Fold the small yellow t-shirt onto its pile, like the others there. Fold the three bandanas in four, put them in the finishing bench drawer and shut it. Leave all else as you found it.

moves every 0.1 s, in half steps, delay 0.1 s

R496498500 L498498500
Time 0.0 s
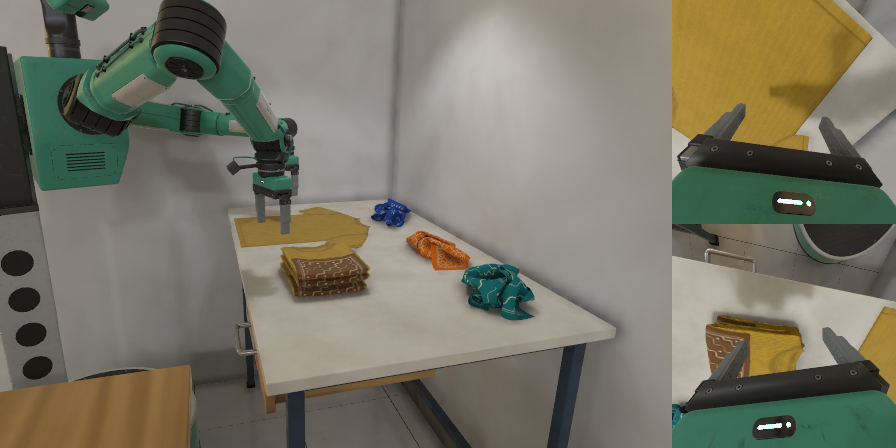C516 R460578516500600500440500580110e441477436 L456581637500600500440500580110e367523668

B502497500
B509488502
R500498498 L498498500 B518475504
B525464505
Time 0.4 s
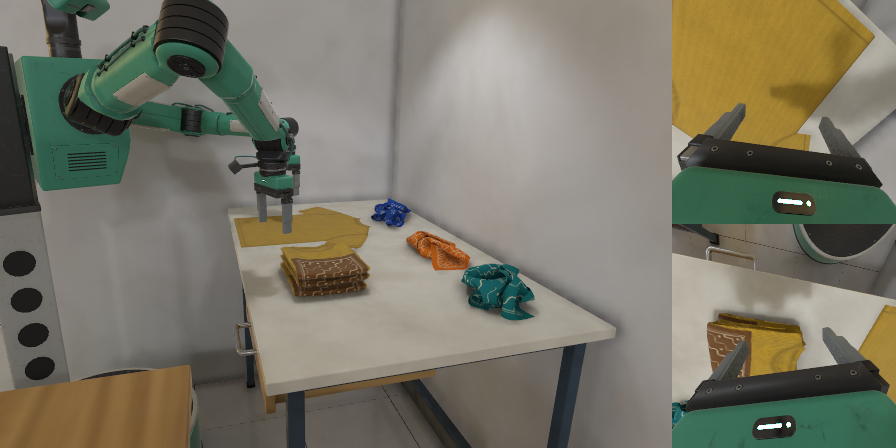C516 R463577515500600500440500580110e443477436 L458580636501600500440501580110e369523667

B531456506
B535451507
B536450507
B533453507
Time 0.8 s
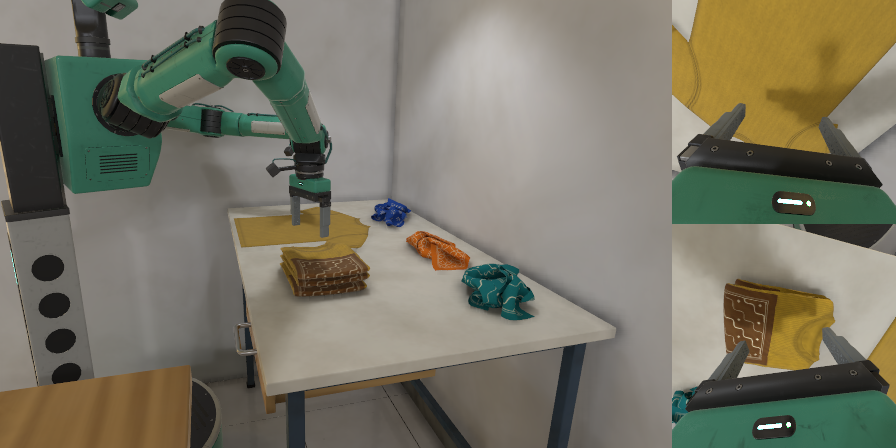C516 R486578511500600500438500579110e465477432 L479581632500600500439500579110e387523662

B529460506
B523468505
B515479503
hold
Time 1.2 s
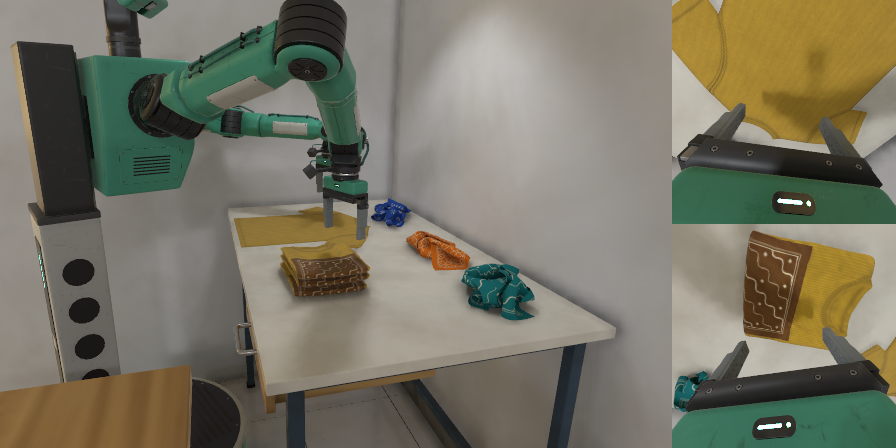C516 R505578508499600500437499578110e487477428 L496581629500600500437500578110e405523657

hold
hold
hold
hold
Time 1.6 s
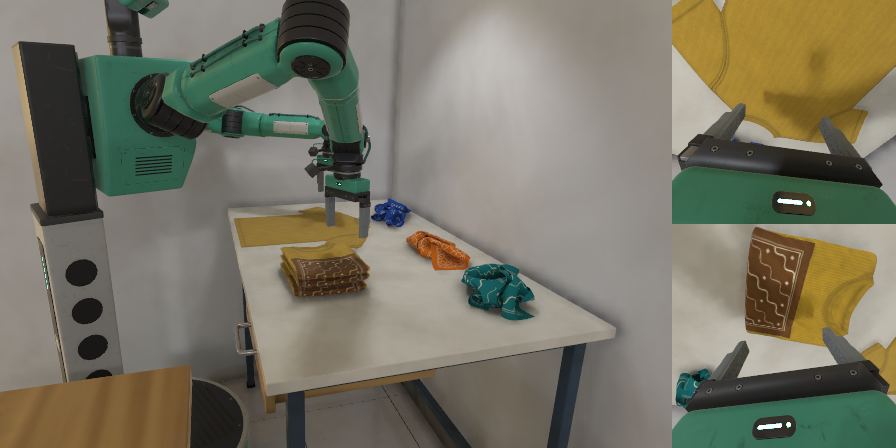C516 R505577508500600500437500578110e490477427 L496580629501600500437501578110e407523657

hold
hold
hold
hold
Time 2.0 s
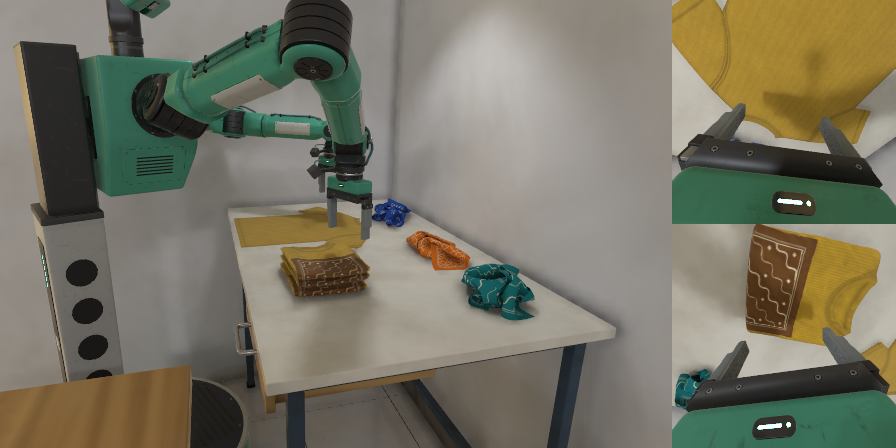C516 R506578507499600500437500578110e490477427 L497581628500600500437500578110e407523656

hold
hold
hold
R496498498500502500500
R494498496502506500500
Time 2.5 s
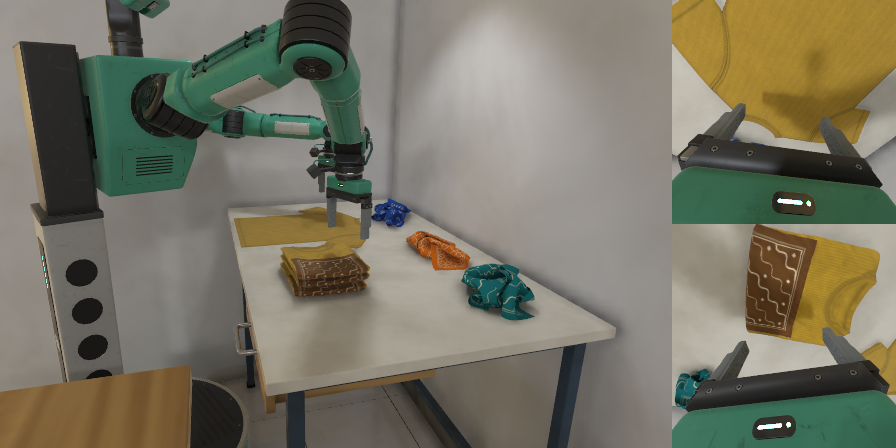C516 R506578507500600500437500578110e490477427 L497581628500600500437500578110e407523656

R492500494502510502500
R490502491502512502500e495520486
R489506489502516504500e491528477
R487508489504520504500e487536473
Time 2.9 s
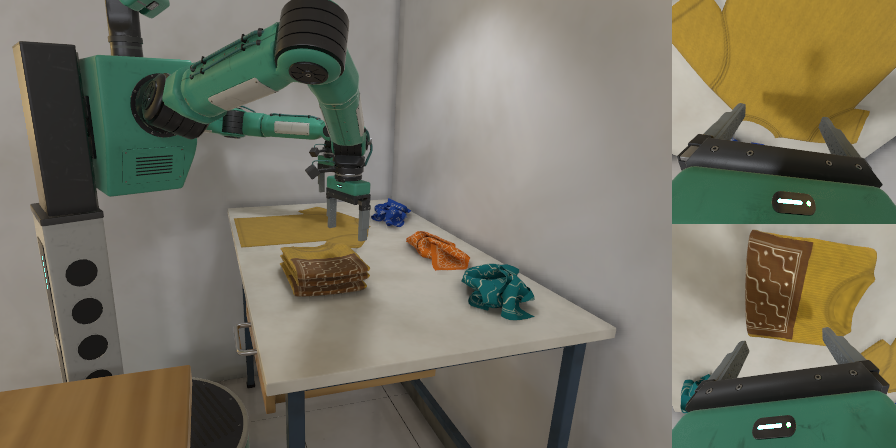C516 R505578506498600501442498581110e489480425 L497581628500600500437500578110e407523656

R482510491506522506500e485540473
R478512495506524508500e487548477
R474516501505526510500e487560475
R470518506505526512500e489568477
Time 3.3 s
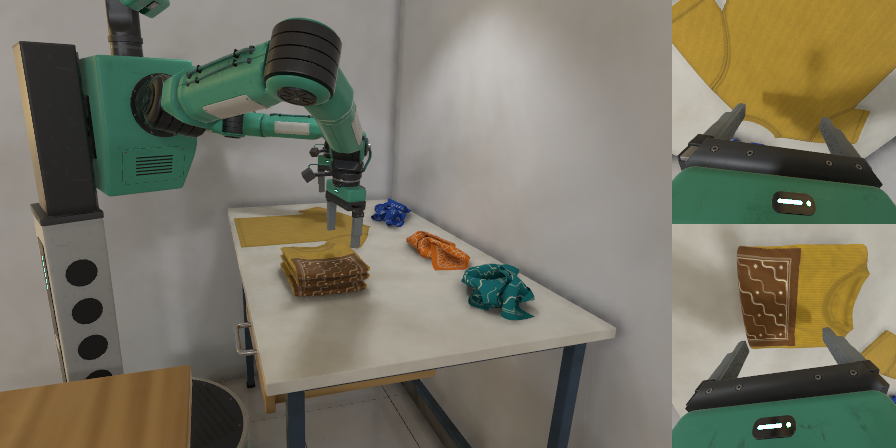C516 R502581505494600505455492589110e486488419 L497581628500600500437500578110e407523656

R465518514507526512500e487578479
R461520522507526514500
R456520536509524517500e492602494
R449520545507522518500e498604502
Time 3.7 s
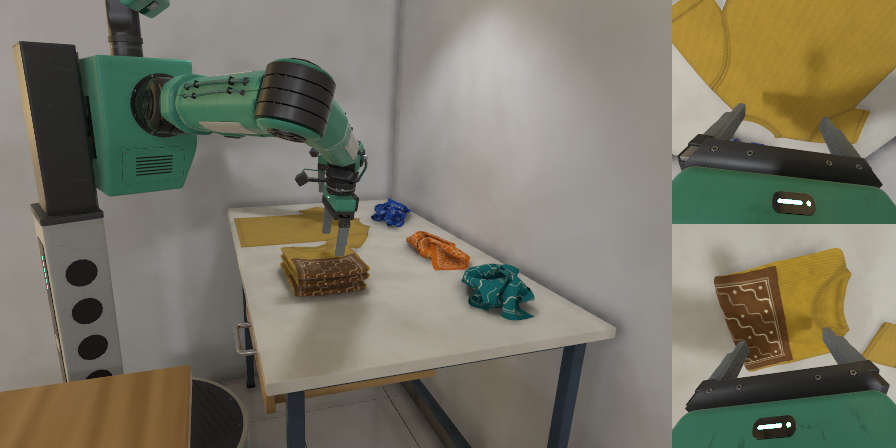C516 R496585508487598512474485595110e483502415 L497581628500600500437500578110e407523656

R447518557507520518500e503608516
R442512569507516518500e510606531
R438508577507514518500e514606543
R433504587507510518500e521600557
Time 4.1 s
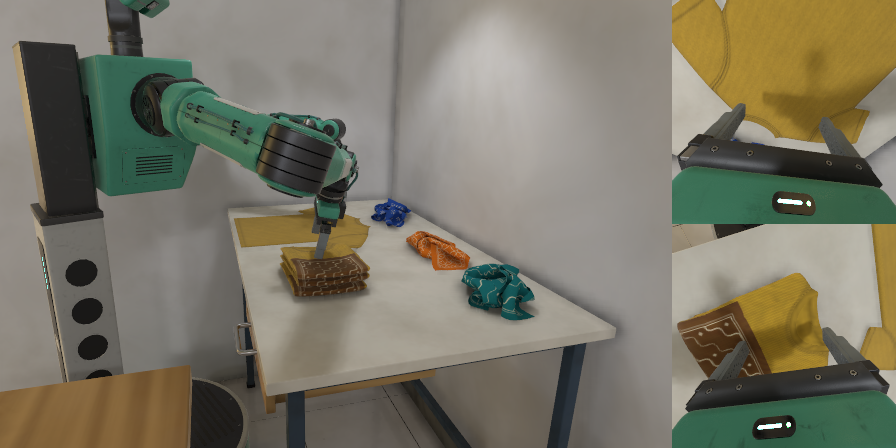C516 R486589519476595519491478597110e484523418 L497581628500600500437500578110e407523656

R431500592505506518500e528592570
R427494594505502518500e532582582
R425486594503500514500e535570590
R425476588501498510500e539556600
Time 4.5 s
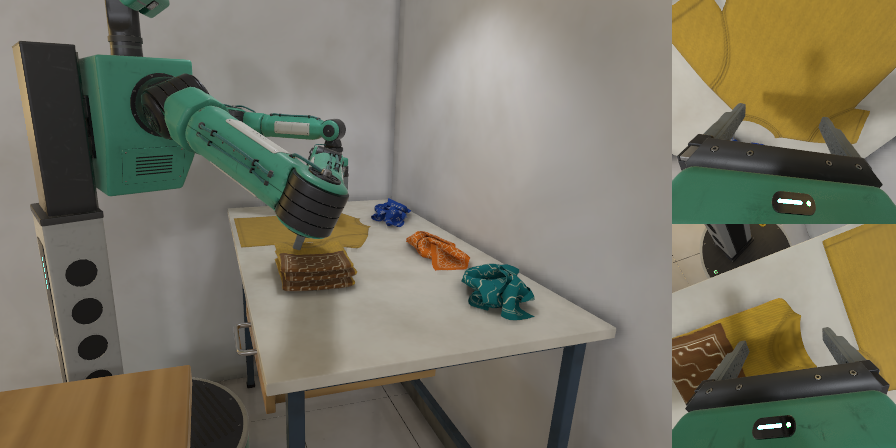C516 R472588537465591522498476597110e489542432 L497581628500600500437500578110e407523656

R425470582498494506500e542542608
R426468574496490502500e542530616
R428466568496490498500e540516618
R431466560494490494500e540502620
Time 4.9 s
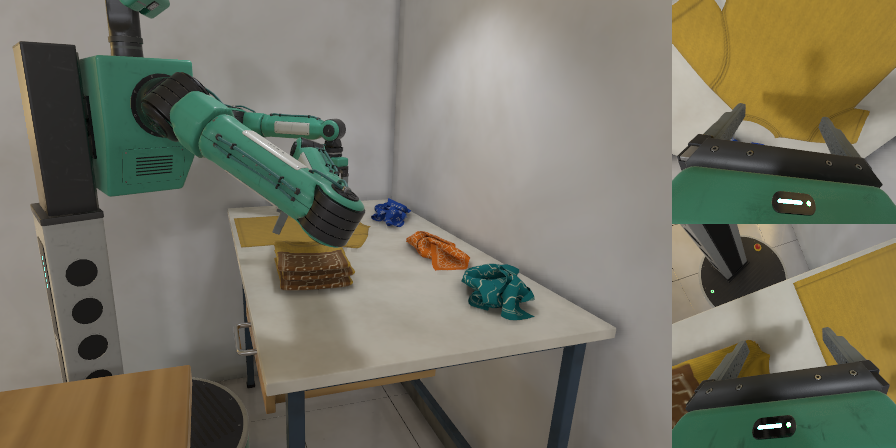C516 R457583554460590519496477597110e498552455 L497581628500600500437500578110e407523656

R435468551493488490500e535490624
R440468543491488487500e531480622
R446472535491488485500e528470616
R452476527493490482500e522462607
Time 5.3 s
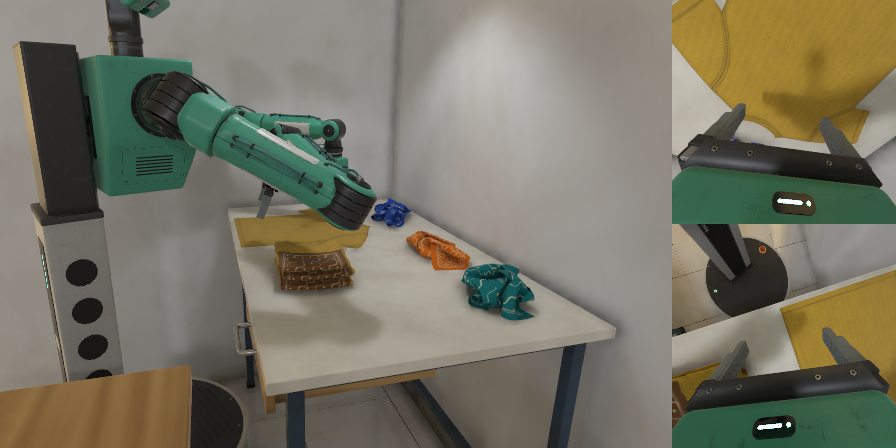C516 R443577565465593511487483598110e505550481 L497581628500600500437500578110e407523656

R459478520493490480500e517458601
R465480516493492480500e511456593
R469484512495494480500e508454583
R475486509495494480500e504454572
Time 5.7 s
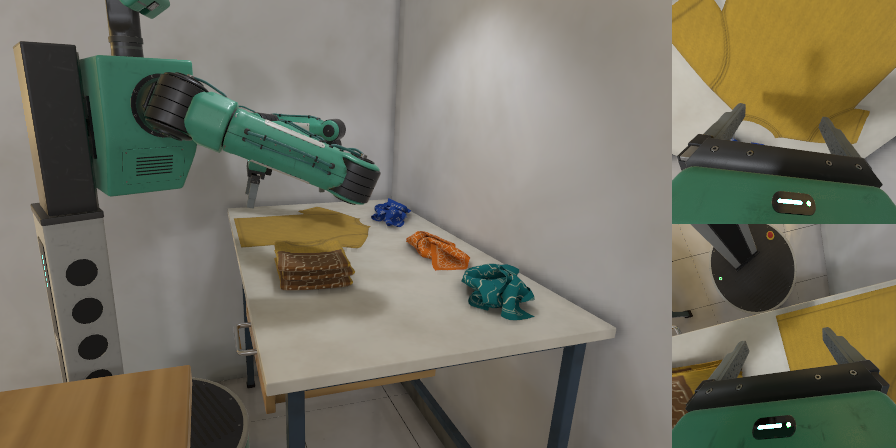C516 R435573570478597504478491597110e508542502 L497581628500600500437500578110e407523656

R482488505495494480500e500456566
R486490503497496482500e499460554
R490492501499498486500e498466540
R492494502499498488500e498472532
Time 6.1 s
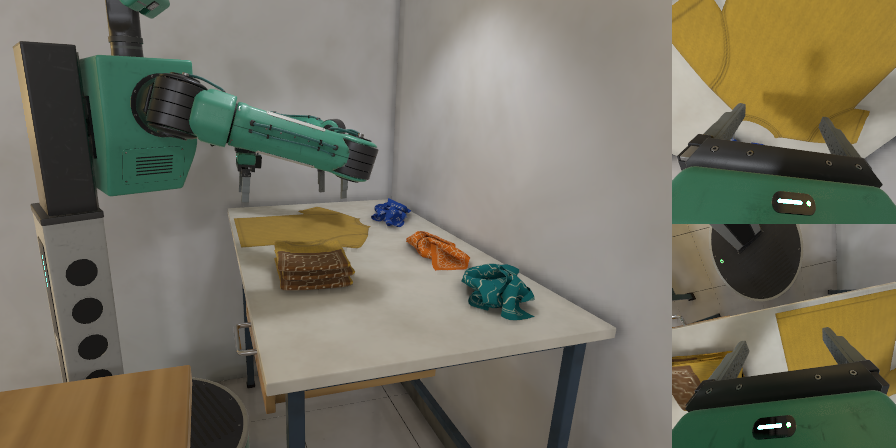C516 R431571571492600501474497596110e509532517 L497581628500600500437500578110e407523656

R494496502499498490500e499476526
hold
R498496500500500496500
R498498498
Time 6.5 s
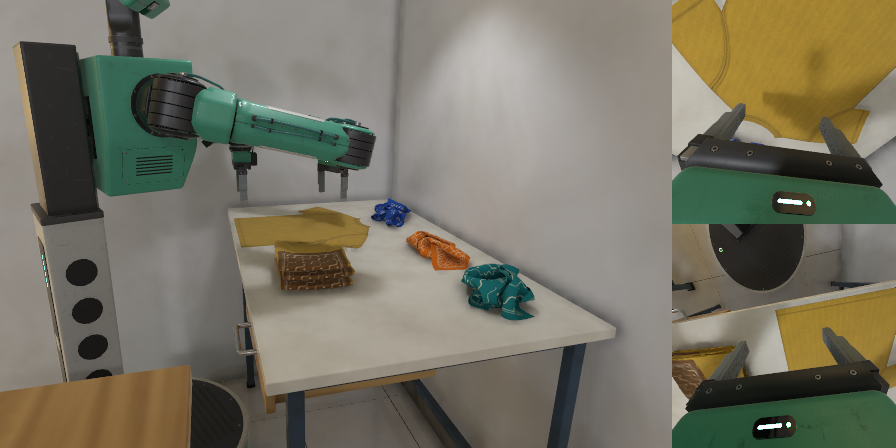C516 R430570572499600500472500596110e508527523 L497581628500600500437500578110e407523656

hold
hold
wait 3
R496498498
hold
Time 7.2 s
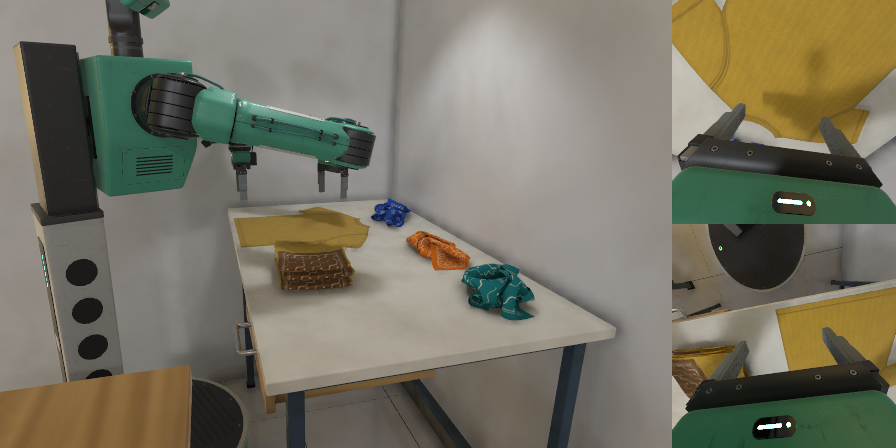C516 R431570572500600500473500596110e508527523 L497581628500600500437500578110e407523656

R496498500
hold
hold
R498510500500500500492 L503506480500502500493
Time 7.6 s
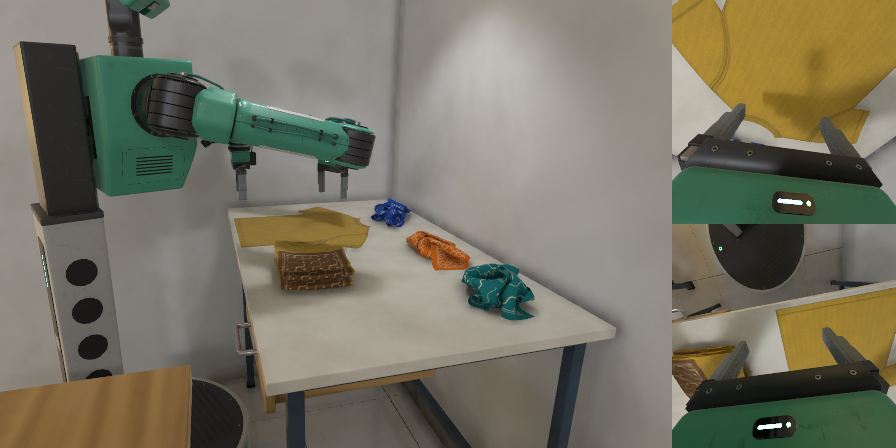C516 R430570572500600500472500596110e508527524 L497581628500600500437500578110e407523656

R498522500500500500481 L508514458500504500483
R498534498 L513520439500508500500
R498538498500500500486 L516522431500508500489
R498544500 L516528423500510500500
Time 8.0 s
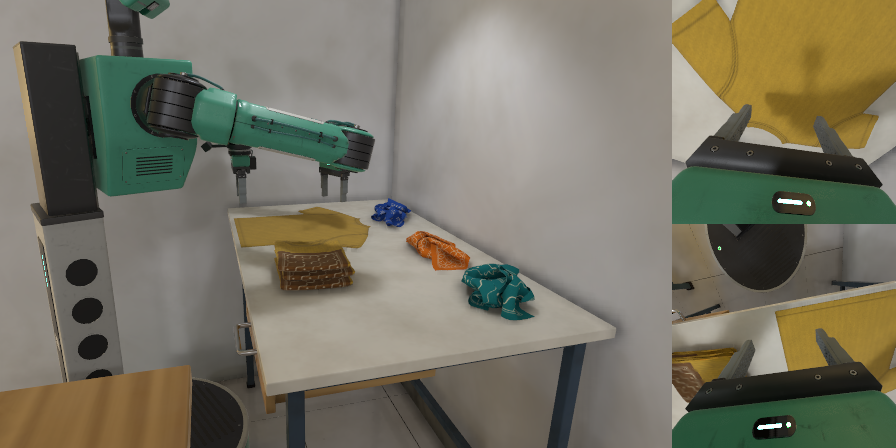C516 R430574572500600500473500596091e507530523 L499583621500600500440500580093e410525653

R498548500500500500486 L519532415500510500487e537514446
R498552500 L521532409502512500500
R498552500500500500486 L521530409502512500488
R498552502 L521532409500510498500
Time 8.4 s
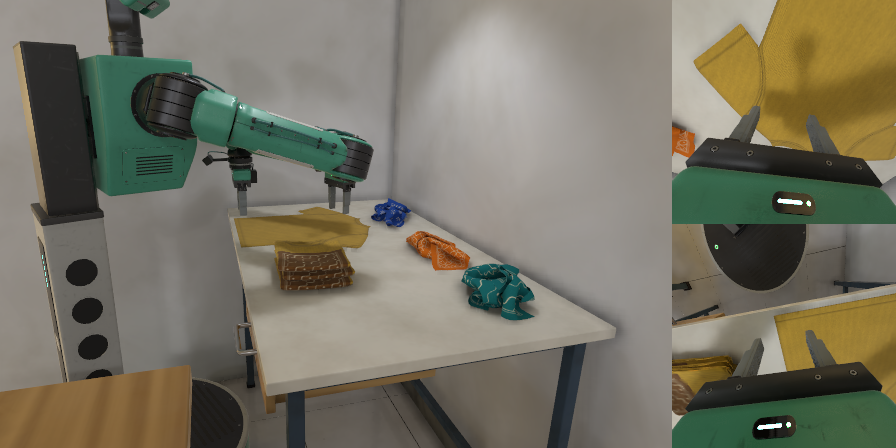C516 R430584572500600500473500596063e506536520 L503590604500600500446500584069e418528642

R498550500500500498489 L519532413500510498490
R498546500 L516528419500510500500
R496540500500500500492 L516526427500510500493
R498534500e498510492 L513522439e521506443
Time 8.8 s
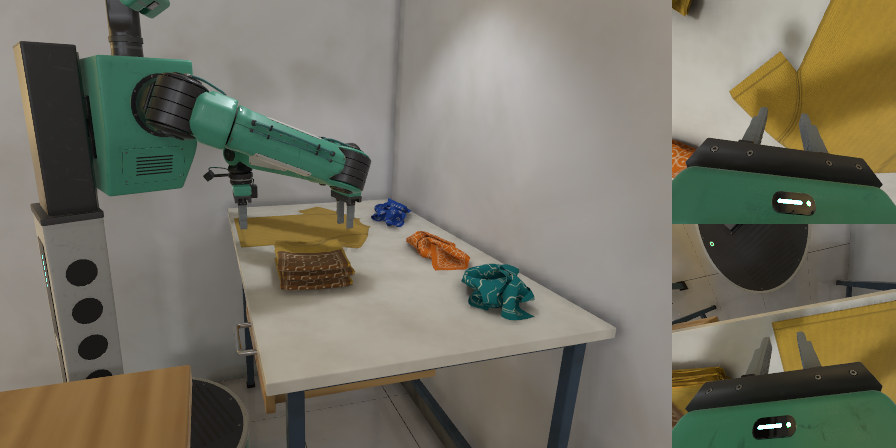C516 R430595572500600500472500596038e505542518 L508597586499600500452499588047e425532628

R498528502 L511516451500506498500
R498516502 L504506472
hold
hold
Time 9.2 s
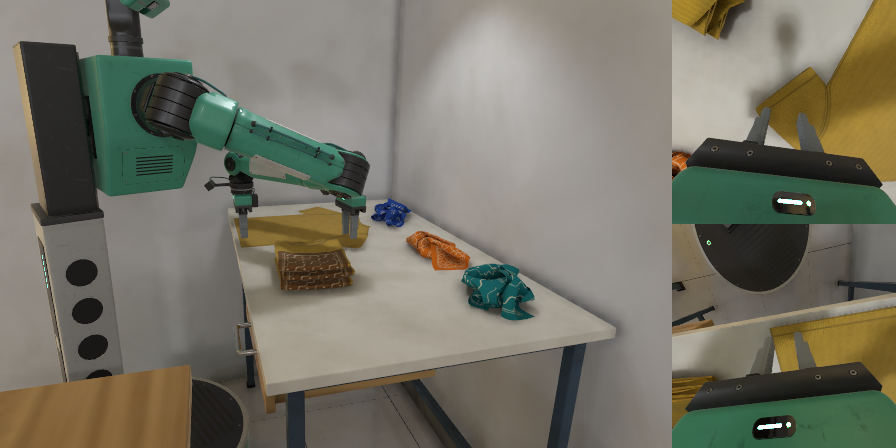C516 R430601572500600499472500596030e504544517 L510601575500600501456499590040e428533618

hold
L498498500
hold
R498500500 L498502500
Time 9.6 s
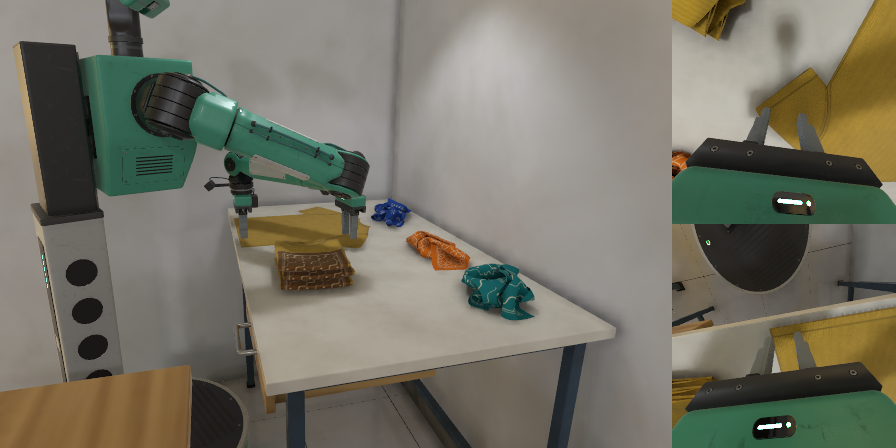C516 R430601572500600500472500596030e504544517 L510601575500600500456500590040e428533619

R498506500 L498506500
R498510500 L498508500
R498510500 L498510500
R498510500 L498510500
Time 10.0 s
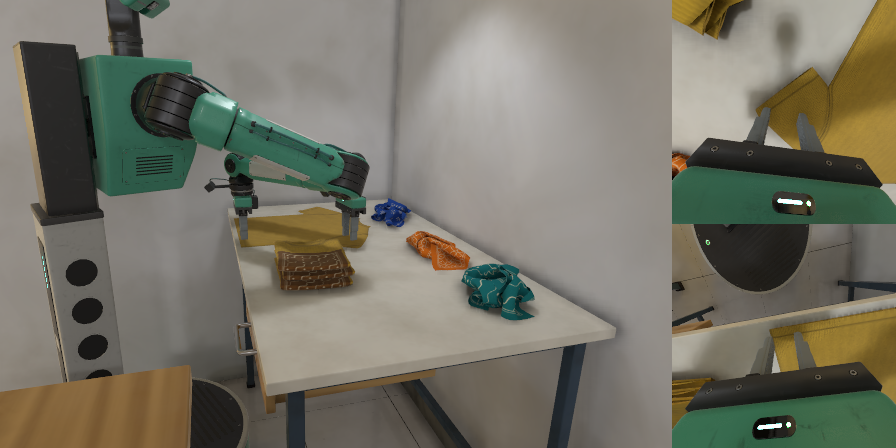C516 R430602572500600500472500596030e504544517 L510602575500600500456500590040e428534618

R498512500 L498510500
R498512500 L498508500
R498510500 L498510500
R498510500 L498510500
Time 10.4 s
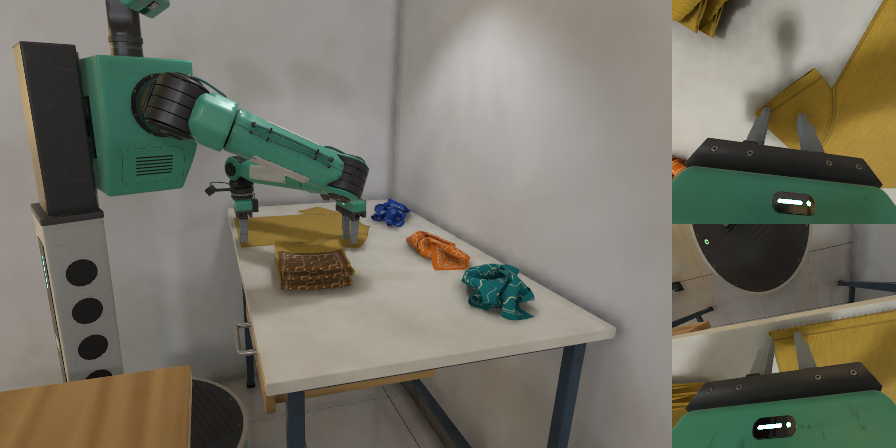C516 R430605572500600500473500596030e504546516 L511605575500600500456500590040e428535617

R500510500 L498510500
R500510500 L498508502
R498510500 L498510502
R498510500 L498510500
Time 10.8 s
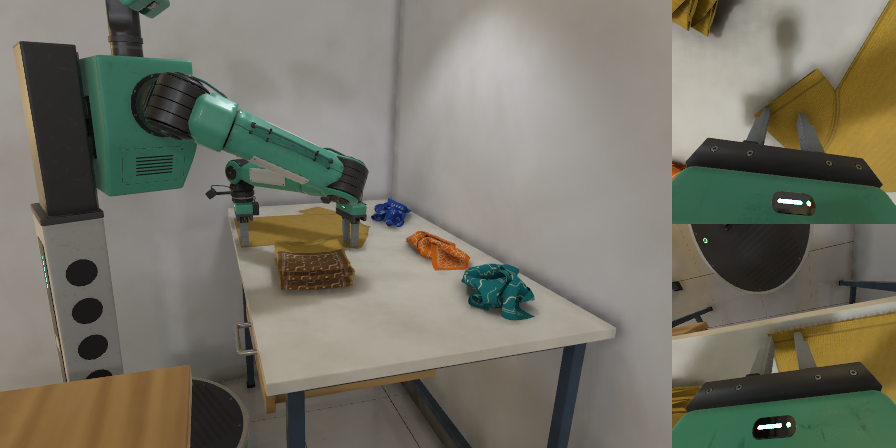C516 R431607572500600500472500596030e503547516 L511607575500600500456500590040e428536616

R498496500 L498498502
hold
L498498500
hold
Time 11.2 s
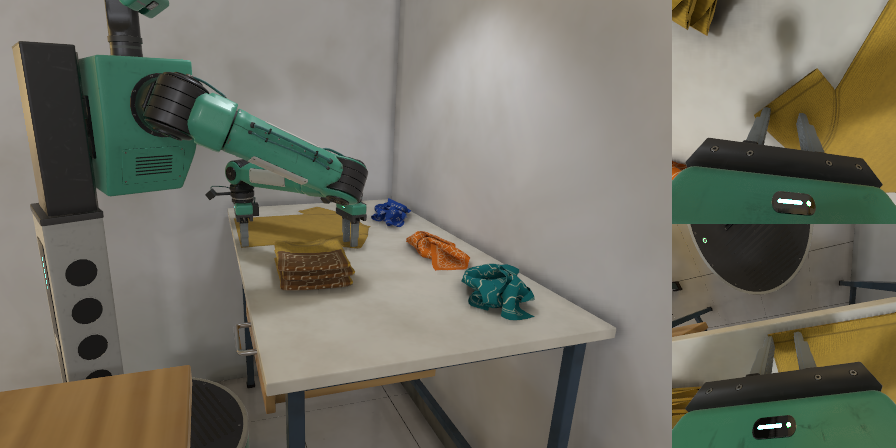C516 R431607572500600500472500596030e503547515 L511607575500600500456500590040e428536616

L496498500
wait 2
R498502502 L496502500
R498504502
R496504500
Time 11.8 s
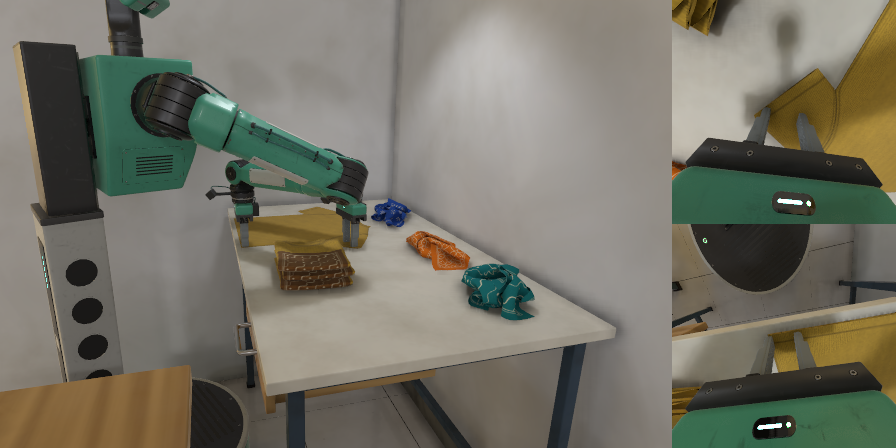C516 R431607572500600500472500596030e503547515 L511607575500600500456500590040e428536616

R498504500500500500495 L496502502500500500493
R498504502 L496504506
R496504506500500500490 L494504508500500500493
R496504506 L493504510
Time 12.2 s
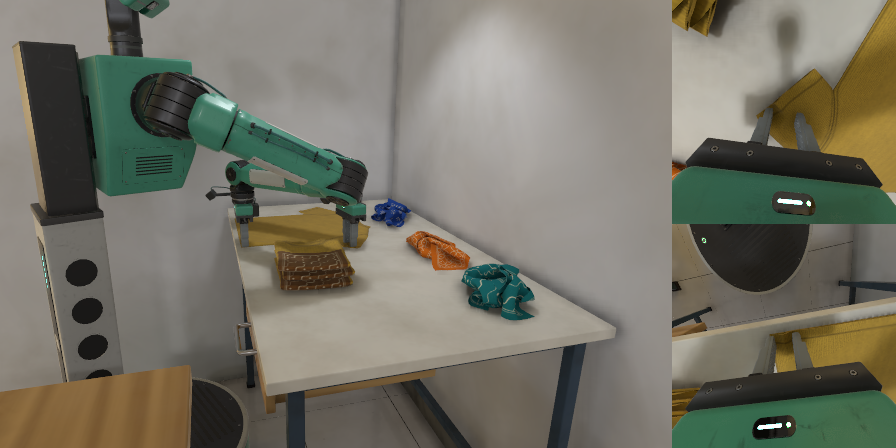C516 R430608572500600500472500596025e503547515 L511607575500600500456500590033e428536616

R498504506500500500496 L493504510500500500493
R498504506 L493504510
R498504506498500498495 L493504510500500502493
R496504506 L493502510
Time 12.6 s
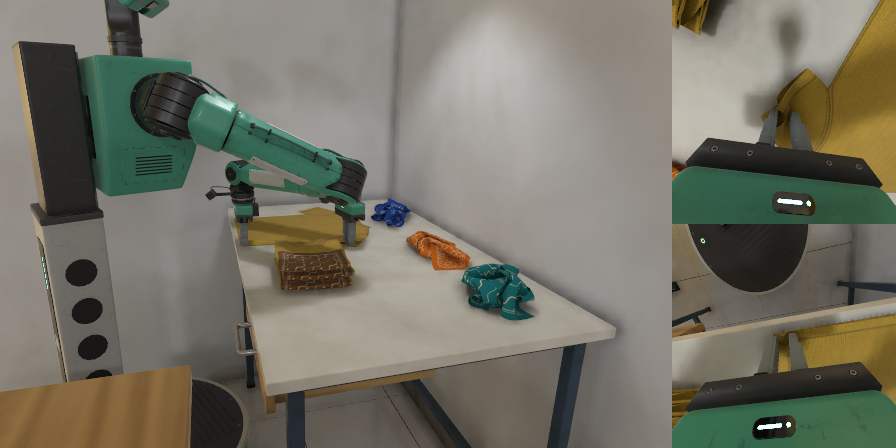C516 R430608573500600500472500596015e503548516 L510607577500600500456500590020e427537618

R496504506500500500497 L493504510502500500496
R496504506 L493504510
R498504506500500500495 L493502510500500500495
hold
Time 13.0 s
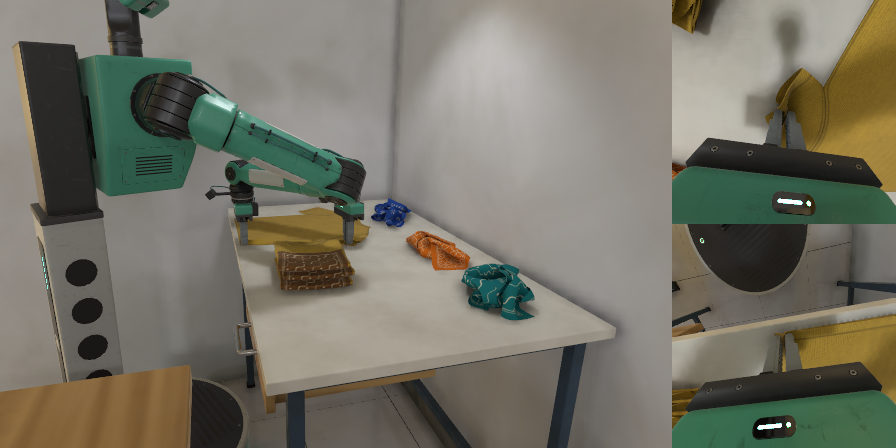C516 R430608575500600500472500596006e502548517 L509607578500600500456500590008e427537619

L496504506
hold
hold
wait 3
R498502502 L496494506
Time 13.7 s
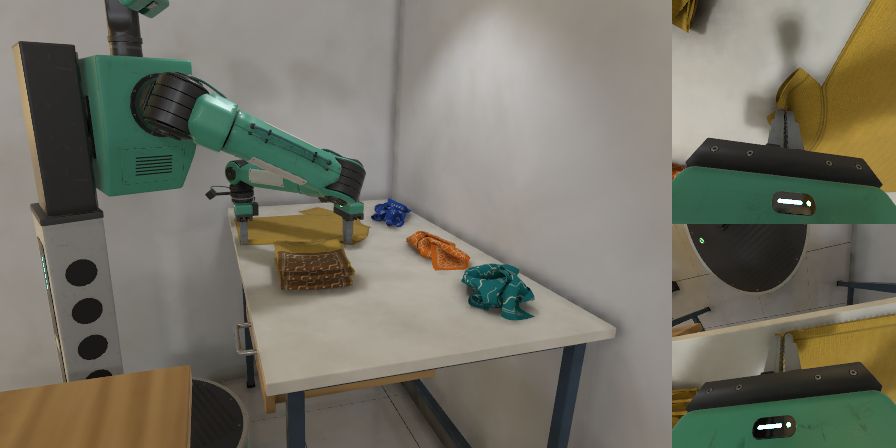C516 R430608575500600500472500596004e502548518 L509607579500600500456500590003e426537620

R496498504 L493482512
R496494506 L493472514
R496490506 L493466514
R496486506 L493464518
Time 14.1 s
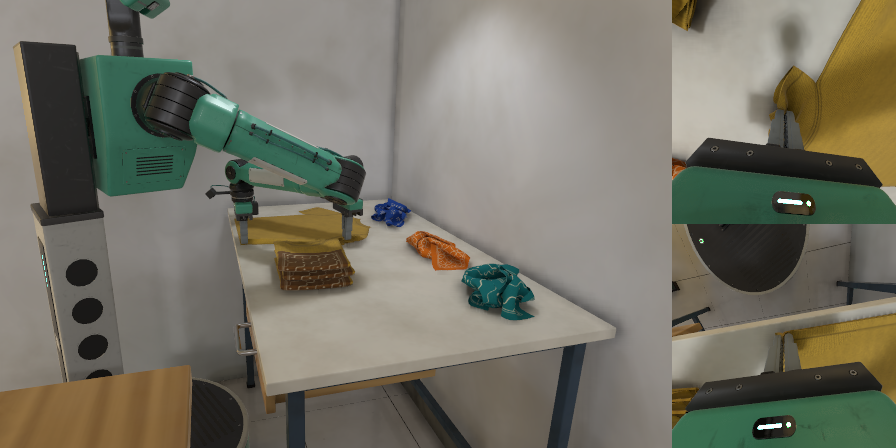C516 R429607576500600500472500596004e502548519 L508604581500600500456500590003e426536622

R496484506 L491462522
R495484510 L489462523
R493486512 L488460527
R493486514 L488460531
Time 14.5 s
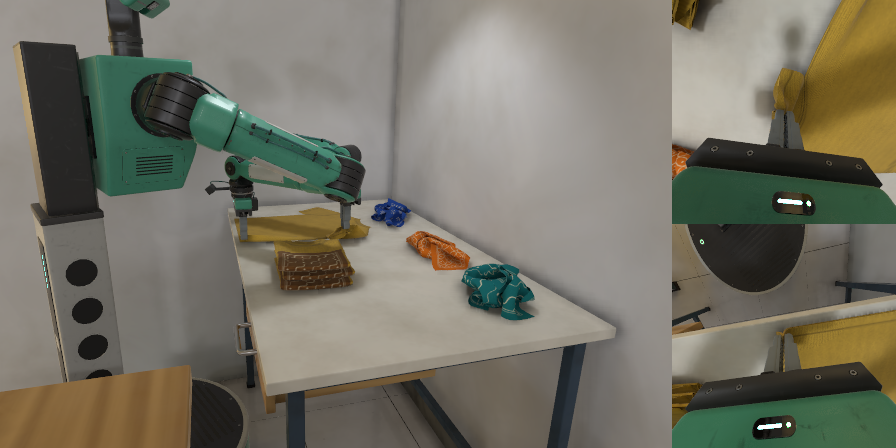C516 R429604578500600500472500596004e502547520 L507596585500600500456500590003e424533628

R493486514 L488462537
R493484514496500500500 L486464539498502500500e486480535
R493486516492500498500 L486466543494504498500
R493488518490500495500 L483470547490506495500
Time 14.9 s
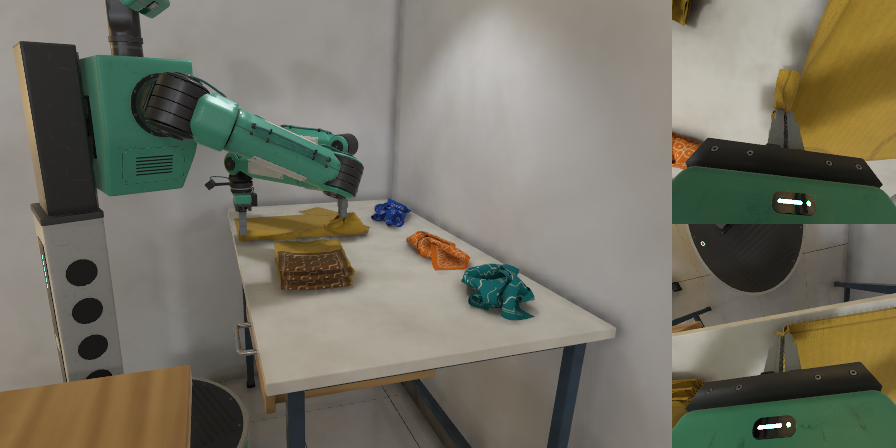C516 R428601580500600498472502596004e501546524 L505589593500600499457501590003e422529635

R493488520486500495500 L481474549486510493500
R493490518482500495500 L483480551482512491500
R491492518478500495500 L483486551478514491500
R491494518476500493500e475486557 L481494553477516489500
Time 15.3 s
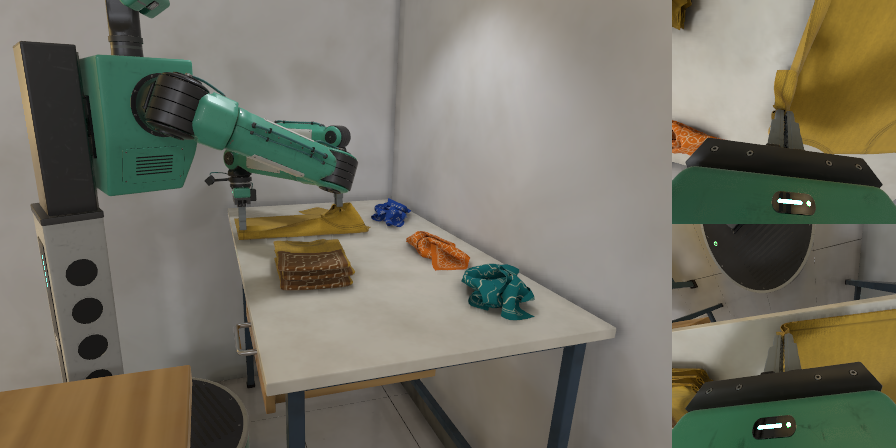C516 R427599584504599487473513595004e498544532 L502584604505599488464513592003e414528646

R491496520474500493500e477472561 L481500553477518489500
R491498520474500493500e477460563 L483506551477516489500
R493500518476500493500e475454563 L485510549477516489500
R495502516478500493500e475454557 L483516547479516489500
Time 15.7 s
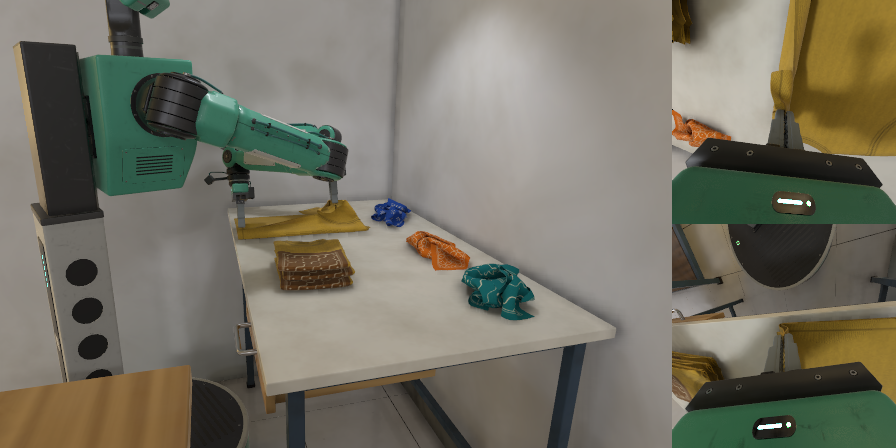C516 R426599588509595470474532591004e492539545 L498584615511595471477531592003e404533656

R495504514480500495500e473460551 L484522543480514491500
R495506514482500495500e474470543 L486526537484512491500
R495508512484500497500e474484535 L488528535486510493500
R495508510488500497500e477494527 L490530532490508495500
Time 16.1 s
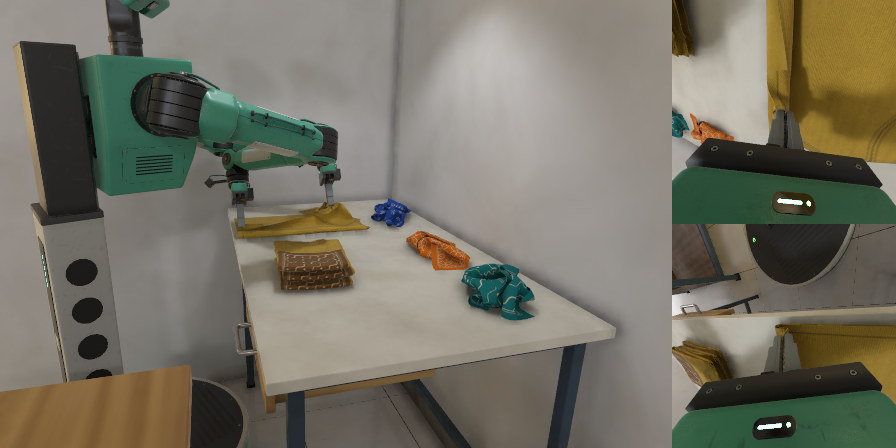C516 R425600592513589457476545586004e487531556 L496590624513590458489544589003e396539660

R496508508492500498500 L490530528492504496500
R496508506496500498500 L493530524496502498500
R496510506 L493530522
R498510504 L493528516500502500500
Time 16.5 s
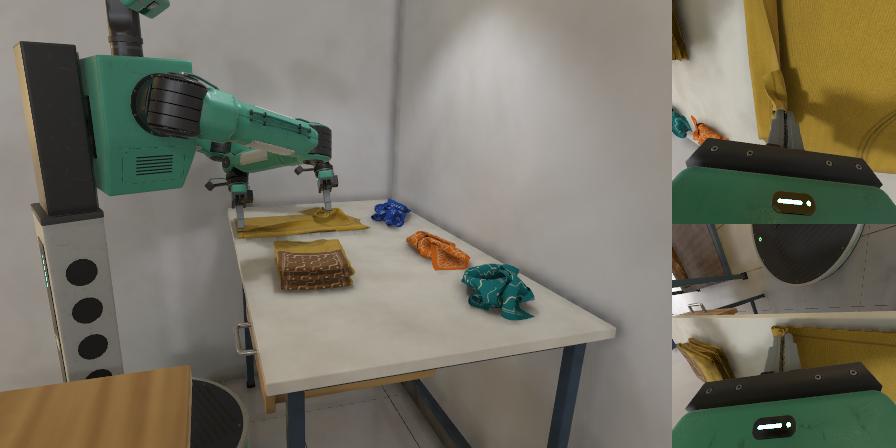C516 R424602594514586452476550583004e483530560 L494596630514587453492549587003e393543661

R500508504 L493528514
R498506502 L495524512
R498506502 L496520508
L498510502
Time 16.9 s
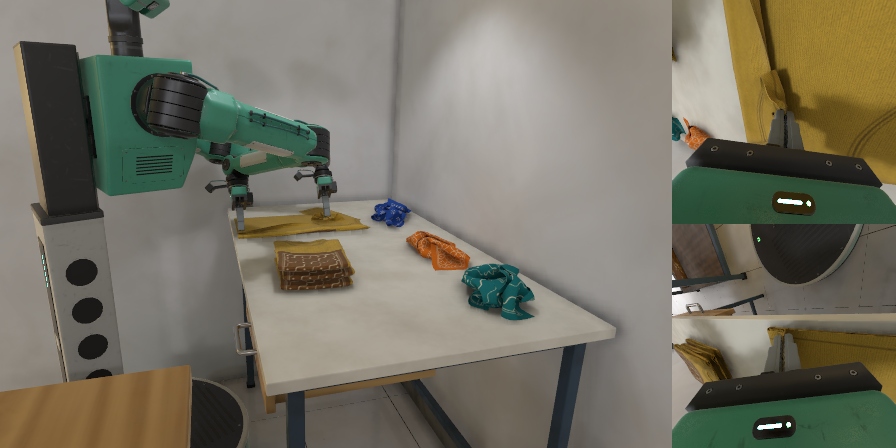C516 R424604595514587452476550583004e482531561 L493602634514587452493549587003e392545660

L498504500
hold
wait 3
L500496496
L498494496
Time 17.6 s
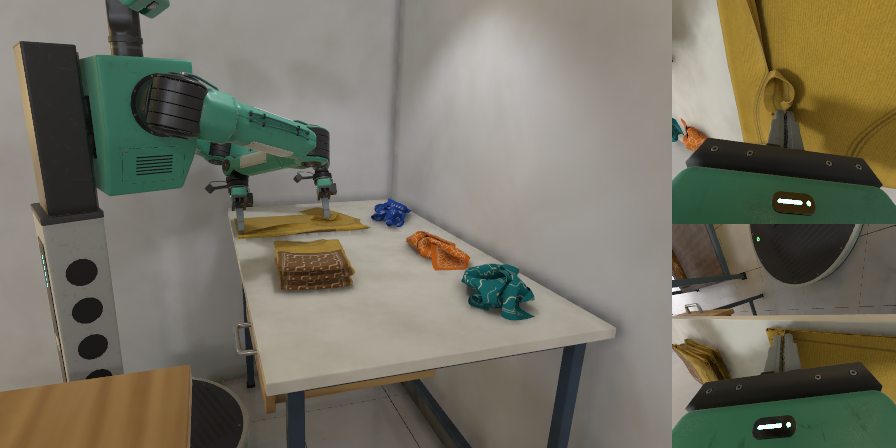C516 R424605595514587452476550583004e481532561 L493603634514587452493549587003e392546660

R500498496
hold
R500498498
hold
hold
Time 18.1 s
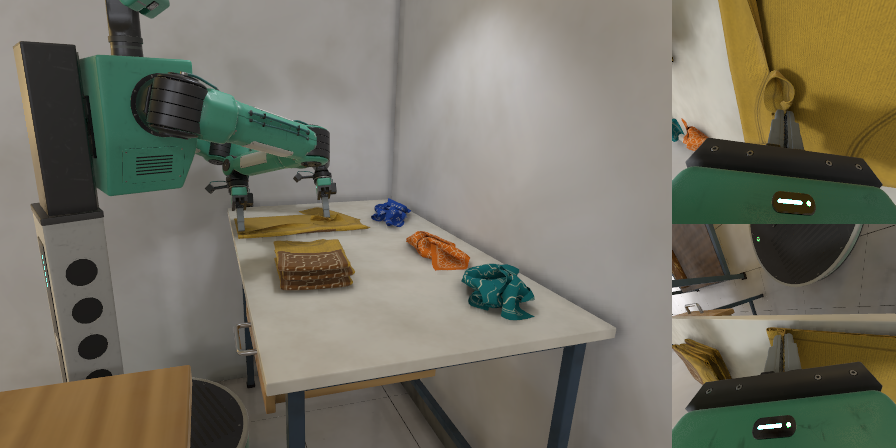C516 R424605595514587452476550583004e481532561 L493603634514587452493549587003e392546660

hold
R500498496500500500510 L500498496500500500510
R500498494 L500498494500500500511
R500498494 L498496494
R500496494500500500508 L498496494500500500508
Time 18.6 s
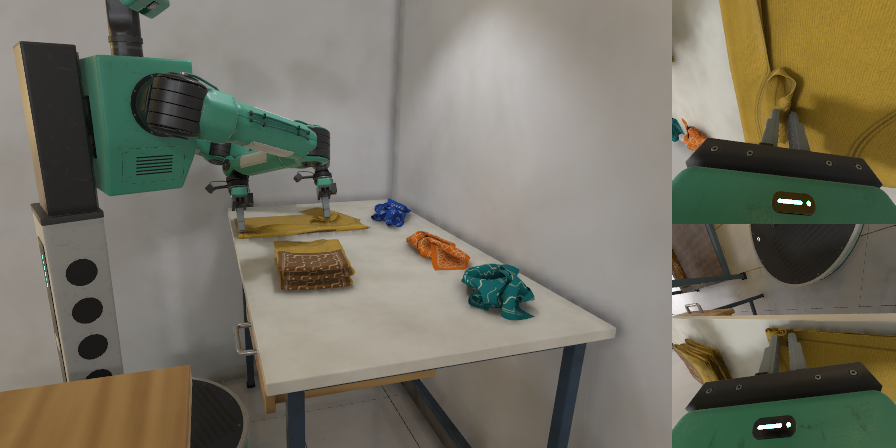C516 R424605595514587452476550583014e482532560 L493603633514587452493549587014e392546660

R500494496 L498494496e502494500
R500494496500500500506 L498494496500500500506e502490502
R500494498 L498492498e502494500
R498492500 L498490498
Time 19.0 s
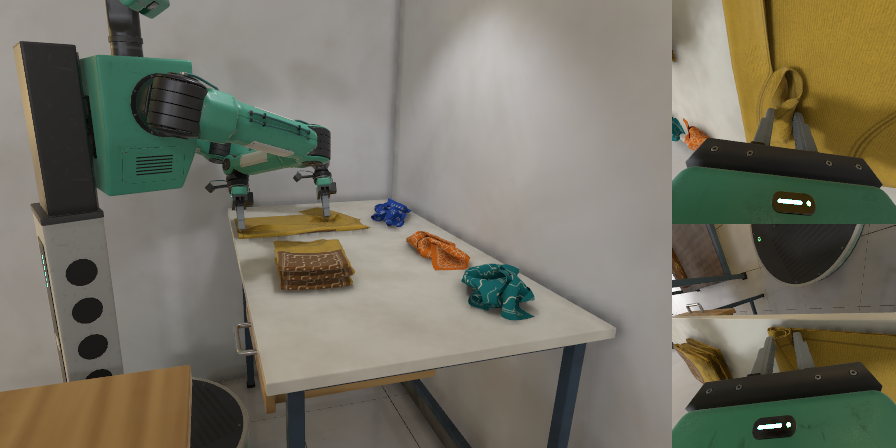C516 R424604594514587452476550583028e482531560 L493602633514587452493549587028e392545660

R496488506504500500500 L496486504
R493484514506500502500 L495480514
R493480524508500502500 L493474524
R490478532508500502500 L490470530
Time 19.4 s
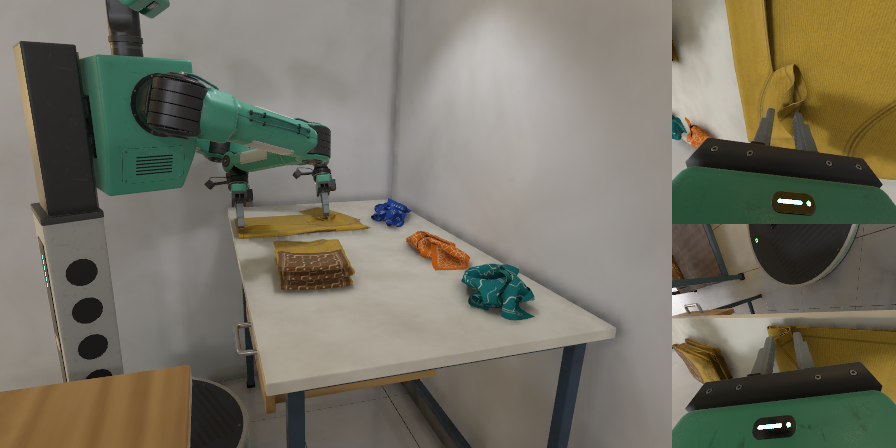C516 R423601597513588454476548584028e482530560 L492599635514587452493549587028e391544661

R488478537508500502500 L488470535
R486478541508500502503 L486474539500500500503
R488482541508500502500 L486480539502500500500
R488488539510500503500 L488488539506500500500
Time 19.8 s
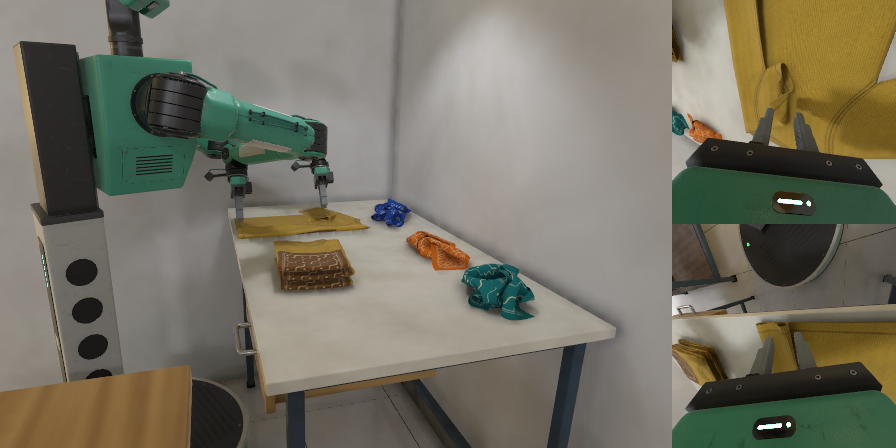C516 R421597605512591459475543587031e480528563 L489594643514587452493549587031e389541664

R488494539514500503500 L488494541512500503500
R488496541518500505500 L488500543518500505503
R488496543518500505500 L487500547522500507500
R488498543518500505500e492494508 L489500551522500507500e508472506
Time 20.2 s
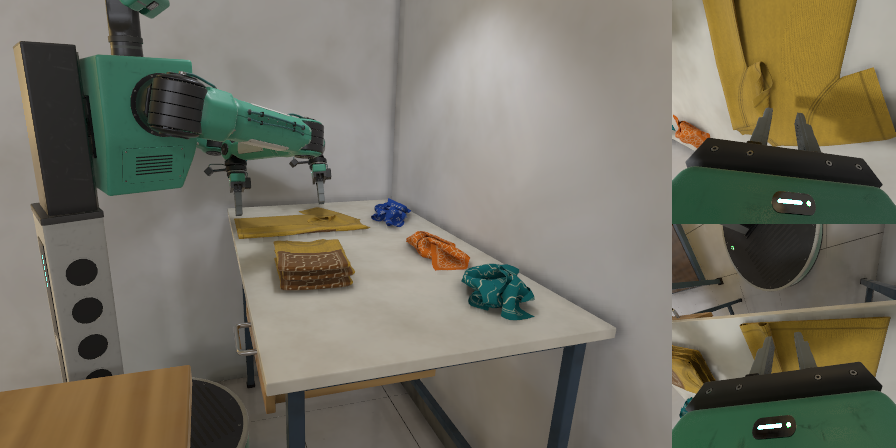C516 R418596614509594468474533591031e477527566 L487593652512591461492540591034e387539667

R486498545520500505500 L489500551522500507500
R488498545520500505500 L489500551522500505504
R488498541518500505500 L489502547522500505500
R488498539518500505500 L490500545522500505500
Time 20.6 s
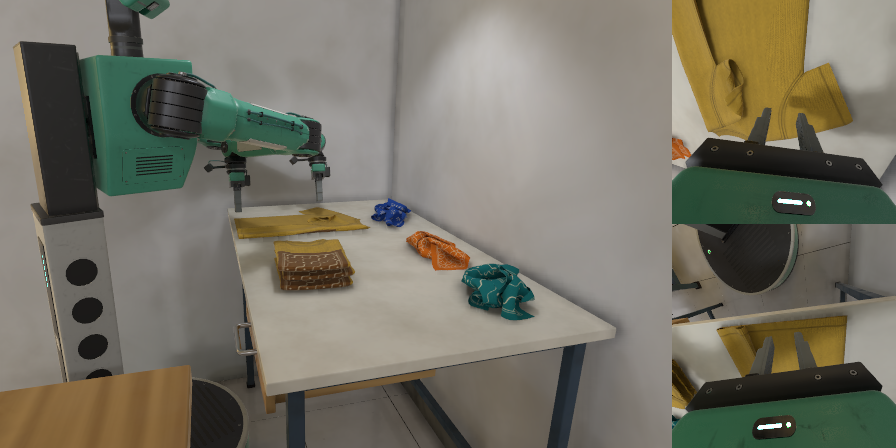C516 R416596624506598481473520594031e475526567 L485594664507597475490526596038e388534668

R488498537518500505500 L490500540522500507500
R490498534518500505500 L490502536520500507500
R492500528514500503500 L490502530516500505500
R493502524510500503500 L493504524512500503503
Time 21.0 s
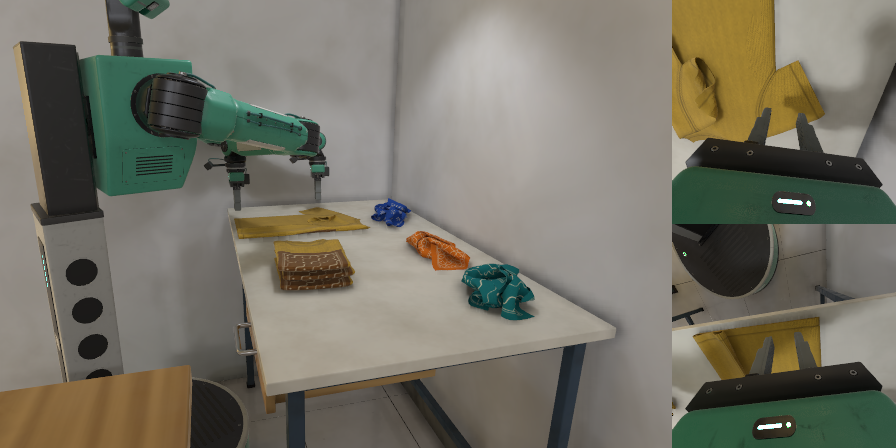C516 R413596632502600492472508596031e474527568 L483595672503599489489511599038e388531669

R493506522508500502500 L493506520510500503500
R493510520506500502500 L493512518508500502500
R495512518504500500500 L493514514508500502500
R493514514504500500500 L493516512
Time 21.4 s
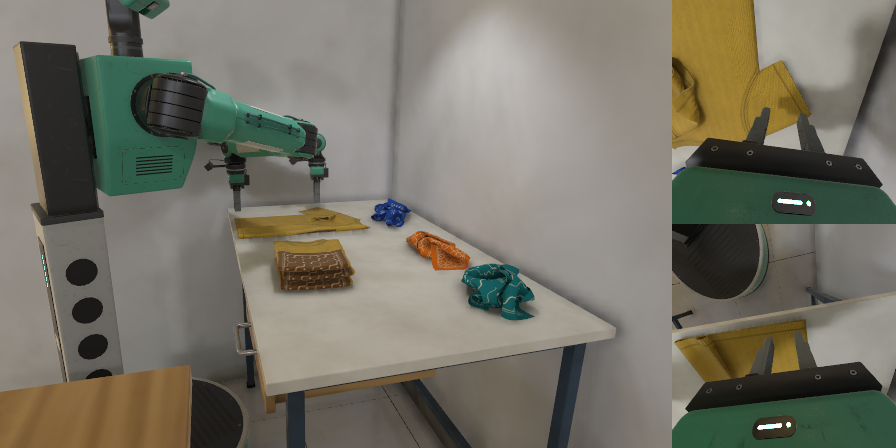C516 R412598637500600497472503596031e472529569 L482597677501600495489505599041e388530669

R495516512504500500500e490506505 L495516512506500500500
R495516510504500502500e492504504 L497516510506500500500
R498508506e496506500 L498510502
R500502500502500500500e498504500 L498502498
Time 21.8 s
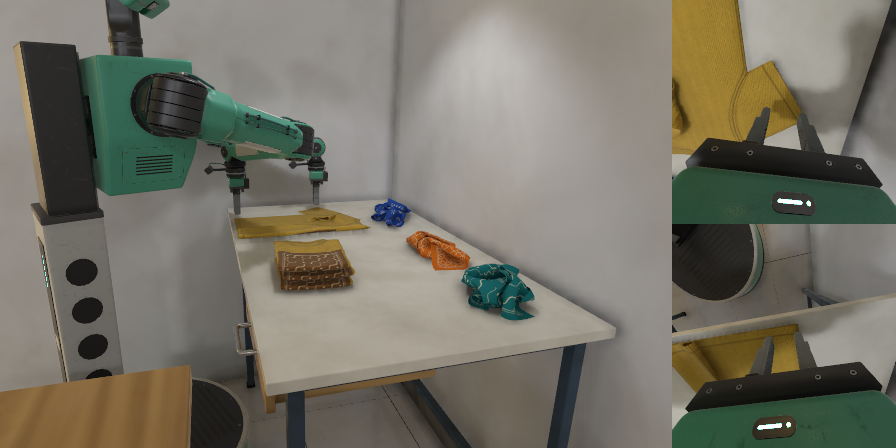C516 R411601640500600499472501596031e470530570 L481601680500600499489501599041e389531668

R500498498 L498498498
hold
R498496494 L500496492502500500495
R503490480 L508488468502496500500
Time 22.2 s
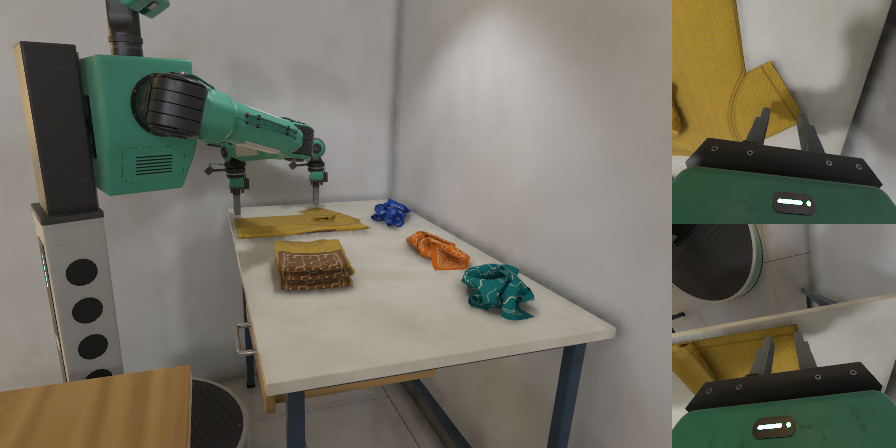C516 R411602640500600499472501596031e470530570 L481601680500600499489501599041e388532668

R510482464 L515478443500492500497
R515480453 L518474427500492500500e521490491
R513482449 L518478425500492500496
R513486449 L518480427500490500500
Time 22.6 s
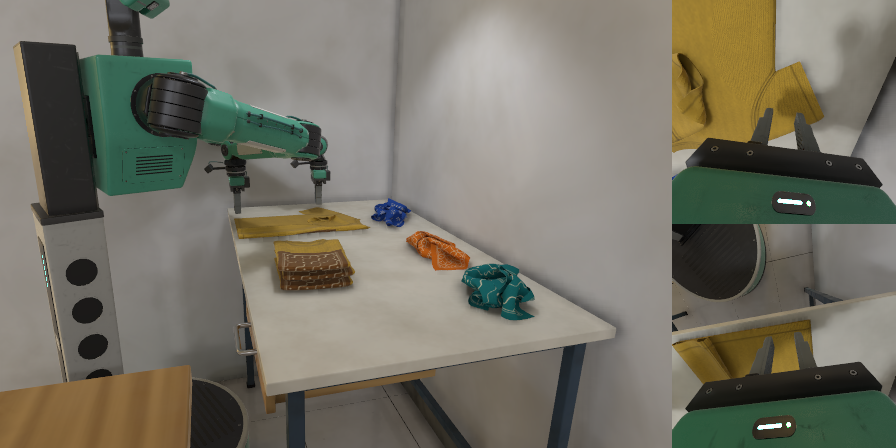C516 R413599633500600500472500596031e475529567 L484597669500600500485500599029e390531668

R513488449 L518484427500490502496
R515490445 L516486427500490502500
R515490441e536494468 L518488427500490500496
R517494439e538488466 L518492427500490500500
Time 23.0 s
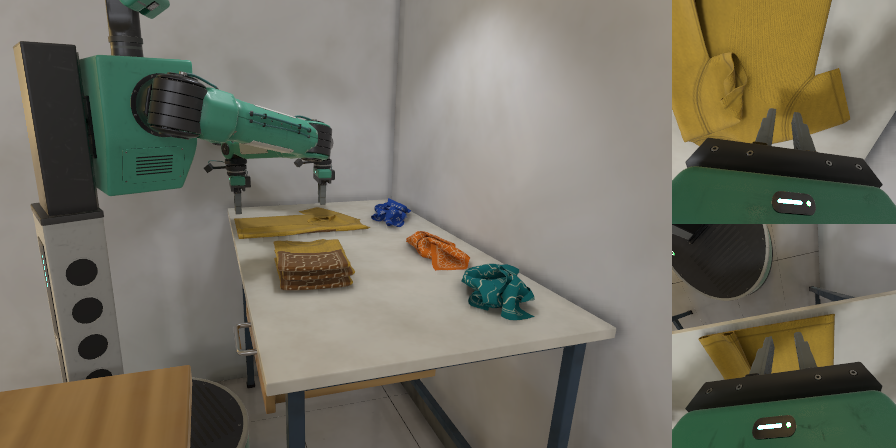C516 R416596622500600500472500596031e483528561 L488595654500600500477500597021e395530665

R517496437e538494462 L518496425502492500500
R520500431e538500456 L516498423
R520502421 L518500419500498500496
R521504415 L518504419
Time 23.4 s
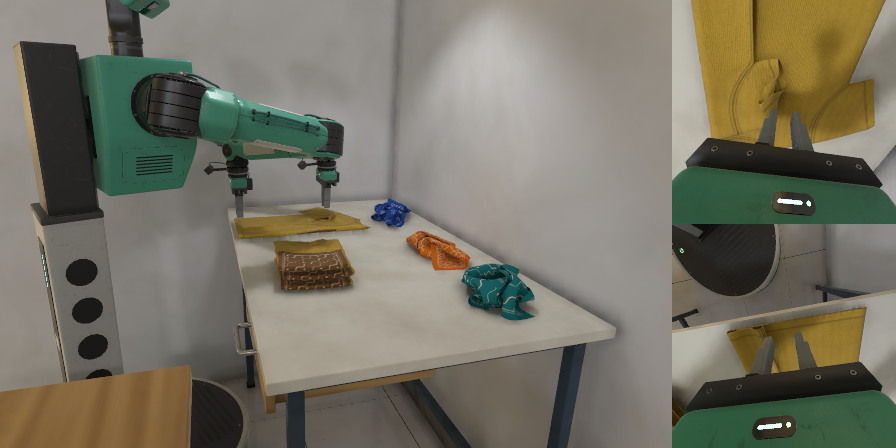C516 R420596609500600500472500596031e491527553 L492594638500600501473499596017e400531660

R523508415 L518508419
R520510429 L516508433
R513512447 L511512451
R508518466 L506524470e515508481
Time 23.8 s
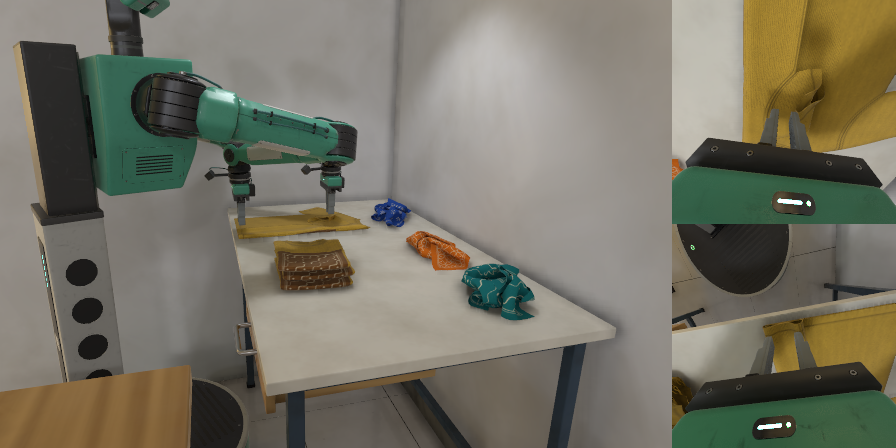C516 R425598593500600500472500596031e499528541 L496596623499600501472499596017e407533653

R505526480e505510486 L501534482
R501528488e502508492 L501538490
R500524492 L500534492
R500516498 L498522496
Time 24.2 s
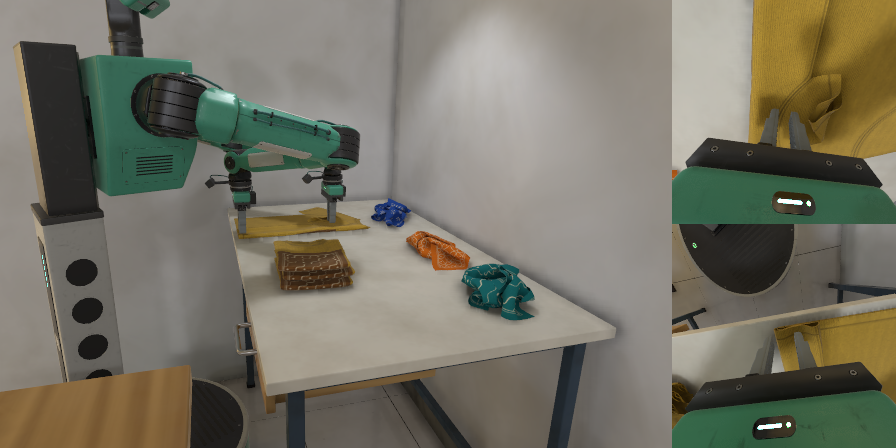C516 R426603589500600499472500596031e500530538 L496603620499600500472499596017e409536650

R498506502 L496508504
R493502510 L493502514
R493500518 L493500522
R491500526 L490498528
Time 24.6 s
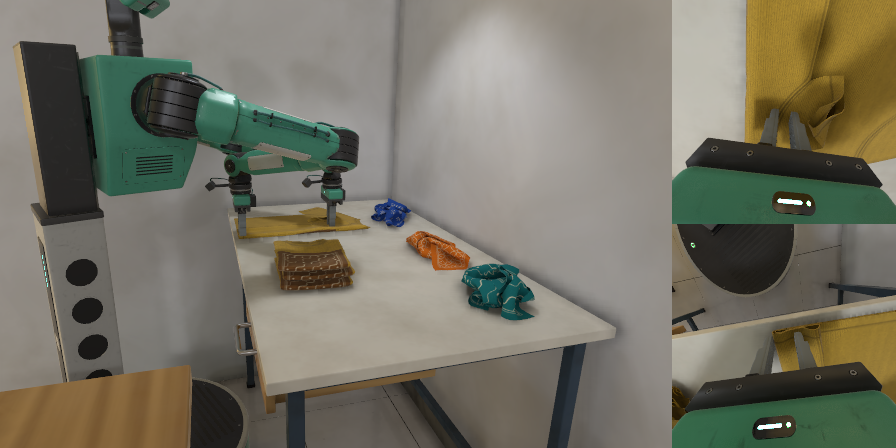C516 R425605590500600499472500596031e500531538 L496606621499600500472499596017e408537650

R488500529 L488498533500500500497
R488500535500500500497 L486498541500500500496
R488498539500500500509 L486498545
R488498541 L483498547
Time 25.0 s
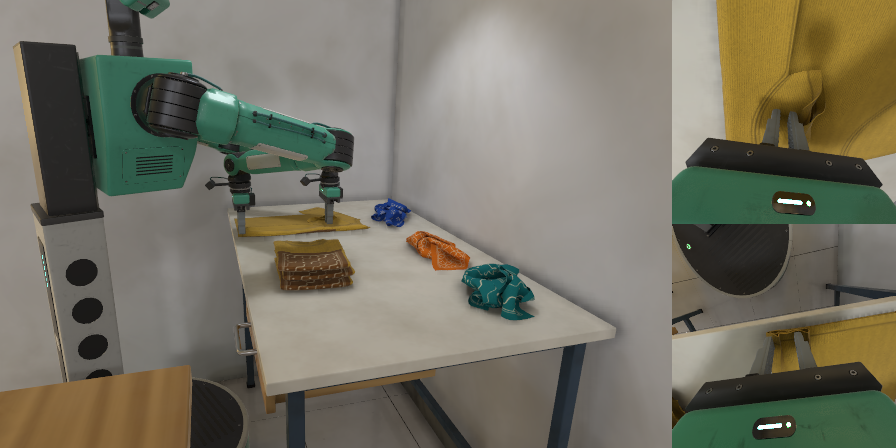C516 R423605597500600499472501596027e497532542 L494606629499600500472500596013e405537653

R486500541 L483498549
R486500543 L483498551
R486498543e478494531 L483498553500500500503
R486498543e478496529 L483498553
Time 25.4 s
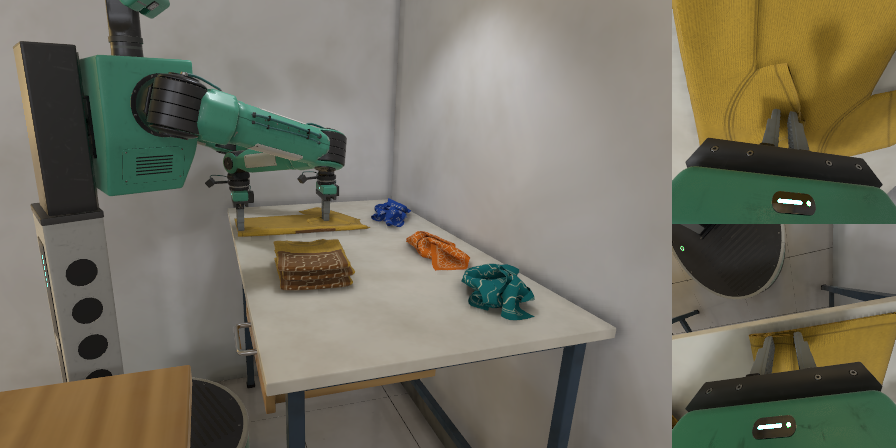C516 R421605606500600499472501596030e492533548 L491606640500600500472500596013e401537657

R486498541 L483496551
R488498539 L485496549500502500500
R490494540 L485494547502504500508e487490513
R488490537 L485486547502506500500e489484515
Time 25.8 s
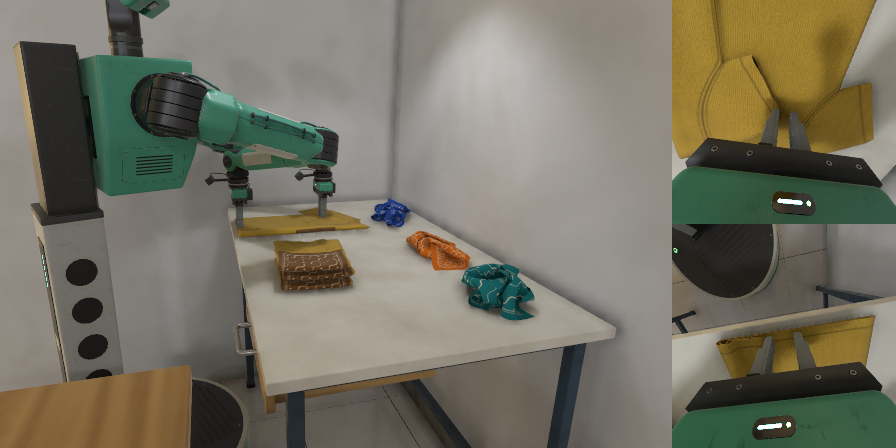C516 R418605615500600499472501596030e487533555 L487605651499600500473500596024e396536661

R486486539 L485478551500508500506
R486482539 L487472551500508500500
R488480539 L487472551500508500506
R490484538 L489476547500508500500
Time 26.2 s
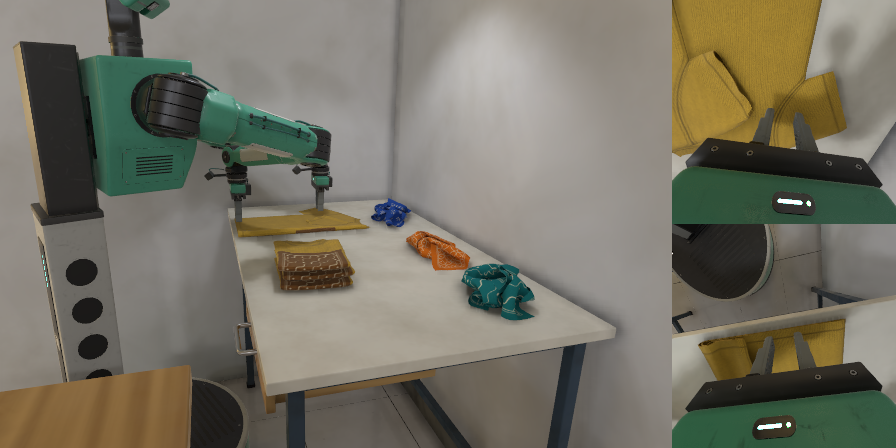C516 R415602624500600499472501596030e482532560 L485601662500600500478499598036e393533665

R488488535 L490484545500508500500
R490494534 L490492542500506500500
R490498534e475492523 L490498538500506500503
R490502532e475496521 L492502534502506500500
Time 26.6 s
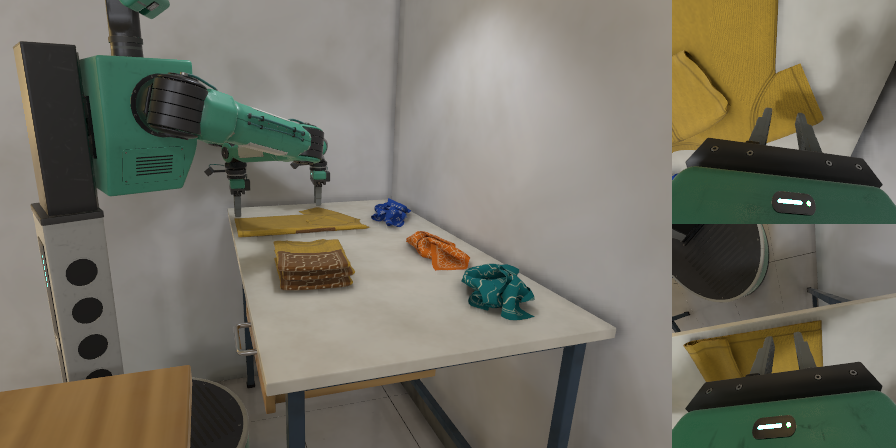C516 R413601632500600499472501596030e477531565 L483599672500600500484500599039e390531668

R490502530 L492506532502506500500
R490506528502500500500 L492510530500506500500
R493508526 L493512526500506500500
R495506516 L495508514
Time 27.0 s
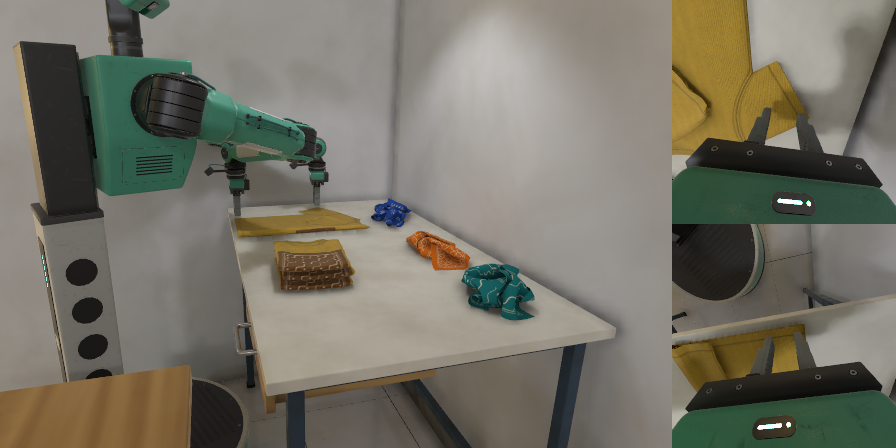C516 R412602638500600499472501596030e472531569 L481601679499600500488500599039e389531668

R498500504
hold
hold
R500502498 L500502500
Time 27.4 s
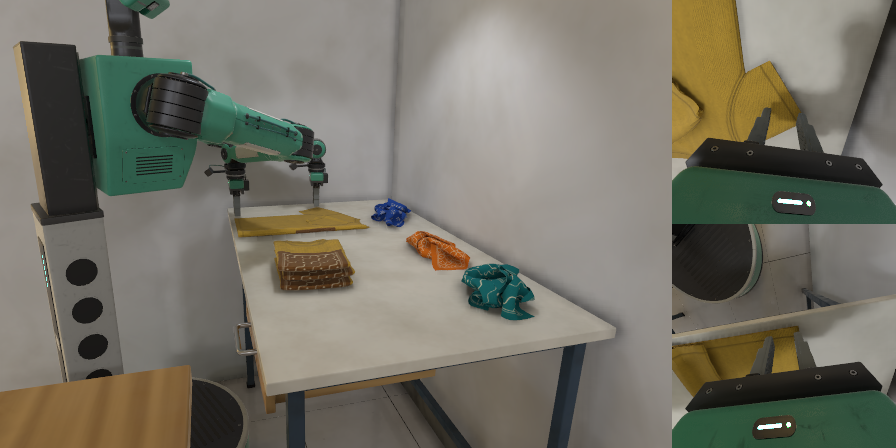C516 R411603640500600500472500596030e470531570 L481602680499600500489500599039e389532668

R500508498 L500508504500500500495
R500512498 L500512504
R498512500 L502512502500500500492
R498510500 L502512502
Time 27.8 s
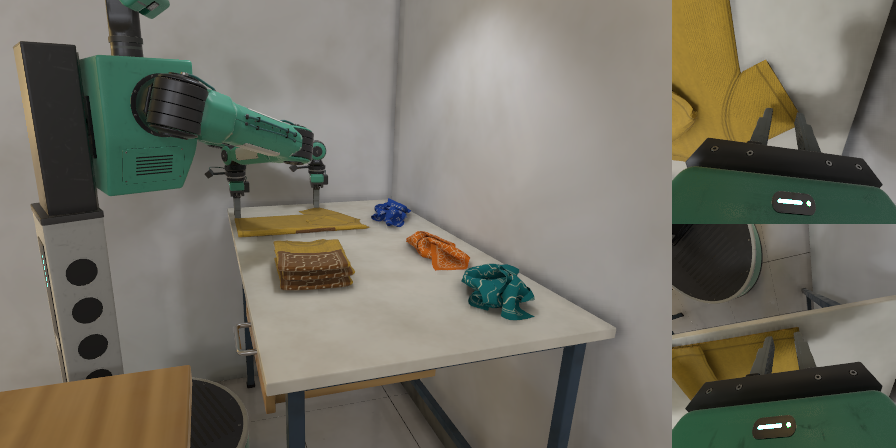C516 R411605640500600500472500596030e469532570 L481604681499600500489500599031e390532667

R500508498 L500510502
R500506498
L500500498
hold
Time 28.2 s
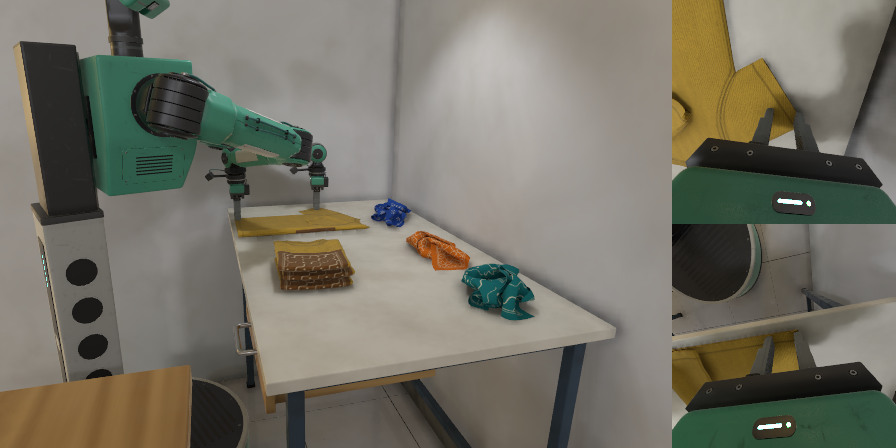C516 R411607640500600500472500596030e469534570 L481606682499600500489500599031e390534666

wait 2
R500500498 L498500496
R500502498 L498502496
R500504496 L498504498
R500504496 L500504498
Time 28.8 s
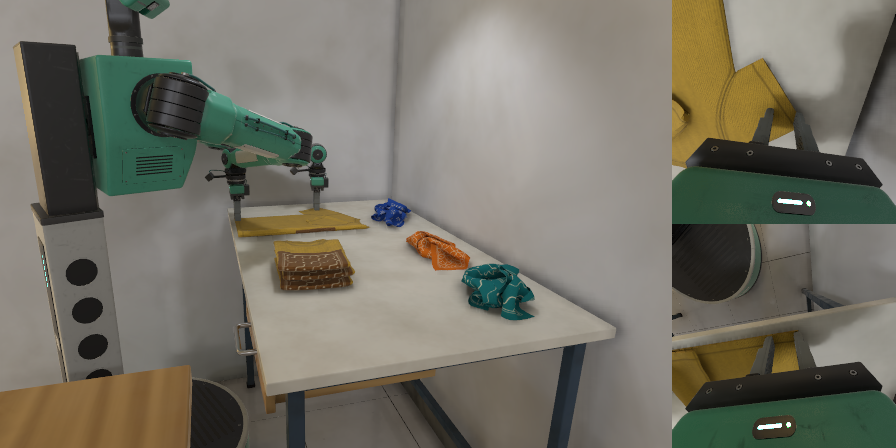C516 R411607641500600500472500596030e469534570 L481607682499600500489500599031e391534666

R500504498 L500506498
R500506498500500500496 L498506498500500500495
R500506496 L498504496
R500506494500500500495 L498504494500500500495
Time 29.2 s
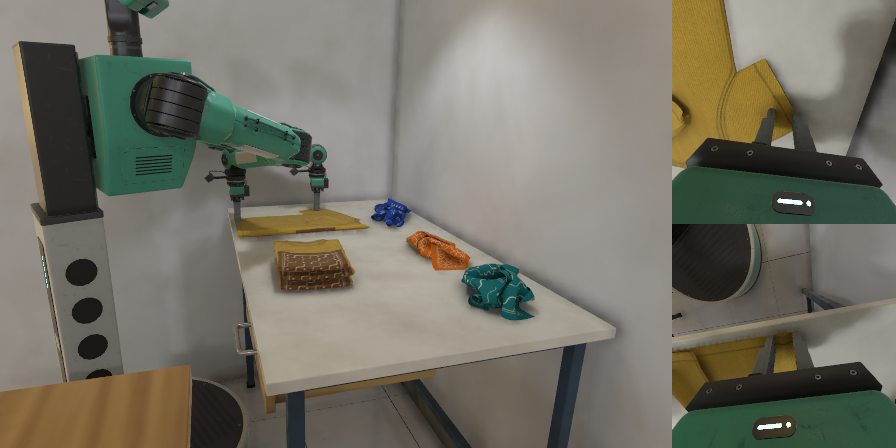C516 R411608640500600500472500596026e468534570 L481607682500600500489500599026e391534666

R502506492 L498506492
R503504490500500500495 L499506490500500500495
R503504490 L499504490
R503504490500500500495 L499504490500500500495
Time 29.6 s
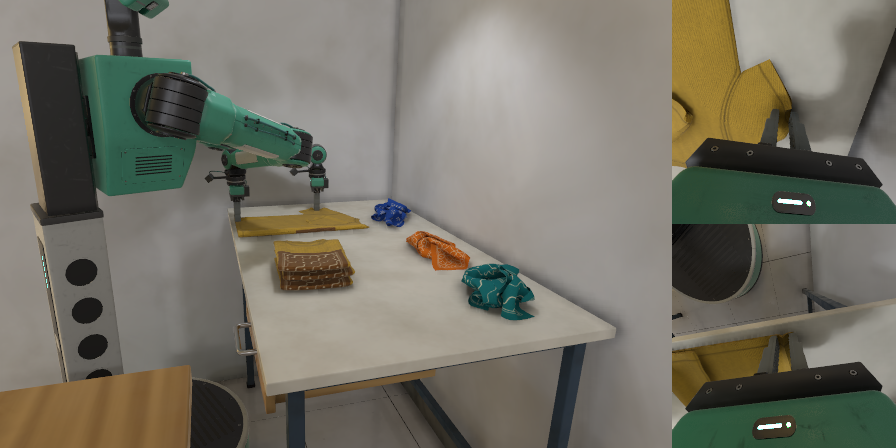C516 R411608639500600500472500596016e469534569 L481607681500600500489500599016e391534666

R503504490 L499504490
R502504492500500500497 L499504490500500500497
R502504492
R503504490500500500495 L500504492500500502495
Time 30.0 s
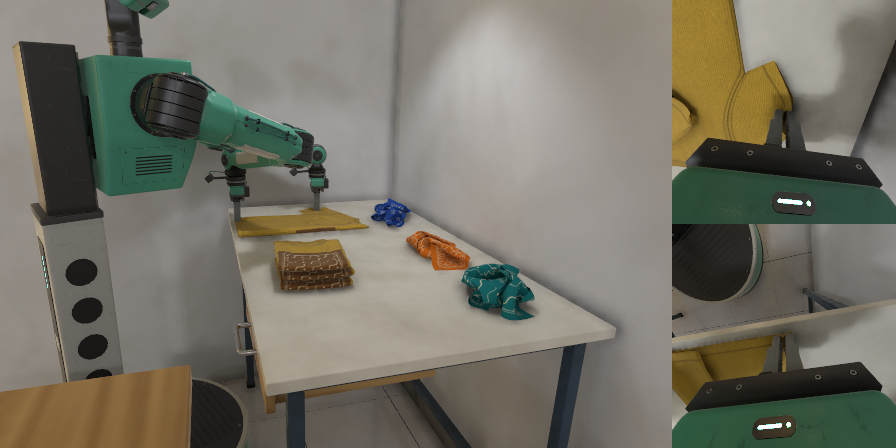C516 R411608638500600500472500596006e470535569 L482607679500600501489500599006e390535666

hold
R502504494
R502506496 L498504496
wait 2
R502502496 L498494492
R502498494 L501484486
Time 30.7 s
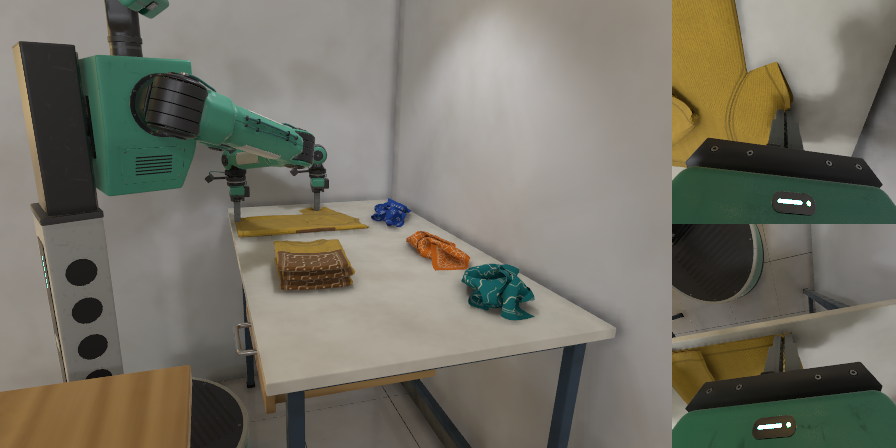C516 R412608638500600500472500596004e471535568 L482607679499600501489499599002e391535666

R502494492 L503474484
R502490492 L503466482
R503488490 L503462478
R501486490 L505462476
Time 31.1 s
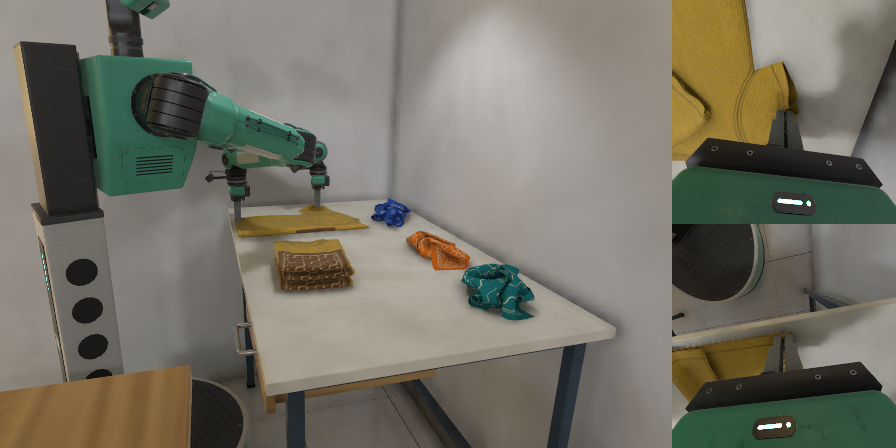C516 R412607637500600499472501596004e471534568 L482603676499600500489500599002e390533667

R503486490 L508462472
R503486490 L508460468
R503484488 L508458464
R503484486 L510460460
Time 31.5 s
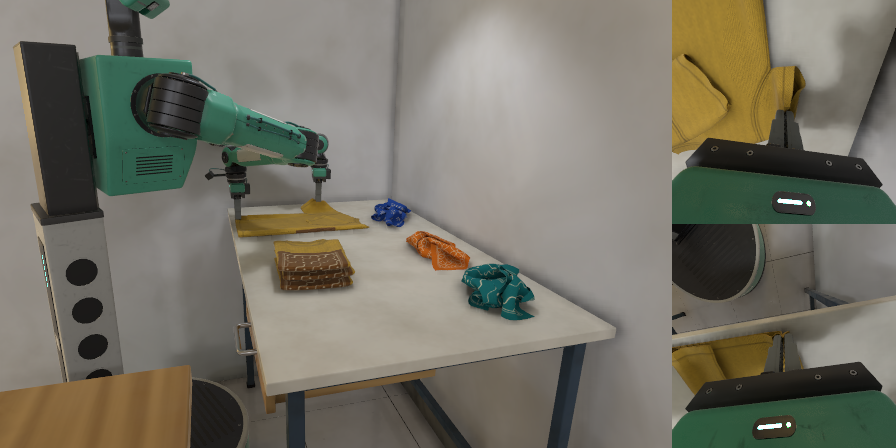C516 R413605635500600499472501596004e473533567 L484596671499600501489499599002e391530667

R503486484502500500500 L510462456502498500500
R503486482 L513464453502496500500e516480493
R505486482504500500500 L513468451504494500500e521486489
R505488482506500502500 L513474449504490500500e525492485
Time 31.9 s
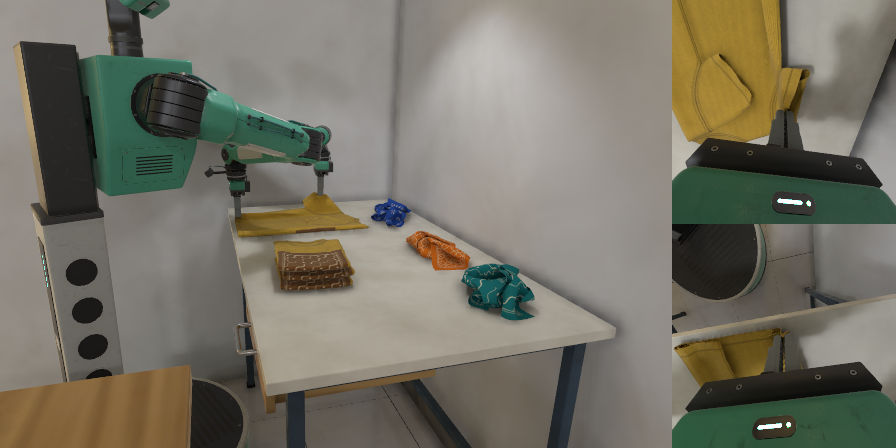C516 R413602632500600500472500596004e476532565 L486588663500600501488499599002e393527667

R503490482506500502500 L513480445506488500500e525494483
R505492482508500502500 L515484443508486500500
R505494482508500502500 L515490443508484500500
R505496480508500502500 L515498443508482500500
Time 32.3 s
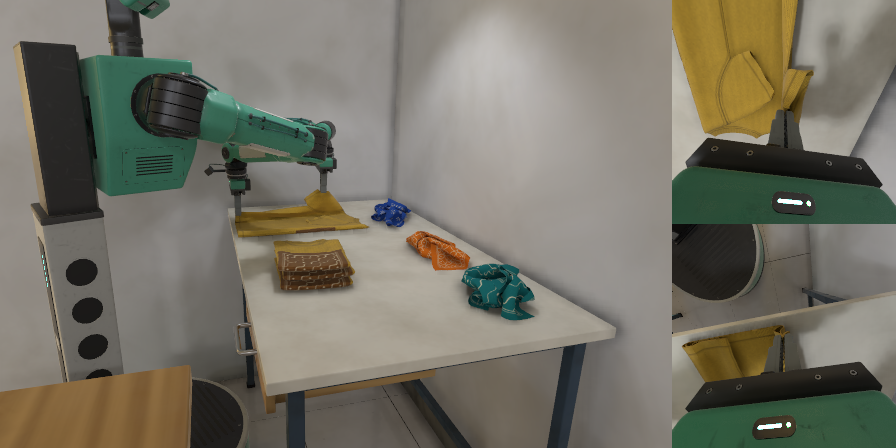C516 R414600629498600505472495596004e480531562 L489584652499600506480494598002e397525664

R503496480508500502500 L513504445508482500500
R503498482508502502500 L513510447510484501500
R505502482508502500500 L513516449508486500500
R505504484508500500500e517498483 L513520453508486500500
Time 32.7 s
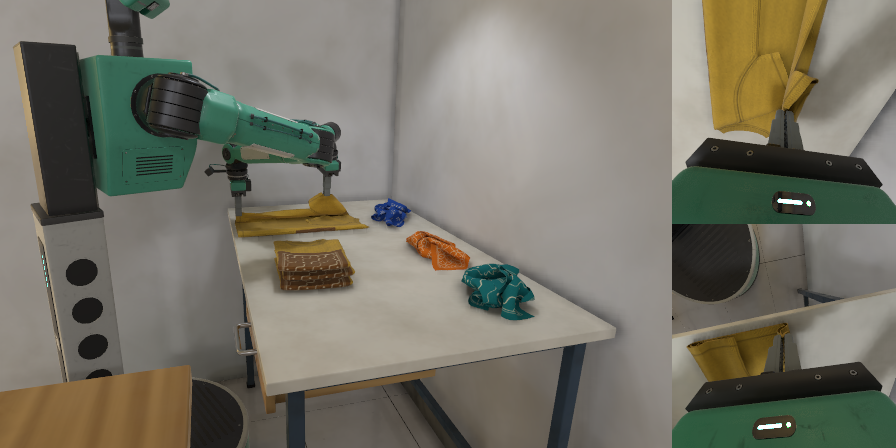C516 R415599626497599510473489596004e484532558 L492584641498599511468489594002e403526659

R503504486508500502500 L510524456506488500500
R503504486506500502500 L510526460506490500500
R503506486 L508530464504492500500
R503506490502500500500 L508530466502494500500
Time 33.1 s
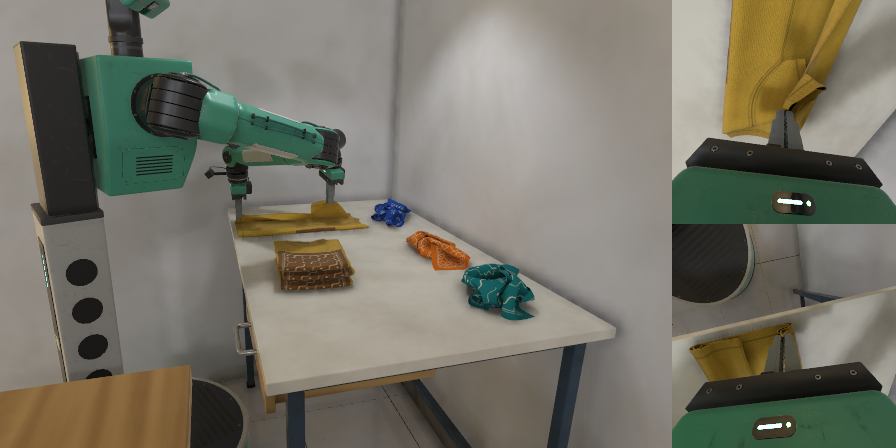C516 R416601623496599515473484595004e488532554 L495590632496599516460484590002e408529653

R501508490502500500500 L506530472502496498500
R500508492 L503530476e513510481
R500506492 L503528480
R500506494 L503524482500500500500
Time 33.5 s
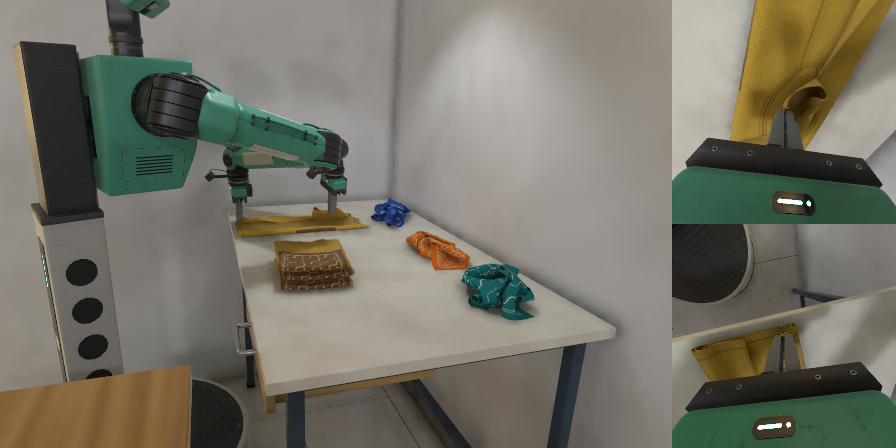C516 R417602621495599516473483595004e489534552 L496597626496598517457483589002e411532649

R500506494 L503524484
R500504496 L503520488
L500512492
R498500498
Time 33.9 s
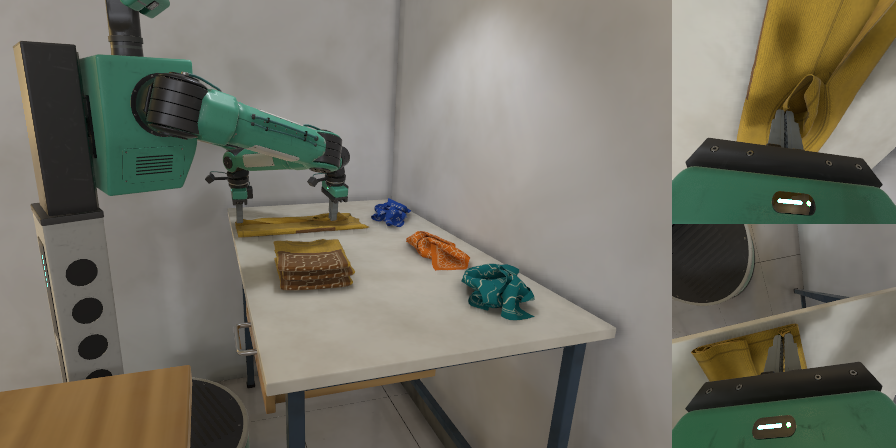C516 R417604620495599516473483595004e489534552 L497602623495598517457483589002e413535646

hold
hold
hold
R498498500500500500510 L498498500500500500510
R498498498502500500505 L498498498500500500506
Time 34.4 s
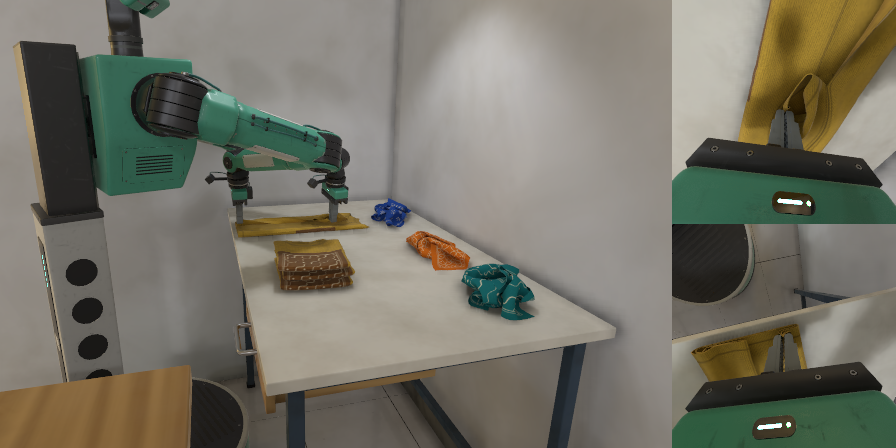C516 R417604620495599516473483595004e489534551 L497602623495598517457483589002e413535645

hold
hold
R500498500500500500497
hold
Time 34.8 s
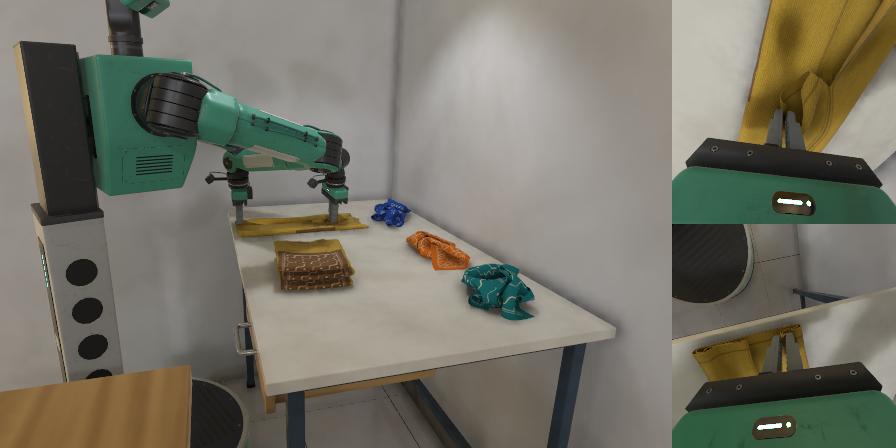C516 R417604620495598517473482595007e489535551 L497602623495598517457483589006e413535645

R498498498500500500510 L498498498500500500508
hold
R500500496500500500514 L500498494500500500513
R500500494 L500498492
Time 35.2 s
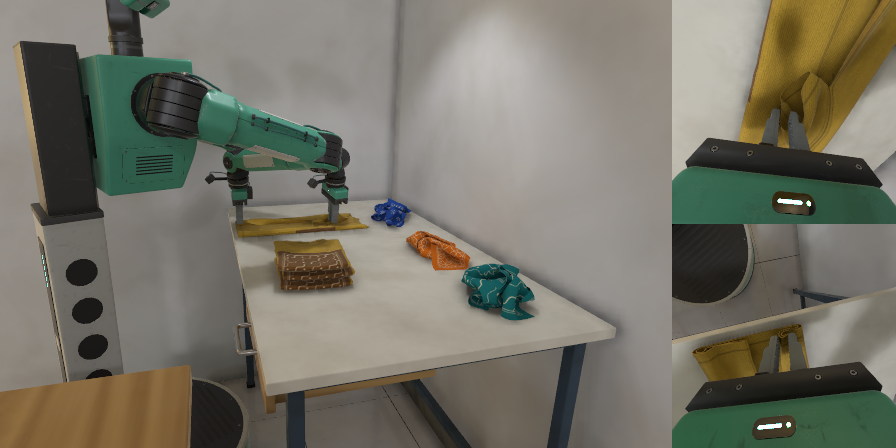C516 R417604620495598517473482595014e489535551 L497602623495599517457483589014e413535645

R500498492 L501498490
R501498490498500498500 L503498488498502500500
R503498486496500498500 L505498482496502498500
R503500478494500498500 L505500474494504498500
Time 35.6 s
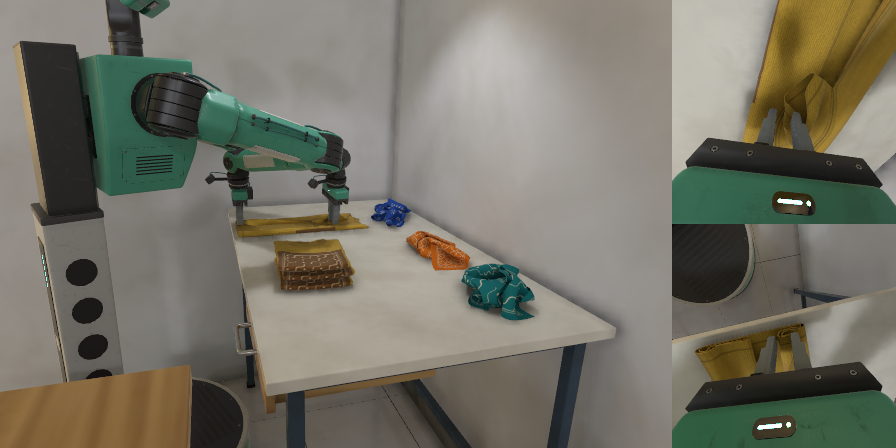C516 R418604619496599516473483595022e490535550 L498602621495599516457484589022e414535644

R506500470494500498500 L508500468494504500500
R508500464494500498500 L510500464494504500500
R510500462494500500500 L510500462494504498500
R508500462492500500500 L508500466494504498500
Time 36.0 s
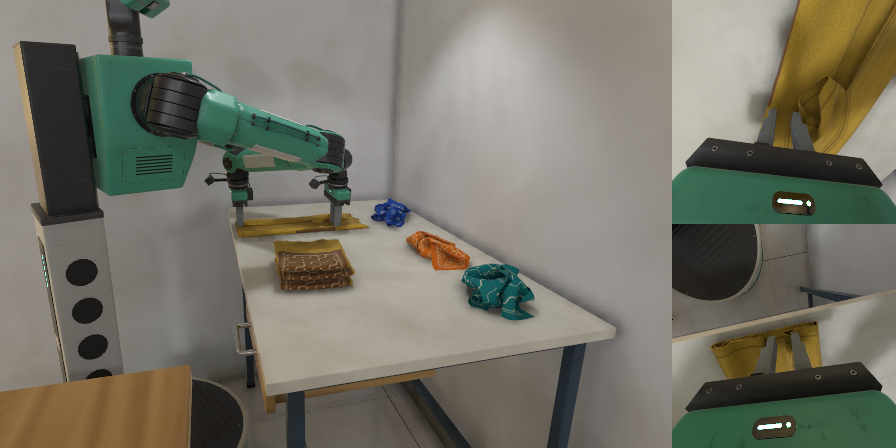C516 R419604613497599512473487595022e491534549 L500603615496599512460488591022e415536641

R508500462492500498500e513494487 L506500470494504500500
R508498464494496498500e513488489 L503498478492506500500
R508494468494494498504 L503494486492506498500
R506486470494490498500 L500484492494506498500
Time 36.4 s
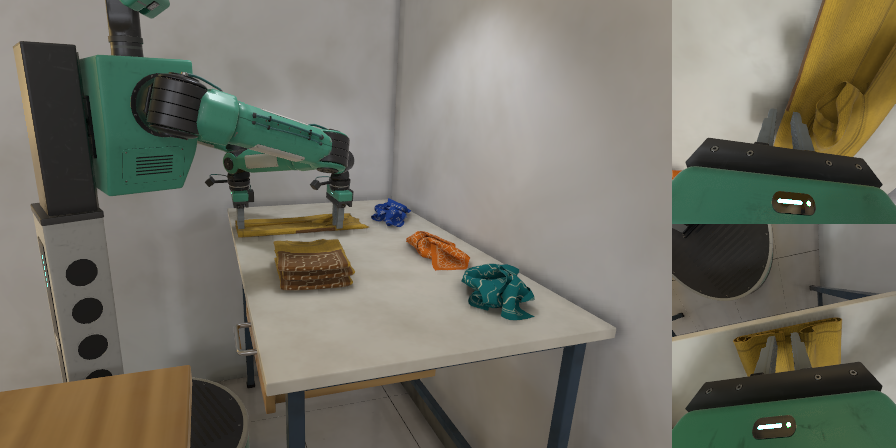C516 R421604606498600508472492596022e494533546 L502603609497600507463492592022e416538639

R508478470494486498500 L498474492494508498500
R508468470494486498500 L500464494494510500500
R508464472494486498504 L500458494496508500500e504478506
R508462472496486498500 L500454494496508498500e504476508
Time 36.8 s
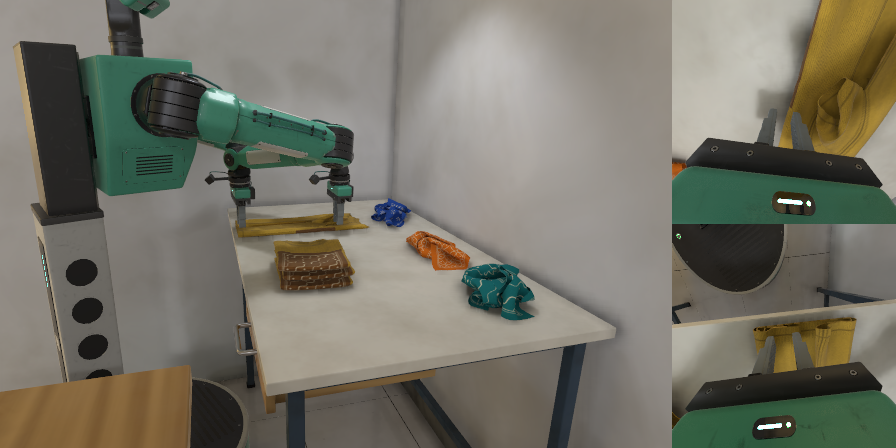C516 R423600599499600504464496593026e497529543 L502599607499600503468497595022e416536640

R509464474496488498500 L498456496496506498500e501480510
R505476484 L498474498496504500500
hold
hold
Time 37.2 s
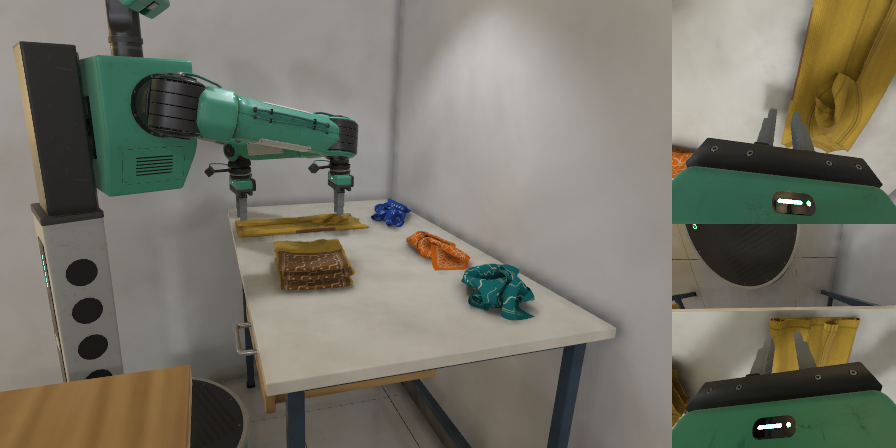C516 R425594595500600501456499590030e500524542 L502591607500600500472500596022e416532642

L498498500
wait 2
R496500500 L496498500
L496498502
hold
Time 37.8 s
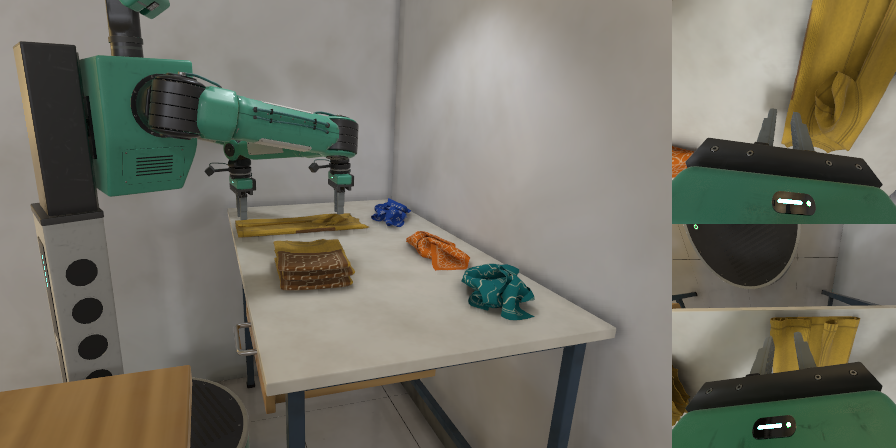C516 R425593595500600501456499590030e499524542 L502591607500600500472500596022e416532643

R498498500
hold
hold
R491498526500502500496 L486498533500500500497
R483500549498506500491 L476498569
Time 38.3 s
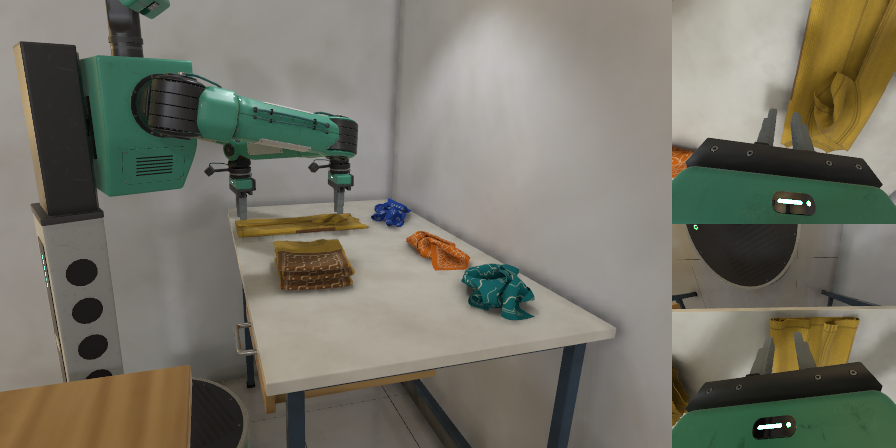C516 R425594595500600501456499590030e499524542 L502591607500600500472500596022e416532643

R479500561498508500500 L469498586500500500496
R481502559500510500495e470498540 L469500582500500500493
R483502553502510500500e472496537 L474500573
R485502547500508500495e472504533 L476500567500500500497
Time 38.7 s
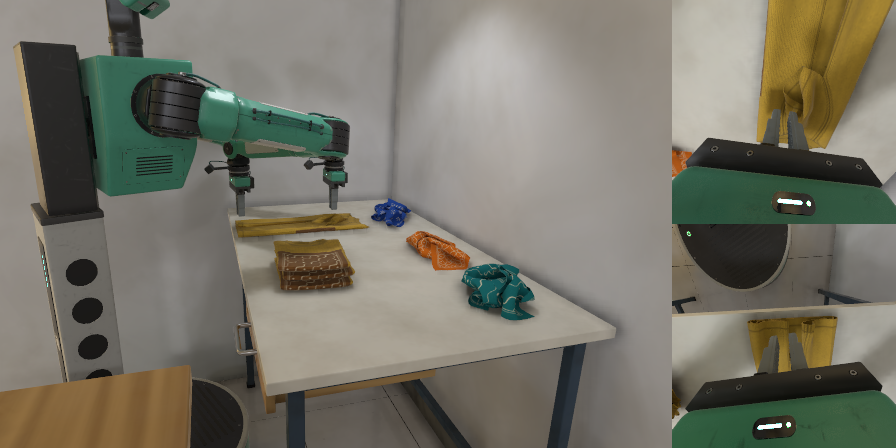C516 R421594606500600500461500592016e494525550 L497591623500600500472500596012e408532652

R488502543500508500500 L479500561
R488502539500510500497 L481500555
R488504533502510500500 L484500543
R490506528502508500500 L484502533
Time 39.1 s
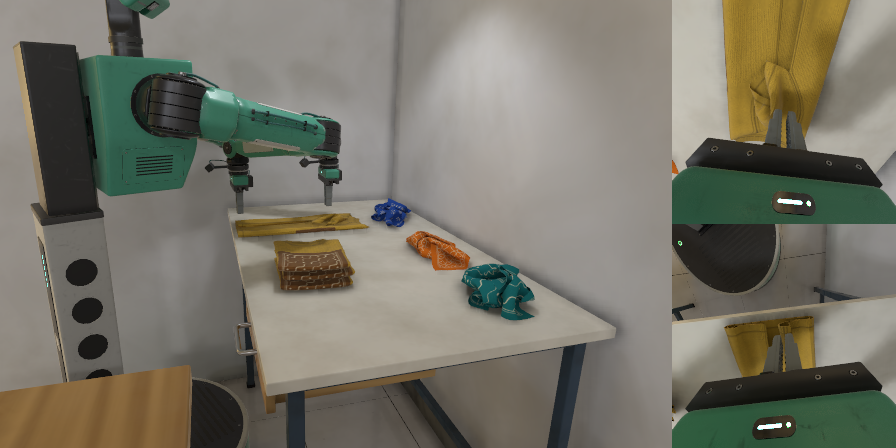C516 R419595616500600499467501595005e488526556 L493591636500600500472500596008e402532658

R493512520500506500500 L489510525
R495518516 L491520518500500500503e494504504
R495528512 L491534512500500500503
R495534512 L491542510500500500496
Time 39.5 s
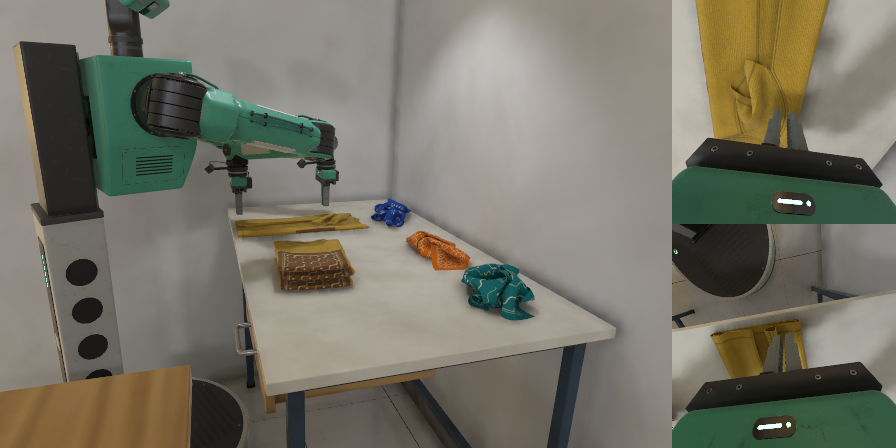C516 R417598621500600499472501596005e484528559 L490594642500600500472500596011e399533661

R498532508 L494542506
R498524502 L496532502
R500514498 L500516492
R500504492 L503506482
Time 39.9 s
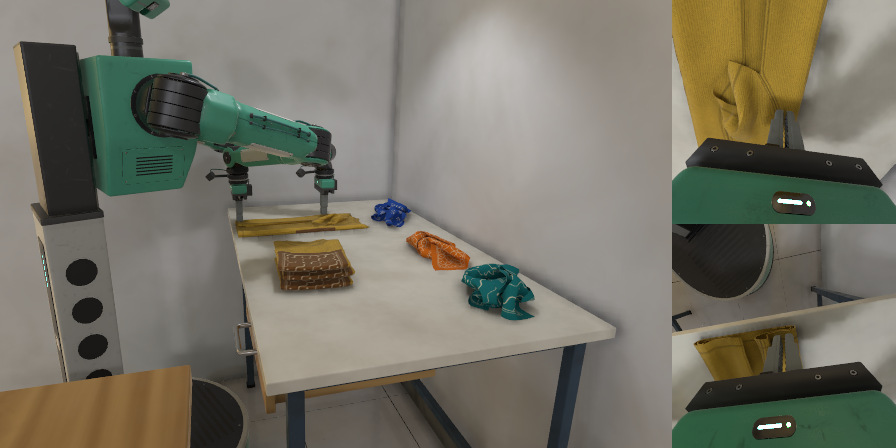C516 R417604623500600499472501596005e482532560 L489602644500600500472500596004e398536660

R503500488 L508500468
R503498482 L512500459
R505498478 L517500447
R505498474e515494487 L517500441
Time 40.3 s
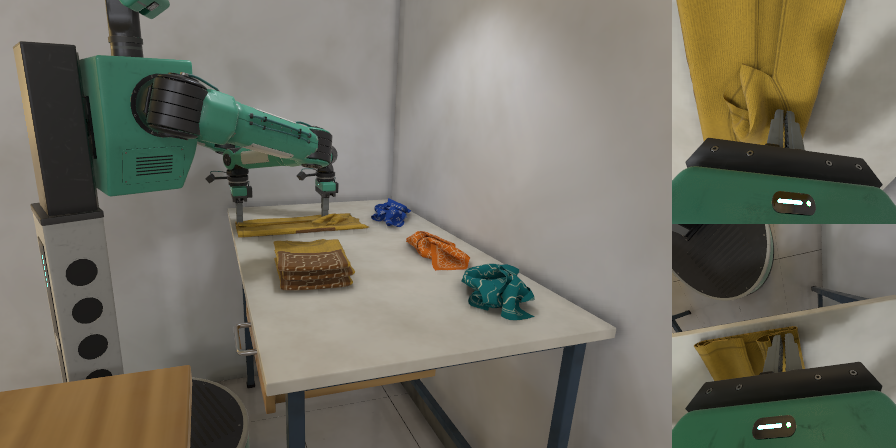C516 R417605621500600499472500596005e483533559 L491603639500600500472500596004e400538658

R508500472500500500497 L518498435
R508498470 L518498433
R508500470500502500507 L520498435e532500466
R508498470 L517498441e530498468
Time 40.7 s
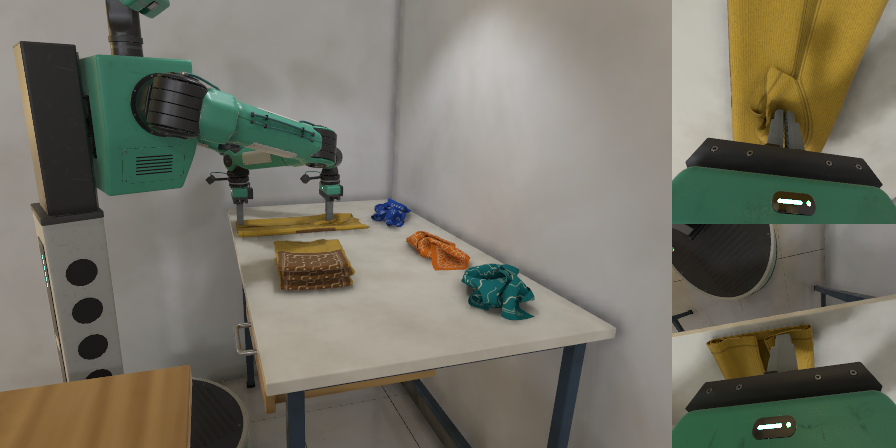C516 R419605616500600499472500596000e486532556 L495604626500600500472500596004e405539652

R508500470 L515498447e526500469
R506498470 L513500453
R506498472 L510496464
R505494474 L505494474
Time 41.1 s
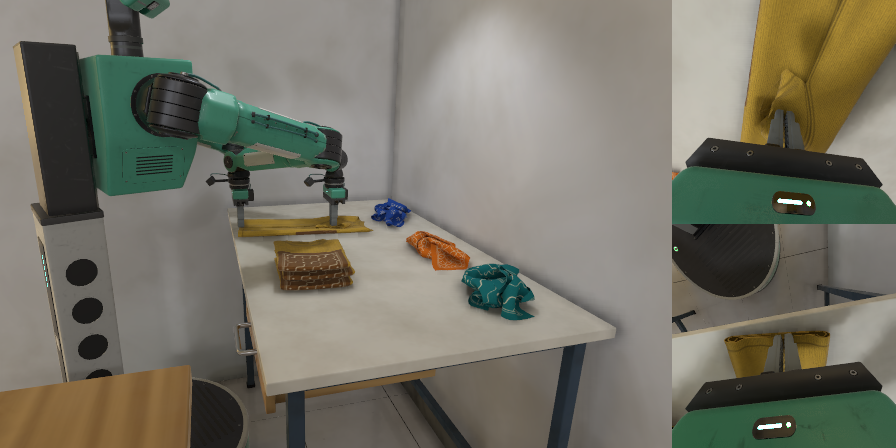C516 R420605610500600500472500596004e490532552 L498604615500600500472500596004e411539646

R505484476 L501484480
R507472476 L501474482
R505460476 L499462486
R503452474 L497458488
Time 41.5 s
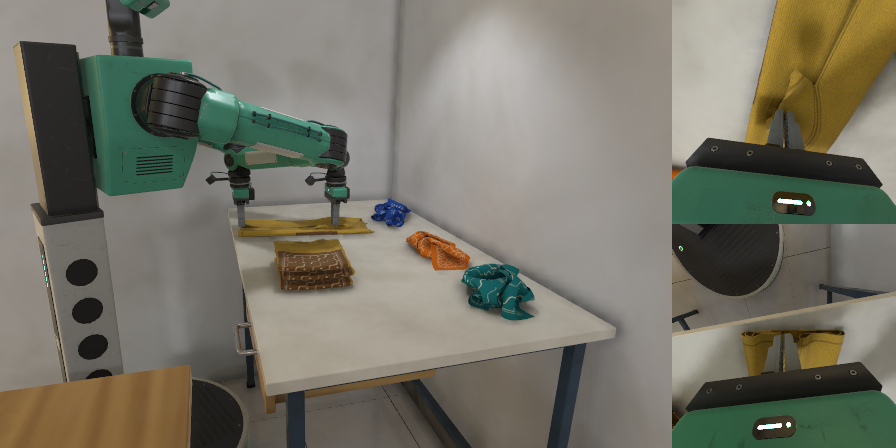C516 R422602605500600500473500596004e493530548 L499601610500600500472500596004e413538644

R505448476e517468489 L496452492
R505450478500498498500e517468489 L496454494
R503468484e510478493 L496468496
R498488492500500500500
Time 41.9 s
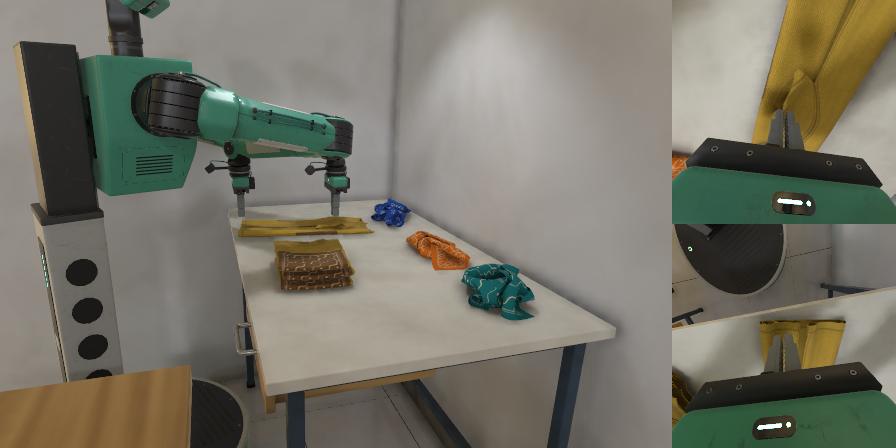C516 R423592601500600500472500596004e497524546 L499592609500600500472500596004e413534645

hold
R498500500
hold
hold
B499496499
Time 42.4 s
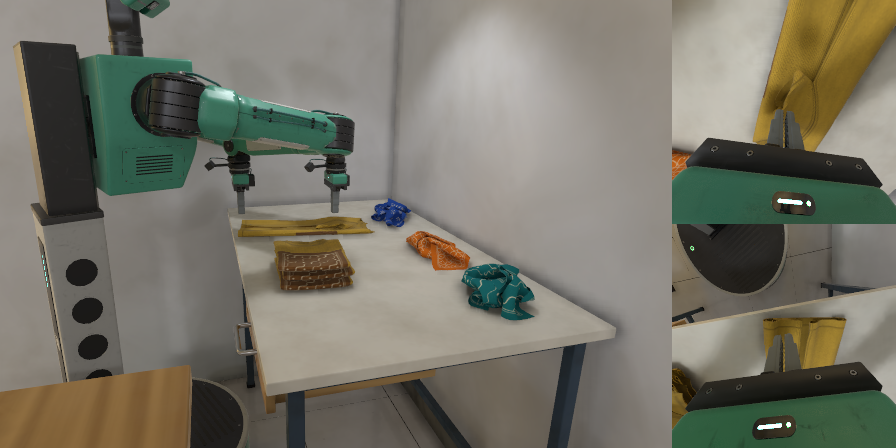C516 R423591600500600500472500596004e497523545 L499591608500600500472500596004e413534645

B497486495
B494471489
L503498490502500500500 B490457484
B488447481
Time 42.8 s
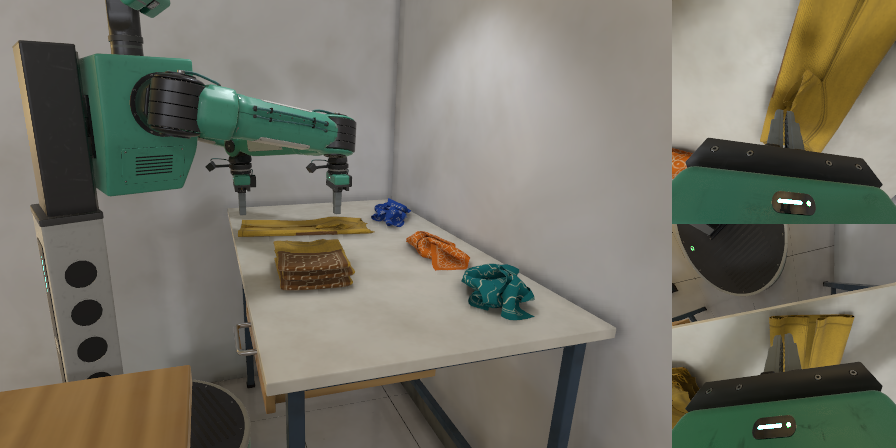C516 R426591595500600499474501596004e500523538 L502591603500600499474501596004e418534640

B487443479
B487445480
B489451482
B492462486
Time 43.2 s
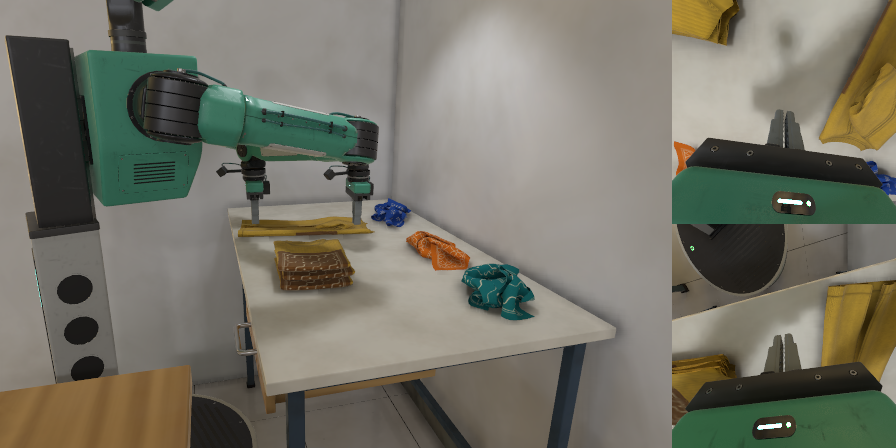C516 R441591568500600500479500598004e510523509 L517591571500600500479500598004e434533615

B495477491
hold
hold
hold
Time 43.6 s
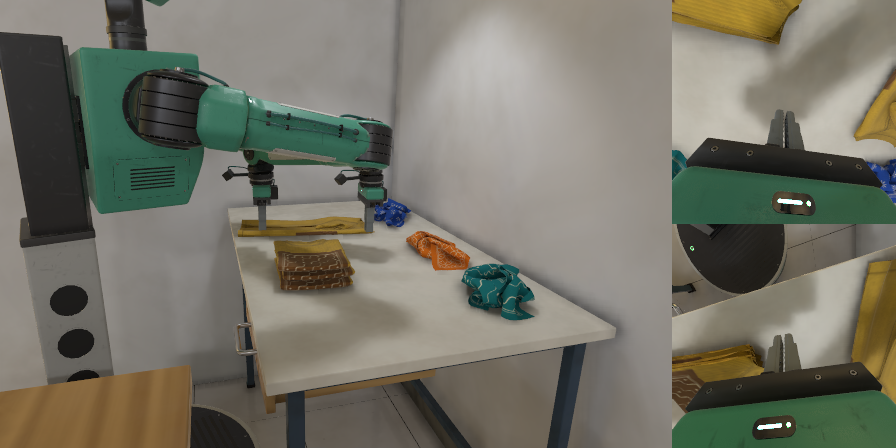C516 R447591556500600500482500598004e515524496 L523591557500600501482499598004e441534603

hold
hold
hold
hold
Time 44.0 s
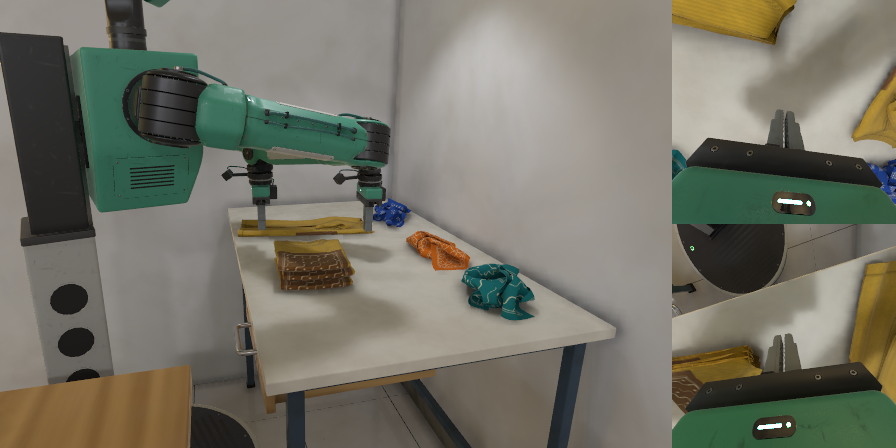C516 R447591557500600500482500598004e515523496 L523591558500600500482500598004e441534603

hold
R502498502500490500507 L479494517500508500504
R508496500500482500514 L462490532498514500505
R512494503500476500500 L450488543498518498500
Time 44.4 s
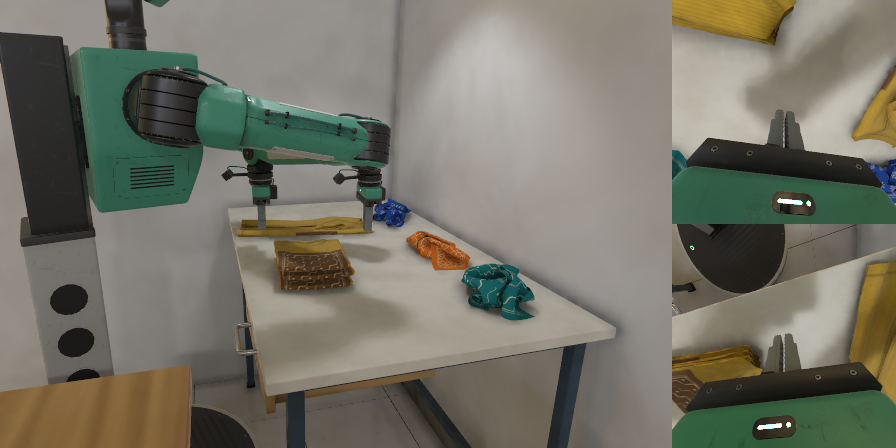C516 R447591557500600500479500598011e515523496 L522591559500600500484500599006e440534605

R512494503500476500508 L447488545498520498500
R512496503500474500500 L445488545498520500500
R514496503500472500509 L445490545498520502503
R516496503500470500500 L441490547498522500500e447494555
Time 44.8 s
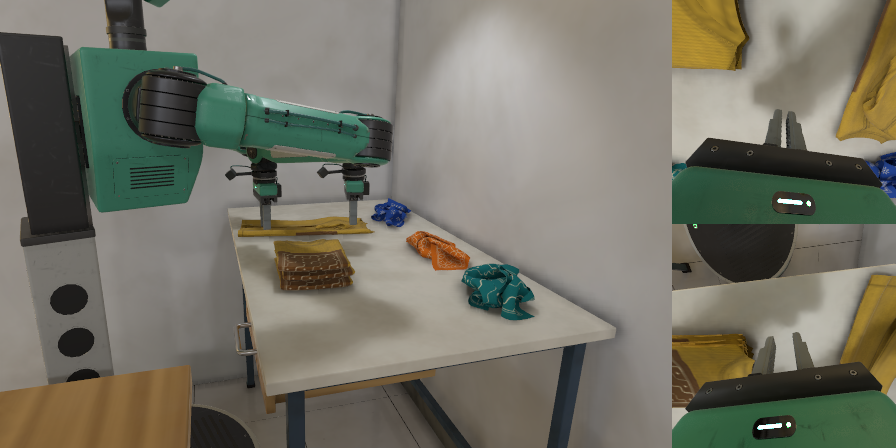C516 R450590558500600500463500593026e516522494 L511588569501600499498501600008e430534617

R516498501500470500509 L439490549496524500500e443492555
R516498501500470500500 L437492551496524500500e441492553
R516498501500468500510 L435494549498524500505
R518498501502468498500 L435494549498526500500
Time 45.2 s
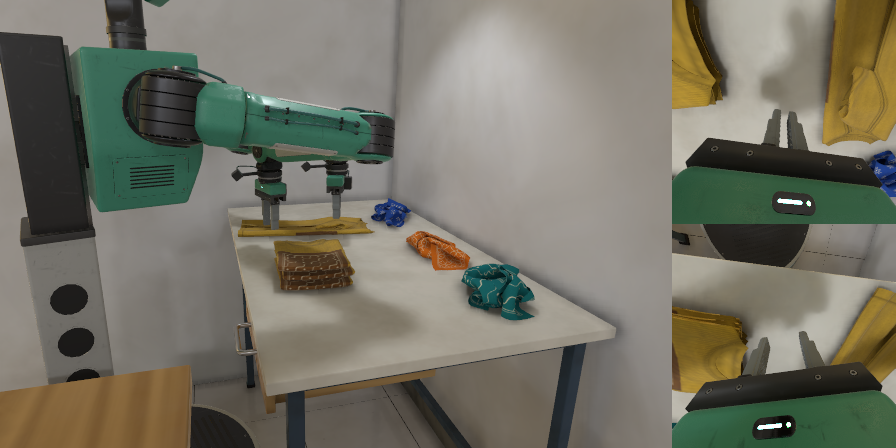C516 R453590559500600500443500582044e517520493 L499587579501600497515503599011e418533629

R520498501502468498510e506482492 L433494548498526500500
R520498501500466500500e506482492 L433496548498526500500
R522498501500464500509e504490492 L431496548496526500504
R524500501500462500500 L431496548496528500500
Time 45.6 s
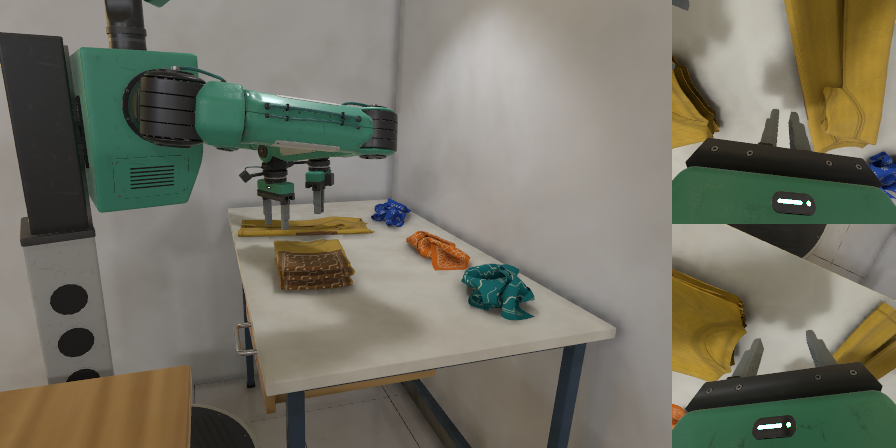C516 R457590559500600500425500566064e518516491 L485586589502600495533504594016e403531639

R526500499500460500510 L431498546498528500500
R528502498500460500500 L432500542498532498500
R530504498500462500509 L432500540498536498505
R532504496500462500500 L432502542498536498500
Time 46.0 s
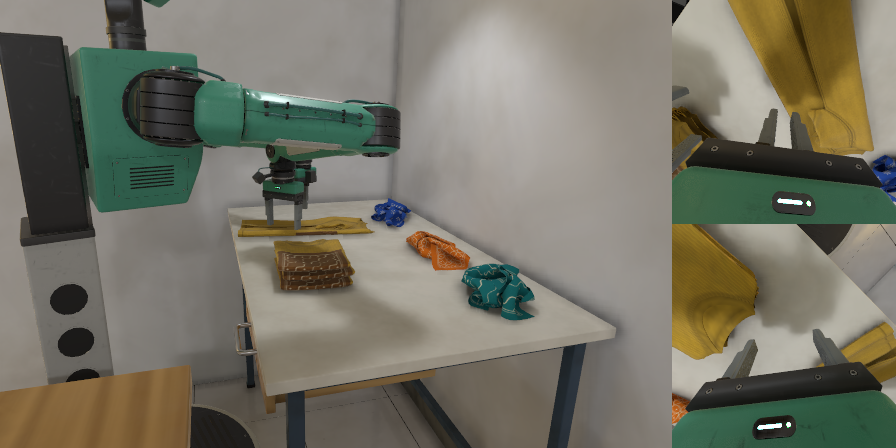C516 R463590560500600500409500542083e519515489 L471586599501600493552505585020e387530646

R530506496500462500510 L432506540498536496500
R526506493502462500500e507494484 L434508538498536496500
R522508493502462500508e505490490 L434510534498536496504
R516508493500462500500e505496490 L436512533498536498500
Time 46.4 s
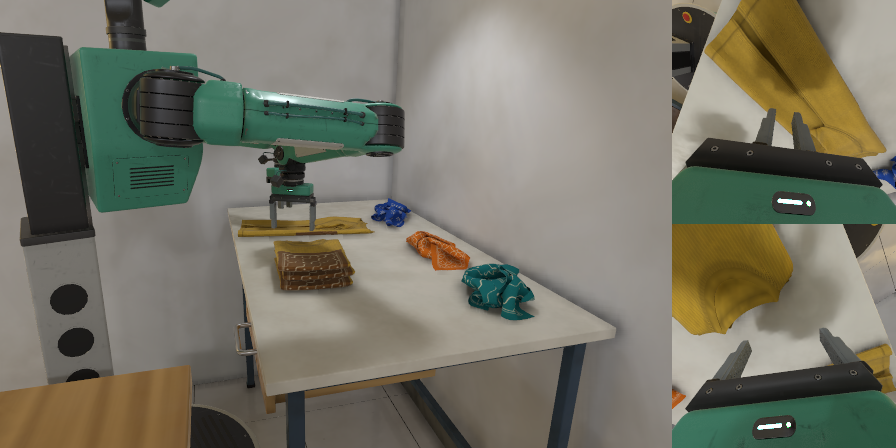C516 R469592559500600500401500516102e521514485 L457587608502600491573504568025e370527649

R513510491500466500500e502502492 L436512533498536498500
R509512490500478500500 L440512531498534496500
R505516490500488498500 L442514529498532496503
R503520490500492498500 L445516525498530498500
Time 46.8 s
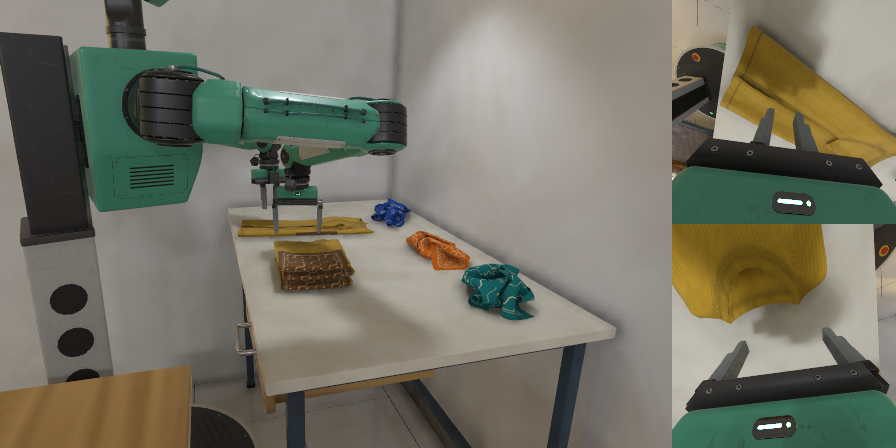C516 R472594558500600500400500493110e522514483 L444590616502599489588503547029e354525650

R503524490500494500500 L447516523498530498500
R505528488500494500500 L449516521498528496500
R503530490 L451516521498528496503
R502528492502496500500 L453514519498526498500
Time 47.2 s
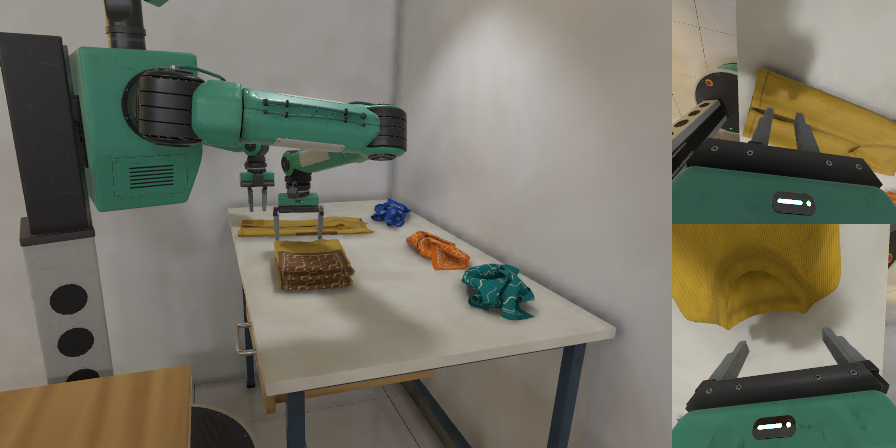C516 R473599556500600499401500487110e522517482 L433594621502599487596501527032e342522649

R500526492500494500500 L457514514498522498500
R502516492500496500500 L476508507500514498500
L490500501
R500498498
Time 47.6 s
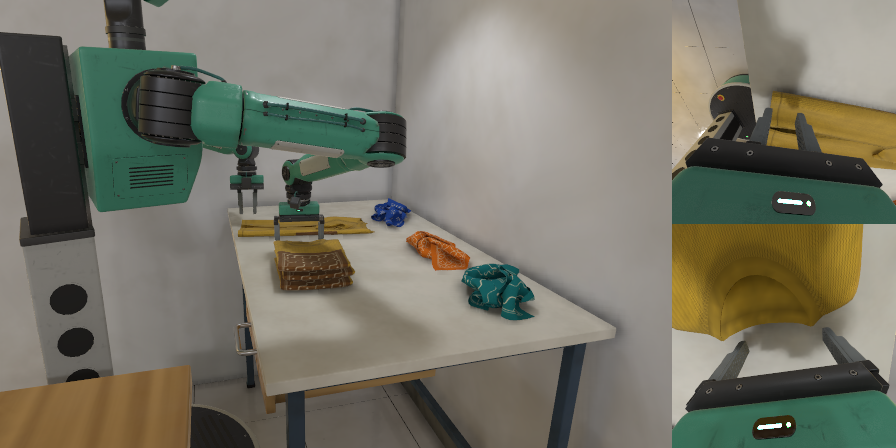C516 R473605555500600499401500484110e522520482 L425597625502599486599500512035e334520648

L500498498
hold
hold
R500498496 L500498496
L502498494
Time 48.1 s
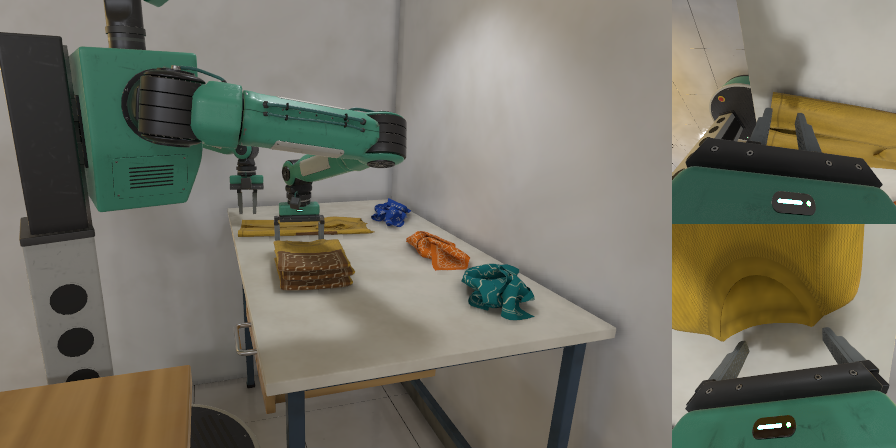C516 R473605555500600500401500484110e522520482 L425597625502599486599500511035e334520648

hold
R500498496
hold
hold
R500498494
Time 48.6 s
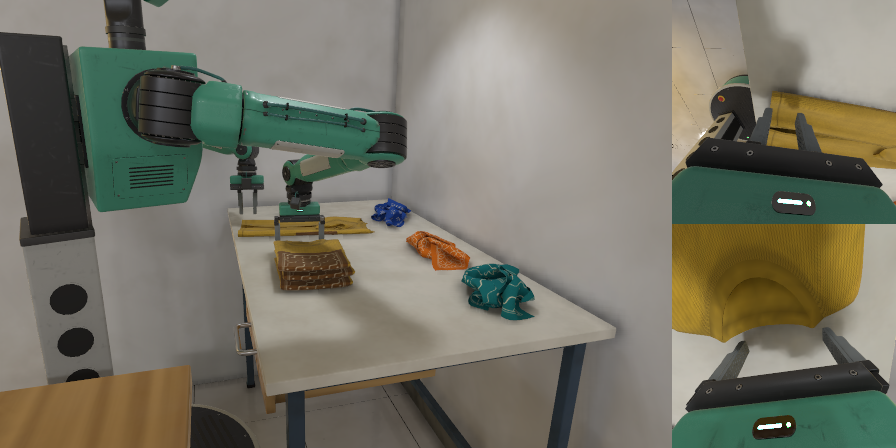C516 R474604555500600500401500484110e522520481 L425597624502599486599500511035e335520648

R503500488
R505500484
R505500482502498500500
R505500482
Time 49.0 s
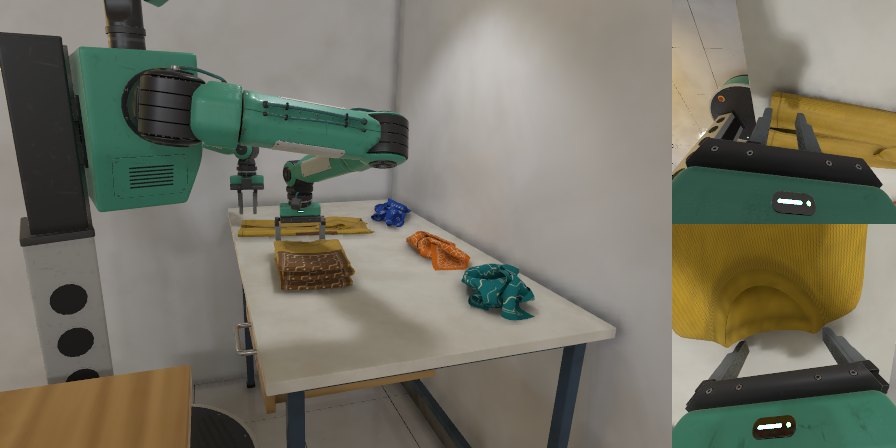C516 R474605553500600500401500484110e522520480 L425597624502599486599500511035e335520648

R505500480500498500500
R505500480500498500500
R507500478500496500500
R507500476500496500500
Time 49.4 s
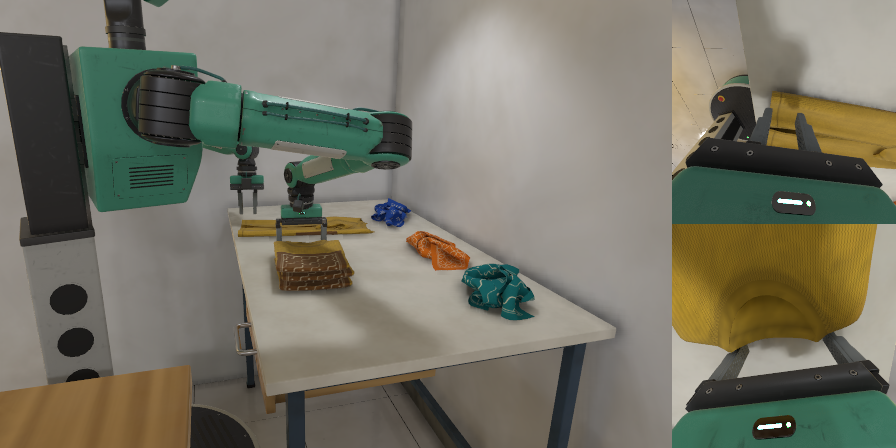C516 R475605549500600500402500482110e524519476 L425597624502599486599500511035e335520648

R509500476500496500500e505490486
R509498476500494500500e505492484
R509498478500494500500e505496482
R507500478500494500500e505496482
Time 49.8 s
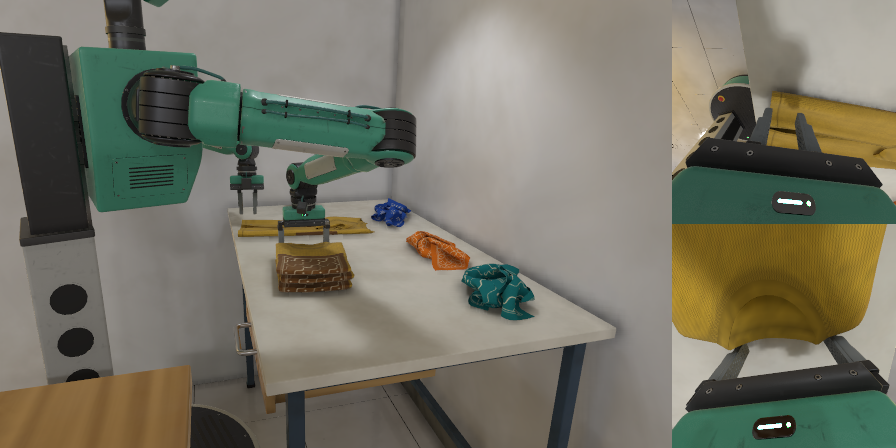C516 R477605545500600500402500478110e525518472 L425597624502599486599500511035e335520648

R509500478500494500500
R509498480500494500500
R509500480500496500500
R511500481500496500500
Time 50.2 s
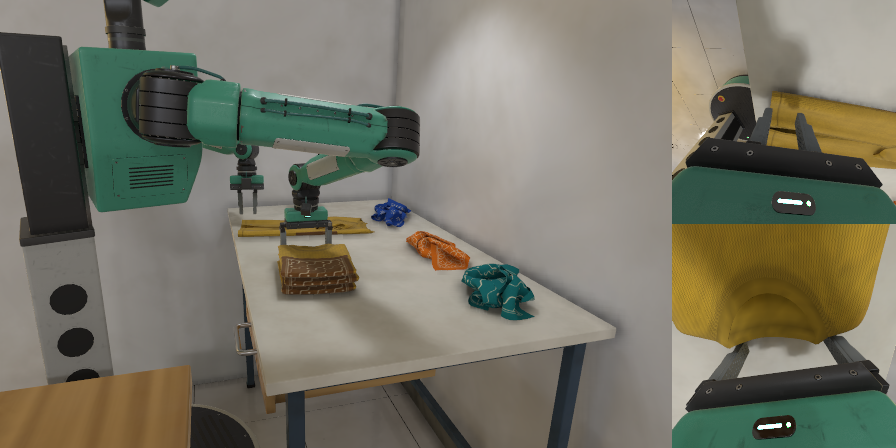C516 R479605541500600500403500474110e526517468 L425597624502599486599500511035e335520648

R511500483500496500500
R509500484500494498500
R507500486
hold
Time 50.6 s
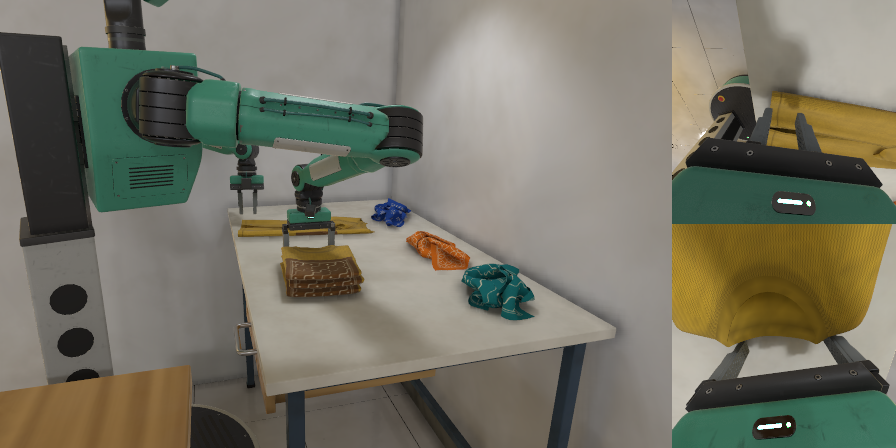C516 R481605539500600500404500471110e527516465 L425597624502599486599500511035e335520648

R502500494
hold
hold
R498498504
R495496512
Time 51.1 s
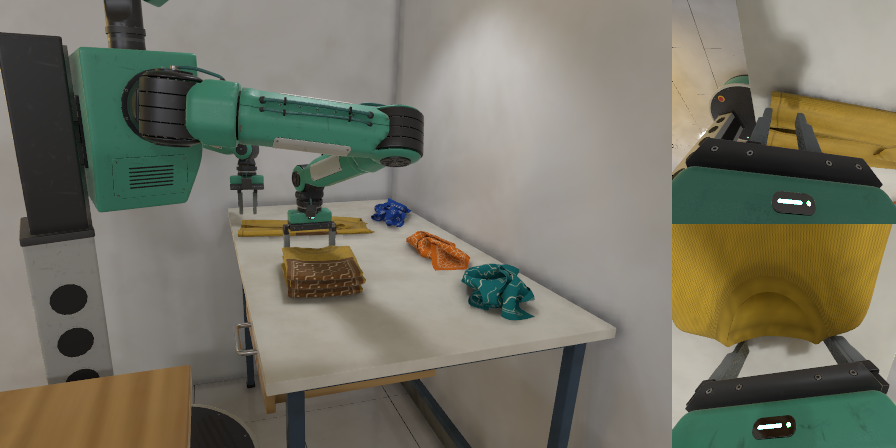C516 R482605538500600500404500471110e527516464 L425597624502599486599500511035e335520648

R493494520
R491492522
R491492526
R490490532500500500491
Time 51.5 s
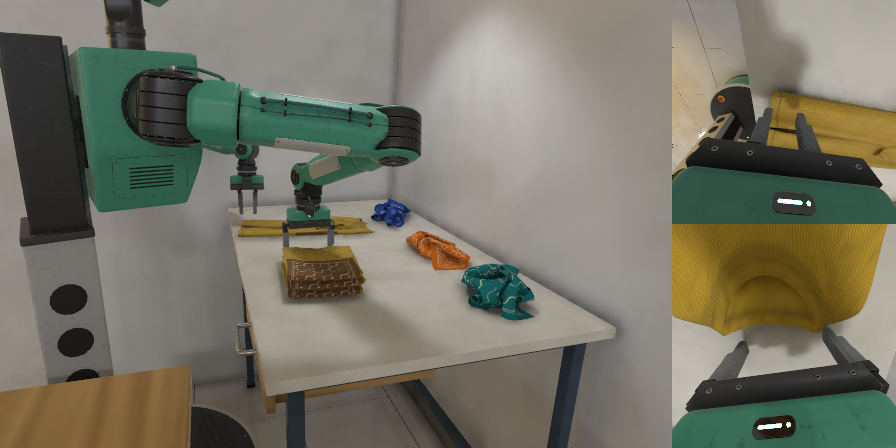C516 R480604542500600500404500471110e526516467 L425597624502599486599500511035e335520648

R484486537502502500500
R476482541502504500488
R462478544504504500500e487492549
R449472549504504500489
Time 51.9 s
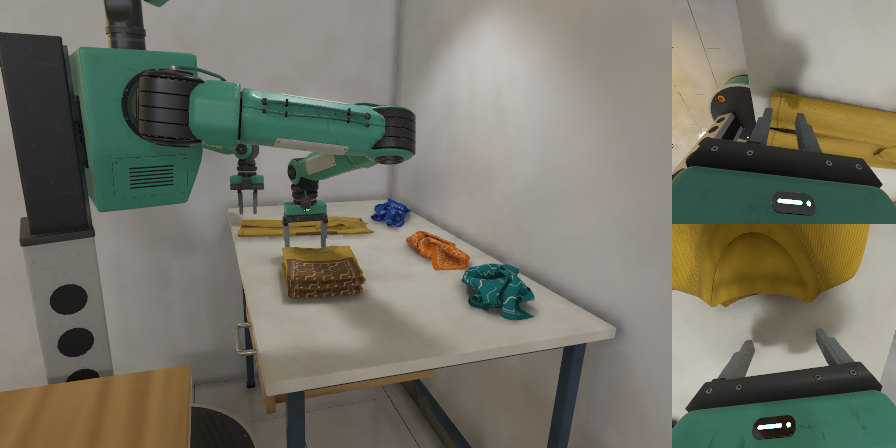C516 R477602549500600501404500473090e524517475 L425597624502599486599500511035e335520648

R439468555504506500500
R431468556504506502488
R425470556504506502500
R427474556502506500491
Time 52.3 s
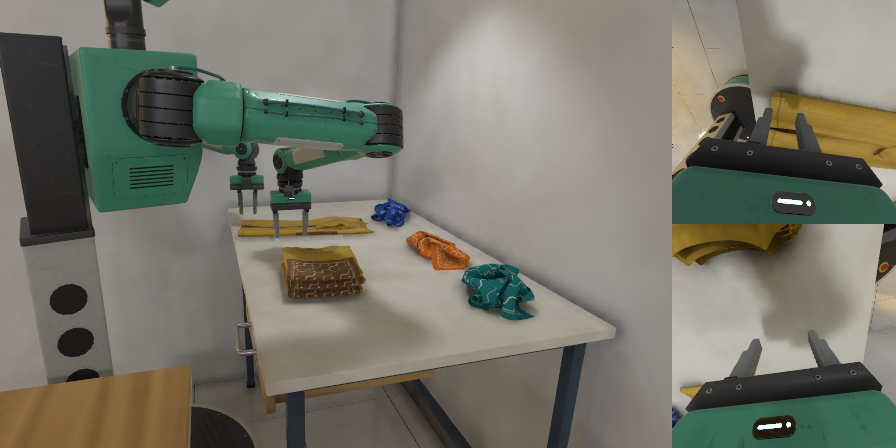C516 R465596561500600503403500476067e520515488 L425597624502599486599500511035e335520648

R431482556504506500500e462500570
R439492553504506500494
R445498549506506500500 L500500498
R449502547506506502495
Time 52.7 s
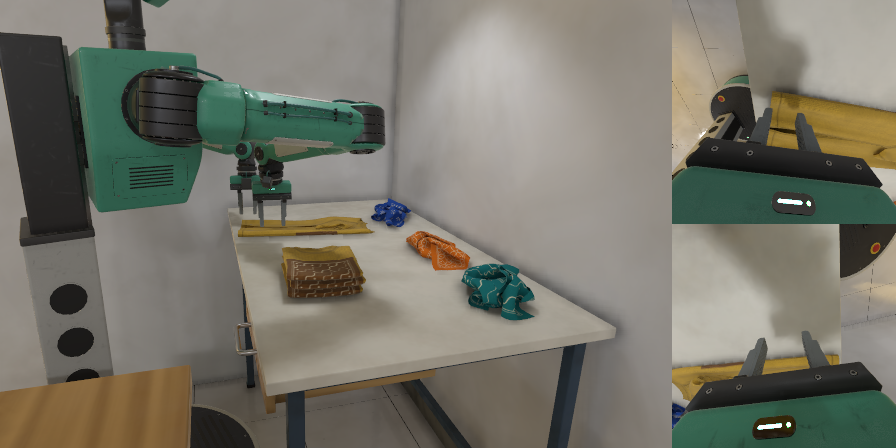C516 R451593573500600505402501481052e512516503 L425597625502599486599500511035e335520648

R453506548506504502500 L502502498
R456510544506504500495 L502502498
R458512540506504500500 L502504498
R460512538506504500496e466514534
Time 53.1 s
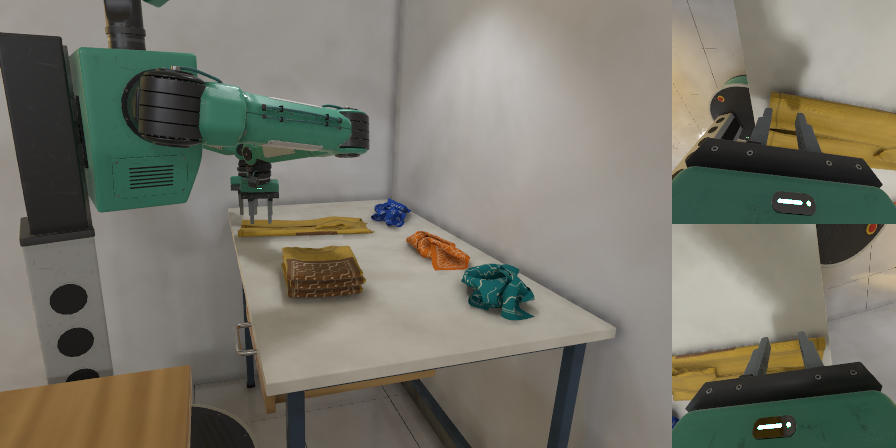C516 R441594583499600509401501484042e504519512 L425598625502599486599500511035e335521648

R464514536506504502500e466514532 L502502498
R468516532504504502497e468514528 L502502498500500502500
R472518529504502500500 L502504498
R477516525504502500500 L502502498500500500500
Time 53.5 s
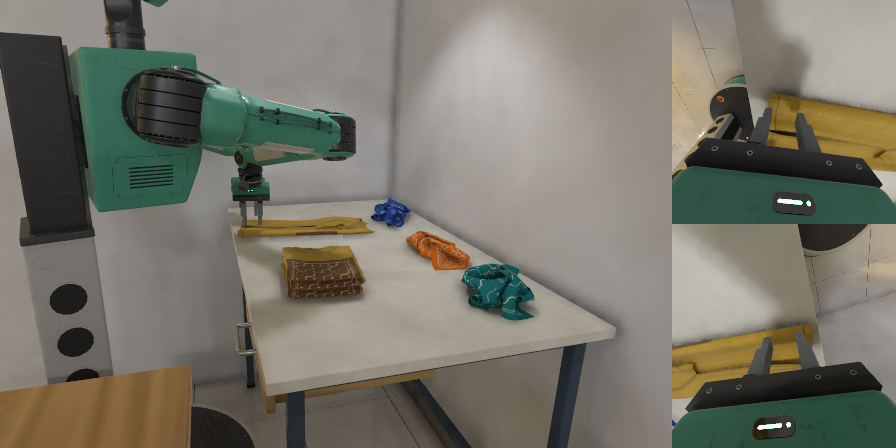C516 R433597591498599512401500487035e497522519 L426599625501599486599500511035e336521648

R485510513
R494502504 L498498498
hold
hold
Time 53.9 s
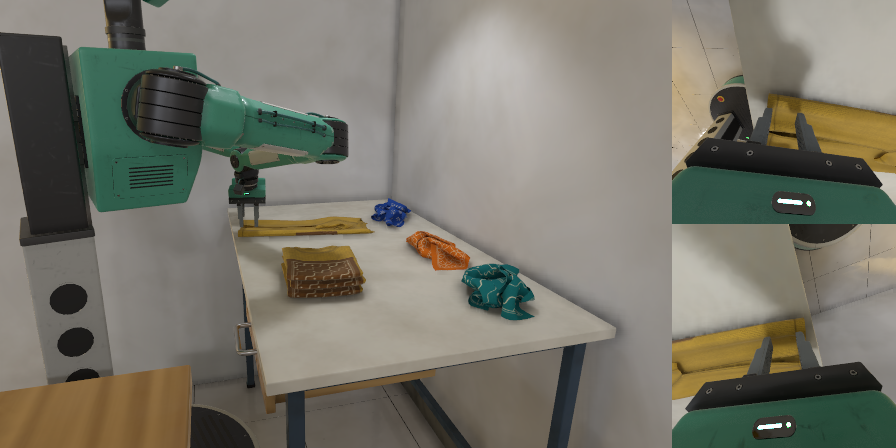C516 R430600595498599513401500488035e493524522 L426600625501599486599500511035e336522648

R498504496502500500500 L500506498
R496512496 L500512500
R496518496 L498518500e504498502
R498518496 L498518500
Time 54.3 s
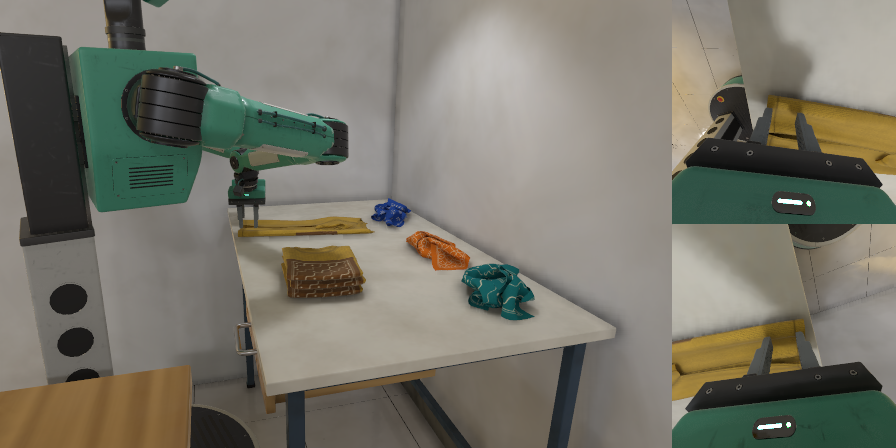C516 R430601595498599514401500488035e493525521 L426601625501599486599500511035e337522648

R496516496 L500516500
R496514496 L500514500
R496508498 L500508498
L498502498
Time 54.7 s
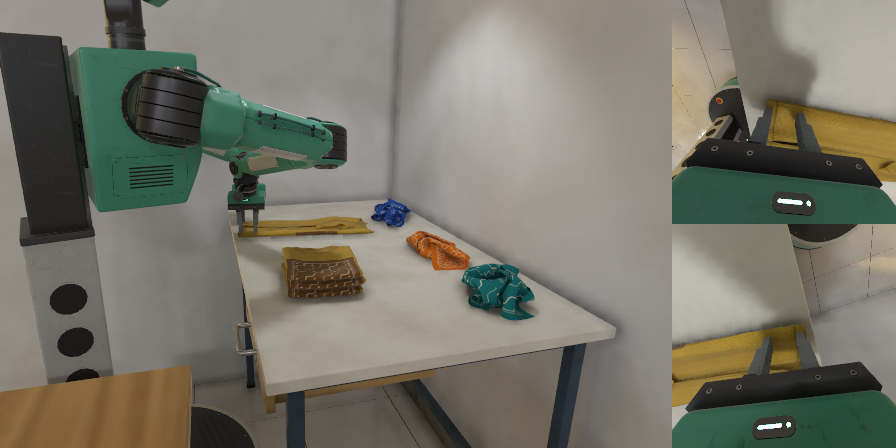C516 R429605594498599514401500488035e493528521 L426605626501599486599500511035e337522648

hold
hold
hold
hold
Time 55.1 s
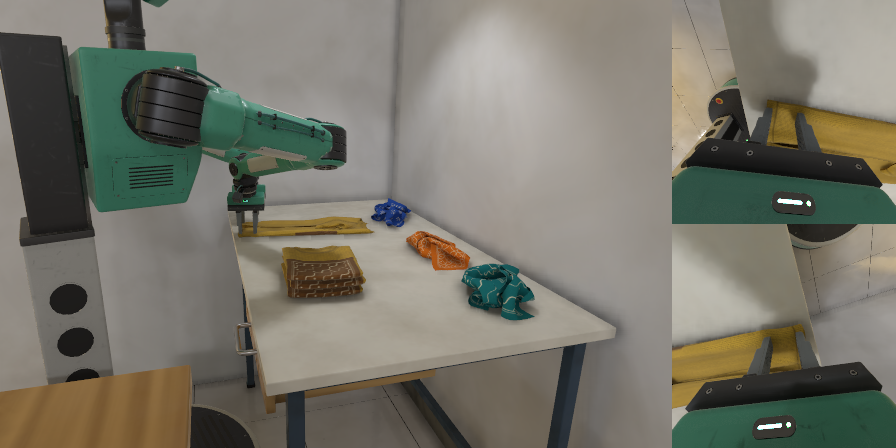C516 R429605594498599514401500488035e492528522 L426606626501599486599500511035e337522648

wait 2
R500500498 L500502496
R500504498 L500504496
R500506498 L500506496
R500506498 L500506498
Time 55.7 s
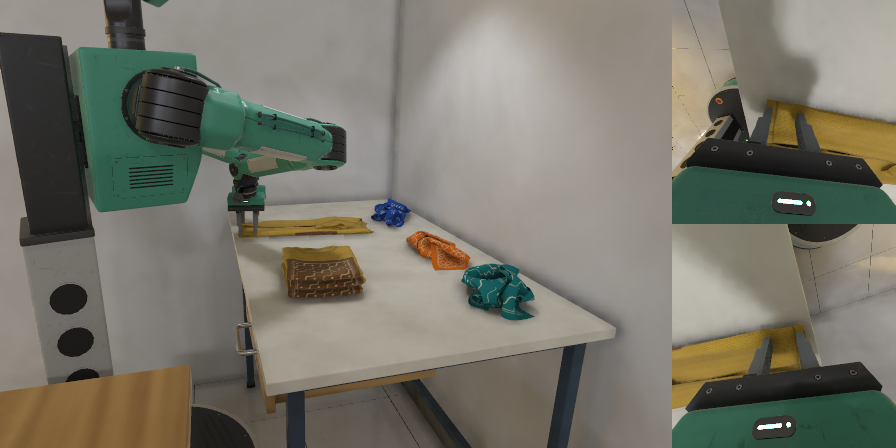C516 R429606594498599514401500488035e492528522 L426606625501599486599500511035e338523648

R500506498
R500506500502500500494 L500504498500500500495
R502506500 L502504498
R504506498500500500494 L504504498500500500494
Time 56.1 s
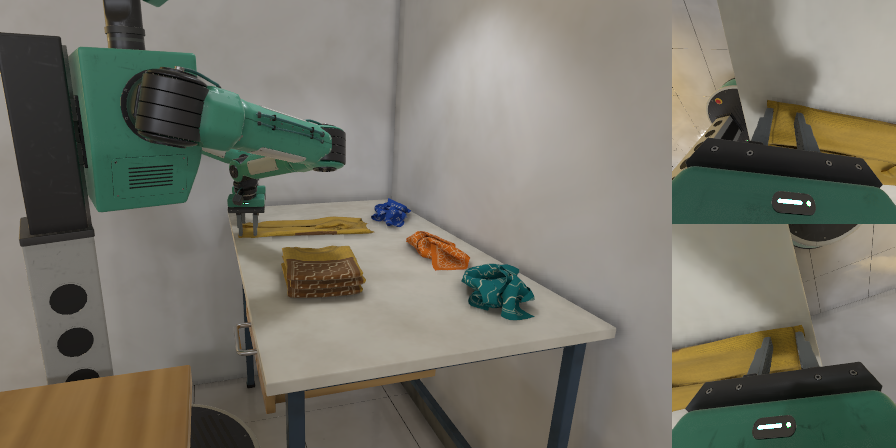C516 R429607595498599514401500488029e492529521 L426607625502599486599500511030e338523648

R508506498 L506504498
R508506498500500500494 L506504498500500500494
R510506499 L508504498
R510506499500500498494 L506504498500500500494
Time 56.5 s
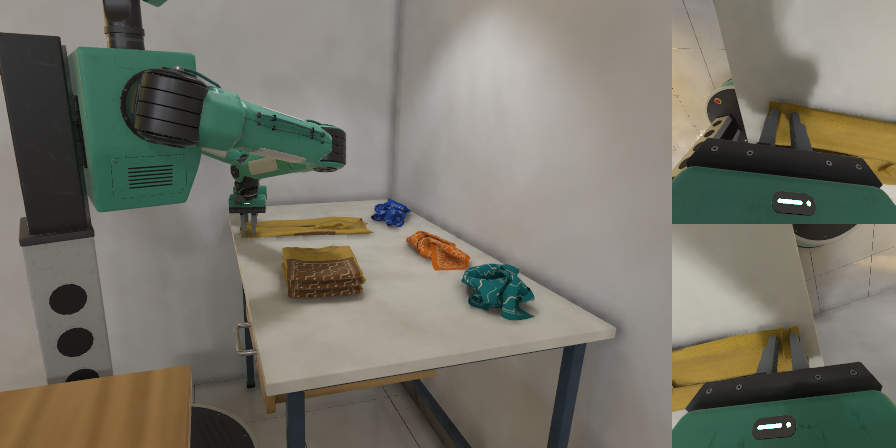C516 R430607595498599515401500488018e493529521 L427607625502599486599500511018e339523648

R510504499 L506504498
R508506498500502500496 L506504498500500500496
R510506499500502500500 L508504500
R510504499500500500495 L508504498500500500495
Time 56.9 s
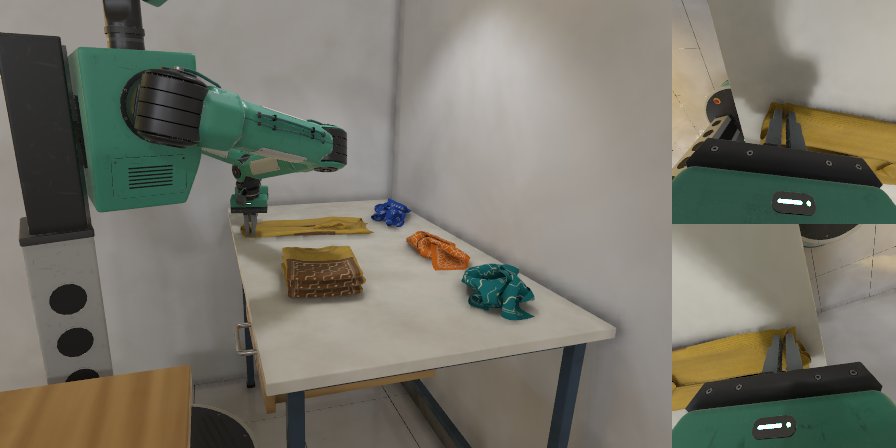C516 R431607595498599515401500488007e493529521 L428607625502599486599500511008e340524649

R508506498
L502502498
L500504498
hold
hold
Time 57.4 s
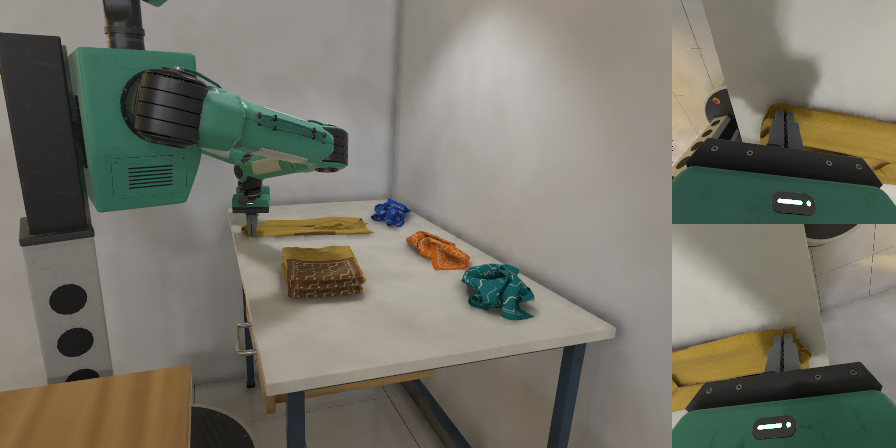C516 R432607595498599515401500488002e494529520 L430607626502599486599500511003e341524649

R508494496 L504492498
R512480499 L510480499
R516470499 L516468501
R516462499 L516462499
R518458499 L518458499
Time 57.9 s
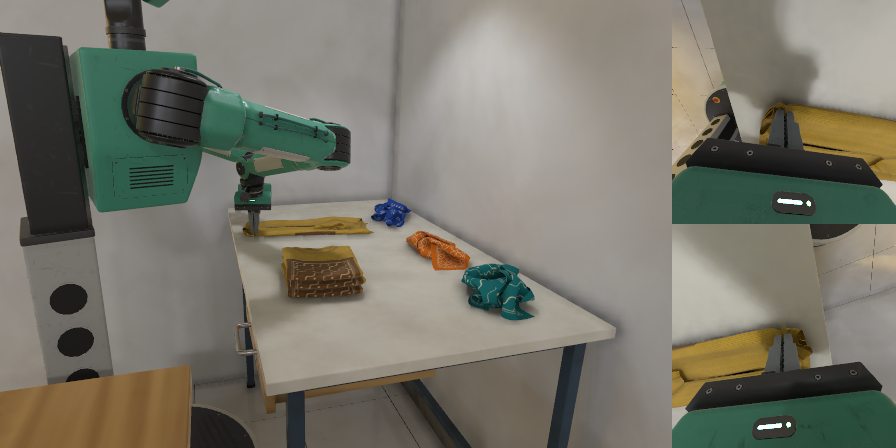C516 R434604596498599515401500488002e495527519 L432604626502599486599500511003e342524649

R518456499 L520458499
R522454499 L524456501
R526454499 L528452502
R530454502e514468493 L530452502
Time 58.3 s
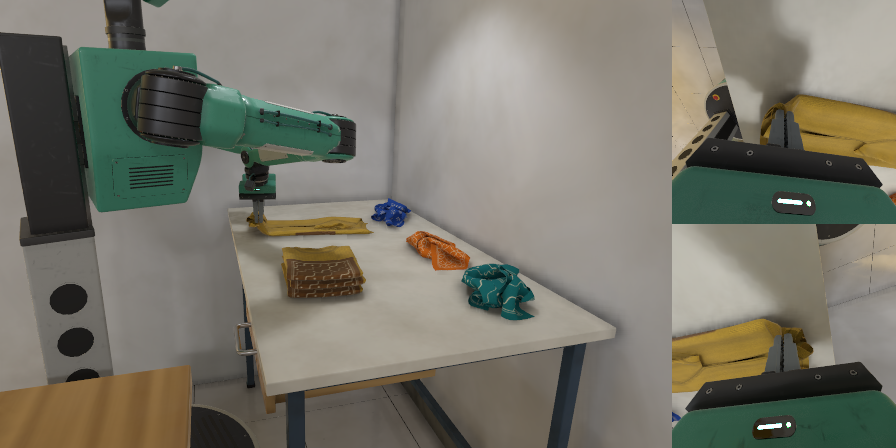C516 R439595596498599515401500488002e498523518 L436595627502599486599500511003e344522650

R536452500 L534452502
R538450500 L538452502
R540452500 L542452502
R546454502 L546454504
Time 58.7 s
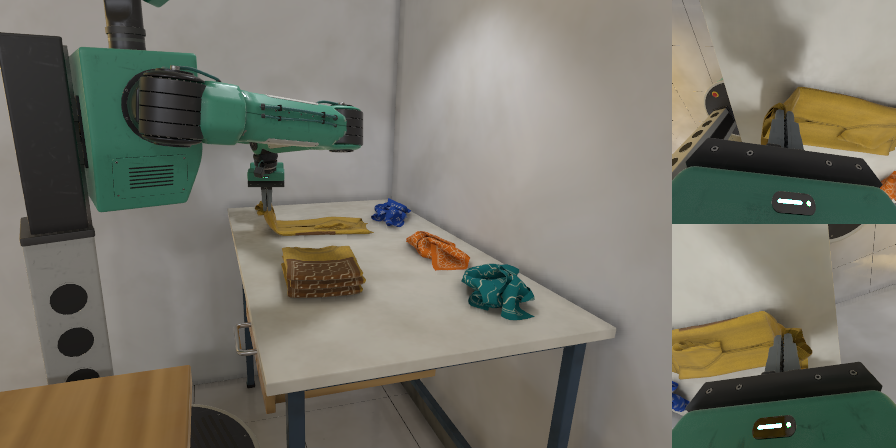C516 R446586597498599515401500488002e502516515 L443585627502599486599500511003e350521651

R548456503 L550456503
R552460503 L552460503500500502500e556488503
R556462503500500502500 L554464505
R558466503500500504500 L558468505502500504500
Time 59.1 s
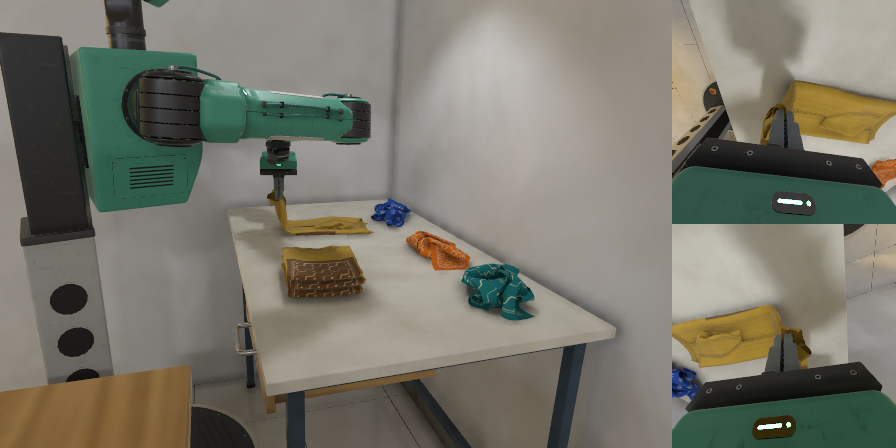C516 R456577598498599514401500488002e506512511 L453576629501599486599501511003e360519651

R556472501 L556474505
R536482500 L536482502500500502500
L512492499
R496498500500500500500
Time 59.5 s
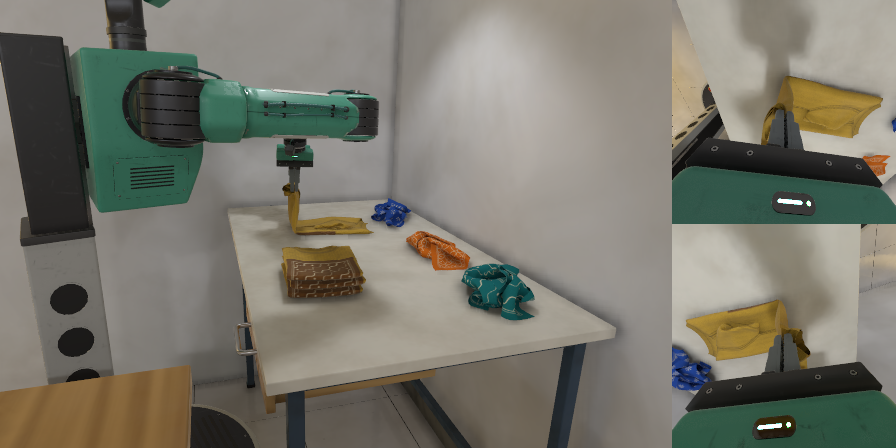C516 R467572599496599514401498488002e509510507 L464571630499599486599503511003e371518651

hold
hold
hold
hold
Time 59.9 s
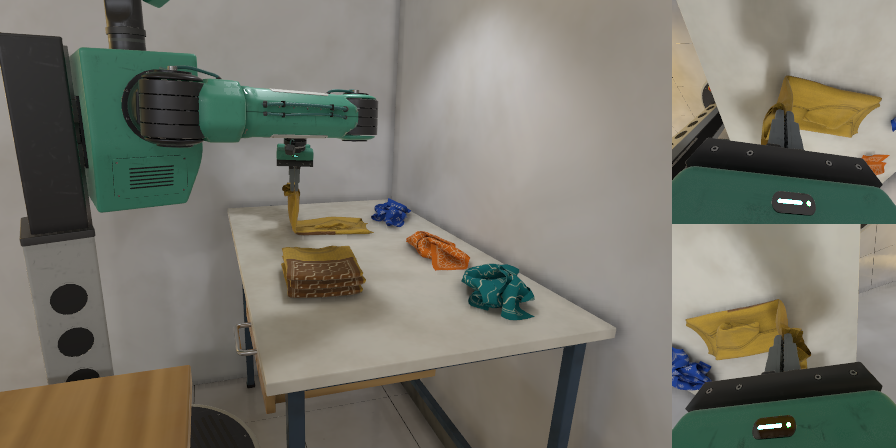C516 R466571599496599514401498488002e509510507 L463571630499599486599503511003e371518651

R500498496
R500498496
L500498496
hold
hold
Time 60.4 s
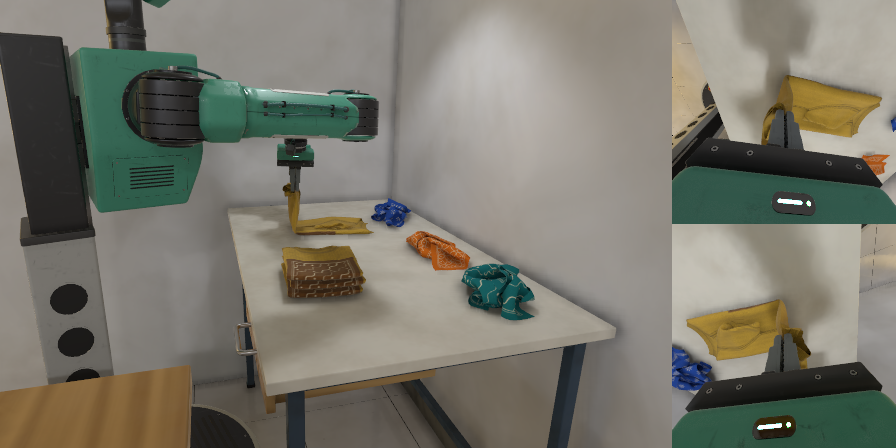C516 R467572599496599514401498488002e509510507 L464571630499599486599503511003e372518651

hold
hold
R524492499500500502500e504494494 L524488501500500502500
R548484503500500506500 L548482507500500504500
R564486503500500508500 L564486507502500506500
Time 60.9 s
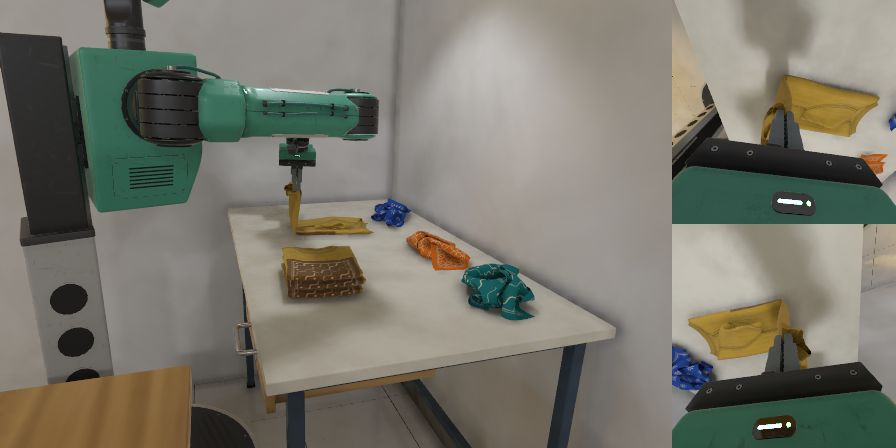C516 R470571599495599514401497488002e510509507 L467570631498599485599503511003e374518651

R566496502500500506500 L564496505502500506500
R562504503500500504500 L562502505502500506500
R558508503500502504500 L558508505500500504500
R556516503500502504500 L556516505500500504500
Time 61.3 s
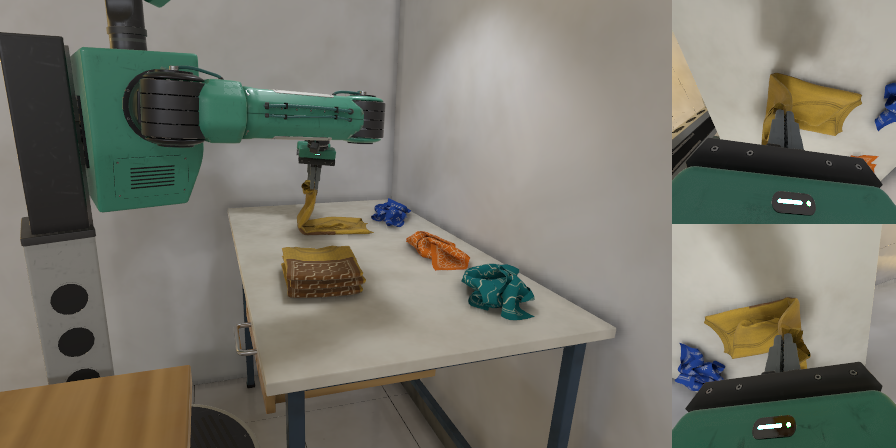C516 R483571601490599513401492488002e512510503 L480570632493599485599508511003e388518648

R556520501500500504500 L556520505500500504500
R554526501500500504500e498516502 L554526503502500504500
R552528501500500504500e496516506 L550530503502500504500
R546532502 L546532504
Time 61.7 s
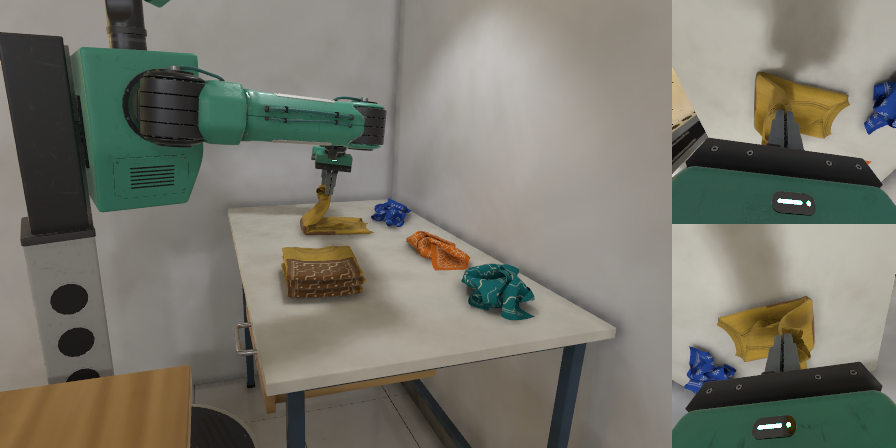C516 R495576602487598512401488489002e512514502 L492575634490598485599512511003e402520642

R542534502500500502500 L542534504500500502500
R538536500 L538536502
R536538500500500502500 L536536502502500502500
R532538500 L532538502
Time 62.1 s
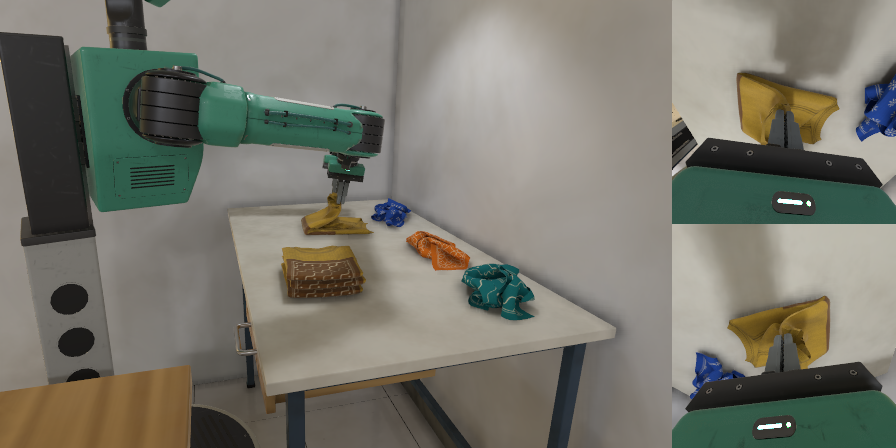C516 R504583603485598512402487489002e511518503 L501583635488598484598514511003e413522636

R528538500 L528538502
R524536499 L524536501e538510466
R520534499 L520532501e538508468
R518534499 L518530501
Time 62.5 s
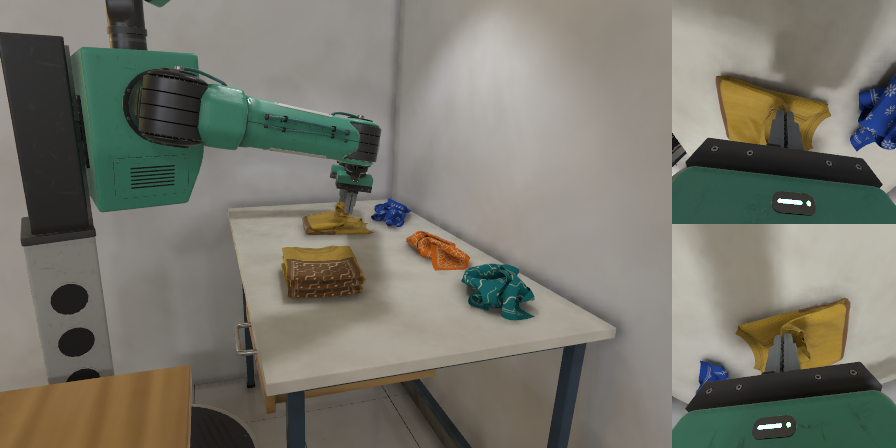C516 R510591603485598512402486489002e509523504 L507591636487598485598514511003e421525629

R516532499 L516530499
R514528497 L512528499
R510524497e487510511 L508524498
R506514496 L504514498
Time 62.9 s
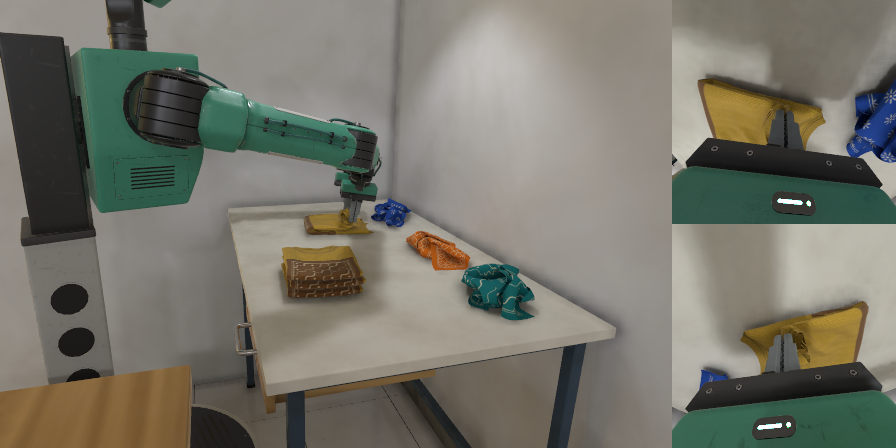C516 R513598603485598512402486489002e508527506 L510598636487598485598514511003e426527624

hold
hold
R498496498
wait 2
R498496498 L496496498
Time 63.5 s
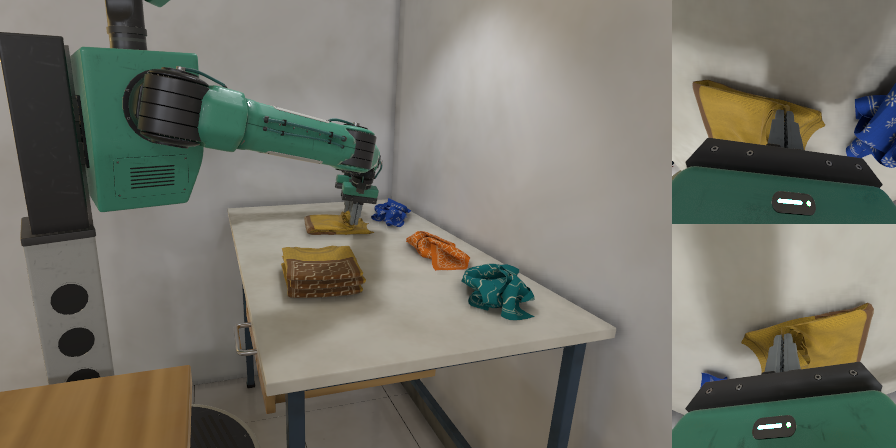C516 R514600604485598512402486489002e507527506 L511599636488598485598514511003e428528622

R496496498
hold
hold
hold
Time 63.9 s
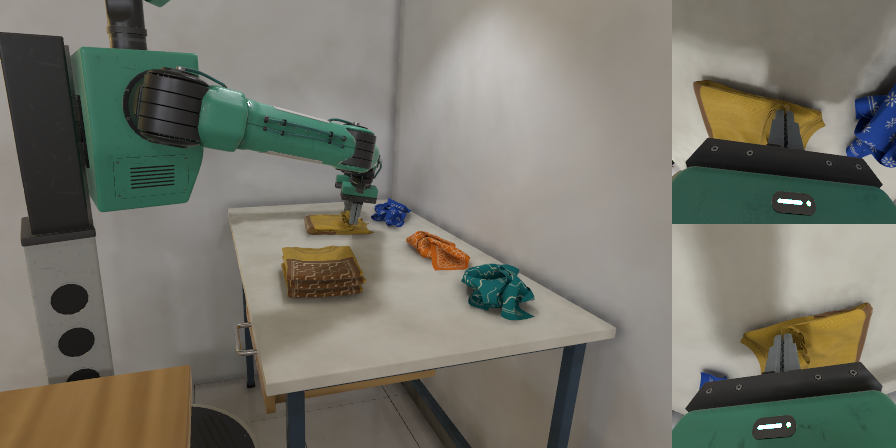C516 R513599604485598512402486489002e507527506 L510599637488598485598514511003e427528623

R504500498500502500510 L502498498500500498510
R508502498 L506500498
R510502499500500498500 L508502498500500498500
R508502498502500496506 L508502496500500498506
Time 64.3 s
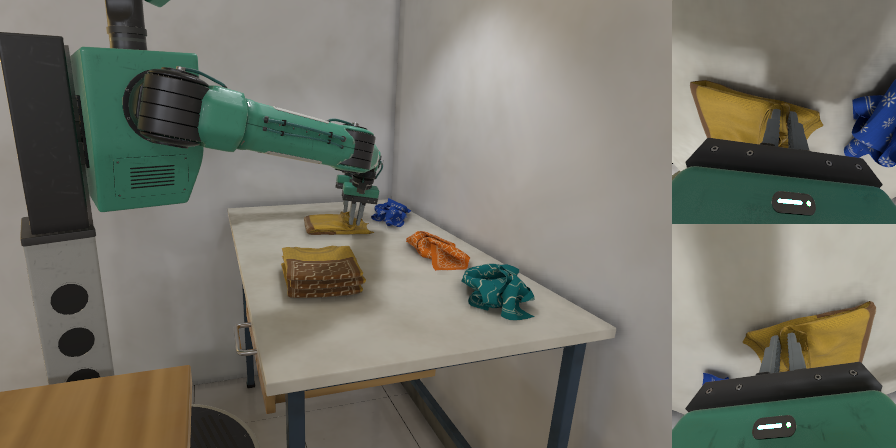C516 R515600604485598512402486489012e507527507 L512600637488598485598513511013e428528622

R508500498 L506500496500500496500
R506498496500500496504 L504498498500500496504
R504494498500500496500 L502494498500500494500
R500488498500500494500 L500486496500500492500
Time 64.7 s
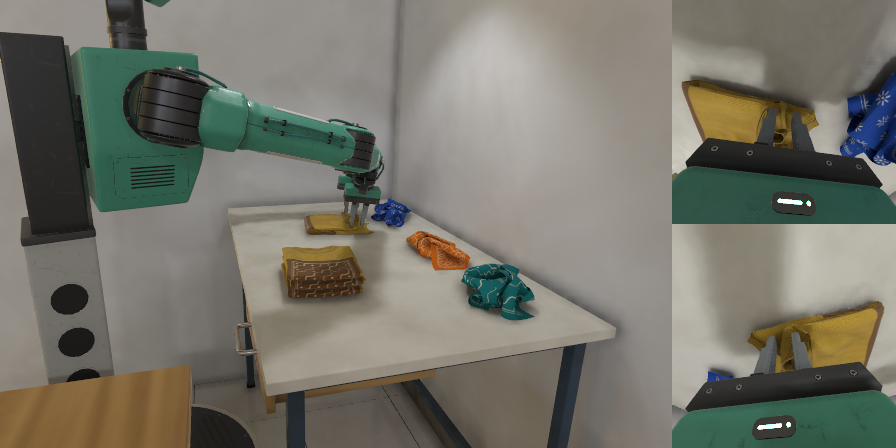C516 R516600604488598512401489489022e507527507 L513600637491598485599511511023e429528621

R500472496502500492500 L498472498502500492500
R498458498503500490500 L498460498503500490500
R498456498501500488500 L498456496501500488500
R496460498501500488500 L494460498501500490500
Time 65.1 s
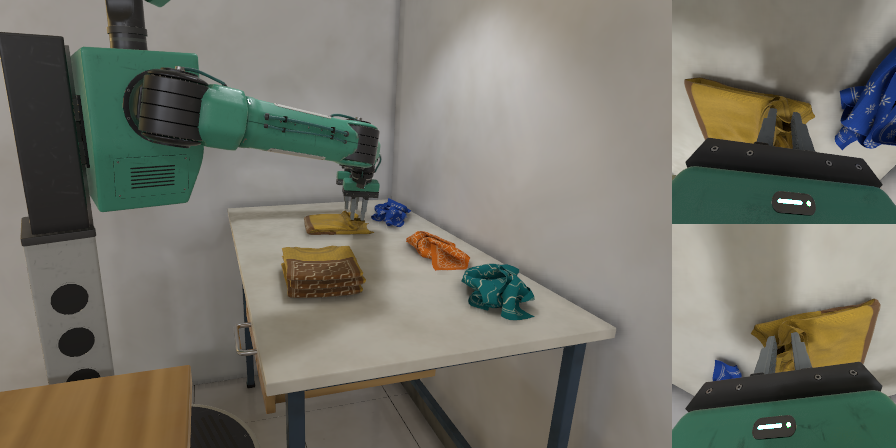C516 R517594604494599514401495489022e509524505 L514594637497599486599504511023e424527626

R490474495 L488474497500500494500
R484486495e502486500 L482486495
R472492494e500492502 L472494492
R462492494 L462494492
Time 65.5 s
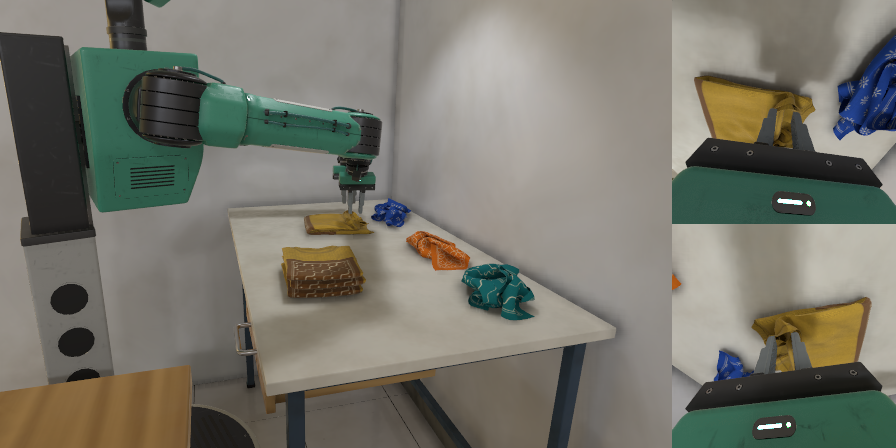C516 R514590604498599514401499489022e510520504 L511590636501599486599500511023e418526631

R450494491 L450494493e454496530
R446496491 L444496493
R444496493 L442496491
R448496493 L447496489
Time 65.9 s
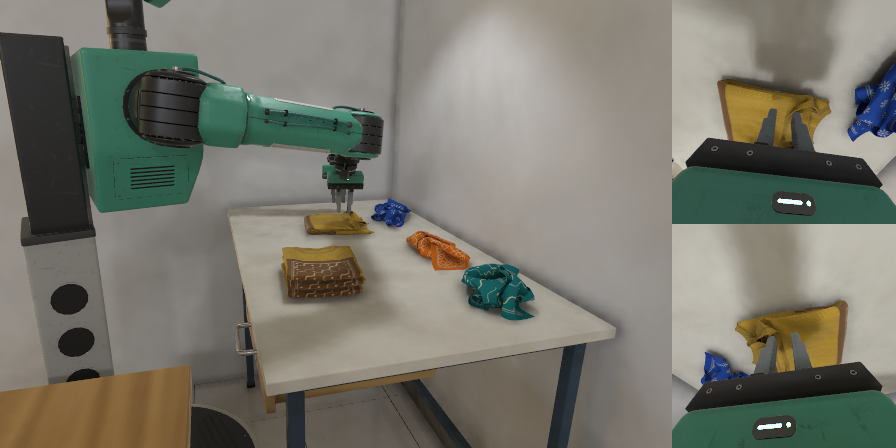C516 R504589603498599514401499489022e511519503 L501589635502599486599500511023e408525638

R466498492 L466496492
R486498495500500500500
L500498496
hold
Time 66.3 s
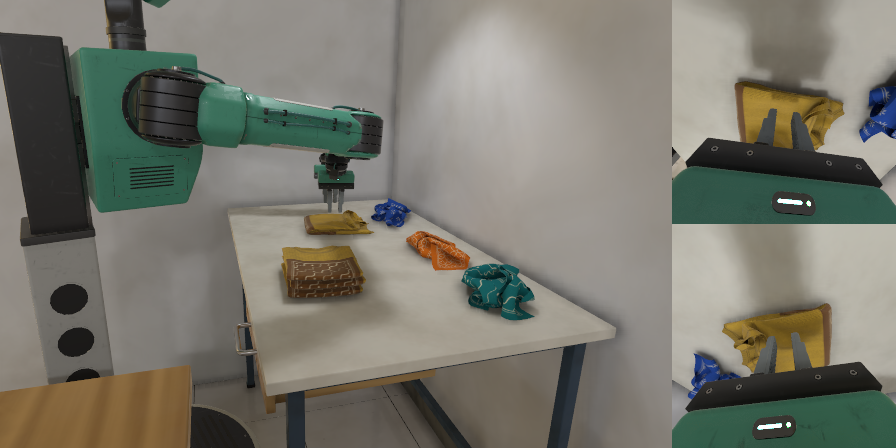C516 R498589602498599514401500489022e511519503 L495589635501599486599500511023e401526641

R500498496
hold
R498504500502500500496 L500504494498500500496
R497518510506500500500 L503518488494500498500
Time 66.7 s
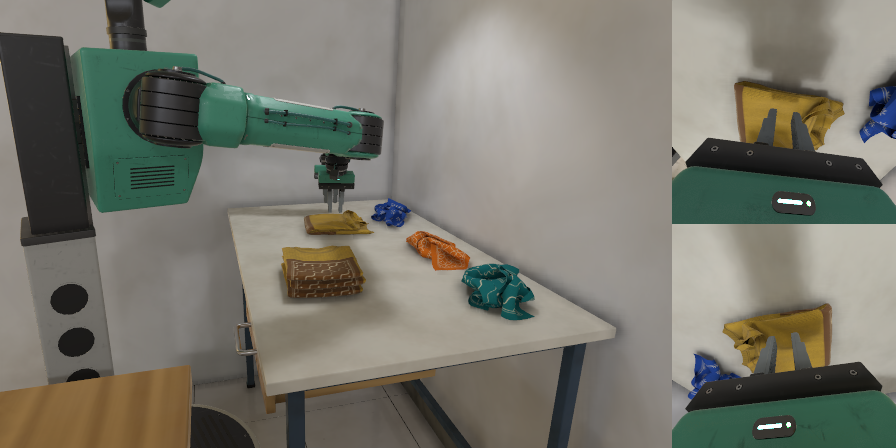C516 R498589602498599514401499489021e511519503 L495589635501599486599500511023e401526641

R497528514508500500496 L505528484492500498495
R499530516508500500500e490520507 L503530484492500500500
R501526514510500501496e492518508 L505526482492500500496
R503522512510498501500e494518504 L505522482492498498500
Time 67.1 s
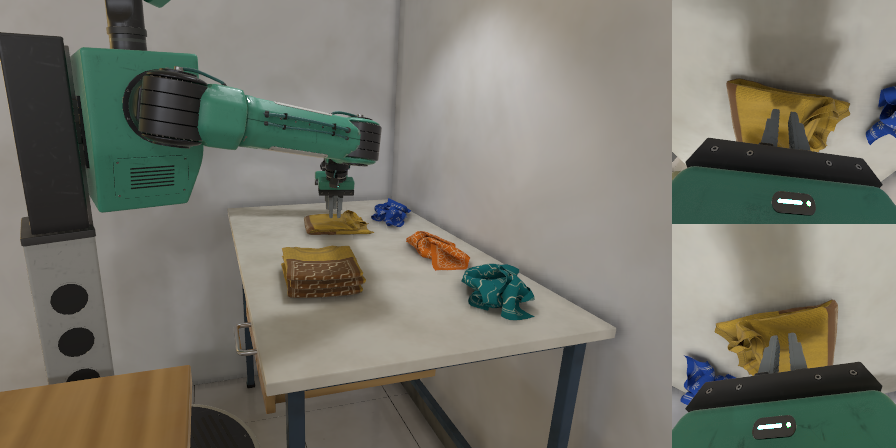C516 R498595605497598519401500489010e510523503 L496595632502598480599500511011e402529640

R505520510510498501500 L505520484492498498500
R507516510510500501500 L505516484490500499500
R510512509510500501497 L507510486490500499497
R512506505508500500500 L507506488492500498500
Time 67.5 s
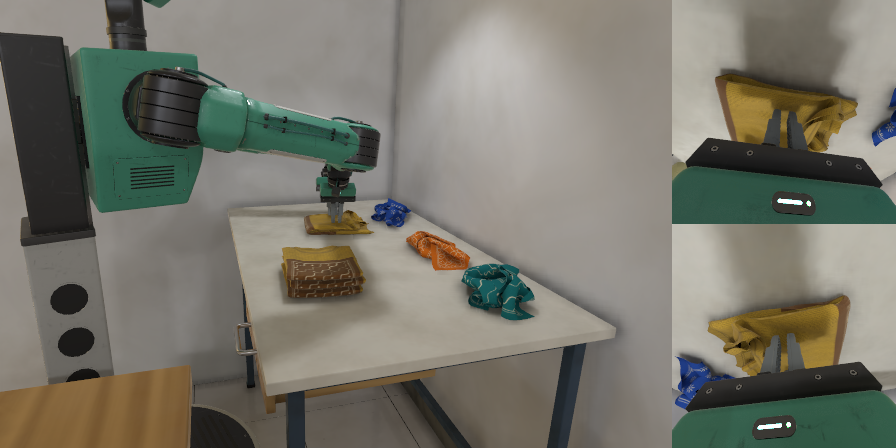C516 R500599608497597526401500488004e510526503 L498599629503596474599500512005e403533638

R516502503506500500500 L513504491
R522500503 L520502495498500500497
R530500504 L530498498
R534500504 L536498502500500500507
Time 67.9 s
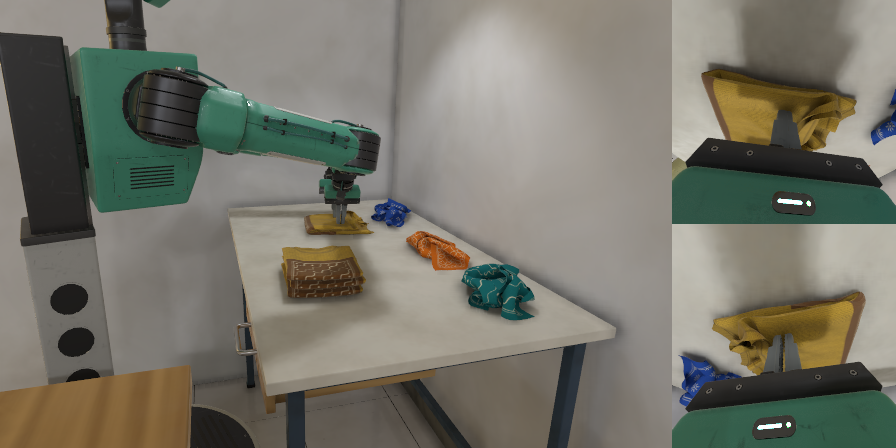C516 R504600610496596529401500488004e510528502 L501601628504595470599500512000e406534636

R536500502500500498497 L538498500
R534500502 L536498500
R534498504502500500507 L536498502
R538498504 L538500502
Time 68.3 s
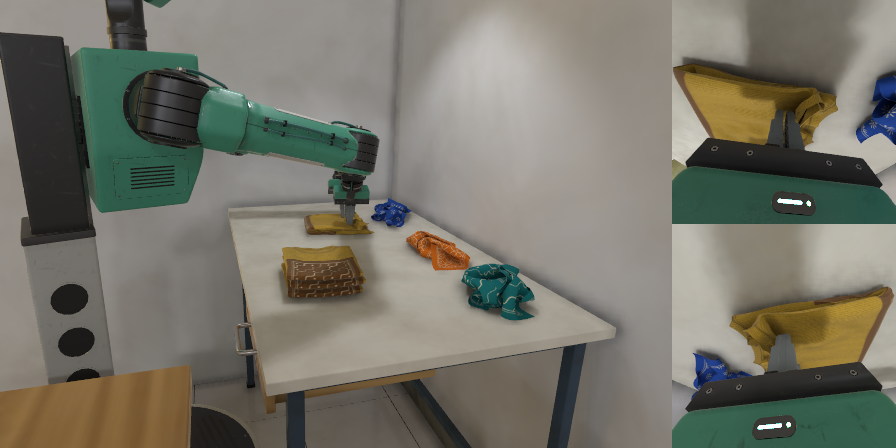C516 R511601611497596529401500488000e509528503 L509601629503595470599500512004e414534631

R540500502 L540500502
R540502502 L542498502
R538500502 L540498504
R536500502 L536498502
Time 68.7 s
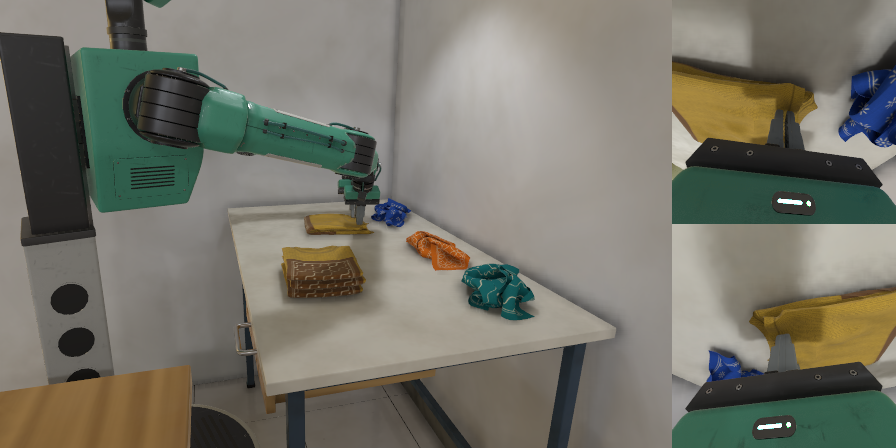C516 R520601612496596529401500488000e507529505 L518601630504595470599500512004e425533623

R530500500 L530498502
R524498497 L522498499
R516496495498500498505 L512496499504500500505
R508494492496500498500 L502492498508500500500
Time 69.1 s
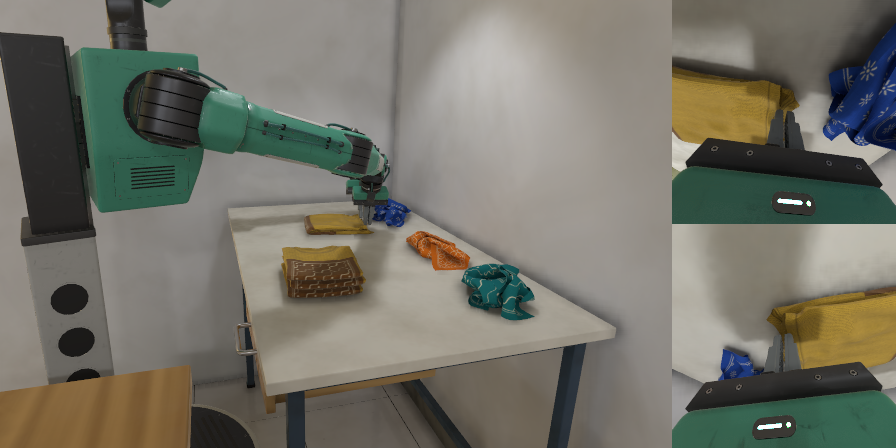C516 R526602613496596529401500488008e505530508 L525602631503595470599500512006e438530610

R502488492492500500509e487484519 L494484500510500501509
R497478490488500499500 L488478505512500501500
R495470490486500497508 L488472505512500501508
R495468486488500497500 L488468505514500501500
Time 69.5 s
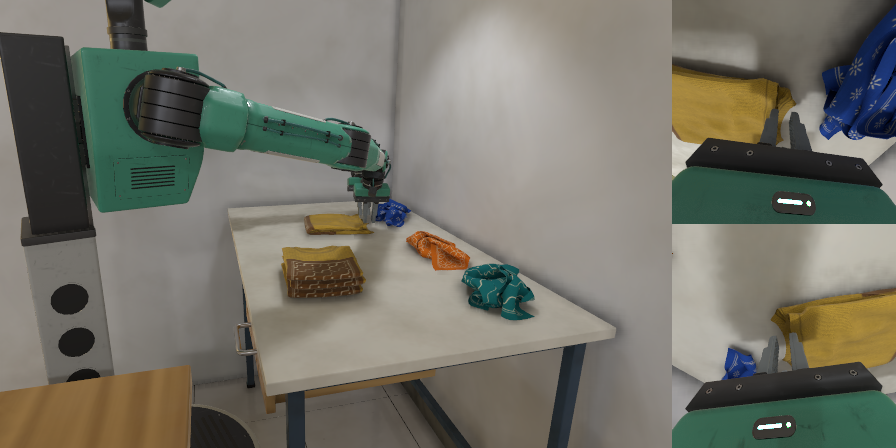C516 R527599611497597523401500488025e504527510 L525599632503597477599500511025e437528612

R495474486488500499507 L488474505512500501507e487484521
R495480486490500499500 L490482505510500501500
R489490487492500500507 L488490507508500500507
R485498485 L482496505
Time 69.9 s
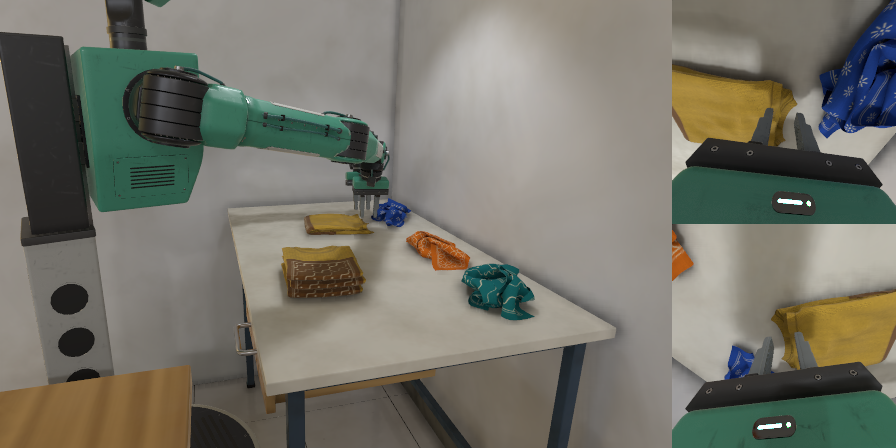C516 R526595609498599515401500488039e504523512 L523595634502599485599500511039e432526619

R481502483498500500506 L476500507500500500506
R477504483 L472504504
R481504485 L478504503
R488502491
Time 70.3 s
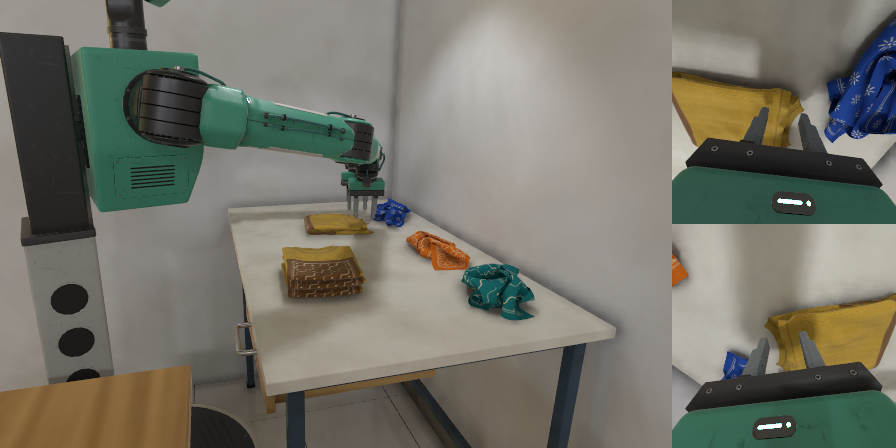C516 R522596606498599513401500488045e506523509 L518596636502599486599499512045e427526624

L496498498
hold
hold
R500498498502500502500 L498498496502500502500
R502502496504500504500 L500500496504500506500
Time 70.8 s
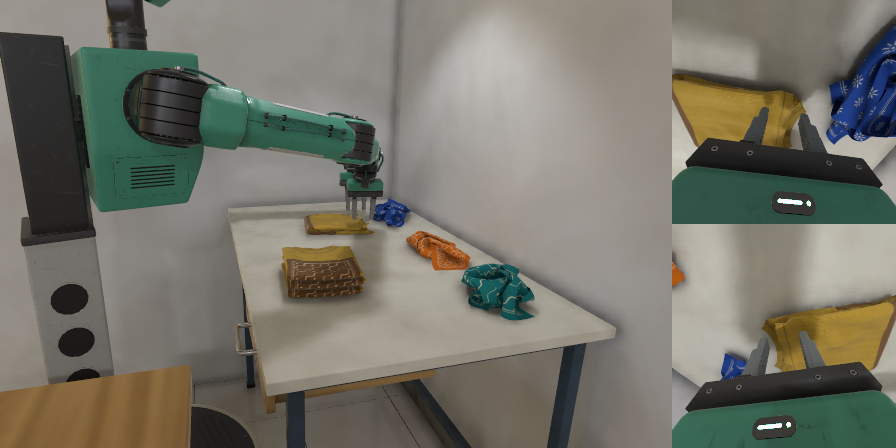C516 R521596606498599513401500488045e507523508 L518596636502599486599500511045e426527625

R504506496504502508500 L504504498504500508500
R504510496506502508500 L506508498503500510500
R502514496505500510500 L502512498505500510500
R500518496505500510500 L498516496505500510500
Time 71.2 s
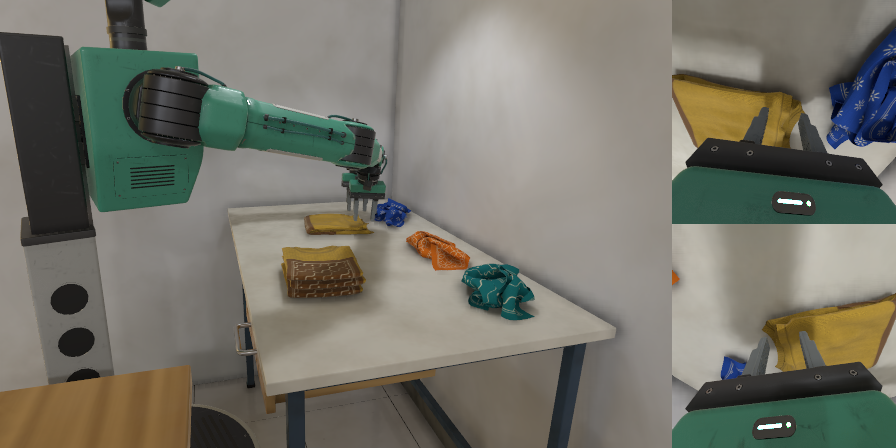C516 R522597606494599516401495489045e507525507 L519597636497599488599505512045e431526620

R498522498 L496520498
R496522500502500502500 L496522498502500502500
R498522498 L494522498
R498520498 L494520496502500500500
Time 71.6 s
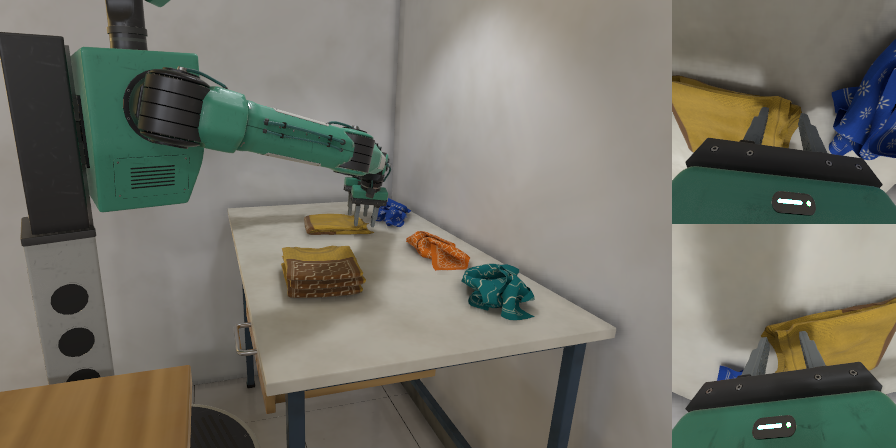C516 R522602606489598518401491489045e506529507 L519602636492599490599509512045e436528613

R498512496 L496510496
hold
hold
hold
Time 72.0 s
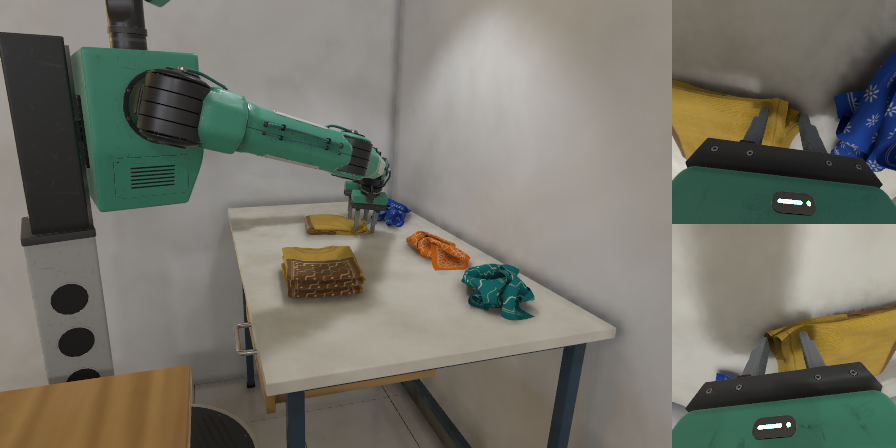C516 R522605606489598518401491489045e505531507 L519605636492599490599510512045e438529611

hold
hold
L492496496
hold
L492498496
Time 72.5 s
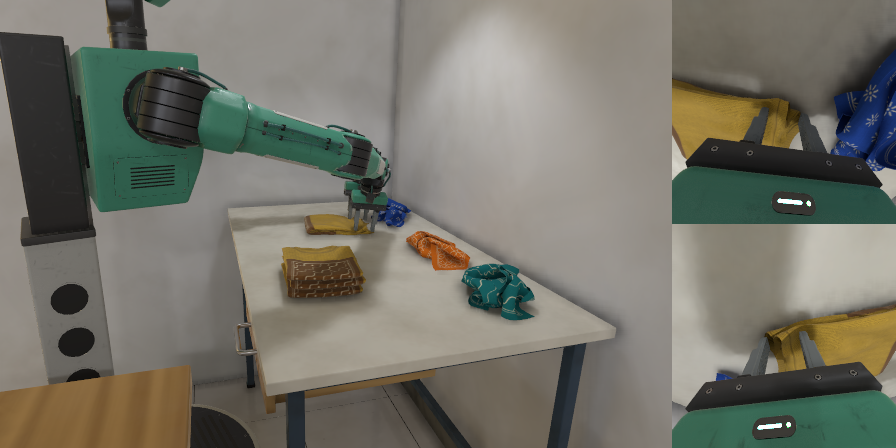C516 R522605606489598518401491489045e505531507 L519605636492599491599509512045e437529611

hold
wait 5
R498498498
R498500498 L494500496
R496504500 L494502496
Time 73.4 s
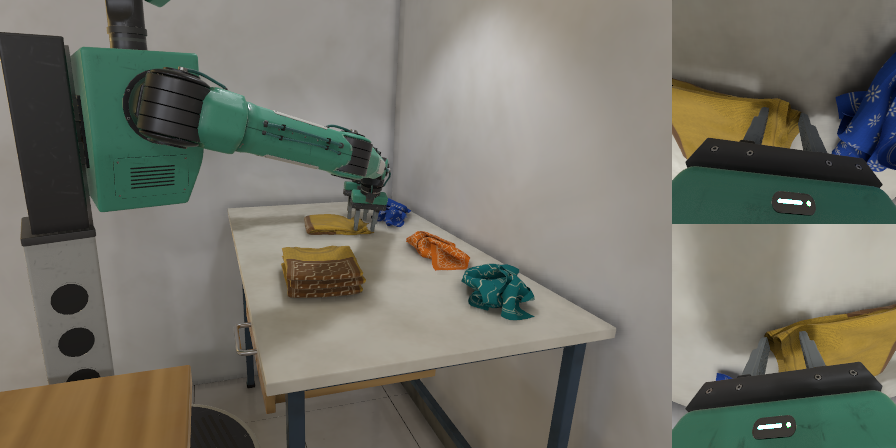C516 R522605606489598518401491489045e505531507 L519605636492599490599510512045e437529612

R496508500 L494506496
R496508500 L494506496
R498508498 L494506496
R498508498500500500494 L494504496500500500494
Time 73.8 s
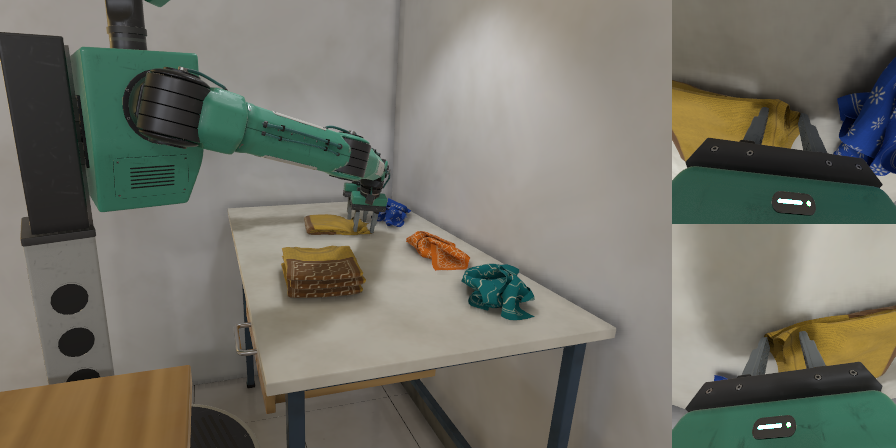C516 R522607606489598518401491489045e504532508 L519606636492599490599510512045e437530611

R496508498500500502500 L492504496498500502500
R492508498500500502490 L490506495498500502493
R492508496500500502500 L488506495500500502500
R492508496498500502492 L486506497500500504493
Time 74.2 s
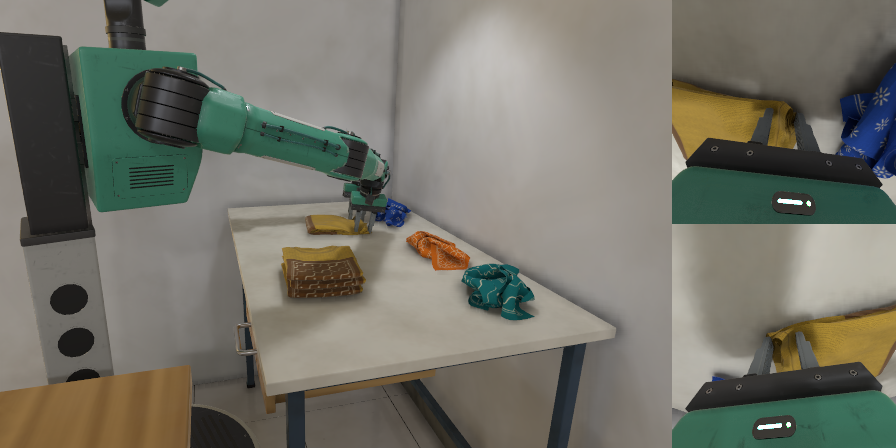C516 R521607607487597518401489488034e503532509 L518607636490599490599511512033e438530610

R488508497498500504500 L486506497500500504500
R490508495500500504493 L488506495500500504494
R490508495500500504500 L486506497500500504500
R492508496500500504493 L486506497500500504493
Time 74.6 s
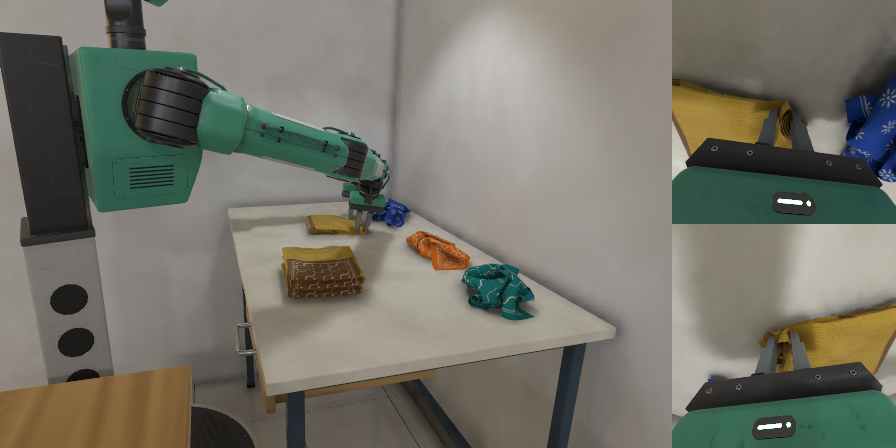C516 R520607606485597518402487488020e503532509 L517607636488599490598513512021e438530610

R488508495498500506500 L486506497500500506500
R490508495498500506493 L486506497500500506493
R492508496500500504493 L488504495500500504493
L488506497500500502495
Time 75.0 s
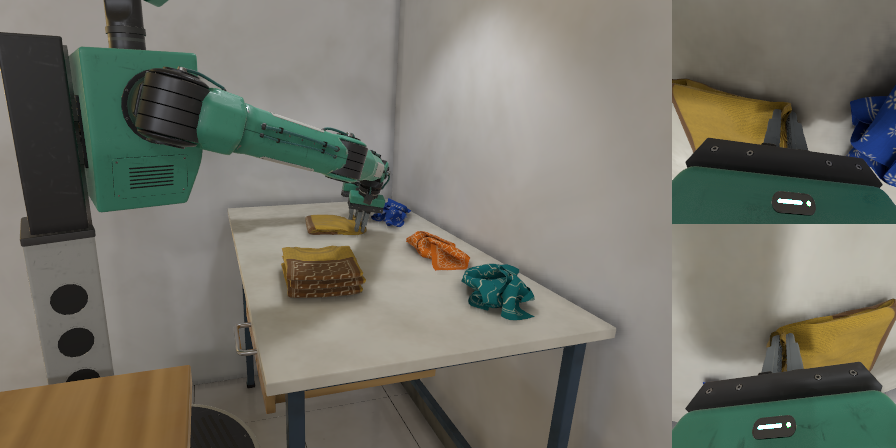C516 R518606606481597517402483488007e502533509 L515606635484598489598517511010e439530608

L490506499500500500495
hold
R496508496
hold
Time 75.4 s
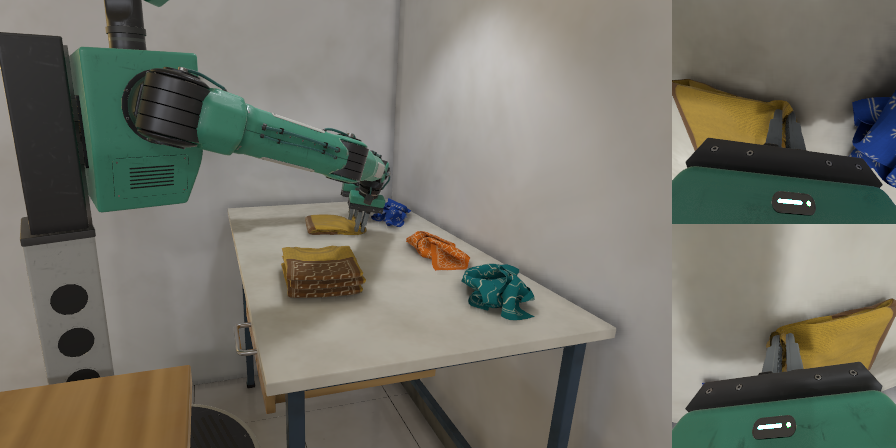C516 R518606606480596518402482488007e503533509 L515606635484598489598518511007e439530609

hold
hold
R494496496498502498500 L492494498
R492484496 L490482497500500498500
R492472496498500496500 L486472497
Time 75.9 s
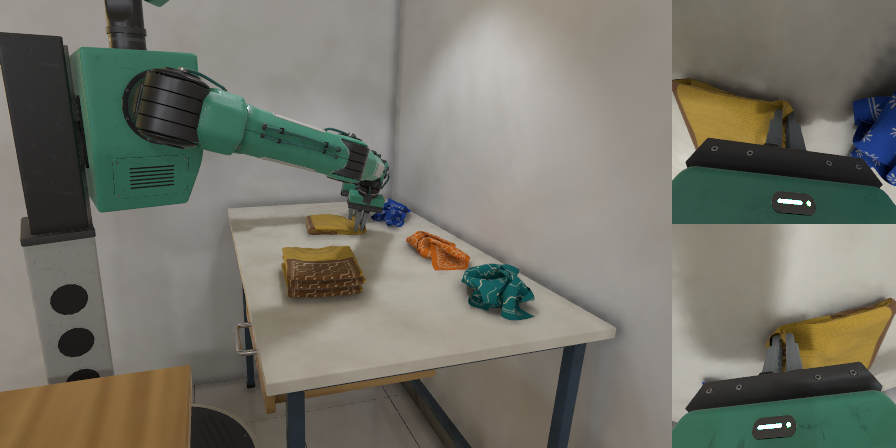C516 R518606606481597517402483489006e503533509 L515606635484598489598518511007e438530610

R490464495 L484464497502500496500
R488458495500500496500 L486458495
R488456495 L486456495500500496500
R486456495500500496500 L486456495
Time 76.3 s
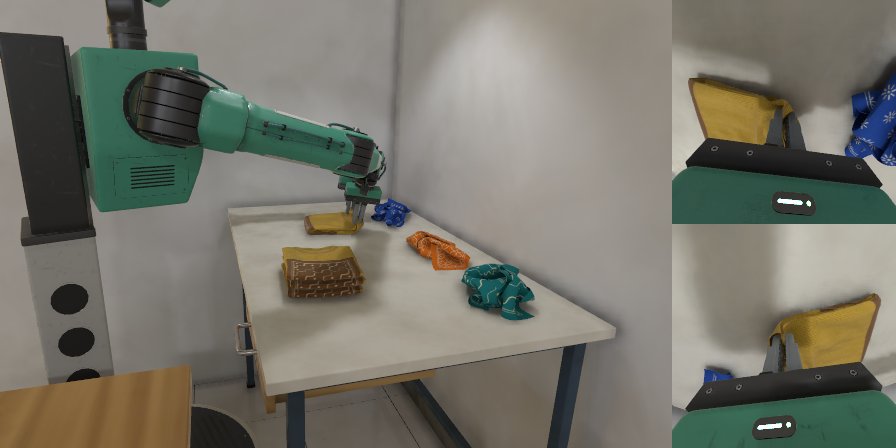C516 R516599606484597517402486489006e506530506 L512599635486599490598515511007e430528620

R482456495500500496500 L482458497500500496500
R480454497500500496500 L480456495500500496500
R478452497500500496500e508472496 L476456495500502494500
R472454496500500494500e508470498 L474454495500500494500
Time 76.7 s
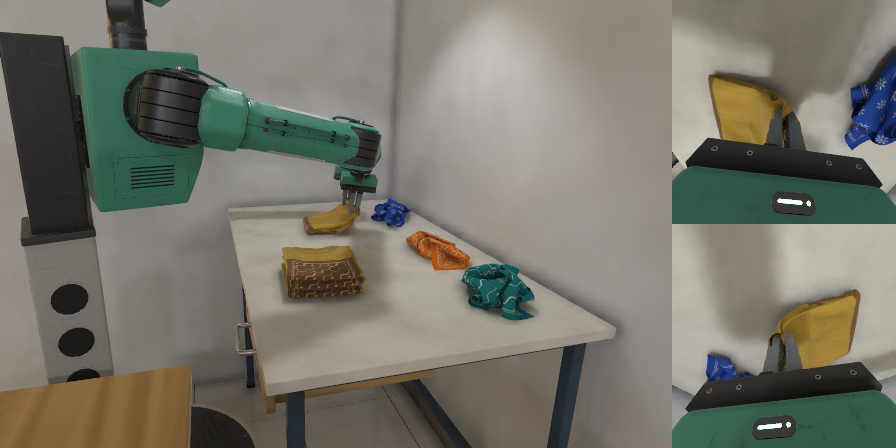C516 R512590606487598517401488489006e509525504 L509590635489599490599512511007e423525627

R468454496500500492500 L468454496500500494500e462480534
R462454496500500492500 L464454494500500494500
R458452494500500492500 L460456494500500492500
R454454494500500492500 L456456494500500492500
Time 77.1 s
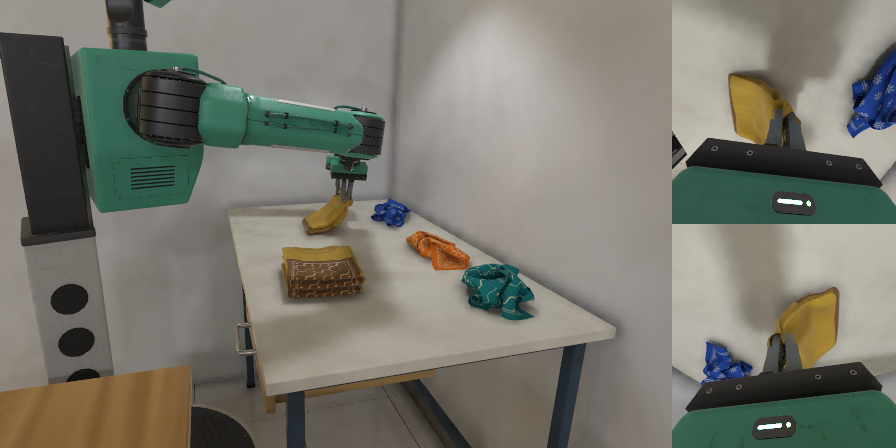C516 R505580605492598518401494489006e512519502 L502581634494599491599507511007e413521636

R454454492500500492500 L454456494500500492500
R453454489500502494500 L456454492500500492500
R455452488500502494500 L457454488498502494500
R455454484500506494500e502468500 L459452482498506494500
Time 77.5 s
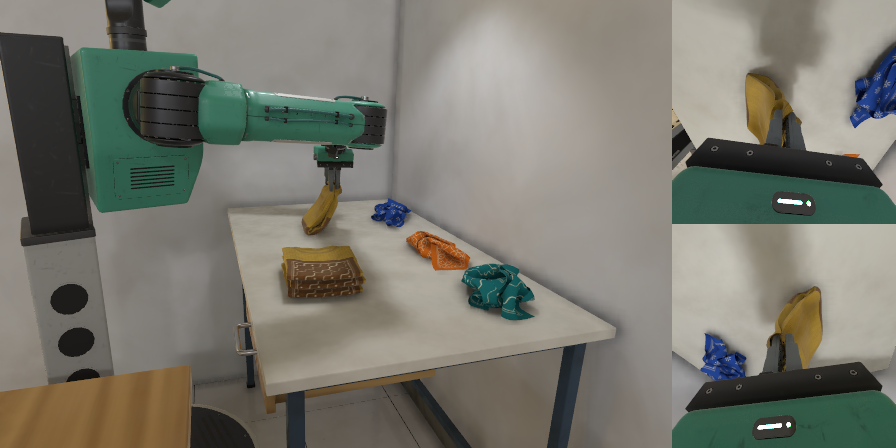C516 R496571604498598518400500490006e513513502 L493572633500600492599501511007e401519643

R455456478500508494500 L459452478500510494500
R455456474500510494500 L459452472500510492500
R457456472500510494500 L462452468500510492500
R460458470500510494500 L468454466500512494500
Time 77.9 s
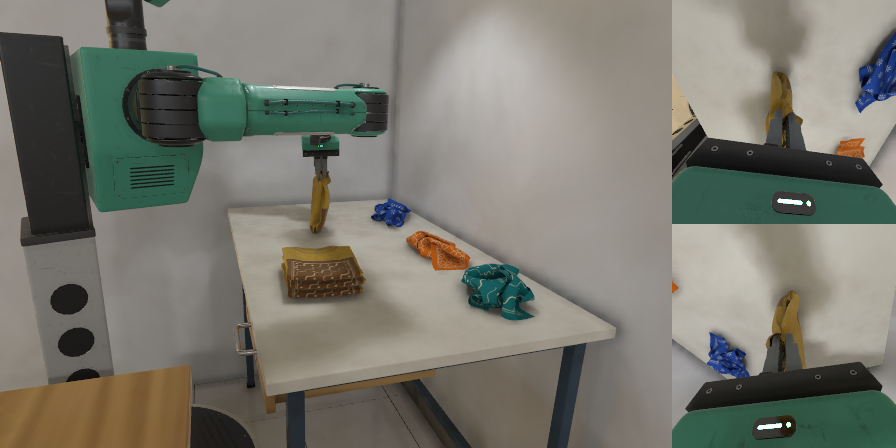C516 R487562600504598518400504496006e514506501 L485562629505600492600495505007e391516647

R464462468500510494500 L476458465498512494500
R468464468500512494500 L484462467498514496500e494482504
R472466470498514494500 L490464469500516496500
R474468469498516496500e498470500 L494466468500516496500
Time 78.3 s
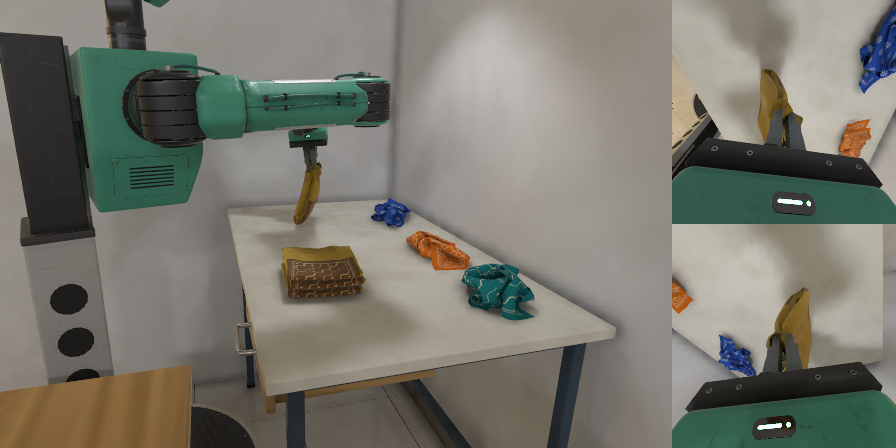C516 R480554594510598518401509505006e515501499 L480554622508599491600492495007e386513649

R478468469498518498500 L496470466498516496500
R482470467500518498500 L500470466498516498500
R484472467500516498500 L502472464498518498500
R486476467498514498500 L502476464500516498500
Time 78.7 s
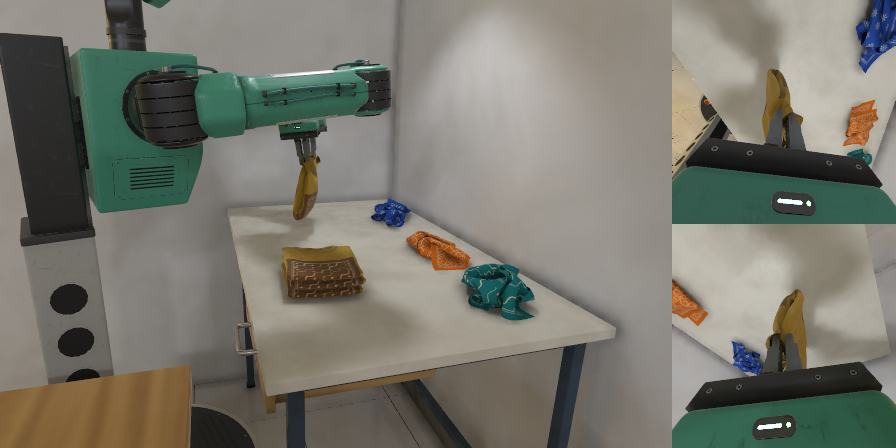C516 R475549587514598516402511517006e515495498 L480548616509599489598489483007e387511649

R488478469498514498500 L502478466500514498500
R490480471500514498500 L504480468500514498500
R490480471500514498500 L504482468498512498500
R494482472498512498500 L506484470498512498500
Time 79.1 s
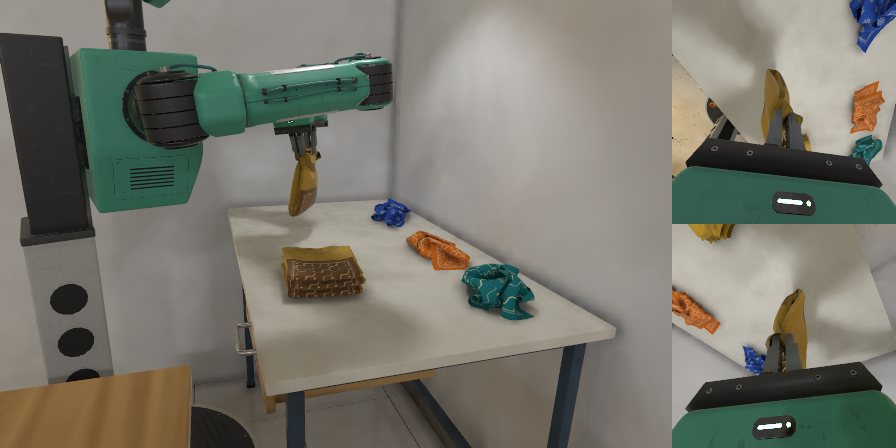C516 R473544582517597515405513527006e515492497 L481544609509599488596488473006e390509648

R493486476498510498500 L505486474500510498500
R497492486 L503492482500506498500
R498496494 L500496492
hold
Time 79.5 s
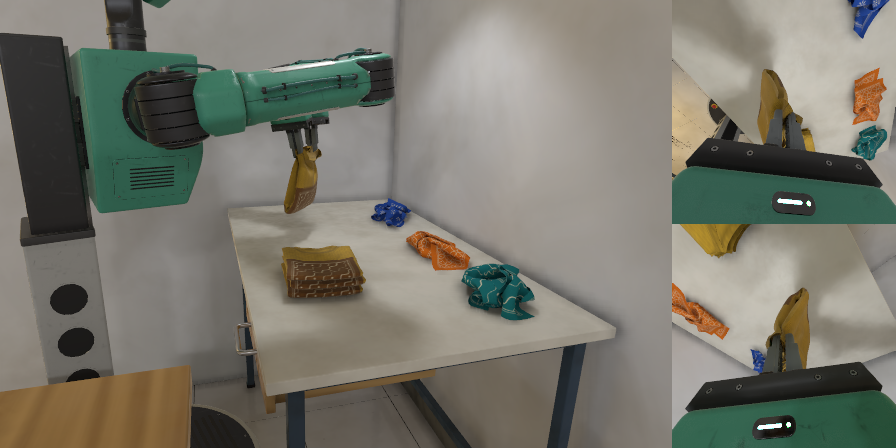C516 R472542578519597513406514532006e516490495 L482542605510599487594486468006e392509647

hold
hold
hold
L502498496
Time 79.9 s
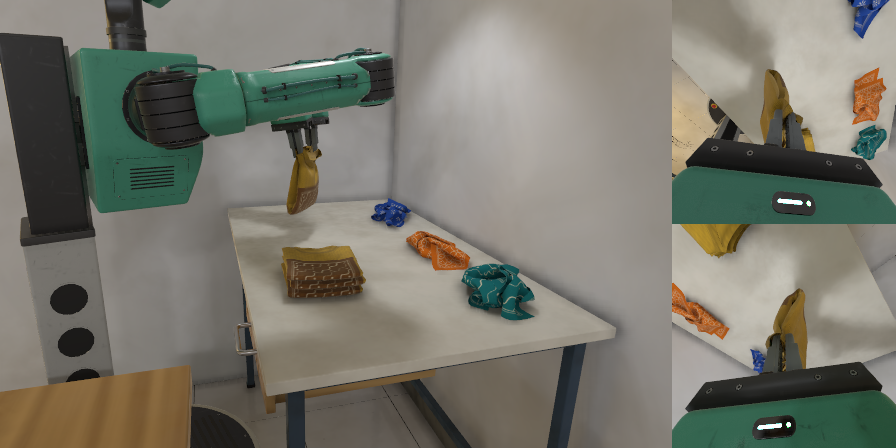C516 R472542578519597513406514532006e516490495 L482542605510599487594486468006e392509647

R498498494
hold
L500498498
R500498498
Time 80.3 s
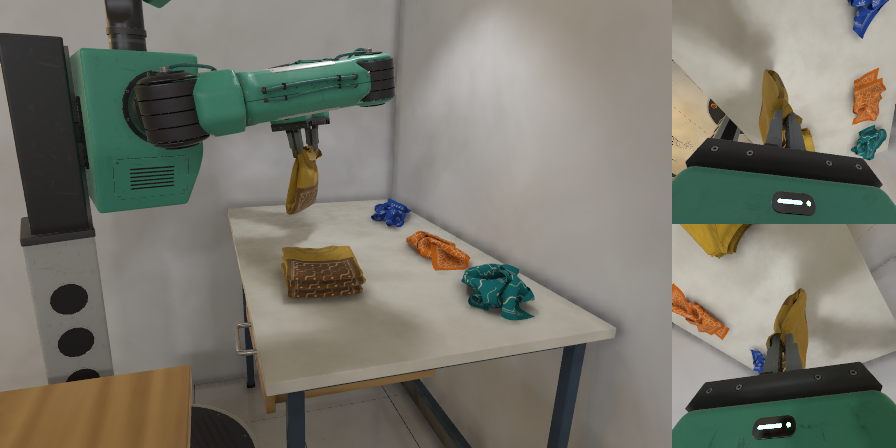C516 R472542578519597513406514532006e516490495 L482542605510599487594486468006e392509647

hold
hold
hold
hold
hold
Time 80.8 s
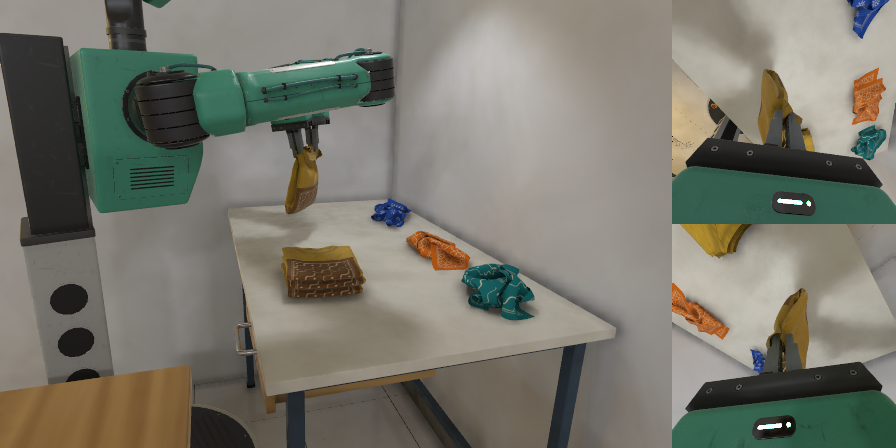C516 R472542578519597513406514532006e516490495 L482542606510599487594486468006e392509647

hold
hold
hold
R499496482500506498500 L505496480500506498500
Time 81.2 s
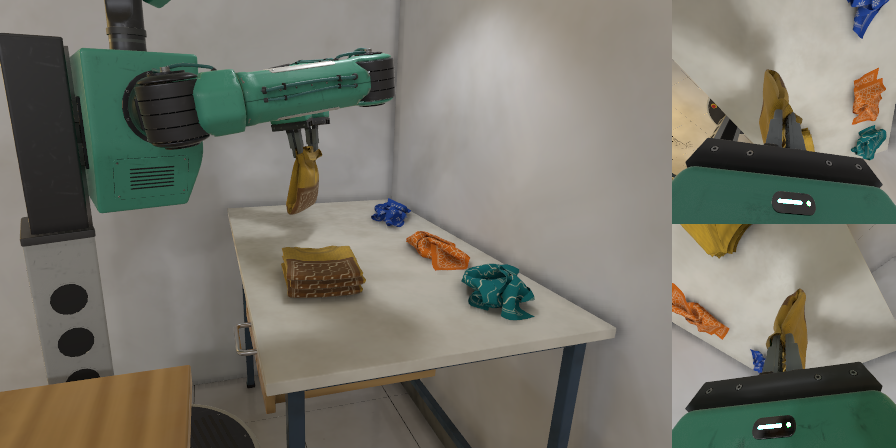C516 R472542578519597513406514532006e516490495 L482542606510599487594486468006e392509647

R500494468498512498500 L512494463498512498500
R502492458496514498500 L517492451496514498500
R502492456496514498500 L517492451496516500500
R502492456496516498500 L515492451496516498500e533498486
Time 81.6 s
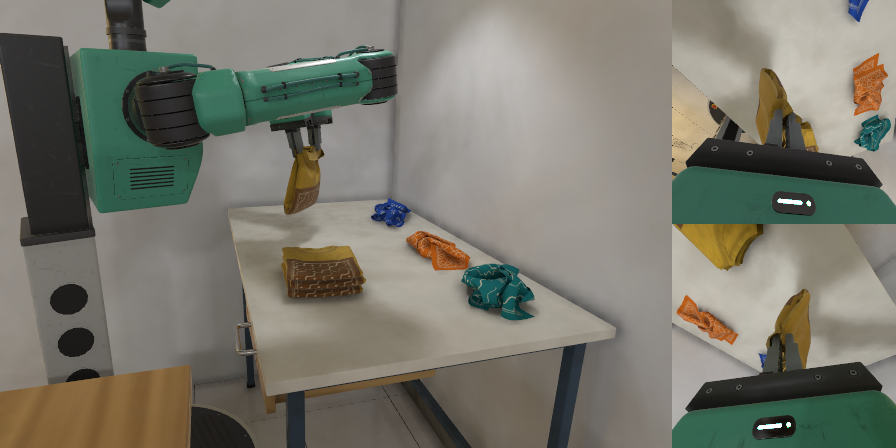C516 R473541572521597509409516539006e517489493 L485541599510598485591485461006e396509646

R500492456496516498500 L515492449496516498500e533494486
R500492456496516498500 L515492447494516498500
R500494454496516500500 L515494447494516498500
R503492452494516500500 L517492445494518498500
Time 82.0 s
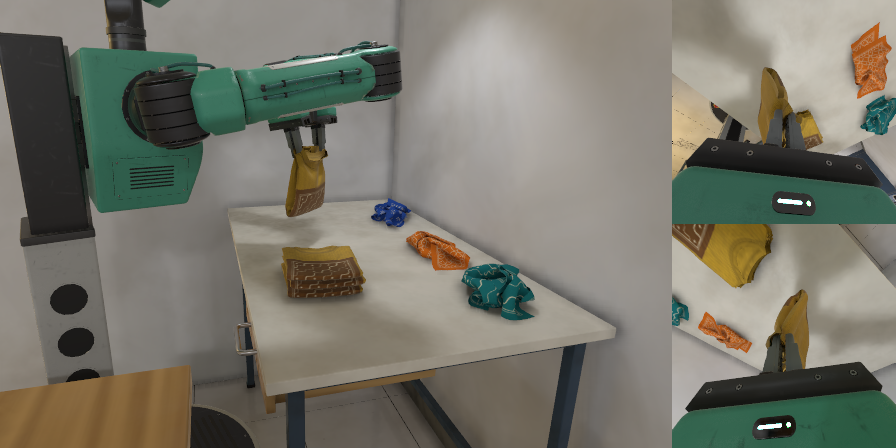C516 R473540563524597504415518549006e518487489 L488540588509598480586482452006e403509643

R503494450494518498500 L517494443496518498500
R501494450494518498500e507484476 L517494439496518498500
R503494448496518498500e504470472 L515494437494518498500
R503494448496518498500e502458468 L515494437494518496500
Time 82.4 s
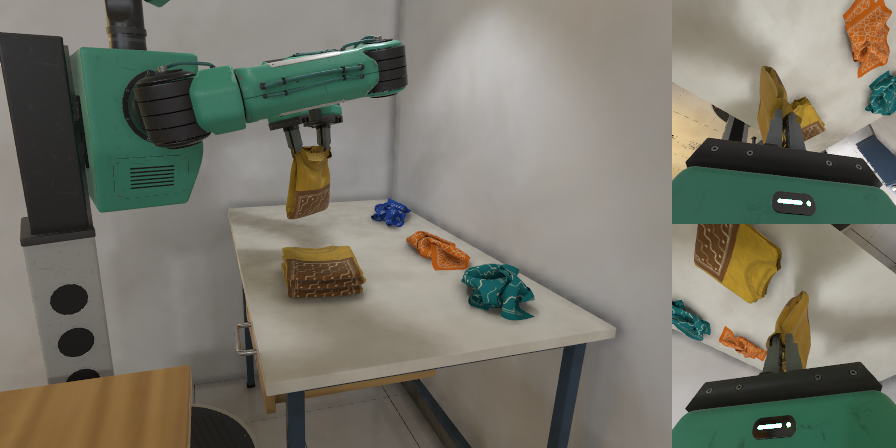C516 R474539553525597498422521558006e520485484 L492539577507597476579479442006e410510639

R503496446494518498500e502468470 L515496437494518496500
R503496446494520498500 L516496435494520498500
R503498444494520498500 L516498433494520498500
R503498440494520498500 L518498429494518498500
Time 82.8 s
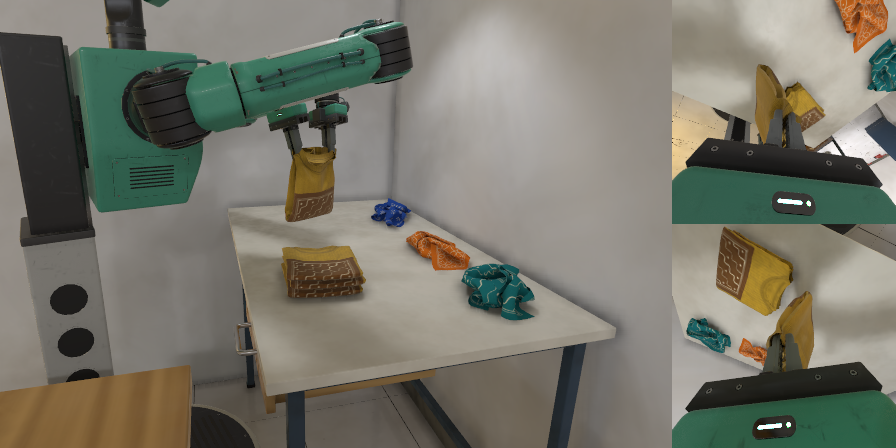C516 R475539543526596491431525568006e521478478 L495538564506595471569475432006e419511633

R503498436492518500500e504478460 L518500423492518498500
R504498432492518500500e498462454 L517500417492520500500
R506498430492520500500e501472450 L517500411492520500500
R506500426490520499500e507492450 L519498407492520500500
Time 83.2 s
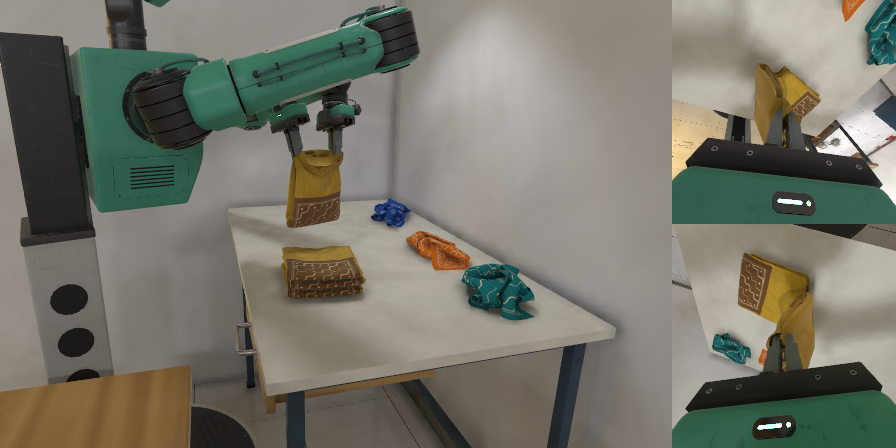C516 R476539529525595483441529575006e521473470 L500539547502594465559471425006e428512625

R508502422490520499500e509502446 L519500405492520498500
R508502420490520499500e509504440 L517502401490520497500
R506502422492520500500e507506438 L517502401490520497500
R504502424492520500500e505506438 L517502403490520499500
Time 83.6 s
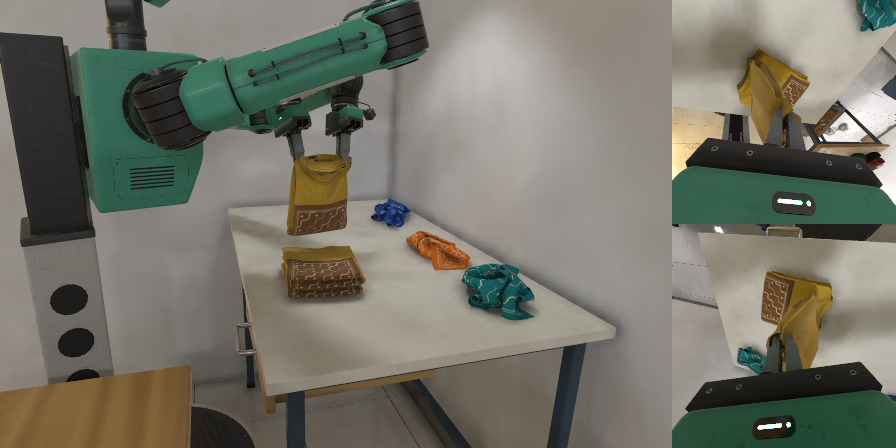C516 R478539513522594473452534581006e523472458 L504539527497591460548466419006e439514613

R506504426490520499500e503504440 L515504405492520500500
R506504428490522499500e493484442 L513506411492520498500
R504504434490522499500e489478447 L511504416490520497500
R499504442490520499500e493490454 L508504426490520497500
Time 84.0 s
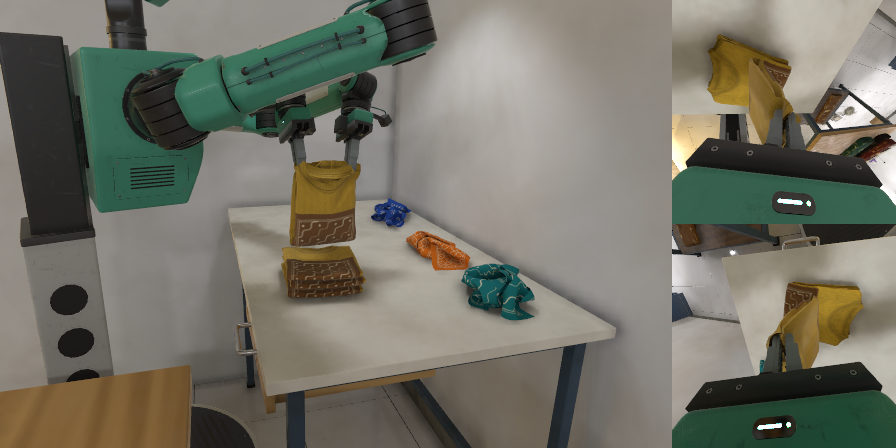C516 R480541497518592465465539585006e523471445 L508541508491589455536461415006e448515598

R499506450490520499500 L506504434490520497500
R498506460490522499500 L503506446490520499500
R498508468490520499500 L500508456490520499500
R495512476492514498500 L498514468492514498500
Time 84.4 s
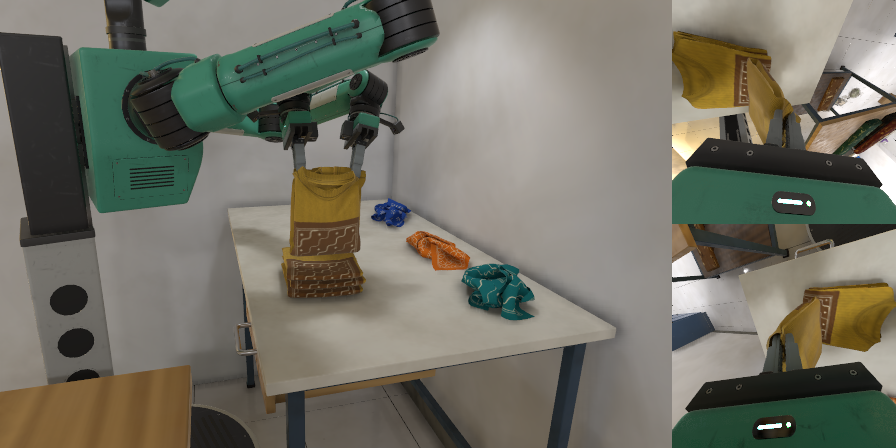C516 R481542487512589456478545586006e522470436 L509542494484586451523455414006e453518586

R493516484496508498500 L495518476496508498500
R492512492498504500500 L495512486
hold
hold
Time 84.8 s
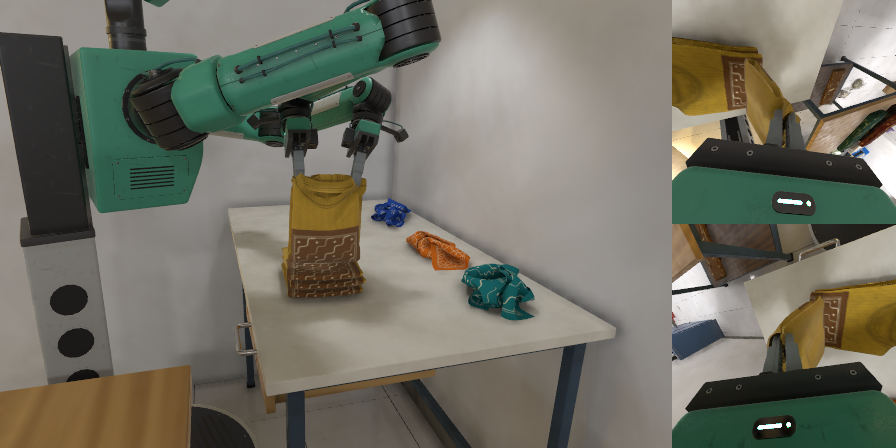C516 R480545484510588453483548586006e523472435 L509545490482585450518453414006e455521581

hold
hold
hold
R496498504 L496498504e500494504
R494498506 L494498506
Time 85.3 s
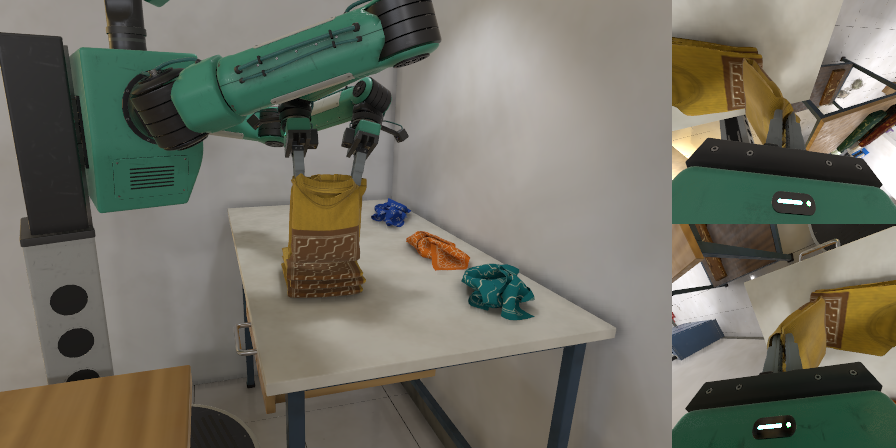C516 R480545484510588453483548586006e523473435 L509545490482585450518453414006e455521581

hold
L496498502500502500500
hold
hold
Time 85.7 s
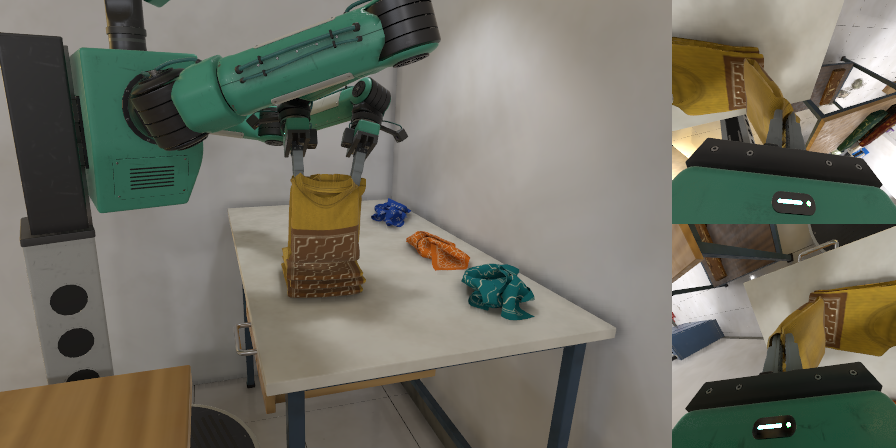C516 R480545485510588453483548586006e523472436 L509545490482585450518453414006e454520583

hold
hold
hold
hold
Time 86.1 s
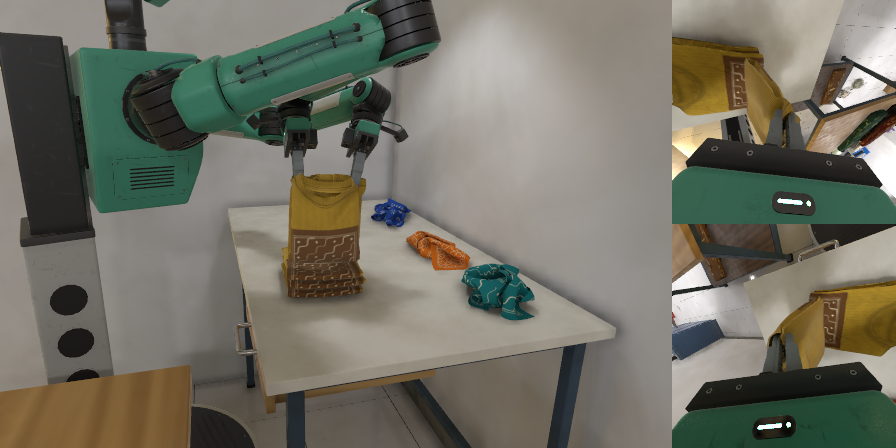C516 R480545485510588453483548586006e523472436 L509545490482585450518453414006e454520582

hold
hold
hold
hold
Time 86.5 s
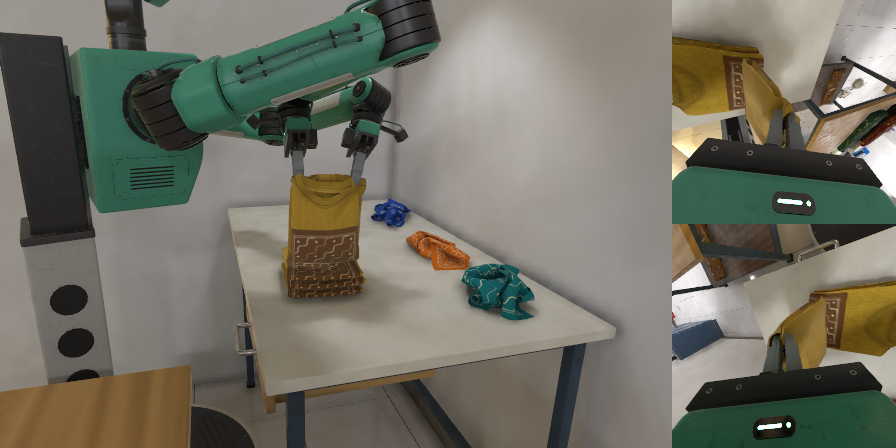C516 R480545485510588453483548586006e523472436 L509545490482585450518453414006e454520582

R499498490496502500500 L497496490496502500500
R499498480494502500500 L499496478492502500500
R499498474492502500500 L500498470492502500500
R500498472492502500500 L500498472492502500500
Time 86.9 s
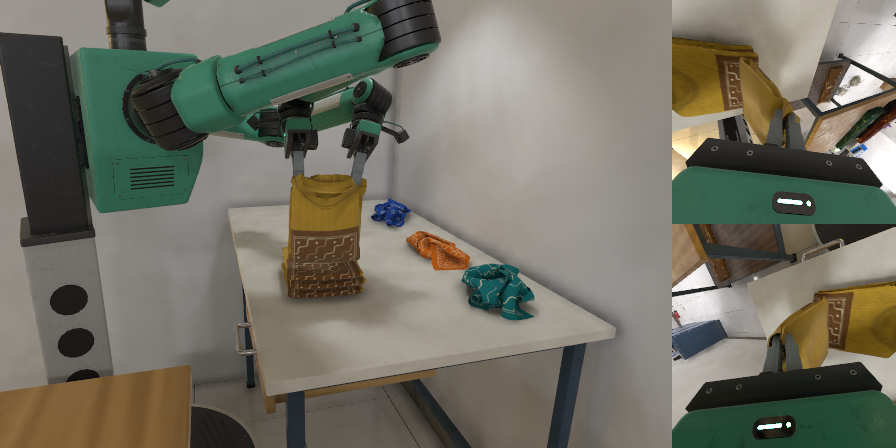C516 R480545482509587451483550585006e523473434 L509545487482583447517450415006e455521581

R499498474490504499500e497494488 L499498474490504499500
R499498478490504499500e494486492 L499498476490504499500
R499498480490502499500e494484496 L499498478490502499500
R499498482490502499500e496488498 L499498480490502499500
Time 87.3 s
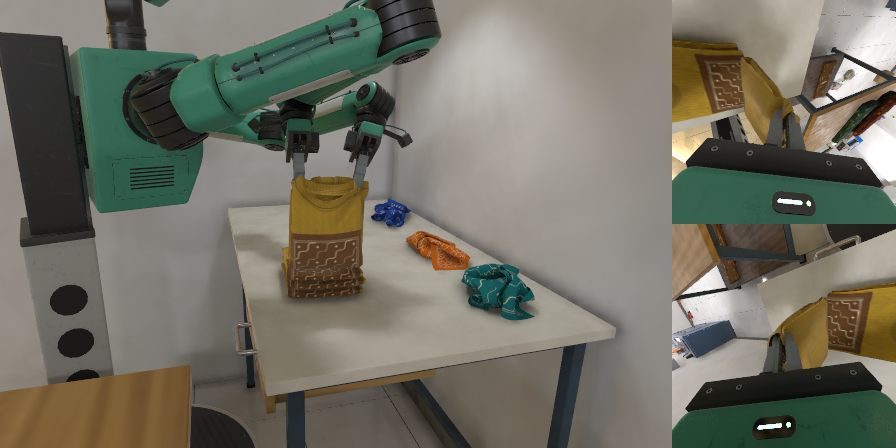C516 R481545477508583445485555582006e522471432 L510545482480579443515445418006e455523577

R499498484490502499500e498492502 L497498482490504499500
R499500488490504499500 L497500486490504499500
R498504492 L498504494492502498500
R498510496496502500500 L498508498
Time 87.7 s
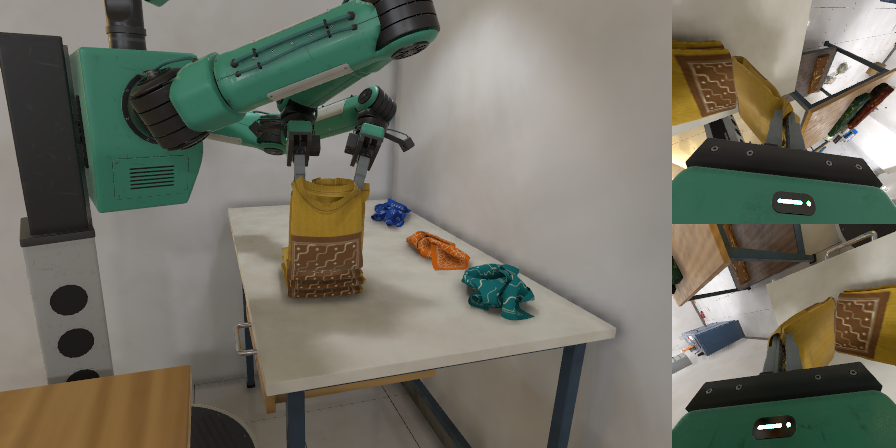C516 R481545473507579439487561578006e521469432 L510545478479575438513439422006e455525575

R496516498 L498514500
R496520500 L496520498
R496520502 L496520502
R496516508500498498500 L496516506
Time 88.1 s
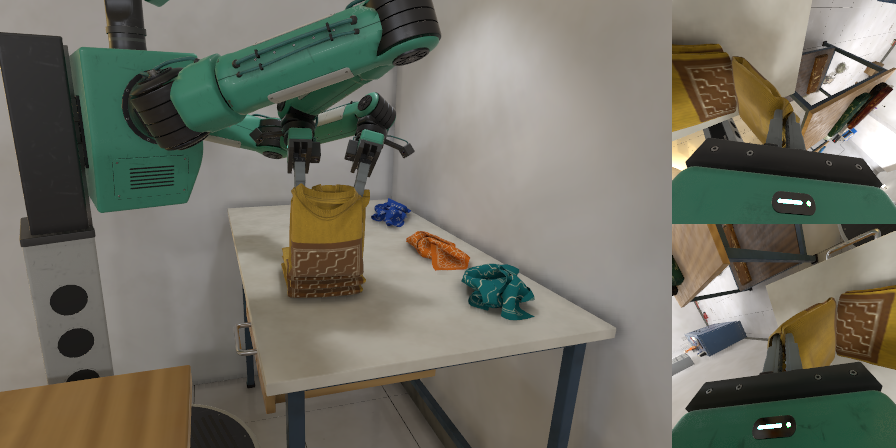C516 R481549473507579439487562578006e522472433 L510549478480575437513438422006e455528575

R495510522 L493512522500498498500
R492508538500498496500 L490508538
R487508549 L489506551500498498500
R487508555502498498500 L489508555500498496500e483506547
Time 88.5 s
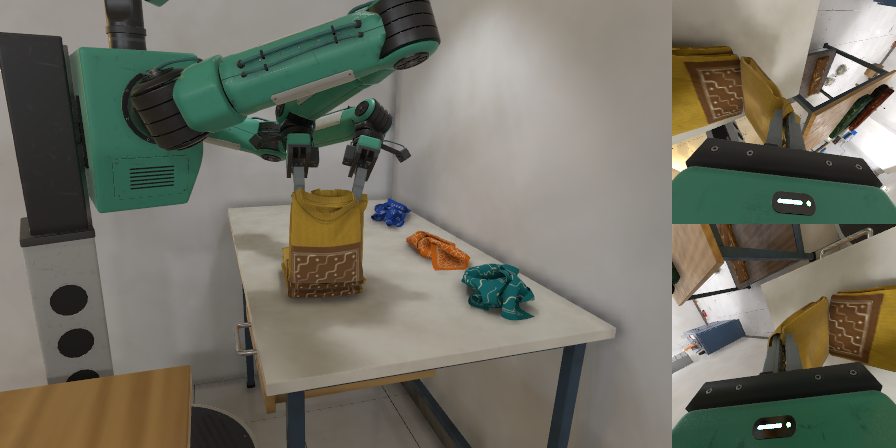C516 R480552478509578439487562577006e523473440 L509552483481575437513438422006e453531579

R489512553502496498500 L487512553
R489514549500498496500 L487514549498498498500
R487518547498498496500 L489516547498498498500
R489520549 L489520547
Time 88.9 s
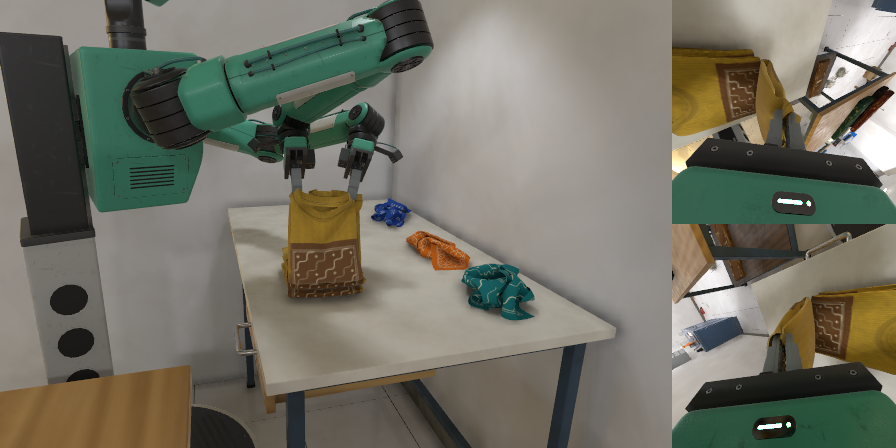C516 R478555489511578439487562577006e524473454 L507555494484575436514438423006e449533589

R489524549500498498500 L489522547498500496500
R490526545500498496500 L489526547
R490526544498498496500 L490526544498498498500
R490526542498498496500 L488526539498498498500
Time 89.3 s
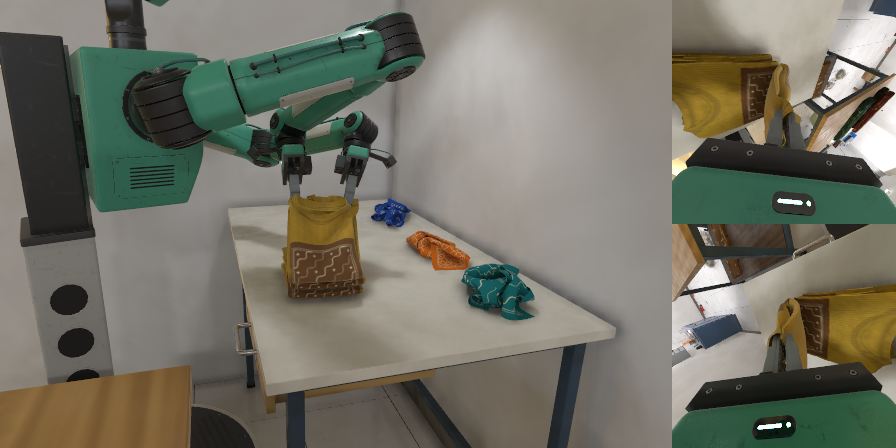C516 R477560499514578439487563577006e523477468 L506560504486575436513437424006e444538596

R490528538498498498500 L490528538498498496500e474518533
R492530536498498498500e489520551 L492532538496498496500e474518533
R492532534496498496500 L492532536496498496500e473520527
R492532534496496496500 L492532534496498496500
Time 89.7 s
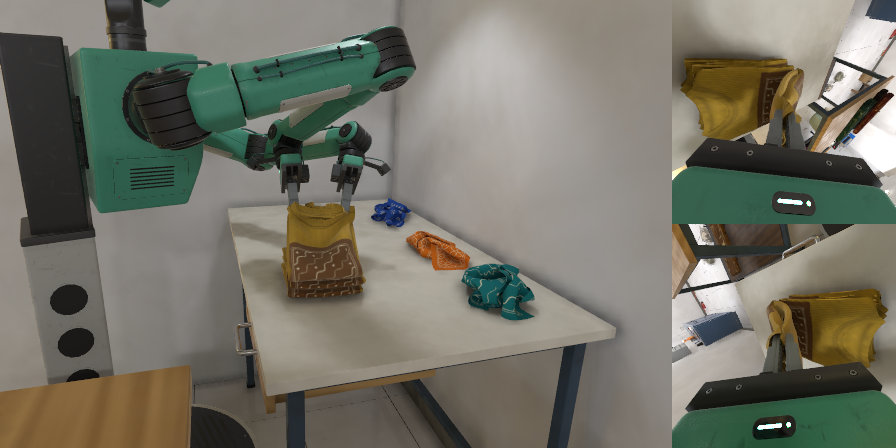C516 R475567507516576437487565575006e521481479 L504567512488574434513435425006e438542603

R492534530498496496500 L492532530
R495532526498498496500 L493532526498498498500
R495530522 L493530522496498498500
R495530520498498498500 L493528518496498496500
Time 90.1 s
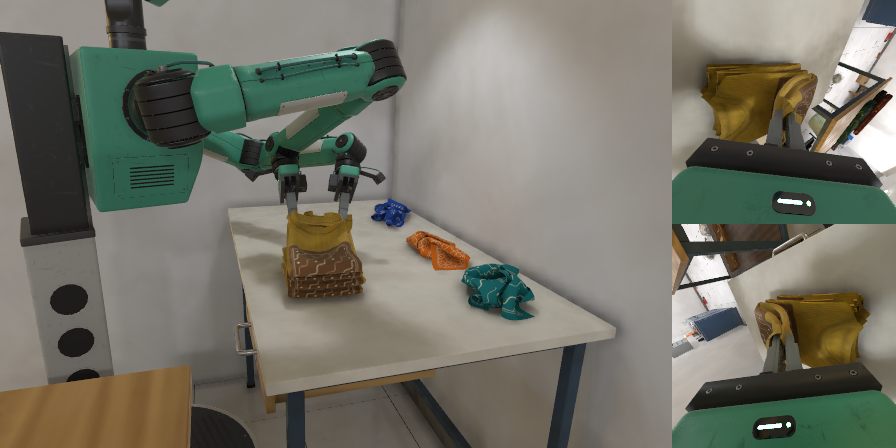C516 R475574513520574436488567573006e518486489 L503574518491573432512433426006e433546607

R495528518498498498500 L495528516496498496500
R495528514496498498500 L495528516
R495526514 L497526514498498498500
R495526512498498498500 L497526512498498498500
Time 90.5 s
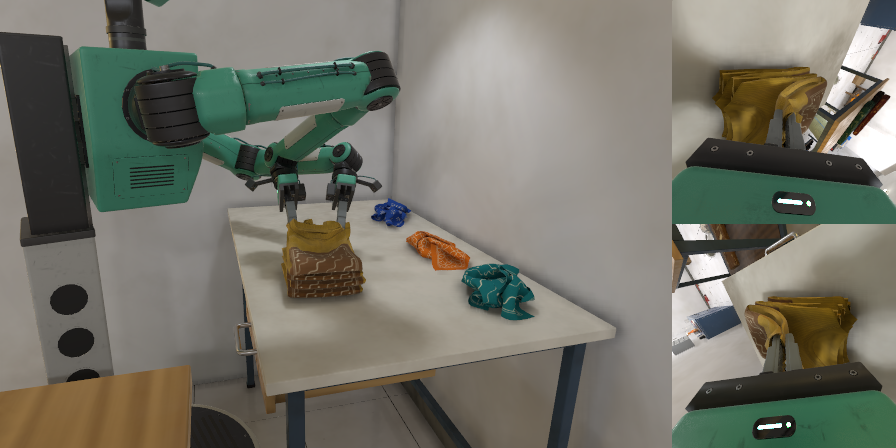C516 R474580517521572434488569572006e516491495 L503580521493572431512431428006e428551609

R495524510498498498500 L495524510496498498500
R496524508498498498500 L495524510
R498524508498498498500 L496522508498498498500
R498522506498498498500 L498520504
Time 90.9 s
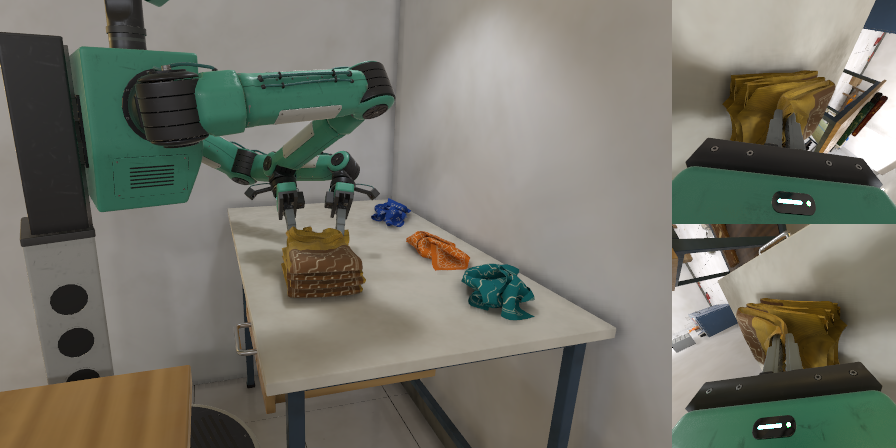C516 R473586519523571433488570570006e514495499 L502585524495570429512430430006e425554610

R498512502 L498512502498500498500
L498504500
hold
hold
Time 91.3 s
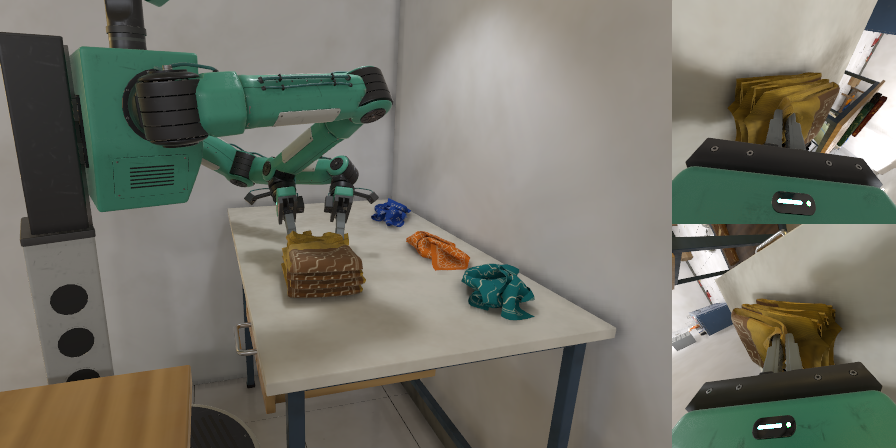C516 R473588519524570433488571570006e513498501 L502588524496570428512429430006e423556610

hold
hold
R500500498 L500500496
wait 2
R500498498
hold
R498498498500500500505 L498498498500500500505
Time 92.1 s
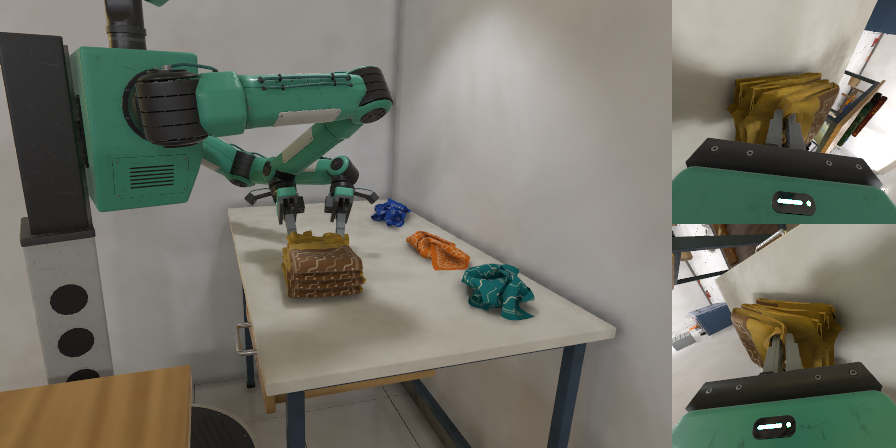C516 R474588519524570433488571570006e514498501 L502588524496570428512429430006e424556610

hold
R498498500500500498503 L498500500500500500505
L498500502
R498498502500502500508 L498498504500498500508
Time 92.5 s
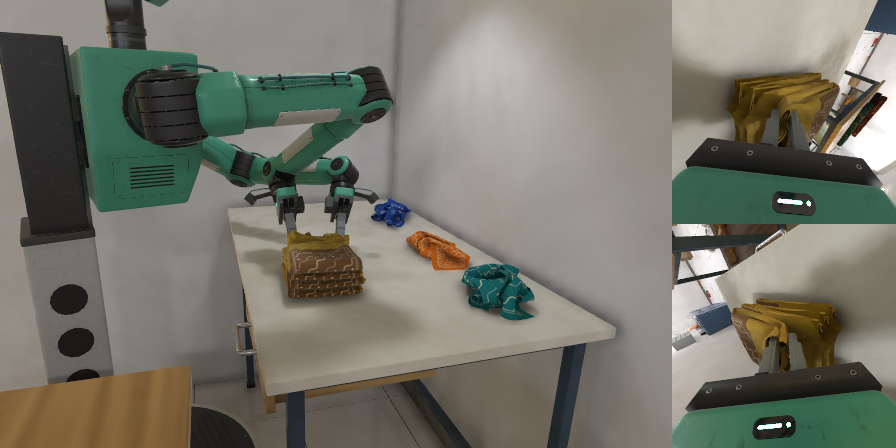C516 R473588519524570433488571570014e514498501 L502588524496570428512429430014e424556610

R496498504 L498498504
R496498504 L498498504
R496498508 L498498508502500500500
R495498514502500500500 L495498516e501488510
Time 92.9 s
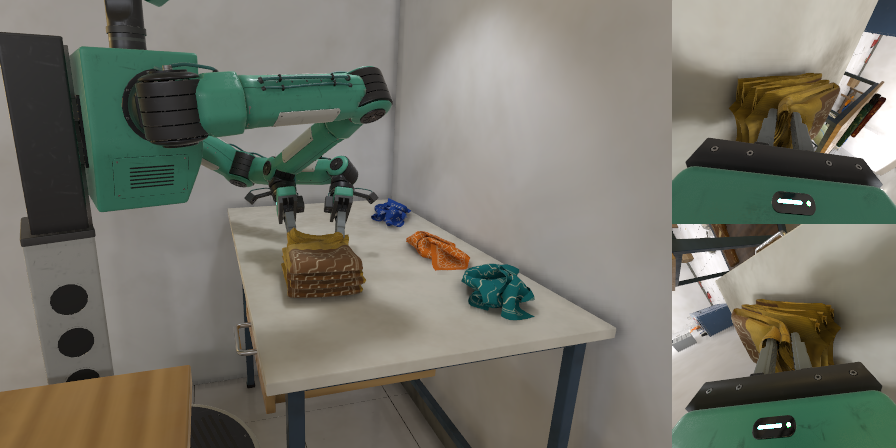C516 R473588520523570433489571570022e513498501 L502588525497570428512429431022e423556610

R495496526 L493498526504500500500e495488518
R494496536504500500500 L492496536504500500503
R492496544 L492494544504500500500
R492494544504500500500 L492494546504500500500
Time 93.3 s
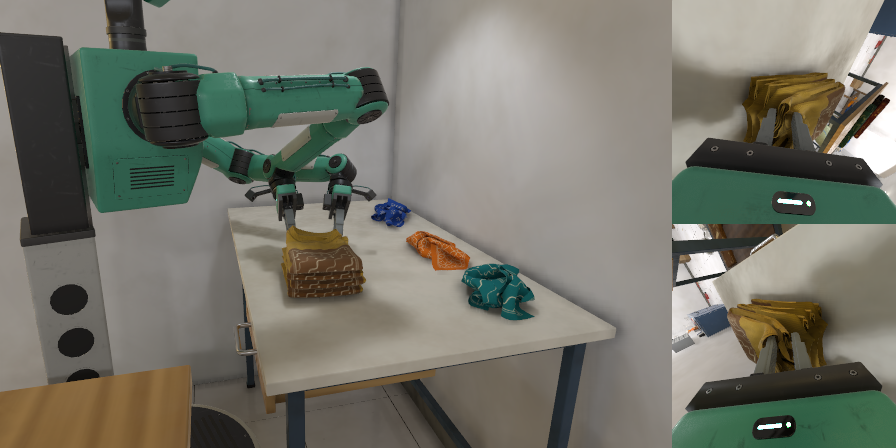C516 R472587526523572434489569571022e512498504 L501588531496571430513431429025e422554614

R492494540504500500500 L492494540
R494494530506500500500 L492492530504500502500
R495492520510500501500 L495492518510500503500
R497490510514500503500 L497490510516500503500
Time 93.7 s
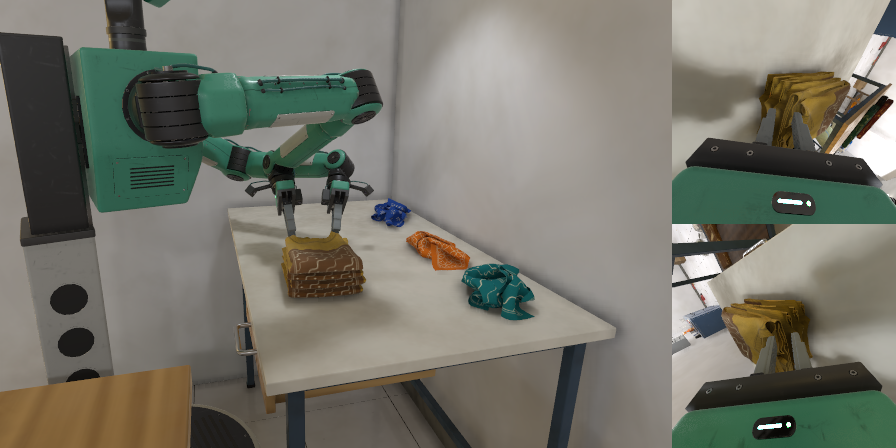C516 R471587534523574436488567573022e509499507 L500586539496573432513433427025e419553618

R498486504518500503500e513476479 L498486504520502503500
R498480502522500503500 L498478504522502503500
R498474502522500503500 L498474504522500503500
R498470504522500503500 L498470504520500503500
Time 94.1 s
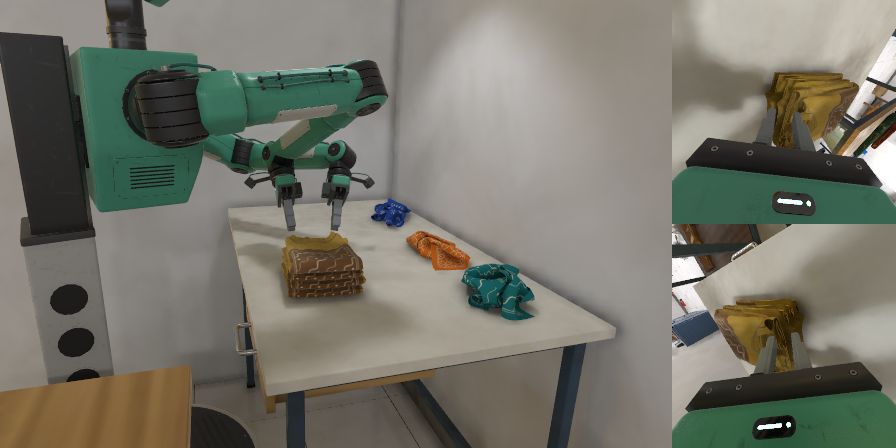C516 R471583536521582447487556582022e511494504 L500583541494582443514444418025e422547619

R498468504520500503500 L498466502520500503500
R498466504520500503500 L498466502520500503500
R498466502518500503500 L498464502520500503500e526456495
R498466502516500503500 L498466504518500503500e524458495
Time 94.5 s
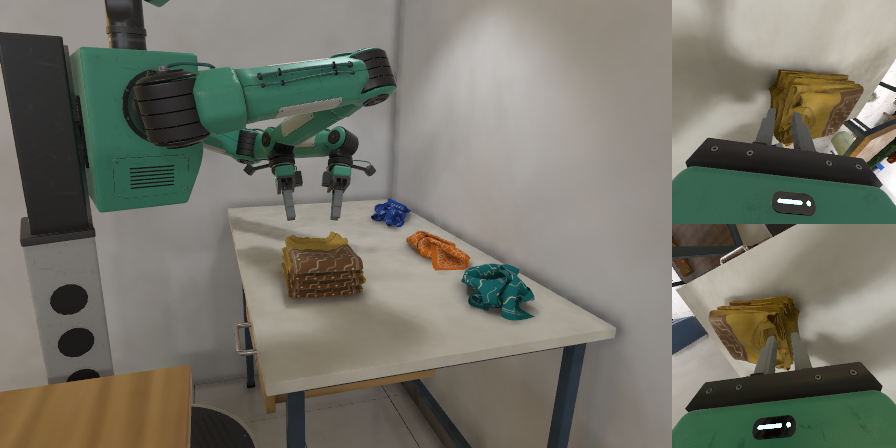C516 R470577537519589460485543589022e515489497 L499577542492589455516457411025e427539619

R498478500510500501500 L498478502e516474497
L498492500
hold
hold
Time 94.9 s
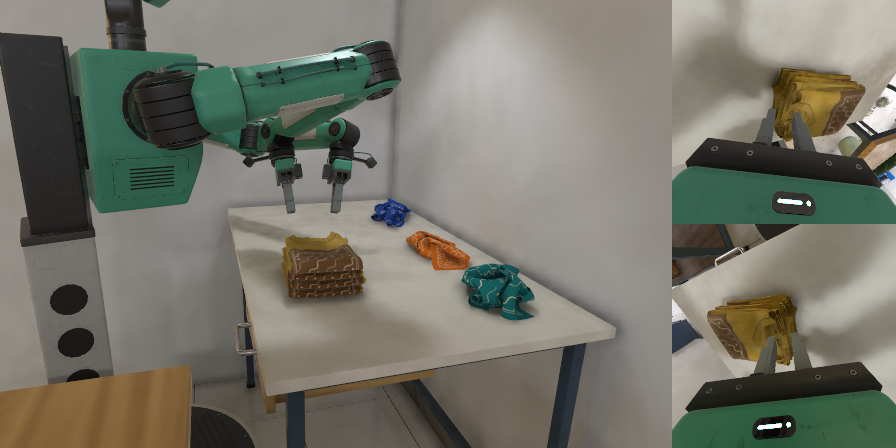C516 R470573537519592465485538591022e516486493 L499573542491592461516462409025e430533619

R503500482506500500510 L499500480508500502508
R508500462514500501523 L500500460514500503521
R513502447520498501500 L503500444520502503500
R515504443524498501515 L503502442524502505515
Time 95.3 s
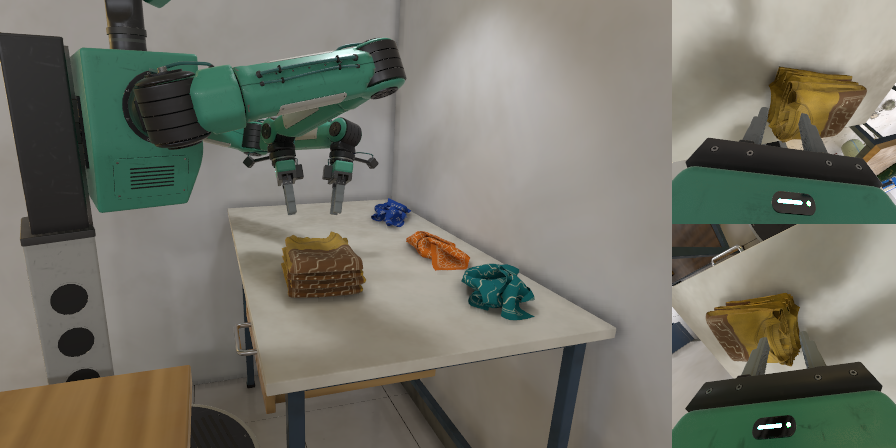C516 R471574532518594471485532594045e518485488 L500574537490594466516468407046e433532616

R515506447526500499500 L503506444526500505500
R513508451528500500516e525500407 L503508450528500506515
R508510456528498502500e519506411 L502510458528502506500
R506514466528498502503 L500512464528502506504
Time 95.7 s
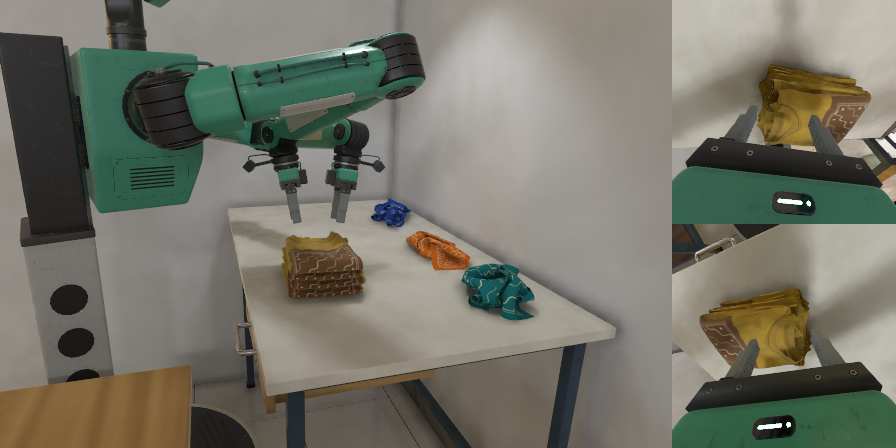C516 R475575522518598490484513598077e524485470 L501575526485598485517487402077e443527604

R503524474520500501500 L499522474520500503500
R501536482512500501500 L499536482512500501500
R501546490 L498548492504500500500
R498550494 L498550494
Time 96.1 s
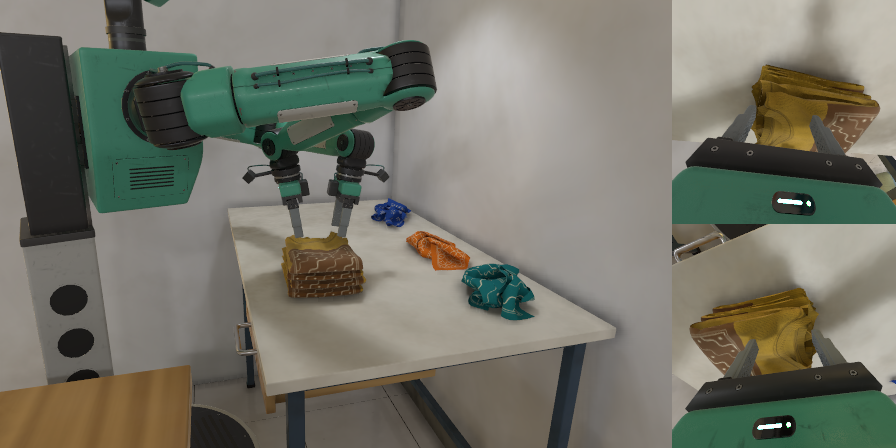C516 R476581516517599503483500599080e527489457 L501582520483598497516500401081e449526593

R498534496 L498530498
hold
L498498500
hold
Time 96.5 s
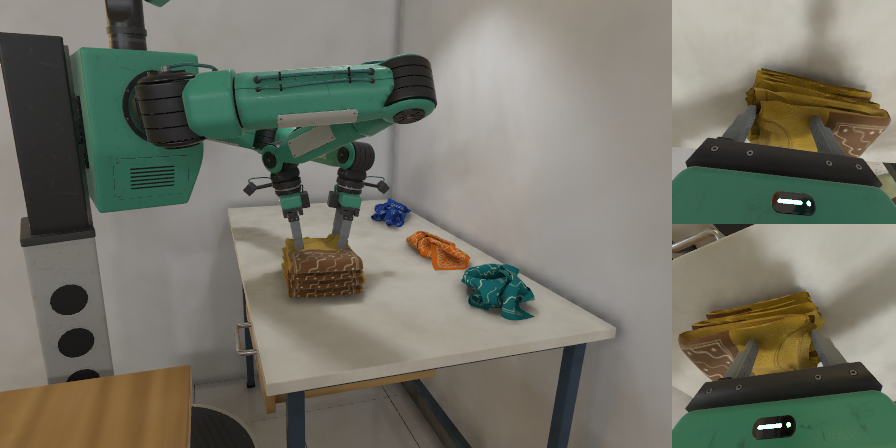C516 R476587516516599503483500599080e528495457 L501587520482598497516500401081e449529591

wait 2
L496498502
R496498502
hold
L498498502
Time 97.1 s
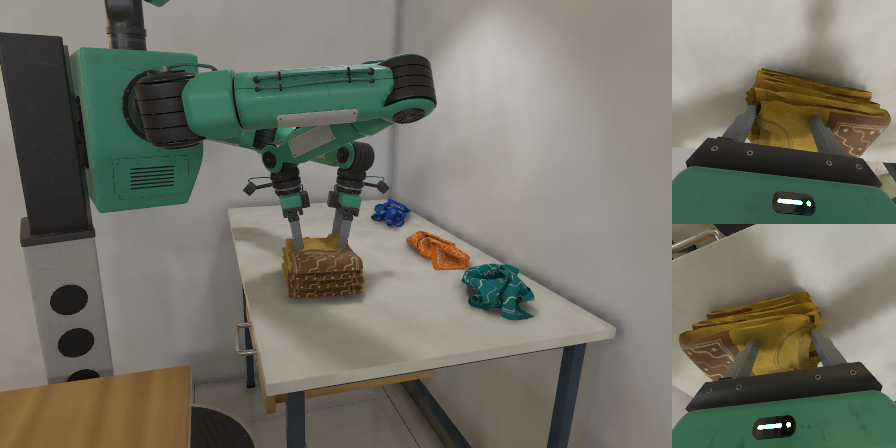C516 R476587516517599503483500599080e528495457 L501587520483598497516500401081e449529592

hold
hold
R498502500 L498500500
R498506500 L498506500
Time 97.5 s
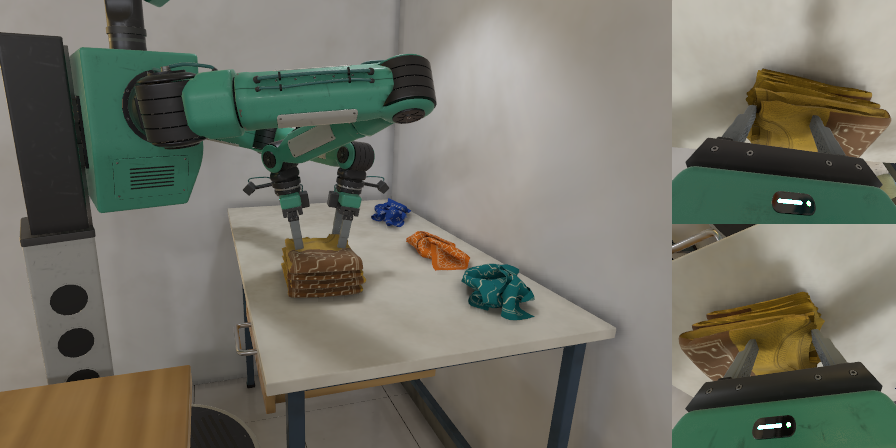C516 R476587516517599503483500599080e528495457 L501587520483598497516500401081e449529592

R498510500e500502504 L498510500
R498510500 L496510500
R496510502500500498500 L496510502
R496510502 L496512502
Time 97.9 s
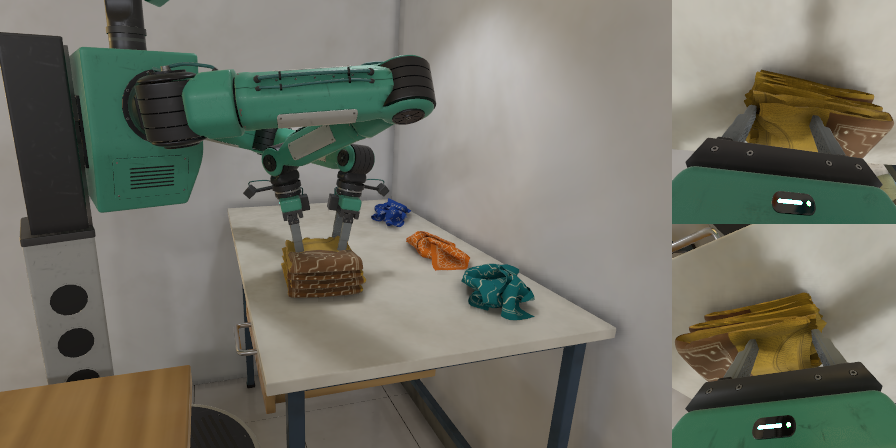C516 R476589516517599503483500599080e528495458 L501589520483598497516500401081e449530591

R498512500 L498512502
R498496500 L498496500
hold
hold
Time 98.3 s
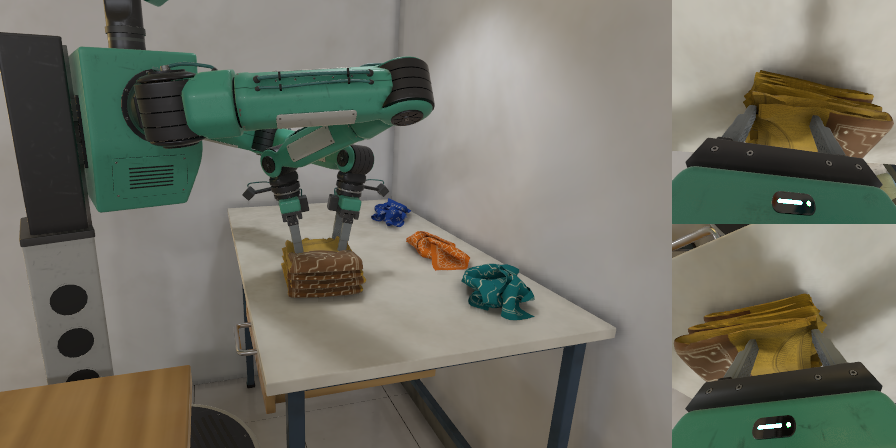C516 R476589516518598502483501598080e528496458 L501589520483598496516499401081e448531591

R498500500 L496502502
hold
hold
R498486500 L496488500
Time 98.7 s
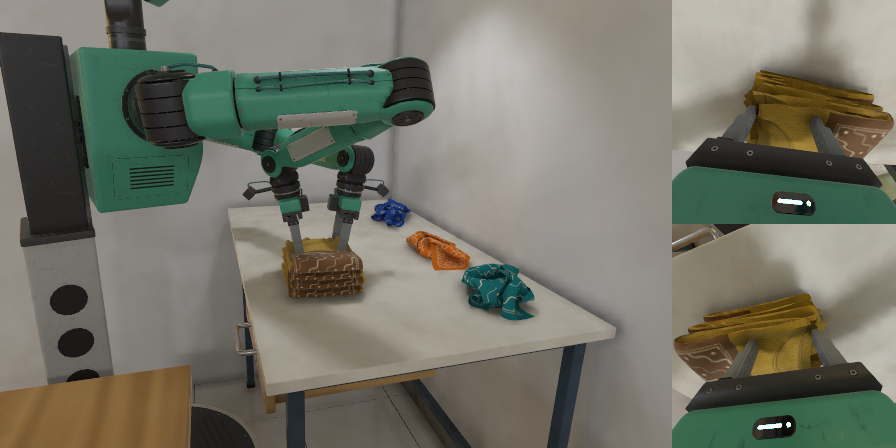C516 R476590516517598503483500599080e528496458 L501589520483598497516500401081e448531591

R498472498502502500500 L496474500
R498464498 L496464498
R496464496 L498464498502498498500
R496472494 L498472494
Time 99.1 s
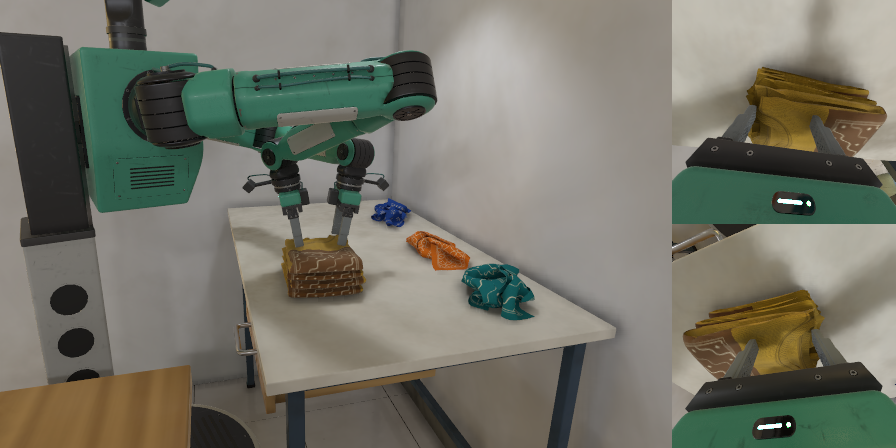C516 R476584515517598503484499599080e528494456 L501584520483598497516500401081e449529592

R499482490 L499482488
R501488480 L499488478
R502490470e500488466 L502490468
R502492458e498492454 L504492458
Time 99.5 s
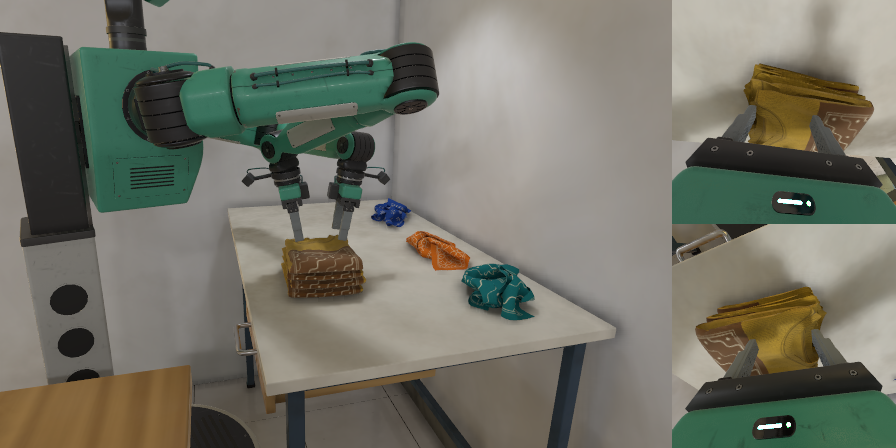C516 R476581512517598503484499599080e528491452 L502581516483599498517501401081e450527590

R505494452e499492442 L506494454
R508496454 L507496450
R506498472 L505496452
R501498490498500500500 L502498470
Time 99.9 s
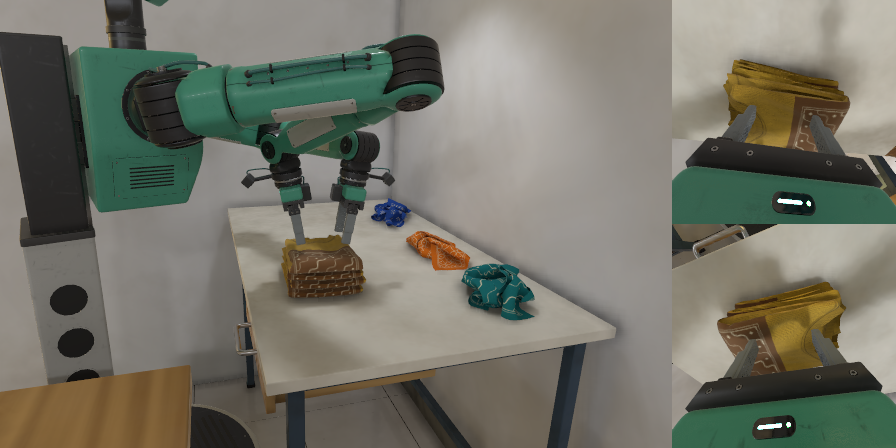C516 R478580503517598504484499599080e527489441 L503580506483599498517501402081e453526582

hold
R496498504 L498498502
hold
hold
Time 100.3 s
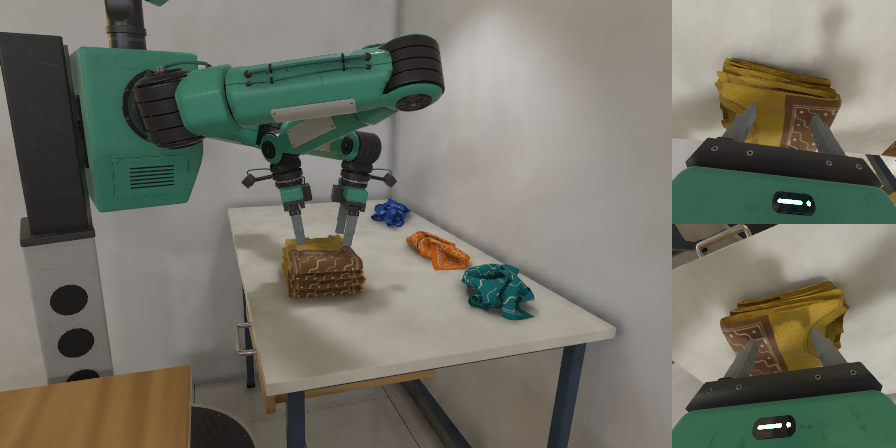C516 R478580503517599503484500599080e527489440 L504580504483599498517501402081e454526578

hold
hold
hold
hold
B504499497
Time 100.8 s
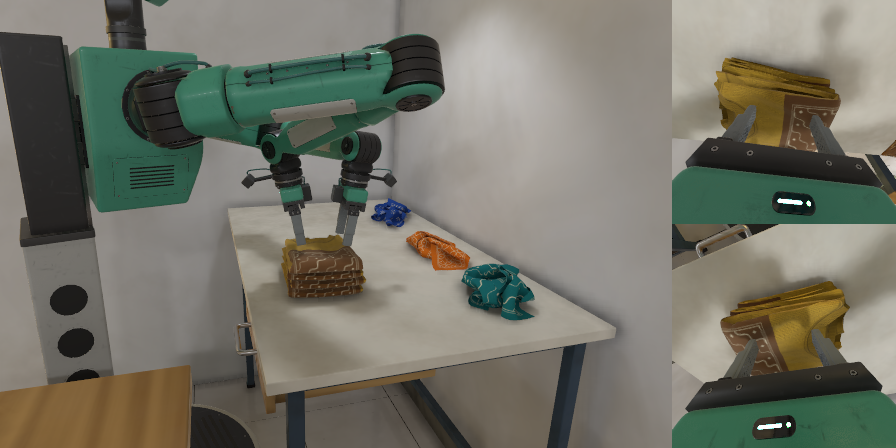C516 R478580503517599503484500599080e527489440 L504580504483599498517501402081e454526578

B514496490
B527493479
B538490471
B543488467
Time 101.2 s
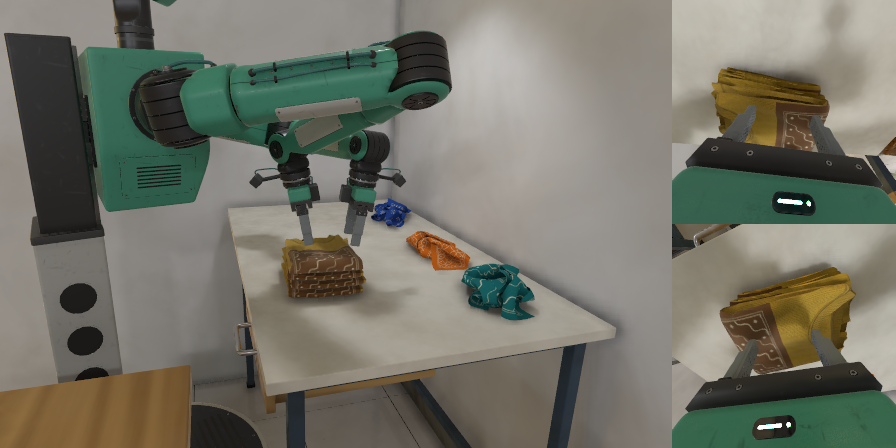C516 R485580501517598502488500599080e531489437 L511580501483599498513501401081e462526577

B541489469
B532491475
B519495485
hold
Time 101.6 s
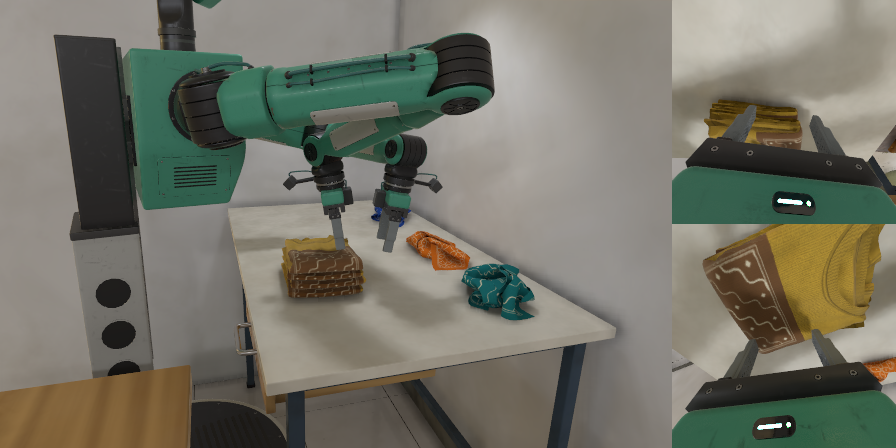C516 R502580497517599501496500600080e542489429 L528581495483598500505501400081e486526575

hold
hold
hold
hold
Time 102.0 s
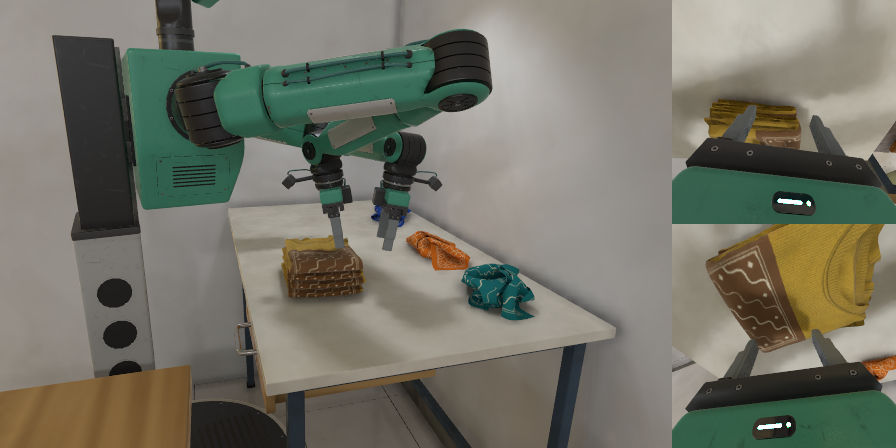C516 R501580497518598501496500600080e543489429 L527580495483599500505501400081e488526575

hold
hold
hold
R504494498500500500497 L499492510500488498497
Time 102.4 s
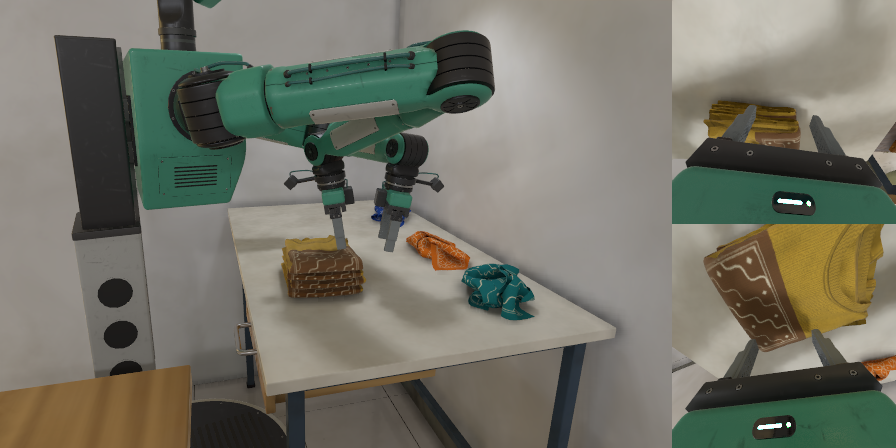C516 R502580497517599501496500600080e543489429 L528580495483599500505501400081e488526575

R512492495 L503488520498474498500
R514490493 L505484524498468496497
R514490493500500500495 L505484526498468496494
R514490495 L505484526498468496500
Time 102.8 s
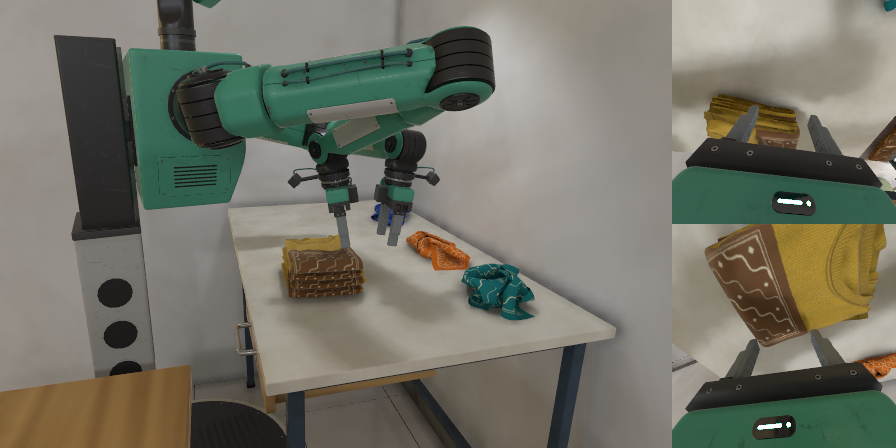C516 R505579496517599501496500600072e542488425 L529578499485599496522500402072e487526579

R516490495502498498497 L505486526498468496497
R516490497 L507486526498466496500
R516490497500500500496 L507486526498466498497
R516490499500500500500 L506486528498466498500
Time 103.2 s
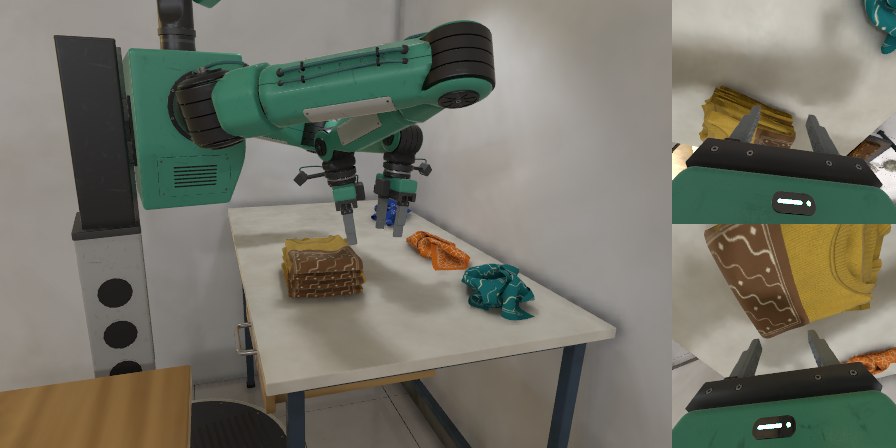C516 R508577495517598502495499600065e540487419 L531575504490599492545497411066e486527586

R516490499500500500497 L506486528498466496497
R516492499 L508486529498464496500
R518492499500498500497 L508486529498464496496e490496530
R518492501 L510488531498464496500e490496530
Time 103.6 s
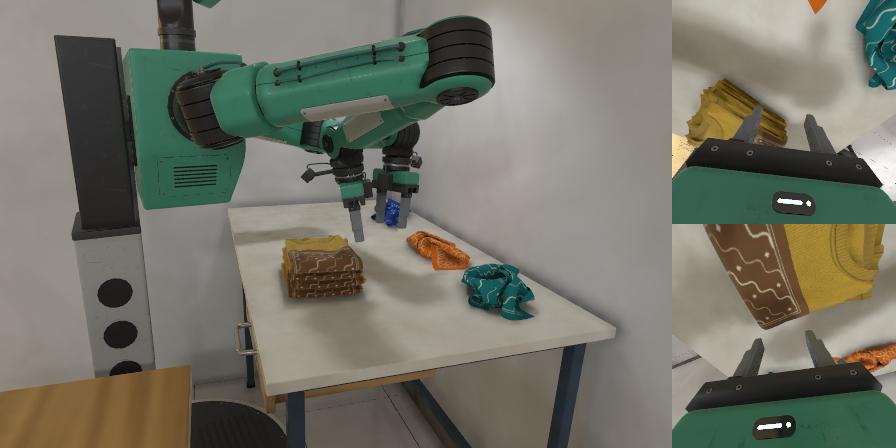C516 R512575494517599502495499600059e539486416 L533573510494599488566495425058e484527592

R518492501502500500497 L510488531498464496497e490498528
R518494503 L512490533498464496500e488502527
R520494503502500498496 L512488533498464496497e488500527
R520494503 L512490535498464496500
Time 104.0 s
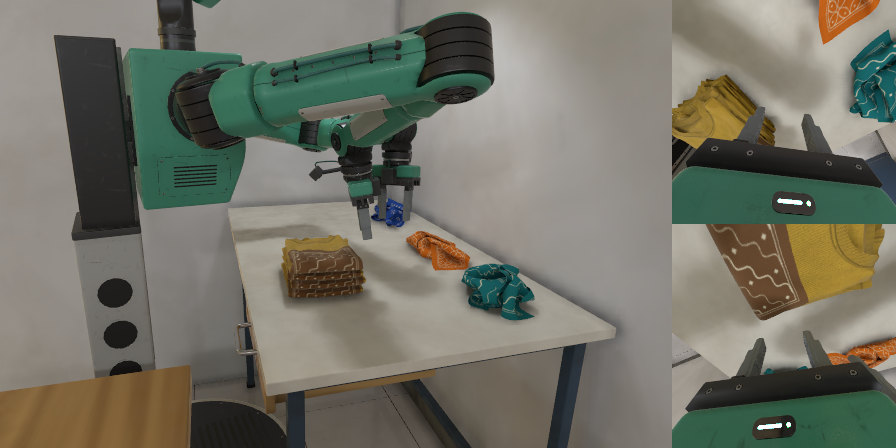C516 R517574494517599503495498600052e538485412 L536570516501599486583492445053e481527599

R520494503500498500497 L512492533498462496496
R520494505e498492498 L512492533498462496500
R520494505500500500496 L512492533498462496497
R520494507 L514492535498462496500
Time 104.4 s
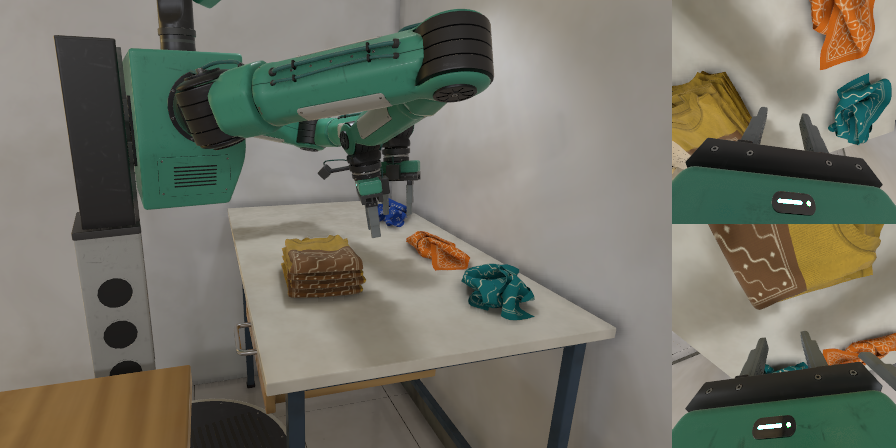C516 R522574495517599504494497600045e537485411 L539569523507599486595489470046e479527604

R522496507502500500497 L514494537498462496496
R522496507 L514496537498462496500
R522498507500498498500 L516496537498460494500
R522498507500498498500 L516496535496462494500
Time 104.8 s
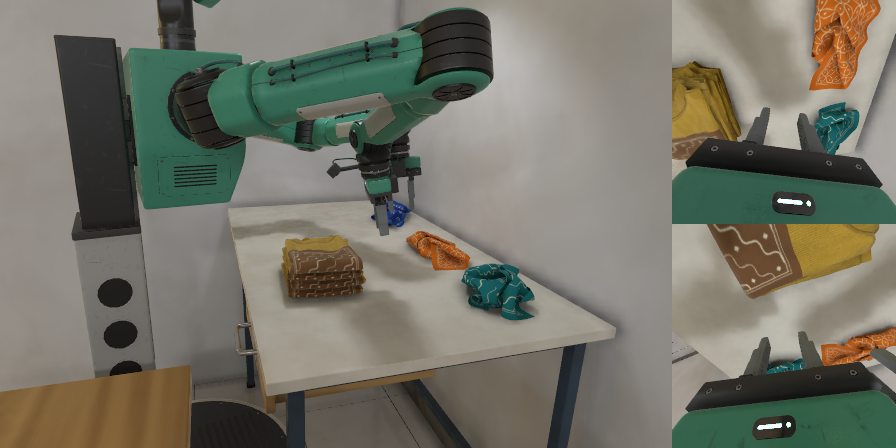C516 R527573496516599504494497600042e536485410 L542568531514598487599486497042e476527609

R520498507 L514498533496466496500
R512498505 L507498522496478498500
R504498502500500500497 L502498508498492498497
L498498502500500500497
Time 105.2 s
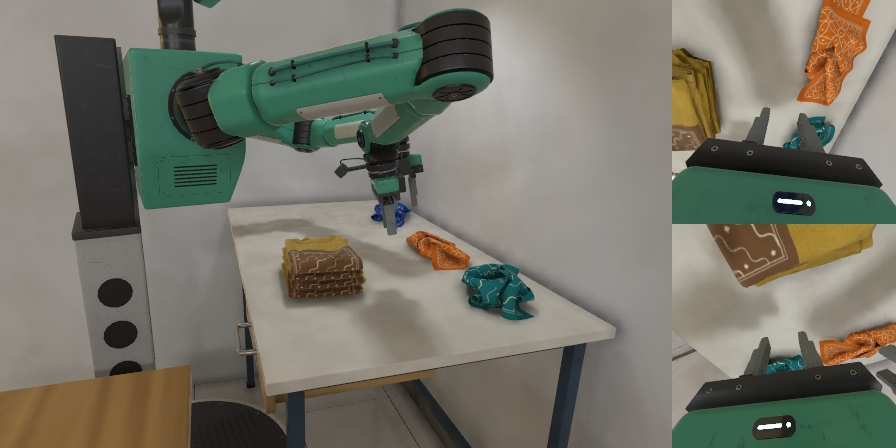C516 R530573498517598505493497600042e537485410 L545568536519597488597484518040e474528612

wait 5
R496498502
hold
hold
R498498502
hold
R500498502 L498498502500496498500
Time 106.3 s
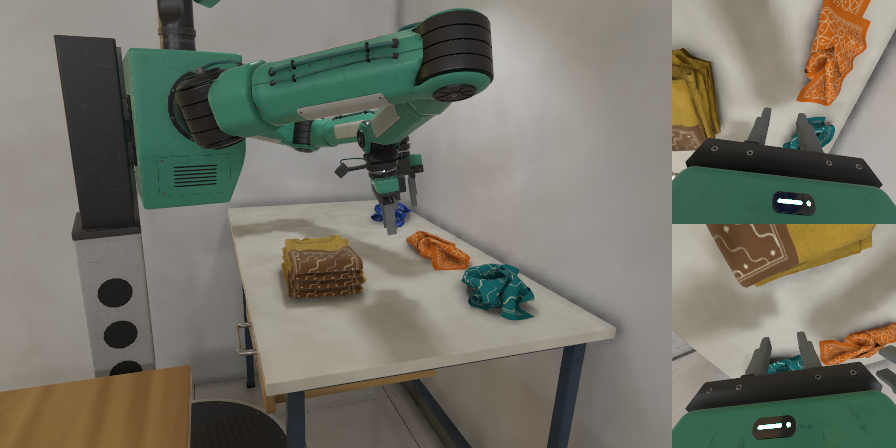C516 R530573498517598505493497600039e537485410 L545568536518598488597484517039e474528612

R508498504 L507498514498486498500
R520500507500498498497 L515500527496474496500
R523500511e503496510 L518500535494466496500
R523500515e505496514 L518500537492464496497
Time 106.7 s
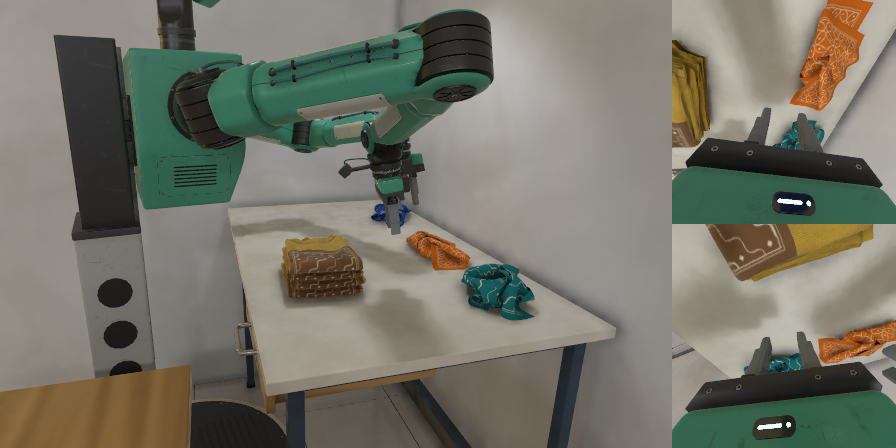C516 R533573499517598505492497600036e537485411 L548568540522597489594482530039e473529613

R523500515e505496512 L518498537492466496500
R523500515 L520500537494466494500
R523500517500500498500 L520502535494466494500
R523502519502498498497 L520502535494466496500e491502510
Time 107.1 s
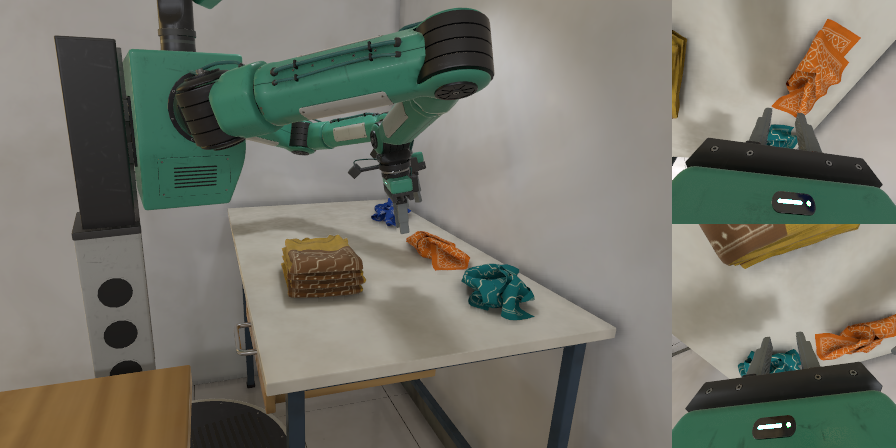C516 R539574502517598505492497600036e538484413 L552569547528596490583481553036e471531616

R523504521 L520502537492468496500
R523504521500500498496 L520500539494468494496
R521504521 L520504539494468496500
R523502523 L520502537494468496500
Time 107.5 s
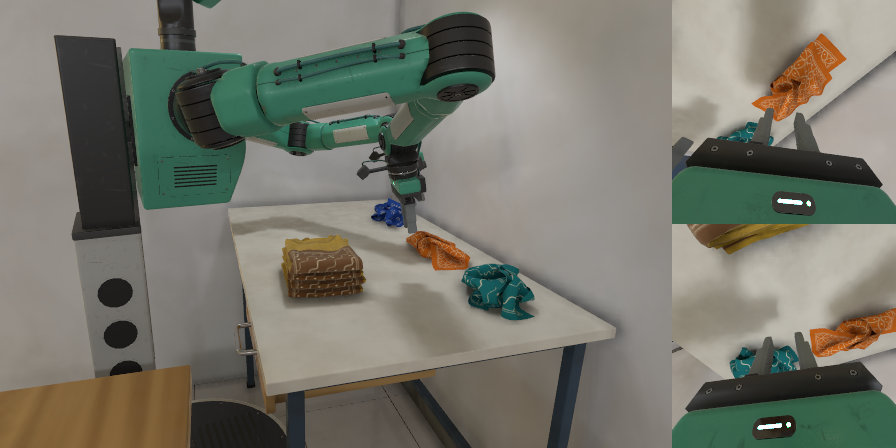C516 R544575506518598505491496600032e539485417 L557569555533594493567482572032e469532618

R523502523500498498500 L520504535494468496500
R523504525 L522504535494468496500
R523506525500498498497 L522506535494468496500
R521506525e508502530 L522506537494468494497
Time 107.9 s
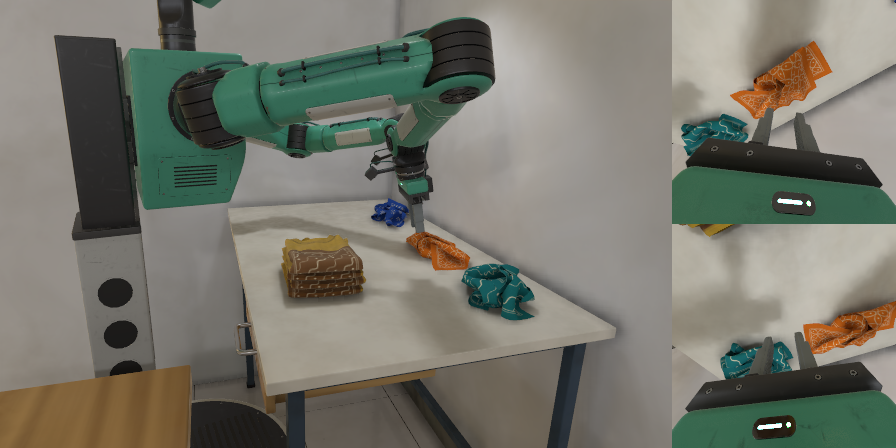C516 R549576511519598505490496599029e541486422 L562571562536593497548484586032e468534619

R521506525e508502530 L522506535494470494500
R523504527e508504530 L522506537494470496500
R523506527e508508530 L520506535494470496500
R521506525500500498497e508510532 L520508535494470496500
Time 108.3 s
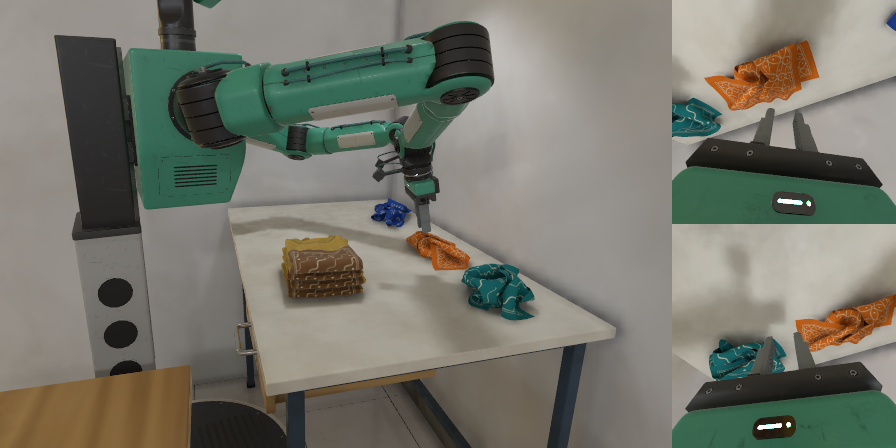C516 R554578517519598505490496599029e542486428 L567572570539592501527487595029e467535619

R521506525e507508526 L520508533494472496500
R521506527e506508528 L522506533494472496497
R521508527e506508528 L520508533496472496500
R519506527 L520506531496474496500
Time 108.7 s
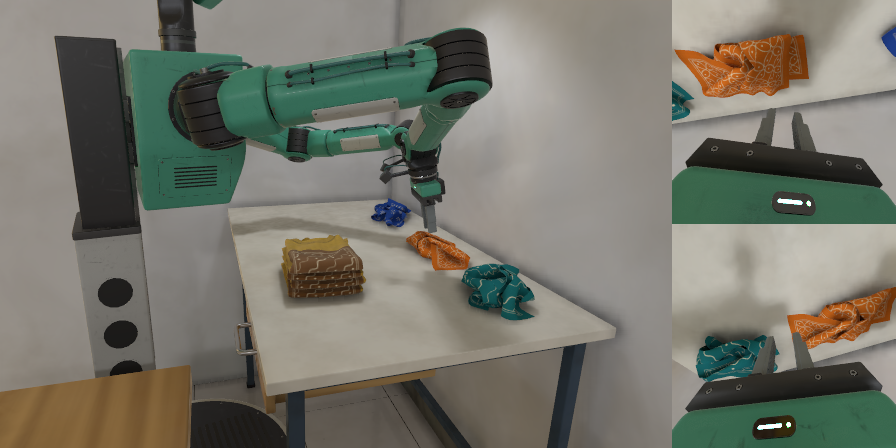C516 R559580522520598505490497599026e544487433 L572575577541591506506491599026e467537618

R511502517 L511506519498484498500
L502500508
R498498500502498500500 L496496502500500498500
hold
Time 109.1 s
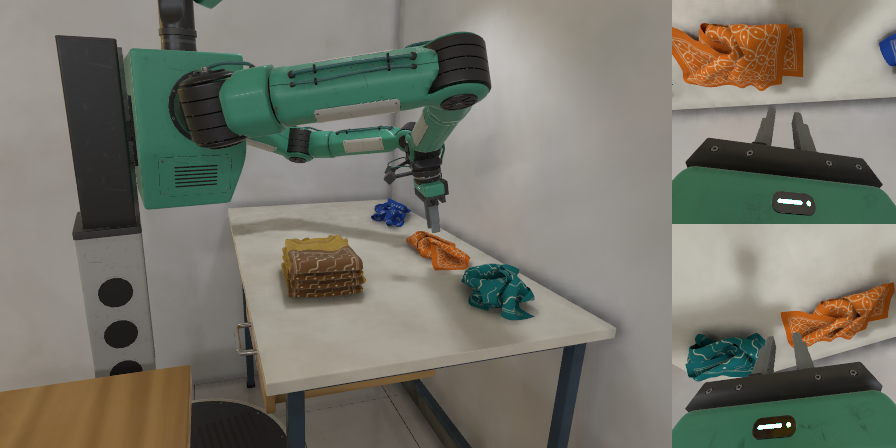C516 R562581525520598505490497599026e544488437 L574576580541591509496492600026e468537616

L498498500
hold
R502504502498500502500 L502504496498498502500
R504510506498500504500 L506508494498494504500
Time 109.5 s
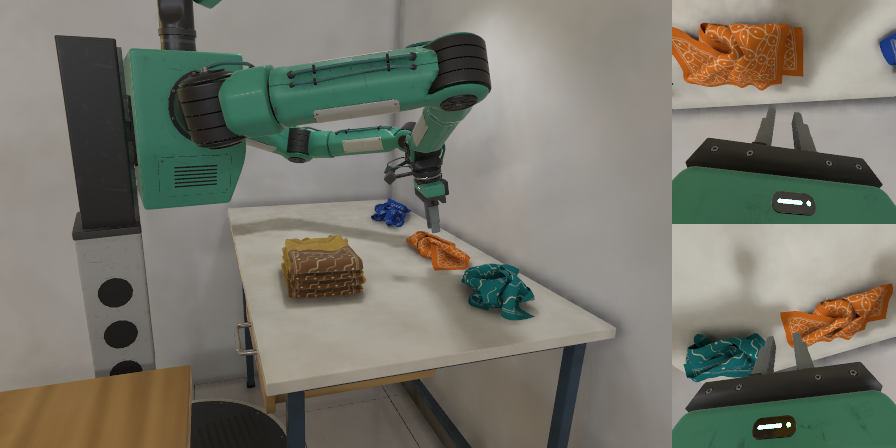C516 R562581525520598506489496599026e544489436 L575576580542590508497492600026e468537617

R507516510498500506500 L513516491498492506500
R511522511498500508497 L515520491496490508500
R511528511497500510500 L517528489495488510500
R511532513497498512500 L517532489493486512497
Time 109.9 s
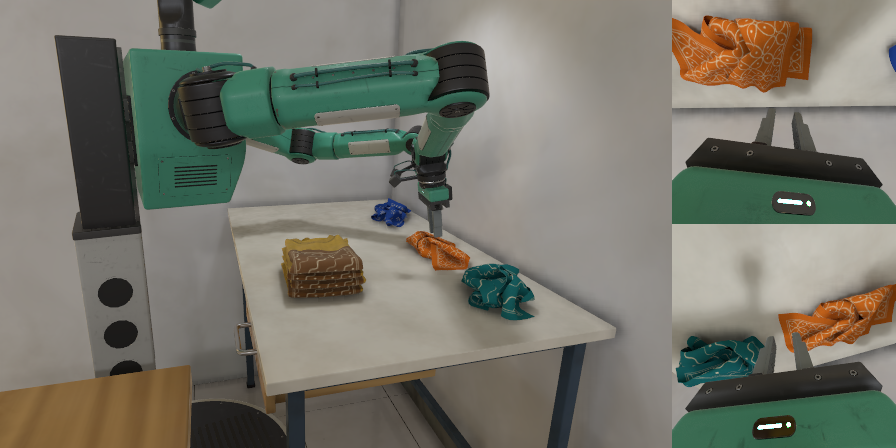C516 R564585527514599504489497599023e545491440 L578580579537593508491495599026e471537612

R509536513495498514500 L517538489493486512500
R507538510495500514500 L517542491493484512500
R504540508495500514500e502532528 L514546493493484514500
R500540502497500512500e503532526 L510548495493484514500
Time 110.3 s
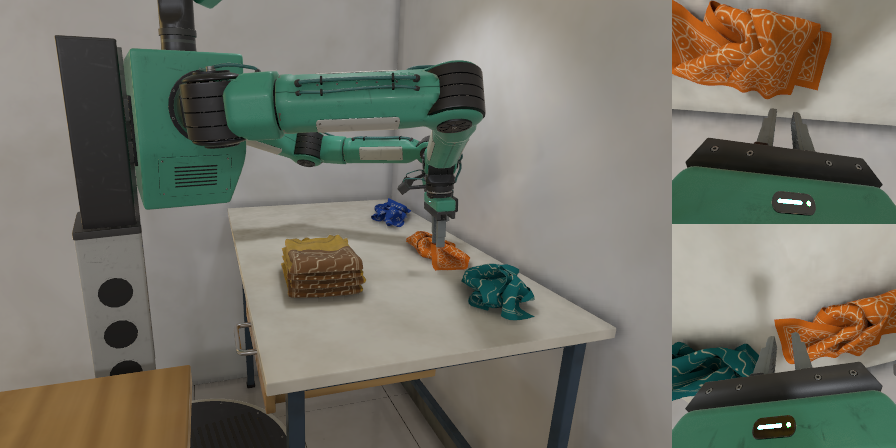C516 R566593529505600501489499599023e546498445 L582589576527596507480499598023e477538602

R498540500 L508546498495488510500
R498538500 L504546500498492506500
R498532502 L502542502
R498528502 L502540504
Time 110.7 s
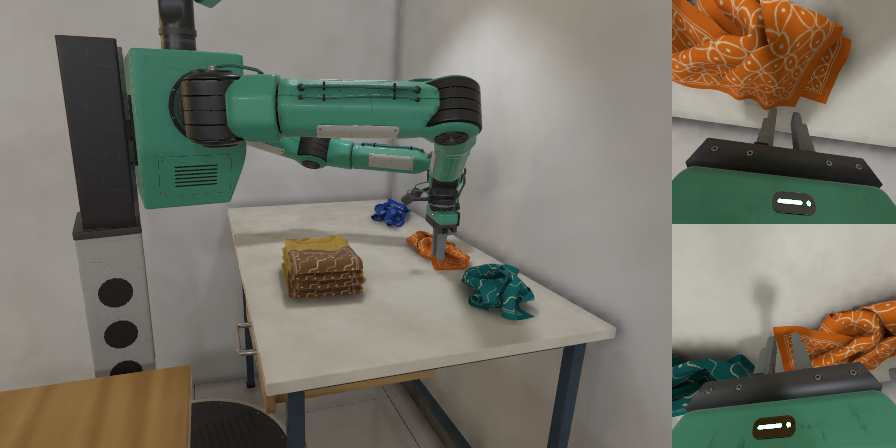C516 R567602529500600500489500599023e546503448 L584599576519598506473500596023e481537590

R498522500 L502532502
R496518500 L500524502
L496512500
hold
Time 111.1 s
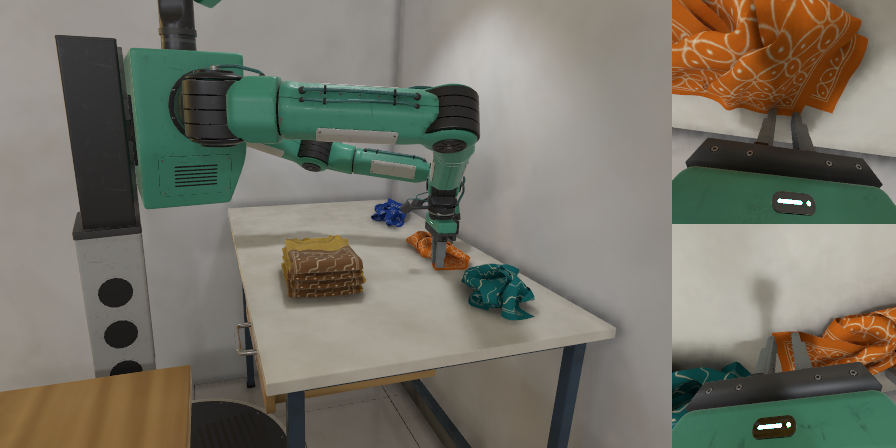C516 R567607529500600500489500599023e546507449 L585606576519598506473500596023e482538585

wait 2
R498498500
hold
R498498500
R500498500 L494494500
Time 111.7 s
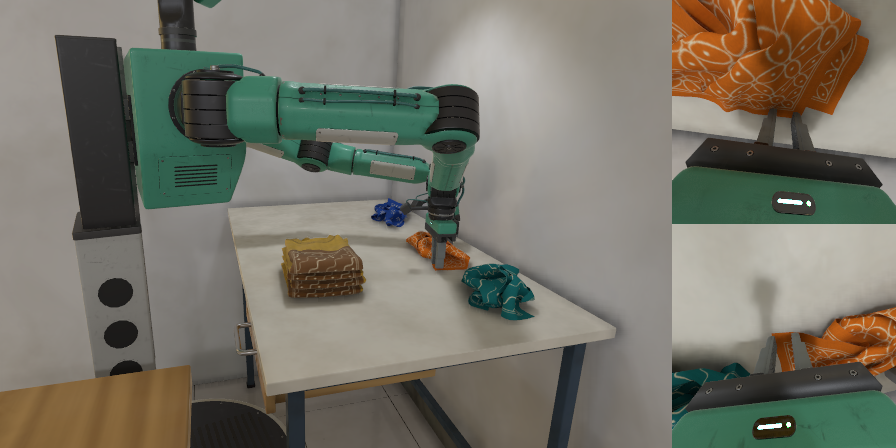C516 R567607529500600500489500599023e546507449 L585606576520598506473500596023e482539585

hold
L496496502
hold
hold
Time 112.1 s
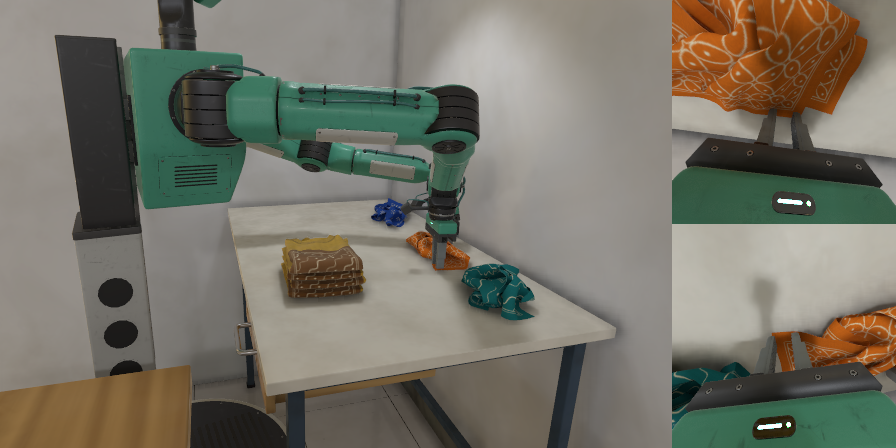C516 R567607529500600500489500599023e546507449 L585606576520598506473500596023e482539586

R496500502 L494500500
R494504504 L492504500
R494508506 L492506500
R496508504 L496506502
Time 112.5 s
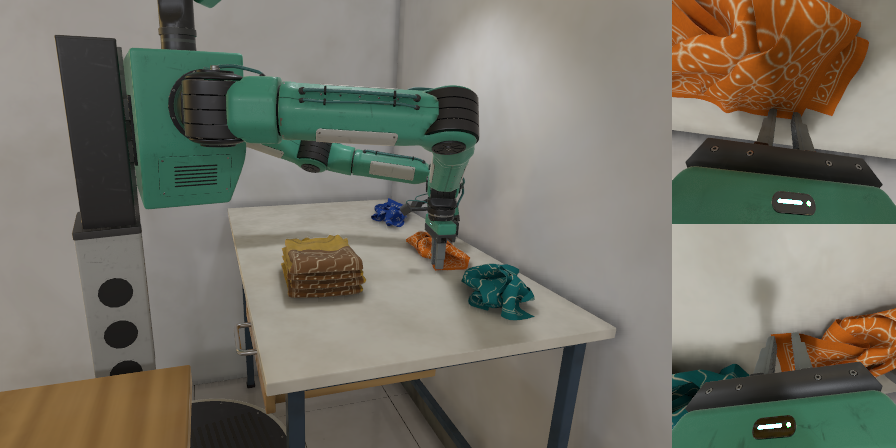C516 R566608530500600500489500599023e546508450 L585607576520598506473500596023e482539586

R498506500498500500497 L496506502
R498506498498500500509
R498508500 L496506502
hold
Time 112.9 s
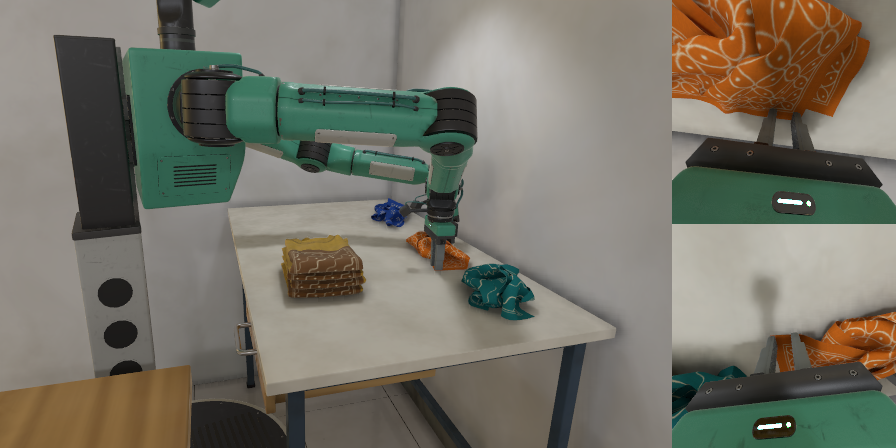C516 R566608530501600500489501599022e546508451 L585607576520598506473500596023e482539585

R498506500500498500496 L496506500500498500496
R498506502 L496506498
R498506504500500500493 L496506496498500500494
R498506506 L498506496
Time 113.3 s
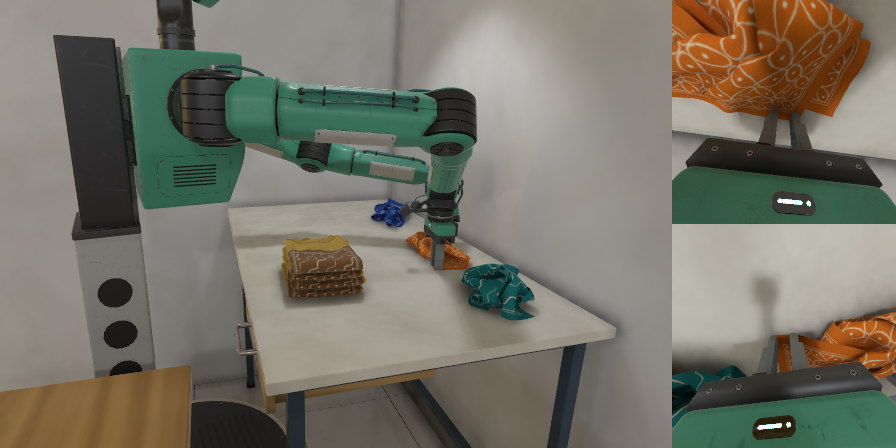C516 R566608530501600500488500599014e546509451 L585607576520598506472500596015e482539584

R496506506500500500496 L498506496500500500496
R496506506 L498506494
R496504506500500500497 L496506494500500500497
R496506506 L496504494
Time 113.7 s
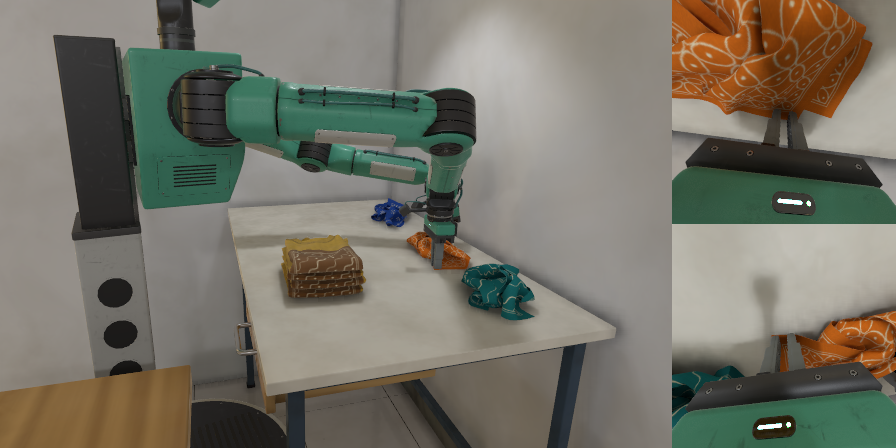C516 R566608531501600500488500599007e546509452 L585607575520598506472500596007e482539583

R496506506500500500495 L496504494498500500495
R496506504 L496504494
R496506504 L496506496
hold
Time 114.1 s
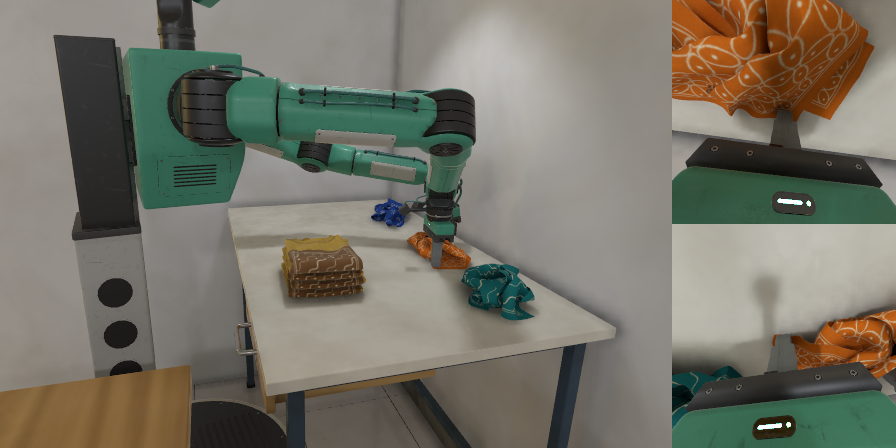C516 R566608532501600500488500599000e546509452 L585607574520598506472500596000e482539583

L496504498
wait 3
R496498500 L496498500
R496490500 L496490500
R498484500 L496484500
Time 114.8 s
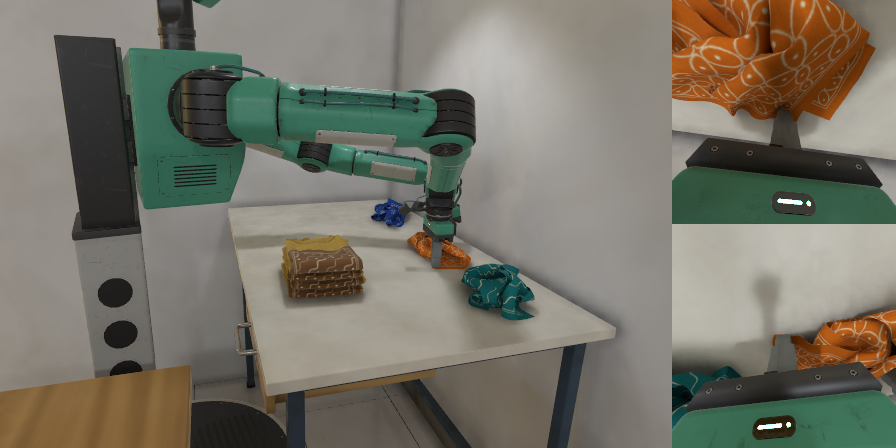C516 R566608532501600500488500599000e546509453 L585607574520598506472500596000e483539583

R498482500500500500514 L494480500500500500514
R496484502 L494484498
R496490504500500500518 L496488496500500500525
R498494508 L496494494
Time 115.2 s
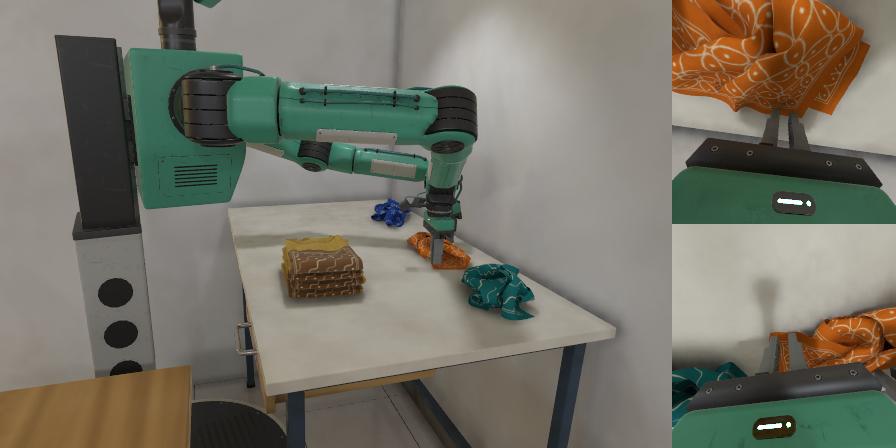C516 R566605532501600500488500599024e546508452 L585604574520598506472500596024e482538584

R497494510500500500512 L499494490500500500512
R497494512 L499496488
R497496510 L497496488
R496498506
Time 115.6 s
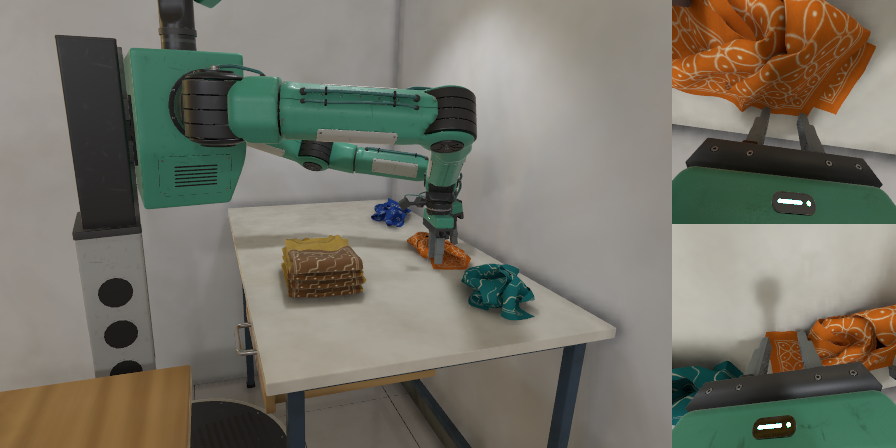C516 R566605534501600500488500599040e546507453 L586604571519598506472500596041e483538583

hold
hold
L496496500
L496498500
R500500502500504500500 L494500502
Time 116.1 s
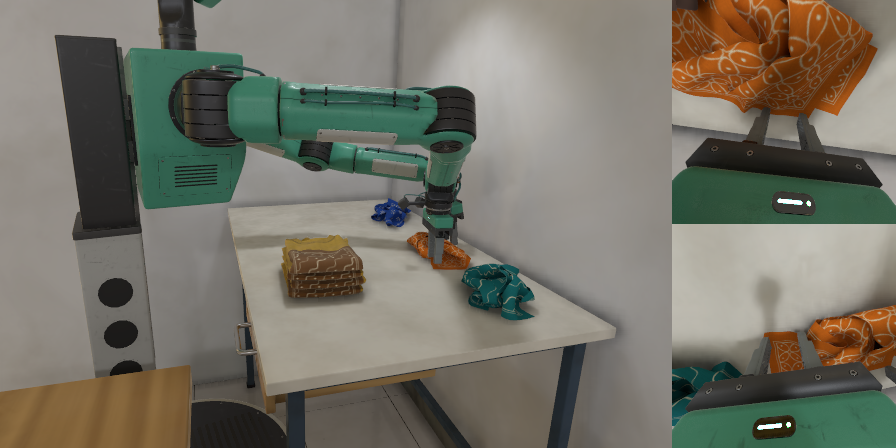C516 R566605535500600500488500599040e546508454 L586604571519598506472500596041e483538582

R500504502500508500500 L492504508
R500508502500510500500 L491508510
R502508502500510500500 L491508510
R502506502500510500500 L494506508
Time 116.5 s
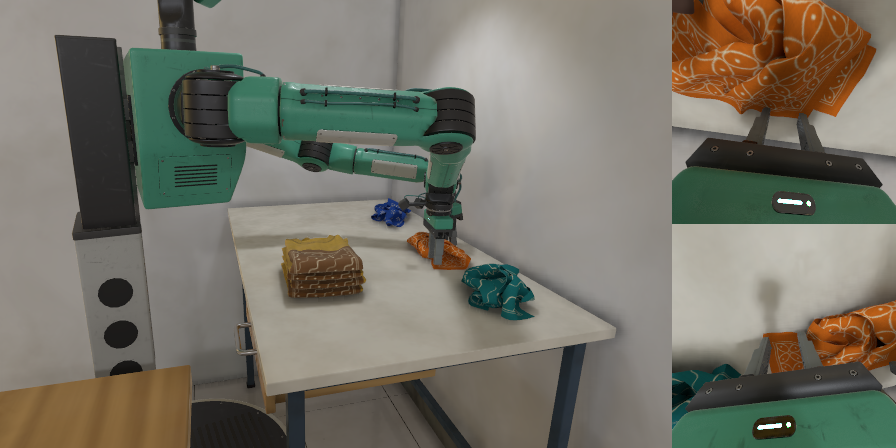C516 R566606535500600500493500600040e546508454 L585605572519598506472500596041e483538583

R500506500500508500500 L494504508498500500500
R498504500500504500500 L494502504
L494500502
hold
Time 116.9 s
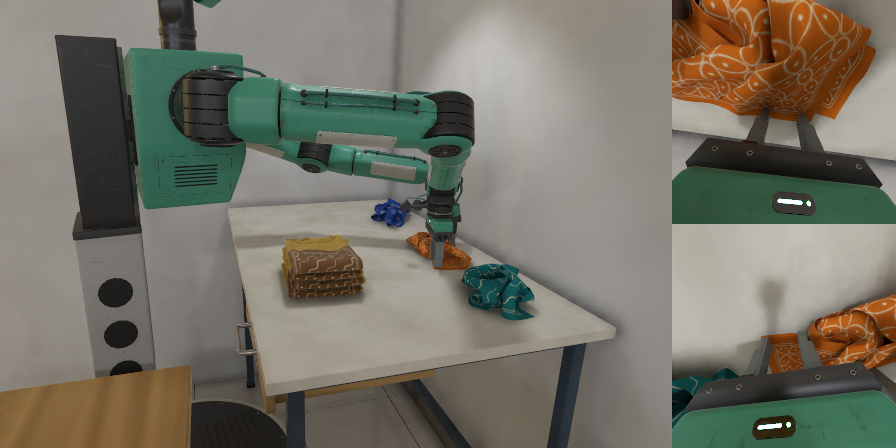C516 R567607535500600500498500600040e546510454 L585607573519598505472501596041e482539584

hold
L496498500
R498504502 L496502502
R498508502 L498506502
R496508500 L498508502
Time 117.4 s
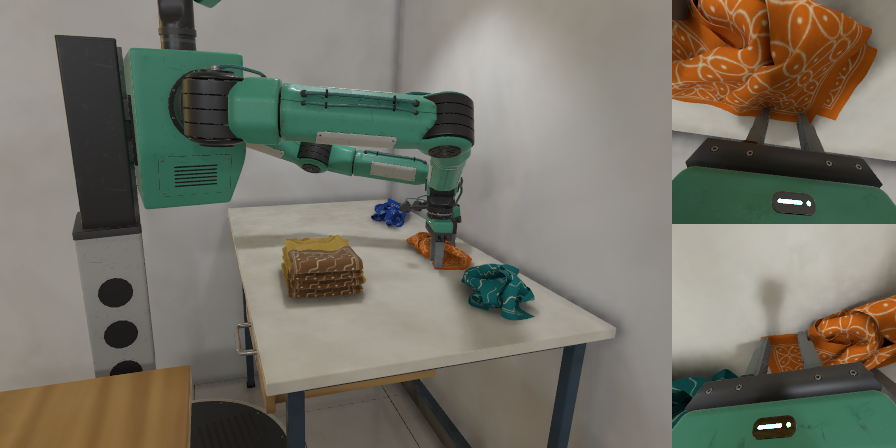C516 R567608535500600500498500600040e546510455 L585607573519598505472501596041e482539583

R498508500 L496510502500500500497
R498510500 L496510502500500500509
L496508500
hold
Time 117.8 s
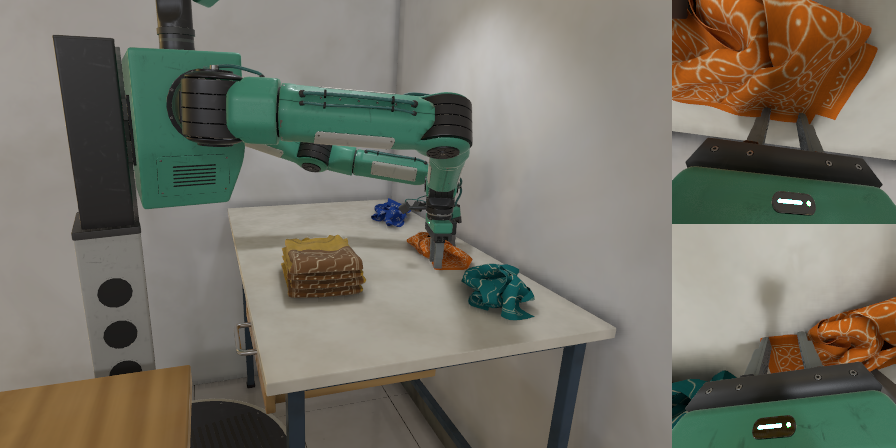C516 R567608535500600500498500600040e546511455 L585607573519598506473500596040e483538581

hold
hold
R498508498500500502495 L496508502498500500495
hold
R498508498498500500500
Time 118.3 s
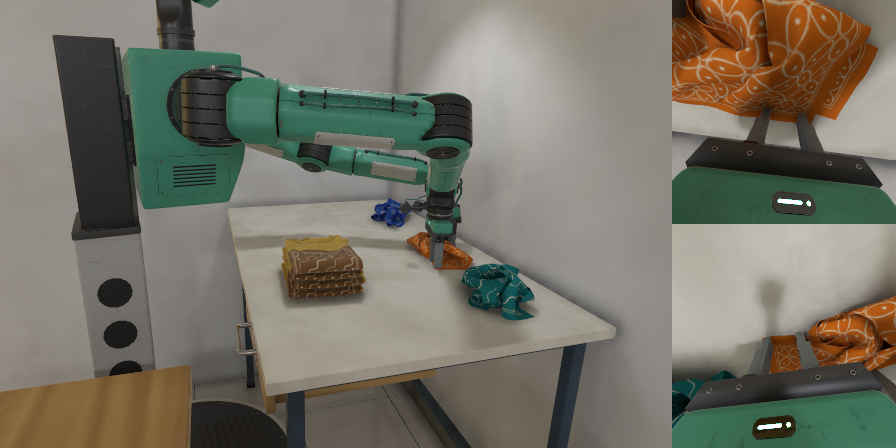C516 R567608535500600501498499600035e546511455 L585607573519598505473500596040e483539581

hold
hold
R498506498 L496506500
R498506498500500502495 L496506500500500500495
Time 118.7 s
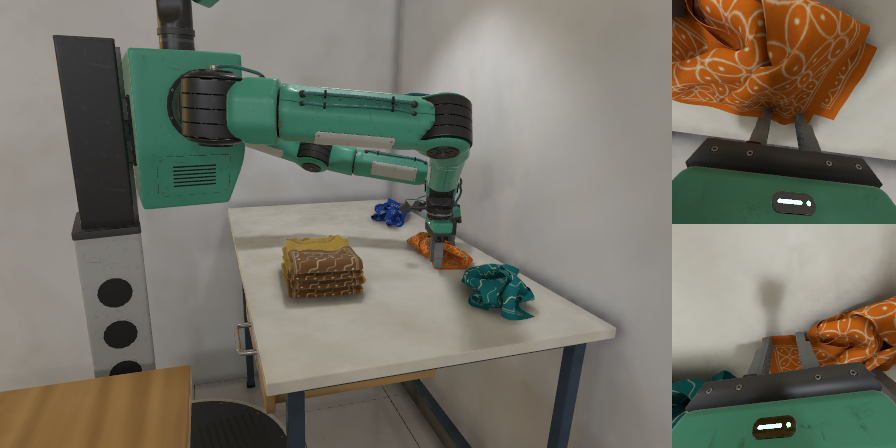C516 R567608535500600500498500600035e546511455 L585607573519598505473500596035e483539581

R498508498
R498508498498500500500
L496508500498500500500
R498508498498500500495 L494508502498500500495
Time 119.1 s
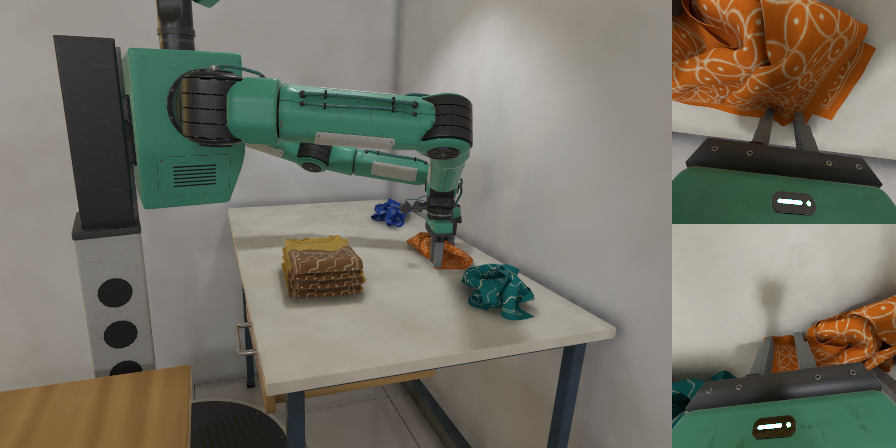C516 R567608536500600500498500600030e546511455 L585607573519598506473500596030e483538581

hold
hold
hold
R498508498498500500495 L496508500498500500495
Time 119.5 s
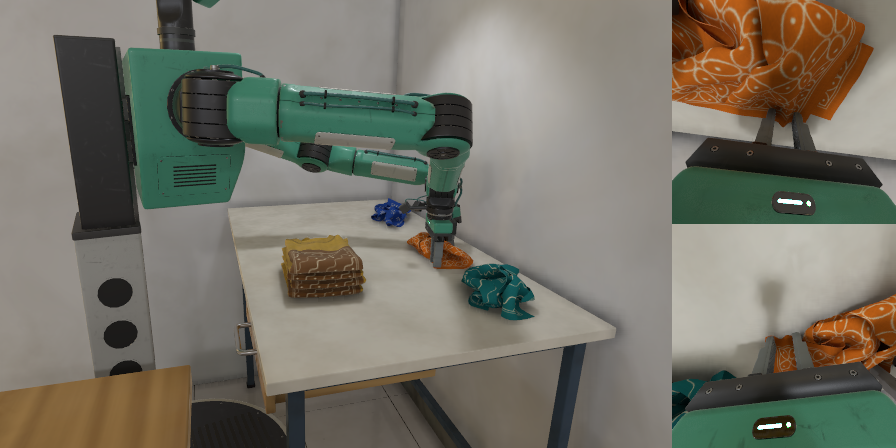C516 R567608536500600501498499600026e546511455 L585607573519598505473500596025e483539581

hold
hold
L496506500
hold
hold
L496508500
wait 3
L494506500
hold
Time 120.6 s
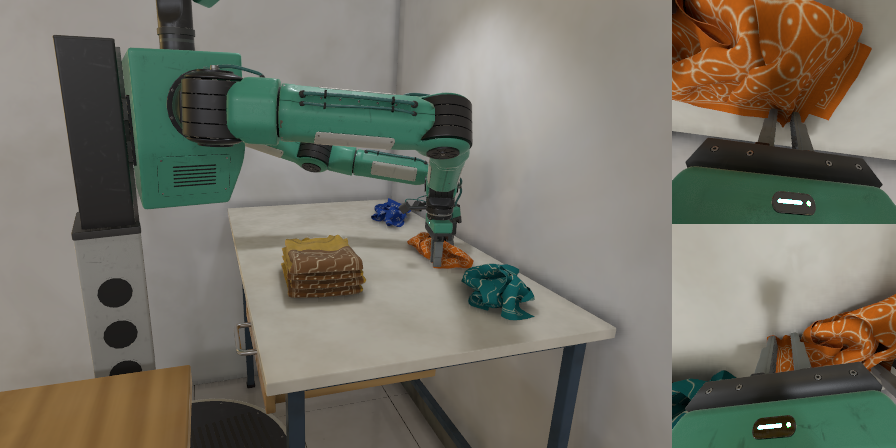C516 R567608536500600500498500600021e546511455 L585607573519598505473500596021e483539581

L496508500
hold
hold
hold
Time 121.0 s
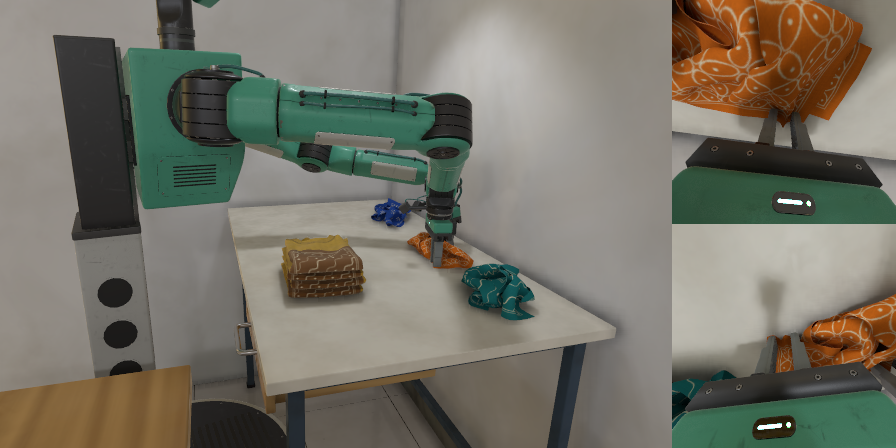C516 R567608536500600500498500600021e546511455 L585607573519598505473500596021e483539581

hold
hold
hold
L496506500
hold
L496508500
hold
hold
hold
hold
L496506500
hold
L496508500
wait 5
L496506500
hold
L496508500
hold
hold
hold
hold
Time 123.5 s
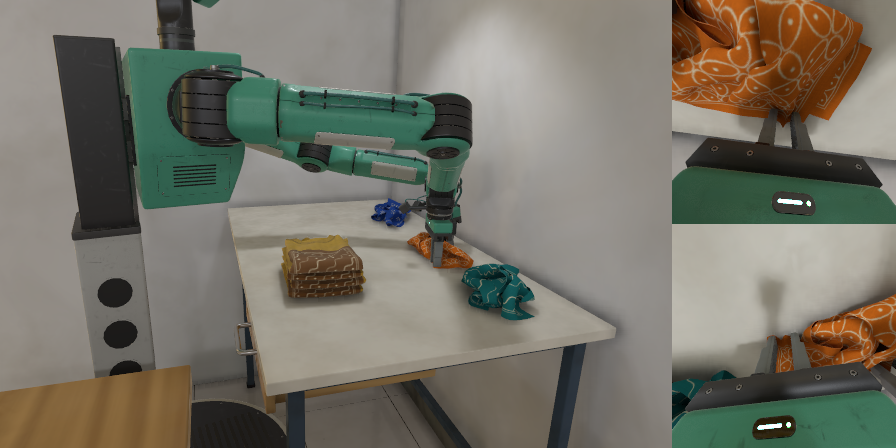C516 R567608536500600500498500600021e546511455 L585607573519598505473500596021e483539581

L496506500
hold
L496508500
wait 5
L496506500
R498510496498500502495 L496506500500500500495
L496508500
R496508496
R496508496498500500497
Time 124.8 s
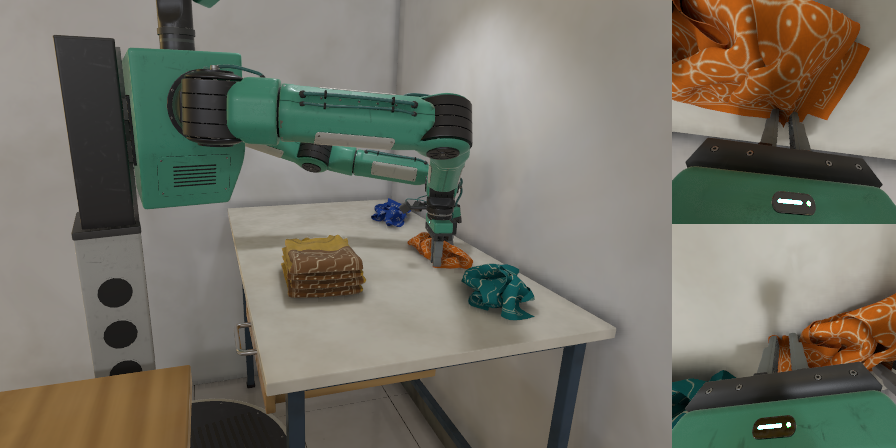C516 R567608536500600500498500600016e546511455 L585607573519598506473500596016e483539581

R498508498498500500495 L496508500498500500495
hold
R498510496498500500497 L494506500
R498508496498500500494
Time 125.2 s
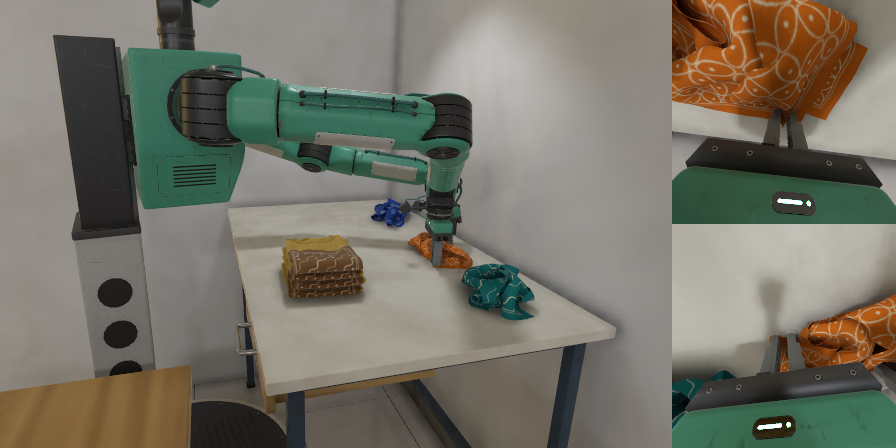C516 R567608536500600500498500600011e546511455 L585607573519598505473500596011e483539581

L496508500500498500497
R498508496498500502506
hold
hold
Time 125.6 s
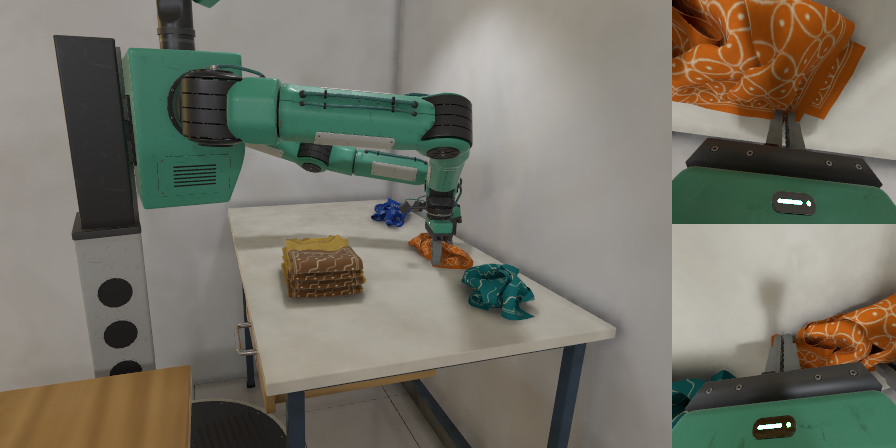C516 R567608536500600500498500600006e546511455 L585607573519598506472500596006e483539581

R496510498498500500495 L496508500498500500495
hold
R498508498
hold
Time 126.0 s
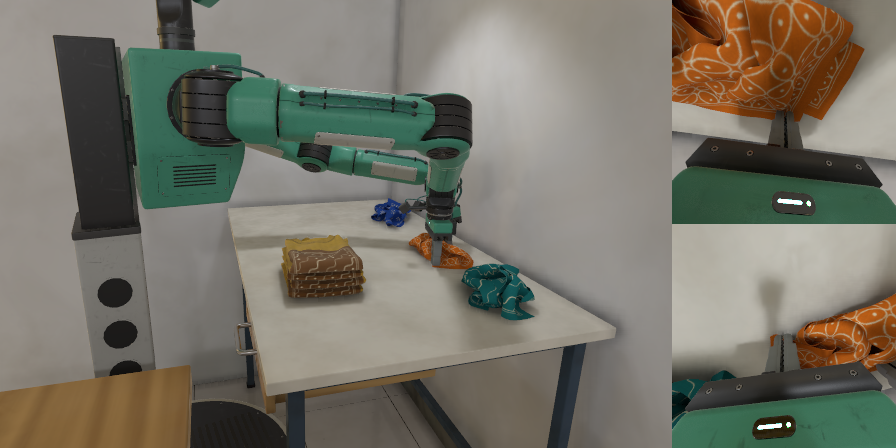C516 R567608536500600500498500600002e546511455 L585607573519598505473500596002e483538581

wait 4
R496500498 L494500502500502500500
R496492498500498500500 L494490502500504502500
R496482498500496500500 L494482502500504502500
R494472500500496500500 L492472502500504500500
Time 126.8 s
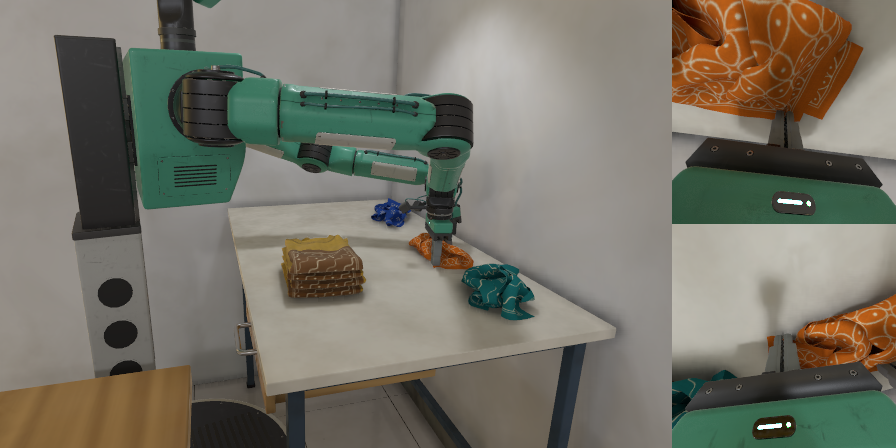C516 R567608535500600500498500600002e546511454 L585607573519598505474500597002e483539582

R490468501500496500500 L492470502500506500500
R490470501500494500500 L492470504500506500500
R492468502500494500500 L492470504502506502500
R490466503500494500500 L492468504502506502500
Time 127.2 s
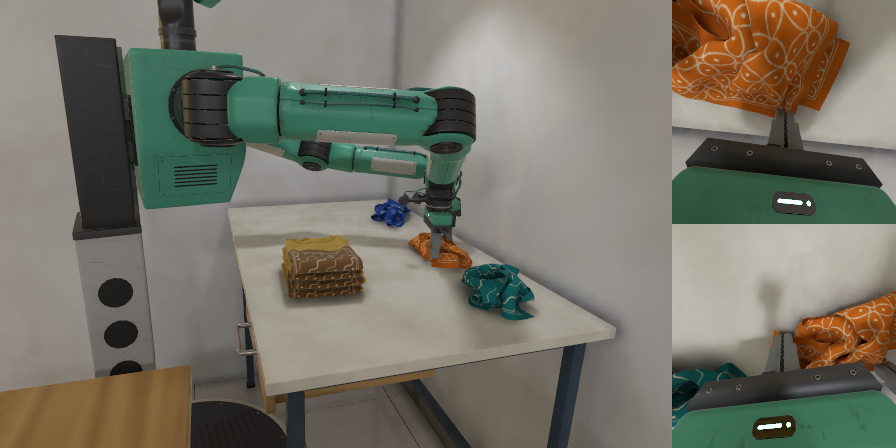C516 R566602535500600500494500600002e546508453 L585601574518598505478500597002e482538585

R488462505500494500500 L492464504500508502500
R486462505498494500500 L490462503500508500500
R484460507498494500500e500478506 L490462505500508500500e500494508
R484458507500494500500e500476506 L488460507502508502500e501486512
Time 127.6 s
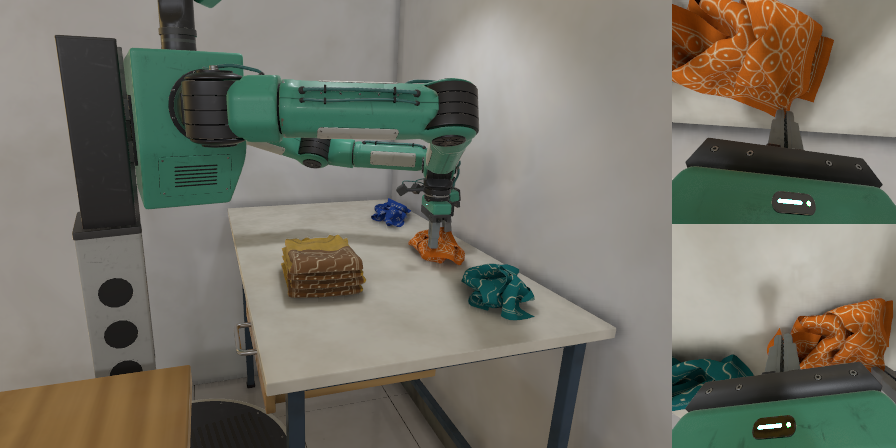C516 R564595536500600500490500599002e546504452 L584595574518598505483499598002e482536589

R482456507500492502500e500478502 L488458505502508502500e503480516
R480456507500492502500e500484504 L488454507502508502500
R477454509500492500500e498478500 L488454507500508502500
R477450509500492500500 L488450507500510502500
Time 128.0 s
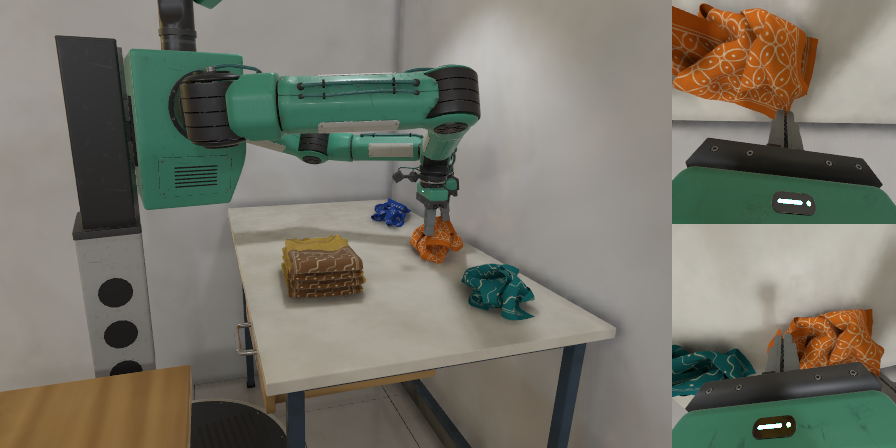C516 R561587537499600500485500599002e546498451 L582586576517598505488497599002e481534594

R475450509500492500500 L483452509502516502500
R475444513500492500500 L485446511502520502500
R469446512500490500500 L481446511502524502500
R465442516500490500500 L479444513502526504500
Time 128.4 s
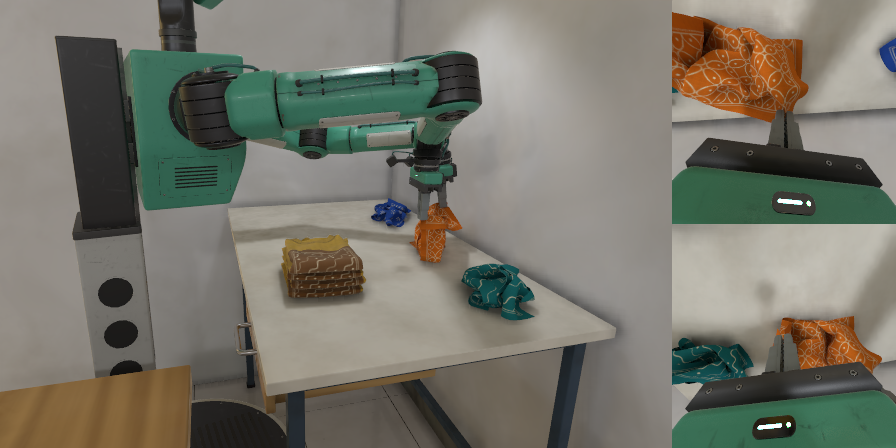C516 R556576539500600500479500598002e546493451 L580576577516599504499496600002e480531599

R461442518500490500500e495468514 L477442515502526504500
R457440522500490500500 L475440517504526504500
R453440523500488500500 L473438519504526504500
R451440523500488500500 L471440518502526504500
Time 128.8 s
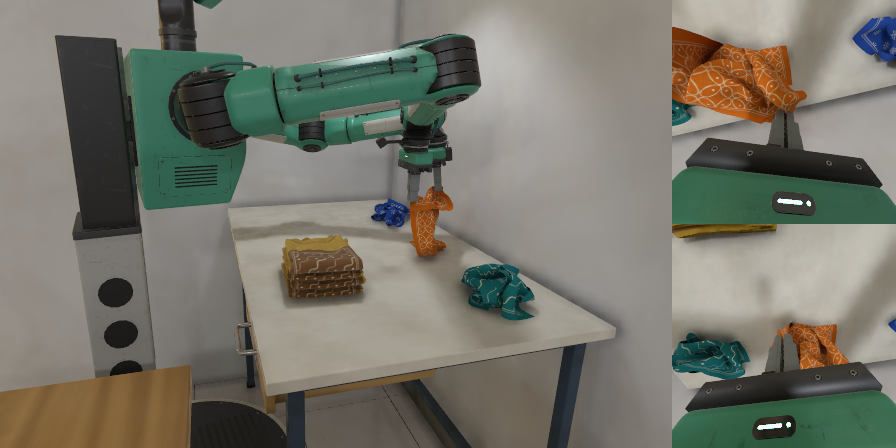C516 R549564543500600500472500596002e545486452 L576564580514599503518494598002e479526604

R451440523500490500500 L471440518502526504500
R449438525500490500500 L471440516502528504500
R446440527500490502500e490470530 L471440516502528504500
R449442525500488502500e488468529 L473442517504526504500
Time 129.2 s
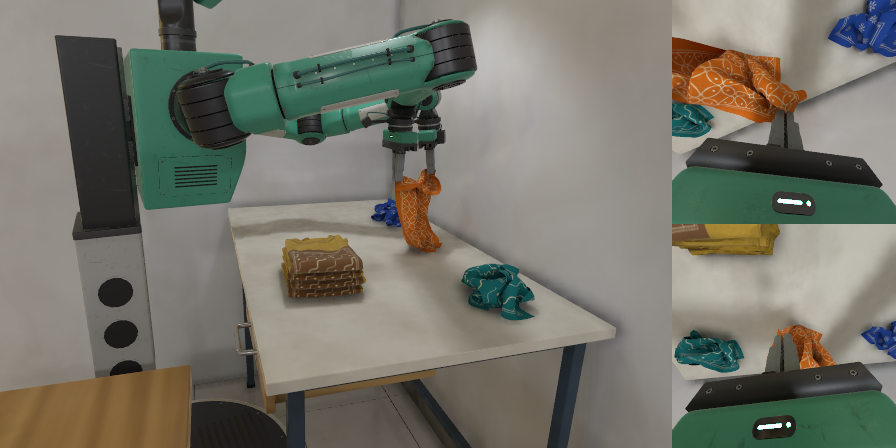C516 R539552548500600500465500594002e543480456 L570552584512599503537493593002e477521610

R451446523500488500500 L473446517504526504500
R455450522500490500500 L475448515502526504500
R457452522 L477452513502524502500e493472516
R457454522500498500500 L479454511502522502500e493470514
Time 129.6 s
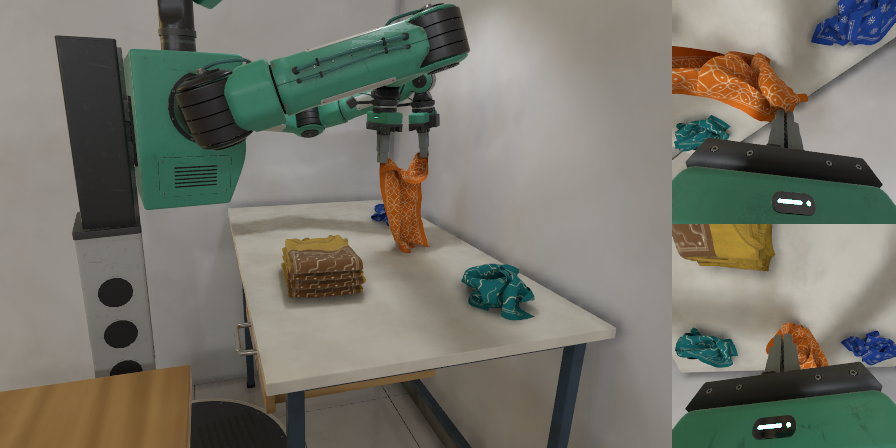C516 R529541553500600500457500590002e541473461 L565541588510599502554492584002e475516614

R457456520 L479456511502520502500e491466516
R459456520 L479456511502520502500e489460517
R461460520 L479458509502520502500e489452519
R461460518e493490518 L481460509502520502500e489452517
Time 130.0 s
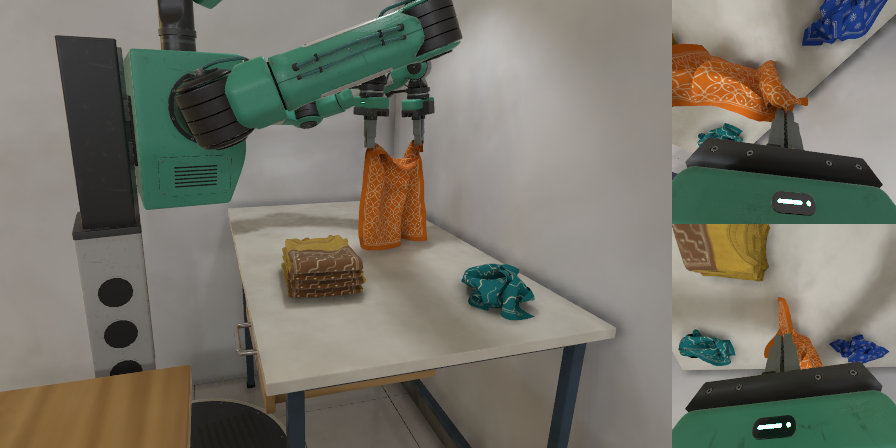C516 R521532557500600500457500590002e538468466 L561532590509600503566492575002e473508619

R461464516e487482525 L483462509500518500500e487454515
R463466518 L484464507500518500500e491458512
R465468518 L482466507502516502500e492466508
R465468516 L484468505502516502500
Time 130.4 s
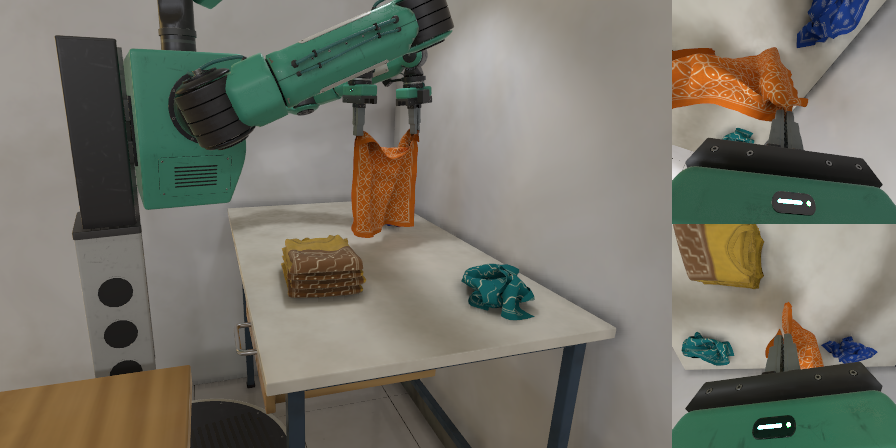C516 R513524561500600500457500590002e535463471 L558524592509600502576492565002e470499623

R467470514 L486470505500516500500
R469472514 L488474505500516500500e496480504
R471474514 L488474505502514500500e494472504
R471476512 L488474503502514500500e492472504
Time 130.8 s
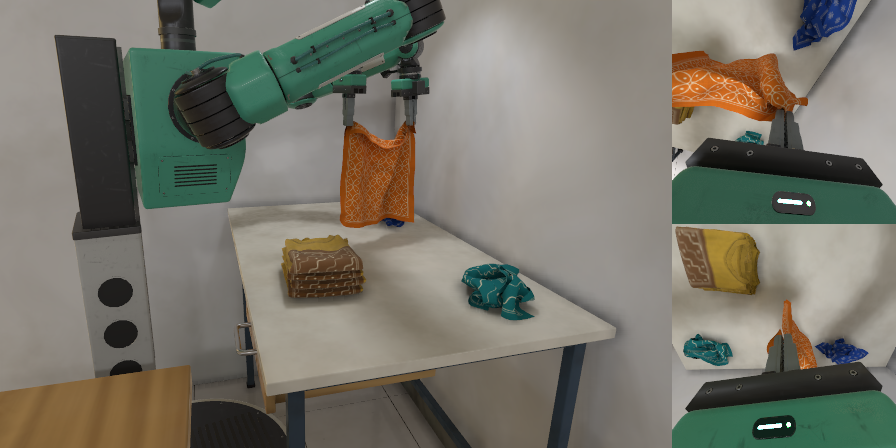C516 R507518565500600500457500590002e532460475 L555518594509600502583492555002e468494625

R473478511 L488478501500512500500e496476502
R475480509 L488480501500512502500e496478500
R477482509 L490482501502510502500e494480500
R482484507 L492482502502510500500e496482500
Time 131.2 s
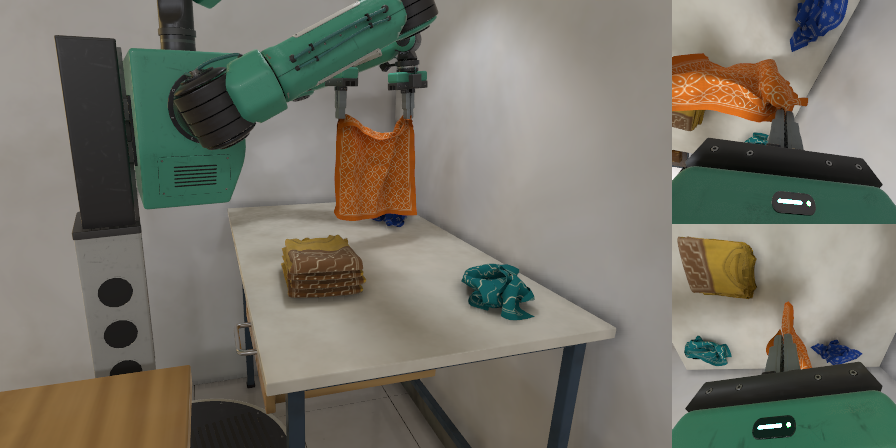C516 R501514568500600500457500590002e529457479 L553514594508600502588492547002e466488626

R488490503 L494488500e500488498
R494496500
hold
hold
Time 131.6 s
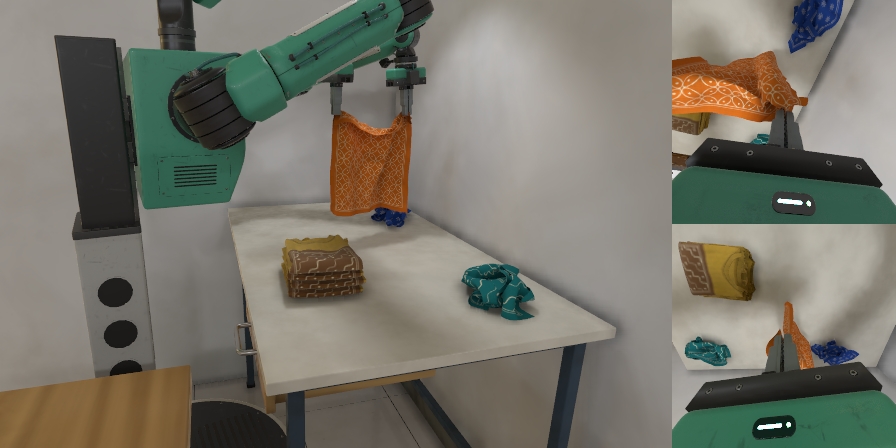C516 R499512569500600500457500590002e528456481 L552512595508600502590492543002e465486626

R498498498
hold
hold
R498498496 L498500496
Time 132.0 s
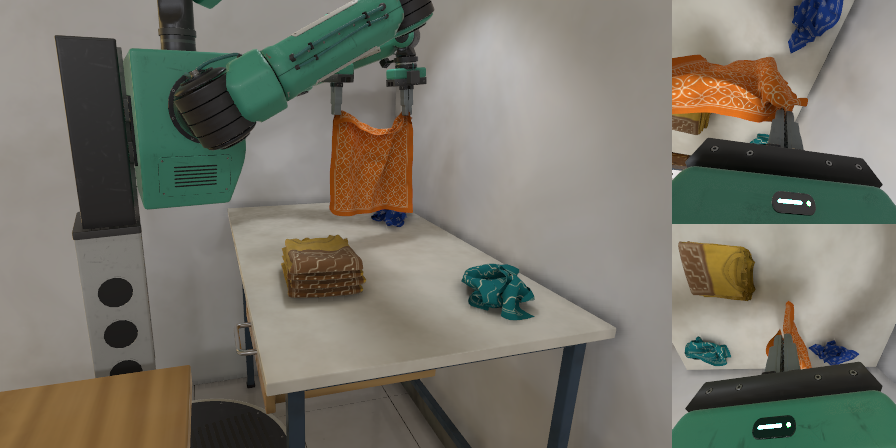C516 R499512569500600500457500590002e528456481 L552512595508600502590492544002e465486626

hold
hold
hold
hold
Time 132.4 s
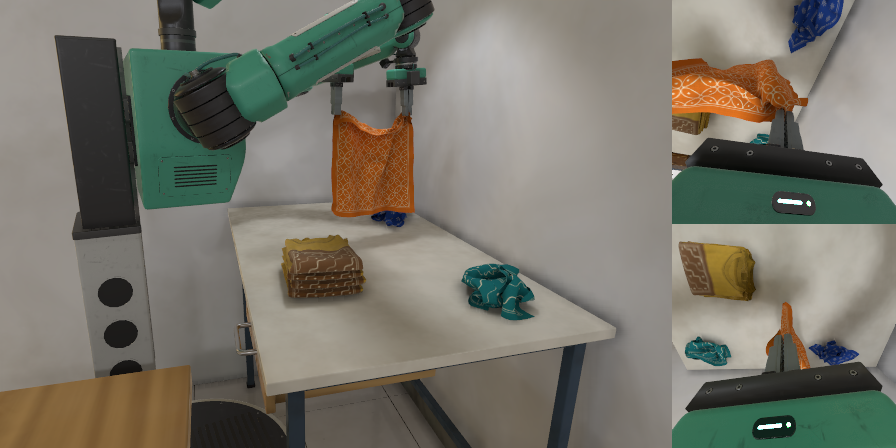C516 R499512569500600500457500590002e528456480 L552512595508600502590492544002e465486626

hold
hold
hold
hold
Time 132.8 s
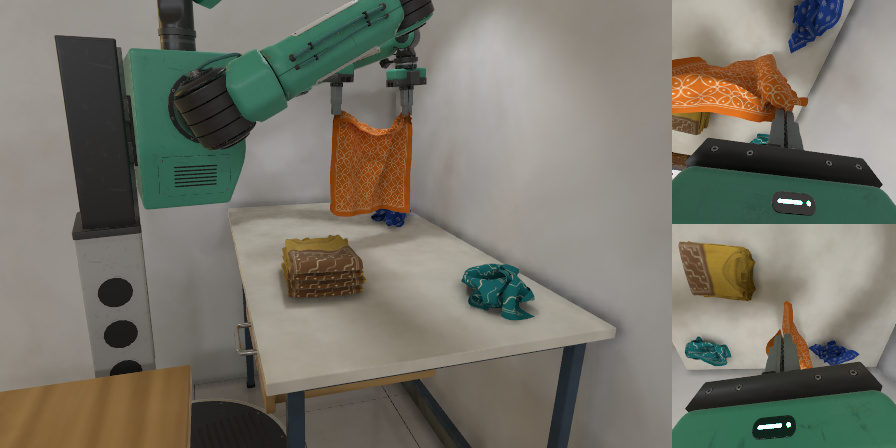C516 R499512569500600500457500590002e528456480 L552512595508600502590492544002e465486626

hold
hold
hold
hold
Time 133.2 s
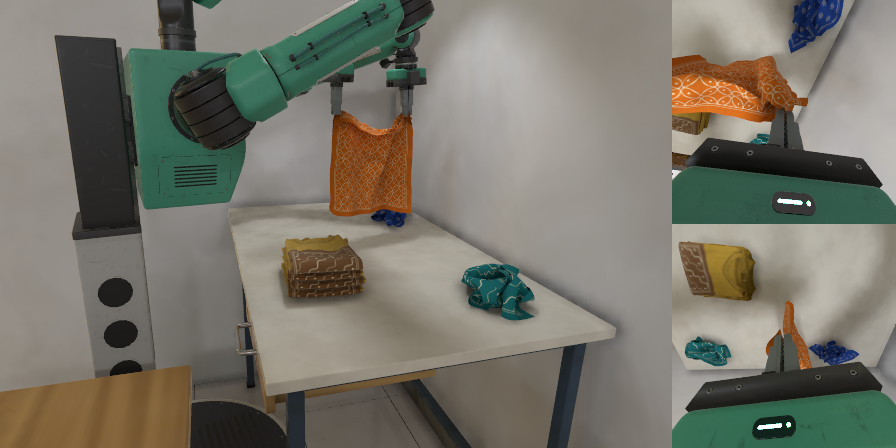C516 R499512569500600500457500590002e528456480 L552512595508600502590492544002e465486626

hold
hold
hold
hold
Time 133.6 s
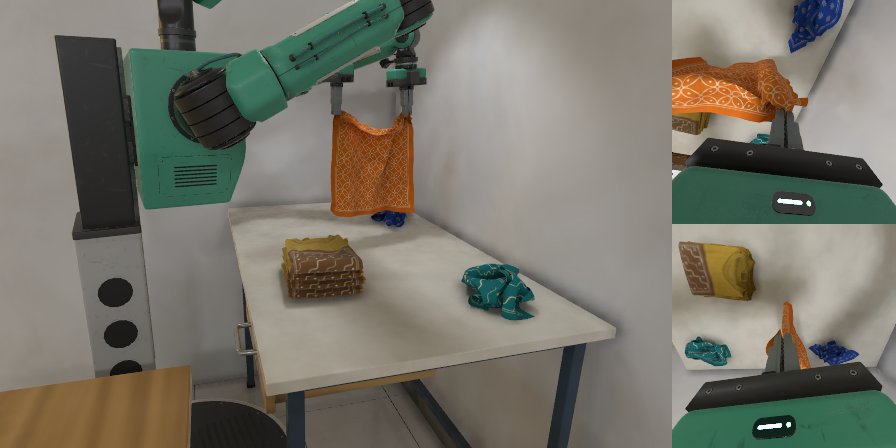C516 R499512569500600500457500590002e528456480 L552512595508600502590492544002e465486626

hold
hold
hold
hold
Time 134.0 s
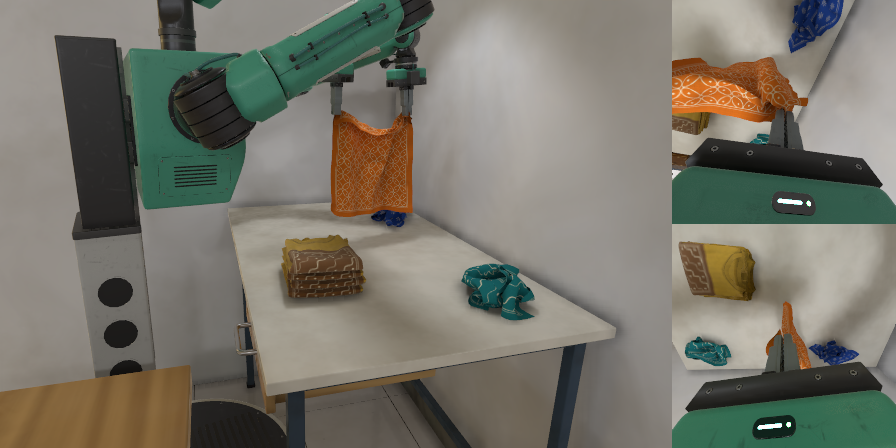C516 R499512569500600500457500590002e528456480 L552512595508600502590492544002e465486626

hold
hold
hold
hold
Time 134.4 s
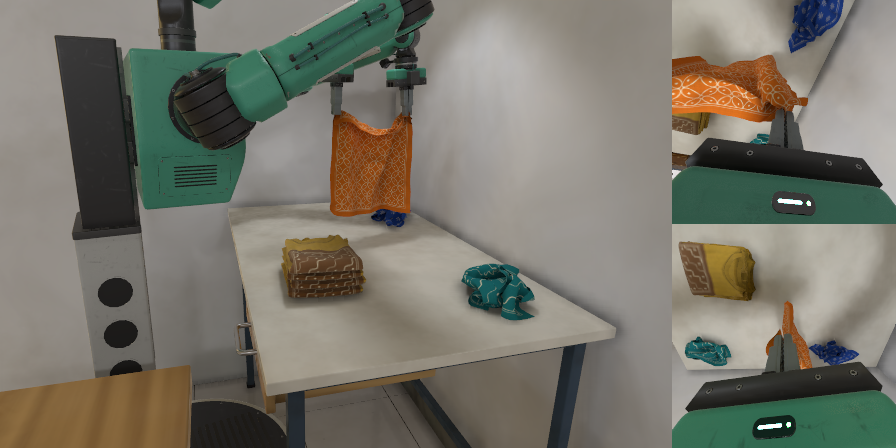C516 R499512569500600500457500590002e528456480 L552512595508600502590492544002e465486626

B496501504
B485504515
L494496498 B470507529
B456510542
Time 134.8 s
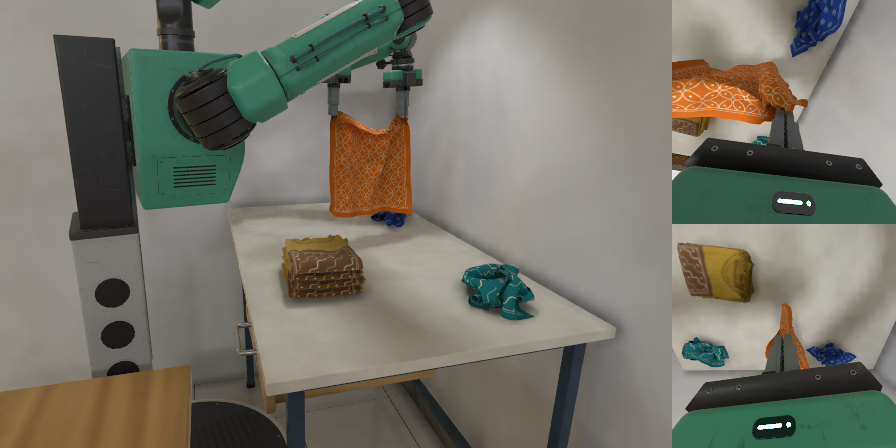C516 R495513571499600500454499589002e526456482 L547513598507600503588492546002e460486627

B448512549
B447512551
R502500500 B453510546
B465508535
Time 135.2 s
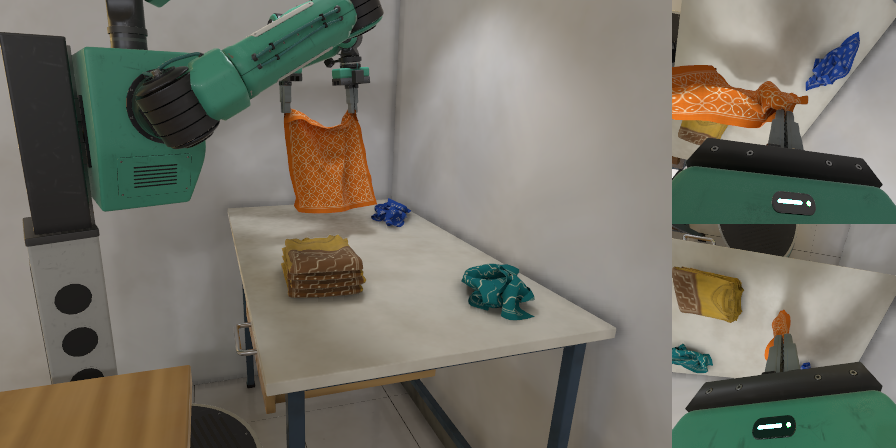C516 R459511577500600500442500582002e507455493 L508511611508600503581491558002e422485629

B481505519
hold
hold
hold
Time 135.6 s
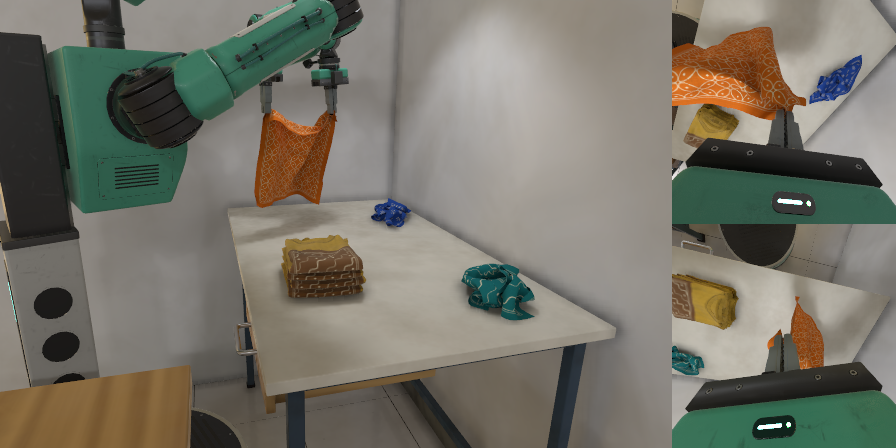C516 R450512578500600500439500579002e498456498 L497512615508600504578492562002e405486626

hold
hold
hold
hold
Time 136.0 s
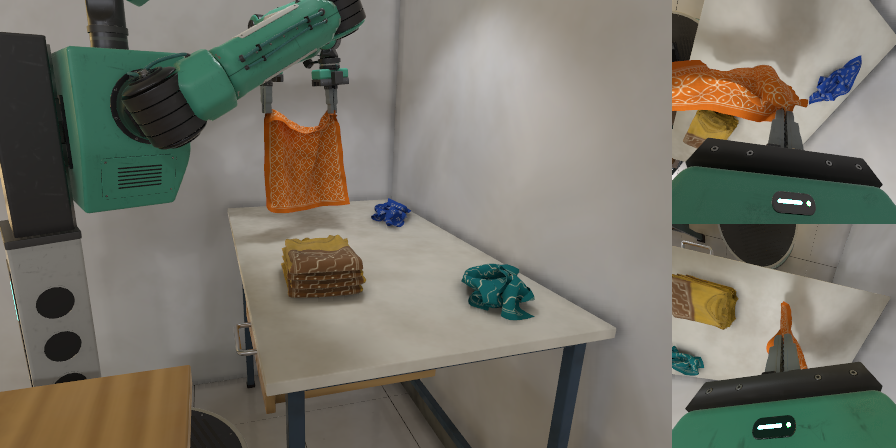C516 R450512578500600500439500579002e498456498 L496512615508600504578491562002e405486627

hold
hold
hold
hold
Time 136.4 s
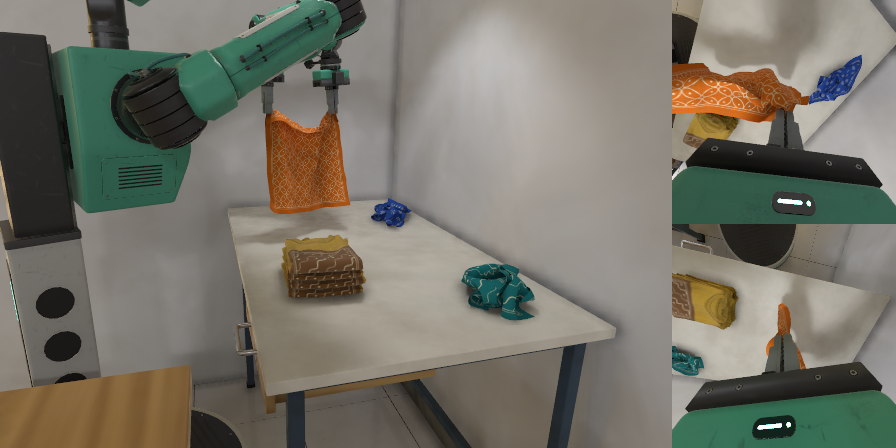C516 R450512578500600500439500579002e498456498 L497512615507600504578492562002e405486627

hold
hold
hold
hold
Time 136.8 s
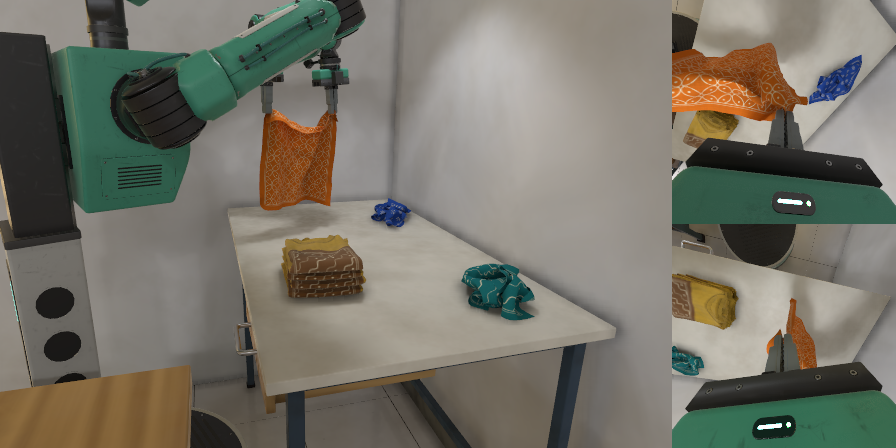C516 R450512578500600500439500579002e498456498 L497512615508600504578492562002e405486627

hold
hold
hold
hold
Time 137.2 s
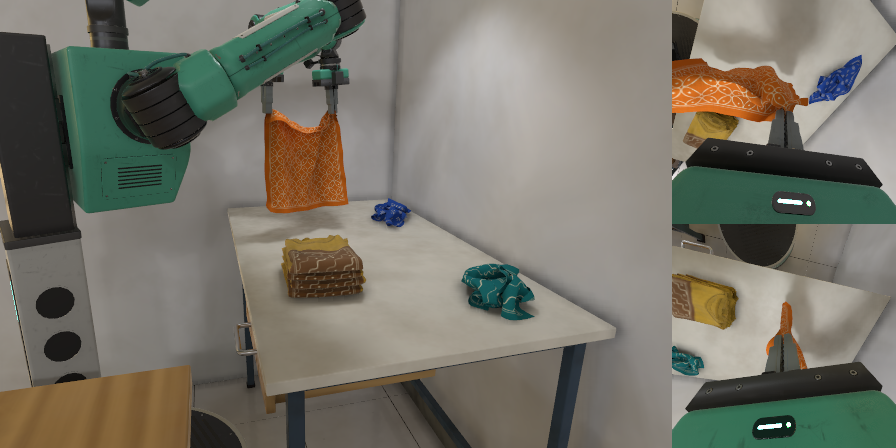C516 R450512578500600500439500579002e498456498 L497512615507600504578492562002e405486627

hold
hold
R498500494 L498500494
R496502492500502500500 L499500488500502500500
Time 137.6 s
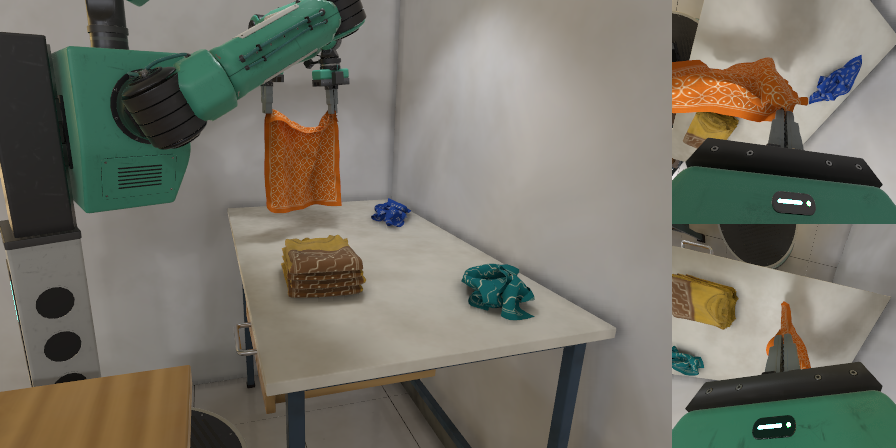C516 R450512578500600500439500579002e498456498 L497512615507600504578492562002e405486627

R497504486 L499500480
R497506482500504500500 L501502474500504502500
R495508478500506500500 L502504468500506502500
R493510474500506500500 L502506464500506502500
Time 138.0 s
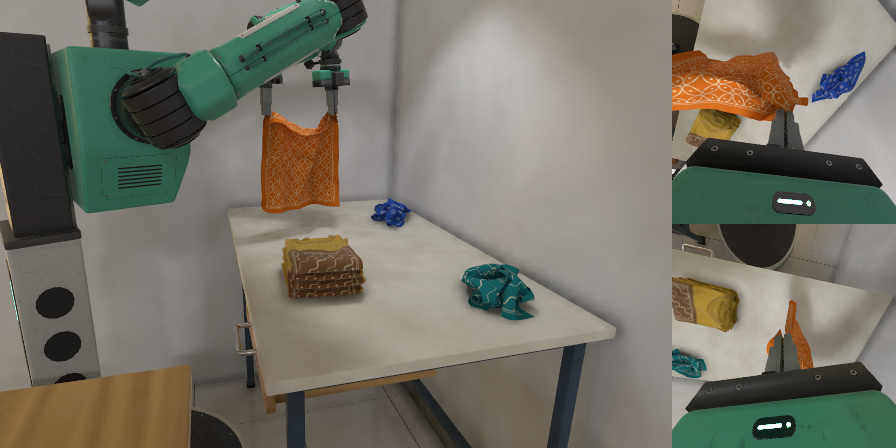C516 R450513576500600500441500580002e499456497 L497513611507600504580492560002e406486626

R494510470500506500500 L500506458500508500500
R492512468500508500500 L501506452500508502500
R490514463500510500500 L501508448500508502500
R490516461500510500500 L503510444498510502500e517492485
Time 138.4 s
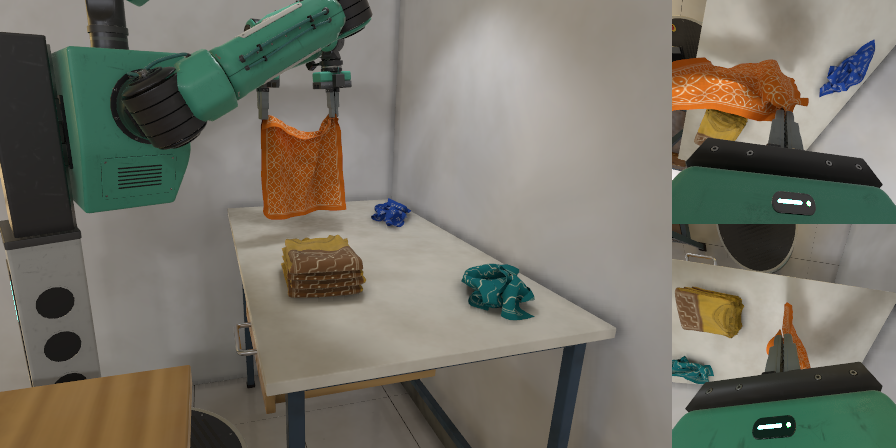C516 R448516570500600500445500584002e500456493 L498515602506600503583493555002e408487625

R490518459500510500500 L503510442498510502500e511478485
R490518457500510500500 L503508438500510502500
R488520455500510500500 L501508436500512502500
R488520455500510500500 L501512436498512502500
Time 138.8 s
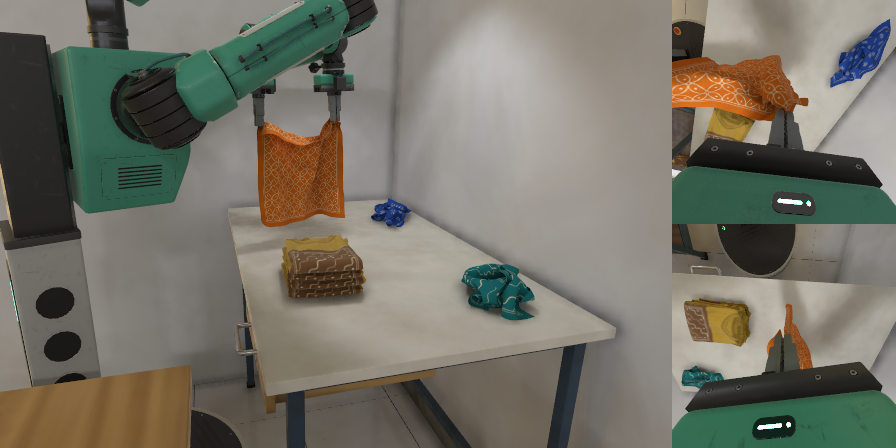C516 R447520561500600500451500587002e503455489 L499517590505600502587495549002e411484622

R488520455500512500500e507496476 L503512436498512502500
R488518455500512500500 L503510436500512502500
R488518455498510500500 L501508436500512502500
R488518457498510500500 L501510438500510502500
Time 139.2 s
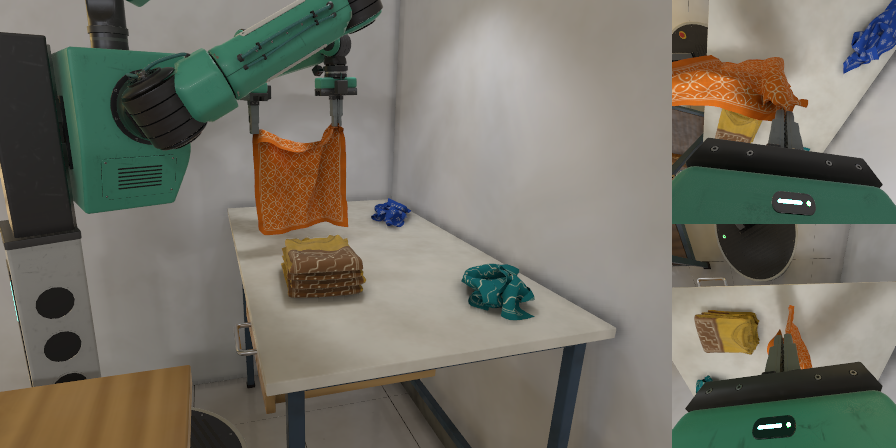C516 R445525552500600500458500591002e504454483 L500520577503600501591496541002e416486618

R488518461500510500500 L501510442498510502500e527502473
R490518461500510500500 L501510446498510502500e523500475
R490516463500510500500 L501508448500510502500
R490514467500508500500 L501508452500508502500
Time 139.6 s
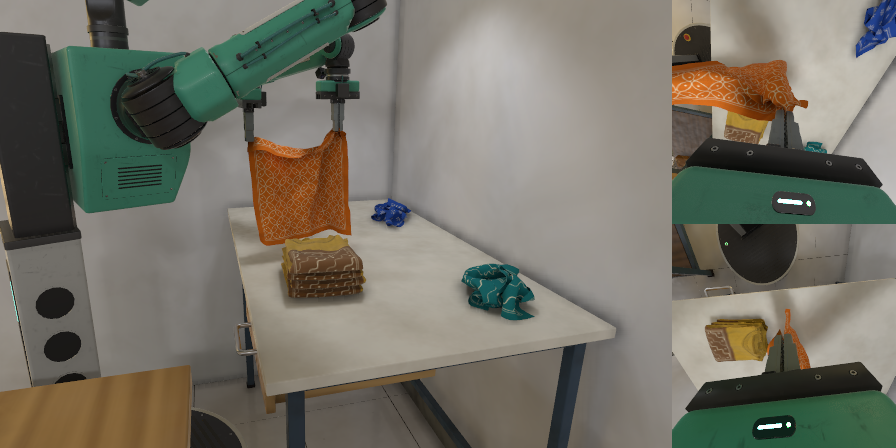C516 R443529544500600500465500594002e506454480 L500522565502600500594498535002e421486613

R492512471500508500500 L500506456500508502500
R491512473500506500500 L500506464498506502500
R493510478500506500500 L500504470498506500500
R493508484 L499504474500504500500
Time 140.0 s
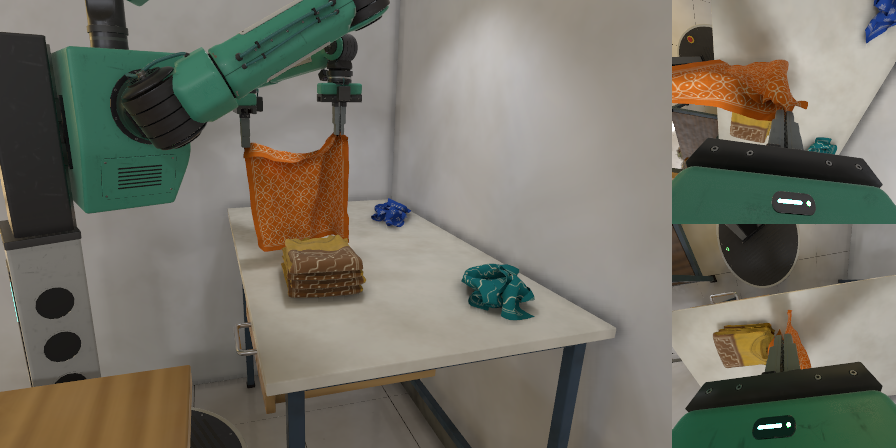C516 R442532538500600500470500595002e507454477 L501524557500600500595500530002e425487608

R495504488498504500500 L499502480500504500500
R494502492 L499500488
R496500496500502500500
L496498498
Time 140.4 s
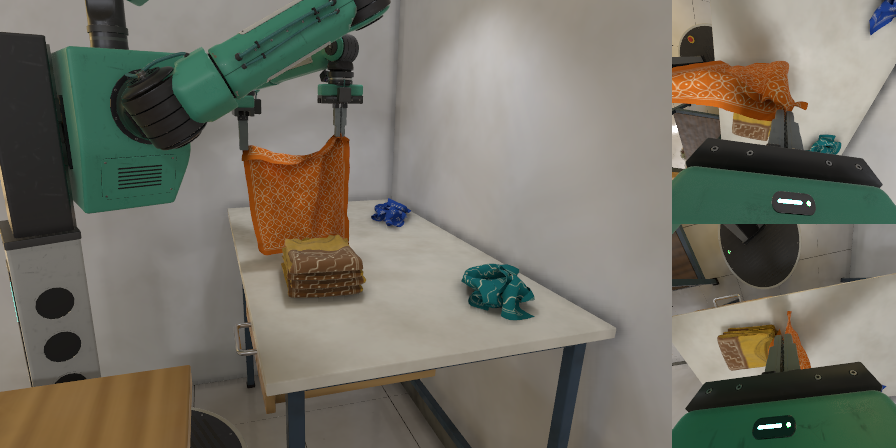C516 R441533536500600500472500596002e507454476 L502524553500600500596500528002e426487606

hold
hold
hold
hold
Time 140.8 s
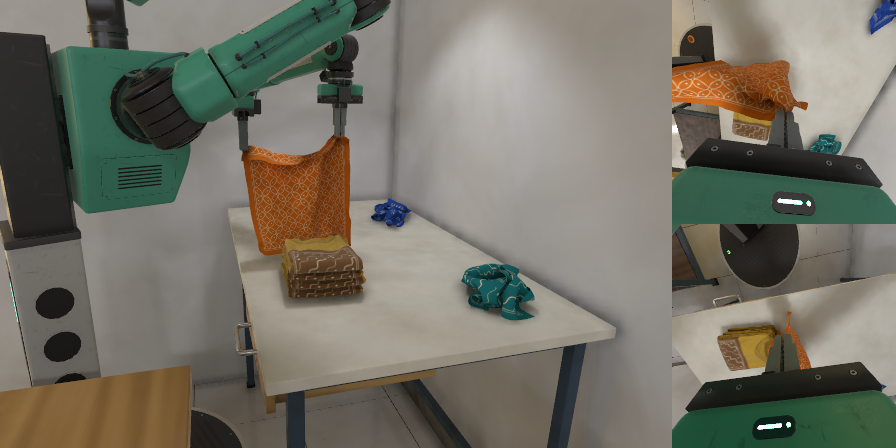C516 R441533536500600500472500596002e507454475 L501524553500600500596500528002e426487606

R496500500 L496498502
R496500502
L496500502
hold
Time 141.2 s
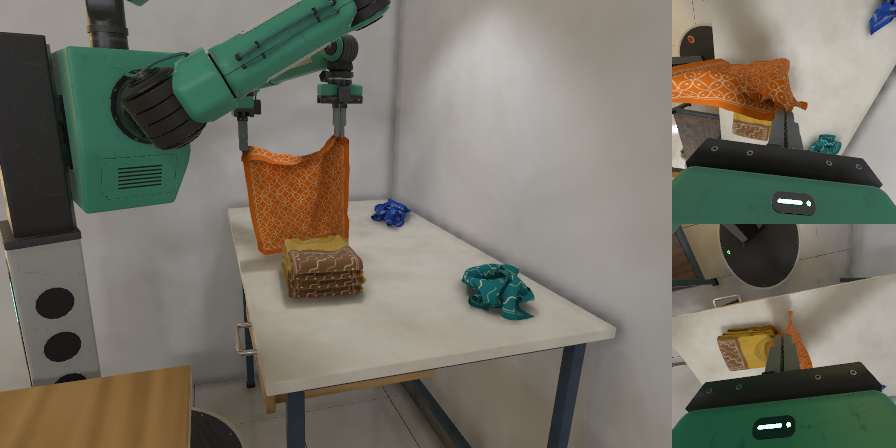C516 R441533536500600500472500596002e507454476 L501524553500600500596500528002e426487606

hold
hold
hold
hold
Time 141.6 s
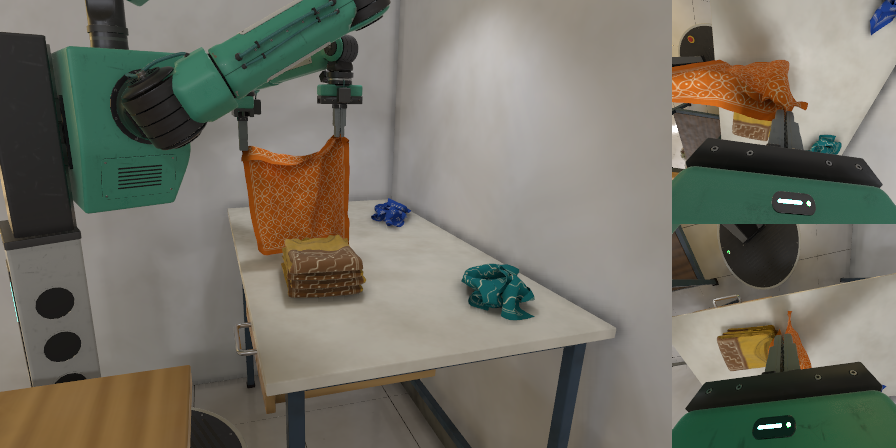C516 R441533536500600500472500596002e507454476 L501525553500600500596500528002e426488606

hold
hold
hold
R494512508 L495512510
R491528518 L493528520502502500500
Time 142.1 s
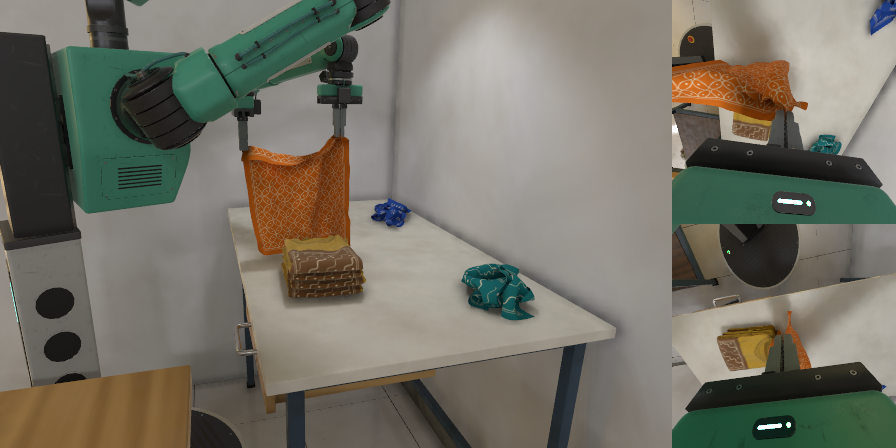C516 R441533536500600500472500596002e507454476 L501525553500600500596500528002e426488606

R490536530500500498500 L490536530
R490534534502500498500 L488534535
R486532537506500500500 L486532541502500500500e481516527
R484532543508500502500 L484532545e481512527
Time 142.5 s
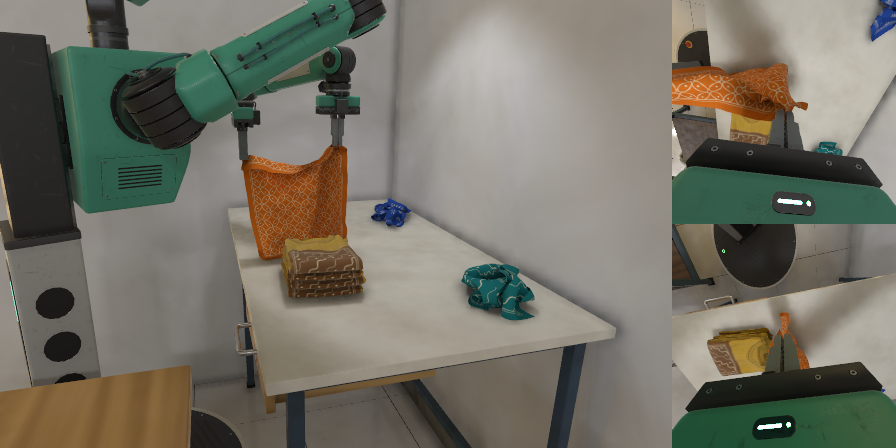C516 R439540542500600501472499596002e506457483 L500532560500600501596500527002e424492610

R483530551508500502500 L481530551504500502500
R483530555508500500500e488518545 L481530557504500502500
R481532559508500500500e485518547 L479532563504500502500
R481534559510500503500e485524547 L479534563504500500500
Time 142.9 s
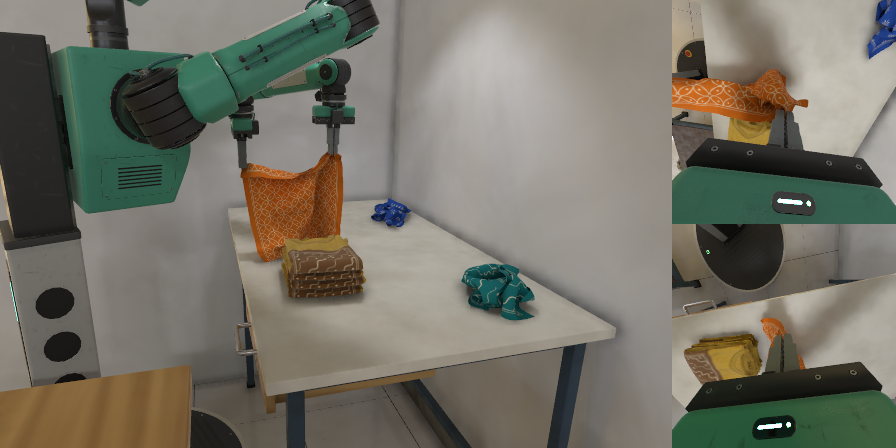C516 R436547553499600506472494596002e504460492 L497539571499600503596500528002e418494617

R481536561510500503500 L479536563504500500500
R481540559510500503500 L481538561504500502500
R481542559510500503500 L481542561506500502500
R481542559510500503500 L481542563506500500500
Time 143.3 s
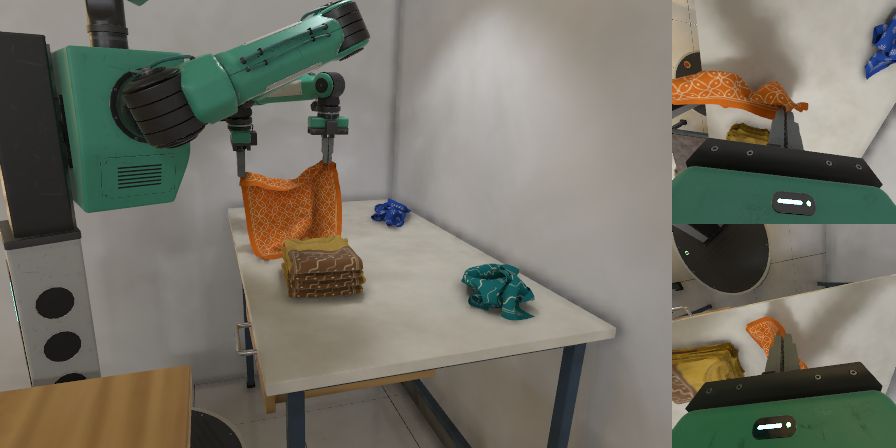C516 R432555566497599512472488595002e500466503 L493547585498600506596500528002e412498624

R483542559510500503500 L479542563506500500500
R481542561510500503500 L478542565
R481538561510500503500e478534541 L480538565504500500500e471514520
R483536561510500503500 L481536563504500502500
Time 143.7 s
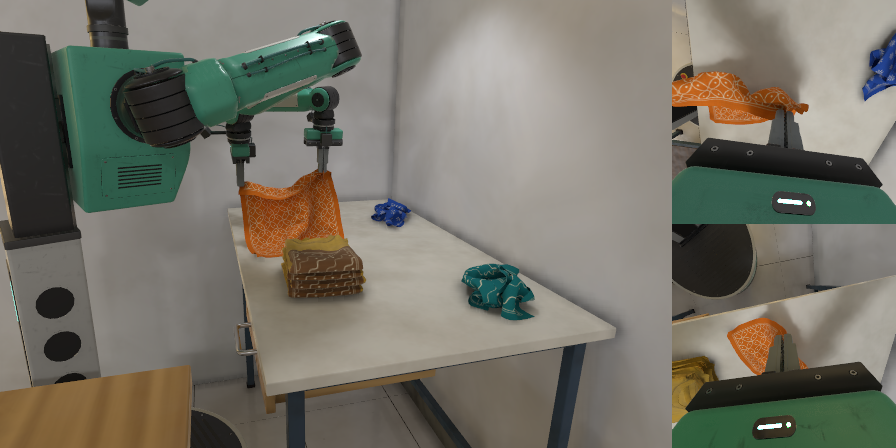C516 R428565579495598518472482594002e497474512 L489557598497600509596500528002e405503629

R483532559510500503500 L481532561506500502500
R483530559510500503500 L481532561506500500500
R483528557510500503500 L481528559
R483526555510500503500 L481526559504500500500
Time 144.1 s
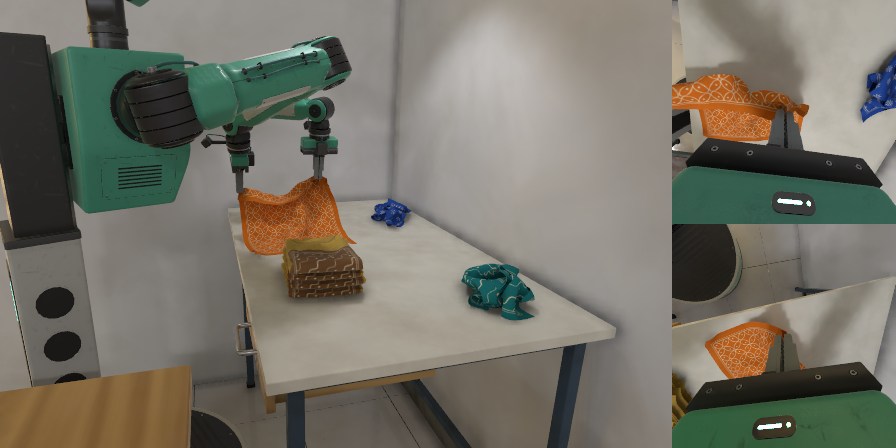C516 R425572592493597524473475593002e492481520 L485564612497599512596500528002e398505633

R483524553508500502500e474528531 L483524555504500502500
R485522551508500500500 L485522551504500502500
R487518547508502500500 L485520549504500500500
R486516543508502502500 L484518545504500500500
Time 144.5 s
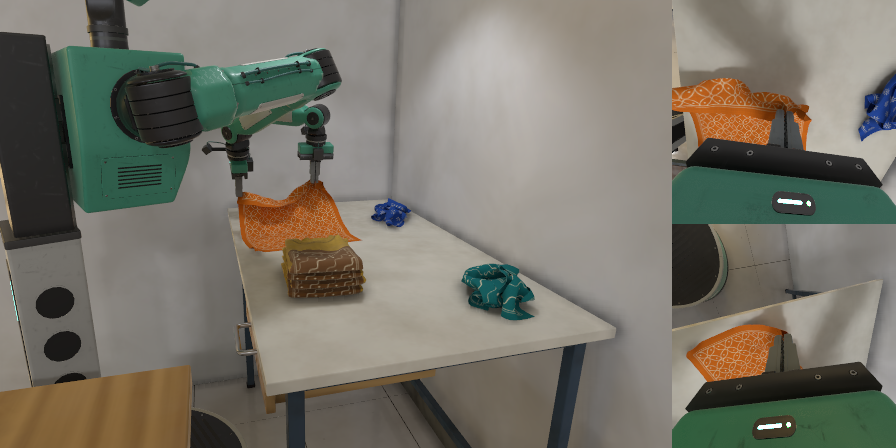C516 R421577603492596529473470592002e486486526 L481569624496599514596500528002e393508636

R486514539508500502500 L486514541504502500500e486500507
R490512534 L488512537504500500500
R493506520504500500500 L493506522
L498500506
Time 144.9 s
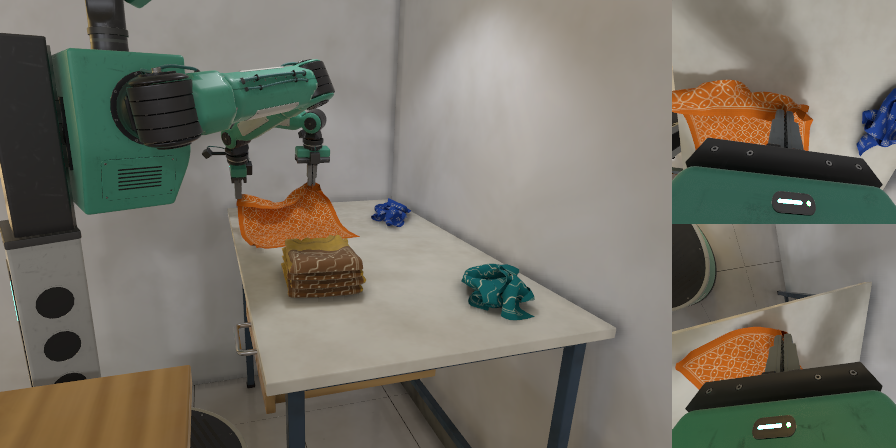C516 R419581612491594532473467590002e482492530 L479573633496598517596500528002e389508638

hold
hold
hold
hold
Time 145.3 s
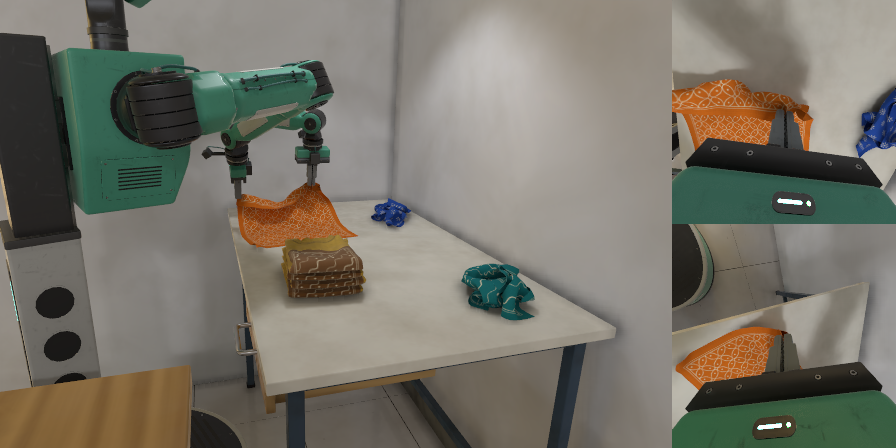C516 R419581612491594533474466590002e482493531 L479573633495598517596500528002e389509638

R500498496 L500498496
R502498496 L502496494
hold
hold
R500498496
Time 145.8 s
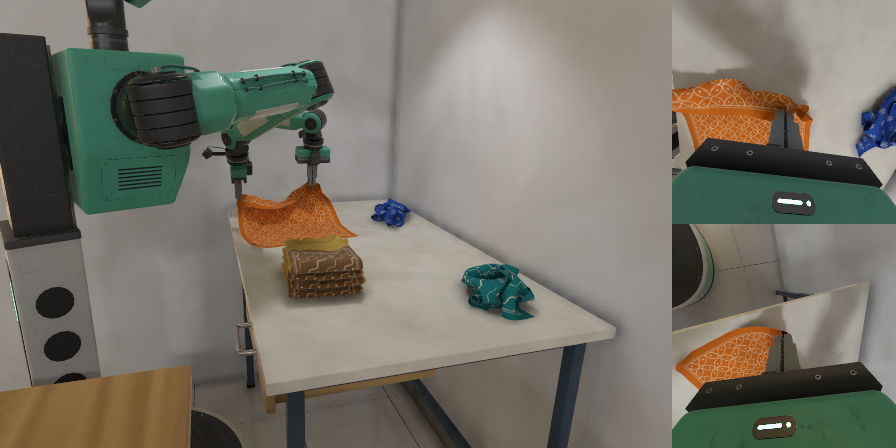C516 R419581612491594533474466590002e482493531 L479573633495598517596500528002e389509638

L498498498
hold
R500498494 L502498494
R503498486500498500500 L507498488
R507498480498498500500e508496494 L511498481
R509498474496498500500e510494493 L513500477498498500500
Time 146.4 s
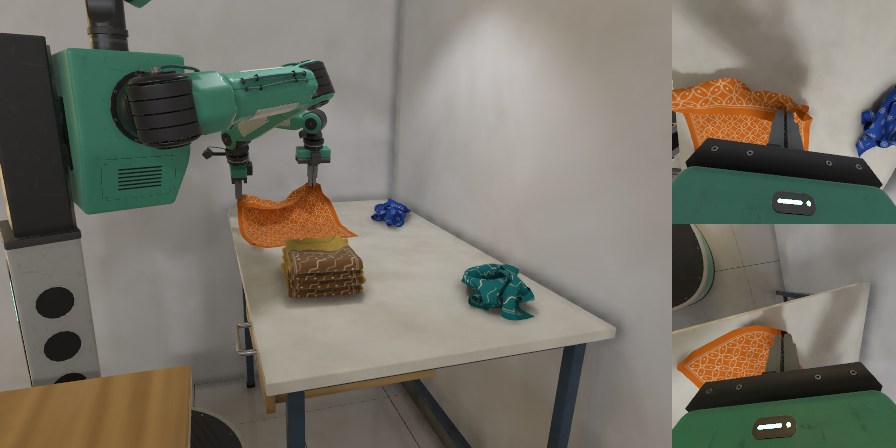C516 R419581611491594533473466590002e483492530 L480573632496598517596500528002e390509638

R510500472496498498500 L515500475
R510502468496498498500 L515502473498498500500
R512500469496498498500 L518502471498498498500
R514500465496496500500 L520506469
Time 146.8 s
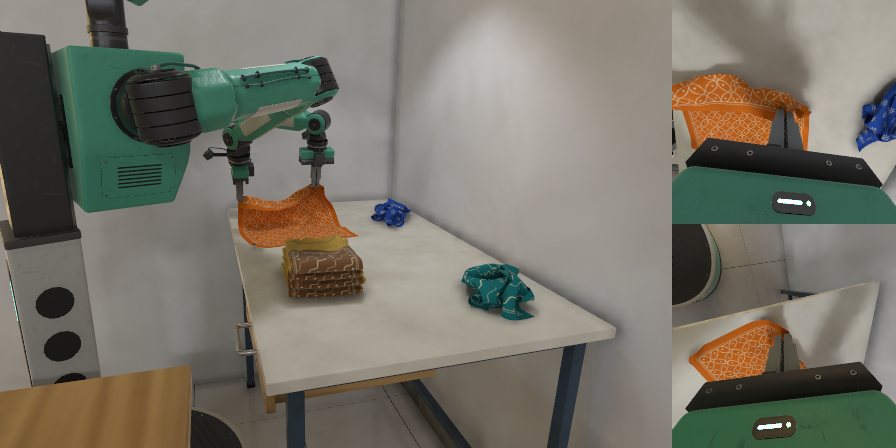C516 R422581606492595530472469591002e485490528 L483573628495599516596500529002e394509636

R514502463494496498500 L522508465498496500500
R516504463494498498500 L524508463498496500500
R516506463494496498500e513492487 L524510463498496498500
R516508461492496498500e515492485 L524512461498496498500
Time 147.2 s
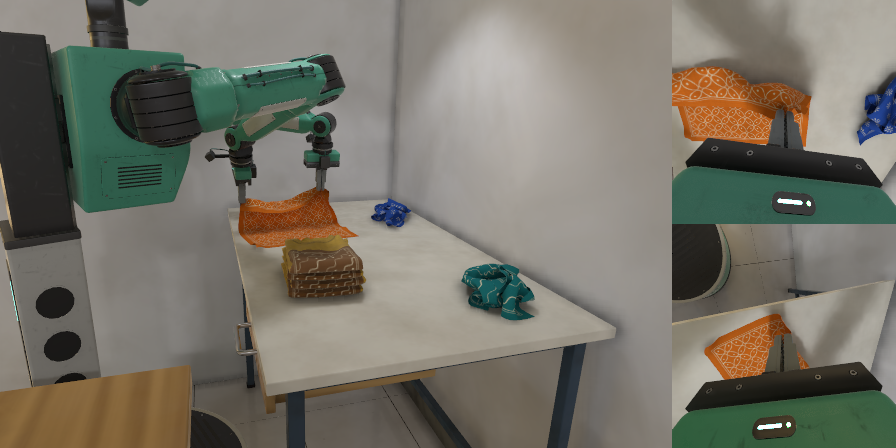C516 R425582599492596526469472591002e489490525 L487575621495599514595500531002e399511633

R518510459490496495500 L524516459496496498500
R518516459490494495500 L526520457496496498500
R518520459490494497500 L526526459496494498500
R518524461490494497500 L528530459496494498500
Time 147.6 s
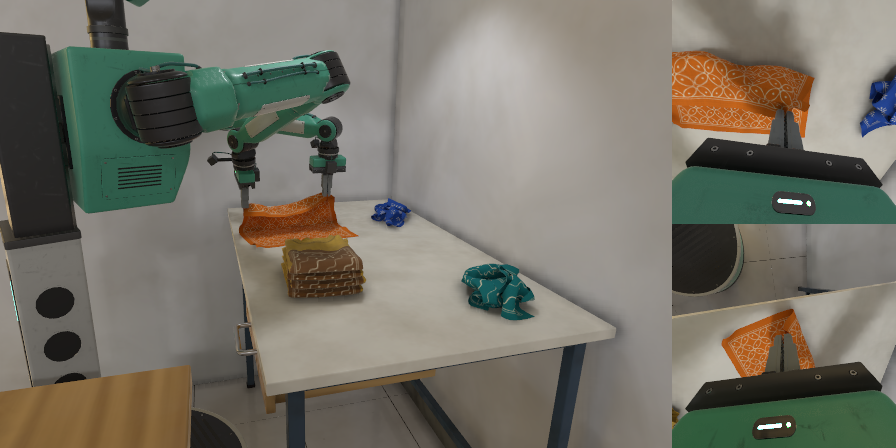C516 R429584591494598520466479591002e491488522 L493579613496599511594500534002e404514629

R518526463490496495500 L526530461494496498500
R516526469490496495500 L520532465494496498500e523520477
R513524473490496495500 L518532469496496496500
R511524475490496495500 L515532473496496498500
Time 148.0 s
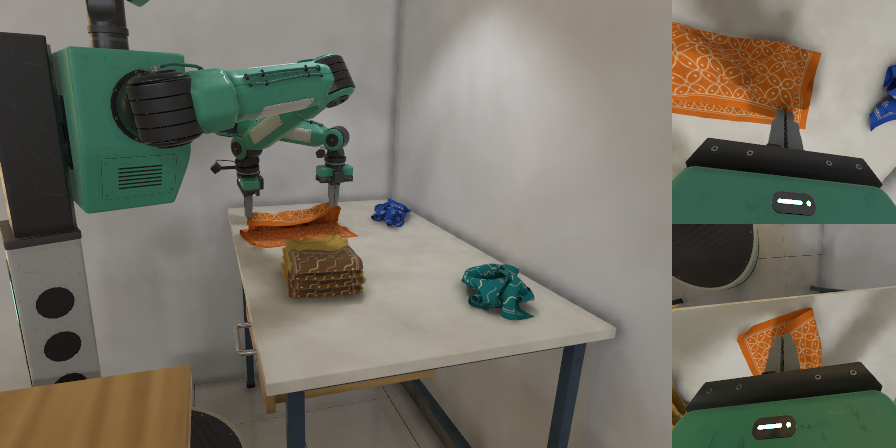C516 R433590584496599513462486591002e494490521 L498586606497600507593500538002e410518624

R511526477492496498500 L513532475496498498500
R511526481492498498500 L511530479496498498500
R509524482492498498500e498512504 L509530480496498498500
R507524484492498498500 L509530480496498498500
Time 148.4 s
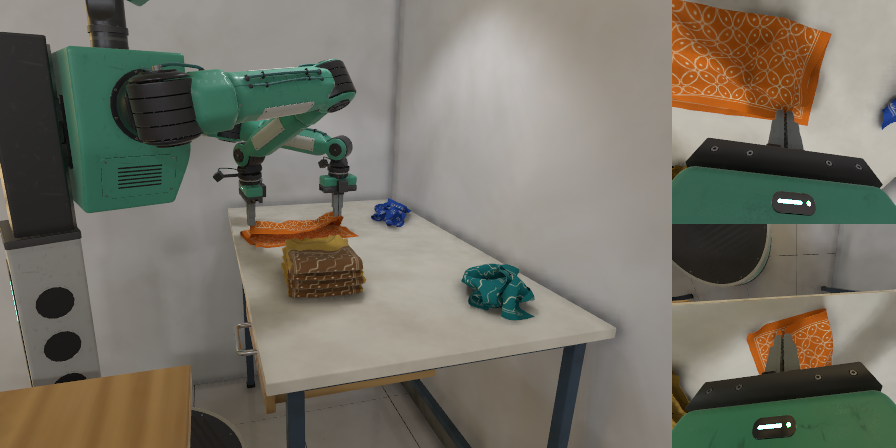C516 R435595580498600507459493591002e494493521 L501593601499600504592499540002e412523621

R507522486494498498500 L507526484496498498500
R505520488496498498500 L505524488496498500500
R505518490496498498500 L505522488
R502516492496498498500 L503520490498498500500
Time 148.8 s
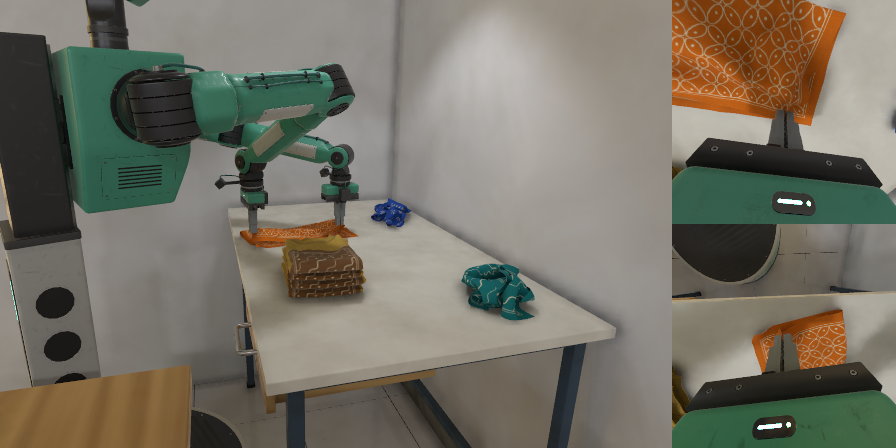C516 R437600577499600502458498591002e494496521 L503599598499600501591500541002e414527618

R502510494 L500512494
R500504498498500500500 L498504496
hold
R498498498
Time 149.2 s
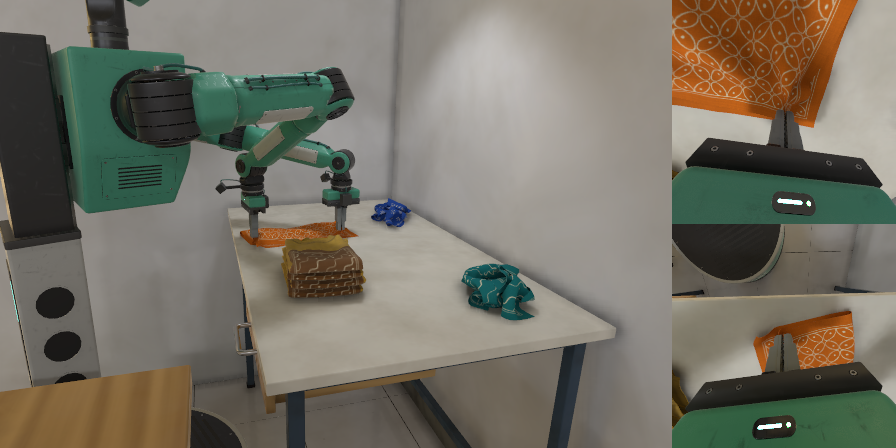C516 R438603576500600500458500591002e493497522 L504602597499600500591500542002e414529617

hold
R498500498 L500502498
R498506498 L502506498
R498510496 L504510498
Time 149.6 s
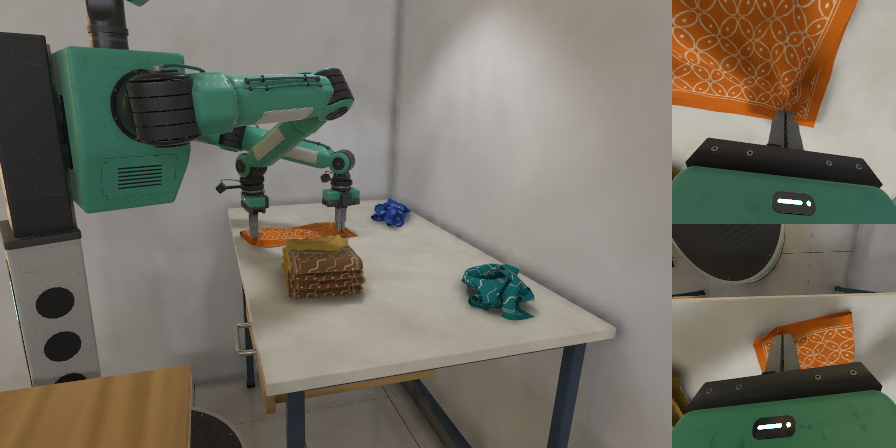C516 R437603576500600500458500591002e493497522 L504603597499600500591500542002e414529617

R498512496 L506514500500500498500
R498514496 L506514498
R498512496 L506512498
R500510496 L504508498
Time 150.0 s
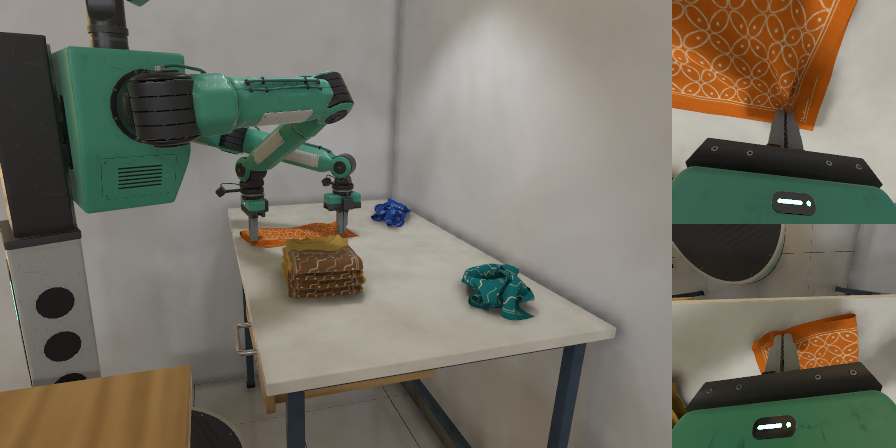C516 R437606576500600500458500591002e493499522 L505606597500600500591500542002e415531616

hold
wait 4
R498500498
hold
R500502498
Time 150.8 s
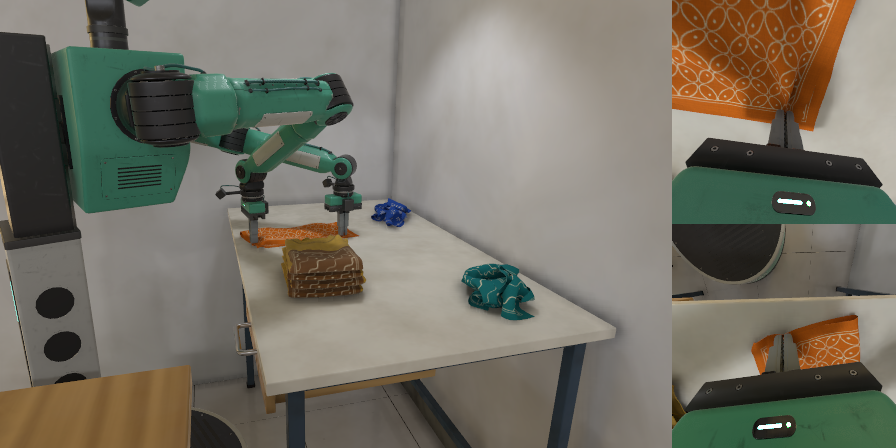C516 R437607576500600500458500591002e493500522 L506606597500600500591500542002e416531615

R500502498502500500510 L500500500500498500510
R502500494502500500508 L502500500500498500508
R503498490500500500505 L506498500500500500504
R503498490 L506496502
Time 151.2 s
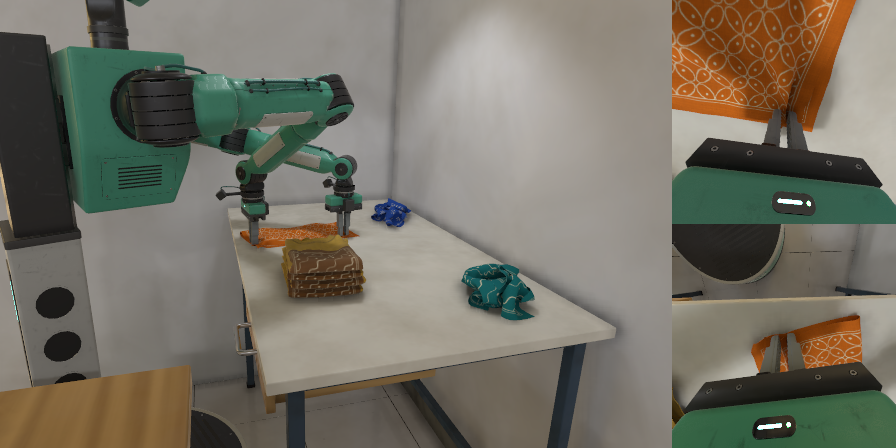C516 R438608575500600501458499591011e493501522 L506607597500600500590500543010e416531614

R503498490500500498507 L506496502500500500507
R503498490 L506498502
R503498490500500500507 L506498500500500500507
R503498490 L506498502
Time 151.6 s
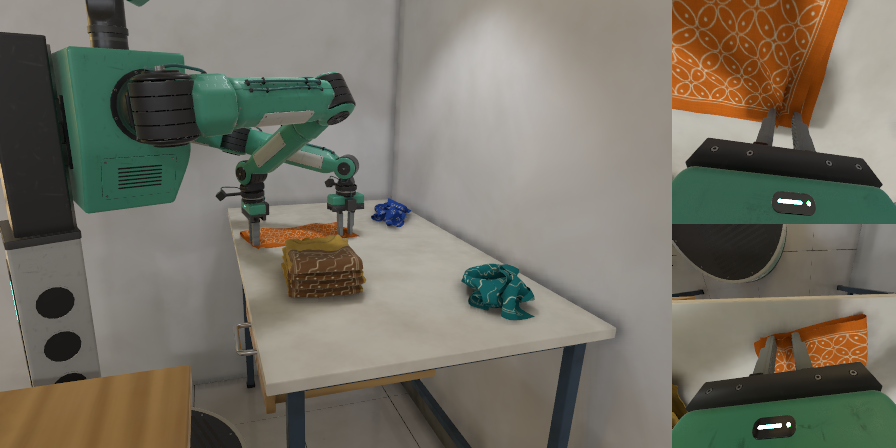C516 R438608573500600500458500591031e494500521 L508607598500600500591500542031e417531613

R503498490500500500507 L506498502502500500508
R503498490 L506498502
L504498500
R500500496 L502498500
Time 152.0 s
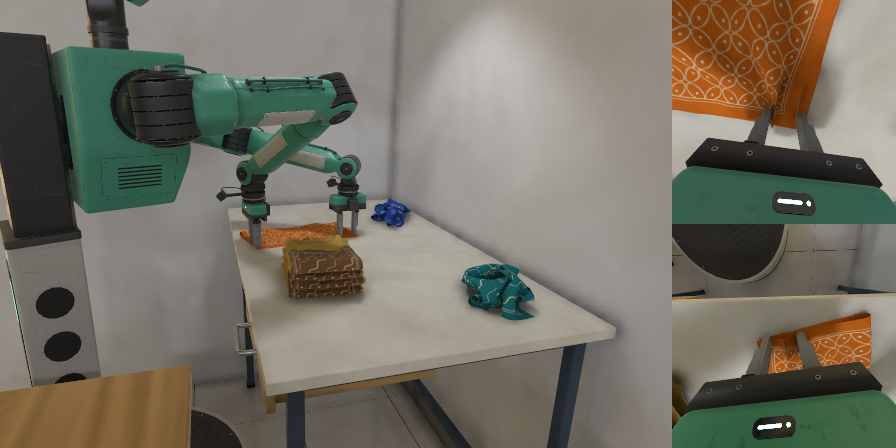C516 R439608572500600500458500591038e495500520 L510607599500600500591500542039e419531612

R500500498
hold
hold
hold
R498484498 L498486498
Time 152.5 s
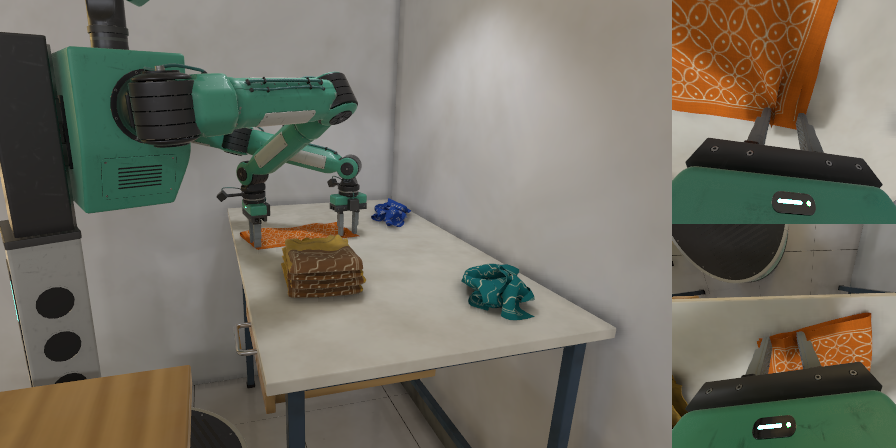C516 R439608572500600500458500591038e495500520 L510607599500600500591500542039e419531611

R498468498 L498474498
R498456498500498500500 L498464498
R500456498500496500500 L498460498
R504456498500490500500 L498456502
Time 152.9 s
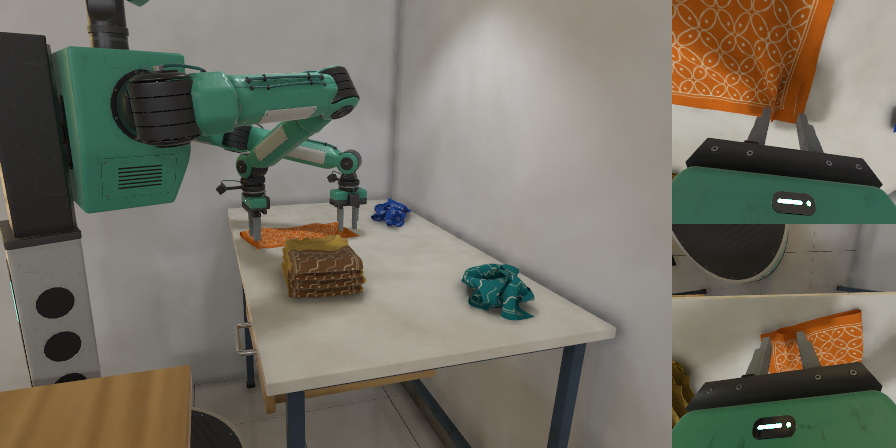C516 R439601572500600500457500590038e496497519 L510602599500600500591500542039e419530612

R510456497500484500500e509474486 L496458506
R514462495500480500500e511472483 L495460512
R518466495500482500500 L493462516
R518474495500484500500 L493468518
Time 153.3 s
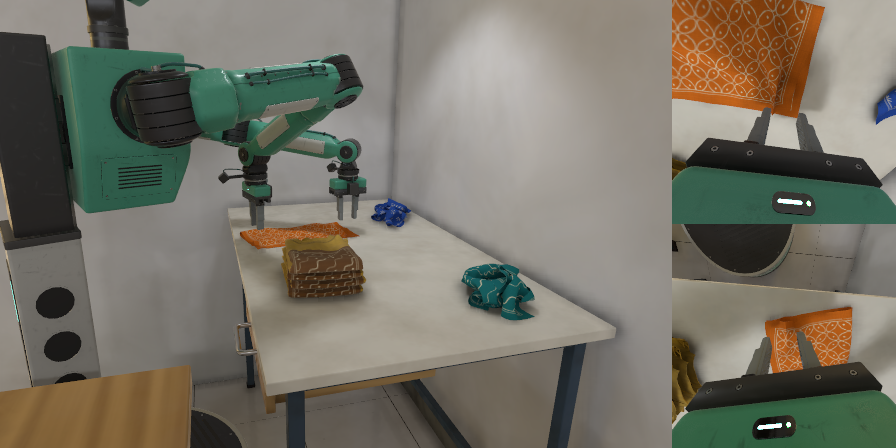C516 R442593571500600500447500585038e498490516 L509593601500600500591500542039e418525615

R518482495500488500500 L495474516
R510492495 L496484508
L496492502
R498498498
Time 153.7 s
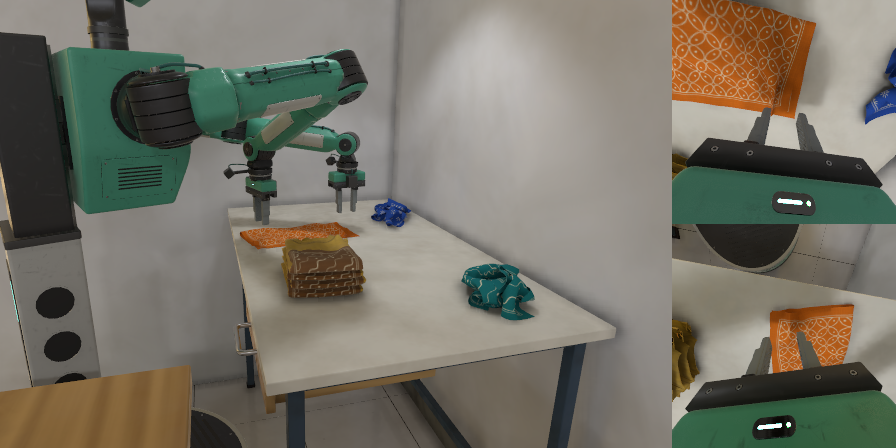C516 R445590571500600500441500581038e500488513 L508589604500600500591500542039e416523617

hold
hold
hold
R512494501500492500500 L494498506498500500500
R526490503500484500503 L487498515e492496508
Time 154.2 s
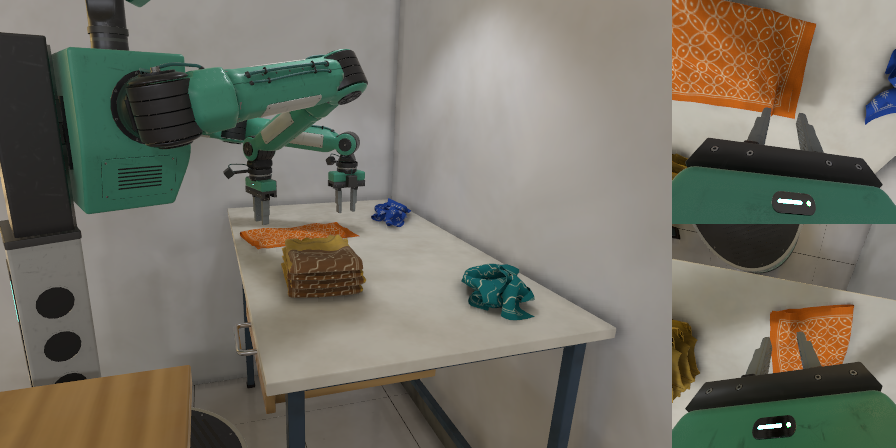C516 R445590571500600500441500581038e500488513 L508589604500600500591500542039e416523617

R536488506500480500500 L483498521498500498500
R540490508500478500500 L483498523498500498500
R544490508500474500500 L479500525
R547488511500472500500 L479498527496498500500
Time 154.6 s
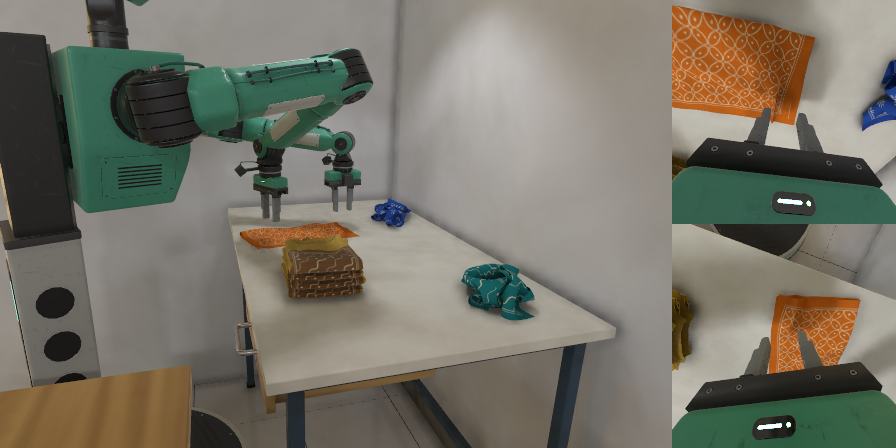C516 R453588572500600500429500571041e503488510 L505589609501600499591500542039e413523621

R551490511500470498500e513504483 L479498527
R555492511500468498503e511502485 L478498529496500498503
R557492513500466500500 L478498529496500498500
R559492515500466500500 L478498531496498498500
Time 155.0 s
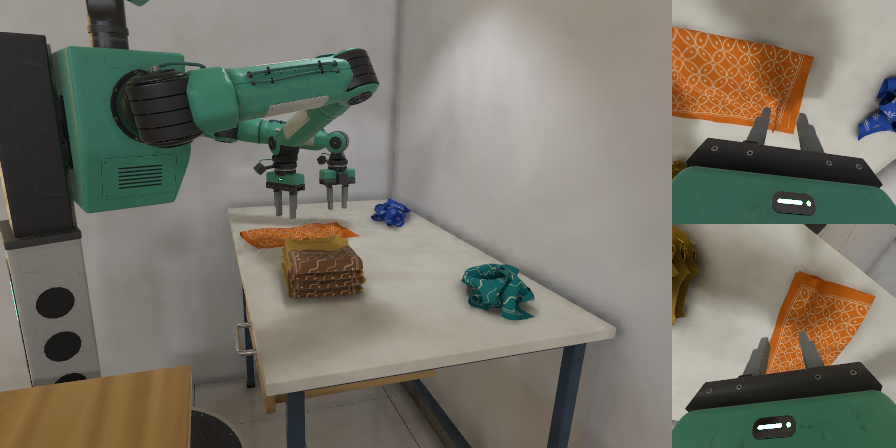C516 R464587575500600500415500553044e506488505 L501589615502600496590500543042e408523625

R561496515502464500500 L481500527496498498500
R563496515502462500500 L483500525496500500500
R563498515500462500500e509512488 L485500521496500500500
R561498515500462498503 L489500521496498498500
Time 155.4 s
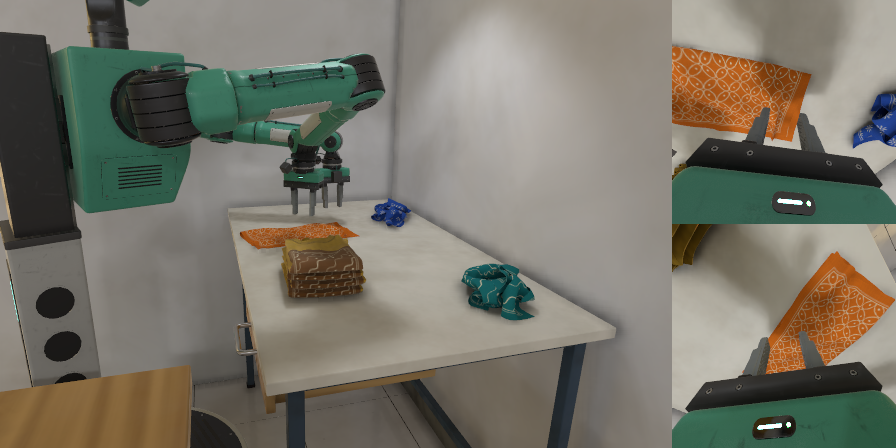C516 R477586579499600500404499529044e509491501 L497589621503600493590501544042e403524628

R561500519502462498500 L489502521
R559506521504464500500 L491506520500500500500
R557512525506464502500 L493510516
R555518527506466502500 L495514516
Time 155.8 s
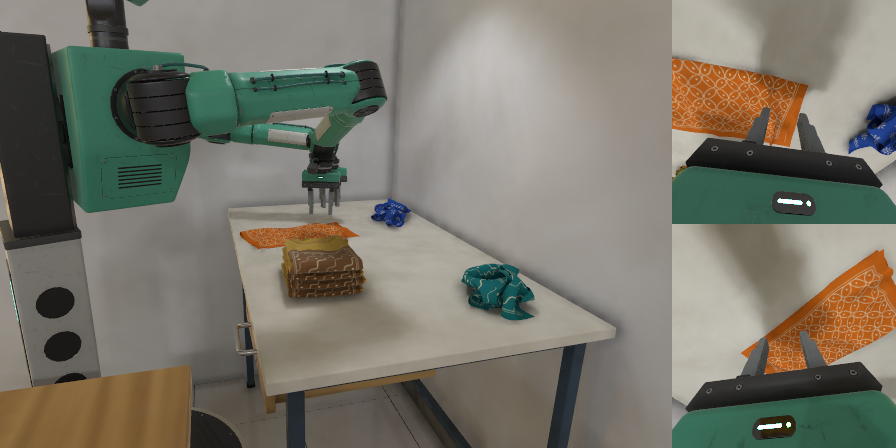C516 R489587584499600501400499502047e511494500 L495591625504600492590500544042e400525630

R551520529506468500500e495536514 L495516516
R546524531506468500500e491532518 L493518512
R540526530506470500500e491538522 L493520510
R539526528506472500500 L496522508e504504494
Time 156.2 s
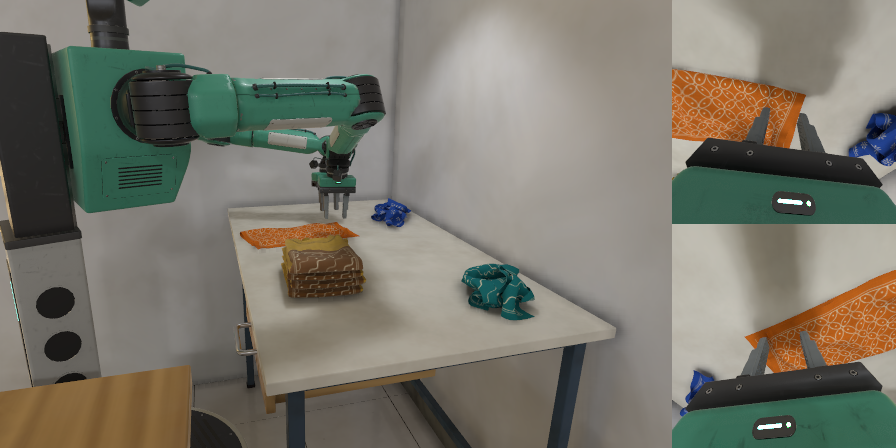C516 R500592590497600504402498478047e510501501 L494595628503600492590501544042e400526630

R535526526504476500500 L496520506e510508493
R533524526504478500500 L498516504e511510491
R525522523504480500500 L498516502e509512490
R523518519504484500500 L498514502
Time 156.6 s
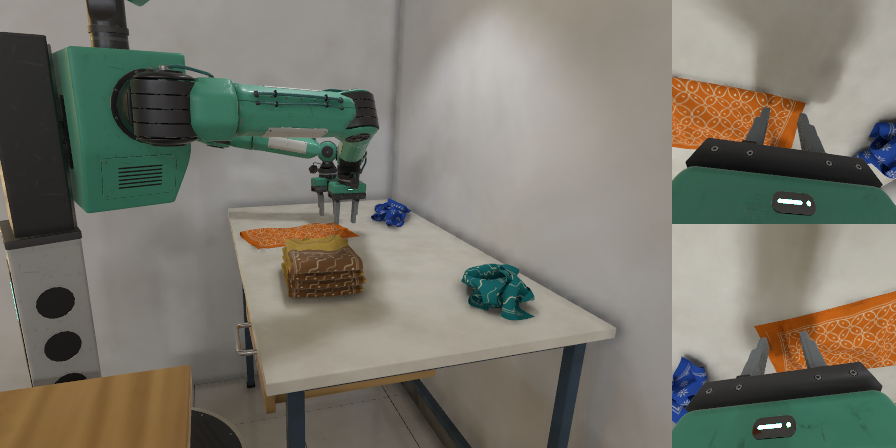C516 R507598596495600506408498461047e508509505 L494599630503600492590501544042e400528629

R512510509502490500500
R504502500
hold
hold
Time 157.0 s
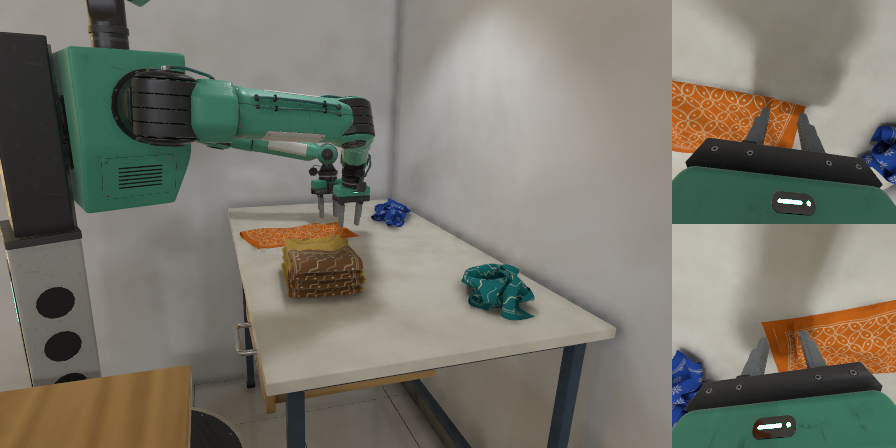C516 R510600599494600506410498456047e506512507 L494601630503600492590501544042e400529629

R500504498 L498502498
R500510498 L498506500
R498516496 L500510500
R500516496 L500512500
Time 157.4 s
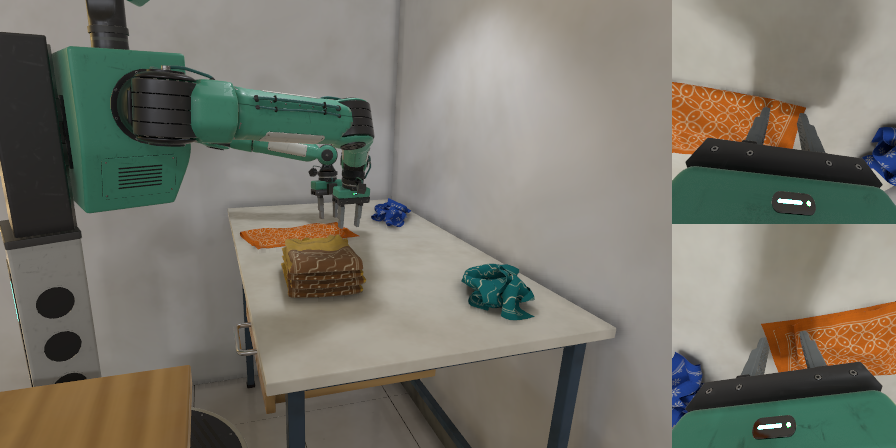C516 R510601599494600506410498456047e506513507 L494602631503600492590501544042e400529629

R500518496 L498512498
R500518496 L498512500
R498516496502500500500 L500510500
R498512496 L500508498
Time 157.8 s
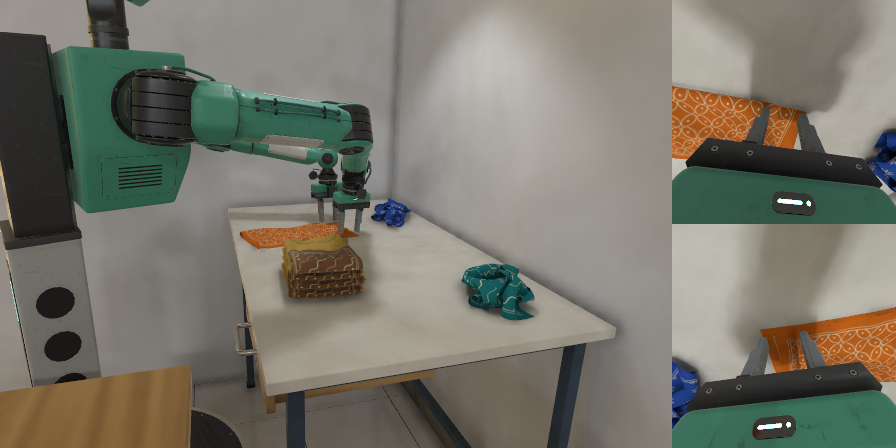C516 R510605598494600507410498456047e505516507 L494605631503600492590501544042e400531628

R500506496
L498500498
hold
hold
hold
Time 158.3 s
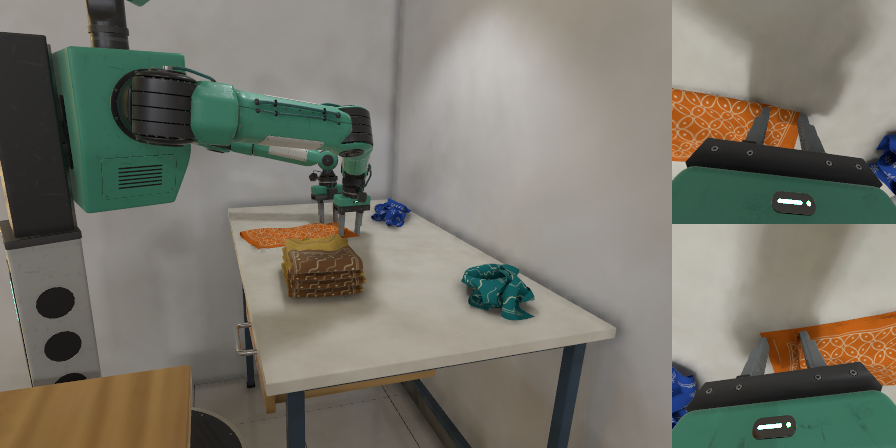C516 R510607598494600507410498456047e505517507 L494606631503600492590501544042e401532627

hold
R498500498 L498498498
R498504498 L498502498
R498506498 L498506498
R498506498 L500508496
R498508498500500498497 L500508496
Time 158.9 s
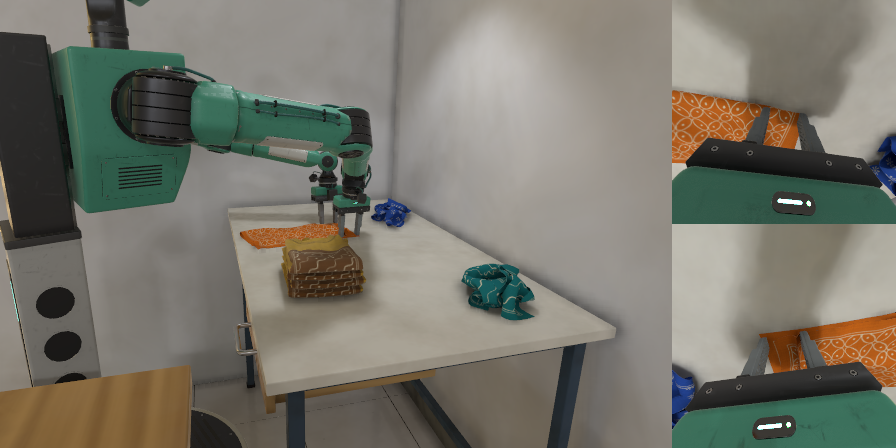C516 R510608598494600507410498456046e505518507 L494607631503600492590501544042e401532627

R498510498 L498508496
L498510498
R496508498500500502500
hold
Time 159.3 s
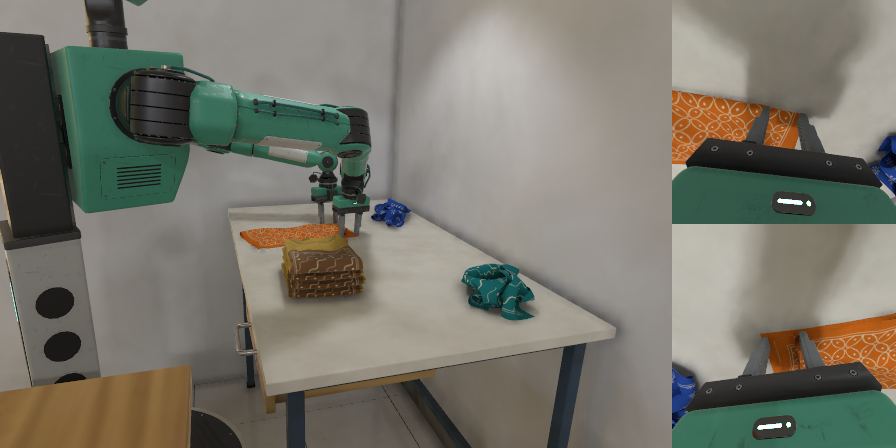C516 R510608598496600508410499456044e505518508 L494607631504600492590500544042e401532627

hold
R496508498500500502496 L496508498498500502495
R494508496 L494508496
R492508496498500502492 L492508496500500500494
R490508493 L490508493
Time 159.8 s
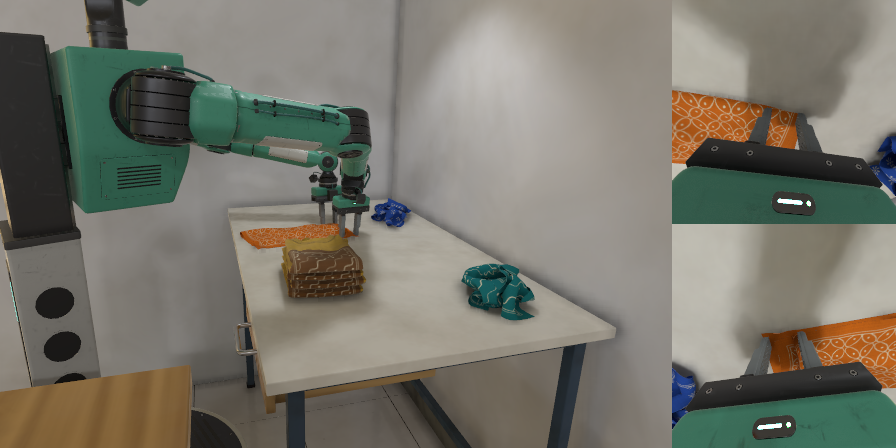C516 R510608598495600508410499456040e505518507 L494607631504600492590500544037e401532627

R488508493500500502494 L488508493500500502494
R488508491 L488508493
R488508491500500502493 L490508493498500502494
R490508493 L490508493
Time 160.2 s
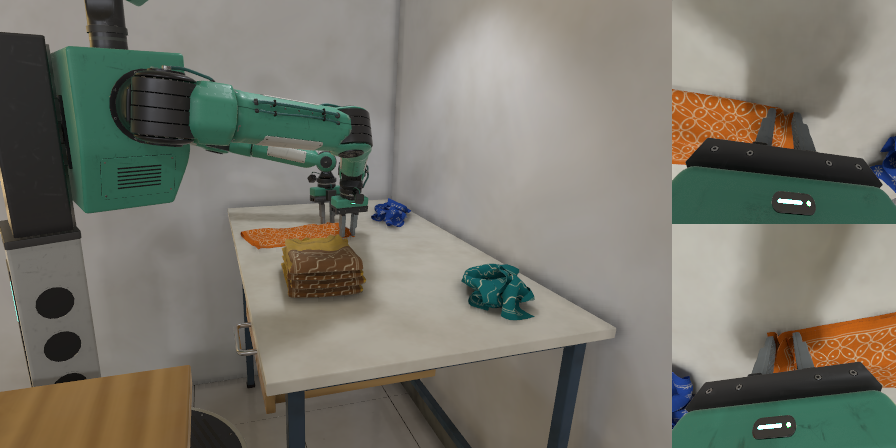C516 R508608597495600508410499456026e506518507 L493607630504600492590500544025e400532628

R490508493498500502493 L488508495500500500493
R490508491 L488508495
R488508491500500500495 L488508495500500502496
R490508493500500500500 L488508495
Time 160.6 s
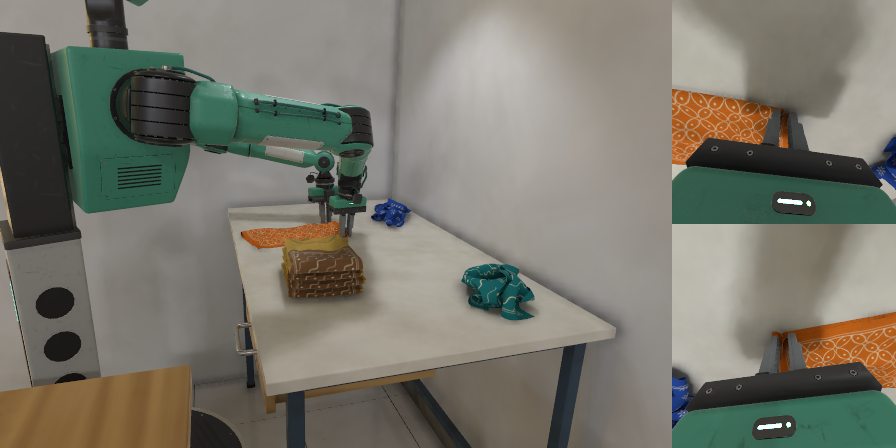C516 R507608597495600507410499456013e506518506 L492607629504600492590500544012e398533629

R490508493500500502495 L490508493
R490508493 L490508493498500500495
R492508494 L490508495
R494508494
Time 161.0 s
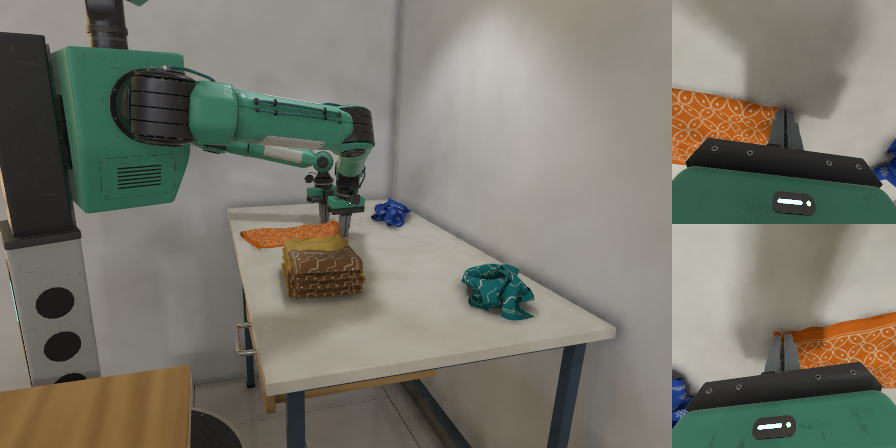C516 R505608596495600508410499456003e507517505 L491607629504600492590500544002e397533629

L494510498500500502500
hold
hold
R494498496498500500500 L492500496
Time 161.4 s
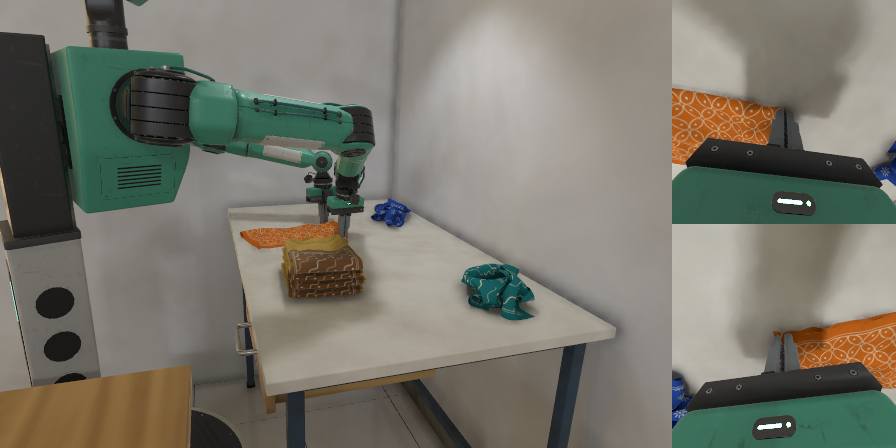C516 R505608596495600508410499456003e507517505 L490607629504600492590500544002e396533630

R490488493 L488490493
R486476493 L484478493
R484466491 L484466491
R483464489 L483462489
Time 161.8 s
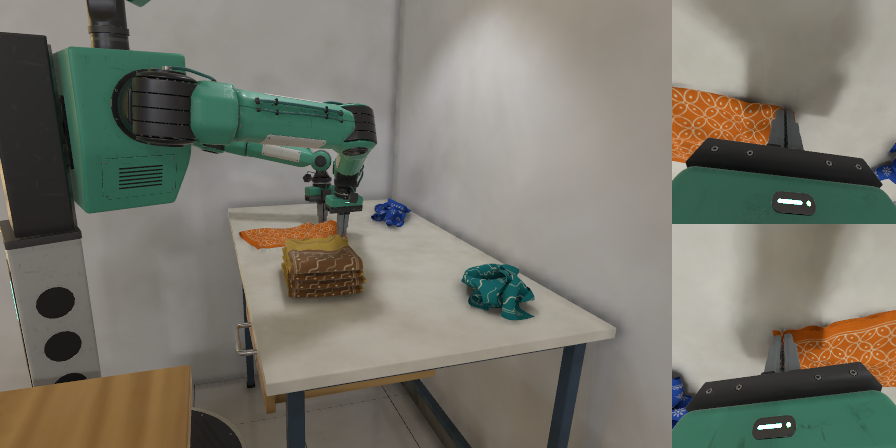C516 R504606595495600507410498456003e508515504 L488606628503600492590501544002e394532631

R483464489 L481462489
R481462489502500498500 L477462489502500498500
R475462489502498496500e507468490 L475462487502500496500
R471460486504498492500e506462492 L469462484502500492500
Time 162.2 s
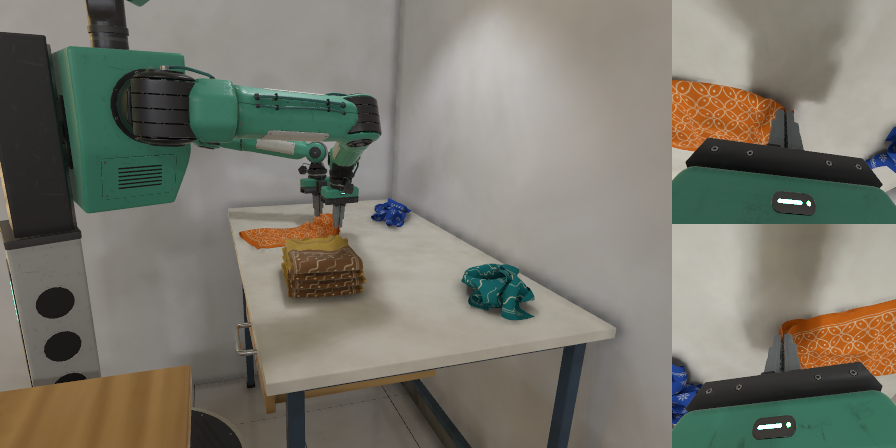C516 R500599593495600508410499456003e510510502 L485598626504600492590500544002e390529635

R469460484505500490500e504462492 L467460482505500490500e477496515
R465464482507500486500e504462492 L463462482507500486500e453482523
R463464482509498484500 L461464480509500482500
R459470480509498480500 L455470478509498480500
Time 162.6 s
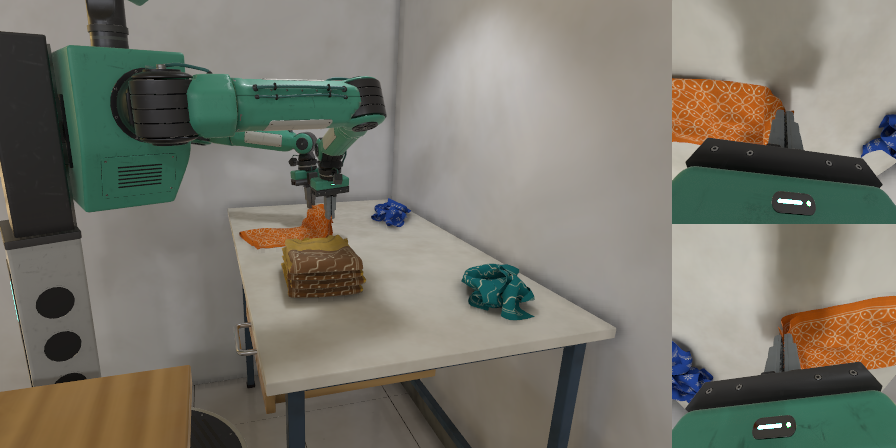C516 R494591591503599512411508456003e511501500 L478590623511599496589492544002e380526639

R457470480509498478500 L455470476511498481500
R455476480511498477500 L453478475511498477500
R455482478513498475500 L451482475513498475500
R453488477513498473500 L449488473513498475500
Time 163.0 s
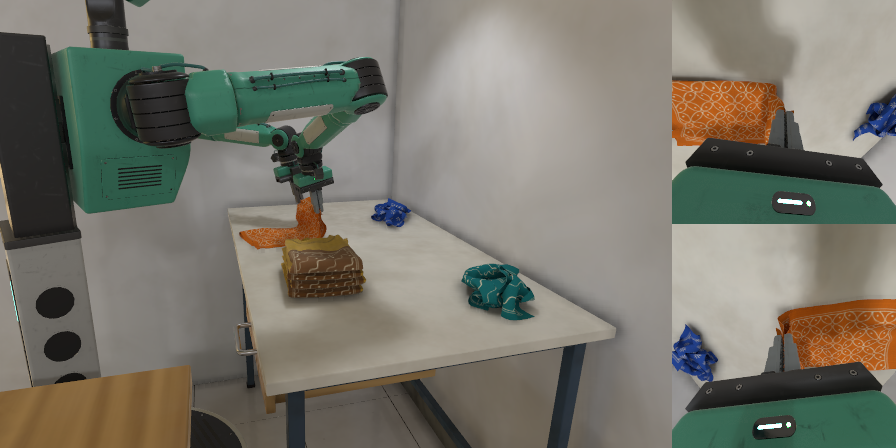C516 R485585587517597519414524456003e511492499 L469584619526596504586474544002e365524644

R451494475514498471500e476472531 L449492473513500475500
R451500477512498473500 L449502473513500475500
R451506477512498473500 L451506475513498475500
R455512478511500475500 L453512475513498475500
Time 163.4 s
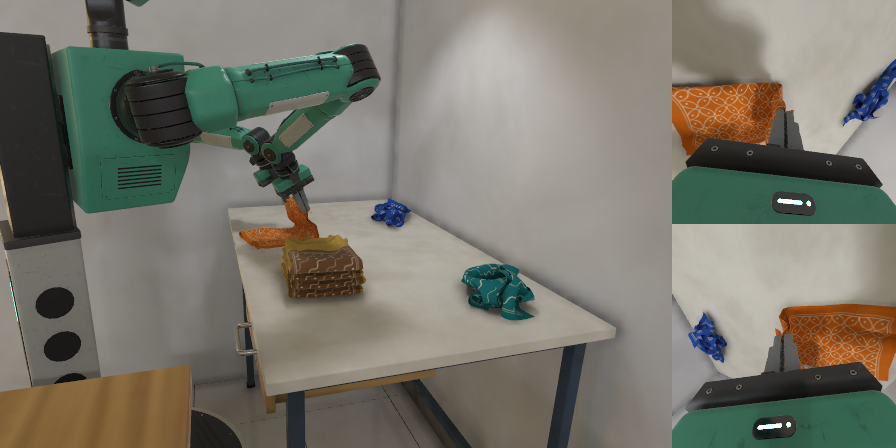C516 R475584582535589529421545458003e506486505 L458583614544589514579455541002e350525645

R459516478511500477500 L455516476513498477500
R461522478511498479500 L455522476511500481500
R461526480509498480500 L459526478509500482500
R463528482509498484500 L463528480509498484500
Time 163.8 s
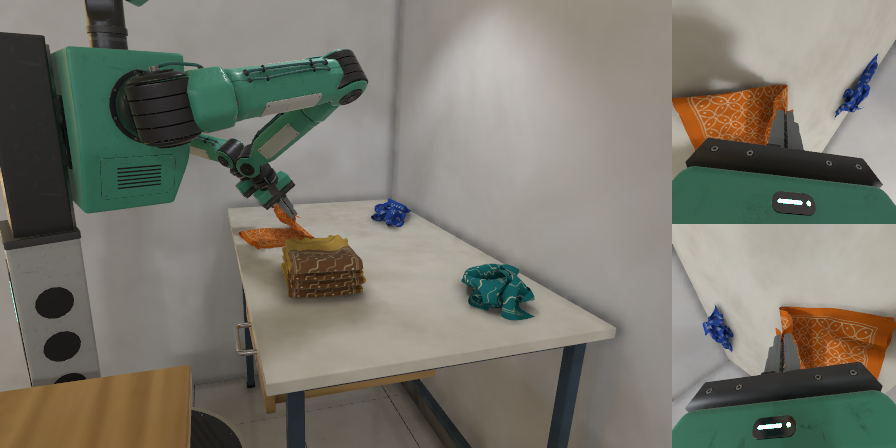C516 R466587578549579536431561462003e500489514 L449587609558579522570439537002e338530644

R467528484507500488500e468530538 L467530482507498488500
R473530483505500490500 L469532482504500492500
R475532485502500494500 L473532485504500494500
R479532487502500496500 L475532487502500496500
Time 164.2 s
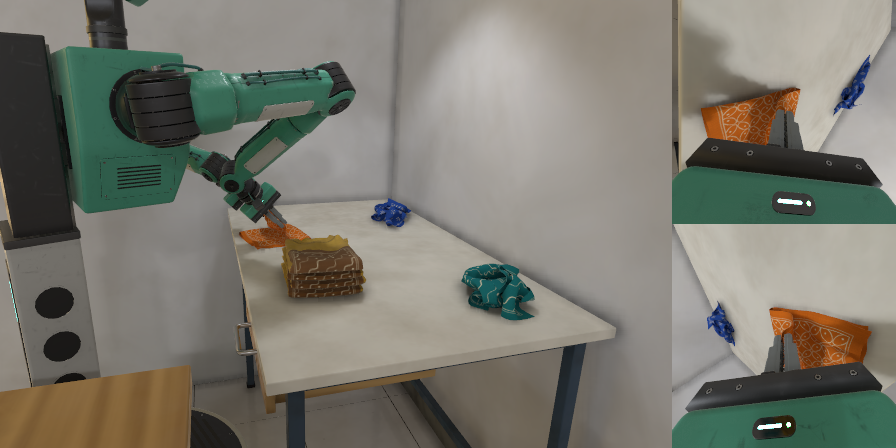C516 R459594575556572541437569464003e494495521 L442593606564572526564431535002e330535642

R481530489e498548506 L479530489
R483528489e506558494 L482528491
R487528489e506550494 L485528489
R490524491 L488524491e498508498
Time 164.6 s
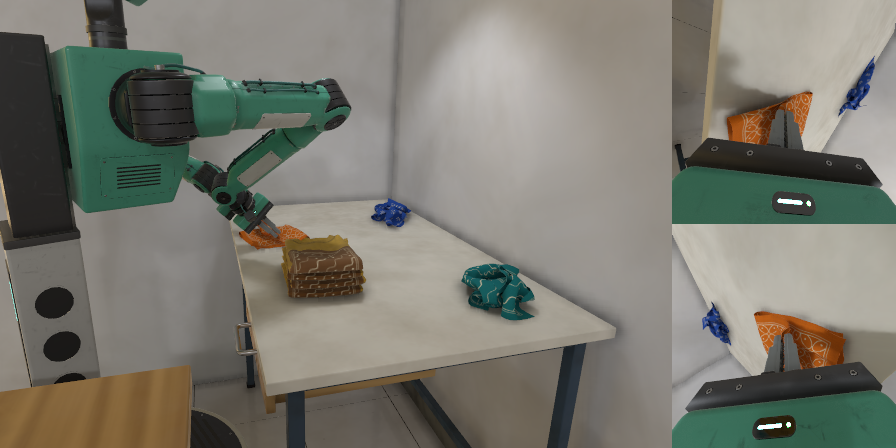C516 R455600573557571541438570465003e493505523 L437600604565571526562430534002e327538640

R490522493 L488522493e498506498
R494510498 L494510496e500502498
L496504496e500502498
Le502498500
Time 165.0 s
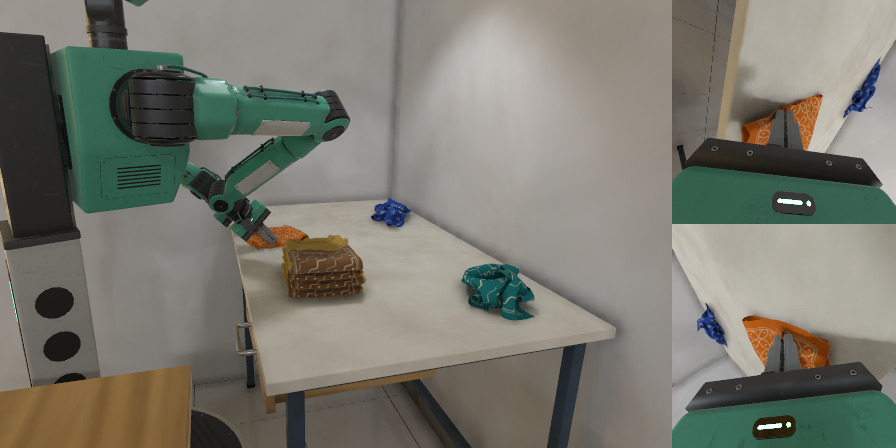C516 R453605572557571541438570465003e492510524 L435604602565571526562430534002e326539639

R500500496
hold
hold
hold
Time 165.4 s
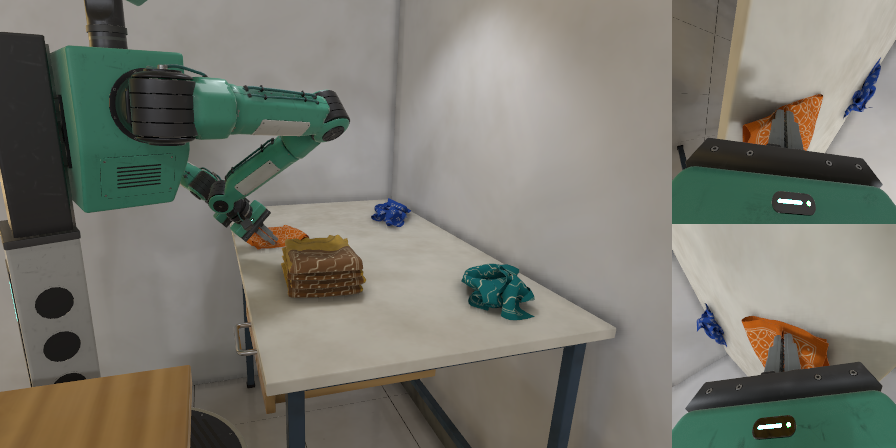C516 R453605572557571541438570465003e492510524 L435604602565571526563430534002e326539639

hold
R498498498500500500510 L500498498502500498510
R498496498500500500507 L500496498502500498508
hold
R498496496502500500504 L498496498500500500504
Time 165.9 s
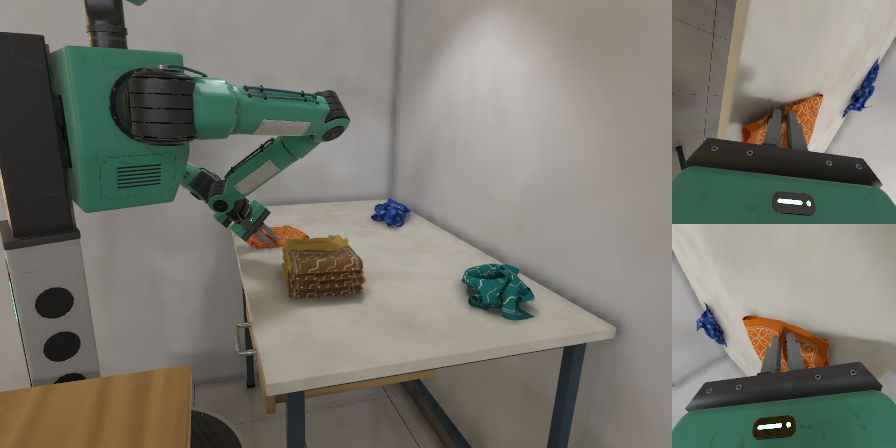C516 R453605572557571541438570465010e492510524 L435604602566570527562429534010e326539639

R498496496 L498496496
R496496496 L496496496
R494496496498500506500 L494496494496500506500
R490498491493500514500 L490496493493500512500
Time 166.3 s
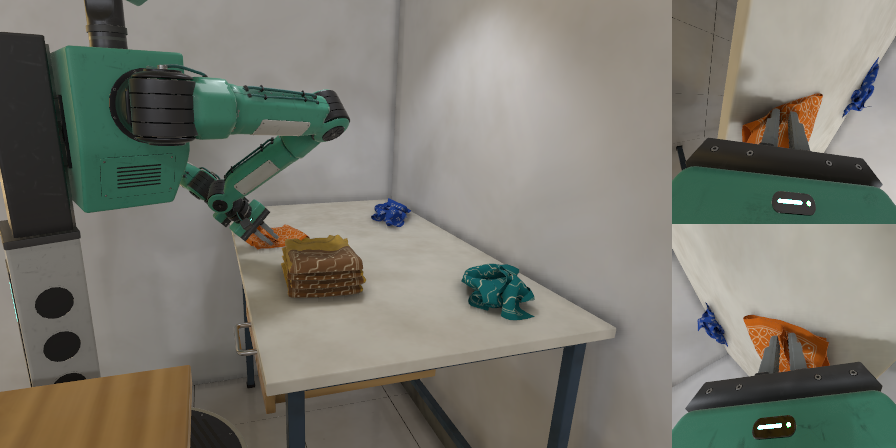C516 R453604572557571542438570465014e492510524 L434604602565571527562430534014e326539639

R487498489491500516500 L487496489491500516500
R483498489491500516500 L483498487491500518500
R479498489491500516500 L479496487491500518500
R479498487491500518500 L477498487491500516500
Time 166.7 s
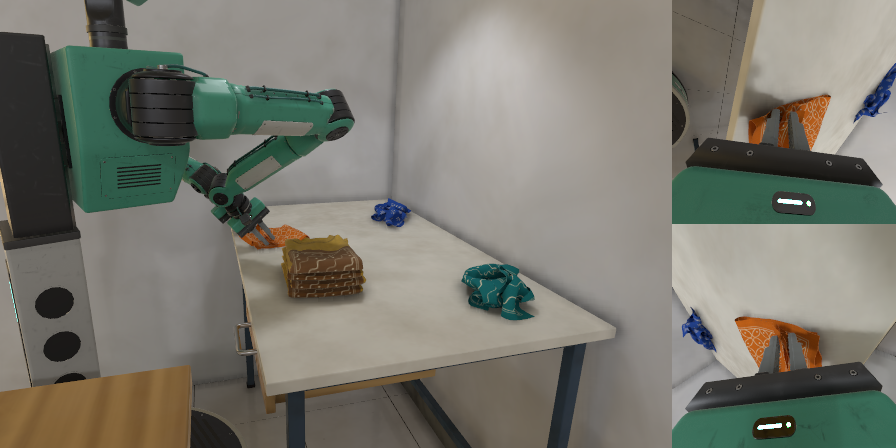C516 R450604570549579537431561461014e494509521 L432604600557579522570439538014e327536640

R479498485493500516500 L477498485493500514500
R477498485495500514500 L479498485493500514500
R475500483493500510500 L475498483493500512500
R473500485495500510500e498502502 L473500483495500510500
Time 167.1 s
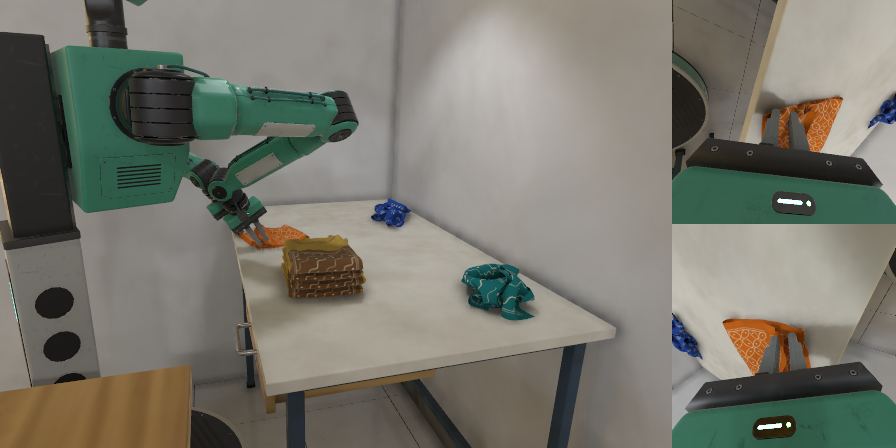C516 R445604567540586532425551458014e497510519 L427603598549586517575449542014e327534641

R473500485495500510500 L473500485495500510500
R477498485496500508500 L477498485495500510500
R485498487493500510500 L485498489495500510500
R490498491495500512505 L490498491495500510505
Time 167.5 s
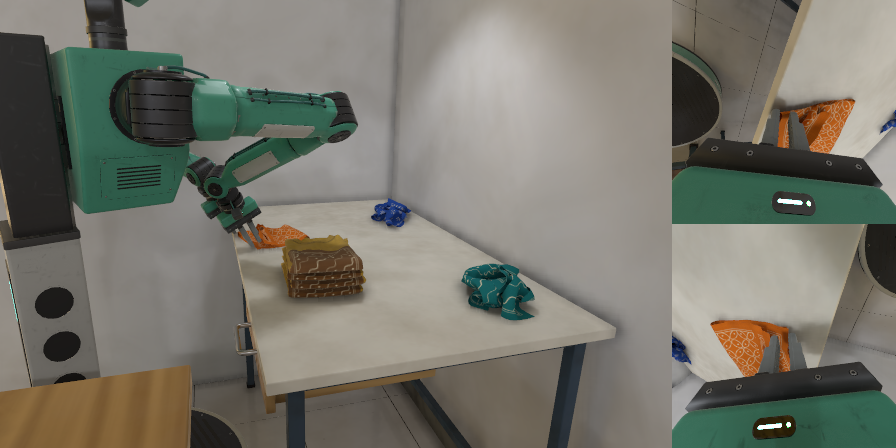C516 R440604564535589529422545456014e497511519 L422604595543589514579456543014e325533641

R494492496493500514500 L494492494493500512500
R494484496493498514508 L496484496491500514504
R496474496493500514500 L496474496491500516500e518478509
R496468496491500516504 L496466496491500516504e520474509
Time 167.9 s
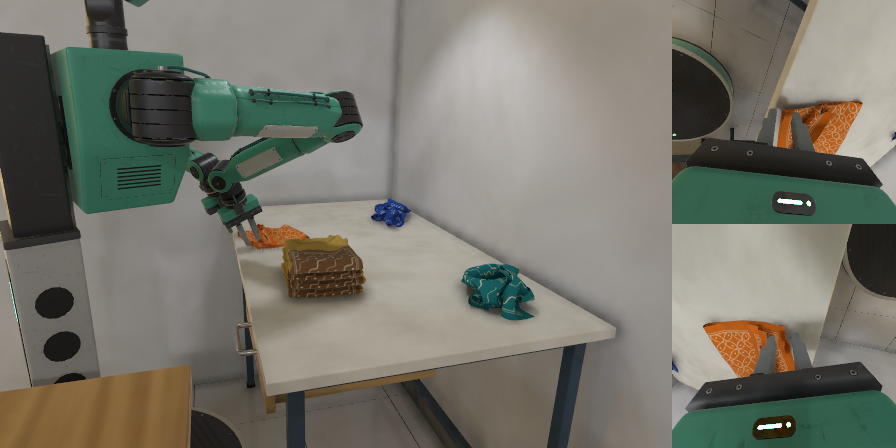C516 R439602564526593525418535454023e499510516 L420602594535593509582465545023e327532642

R498462496491500516500 L496460496493500516500
R498456498493500516503 L498456496493500516504
R498452498493500514500 L500452496493500514500
R498454496493500514500e515472481 L500454496493500512500e512488505
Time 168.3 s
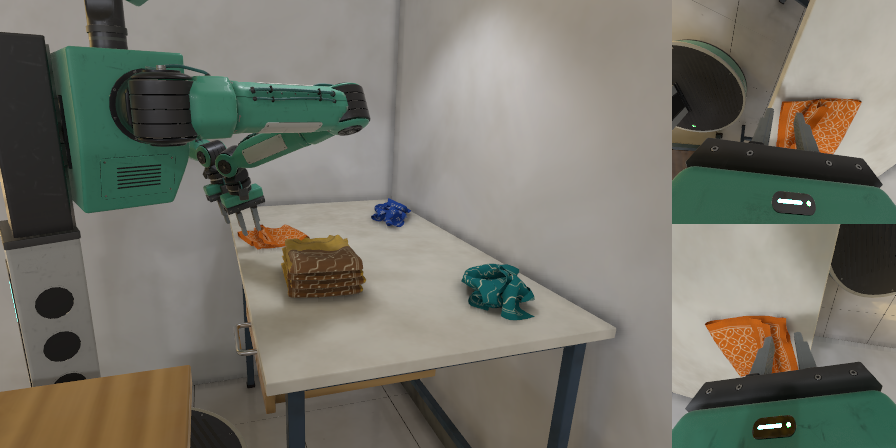C516 R438594564515597519415523453030e503506511 L420593594524597504585477547031e330527644

R498470496 L498470496496500508500e510486505
L498488498498500504500
hold
hold
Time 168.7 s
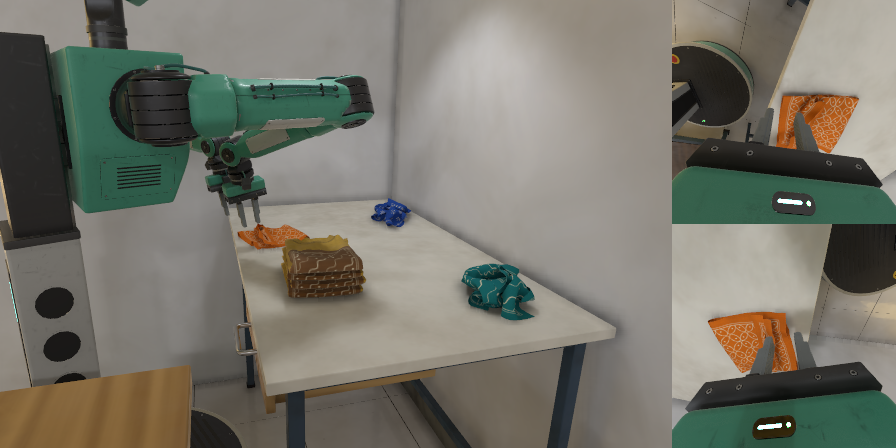C516 R438589563511598516414518452030e505502509 L420589594520598501586482547031e332524645

hold
hold
R510500505498500502500 L514500503500500502497
R521500511498500504496 L532500508498500504496
R531500518498500506500 L545500514498500504500
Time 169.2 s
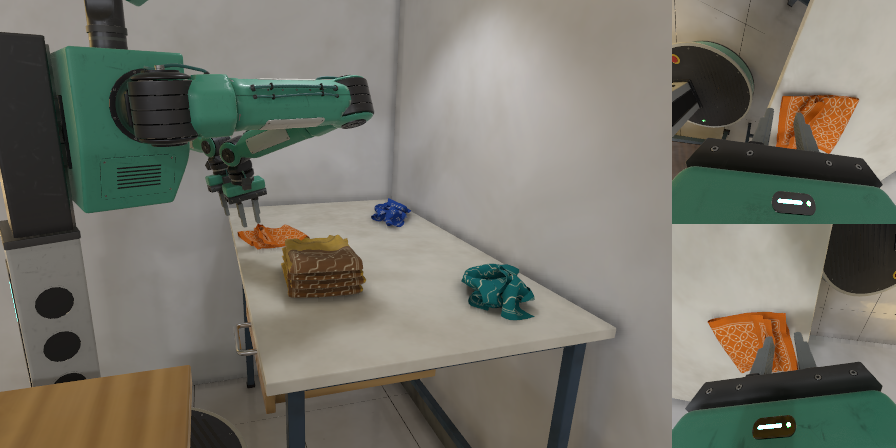C516 R439589564511598516414517452030e506502508 L421589594519598501586483547030e333524645

R537500520498500506497 L551500515498500504497
R539502522498500506500 L553500519496500506500
R539504524498500506496 L557502519496498506496
R541506524498500508500 L559506519496498506500
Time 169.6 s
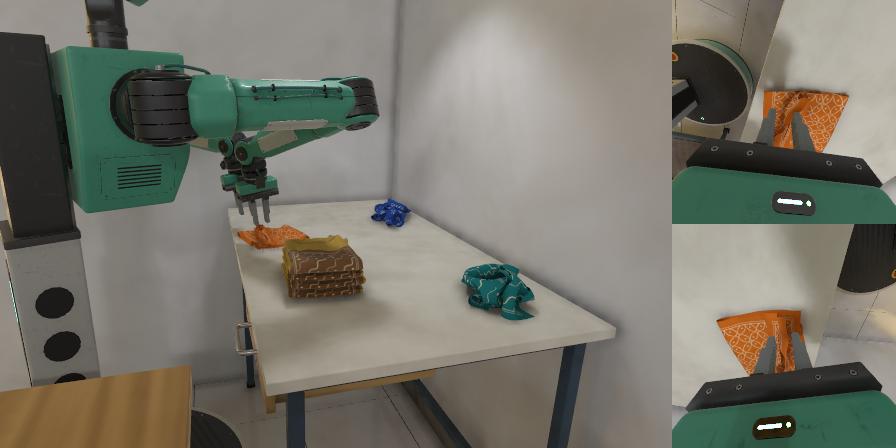C516 R446590568507599514413512452023e508503504 L431589598515599498587487548024e342525645

R541508524497500510497 L557508517496500506497
R537510522497500510500e509510486 L553508517496500508500
R533512518496500508496 L549510517496500508496e554502495
R527514515496500508500 L541514514496500508500
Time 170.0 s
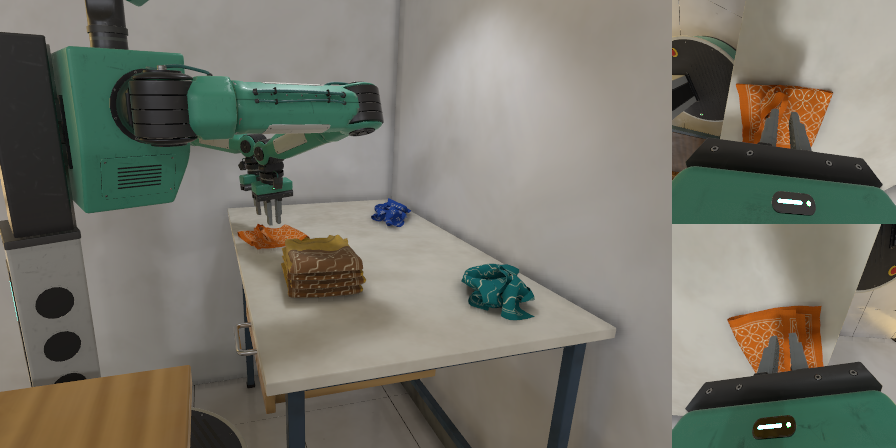C516 R454592574500599511413506451016e510505501 L443591602510599495587494549017e353527645

R521516513497500510497 L534514510496500508497
R514518507497500510500 L524518505496500508500
R508516502498500508500 L516516503496500506500
R502520498498500504500 L506520500496500504500
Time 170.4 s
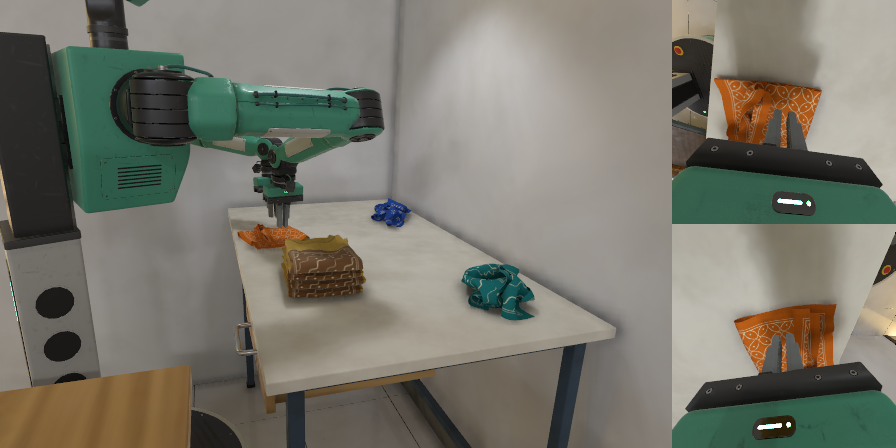C516 R459596577494599508413498451008e511509500 L450595605504599491587501549009e362528644

R500524498 L502522498498500504500
R498528498 L500530498
R498530498 L500534498
R500528498 L498532498
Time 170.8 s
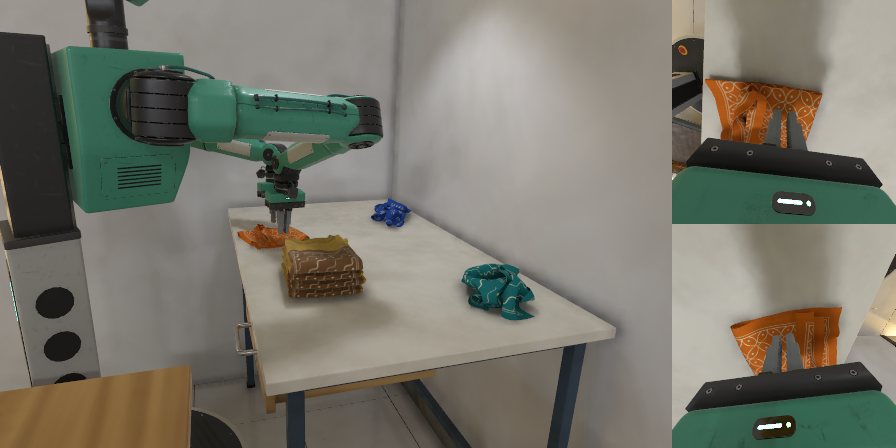C516 R459601577492599507413496451008e510513500 L451600605501599489587504549009e364530643

R500522498 L498526498
R498512496 L498514498
L500504498500500498497
hold
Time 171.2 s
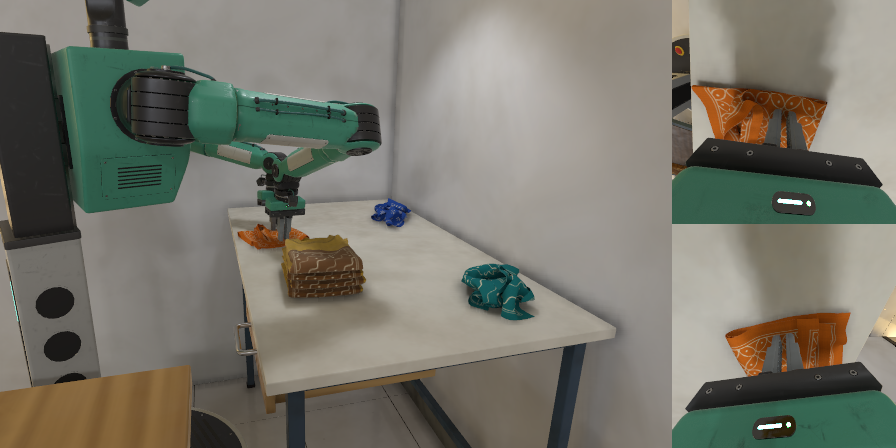C516 R459606577492599507413496451008e510516501 L451606605501599489587505549009e364533642

hold
L500498498500500500507
hold
hold
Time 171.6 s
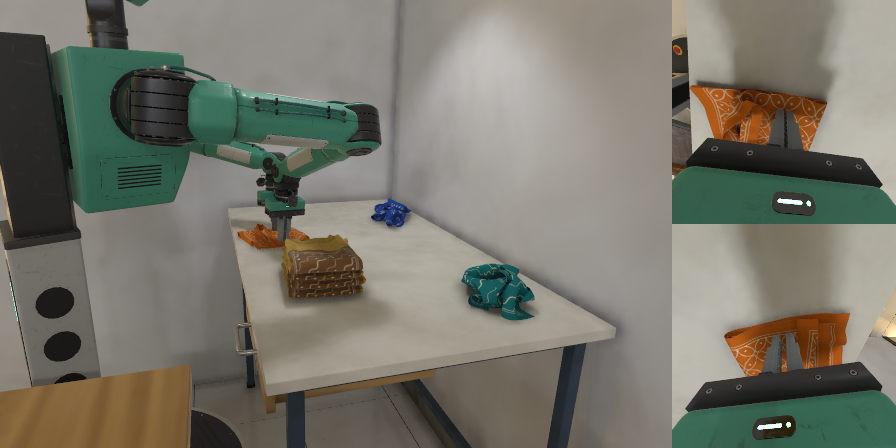C516 R459606577492599507413496451008e510516501 L451606606502599488587504549002e364533642

R500498498
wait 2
R500500498
R500502498 L498500496
R498502498 L498502496
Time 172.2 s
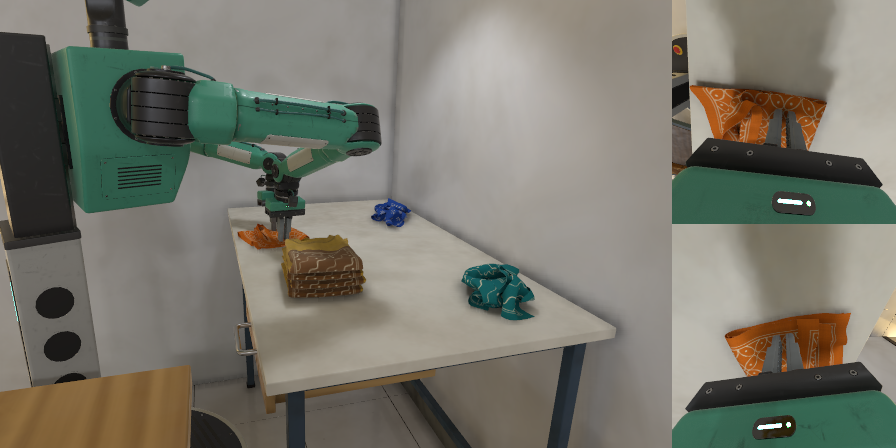C516 R459606577492599507413496451008e510516501 L451606605502599488587504549008e364533642

R498502498
R500502498 L500502498
R500502498500500500509 L500502498502500500511
R496502496 L496502496
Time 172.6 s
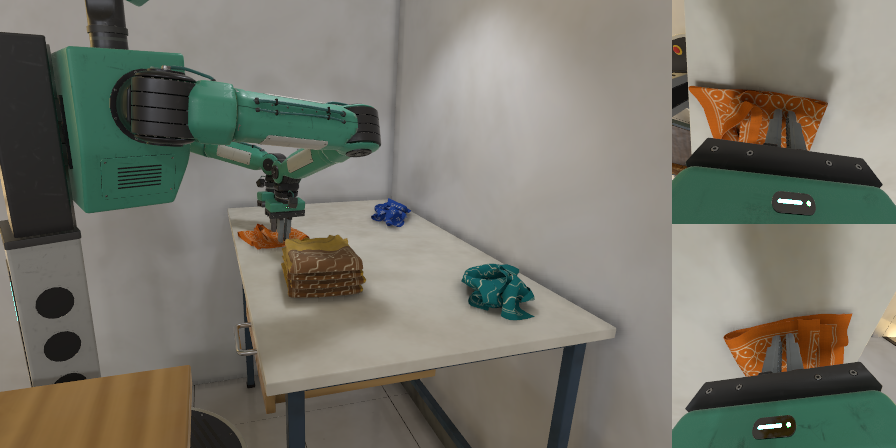C516 R459607577492599507413496451008e510517501 L451607605502599488587504549008e364534642

R492504494502502498514 L490502491502500498511
R490504493 L488502491502500498500
R488502493502500498509 L486502491502500500510
R488504491 L486502491
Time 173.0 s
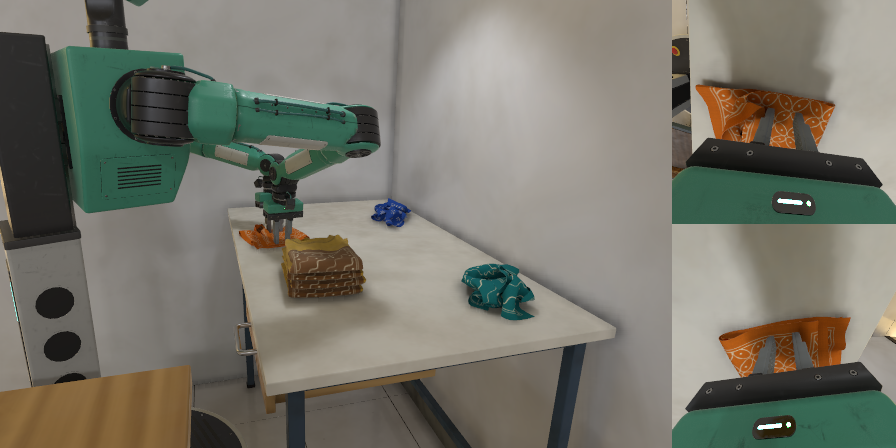C516 R458607577493599508412498452033e510517501 L450607604503599490587502549038e363534642

R490504491500500500508 L488502491500500500510
R490502491 L488502491
R490502491500500500509 L488502491500500500510
R490502491 L486502491
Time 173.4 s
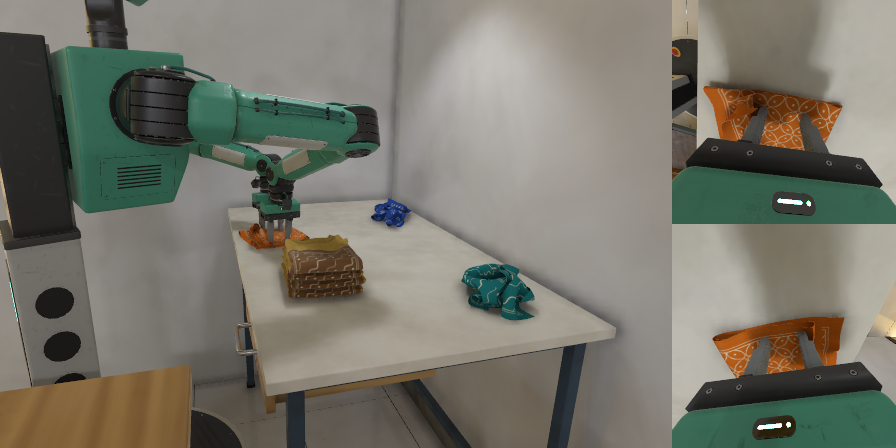C516 R456607576493599508412498452050e509517501 L448607603504600491587501549058e361534642

R490502491500500500509 L486502491500500500511
R488502491 L486502491
R488504491500500500509 L488502491500500502510
R490502491 L488502491
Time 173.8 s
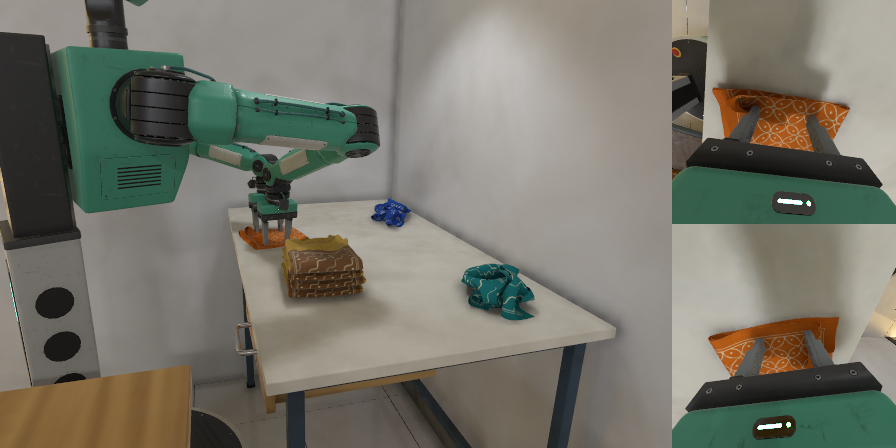C516 R454607575494599509412499452067e509517501 L445607602504600491587501549079e359534642

R490502491500498500508 L488502491500500500510
R490502491 L486502491
R488502493498500502509 L487502489498500502510
R488502493 L487502489
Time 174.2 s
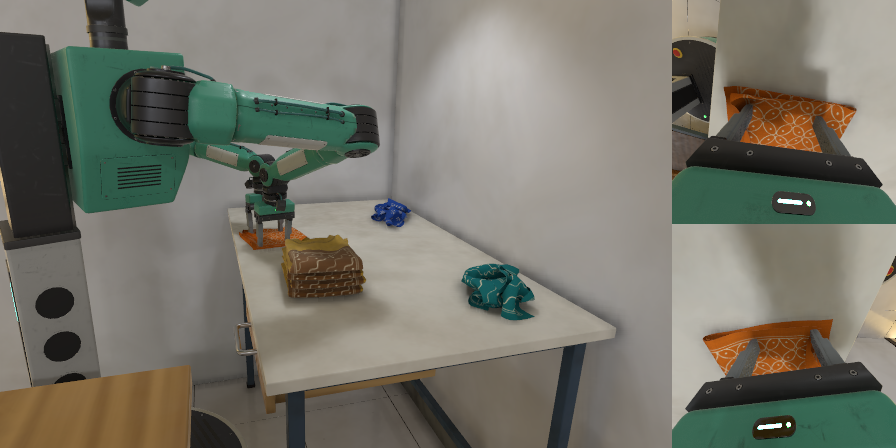C516 R452608574494599509413499451084e509517502 L443607601504600491587500548099e357534643

R490502493 L488502491
hold
R496502494 L494504496
hold
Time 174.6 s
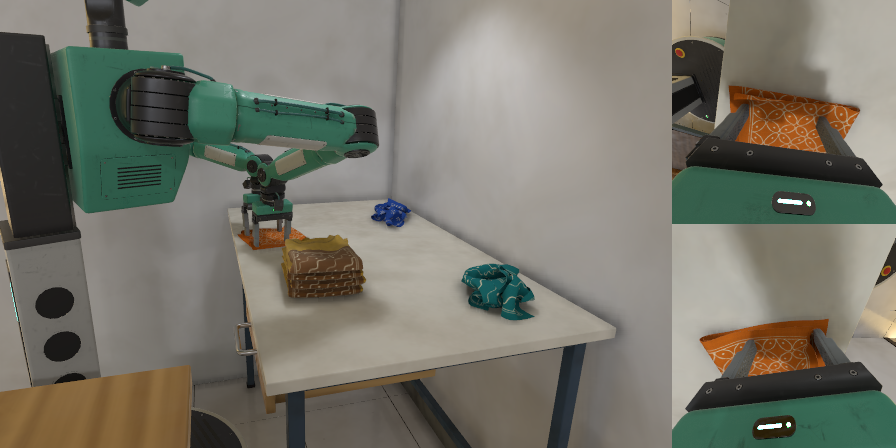C516 R451607573494599508412499452085e509517502 L442607600504600491587501548100e356534643

hold
R498490498500500500500 L498490496
R498474498 L498474496
R500458498 L498458498
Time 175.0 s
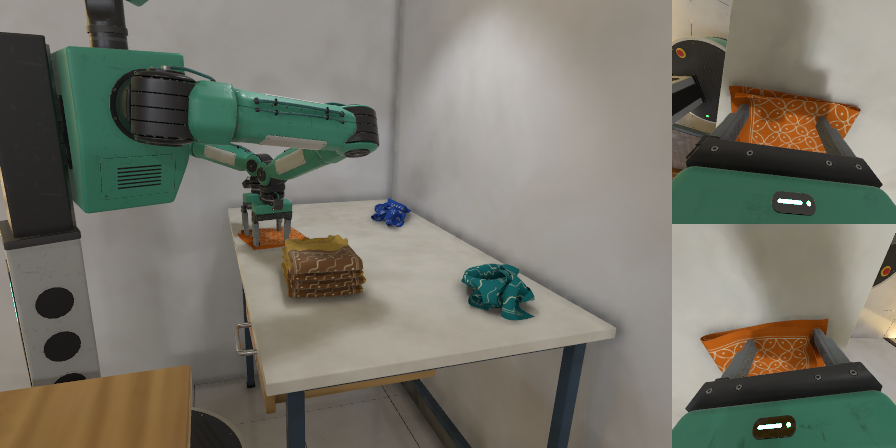C516 R451606573494599508412499452085e509517502 L441606600504600491587501548100e356534643

R500450496 L498450498
R498448496 L500448496
R500450498 L500450496
R500456498e504472496 L500456498
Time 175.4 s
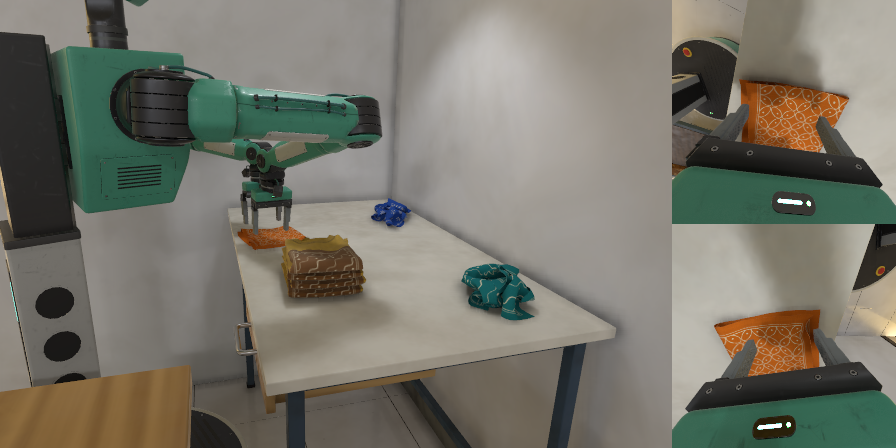C516 R451596573494599508412499452085e510512501 L441596600503599491587502548100e356530644

R500464498e504476496 L500464498
R498478498e502486498 L500478498e504488502
R498492496 L500492498
hold
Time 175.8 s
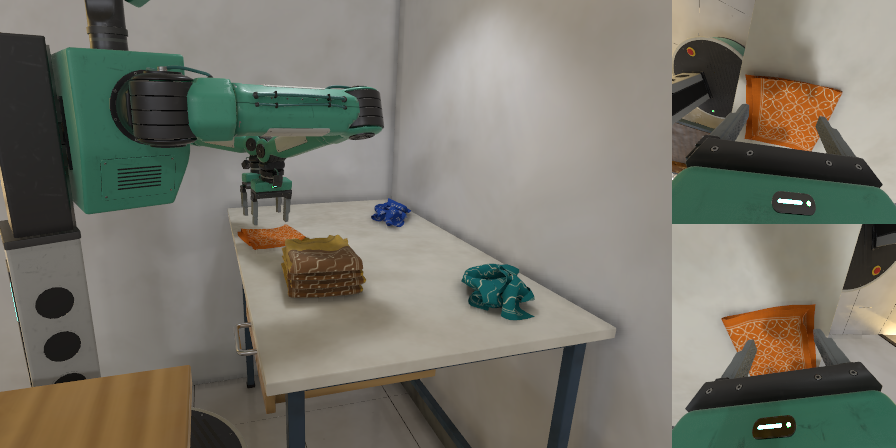C516 R451590573494599508412499452085e511507500 L441590600503599490587502548100e356527645

hold
hold
B506499499
B516498498
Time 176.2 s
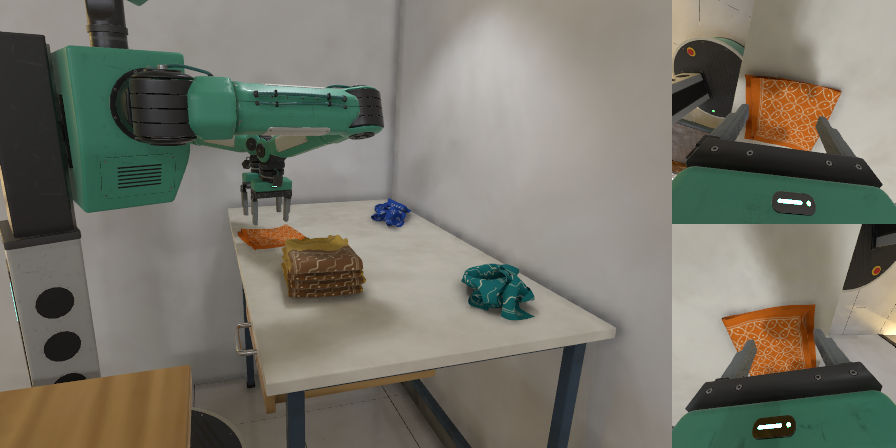C516 R451591573494599508412499452085e511507500 L442590600503599490587502548100e356527645

B528497496
B539495495
B547494494
B551493493
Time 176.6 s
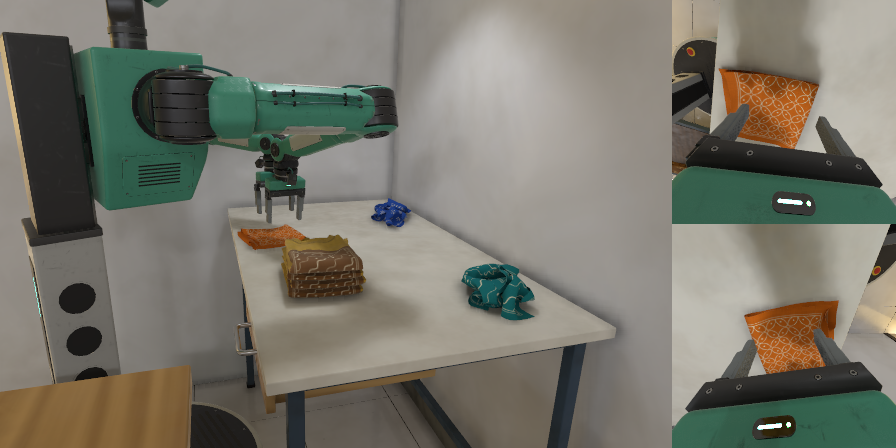C516 R463591579494599508412499453085e520507504 L454590606503599490588502547100e367527650

B552493492
B550493493
L496496496 B545494494
B538495495
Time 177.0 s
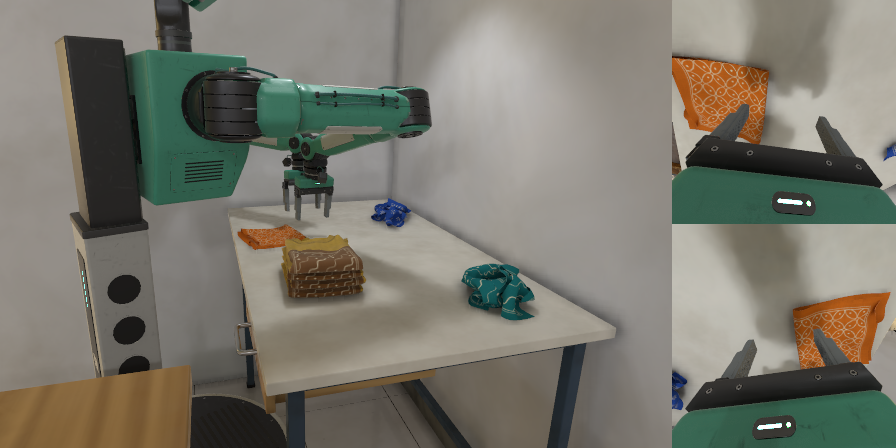C516 R483591588494599508411498455085e539507512 L475590615503599490589502546100e388527661

B528497496
B516498497
hold
hold
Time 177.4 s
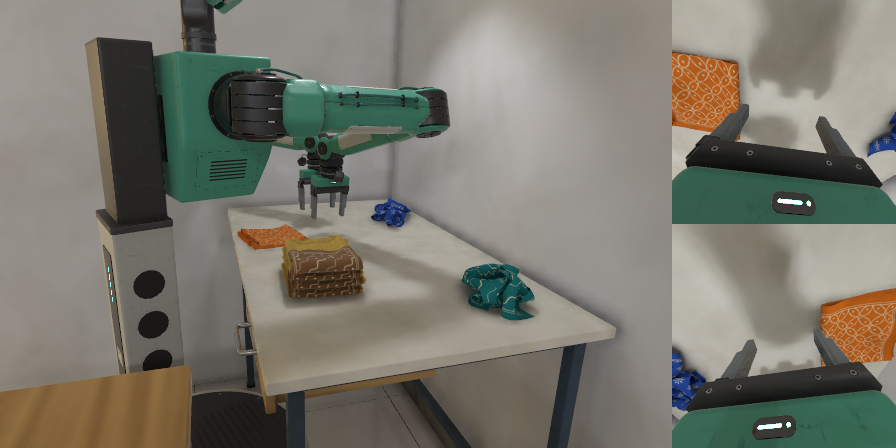C516 R493591592494599508410498456085e549507517 L485590619503599490589502545100e400526667

hold
hold
hold
R510496503502504500497 L508494508500496500497
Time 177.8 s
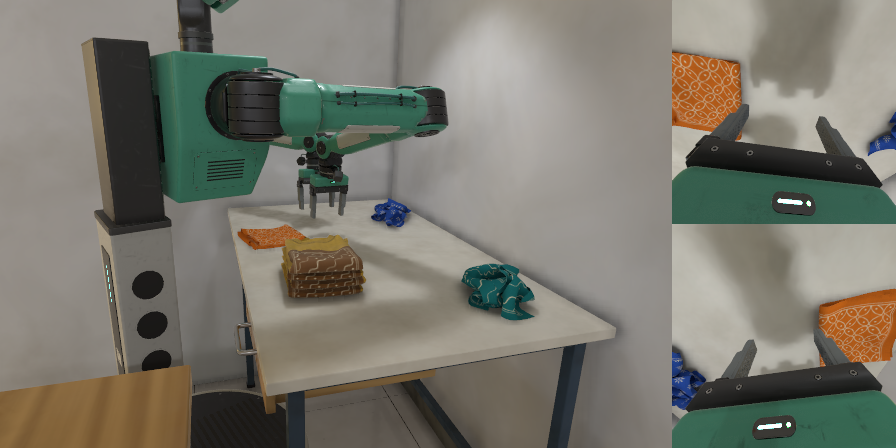C516 R493590591494599508410499456085e549507517 L484590619503599490589502545100e401526667

R516490505502510500494 L513488517500494498492
R525486511502516498500 L523482525500490496500
R531486516504520498495 L530482532500488496494
R541484520504524498500 L536478542498484496500
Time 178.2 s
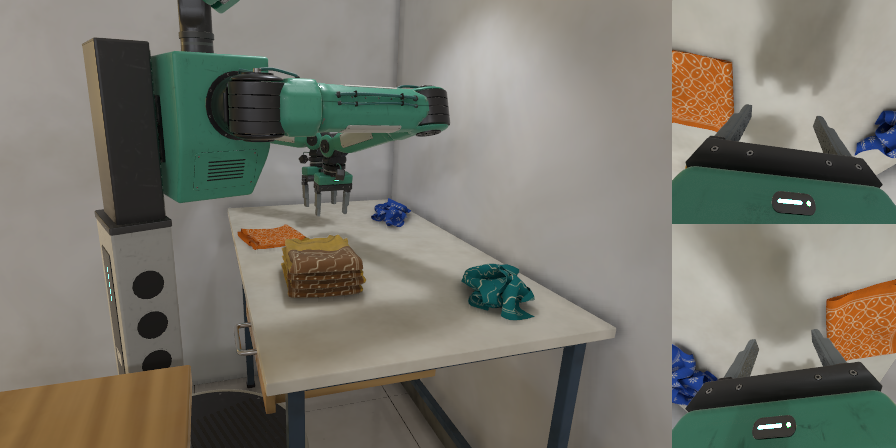C516 R496589594496599510407500463074e550506516 L488588623505599490587501549086e401526668

R547484521504528498495 L542476546498482496492
R551480523506530498500 L545472553498480494500
R553478525506532498493e502490496 L549470557498480494492
R557478527506534496500e502486496 L551468559498478494500
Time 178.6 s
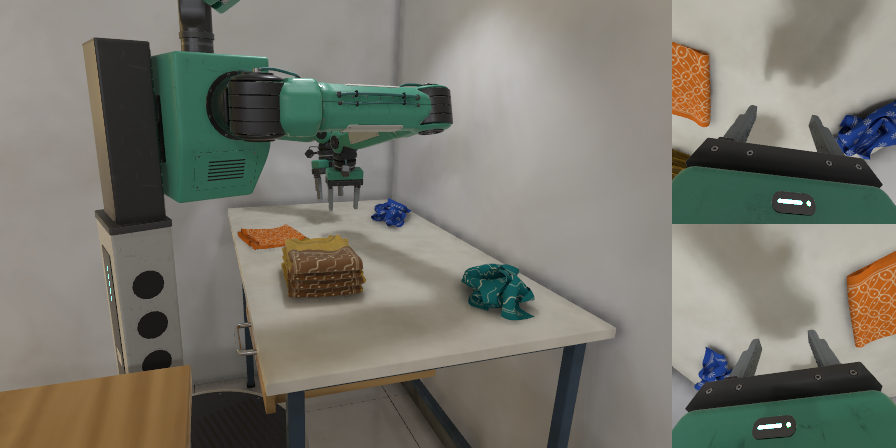C516 R506585599499599514402502483062e551505514 L497583634510599490580499560070e402524668

R559476529506536496494e500488500 L553466561500478492492
R561476529506538498500e500492500 L555466563500478492500
R561476527506538498494 L553466563498476494492
R559478527506536496500 L553466561498476494500
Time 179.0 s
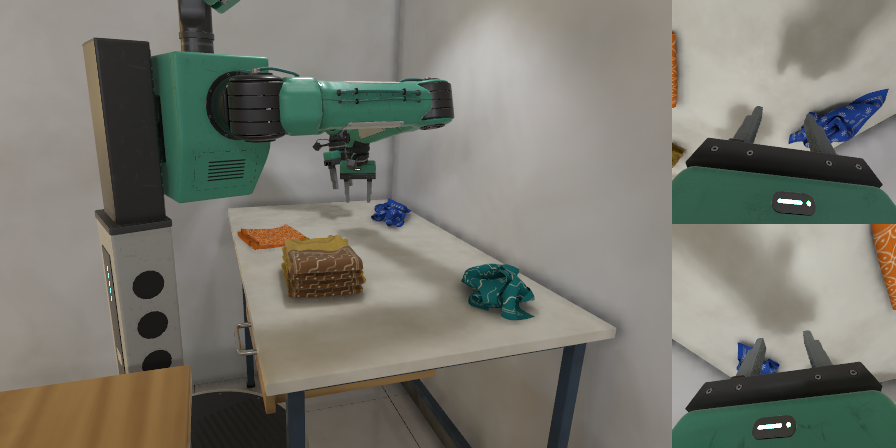C516 R519581606505598517400503509050e551502513 L508577647516598490569496572054e406522667

R557478525506534496496 L551468561500478494494e534488494
R551480523506530498500 L545472555500480494500e532486494
R549480521506528498496 L541472550500482494495e530486494
R543482518504526498500 L538476544500484494500
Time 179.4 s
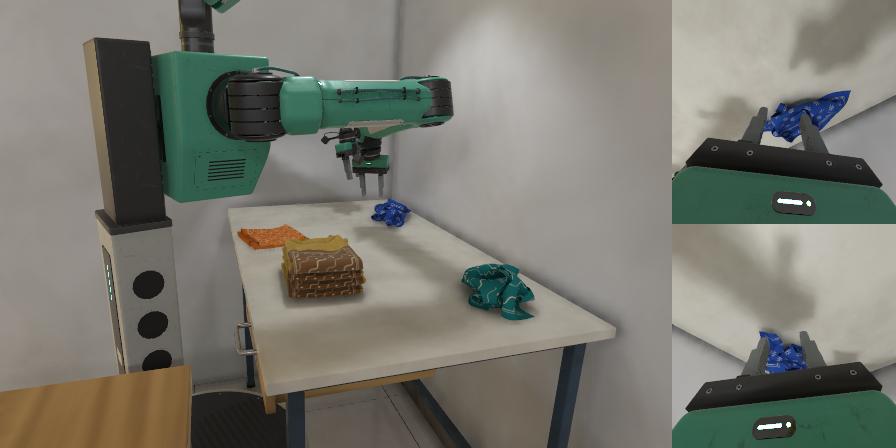C516 R530577611511597520406504533042e551501514 L518571660521597492557495582043e412519667

R535484516504522498500 L532478538500486494497
R527486513504518498500 L526482529500488496500
R522490507502514498500 L519486521500492498500
R514492503 L511492511500496498500
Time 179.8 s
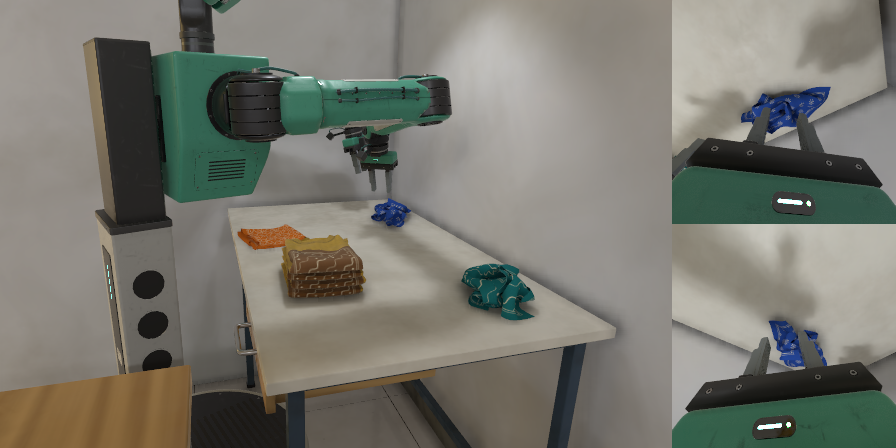C516 R537574615515597520412504547042e550501515 L525567668524597493548494587040e417518665

R504496498500502498497
hold
hold
hold
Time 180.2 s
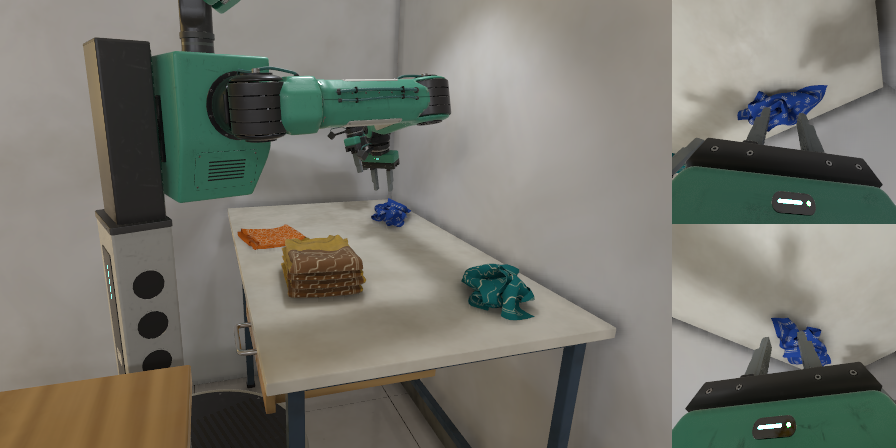C516 R539574616516597520413505549039e550500516 L526566669525597493547494588040e418518665

hold
R502502496502500500500 L502498492498494502500
R504506496502498500500 L507500486496488504503
R506510494 L513502481494482506500
R506514494502498500500 L517504479494478508500
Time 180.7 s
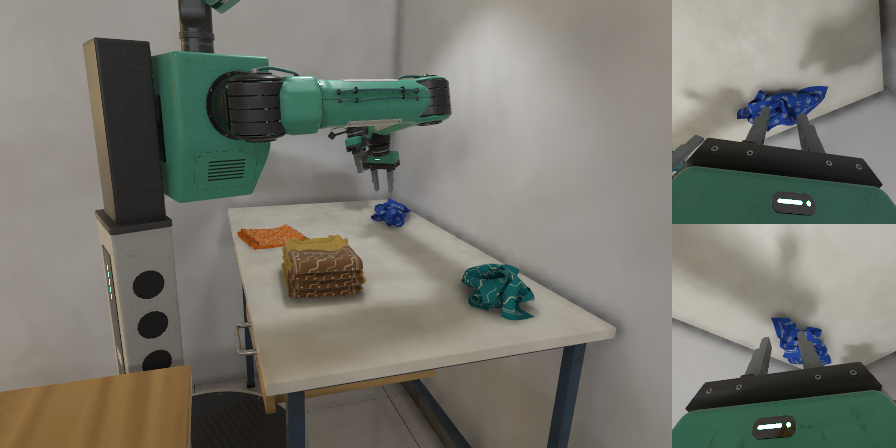C516 R539575615516597520413504548039e550501515 L526567668524597493544496590043e420518665

R506516492504496502500 L519504475491474510500
R508518492504496502500e507514490 L522504471489472511500
R510520493504496500500e504512492 L524506469487468513500
R510522493504496500500e504512492 L526508467487466513504
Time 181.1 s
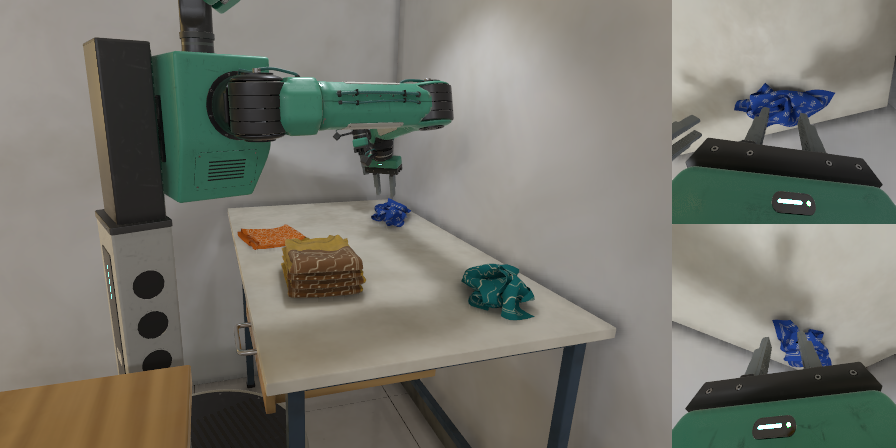C516 R541578615514596522411503546039e551503513 L530568664519598490527504596043e426518662

R510522493504496500500e505520488 L526508467487464511500
R512520493504496500500e505522488 L526506467487464511500
R508520492504494500500e505520488 L524504467489466511500
R508520492504496500500e502516492 L522506467489470511500e543496474
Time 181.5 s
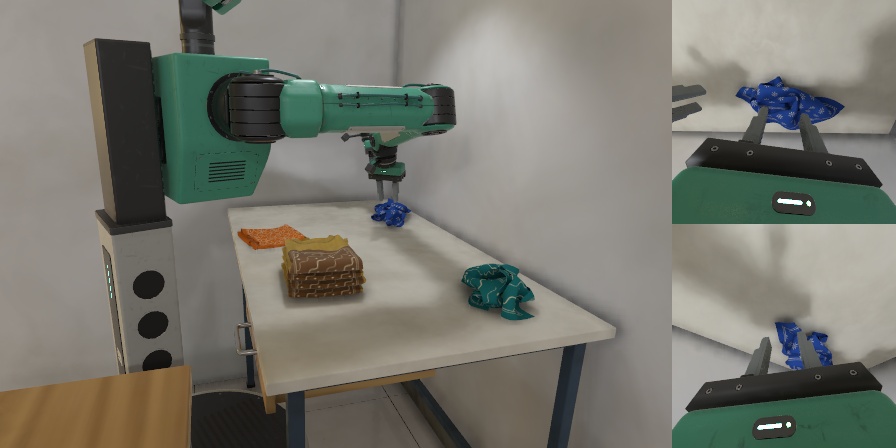C516 R543583614514596525410501544039e552506511 L536570658513598485501515599047e435519658

R508518492504496500500 L520506471489472509500e537498476
R508512494 L519500477492476508503
R504514494502498500500 L513504481494482508500
R502508496502498500500 L511500485494486506500
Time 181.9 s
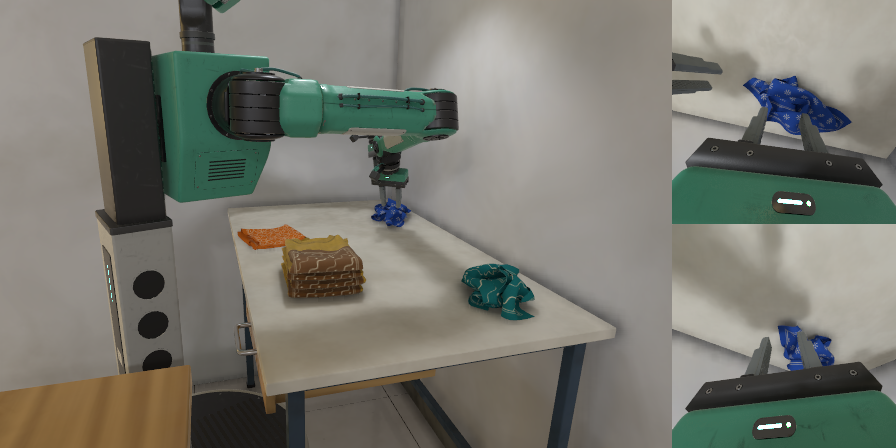C516 R545587612512595528409500541039e553508509 L541572652509597480480522595050e442519654

hold
hold
R498496500
hold
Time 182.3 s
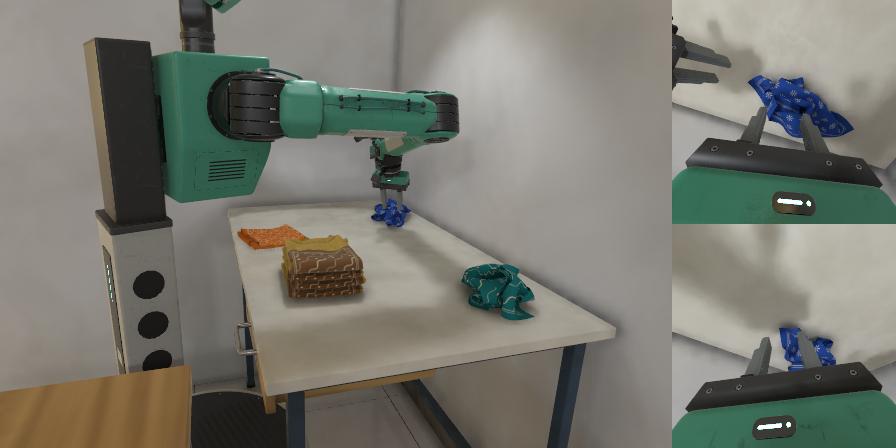C516 R546589612512595529408499540039e554509508 L542572650508597477473524593050e444520652

L498500500502498498500
R496490502500506500500 L495500512504494498500
R492482506500512498503 L493500526506490496497
R487474511500516498500 L490500540510486495500
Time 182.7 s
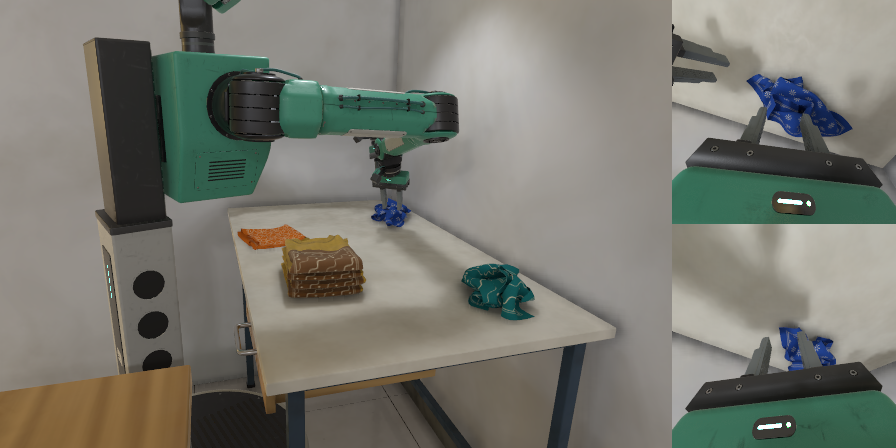C516 R546588613512595529409499541039e553509508 L542572651509597479472523593050e443520653

R487472515500520498500 L487504549514482493500
R487468521500526496500 L487508557516478493500
R487466525500530496500 L489512563519476491495
R486468529500532496500 L491516562521474489500
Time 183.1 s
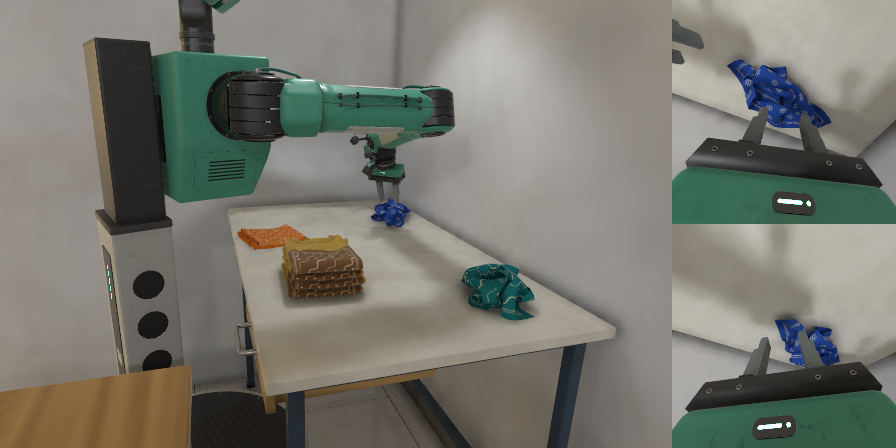C516 R543583616518595527416501554042e551506513 L540574662516598489461516591047e438520656

R488474531500536496503e471484551 L493520560523470489500
R488482535502536496500 L497522550521472491500e492502504
R492488538502536496500 L502526544518474493500
R496496540504536496500 L508532536514478495500
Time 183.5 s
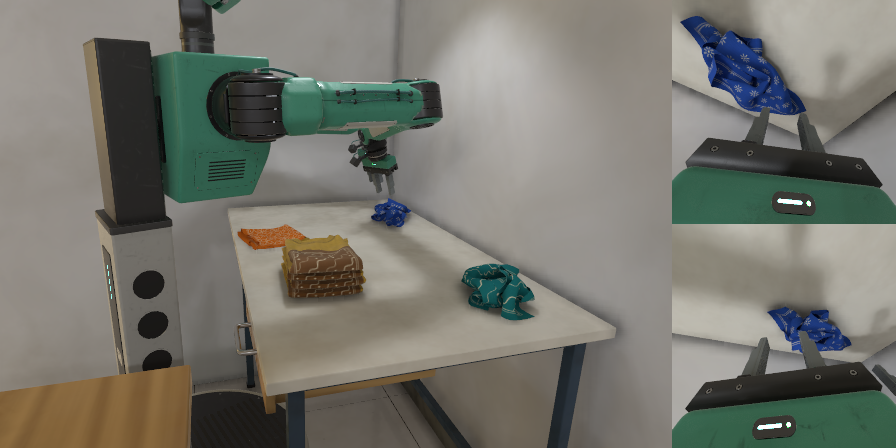C516 R541577623527594521432503573045e546502523 L539578674522597507444507583042e433521658

R502500542504536496500 L514540531510480497497
R506500542504532496500 L519544527508484496497
R506500540504530496500 L521546523508484496500
R508502536504526496500 L521542517508486496500
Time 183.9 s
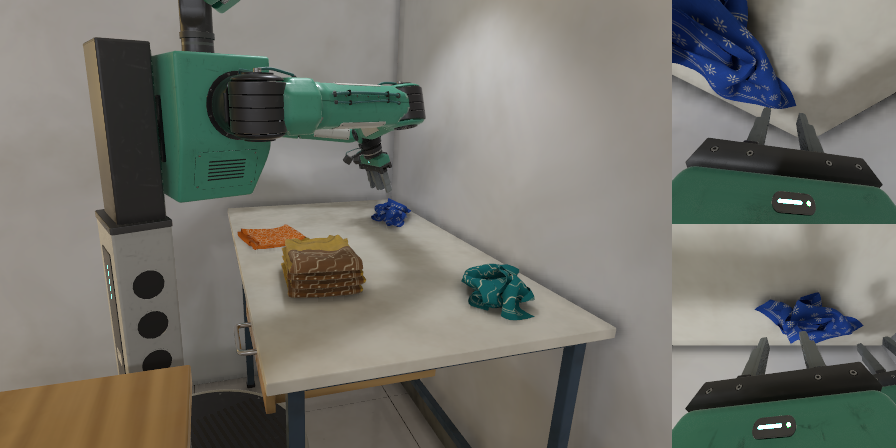C516 R541577633534593516453502588045e538504534 L542586682523595518433502574039e437524656

R508502532504522496500 L521536513506488498500
R509500525504518498500 L518532509504492498500
R507500518504514498500 L514524503504494498500
R503500510502508498500 L506510500504496498500
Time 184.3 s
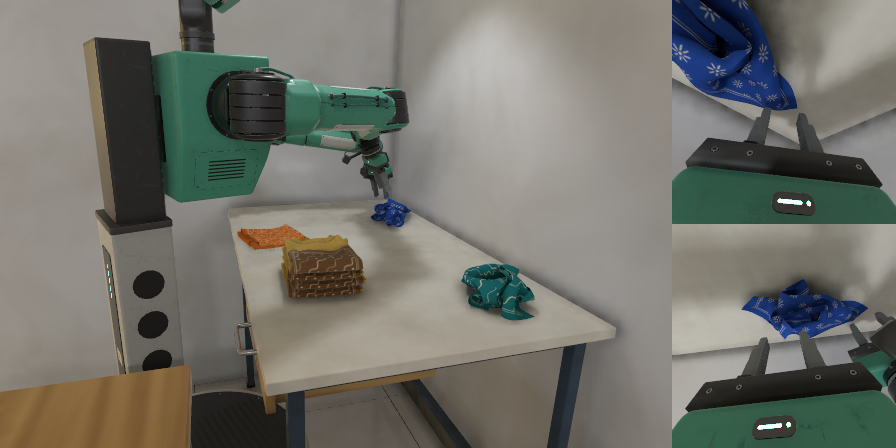C516 R543578640538592512469501595045e530507542 L546595686523594524427501568039e443528651

L502500498
hold
hold
hold
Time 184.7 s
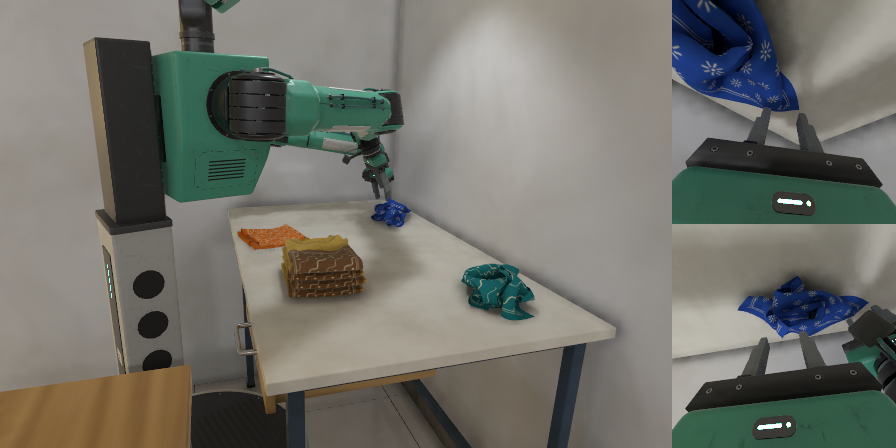C516 R543578642539591511472500596045e528508544 L547597686523594526425500566039e445529649

L498498496
R500500496 L500498498
R504506496 L504500502
R508512498 L508504504
R512518501 L512508505
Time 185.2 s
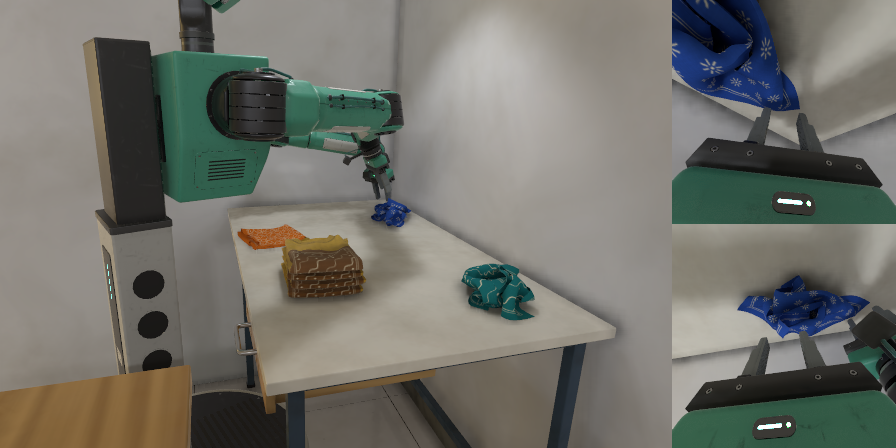C516 R544579642539591511472500596045e528509544 L548598687523594526425500567039e446529649

R514522501 L512510507
R514528501 L510512507500500500500
R514530499 L508514506
R514528501e481520513 L506514504
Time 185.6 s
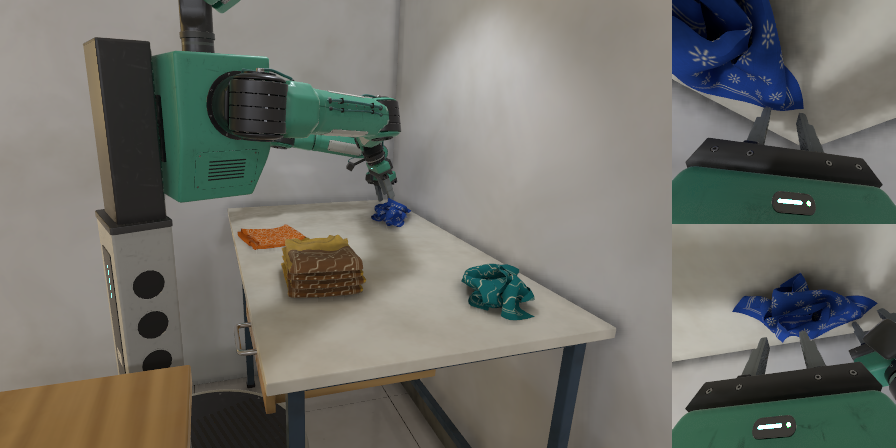C516 R547585643539591511472500596045e526512545 L551601689523594525425500567039e450530644

R512526501 L502514502500500500500
R510524501 L500514500
R510522499 L500512500
R508516498 L500508498
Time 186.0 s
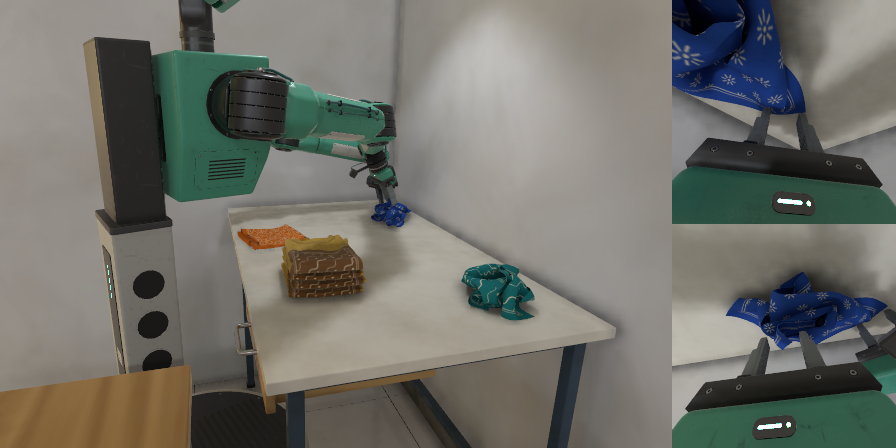C516 R550591644539591511472500596045e524516547 L552605690523594525425501567039e455531640

R502510496 L496504498
R500502496 L496500496
hold
hold
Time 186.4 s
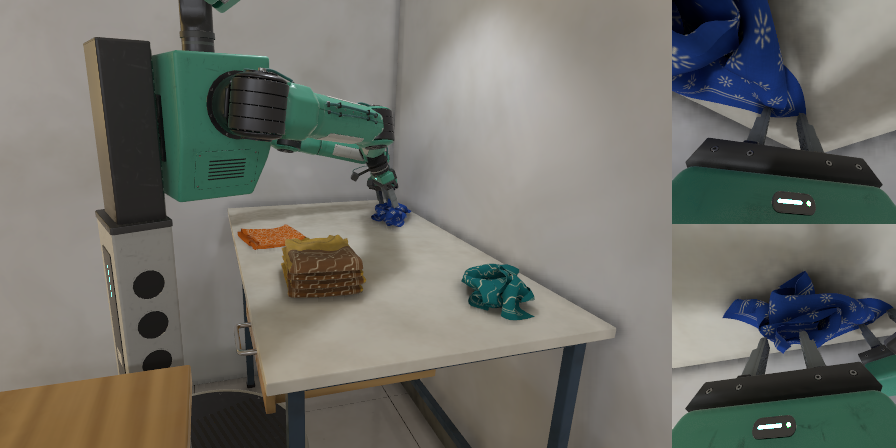C516 R551593644539591511472500596045e523518547 L552606690523594525425500567039e457532638

hold
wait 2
L492494494
R498496496 L492494492
hold
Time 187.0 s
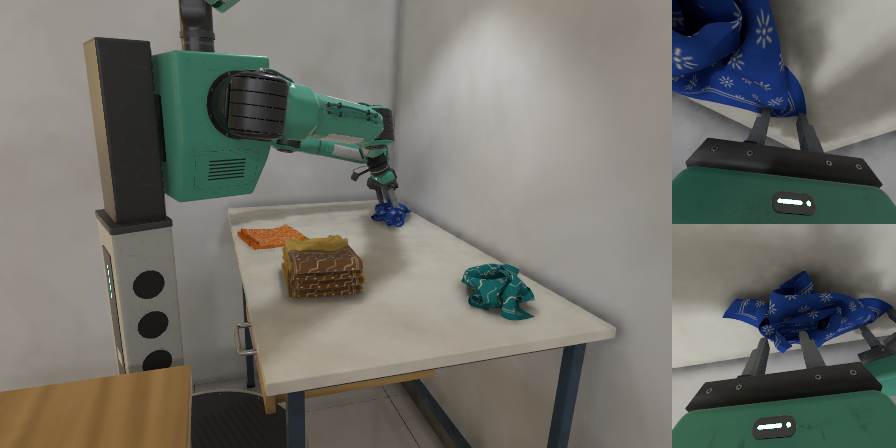C516 R551593644539591511472500596045e523518547 L552606690523594525425500567039e456532638

hold
hold
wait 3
L496498498
L498502498
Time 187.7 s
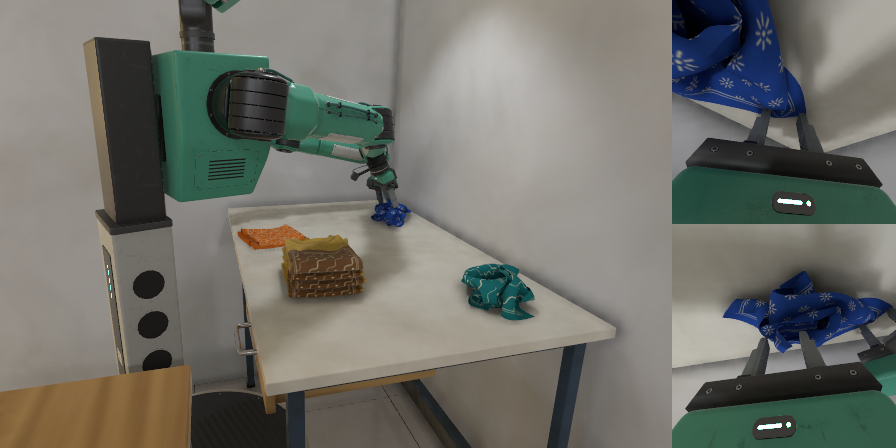C516 R551593644539591511472500596045e523518547 L552606690523594525425500567039e455532639

L500504498
L500504496
L498504496
hold
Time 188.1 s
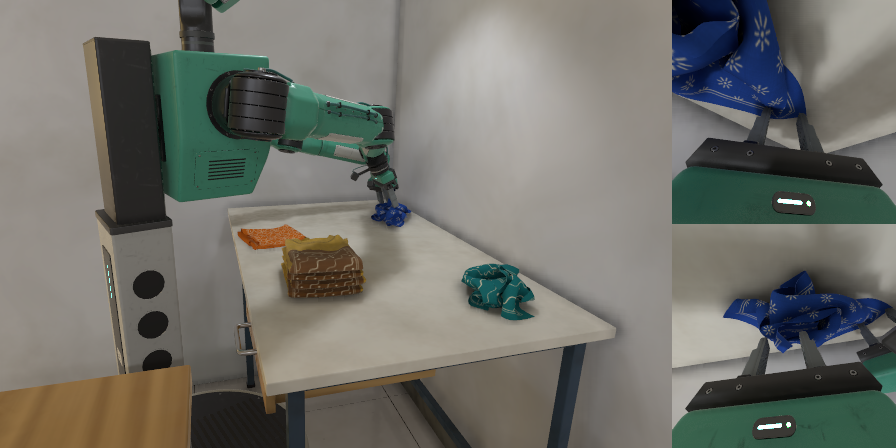C516 R551593644539591511472500596045e523518547 L552607690523594525425500567039e458532636

hold
L494506496
hold
hold
R500498496500500500485
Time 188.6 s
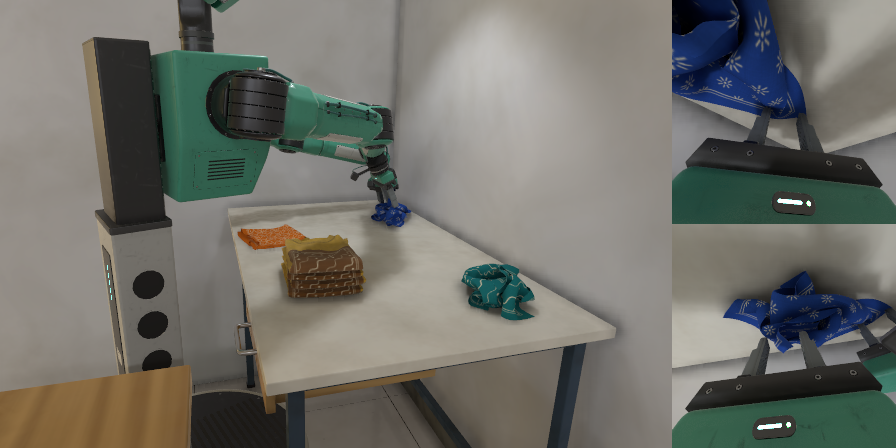C516 R551593644539591511472500596045e523518547 L553607691523594525425501567039e459532635

R500498496500500500470
R500498494
hold
hold
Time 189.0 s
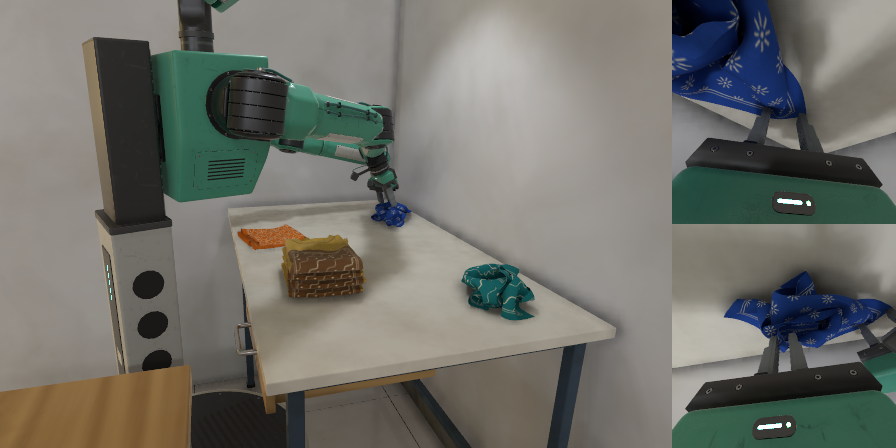C516 R551593643539591511472500596015e523518547 L553607691523594525425501567039e459532635

hold
hold
R500498498500500500485
R500498496
hold
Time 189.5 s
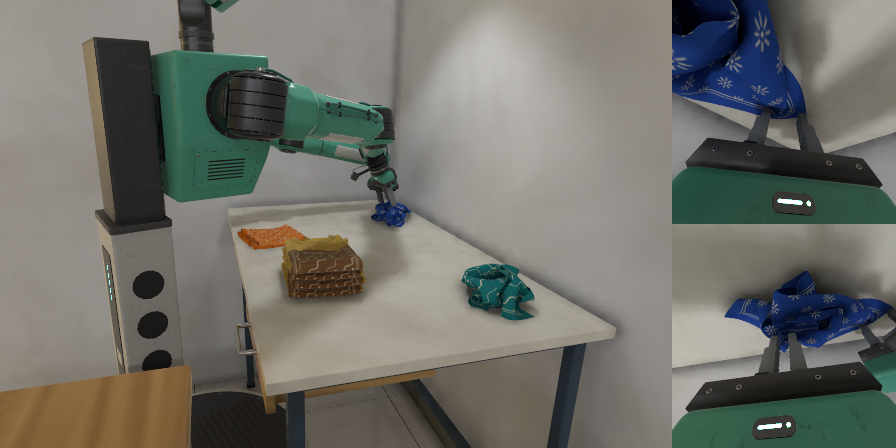C516 R551593643539591511472500596003e523518547 L553607691523594525425500567039e459532635

hold
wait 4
R502500498
hold
hold
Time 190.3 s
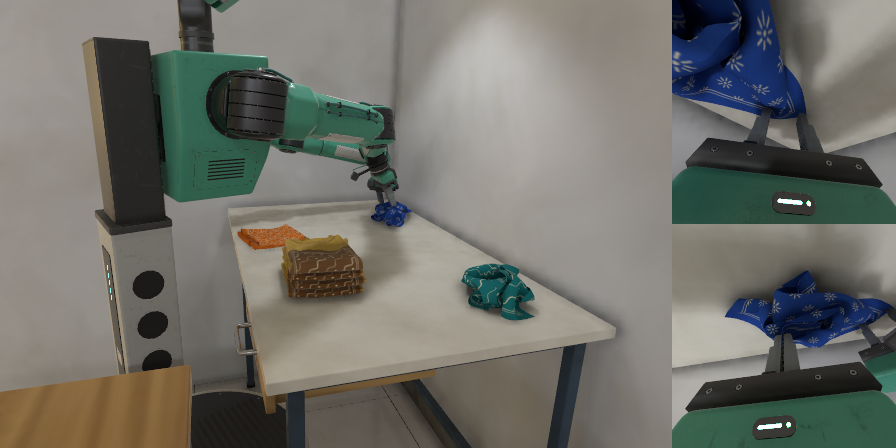C516 R551593643539591511472500596002e523518547 L553607691523594525425500567039e459532635

hold
L494506494500500500495
hold
hold
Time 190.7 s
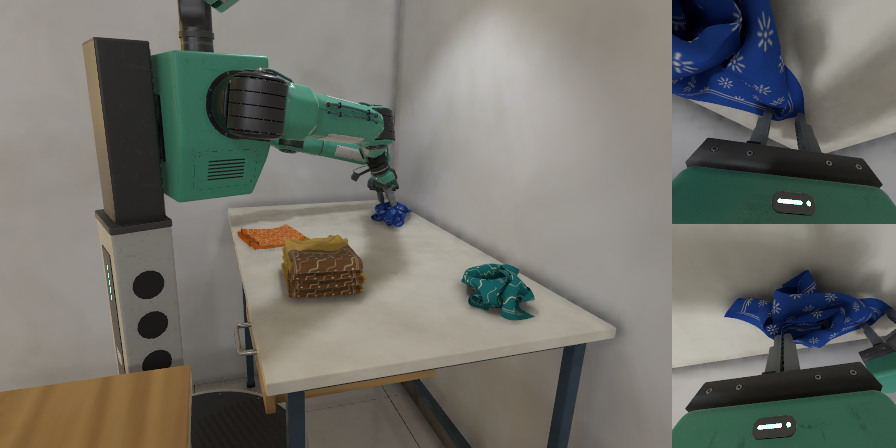C516 R551593643539591511472500596002e523518547 L553607691523594525425501567035e459532635

hold
L494504494500500500495
hold
L494506494500500502497
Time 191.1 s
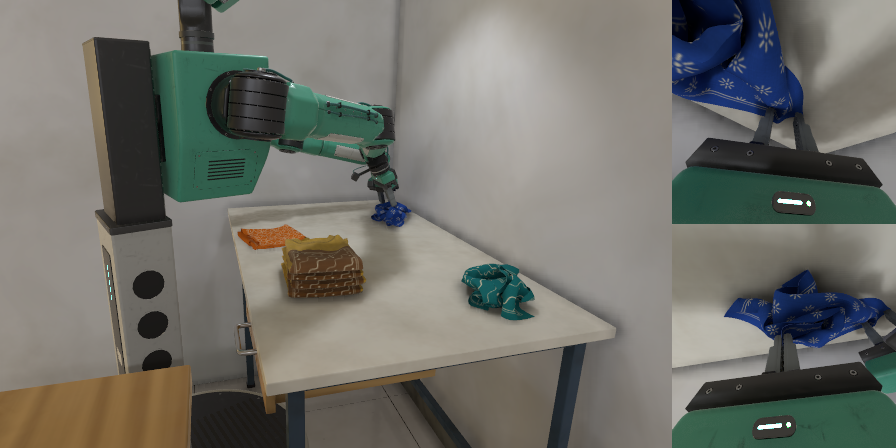C516 R551593643539591511472500596002e523518547 L553607691523594525425501567030e459532635

R498498496
L494506494500500500497
L494506494
L494506494
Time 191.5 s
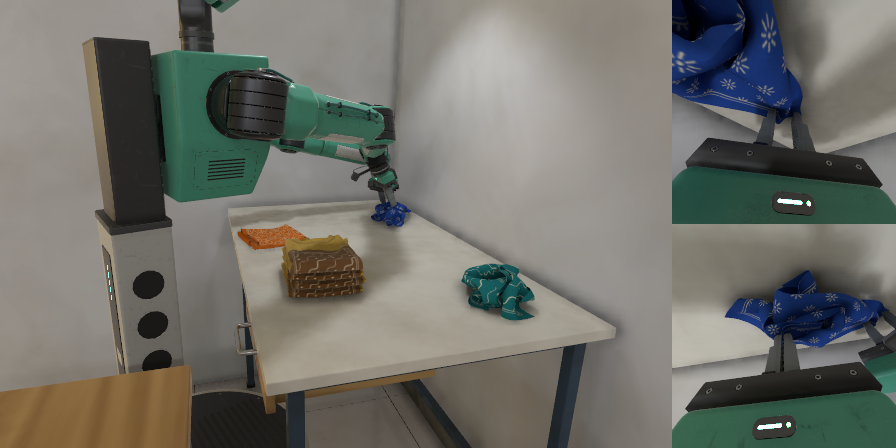C516 R551593643539591511472500596002e524518547 L553607690523594525425500567024e460532634

hold
hold
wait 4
L494504494
hold
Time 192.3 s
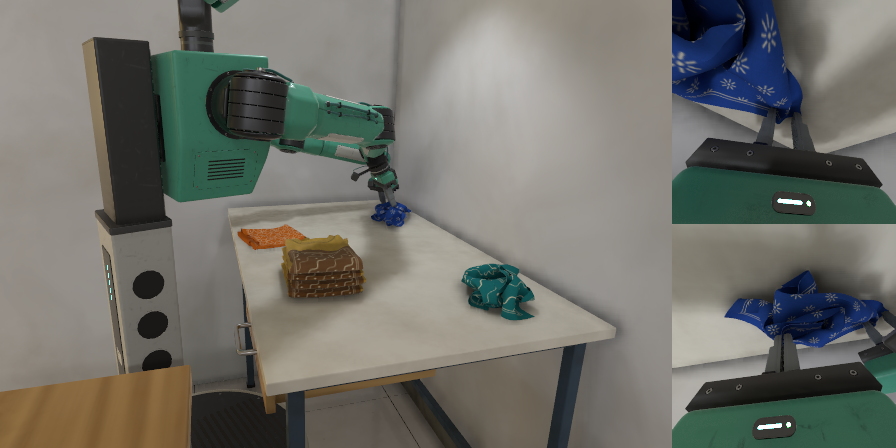C516 R551593643539591511472500596002e523518547 L553607690523594525425500567024e460532634

L494506494
hold
hold
hold
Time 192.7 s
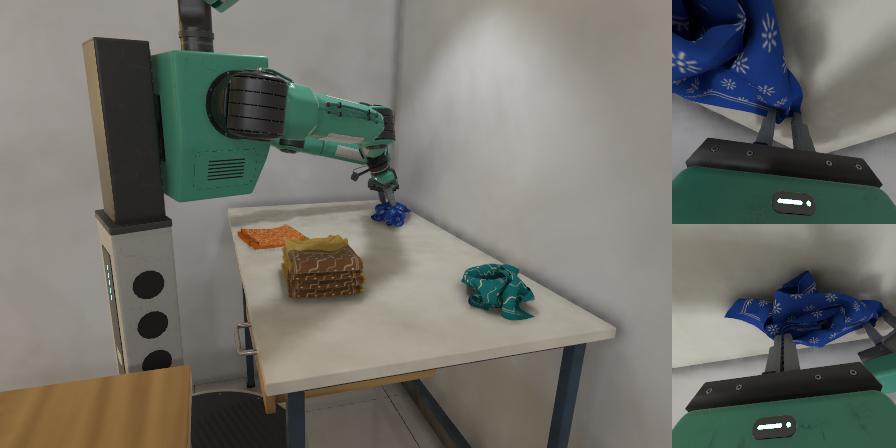C516 R551593643539591511472500596002e523518547 L553607690523594525425500567024e460532634

hold
hold
hold
hold
hold
hold
hold
hold
hold
hold
L494504494
hold
L494506494
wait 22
L494504494500500500494
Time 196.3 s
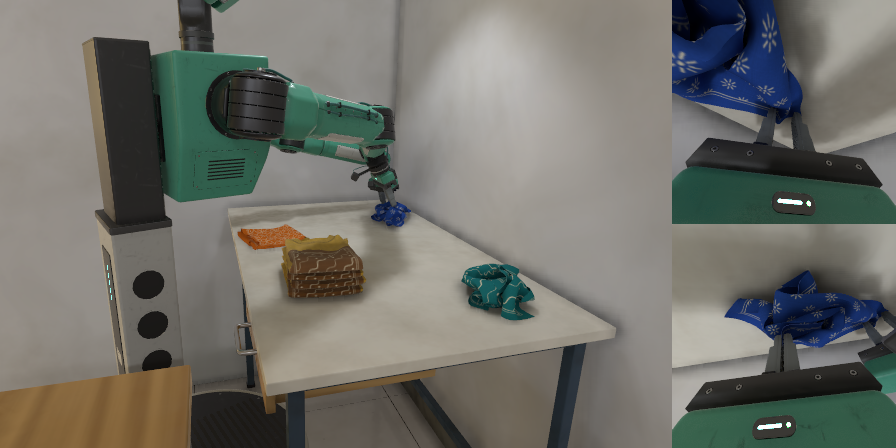C516 R551593643539591511472500596002e523518547 L553607690523594525425500567024e460532634

hold
L494506494
hold
L494506494500500500494
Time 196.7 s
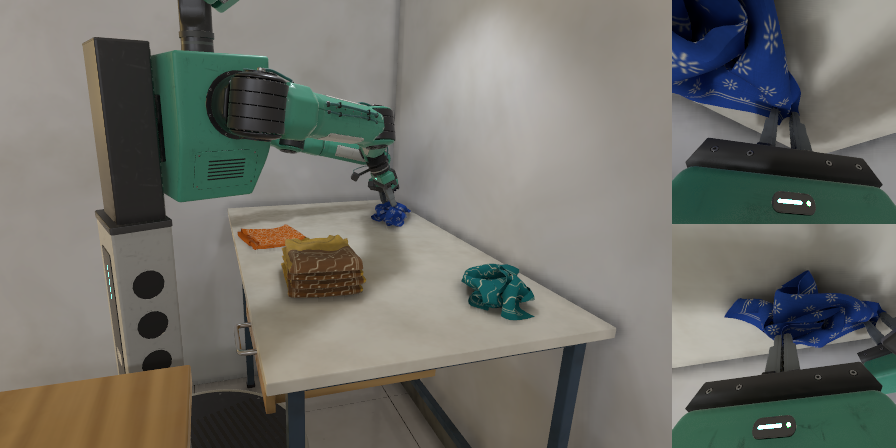C516 R551593643539591511472500596002e524518547 L553607690523594525426500567018e460532634

hold
L494506494
hold
L494506494500500502497
L494506492500500502504
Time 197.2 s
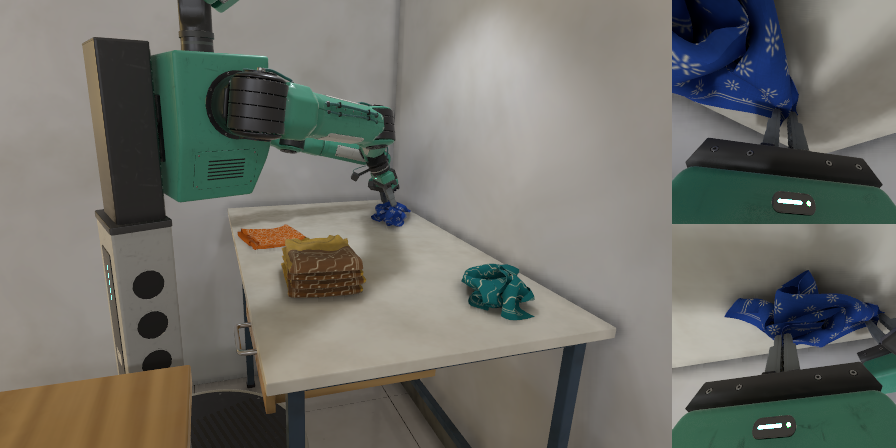C516 R551593643539591511472500596002e524518547 L553607690523594525426500567008e460532634

L494506492
hold
L494506494500500500495
hold
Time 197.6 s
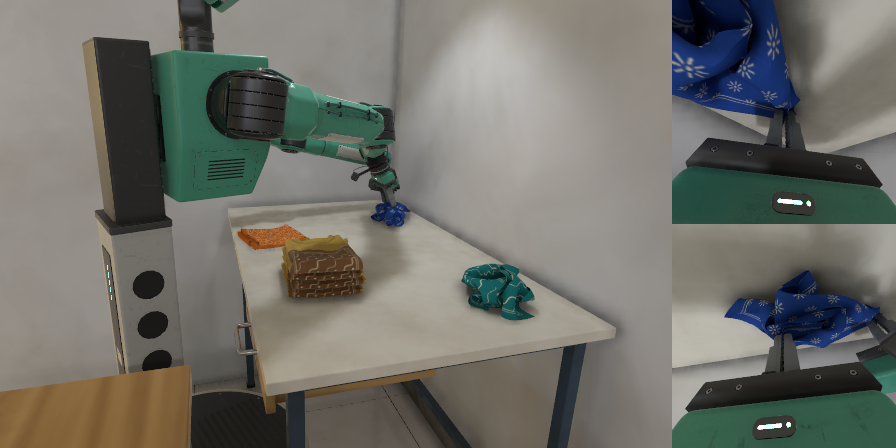C516 R551593643539591511472500596002e523518547 L554607690523594526426500567002e461532633

hold
L492504492
hold
L492506494
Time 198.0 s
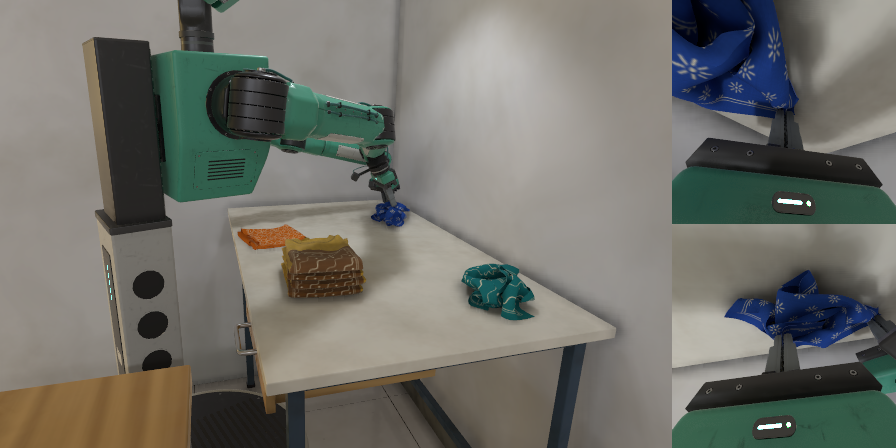C516 R551593643539591511472500596002e523518547 L554607690523594526426500567002e461532633

hold
L494506494
hold
hold
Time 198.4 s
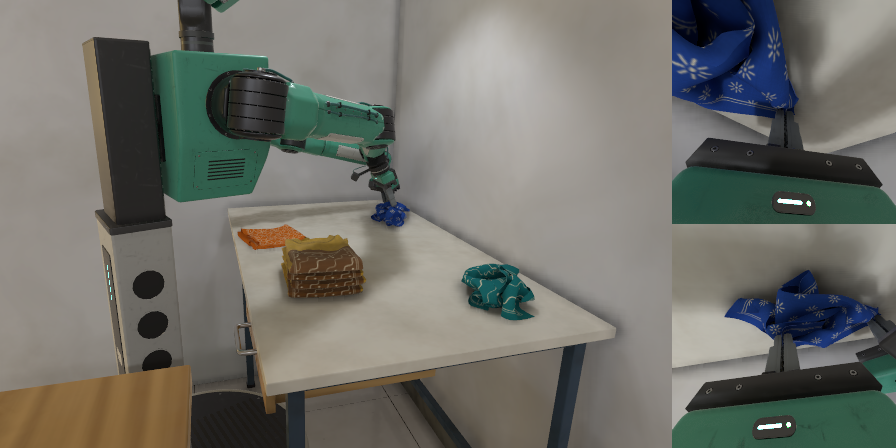C516 R551593643539591511472500596002e524518547 L554607690523594526426500567002e461532633

hold
R498492498 L492498494
R496486496 L490488493500502500500
R494478496 L490478493498504500500
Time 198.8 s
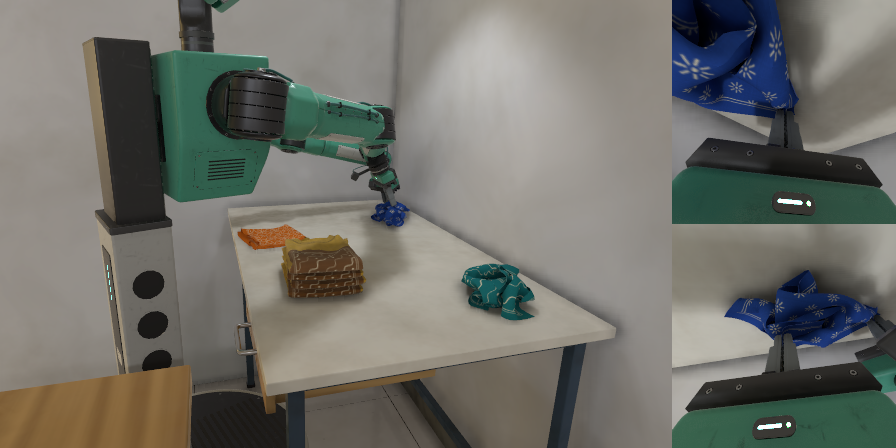C516 R551592643539591511472500596002e524518547 L553607690523594526426500567002e461532633

R490476493 L490468491498506500500
R490472491 L491464487500506502500
R491472489 L491462489500506502500
R491470489 L495462490500506502500
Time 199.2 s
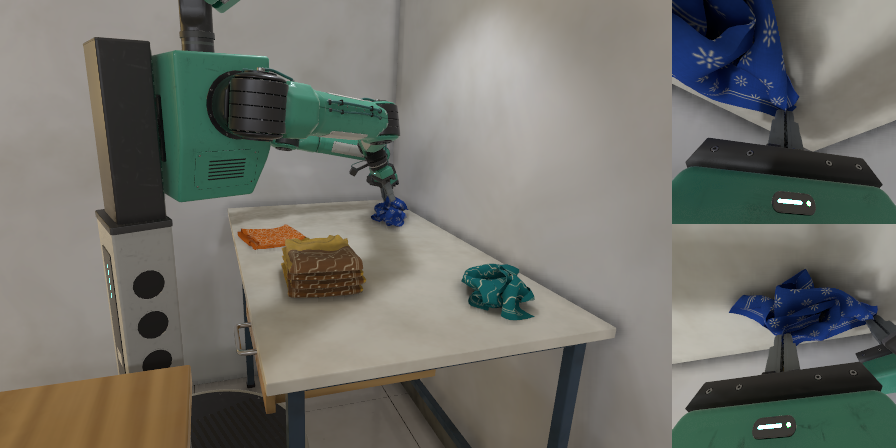C516 R549587642539591511472500596002e526515545 L552601689523594524428499570002e455531640

R491470487 L495460488500508502500
R489468487e508480494 L495458486500508502500
R487466485e511478491 L495454486500508500500
R483464483e511478491 L493452484500508502500
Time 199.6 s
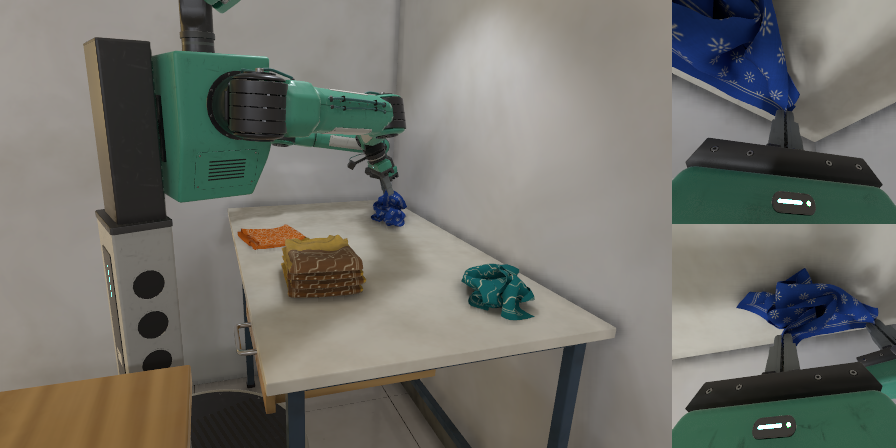C516 R547582640539591512472500596002e529510543 L552593687523595523432499573002e451528645

R485460483e511476489 L495452482500508502500
R483458481 L497448480500510502500
R483460479 L497448478498510502500
R481458477 L495446478500512502500
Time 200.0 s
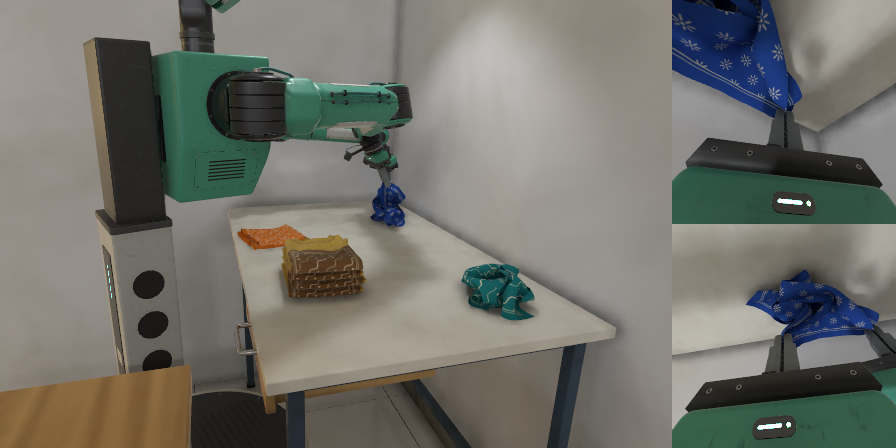C516 R544574637539591511472500596002e532504540 L551583684524595522437498578002e447524649

R479456477 L495448476500516504500e500474506
R477456473 L497444474502524506500
R476454469502500498500 L500438470504532506500
R474452463e517464475 L500438462504536506500
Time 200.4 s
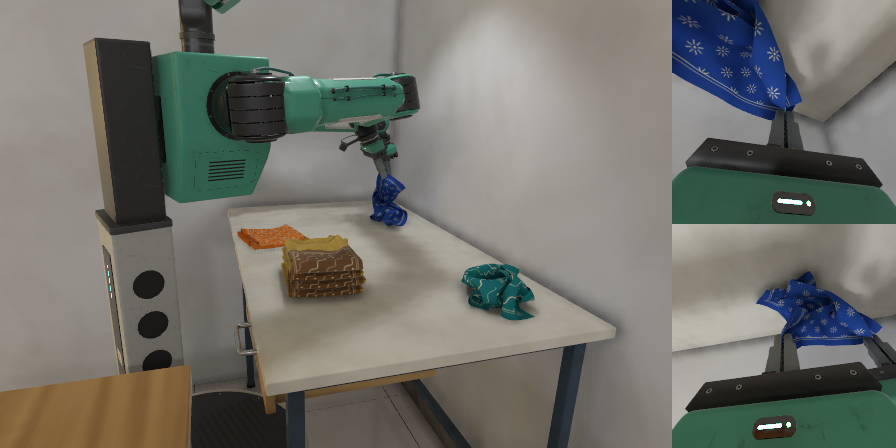C516 R540565632539591512472500596002e536499536 L551572679523595519449496586002e445518651

R472450456500500498500 L500438456504538508500
R469450452500502498500 L503436452504538508500
R467450450500502498500 L505436448504538508500
R469450448500500498500 L507436444504538508500
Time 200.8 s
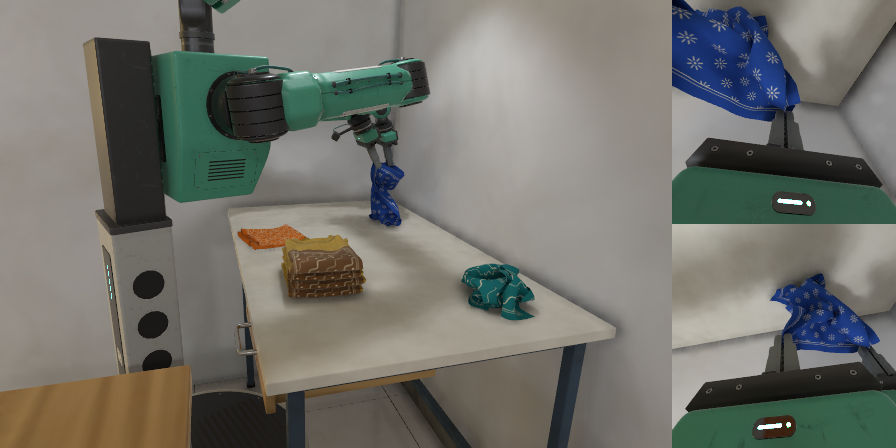C516 R534555624541590513472499596002e540491530 L551560671523596515474491596002e445513653

R467450446500500498500 L507436440504540508500
R467450444500500498500e512462469 L507440438504538508500
R467452444500500498500 L505442438504538508500e521468485
R469454446500500496500 L505444438504538508500e523466481
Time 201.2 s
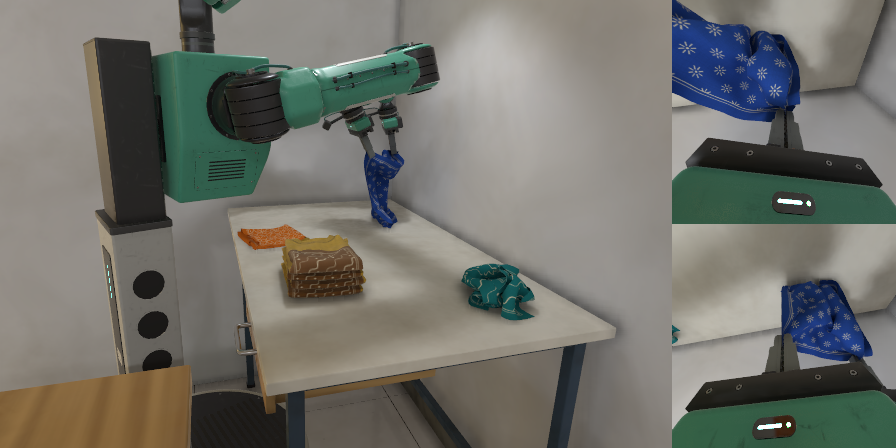C516 R527545613543589513472499596002e543483523 L553547659521597512502488599002e447507651

R469456446 L507448436504538508500e527470477
R471458450 L507454436504538506500e523476479
R472460454500500498500 L507456438504538506500
R472464456 L505458438502538506500
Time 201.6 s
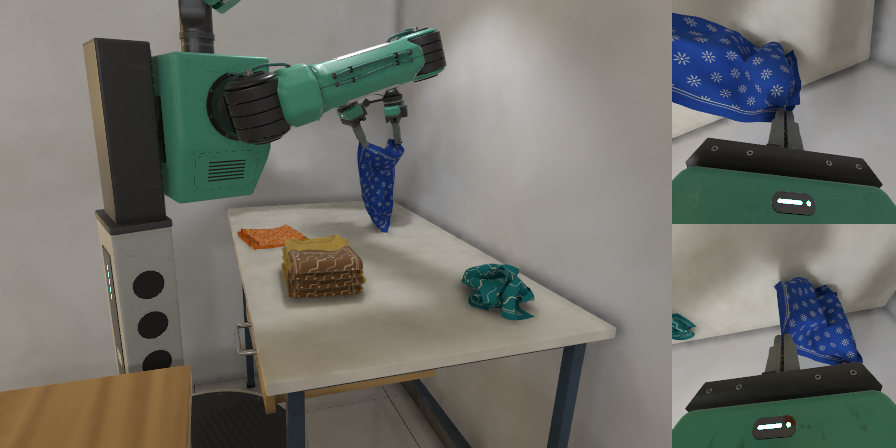C516 R521536602544589514472499596002e545476517 L554537646519598509530485594002e451500648

R474464457 L505460438502536506500
R474466459 L505462438502536506500
R474468461500502498500 L505466438504534506500
R476470463 L507468438504534506500
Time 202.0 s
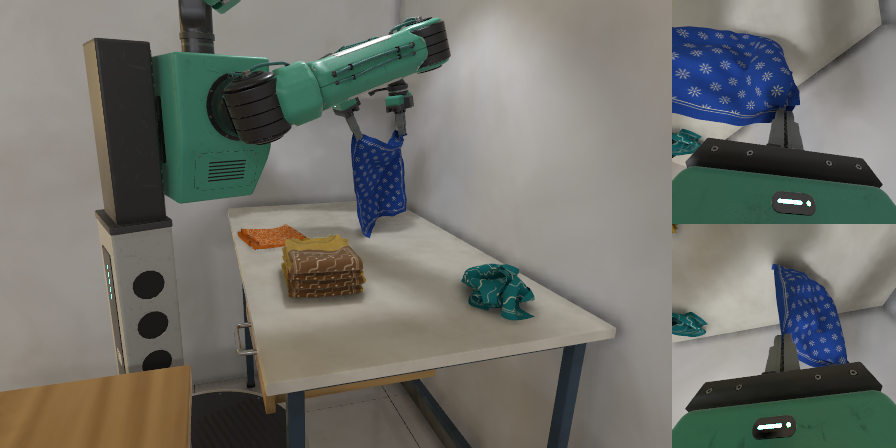C516 R516529594545588514472499596002e546471512 L556529634517598506555486583002e455496644

R478470463 L507468438502532504500
R480472465 L505470438502532504500
R480476467500500498500e499480486 L505474440502530504500
R480476469 L505476442502528504500
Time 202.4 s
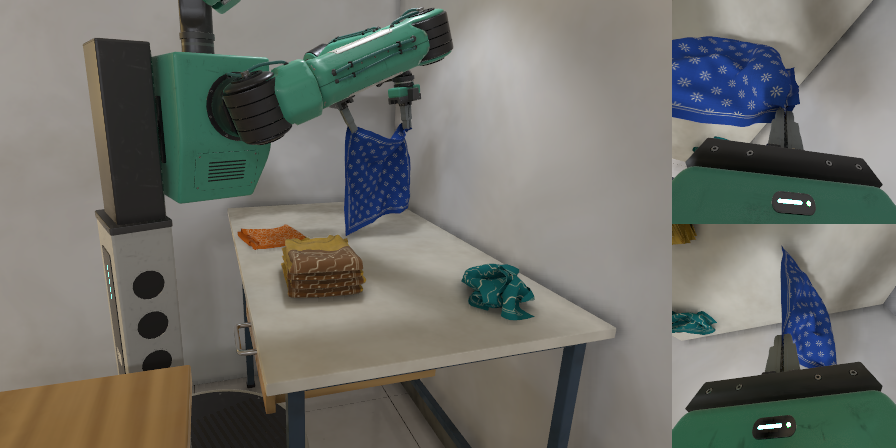C516 R512524587546588514472499596002e546467508 L558523621514599504573487567002e460492639

R482476471 L505478444502528504500
R482480471 L505480446502526504500
R483482473 L505482448502524504500e524484467
R485484475500500498500 L505484452502522504500e522484467
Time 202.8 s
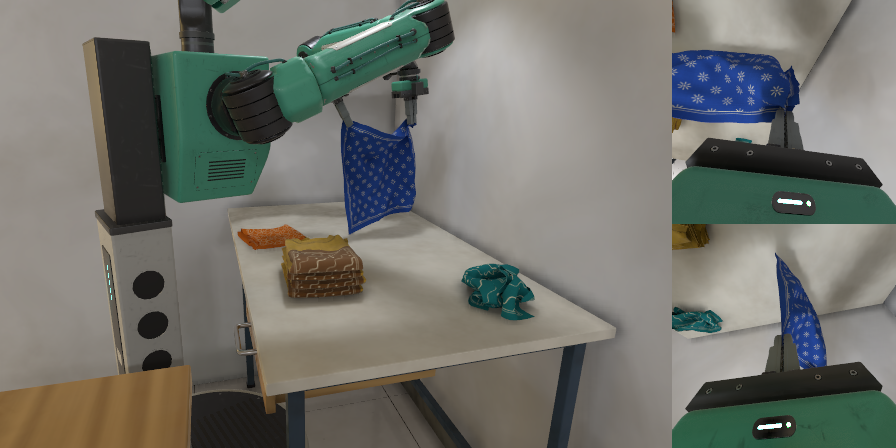C516 R508519581547587514472499596002e545463506 L559519610512599503585488552002e465490633

R485484477 L504484456502520504500
R485486479 L502486458500520502500
R487486481 L502488462500518502500
R489488483e497484490 L502490466502516502500
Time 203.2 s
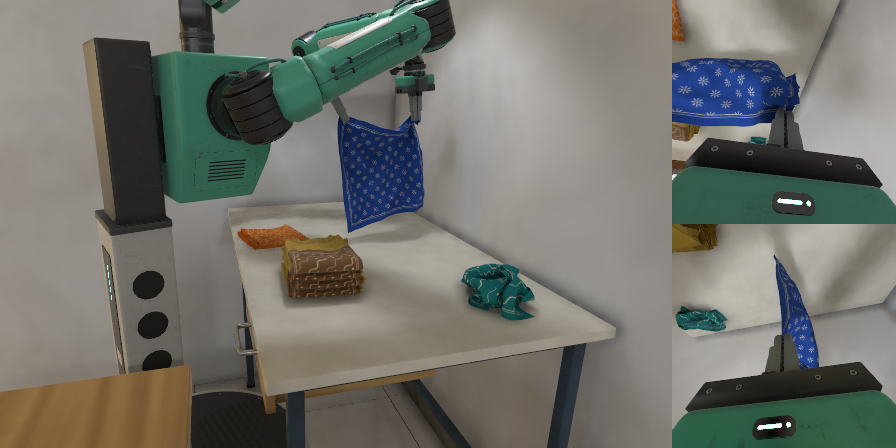C516 R506516576547587514472499596002e545461503 L560516601510600502592490539002e469487627

R491490487e493476488 L502492472502512502500
R492494492 L499494482500508500500
hold
hold
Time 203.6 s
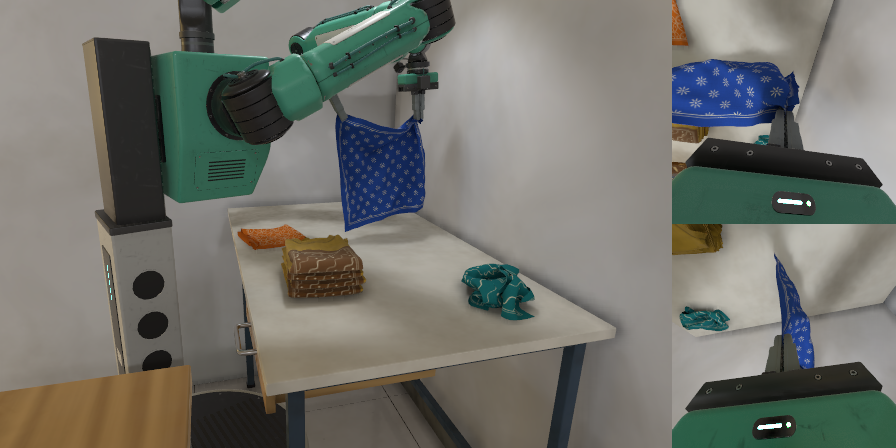C516 R505515574547587514472499596002e544457501 L561515596509600502594491531002e471486623

L498498500
R498498500
hold
R496496500 L496498500
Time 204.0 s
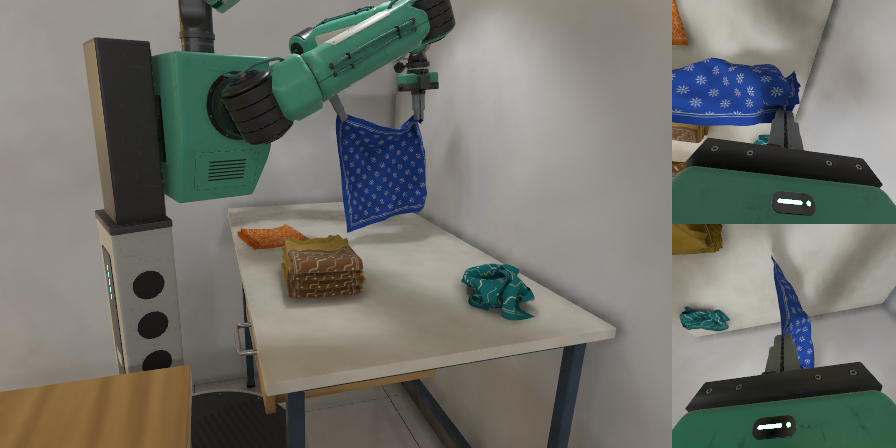C516 R505515574547587514472499596002e544457501 L561515596509600502594491532002e471486623

R494498502 L498500502
L498500502
hold
R498498498
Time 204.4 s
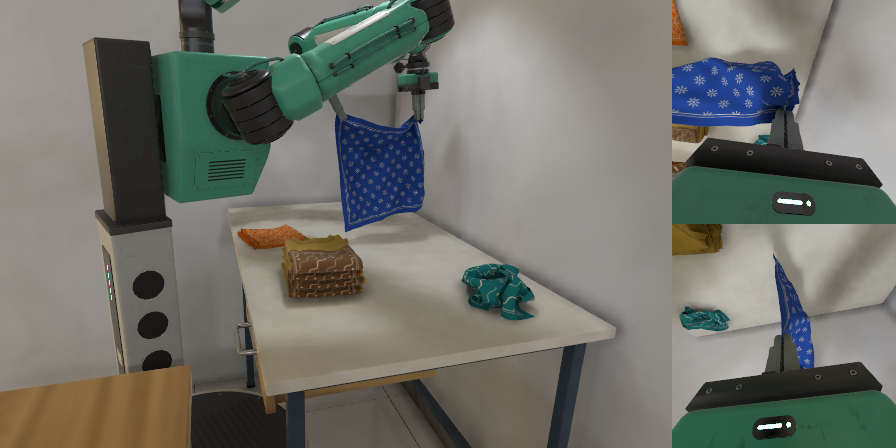C516 R504515574548587514472499596002e544457502 L561515596509600502594491531002e471486623

hold
hold
hold
hold
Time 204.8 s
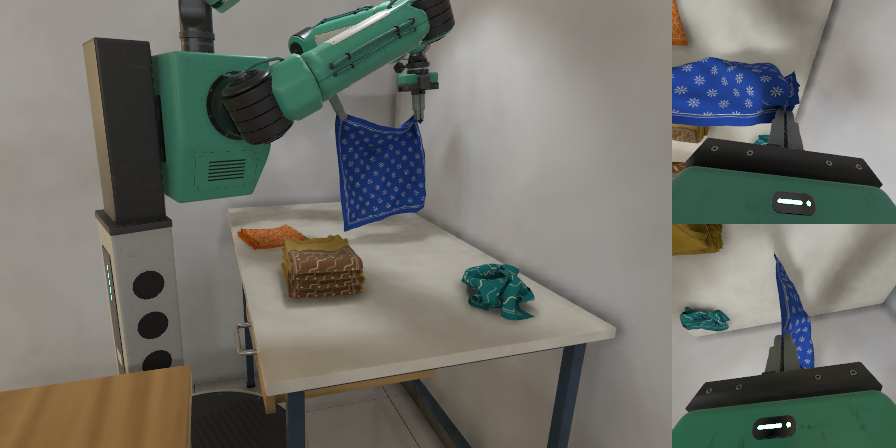C516 R504515574547587514472499596002e544457502 L561515596509600502594491532002e471486624

hold
hold
hold
hold
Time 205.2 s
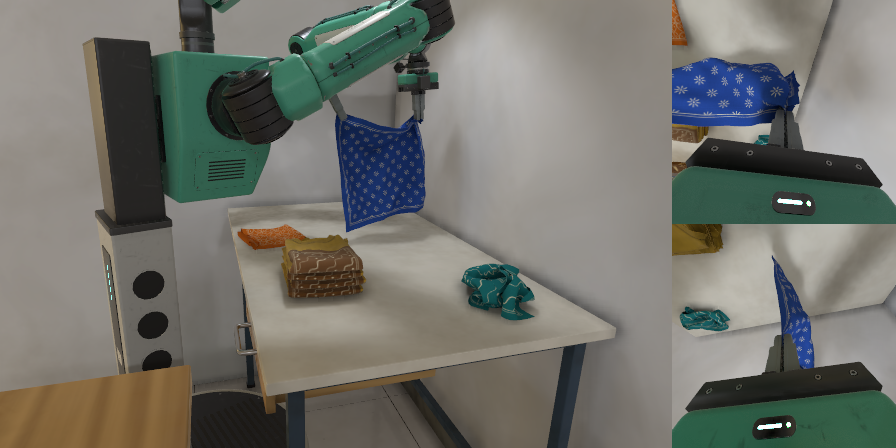C516 R504515574547587514472499596002e544457502 L561515596509600502594491532002e471486624

hold
hold
hold
hold
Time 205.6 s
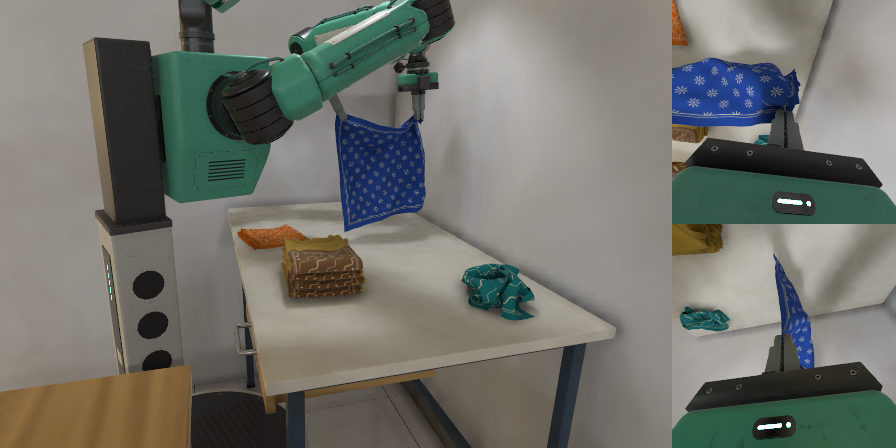C516 R504515574547587514472499596002e544457502 L561515596509600502594491532002e471486624

hold
hold
hold
hold
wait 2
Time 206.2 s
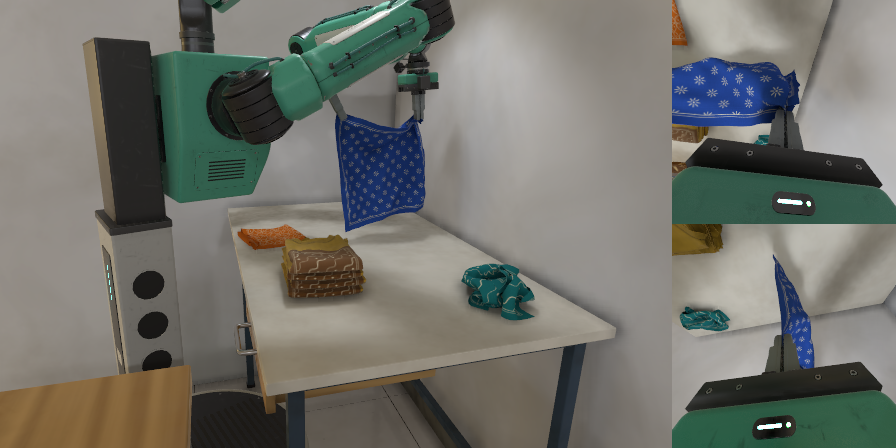C516 R504515574547587514472499596002e544457502 L561515596509600502594491532002e471486624

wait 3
R499500482 L501498476500502502500
R500502462500500498500 L504500454500502504500
R501502450 L507500440502502504500
R501504450 L507500440500502504500
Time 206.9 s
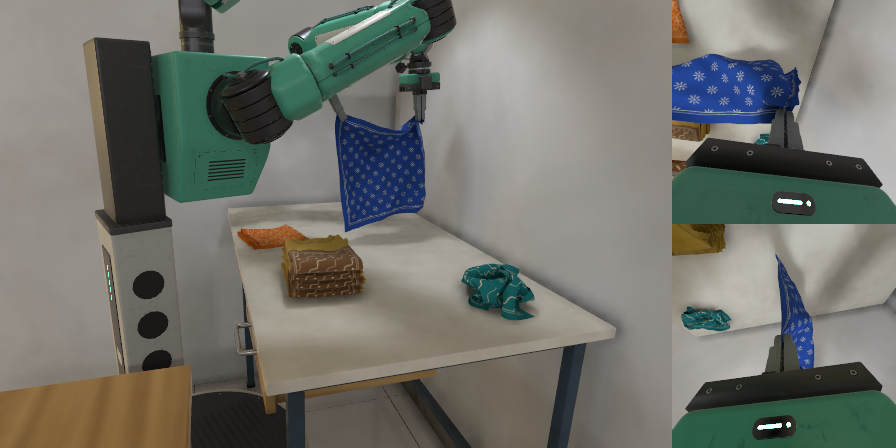C516 R505515571548587514472500596002e545457499 L562516592507600501595493531002e473486620

R500506454 L507502444500502504500
R500508458498500500500 L507506448
R500508460 L507508450500502504500
R500510462 L505508452498502504500
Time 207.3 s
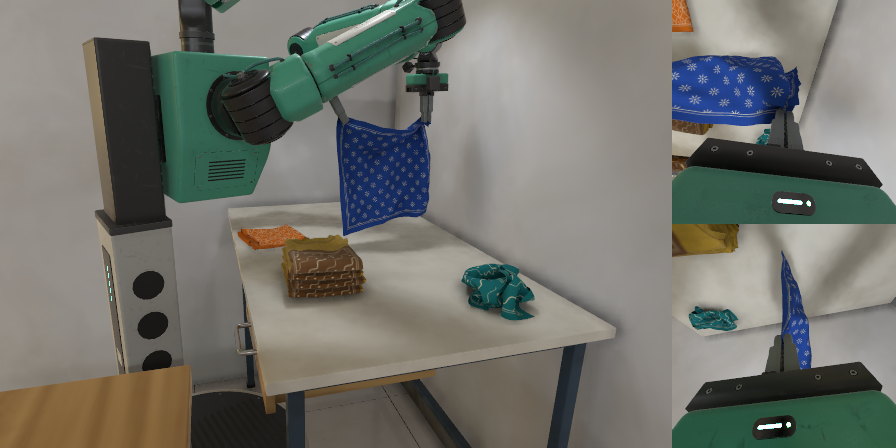C516 R506517561548586514472500596002e547458492 L564517580505600502595495530002e477486612

R500512464 L502508458498502504500e516496461
R502512468 L502508462500502504500
R502512472 L504510470500502504500
R501516474 L504514472
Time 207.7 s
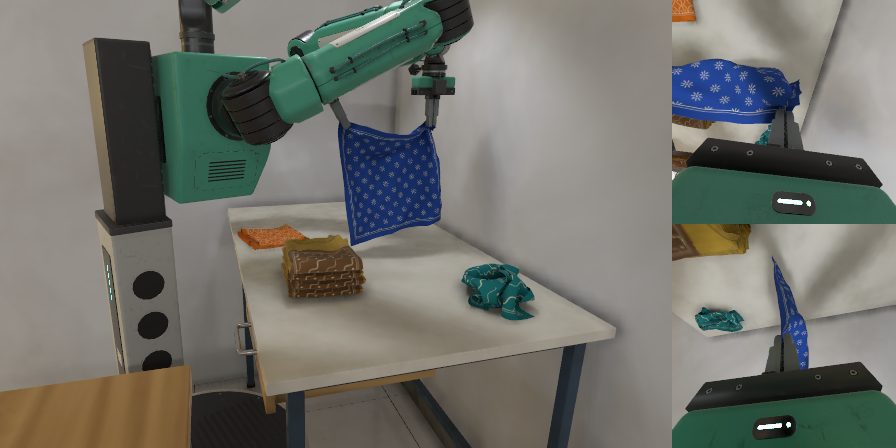C516 R506519553548587514472500596002e549460486 L566519571501600501596499529002e480485604

R503520478 L501518478
R503522482e507510484 L501520482
R500522492 L498522492
R496522502 L496522502
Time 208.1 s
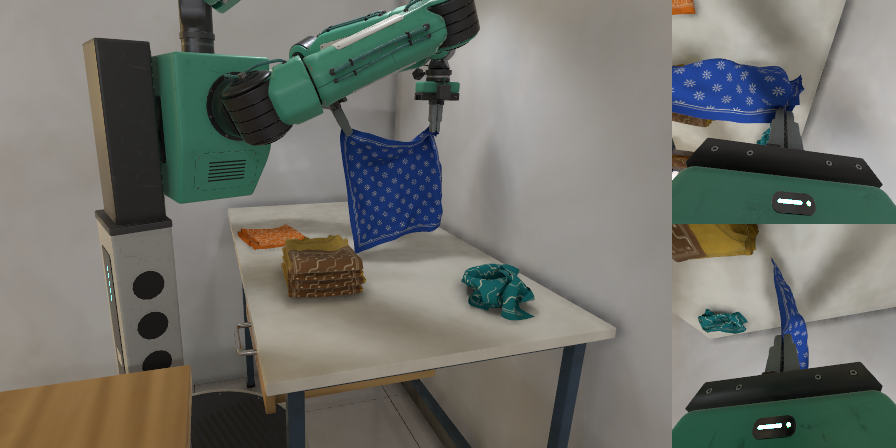C516 R508524548548587514472500596002e551462482 L567523566500600501596500528002e482487600

R489522523 L489522525
R484522545 L483522547
R479522563 L478522565
R476522571 L474522571500500502500
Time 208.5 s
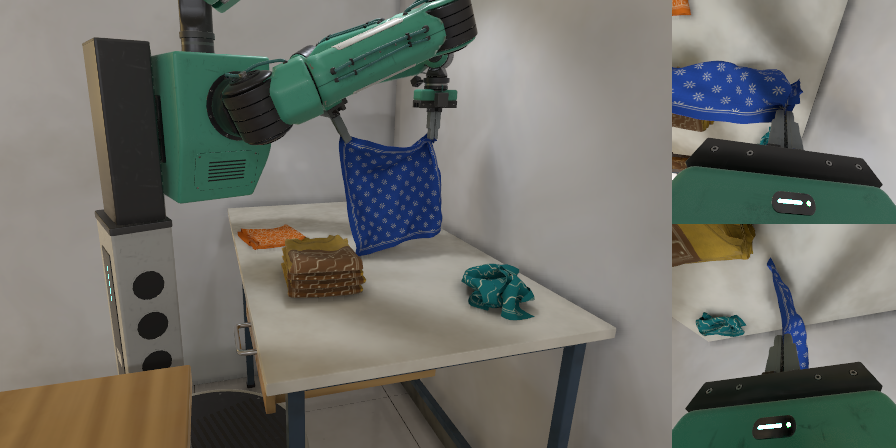C516 R507529552548587514472500596002e551463489 L566528570500600501596499528002e481491605

R476524569502498500500 L474522569
R478524567504498500500 L476524565
R478526565506500500500 L478526565502500500500e477514547
R476526567508500500500 L478526567504500502500e474510543
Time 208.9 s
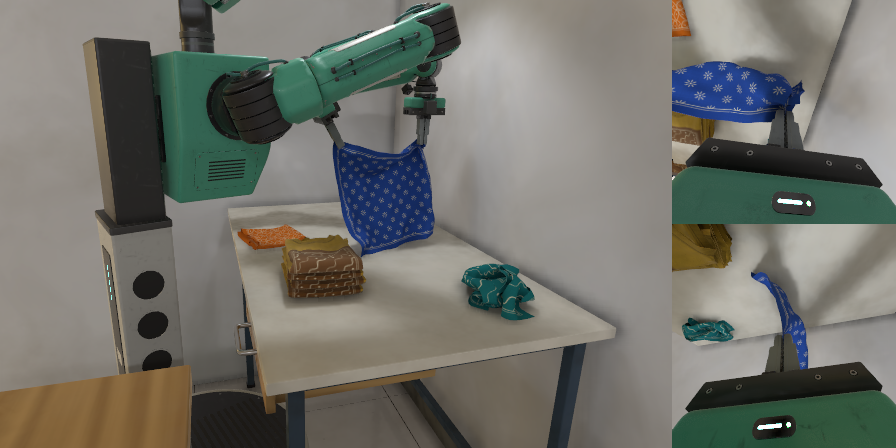C516 R502534567548587515472499596002e547467504 L562533585500600500596500528002e476495617

R476528569508500502500 L476528571
R476530569506500502500e481522555 L476530571
R478532569508500502500e481520551 L476532569502500500500
R478534567508498502500 L476532567504500500500
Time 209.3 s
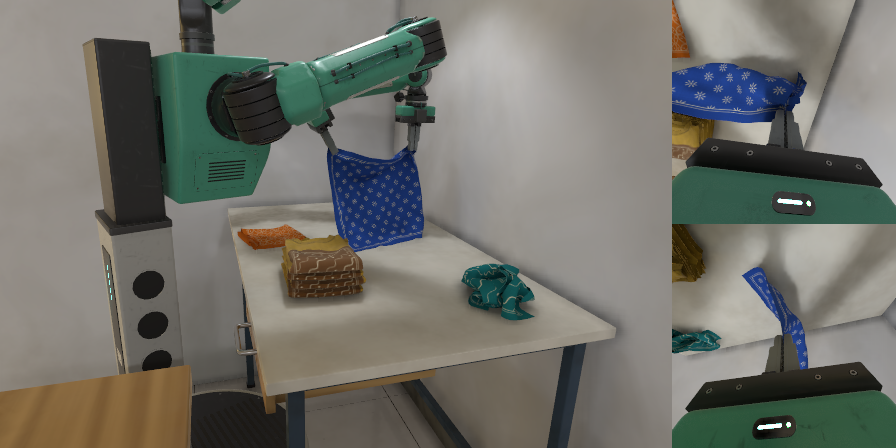C516 R498540581547586518472495596002e543471516 L558539599499600502596501528002e470498627

R478536565508498502500 L478534565504500500500
R479538563510500503500 L481538563504500502500
R481540561510500503500 L481540563
R481540561510500503500 L479538561504500500500
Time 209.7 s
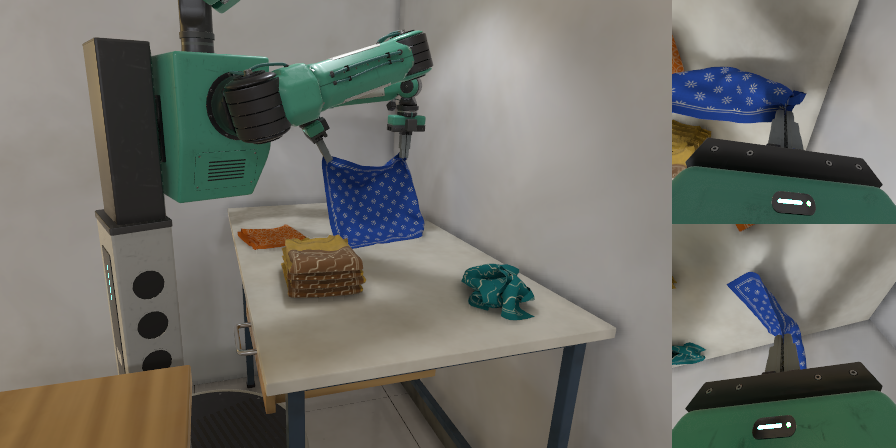C516 R494548595545586523472489595002e539477527 L554547613498600505596500528002e465502635

R481538559508500502500 L479536559504502500500
R481536555508500502500e478528535 L481534555504502500500
R483534551508498504500 L483532553
R483530549506498506500 L483530549504500500500e485510515
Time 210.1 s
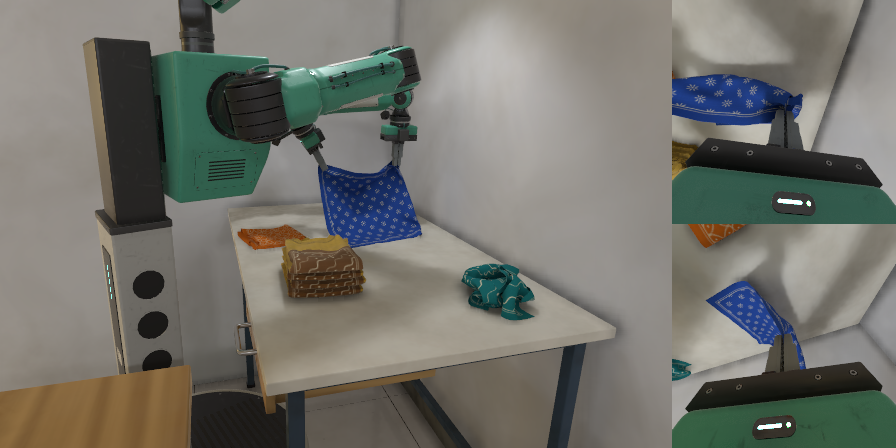C516 R490557608544586527473484595002e534484536 L550555626498600507596500528002e459506641

R485530547506498506500 L483528547e483508515
R486528545506498508500 L486528543
R488526541506498508500 L486526543502500502500
R486524539506498508500 L486526541504500502500
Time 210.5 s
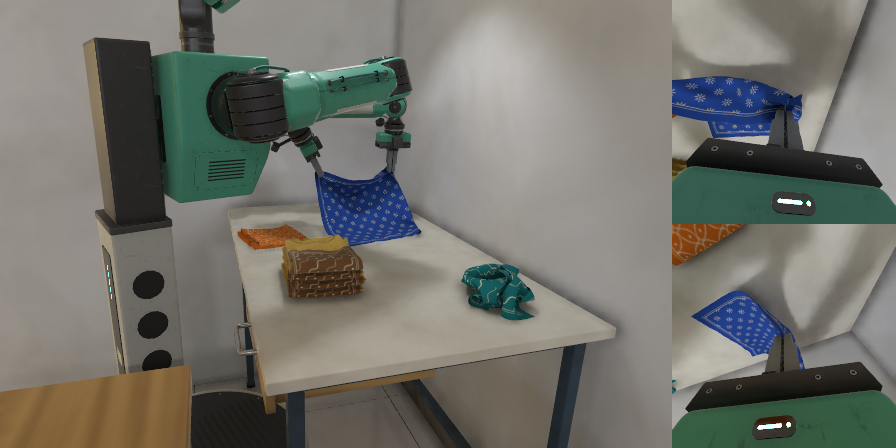C516 R487563619540587531472479594002e530490541 L547562637498600508596500528002e455509645

R488524537506498506500 L486524537
R490522536506498506500 L486522537
R490520534504498506500 L488518533502500500500
R490518530504500506500e485518515 L490518530
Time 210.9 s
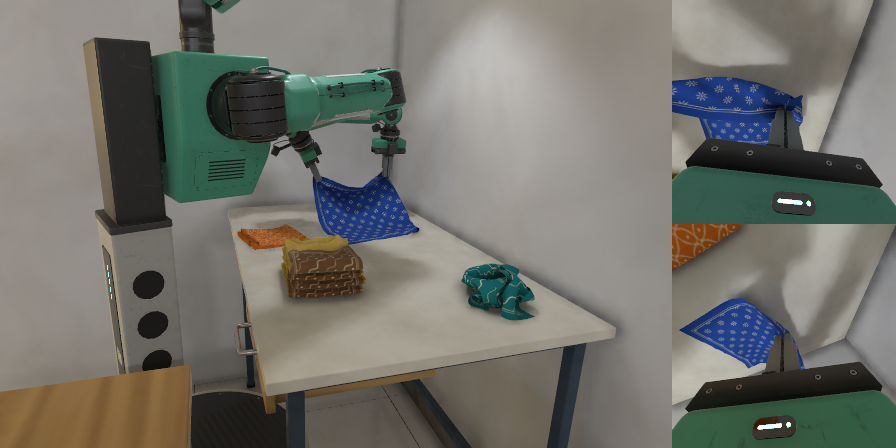C516 R484569627535587534472475593002e528496544 L544567646497599510596500528002e452511647

R493510518e494510506 L493510516502500500500
L496502504
hold
L500496496
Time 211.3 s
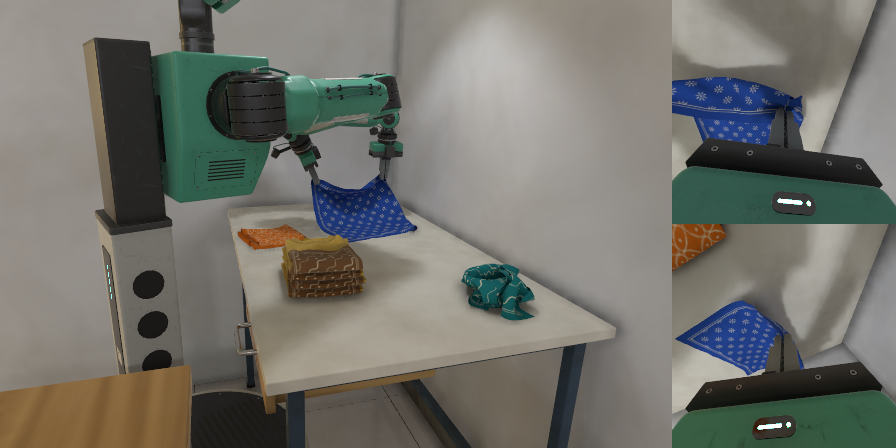C516 R483572632532588535473473592002e526499546 L543570650497599511596500528002e451513648

hold
hold
R500500496 L500498498
L502498496
hold
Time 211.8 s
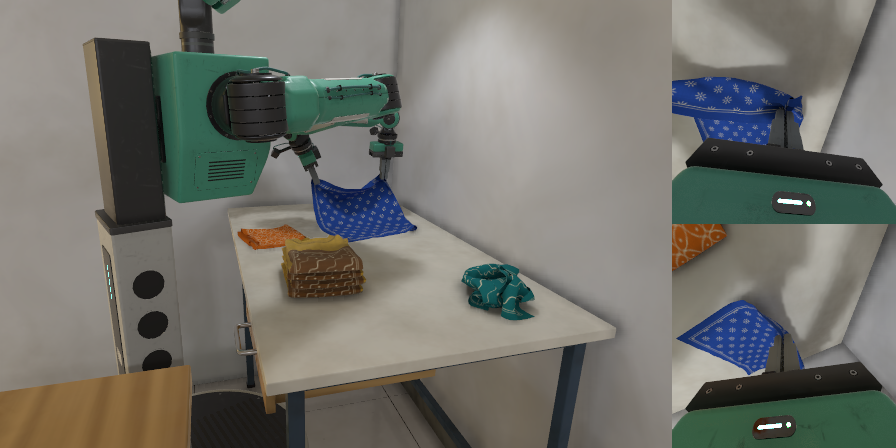C516 R483572632532588535473473592002e526499546 L543570650497599511596500528002e451512648

hold
L498498498
R500498498
R502492492 L500494492
R505482482500500498500 L503486484500502498500
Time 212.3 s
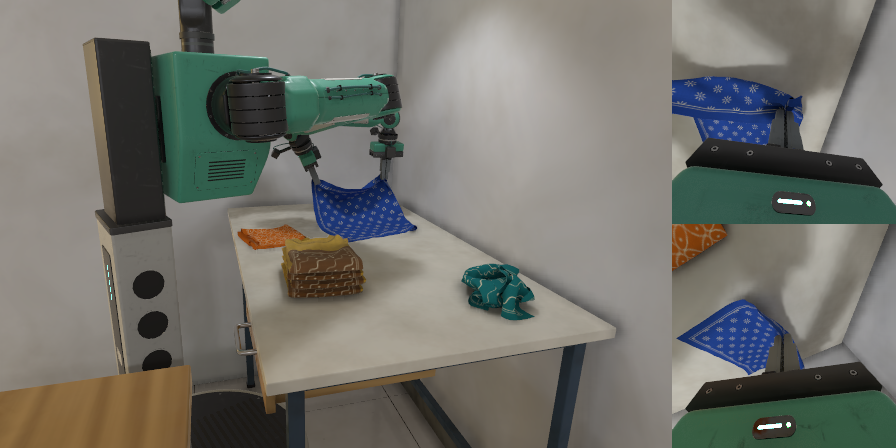C516 R483572632532588535473473592002e526499546 L543570650497599511596500528002e451513648

R507474474498500496500 L508476472
R510468468496500494500 L510470466500504496500
R512462465496500494500 L512468461498504496500
R516458461496502494500e515466481 L514466459498504496500e513482489
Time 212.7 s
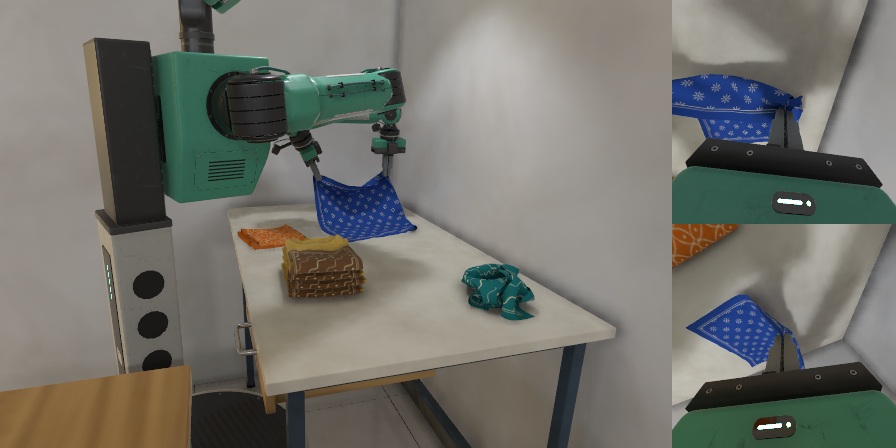C516 R485566627535587534472475593002e528495544 L545566645499599511597498526002e452511647

R518456457494502494500e515462479 L516462455498504496500
R519452451494502494500 L519456449498506496500
R519450449494502492500 L521456447498506494500
R523446445492502492500 L523454443498506494500
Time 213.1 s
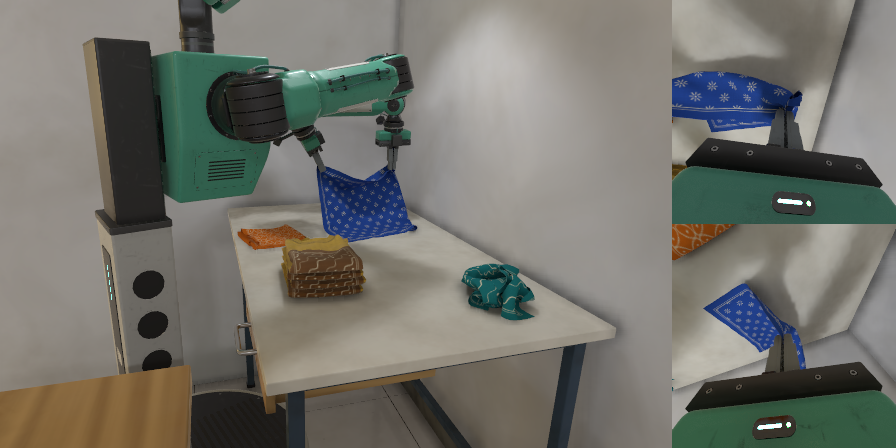C516 R489557618539587530472480594002e531488539 L549558635502600509597495523002e454507645

R525444443492502492500 L523452441498506494500
R527444441492502494500e522458459 L525450439498508494500
R529442439492500494500e523454453 L527448437498510492500
R529442438494500496500e525458447 L532448436500510492500
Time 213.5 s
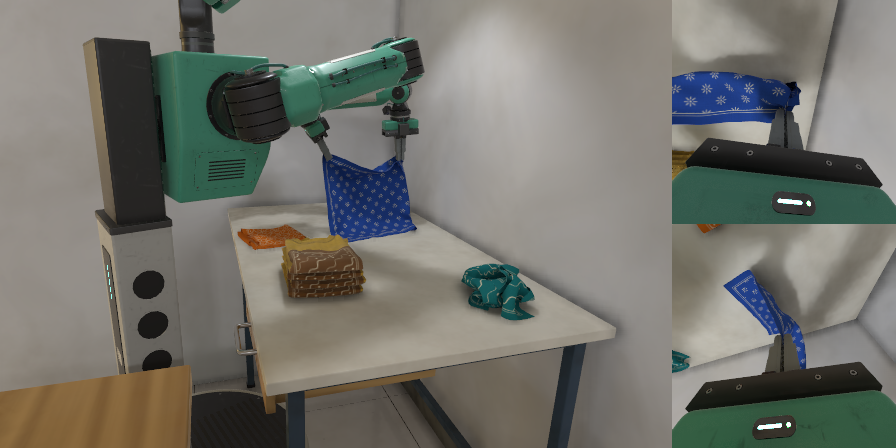C516 R495546606544586526472486595002e536479532 L554548624508599508598491518002e459503641

R531442438494500498500 L534450436500512492500
R533442438492500498500 L535448438502512492500
R535444440492500498500 L535450438502512492500
R535444440494502498500 L535452440500512492500e535472454
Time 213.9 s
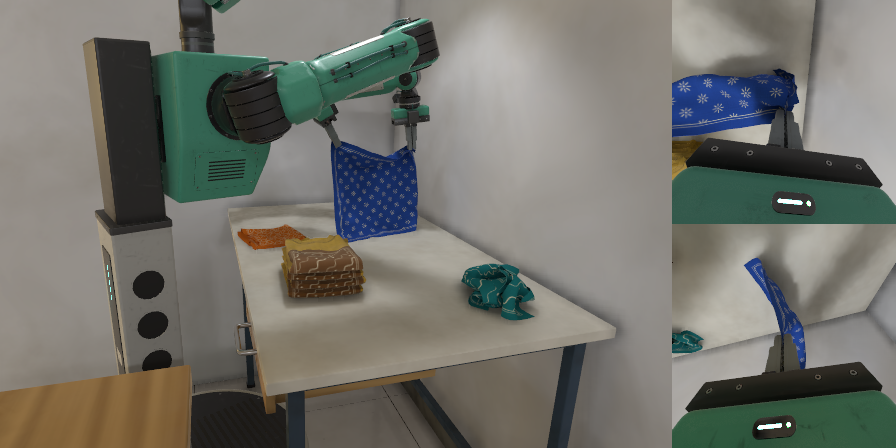C516 R502534594546586522471491595002e541471520 L561538611514599508599486510002e465498635

R535448440494502498500 L533454440500512492500
R531452440492500500500 L531456442502510492500
R529458441492500500500e517478437 L529460441502510494500
R527462443 L527464445502510494500
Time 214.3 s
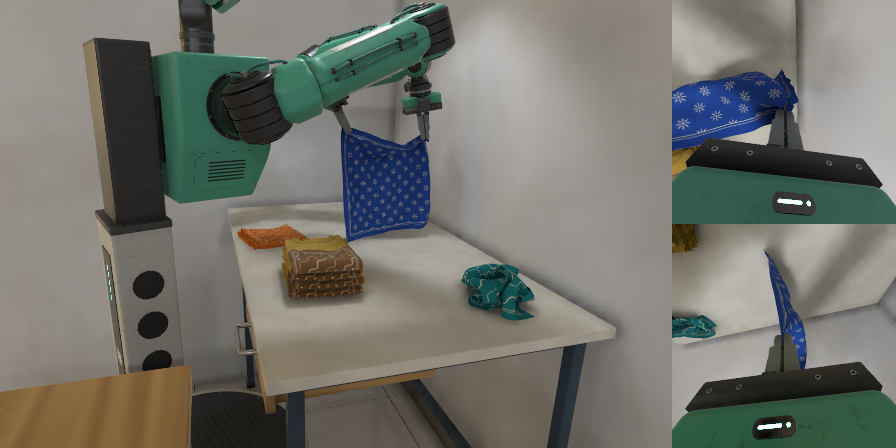C516 R509524581547587518471495596002e546465506 L569529598519598508598481502002e471493626

R525466447496500498500 L525466447502510494500
R523470449 L523470451502510494500
R521474453496500498500 L518474455502508496500
R518476459 L516476461502508496500
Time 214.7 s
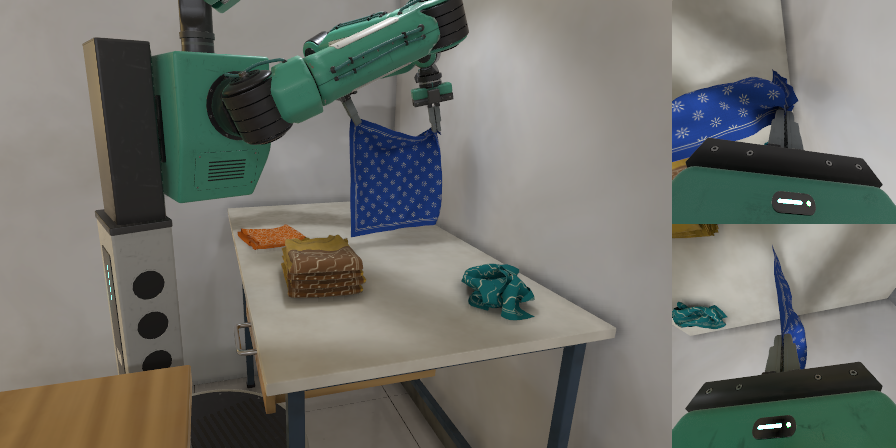C516 R515517570547587516471498596002e549462493 L575523588523597508597478494002e476489616

R516480465 L514478465
R514482469498502500500 L512482471500506498500
R507488476 L507488478500506498500
R501494490498500498500
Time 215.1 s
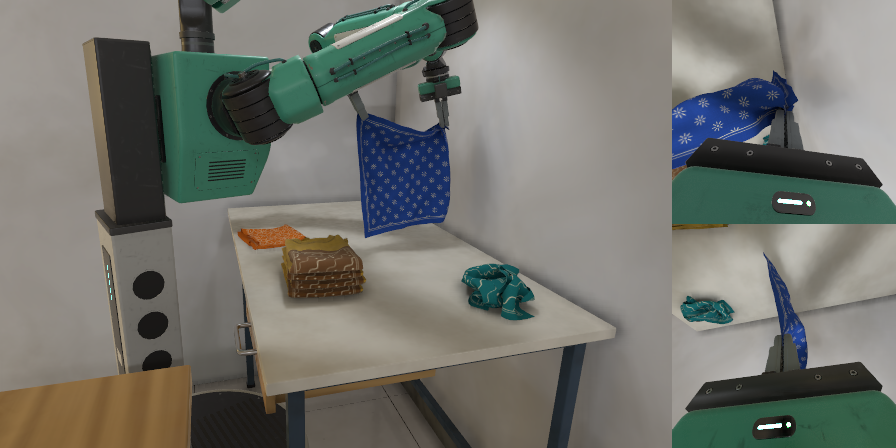C516 R519513563548587515472499596002e551461484 L578519580524597507597477490002e479487609

hold
L496498502
hold
R498498498
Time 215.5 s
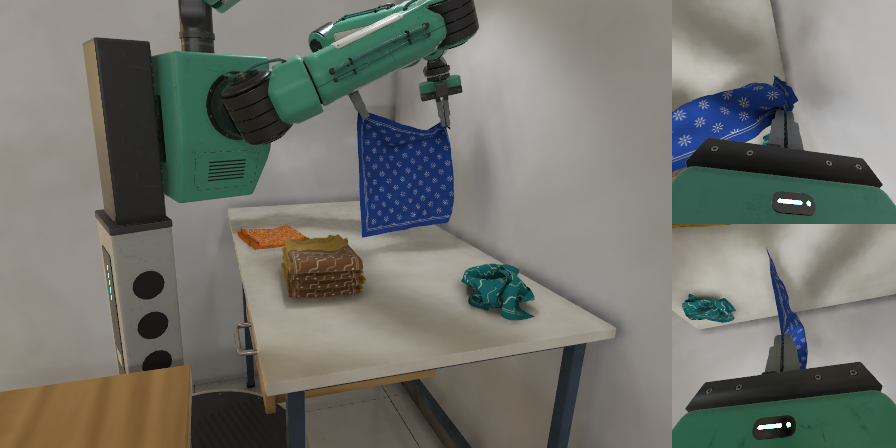C516 R519513563548586515472500596002e551461483 L578519580525597507596476489002e479487608

hold
L494498500
hold
L494498504
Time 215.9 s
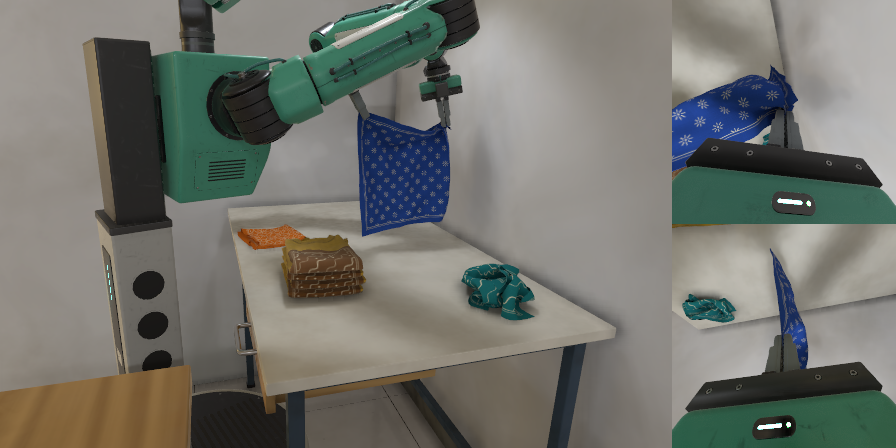C516 R519513562548586515472499596002e551461483 L578519580525597507596476489002e479487608

hold
hold
hold
hold
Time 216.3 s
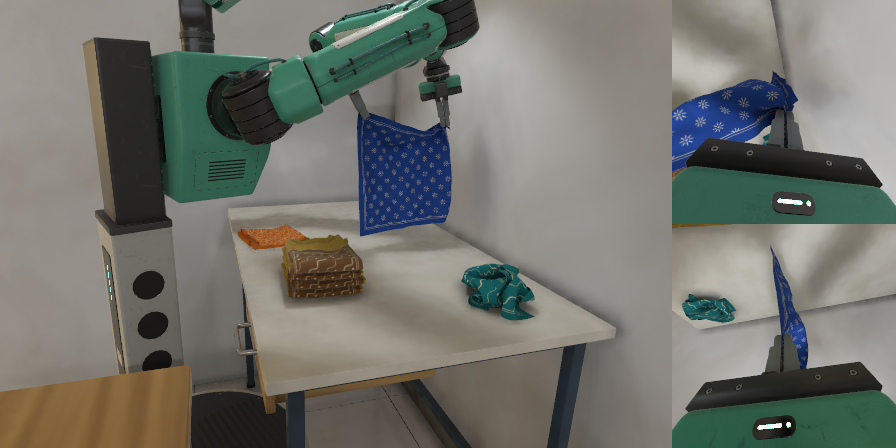C516 R519513562548586515472499596002e551461483 L578519580525597507596476489002e479487608

hold
hold
hold
hold
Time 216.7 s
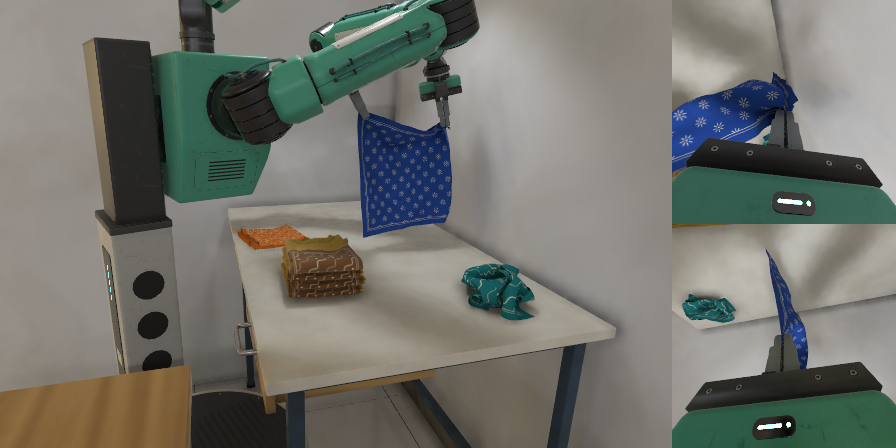C516 R519513562548586515472499596002e551461483 L578519580525597507596476489002e479487608

hold
hold
hold
hold
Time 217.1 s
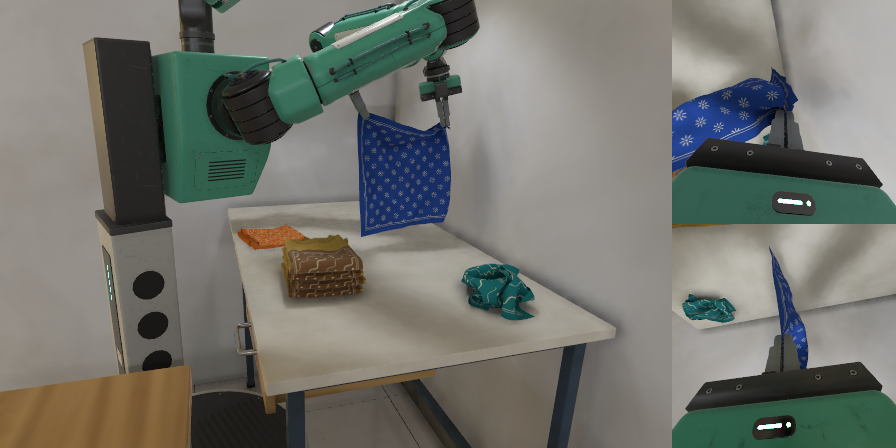C516 R519513562548586515472499596002e551461483 L578519580525597507596476489002e479487608

hold
hold
hold
hold
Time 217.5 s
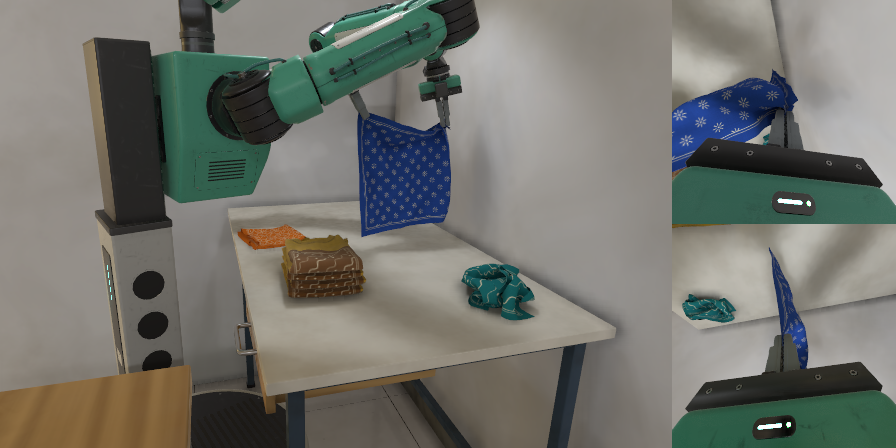C516 R519513562548586515472499596002e551461483 L578519580525597507596476489002e479487608

hold
hold
hold
hold
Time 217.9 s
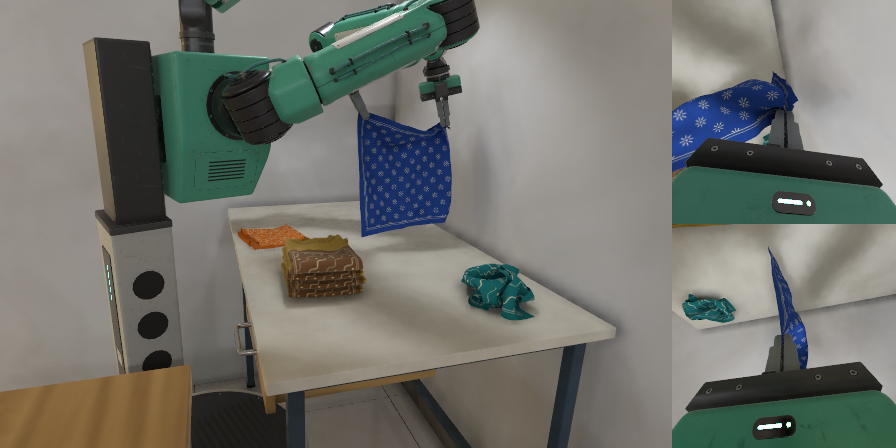C516 R519513562548586515472499596002e551461483 L578519580525597507596476489002e479487608

hold
R498506498 L498508496
R498512496 L500518492
R498518494e504508494 L500526492e506510492
R498518494498500502500e504508496 L500526494
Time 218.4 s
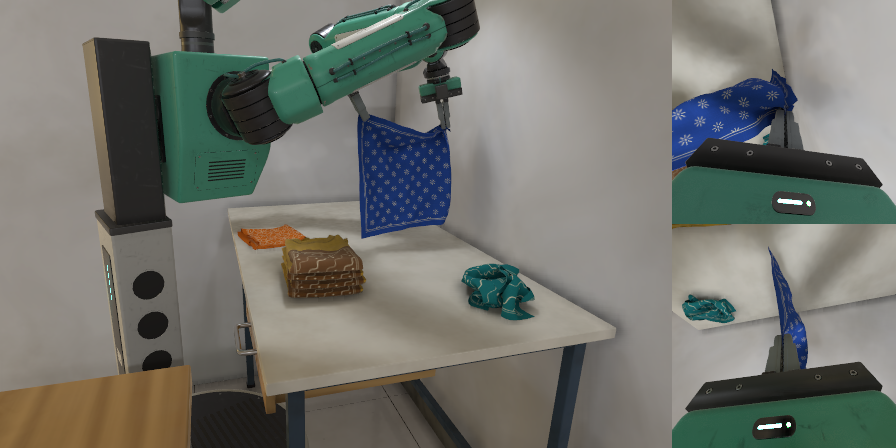C516 R519515562548586515472499596002e551462482 L578521579525597507596476489002e479488608

R498518494e504510498 L498524496
R498518496 L498524496
R496520498 L496524496500500500500
R492520500 L492522498500498502500
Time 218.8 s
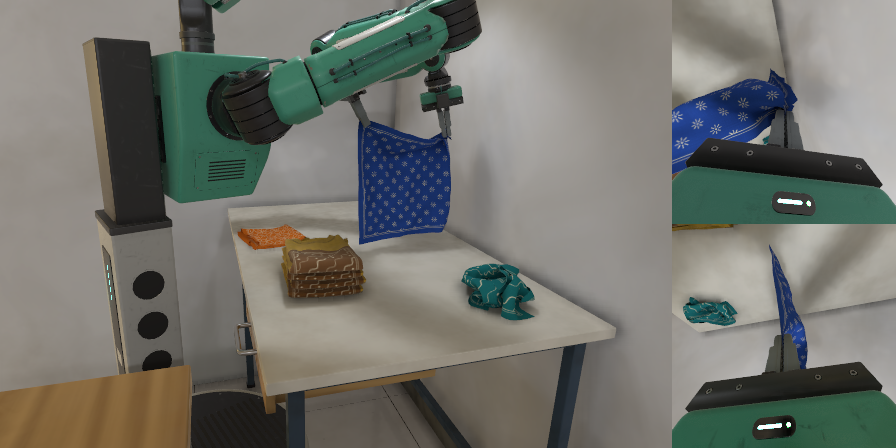C516 R520519560548587514472500596002e552463482 L579527578525597507596476489002e480490608

R480518499 L480520497498498504500
R470518496 L470518498498496504500
R462516496 L462514498498496504500
R460514498 L460514498498496506500
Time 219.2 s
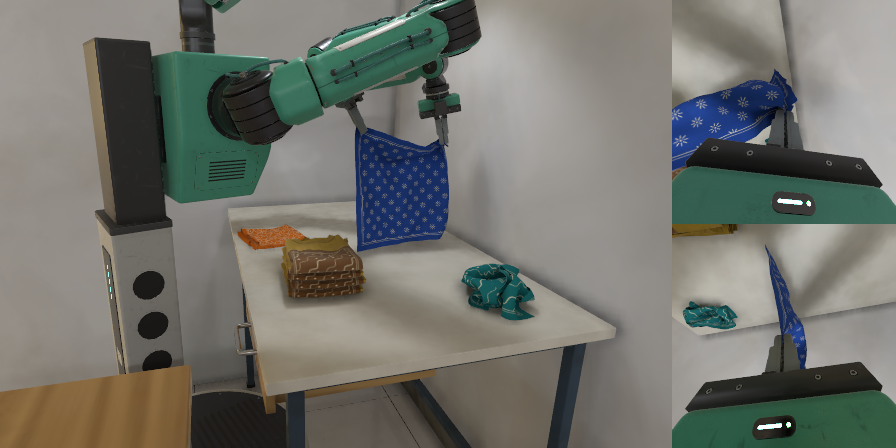C516 R517523560548587514472500596002e552465484 L576531577523597507597478491002e479493611

R460514500 L460514498498498506500
R464514502 L462512500498498506500
R464512506 L464510504498498506500
R464510508 L463508510498496506500
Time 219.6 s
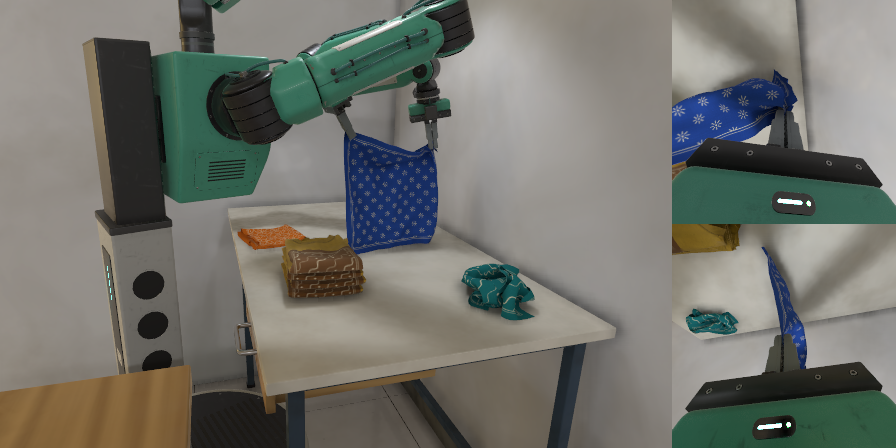C516 R509527560548587514472500596002e551465491 L569535577519598506598481493002e476495616

R461510510 L463508512498498506500
R463510512 L463508514498498506500
R467508514 L467506512498498504500e485504525
R471506512 L471504512498498504500
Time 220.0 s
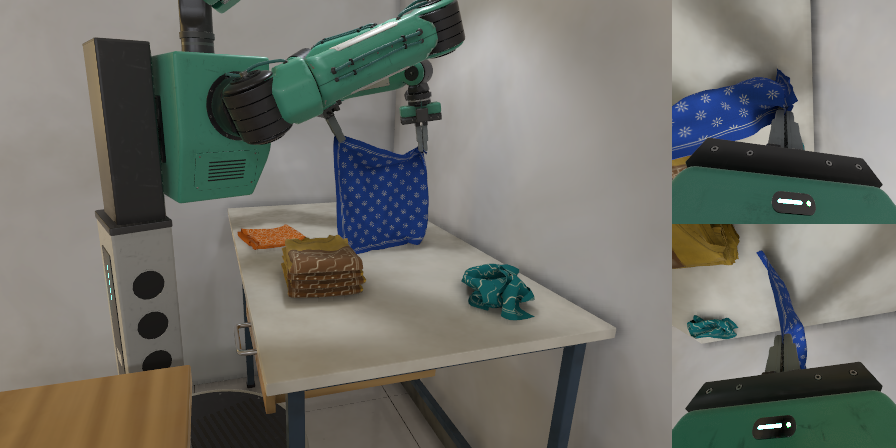C516 R502529562548587514472500596002e548464499 L562537579515599505599485495002e473497622

R480502507 L480500507
hold
R498498500
hold
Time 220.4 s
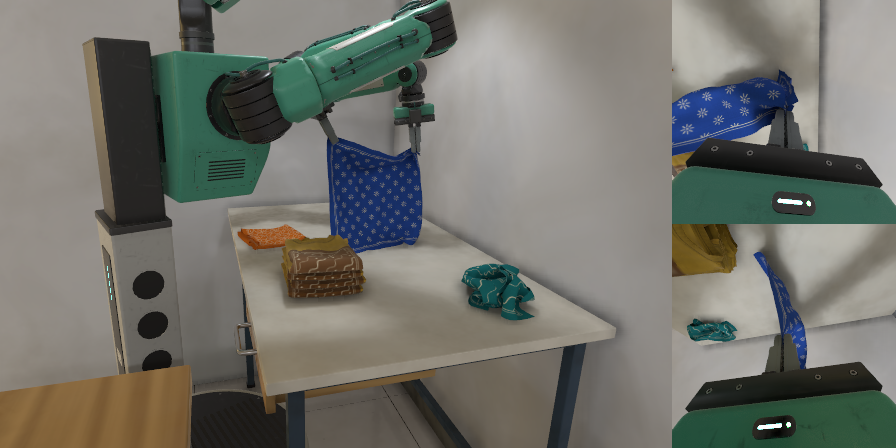C516 R498530564548587514472500596002e546464504 L558537581513599504599487497002e471497626

hold
hold
R496498502 L498498502
R496498502
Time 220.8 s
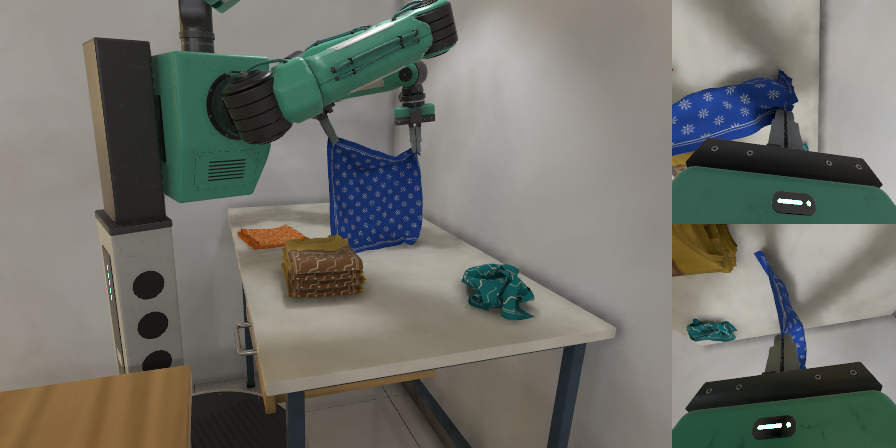C516 R499530564547587514472500596002e546464504 L558537581513599504599487497002e471497626

hold
hold
hold
R496498500
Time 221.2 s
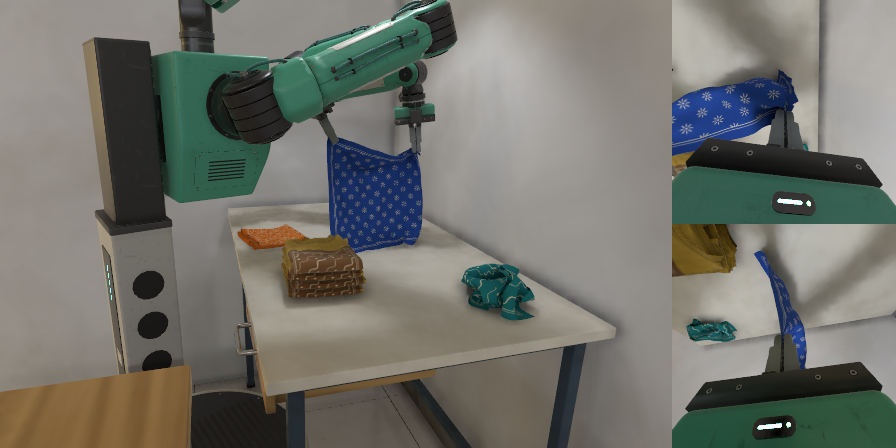C516 R499530564547587514472500596002e546464504 L558537581513599504599487497002e471497626

R496500502500502500500 L496500502
R491502514502504500500 L492504506
R487504527506508500500 L485508511502504502500
R482508537508510500500 L483512515502506504500
R482510539508512502500 L481514519502506504500
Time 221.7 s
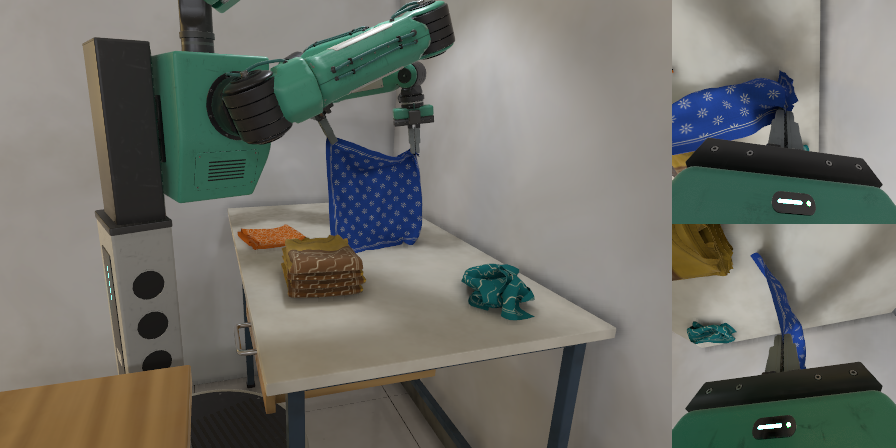C516 R497531567548587514475498597002e545464507 L557539582513599504599487496002e470498627

R482510541508512502500e484506535 L481514519500506504500
R482510545510512503500 L481514519500506504500
R479512547512512503500 L481514521502504502500
R479514547510514503500 L483514525502502502500
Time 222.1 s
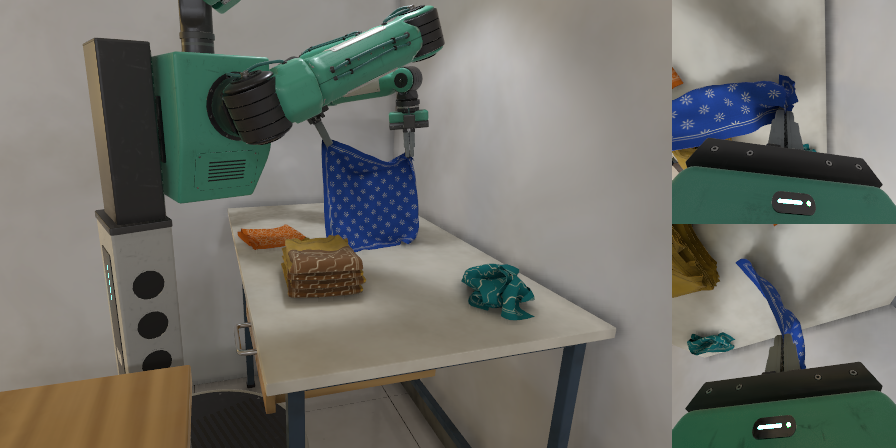C516 R494533576548587515483492598002e541465515 L554542586510599504599490491002e468500630

R479514549510512503500 L483514525502502502500
R479514549510508503500 L483514525
R479516547508506502500 L483514525502502502500
R479516547508506502500 L483512525e489504515
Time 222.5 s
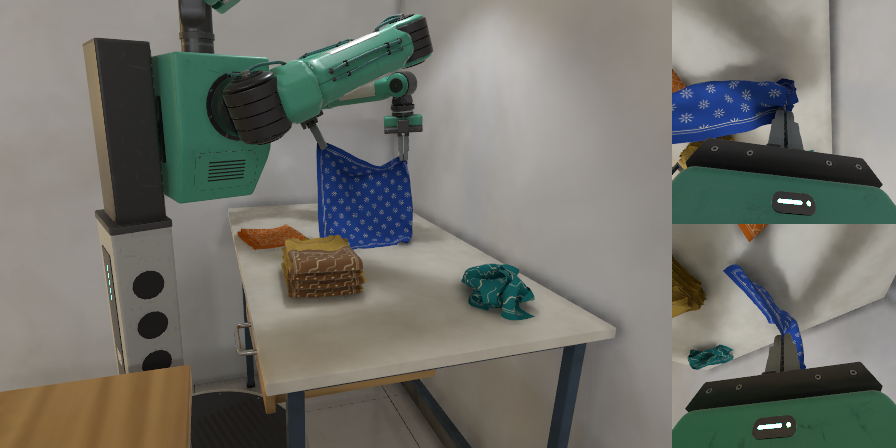C516 R490536586547586517492485598002e537469524 L551545592509599505599492490002e465502634

R482516545508506502500 L485512525500500504500e485504515
R484518543508504502500 L485510525e489502513
R484518539508504502500 L487510525502502502500
R486514539508504502500 L489506521502502502500
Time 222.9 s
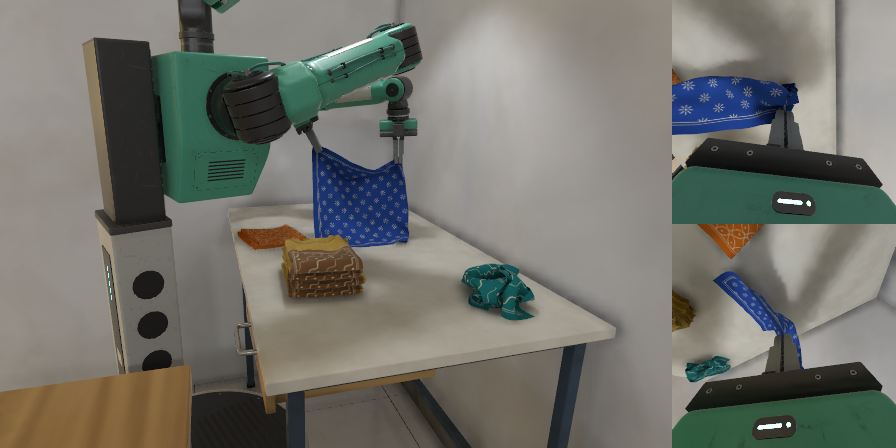C516 R486540596546586520496480598002e533472531 L548548597507600505599494489002e462503638

R484514535506504502500 L489508519
R488512529506504502500e487510519 L489506519
R493506518 L493502512
hold
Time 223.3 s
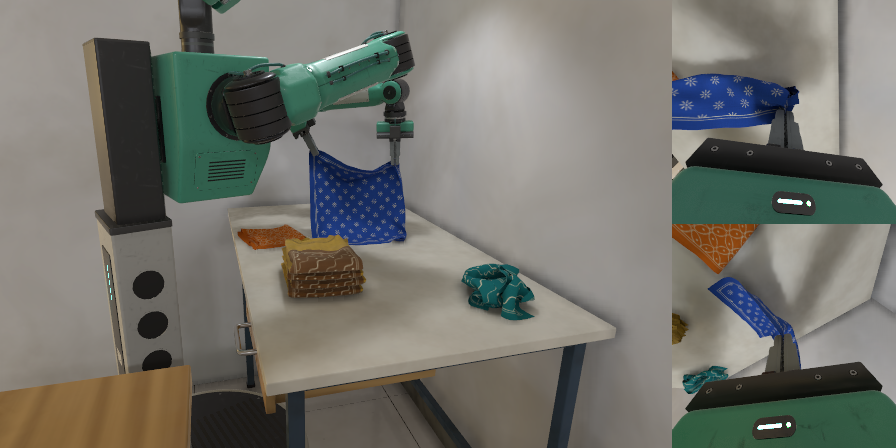C516 R484544604545586522500476597002e530475536 L546550602506600506599495488002e459504641

hold
hold
hold
hold
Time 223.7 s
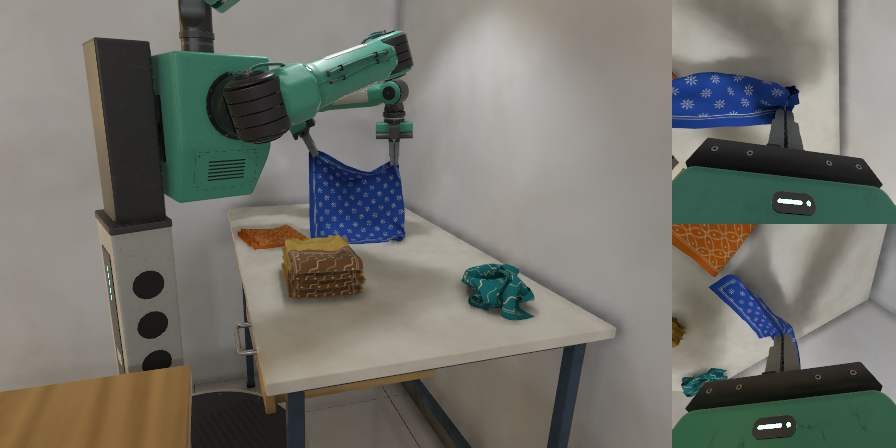C516 R484544604545586523500475597002e530475537 L545550603506600506599495488002e459504641

R498498496 L500498496
hold
R500498496
hold
hold
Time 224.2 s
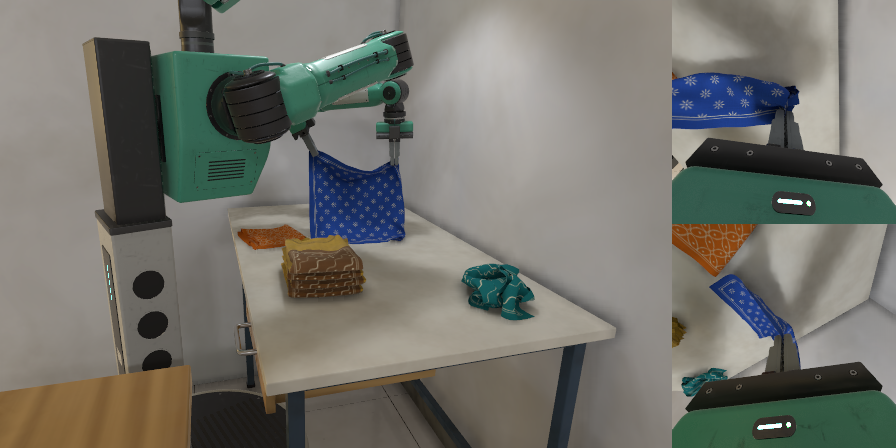C516 R484544604545586523500475597002e530475537 L546550602506600506599495488002e459504641

hold
hold
R500494494 L500494496494500500500
R502488492 L502488496486498499500
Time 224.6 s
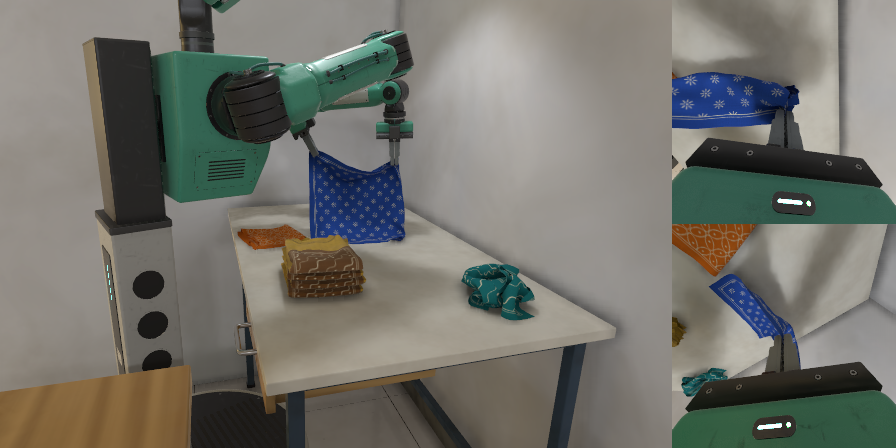C516 R484544604545586523500475597002e530475536 L546550602506600506599495488002e459504641

R505482490500498498500 L504484496480498499500
R505480488498496498500 L504482496478496499500
R505478486 L504480494474496499500
R507476486498498500500 L504478494472496498500
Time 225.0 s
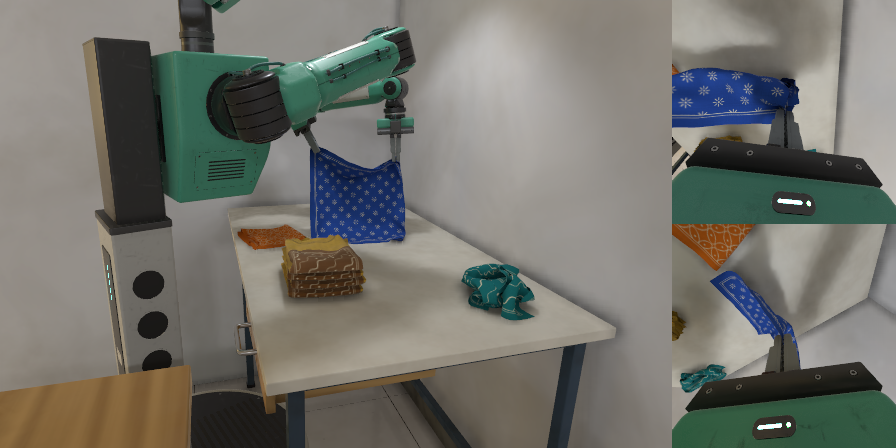C516 R485541602546586523498476597002e531473535 L547547602507599491599493492002e458505642

R507474486498496500500 L506478494470496498500
R507472484498496498500 L506474492468496498500
R507470482498496498500 L506474492466496498500
R507470482496496498500 L508470494464496496500
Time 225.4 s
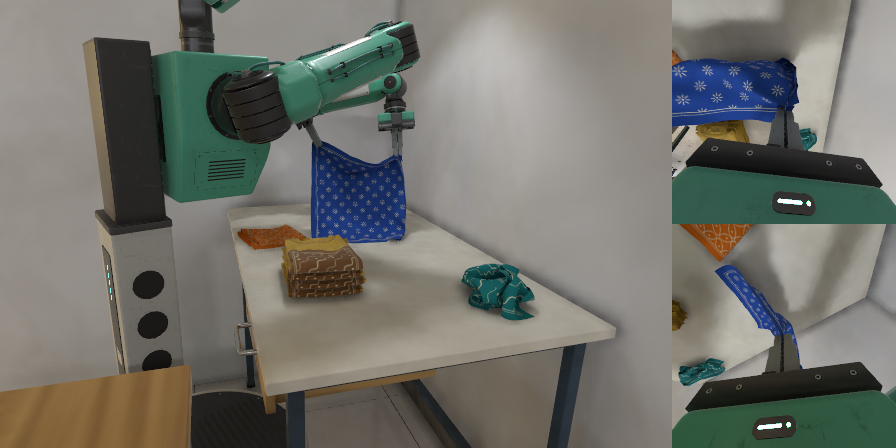C516 R487535600546586523495477597002e532471531 L548542601508595470599490496002e456509644

R509470482496496498500 L508470494464494496500
R509470484498496498500 L508470494464494498500
R509470482498494500500 L508470494464494498500
R509470482498494500500e507482476 L508470494464496498500
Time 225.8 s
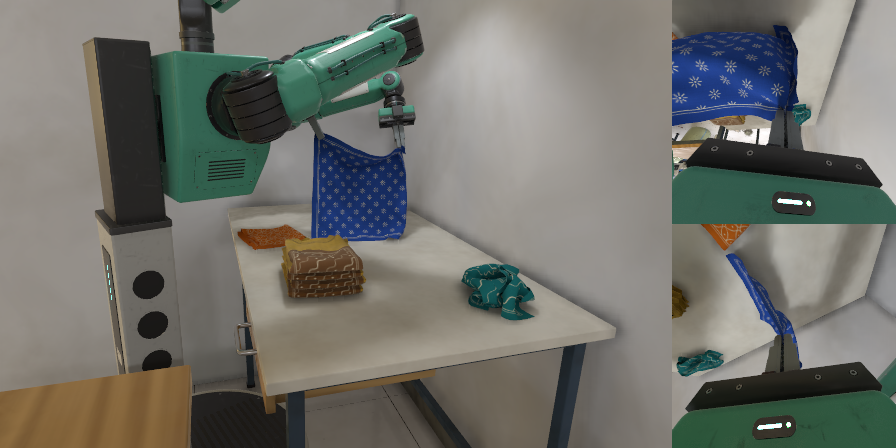C516 R488529597546586523492479597002e534467528 L550536600512584447599488503002e455514644

R509470482498496498500 L506470494464496498500
R507472484498496498500 L506470492466496498500e500516496
R507474484498496500500 L506470494468494498500
R507474486498496500500 L506472496470496498500
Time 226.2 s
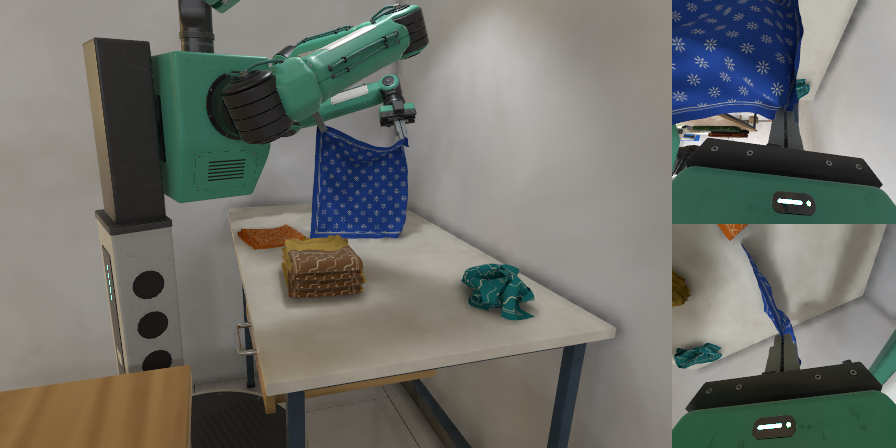C516 R490524594546586523488481597002e535463523 L552530600515568428599488509002e454519644

R505478486 L506478496472496498500
R505480488498498498500 L506476496476496499500
R505482488498496498500 L504478498480496499500
R503484490 L502482498482498499500
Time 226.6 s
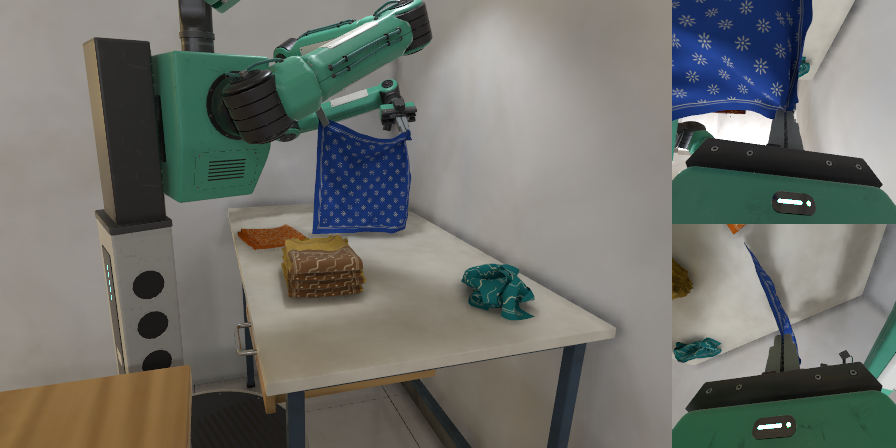C516 R492519592546586523486482597002e537461520 L554526600517553417598489514002e454523643

R500490492
L500496498
R500498498
hold
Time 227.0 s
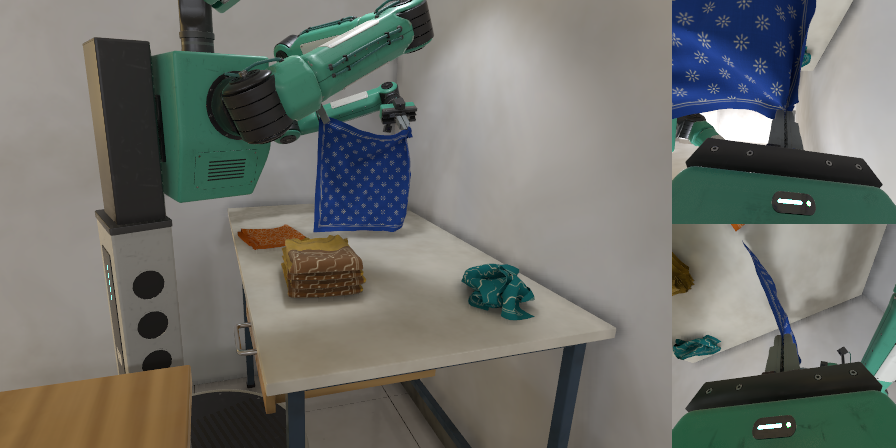C516 R492518591546586523485482597002e537460518 L554524600518547414598490515002e454524643

hold
hold
L498498496
hold
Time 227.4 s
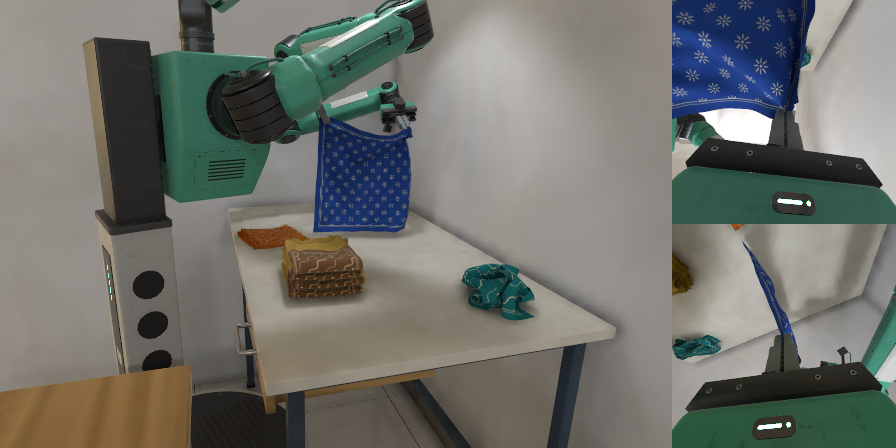C516 R492518591546586523485482597002e537460518 L554524600518547414598490515002e454524643

L496498496
R498498498
hold
hold
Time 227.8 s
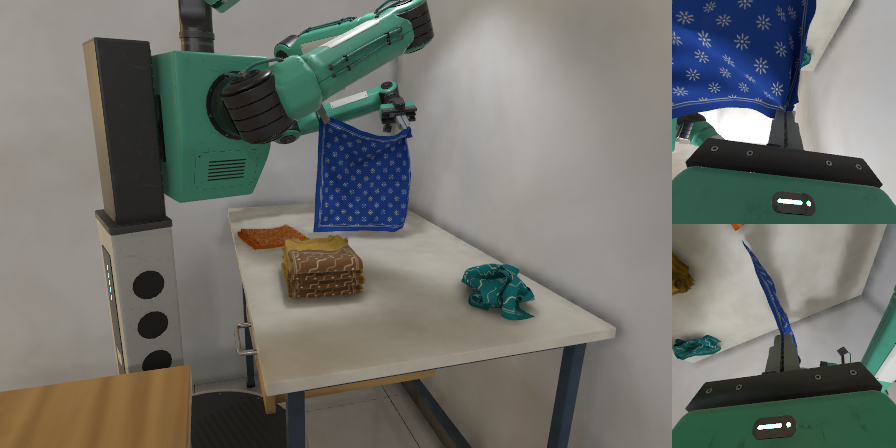C516 R492518591546586523485482597002e537460518 L554524600518547414598490515002e454524643

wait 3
R505498490 L507498490498498498500
R511498481500498500500 L513498483
R515498475498498500500 L517498479498498500500
R517498473498498500500 L519496477498496500500
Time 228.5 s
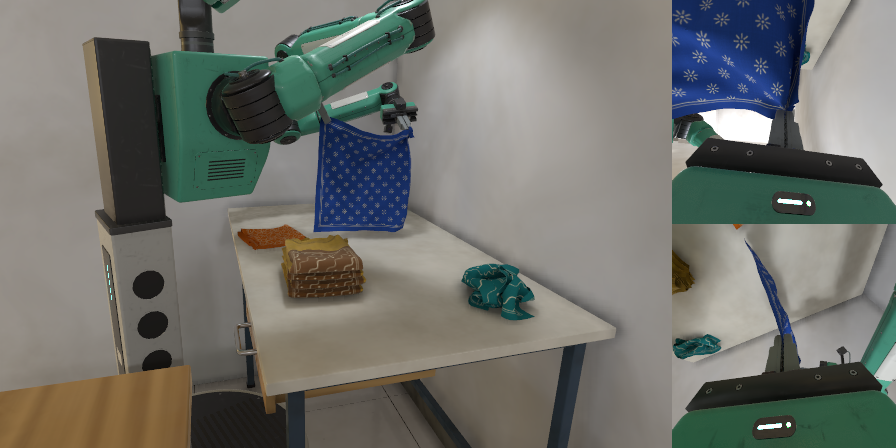C516 R493518589546586523484483597002e538461517 L555524598519546413598489516002e455525642

R517500473 L519496477
R519500473498498500500 L519496477498496498500
R519498473 L519496475498496498500
R520498471498498500500 L519498475498496500500
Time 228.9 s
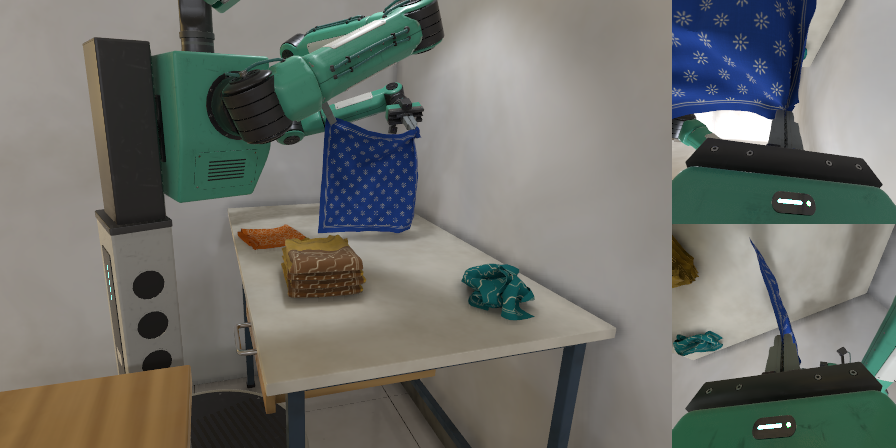C516 R498518584546586522483484597002e542461511 L560524594521545413598489518002e458525639

R518498471498496498500 L519498475498496500500
R518500471 L519496473496496498500e517494485
R520500471 L519496475496496498500
R520500471498498500500 L517496477496496498500
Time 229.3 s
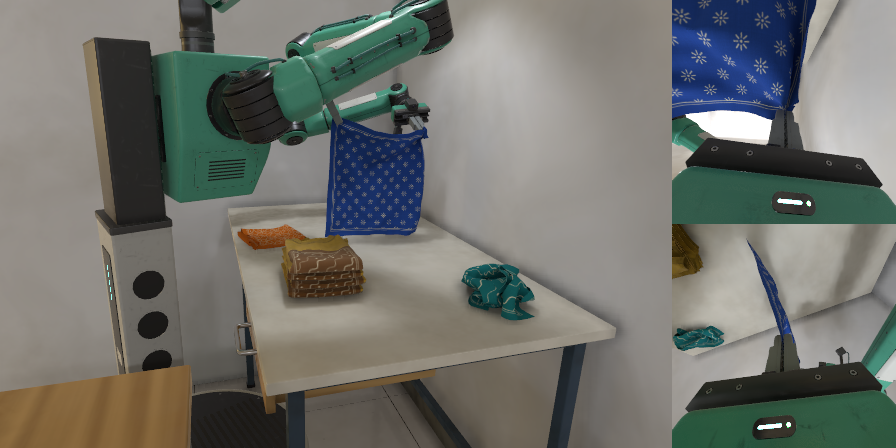C516 R502518578546586522481485597002e545462505 L564524589524543413597489521002e461525636

R517498473498496500500e514502463 L515502475496496500500
R515500473498496500500 L515508475496496500500
R515510473 L513520479496498498500
R515520473 L509528482496500498500
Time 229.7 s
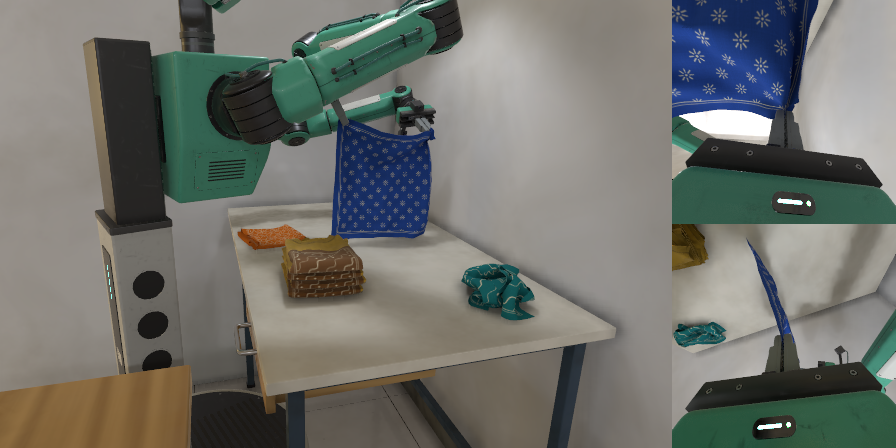C516 R506518573545586522479486597002e548462497 L568524584526540412597489524002e463525633

R511528483 L502530492496500500500
R504532492 L496524506
R494528508 L487520521
R485522521 L480516531
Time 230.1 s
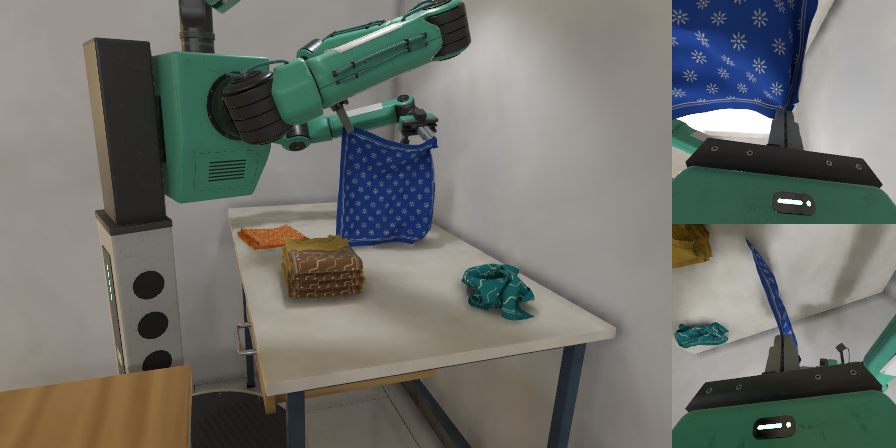C516 R509524569545586522479486597002e551466494 L570530583526538411596489524002e463529631

R478516535 L476514539
R476516541 L476514541
R476516541 L478514539
R478516539 L480514533e485502513
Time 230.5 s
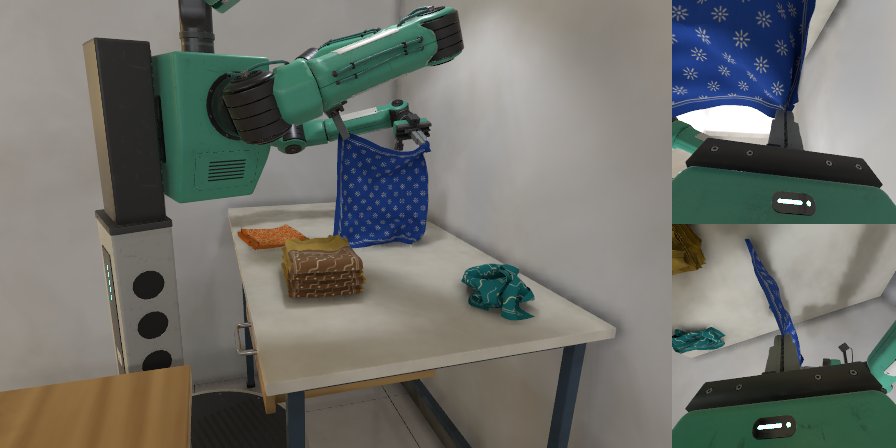C516 R506528575545586522479486597002e549468502 L566534590527538412596489524002e459532635

R482516535 L482516531e487500513
R484516531 L483516527
R485518527 L485516525
R485518525e488508529 L487516523
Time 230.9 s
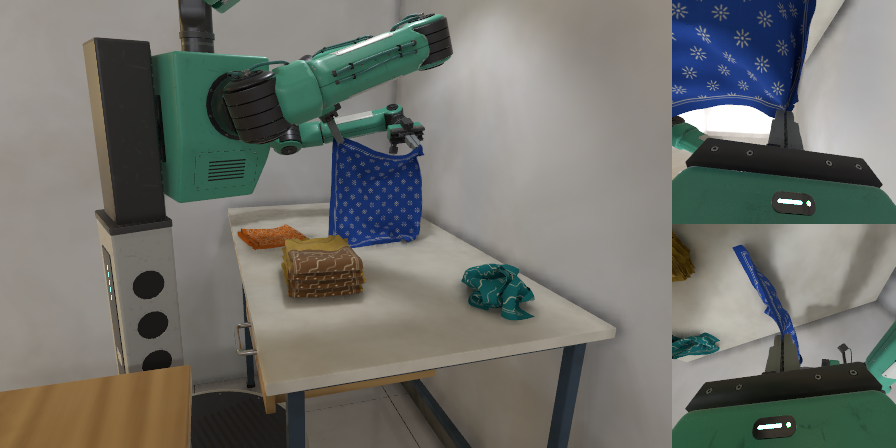C516 R502532583545586522479486597002e546470511 L562538597526538411596489524002e456533638

R487518525 L487516521
R487516523 L487516521
R487514521 L489514521
R489514519 L489514519
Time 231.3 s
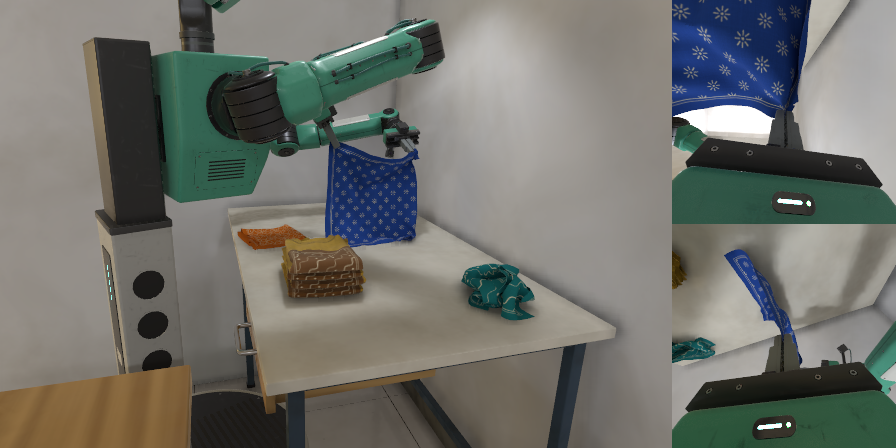C516 R499536589545586522479486597002e543472517 L560541602526538411596489524002e453535640

R491514518 L491512516
R491514516 L491512514
R491512514 L491510512
R493508512 L491508512
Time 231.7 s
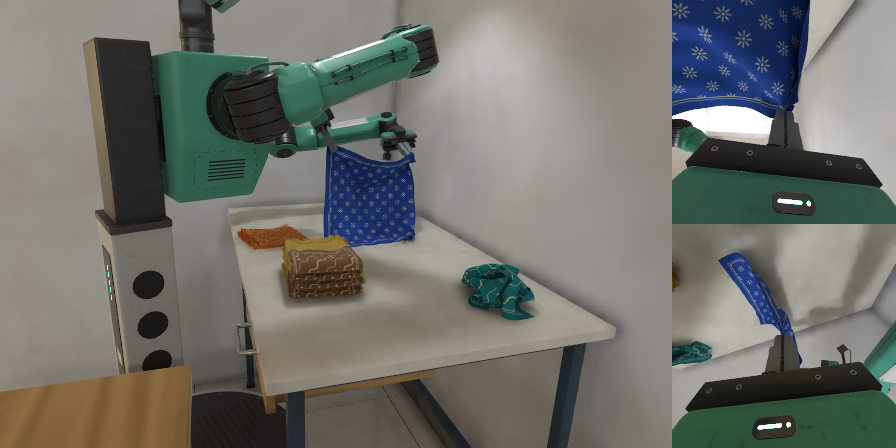C516 R497539593545586522479486597002e541474521 L558544606526538411596489524002e452536640

R496504508 L496504506
hold
hold
hold
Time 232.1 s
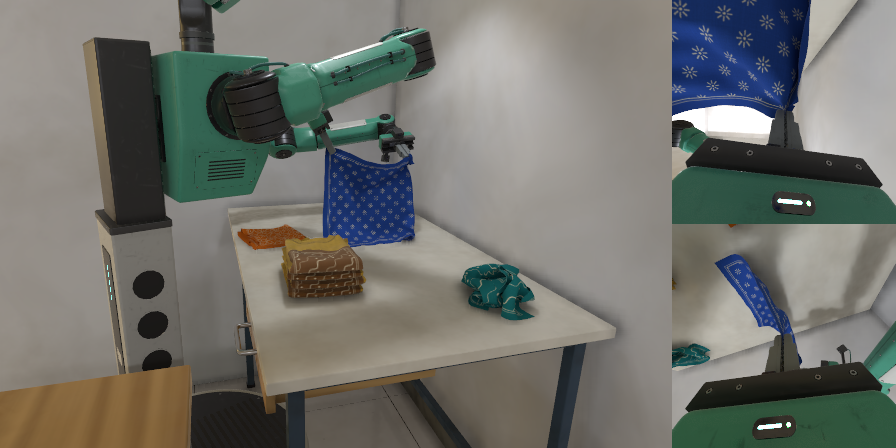C516 R497541595545586522479486597002e540475523 L557546608526538411596489524002e451537641

hold
hold
R496484500500496498500 L494484506504496500500
R496468500500492498500 L489468515508492502500
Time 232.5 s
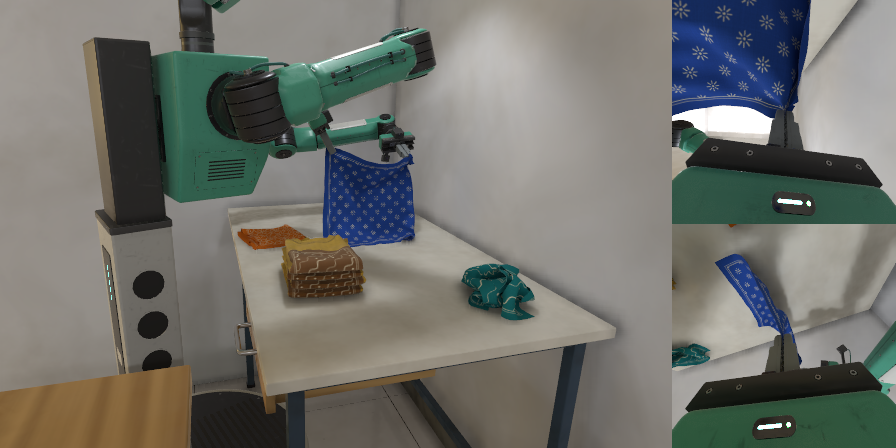C516 R497541595545586522478486597002e541475523 L557546608527538412596489524002e451537641

R494454502498490498500 L487454525512490503500
R492448502498488500500e497472488 L485446527514488505500e484460531
R492442506498486500500 L484440531516486505500
R494438506498486498500 L482438535518486505500
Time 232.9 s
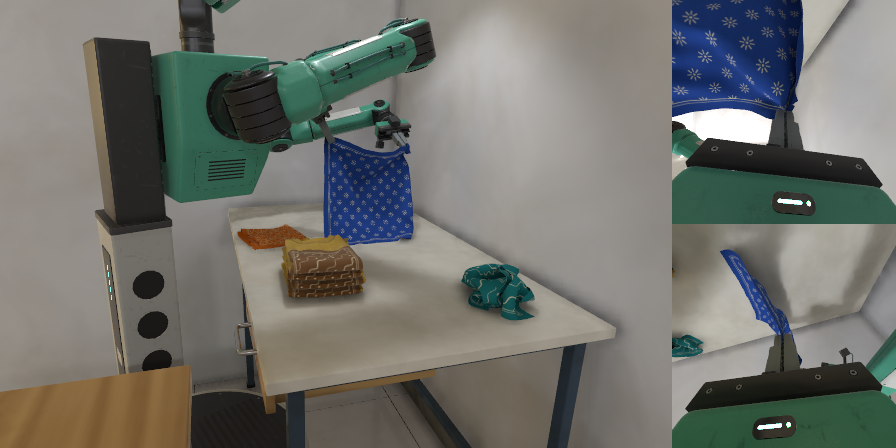C516 R496531596544586525471487595002e540471522 L555536614532547418594490531002e447532646

R494440504498486498500 L482440533516488505500
R494444504498486498500 L484444531516488507500
R494452502500488498500 L487452525514488505500
R496462502500492498500 L489460519512490503500
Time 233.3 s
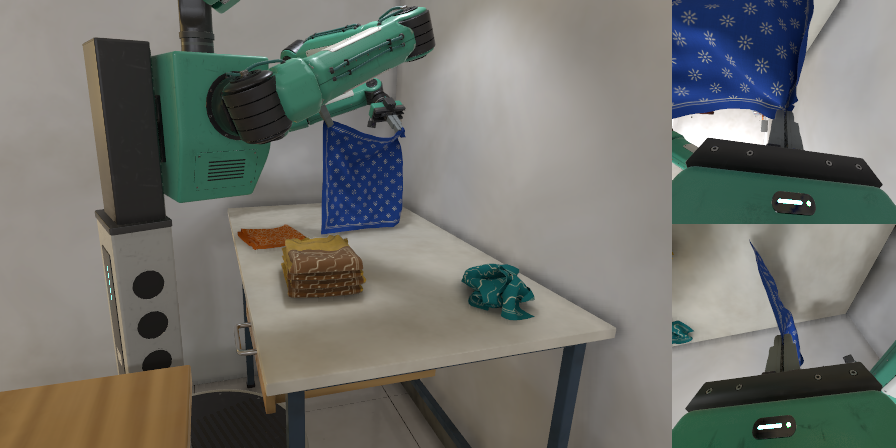C516 R494520598543586528461490592002e539465519 L552525621537557427592489539002e443523652

R498478500500496500500 L493476512
hold
R500498498
hold
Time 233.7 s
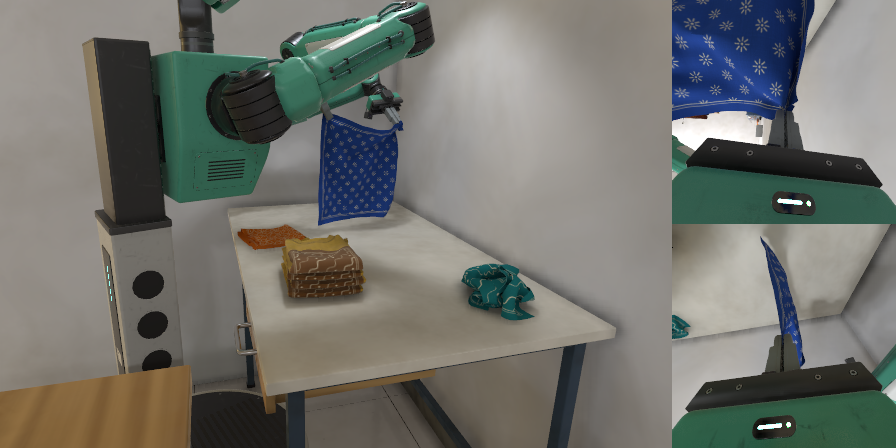C516 R494516598542586529459490591002e538463518 L551521624539560430590488541002e441519654

L498498496
hold
R498498496
R498498496
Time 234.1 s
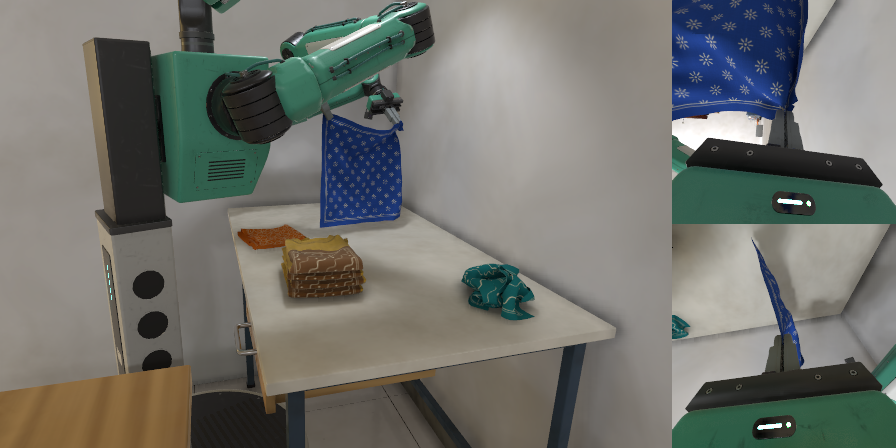C516 R494516598542586529459490591002e538463519 L551521624539560430590488541002e441519654

hold
hold
hold
hold
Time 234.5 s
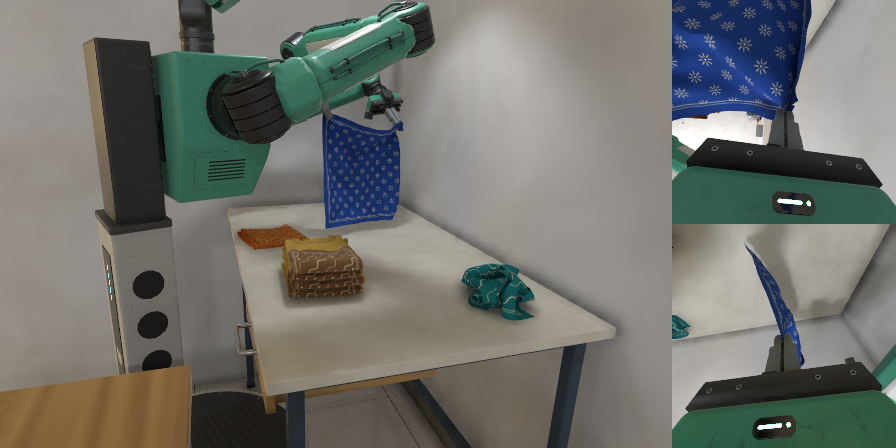C516 R494516598542586529459490591002e538463518 L551521624539560430590488541002e441519654

hold
B499497500
B495487500
B490474500
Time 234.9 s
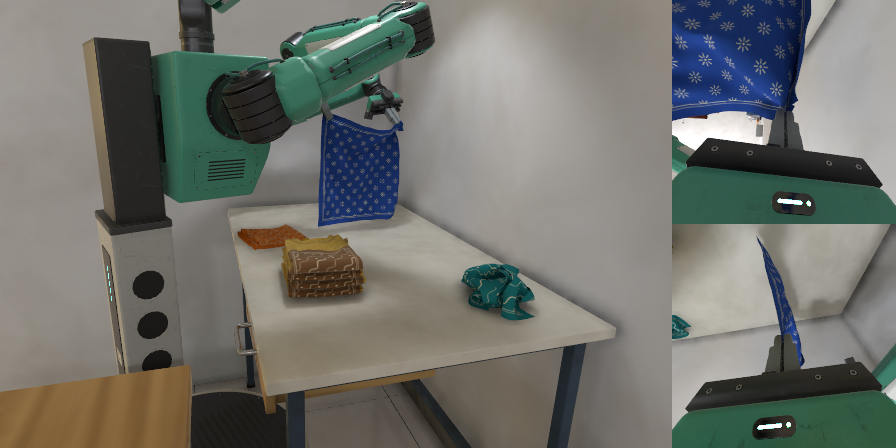C516 R494516598542586529459490591002e538463518 L551521623539560430590488541002e441519654

B487467500
R503494484 B489470500
B494482500
hold
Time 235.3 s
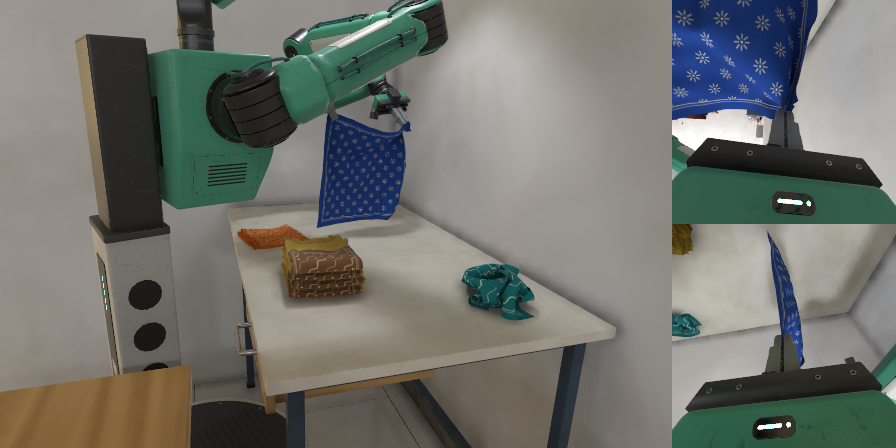C516 R498515582542586530459489590002e542463506 L555520608539561431591488541002e445519642

hold
hold
hold
hold
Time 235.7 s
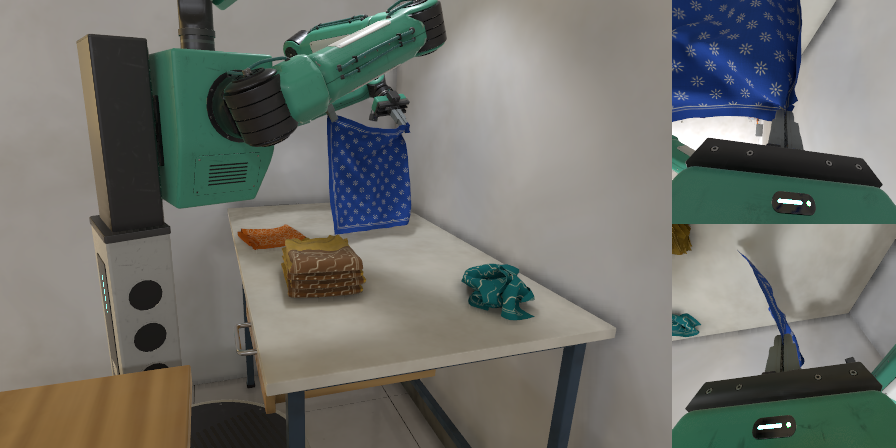C516 R497516586542586529459490591002e542463505 L554521612539560430590489541002e445519641

hold
hold
hold
hold
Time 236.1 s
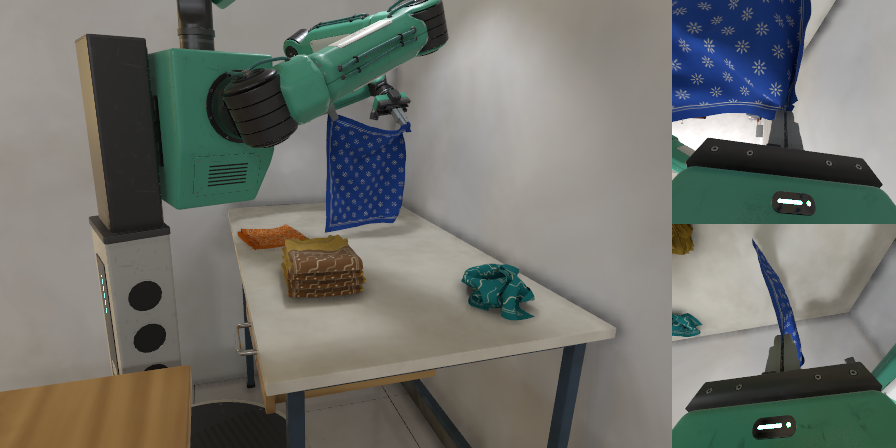C516 R498516584542586529459489591002e542463505 L555521610539560430590488541002e445519640

hold
hold
hold
hold
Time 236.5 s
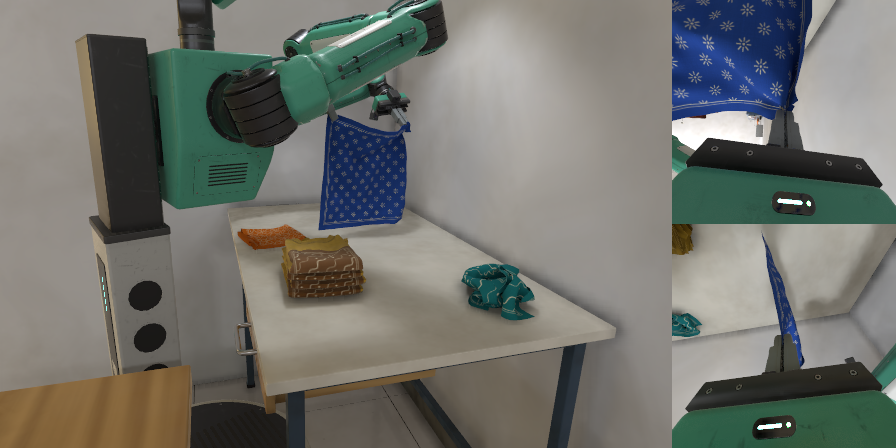C516 R498516584542586529459489591002e542463505 L554521610539560430590488541002e445519641

hold
hold
hold
hold
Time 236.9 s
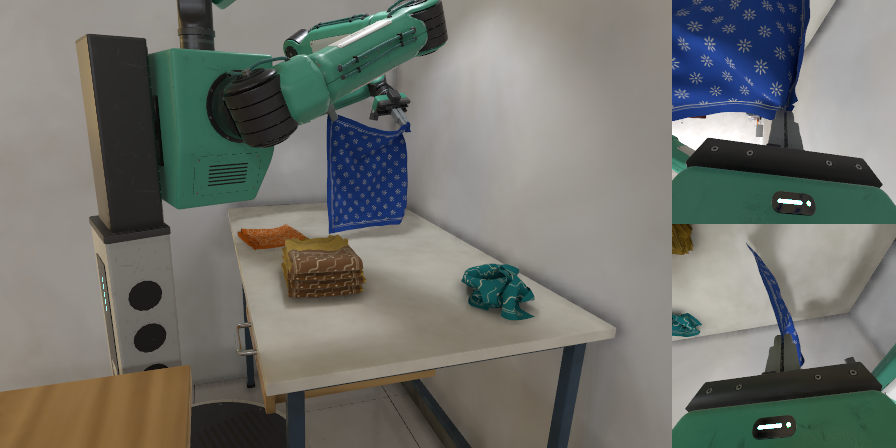C516 R498516584542586529459490591002e542463505 L554521610539560430590488541002e445519641

hold
hold
hold
hold
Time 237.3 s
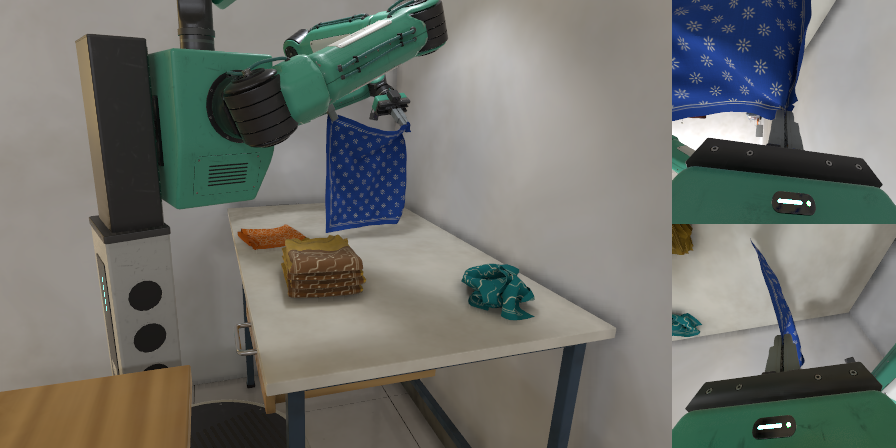C516 R498516584542586529459490591002e542463505 L554521610539560430590488541002e445519641

hold
hold
hold
hold
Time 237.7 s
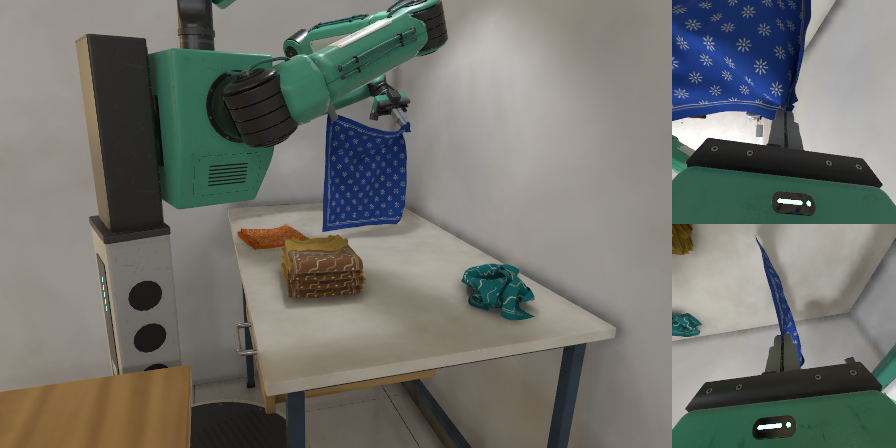C516 R498516584542586529459490591002e542463505 L554521610539560430590488541002e445519641

hold
hold
hold
hold
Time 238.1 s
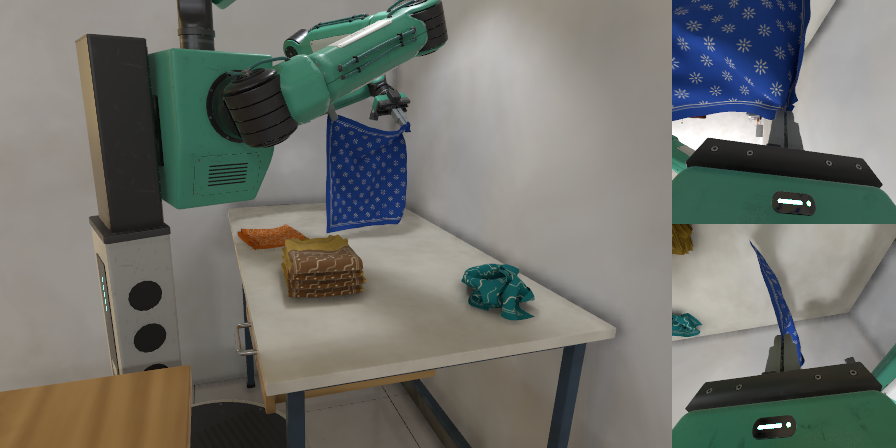C516 R498516584542586529459490591002e542463505 L554521610539560430590488541002e445519641

hold
hold
hold
hold
hold
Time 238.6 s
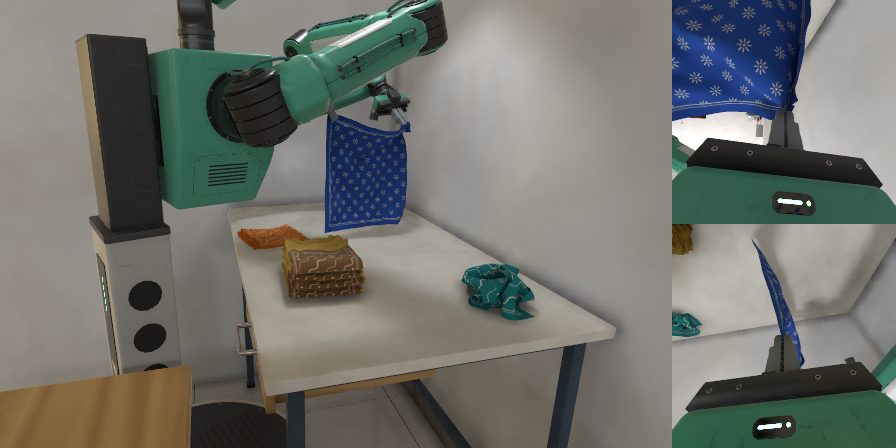C516 R498516584542586529459490591002e542463505 L554521610539560430590488541002e445519641

hold
hold
L498498498
R498498494500496500500 L494498502502496500500
R497496488500492500500 L488496505502492502500
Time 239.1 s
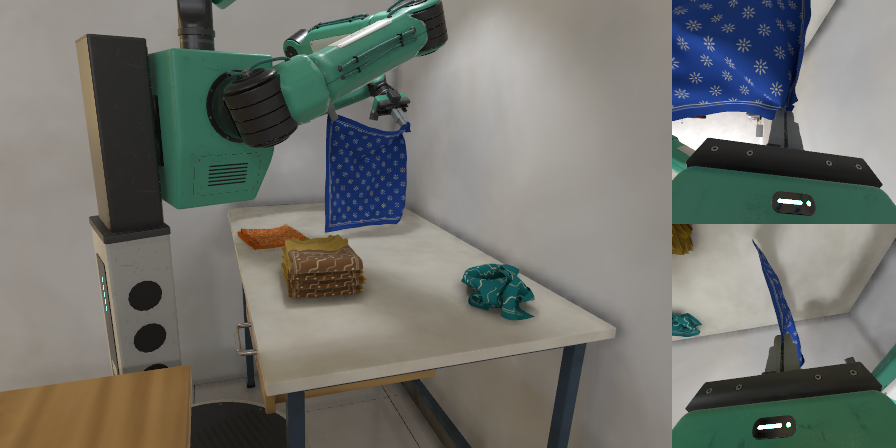C516 R498516584542586529459490590002e542463505 L554521610539560430590488541002e445519641

R495496486500488500500 L484496507502490502500
R495496486500488500500 L482496507502488502500
R495498486500488500500 L482496507502488502500
R497498484500488500500 L481496509504488502500
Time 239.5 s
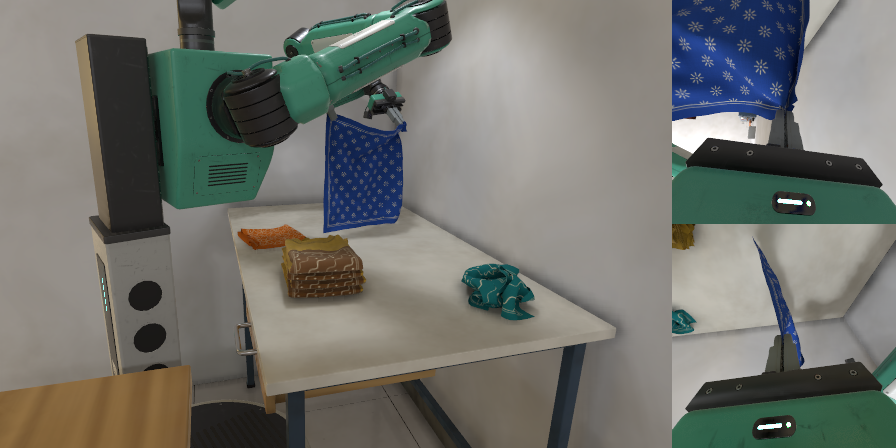C516 R497515582540586532452490587002e544463503 L551521612544562435587489548002e440519643

R497498484500486500500 L481496509504488502500
R495496484500486500500 L479494511502486502500
R495496484500484500500 L477496511502484502500
R495496484500484500500 L475496513504484502500
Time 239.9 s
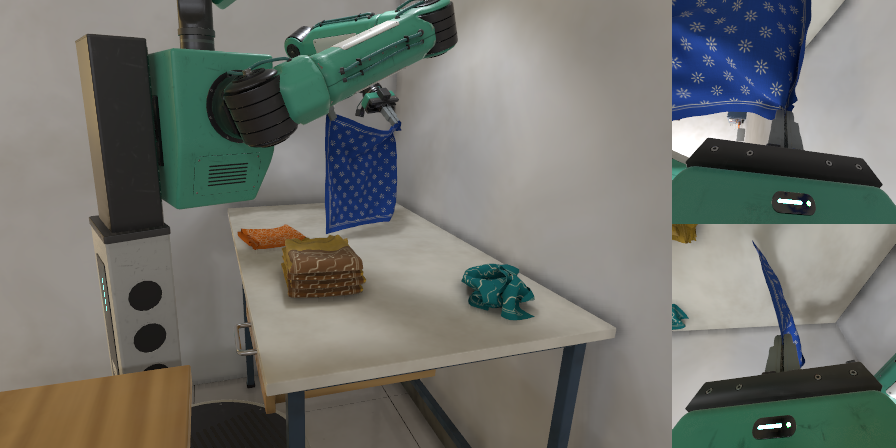C516 R496515579536586536443490582002e546464499 L547520615549564440582489556002e434519646

R495496484500484500500 L475496511504484502500
R495498484500484500500 L473496513504484504500
R497498486500482500500 L471498512504484504500
R497498486500482500500 L471496512504482504500
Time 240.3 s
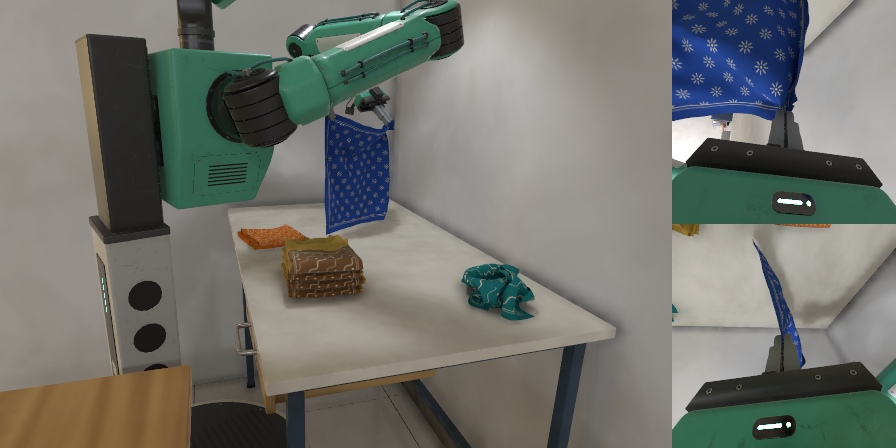C516 R495515576532586540434490574002e549465495 L542520618554566448575490565002e427519650

R499496486502482500500 L469496512504482502500e465488514
R497498486500480500500 L467496512504482502500
R499498486500480500500 L467498512504480504500
R499498488500480500500 L465498512504480504500
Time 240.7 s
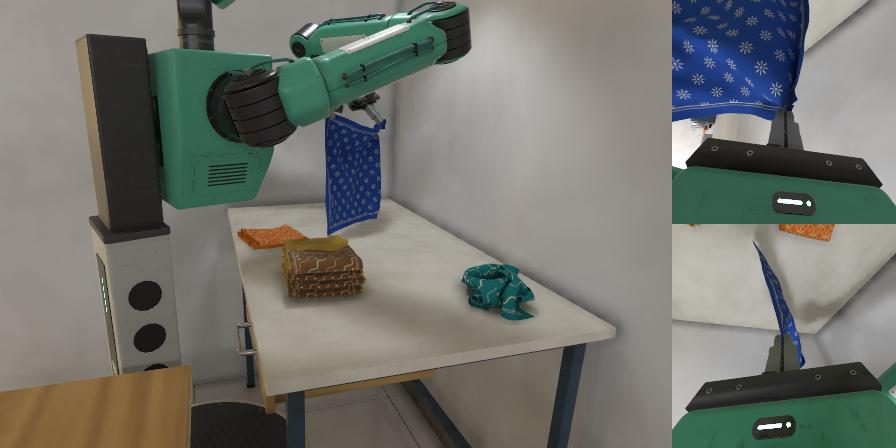C516 R495515574526586544424490564002e551468491 L536519621559569457566489574002e418517653

R501498488500480500500e513512475 L463500512504480504500
R501498488500478500500e513512473 L461500512504480506500
R499500490500478500500 L459498512504478506500
R499500488500478500500 L457498512504478506500
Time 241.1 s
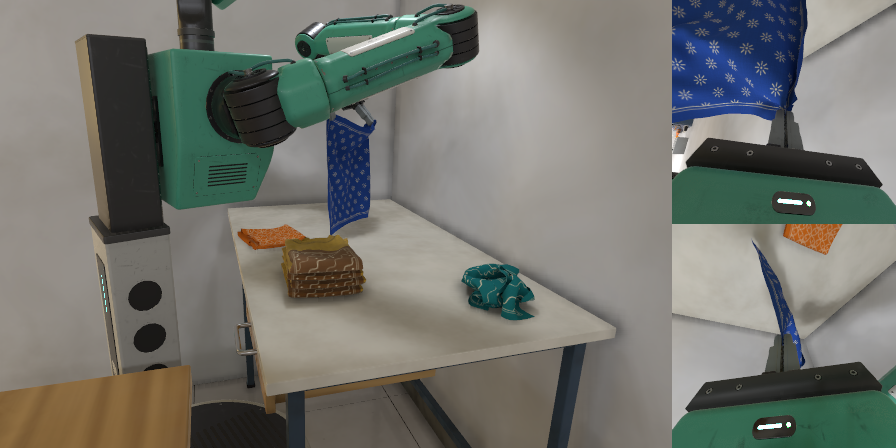C516 R495515572519586547415490552002e554470486 L528520624562572468555490583002e409516655

R499502488500478500500 L455500514502478506500
R501500488502478500500 L453500513502478506500
R499500490502476500500 L453500511504478506500
R498500492500476500500 L453500509504478506500
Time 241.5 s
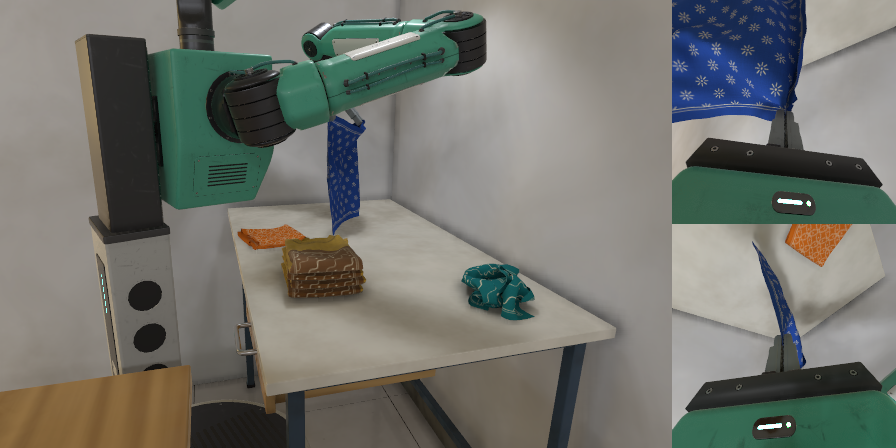C516 R495515571511586550408490538002e557474481 L519520628563575480541490591002e400514656

R498502492500476500500 L451500509502478506500
R498502492500478500500 L451500509502476506500
R498502494500476500500 L452500507504476506500
R498500496500476500500 L454500504504478506500
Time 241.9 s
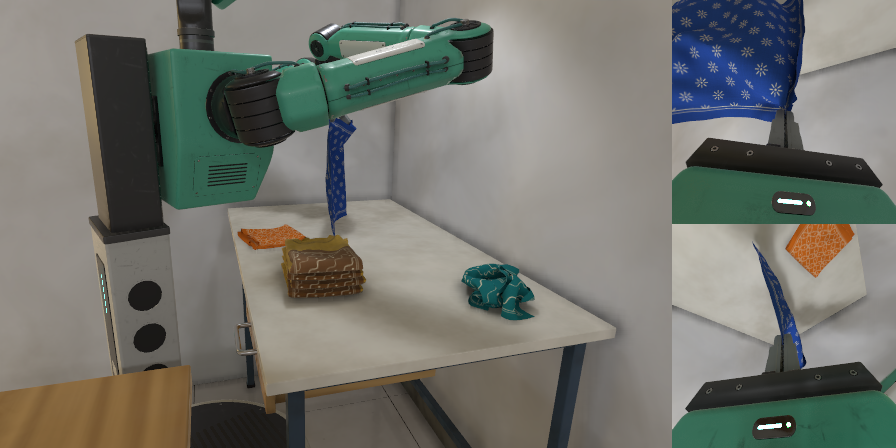C516 R495516570502586551403490522002e559478477 L509521630563578492525490596002e391512657

R500500498500476500500 L452500501502476506500e466486500
R500502498500478500500 L454500500500478506500e466486500
R500500498500486500500e507512490 L470500498500486504500
L488498497
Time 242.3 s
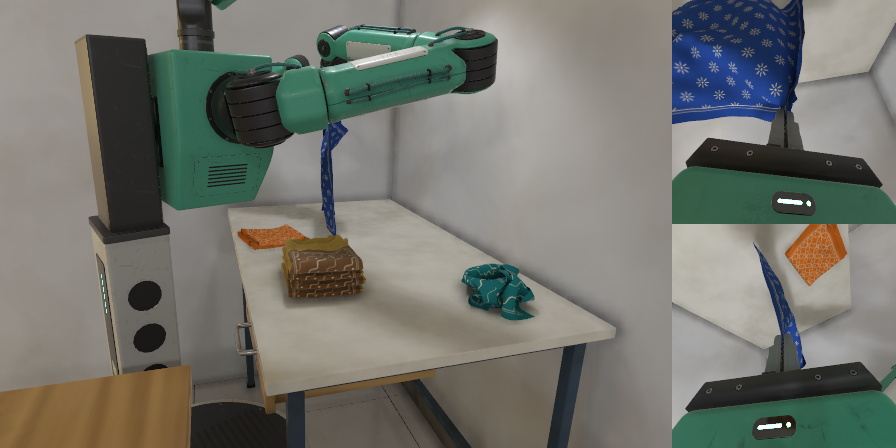C516 R495516570494586550401490506002e561482475 L499521631560580502510490599002e384509657

hold
hold
hold
hold
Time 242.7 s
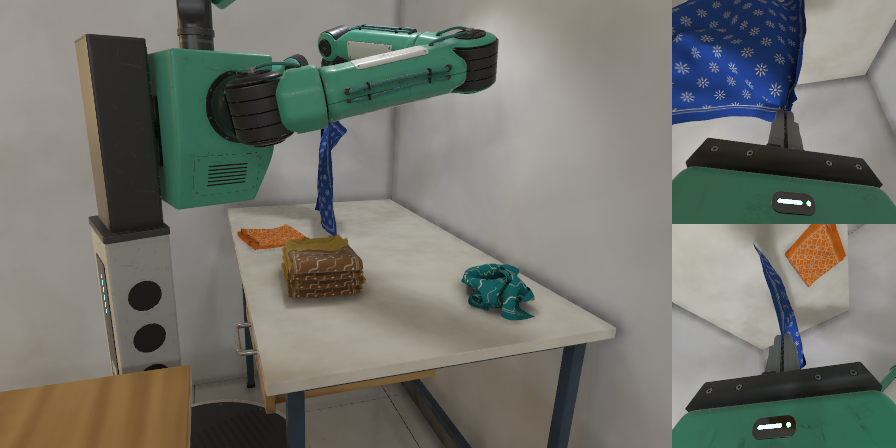C516 R495516570494586550401490505002e561482475 L499521631560580503510490599002e383508657

hold
L500496496
hold
hold
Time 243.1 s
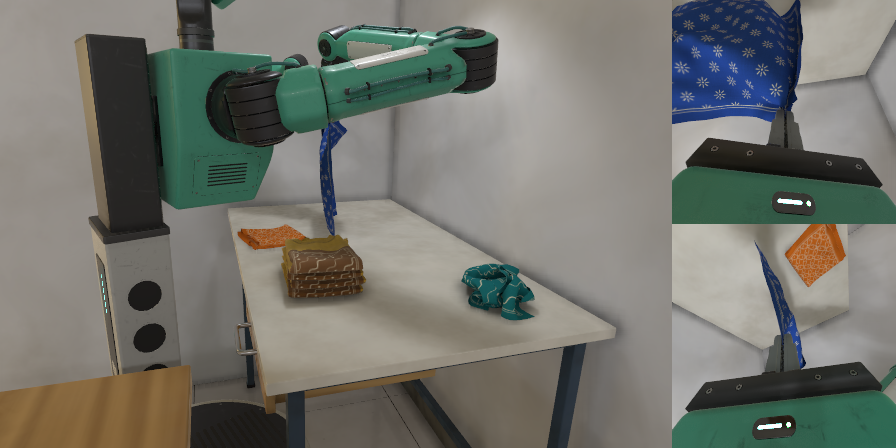C516 R495516570494586550401490505002e561482475 L499521631560580503510490599002e383508657

hold
hold
hold
hold
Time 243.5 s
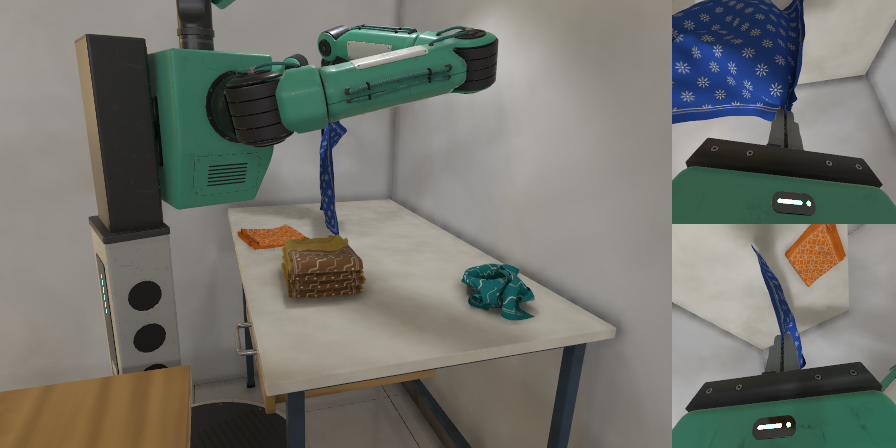C516 R495516570494586550401490505002e561482475 L499521631560580503510490599002e383508657

R500500498502490500500 L476500499500488500500
R504502500502480502500 L454502500502478502500
R506504500500474502500 L442502497502476504500
R508502500500476500500 L446502495500476506500
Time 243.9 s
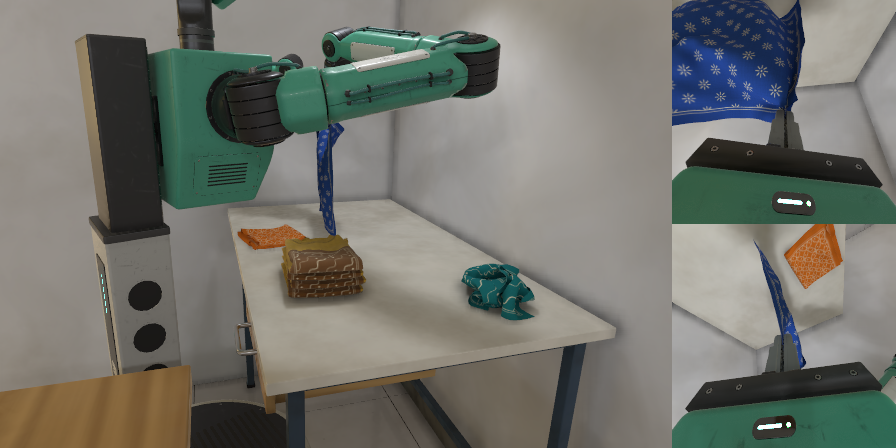C516 R495517570488586550401489496002e561484474 L493521631559581509500489599002e379508656

R510504503502476500500 L452504497500476506500
R510504503502476500500 L460504498500476506500
R512506503500478500500 L468504496500478506500
R514512501500482500500 L480508497500478504500
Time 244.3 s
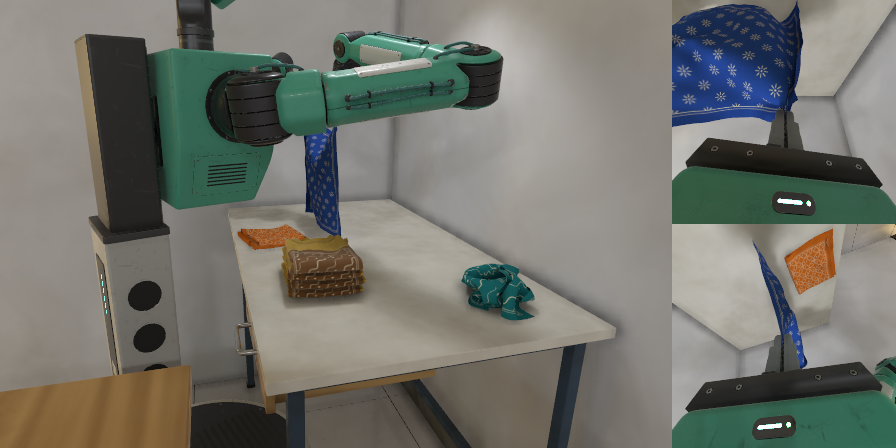C516 R497518571480586547403489479002e563489472 L484523631553583518483490598002e373507656

R518530499500488500500e505524488 L496524498500486504500
R522548497 L512540497500494502500
R528554496 L526550495
R532552496 L532552496502500496500
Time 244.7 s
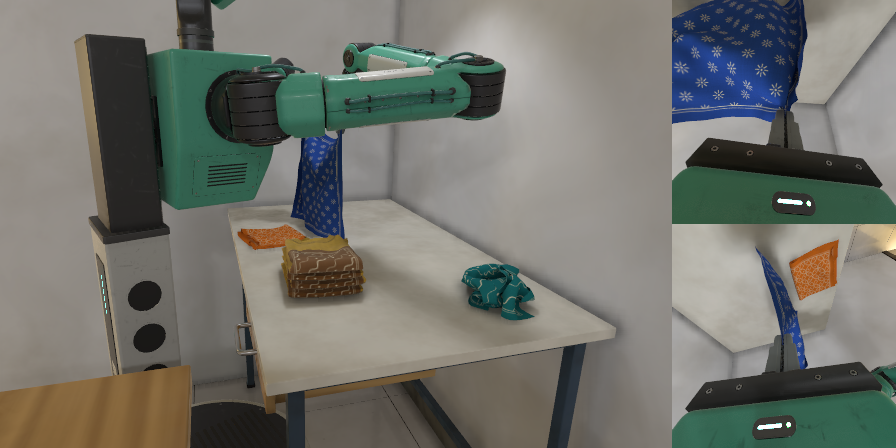C516 R502525572476586545405489472002e564494470 L484529631550584522475490596002e374508656

R538546496 L536548498502500494500
R540542496 L540542498502500492500
R542536498 L542538498502500492500
R542536498 L542538498502500492500
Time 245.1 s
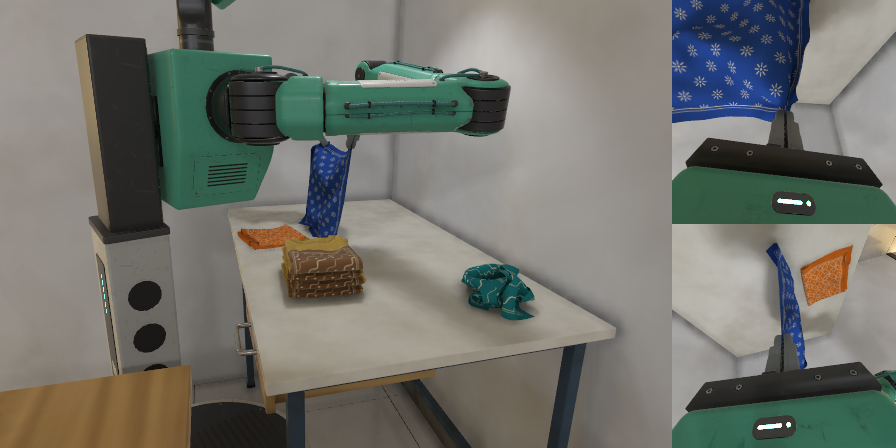C516 R510535572476586545405489472002e565502466 L492539631553582523475489596002e379513656

R540536500 L542536502502500492500
R538536504e501518488 L538534504502500494500
R536534506 L536534504e528514500
R534532506 L534532506
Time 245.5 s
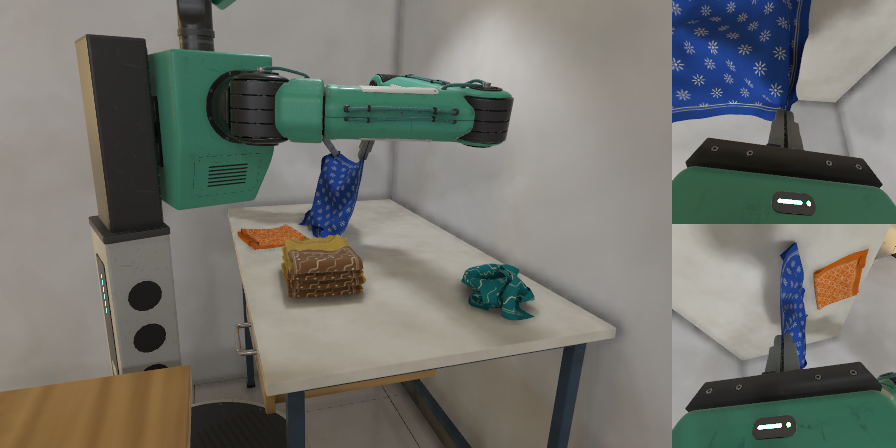C516 R518543573476586545405489472002e565506462 L501547632556579524475489596002e385518656

R532530506 L532530506
R530532506 L530532506
R528528506 L528530506
R526528505 L526528505
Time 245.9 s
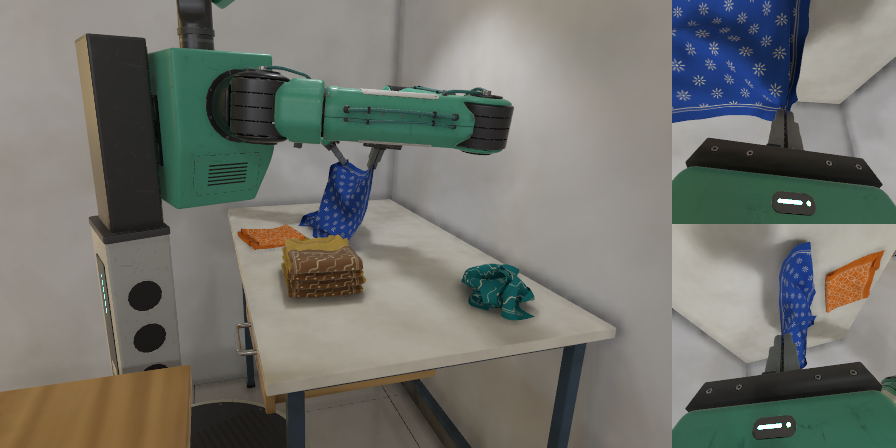C516 R525550574476586545405489472002e565510461 L508554634557579524475489596002e390521656

R526526503 L526524505
R524524503 L526524505
R524522503 L524522503
R522524505 L522522505
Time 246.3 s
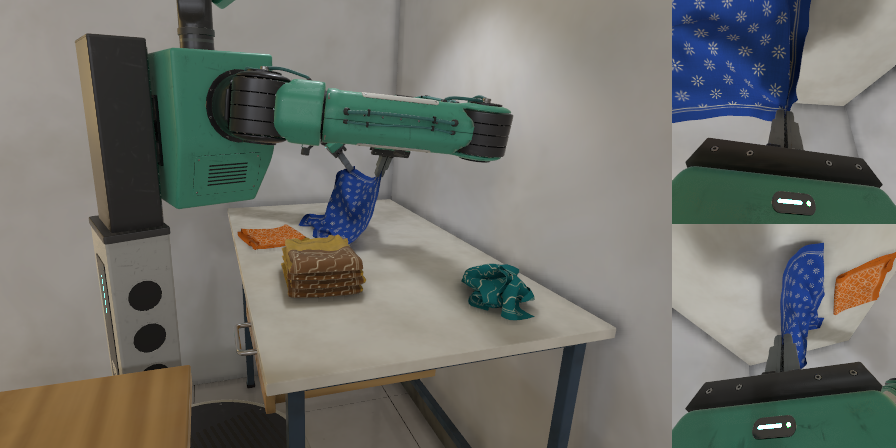C516 R530555576476586545405489472002e565513460 L513560635556579524475489596002e395524655

R520522505 L520520505
R516518503 L518518503
R510510501 L510510501
hold
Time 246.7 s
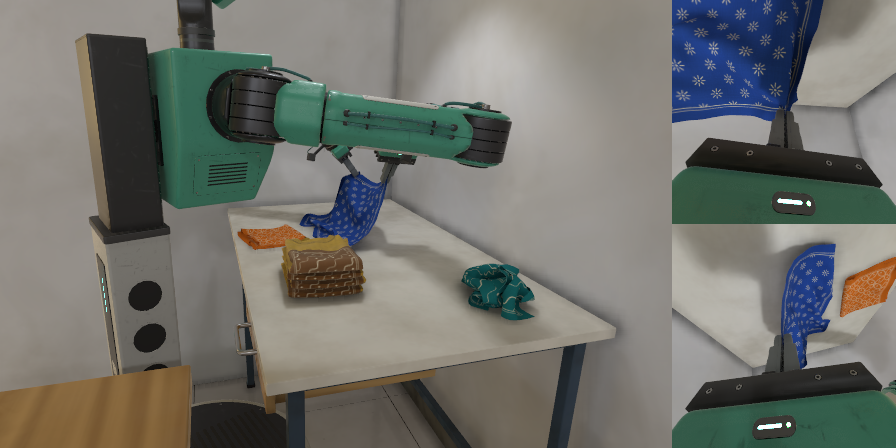C516 R535560577476586545405489472002e564516460 L518564637557579524475489596002e398526654

hold
L498498498
hold
hold
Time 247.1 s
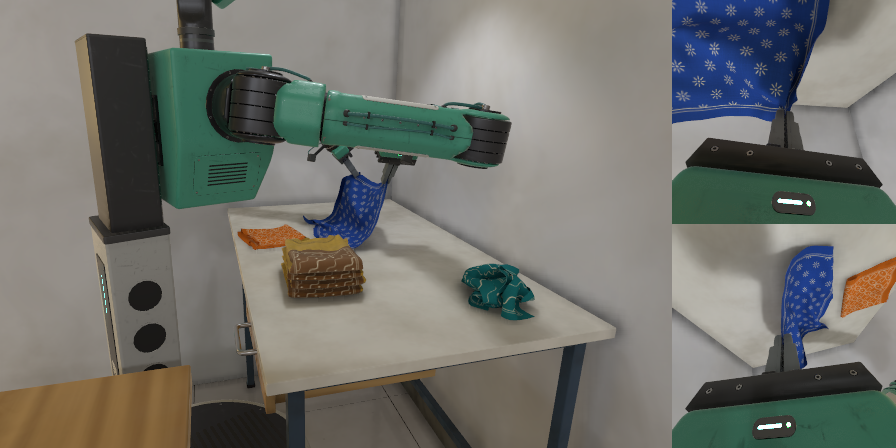C516 R535560577477586545405489472002e564516460 L518565637557579524475489596002e398527654

R500498500
L500498500
hold
hold
hold
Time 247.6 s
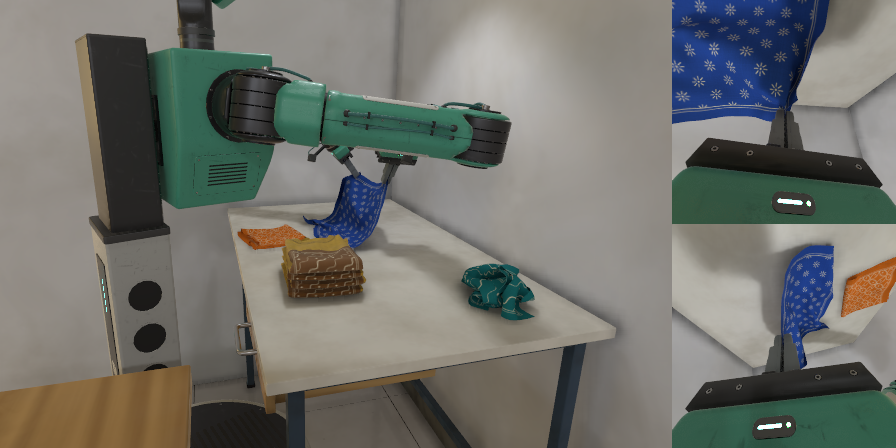C516 R535560577476586545405489472002e564516460 L518565637557579524475489596002e399527654

hold
R500482498496500498500 L498484498500500502500
R500468498490498495500 L498470496500500504500
R498456498484498495500 L498458496500500504500
R498452498482498495500 L500454498498500506500
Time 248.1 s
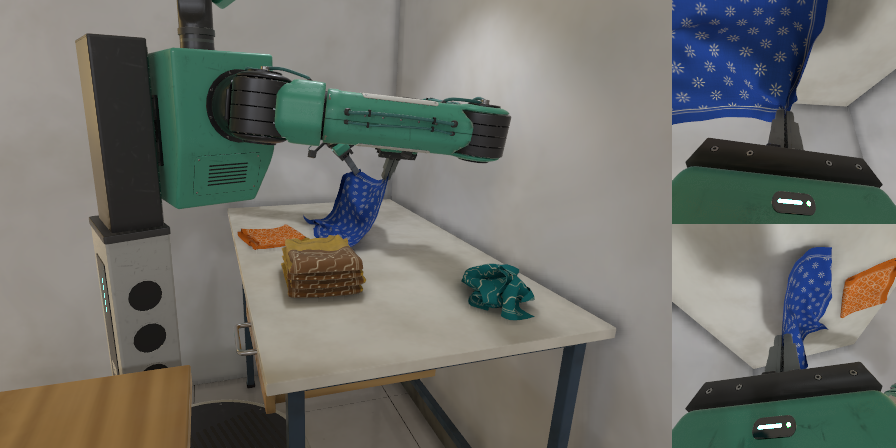C516 R535556577478588541405489472002e564514462 L518561637555580524475489596002e399526655

R500448498480498493500e498450540 L502452498498500508500e524472503
R504450498478498493500e496446546 L504450498498500508500e520480503
R506452498476498493500 L506448500497498510500e528472502
R508456500474498493500 L510448503497498512500
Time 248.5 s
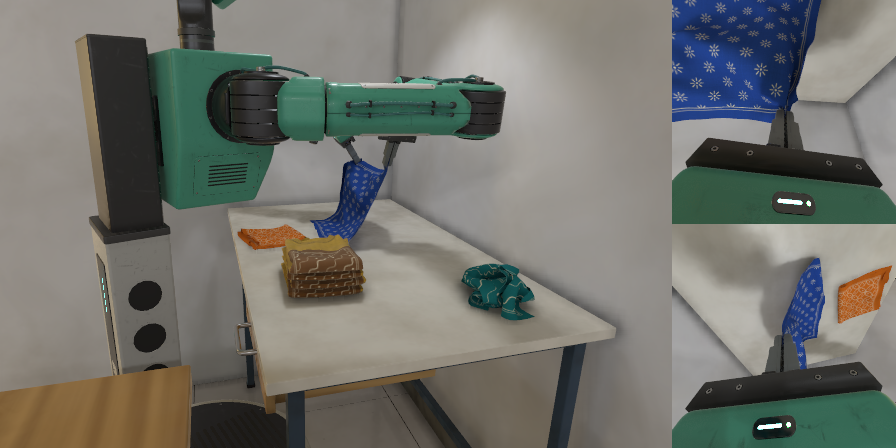C516 R536546577482594528404490472002e564504470 L519551637551583522476490596002e403521655

R514462503474496493500 L522454505497500514500
R522468505476496493500 L532466508495500514500
R528482506478498493500 L538486508
R530496506482498495500 L536506506
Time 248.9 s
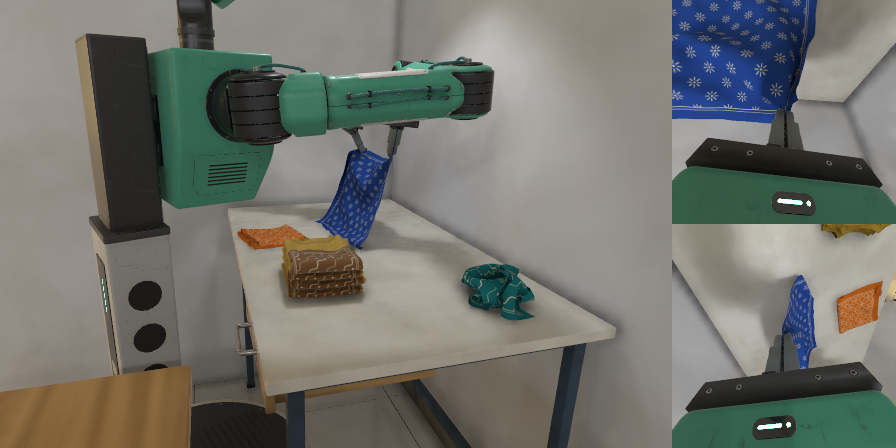C516 R540539578487599510405490472002e562495480 L524543638543588519476490597002e411515655

R530518506486498495500 L530522506502500500500
R532534508488498495500 L526532505
R530544508492498496500 L520538505
R528542506494500498500 L516538503
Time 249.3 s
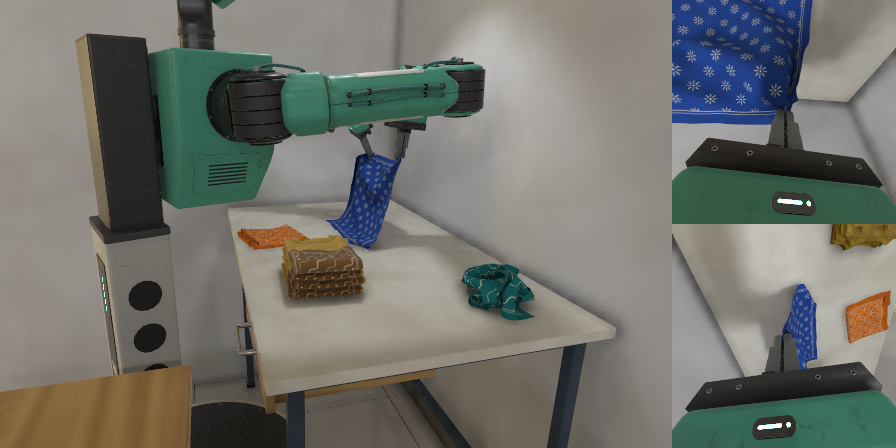C516 R546543581489599500405490472002e560494487 L530549640542588520476490597002e418517653

R516526501496500498500 L508524500
L502508498
hold
hold
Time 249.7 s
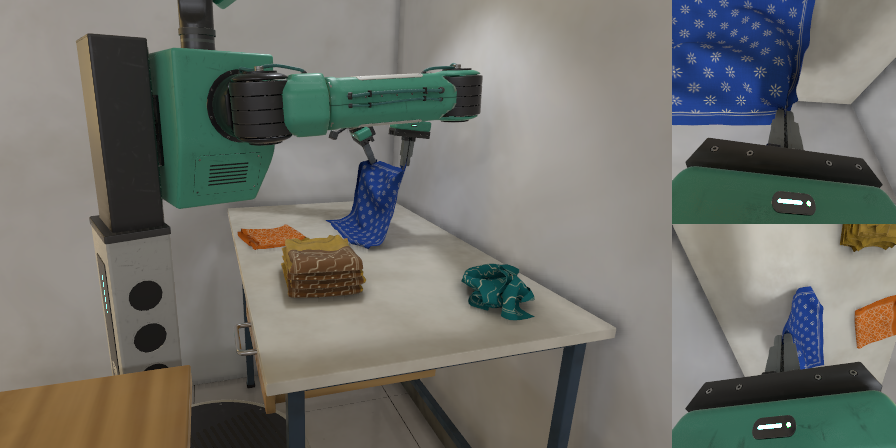C516 R549548581491600497404490472002e559497489 L532554641542588520476490597002e419519652

hold
R500500498
hold
R500500498
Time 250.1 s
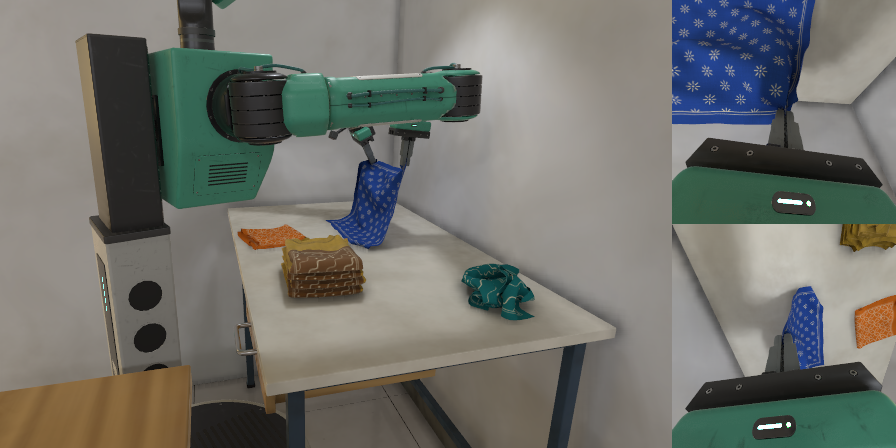C516 R550548581491600497404490472002e559497489 L532553641542588520476490597002e419519652

hold
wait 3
R492488494 L492486496
R484476491 L486474493
R480464491e498480500 L480464491
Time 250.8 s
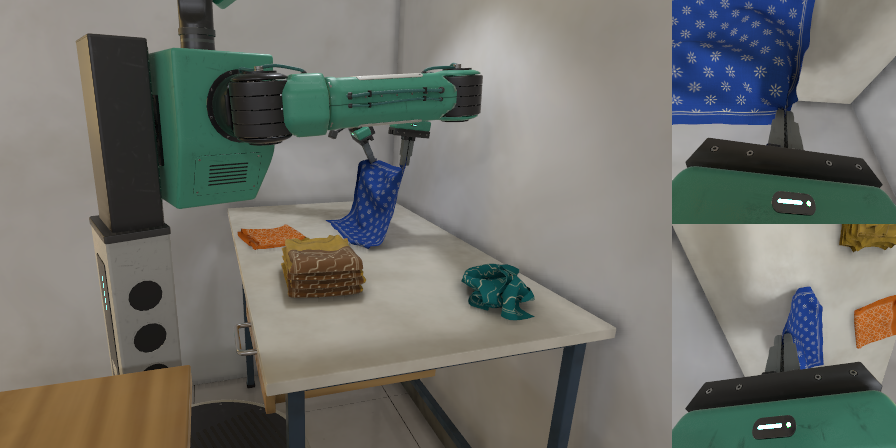C516 R549547581491600497404490472002e559497489 L531552640543588520476490597002e419519652

R478460491e498478500 L478462491e492480506
R475458489500500502500e498480498 L477458489
R473456487 L475454489
R471452484 L471452486
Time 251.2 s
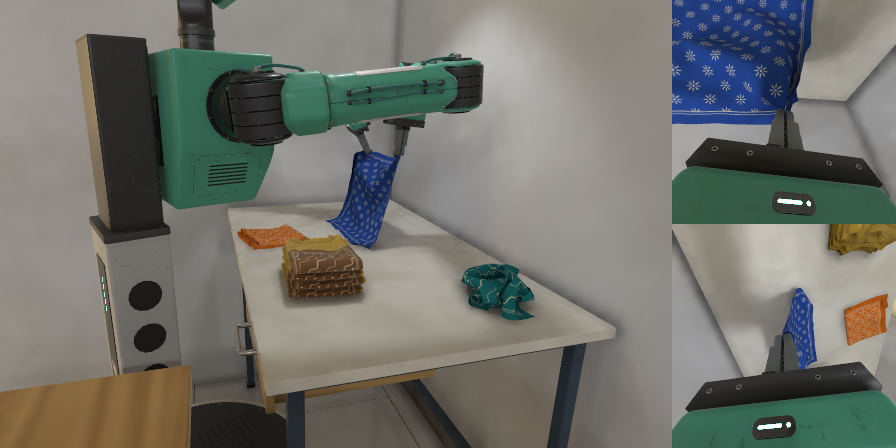C516 R544539579490599497404490472002e559492488 L527544639543588520476489597002e416515654

R467450482 L469448484
R467444482 L467444480
R467440480 L467440480
R465440478e496470492 L465442480
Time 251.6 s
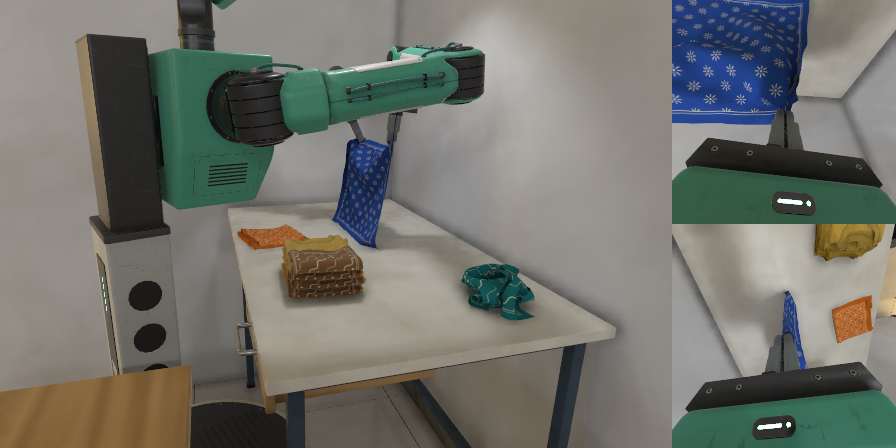C516 R538529576490599497404490472002e559488486 L520533636543588520476489597002e413511655

R463444476e497470490 L463444476
R459458474e496476494 L461458474
R455474474 L457474474
R453486473 L453486473
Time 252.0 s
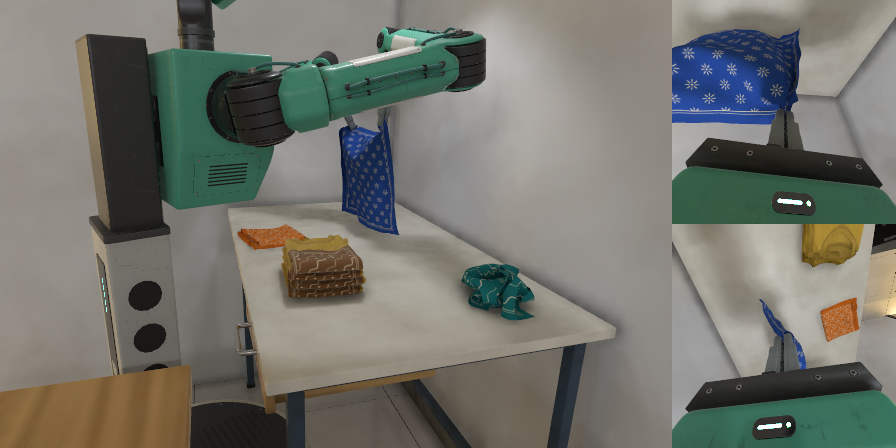C516 R530519571490599497404490472002e558481484 L513524631543588520476489597002e409507656

R451490475 L453492473e472490504
R451494475 L451496475e470496504
R451496473 L451496475e468498504
R453498475 L453496475
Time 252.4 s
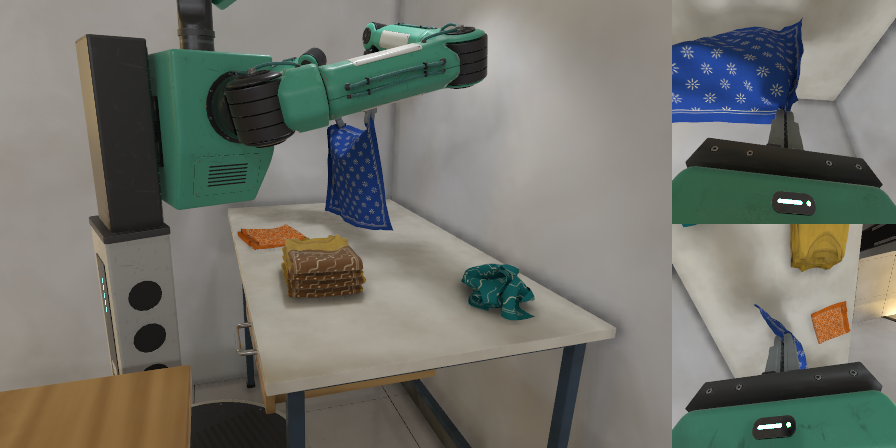C516 R520517566490599497404490472002e558480483 L503523626543588520476489597002e403505657

R455496478 L455494476
R459498480 L459498478498500502500
R465496482 L465498482
R479498487 L479498489
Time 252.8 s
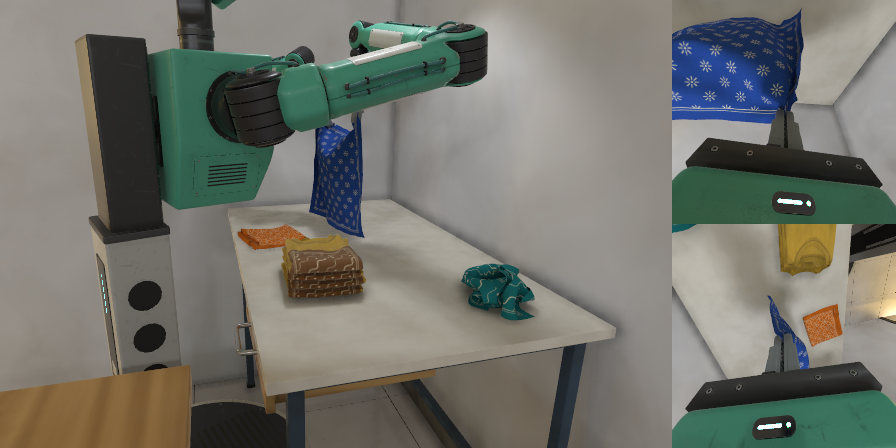C516 R511517562490599497404490472002e558479482 L494522622543588520476490597002e397505657

hold
hold
hold
hold
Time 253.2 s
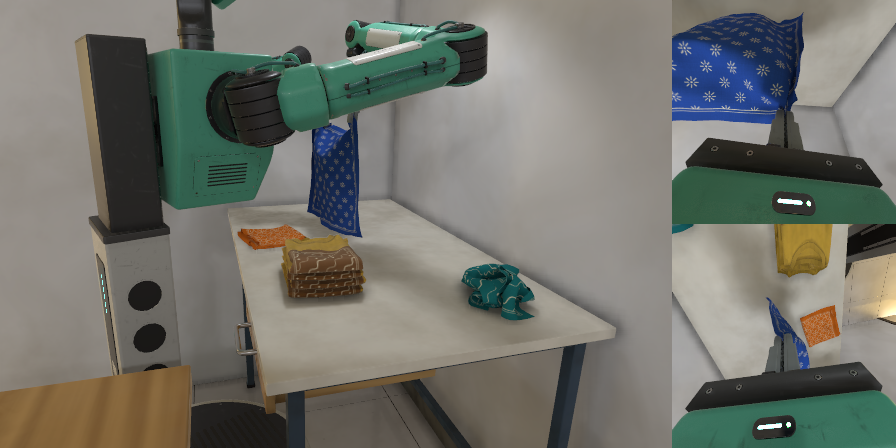C516 R510517562490599497404489472002e558479482 L492522621542589519477490597002e395505657

hold
hold
R498498498
hold
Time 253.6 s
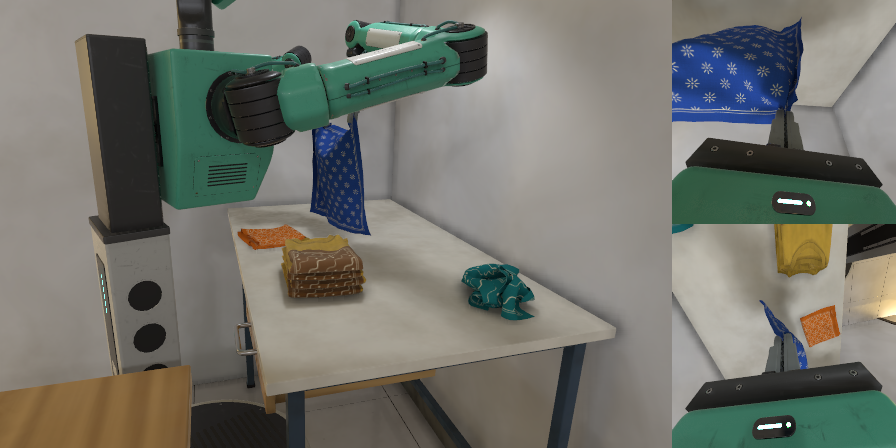C516 R510517561490599497404489472002e558479482 L492522621542589519477490597002e395505657

hold
hold
hold
hold
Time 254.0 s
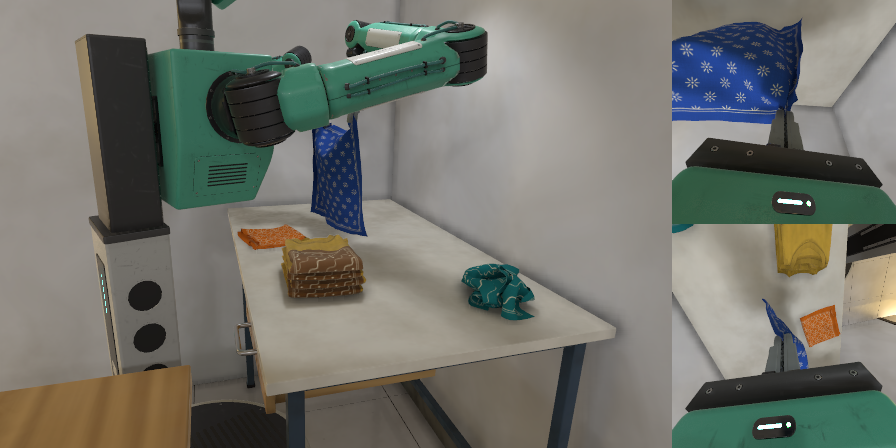C516 R509517562490599497404489472002e558479482 L492522621542589519477490597002e395505657

hold
hold
hold
hold
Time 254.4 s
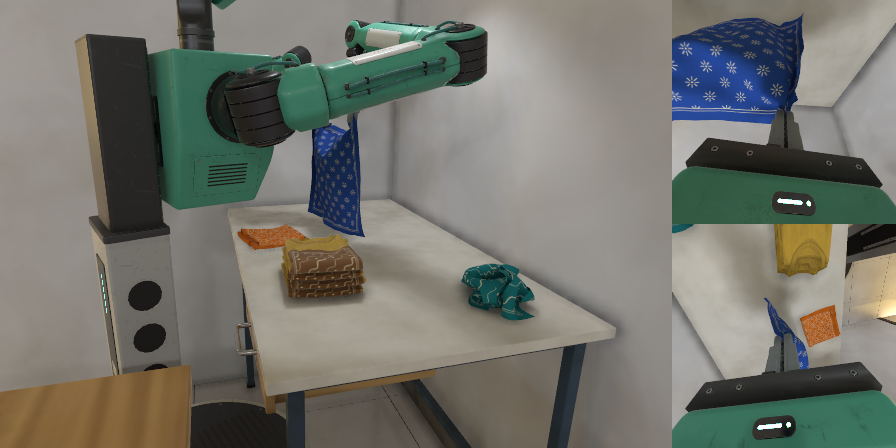C516 R509517562490599497404489472002e558479482 L492522621542589519476490597002e395505657

hold
hold
hold
hold
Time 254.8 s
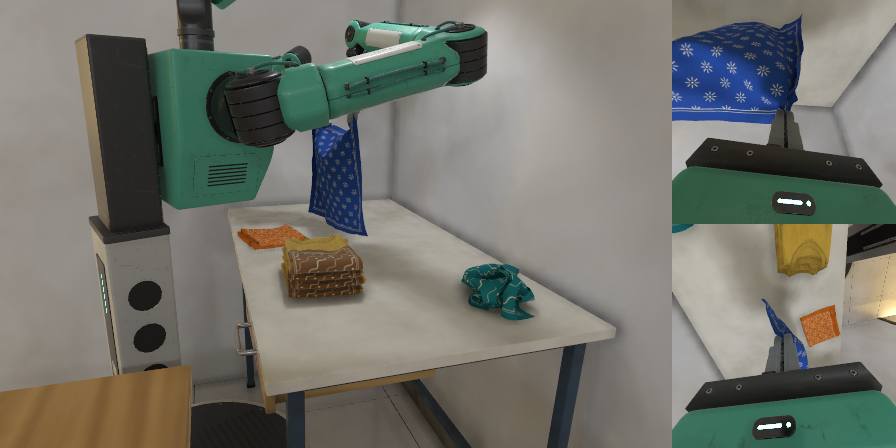C516 R509517562490599497404489472002e558479482 L492522621542589519477490597002e395505657

hold
hold
hold
hold
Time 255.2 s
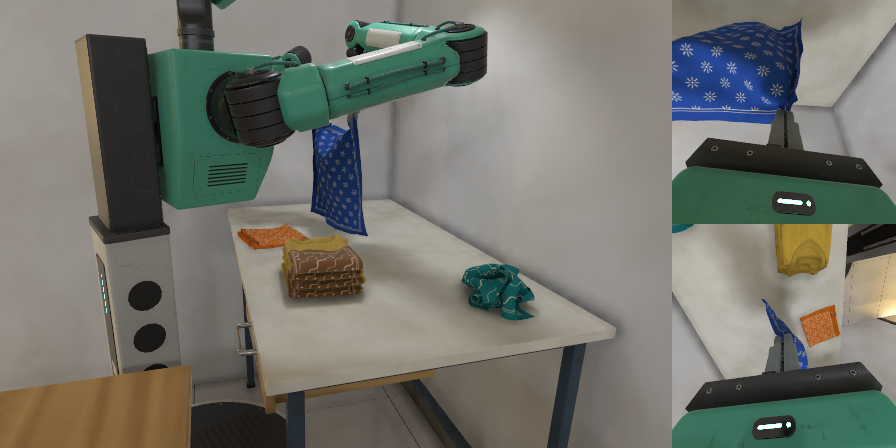C516 R509517562490599497404489472002e558479482 L492522621542589519477490597002e395505657

hold
hold
hold
hold
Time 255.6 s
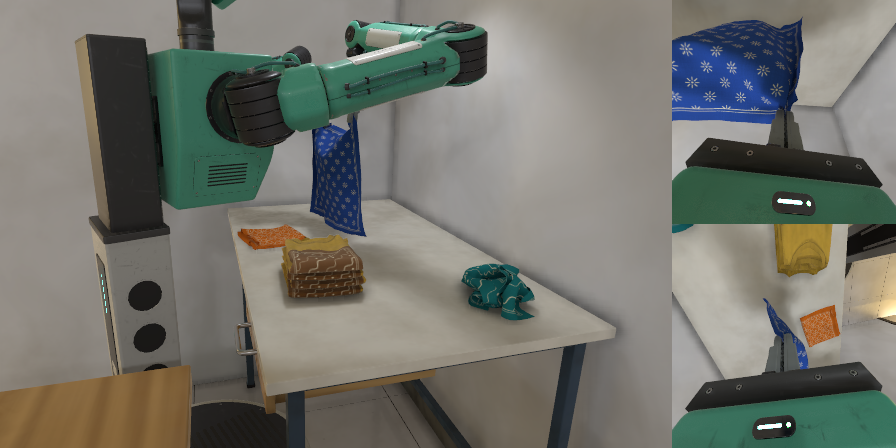C516 R509517562490599497404489472002e558479482 L492522621542589519477490597002e395505657

hold
hold
hold
hold
R484498495 L486498495500502500500
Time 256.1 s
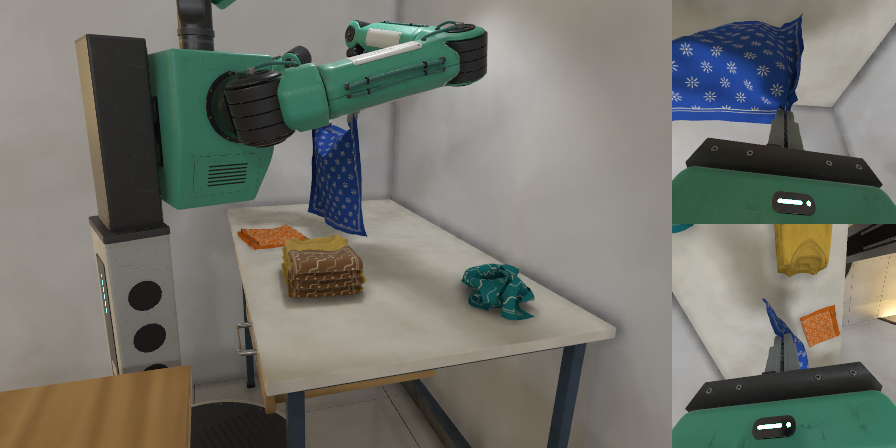C516 R509517562490599497404489472002e558479482 L492522621542589519477490597002e395505657

R468500492500502500500 L472498494502504498500
R458500492500504500500e493488512 L466500496502504498500
R458502494500504500500 L468500496500506500500
R466504494500504500500 L476502499500506502500
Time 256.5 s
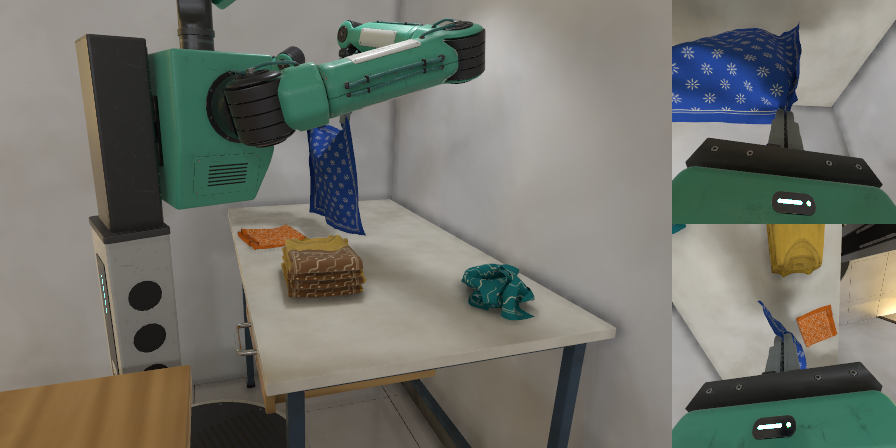C516 R503517561490599497404490474002e557477484 L487522621543588519479489597002e390505657

R472508496500504500500 L484504499500506500500
R480508497500504500500 L496508502500504500500
R484510499500504500500 L506512504
R494518502 L516518507
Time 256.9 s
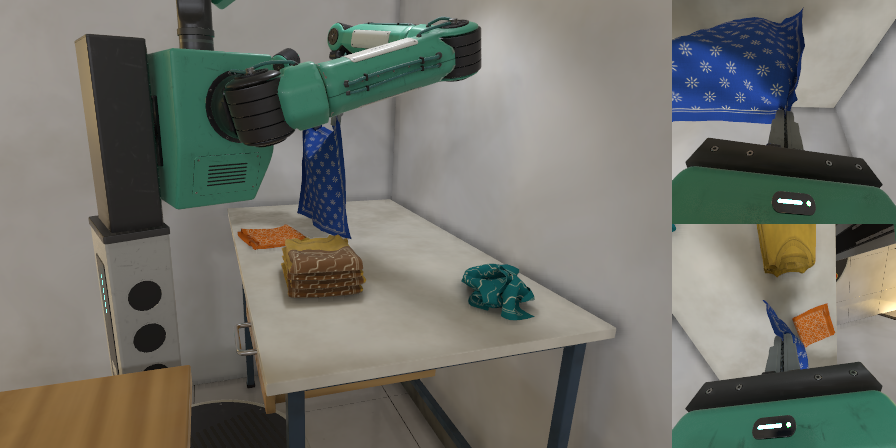C516 R498519561490599498403490477002e556476486 L485524622544588517483490598002e385506657

R506524504500502500500 L524520507
R520526507 L530518510
R530524510 L531512512
R533520512502498500500 L533508512502498500500
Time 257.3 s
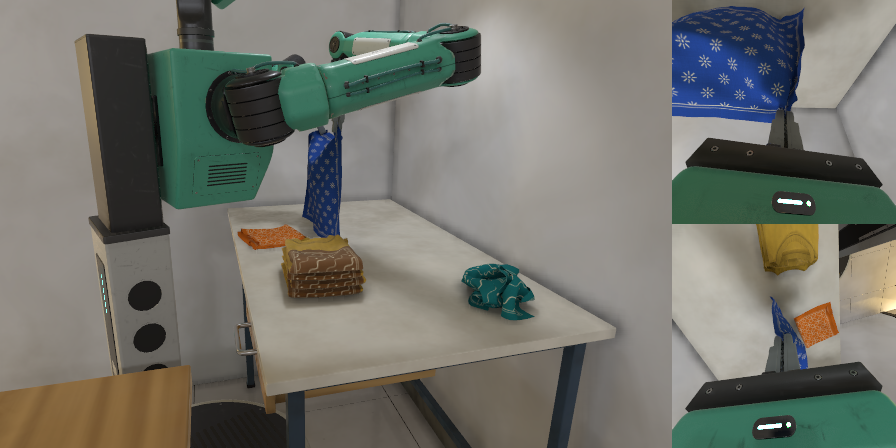C516 R500524562490599497403489479002e557479487 L490528624544588517483490598002e388508657

R535514514 L535506514
R539508514 L535506514500496500500
R543506514500498500500 L537506516
R545508514500496500500 L537508514500498498500
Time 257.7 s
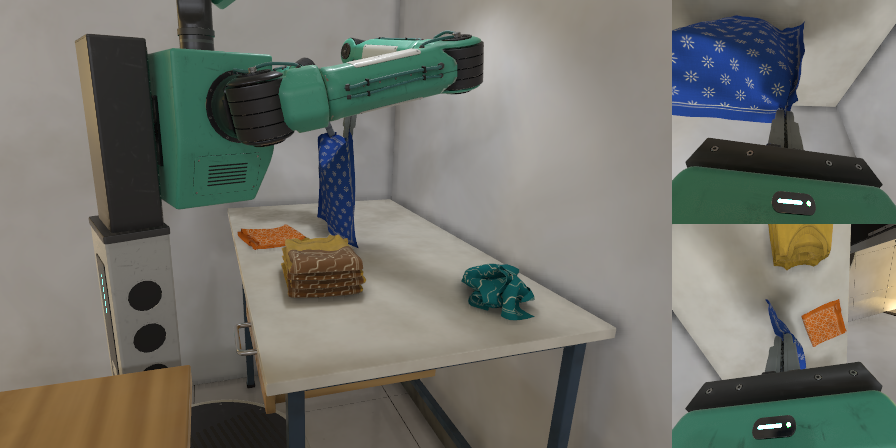C516 R508527566490599498403489477002e558482486 L497530628543589518481490598002e393509657

R547508517e502506498 L539508514502498498500e530502498
R545508516500498498500 L539508514502496498500e532502498
R543506516502498498500 L537506516500496500500e530502498
R543506516502496500500 L537508516
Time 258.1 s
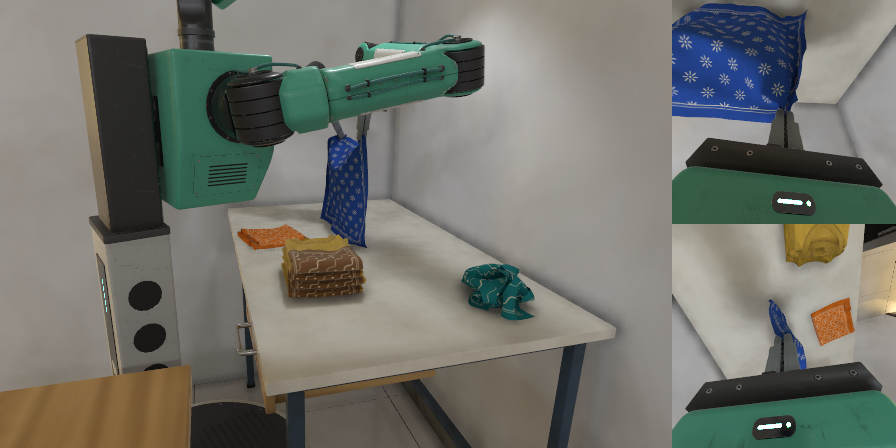C516 R518529570490599497404489475002e558484486 L506532632543588519479489597002e399510657

R545504516 L537508514500498500500
R543508516500498500500 L537512512502496500500
R543508514500498498500 L535512512
R539510512500496498500 L532514508
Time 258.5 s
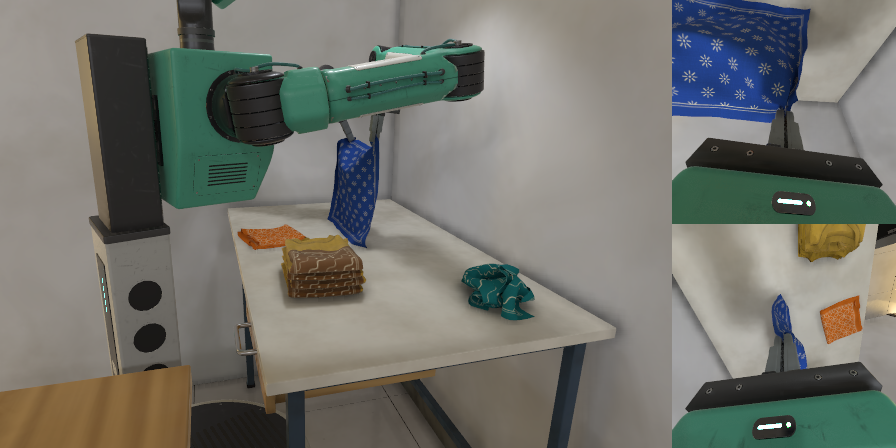C516 R527531574489599497404489474002e559486486 L514535635542589520477489597002e406511656

R538510510 L528518506
R534514510 L526522505500500498500
R532520508 L526524505
R530524506 L524526505
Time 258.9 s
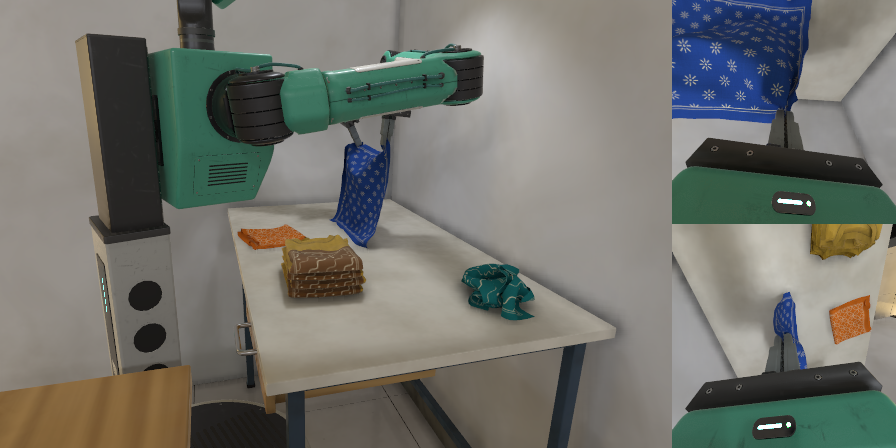C516 R535534577490599497405489472002e559488487 L520539637543588520477490597002e410513655

R528526506 L522526503
R526526505e500510504 L520524503
R524526505 L518522503
R520522503 L516522503
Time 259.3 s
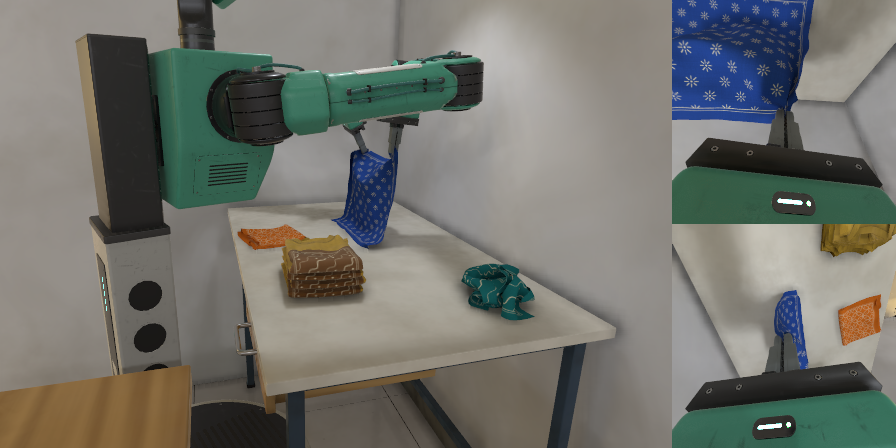C516 R541540579490599497405489472002e559491488 L525545639543588520477489597002e413516654

R518522503 L516520503
R518520503 L514518503
R516518503 L514516503
R514516501 L512514501
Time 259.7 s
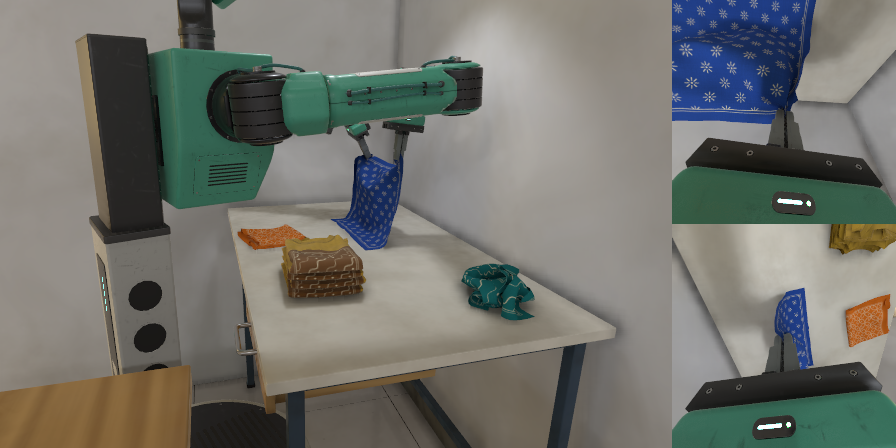C516 R545544580490599497405489472002e559494488 L528550640543588520477490597002e416518653

R512514501 L510512499
R506510498 L504508498
Le504494500
hold
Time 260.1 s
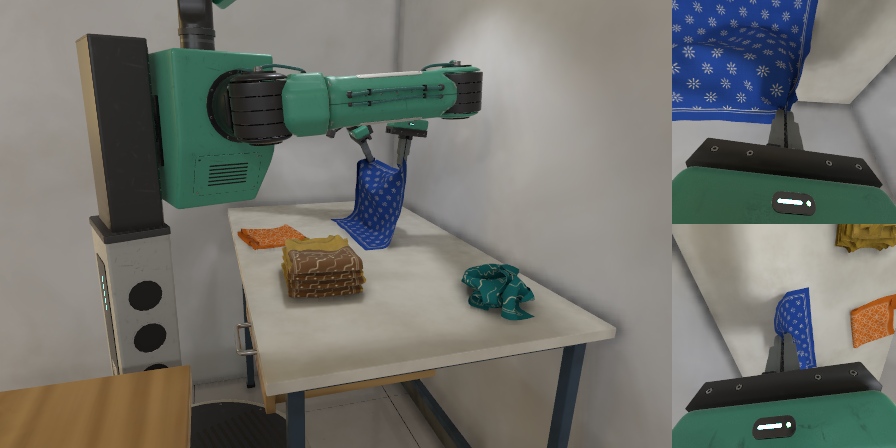C516 R547547581490599497405489472002e559495489 L530552640543588520477490597002e417519653

R498496498
hold
hold
R498496498
hold
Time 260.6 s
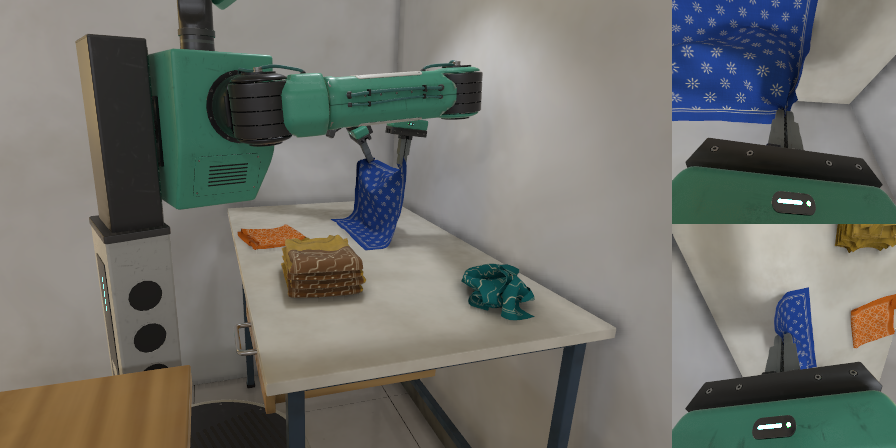C516 R547547581490599497405490472002e559496489 L530552640543588520477490597002e417518653

hold
hold
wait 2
R508508498502500500500 L506504498500500498500
R518520501504500498500 L512512501502500494500
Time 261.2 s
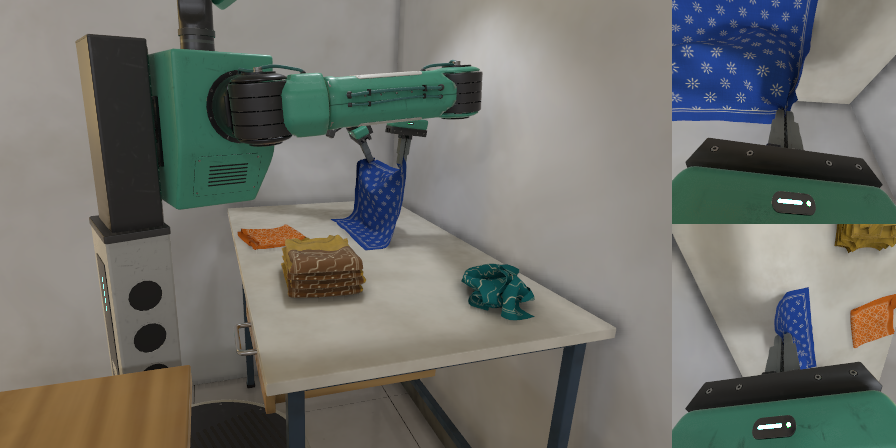C516 R547547581490599497405490472002e559495489 L530552640543588520477490597002e417518653

R526528503504500498500 L518518503502500492500
R528528506506500496500 L518520503502500492500
R524530503506500496500 L516522503502498492500
R520530501506500494500e502514494 L514522503503498490500
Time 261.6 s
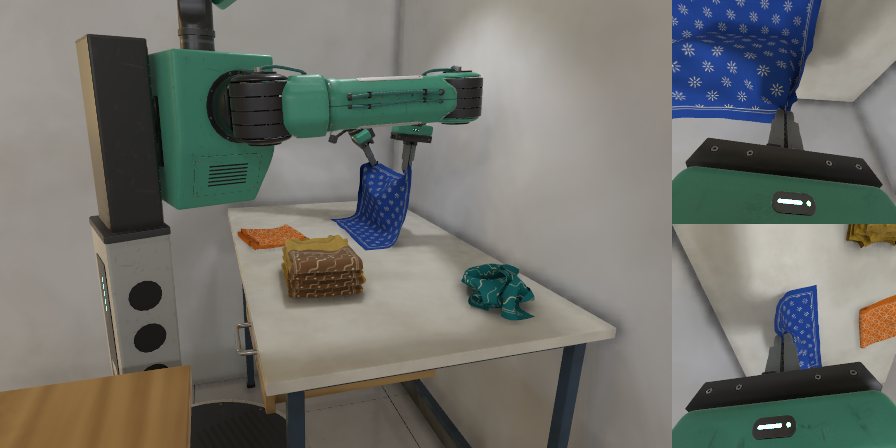C516 R552552582491600500404491472002e560499488 L533556641547586521476490597002e418521652

R514532499508500492500e502512492 L512524501503500490500
R508532498511500491500e505516486 L508524500505500488500
R502534498511500489500e505518486 L504526500505500488500
R500530498513500487500 L502522500505500486500
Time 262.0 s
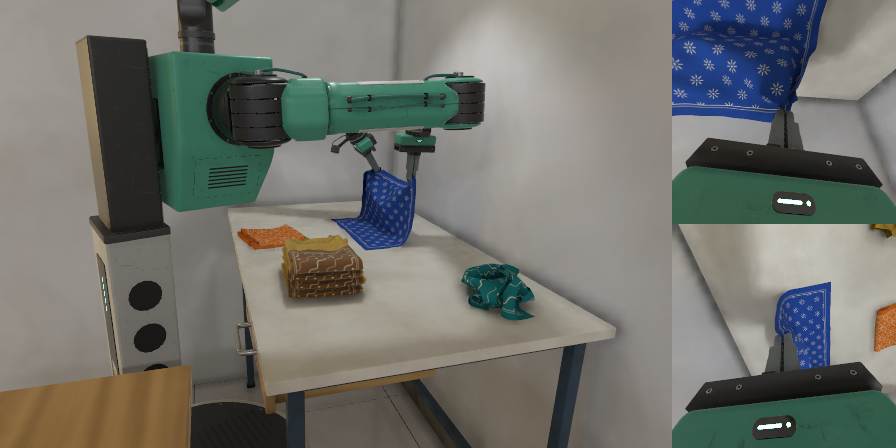C516 R555560582496600505404498472002e561502486 L536562641552582523475489596002e417525652

R498536496513500485500 L498528496505500486500
R498530496513500483500 L500524496505500484500
R496530496511500483500 L500524496503500484500
R494530496511500481500 L496526496503500484500
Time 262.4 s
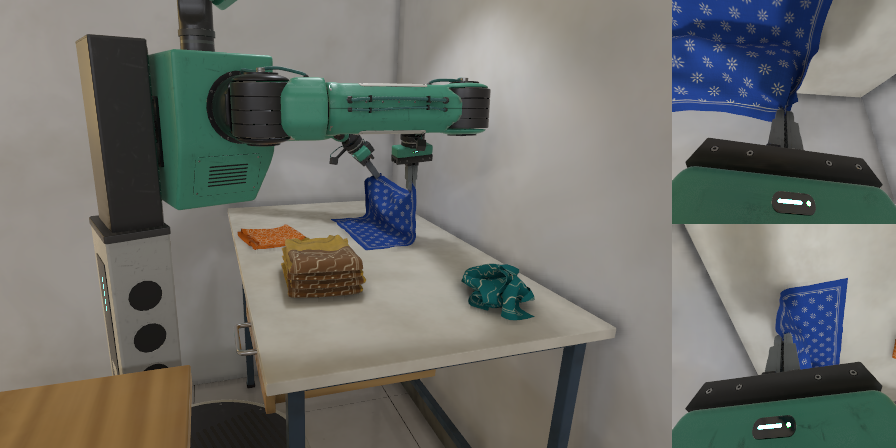C516 R555566582506599514405510472002e562504482 L537567641560576525474489596002e413530652

R488528495509500480500 L492528496505500486500
R482526493507500478500 L486528493505500486500
R478522491505500478500 L478528491505500486500
R476522491505500478500 L471530488505500484500
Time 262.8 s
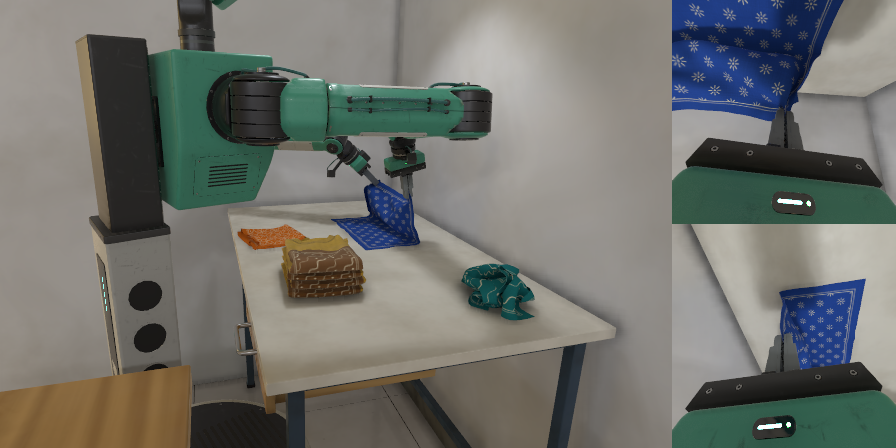C516 R553573582520596521407525473002e562506480 L535573641568568527473489596002e408535651

R474522491505500478500 L469530486505500486500
R472524490505500478500e497504514 L467528488505500486500e480518493
R473524488507500478500 L467526488503500488500e464518494
R473524488507500480500 L467526488502500492500
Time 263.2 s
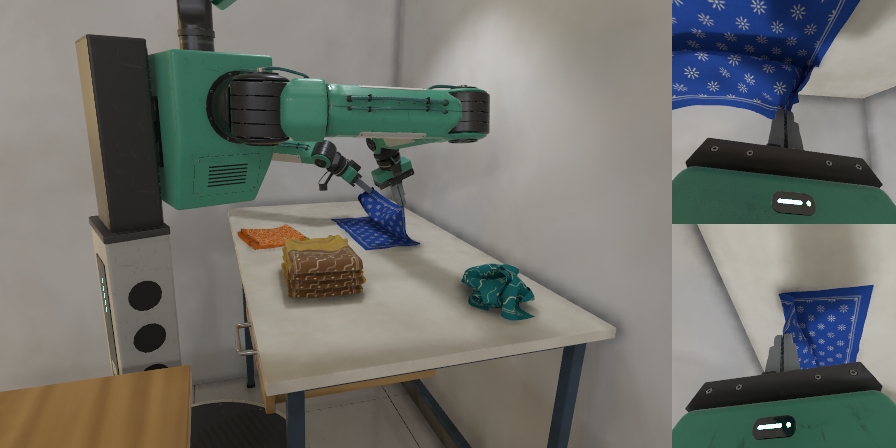C516 R548578580534591525412540474002e562507481 L529579639574560529472489595002e399540650

R472524490505500480500 L469526488502500494500
R472526490505500480500 L473524488
R472526490505500482500 L472522490500500498500
R473524488505502482500 L472520490
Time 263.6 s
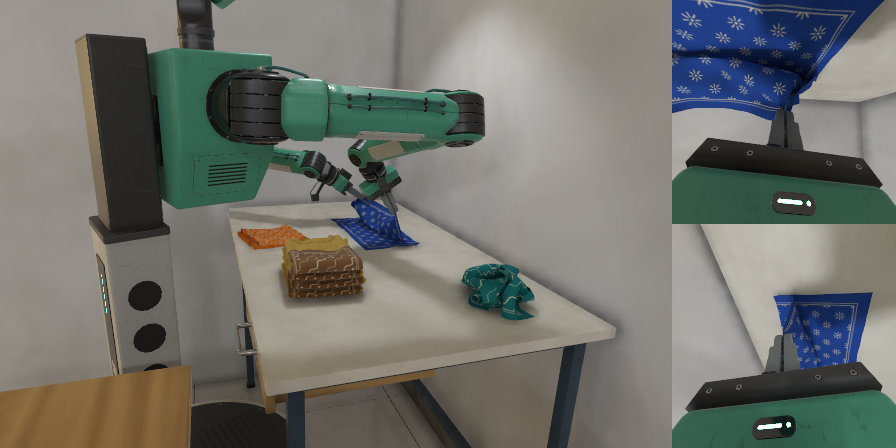C516 R542583578547583529419554476002e561510485 L523585637577556530471489595002e392544649

R473522488505502484500 L475518489500500498500
R473522488505500484500 L474518491
R474520491503500486500 L476516491
R476520491503500486500 L478514491500500498500
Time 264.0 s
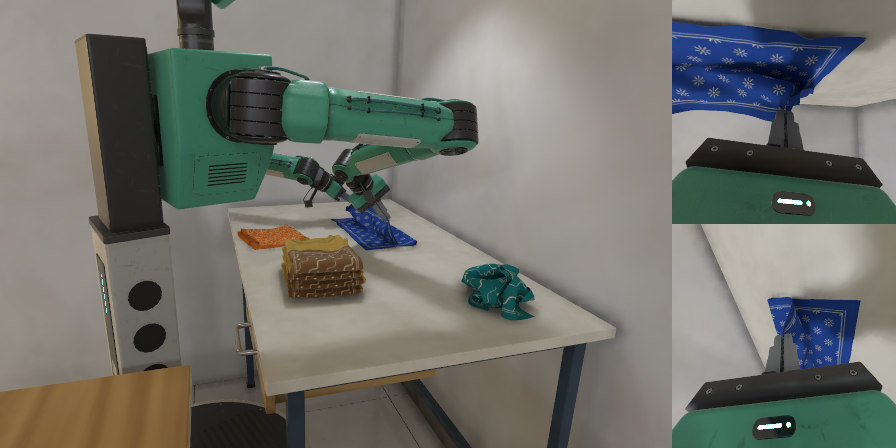C516 R537588576556576532426564479002e559514489 L518589635578555530471489595002e387546648

R478518491503500488500 L482512491
R480516491503500490500 L484510493502500498500
R488508495 L490504495
hold
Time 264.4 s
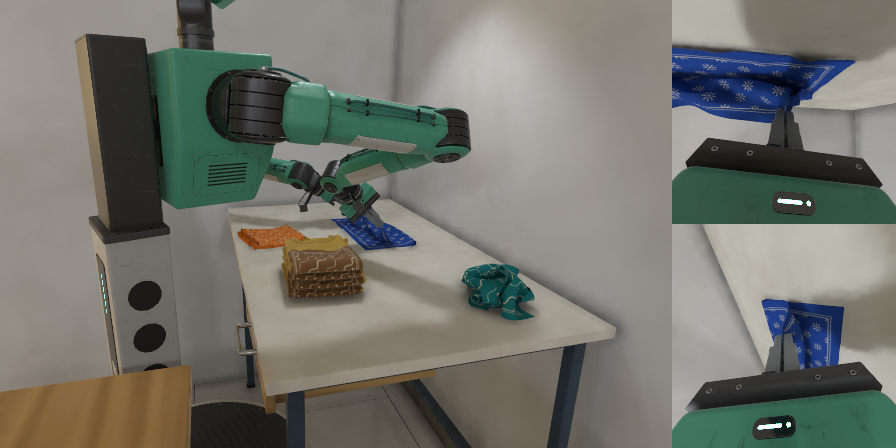C516 R532592575562571533431570480002e557518494 L514592634578554530471489595002e383547647

R500498498
hold
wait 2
R494506496502500498500 L494500498
R488514493502500496500 L490502495
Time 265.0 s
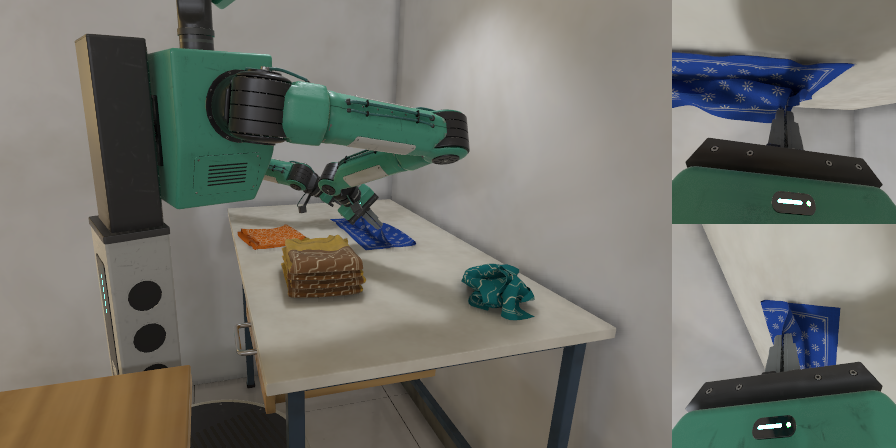C516 R532593575563570533432570480002e556519494 L513593634578554530471489595002e383548647

R482522491500500494500 L486504493500500498500
R480524491500500496500e489516517 L484506493
R480522491502500496500 L484506493
R484518493502500496526 L488504495500500498538
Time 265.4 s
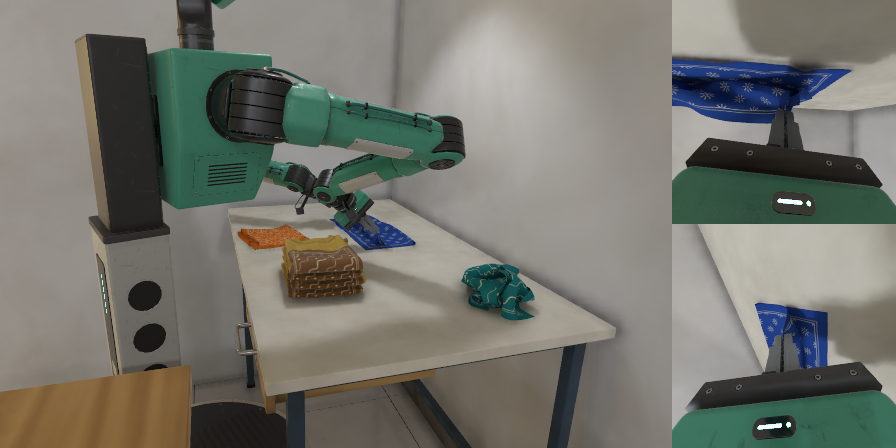C516 R529597574565568533434572481002e555522497 L511594633579554530471489595002e380548646

R492510496 L494502496
hold
hold
R498500496
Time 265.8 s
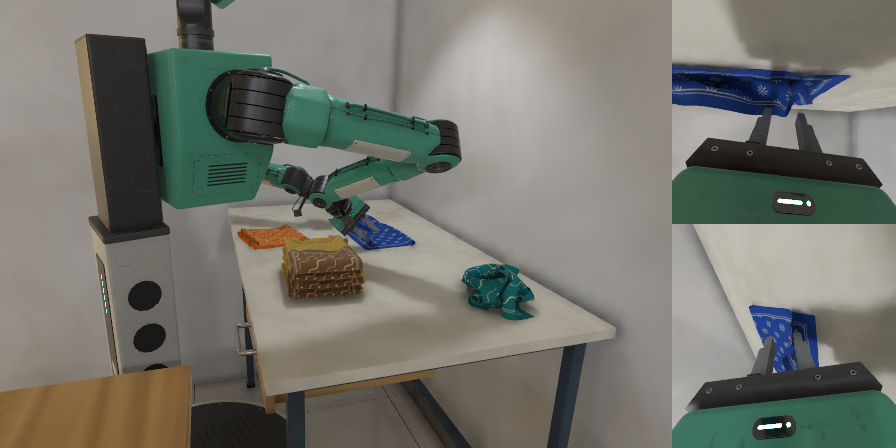C516 R527600573566567534435574481028e554524498 L509595633579553530471490595040e379548646

hold
hold
hold
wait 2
R481484489 L480496493
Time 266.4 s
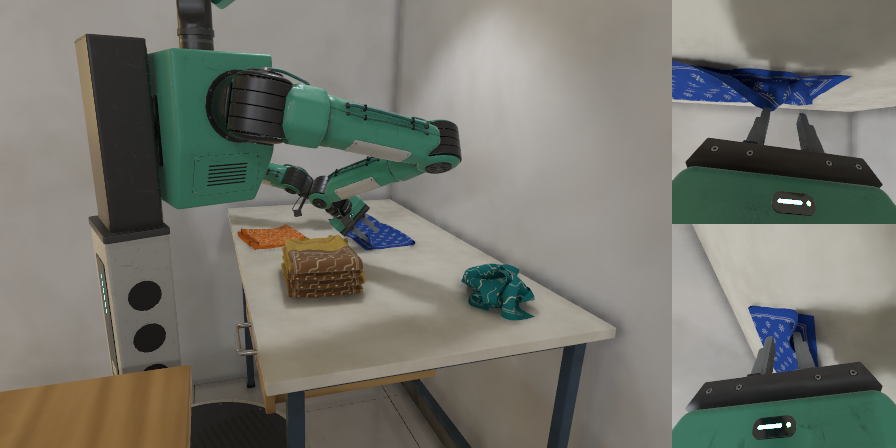C516 R527600573566567534435574481028e553525498 L509595633579553530471489595040e379549646

R463470480500500502500 L463494488502498500500
R459460480498498504500 L457492486
R471460484496498506500 L465490486500500502500e478484505
R486460491491494512500e510466493 L476490491498502508500e493476510
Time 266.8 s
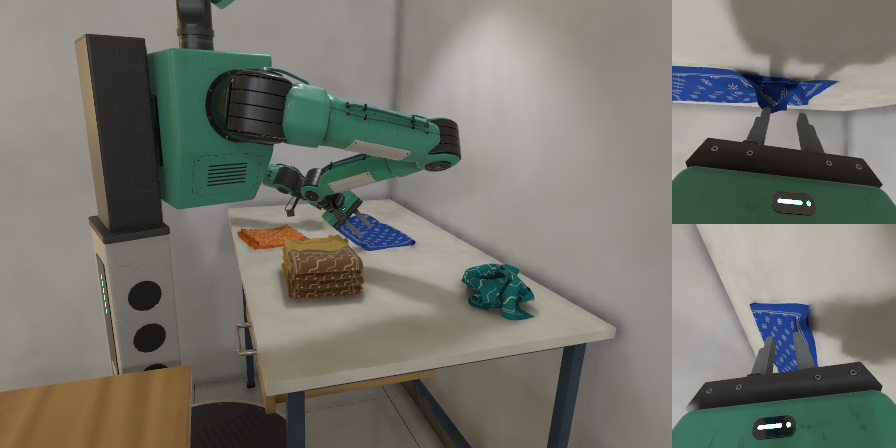C516 R520594570564569534434572480028e553524498 L502594631579553531470489595040e374547646

R498460498487490517500 L488488493493502514500e505472514
R506458502485486523500 L492484496491500520500
R508458504485486525500 L492478494489500521500
R510456505483486525500 L490474493489502521500
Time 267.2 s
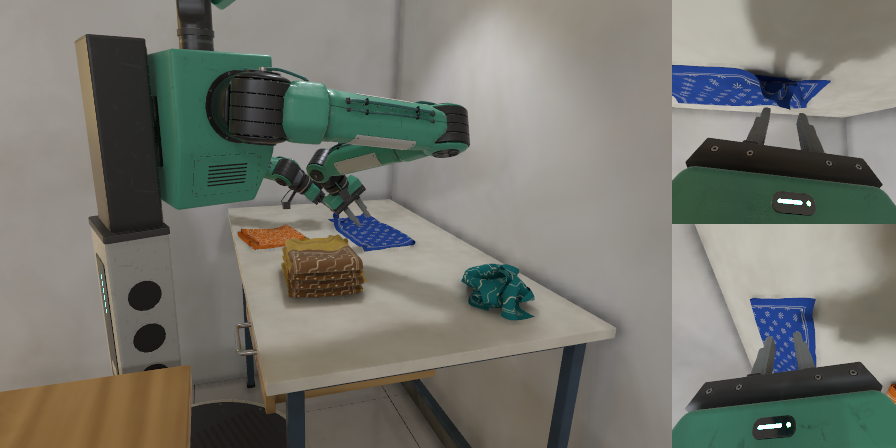C516 R520586570552580531427560468028e557516495 L500592630573562528472490596040e374542648

R512458507483484525503 L490472495489502523500
R515460511483478523500 L492468498489502523500
R517462511485474521500 L494464496489502525500
R519464515487470517500 L494464496489500525500
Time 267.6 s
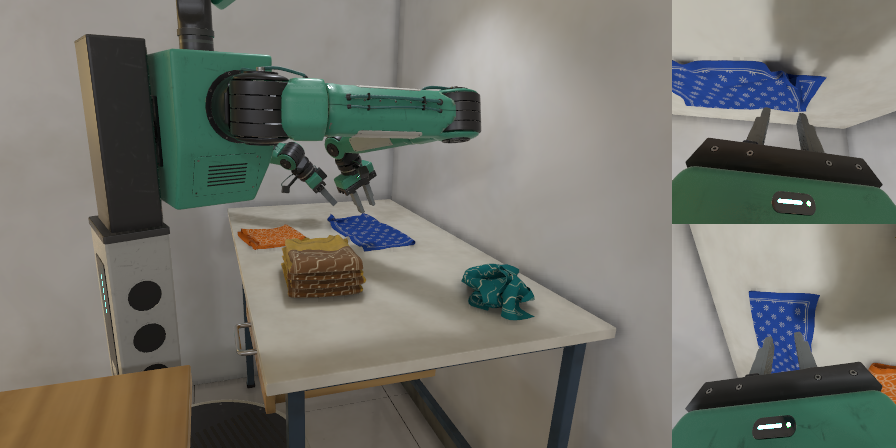C516 R523578572534590526424542451031e560508488 L498586629562576521475494597040e377535651

R523464521487466513504 L496466498489500525500
R523466525487464513500 L498468500491498526500
R526466529489466513503e500476502 L500468502491498526503e528492508
R528468534489466511500e497482510 L504470502491498526500e550480507
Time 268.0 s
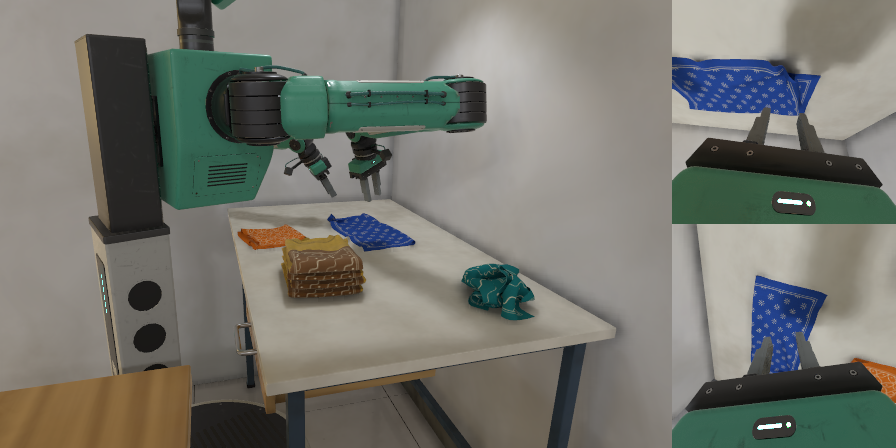C516 R527571577518596523434529430038e561502484 L497579630547587515475497597042e383530653

R528470538489466511500e493490520 L508470504493496526500e558476507
R528474538489468511500 L512470505493496524500e558480505
R530476538491470510504 L514470505493498524500
R530480538491472510500 L514470507493498522500
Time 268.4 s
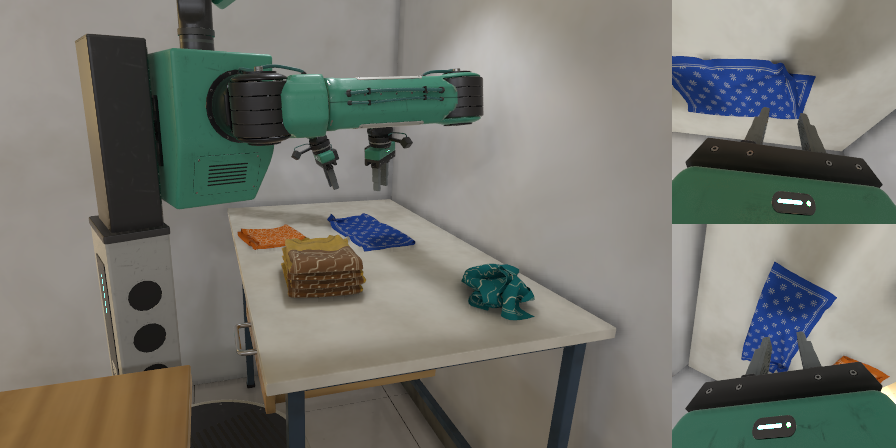C516 R534565586505598517451517415042e560499487 L499574631531595510473499596043e392526655

R528482538491472510500 L514472507495498520500
R526484535492476508500 L514476507495498518500
R524488533494478506503 L514478507495498516500
R522490529494480506500 L512478507495498514500
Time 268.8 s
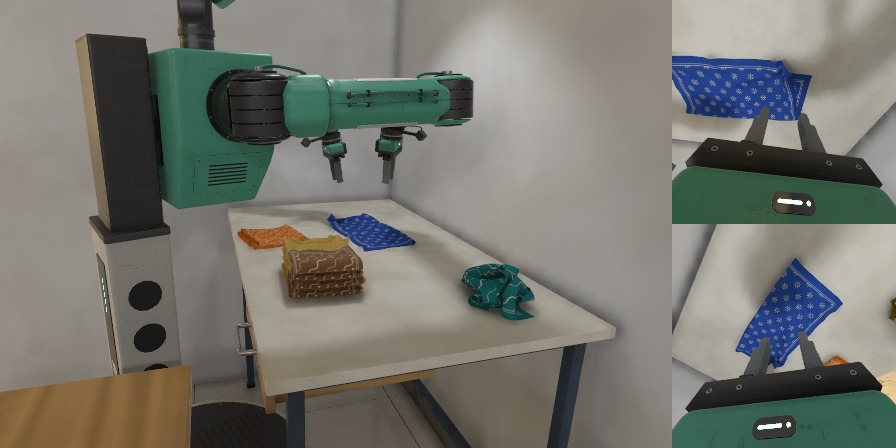C516 R540562594496599510467509406045e557500495 L502569633517598506472499596043e402524655

R521492525496484506500 L510480503495498512500
R511494513498490504500 L506488500498498508500
R504498502 L502494498
hold
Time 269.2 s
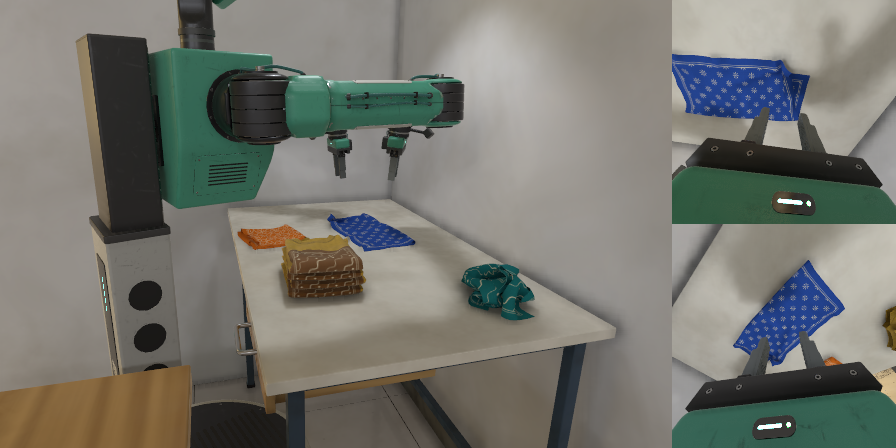C516 R543561599492599507476505403045e554501501 L504566634510599503471500596043e408522654

hold
hold
hold
L496500498500494500500
L492502496500486502500
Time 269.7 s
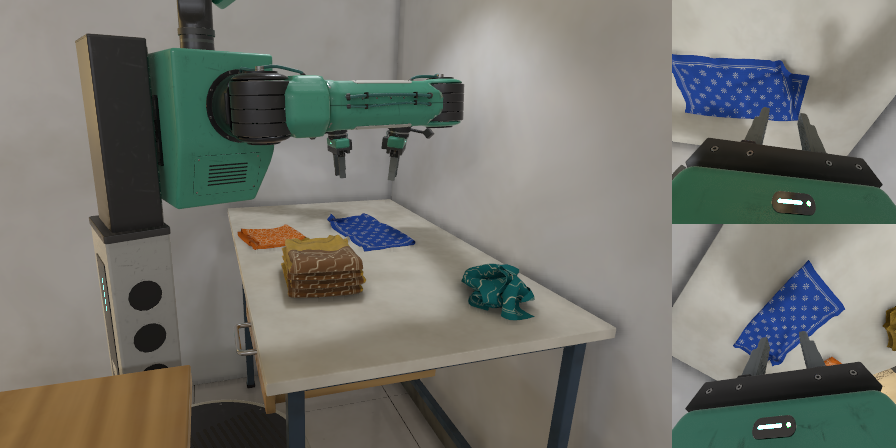C516 R543561599492599507476505403045e554501501 L504566634510599503471500596043e408522654

L488506495500478504500
L488512495498474504497
L486522495498470504500
L486530495498468504500
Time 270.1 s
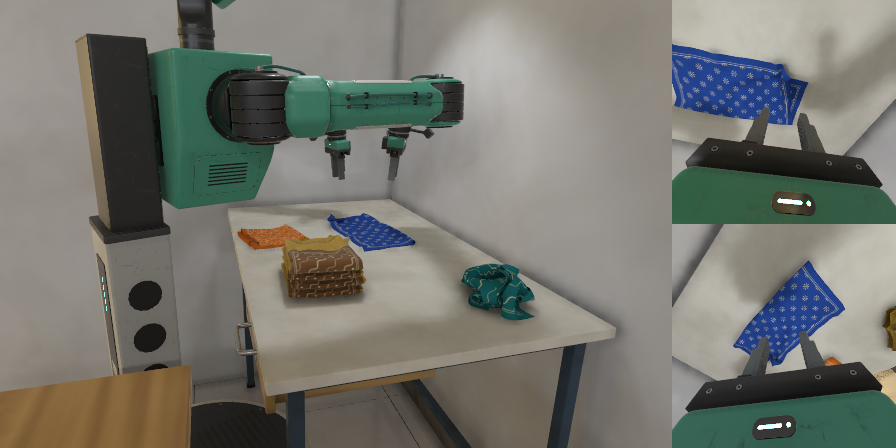C516 R543561599492599507476505403045e554501501 L502567634507600503458500591040e408523654

L484540495498466504500
L484548495496466504497
L486554495496464504500e496522496
L488558493498464504500e500524494
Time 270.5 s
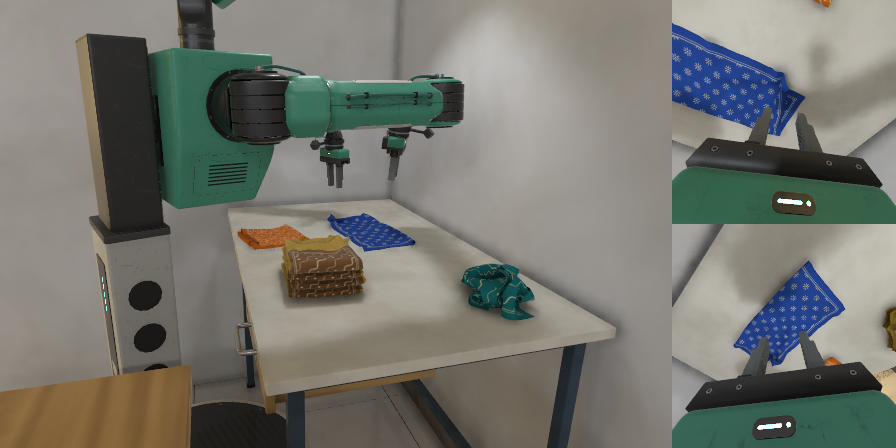C516 R543561599492599507476505403045e554501501 L499576633504600502438501578037e406527653

L488560493498468504500e498524494
L490562493498476504500
L492566496500486502500
L494570494
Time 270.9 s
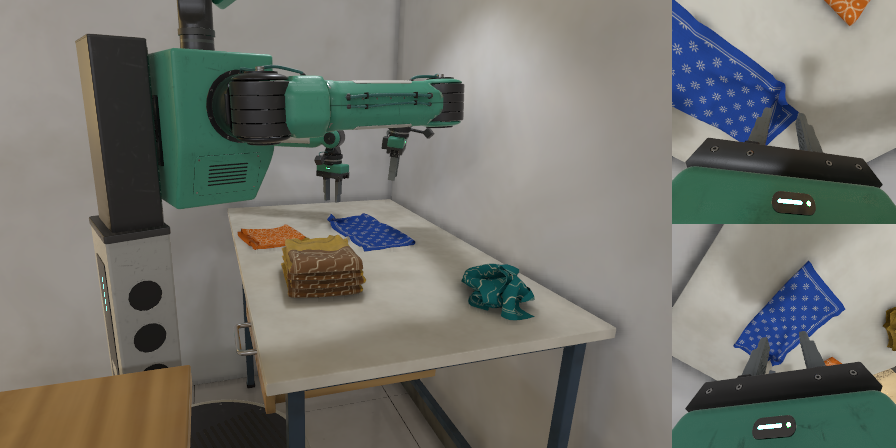C516 R543561599492599507476505403045e554501501 L497589633500600500421500562037e405532652

L494566496
L496556496
L496534496
hold
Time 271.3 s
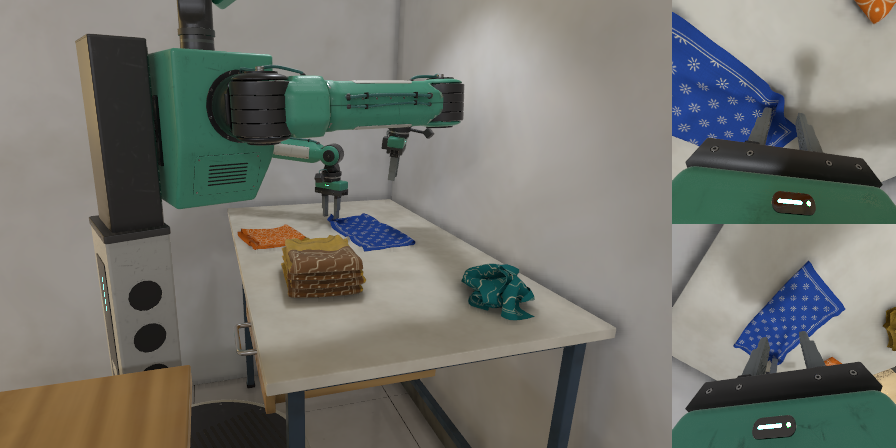C516 R543561599492599507476505403045e554501501 L496603632500600500420500560037e405538650

hold
L500498498
L500498498500500500481
L500500498
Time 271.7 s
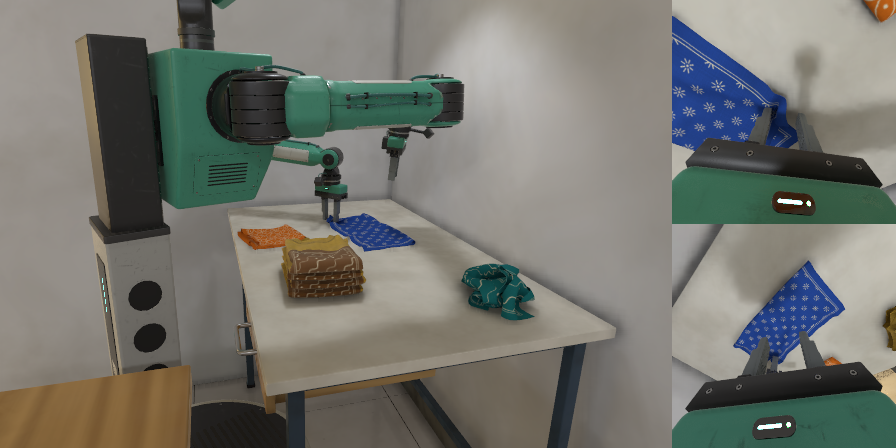C516 R543561599492599507476505403045e554501501 L496604632500600500420500560037e405538650

L500500498500498500473
hold
hold
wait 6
L500488498
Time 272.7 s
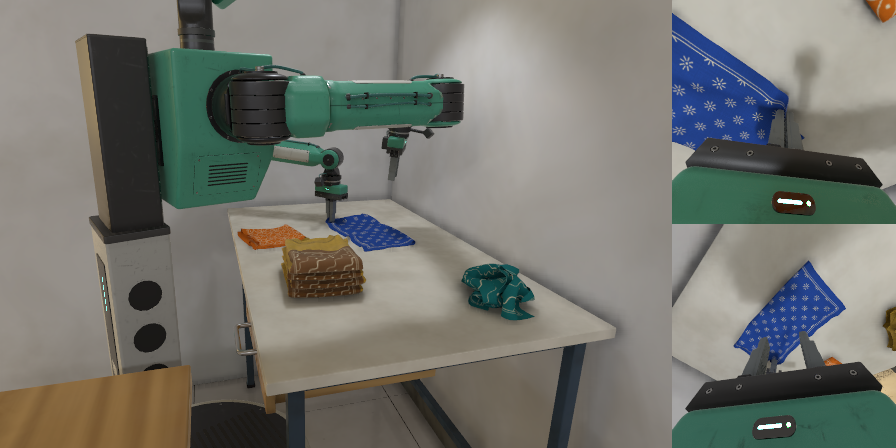C516 R543561599492599507476505403045e554501501 L496605632500600500420500560002e405539650

L502478500
L506470504
L508468504
L508466506
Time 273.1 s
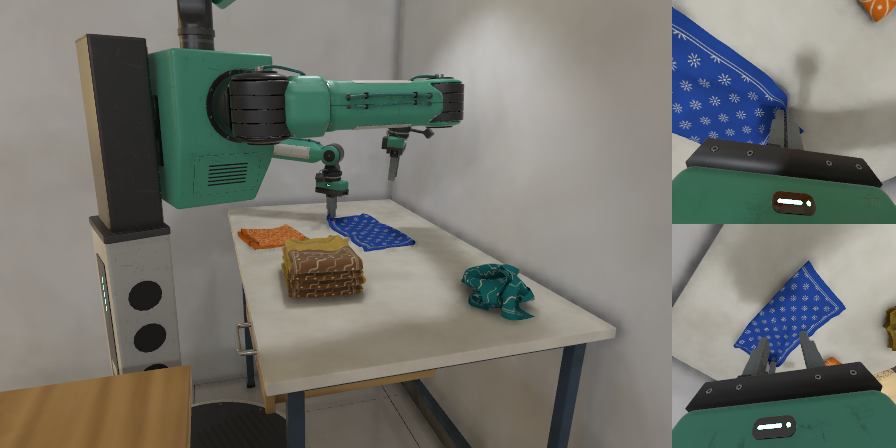C516 R543561599492599507476505403045e554501501 L497601633500600500420500560002e405537651

L510466507498502500500
L510466509
L511466511
L517464513498498496500e512480505
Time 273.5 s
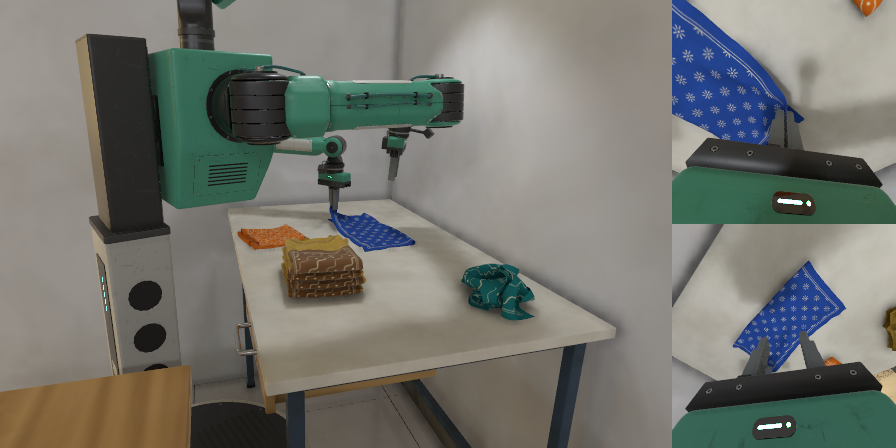C516 R543561599492599507476505403045e554501501 L499594635500600499420501560002e406535651

L521462513494498492500e506484504
L527462517493496488500
L531462522493496486500
L533462526493496484500
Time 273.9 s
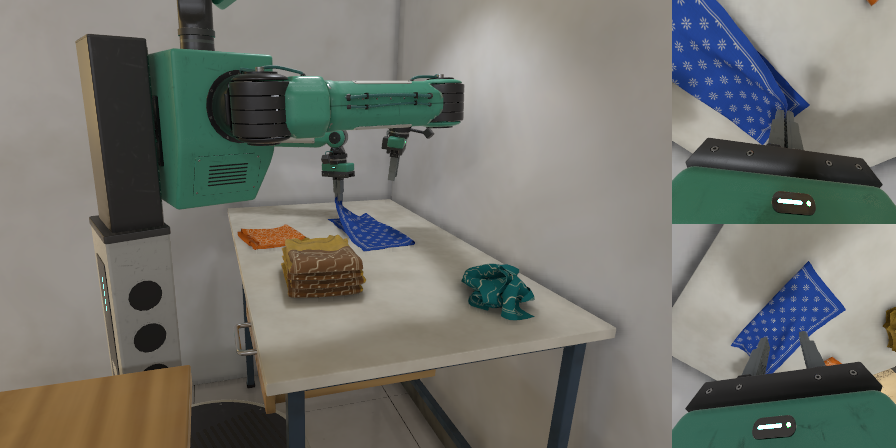C516 R543561599492599507476505403045e554501501 L504587639507600495419508558002e407532652

L533464526491496483500
L529470522491496483500
L523476517491498483500
L513486513491498483500
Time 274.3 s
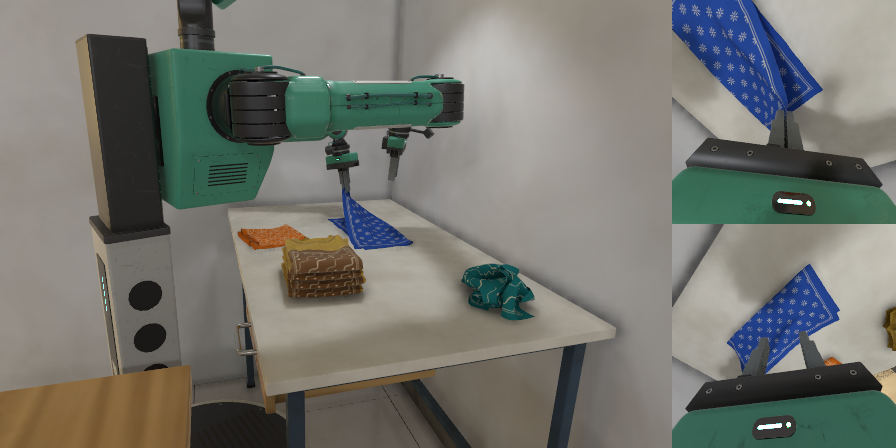C516 R543561599492599507476505403045e554501501 L510580644518598489419521555002e407531652

L504496508491496483500
L498506504491496483500
L496512502491498483500
L494518500491498485500
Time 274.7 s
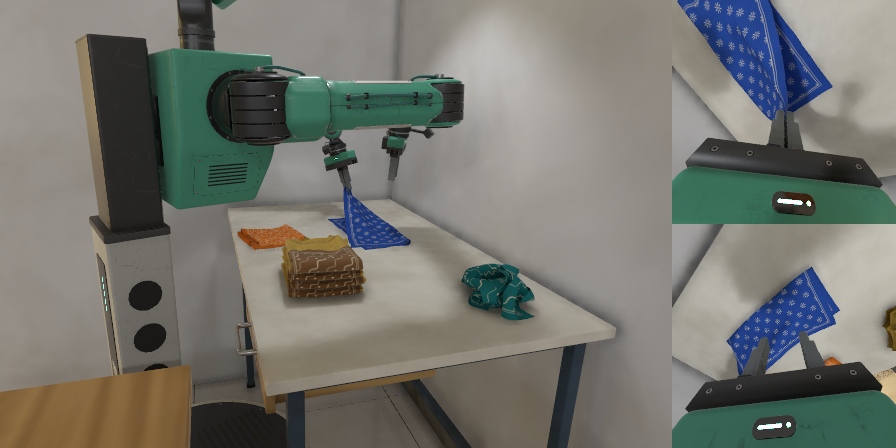C516 R543561599492599507476505403045e554501501 L511580646529594483422534552002e402533652

L492520500491498485500
L492524498491498483500
L490526497491498483500
L490526495491498485500
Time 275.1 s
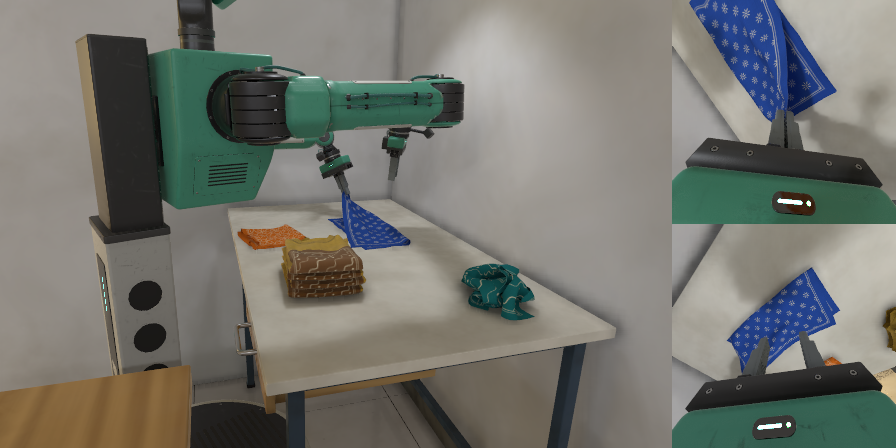C516 R543561599492599507476505403045e554501501 L510585647540589478425546548002e395536652

L490524493491498485500
L490522493491500485500
L488522491493500486500e476512495
L488520493493500488500
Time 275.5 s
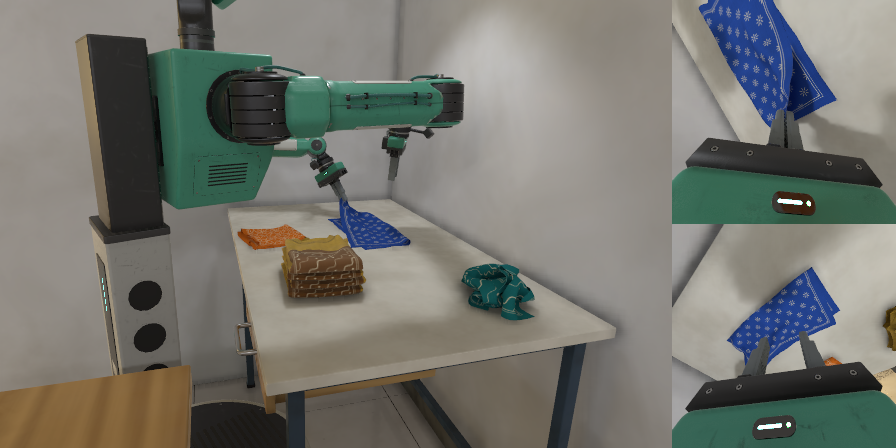C516 R543561599492599507476505403045e554501501 L508591646549583472430556544002e389540650

L486520493493500488500
L488520491493500488500
L486520491495500488500
L486520493495500490500
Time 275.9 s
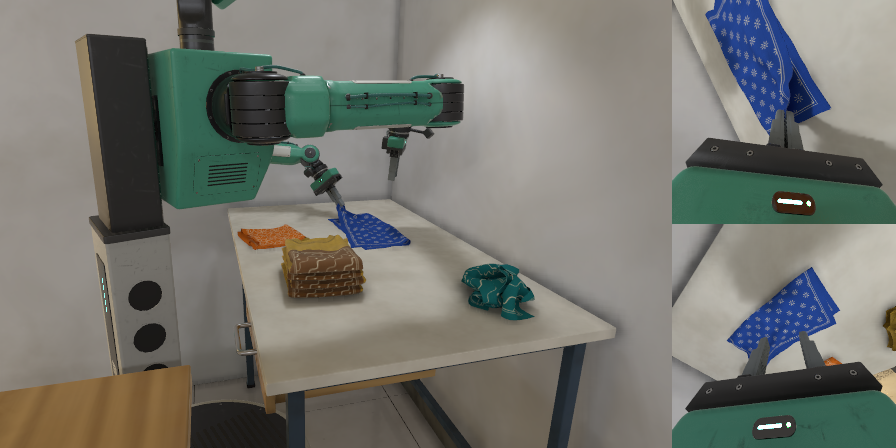C516 R543561599492599507476505403045e554501501 L505595645556577468435564541002e383542649

L486518493496498492500
L488516493496498492500
L490514493496500492500
L494508496
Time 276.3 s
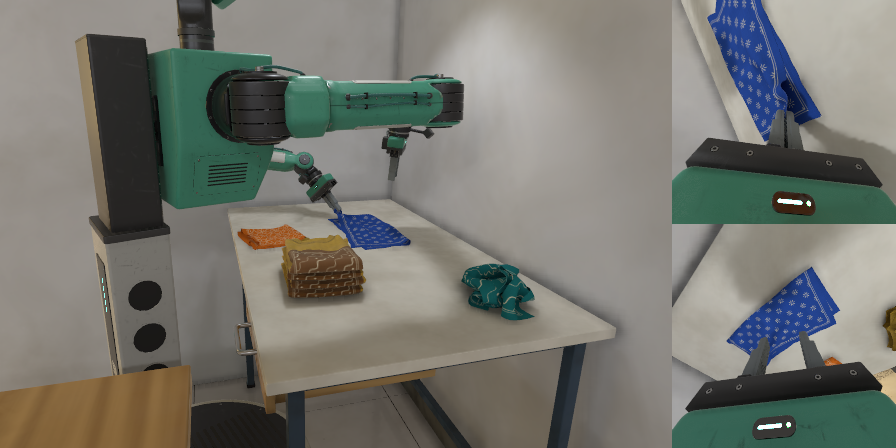C516 R543561599492599507476505403045e554501501 L503600644561572467439569539002e378545648

hold
hold
L498498496
R498498496500500500496
R487502485500498498500
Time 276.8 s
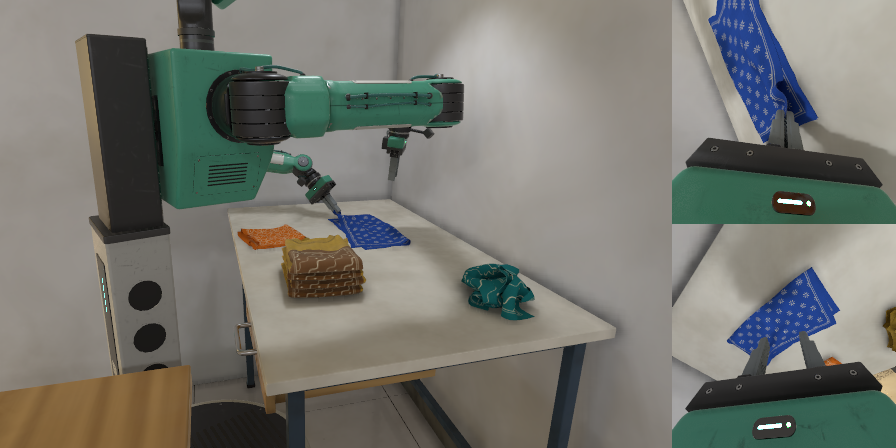C516 R543561599492599507476505403045e554501501 L502600644562571466440570539002e377546647

R475508473498494498495e505496490 L498500496
R468514462498492496500 L498500496e504502500
R464518460498490496494 L498500496
R460522456498490496500 L498500498
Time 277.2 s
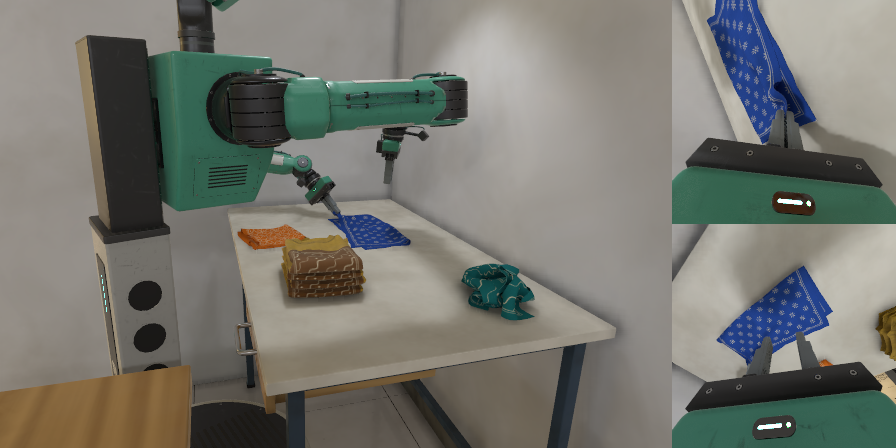C516 R538563593494600506480504402029e555500499 L502601644562571466440571538002e377546647

R456532454496488498493 L496506496
R454534453496488498500 L496502498
R454538455496488496492 L496502496
R456542456496486496500 L494502496
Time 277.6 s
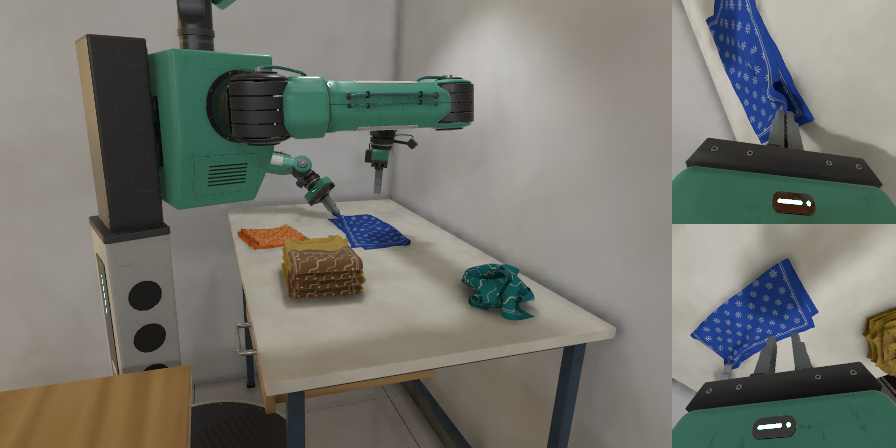C516 R529570584496600503489503401014e558502494 L502602644562571466440570539002e377546647

R458546458496486496494 L494504496
R462548462498486496500
R464550466498488496500 L498502496
R467548472498492496500 L496502496
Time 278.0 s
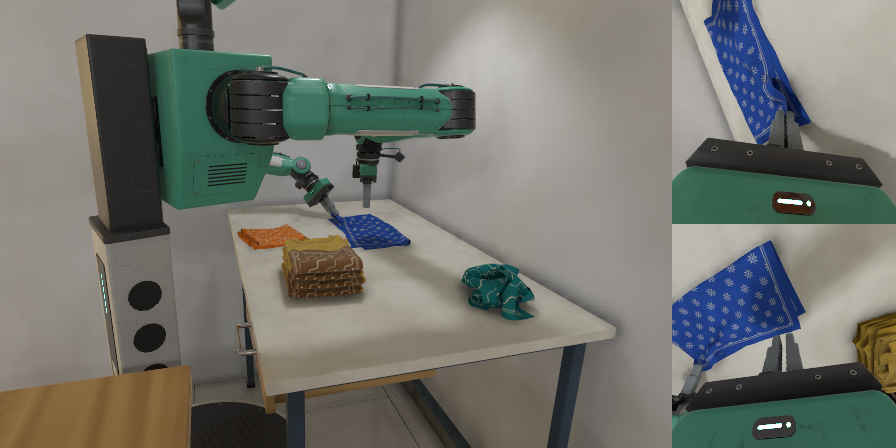C516 R521580576499600501499501400007e558506492 L501603643562571466440570539002e376546647

R469550476498496498500e496522508 L494502496
R475548481e496520508 L496500498
R479546483500500500503 L496500498
R483544485500500500503
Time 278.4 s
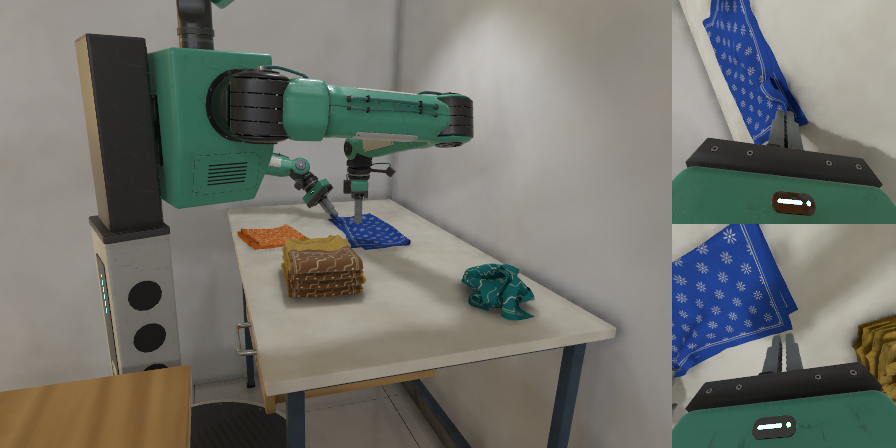C516 R515591572501600500502500400007e558510493 L500604643562571466440570539002e376546647

R487536487500500500497 L498500498
R492520494
hold
hold
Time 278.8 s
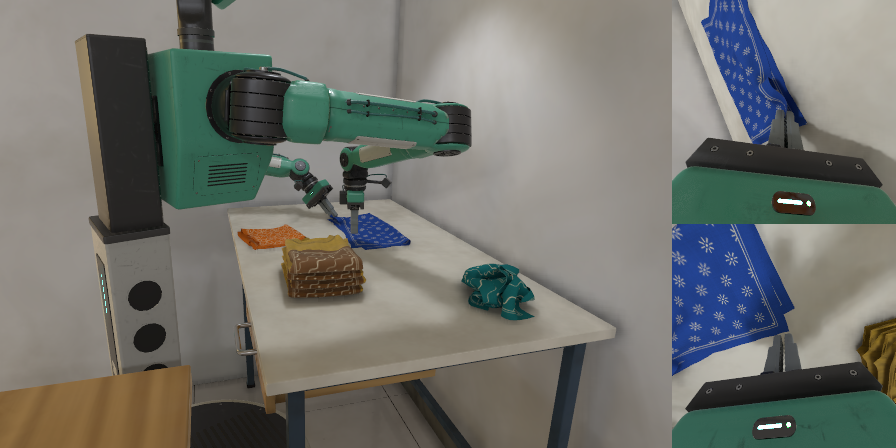C516 R513597570501600500502500400004e557515493 L500604643562571466440570539002e375546646

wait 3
R498518498500492500500
R494538498500486500500
R492548498500482500500
R492544498502484502500
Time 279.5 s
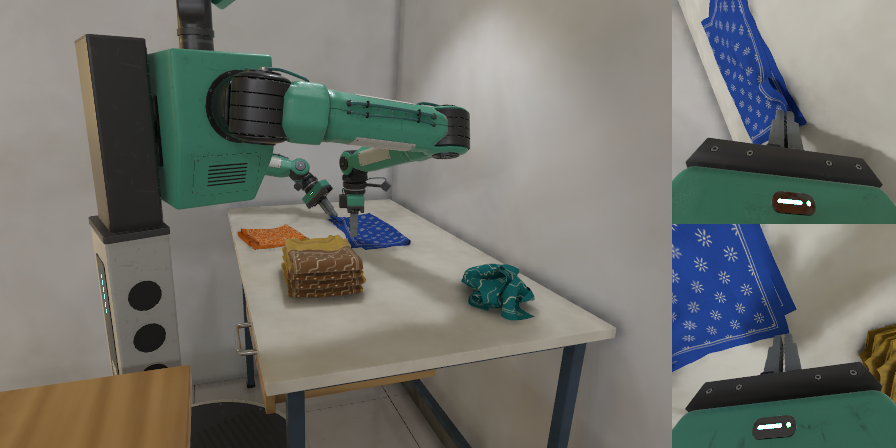C516 R513601571500600500507500400004e557517494 L500604643562571466440570539002e375546646

R494528498502490500500
R498510496500496500500
hold
hold
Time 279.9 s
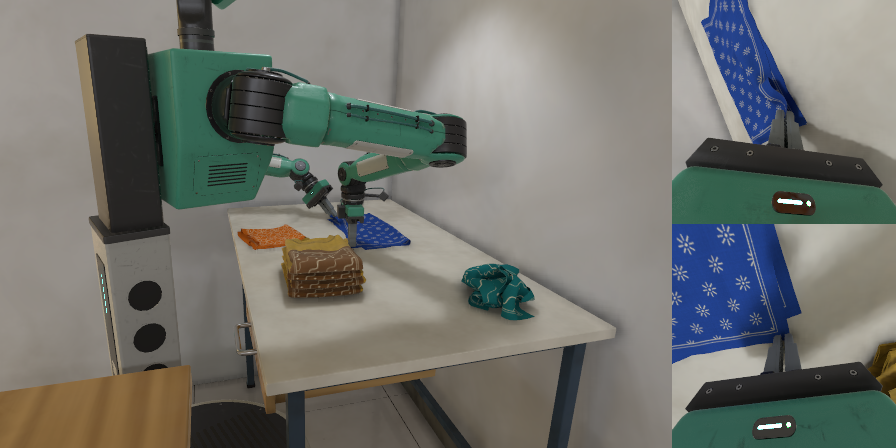C516 R511607571500600500515500401004e556521495 L500604643562571466440570539002e375546646

hold
R498500498
hold
R500502498502500500500
R500502498
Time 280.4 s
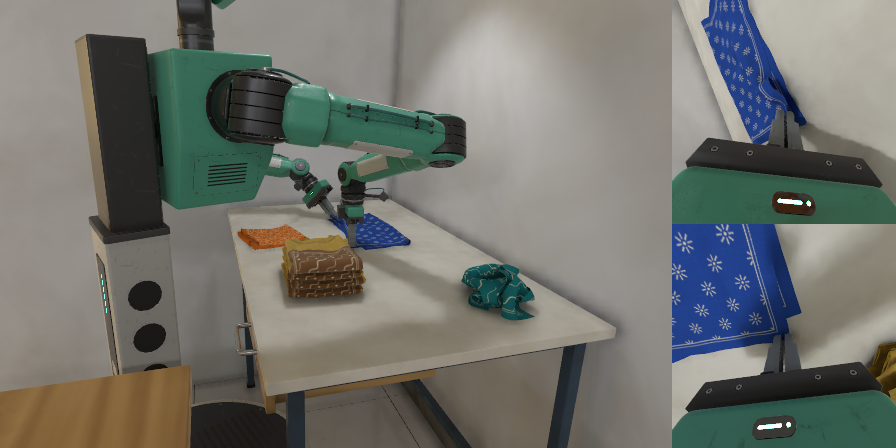C516 R511608571500600500515500401004e556521495 L500604643562571466440570539002e375546646

R500502496
R500502498
R504502496
R506502494
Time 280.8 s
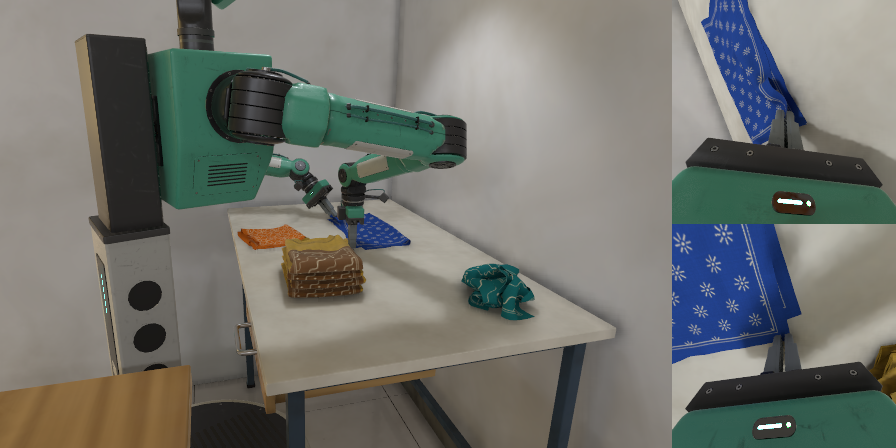C516 R512608571500600501515501401004e556522494 L500604643562571466440570539002e375546646

R511504491
R515502489 L500498496
R517502487
R517502489
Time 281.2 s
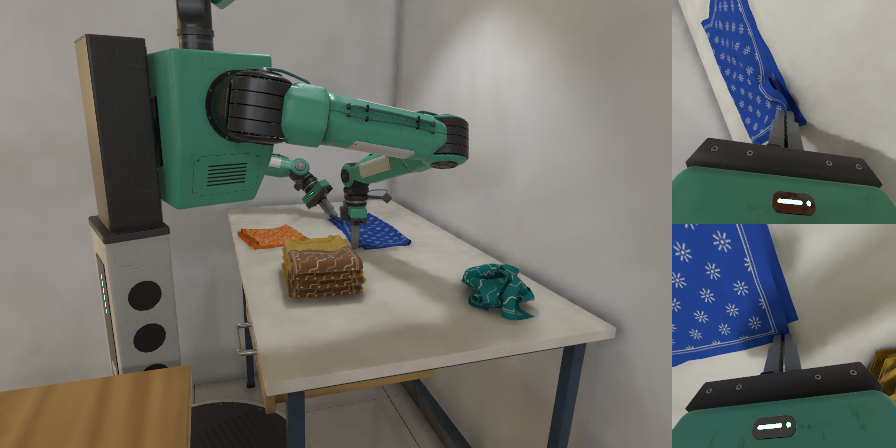C516 R514608569500600501515501401004e557522493 L500604643562571466440570539002e375546646

R517502489
R517502487
R517502487
R515502489
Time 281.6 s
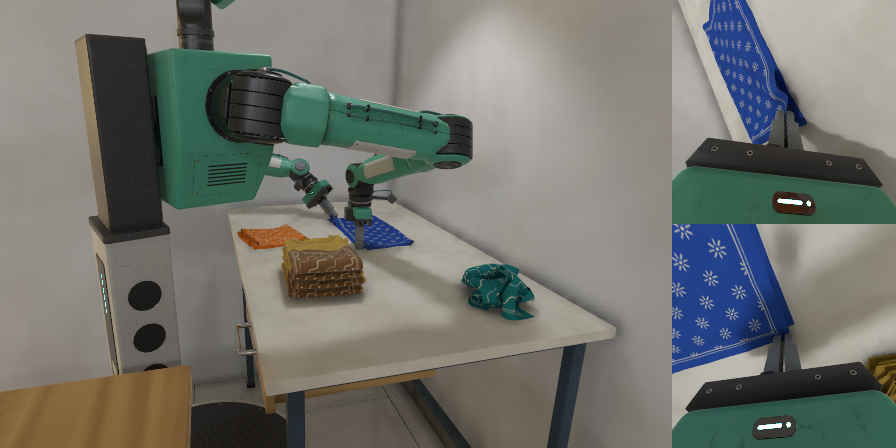C516 R517608567500600501515501401004e558521490 L500604643562571466440570539002e375546646

R513502491
R511502491
R508502492
hold
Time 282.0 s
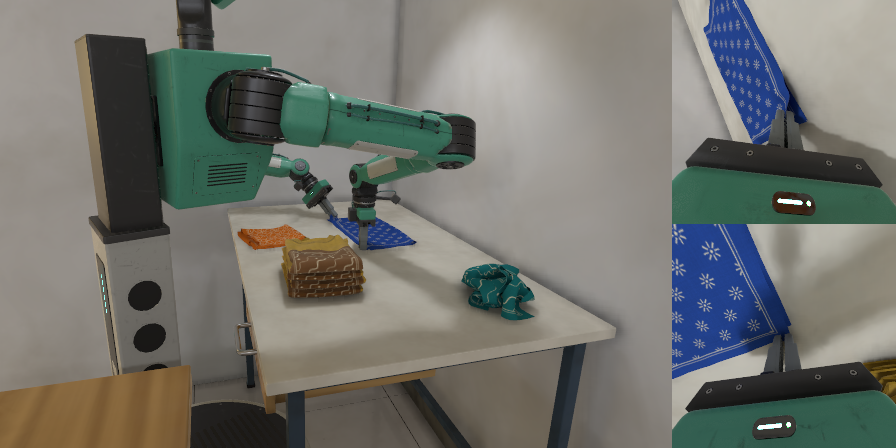C516 R520608566500600501515501401004e559521488 L500604643562571466440570539002e375546646

hold
hold
R500498498 L502494496500500498510
R500492498498502498500 L504492494500500498520
R498484498 L504490494
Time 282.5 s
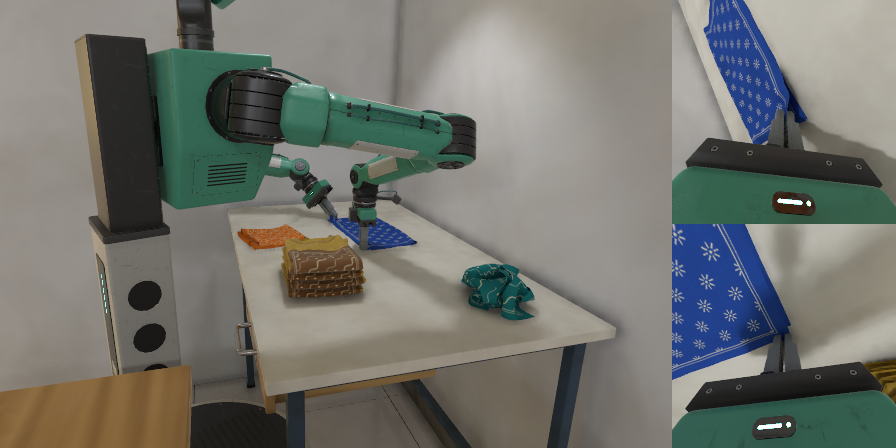C516 R520608566500600501515501401004e559521487 L500604643562571466441571539012e375546646

R498476498500500500506 L504492494
R498468498 L500490496
R500466498 L496490498
R500476498
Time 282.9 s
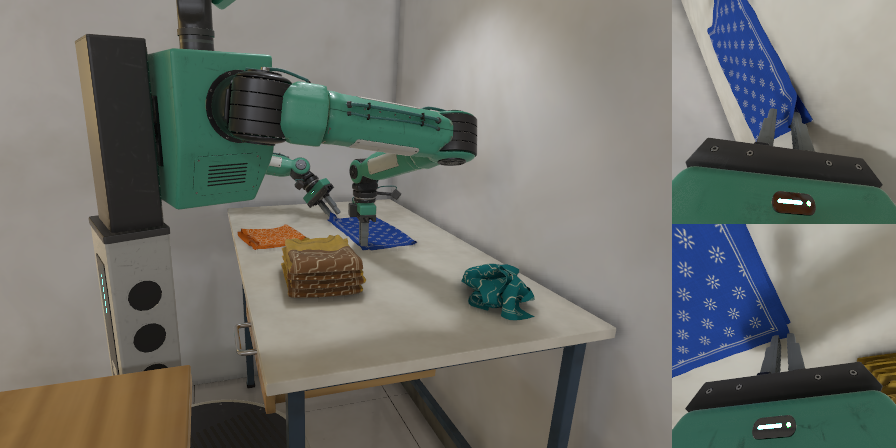C516 R520604566500600500514500401010e559518487 L501603642562570466441571538022e376546647

L498496500500500500503
L500498498
hold
hold
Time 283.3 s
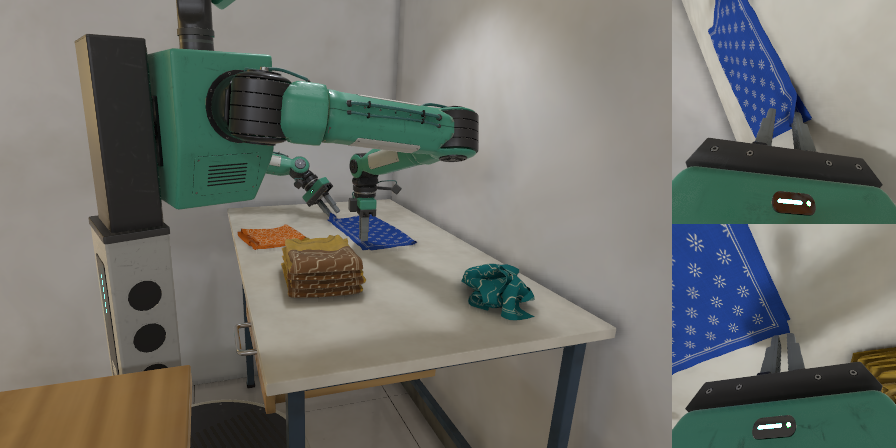C516 R520601566500600500514500401010e559517487 L500602643562570466441571538025e375546647

hold
hold
R504484502 L479490509
R510468507 L463482518502500502500
R511456513 L465474518508502502500
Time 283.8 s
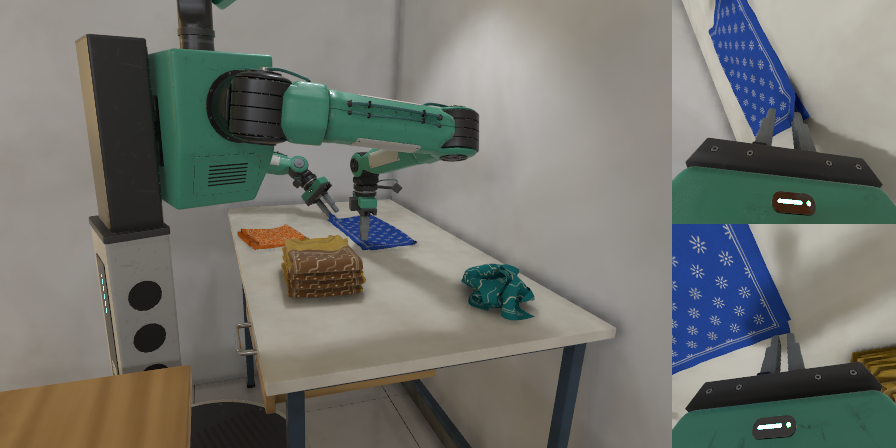C516 R520599567500600500514500401010e559517487 L498601644562571466441571538025e374545647

R513454515 L479472509512506505500
R517454521e497472516 L494470502518508507500
R521458525500498500500 L500466498524510509500
R522458535500496500500 L504462496528512510500
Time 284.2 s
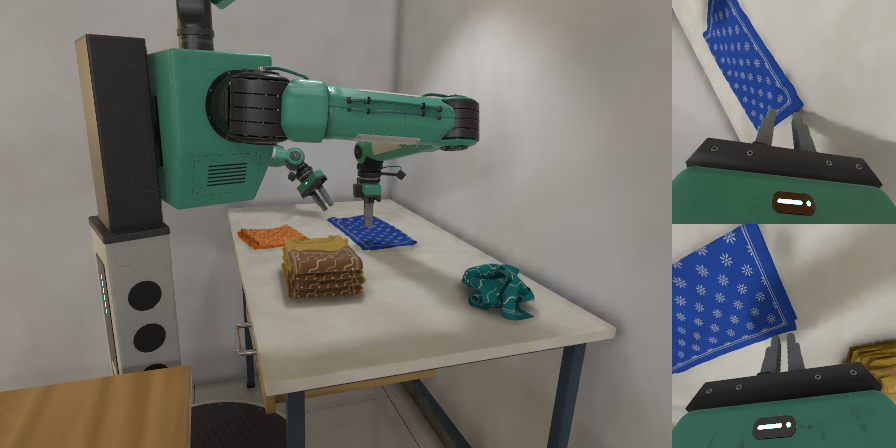C516 R524590571500600500514500401010e560512488 L494596646558576471440564548025e370540648

R520462543500496500500 L504460496528514510500
R523464553500496500500 L506460494530514510500
R523468559500494500500 L506462492529516512503
R524472565500494500500 L507466486529518514500
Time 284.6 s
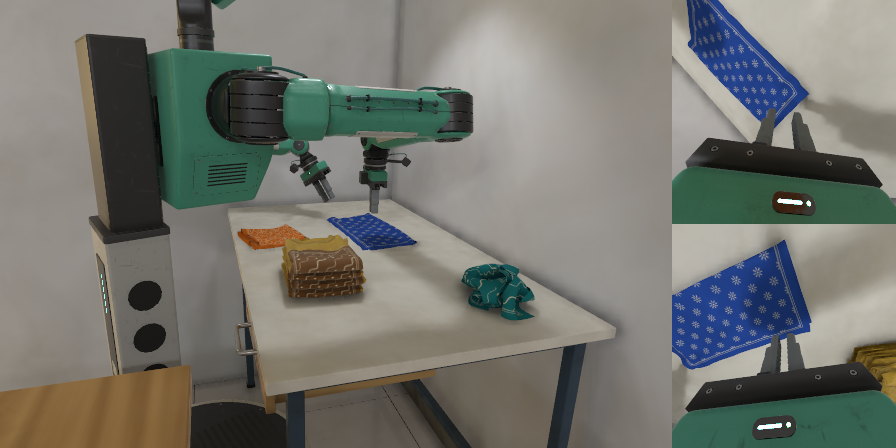C516 R529583581500600499517499402010e558508494 L495588646550585482442548565025e374536650

R522476569500494500505 L509468482527520515506
R522480569502494500500e471496559 L512470471523522517500e556490509
R520484567502494502514 L516474455519524519504e562488509
R521486563 L519476441517524519500e570494506
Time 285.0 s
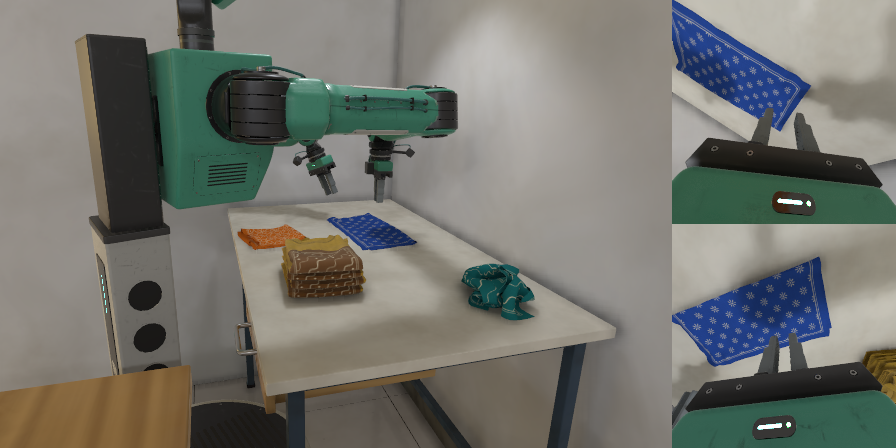C516 R533578596500600499522499402024e552507505 L497582641538592492448529581036e382534652

R517490561500496502508 L522478433517522517504
R515492557500494502500 L524480427515522517500
R511492555500494504507 L524484425515520517503
R511494551 L524486427513518515500
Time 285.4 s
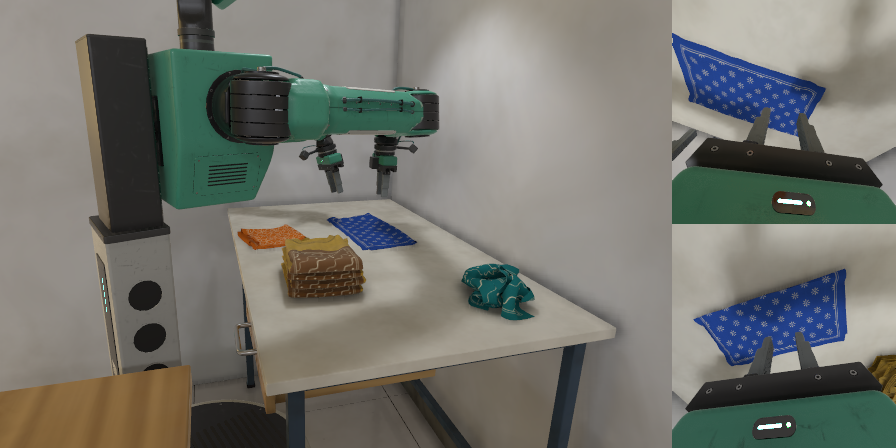C516 R537577609497600498525499403040e545508516 L502578628525597498460513591043e396533653

R509496547502496502505 L524490429511518513500
R508496540 L521490437511516511500
R506496532500498500500 L517492447510512509500
R503498518500498500500 L510494466506506506500
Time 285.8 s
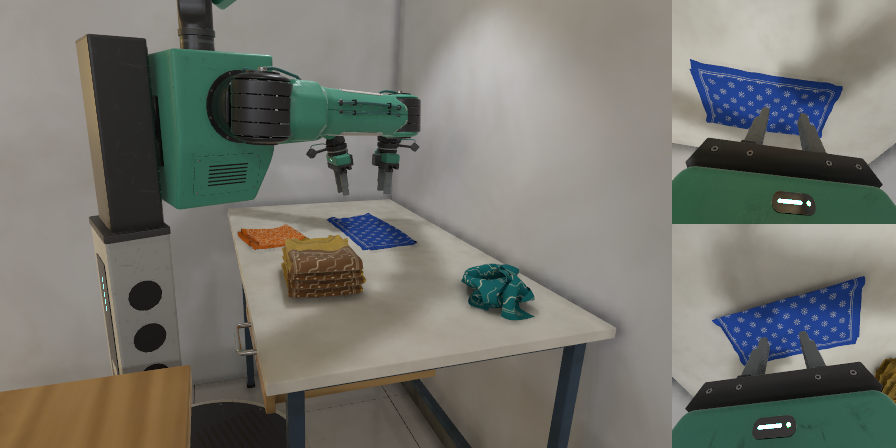C516 R539576619495600498528499404045e536510526 L507576614517599504470501595043e412533651

R500498504 L503498486502502502503
hold
hold
hold
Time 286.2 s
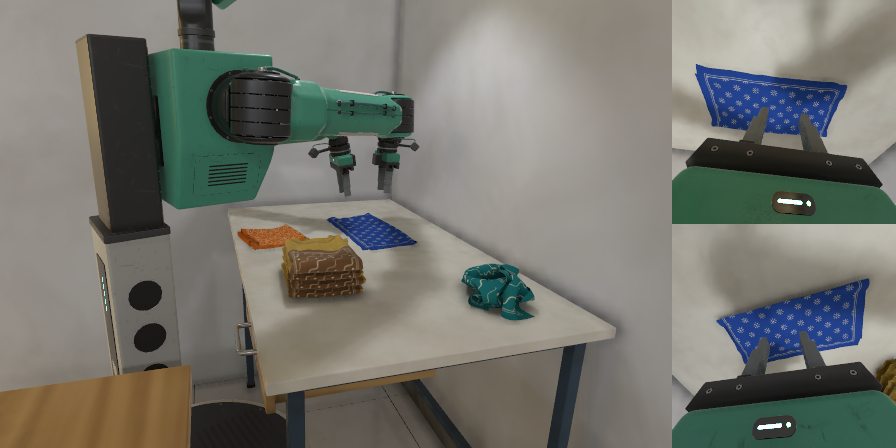C516 R539576621495600498528499404045e533510529 L508576612515599505472499596046e416533650

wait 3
B508504506
B520510517
B531516526
B534518529
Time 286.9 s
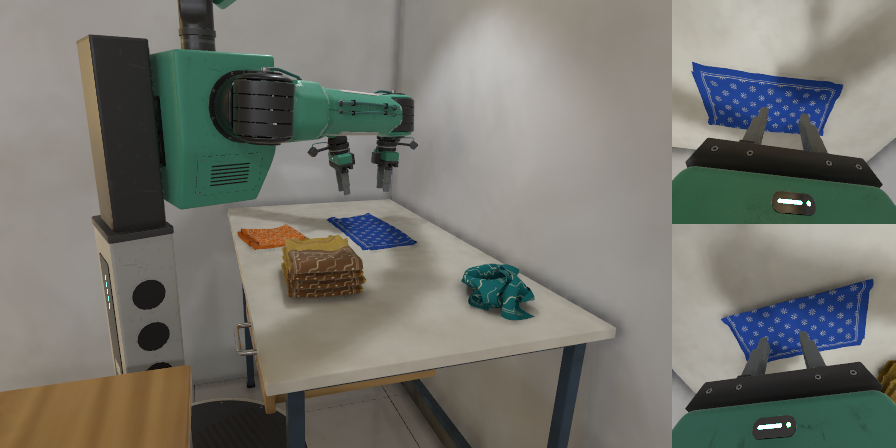C516 R538575626495600499530500405045e534510535 L507575616515599506470499595046e415533653

B532516527
B522511519
hold
hold
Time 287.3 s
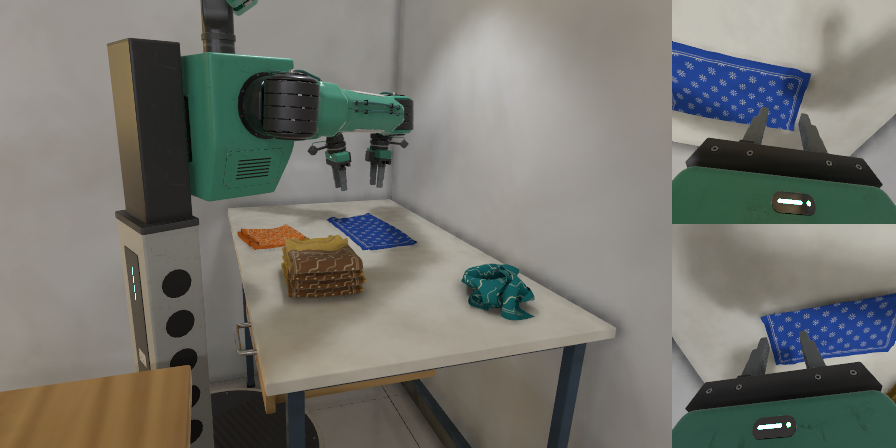C516 R535577650495600497537499407045e537510557 L504577638514599506463500593046e410533665

hold
hold
hold
hold
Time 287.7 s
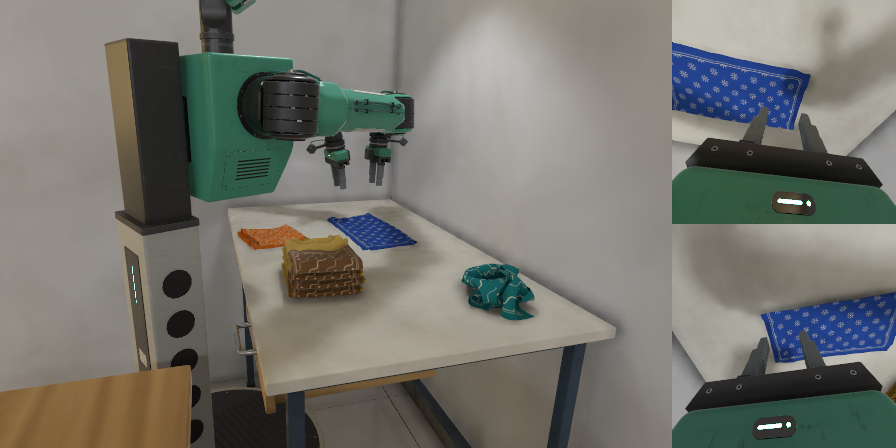C516 R534575648496600498537500407045e537510557 L504575636515599507463499593046e409533665

hold
hold
hold
hold
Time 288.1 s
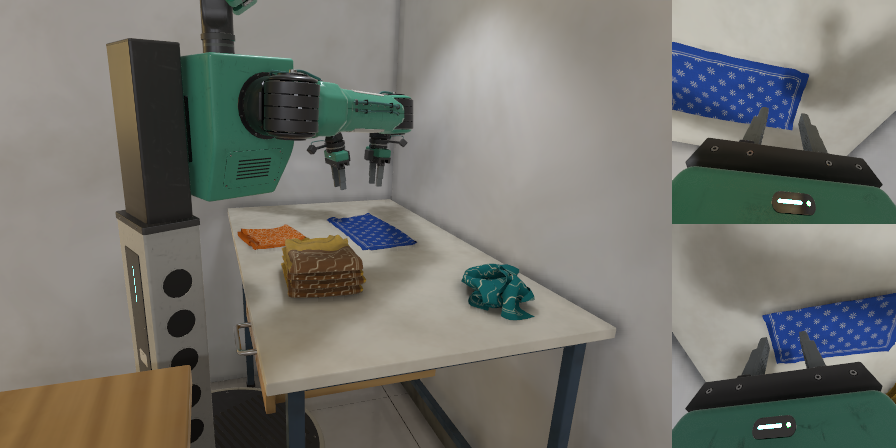C516 R534576649495600498537499407045e537510557 L504576637515599506463500593046e409533666

R496514500 L496514502
R492530504 L492530504498500500500
R488544505498500500500 L488544507
R486548507496502500500 L485550509496502502500
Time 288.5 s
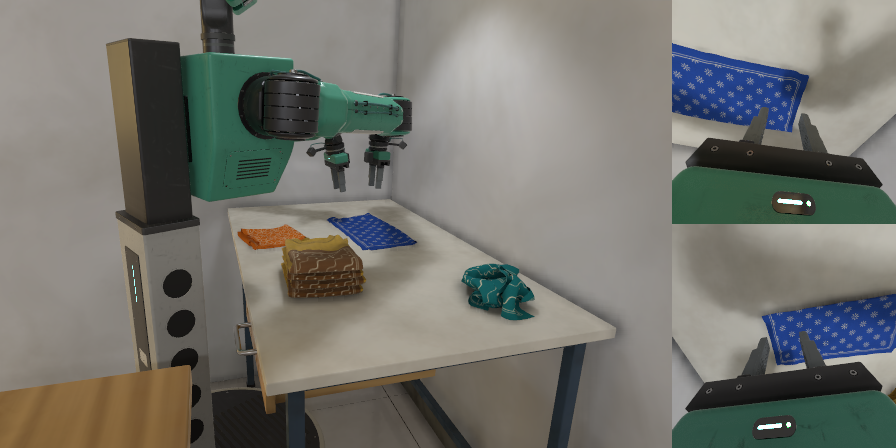C516 R534579649495600497537499407045e536512558 L503579637515599506463500593046e408535665

R484556507 L483556509
R481558509 L483558509496502502500
R483558509498500500500 L483558509
R486554507 L485554509498500502500
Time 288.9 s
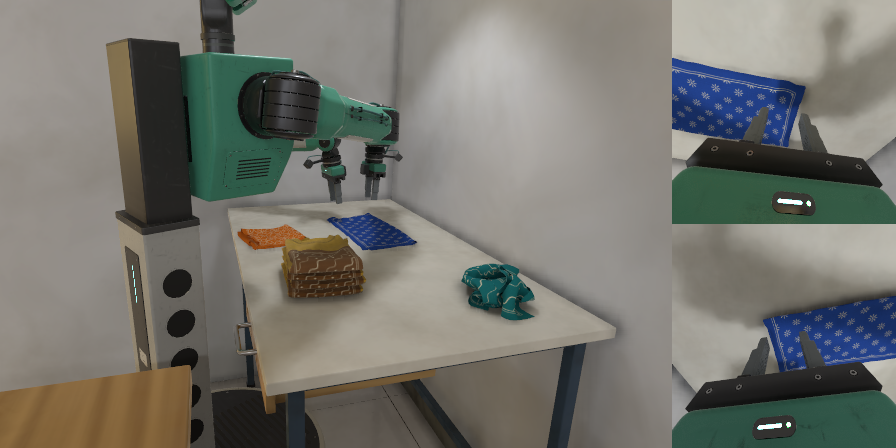C516 R531591652495600495537498407045e528519562 L500591640513599503464502593046e403539664

R486546505 L485546509498500502500
R488536501500502500500 L490536507498500500500
R494518496 L494520502
R496504492e479514509
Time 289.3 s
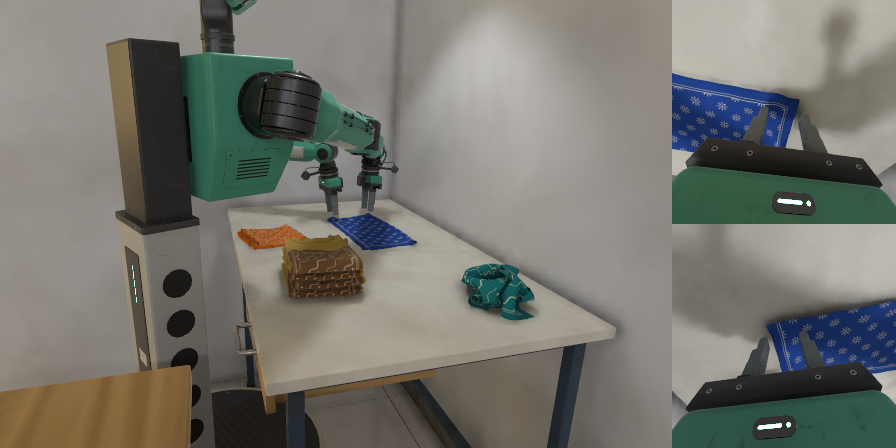C516 R528601654495600494536496407045e515526567 L498601642512599501464504593046e400543663

Re490512503
hold
hold
hold
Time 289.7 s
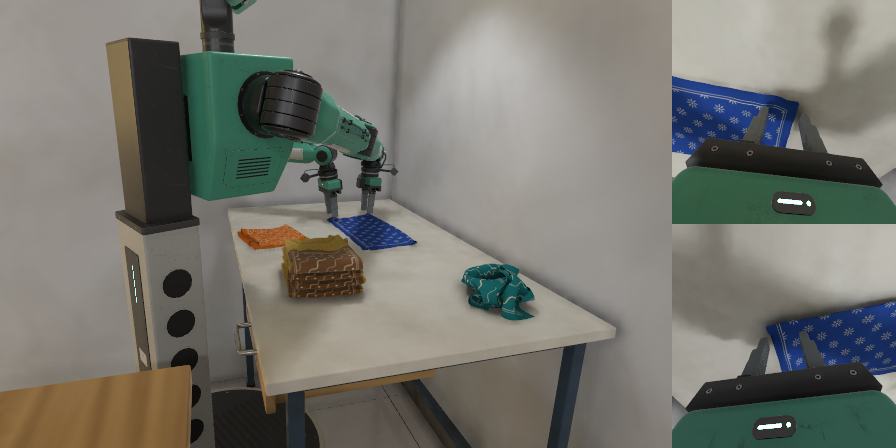C516 R528602654494600494536496407045e513528567 L497602642513599501464504593046e400543663

R498496494
hold
R498500494500500498500 L500500498
R496504494500500496500 L500504498500500498500
R494510494502498494500 L498510498500500496500
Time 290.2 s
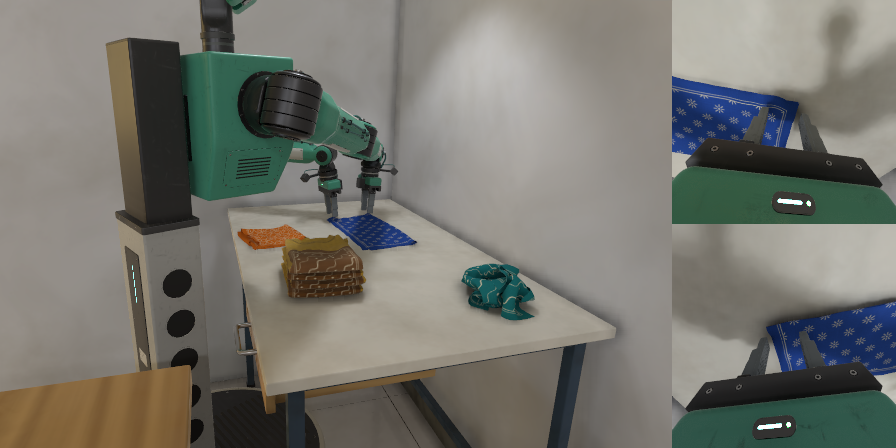C516 R528602655495600494536496407045e512528568 L497602642513599501464504593046e400543663

R496514494502498494500 L498514498502500494500
R496516496502500494500 L500514498502500494500
R494514498502500494500 L500512498502500496500
R496508496502500494500 L498506498
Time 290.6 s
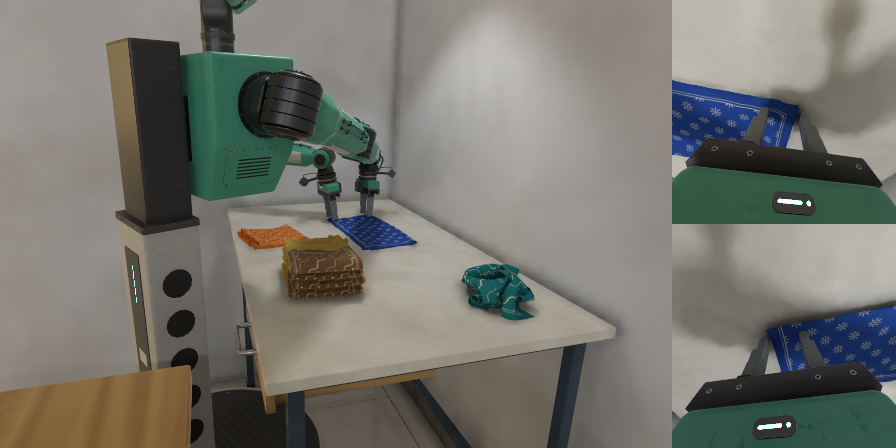C516 R527606655499600495536496407045e512529567 L497605642516599502464504593046e398544663

L500502498500500498500
hold
hold
hold
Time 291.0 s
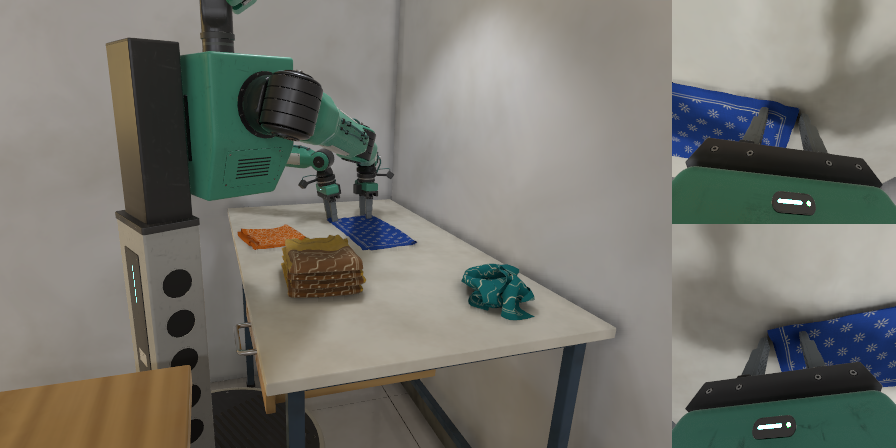C516 R527607655502600496536496407045e512530567 L497606642518598502464505593046e397545662

hold
hold
R498496492
hold
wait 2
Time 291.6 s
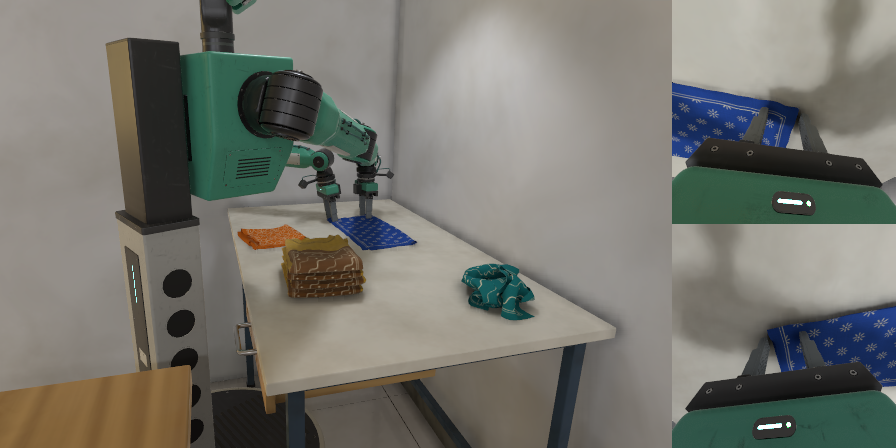C516 R527607655502600496536496407045e513530567 L497606642518598502464505593046e397545662

hold
R498498492 L500500498
R498502492 L500504498
R500506492 L500506496
R498506494 L502506496
R498506492 L502508498
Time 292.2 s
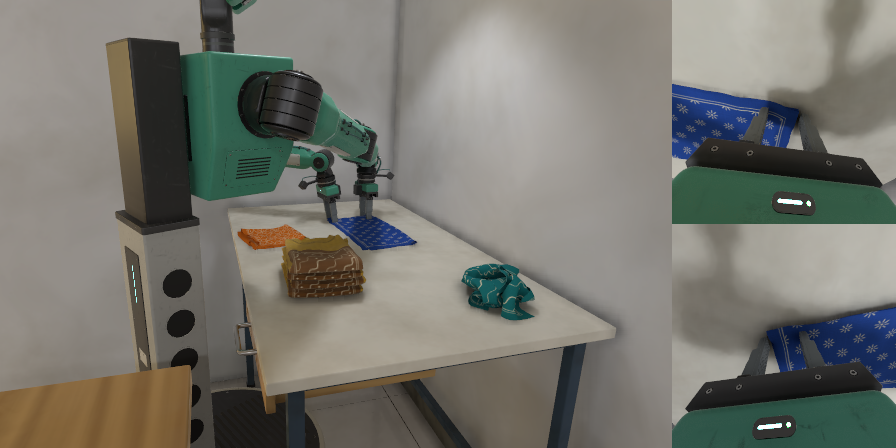C516 R527608655502600496536496407045e513531567 L497607642517598502464505593046e397545662

R498508492
L502506498
hold
hold
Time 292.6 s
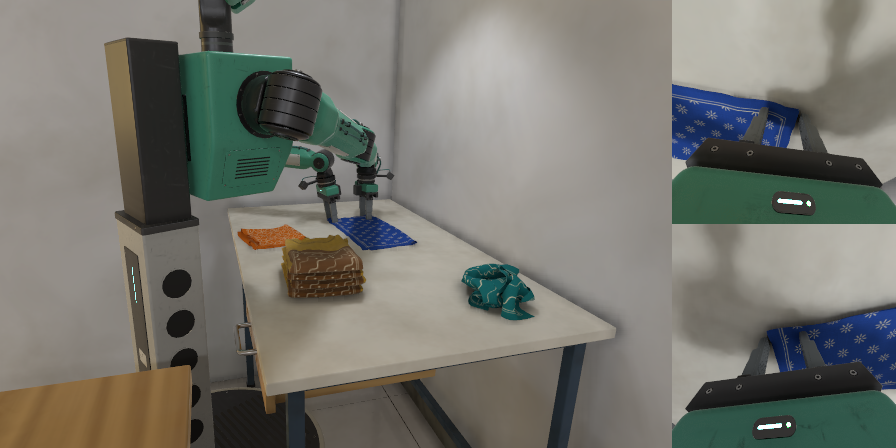C516 R527608655502600497536497407045e512531567 L497607642517598503464504593046e398545662

R498506492
R498506492498500502500
hold
hold
R499506490498500500494 L502506496500500498493
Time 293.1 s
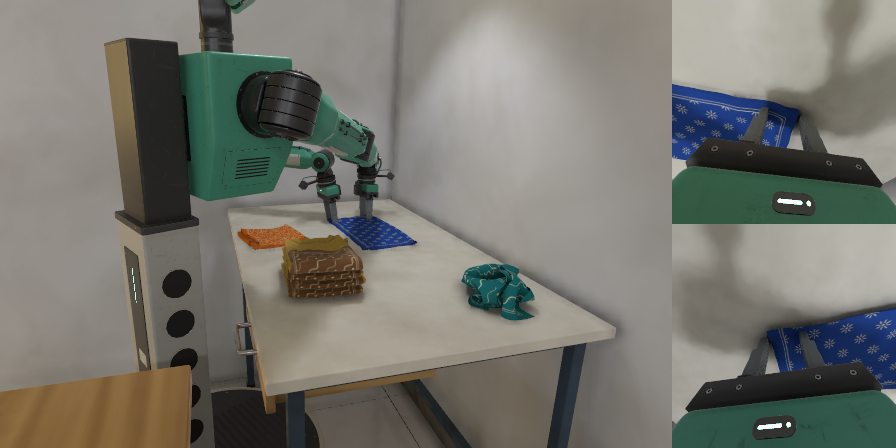C516 R527608655501600497536497407045e512531567 L497607642517598503464504593046e398545662

R499504488 L502506492
R501504484498500500493 L503506488498502500493
R503506482 L505506486
R503506482498500500493 L503504488500500500494
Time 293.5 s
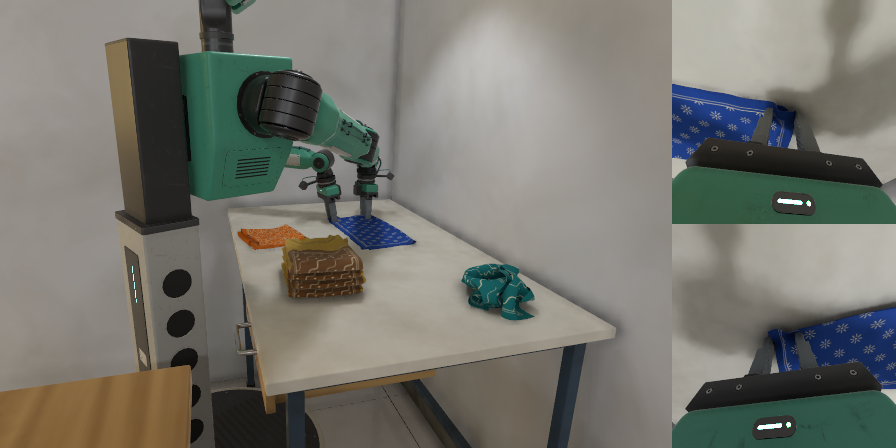C516 R527608654501600497536497407033e515531566 L498607642518598502464504593033e398545662

R505506482496500500500 L503506486
R503506484498500500494 L503506490498500500493
R503506484 L503506490
R503506484498500500494 L503506490500500500494
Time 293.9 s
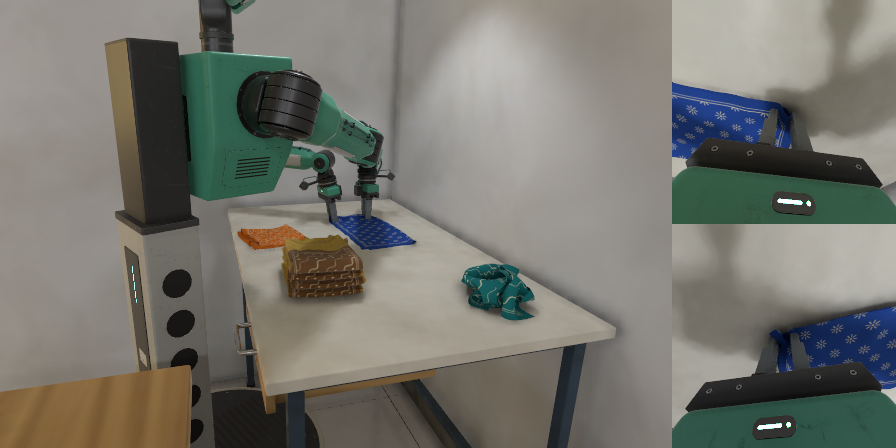C516 R528608652502600496536496407020e518532564 L498607640518598501464505593019e398546662

R503506484 L503506488
R503506486498500500495 L503506490500500500496
R503506486 L503506490
R503506488498500500494 L501508490500500500495
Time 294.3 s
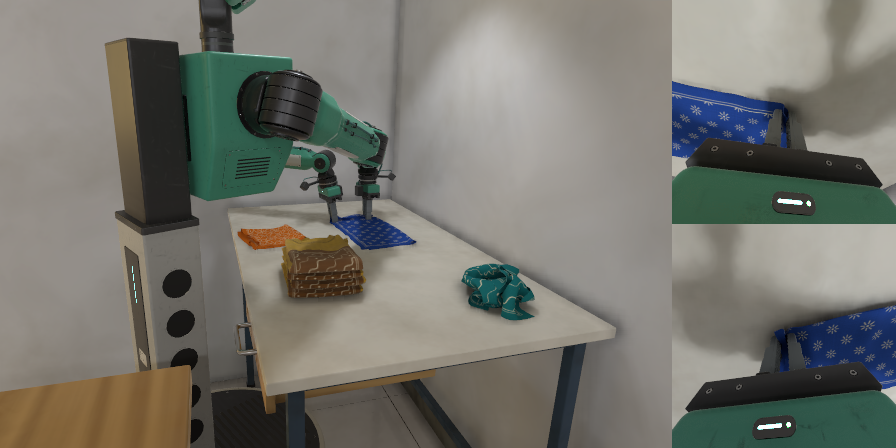C516 R528608651502600495537495407012e521532563 L499607639518598501464505593009e399546661

R503506488498500502494 L501506490
R503508490500500502495
R502506492500502500495 L500508494
R502506492500502500495
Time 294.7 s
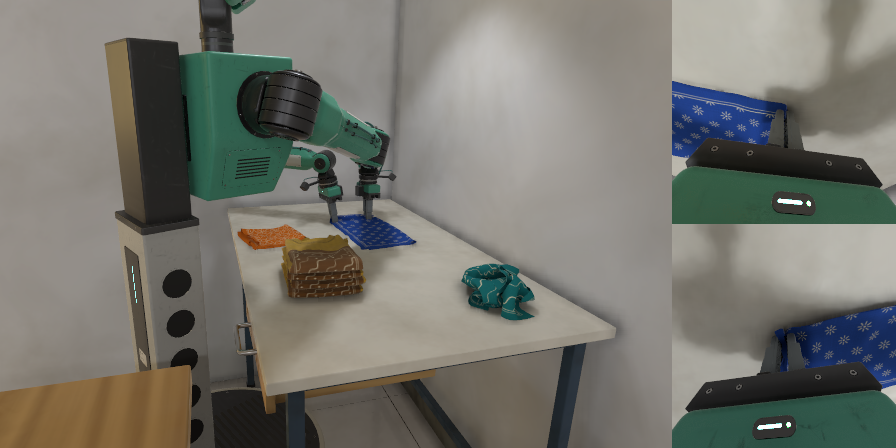C516 R529608650502600495537494407011e522532562 L499607638519598502464505593003e400547661

L498508496498500502490
L498508496
hold
hold
R500498494504500500500 L498500494504500502500
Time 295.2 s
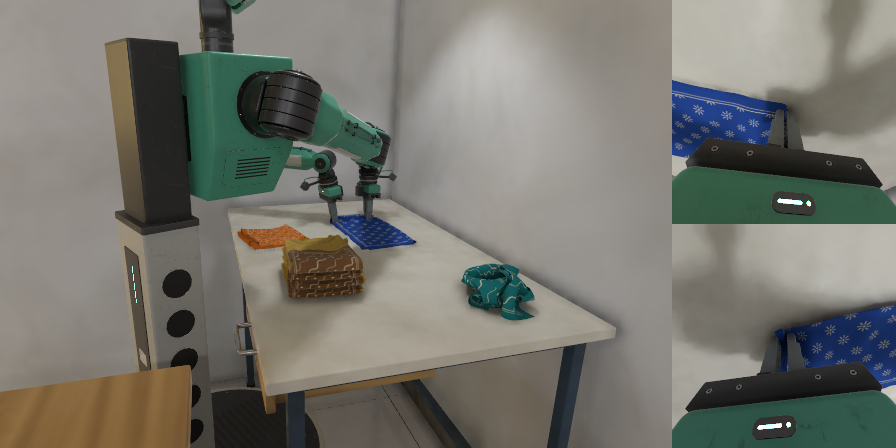C516 R529608650502600494536494407010e522533562 L500607638518598501464506593003e400547661

R500488492508500502500 L500490494508500504500
R503476490510500505500 L502478492512500505500
R503464490512500507500 L503466490512500505500
R501460488512498509500 L501462488514500505500
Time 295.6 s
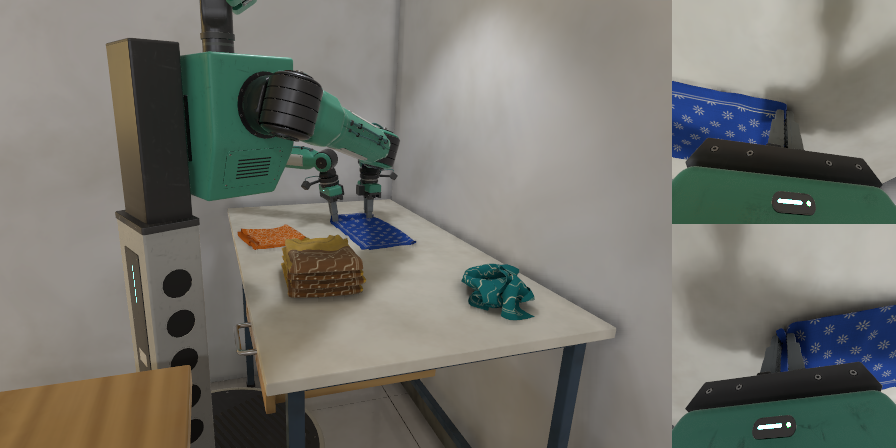C516 R529606649500600499536499407010e529533558 L500605637516599505464501593003e402546661

R503460488509498511500 L503460488514500505500
R503466488507500510500 L503464488512500505500
R503472490508500508500 L503470490508500504500
R502482492 L502482494
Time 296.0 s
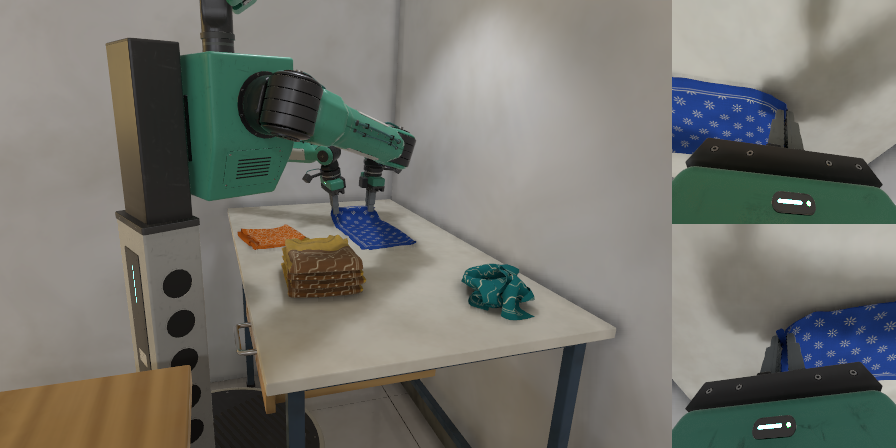C516 R530599647494600506536508407010e538532551 L500598635513598514464491593003e406544662

L500494496502500500500
hold
hold
L500498498
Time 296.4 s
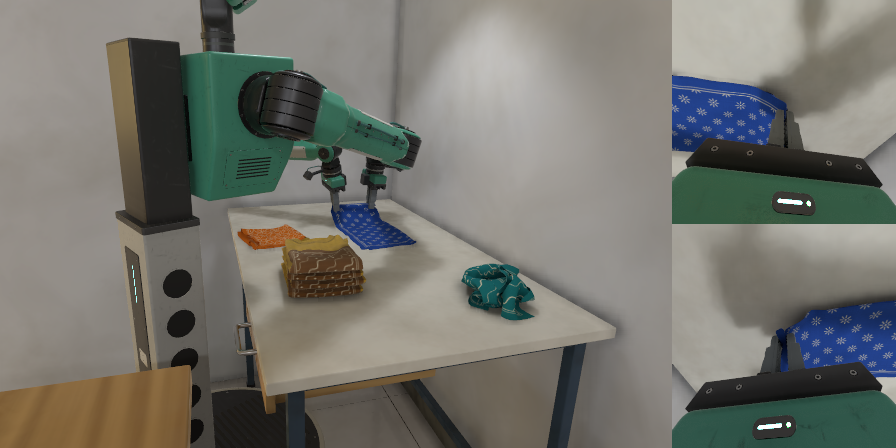C516 R530597647492599508536510407010e540532549 L500596635512598516464489593003e408543662

hold
hold
R500500498
hold
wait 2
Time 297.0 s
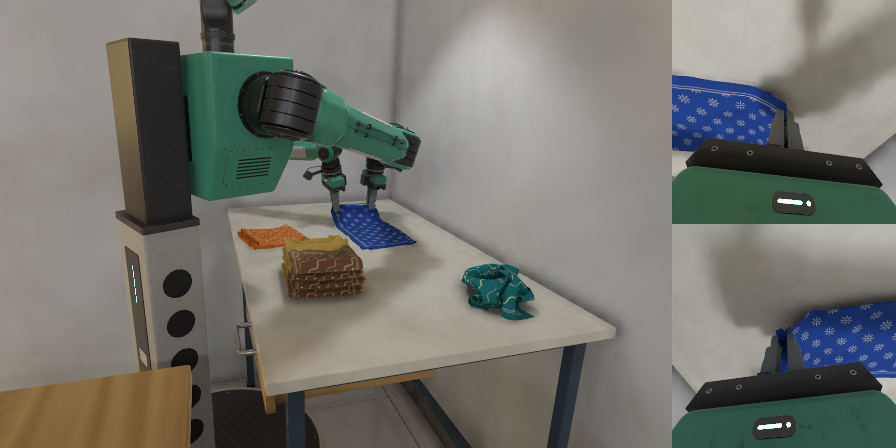C516 R530597647492599507536510407010e540532550 L501596635513598516464490593003e408543662

R503490490502500502500 L502490492502500502500
R505480484504500502500 L505480486504500502500
R507474478506502502500 L507474480506500504500
R507474476506502502500 L509474476506500504500
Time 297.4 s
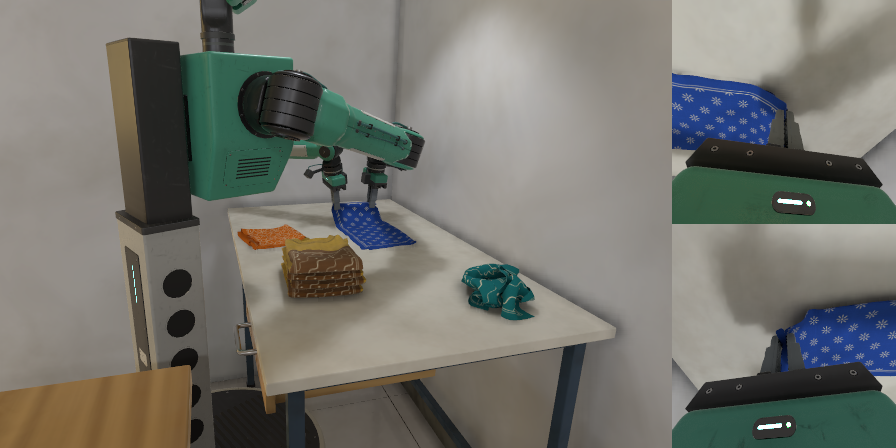C516 R531594645491599509536512407010e542531548 L501593633511598517464488593003e409543662

R509474474506500502500 L509474476506500504500
R509472474506500502500 L509474474506500504500
R510472470506502502500e532492466 L510472472508500506500
R510474466508502504500 L512474469508502506500
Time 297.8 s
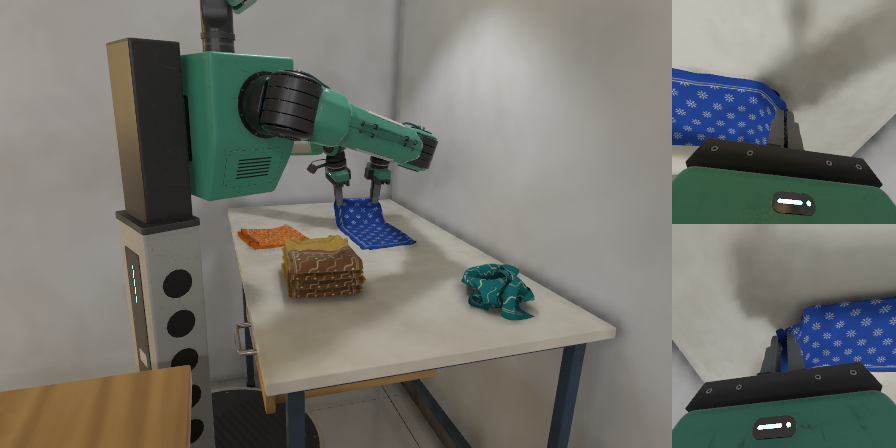C516 R533589640490599514535517408010e549531541 L503588629508597521465483592003e416541661

R512476463508500504500 L514476465508502506500e551486491
R514476461510500505500 L514476463510502507500e554472493
R514476459512500507500 L514476461512502509500e563460491
R516478457512500509500 L514478459514504509500e567450490
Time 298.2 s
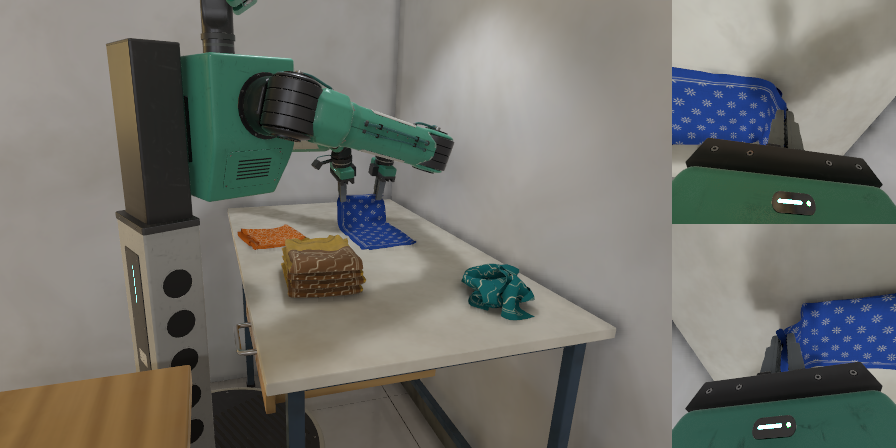C516 R535584633487597520534524409010e557530531 L506583622504596527467475591003e426538660

R516478455514498509500 L516480455514504509500e571450484
R517480453514498507500 L517480453514504509500e573454476
R517482451514500507500 L517482451513504511500e576452470
R519486449514500509500 L517486451513504511500e574450466
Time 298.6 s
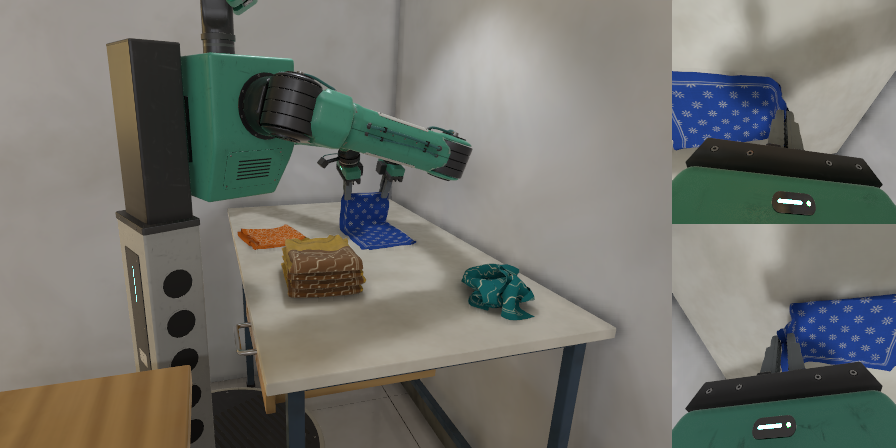C516 R539580624481594529533534412010e564532517 L510580612499593537472464589003e440528656

R519494449516498509500 L519494451513504511500e574450460
R519498451516498507500 L519500451514504509500e570456456
R517506449514500507500 L517504451514504509500e569462450
R517508451514500507500 L517508451511504511500e565462447
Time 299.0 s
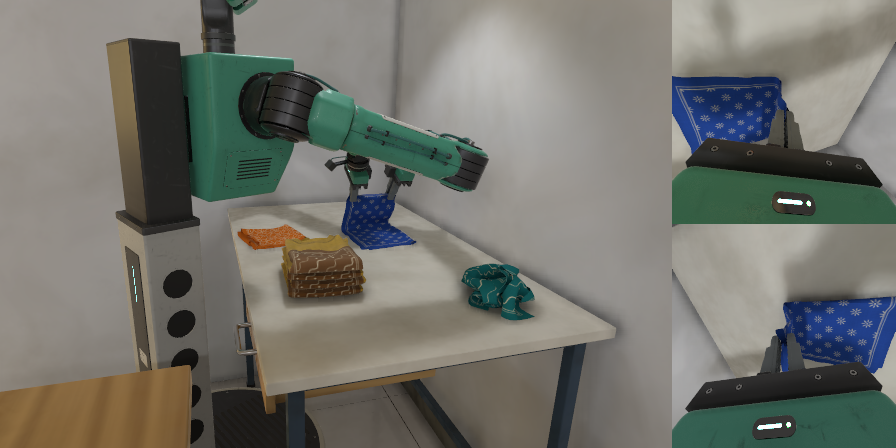C516 R543579613476589539531545416010e568535502 L514579602493589546477454586003e456518648

R517516451514500507500 L517514453511504511500e565466439
R517518453514500505500 L516516455512504509500e559468439
R514518457514500505500 L514518457512504509500e553474439
R512520459512498505500 L512518459512504509500e552476435
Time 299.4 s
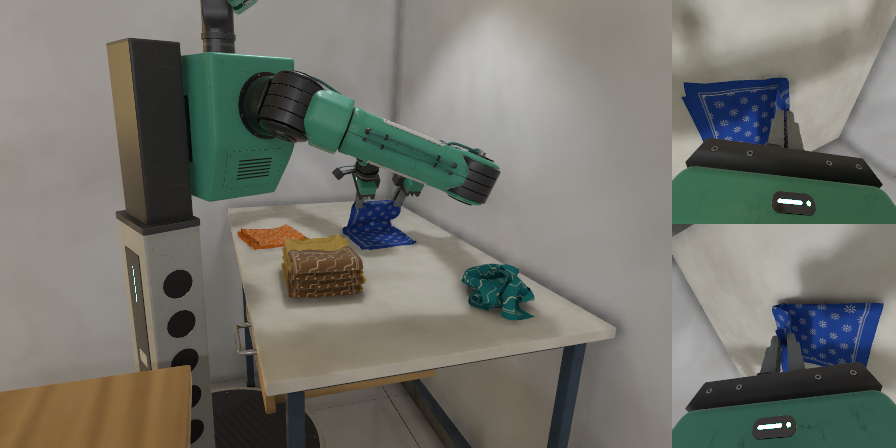C516 R547583603472583548529555421010e570539486 L518582592488584554483445582003e469510636

R512520463510500505500 L512518463510504509500e546482436
R512520465510500505500 L512520467508504508500e535494446
R510522468510500503500 L510522470508504506500
R508528470508502502500 L508526472506506506500
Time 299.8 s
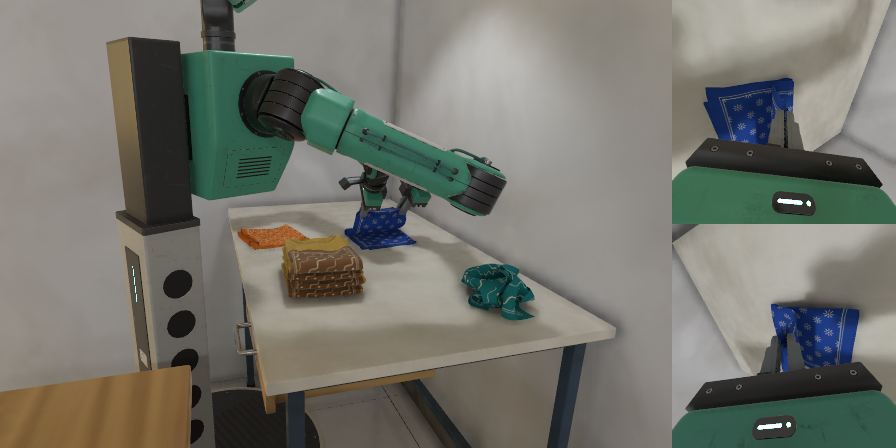C516 R550587596469578554527561426010e569542474 L521587585484579560489439578003e479507623

R507526474506502502500 L507526474506506506500
R507524476506502502500 L507526478506504504500
R505524478506500502500 L505524480506502504500
R505522480506500502500 L503522482506504504500
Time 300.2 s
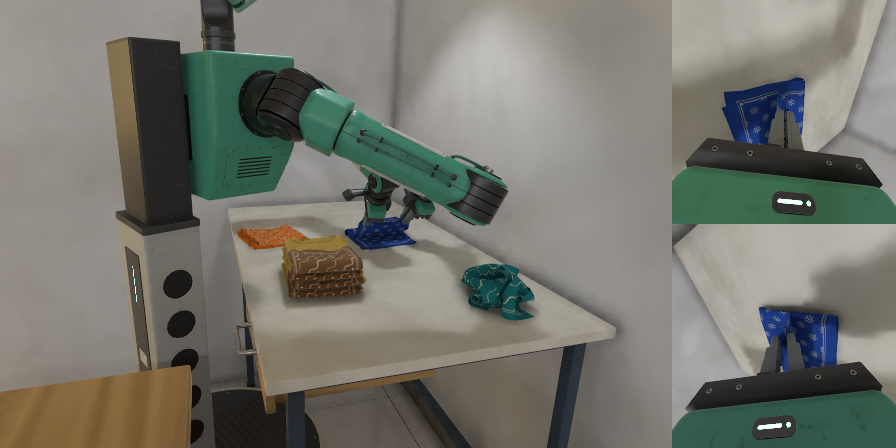C516 R552593590468575558525565429010e567545466 L523593580483575564494435576003e483511615

R505522482506500500500 L503520484504504504500
R503520486504502500500 L503518486504502502500
R500510492 L500512492
hold
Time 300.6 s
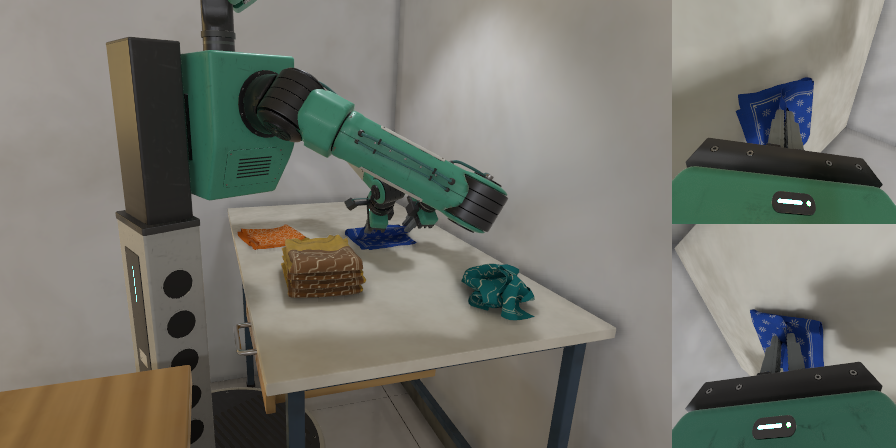C516 R554598587468573560524568431010e565547462 L524597576482573566497432574003e485515609

hold
hold
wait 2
R496498502 L496498502
R494498504 L494498504
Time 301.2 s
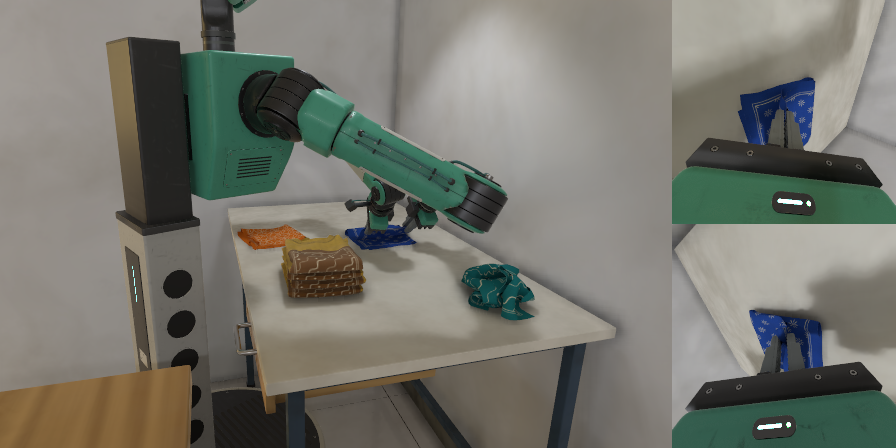C516 R554598587468573560524568431010e565547461 L524597576482573566497432574003e486516608

hold
hold
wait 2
L498498500
hold
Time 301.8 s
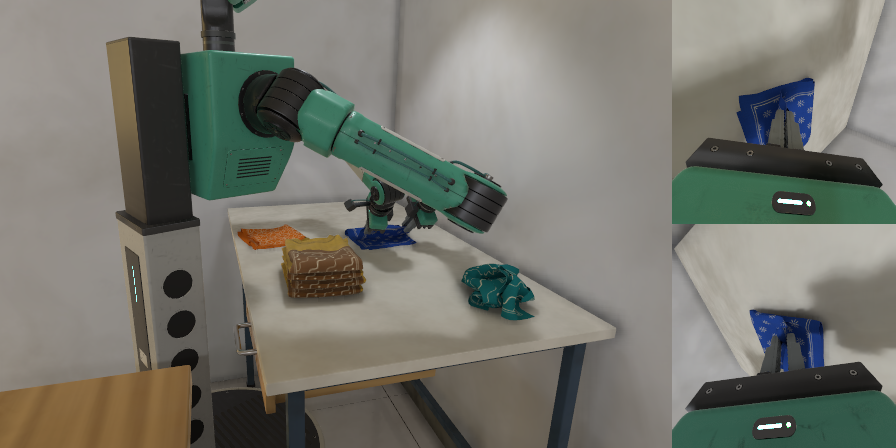C516 R553598587468573560524568431010e565547462 L524597577482573566497432574003e485516609

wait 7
R500502496506498500510 L500502496504502502512
R502506494508498502522 L500504494506502502526
R502506494506500502500
hold
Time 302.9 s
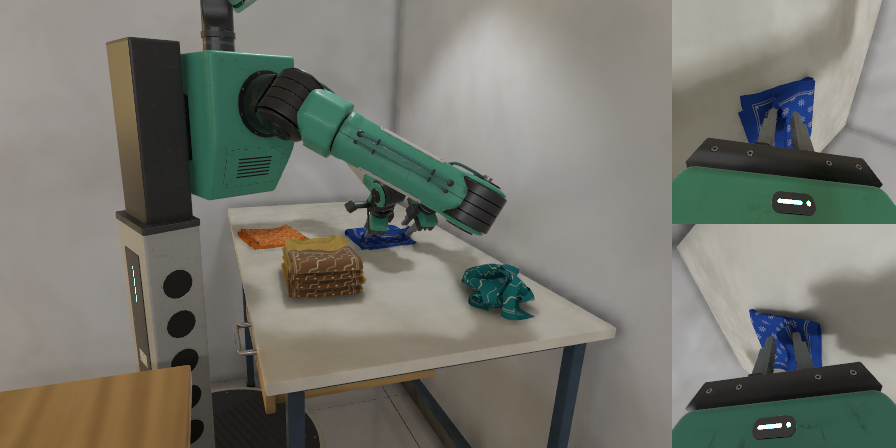C516 R553599587467571562524570433033e564548460 L524598576482571568499431572029e486517607

hold
R496498500 L498498500
R498496498
R498494496 L498496496
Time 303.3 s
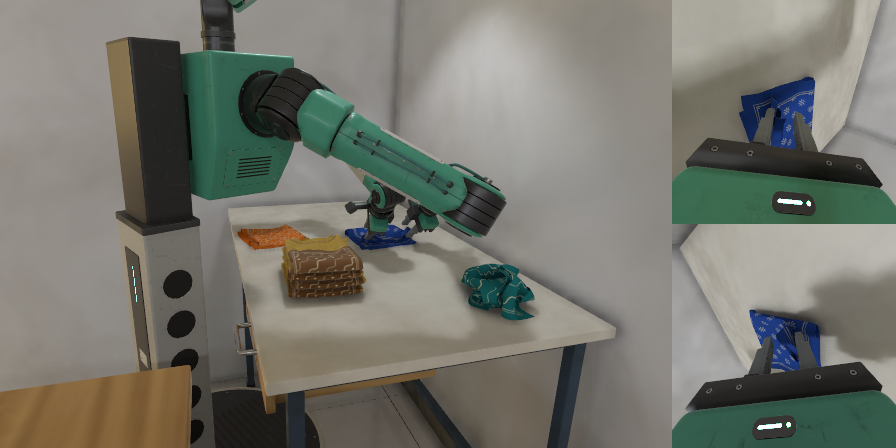C516 R554599586466570563523571434032e564548460 L524598576482571568499430572029e486517607

L498496496
hold
hold
hold
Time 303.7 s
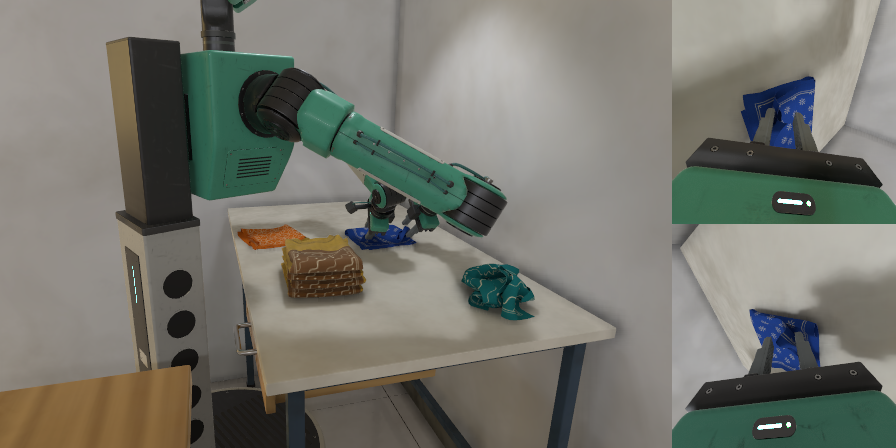C516 R554599586466570563523571434032e564548459 L524598575482571568499430572029e486517606

R498498500
hold
R501492488 L500494492
R508482470 L505486476
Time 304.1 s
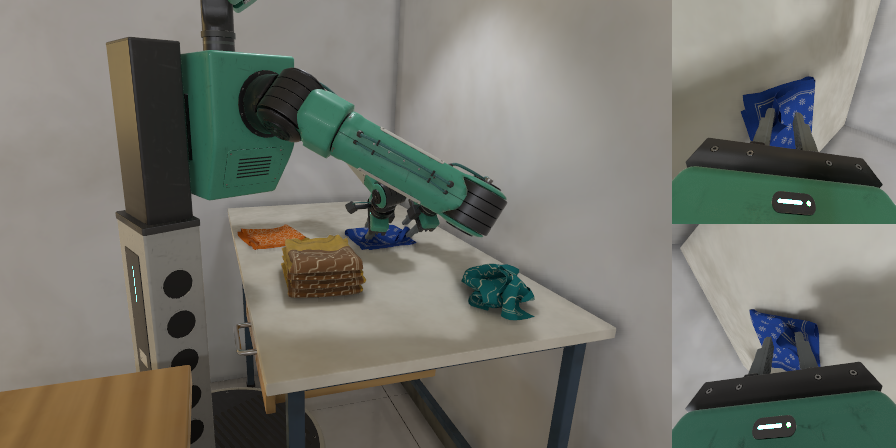C516 R554599586466570563523571434032e564548459 L524598575482571568499430572029e486517606

R512470455 L510478460
R515464451 L512472455
R512462459494502498500 L512470463498498500500
R510462468484506495500 L507470476494498498500
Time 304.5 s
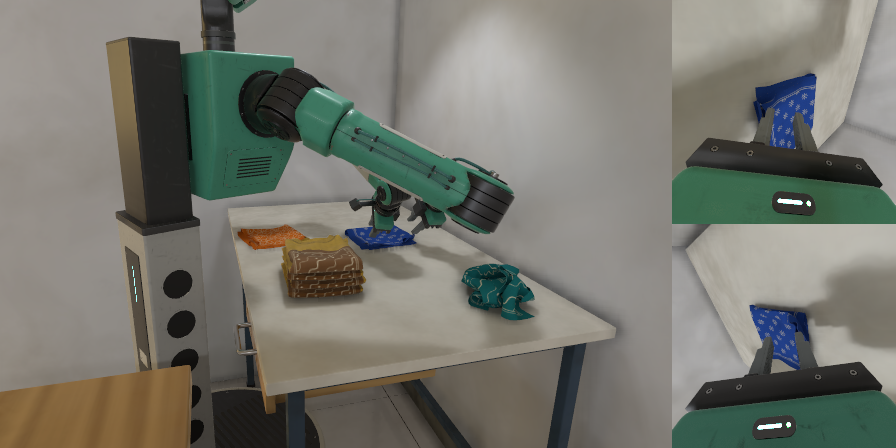C516 R557593577467570563523571433032e564544451 L527593567482571568499431572029e488516601

R505458478474510495500 L503468486488496495500
R503454480470512494500 L500466492482494493500
R503452482468512494500 L500466494478492491500
R503452480468512492500 L500466494476492491500e488480539
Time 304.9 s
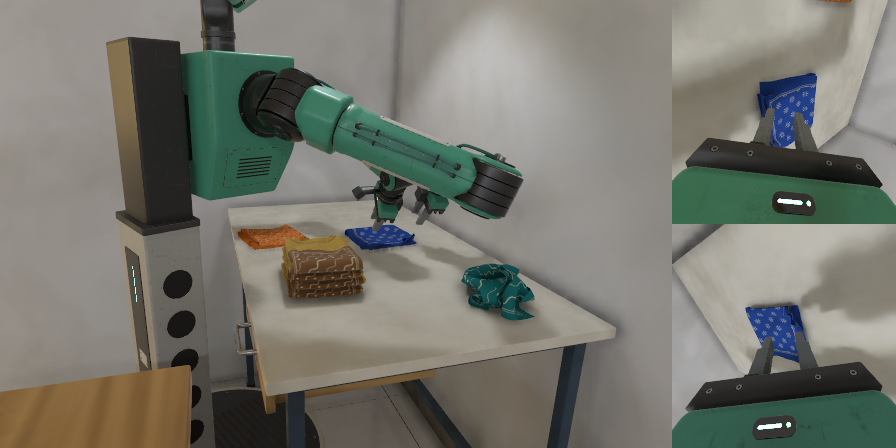C516 R559584572474582552520557420032e567537450 L528587564482578560494438578029e488513603

R505454476468516492500 L500464492474492491500
R508456472472522494500 L500462492474492491500
R508458470474526497500 L498462494475492489500
R510458466476528497500e510468507 L498462494477494489500
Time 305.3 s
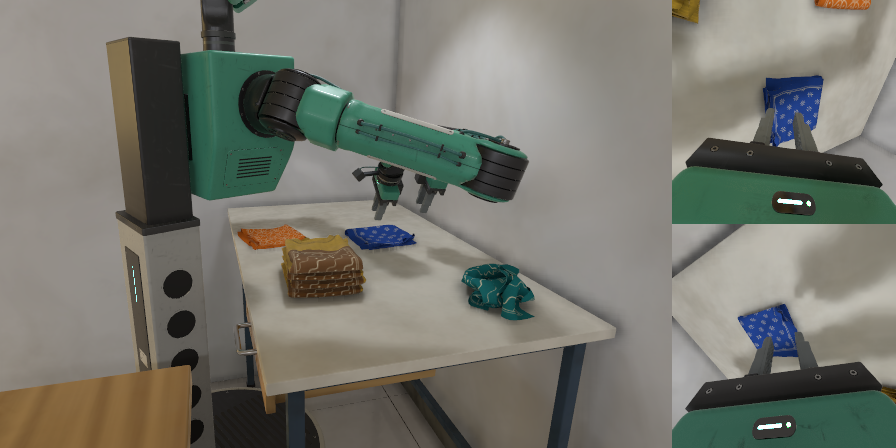C516 R561575567484592536511538408032e570530454 L529580563485588544485454587029e485510611

R510460464476528497500e510466507 L496462498477496487500
R510462462478530497500 L494464502477496487500
R512464463478528497500 L490464505477496485500
R512466461478528497500 L488466507479496487500
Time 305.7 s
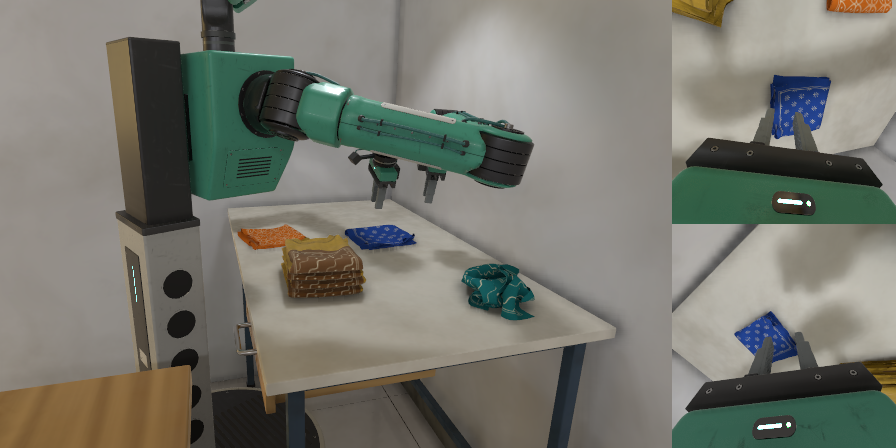C516 R564568559493597523491523403032e572523454 L528572563492596528479471593029e480508622

R510470462480526497500 L485468509479496487500
R510474462482524497500 L485470511481496489500
R512476465484522499500 L485472511483496489500
R510480466484520499500 L485474511485498489500
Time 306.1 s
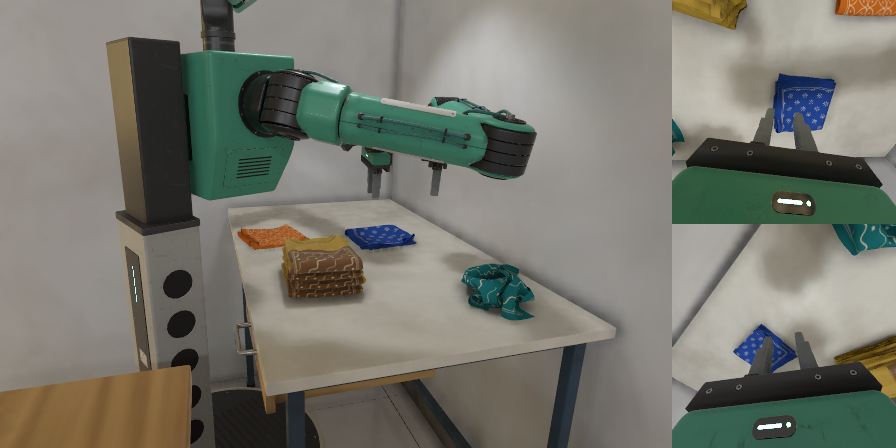C516 R567562551498599511473510404032e572519453 L526566565501599514474487596029e473508632

R510484468486518497500 L485478511486498491500
R508486472488516497500 L487480509486498491500
R503488480490512499500 L490486507490498493500
R501492490 L494492504
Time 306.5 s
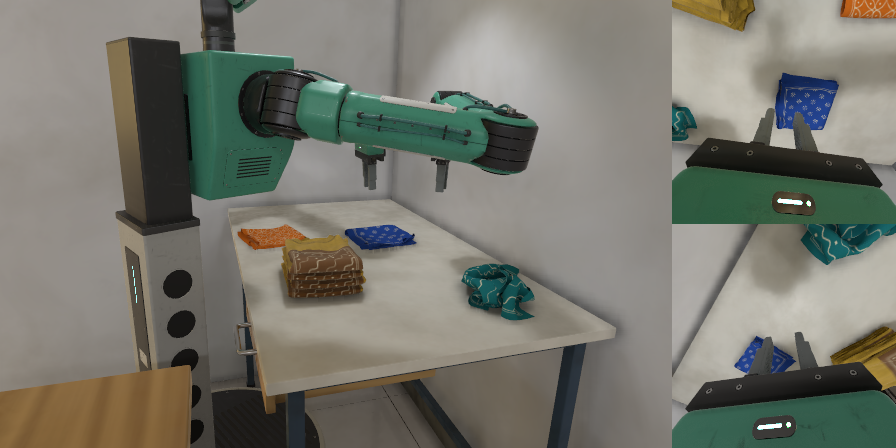C516 R569559545500600502461502408032e572517452 L524561567508600504472498596029e466509640

hold
L498498500
hold
R496498500 B500500498
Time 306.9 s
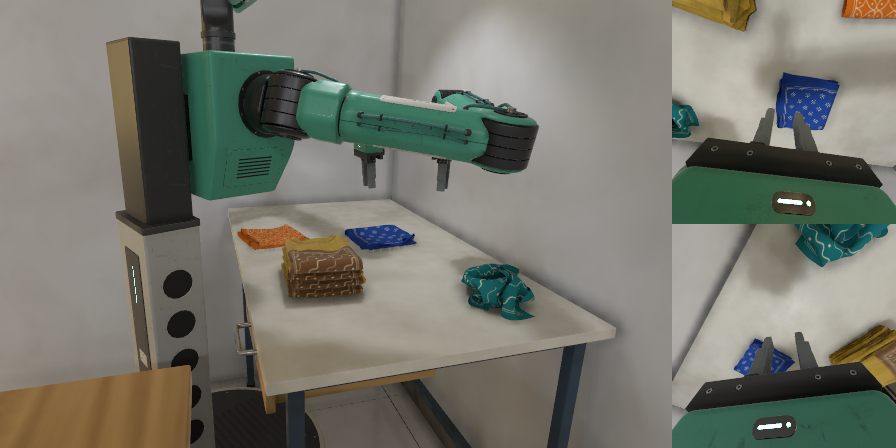C516 R570558544500600500460500408032e572517452 L524561567508600503472499596029e465509641

B501501490
B501502479
B501504468
B502505458
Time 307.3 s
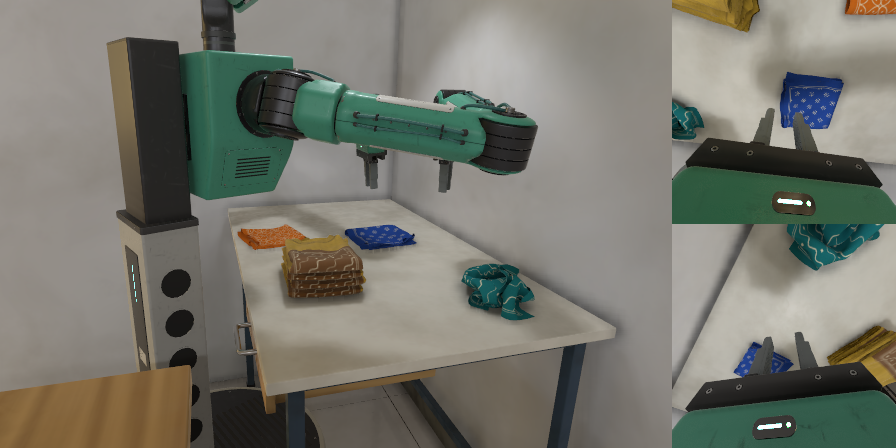C516 R571558539500600500457500410032e570517448 L526561564508600503476500597029e468509640

B503506448
B503506440
B503507433
B504508426
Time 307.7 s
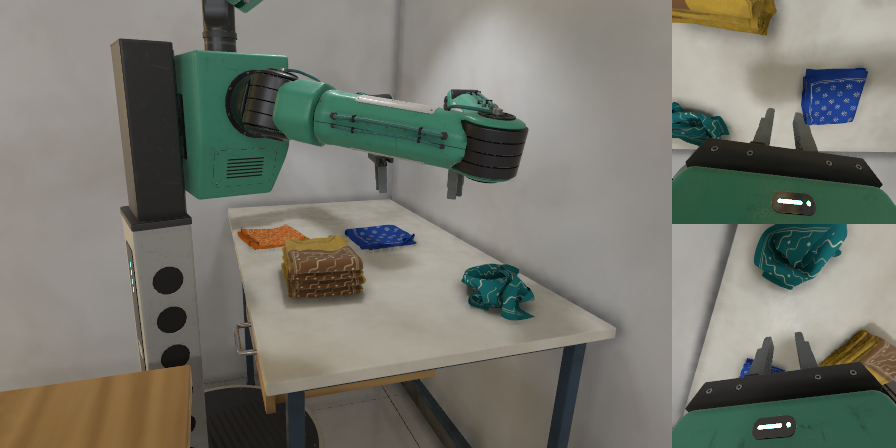C516 R572558518500600500443500418032e559517430 L532561550509600501491499600029e486509635

B504508421
B504508419
B504509418
B504509417
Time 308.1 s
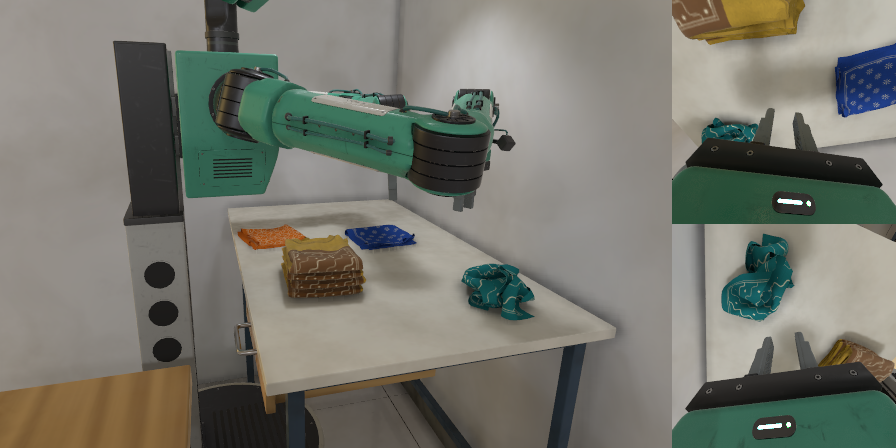C516 R568558487500600500426500433032e536517405 L536561527509600499514499599029e510509621

B504509419
B504508423
B504508428
B503507435
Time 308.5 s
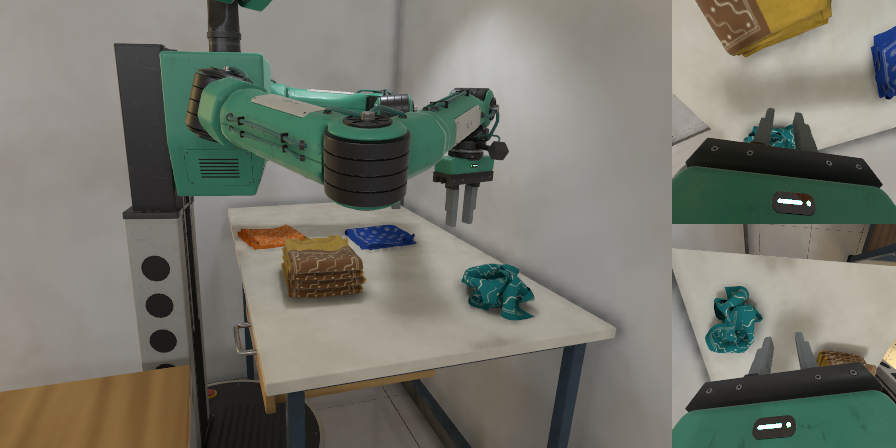C516 R558558458500600500412500452032e507517385 L535561505508600497536499593029e532509602

B503506442
B503505451
B502504461
B501503472
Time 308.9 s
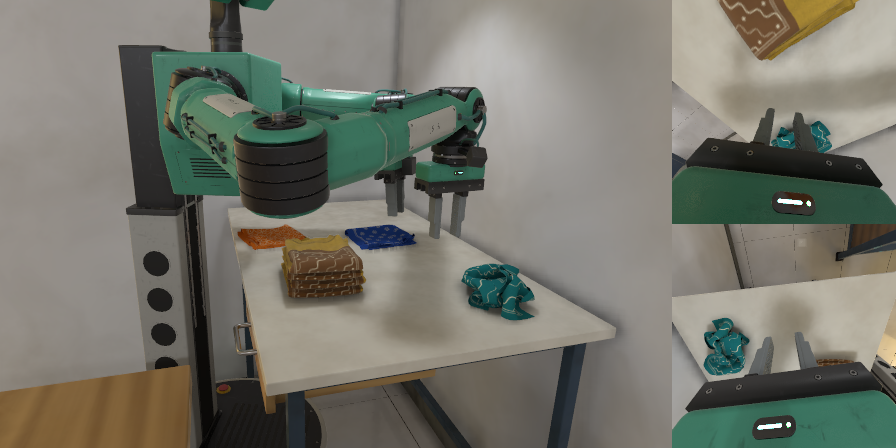C516 R547558440500600501406500466032e484517376 L532561489508600496551499586029e545509584

B501502483
hold
hold
hold
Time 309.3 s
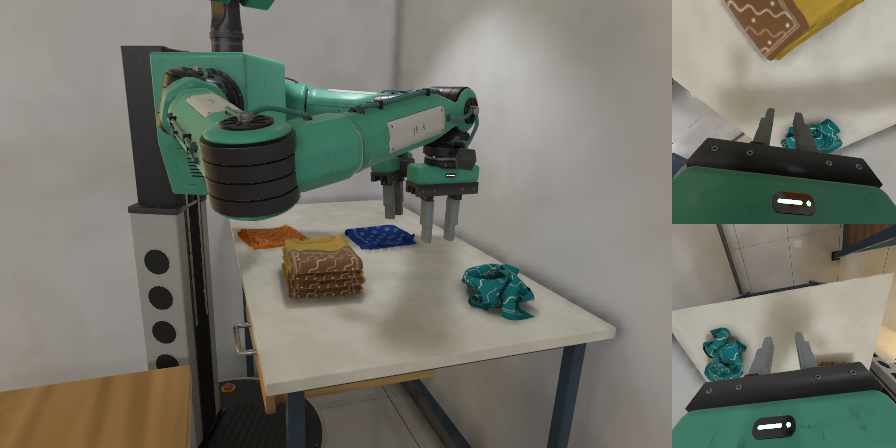C516 R543558435500600500405500470032e475517373 L531561485508600496554499584029e549509578

hold
R514498507504500500500 L505498514500500500503
R531498514510502503500 L513498527502500502505
R547500521512502505500 L522498537502500504500
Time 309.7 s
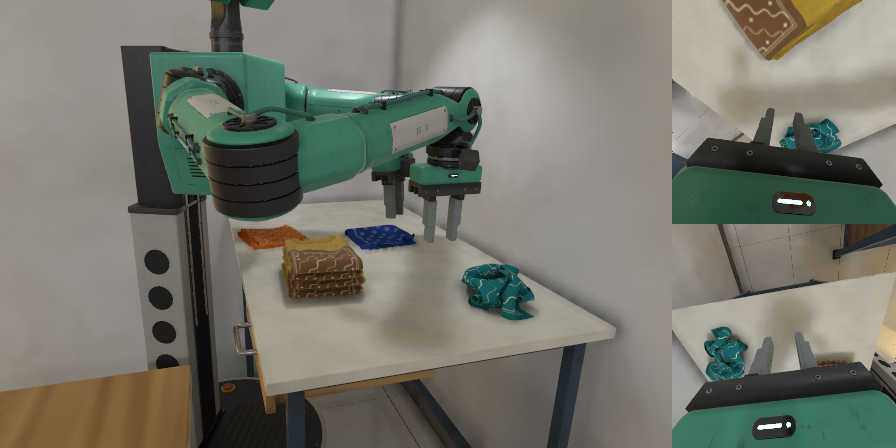C516 R545558436500600503405500470032e476517374 L532561487508600496554499584034e549509579

R553504523514502505503 L524498539502500504500
R557506523516502503500 L528498546502500504500
R559508525518502503500 L527498548502498504505
R563510525520502505500 L531498552504498506500
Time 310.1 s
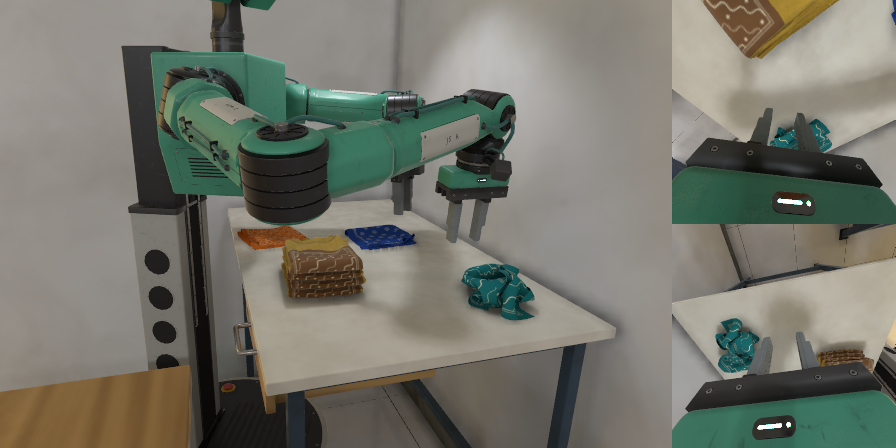C516 R557560440496599513404500472035e484519378 L537561495504600498554500584039e549509587

R567512528522502505500 L535498554504500506500
R569514528522502505500 L541498556
R566518532520502503500 L541500556502498502504
R568524538516502503500 L541502556e493494550
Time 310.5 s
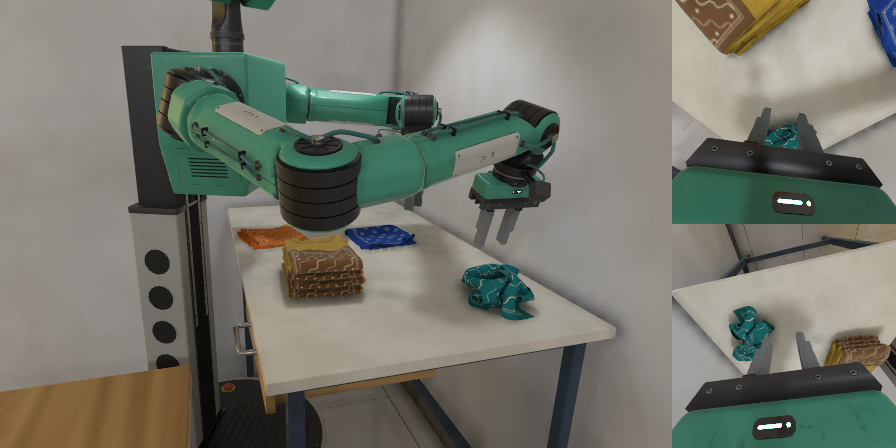C516 R571563446492596528404499473035e493523386 L546561506501600499554500584043e548510598

R568528544514502503500e557514557 L541504554502498502500
R565534552514500503500e557514563 L543504554500496500500
R555538553514500503500 L543506552
R539542552514500503500 L541508548500498500500
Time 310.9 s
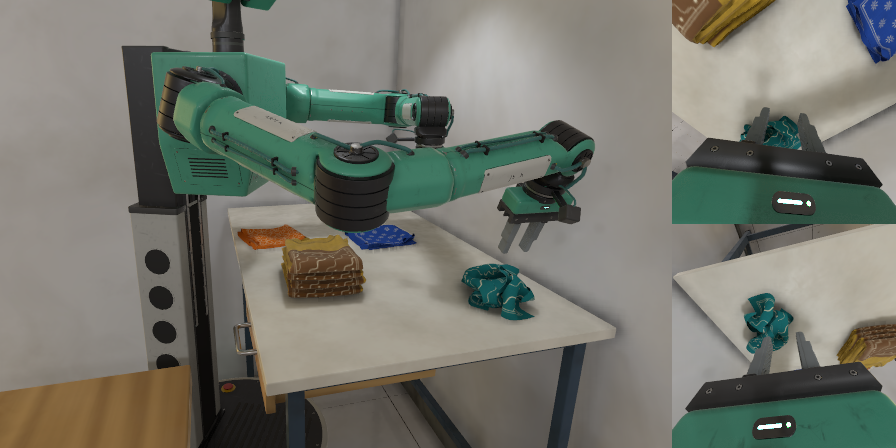C516 R585570455489592539404499473035e504526397 L555562517500600500552500586043e546509609

R524540543512500501500 L540506540500498500503
R508540534 L536504534500496500500
R496542528504502500500 L535504528
R493540524 L531504524
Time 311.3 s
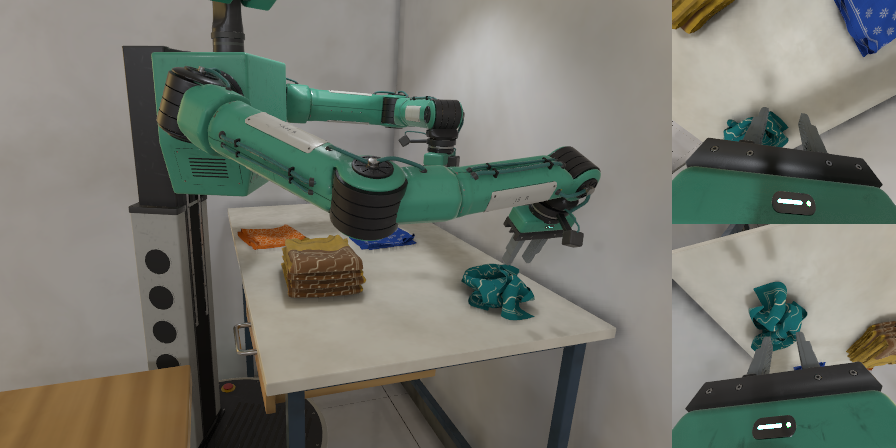C516 R590579464487588545404500473035e509532405 L563564525500600500550500586046e544510616

R493534520 L527504519500498498500
R495520512 L515502511
R496506506
L498498502
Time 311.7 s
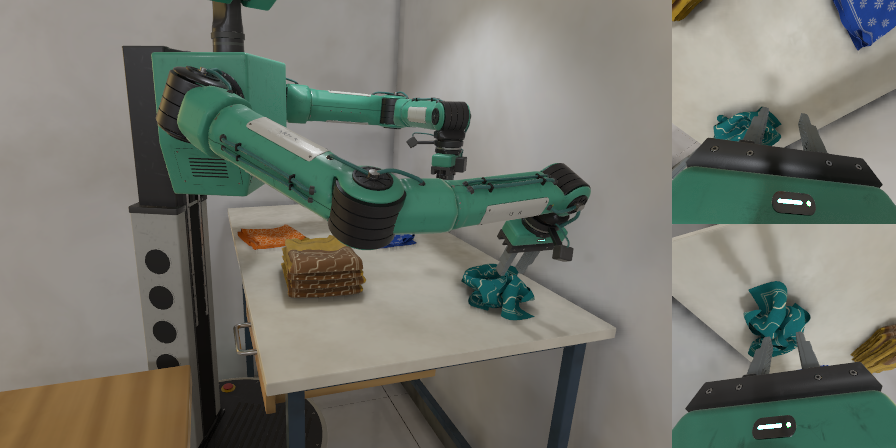C516 R589585467487588546404500474035e509536407 L568565528500600500549500587046e543510619

hold
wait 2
R498498500 L498498500
R496498498 L498498498
hold
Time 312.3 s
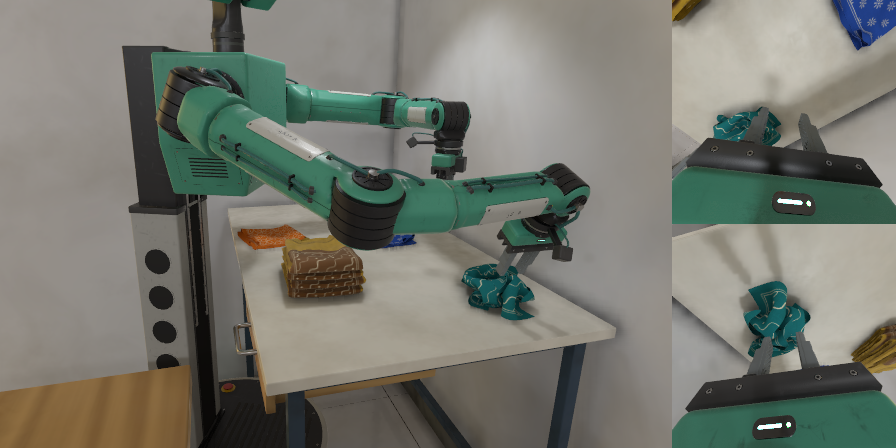C516 R589585467487588546404500474035e509536407 L568564528500600500549500587046e543510619

hold
hold
R497514510
R497532520498498500497
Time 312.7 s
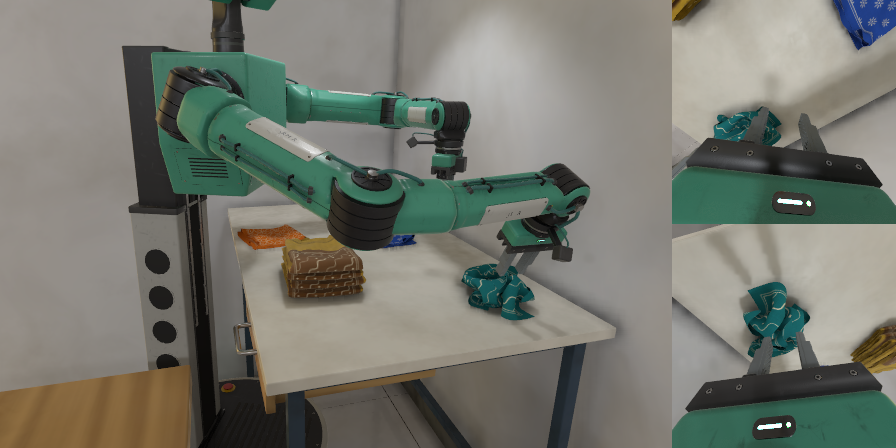C516 R589585467487588546403500474035e509536407 L568564528501600500549500587046e543510618

R497542526
R497536524e507512518
R497522512
R498506504
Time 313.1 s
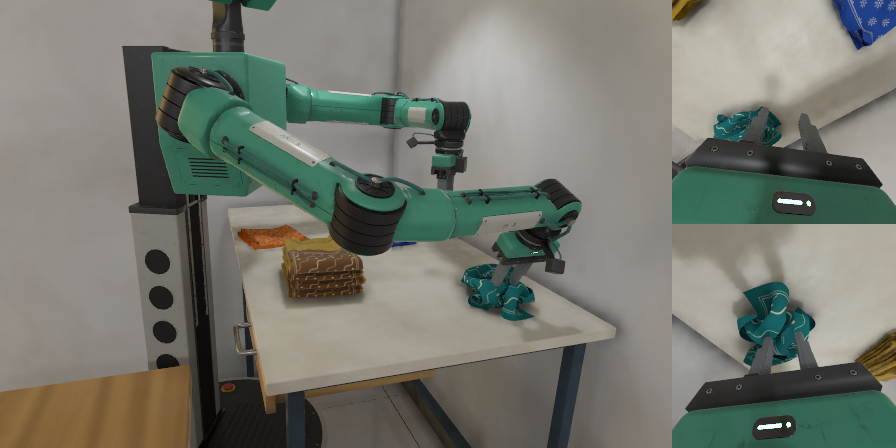C516 R589593471487588545404500473032e509539410 L568565528500600500549500587046e543510618

R498498500500500498500
hold
hold
R498498502500502500486
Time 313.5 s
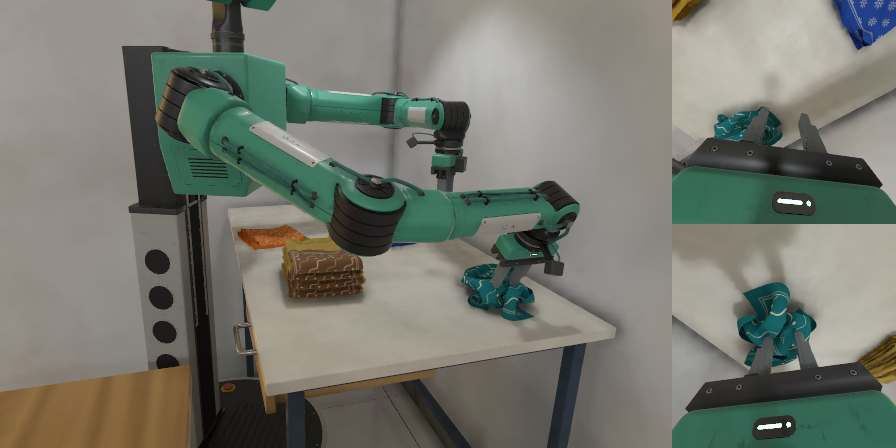C516 R589593471488588545404500473032e509539410 L568564528501600500549500587046e544510618

R496498502500502500468
R494498500
R494498498
hold
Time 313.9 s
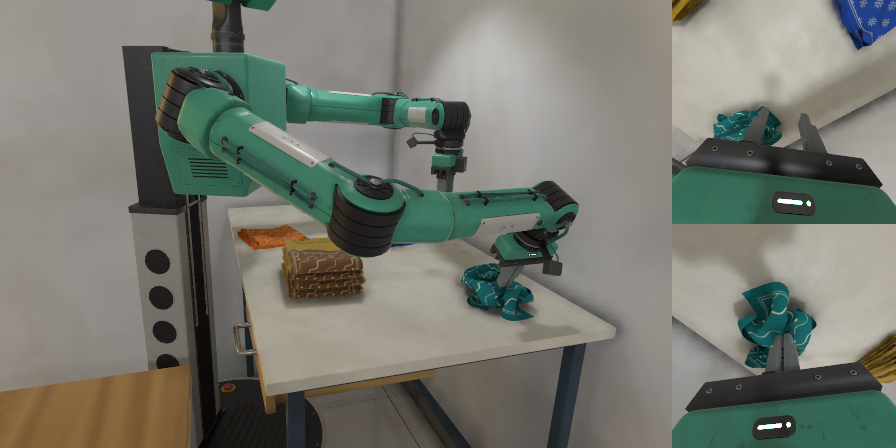C516 R588594471488588545404500474002e509540409 L568564528500600500549500587046e543510619

R496498500
hold
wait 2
R498484500
R498468498
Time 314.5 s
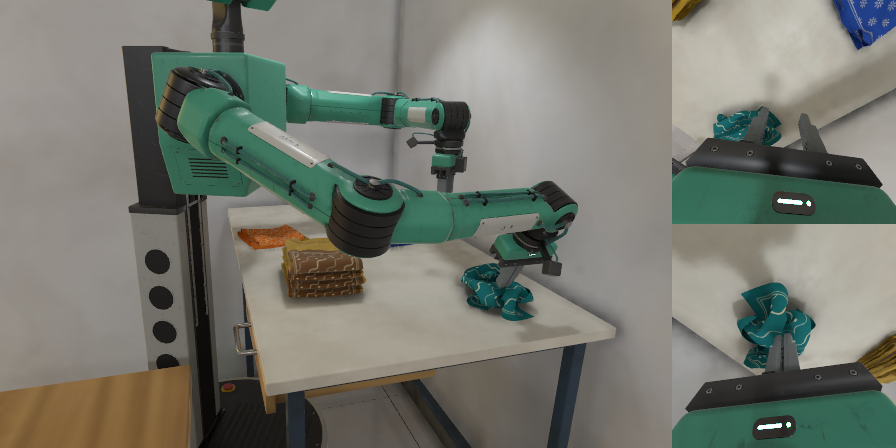C516 R588593471488588545404500474002e509540409 L568564528500600500549500587046e543510618

R498456494
R496450494
R496444494496500500500
R494442492492500500500
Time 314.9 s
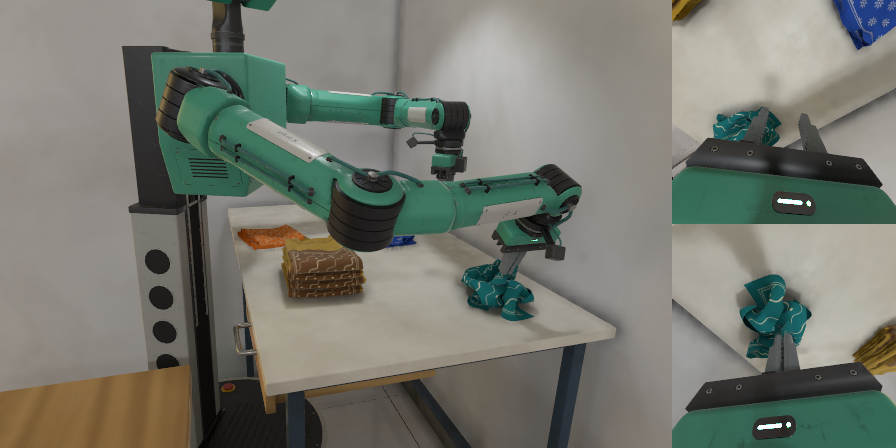C516 R588584470488589545404500474002e509537407 L568564528500600500549500587046e543510619

R491438487488500497500
R487436485486498495500e503458484
R483438485484498495500
R481442485484500497500
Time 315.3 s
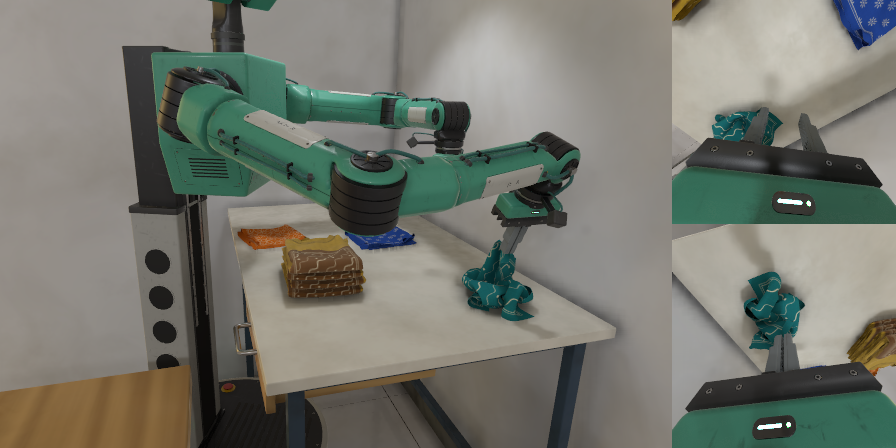C516 R586572467490592537404501473002e509530404 L568564528500600500549500587046e543510619

R481446487486500497500
R481450489488500497500
R483458489490500497500
R484466491492500500500
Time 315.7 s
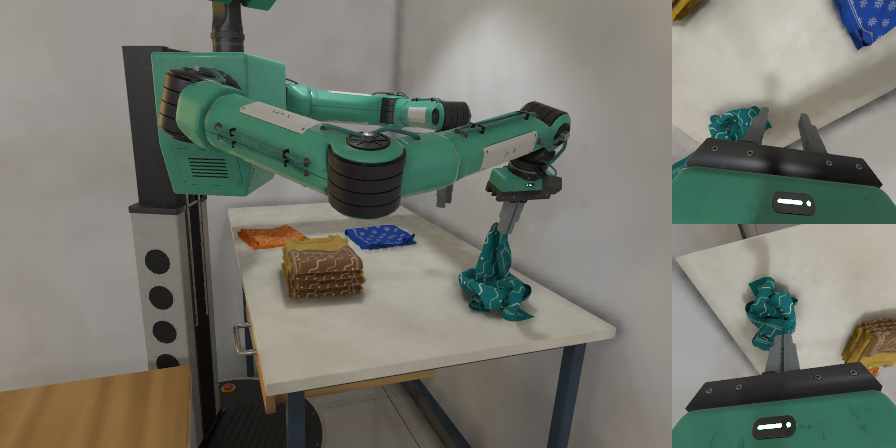C516 R582562464493596528404500474002e508523400 L568564528500600500549500587046e543510618

R490480495
R494492500
hold
hold
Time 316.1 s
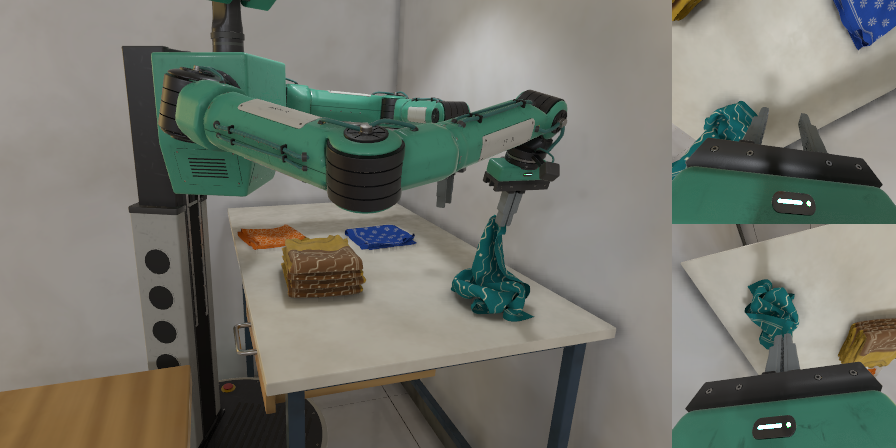C516 R581558463493597525404499473002e508521399 L568564528500600500549500587046e543510618

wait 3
L509506488
L519516473500502500500
L528526461500504502500
L532530456500506500503
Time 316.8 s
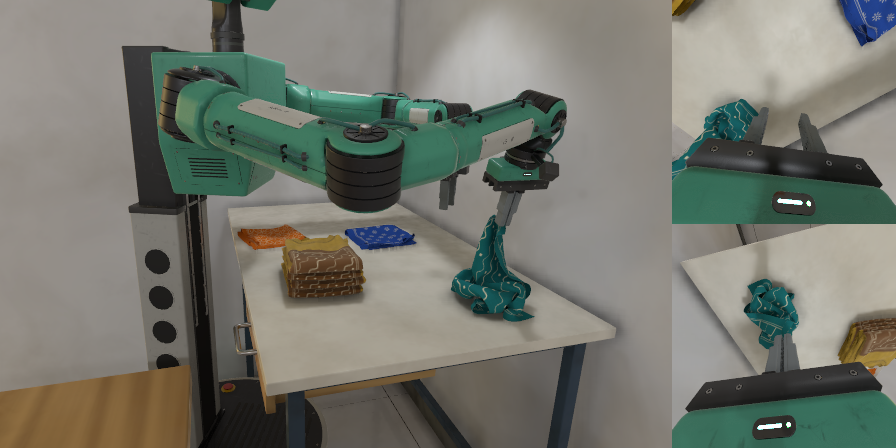C516 R581558463493597525404500473002e508521399 L570566525500600500550500587046e544511615

L537532450500506500500
L539534446500506500500
L537534448500506500500
L535532454500506498500
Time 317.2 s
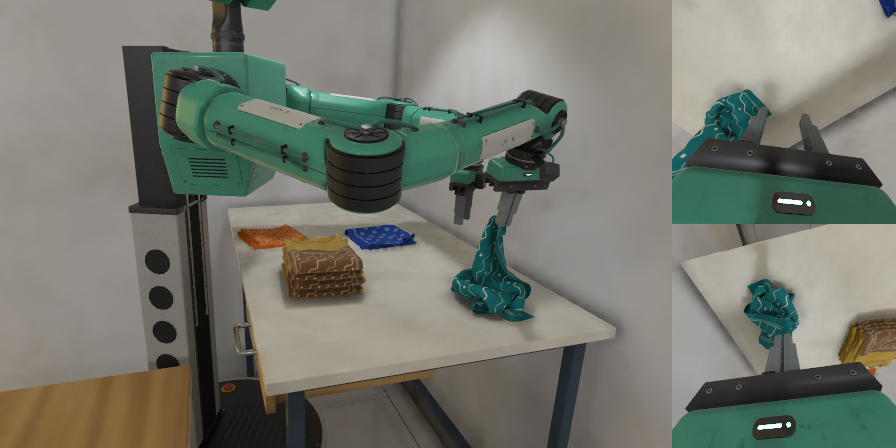C516 R581558463493597525404500473002e508521399 L578573515499600500553500585049e547515603

L530526462500506498500e503510446
R498496502 L524520469e503504452
L513510483
hold
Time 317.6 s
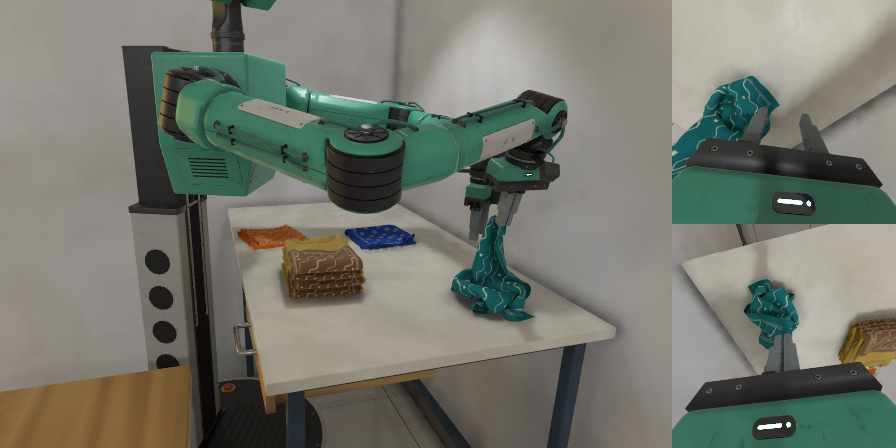C516 R581558463493596525404500473002e508521399 L585579506499600501557500582049e548517592

hold
L498498502
L498500500
L500514494498500500500
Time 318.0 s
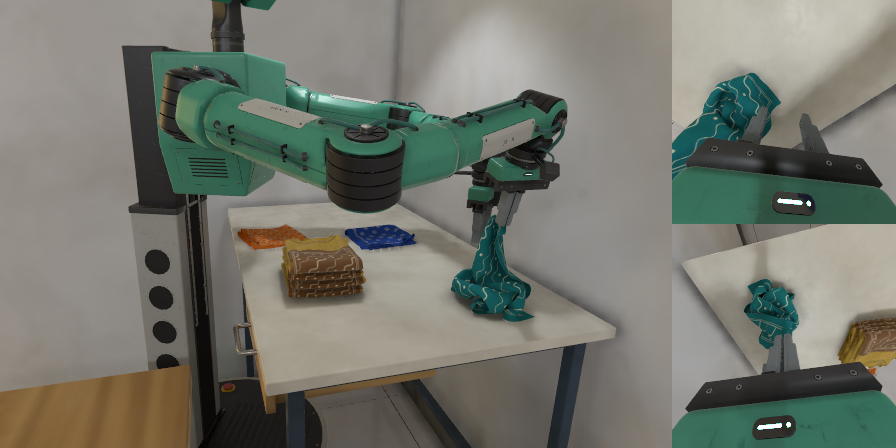C516 R581558463493596525404500473002e508521399 L586580505499600501556500583049e548517591

L501532488498498500500
L503550484498496500500
L505558480498494500497
L505560478
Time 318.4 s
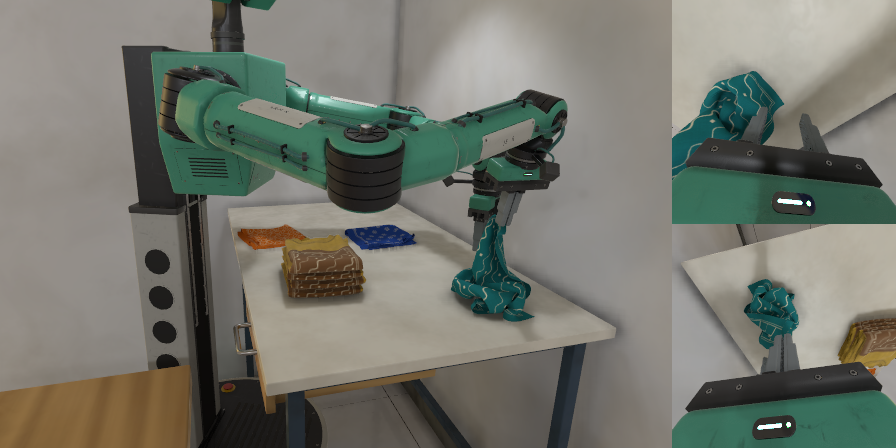C516 R581558463493596525404500473002e508521399 L586586503499600500555501583049e547521588

L503558478498496500500
L503552482496496500500
L501542486496496498500
L500522494498498498500
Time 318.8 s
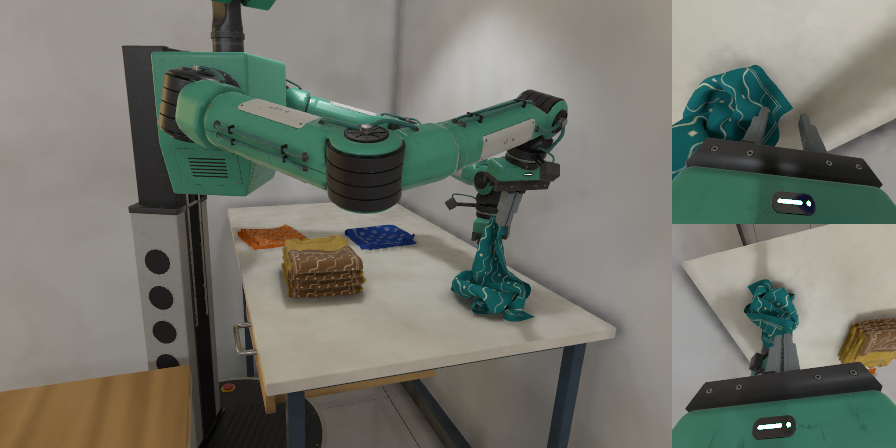C516 R581558463493596525404500473002e508521399 L588599498498600498553502585046e546528582

hold
L498498502
hold
hold
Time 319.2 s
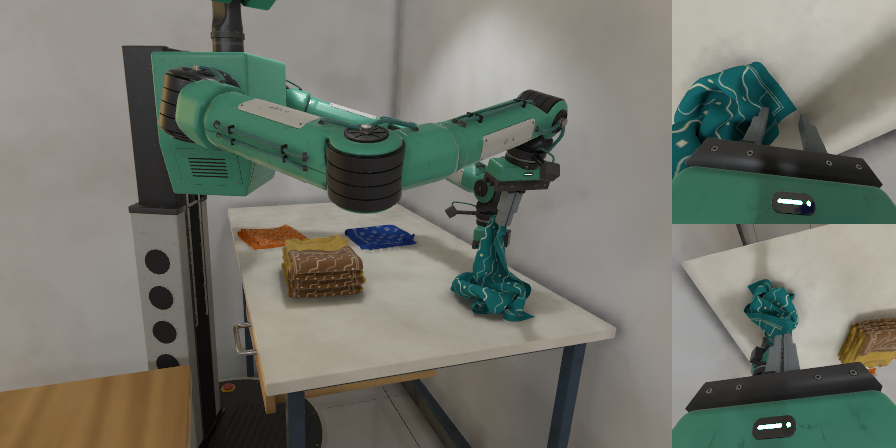C516 R581558463493596525404500473002e508521399 L588602497499600497552503586046e545530580

hold
hold
L498502506500500500496e500498496
L496508508500500500491e500500498
L493514510
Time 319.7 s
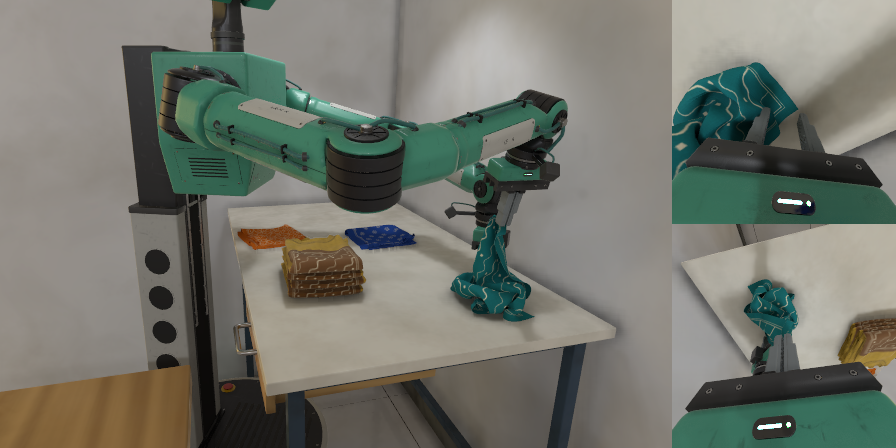C516 R581558463493596525404500473002e508521399 L588602498499600498552502586037e545530581

L493516512500498502497
L493514512
L495510510
L496506506
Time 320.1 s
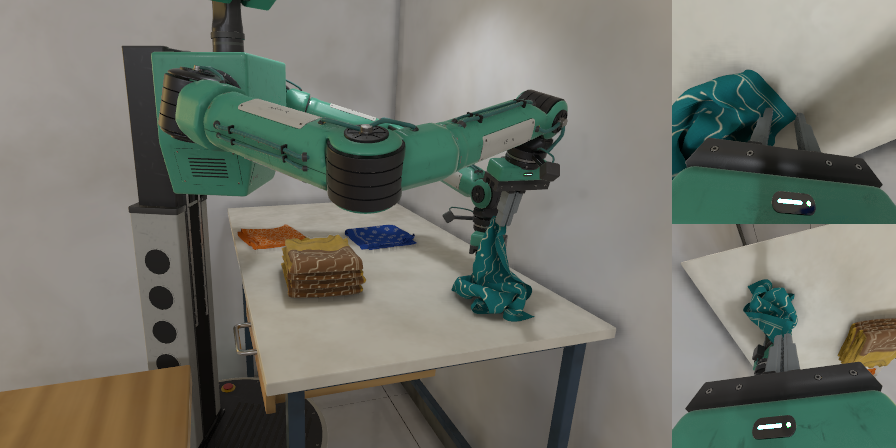C516 R581558463493596525404500473002e508521399 L587606499498600498551503586034e545531582

hold
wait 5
L498500502
L498502502
L498504502
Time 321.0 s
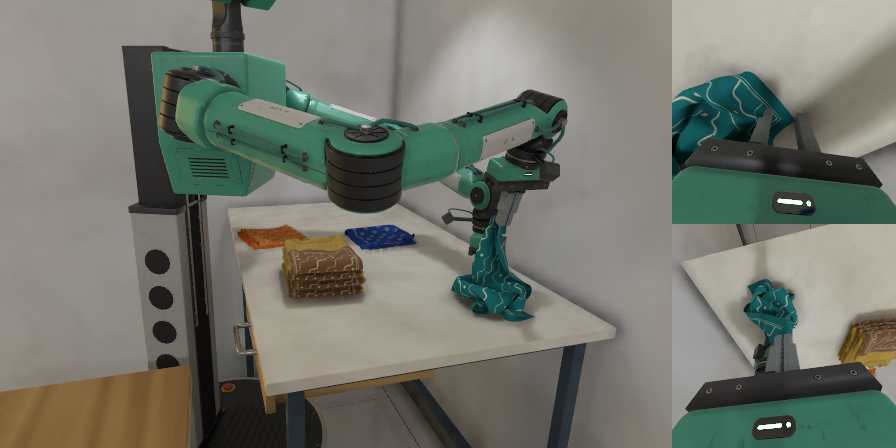C516 R581558463493596525404500473002e508521399 L587607500498600498551503586034e545532582

L498506502
L498506502
L498508502
hold
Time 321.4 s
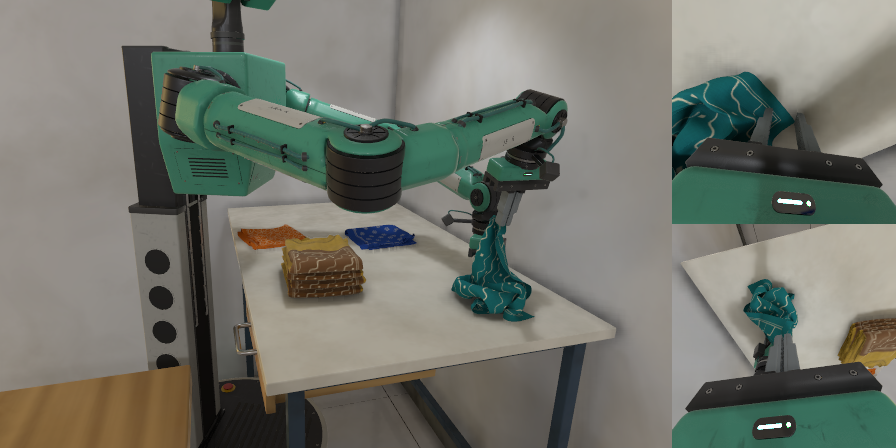C516 R581558463493596525404500473002e508521399 L587607500499600498551503586034e545532582

hold
L498506502
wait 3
L498506502500502500500
hold
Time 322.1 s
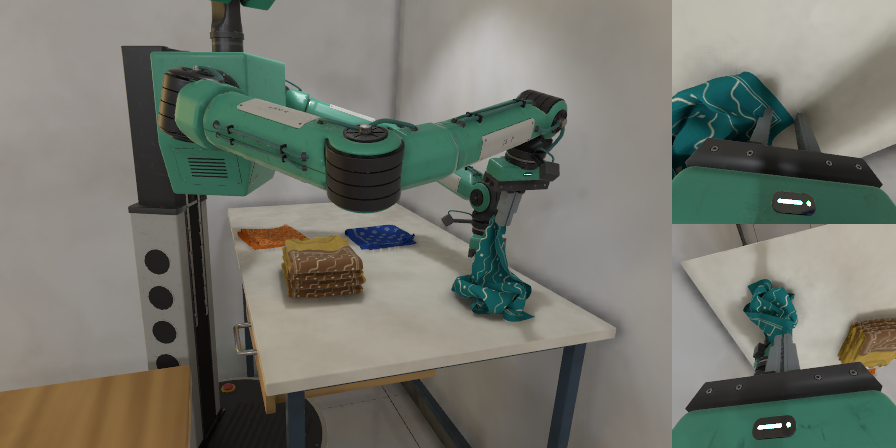C516 R581558463493596525404500473002e508521399 L587608500499600498551502586034e545532582

hold
L496504502500500500494
L496506500
L494506498500500502495
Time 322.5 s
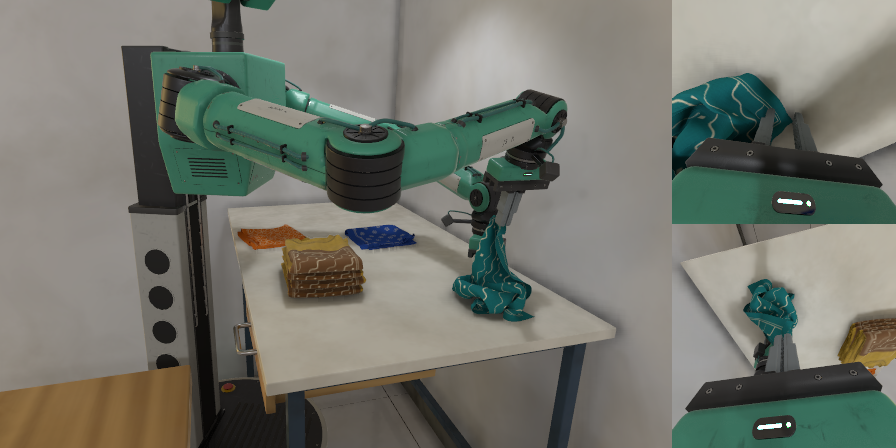C516 R581558463493596525404500473002e508521399 L587608500500600498552502586028e545532582

L492506496
L492504496498502502495
L492504496
L492506496500500502495
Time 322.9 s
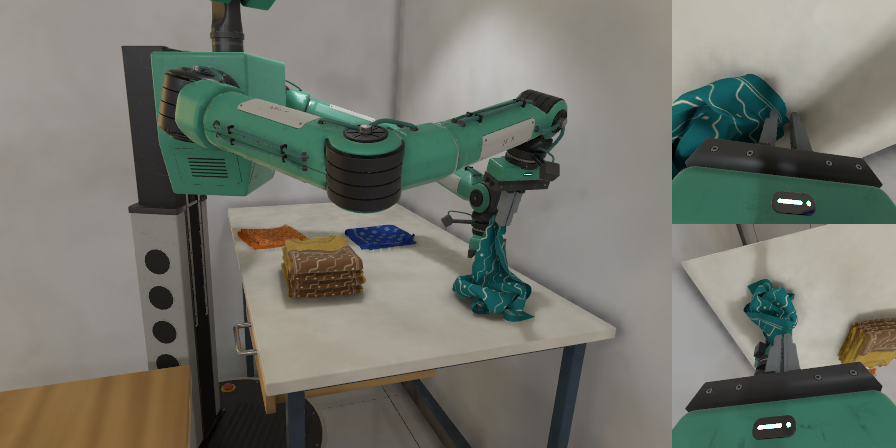C516 R581558463493596525404500473002e508521399 L586608499499600498552502585018e545532581

L490506493
L490506493500500500496
L492504496498500500500
L492506498498500502495
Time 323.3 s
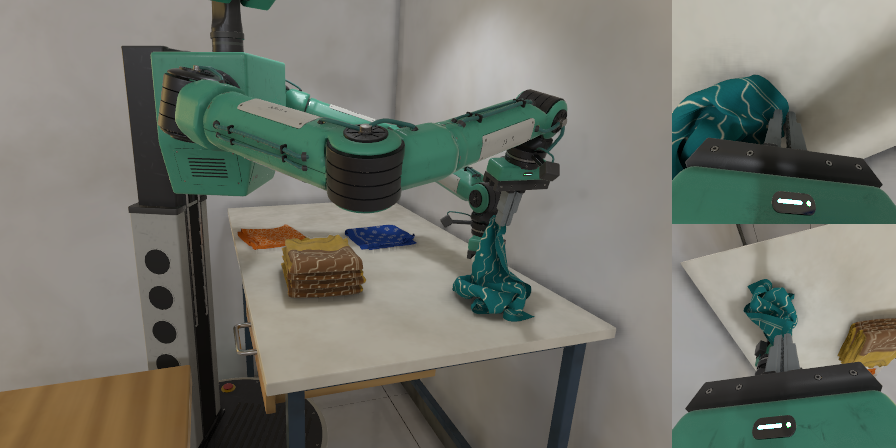C516 R581558463493596525404500473002e508521399 L585608497499600498552502586008e544532580

L494506498
L492506498
hold
L494506500
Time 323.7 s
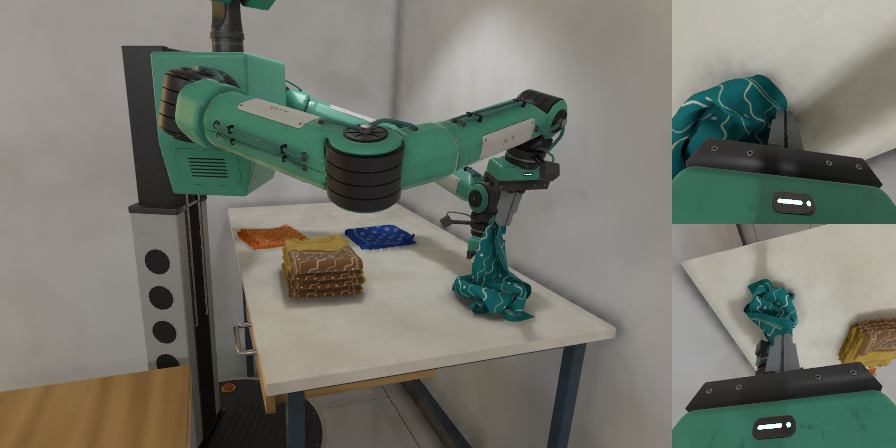C516 R581558463493596525404500473002e508521399 L585608497499600497552503586002e544533580

hold
hold
L496490502502500500500
L496476502504500498500
L496460500502504496500
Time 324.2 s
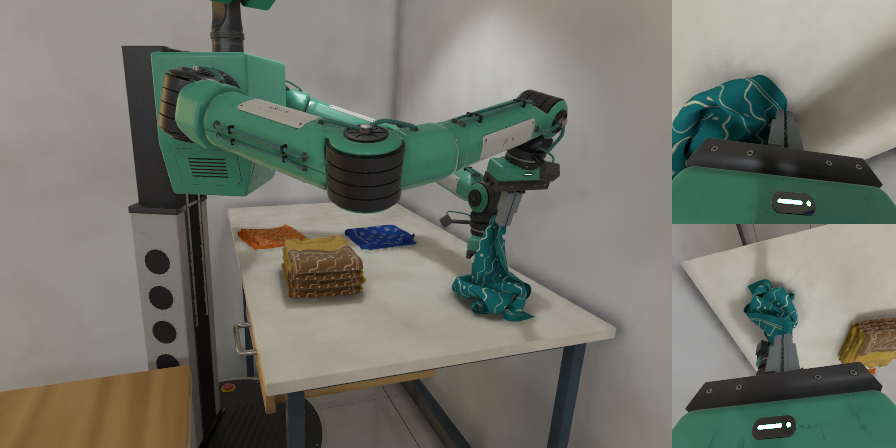C516 R581558463493596525404499473002e508521399 L585607497499600498552502586002e544532580

L496454504498510496500
L494452508494516498500
L491458510492516498500
L491466512494514498500
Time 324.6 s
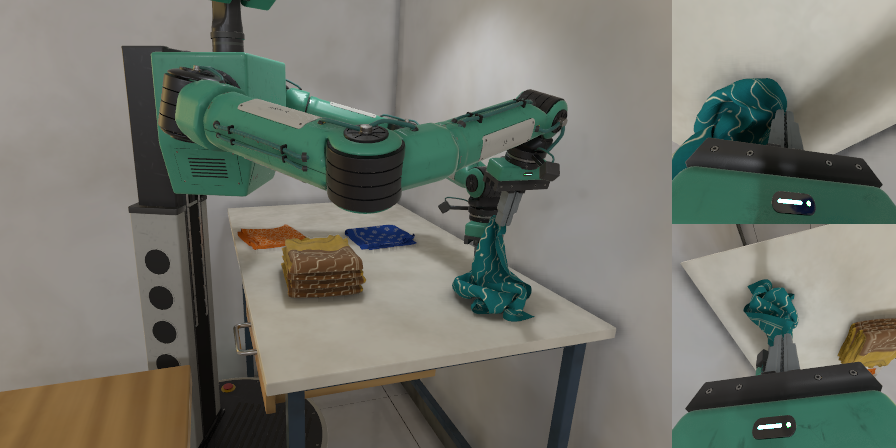C516 R581558463493596525404500473002e508521399 L584598497501600497558502581002e546528583

L489476509496512500500
L494486508
L496494504498502500500
hold
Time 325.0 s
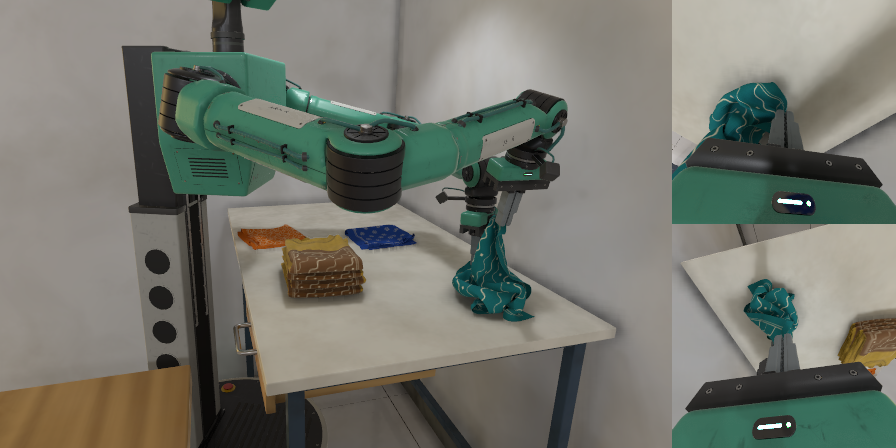C516 R581558463493596525404500473002e508521399 L583593499501600494564504577002e546527588

hold
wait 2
R498490502 L494486508498504500500
R498482502498500498500 L491472516496508498500e503484522
R498474504 L489460521494510496500
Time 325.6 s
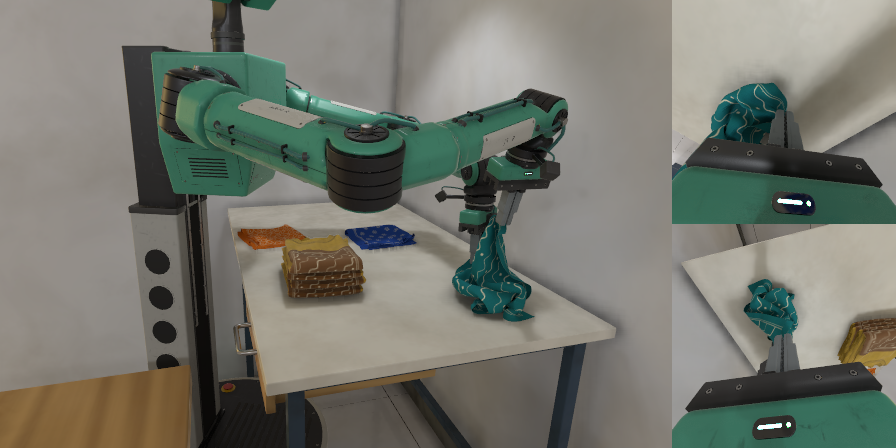C516 R581557463493596525404500473002e508521399 L582592499502600493565504576002e546526589

R496472504 L487456523494512496500
R498470502 L485452525494514498500
R498468502498500500500 L485450525492514498500
R498466502 L483444525492516496500
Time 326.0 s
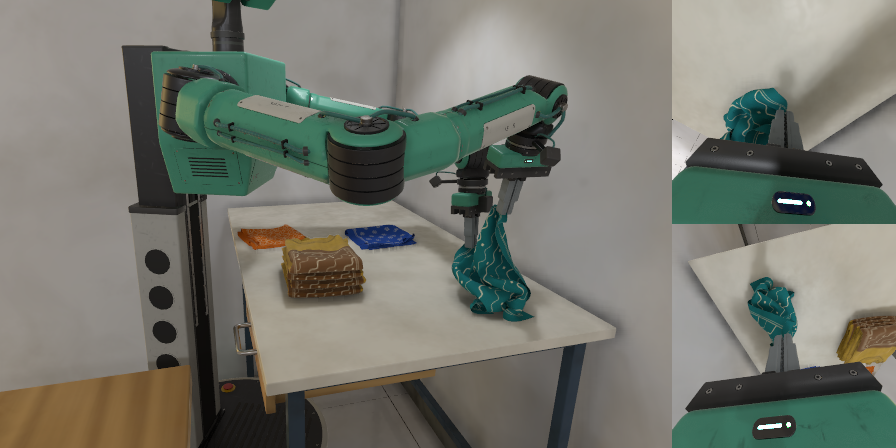C516 R581552463493597524404500473002e508518399 L580583504504599488572505569002e547522598

R498464504 L480442529492516496500
R496462502498500500500 L478438531492518496500e495472548
R496460502 L478436531490518495500
R496458504498500498500 L478430531490518495500
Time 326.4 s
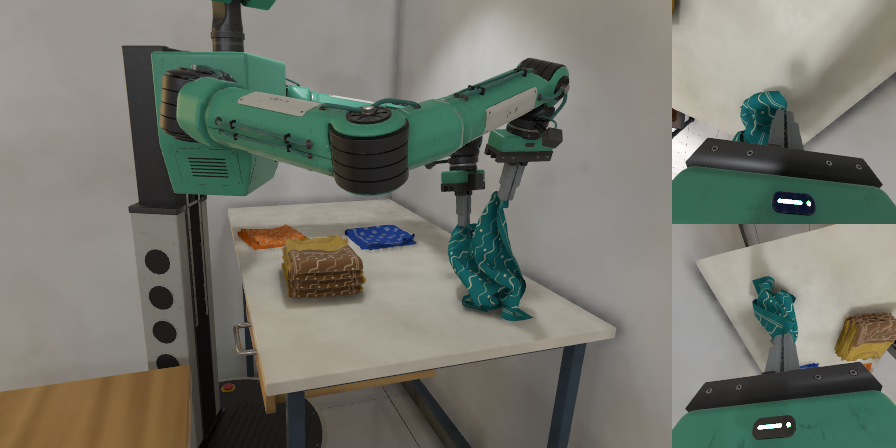C516 R581545463494597523404500474002e509515400 L576571510506598482580506560002e546517608

R496458504e506478504 L476430531490518495500
R494456506e506474504 L474428531492518494500
R492456506 L472428531492514494500
R490456507498500500500 L474426529492512496500
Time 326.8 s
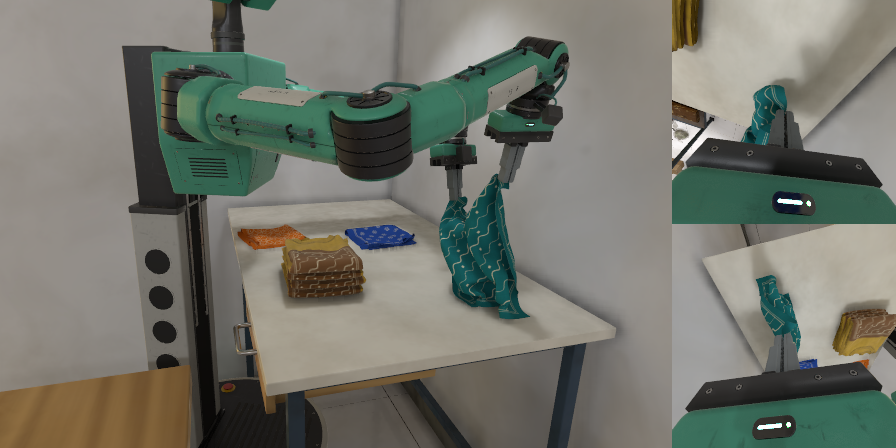C516 R580536464494597522404501474002e510510400 L571556516508596474587506549002e543512619

R488458507 L474428531494512496500
R488458507e504468502 L474428531494512496500
R486458507e498458498 L472428529494510494500e486470533
R484458507498500500500e502462502 L471430526494510496500e488472531
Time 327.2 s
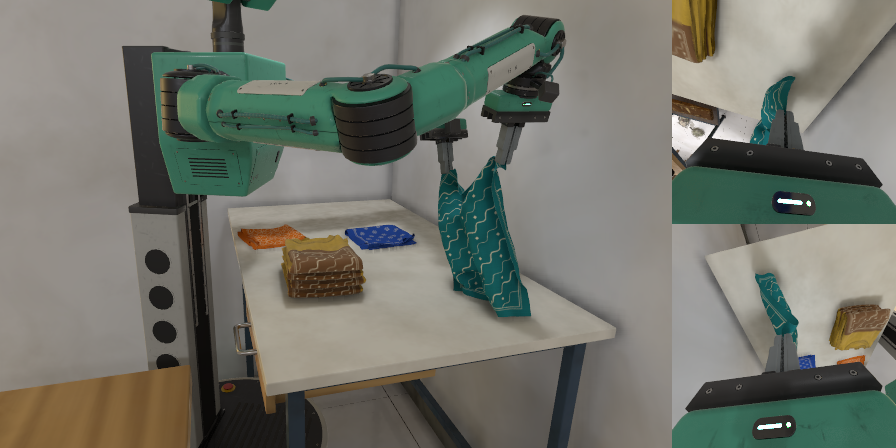C516 R578528465494598521404500474002e511505400 L566541522509595469591505541002e540506628

R483460509e504482506 L473430525494510496500e486472529
R485464509e502482504 L475436523494510496500
R485466509e502470504 L475438521494510496500
R486466507e496460500 L475442521494508496500
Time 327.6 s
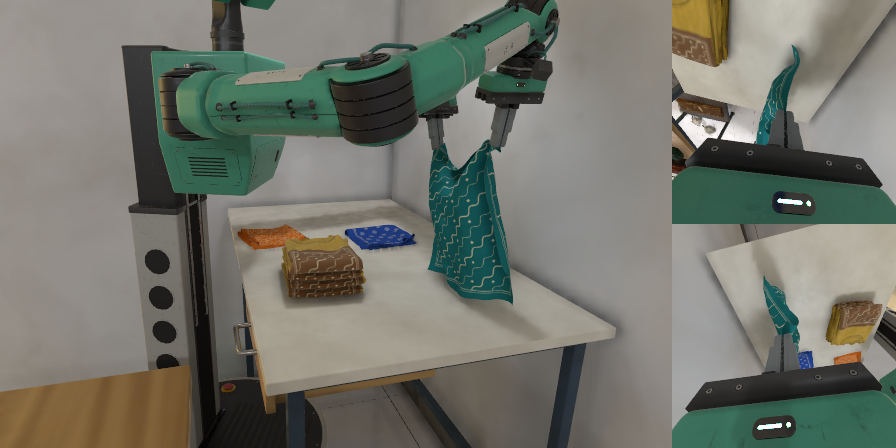C516 R575520467495598521404500474002e510499400 L561528527510593465594503535002e537500634

R484470507e496468500 L477444519496508496500
R484472507498500498500e502482504 L477450517496508496500
R485474509e504488506 L479454515496508496500
R488476507e504486506 L483460513496506498500
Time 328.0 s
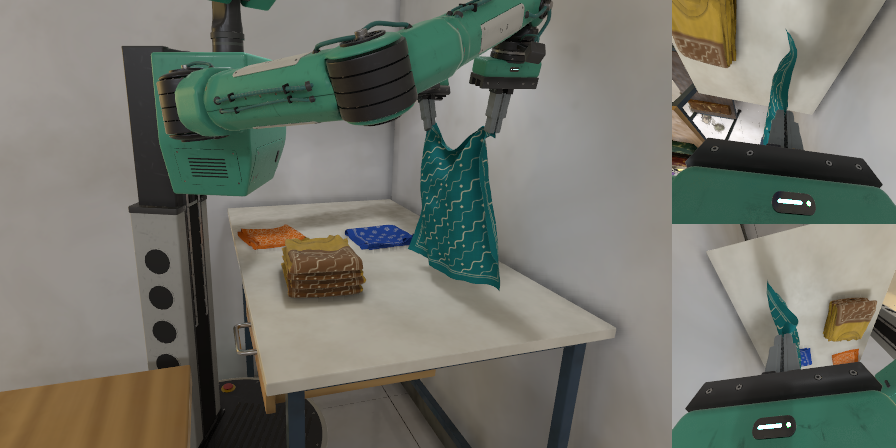C516 R573514468495598520404501474002e509492399 L556517531511591461596501529002e534496639

R490480505e498480502 L485466511498504498500
R492488504 L490478505498502498500
hold
hold
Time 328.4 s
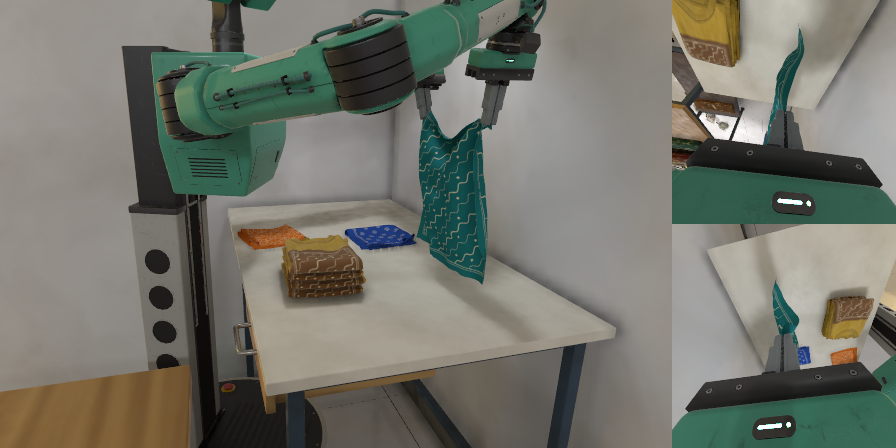C516 R571511469495598520404501474002e509489399 L554511533512590459596500527002e532494641

hold
hold
hold
hold
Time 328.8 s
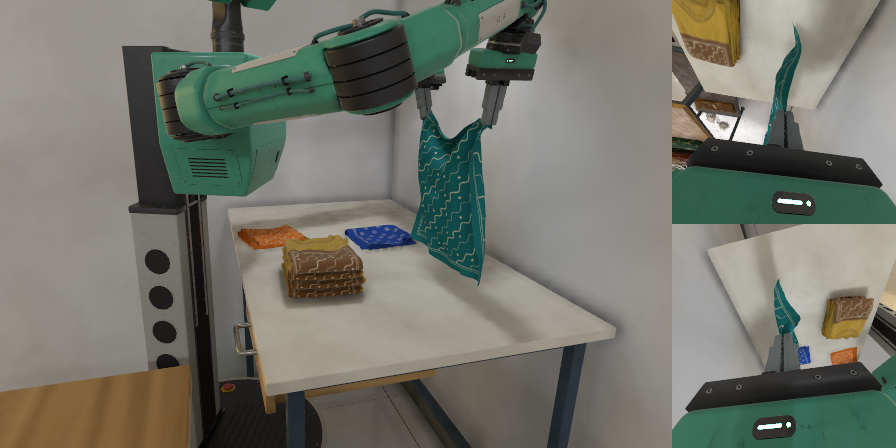C516 R571511469495598520404501474002e509489399 L554511533511590459596500527002e532494641

R498498500
hold
hold
hold
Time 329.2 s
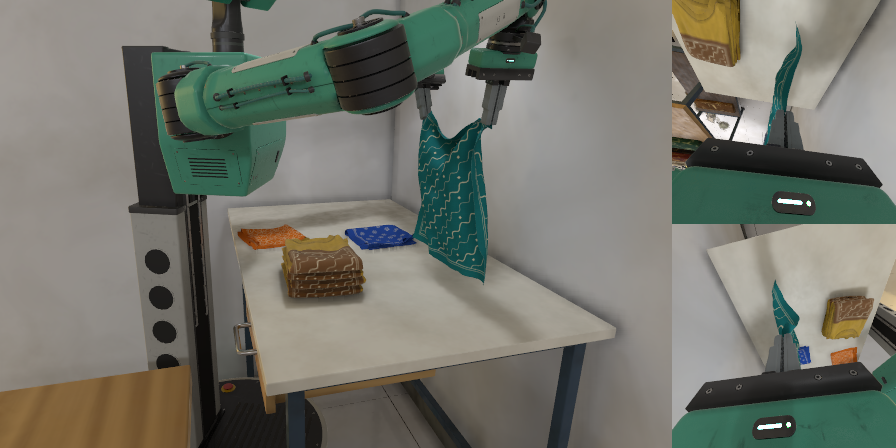C516 R571511469495598520404501474002e509489400 L554511533511590459596500527002e532494641

hold
hold
hold
hold
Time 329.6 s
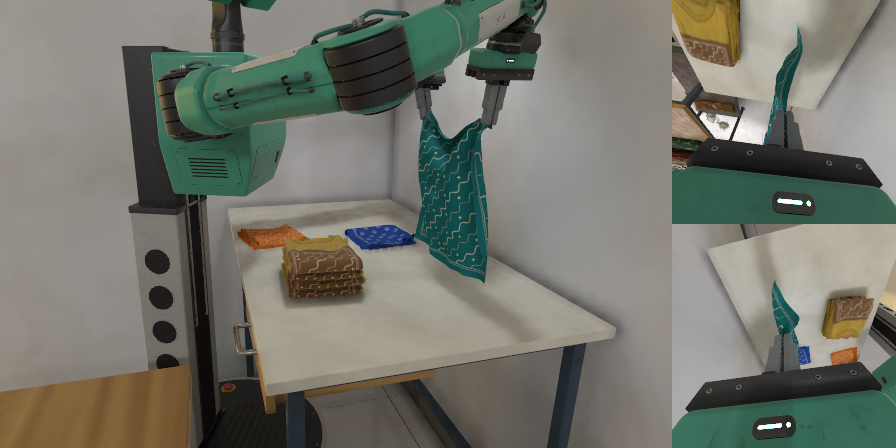C516 R571511469495598520404501474002e509489400 L554511533511590459596500527002e532494641

hold
hold
hold
hold
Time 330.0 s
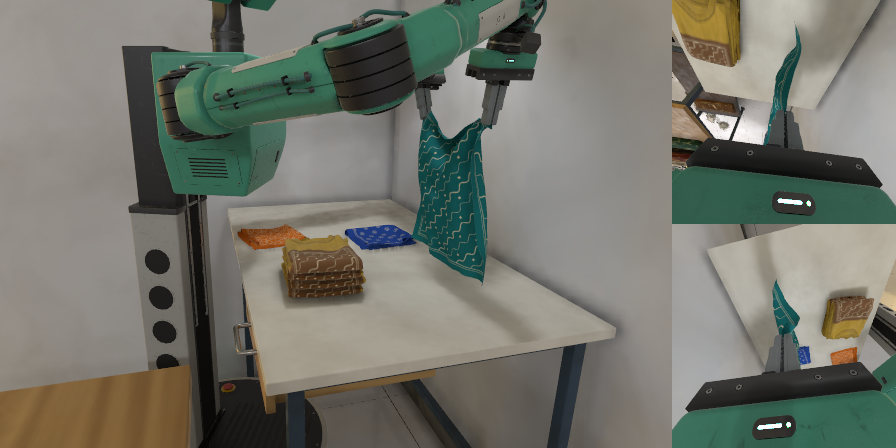C516 R571511469495598520404501474002e509489400 L554511533511590459596500527002e532494641

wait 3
R486500495504496500500 L486500501500496502500
R474504491508490500500 L472504500498492504500
R465506486512486499500 L460506500496488504500
R461506484514484499500 L454508500494486506500
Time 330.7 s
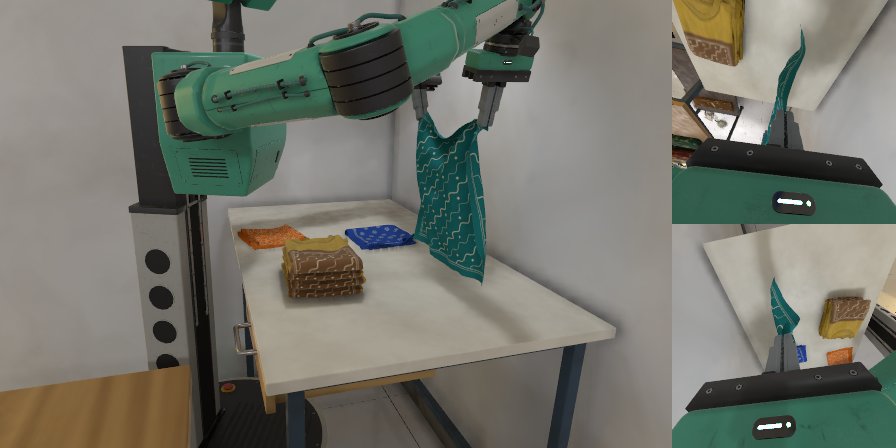C516 R568512468494597523405502469002e507490397 L551512533512590458595502531002e532494642

R459508482516484501500 L452508499494486508500
R459508484516484501500 L454508500494486508500
R465508486514486501500 L460508500496486506500
R471504488510488499500 L466506500496490504500
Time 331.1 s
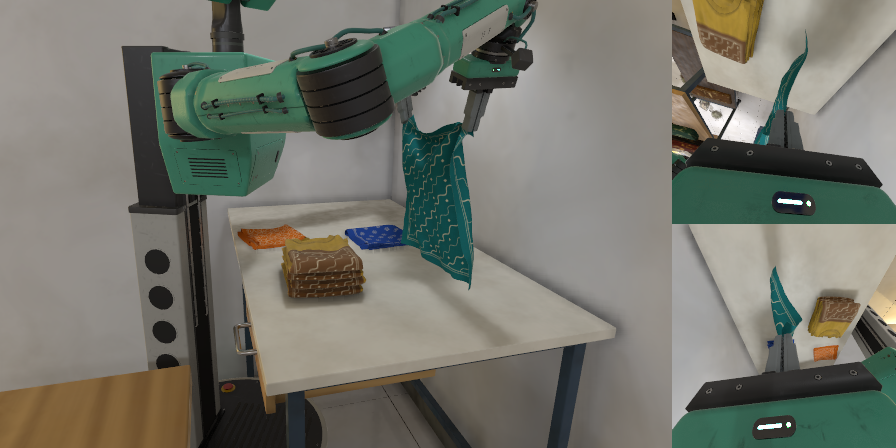C516 R560514464491594533409506459002e501496390 L542514533512589456591508540002e530495645

R482502493506492500500 L480502501498494502500
hold
L498498500
hold
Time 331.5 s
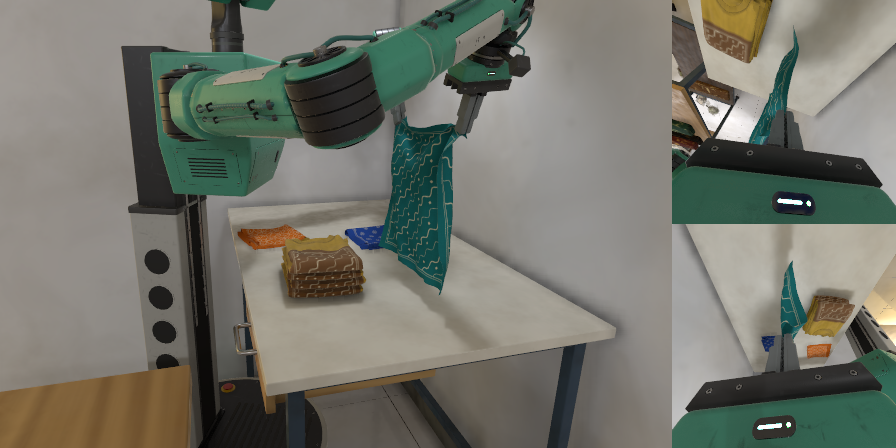C516 R558514463489593536411507455002e498498387 L538514533513588455589509544002e529496646

hold
R496498500500500498500
hold
hold
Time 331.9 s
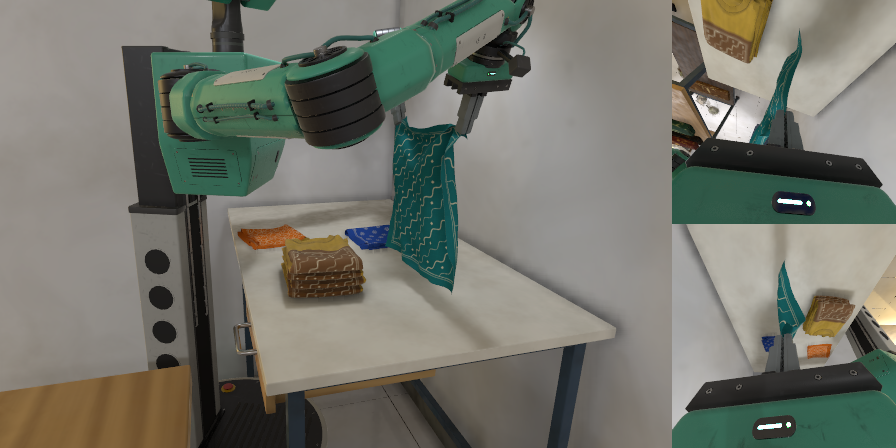C516 R558514463490593536411508455002e498498387 L538514533513588455589509544002e529495645

hold
hold
hold
hold
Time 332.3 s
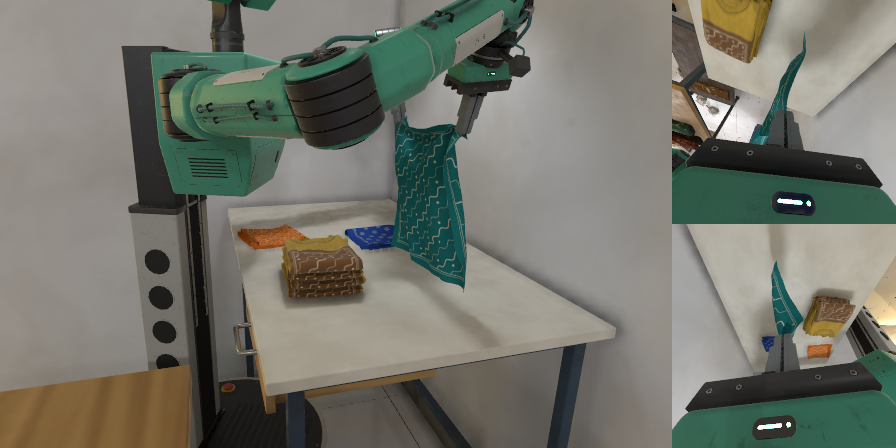C516 R558514463490593536411508455002e498498387 L538515533513588455589509544002e529495645

hold
hold
hold
hold
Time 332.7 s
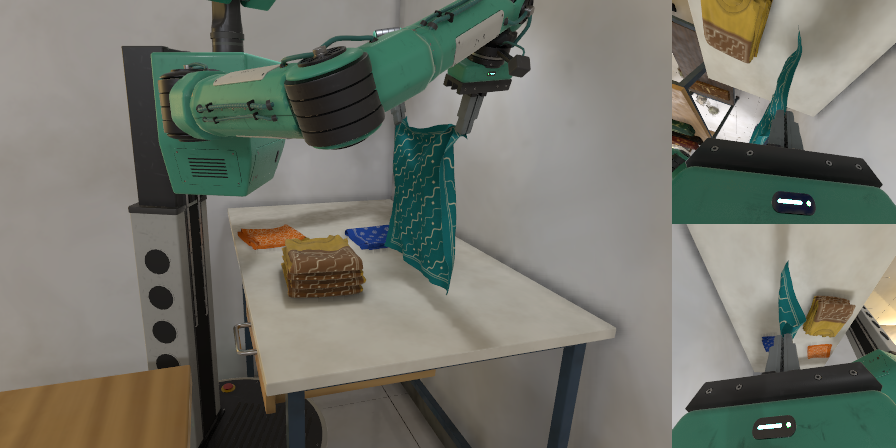C516 R558514463490593536411508455002e498498387 L538514533513588455589509544002e529495645

hold
hold
hold
hold
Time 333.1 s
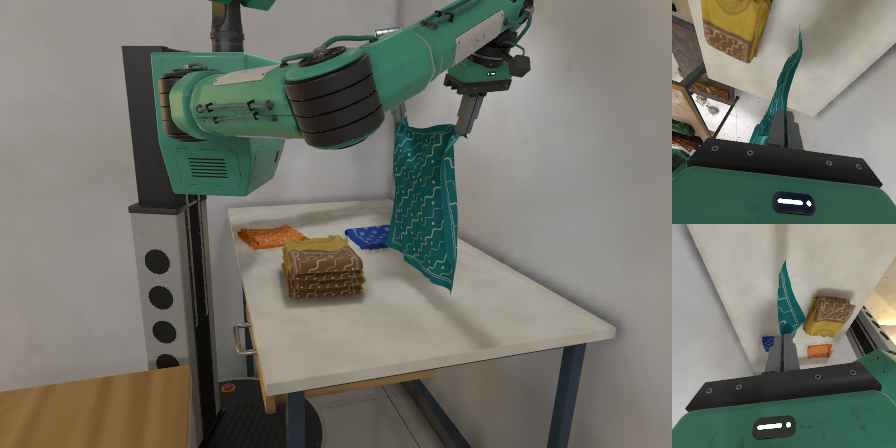C516 R558514463490593536411508455002e498498387 L538514533513588455589509544002e529495645

hold
hold
hold
hold
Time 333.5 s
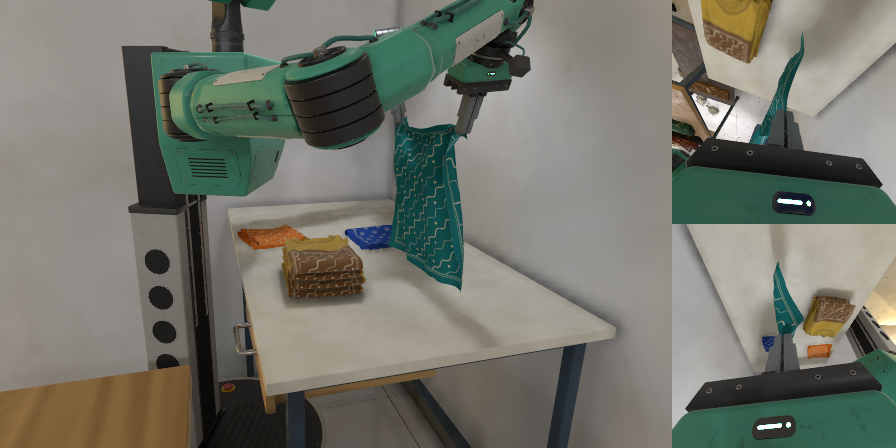C516 R558514463490593536411508455002e498498387 L538514533513588455589509544002e529495645

R486500497 L486502499
R476504495500502500500 L476506495500502500500
R470508492e479500483 L470508492
R470508492 L470508492500502500500
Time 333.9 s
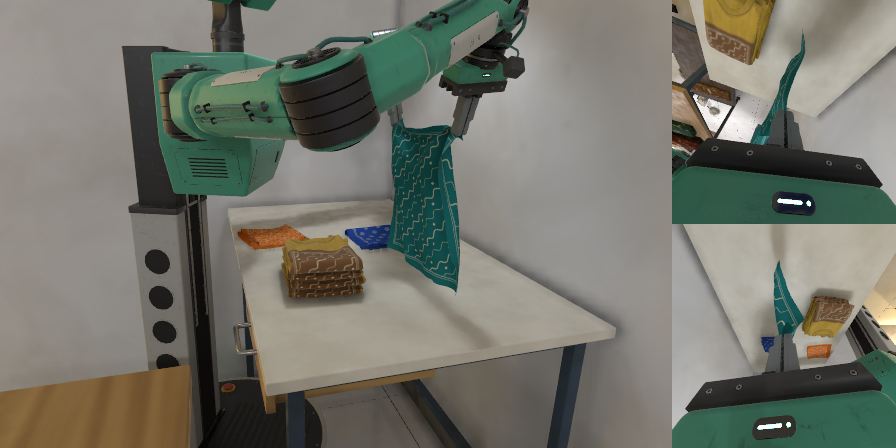C516 R555515462490593536410508456002e496499385 L536516532512588455590509543002e530496645

R474510495500502502500 L474510495500502498500
R478514497 L478514497e500498502
R484518497500502500500 L482518499500502500500e500506502
R488520497500502500500 L488520499500504500500e500512504
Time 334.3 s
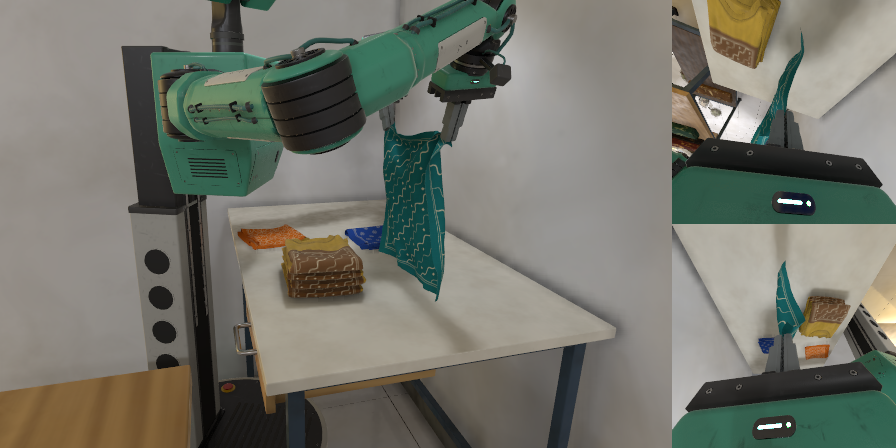C516 R550518461490593536410507457002e492499382 L531518531513588455590509542002e530496644

R496524500500502500500 L496524500
R504528502 L506528502
R512528505 L512528507
R518522507498500500500 L518522509
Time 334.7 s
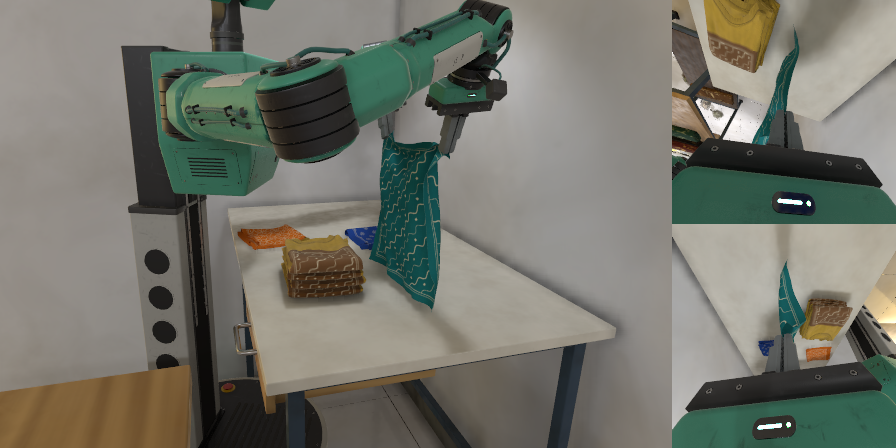C516 R550524461490593536409507458002e490502381 L531524531512588455591509540002e530498645

R526514509 L524516509502500500500
R532510510498500498500 L532510510
R535508512498500498500 L538508510504498500500
R539508512496500498500 L539508512
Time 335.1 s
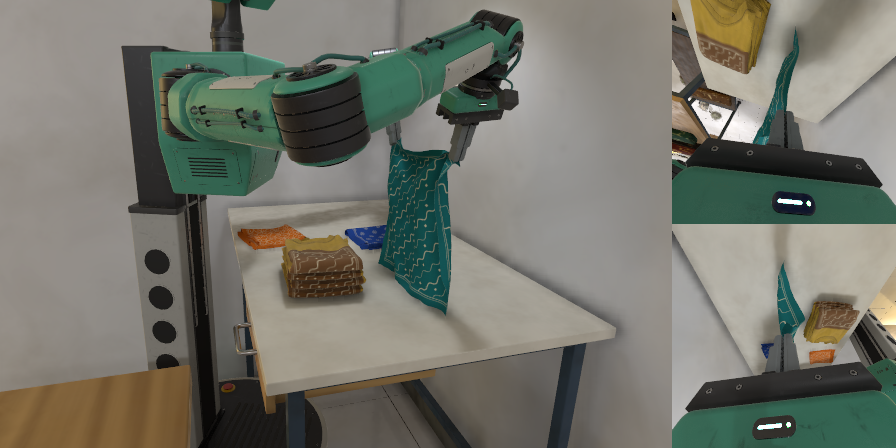C516 R556527462491593535409507458002e494503384 L537527532511589456591508541002e529501647

R541508512 L541510512502500500500
R541508512 L541510514502500500500
R539510512496500498500 L539510512504500500500
R539510512 L537510512
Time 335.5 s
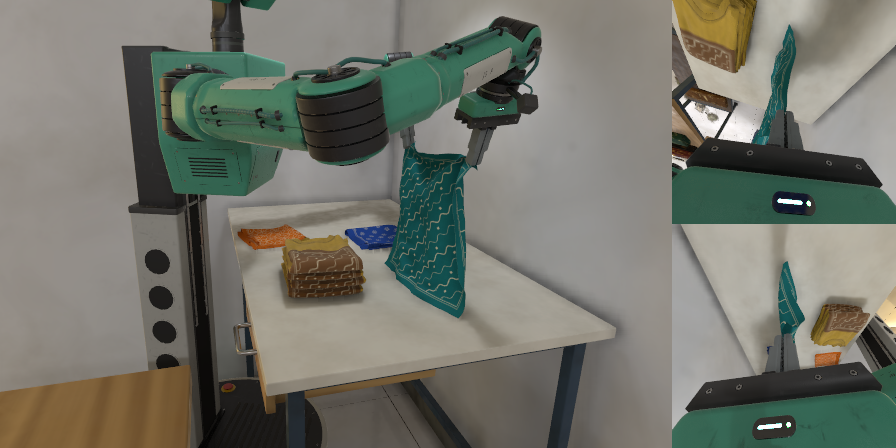C516 R565529465491594534410506458002e500504389 L546529535511590458591508541002e528503648

R537508512496500498500 L538510510502500500500
R537510512 L537508512502500500500
R535510512496502500500e529494528 L536510510504500500500e504498496
R536512510e525494527 L534512510
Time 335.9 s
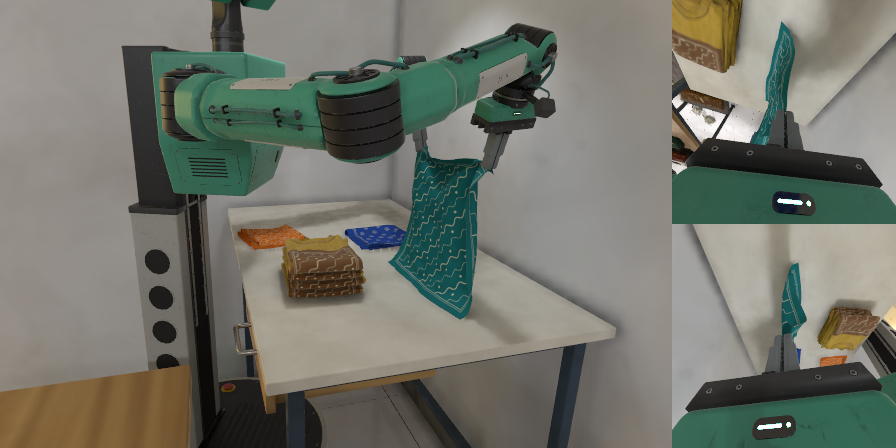C516 R574532468492595531410506458002e506504395 L555532537511591459591508541002e528505648

R532514508496500498500 L532514510504500500500
R528518508 L530518510504500500500
R526522507496500498500 L526522507506500500500
R524524507496500498500 L524524507506500500500
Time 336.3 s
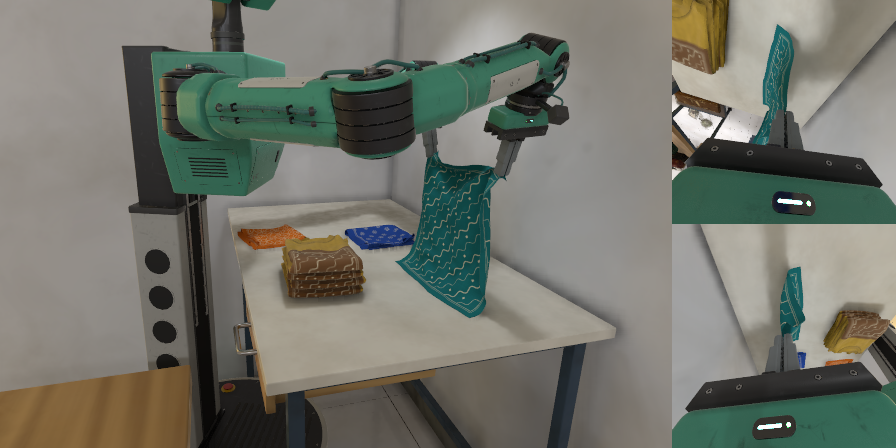C516 R581535469492595529409505458002e510503400 L562536539510592462591507541002e528505647

R522526507496500498500 L522526507506500500500
R520526507496500498500 L520526507506498500500
R518526505496500498500 L518524505
R518522505496500498500 L516522505504500502500
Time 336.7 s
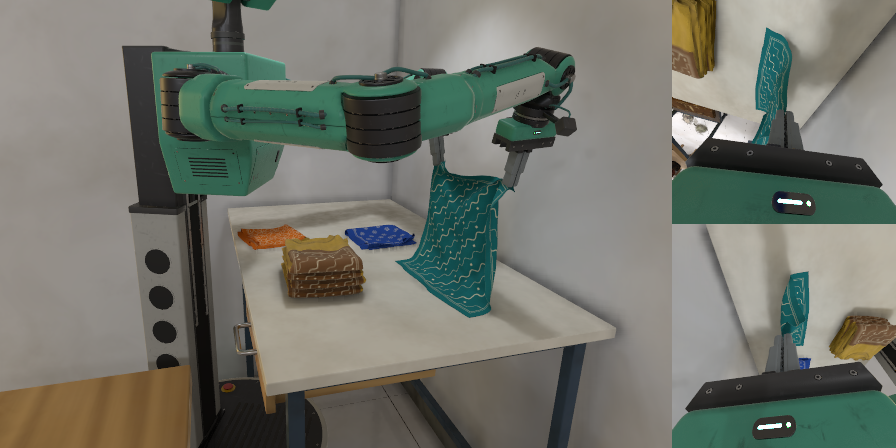C516 R586541471493596526409505458002e513505404 L566541541510594466591506542002e529507646

R516520505 L516522505504500502500
R514520505 L514520505504500500500
R512520503498500500500 L512520505504500500500
R510518505 L510518503
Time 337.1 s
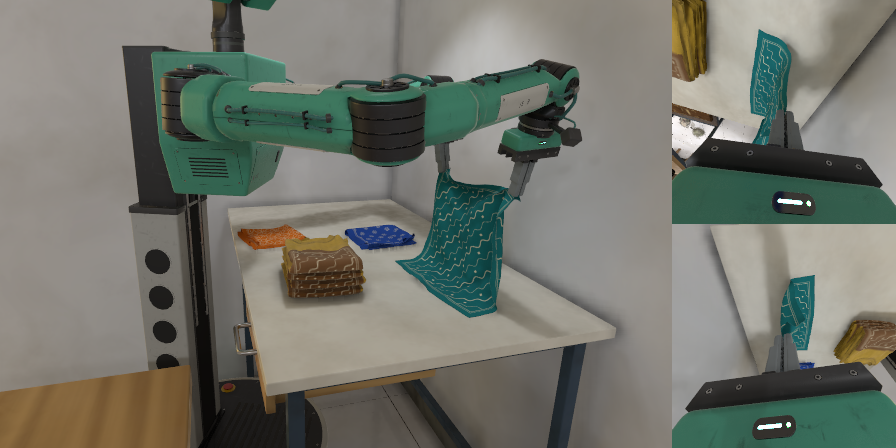C516 R590546472493597525409505458002e515507407 L570546542509595468591506542002e530508645

R510516503498500498500 L510516503502500500500
R508514502 L508512502502500500500
L504506500
R500500500
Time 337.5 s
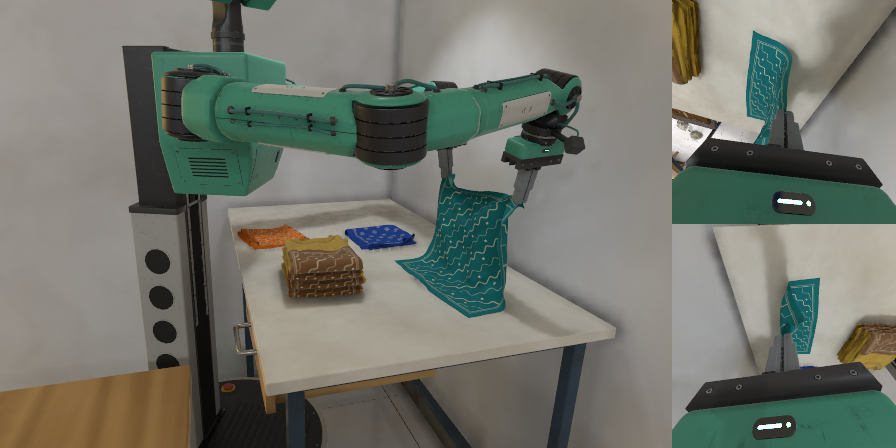C516 R592550473494597524410505458002e517508409 L572550542508595470591506542002e531510644

L498498500
hold
hold
hold
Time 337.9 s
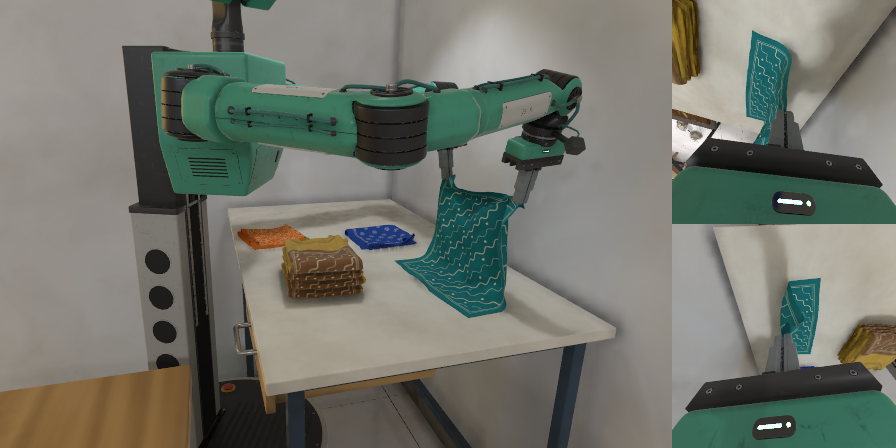C516 R592550472494597524409505458002e517508409 L573550542508595470591506542002e531510644

hold
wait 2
R498500500498500500500 L498498500
R504506502492502500500 L504504502500502498500
R512512507484504497500 L510510505500504498500
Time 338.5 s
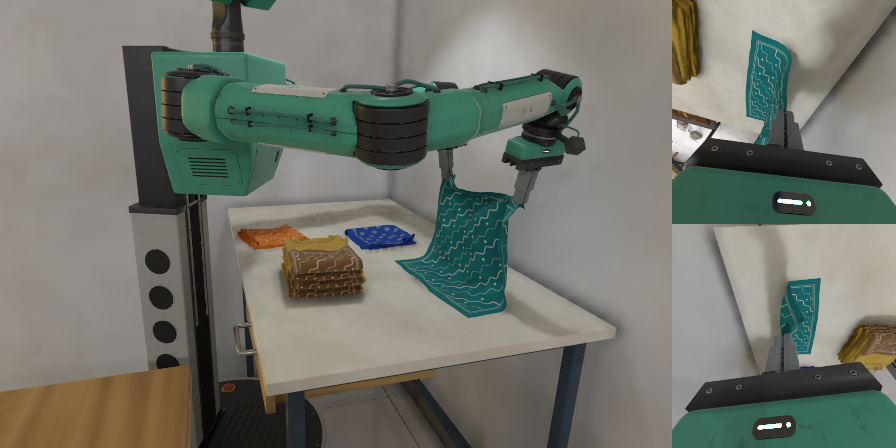C516 R592550472494597523409505458002e517508410 L573550542508595470591506542002e531510644

R518518509478506495500 L516518507500506498500
R518522509472506492500e524482539 L518520507500506498500
R518526507468508492500 L514524505502506498500
R518526507466508492500 L512526505502508496500e502506496
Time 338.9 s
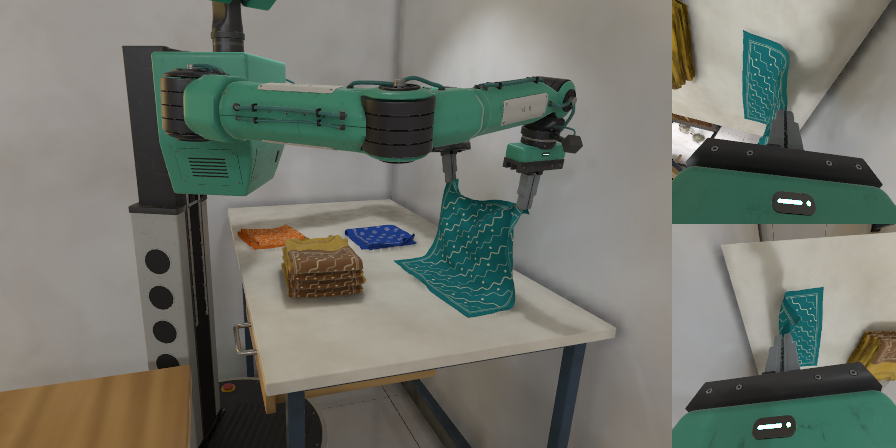C516 R596554474498600509408501461002e520506415 L576553543508595470592504539002e531512644

R514530505469508488500 L508528502502506494500
R512530505469504484500 L506528502500504492500
R508528502471502482500 L502528500503502490500
R506524502475502485500 L500526500503502490500
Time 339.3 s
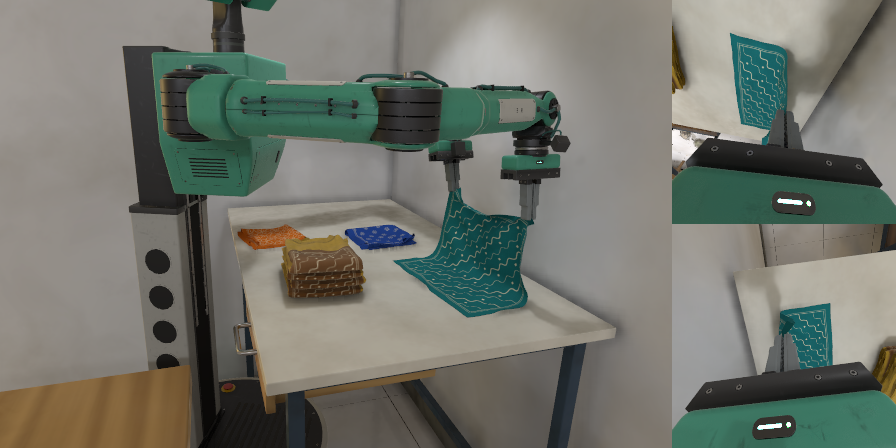C516 R599560475506599486406501465002e524504423 L578559544510595471594501535002e531513644

R504520502479502485500 L500522500502500492500
R502516500483500489500 L500518500502500494500
R500508498490500493500 L500510500
L498502498500500498500
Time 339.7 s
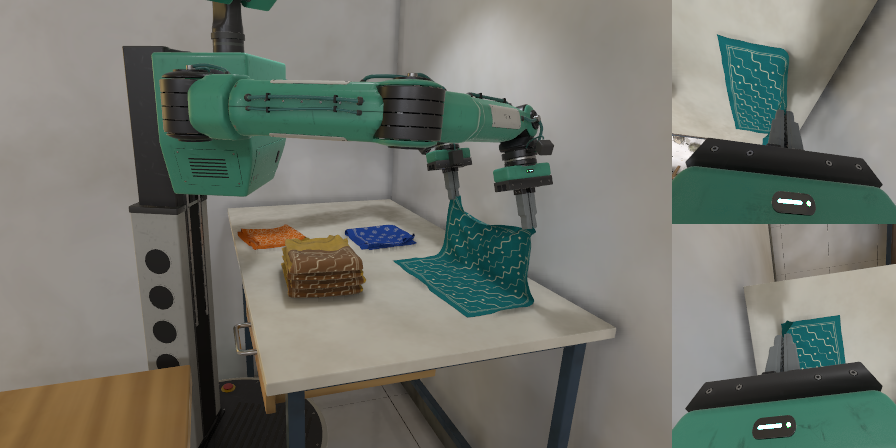C516 R601565476516594470406505466002e526504427 L579565545515595472594495534002e530515644

L498498498
hold
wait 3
R496500498
hold
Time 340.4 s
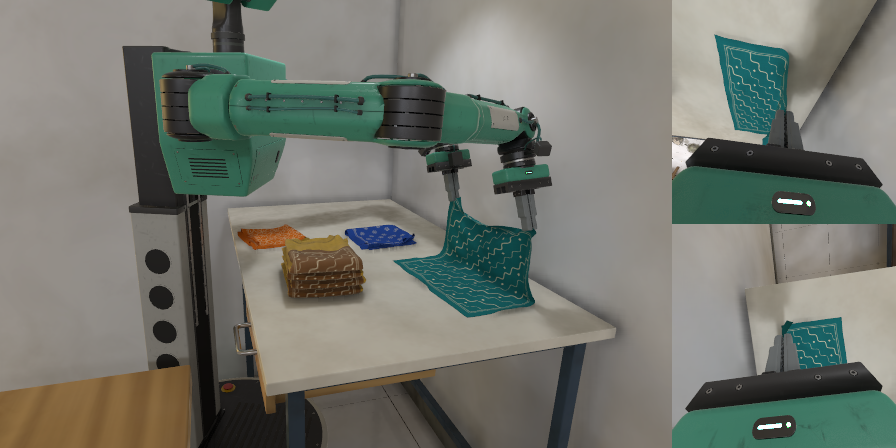C516 R601565476517594469406505466002e526504427 L579565544516595472594494534002e530516644

hold
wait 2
R496498500500502496500 L496500500500502496500
R496500500502502494500 L496502500500502494500
R494504500502502492500 L494504500502502492500
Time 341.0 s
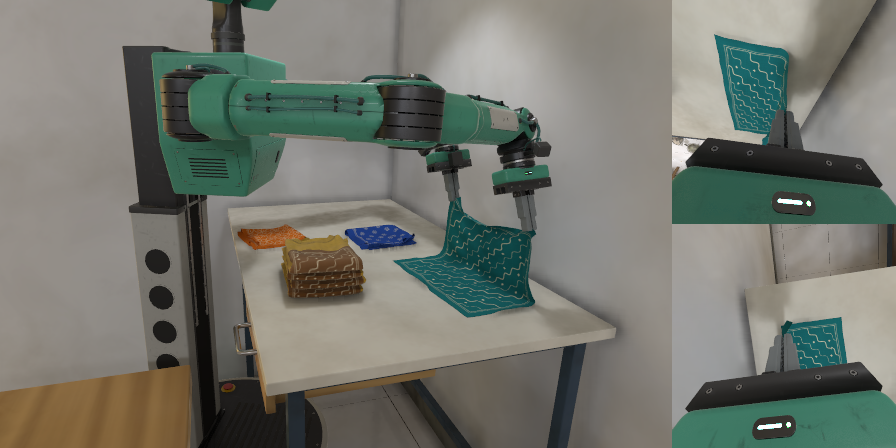C516 R601566476517594469406506466002e526504426 L579565544517595472594493534002e530516644

R494506500502504492500 L492506500502502492500
R492506500503504490500 L492508498503504490500
R490508499505504490500 L492508498503504490500
R488510499505504490500 L490508497503504488500
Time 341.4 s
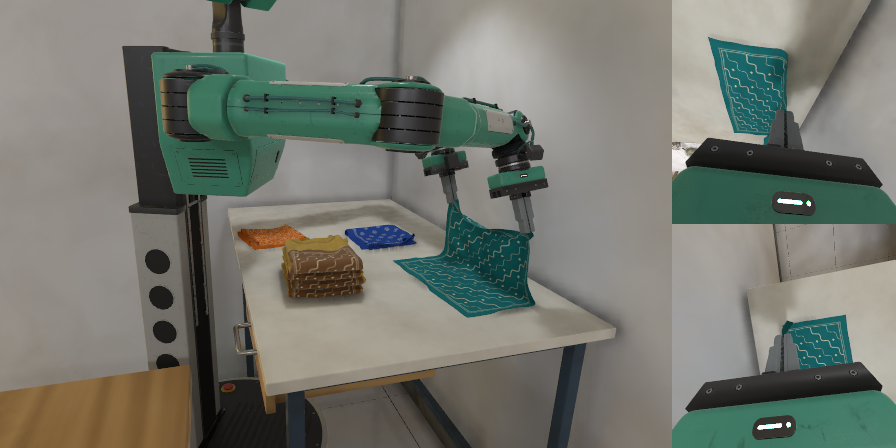C516 R600567476522593470406512468002e525505424 L578567544522594473594487532002e529516645

R488510497505504488500 L488510497503506488500
R486512497503504488500 L486512497503506488500
R486514497503504486500 L486514497503506488500
R484516497505504486500 L484516497503504486500
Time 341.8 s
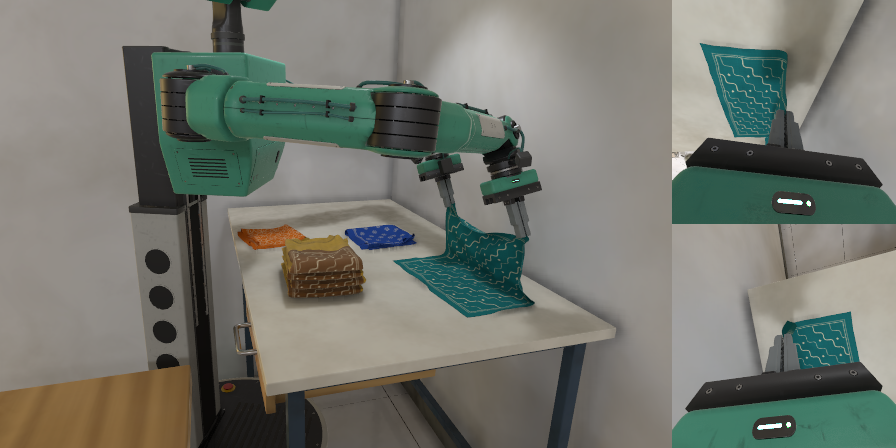C516 R598569476529592472406521471002e523507420 L576569544528592474594479528002e528518646

R482516495505504486500 L482518497501504484500
R480518495507502486500 L480518495501502484500
R478520495507500484500e485512475 L476520495503502484500
R474522495507500484500 L472522494503502484500
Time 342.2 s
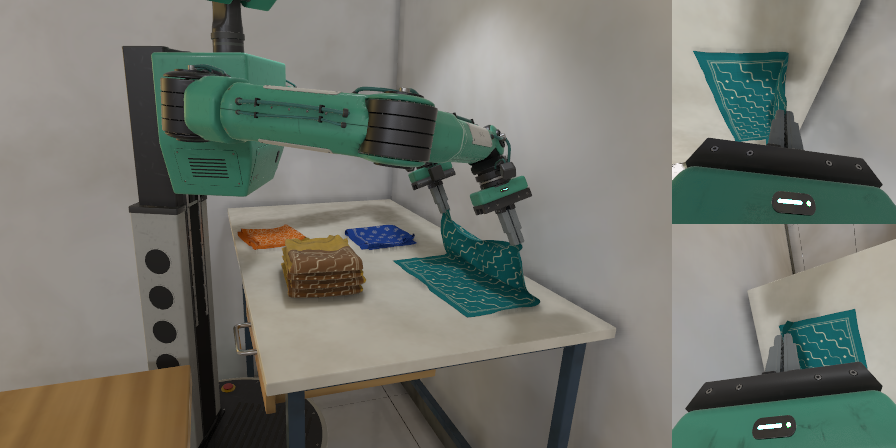C516 R595573475537589475408531475002e520510414 L573573543538589474592469525002e527520647

R470524492505500484500 L472524494503502484500
R468528492505498484500 L470528494503500484500
R468528492507498484500 L470528492503500484500
R468528492507500484500 L470528492503500482500
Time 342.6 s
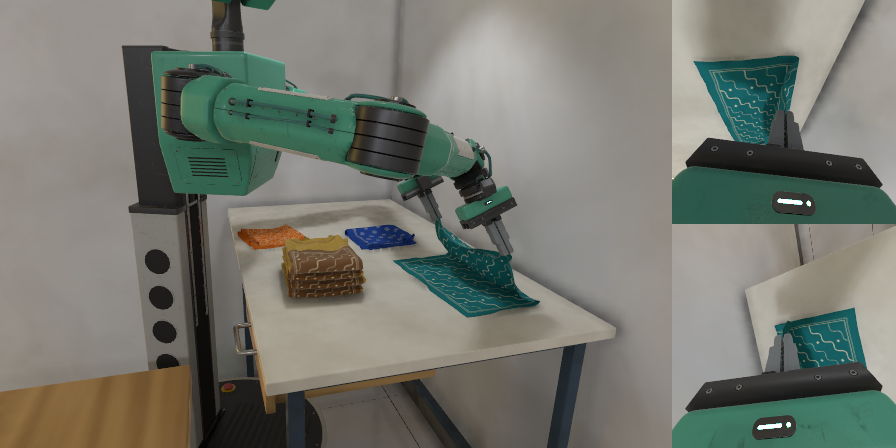C516 R589579474547586479413542475002e515513408 L568579542547585476588458524002e525524647

R470528492507500484500 L470528492503502482500
R472528492505498486500 L468528492503502484500e501524490
R472528490505498488500 L470526492501502488500
R472528492505498488500 L474526493501502488500
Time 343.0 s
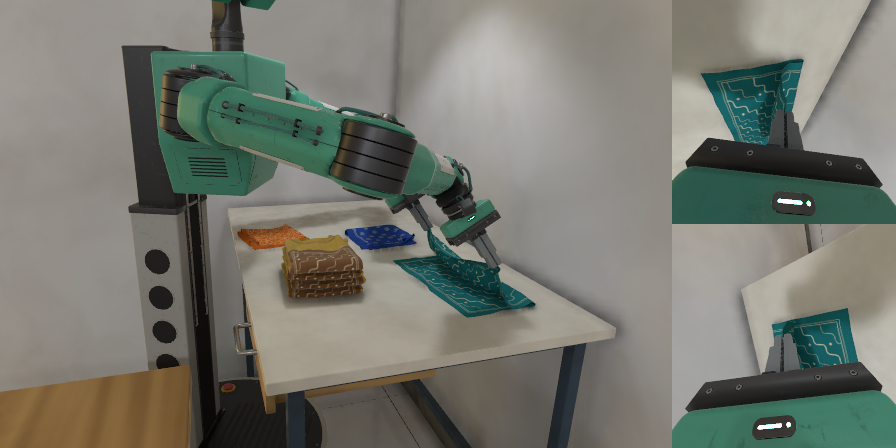C516 R583585473556581483418552477002e510518402 L562585541557579477582448522002e525530646

R474526493507498490500 L476526495503500488500
R476526495505498490500 L474526495503500488500
R476526493505500490500 L476526495501502490500
R476526495505498490500 L478524495501502490500
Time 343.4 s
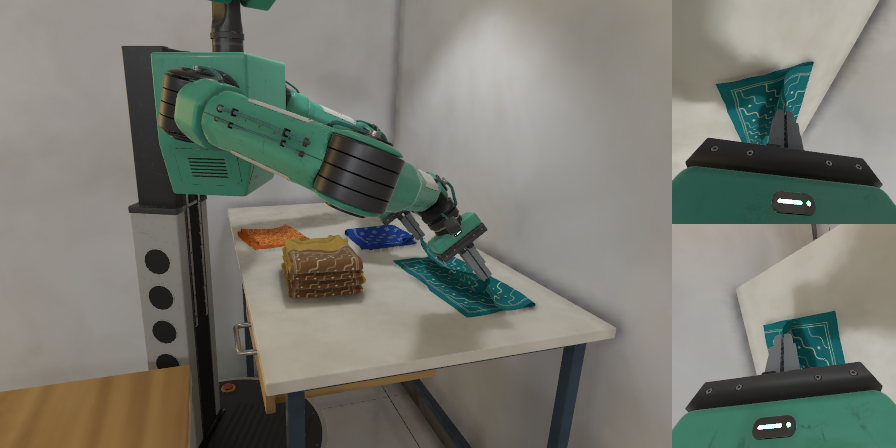C516 R578591471562577487422559478002e505523397 L557591539563574477578441521002e524536644

R480522495504498492500e485514489 L480524495500500492500
R482520495504498492500 L480522495500500492500
R482520497504500492500 L482520497502502492500
R482520495502500494500 L484518497502502492500
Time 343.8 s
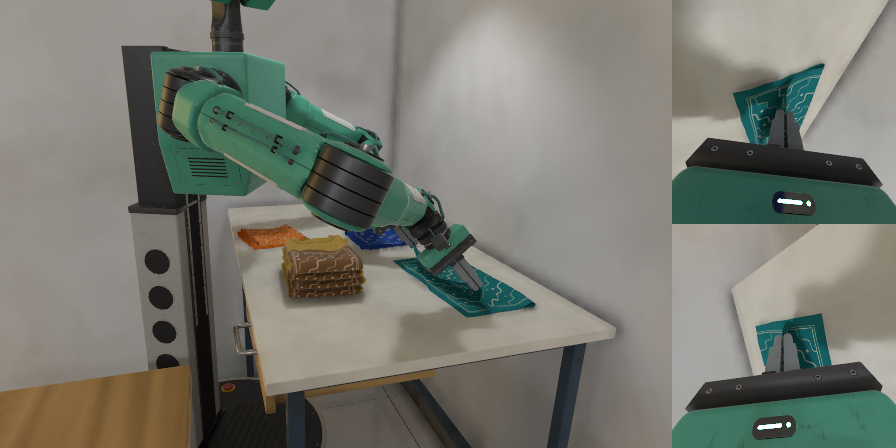C516 R574596470567574491426564479002e501527394 L553596538567570477574436521002e523541642

R486514495502500494500 L486514497500500494500
R490508497 L490508497
hold
hold
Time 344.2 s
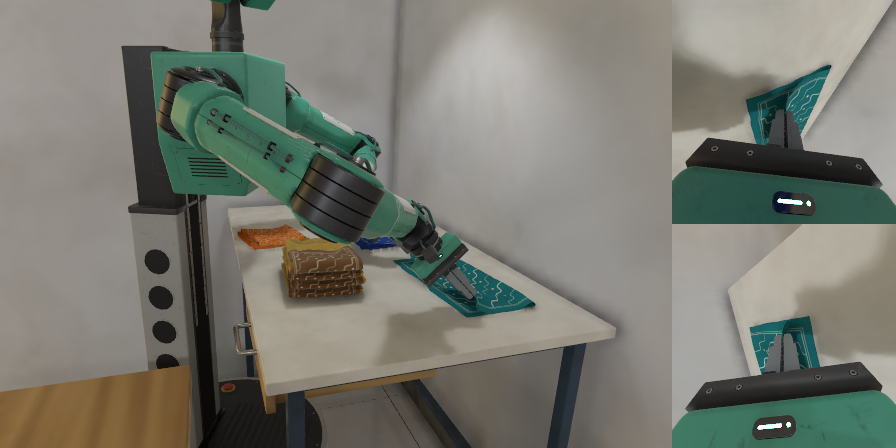C516 R571599469569572492428567481002e499530393 L550599538570568477572433520002e522545641

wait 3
R500498502
hold
R500498502
hold
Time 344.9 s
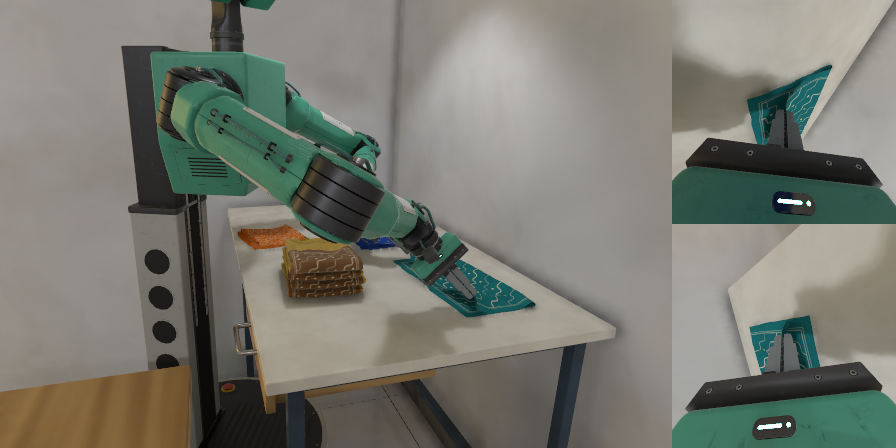C516 R572599469569572492428567481002e499530393 L550599538570568477572433520002e522545641

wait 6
R496502500502498498500 L494502502500500502500
R492506500502496496500 L492506502500500504500
R488510499504496494500 L488510499498500506500
R488510499506496492500 L486510499498500506500
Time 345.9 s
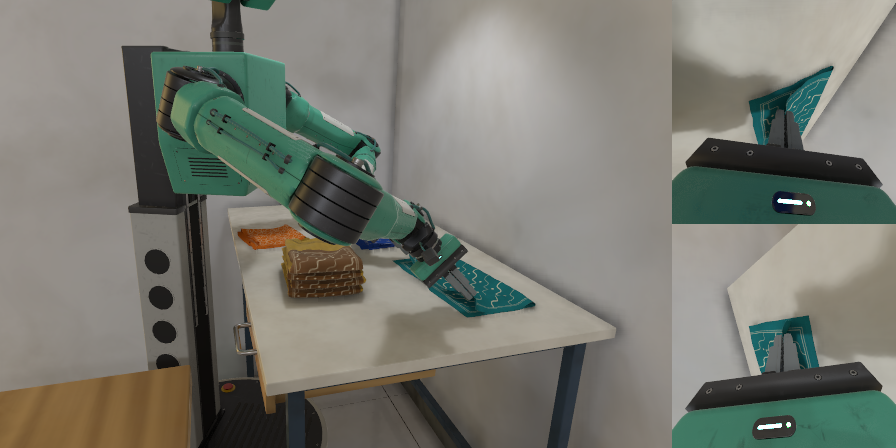C516 R571600469570571494429568480002e498530392 L550600538569569477573434520002e521545641

R488510499506496492500 L486510501498500506500
R492508500504496494510 L490506501500500506510
hold
R500498500500500500518 L500498500500500502511
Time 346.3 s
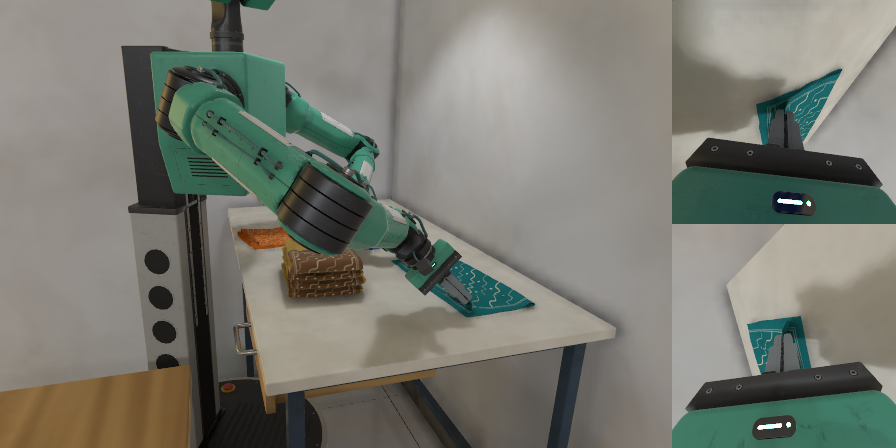C516 R569602470573568498433572481004e495533390 L547602538566572476575438521012e520546642

R502494500500500500500 L502496500
hold
R498494500 L498494502
R494492502 L494492502
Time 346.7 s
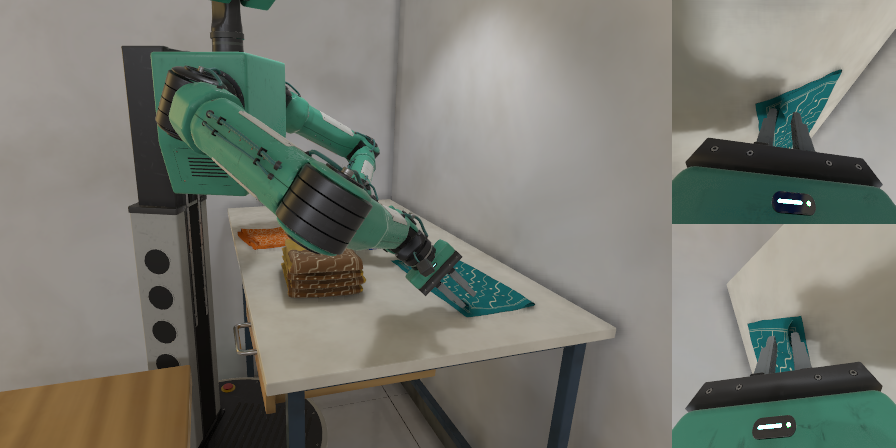C516 R570602469573568499433572481022e495533390 L548602538565572476576439521023e521545642

hold
R496496500500500500503
hold
hold
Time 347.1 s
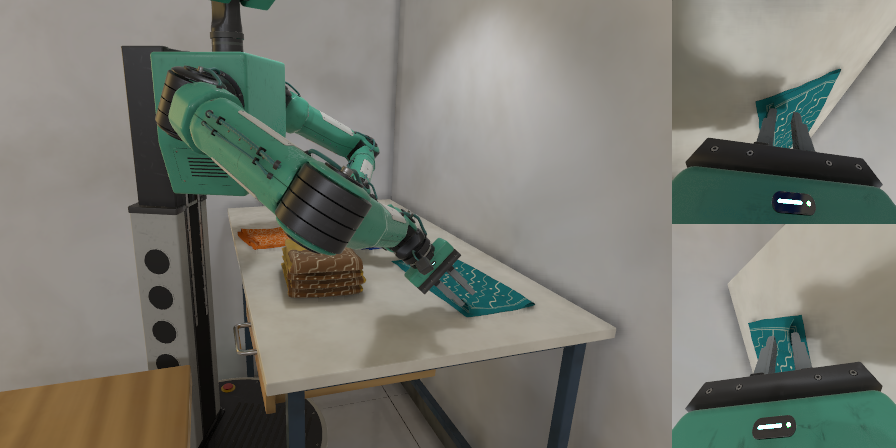C516 R569601470573568499433572481025e494532390 L547601538565572476576439521023e521545642

L498498502
hold
hold
hold
R478486495 L488482503500500504500e506486502
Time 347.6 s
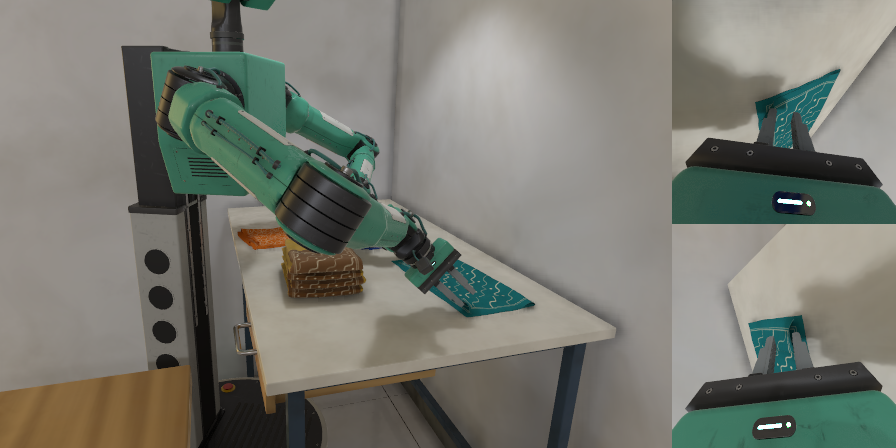C516 R569601469573568499433572481025e494532390 L547601538565572476576439521023e520545643

R460474492 L475464509500498508500e508476506
R462466492502502502500 L475454509501498512500
R476468495506502508500 L484456505505500516500
R490468497509502515500 L496458502507504518500
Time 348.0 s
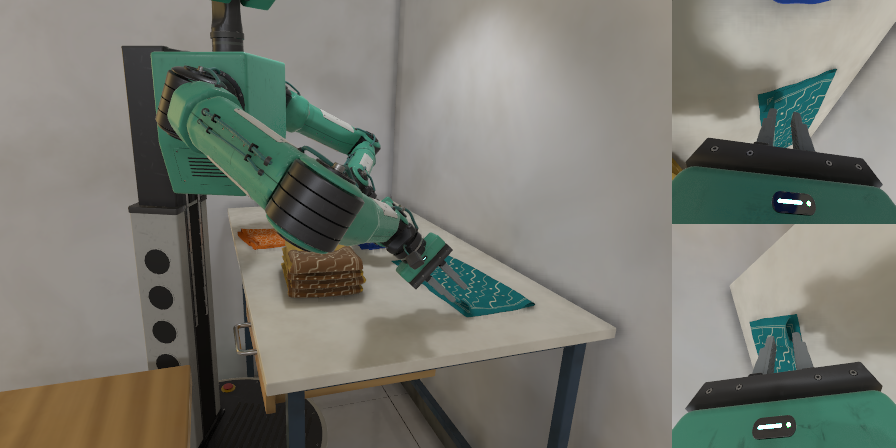C516 R563597468573568499433572482025e491530386 L544595539561575477579442521023e522541644

R498468500511502519500 L502456500509506521500
R500466500513502523500e506456492 L506456500511508523500
R500464500515502525500 L508456498511508523503
R502464500517504527500 L510462497511510523500
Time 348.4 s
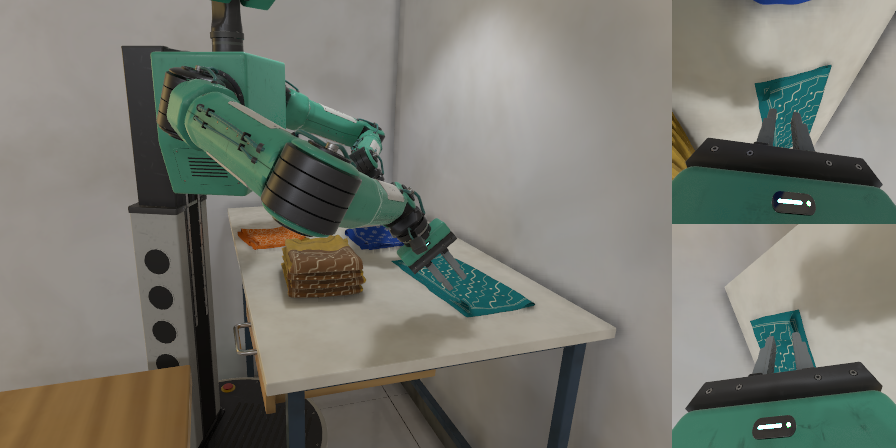C516 R563591468564577503424563488025e491523384 L544587540549585480587454515023e526533643

R502468502517504527500 L512468495511514523500
R500470504515510525500 L517474491511522517500
R500472504515516523505 L521478487509528513506
R498476506513524519500 L525480483509530511500
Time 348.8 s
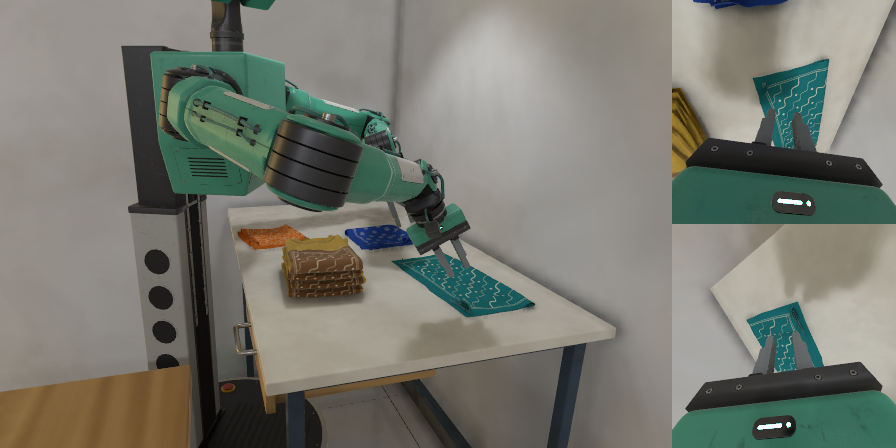C516 R563584468548587510413549498025e492516383 L547580539533593482594466502026e530525641

R498476508509530517504 L529480480509532511503
R495480512509532517500 L531482476510532509500e526468465
R497478514509534517504 L536484472509532511504e528470459
R495482514509534517500 L540484468509534511500e526482457
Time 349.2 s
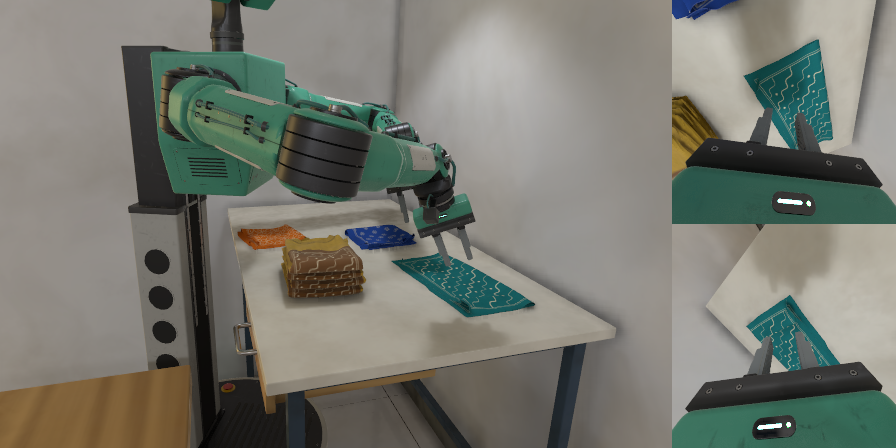C516 R563580469539592509409536519034e495515385 L553576534522596483594474478035e534519637

R495482518509534515505 L540486466509534511503e527488447
R495488518509534515500 L542488466512534509500
R495490518509534515500 L542492464512532509504
R497494516509534515500e523502523 L544492462510532509500
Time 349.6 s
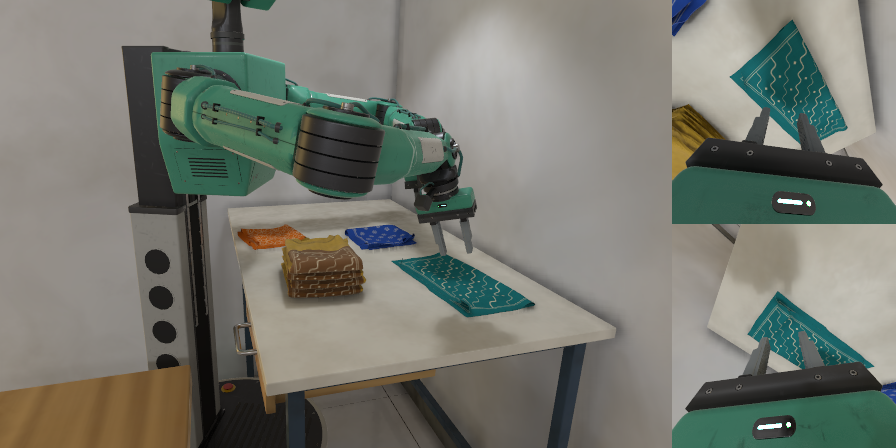C516 R562577473530595506413524544043e499514389 L562574527511598487587484454042e540515627

R497496516507534512500e521502521 L544494464510532509500
R499498516508534508500e517504517 L544498462506532506500
R499502516506534506503 L544502460504534502500
R501502516506532506500 L546504458502532500500
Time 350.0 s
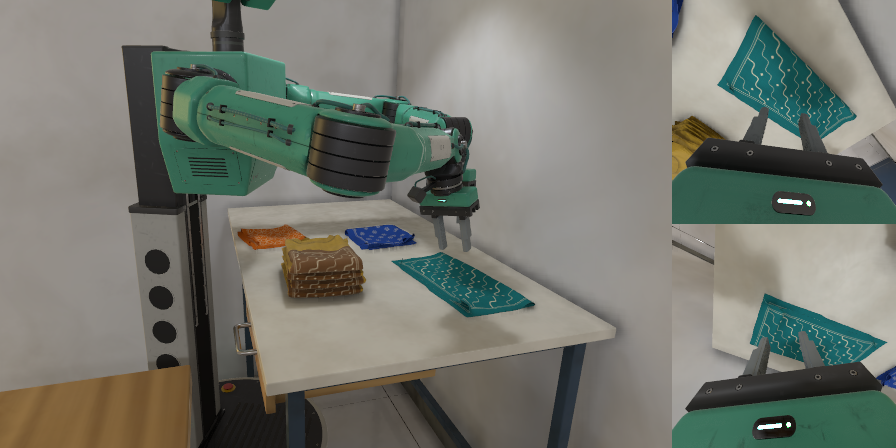C516 R562576476523597506425514565043e503515393 L572573519502600492575493434046e545513614

R501502516506530506500 L546506456500530500500
R499506514506530506500 L544510456500530500500
R499508514506528506500 L542512456500528500500
R501508514504528504500 L542512458502526500500
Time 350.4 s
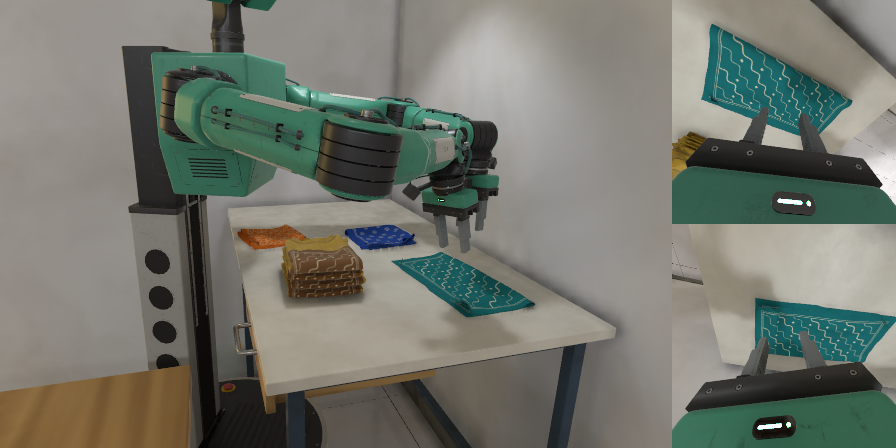C516 R563577479519598505442507581046e506517396 L582575510499600493557495418046e547514601

R501506512504526504500 L540514460502524500500e504500430
R501508512504522504500 L536514462500522498500
R499508512504520504500 L534512464500520498500
R499508512504520502500 L532512468500518500500
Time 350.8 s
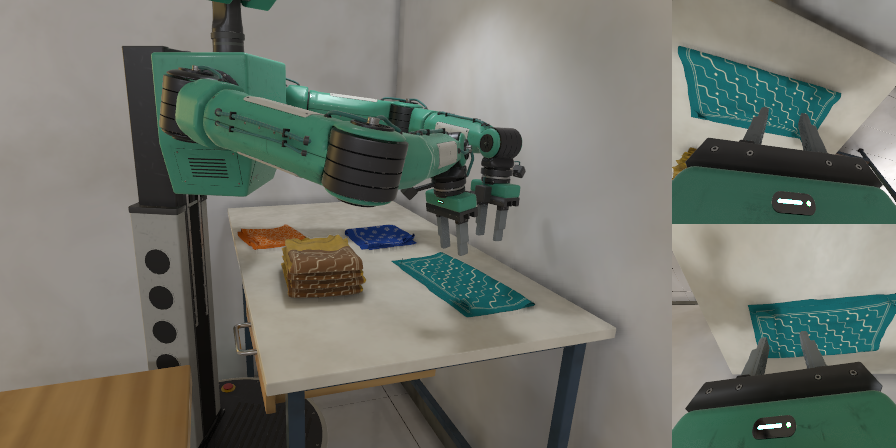C516 R564579481516599505458503590046e507519398 L590578501497600494542496409046e548515587

R499506510502518502500 L528510471500516500500
R500504506502510502500 L517504483500510498500
hold
hold
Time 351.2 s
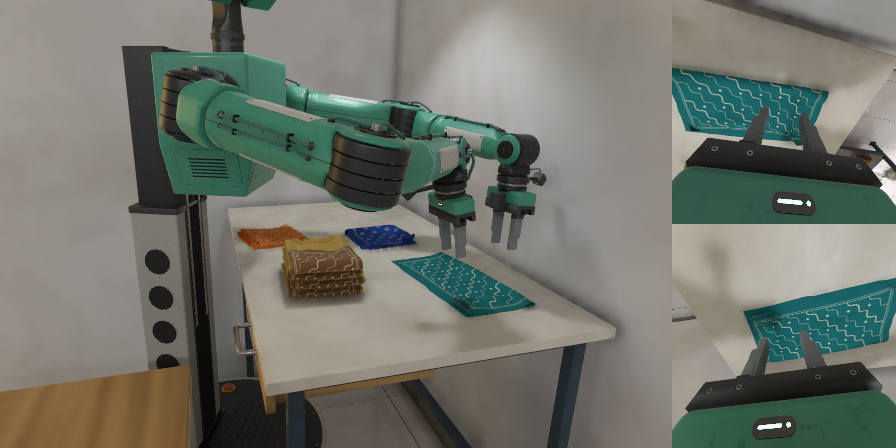C516 R564581483515599505469500595046e508521400 L596581495496600495531497405046e548516577

hold
hold
hold
B502496500
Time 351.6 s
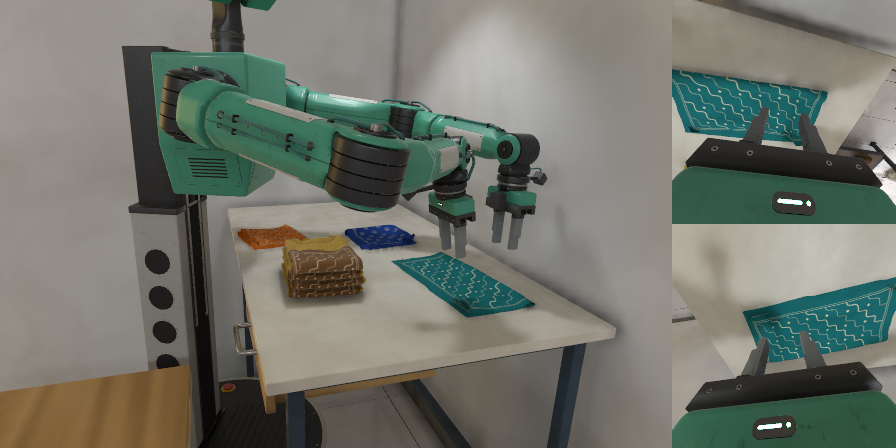C516 R564581483515599505469500595046e508521400 L596580495497600495531496405046e548516577

B507485500
B513473500
B515468500
B513473500
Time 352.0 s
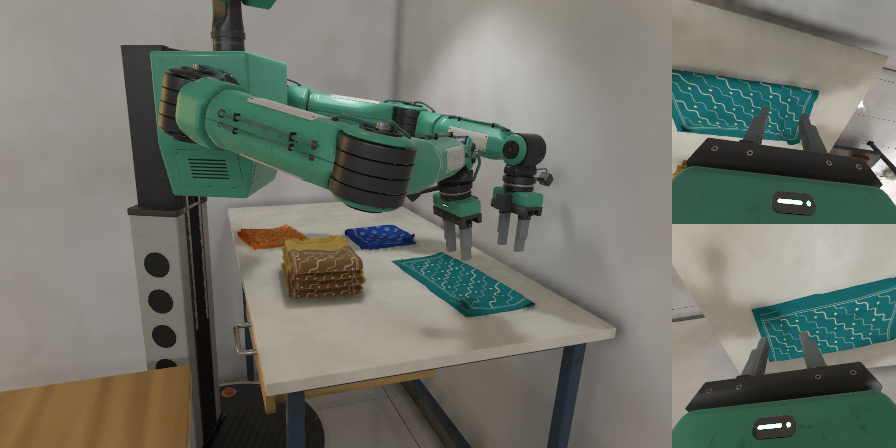C516 R566581476515599505468500595046e510521394 L599580488497600494531496405046e550516571

L496498502
hold
hold
hold
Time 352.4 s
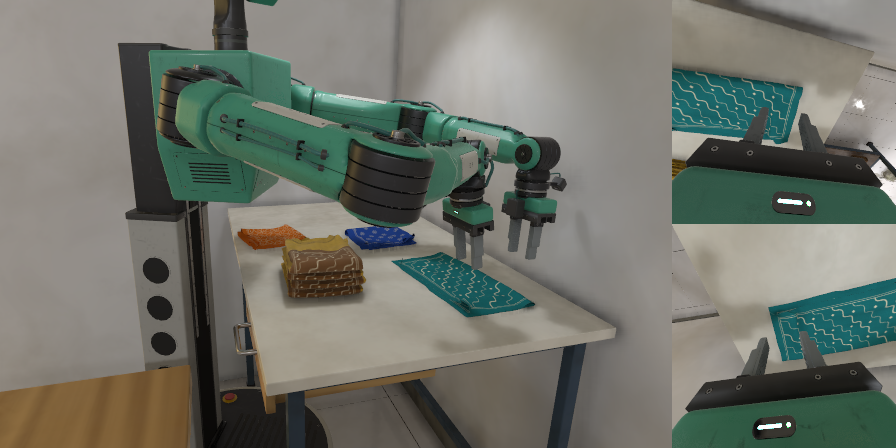C516 R568581470515599505468500595046e513521387 L601581482497600495531496405046e552516564

hold
hold
hold
hold
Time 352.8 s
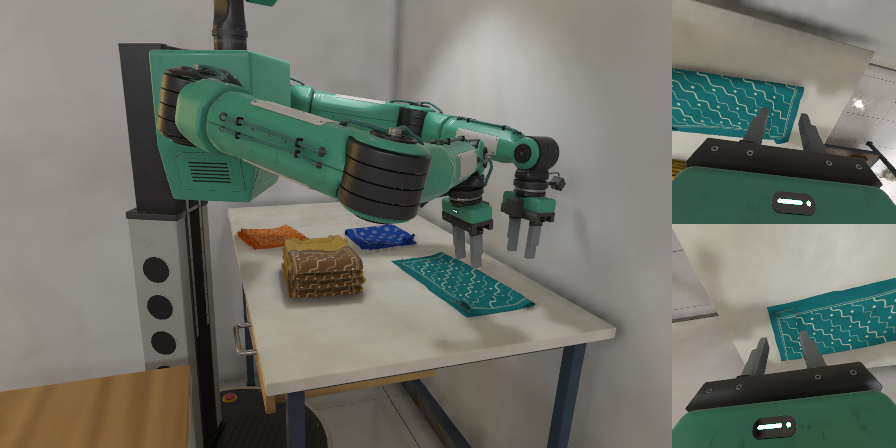C516 R568581469515599505469500595046e512521387 L601581482497600495531496405046e552516564

hold
hold
hold
R502516498 L498514496502500500500
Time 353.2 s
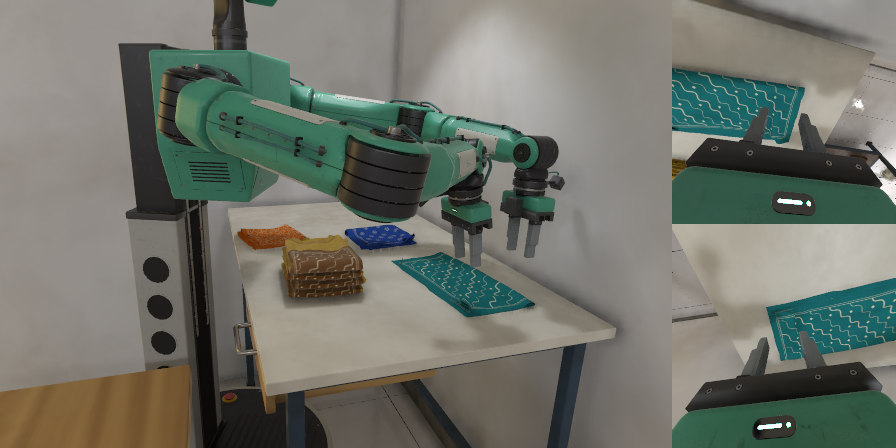C516 R568581470515599505468500595046e513521387 L601581482497600495531496405046e552516564

R504532498502500500500 L497532490504500500500
R506548496502502500500 L497548484504502500500
R510556495502502498500 L497554482504502500500
R510560497504502498500 L497560482506502500500
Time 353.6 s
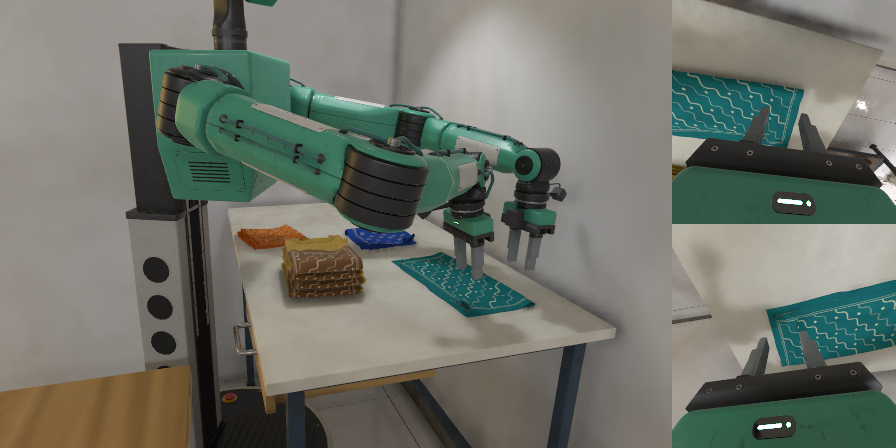C516 R569589469515599506469499595046e512524387 L601588480496600497531499405046e551519559

R510558497 L499558482506500500500
R508550496 L497550484506500500500
R506540496502502500500 L497538488
R504522498e500508504 L496522494
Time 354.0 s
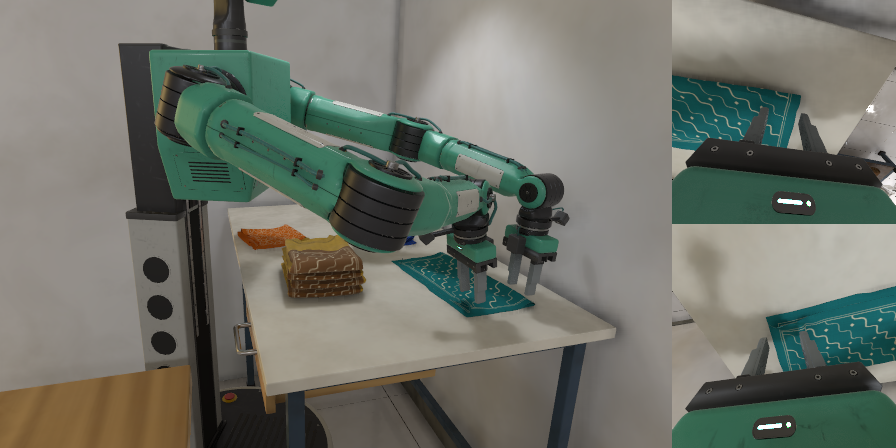C516 R572600468515599508470497595046e511531388 L600600476495600502530503405046e548526549

R500506500500500498500
hold
L498496504
hold
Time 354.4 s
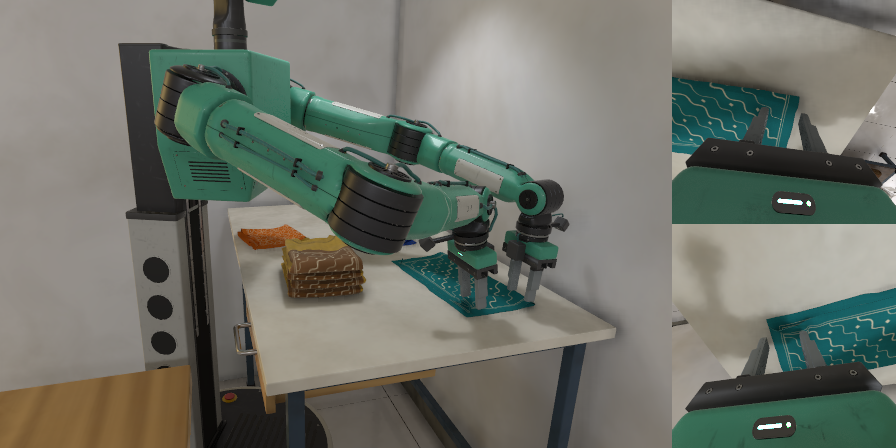C516 R572602468516598508470497595046e510532388 L600602475496600502530503405046e547527547

hold
R500498504
L498498504
hold
hold
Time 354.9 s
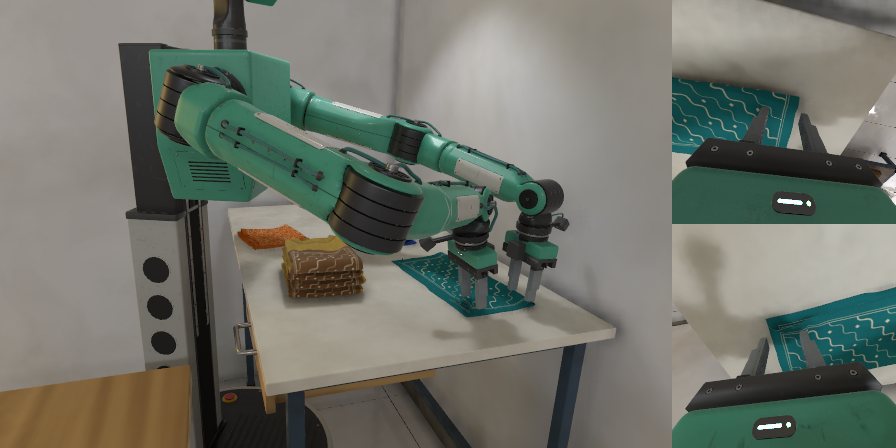C516 R572602468516598508470497595046e511532389 L601602475496600502530503405046e547527547

hold
R498502502 L496502502
R498508502 L496506502500502500500
R498514502 L498512502
R498516502 L498514502
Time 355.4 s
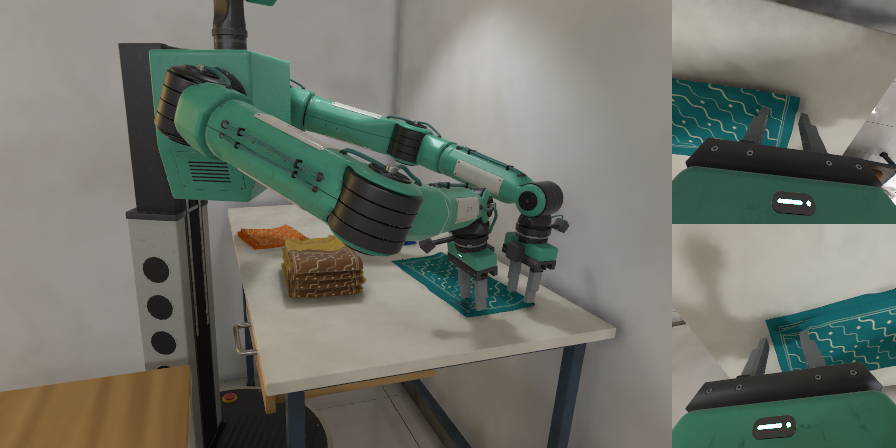C516 R572604468516598508470497595046e510532389 L600603475495600502530503405046e546528547

R500514502 L498514502
R500510502 L498510504
R500504502 L498504504
R498500502
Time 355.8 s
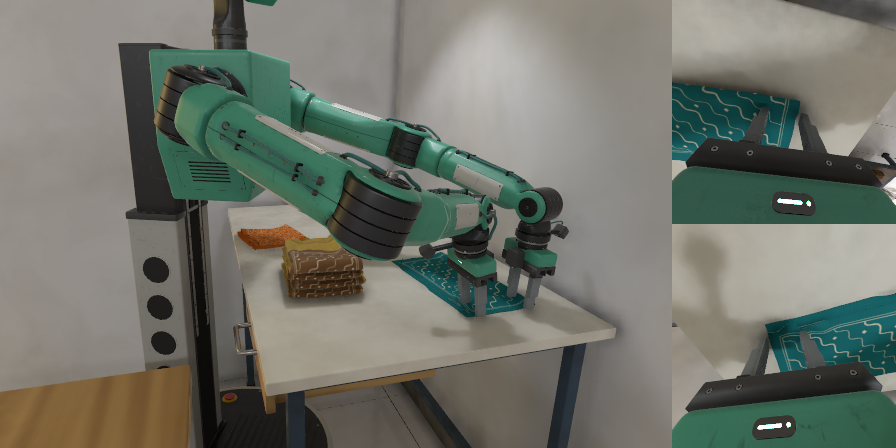C516 R572607468516598508470497595046e510534389 L601606475495600502530503405046e546529545

hold
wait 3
R500502502 L498502502
R500506502 L496504502
R500506502 L496506502
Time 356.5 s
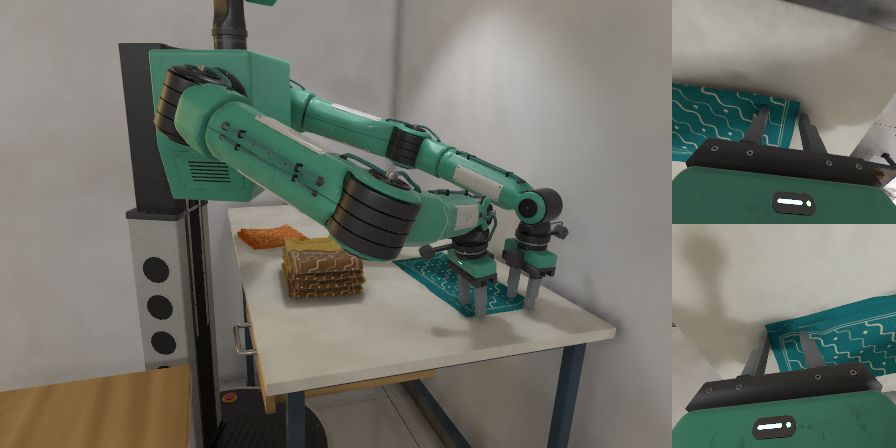C516 R573607468516598508470497595046e510534389 L601607475495600502530503405046e545530545

R500506504500500500497 L498506504
R500508504 L498508504
L498508502
R498506504
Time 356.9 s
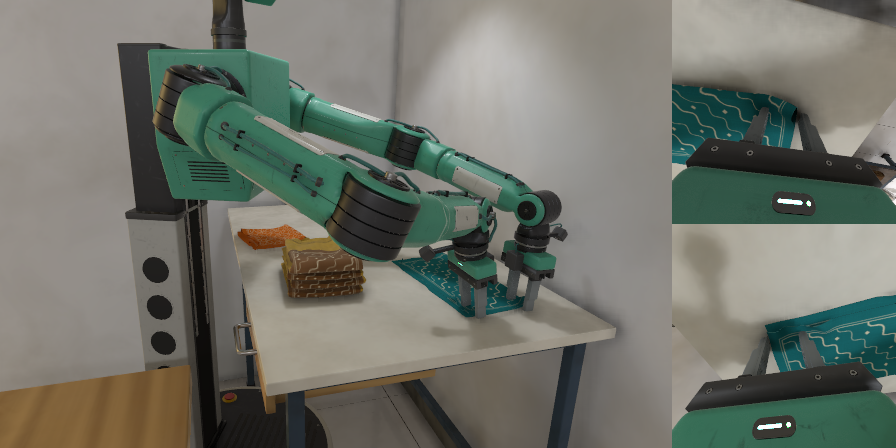C516 R573608468516598508470497595044e510534390 L600608475496600502530503405045e545530545

L498508504502500500500
hold
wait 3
R500508504
R500508504502500502500 L498506504
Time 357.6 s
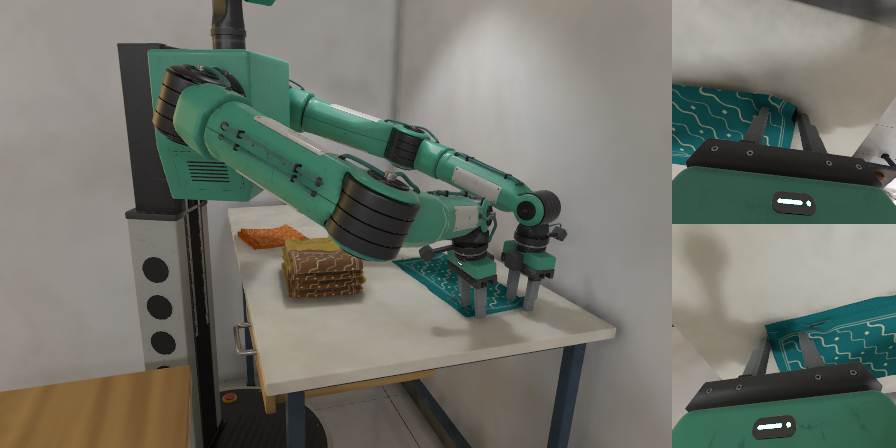C516 R573608468516598508470497595043e510535390 L600608475496600502530503405045e545530545

hold
R498506504502500500495 L498506504500500502494
R498506508 L496506508
R495506512502500500494 L495506512502500500493
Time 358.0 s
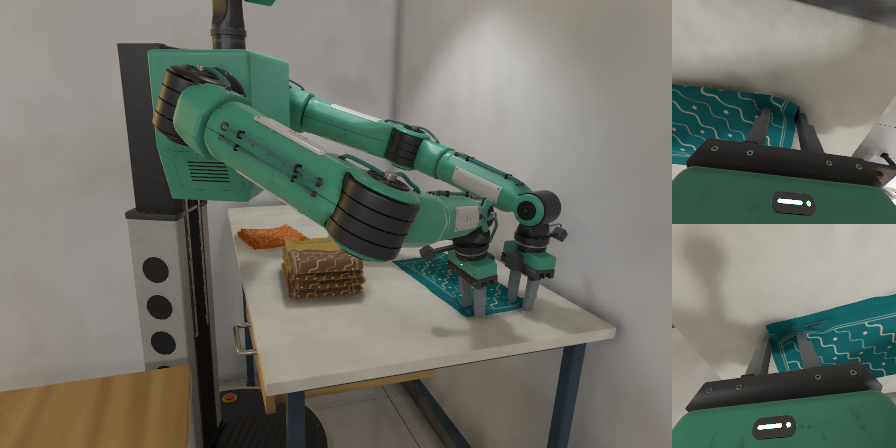C516 R573608468516598508470496595039e510535390 L600608475496600501530502404040e545531545

R495508514 L493506514504500500500
R495506514502500500493 L493506514502500502493
R493506514 L493506516502500502500
R495506510502500502494 L495506516502500502493
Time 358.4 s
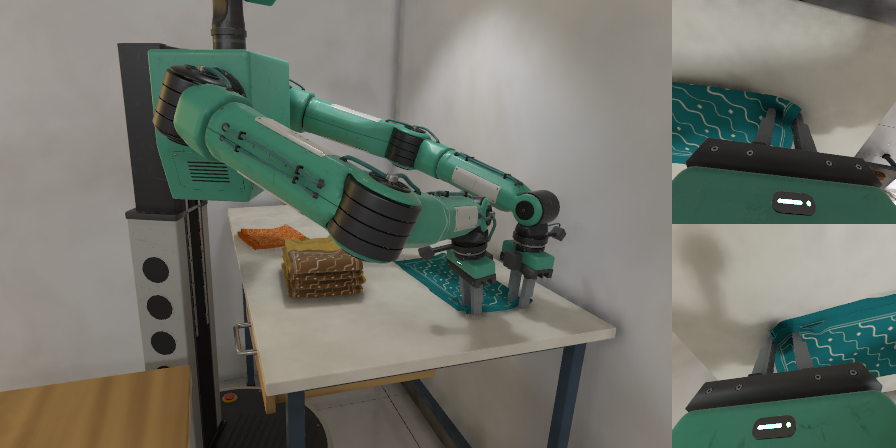C516 R572608470516598509470496595026e511535390 L600608476496600502529503404027e546530546

R495508510 L495506514
R496508508500500500494 L495506512502498500494
R493508510 L495506512
R493508510500500500495 L495508512502500502495
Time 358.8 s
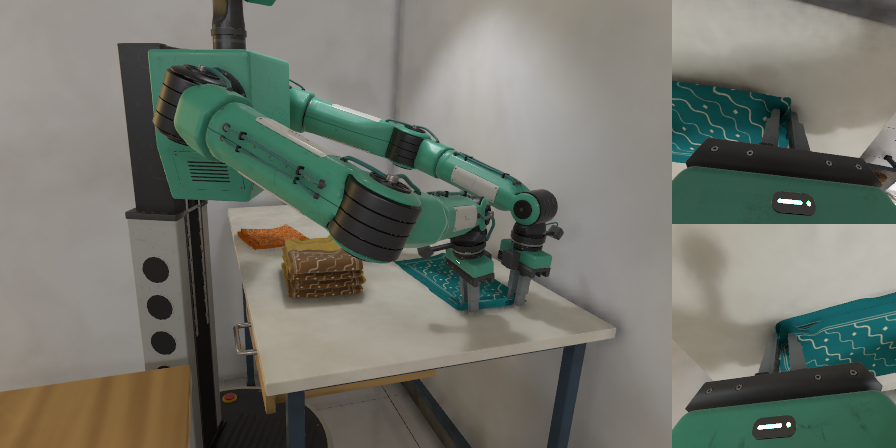C516 R572608471515598510470495595013e511535391 L599608478496600503530504405014e546531548

R495508510 L495506514
R496508508502500502494 L495506512502500502495
R496508508500500502494 L495506512500500500495
L496508508500500500500
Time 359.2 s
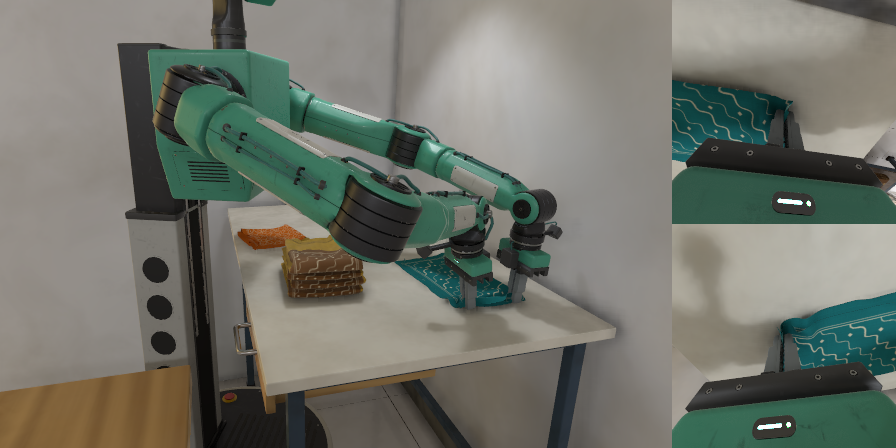C516 R572608473515598511470494595003e511536392 L599608479495600504530505405003e546531550

hold
R496510504 L496506506
hold
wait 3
R496500504496500500500 L498498506498500500500
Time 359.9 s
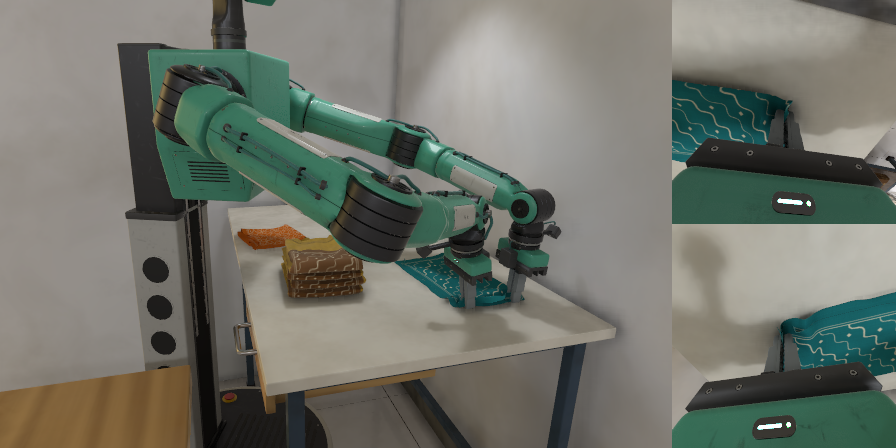C516 R572608473515598510470494595003e512536392 L599608480496600504530505405003e547531551

R496490504494500498500 L498488508494500500500
R496478508490500497500 L497474510490498499500
R493466510488500499500 L494464508486500499500
R493460510486500499500 L493460510486500499500
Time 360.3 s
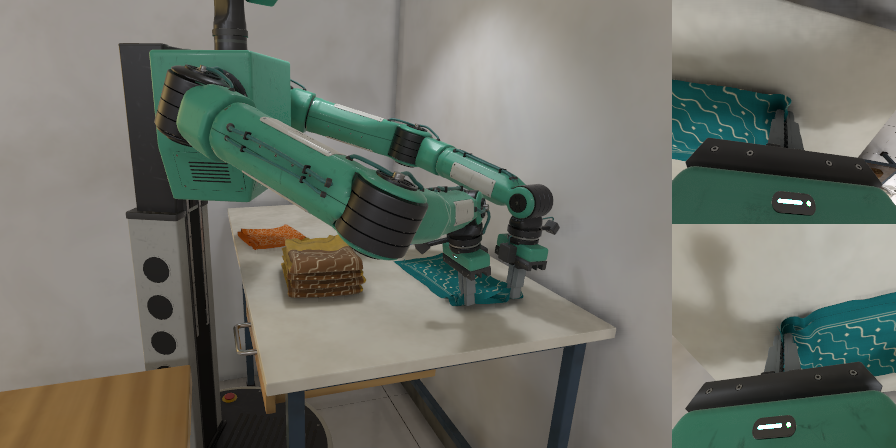C516 R571605474516599506470499595003e513535393 L599604481496600499530500405003e548530556

R495460510486500499500 L495462512486500499500
R495466512488500499500 L495466510488500501500
R497472510490500501500 L495474510490500501500
R498484506 L496484506
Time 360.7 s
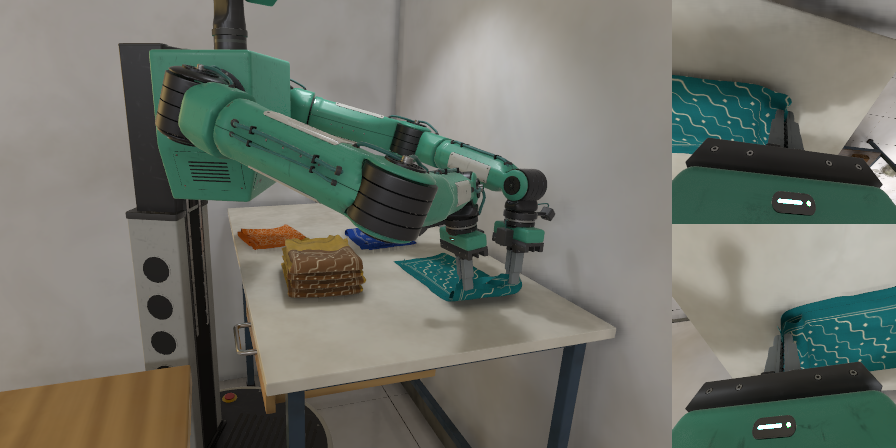C516 R570598476517599497470508595003e517530396 L598597483496599490530491405003e550528565

R498492502496500500500 L498492504
hold
hold
hold
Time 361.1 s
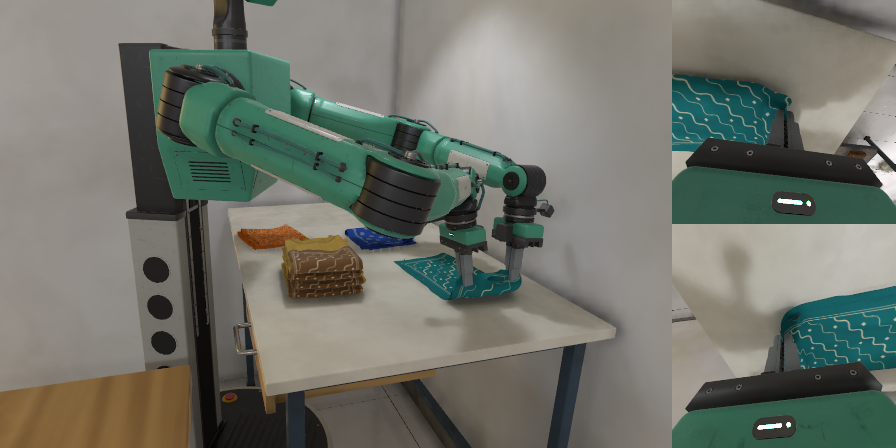C516 R570596476516598494470510595003e518529398 L598596483496599488530490405003e550528568

R498500502
L498500500
R498502502 L498502500
hold
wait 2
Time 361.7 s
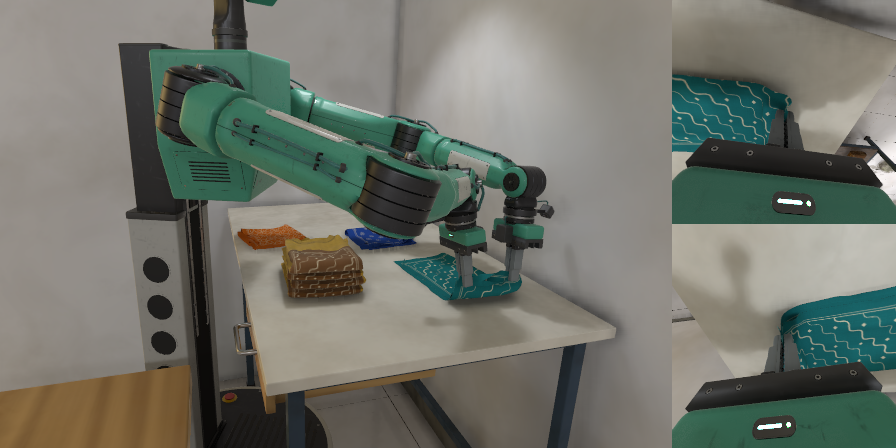C516 R570597476516599494470510595003e518530398 L598597483496599488530490405003e550528568

R496490506498500500500 L496490508498500498500
R495480512496500500500 L493480514496500498500
R493474518494500498500 L491474520494502498500
R493474520492502498500 L491474522492502498500
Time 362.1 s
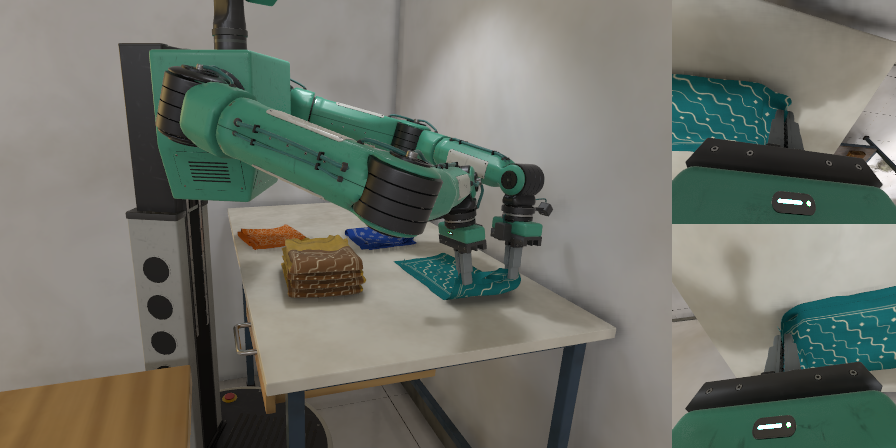C516 R570595477516598493470512595003e519529399 L597595484497599487530489405003e550528570

R491474522492502500500 L489474521492502498500e502490540
R491472524492502500500e521482527 L489474523492500498500
R491472526492500500500 L488474527492500498500
R488474527490500499500 L488472531490502497500
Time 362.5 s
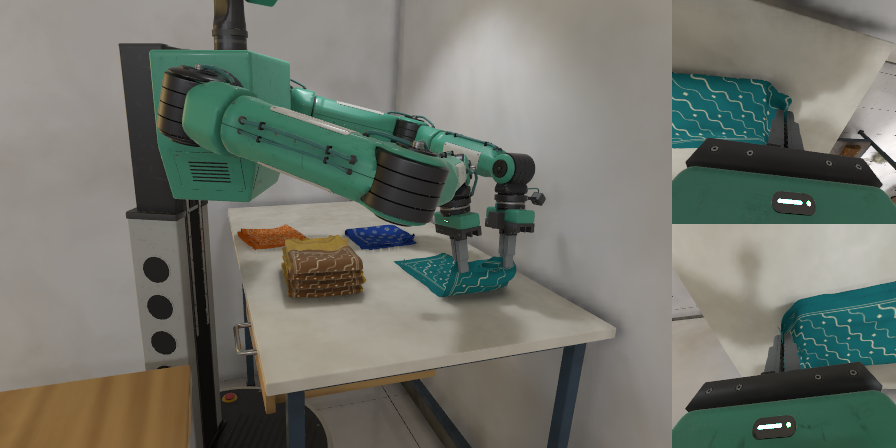C516 R569590481517598488472517594003e522526403 L596590489498598482529483406003e551525580

R486476529488500497500 L486474533488502497500
R486478533488500497500 L484476535488500497500
R486478537488500497500 L484478539488498495500
R486476539486498495500 L484478541486498495500
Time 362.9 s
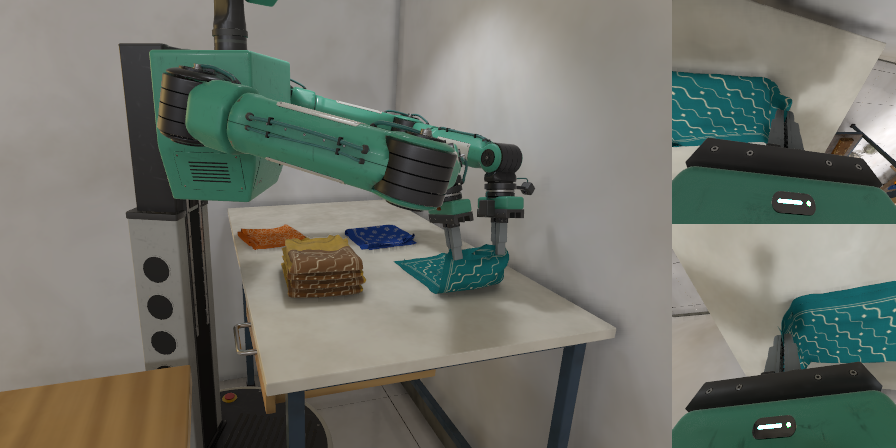C516 R566585487519596480472525593003e526523410 L593585495501597474528475407003e549525592

R484478543484498495500 L482480545484498497500
R482480545484498495500 L481482547484498497500
R482484545484498495500e521484561 L481484547484498495500
R482488545484496495500e522470569 L481488547486498495500
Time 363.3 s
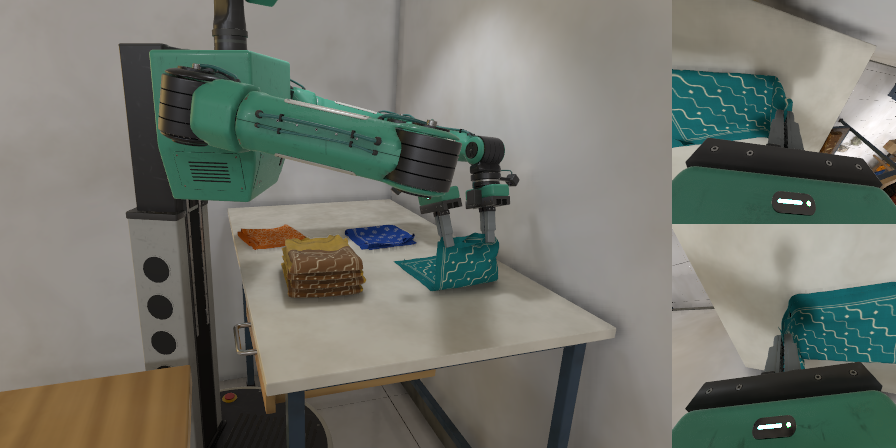C516 R563581496522593470472535589003e531520422 L590581505504593464528465411003e545526607

R481494547484496495500e520460569 L479494547486498495500
R481500547486498495500e518458577 L481500547484498495500
R481506547486498495500e514458579 L481508547484498495500
R482510545486498495500e510466583 L479512547486496495500
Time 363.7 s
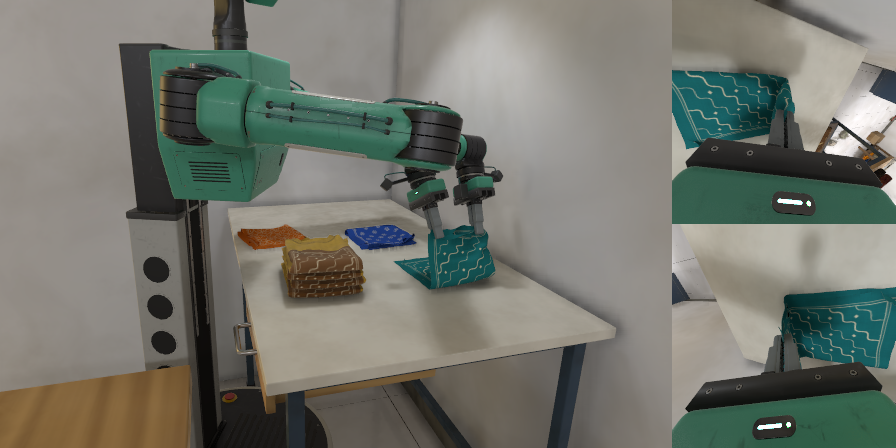C516 R560580506526588461471546584003e535513437 L587579515509589455528454416003e537528622

R482514543486496495500e506472582 L481514547486496495500
R482518541486496495500e500490576 L482516545486498495500e457510554
R484518539486498495500 L482520541486498495500e457504548
R484516535488498495500 L484516537486498495500
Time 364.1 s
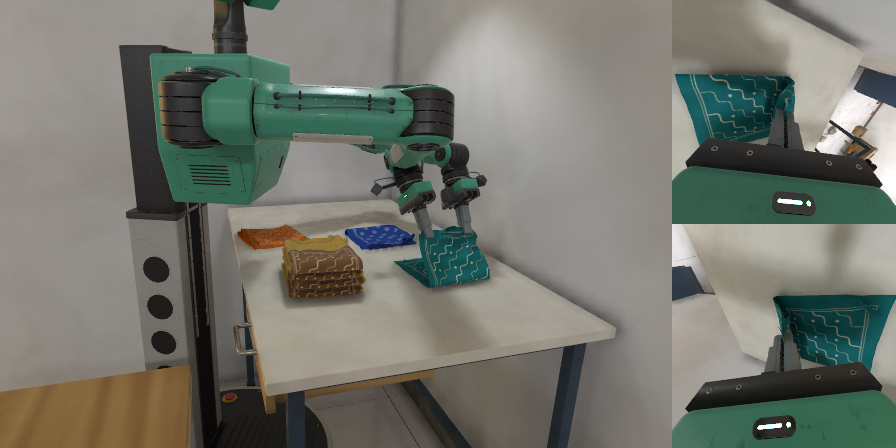C516 R557583515530583452471556578003e536507453 L583583525513583446528445421003e528531634

R484522531488498495500 L484524533488498497500
R486522529490498495500 L486522531488498495500
R488524527492498496500 L486524529490498495500
R489524525492496496500 L488524529490498495500
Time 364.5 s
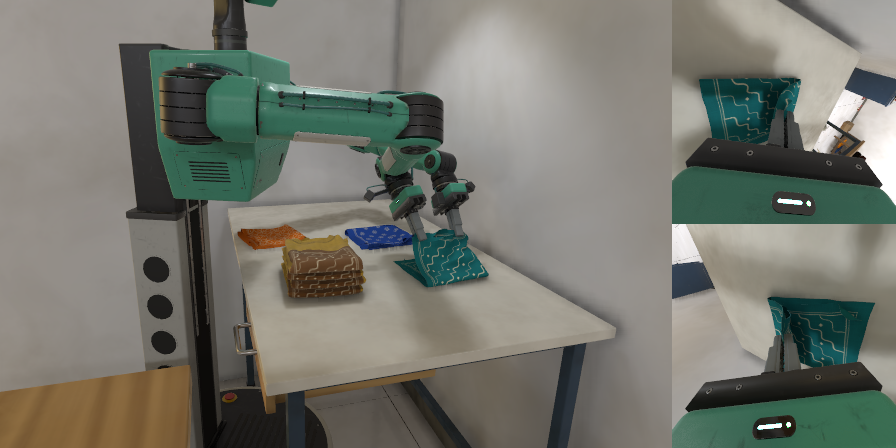C516 R554588523533577446472563573003e535511466 L580587532516578439527437427003e519532643

R489524523492496496500 L489524523490498497500
R489524521492498498500 L489524521492498498500
R491524518492498498500 L491524520494498498500
R493522514494498498500e488530529 L493524518494498496500
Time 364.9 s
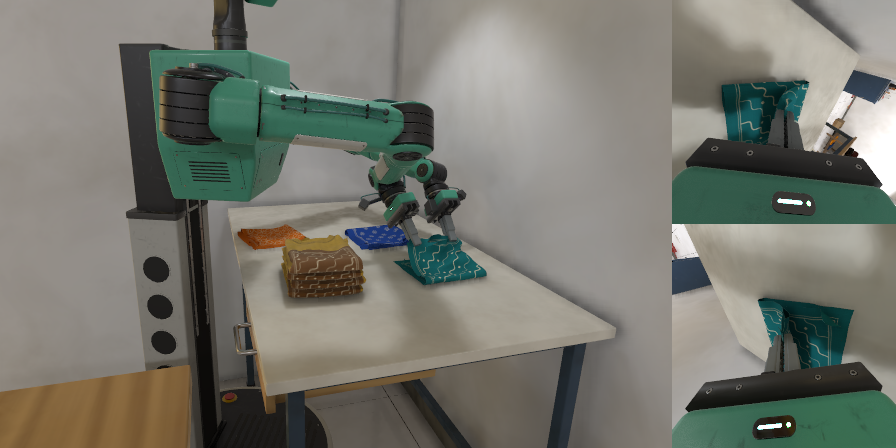C516 R552593528536573442473568568003e533515474 L578593538519573434527432432003e513534647

R493522512494498498500e489528525 L491522516494498498500
R493518510494498498500e489524523 L493518512494498498500
R494510508e491514518 L496510508
R496502502500500498500e496508508
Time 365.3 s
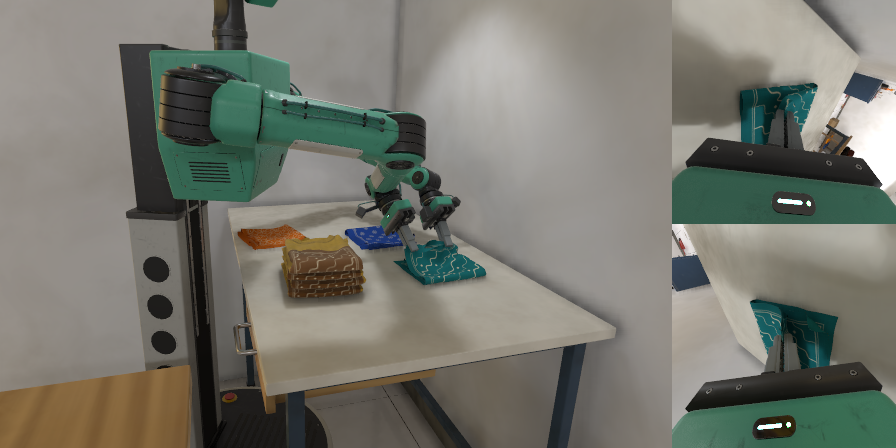C516 R551598531538569439473572564003e530520480 L577598542521570431527428435003e509536650

Re500500502
hold
hold
hold
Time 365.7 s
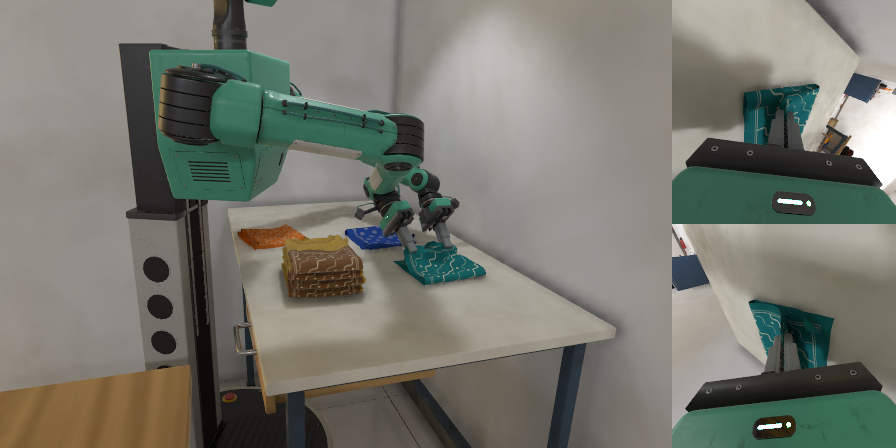C516 R551599531539569439474572564003e530521480 L577598542521569431526428436003e508536650

hold
R498498496 L496496496
L496496494
R498498496
hold
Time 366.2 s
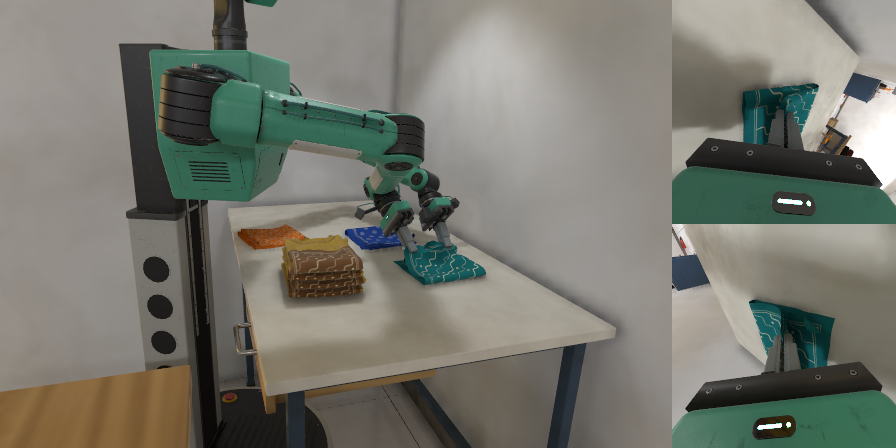C516 R551598531539569439473572564003e530521480 L577598542521569431526428436003e509536650

L498498498
hold
R498500500
R496504502502502502500 L496502502
R496508506504502504500 L496508506
R496510508506502506500 L496512508502500500500
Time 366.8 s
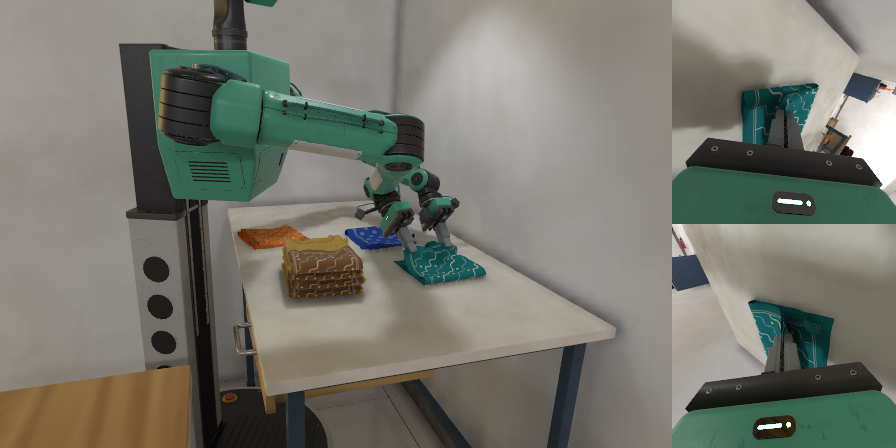C516 R551599531538570439473571565003e530521480 L577598542521569431526428436003e509536650

R496512508506502506500 L496510506
R494510506506504504500 L496508506502500502500
R496506502504502502513 L496506504502500502514
R498500498 L498500498
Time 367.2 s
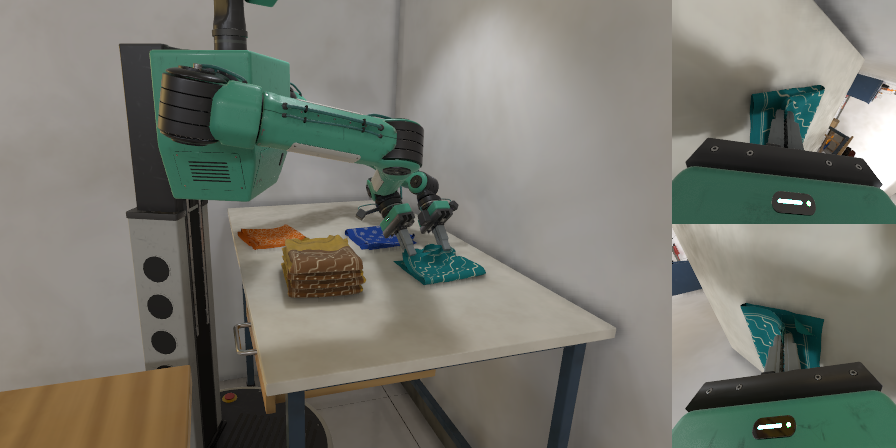C516 R550601533534573441472568568003e530523480 L576601544521570432527429435003e508536650

R500496494500500500524 L500494494500500498526
R500492494 L500492492
R498492496 L498492496
R496492500 L496492500
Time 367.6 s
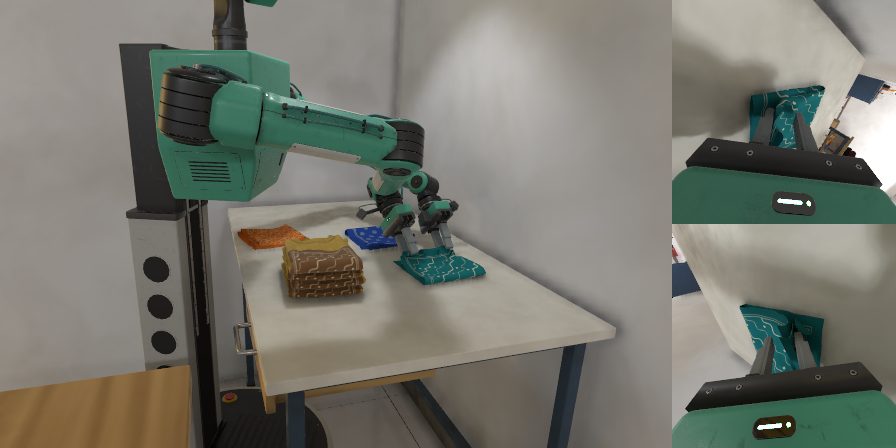C516 R551601533533574441472567568030e530523479 L577601543521570432527429435030e508536650

R496492502 L496492504
hold
L498496498500500500503
hold
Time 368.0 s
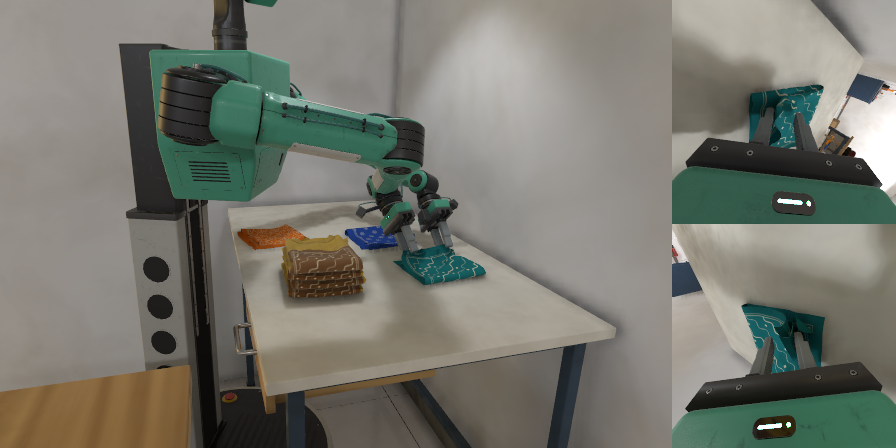C516 R550600533534574441472567568030e530523480 L576600544521570432527429435030e508536651

hold
hold
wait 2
R498500498504500502500 L498498500504500502500
R498500498508500502500 L498498498506500502500
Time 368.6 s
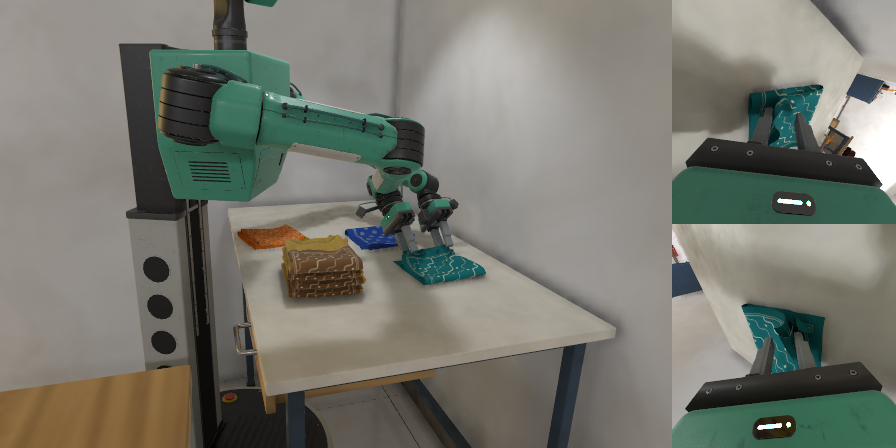C516 R550600533533574441472567568030e530523480 L576600544521570432527429435033e508536651

R498500496508500502500 L498498498508500502500
R498498498508500502500 L498500498510500503500
R498498498510500503500 L498498498510500505500
R498500498510500503500 L498498498510500505497
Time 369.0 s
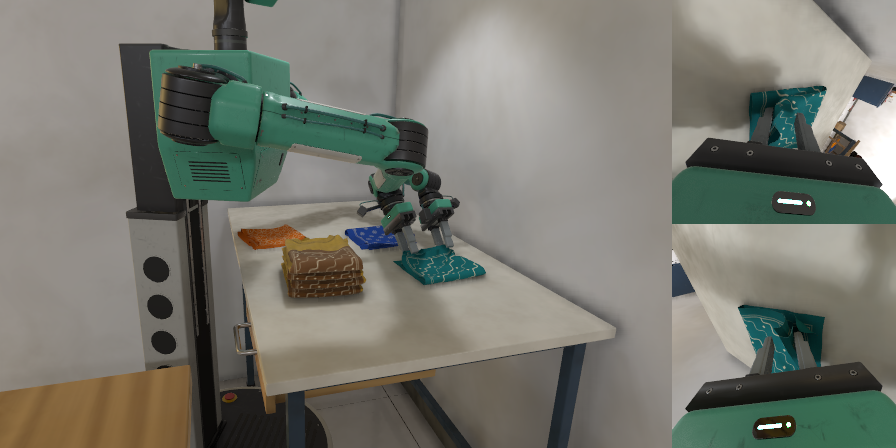C516 R550600533532578446470562572030e531523476 L577600544519575436528434431033e510535650

R498500498510500503500 L498500498512500505500
R498500498510500503500 L498500498512500505500
R498500498512498503500 L498498498512500505500
R498500498514498505497 L498500498512500505500
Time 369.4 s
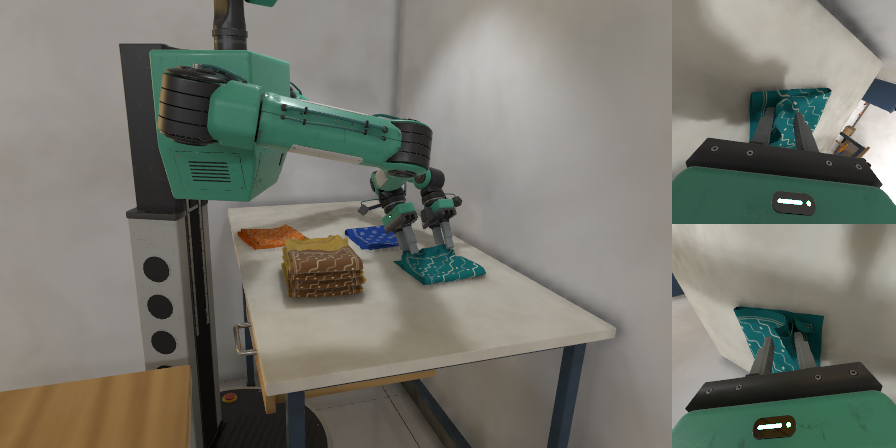C516 R550601532530582452469556577030e532523472 L577600543516580442531440426030e512535648

R498500498514500505500 L496500498512500505500
R500500498514500505500 L496500500514500505500
R498500500514500505500 L496500498514502505497
R498500500514500505500 L498498498514500505497
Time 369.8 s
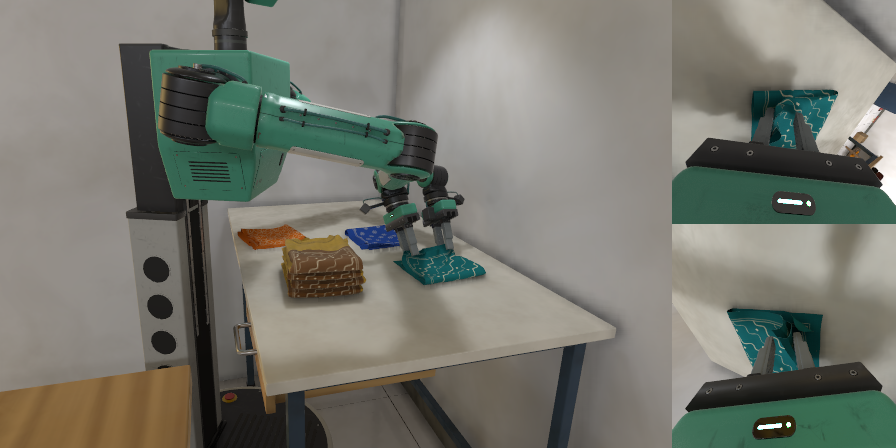C516 R550601532527588460466547581027e533523467 L576601543513585450533448421029e515534646

R498500500514500505500e503500478 L498498500516500507500e525490481
R498500498514500505500 L498500500516500507500
R498500500516500505500 L498500498516500507500
R498502500516500507500 L498502500516500507500
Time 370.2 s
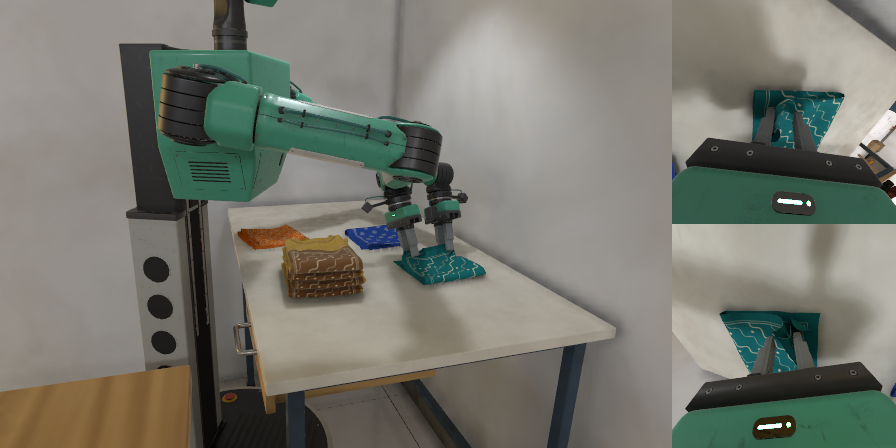C516 R550602533524592469465538586027e534523461 L576601543509591459535459416027e520532642

R498502500516500507500 L498500500518500505500
R498502500516500505500 L496502500518500505497
R498502500516500505500 L498500502518500507496
R496500502516500507500 L498502502516500507500
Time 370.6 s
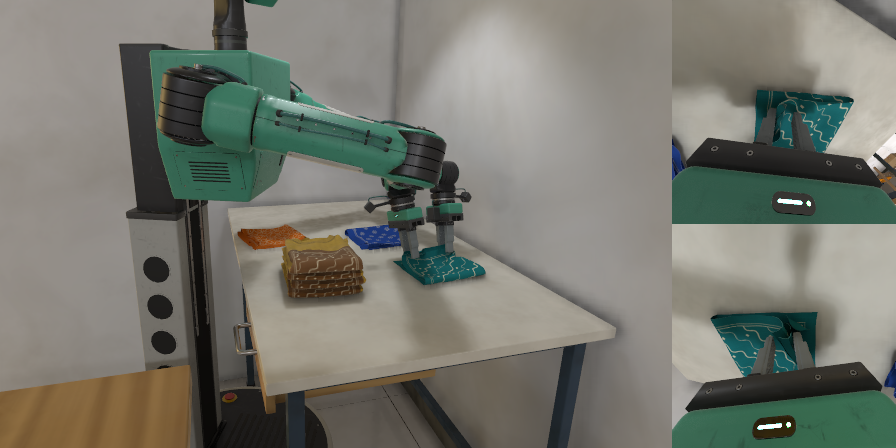C516 R550602533520596480463526589027e534525455 L576602544505595470536471412023e524532638

R496502504516500507500 L498502502518500507503
R493502510518500507500 L496500504518500507500
R489500523518500507500 L491498516518500507500
R484500537516500505500 L486502529516500507500
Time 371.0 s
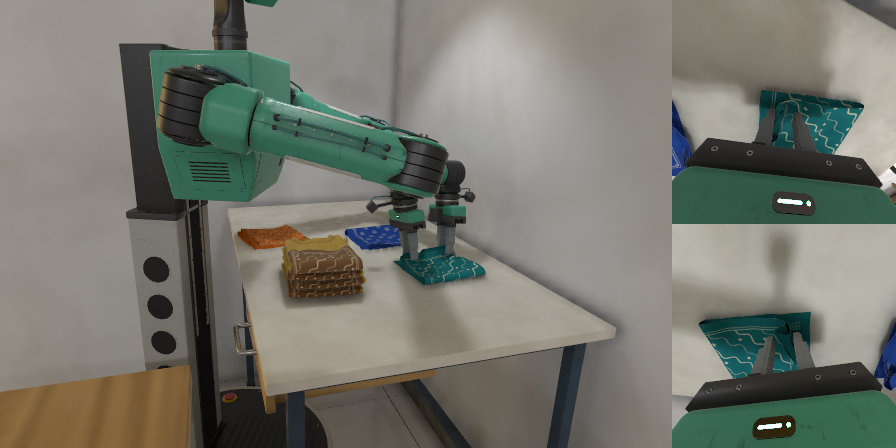C516 R550603535514599492462513592027e533528449 L576602545500598482538484409026e528531634

R481500549512500505500e497510524 L482500543514500505500
R481498551508500502500 L481498549512500505500
R481496549506500502500 L479496551510500503500
R482496541506500502500 L479496549508500502500
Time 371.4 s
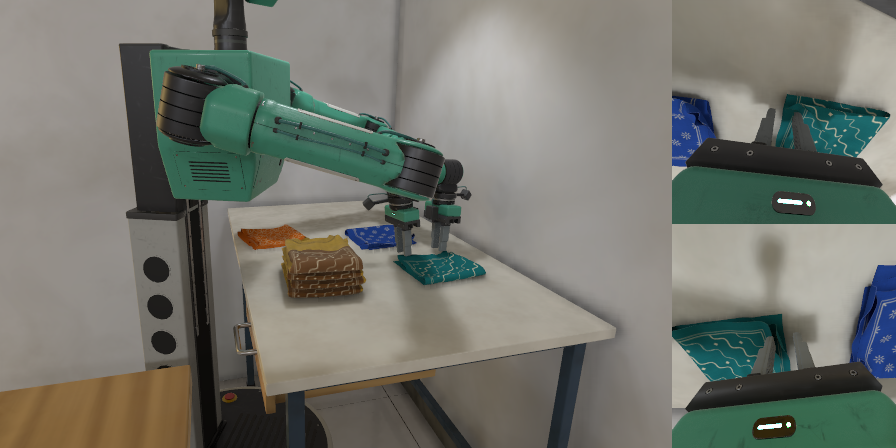C516 R546603545512599499462505592027e533530453 L573603554496600491538494408026e527529636

R486486529506500502500 L484490539506500502500
R491474518 L489482523504500502503
R493458510504500500500 L493466514504500502500
R496450506504500500504 L494452508504500502500
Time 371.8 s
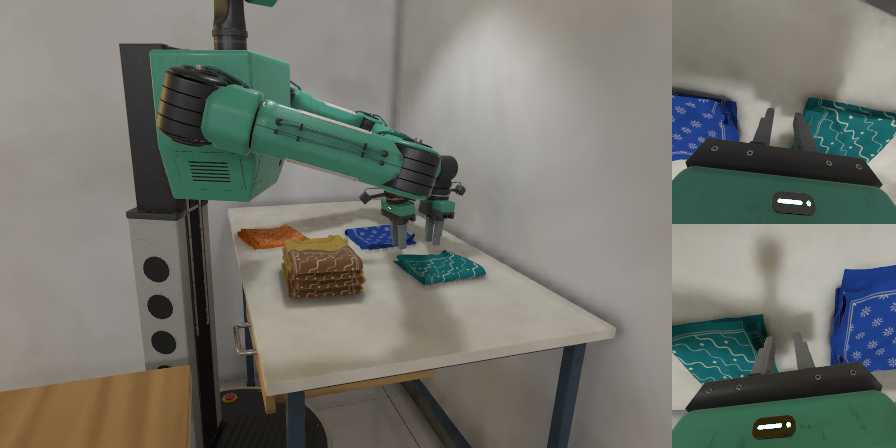C516 R544600551510599502462502592027e532531458 L570600561495600495538497408029e523527641

R498448504504500500500 L496446506e502474506
R496450502 L498446502504500500505
R496454498 L498450500
R500458496502500500505e506476496 L498456496
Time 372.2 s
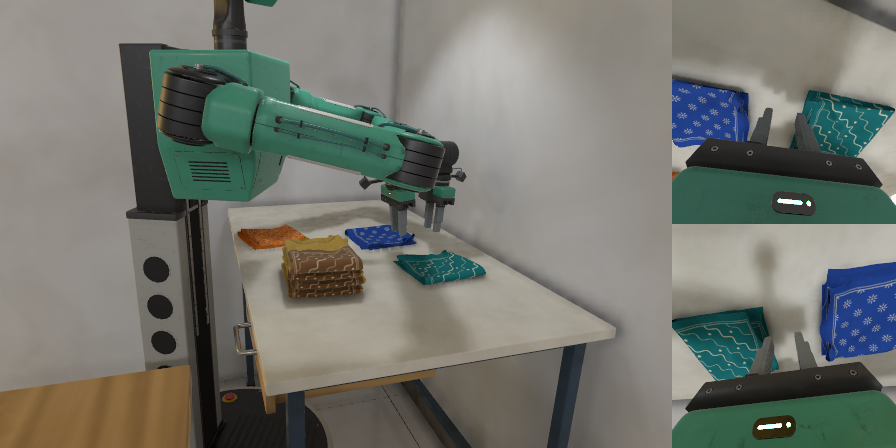C516 R543590552510599504462500592031e533527457 L570590563494600498538500408034e523522642

R500460492 L500458494
R500462492500500500503 L500462492500500502505
R503464490 L501464490
R501468488 L503464488500500500500
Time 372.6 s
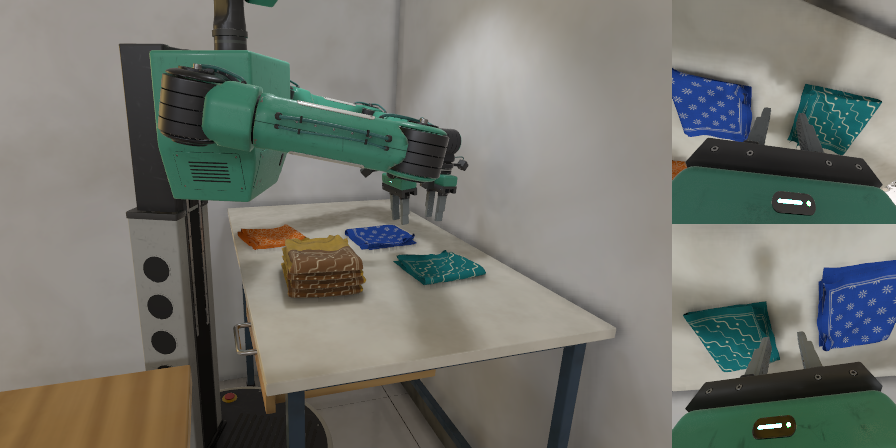C516 R544582551510599505462499592039e535522455 L570582562493600498538500408039e524519642

R501470486 L503466486
R501470486500500500504 L501468486500500500504
R503470488 L501470486
R503474488 L503472486
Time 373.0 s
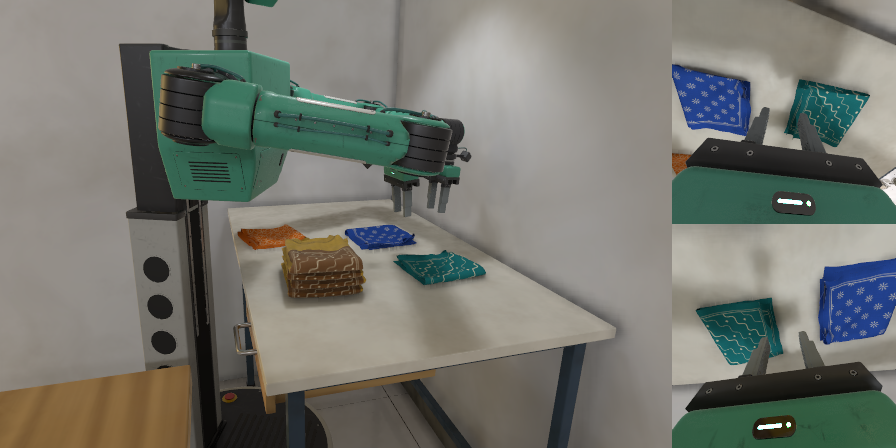C516 R545576548510599505462500592043e535519453 L571575559493600497538500408043e526517641

R503476486 L503476486
R501478486 L503478486
R501486490
R498494496 L498492496500500500503
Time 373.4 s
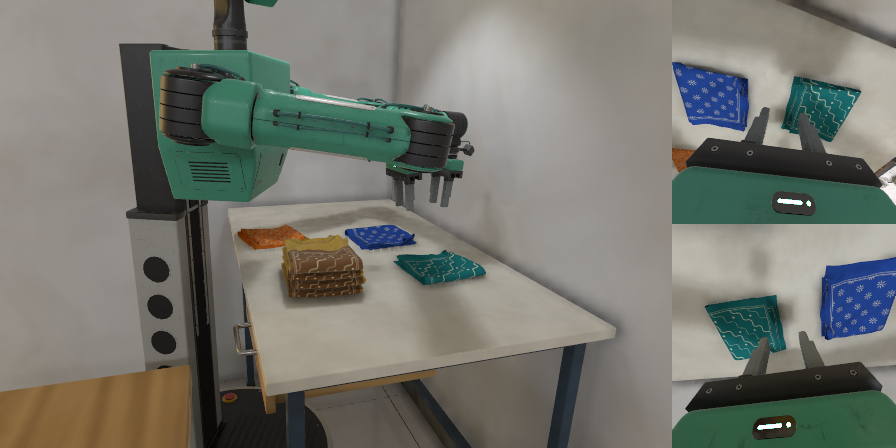C516 R546571546510599505462499592043e536517451 L572571557493600497538500408043e528516639

hold
hold
hold
hold
B498499501
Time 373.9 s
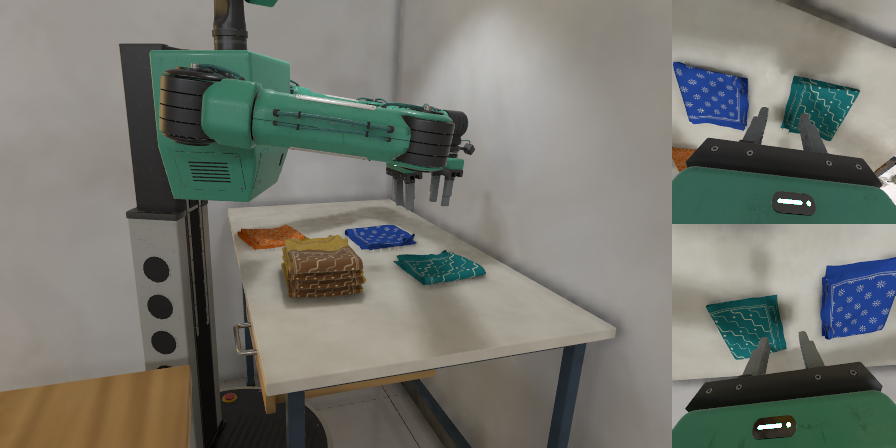C516 R546571546510599504462500592043e536516450 L572570557493600497538500408046e528515639

B493498503
B484497506
B476495509
B467493512
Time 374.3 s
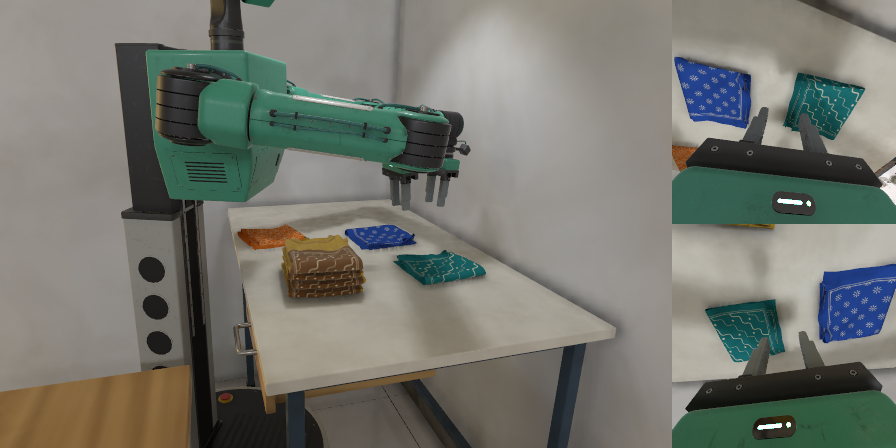C516 R542571547509599505461499592043e533516451 L567571558493600497539500408046e524515639

B460491514
B453489517
B447488520
B441487522
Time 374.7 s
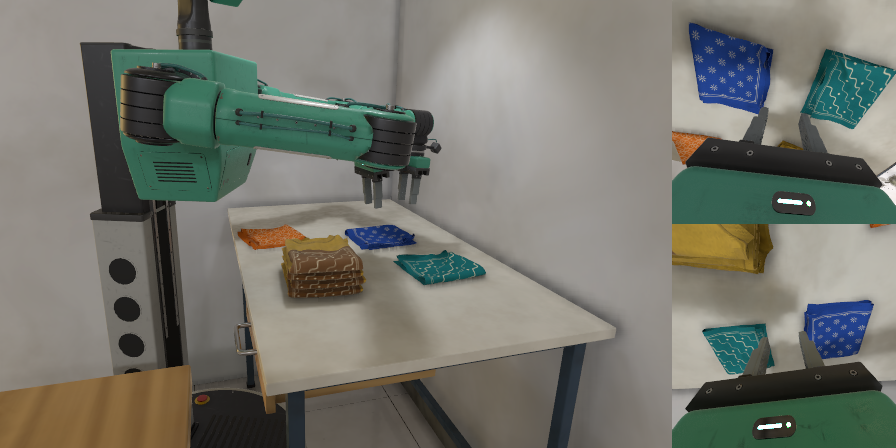C516 R522571550509599505457500590043e519516454 L547571563493600497543500410046e502515642

B436485523
B433484525
B431484526
B429483527
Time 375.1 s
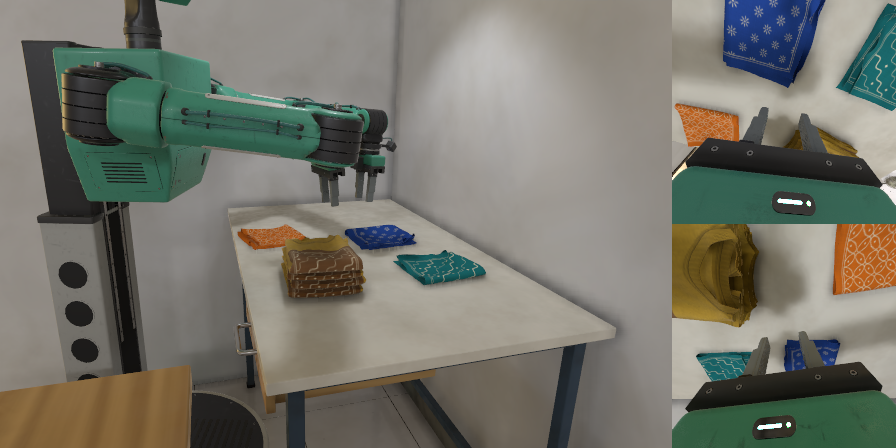C516 R491571554509599506451500587043e497516457 L516570568494600496549500413046e467515643

B428483527
B428483526
L498498498 B429484526
B433484525
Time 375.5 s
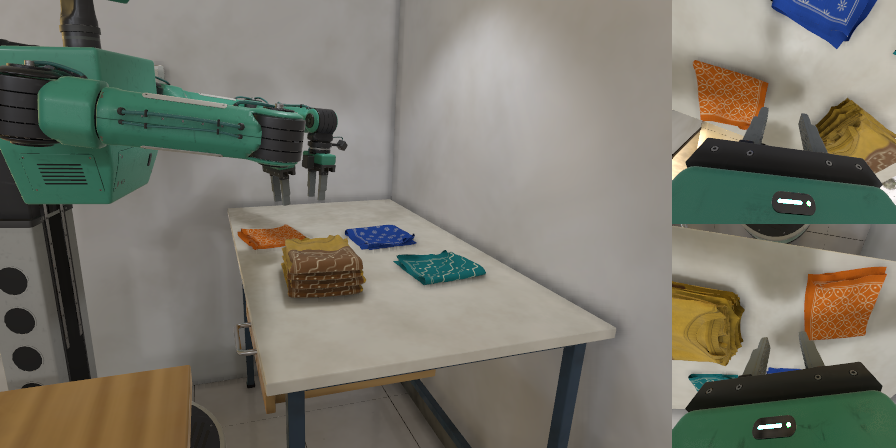C516 R458571555508599506444500583043e470516459 L481571571494600496556500417046e427515643

B437485524
B441486522
B445488520
B452489518
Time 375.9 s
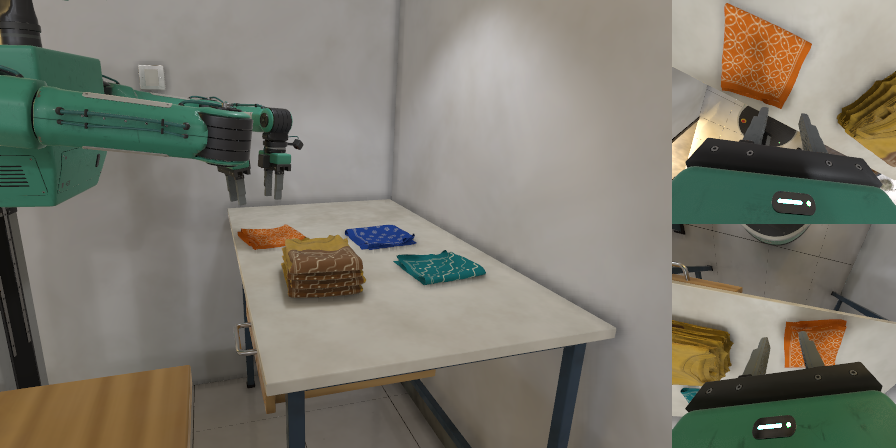C516 R428571554508599507439500579043e446516460 L450571572494600496561500421046e390515639

B459491515
B467492512
B474494509
B483496507
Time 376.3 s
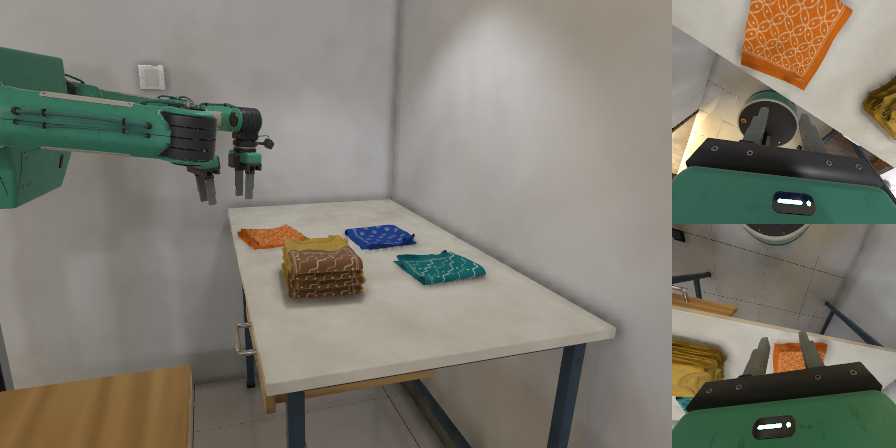C516 R410571552508599507435500576043e431516459 L431570571494600495565500424046e366515636

B491499504
hold
hold
R498498498
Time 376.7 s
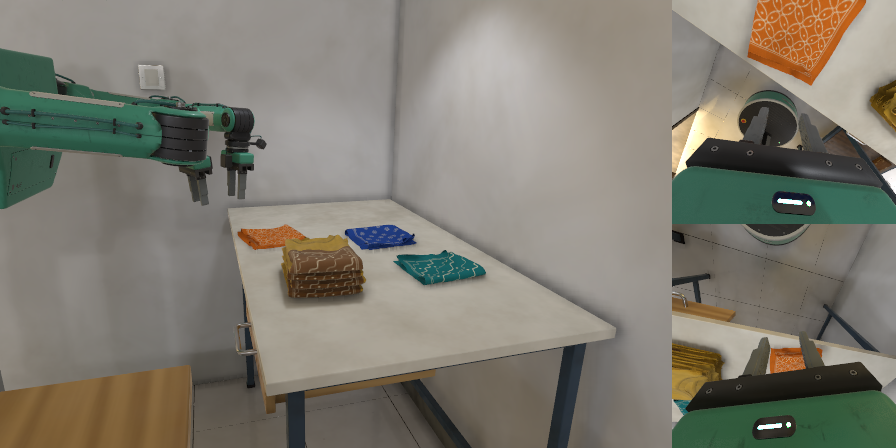C516 R406571552508599507435500576043e426516459 L427571571494600495565500424046e360515635

hold
hold
hold
hold
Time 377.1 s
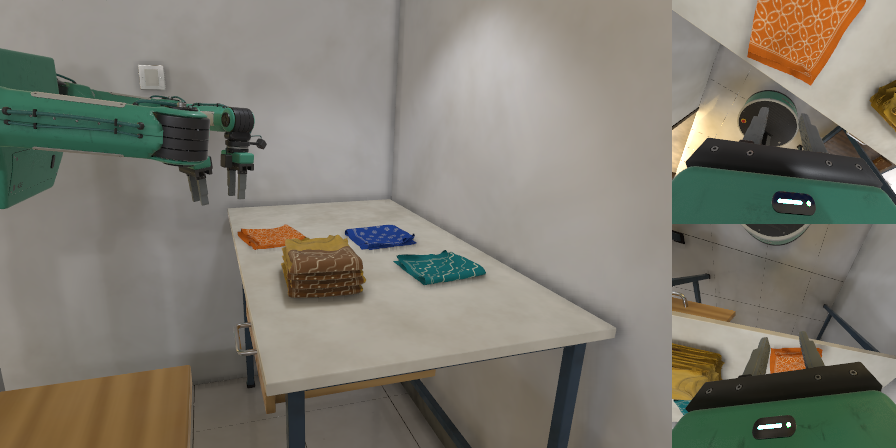C516 R406571552508599507435500576043e427516459 L427570571494600495565500424046e360515635

R503500474500494496500 L498498502500494500500
R505500448498488492500 L496498506502488498500
R508502430497484490500 L494498508502482498500
R508504426497482490500 L494498508502480498500
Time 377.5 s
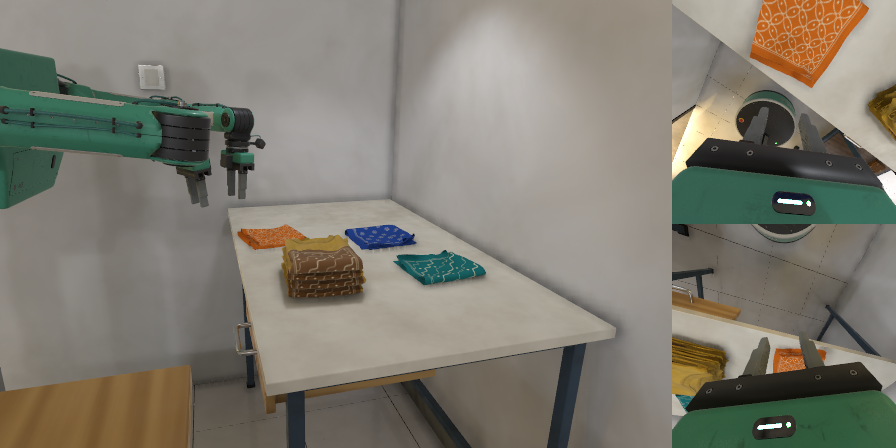C516 R407571546511599507431503572043e428516454 L427571572495600496570500428046e359515635

R510506422497480490500 L493498512504478498500
R512510419497476488500e514486429 L493498514504478498500
R513514413495476486500 L493498516504476498500
R515514409495474486497 L493498516502474498500
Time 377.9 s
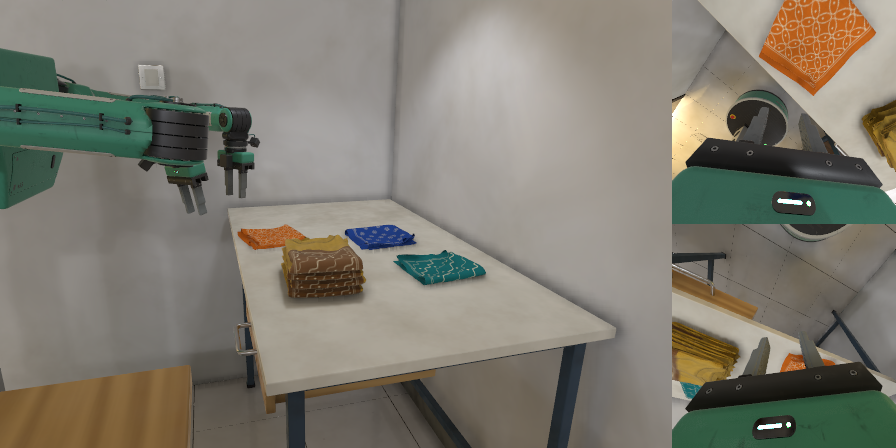C516 R410573530518598507421510560043e431514441 L426571575497600497580501440046e356515637

R515518409495472486500 L493498518504470496500
R517520409495472484497 L493500518504470496500
R519524411493472480500e498484424 L493500518504470498500
R521526413493474476500 L493500520502468498500
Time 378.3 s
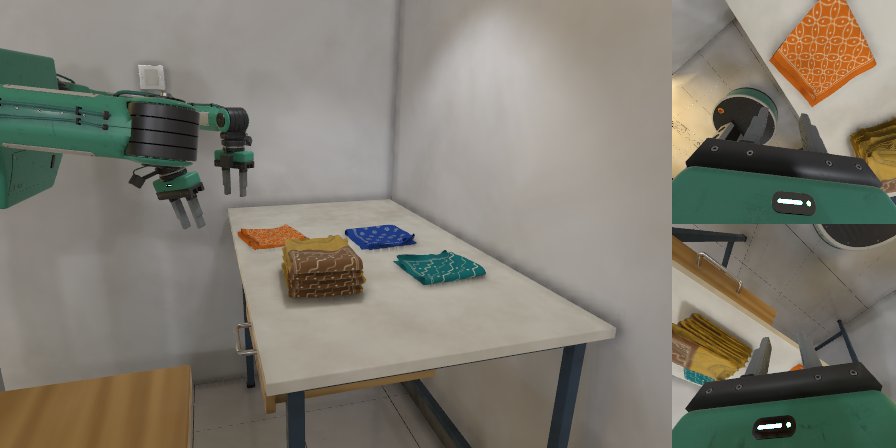C516 R413577511528596508412522543039e432512423 L425571579499600499591500458046e353515639

R523532415491474473500 L495500520502466498500
R523538415492476471500 L495500520502466500500
R523544417492476471500 L495500518500466500500
R522550421492476471497 L495502518500466500500
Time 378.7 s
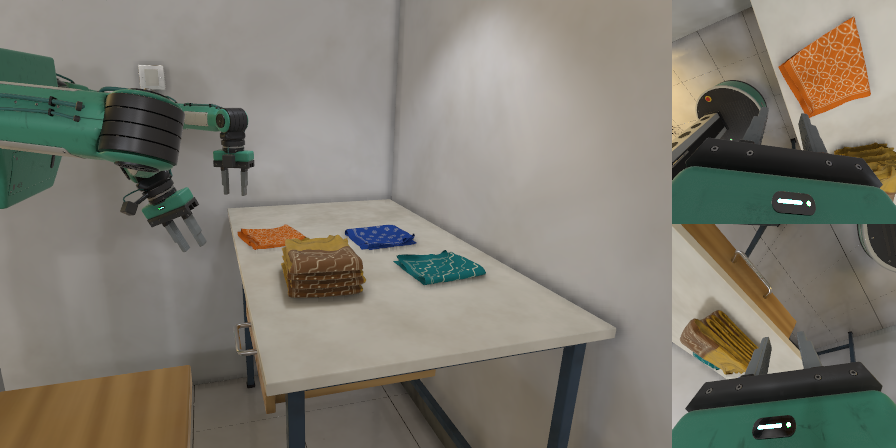C516 R418585494544589510412541524039e431510408 L424571584500600500598500482046e350515640

R520552427492476470500e485516445 L497502518500468500500
R520554433492476470500e484518455 L499502520502468500500
R517556441494478472500e480532455 L499502520502468500500
R517558449493478474500e471556444 L497504520500470500500
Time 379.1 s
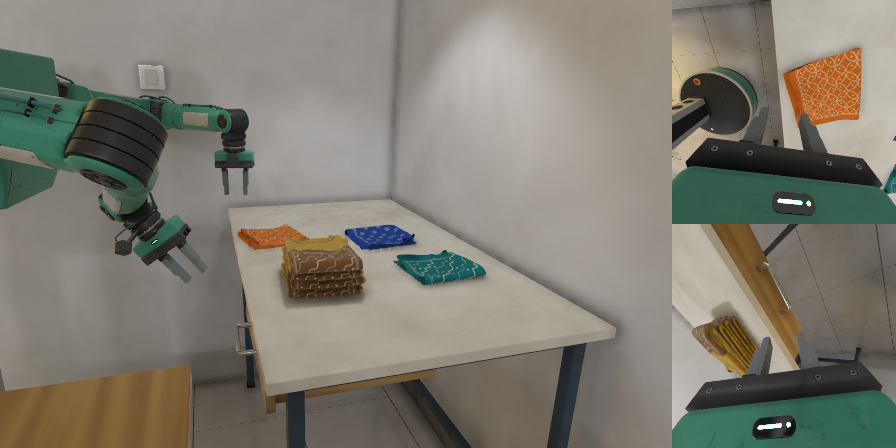C516 R423596479560579515420560506036e428514397 L424572588500600500600500506046e347516641

R514558457493480474500e461574440 L497504518500472500500e494496506
R516556463493484474500e457580444 L499504518500472500503
R526556471495488474500e454578453 L501504516498474498500
R535558480495490474500e465564474 L501506516496476498503
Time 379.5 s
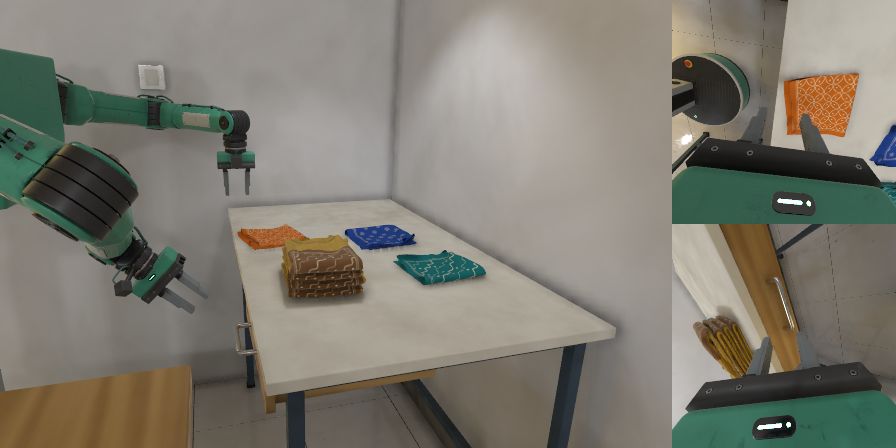C516 R427608471571567520432573494036e421528385 L424573592500600500596500526049e345515642

R543556488495492476500e474552491 L503506516494478498500
R544554494497494478500e476552497 L503508514494480498503
R542548496497494480500e480544501 L503506512494484498500
R534542498499494484500e489532509 L501504510494486498500
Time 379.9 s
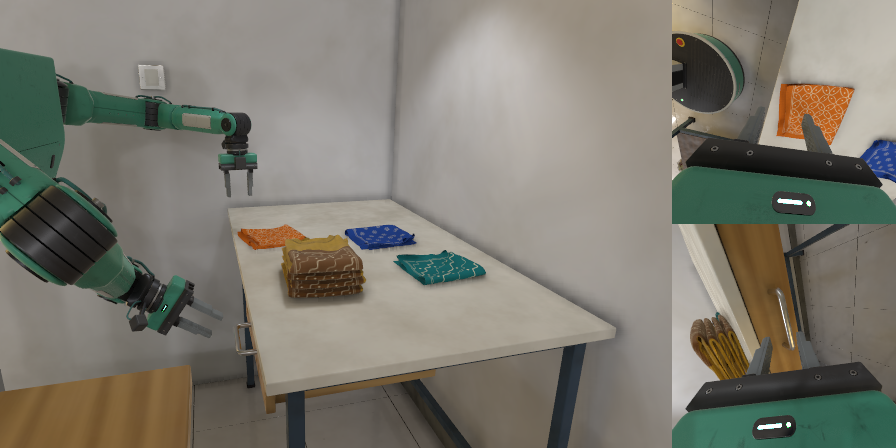C516 R436621469580555523446583488036e414540381 L425575595502600496591500541055e342515643

R522522499501496490500 L502502506
hold
L498498498
hold
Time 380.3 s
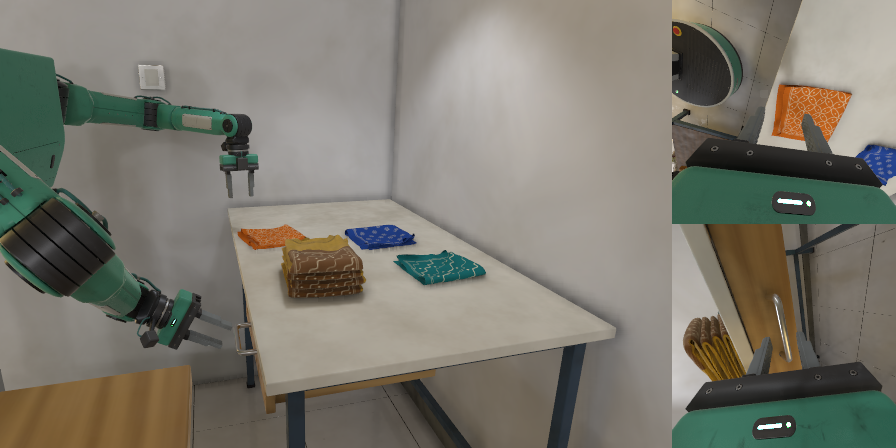C516 R440625469583550525452587486036e413544382 L425576597503600493589500545055e341516643

hold
R498500500
L498498500
hold
L498498500500498500500
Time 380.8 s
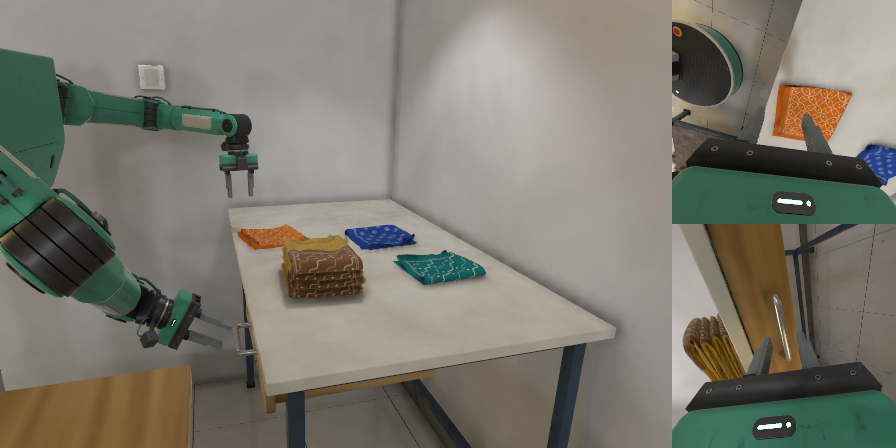C516 R440625469583550524452586486036e413544382 L425576597503600494589500545055e340516643

hold
hold
hold
Re521482523
Re540464544
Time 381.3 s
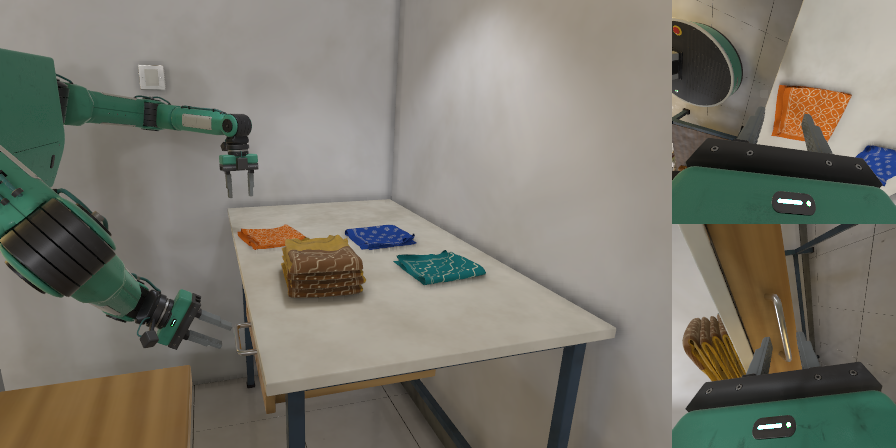C516 R439625469583550524452586486036e413544382 L425576597503600494589500546055e340516644

R500496502e547454557
Re543456560
Re541454564
R500498498e533460560
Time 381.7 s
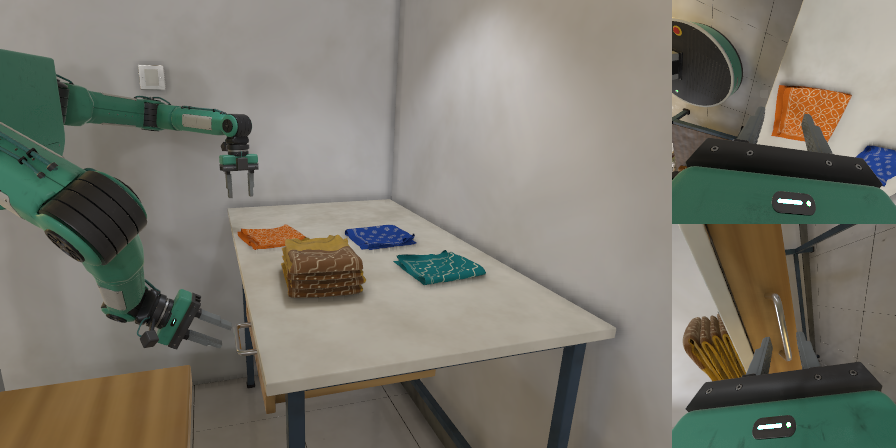C516 R439625470583550525452587486036e421536392 L425576597503600494589500546055e340516644

Re518478537
hold
hold
hold
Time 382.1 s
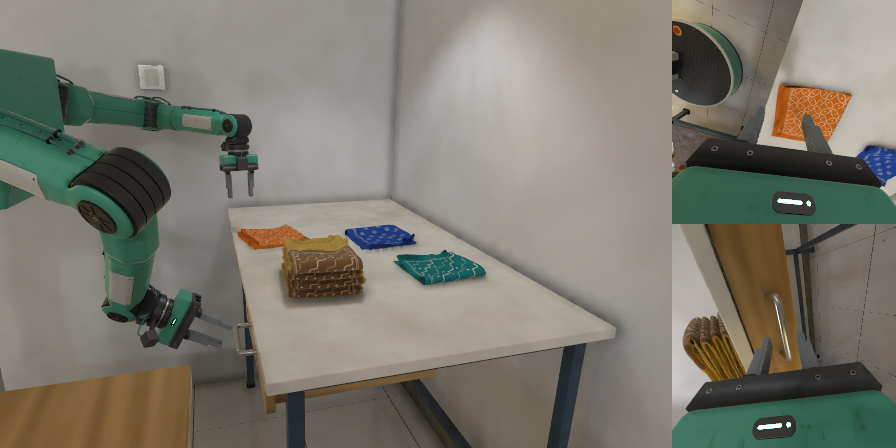C516 R440625469583550524452586486036e425530400 L425576597503600493589500546055e340516644

hold
R500500498
R504502500e496506496
R508504500e494508492
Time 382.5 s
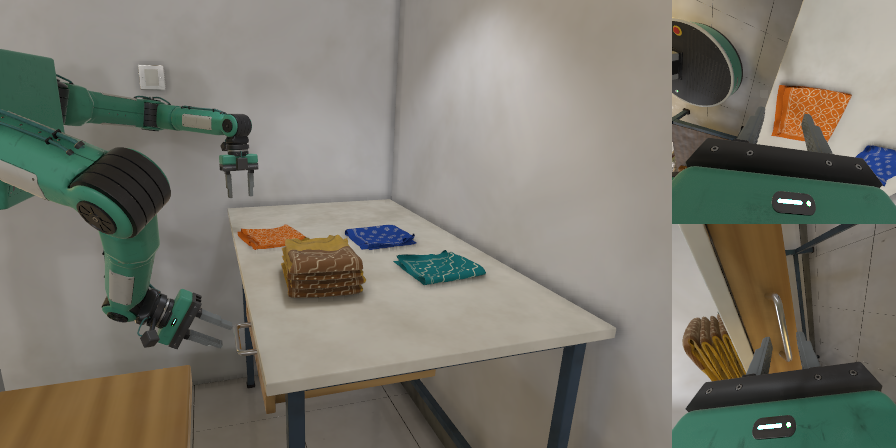C516 R440625469583550524452586486036e425530400 L425576597503600493589500546055e340516644

R508504500e492512492
R508504500e492512492
R508504500500500498497e494512492
R510504503500500498497e494512494
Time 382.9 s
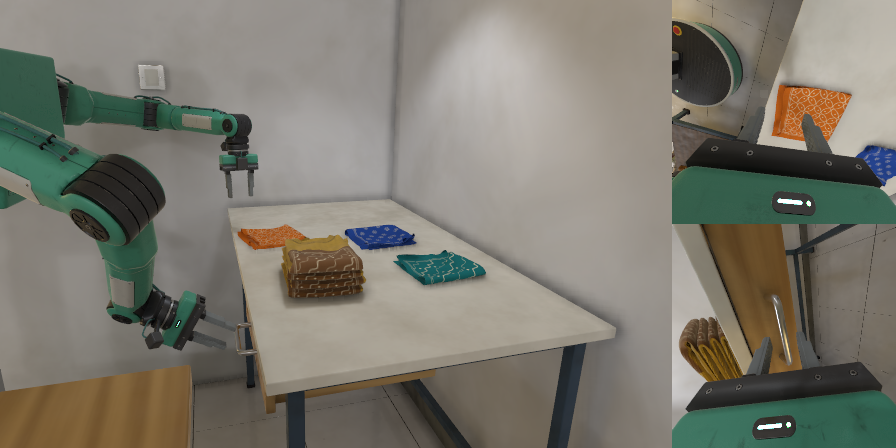C516 R442626470583550524452586486036e424532398 L425576597503600493589500546055e340516644

R508504502e494512496
R508504500e496506496
R508506500e496508496
R510504503e496508496
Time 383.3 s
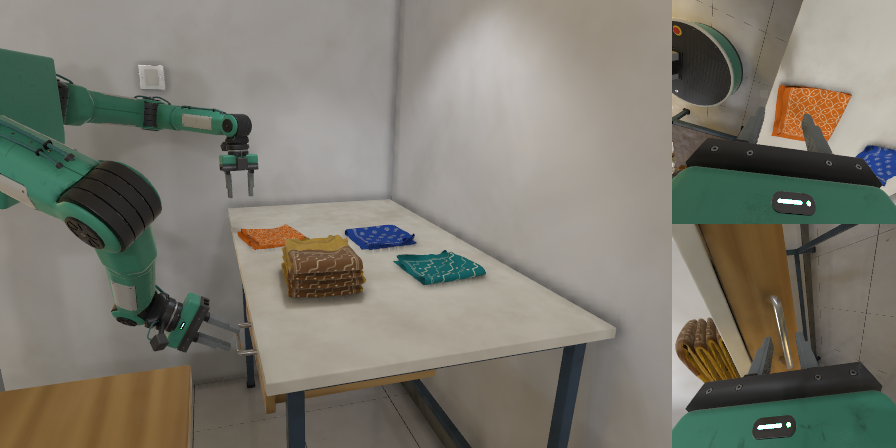C516 R444628470583550524452587486033e423535396 L425576597503600493589500546055e340516644

R508504500e496508496
R508504500e496506496
R510504501e494510496
R510504503e494510494
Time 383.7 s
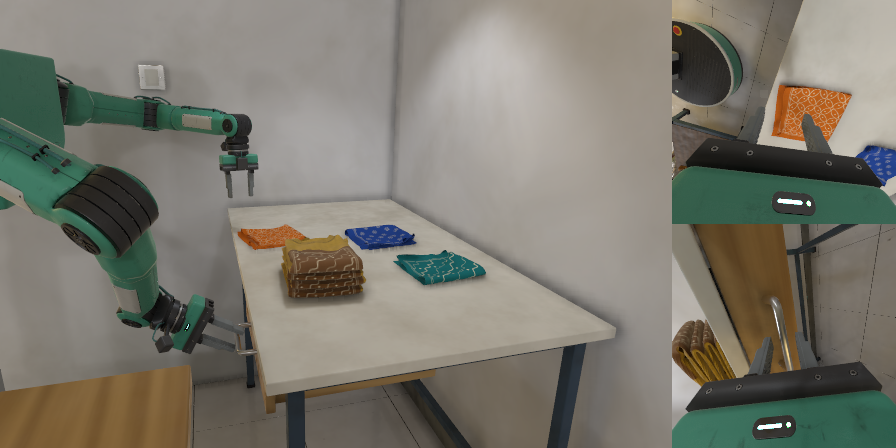C516 R446629471583550524452587486033e422536395 L425576597503600493589500546055e340516644

R508504500e492512494
R508504502500500500500e492512494
R508504502e492514496
R506504500e494510496
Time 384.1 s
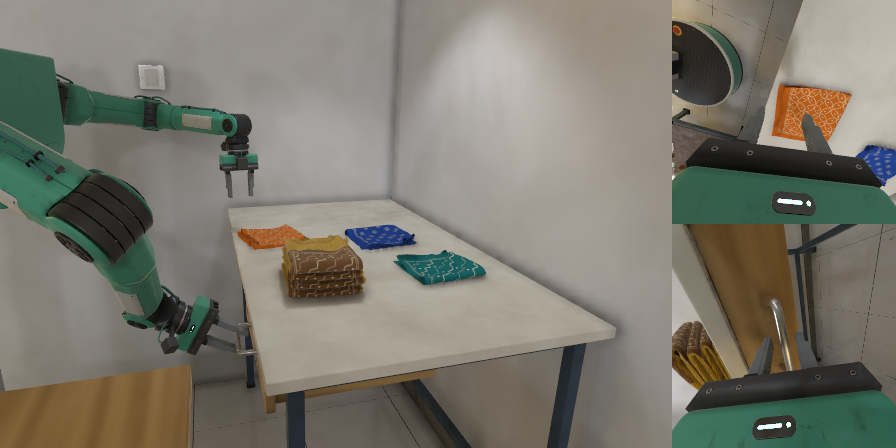C516 R448630472583550524452587486033e421538394 L425576597503600493589500546055e340516644

hold
hold
hold
R498498498500500500487e496504496
R498498498500500500467e492510492
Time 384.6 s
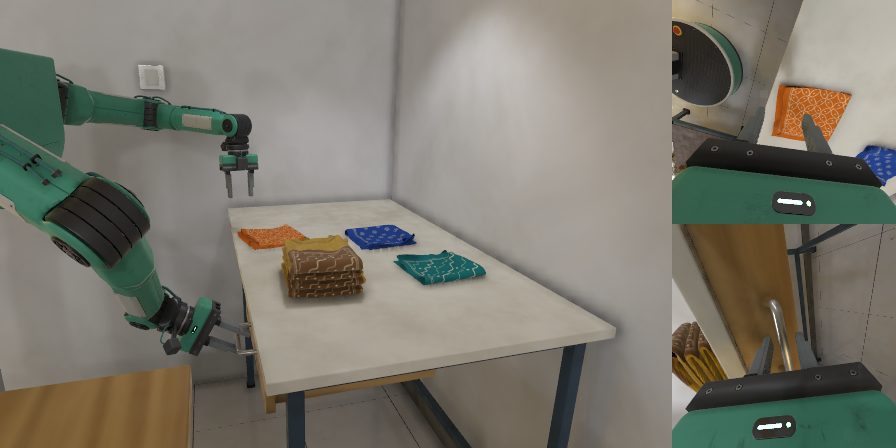C516 R449630472583550524452587486033e420540393 L425576597503600493589500546055e340516644

Re494508494
R498498500500500500500
hold
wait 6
R488498497
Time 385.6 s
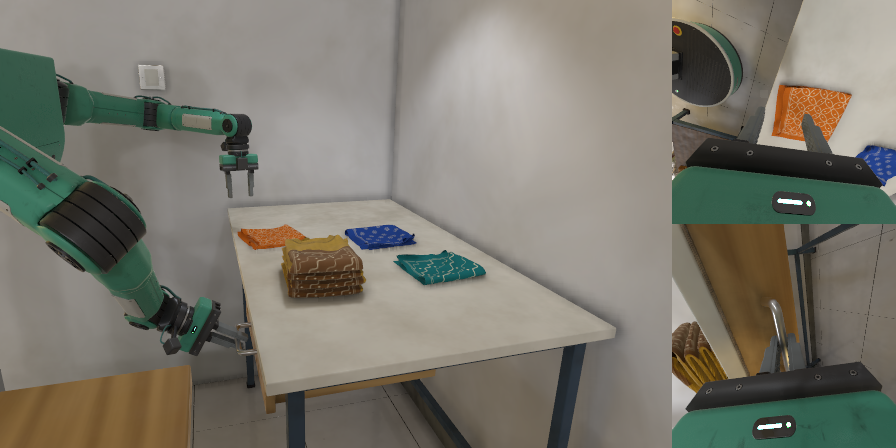C516 R449630472583550524452587486012e419541392 L425576597503600494589500546055e340516644

R476498493
R466498490
R460498490
R457498488
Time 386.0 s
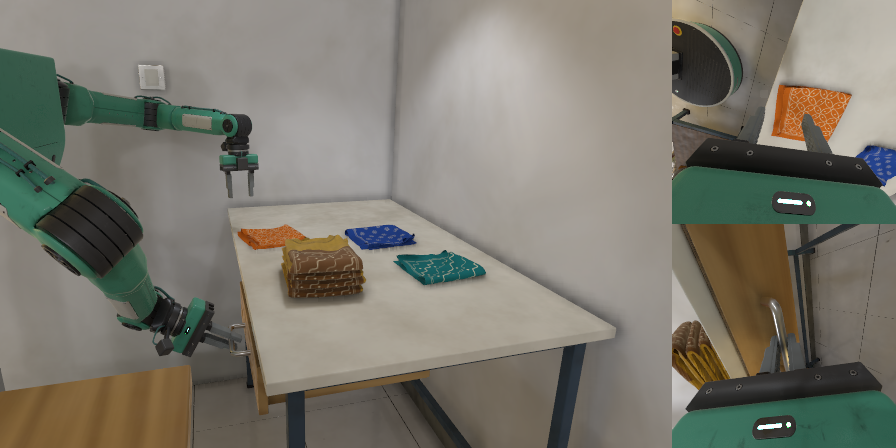C516 R445630471583550524452587486012e418542391 L425576597503600493589500546055e340516644

R453498487
R451498487
R449498485
R445498485
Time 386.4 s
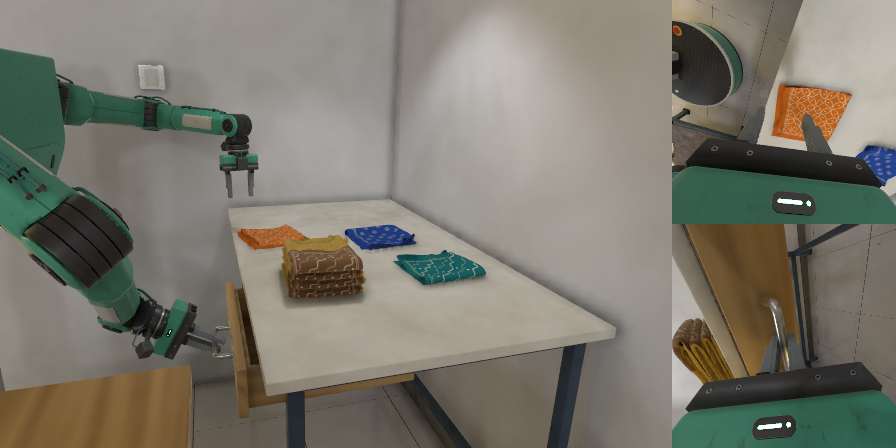C516 R436630468583550524452587486012e416544388 L425576597503600494589500546055e340516644

R443498485
R443498485
R443498485
R443498485
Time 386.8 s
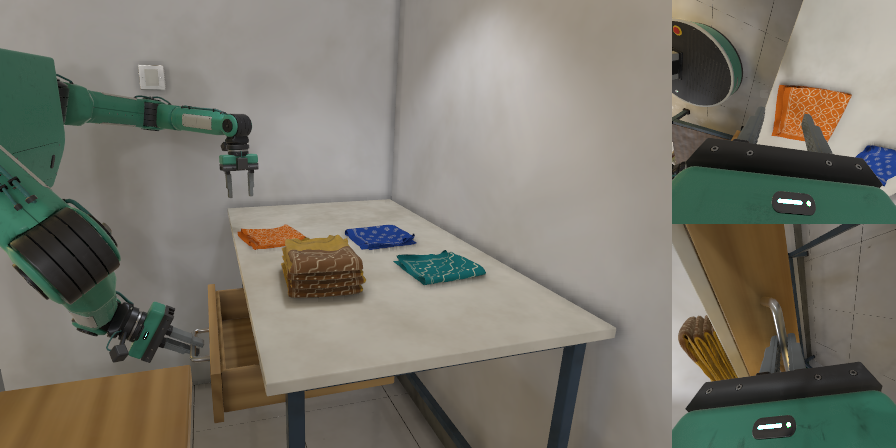C516 R425630465583550524452587486012e412548385 L425576597503600494589500546055e340516644

R443498485
R443498485
R447500485
R449500487
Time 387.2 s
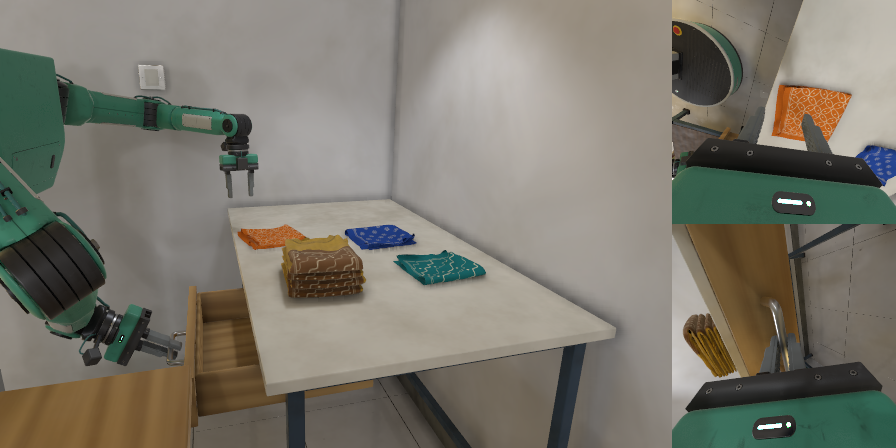C516 R414630462584550524452587486012e409552383 L425576597503600494589500546055e340516644

R453500487
R455500488
R458500490
R462500490
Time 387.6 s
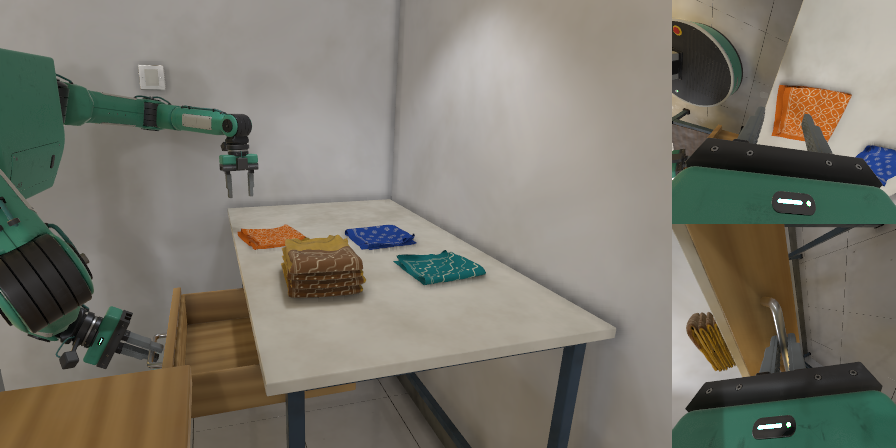C516 R406630459584549524453587486012e405555381 L425576597503600494589500546055e340516644

R468500492
R480500495
hold
hold
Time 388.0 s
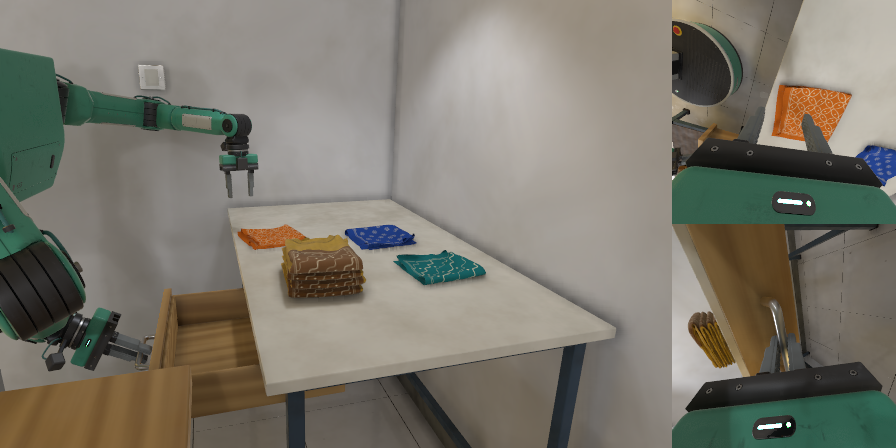C516 R401630458584549524453587486012e403558380 L425576597503600494589500546055e340516644

R494500500
R490500497
R486500497
R482500495e489506489
R482500495e485508487
R482500495e483508487
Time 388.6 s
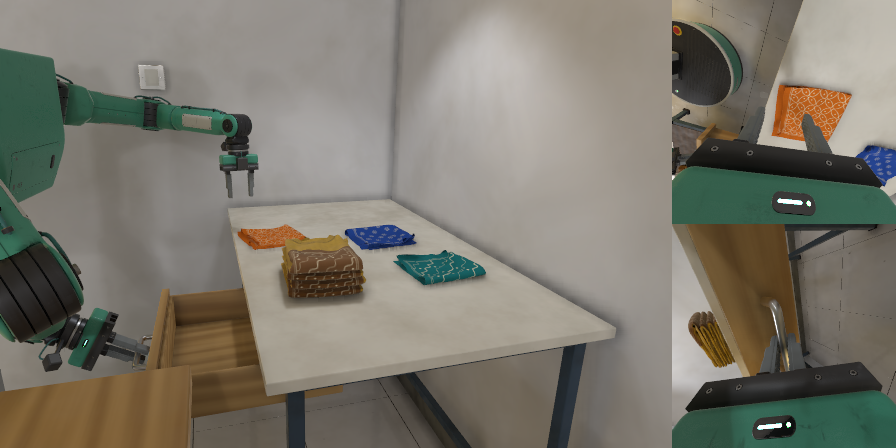C516 R400630458584549524453587486012e402558379 L425576597503600494589500546055e340516644

R484500495e485508487
R484500497e487508489
R484500497e487506489
R482500495e487506489
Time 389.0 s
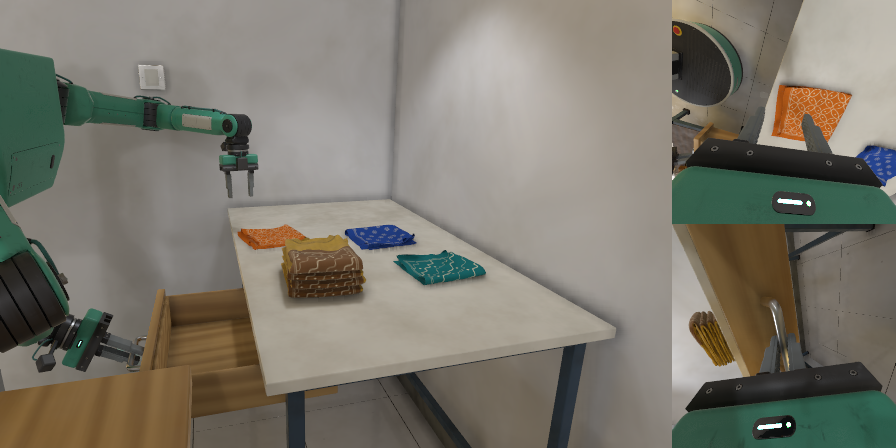C516 R397630457584550524452587486012e399560377 L425576597503600494589500546055e340516644

R482500495e487506489
R482500495e487506489
R484500495e486506491
R484500495e486506491
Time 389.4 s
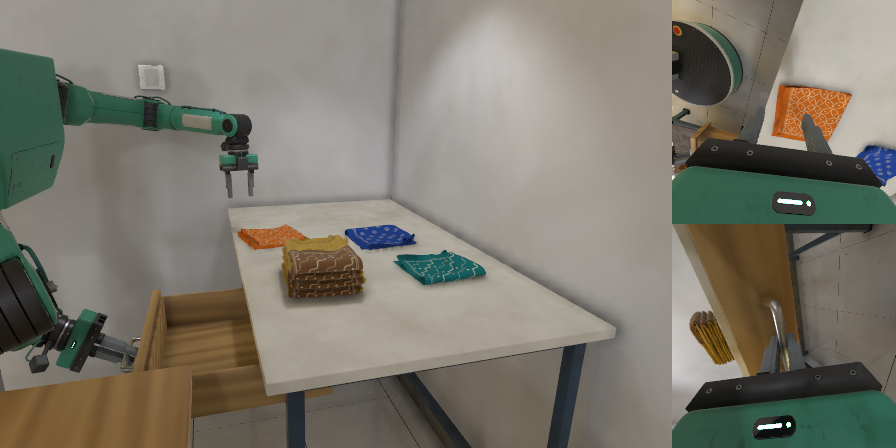C516 R395630456584550524452587486012e396562375 L425576597503600494589500546055e340516644

R484500495e487506489
R482500495e486506491
R484500495e486504491
R484500495e486504491
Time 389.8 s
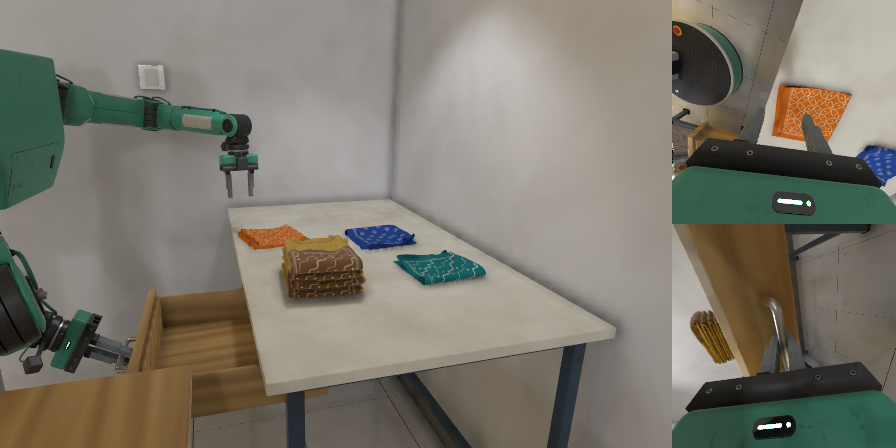C516 R393630456584550524452587486012e393563373 L425576597503600494589500546055e340516644

R484500495e486504491
R482500495e486506491
R484500495e486506491
R482500495e486506491
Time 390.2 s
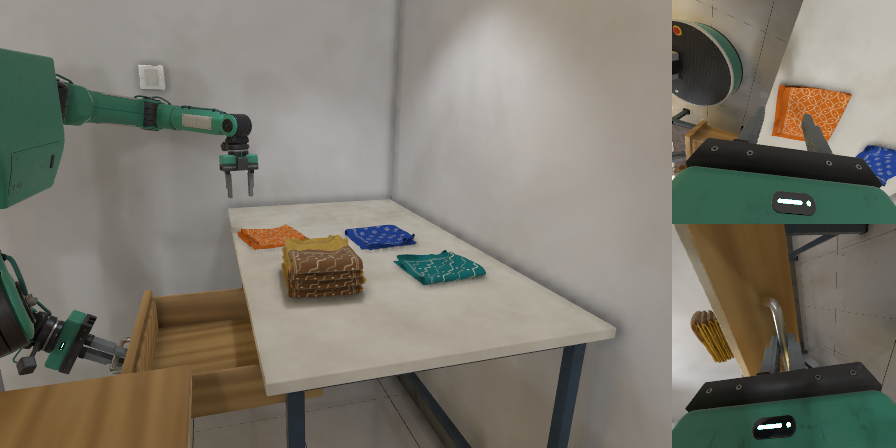C516 R390630455584549524452587486012e390564372 L425576597503600494589500546055e340516644

R484500495e486504491
R484500495e486504491
R484500495e486504491
R482500495e486504491
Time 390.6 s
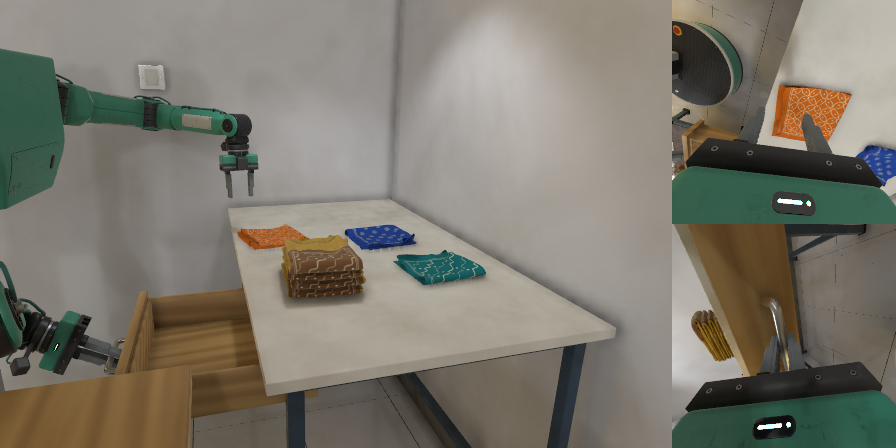C516 R388630454584549524452587486012e388565370 L425576597503600494589500546055e340516644

R482500495e486504491
R482500495e486504491
R484500495e486502491
R484500495e486502491
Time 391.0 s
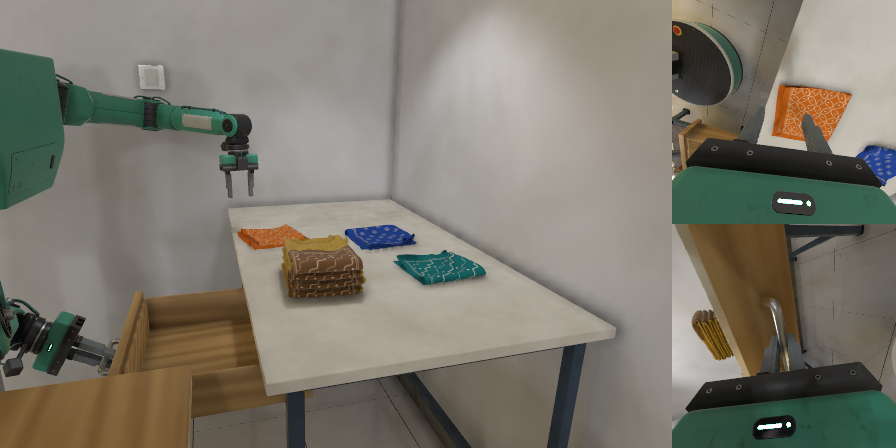C516 R385630454584549524452587486012e385567369 L425576597503600494589500546055e340516643

R484500495e484504491
R482500495e484504491
R482500495e484502491
R482500495e486502491
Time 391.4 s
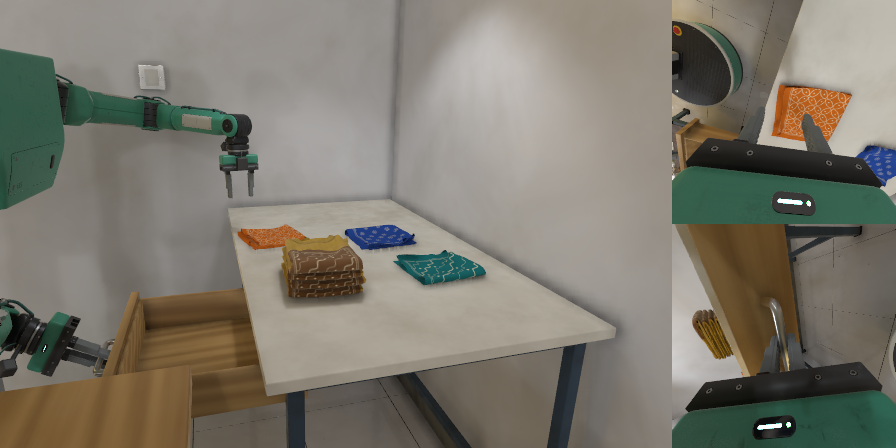C516 R383630453584549524452587486012e382568367 L425576597503600494589500546055e340516643

R484500495e486504491
R484500495e486504491
R484500495e484502491
R484500495e484502491
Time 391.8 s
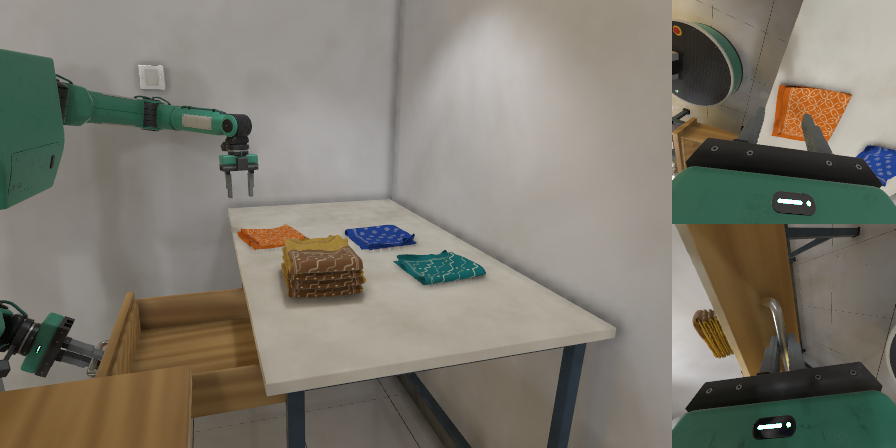C516 R381630452584549524452587486012e379568366 L425576597503600494589500546055e340516643

R482500495e484502491
R482500495e484502491
R484500495e484502491
R484500495e482502491
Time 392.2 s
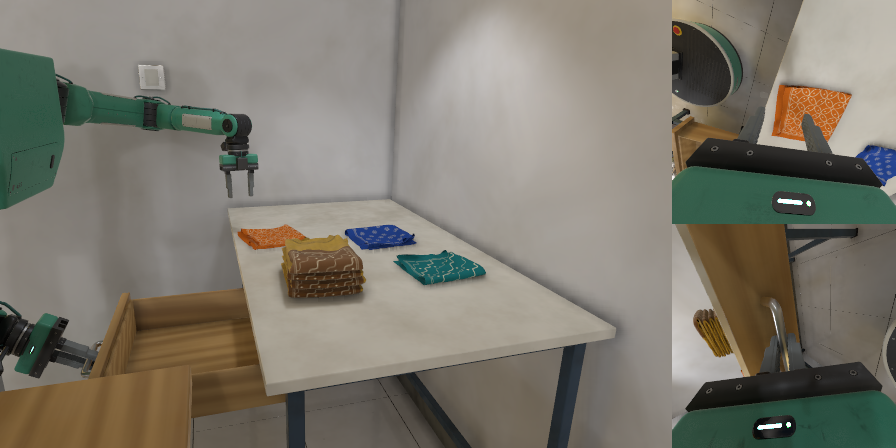C516 R378630452584549524452587486012e376569364 L425576597503600494589500546055e340516643

R484500495e484502491
Re490500493
R492500498
hold
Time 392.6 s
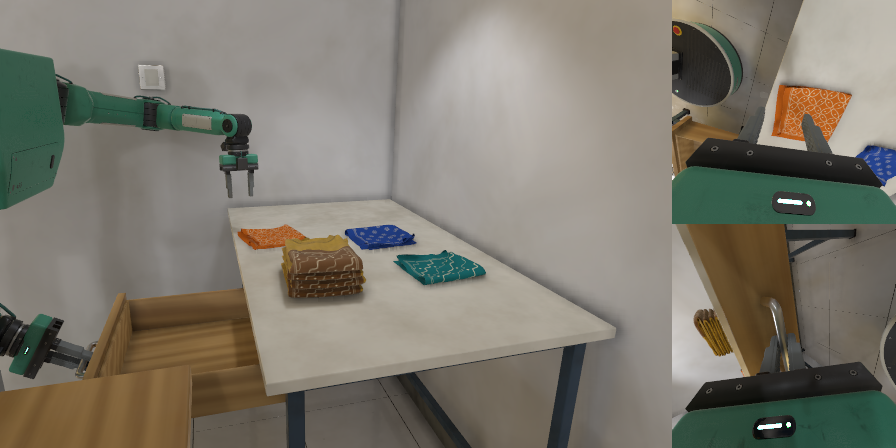C516 R376630451584549524452587486012e373570363 L425576597503600494589500546055e340516643

hold
Re484498491
Re457500476
Re434500466
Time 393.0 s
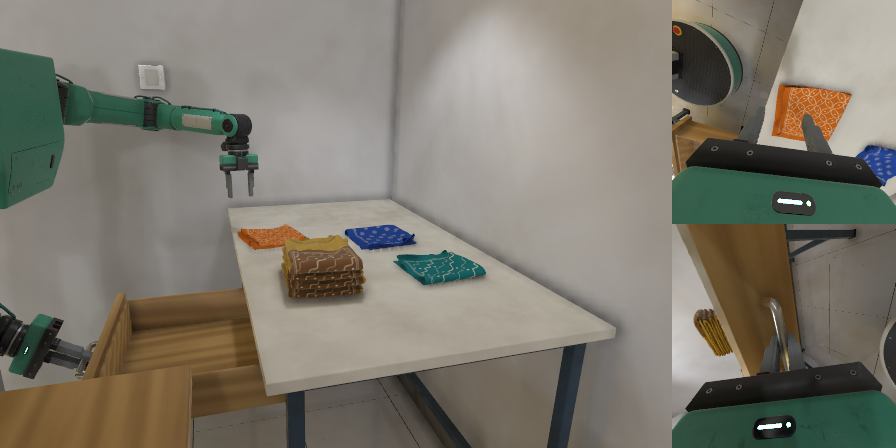C516 R376630451584549524452587486012e371570362 L425576597503600493589500546055e340516643

Re426500466
Re426500470
Re425500474
Re425498478
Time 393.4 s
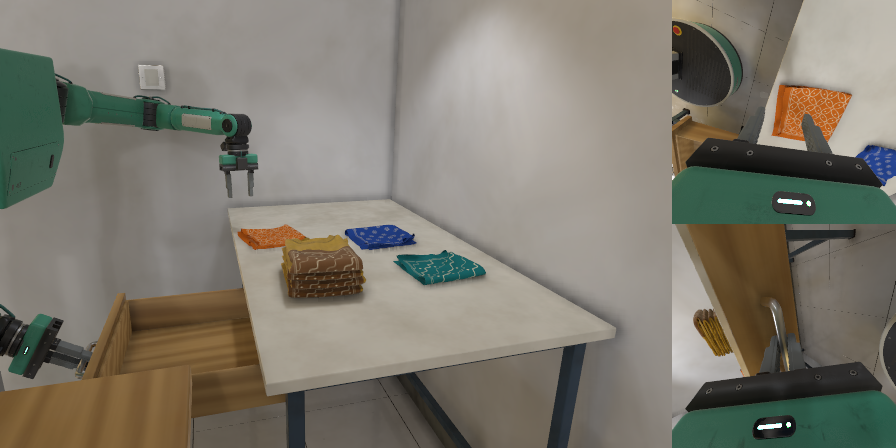C516 R376630451584550524452587486012e357570356 L425576597503600494589500546055e340516643

R494500498e425498482
Re425498486
R494502498500500502500e424498490
Re422498494
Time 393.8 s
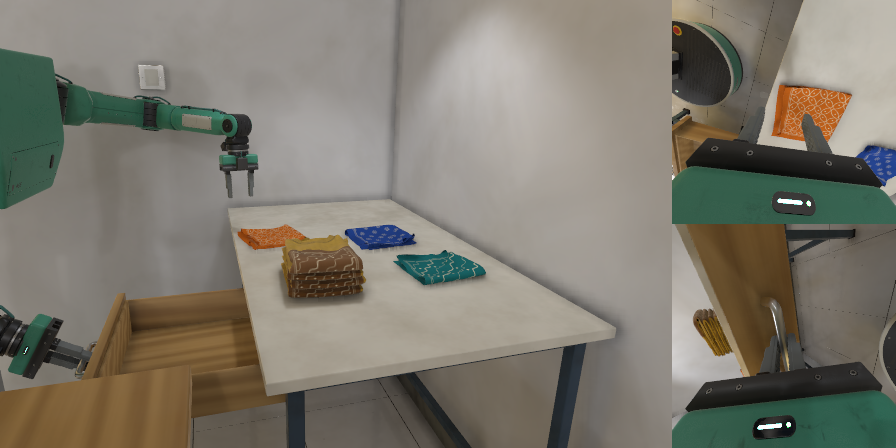C516 R376630451584550524452587486012e342570352 L425576597503600493589500546055e341516643

Re420498498
Re418498502
Re416496505
Re411496511
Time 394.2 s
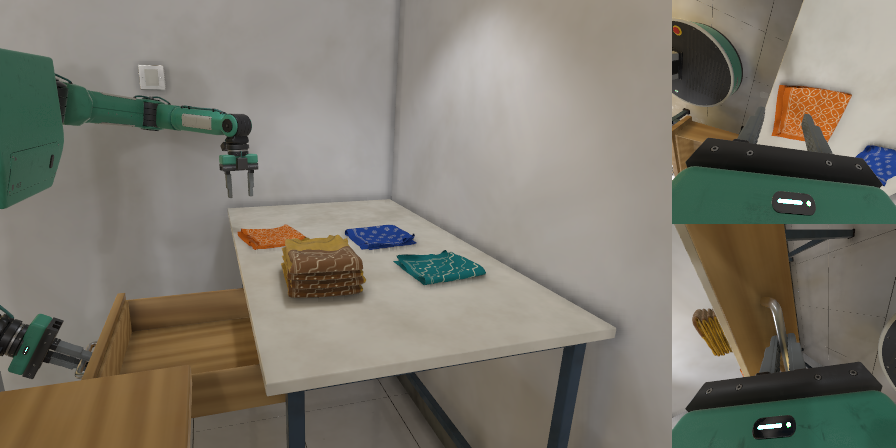C516 R376630451583550524452587486012e326569351 L425576597503600494589500546055e341516643

Re409496517
R494502498e407496521
Re404494529
Re404494537
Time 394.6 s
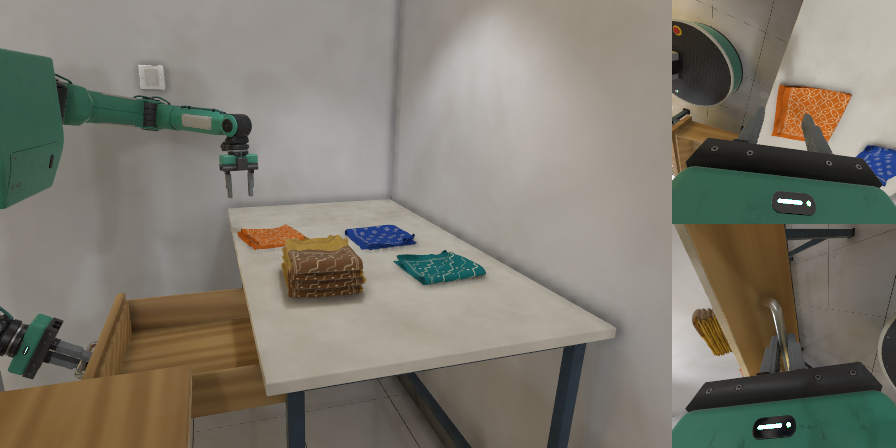C516 R376630451583550524452587486012e309568354 L425576597503600494589500546055e341516643

Re401494545
Re401492551
R492502498e403490559
Re404490569
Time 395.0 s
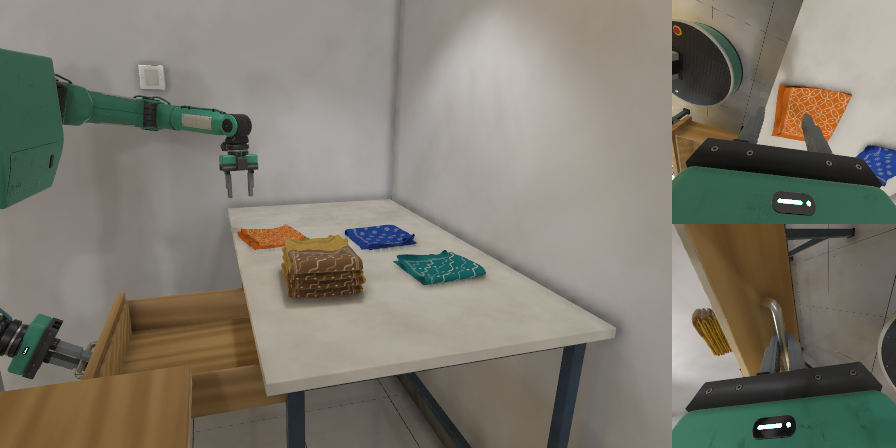C516 R376630451583550524452587486012e290567362 L425576597503600494589500546055e341516643

Re406490577
Re411488583
Re419488588
Re434488581
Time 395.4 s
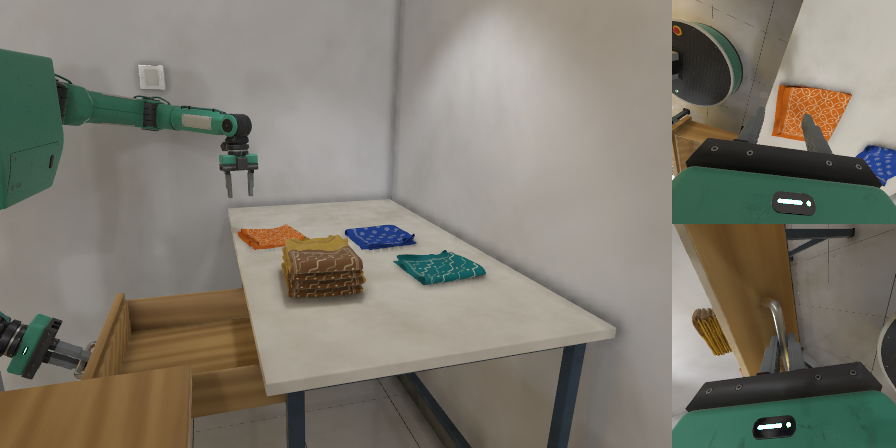C516 R376630451583550524452587486012e272565376 L425576597503600494589500546055e341516643

Re461492552
hold
hold
hold
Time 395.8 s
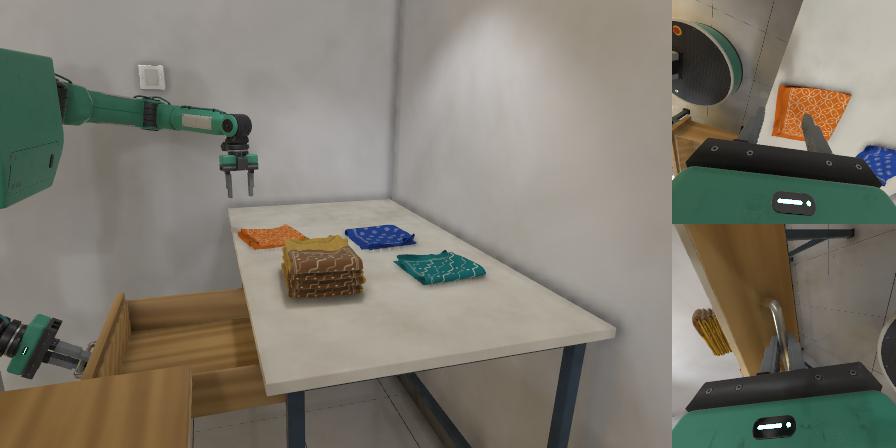C516 R376630451583550524452587486012e263563386 L425576597503600493589500546055e341516643

hold
R498500498500500500500
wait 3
R498500498500500500510
hold
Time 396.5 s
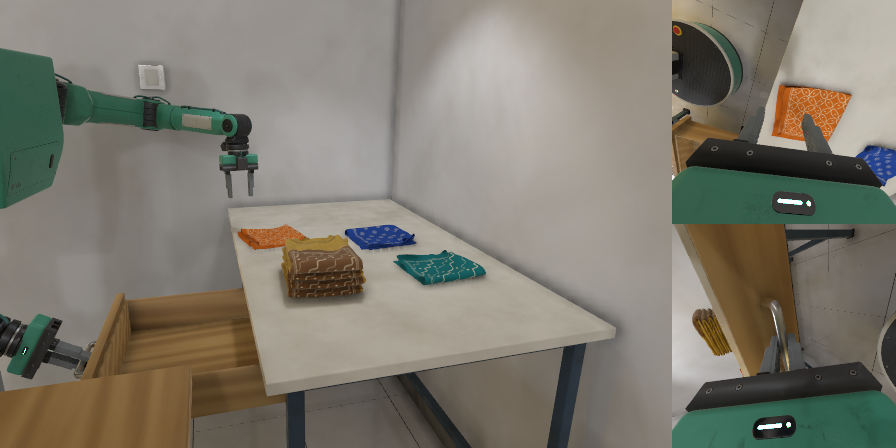C516 R376630451583550524452587486012e263563386 L425576597503600493589500546055e341516643

hold
hold
R498498500500500500512
hold
hold
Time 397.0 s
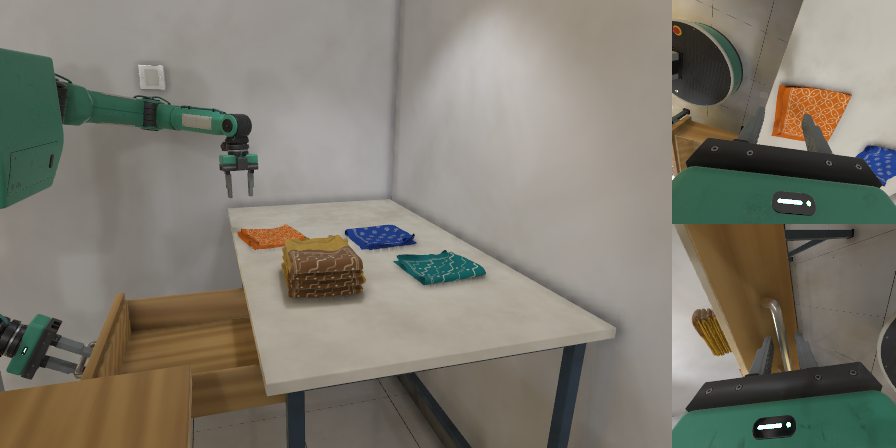C516 R376630451583550524452587486034e263563386 L425576597503600493589500546055e341516643

R500500498
R498500498
R488498495
R482496495500500500503
hold
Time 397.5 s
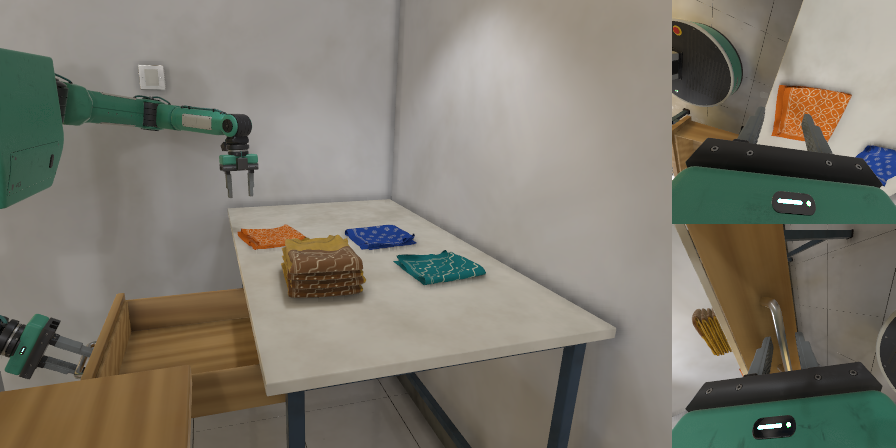C516 R375629451583550524452587486034e263562386 L425576597503600493589500546055e341516643

R494498498
hold
hold
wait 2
R488494495
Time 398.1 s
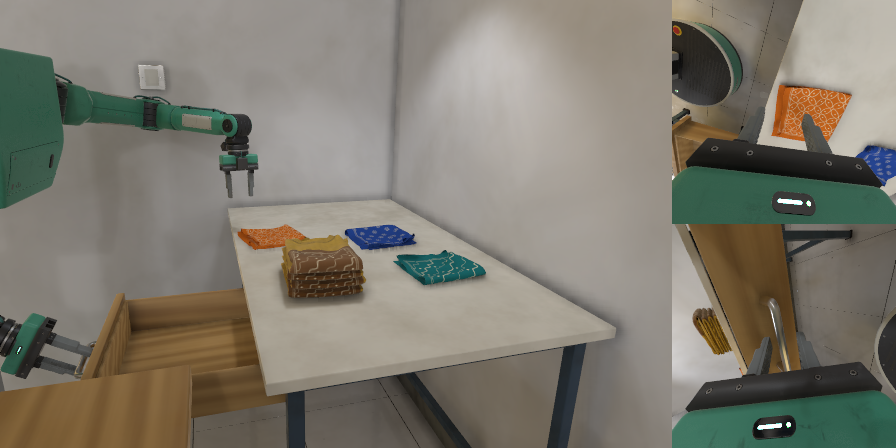C516 R374629450583550524452587486037e261561387 L425576597503600493589500546055e341516643

R478490493
R472484490
R474482493
R482478495502500500500
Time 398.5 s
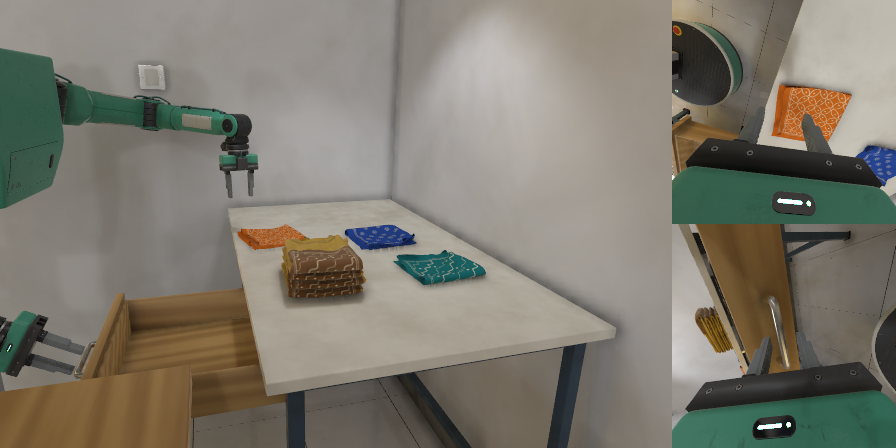C516 R370627449583550524452587486037e258557388 L425576597503600493589500546055e341516643

R490472495
R496464492
R496456492
R499450490
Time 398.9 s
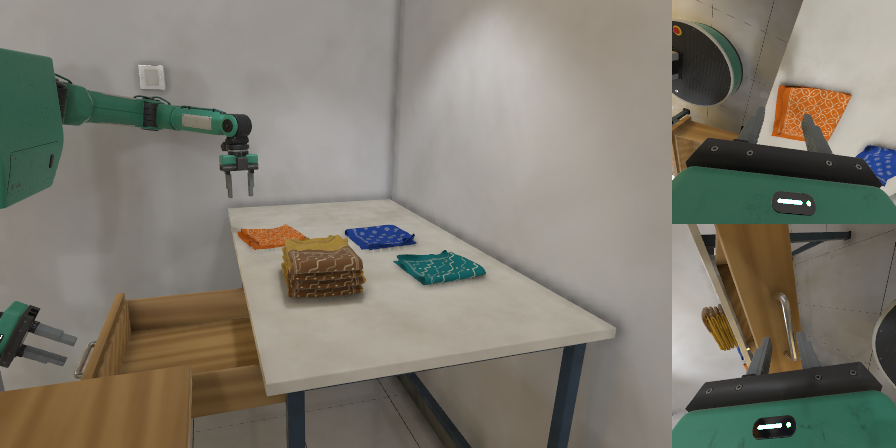C516 R368621448583550524452587486037e255552386 L425576597503600493589500546055e341516643

R499450490
R501454490
R502462492
R512470497
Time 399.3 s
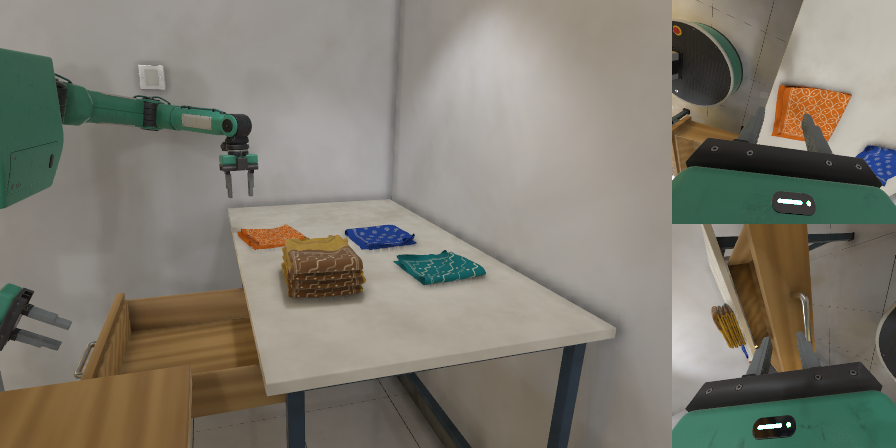C516 R368611446583550524452587486037e256547379 L425576597503600493589500546055e341516643

R522478501
R536480504
R548484509
R557484511
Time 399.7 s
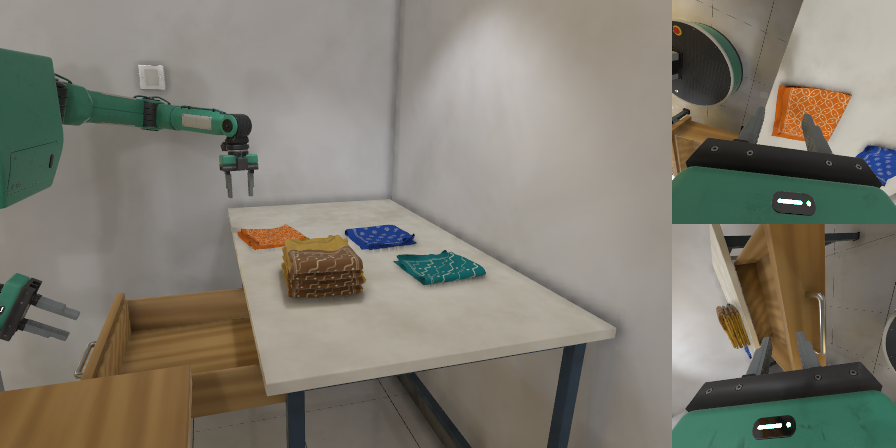C516 R374606447583550524452587486037e261550374 L425576597503600493589500546055e341516643

R559488513
R538492508
R514496503
hold
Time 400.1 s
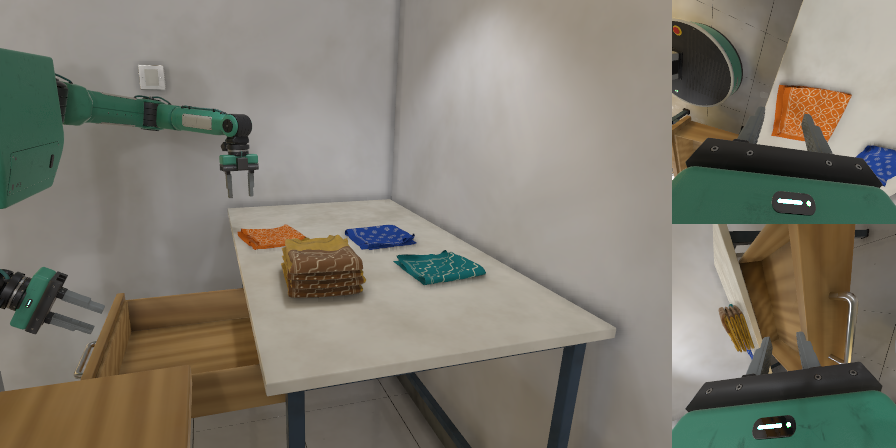C516 R383604449583550524452587486037e274561370 L425576597503600494589501546055e341516643

hold
R524494505
R551488515498500498500
R561484517
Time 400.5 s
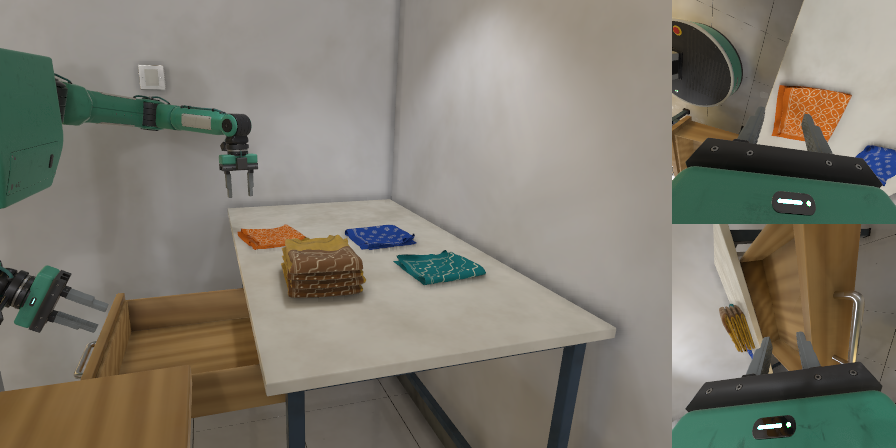C516 R387603450583550524452587486037e276563370 L425576597503600494589500546055e341516643

R553486515500500502500
R549486515
R545486516500500504500
R543488518
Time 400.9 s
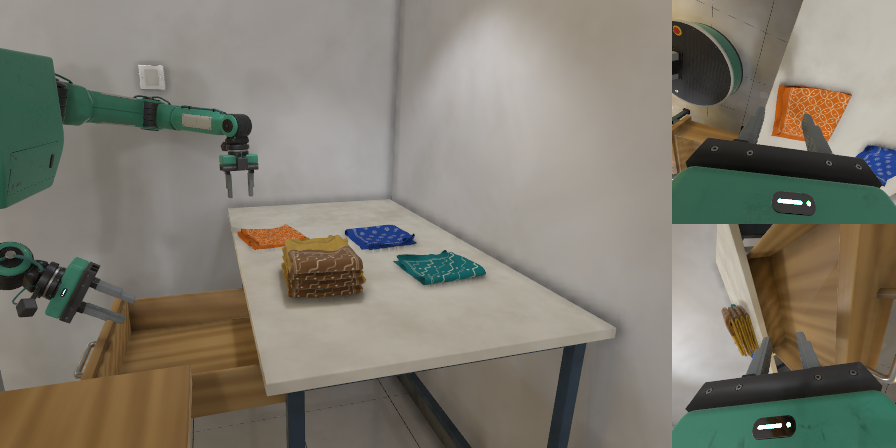C516 R398601454583550524452586486037e289574371 L425576597503600494589500546055e341516643

R543488520500500504500
R541490520500500504500
R535490520500500504500
R519494511
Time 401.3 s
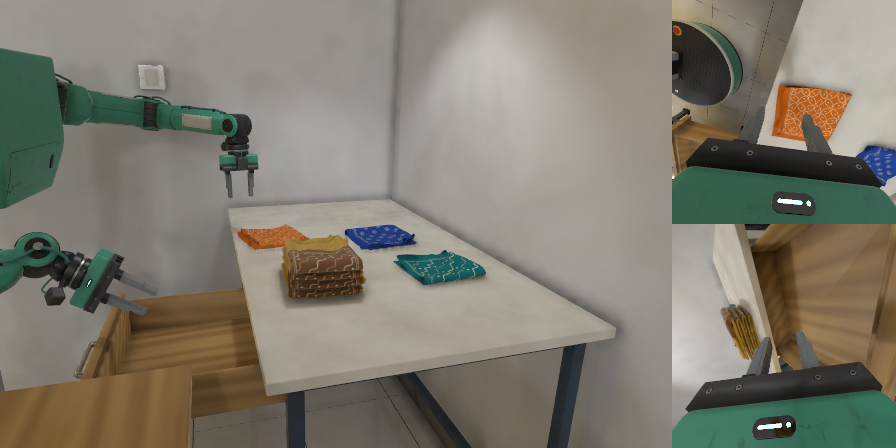C516 R407599459582553523449585485037e302583375 L425576597503600494589500546055e341516643

R506496502
hold
hold
R514498507500500502500
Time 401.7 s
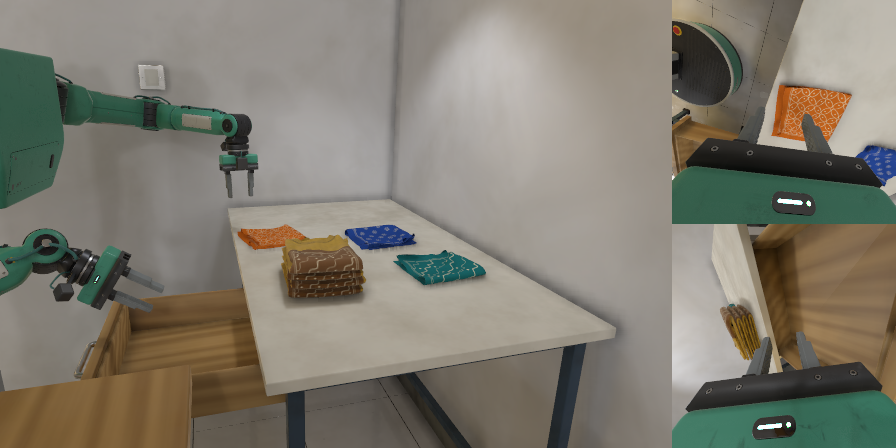C516 R409598460581554523449584485037e305586377 L425576597503600494589500546055e341516643

R527494517498500504500
R533492522498500504500
R529492520500500504500
R525494517
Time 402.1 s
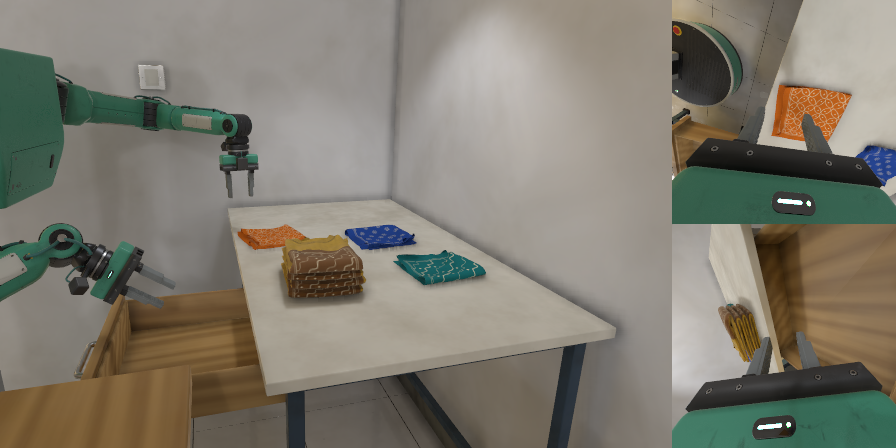C516 R414597463580556522447583484037e312590381 L425576597503600493589500546055e341516643

R523494517500500502500
R521494515500500502500
R519494513500500502500
R510496509
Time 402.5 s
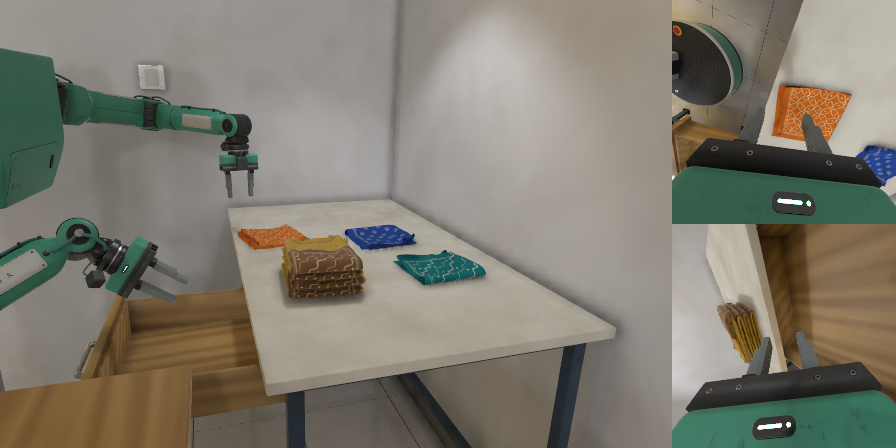C516 R419596467579557522445582484037e319594386 L425576597503600493589500546055e341516643

R502496502
R498498498
hold
R500498500500500502500
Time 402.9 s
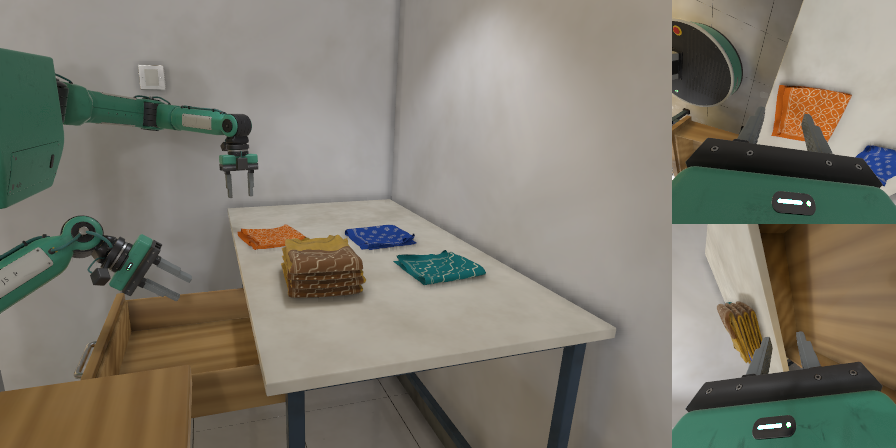C516 R420596468579557522445582484037e321595387 L425576597503600493589500546055e341516643

R505490510500498506500 L500500498500500498500
R513482523500498508503 L500502498
R518474533499498512500 L500502498
R520472539499498514503 L500502498498500498500
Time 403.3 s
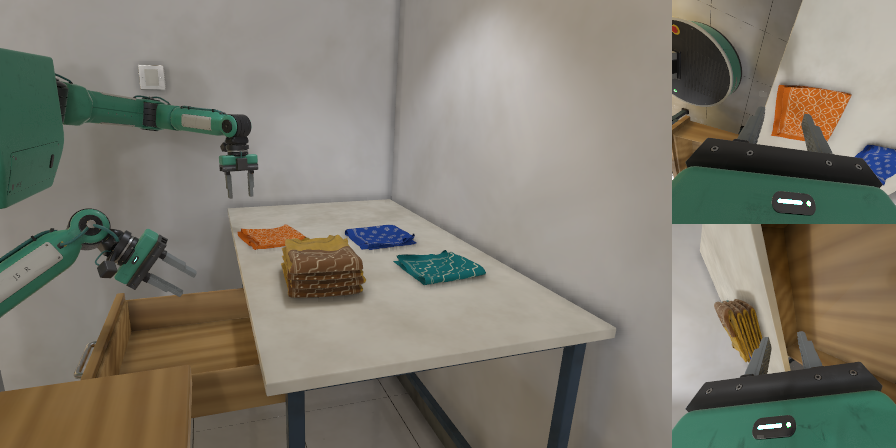C516 R422594471576561523442579483040e326596390 L425576597504600493589500546055e340516644

R522470543499496516500 L500504498
R521470547499496518500 L500504498498500498500
R521468553499496518500 L500504498498502496500
R521470557501496520506 L500504498
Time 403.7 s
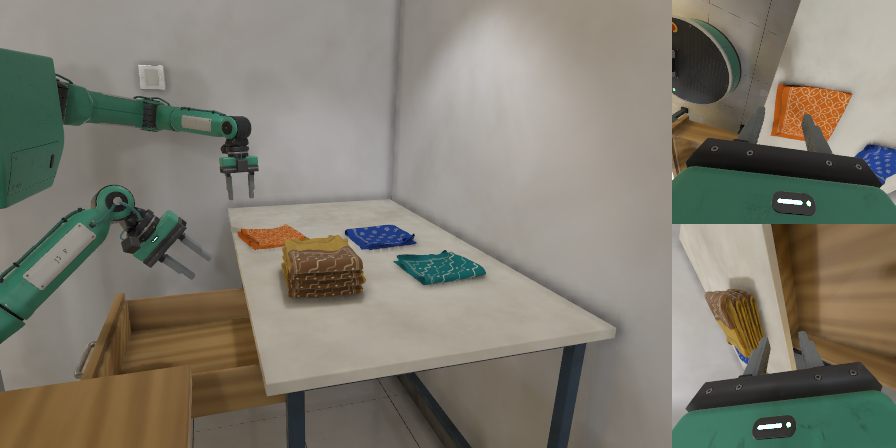C516 R427588481568570524433572481043e340601404 L426578597505600492589499546055e340516644

R523472561499494520500 L500506496498500498500
R522476565499494522500e571492596 L502506496498500498500
R520484569499494524500 L502508496498500498500
R518488575499494524503 L500508498
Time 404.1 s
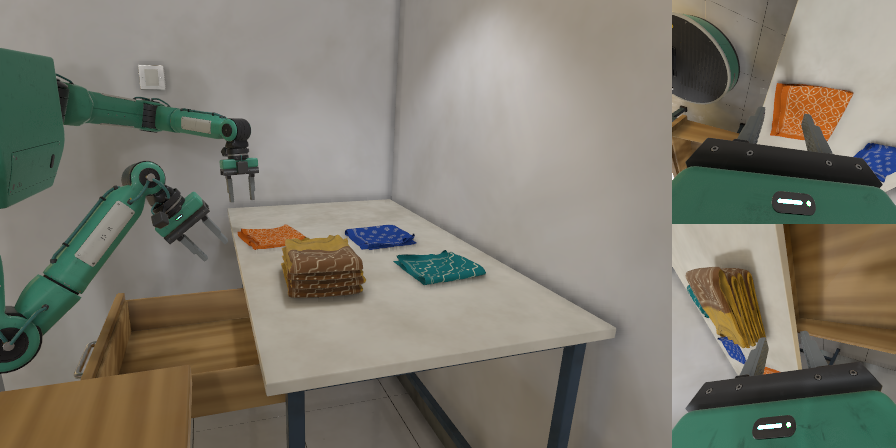C516 R432583495555579526424560478049e356600423 L426579597507599491589498545055e339517644

R518492579499494524500 L500508496500500498500
R516492583501494524500 L502508496
R513494585501492526500 L502510494500500498500
R511494587499492526503 L502510494
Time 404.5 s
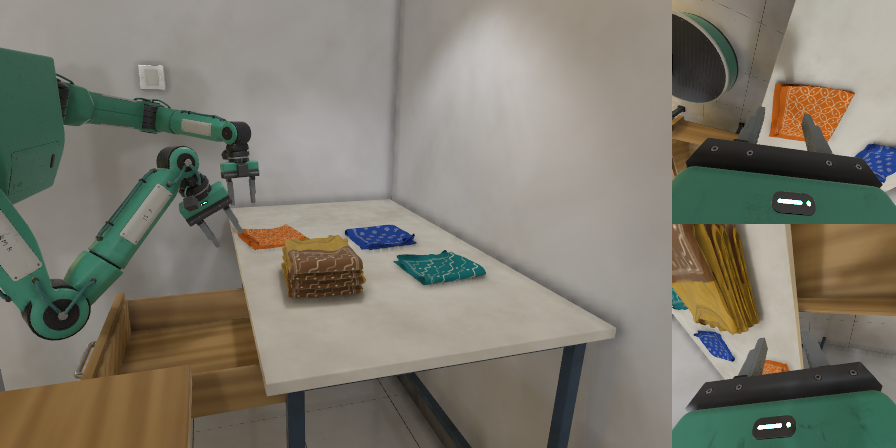C516 R436582512539588527415546473052e368596441 L427582596508599490589497545055e339518644

R511494589499492526500e563454565 L502510496502500498500
R509494589499492524500e580448540 L502508496
R510496583497492522500e583442527 L502508494
R510500579495492520500e577440528 L502508494
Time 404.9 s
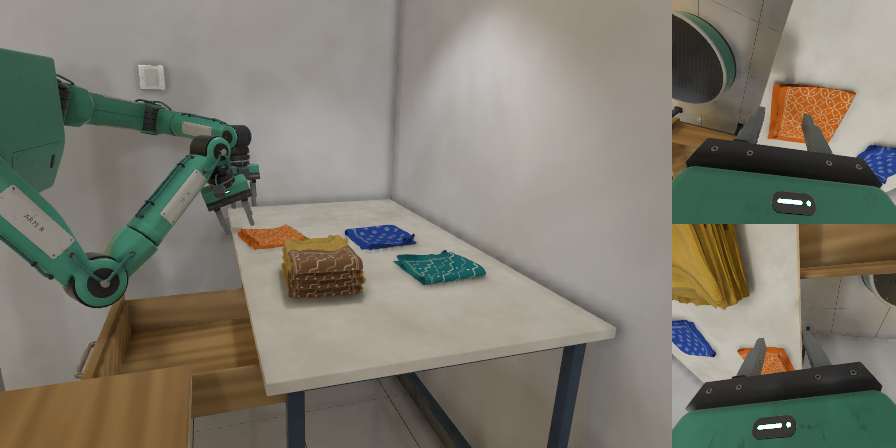C516 R438581531521594526410529467055e380587455 L428584596509599491589496545055e340519643

R510502575493494516500e569438528 L502508496500500498500
R510506573493494510500e563436527 L500508496
R510510571492494508500e557432529 L500508496
R508514567492494508500e552432531 L500508496
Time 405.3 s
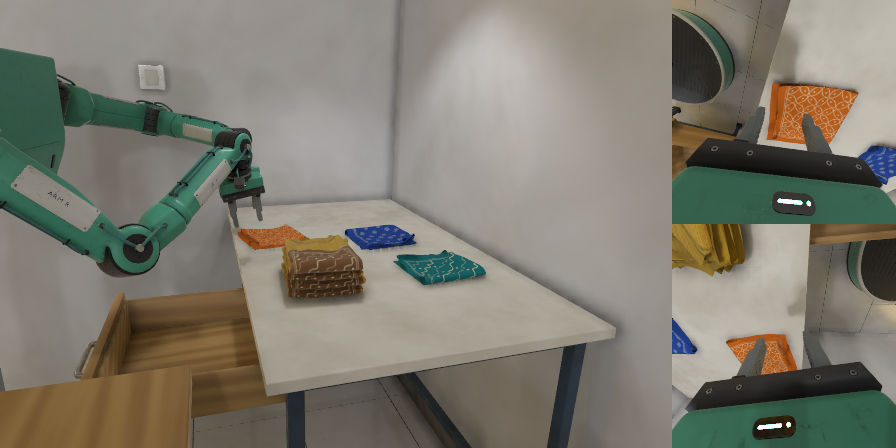C516 R440582547510597521409517461055e395574461 L428587595509599491589496545055e341520643

R509516561492496506500e544432532 L502506496
R507516556494496506500e536432536 L502504496502500498500
R505516550494496506500e526436539 L502504496
R505516546494496506500e518440543 L500504496
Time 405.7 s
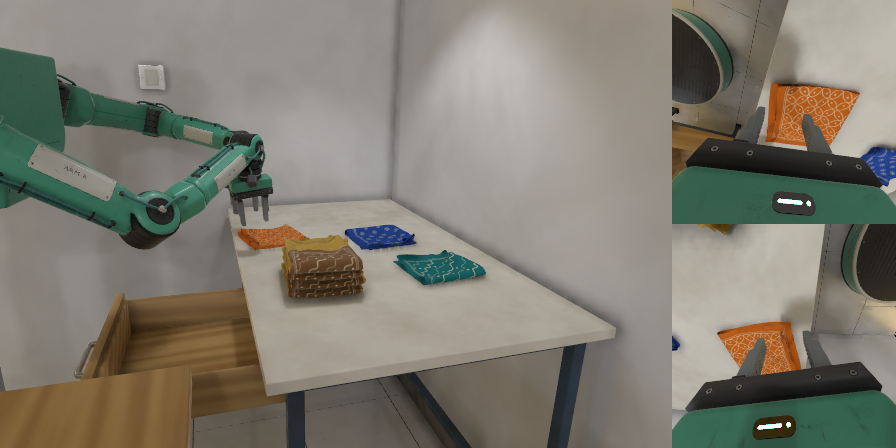C516 R442586560504599514410510457055e404559468 L429588595510599492589495545055e341520642

R504516542496496504500e512444543 L500502496
R502512534496496504500e506450538 L500502496
R501506518e503468526
hold
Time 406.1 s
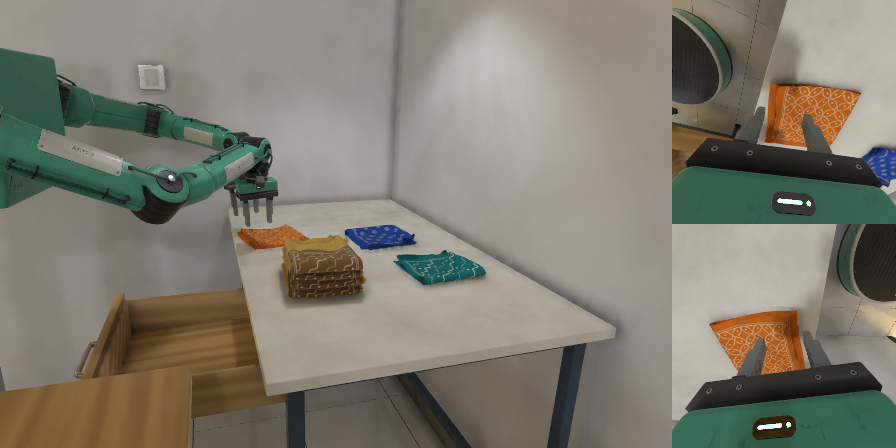C516 R443590569500600510411505454055e407548477 L429590595510599492589495545055e342521642

hold
hold
R498510498 L498508498
R498522500 L498522498
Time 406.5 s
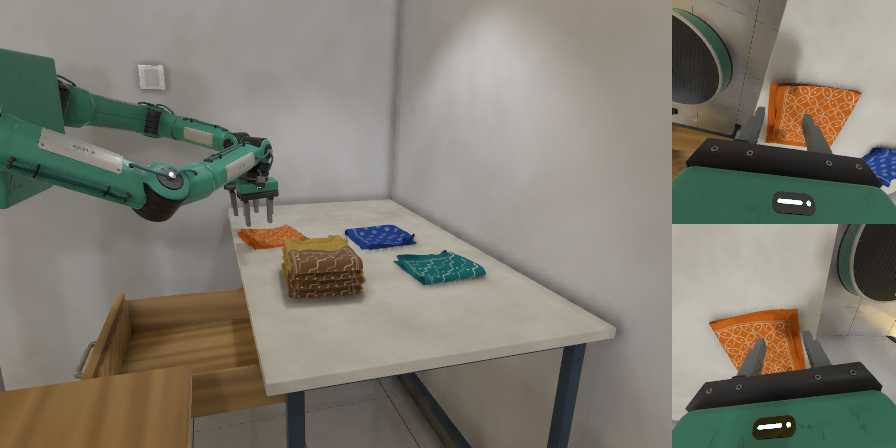C516 R443590569500599510411505454055e407547478 L429590594510599492589495545055e342521642

R498536502 L498536498
R498544502 L498542498
R496550502 L498546498500498498500
R496546502e490502505 L496546498
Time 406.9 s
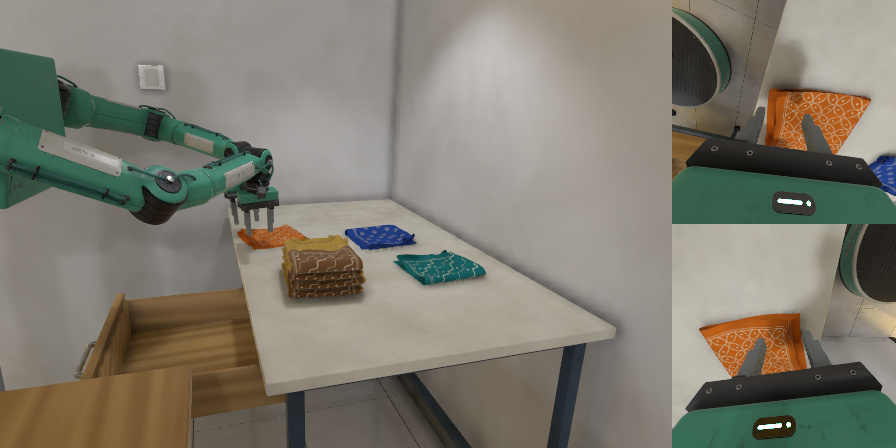C516 R443598570500600510411505454055e405549479 L429598594510599492589495545055e342524641

R496538500502502498500e500498504 L496538498
R498528498e502496504 L498526498
R498514498 L500514498500500500500
hold
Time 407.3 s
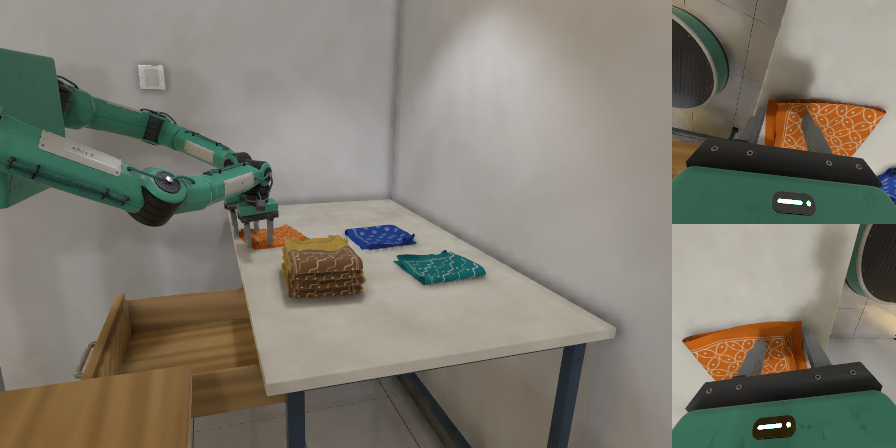C516 R443606570501599510411506455055e404550479 L429605594511599492589494546055e343527641

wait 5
L500496498
hold
hold
hold
R498500498 L498500498
R498504498 L498502496
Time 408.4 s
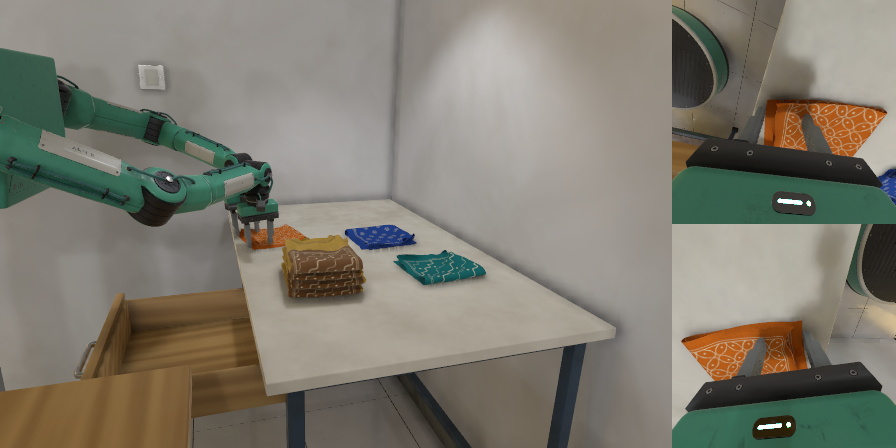C516 R443606570501599511411506455055e404550479 L429605594511599492589494546055e343527640

R498506498 L498506496
R498506498 L500506498
R498508498 L500506498
L500506498
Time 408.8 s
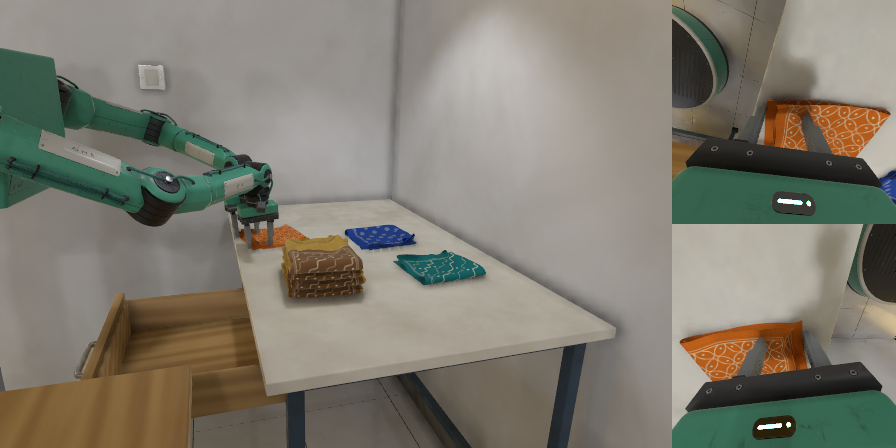C516 R443607570501599511411506455055e404550479 L430607594511599492589494546055e343528640

L500508498
hold
hold
hold
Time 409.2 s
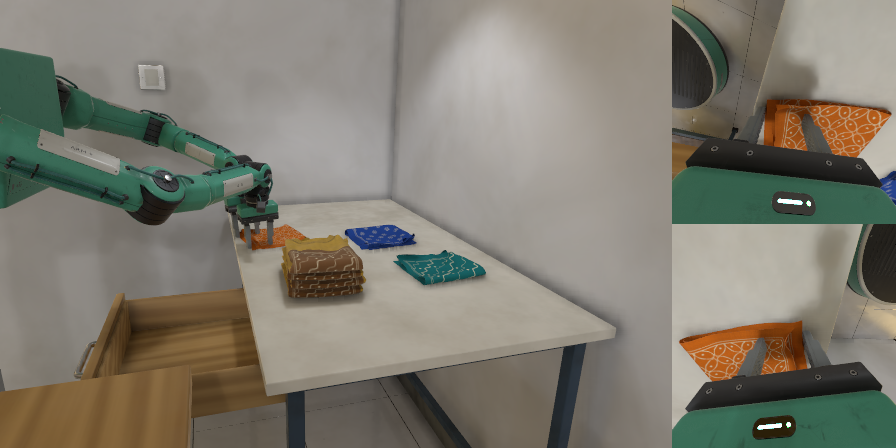C516 R443607570501599510411506455054e404549480 L430607594510599492589495546055e344528640

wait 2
L498506500
R498508498500500502500
R498506498
hold
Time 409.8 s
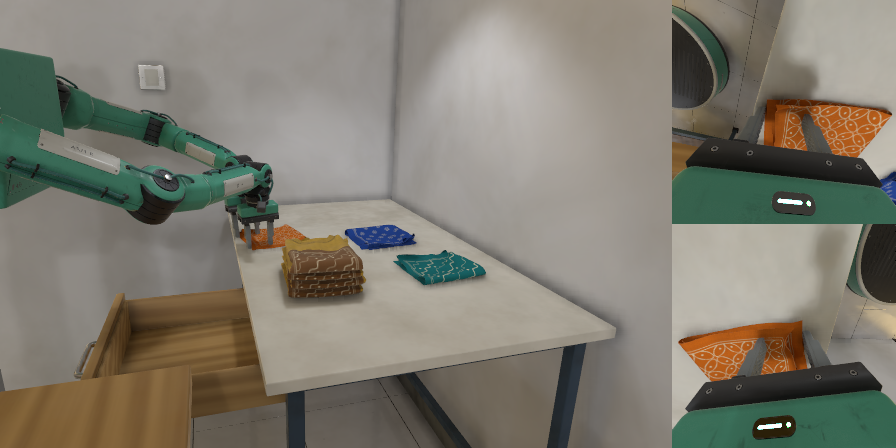C516 R443607570500600510411505455055e404549480 L430607594510599491589495546055e344528640

R500506498502500500493 L500506500500500498493
R504508500 L504506500
R506508500500500498493 L506506502500500498490
R508506500 L506504504
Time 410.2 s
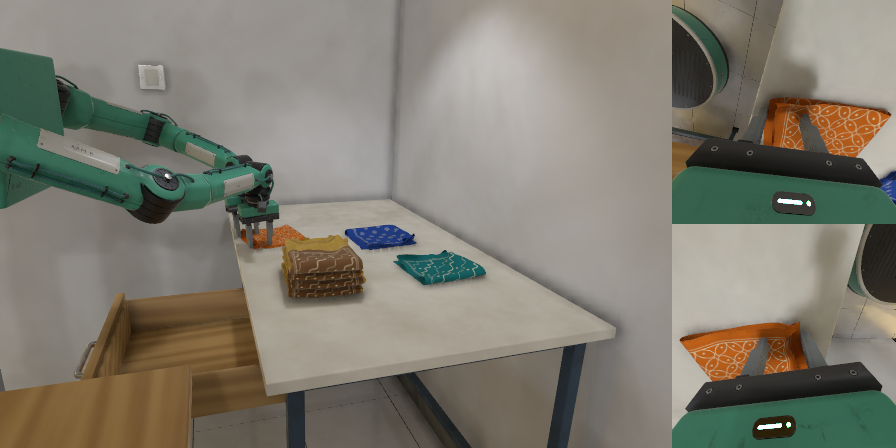C516 R443607571500599510411505454041e404549480 L430607594510599491589495546042e344528640

R508506500502502498493 L506506504502500498492
R508508500 L508506502
R506506498502500500494 L508504502502500498493
R506508500500500498500 L508504502
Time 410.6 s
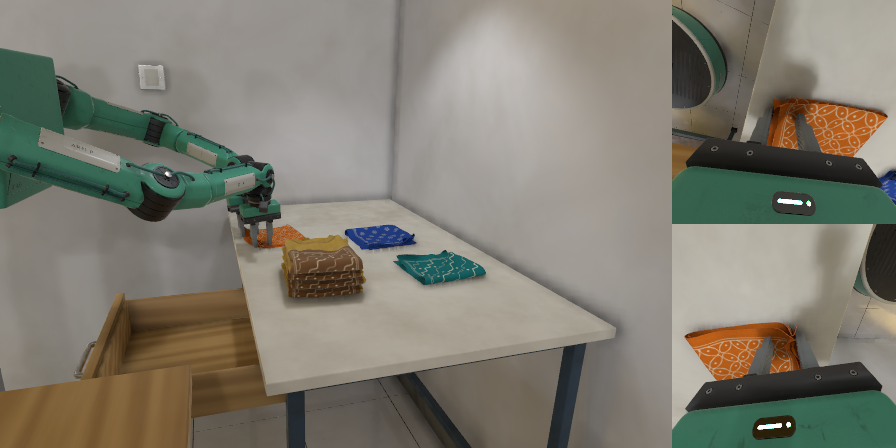C516 R445607572502599511411507455028e403548481 L432607595511599492589494546028e345528639

R506506500500500498492 L506506504500500496493
R506506500 L506506504
R508508498500500500493 L506506504502500498493
R508508498 L508506502
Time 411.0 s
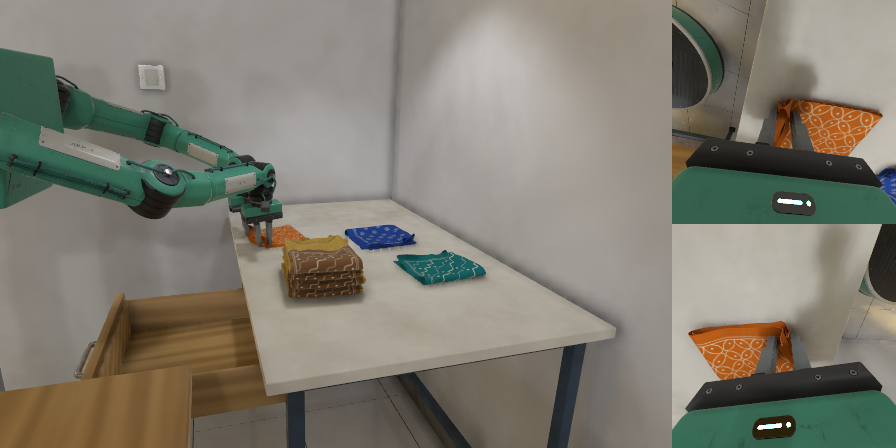C516 R446607573503599512411508454015e403547483 L433607596513599492589492546015e345528639

R508508498500502498492 L506506502502500498494
R500500498500500500500 L500500498500500500500
hold
hold
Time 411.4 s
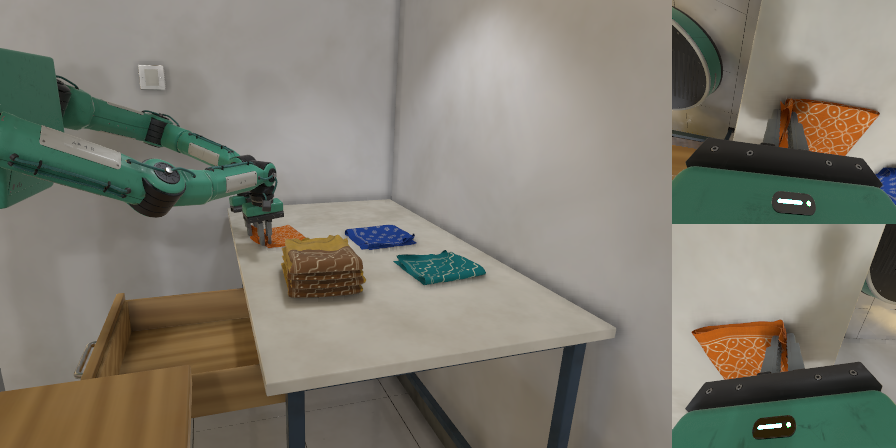C516 R447606573503599512411508454009e403546483 L434607596513599492589492545012e345528639

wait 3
L498500500
R498504494 L498500500500500500490
R498496494 L498492500500500502500
R500486496498500502500 L498480498
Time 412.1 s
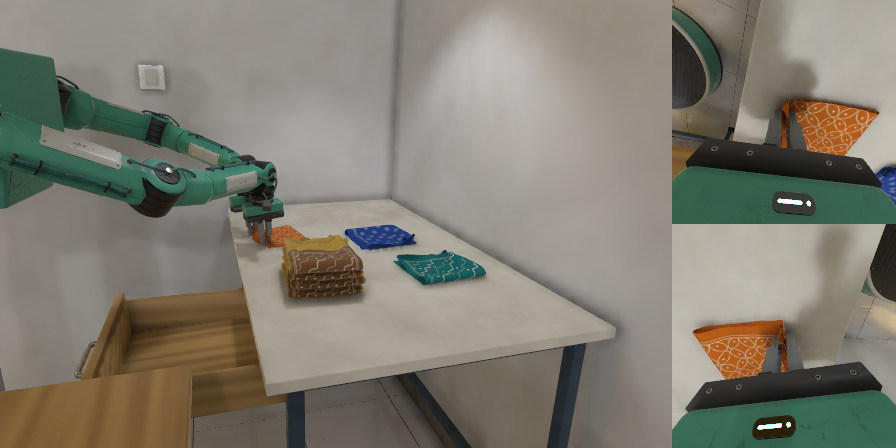C516 R447606573503599512411508454008e403546483 L434607596513599492589492545005e345528639

R502472496496500504500e505470514 L502468498500500504500
R502460500496500506495e511450515 L504462500498500506500
R502458500498500506500e523434515 L504460500498500506500
R502464502498500504500e525416513 L506464500498500506500
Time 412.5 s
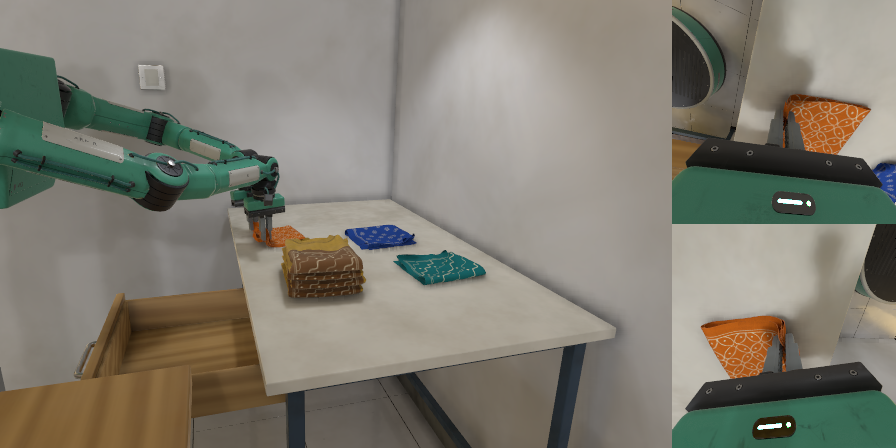C516 R447602573501600510411505454005e405541484 L435602596510599492589495545005e346527639

R506470498498500504500e519414513 L508466500498500506500
R506478494e509444513 L508470502498500506500
R502488496502502502500 L506476502498500504500
L502484500
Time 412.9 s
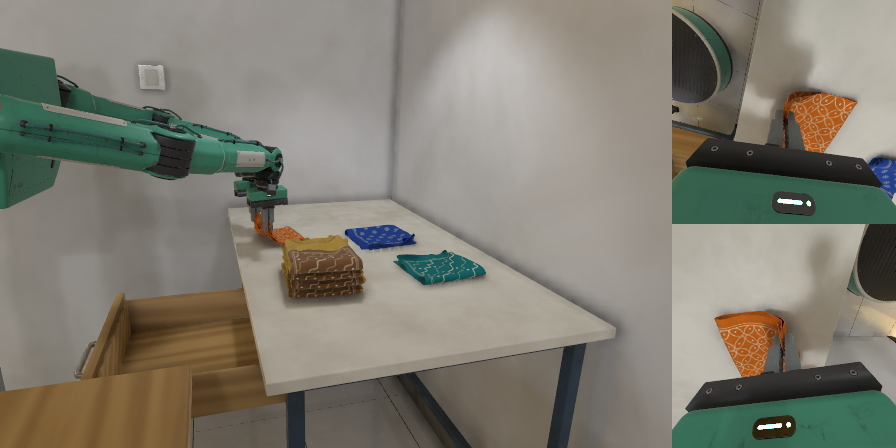C516 R448596573498600508411502454004e410527485 L436595597506599490589499546005e348525639

hold
hold
hold
hold
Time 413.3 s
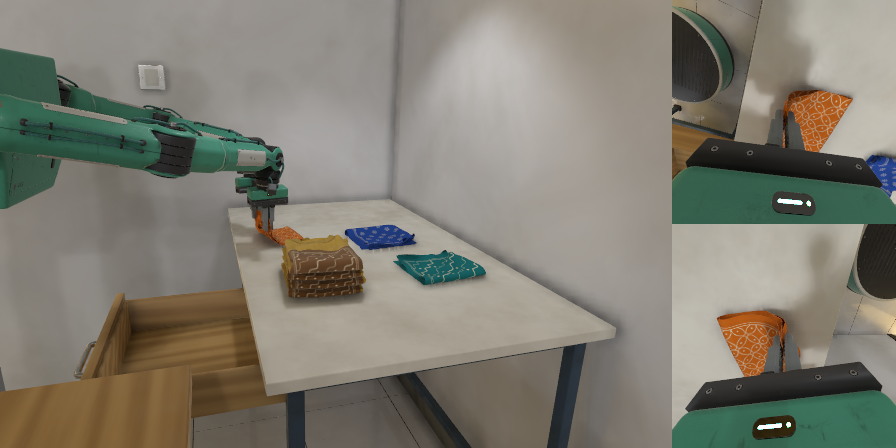C516 R448596574497600509411502455004e411526485 L437593597506599489589500545005e348524639

hold
L498500498
hold
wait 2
R496484494 L496484498
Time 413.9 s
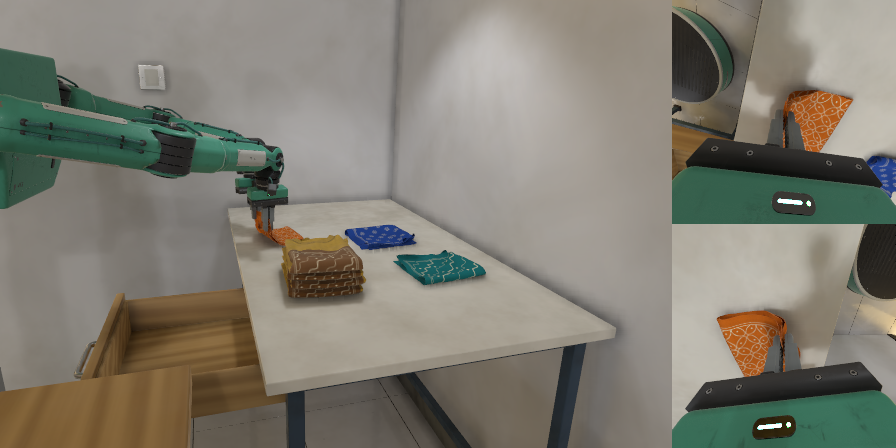C516 R449596574497600509411502455004e411526485 L437594597505599489589500545005e348524639

R494470492500500498500 L492472496502500498500
R493458490502500498500 L488462493504500496500
R489456487502498498500 L487458489504500496500
R489452483502498498500 L485454485504500496500
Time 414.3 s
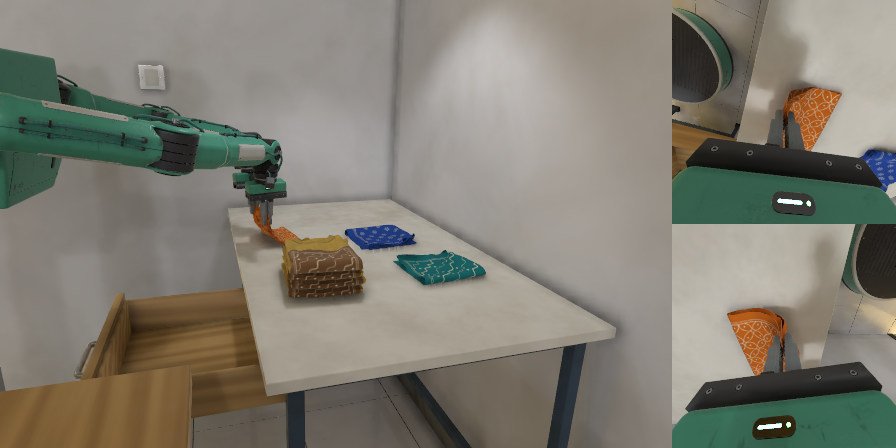C516 R448590572499600509411503455004e414525481 L435589597507599491589498545005e347523640

R487452481504500498500 L483454483
R483450477502500498500 L479454477502498498500
R482450471500498498500e524474467 L476452471502496500500
R478448465500496500500 L472452464
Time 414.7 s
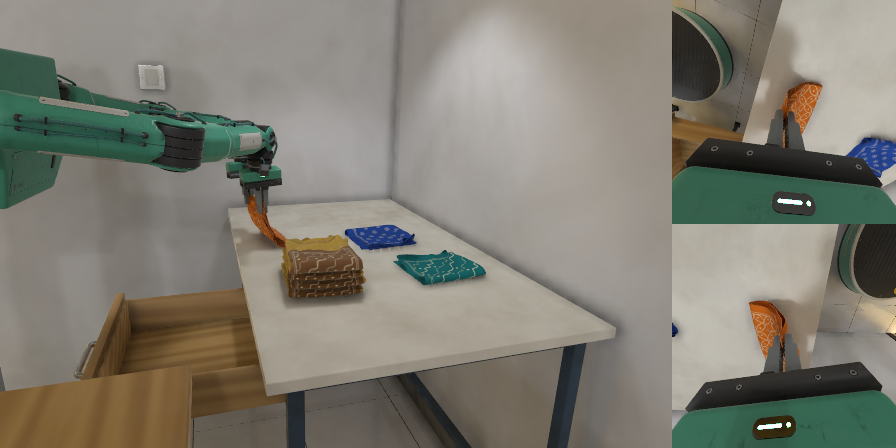C516 R445581569500599511411505454004e419521473 L432579593509599493588495546005e345520641

R472450460 L470456458500496500500
R470458454500496500500 L469466452e504486500
R471468452500496500500 L469474450500496502500
R473478450498496504500 L471482450498496504500
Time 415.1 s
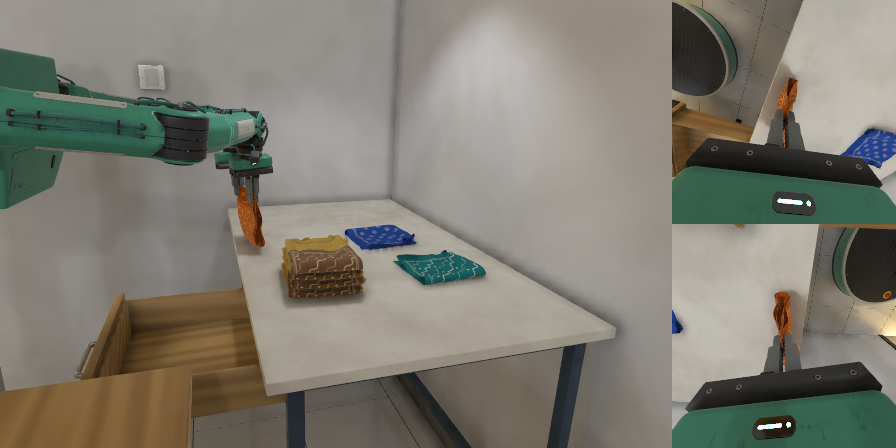C516 R440572561501599511413506452004e425516463 L426571584510599494587495548005e344517642

R473486448498496506500 L473488450498496504500
R475490449498494504500 L475490451498496504500
R477490449498494504500 L475490449498496504500
R479492451 L477492451
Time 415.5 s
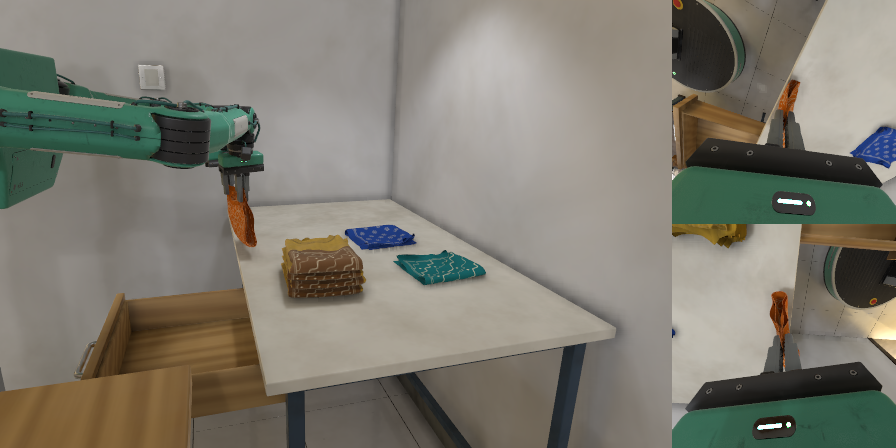C516 R435569551498599510414503449004e428516453 L420569574507599492586498551005e347517641

R483494453498498504500 L480496455500498504500
R484496459 L482496461500498504500
R488496465498496502500 L486498467498498502500
R491498477 L491498479
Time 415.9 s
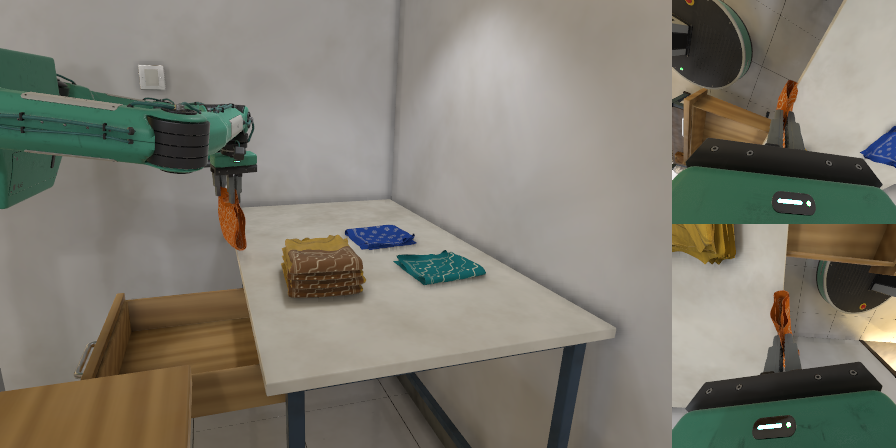C516 R431568542495599509415501448004e430517444 L417568566505600492585500553005e351518639

hold
hold
hold
hold
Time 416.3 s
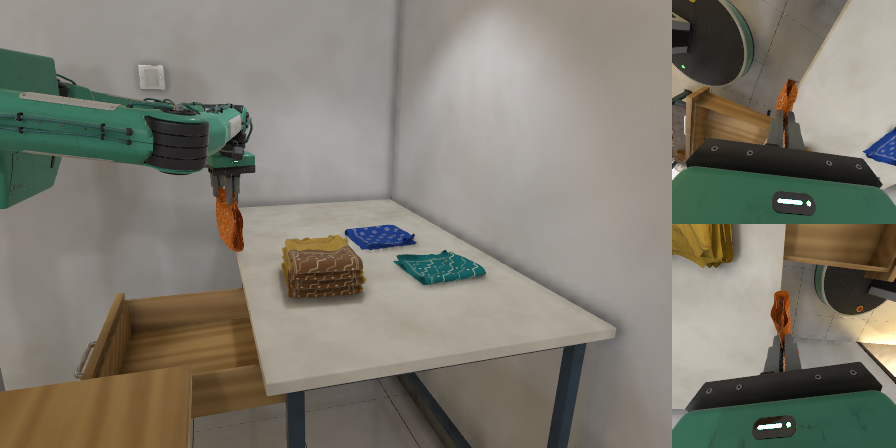C516 R431568540495600508415500447004e431517442 L416568564506599491585500553005e351518639

hold
hold
B500500499
B500500491
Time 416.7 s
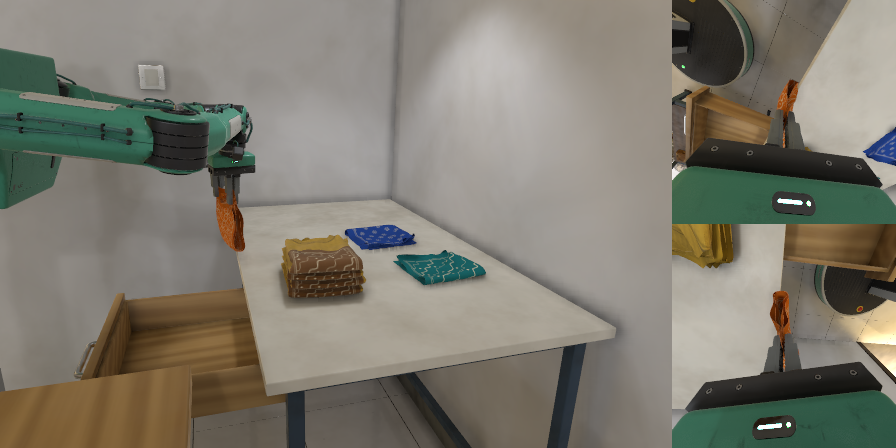C516 R431568540495600509415500447004e431517442 L416568564506599491585500553005e351518639

B499500475
B498500458
B498501444
B498501435
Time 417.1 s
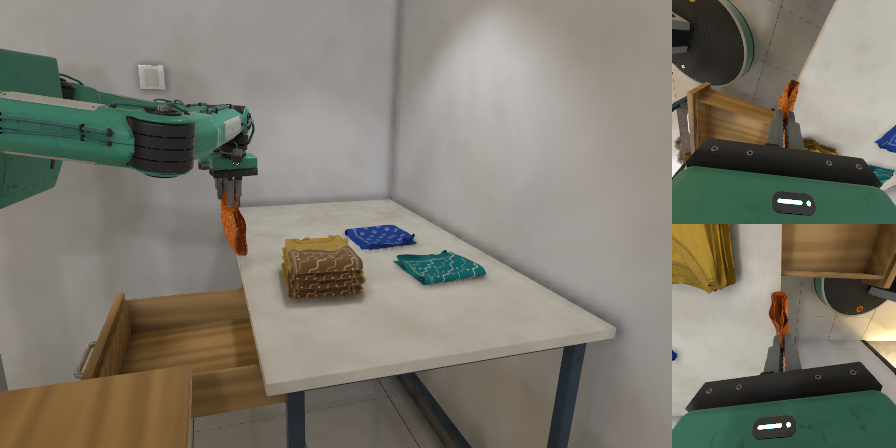C516 R434568529496600509411500454004e427517434 L422568554505599490589500545005e361518635

B498501432
B498500434
B498500442
B498500454
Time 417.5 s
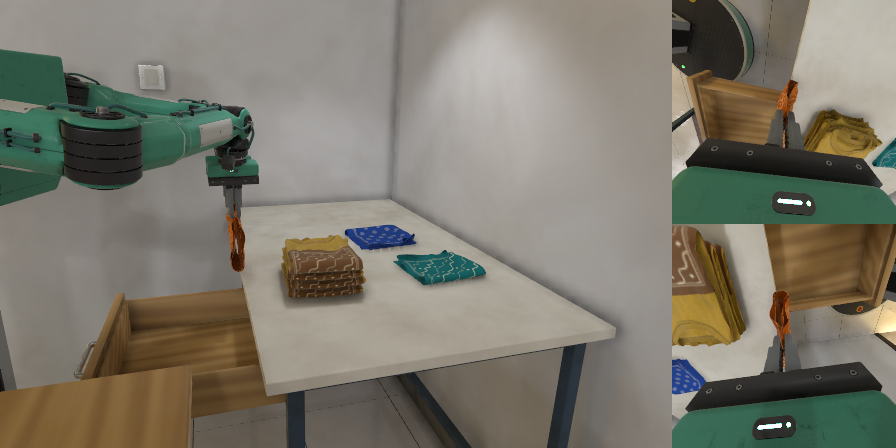C516 R440568503497599510404500472004e415517412 L432568530503599490596500528005e388518622

B499501470
hold
hold
hold
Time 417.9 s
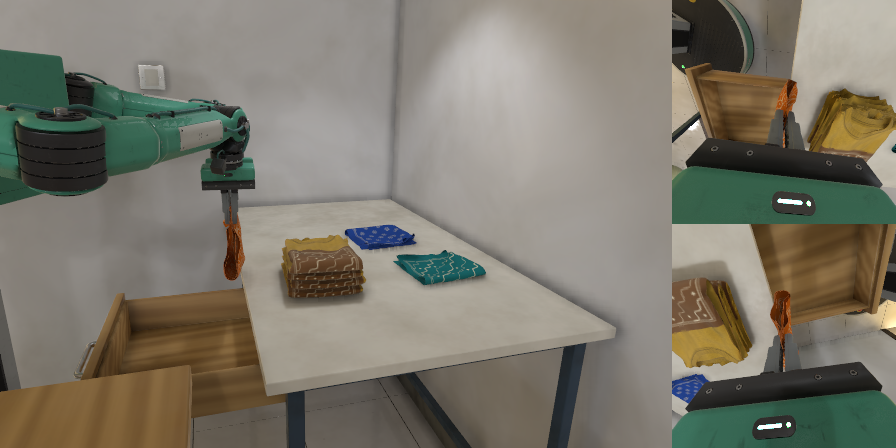C516 R440568494498599510402500479004e407517402 L435568521502599490598500521005e400518614

hold
L496496496502500500500
hold
hold
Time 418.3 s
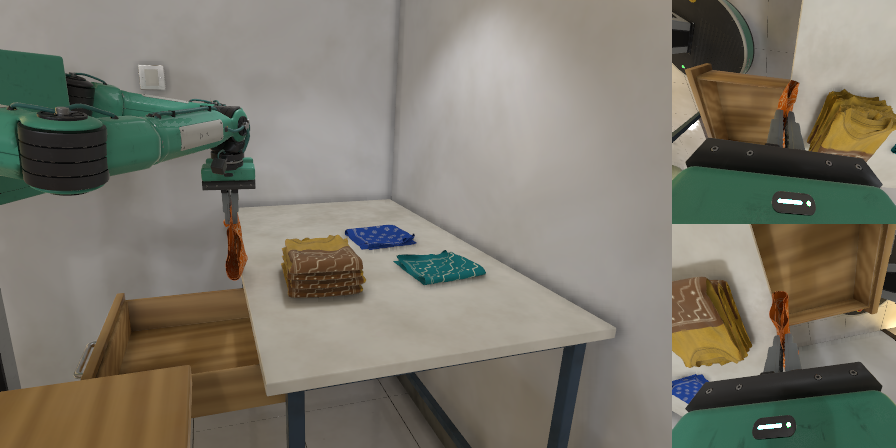C516 R440568494498600510402500479004e407517402 L435568521502599490598500521005e400518614

hold
hold
hold
hold
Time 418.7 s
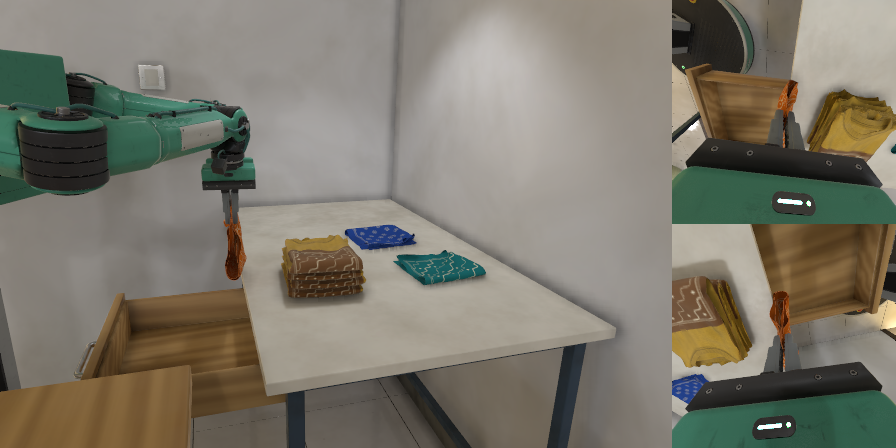C516 R440568494498600510402500478004e407517402 L435568521502599490598500521005e400518614

hold
hold
hold
hold
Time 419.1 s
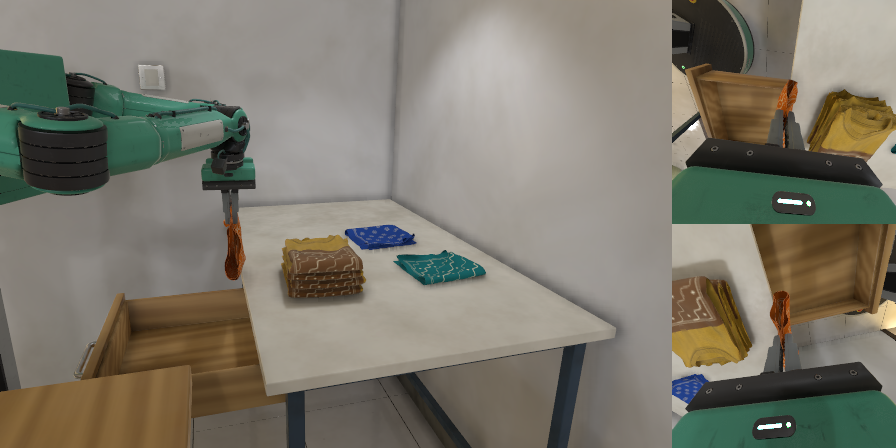C516 R440568494498600510402500478004e407517402 L435568521502599490598500521005e400518614

R501498488500500498500 L499498488
R501498476 L499498476500498498500
R504498468500498498500 L502498468502498496500
R504500468502498496500 L502500468502498496500
R504502466502498496500 L502500468500498496500
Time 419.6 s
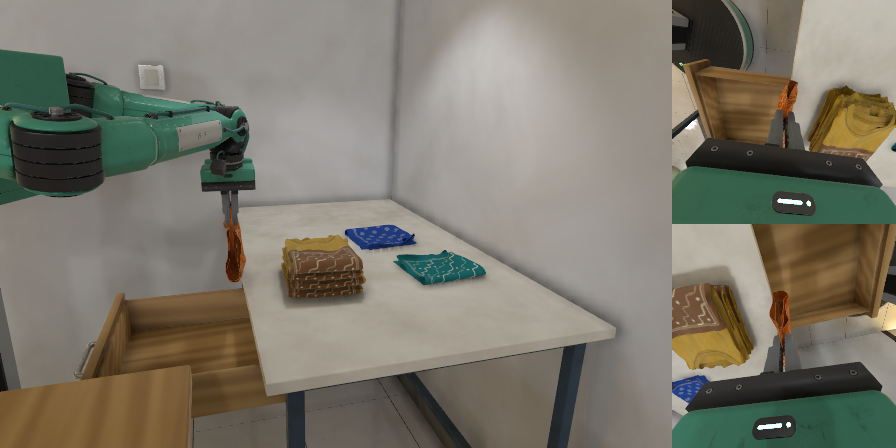C516 R441568490499600510402501478004e406517399 L435568518503599490598499522005e403519611

R504502466500498496500 L500502466500498496500
R504502464500498496500 L500502464502498496500
R504504462500498496500 L502504464502498496500
R504504460502498496500 L502504462500498494500
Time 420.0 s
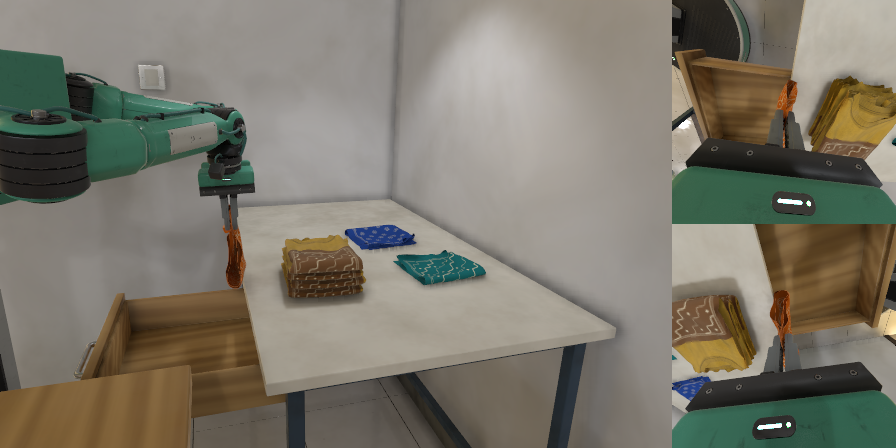C516 R442569484502599511403504476004e405518392 L436569511506599491597496524005e407520605

R504506462502496496500 L500506462500498494500
R504506460500498494500 L500506462502496494500
R504508460500498494500 L502508462502496494500
R504510460502498494500 L500510460502498494500
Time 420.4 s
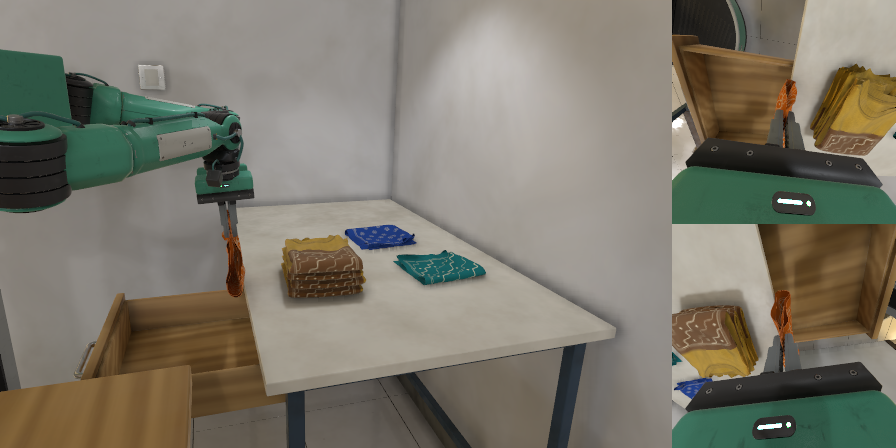C516 R444571476505599512404507474004e402519385 L437570503510599492596493526005e412522598

R504512458502498492500e482502461 L500512460502498492500
R502516456503498490500 L500516458503498490500
R500522456503500490500 L500522456503500490500
R500532454503500490500 L500530456503500490500e518514457
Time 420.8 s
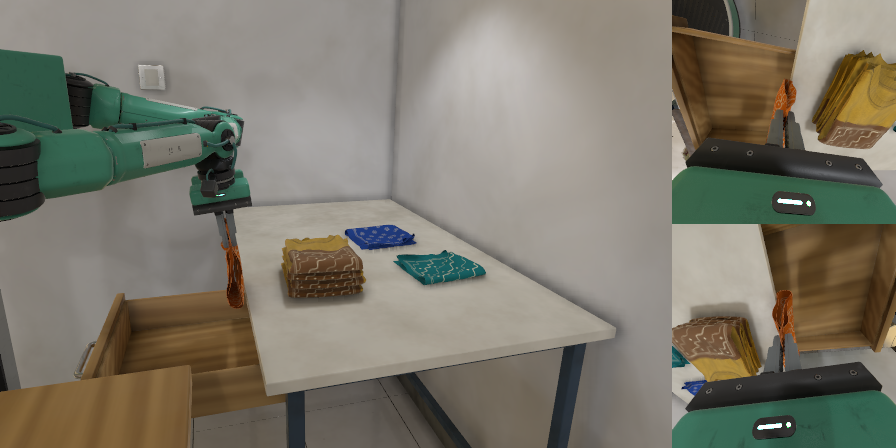C516 R445573468510599514405513473004e398520377 L438573494515599494595487527005e416524590

R500536456503500488500 L500536458503500488500e516514455
R500540464503500486500 L500542464503500486500
R500542472503500488500 L500544472505502488500
R501546484503500490500 L501546486503502488500
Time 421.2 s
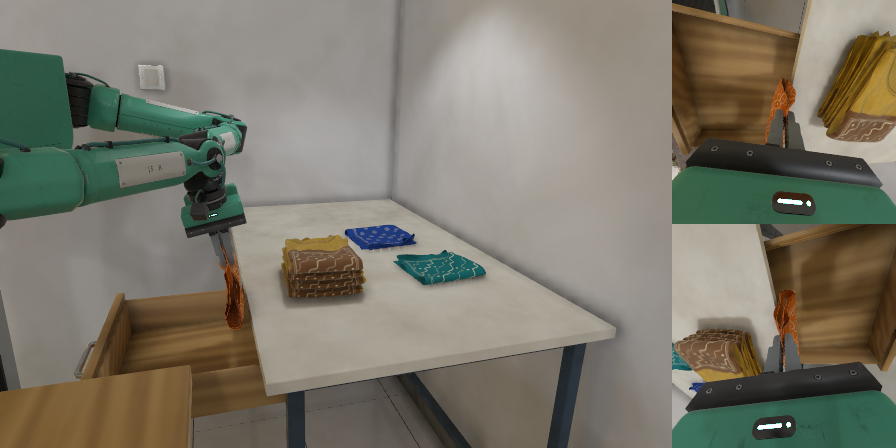C516 R446581459517597516406521473004e392524368 L438581486523597496594479527005e419527581

R502546494503500490500 L500546496503500490500
R500550500501500490500 L500550502502500492500
R500552500500502492500 L500552502502500492500
R502554500502502492500 L500556502502500492500
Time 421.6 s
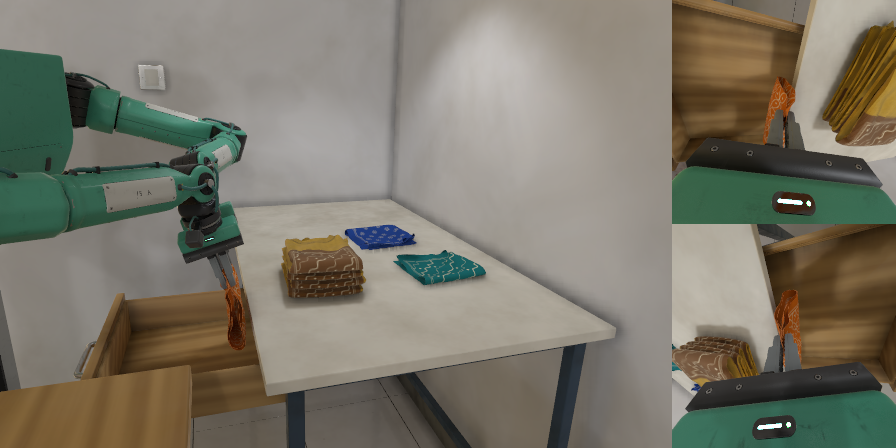C516 R446591457524596518408528473004e389530366 L439591484530596498592472526005e419532578

R502554500502500492500 L500554502502500492500
R500550500502500492500 L500552502502500494500
R498546500502500492500 L498548502502500492500e496520492
R488542495501500490500e486524495 L488544499502500492500
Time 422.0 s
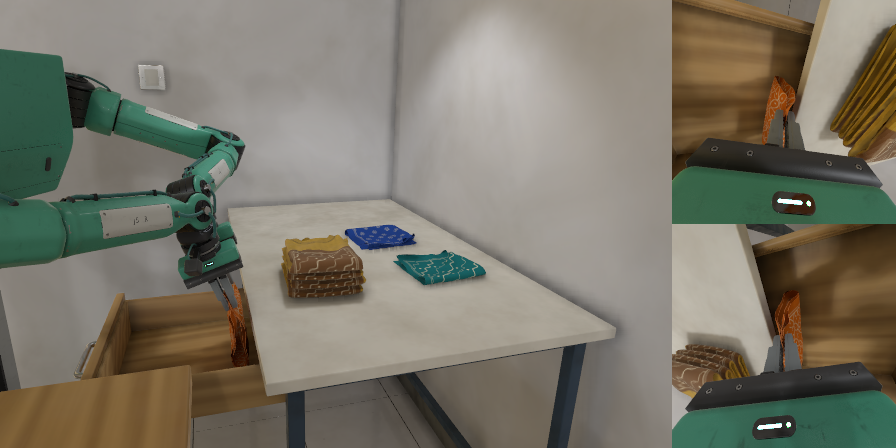C516 R447603457528594519409533474004e387536366 L439602484534594499591467526005e417538577

R476540493501500490500e481520487 L478538495503500490500
R466534490503500490500 L468534492503500490500
R463534488503500490500 L462534492503500490500
R464534490502500492500 L462534492502500492500
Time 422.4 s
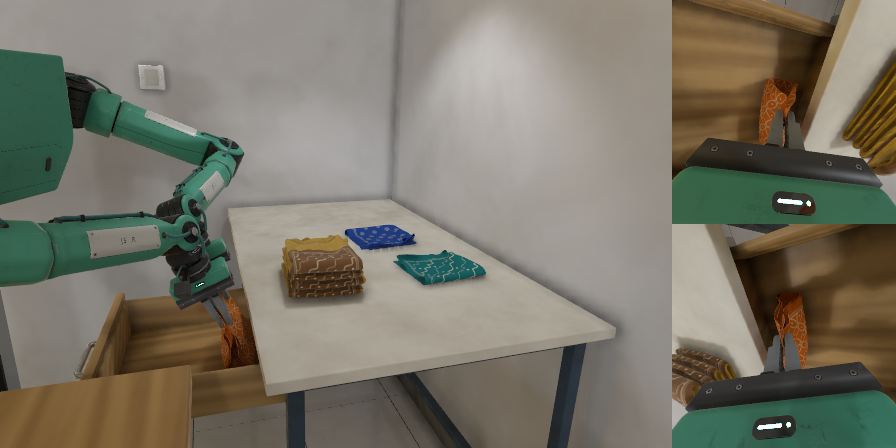C516 R443611456534592521411539475004e383541364 L436611483540592501589461525005e416543574

R468534490 L466534492
R470532492500500498500 L468532492502500498500
R470530492 L468530494500500498500
R470528492500500498500 L470528494
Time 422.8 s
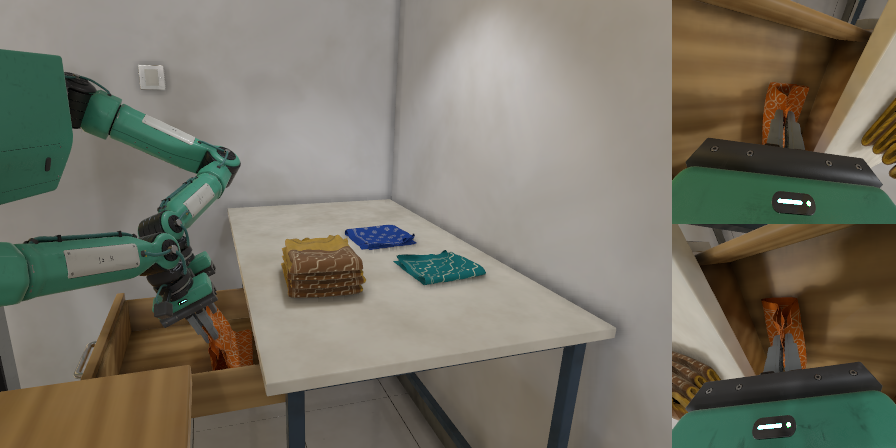C516 R436619454538590522413542475004e377546360 L429619481543590502587458525005e415549570

R472526492 L472528494500500498500
R472528492 L472528494
R474526491 L474526495
R476524493 L476524495
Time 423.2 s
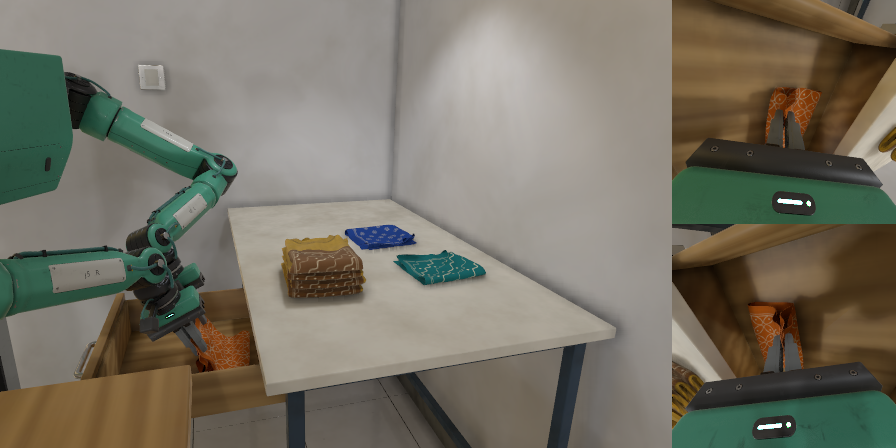C516 R430625453538590522413543475004e373550359 L423625479544590502587457525005e412554568

R478522493 L478522495500500502500
R480520495 L478522497e497510490
R480520495498500502500 L478520497
R480518495 L480518497
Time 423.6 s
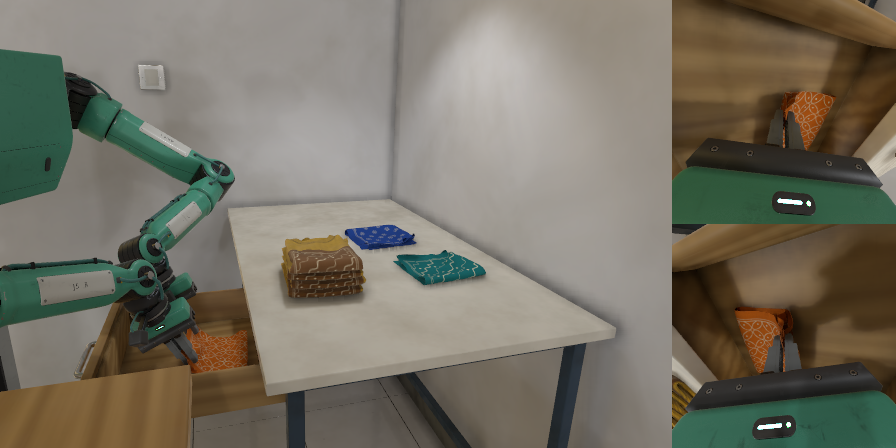C516 R426630451538590522413543475004e370552358 L419630478544590501587458525005e411557566

R484514495 L484516499
R490508497 L490508499
hold
R498500500
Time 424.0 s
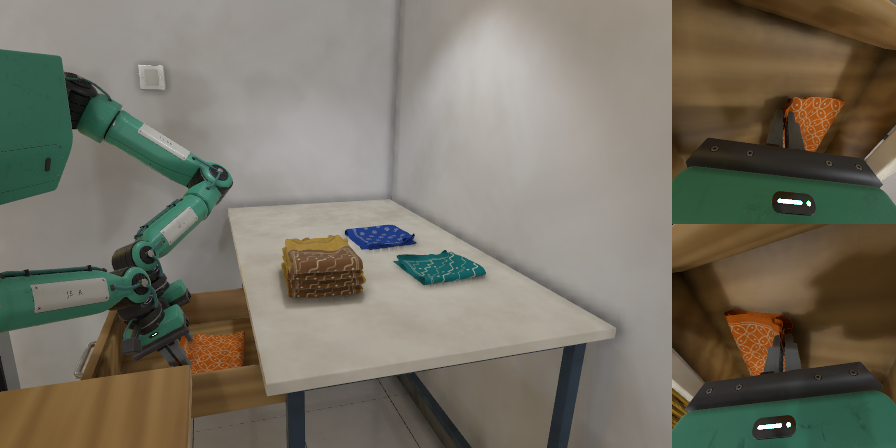C516 R423633451537590522413542475004e369554357 L416633477544590501587458525005e410560564

hold
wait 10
R498498500 L498500502500500502500
R492498498498502506500 L492500502500500506500
R486500495497502512500 L486500499497502512500
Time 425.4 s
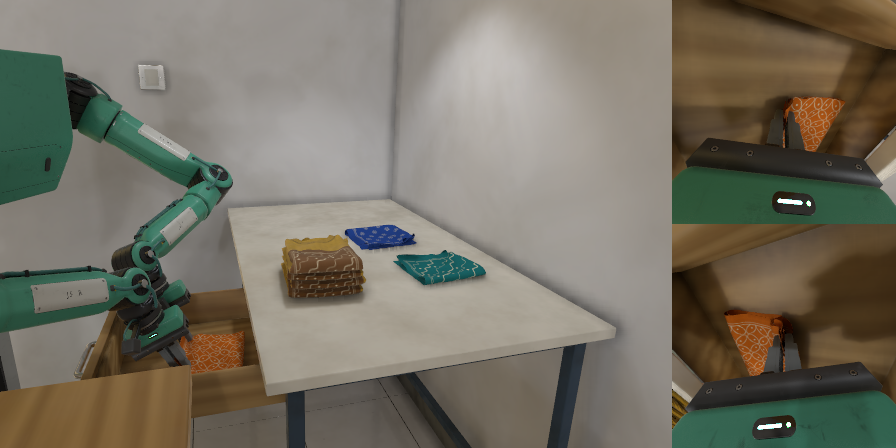C516 R423633451537590522413542475004e369554357 L415633477543590501587458525005e410560564

R482500495495500516500 L482500499495502516500
R480500495495500518500e518484505 L480500499495500518500
R480498495495500516500e518484505 L480500499497500518500
R484498495495500514512 L482500499497500514512
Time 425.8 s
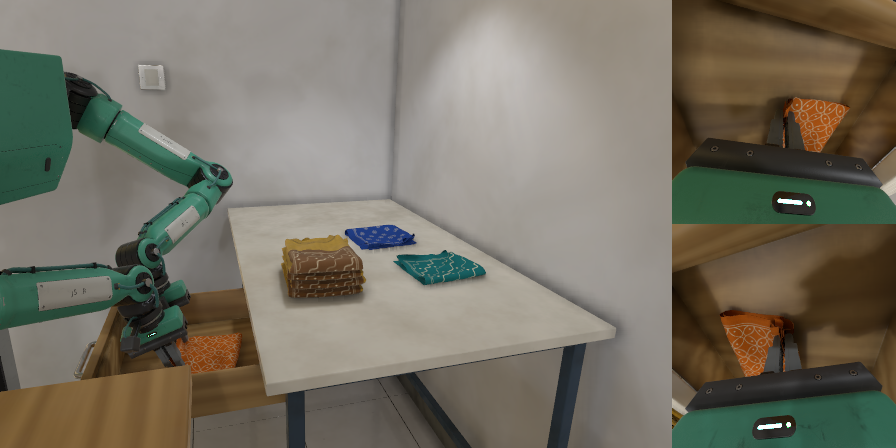C516 R420634450528594519409532475004e371552358 L413634476534594498591468525005e409559566

R486498495497500510500 L486498499497500510500
R488496499498500508513 L486496497498500508513
R486498499498500508500 L486496495498500508500
R484498499498500508500 L484498495498500508500
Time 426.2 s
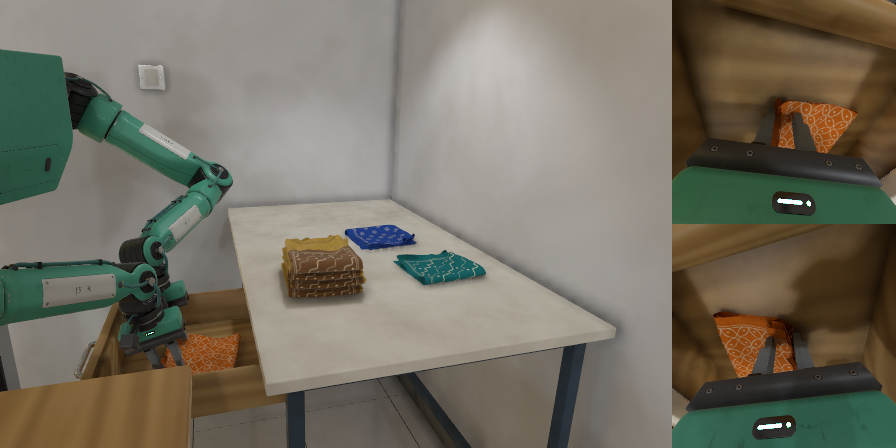C516 R417633449521596517407525474030e372550358 L410634476526597497594476526030e409559567

R486498497498500508500 L486498497498500506500
R490498497 L490498499498500504500
R494498500500500502500
hold
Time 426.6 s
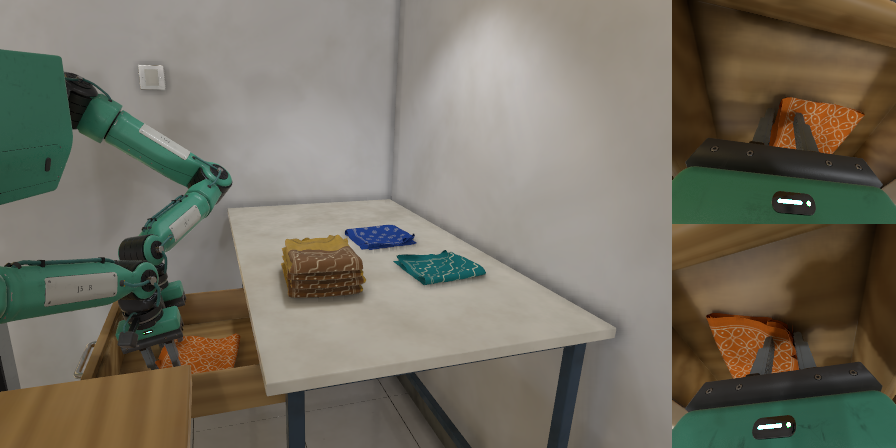C516 R415633448516598515406520474030e373549358 L407633475522598495595480526030e409560568

hold
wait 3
R500500502
hold
R498498502
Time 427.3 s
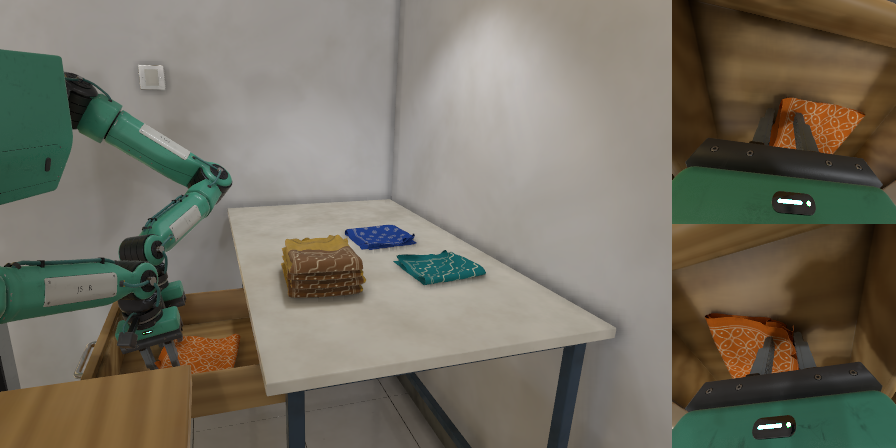C516 R415634448516598516405519474030e373550358 L407633475521598495595481526030e408560568

R498498502
hold
L498498500500500502500
R496500500498500504500 L496500500500500504500
R496502500498500506500 L496502498500500506500
R494502500498500508500 L494502498498500508500
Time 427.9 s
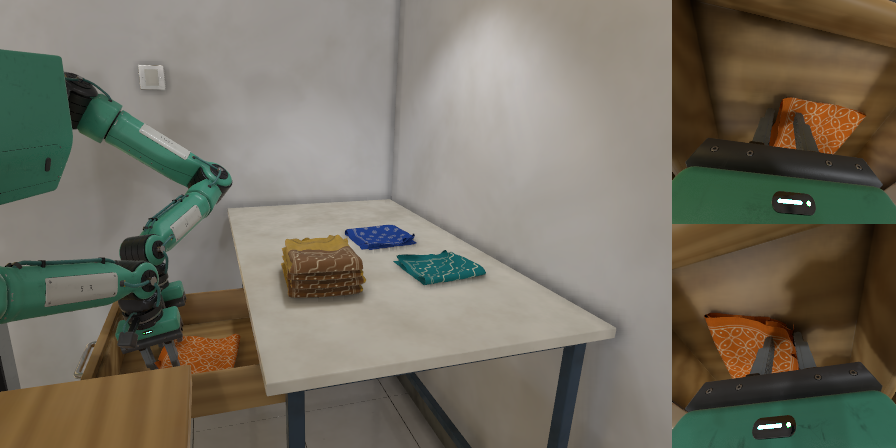C516 R414634448515598515405518474030e373550359 L407634475520598495595482526030e408560568

R490500497497500510500 L490502497497498510500
R488500497497500510500 L486500497497498510500
R486500497497500510500 L482500495497500510500
R480498495495500512500 L480500495495500512500
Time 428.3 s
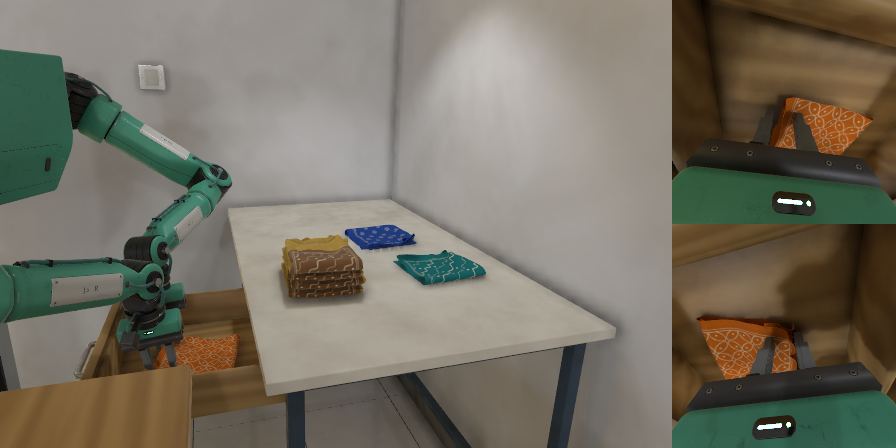C516 R413634448508599513404512473030e374549359 L405634474513599494596489527030e408560568

R476498495495500512500 L474498495495500512500e500500500
R468494494497500512500 L468494492497500512500
R464490492497500510500 L464490490497500510500
R474478493498500506500 L474480493
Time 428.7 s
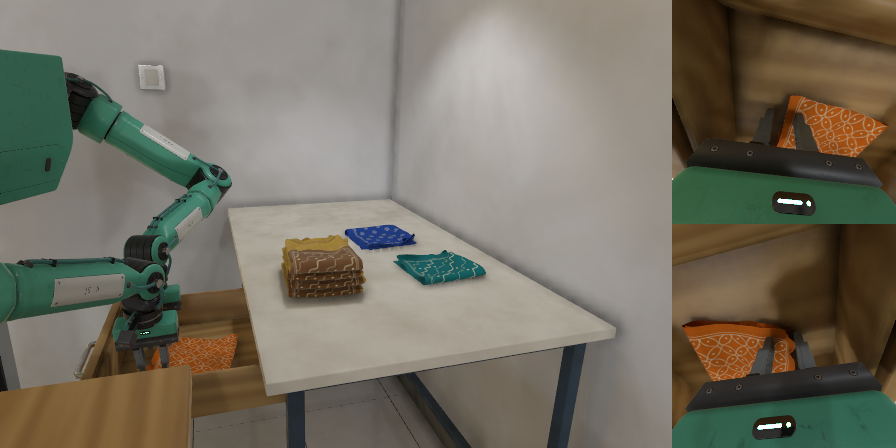C516 R408634447500599511404503473030e375549359 L400634473505599491596497527030e408561569

R488466497 L490466497
R498452500 L500452502
R500446502500500500503 L500446502500500500504
R500444502 L500444500
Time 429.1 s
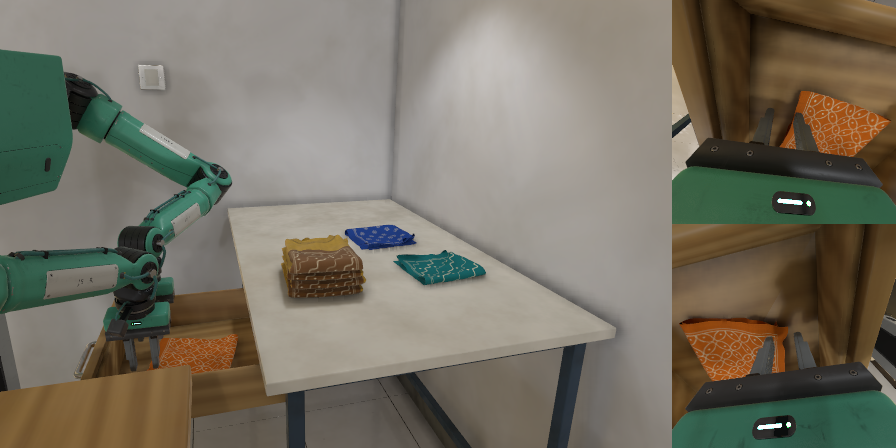C516 R405628445497599510404500473030e374546357 L397628472503599490596500527030e409559569

R500448502500500500504e512470495 L500446500500500500503
R504452502e512472497 L502452502
R506452506500500502503 L508454506500500500503
R510454509 L510454507
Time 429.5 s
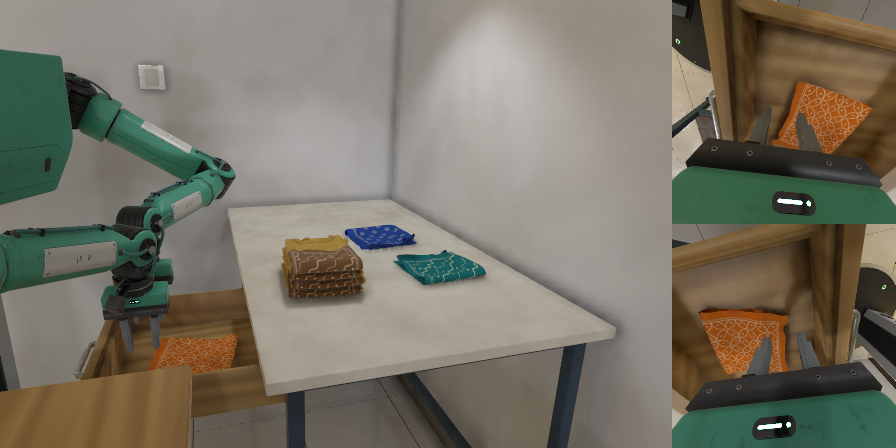C516 R405617446498599510404500473037e376540355 L398617472503599490596500527037e411555569

R511456511500498500504 L512456509500500500504
R515456511 L515458511
R519456513500500500503 L517458513e513470513
R519460515 L519460513
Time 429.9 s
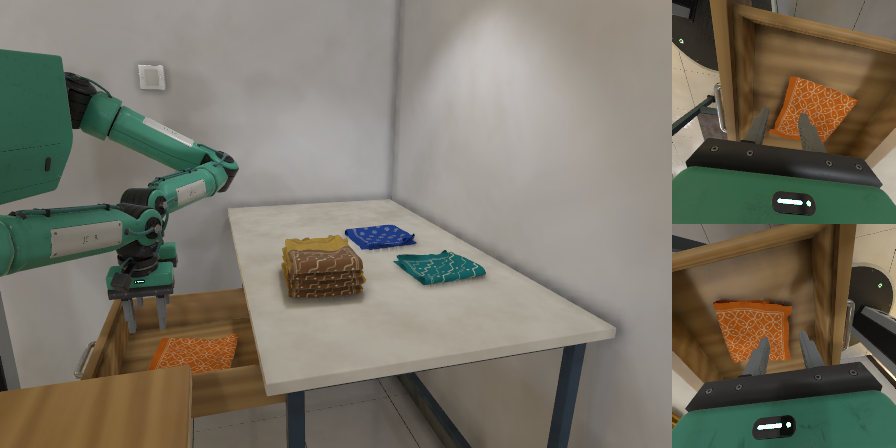C516 R408608447497599510404500473044e379536356 L401608474503599490596500527044e413551571

R521462515 L521462513500500500505
R521464515 L523464515
R521466513500500500505 L523466515500500500503
R521470515 L521470513
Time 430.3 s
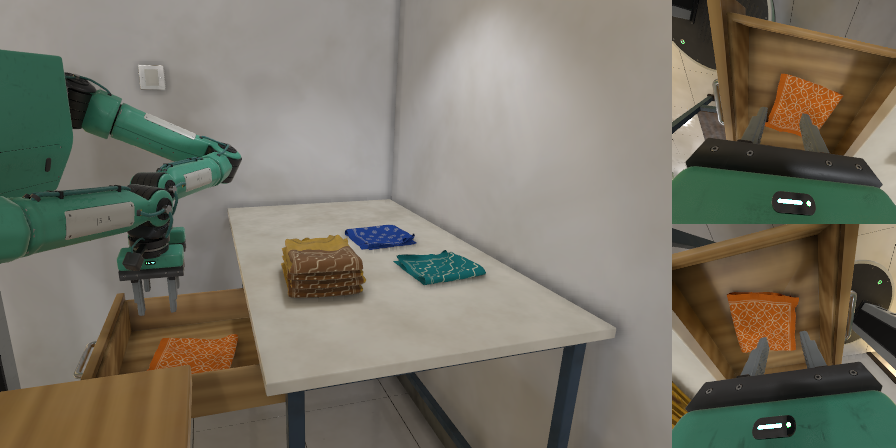C516 R413600450497599510404500473047e382533359 L405600477503599490596500527049e415545575

R521472515 L521472513
R521474513 L519474513
R519476513500500500503 L519476513500500500503
R517478513 L517480513
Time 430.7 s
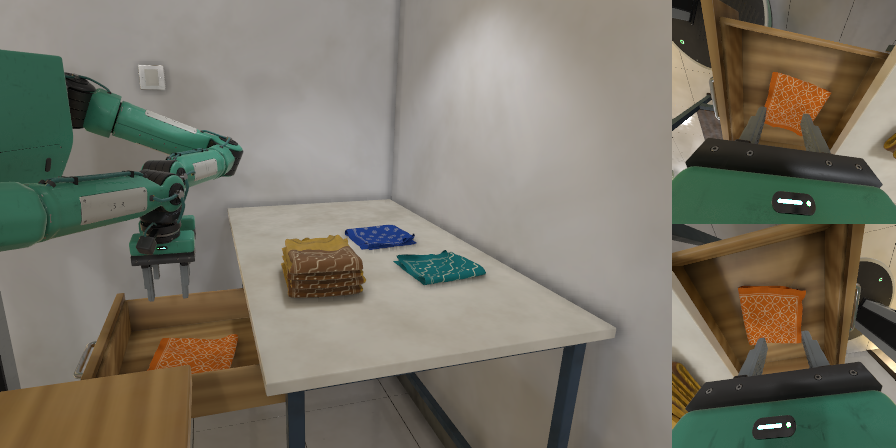C516 R418594453497599510404500473052e386531362 L410594480503599490596500527052e416541578

R515482511 L515482511
R510488507 L508488506
hold
hold
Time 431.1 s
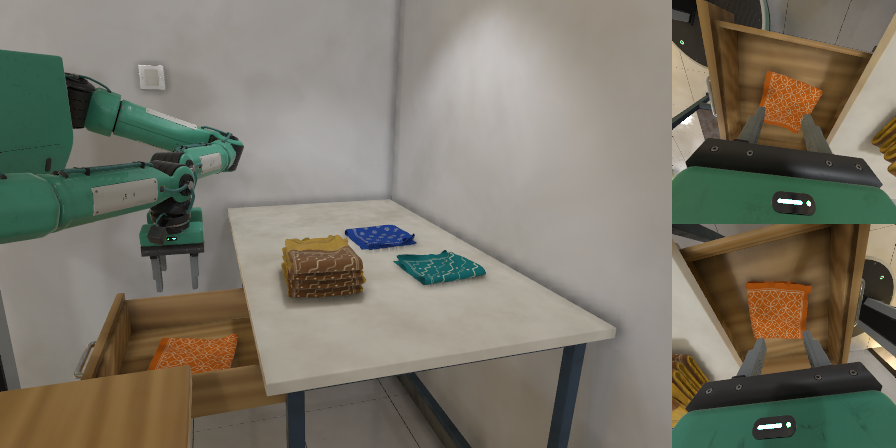C516 R421591455497599510404499473055e388529364 L413591482503599490596500527055e416539580

hold
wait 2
R496500498
hold
hold
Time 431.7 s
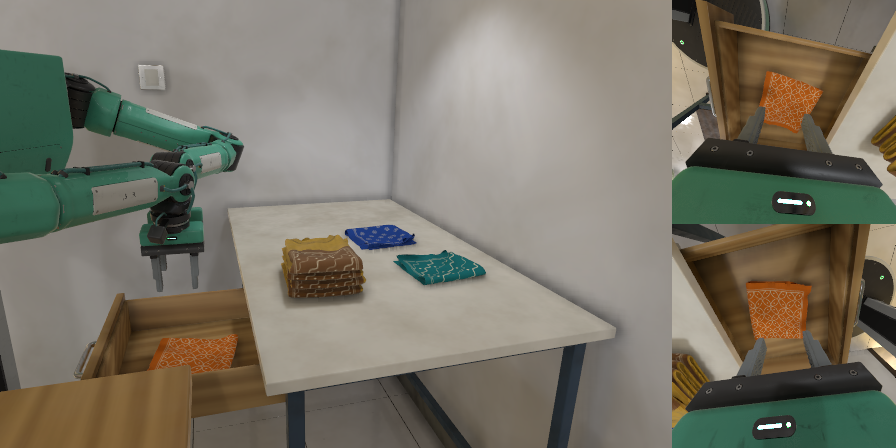C516 R421591455497599510404499473055e388529364 L413591482503599490596500527055e416539580

hold
R500510502500500498495
R502522502500500496486
R502536502502500494500
R504544504502500492488e494520502
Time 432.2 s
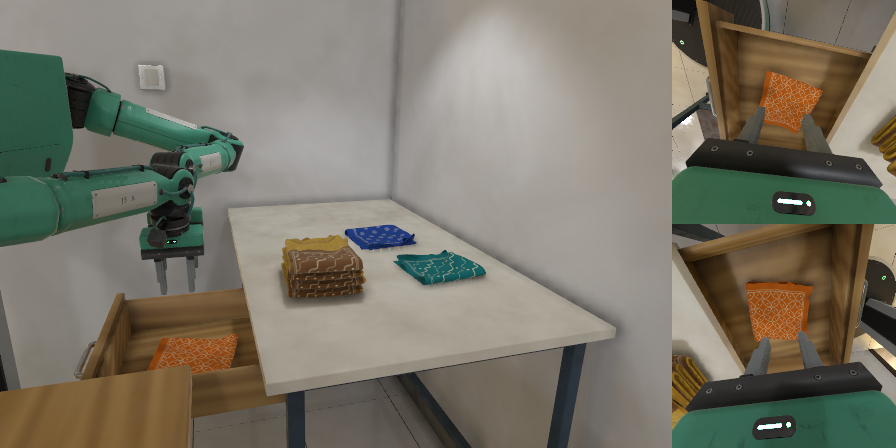C516 R421593455498599510404501473041e388531364 L413591482503599490596500527055e416539580

R504554504503500490500e494522504
R506560504503500490487
R504568504503500490500
R506572504503500488493
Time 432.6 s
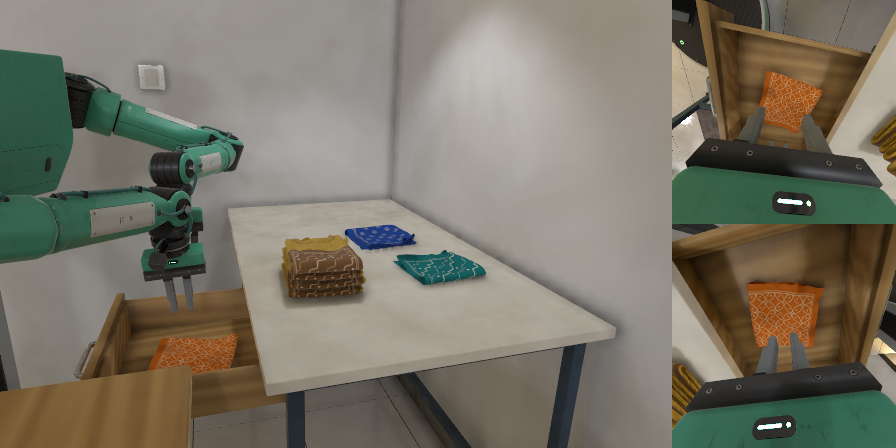C516 R422605456504599512404507473016e386535364 L413591482503599490596500527055e416538580

R504574504503500490500
R504572504502500492500
R504568504
R502564504
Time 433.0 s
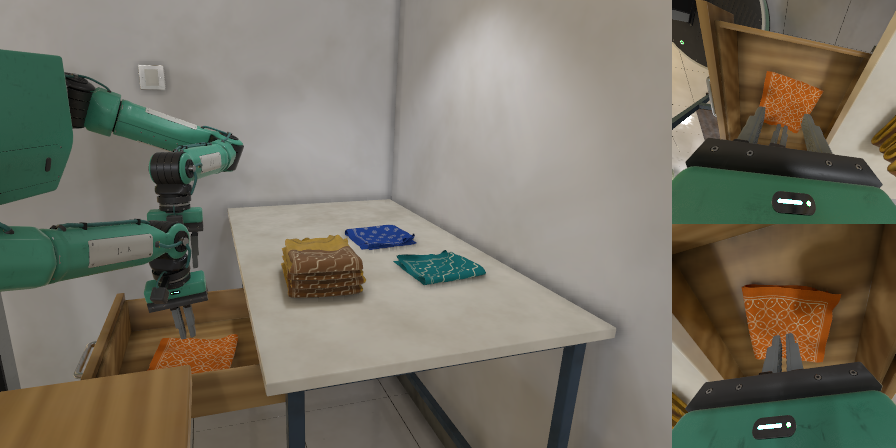C516 R424620457510599514405513473007e383544366 L413591482503599490596500527055e416538580

R502558504500500498500
R500550502
R500540500
R500528502e501508510
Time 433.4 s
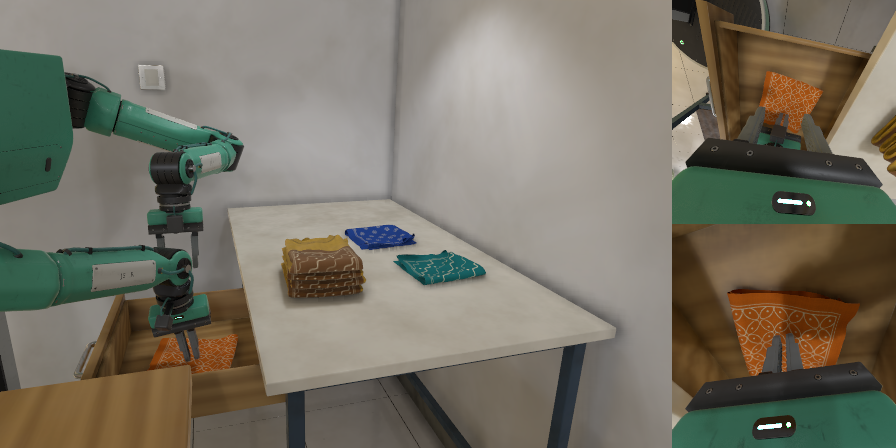C516 R424633458511598514405514473007e382550370 L413591482503599490596500527055e416538580

R498514502
hold
hold
hold
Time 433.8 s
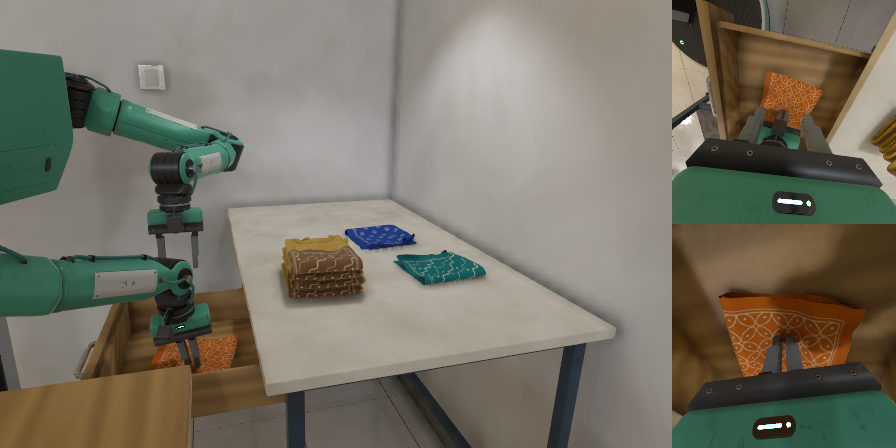C516 R424637458511598514405514473007e382551371 L413591482503599490596500527055e416538580

hold
R500500500
R500502500
R498502500500500502500
R498502500
hold
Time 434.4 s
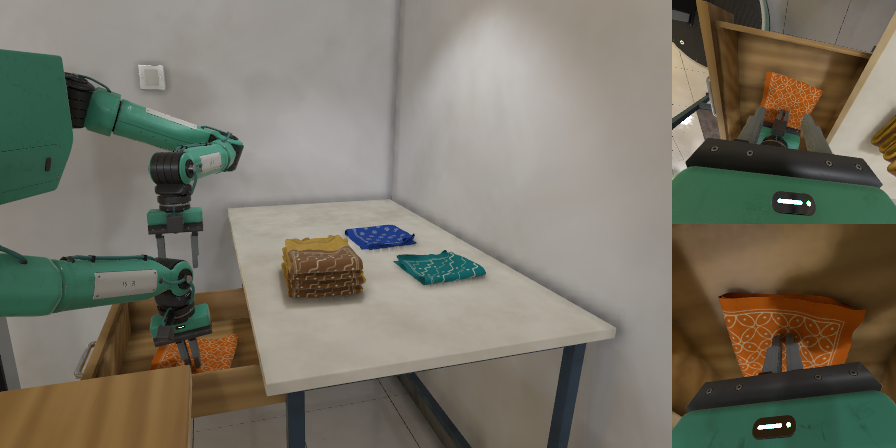C516 R425637458510598514405514473007e382551371 L413591482503599490596500527055e416538580

hold
R500502500
R504502502
R510502505
R514500505
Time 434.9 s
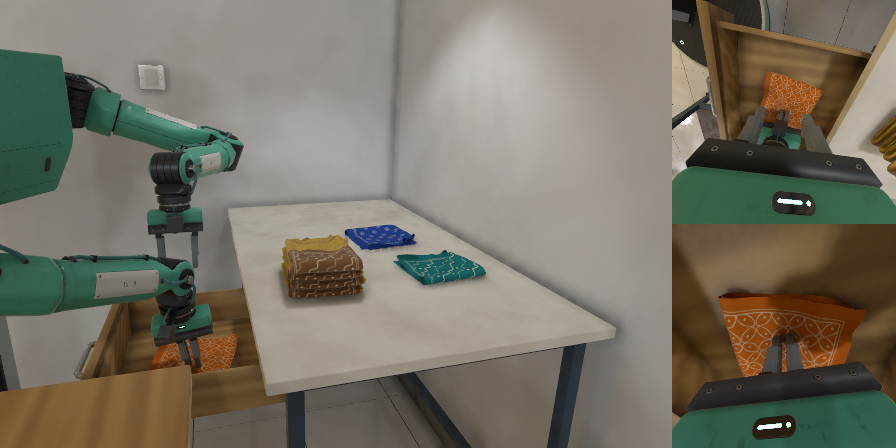C516 R425637458510599514405513473007e382551371 L413591482503599490596500527055e416538580

R516500505
R520500507
R520500509
R520498509
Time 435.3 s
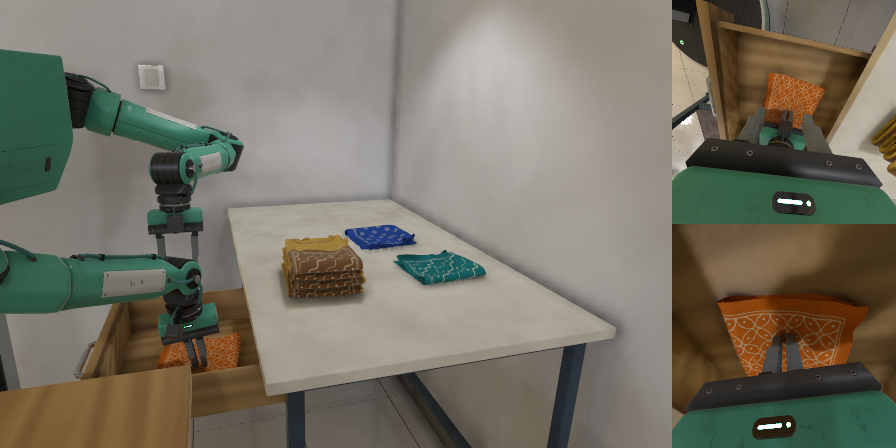C516 R428637459510599514405513473007e384551373 L413591482503599490596500527055e416538580

R520498507
R520498507
R516498505500500498497
R510500505
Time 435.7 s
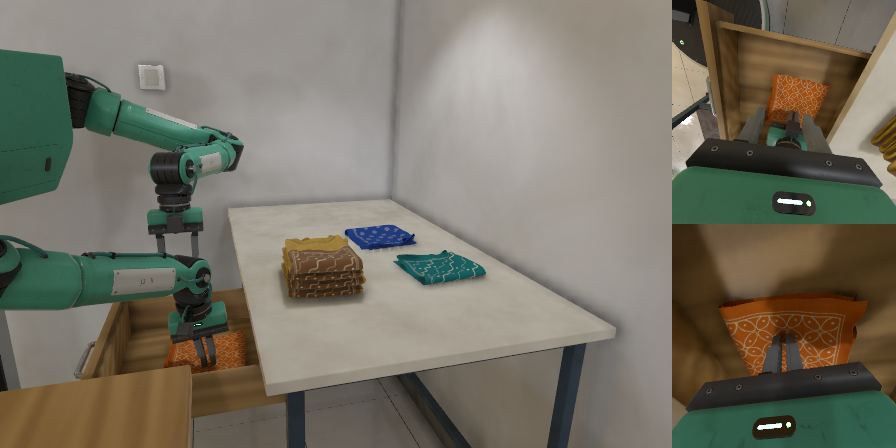C516 R433637461510599514405513473007e386551376 L413591482503599490596500527055e416538580

R506500502
R502498502500500500508
R500498500
hold
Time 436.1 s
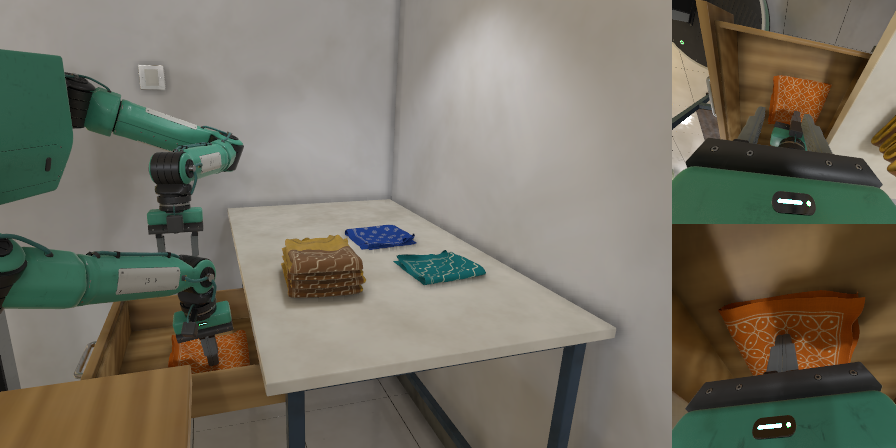C516 R434637462510599514405514473002e386551377 L413591482503599490596500527055e416538580

hold
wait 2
R496488498
R494476496
R490470491500502500500
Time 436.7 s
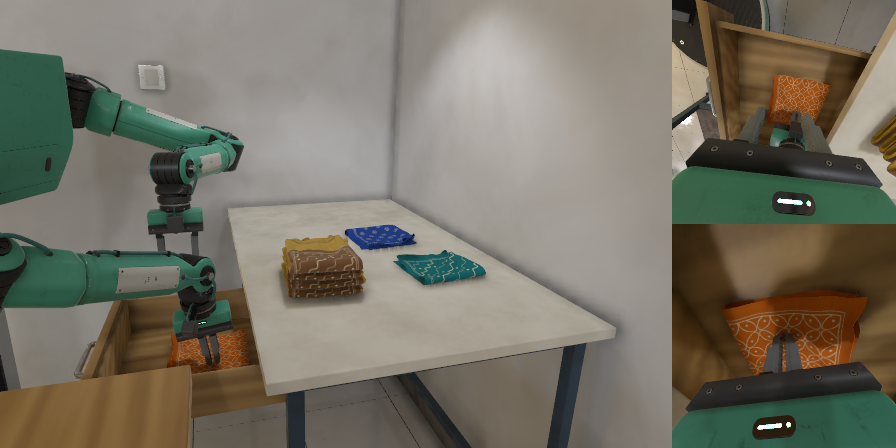C516 R434635462510599514405514473006e386551377 L413591482503599490596500527055e416538580

R485472489500502502503
R475480483500500506500
R467486476497500512503
R460492470495500514500
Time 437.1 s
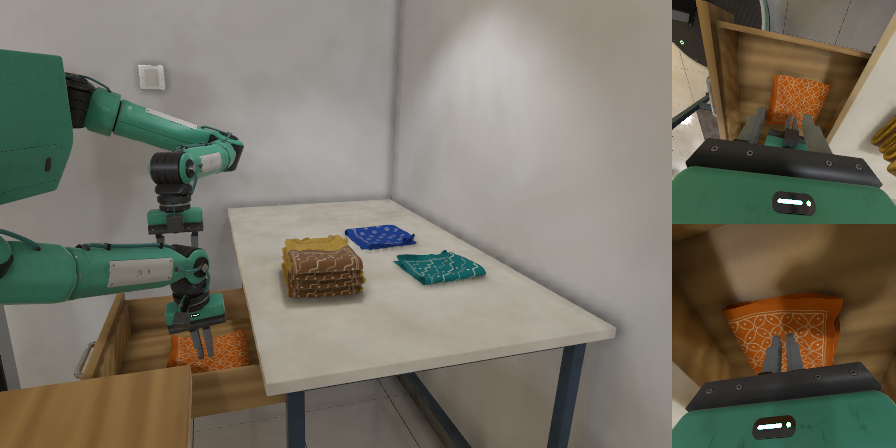C516 R430631458508599513404511473011e385548373 L413591482503599490596500527055e416538580

R454494467495500514500
R454500469497500512500
R461508476498500508500
R471520484
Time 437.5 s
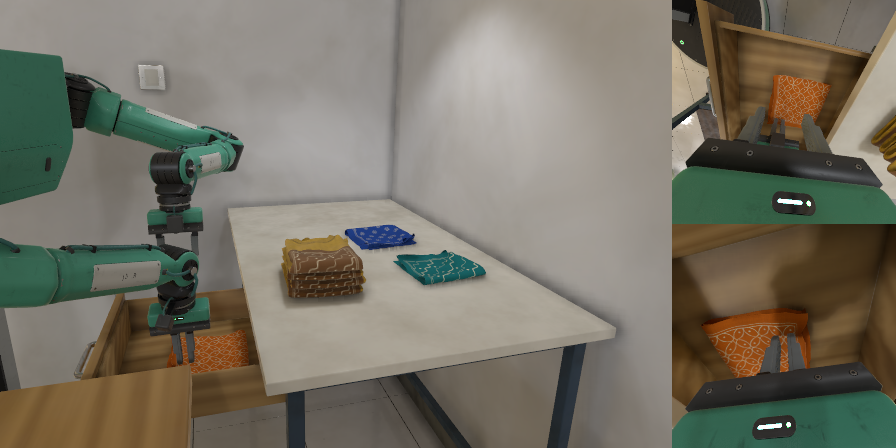C516 R422630452499599510404502473011e383547368 L413591482503599490596500527055e416538580

R480530491500500502500
R488532495
R494526498
R496514500
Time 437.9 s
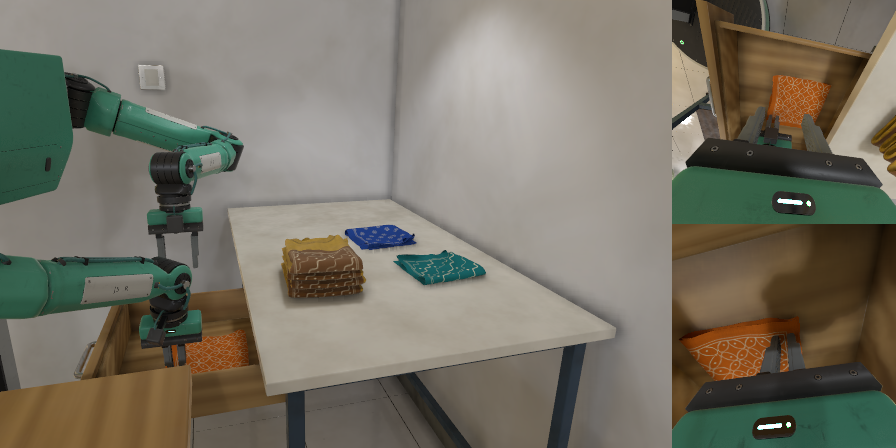C516 R418636450497599510404500473011e380550366 L413591482503599490596500527055e416538580

hold
hold
hold
R498482502500500502506 L502488502
R498462504500500502513e512478497 L506476502
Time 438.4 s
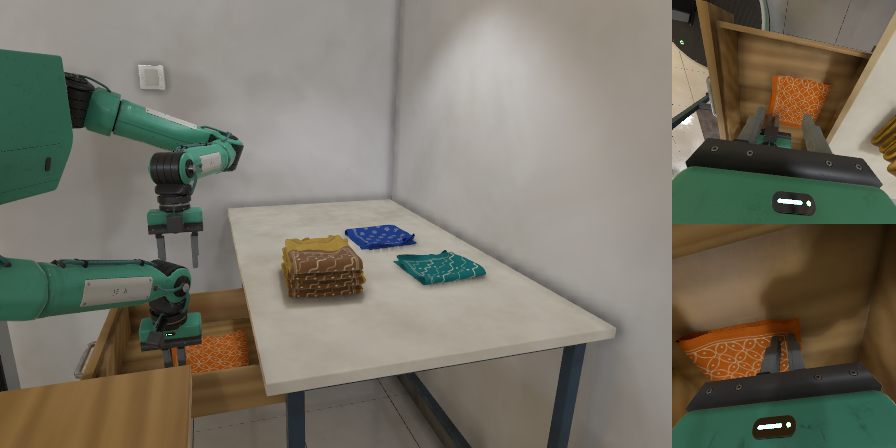C516 R418637450498599510404501473011e380550367 L413591482503599490596500527055e416538580

R500442506 L508466504
R500432506500500500508 L508464506
R500422506 L512464507500504500500
R502416506500500500509 L516466505500510500500
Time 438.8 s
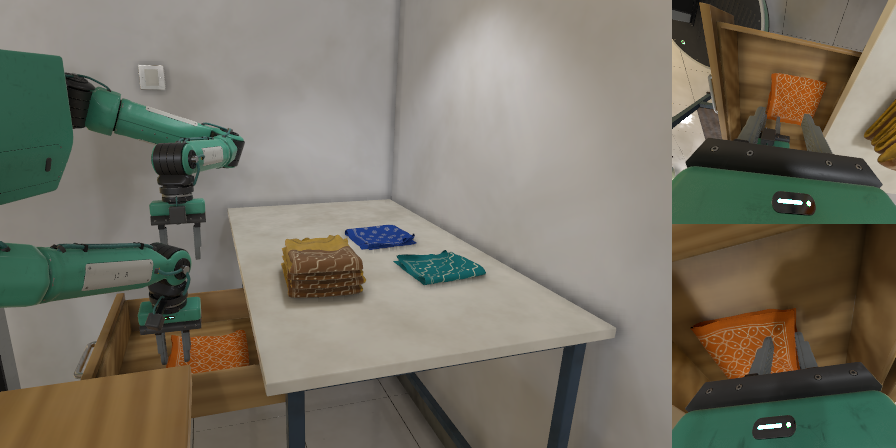C516 R418627451497599510404500473032e382545365 L415585483503599490596500527055e417535581

R504412508 L520466505500514500500
R505408510500504502503 L520466505500516500500
R507406512500512502500 L522464507500518500500
R509404513500520500504e520456501 L524466507500520500500
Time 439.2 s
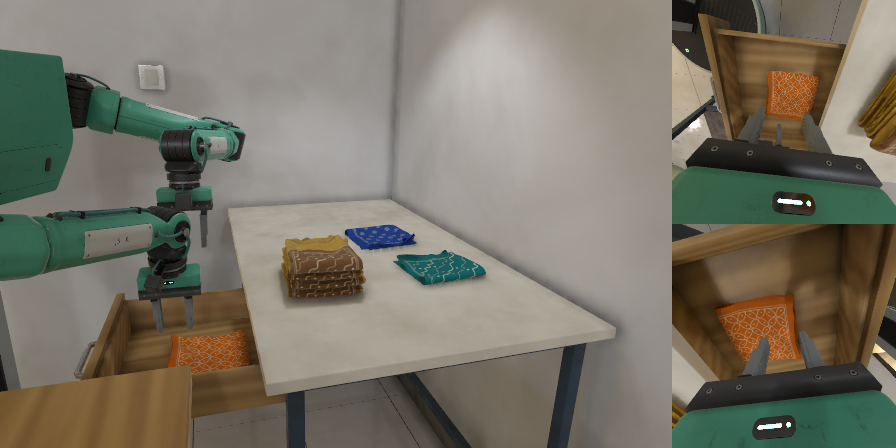C516 R419609453497599510403500475044e384538363 L419578484502599490598500518055e418531582

R515406513500524500500 L526468507500520500500
R519408513500524500503 L528470506500518500500
R521412515500522500500 L528474506500516500500e504478504
R523418515500522500500 L526478505500516500500e504478502
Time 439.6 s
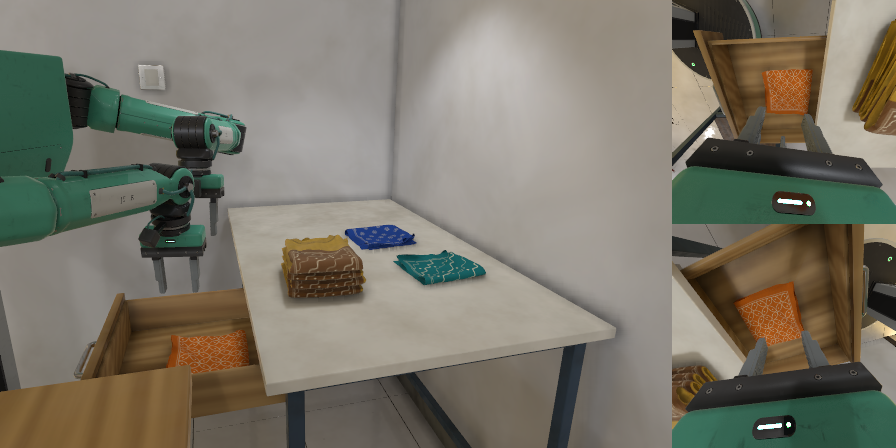C516 R423590455499599511400500490051e388529364 L425572485500599490600500504055e419527583

R523426513500520502500 L526484507500514500500
R521432513500518500504 L524486505500512500500
R519442511500516500500 L522488505500512500500
R516452509500512500500 L516492503500510500500
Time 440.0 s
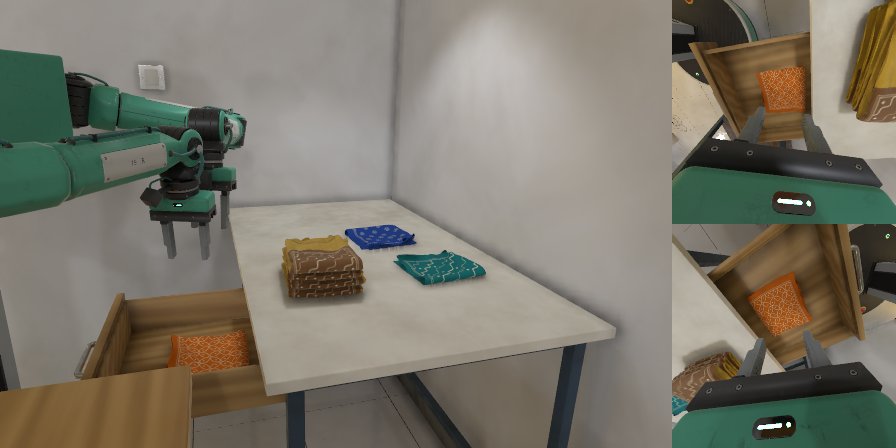C516 R428574458500599511400500505055e392522366 L431568486499599490600500494055e419523584

R510472505 L508496502
R502488502500502500500 L502498500
hold
hold
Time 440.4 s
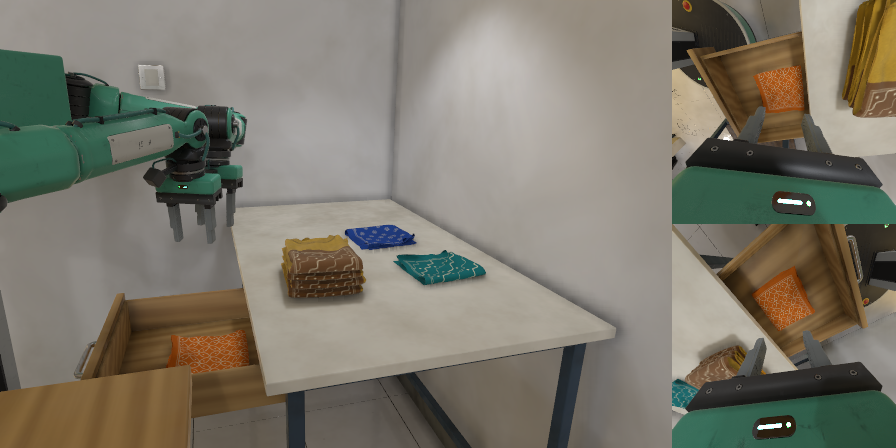C516 R430568459500599510401499511055e394519368 L433567487498599490599501490055e419522584

R498500500
B505499505
B514498513
B524496523
B533494532
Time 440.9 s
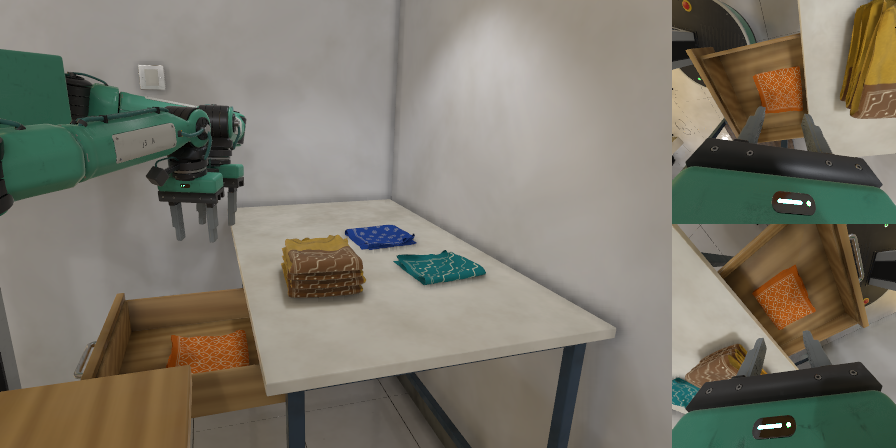C516 R432567461501599510400500509055e398519369 L435567488499599490600500491055e420522585

B541493540
B547493546
B551493550
B554492553
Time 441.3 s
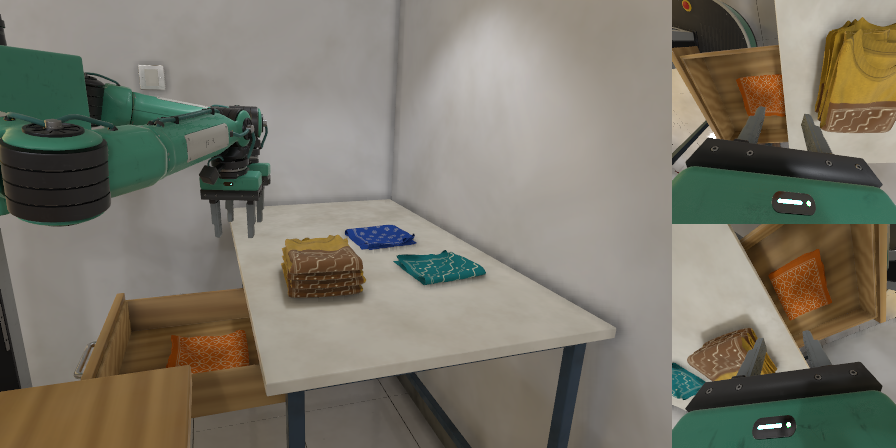C516 R451568470499599511400499498055e425519375 L450567498500599490600501502055e424522592

B555492554
B555492554
B551493550
B547493546
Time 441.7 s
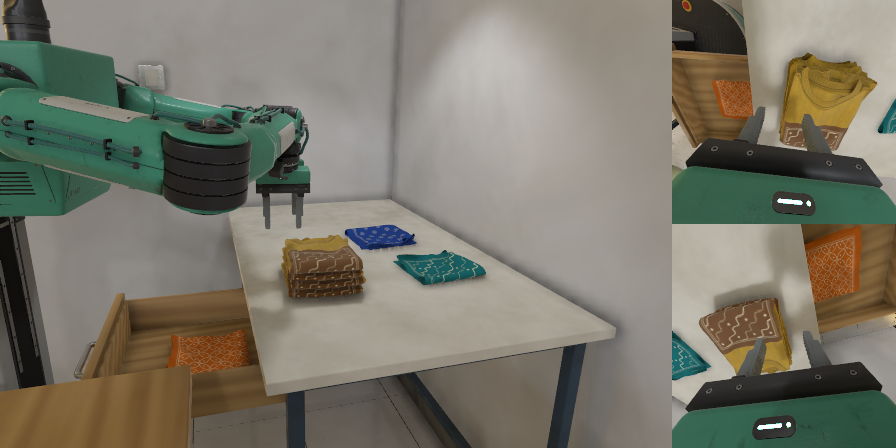C516 R473568487497599510402499483055e463519389 L468567514501599490598501518055e428522604

B539494538
B531495531
B522496522
B512498512
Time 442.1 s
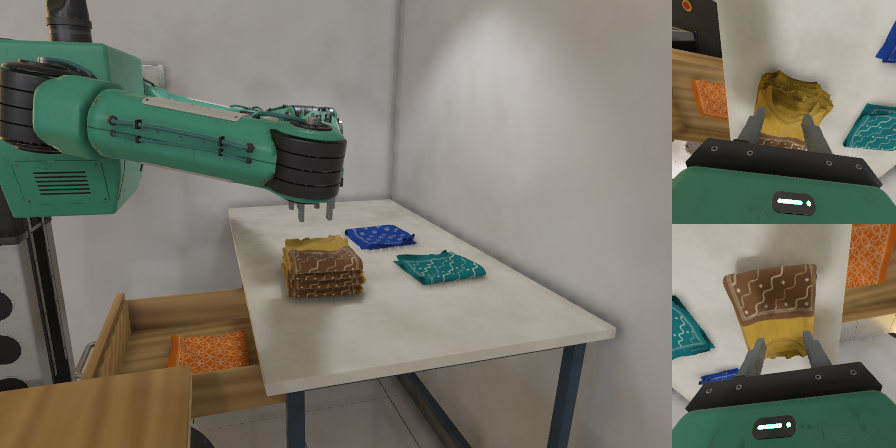C516 R488568502496599510404499471055e489519404 L480568528502599490596501529055e429522613

hold
hold
hold
hold
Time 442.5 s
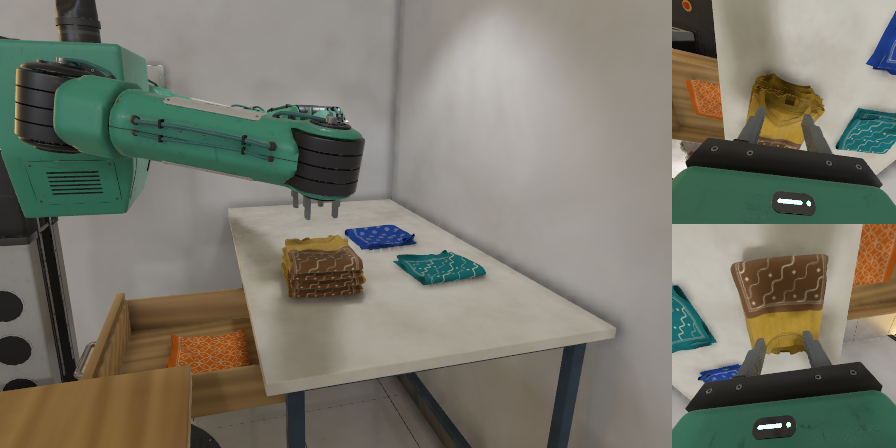C516 R490568505496599510405499469055e494519407 L482567531503599490595500531055e430522614

hold
R522500501 L522498501
R542498500 L542498502
R560498501500498500500 L558498503
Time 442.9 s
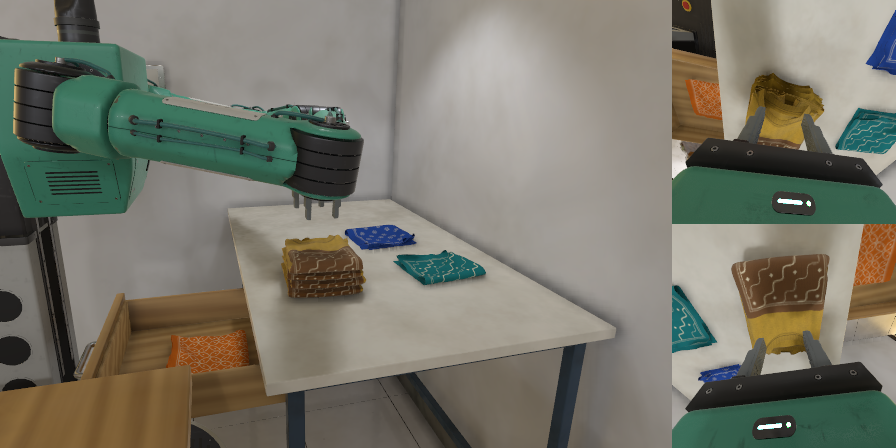C516 R492568505496599510405499469055e494519407 L483567531503599490595501531055e430522614

R568498502 L566500502500498500500
R574498504 L574500504
R578500504502498498500 L580500504500498498500
R582500504 L582500506
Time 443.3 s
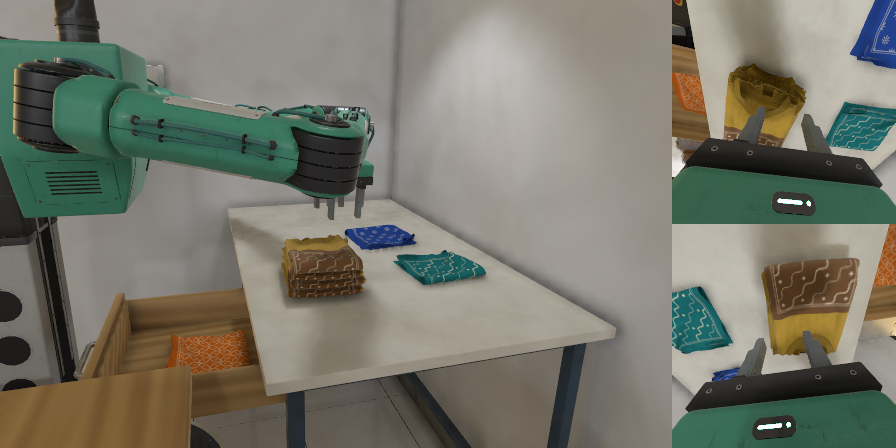C516 R506568506496599509405499469055e494519409 L497568532502599490595501532055e436522608

R584502505500498498500e504490530 L584500507500498498500
R584502505500498498500 L584502507500496498500
R584502507 L582504506e539492450
R580504506500498498500 L578506506e537490450
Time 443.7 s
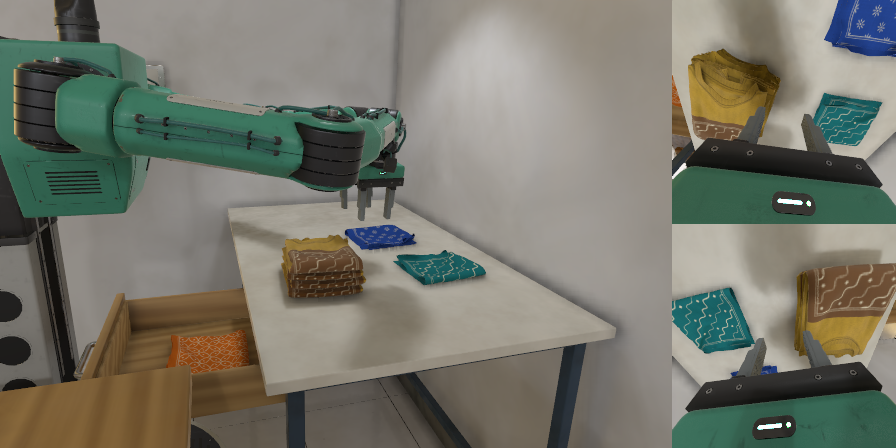C516 R524569507496599510406499467055e495517414 L515568534502599490594501533055e443521600

R576506508500498498500 L576506506502498498500
R570514508 L570512506502498496500
R564522507502500496500 L564522505502498494500
R558538507502500494500 L556538507502500494500
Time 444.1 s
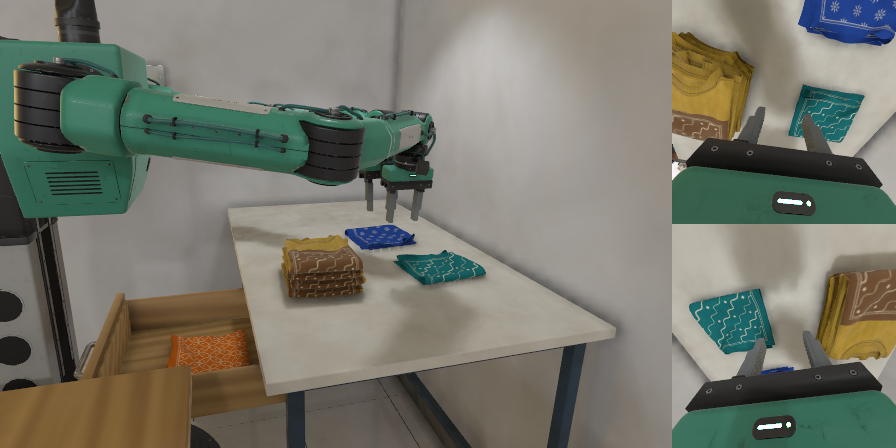C516 R540571509496599510406499466055e495517423 L531570535503599490594501534055e450520590

R552552507502500494500 L550552507502500494500
R544560506500500494500 L542558506500500494500
R538560506500500494500 L538558506500500494500
R528554506500500494500 L530554504
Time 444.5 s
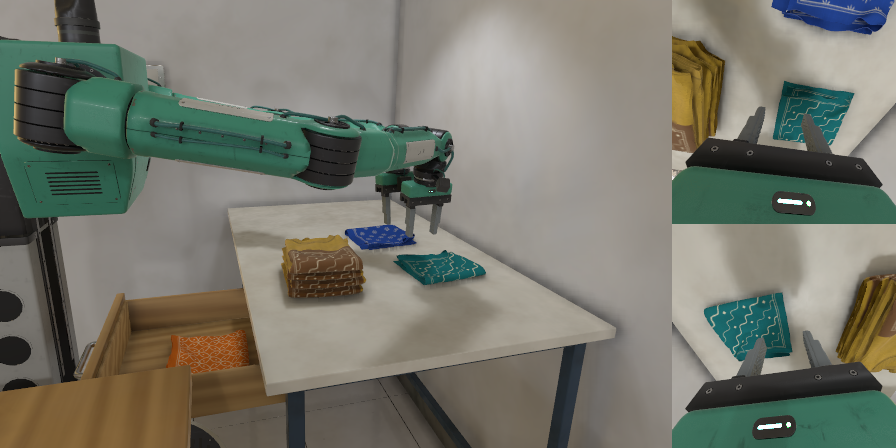C516 R552580510498599511406502465055e494521432 L542580537506599491594498535055e454523581

R522546503 L522546503502500496500
R512526501 L512524501
R502508500502500498500 L502508500
hold
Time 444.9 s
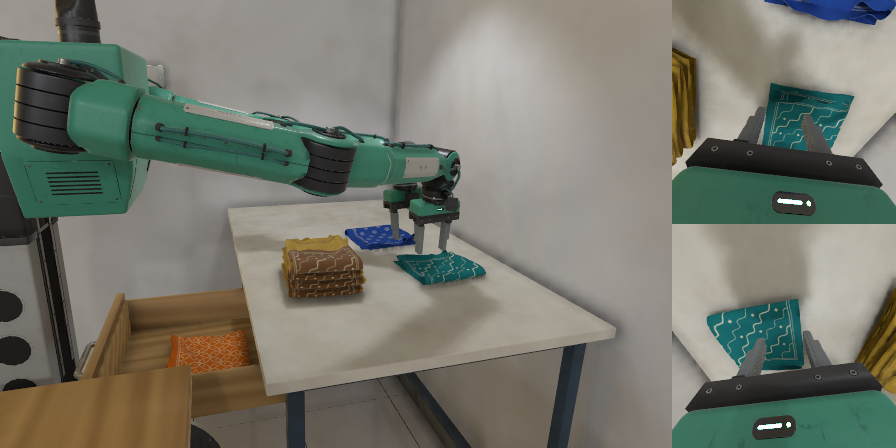C516 R558590511500599511406504465055e492525439 L548590537508599492594496534055e456527574

hold
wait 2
R496498500
R496496502 L496496502
hold
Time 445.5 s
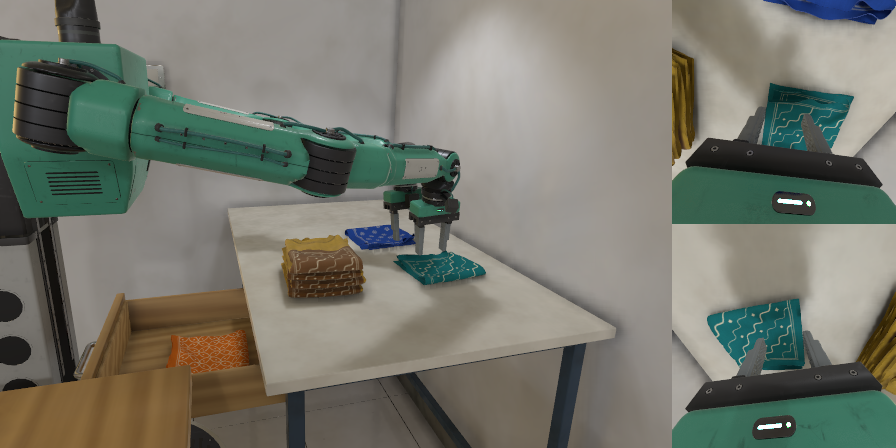C516 R558590512501599512406505465055e492525438 L548590537508599492594495534055e455527574

hold
hold
B501500500
B506500500
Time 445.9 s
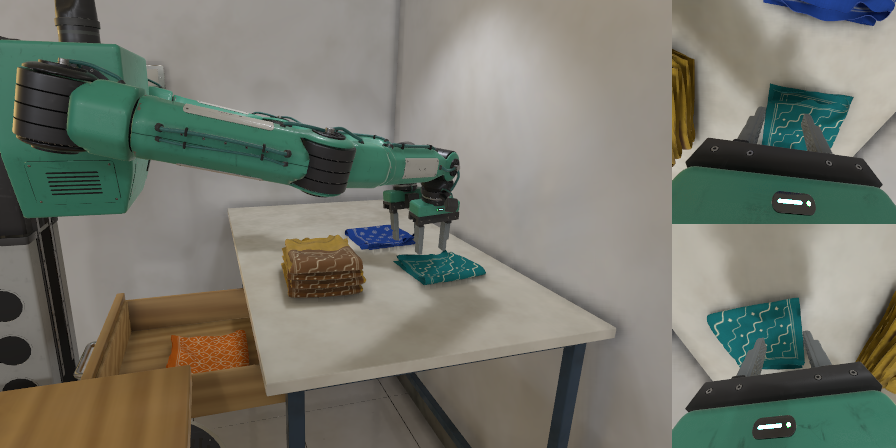C516 R558590512501599512406505465055e492525438 L548590538508599492594495534055e455527575

B514500500
B519500501
B515500501
hold
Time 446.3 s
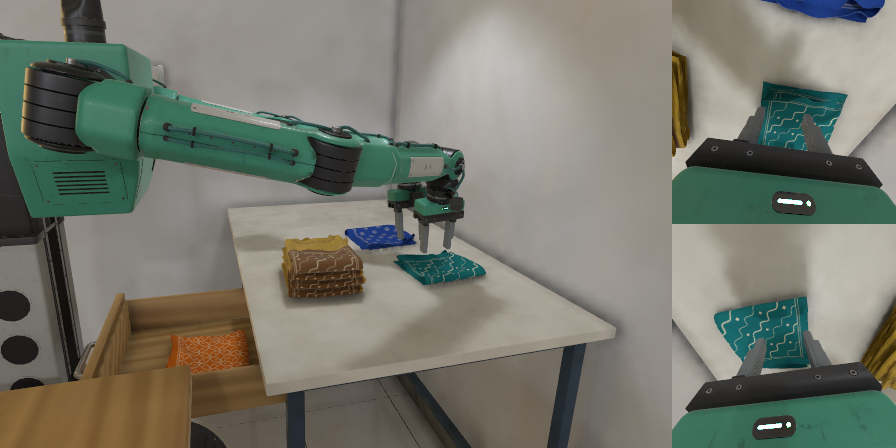C516 R562590513501599512406505465055e496525440 L552590539508599492594495534055e460527575

hold
hold
hold
hold
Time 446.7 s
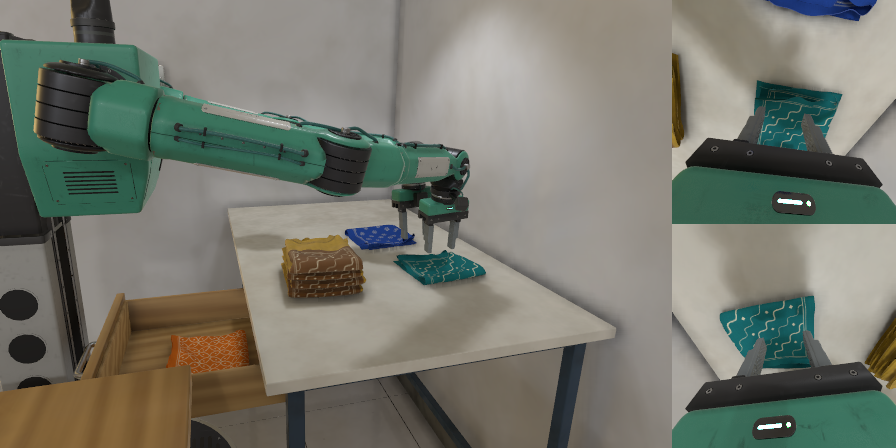C516 R563589514501599512406505465055e498525440 L553589539509599492594495535055e461527577

hold
hold
R494496498
hold
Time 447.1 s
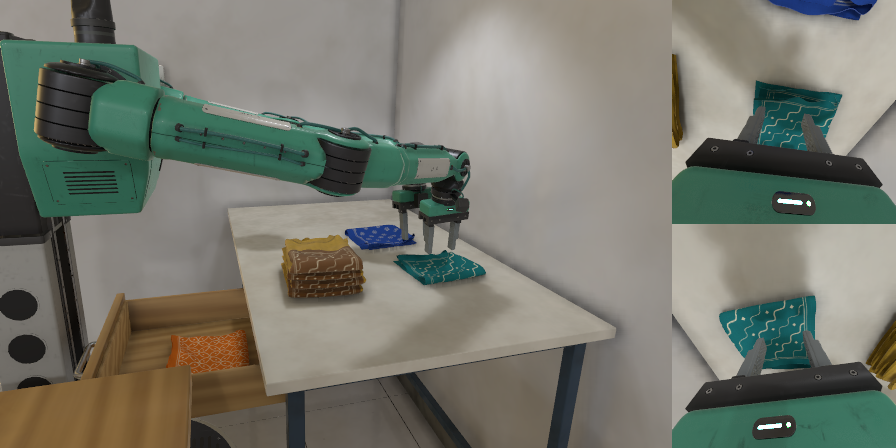C516 R564590514501599512406505465055e498525440 L554590540508599492594495535055e461527576

hold
R488504493 L488504493
R477510489500502500497 L479510487
R467518482 L471518482500502500500
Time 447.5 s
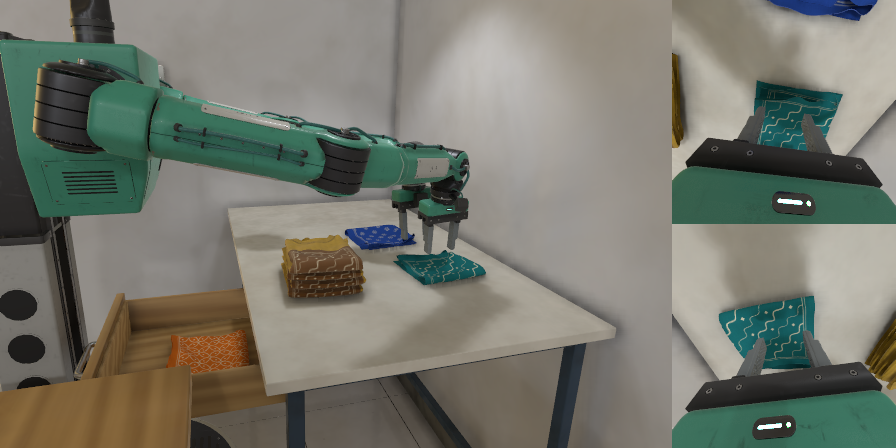C516 R563590514501599512406505465055e498525439 L553590539508599492594495535055e461527577

R465524480500502500500 L471524480500504500497
R471532482500502500500 L475532483
R479538489500504500500 L481538487500502500500
R488542493 L488540495
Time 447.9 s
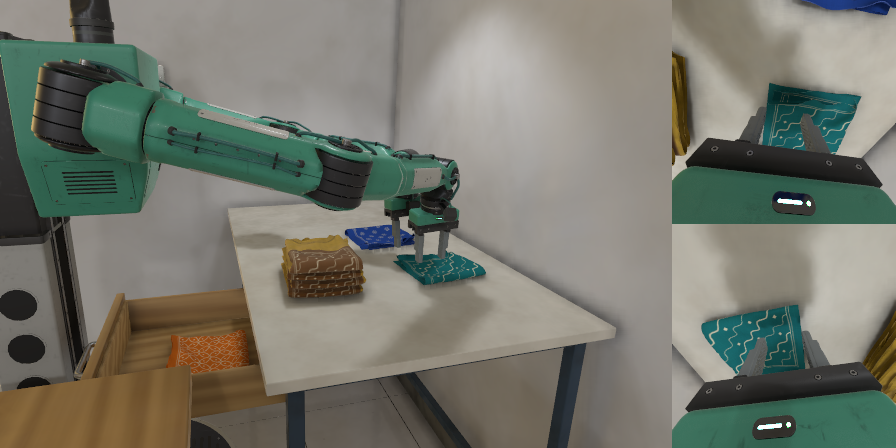C516 R557596510502599512406505467052e498529430 L548596535508599492594495533052e459531579

R494542498 L494538500
R498534500 L496532500
R496526500 L498524498
R498514498 L496512500
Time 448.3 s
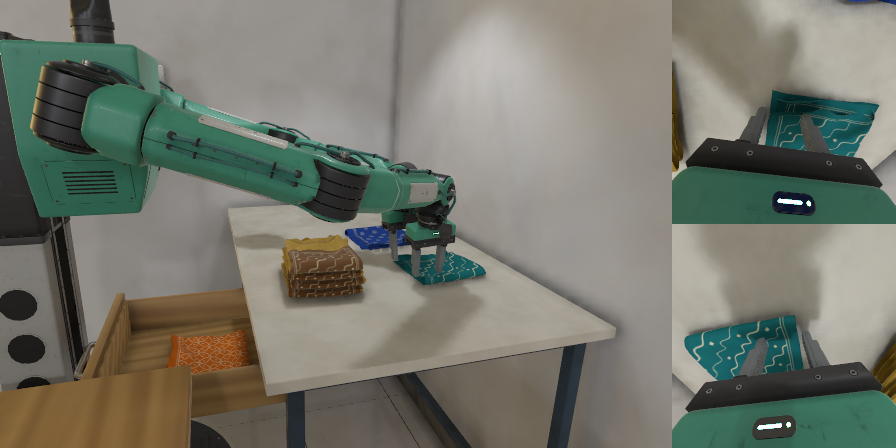C516 R556604509502599512405505468052e497534431 L547604535508599492594495533052e458535578

hold
L498498500
hold
hold
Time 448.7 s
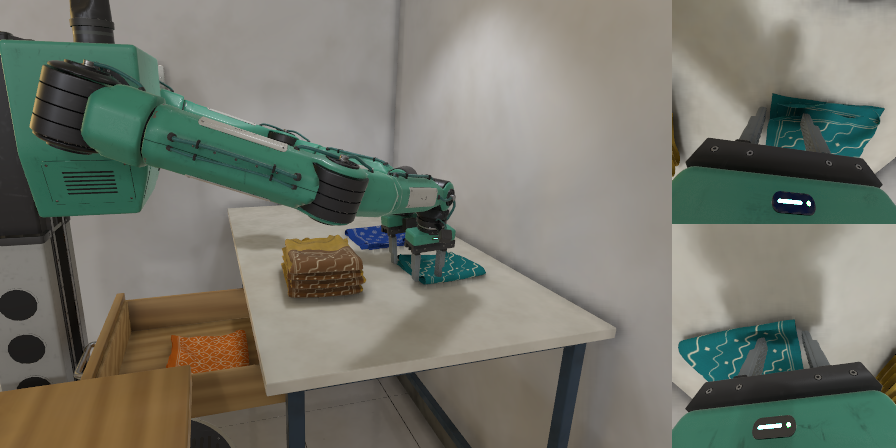C516 R556606509502599512405505468052e496535431 L547606535508599492594495533052e458536578

hold
hold
R498496498
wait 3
R498500500 L498500500
R498504500 L498502500
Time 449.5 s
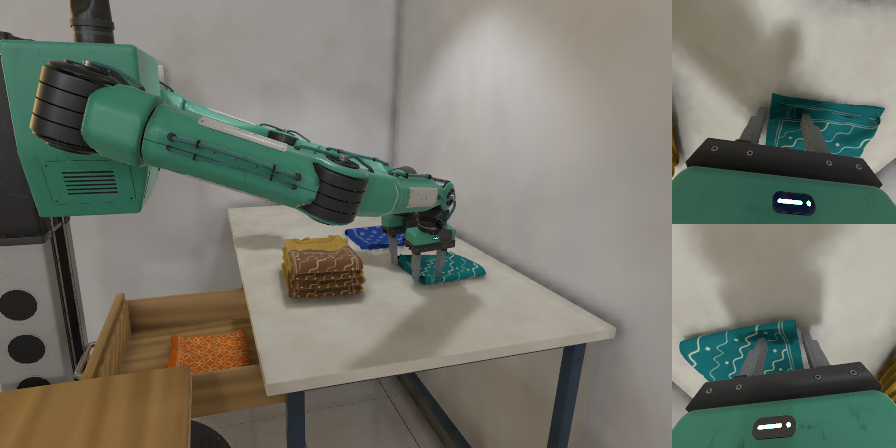C516 R556606509502599512405505468052e497535431 L547606535508599492594495533052e458536578

R496508500 L498506500
R496508500 L498508498
R498508500 L498508498
R498510500 L498506498
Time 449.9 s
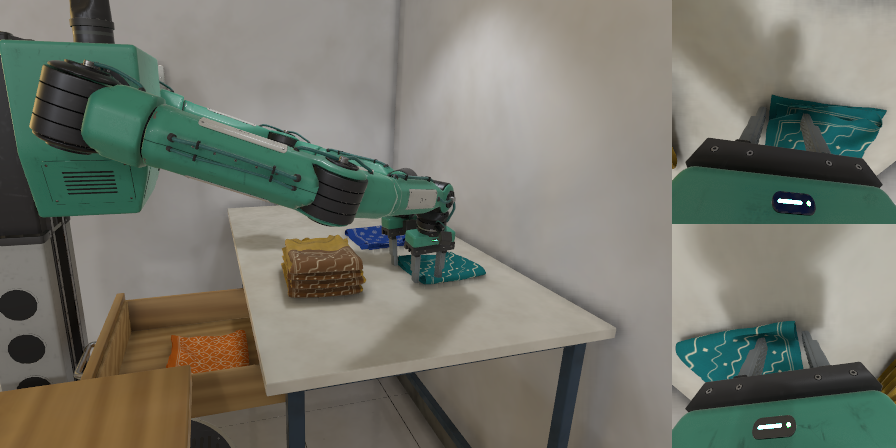C516 R556608509502599512405505468052e496535431 L547607535508599492594495533052e458537577

L498508500
hold
hold
hold
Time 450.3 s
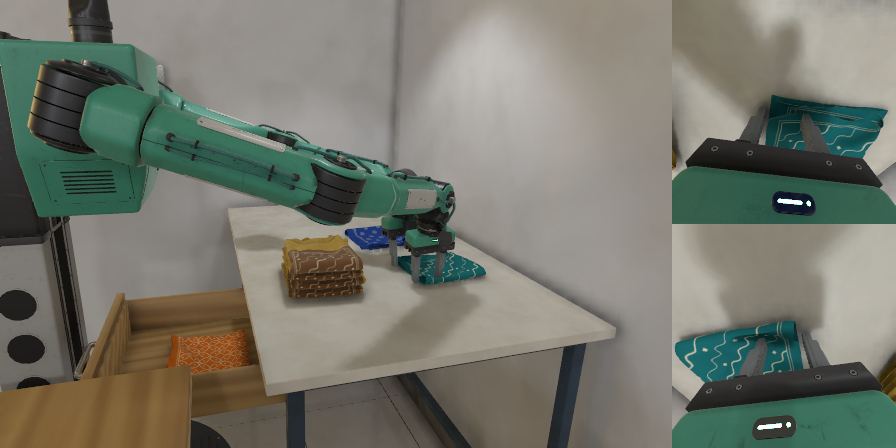C516 R556608509501599512405505468052e496536432 L547607535508599492594495533052e458537576

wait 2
R498508500
L498508500498502498500
hold
R498508500500500500500 L498508500
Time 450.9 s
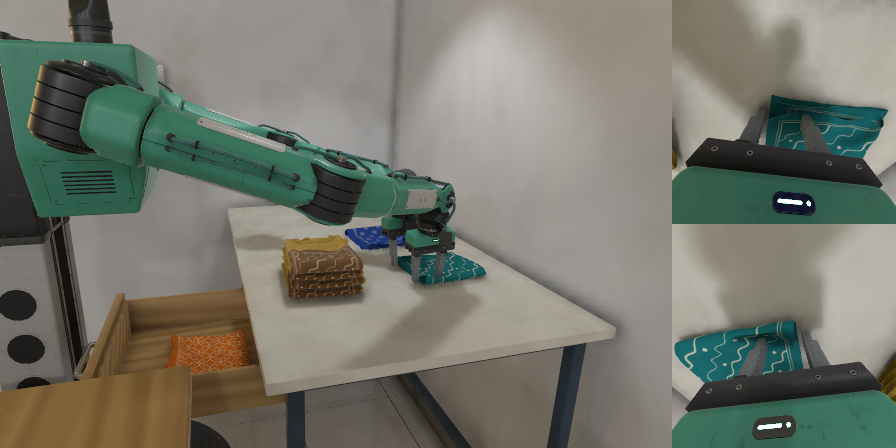C516 R556608509501599512405505468052e496536433 L547607535508599491595495532052e458537576

R500508500500500500493 L500508500500500500494
R502508502500500498500 L502508502
R506508502502500496487 L506506502500500498491
R508508502 L508506504
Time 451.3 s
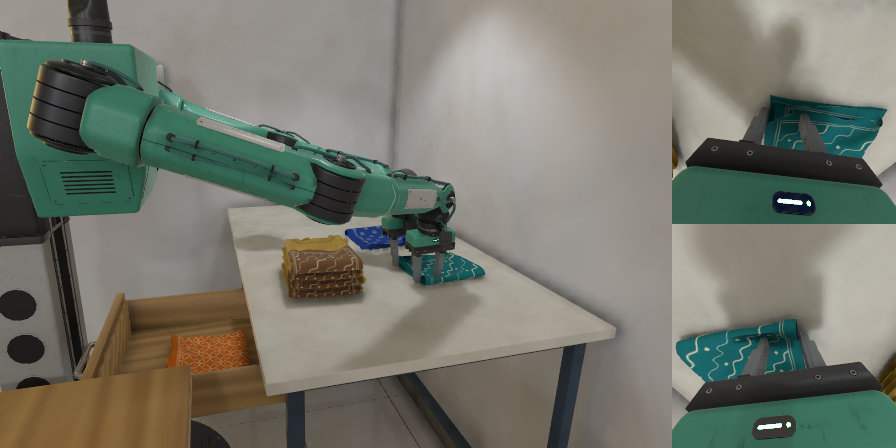C516 R556608509501599511406505468040e496536433 L547607535508599491595495532039e458537576

R508508502500500498492 L508506504500500498494
R512508503500500496500 L508508504
R508508502502500496493 L506508504500498498493
R508508502 L506508504
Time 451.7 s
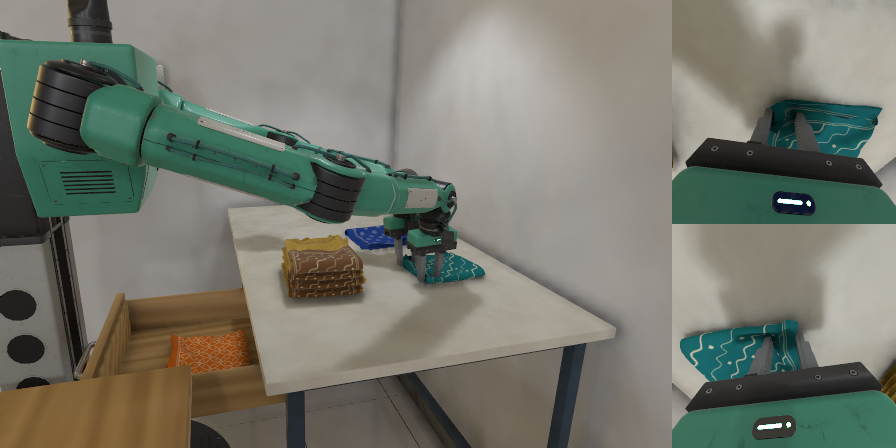C516 R558608510503599512406506467026e496535435 L549607535510599491595493532027e459537575

R508508502500500498493 L506506504502500498494
R510508503 L508506504
R506508502500500498493 L506508504500500500493
R506508502 L504508504
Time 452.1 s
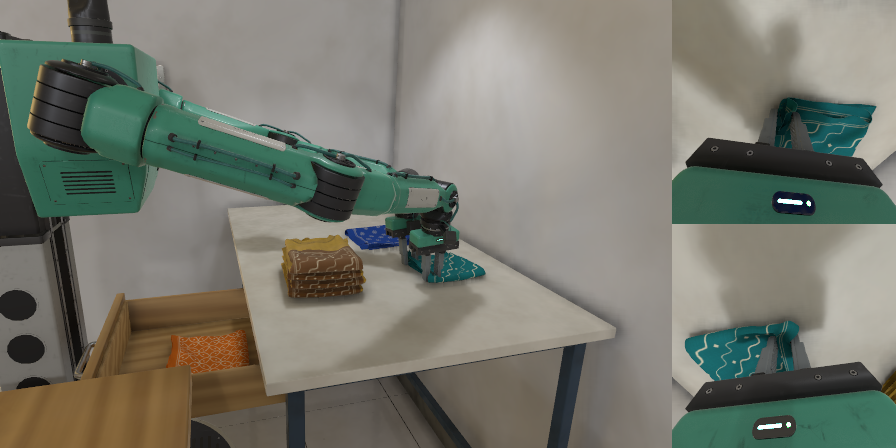C516 R559608511504599512406507467014e496535436 L551607536511599492594492532015e459537574

R506506502502500498495 L504508504500500500494
R506508502 L506508504500500498500
R506508500500500498494 L506508504
R504508500500500498494 L504506504
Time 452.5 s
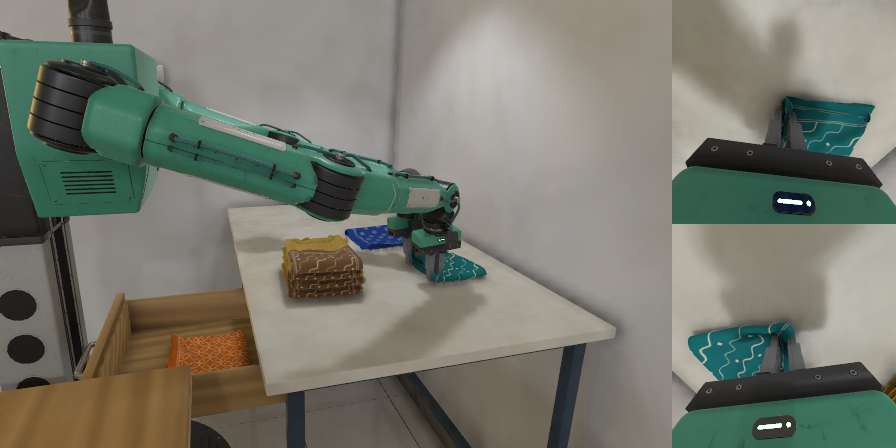C516 R561608511505599513406509467007e496535437 L552607536512599492594491532009e460536573

hold
L500508502
R500508498
hold
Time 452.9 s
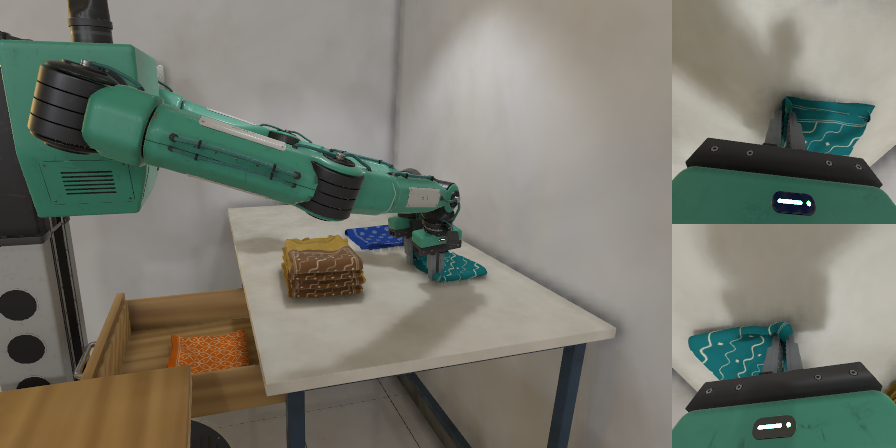C516 R561608511506599513406510467007e496535437 L553607536512599492594491532008e460536572

hold
hold
R500496498498502506500 L498496504500500504500
R502482498498502508500 L500482504500498508500
R504468500498500508500 L506468504498498508495
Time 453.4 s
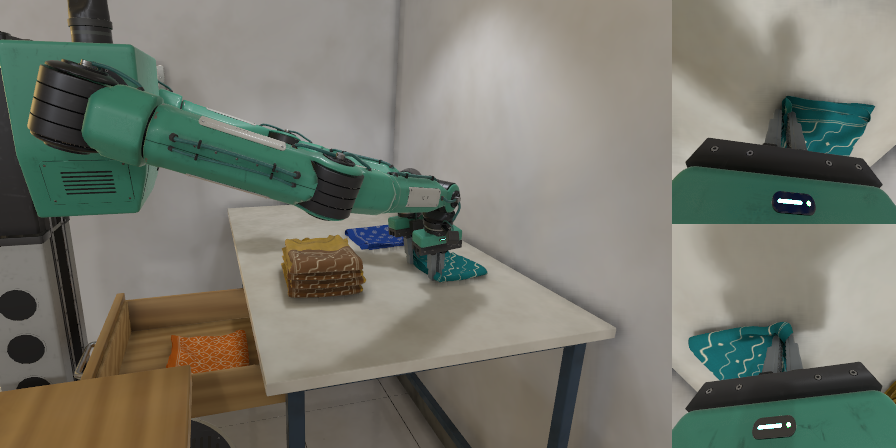C516 R562607511504599512406508468006e496535439 L553607536511599493594492532007e460536572

R504456500498500506500 L506456502498500506500
R506448502500500506490 L506448502498500504500
R510444503500500506500 L508444504498500506500
R508442502498500506500 L508442504
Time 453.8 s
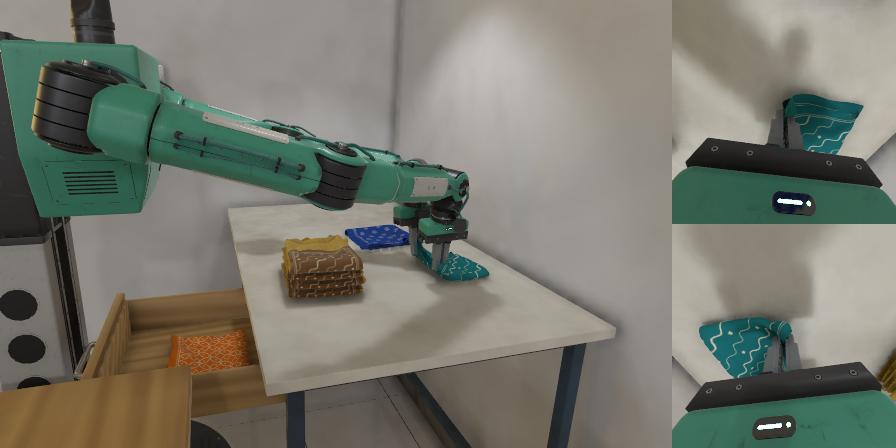C516 R564600512499599511405503468005e496530442 L555599537506599491595497533004e462532570

R504440500 L506440502500500504500
R500438500498500502500 L500442500
R498438498 L496438500
R494440498500502502500 L494442500
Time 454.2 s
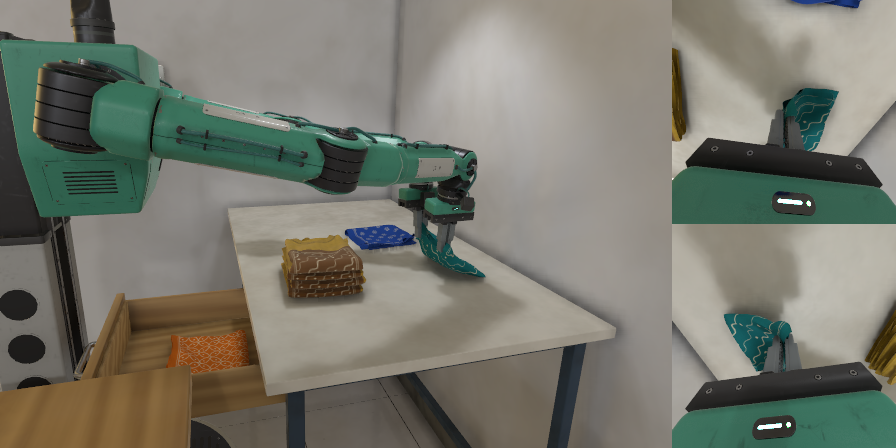C516 R566588512496599510405500468005e497524445 L557588538503599490595500532004e464526568

R494444498 L494442500
R494448498e506472498 L494450498e506470494
R492452498 L494452498500502500500
R492456498 L494458500
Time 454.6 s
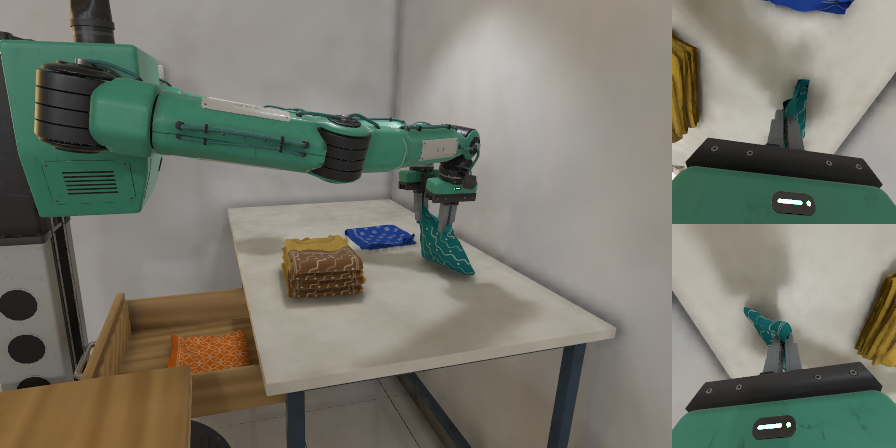C516 R565577512496599510405499469005e499519443 L556576538503599490595500532004e465520571

R492466498500500500500 L492466500
R494480498 L494480500
hold
hold
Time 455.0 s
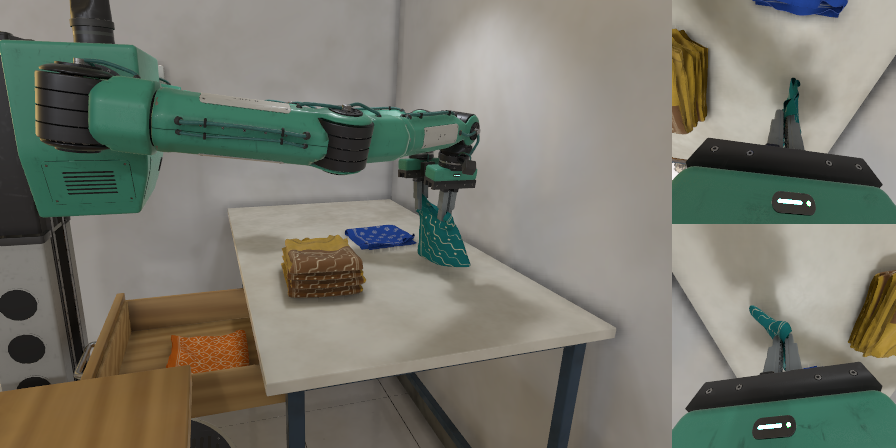C516 R564570512496599510405499469005e500515441 L556569538503599490595500532004e464517573

hold
hold
hold
hold
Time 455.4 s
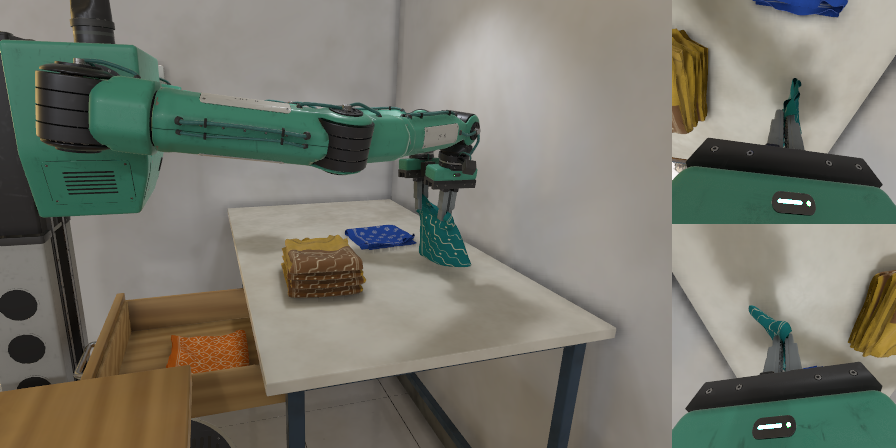C516 R564570512496599510405499469005e499515441 L556570538503599490595500532004e465517573

R494498498 L494498500
hold
hold
hold
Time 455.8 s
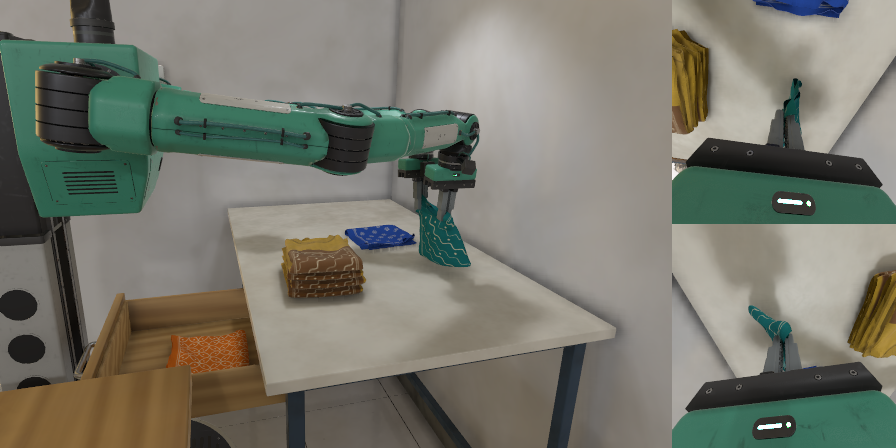C516 R564570512496599510405499469005e500516440 L555570538503599490595500532004e464517573

hold
hold
R494480498 L494478498
R490462497500498500500 L490458497500498500500
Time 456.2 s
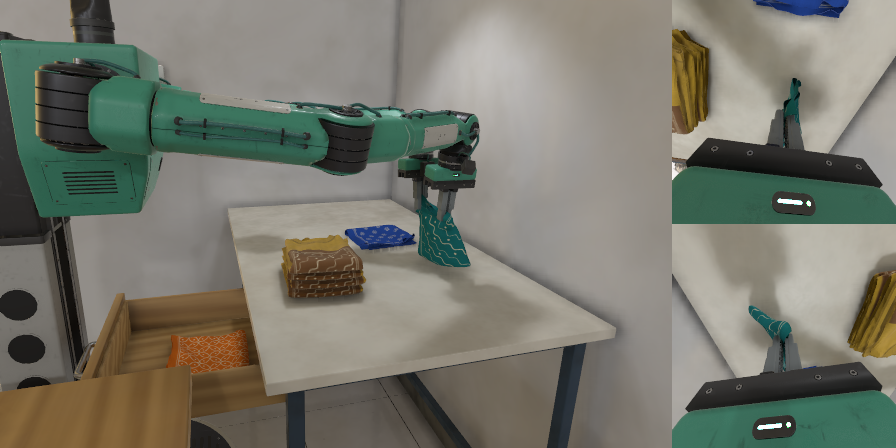C516 R564570512496599510405499469005e500516440 L555570538503599490595500532004e464517573

R486448497 L484444497
R482446497500498500500 L478442497500498500500
R478442497500496498500 L472440494498496502500
R472444496 L468442492498496502500
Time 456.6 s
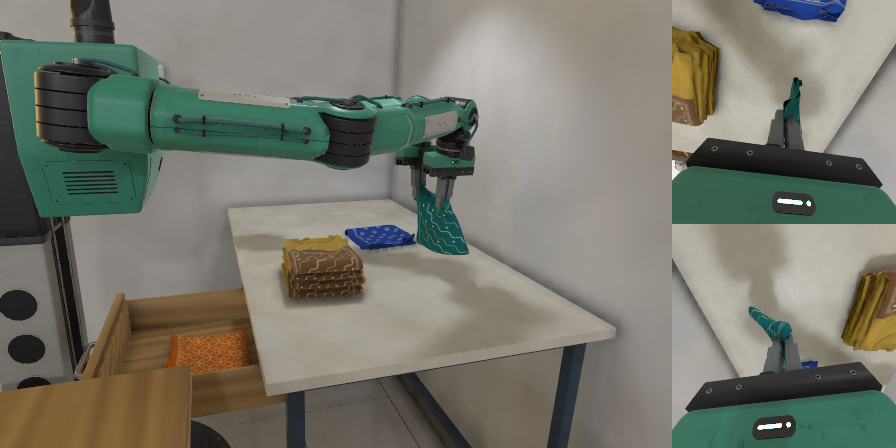C516 R562561511496599510405499468005e500512437 L553560537504599491594500533004e464514576

R466448496500494500500e503478480 L460448494500494500500e490482528
R460452498500494500500 L450452493500492500500e486482537
R448452501500490500500 L436456497500488500500
R434456502500486502500 L422460500500488502500
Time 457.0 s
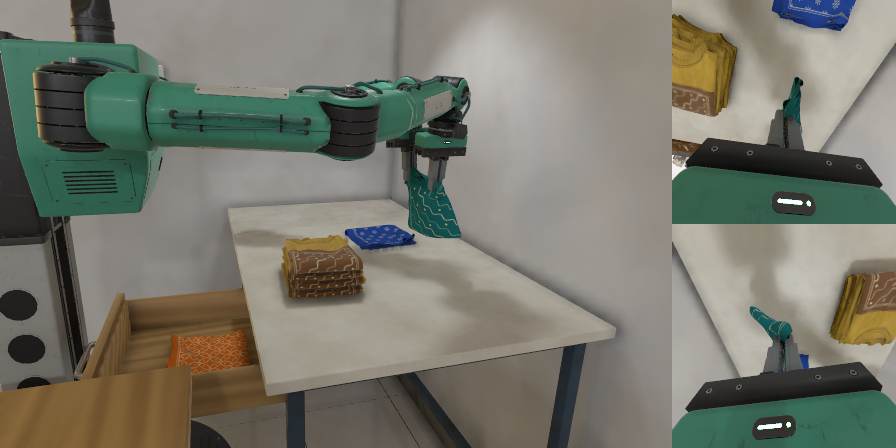C516 R556550511497599510407501464005e501508431 L545549536504599490593500537004e461510584

R426462504500484502500 L412468501500486502500
R420470506500486502500 L410476499498486502500
R420482506500486500500 L410488497500486502500
R422492504500486500500e501502482 L412494495500486502500
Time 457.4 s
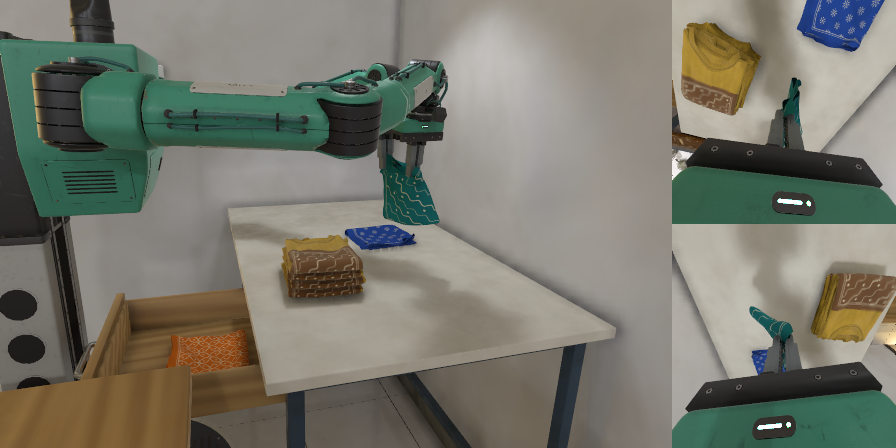C516 R542543512496599509411500455005e502507425 L529542536505599491589500546004e454511597

R426498502500486502500 L416498493500488502500e470510540
R428500500500488502500 L420500494500488502500
R430498500502488502500 L424500494500488502500
R434500500500488502500 L428500494500490502500
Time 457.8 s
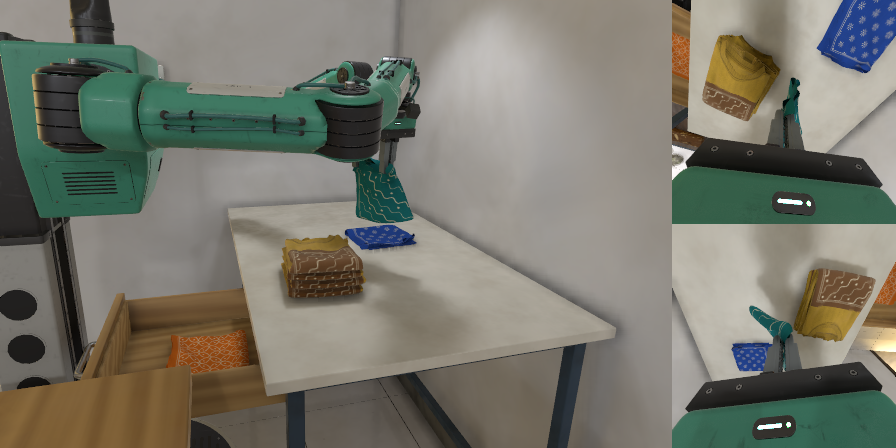C516 R526542512495599509415500447005e502508420 L512542535506599491584500554004e447513605

R440500499500490500500 L434498494500490502500
R446500499500490500500 L440498493500490502500e481490523
R452498497500492500500 L446500493500492500500e483476521
R458496498500494502500 L456498494500494500500e483480521
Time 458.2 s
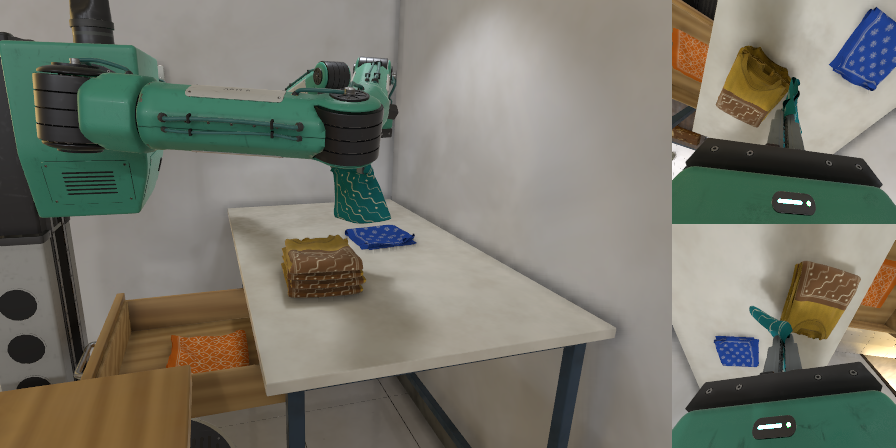C516 R514542512495599509419501441005e502509418 L498542534506599492580500560004e443513611

R474498499500496502500 L472498496
hold
hold
hold
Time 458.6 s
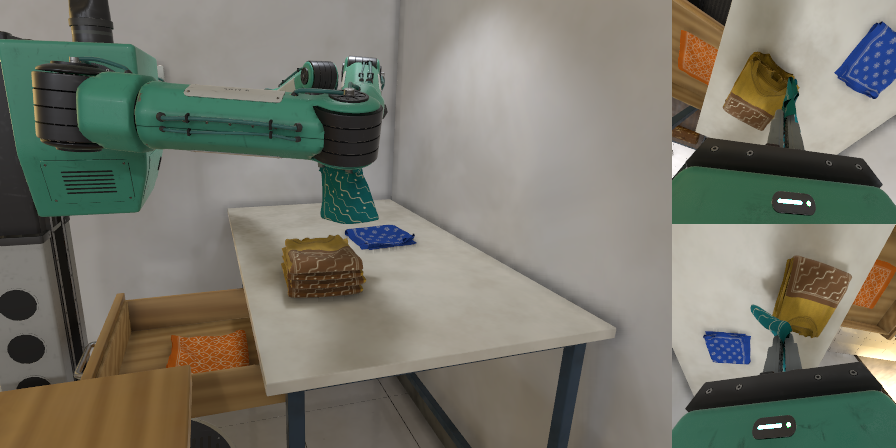C516 R508542512493599508421500438005e502510418 L492542533506599492578500562004e440510614

hold
hold
hold
L498498498
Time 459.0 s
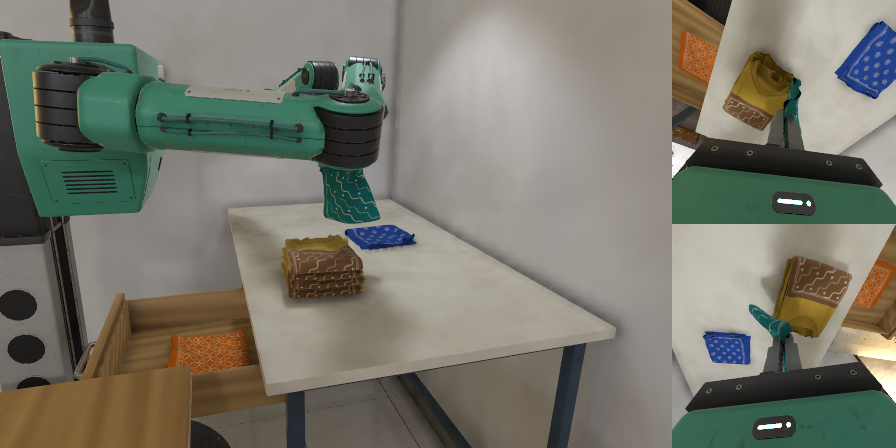C516 R508542512493599508421500438005e502510418 L492542533506599492578501562004e440511614

hold
hold
hold
hold
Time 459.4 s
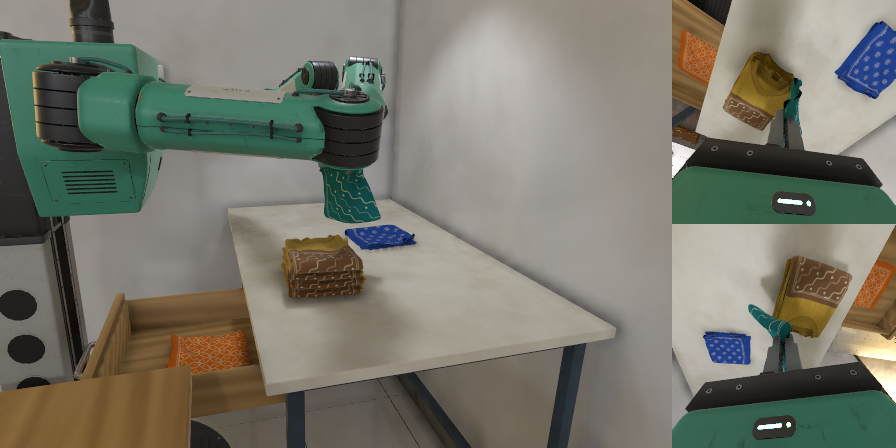C516 R509542512493599508421500438005e502510418 L492542533506599492578500562004e440510613

hold
hold
hold
B496501496
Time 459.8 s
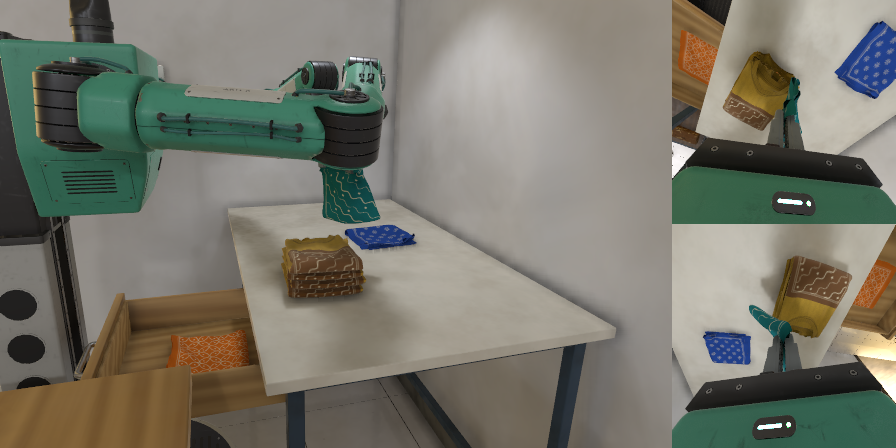C516 R508542512493599508421500438005e502510418 L492542533506599492578500562004e440510613

B486502488
L496496498 B474504477
B462507466
B451509456
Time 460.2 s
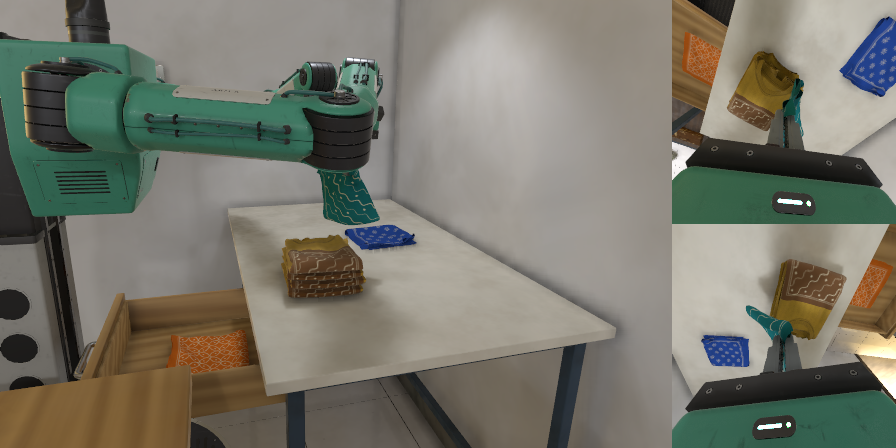C516 R505543507493599508419499441005e494510413 L490542529505599491580501559004e440510611

B443511450
B438512445
L500500500 B435513441
B435513441
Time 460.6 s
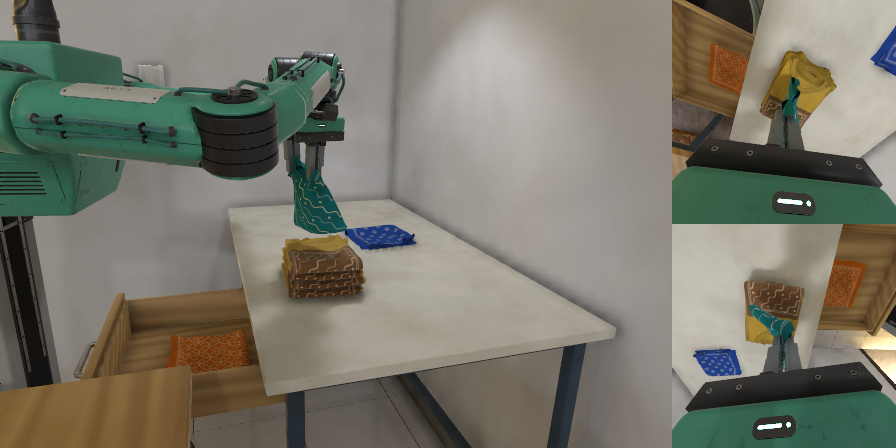C516 R484542486495599510412500453005e461510395 L471541510505599491588500548004e434510598

B437513443
B442511447
B449509454
B459507463
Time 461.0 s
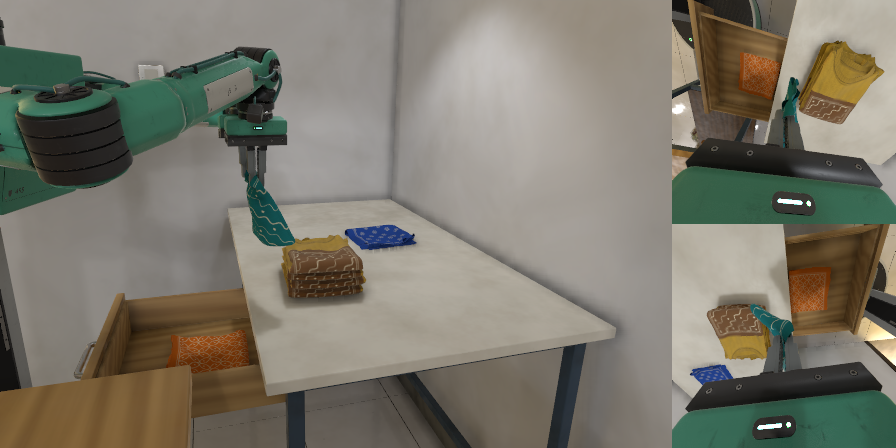C516 R457542467497599510405500468005e419510380 L448541492503599490595500532004e427510585

B470505473
B483503484
hold
hold
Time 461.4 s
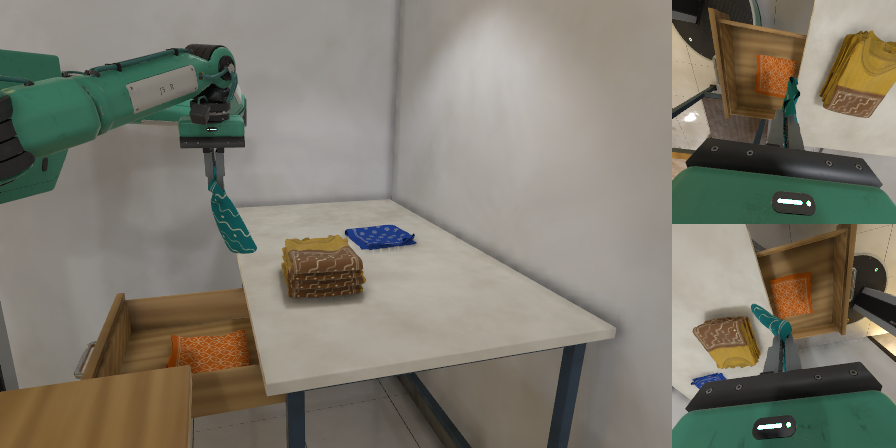C516 R442542458498599510403500476005e398510375 L436541484502599490597500525004e422511578

hold
hold
hold
hold
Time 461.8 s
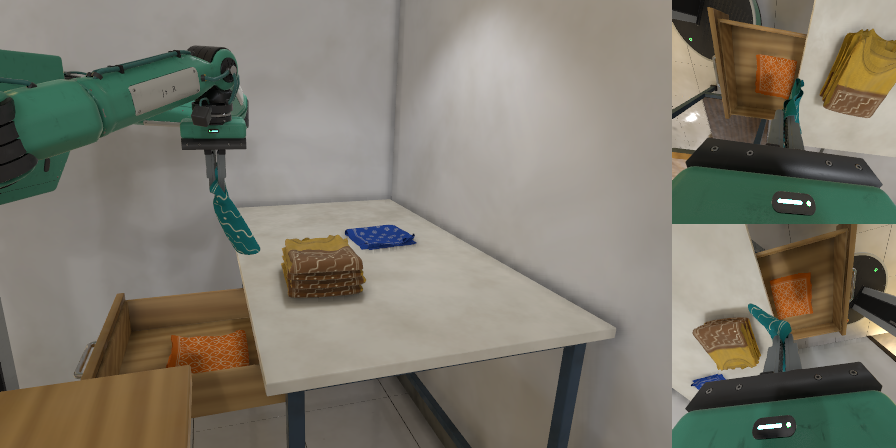C516 R443542458497599510403500476005e397510375 L437542484502599490597501524004e422511579

L500500500
hold
R500500500
hold
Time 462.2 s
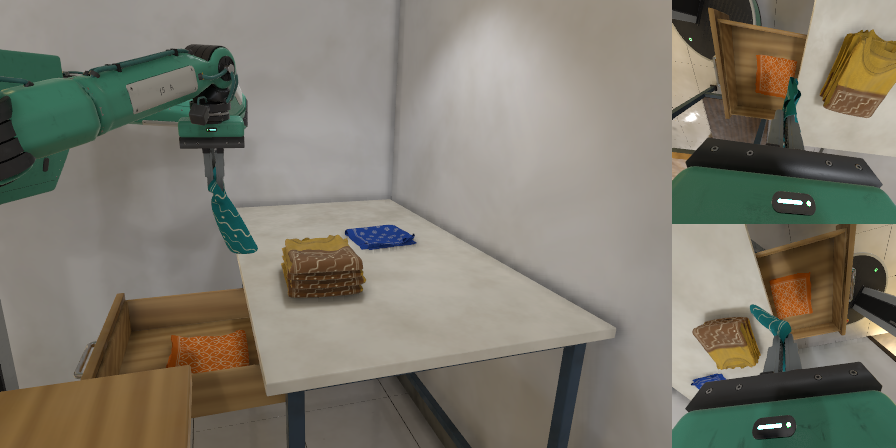C516 R443542458497599510403500476005e397510375 L436542484502599490597501524004e422511579

hold
R496498500
hold
hold
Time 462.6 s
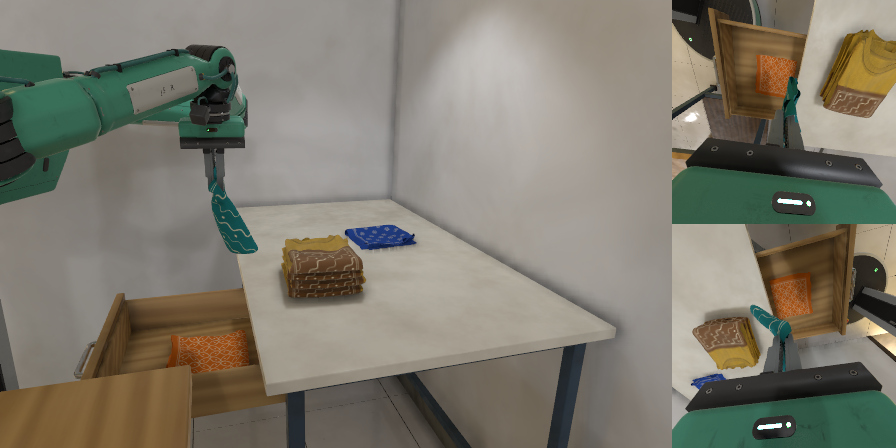C516 R443542458497599510403500476005e397510375 L436542484502599490597500524004e422511579

hold
hold
hold
hold
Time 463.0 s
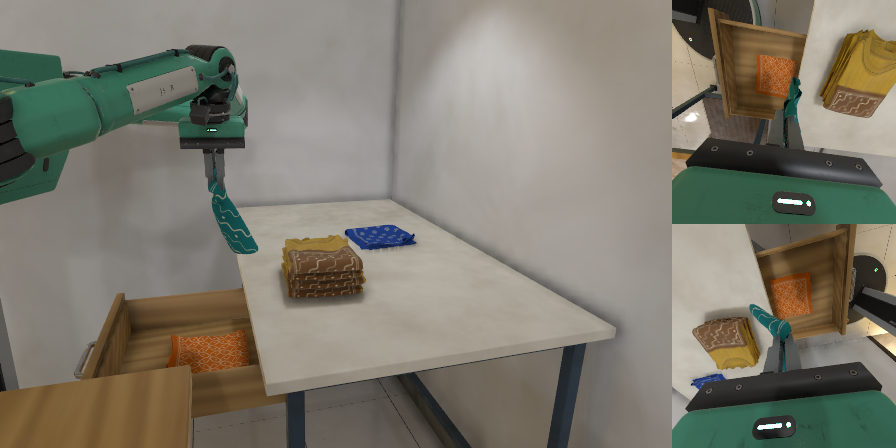C516 R443542458497599510403500476005e397510375 L436542484502599490597500524004e422511579

hold
hold
hold
hold
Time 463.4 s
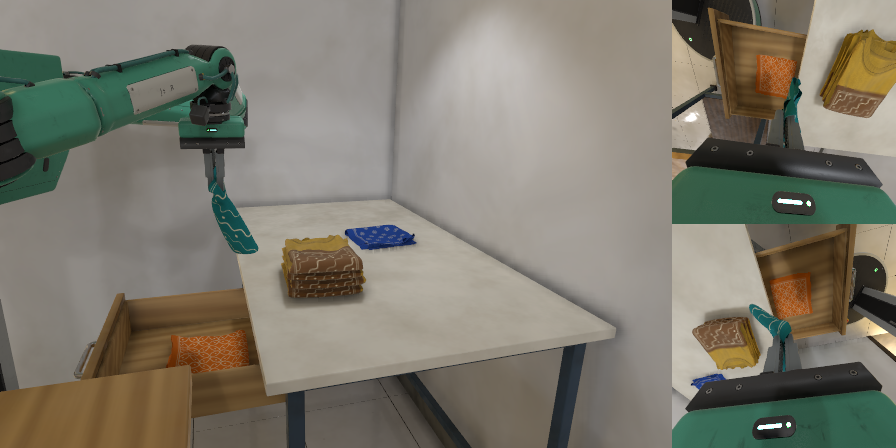C516 R443542458497599510403500476005e397510375 L436542484502599490597500524004e422511579

hold
hold
hold
R492506496500502500500 L492506498500502500500
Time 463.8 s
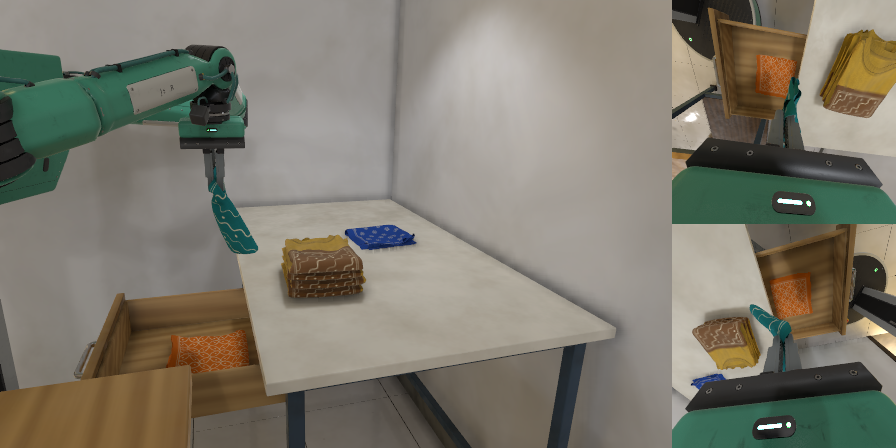C516 R443542458497599510403500476005e397510375 L436542484502599490597500524004e422511579

R484514493500504500500 L488516493500504500500
R480520491500506500500 L486522491500506500500
R480520491500506500500 L486522491500506500500
R480522491500506500500 L486526493500506500500
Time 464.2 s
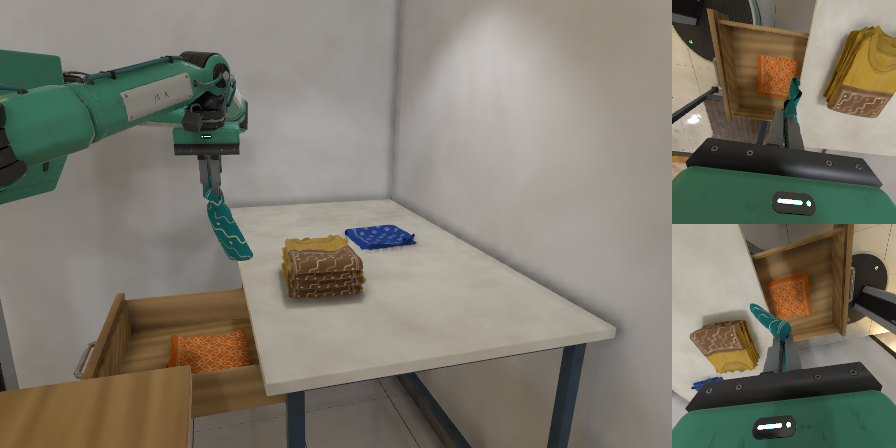C516 R440545457498599510402500479005e396512373 L435545483502599490598501522004e422512578

R478524491500506500500 L484528493500508500500
R478526491500508500500 L484530493500508500500
R478528491500508500500 L486530491500508498500
R478530491500508500500 L486532491500508498500
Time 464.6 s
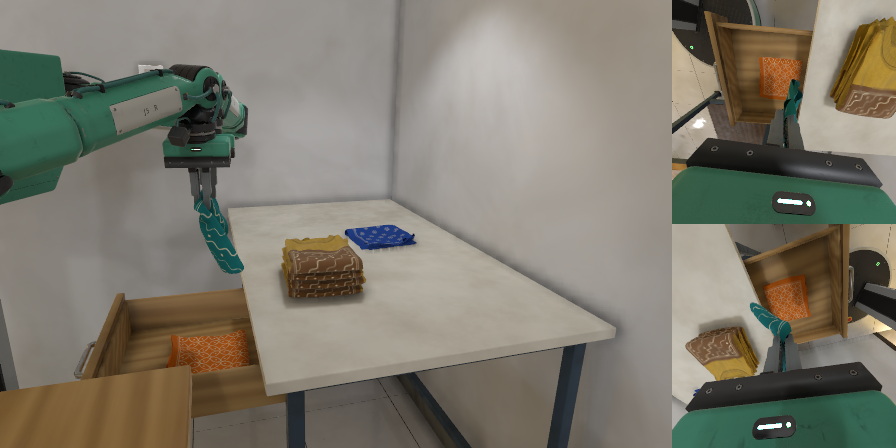C516 R436551455498599511401500484005e394515370 L432552481501599490599501517004e422516578

R480532491500508500500 L486534493500510500500
R482534491500508500500 L488538495500510500500
R482536493500508500500 L490538495500510500500
R484538495500510500500 L492540496500508500500
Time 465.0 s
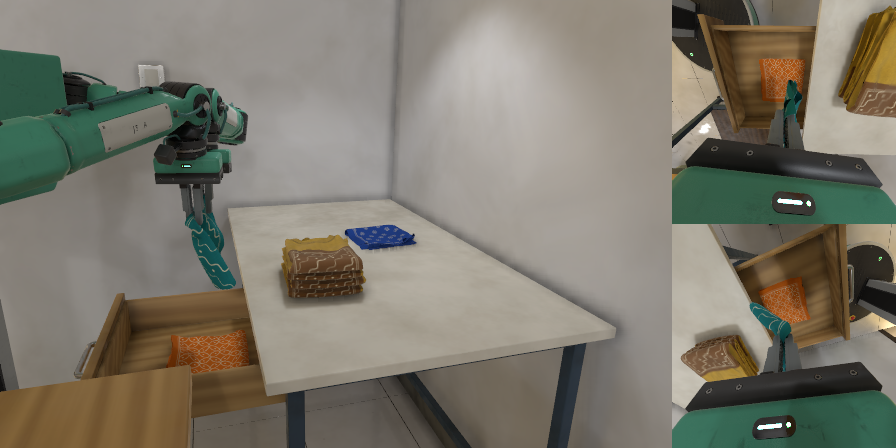C516 R432558453499599511401500489005e391519366 L430559480501599490600500510004e422520577

R488540495498510500500 L494542498500508500500
R492544498498508500500 L496544500500506498500
R494544498 L498546502500504498500
R494546500 L498548502500504500500
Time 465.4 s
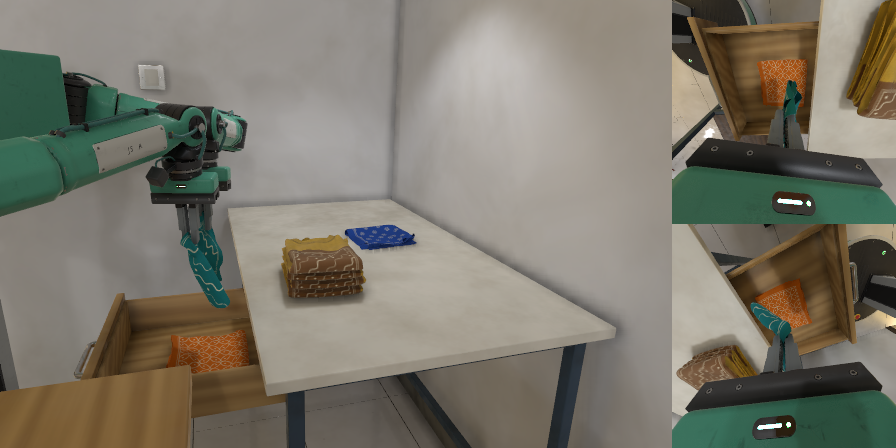C516 R431567452499599510400500495005e389524365 L429569479501599490600500505004e421524577

R494550500500502500500e492520498 L498550500
R496552500500504500500 L496550500500502500500
R496552498 L498550500
R496552500500502498500 L498552500500502500500e494522502
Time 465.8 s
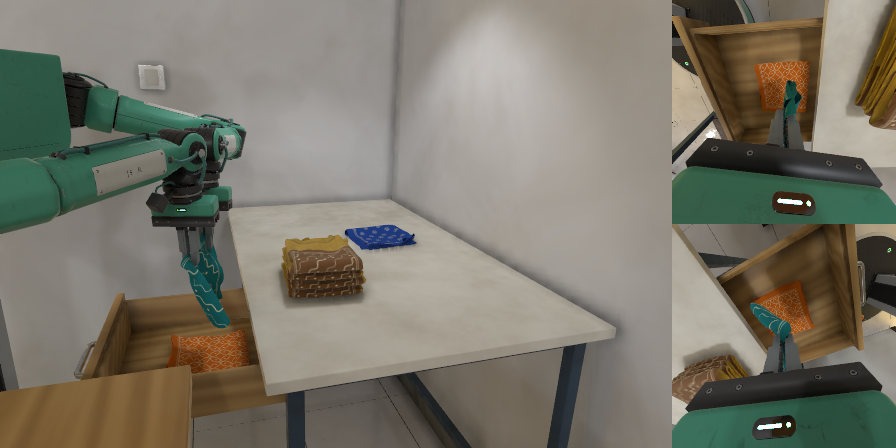C516 R430578452499599510400500497005e388529364 L429579479500599490600500503004e419529577

R498550500500502498500 L500550500500502498500e496516500
R502548500500502496500 L504546502500500494500
R510546503500498492500 L512542505501498490500
R526542507501496488500 L526542509501494486500
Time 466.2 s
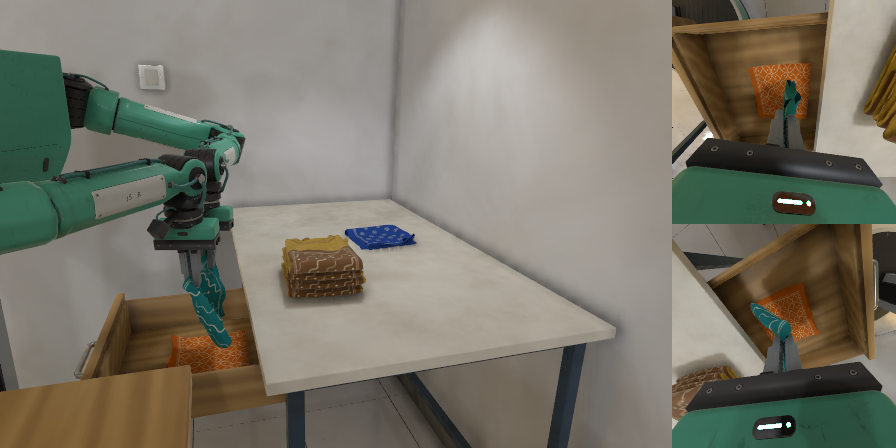C516 R430589452501599510400502497005e386534365 L430590479503599490600497503004e418533577

R540538510501494484500 L535540512501492484500
R545538512501492484500 L537538514501492482500
R543536512501492482500 L529536512501492482500
R530534508501492482500 L516536507501492482500
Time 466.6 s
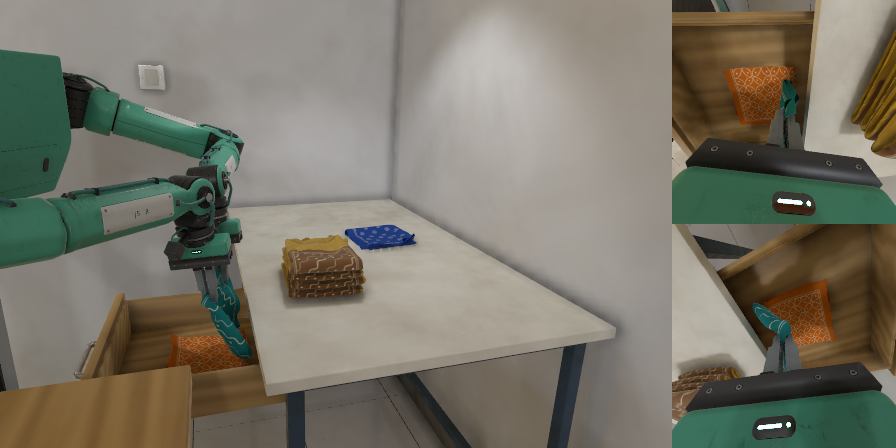C516 R439598455511599511401512492005e386538367 L437599482514599491599486508004e416537578

R512534503501494482500 L502534502501494482500
R500532498503494482500 L490532497503494482500
R494530498503494482500 L482530495503494484500
R488530495503494484500 L478530495503494484500
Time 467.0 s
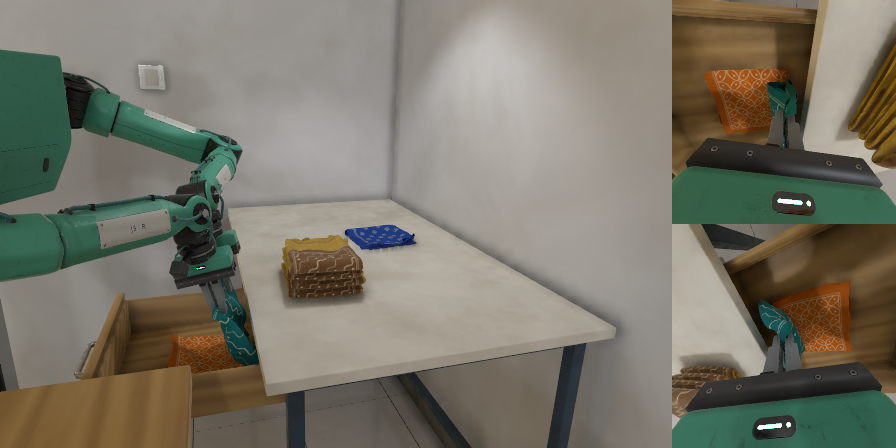C516 R442605455522597514404524488005e384542367 L438606482527596493596474513004e415541578

R486530495501494484500 L478530495501494484500
R484532495501492488500 L476532495501494488500
R482534495500492492500 L474532495500494494500
R478534493500494496500e485510489 L472532494500494498500
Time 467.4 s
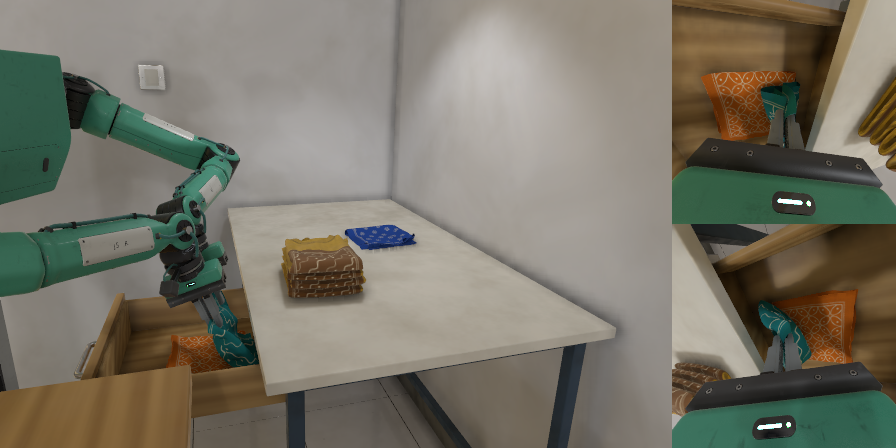C516 R439612454531594516407533483005e380546364 L433613481536593496592466517004e413546576

R476534493500494498500 L472530494502494500500
R476532493500494498500 L470530494502494500500
R476532493500494500500 L472528492500494500500
R476530495500494504500 L474528495498494504500
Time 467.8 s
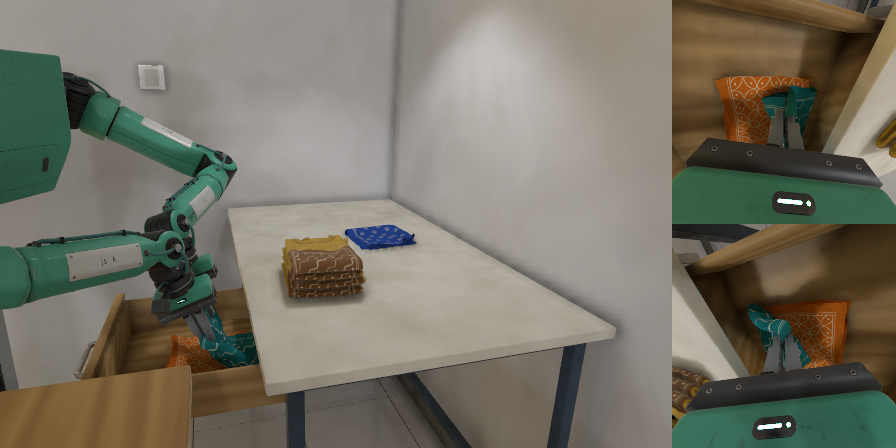C516 R434619453531593518408534479005e376548362 L428620479536593498591465521004e411551573

R478526495498496508500 L476526495498496508500e496512492
R478526495497496510500 L476524495497496510500
R478524495497496510500 L476522495497498510500
R480520495497498510500 L476520495497498510500
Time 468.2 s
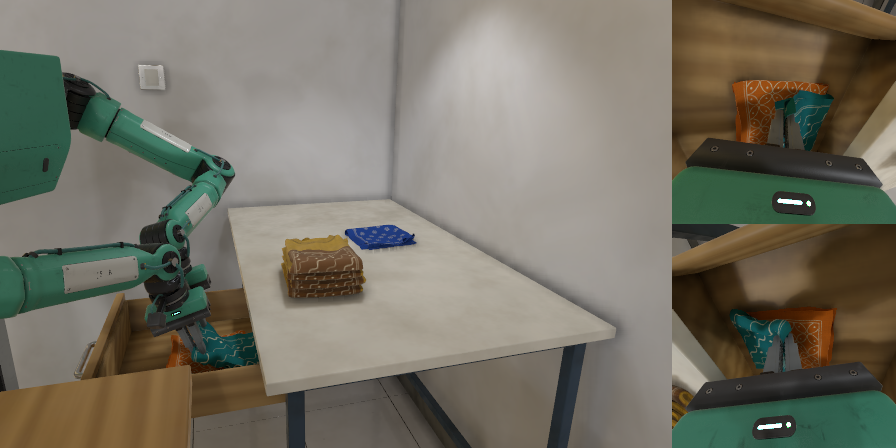C516 R430625452525595517407529476005e375550362 L423625478531595497592471524004e410555571

R480518497497498510500 L480520497497498510500
R484518497498498508500 L482518497498498508500
R486516497498498508500 L484516497498498508500
R490508497 L488508497
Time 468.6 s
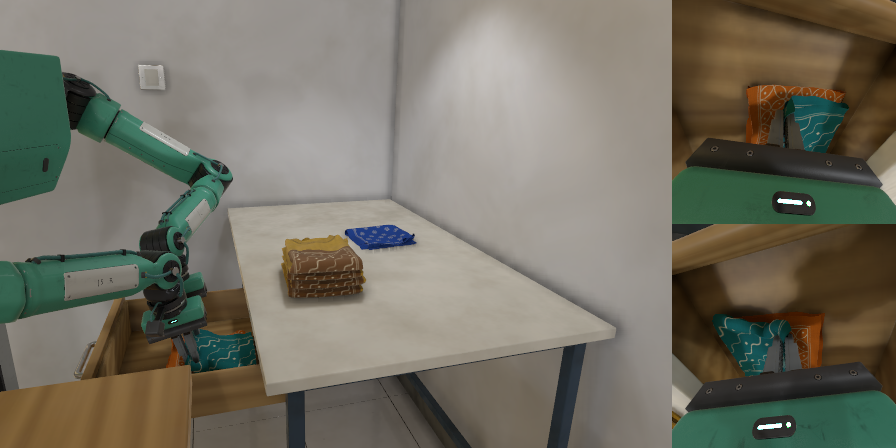C516 R427630451519597516406522474005e375551362 L419629477525597496594477526004e408558571

hold
hold
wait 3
R500498500 L500500502
R502498500
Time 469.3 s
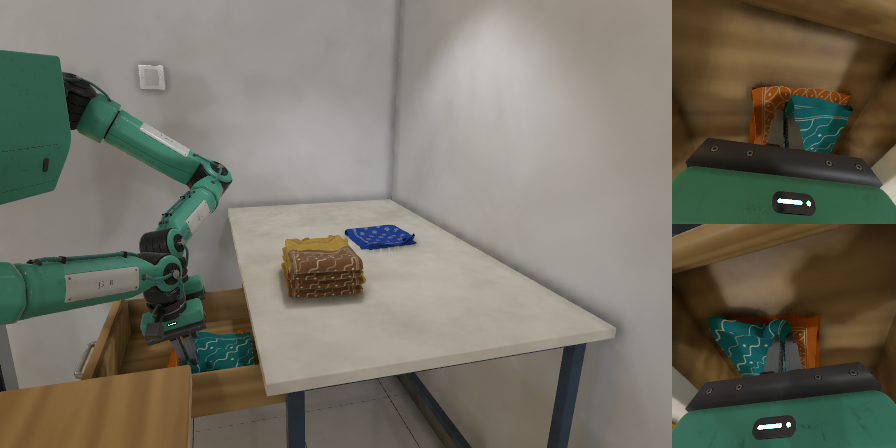C516 R426630451517597516406521473005e375552363 L419630477523597495594479526004e408558570

hold
L500498500
hold
hold
R496504500498500506500 L496502502500500506500
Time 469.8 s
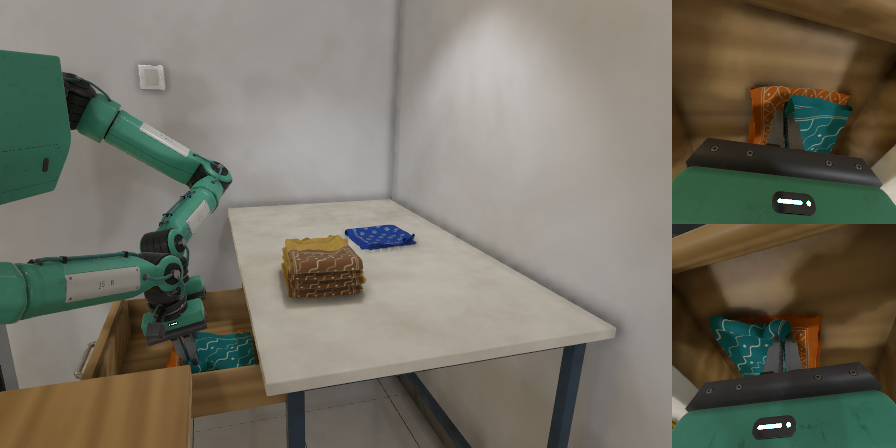C516 R426630451517597516406521474005e375552363 L419630477523597495594479526004e408558570

R492508502497498514500 L494508504497498514500
R492510504495498520500 L494512504495498520500
R492512506495500522500 L492512504493500522500
R490512503493500520500 L490510503493500520500
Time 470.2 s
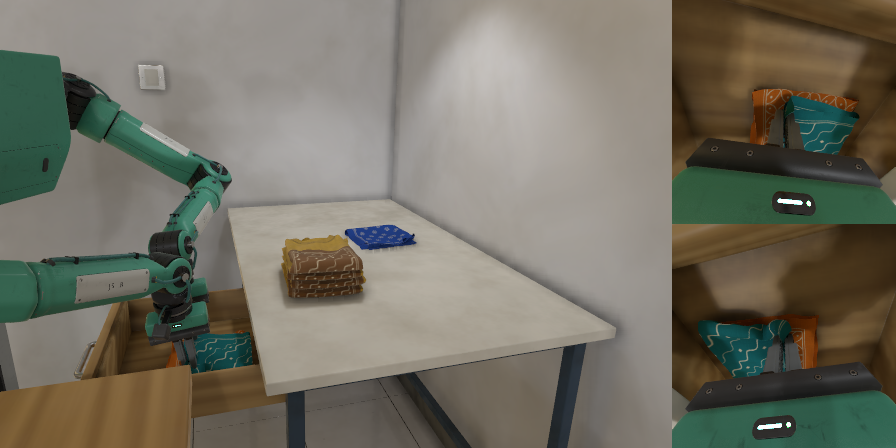C516 R425632451507599513404510472005e377552365 L418632477513599493596490527004e407559572

R490508503495500516511 L490508503495500516512
R488502501497500510500 L488504499497500510500
R488500497500500504519 L488500497500500504527
R484498495e498494494 L484498495
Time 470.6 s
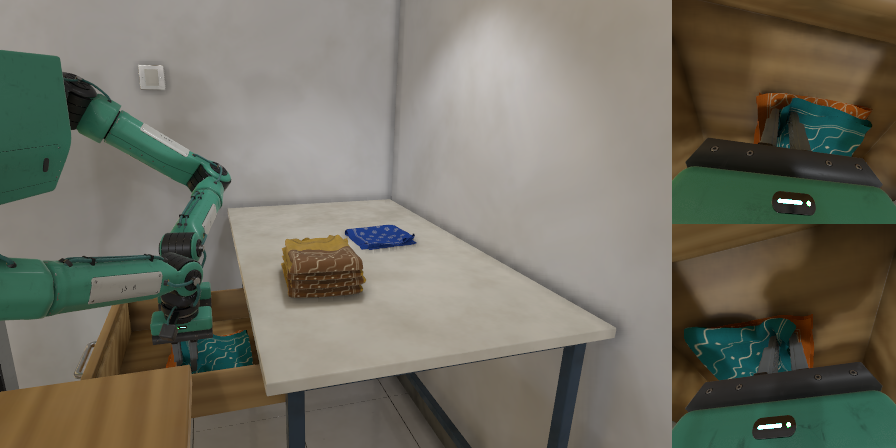C516 R423634451497599510404500473026e379552369 L416634477503599490596500527026e406559573

R482498495500500500514 L482498495500500500514
R482498495 L482498495
R482500495500500500507 L482498497500500500507
R486498497 L484498497
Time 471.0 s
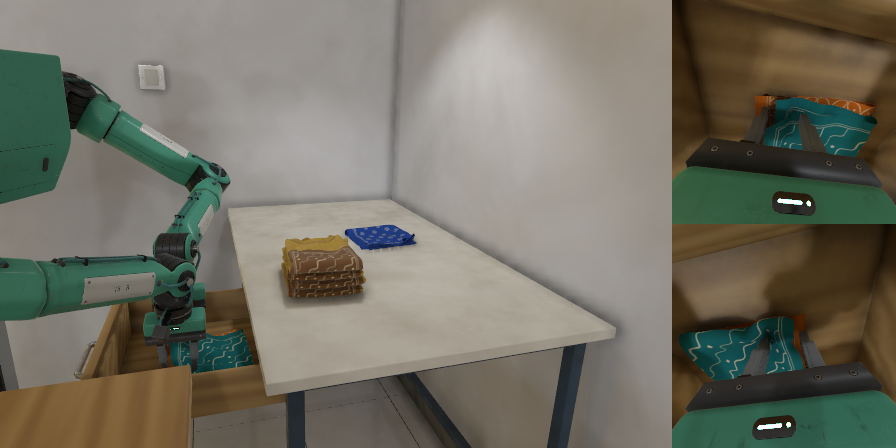C516 R420634450497599510404500472052e378551367 L413634476503599490596500527052e406560573

R488498499 L488498497
hold
hold
hold
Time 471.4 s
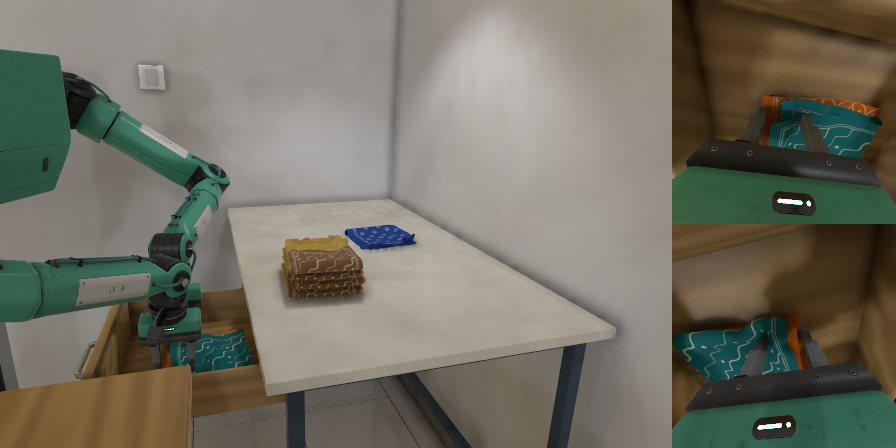C516 R418634450497599510404500472051e377552366 L411634476503599490596500527052e406560572

hold
R498490500 L498490500
R498480500498500500497 L498482500500500500497
R500474498 L498476502
R500474498 L498474504500500500497
R500474496 L498474504
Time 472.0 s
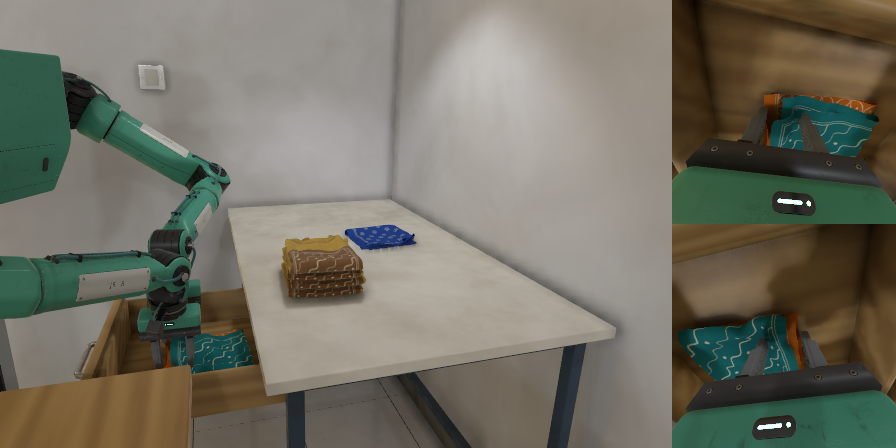C516 R418631450497599510404500472048e378550366 L411631476503599490596500527049e406560573

R502478496500500500465 L500478506500500500468
R506484492 L501486510e505486510
R511492491 L503492514
R508498494 L501498510
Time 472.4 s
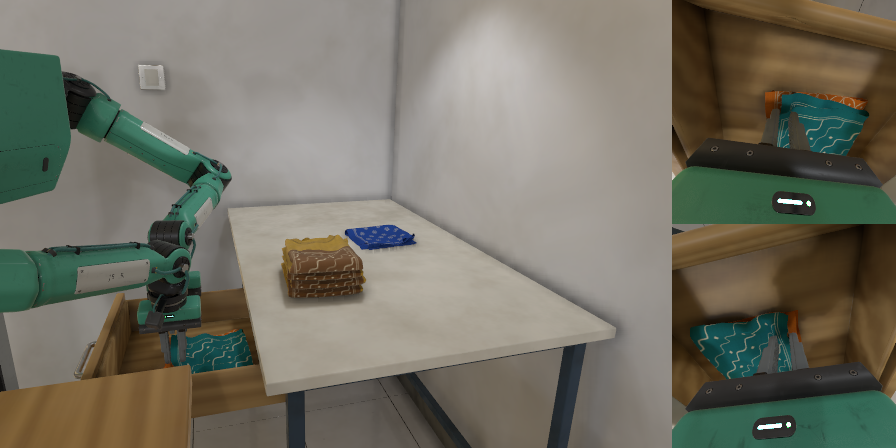C516 R419627449497599510404500472013e378548364 L411627477503599490596500527014e407557575

R502506498 L500506504
R498512502 L500514502
R498520500 L498520502
R498524500 L498524502
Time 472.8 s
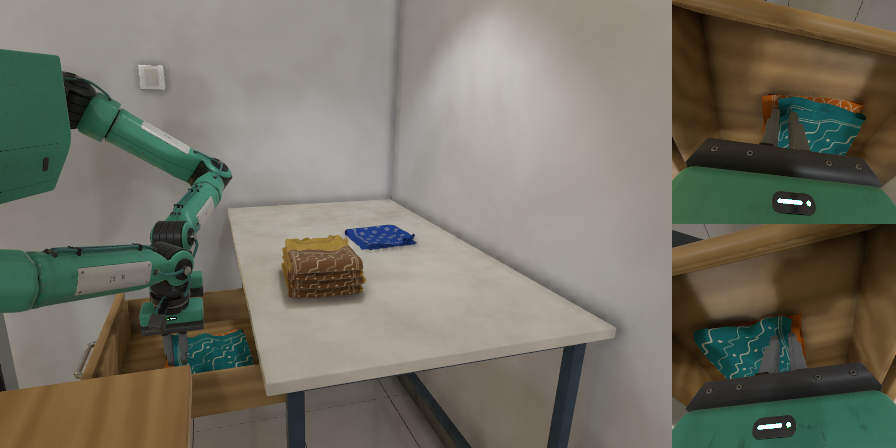C516 R420628448497599510404500472013e378548364 L412628478503599490596500527014e407557576

R498528500 L498526500
R498526500500502500497 L498526500
R498524500500502500496 L498524500500500498497
R498514500500500498508 L498514500500500498509
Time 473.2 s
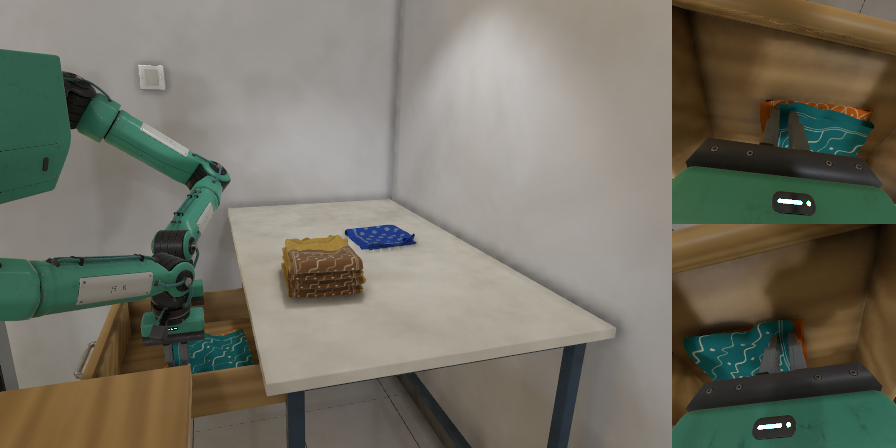C516 R420634448497599510404500473013e377551366 L412634479503600490596500527014e405559575

L498504500
hold
hold
hold
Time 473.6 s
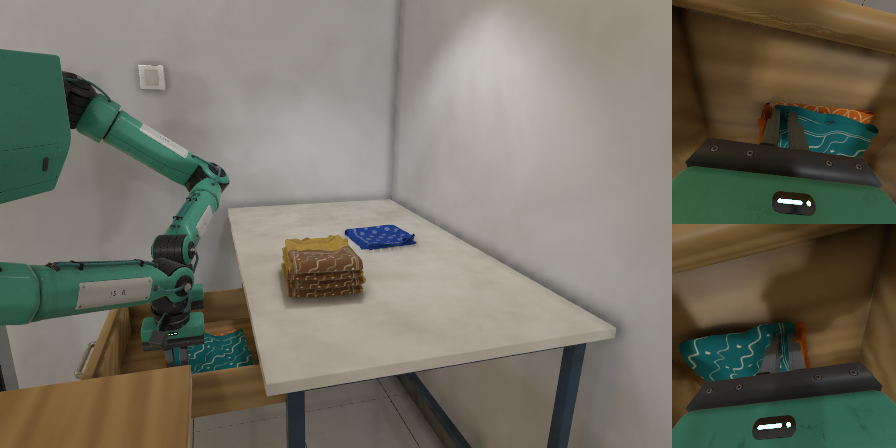C516 R420636448498599510404500473011e377552366 L412636478503599490596499527013e405560575

hold
hold
R500480500500500500505 L498478500500500500505
R500458500500500500513 L498456500498500500512
R500442502 L500438498
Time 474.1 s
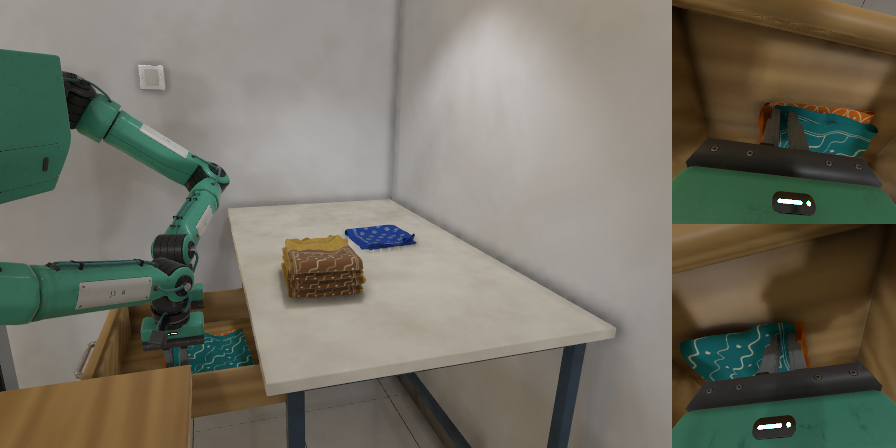C516 R420634448497599510404500473017e377552366 L412634479503599490596500527018e405560575

R498434502500500500508 L502430498500500500510
R500426502e515464489 L502420498e524464501
R500420504500500502509 L502416498500500502507
R502414506500504502500 L502410500500504502500
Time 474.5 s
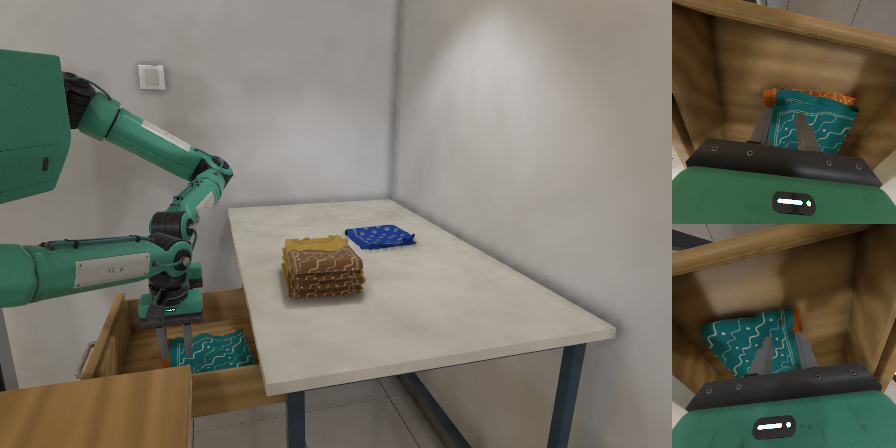C516 R421621448498599510404500473032e379546363 L412620478503599490596500527035e408554576

R502410506500508502504 L504408500500510500505
R506406506500516500500 L512406503500518500500
R508406508500522500505 L522406505500524500504
R511408513500526500500 L532410508500526500500
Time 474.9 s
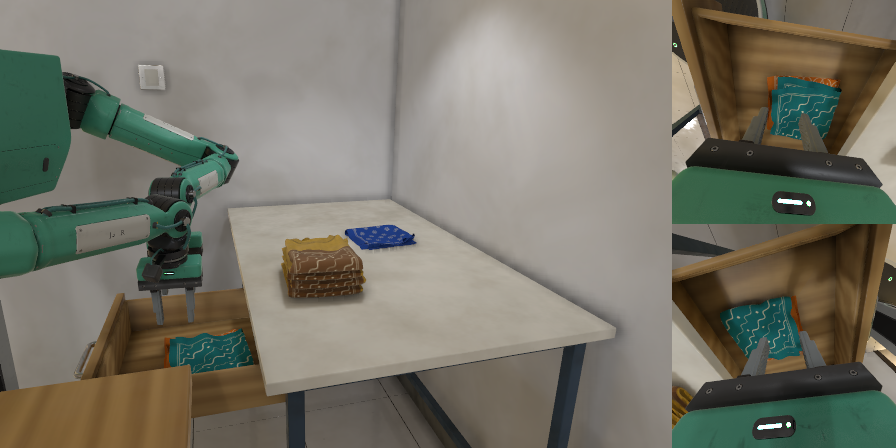C516 R421603449498599510402500479045e381538361 L414601478502599489598500521047e413546578

R515410517500526500504e524460509 L540412510500526500504
R517414519500526502500 L547418513500526500500
R521418517500524500503 L549424515500524500503
R519426517500522500500 L549432515500520500500
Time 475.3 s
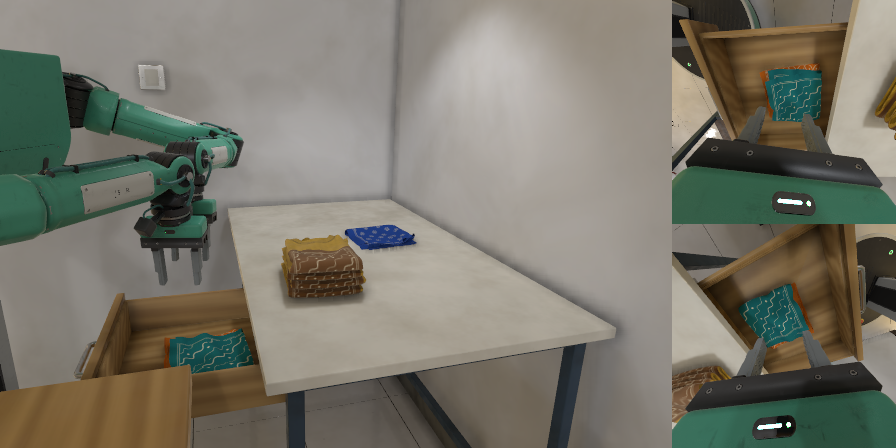C516 R425584452499599510400500498054e385530362 L422583481500599489600500502055e417534580

R519434517500520500500 L545438514500518500500
R517444515500518500500 L541446512500516500500
R513452513500514500500 L536456510500514500500
R506470506500508500500 L520474505500508500500e506478498
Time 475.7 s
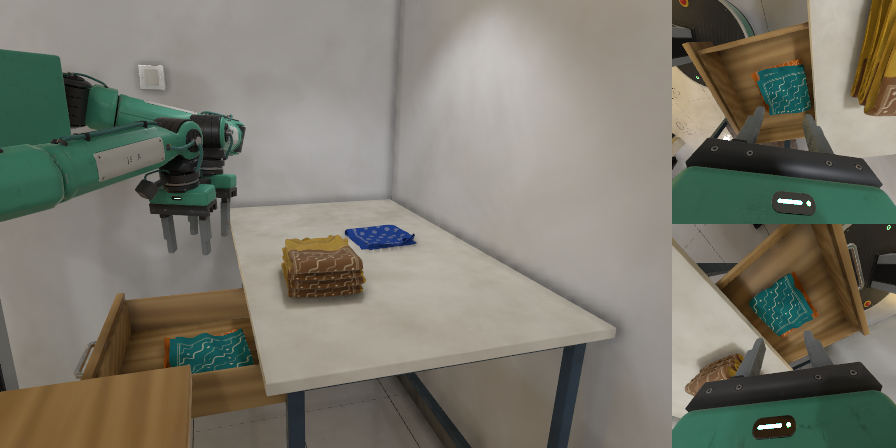C516 R429571455501599510401500513057e390525366 L432570484499599489599500488058e418527581

R500488502500502500503 L506490502500504500503
hold
hold
hold
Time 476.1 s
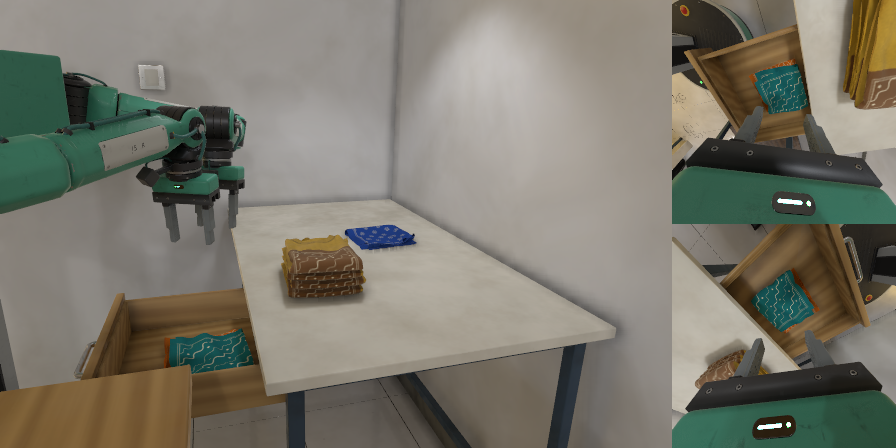C516 R430567456501599510401500516060e391523367 L435567484498599489599500484061e419524582

hold
hold
hold
L496500498
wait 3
B502501503
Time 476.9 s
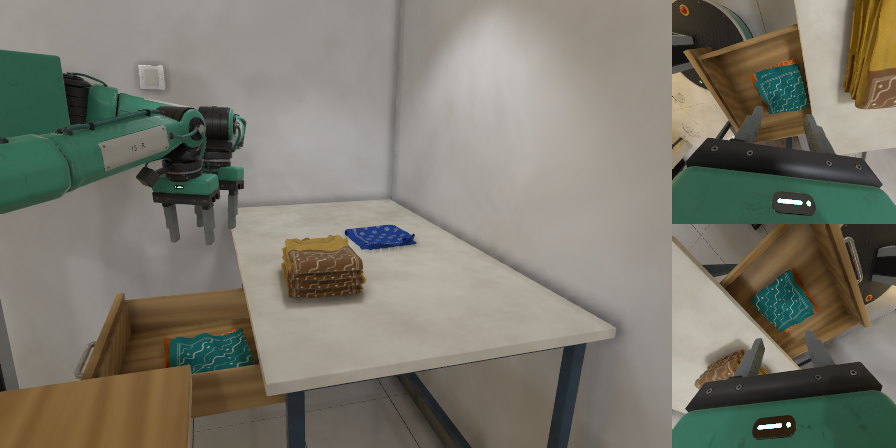C516 R430567456501599510401500516060e391523367 L434568484498599489599500484061e419524581

B508504511
B518508524
B528512538
B536517550
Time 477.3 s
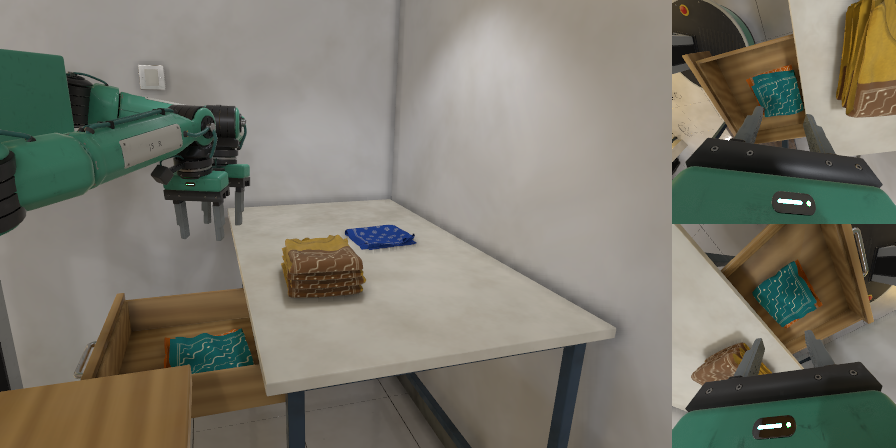C516 R436567463501599511401500511060e398523371 L439567491499599489599500488061e419524586

B542521559
B548524567
B551525573
B553527576
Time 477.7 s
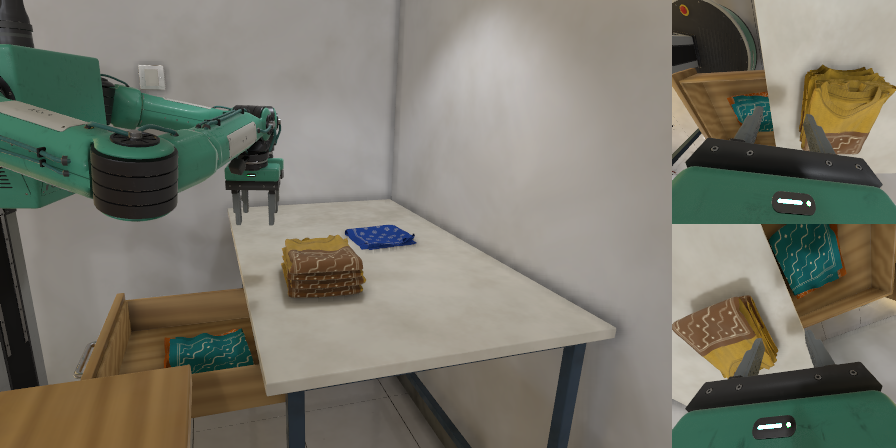C516 R457567494499599510400500493060e433523394 L455568522500599489600500506061e419524610

B553527575
B551526573
B547523568
B543521561
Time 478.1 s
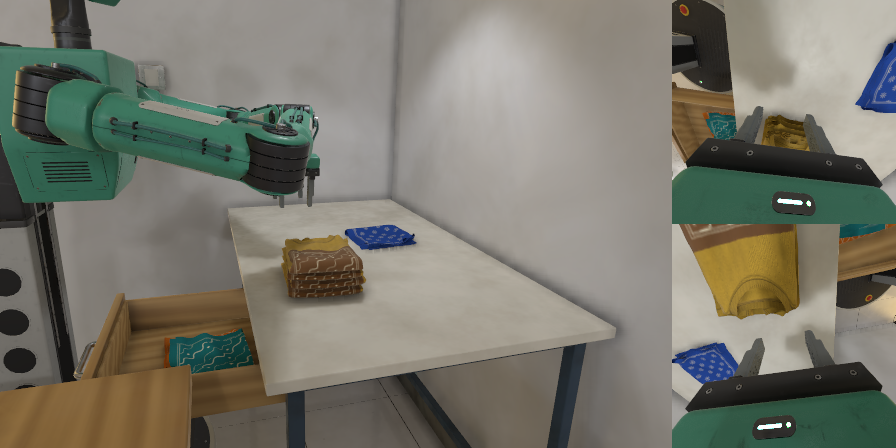C516 R475567536497599510404499472060e473523433 L467568563503599489596501527061e412524641

B536517551
B528513539
R498498496 B518508526
B509504513
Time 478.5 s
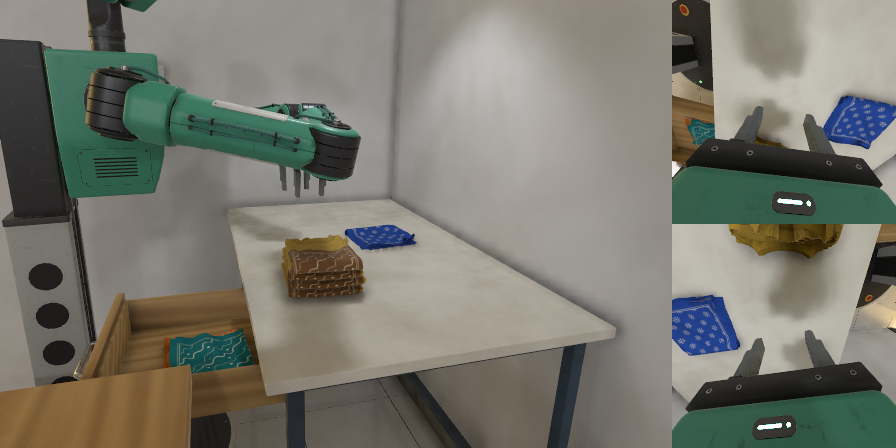C516 R480567564495599509409499459060e495523465 L469568589504599489592501540061e403524661

hold
hold
hold
hold
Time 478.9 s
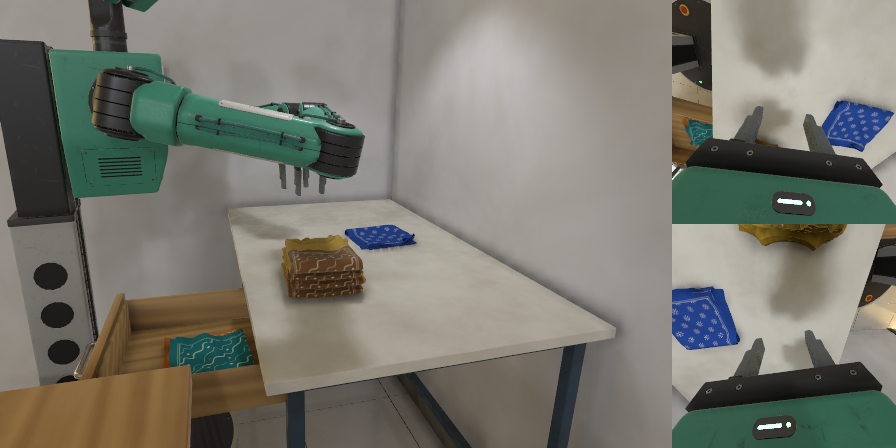C516 R480567566495599509409500458060e498523470 L468567591505599490591500541061e402524664

hold
hold
hold
R514506501 L514506501
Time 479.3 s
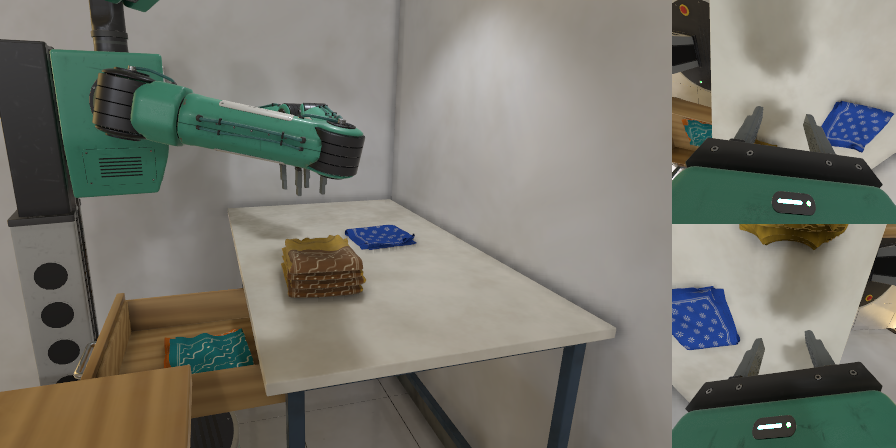C516 R481567566495599509409500458060e498523470 L469568591504599490591500541061e402524664

R532516506500502498500 L534516506500502498500
R546524508500504498500 L552524509500504498500
R554528509502506498500 L559526511502506498500
R560530509502506498500 L565530512502506498500
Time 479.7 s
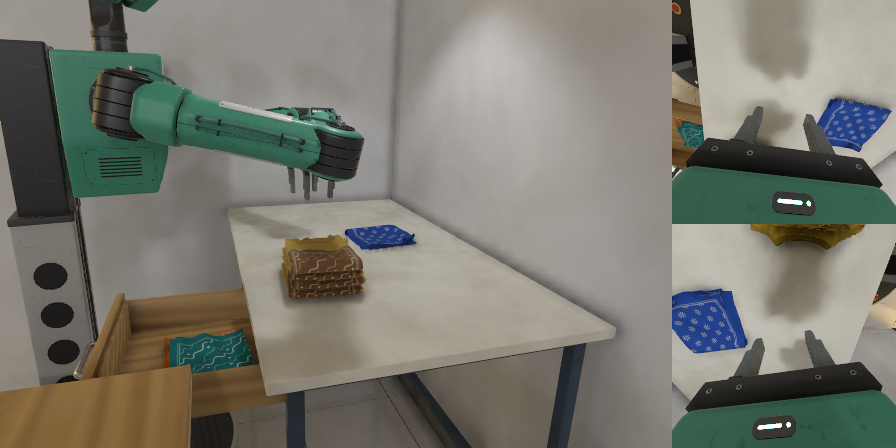C516 R488571568496600509408500460060e498524470 L477571593505599490592500540061e404525662

R566534510502506496500 L569532512502506496500
R569536514502506496500 L575536512
R571536514502506496500 L577536514502506496500
R569534514500506496500 L577536514502506496500
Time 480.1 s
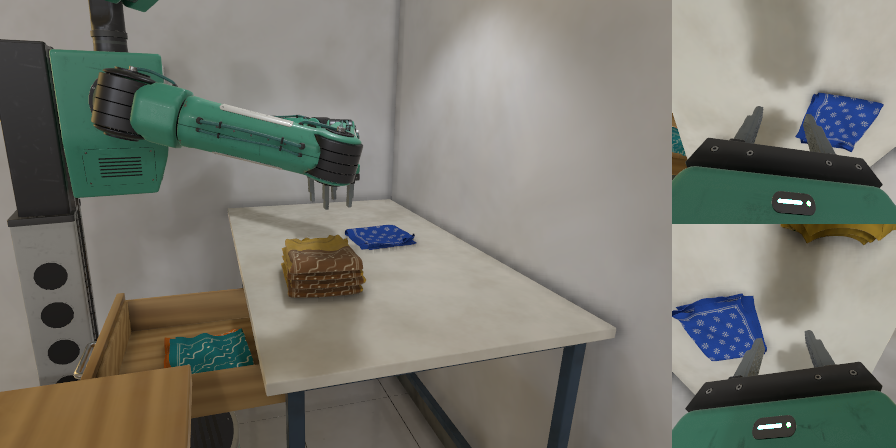C516 R502579570498599511407502464060e497527471 L492579596506599490593498536061e411527655

R567534512500506496500 L573534514502506496500e540504458
R561532511502506496500 L569532512502504496500e538502458
R556528509502506496500 L561526511502504496500
R548524509502506498500 L552524509500504496500
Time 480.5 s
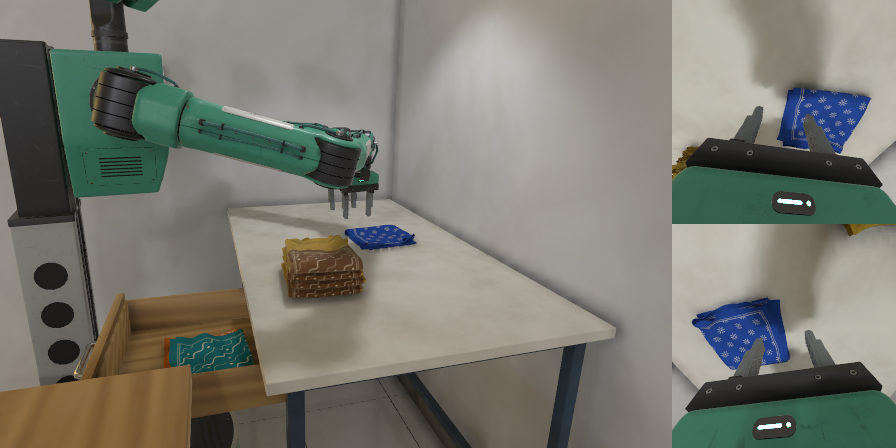C516 R516586573500599511405504468060e496529475 L508586598507599491595496532061e419528647

R538518508502504498500e499498522 L542518508500504496500
R522510503e499498514 L524510505
hold
hold
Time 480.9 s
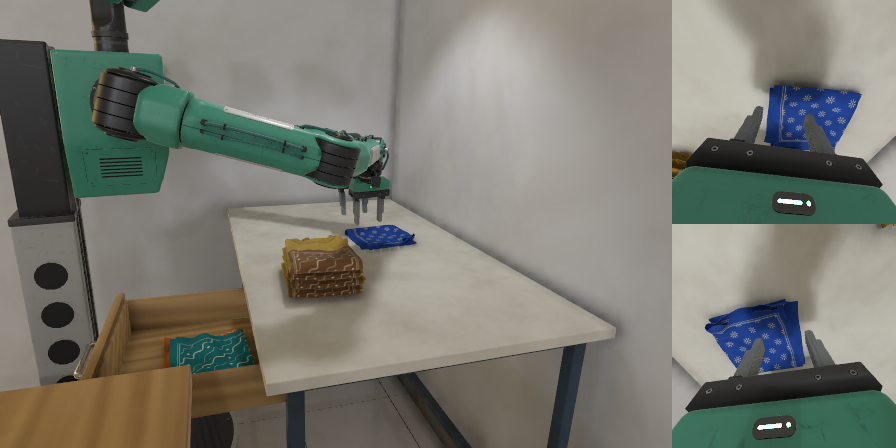C516 R523590574501599512405505470060e496529478 L515590600508599491595495530061e424530641

hold
R498498500
hold
R498498502
L498498500
hold
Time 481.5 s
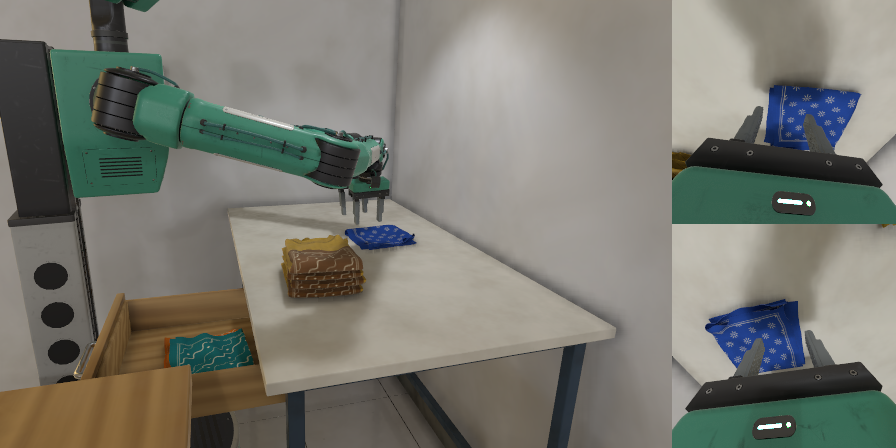C516 R523590575502599512405505470060e496530478 L515590600508599491595495530061e424530641

hold
hold
R498510500 L498508500
R498522500 L498520500
R496536500 L498536500
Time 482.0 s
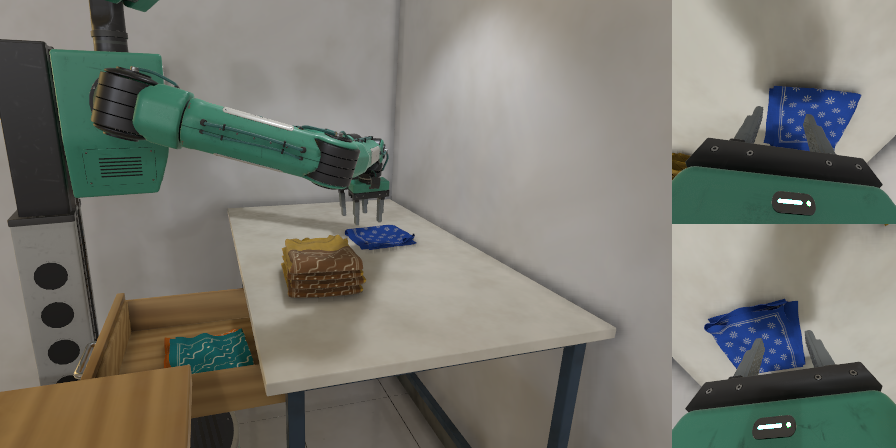C516 R523591575502599512405505470060e496530479 L515591600508599491595495530061e424530641

R498544500 L498542500
R498550500 L498548500
R498548498 L498546500502500500500
R498540498498500498500 L498538500
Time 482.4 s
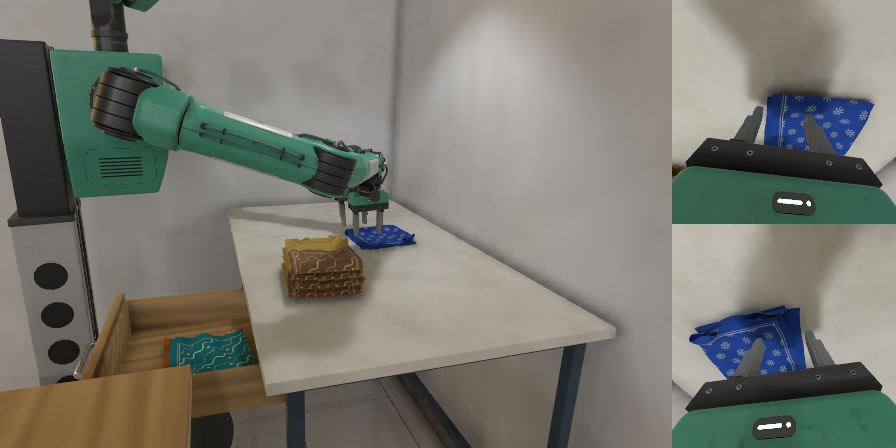C516 R523601575501599512405505470060e494534480 L515600600508599491595495530061e424534639

R498530498 L498528500
R498514500 L498514500
hold
hold
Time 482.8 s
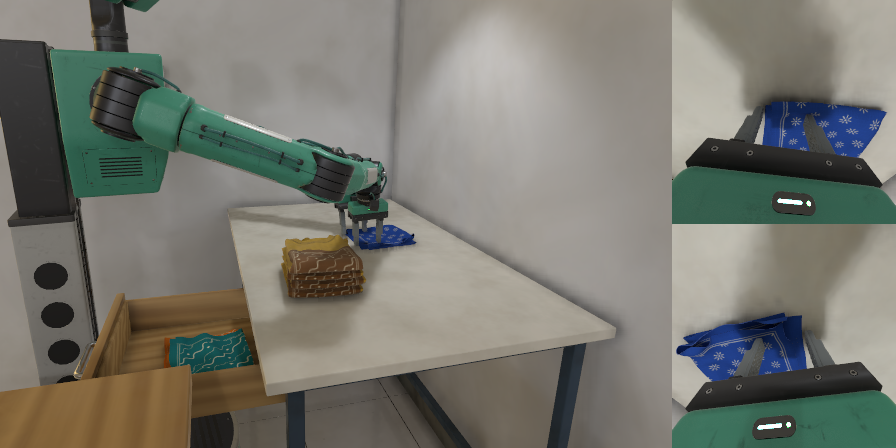C516 R523606575502599511405506470060e493538481 L515606600508599492595495530061e424537638

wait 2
R498500500 L498500498
R498504500 L498502498
R498506500 L498504498
R498506500 L498506500
R498506500 L498506500
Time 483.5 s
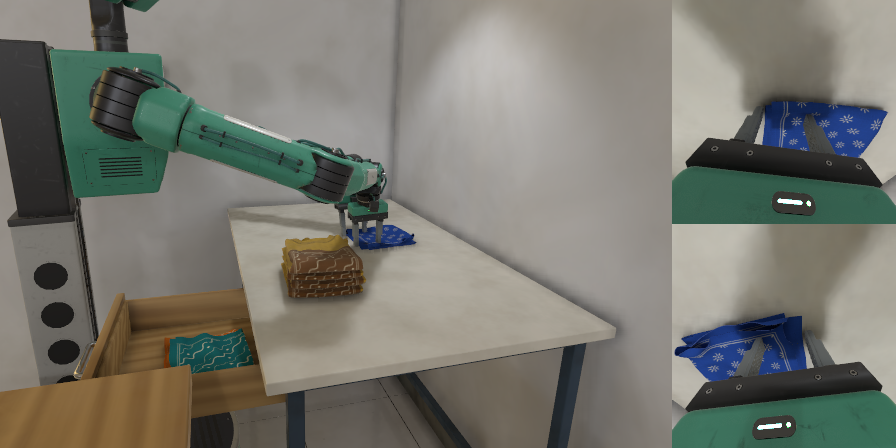C516 R523607575502599511405506470060e493538481 L515606600508599492595495530061e424538637

R498508500 L498506500
R498510500 L498506498
L498508498
R498508500
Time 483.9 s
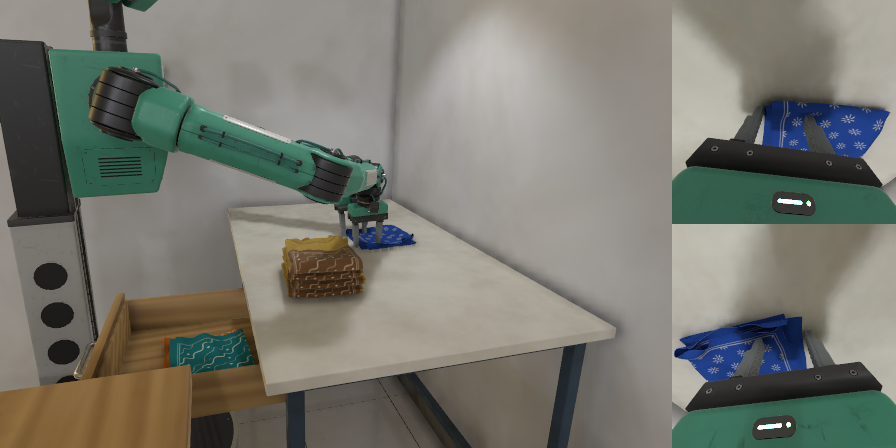C516 R523608575502599511405505470060e492538482 L515607600508599492595494530061e424538637

hold
hold
R498508500502502500500
L498508500498498500500
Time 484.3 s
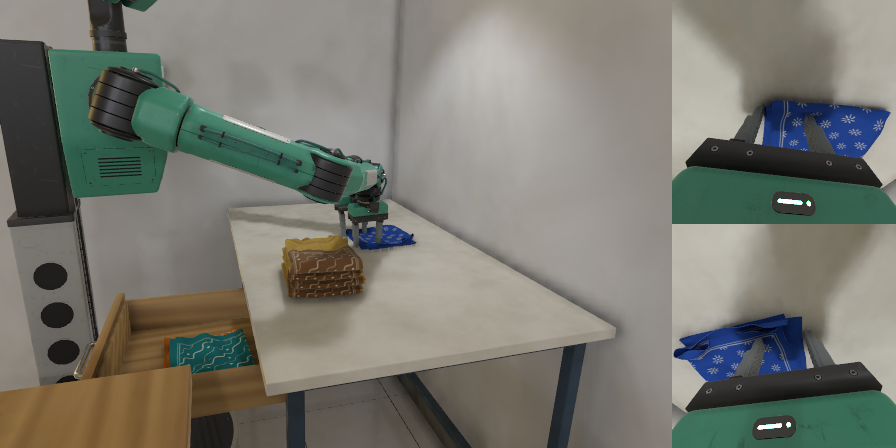C516 R523608575502599511405505470060e492538482 L515607600508599492595495530061e424538636

hold
hold
R500508500502500500492 L500506500498500498492
R504508502502500498500 L504506500
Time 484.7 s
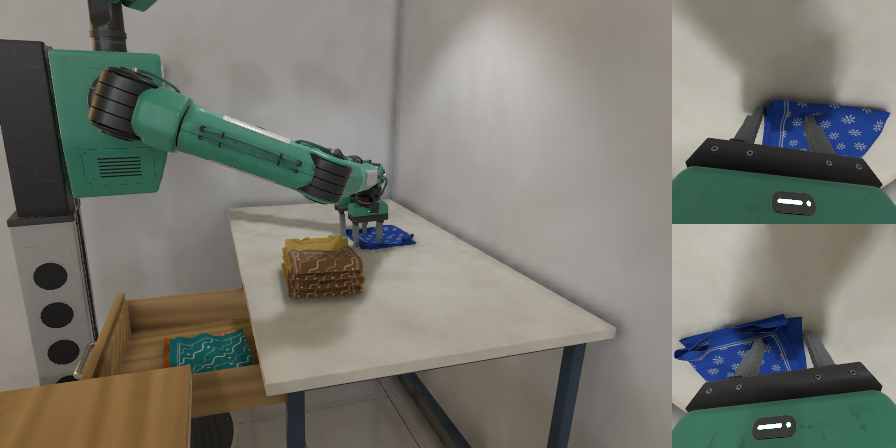C516 R523608575501599511405504470058e492539482 L515607600508599492595495530061e424538636

R508508502502502498492 L506506502500500498485
R510508503 L512506505
R512508503502500498492 L512506505500498496490
R514506503500500496500 L512506505
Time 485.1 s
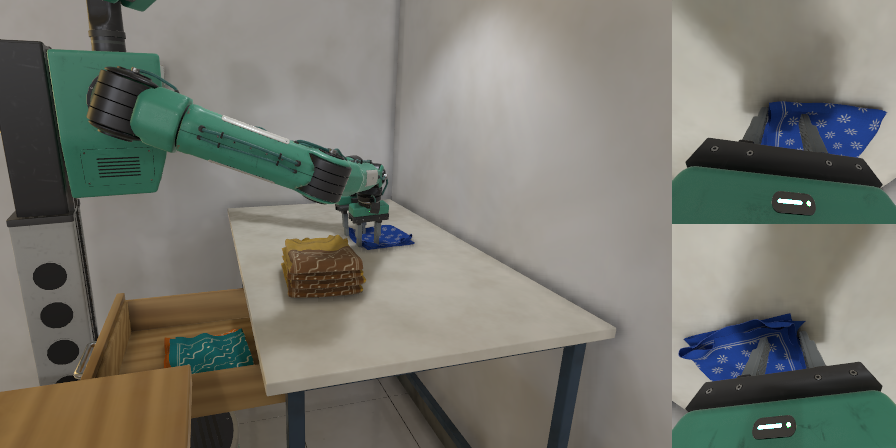C516 R524608576502599512405505470038e492539482 L516607600508599491595495530038e425538636

R510508501500500496492 L510506503500500496492
R512508501 L512506505
R510508501502502498490 L512506503502500498491
R514506503 L512506503
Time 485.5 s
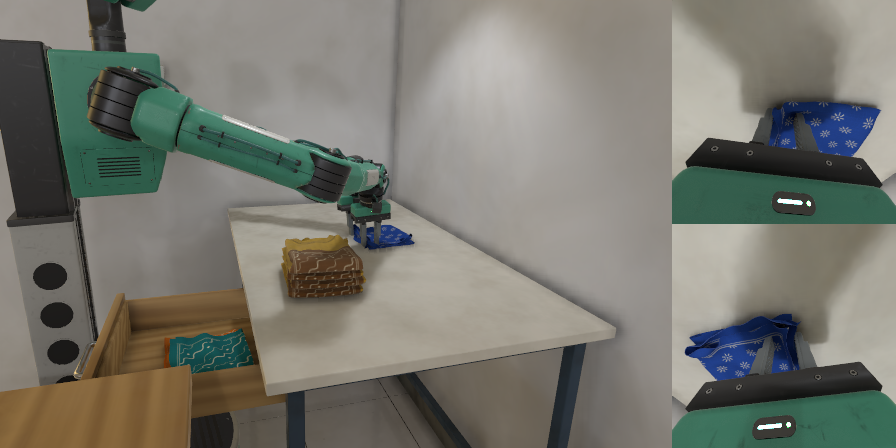C516 R526608576503599512405507470022e492538483 L518607601509599492595494530022e425538635

R510506501500500498492 L508506502500500498493
R508508500 L506506504500500496500
R508508500500500498493 L506506504500500498493
R510508501 L506506504
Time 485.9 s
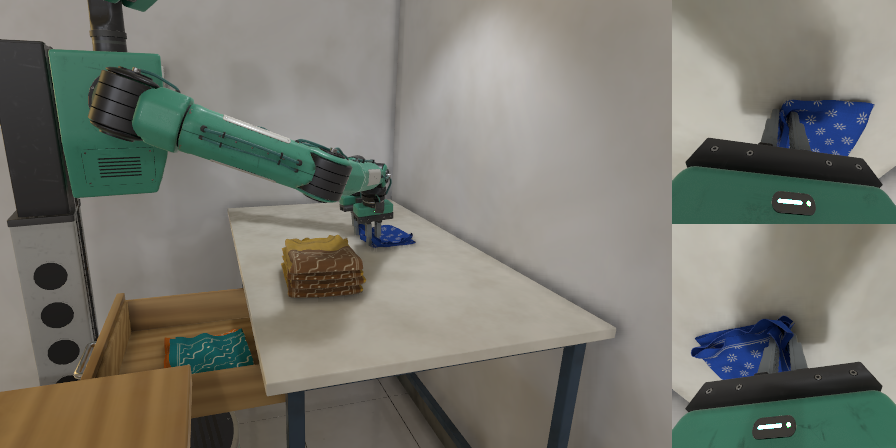C516 R528608577504599513405508470009e492538484 L521607601511599492595491530010e426538634

R508508498 L506506504500500500500
R506508496 L506508504
R506508496
L500506504
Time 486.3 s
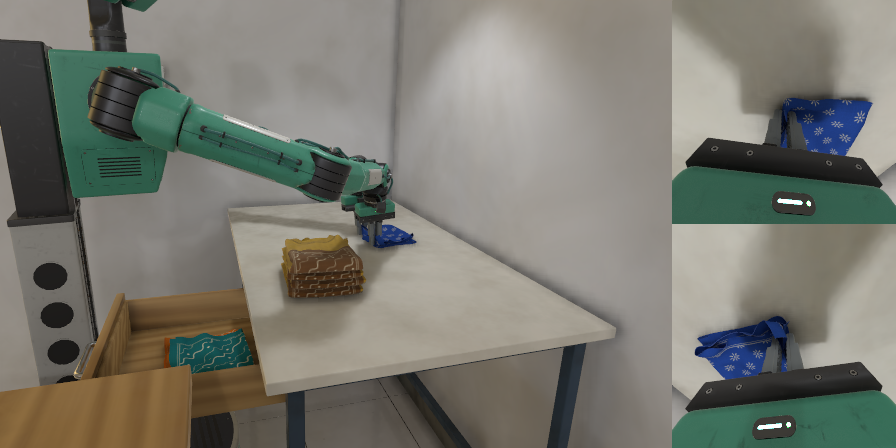C516 R529607578505599514405509470008e492538485 L522607602512599492595491530009e427538633

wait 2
R500508496
R500502496 L498500502
R500488496 L498486502
R500472496 L498470504
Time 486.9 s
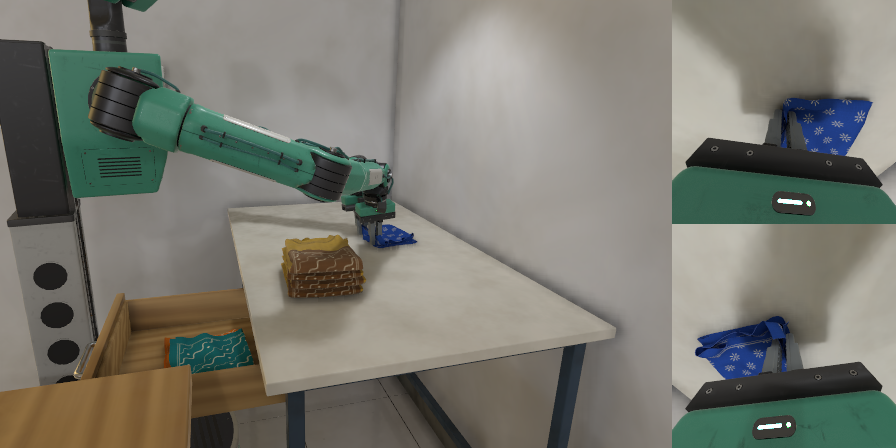C516 R530607578505599513405509470007e492538485 L522607602511599492595492530008e427538632

R498454496498500498495 L496454502502500500500
R496444498 L496446500502500500495
R498444498 L496444500
R498450498 L498450500
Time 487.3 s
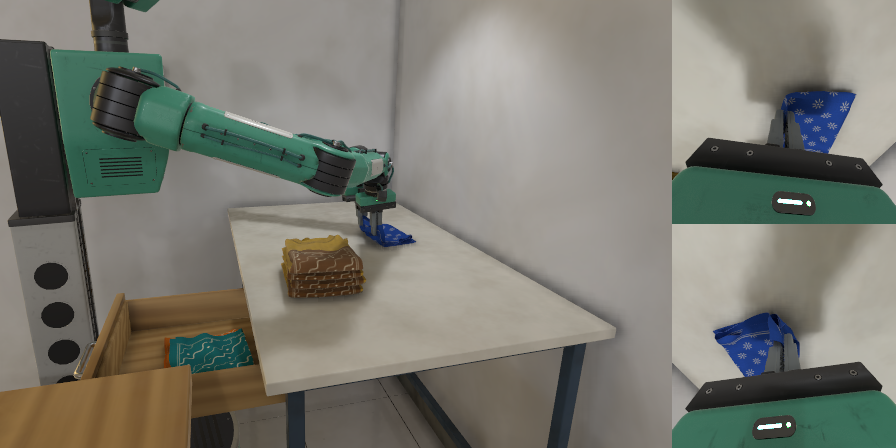C516 R530598577506599513405509470003e494535483 L522598602511599493595491530004e427534635

R498458500 L498458500
R498470500 L498472500
L496486500
hold
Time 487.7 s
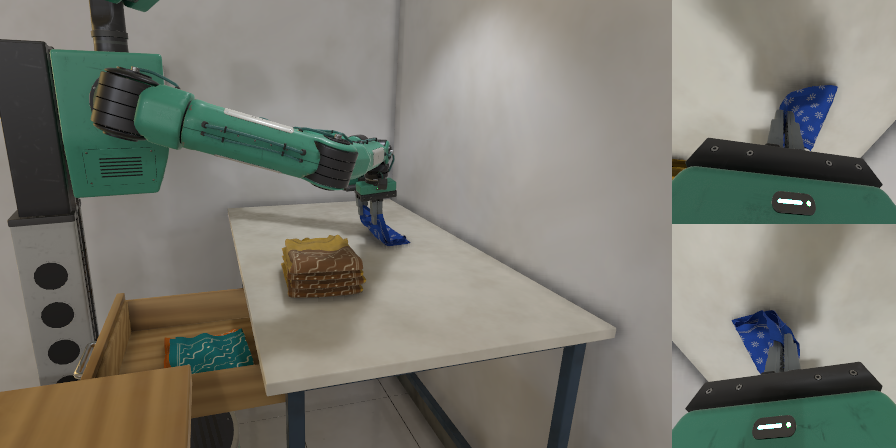C516 R530591577506599512405509470003e495531482 L522591602511599493595492530004e427531637

hold
R498498498
R498492498 L498490498
R496480498500498500500 L498476498500498500500
R496468500 L496464500
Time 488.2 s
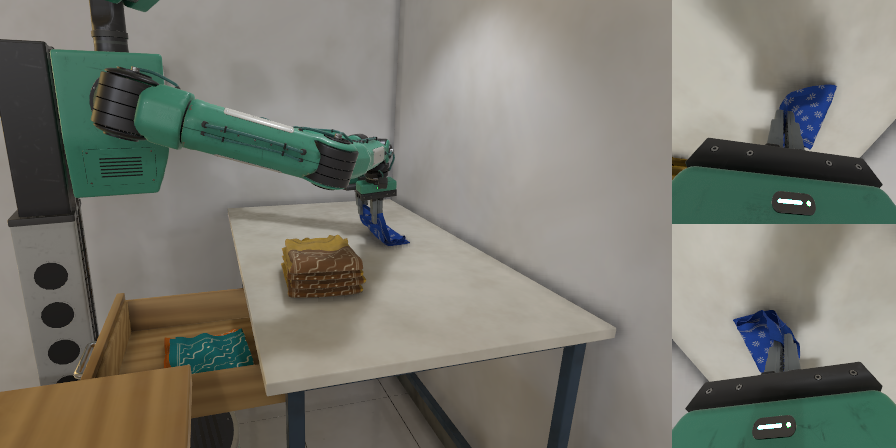C516 R530590577505599512405509470003e495531482 L522590602511599493595492530004e427531637

R496462500500498502500 L494458500500498500500e506480502
R496460500498496502500 L492456498500496502500e506476502
R496458500e506476506 L492452498e506476500
R494456500500496502500e506474506 L490450497500496502500e504478502
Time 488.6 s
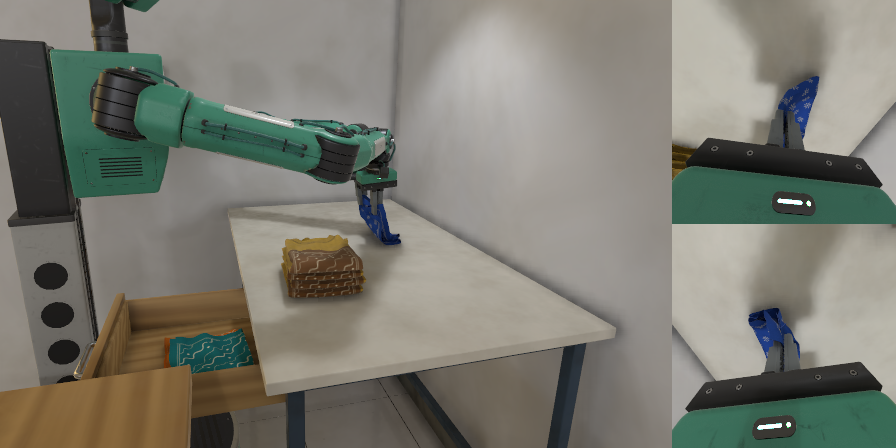C516 R529583577504599512406508468003e496528482 L521581602511599493594492532004e427526638

R494452500500496502500 L488448497498496502500
R492454500500496502500 L486448497498496502500
R492452500500496502500 L484450497500496502500
R490454499500494502500 L482454495500492502500
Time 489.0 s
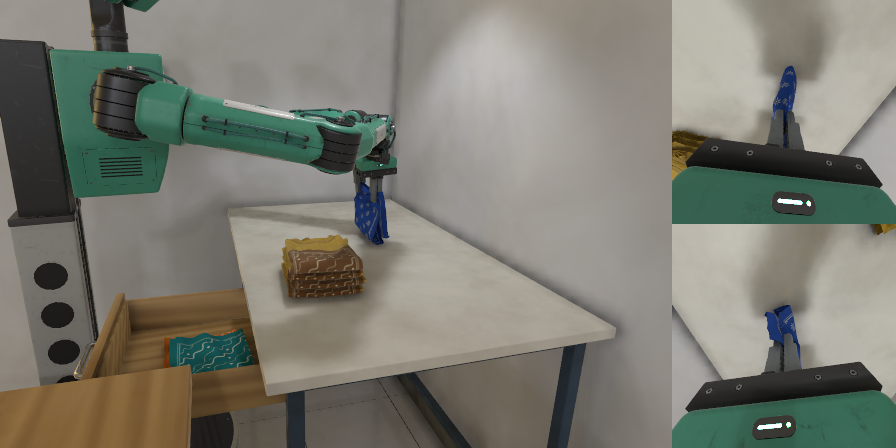C516 R529573577503599512406507466003e497523482 L519571602510599493593494535004e427522641

R488454499500492502500 L480456495498488502500
R486458499498490502500 L476458495498486502500
R482458499498488502500 L472458494500486502500
R476458499498484502500 L464460492500486502500
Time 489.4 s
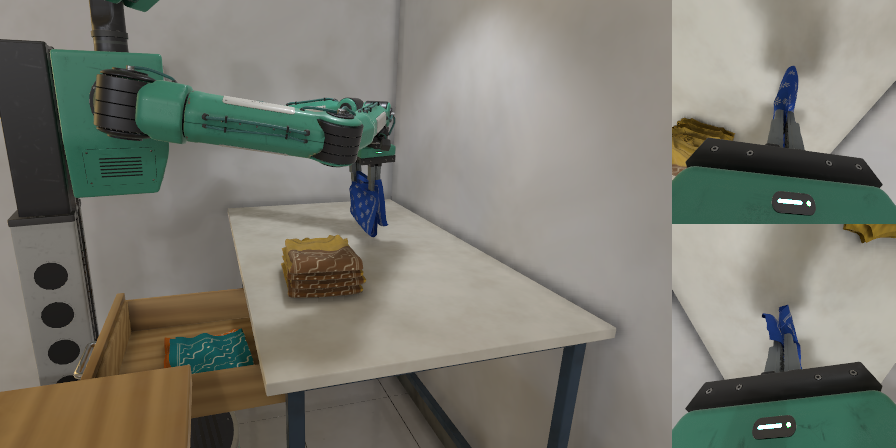C516 R526565577500599511409505460003e498519482 L515562601509599493590495543004e426519643

R472458496500484502500 L458460492498484502500
R464460496500482502500 L455460490498484502500e485486521
R460462496498482502500 L451462487498484502500
R456464496498484502500e502482500 L447466487500486502500
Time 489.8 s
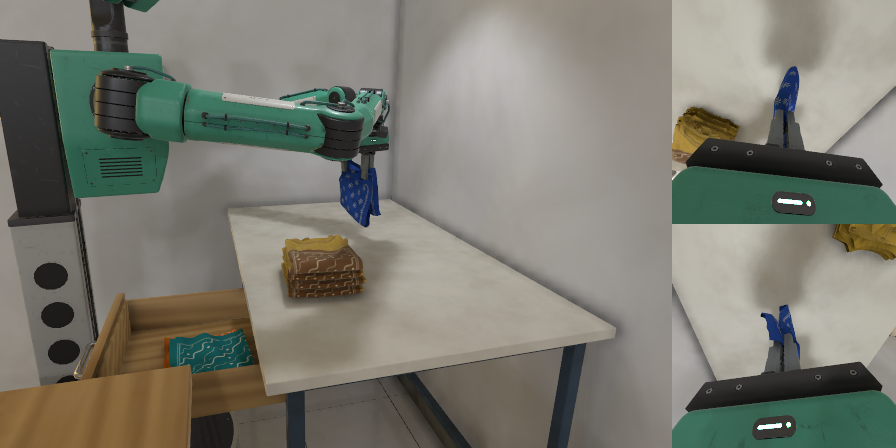C516 R520556577498599511414504449003e498516481 L507554599509599493585496553004e422516648

R452466495500484502500 L443468487500486502500
R450468493500484502500 L439470485498486502500
R448470493498484502500 L439472487498484502500
R446472495498486502500 L439476487500486502500
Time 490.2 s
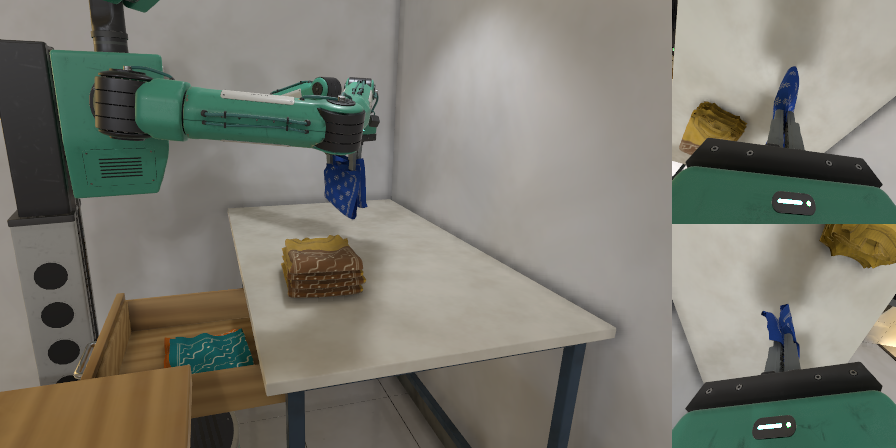C516 R511550576496599510420502440003e499513480 L495548596509599493579497561004e417515653

R446476495498486502500 L439480487500488502500
R448478493500486502500 L439484485498488502500
R450482493500488502500 L441486485498488502500
R450484493500488502500 L443488487500488502500e481498515
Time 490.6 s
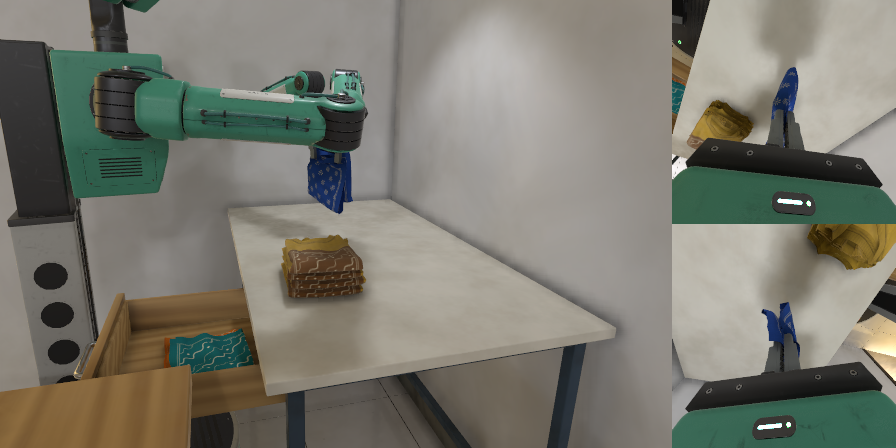C516 R500545575494599508427501432003e499511479 L482544593509599493573498569004e412515658

R452486493500488502500 L447490487500490502500e483496513
R458488494500490502500 L451494487500492502500e485498511
R462492494498492500500 L455496490500492502500
R472492496498494500500 L466496492
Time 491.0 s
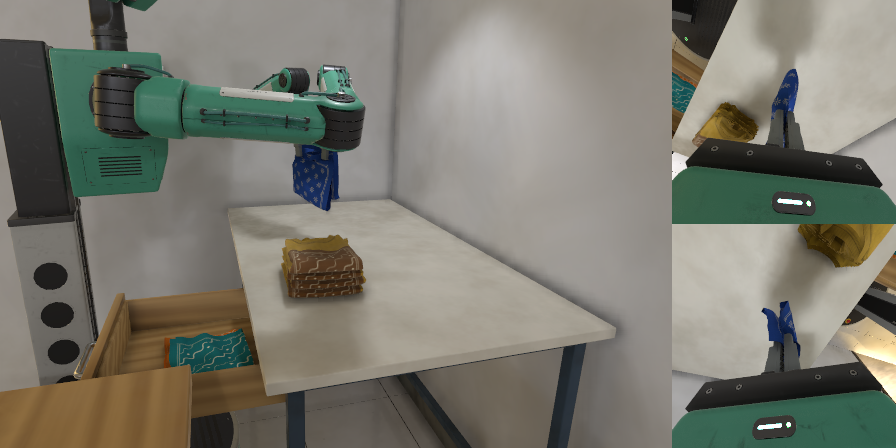C516 R491543573492599507432500427003e499511479 L472543591509599494568499573004e408514661

R484494497
hold
hold
L498498498500498500500
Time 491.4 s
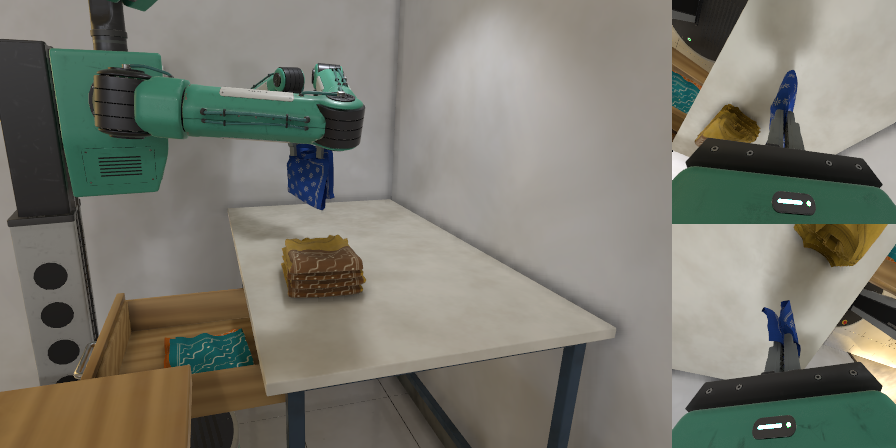C516 R488542573492600506433500425003e499510480 L469542591508599494567499574004e407514662

hold
hold
hold
hold
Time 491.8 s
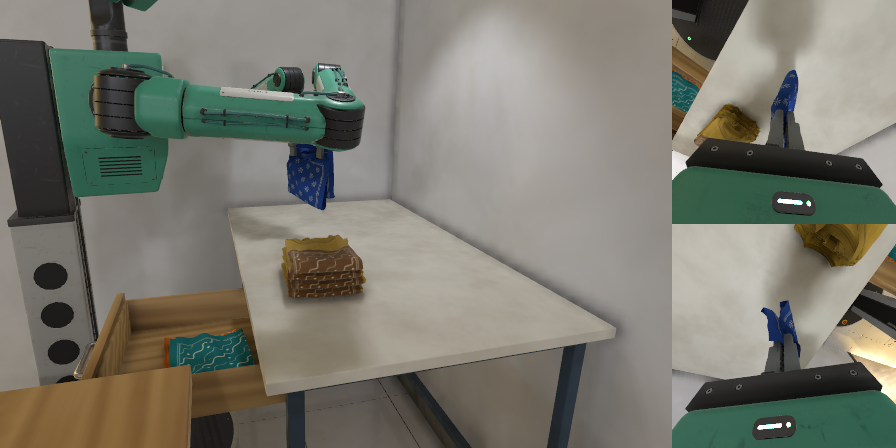C516 R488542573492600506433500425003e499510480 L469542591508599494566499575004e407514662

hold
hold
hold
hold
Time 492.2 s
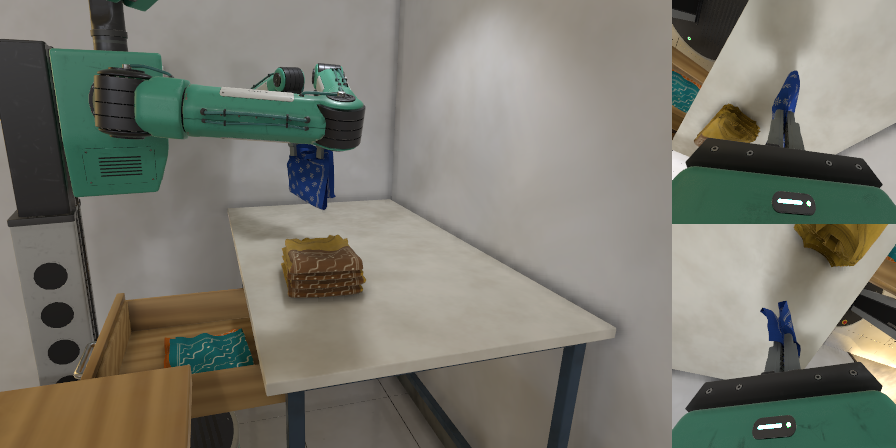C516 R488542573492600506433500425003e499510480 L469542591508599494566499575004e407514662

B497500499
B487498496
R496498496 B473496490
B460495485
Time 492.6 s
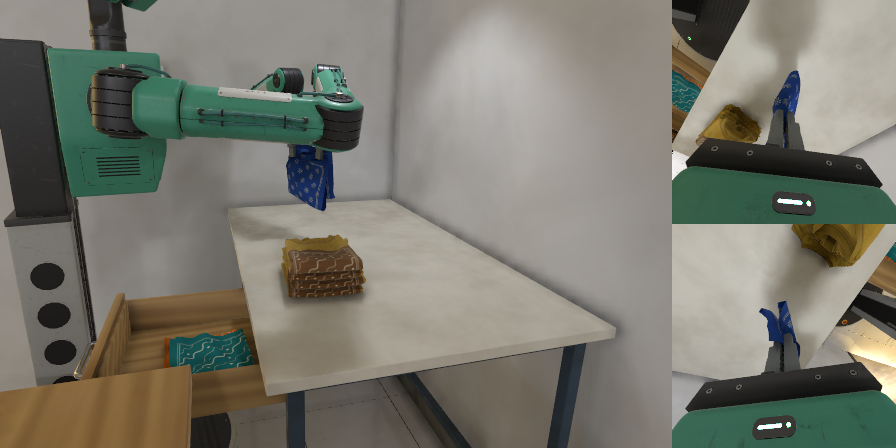C516 R487543571492599506433499426003e497510478 L467543589508599493567500574004e406514661

B449494481
B441493479
B437493477
B437493477
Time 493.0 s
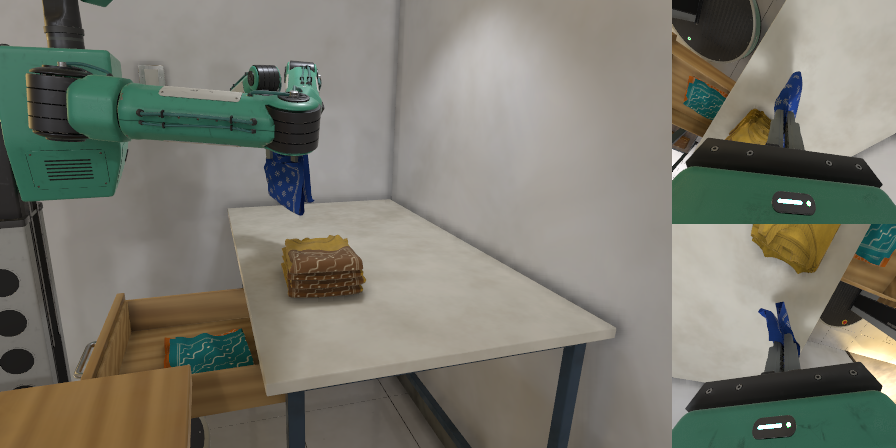C516 R469542551493600507429500430003e478510460 L451542570508599493571499571004e396514648

B441493478
B448494480
B458495484
B470496489
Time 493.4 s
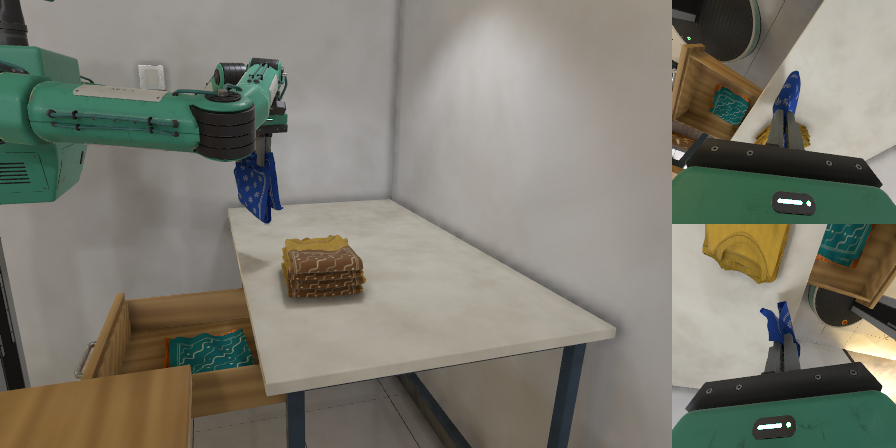C516 R451542532494599508425500434003e452511440 L433542552508599493575499566004e383514633

B485498495
B495499493
B498498483
B495496467
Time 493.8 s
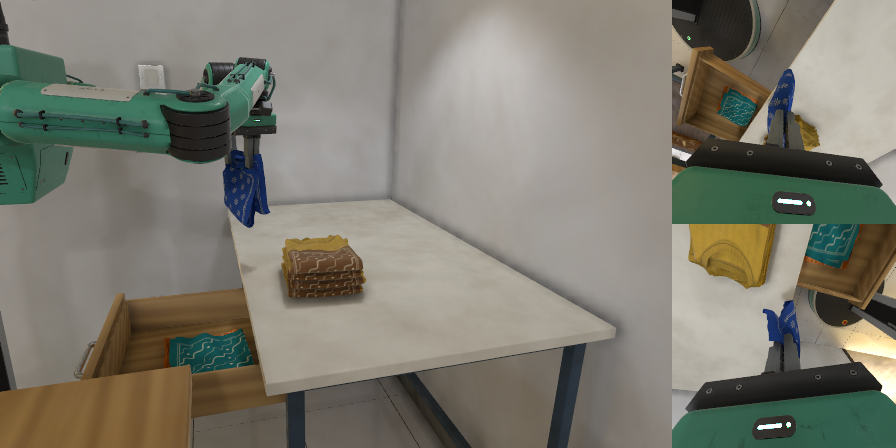C516 R447542527493600507423500436003e443511434 L430543547507599492577499564004e379514627

B493495452
B490494440
R494496494502500500500 B489493432
B488492428
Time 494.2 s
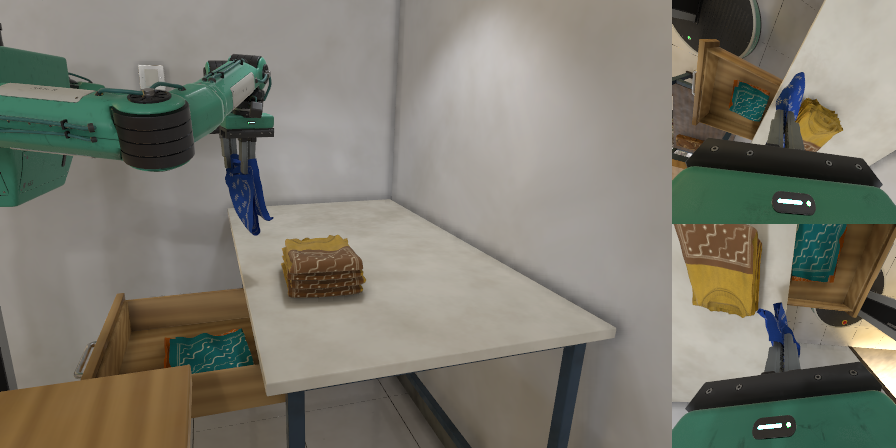C516 R448542503495600508415500448003e433510414 L434542526506599492585499552004e393514615

B489492427
R500498500 B489493431
B490494438
B492495450
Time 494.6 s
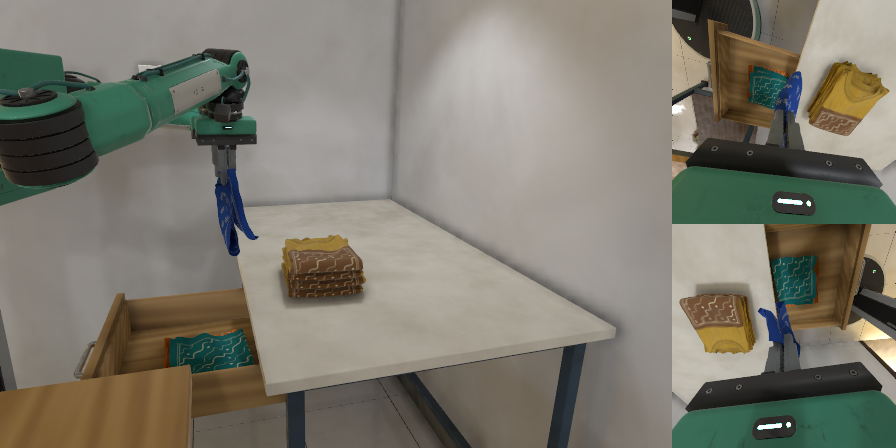C516 R444542471496599510406500466003e410511386 L435542495504599491594499534004e413514591

B494496463
B497498479
R500500504
hold
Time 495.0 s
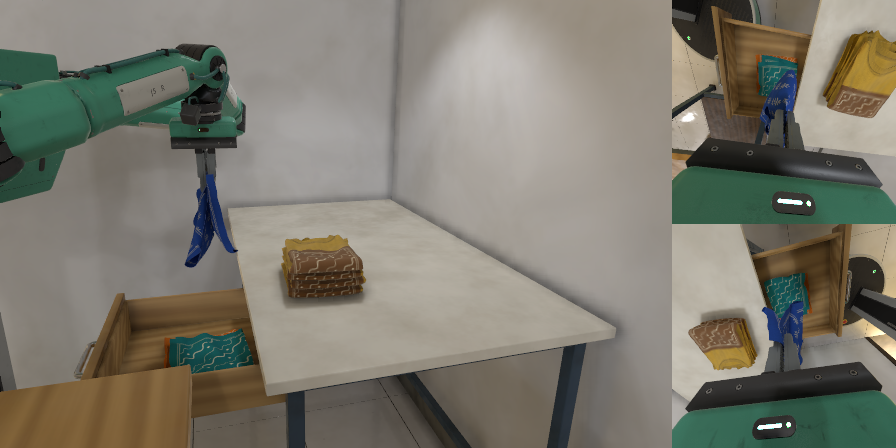C516 R439542456497599510403500475003e396511373 L433542482503599490597499525004e421514577

hold
L496498500
L496498498500502500500
hold
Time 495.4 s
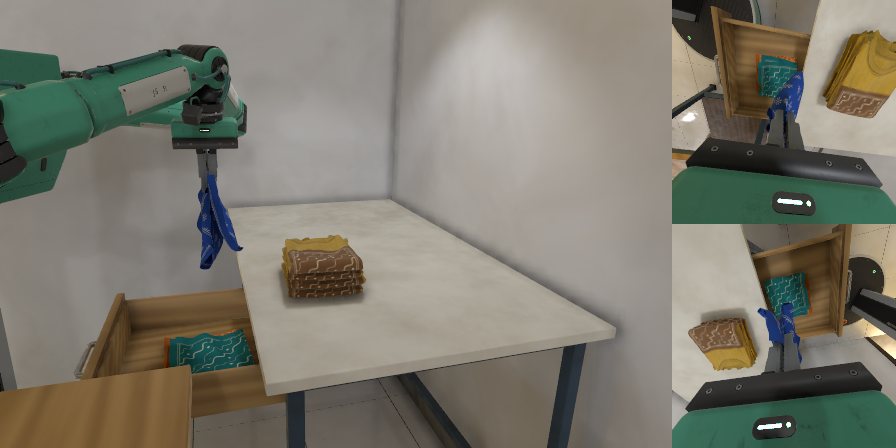C516 R439542457497599510403500475003e396511373 L433542482503599490597499525004e422514577

L498498500
hold
hold
hold
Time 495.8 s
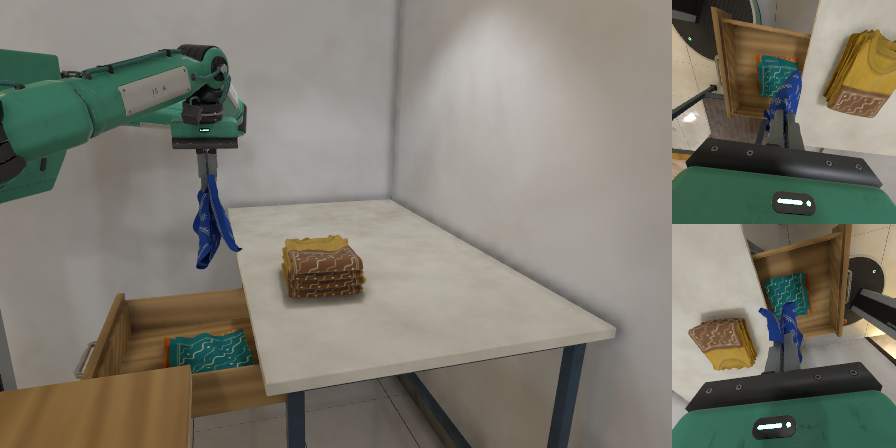C516 R440542457497599510403500475003e396511373 L433542482503599490597500525004e421514577

hold
hold
hold
hold
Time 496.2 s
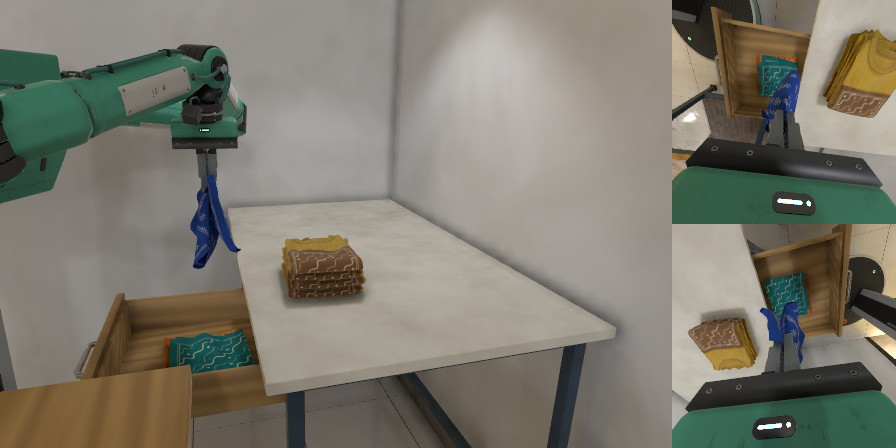C516 R439542457497599510403500475003e396511373 L433542483503599490597499525004e421514577

hold
hold
hold
hold
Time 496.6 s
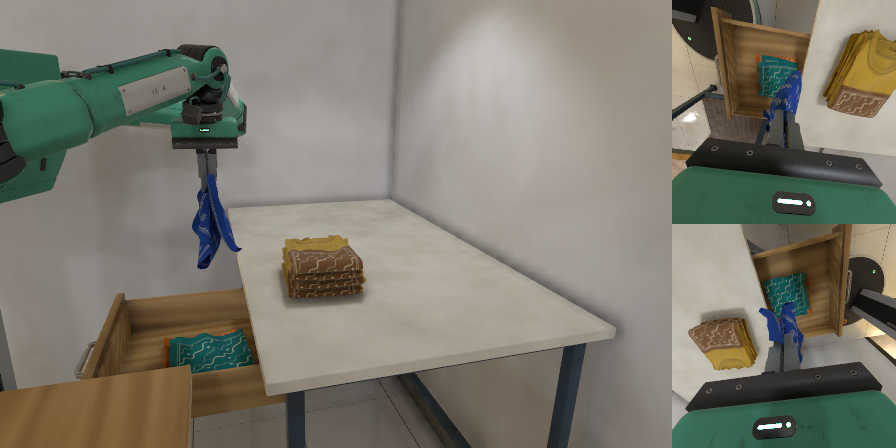C516 R439542457497599510403500475003e396511373 L433542483503599490597499525004e421514577

hold
hold
hold
hold
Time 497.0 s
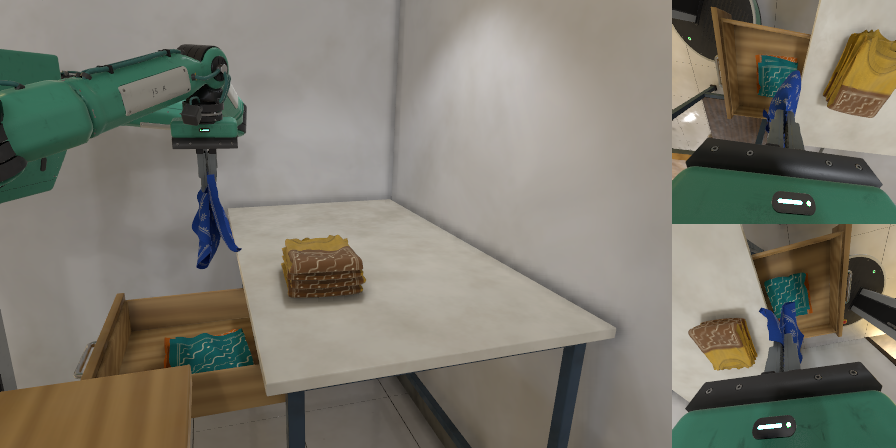C516 R439542457497599510403500475003e396511373 L433542483503599490597499525004e421514577

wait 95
R484506499500504500500 L488506499500504500500
R472512500500508500500 L478512501500508500500
R460518500500512500500 L470518500500512500500
R454520500500514500500 L466520500500514500500
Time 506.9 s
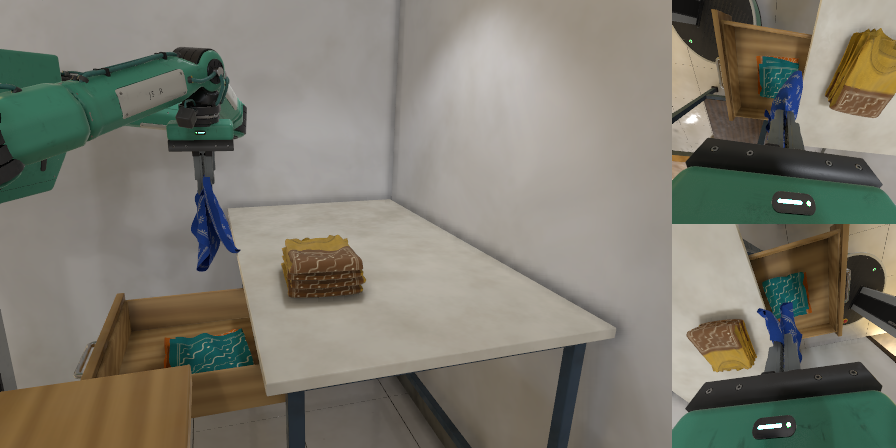C516 R437544457497599510403500478003e395512372 L431544483503599490598500522004e421515577

R448526499500516500500 L462526500500516500500
R446530501500518500500 L460528502500518500500
R442530501500520500500 L458530502500520502500
R440530501500520502500 L458530502500520502500
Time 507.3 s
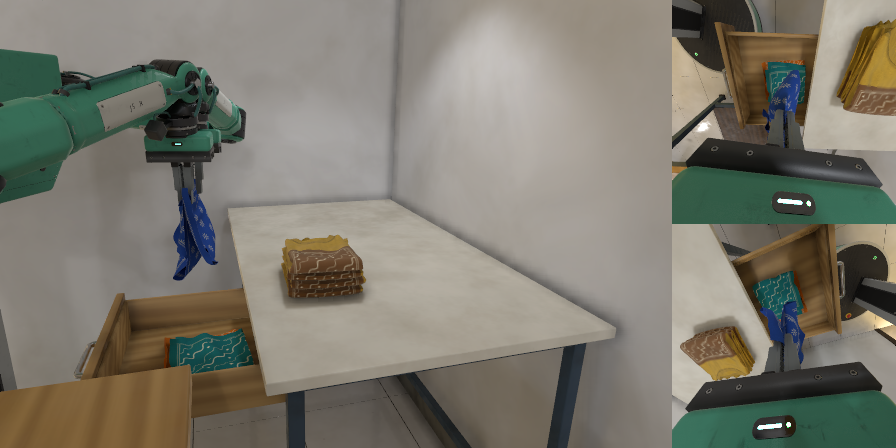C516 R427549457499599510401500489003e392516368 L424549483502599490599499511004e420519578

R440530499500518500500 L458530502500518500500
R442530501500518500500 L458528500500518500500
R446528501500516500500 L460526500500518500500
R452524501500514502500 L464524502500516500500
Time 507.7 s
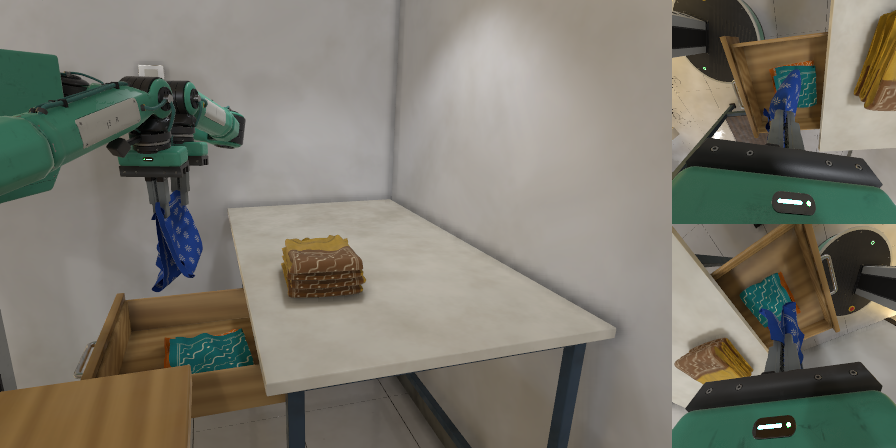C516 R415556457501599511400501503003e389521364 L416556483500599490600500497004e419523579

R458520500500512502500 L470520502500512500500
R466516500500512500500 L476516501500510502500
R478510501 L484508499
hold
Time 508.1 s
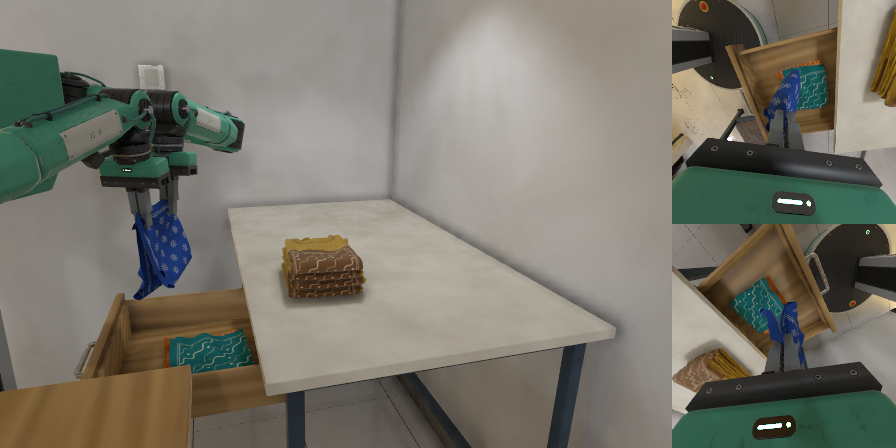C516 R406560457501599511401500512003e387524362 L410560483499599490599500488004e418526579

R498498500
hold
hold
hold
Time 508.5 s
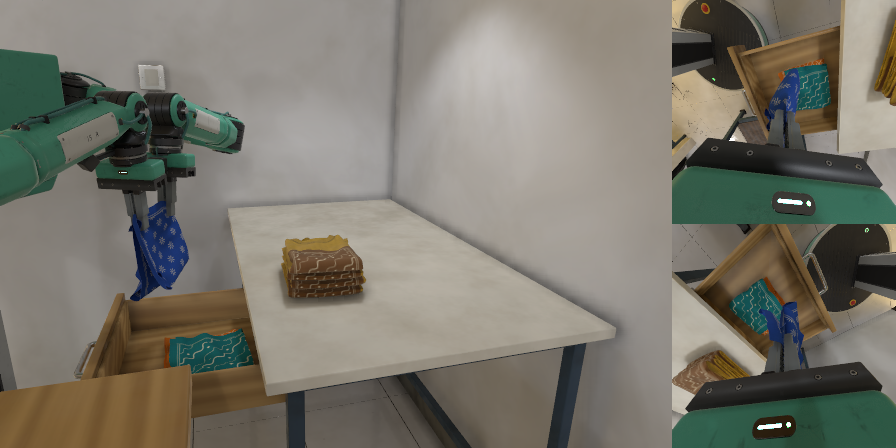C516 R405561457501599511401500513003e386525362 L409561483498599490599501487004e418526579

hold
hold
B501501503
B503502512
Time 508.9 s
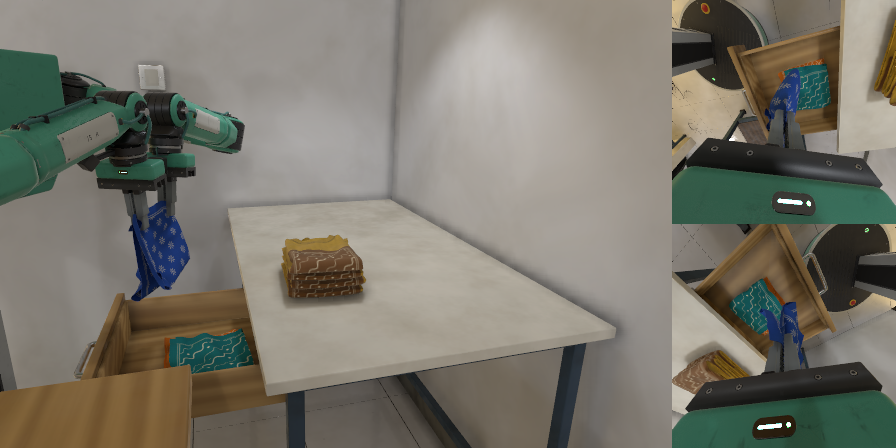C516 R405561457501599511401500513003e386525362 L409561483498599490599501487004e418526579

B506504525
L500500504 B510506538
B513509550
B515511559
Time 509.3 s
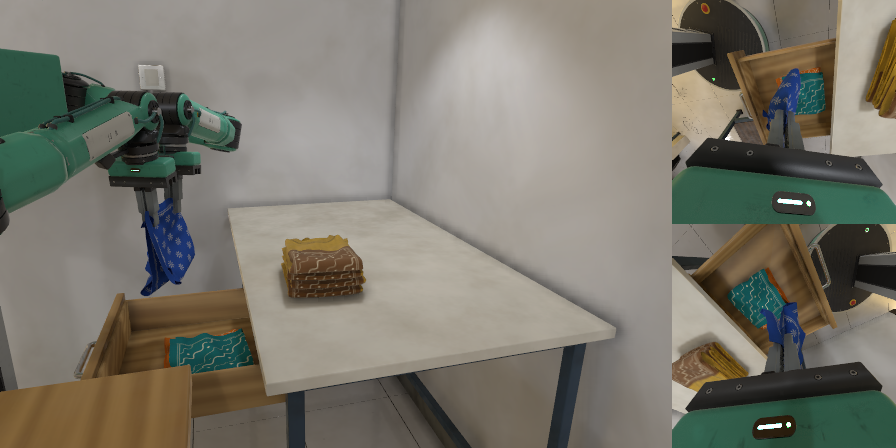C516 R409561465501599511400500506003e397525369 L411561491499599490600500494004e414526588

B516513568
B517513574
B519514578
B519515579
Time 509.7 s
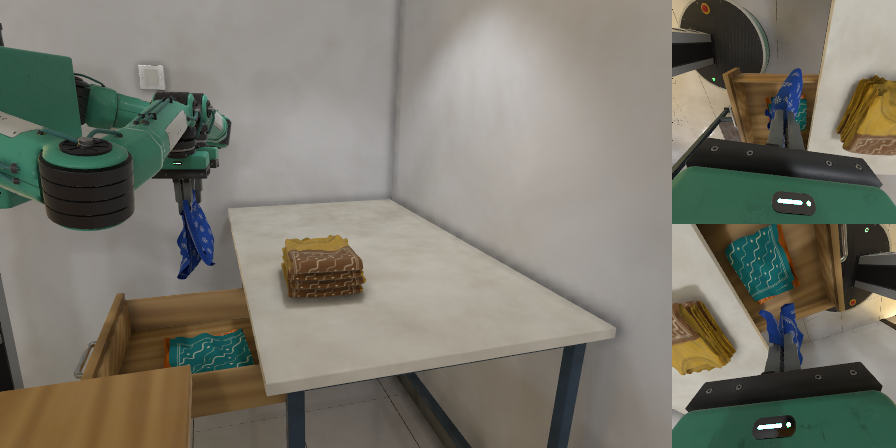C516 R418561490499599511401500487003e424525394 L415561516501599489599501513004e400526612

B519515580
B518514577
B518513571
B516512564
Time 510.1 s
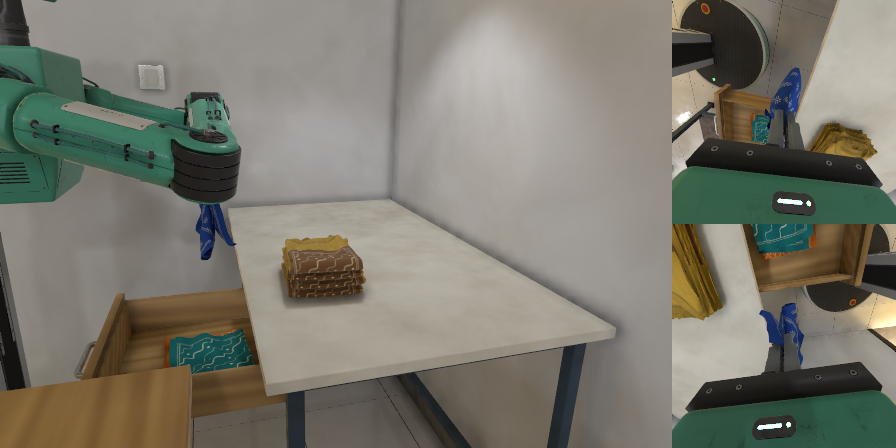C516 R423561522496599510406500465003e450525429 L413561547503599490594501535004e377526636

B514510555
B511508545
B508505533
B504503520
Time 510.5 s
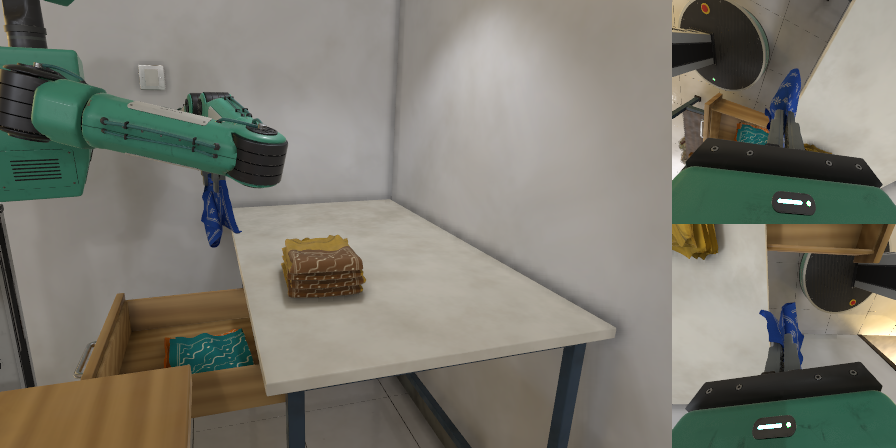C516 R421561545495599509413500451003e463525458 L408561568505599490587501549004e357526650

L500498496502500500500
L500498496
hold
hold
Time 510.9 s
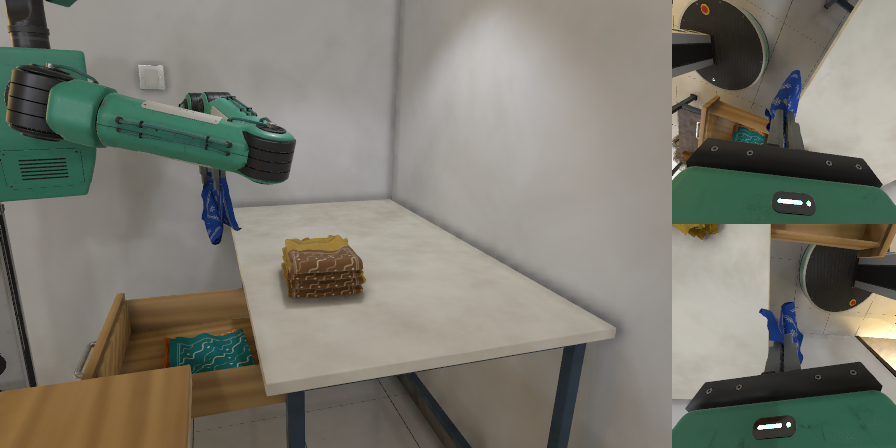C516 R420561550494599509415500447003e465525464 L406561572505599491585500552004e353526652

hold
hold
hold
hold
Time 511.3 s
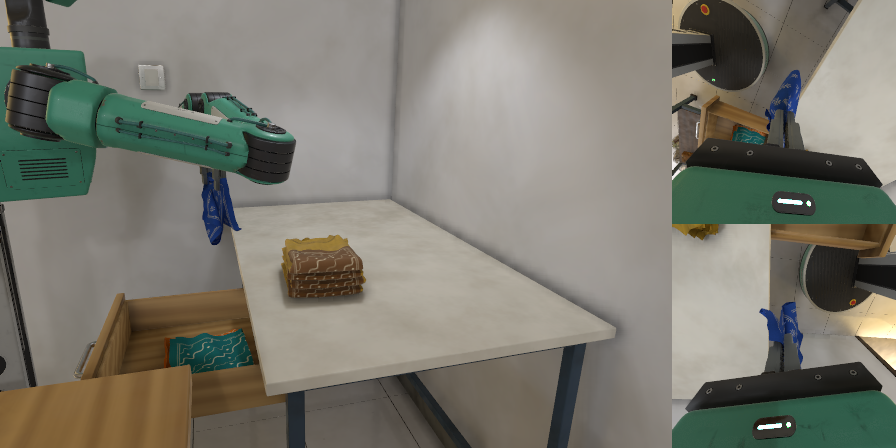C516 R420561550494599509415500448003e465525464 L406561572505599491585500552004e353526652

hold
hold
hold
R490504497 L492506500
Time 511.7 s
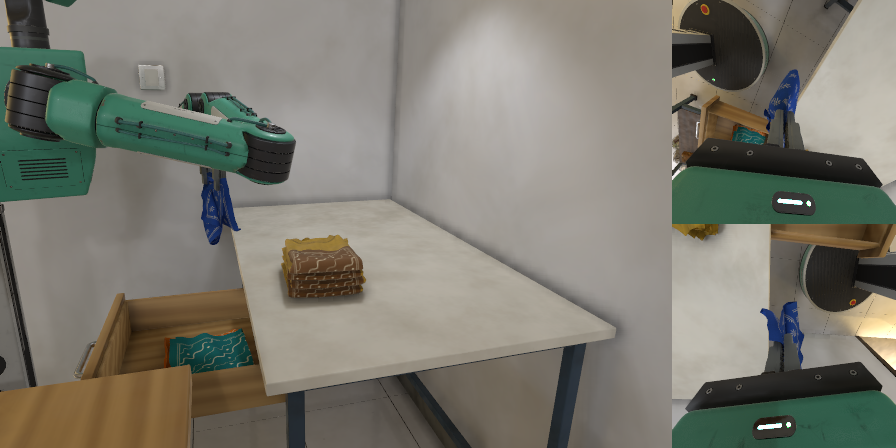C516 R420561549494599509415500448003e465525464 L406561572505599491585500552004e353526652

R484512497500502500500 L486512499500502500500
R478516497500504500500 L482518497500504500500
R478518497500504500500 L480518497500504500500
R478520497500504500500 L480522497500504500500
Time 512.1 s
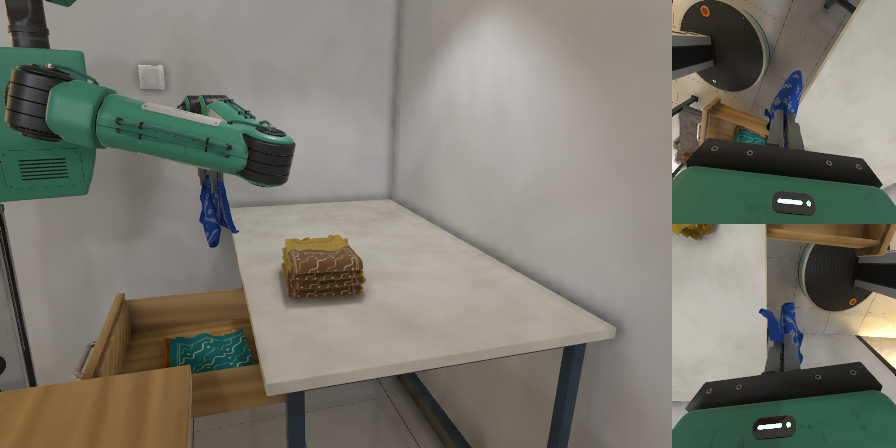C516 R418563549494599509414500449003e465526464 L404563572505599491586500551004e351527653

R480522497500504500500 L482522499500504500500
R480522497500504500500 L484524499500504500500
R482524497500504500500 L486526499500504500500
R484526497500504500500 L488528499500506500500
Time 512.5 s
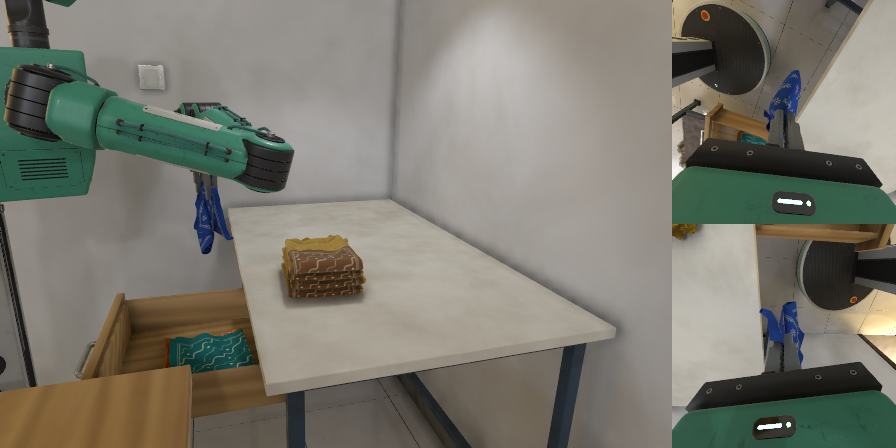C516 R414568549495599509413500452003e464530465 L401568572505599491587500549004e348530653

R488528497500504500500 L492530500
R492532498500504500500 L494534500500504498500
R496536500 L498536500
R500540500500502498500 L500540500
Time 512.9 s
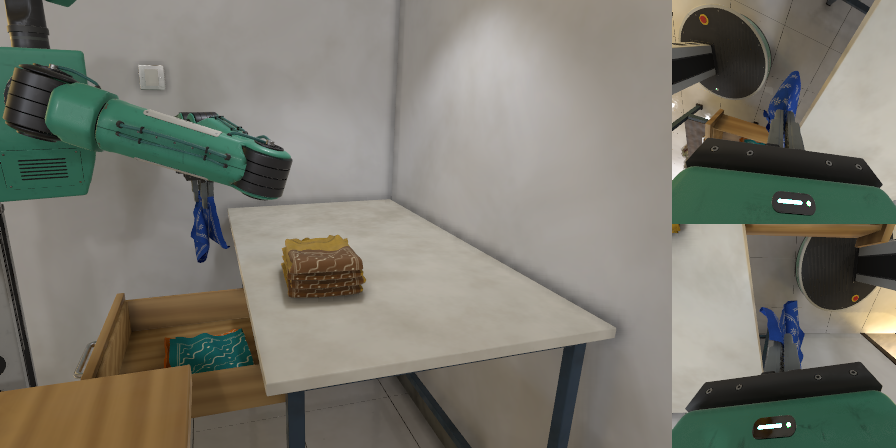C516 R411574548495599509411500454003e463534466 L399575572505599490589500546004e346533653

R502544500 L502544502
R504544500 L504542502
R506540502 L506536502
R508528502 L508524502
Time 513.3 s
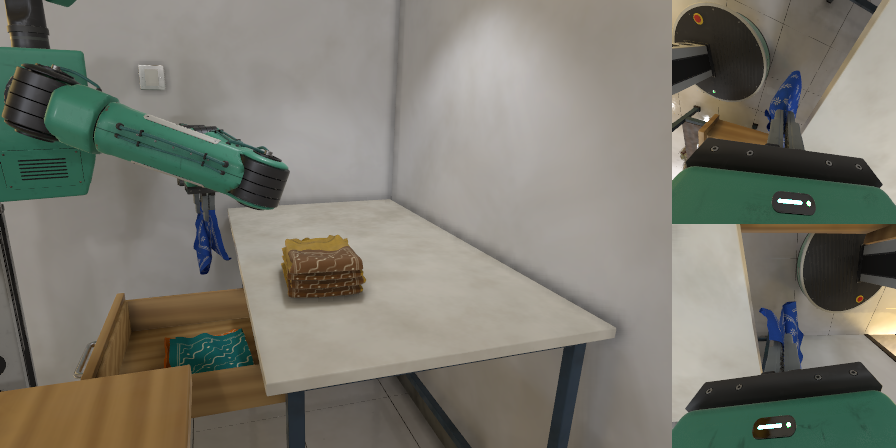C516 R412583549496599509411500455003e461538464 L400584572505599490589500545004e343538653

R510516503 L512512505
R516506507 L518504507
R521504511 L523504511
R529502514 L531502516
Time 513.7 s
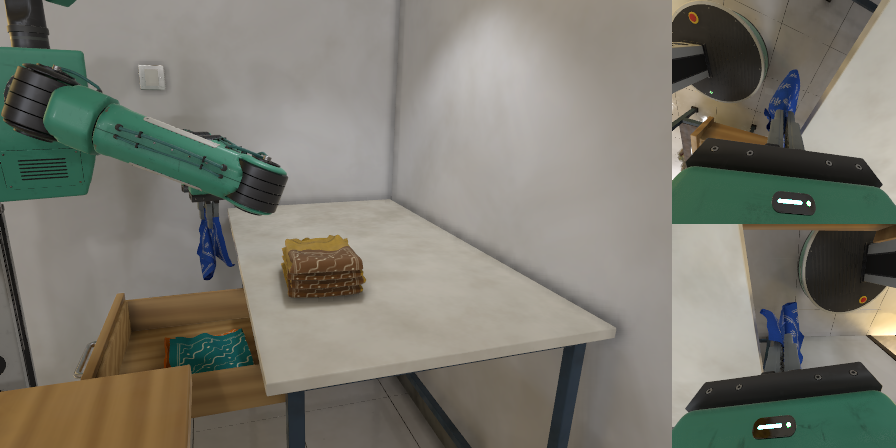C516 R414588550496599509411500455003e460540463 L403588574505599490589500545004e343539652

R537502516 L537502518
R543500520 L541500520
R545500522 L545500522
R549500525 L549500525
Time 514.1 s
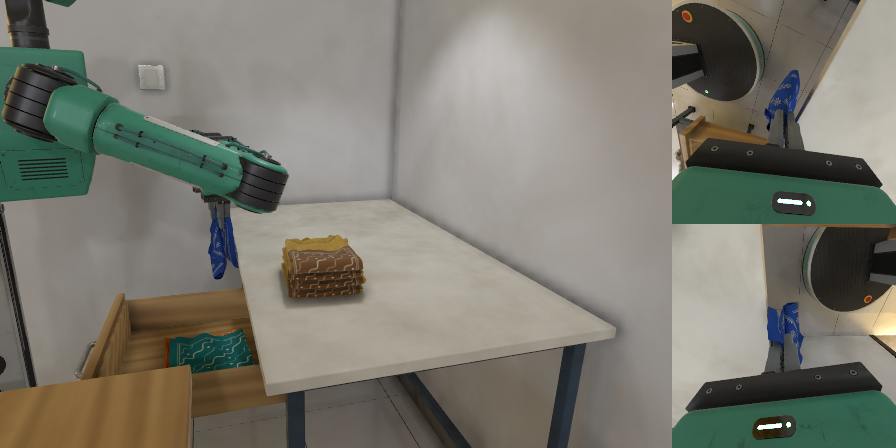C516 R422589554495599509411500455003e461539463 L410589578505599490589500545004e345538652

R553500525 L553500525
R553500525 L553500525
R549500523 L549500523
R531500514 L531500516e516490495
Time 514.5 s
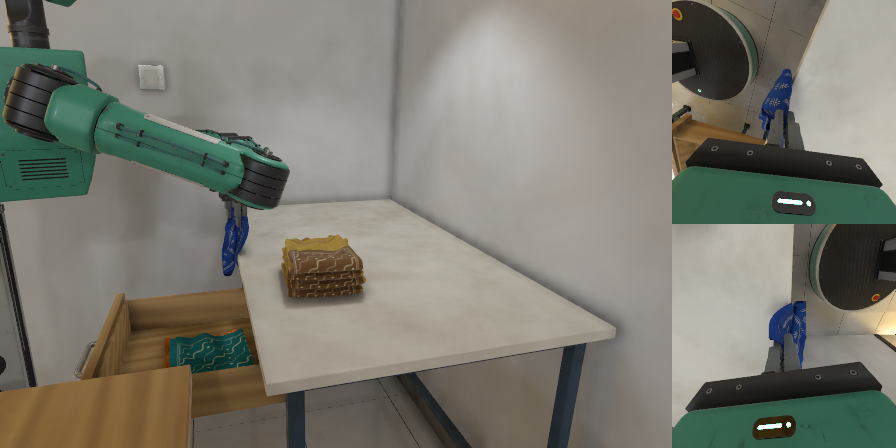C516 R433589559495599509411500455003e461537465 L421589583505599490589500545004e349537650

R512498505
hold
L496498498
hold
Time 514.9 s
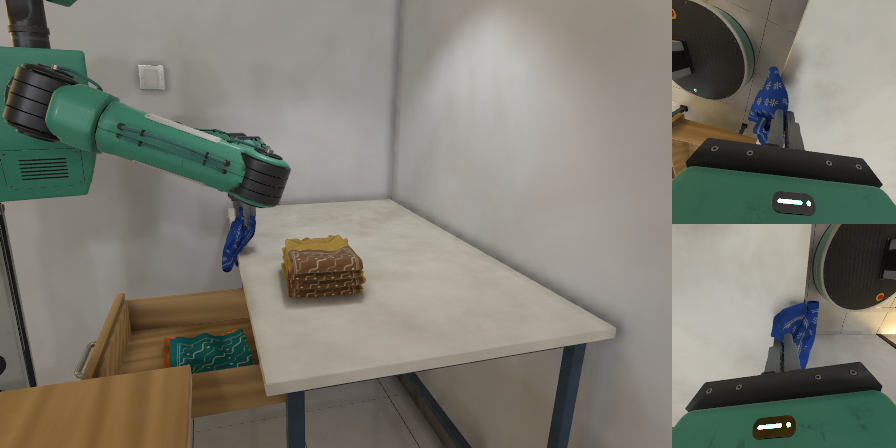C516 R437589561496599509411500455003e461537466 L426589585505599491589500545004e351536650

hold
hold
R520500509500500502500e502494508 L520500509500500502500
R541500520e503490512 L539502520
R549502525e501492516 L547502523
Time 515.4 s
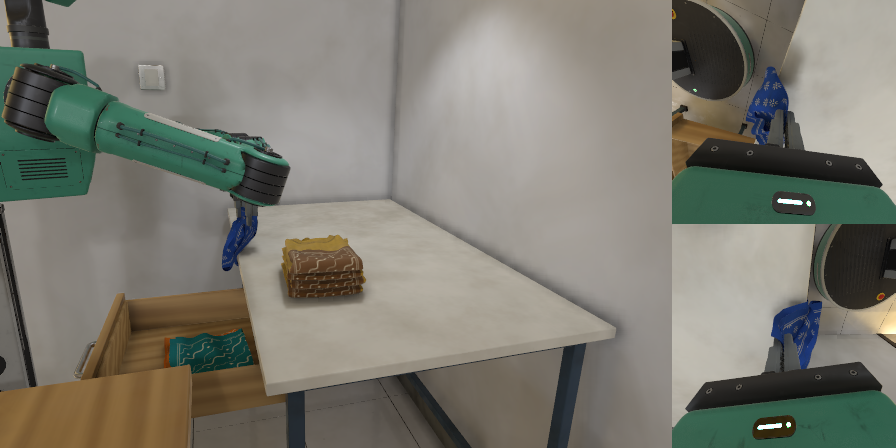C516 R440589563495599509411500455003e462536466 L428589587504599490589501545004e352536649

R545504522e499496516 L543502522500500500500
R541502520500500502500 L541502520500500500500
R539502518 L539502518500500502500
R539504518500500502500 L541502520
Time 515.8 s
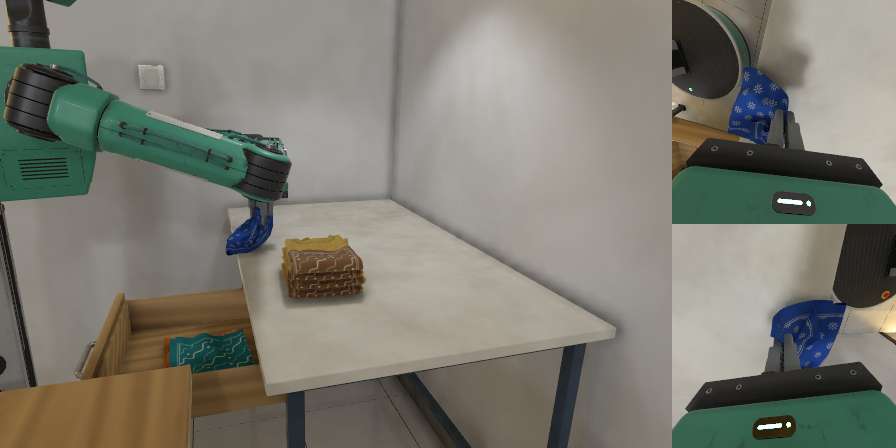C516 R449590568493599509411498455003e462535470 L437591591503599490589502545004e356535647

R539504520 L541504520500500502500
R539504520500500502500 L539506518
R537504518 L535504518500500502500
R535504516500500502500 L535504518
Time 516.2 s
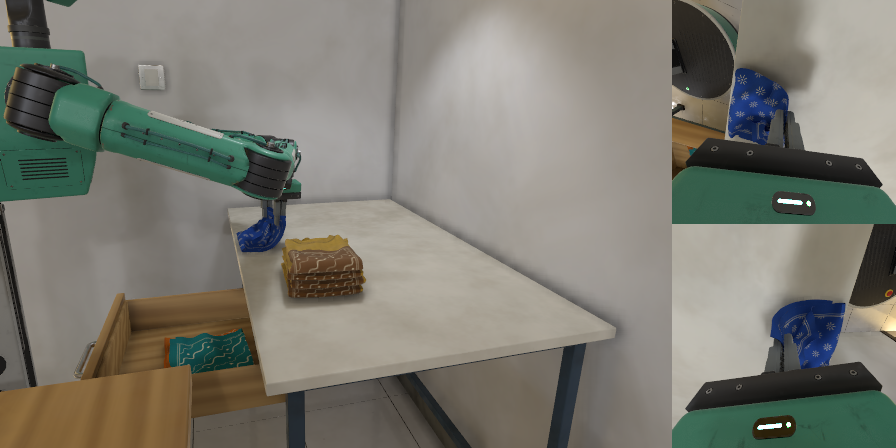C516 R458592572492599508411496455003e461535474 L446592595501599489589504545004e361535644

R535506516 L535504518498498502500
R535506516500500502500 L533506516
R531506516498500502500 L531506516
R529506516 L529508514500500502500
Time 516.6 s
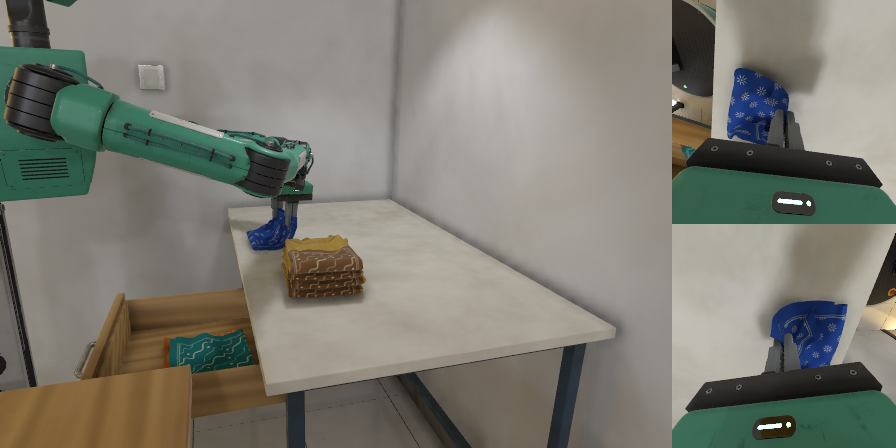C516 R465593576490599508411494455003e460535478 L454593599500599488589506545004e366535640

R529508514500500502500 L529508516
R527510513500500502500 L527508513500500502500
R525512511 L525510513500500502500
R523512511498500502500 L523510511
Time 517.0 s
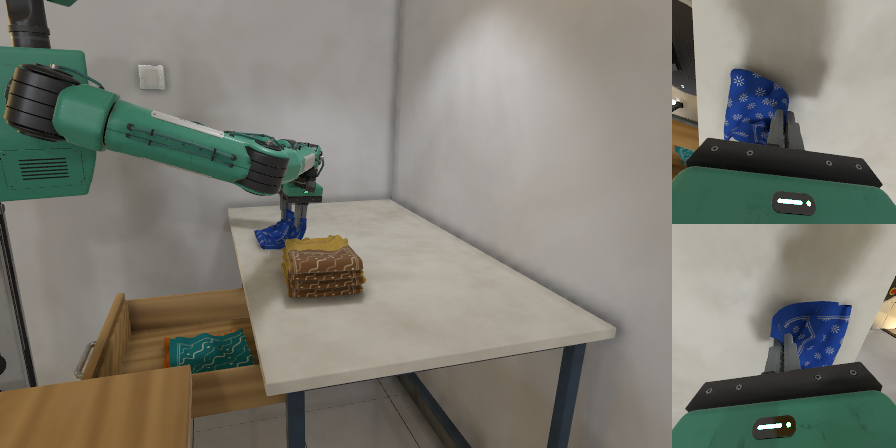C516 R472595579488599507411492455003e459534483 L460596603498599488589508545004e371535636

R524512509 L523512511500500502500
R521512511500500502500 L522512509
R520512509 L520512509498500502500
R518512507500500502500 L518510509
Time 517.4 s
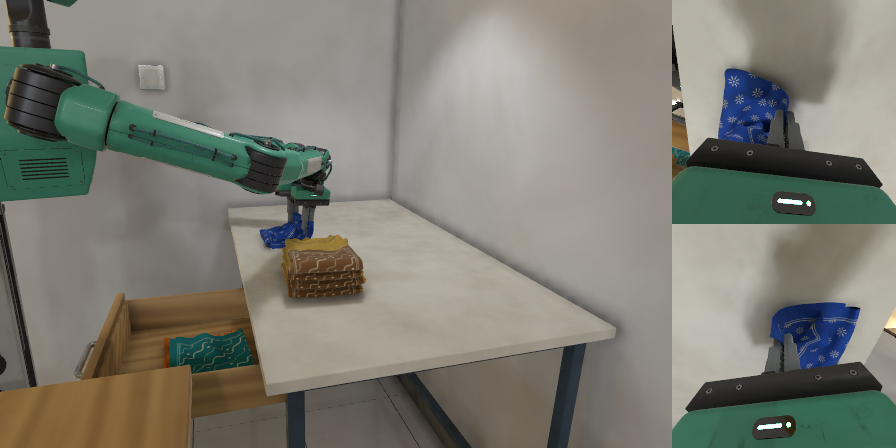C516 R477598582487599506411491455003e457535489 L465599605496599487589509545004e375535632

R516510507 L516510509
R516510507 L516510507
R514508507498500500500 L514508507500500502500
hold
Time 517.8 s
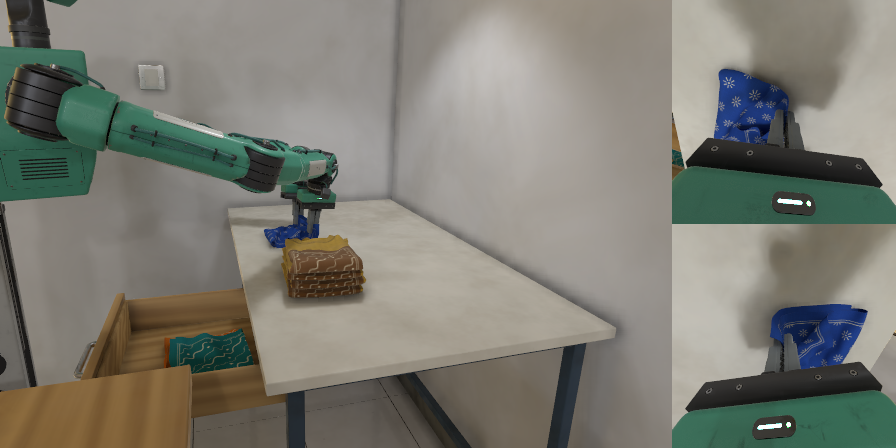C516 R481601584486599505411490455003e456535493 L469601607495599486589510545004e378535628

R500500500500500500500 L500500502
hold
hold
hold
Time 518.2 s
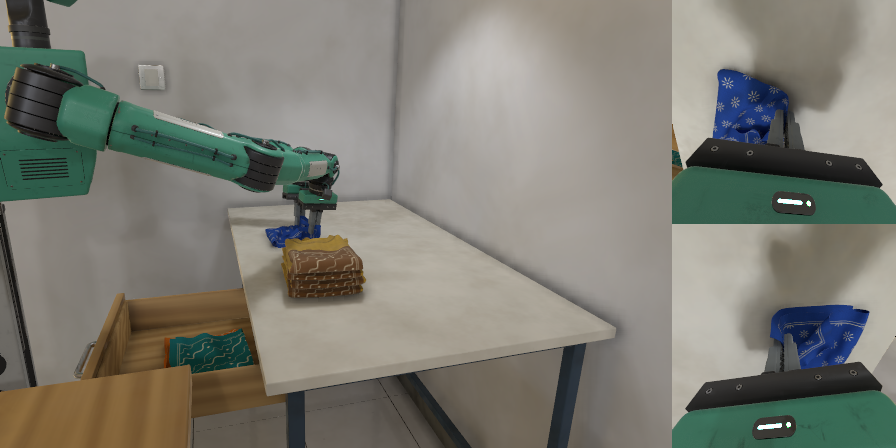C516 R481602584486599505411489455003e455535495 L470602607495599486589511544004e380535626

R504502502500500498500 L504502500502498496500
R510508505502500494500 L508508504504498494500
R512510505502500492500e497496512 L510510507504500492500
R510510505502500492500 L510510505502500492500e506500494
R506504502502500496500 L506506502
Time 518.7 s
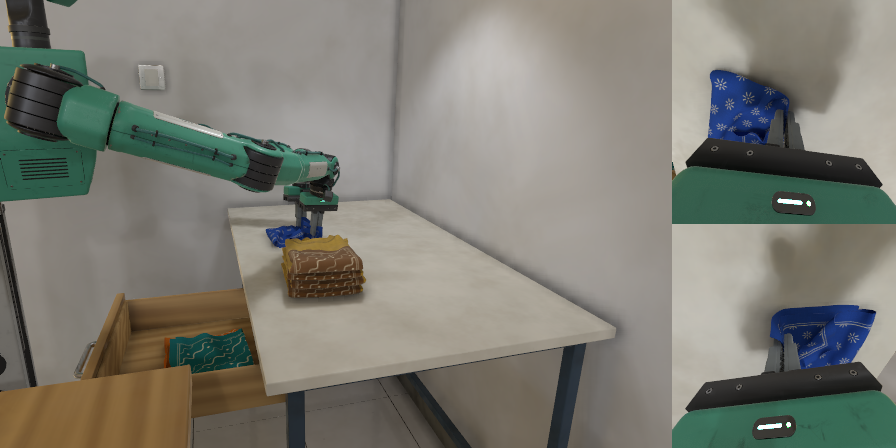C516 R483603585489599506411493455003e455535496 L471603608498599488589507545004e380536626

hold
hold
hold
R502500500500500498510 L502500502502500498510
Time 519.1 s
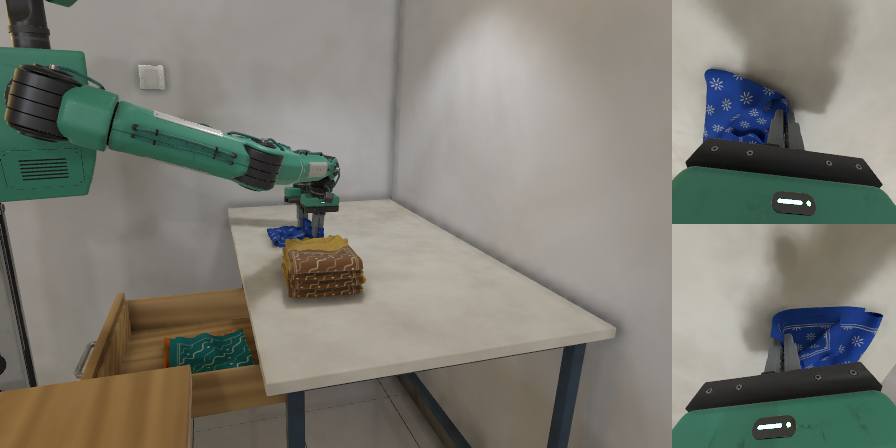C516 R484604585490599507411494455003e455535496 L472604609500599488589505545004e380535626

R508500502502500496520 L508500504502500496519
R510498505 L510500505502500496500
R512496505502500496511 L510498503502500496511
R510496505 L510496505502500496500
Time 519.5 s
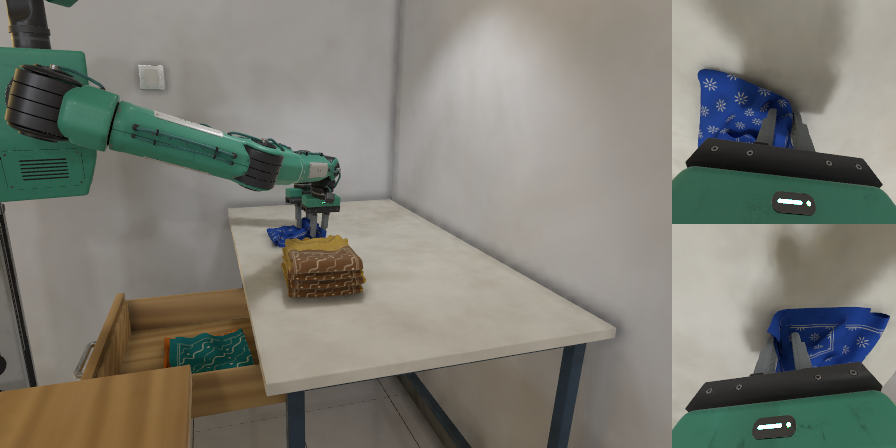C516 R486605586492599508411496455023e454535496 L474605610502599489589503545023e380535625

R510498505502500496511 L510496505502500496511
R510498505502500496500 L510498505502500496500
R508498504502500496500 L510500505
R504498502
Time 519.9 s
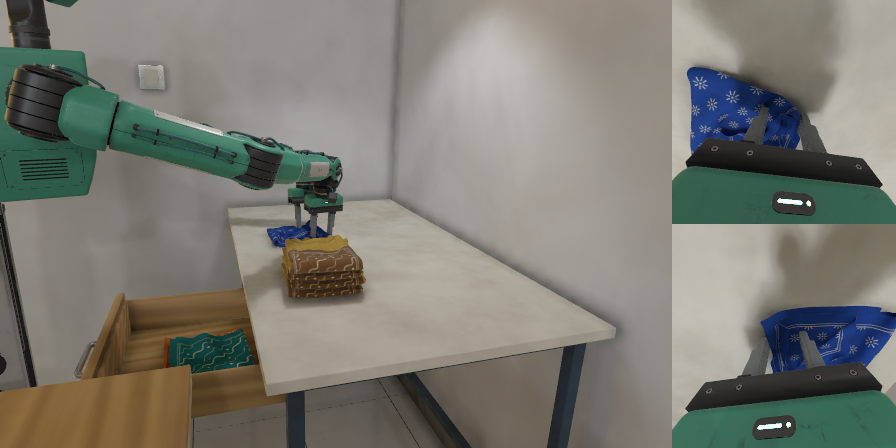C516 R488605587494599509411499455045e454534498 L476605611504599491589501545045e381535624

L500496500500500498500
hold
hold
hold
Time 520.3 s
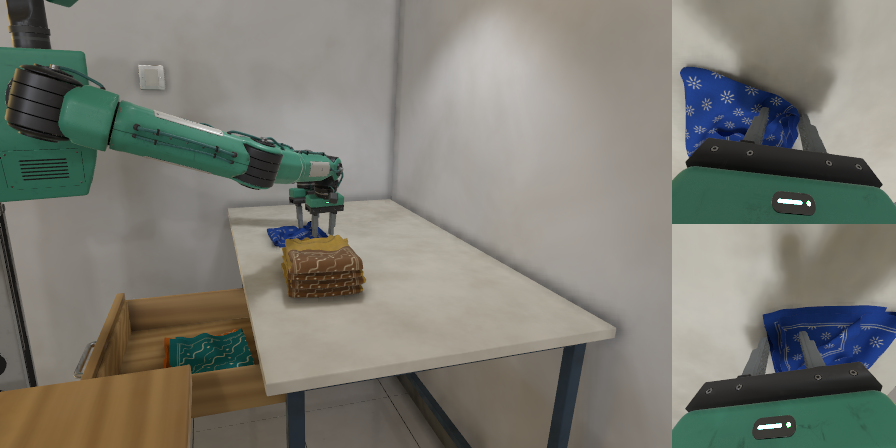C516 R489605588495599510411500455045e454534498 L477604611505599491589500545045e382535624

hold
hold
L496498498
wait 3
R502482500 L502482500
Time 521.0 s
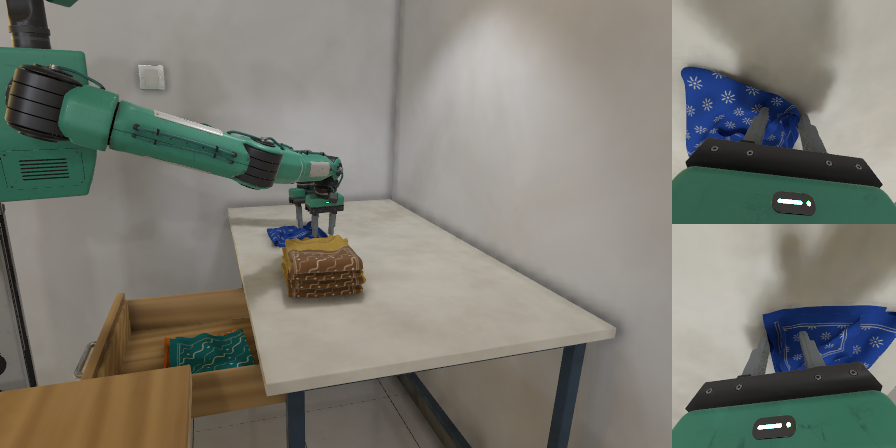C516 R489605588495599510411500455045e454534498 L477605611505599491589500545045e382535624

R504466502 L506468502
R504454502500498498500 L506454502
R500450500 L502448502
R496442498 L496442500
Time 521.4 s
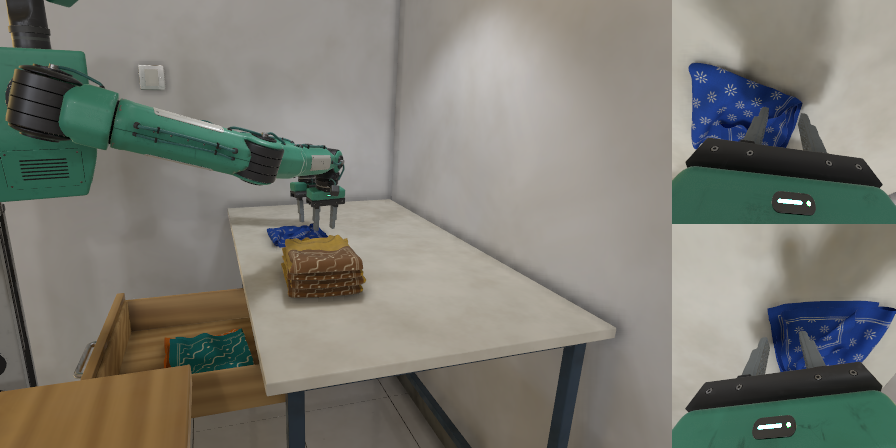C516 R490598588496599509411500454045e454532498 L478598612505599491589500545045e382533624

R492440492 L488442497
R485442485 L480440495e493474522
R477442481 L472442492500500502500
R473446479e516478471 L466448490
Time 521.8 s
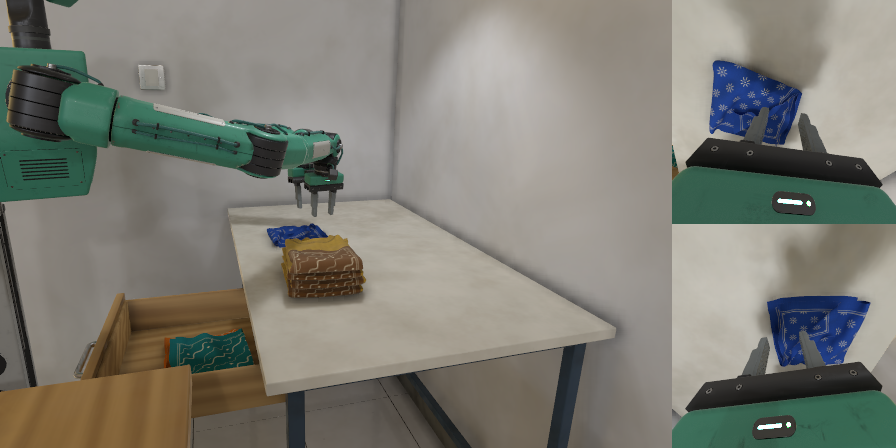C516 R488586587496599510411501454045e457527494 L476586612505599491589499545045e380528629

R469452476e515480475 L463452488
R469460476 L463460488
R473468479 L466468490
R483482487 L480482495
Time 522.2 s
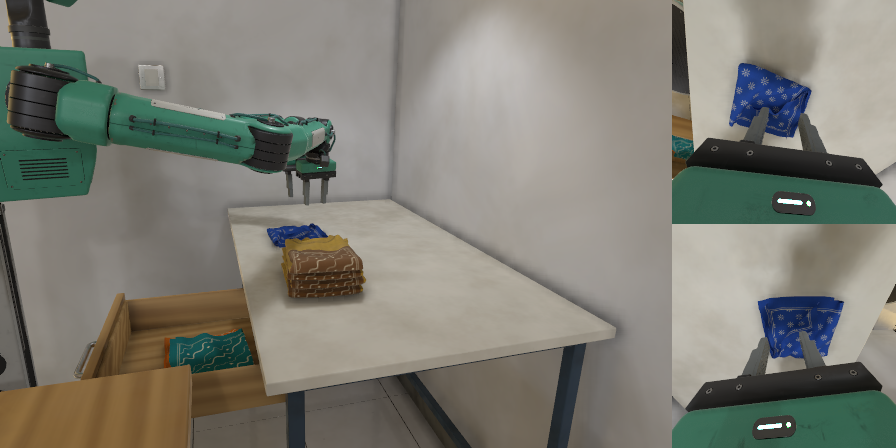C516 R482577582496599510411501454045e461523487 L469577609505600491589500545045e375524636

hold
L498498498
hold
R496498498500502500500 L496498500
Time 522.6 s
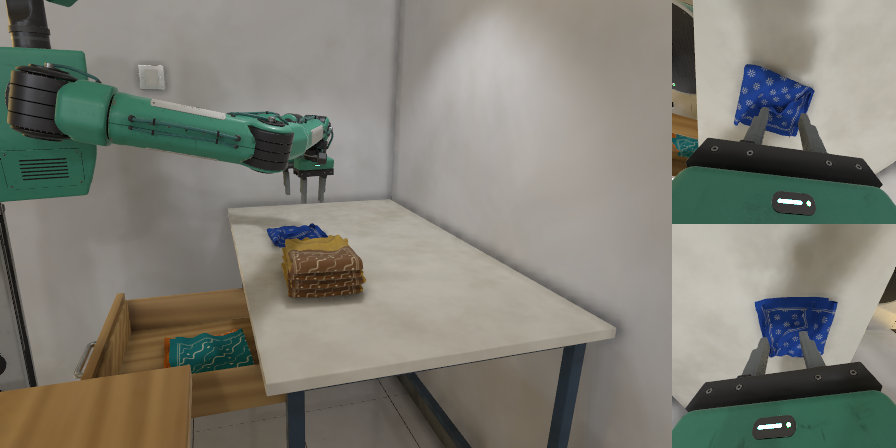C516 R481576581496599509411501454045e462523485 L467576609504599491589500545045e374524637

R496496498498508500500 L494498502
R496498498498514500500 L494498506
R494498500496518500500 L493496510500502500500
R494500498496522500500 L491496512
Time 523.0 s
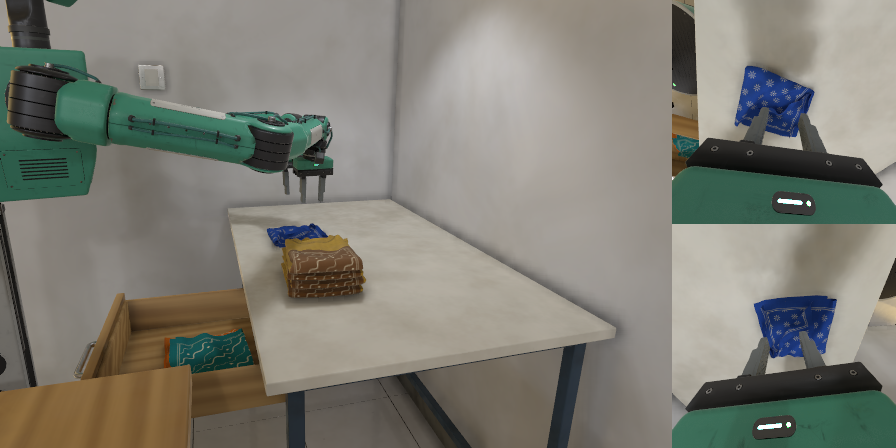C516 R481576581496600509408500461045e462523485 L467576610504599491589500545045e373524638

R492500498496524500500 L489496509
R492500498496528500497 L489496509500502498500
R490500499496530500500 L489496511
R490502501496530500500 L489496515498502500500
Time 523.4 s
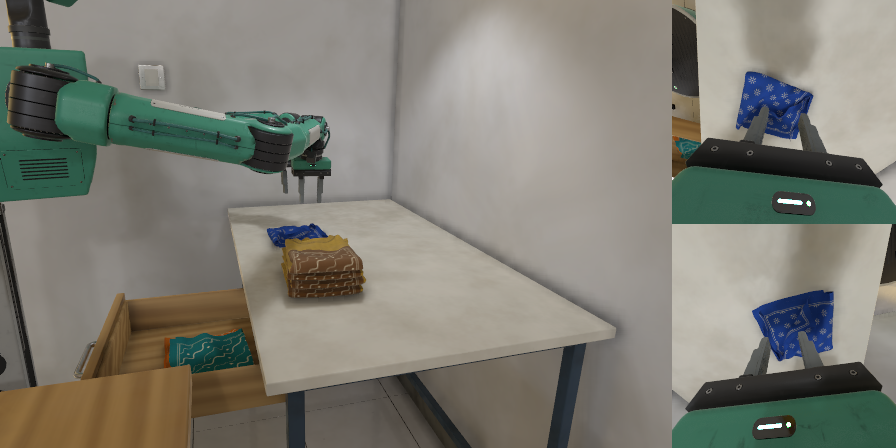C516 R480576581498600506402499479042e461523486 L465575612505599491590500544045e371524639

R488504501496532500500 L487496515498502500500
R486504501496534500500 L487496515500502500503
R484506501494536500500e495500516 L487496515500504500500
R484506503494536500500 L487496517
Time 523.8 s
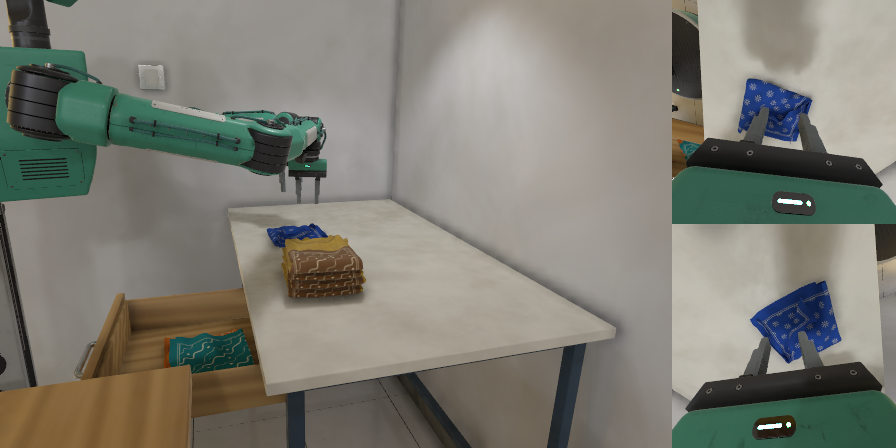C516 R477577582499600504400499503042e461525487 L463575616505599490591500542048e369524642

R484506503494538500500 L487496517500502500500
R484508503496538500497 L487496517500502500500
R484512503496538500500 L487496515500502500500
R482514503498536500500 L487496515500502500500
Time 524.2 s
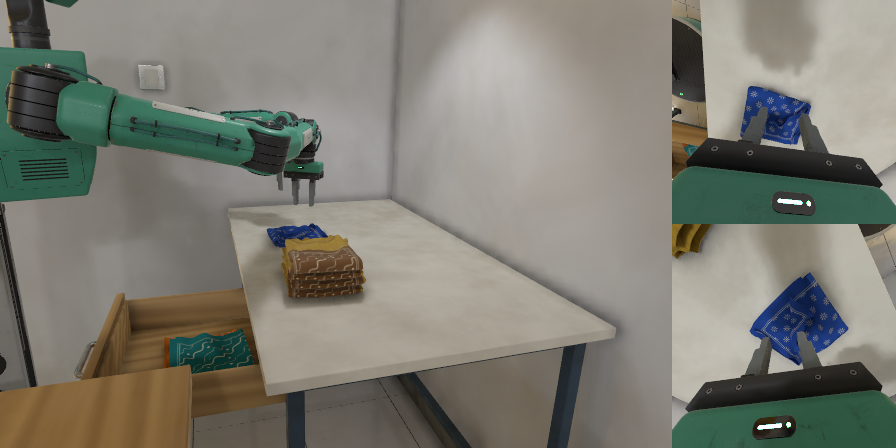C516 R474579583500600500405500530039e460525490 L460574620504599490591500541048e366524644

R480518505500536500500 L487496515
R478524507500536500500 L487496515500502500500e494496506
R477528509500534500500 L489496515498504500500e494492506
R479530509500532500497 L489494515
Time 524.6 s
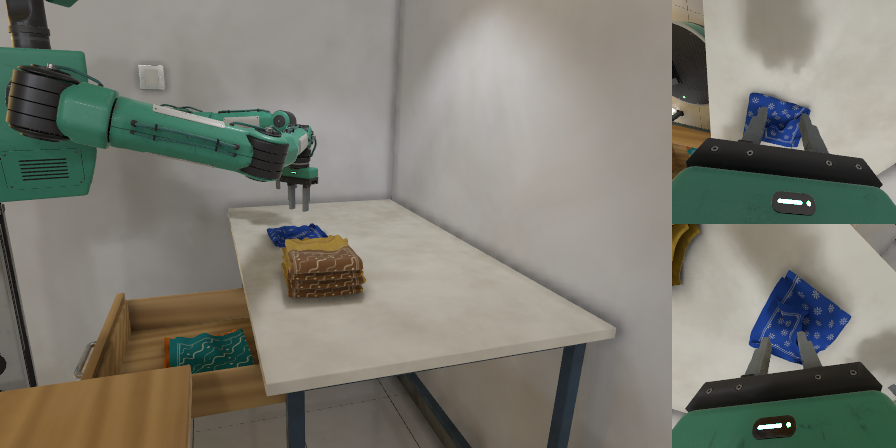C516 R470584584500600499416500554039e458529491 L458574623504599489592500539048e364524646

R481530509500530500500 L489494513
R479528509500528500497 L489496511
R479528509500526500500 L491496510500502498500
R482528507500524500500 L491496510500502498503
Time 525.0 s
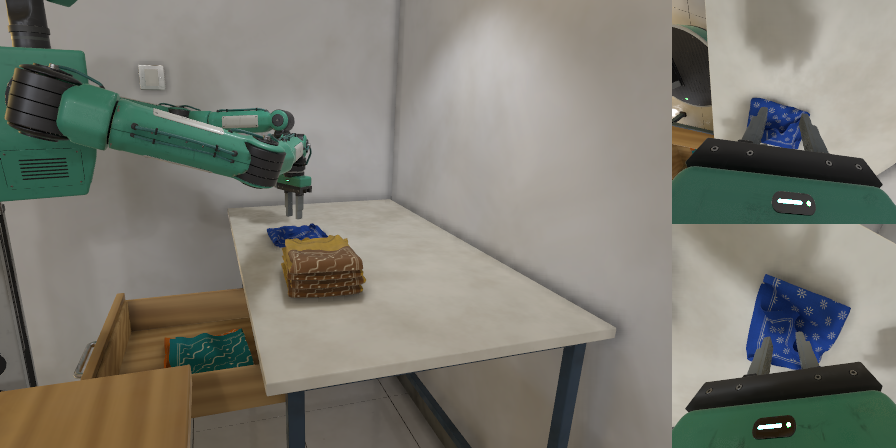C516 R466591587500600499429500570035e456533494 L456574627504599489592500538048e361523648

R486524505500520500500 L492496508500502500500
R486520505500518500500e491510512 L494498506
Re495502510 L496498502
hold
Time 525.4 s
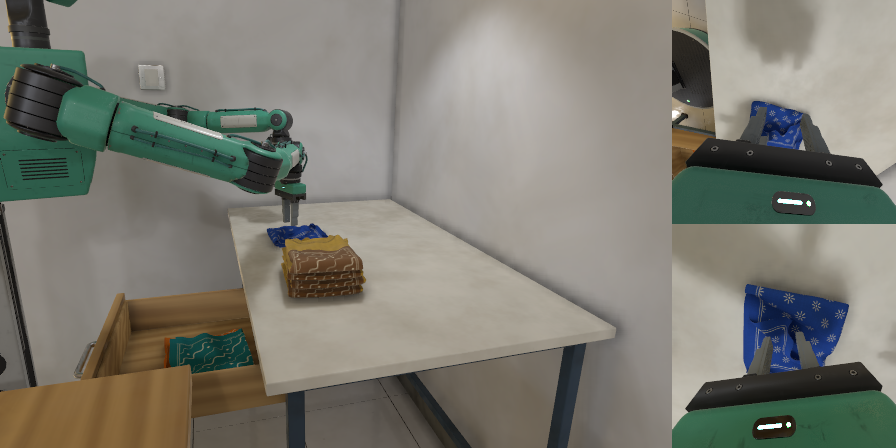C516 R463596588499600499440500580035e454536495 L455574629505599488593500537051e360523649

hold
hold
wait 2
R498518498
R498538498502500498500
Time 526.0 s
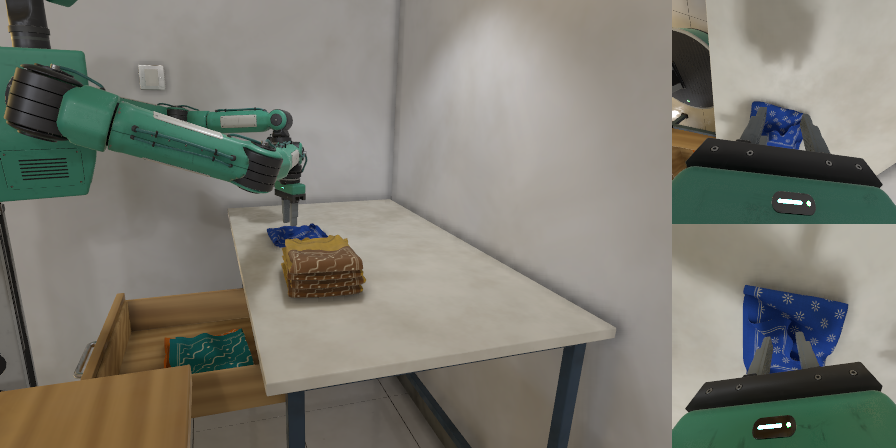C516 R463596588499600499440500580035e454536496 L455573629505599488593500537051e360523649

R498548498
R500542498
R500526500
hold
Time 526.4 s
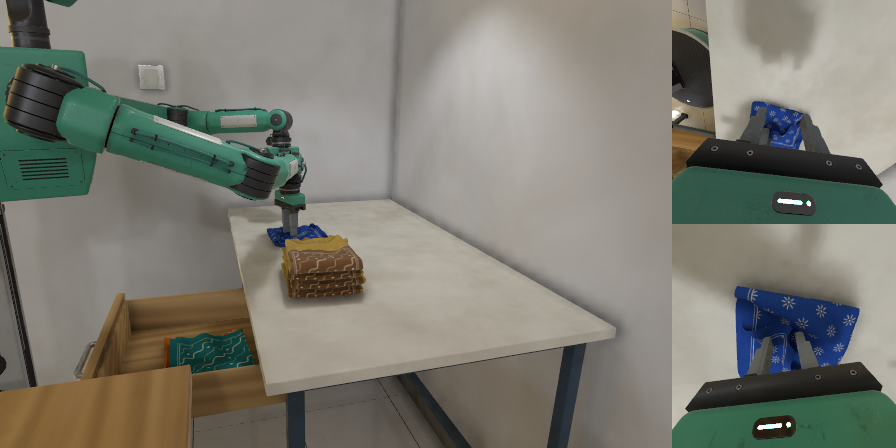C516 R463605588500600500440500580035e452540496 L455573629505599488593500537051e360523649

R498498498500500500497
hold
hold
hold
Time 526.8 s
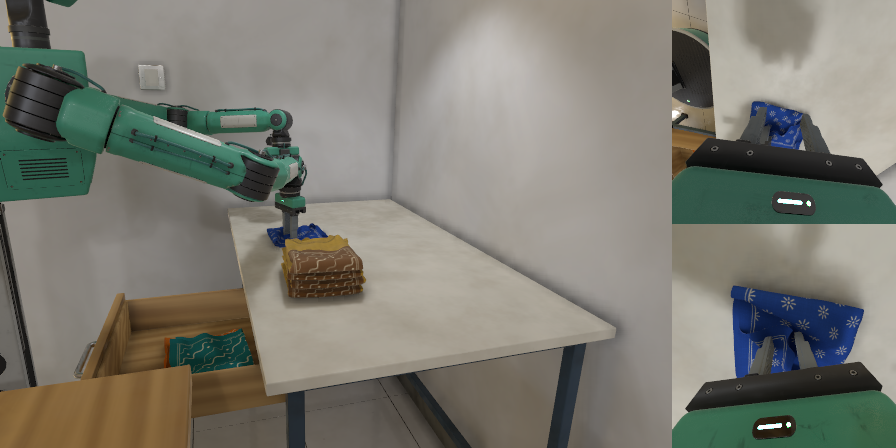C516 R464606588500600500440500580032e452541496 L455573629505599488593500537051e360523649

hold
R500496496502500500496
R502496492502500500490
R503496490500500500493
R503498490500500500492
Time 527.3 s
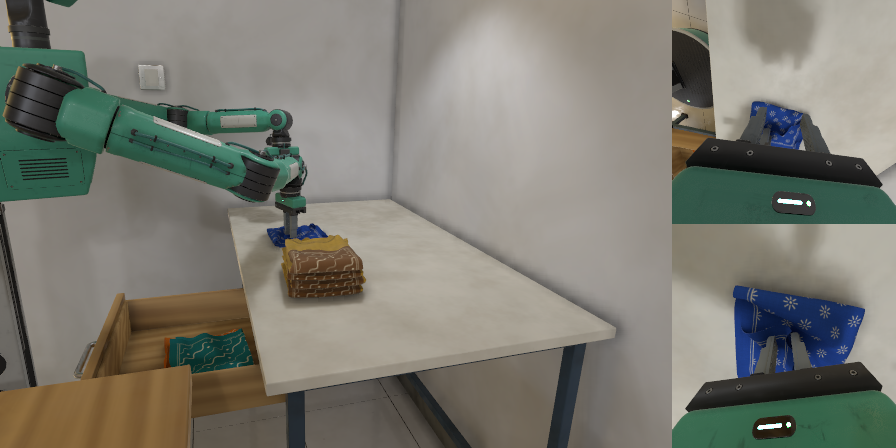C516 R464606588500600501440500580021e452541495 L455573629505599488593500537051e360523649

R504498492
R504498492500500500495
R504498492
R502498492500500500495
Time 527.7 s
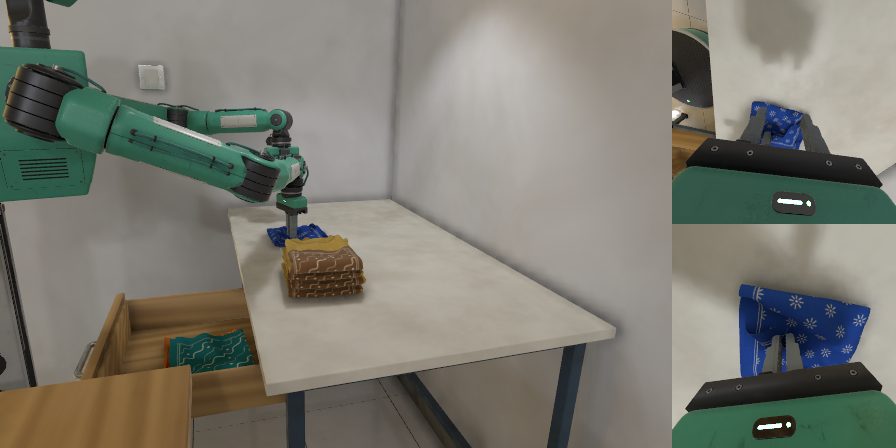C516 R465606586500600500440500580007e453541494 L455573629505599488593500537051e360523649

R502498492
R502498492
hold
hold
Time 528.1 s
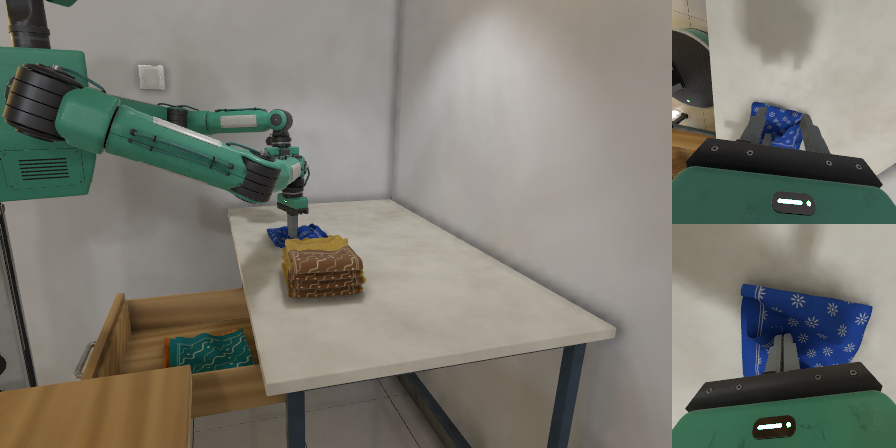C516 R466605585500600500440500580002e453541493 L455573629505599488593500537051e360523649

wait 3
R500488498500494500500
R502480496500486500500
R506474496500478498500
R508474496500476498500
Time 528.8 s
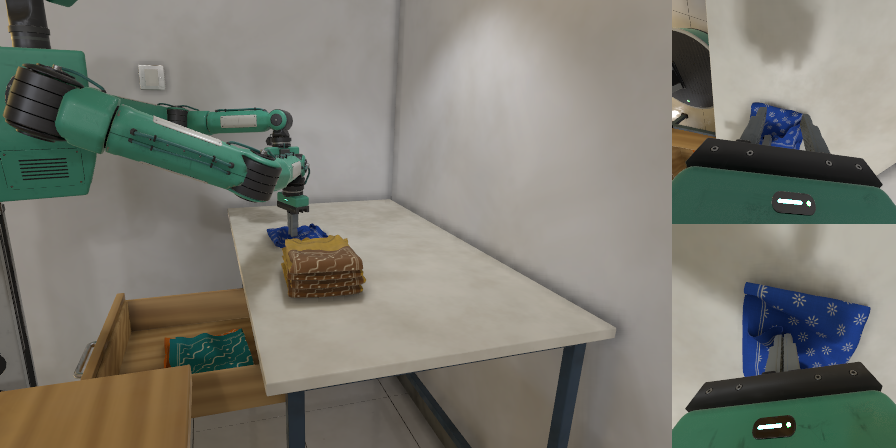C516 R466604585500600500436500577002e454540493 L455573629505599488593500537051e360523649

R510476497500472500500e508476504
R512482495500470500500e506480502
R516484495500468500500
R516486495500466500500
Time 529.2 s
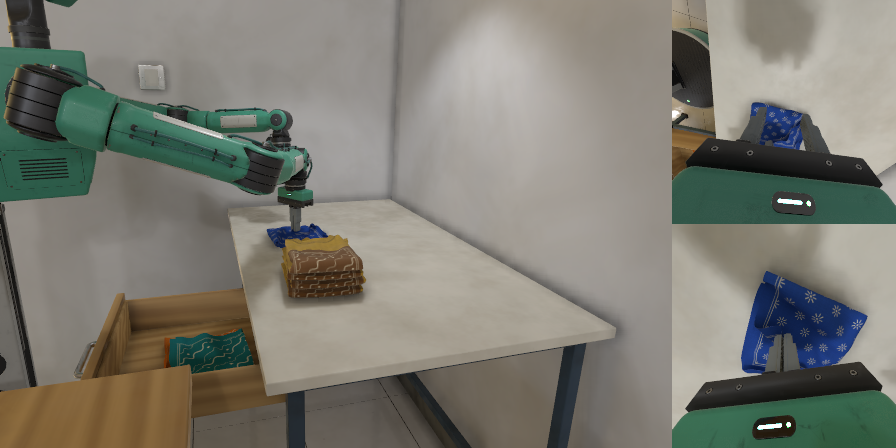C516 R469599585501600500422501563002e456536492 L455573629505599488593500537051e360523649

R518488495500464500500
R520492495500462500500
R524494495500462500500
R524496497502462500500
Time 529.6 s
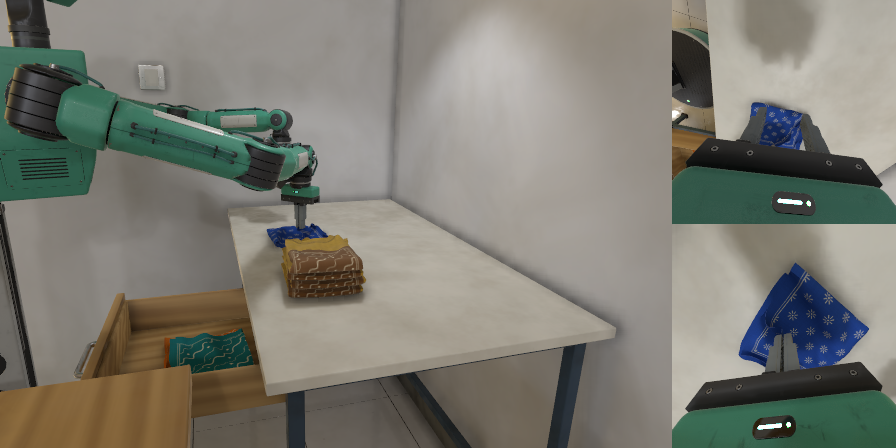C516 R473597584500600500409500541002e456534492 L455573629505599488593500537051e360523649

R524500495502462500500
R524504495500462498500
R524506495500462498500
R522506497500464500500
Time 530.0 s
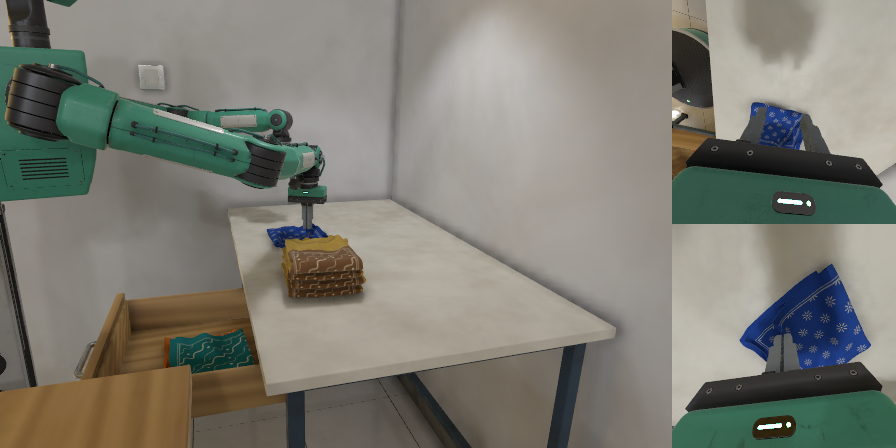C516 R478598584500600500401500515002e456533493 L455573629505599488593500537051e360523649

R520506497500466500500
R518508497500470498500e497494514
R516510497500472498500
R514512497502474500500
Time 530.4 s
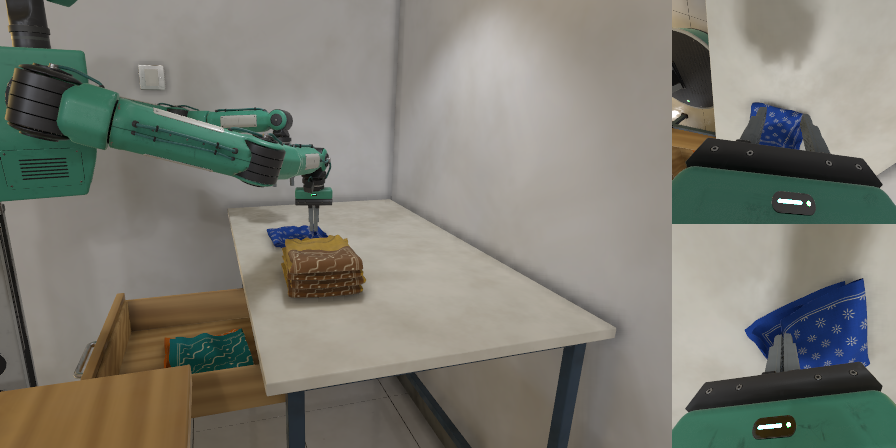C516 R483600584501600500401501490002e456532495 L455573629505599488593500537051e360523649

R512512499502476500500
R510510499500482500500
R504504498500490500500
R500500498500496500500
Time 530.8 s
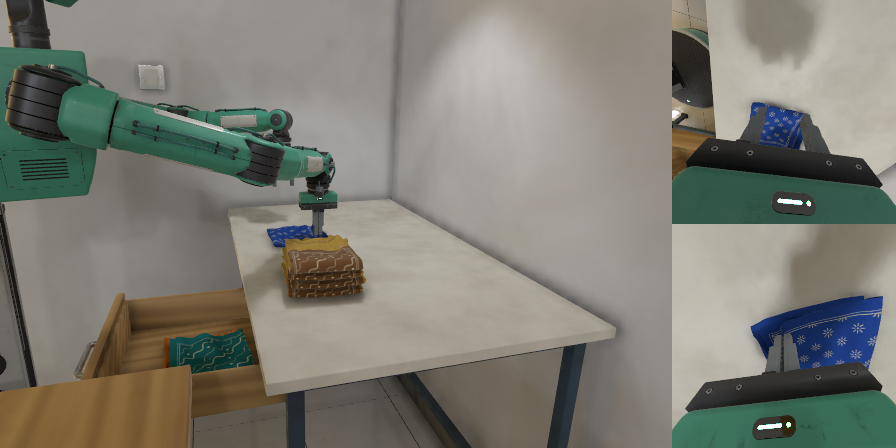C516 R486603584500600500404500473002e455532496 L455573629505599488593500537051e360523649

hold
hold
R504500498
R508502500
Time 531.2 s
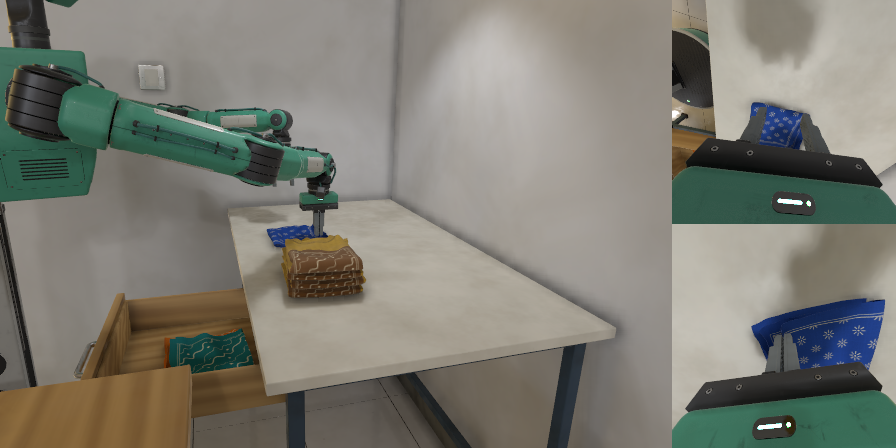C516 R486603584500600500404500471002e455532496 L455573629505599488593500537051e360523649

R510504501
R510502499500498500500
R506500498
hold
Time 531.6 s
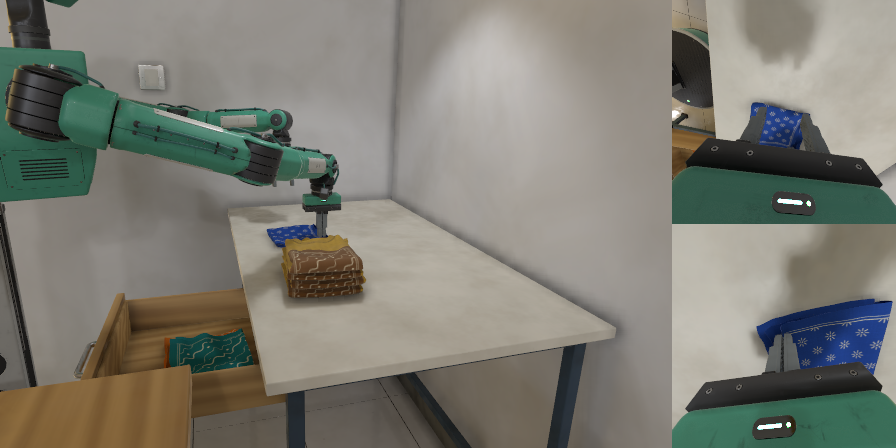C516 R489604584500600500404500471002e454533498 L455573629505599488593500537051e360523649

hold
hold
R504498498500500500510
R510498501500500500522
R512496503
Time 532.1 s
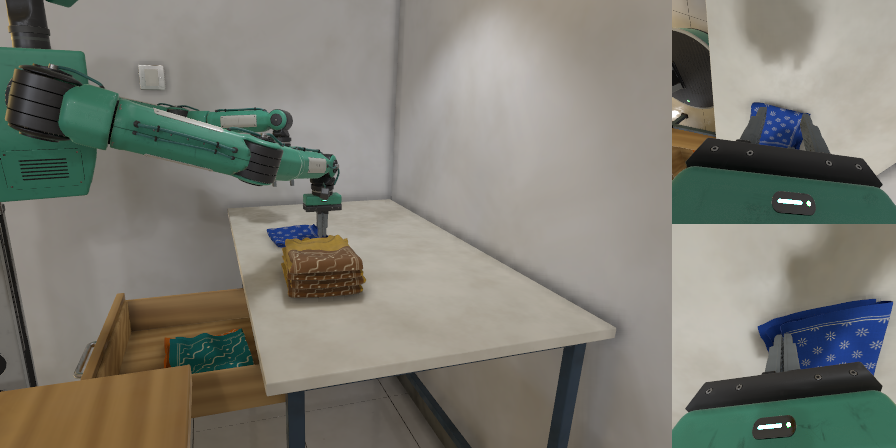C516 R489604584500600500404500471005e454532499 L455573629505599488593500537051e360523649

R512496503502502500512
R512496501
R510498501
R506498500
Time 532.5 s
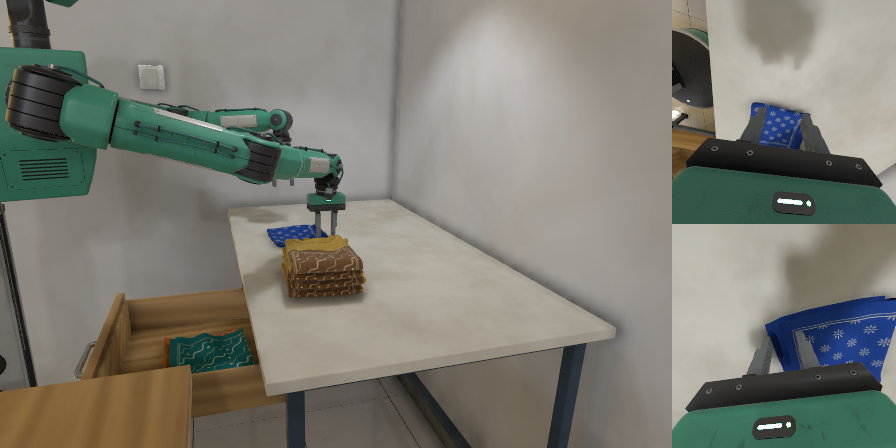C516 R492604585500600500404500471036e453532501 L455573629505599488593500537051e360523649

hold
hold
hold
hold
R500480496500500500503 L497502490
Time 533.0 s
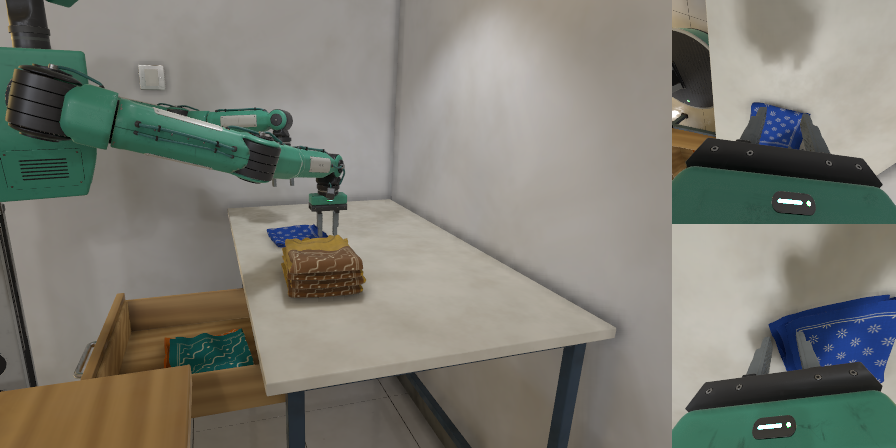C516 R493604586500600500404500471036e453532502 L455573629505599488593500537051e360523649

R500464496500500500505 L495506482502502498500
R500454496500498500500 L493510474
R494452496500498500504 L494512470
R482446493502498500500e515476483 L494516466
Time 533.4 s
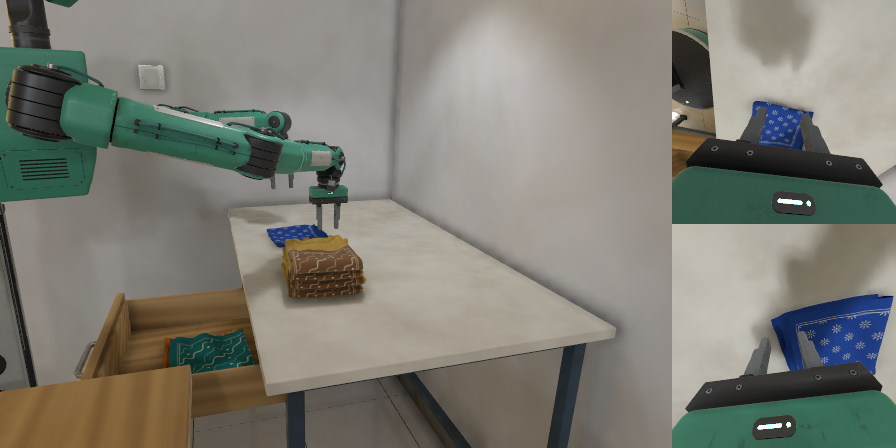C516 R493597585500600500404500471045e454529501 L454575625505599489593499536051e359524649

R466444490506498502505 L492516464502502498503
R451452485506498502500 L492516460
R441466483506498502500 L492518460502502498500
R437480485506498500500 L492520460
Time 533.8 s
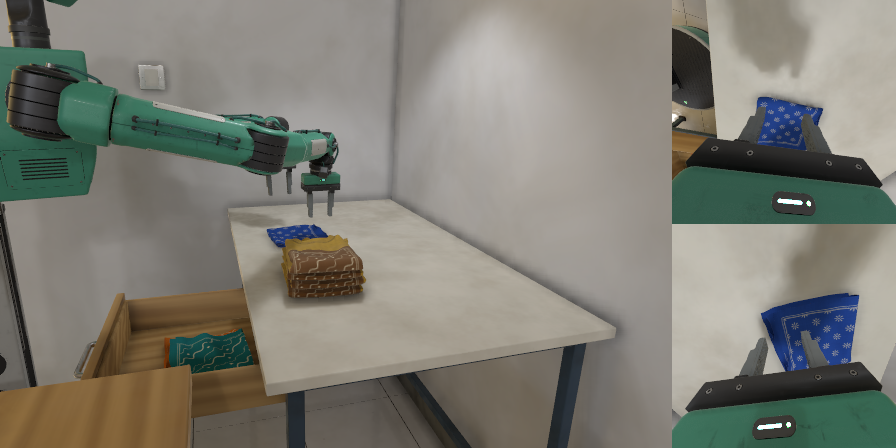C516 R486587583499600503405500469050e458526493 L453579618506599490593498535054e359526648

R437494485506498498504 L490520459502502498500
R437502485506496498500 L492518462
R437502487506496498500e505508474 L492516462502502498503
R439500489 L492516466
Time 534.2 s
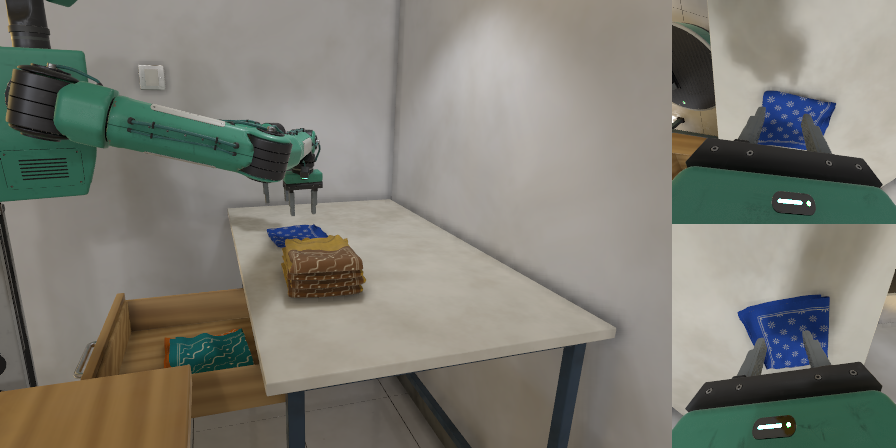C516 R473586580500600508405503467054e461528484 L452583610507599491594496535054e360529647

R443502489504498500500 L492514468500500498500
R451504489504498500500 L493512474500500498500
R458504492502498498503 L495508478
R474500495 L497504488
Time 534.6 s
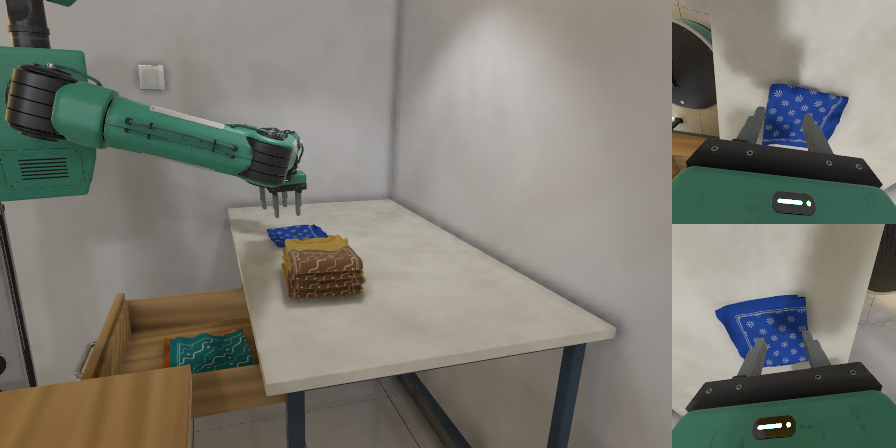C516 R462587578501599511406505466054e462530479 L451587604508599492594495534057e360531646

L498500494
hold
hold
hold
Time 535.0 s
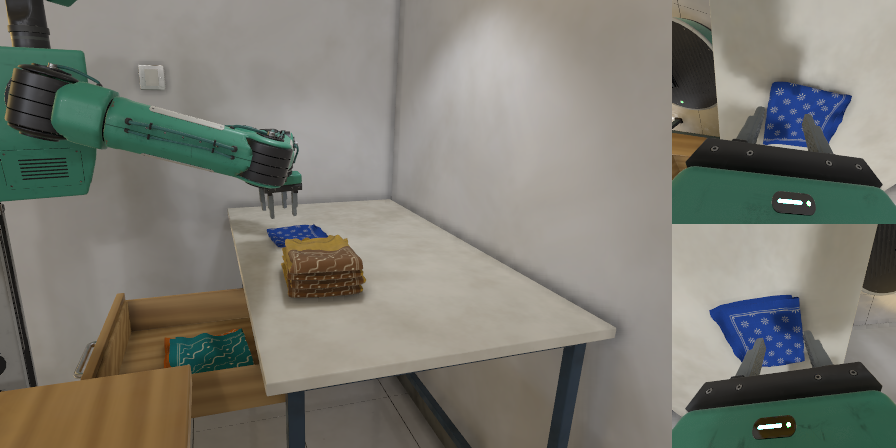C516 R460587578502599511406505466057e462530479 L450587602508599492594495534057e361532645

hold
R498508498 L498508500
R496518498 L498518500
R496532498 L498530498
R496538498502500500497 L498536498500500498497
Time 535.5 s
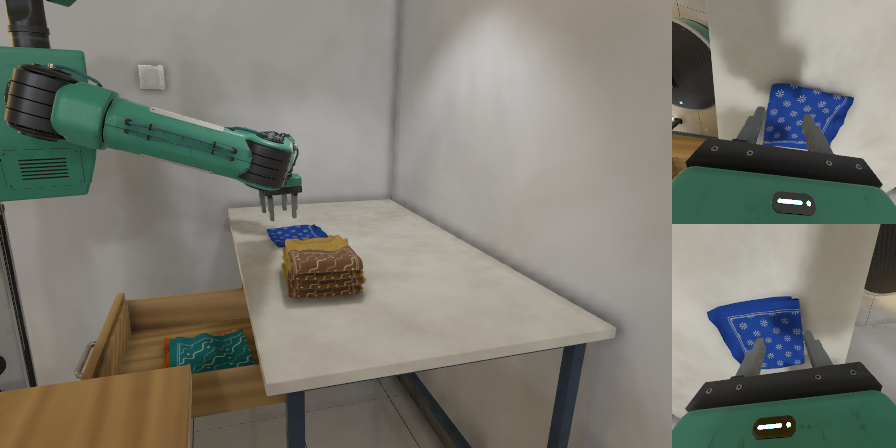C516 R459590578502599511406505466057e461531479 L450590603508599492594495534057e360533645

R494546498 L496542498e500516494
R496546498 L496544498e504514492
R494546498 L498542498
R496542496 L498540498
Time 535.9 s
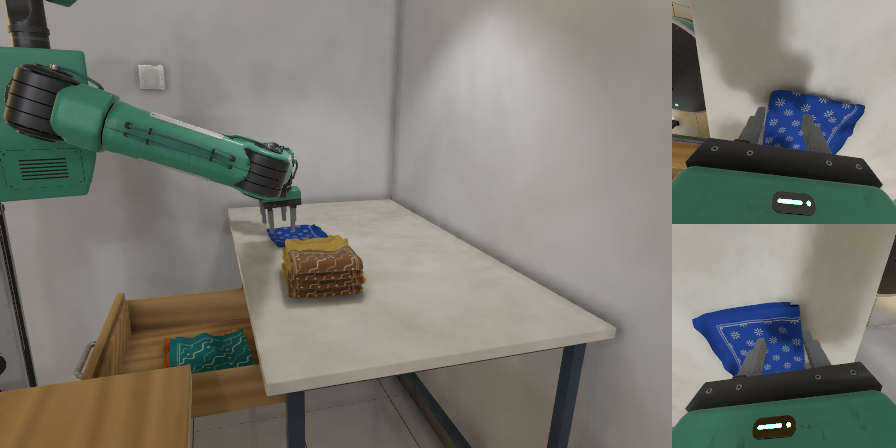C516 R459599578501599512406505466054e460536478 L450599602509599492594494534054e360536644

R496534498 L498532500
R496524498 L498524498
R498512498 L498510500
L498502500
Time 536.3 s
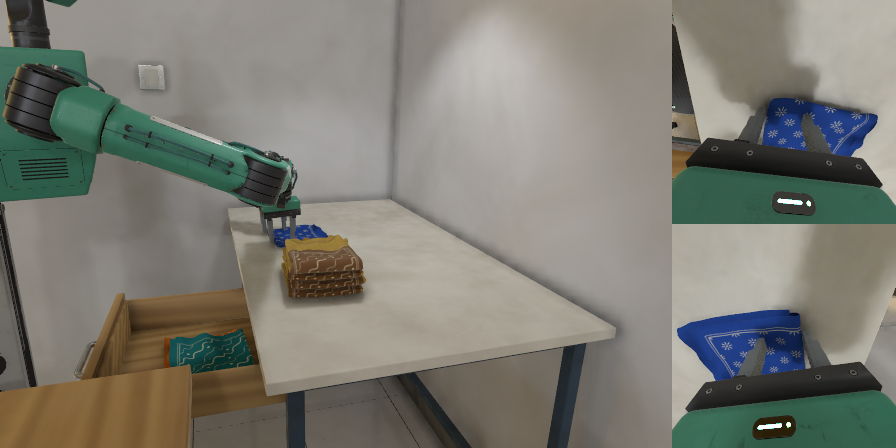C516 R458606578501599512406505466054e458540478 L450606602509599492594495534054e360539643

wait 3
R498500500 L498500498
R498502500 L498502498
R498506500 L500504498
R498506500 L500506498
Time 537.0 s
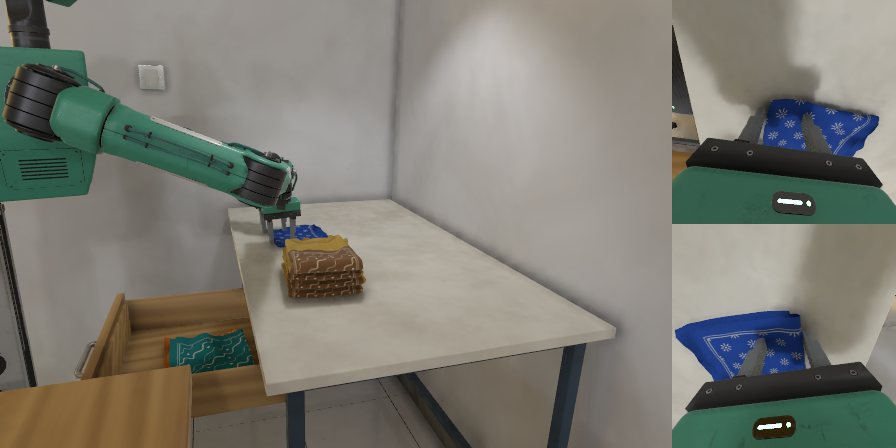C516 R458607578501599512406505466054e458540478 L450606602509599492594494534054e359540643

R498506500 L498506498
R498506500 L498506498
R498508500 L498506498
hold
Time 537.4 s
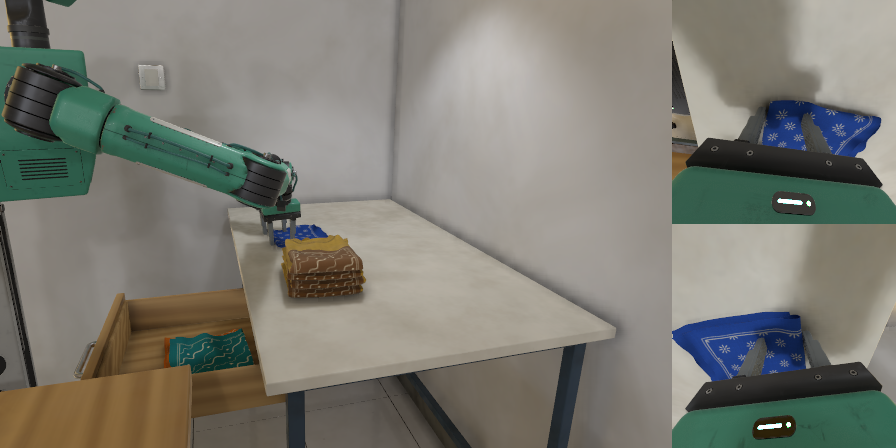C516 R458608578501599512406505466054e458541479 L450607602509599492594494534054e360540642

hold
hold
R498508500502502500500
R498506500500502502500 L498508498500502500500
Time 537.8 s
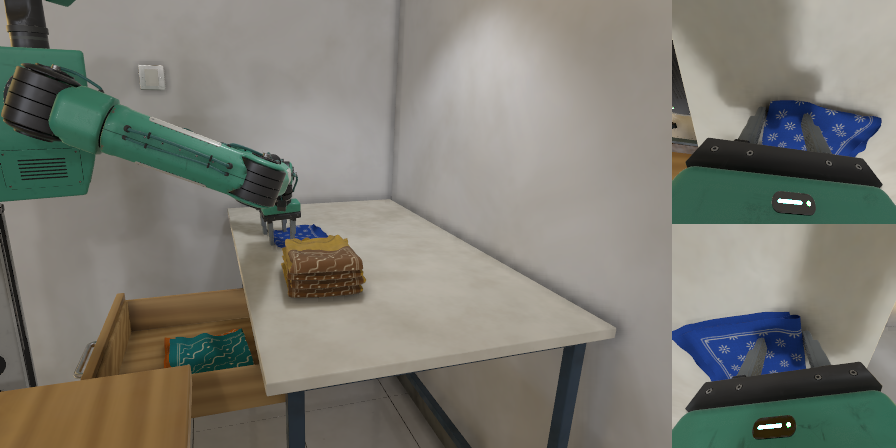C516 R458608578501599511406505466054e458541479 L450607602509599492594495534054e360540642

hold
R498506500 L498506498500500500500
R500506500502500500493 L500506498500500500494
R504508500 L504506500500500498500
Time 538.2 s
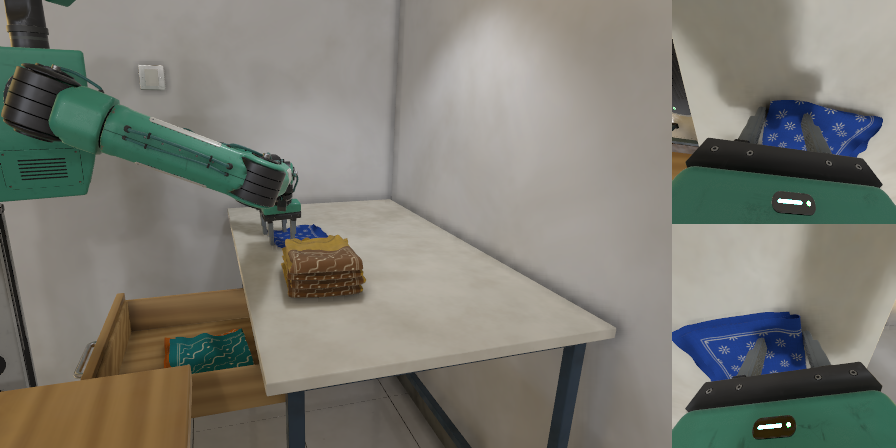C516 R458608578500599511406504466053e458541479 L450607602508599492594495533054e360540642

R506508500500500498494 L508506502500500496490
R508508500 L510506503
R508508502500500498493 L510506503502500498492
R510508503 L512508503
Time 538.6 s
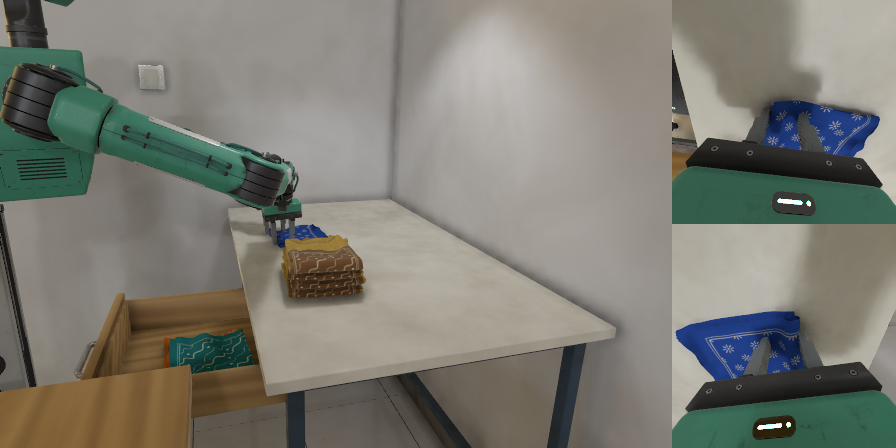C516 R459608578501599512406505466034e458541480 L451607603509599492594495533034e361540642

R508508502502500498492 L510506503500500496493
R510508503 L510506503
R508508500500502498493 L508506502500500498492
R510506501500502498500 L510506505502500498500
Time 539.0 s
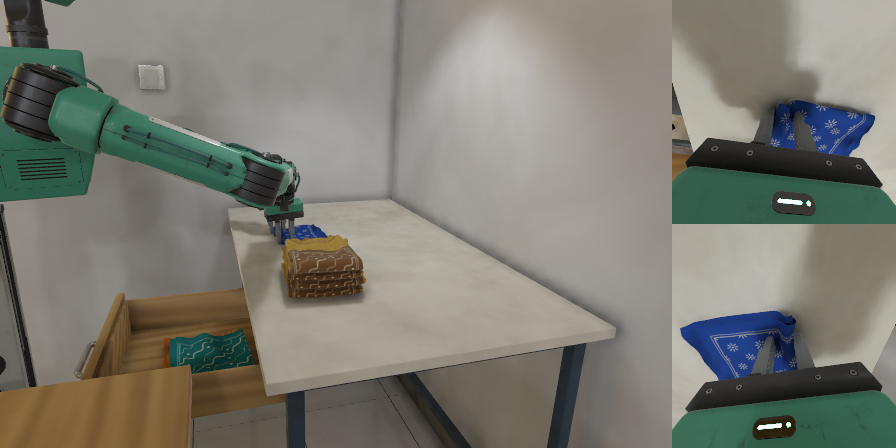C516 R461608579502599513406507466020e458541480 L453607603510599492594493533021e361540641

R508508500500500498494 L506506502502500498493
R508508500 L506506502
R508508498500500498494 L506508502500500498494
R508508498 L506508502
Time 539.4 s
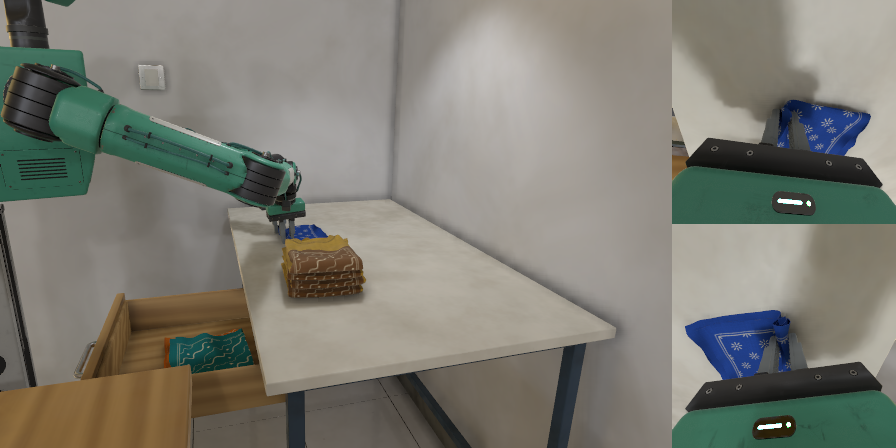C516 R463608580504599513406508467012e458540480 L455607603511599493594492533010e362540641

R508508498500500500494 L504508504500498500495
R508508500500500500494 L504508504500498500495
R506508498500500500495 L502510502
R502508498500500500495
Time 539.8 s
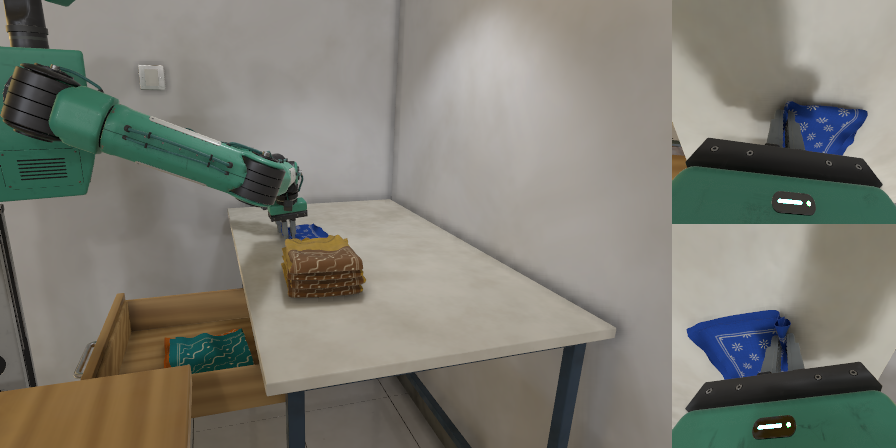C516 R464608580504599513406509466005e458540481 L456607604512599493594491534005e363540640

hold
L498508502502500500490
hold
hold
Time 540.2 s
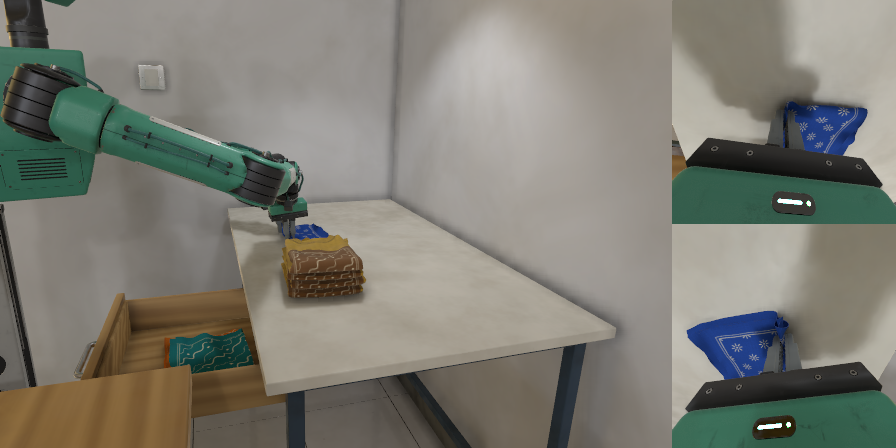C516 R464608580504599514406509466005e458540481 L456607604513599493594490533004e363540640

L498508502500500502500
hold
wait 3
R502496496 L500496502
R504484498498502500500 L502484504
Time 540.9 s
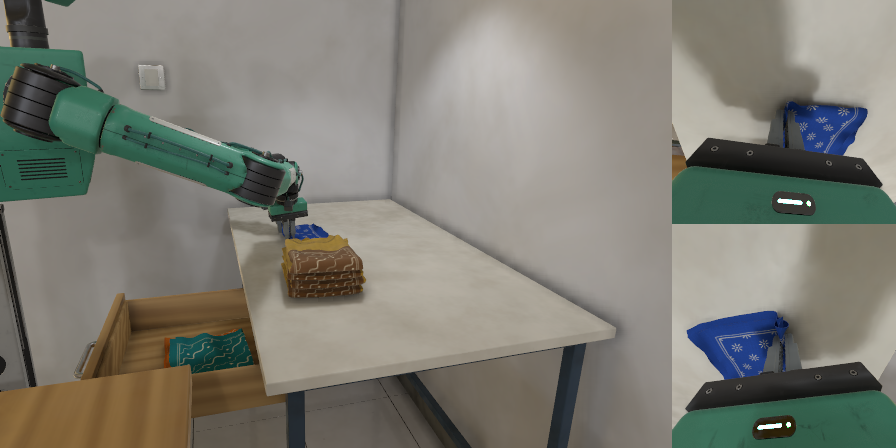C516 R464608580504599514406509466005e458540481 L456607604512599493594491533004e363540640

R506470498 L504470504
R504458498 L502460502
R502450498 L500452500502502500500
R502446498500502500490 L500448502
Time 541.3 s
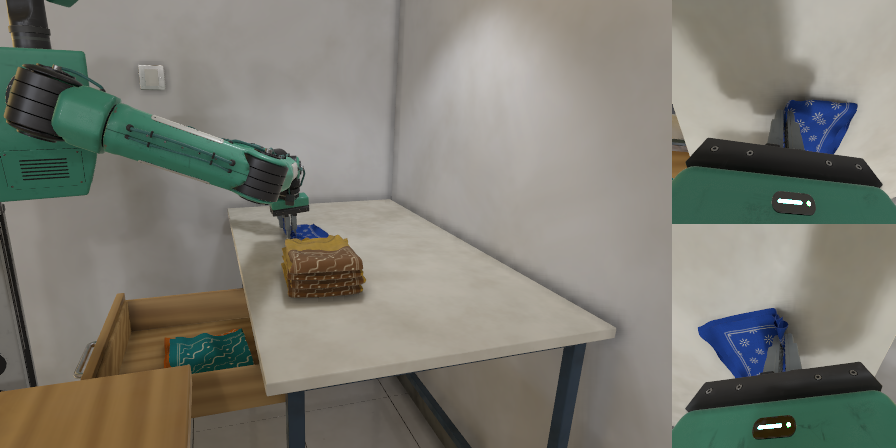C516 R465603580504599513406508467005e459538480 L458602605512599493594491533004e363538641

R502444498 L502444502500500502500
R502442498498500500500 L500442500
R502442498498498500500 L498442498500496502500
R500440498498494502500 L496442500500494502500
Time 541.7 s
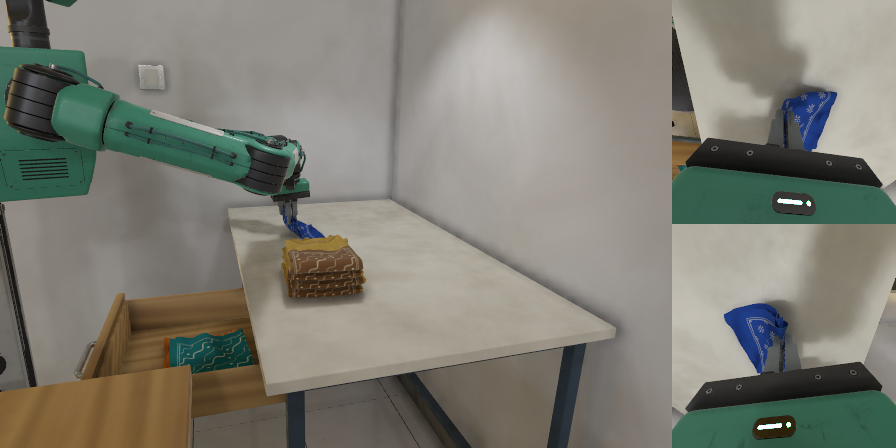C516 R466592580504599513406508468004e460533480 L458591605511599493594492533004e364533642

R498442498498492502500e508468504 L494444498500494504500
R498446498498494502500e508468504 L494448498500494504500e508472502
R498450496500494502500 L492452496500494502500
R498454496500494504500 L492456496500494502500
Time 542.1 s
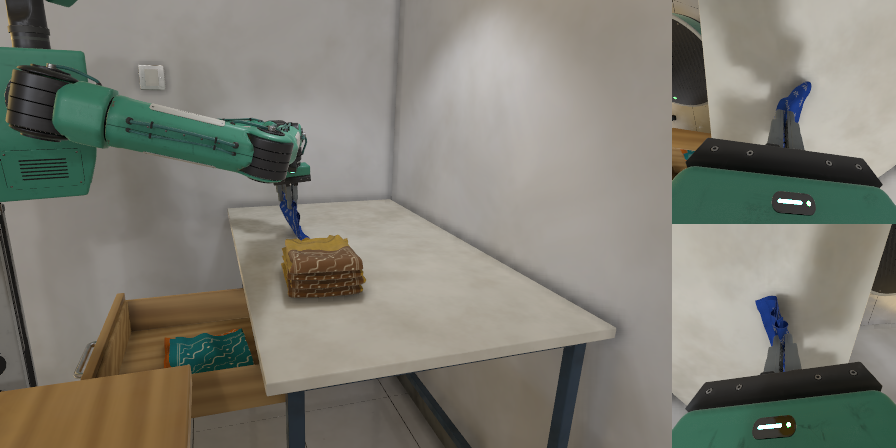C516 R466580581503599512407507464004e462527481 L457579604510599493593494537004e365528644

R500460496 L492462496
R500468498498496502500 L494468496500496502500
R500482498 L494482498
R498492498
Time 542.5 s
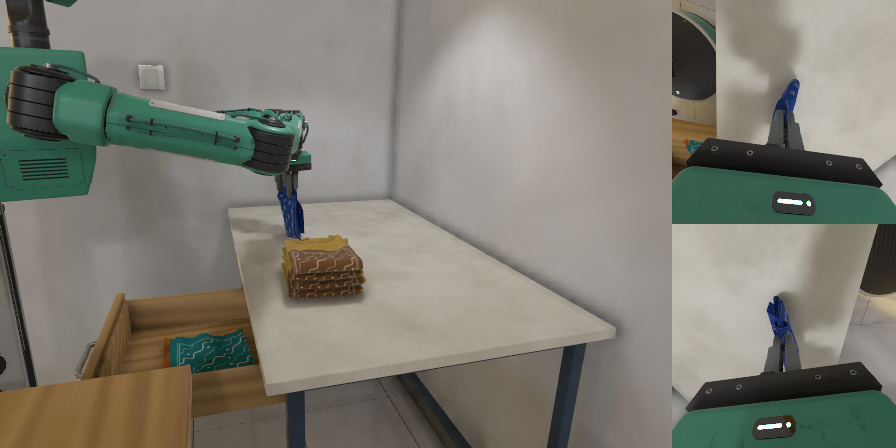C516 R466572580501599511408505461004e463523481 L456571604509599493592495540004e365524644

hold
hold
hold
hold
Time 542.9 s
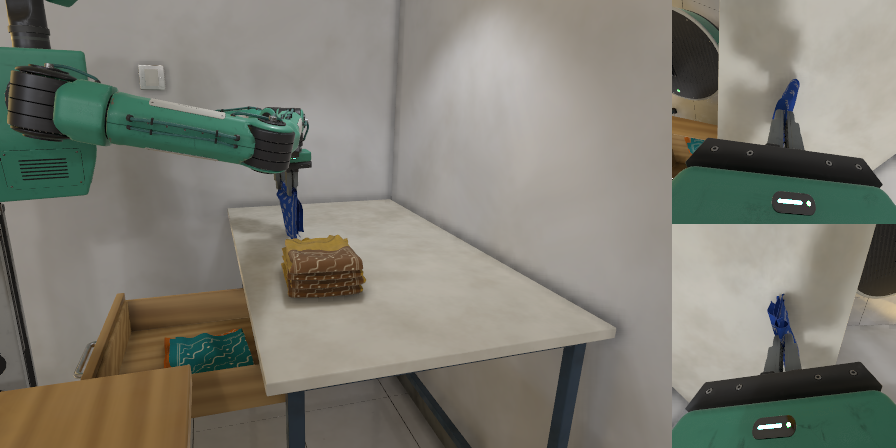C516 R466571580500599511409505460004e463523481 L456571604509599493591495541004e365524645

hold
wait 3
R492490494500496500500 L490490493500496500500
R486482491500490500500 L479482487500490500500
R481474489500486500500 L471474482500486502500
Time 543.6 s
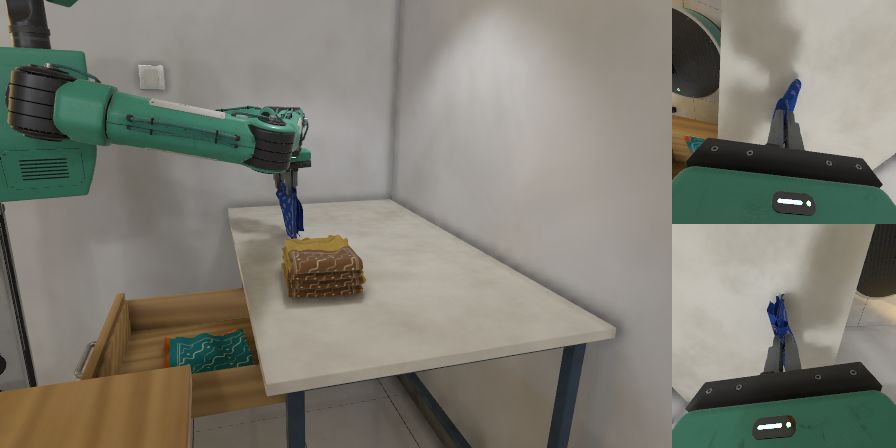C516 R465570580500599511409505458004e463522481 L455570603509599493590495542004e365524645

R475470489500484500500 L465470480500484502500
R475466489500482502500 L463466478500482502500
R473464488500480502500 L459464476500482502500
R469462486498480502500 L457462476498480502500
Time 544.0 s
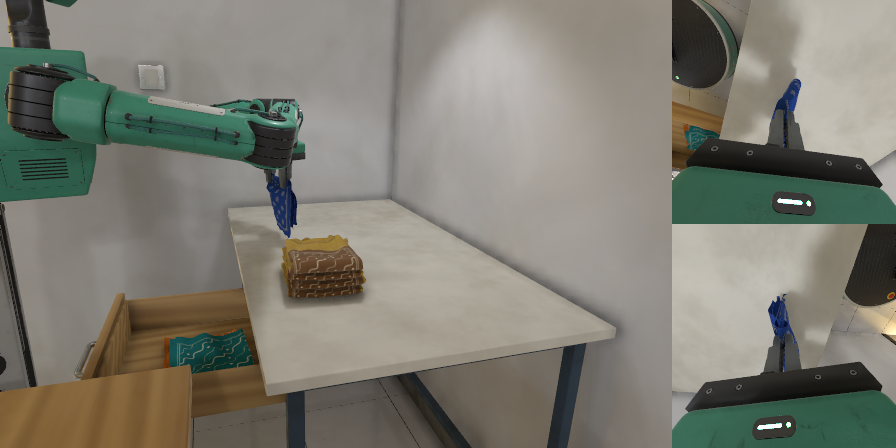C516 R461564578498599511415504448004e464520479 L448564599509599494585496553004e362523647

R467460486498478502500 L455460474498478502500
R467458486498476502500 L453460471498478502500e491482510
R469458486500476502500 L453458471498478502500e494482508
R469460486500478502500 L455460474498478502500
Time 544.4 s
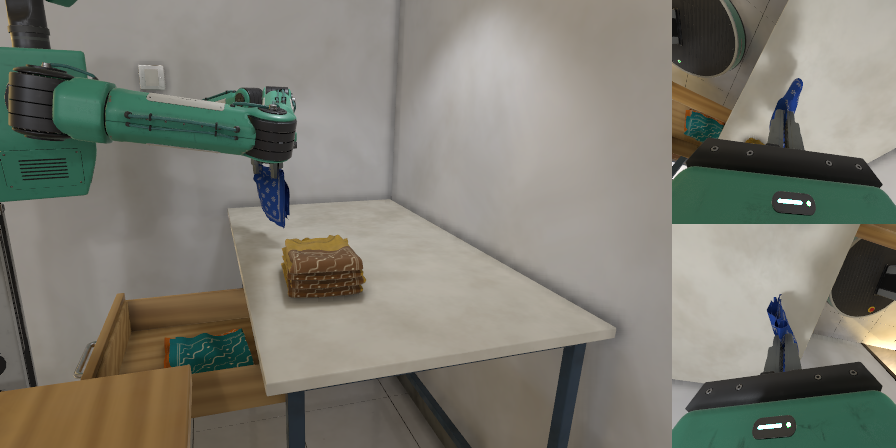C516 R454556575496599509424503434004e465517478 L439556594509599494576497565004e359520650

R471462486498480502500 L457462474498480504500
R473464487498482502500 L461466476500482504500
R477468489500482502500 L465468478500482502500
R478474491500484502500e502482498 L469472482500484500500
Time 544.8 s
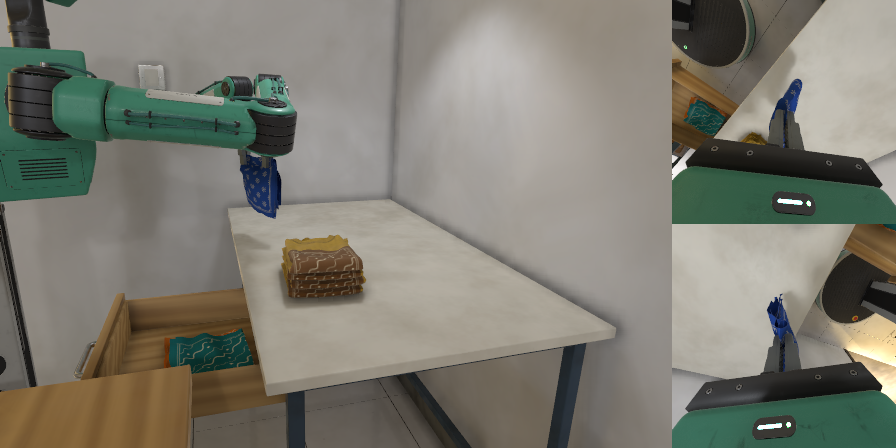C516 R449548572493599507434501424004e465514478 L430548589508599494565499576004e358518651

R482478491500488502500e502482500 L475478485498488502500
R488486493498494500500e500494502 L484488491
L494496496500498500500
L498498498
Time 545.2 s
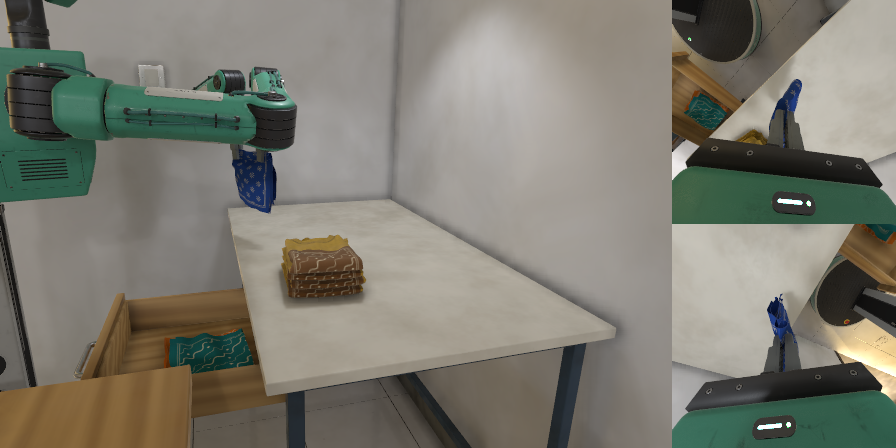C516 R446545571492599506440500420004e465511478 L426544586508599494560500580004e357516652

hold
hold
hold
hold
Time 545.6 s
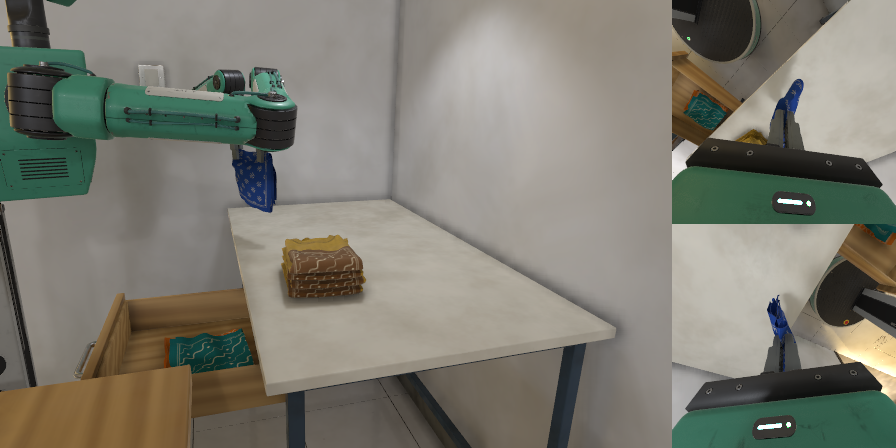C516 R446545571492600506440500420004e465511478 L426545586508599494560500580004e357516652

hold
B499499495
B497497484
B494495471
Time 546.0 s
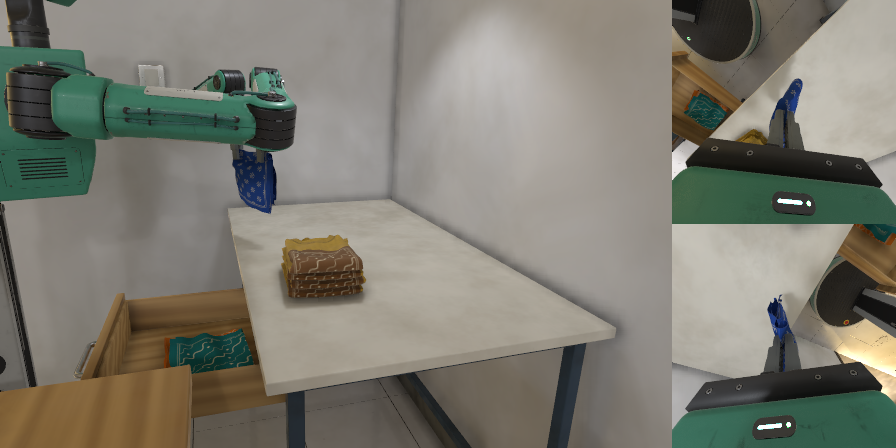C516 R447545570492600506439500421004e465511477 L427545585508599494561500580004e358516651

B491494459
B488492448
R498496496502498500500 B487490438
B485489431
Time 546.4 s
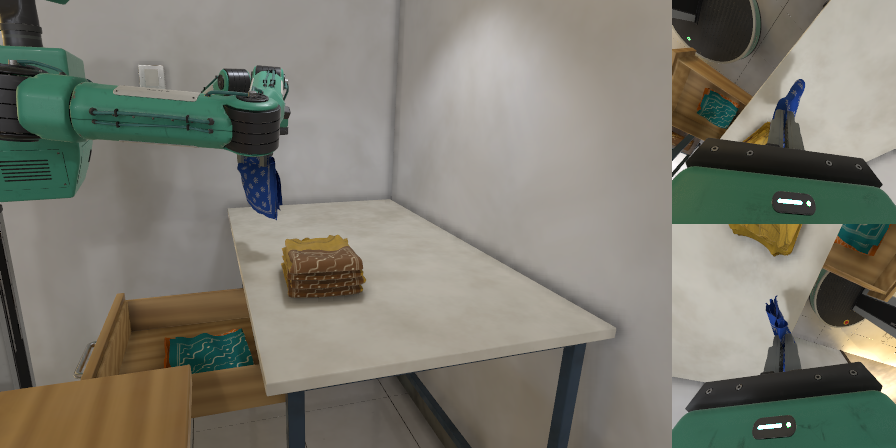C516 R452545549493600507430500429004e459511458 L434545567508599493570500571004e372516642

B484489424
B483489421
B482488419
B482488421
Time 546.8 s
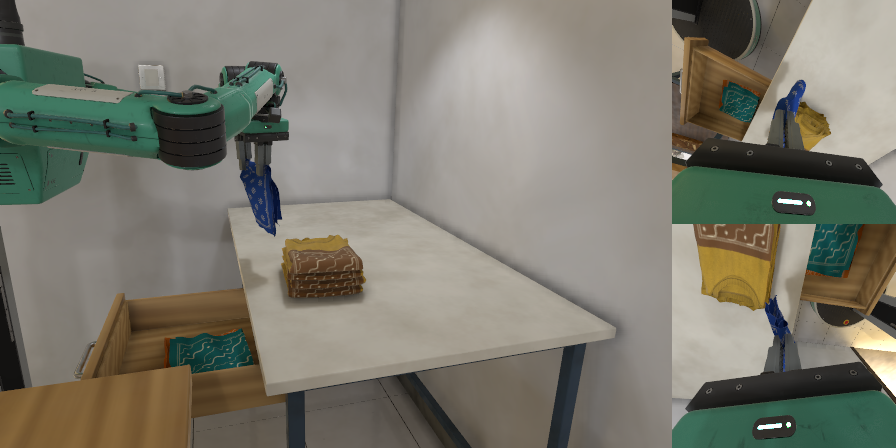C516 R455545512495599509416501445004e443511422 L442545533506599492584500554004e397516622

B483488423
B485489428
B487490436
B488492445
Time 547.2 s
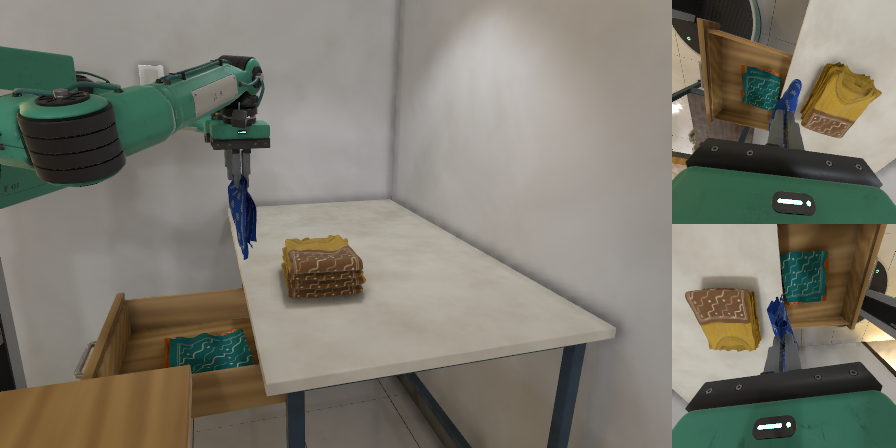C516 R449545475497599510406501465004e418511390 L441545499504599491594500535004e417516594

B490493456
L498498504 B493495468
B496497480
hold
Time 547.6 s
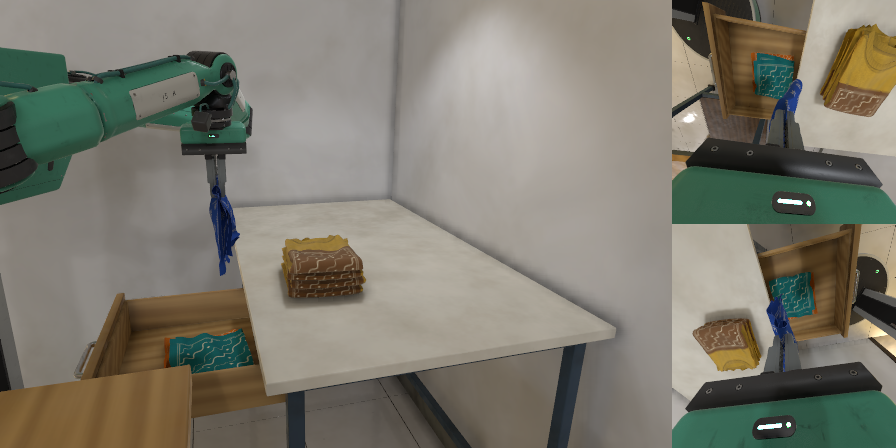C516 R443545456498599511403501476004e400511374 L437544481503599490597499524004e426516576

hold
hold
R498498500500502500500
hold
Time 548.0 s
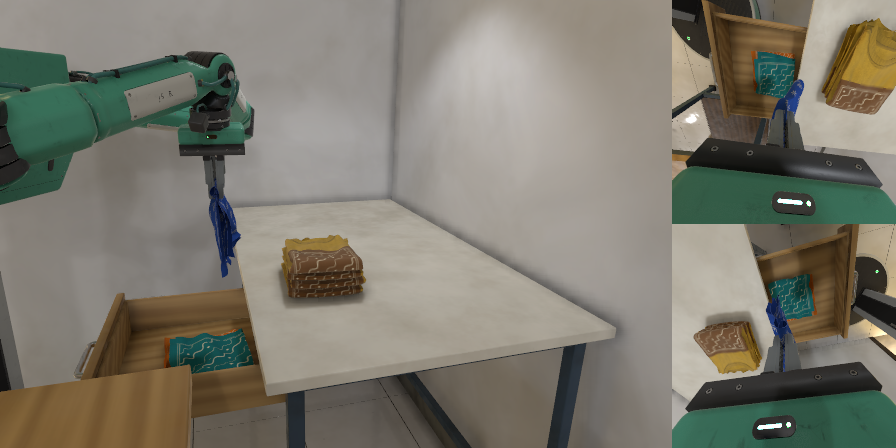C516 R443545456498599510403500477004e397511372 L438545480503599490597500523004e427516574

R496498498
hold
hold
hold
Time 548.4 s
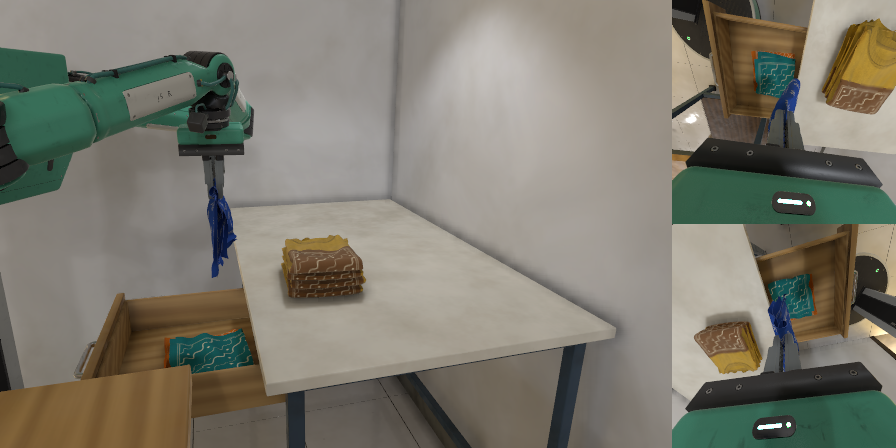C516 R443545456498599510403501477004e397511372 L437545480503599490597500523004e427516574

hold
hold
hold
hold
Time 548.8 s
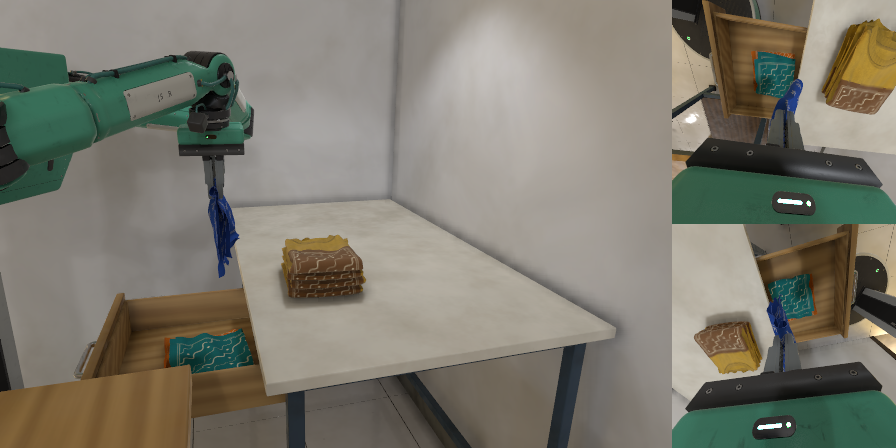C516 R443545456498599510403501477004e397511372 L438545480503599490597500523004e427516574

hold
hold
hold
hold
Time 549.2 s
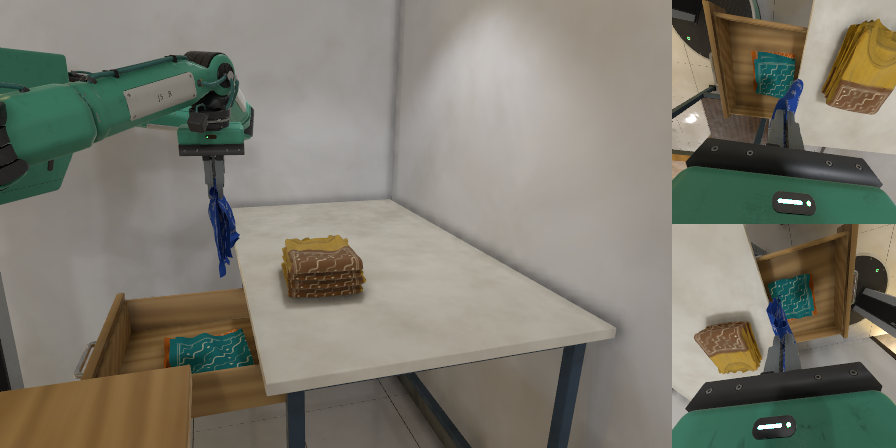C516 R443545456498599510403501477004e397511372 L438545480503599490597500523004e427516574

hold
hold
hold
R498508500 L498508500
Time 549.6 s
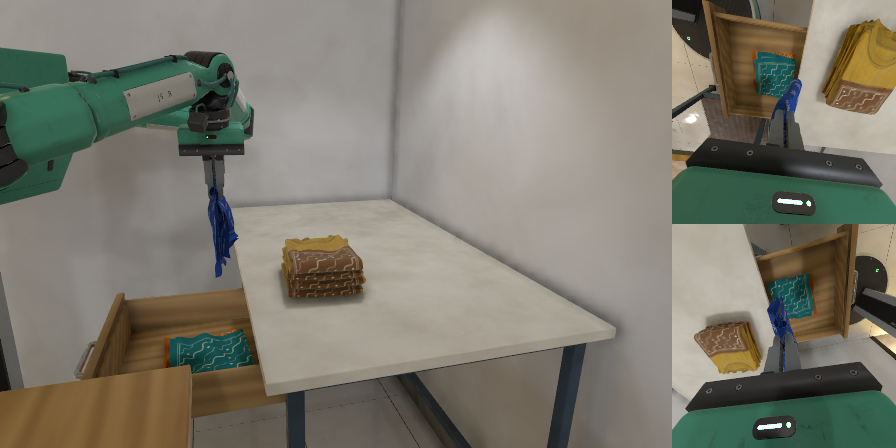C516 R443545456498599510403501477004e397511372 L438545480503599490597500523004e427516574

R498520500 L498520500
R498528500500498500500 L496528500500498500500
R498530500 L496530500
R498534502 L498534502
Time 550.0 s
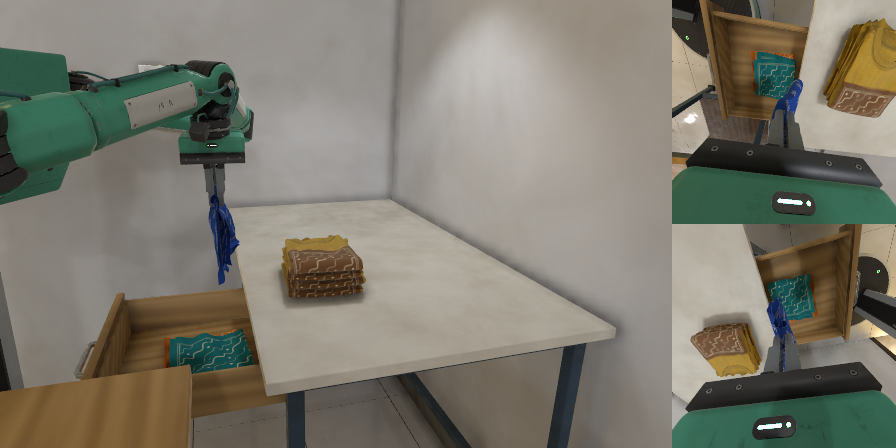C516 R443549456498599510403500476004e397513372 L437549480503599490597500524004e426518575

R498536502 L498536502
R500540500500498500500 L496540500500498500500
R500542500 L496542500
R500544500500498500500 L496546500
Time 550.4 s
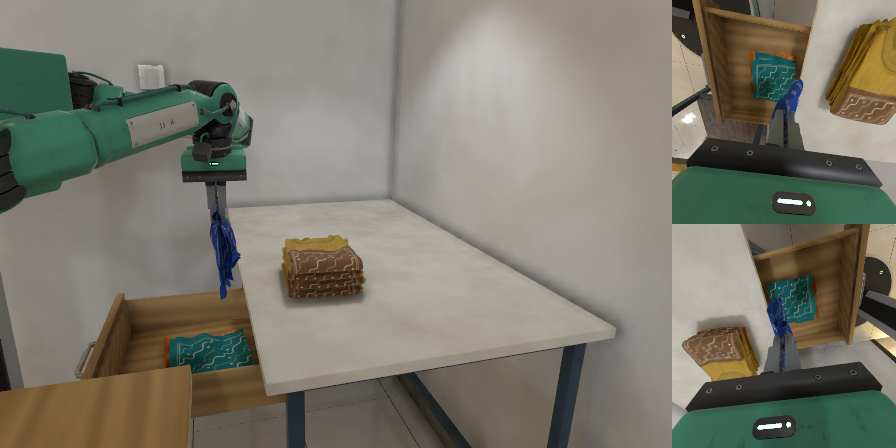C516 R443558456498599510403500475004e397517372 L437557480503599490597500525004e425522576

R500546502 L498546500
R502550500500498498500 L498550500500498500500
R504552500 L500552500500498498500
R502554500500498498500 L502554500500498496500
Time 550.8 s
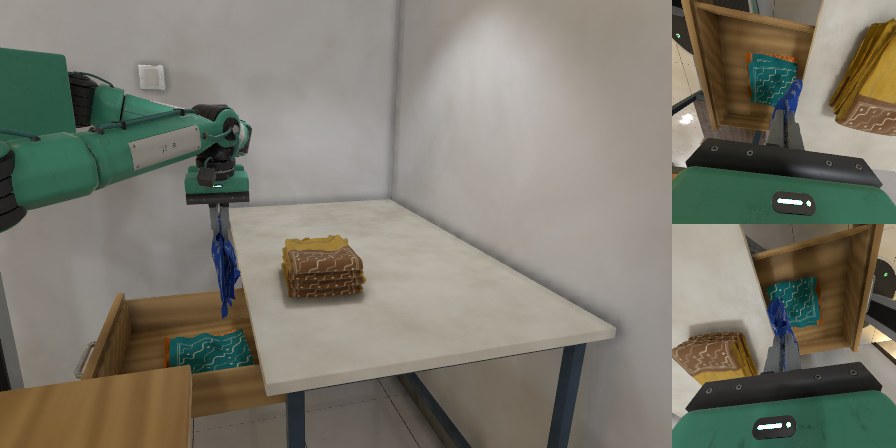C516 R444568456498599510403501474004e396523372 L437568480503599490597500526004e424528577

R504554502500498496500e496522504 L502554502
R504554502e496522504 L502554502500498498500
R508552502502500496500e496524506 L506552504500498496500
R512552503502500494500 L512552505502500494500
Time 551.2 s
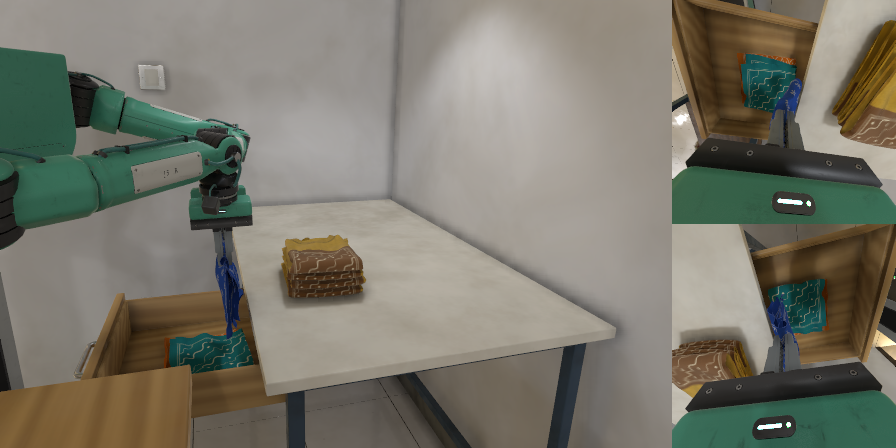C516 R445580457499599511404502473004e395528373 L438580480505599490596498527004e422533577

R518548505502500494500 L518550507502500494500
R524544507502500492500 L522546507502500492500
R524542507503500490500 L522542507502500492500
R506540502501500490500 L506538502503500490500
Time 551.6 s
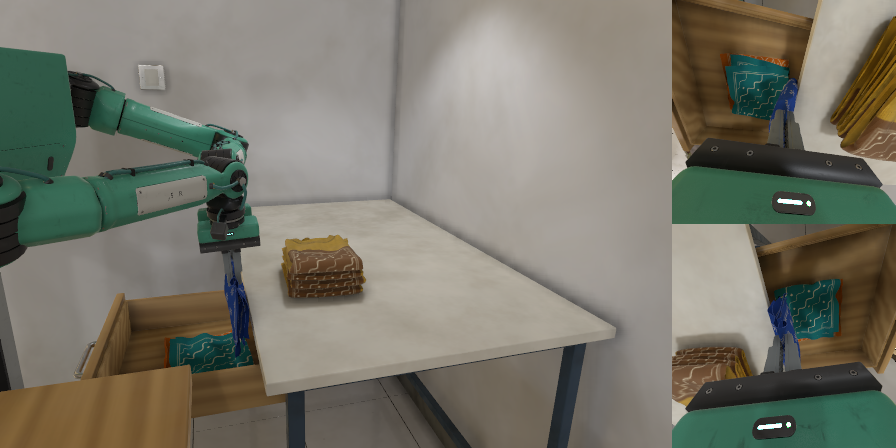C516 R450590458504599512404507473004e394533375 L443590482510599492596493527004e420537578

R484536495502500492500 L486536497503500490500
R470532490502500492500 L470534492500500492500e496514494
R467530488502500492500 L466530490500500492500
R468530490502500492500 L468528490502500492500
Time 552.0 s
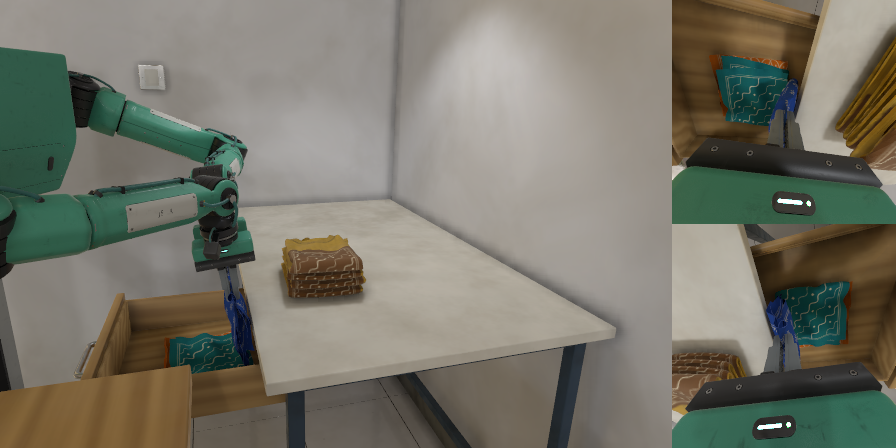C516 R447598457510599514405513473004e391537373 L440598481515599493595487527004e419540577

R472528492502500492500 L472528492502500492500
R476526493500500494500 L476526495502500494500
R478522495500500494500 L478524495502500494500
R482520495 L480520495502500494500
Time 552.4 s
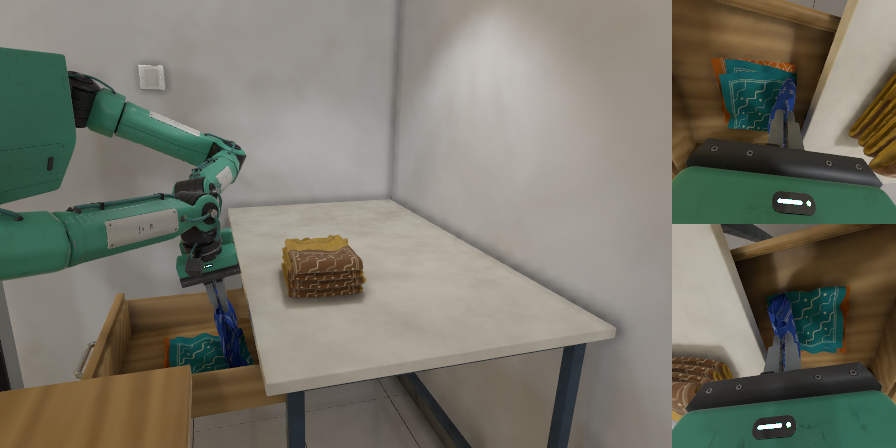C516 R442604456515598515406518473004e386541368 L435604479520598495595482527004e418544575

R484518497502500496500 L482518497
R490510497
L496502500
hold
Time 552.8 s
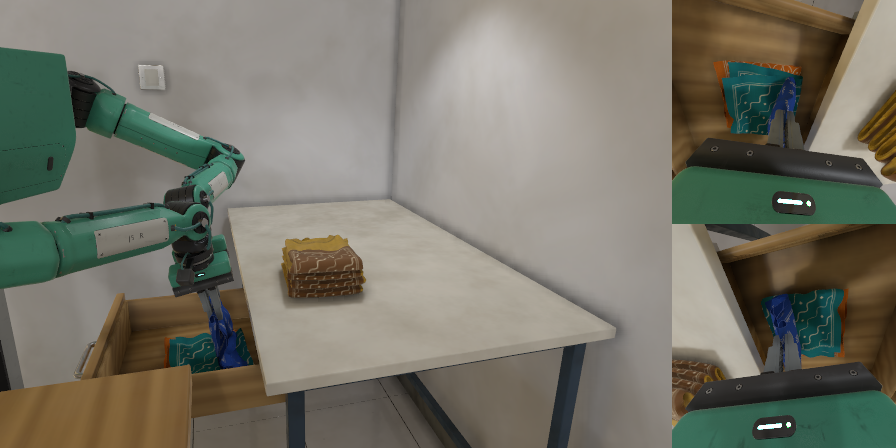C516 R439607455517597516406521473004e384544366 L432607479522597495594480527004e417546574

hold
R494504500500500498500 L492504500500502498500
R488510497 L488512497
R482516495500502498500 L484518497502500496500
R482518495500502498500 L482518495
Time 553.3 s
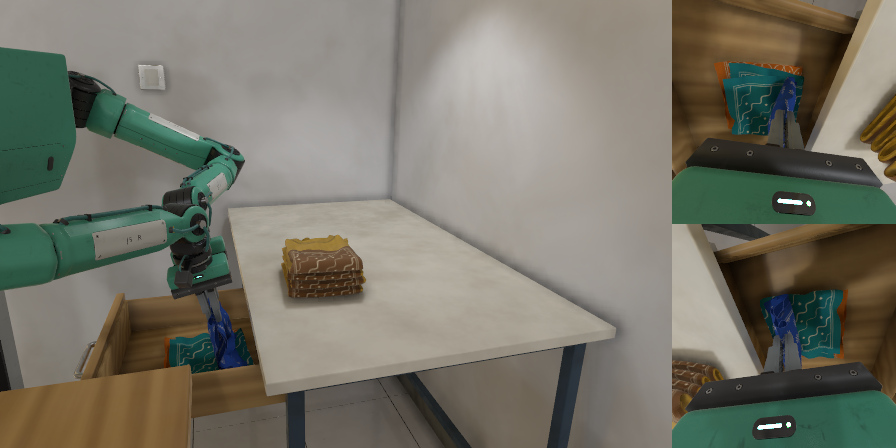C516 R438608455517597516406521473004e383544365 L431608478523597495594479526004e417547574

R480522495500500496500 L480520495500500496500
R480522495 L480524495
R476526493500500496500e488508491 L478528495500502496500
R476528493 L476528495
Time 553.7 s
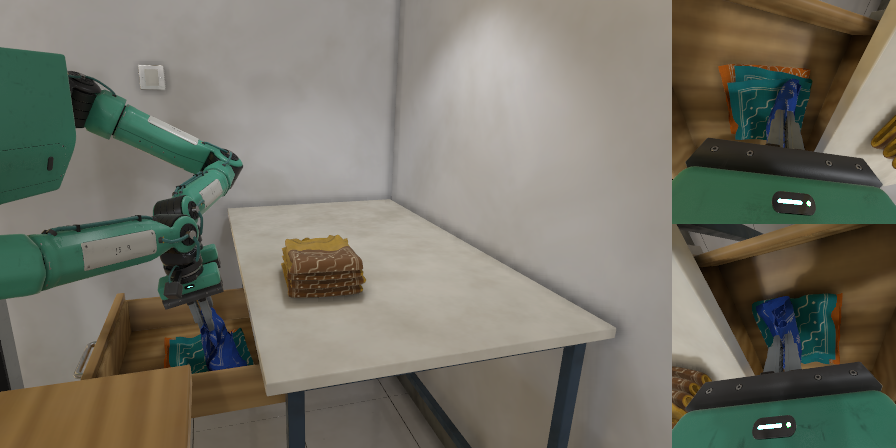C516 R435613454519597516406523473004e380547364 L428613477525597496594477527004e416550572

R474532493 L474530495
R472532492500500502500 L472534494500500502500
R472534492500500504500 L472536494500500504500
R474530493498500506500 L474532495500500504500
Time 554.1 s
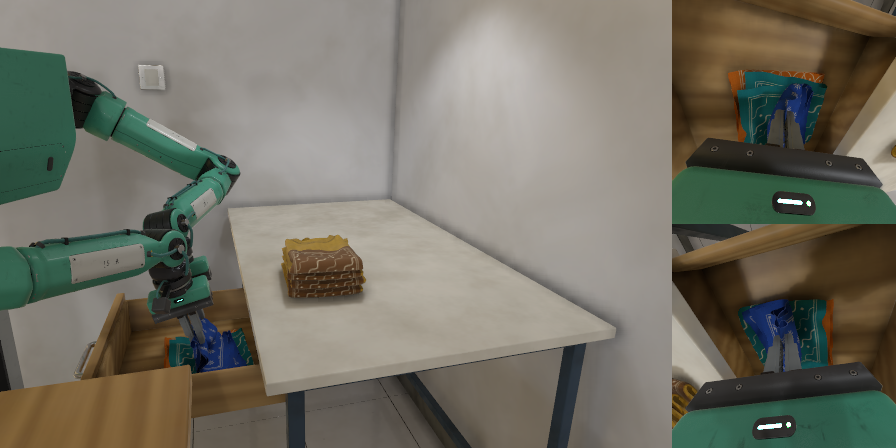C516 R430620452520597516406524474004e377549362 L423620476526597496594476526004e414555571

R480526495498500508500 L478526495500500506500
R484520497498500508500 L484520497497500510500e498504498
R488516497497500510500 L488514497495500512500
R490512497497500512500 L490512499495500512500
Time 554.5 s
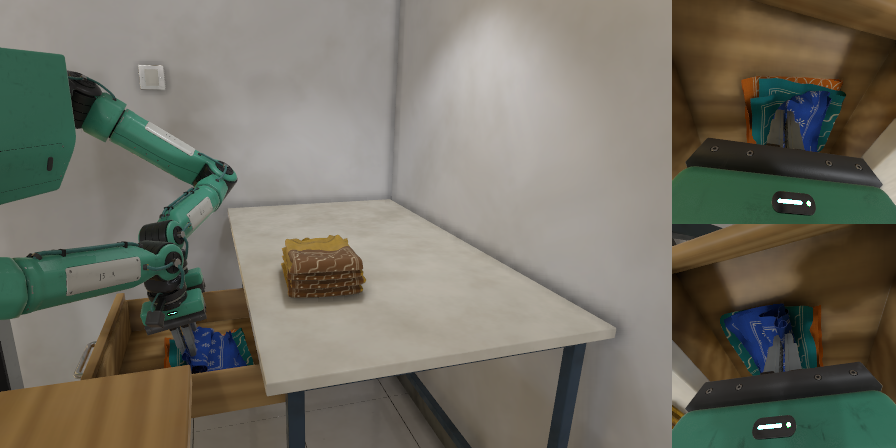C516 R425626451515598515405518473004e375551362 L419626475521598495595481526004e412558569

R492508498497500510500 L490510499497500510500
R492506500498500508500 L492508500497500510500
R494504500496500508500 L494504500498500508500
R496502500498500508500 L496502500500500506500
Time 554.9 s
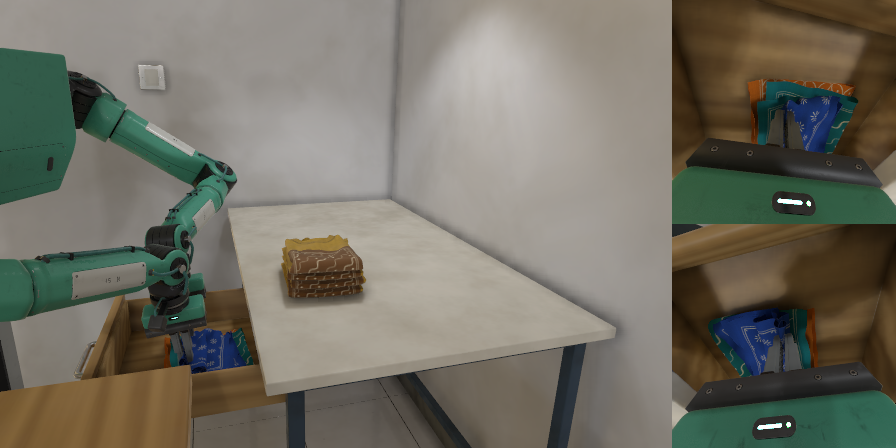C516 R424628450508599513404511473004e376552364 L417628474513599493596489527004e411558570

L498500502500500504500
hold
hold
hold
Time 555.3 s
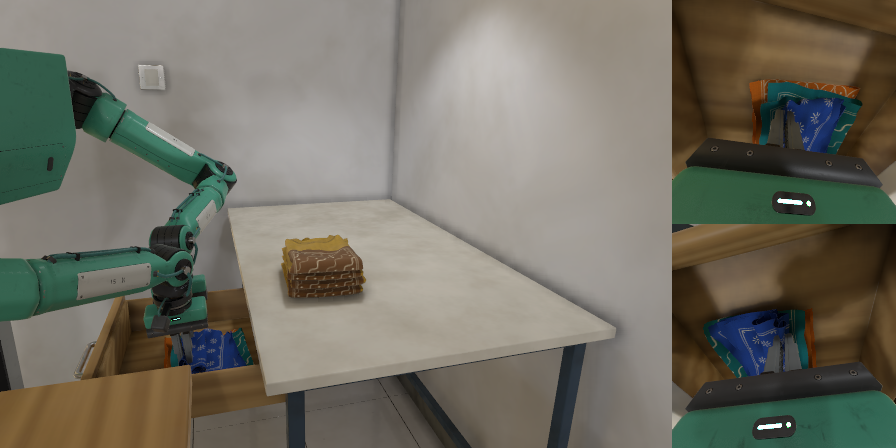C516 R424629450504599512404507473004e377552365 L417629474510599492596493527004e411558571

R492492498 L492492498
R486486495 L486486497500500498500
R480484493500502498500 L480484495
R476486495 L476486495502500498500
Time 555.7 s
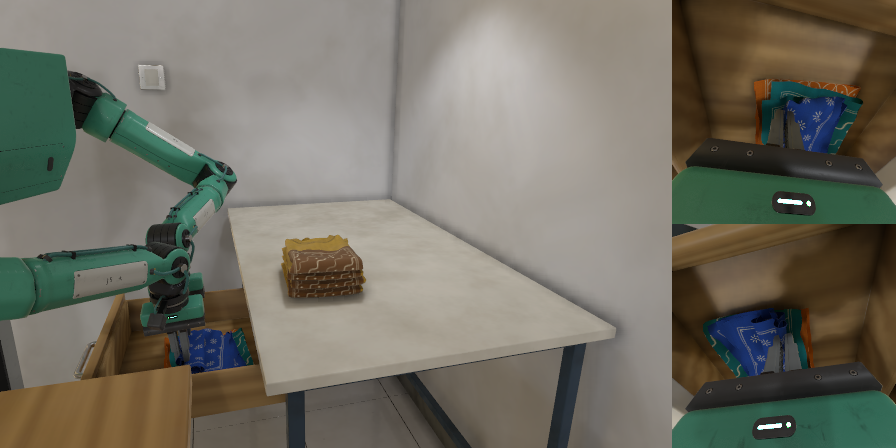C516 R422627450504599512404508473004e377552364 L415627474511599492596492527004e411558571

R474494495 L472494492
R474500493498500502500 L472500492500500502500
R474506493 L474506495
R480508495 L480508497
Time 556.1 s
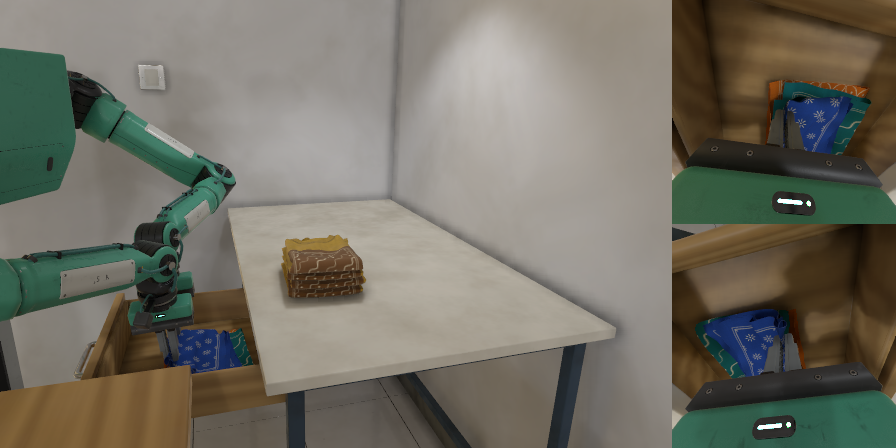C516 R417626448504599512404507473004e374551361 L410626472510599492596492527004e411560569

R488506497 L488506497
R494500500 L494502500
hold
hold
hold
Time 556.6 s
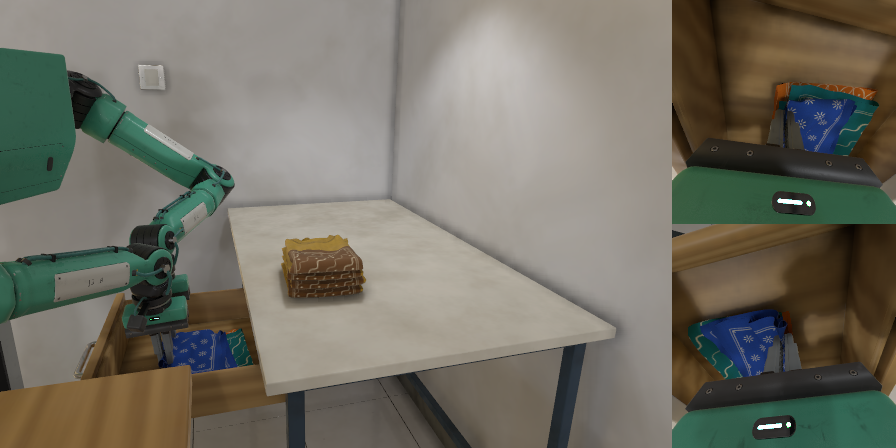C516 R415627448504599511404507473004e373552360 L408628472510599492596492527004e410561568

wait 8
R494500500500500502510 L494500500500500502510
R488502497500500504518 L488500497500500504519
R486502497500500504500 L486500495498500504500
R486502497500498504511 L486500497498500504511
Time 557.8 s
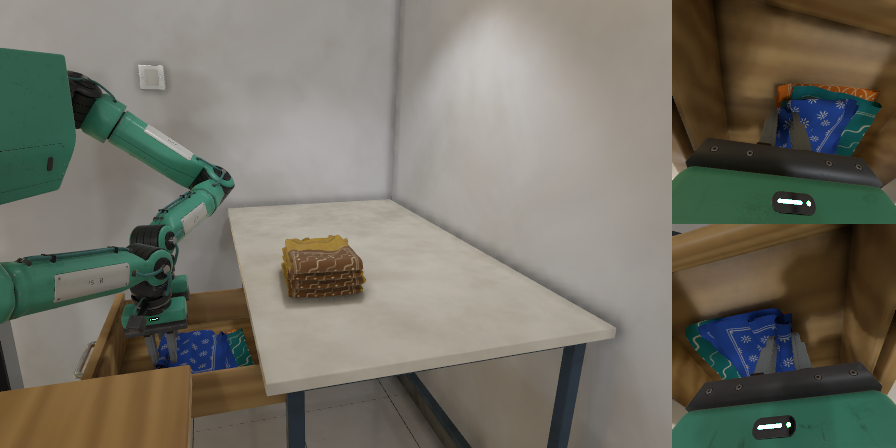C516 R414628448503599511404506473022e373552360 L407628472509599492596494527023e410561568

R486502497498498504500 L486502497500500504500
R486502497498500504512 L486502497500500504511
R486502497500500504500 L486502497498500504500
R486502495500500504511 L486502497498500504512
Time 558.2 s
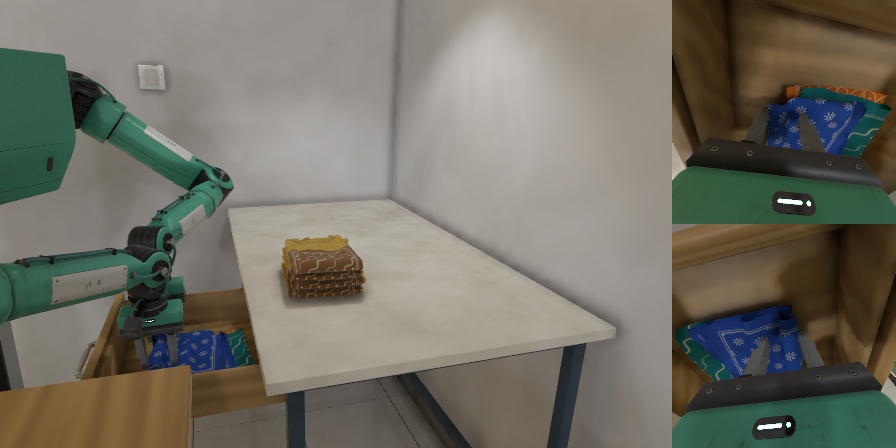C516 R411628447500599511404503473045e372552359 L405628471506599491596497527045e409562568

R486502497 L484502497500500504500
R486502497498500504500 L486500497500500504500
R490500497 L490500497
hold
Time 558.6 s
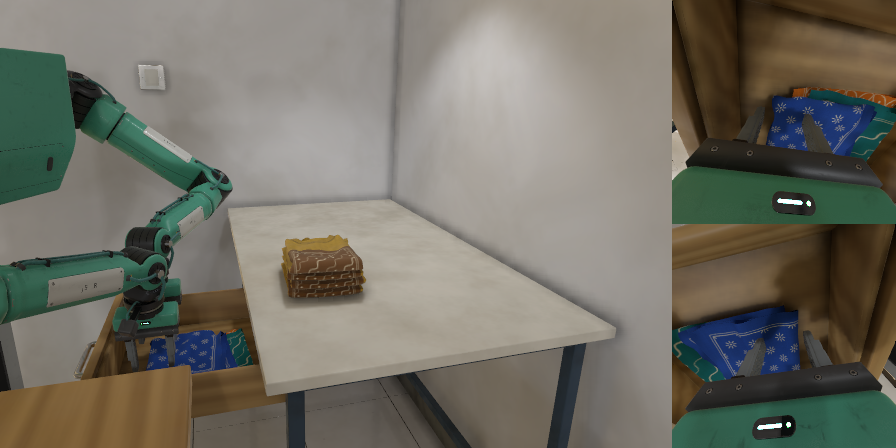C516 R409629446497599510404500473056e372553359 L402629470503600490596500527057e408563568

hold
hold
hold
R498482500 L498482502
R500464500 L498464504
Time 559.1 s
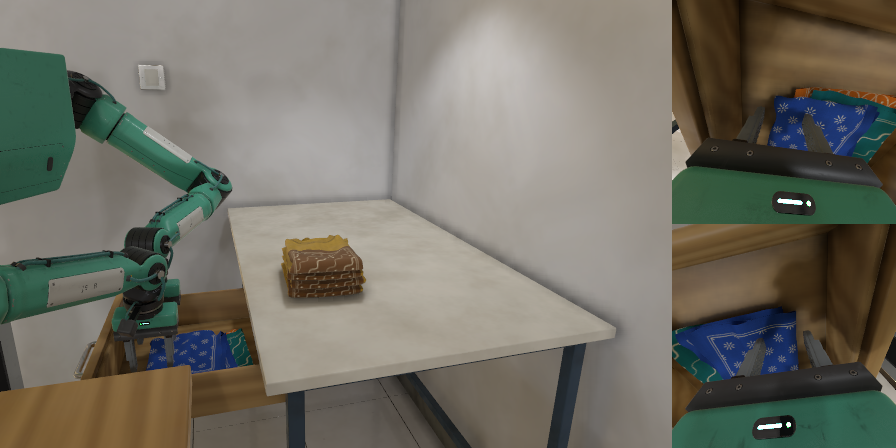C516 R408629446497599510404499473056e372552359 L401629470502600490596500527057e408564567

R500446500 L500446504e518476505
R498438498 L500438504e520472503
R498432498 L500432504
R500430498502500500500 L498430504
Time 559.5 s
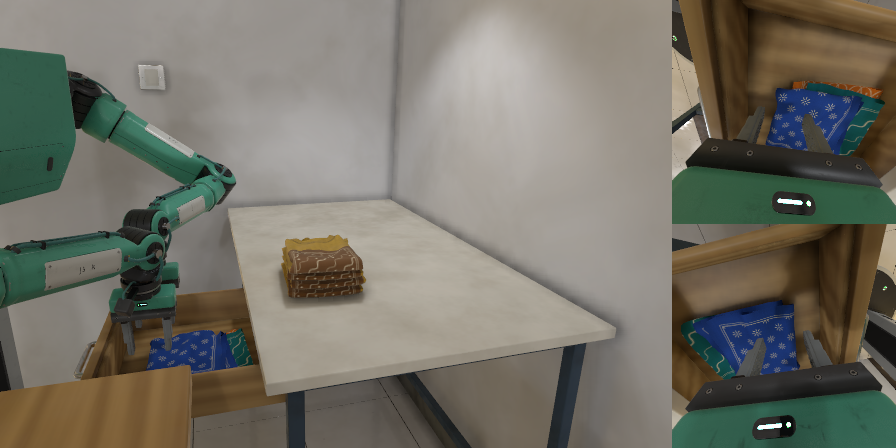C516 R408618445497599510404500473056e373548357 L401618471503599490596500527057e411560568

R500430498e511464487 L498432504
R498436498500500500500 L498436502
R498444498 L498446504500502500500
R498456498 L498456502
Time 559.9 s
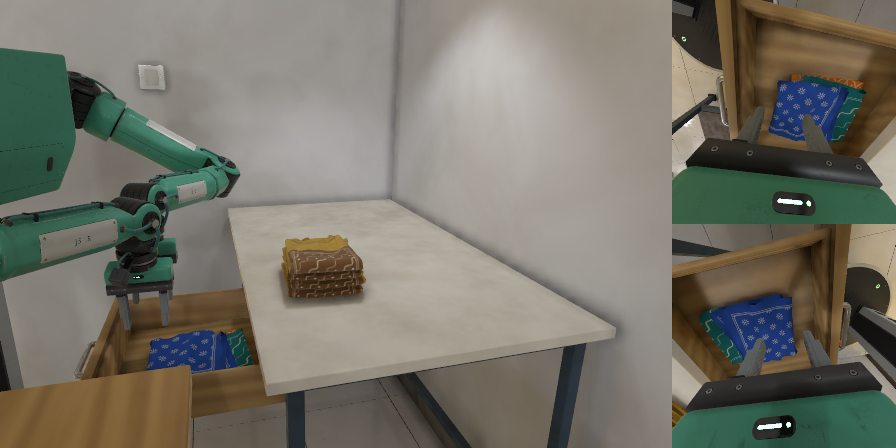C516 R409604445497599510404500473056e374542354 L401604471503599490596500527057e414555569

R498474500 L498474502
hold
R500498500
hold
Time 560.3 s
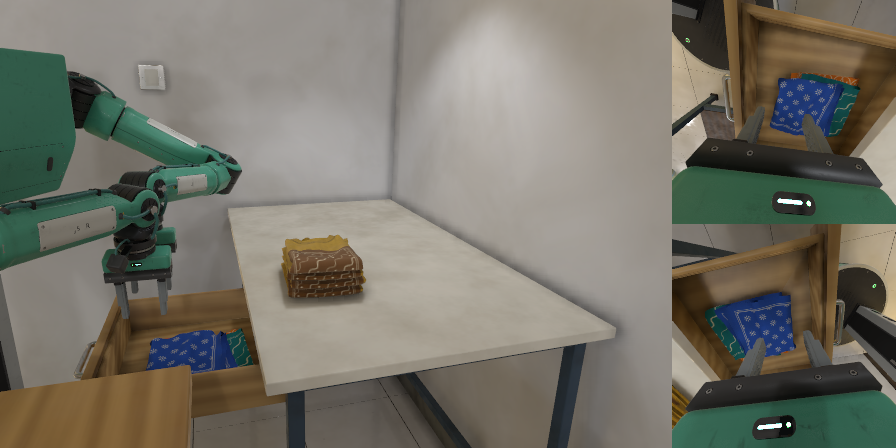C516 R409600445497599510404500473056e375539353 L401600472503599490596500527057e416552568

hold
hold
R498494502 L498494500
R498482502e500484500 L498482500e502480500
R498466502e500466500 L498466502e502462502
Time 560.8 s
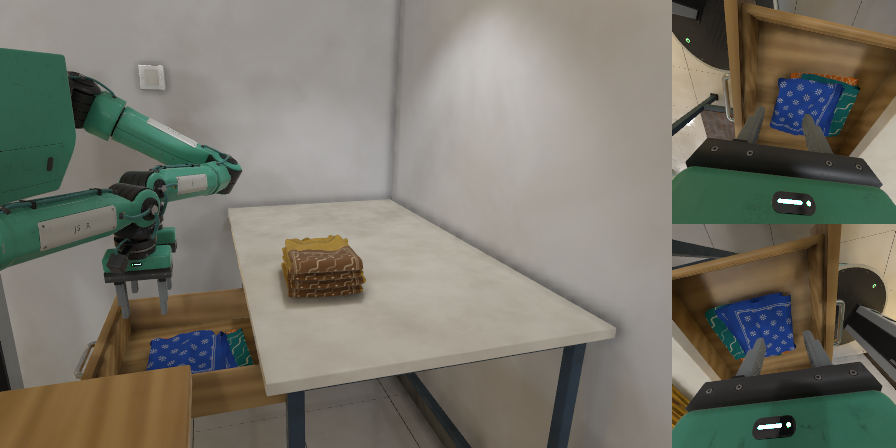C516 R409599444497599510404500473056e375539353 L401599471503599490596500527057e416552568

R498452500e500454500 L498452502e502452502
R498444500e502452500 L498444502e502452500
R498446500e502452500 L498444500e502452500
R498452502e500456500 L498452500e500454500
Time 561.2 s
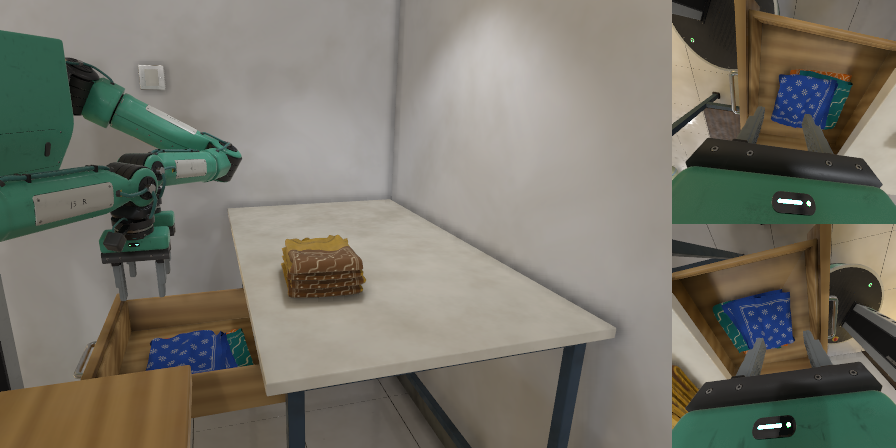C516 R409589444497599510404500473056e375530353 L401589472503599490596500527057e416544568

R498456502e500456500 L498456500e500456500
R498454502e500456500 L498456500e500456500
R498460500e500458500 L498460500e498458502
R498470500e498466502 L498470502e496464502
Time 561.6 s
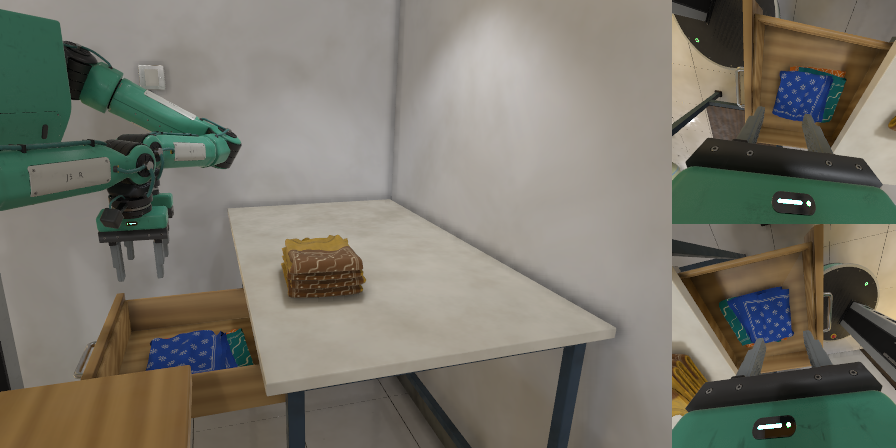C516 R409580445497599510404500473056e375521353 L401580471503599490596500527057e416534568

Re500482502 Le498480502
hold
hold
hold
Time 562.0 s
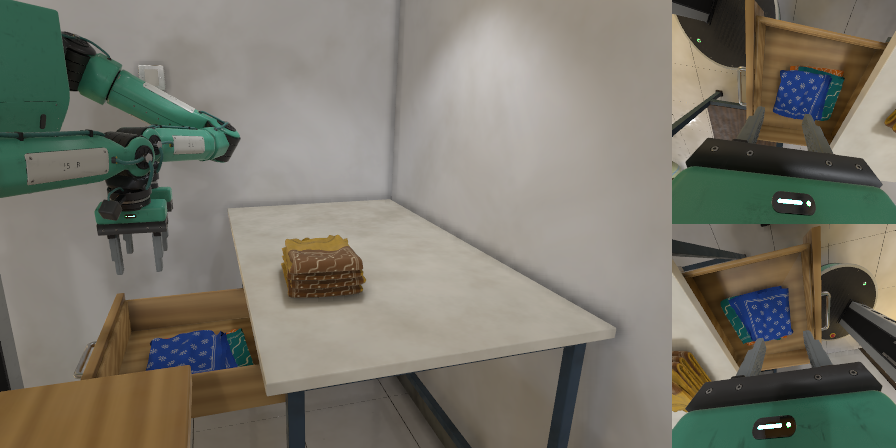C516 R409577444497599510404500473056e375516353 L401577472503599490596500527057e416530568

hold
R484502501500500498495 L501494510
R468508500498500498488 L505492522
R458516502 L506492530500502498500
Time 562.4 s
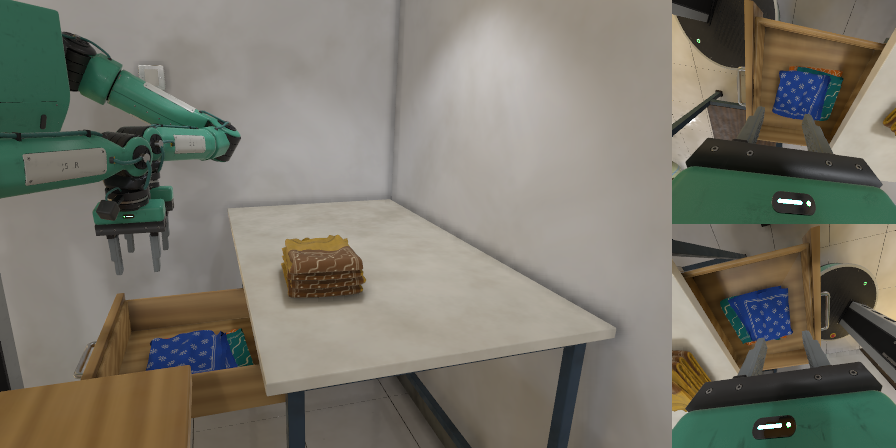C516 R407578444498599510404501473044e375517353 L402577473503599490596500527057e416529569

R454518502496500500491 L506492536500504498500
R448522503496500500500 L508492538500504500500
R446524501496500500490 L510490543500504500500
R442530503496500500500 L511488547502504500500
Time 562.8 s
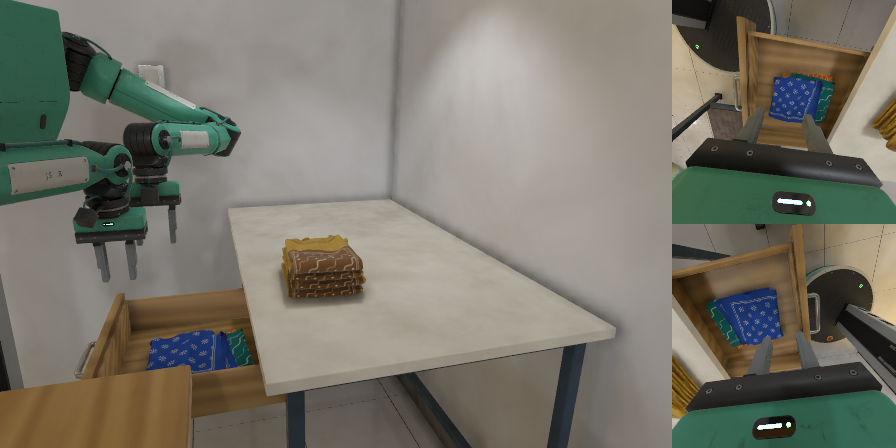C516 R397582445498600508404500473026e372520352 L404575480503599490597500524057e415527577

R442532503496500498492 L511488549502504500500
R440536503496500498500 L511488551502504500500
R436540505496500500494 L513488553500504500500
R431544508496500500500 L513488555500504500500
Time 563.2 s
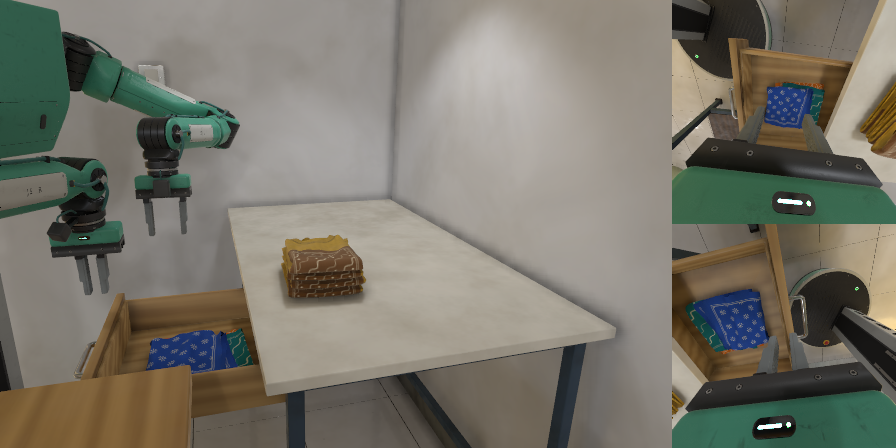C516 R385589445499600505404501473011e368525351 L406573491503600491598499521057e412522587

R429548510496500498496 L513488555502506500500
R431552508494500498500 L515486555502506500500
R437554509494498500495 L515486555502504500500
R454556505496498500500 L513488555502504500500
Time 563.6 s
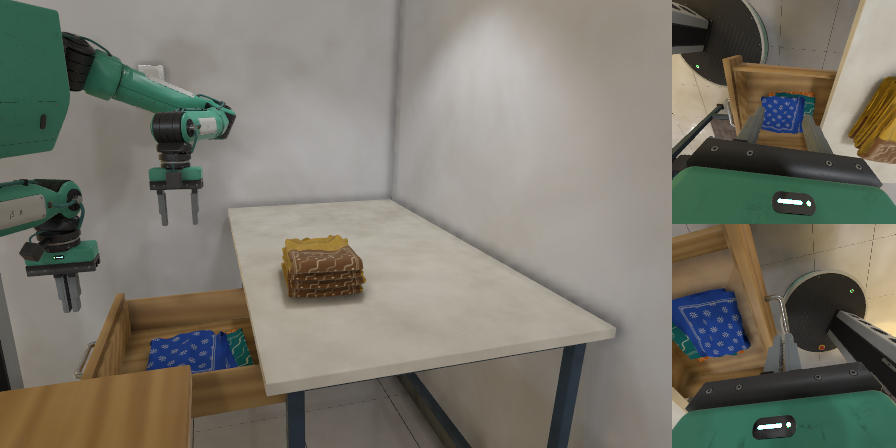C516 R371600447500600502404500473000e363533353 L410571502502600491598499518057e407517598

R470558504498500500500 L513488555500504500500
R484560499 L513488551500504500500
R490560499e491516510 L511488551502504500500
R494560498 L509488547502504500500
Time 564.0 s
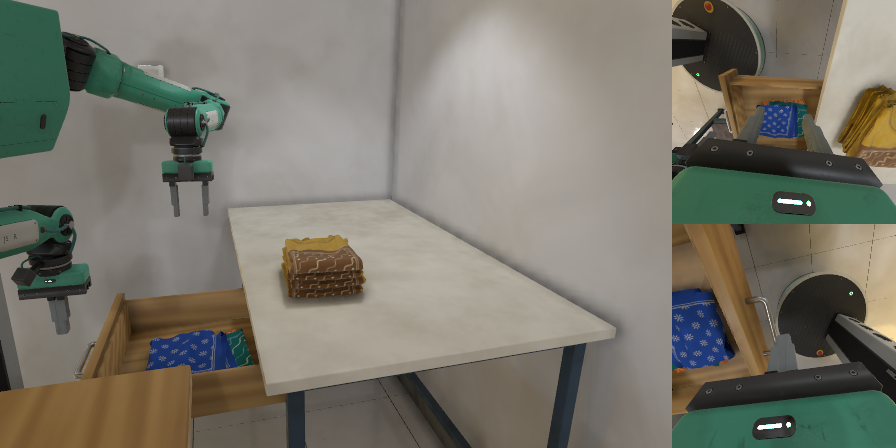C516 R366613447500600500404500473000e360539356 L413569513502600492599499515057e401511609

R498558498 L510490543502504498500
R498556498 L510490539500504498500
R496552500500500498500 L508490534500504500500
R496546500 L506492530
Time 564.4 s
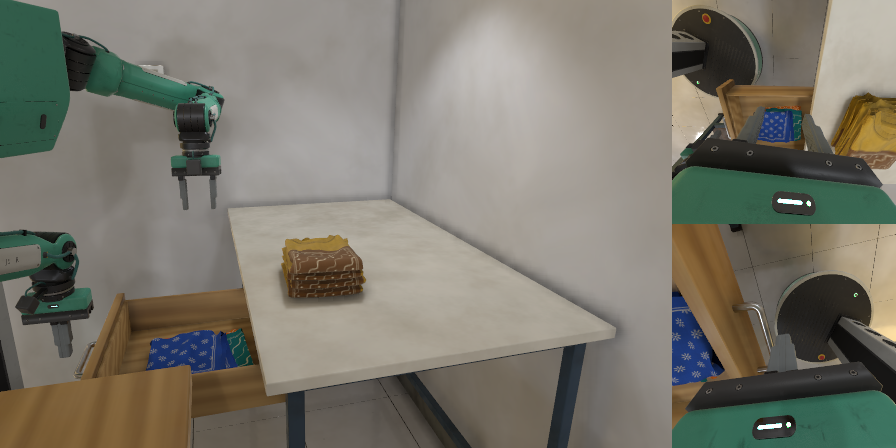C516 R366625447500600500404500473000e358543358 L415567522503600492599498512057e395506617

R498540500 L505494526502502500500
R500522498 L503496516
R498508498500500500500 L500496504e502490502
hold
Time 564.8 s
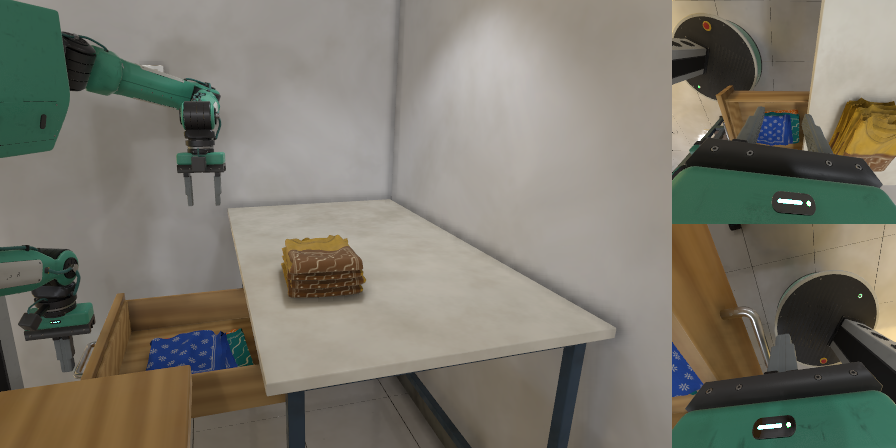C516 R365632447500600500404500472000e356546360 L417566527502600493599499510057e391504620

hold
R502498500
R506498502
R510498503
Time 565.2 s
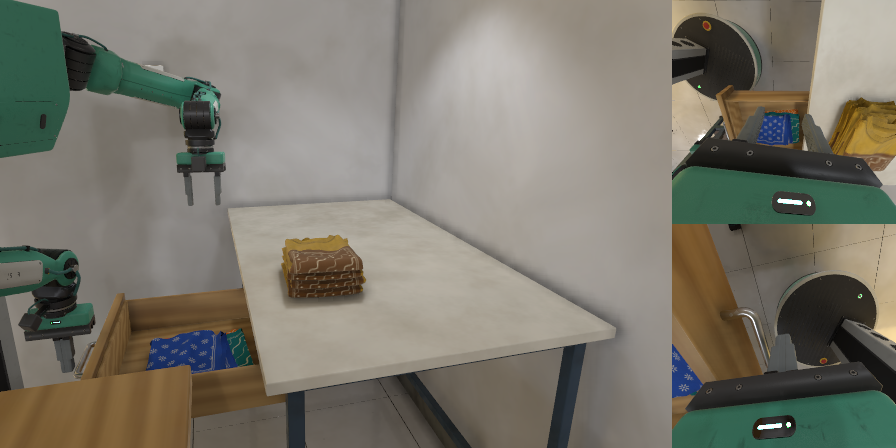C516 R366632447500600500404500472000e356546360 L416566527502600493599498510057e392503620

R512498503
R516498505
R518498505
R522498505
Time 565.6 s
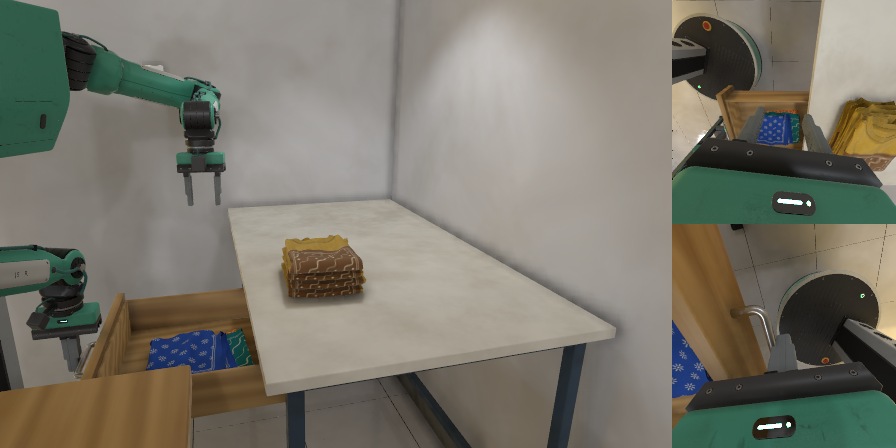C516 R369632448500600500404500472000e357546361 L416566527502600493599499510057e392503620

R526498507
R530498508500500496500
R532498508502500494500
R536498510502502492500
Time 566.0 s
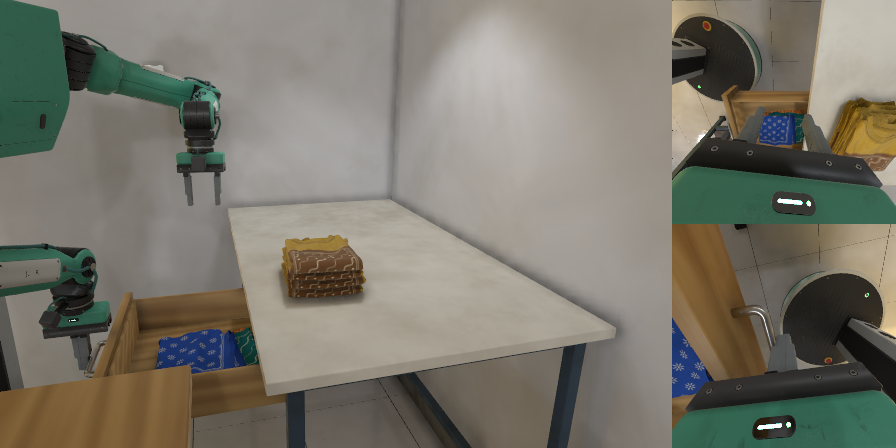C516 R374632449501600500404501472000e360545363 L416566527502600493599499510057e392503620

R538500510502502492500
R540500510502500492500
R540500510502500492500
R542500510502500492500e521494513
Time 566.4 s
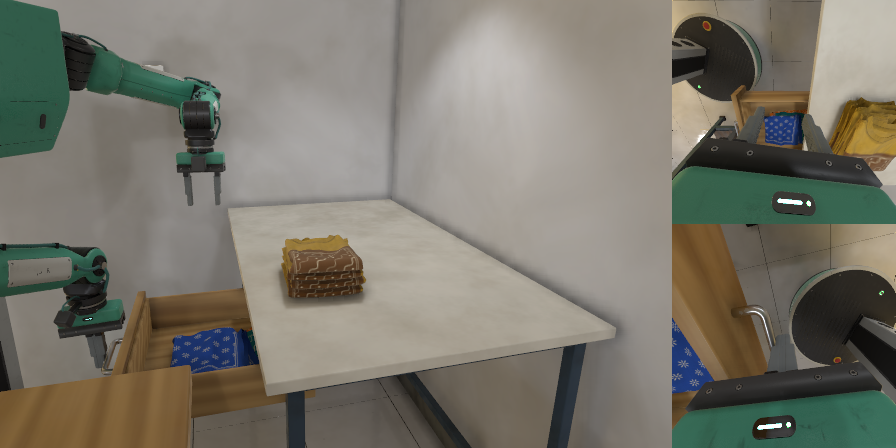C516 R381632452506600502404506473000e362545365 L416566527502600493599498510057e392503620

R544500510502500492500e523494513
R545500510502500492500e519498515
R545500510500500492500
R547500511503500490500
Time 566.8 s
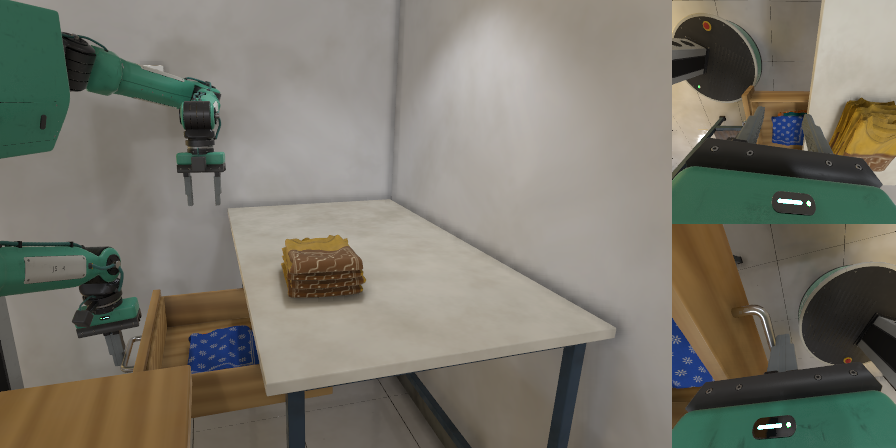C516 R390632454510599503404511473000e365545367 L416566527502600493599499510057e392503620

R549500513503500488500
R549500513503500488500
R549500513503502488500
R549500511505502488500
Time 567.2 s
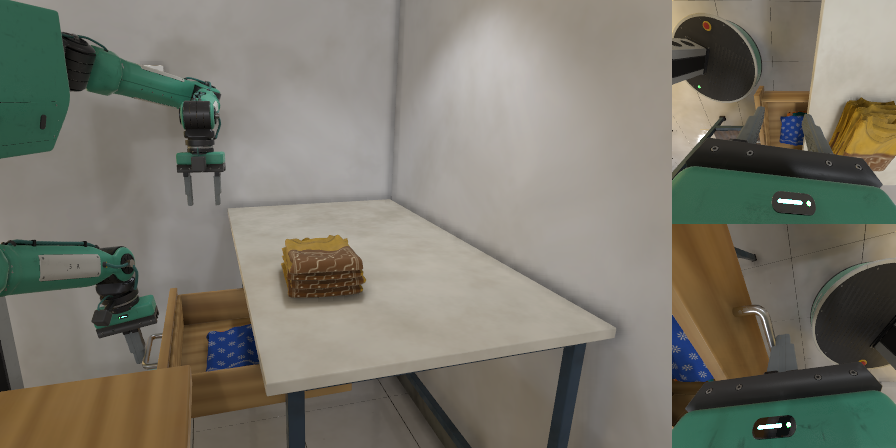C516 R400633457518598505406518473000e368545370 L416566527502600493599498510057e392503620

R547500511503500488500
R547500511503500488500
R547500511503500488500
R545500510503500488500
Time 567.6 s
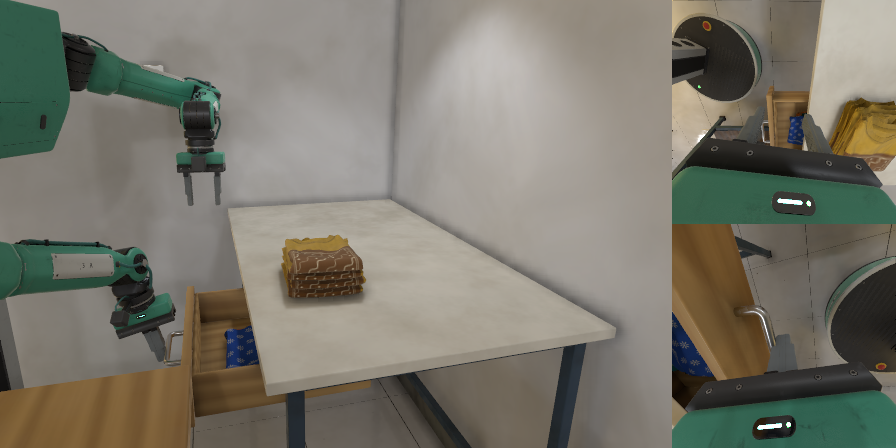C516 R410633460525596507407526474000e370545373 L416566527502600493599499510057e392503620

R545500510503500488500
R544500510503500488500
R544498510503500488500
R540498510503500490500
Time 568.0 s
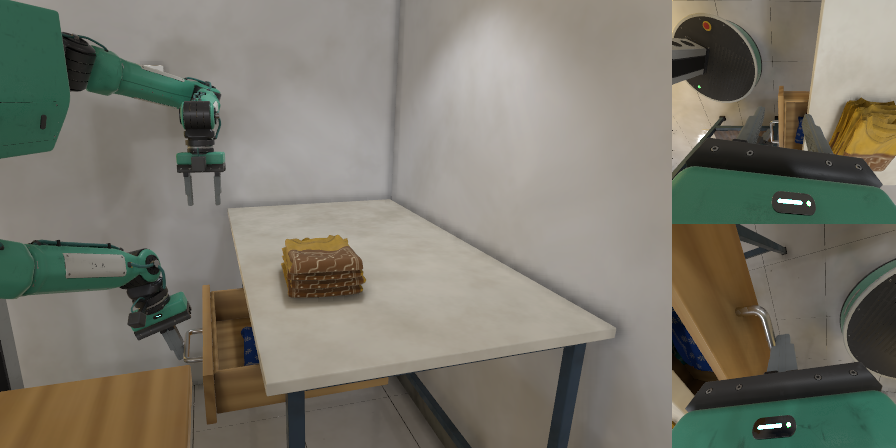C516 R419633462533594509410534474000e372546376 L416566527502600493599499510057e392503620

R540498510505500490500
R538498510503500490500e511498515
R536498508503502490500e513496517
R532498508502500492500e509498515
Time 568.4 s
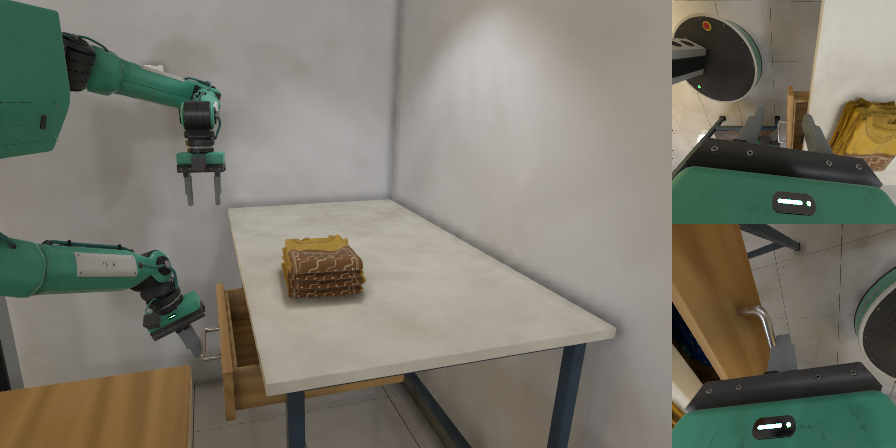C516 R427633465539591511412541475000e373546379 L416566527502600493599498510057e392503620

R530498508502500492500e505502514
R528498506502500492500
R526498505502500494500
R524498505502500494500
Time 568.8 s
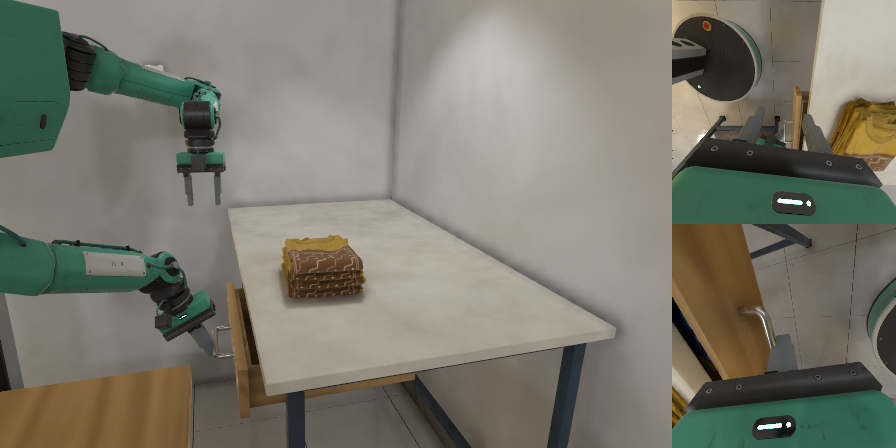C516 R434633467544589513414545475000e375546382 L416566527502600493599498510057e392503620

R522500505502502494500
R518500503
R516498503500500496500
R514498503500500496500
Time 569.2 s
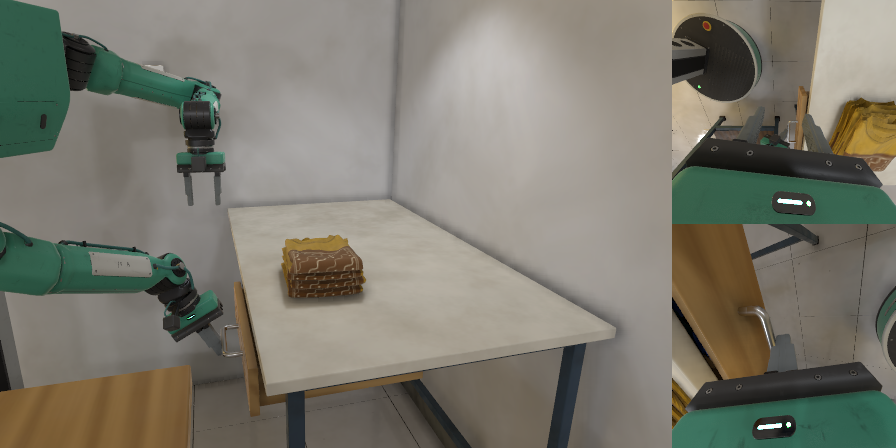C516 R438634468546588513416548476000e375547384 L416566527502600493599499510057e392503620

R510498503500500496500
R504498500
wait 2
R500498500
R504498500
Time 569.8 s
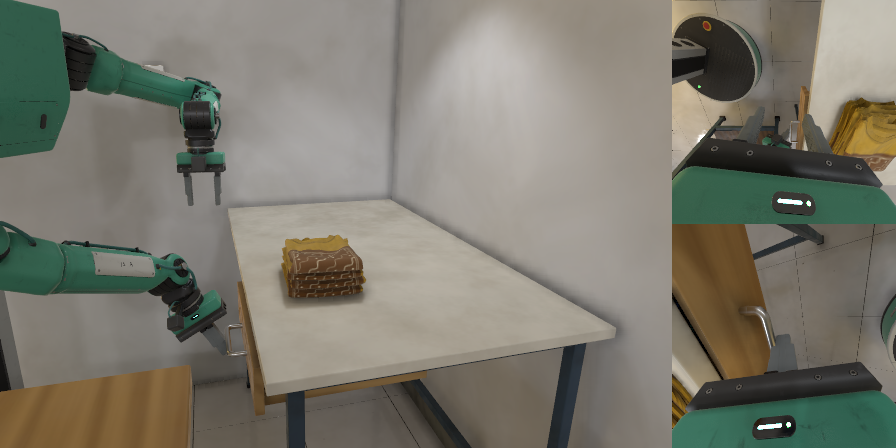C516 R440633468548587513417550476000e376547385 L416566527502600493599499510057e392503620

R508498500
R508498500
R508498500
R508498500
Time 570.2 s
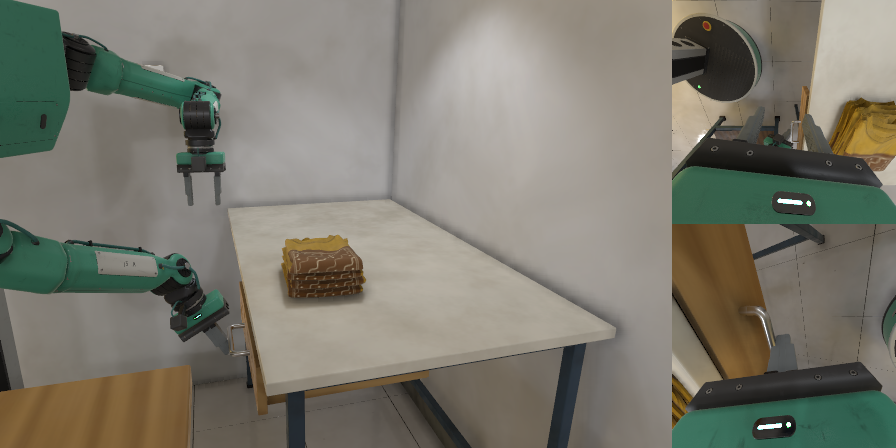C516 R441634469548587513417550476000e376547386 L416566527502600493599499510057e392503620

R508498500
R508498500
R508498500
R508498500
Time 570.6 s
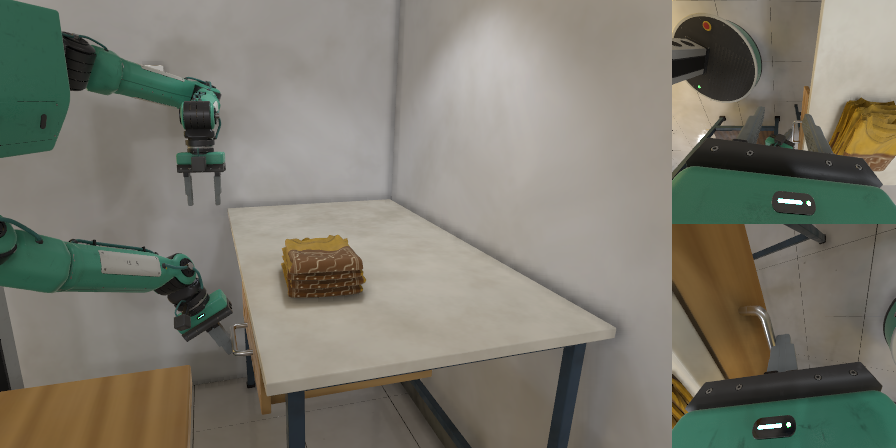C516 R443634469548587513417550476000e377546387 L416566527502600493599499510057e392503620

R508498500
R508498500
R508496500
R508496500502502498500
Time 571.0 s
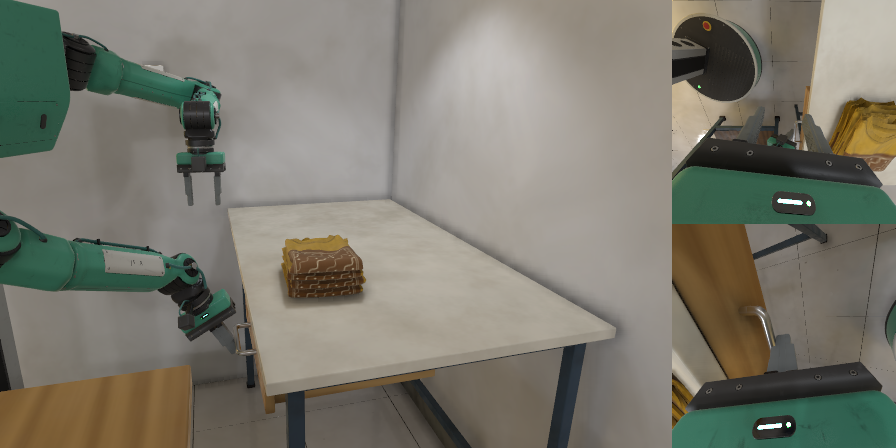C516 R445634470548587513417550476000e378546388 L416566527502600493599499510057e392503620

R510496501
R512496501
R498498498500500500500
hold
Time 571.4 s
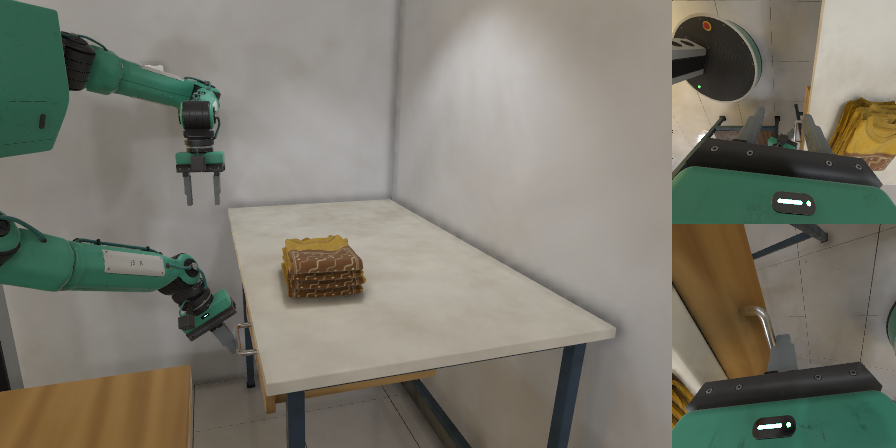C516 R445634470548587514417550477000e378546388 L416566527502600493599498510057e392503620

hold
hold
hold
hold
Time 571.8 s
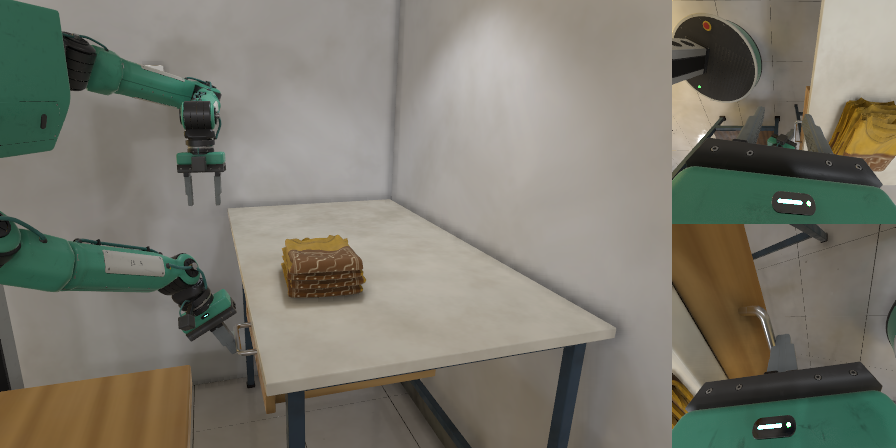C516 R445634470548587514417550476000e378546388 L416566527502600493599499510057e392503620

R482492493500500502500 L498498498500500500503
R465488488500500504500 L498498498500500500508
R449484483498500506500
R445480485498500506512 L496498498500500500505
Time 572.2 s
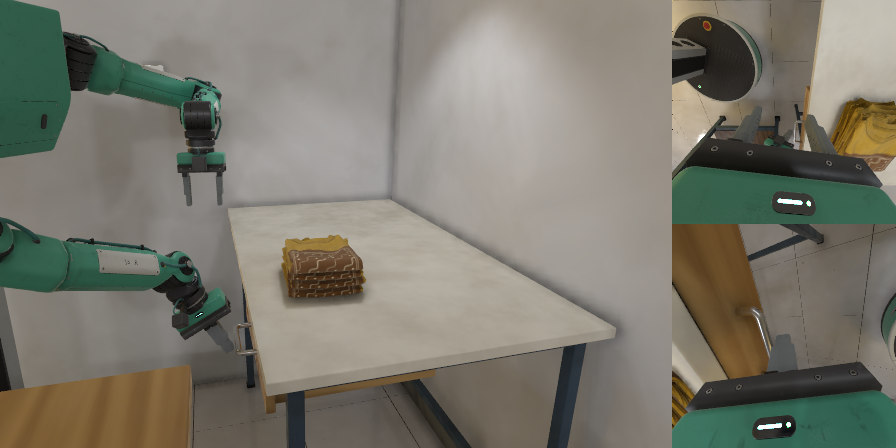C516 R441632468546588514416548476000e377546385 L417566527502600493599499510065e392503620

R449470485497500510500
R455460484495500514529 L498498500500500500507
R463444484495500518500
R463432482495500520519 L498498500500500500507
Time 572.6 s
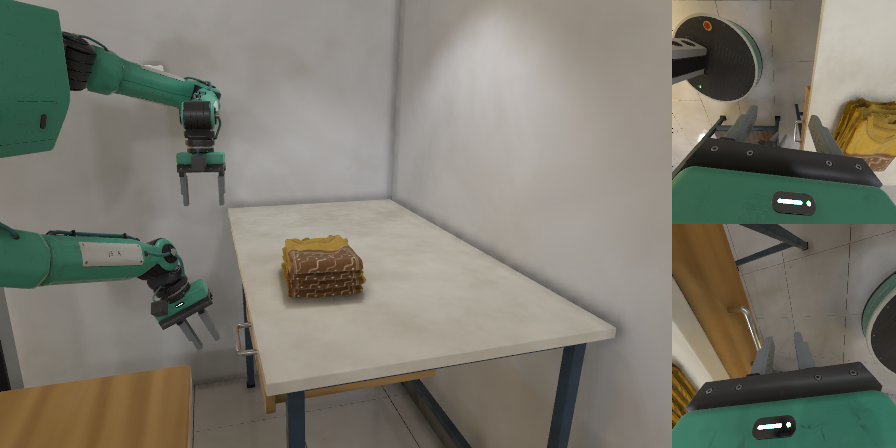C516 R431625465540591511412541475029e375544379 L416566527502600493599499510077e392503620

R467420482495500520500e522454471
R467416480495500520515e523450473 L498498498500500498507
R471414482495500520500 L498498498
R473418483497500518515 L498498498500500500506
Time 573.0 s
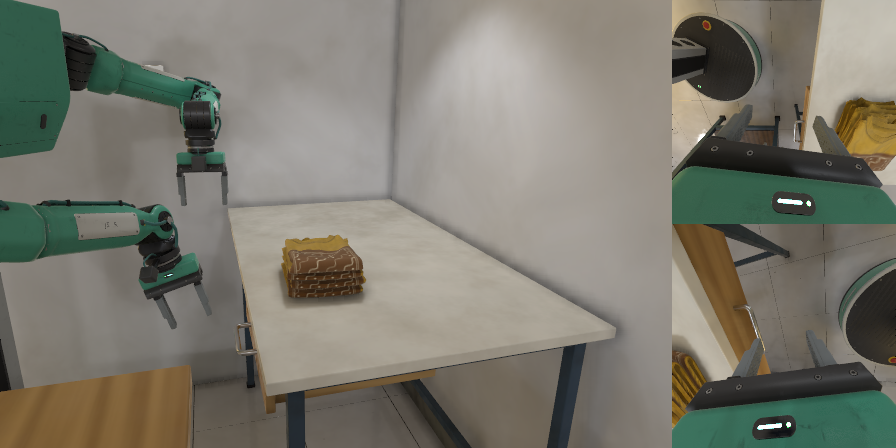C516 R424609461527596507408528474063e379535372 L417566527503600493599498510091e392503620

R477420483497500514500
R479422481495500514513 L498498498502500500506
R481424483495500514500
R483428485497500512510 L496498500500500500504
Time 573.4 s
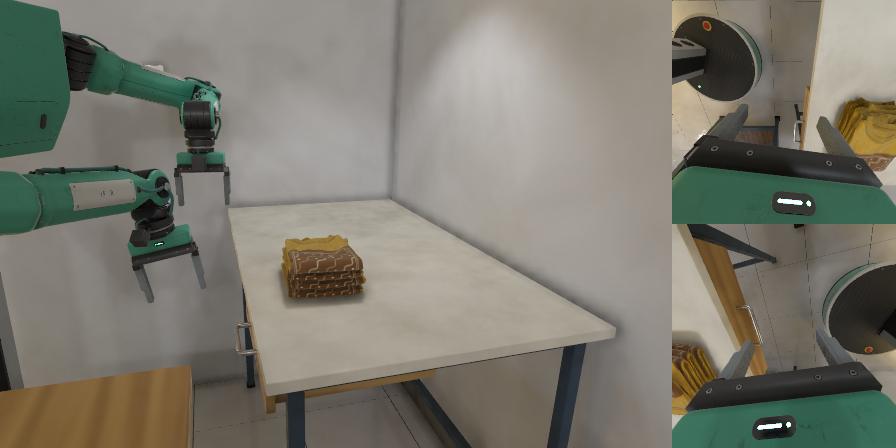C516 R420593457517598504405517474092e381527367 L416566527502600494599499510103e392503620

R487434485497500510500
R487442487497500510508 L498498498500500500504
R491448489497500510500 L498498498
R492458492
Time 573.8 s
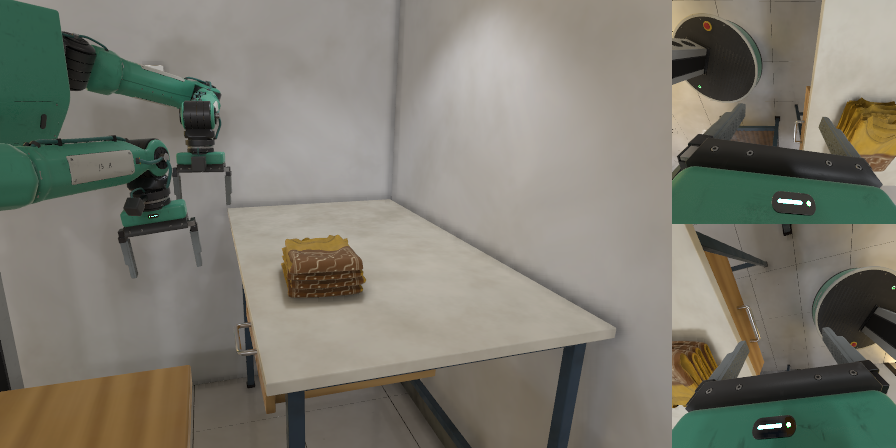C516 R417580454510599502404510473110e383520365 L416566527502600493599499510110e392503620

R496474494500500504500
hold
R498498498
hold
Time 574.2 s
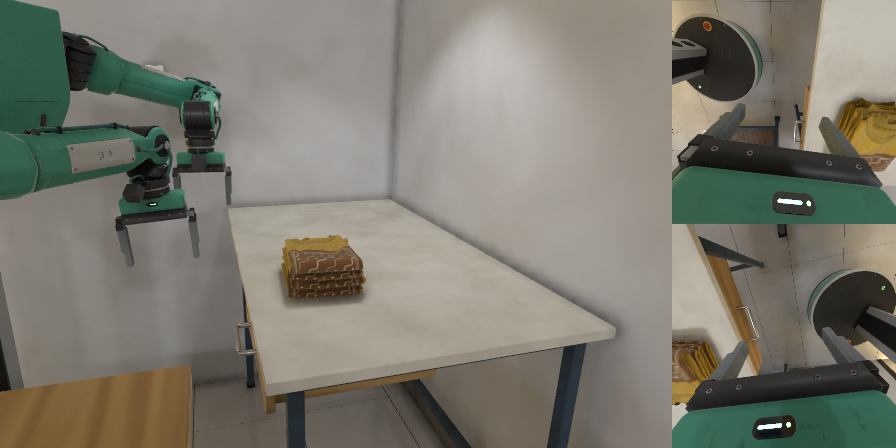C516 R417576454507600502404507473110e384518364 L416566527502600493599499510110e392503620

hold
hold
L498498498
L498498496
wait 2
R498498498
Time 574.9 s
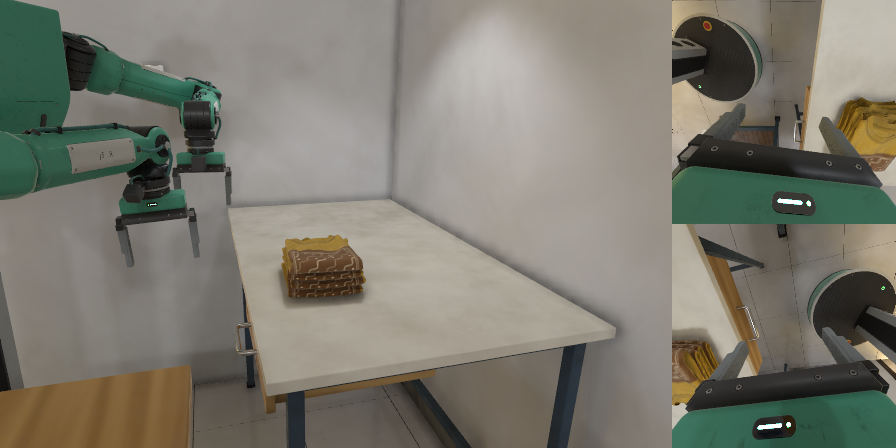C516 R417576454507600502404507473110e384518364 L416566526502600493599499510110e392503620

hold
hold
hold
hold
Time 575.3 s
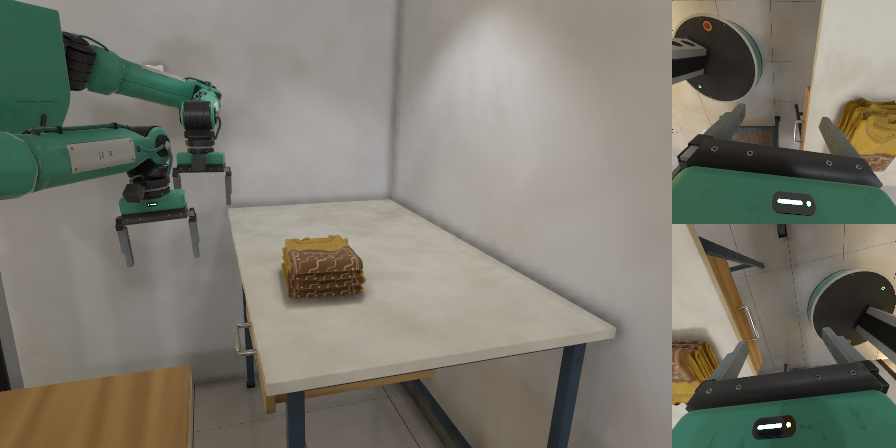C516 R417576453507600502404507473110e384517364 L416566526502600493599499510110e392503620

hold
hold
hold
hold
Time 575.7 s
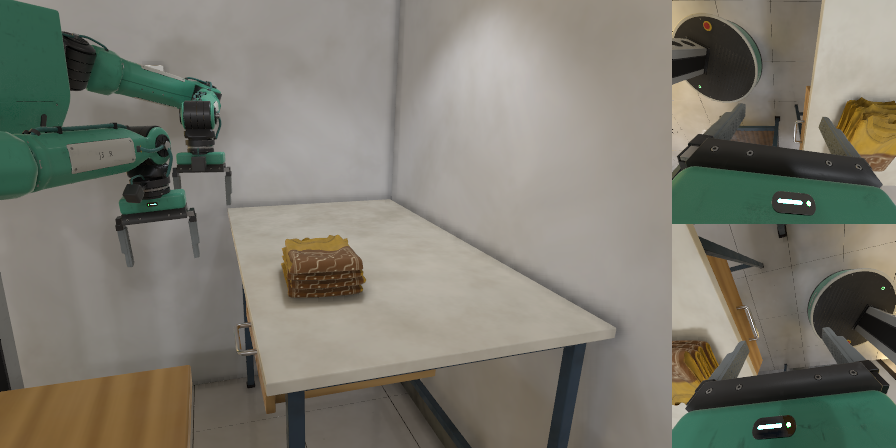C516 R417576453507600502404507473110e384517364 L416566526502600493599499510110e392503620

done
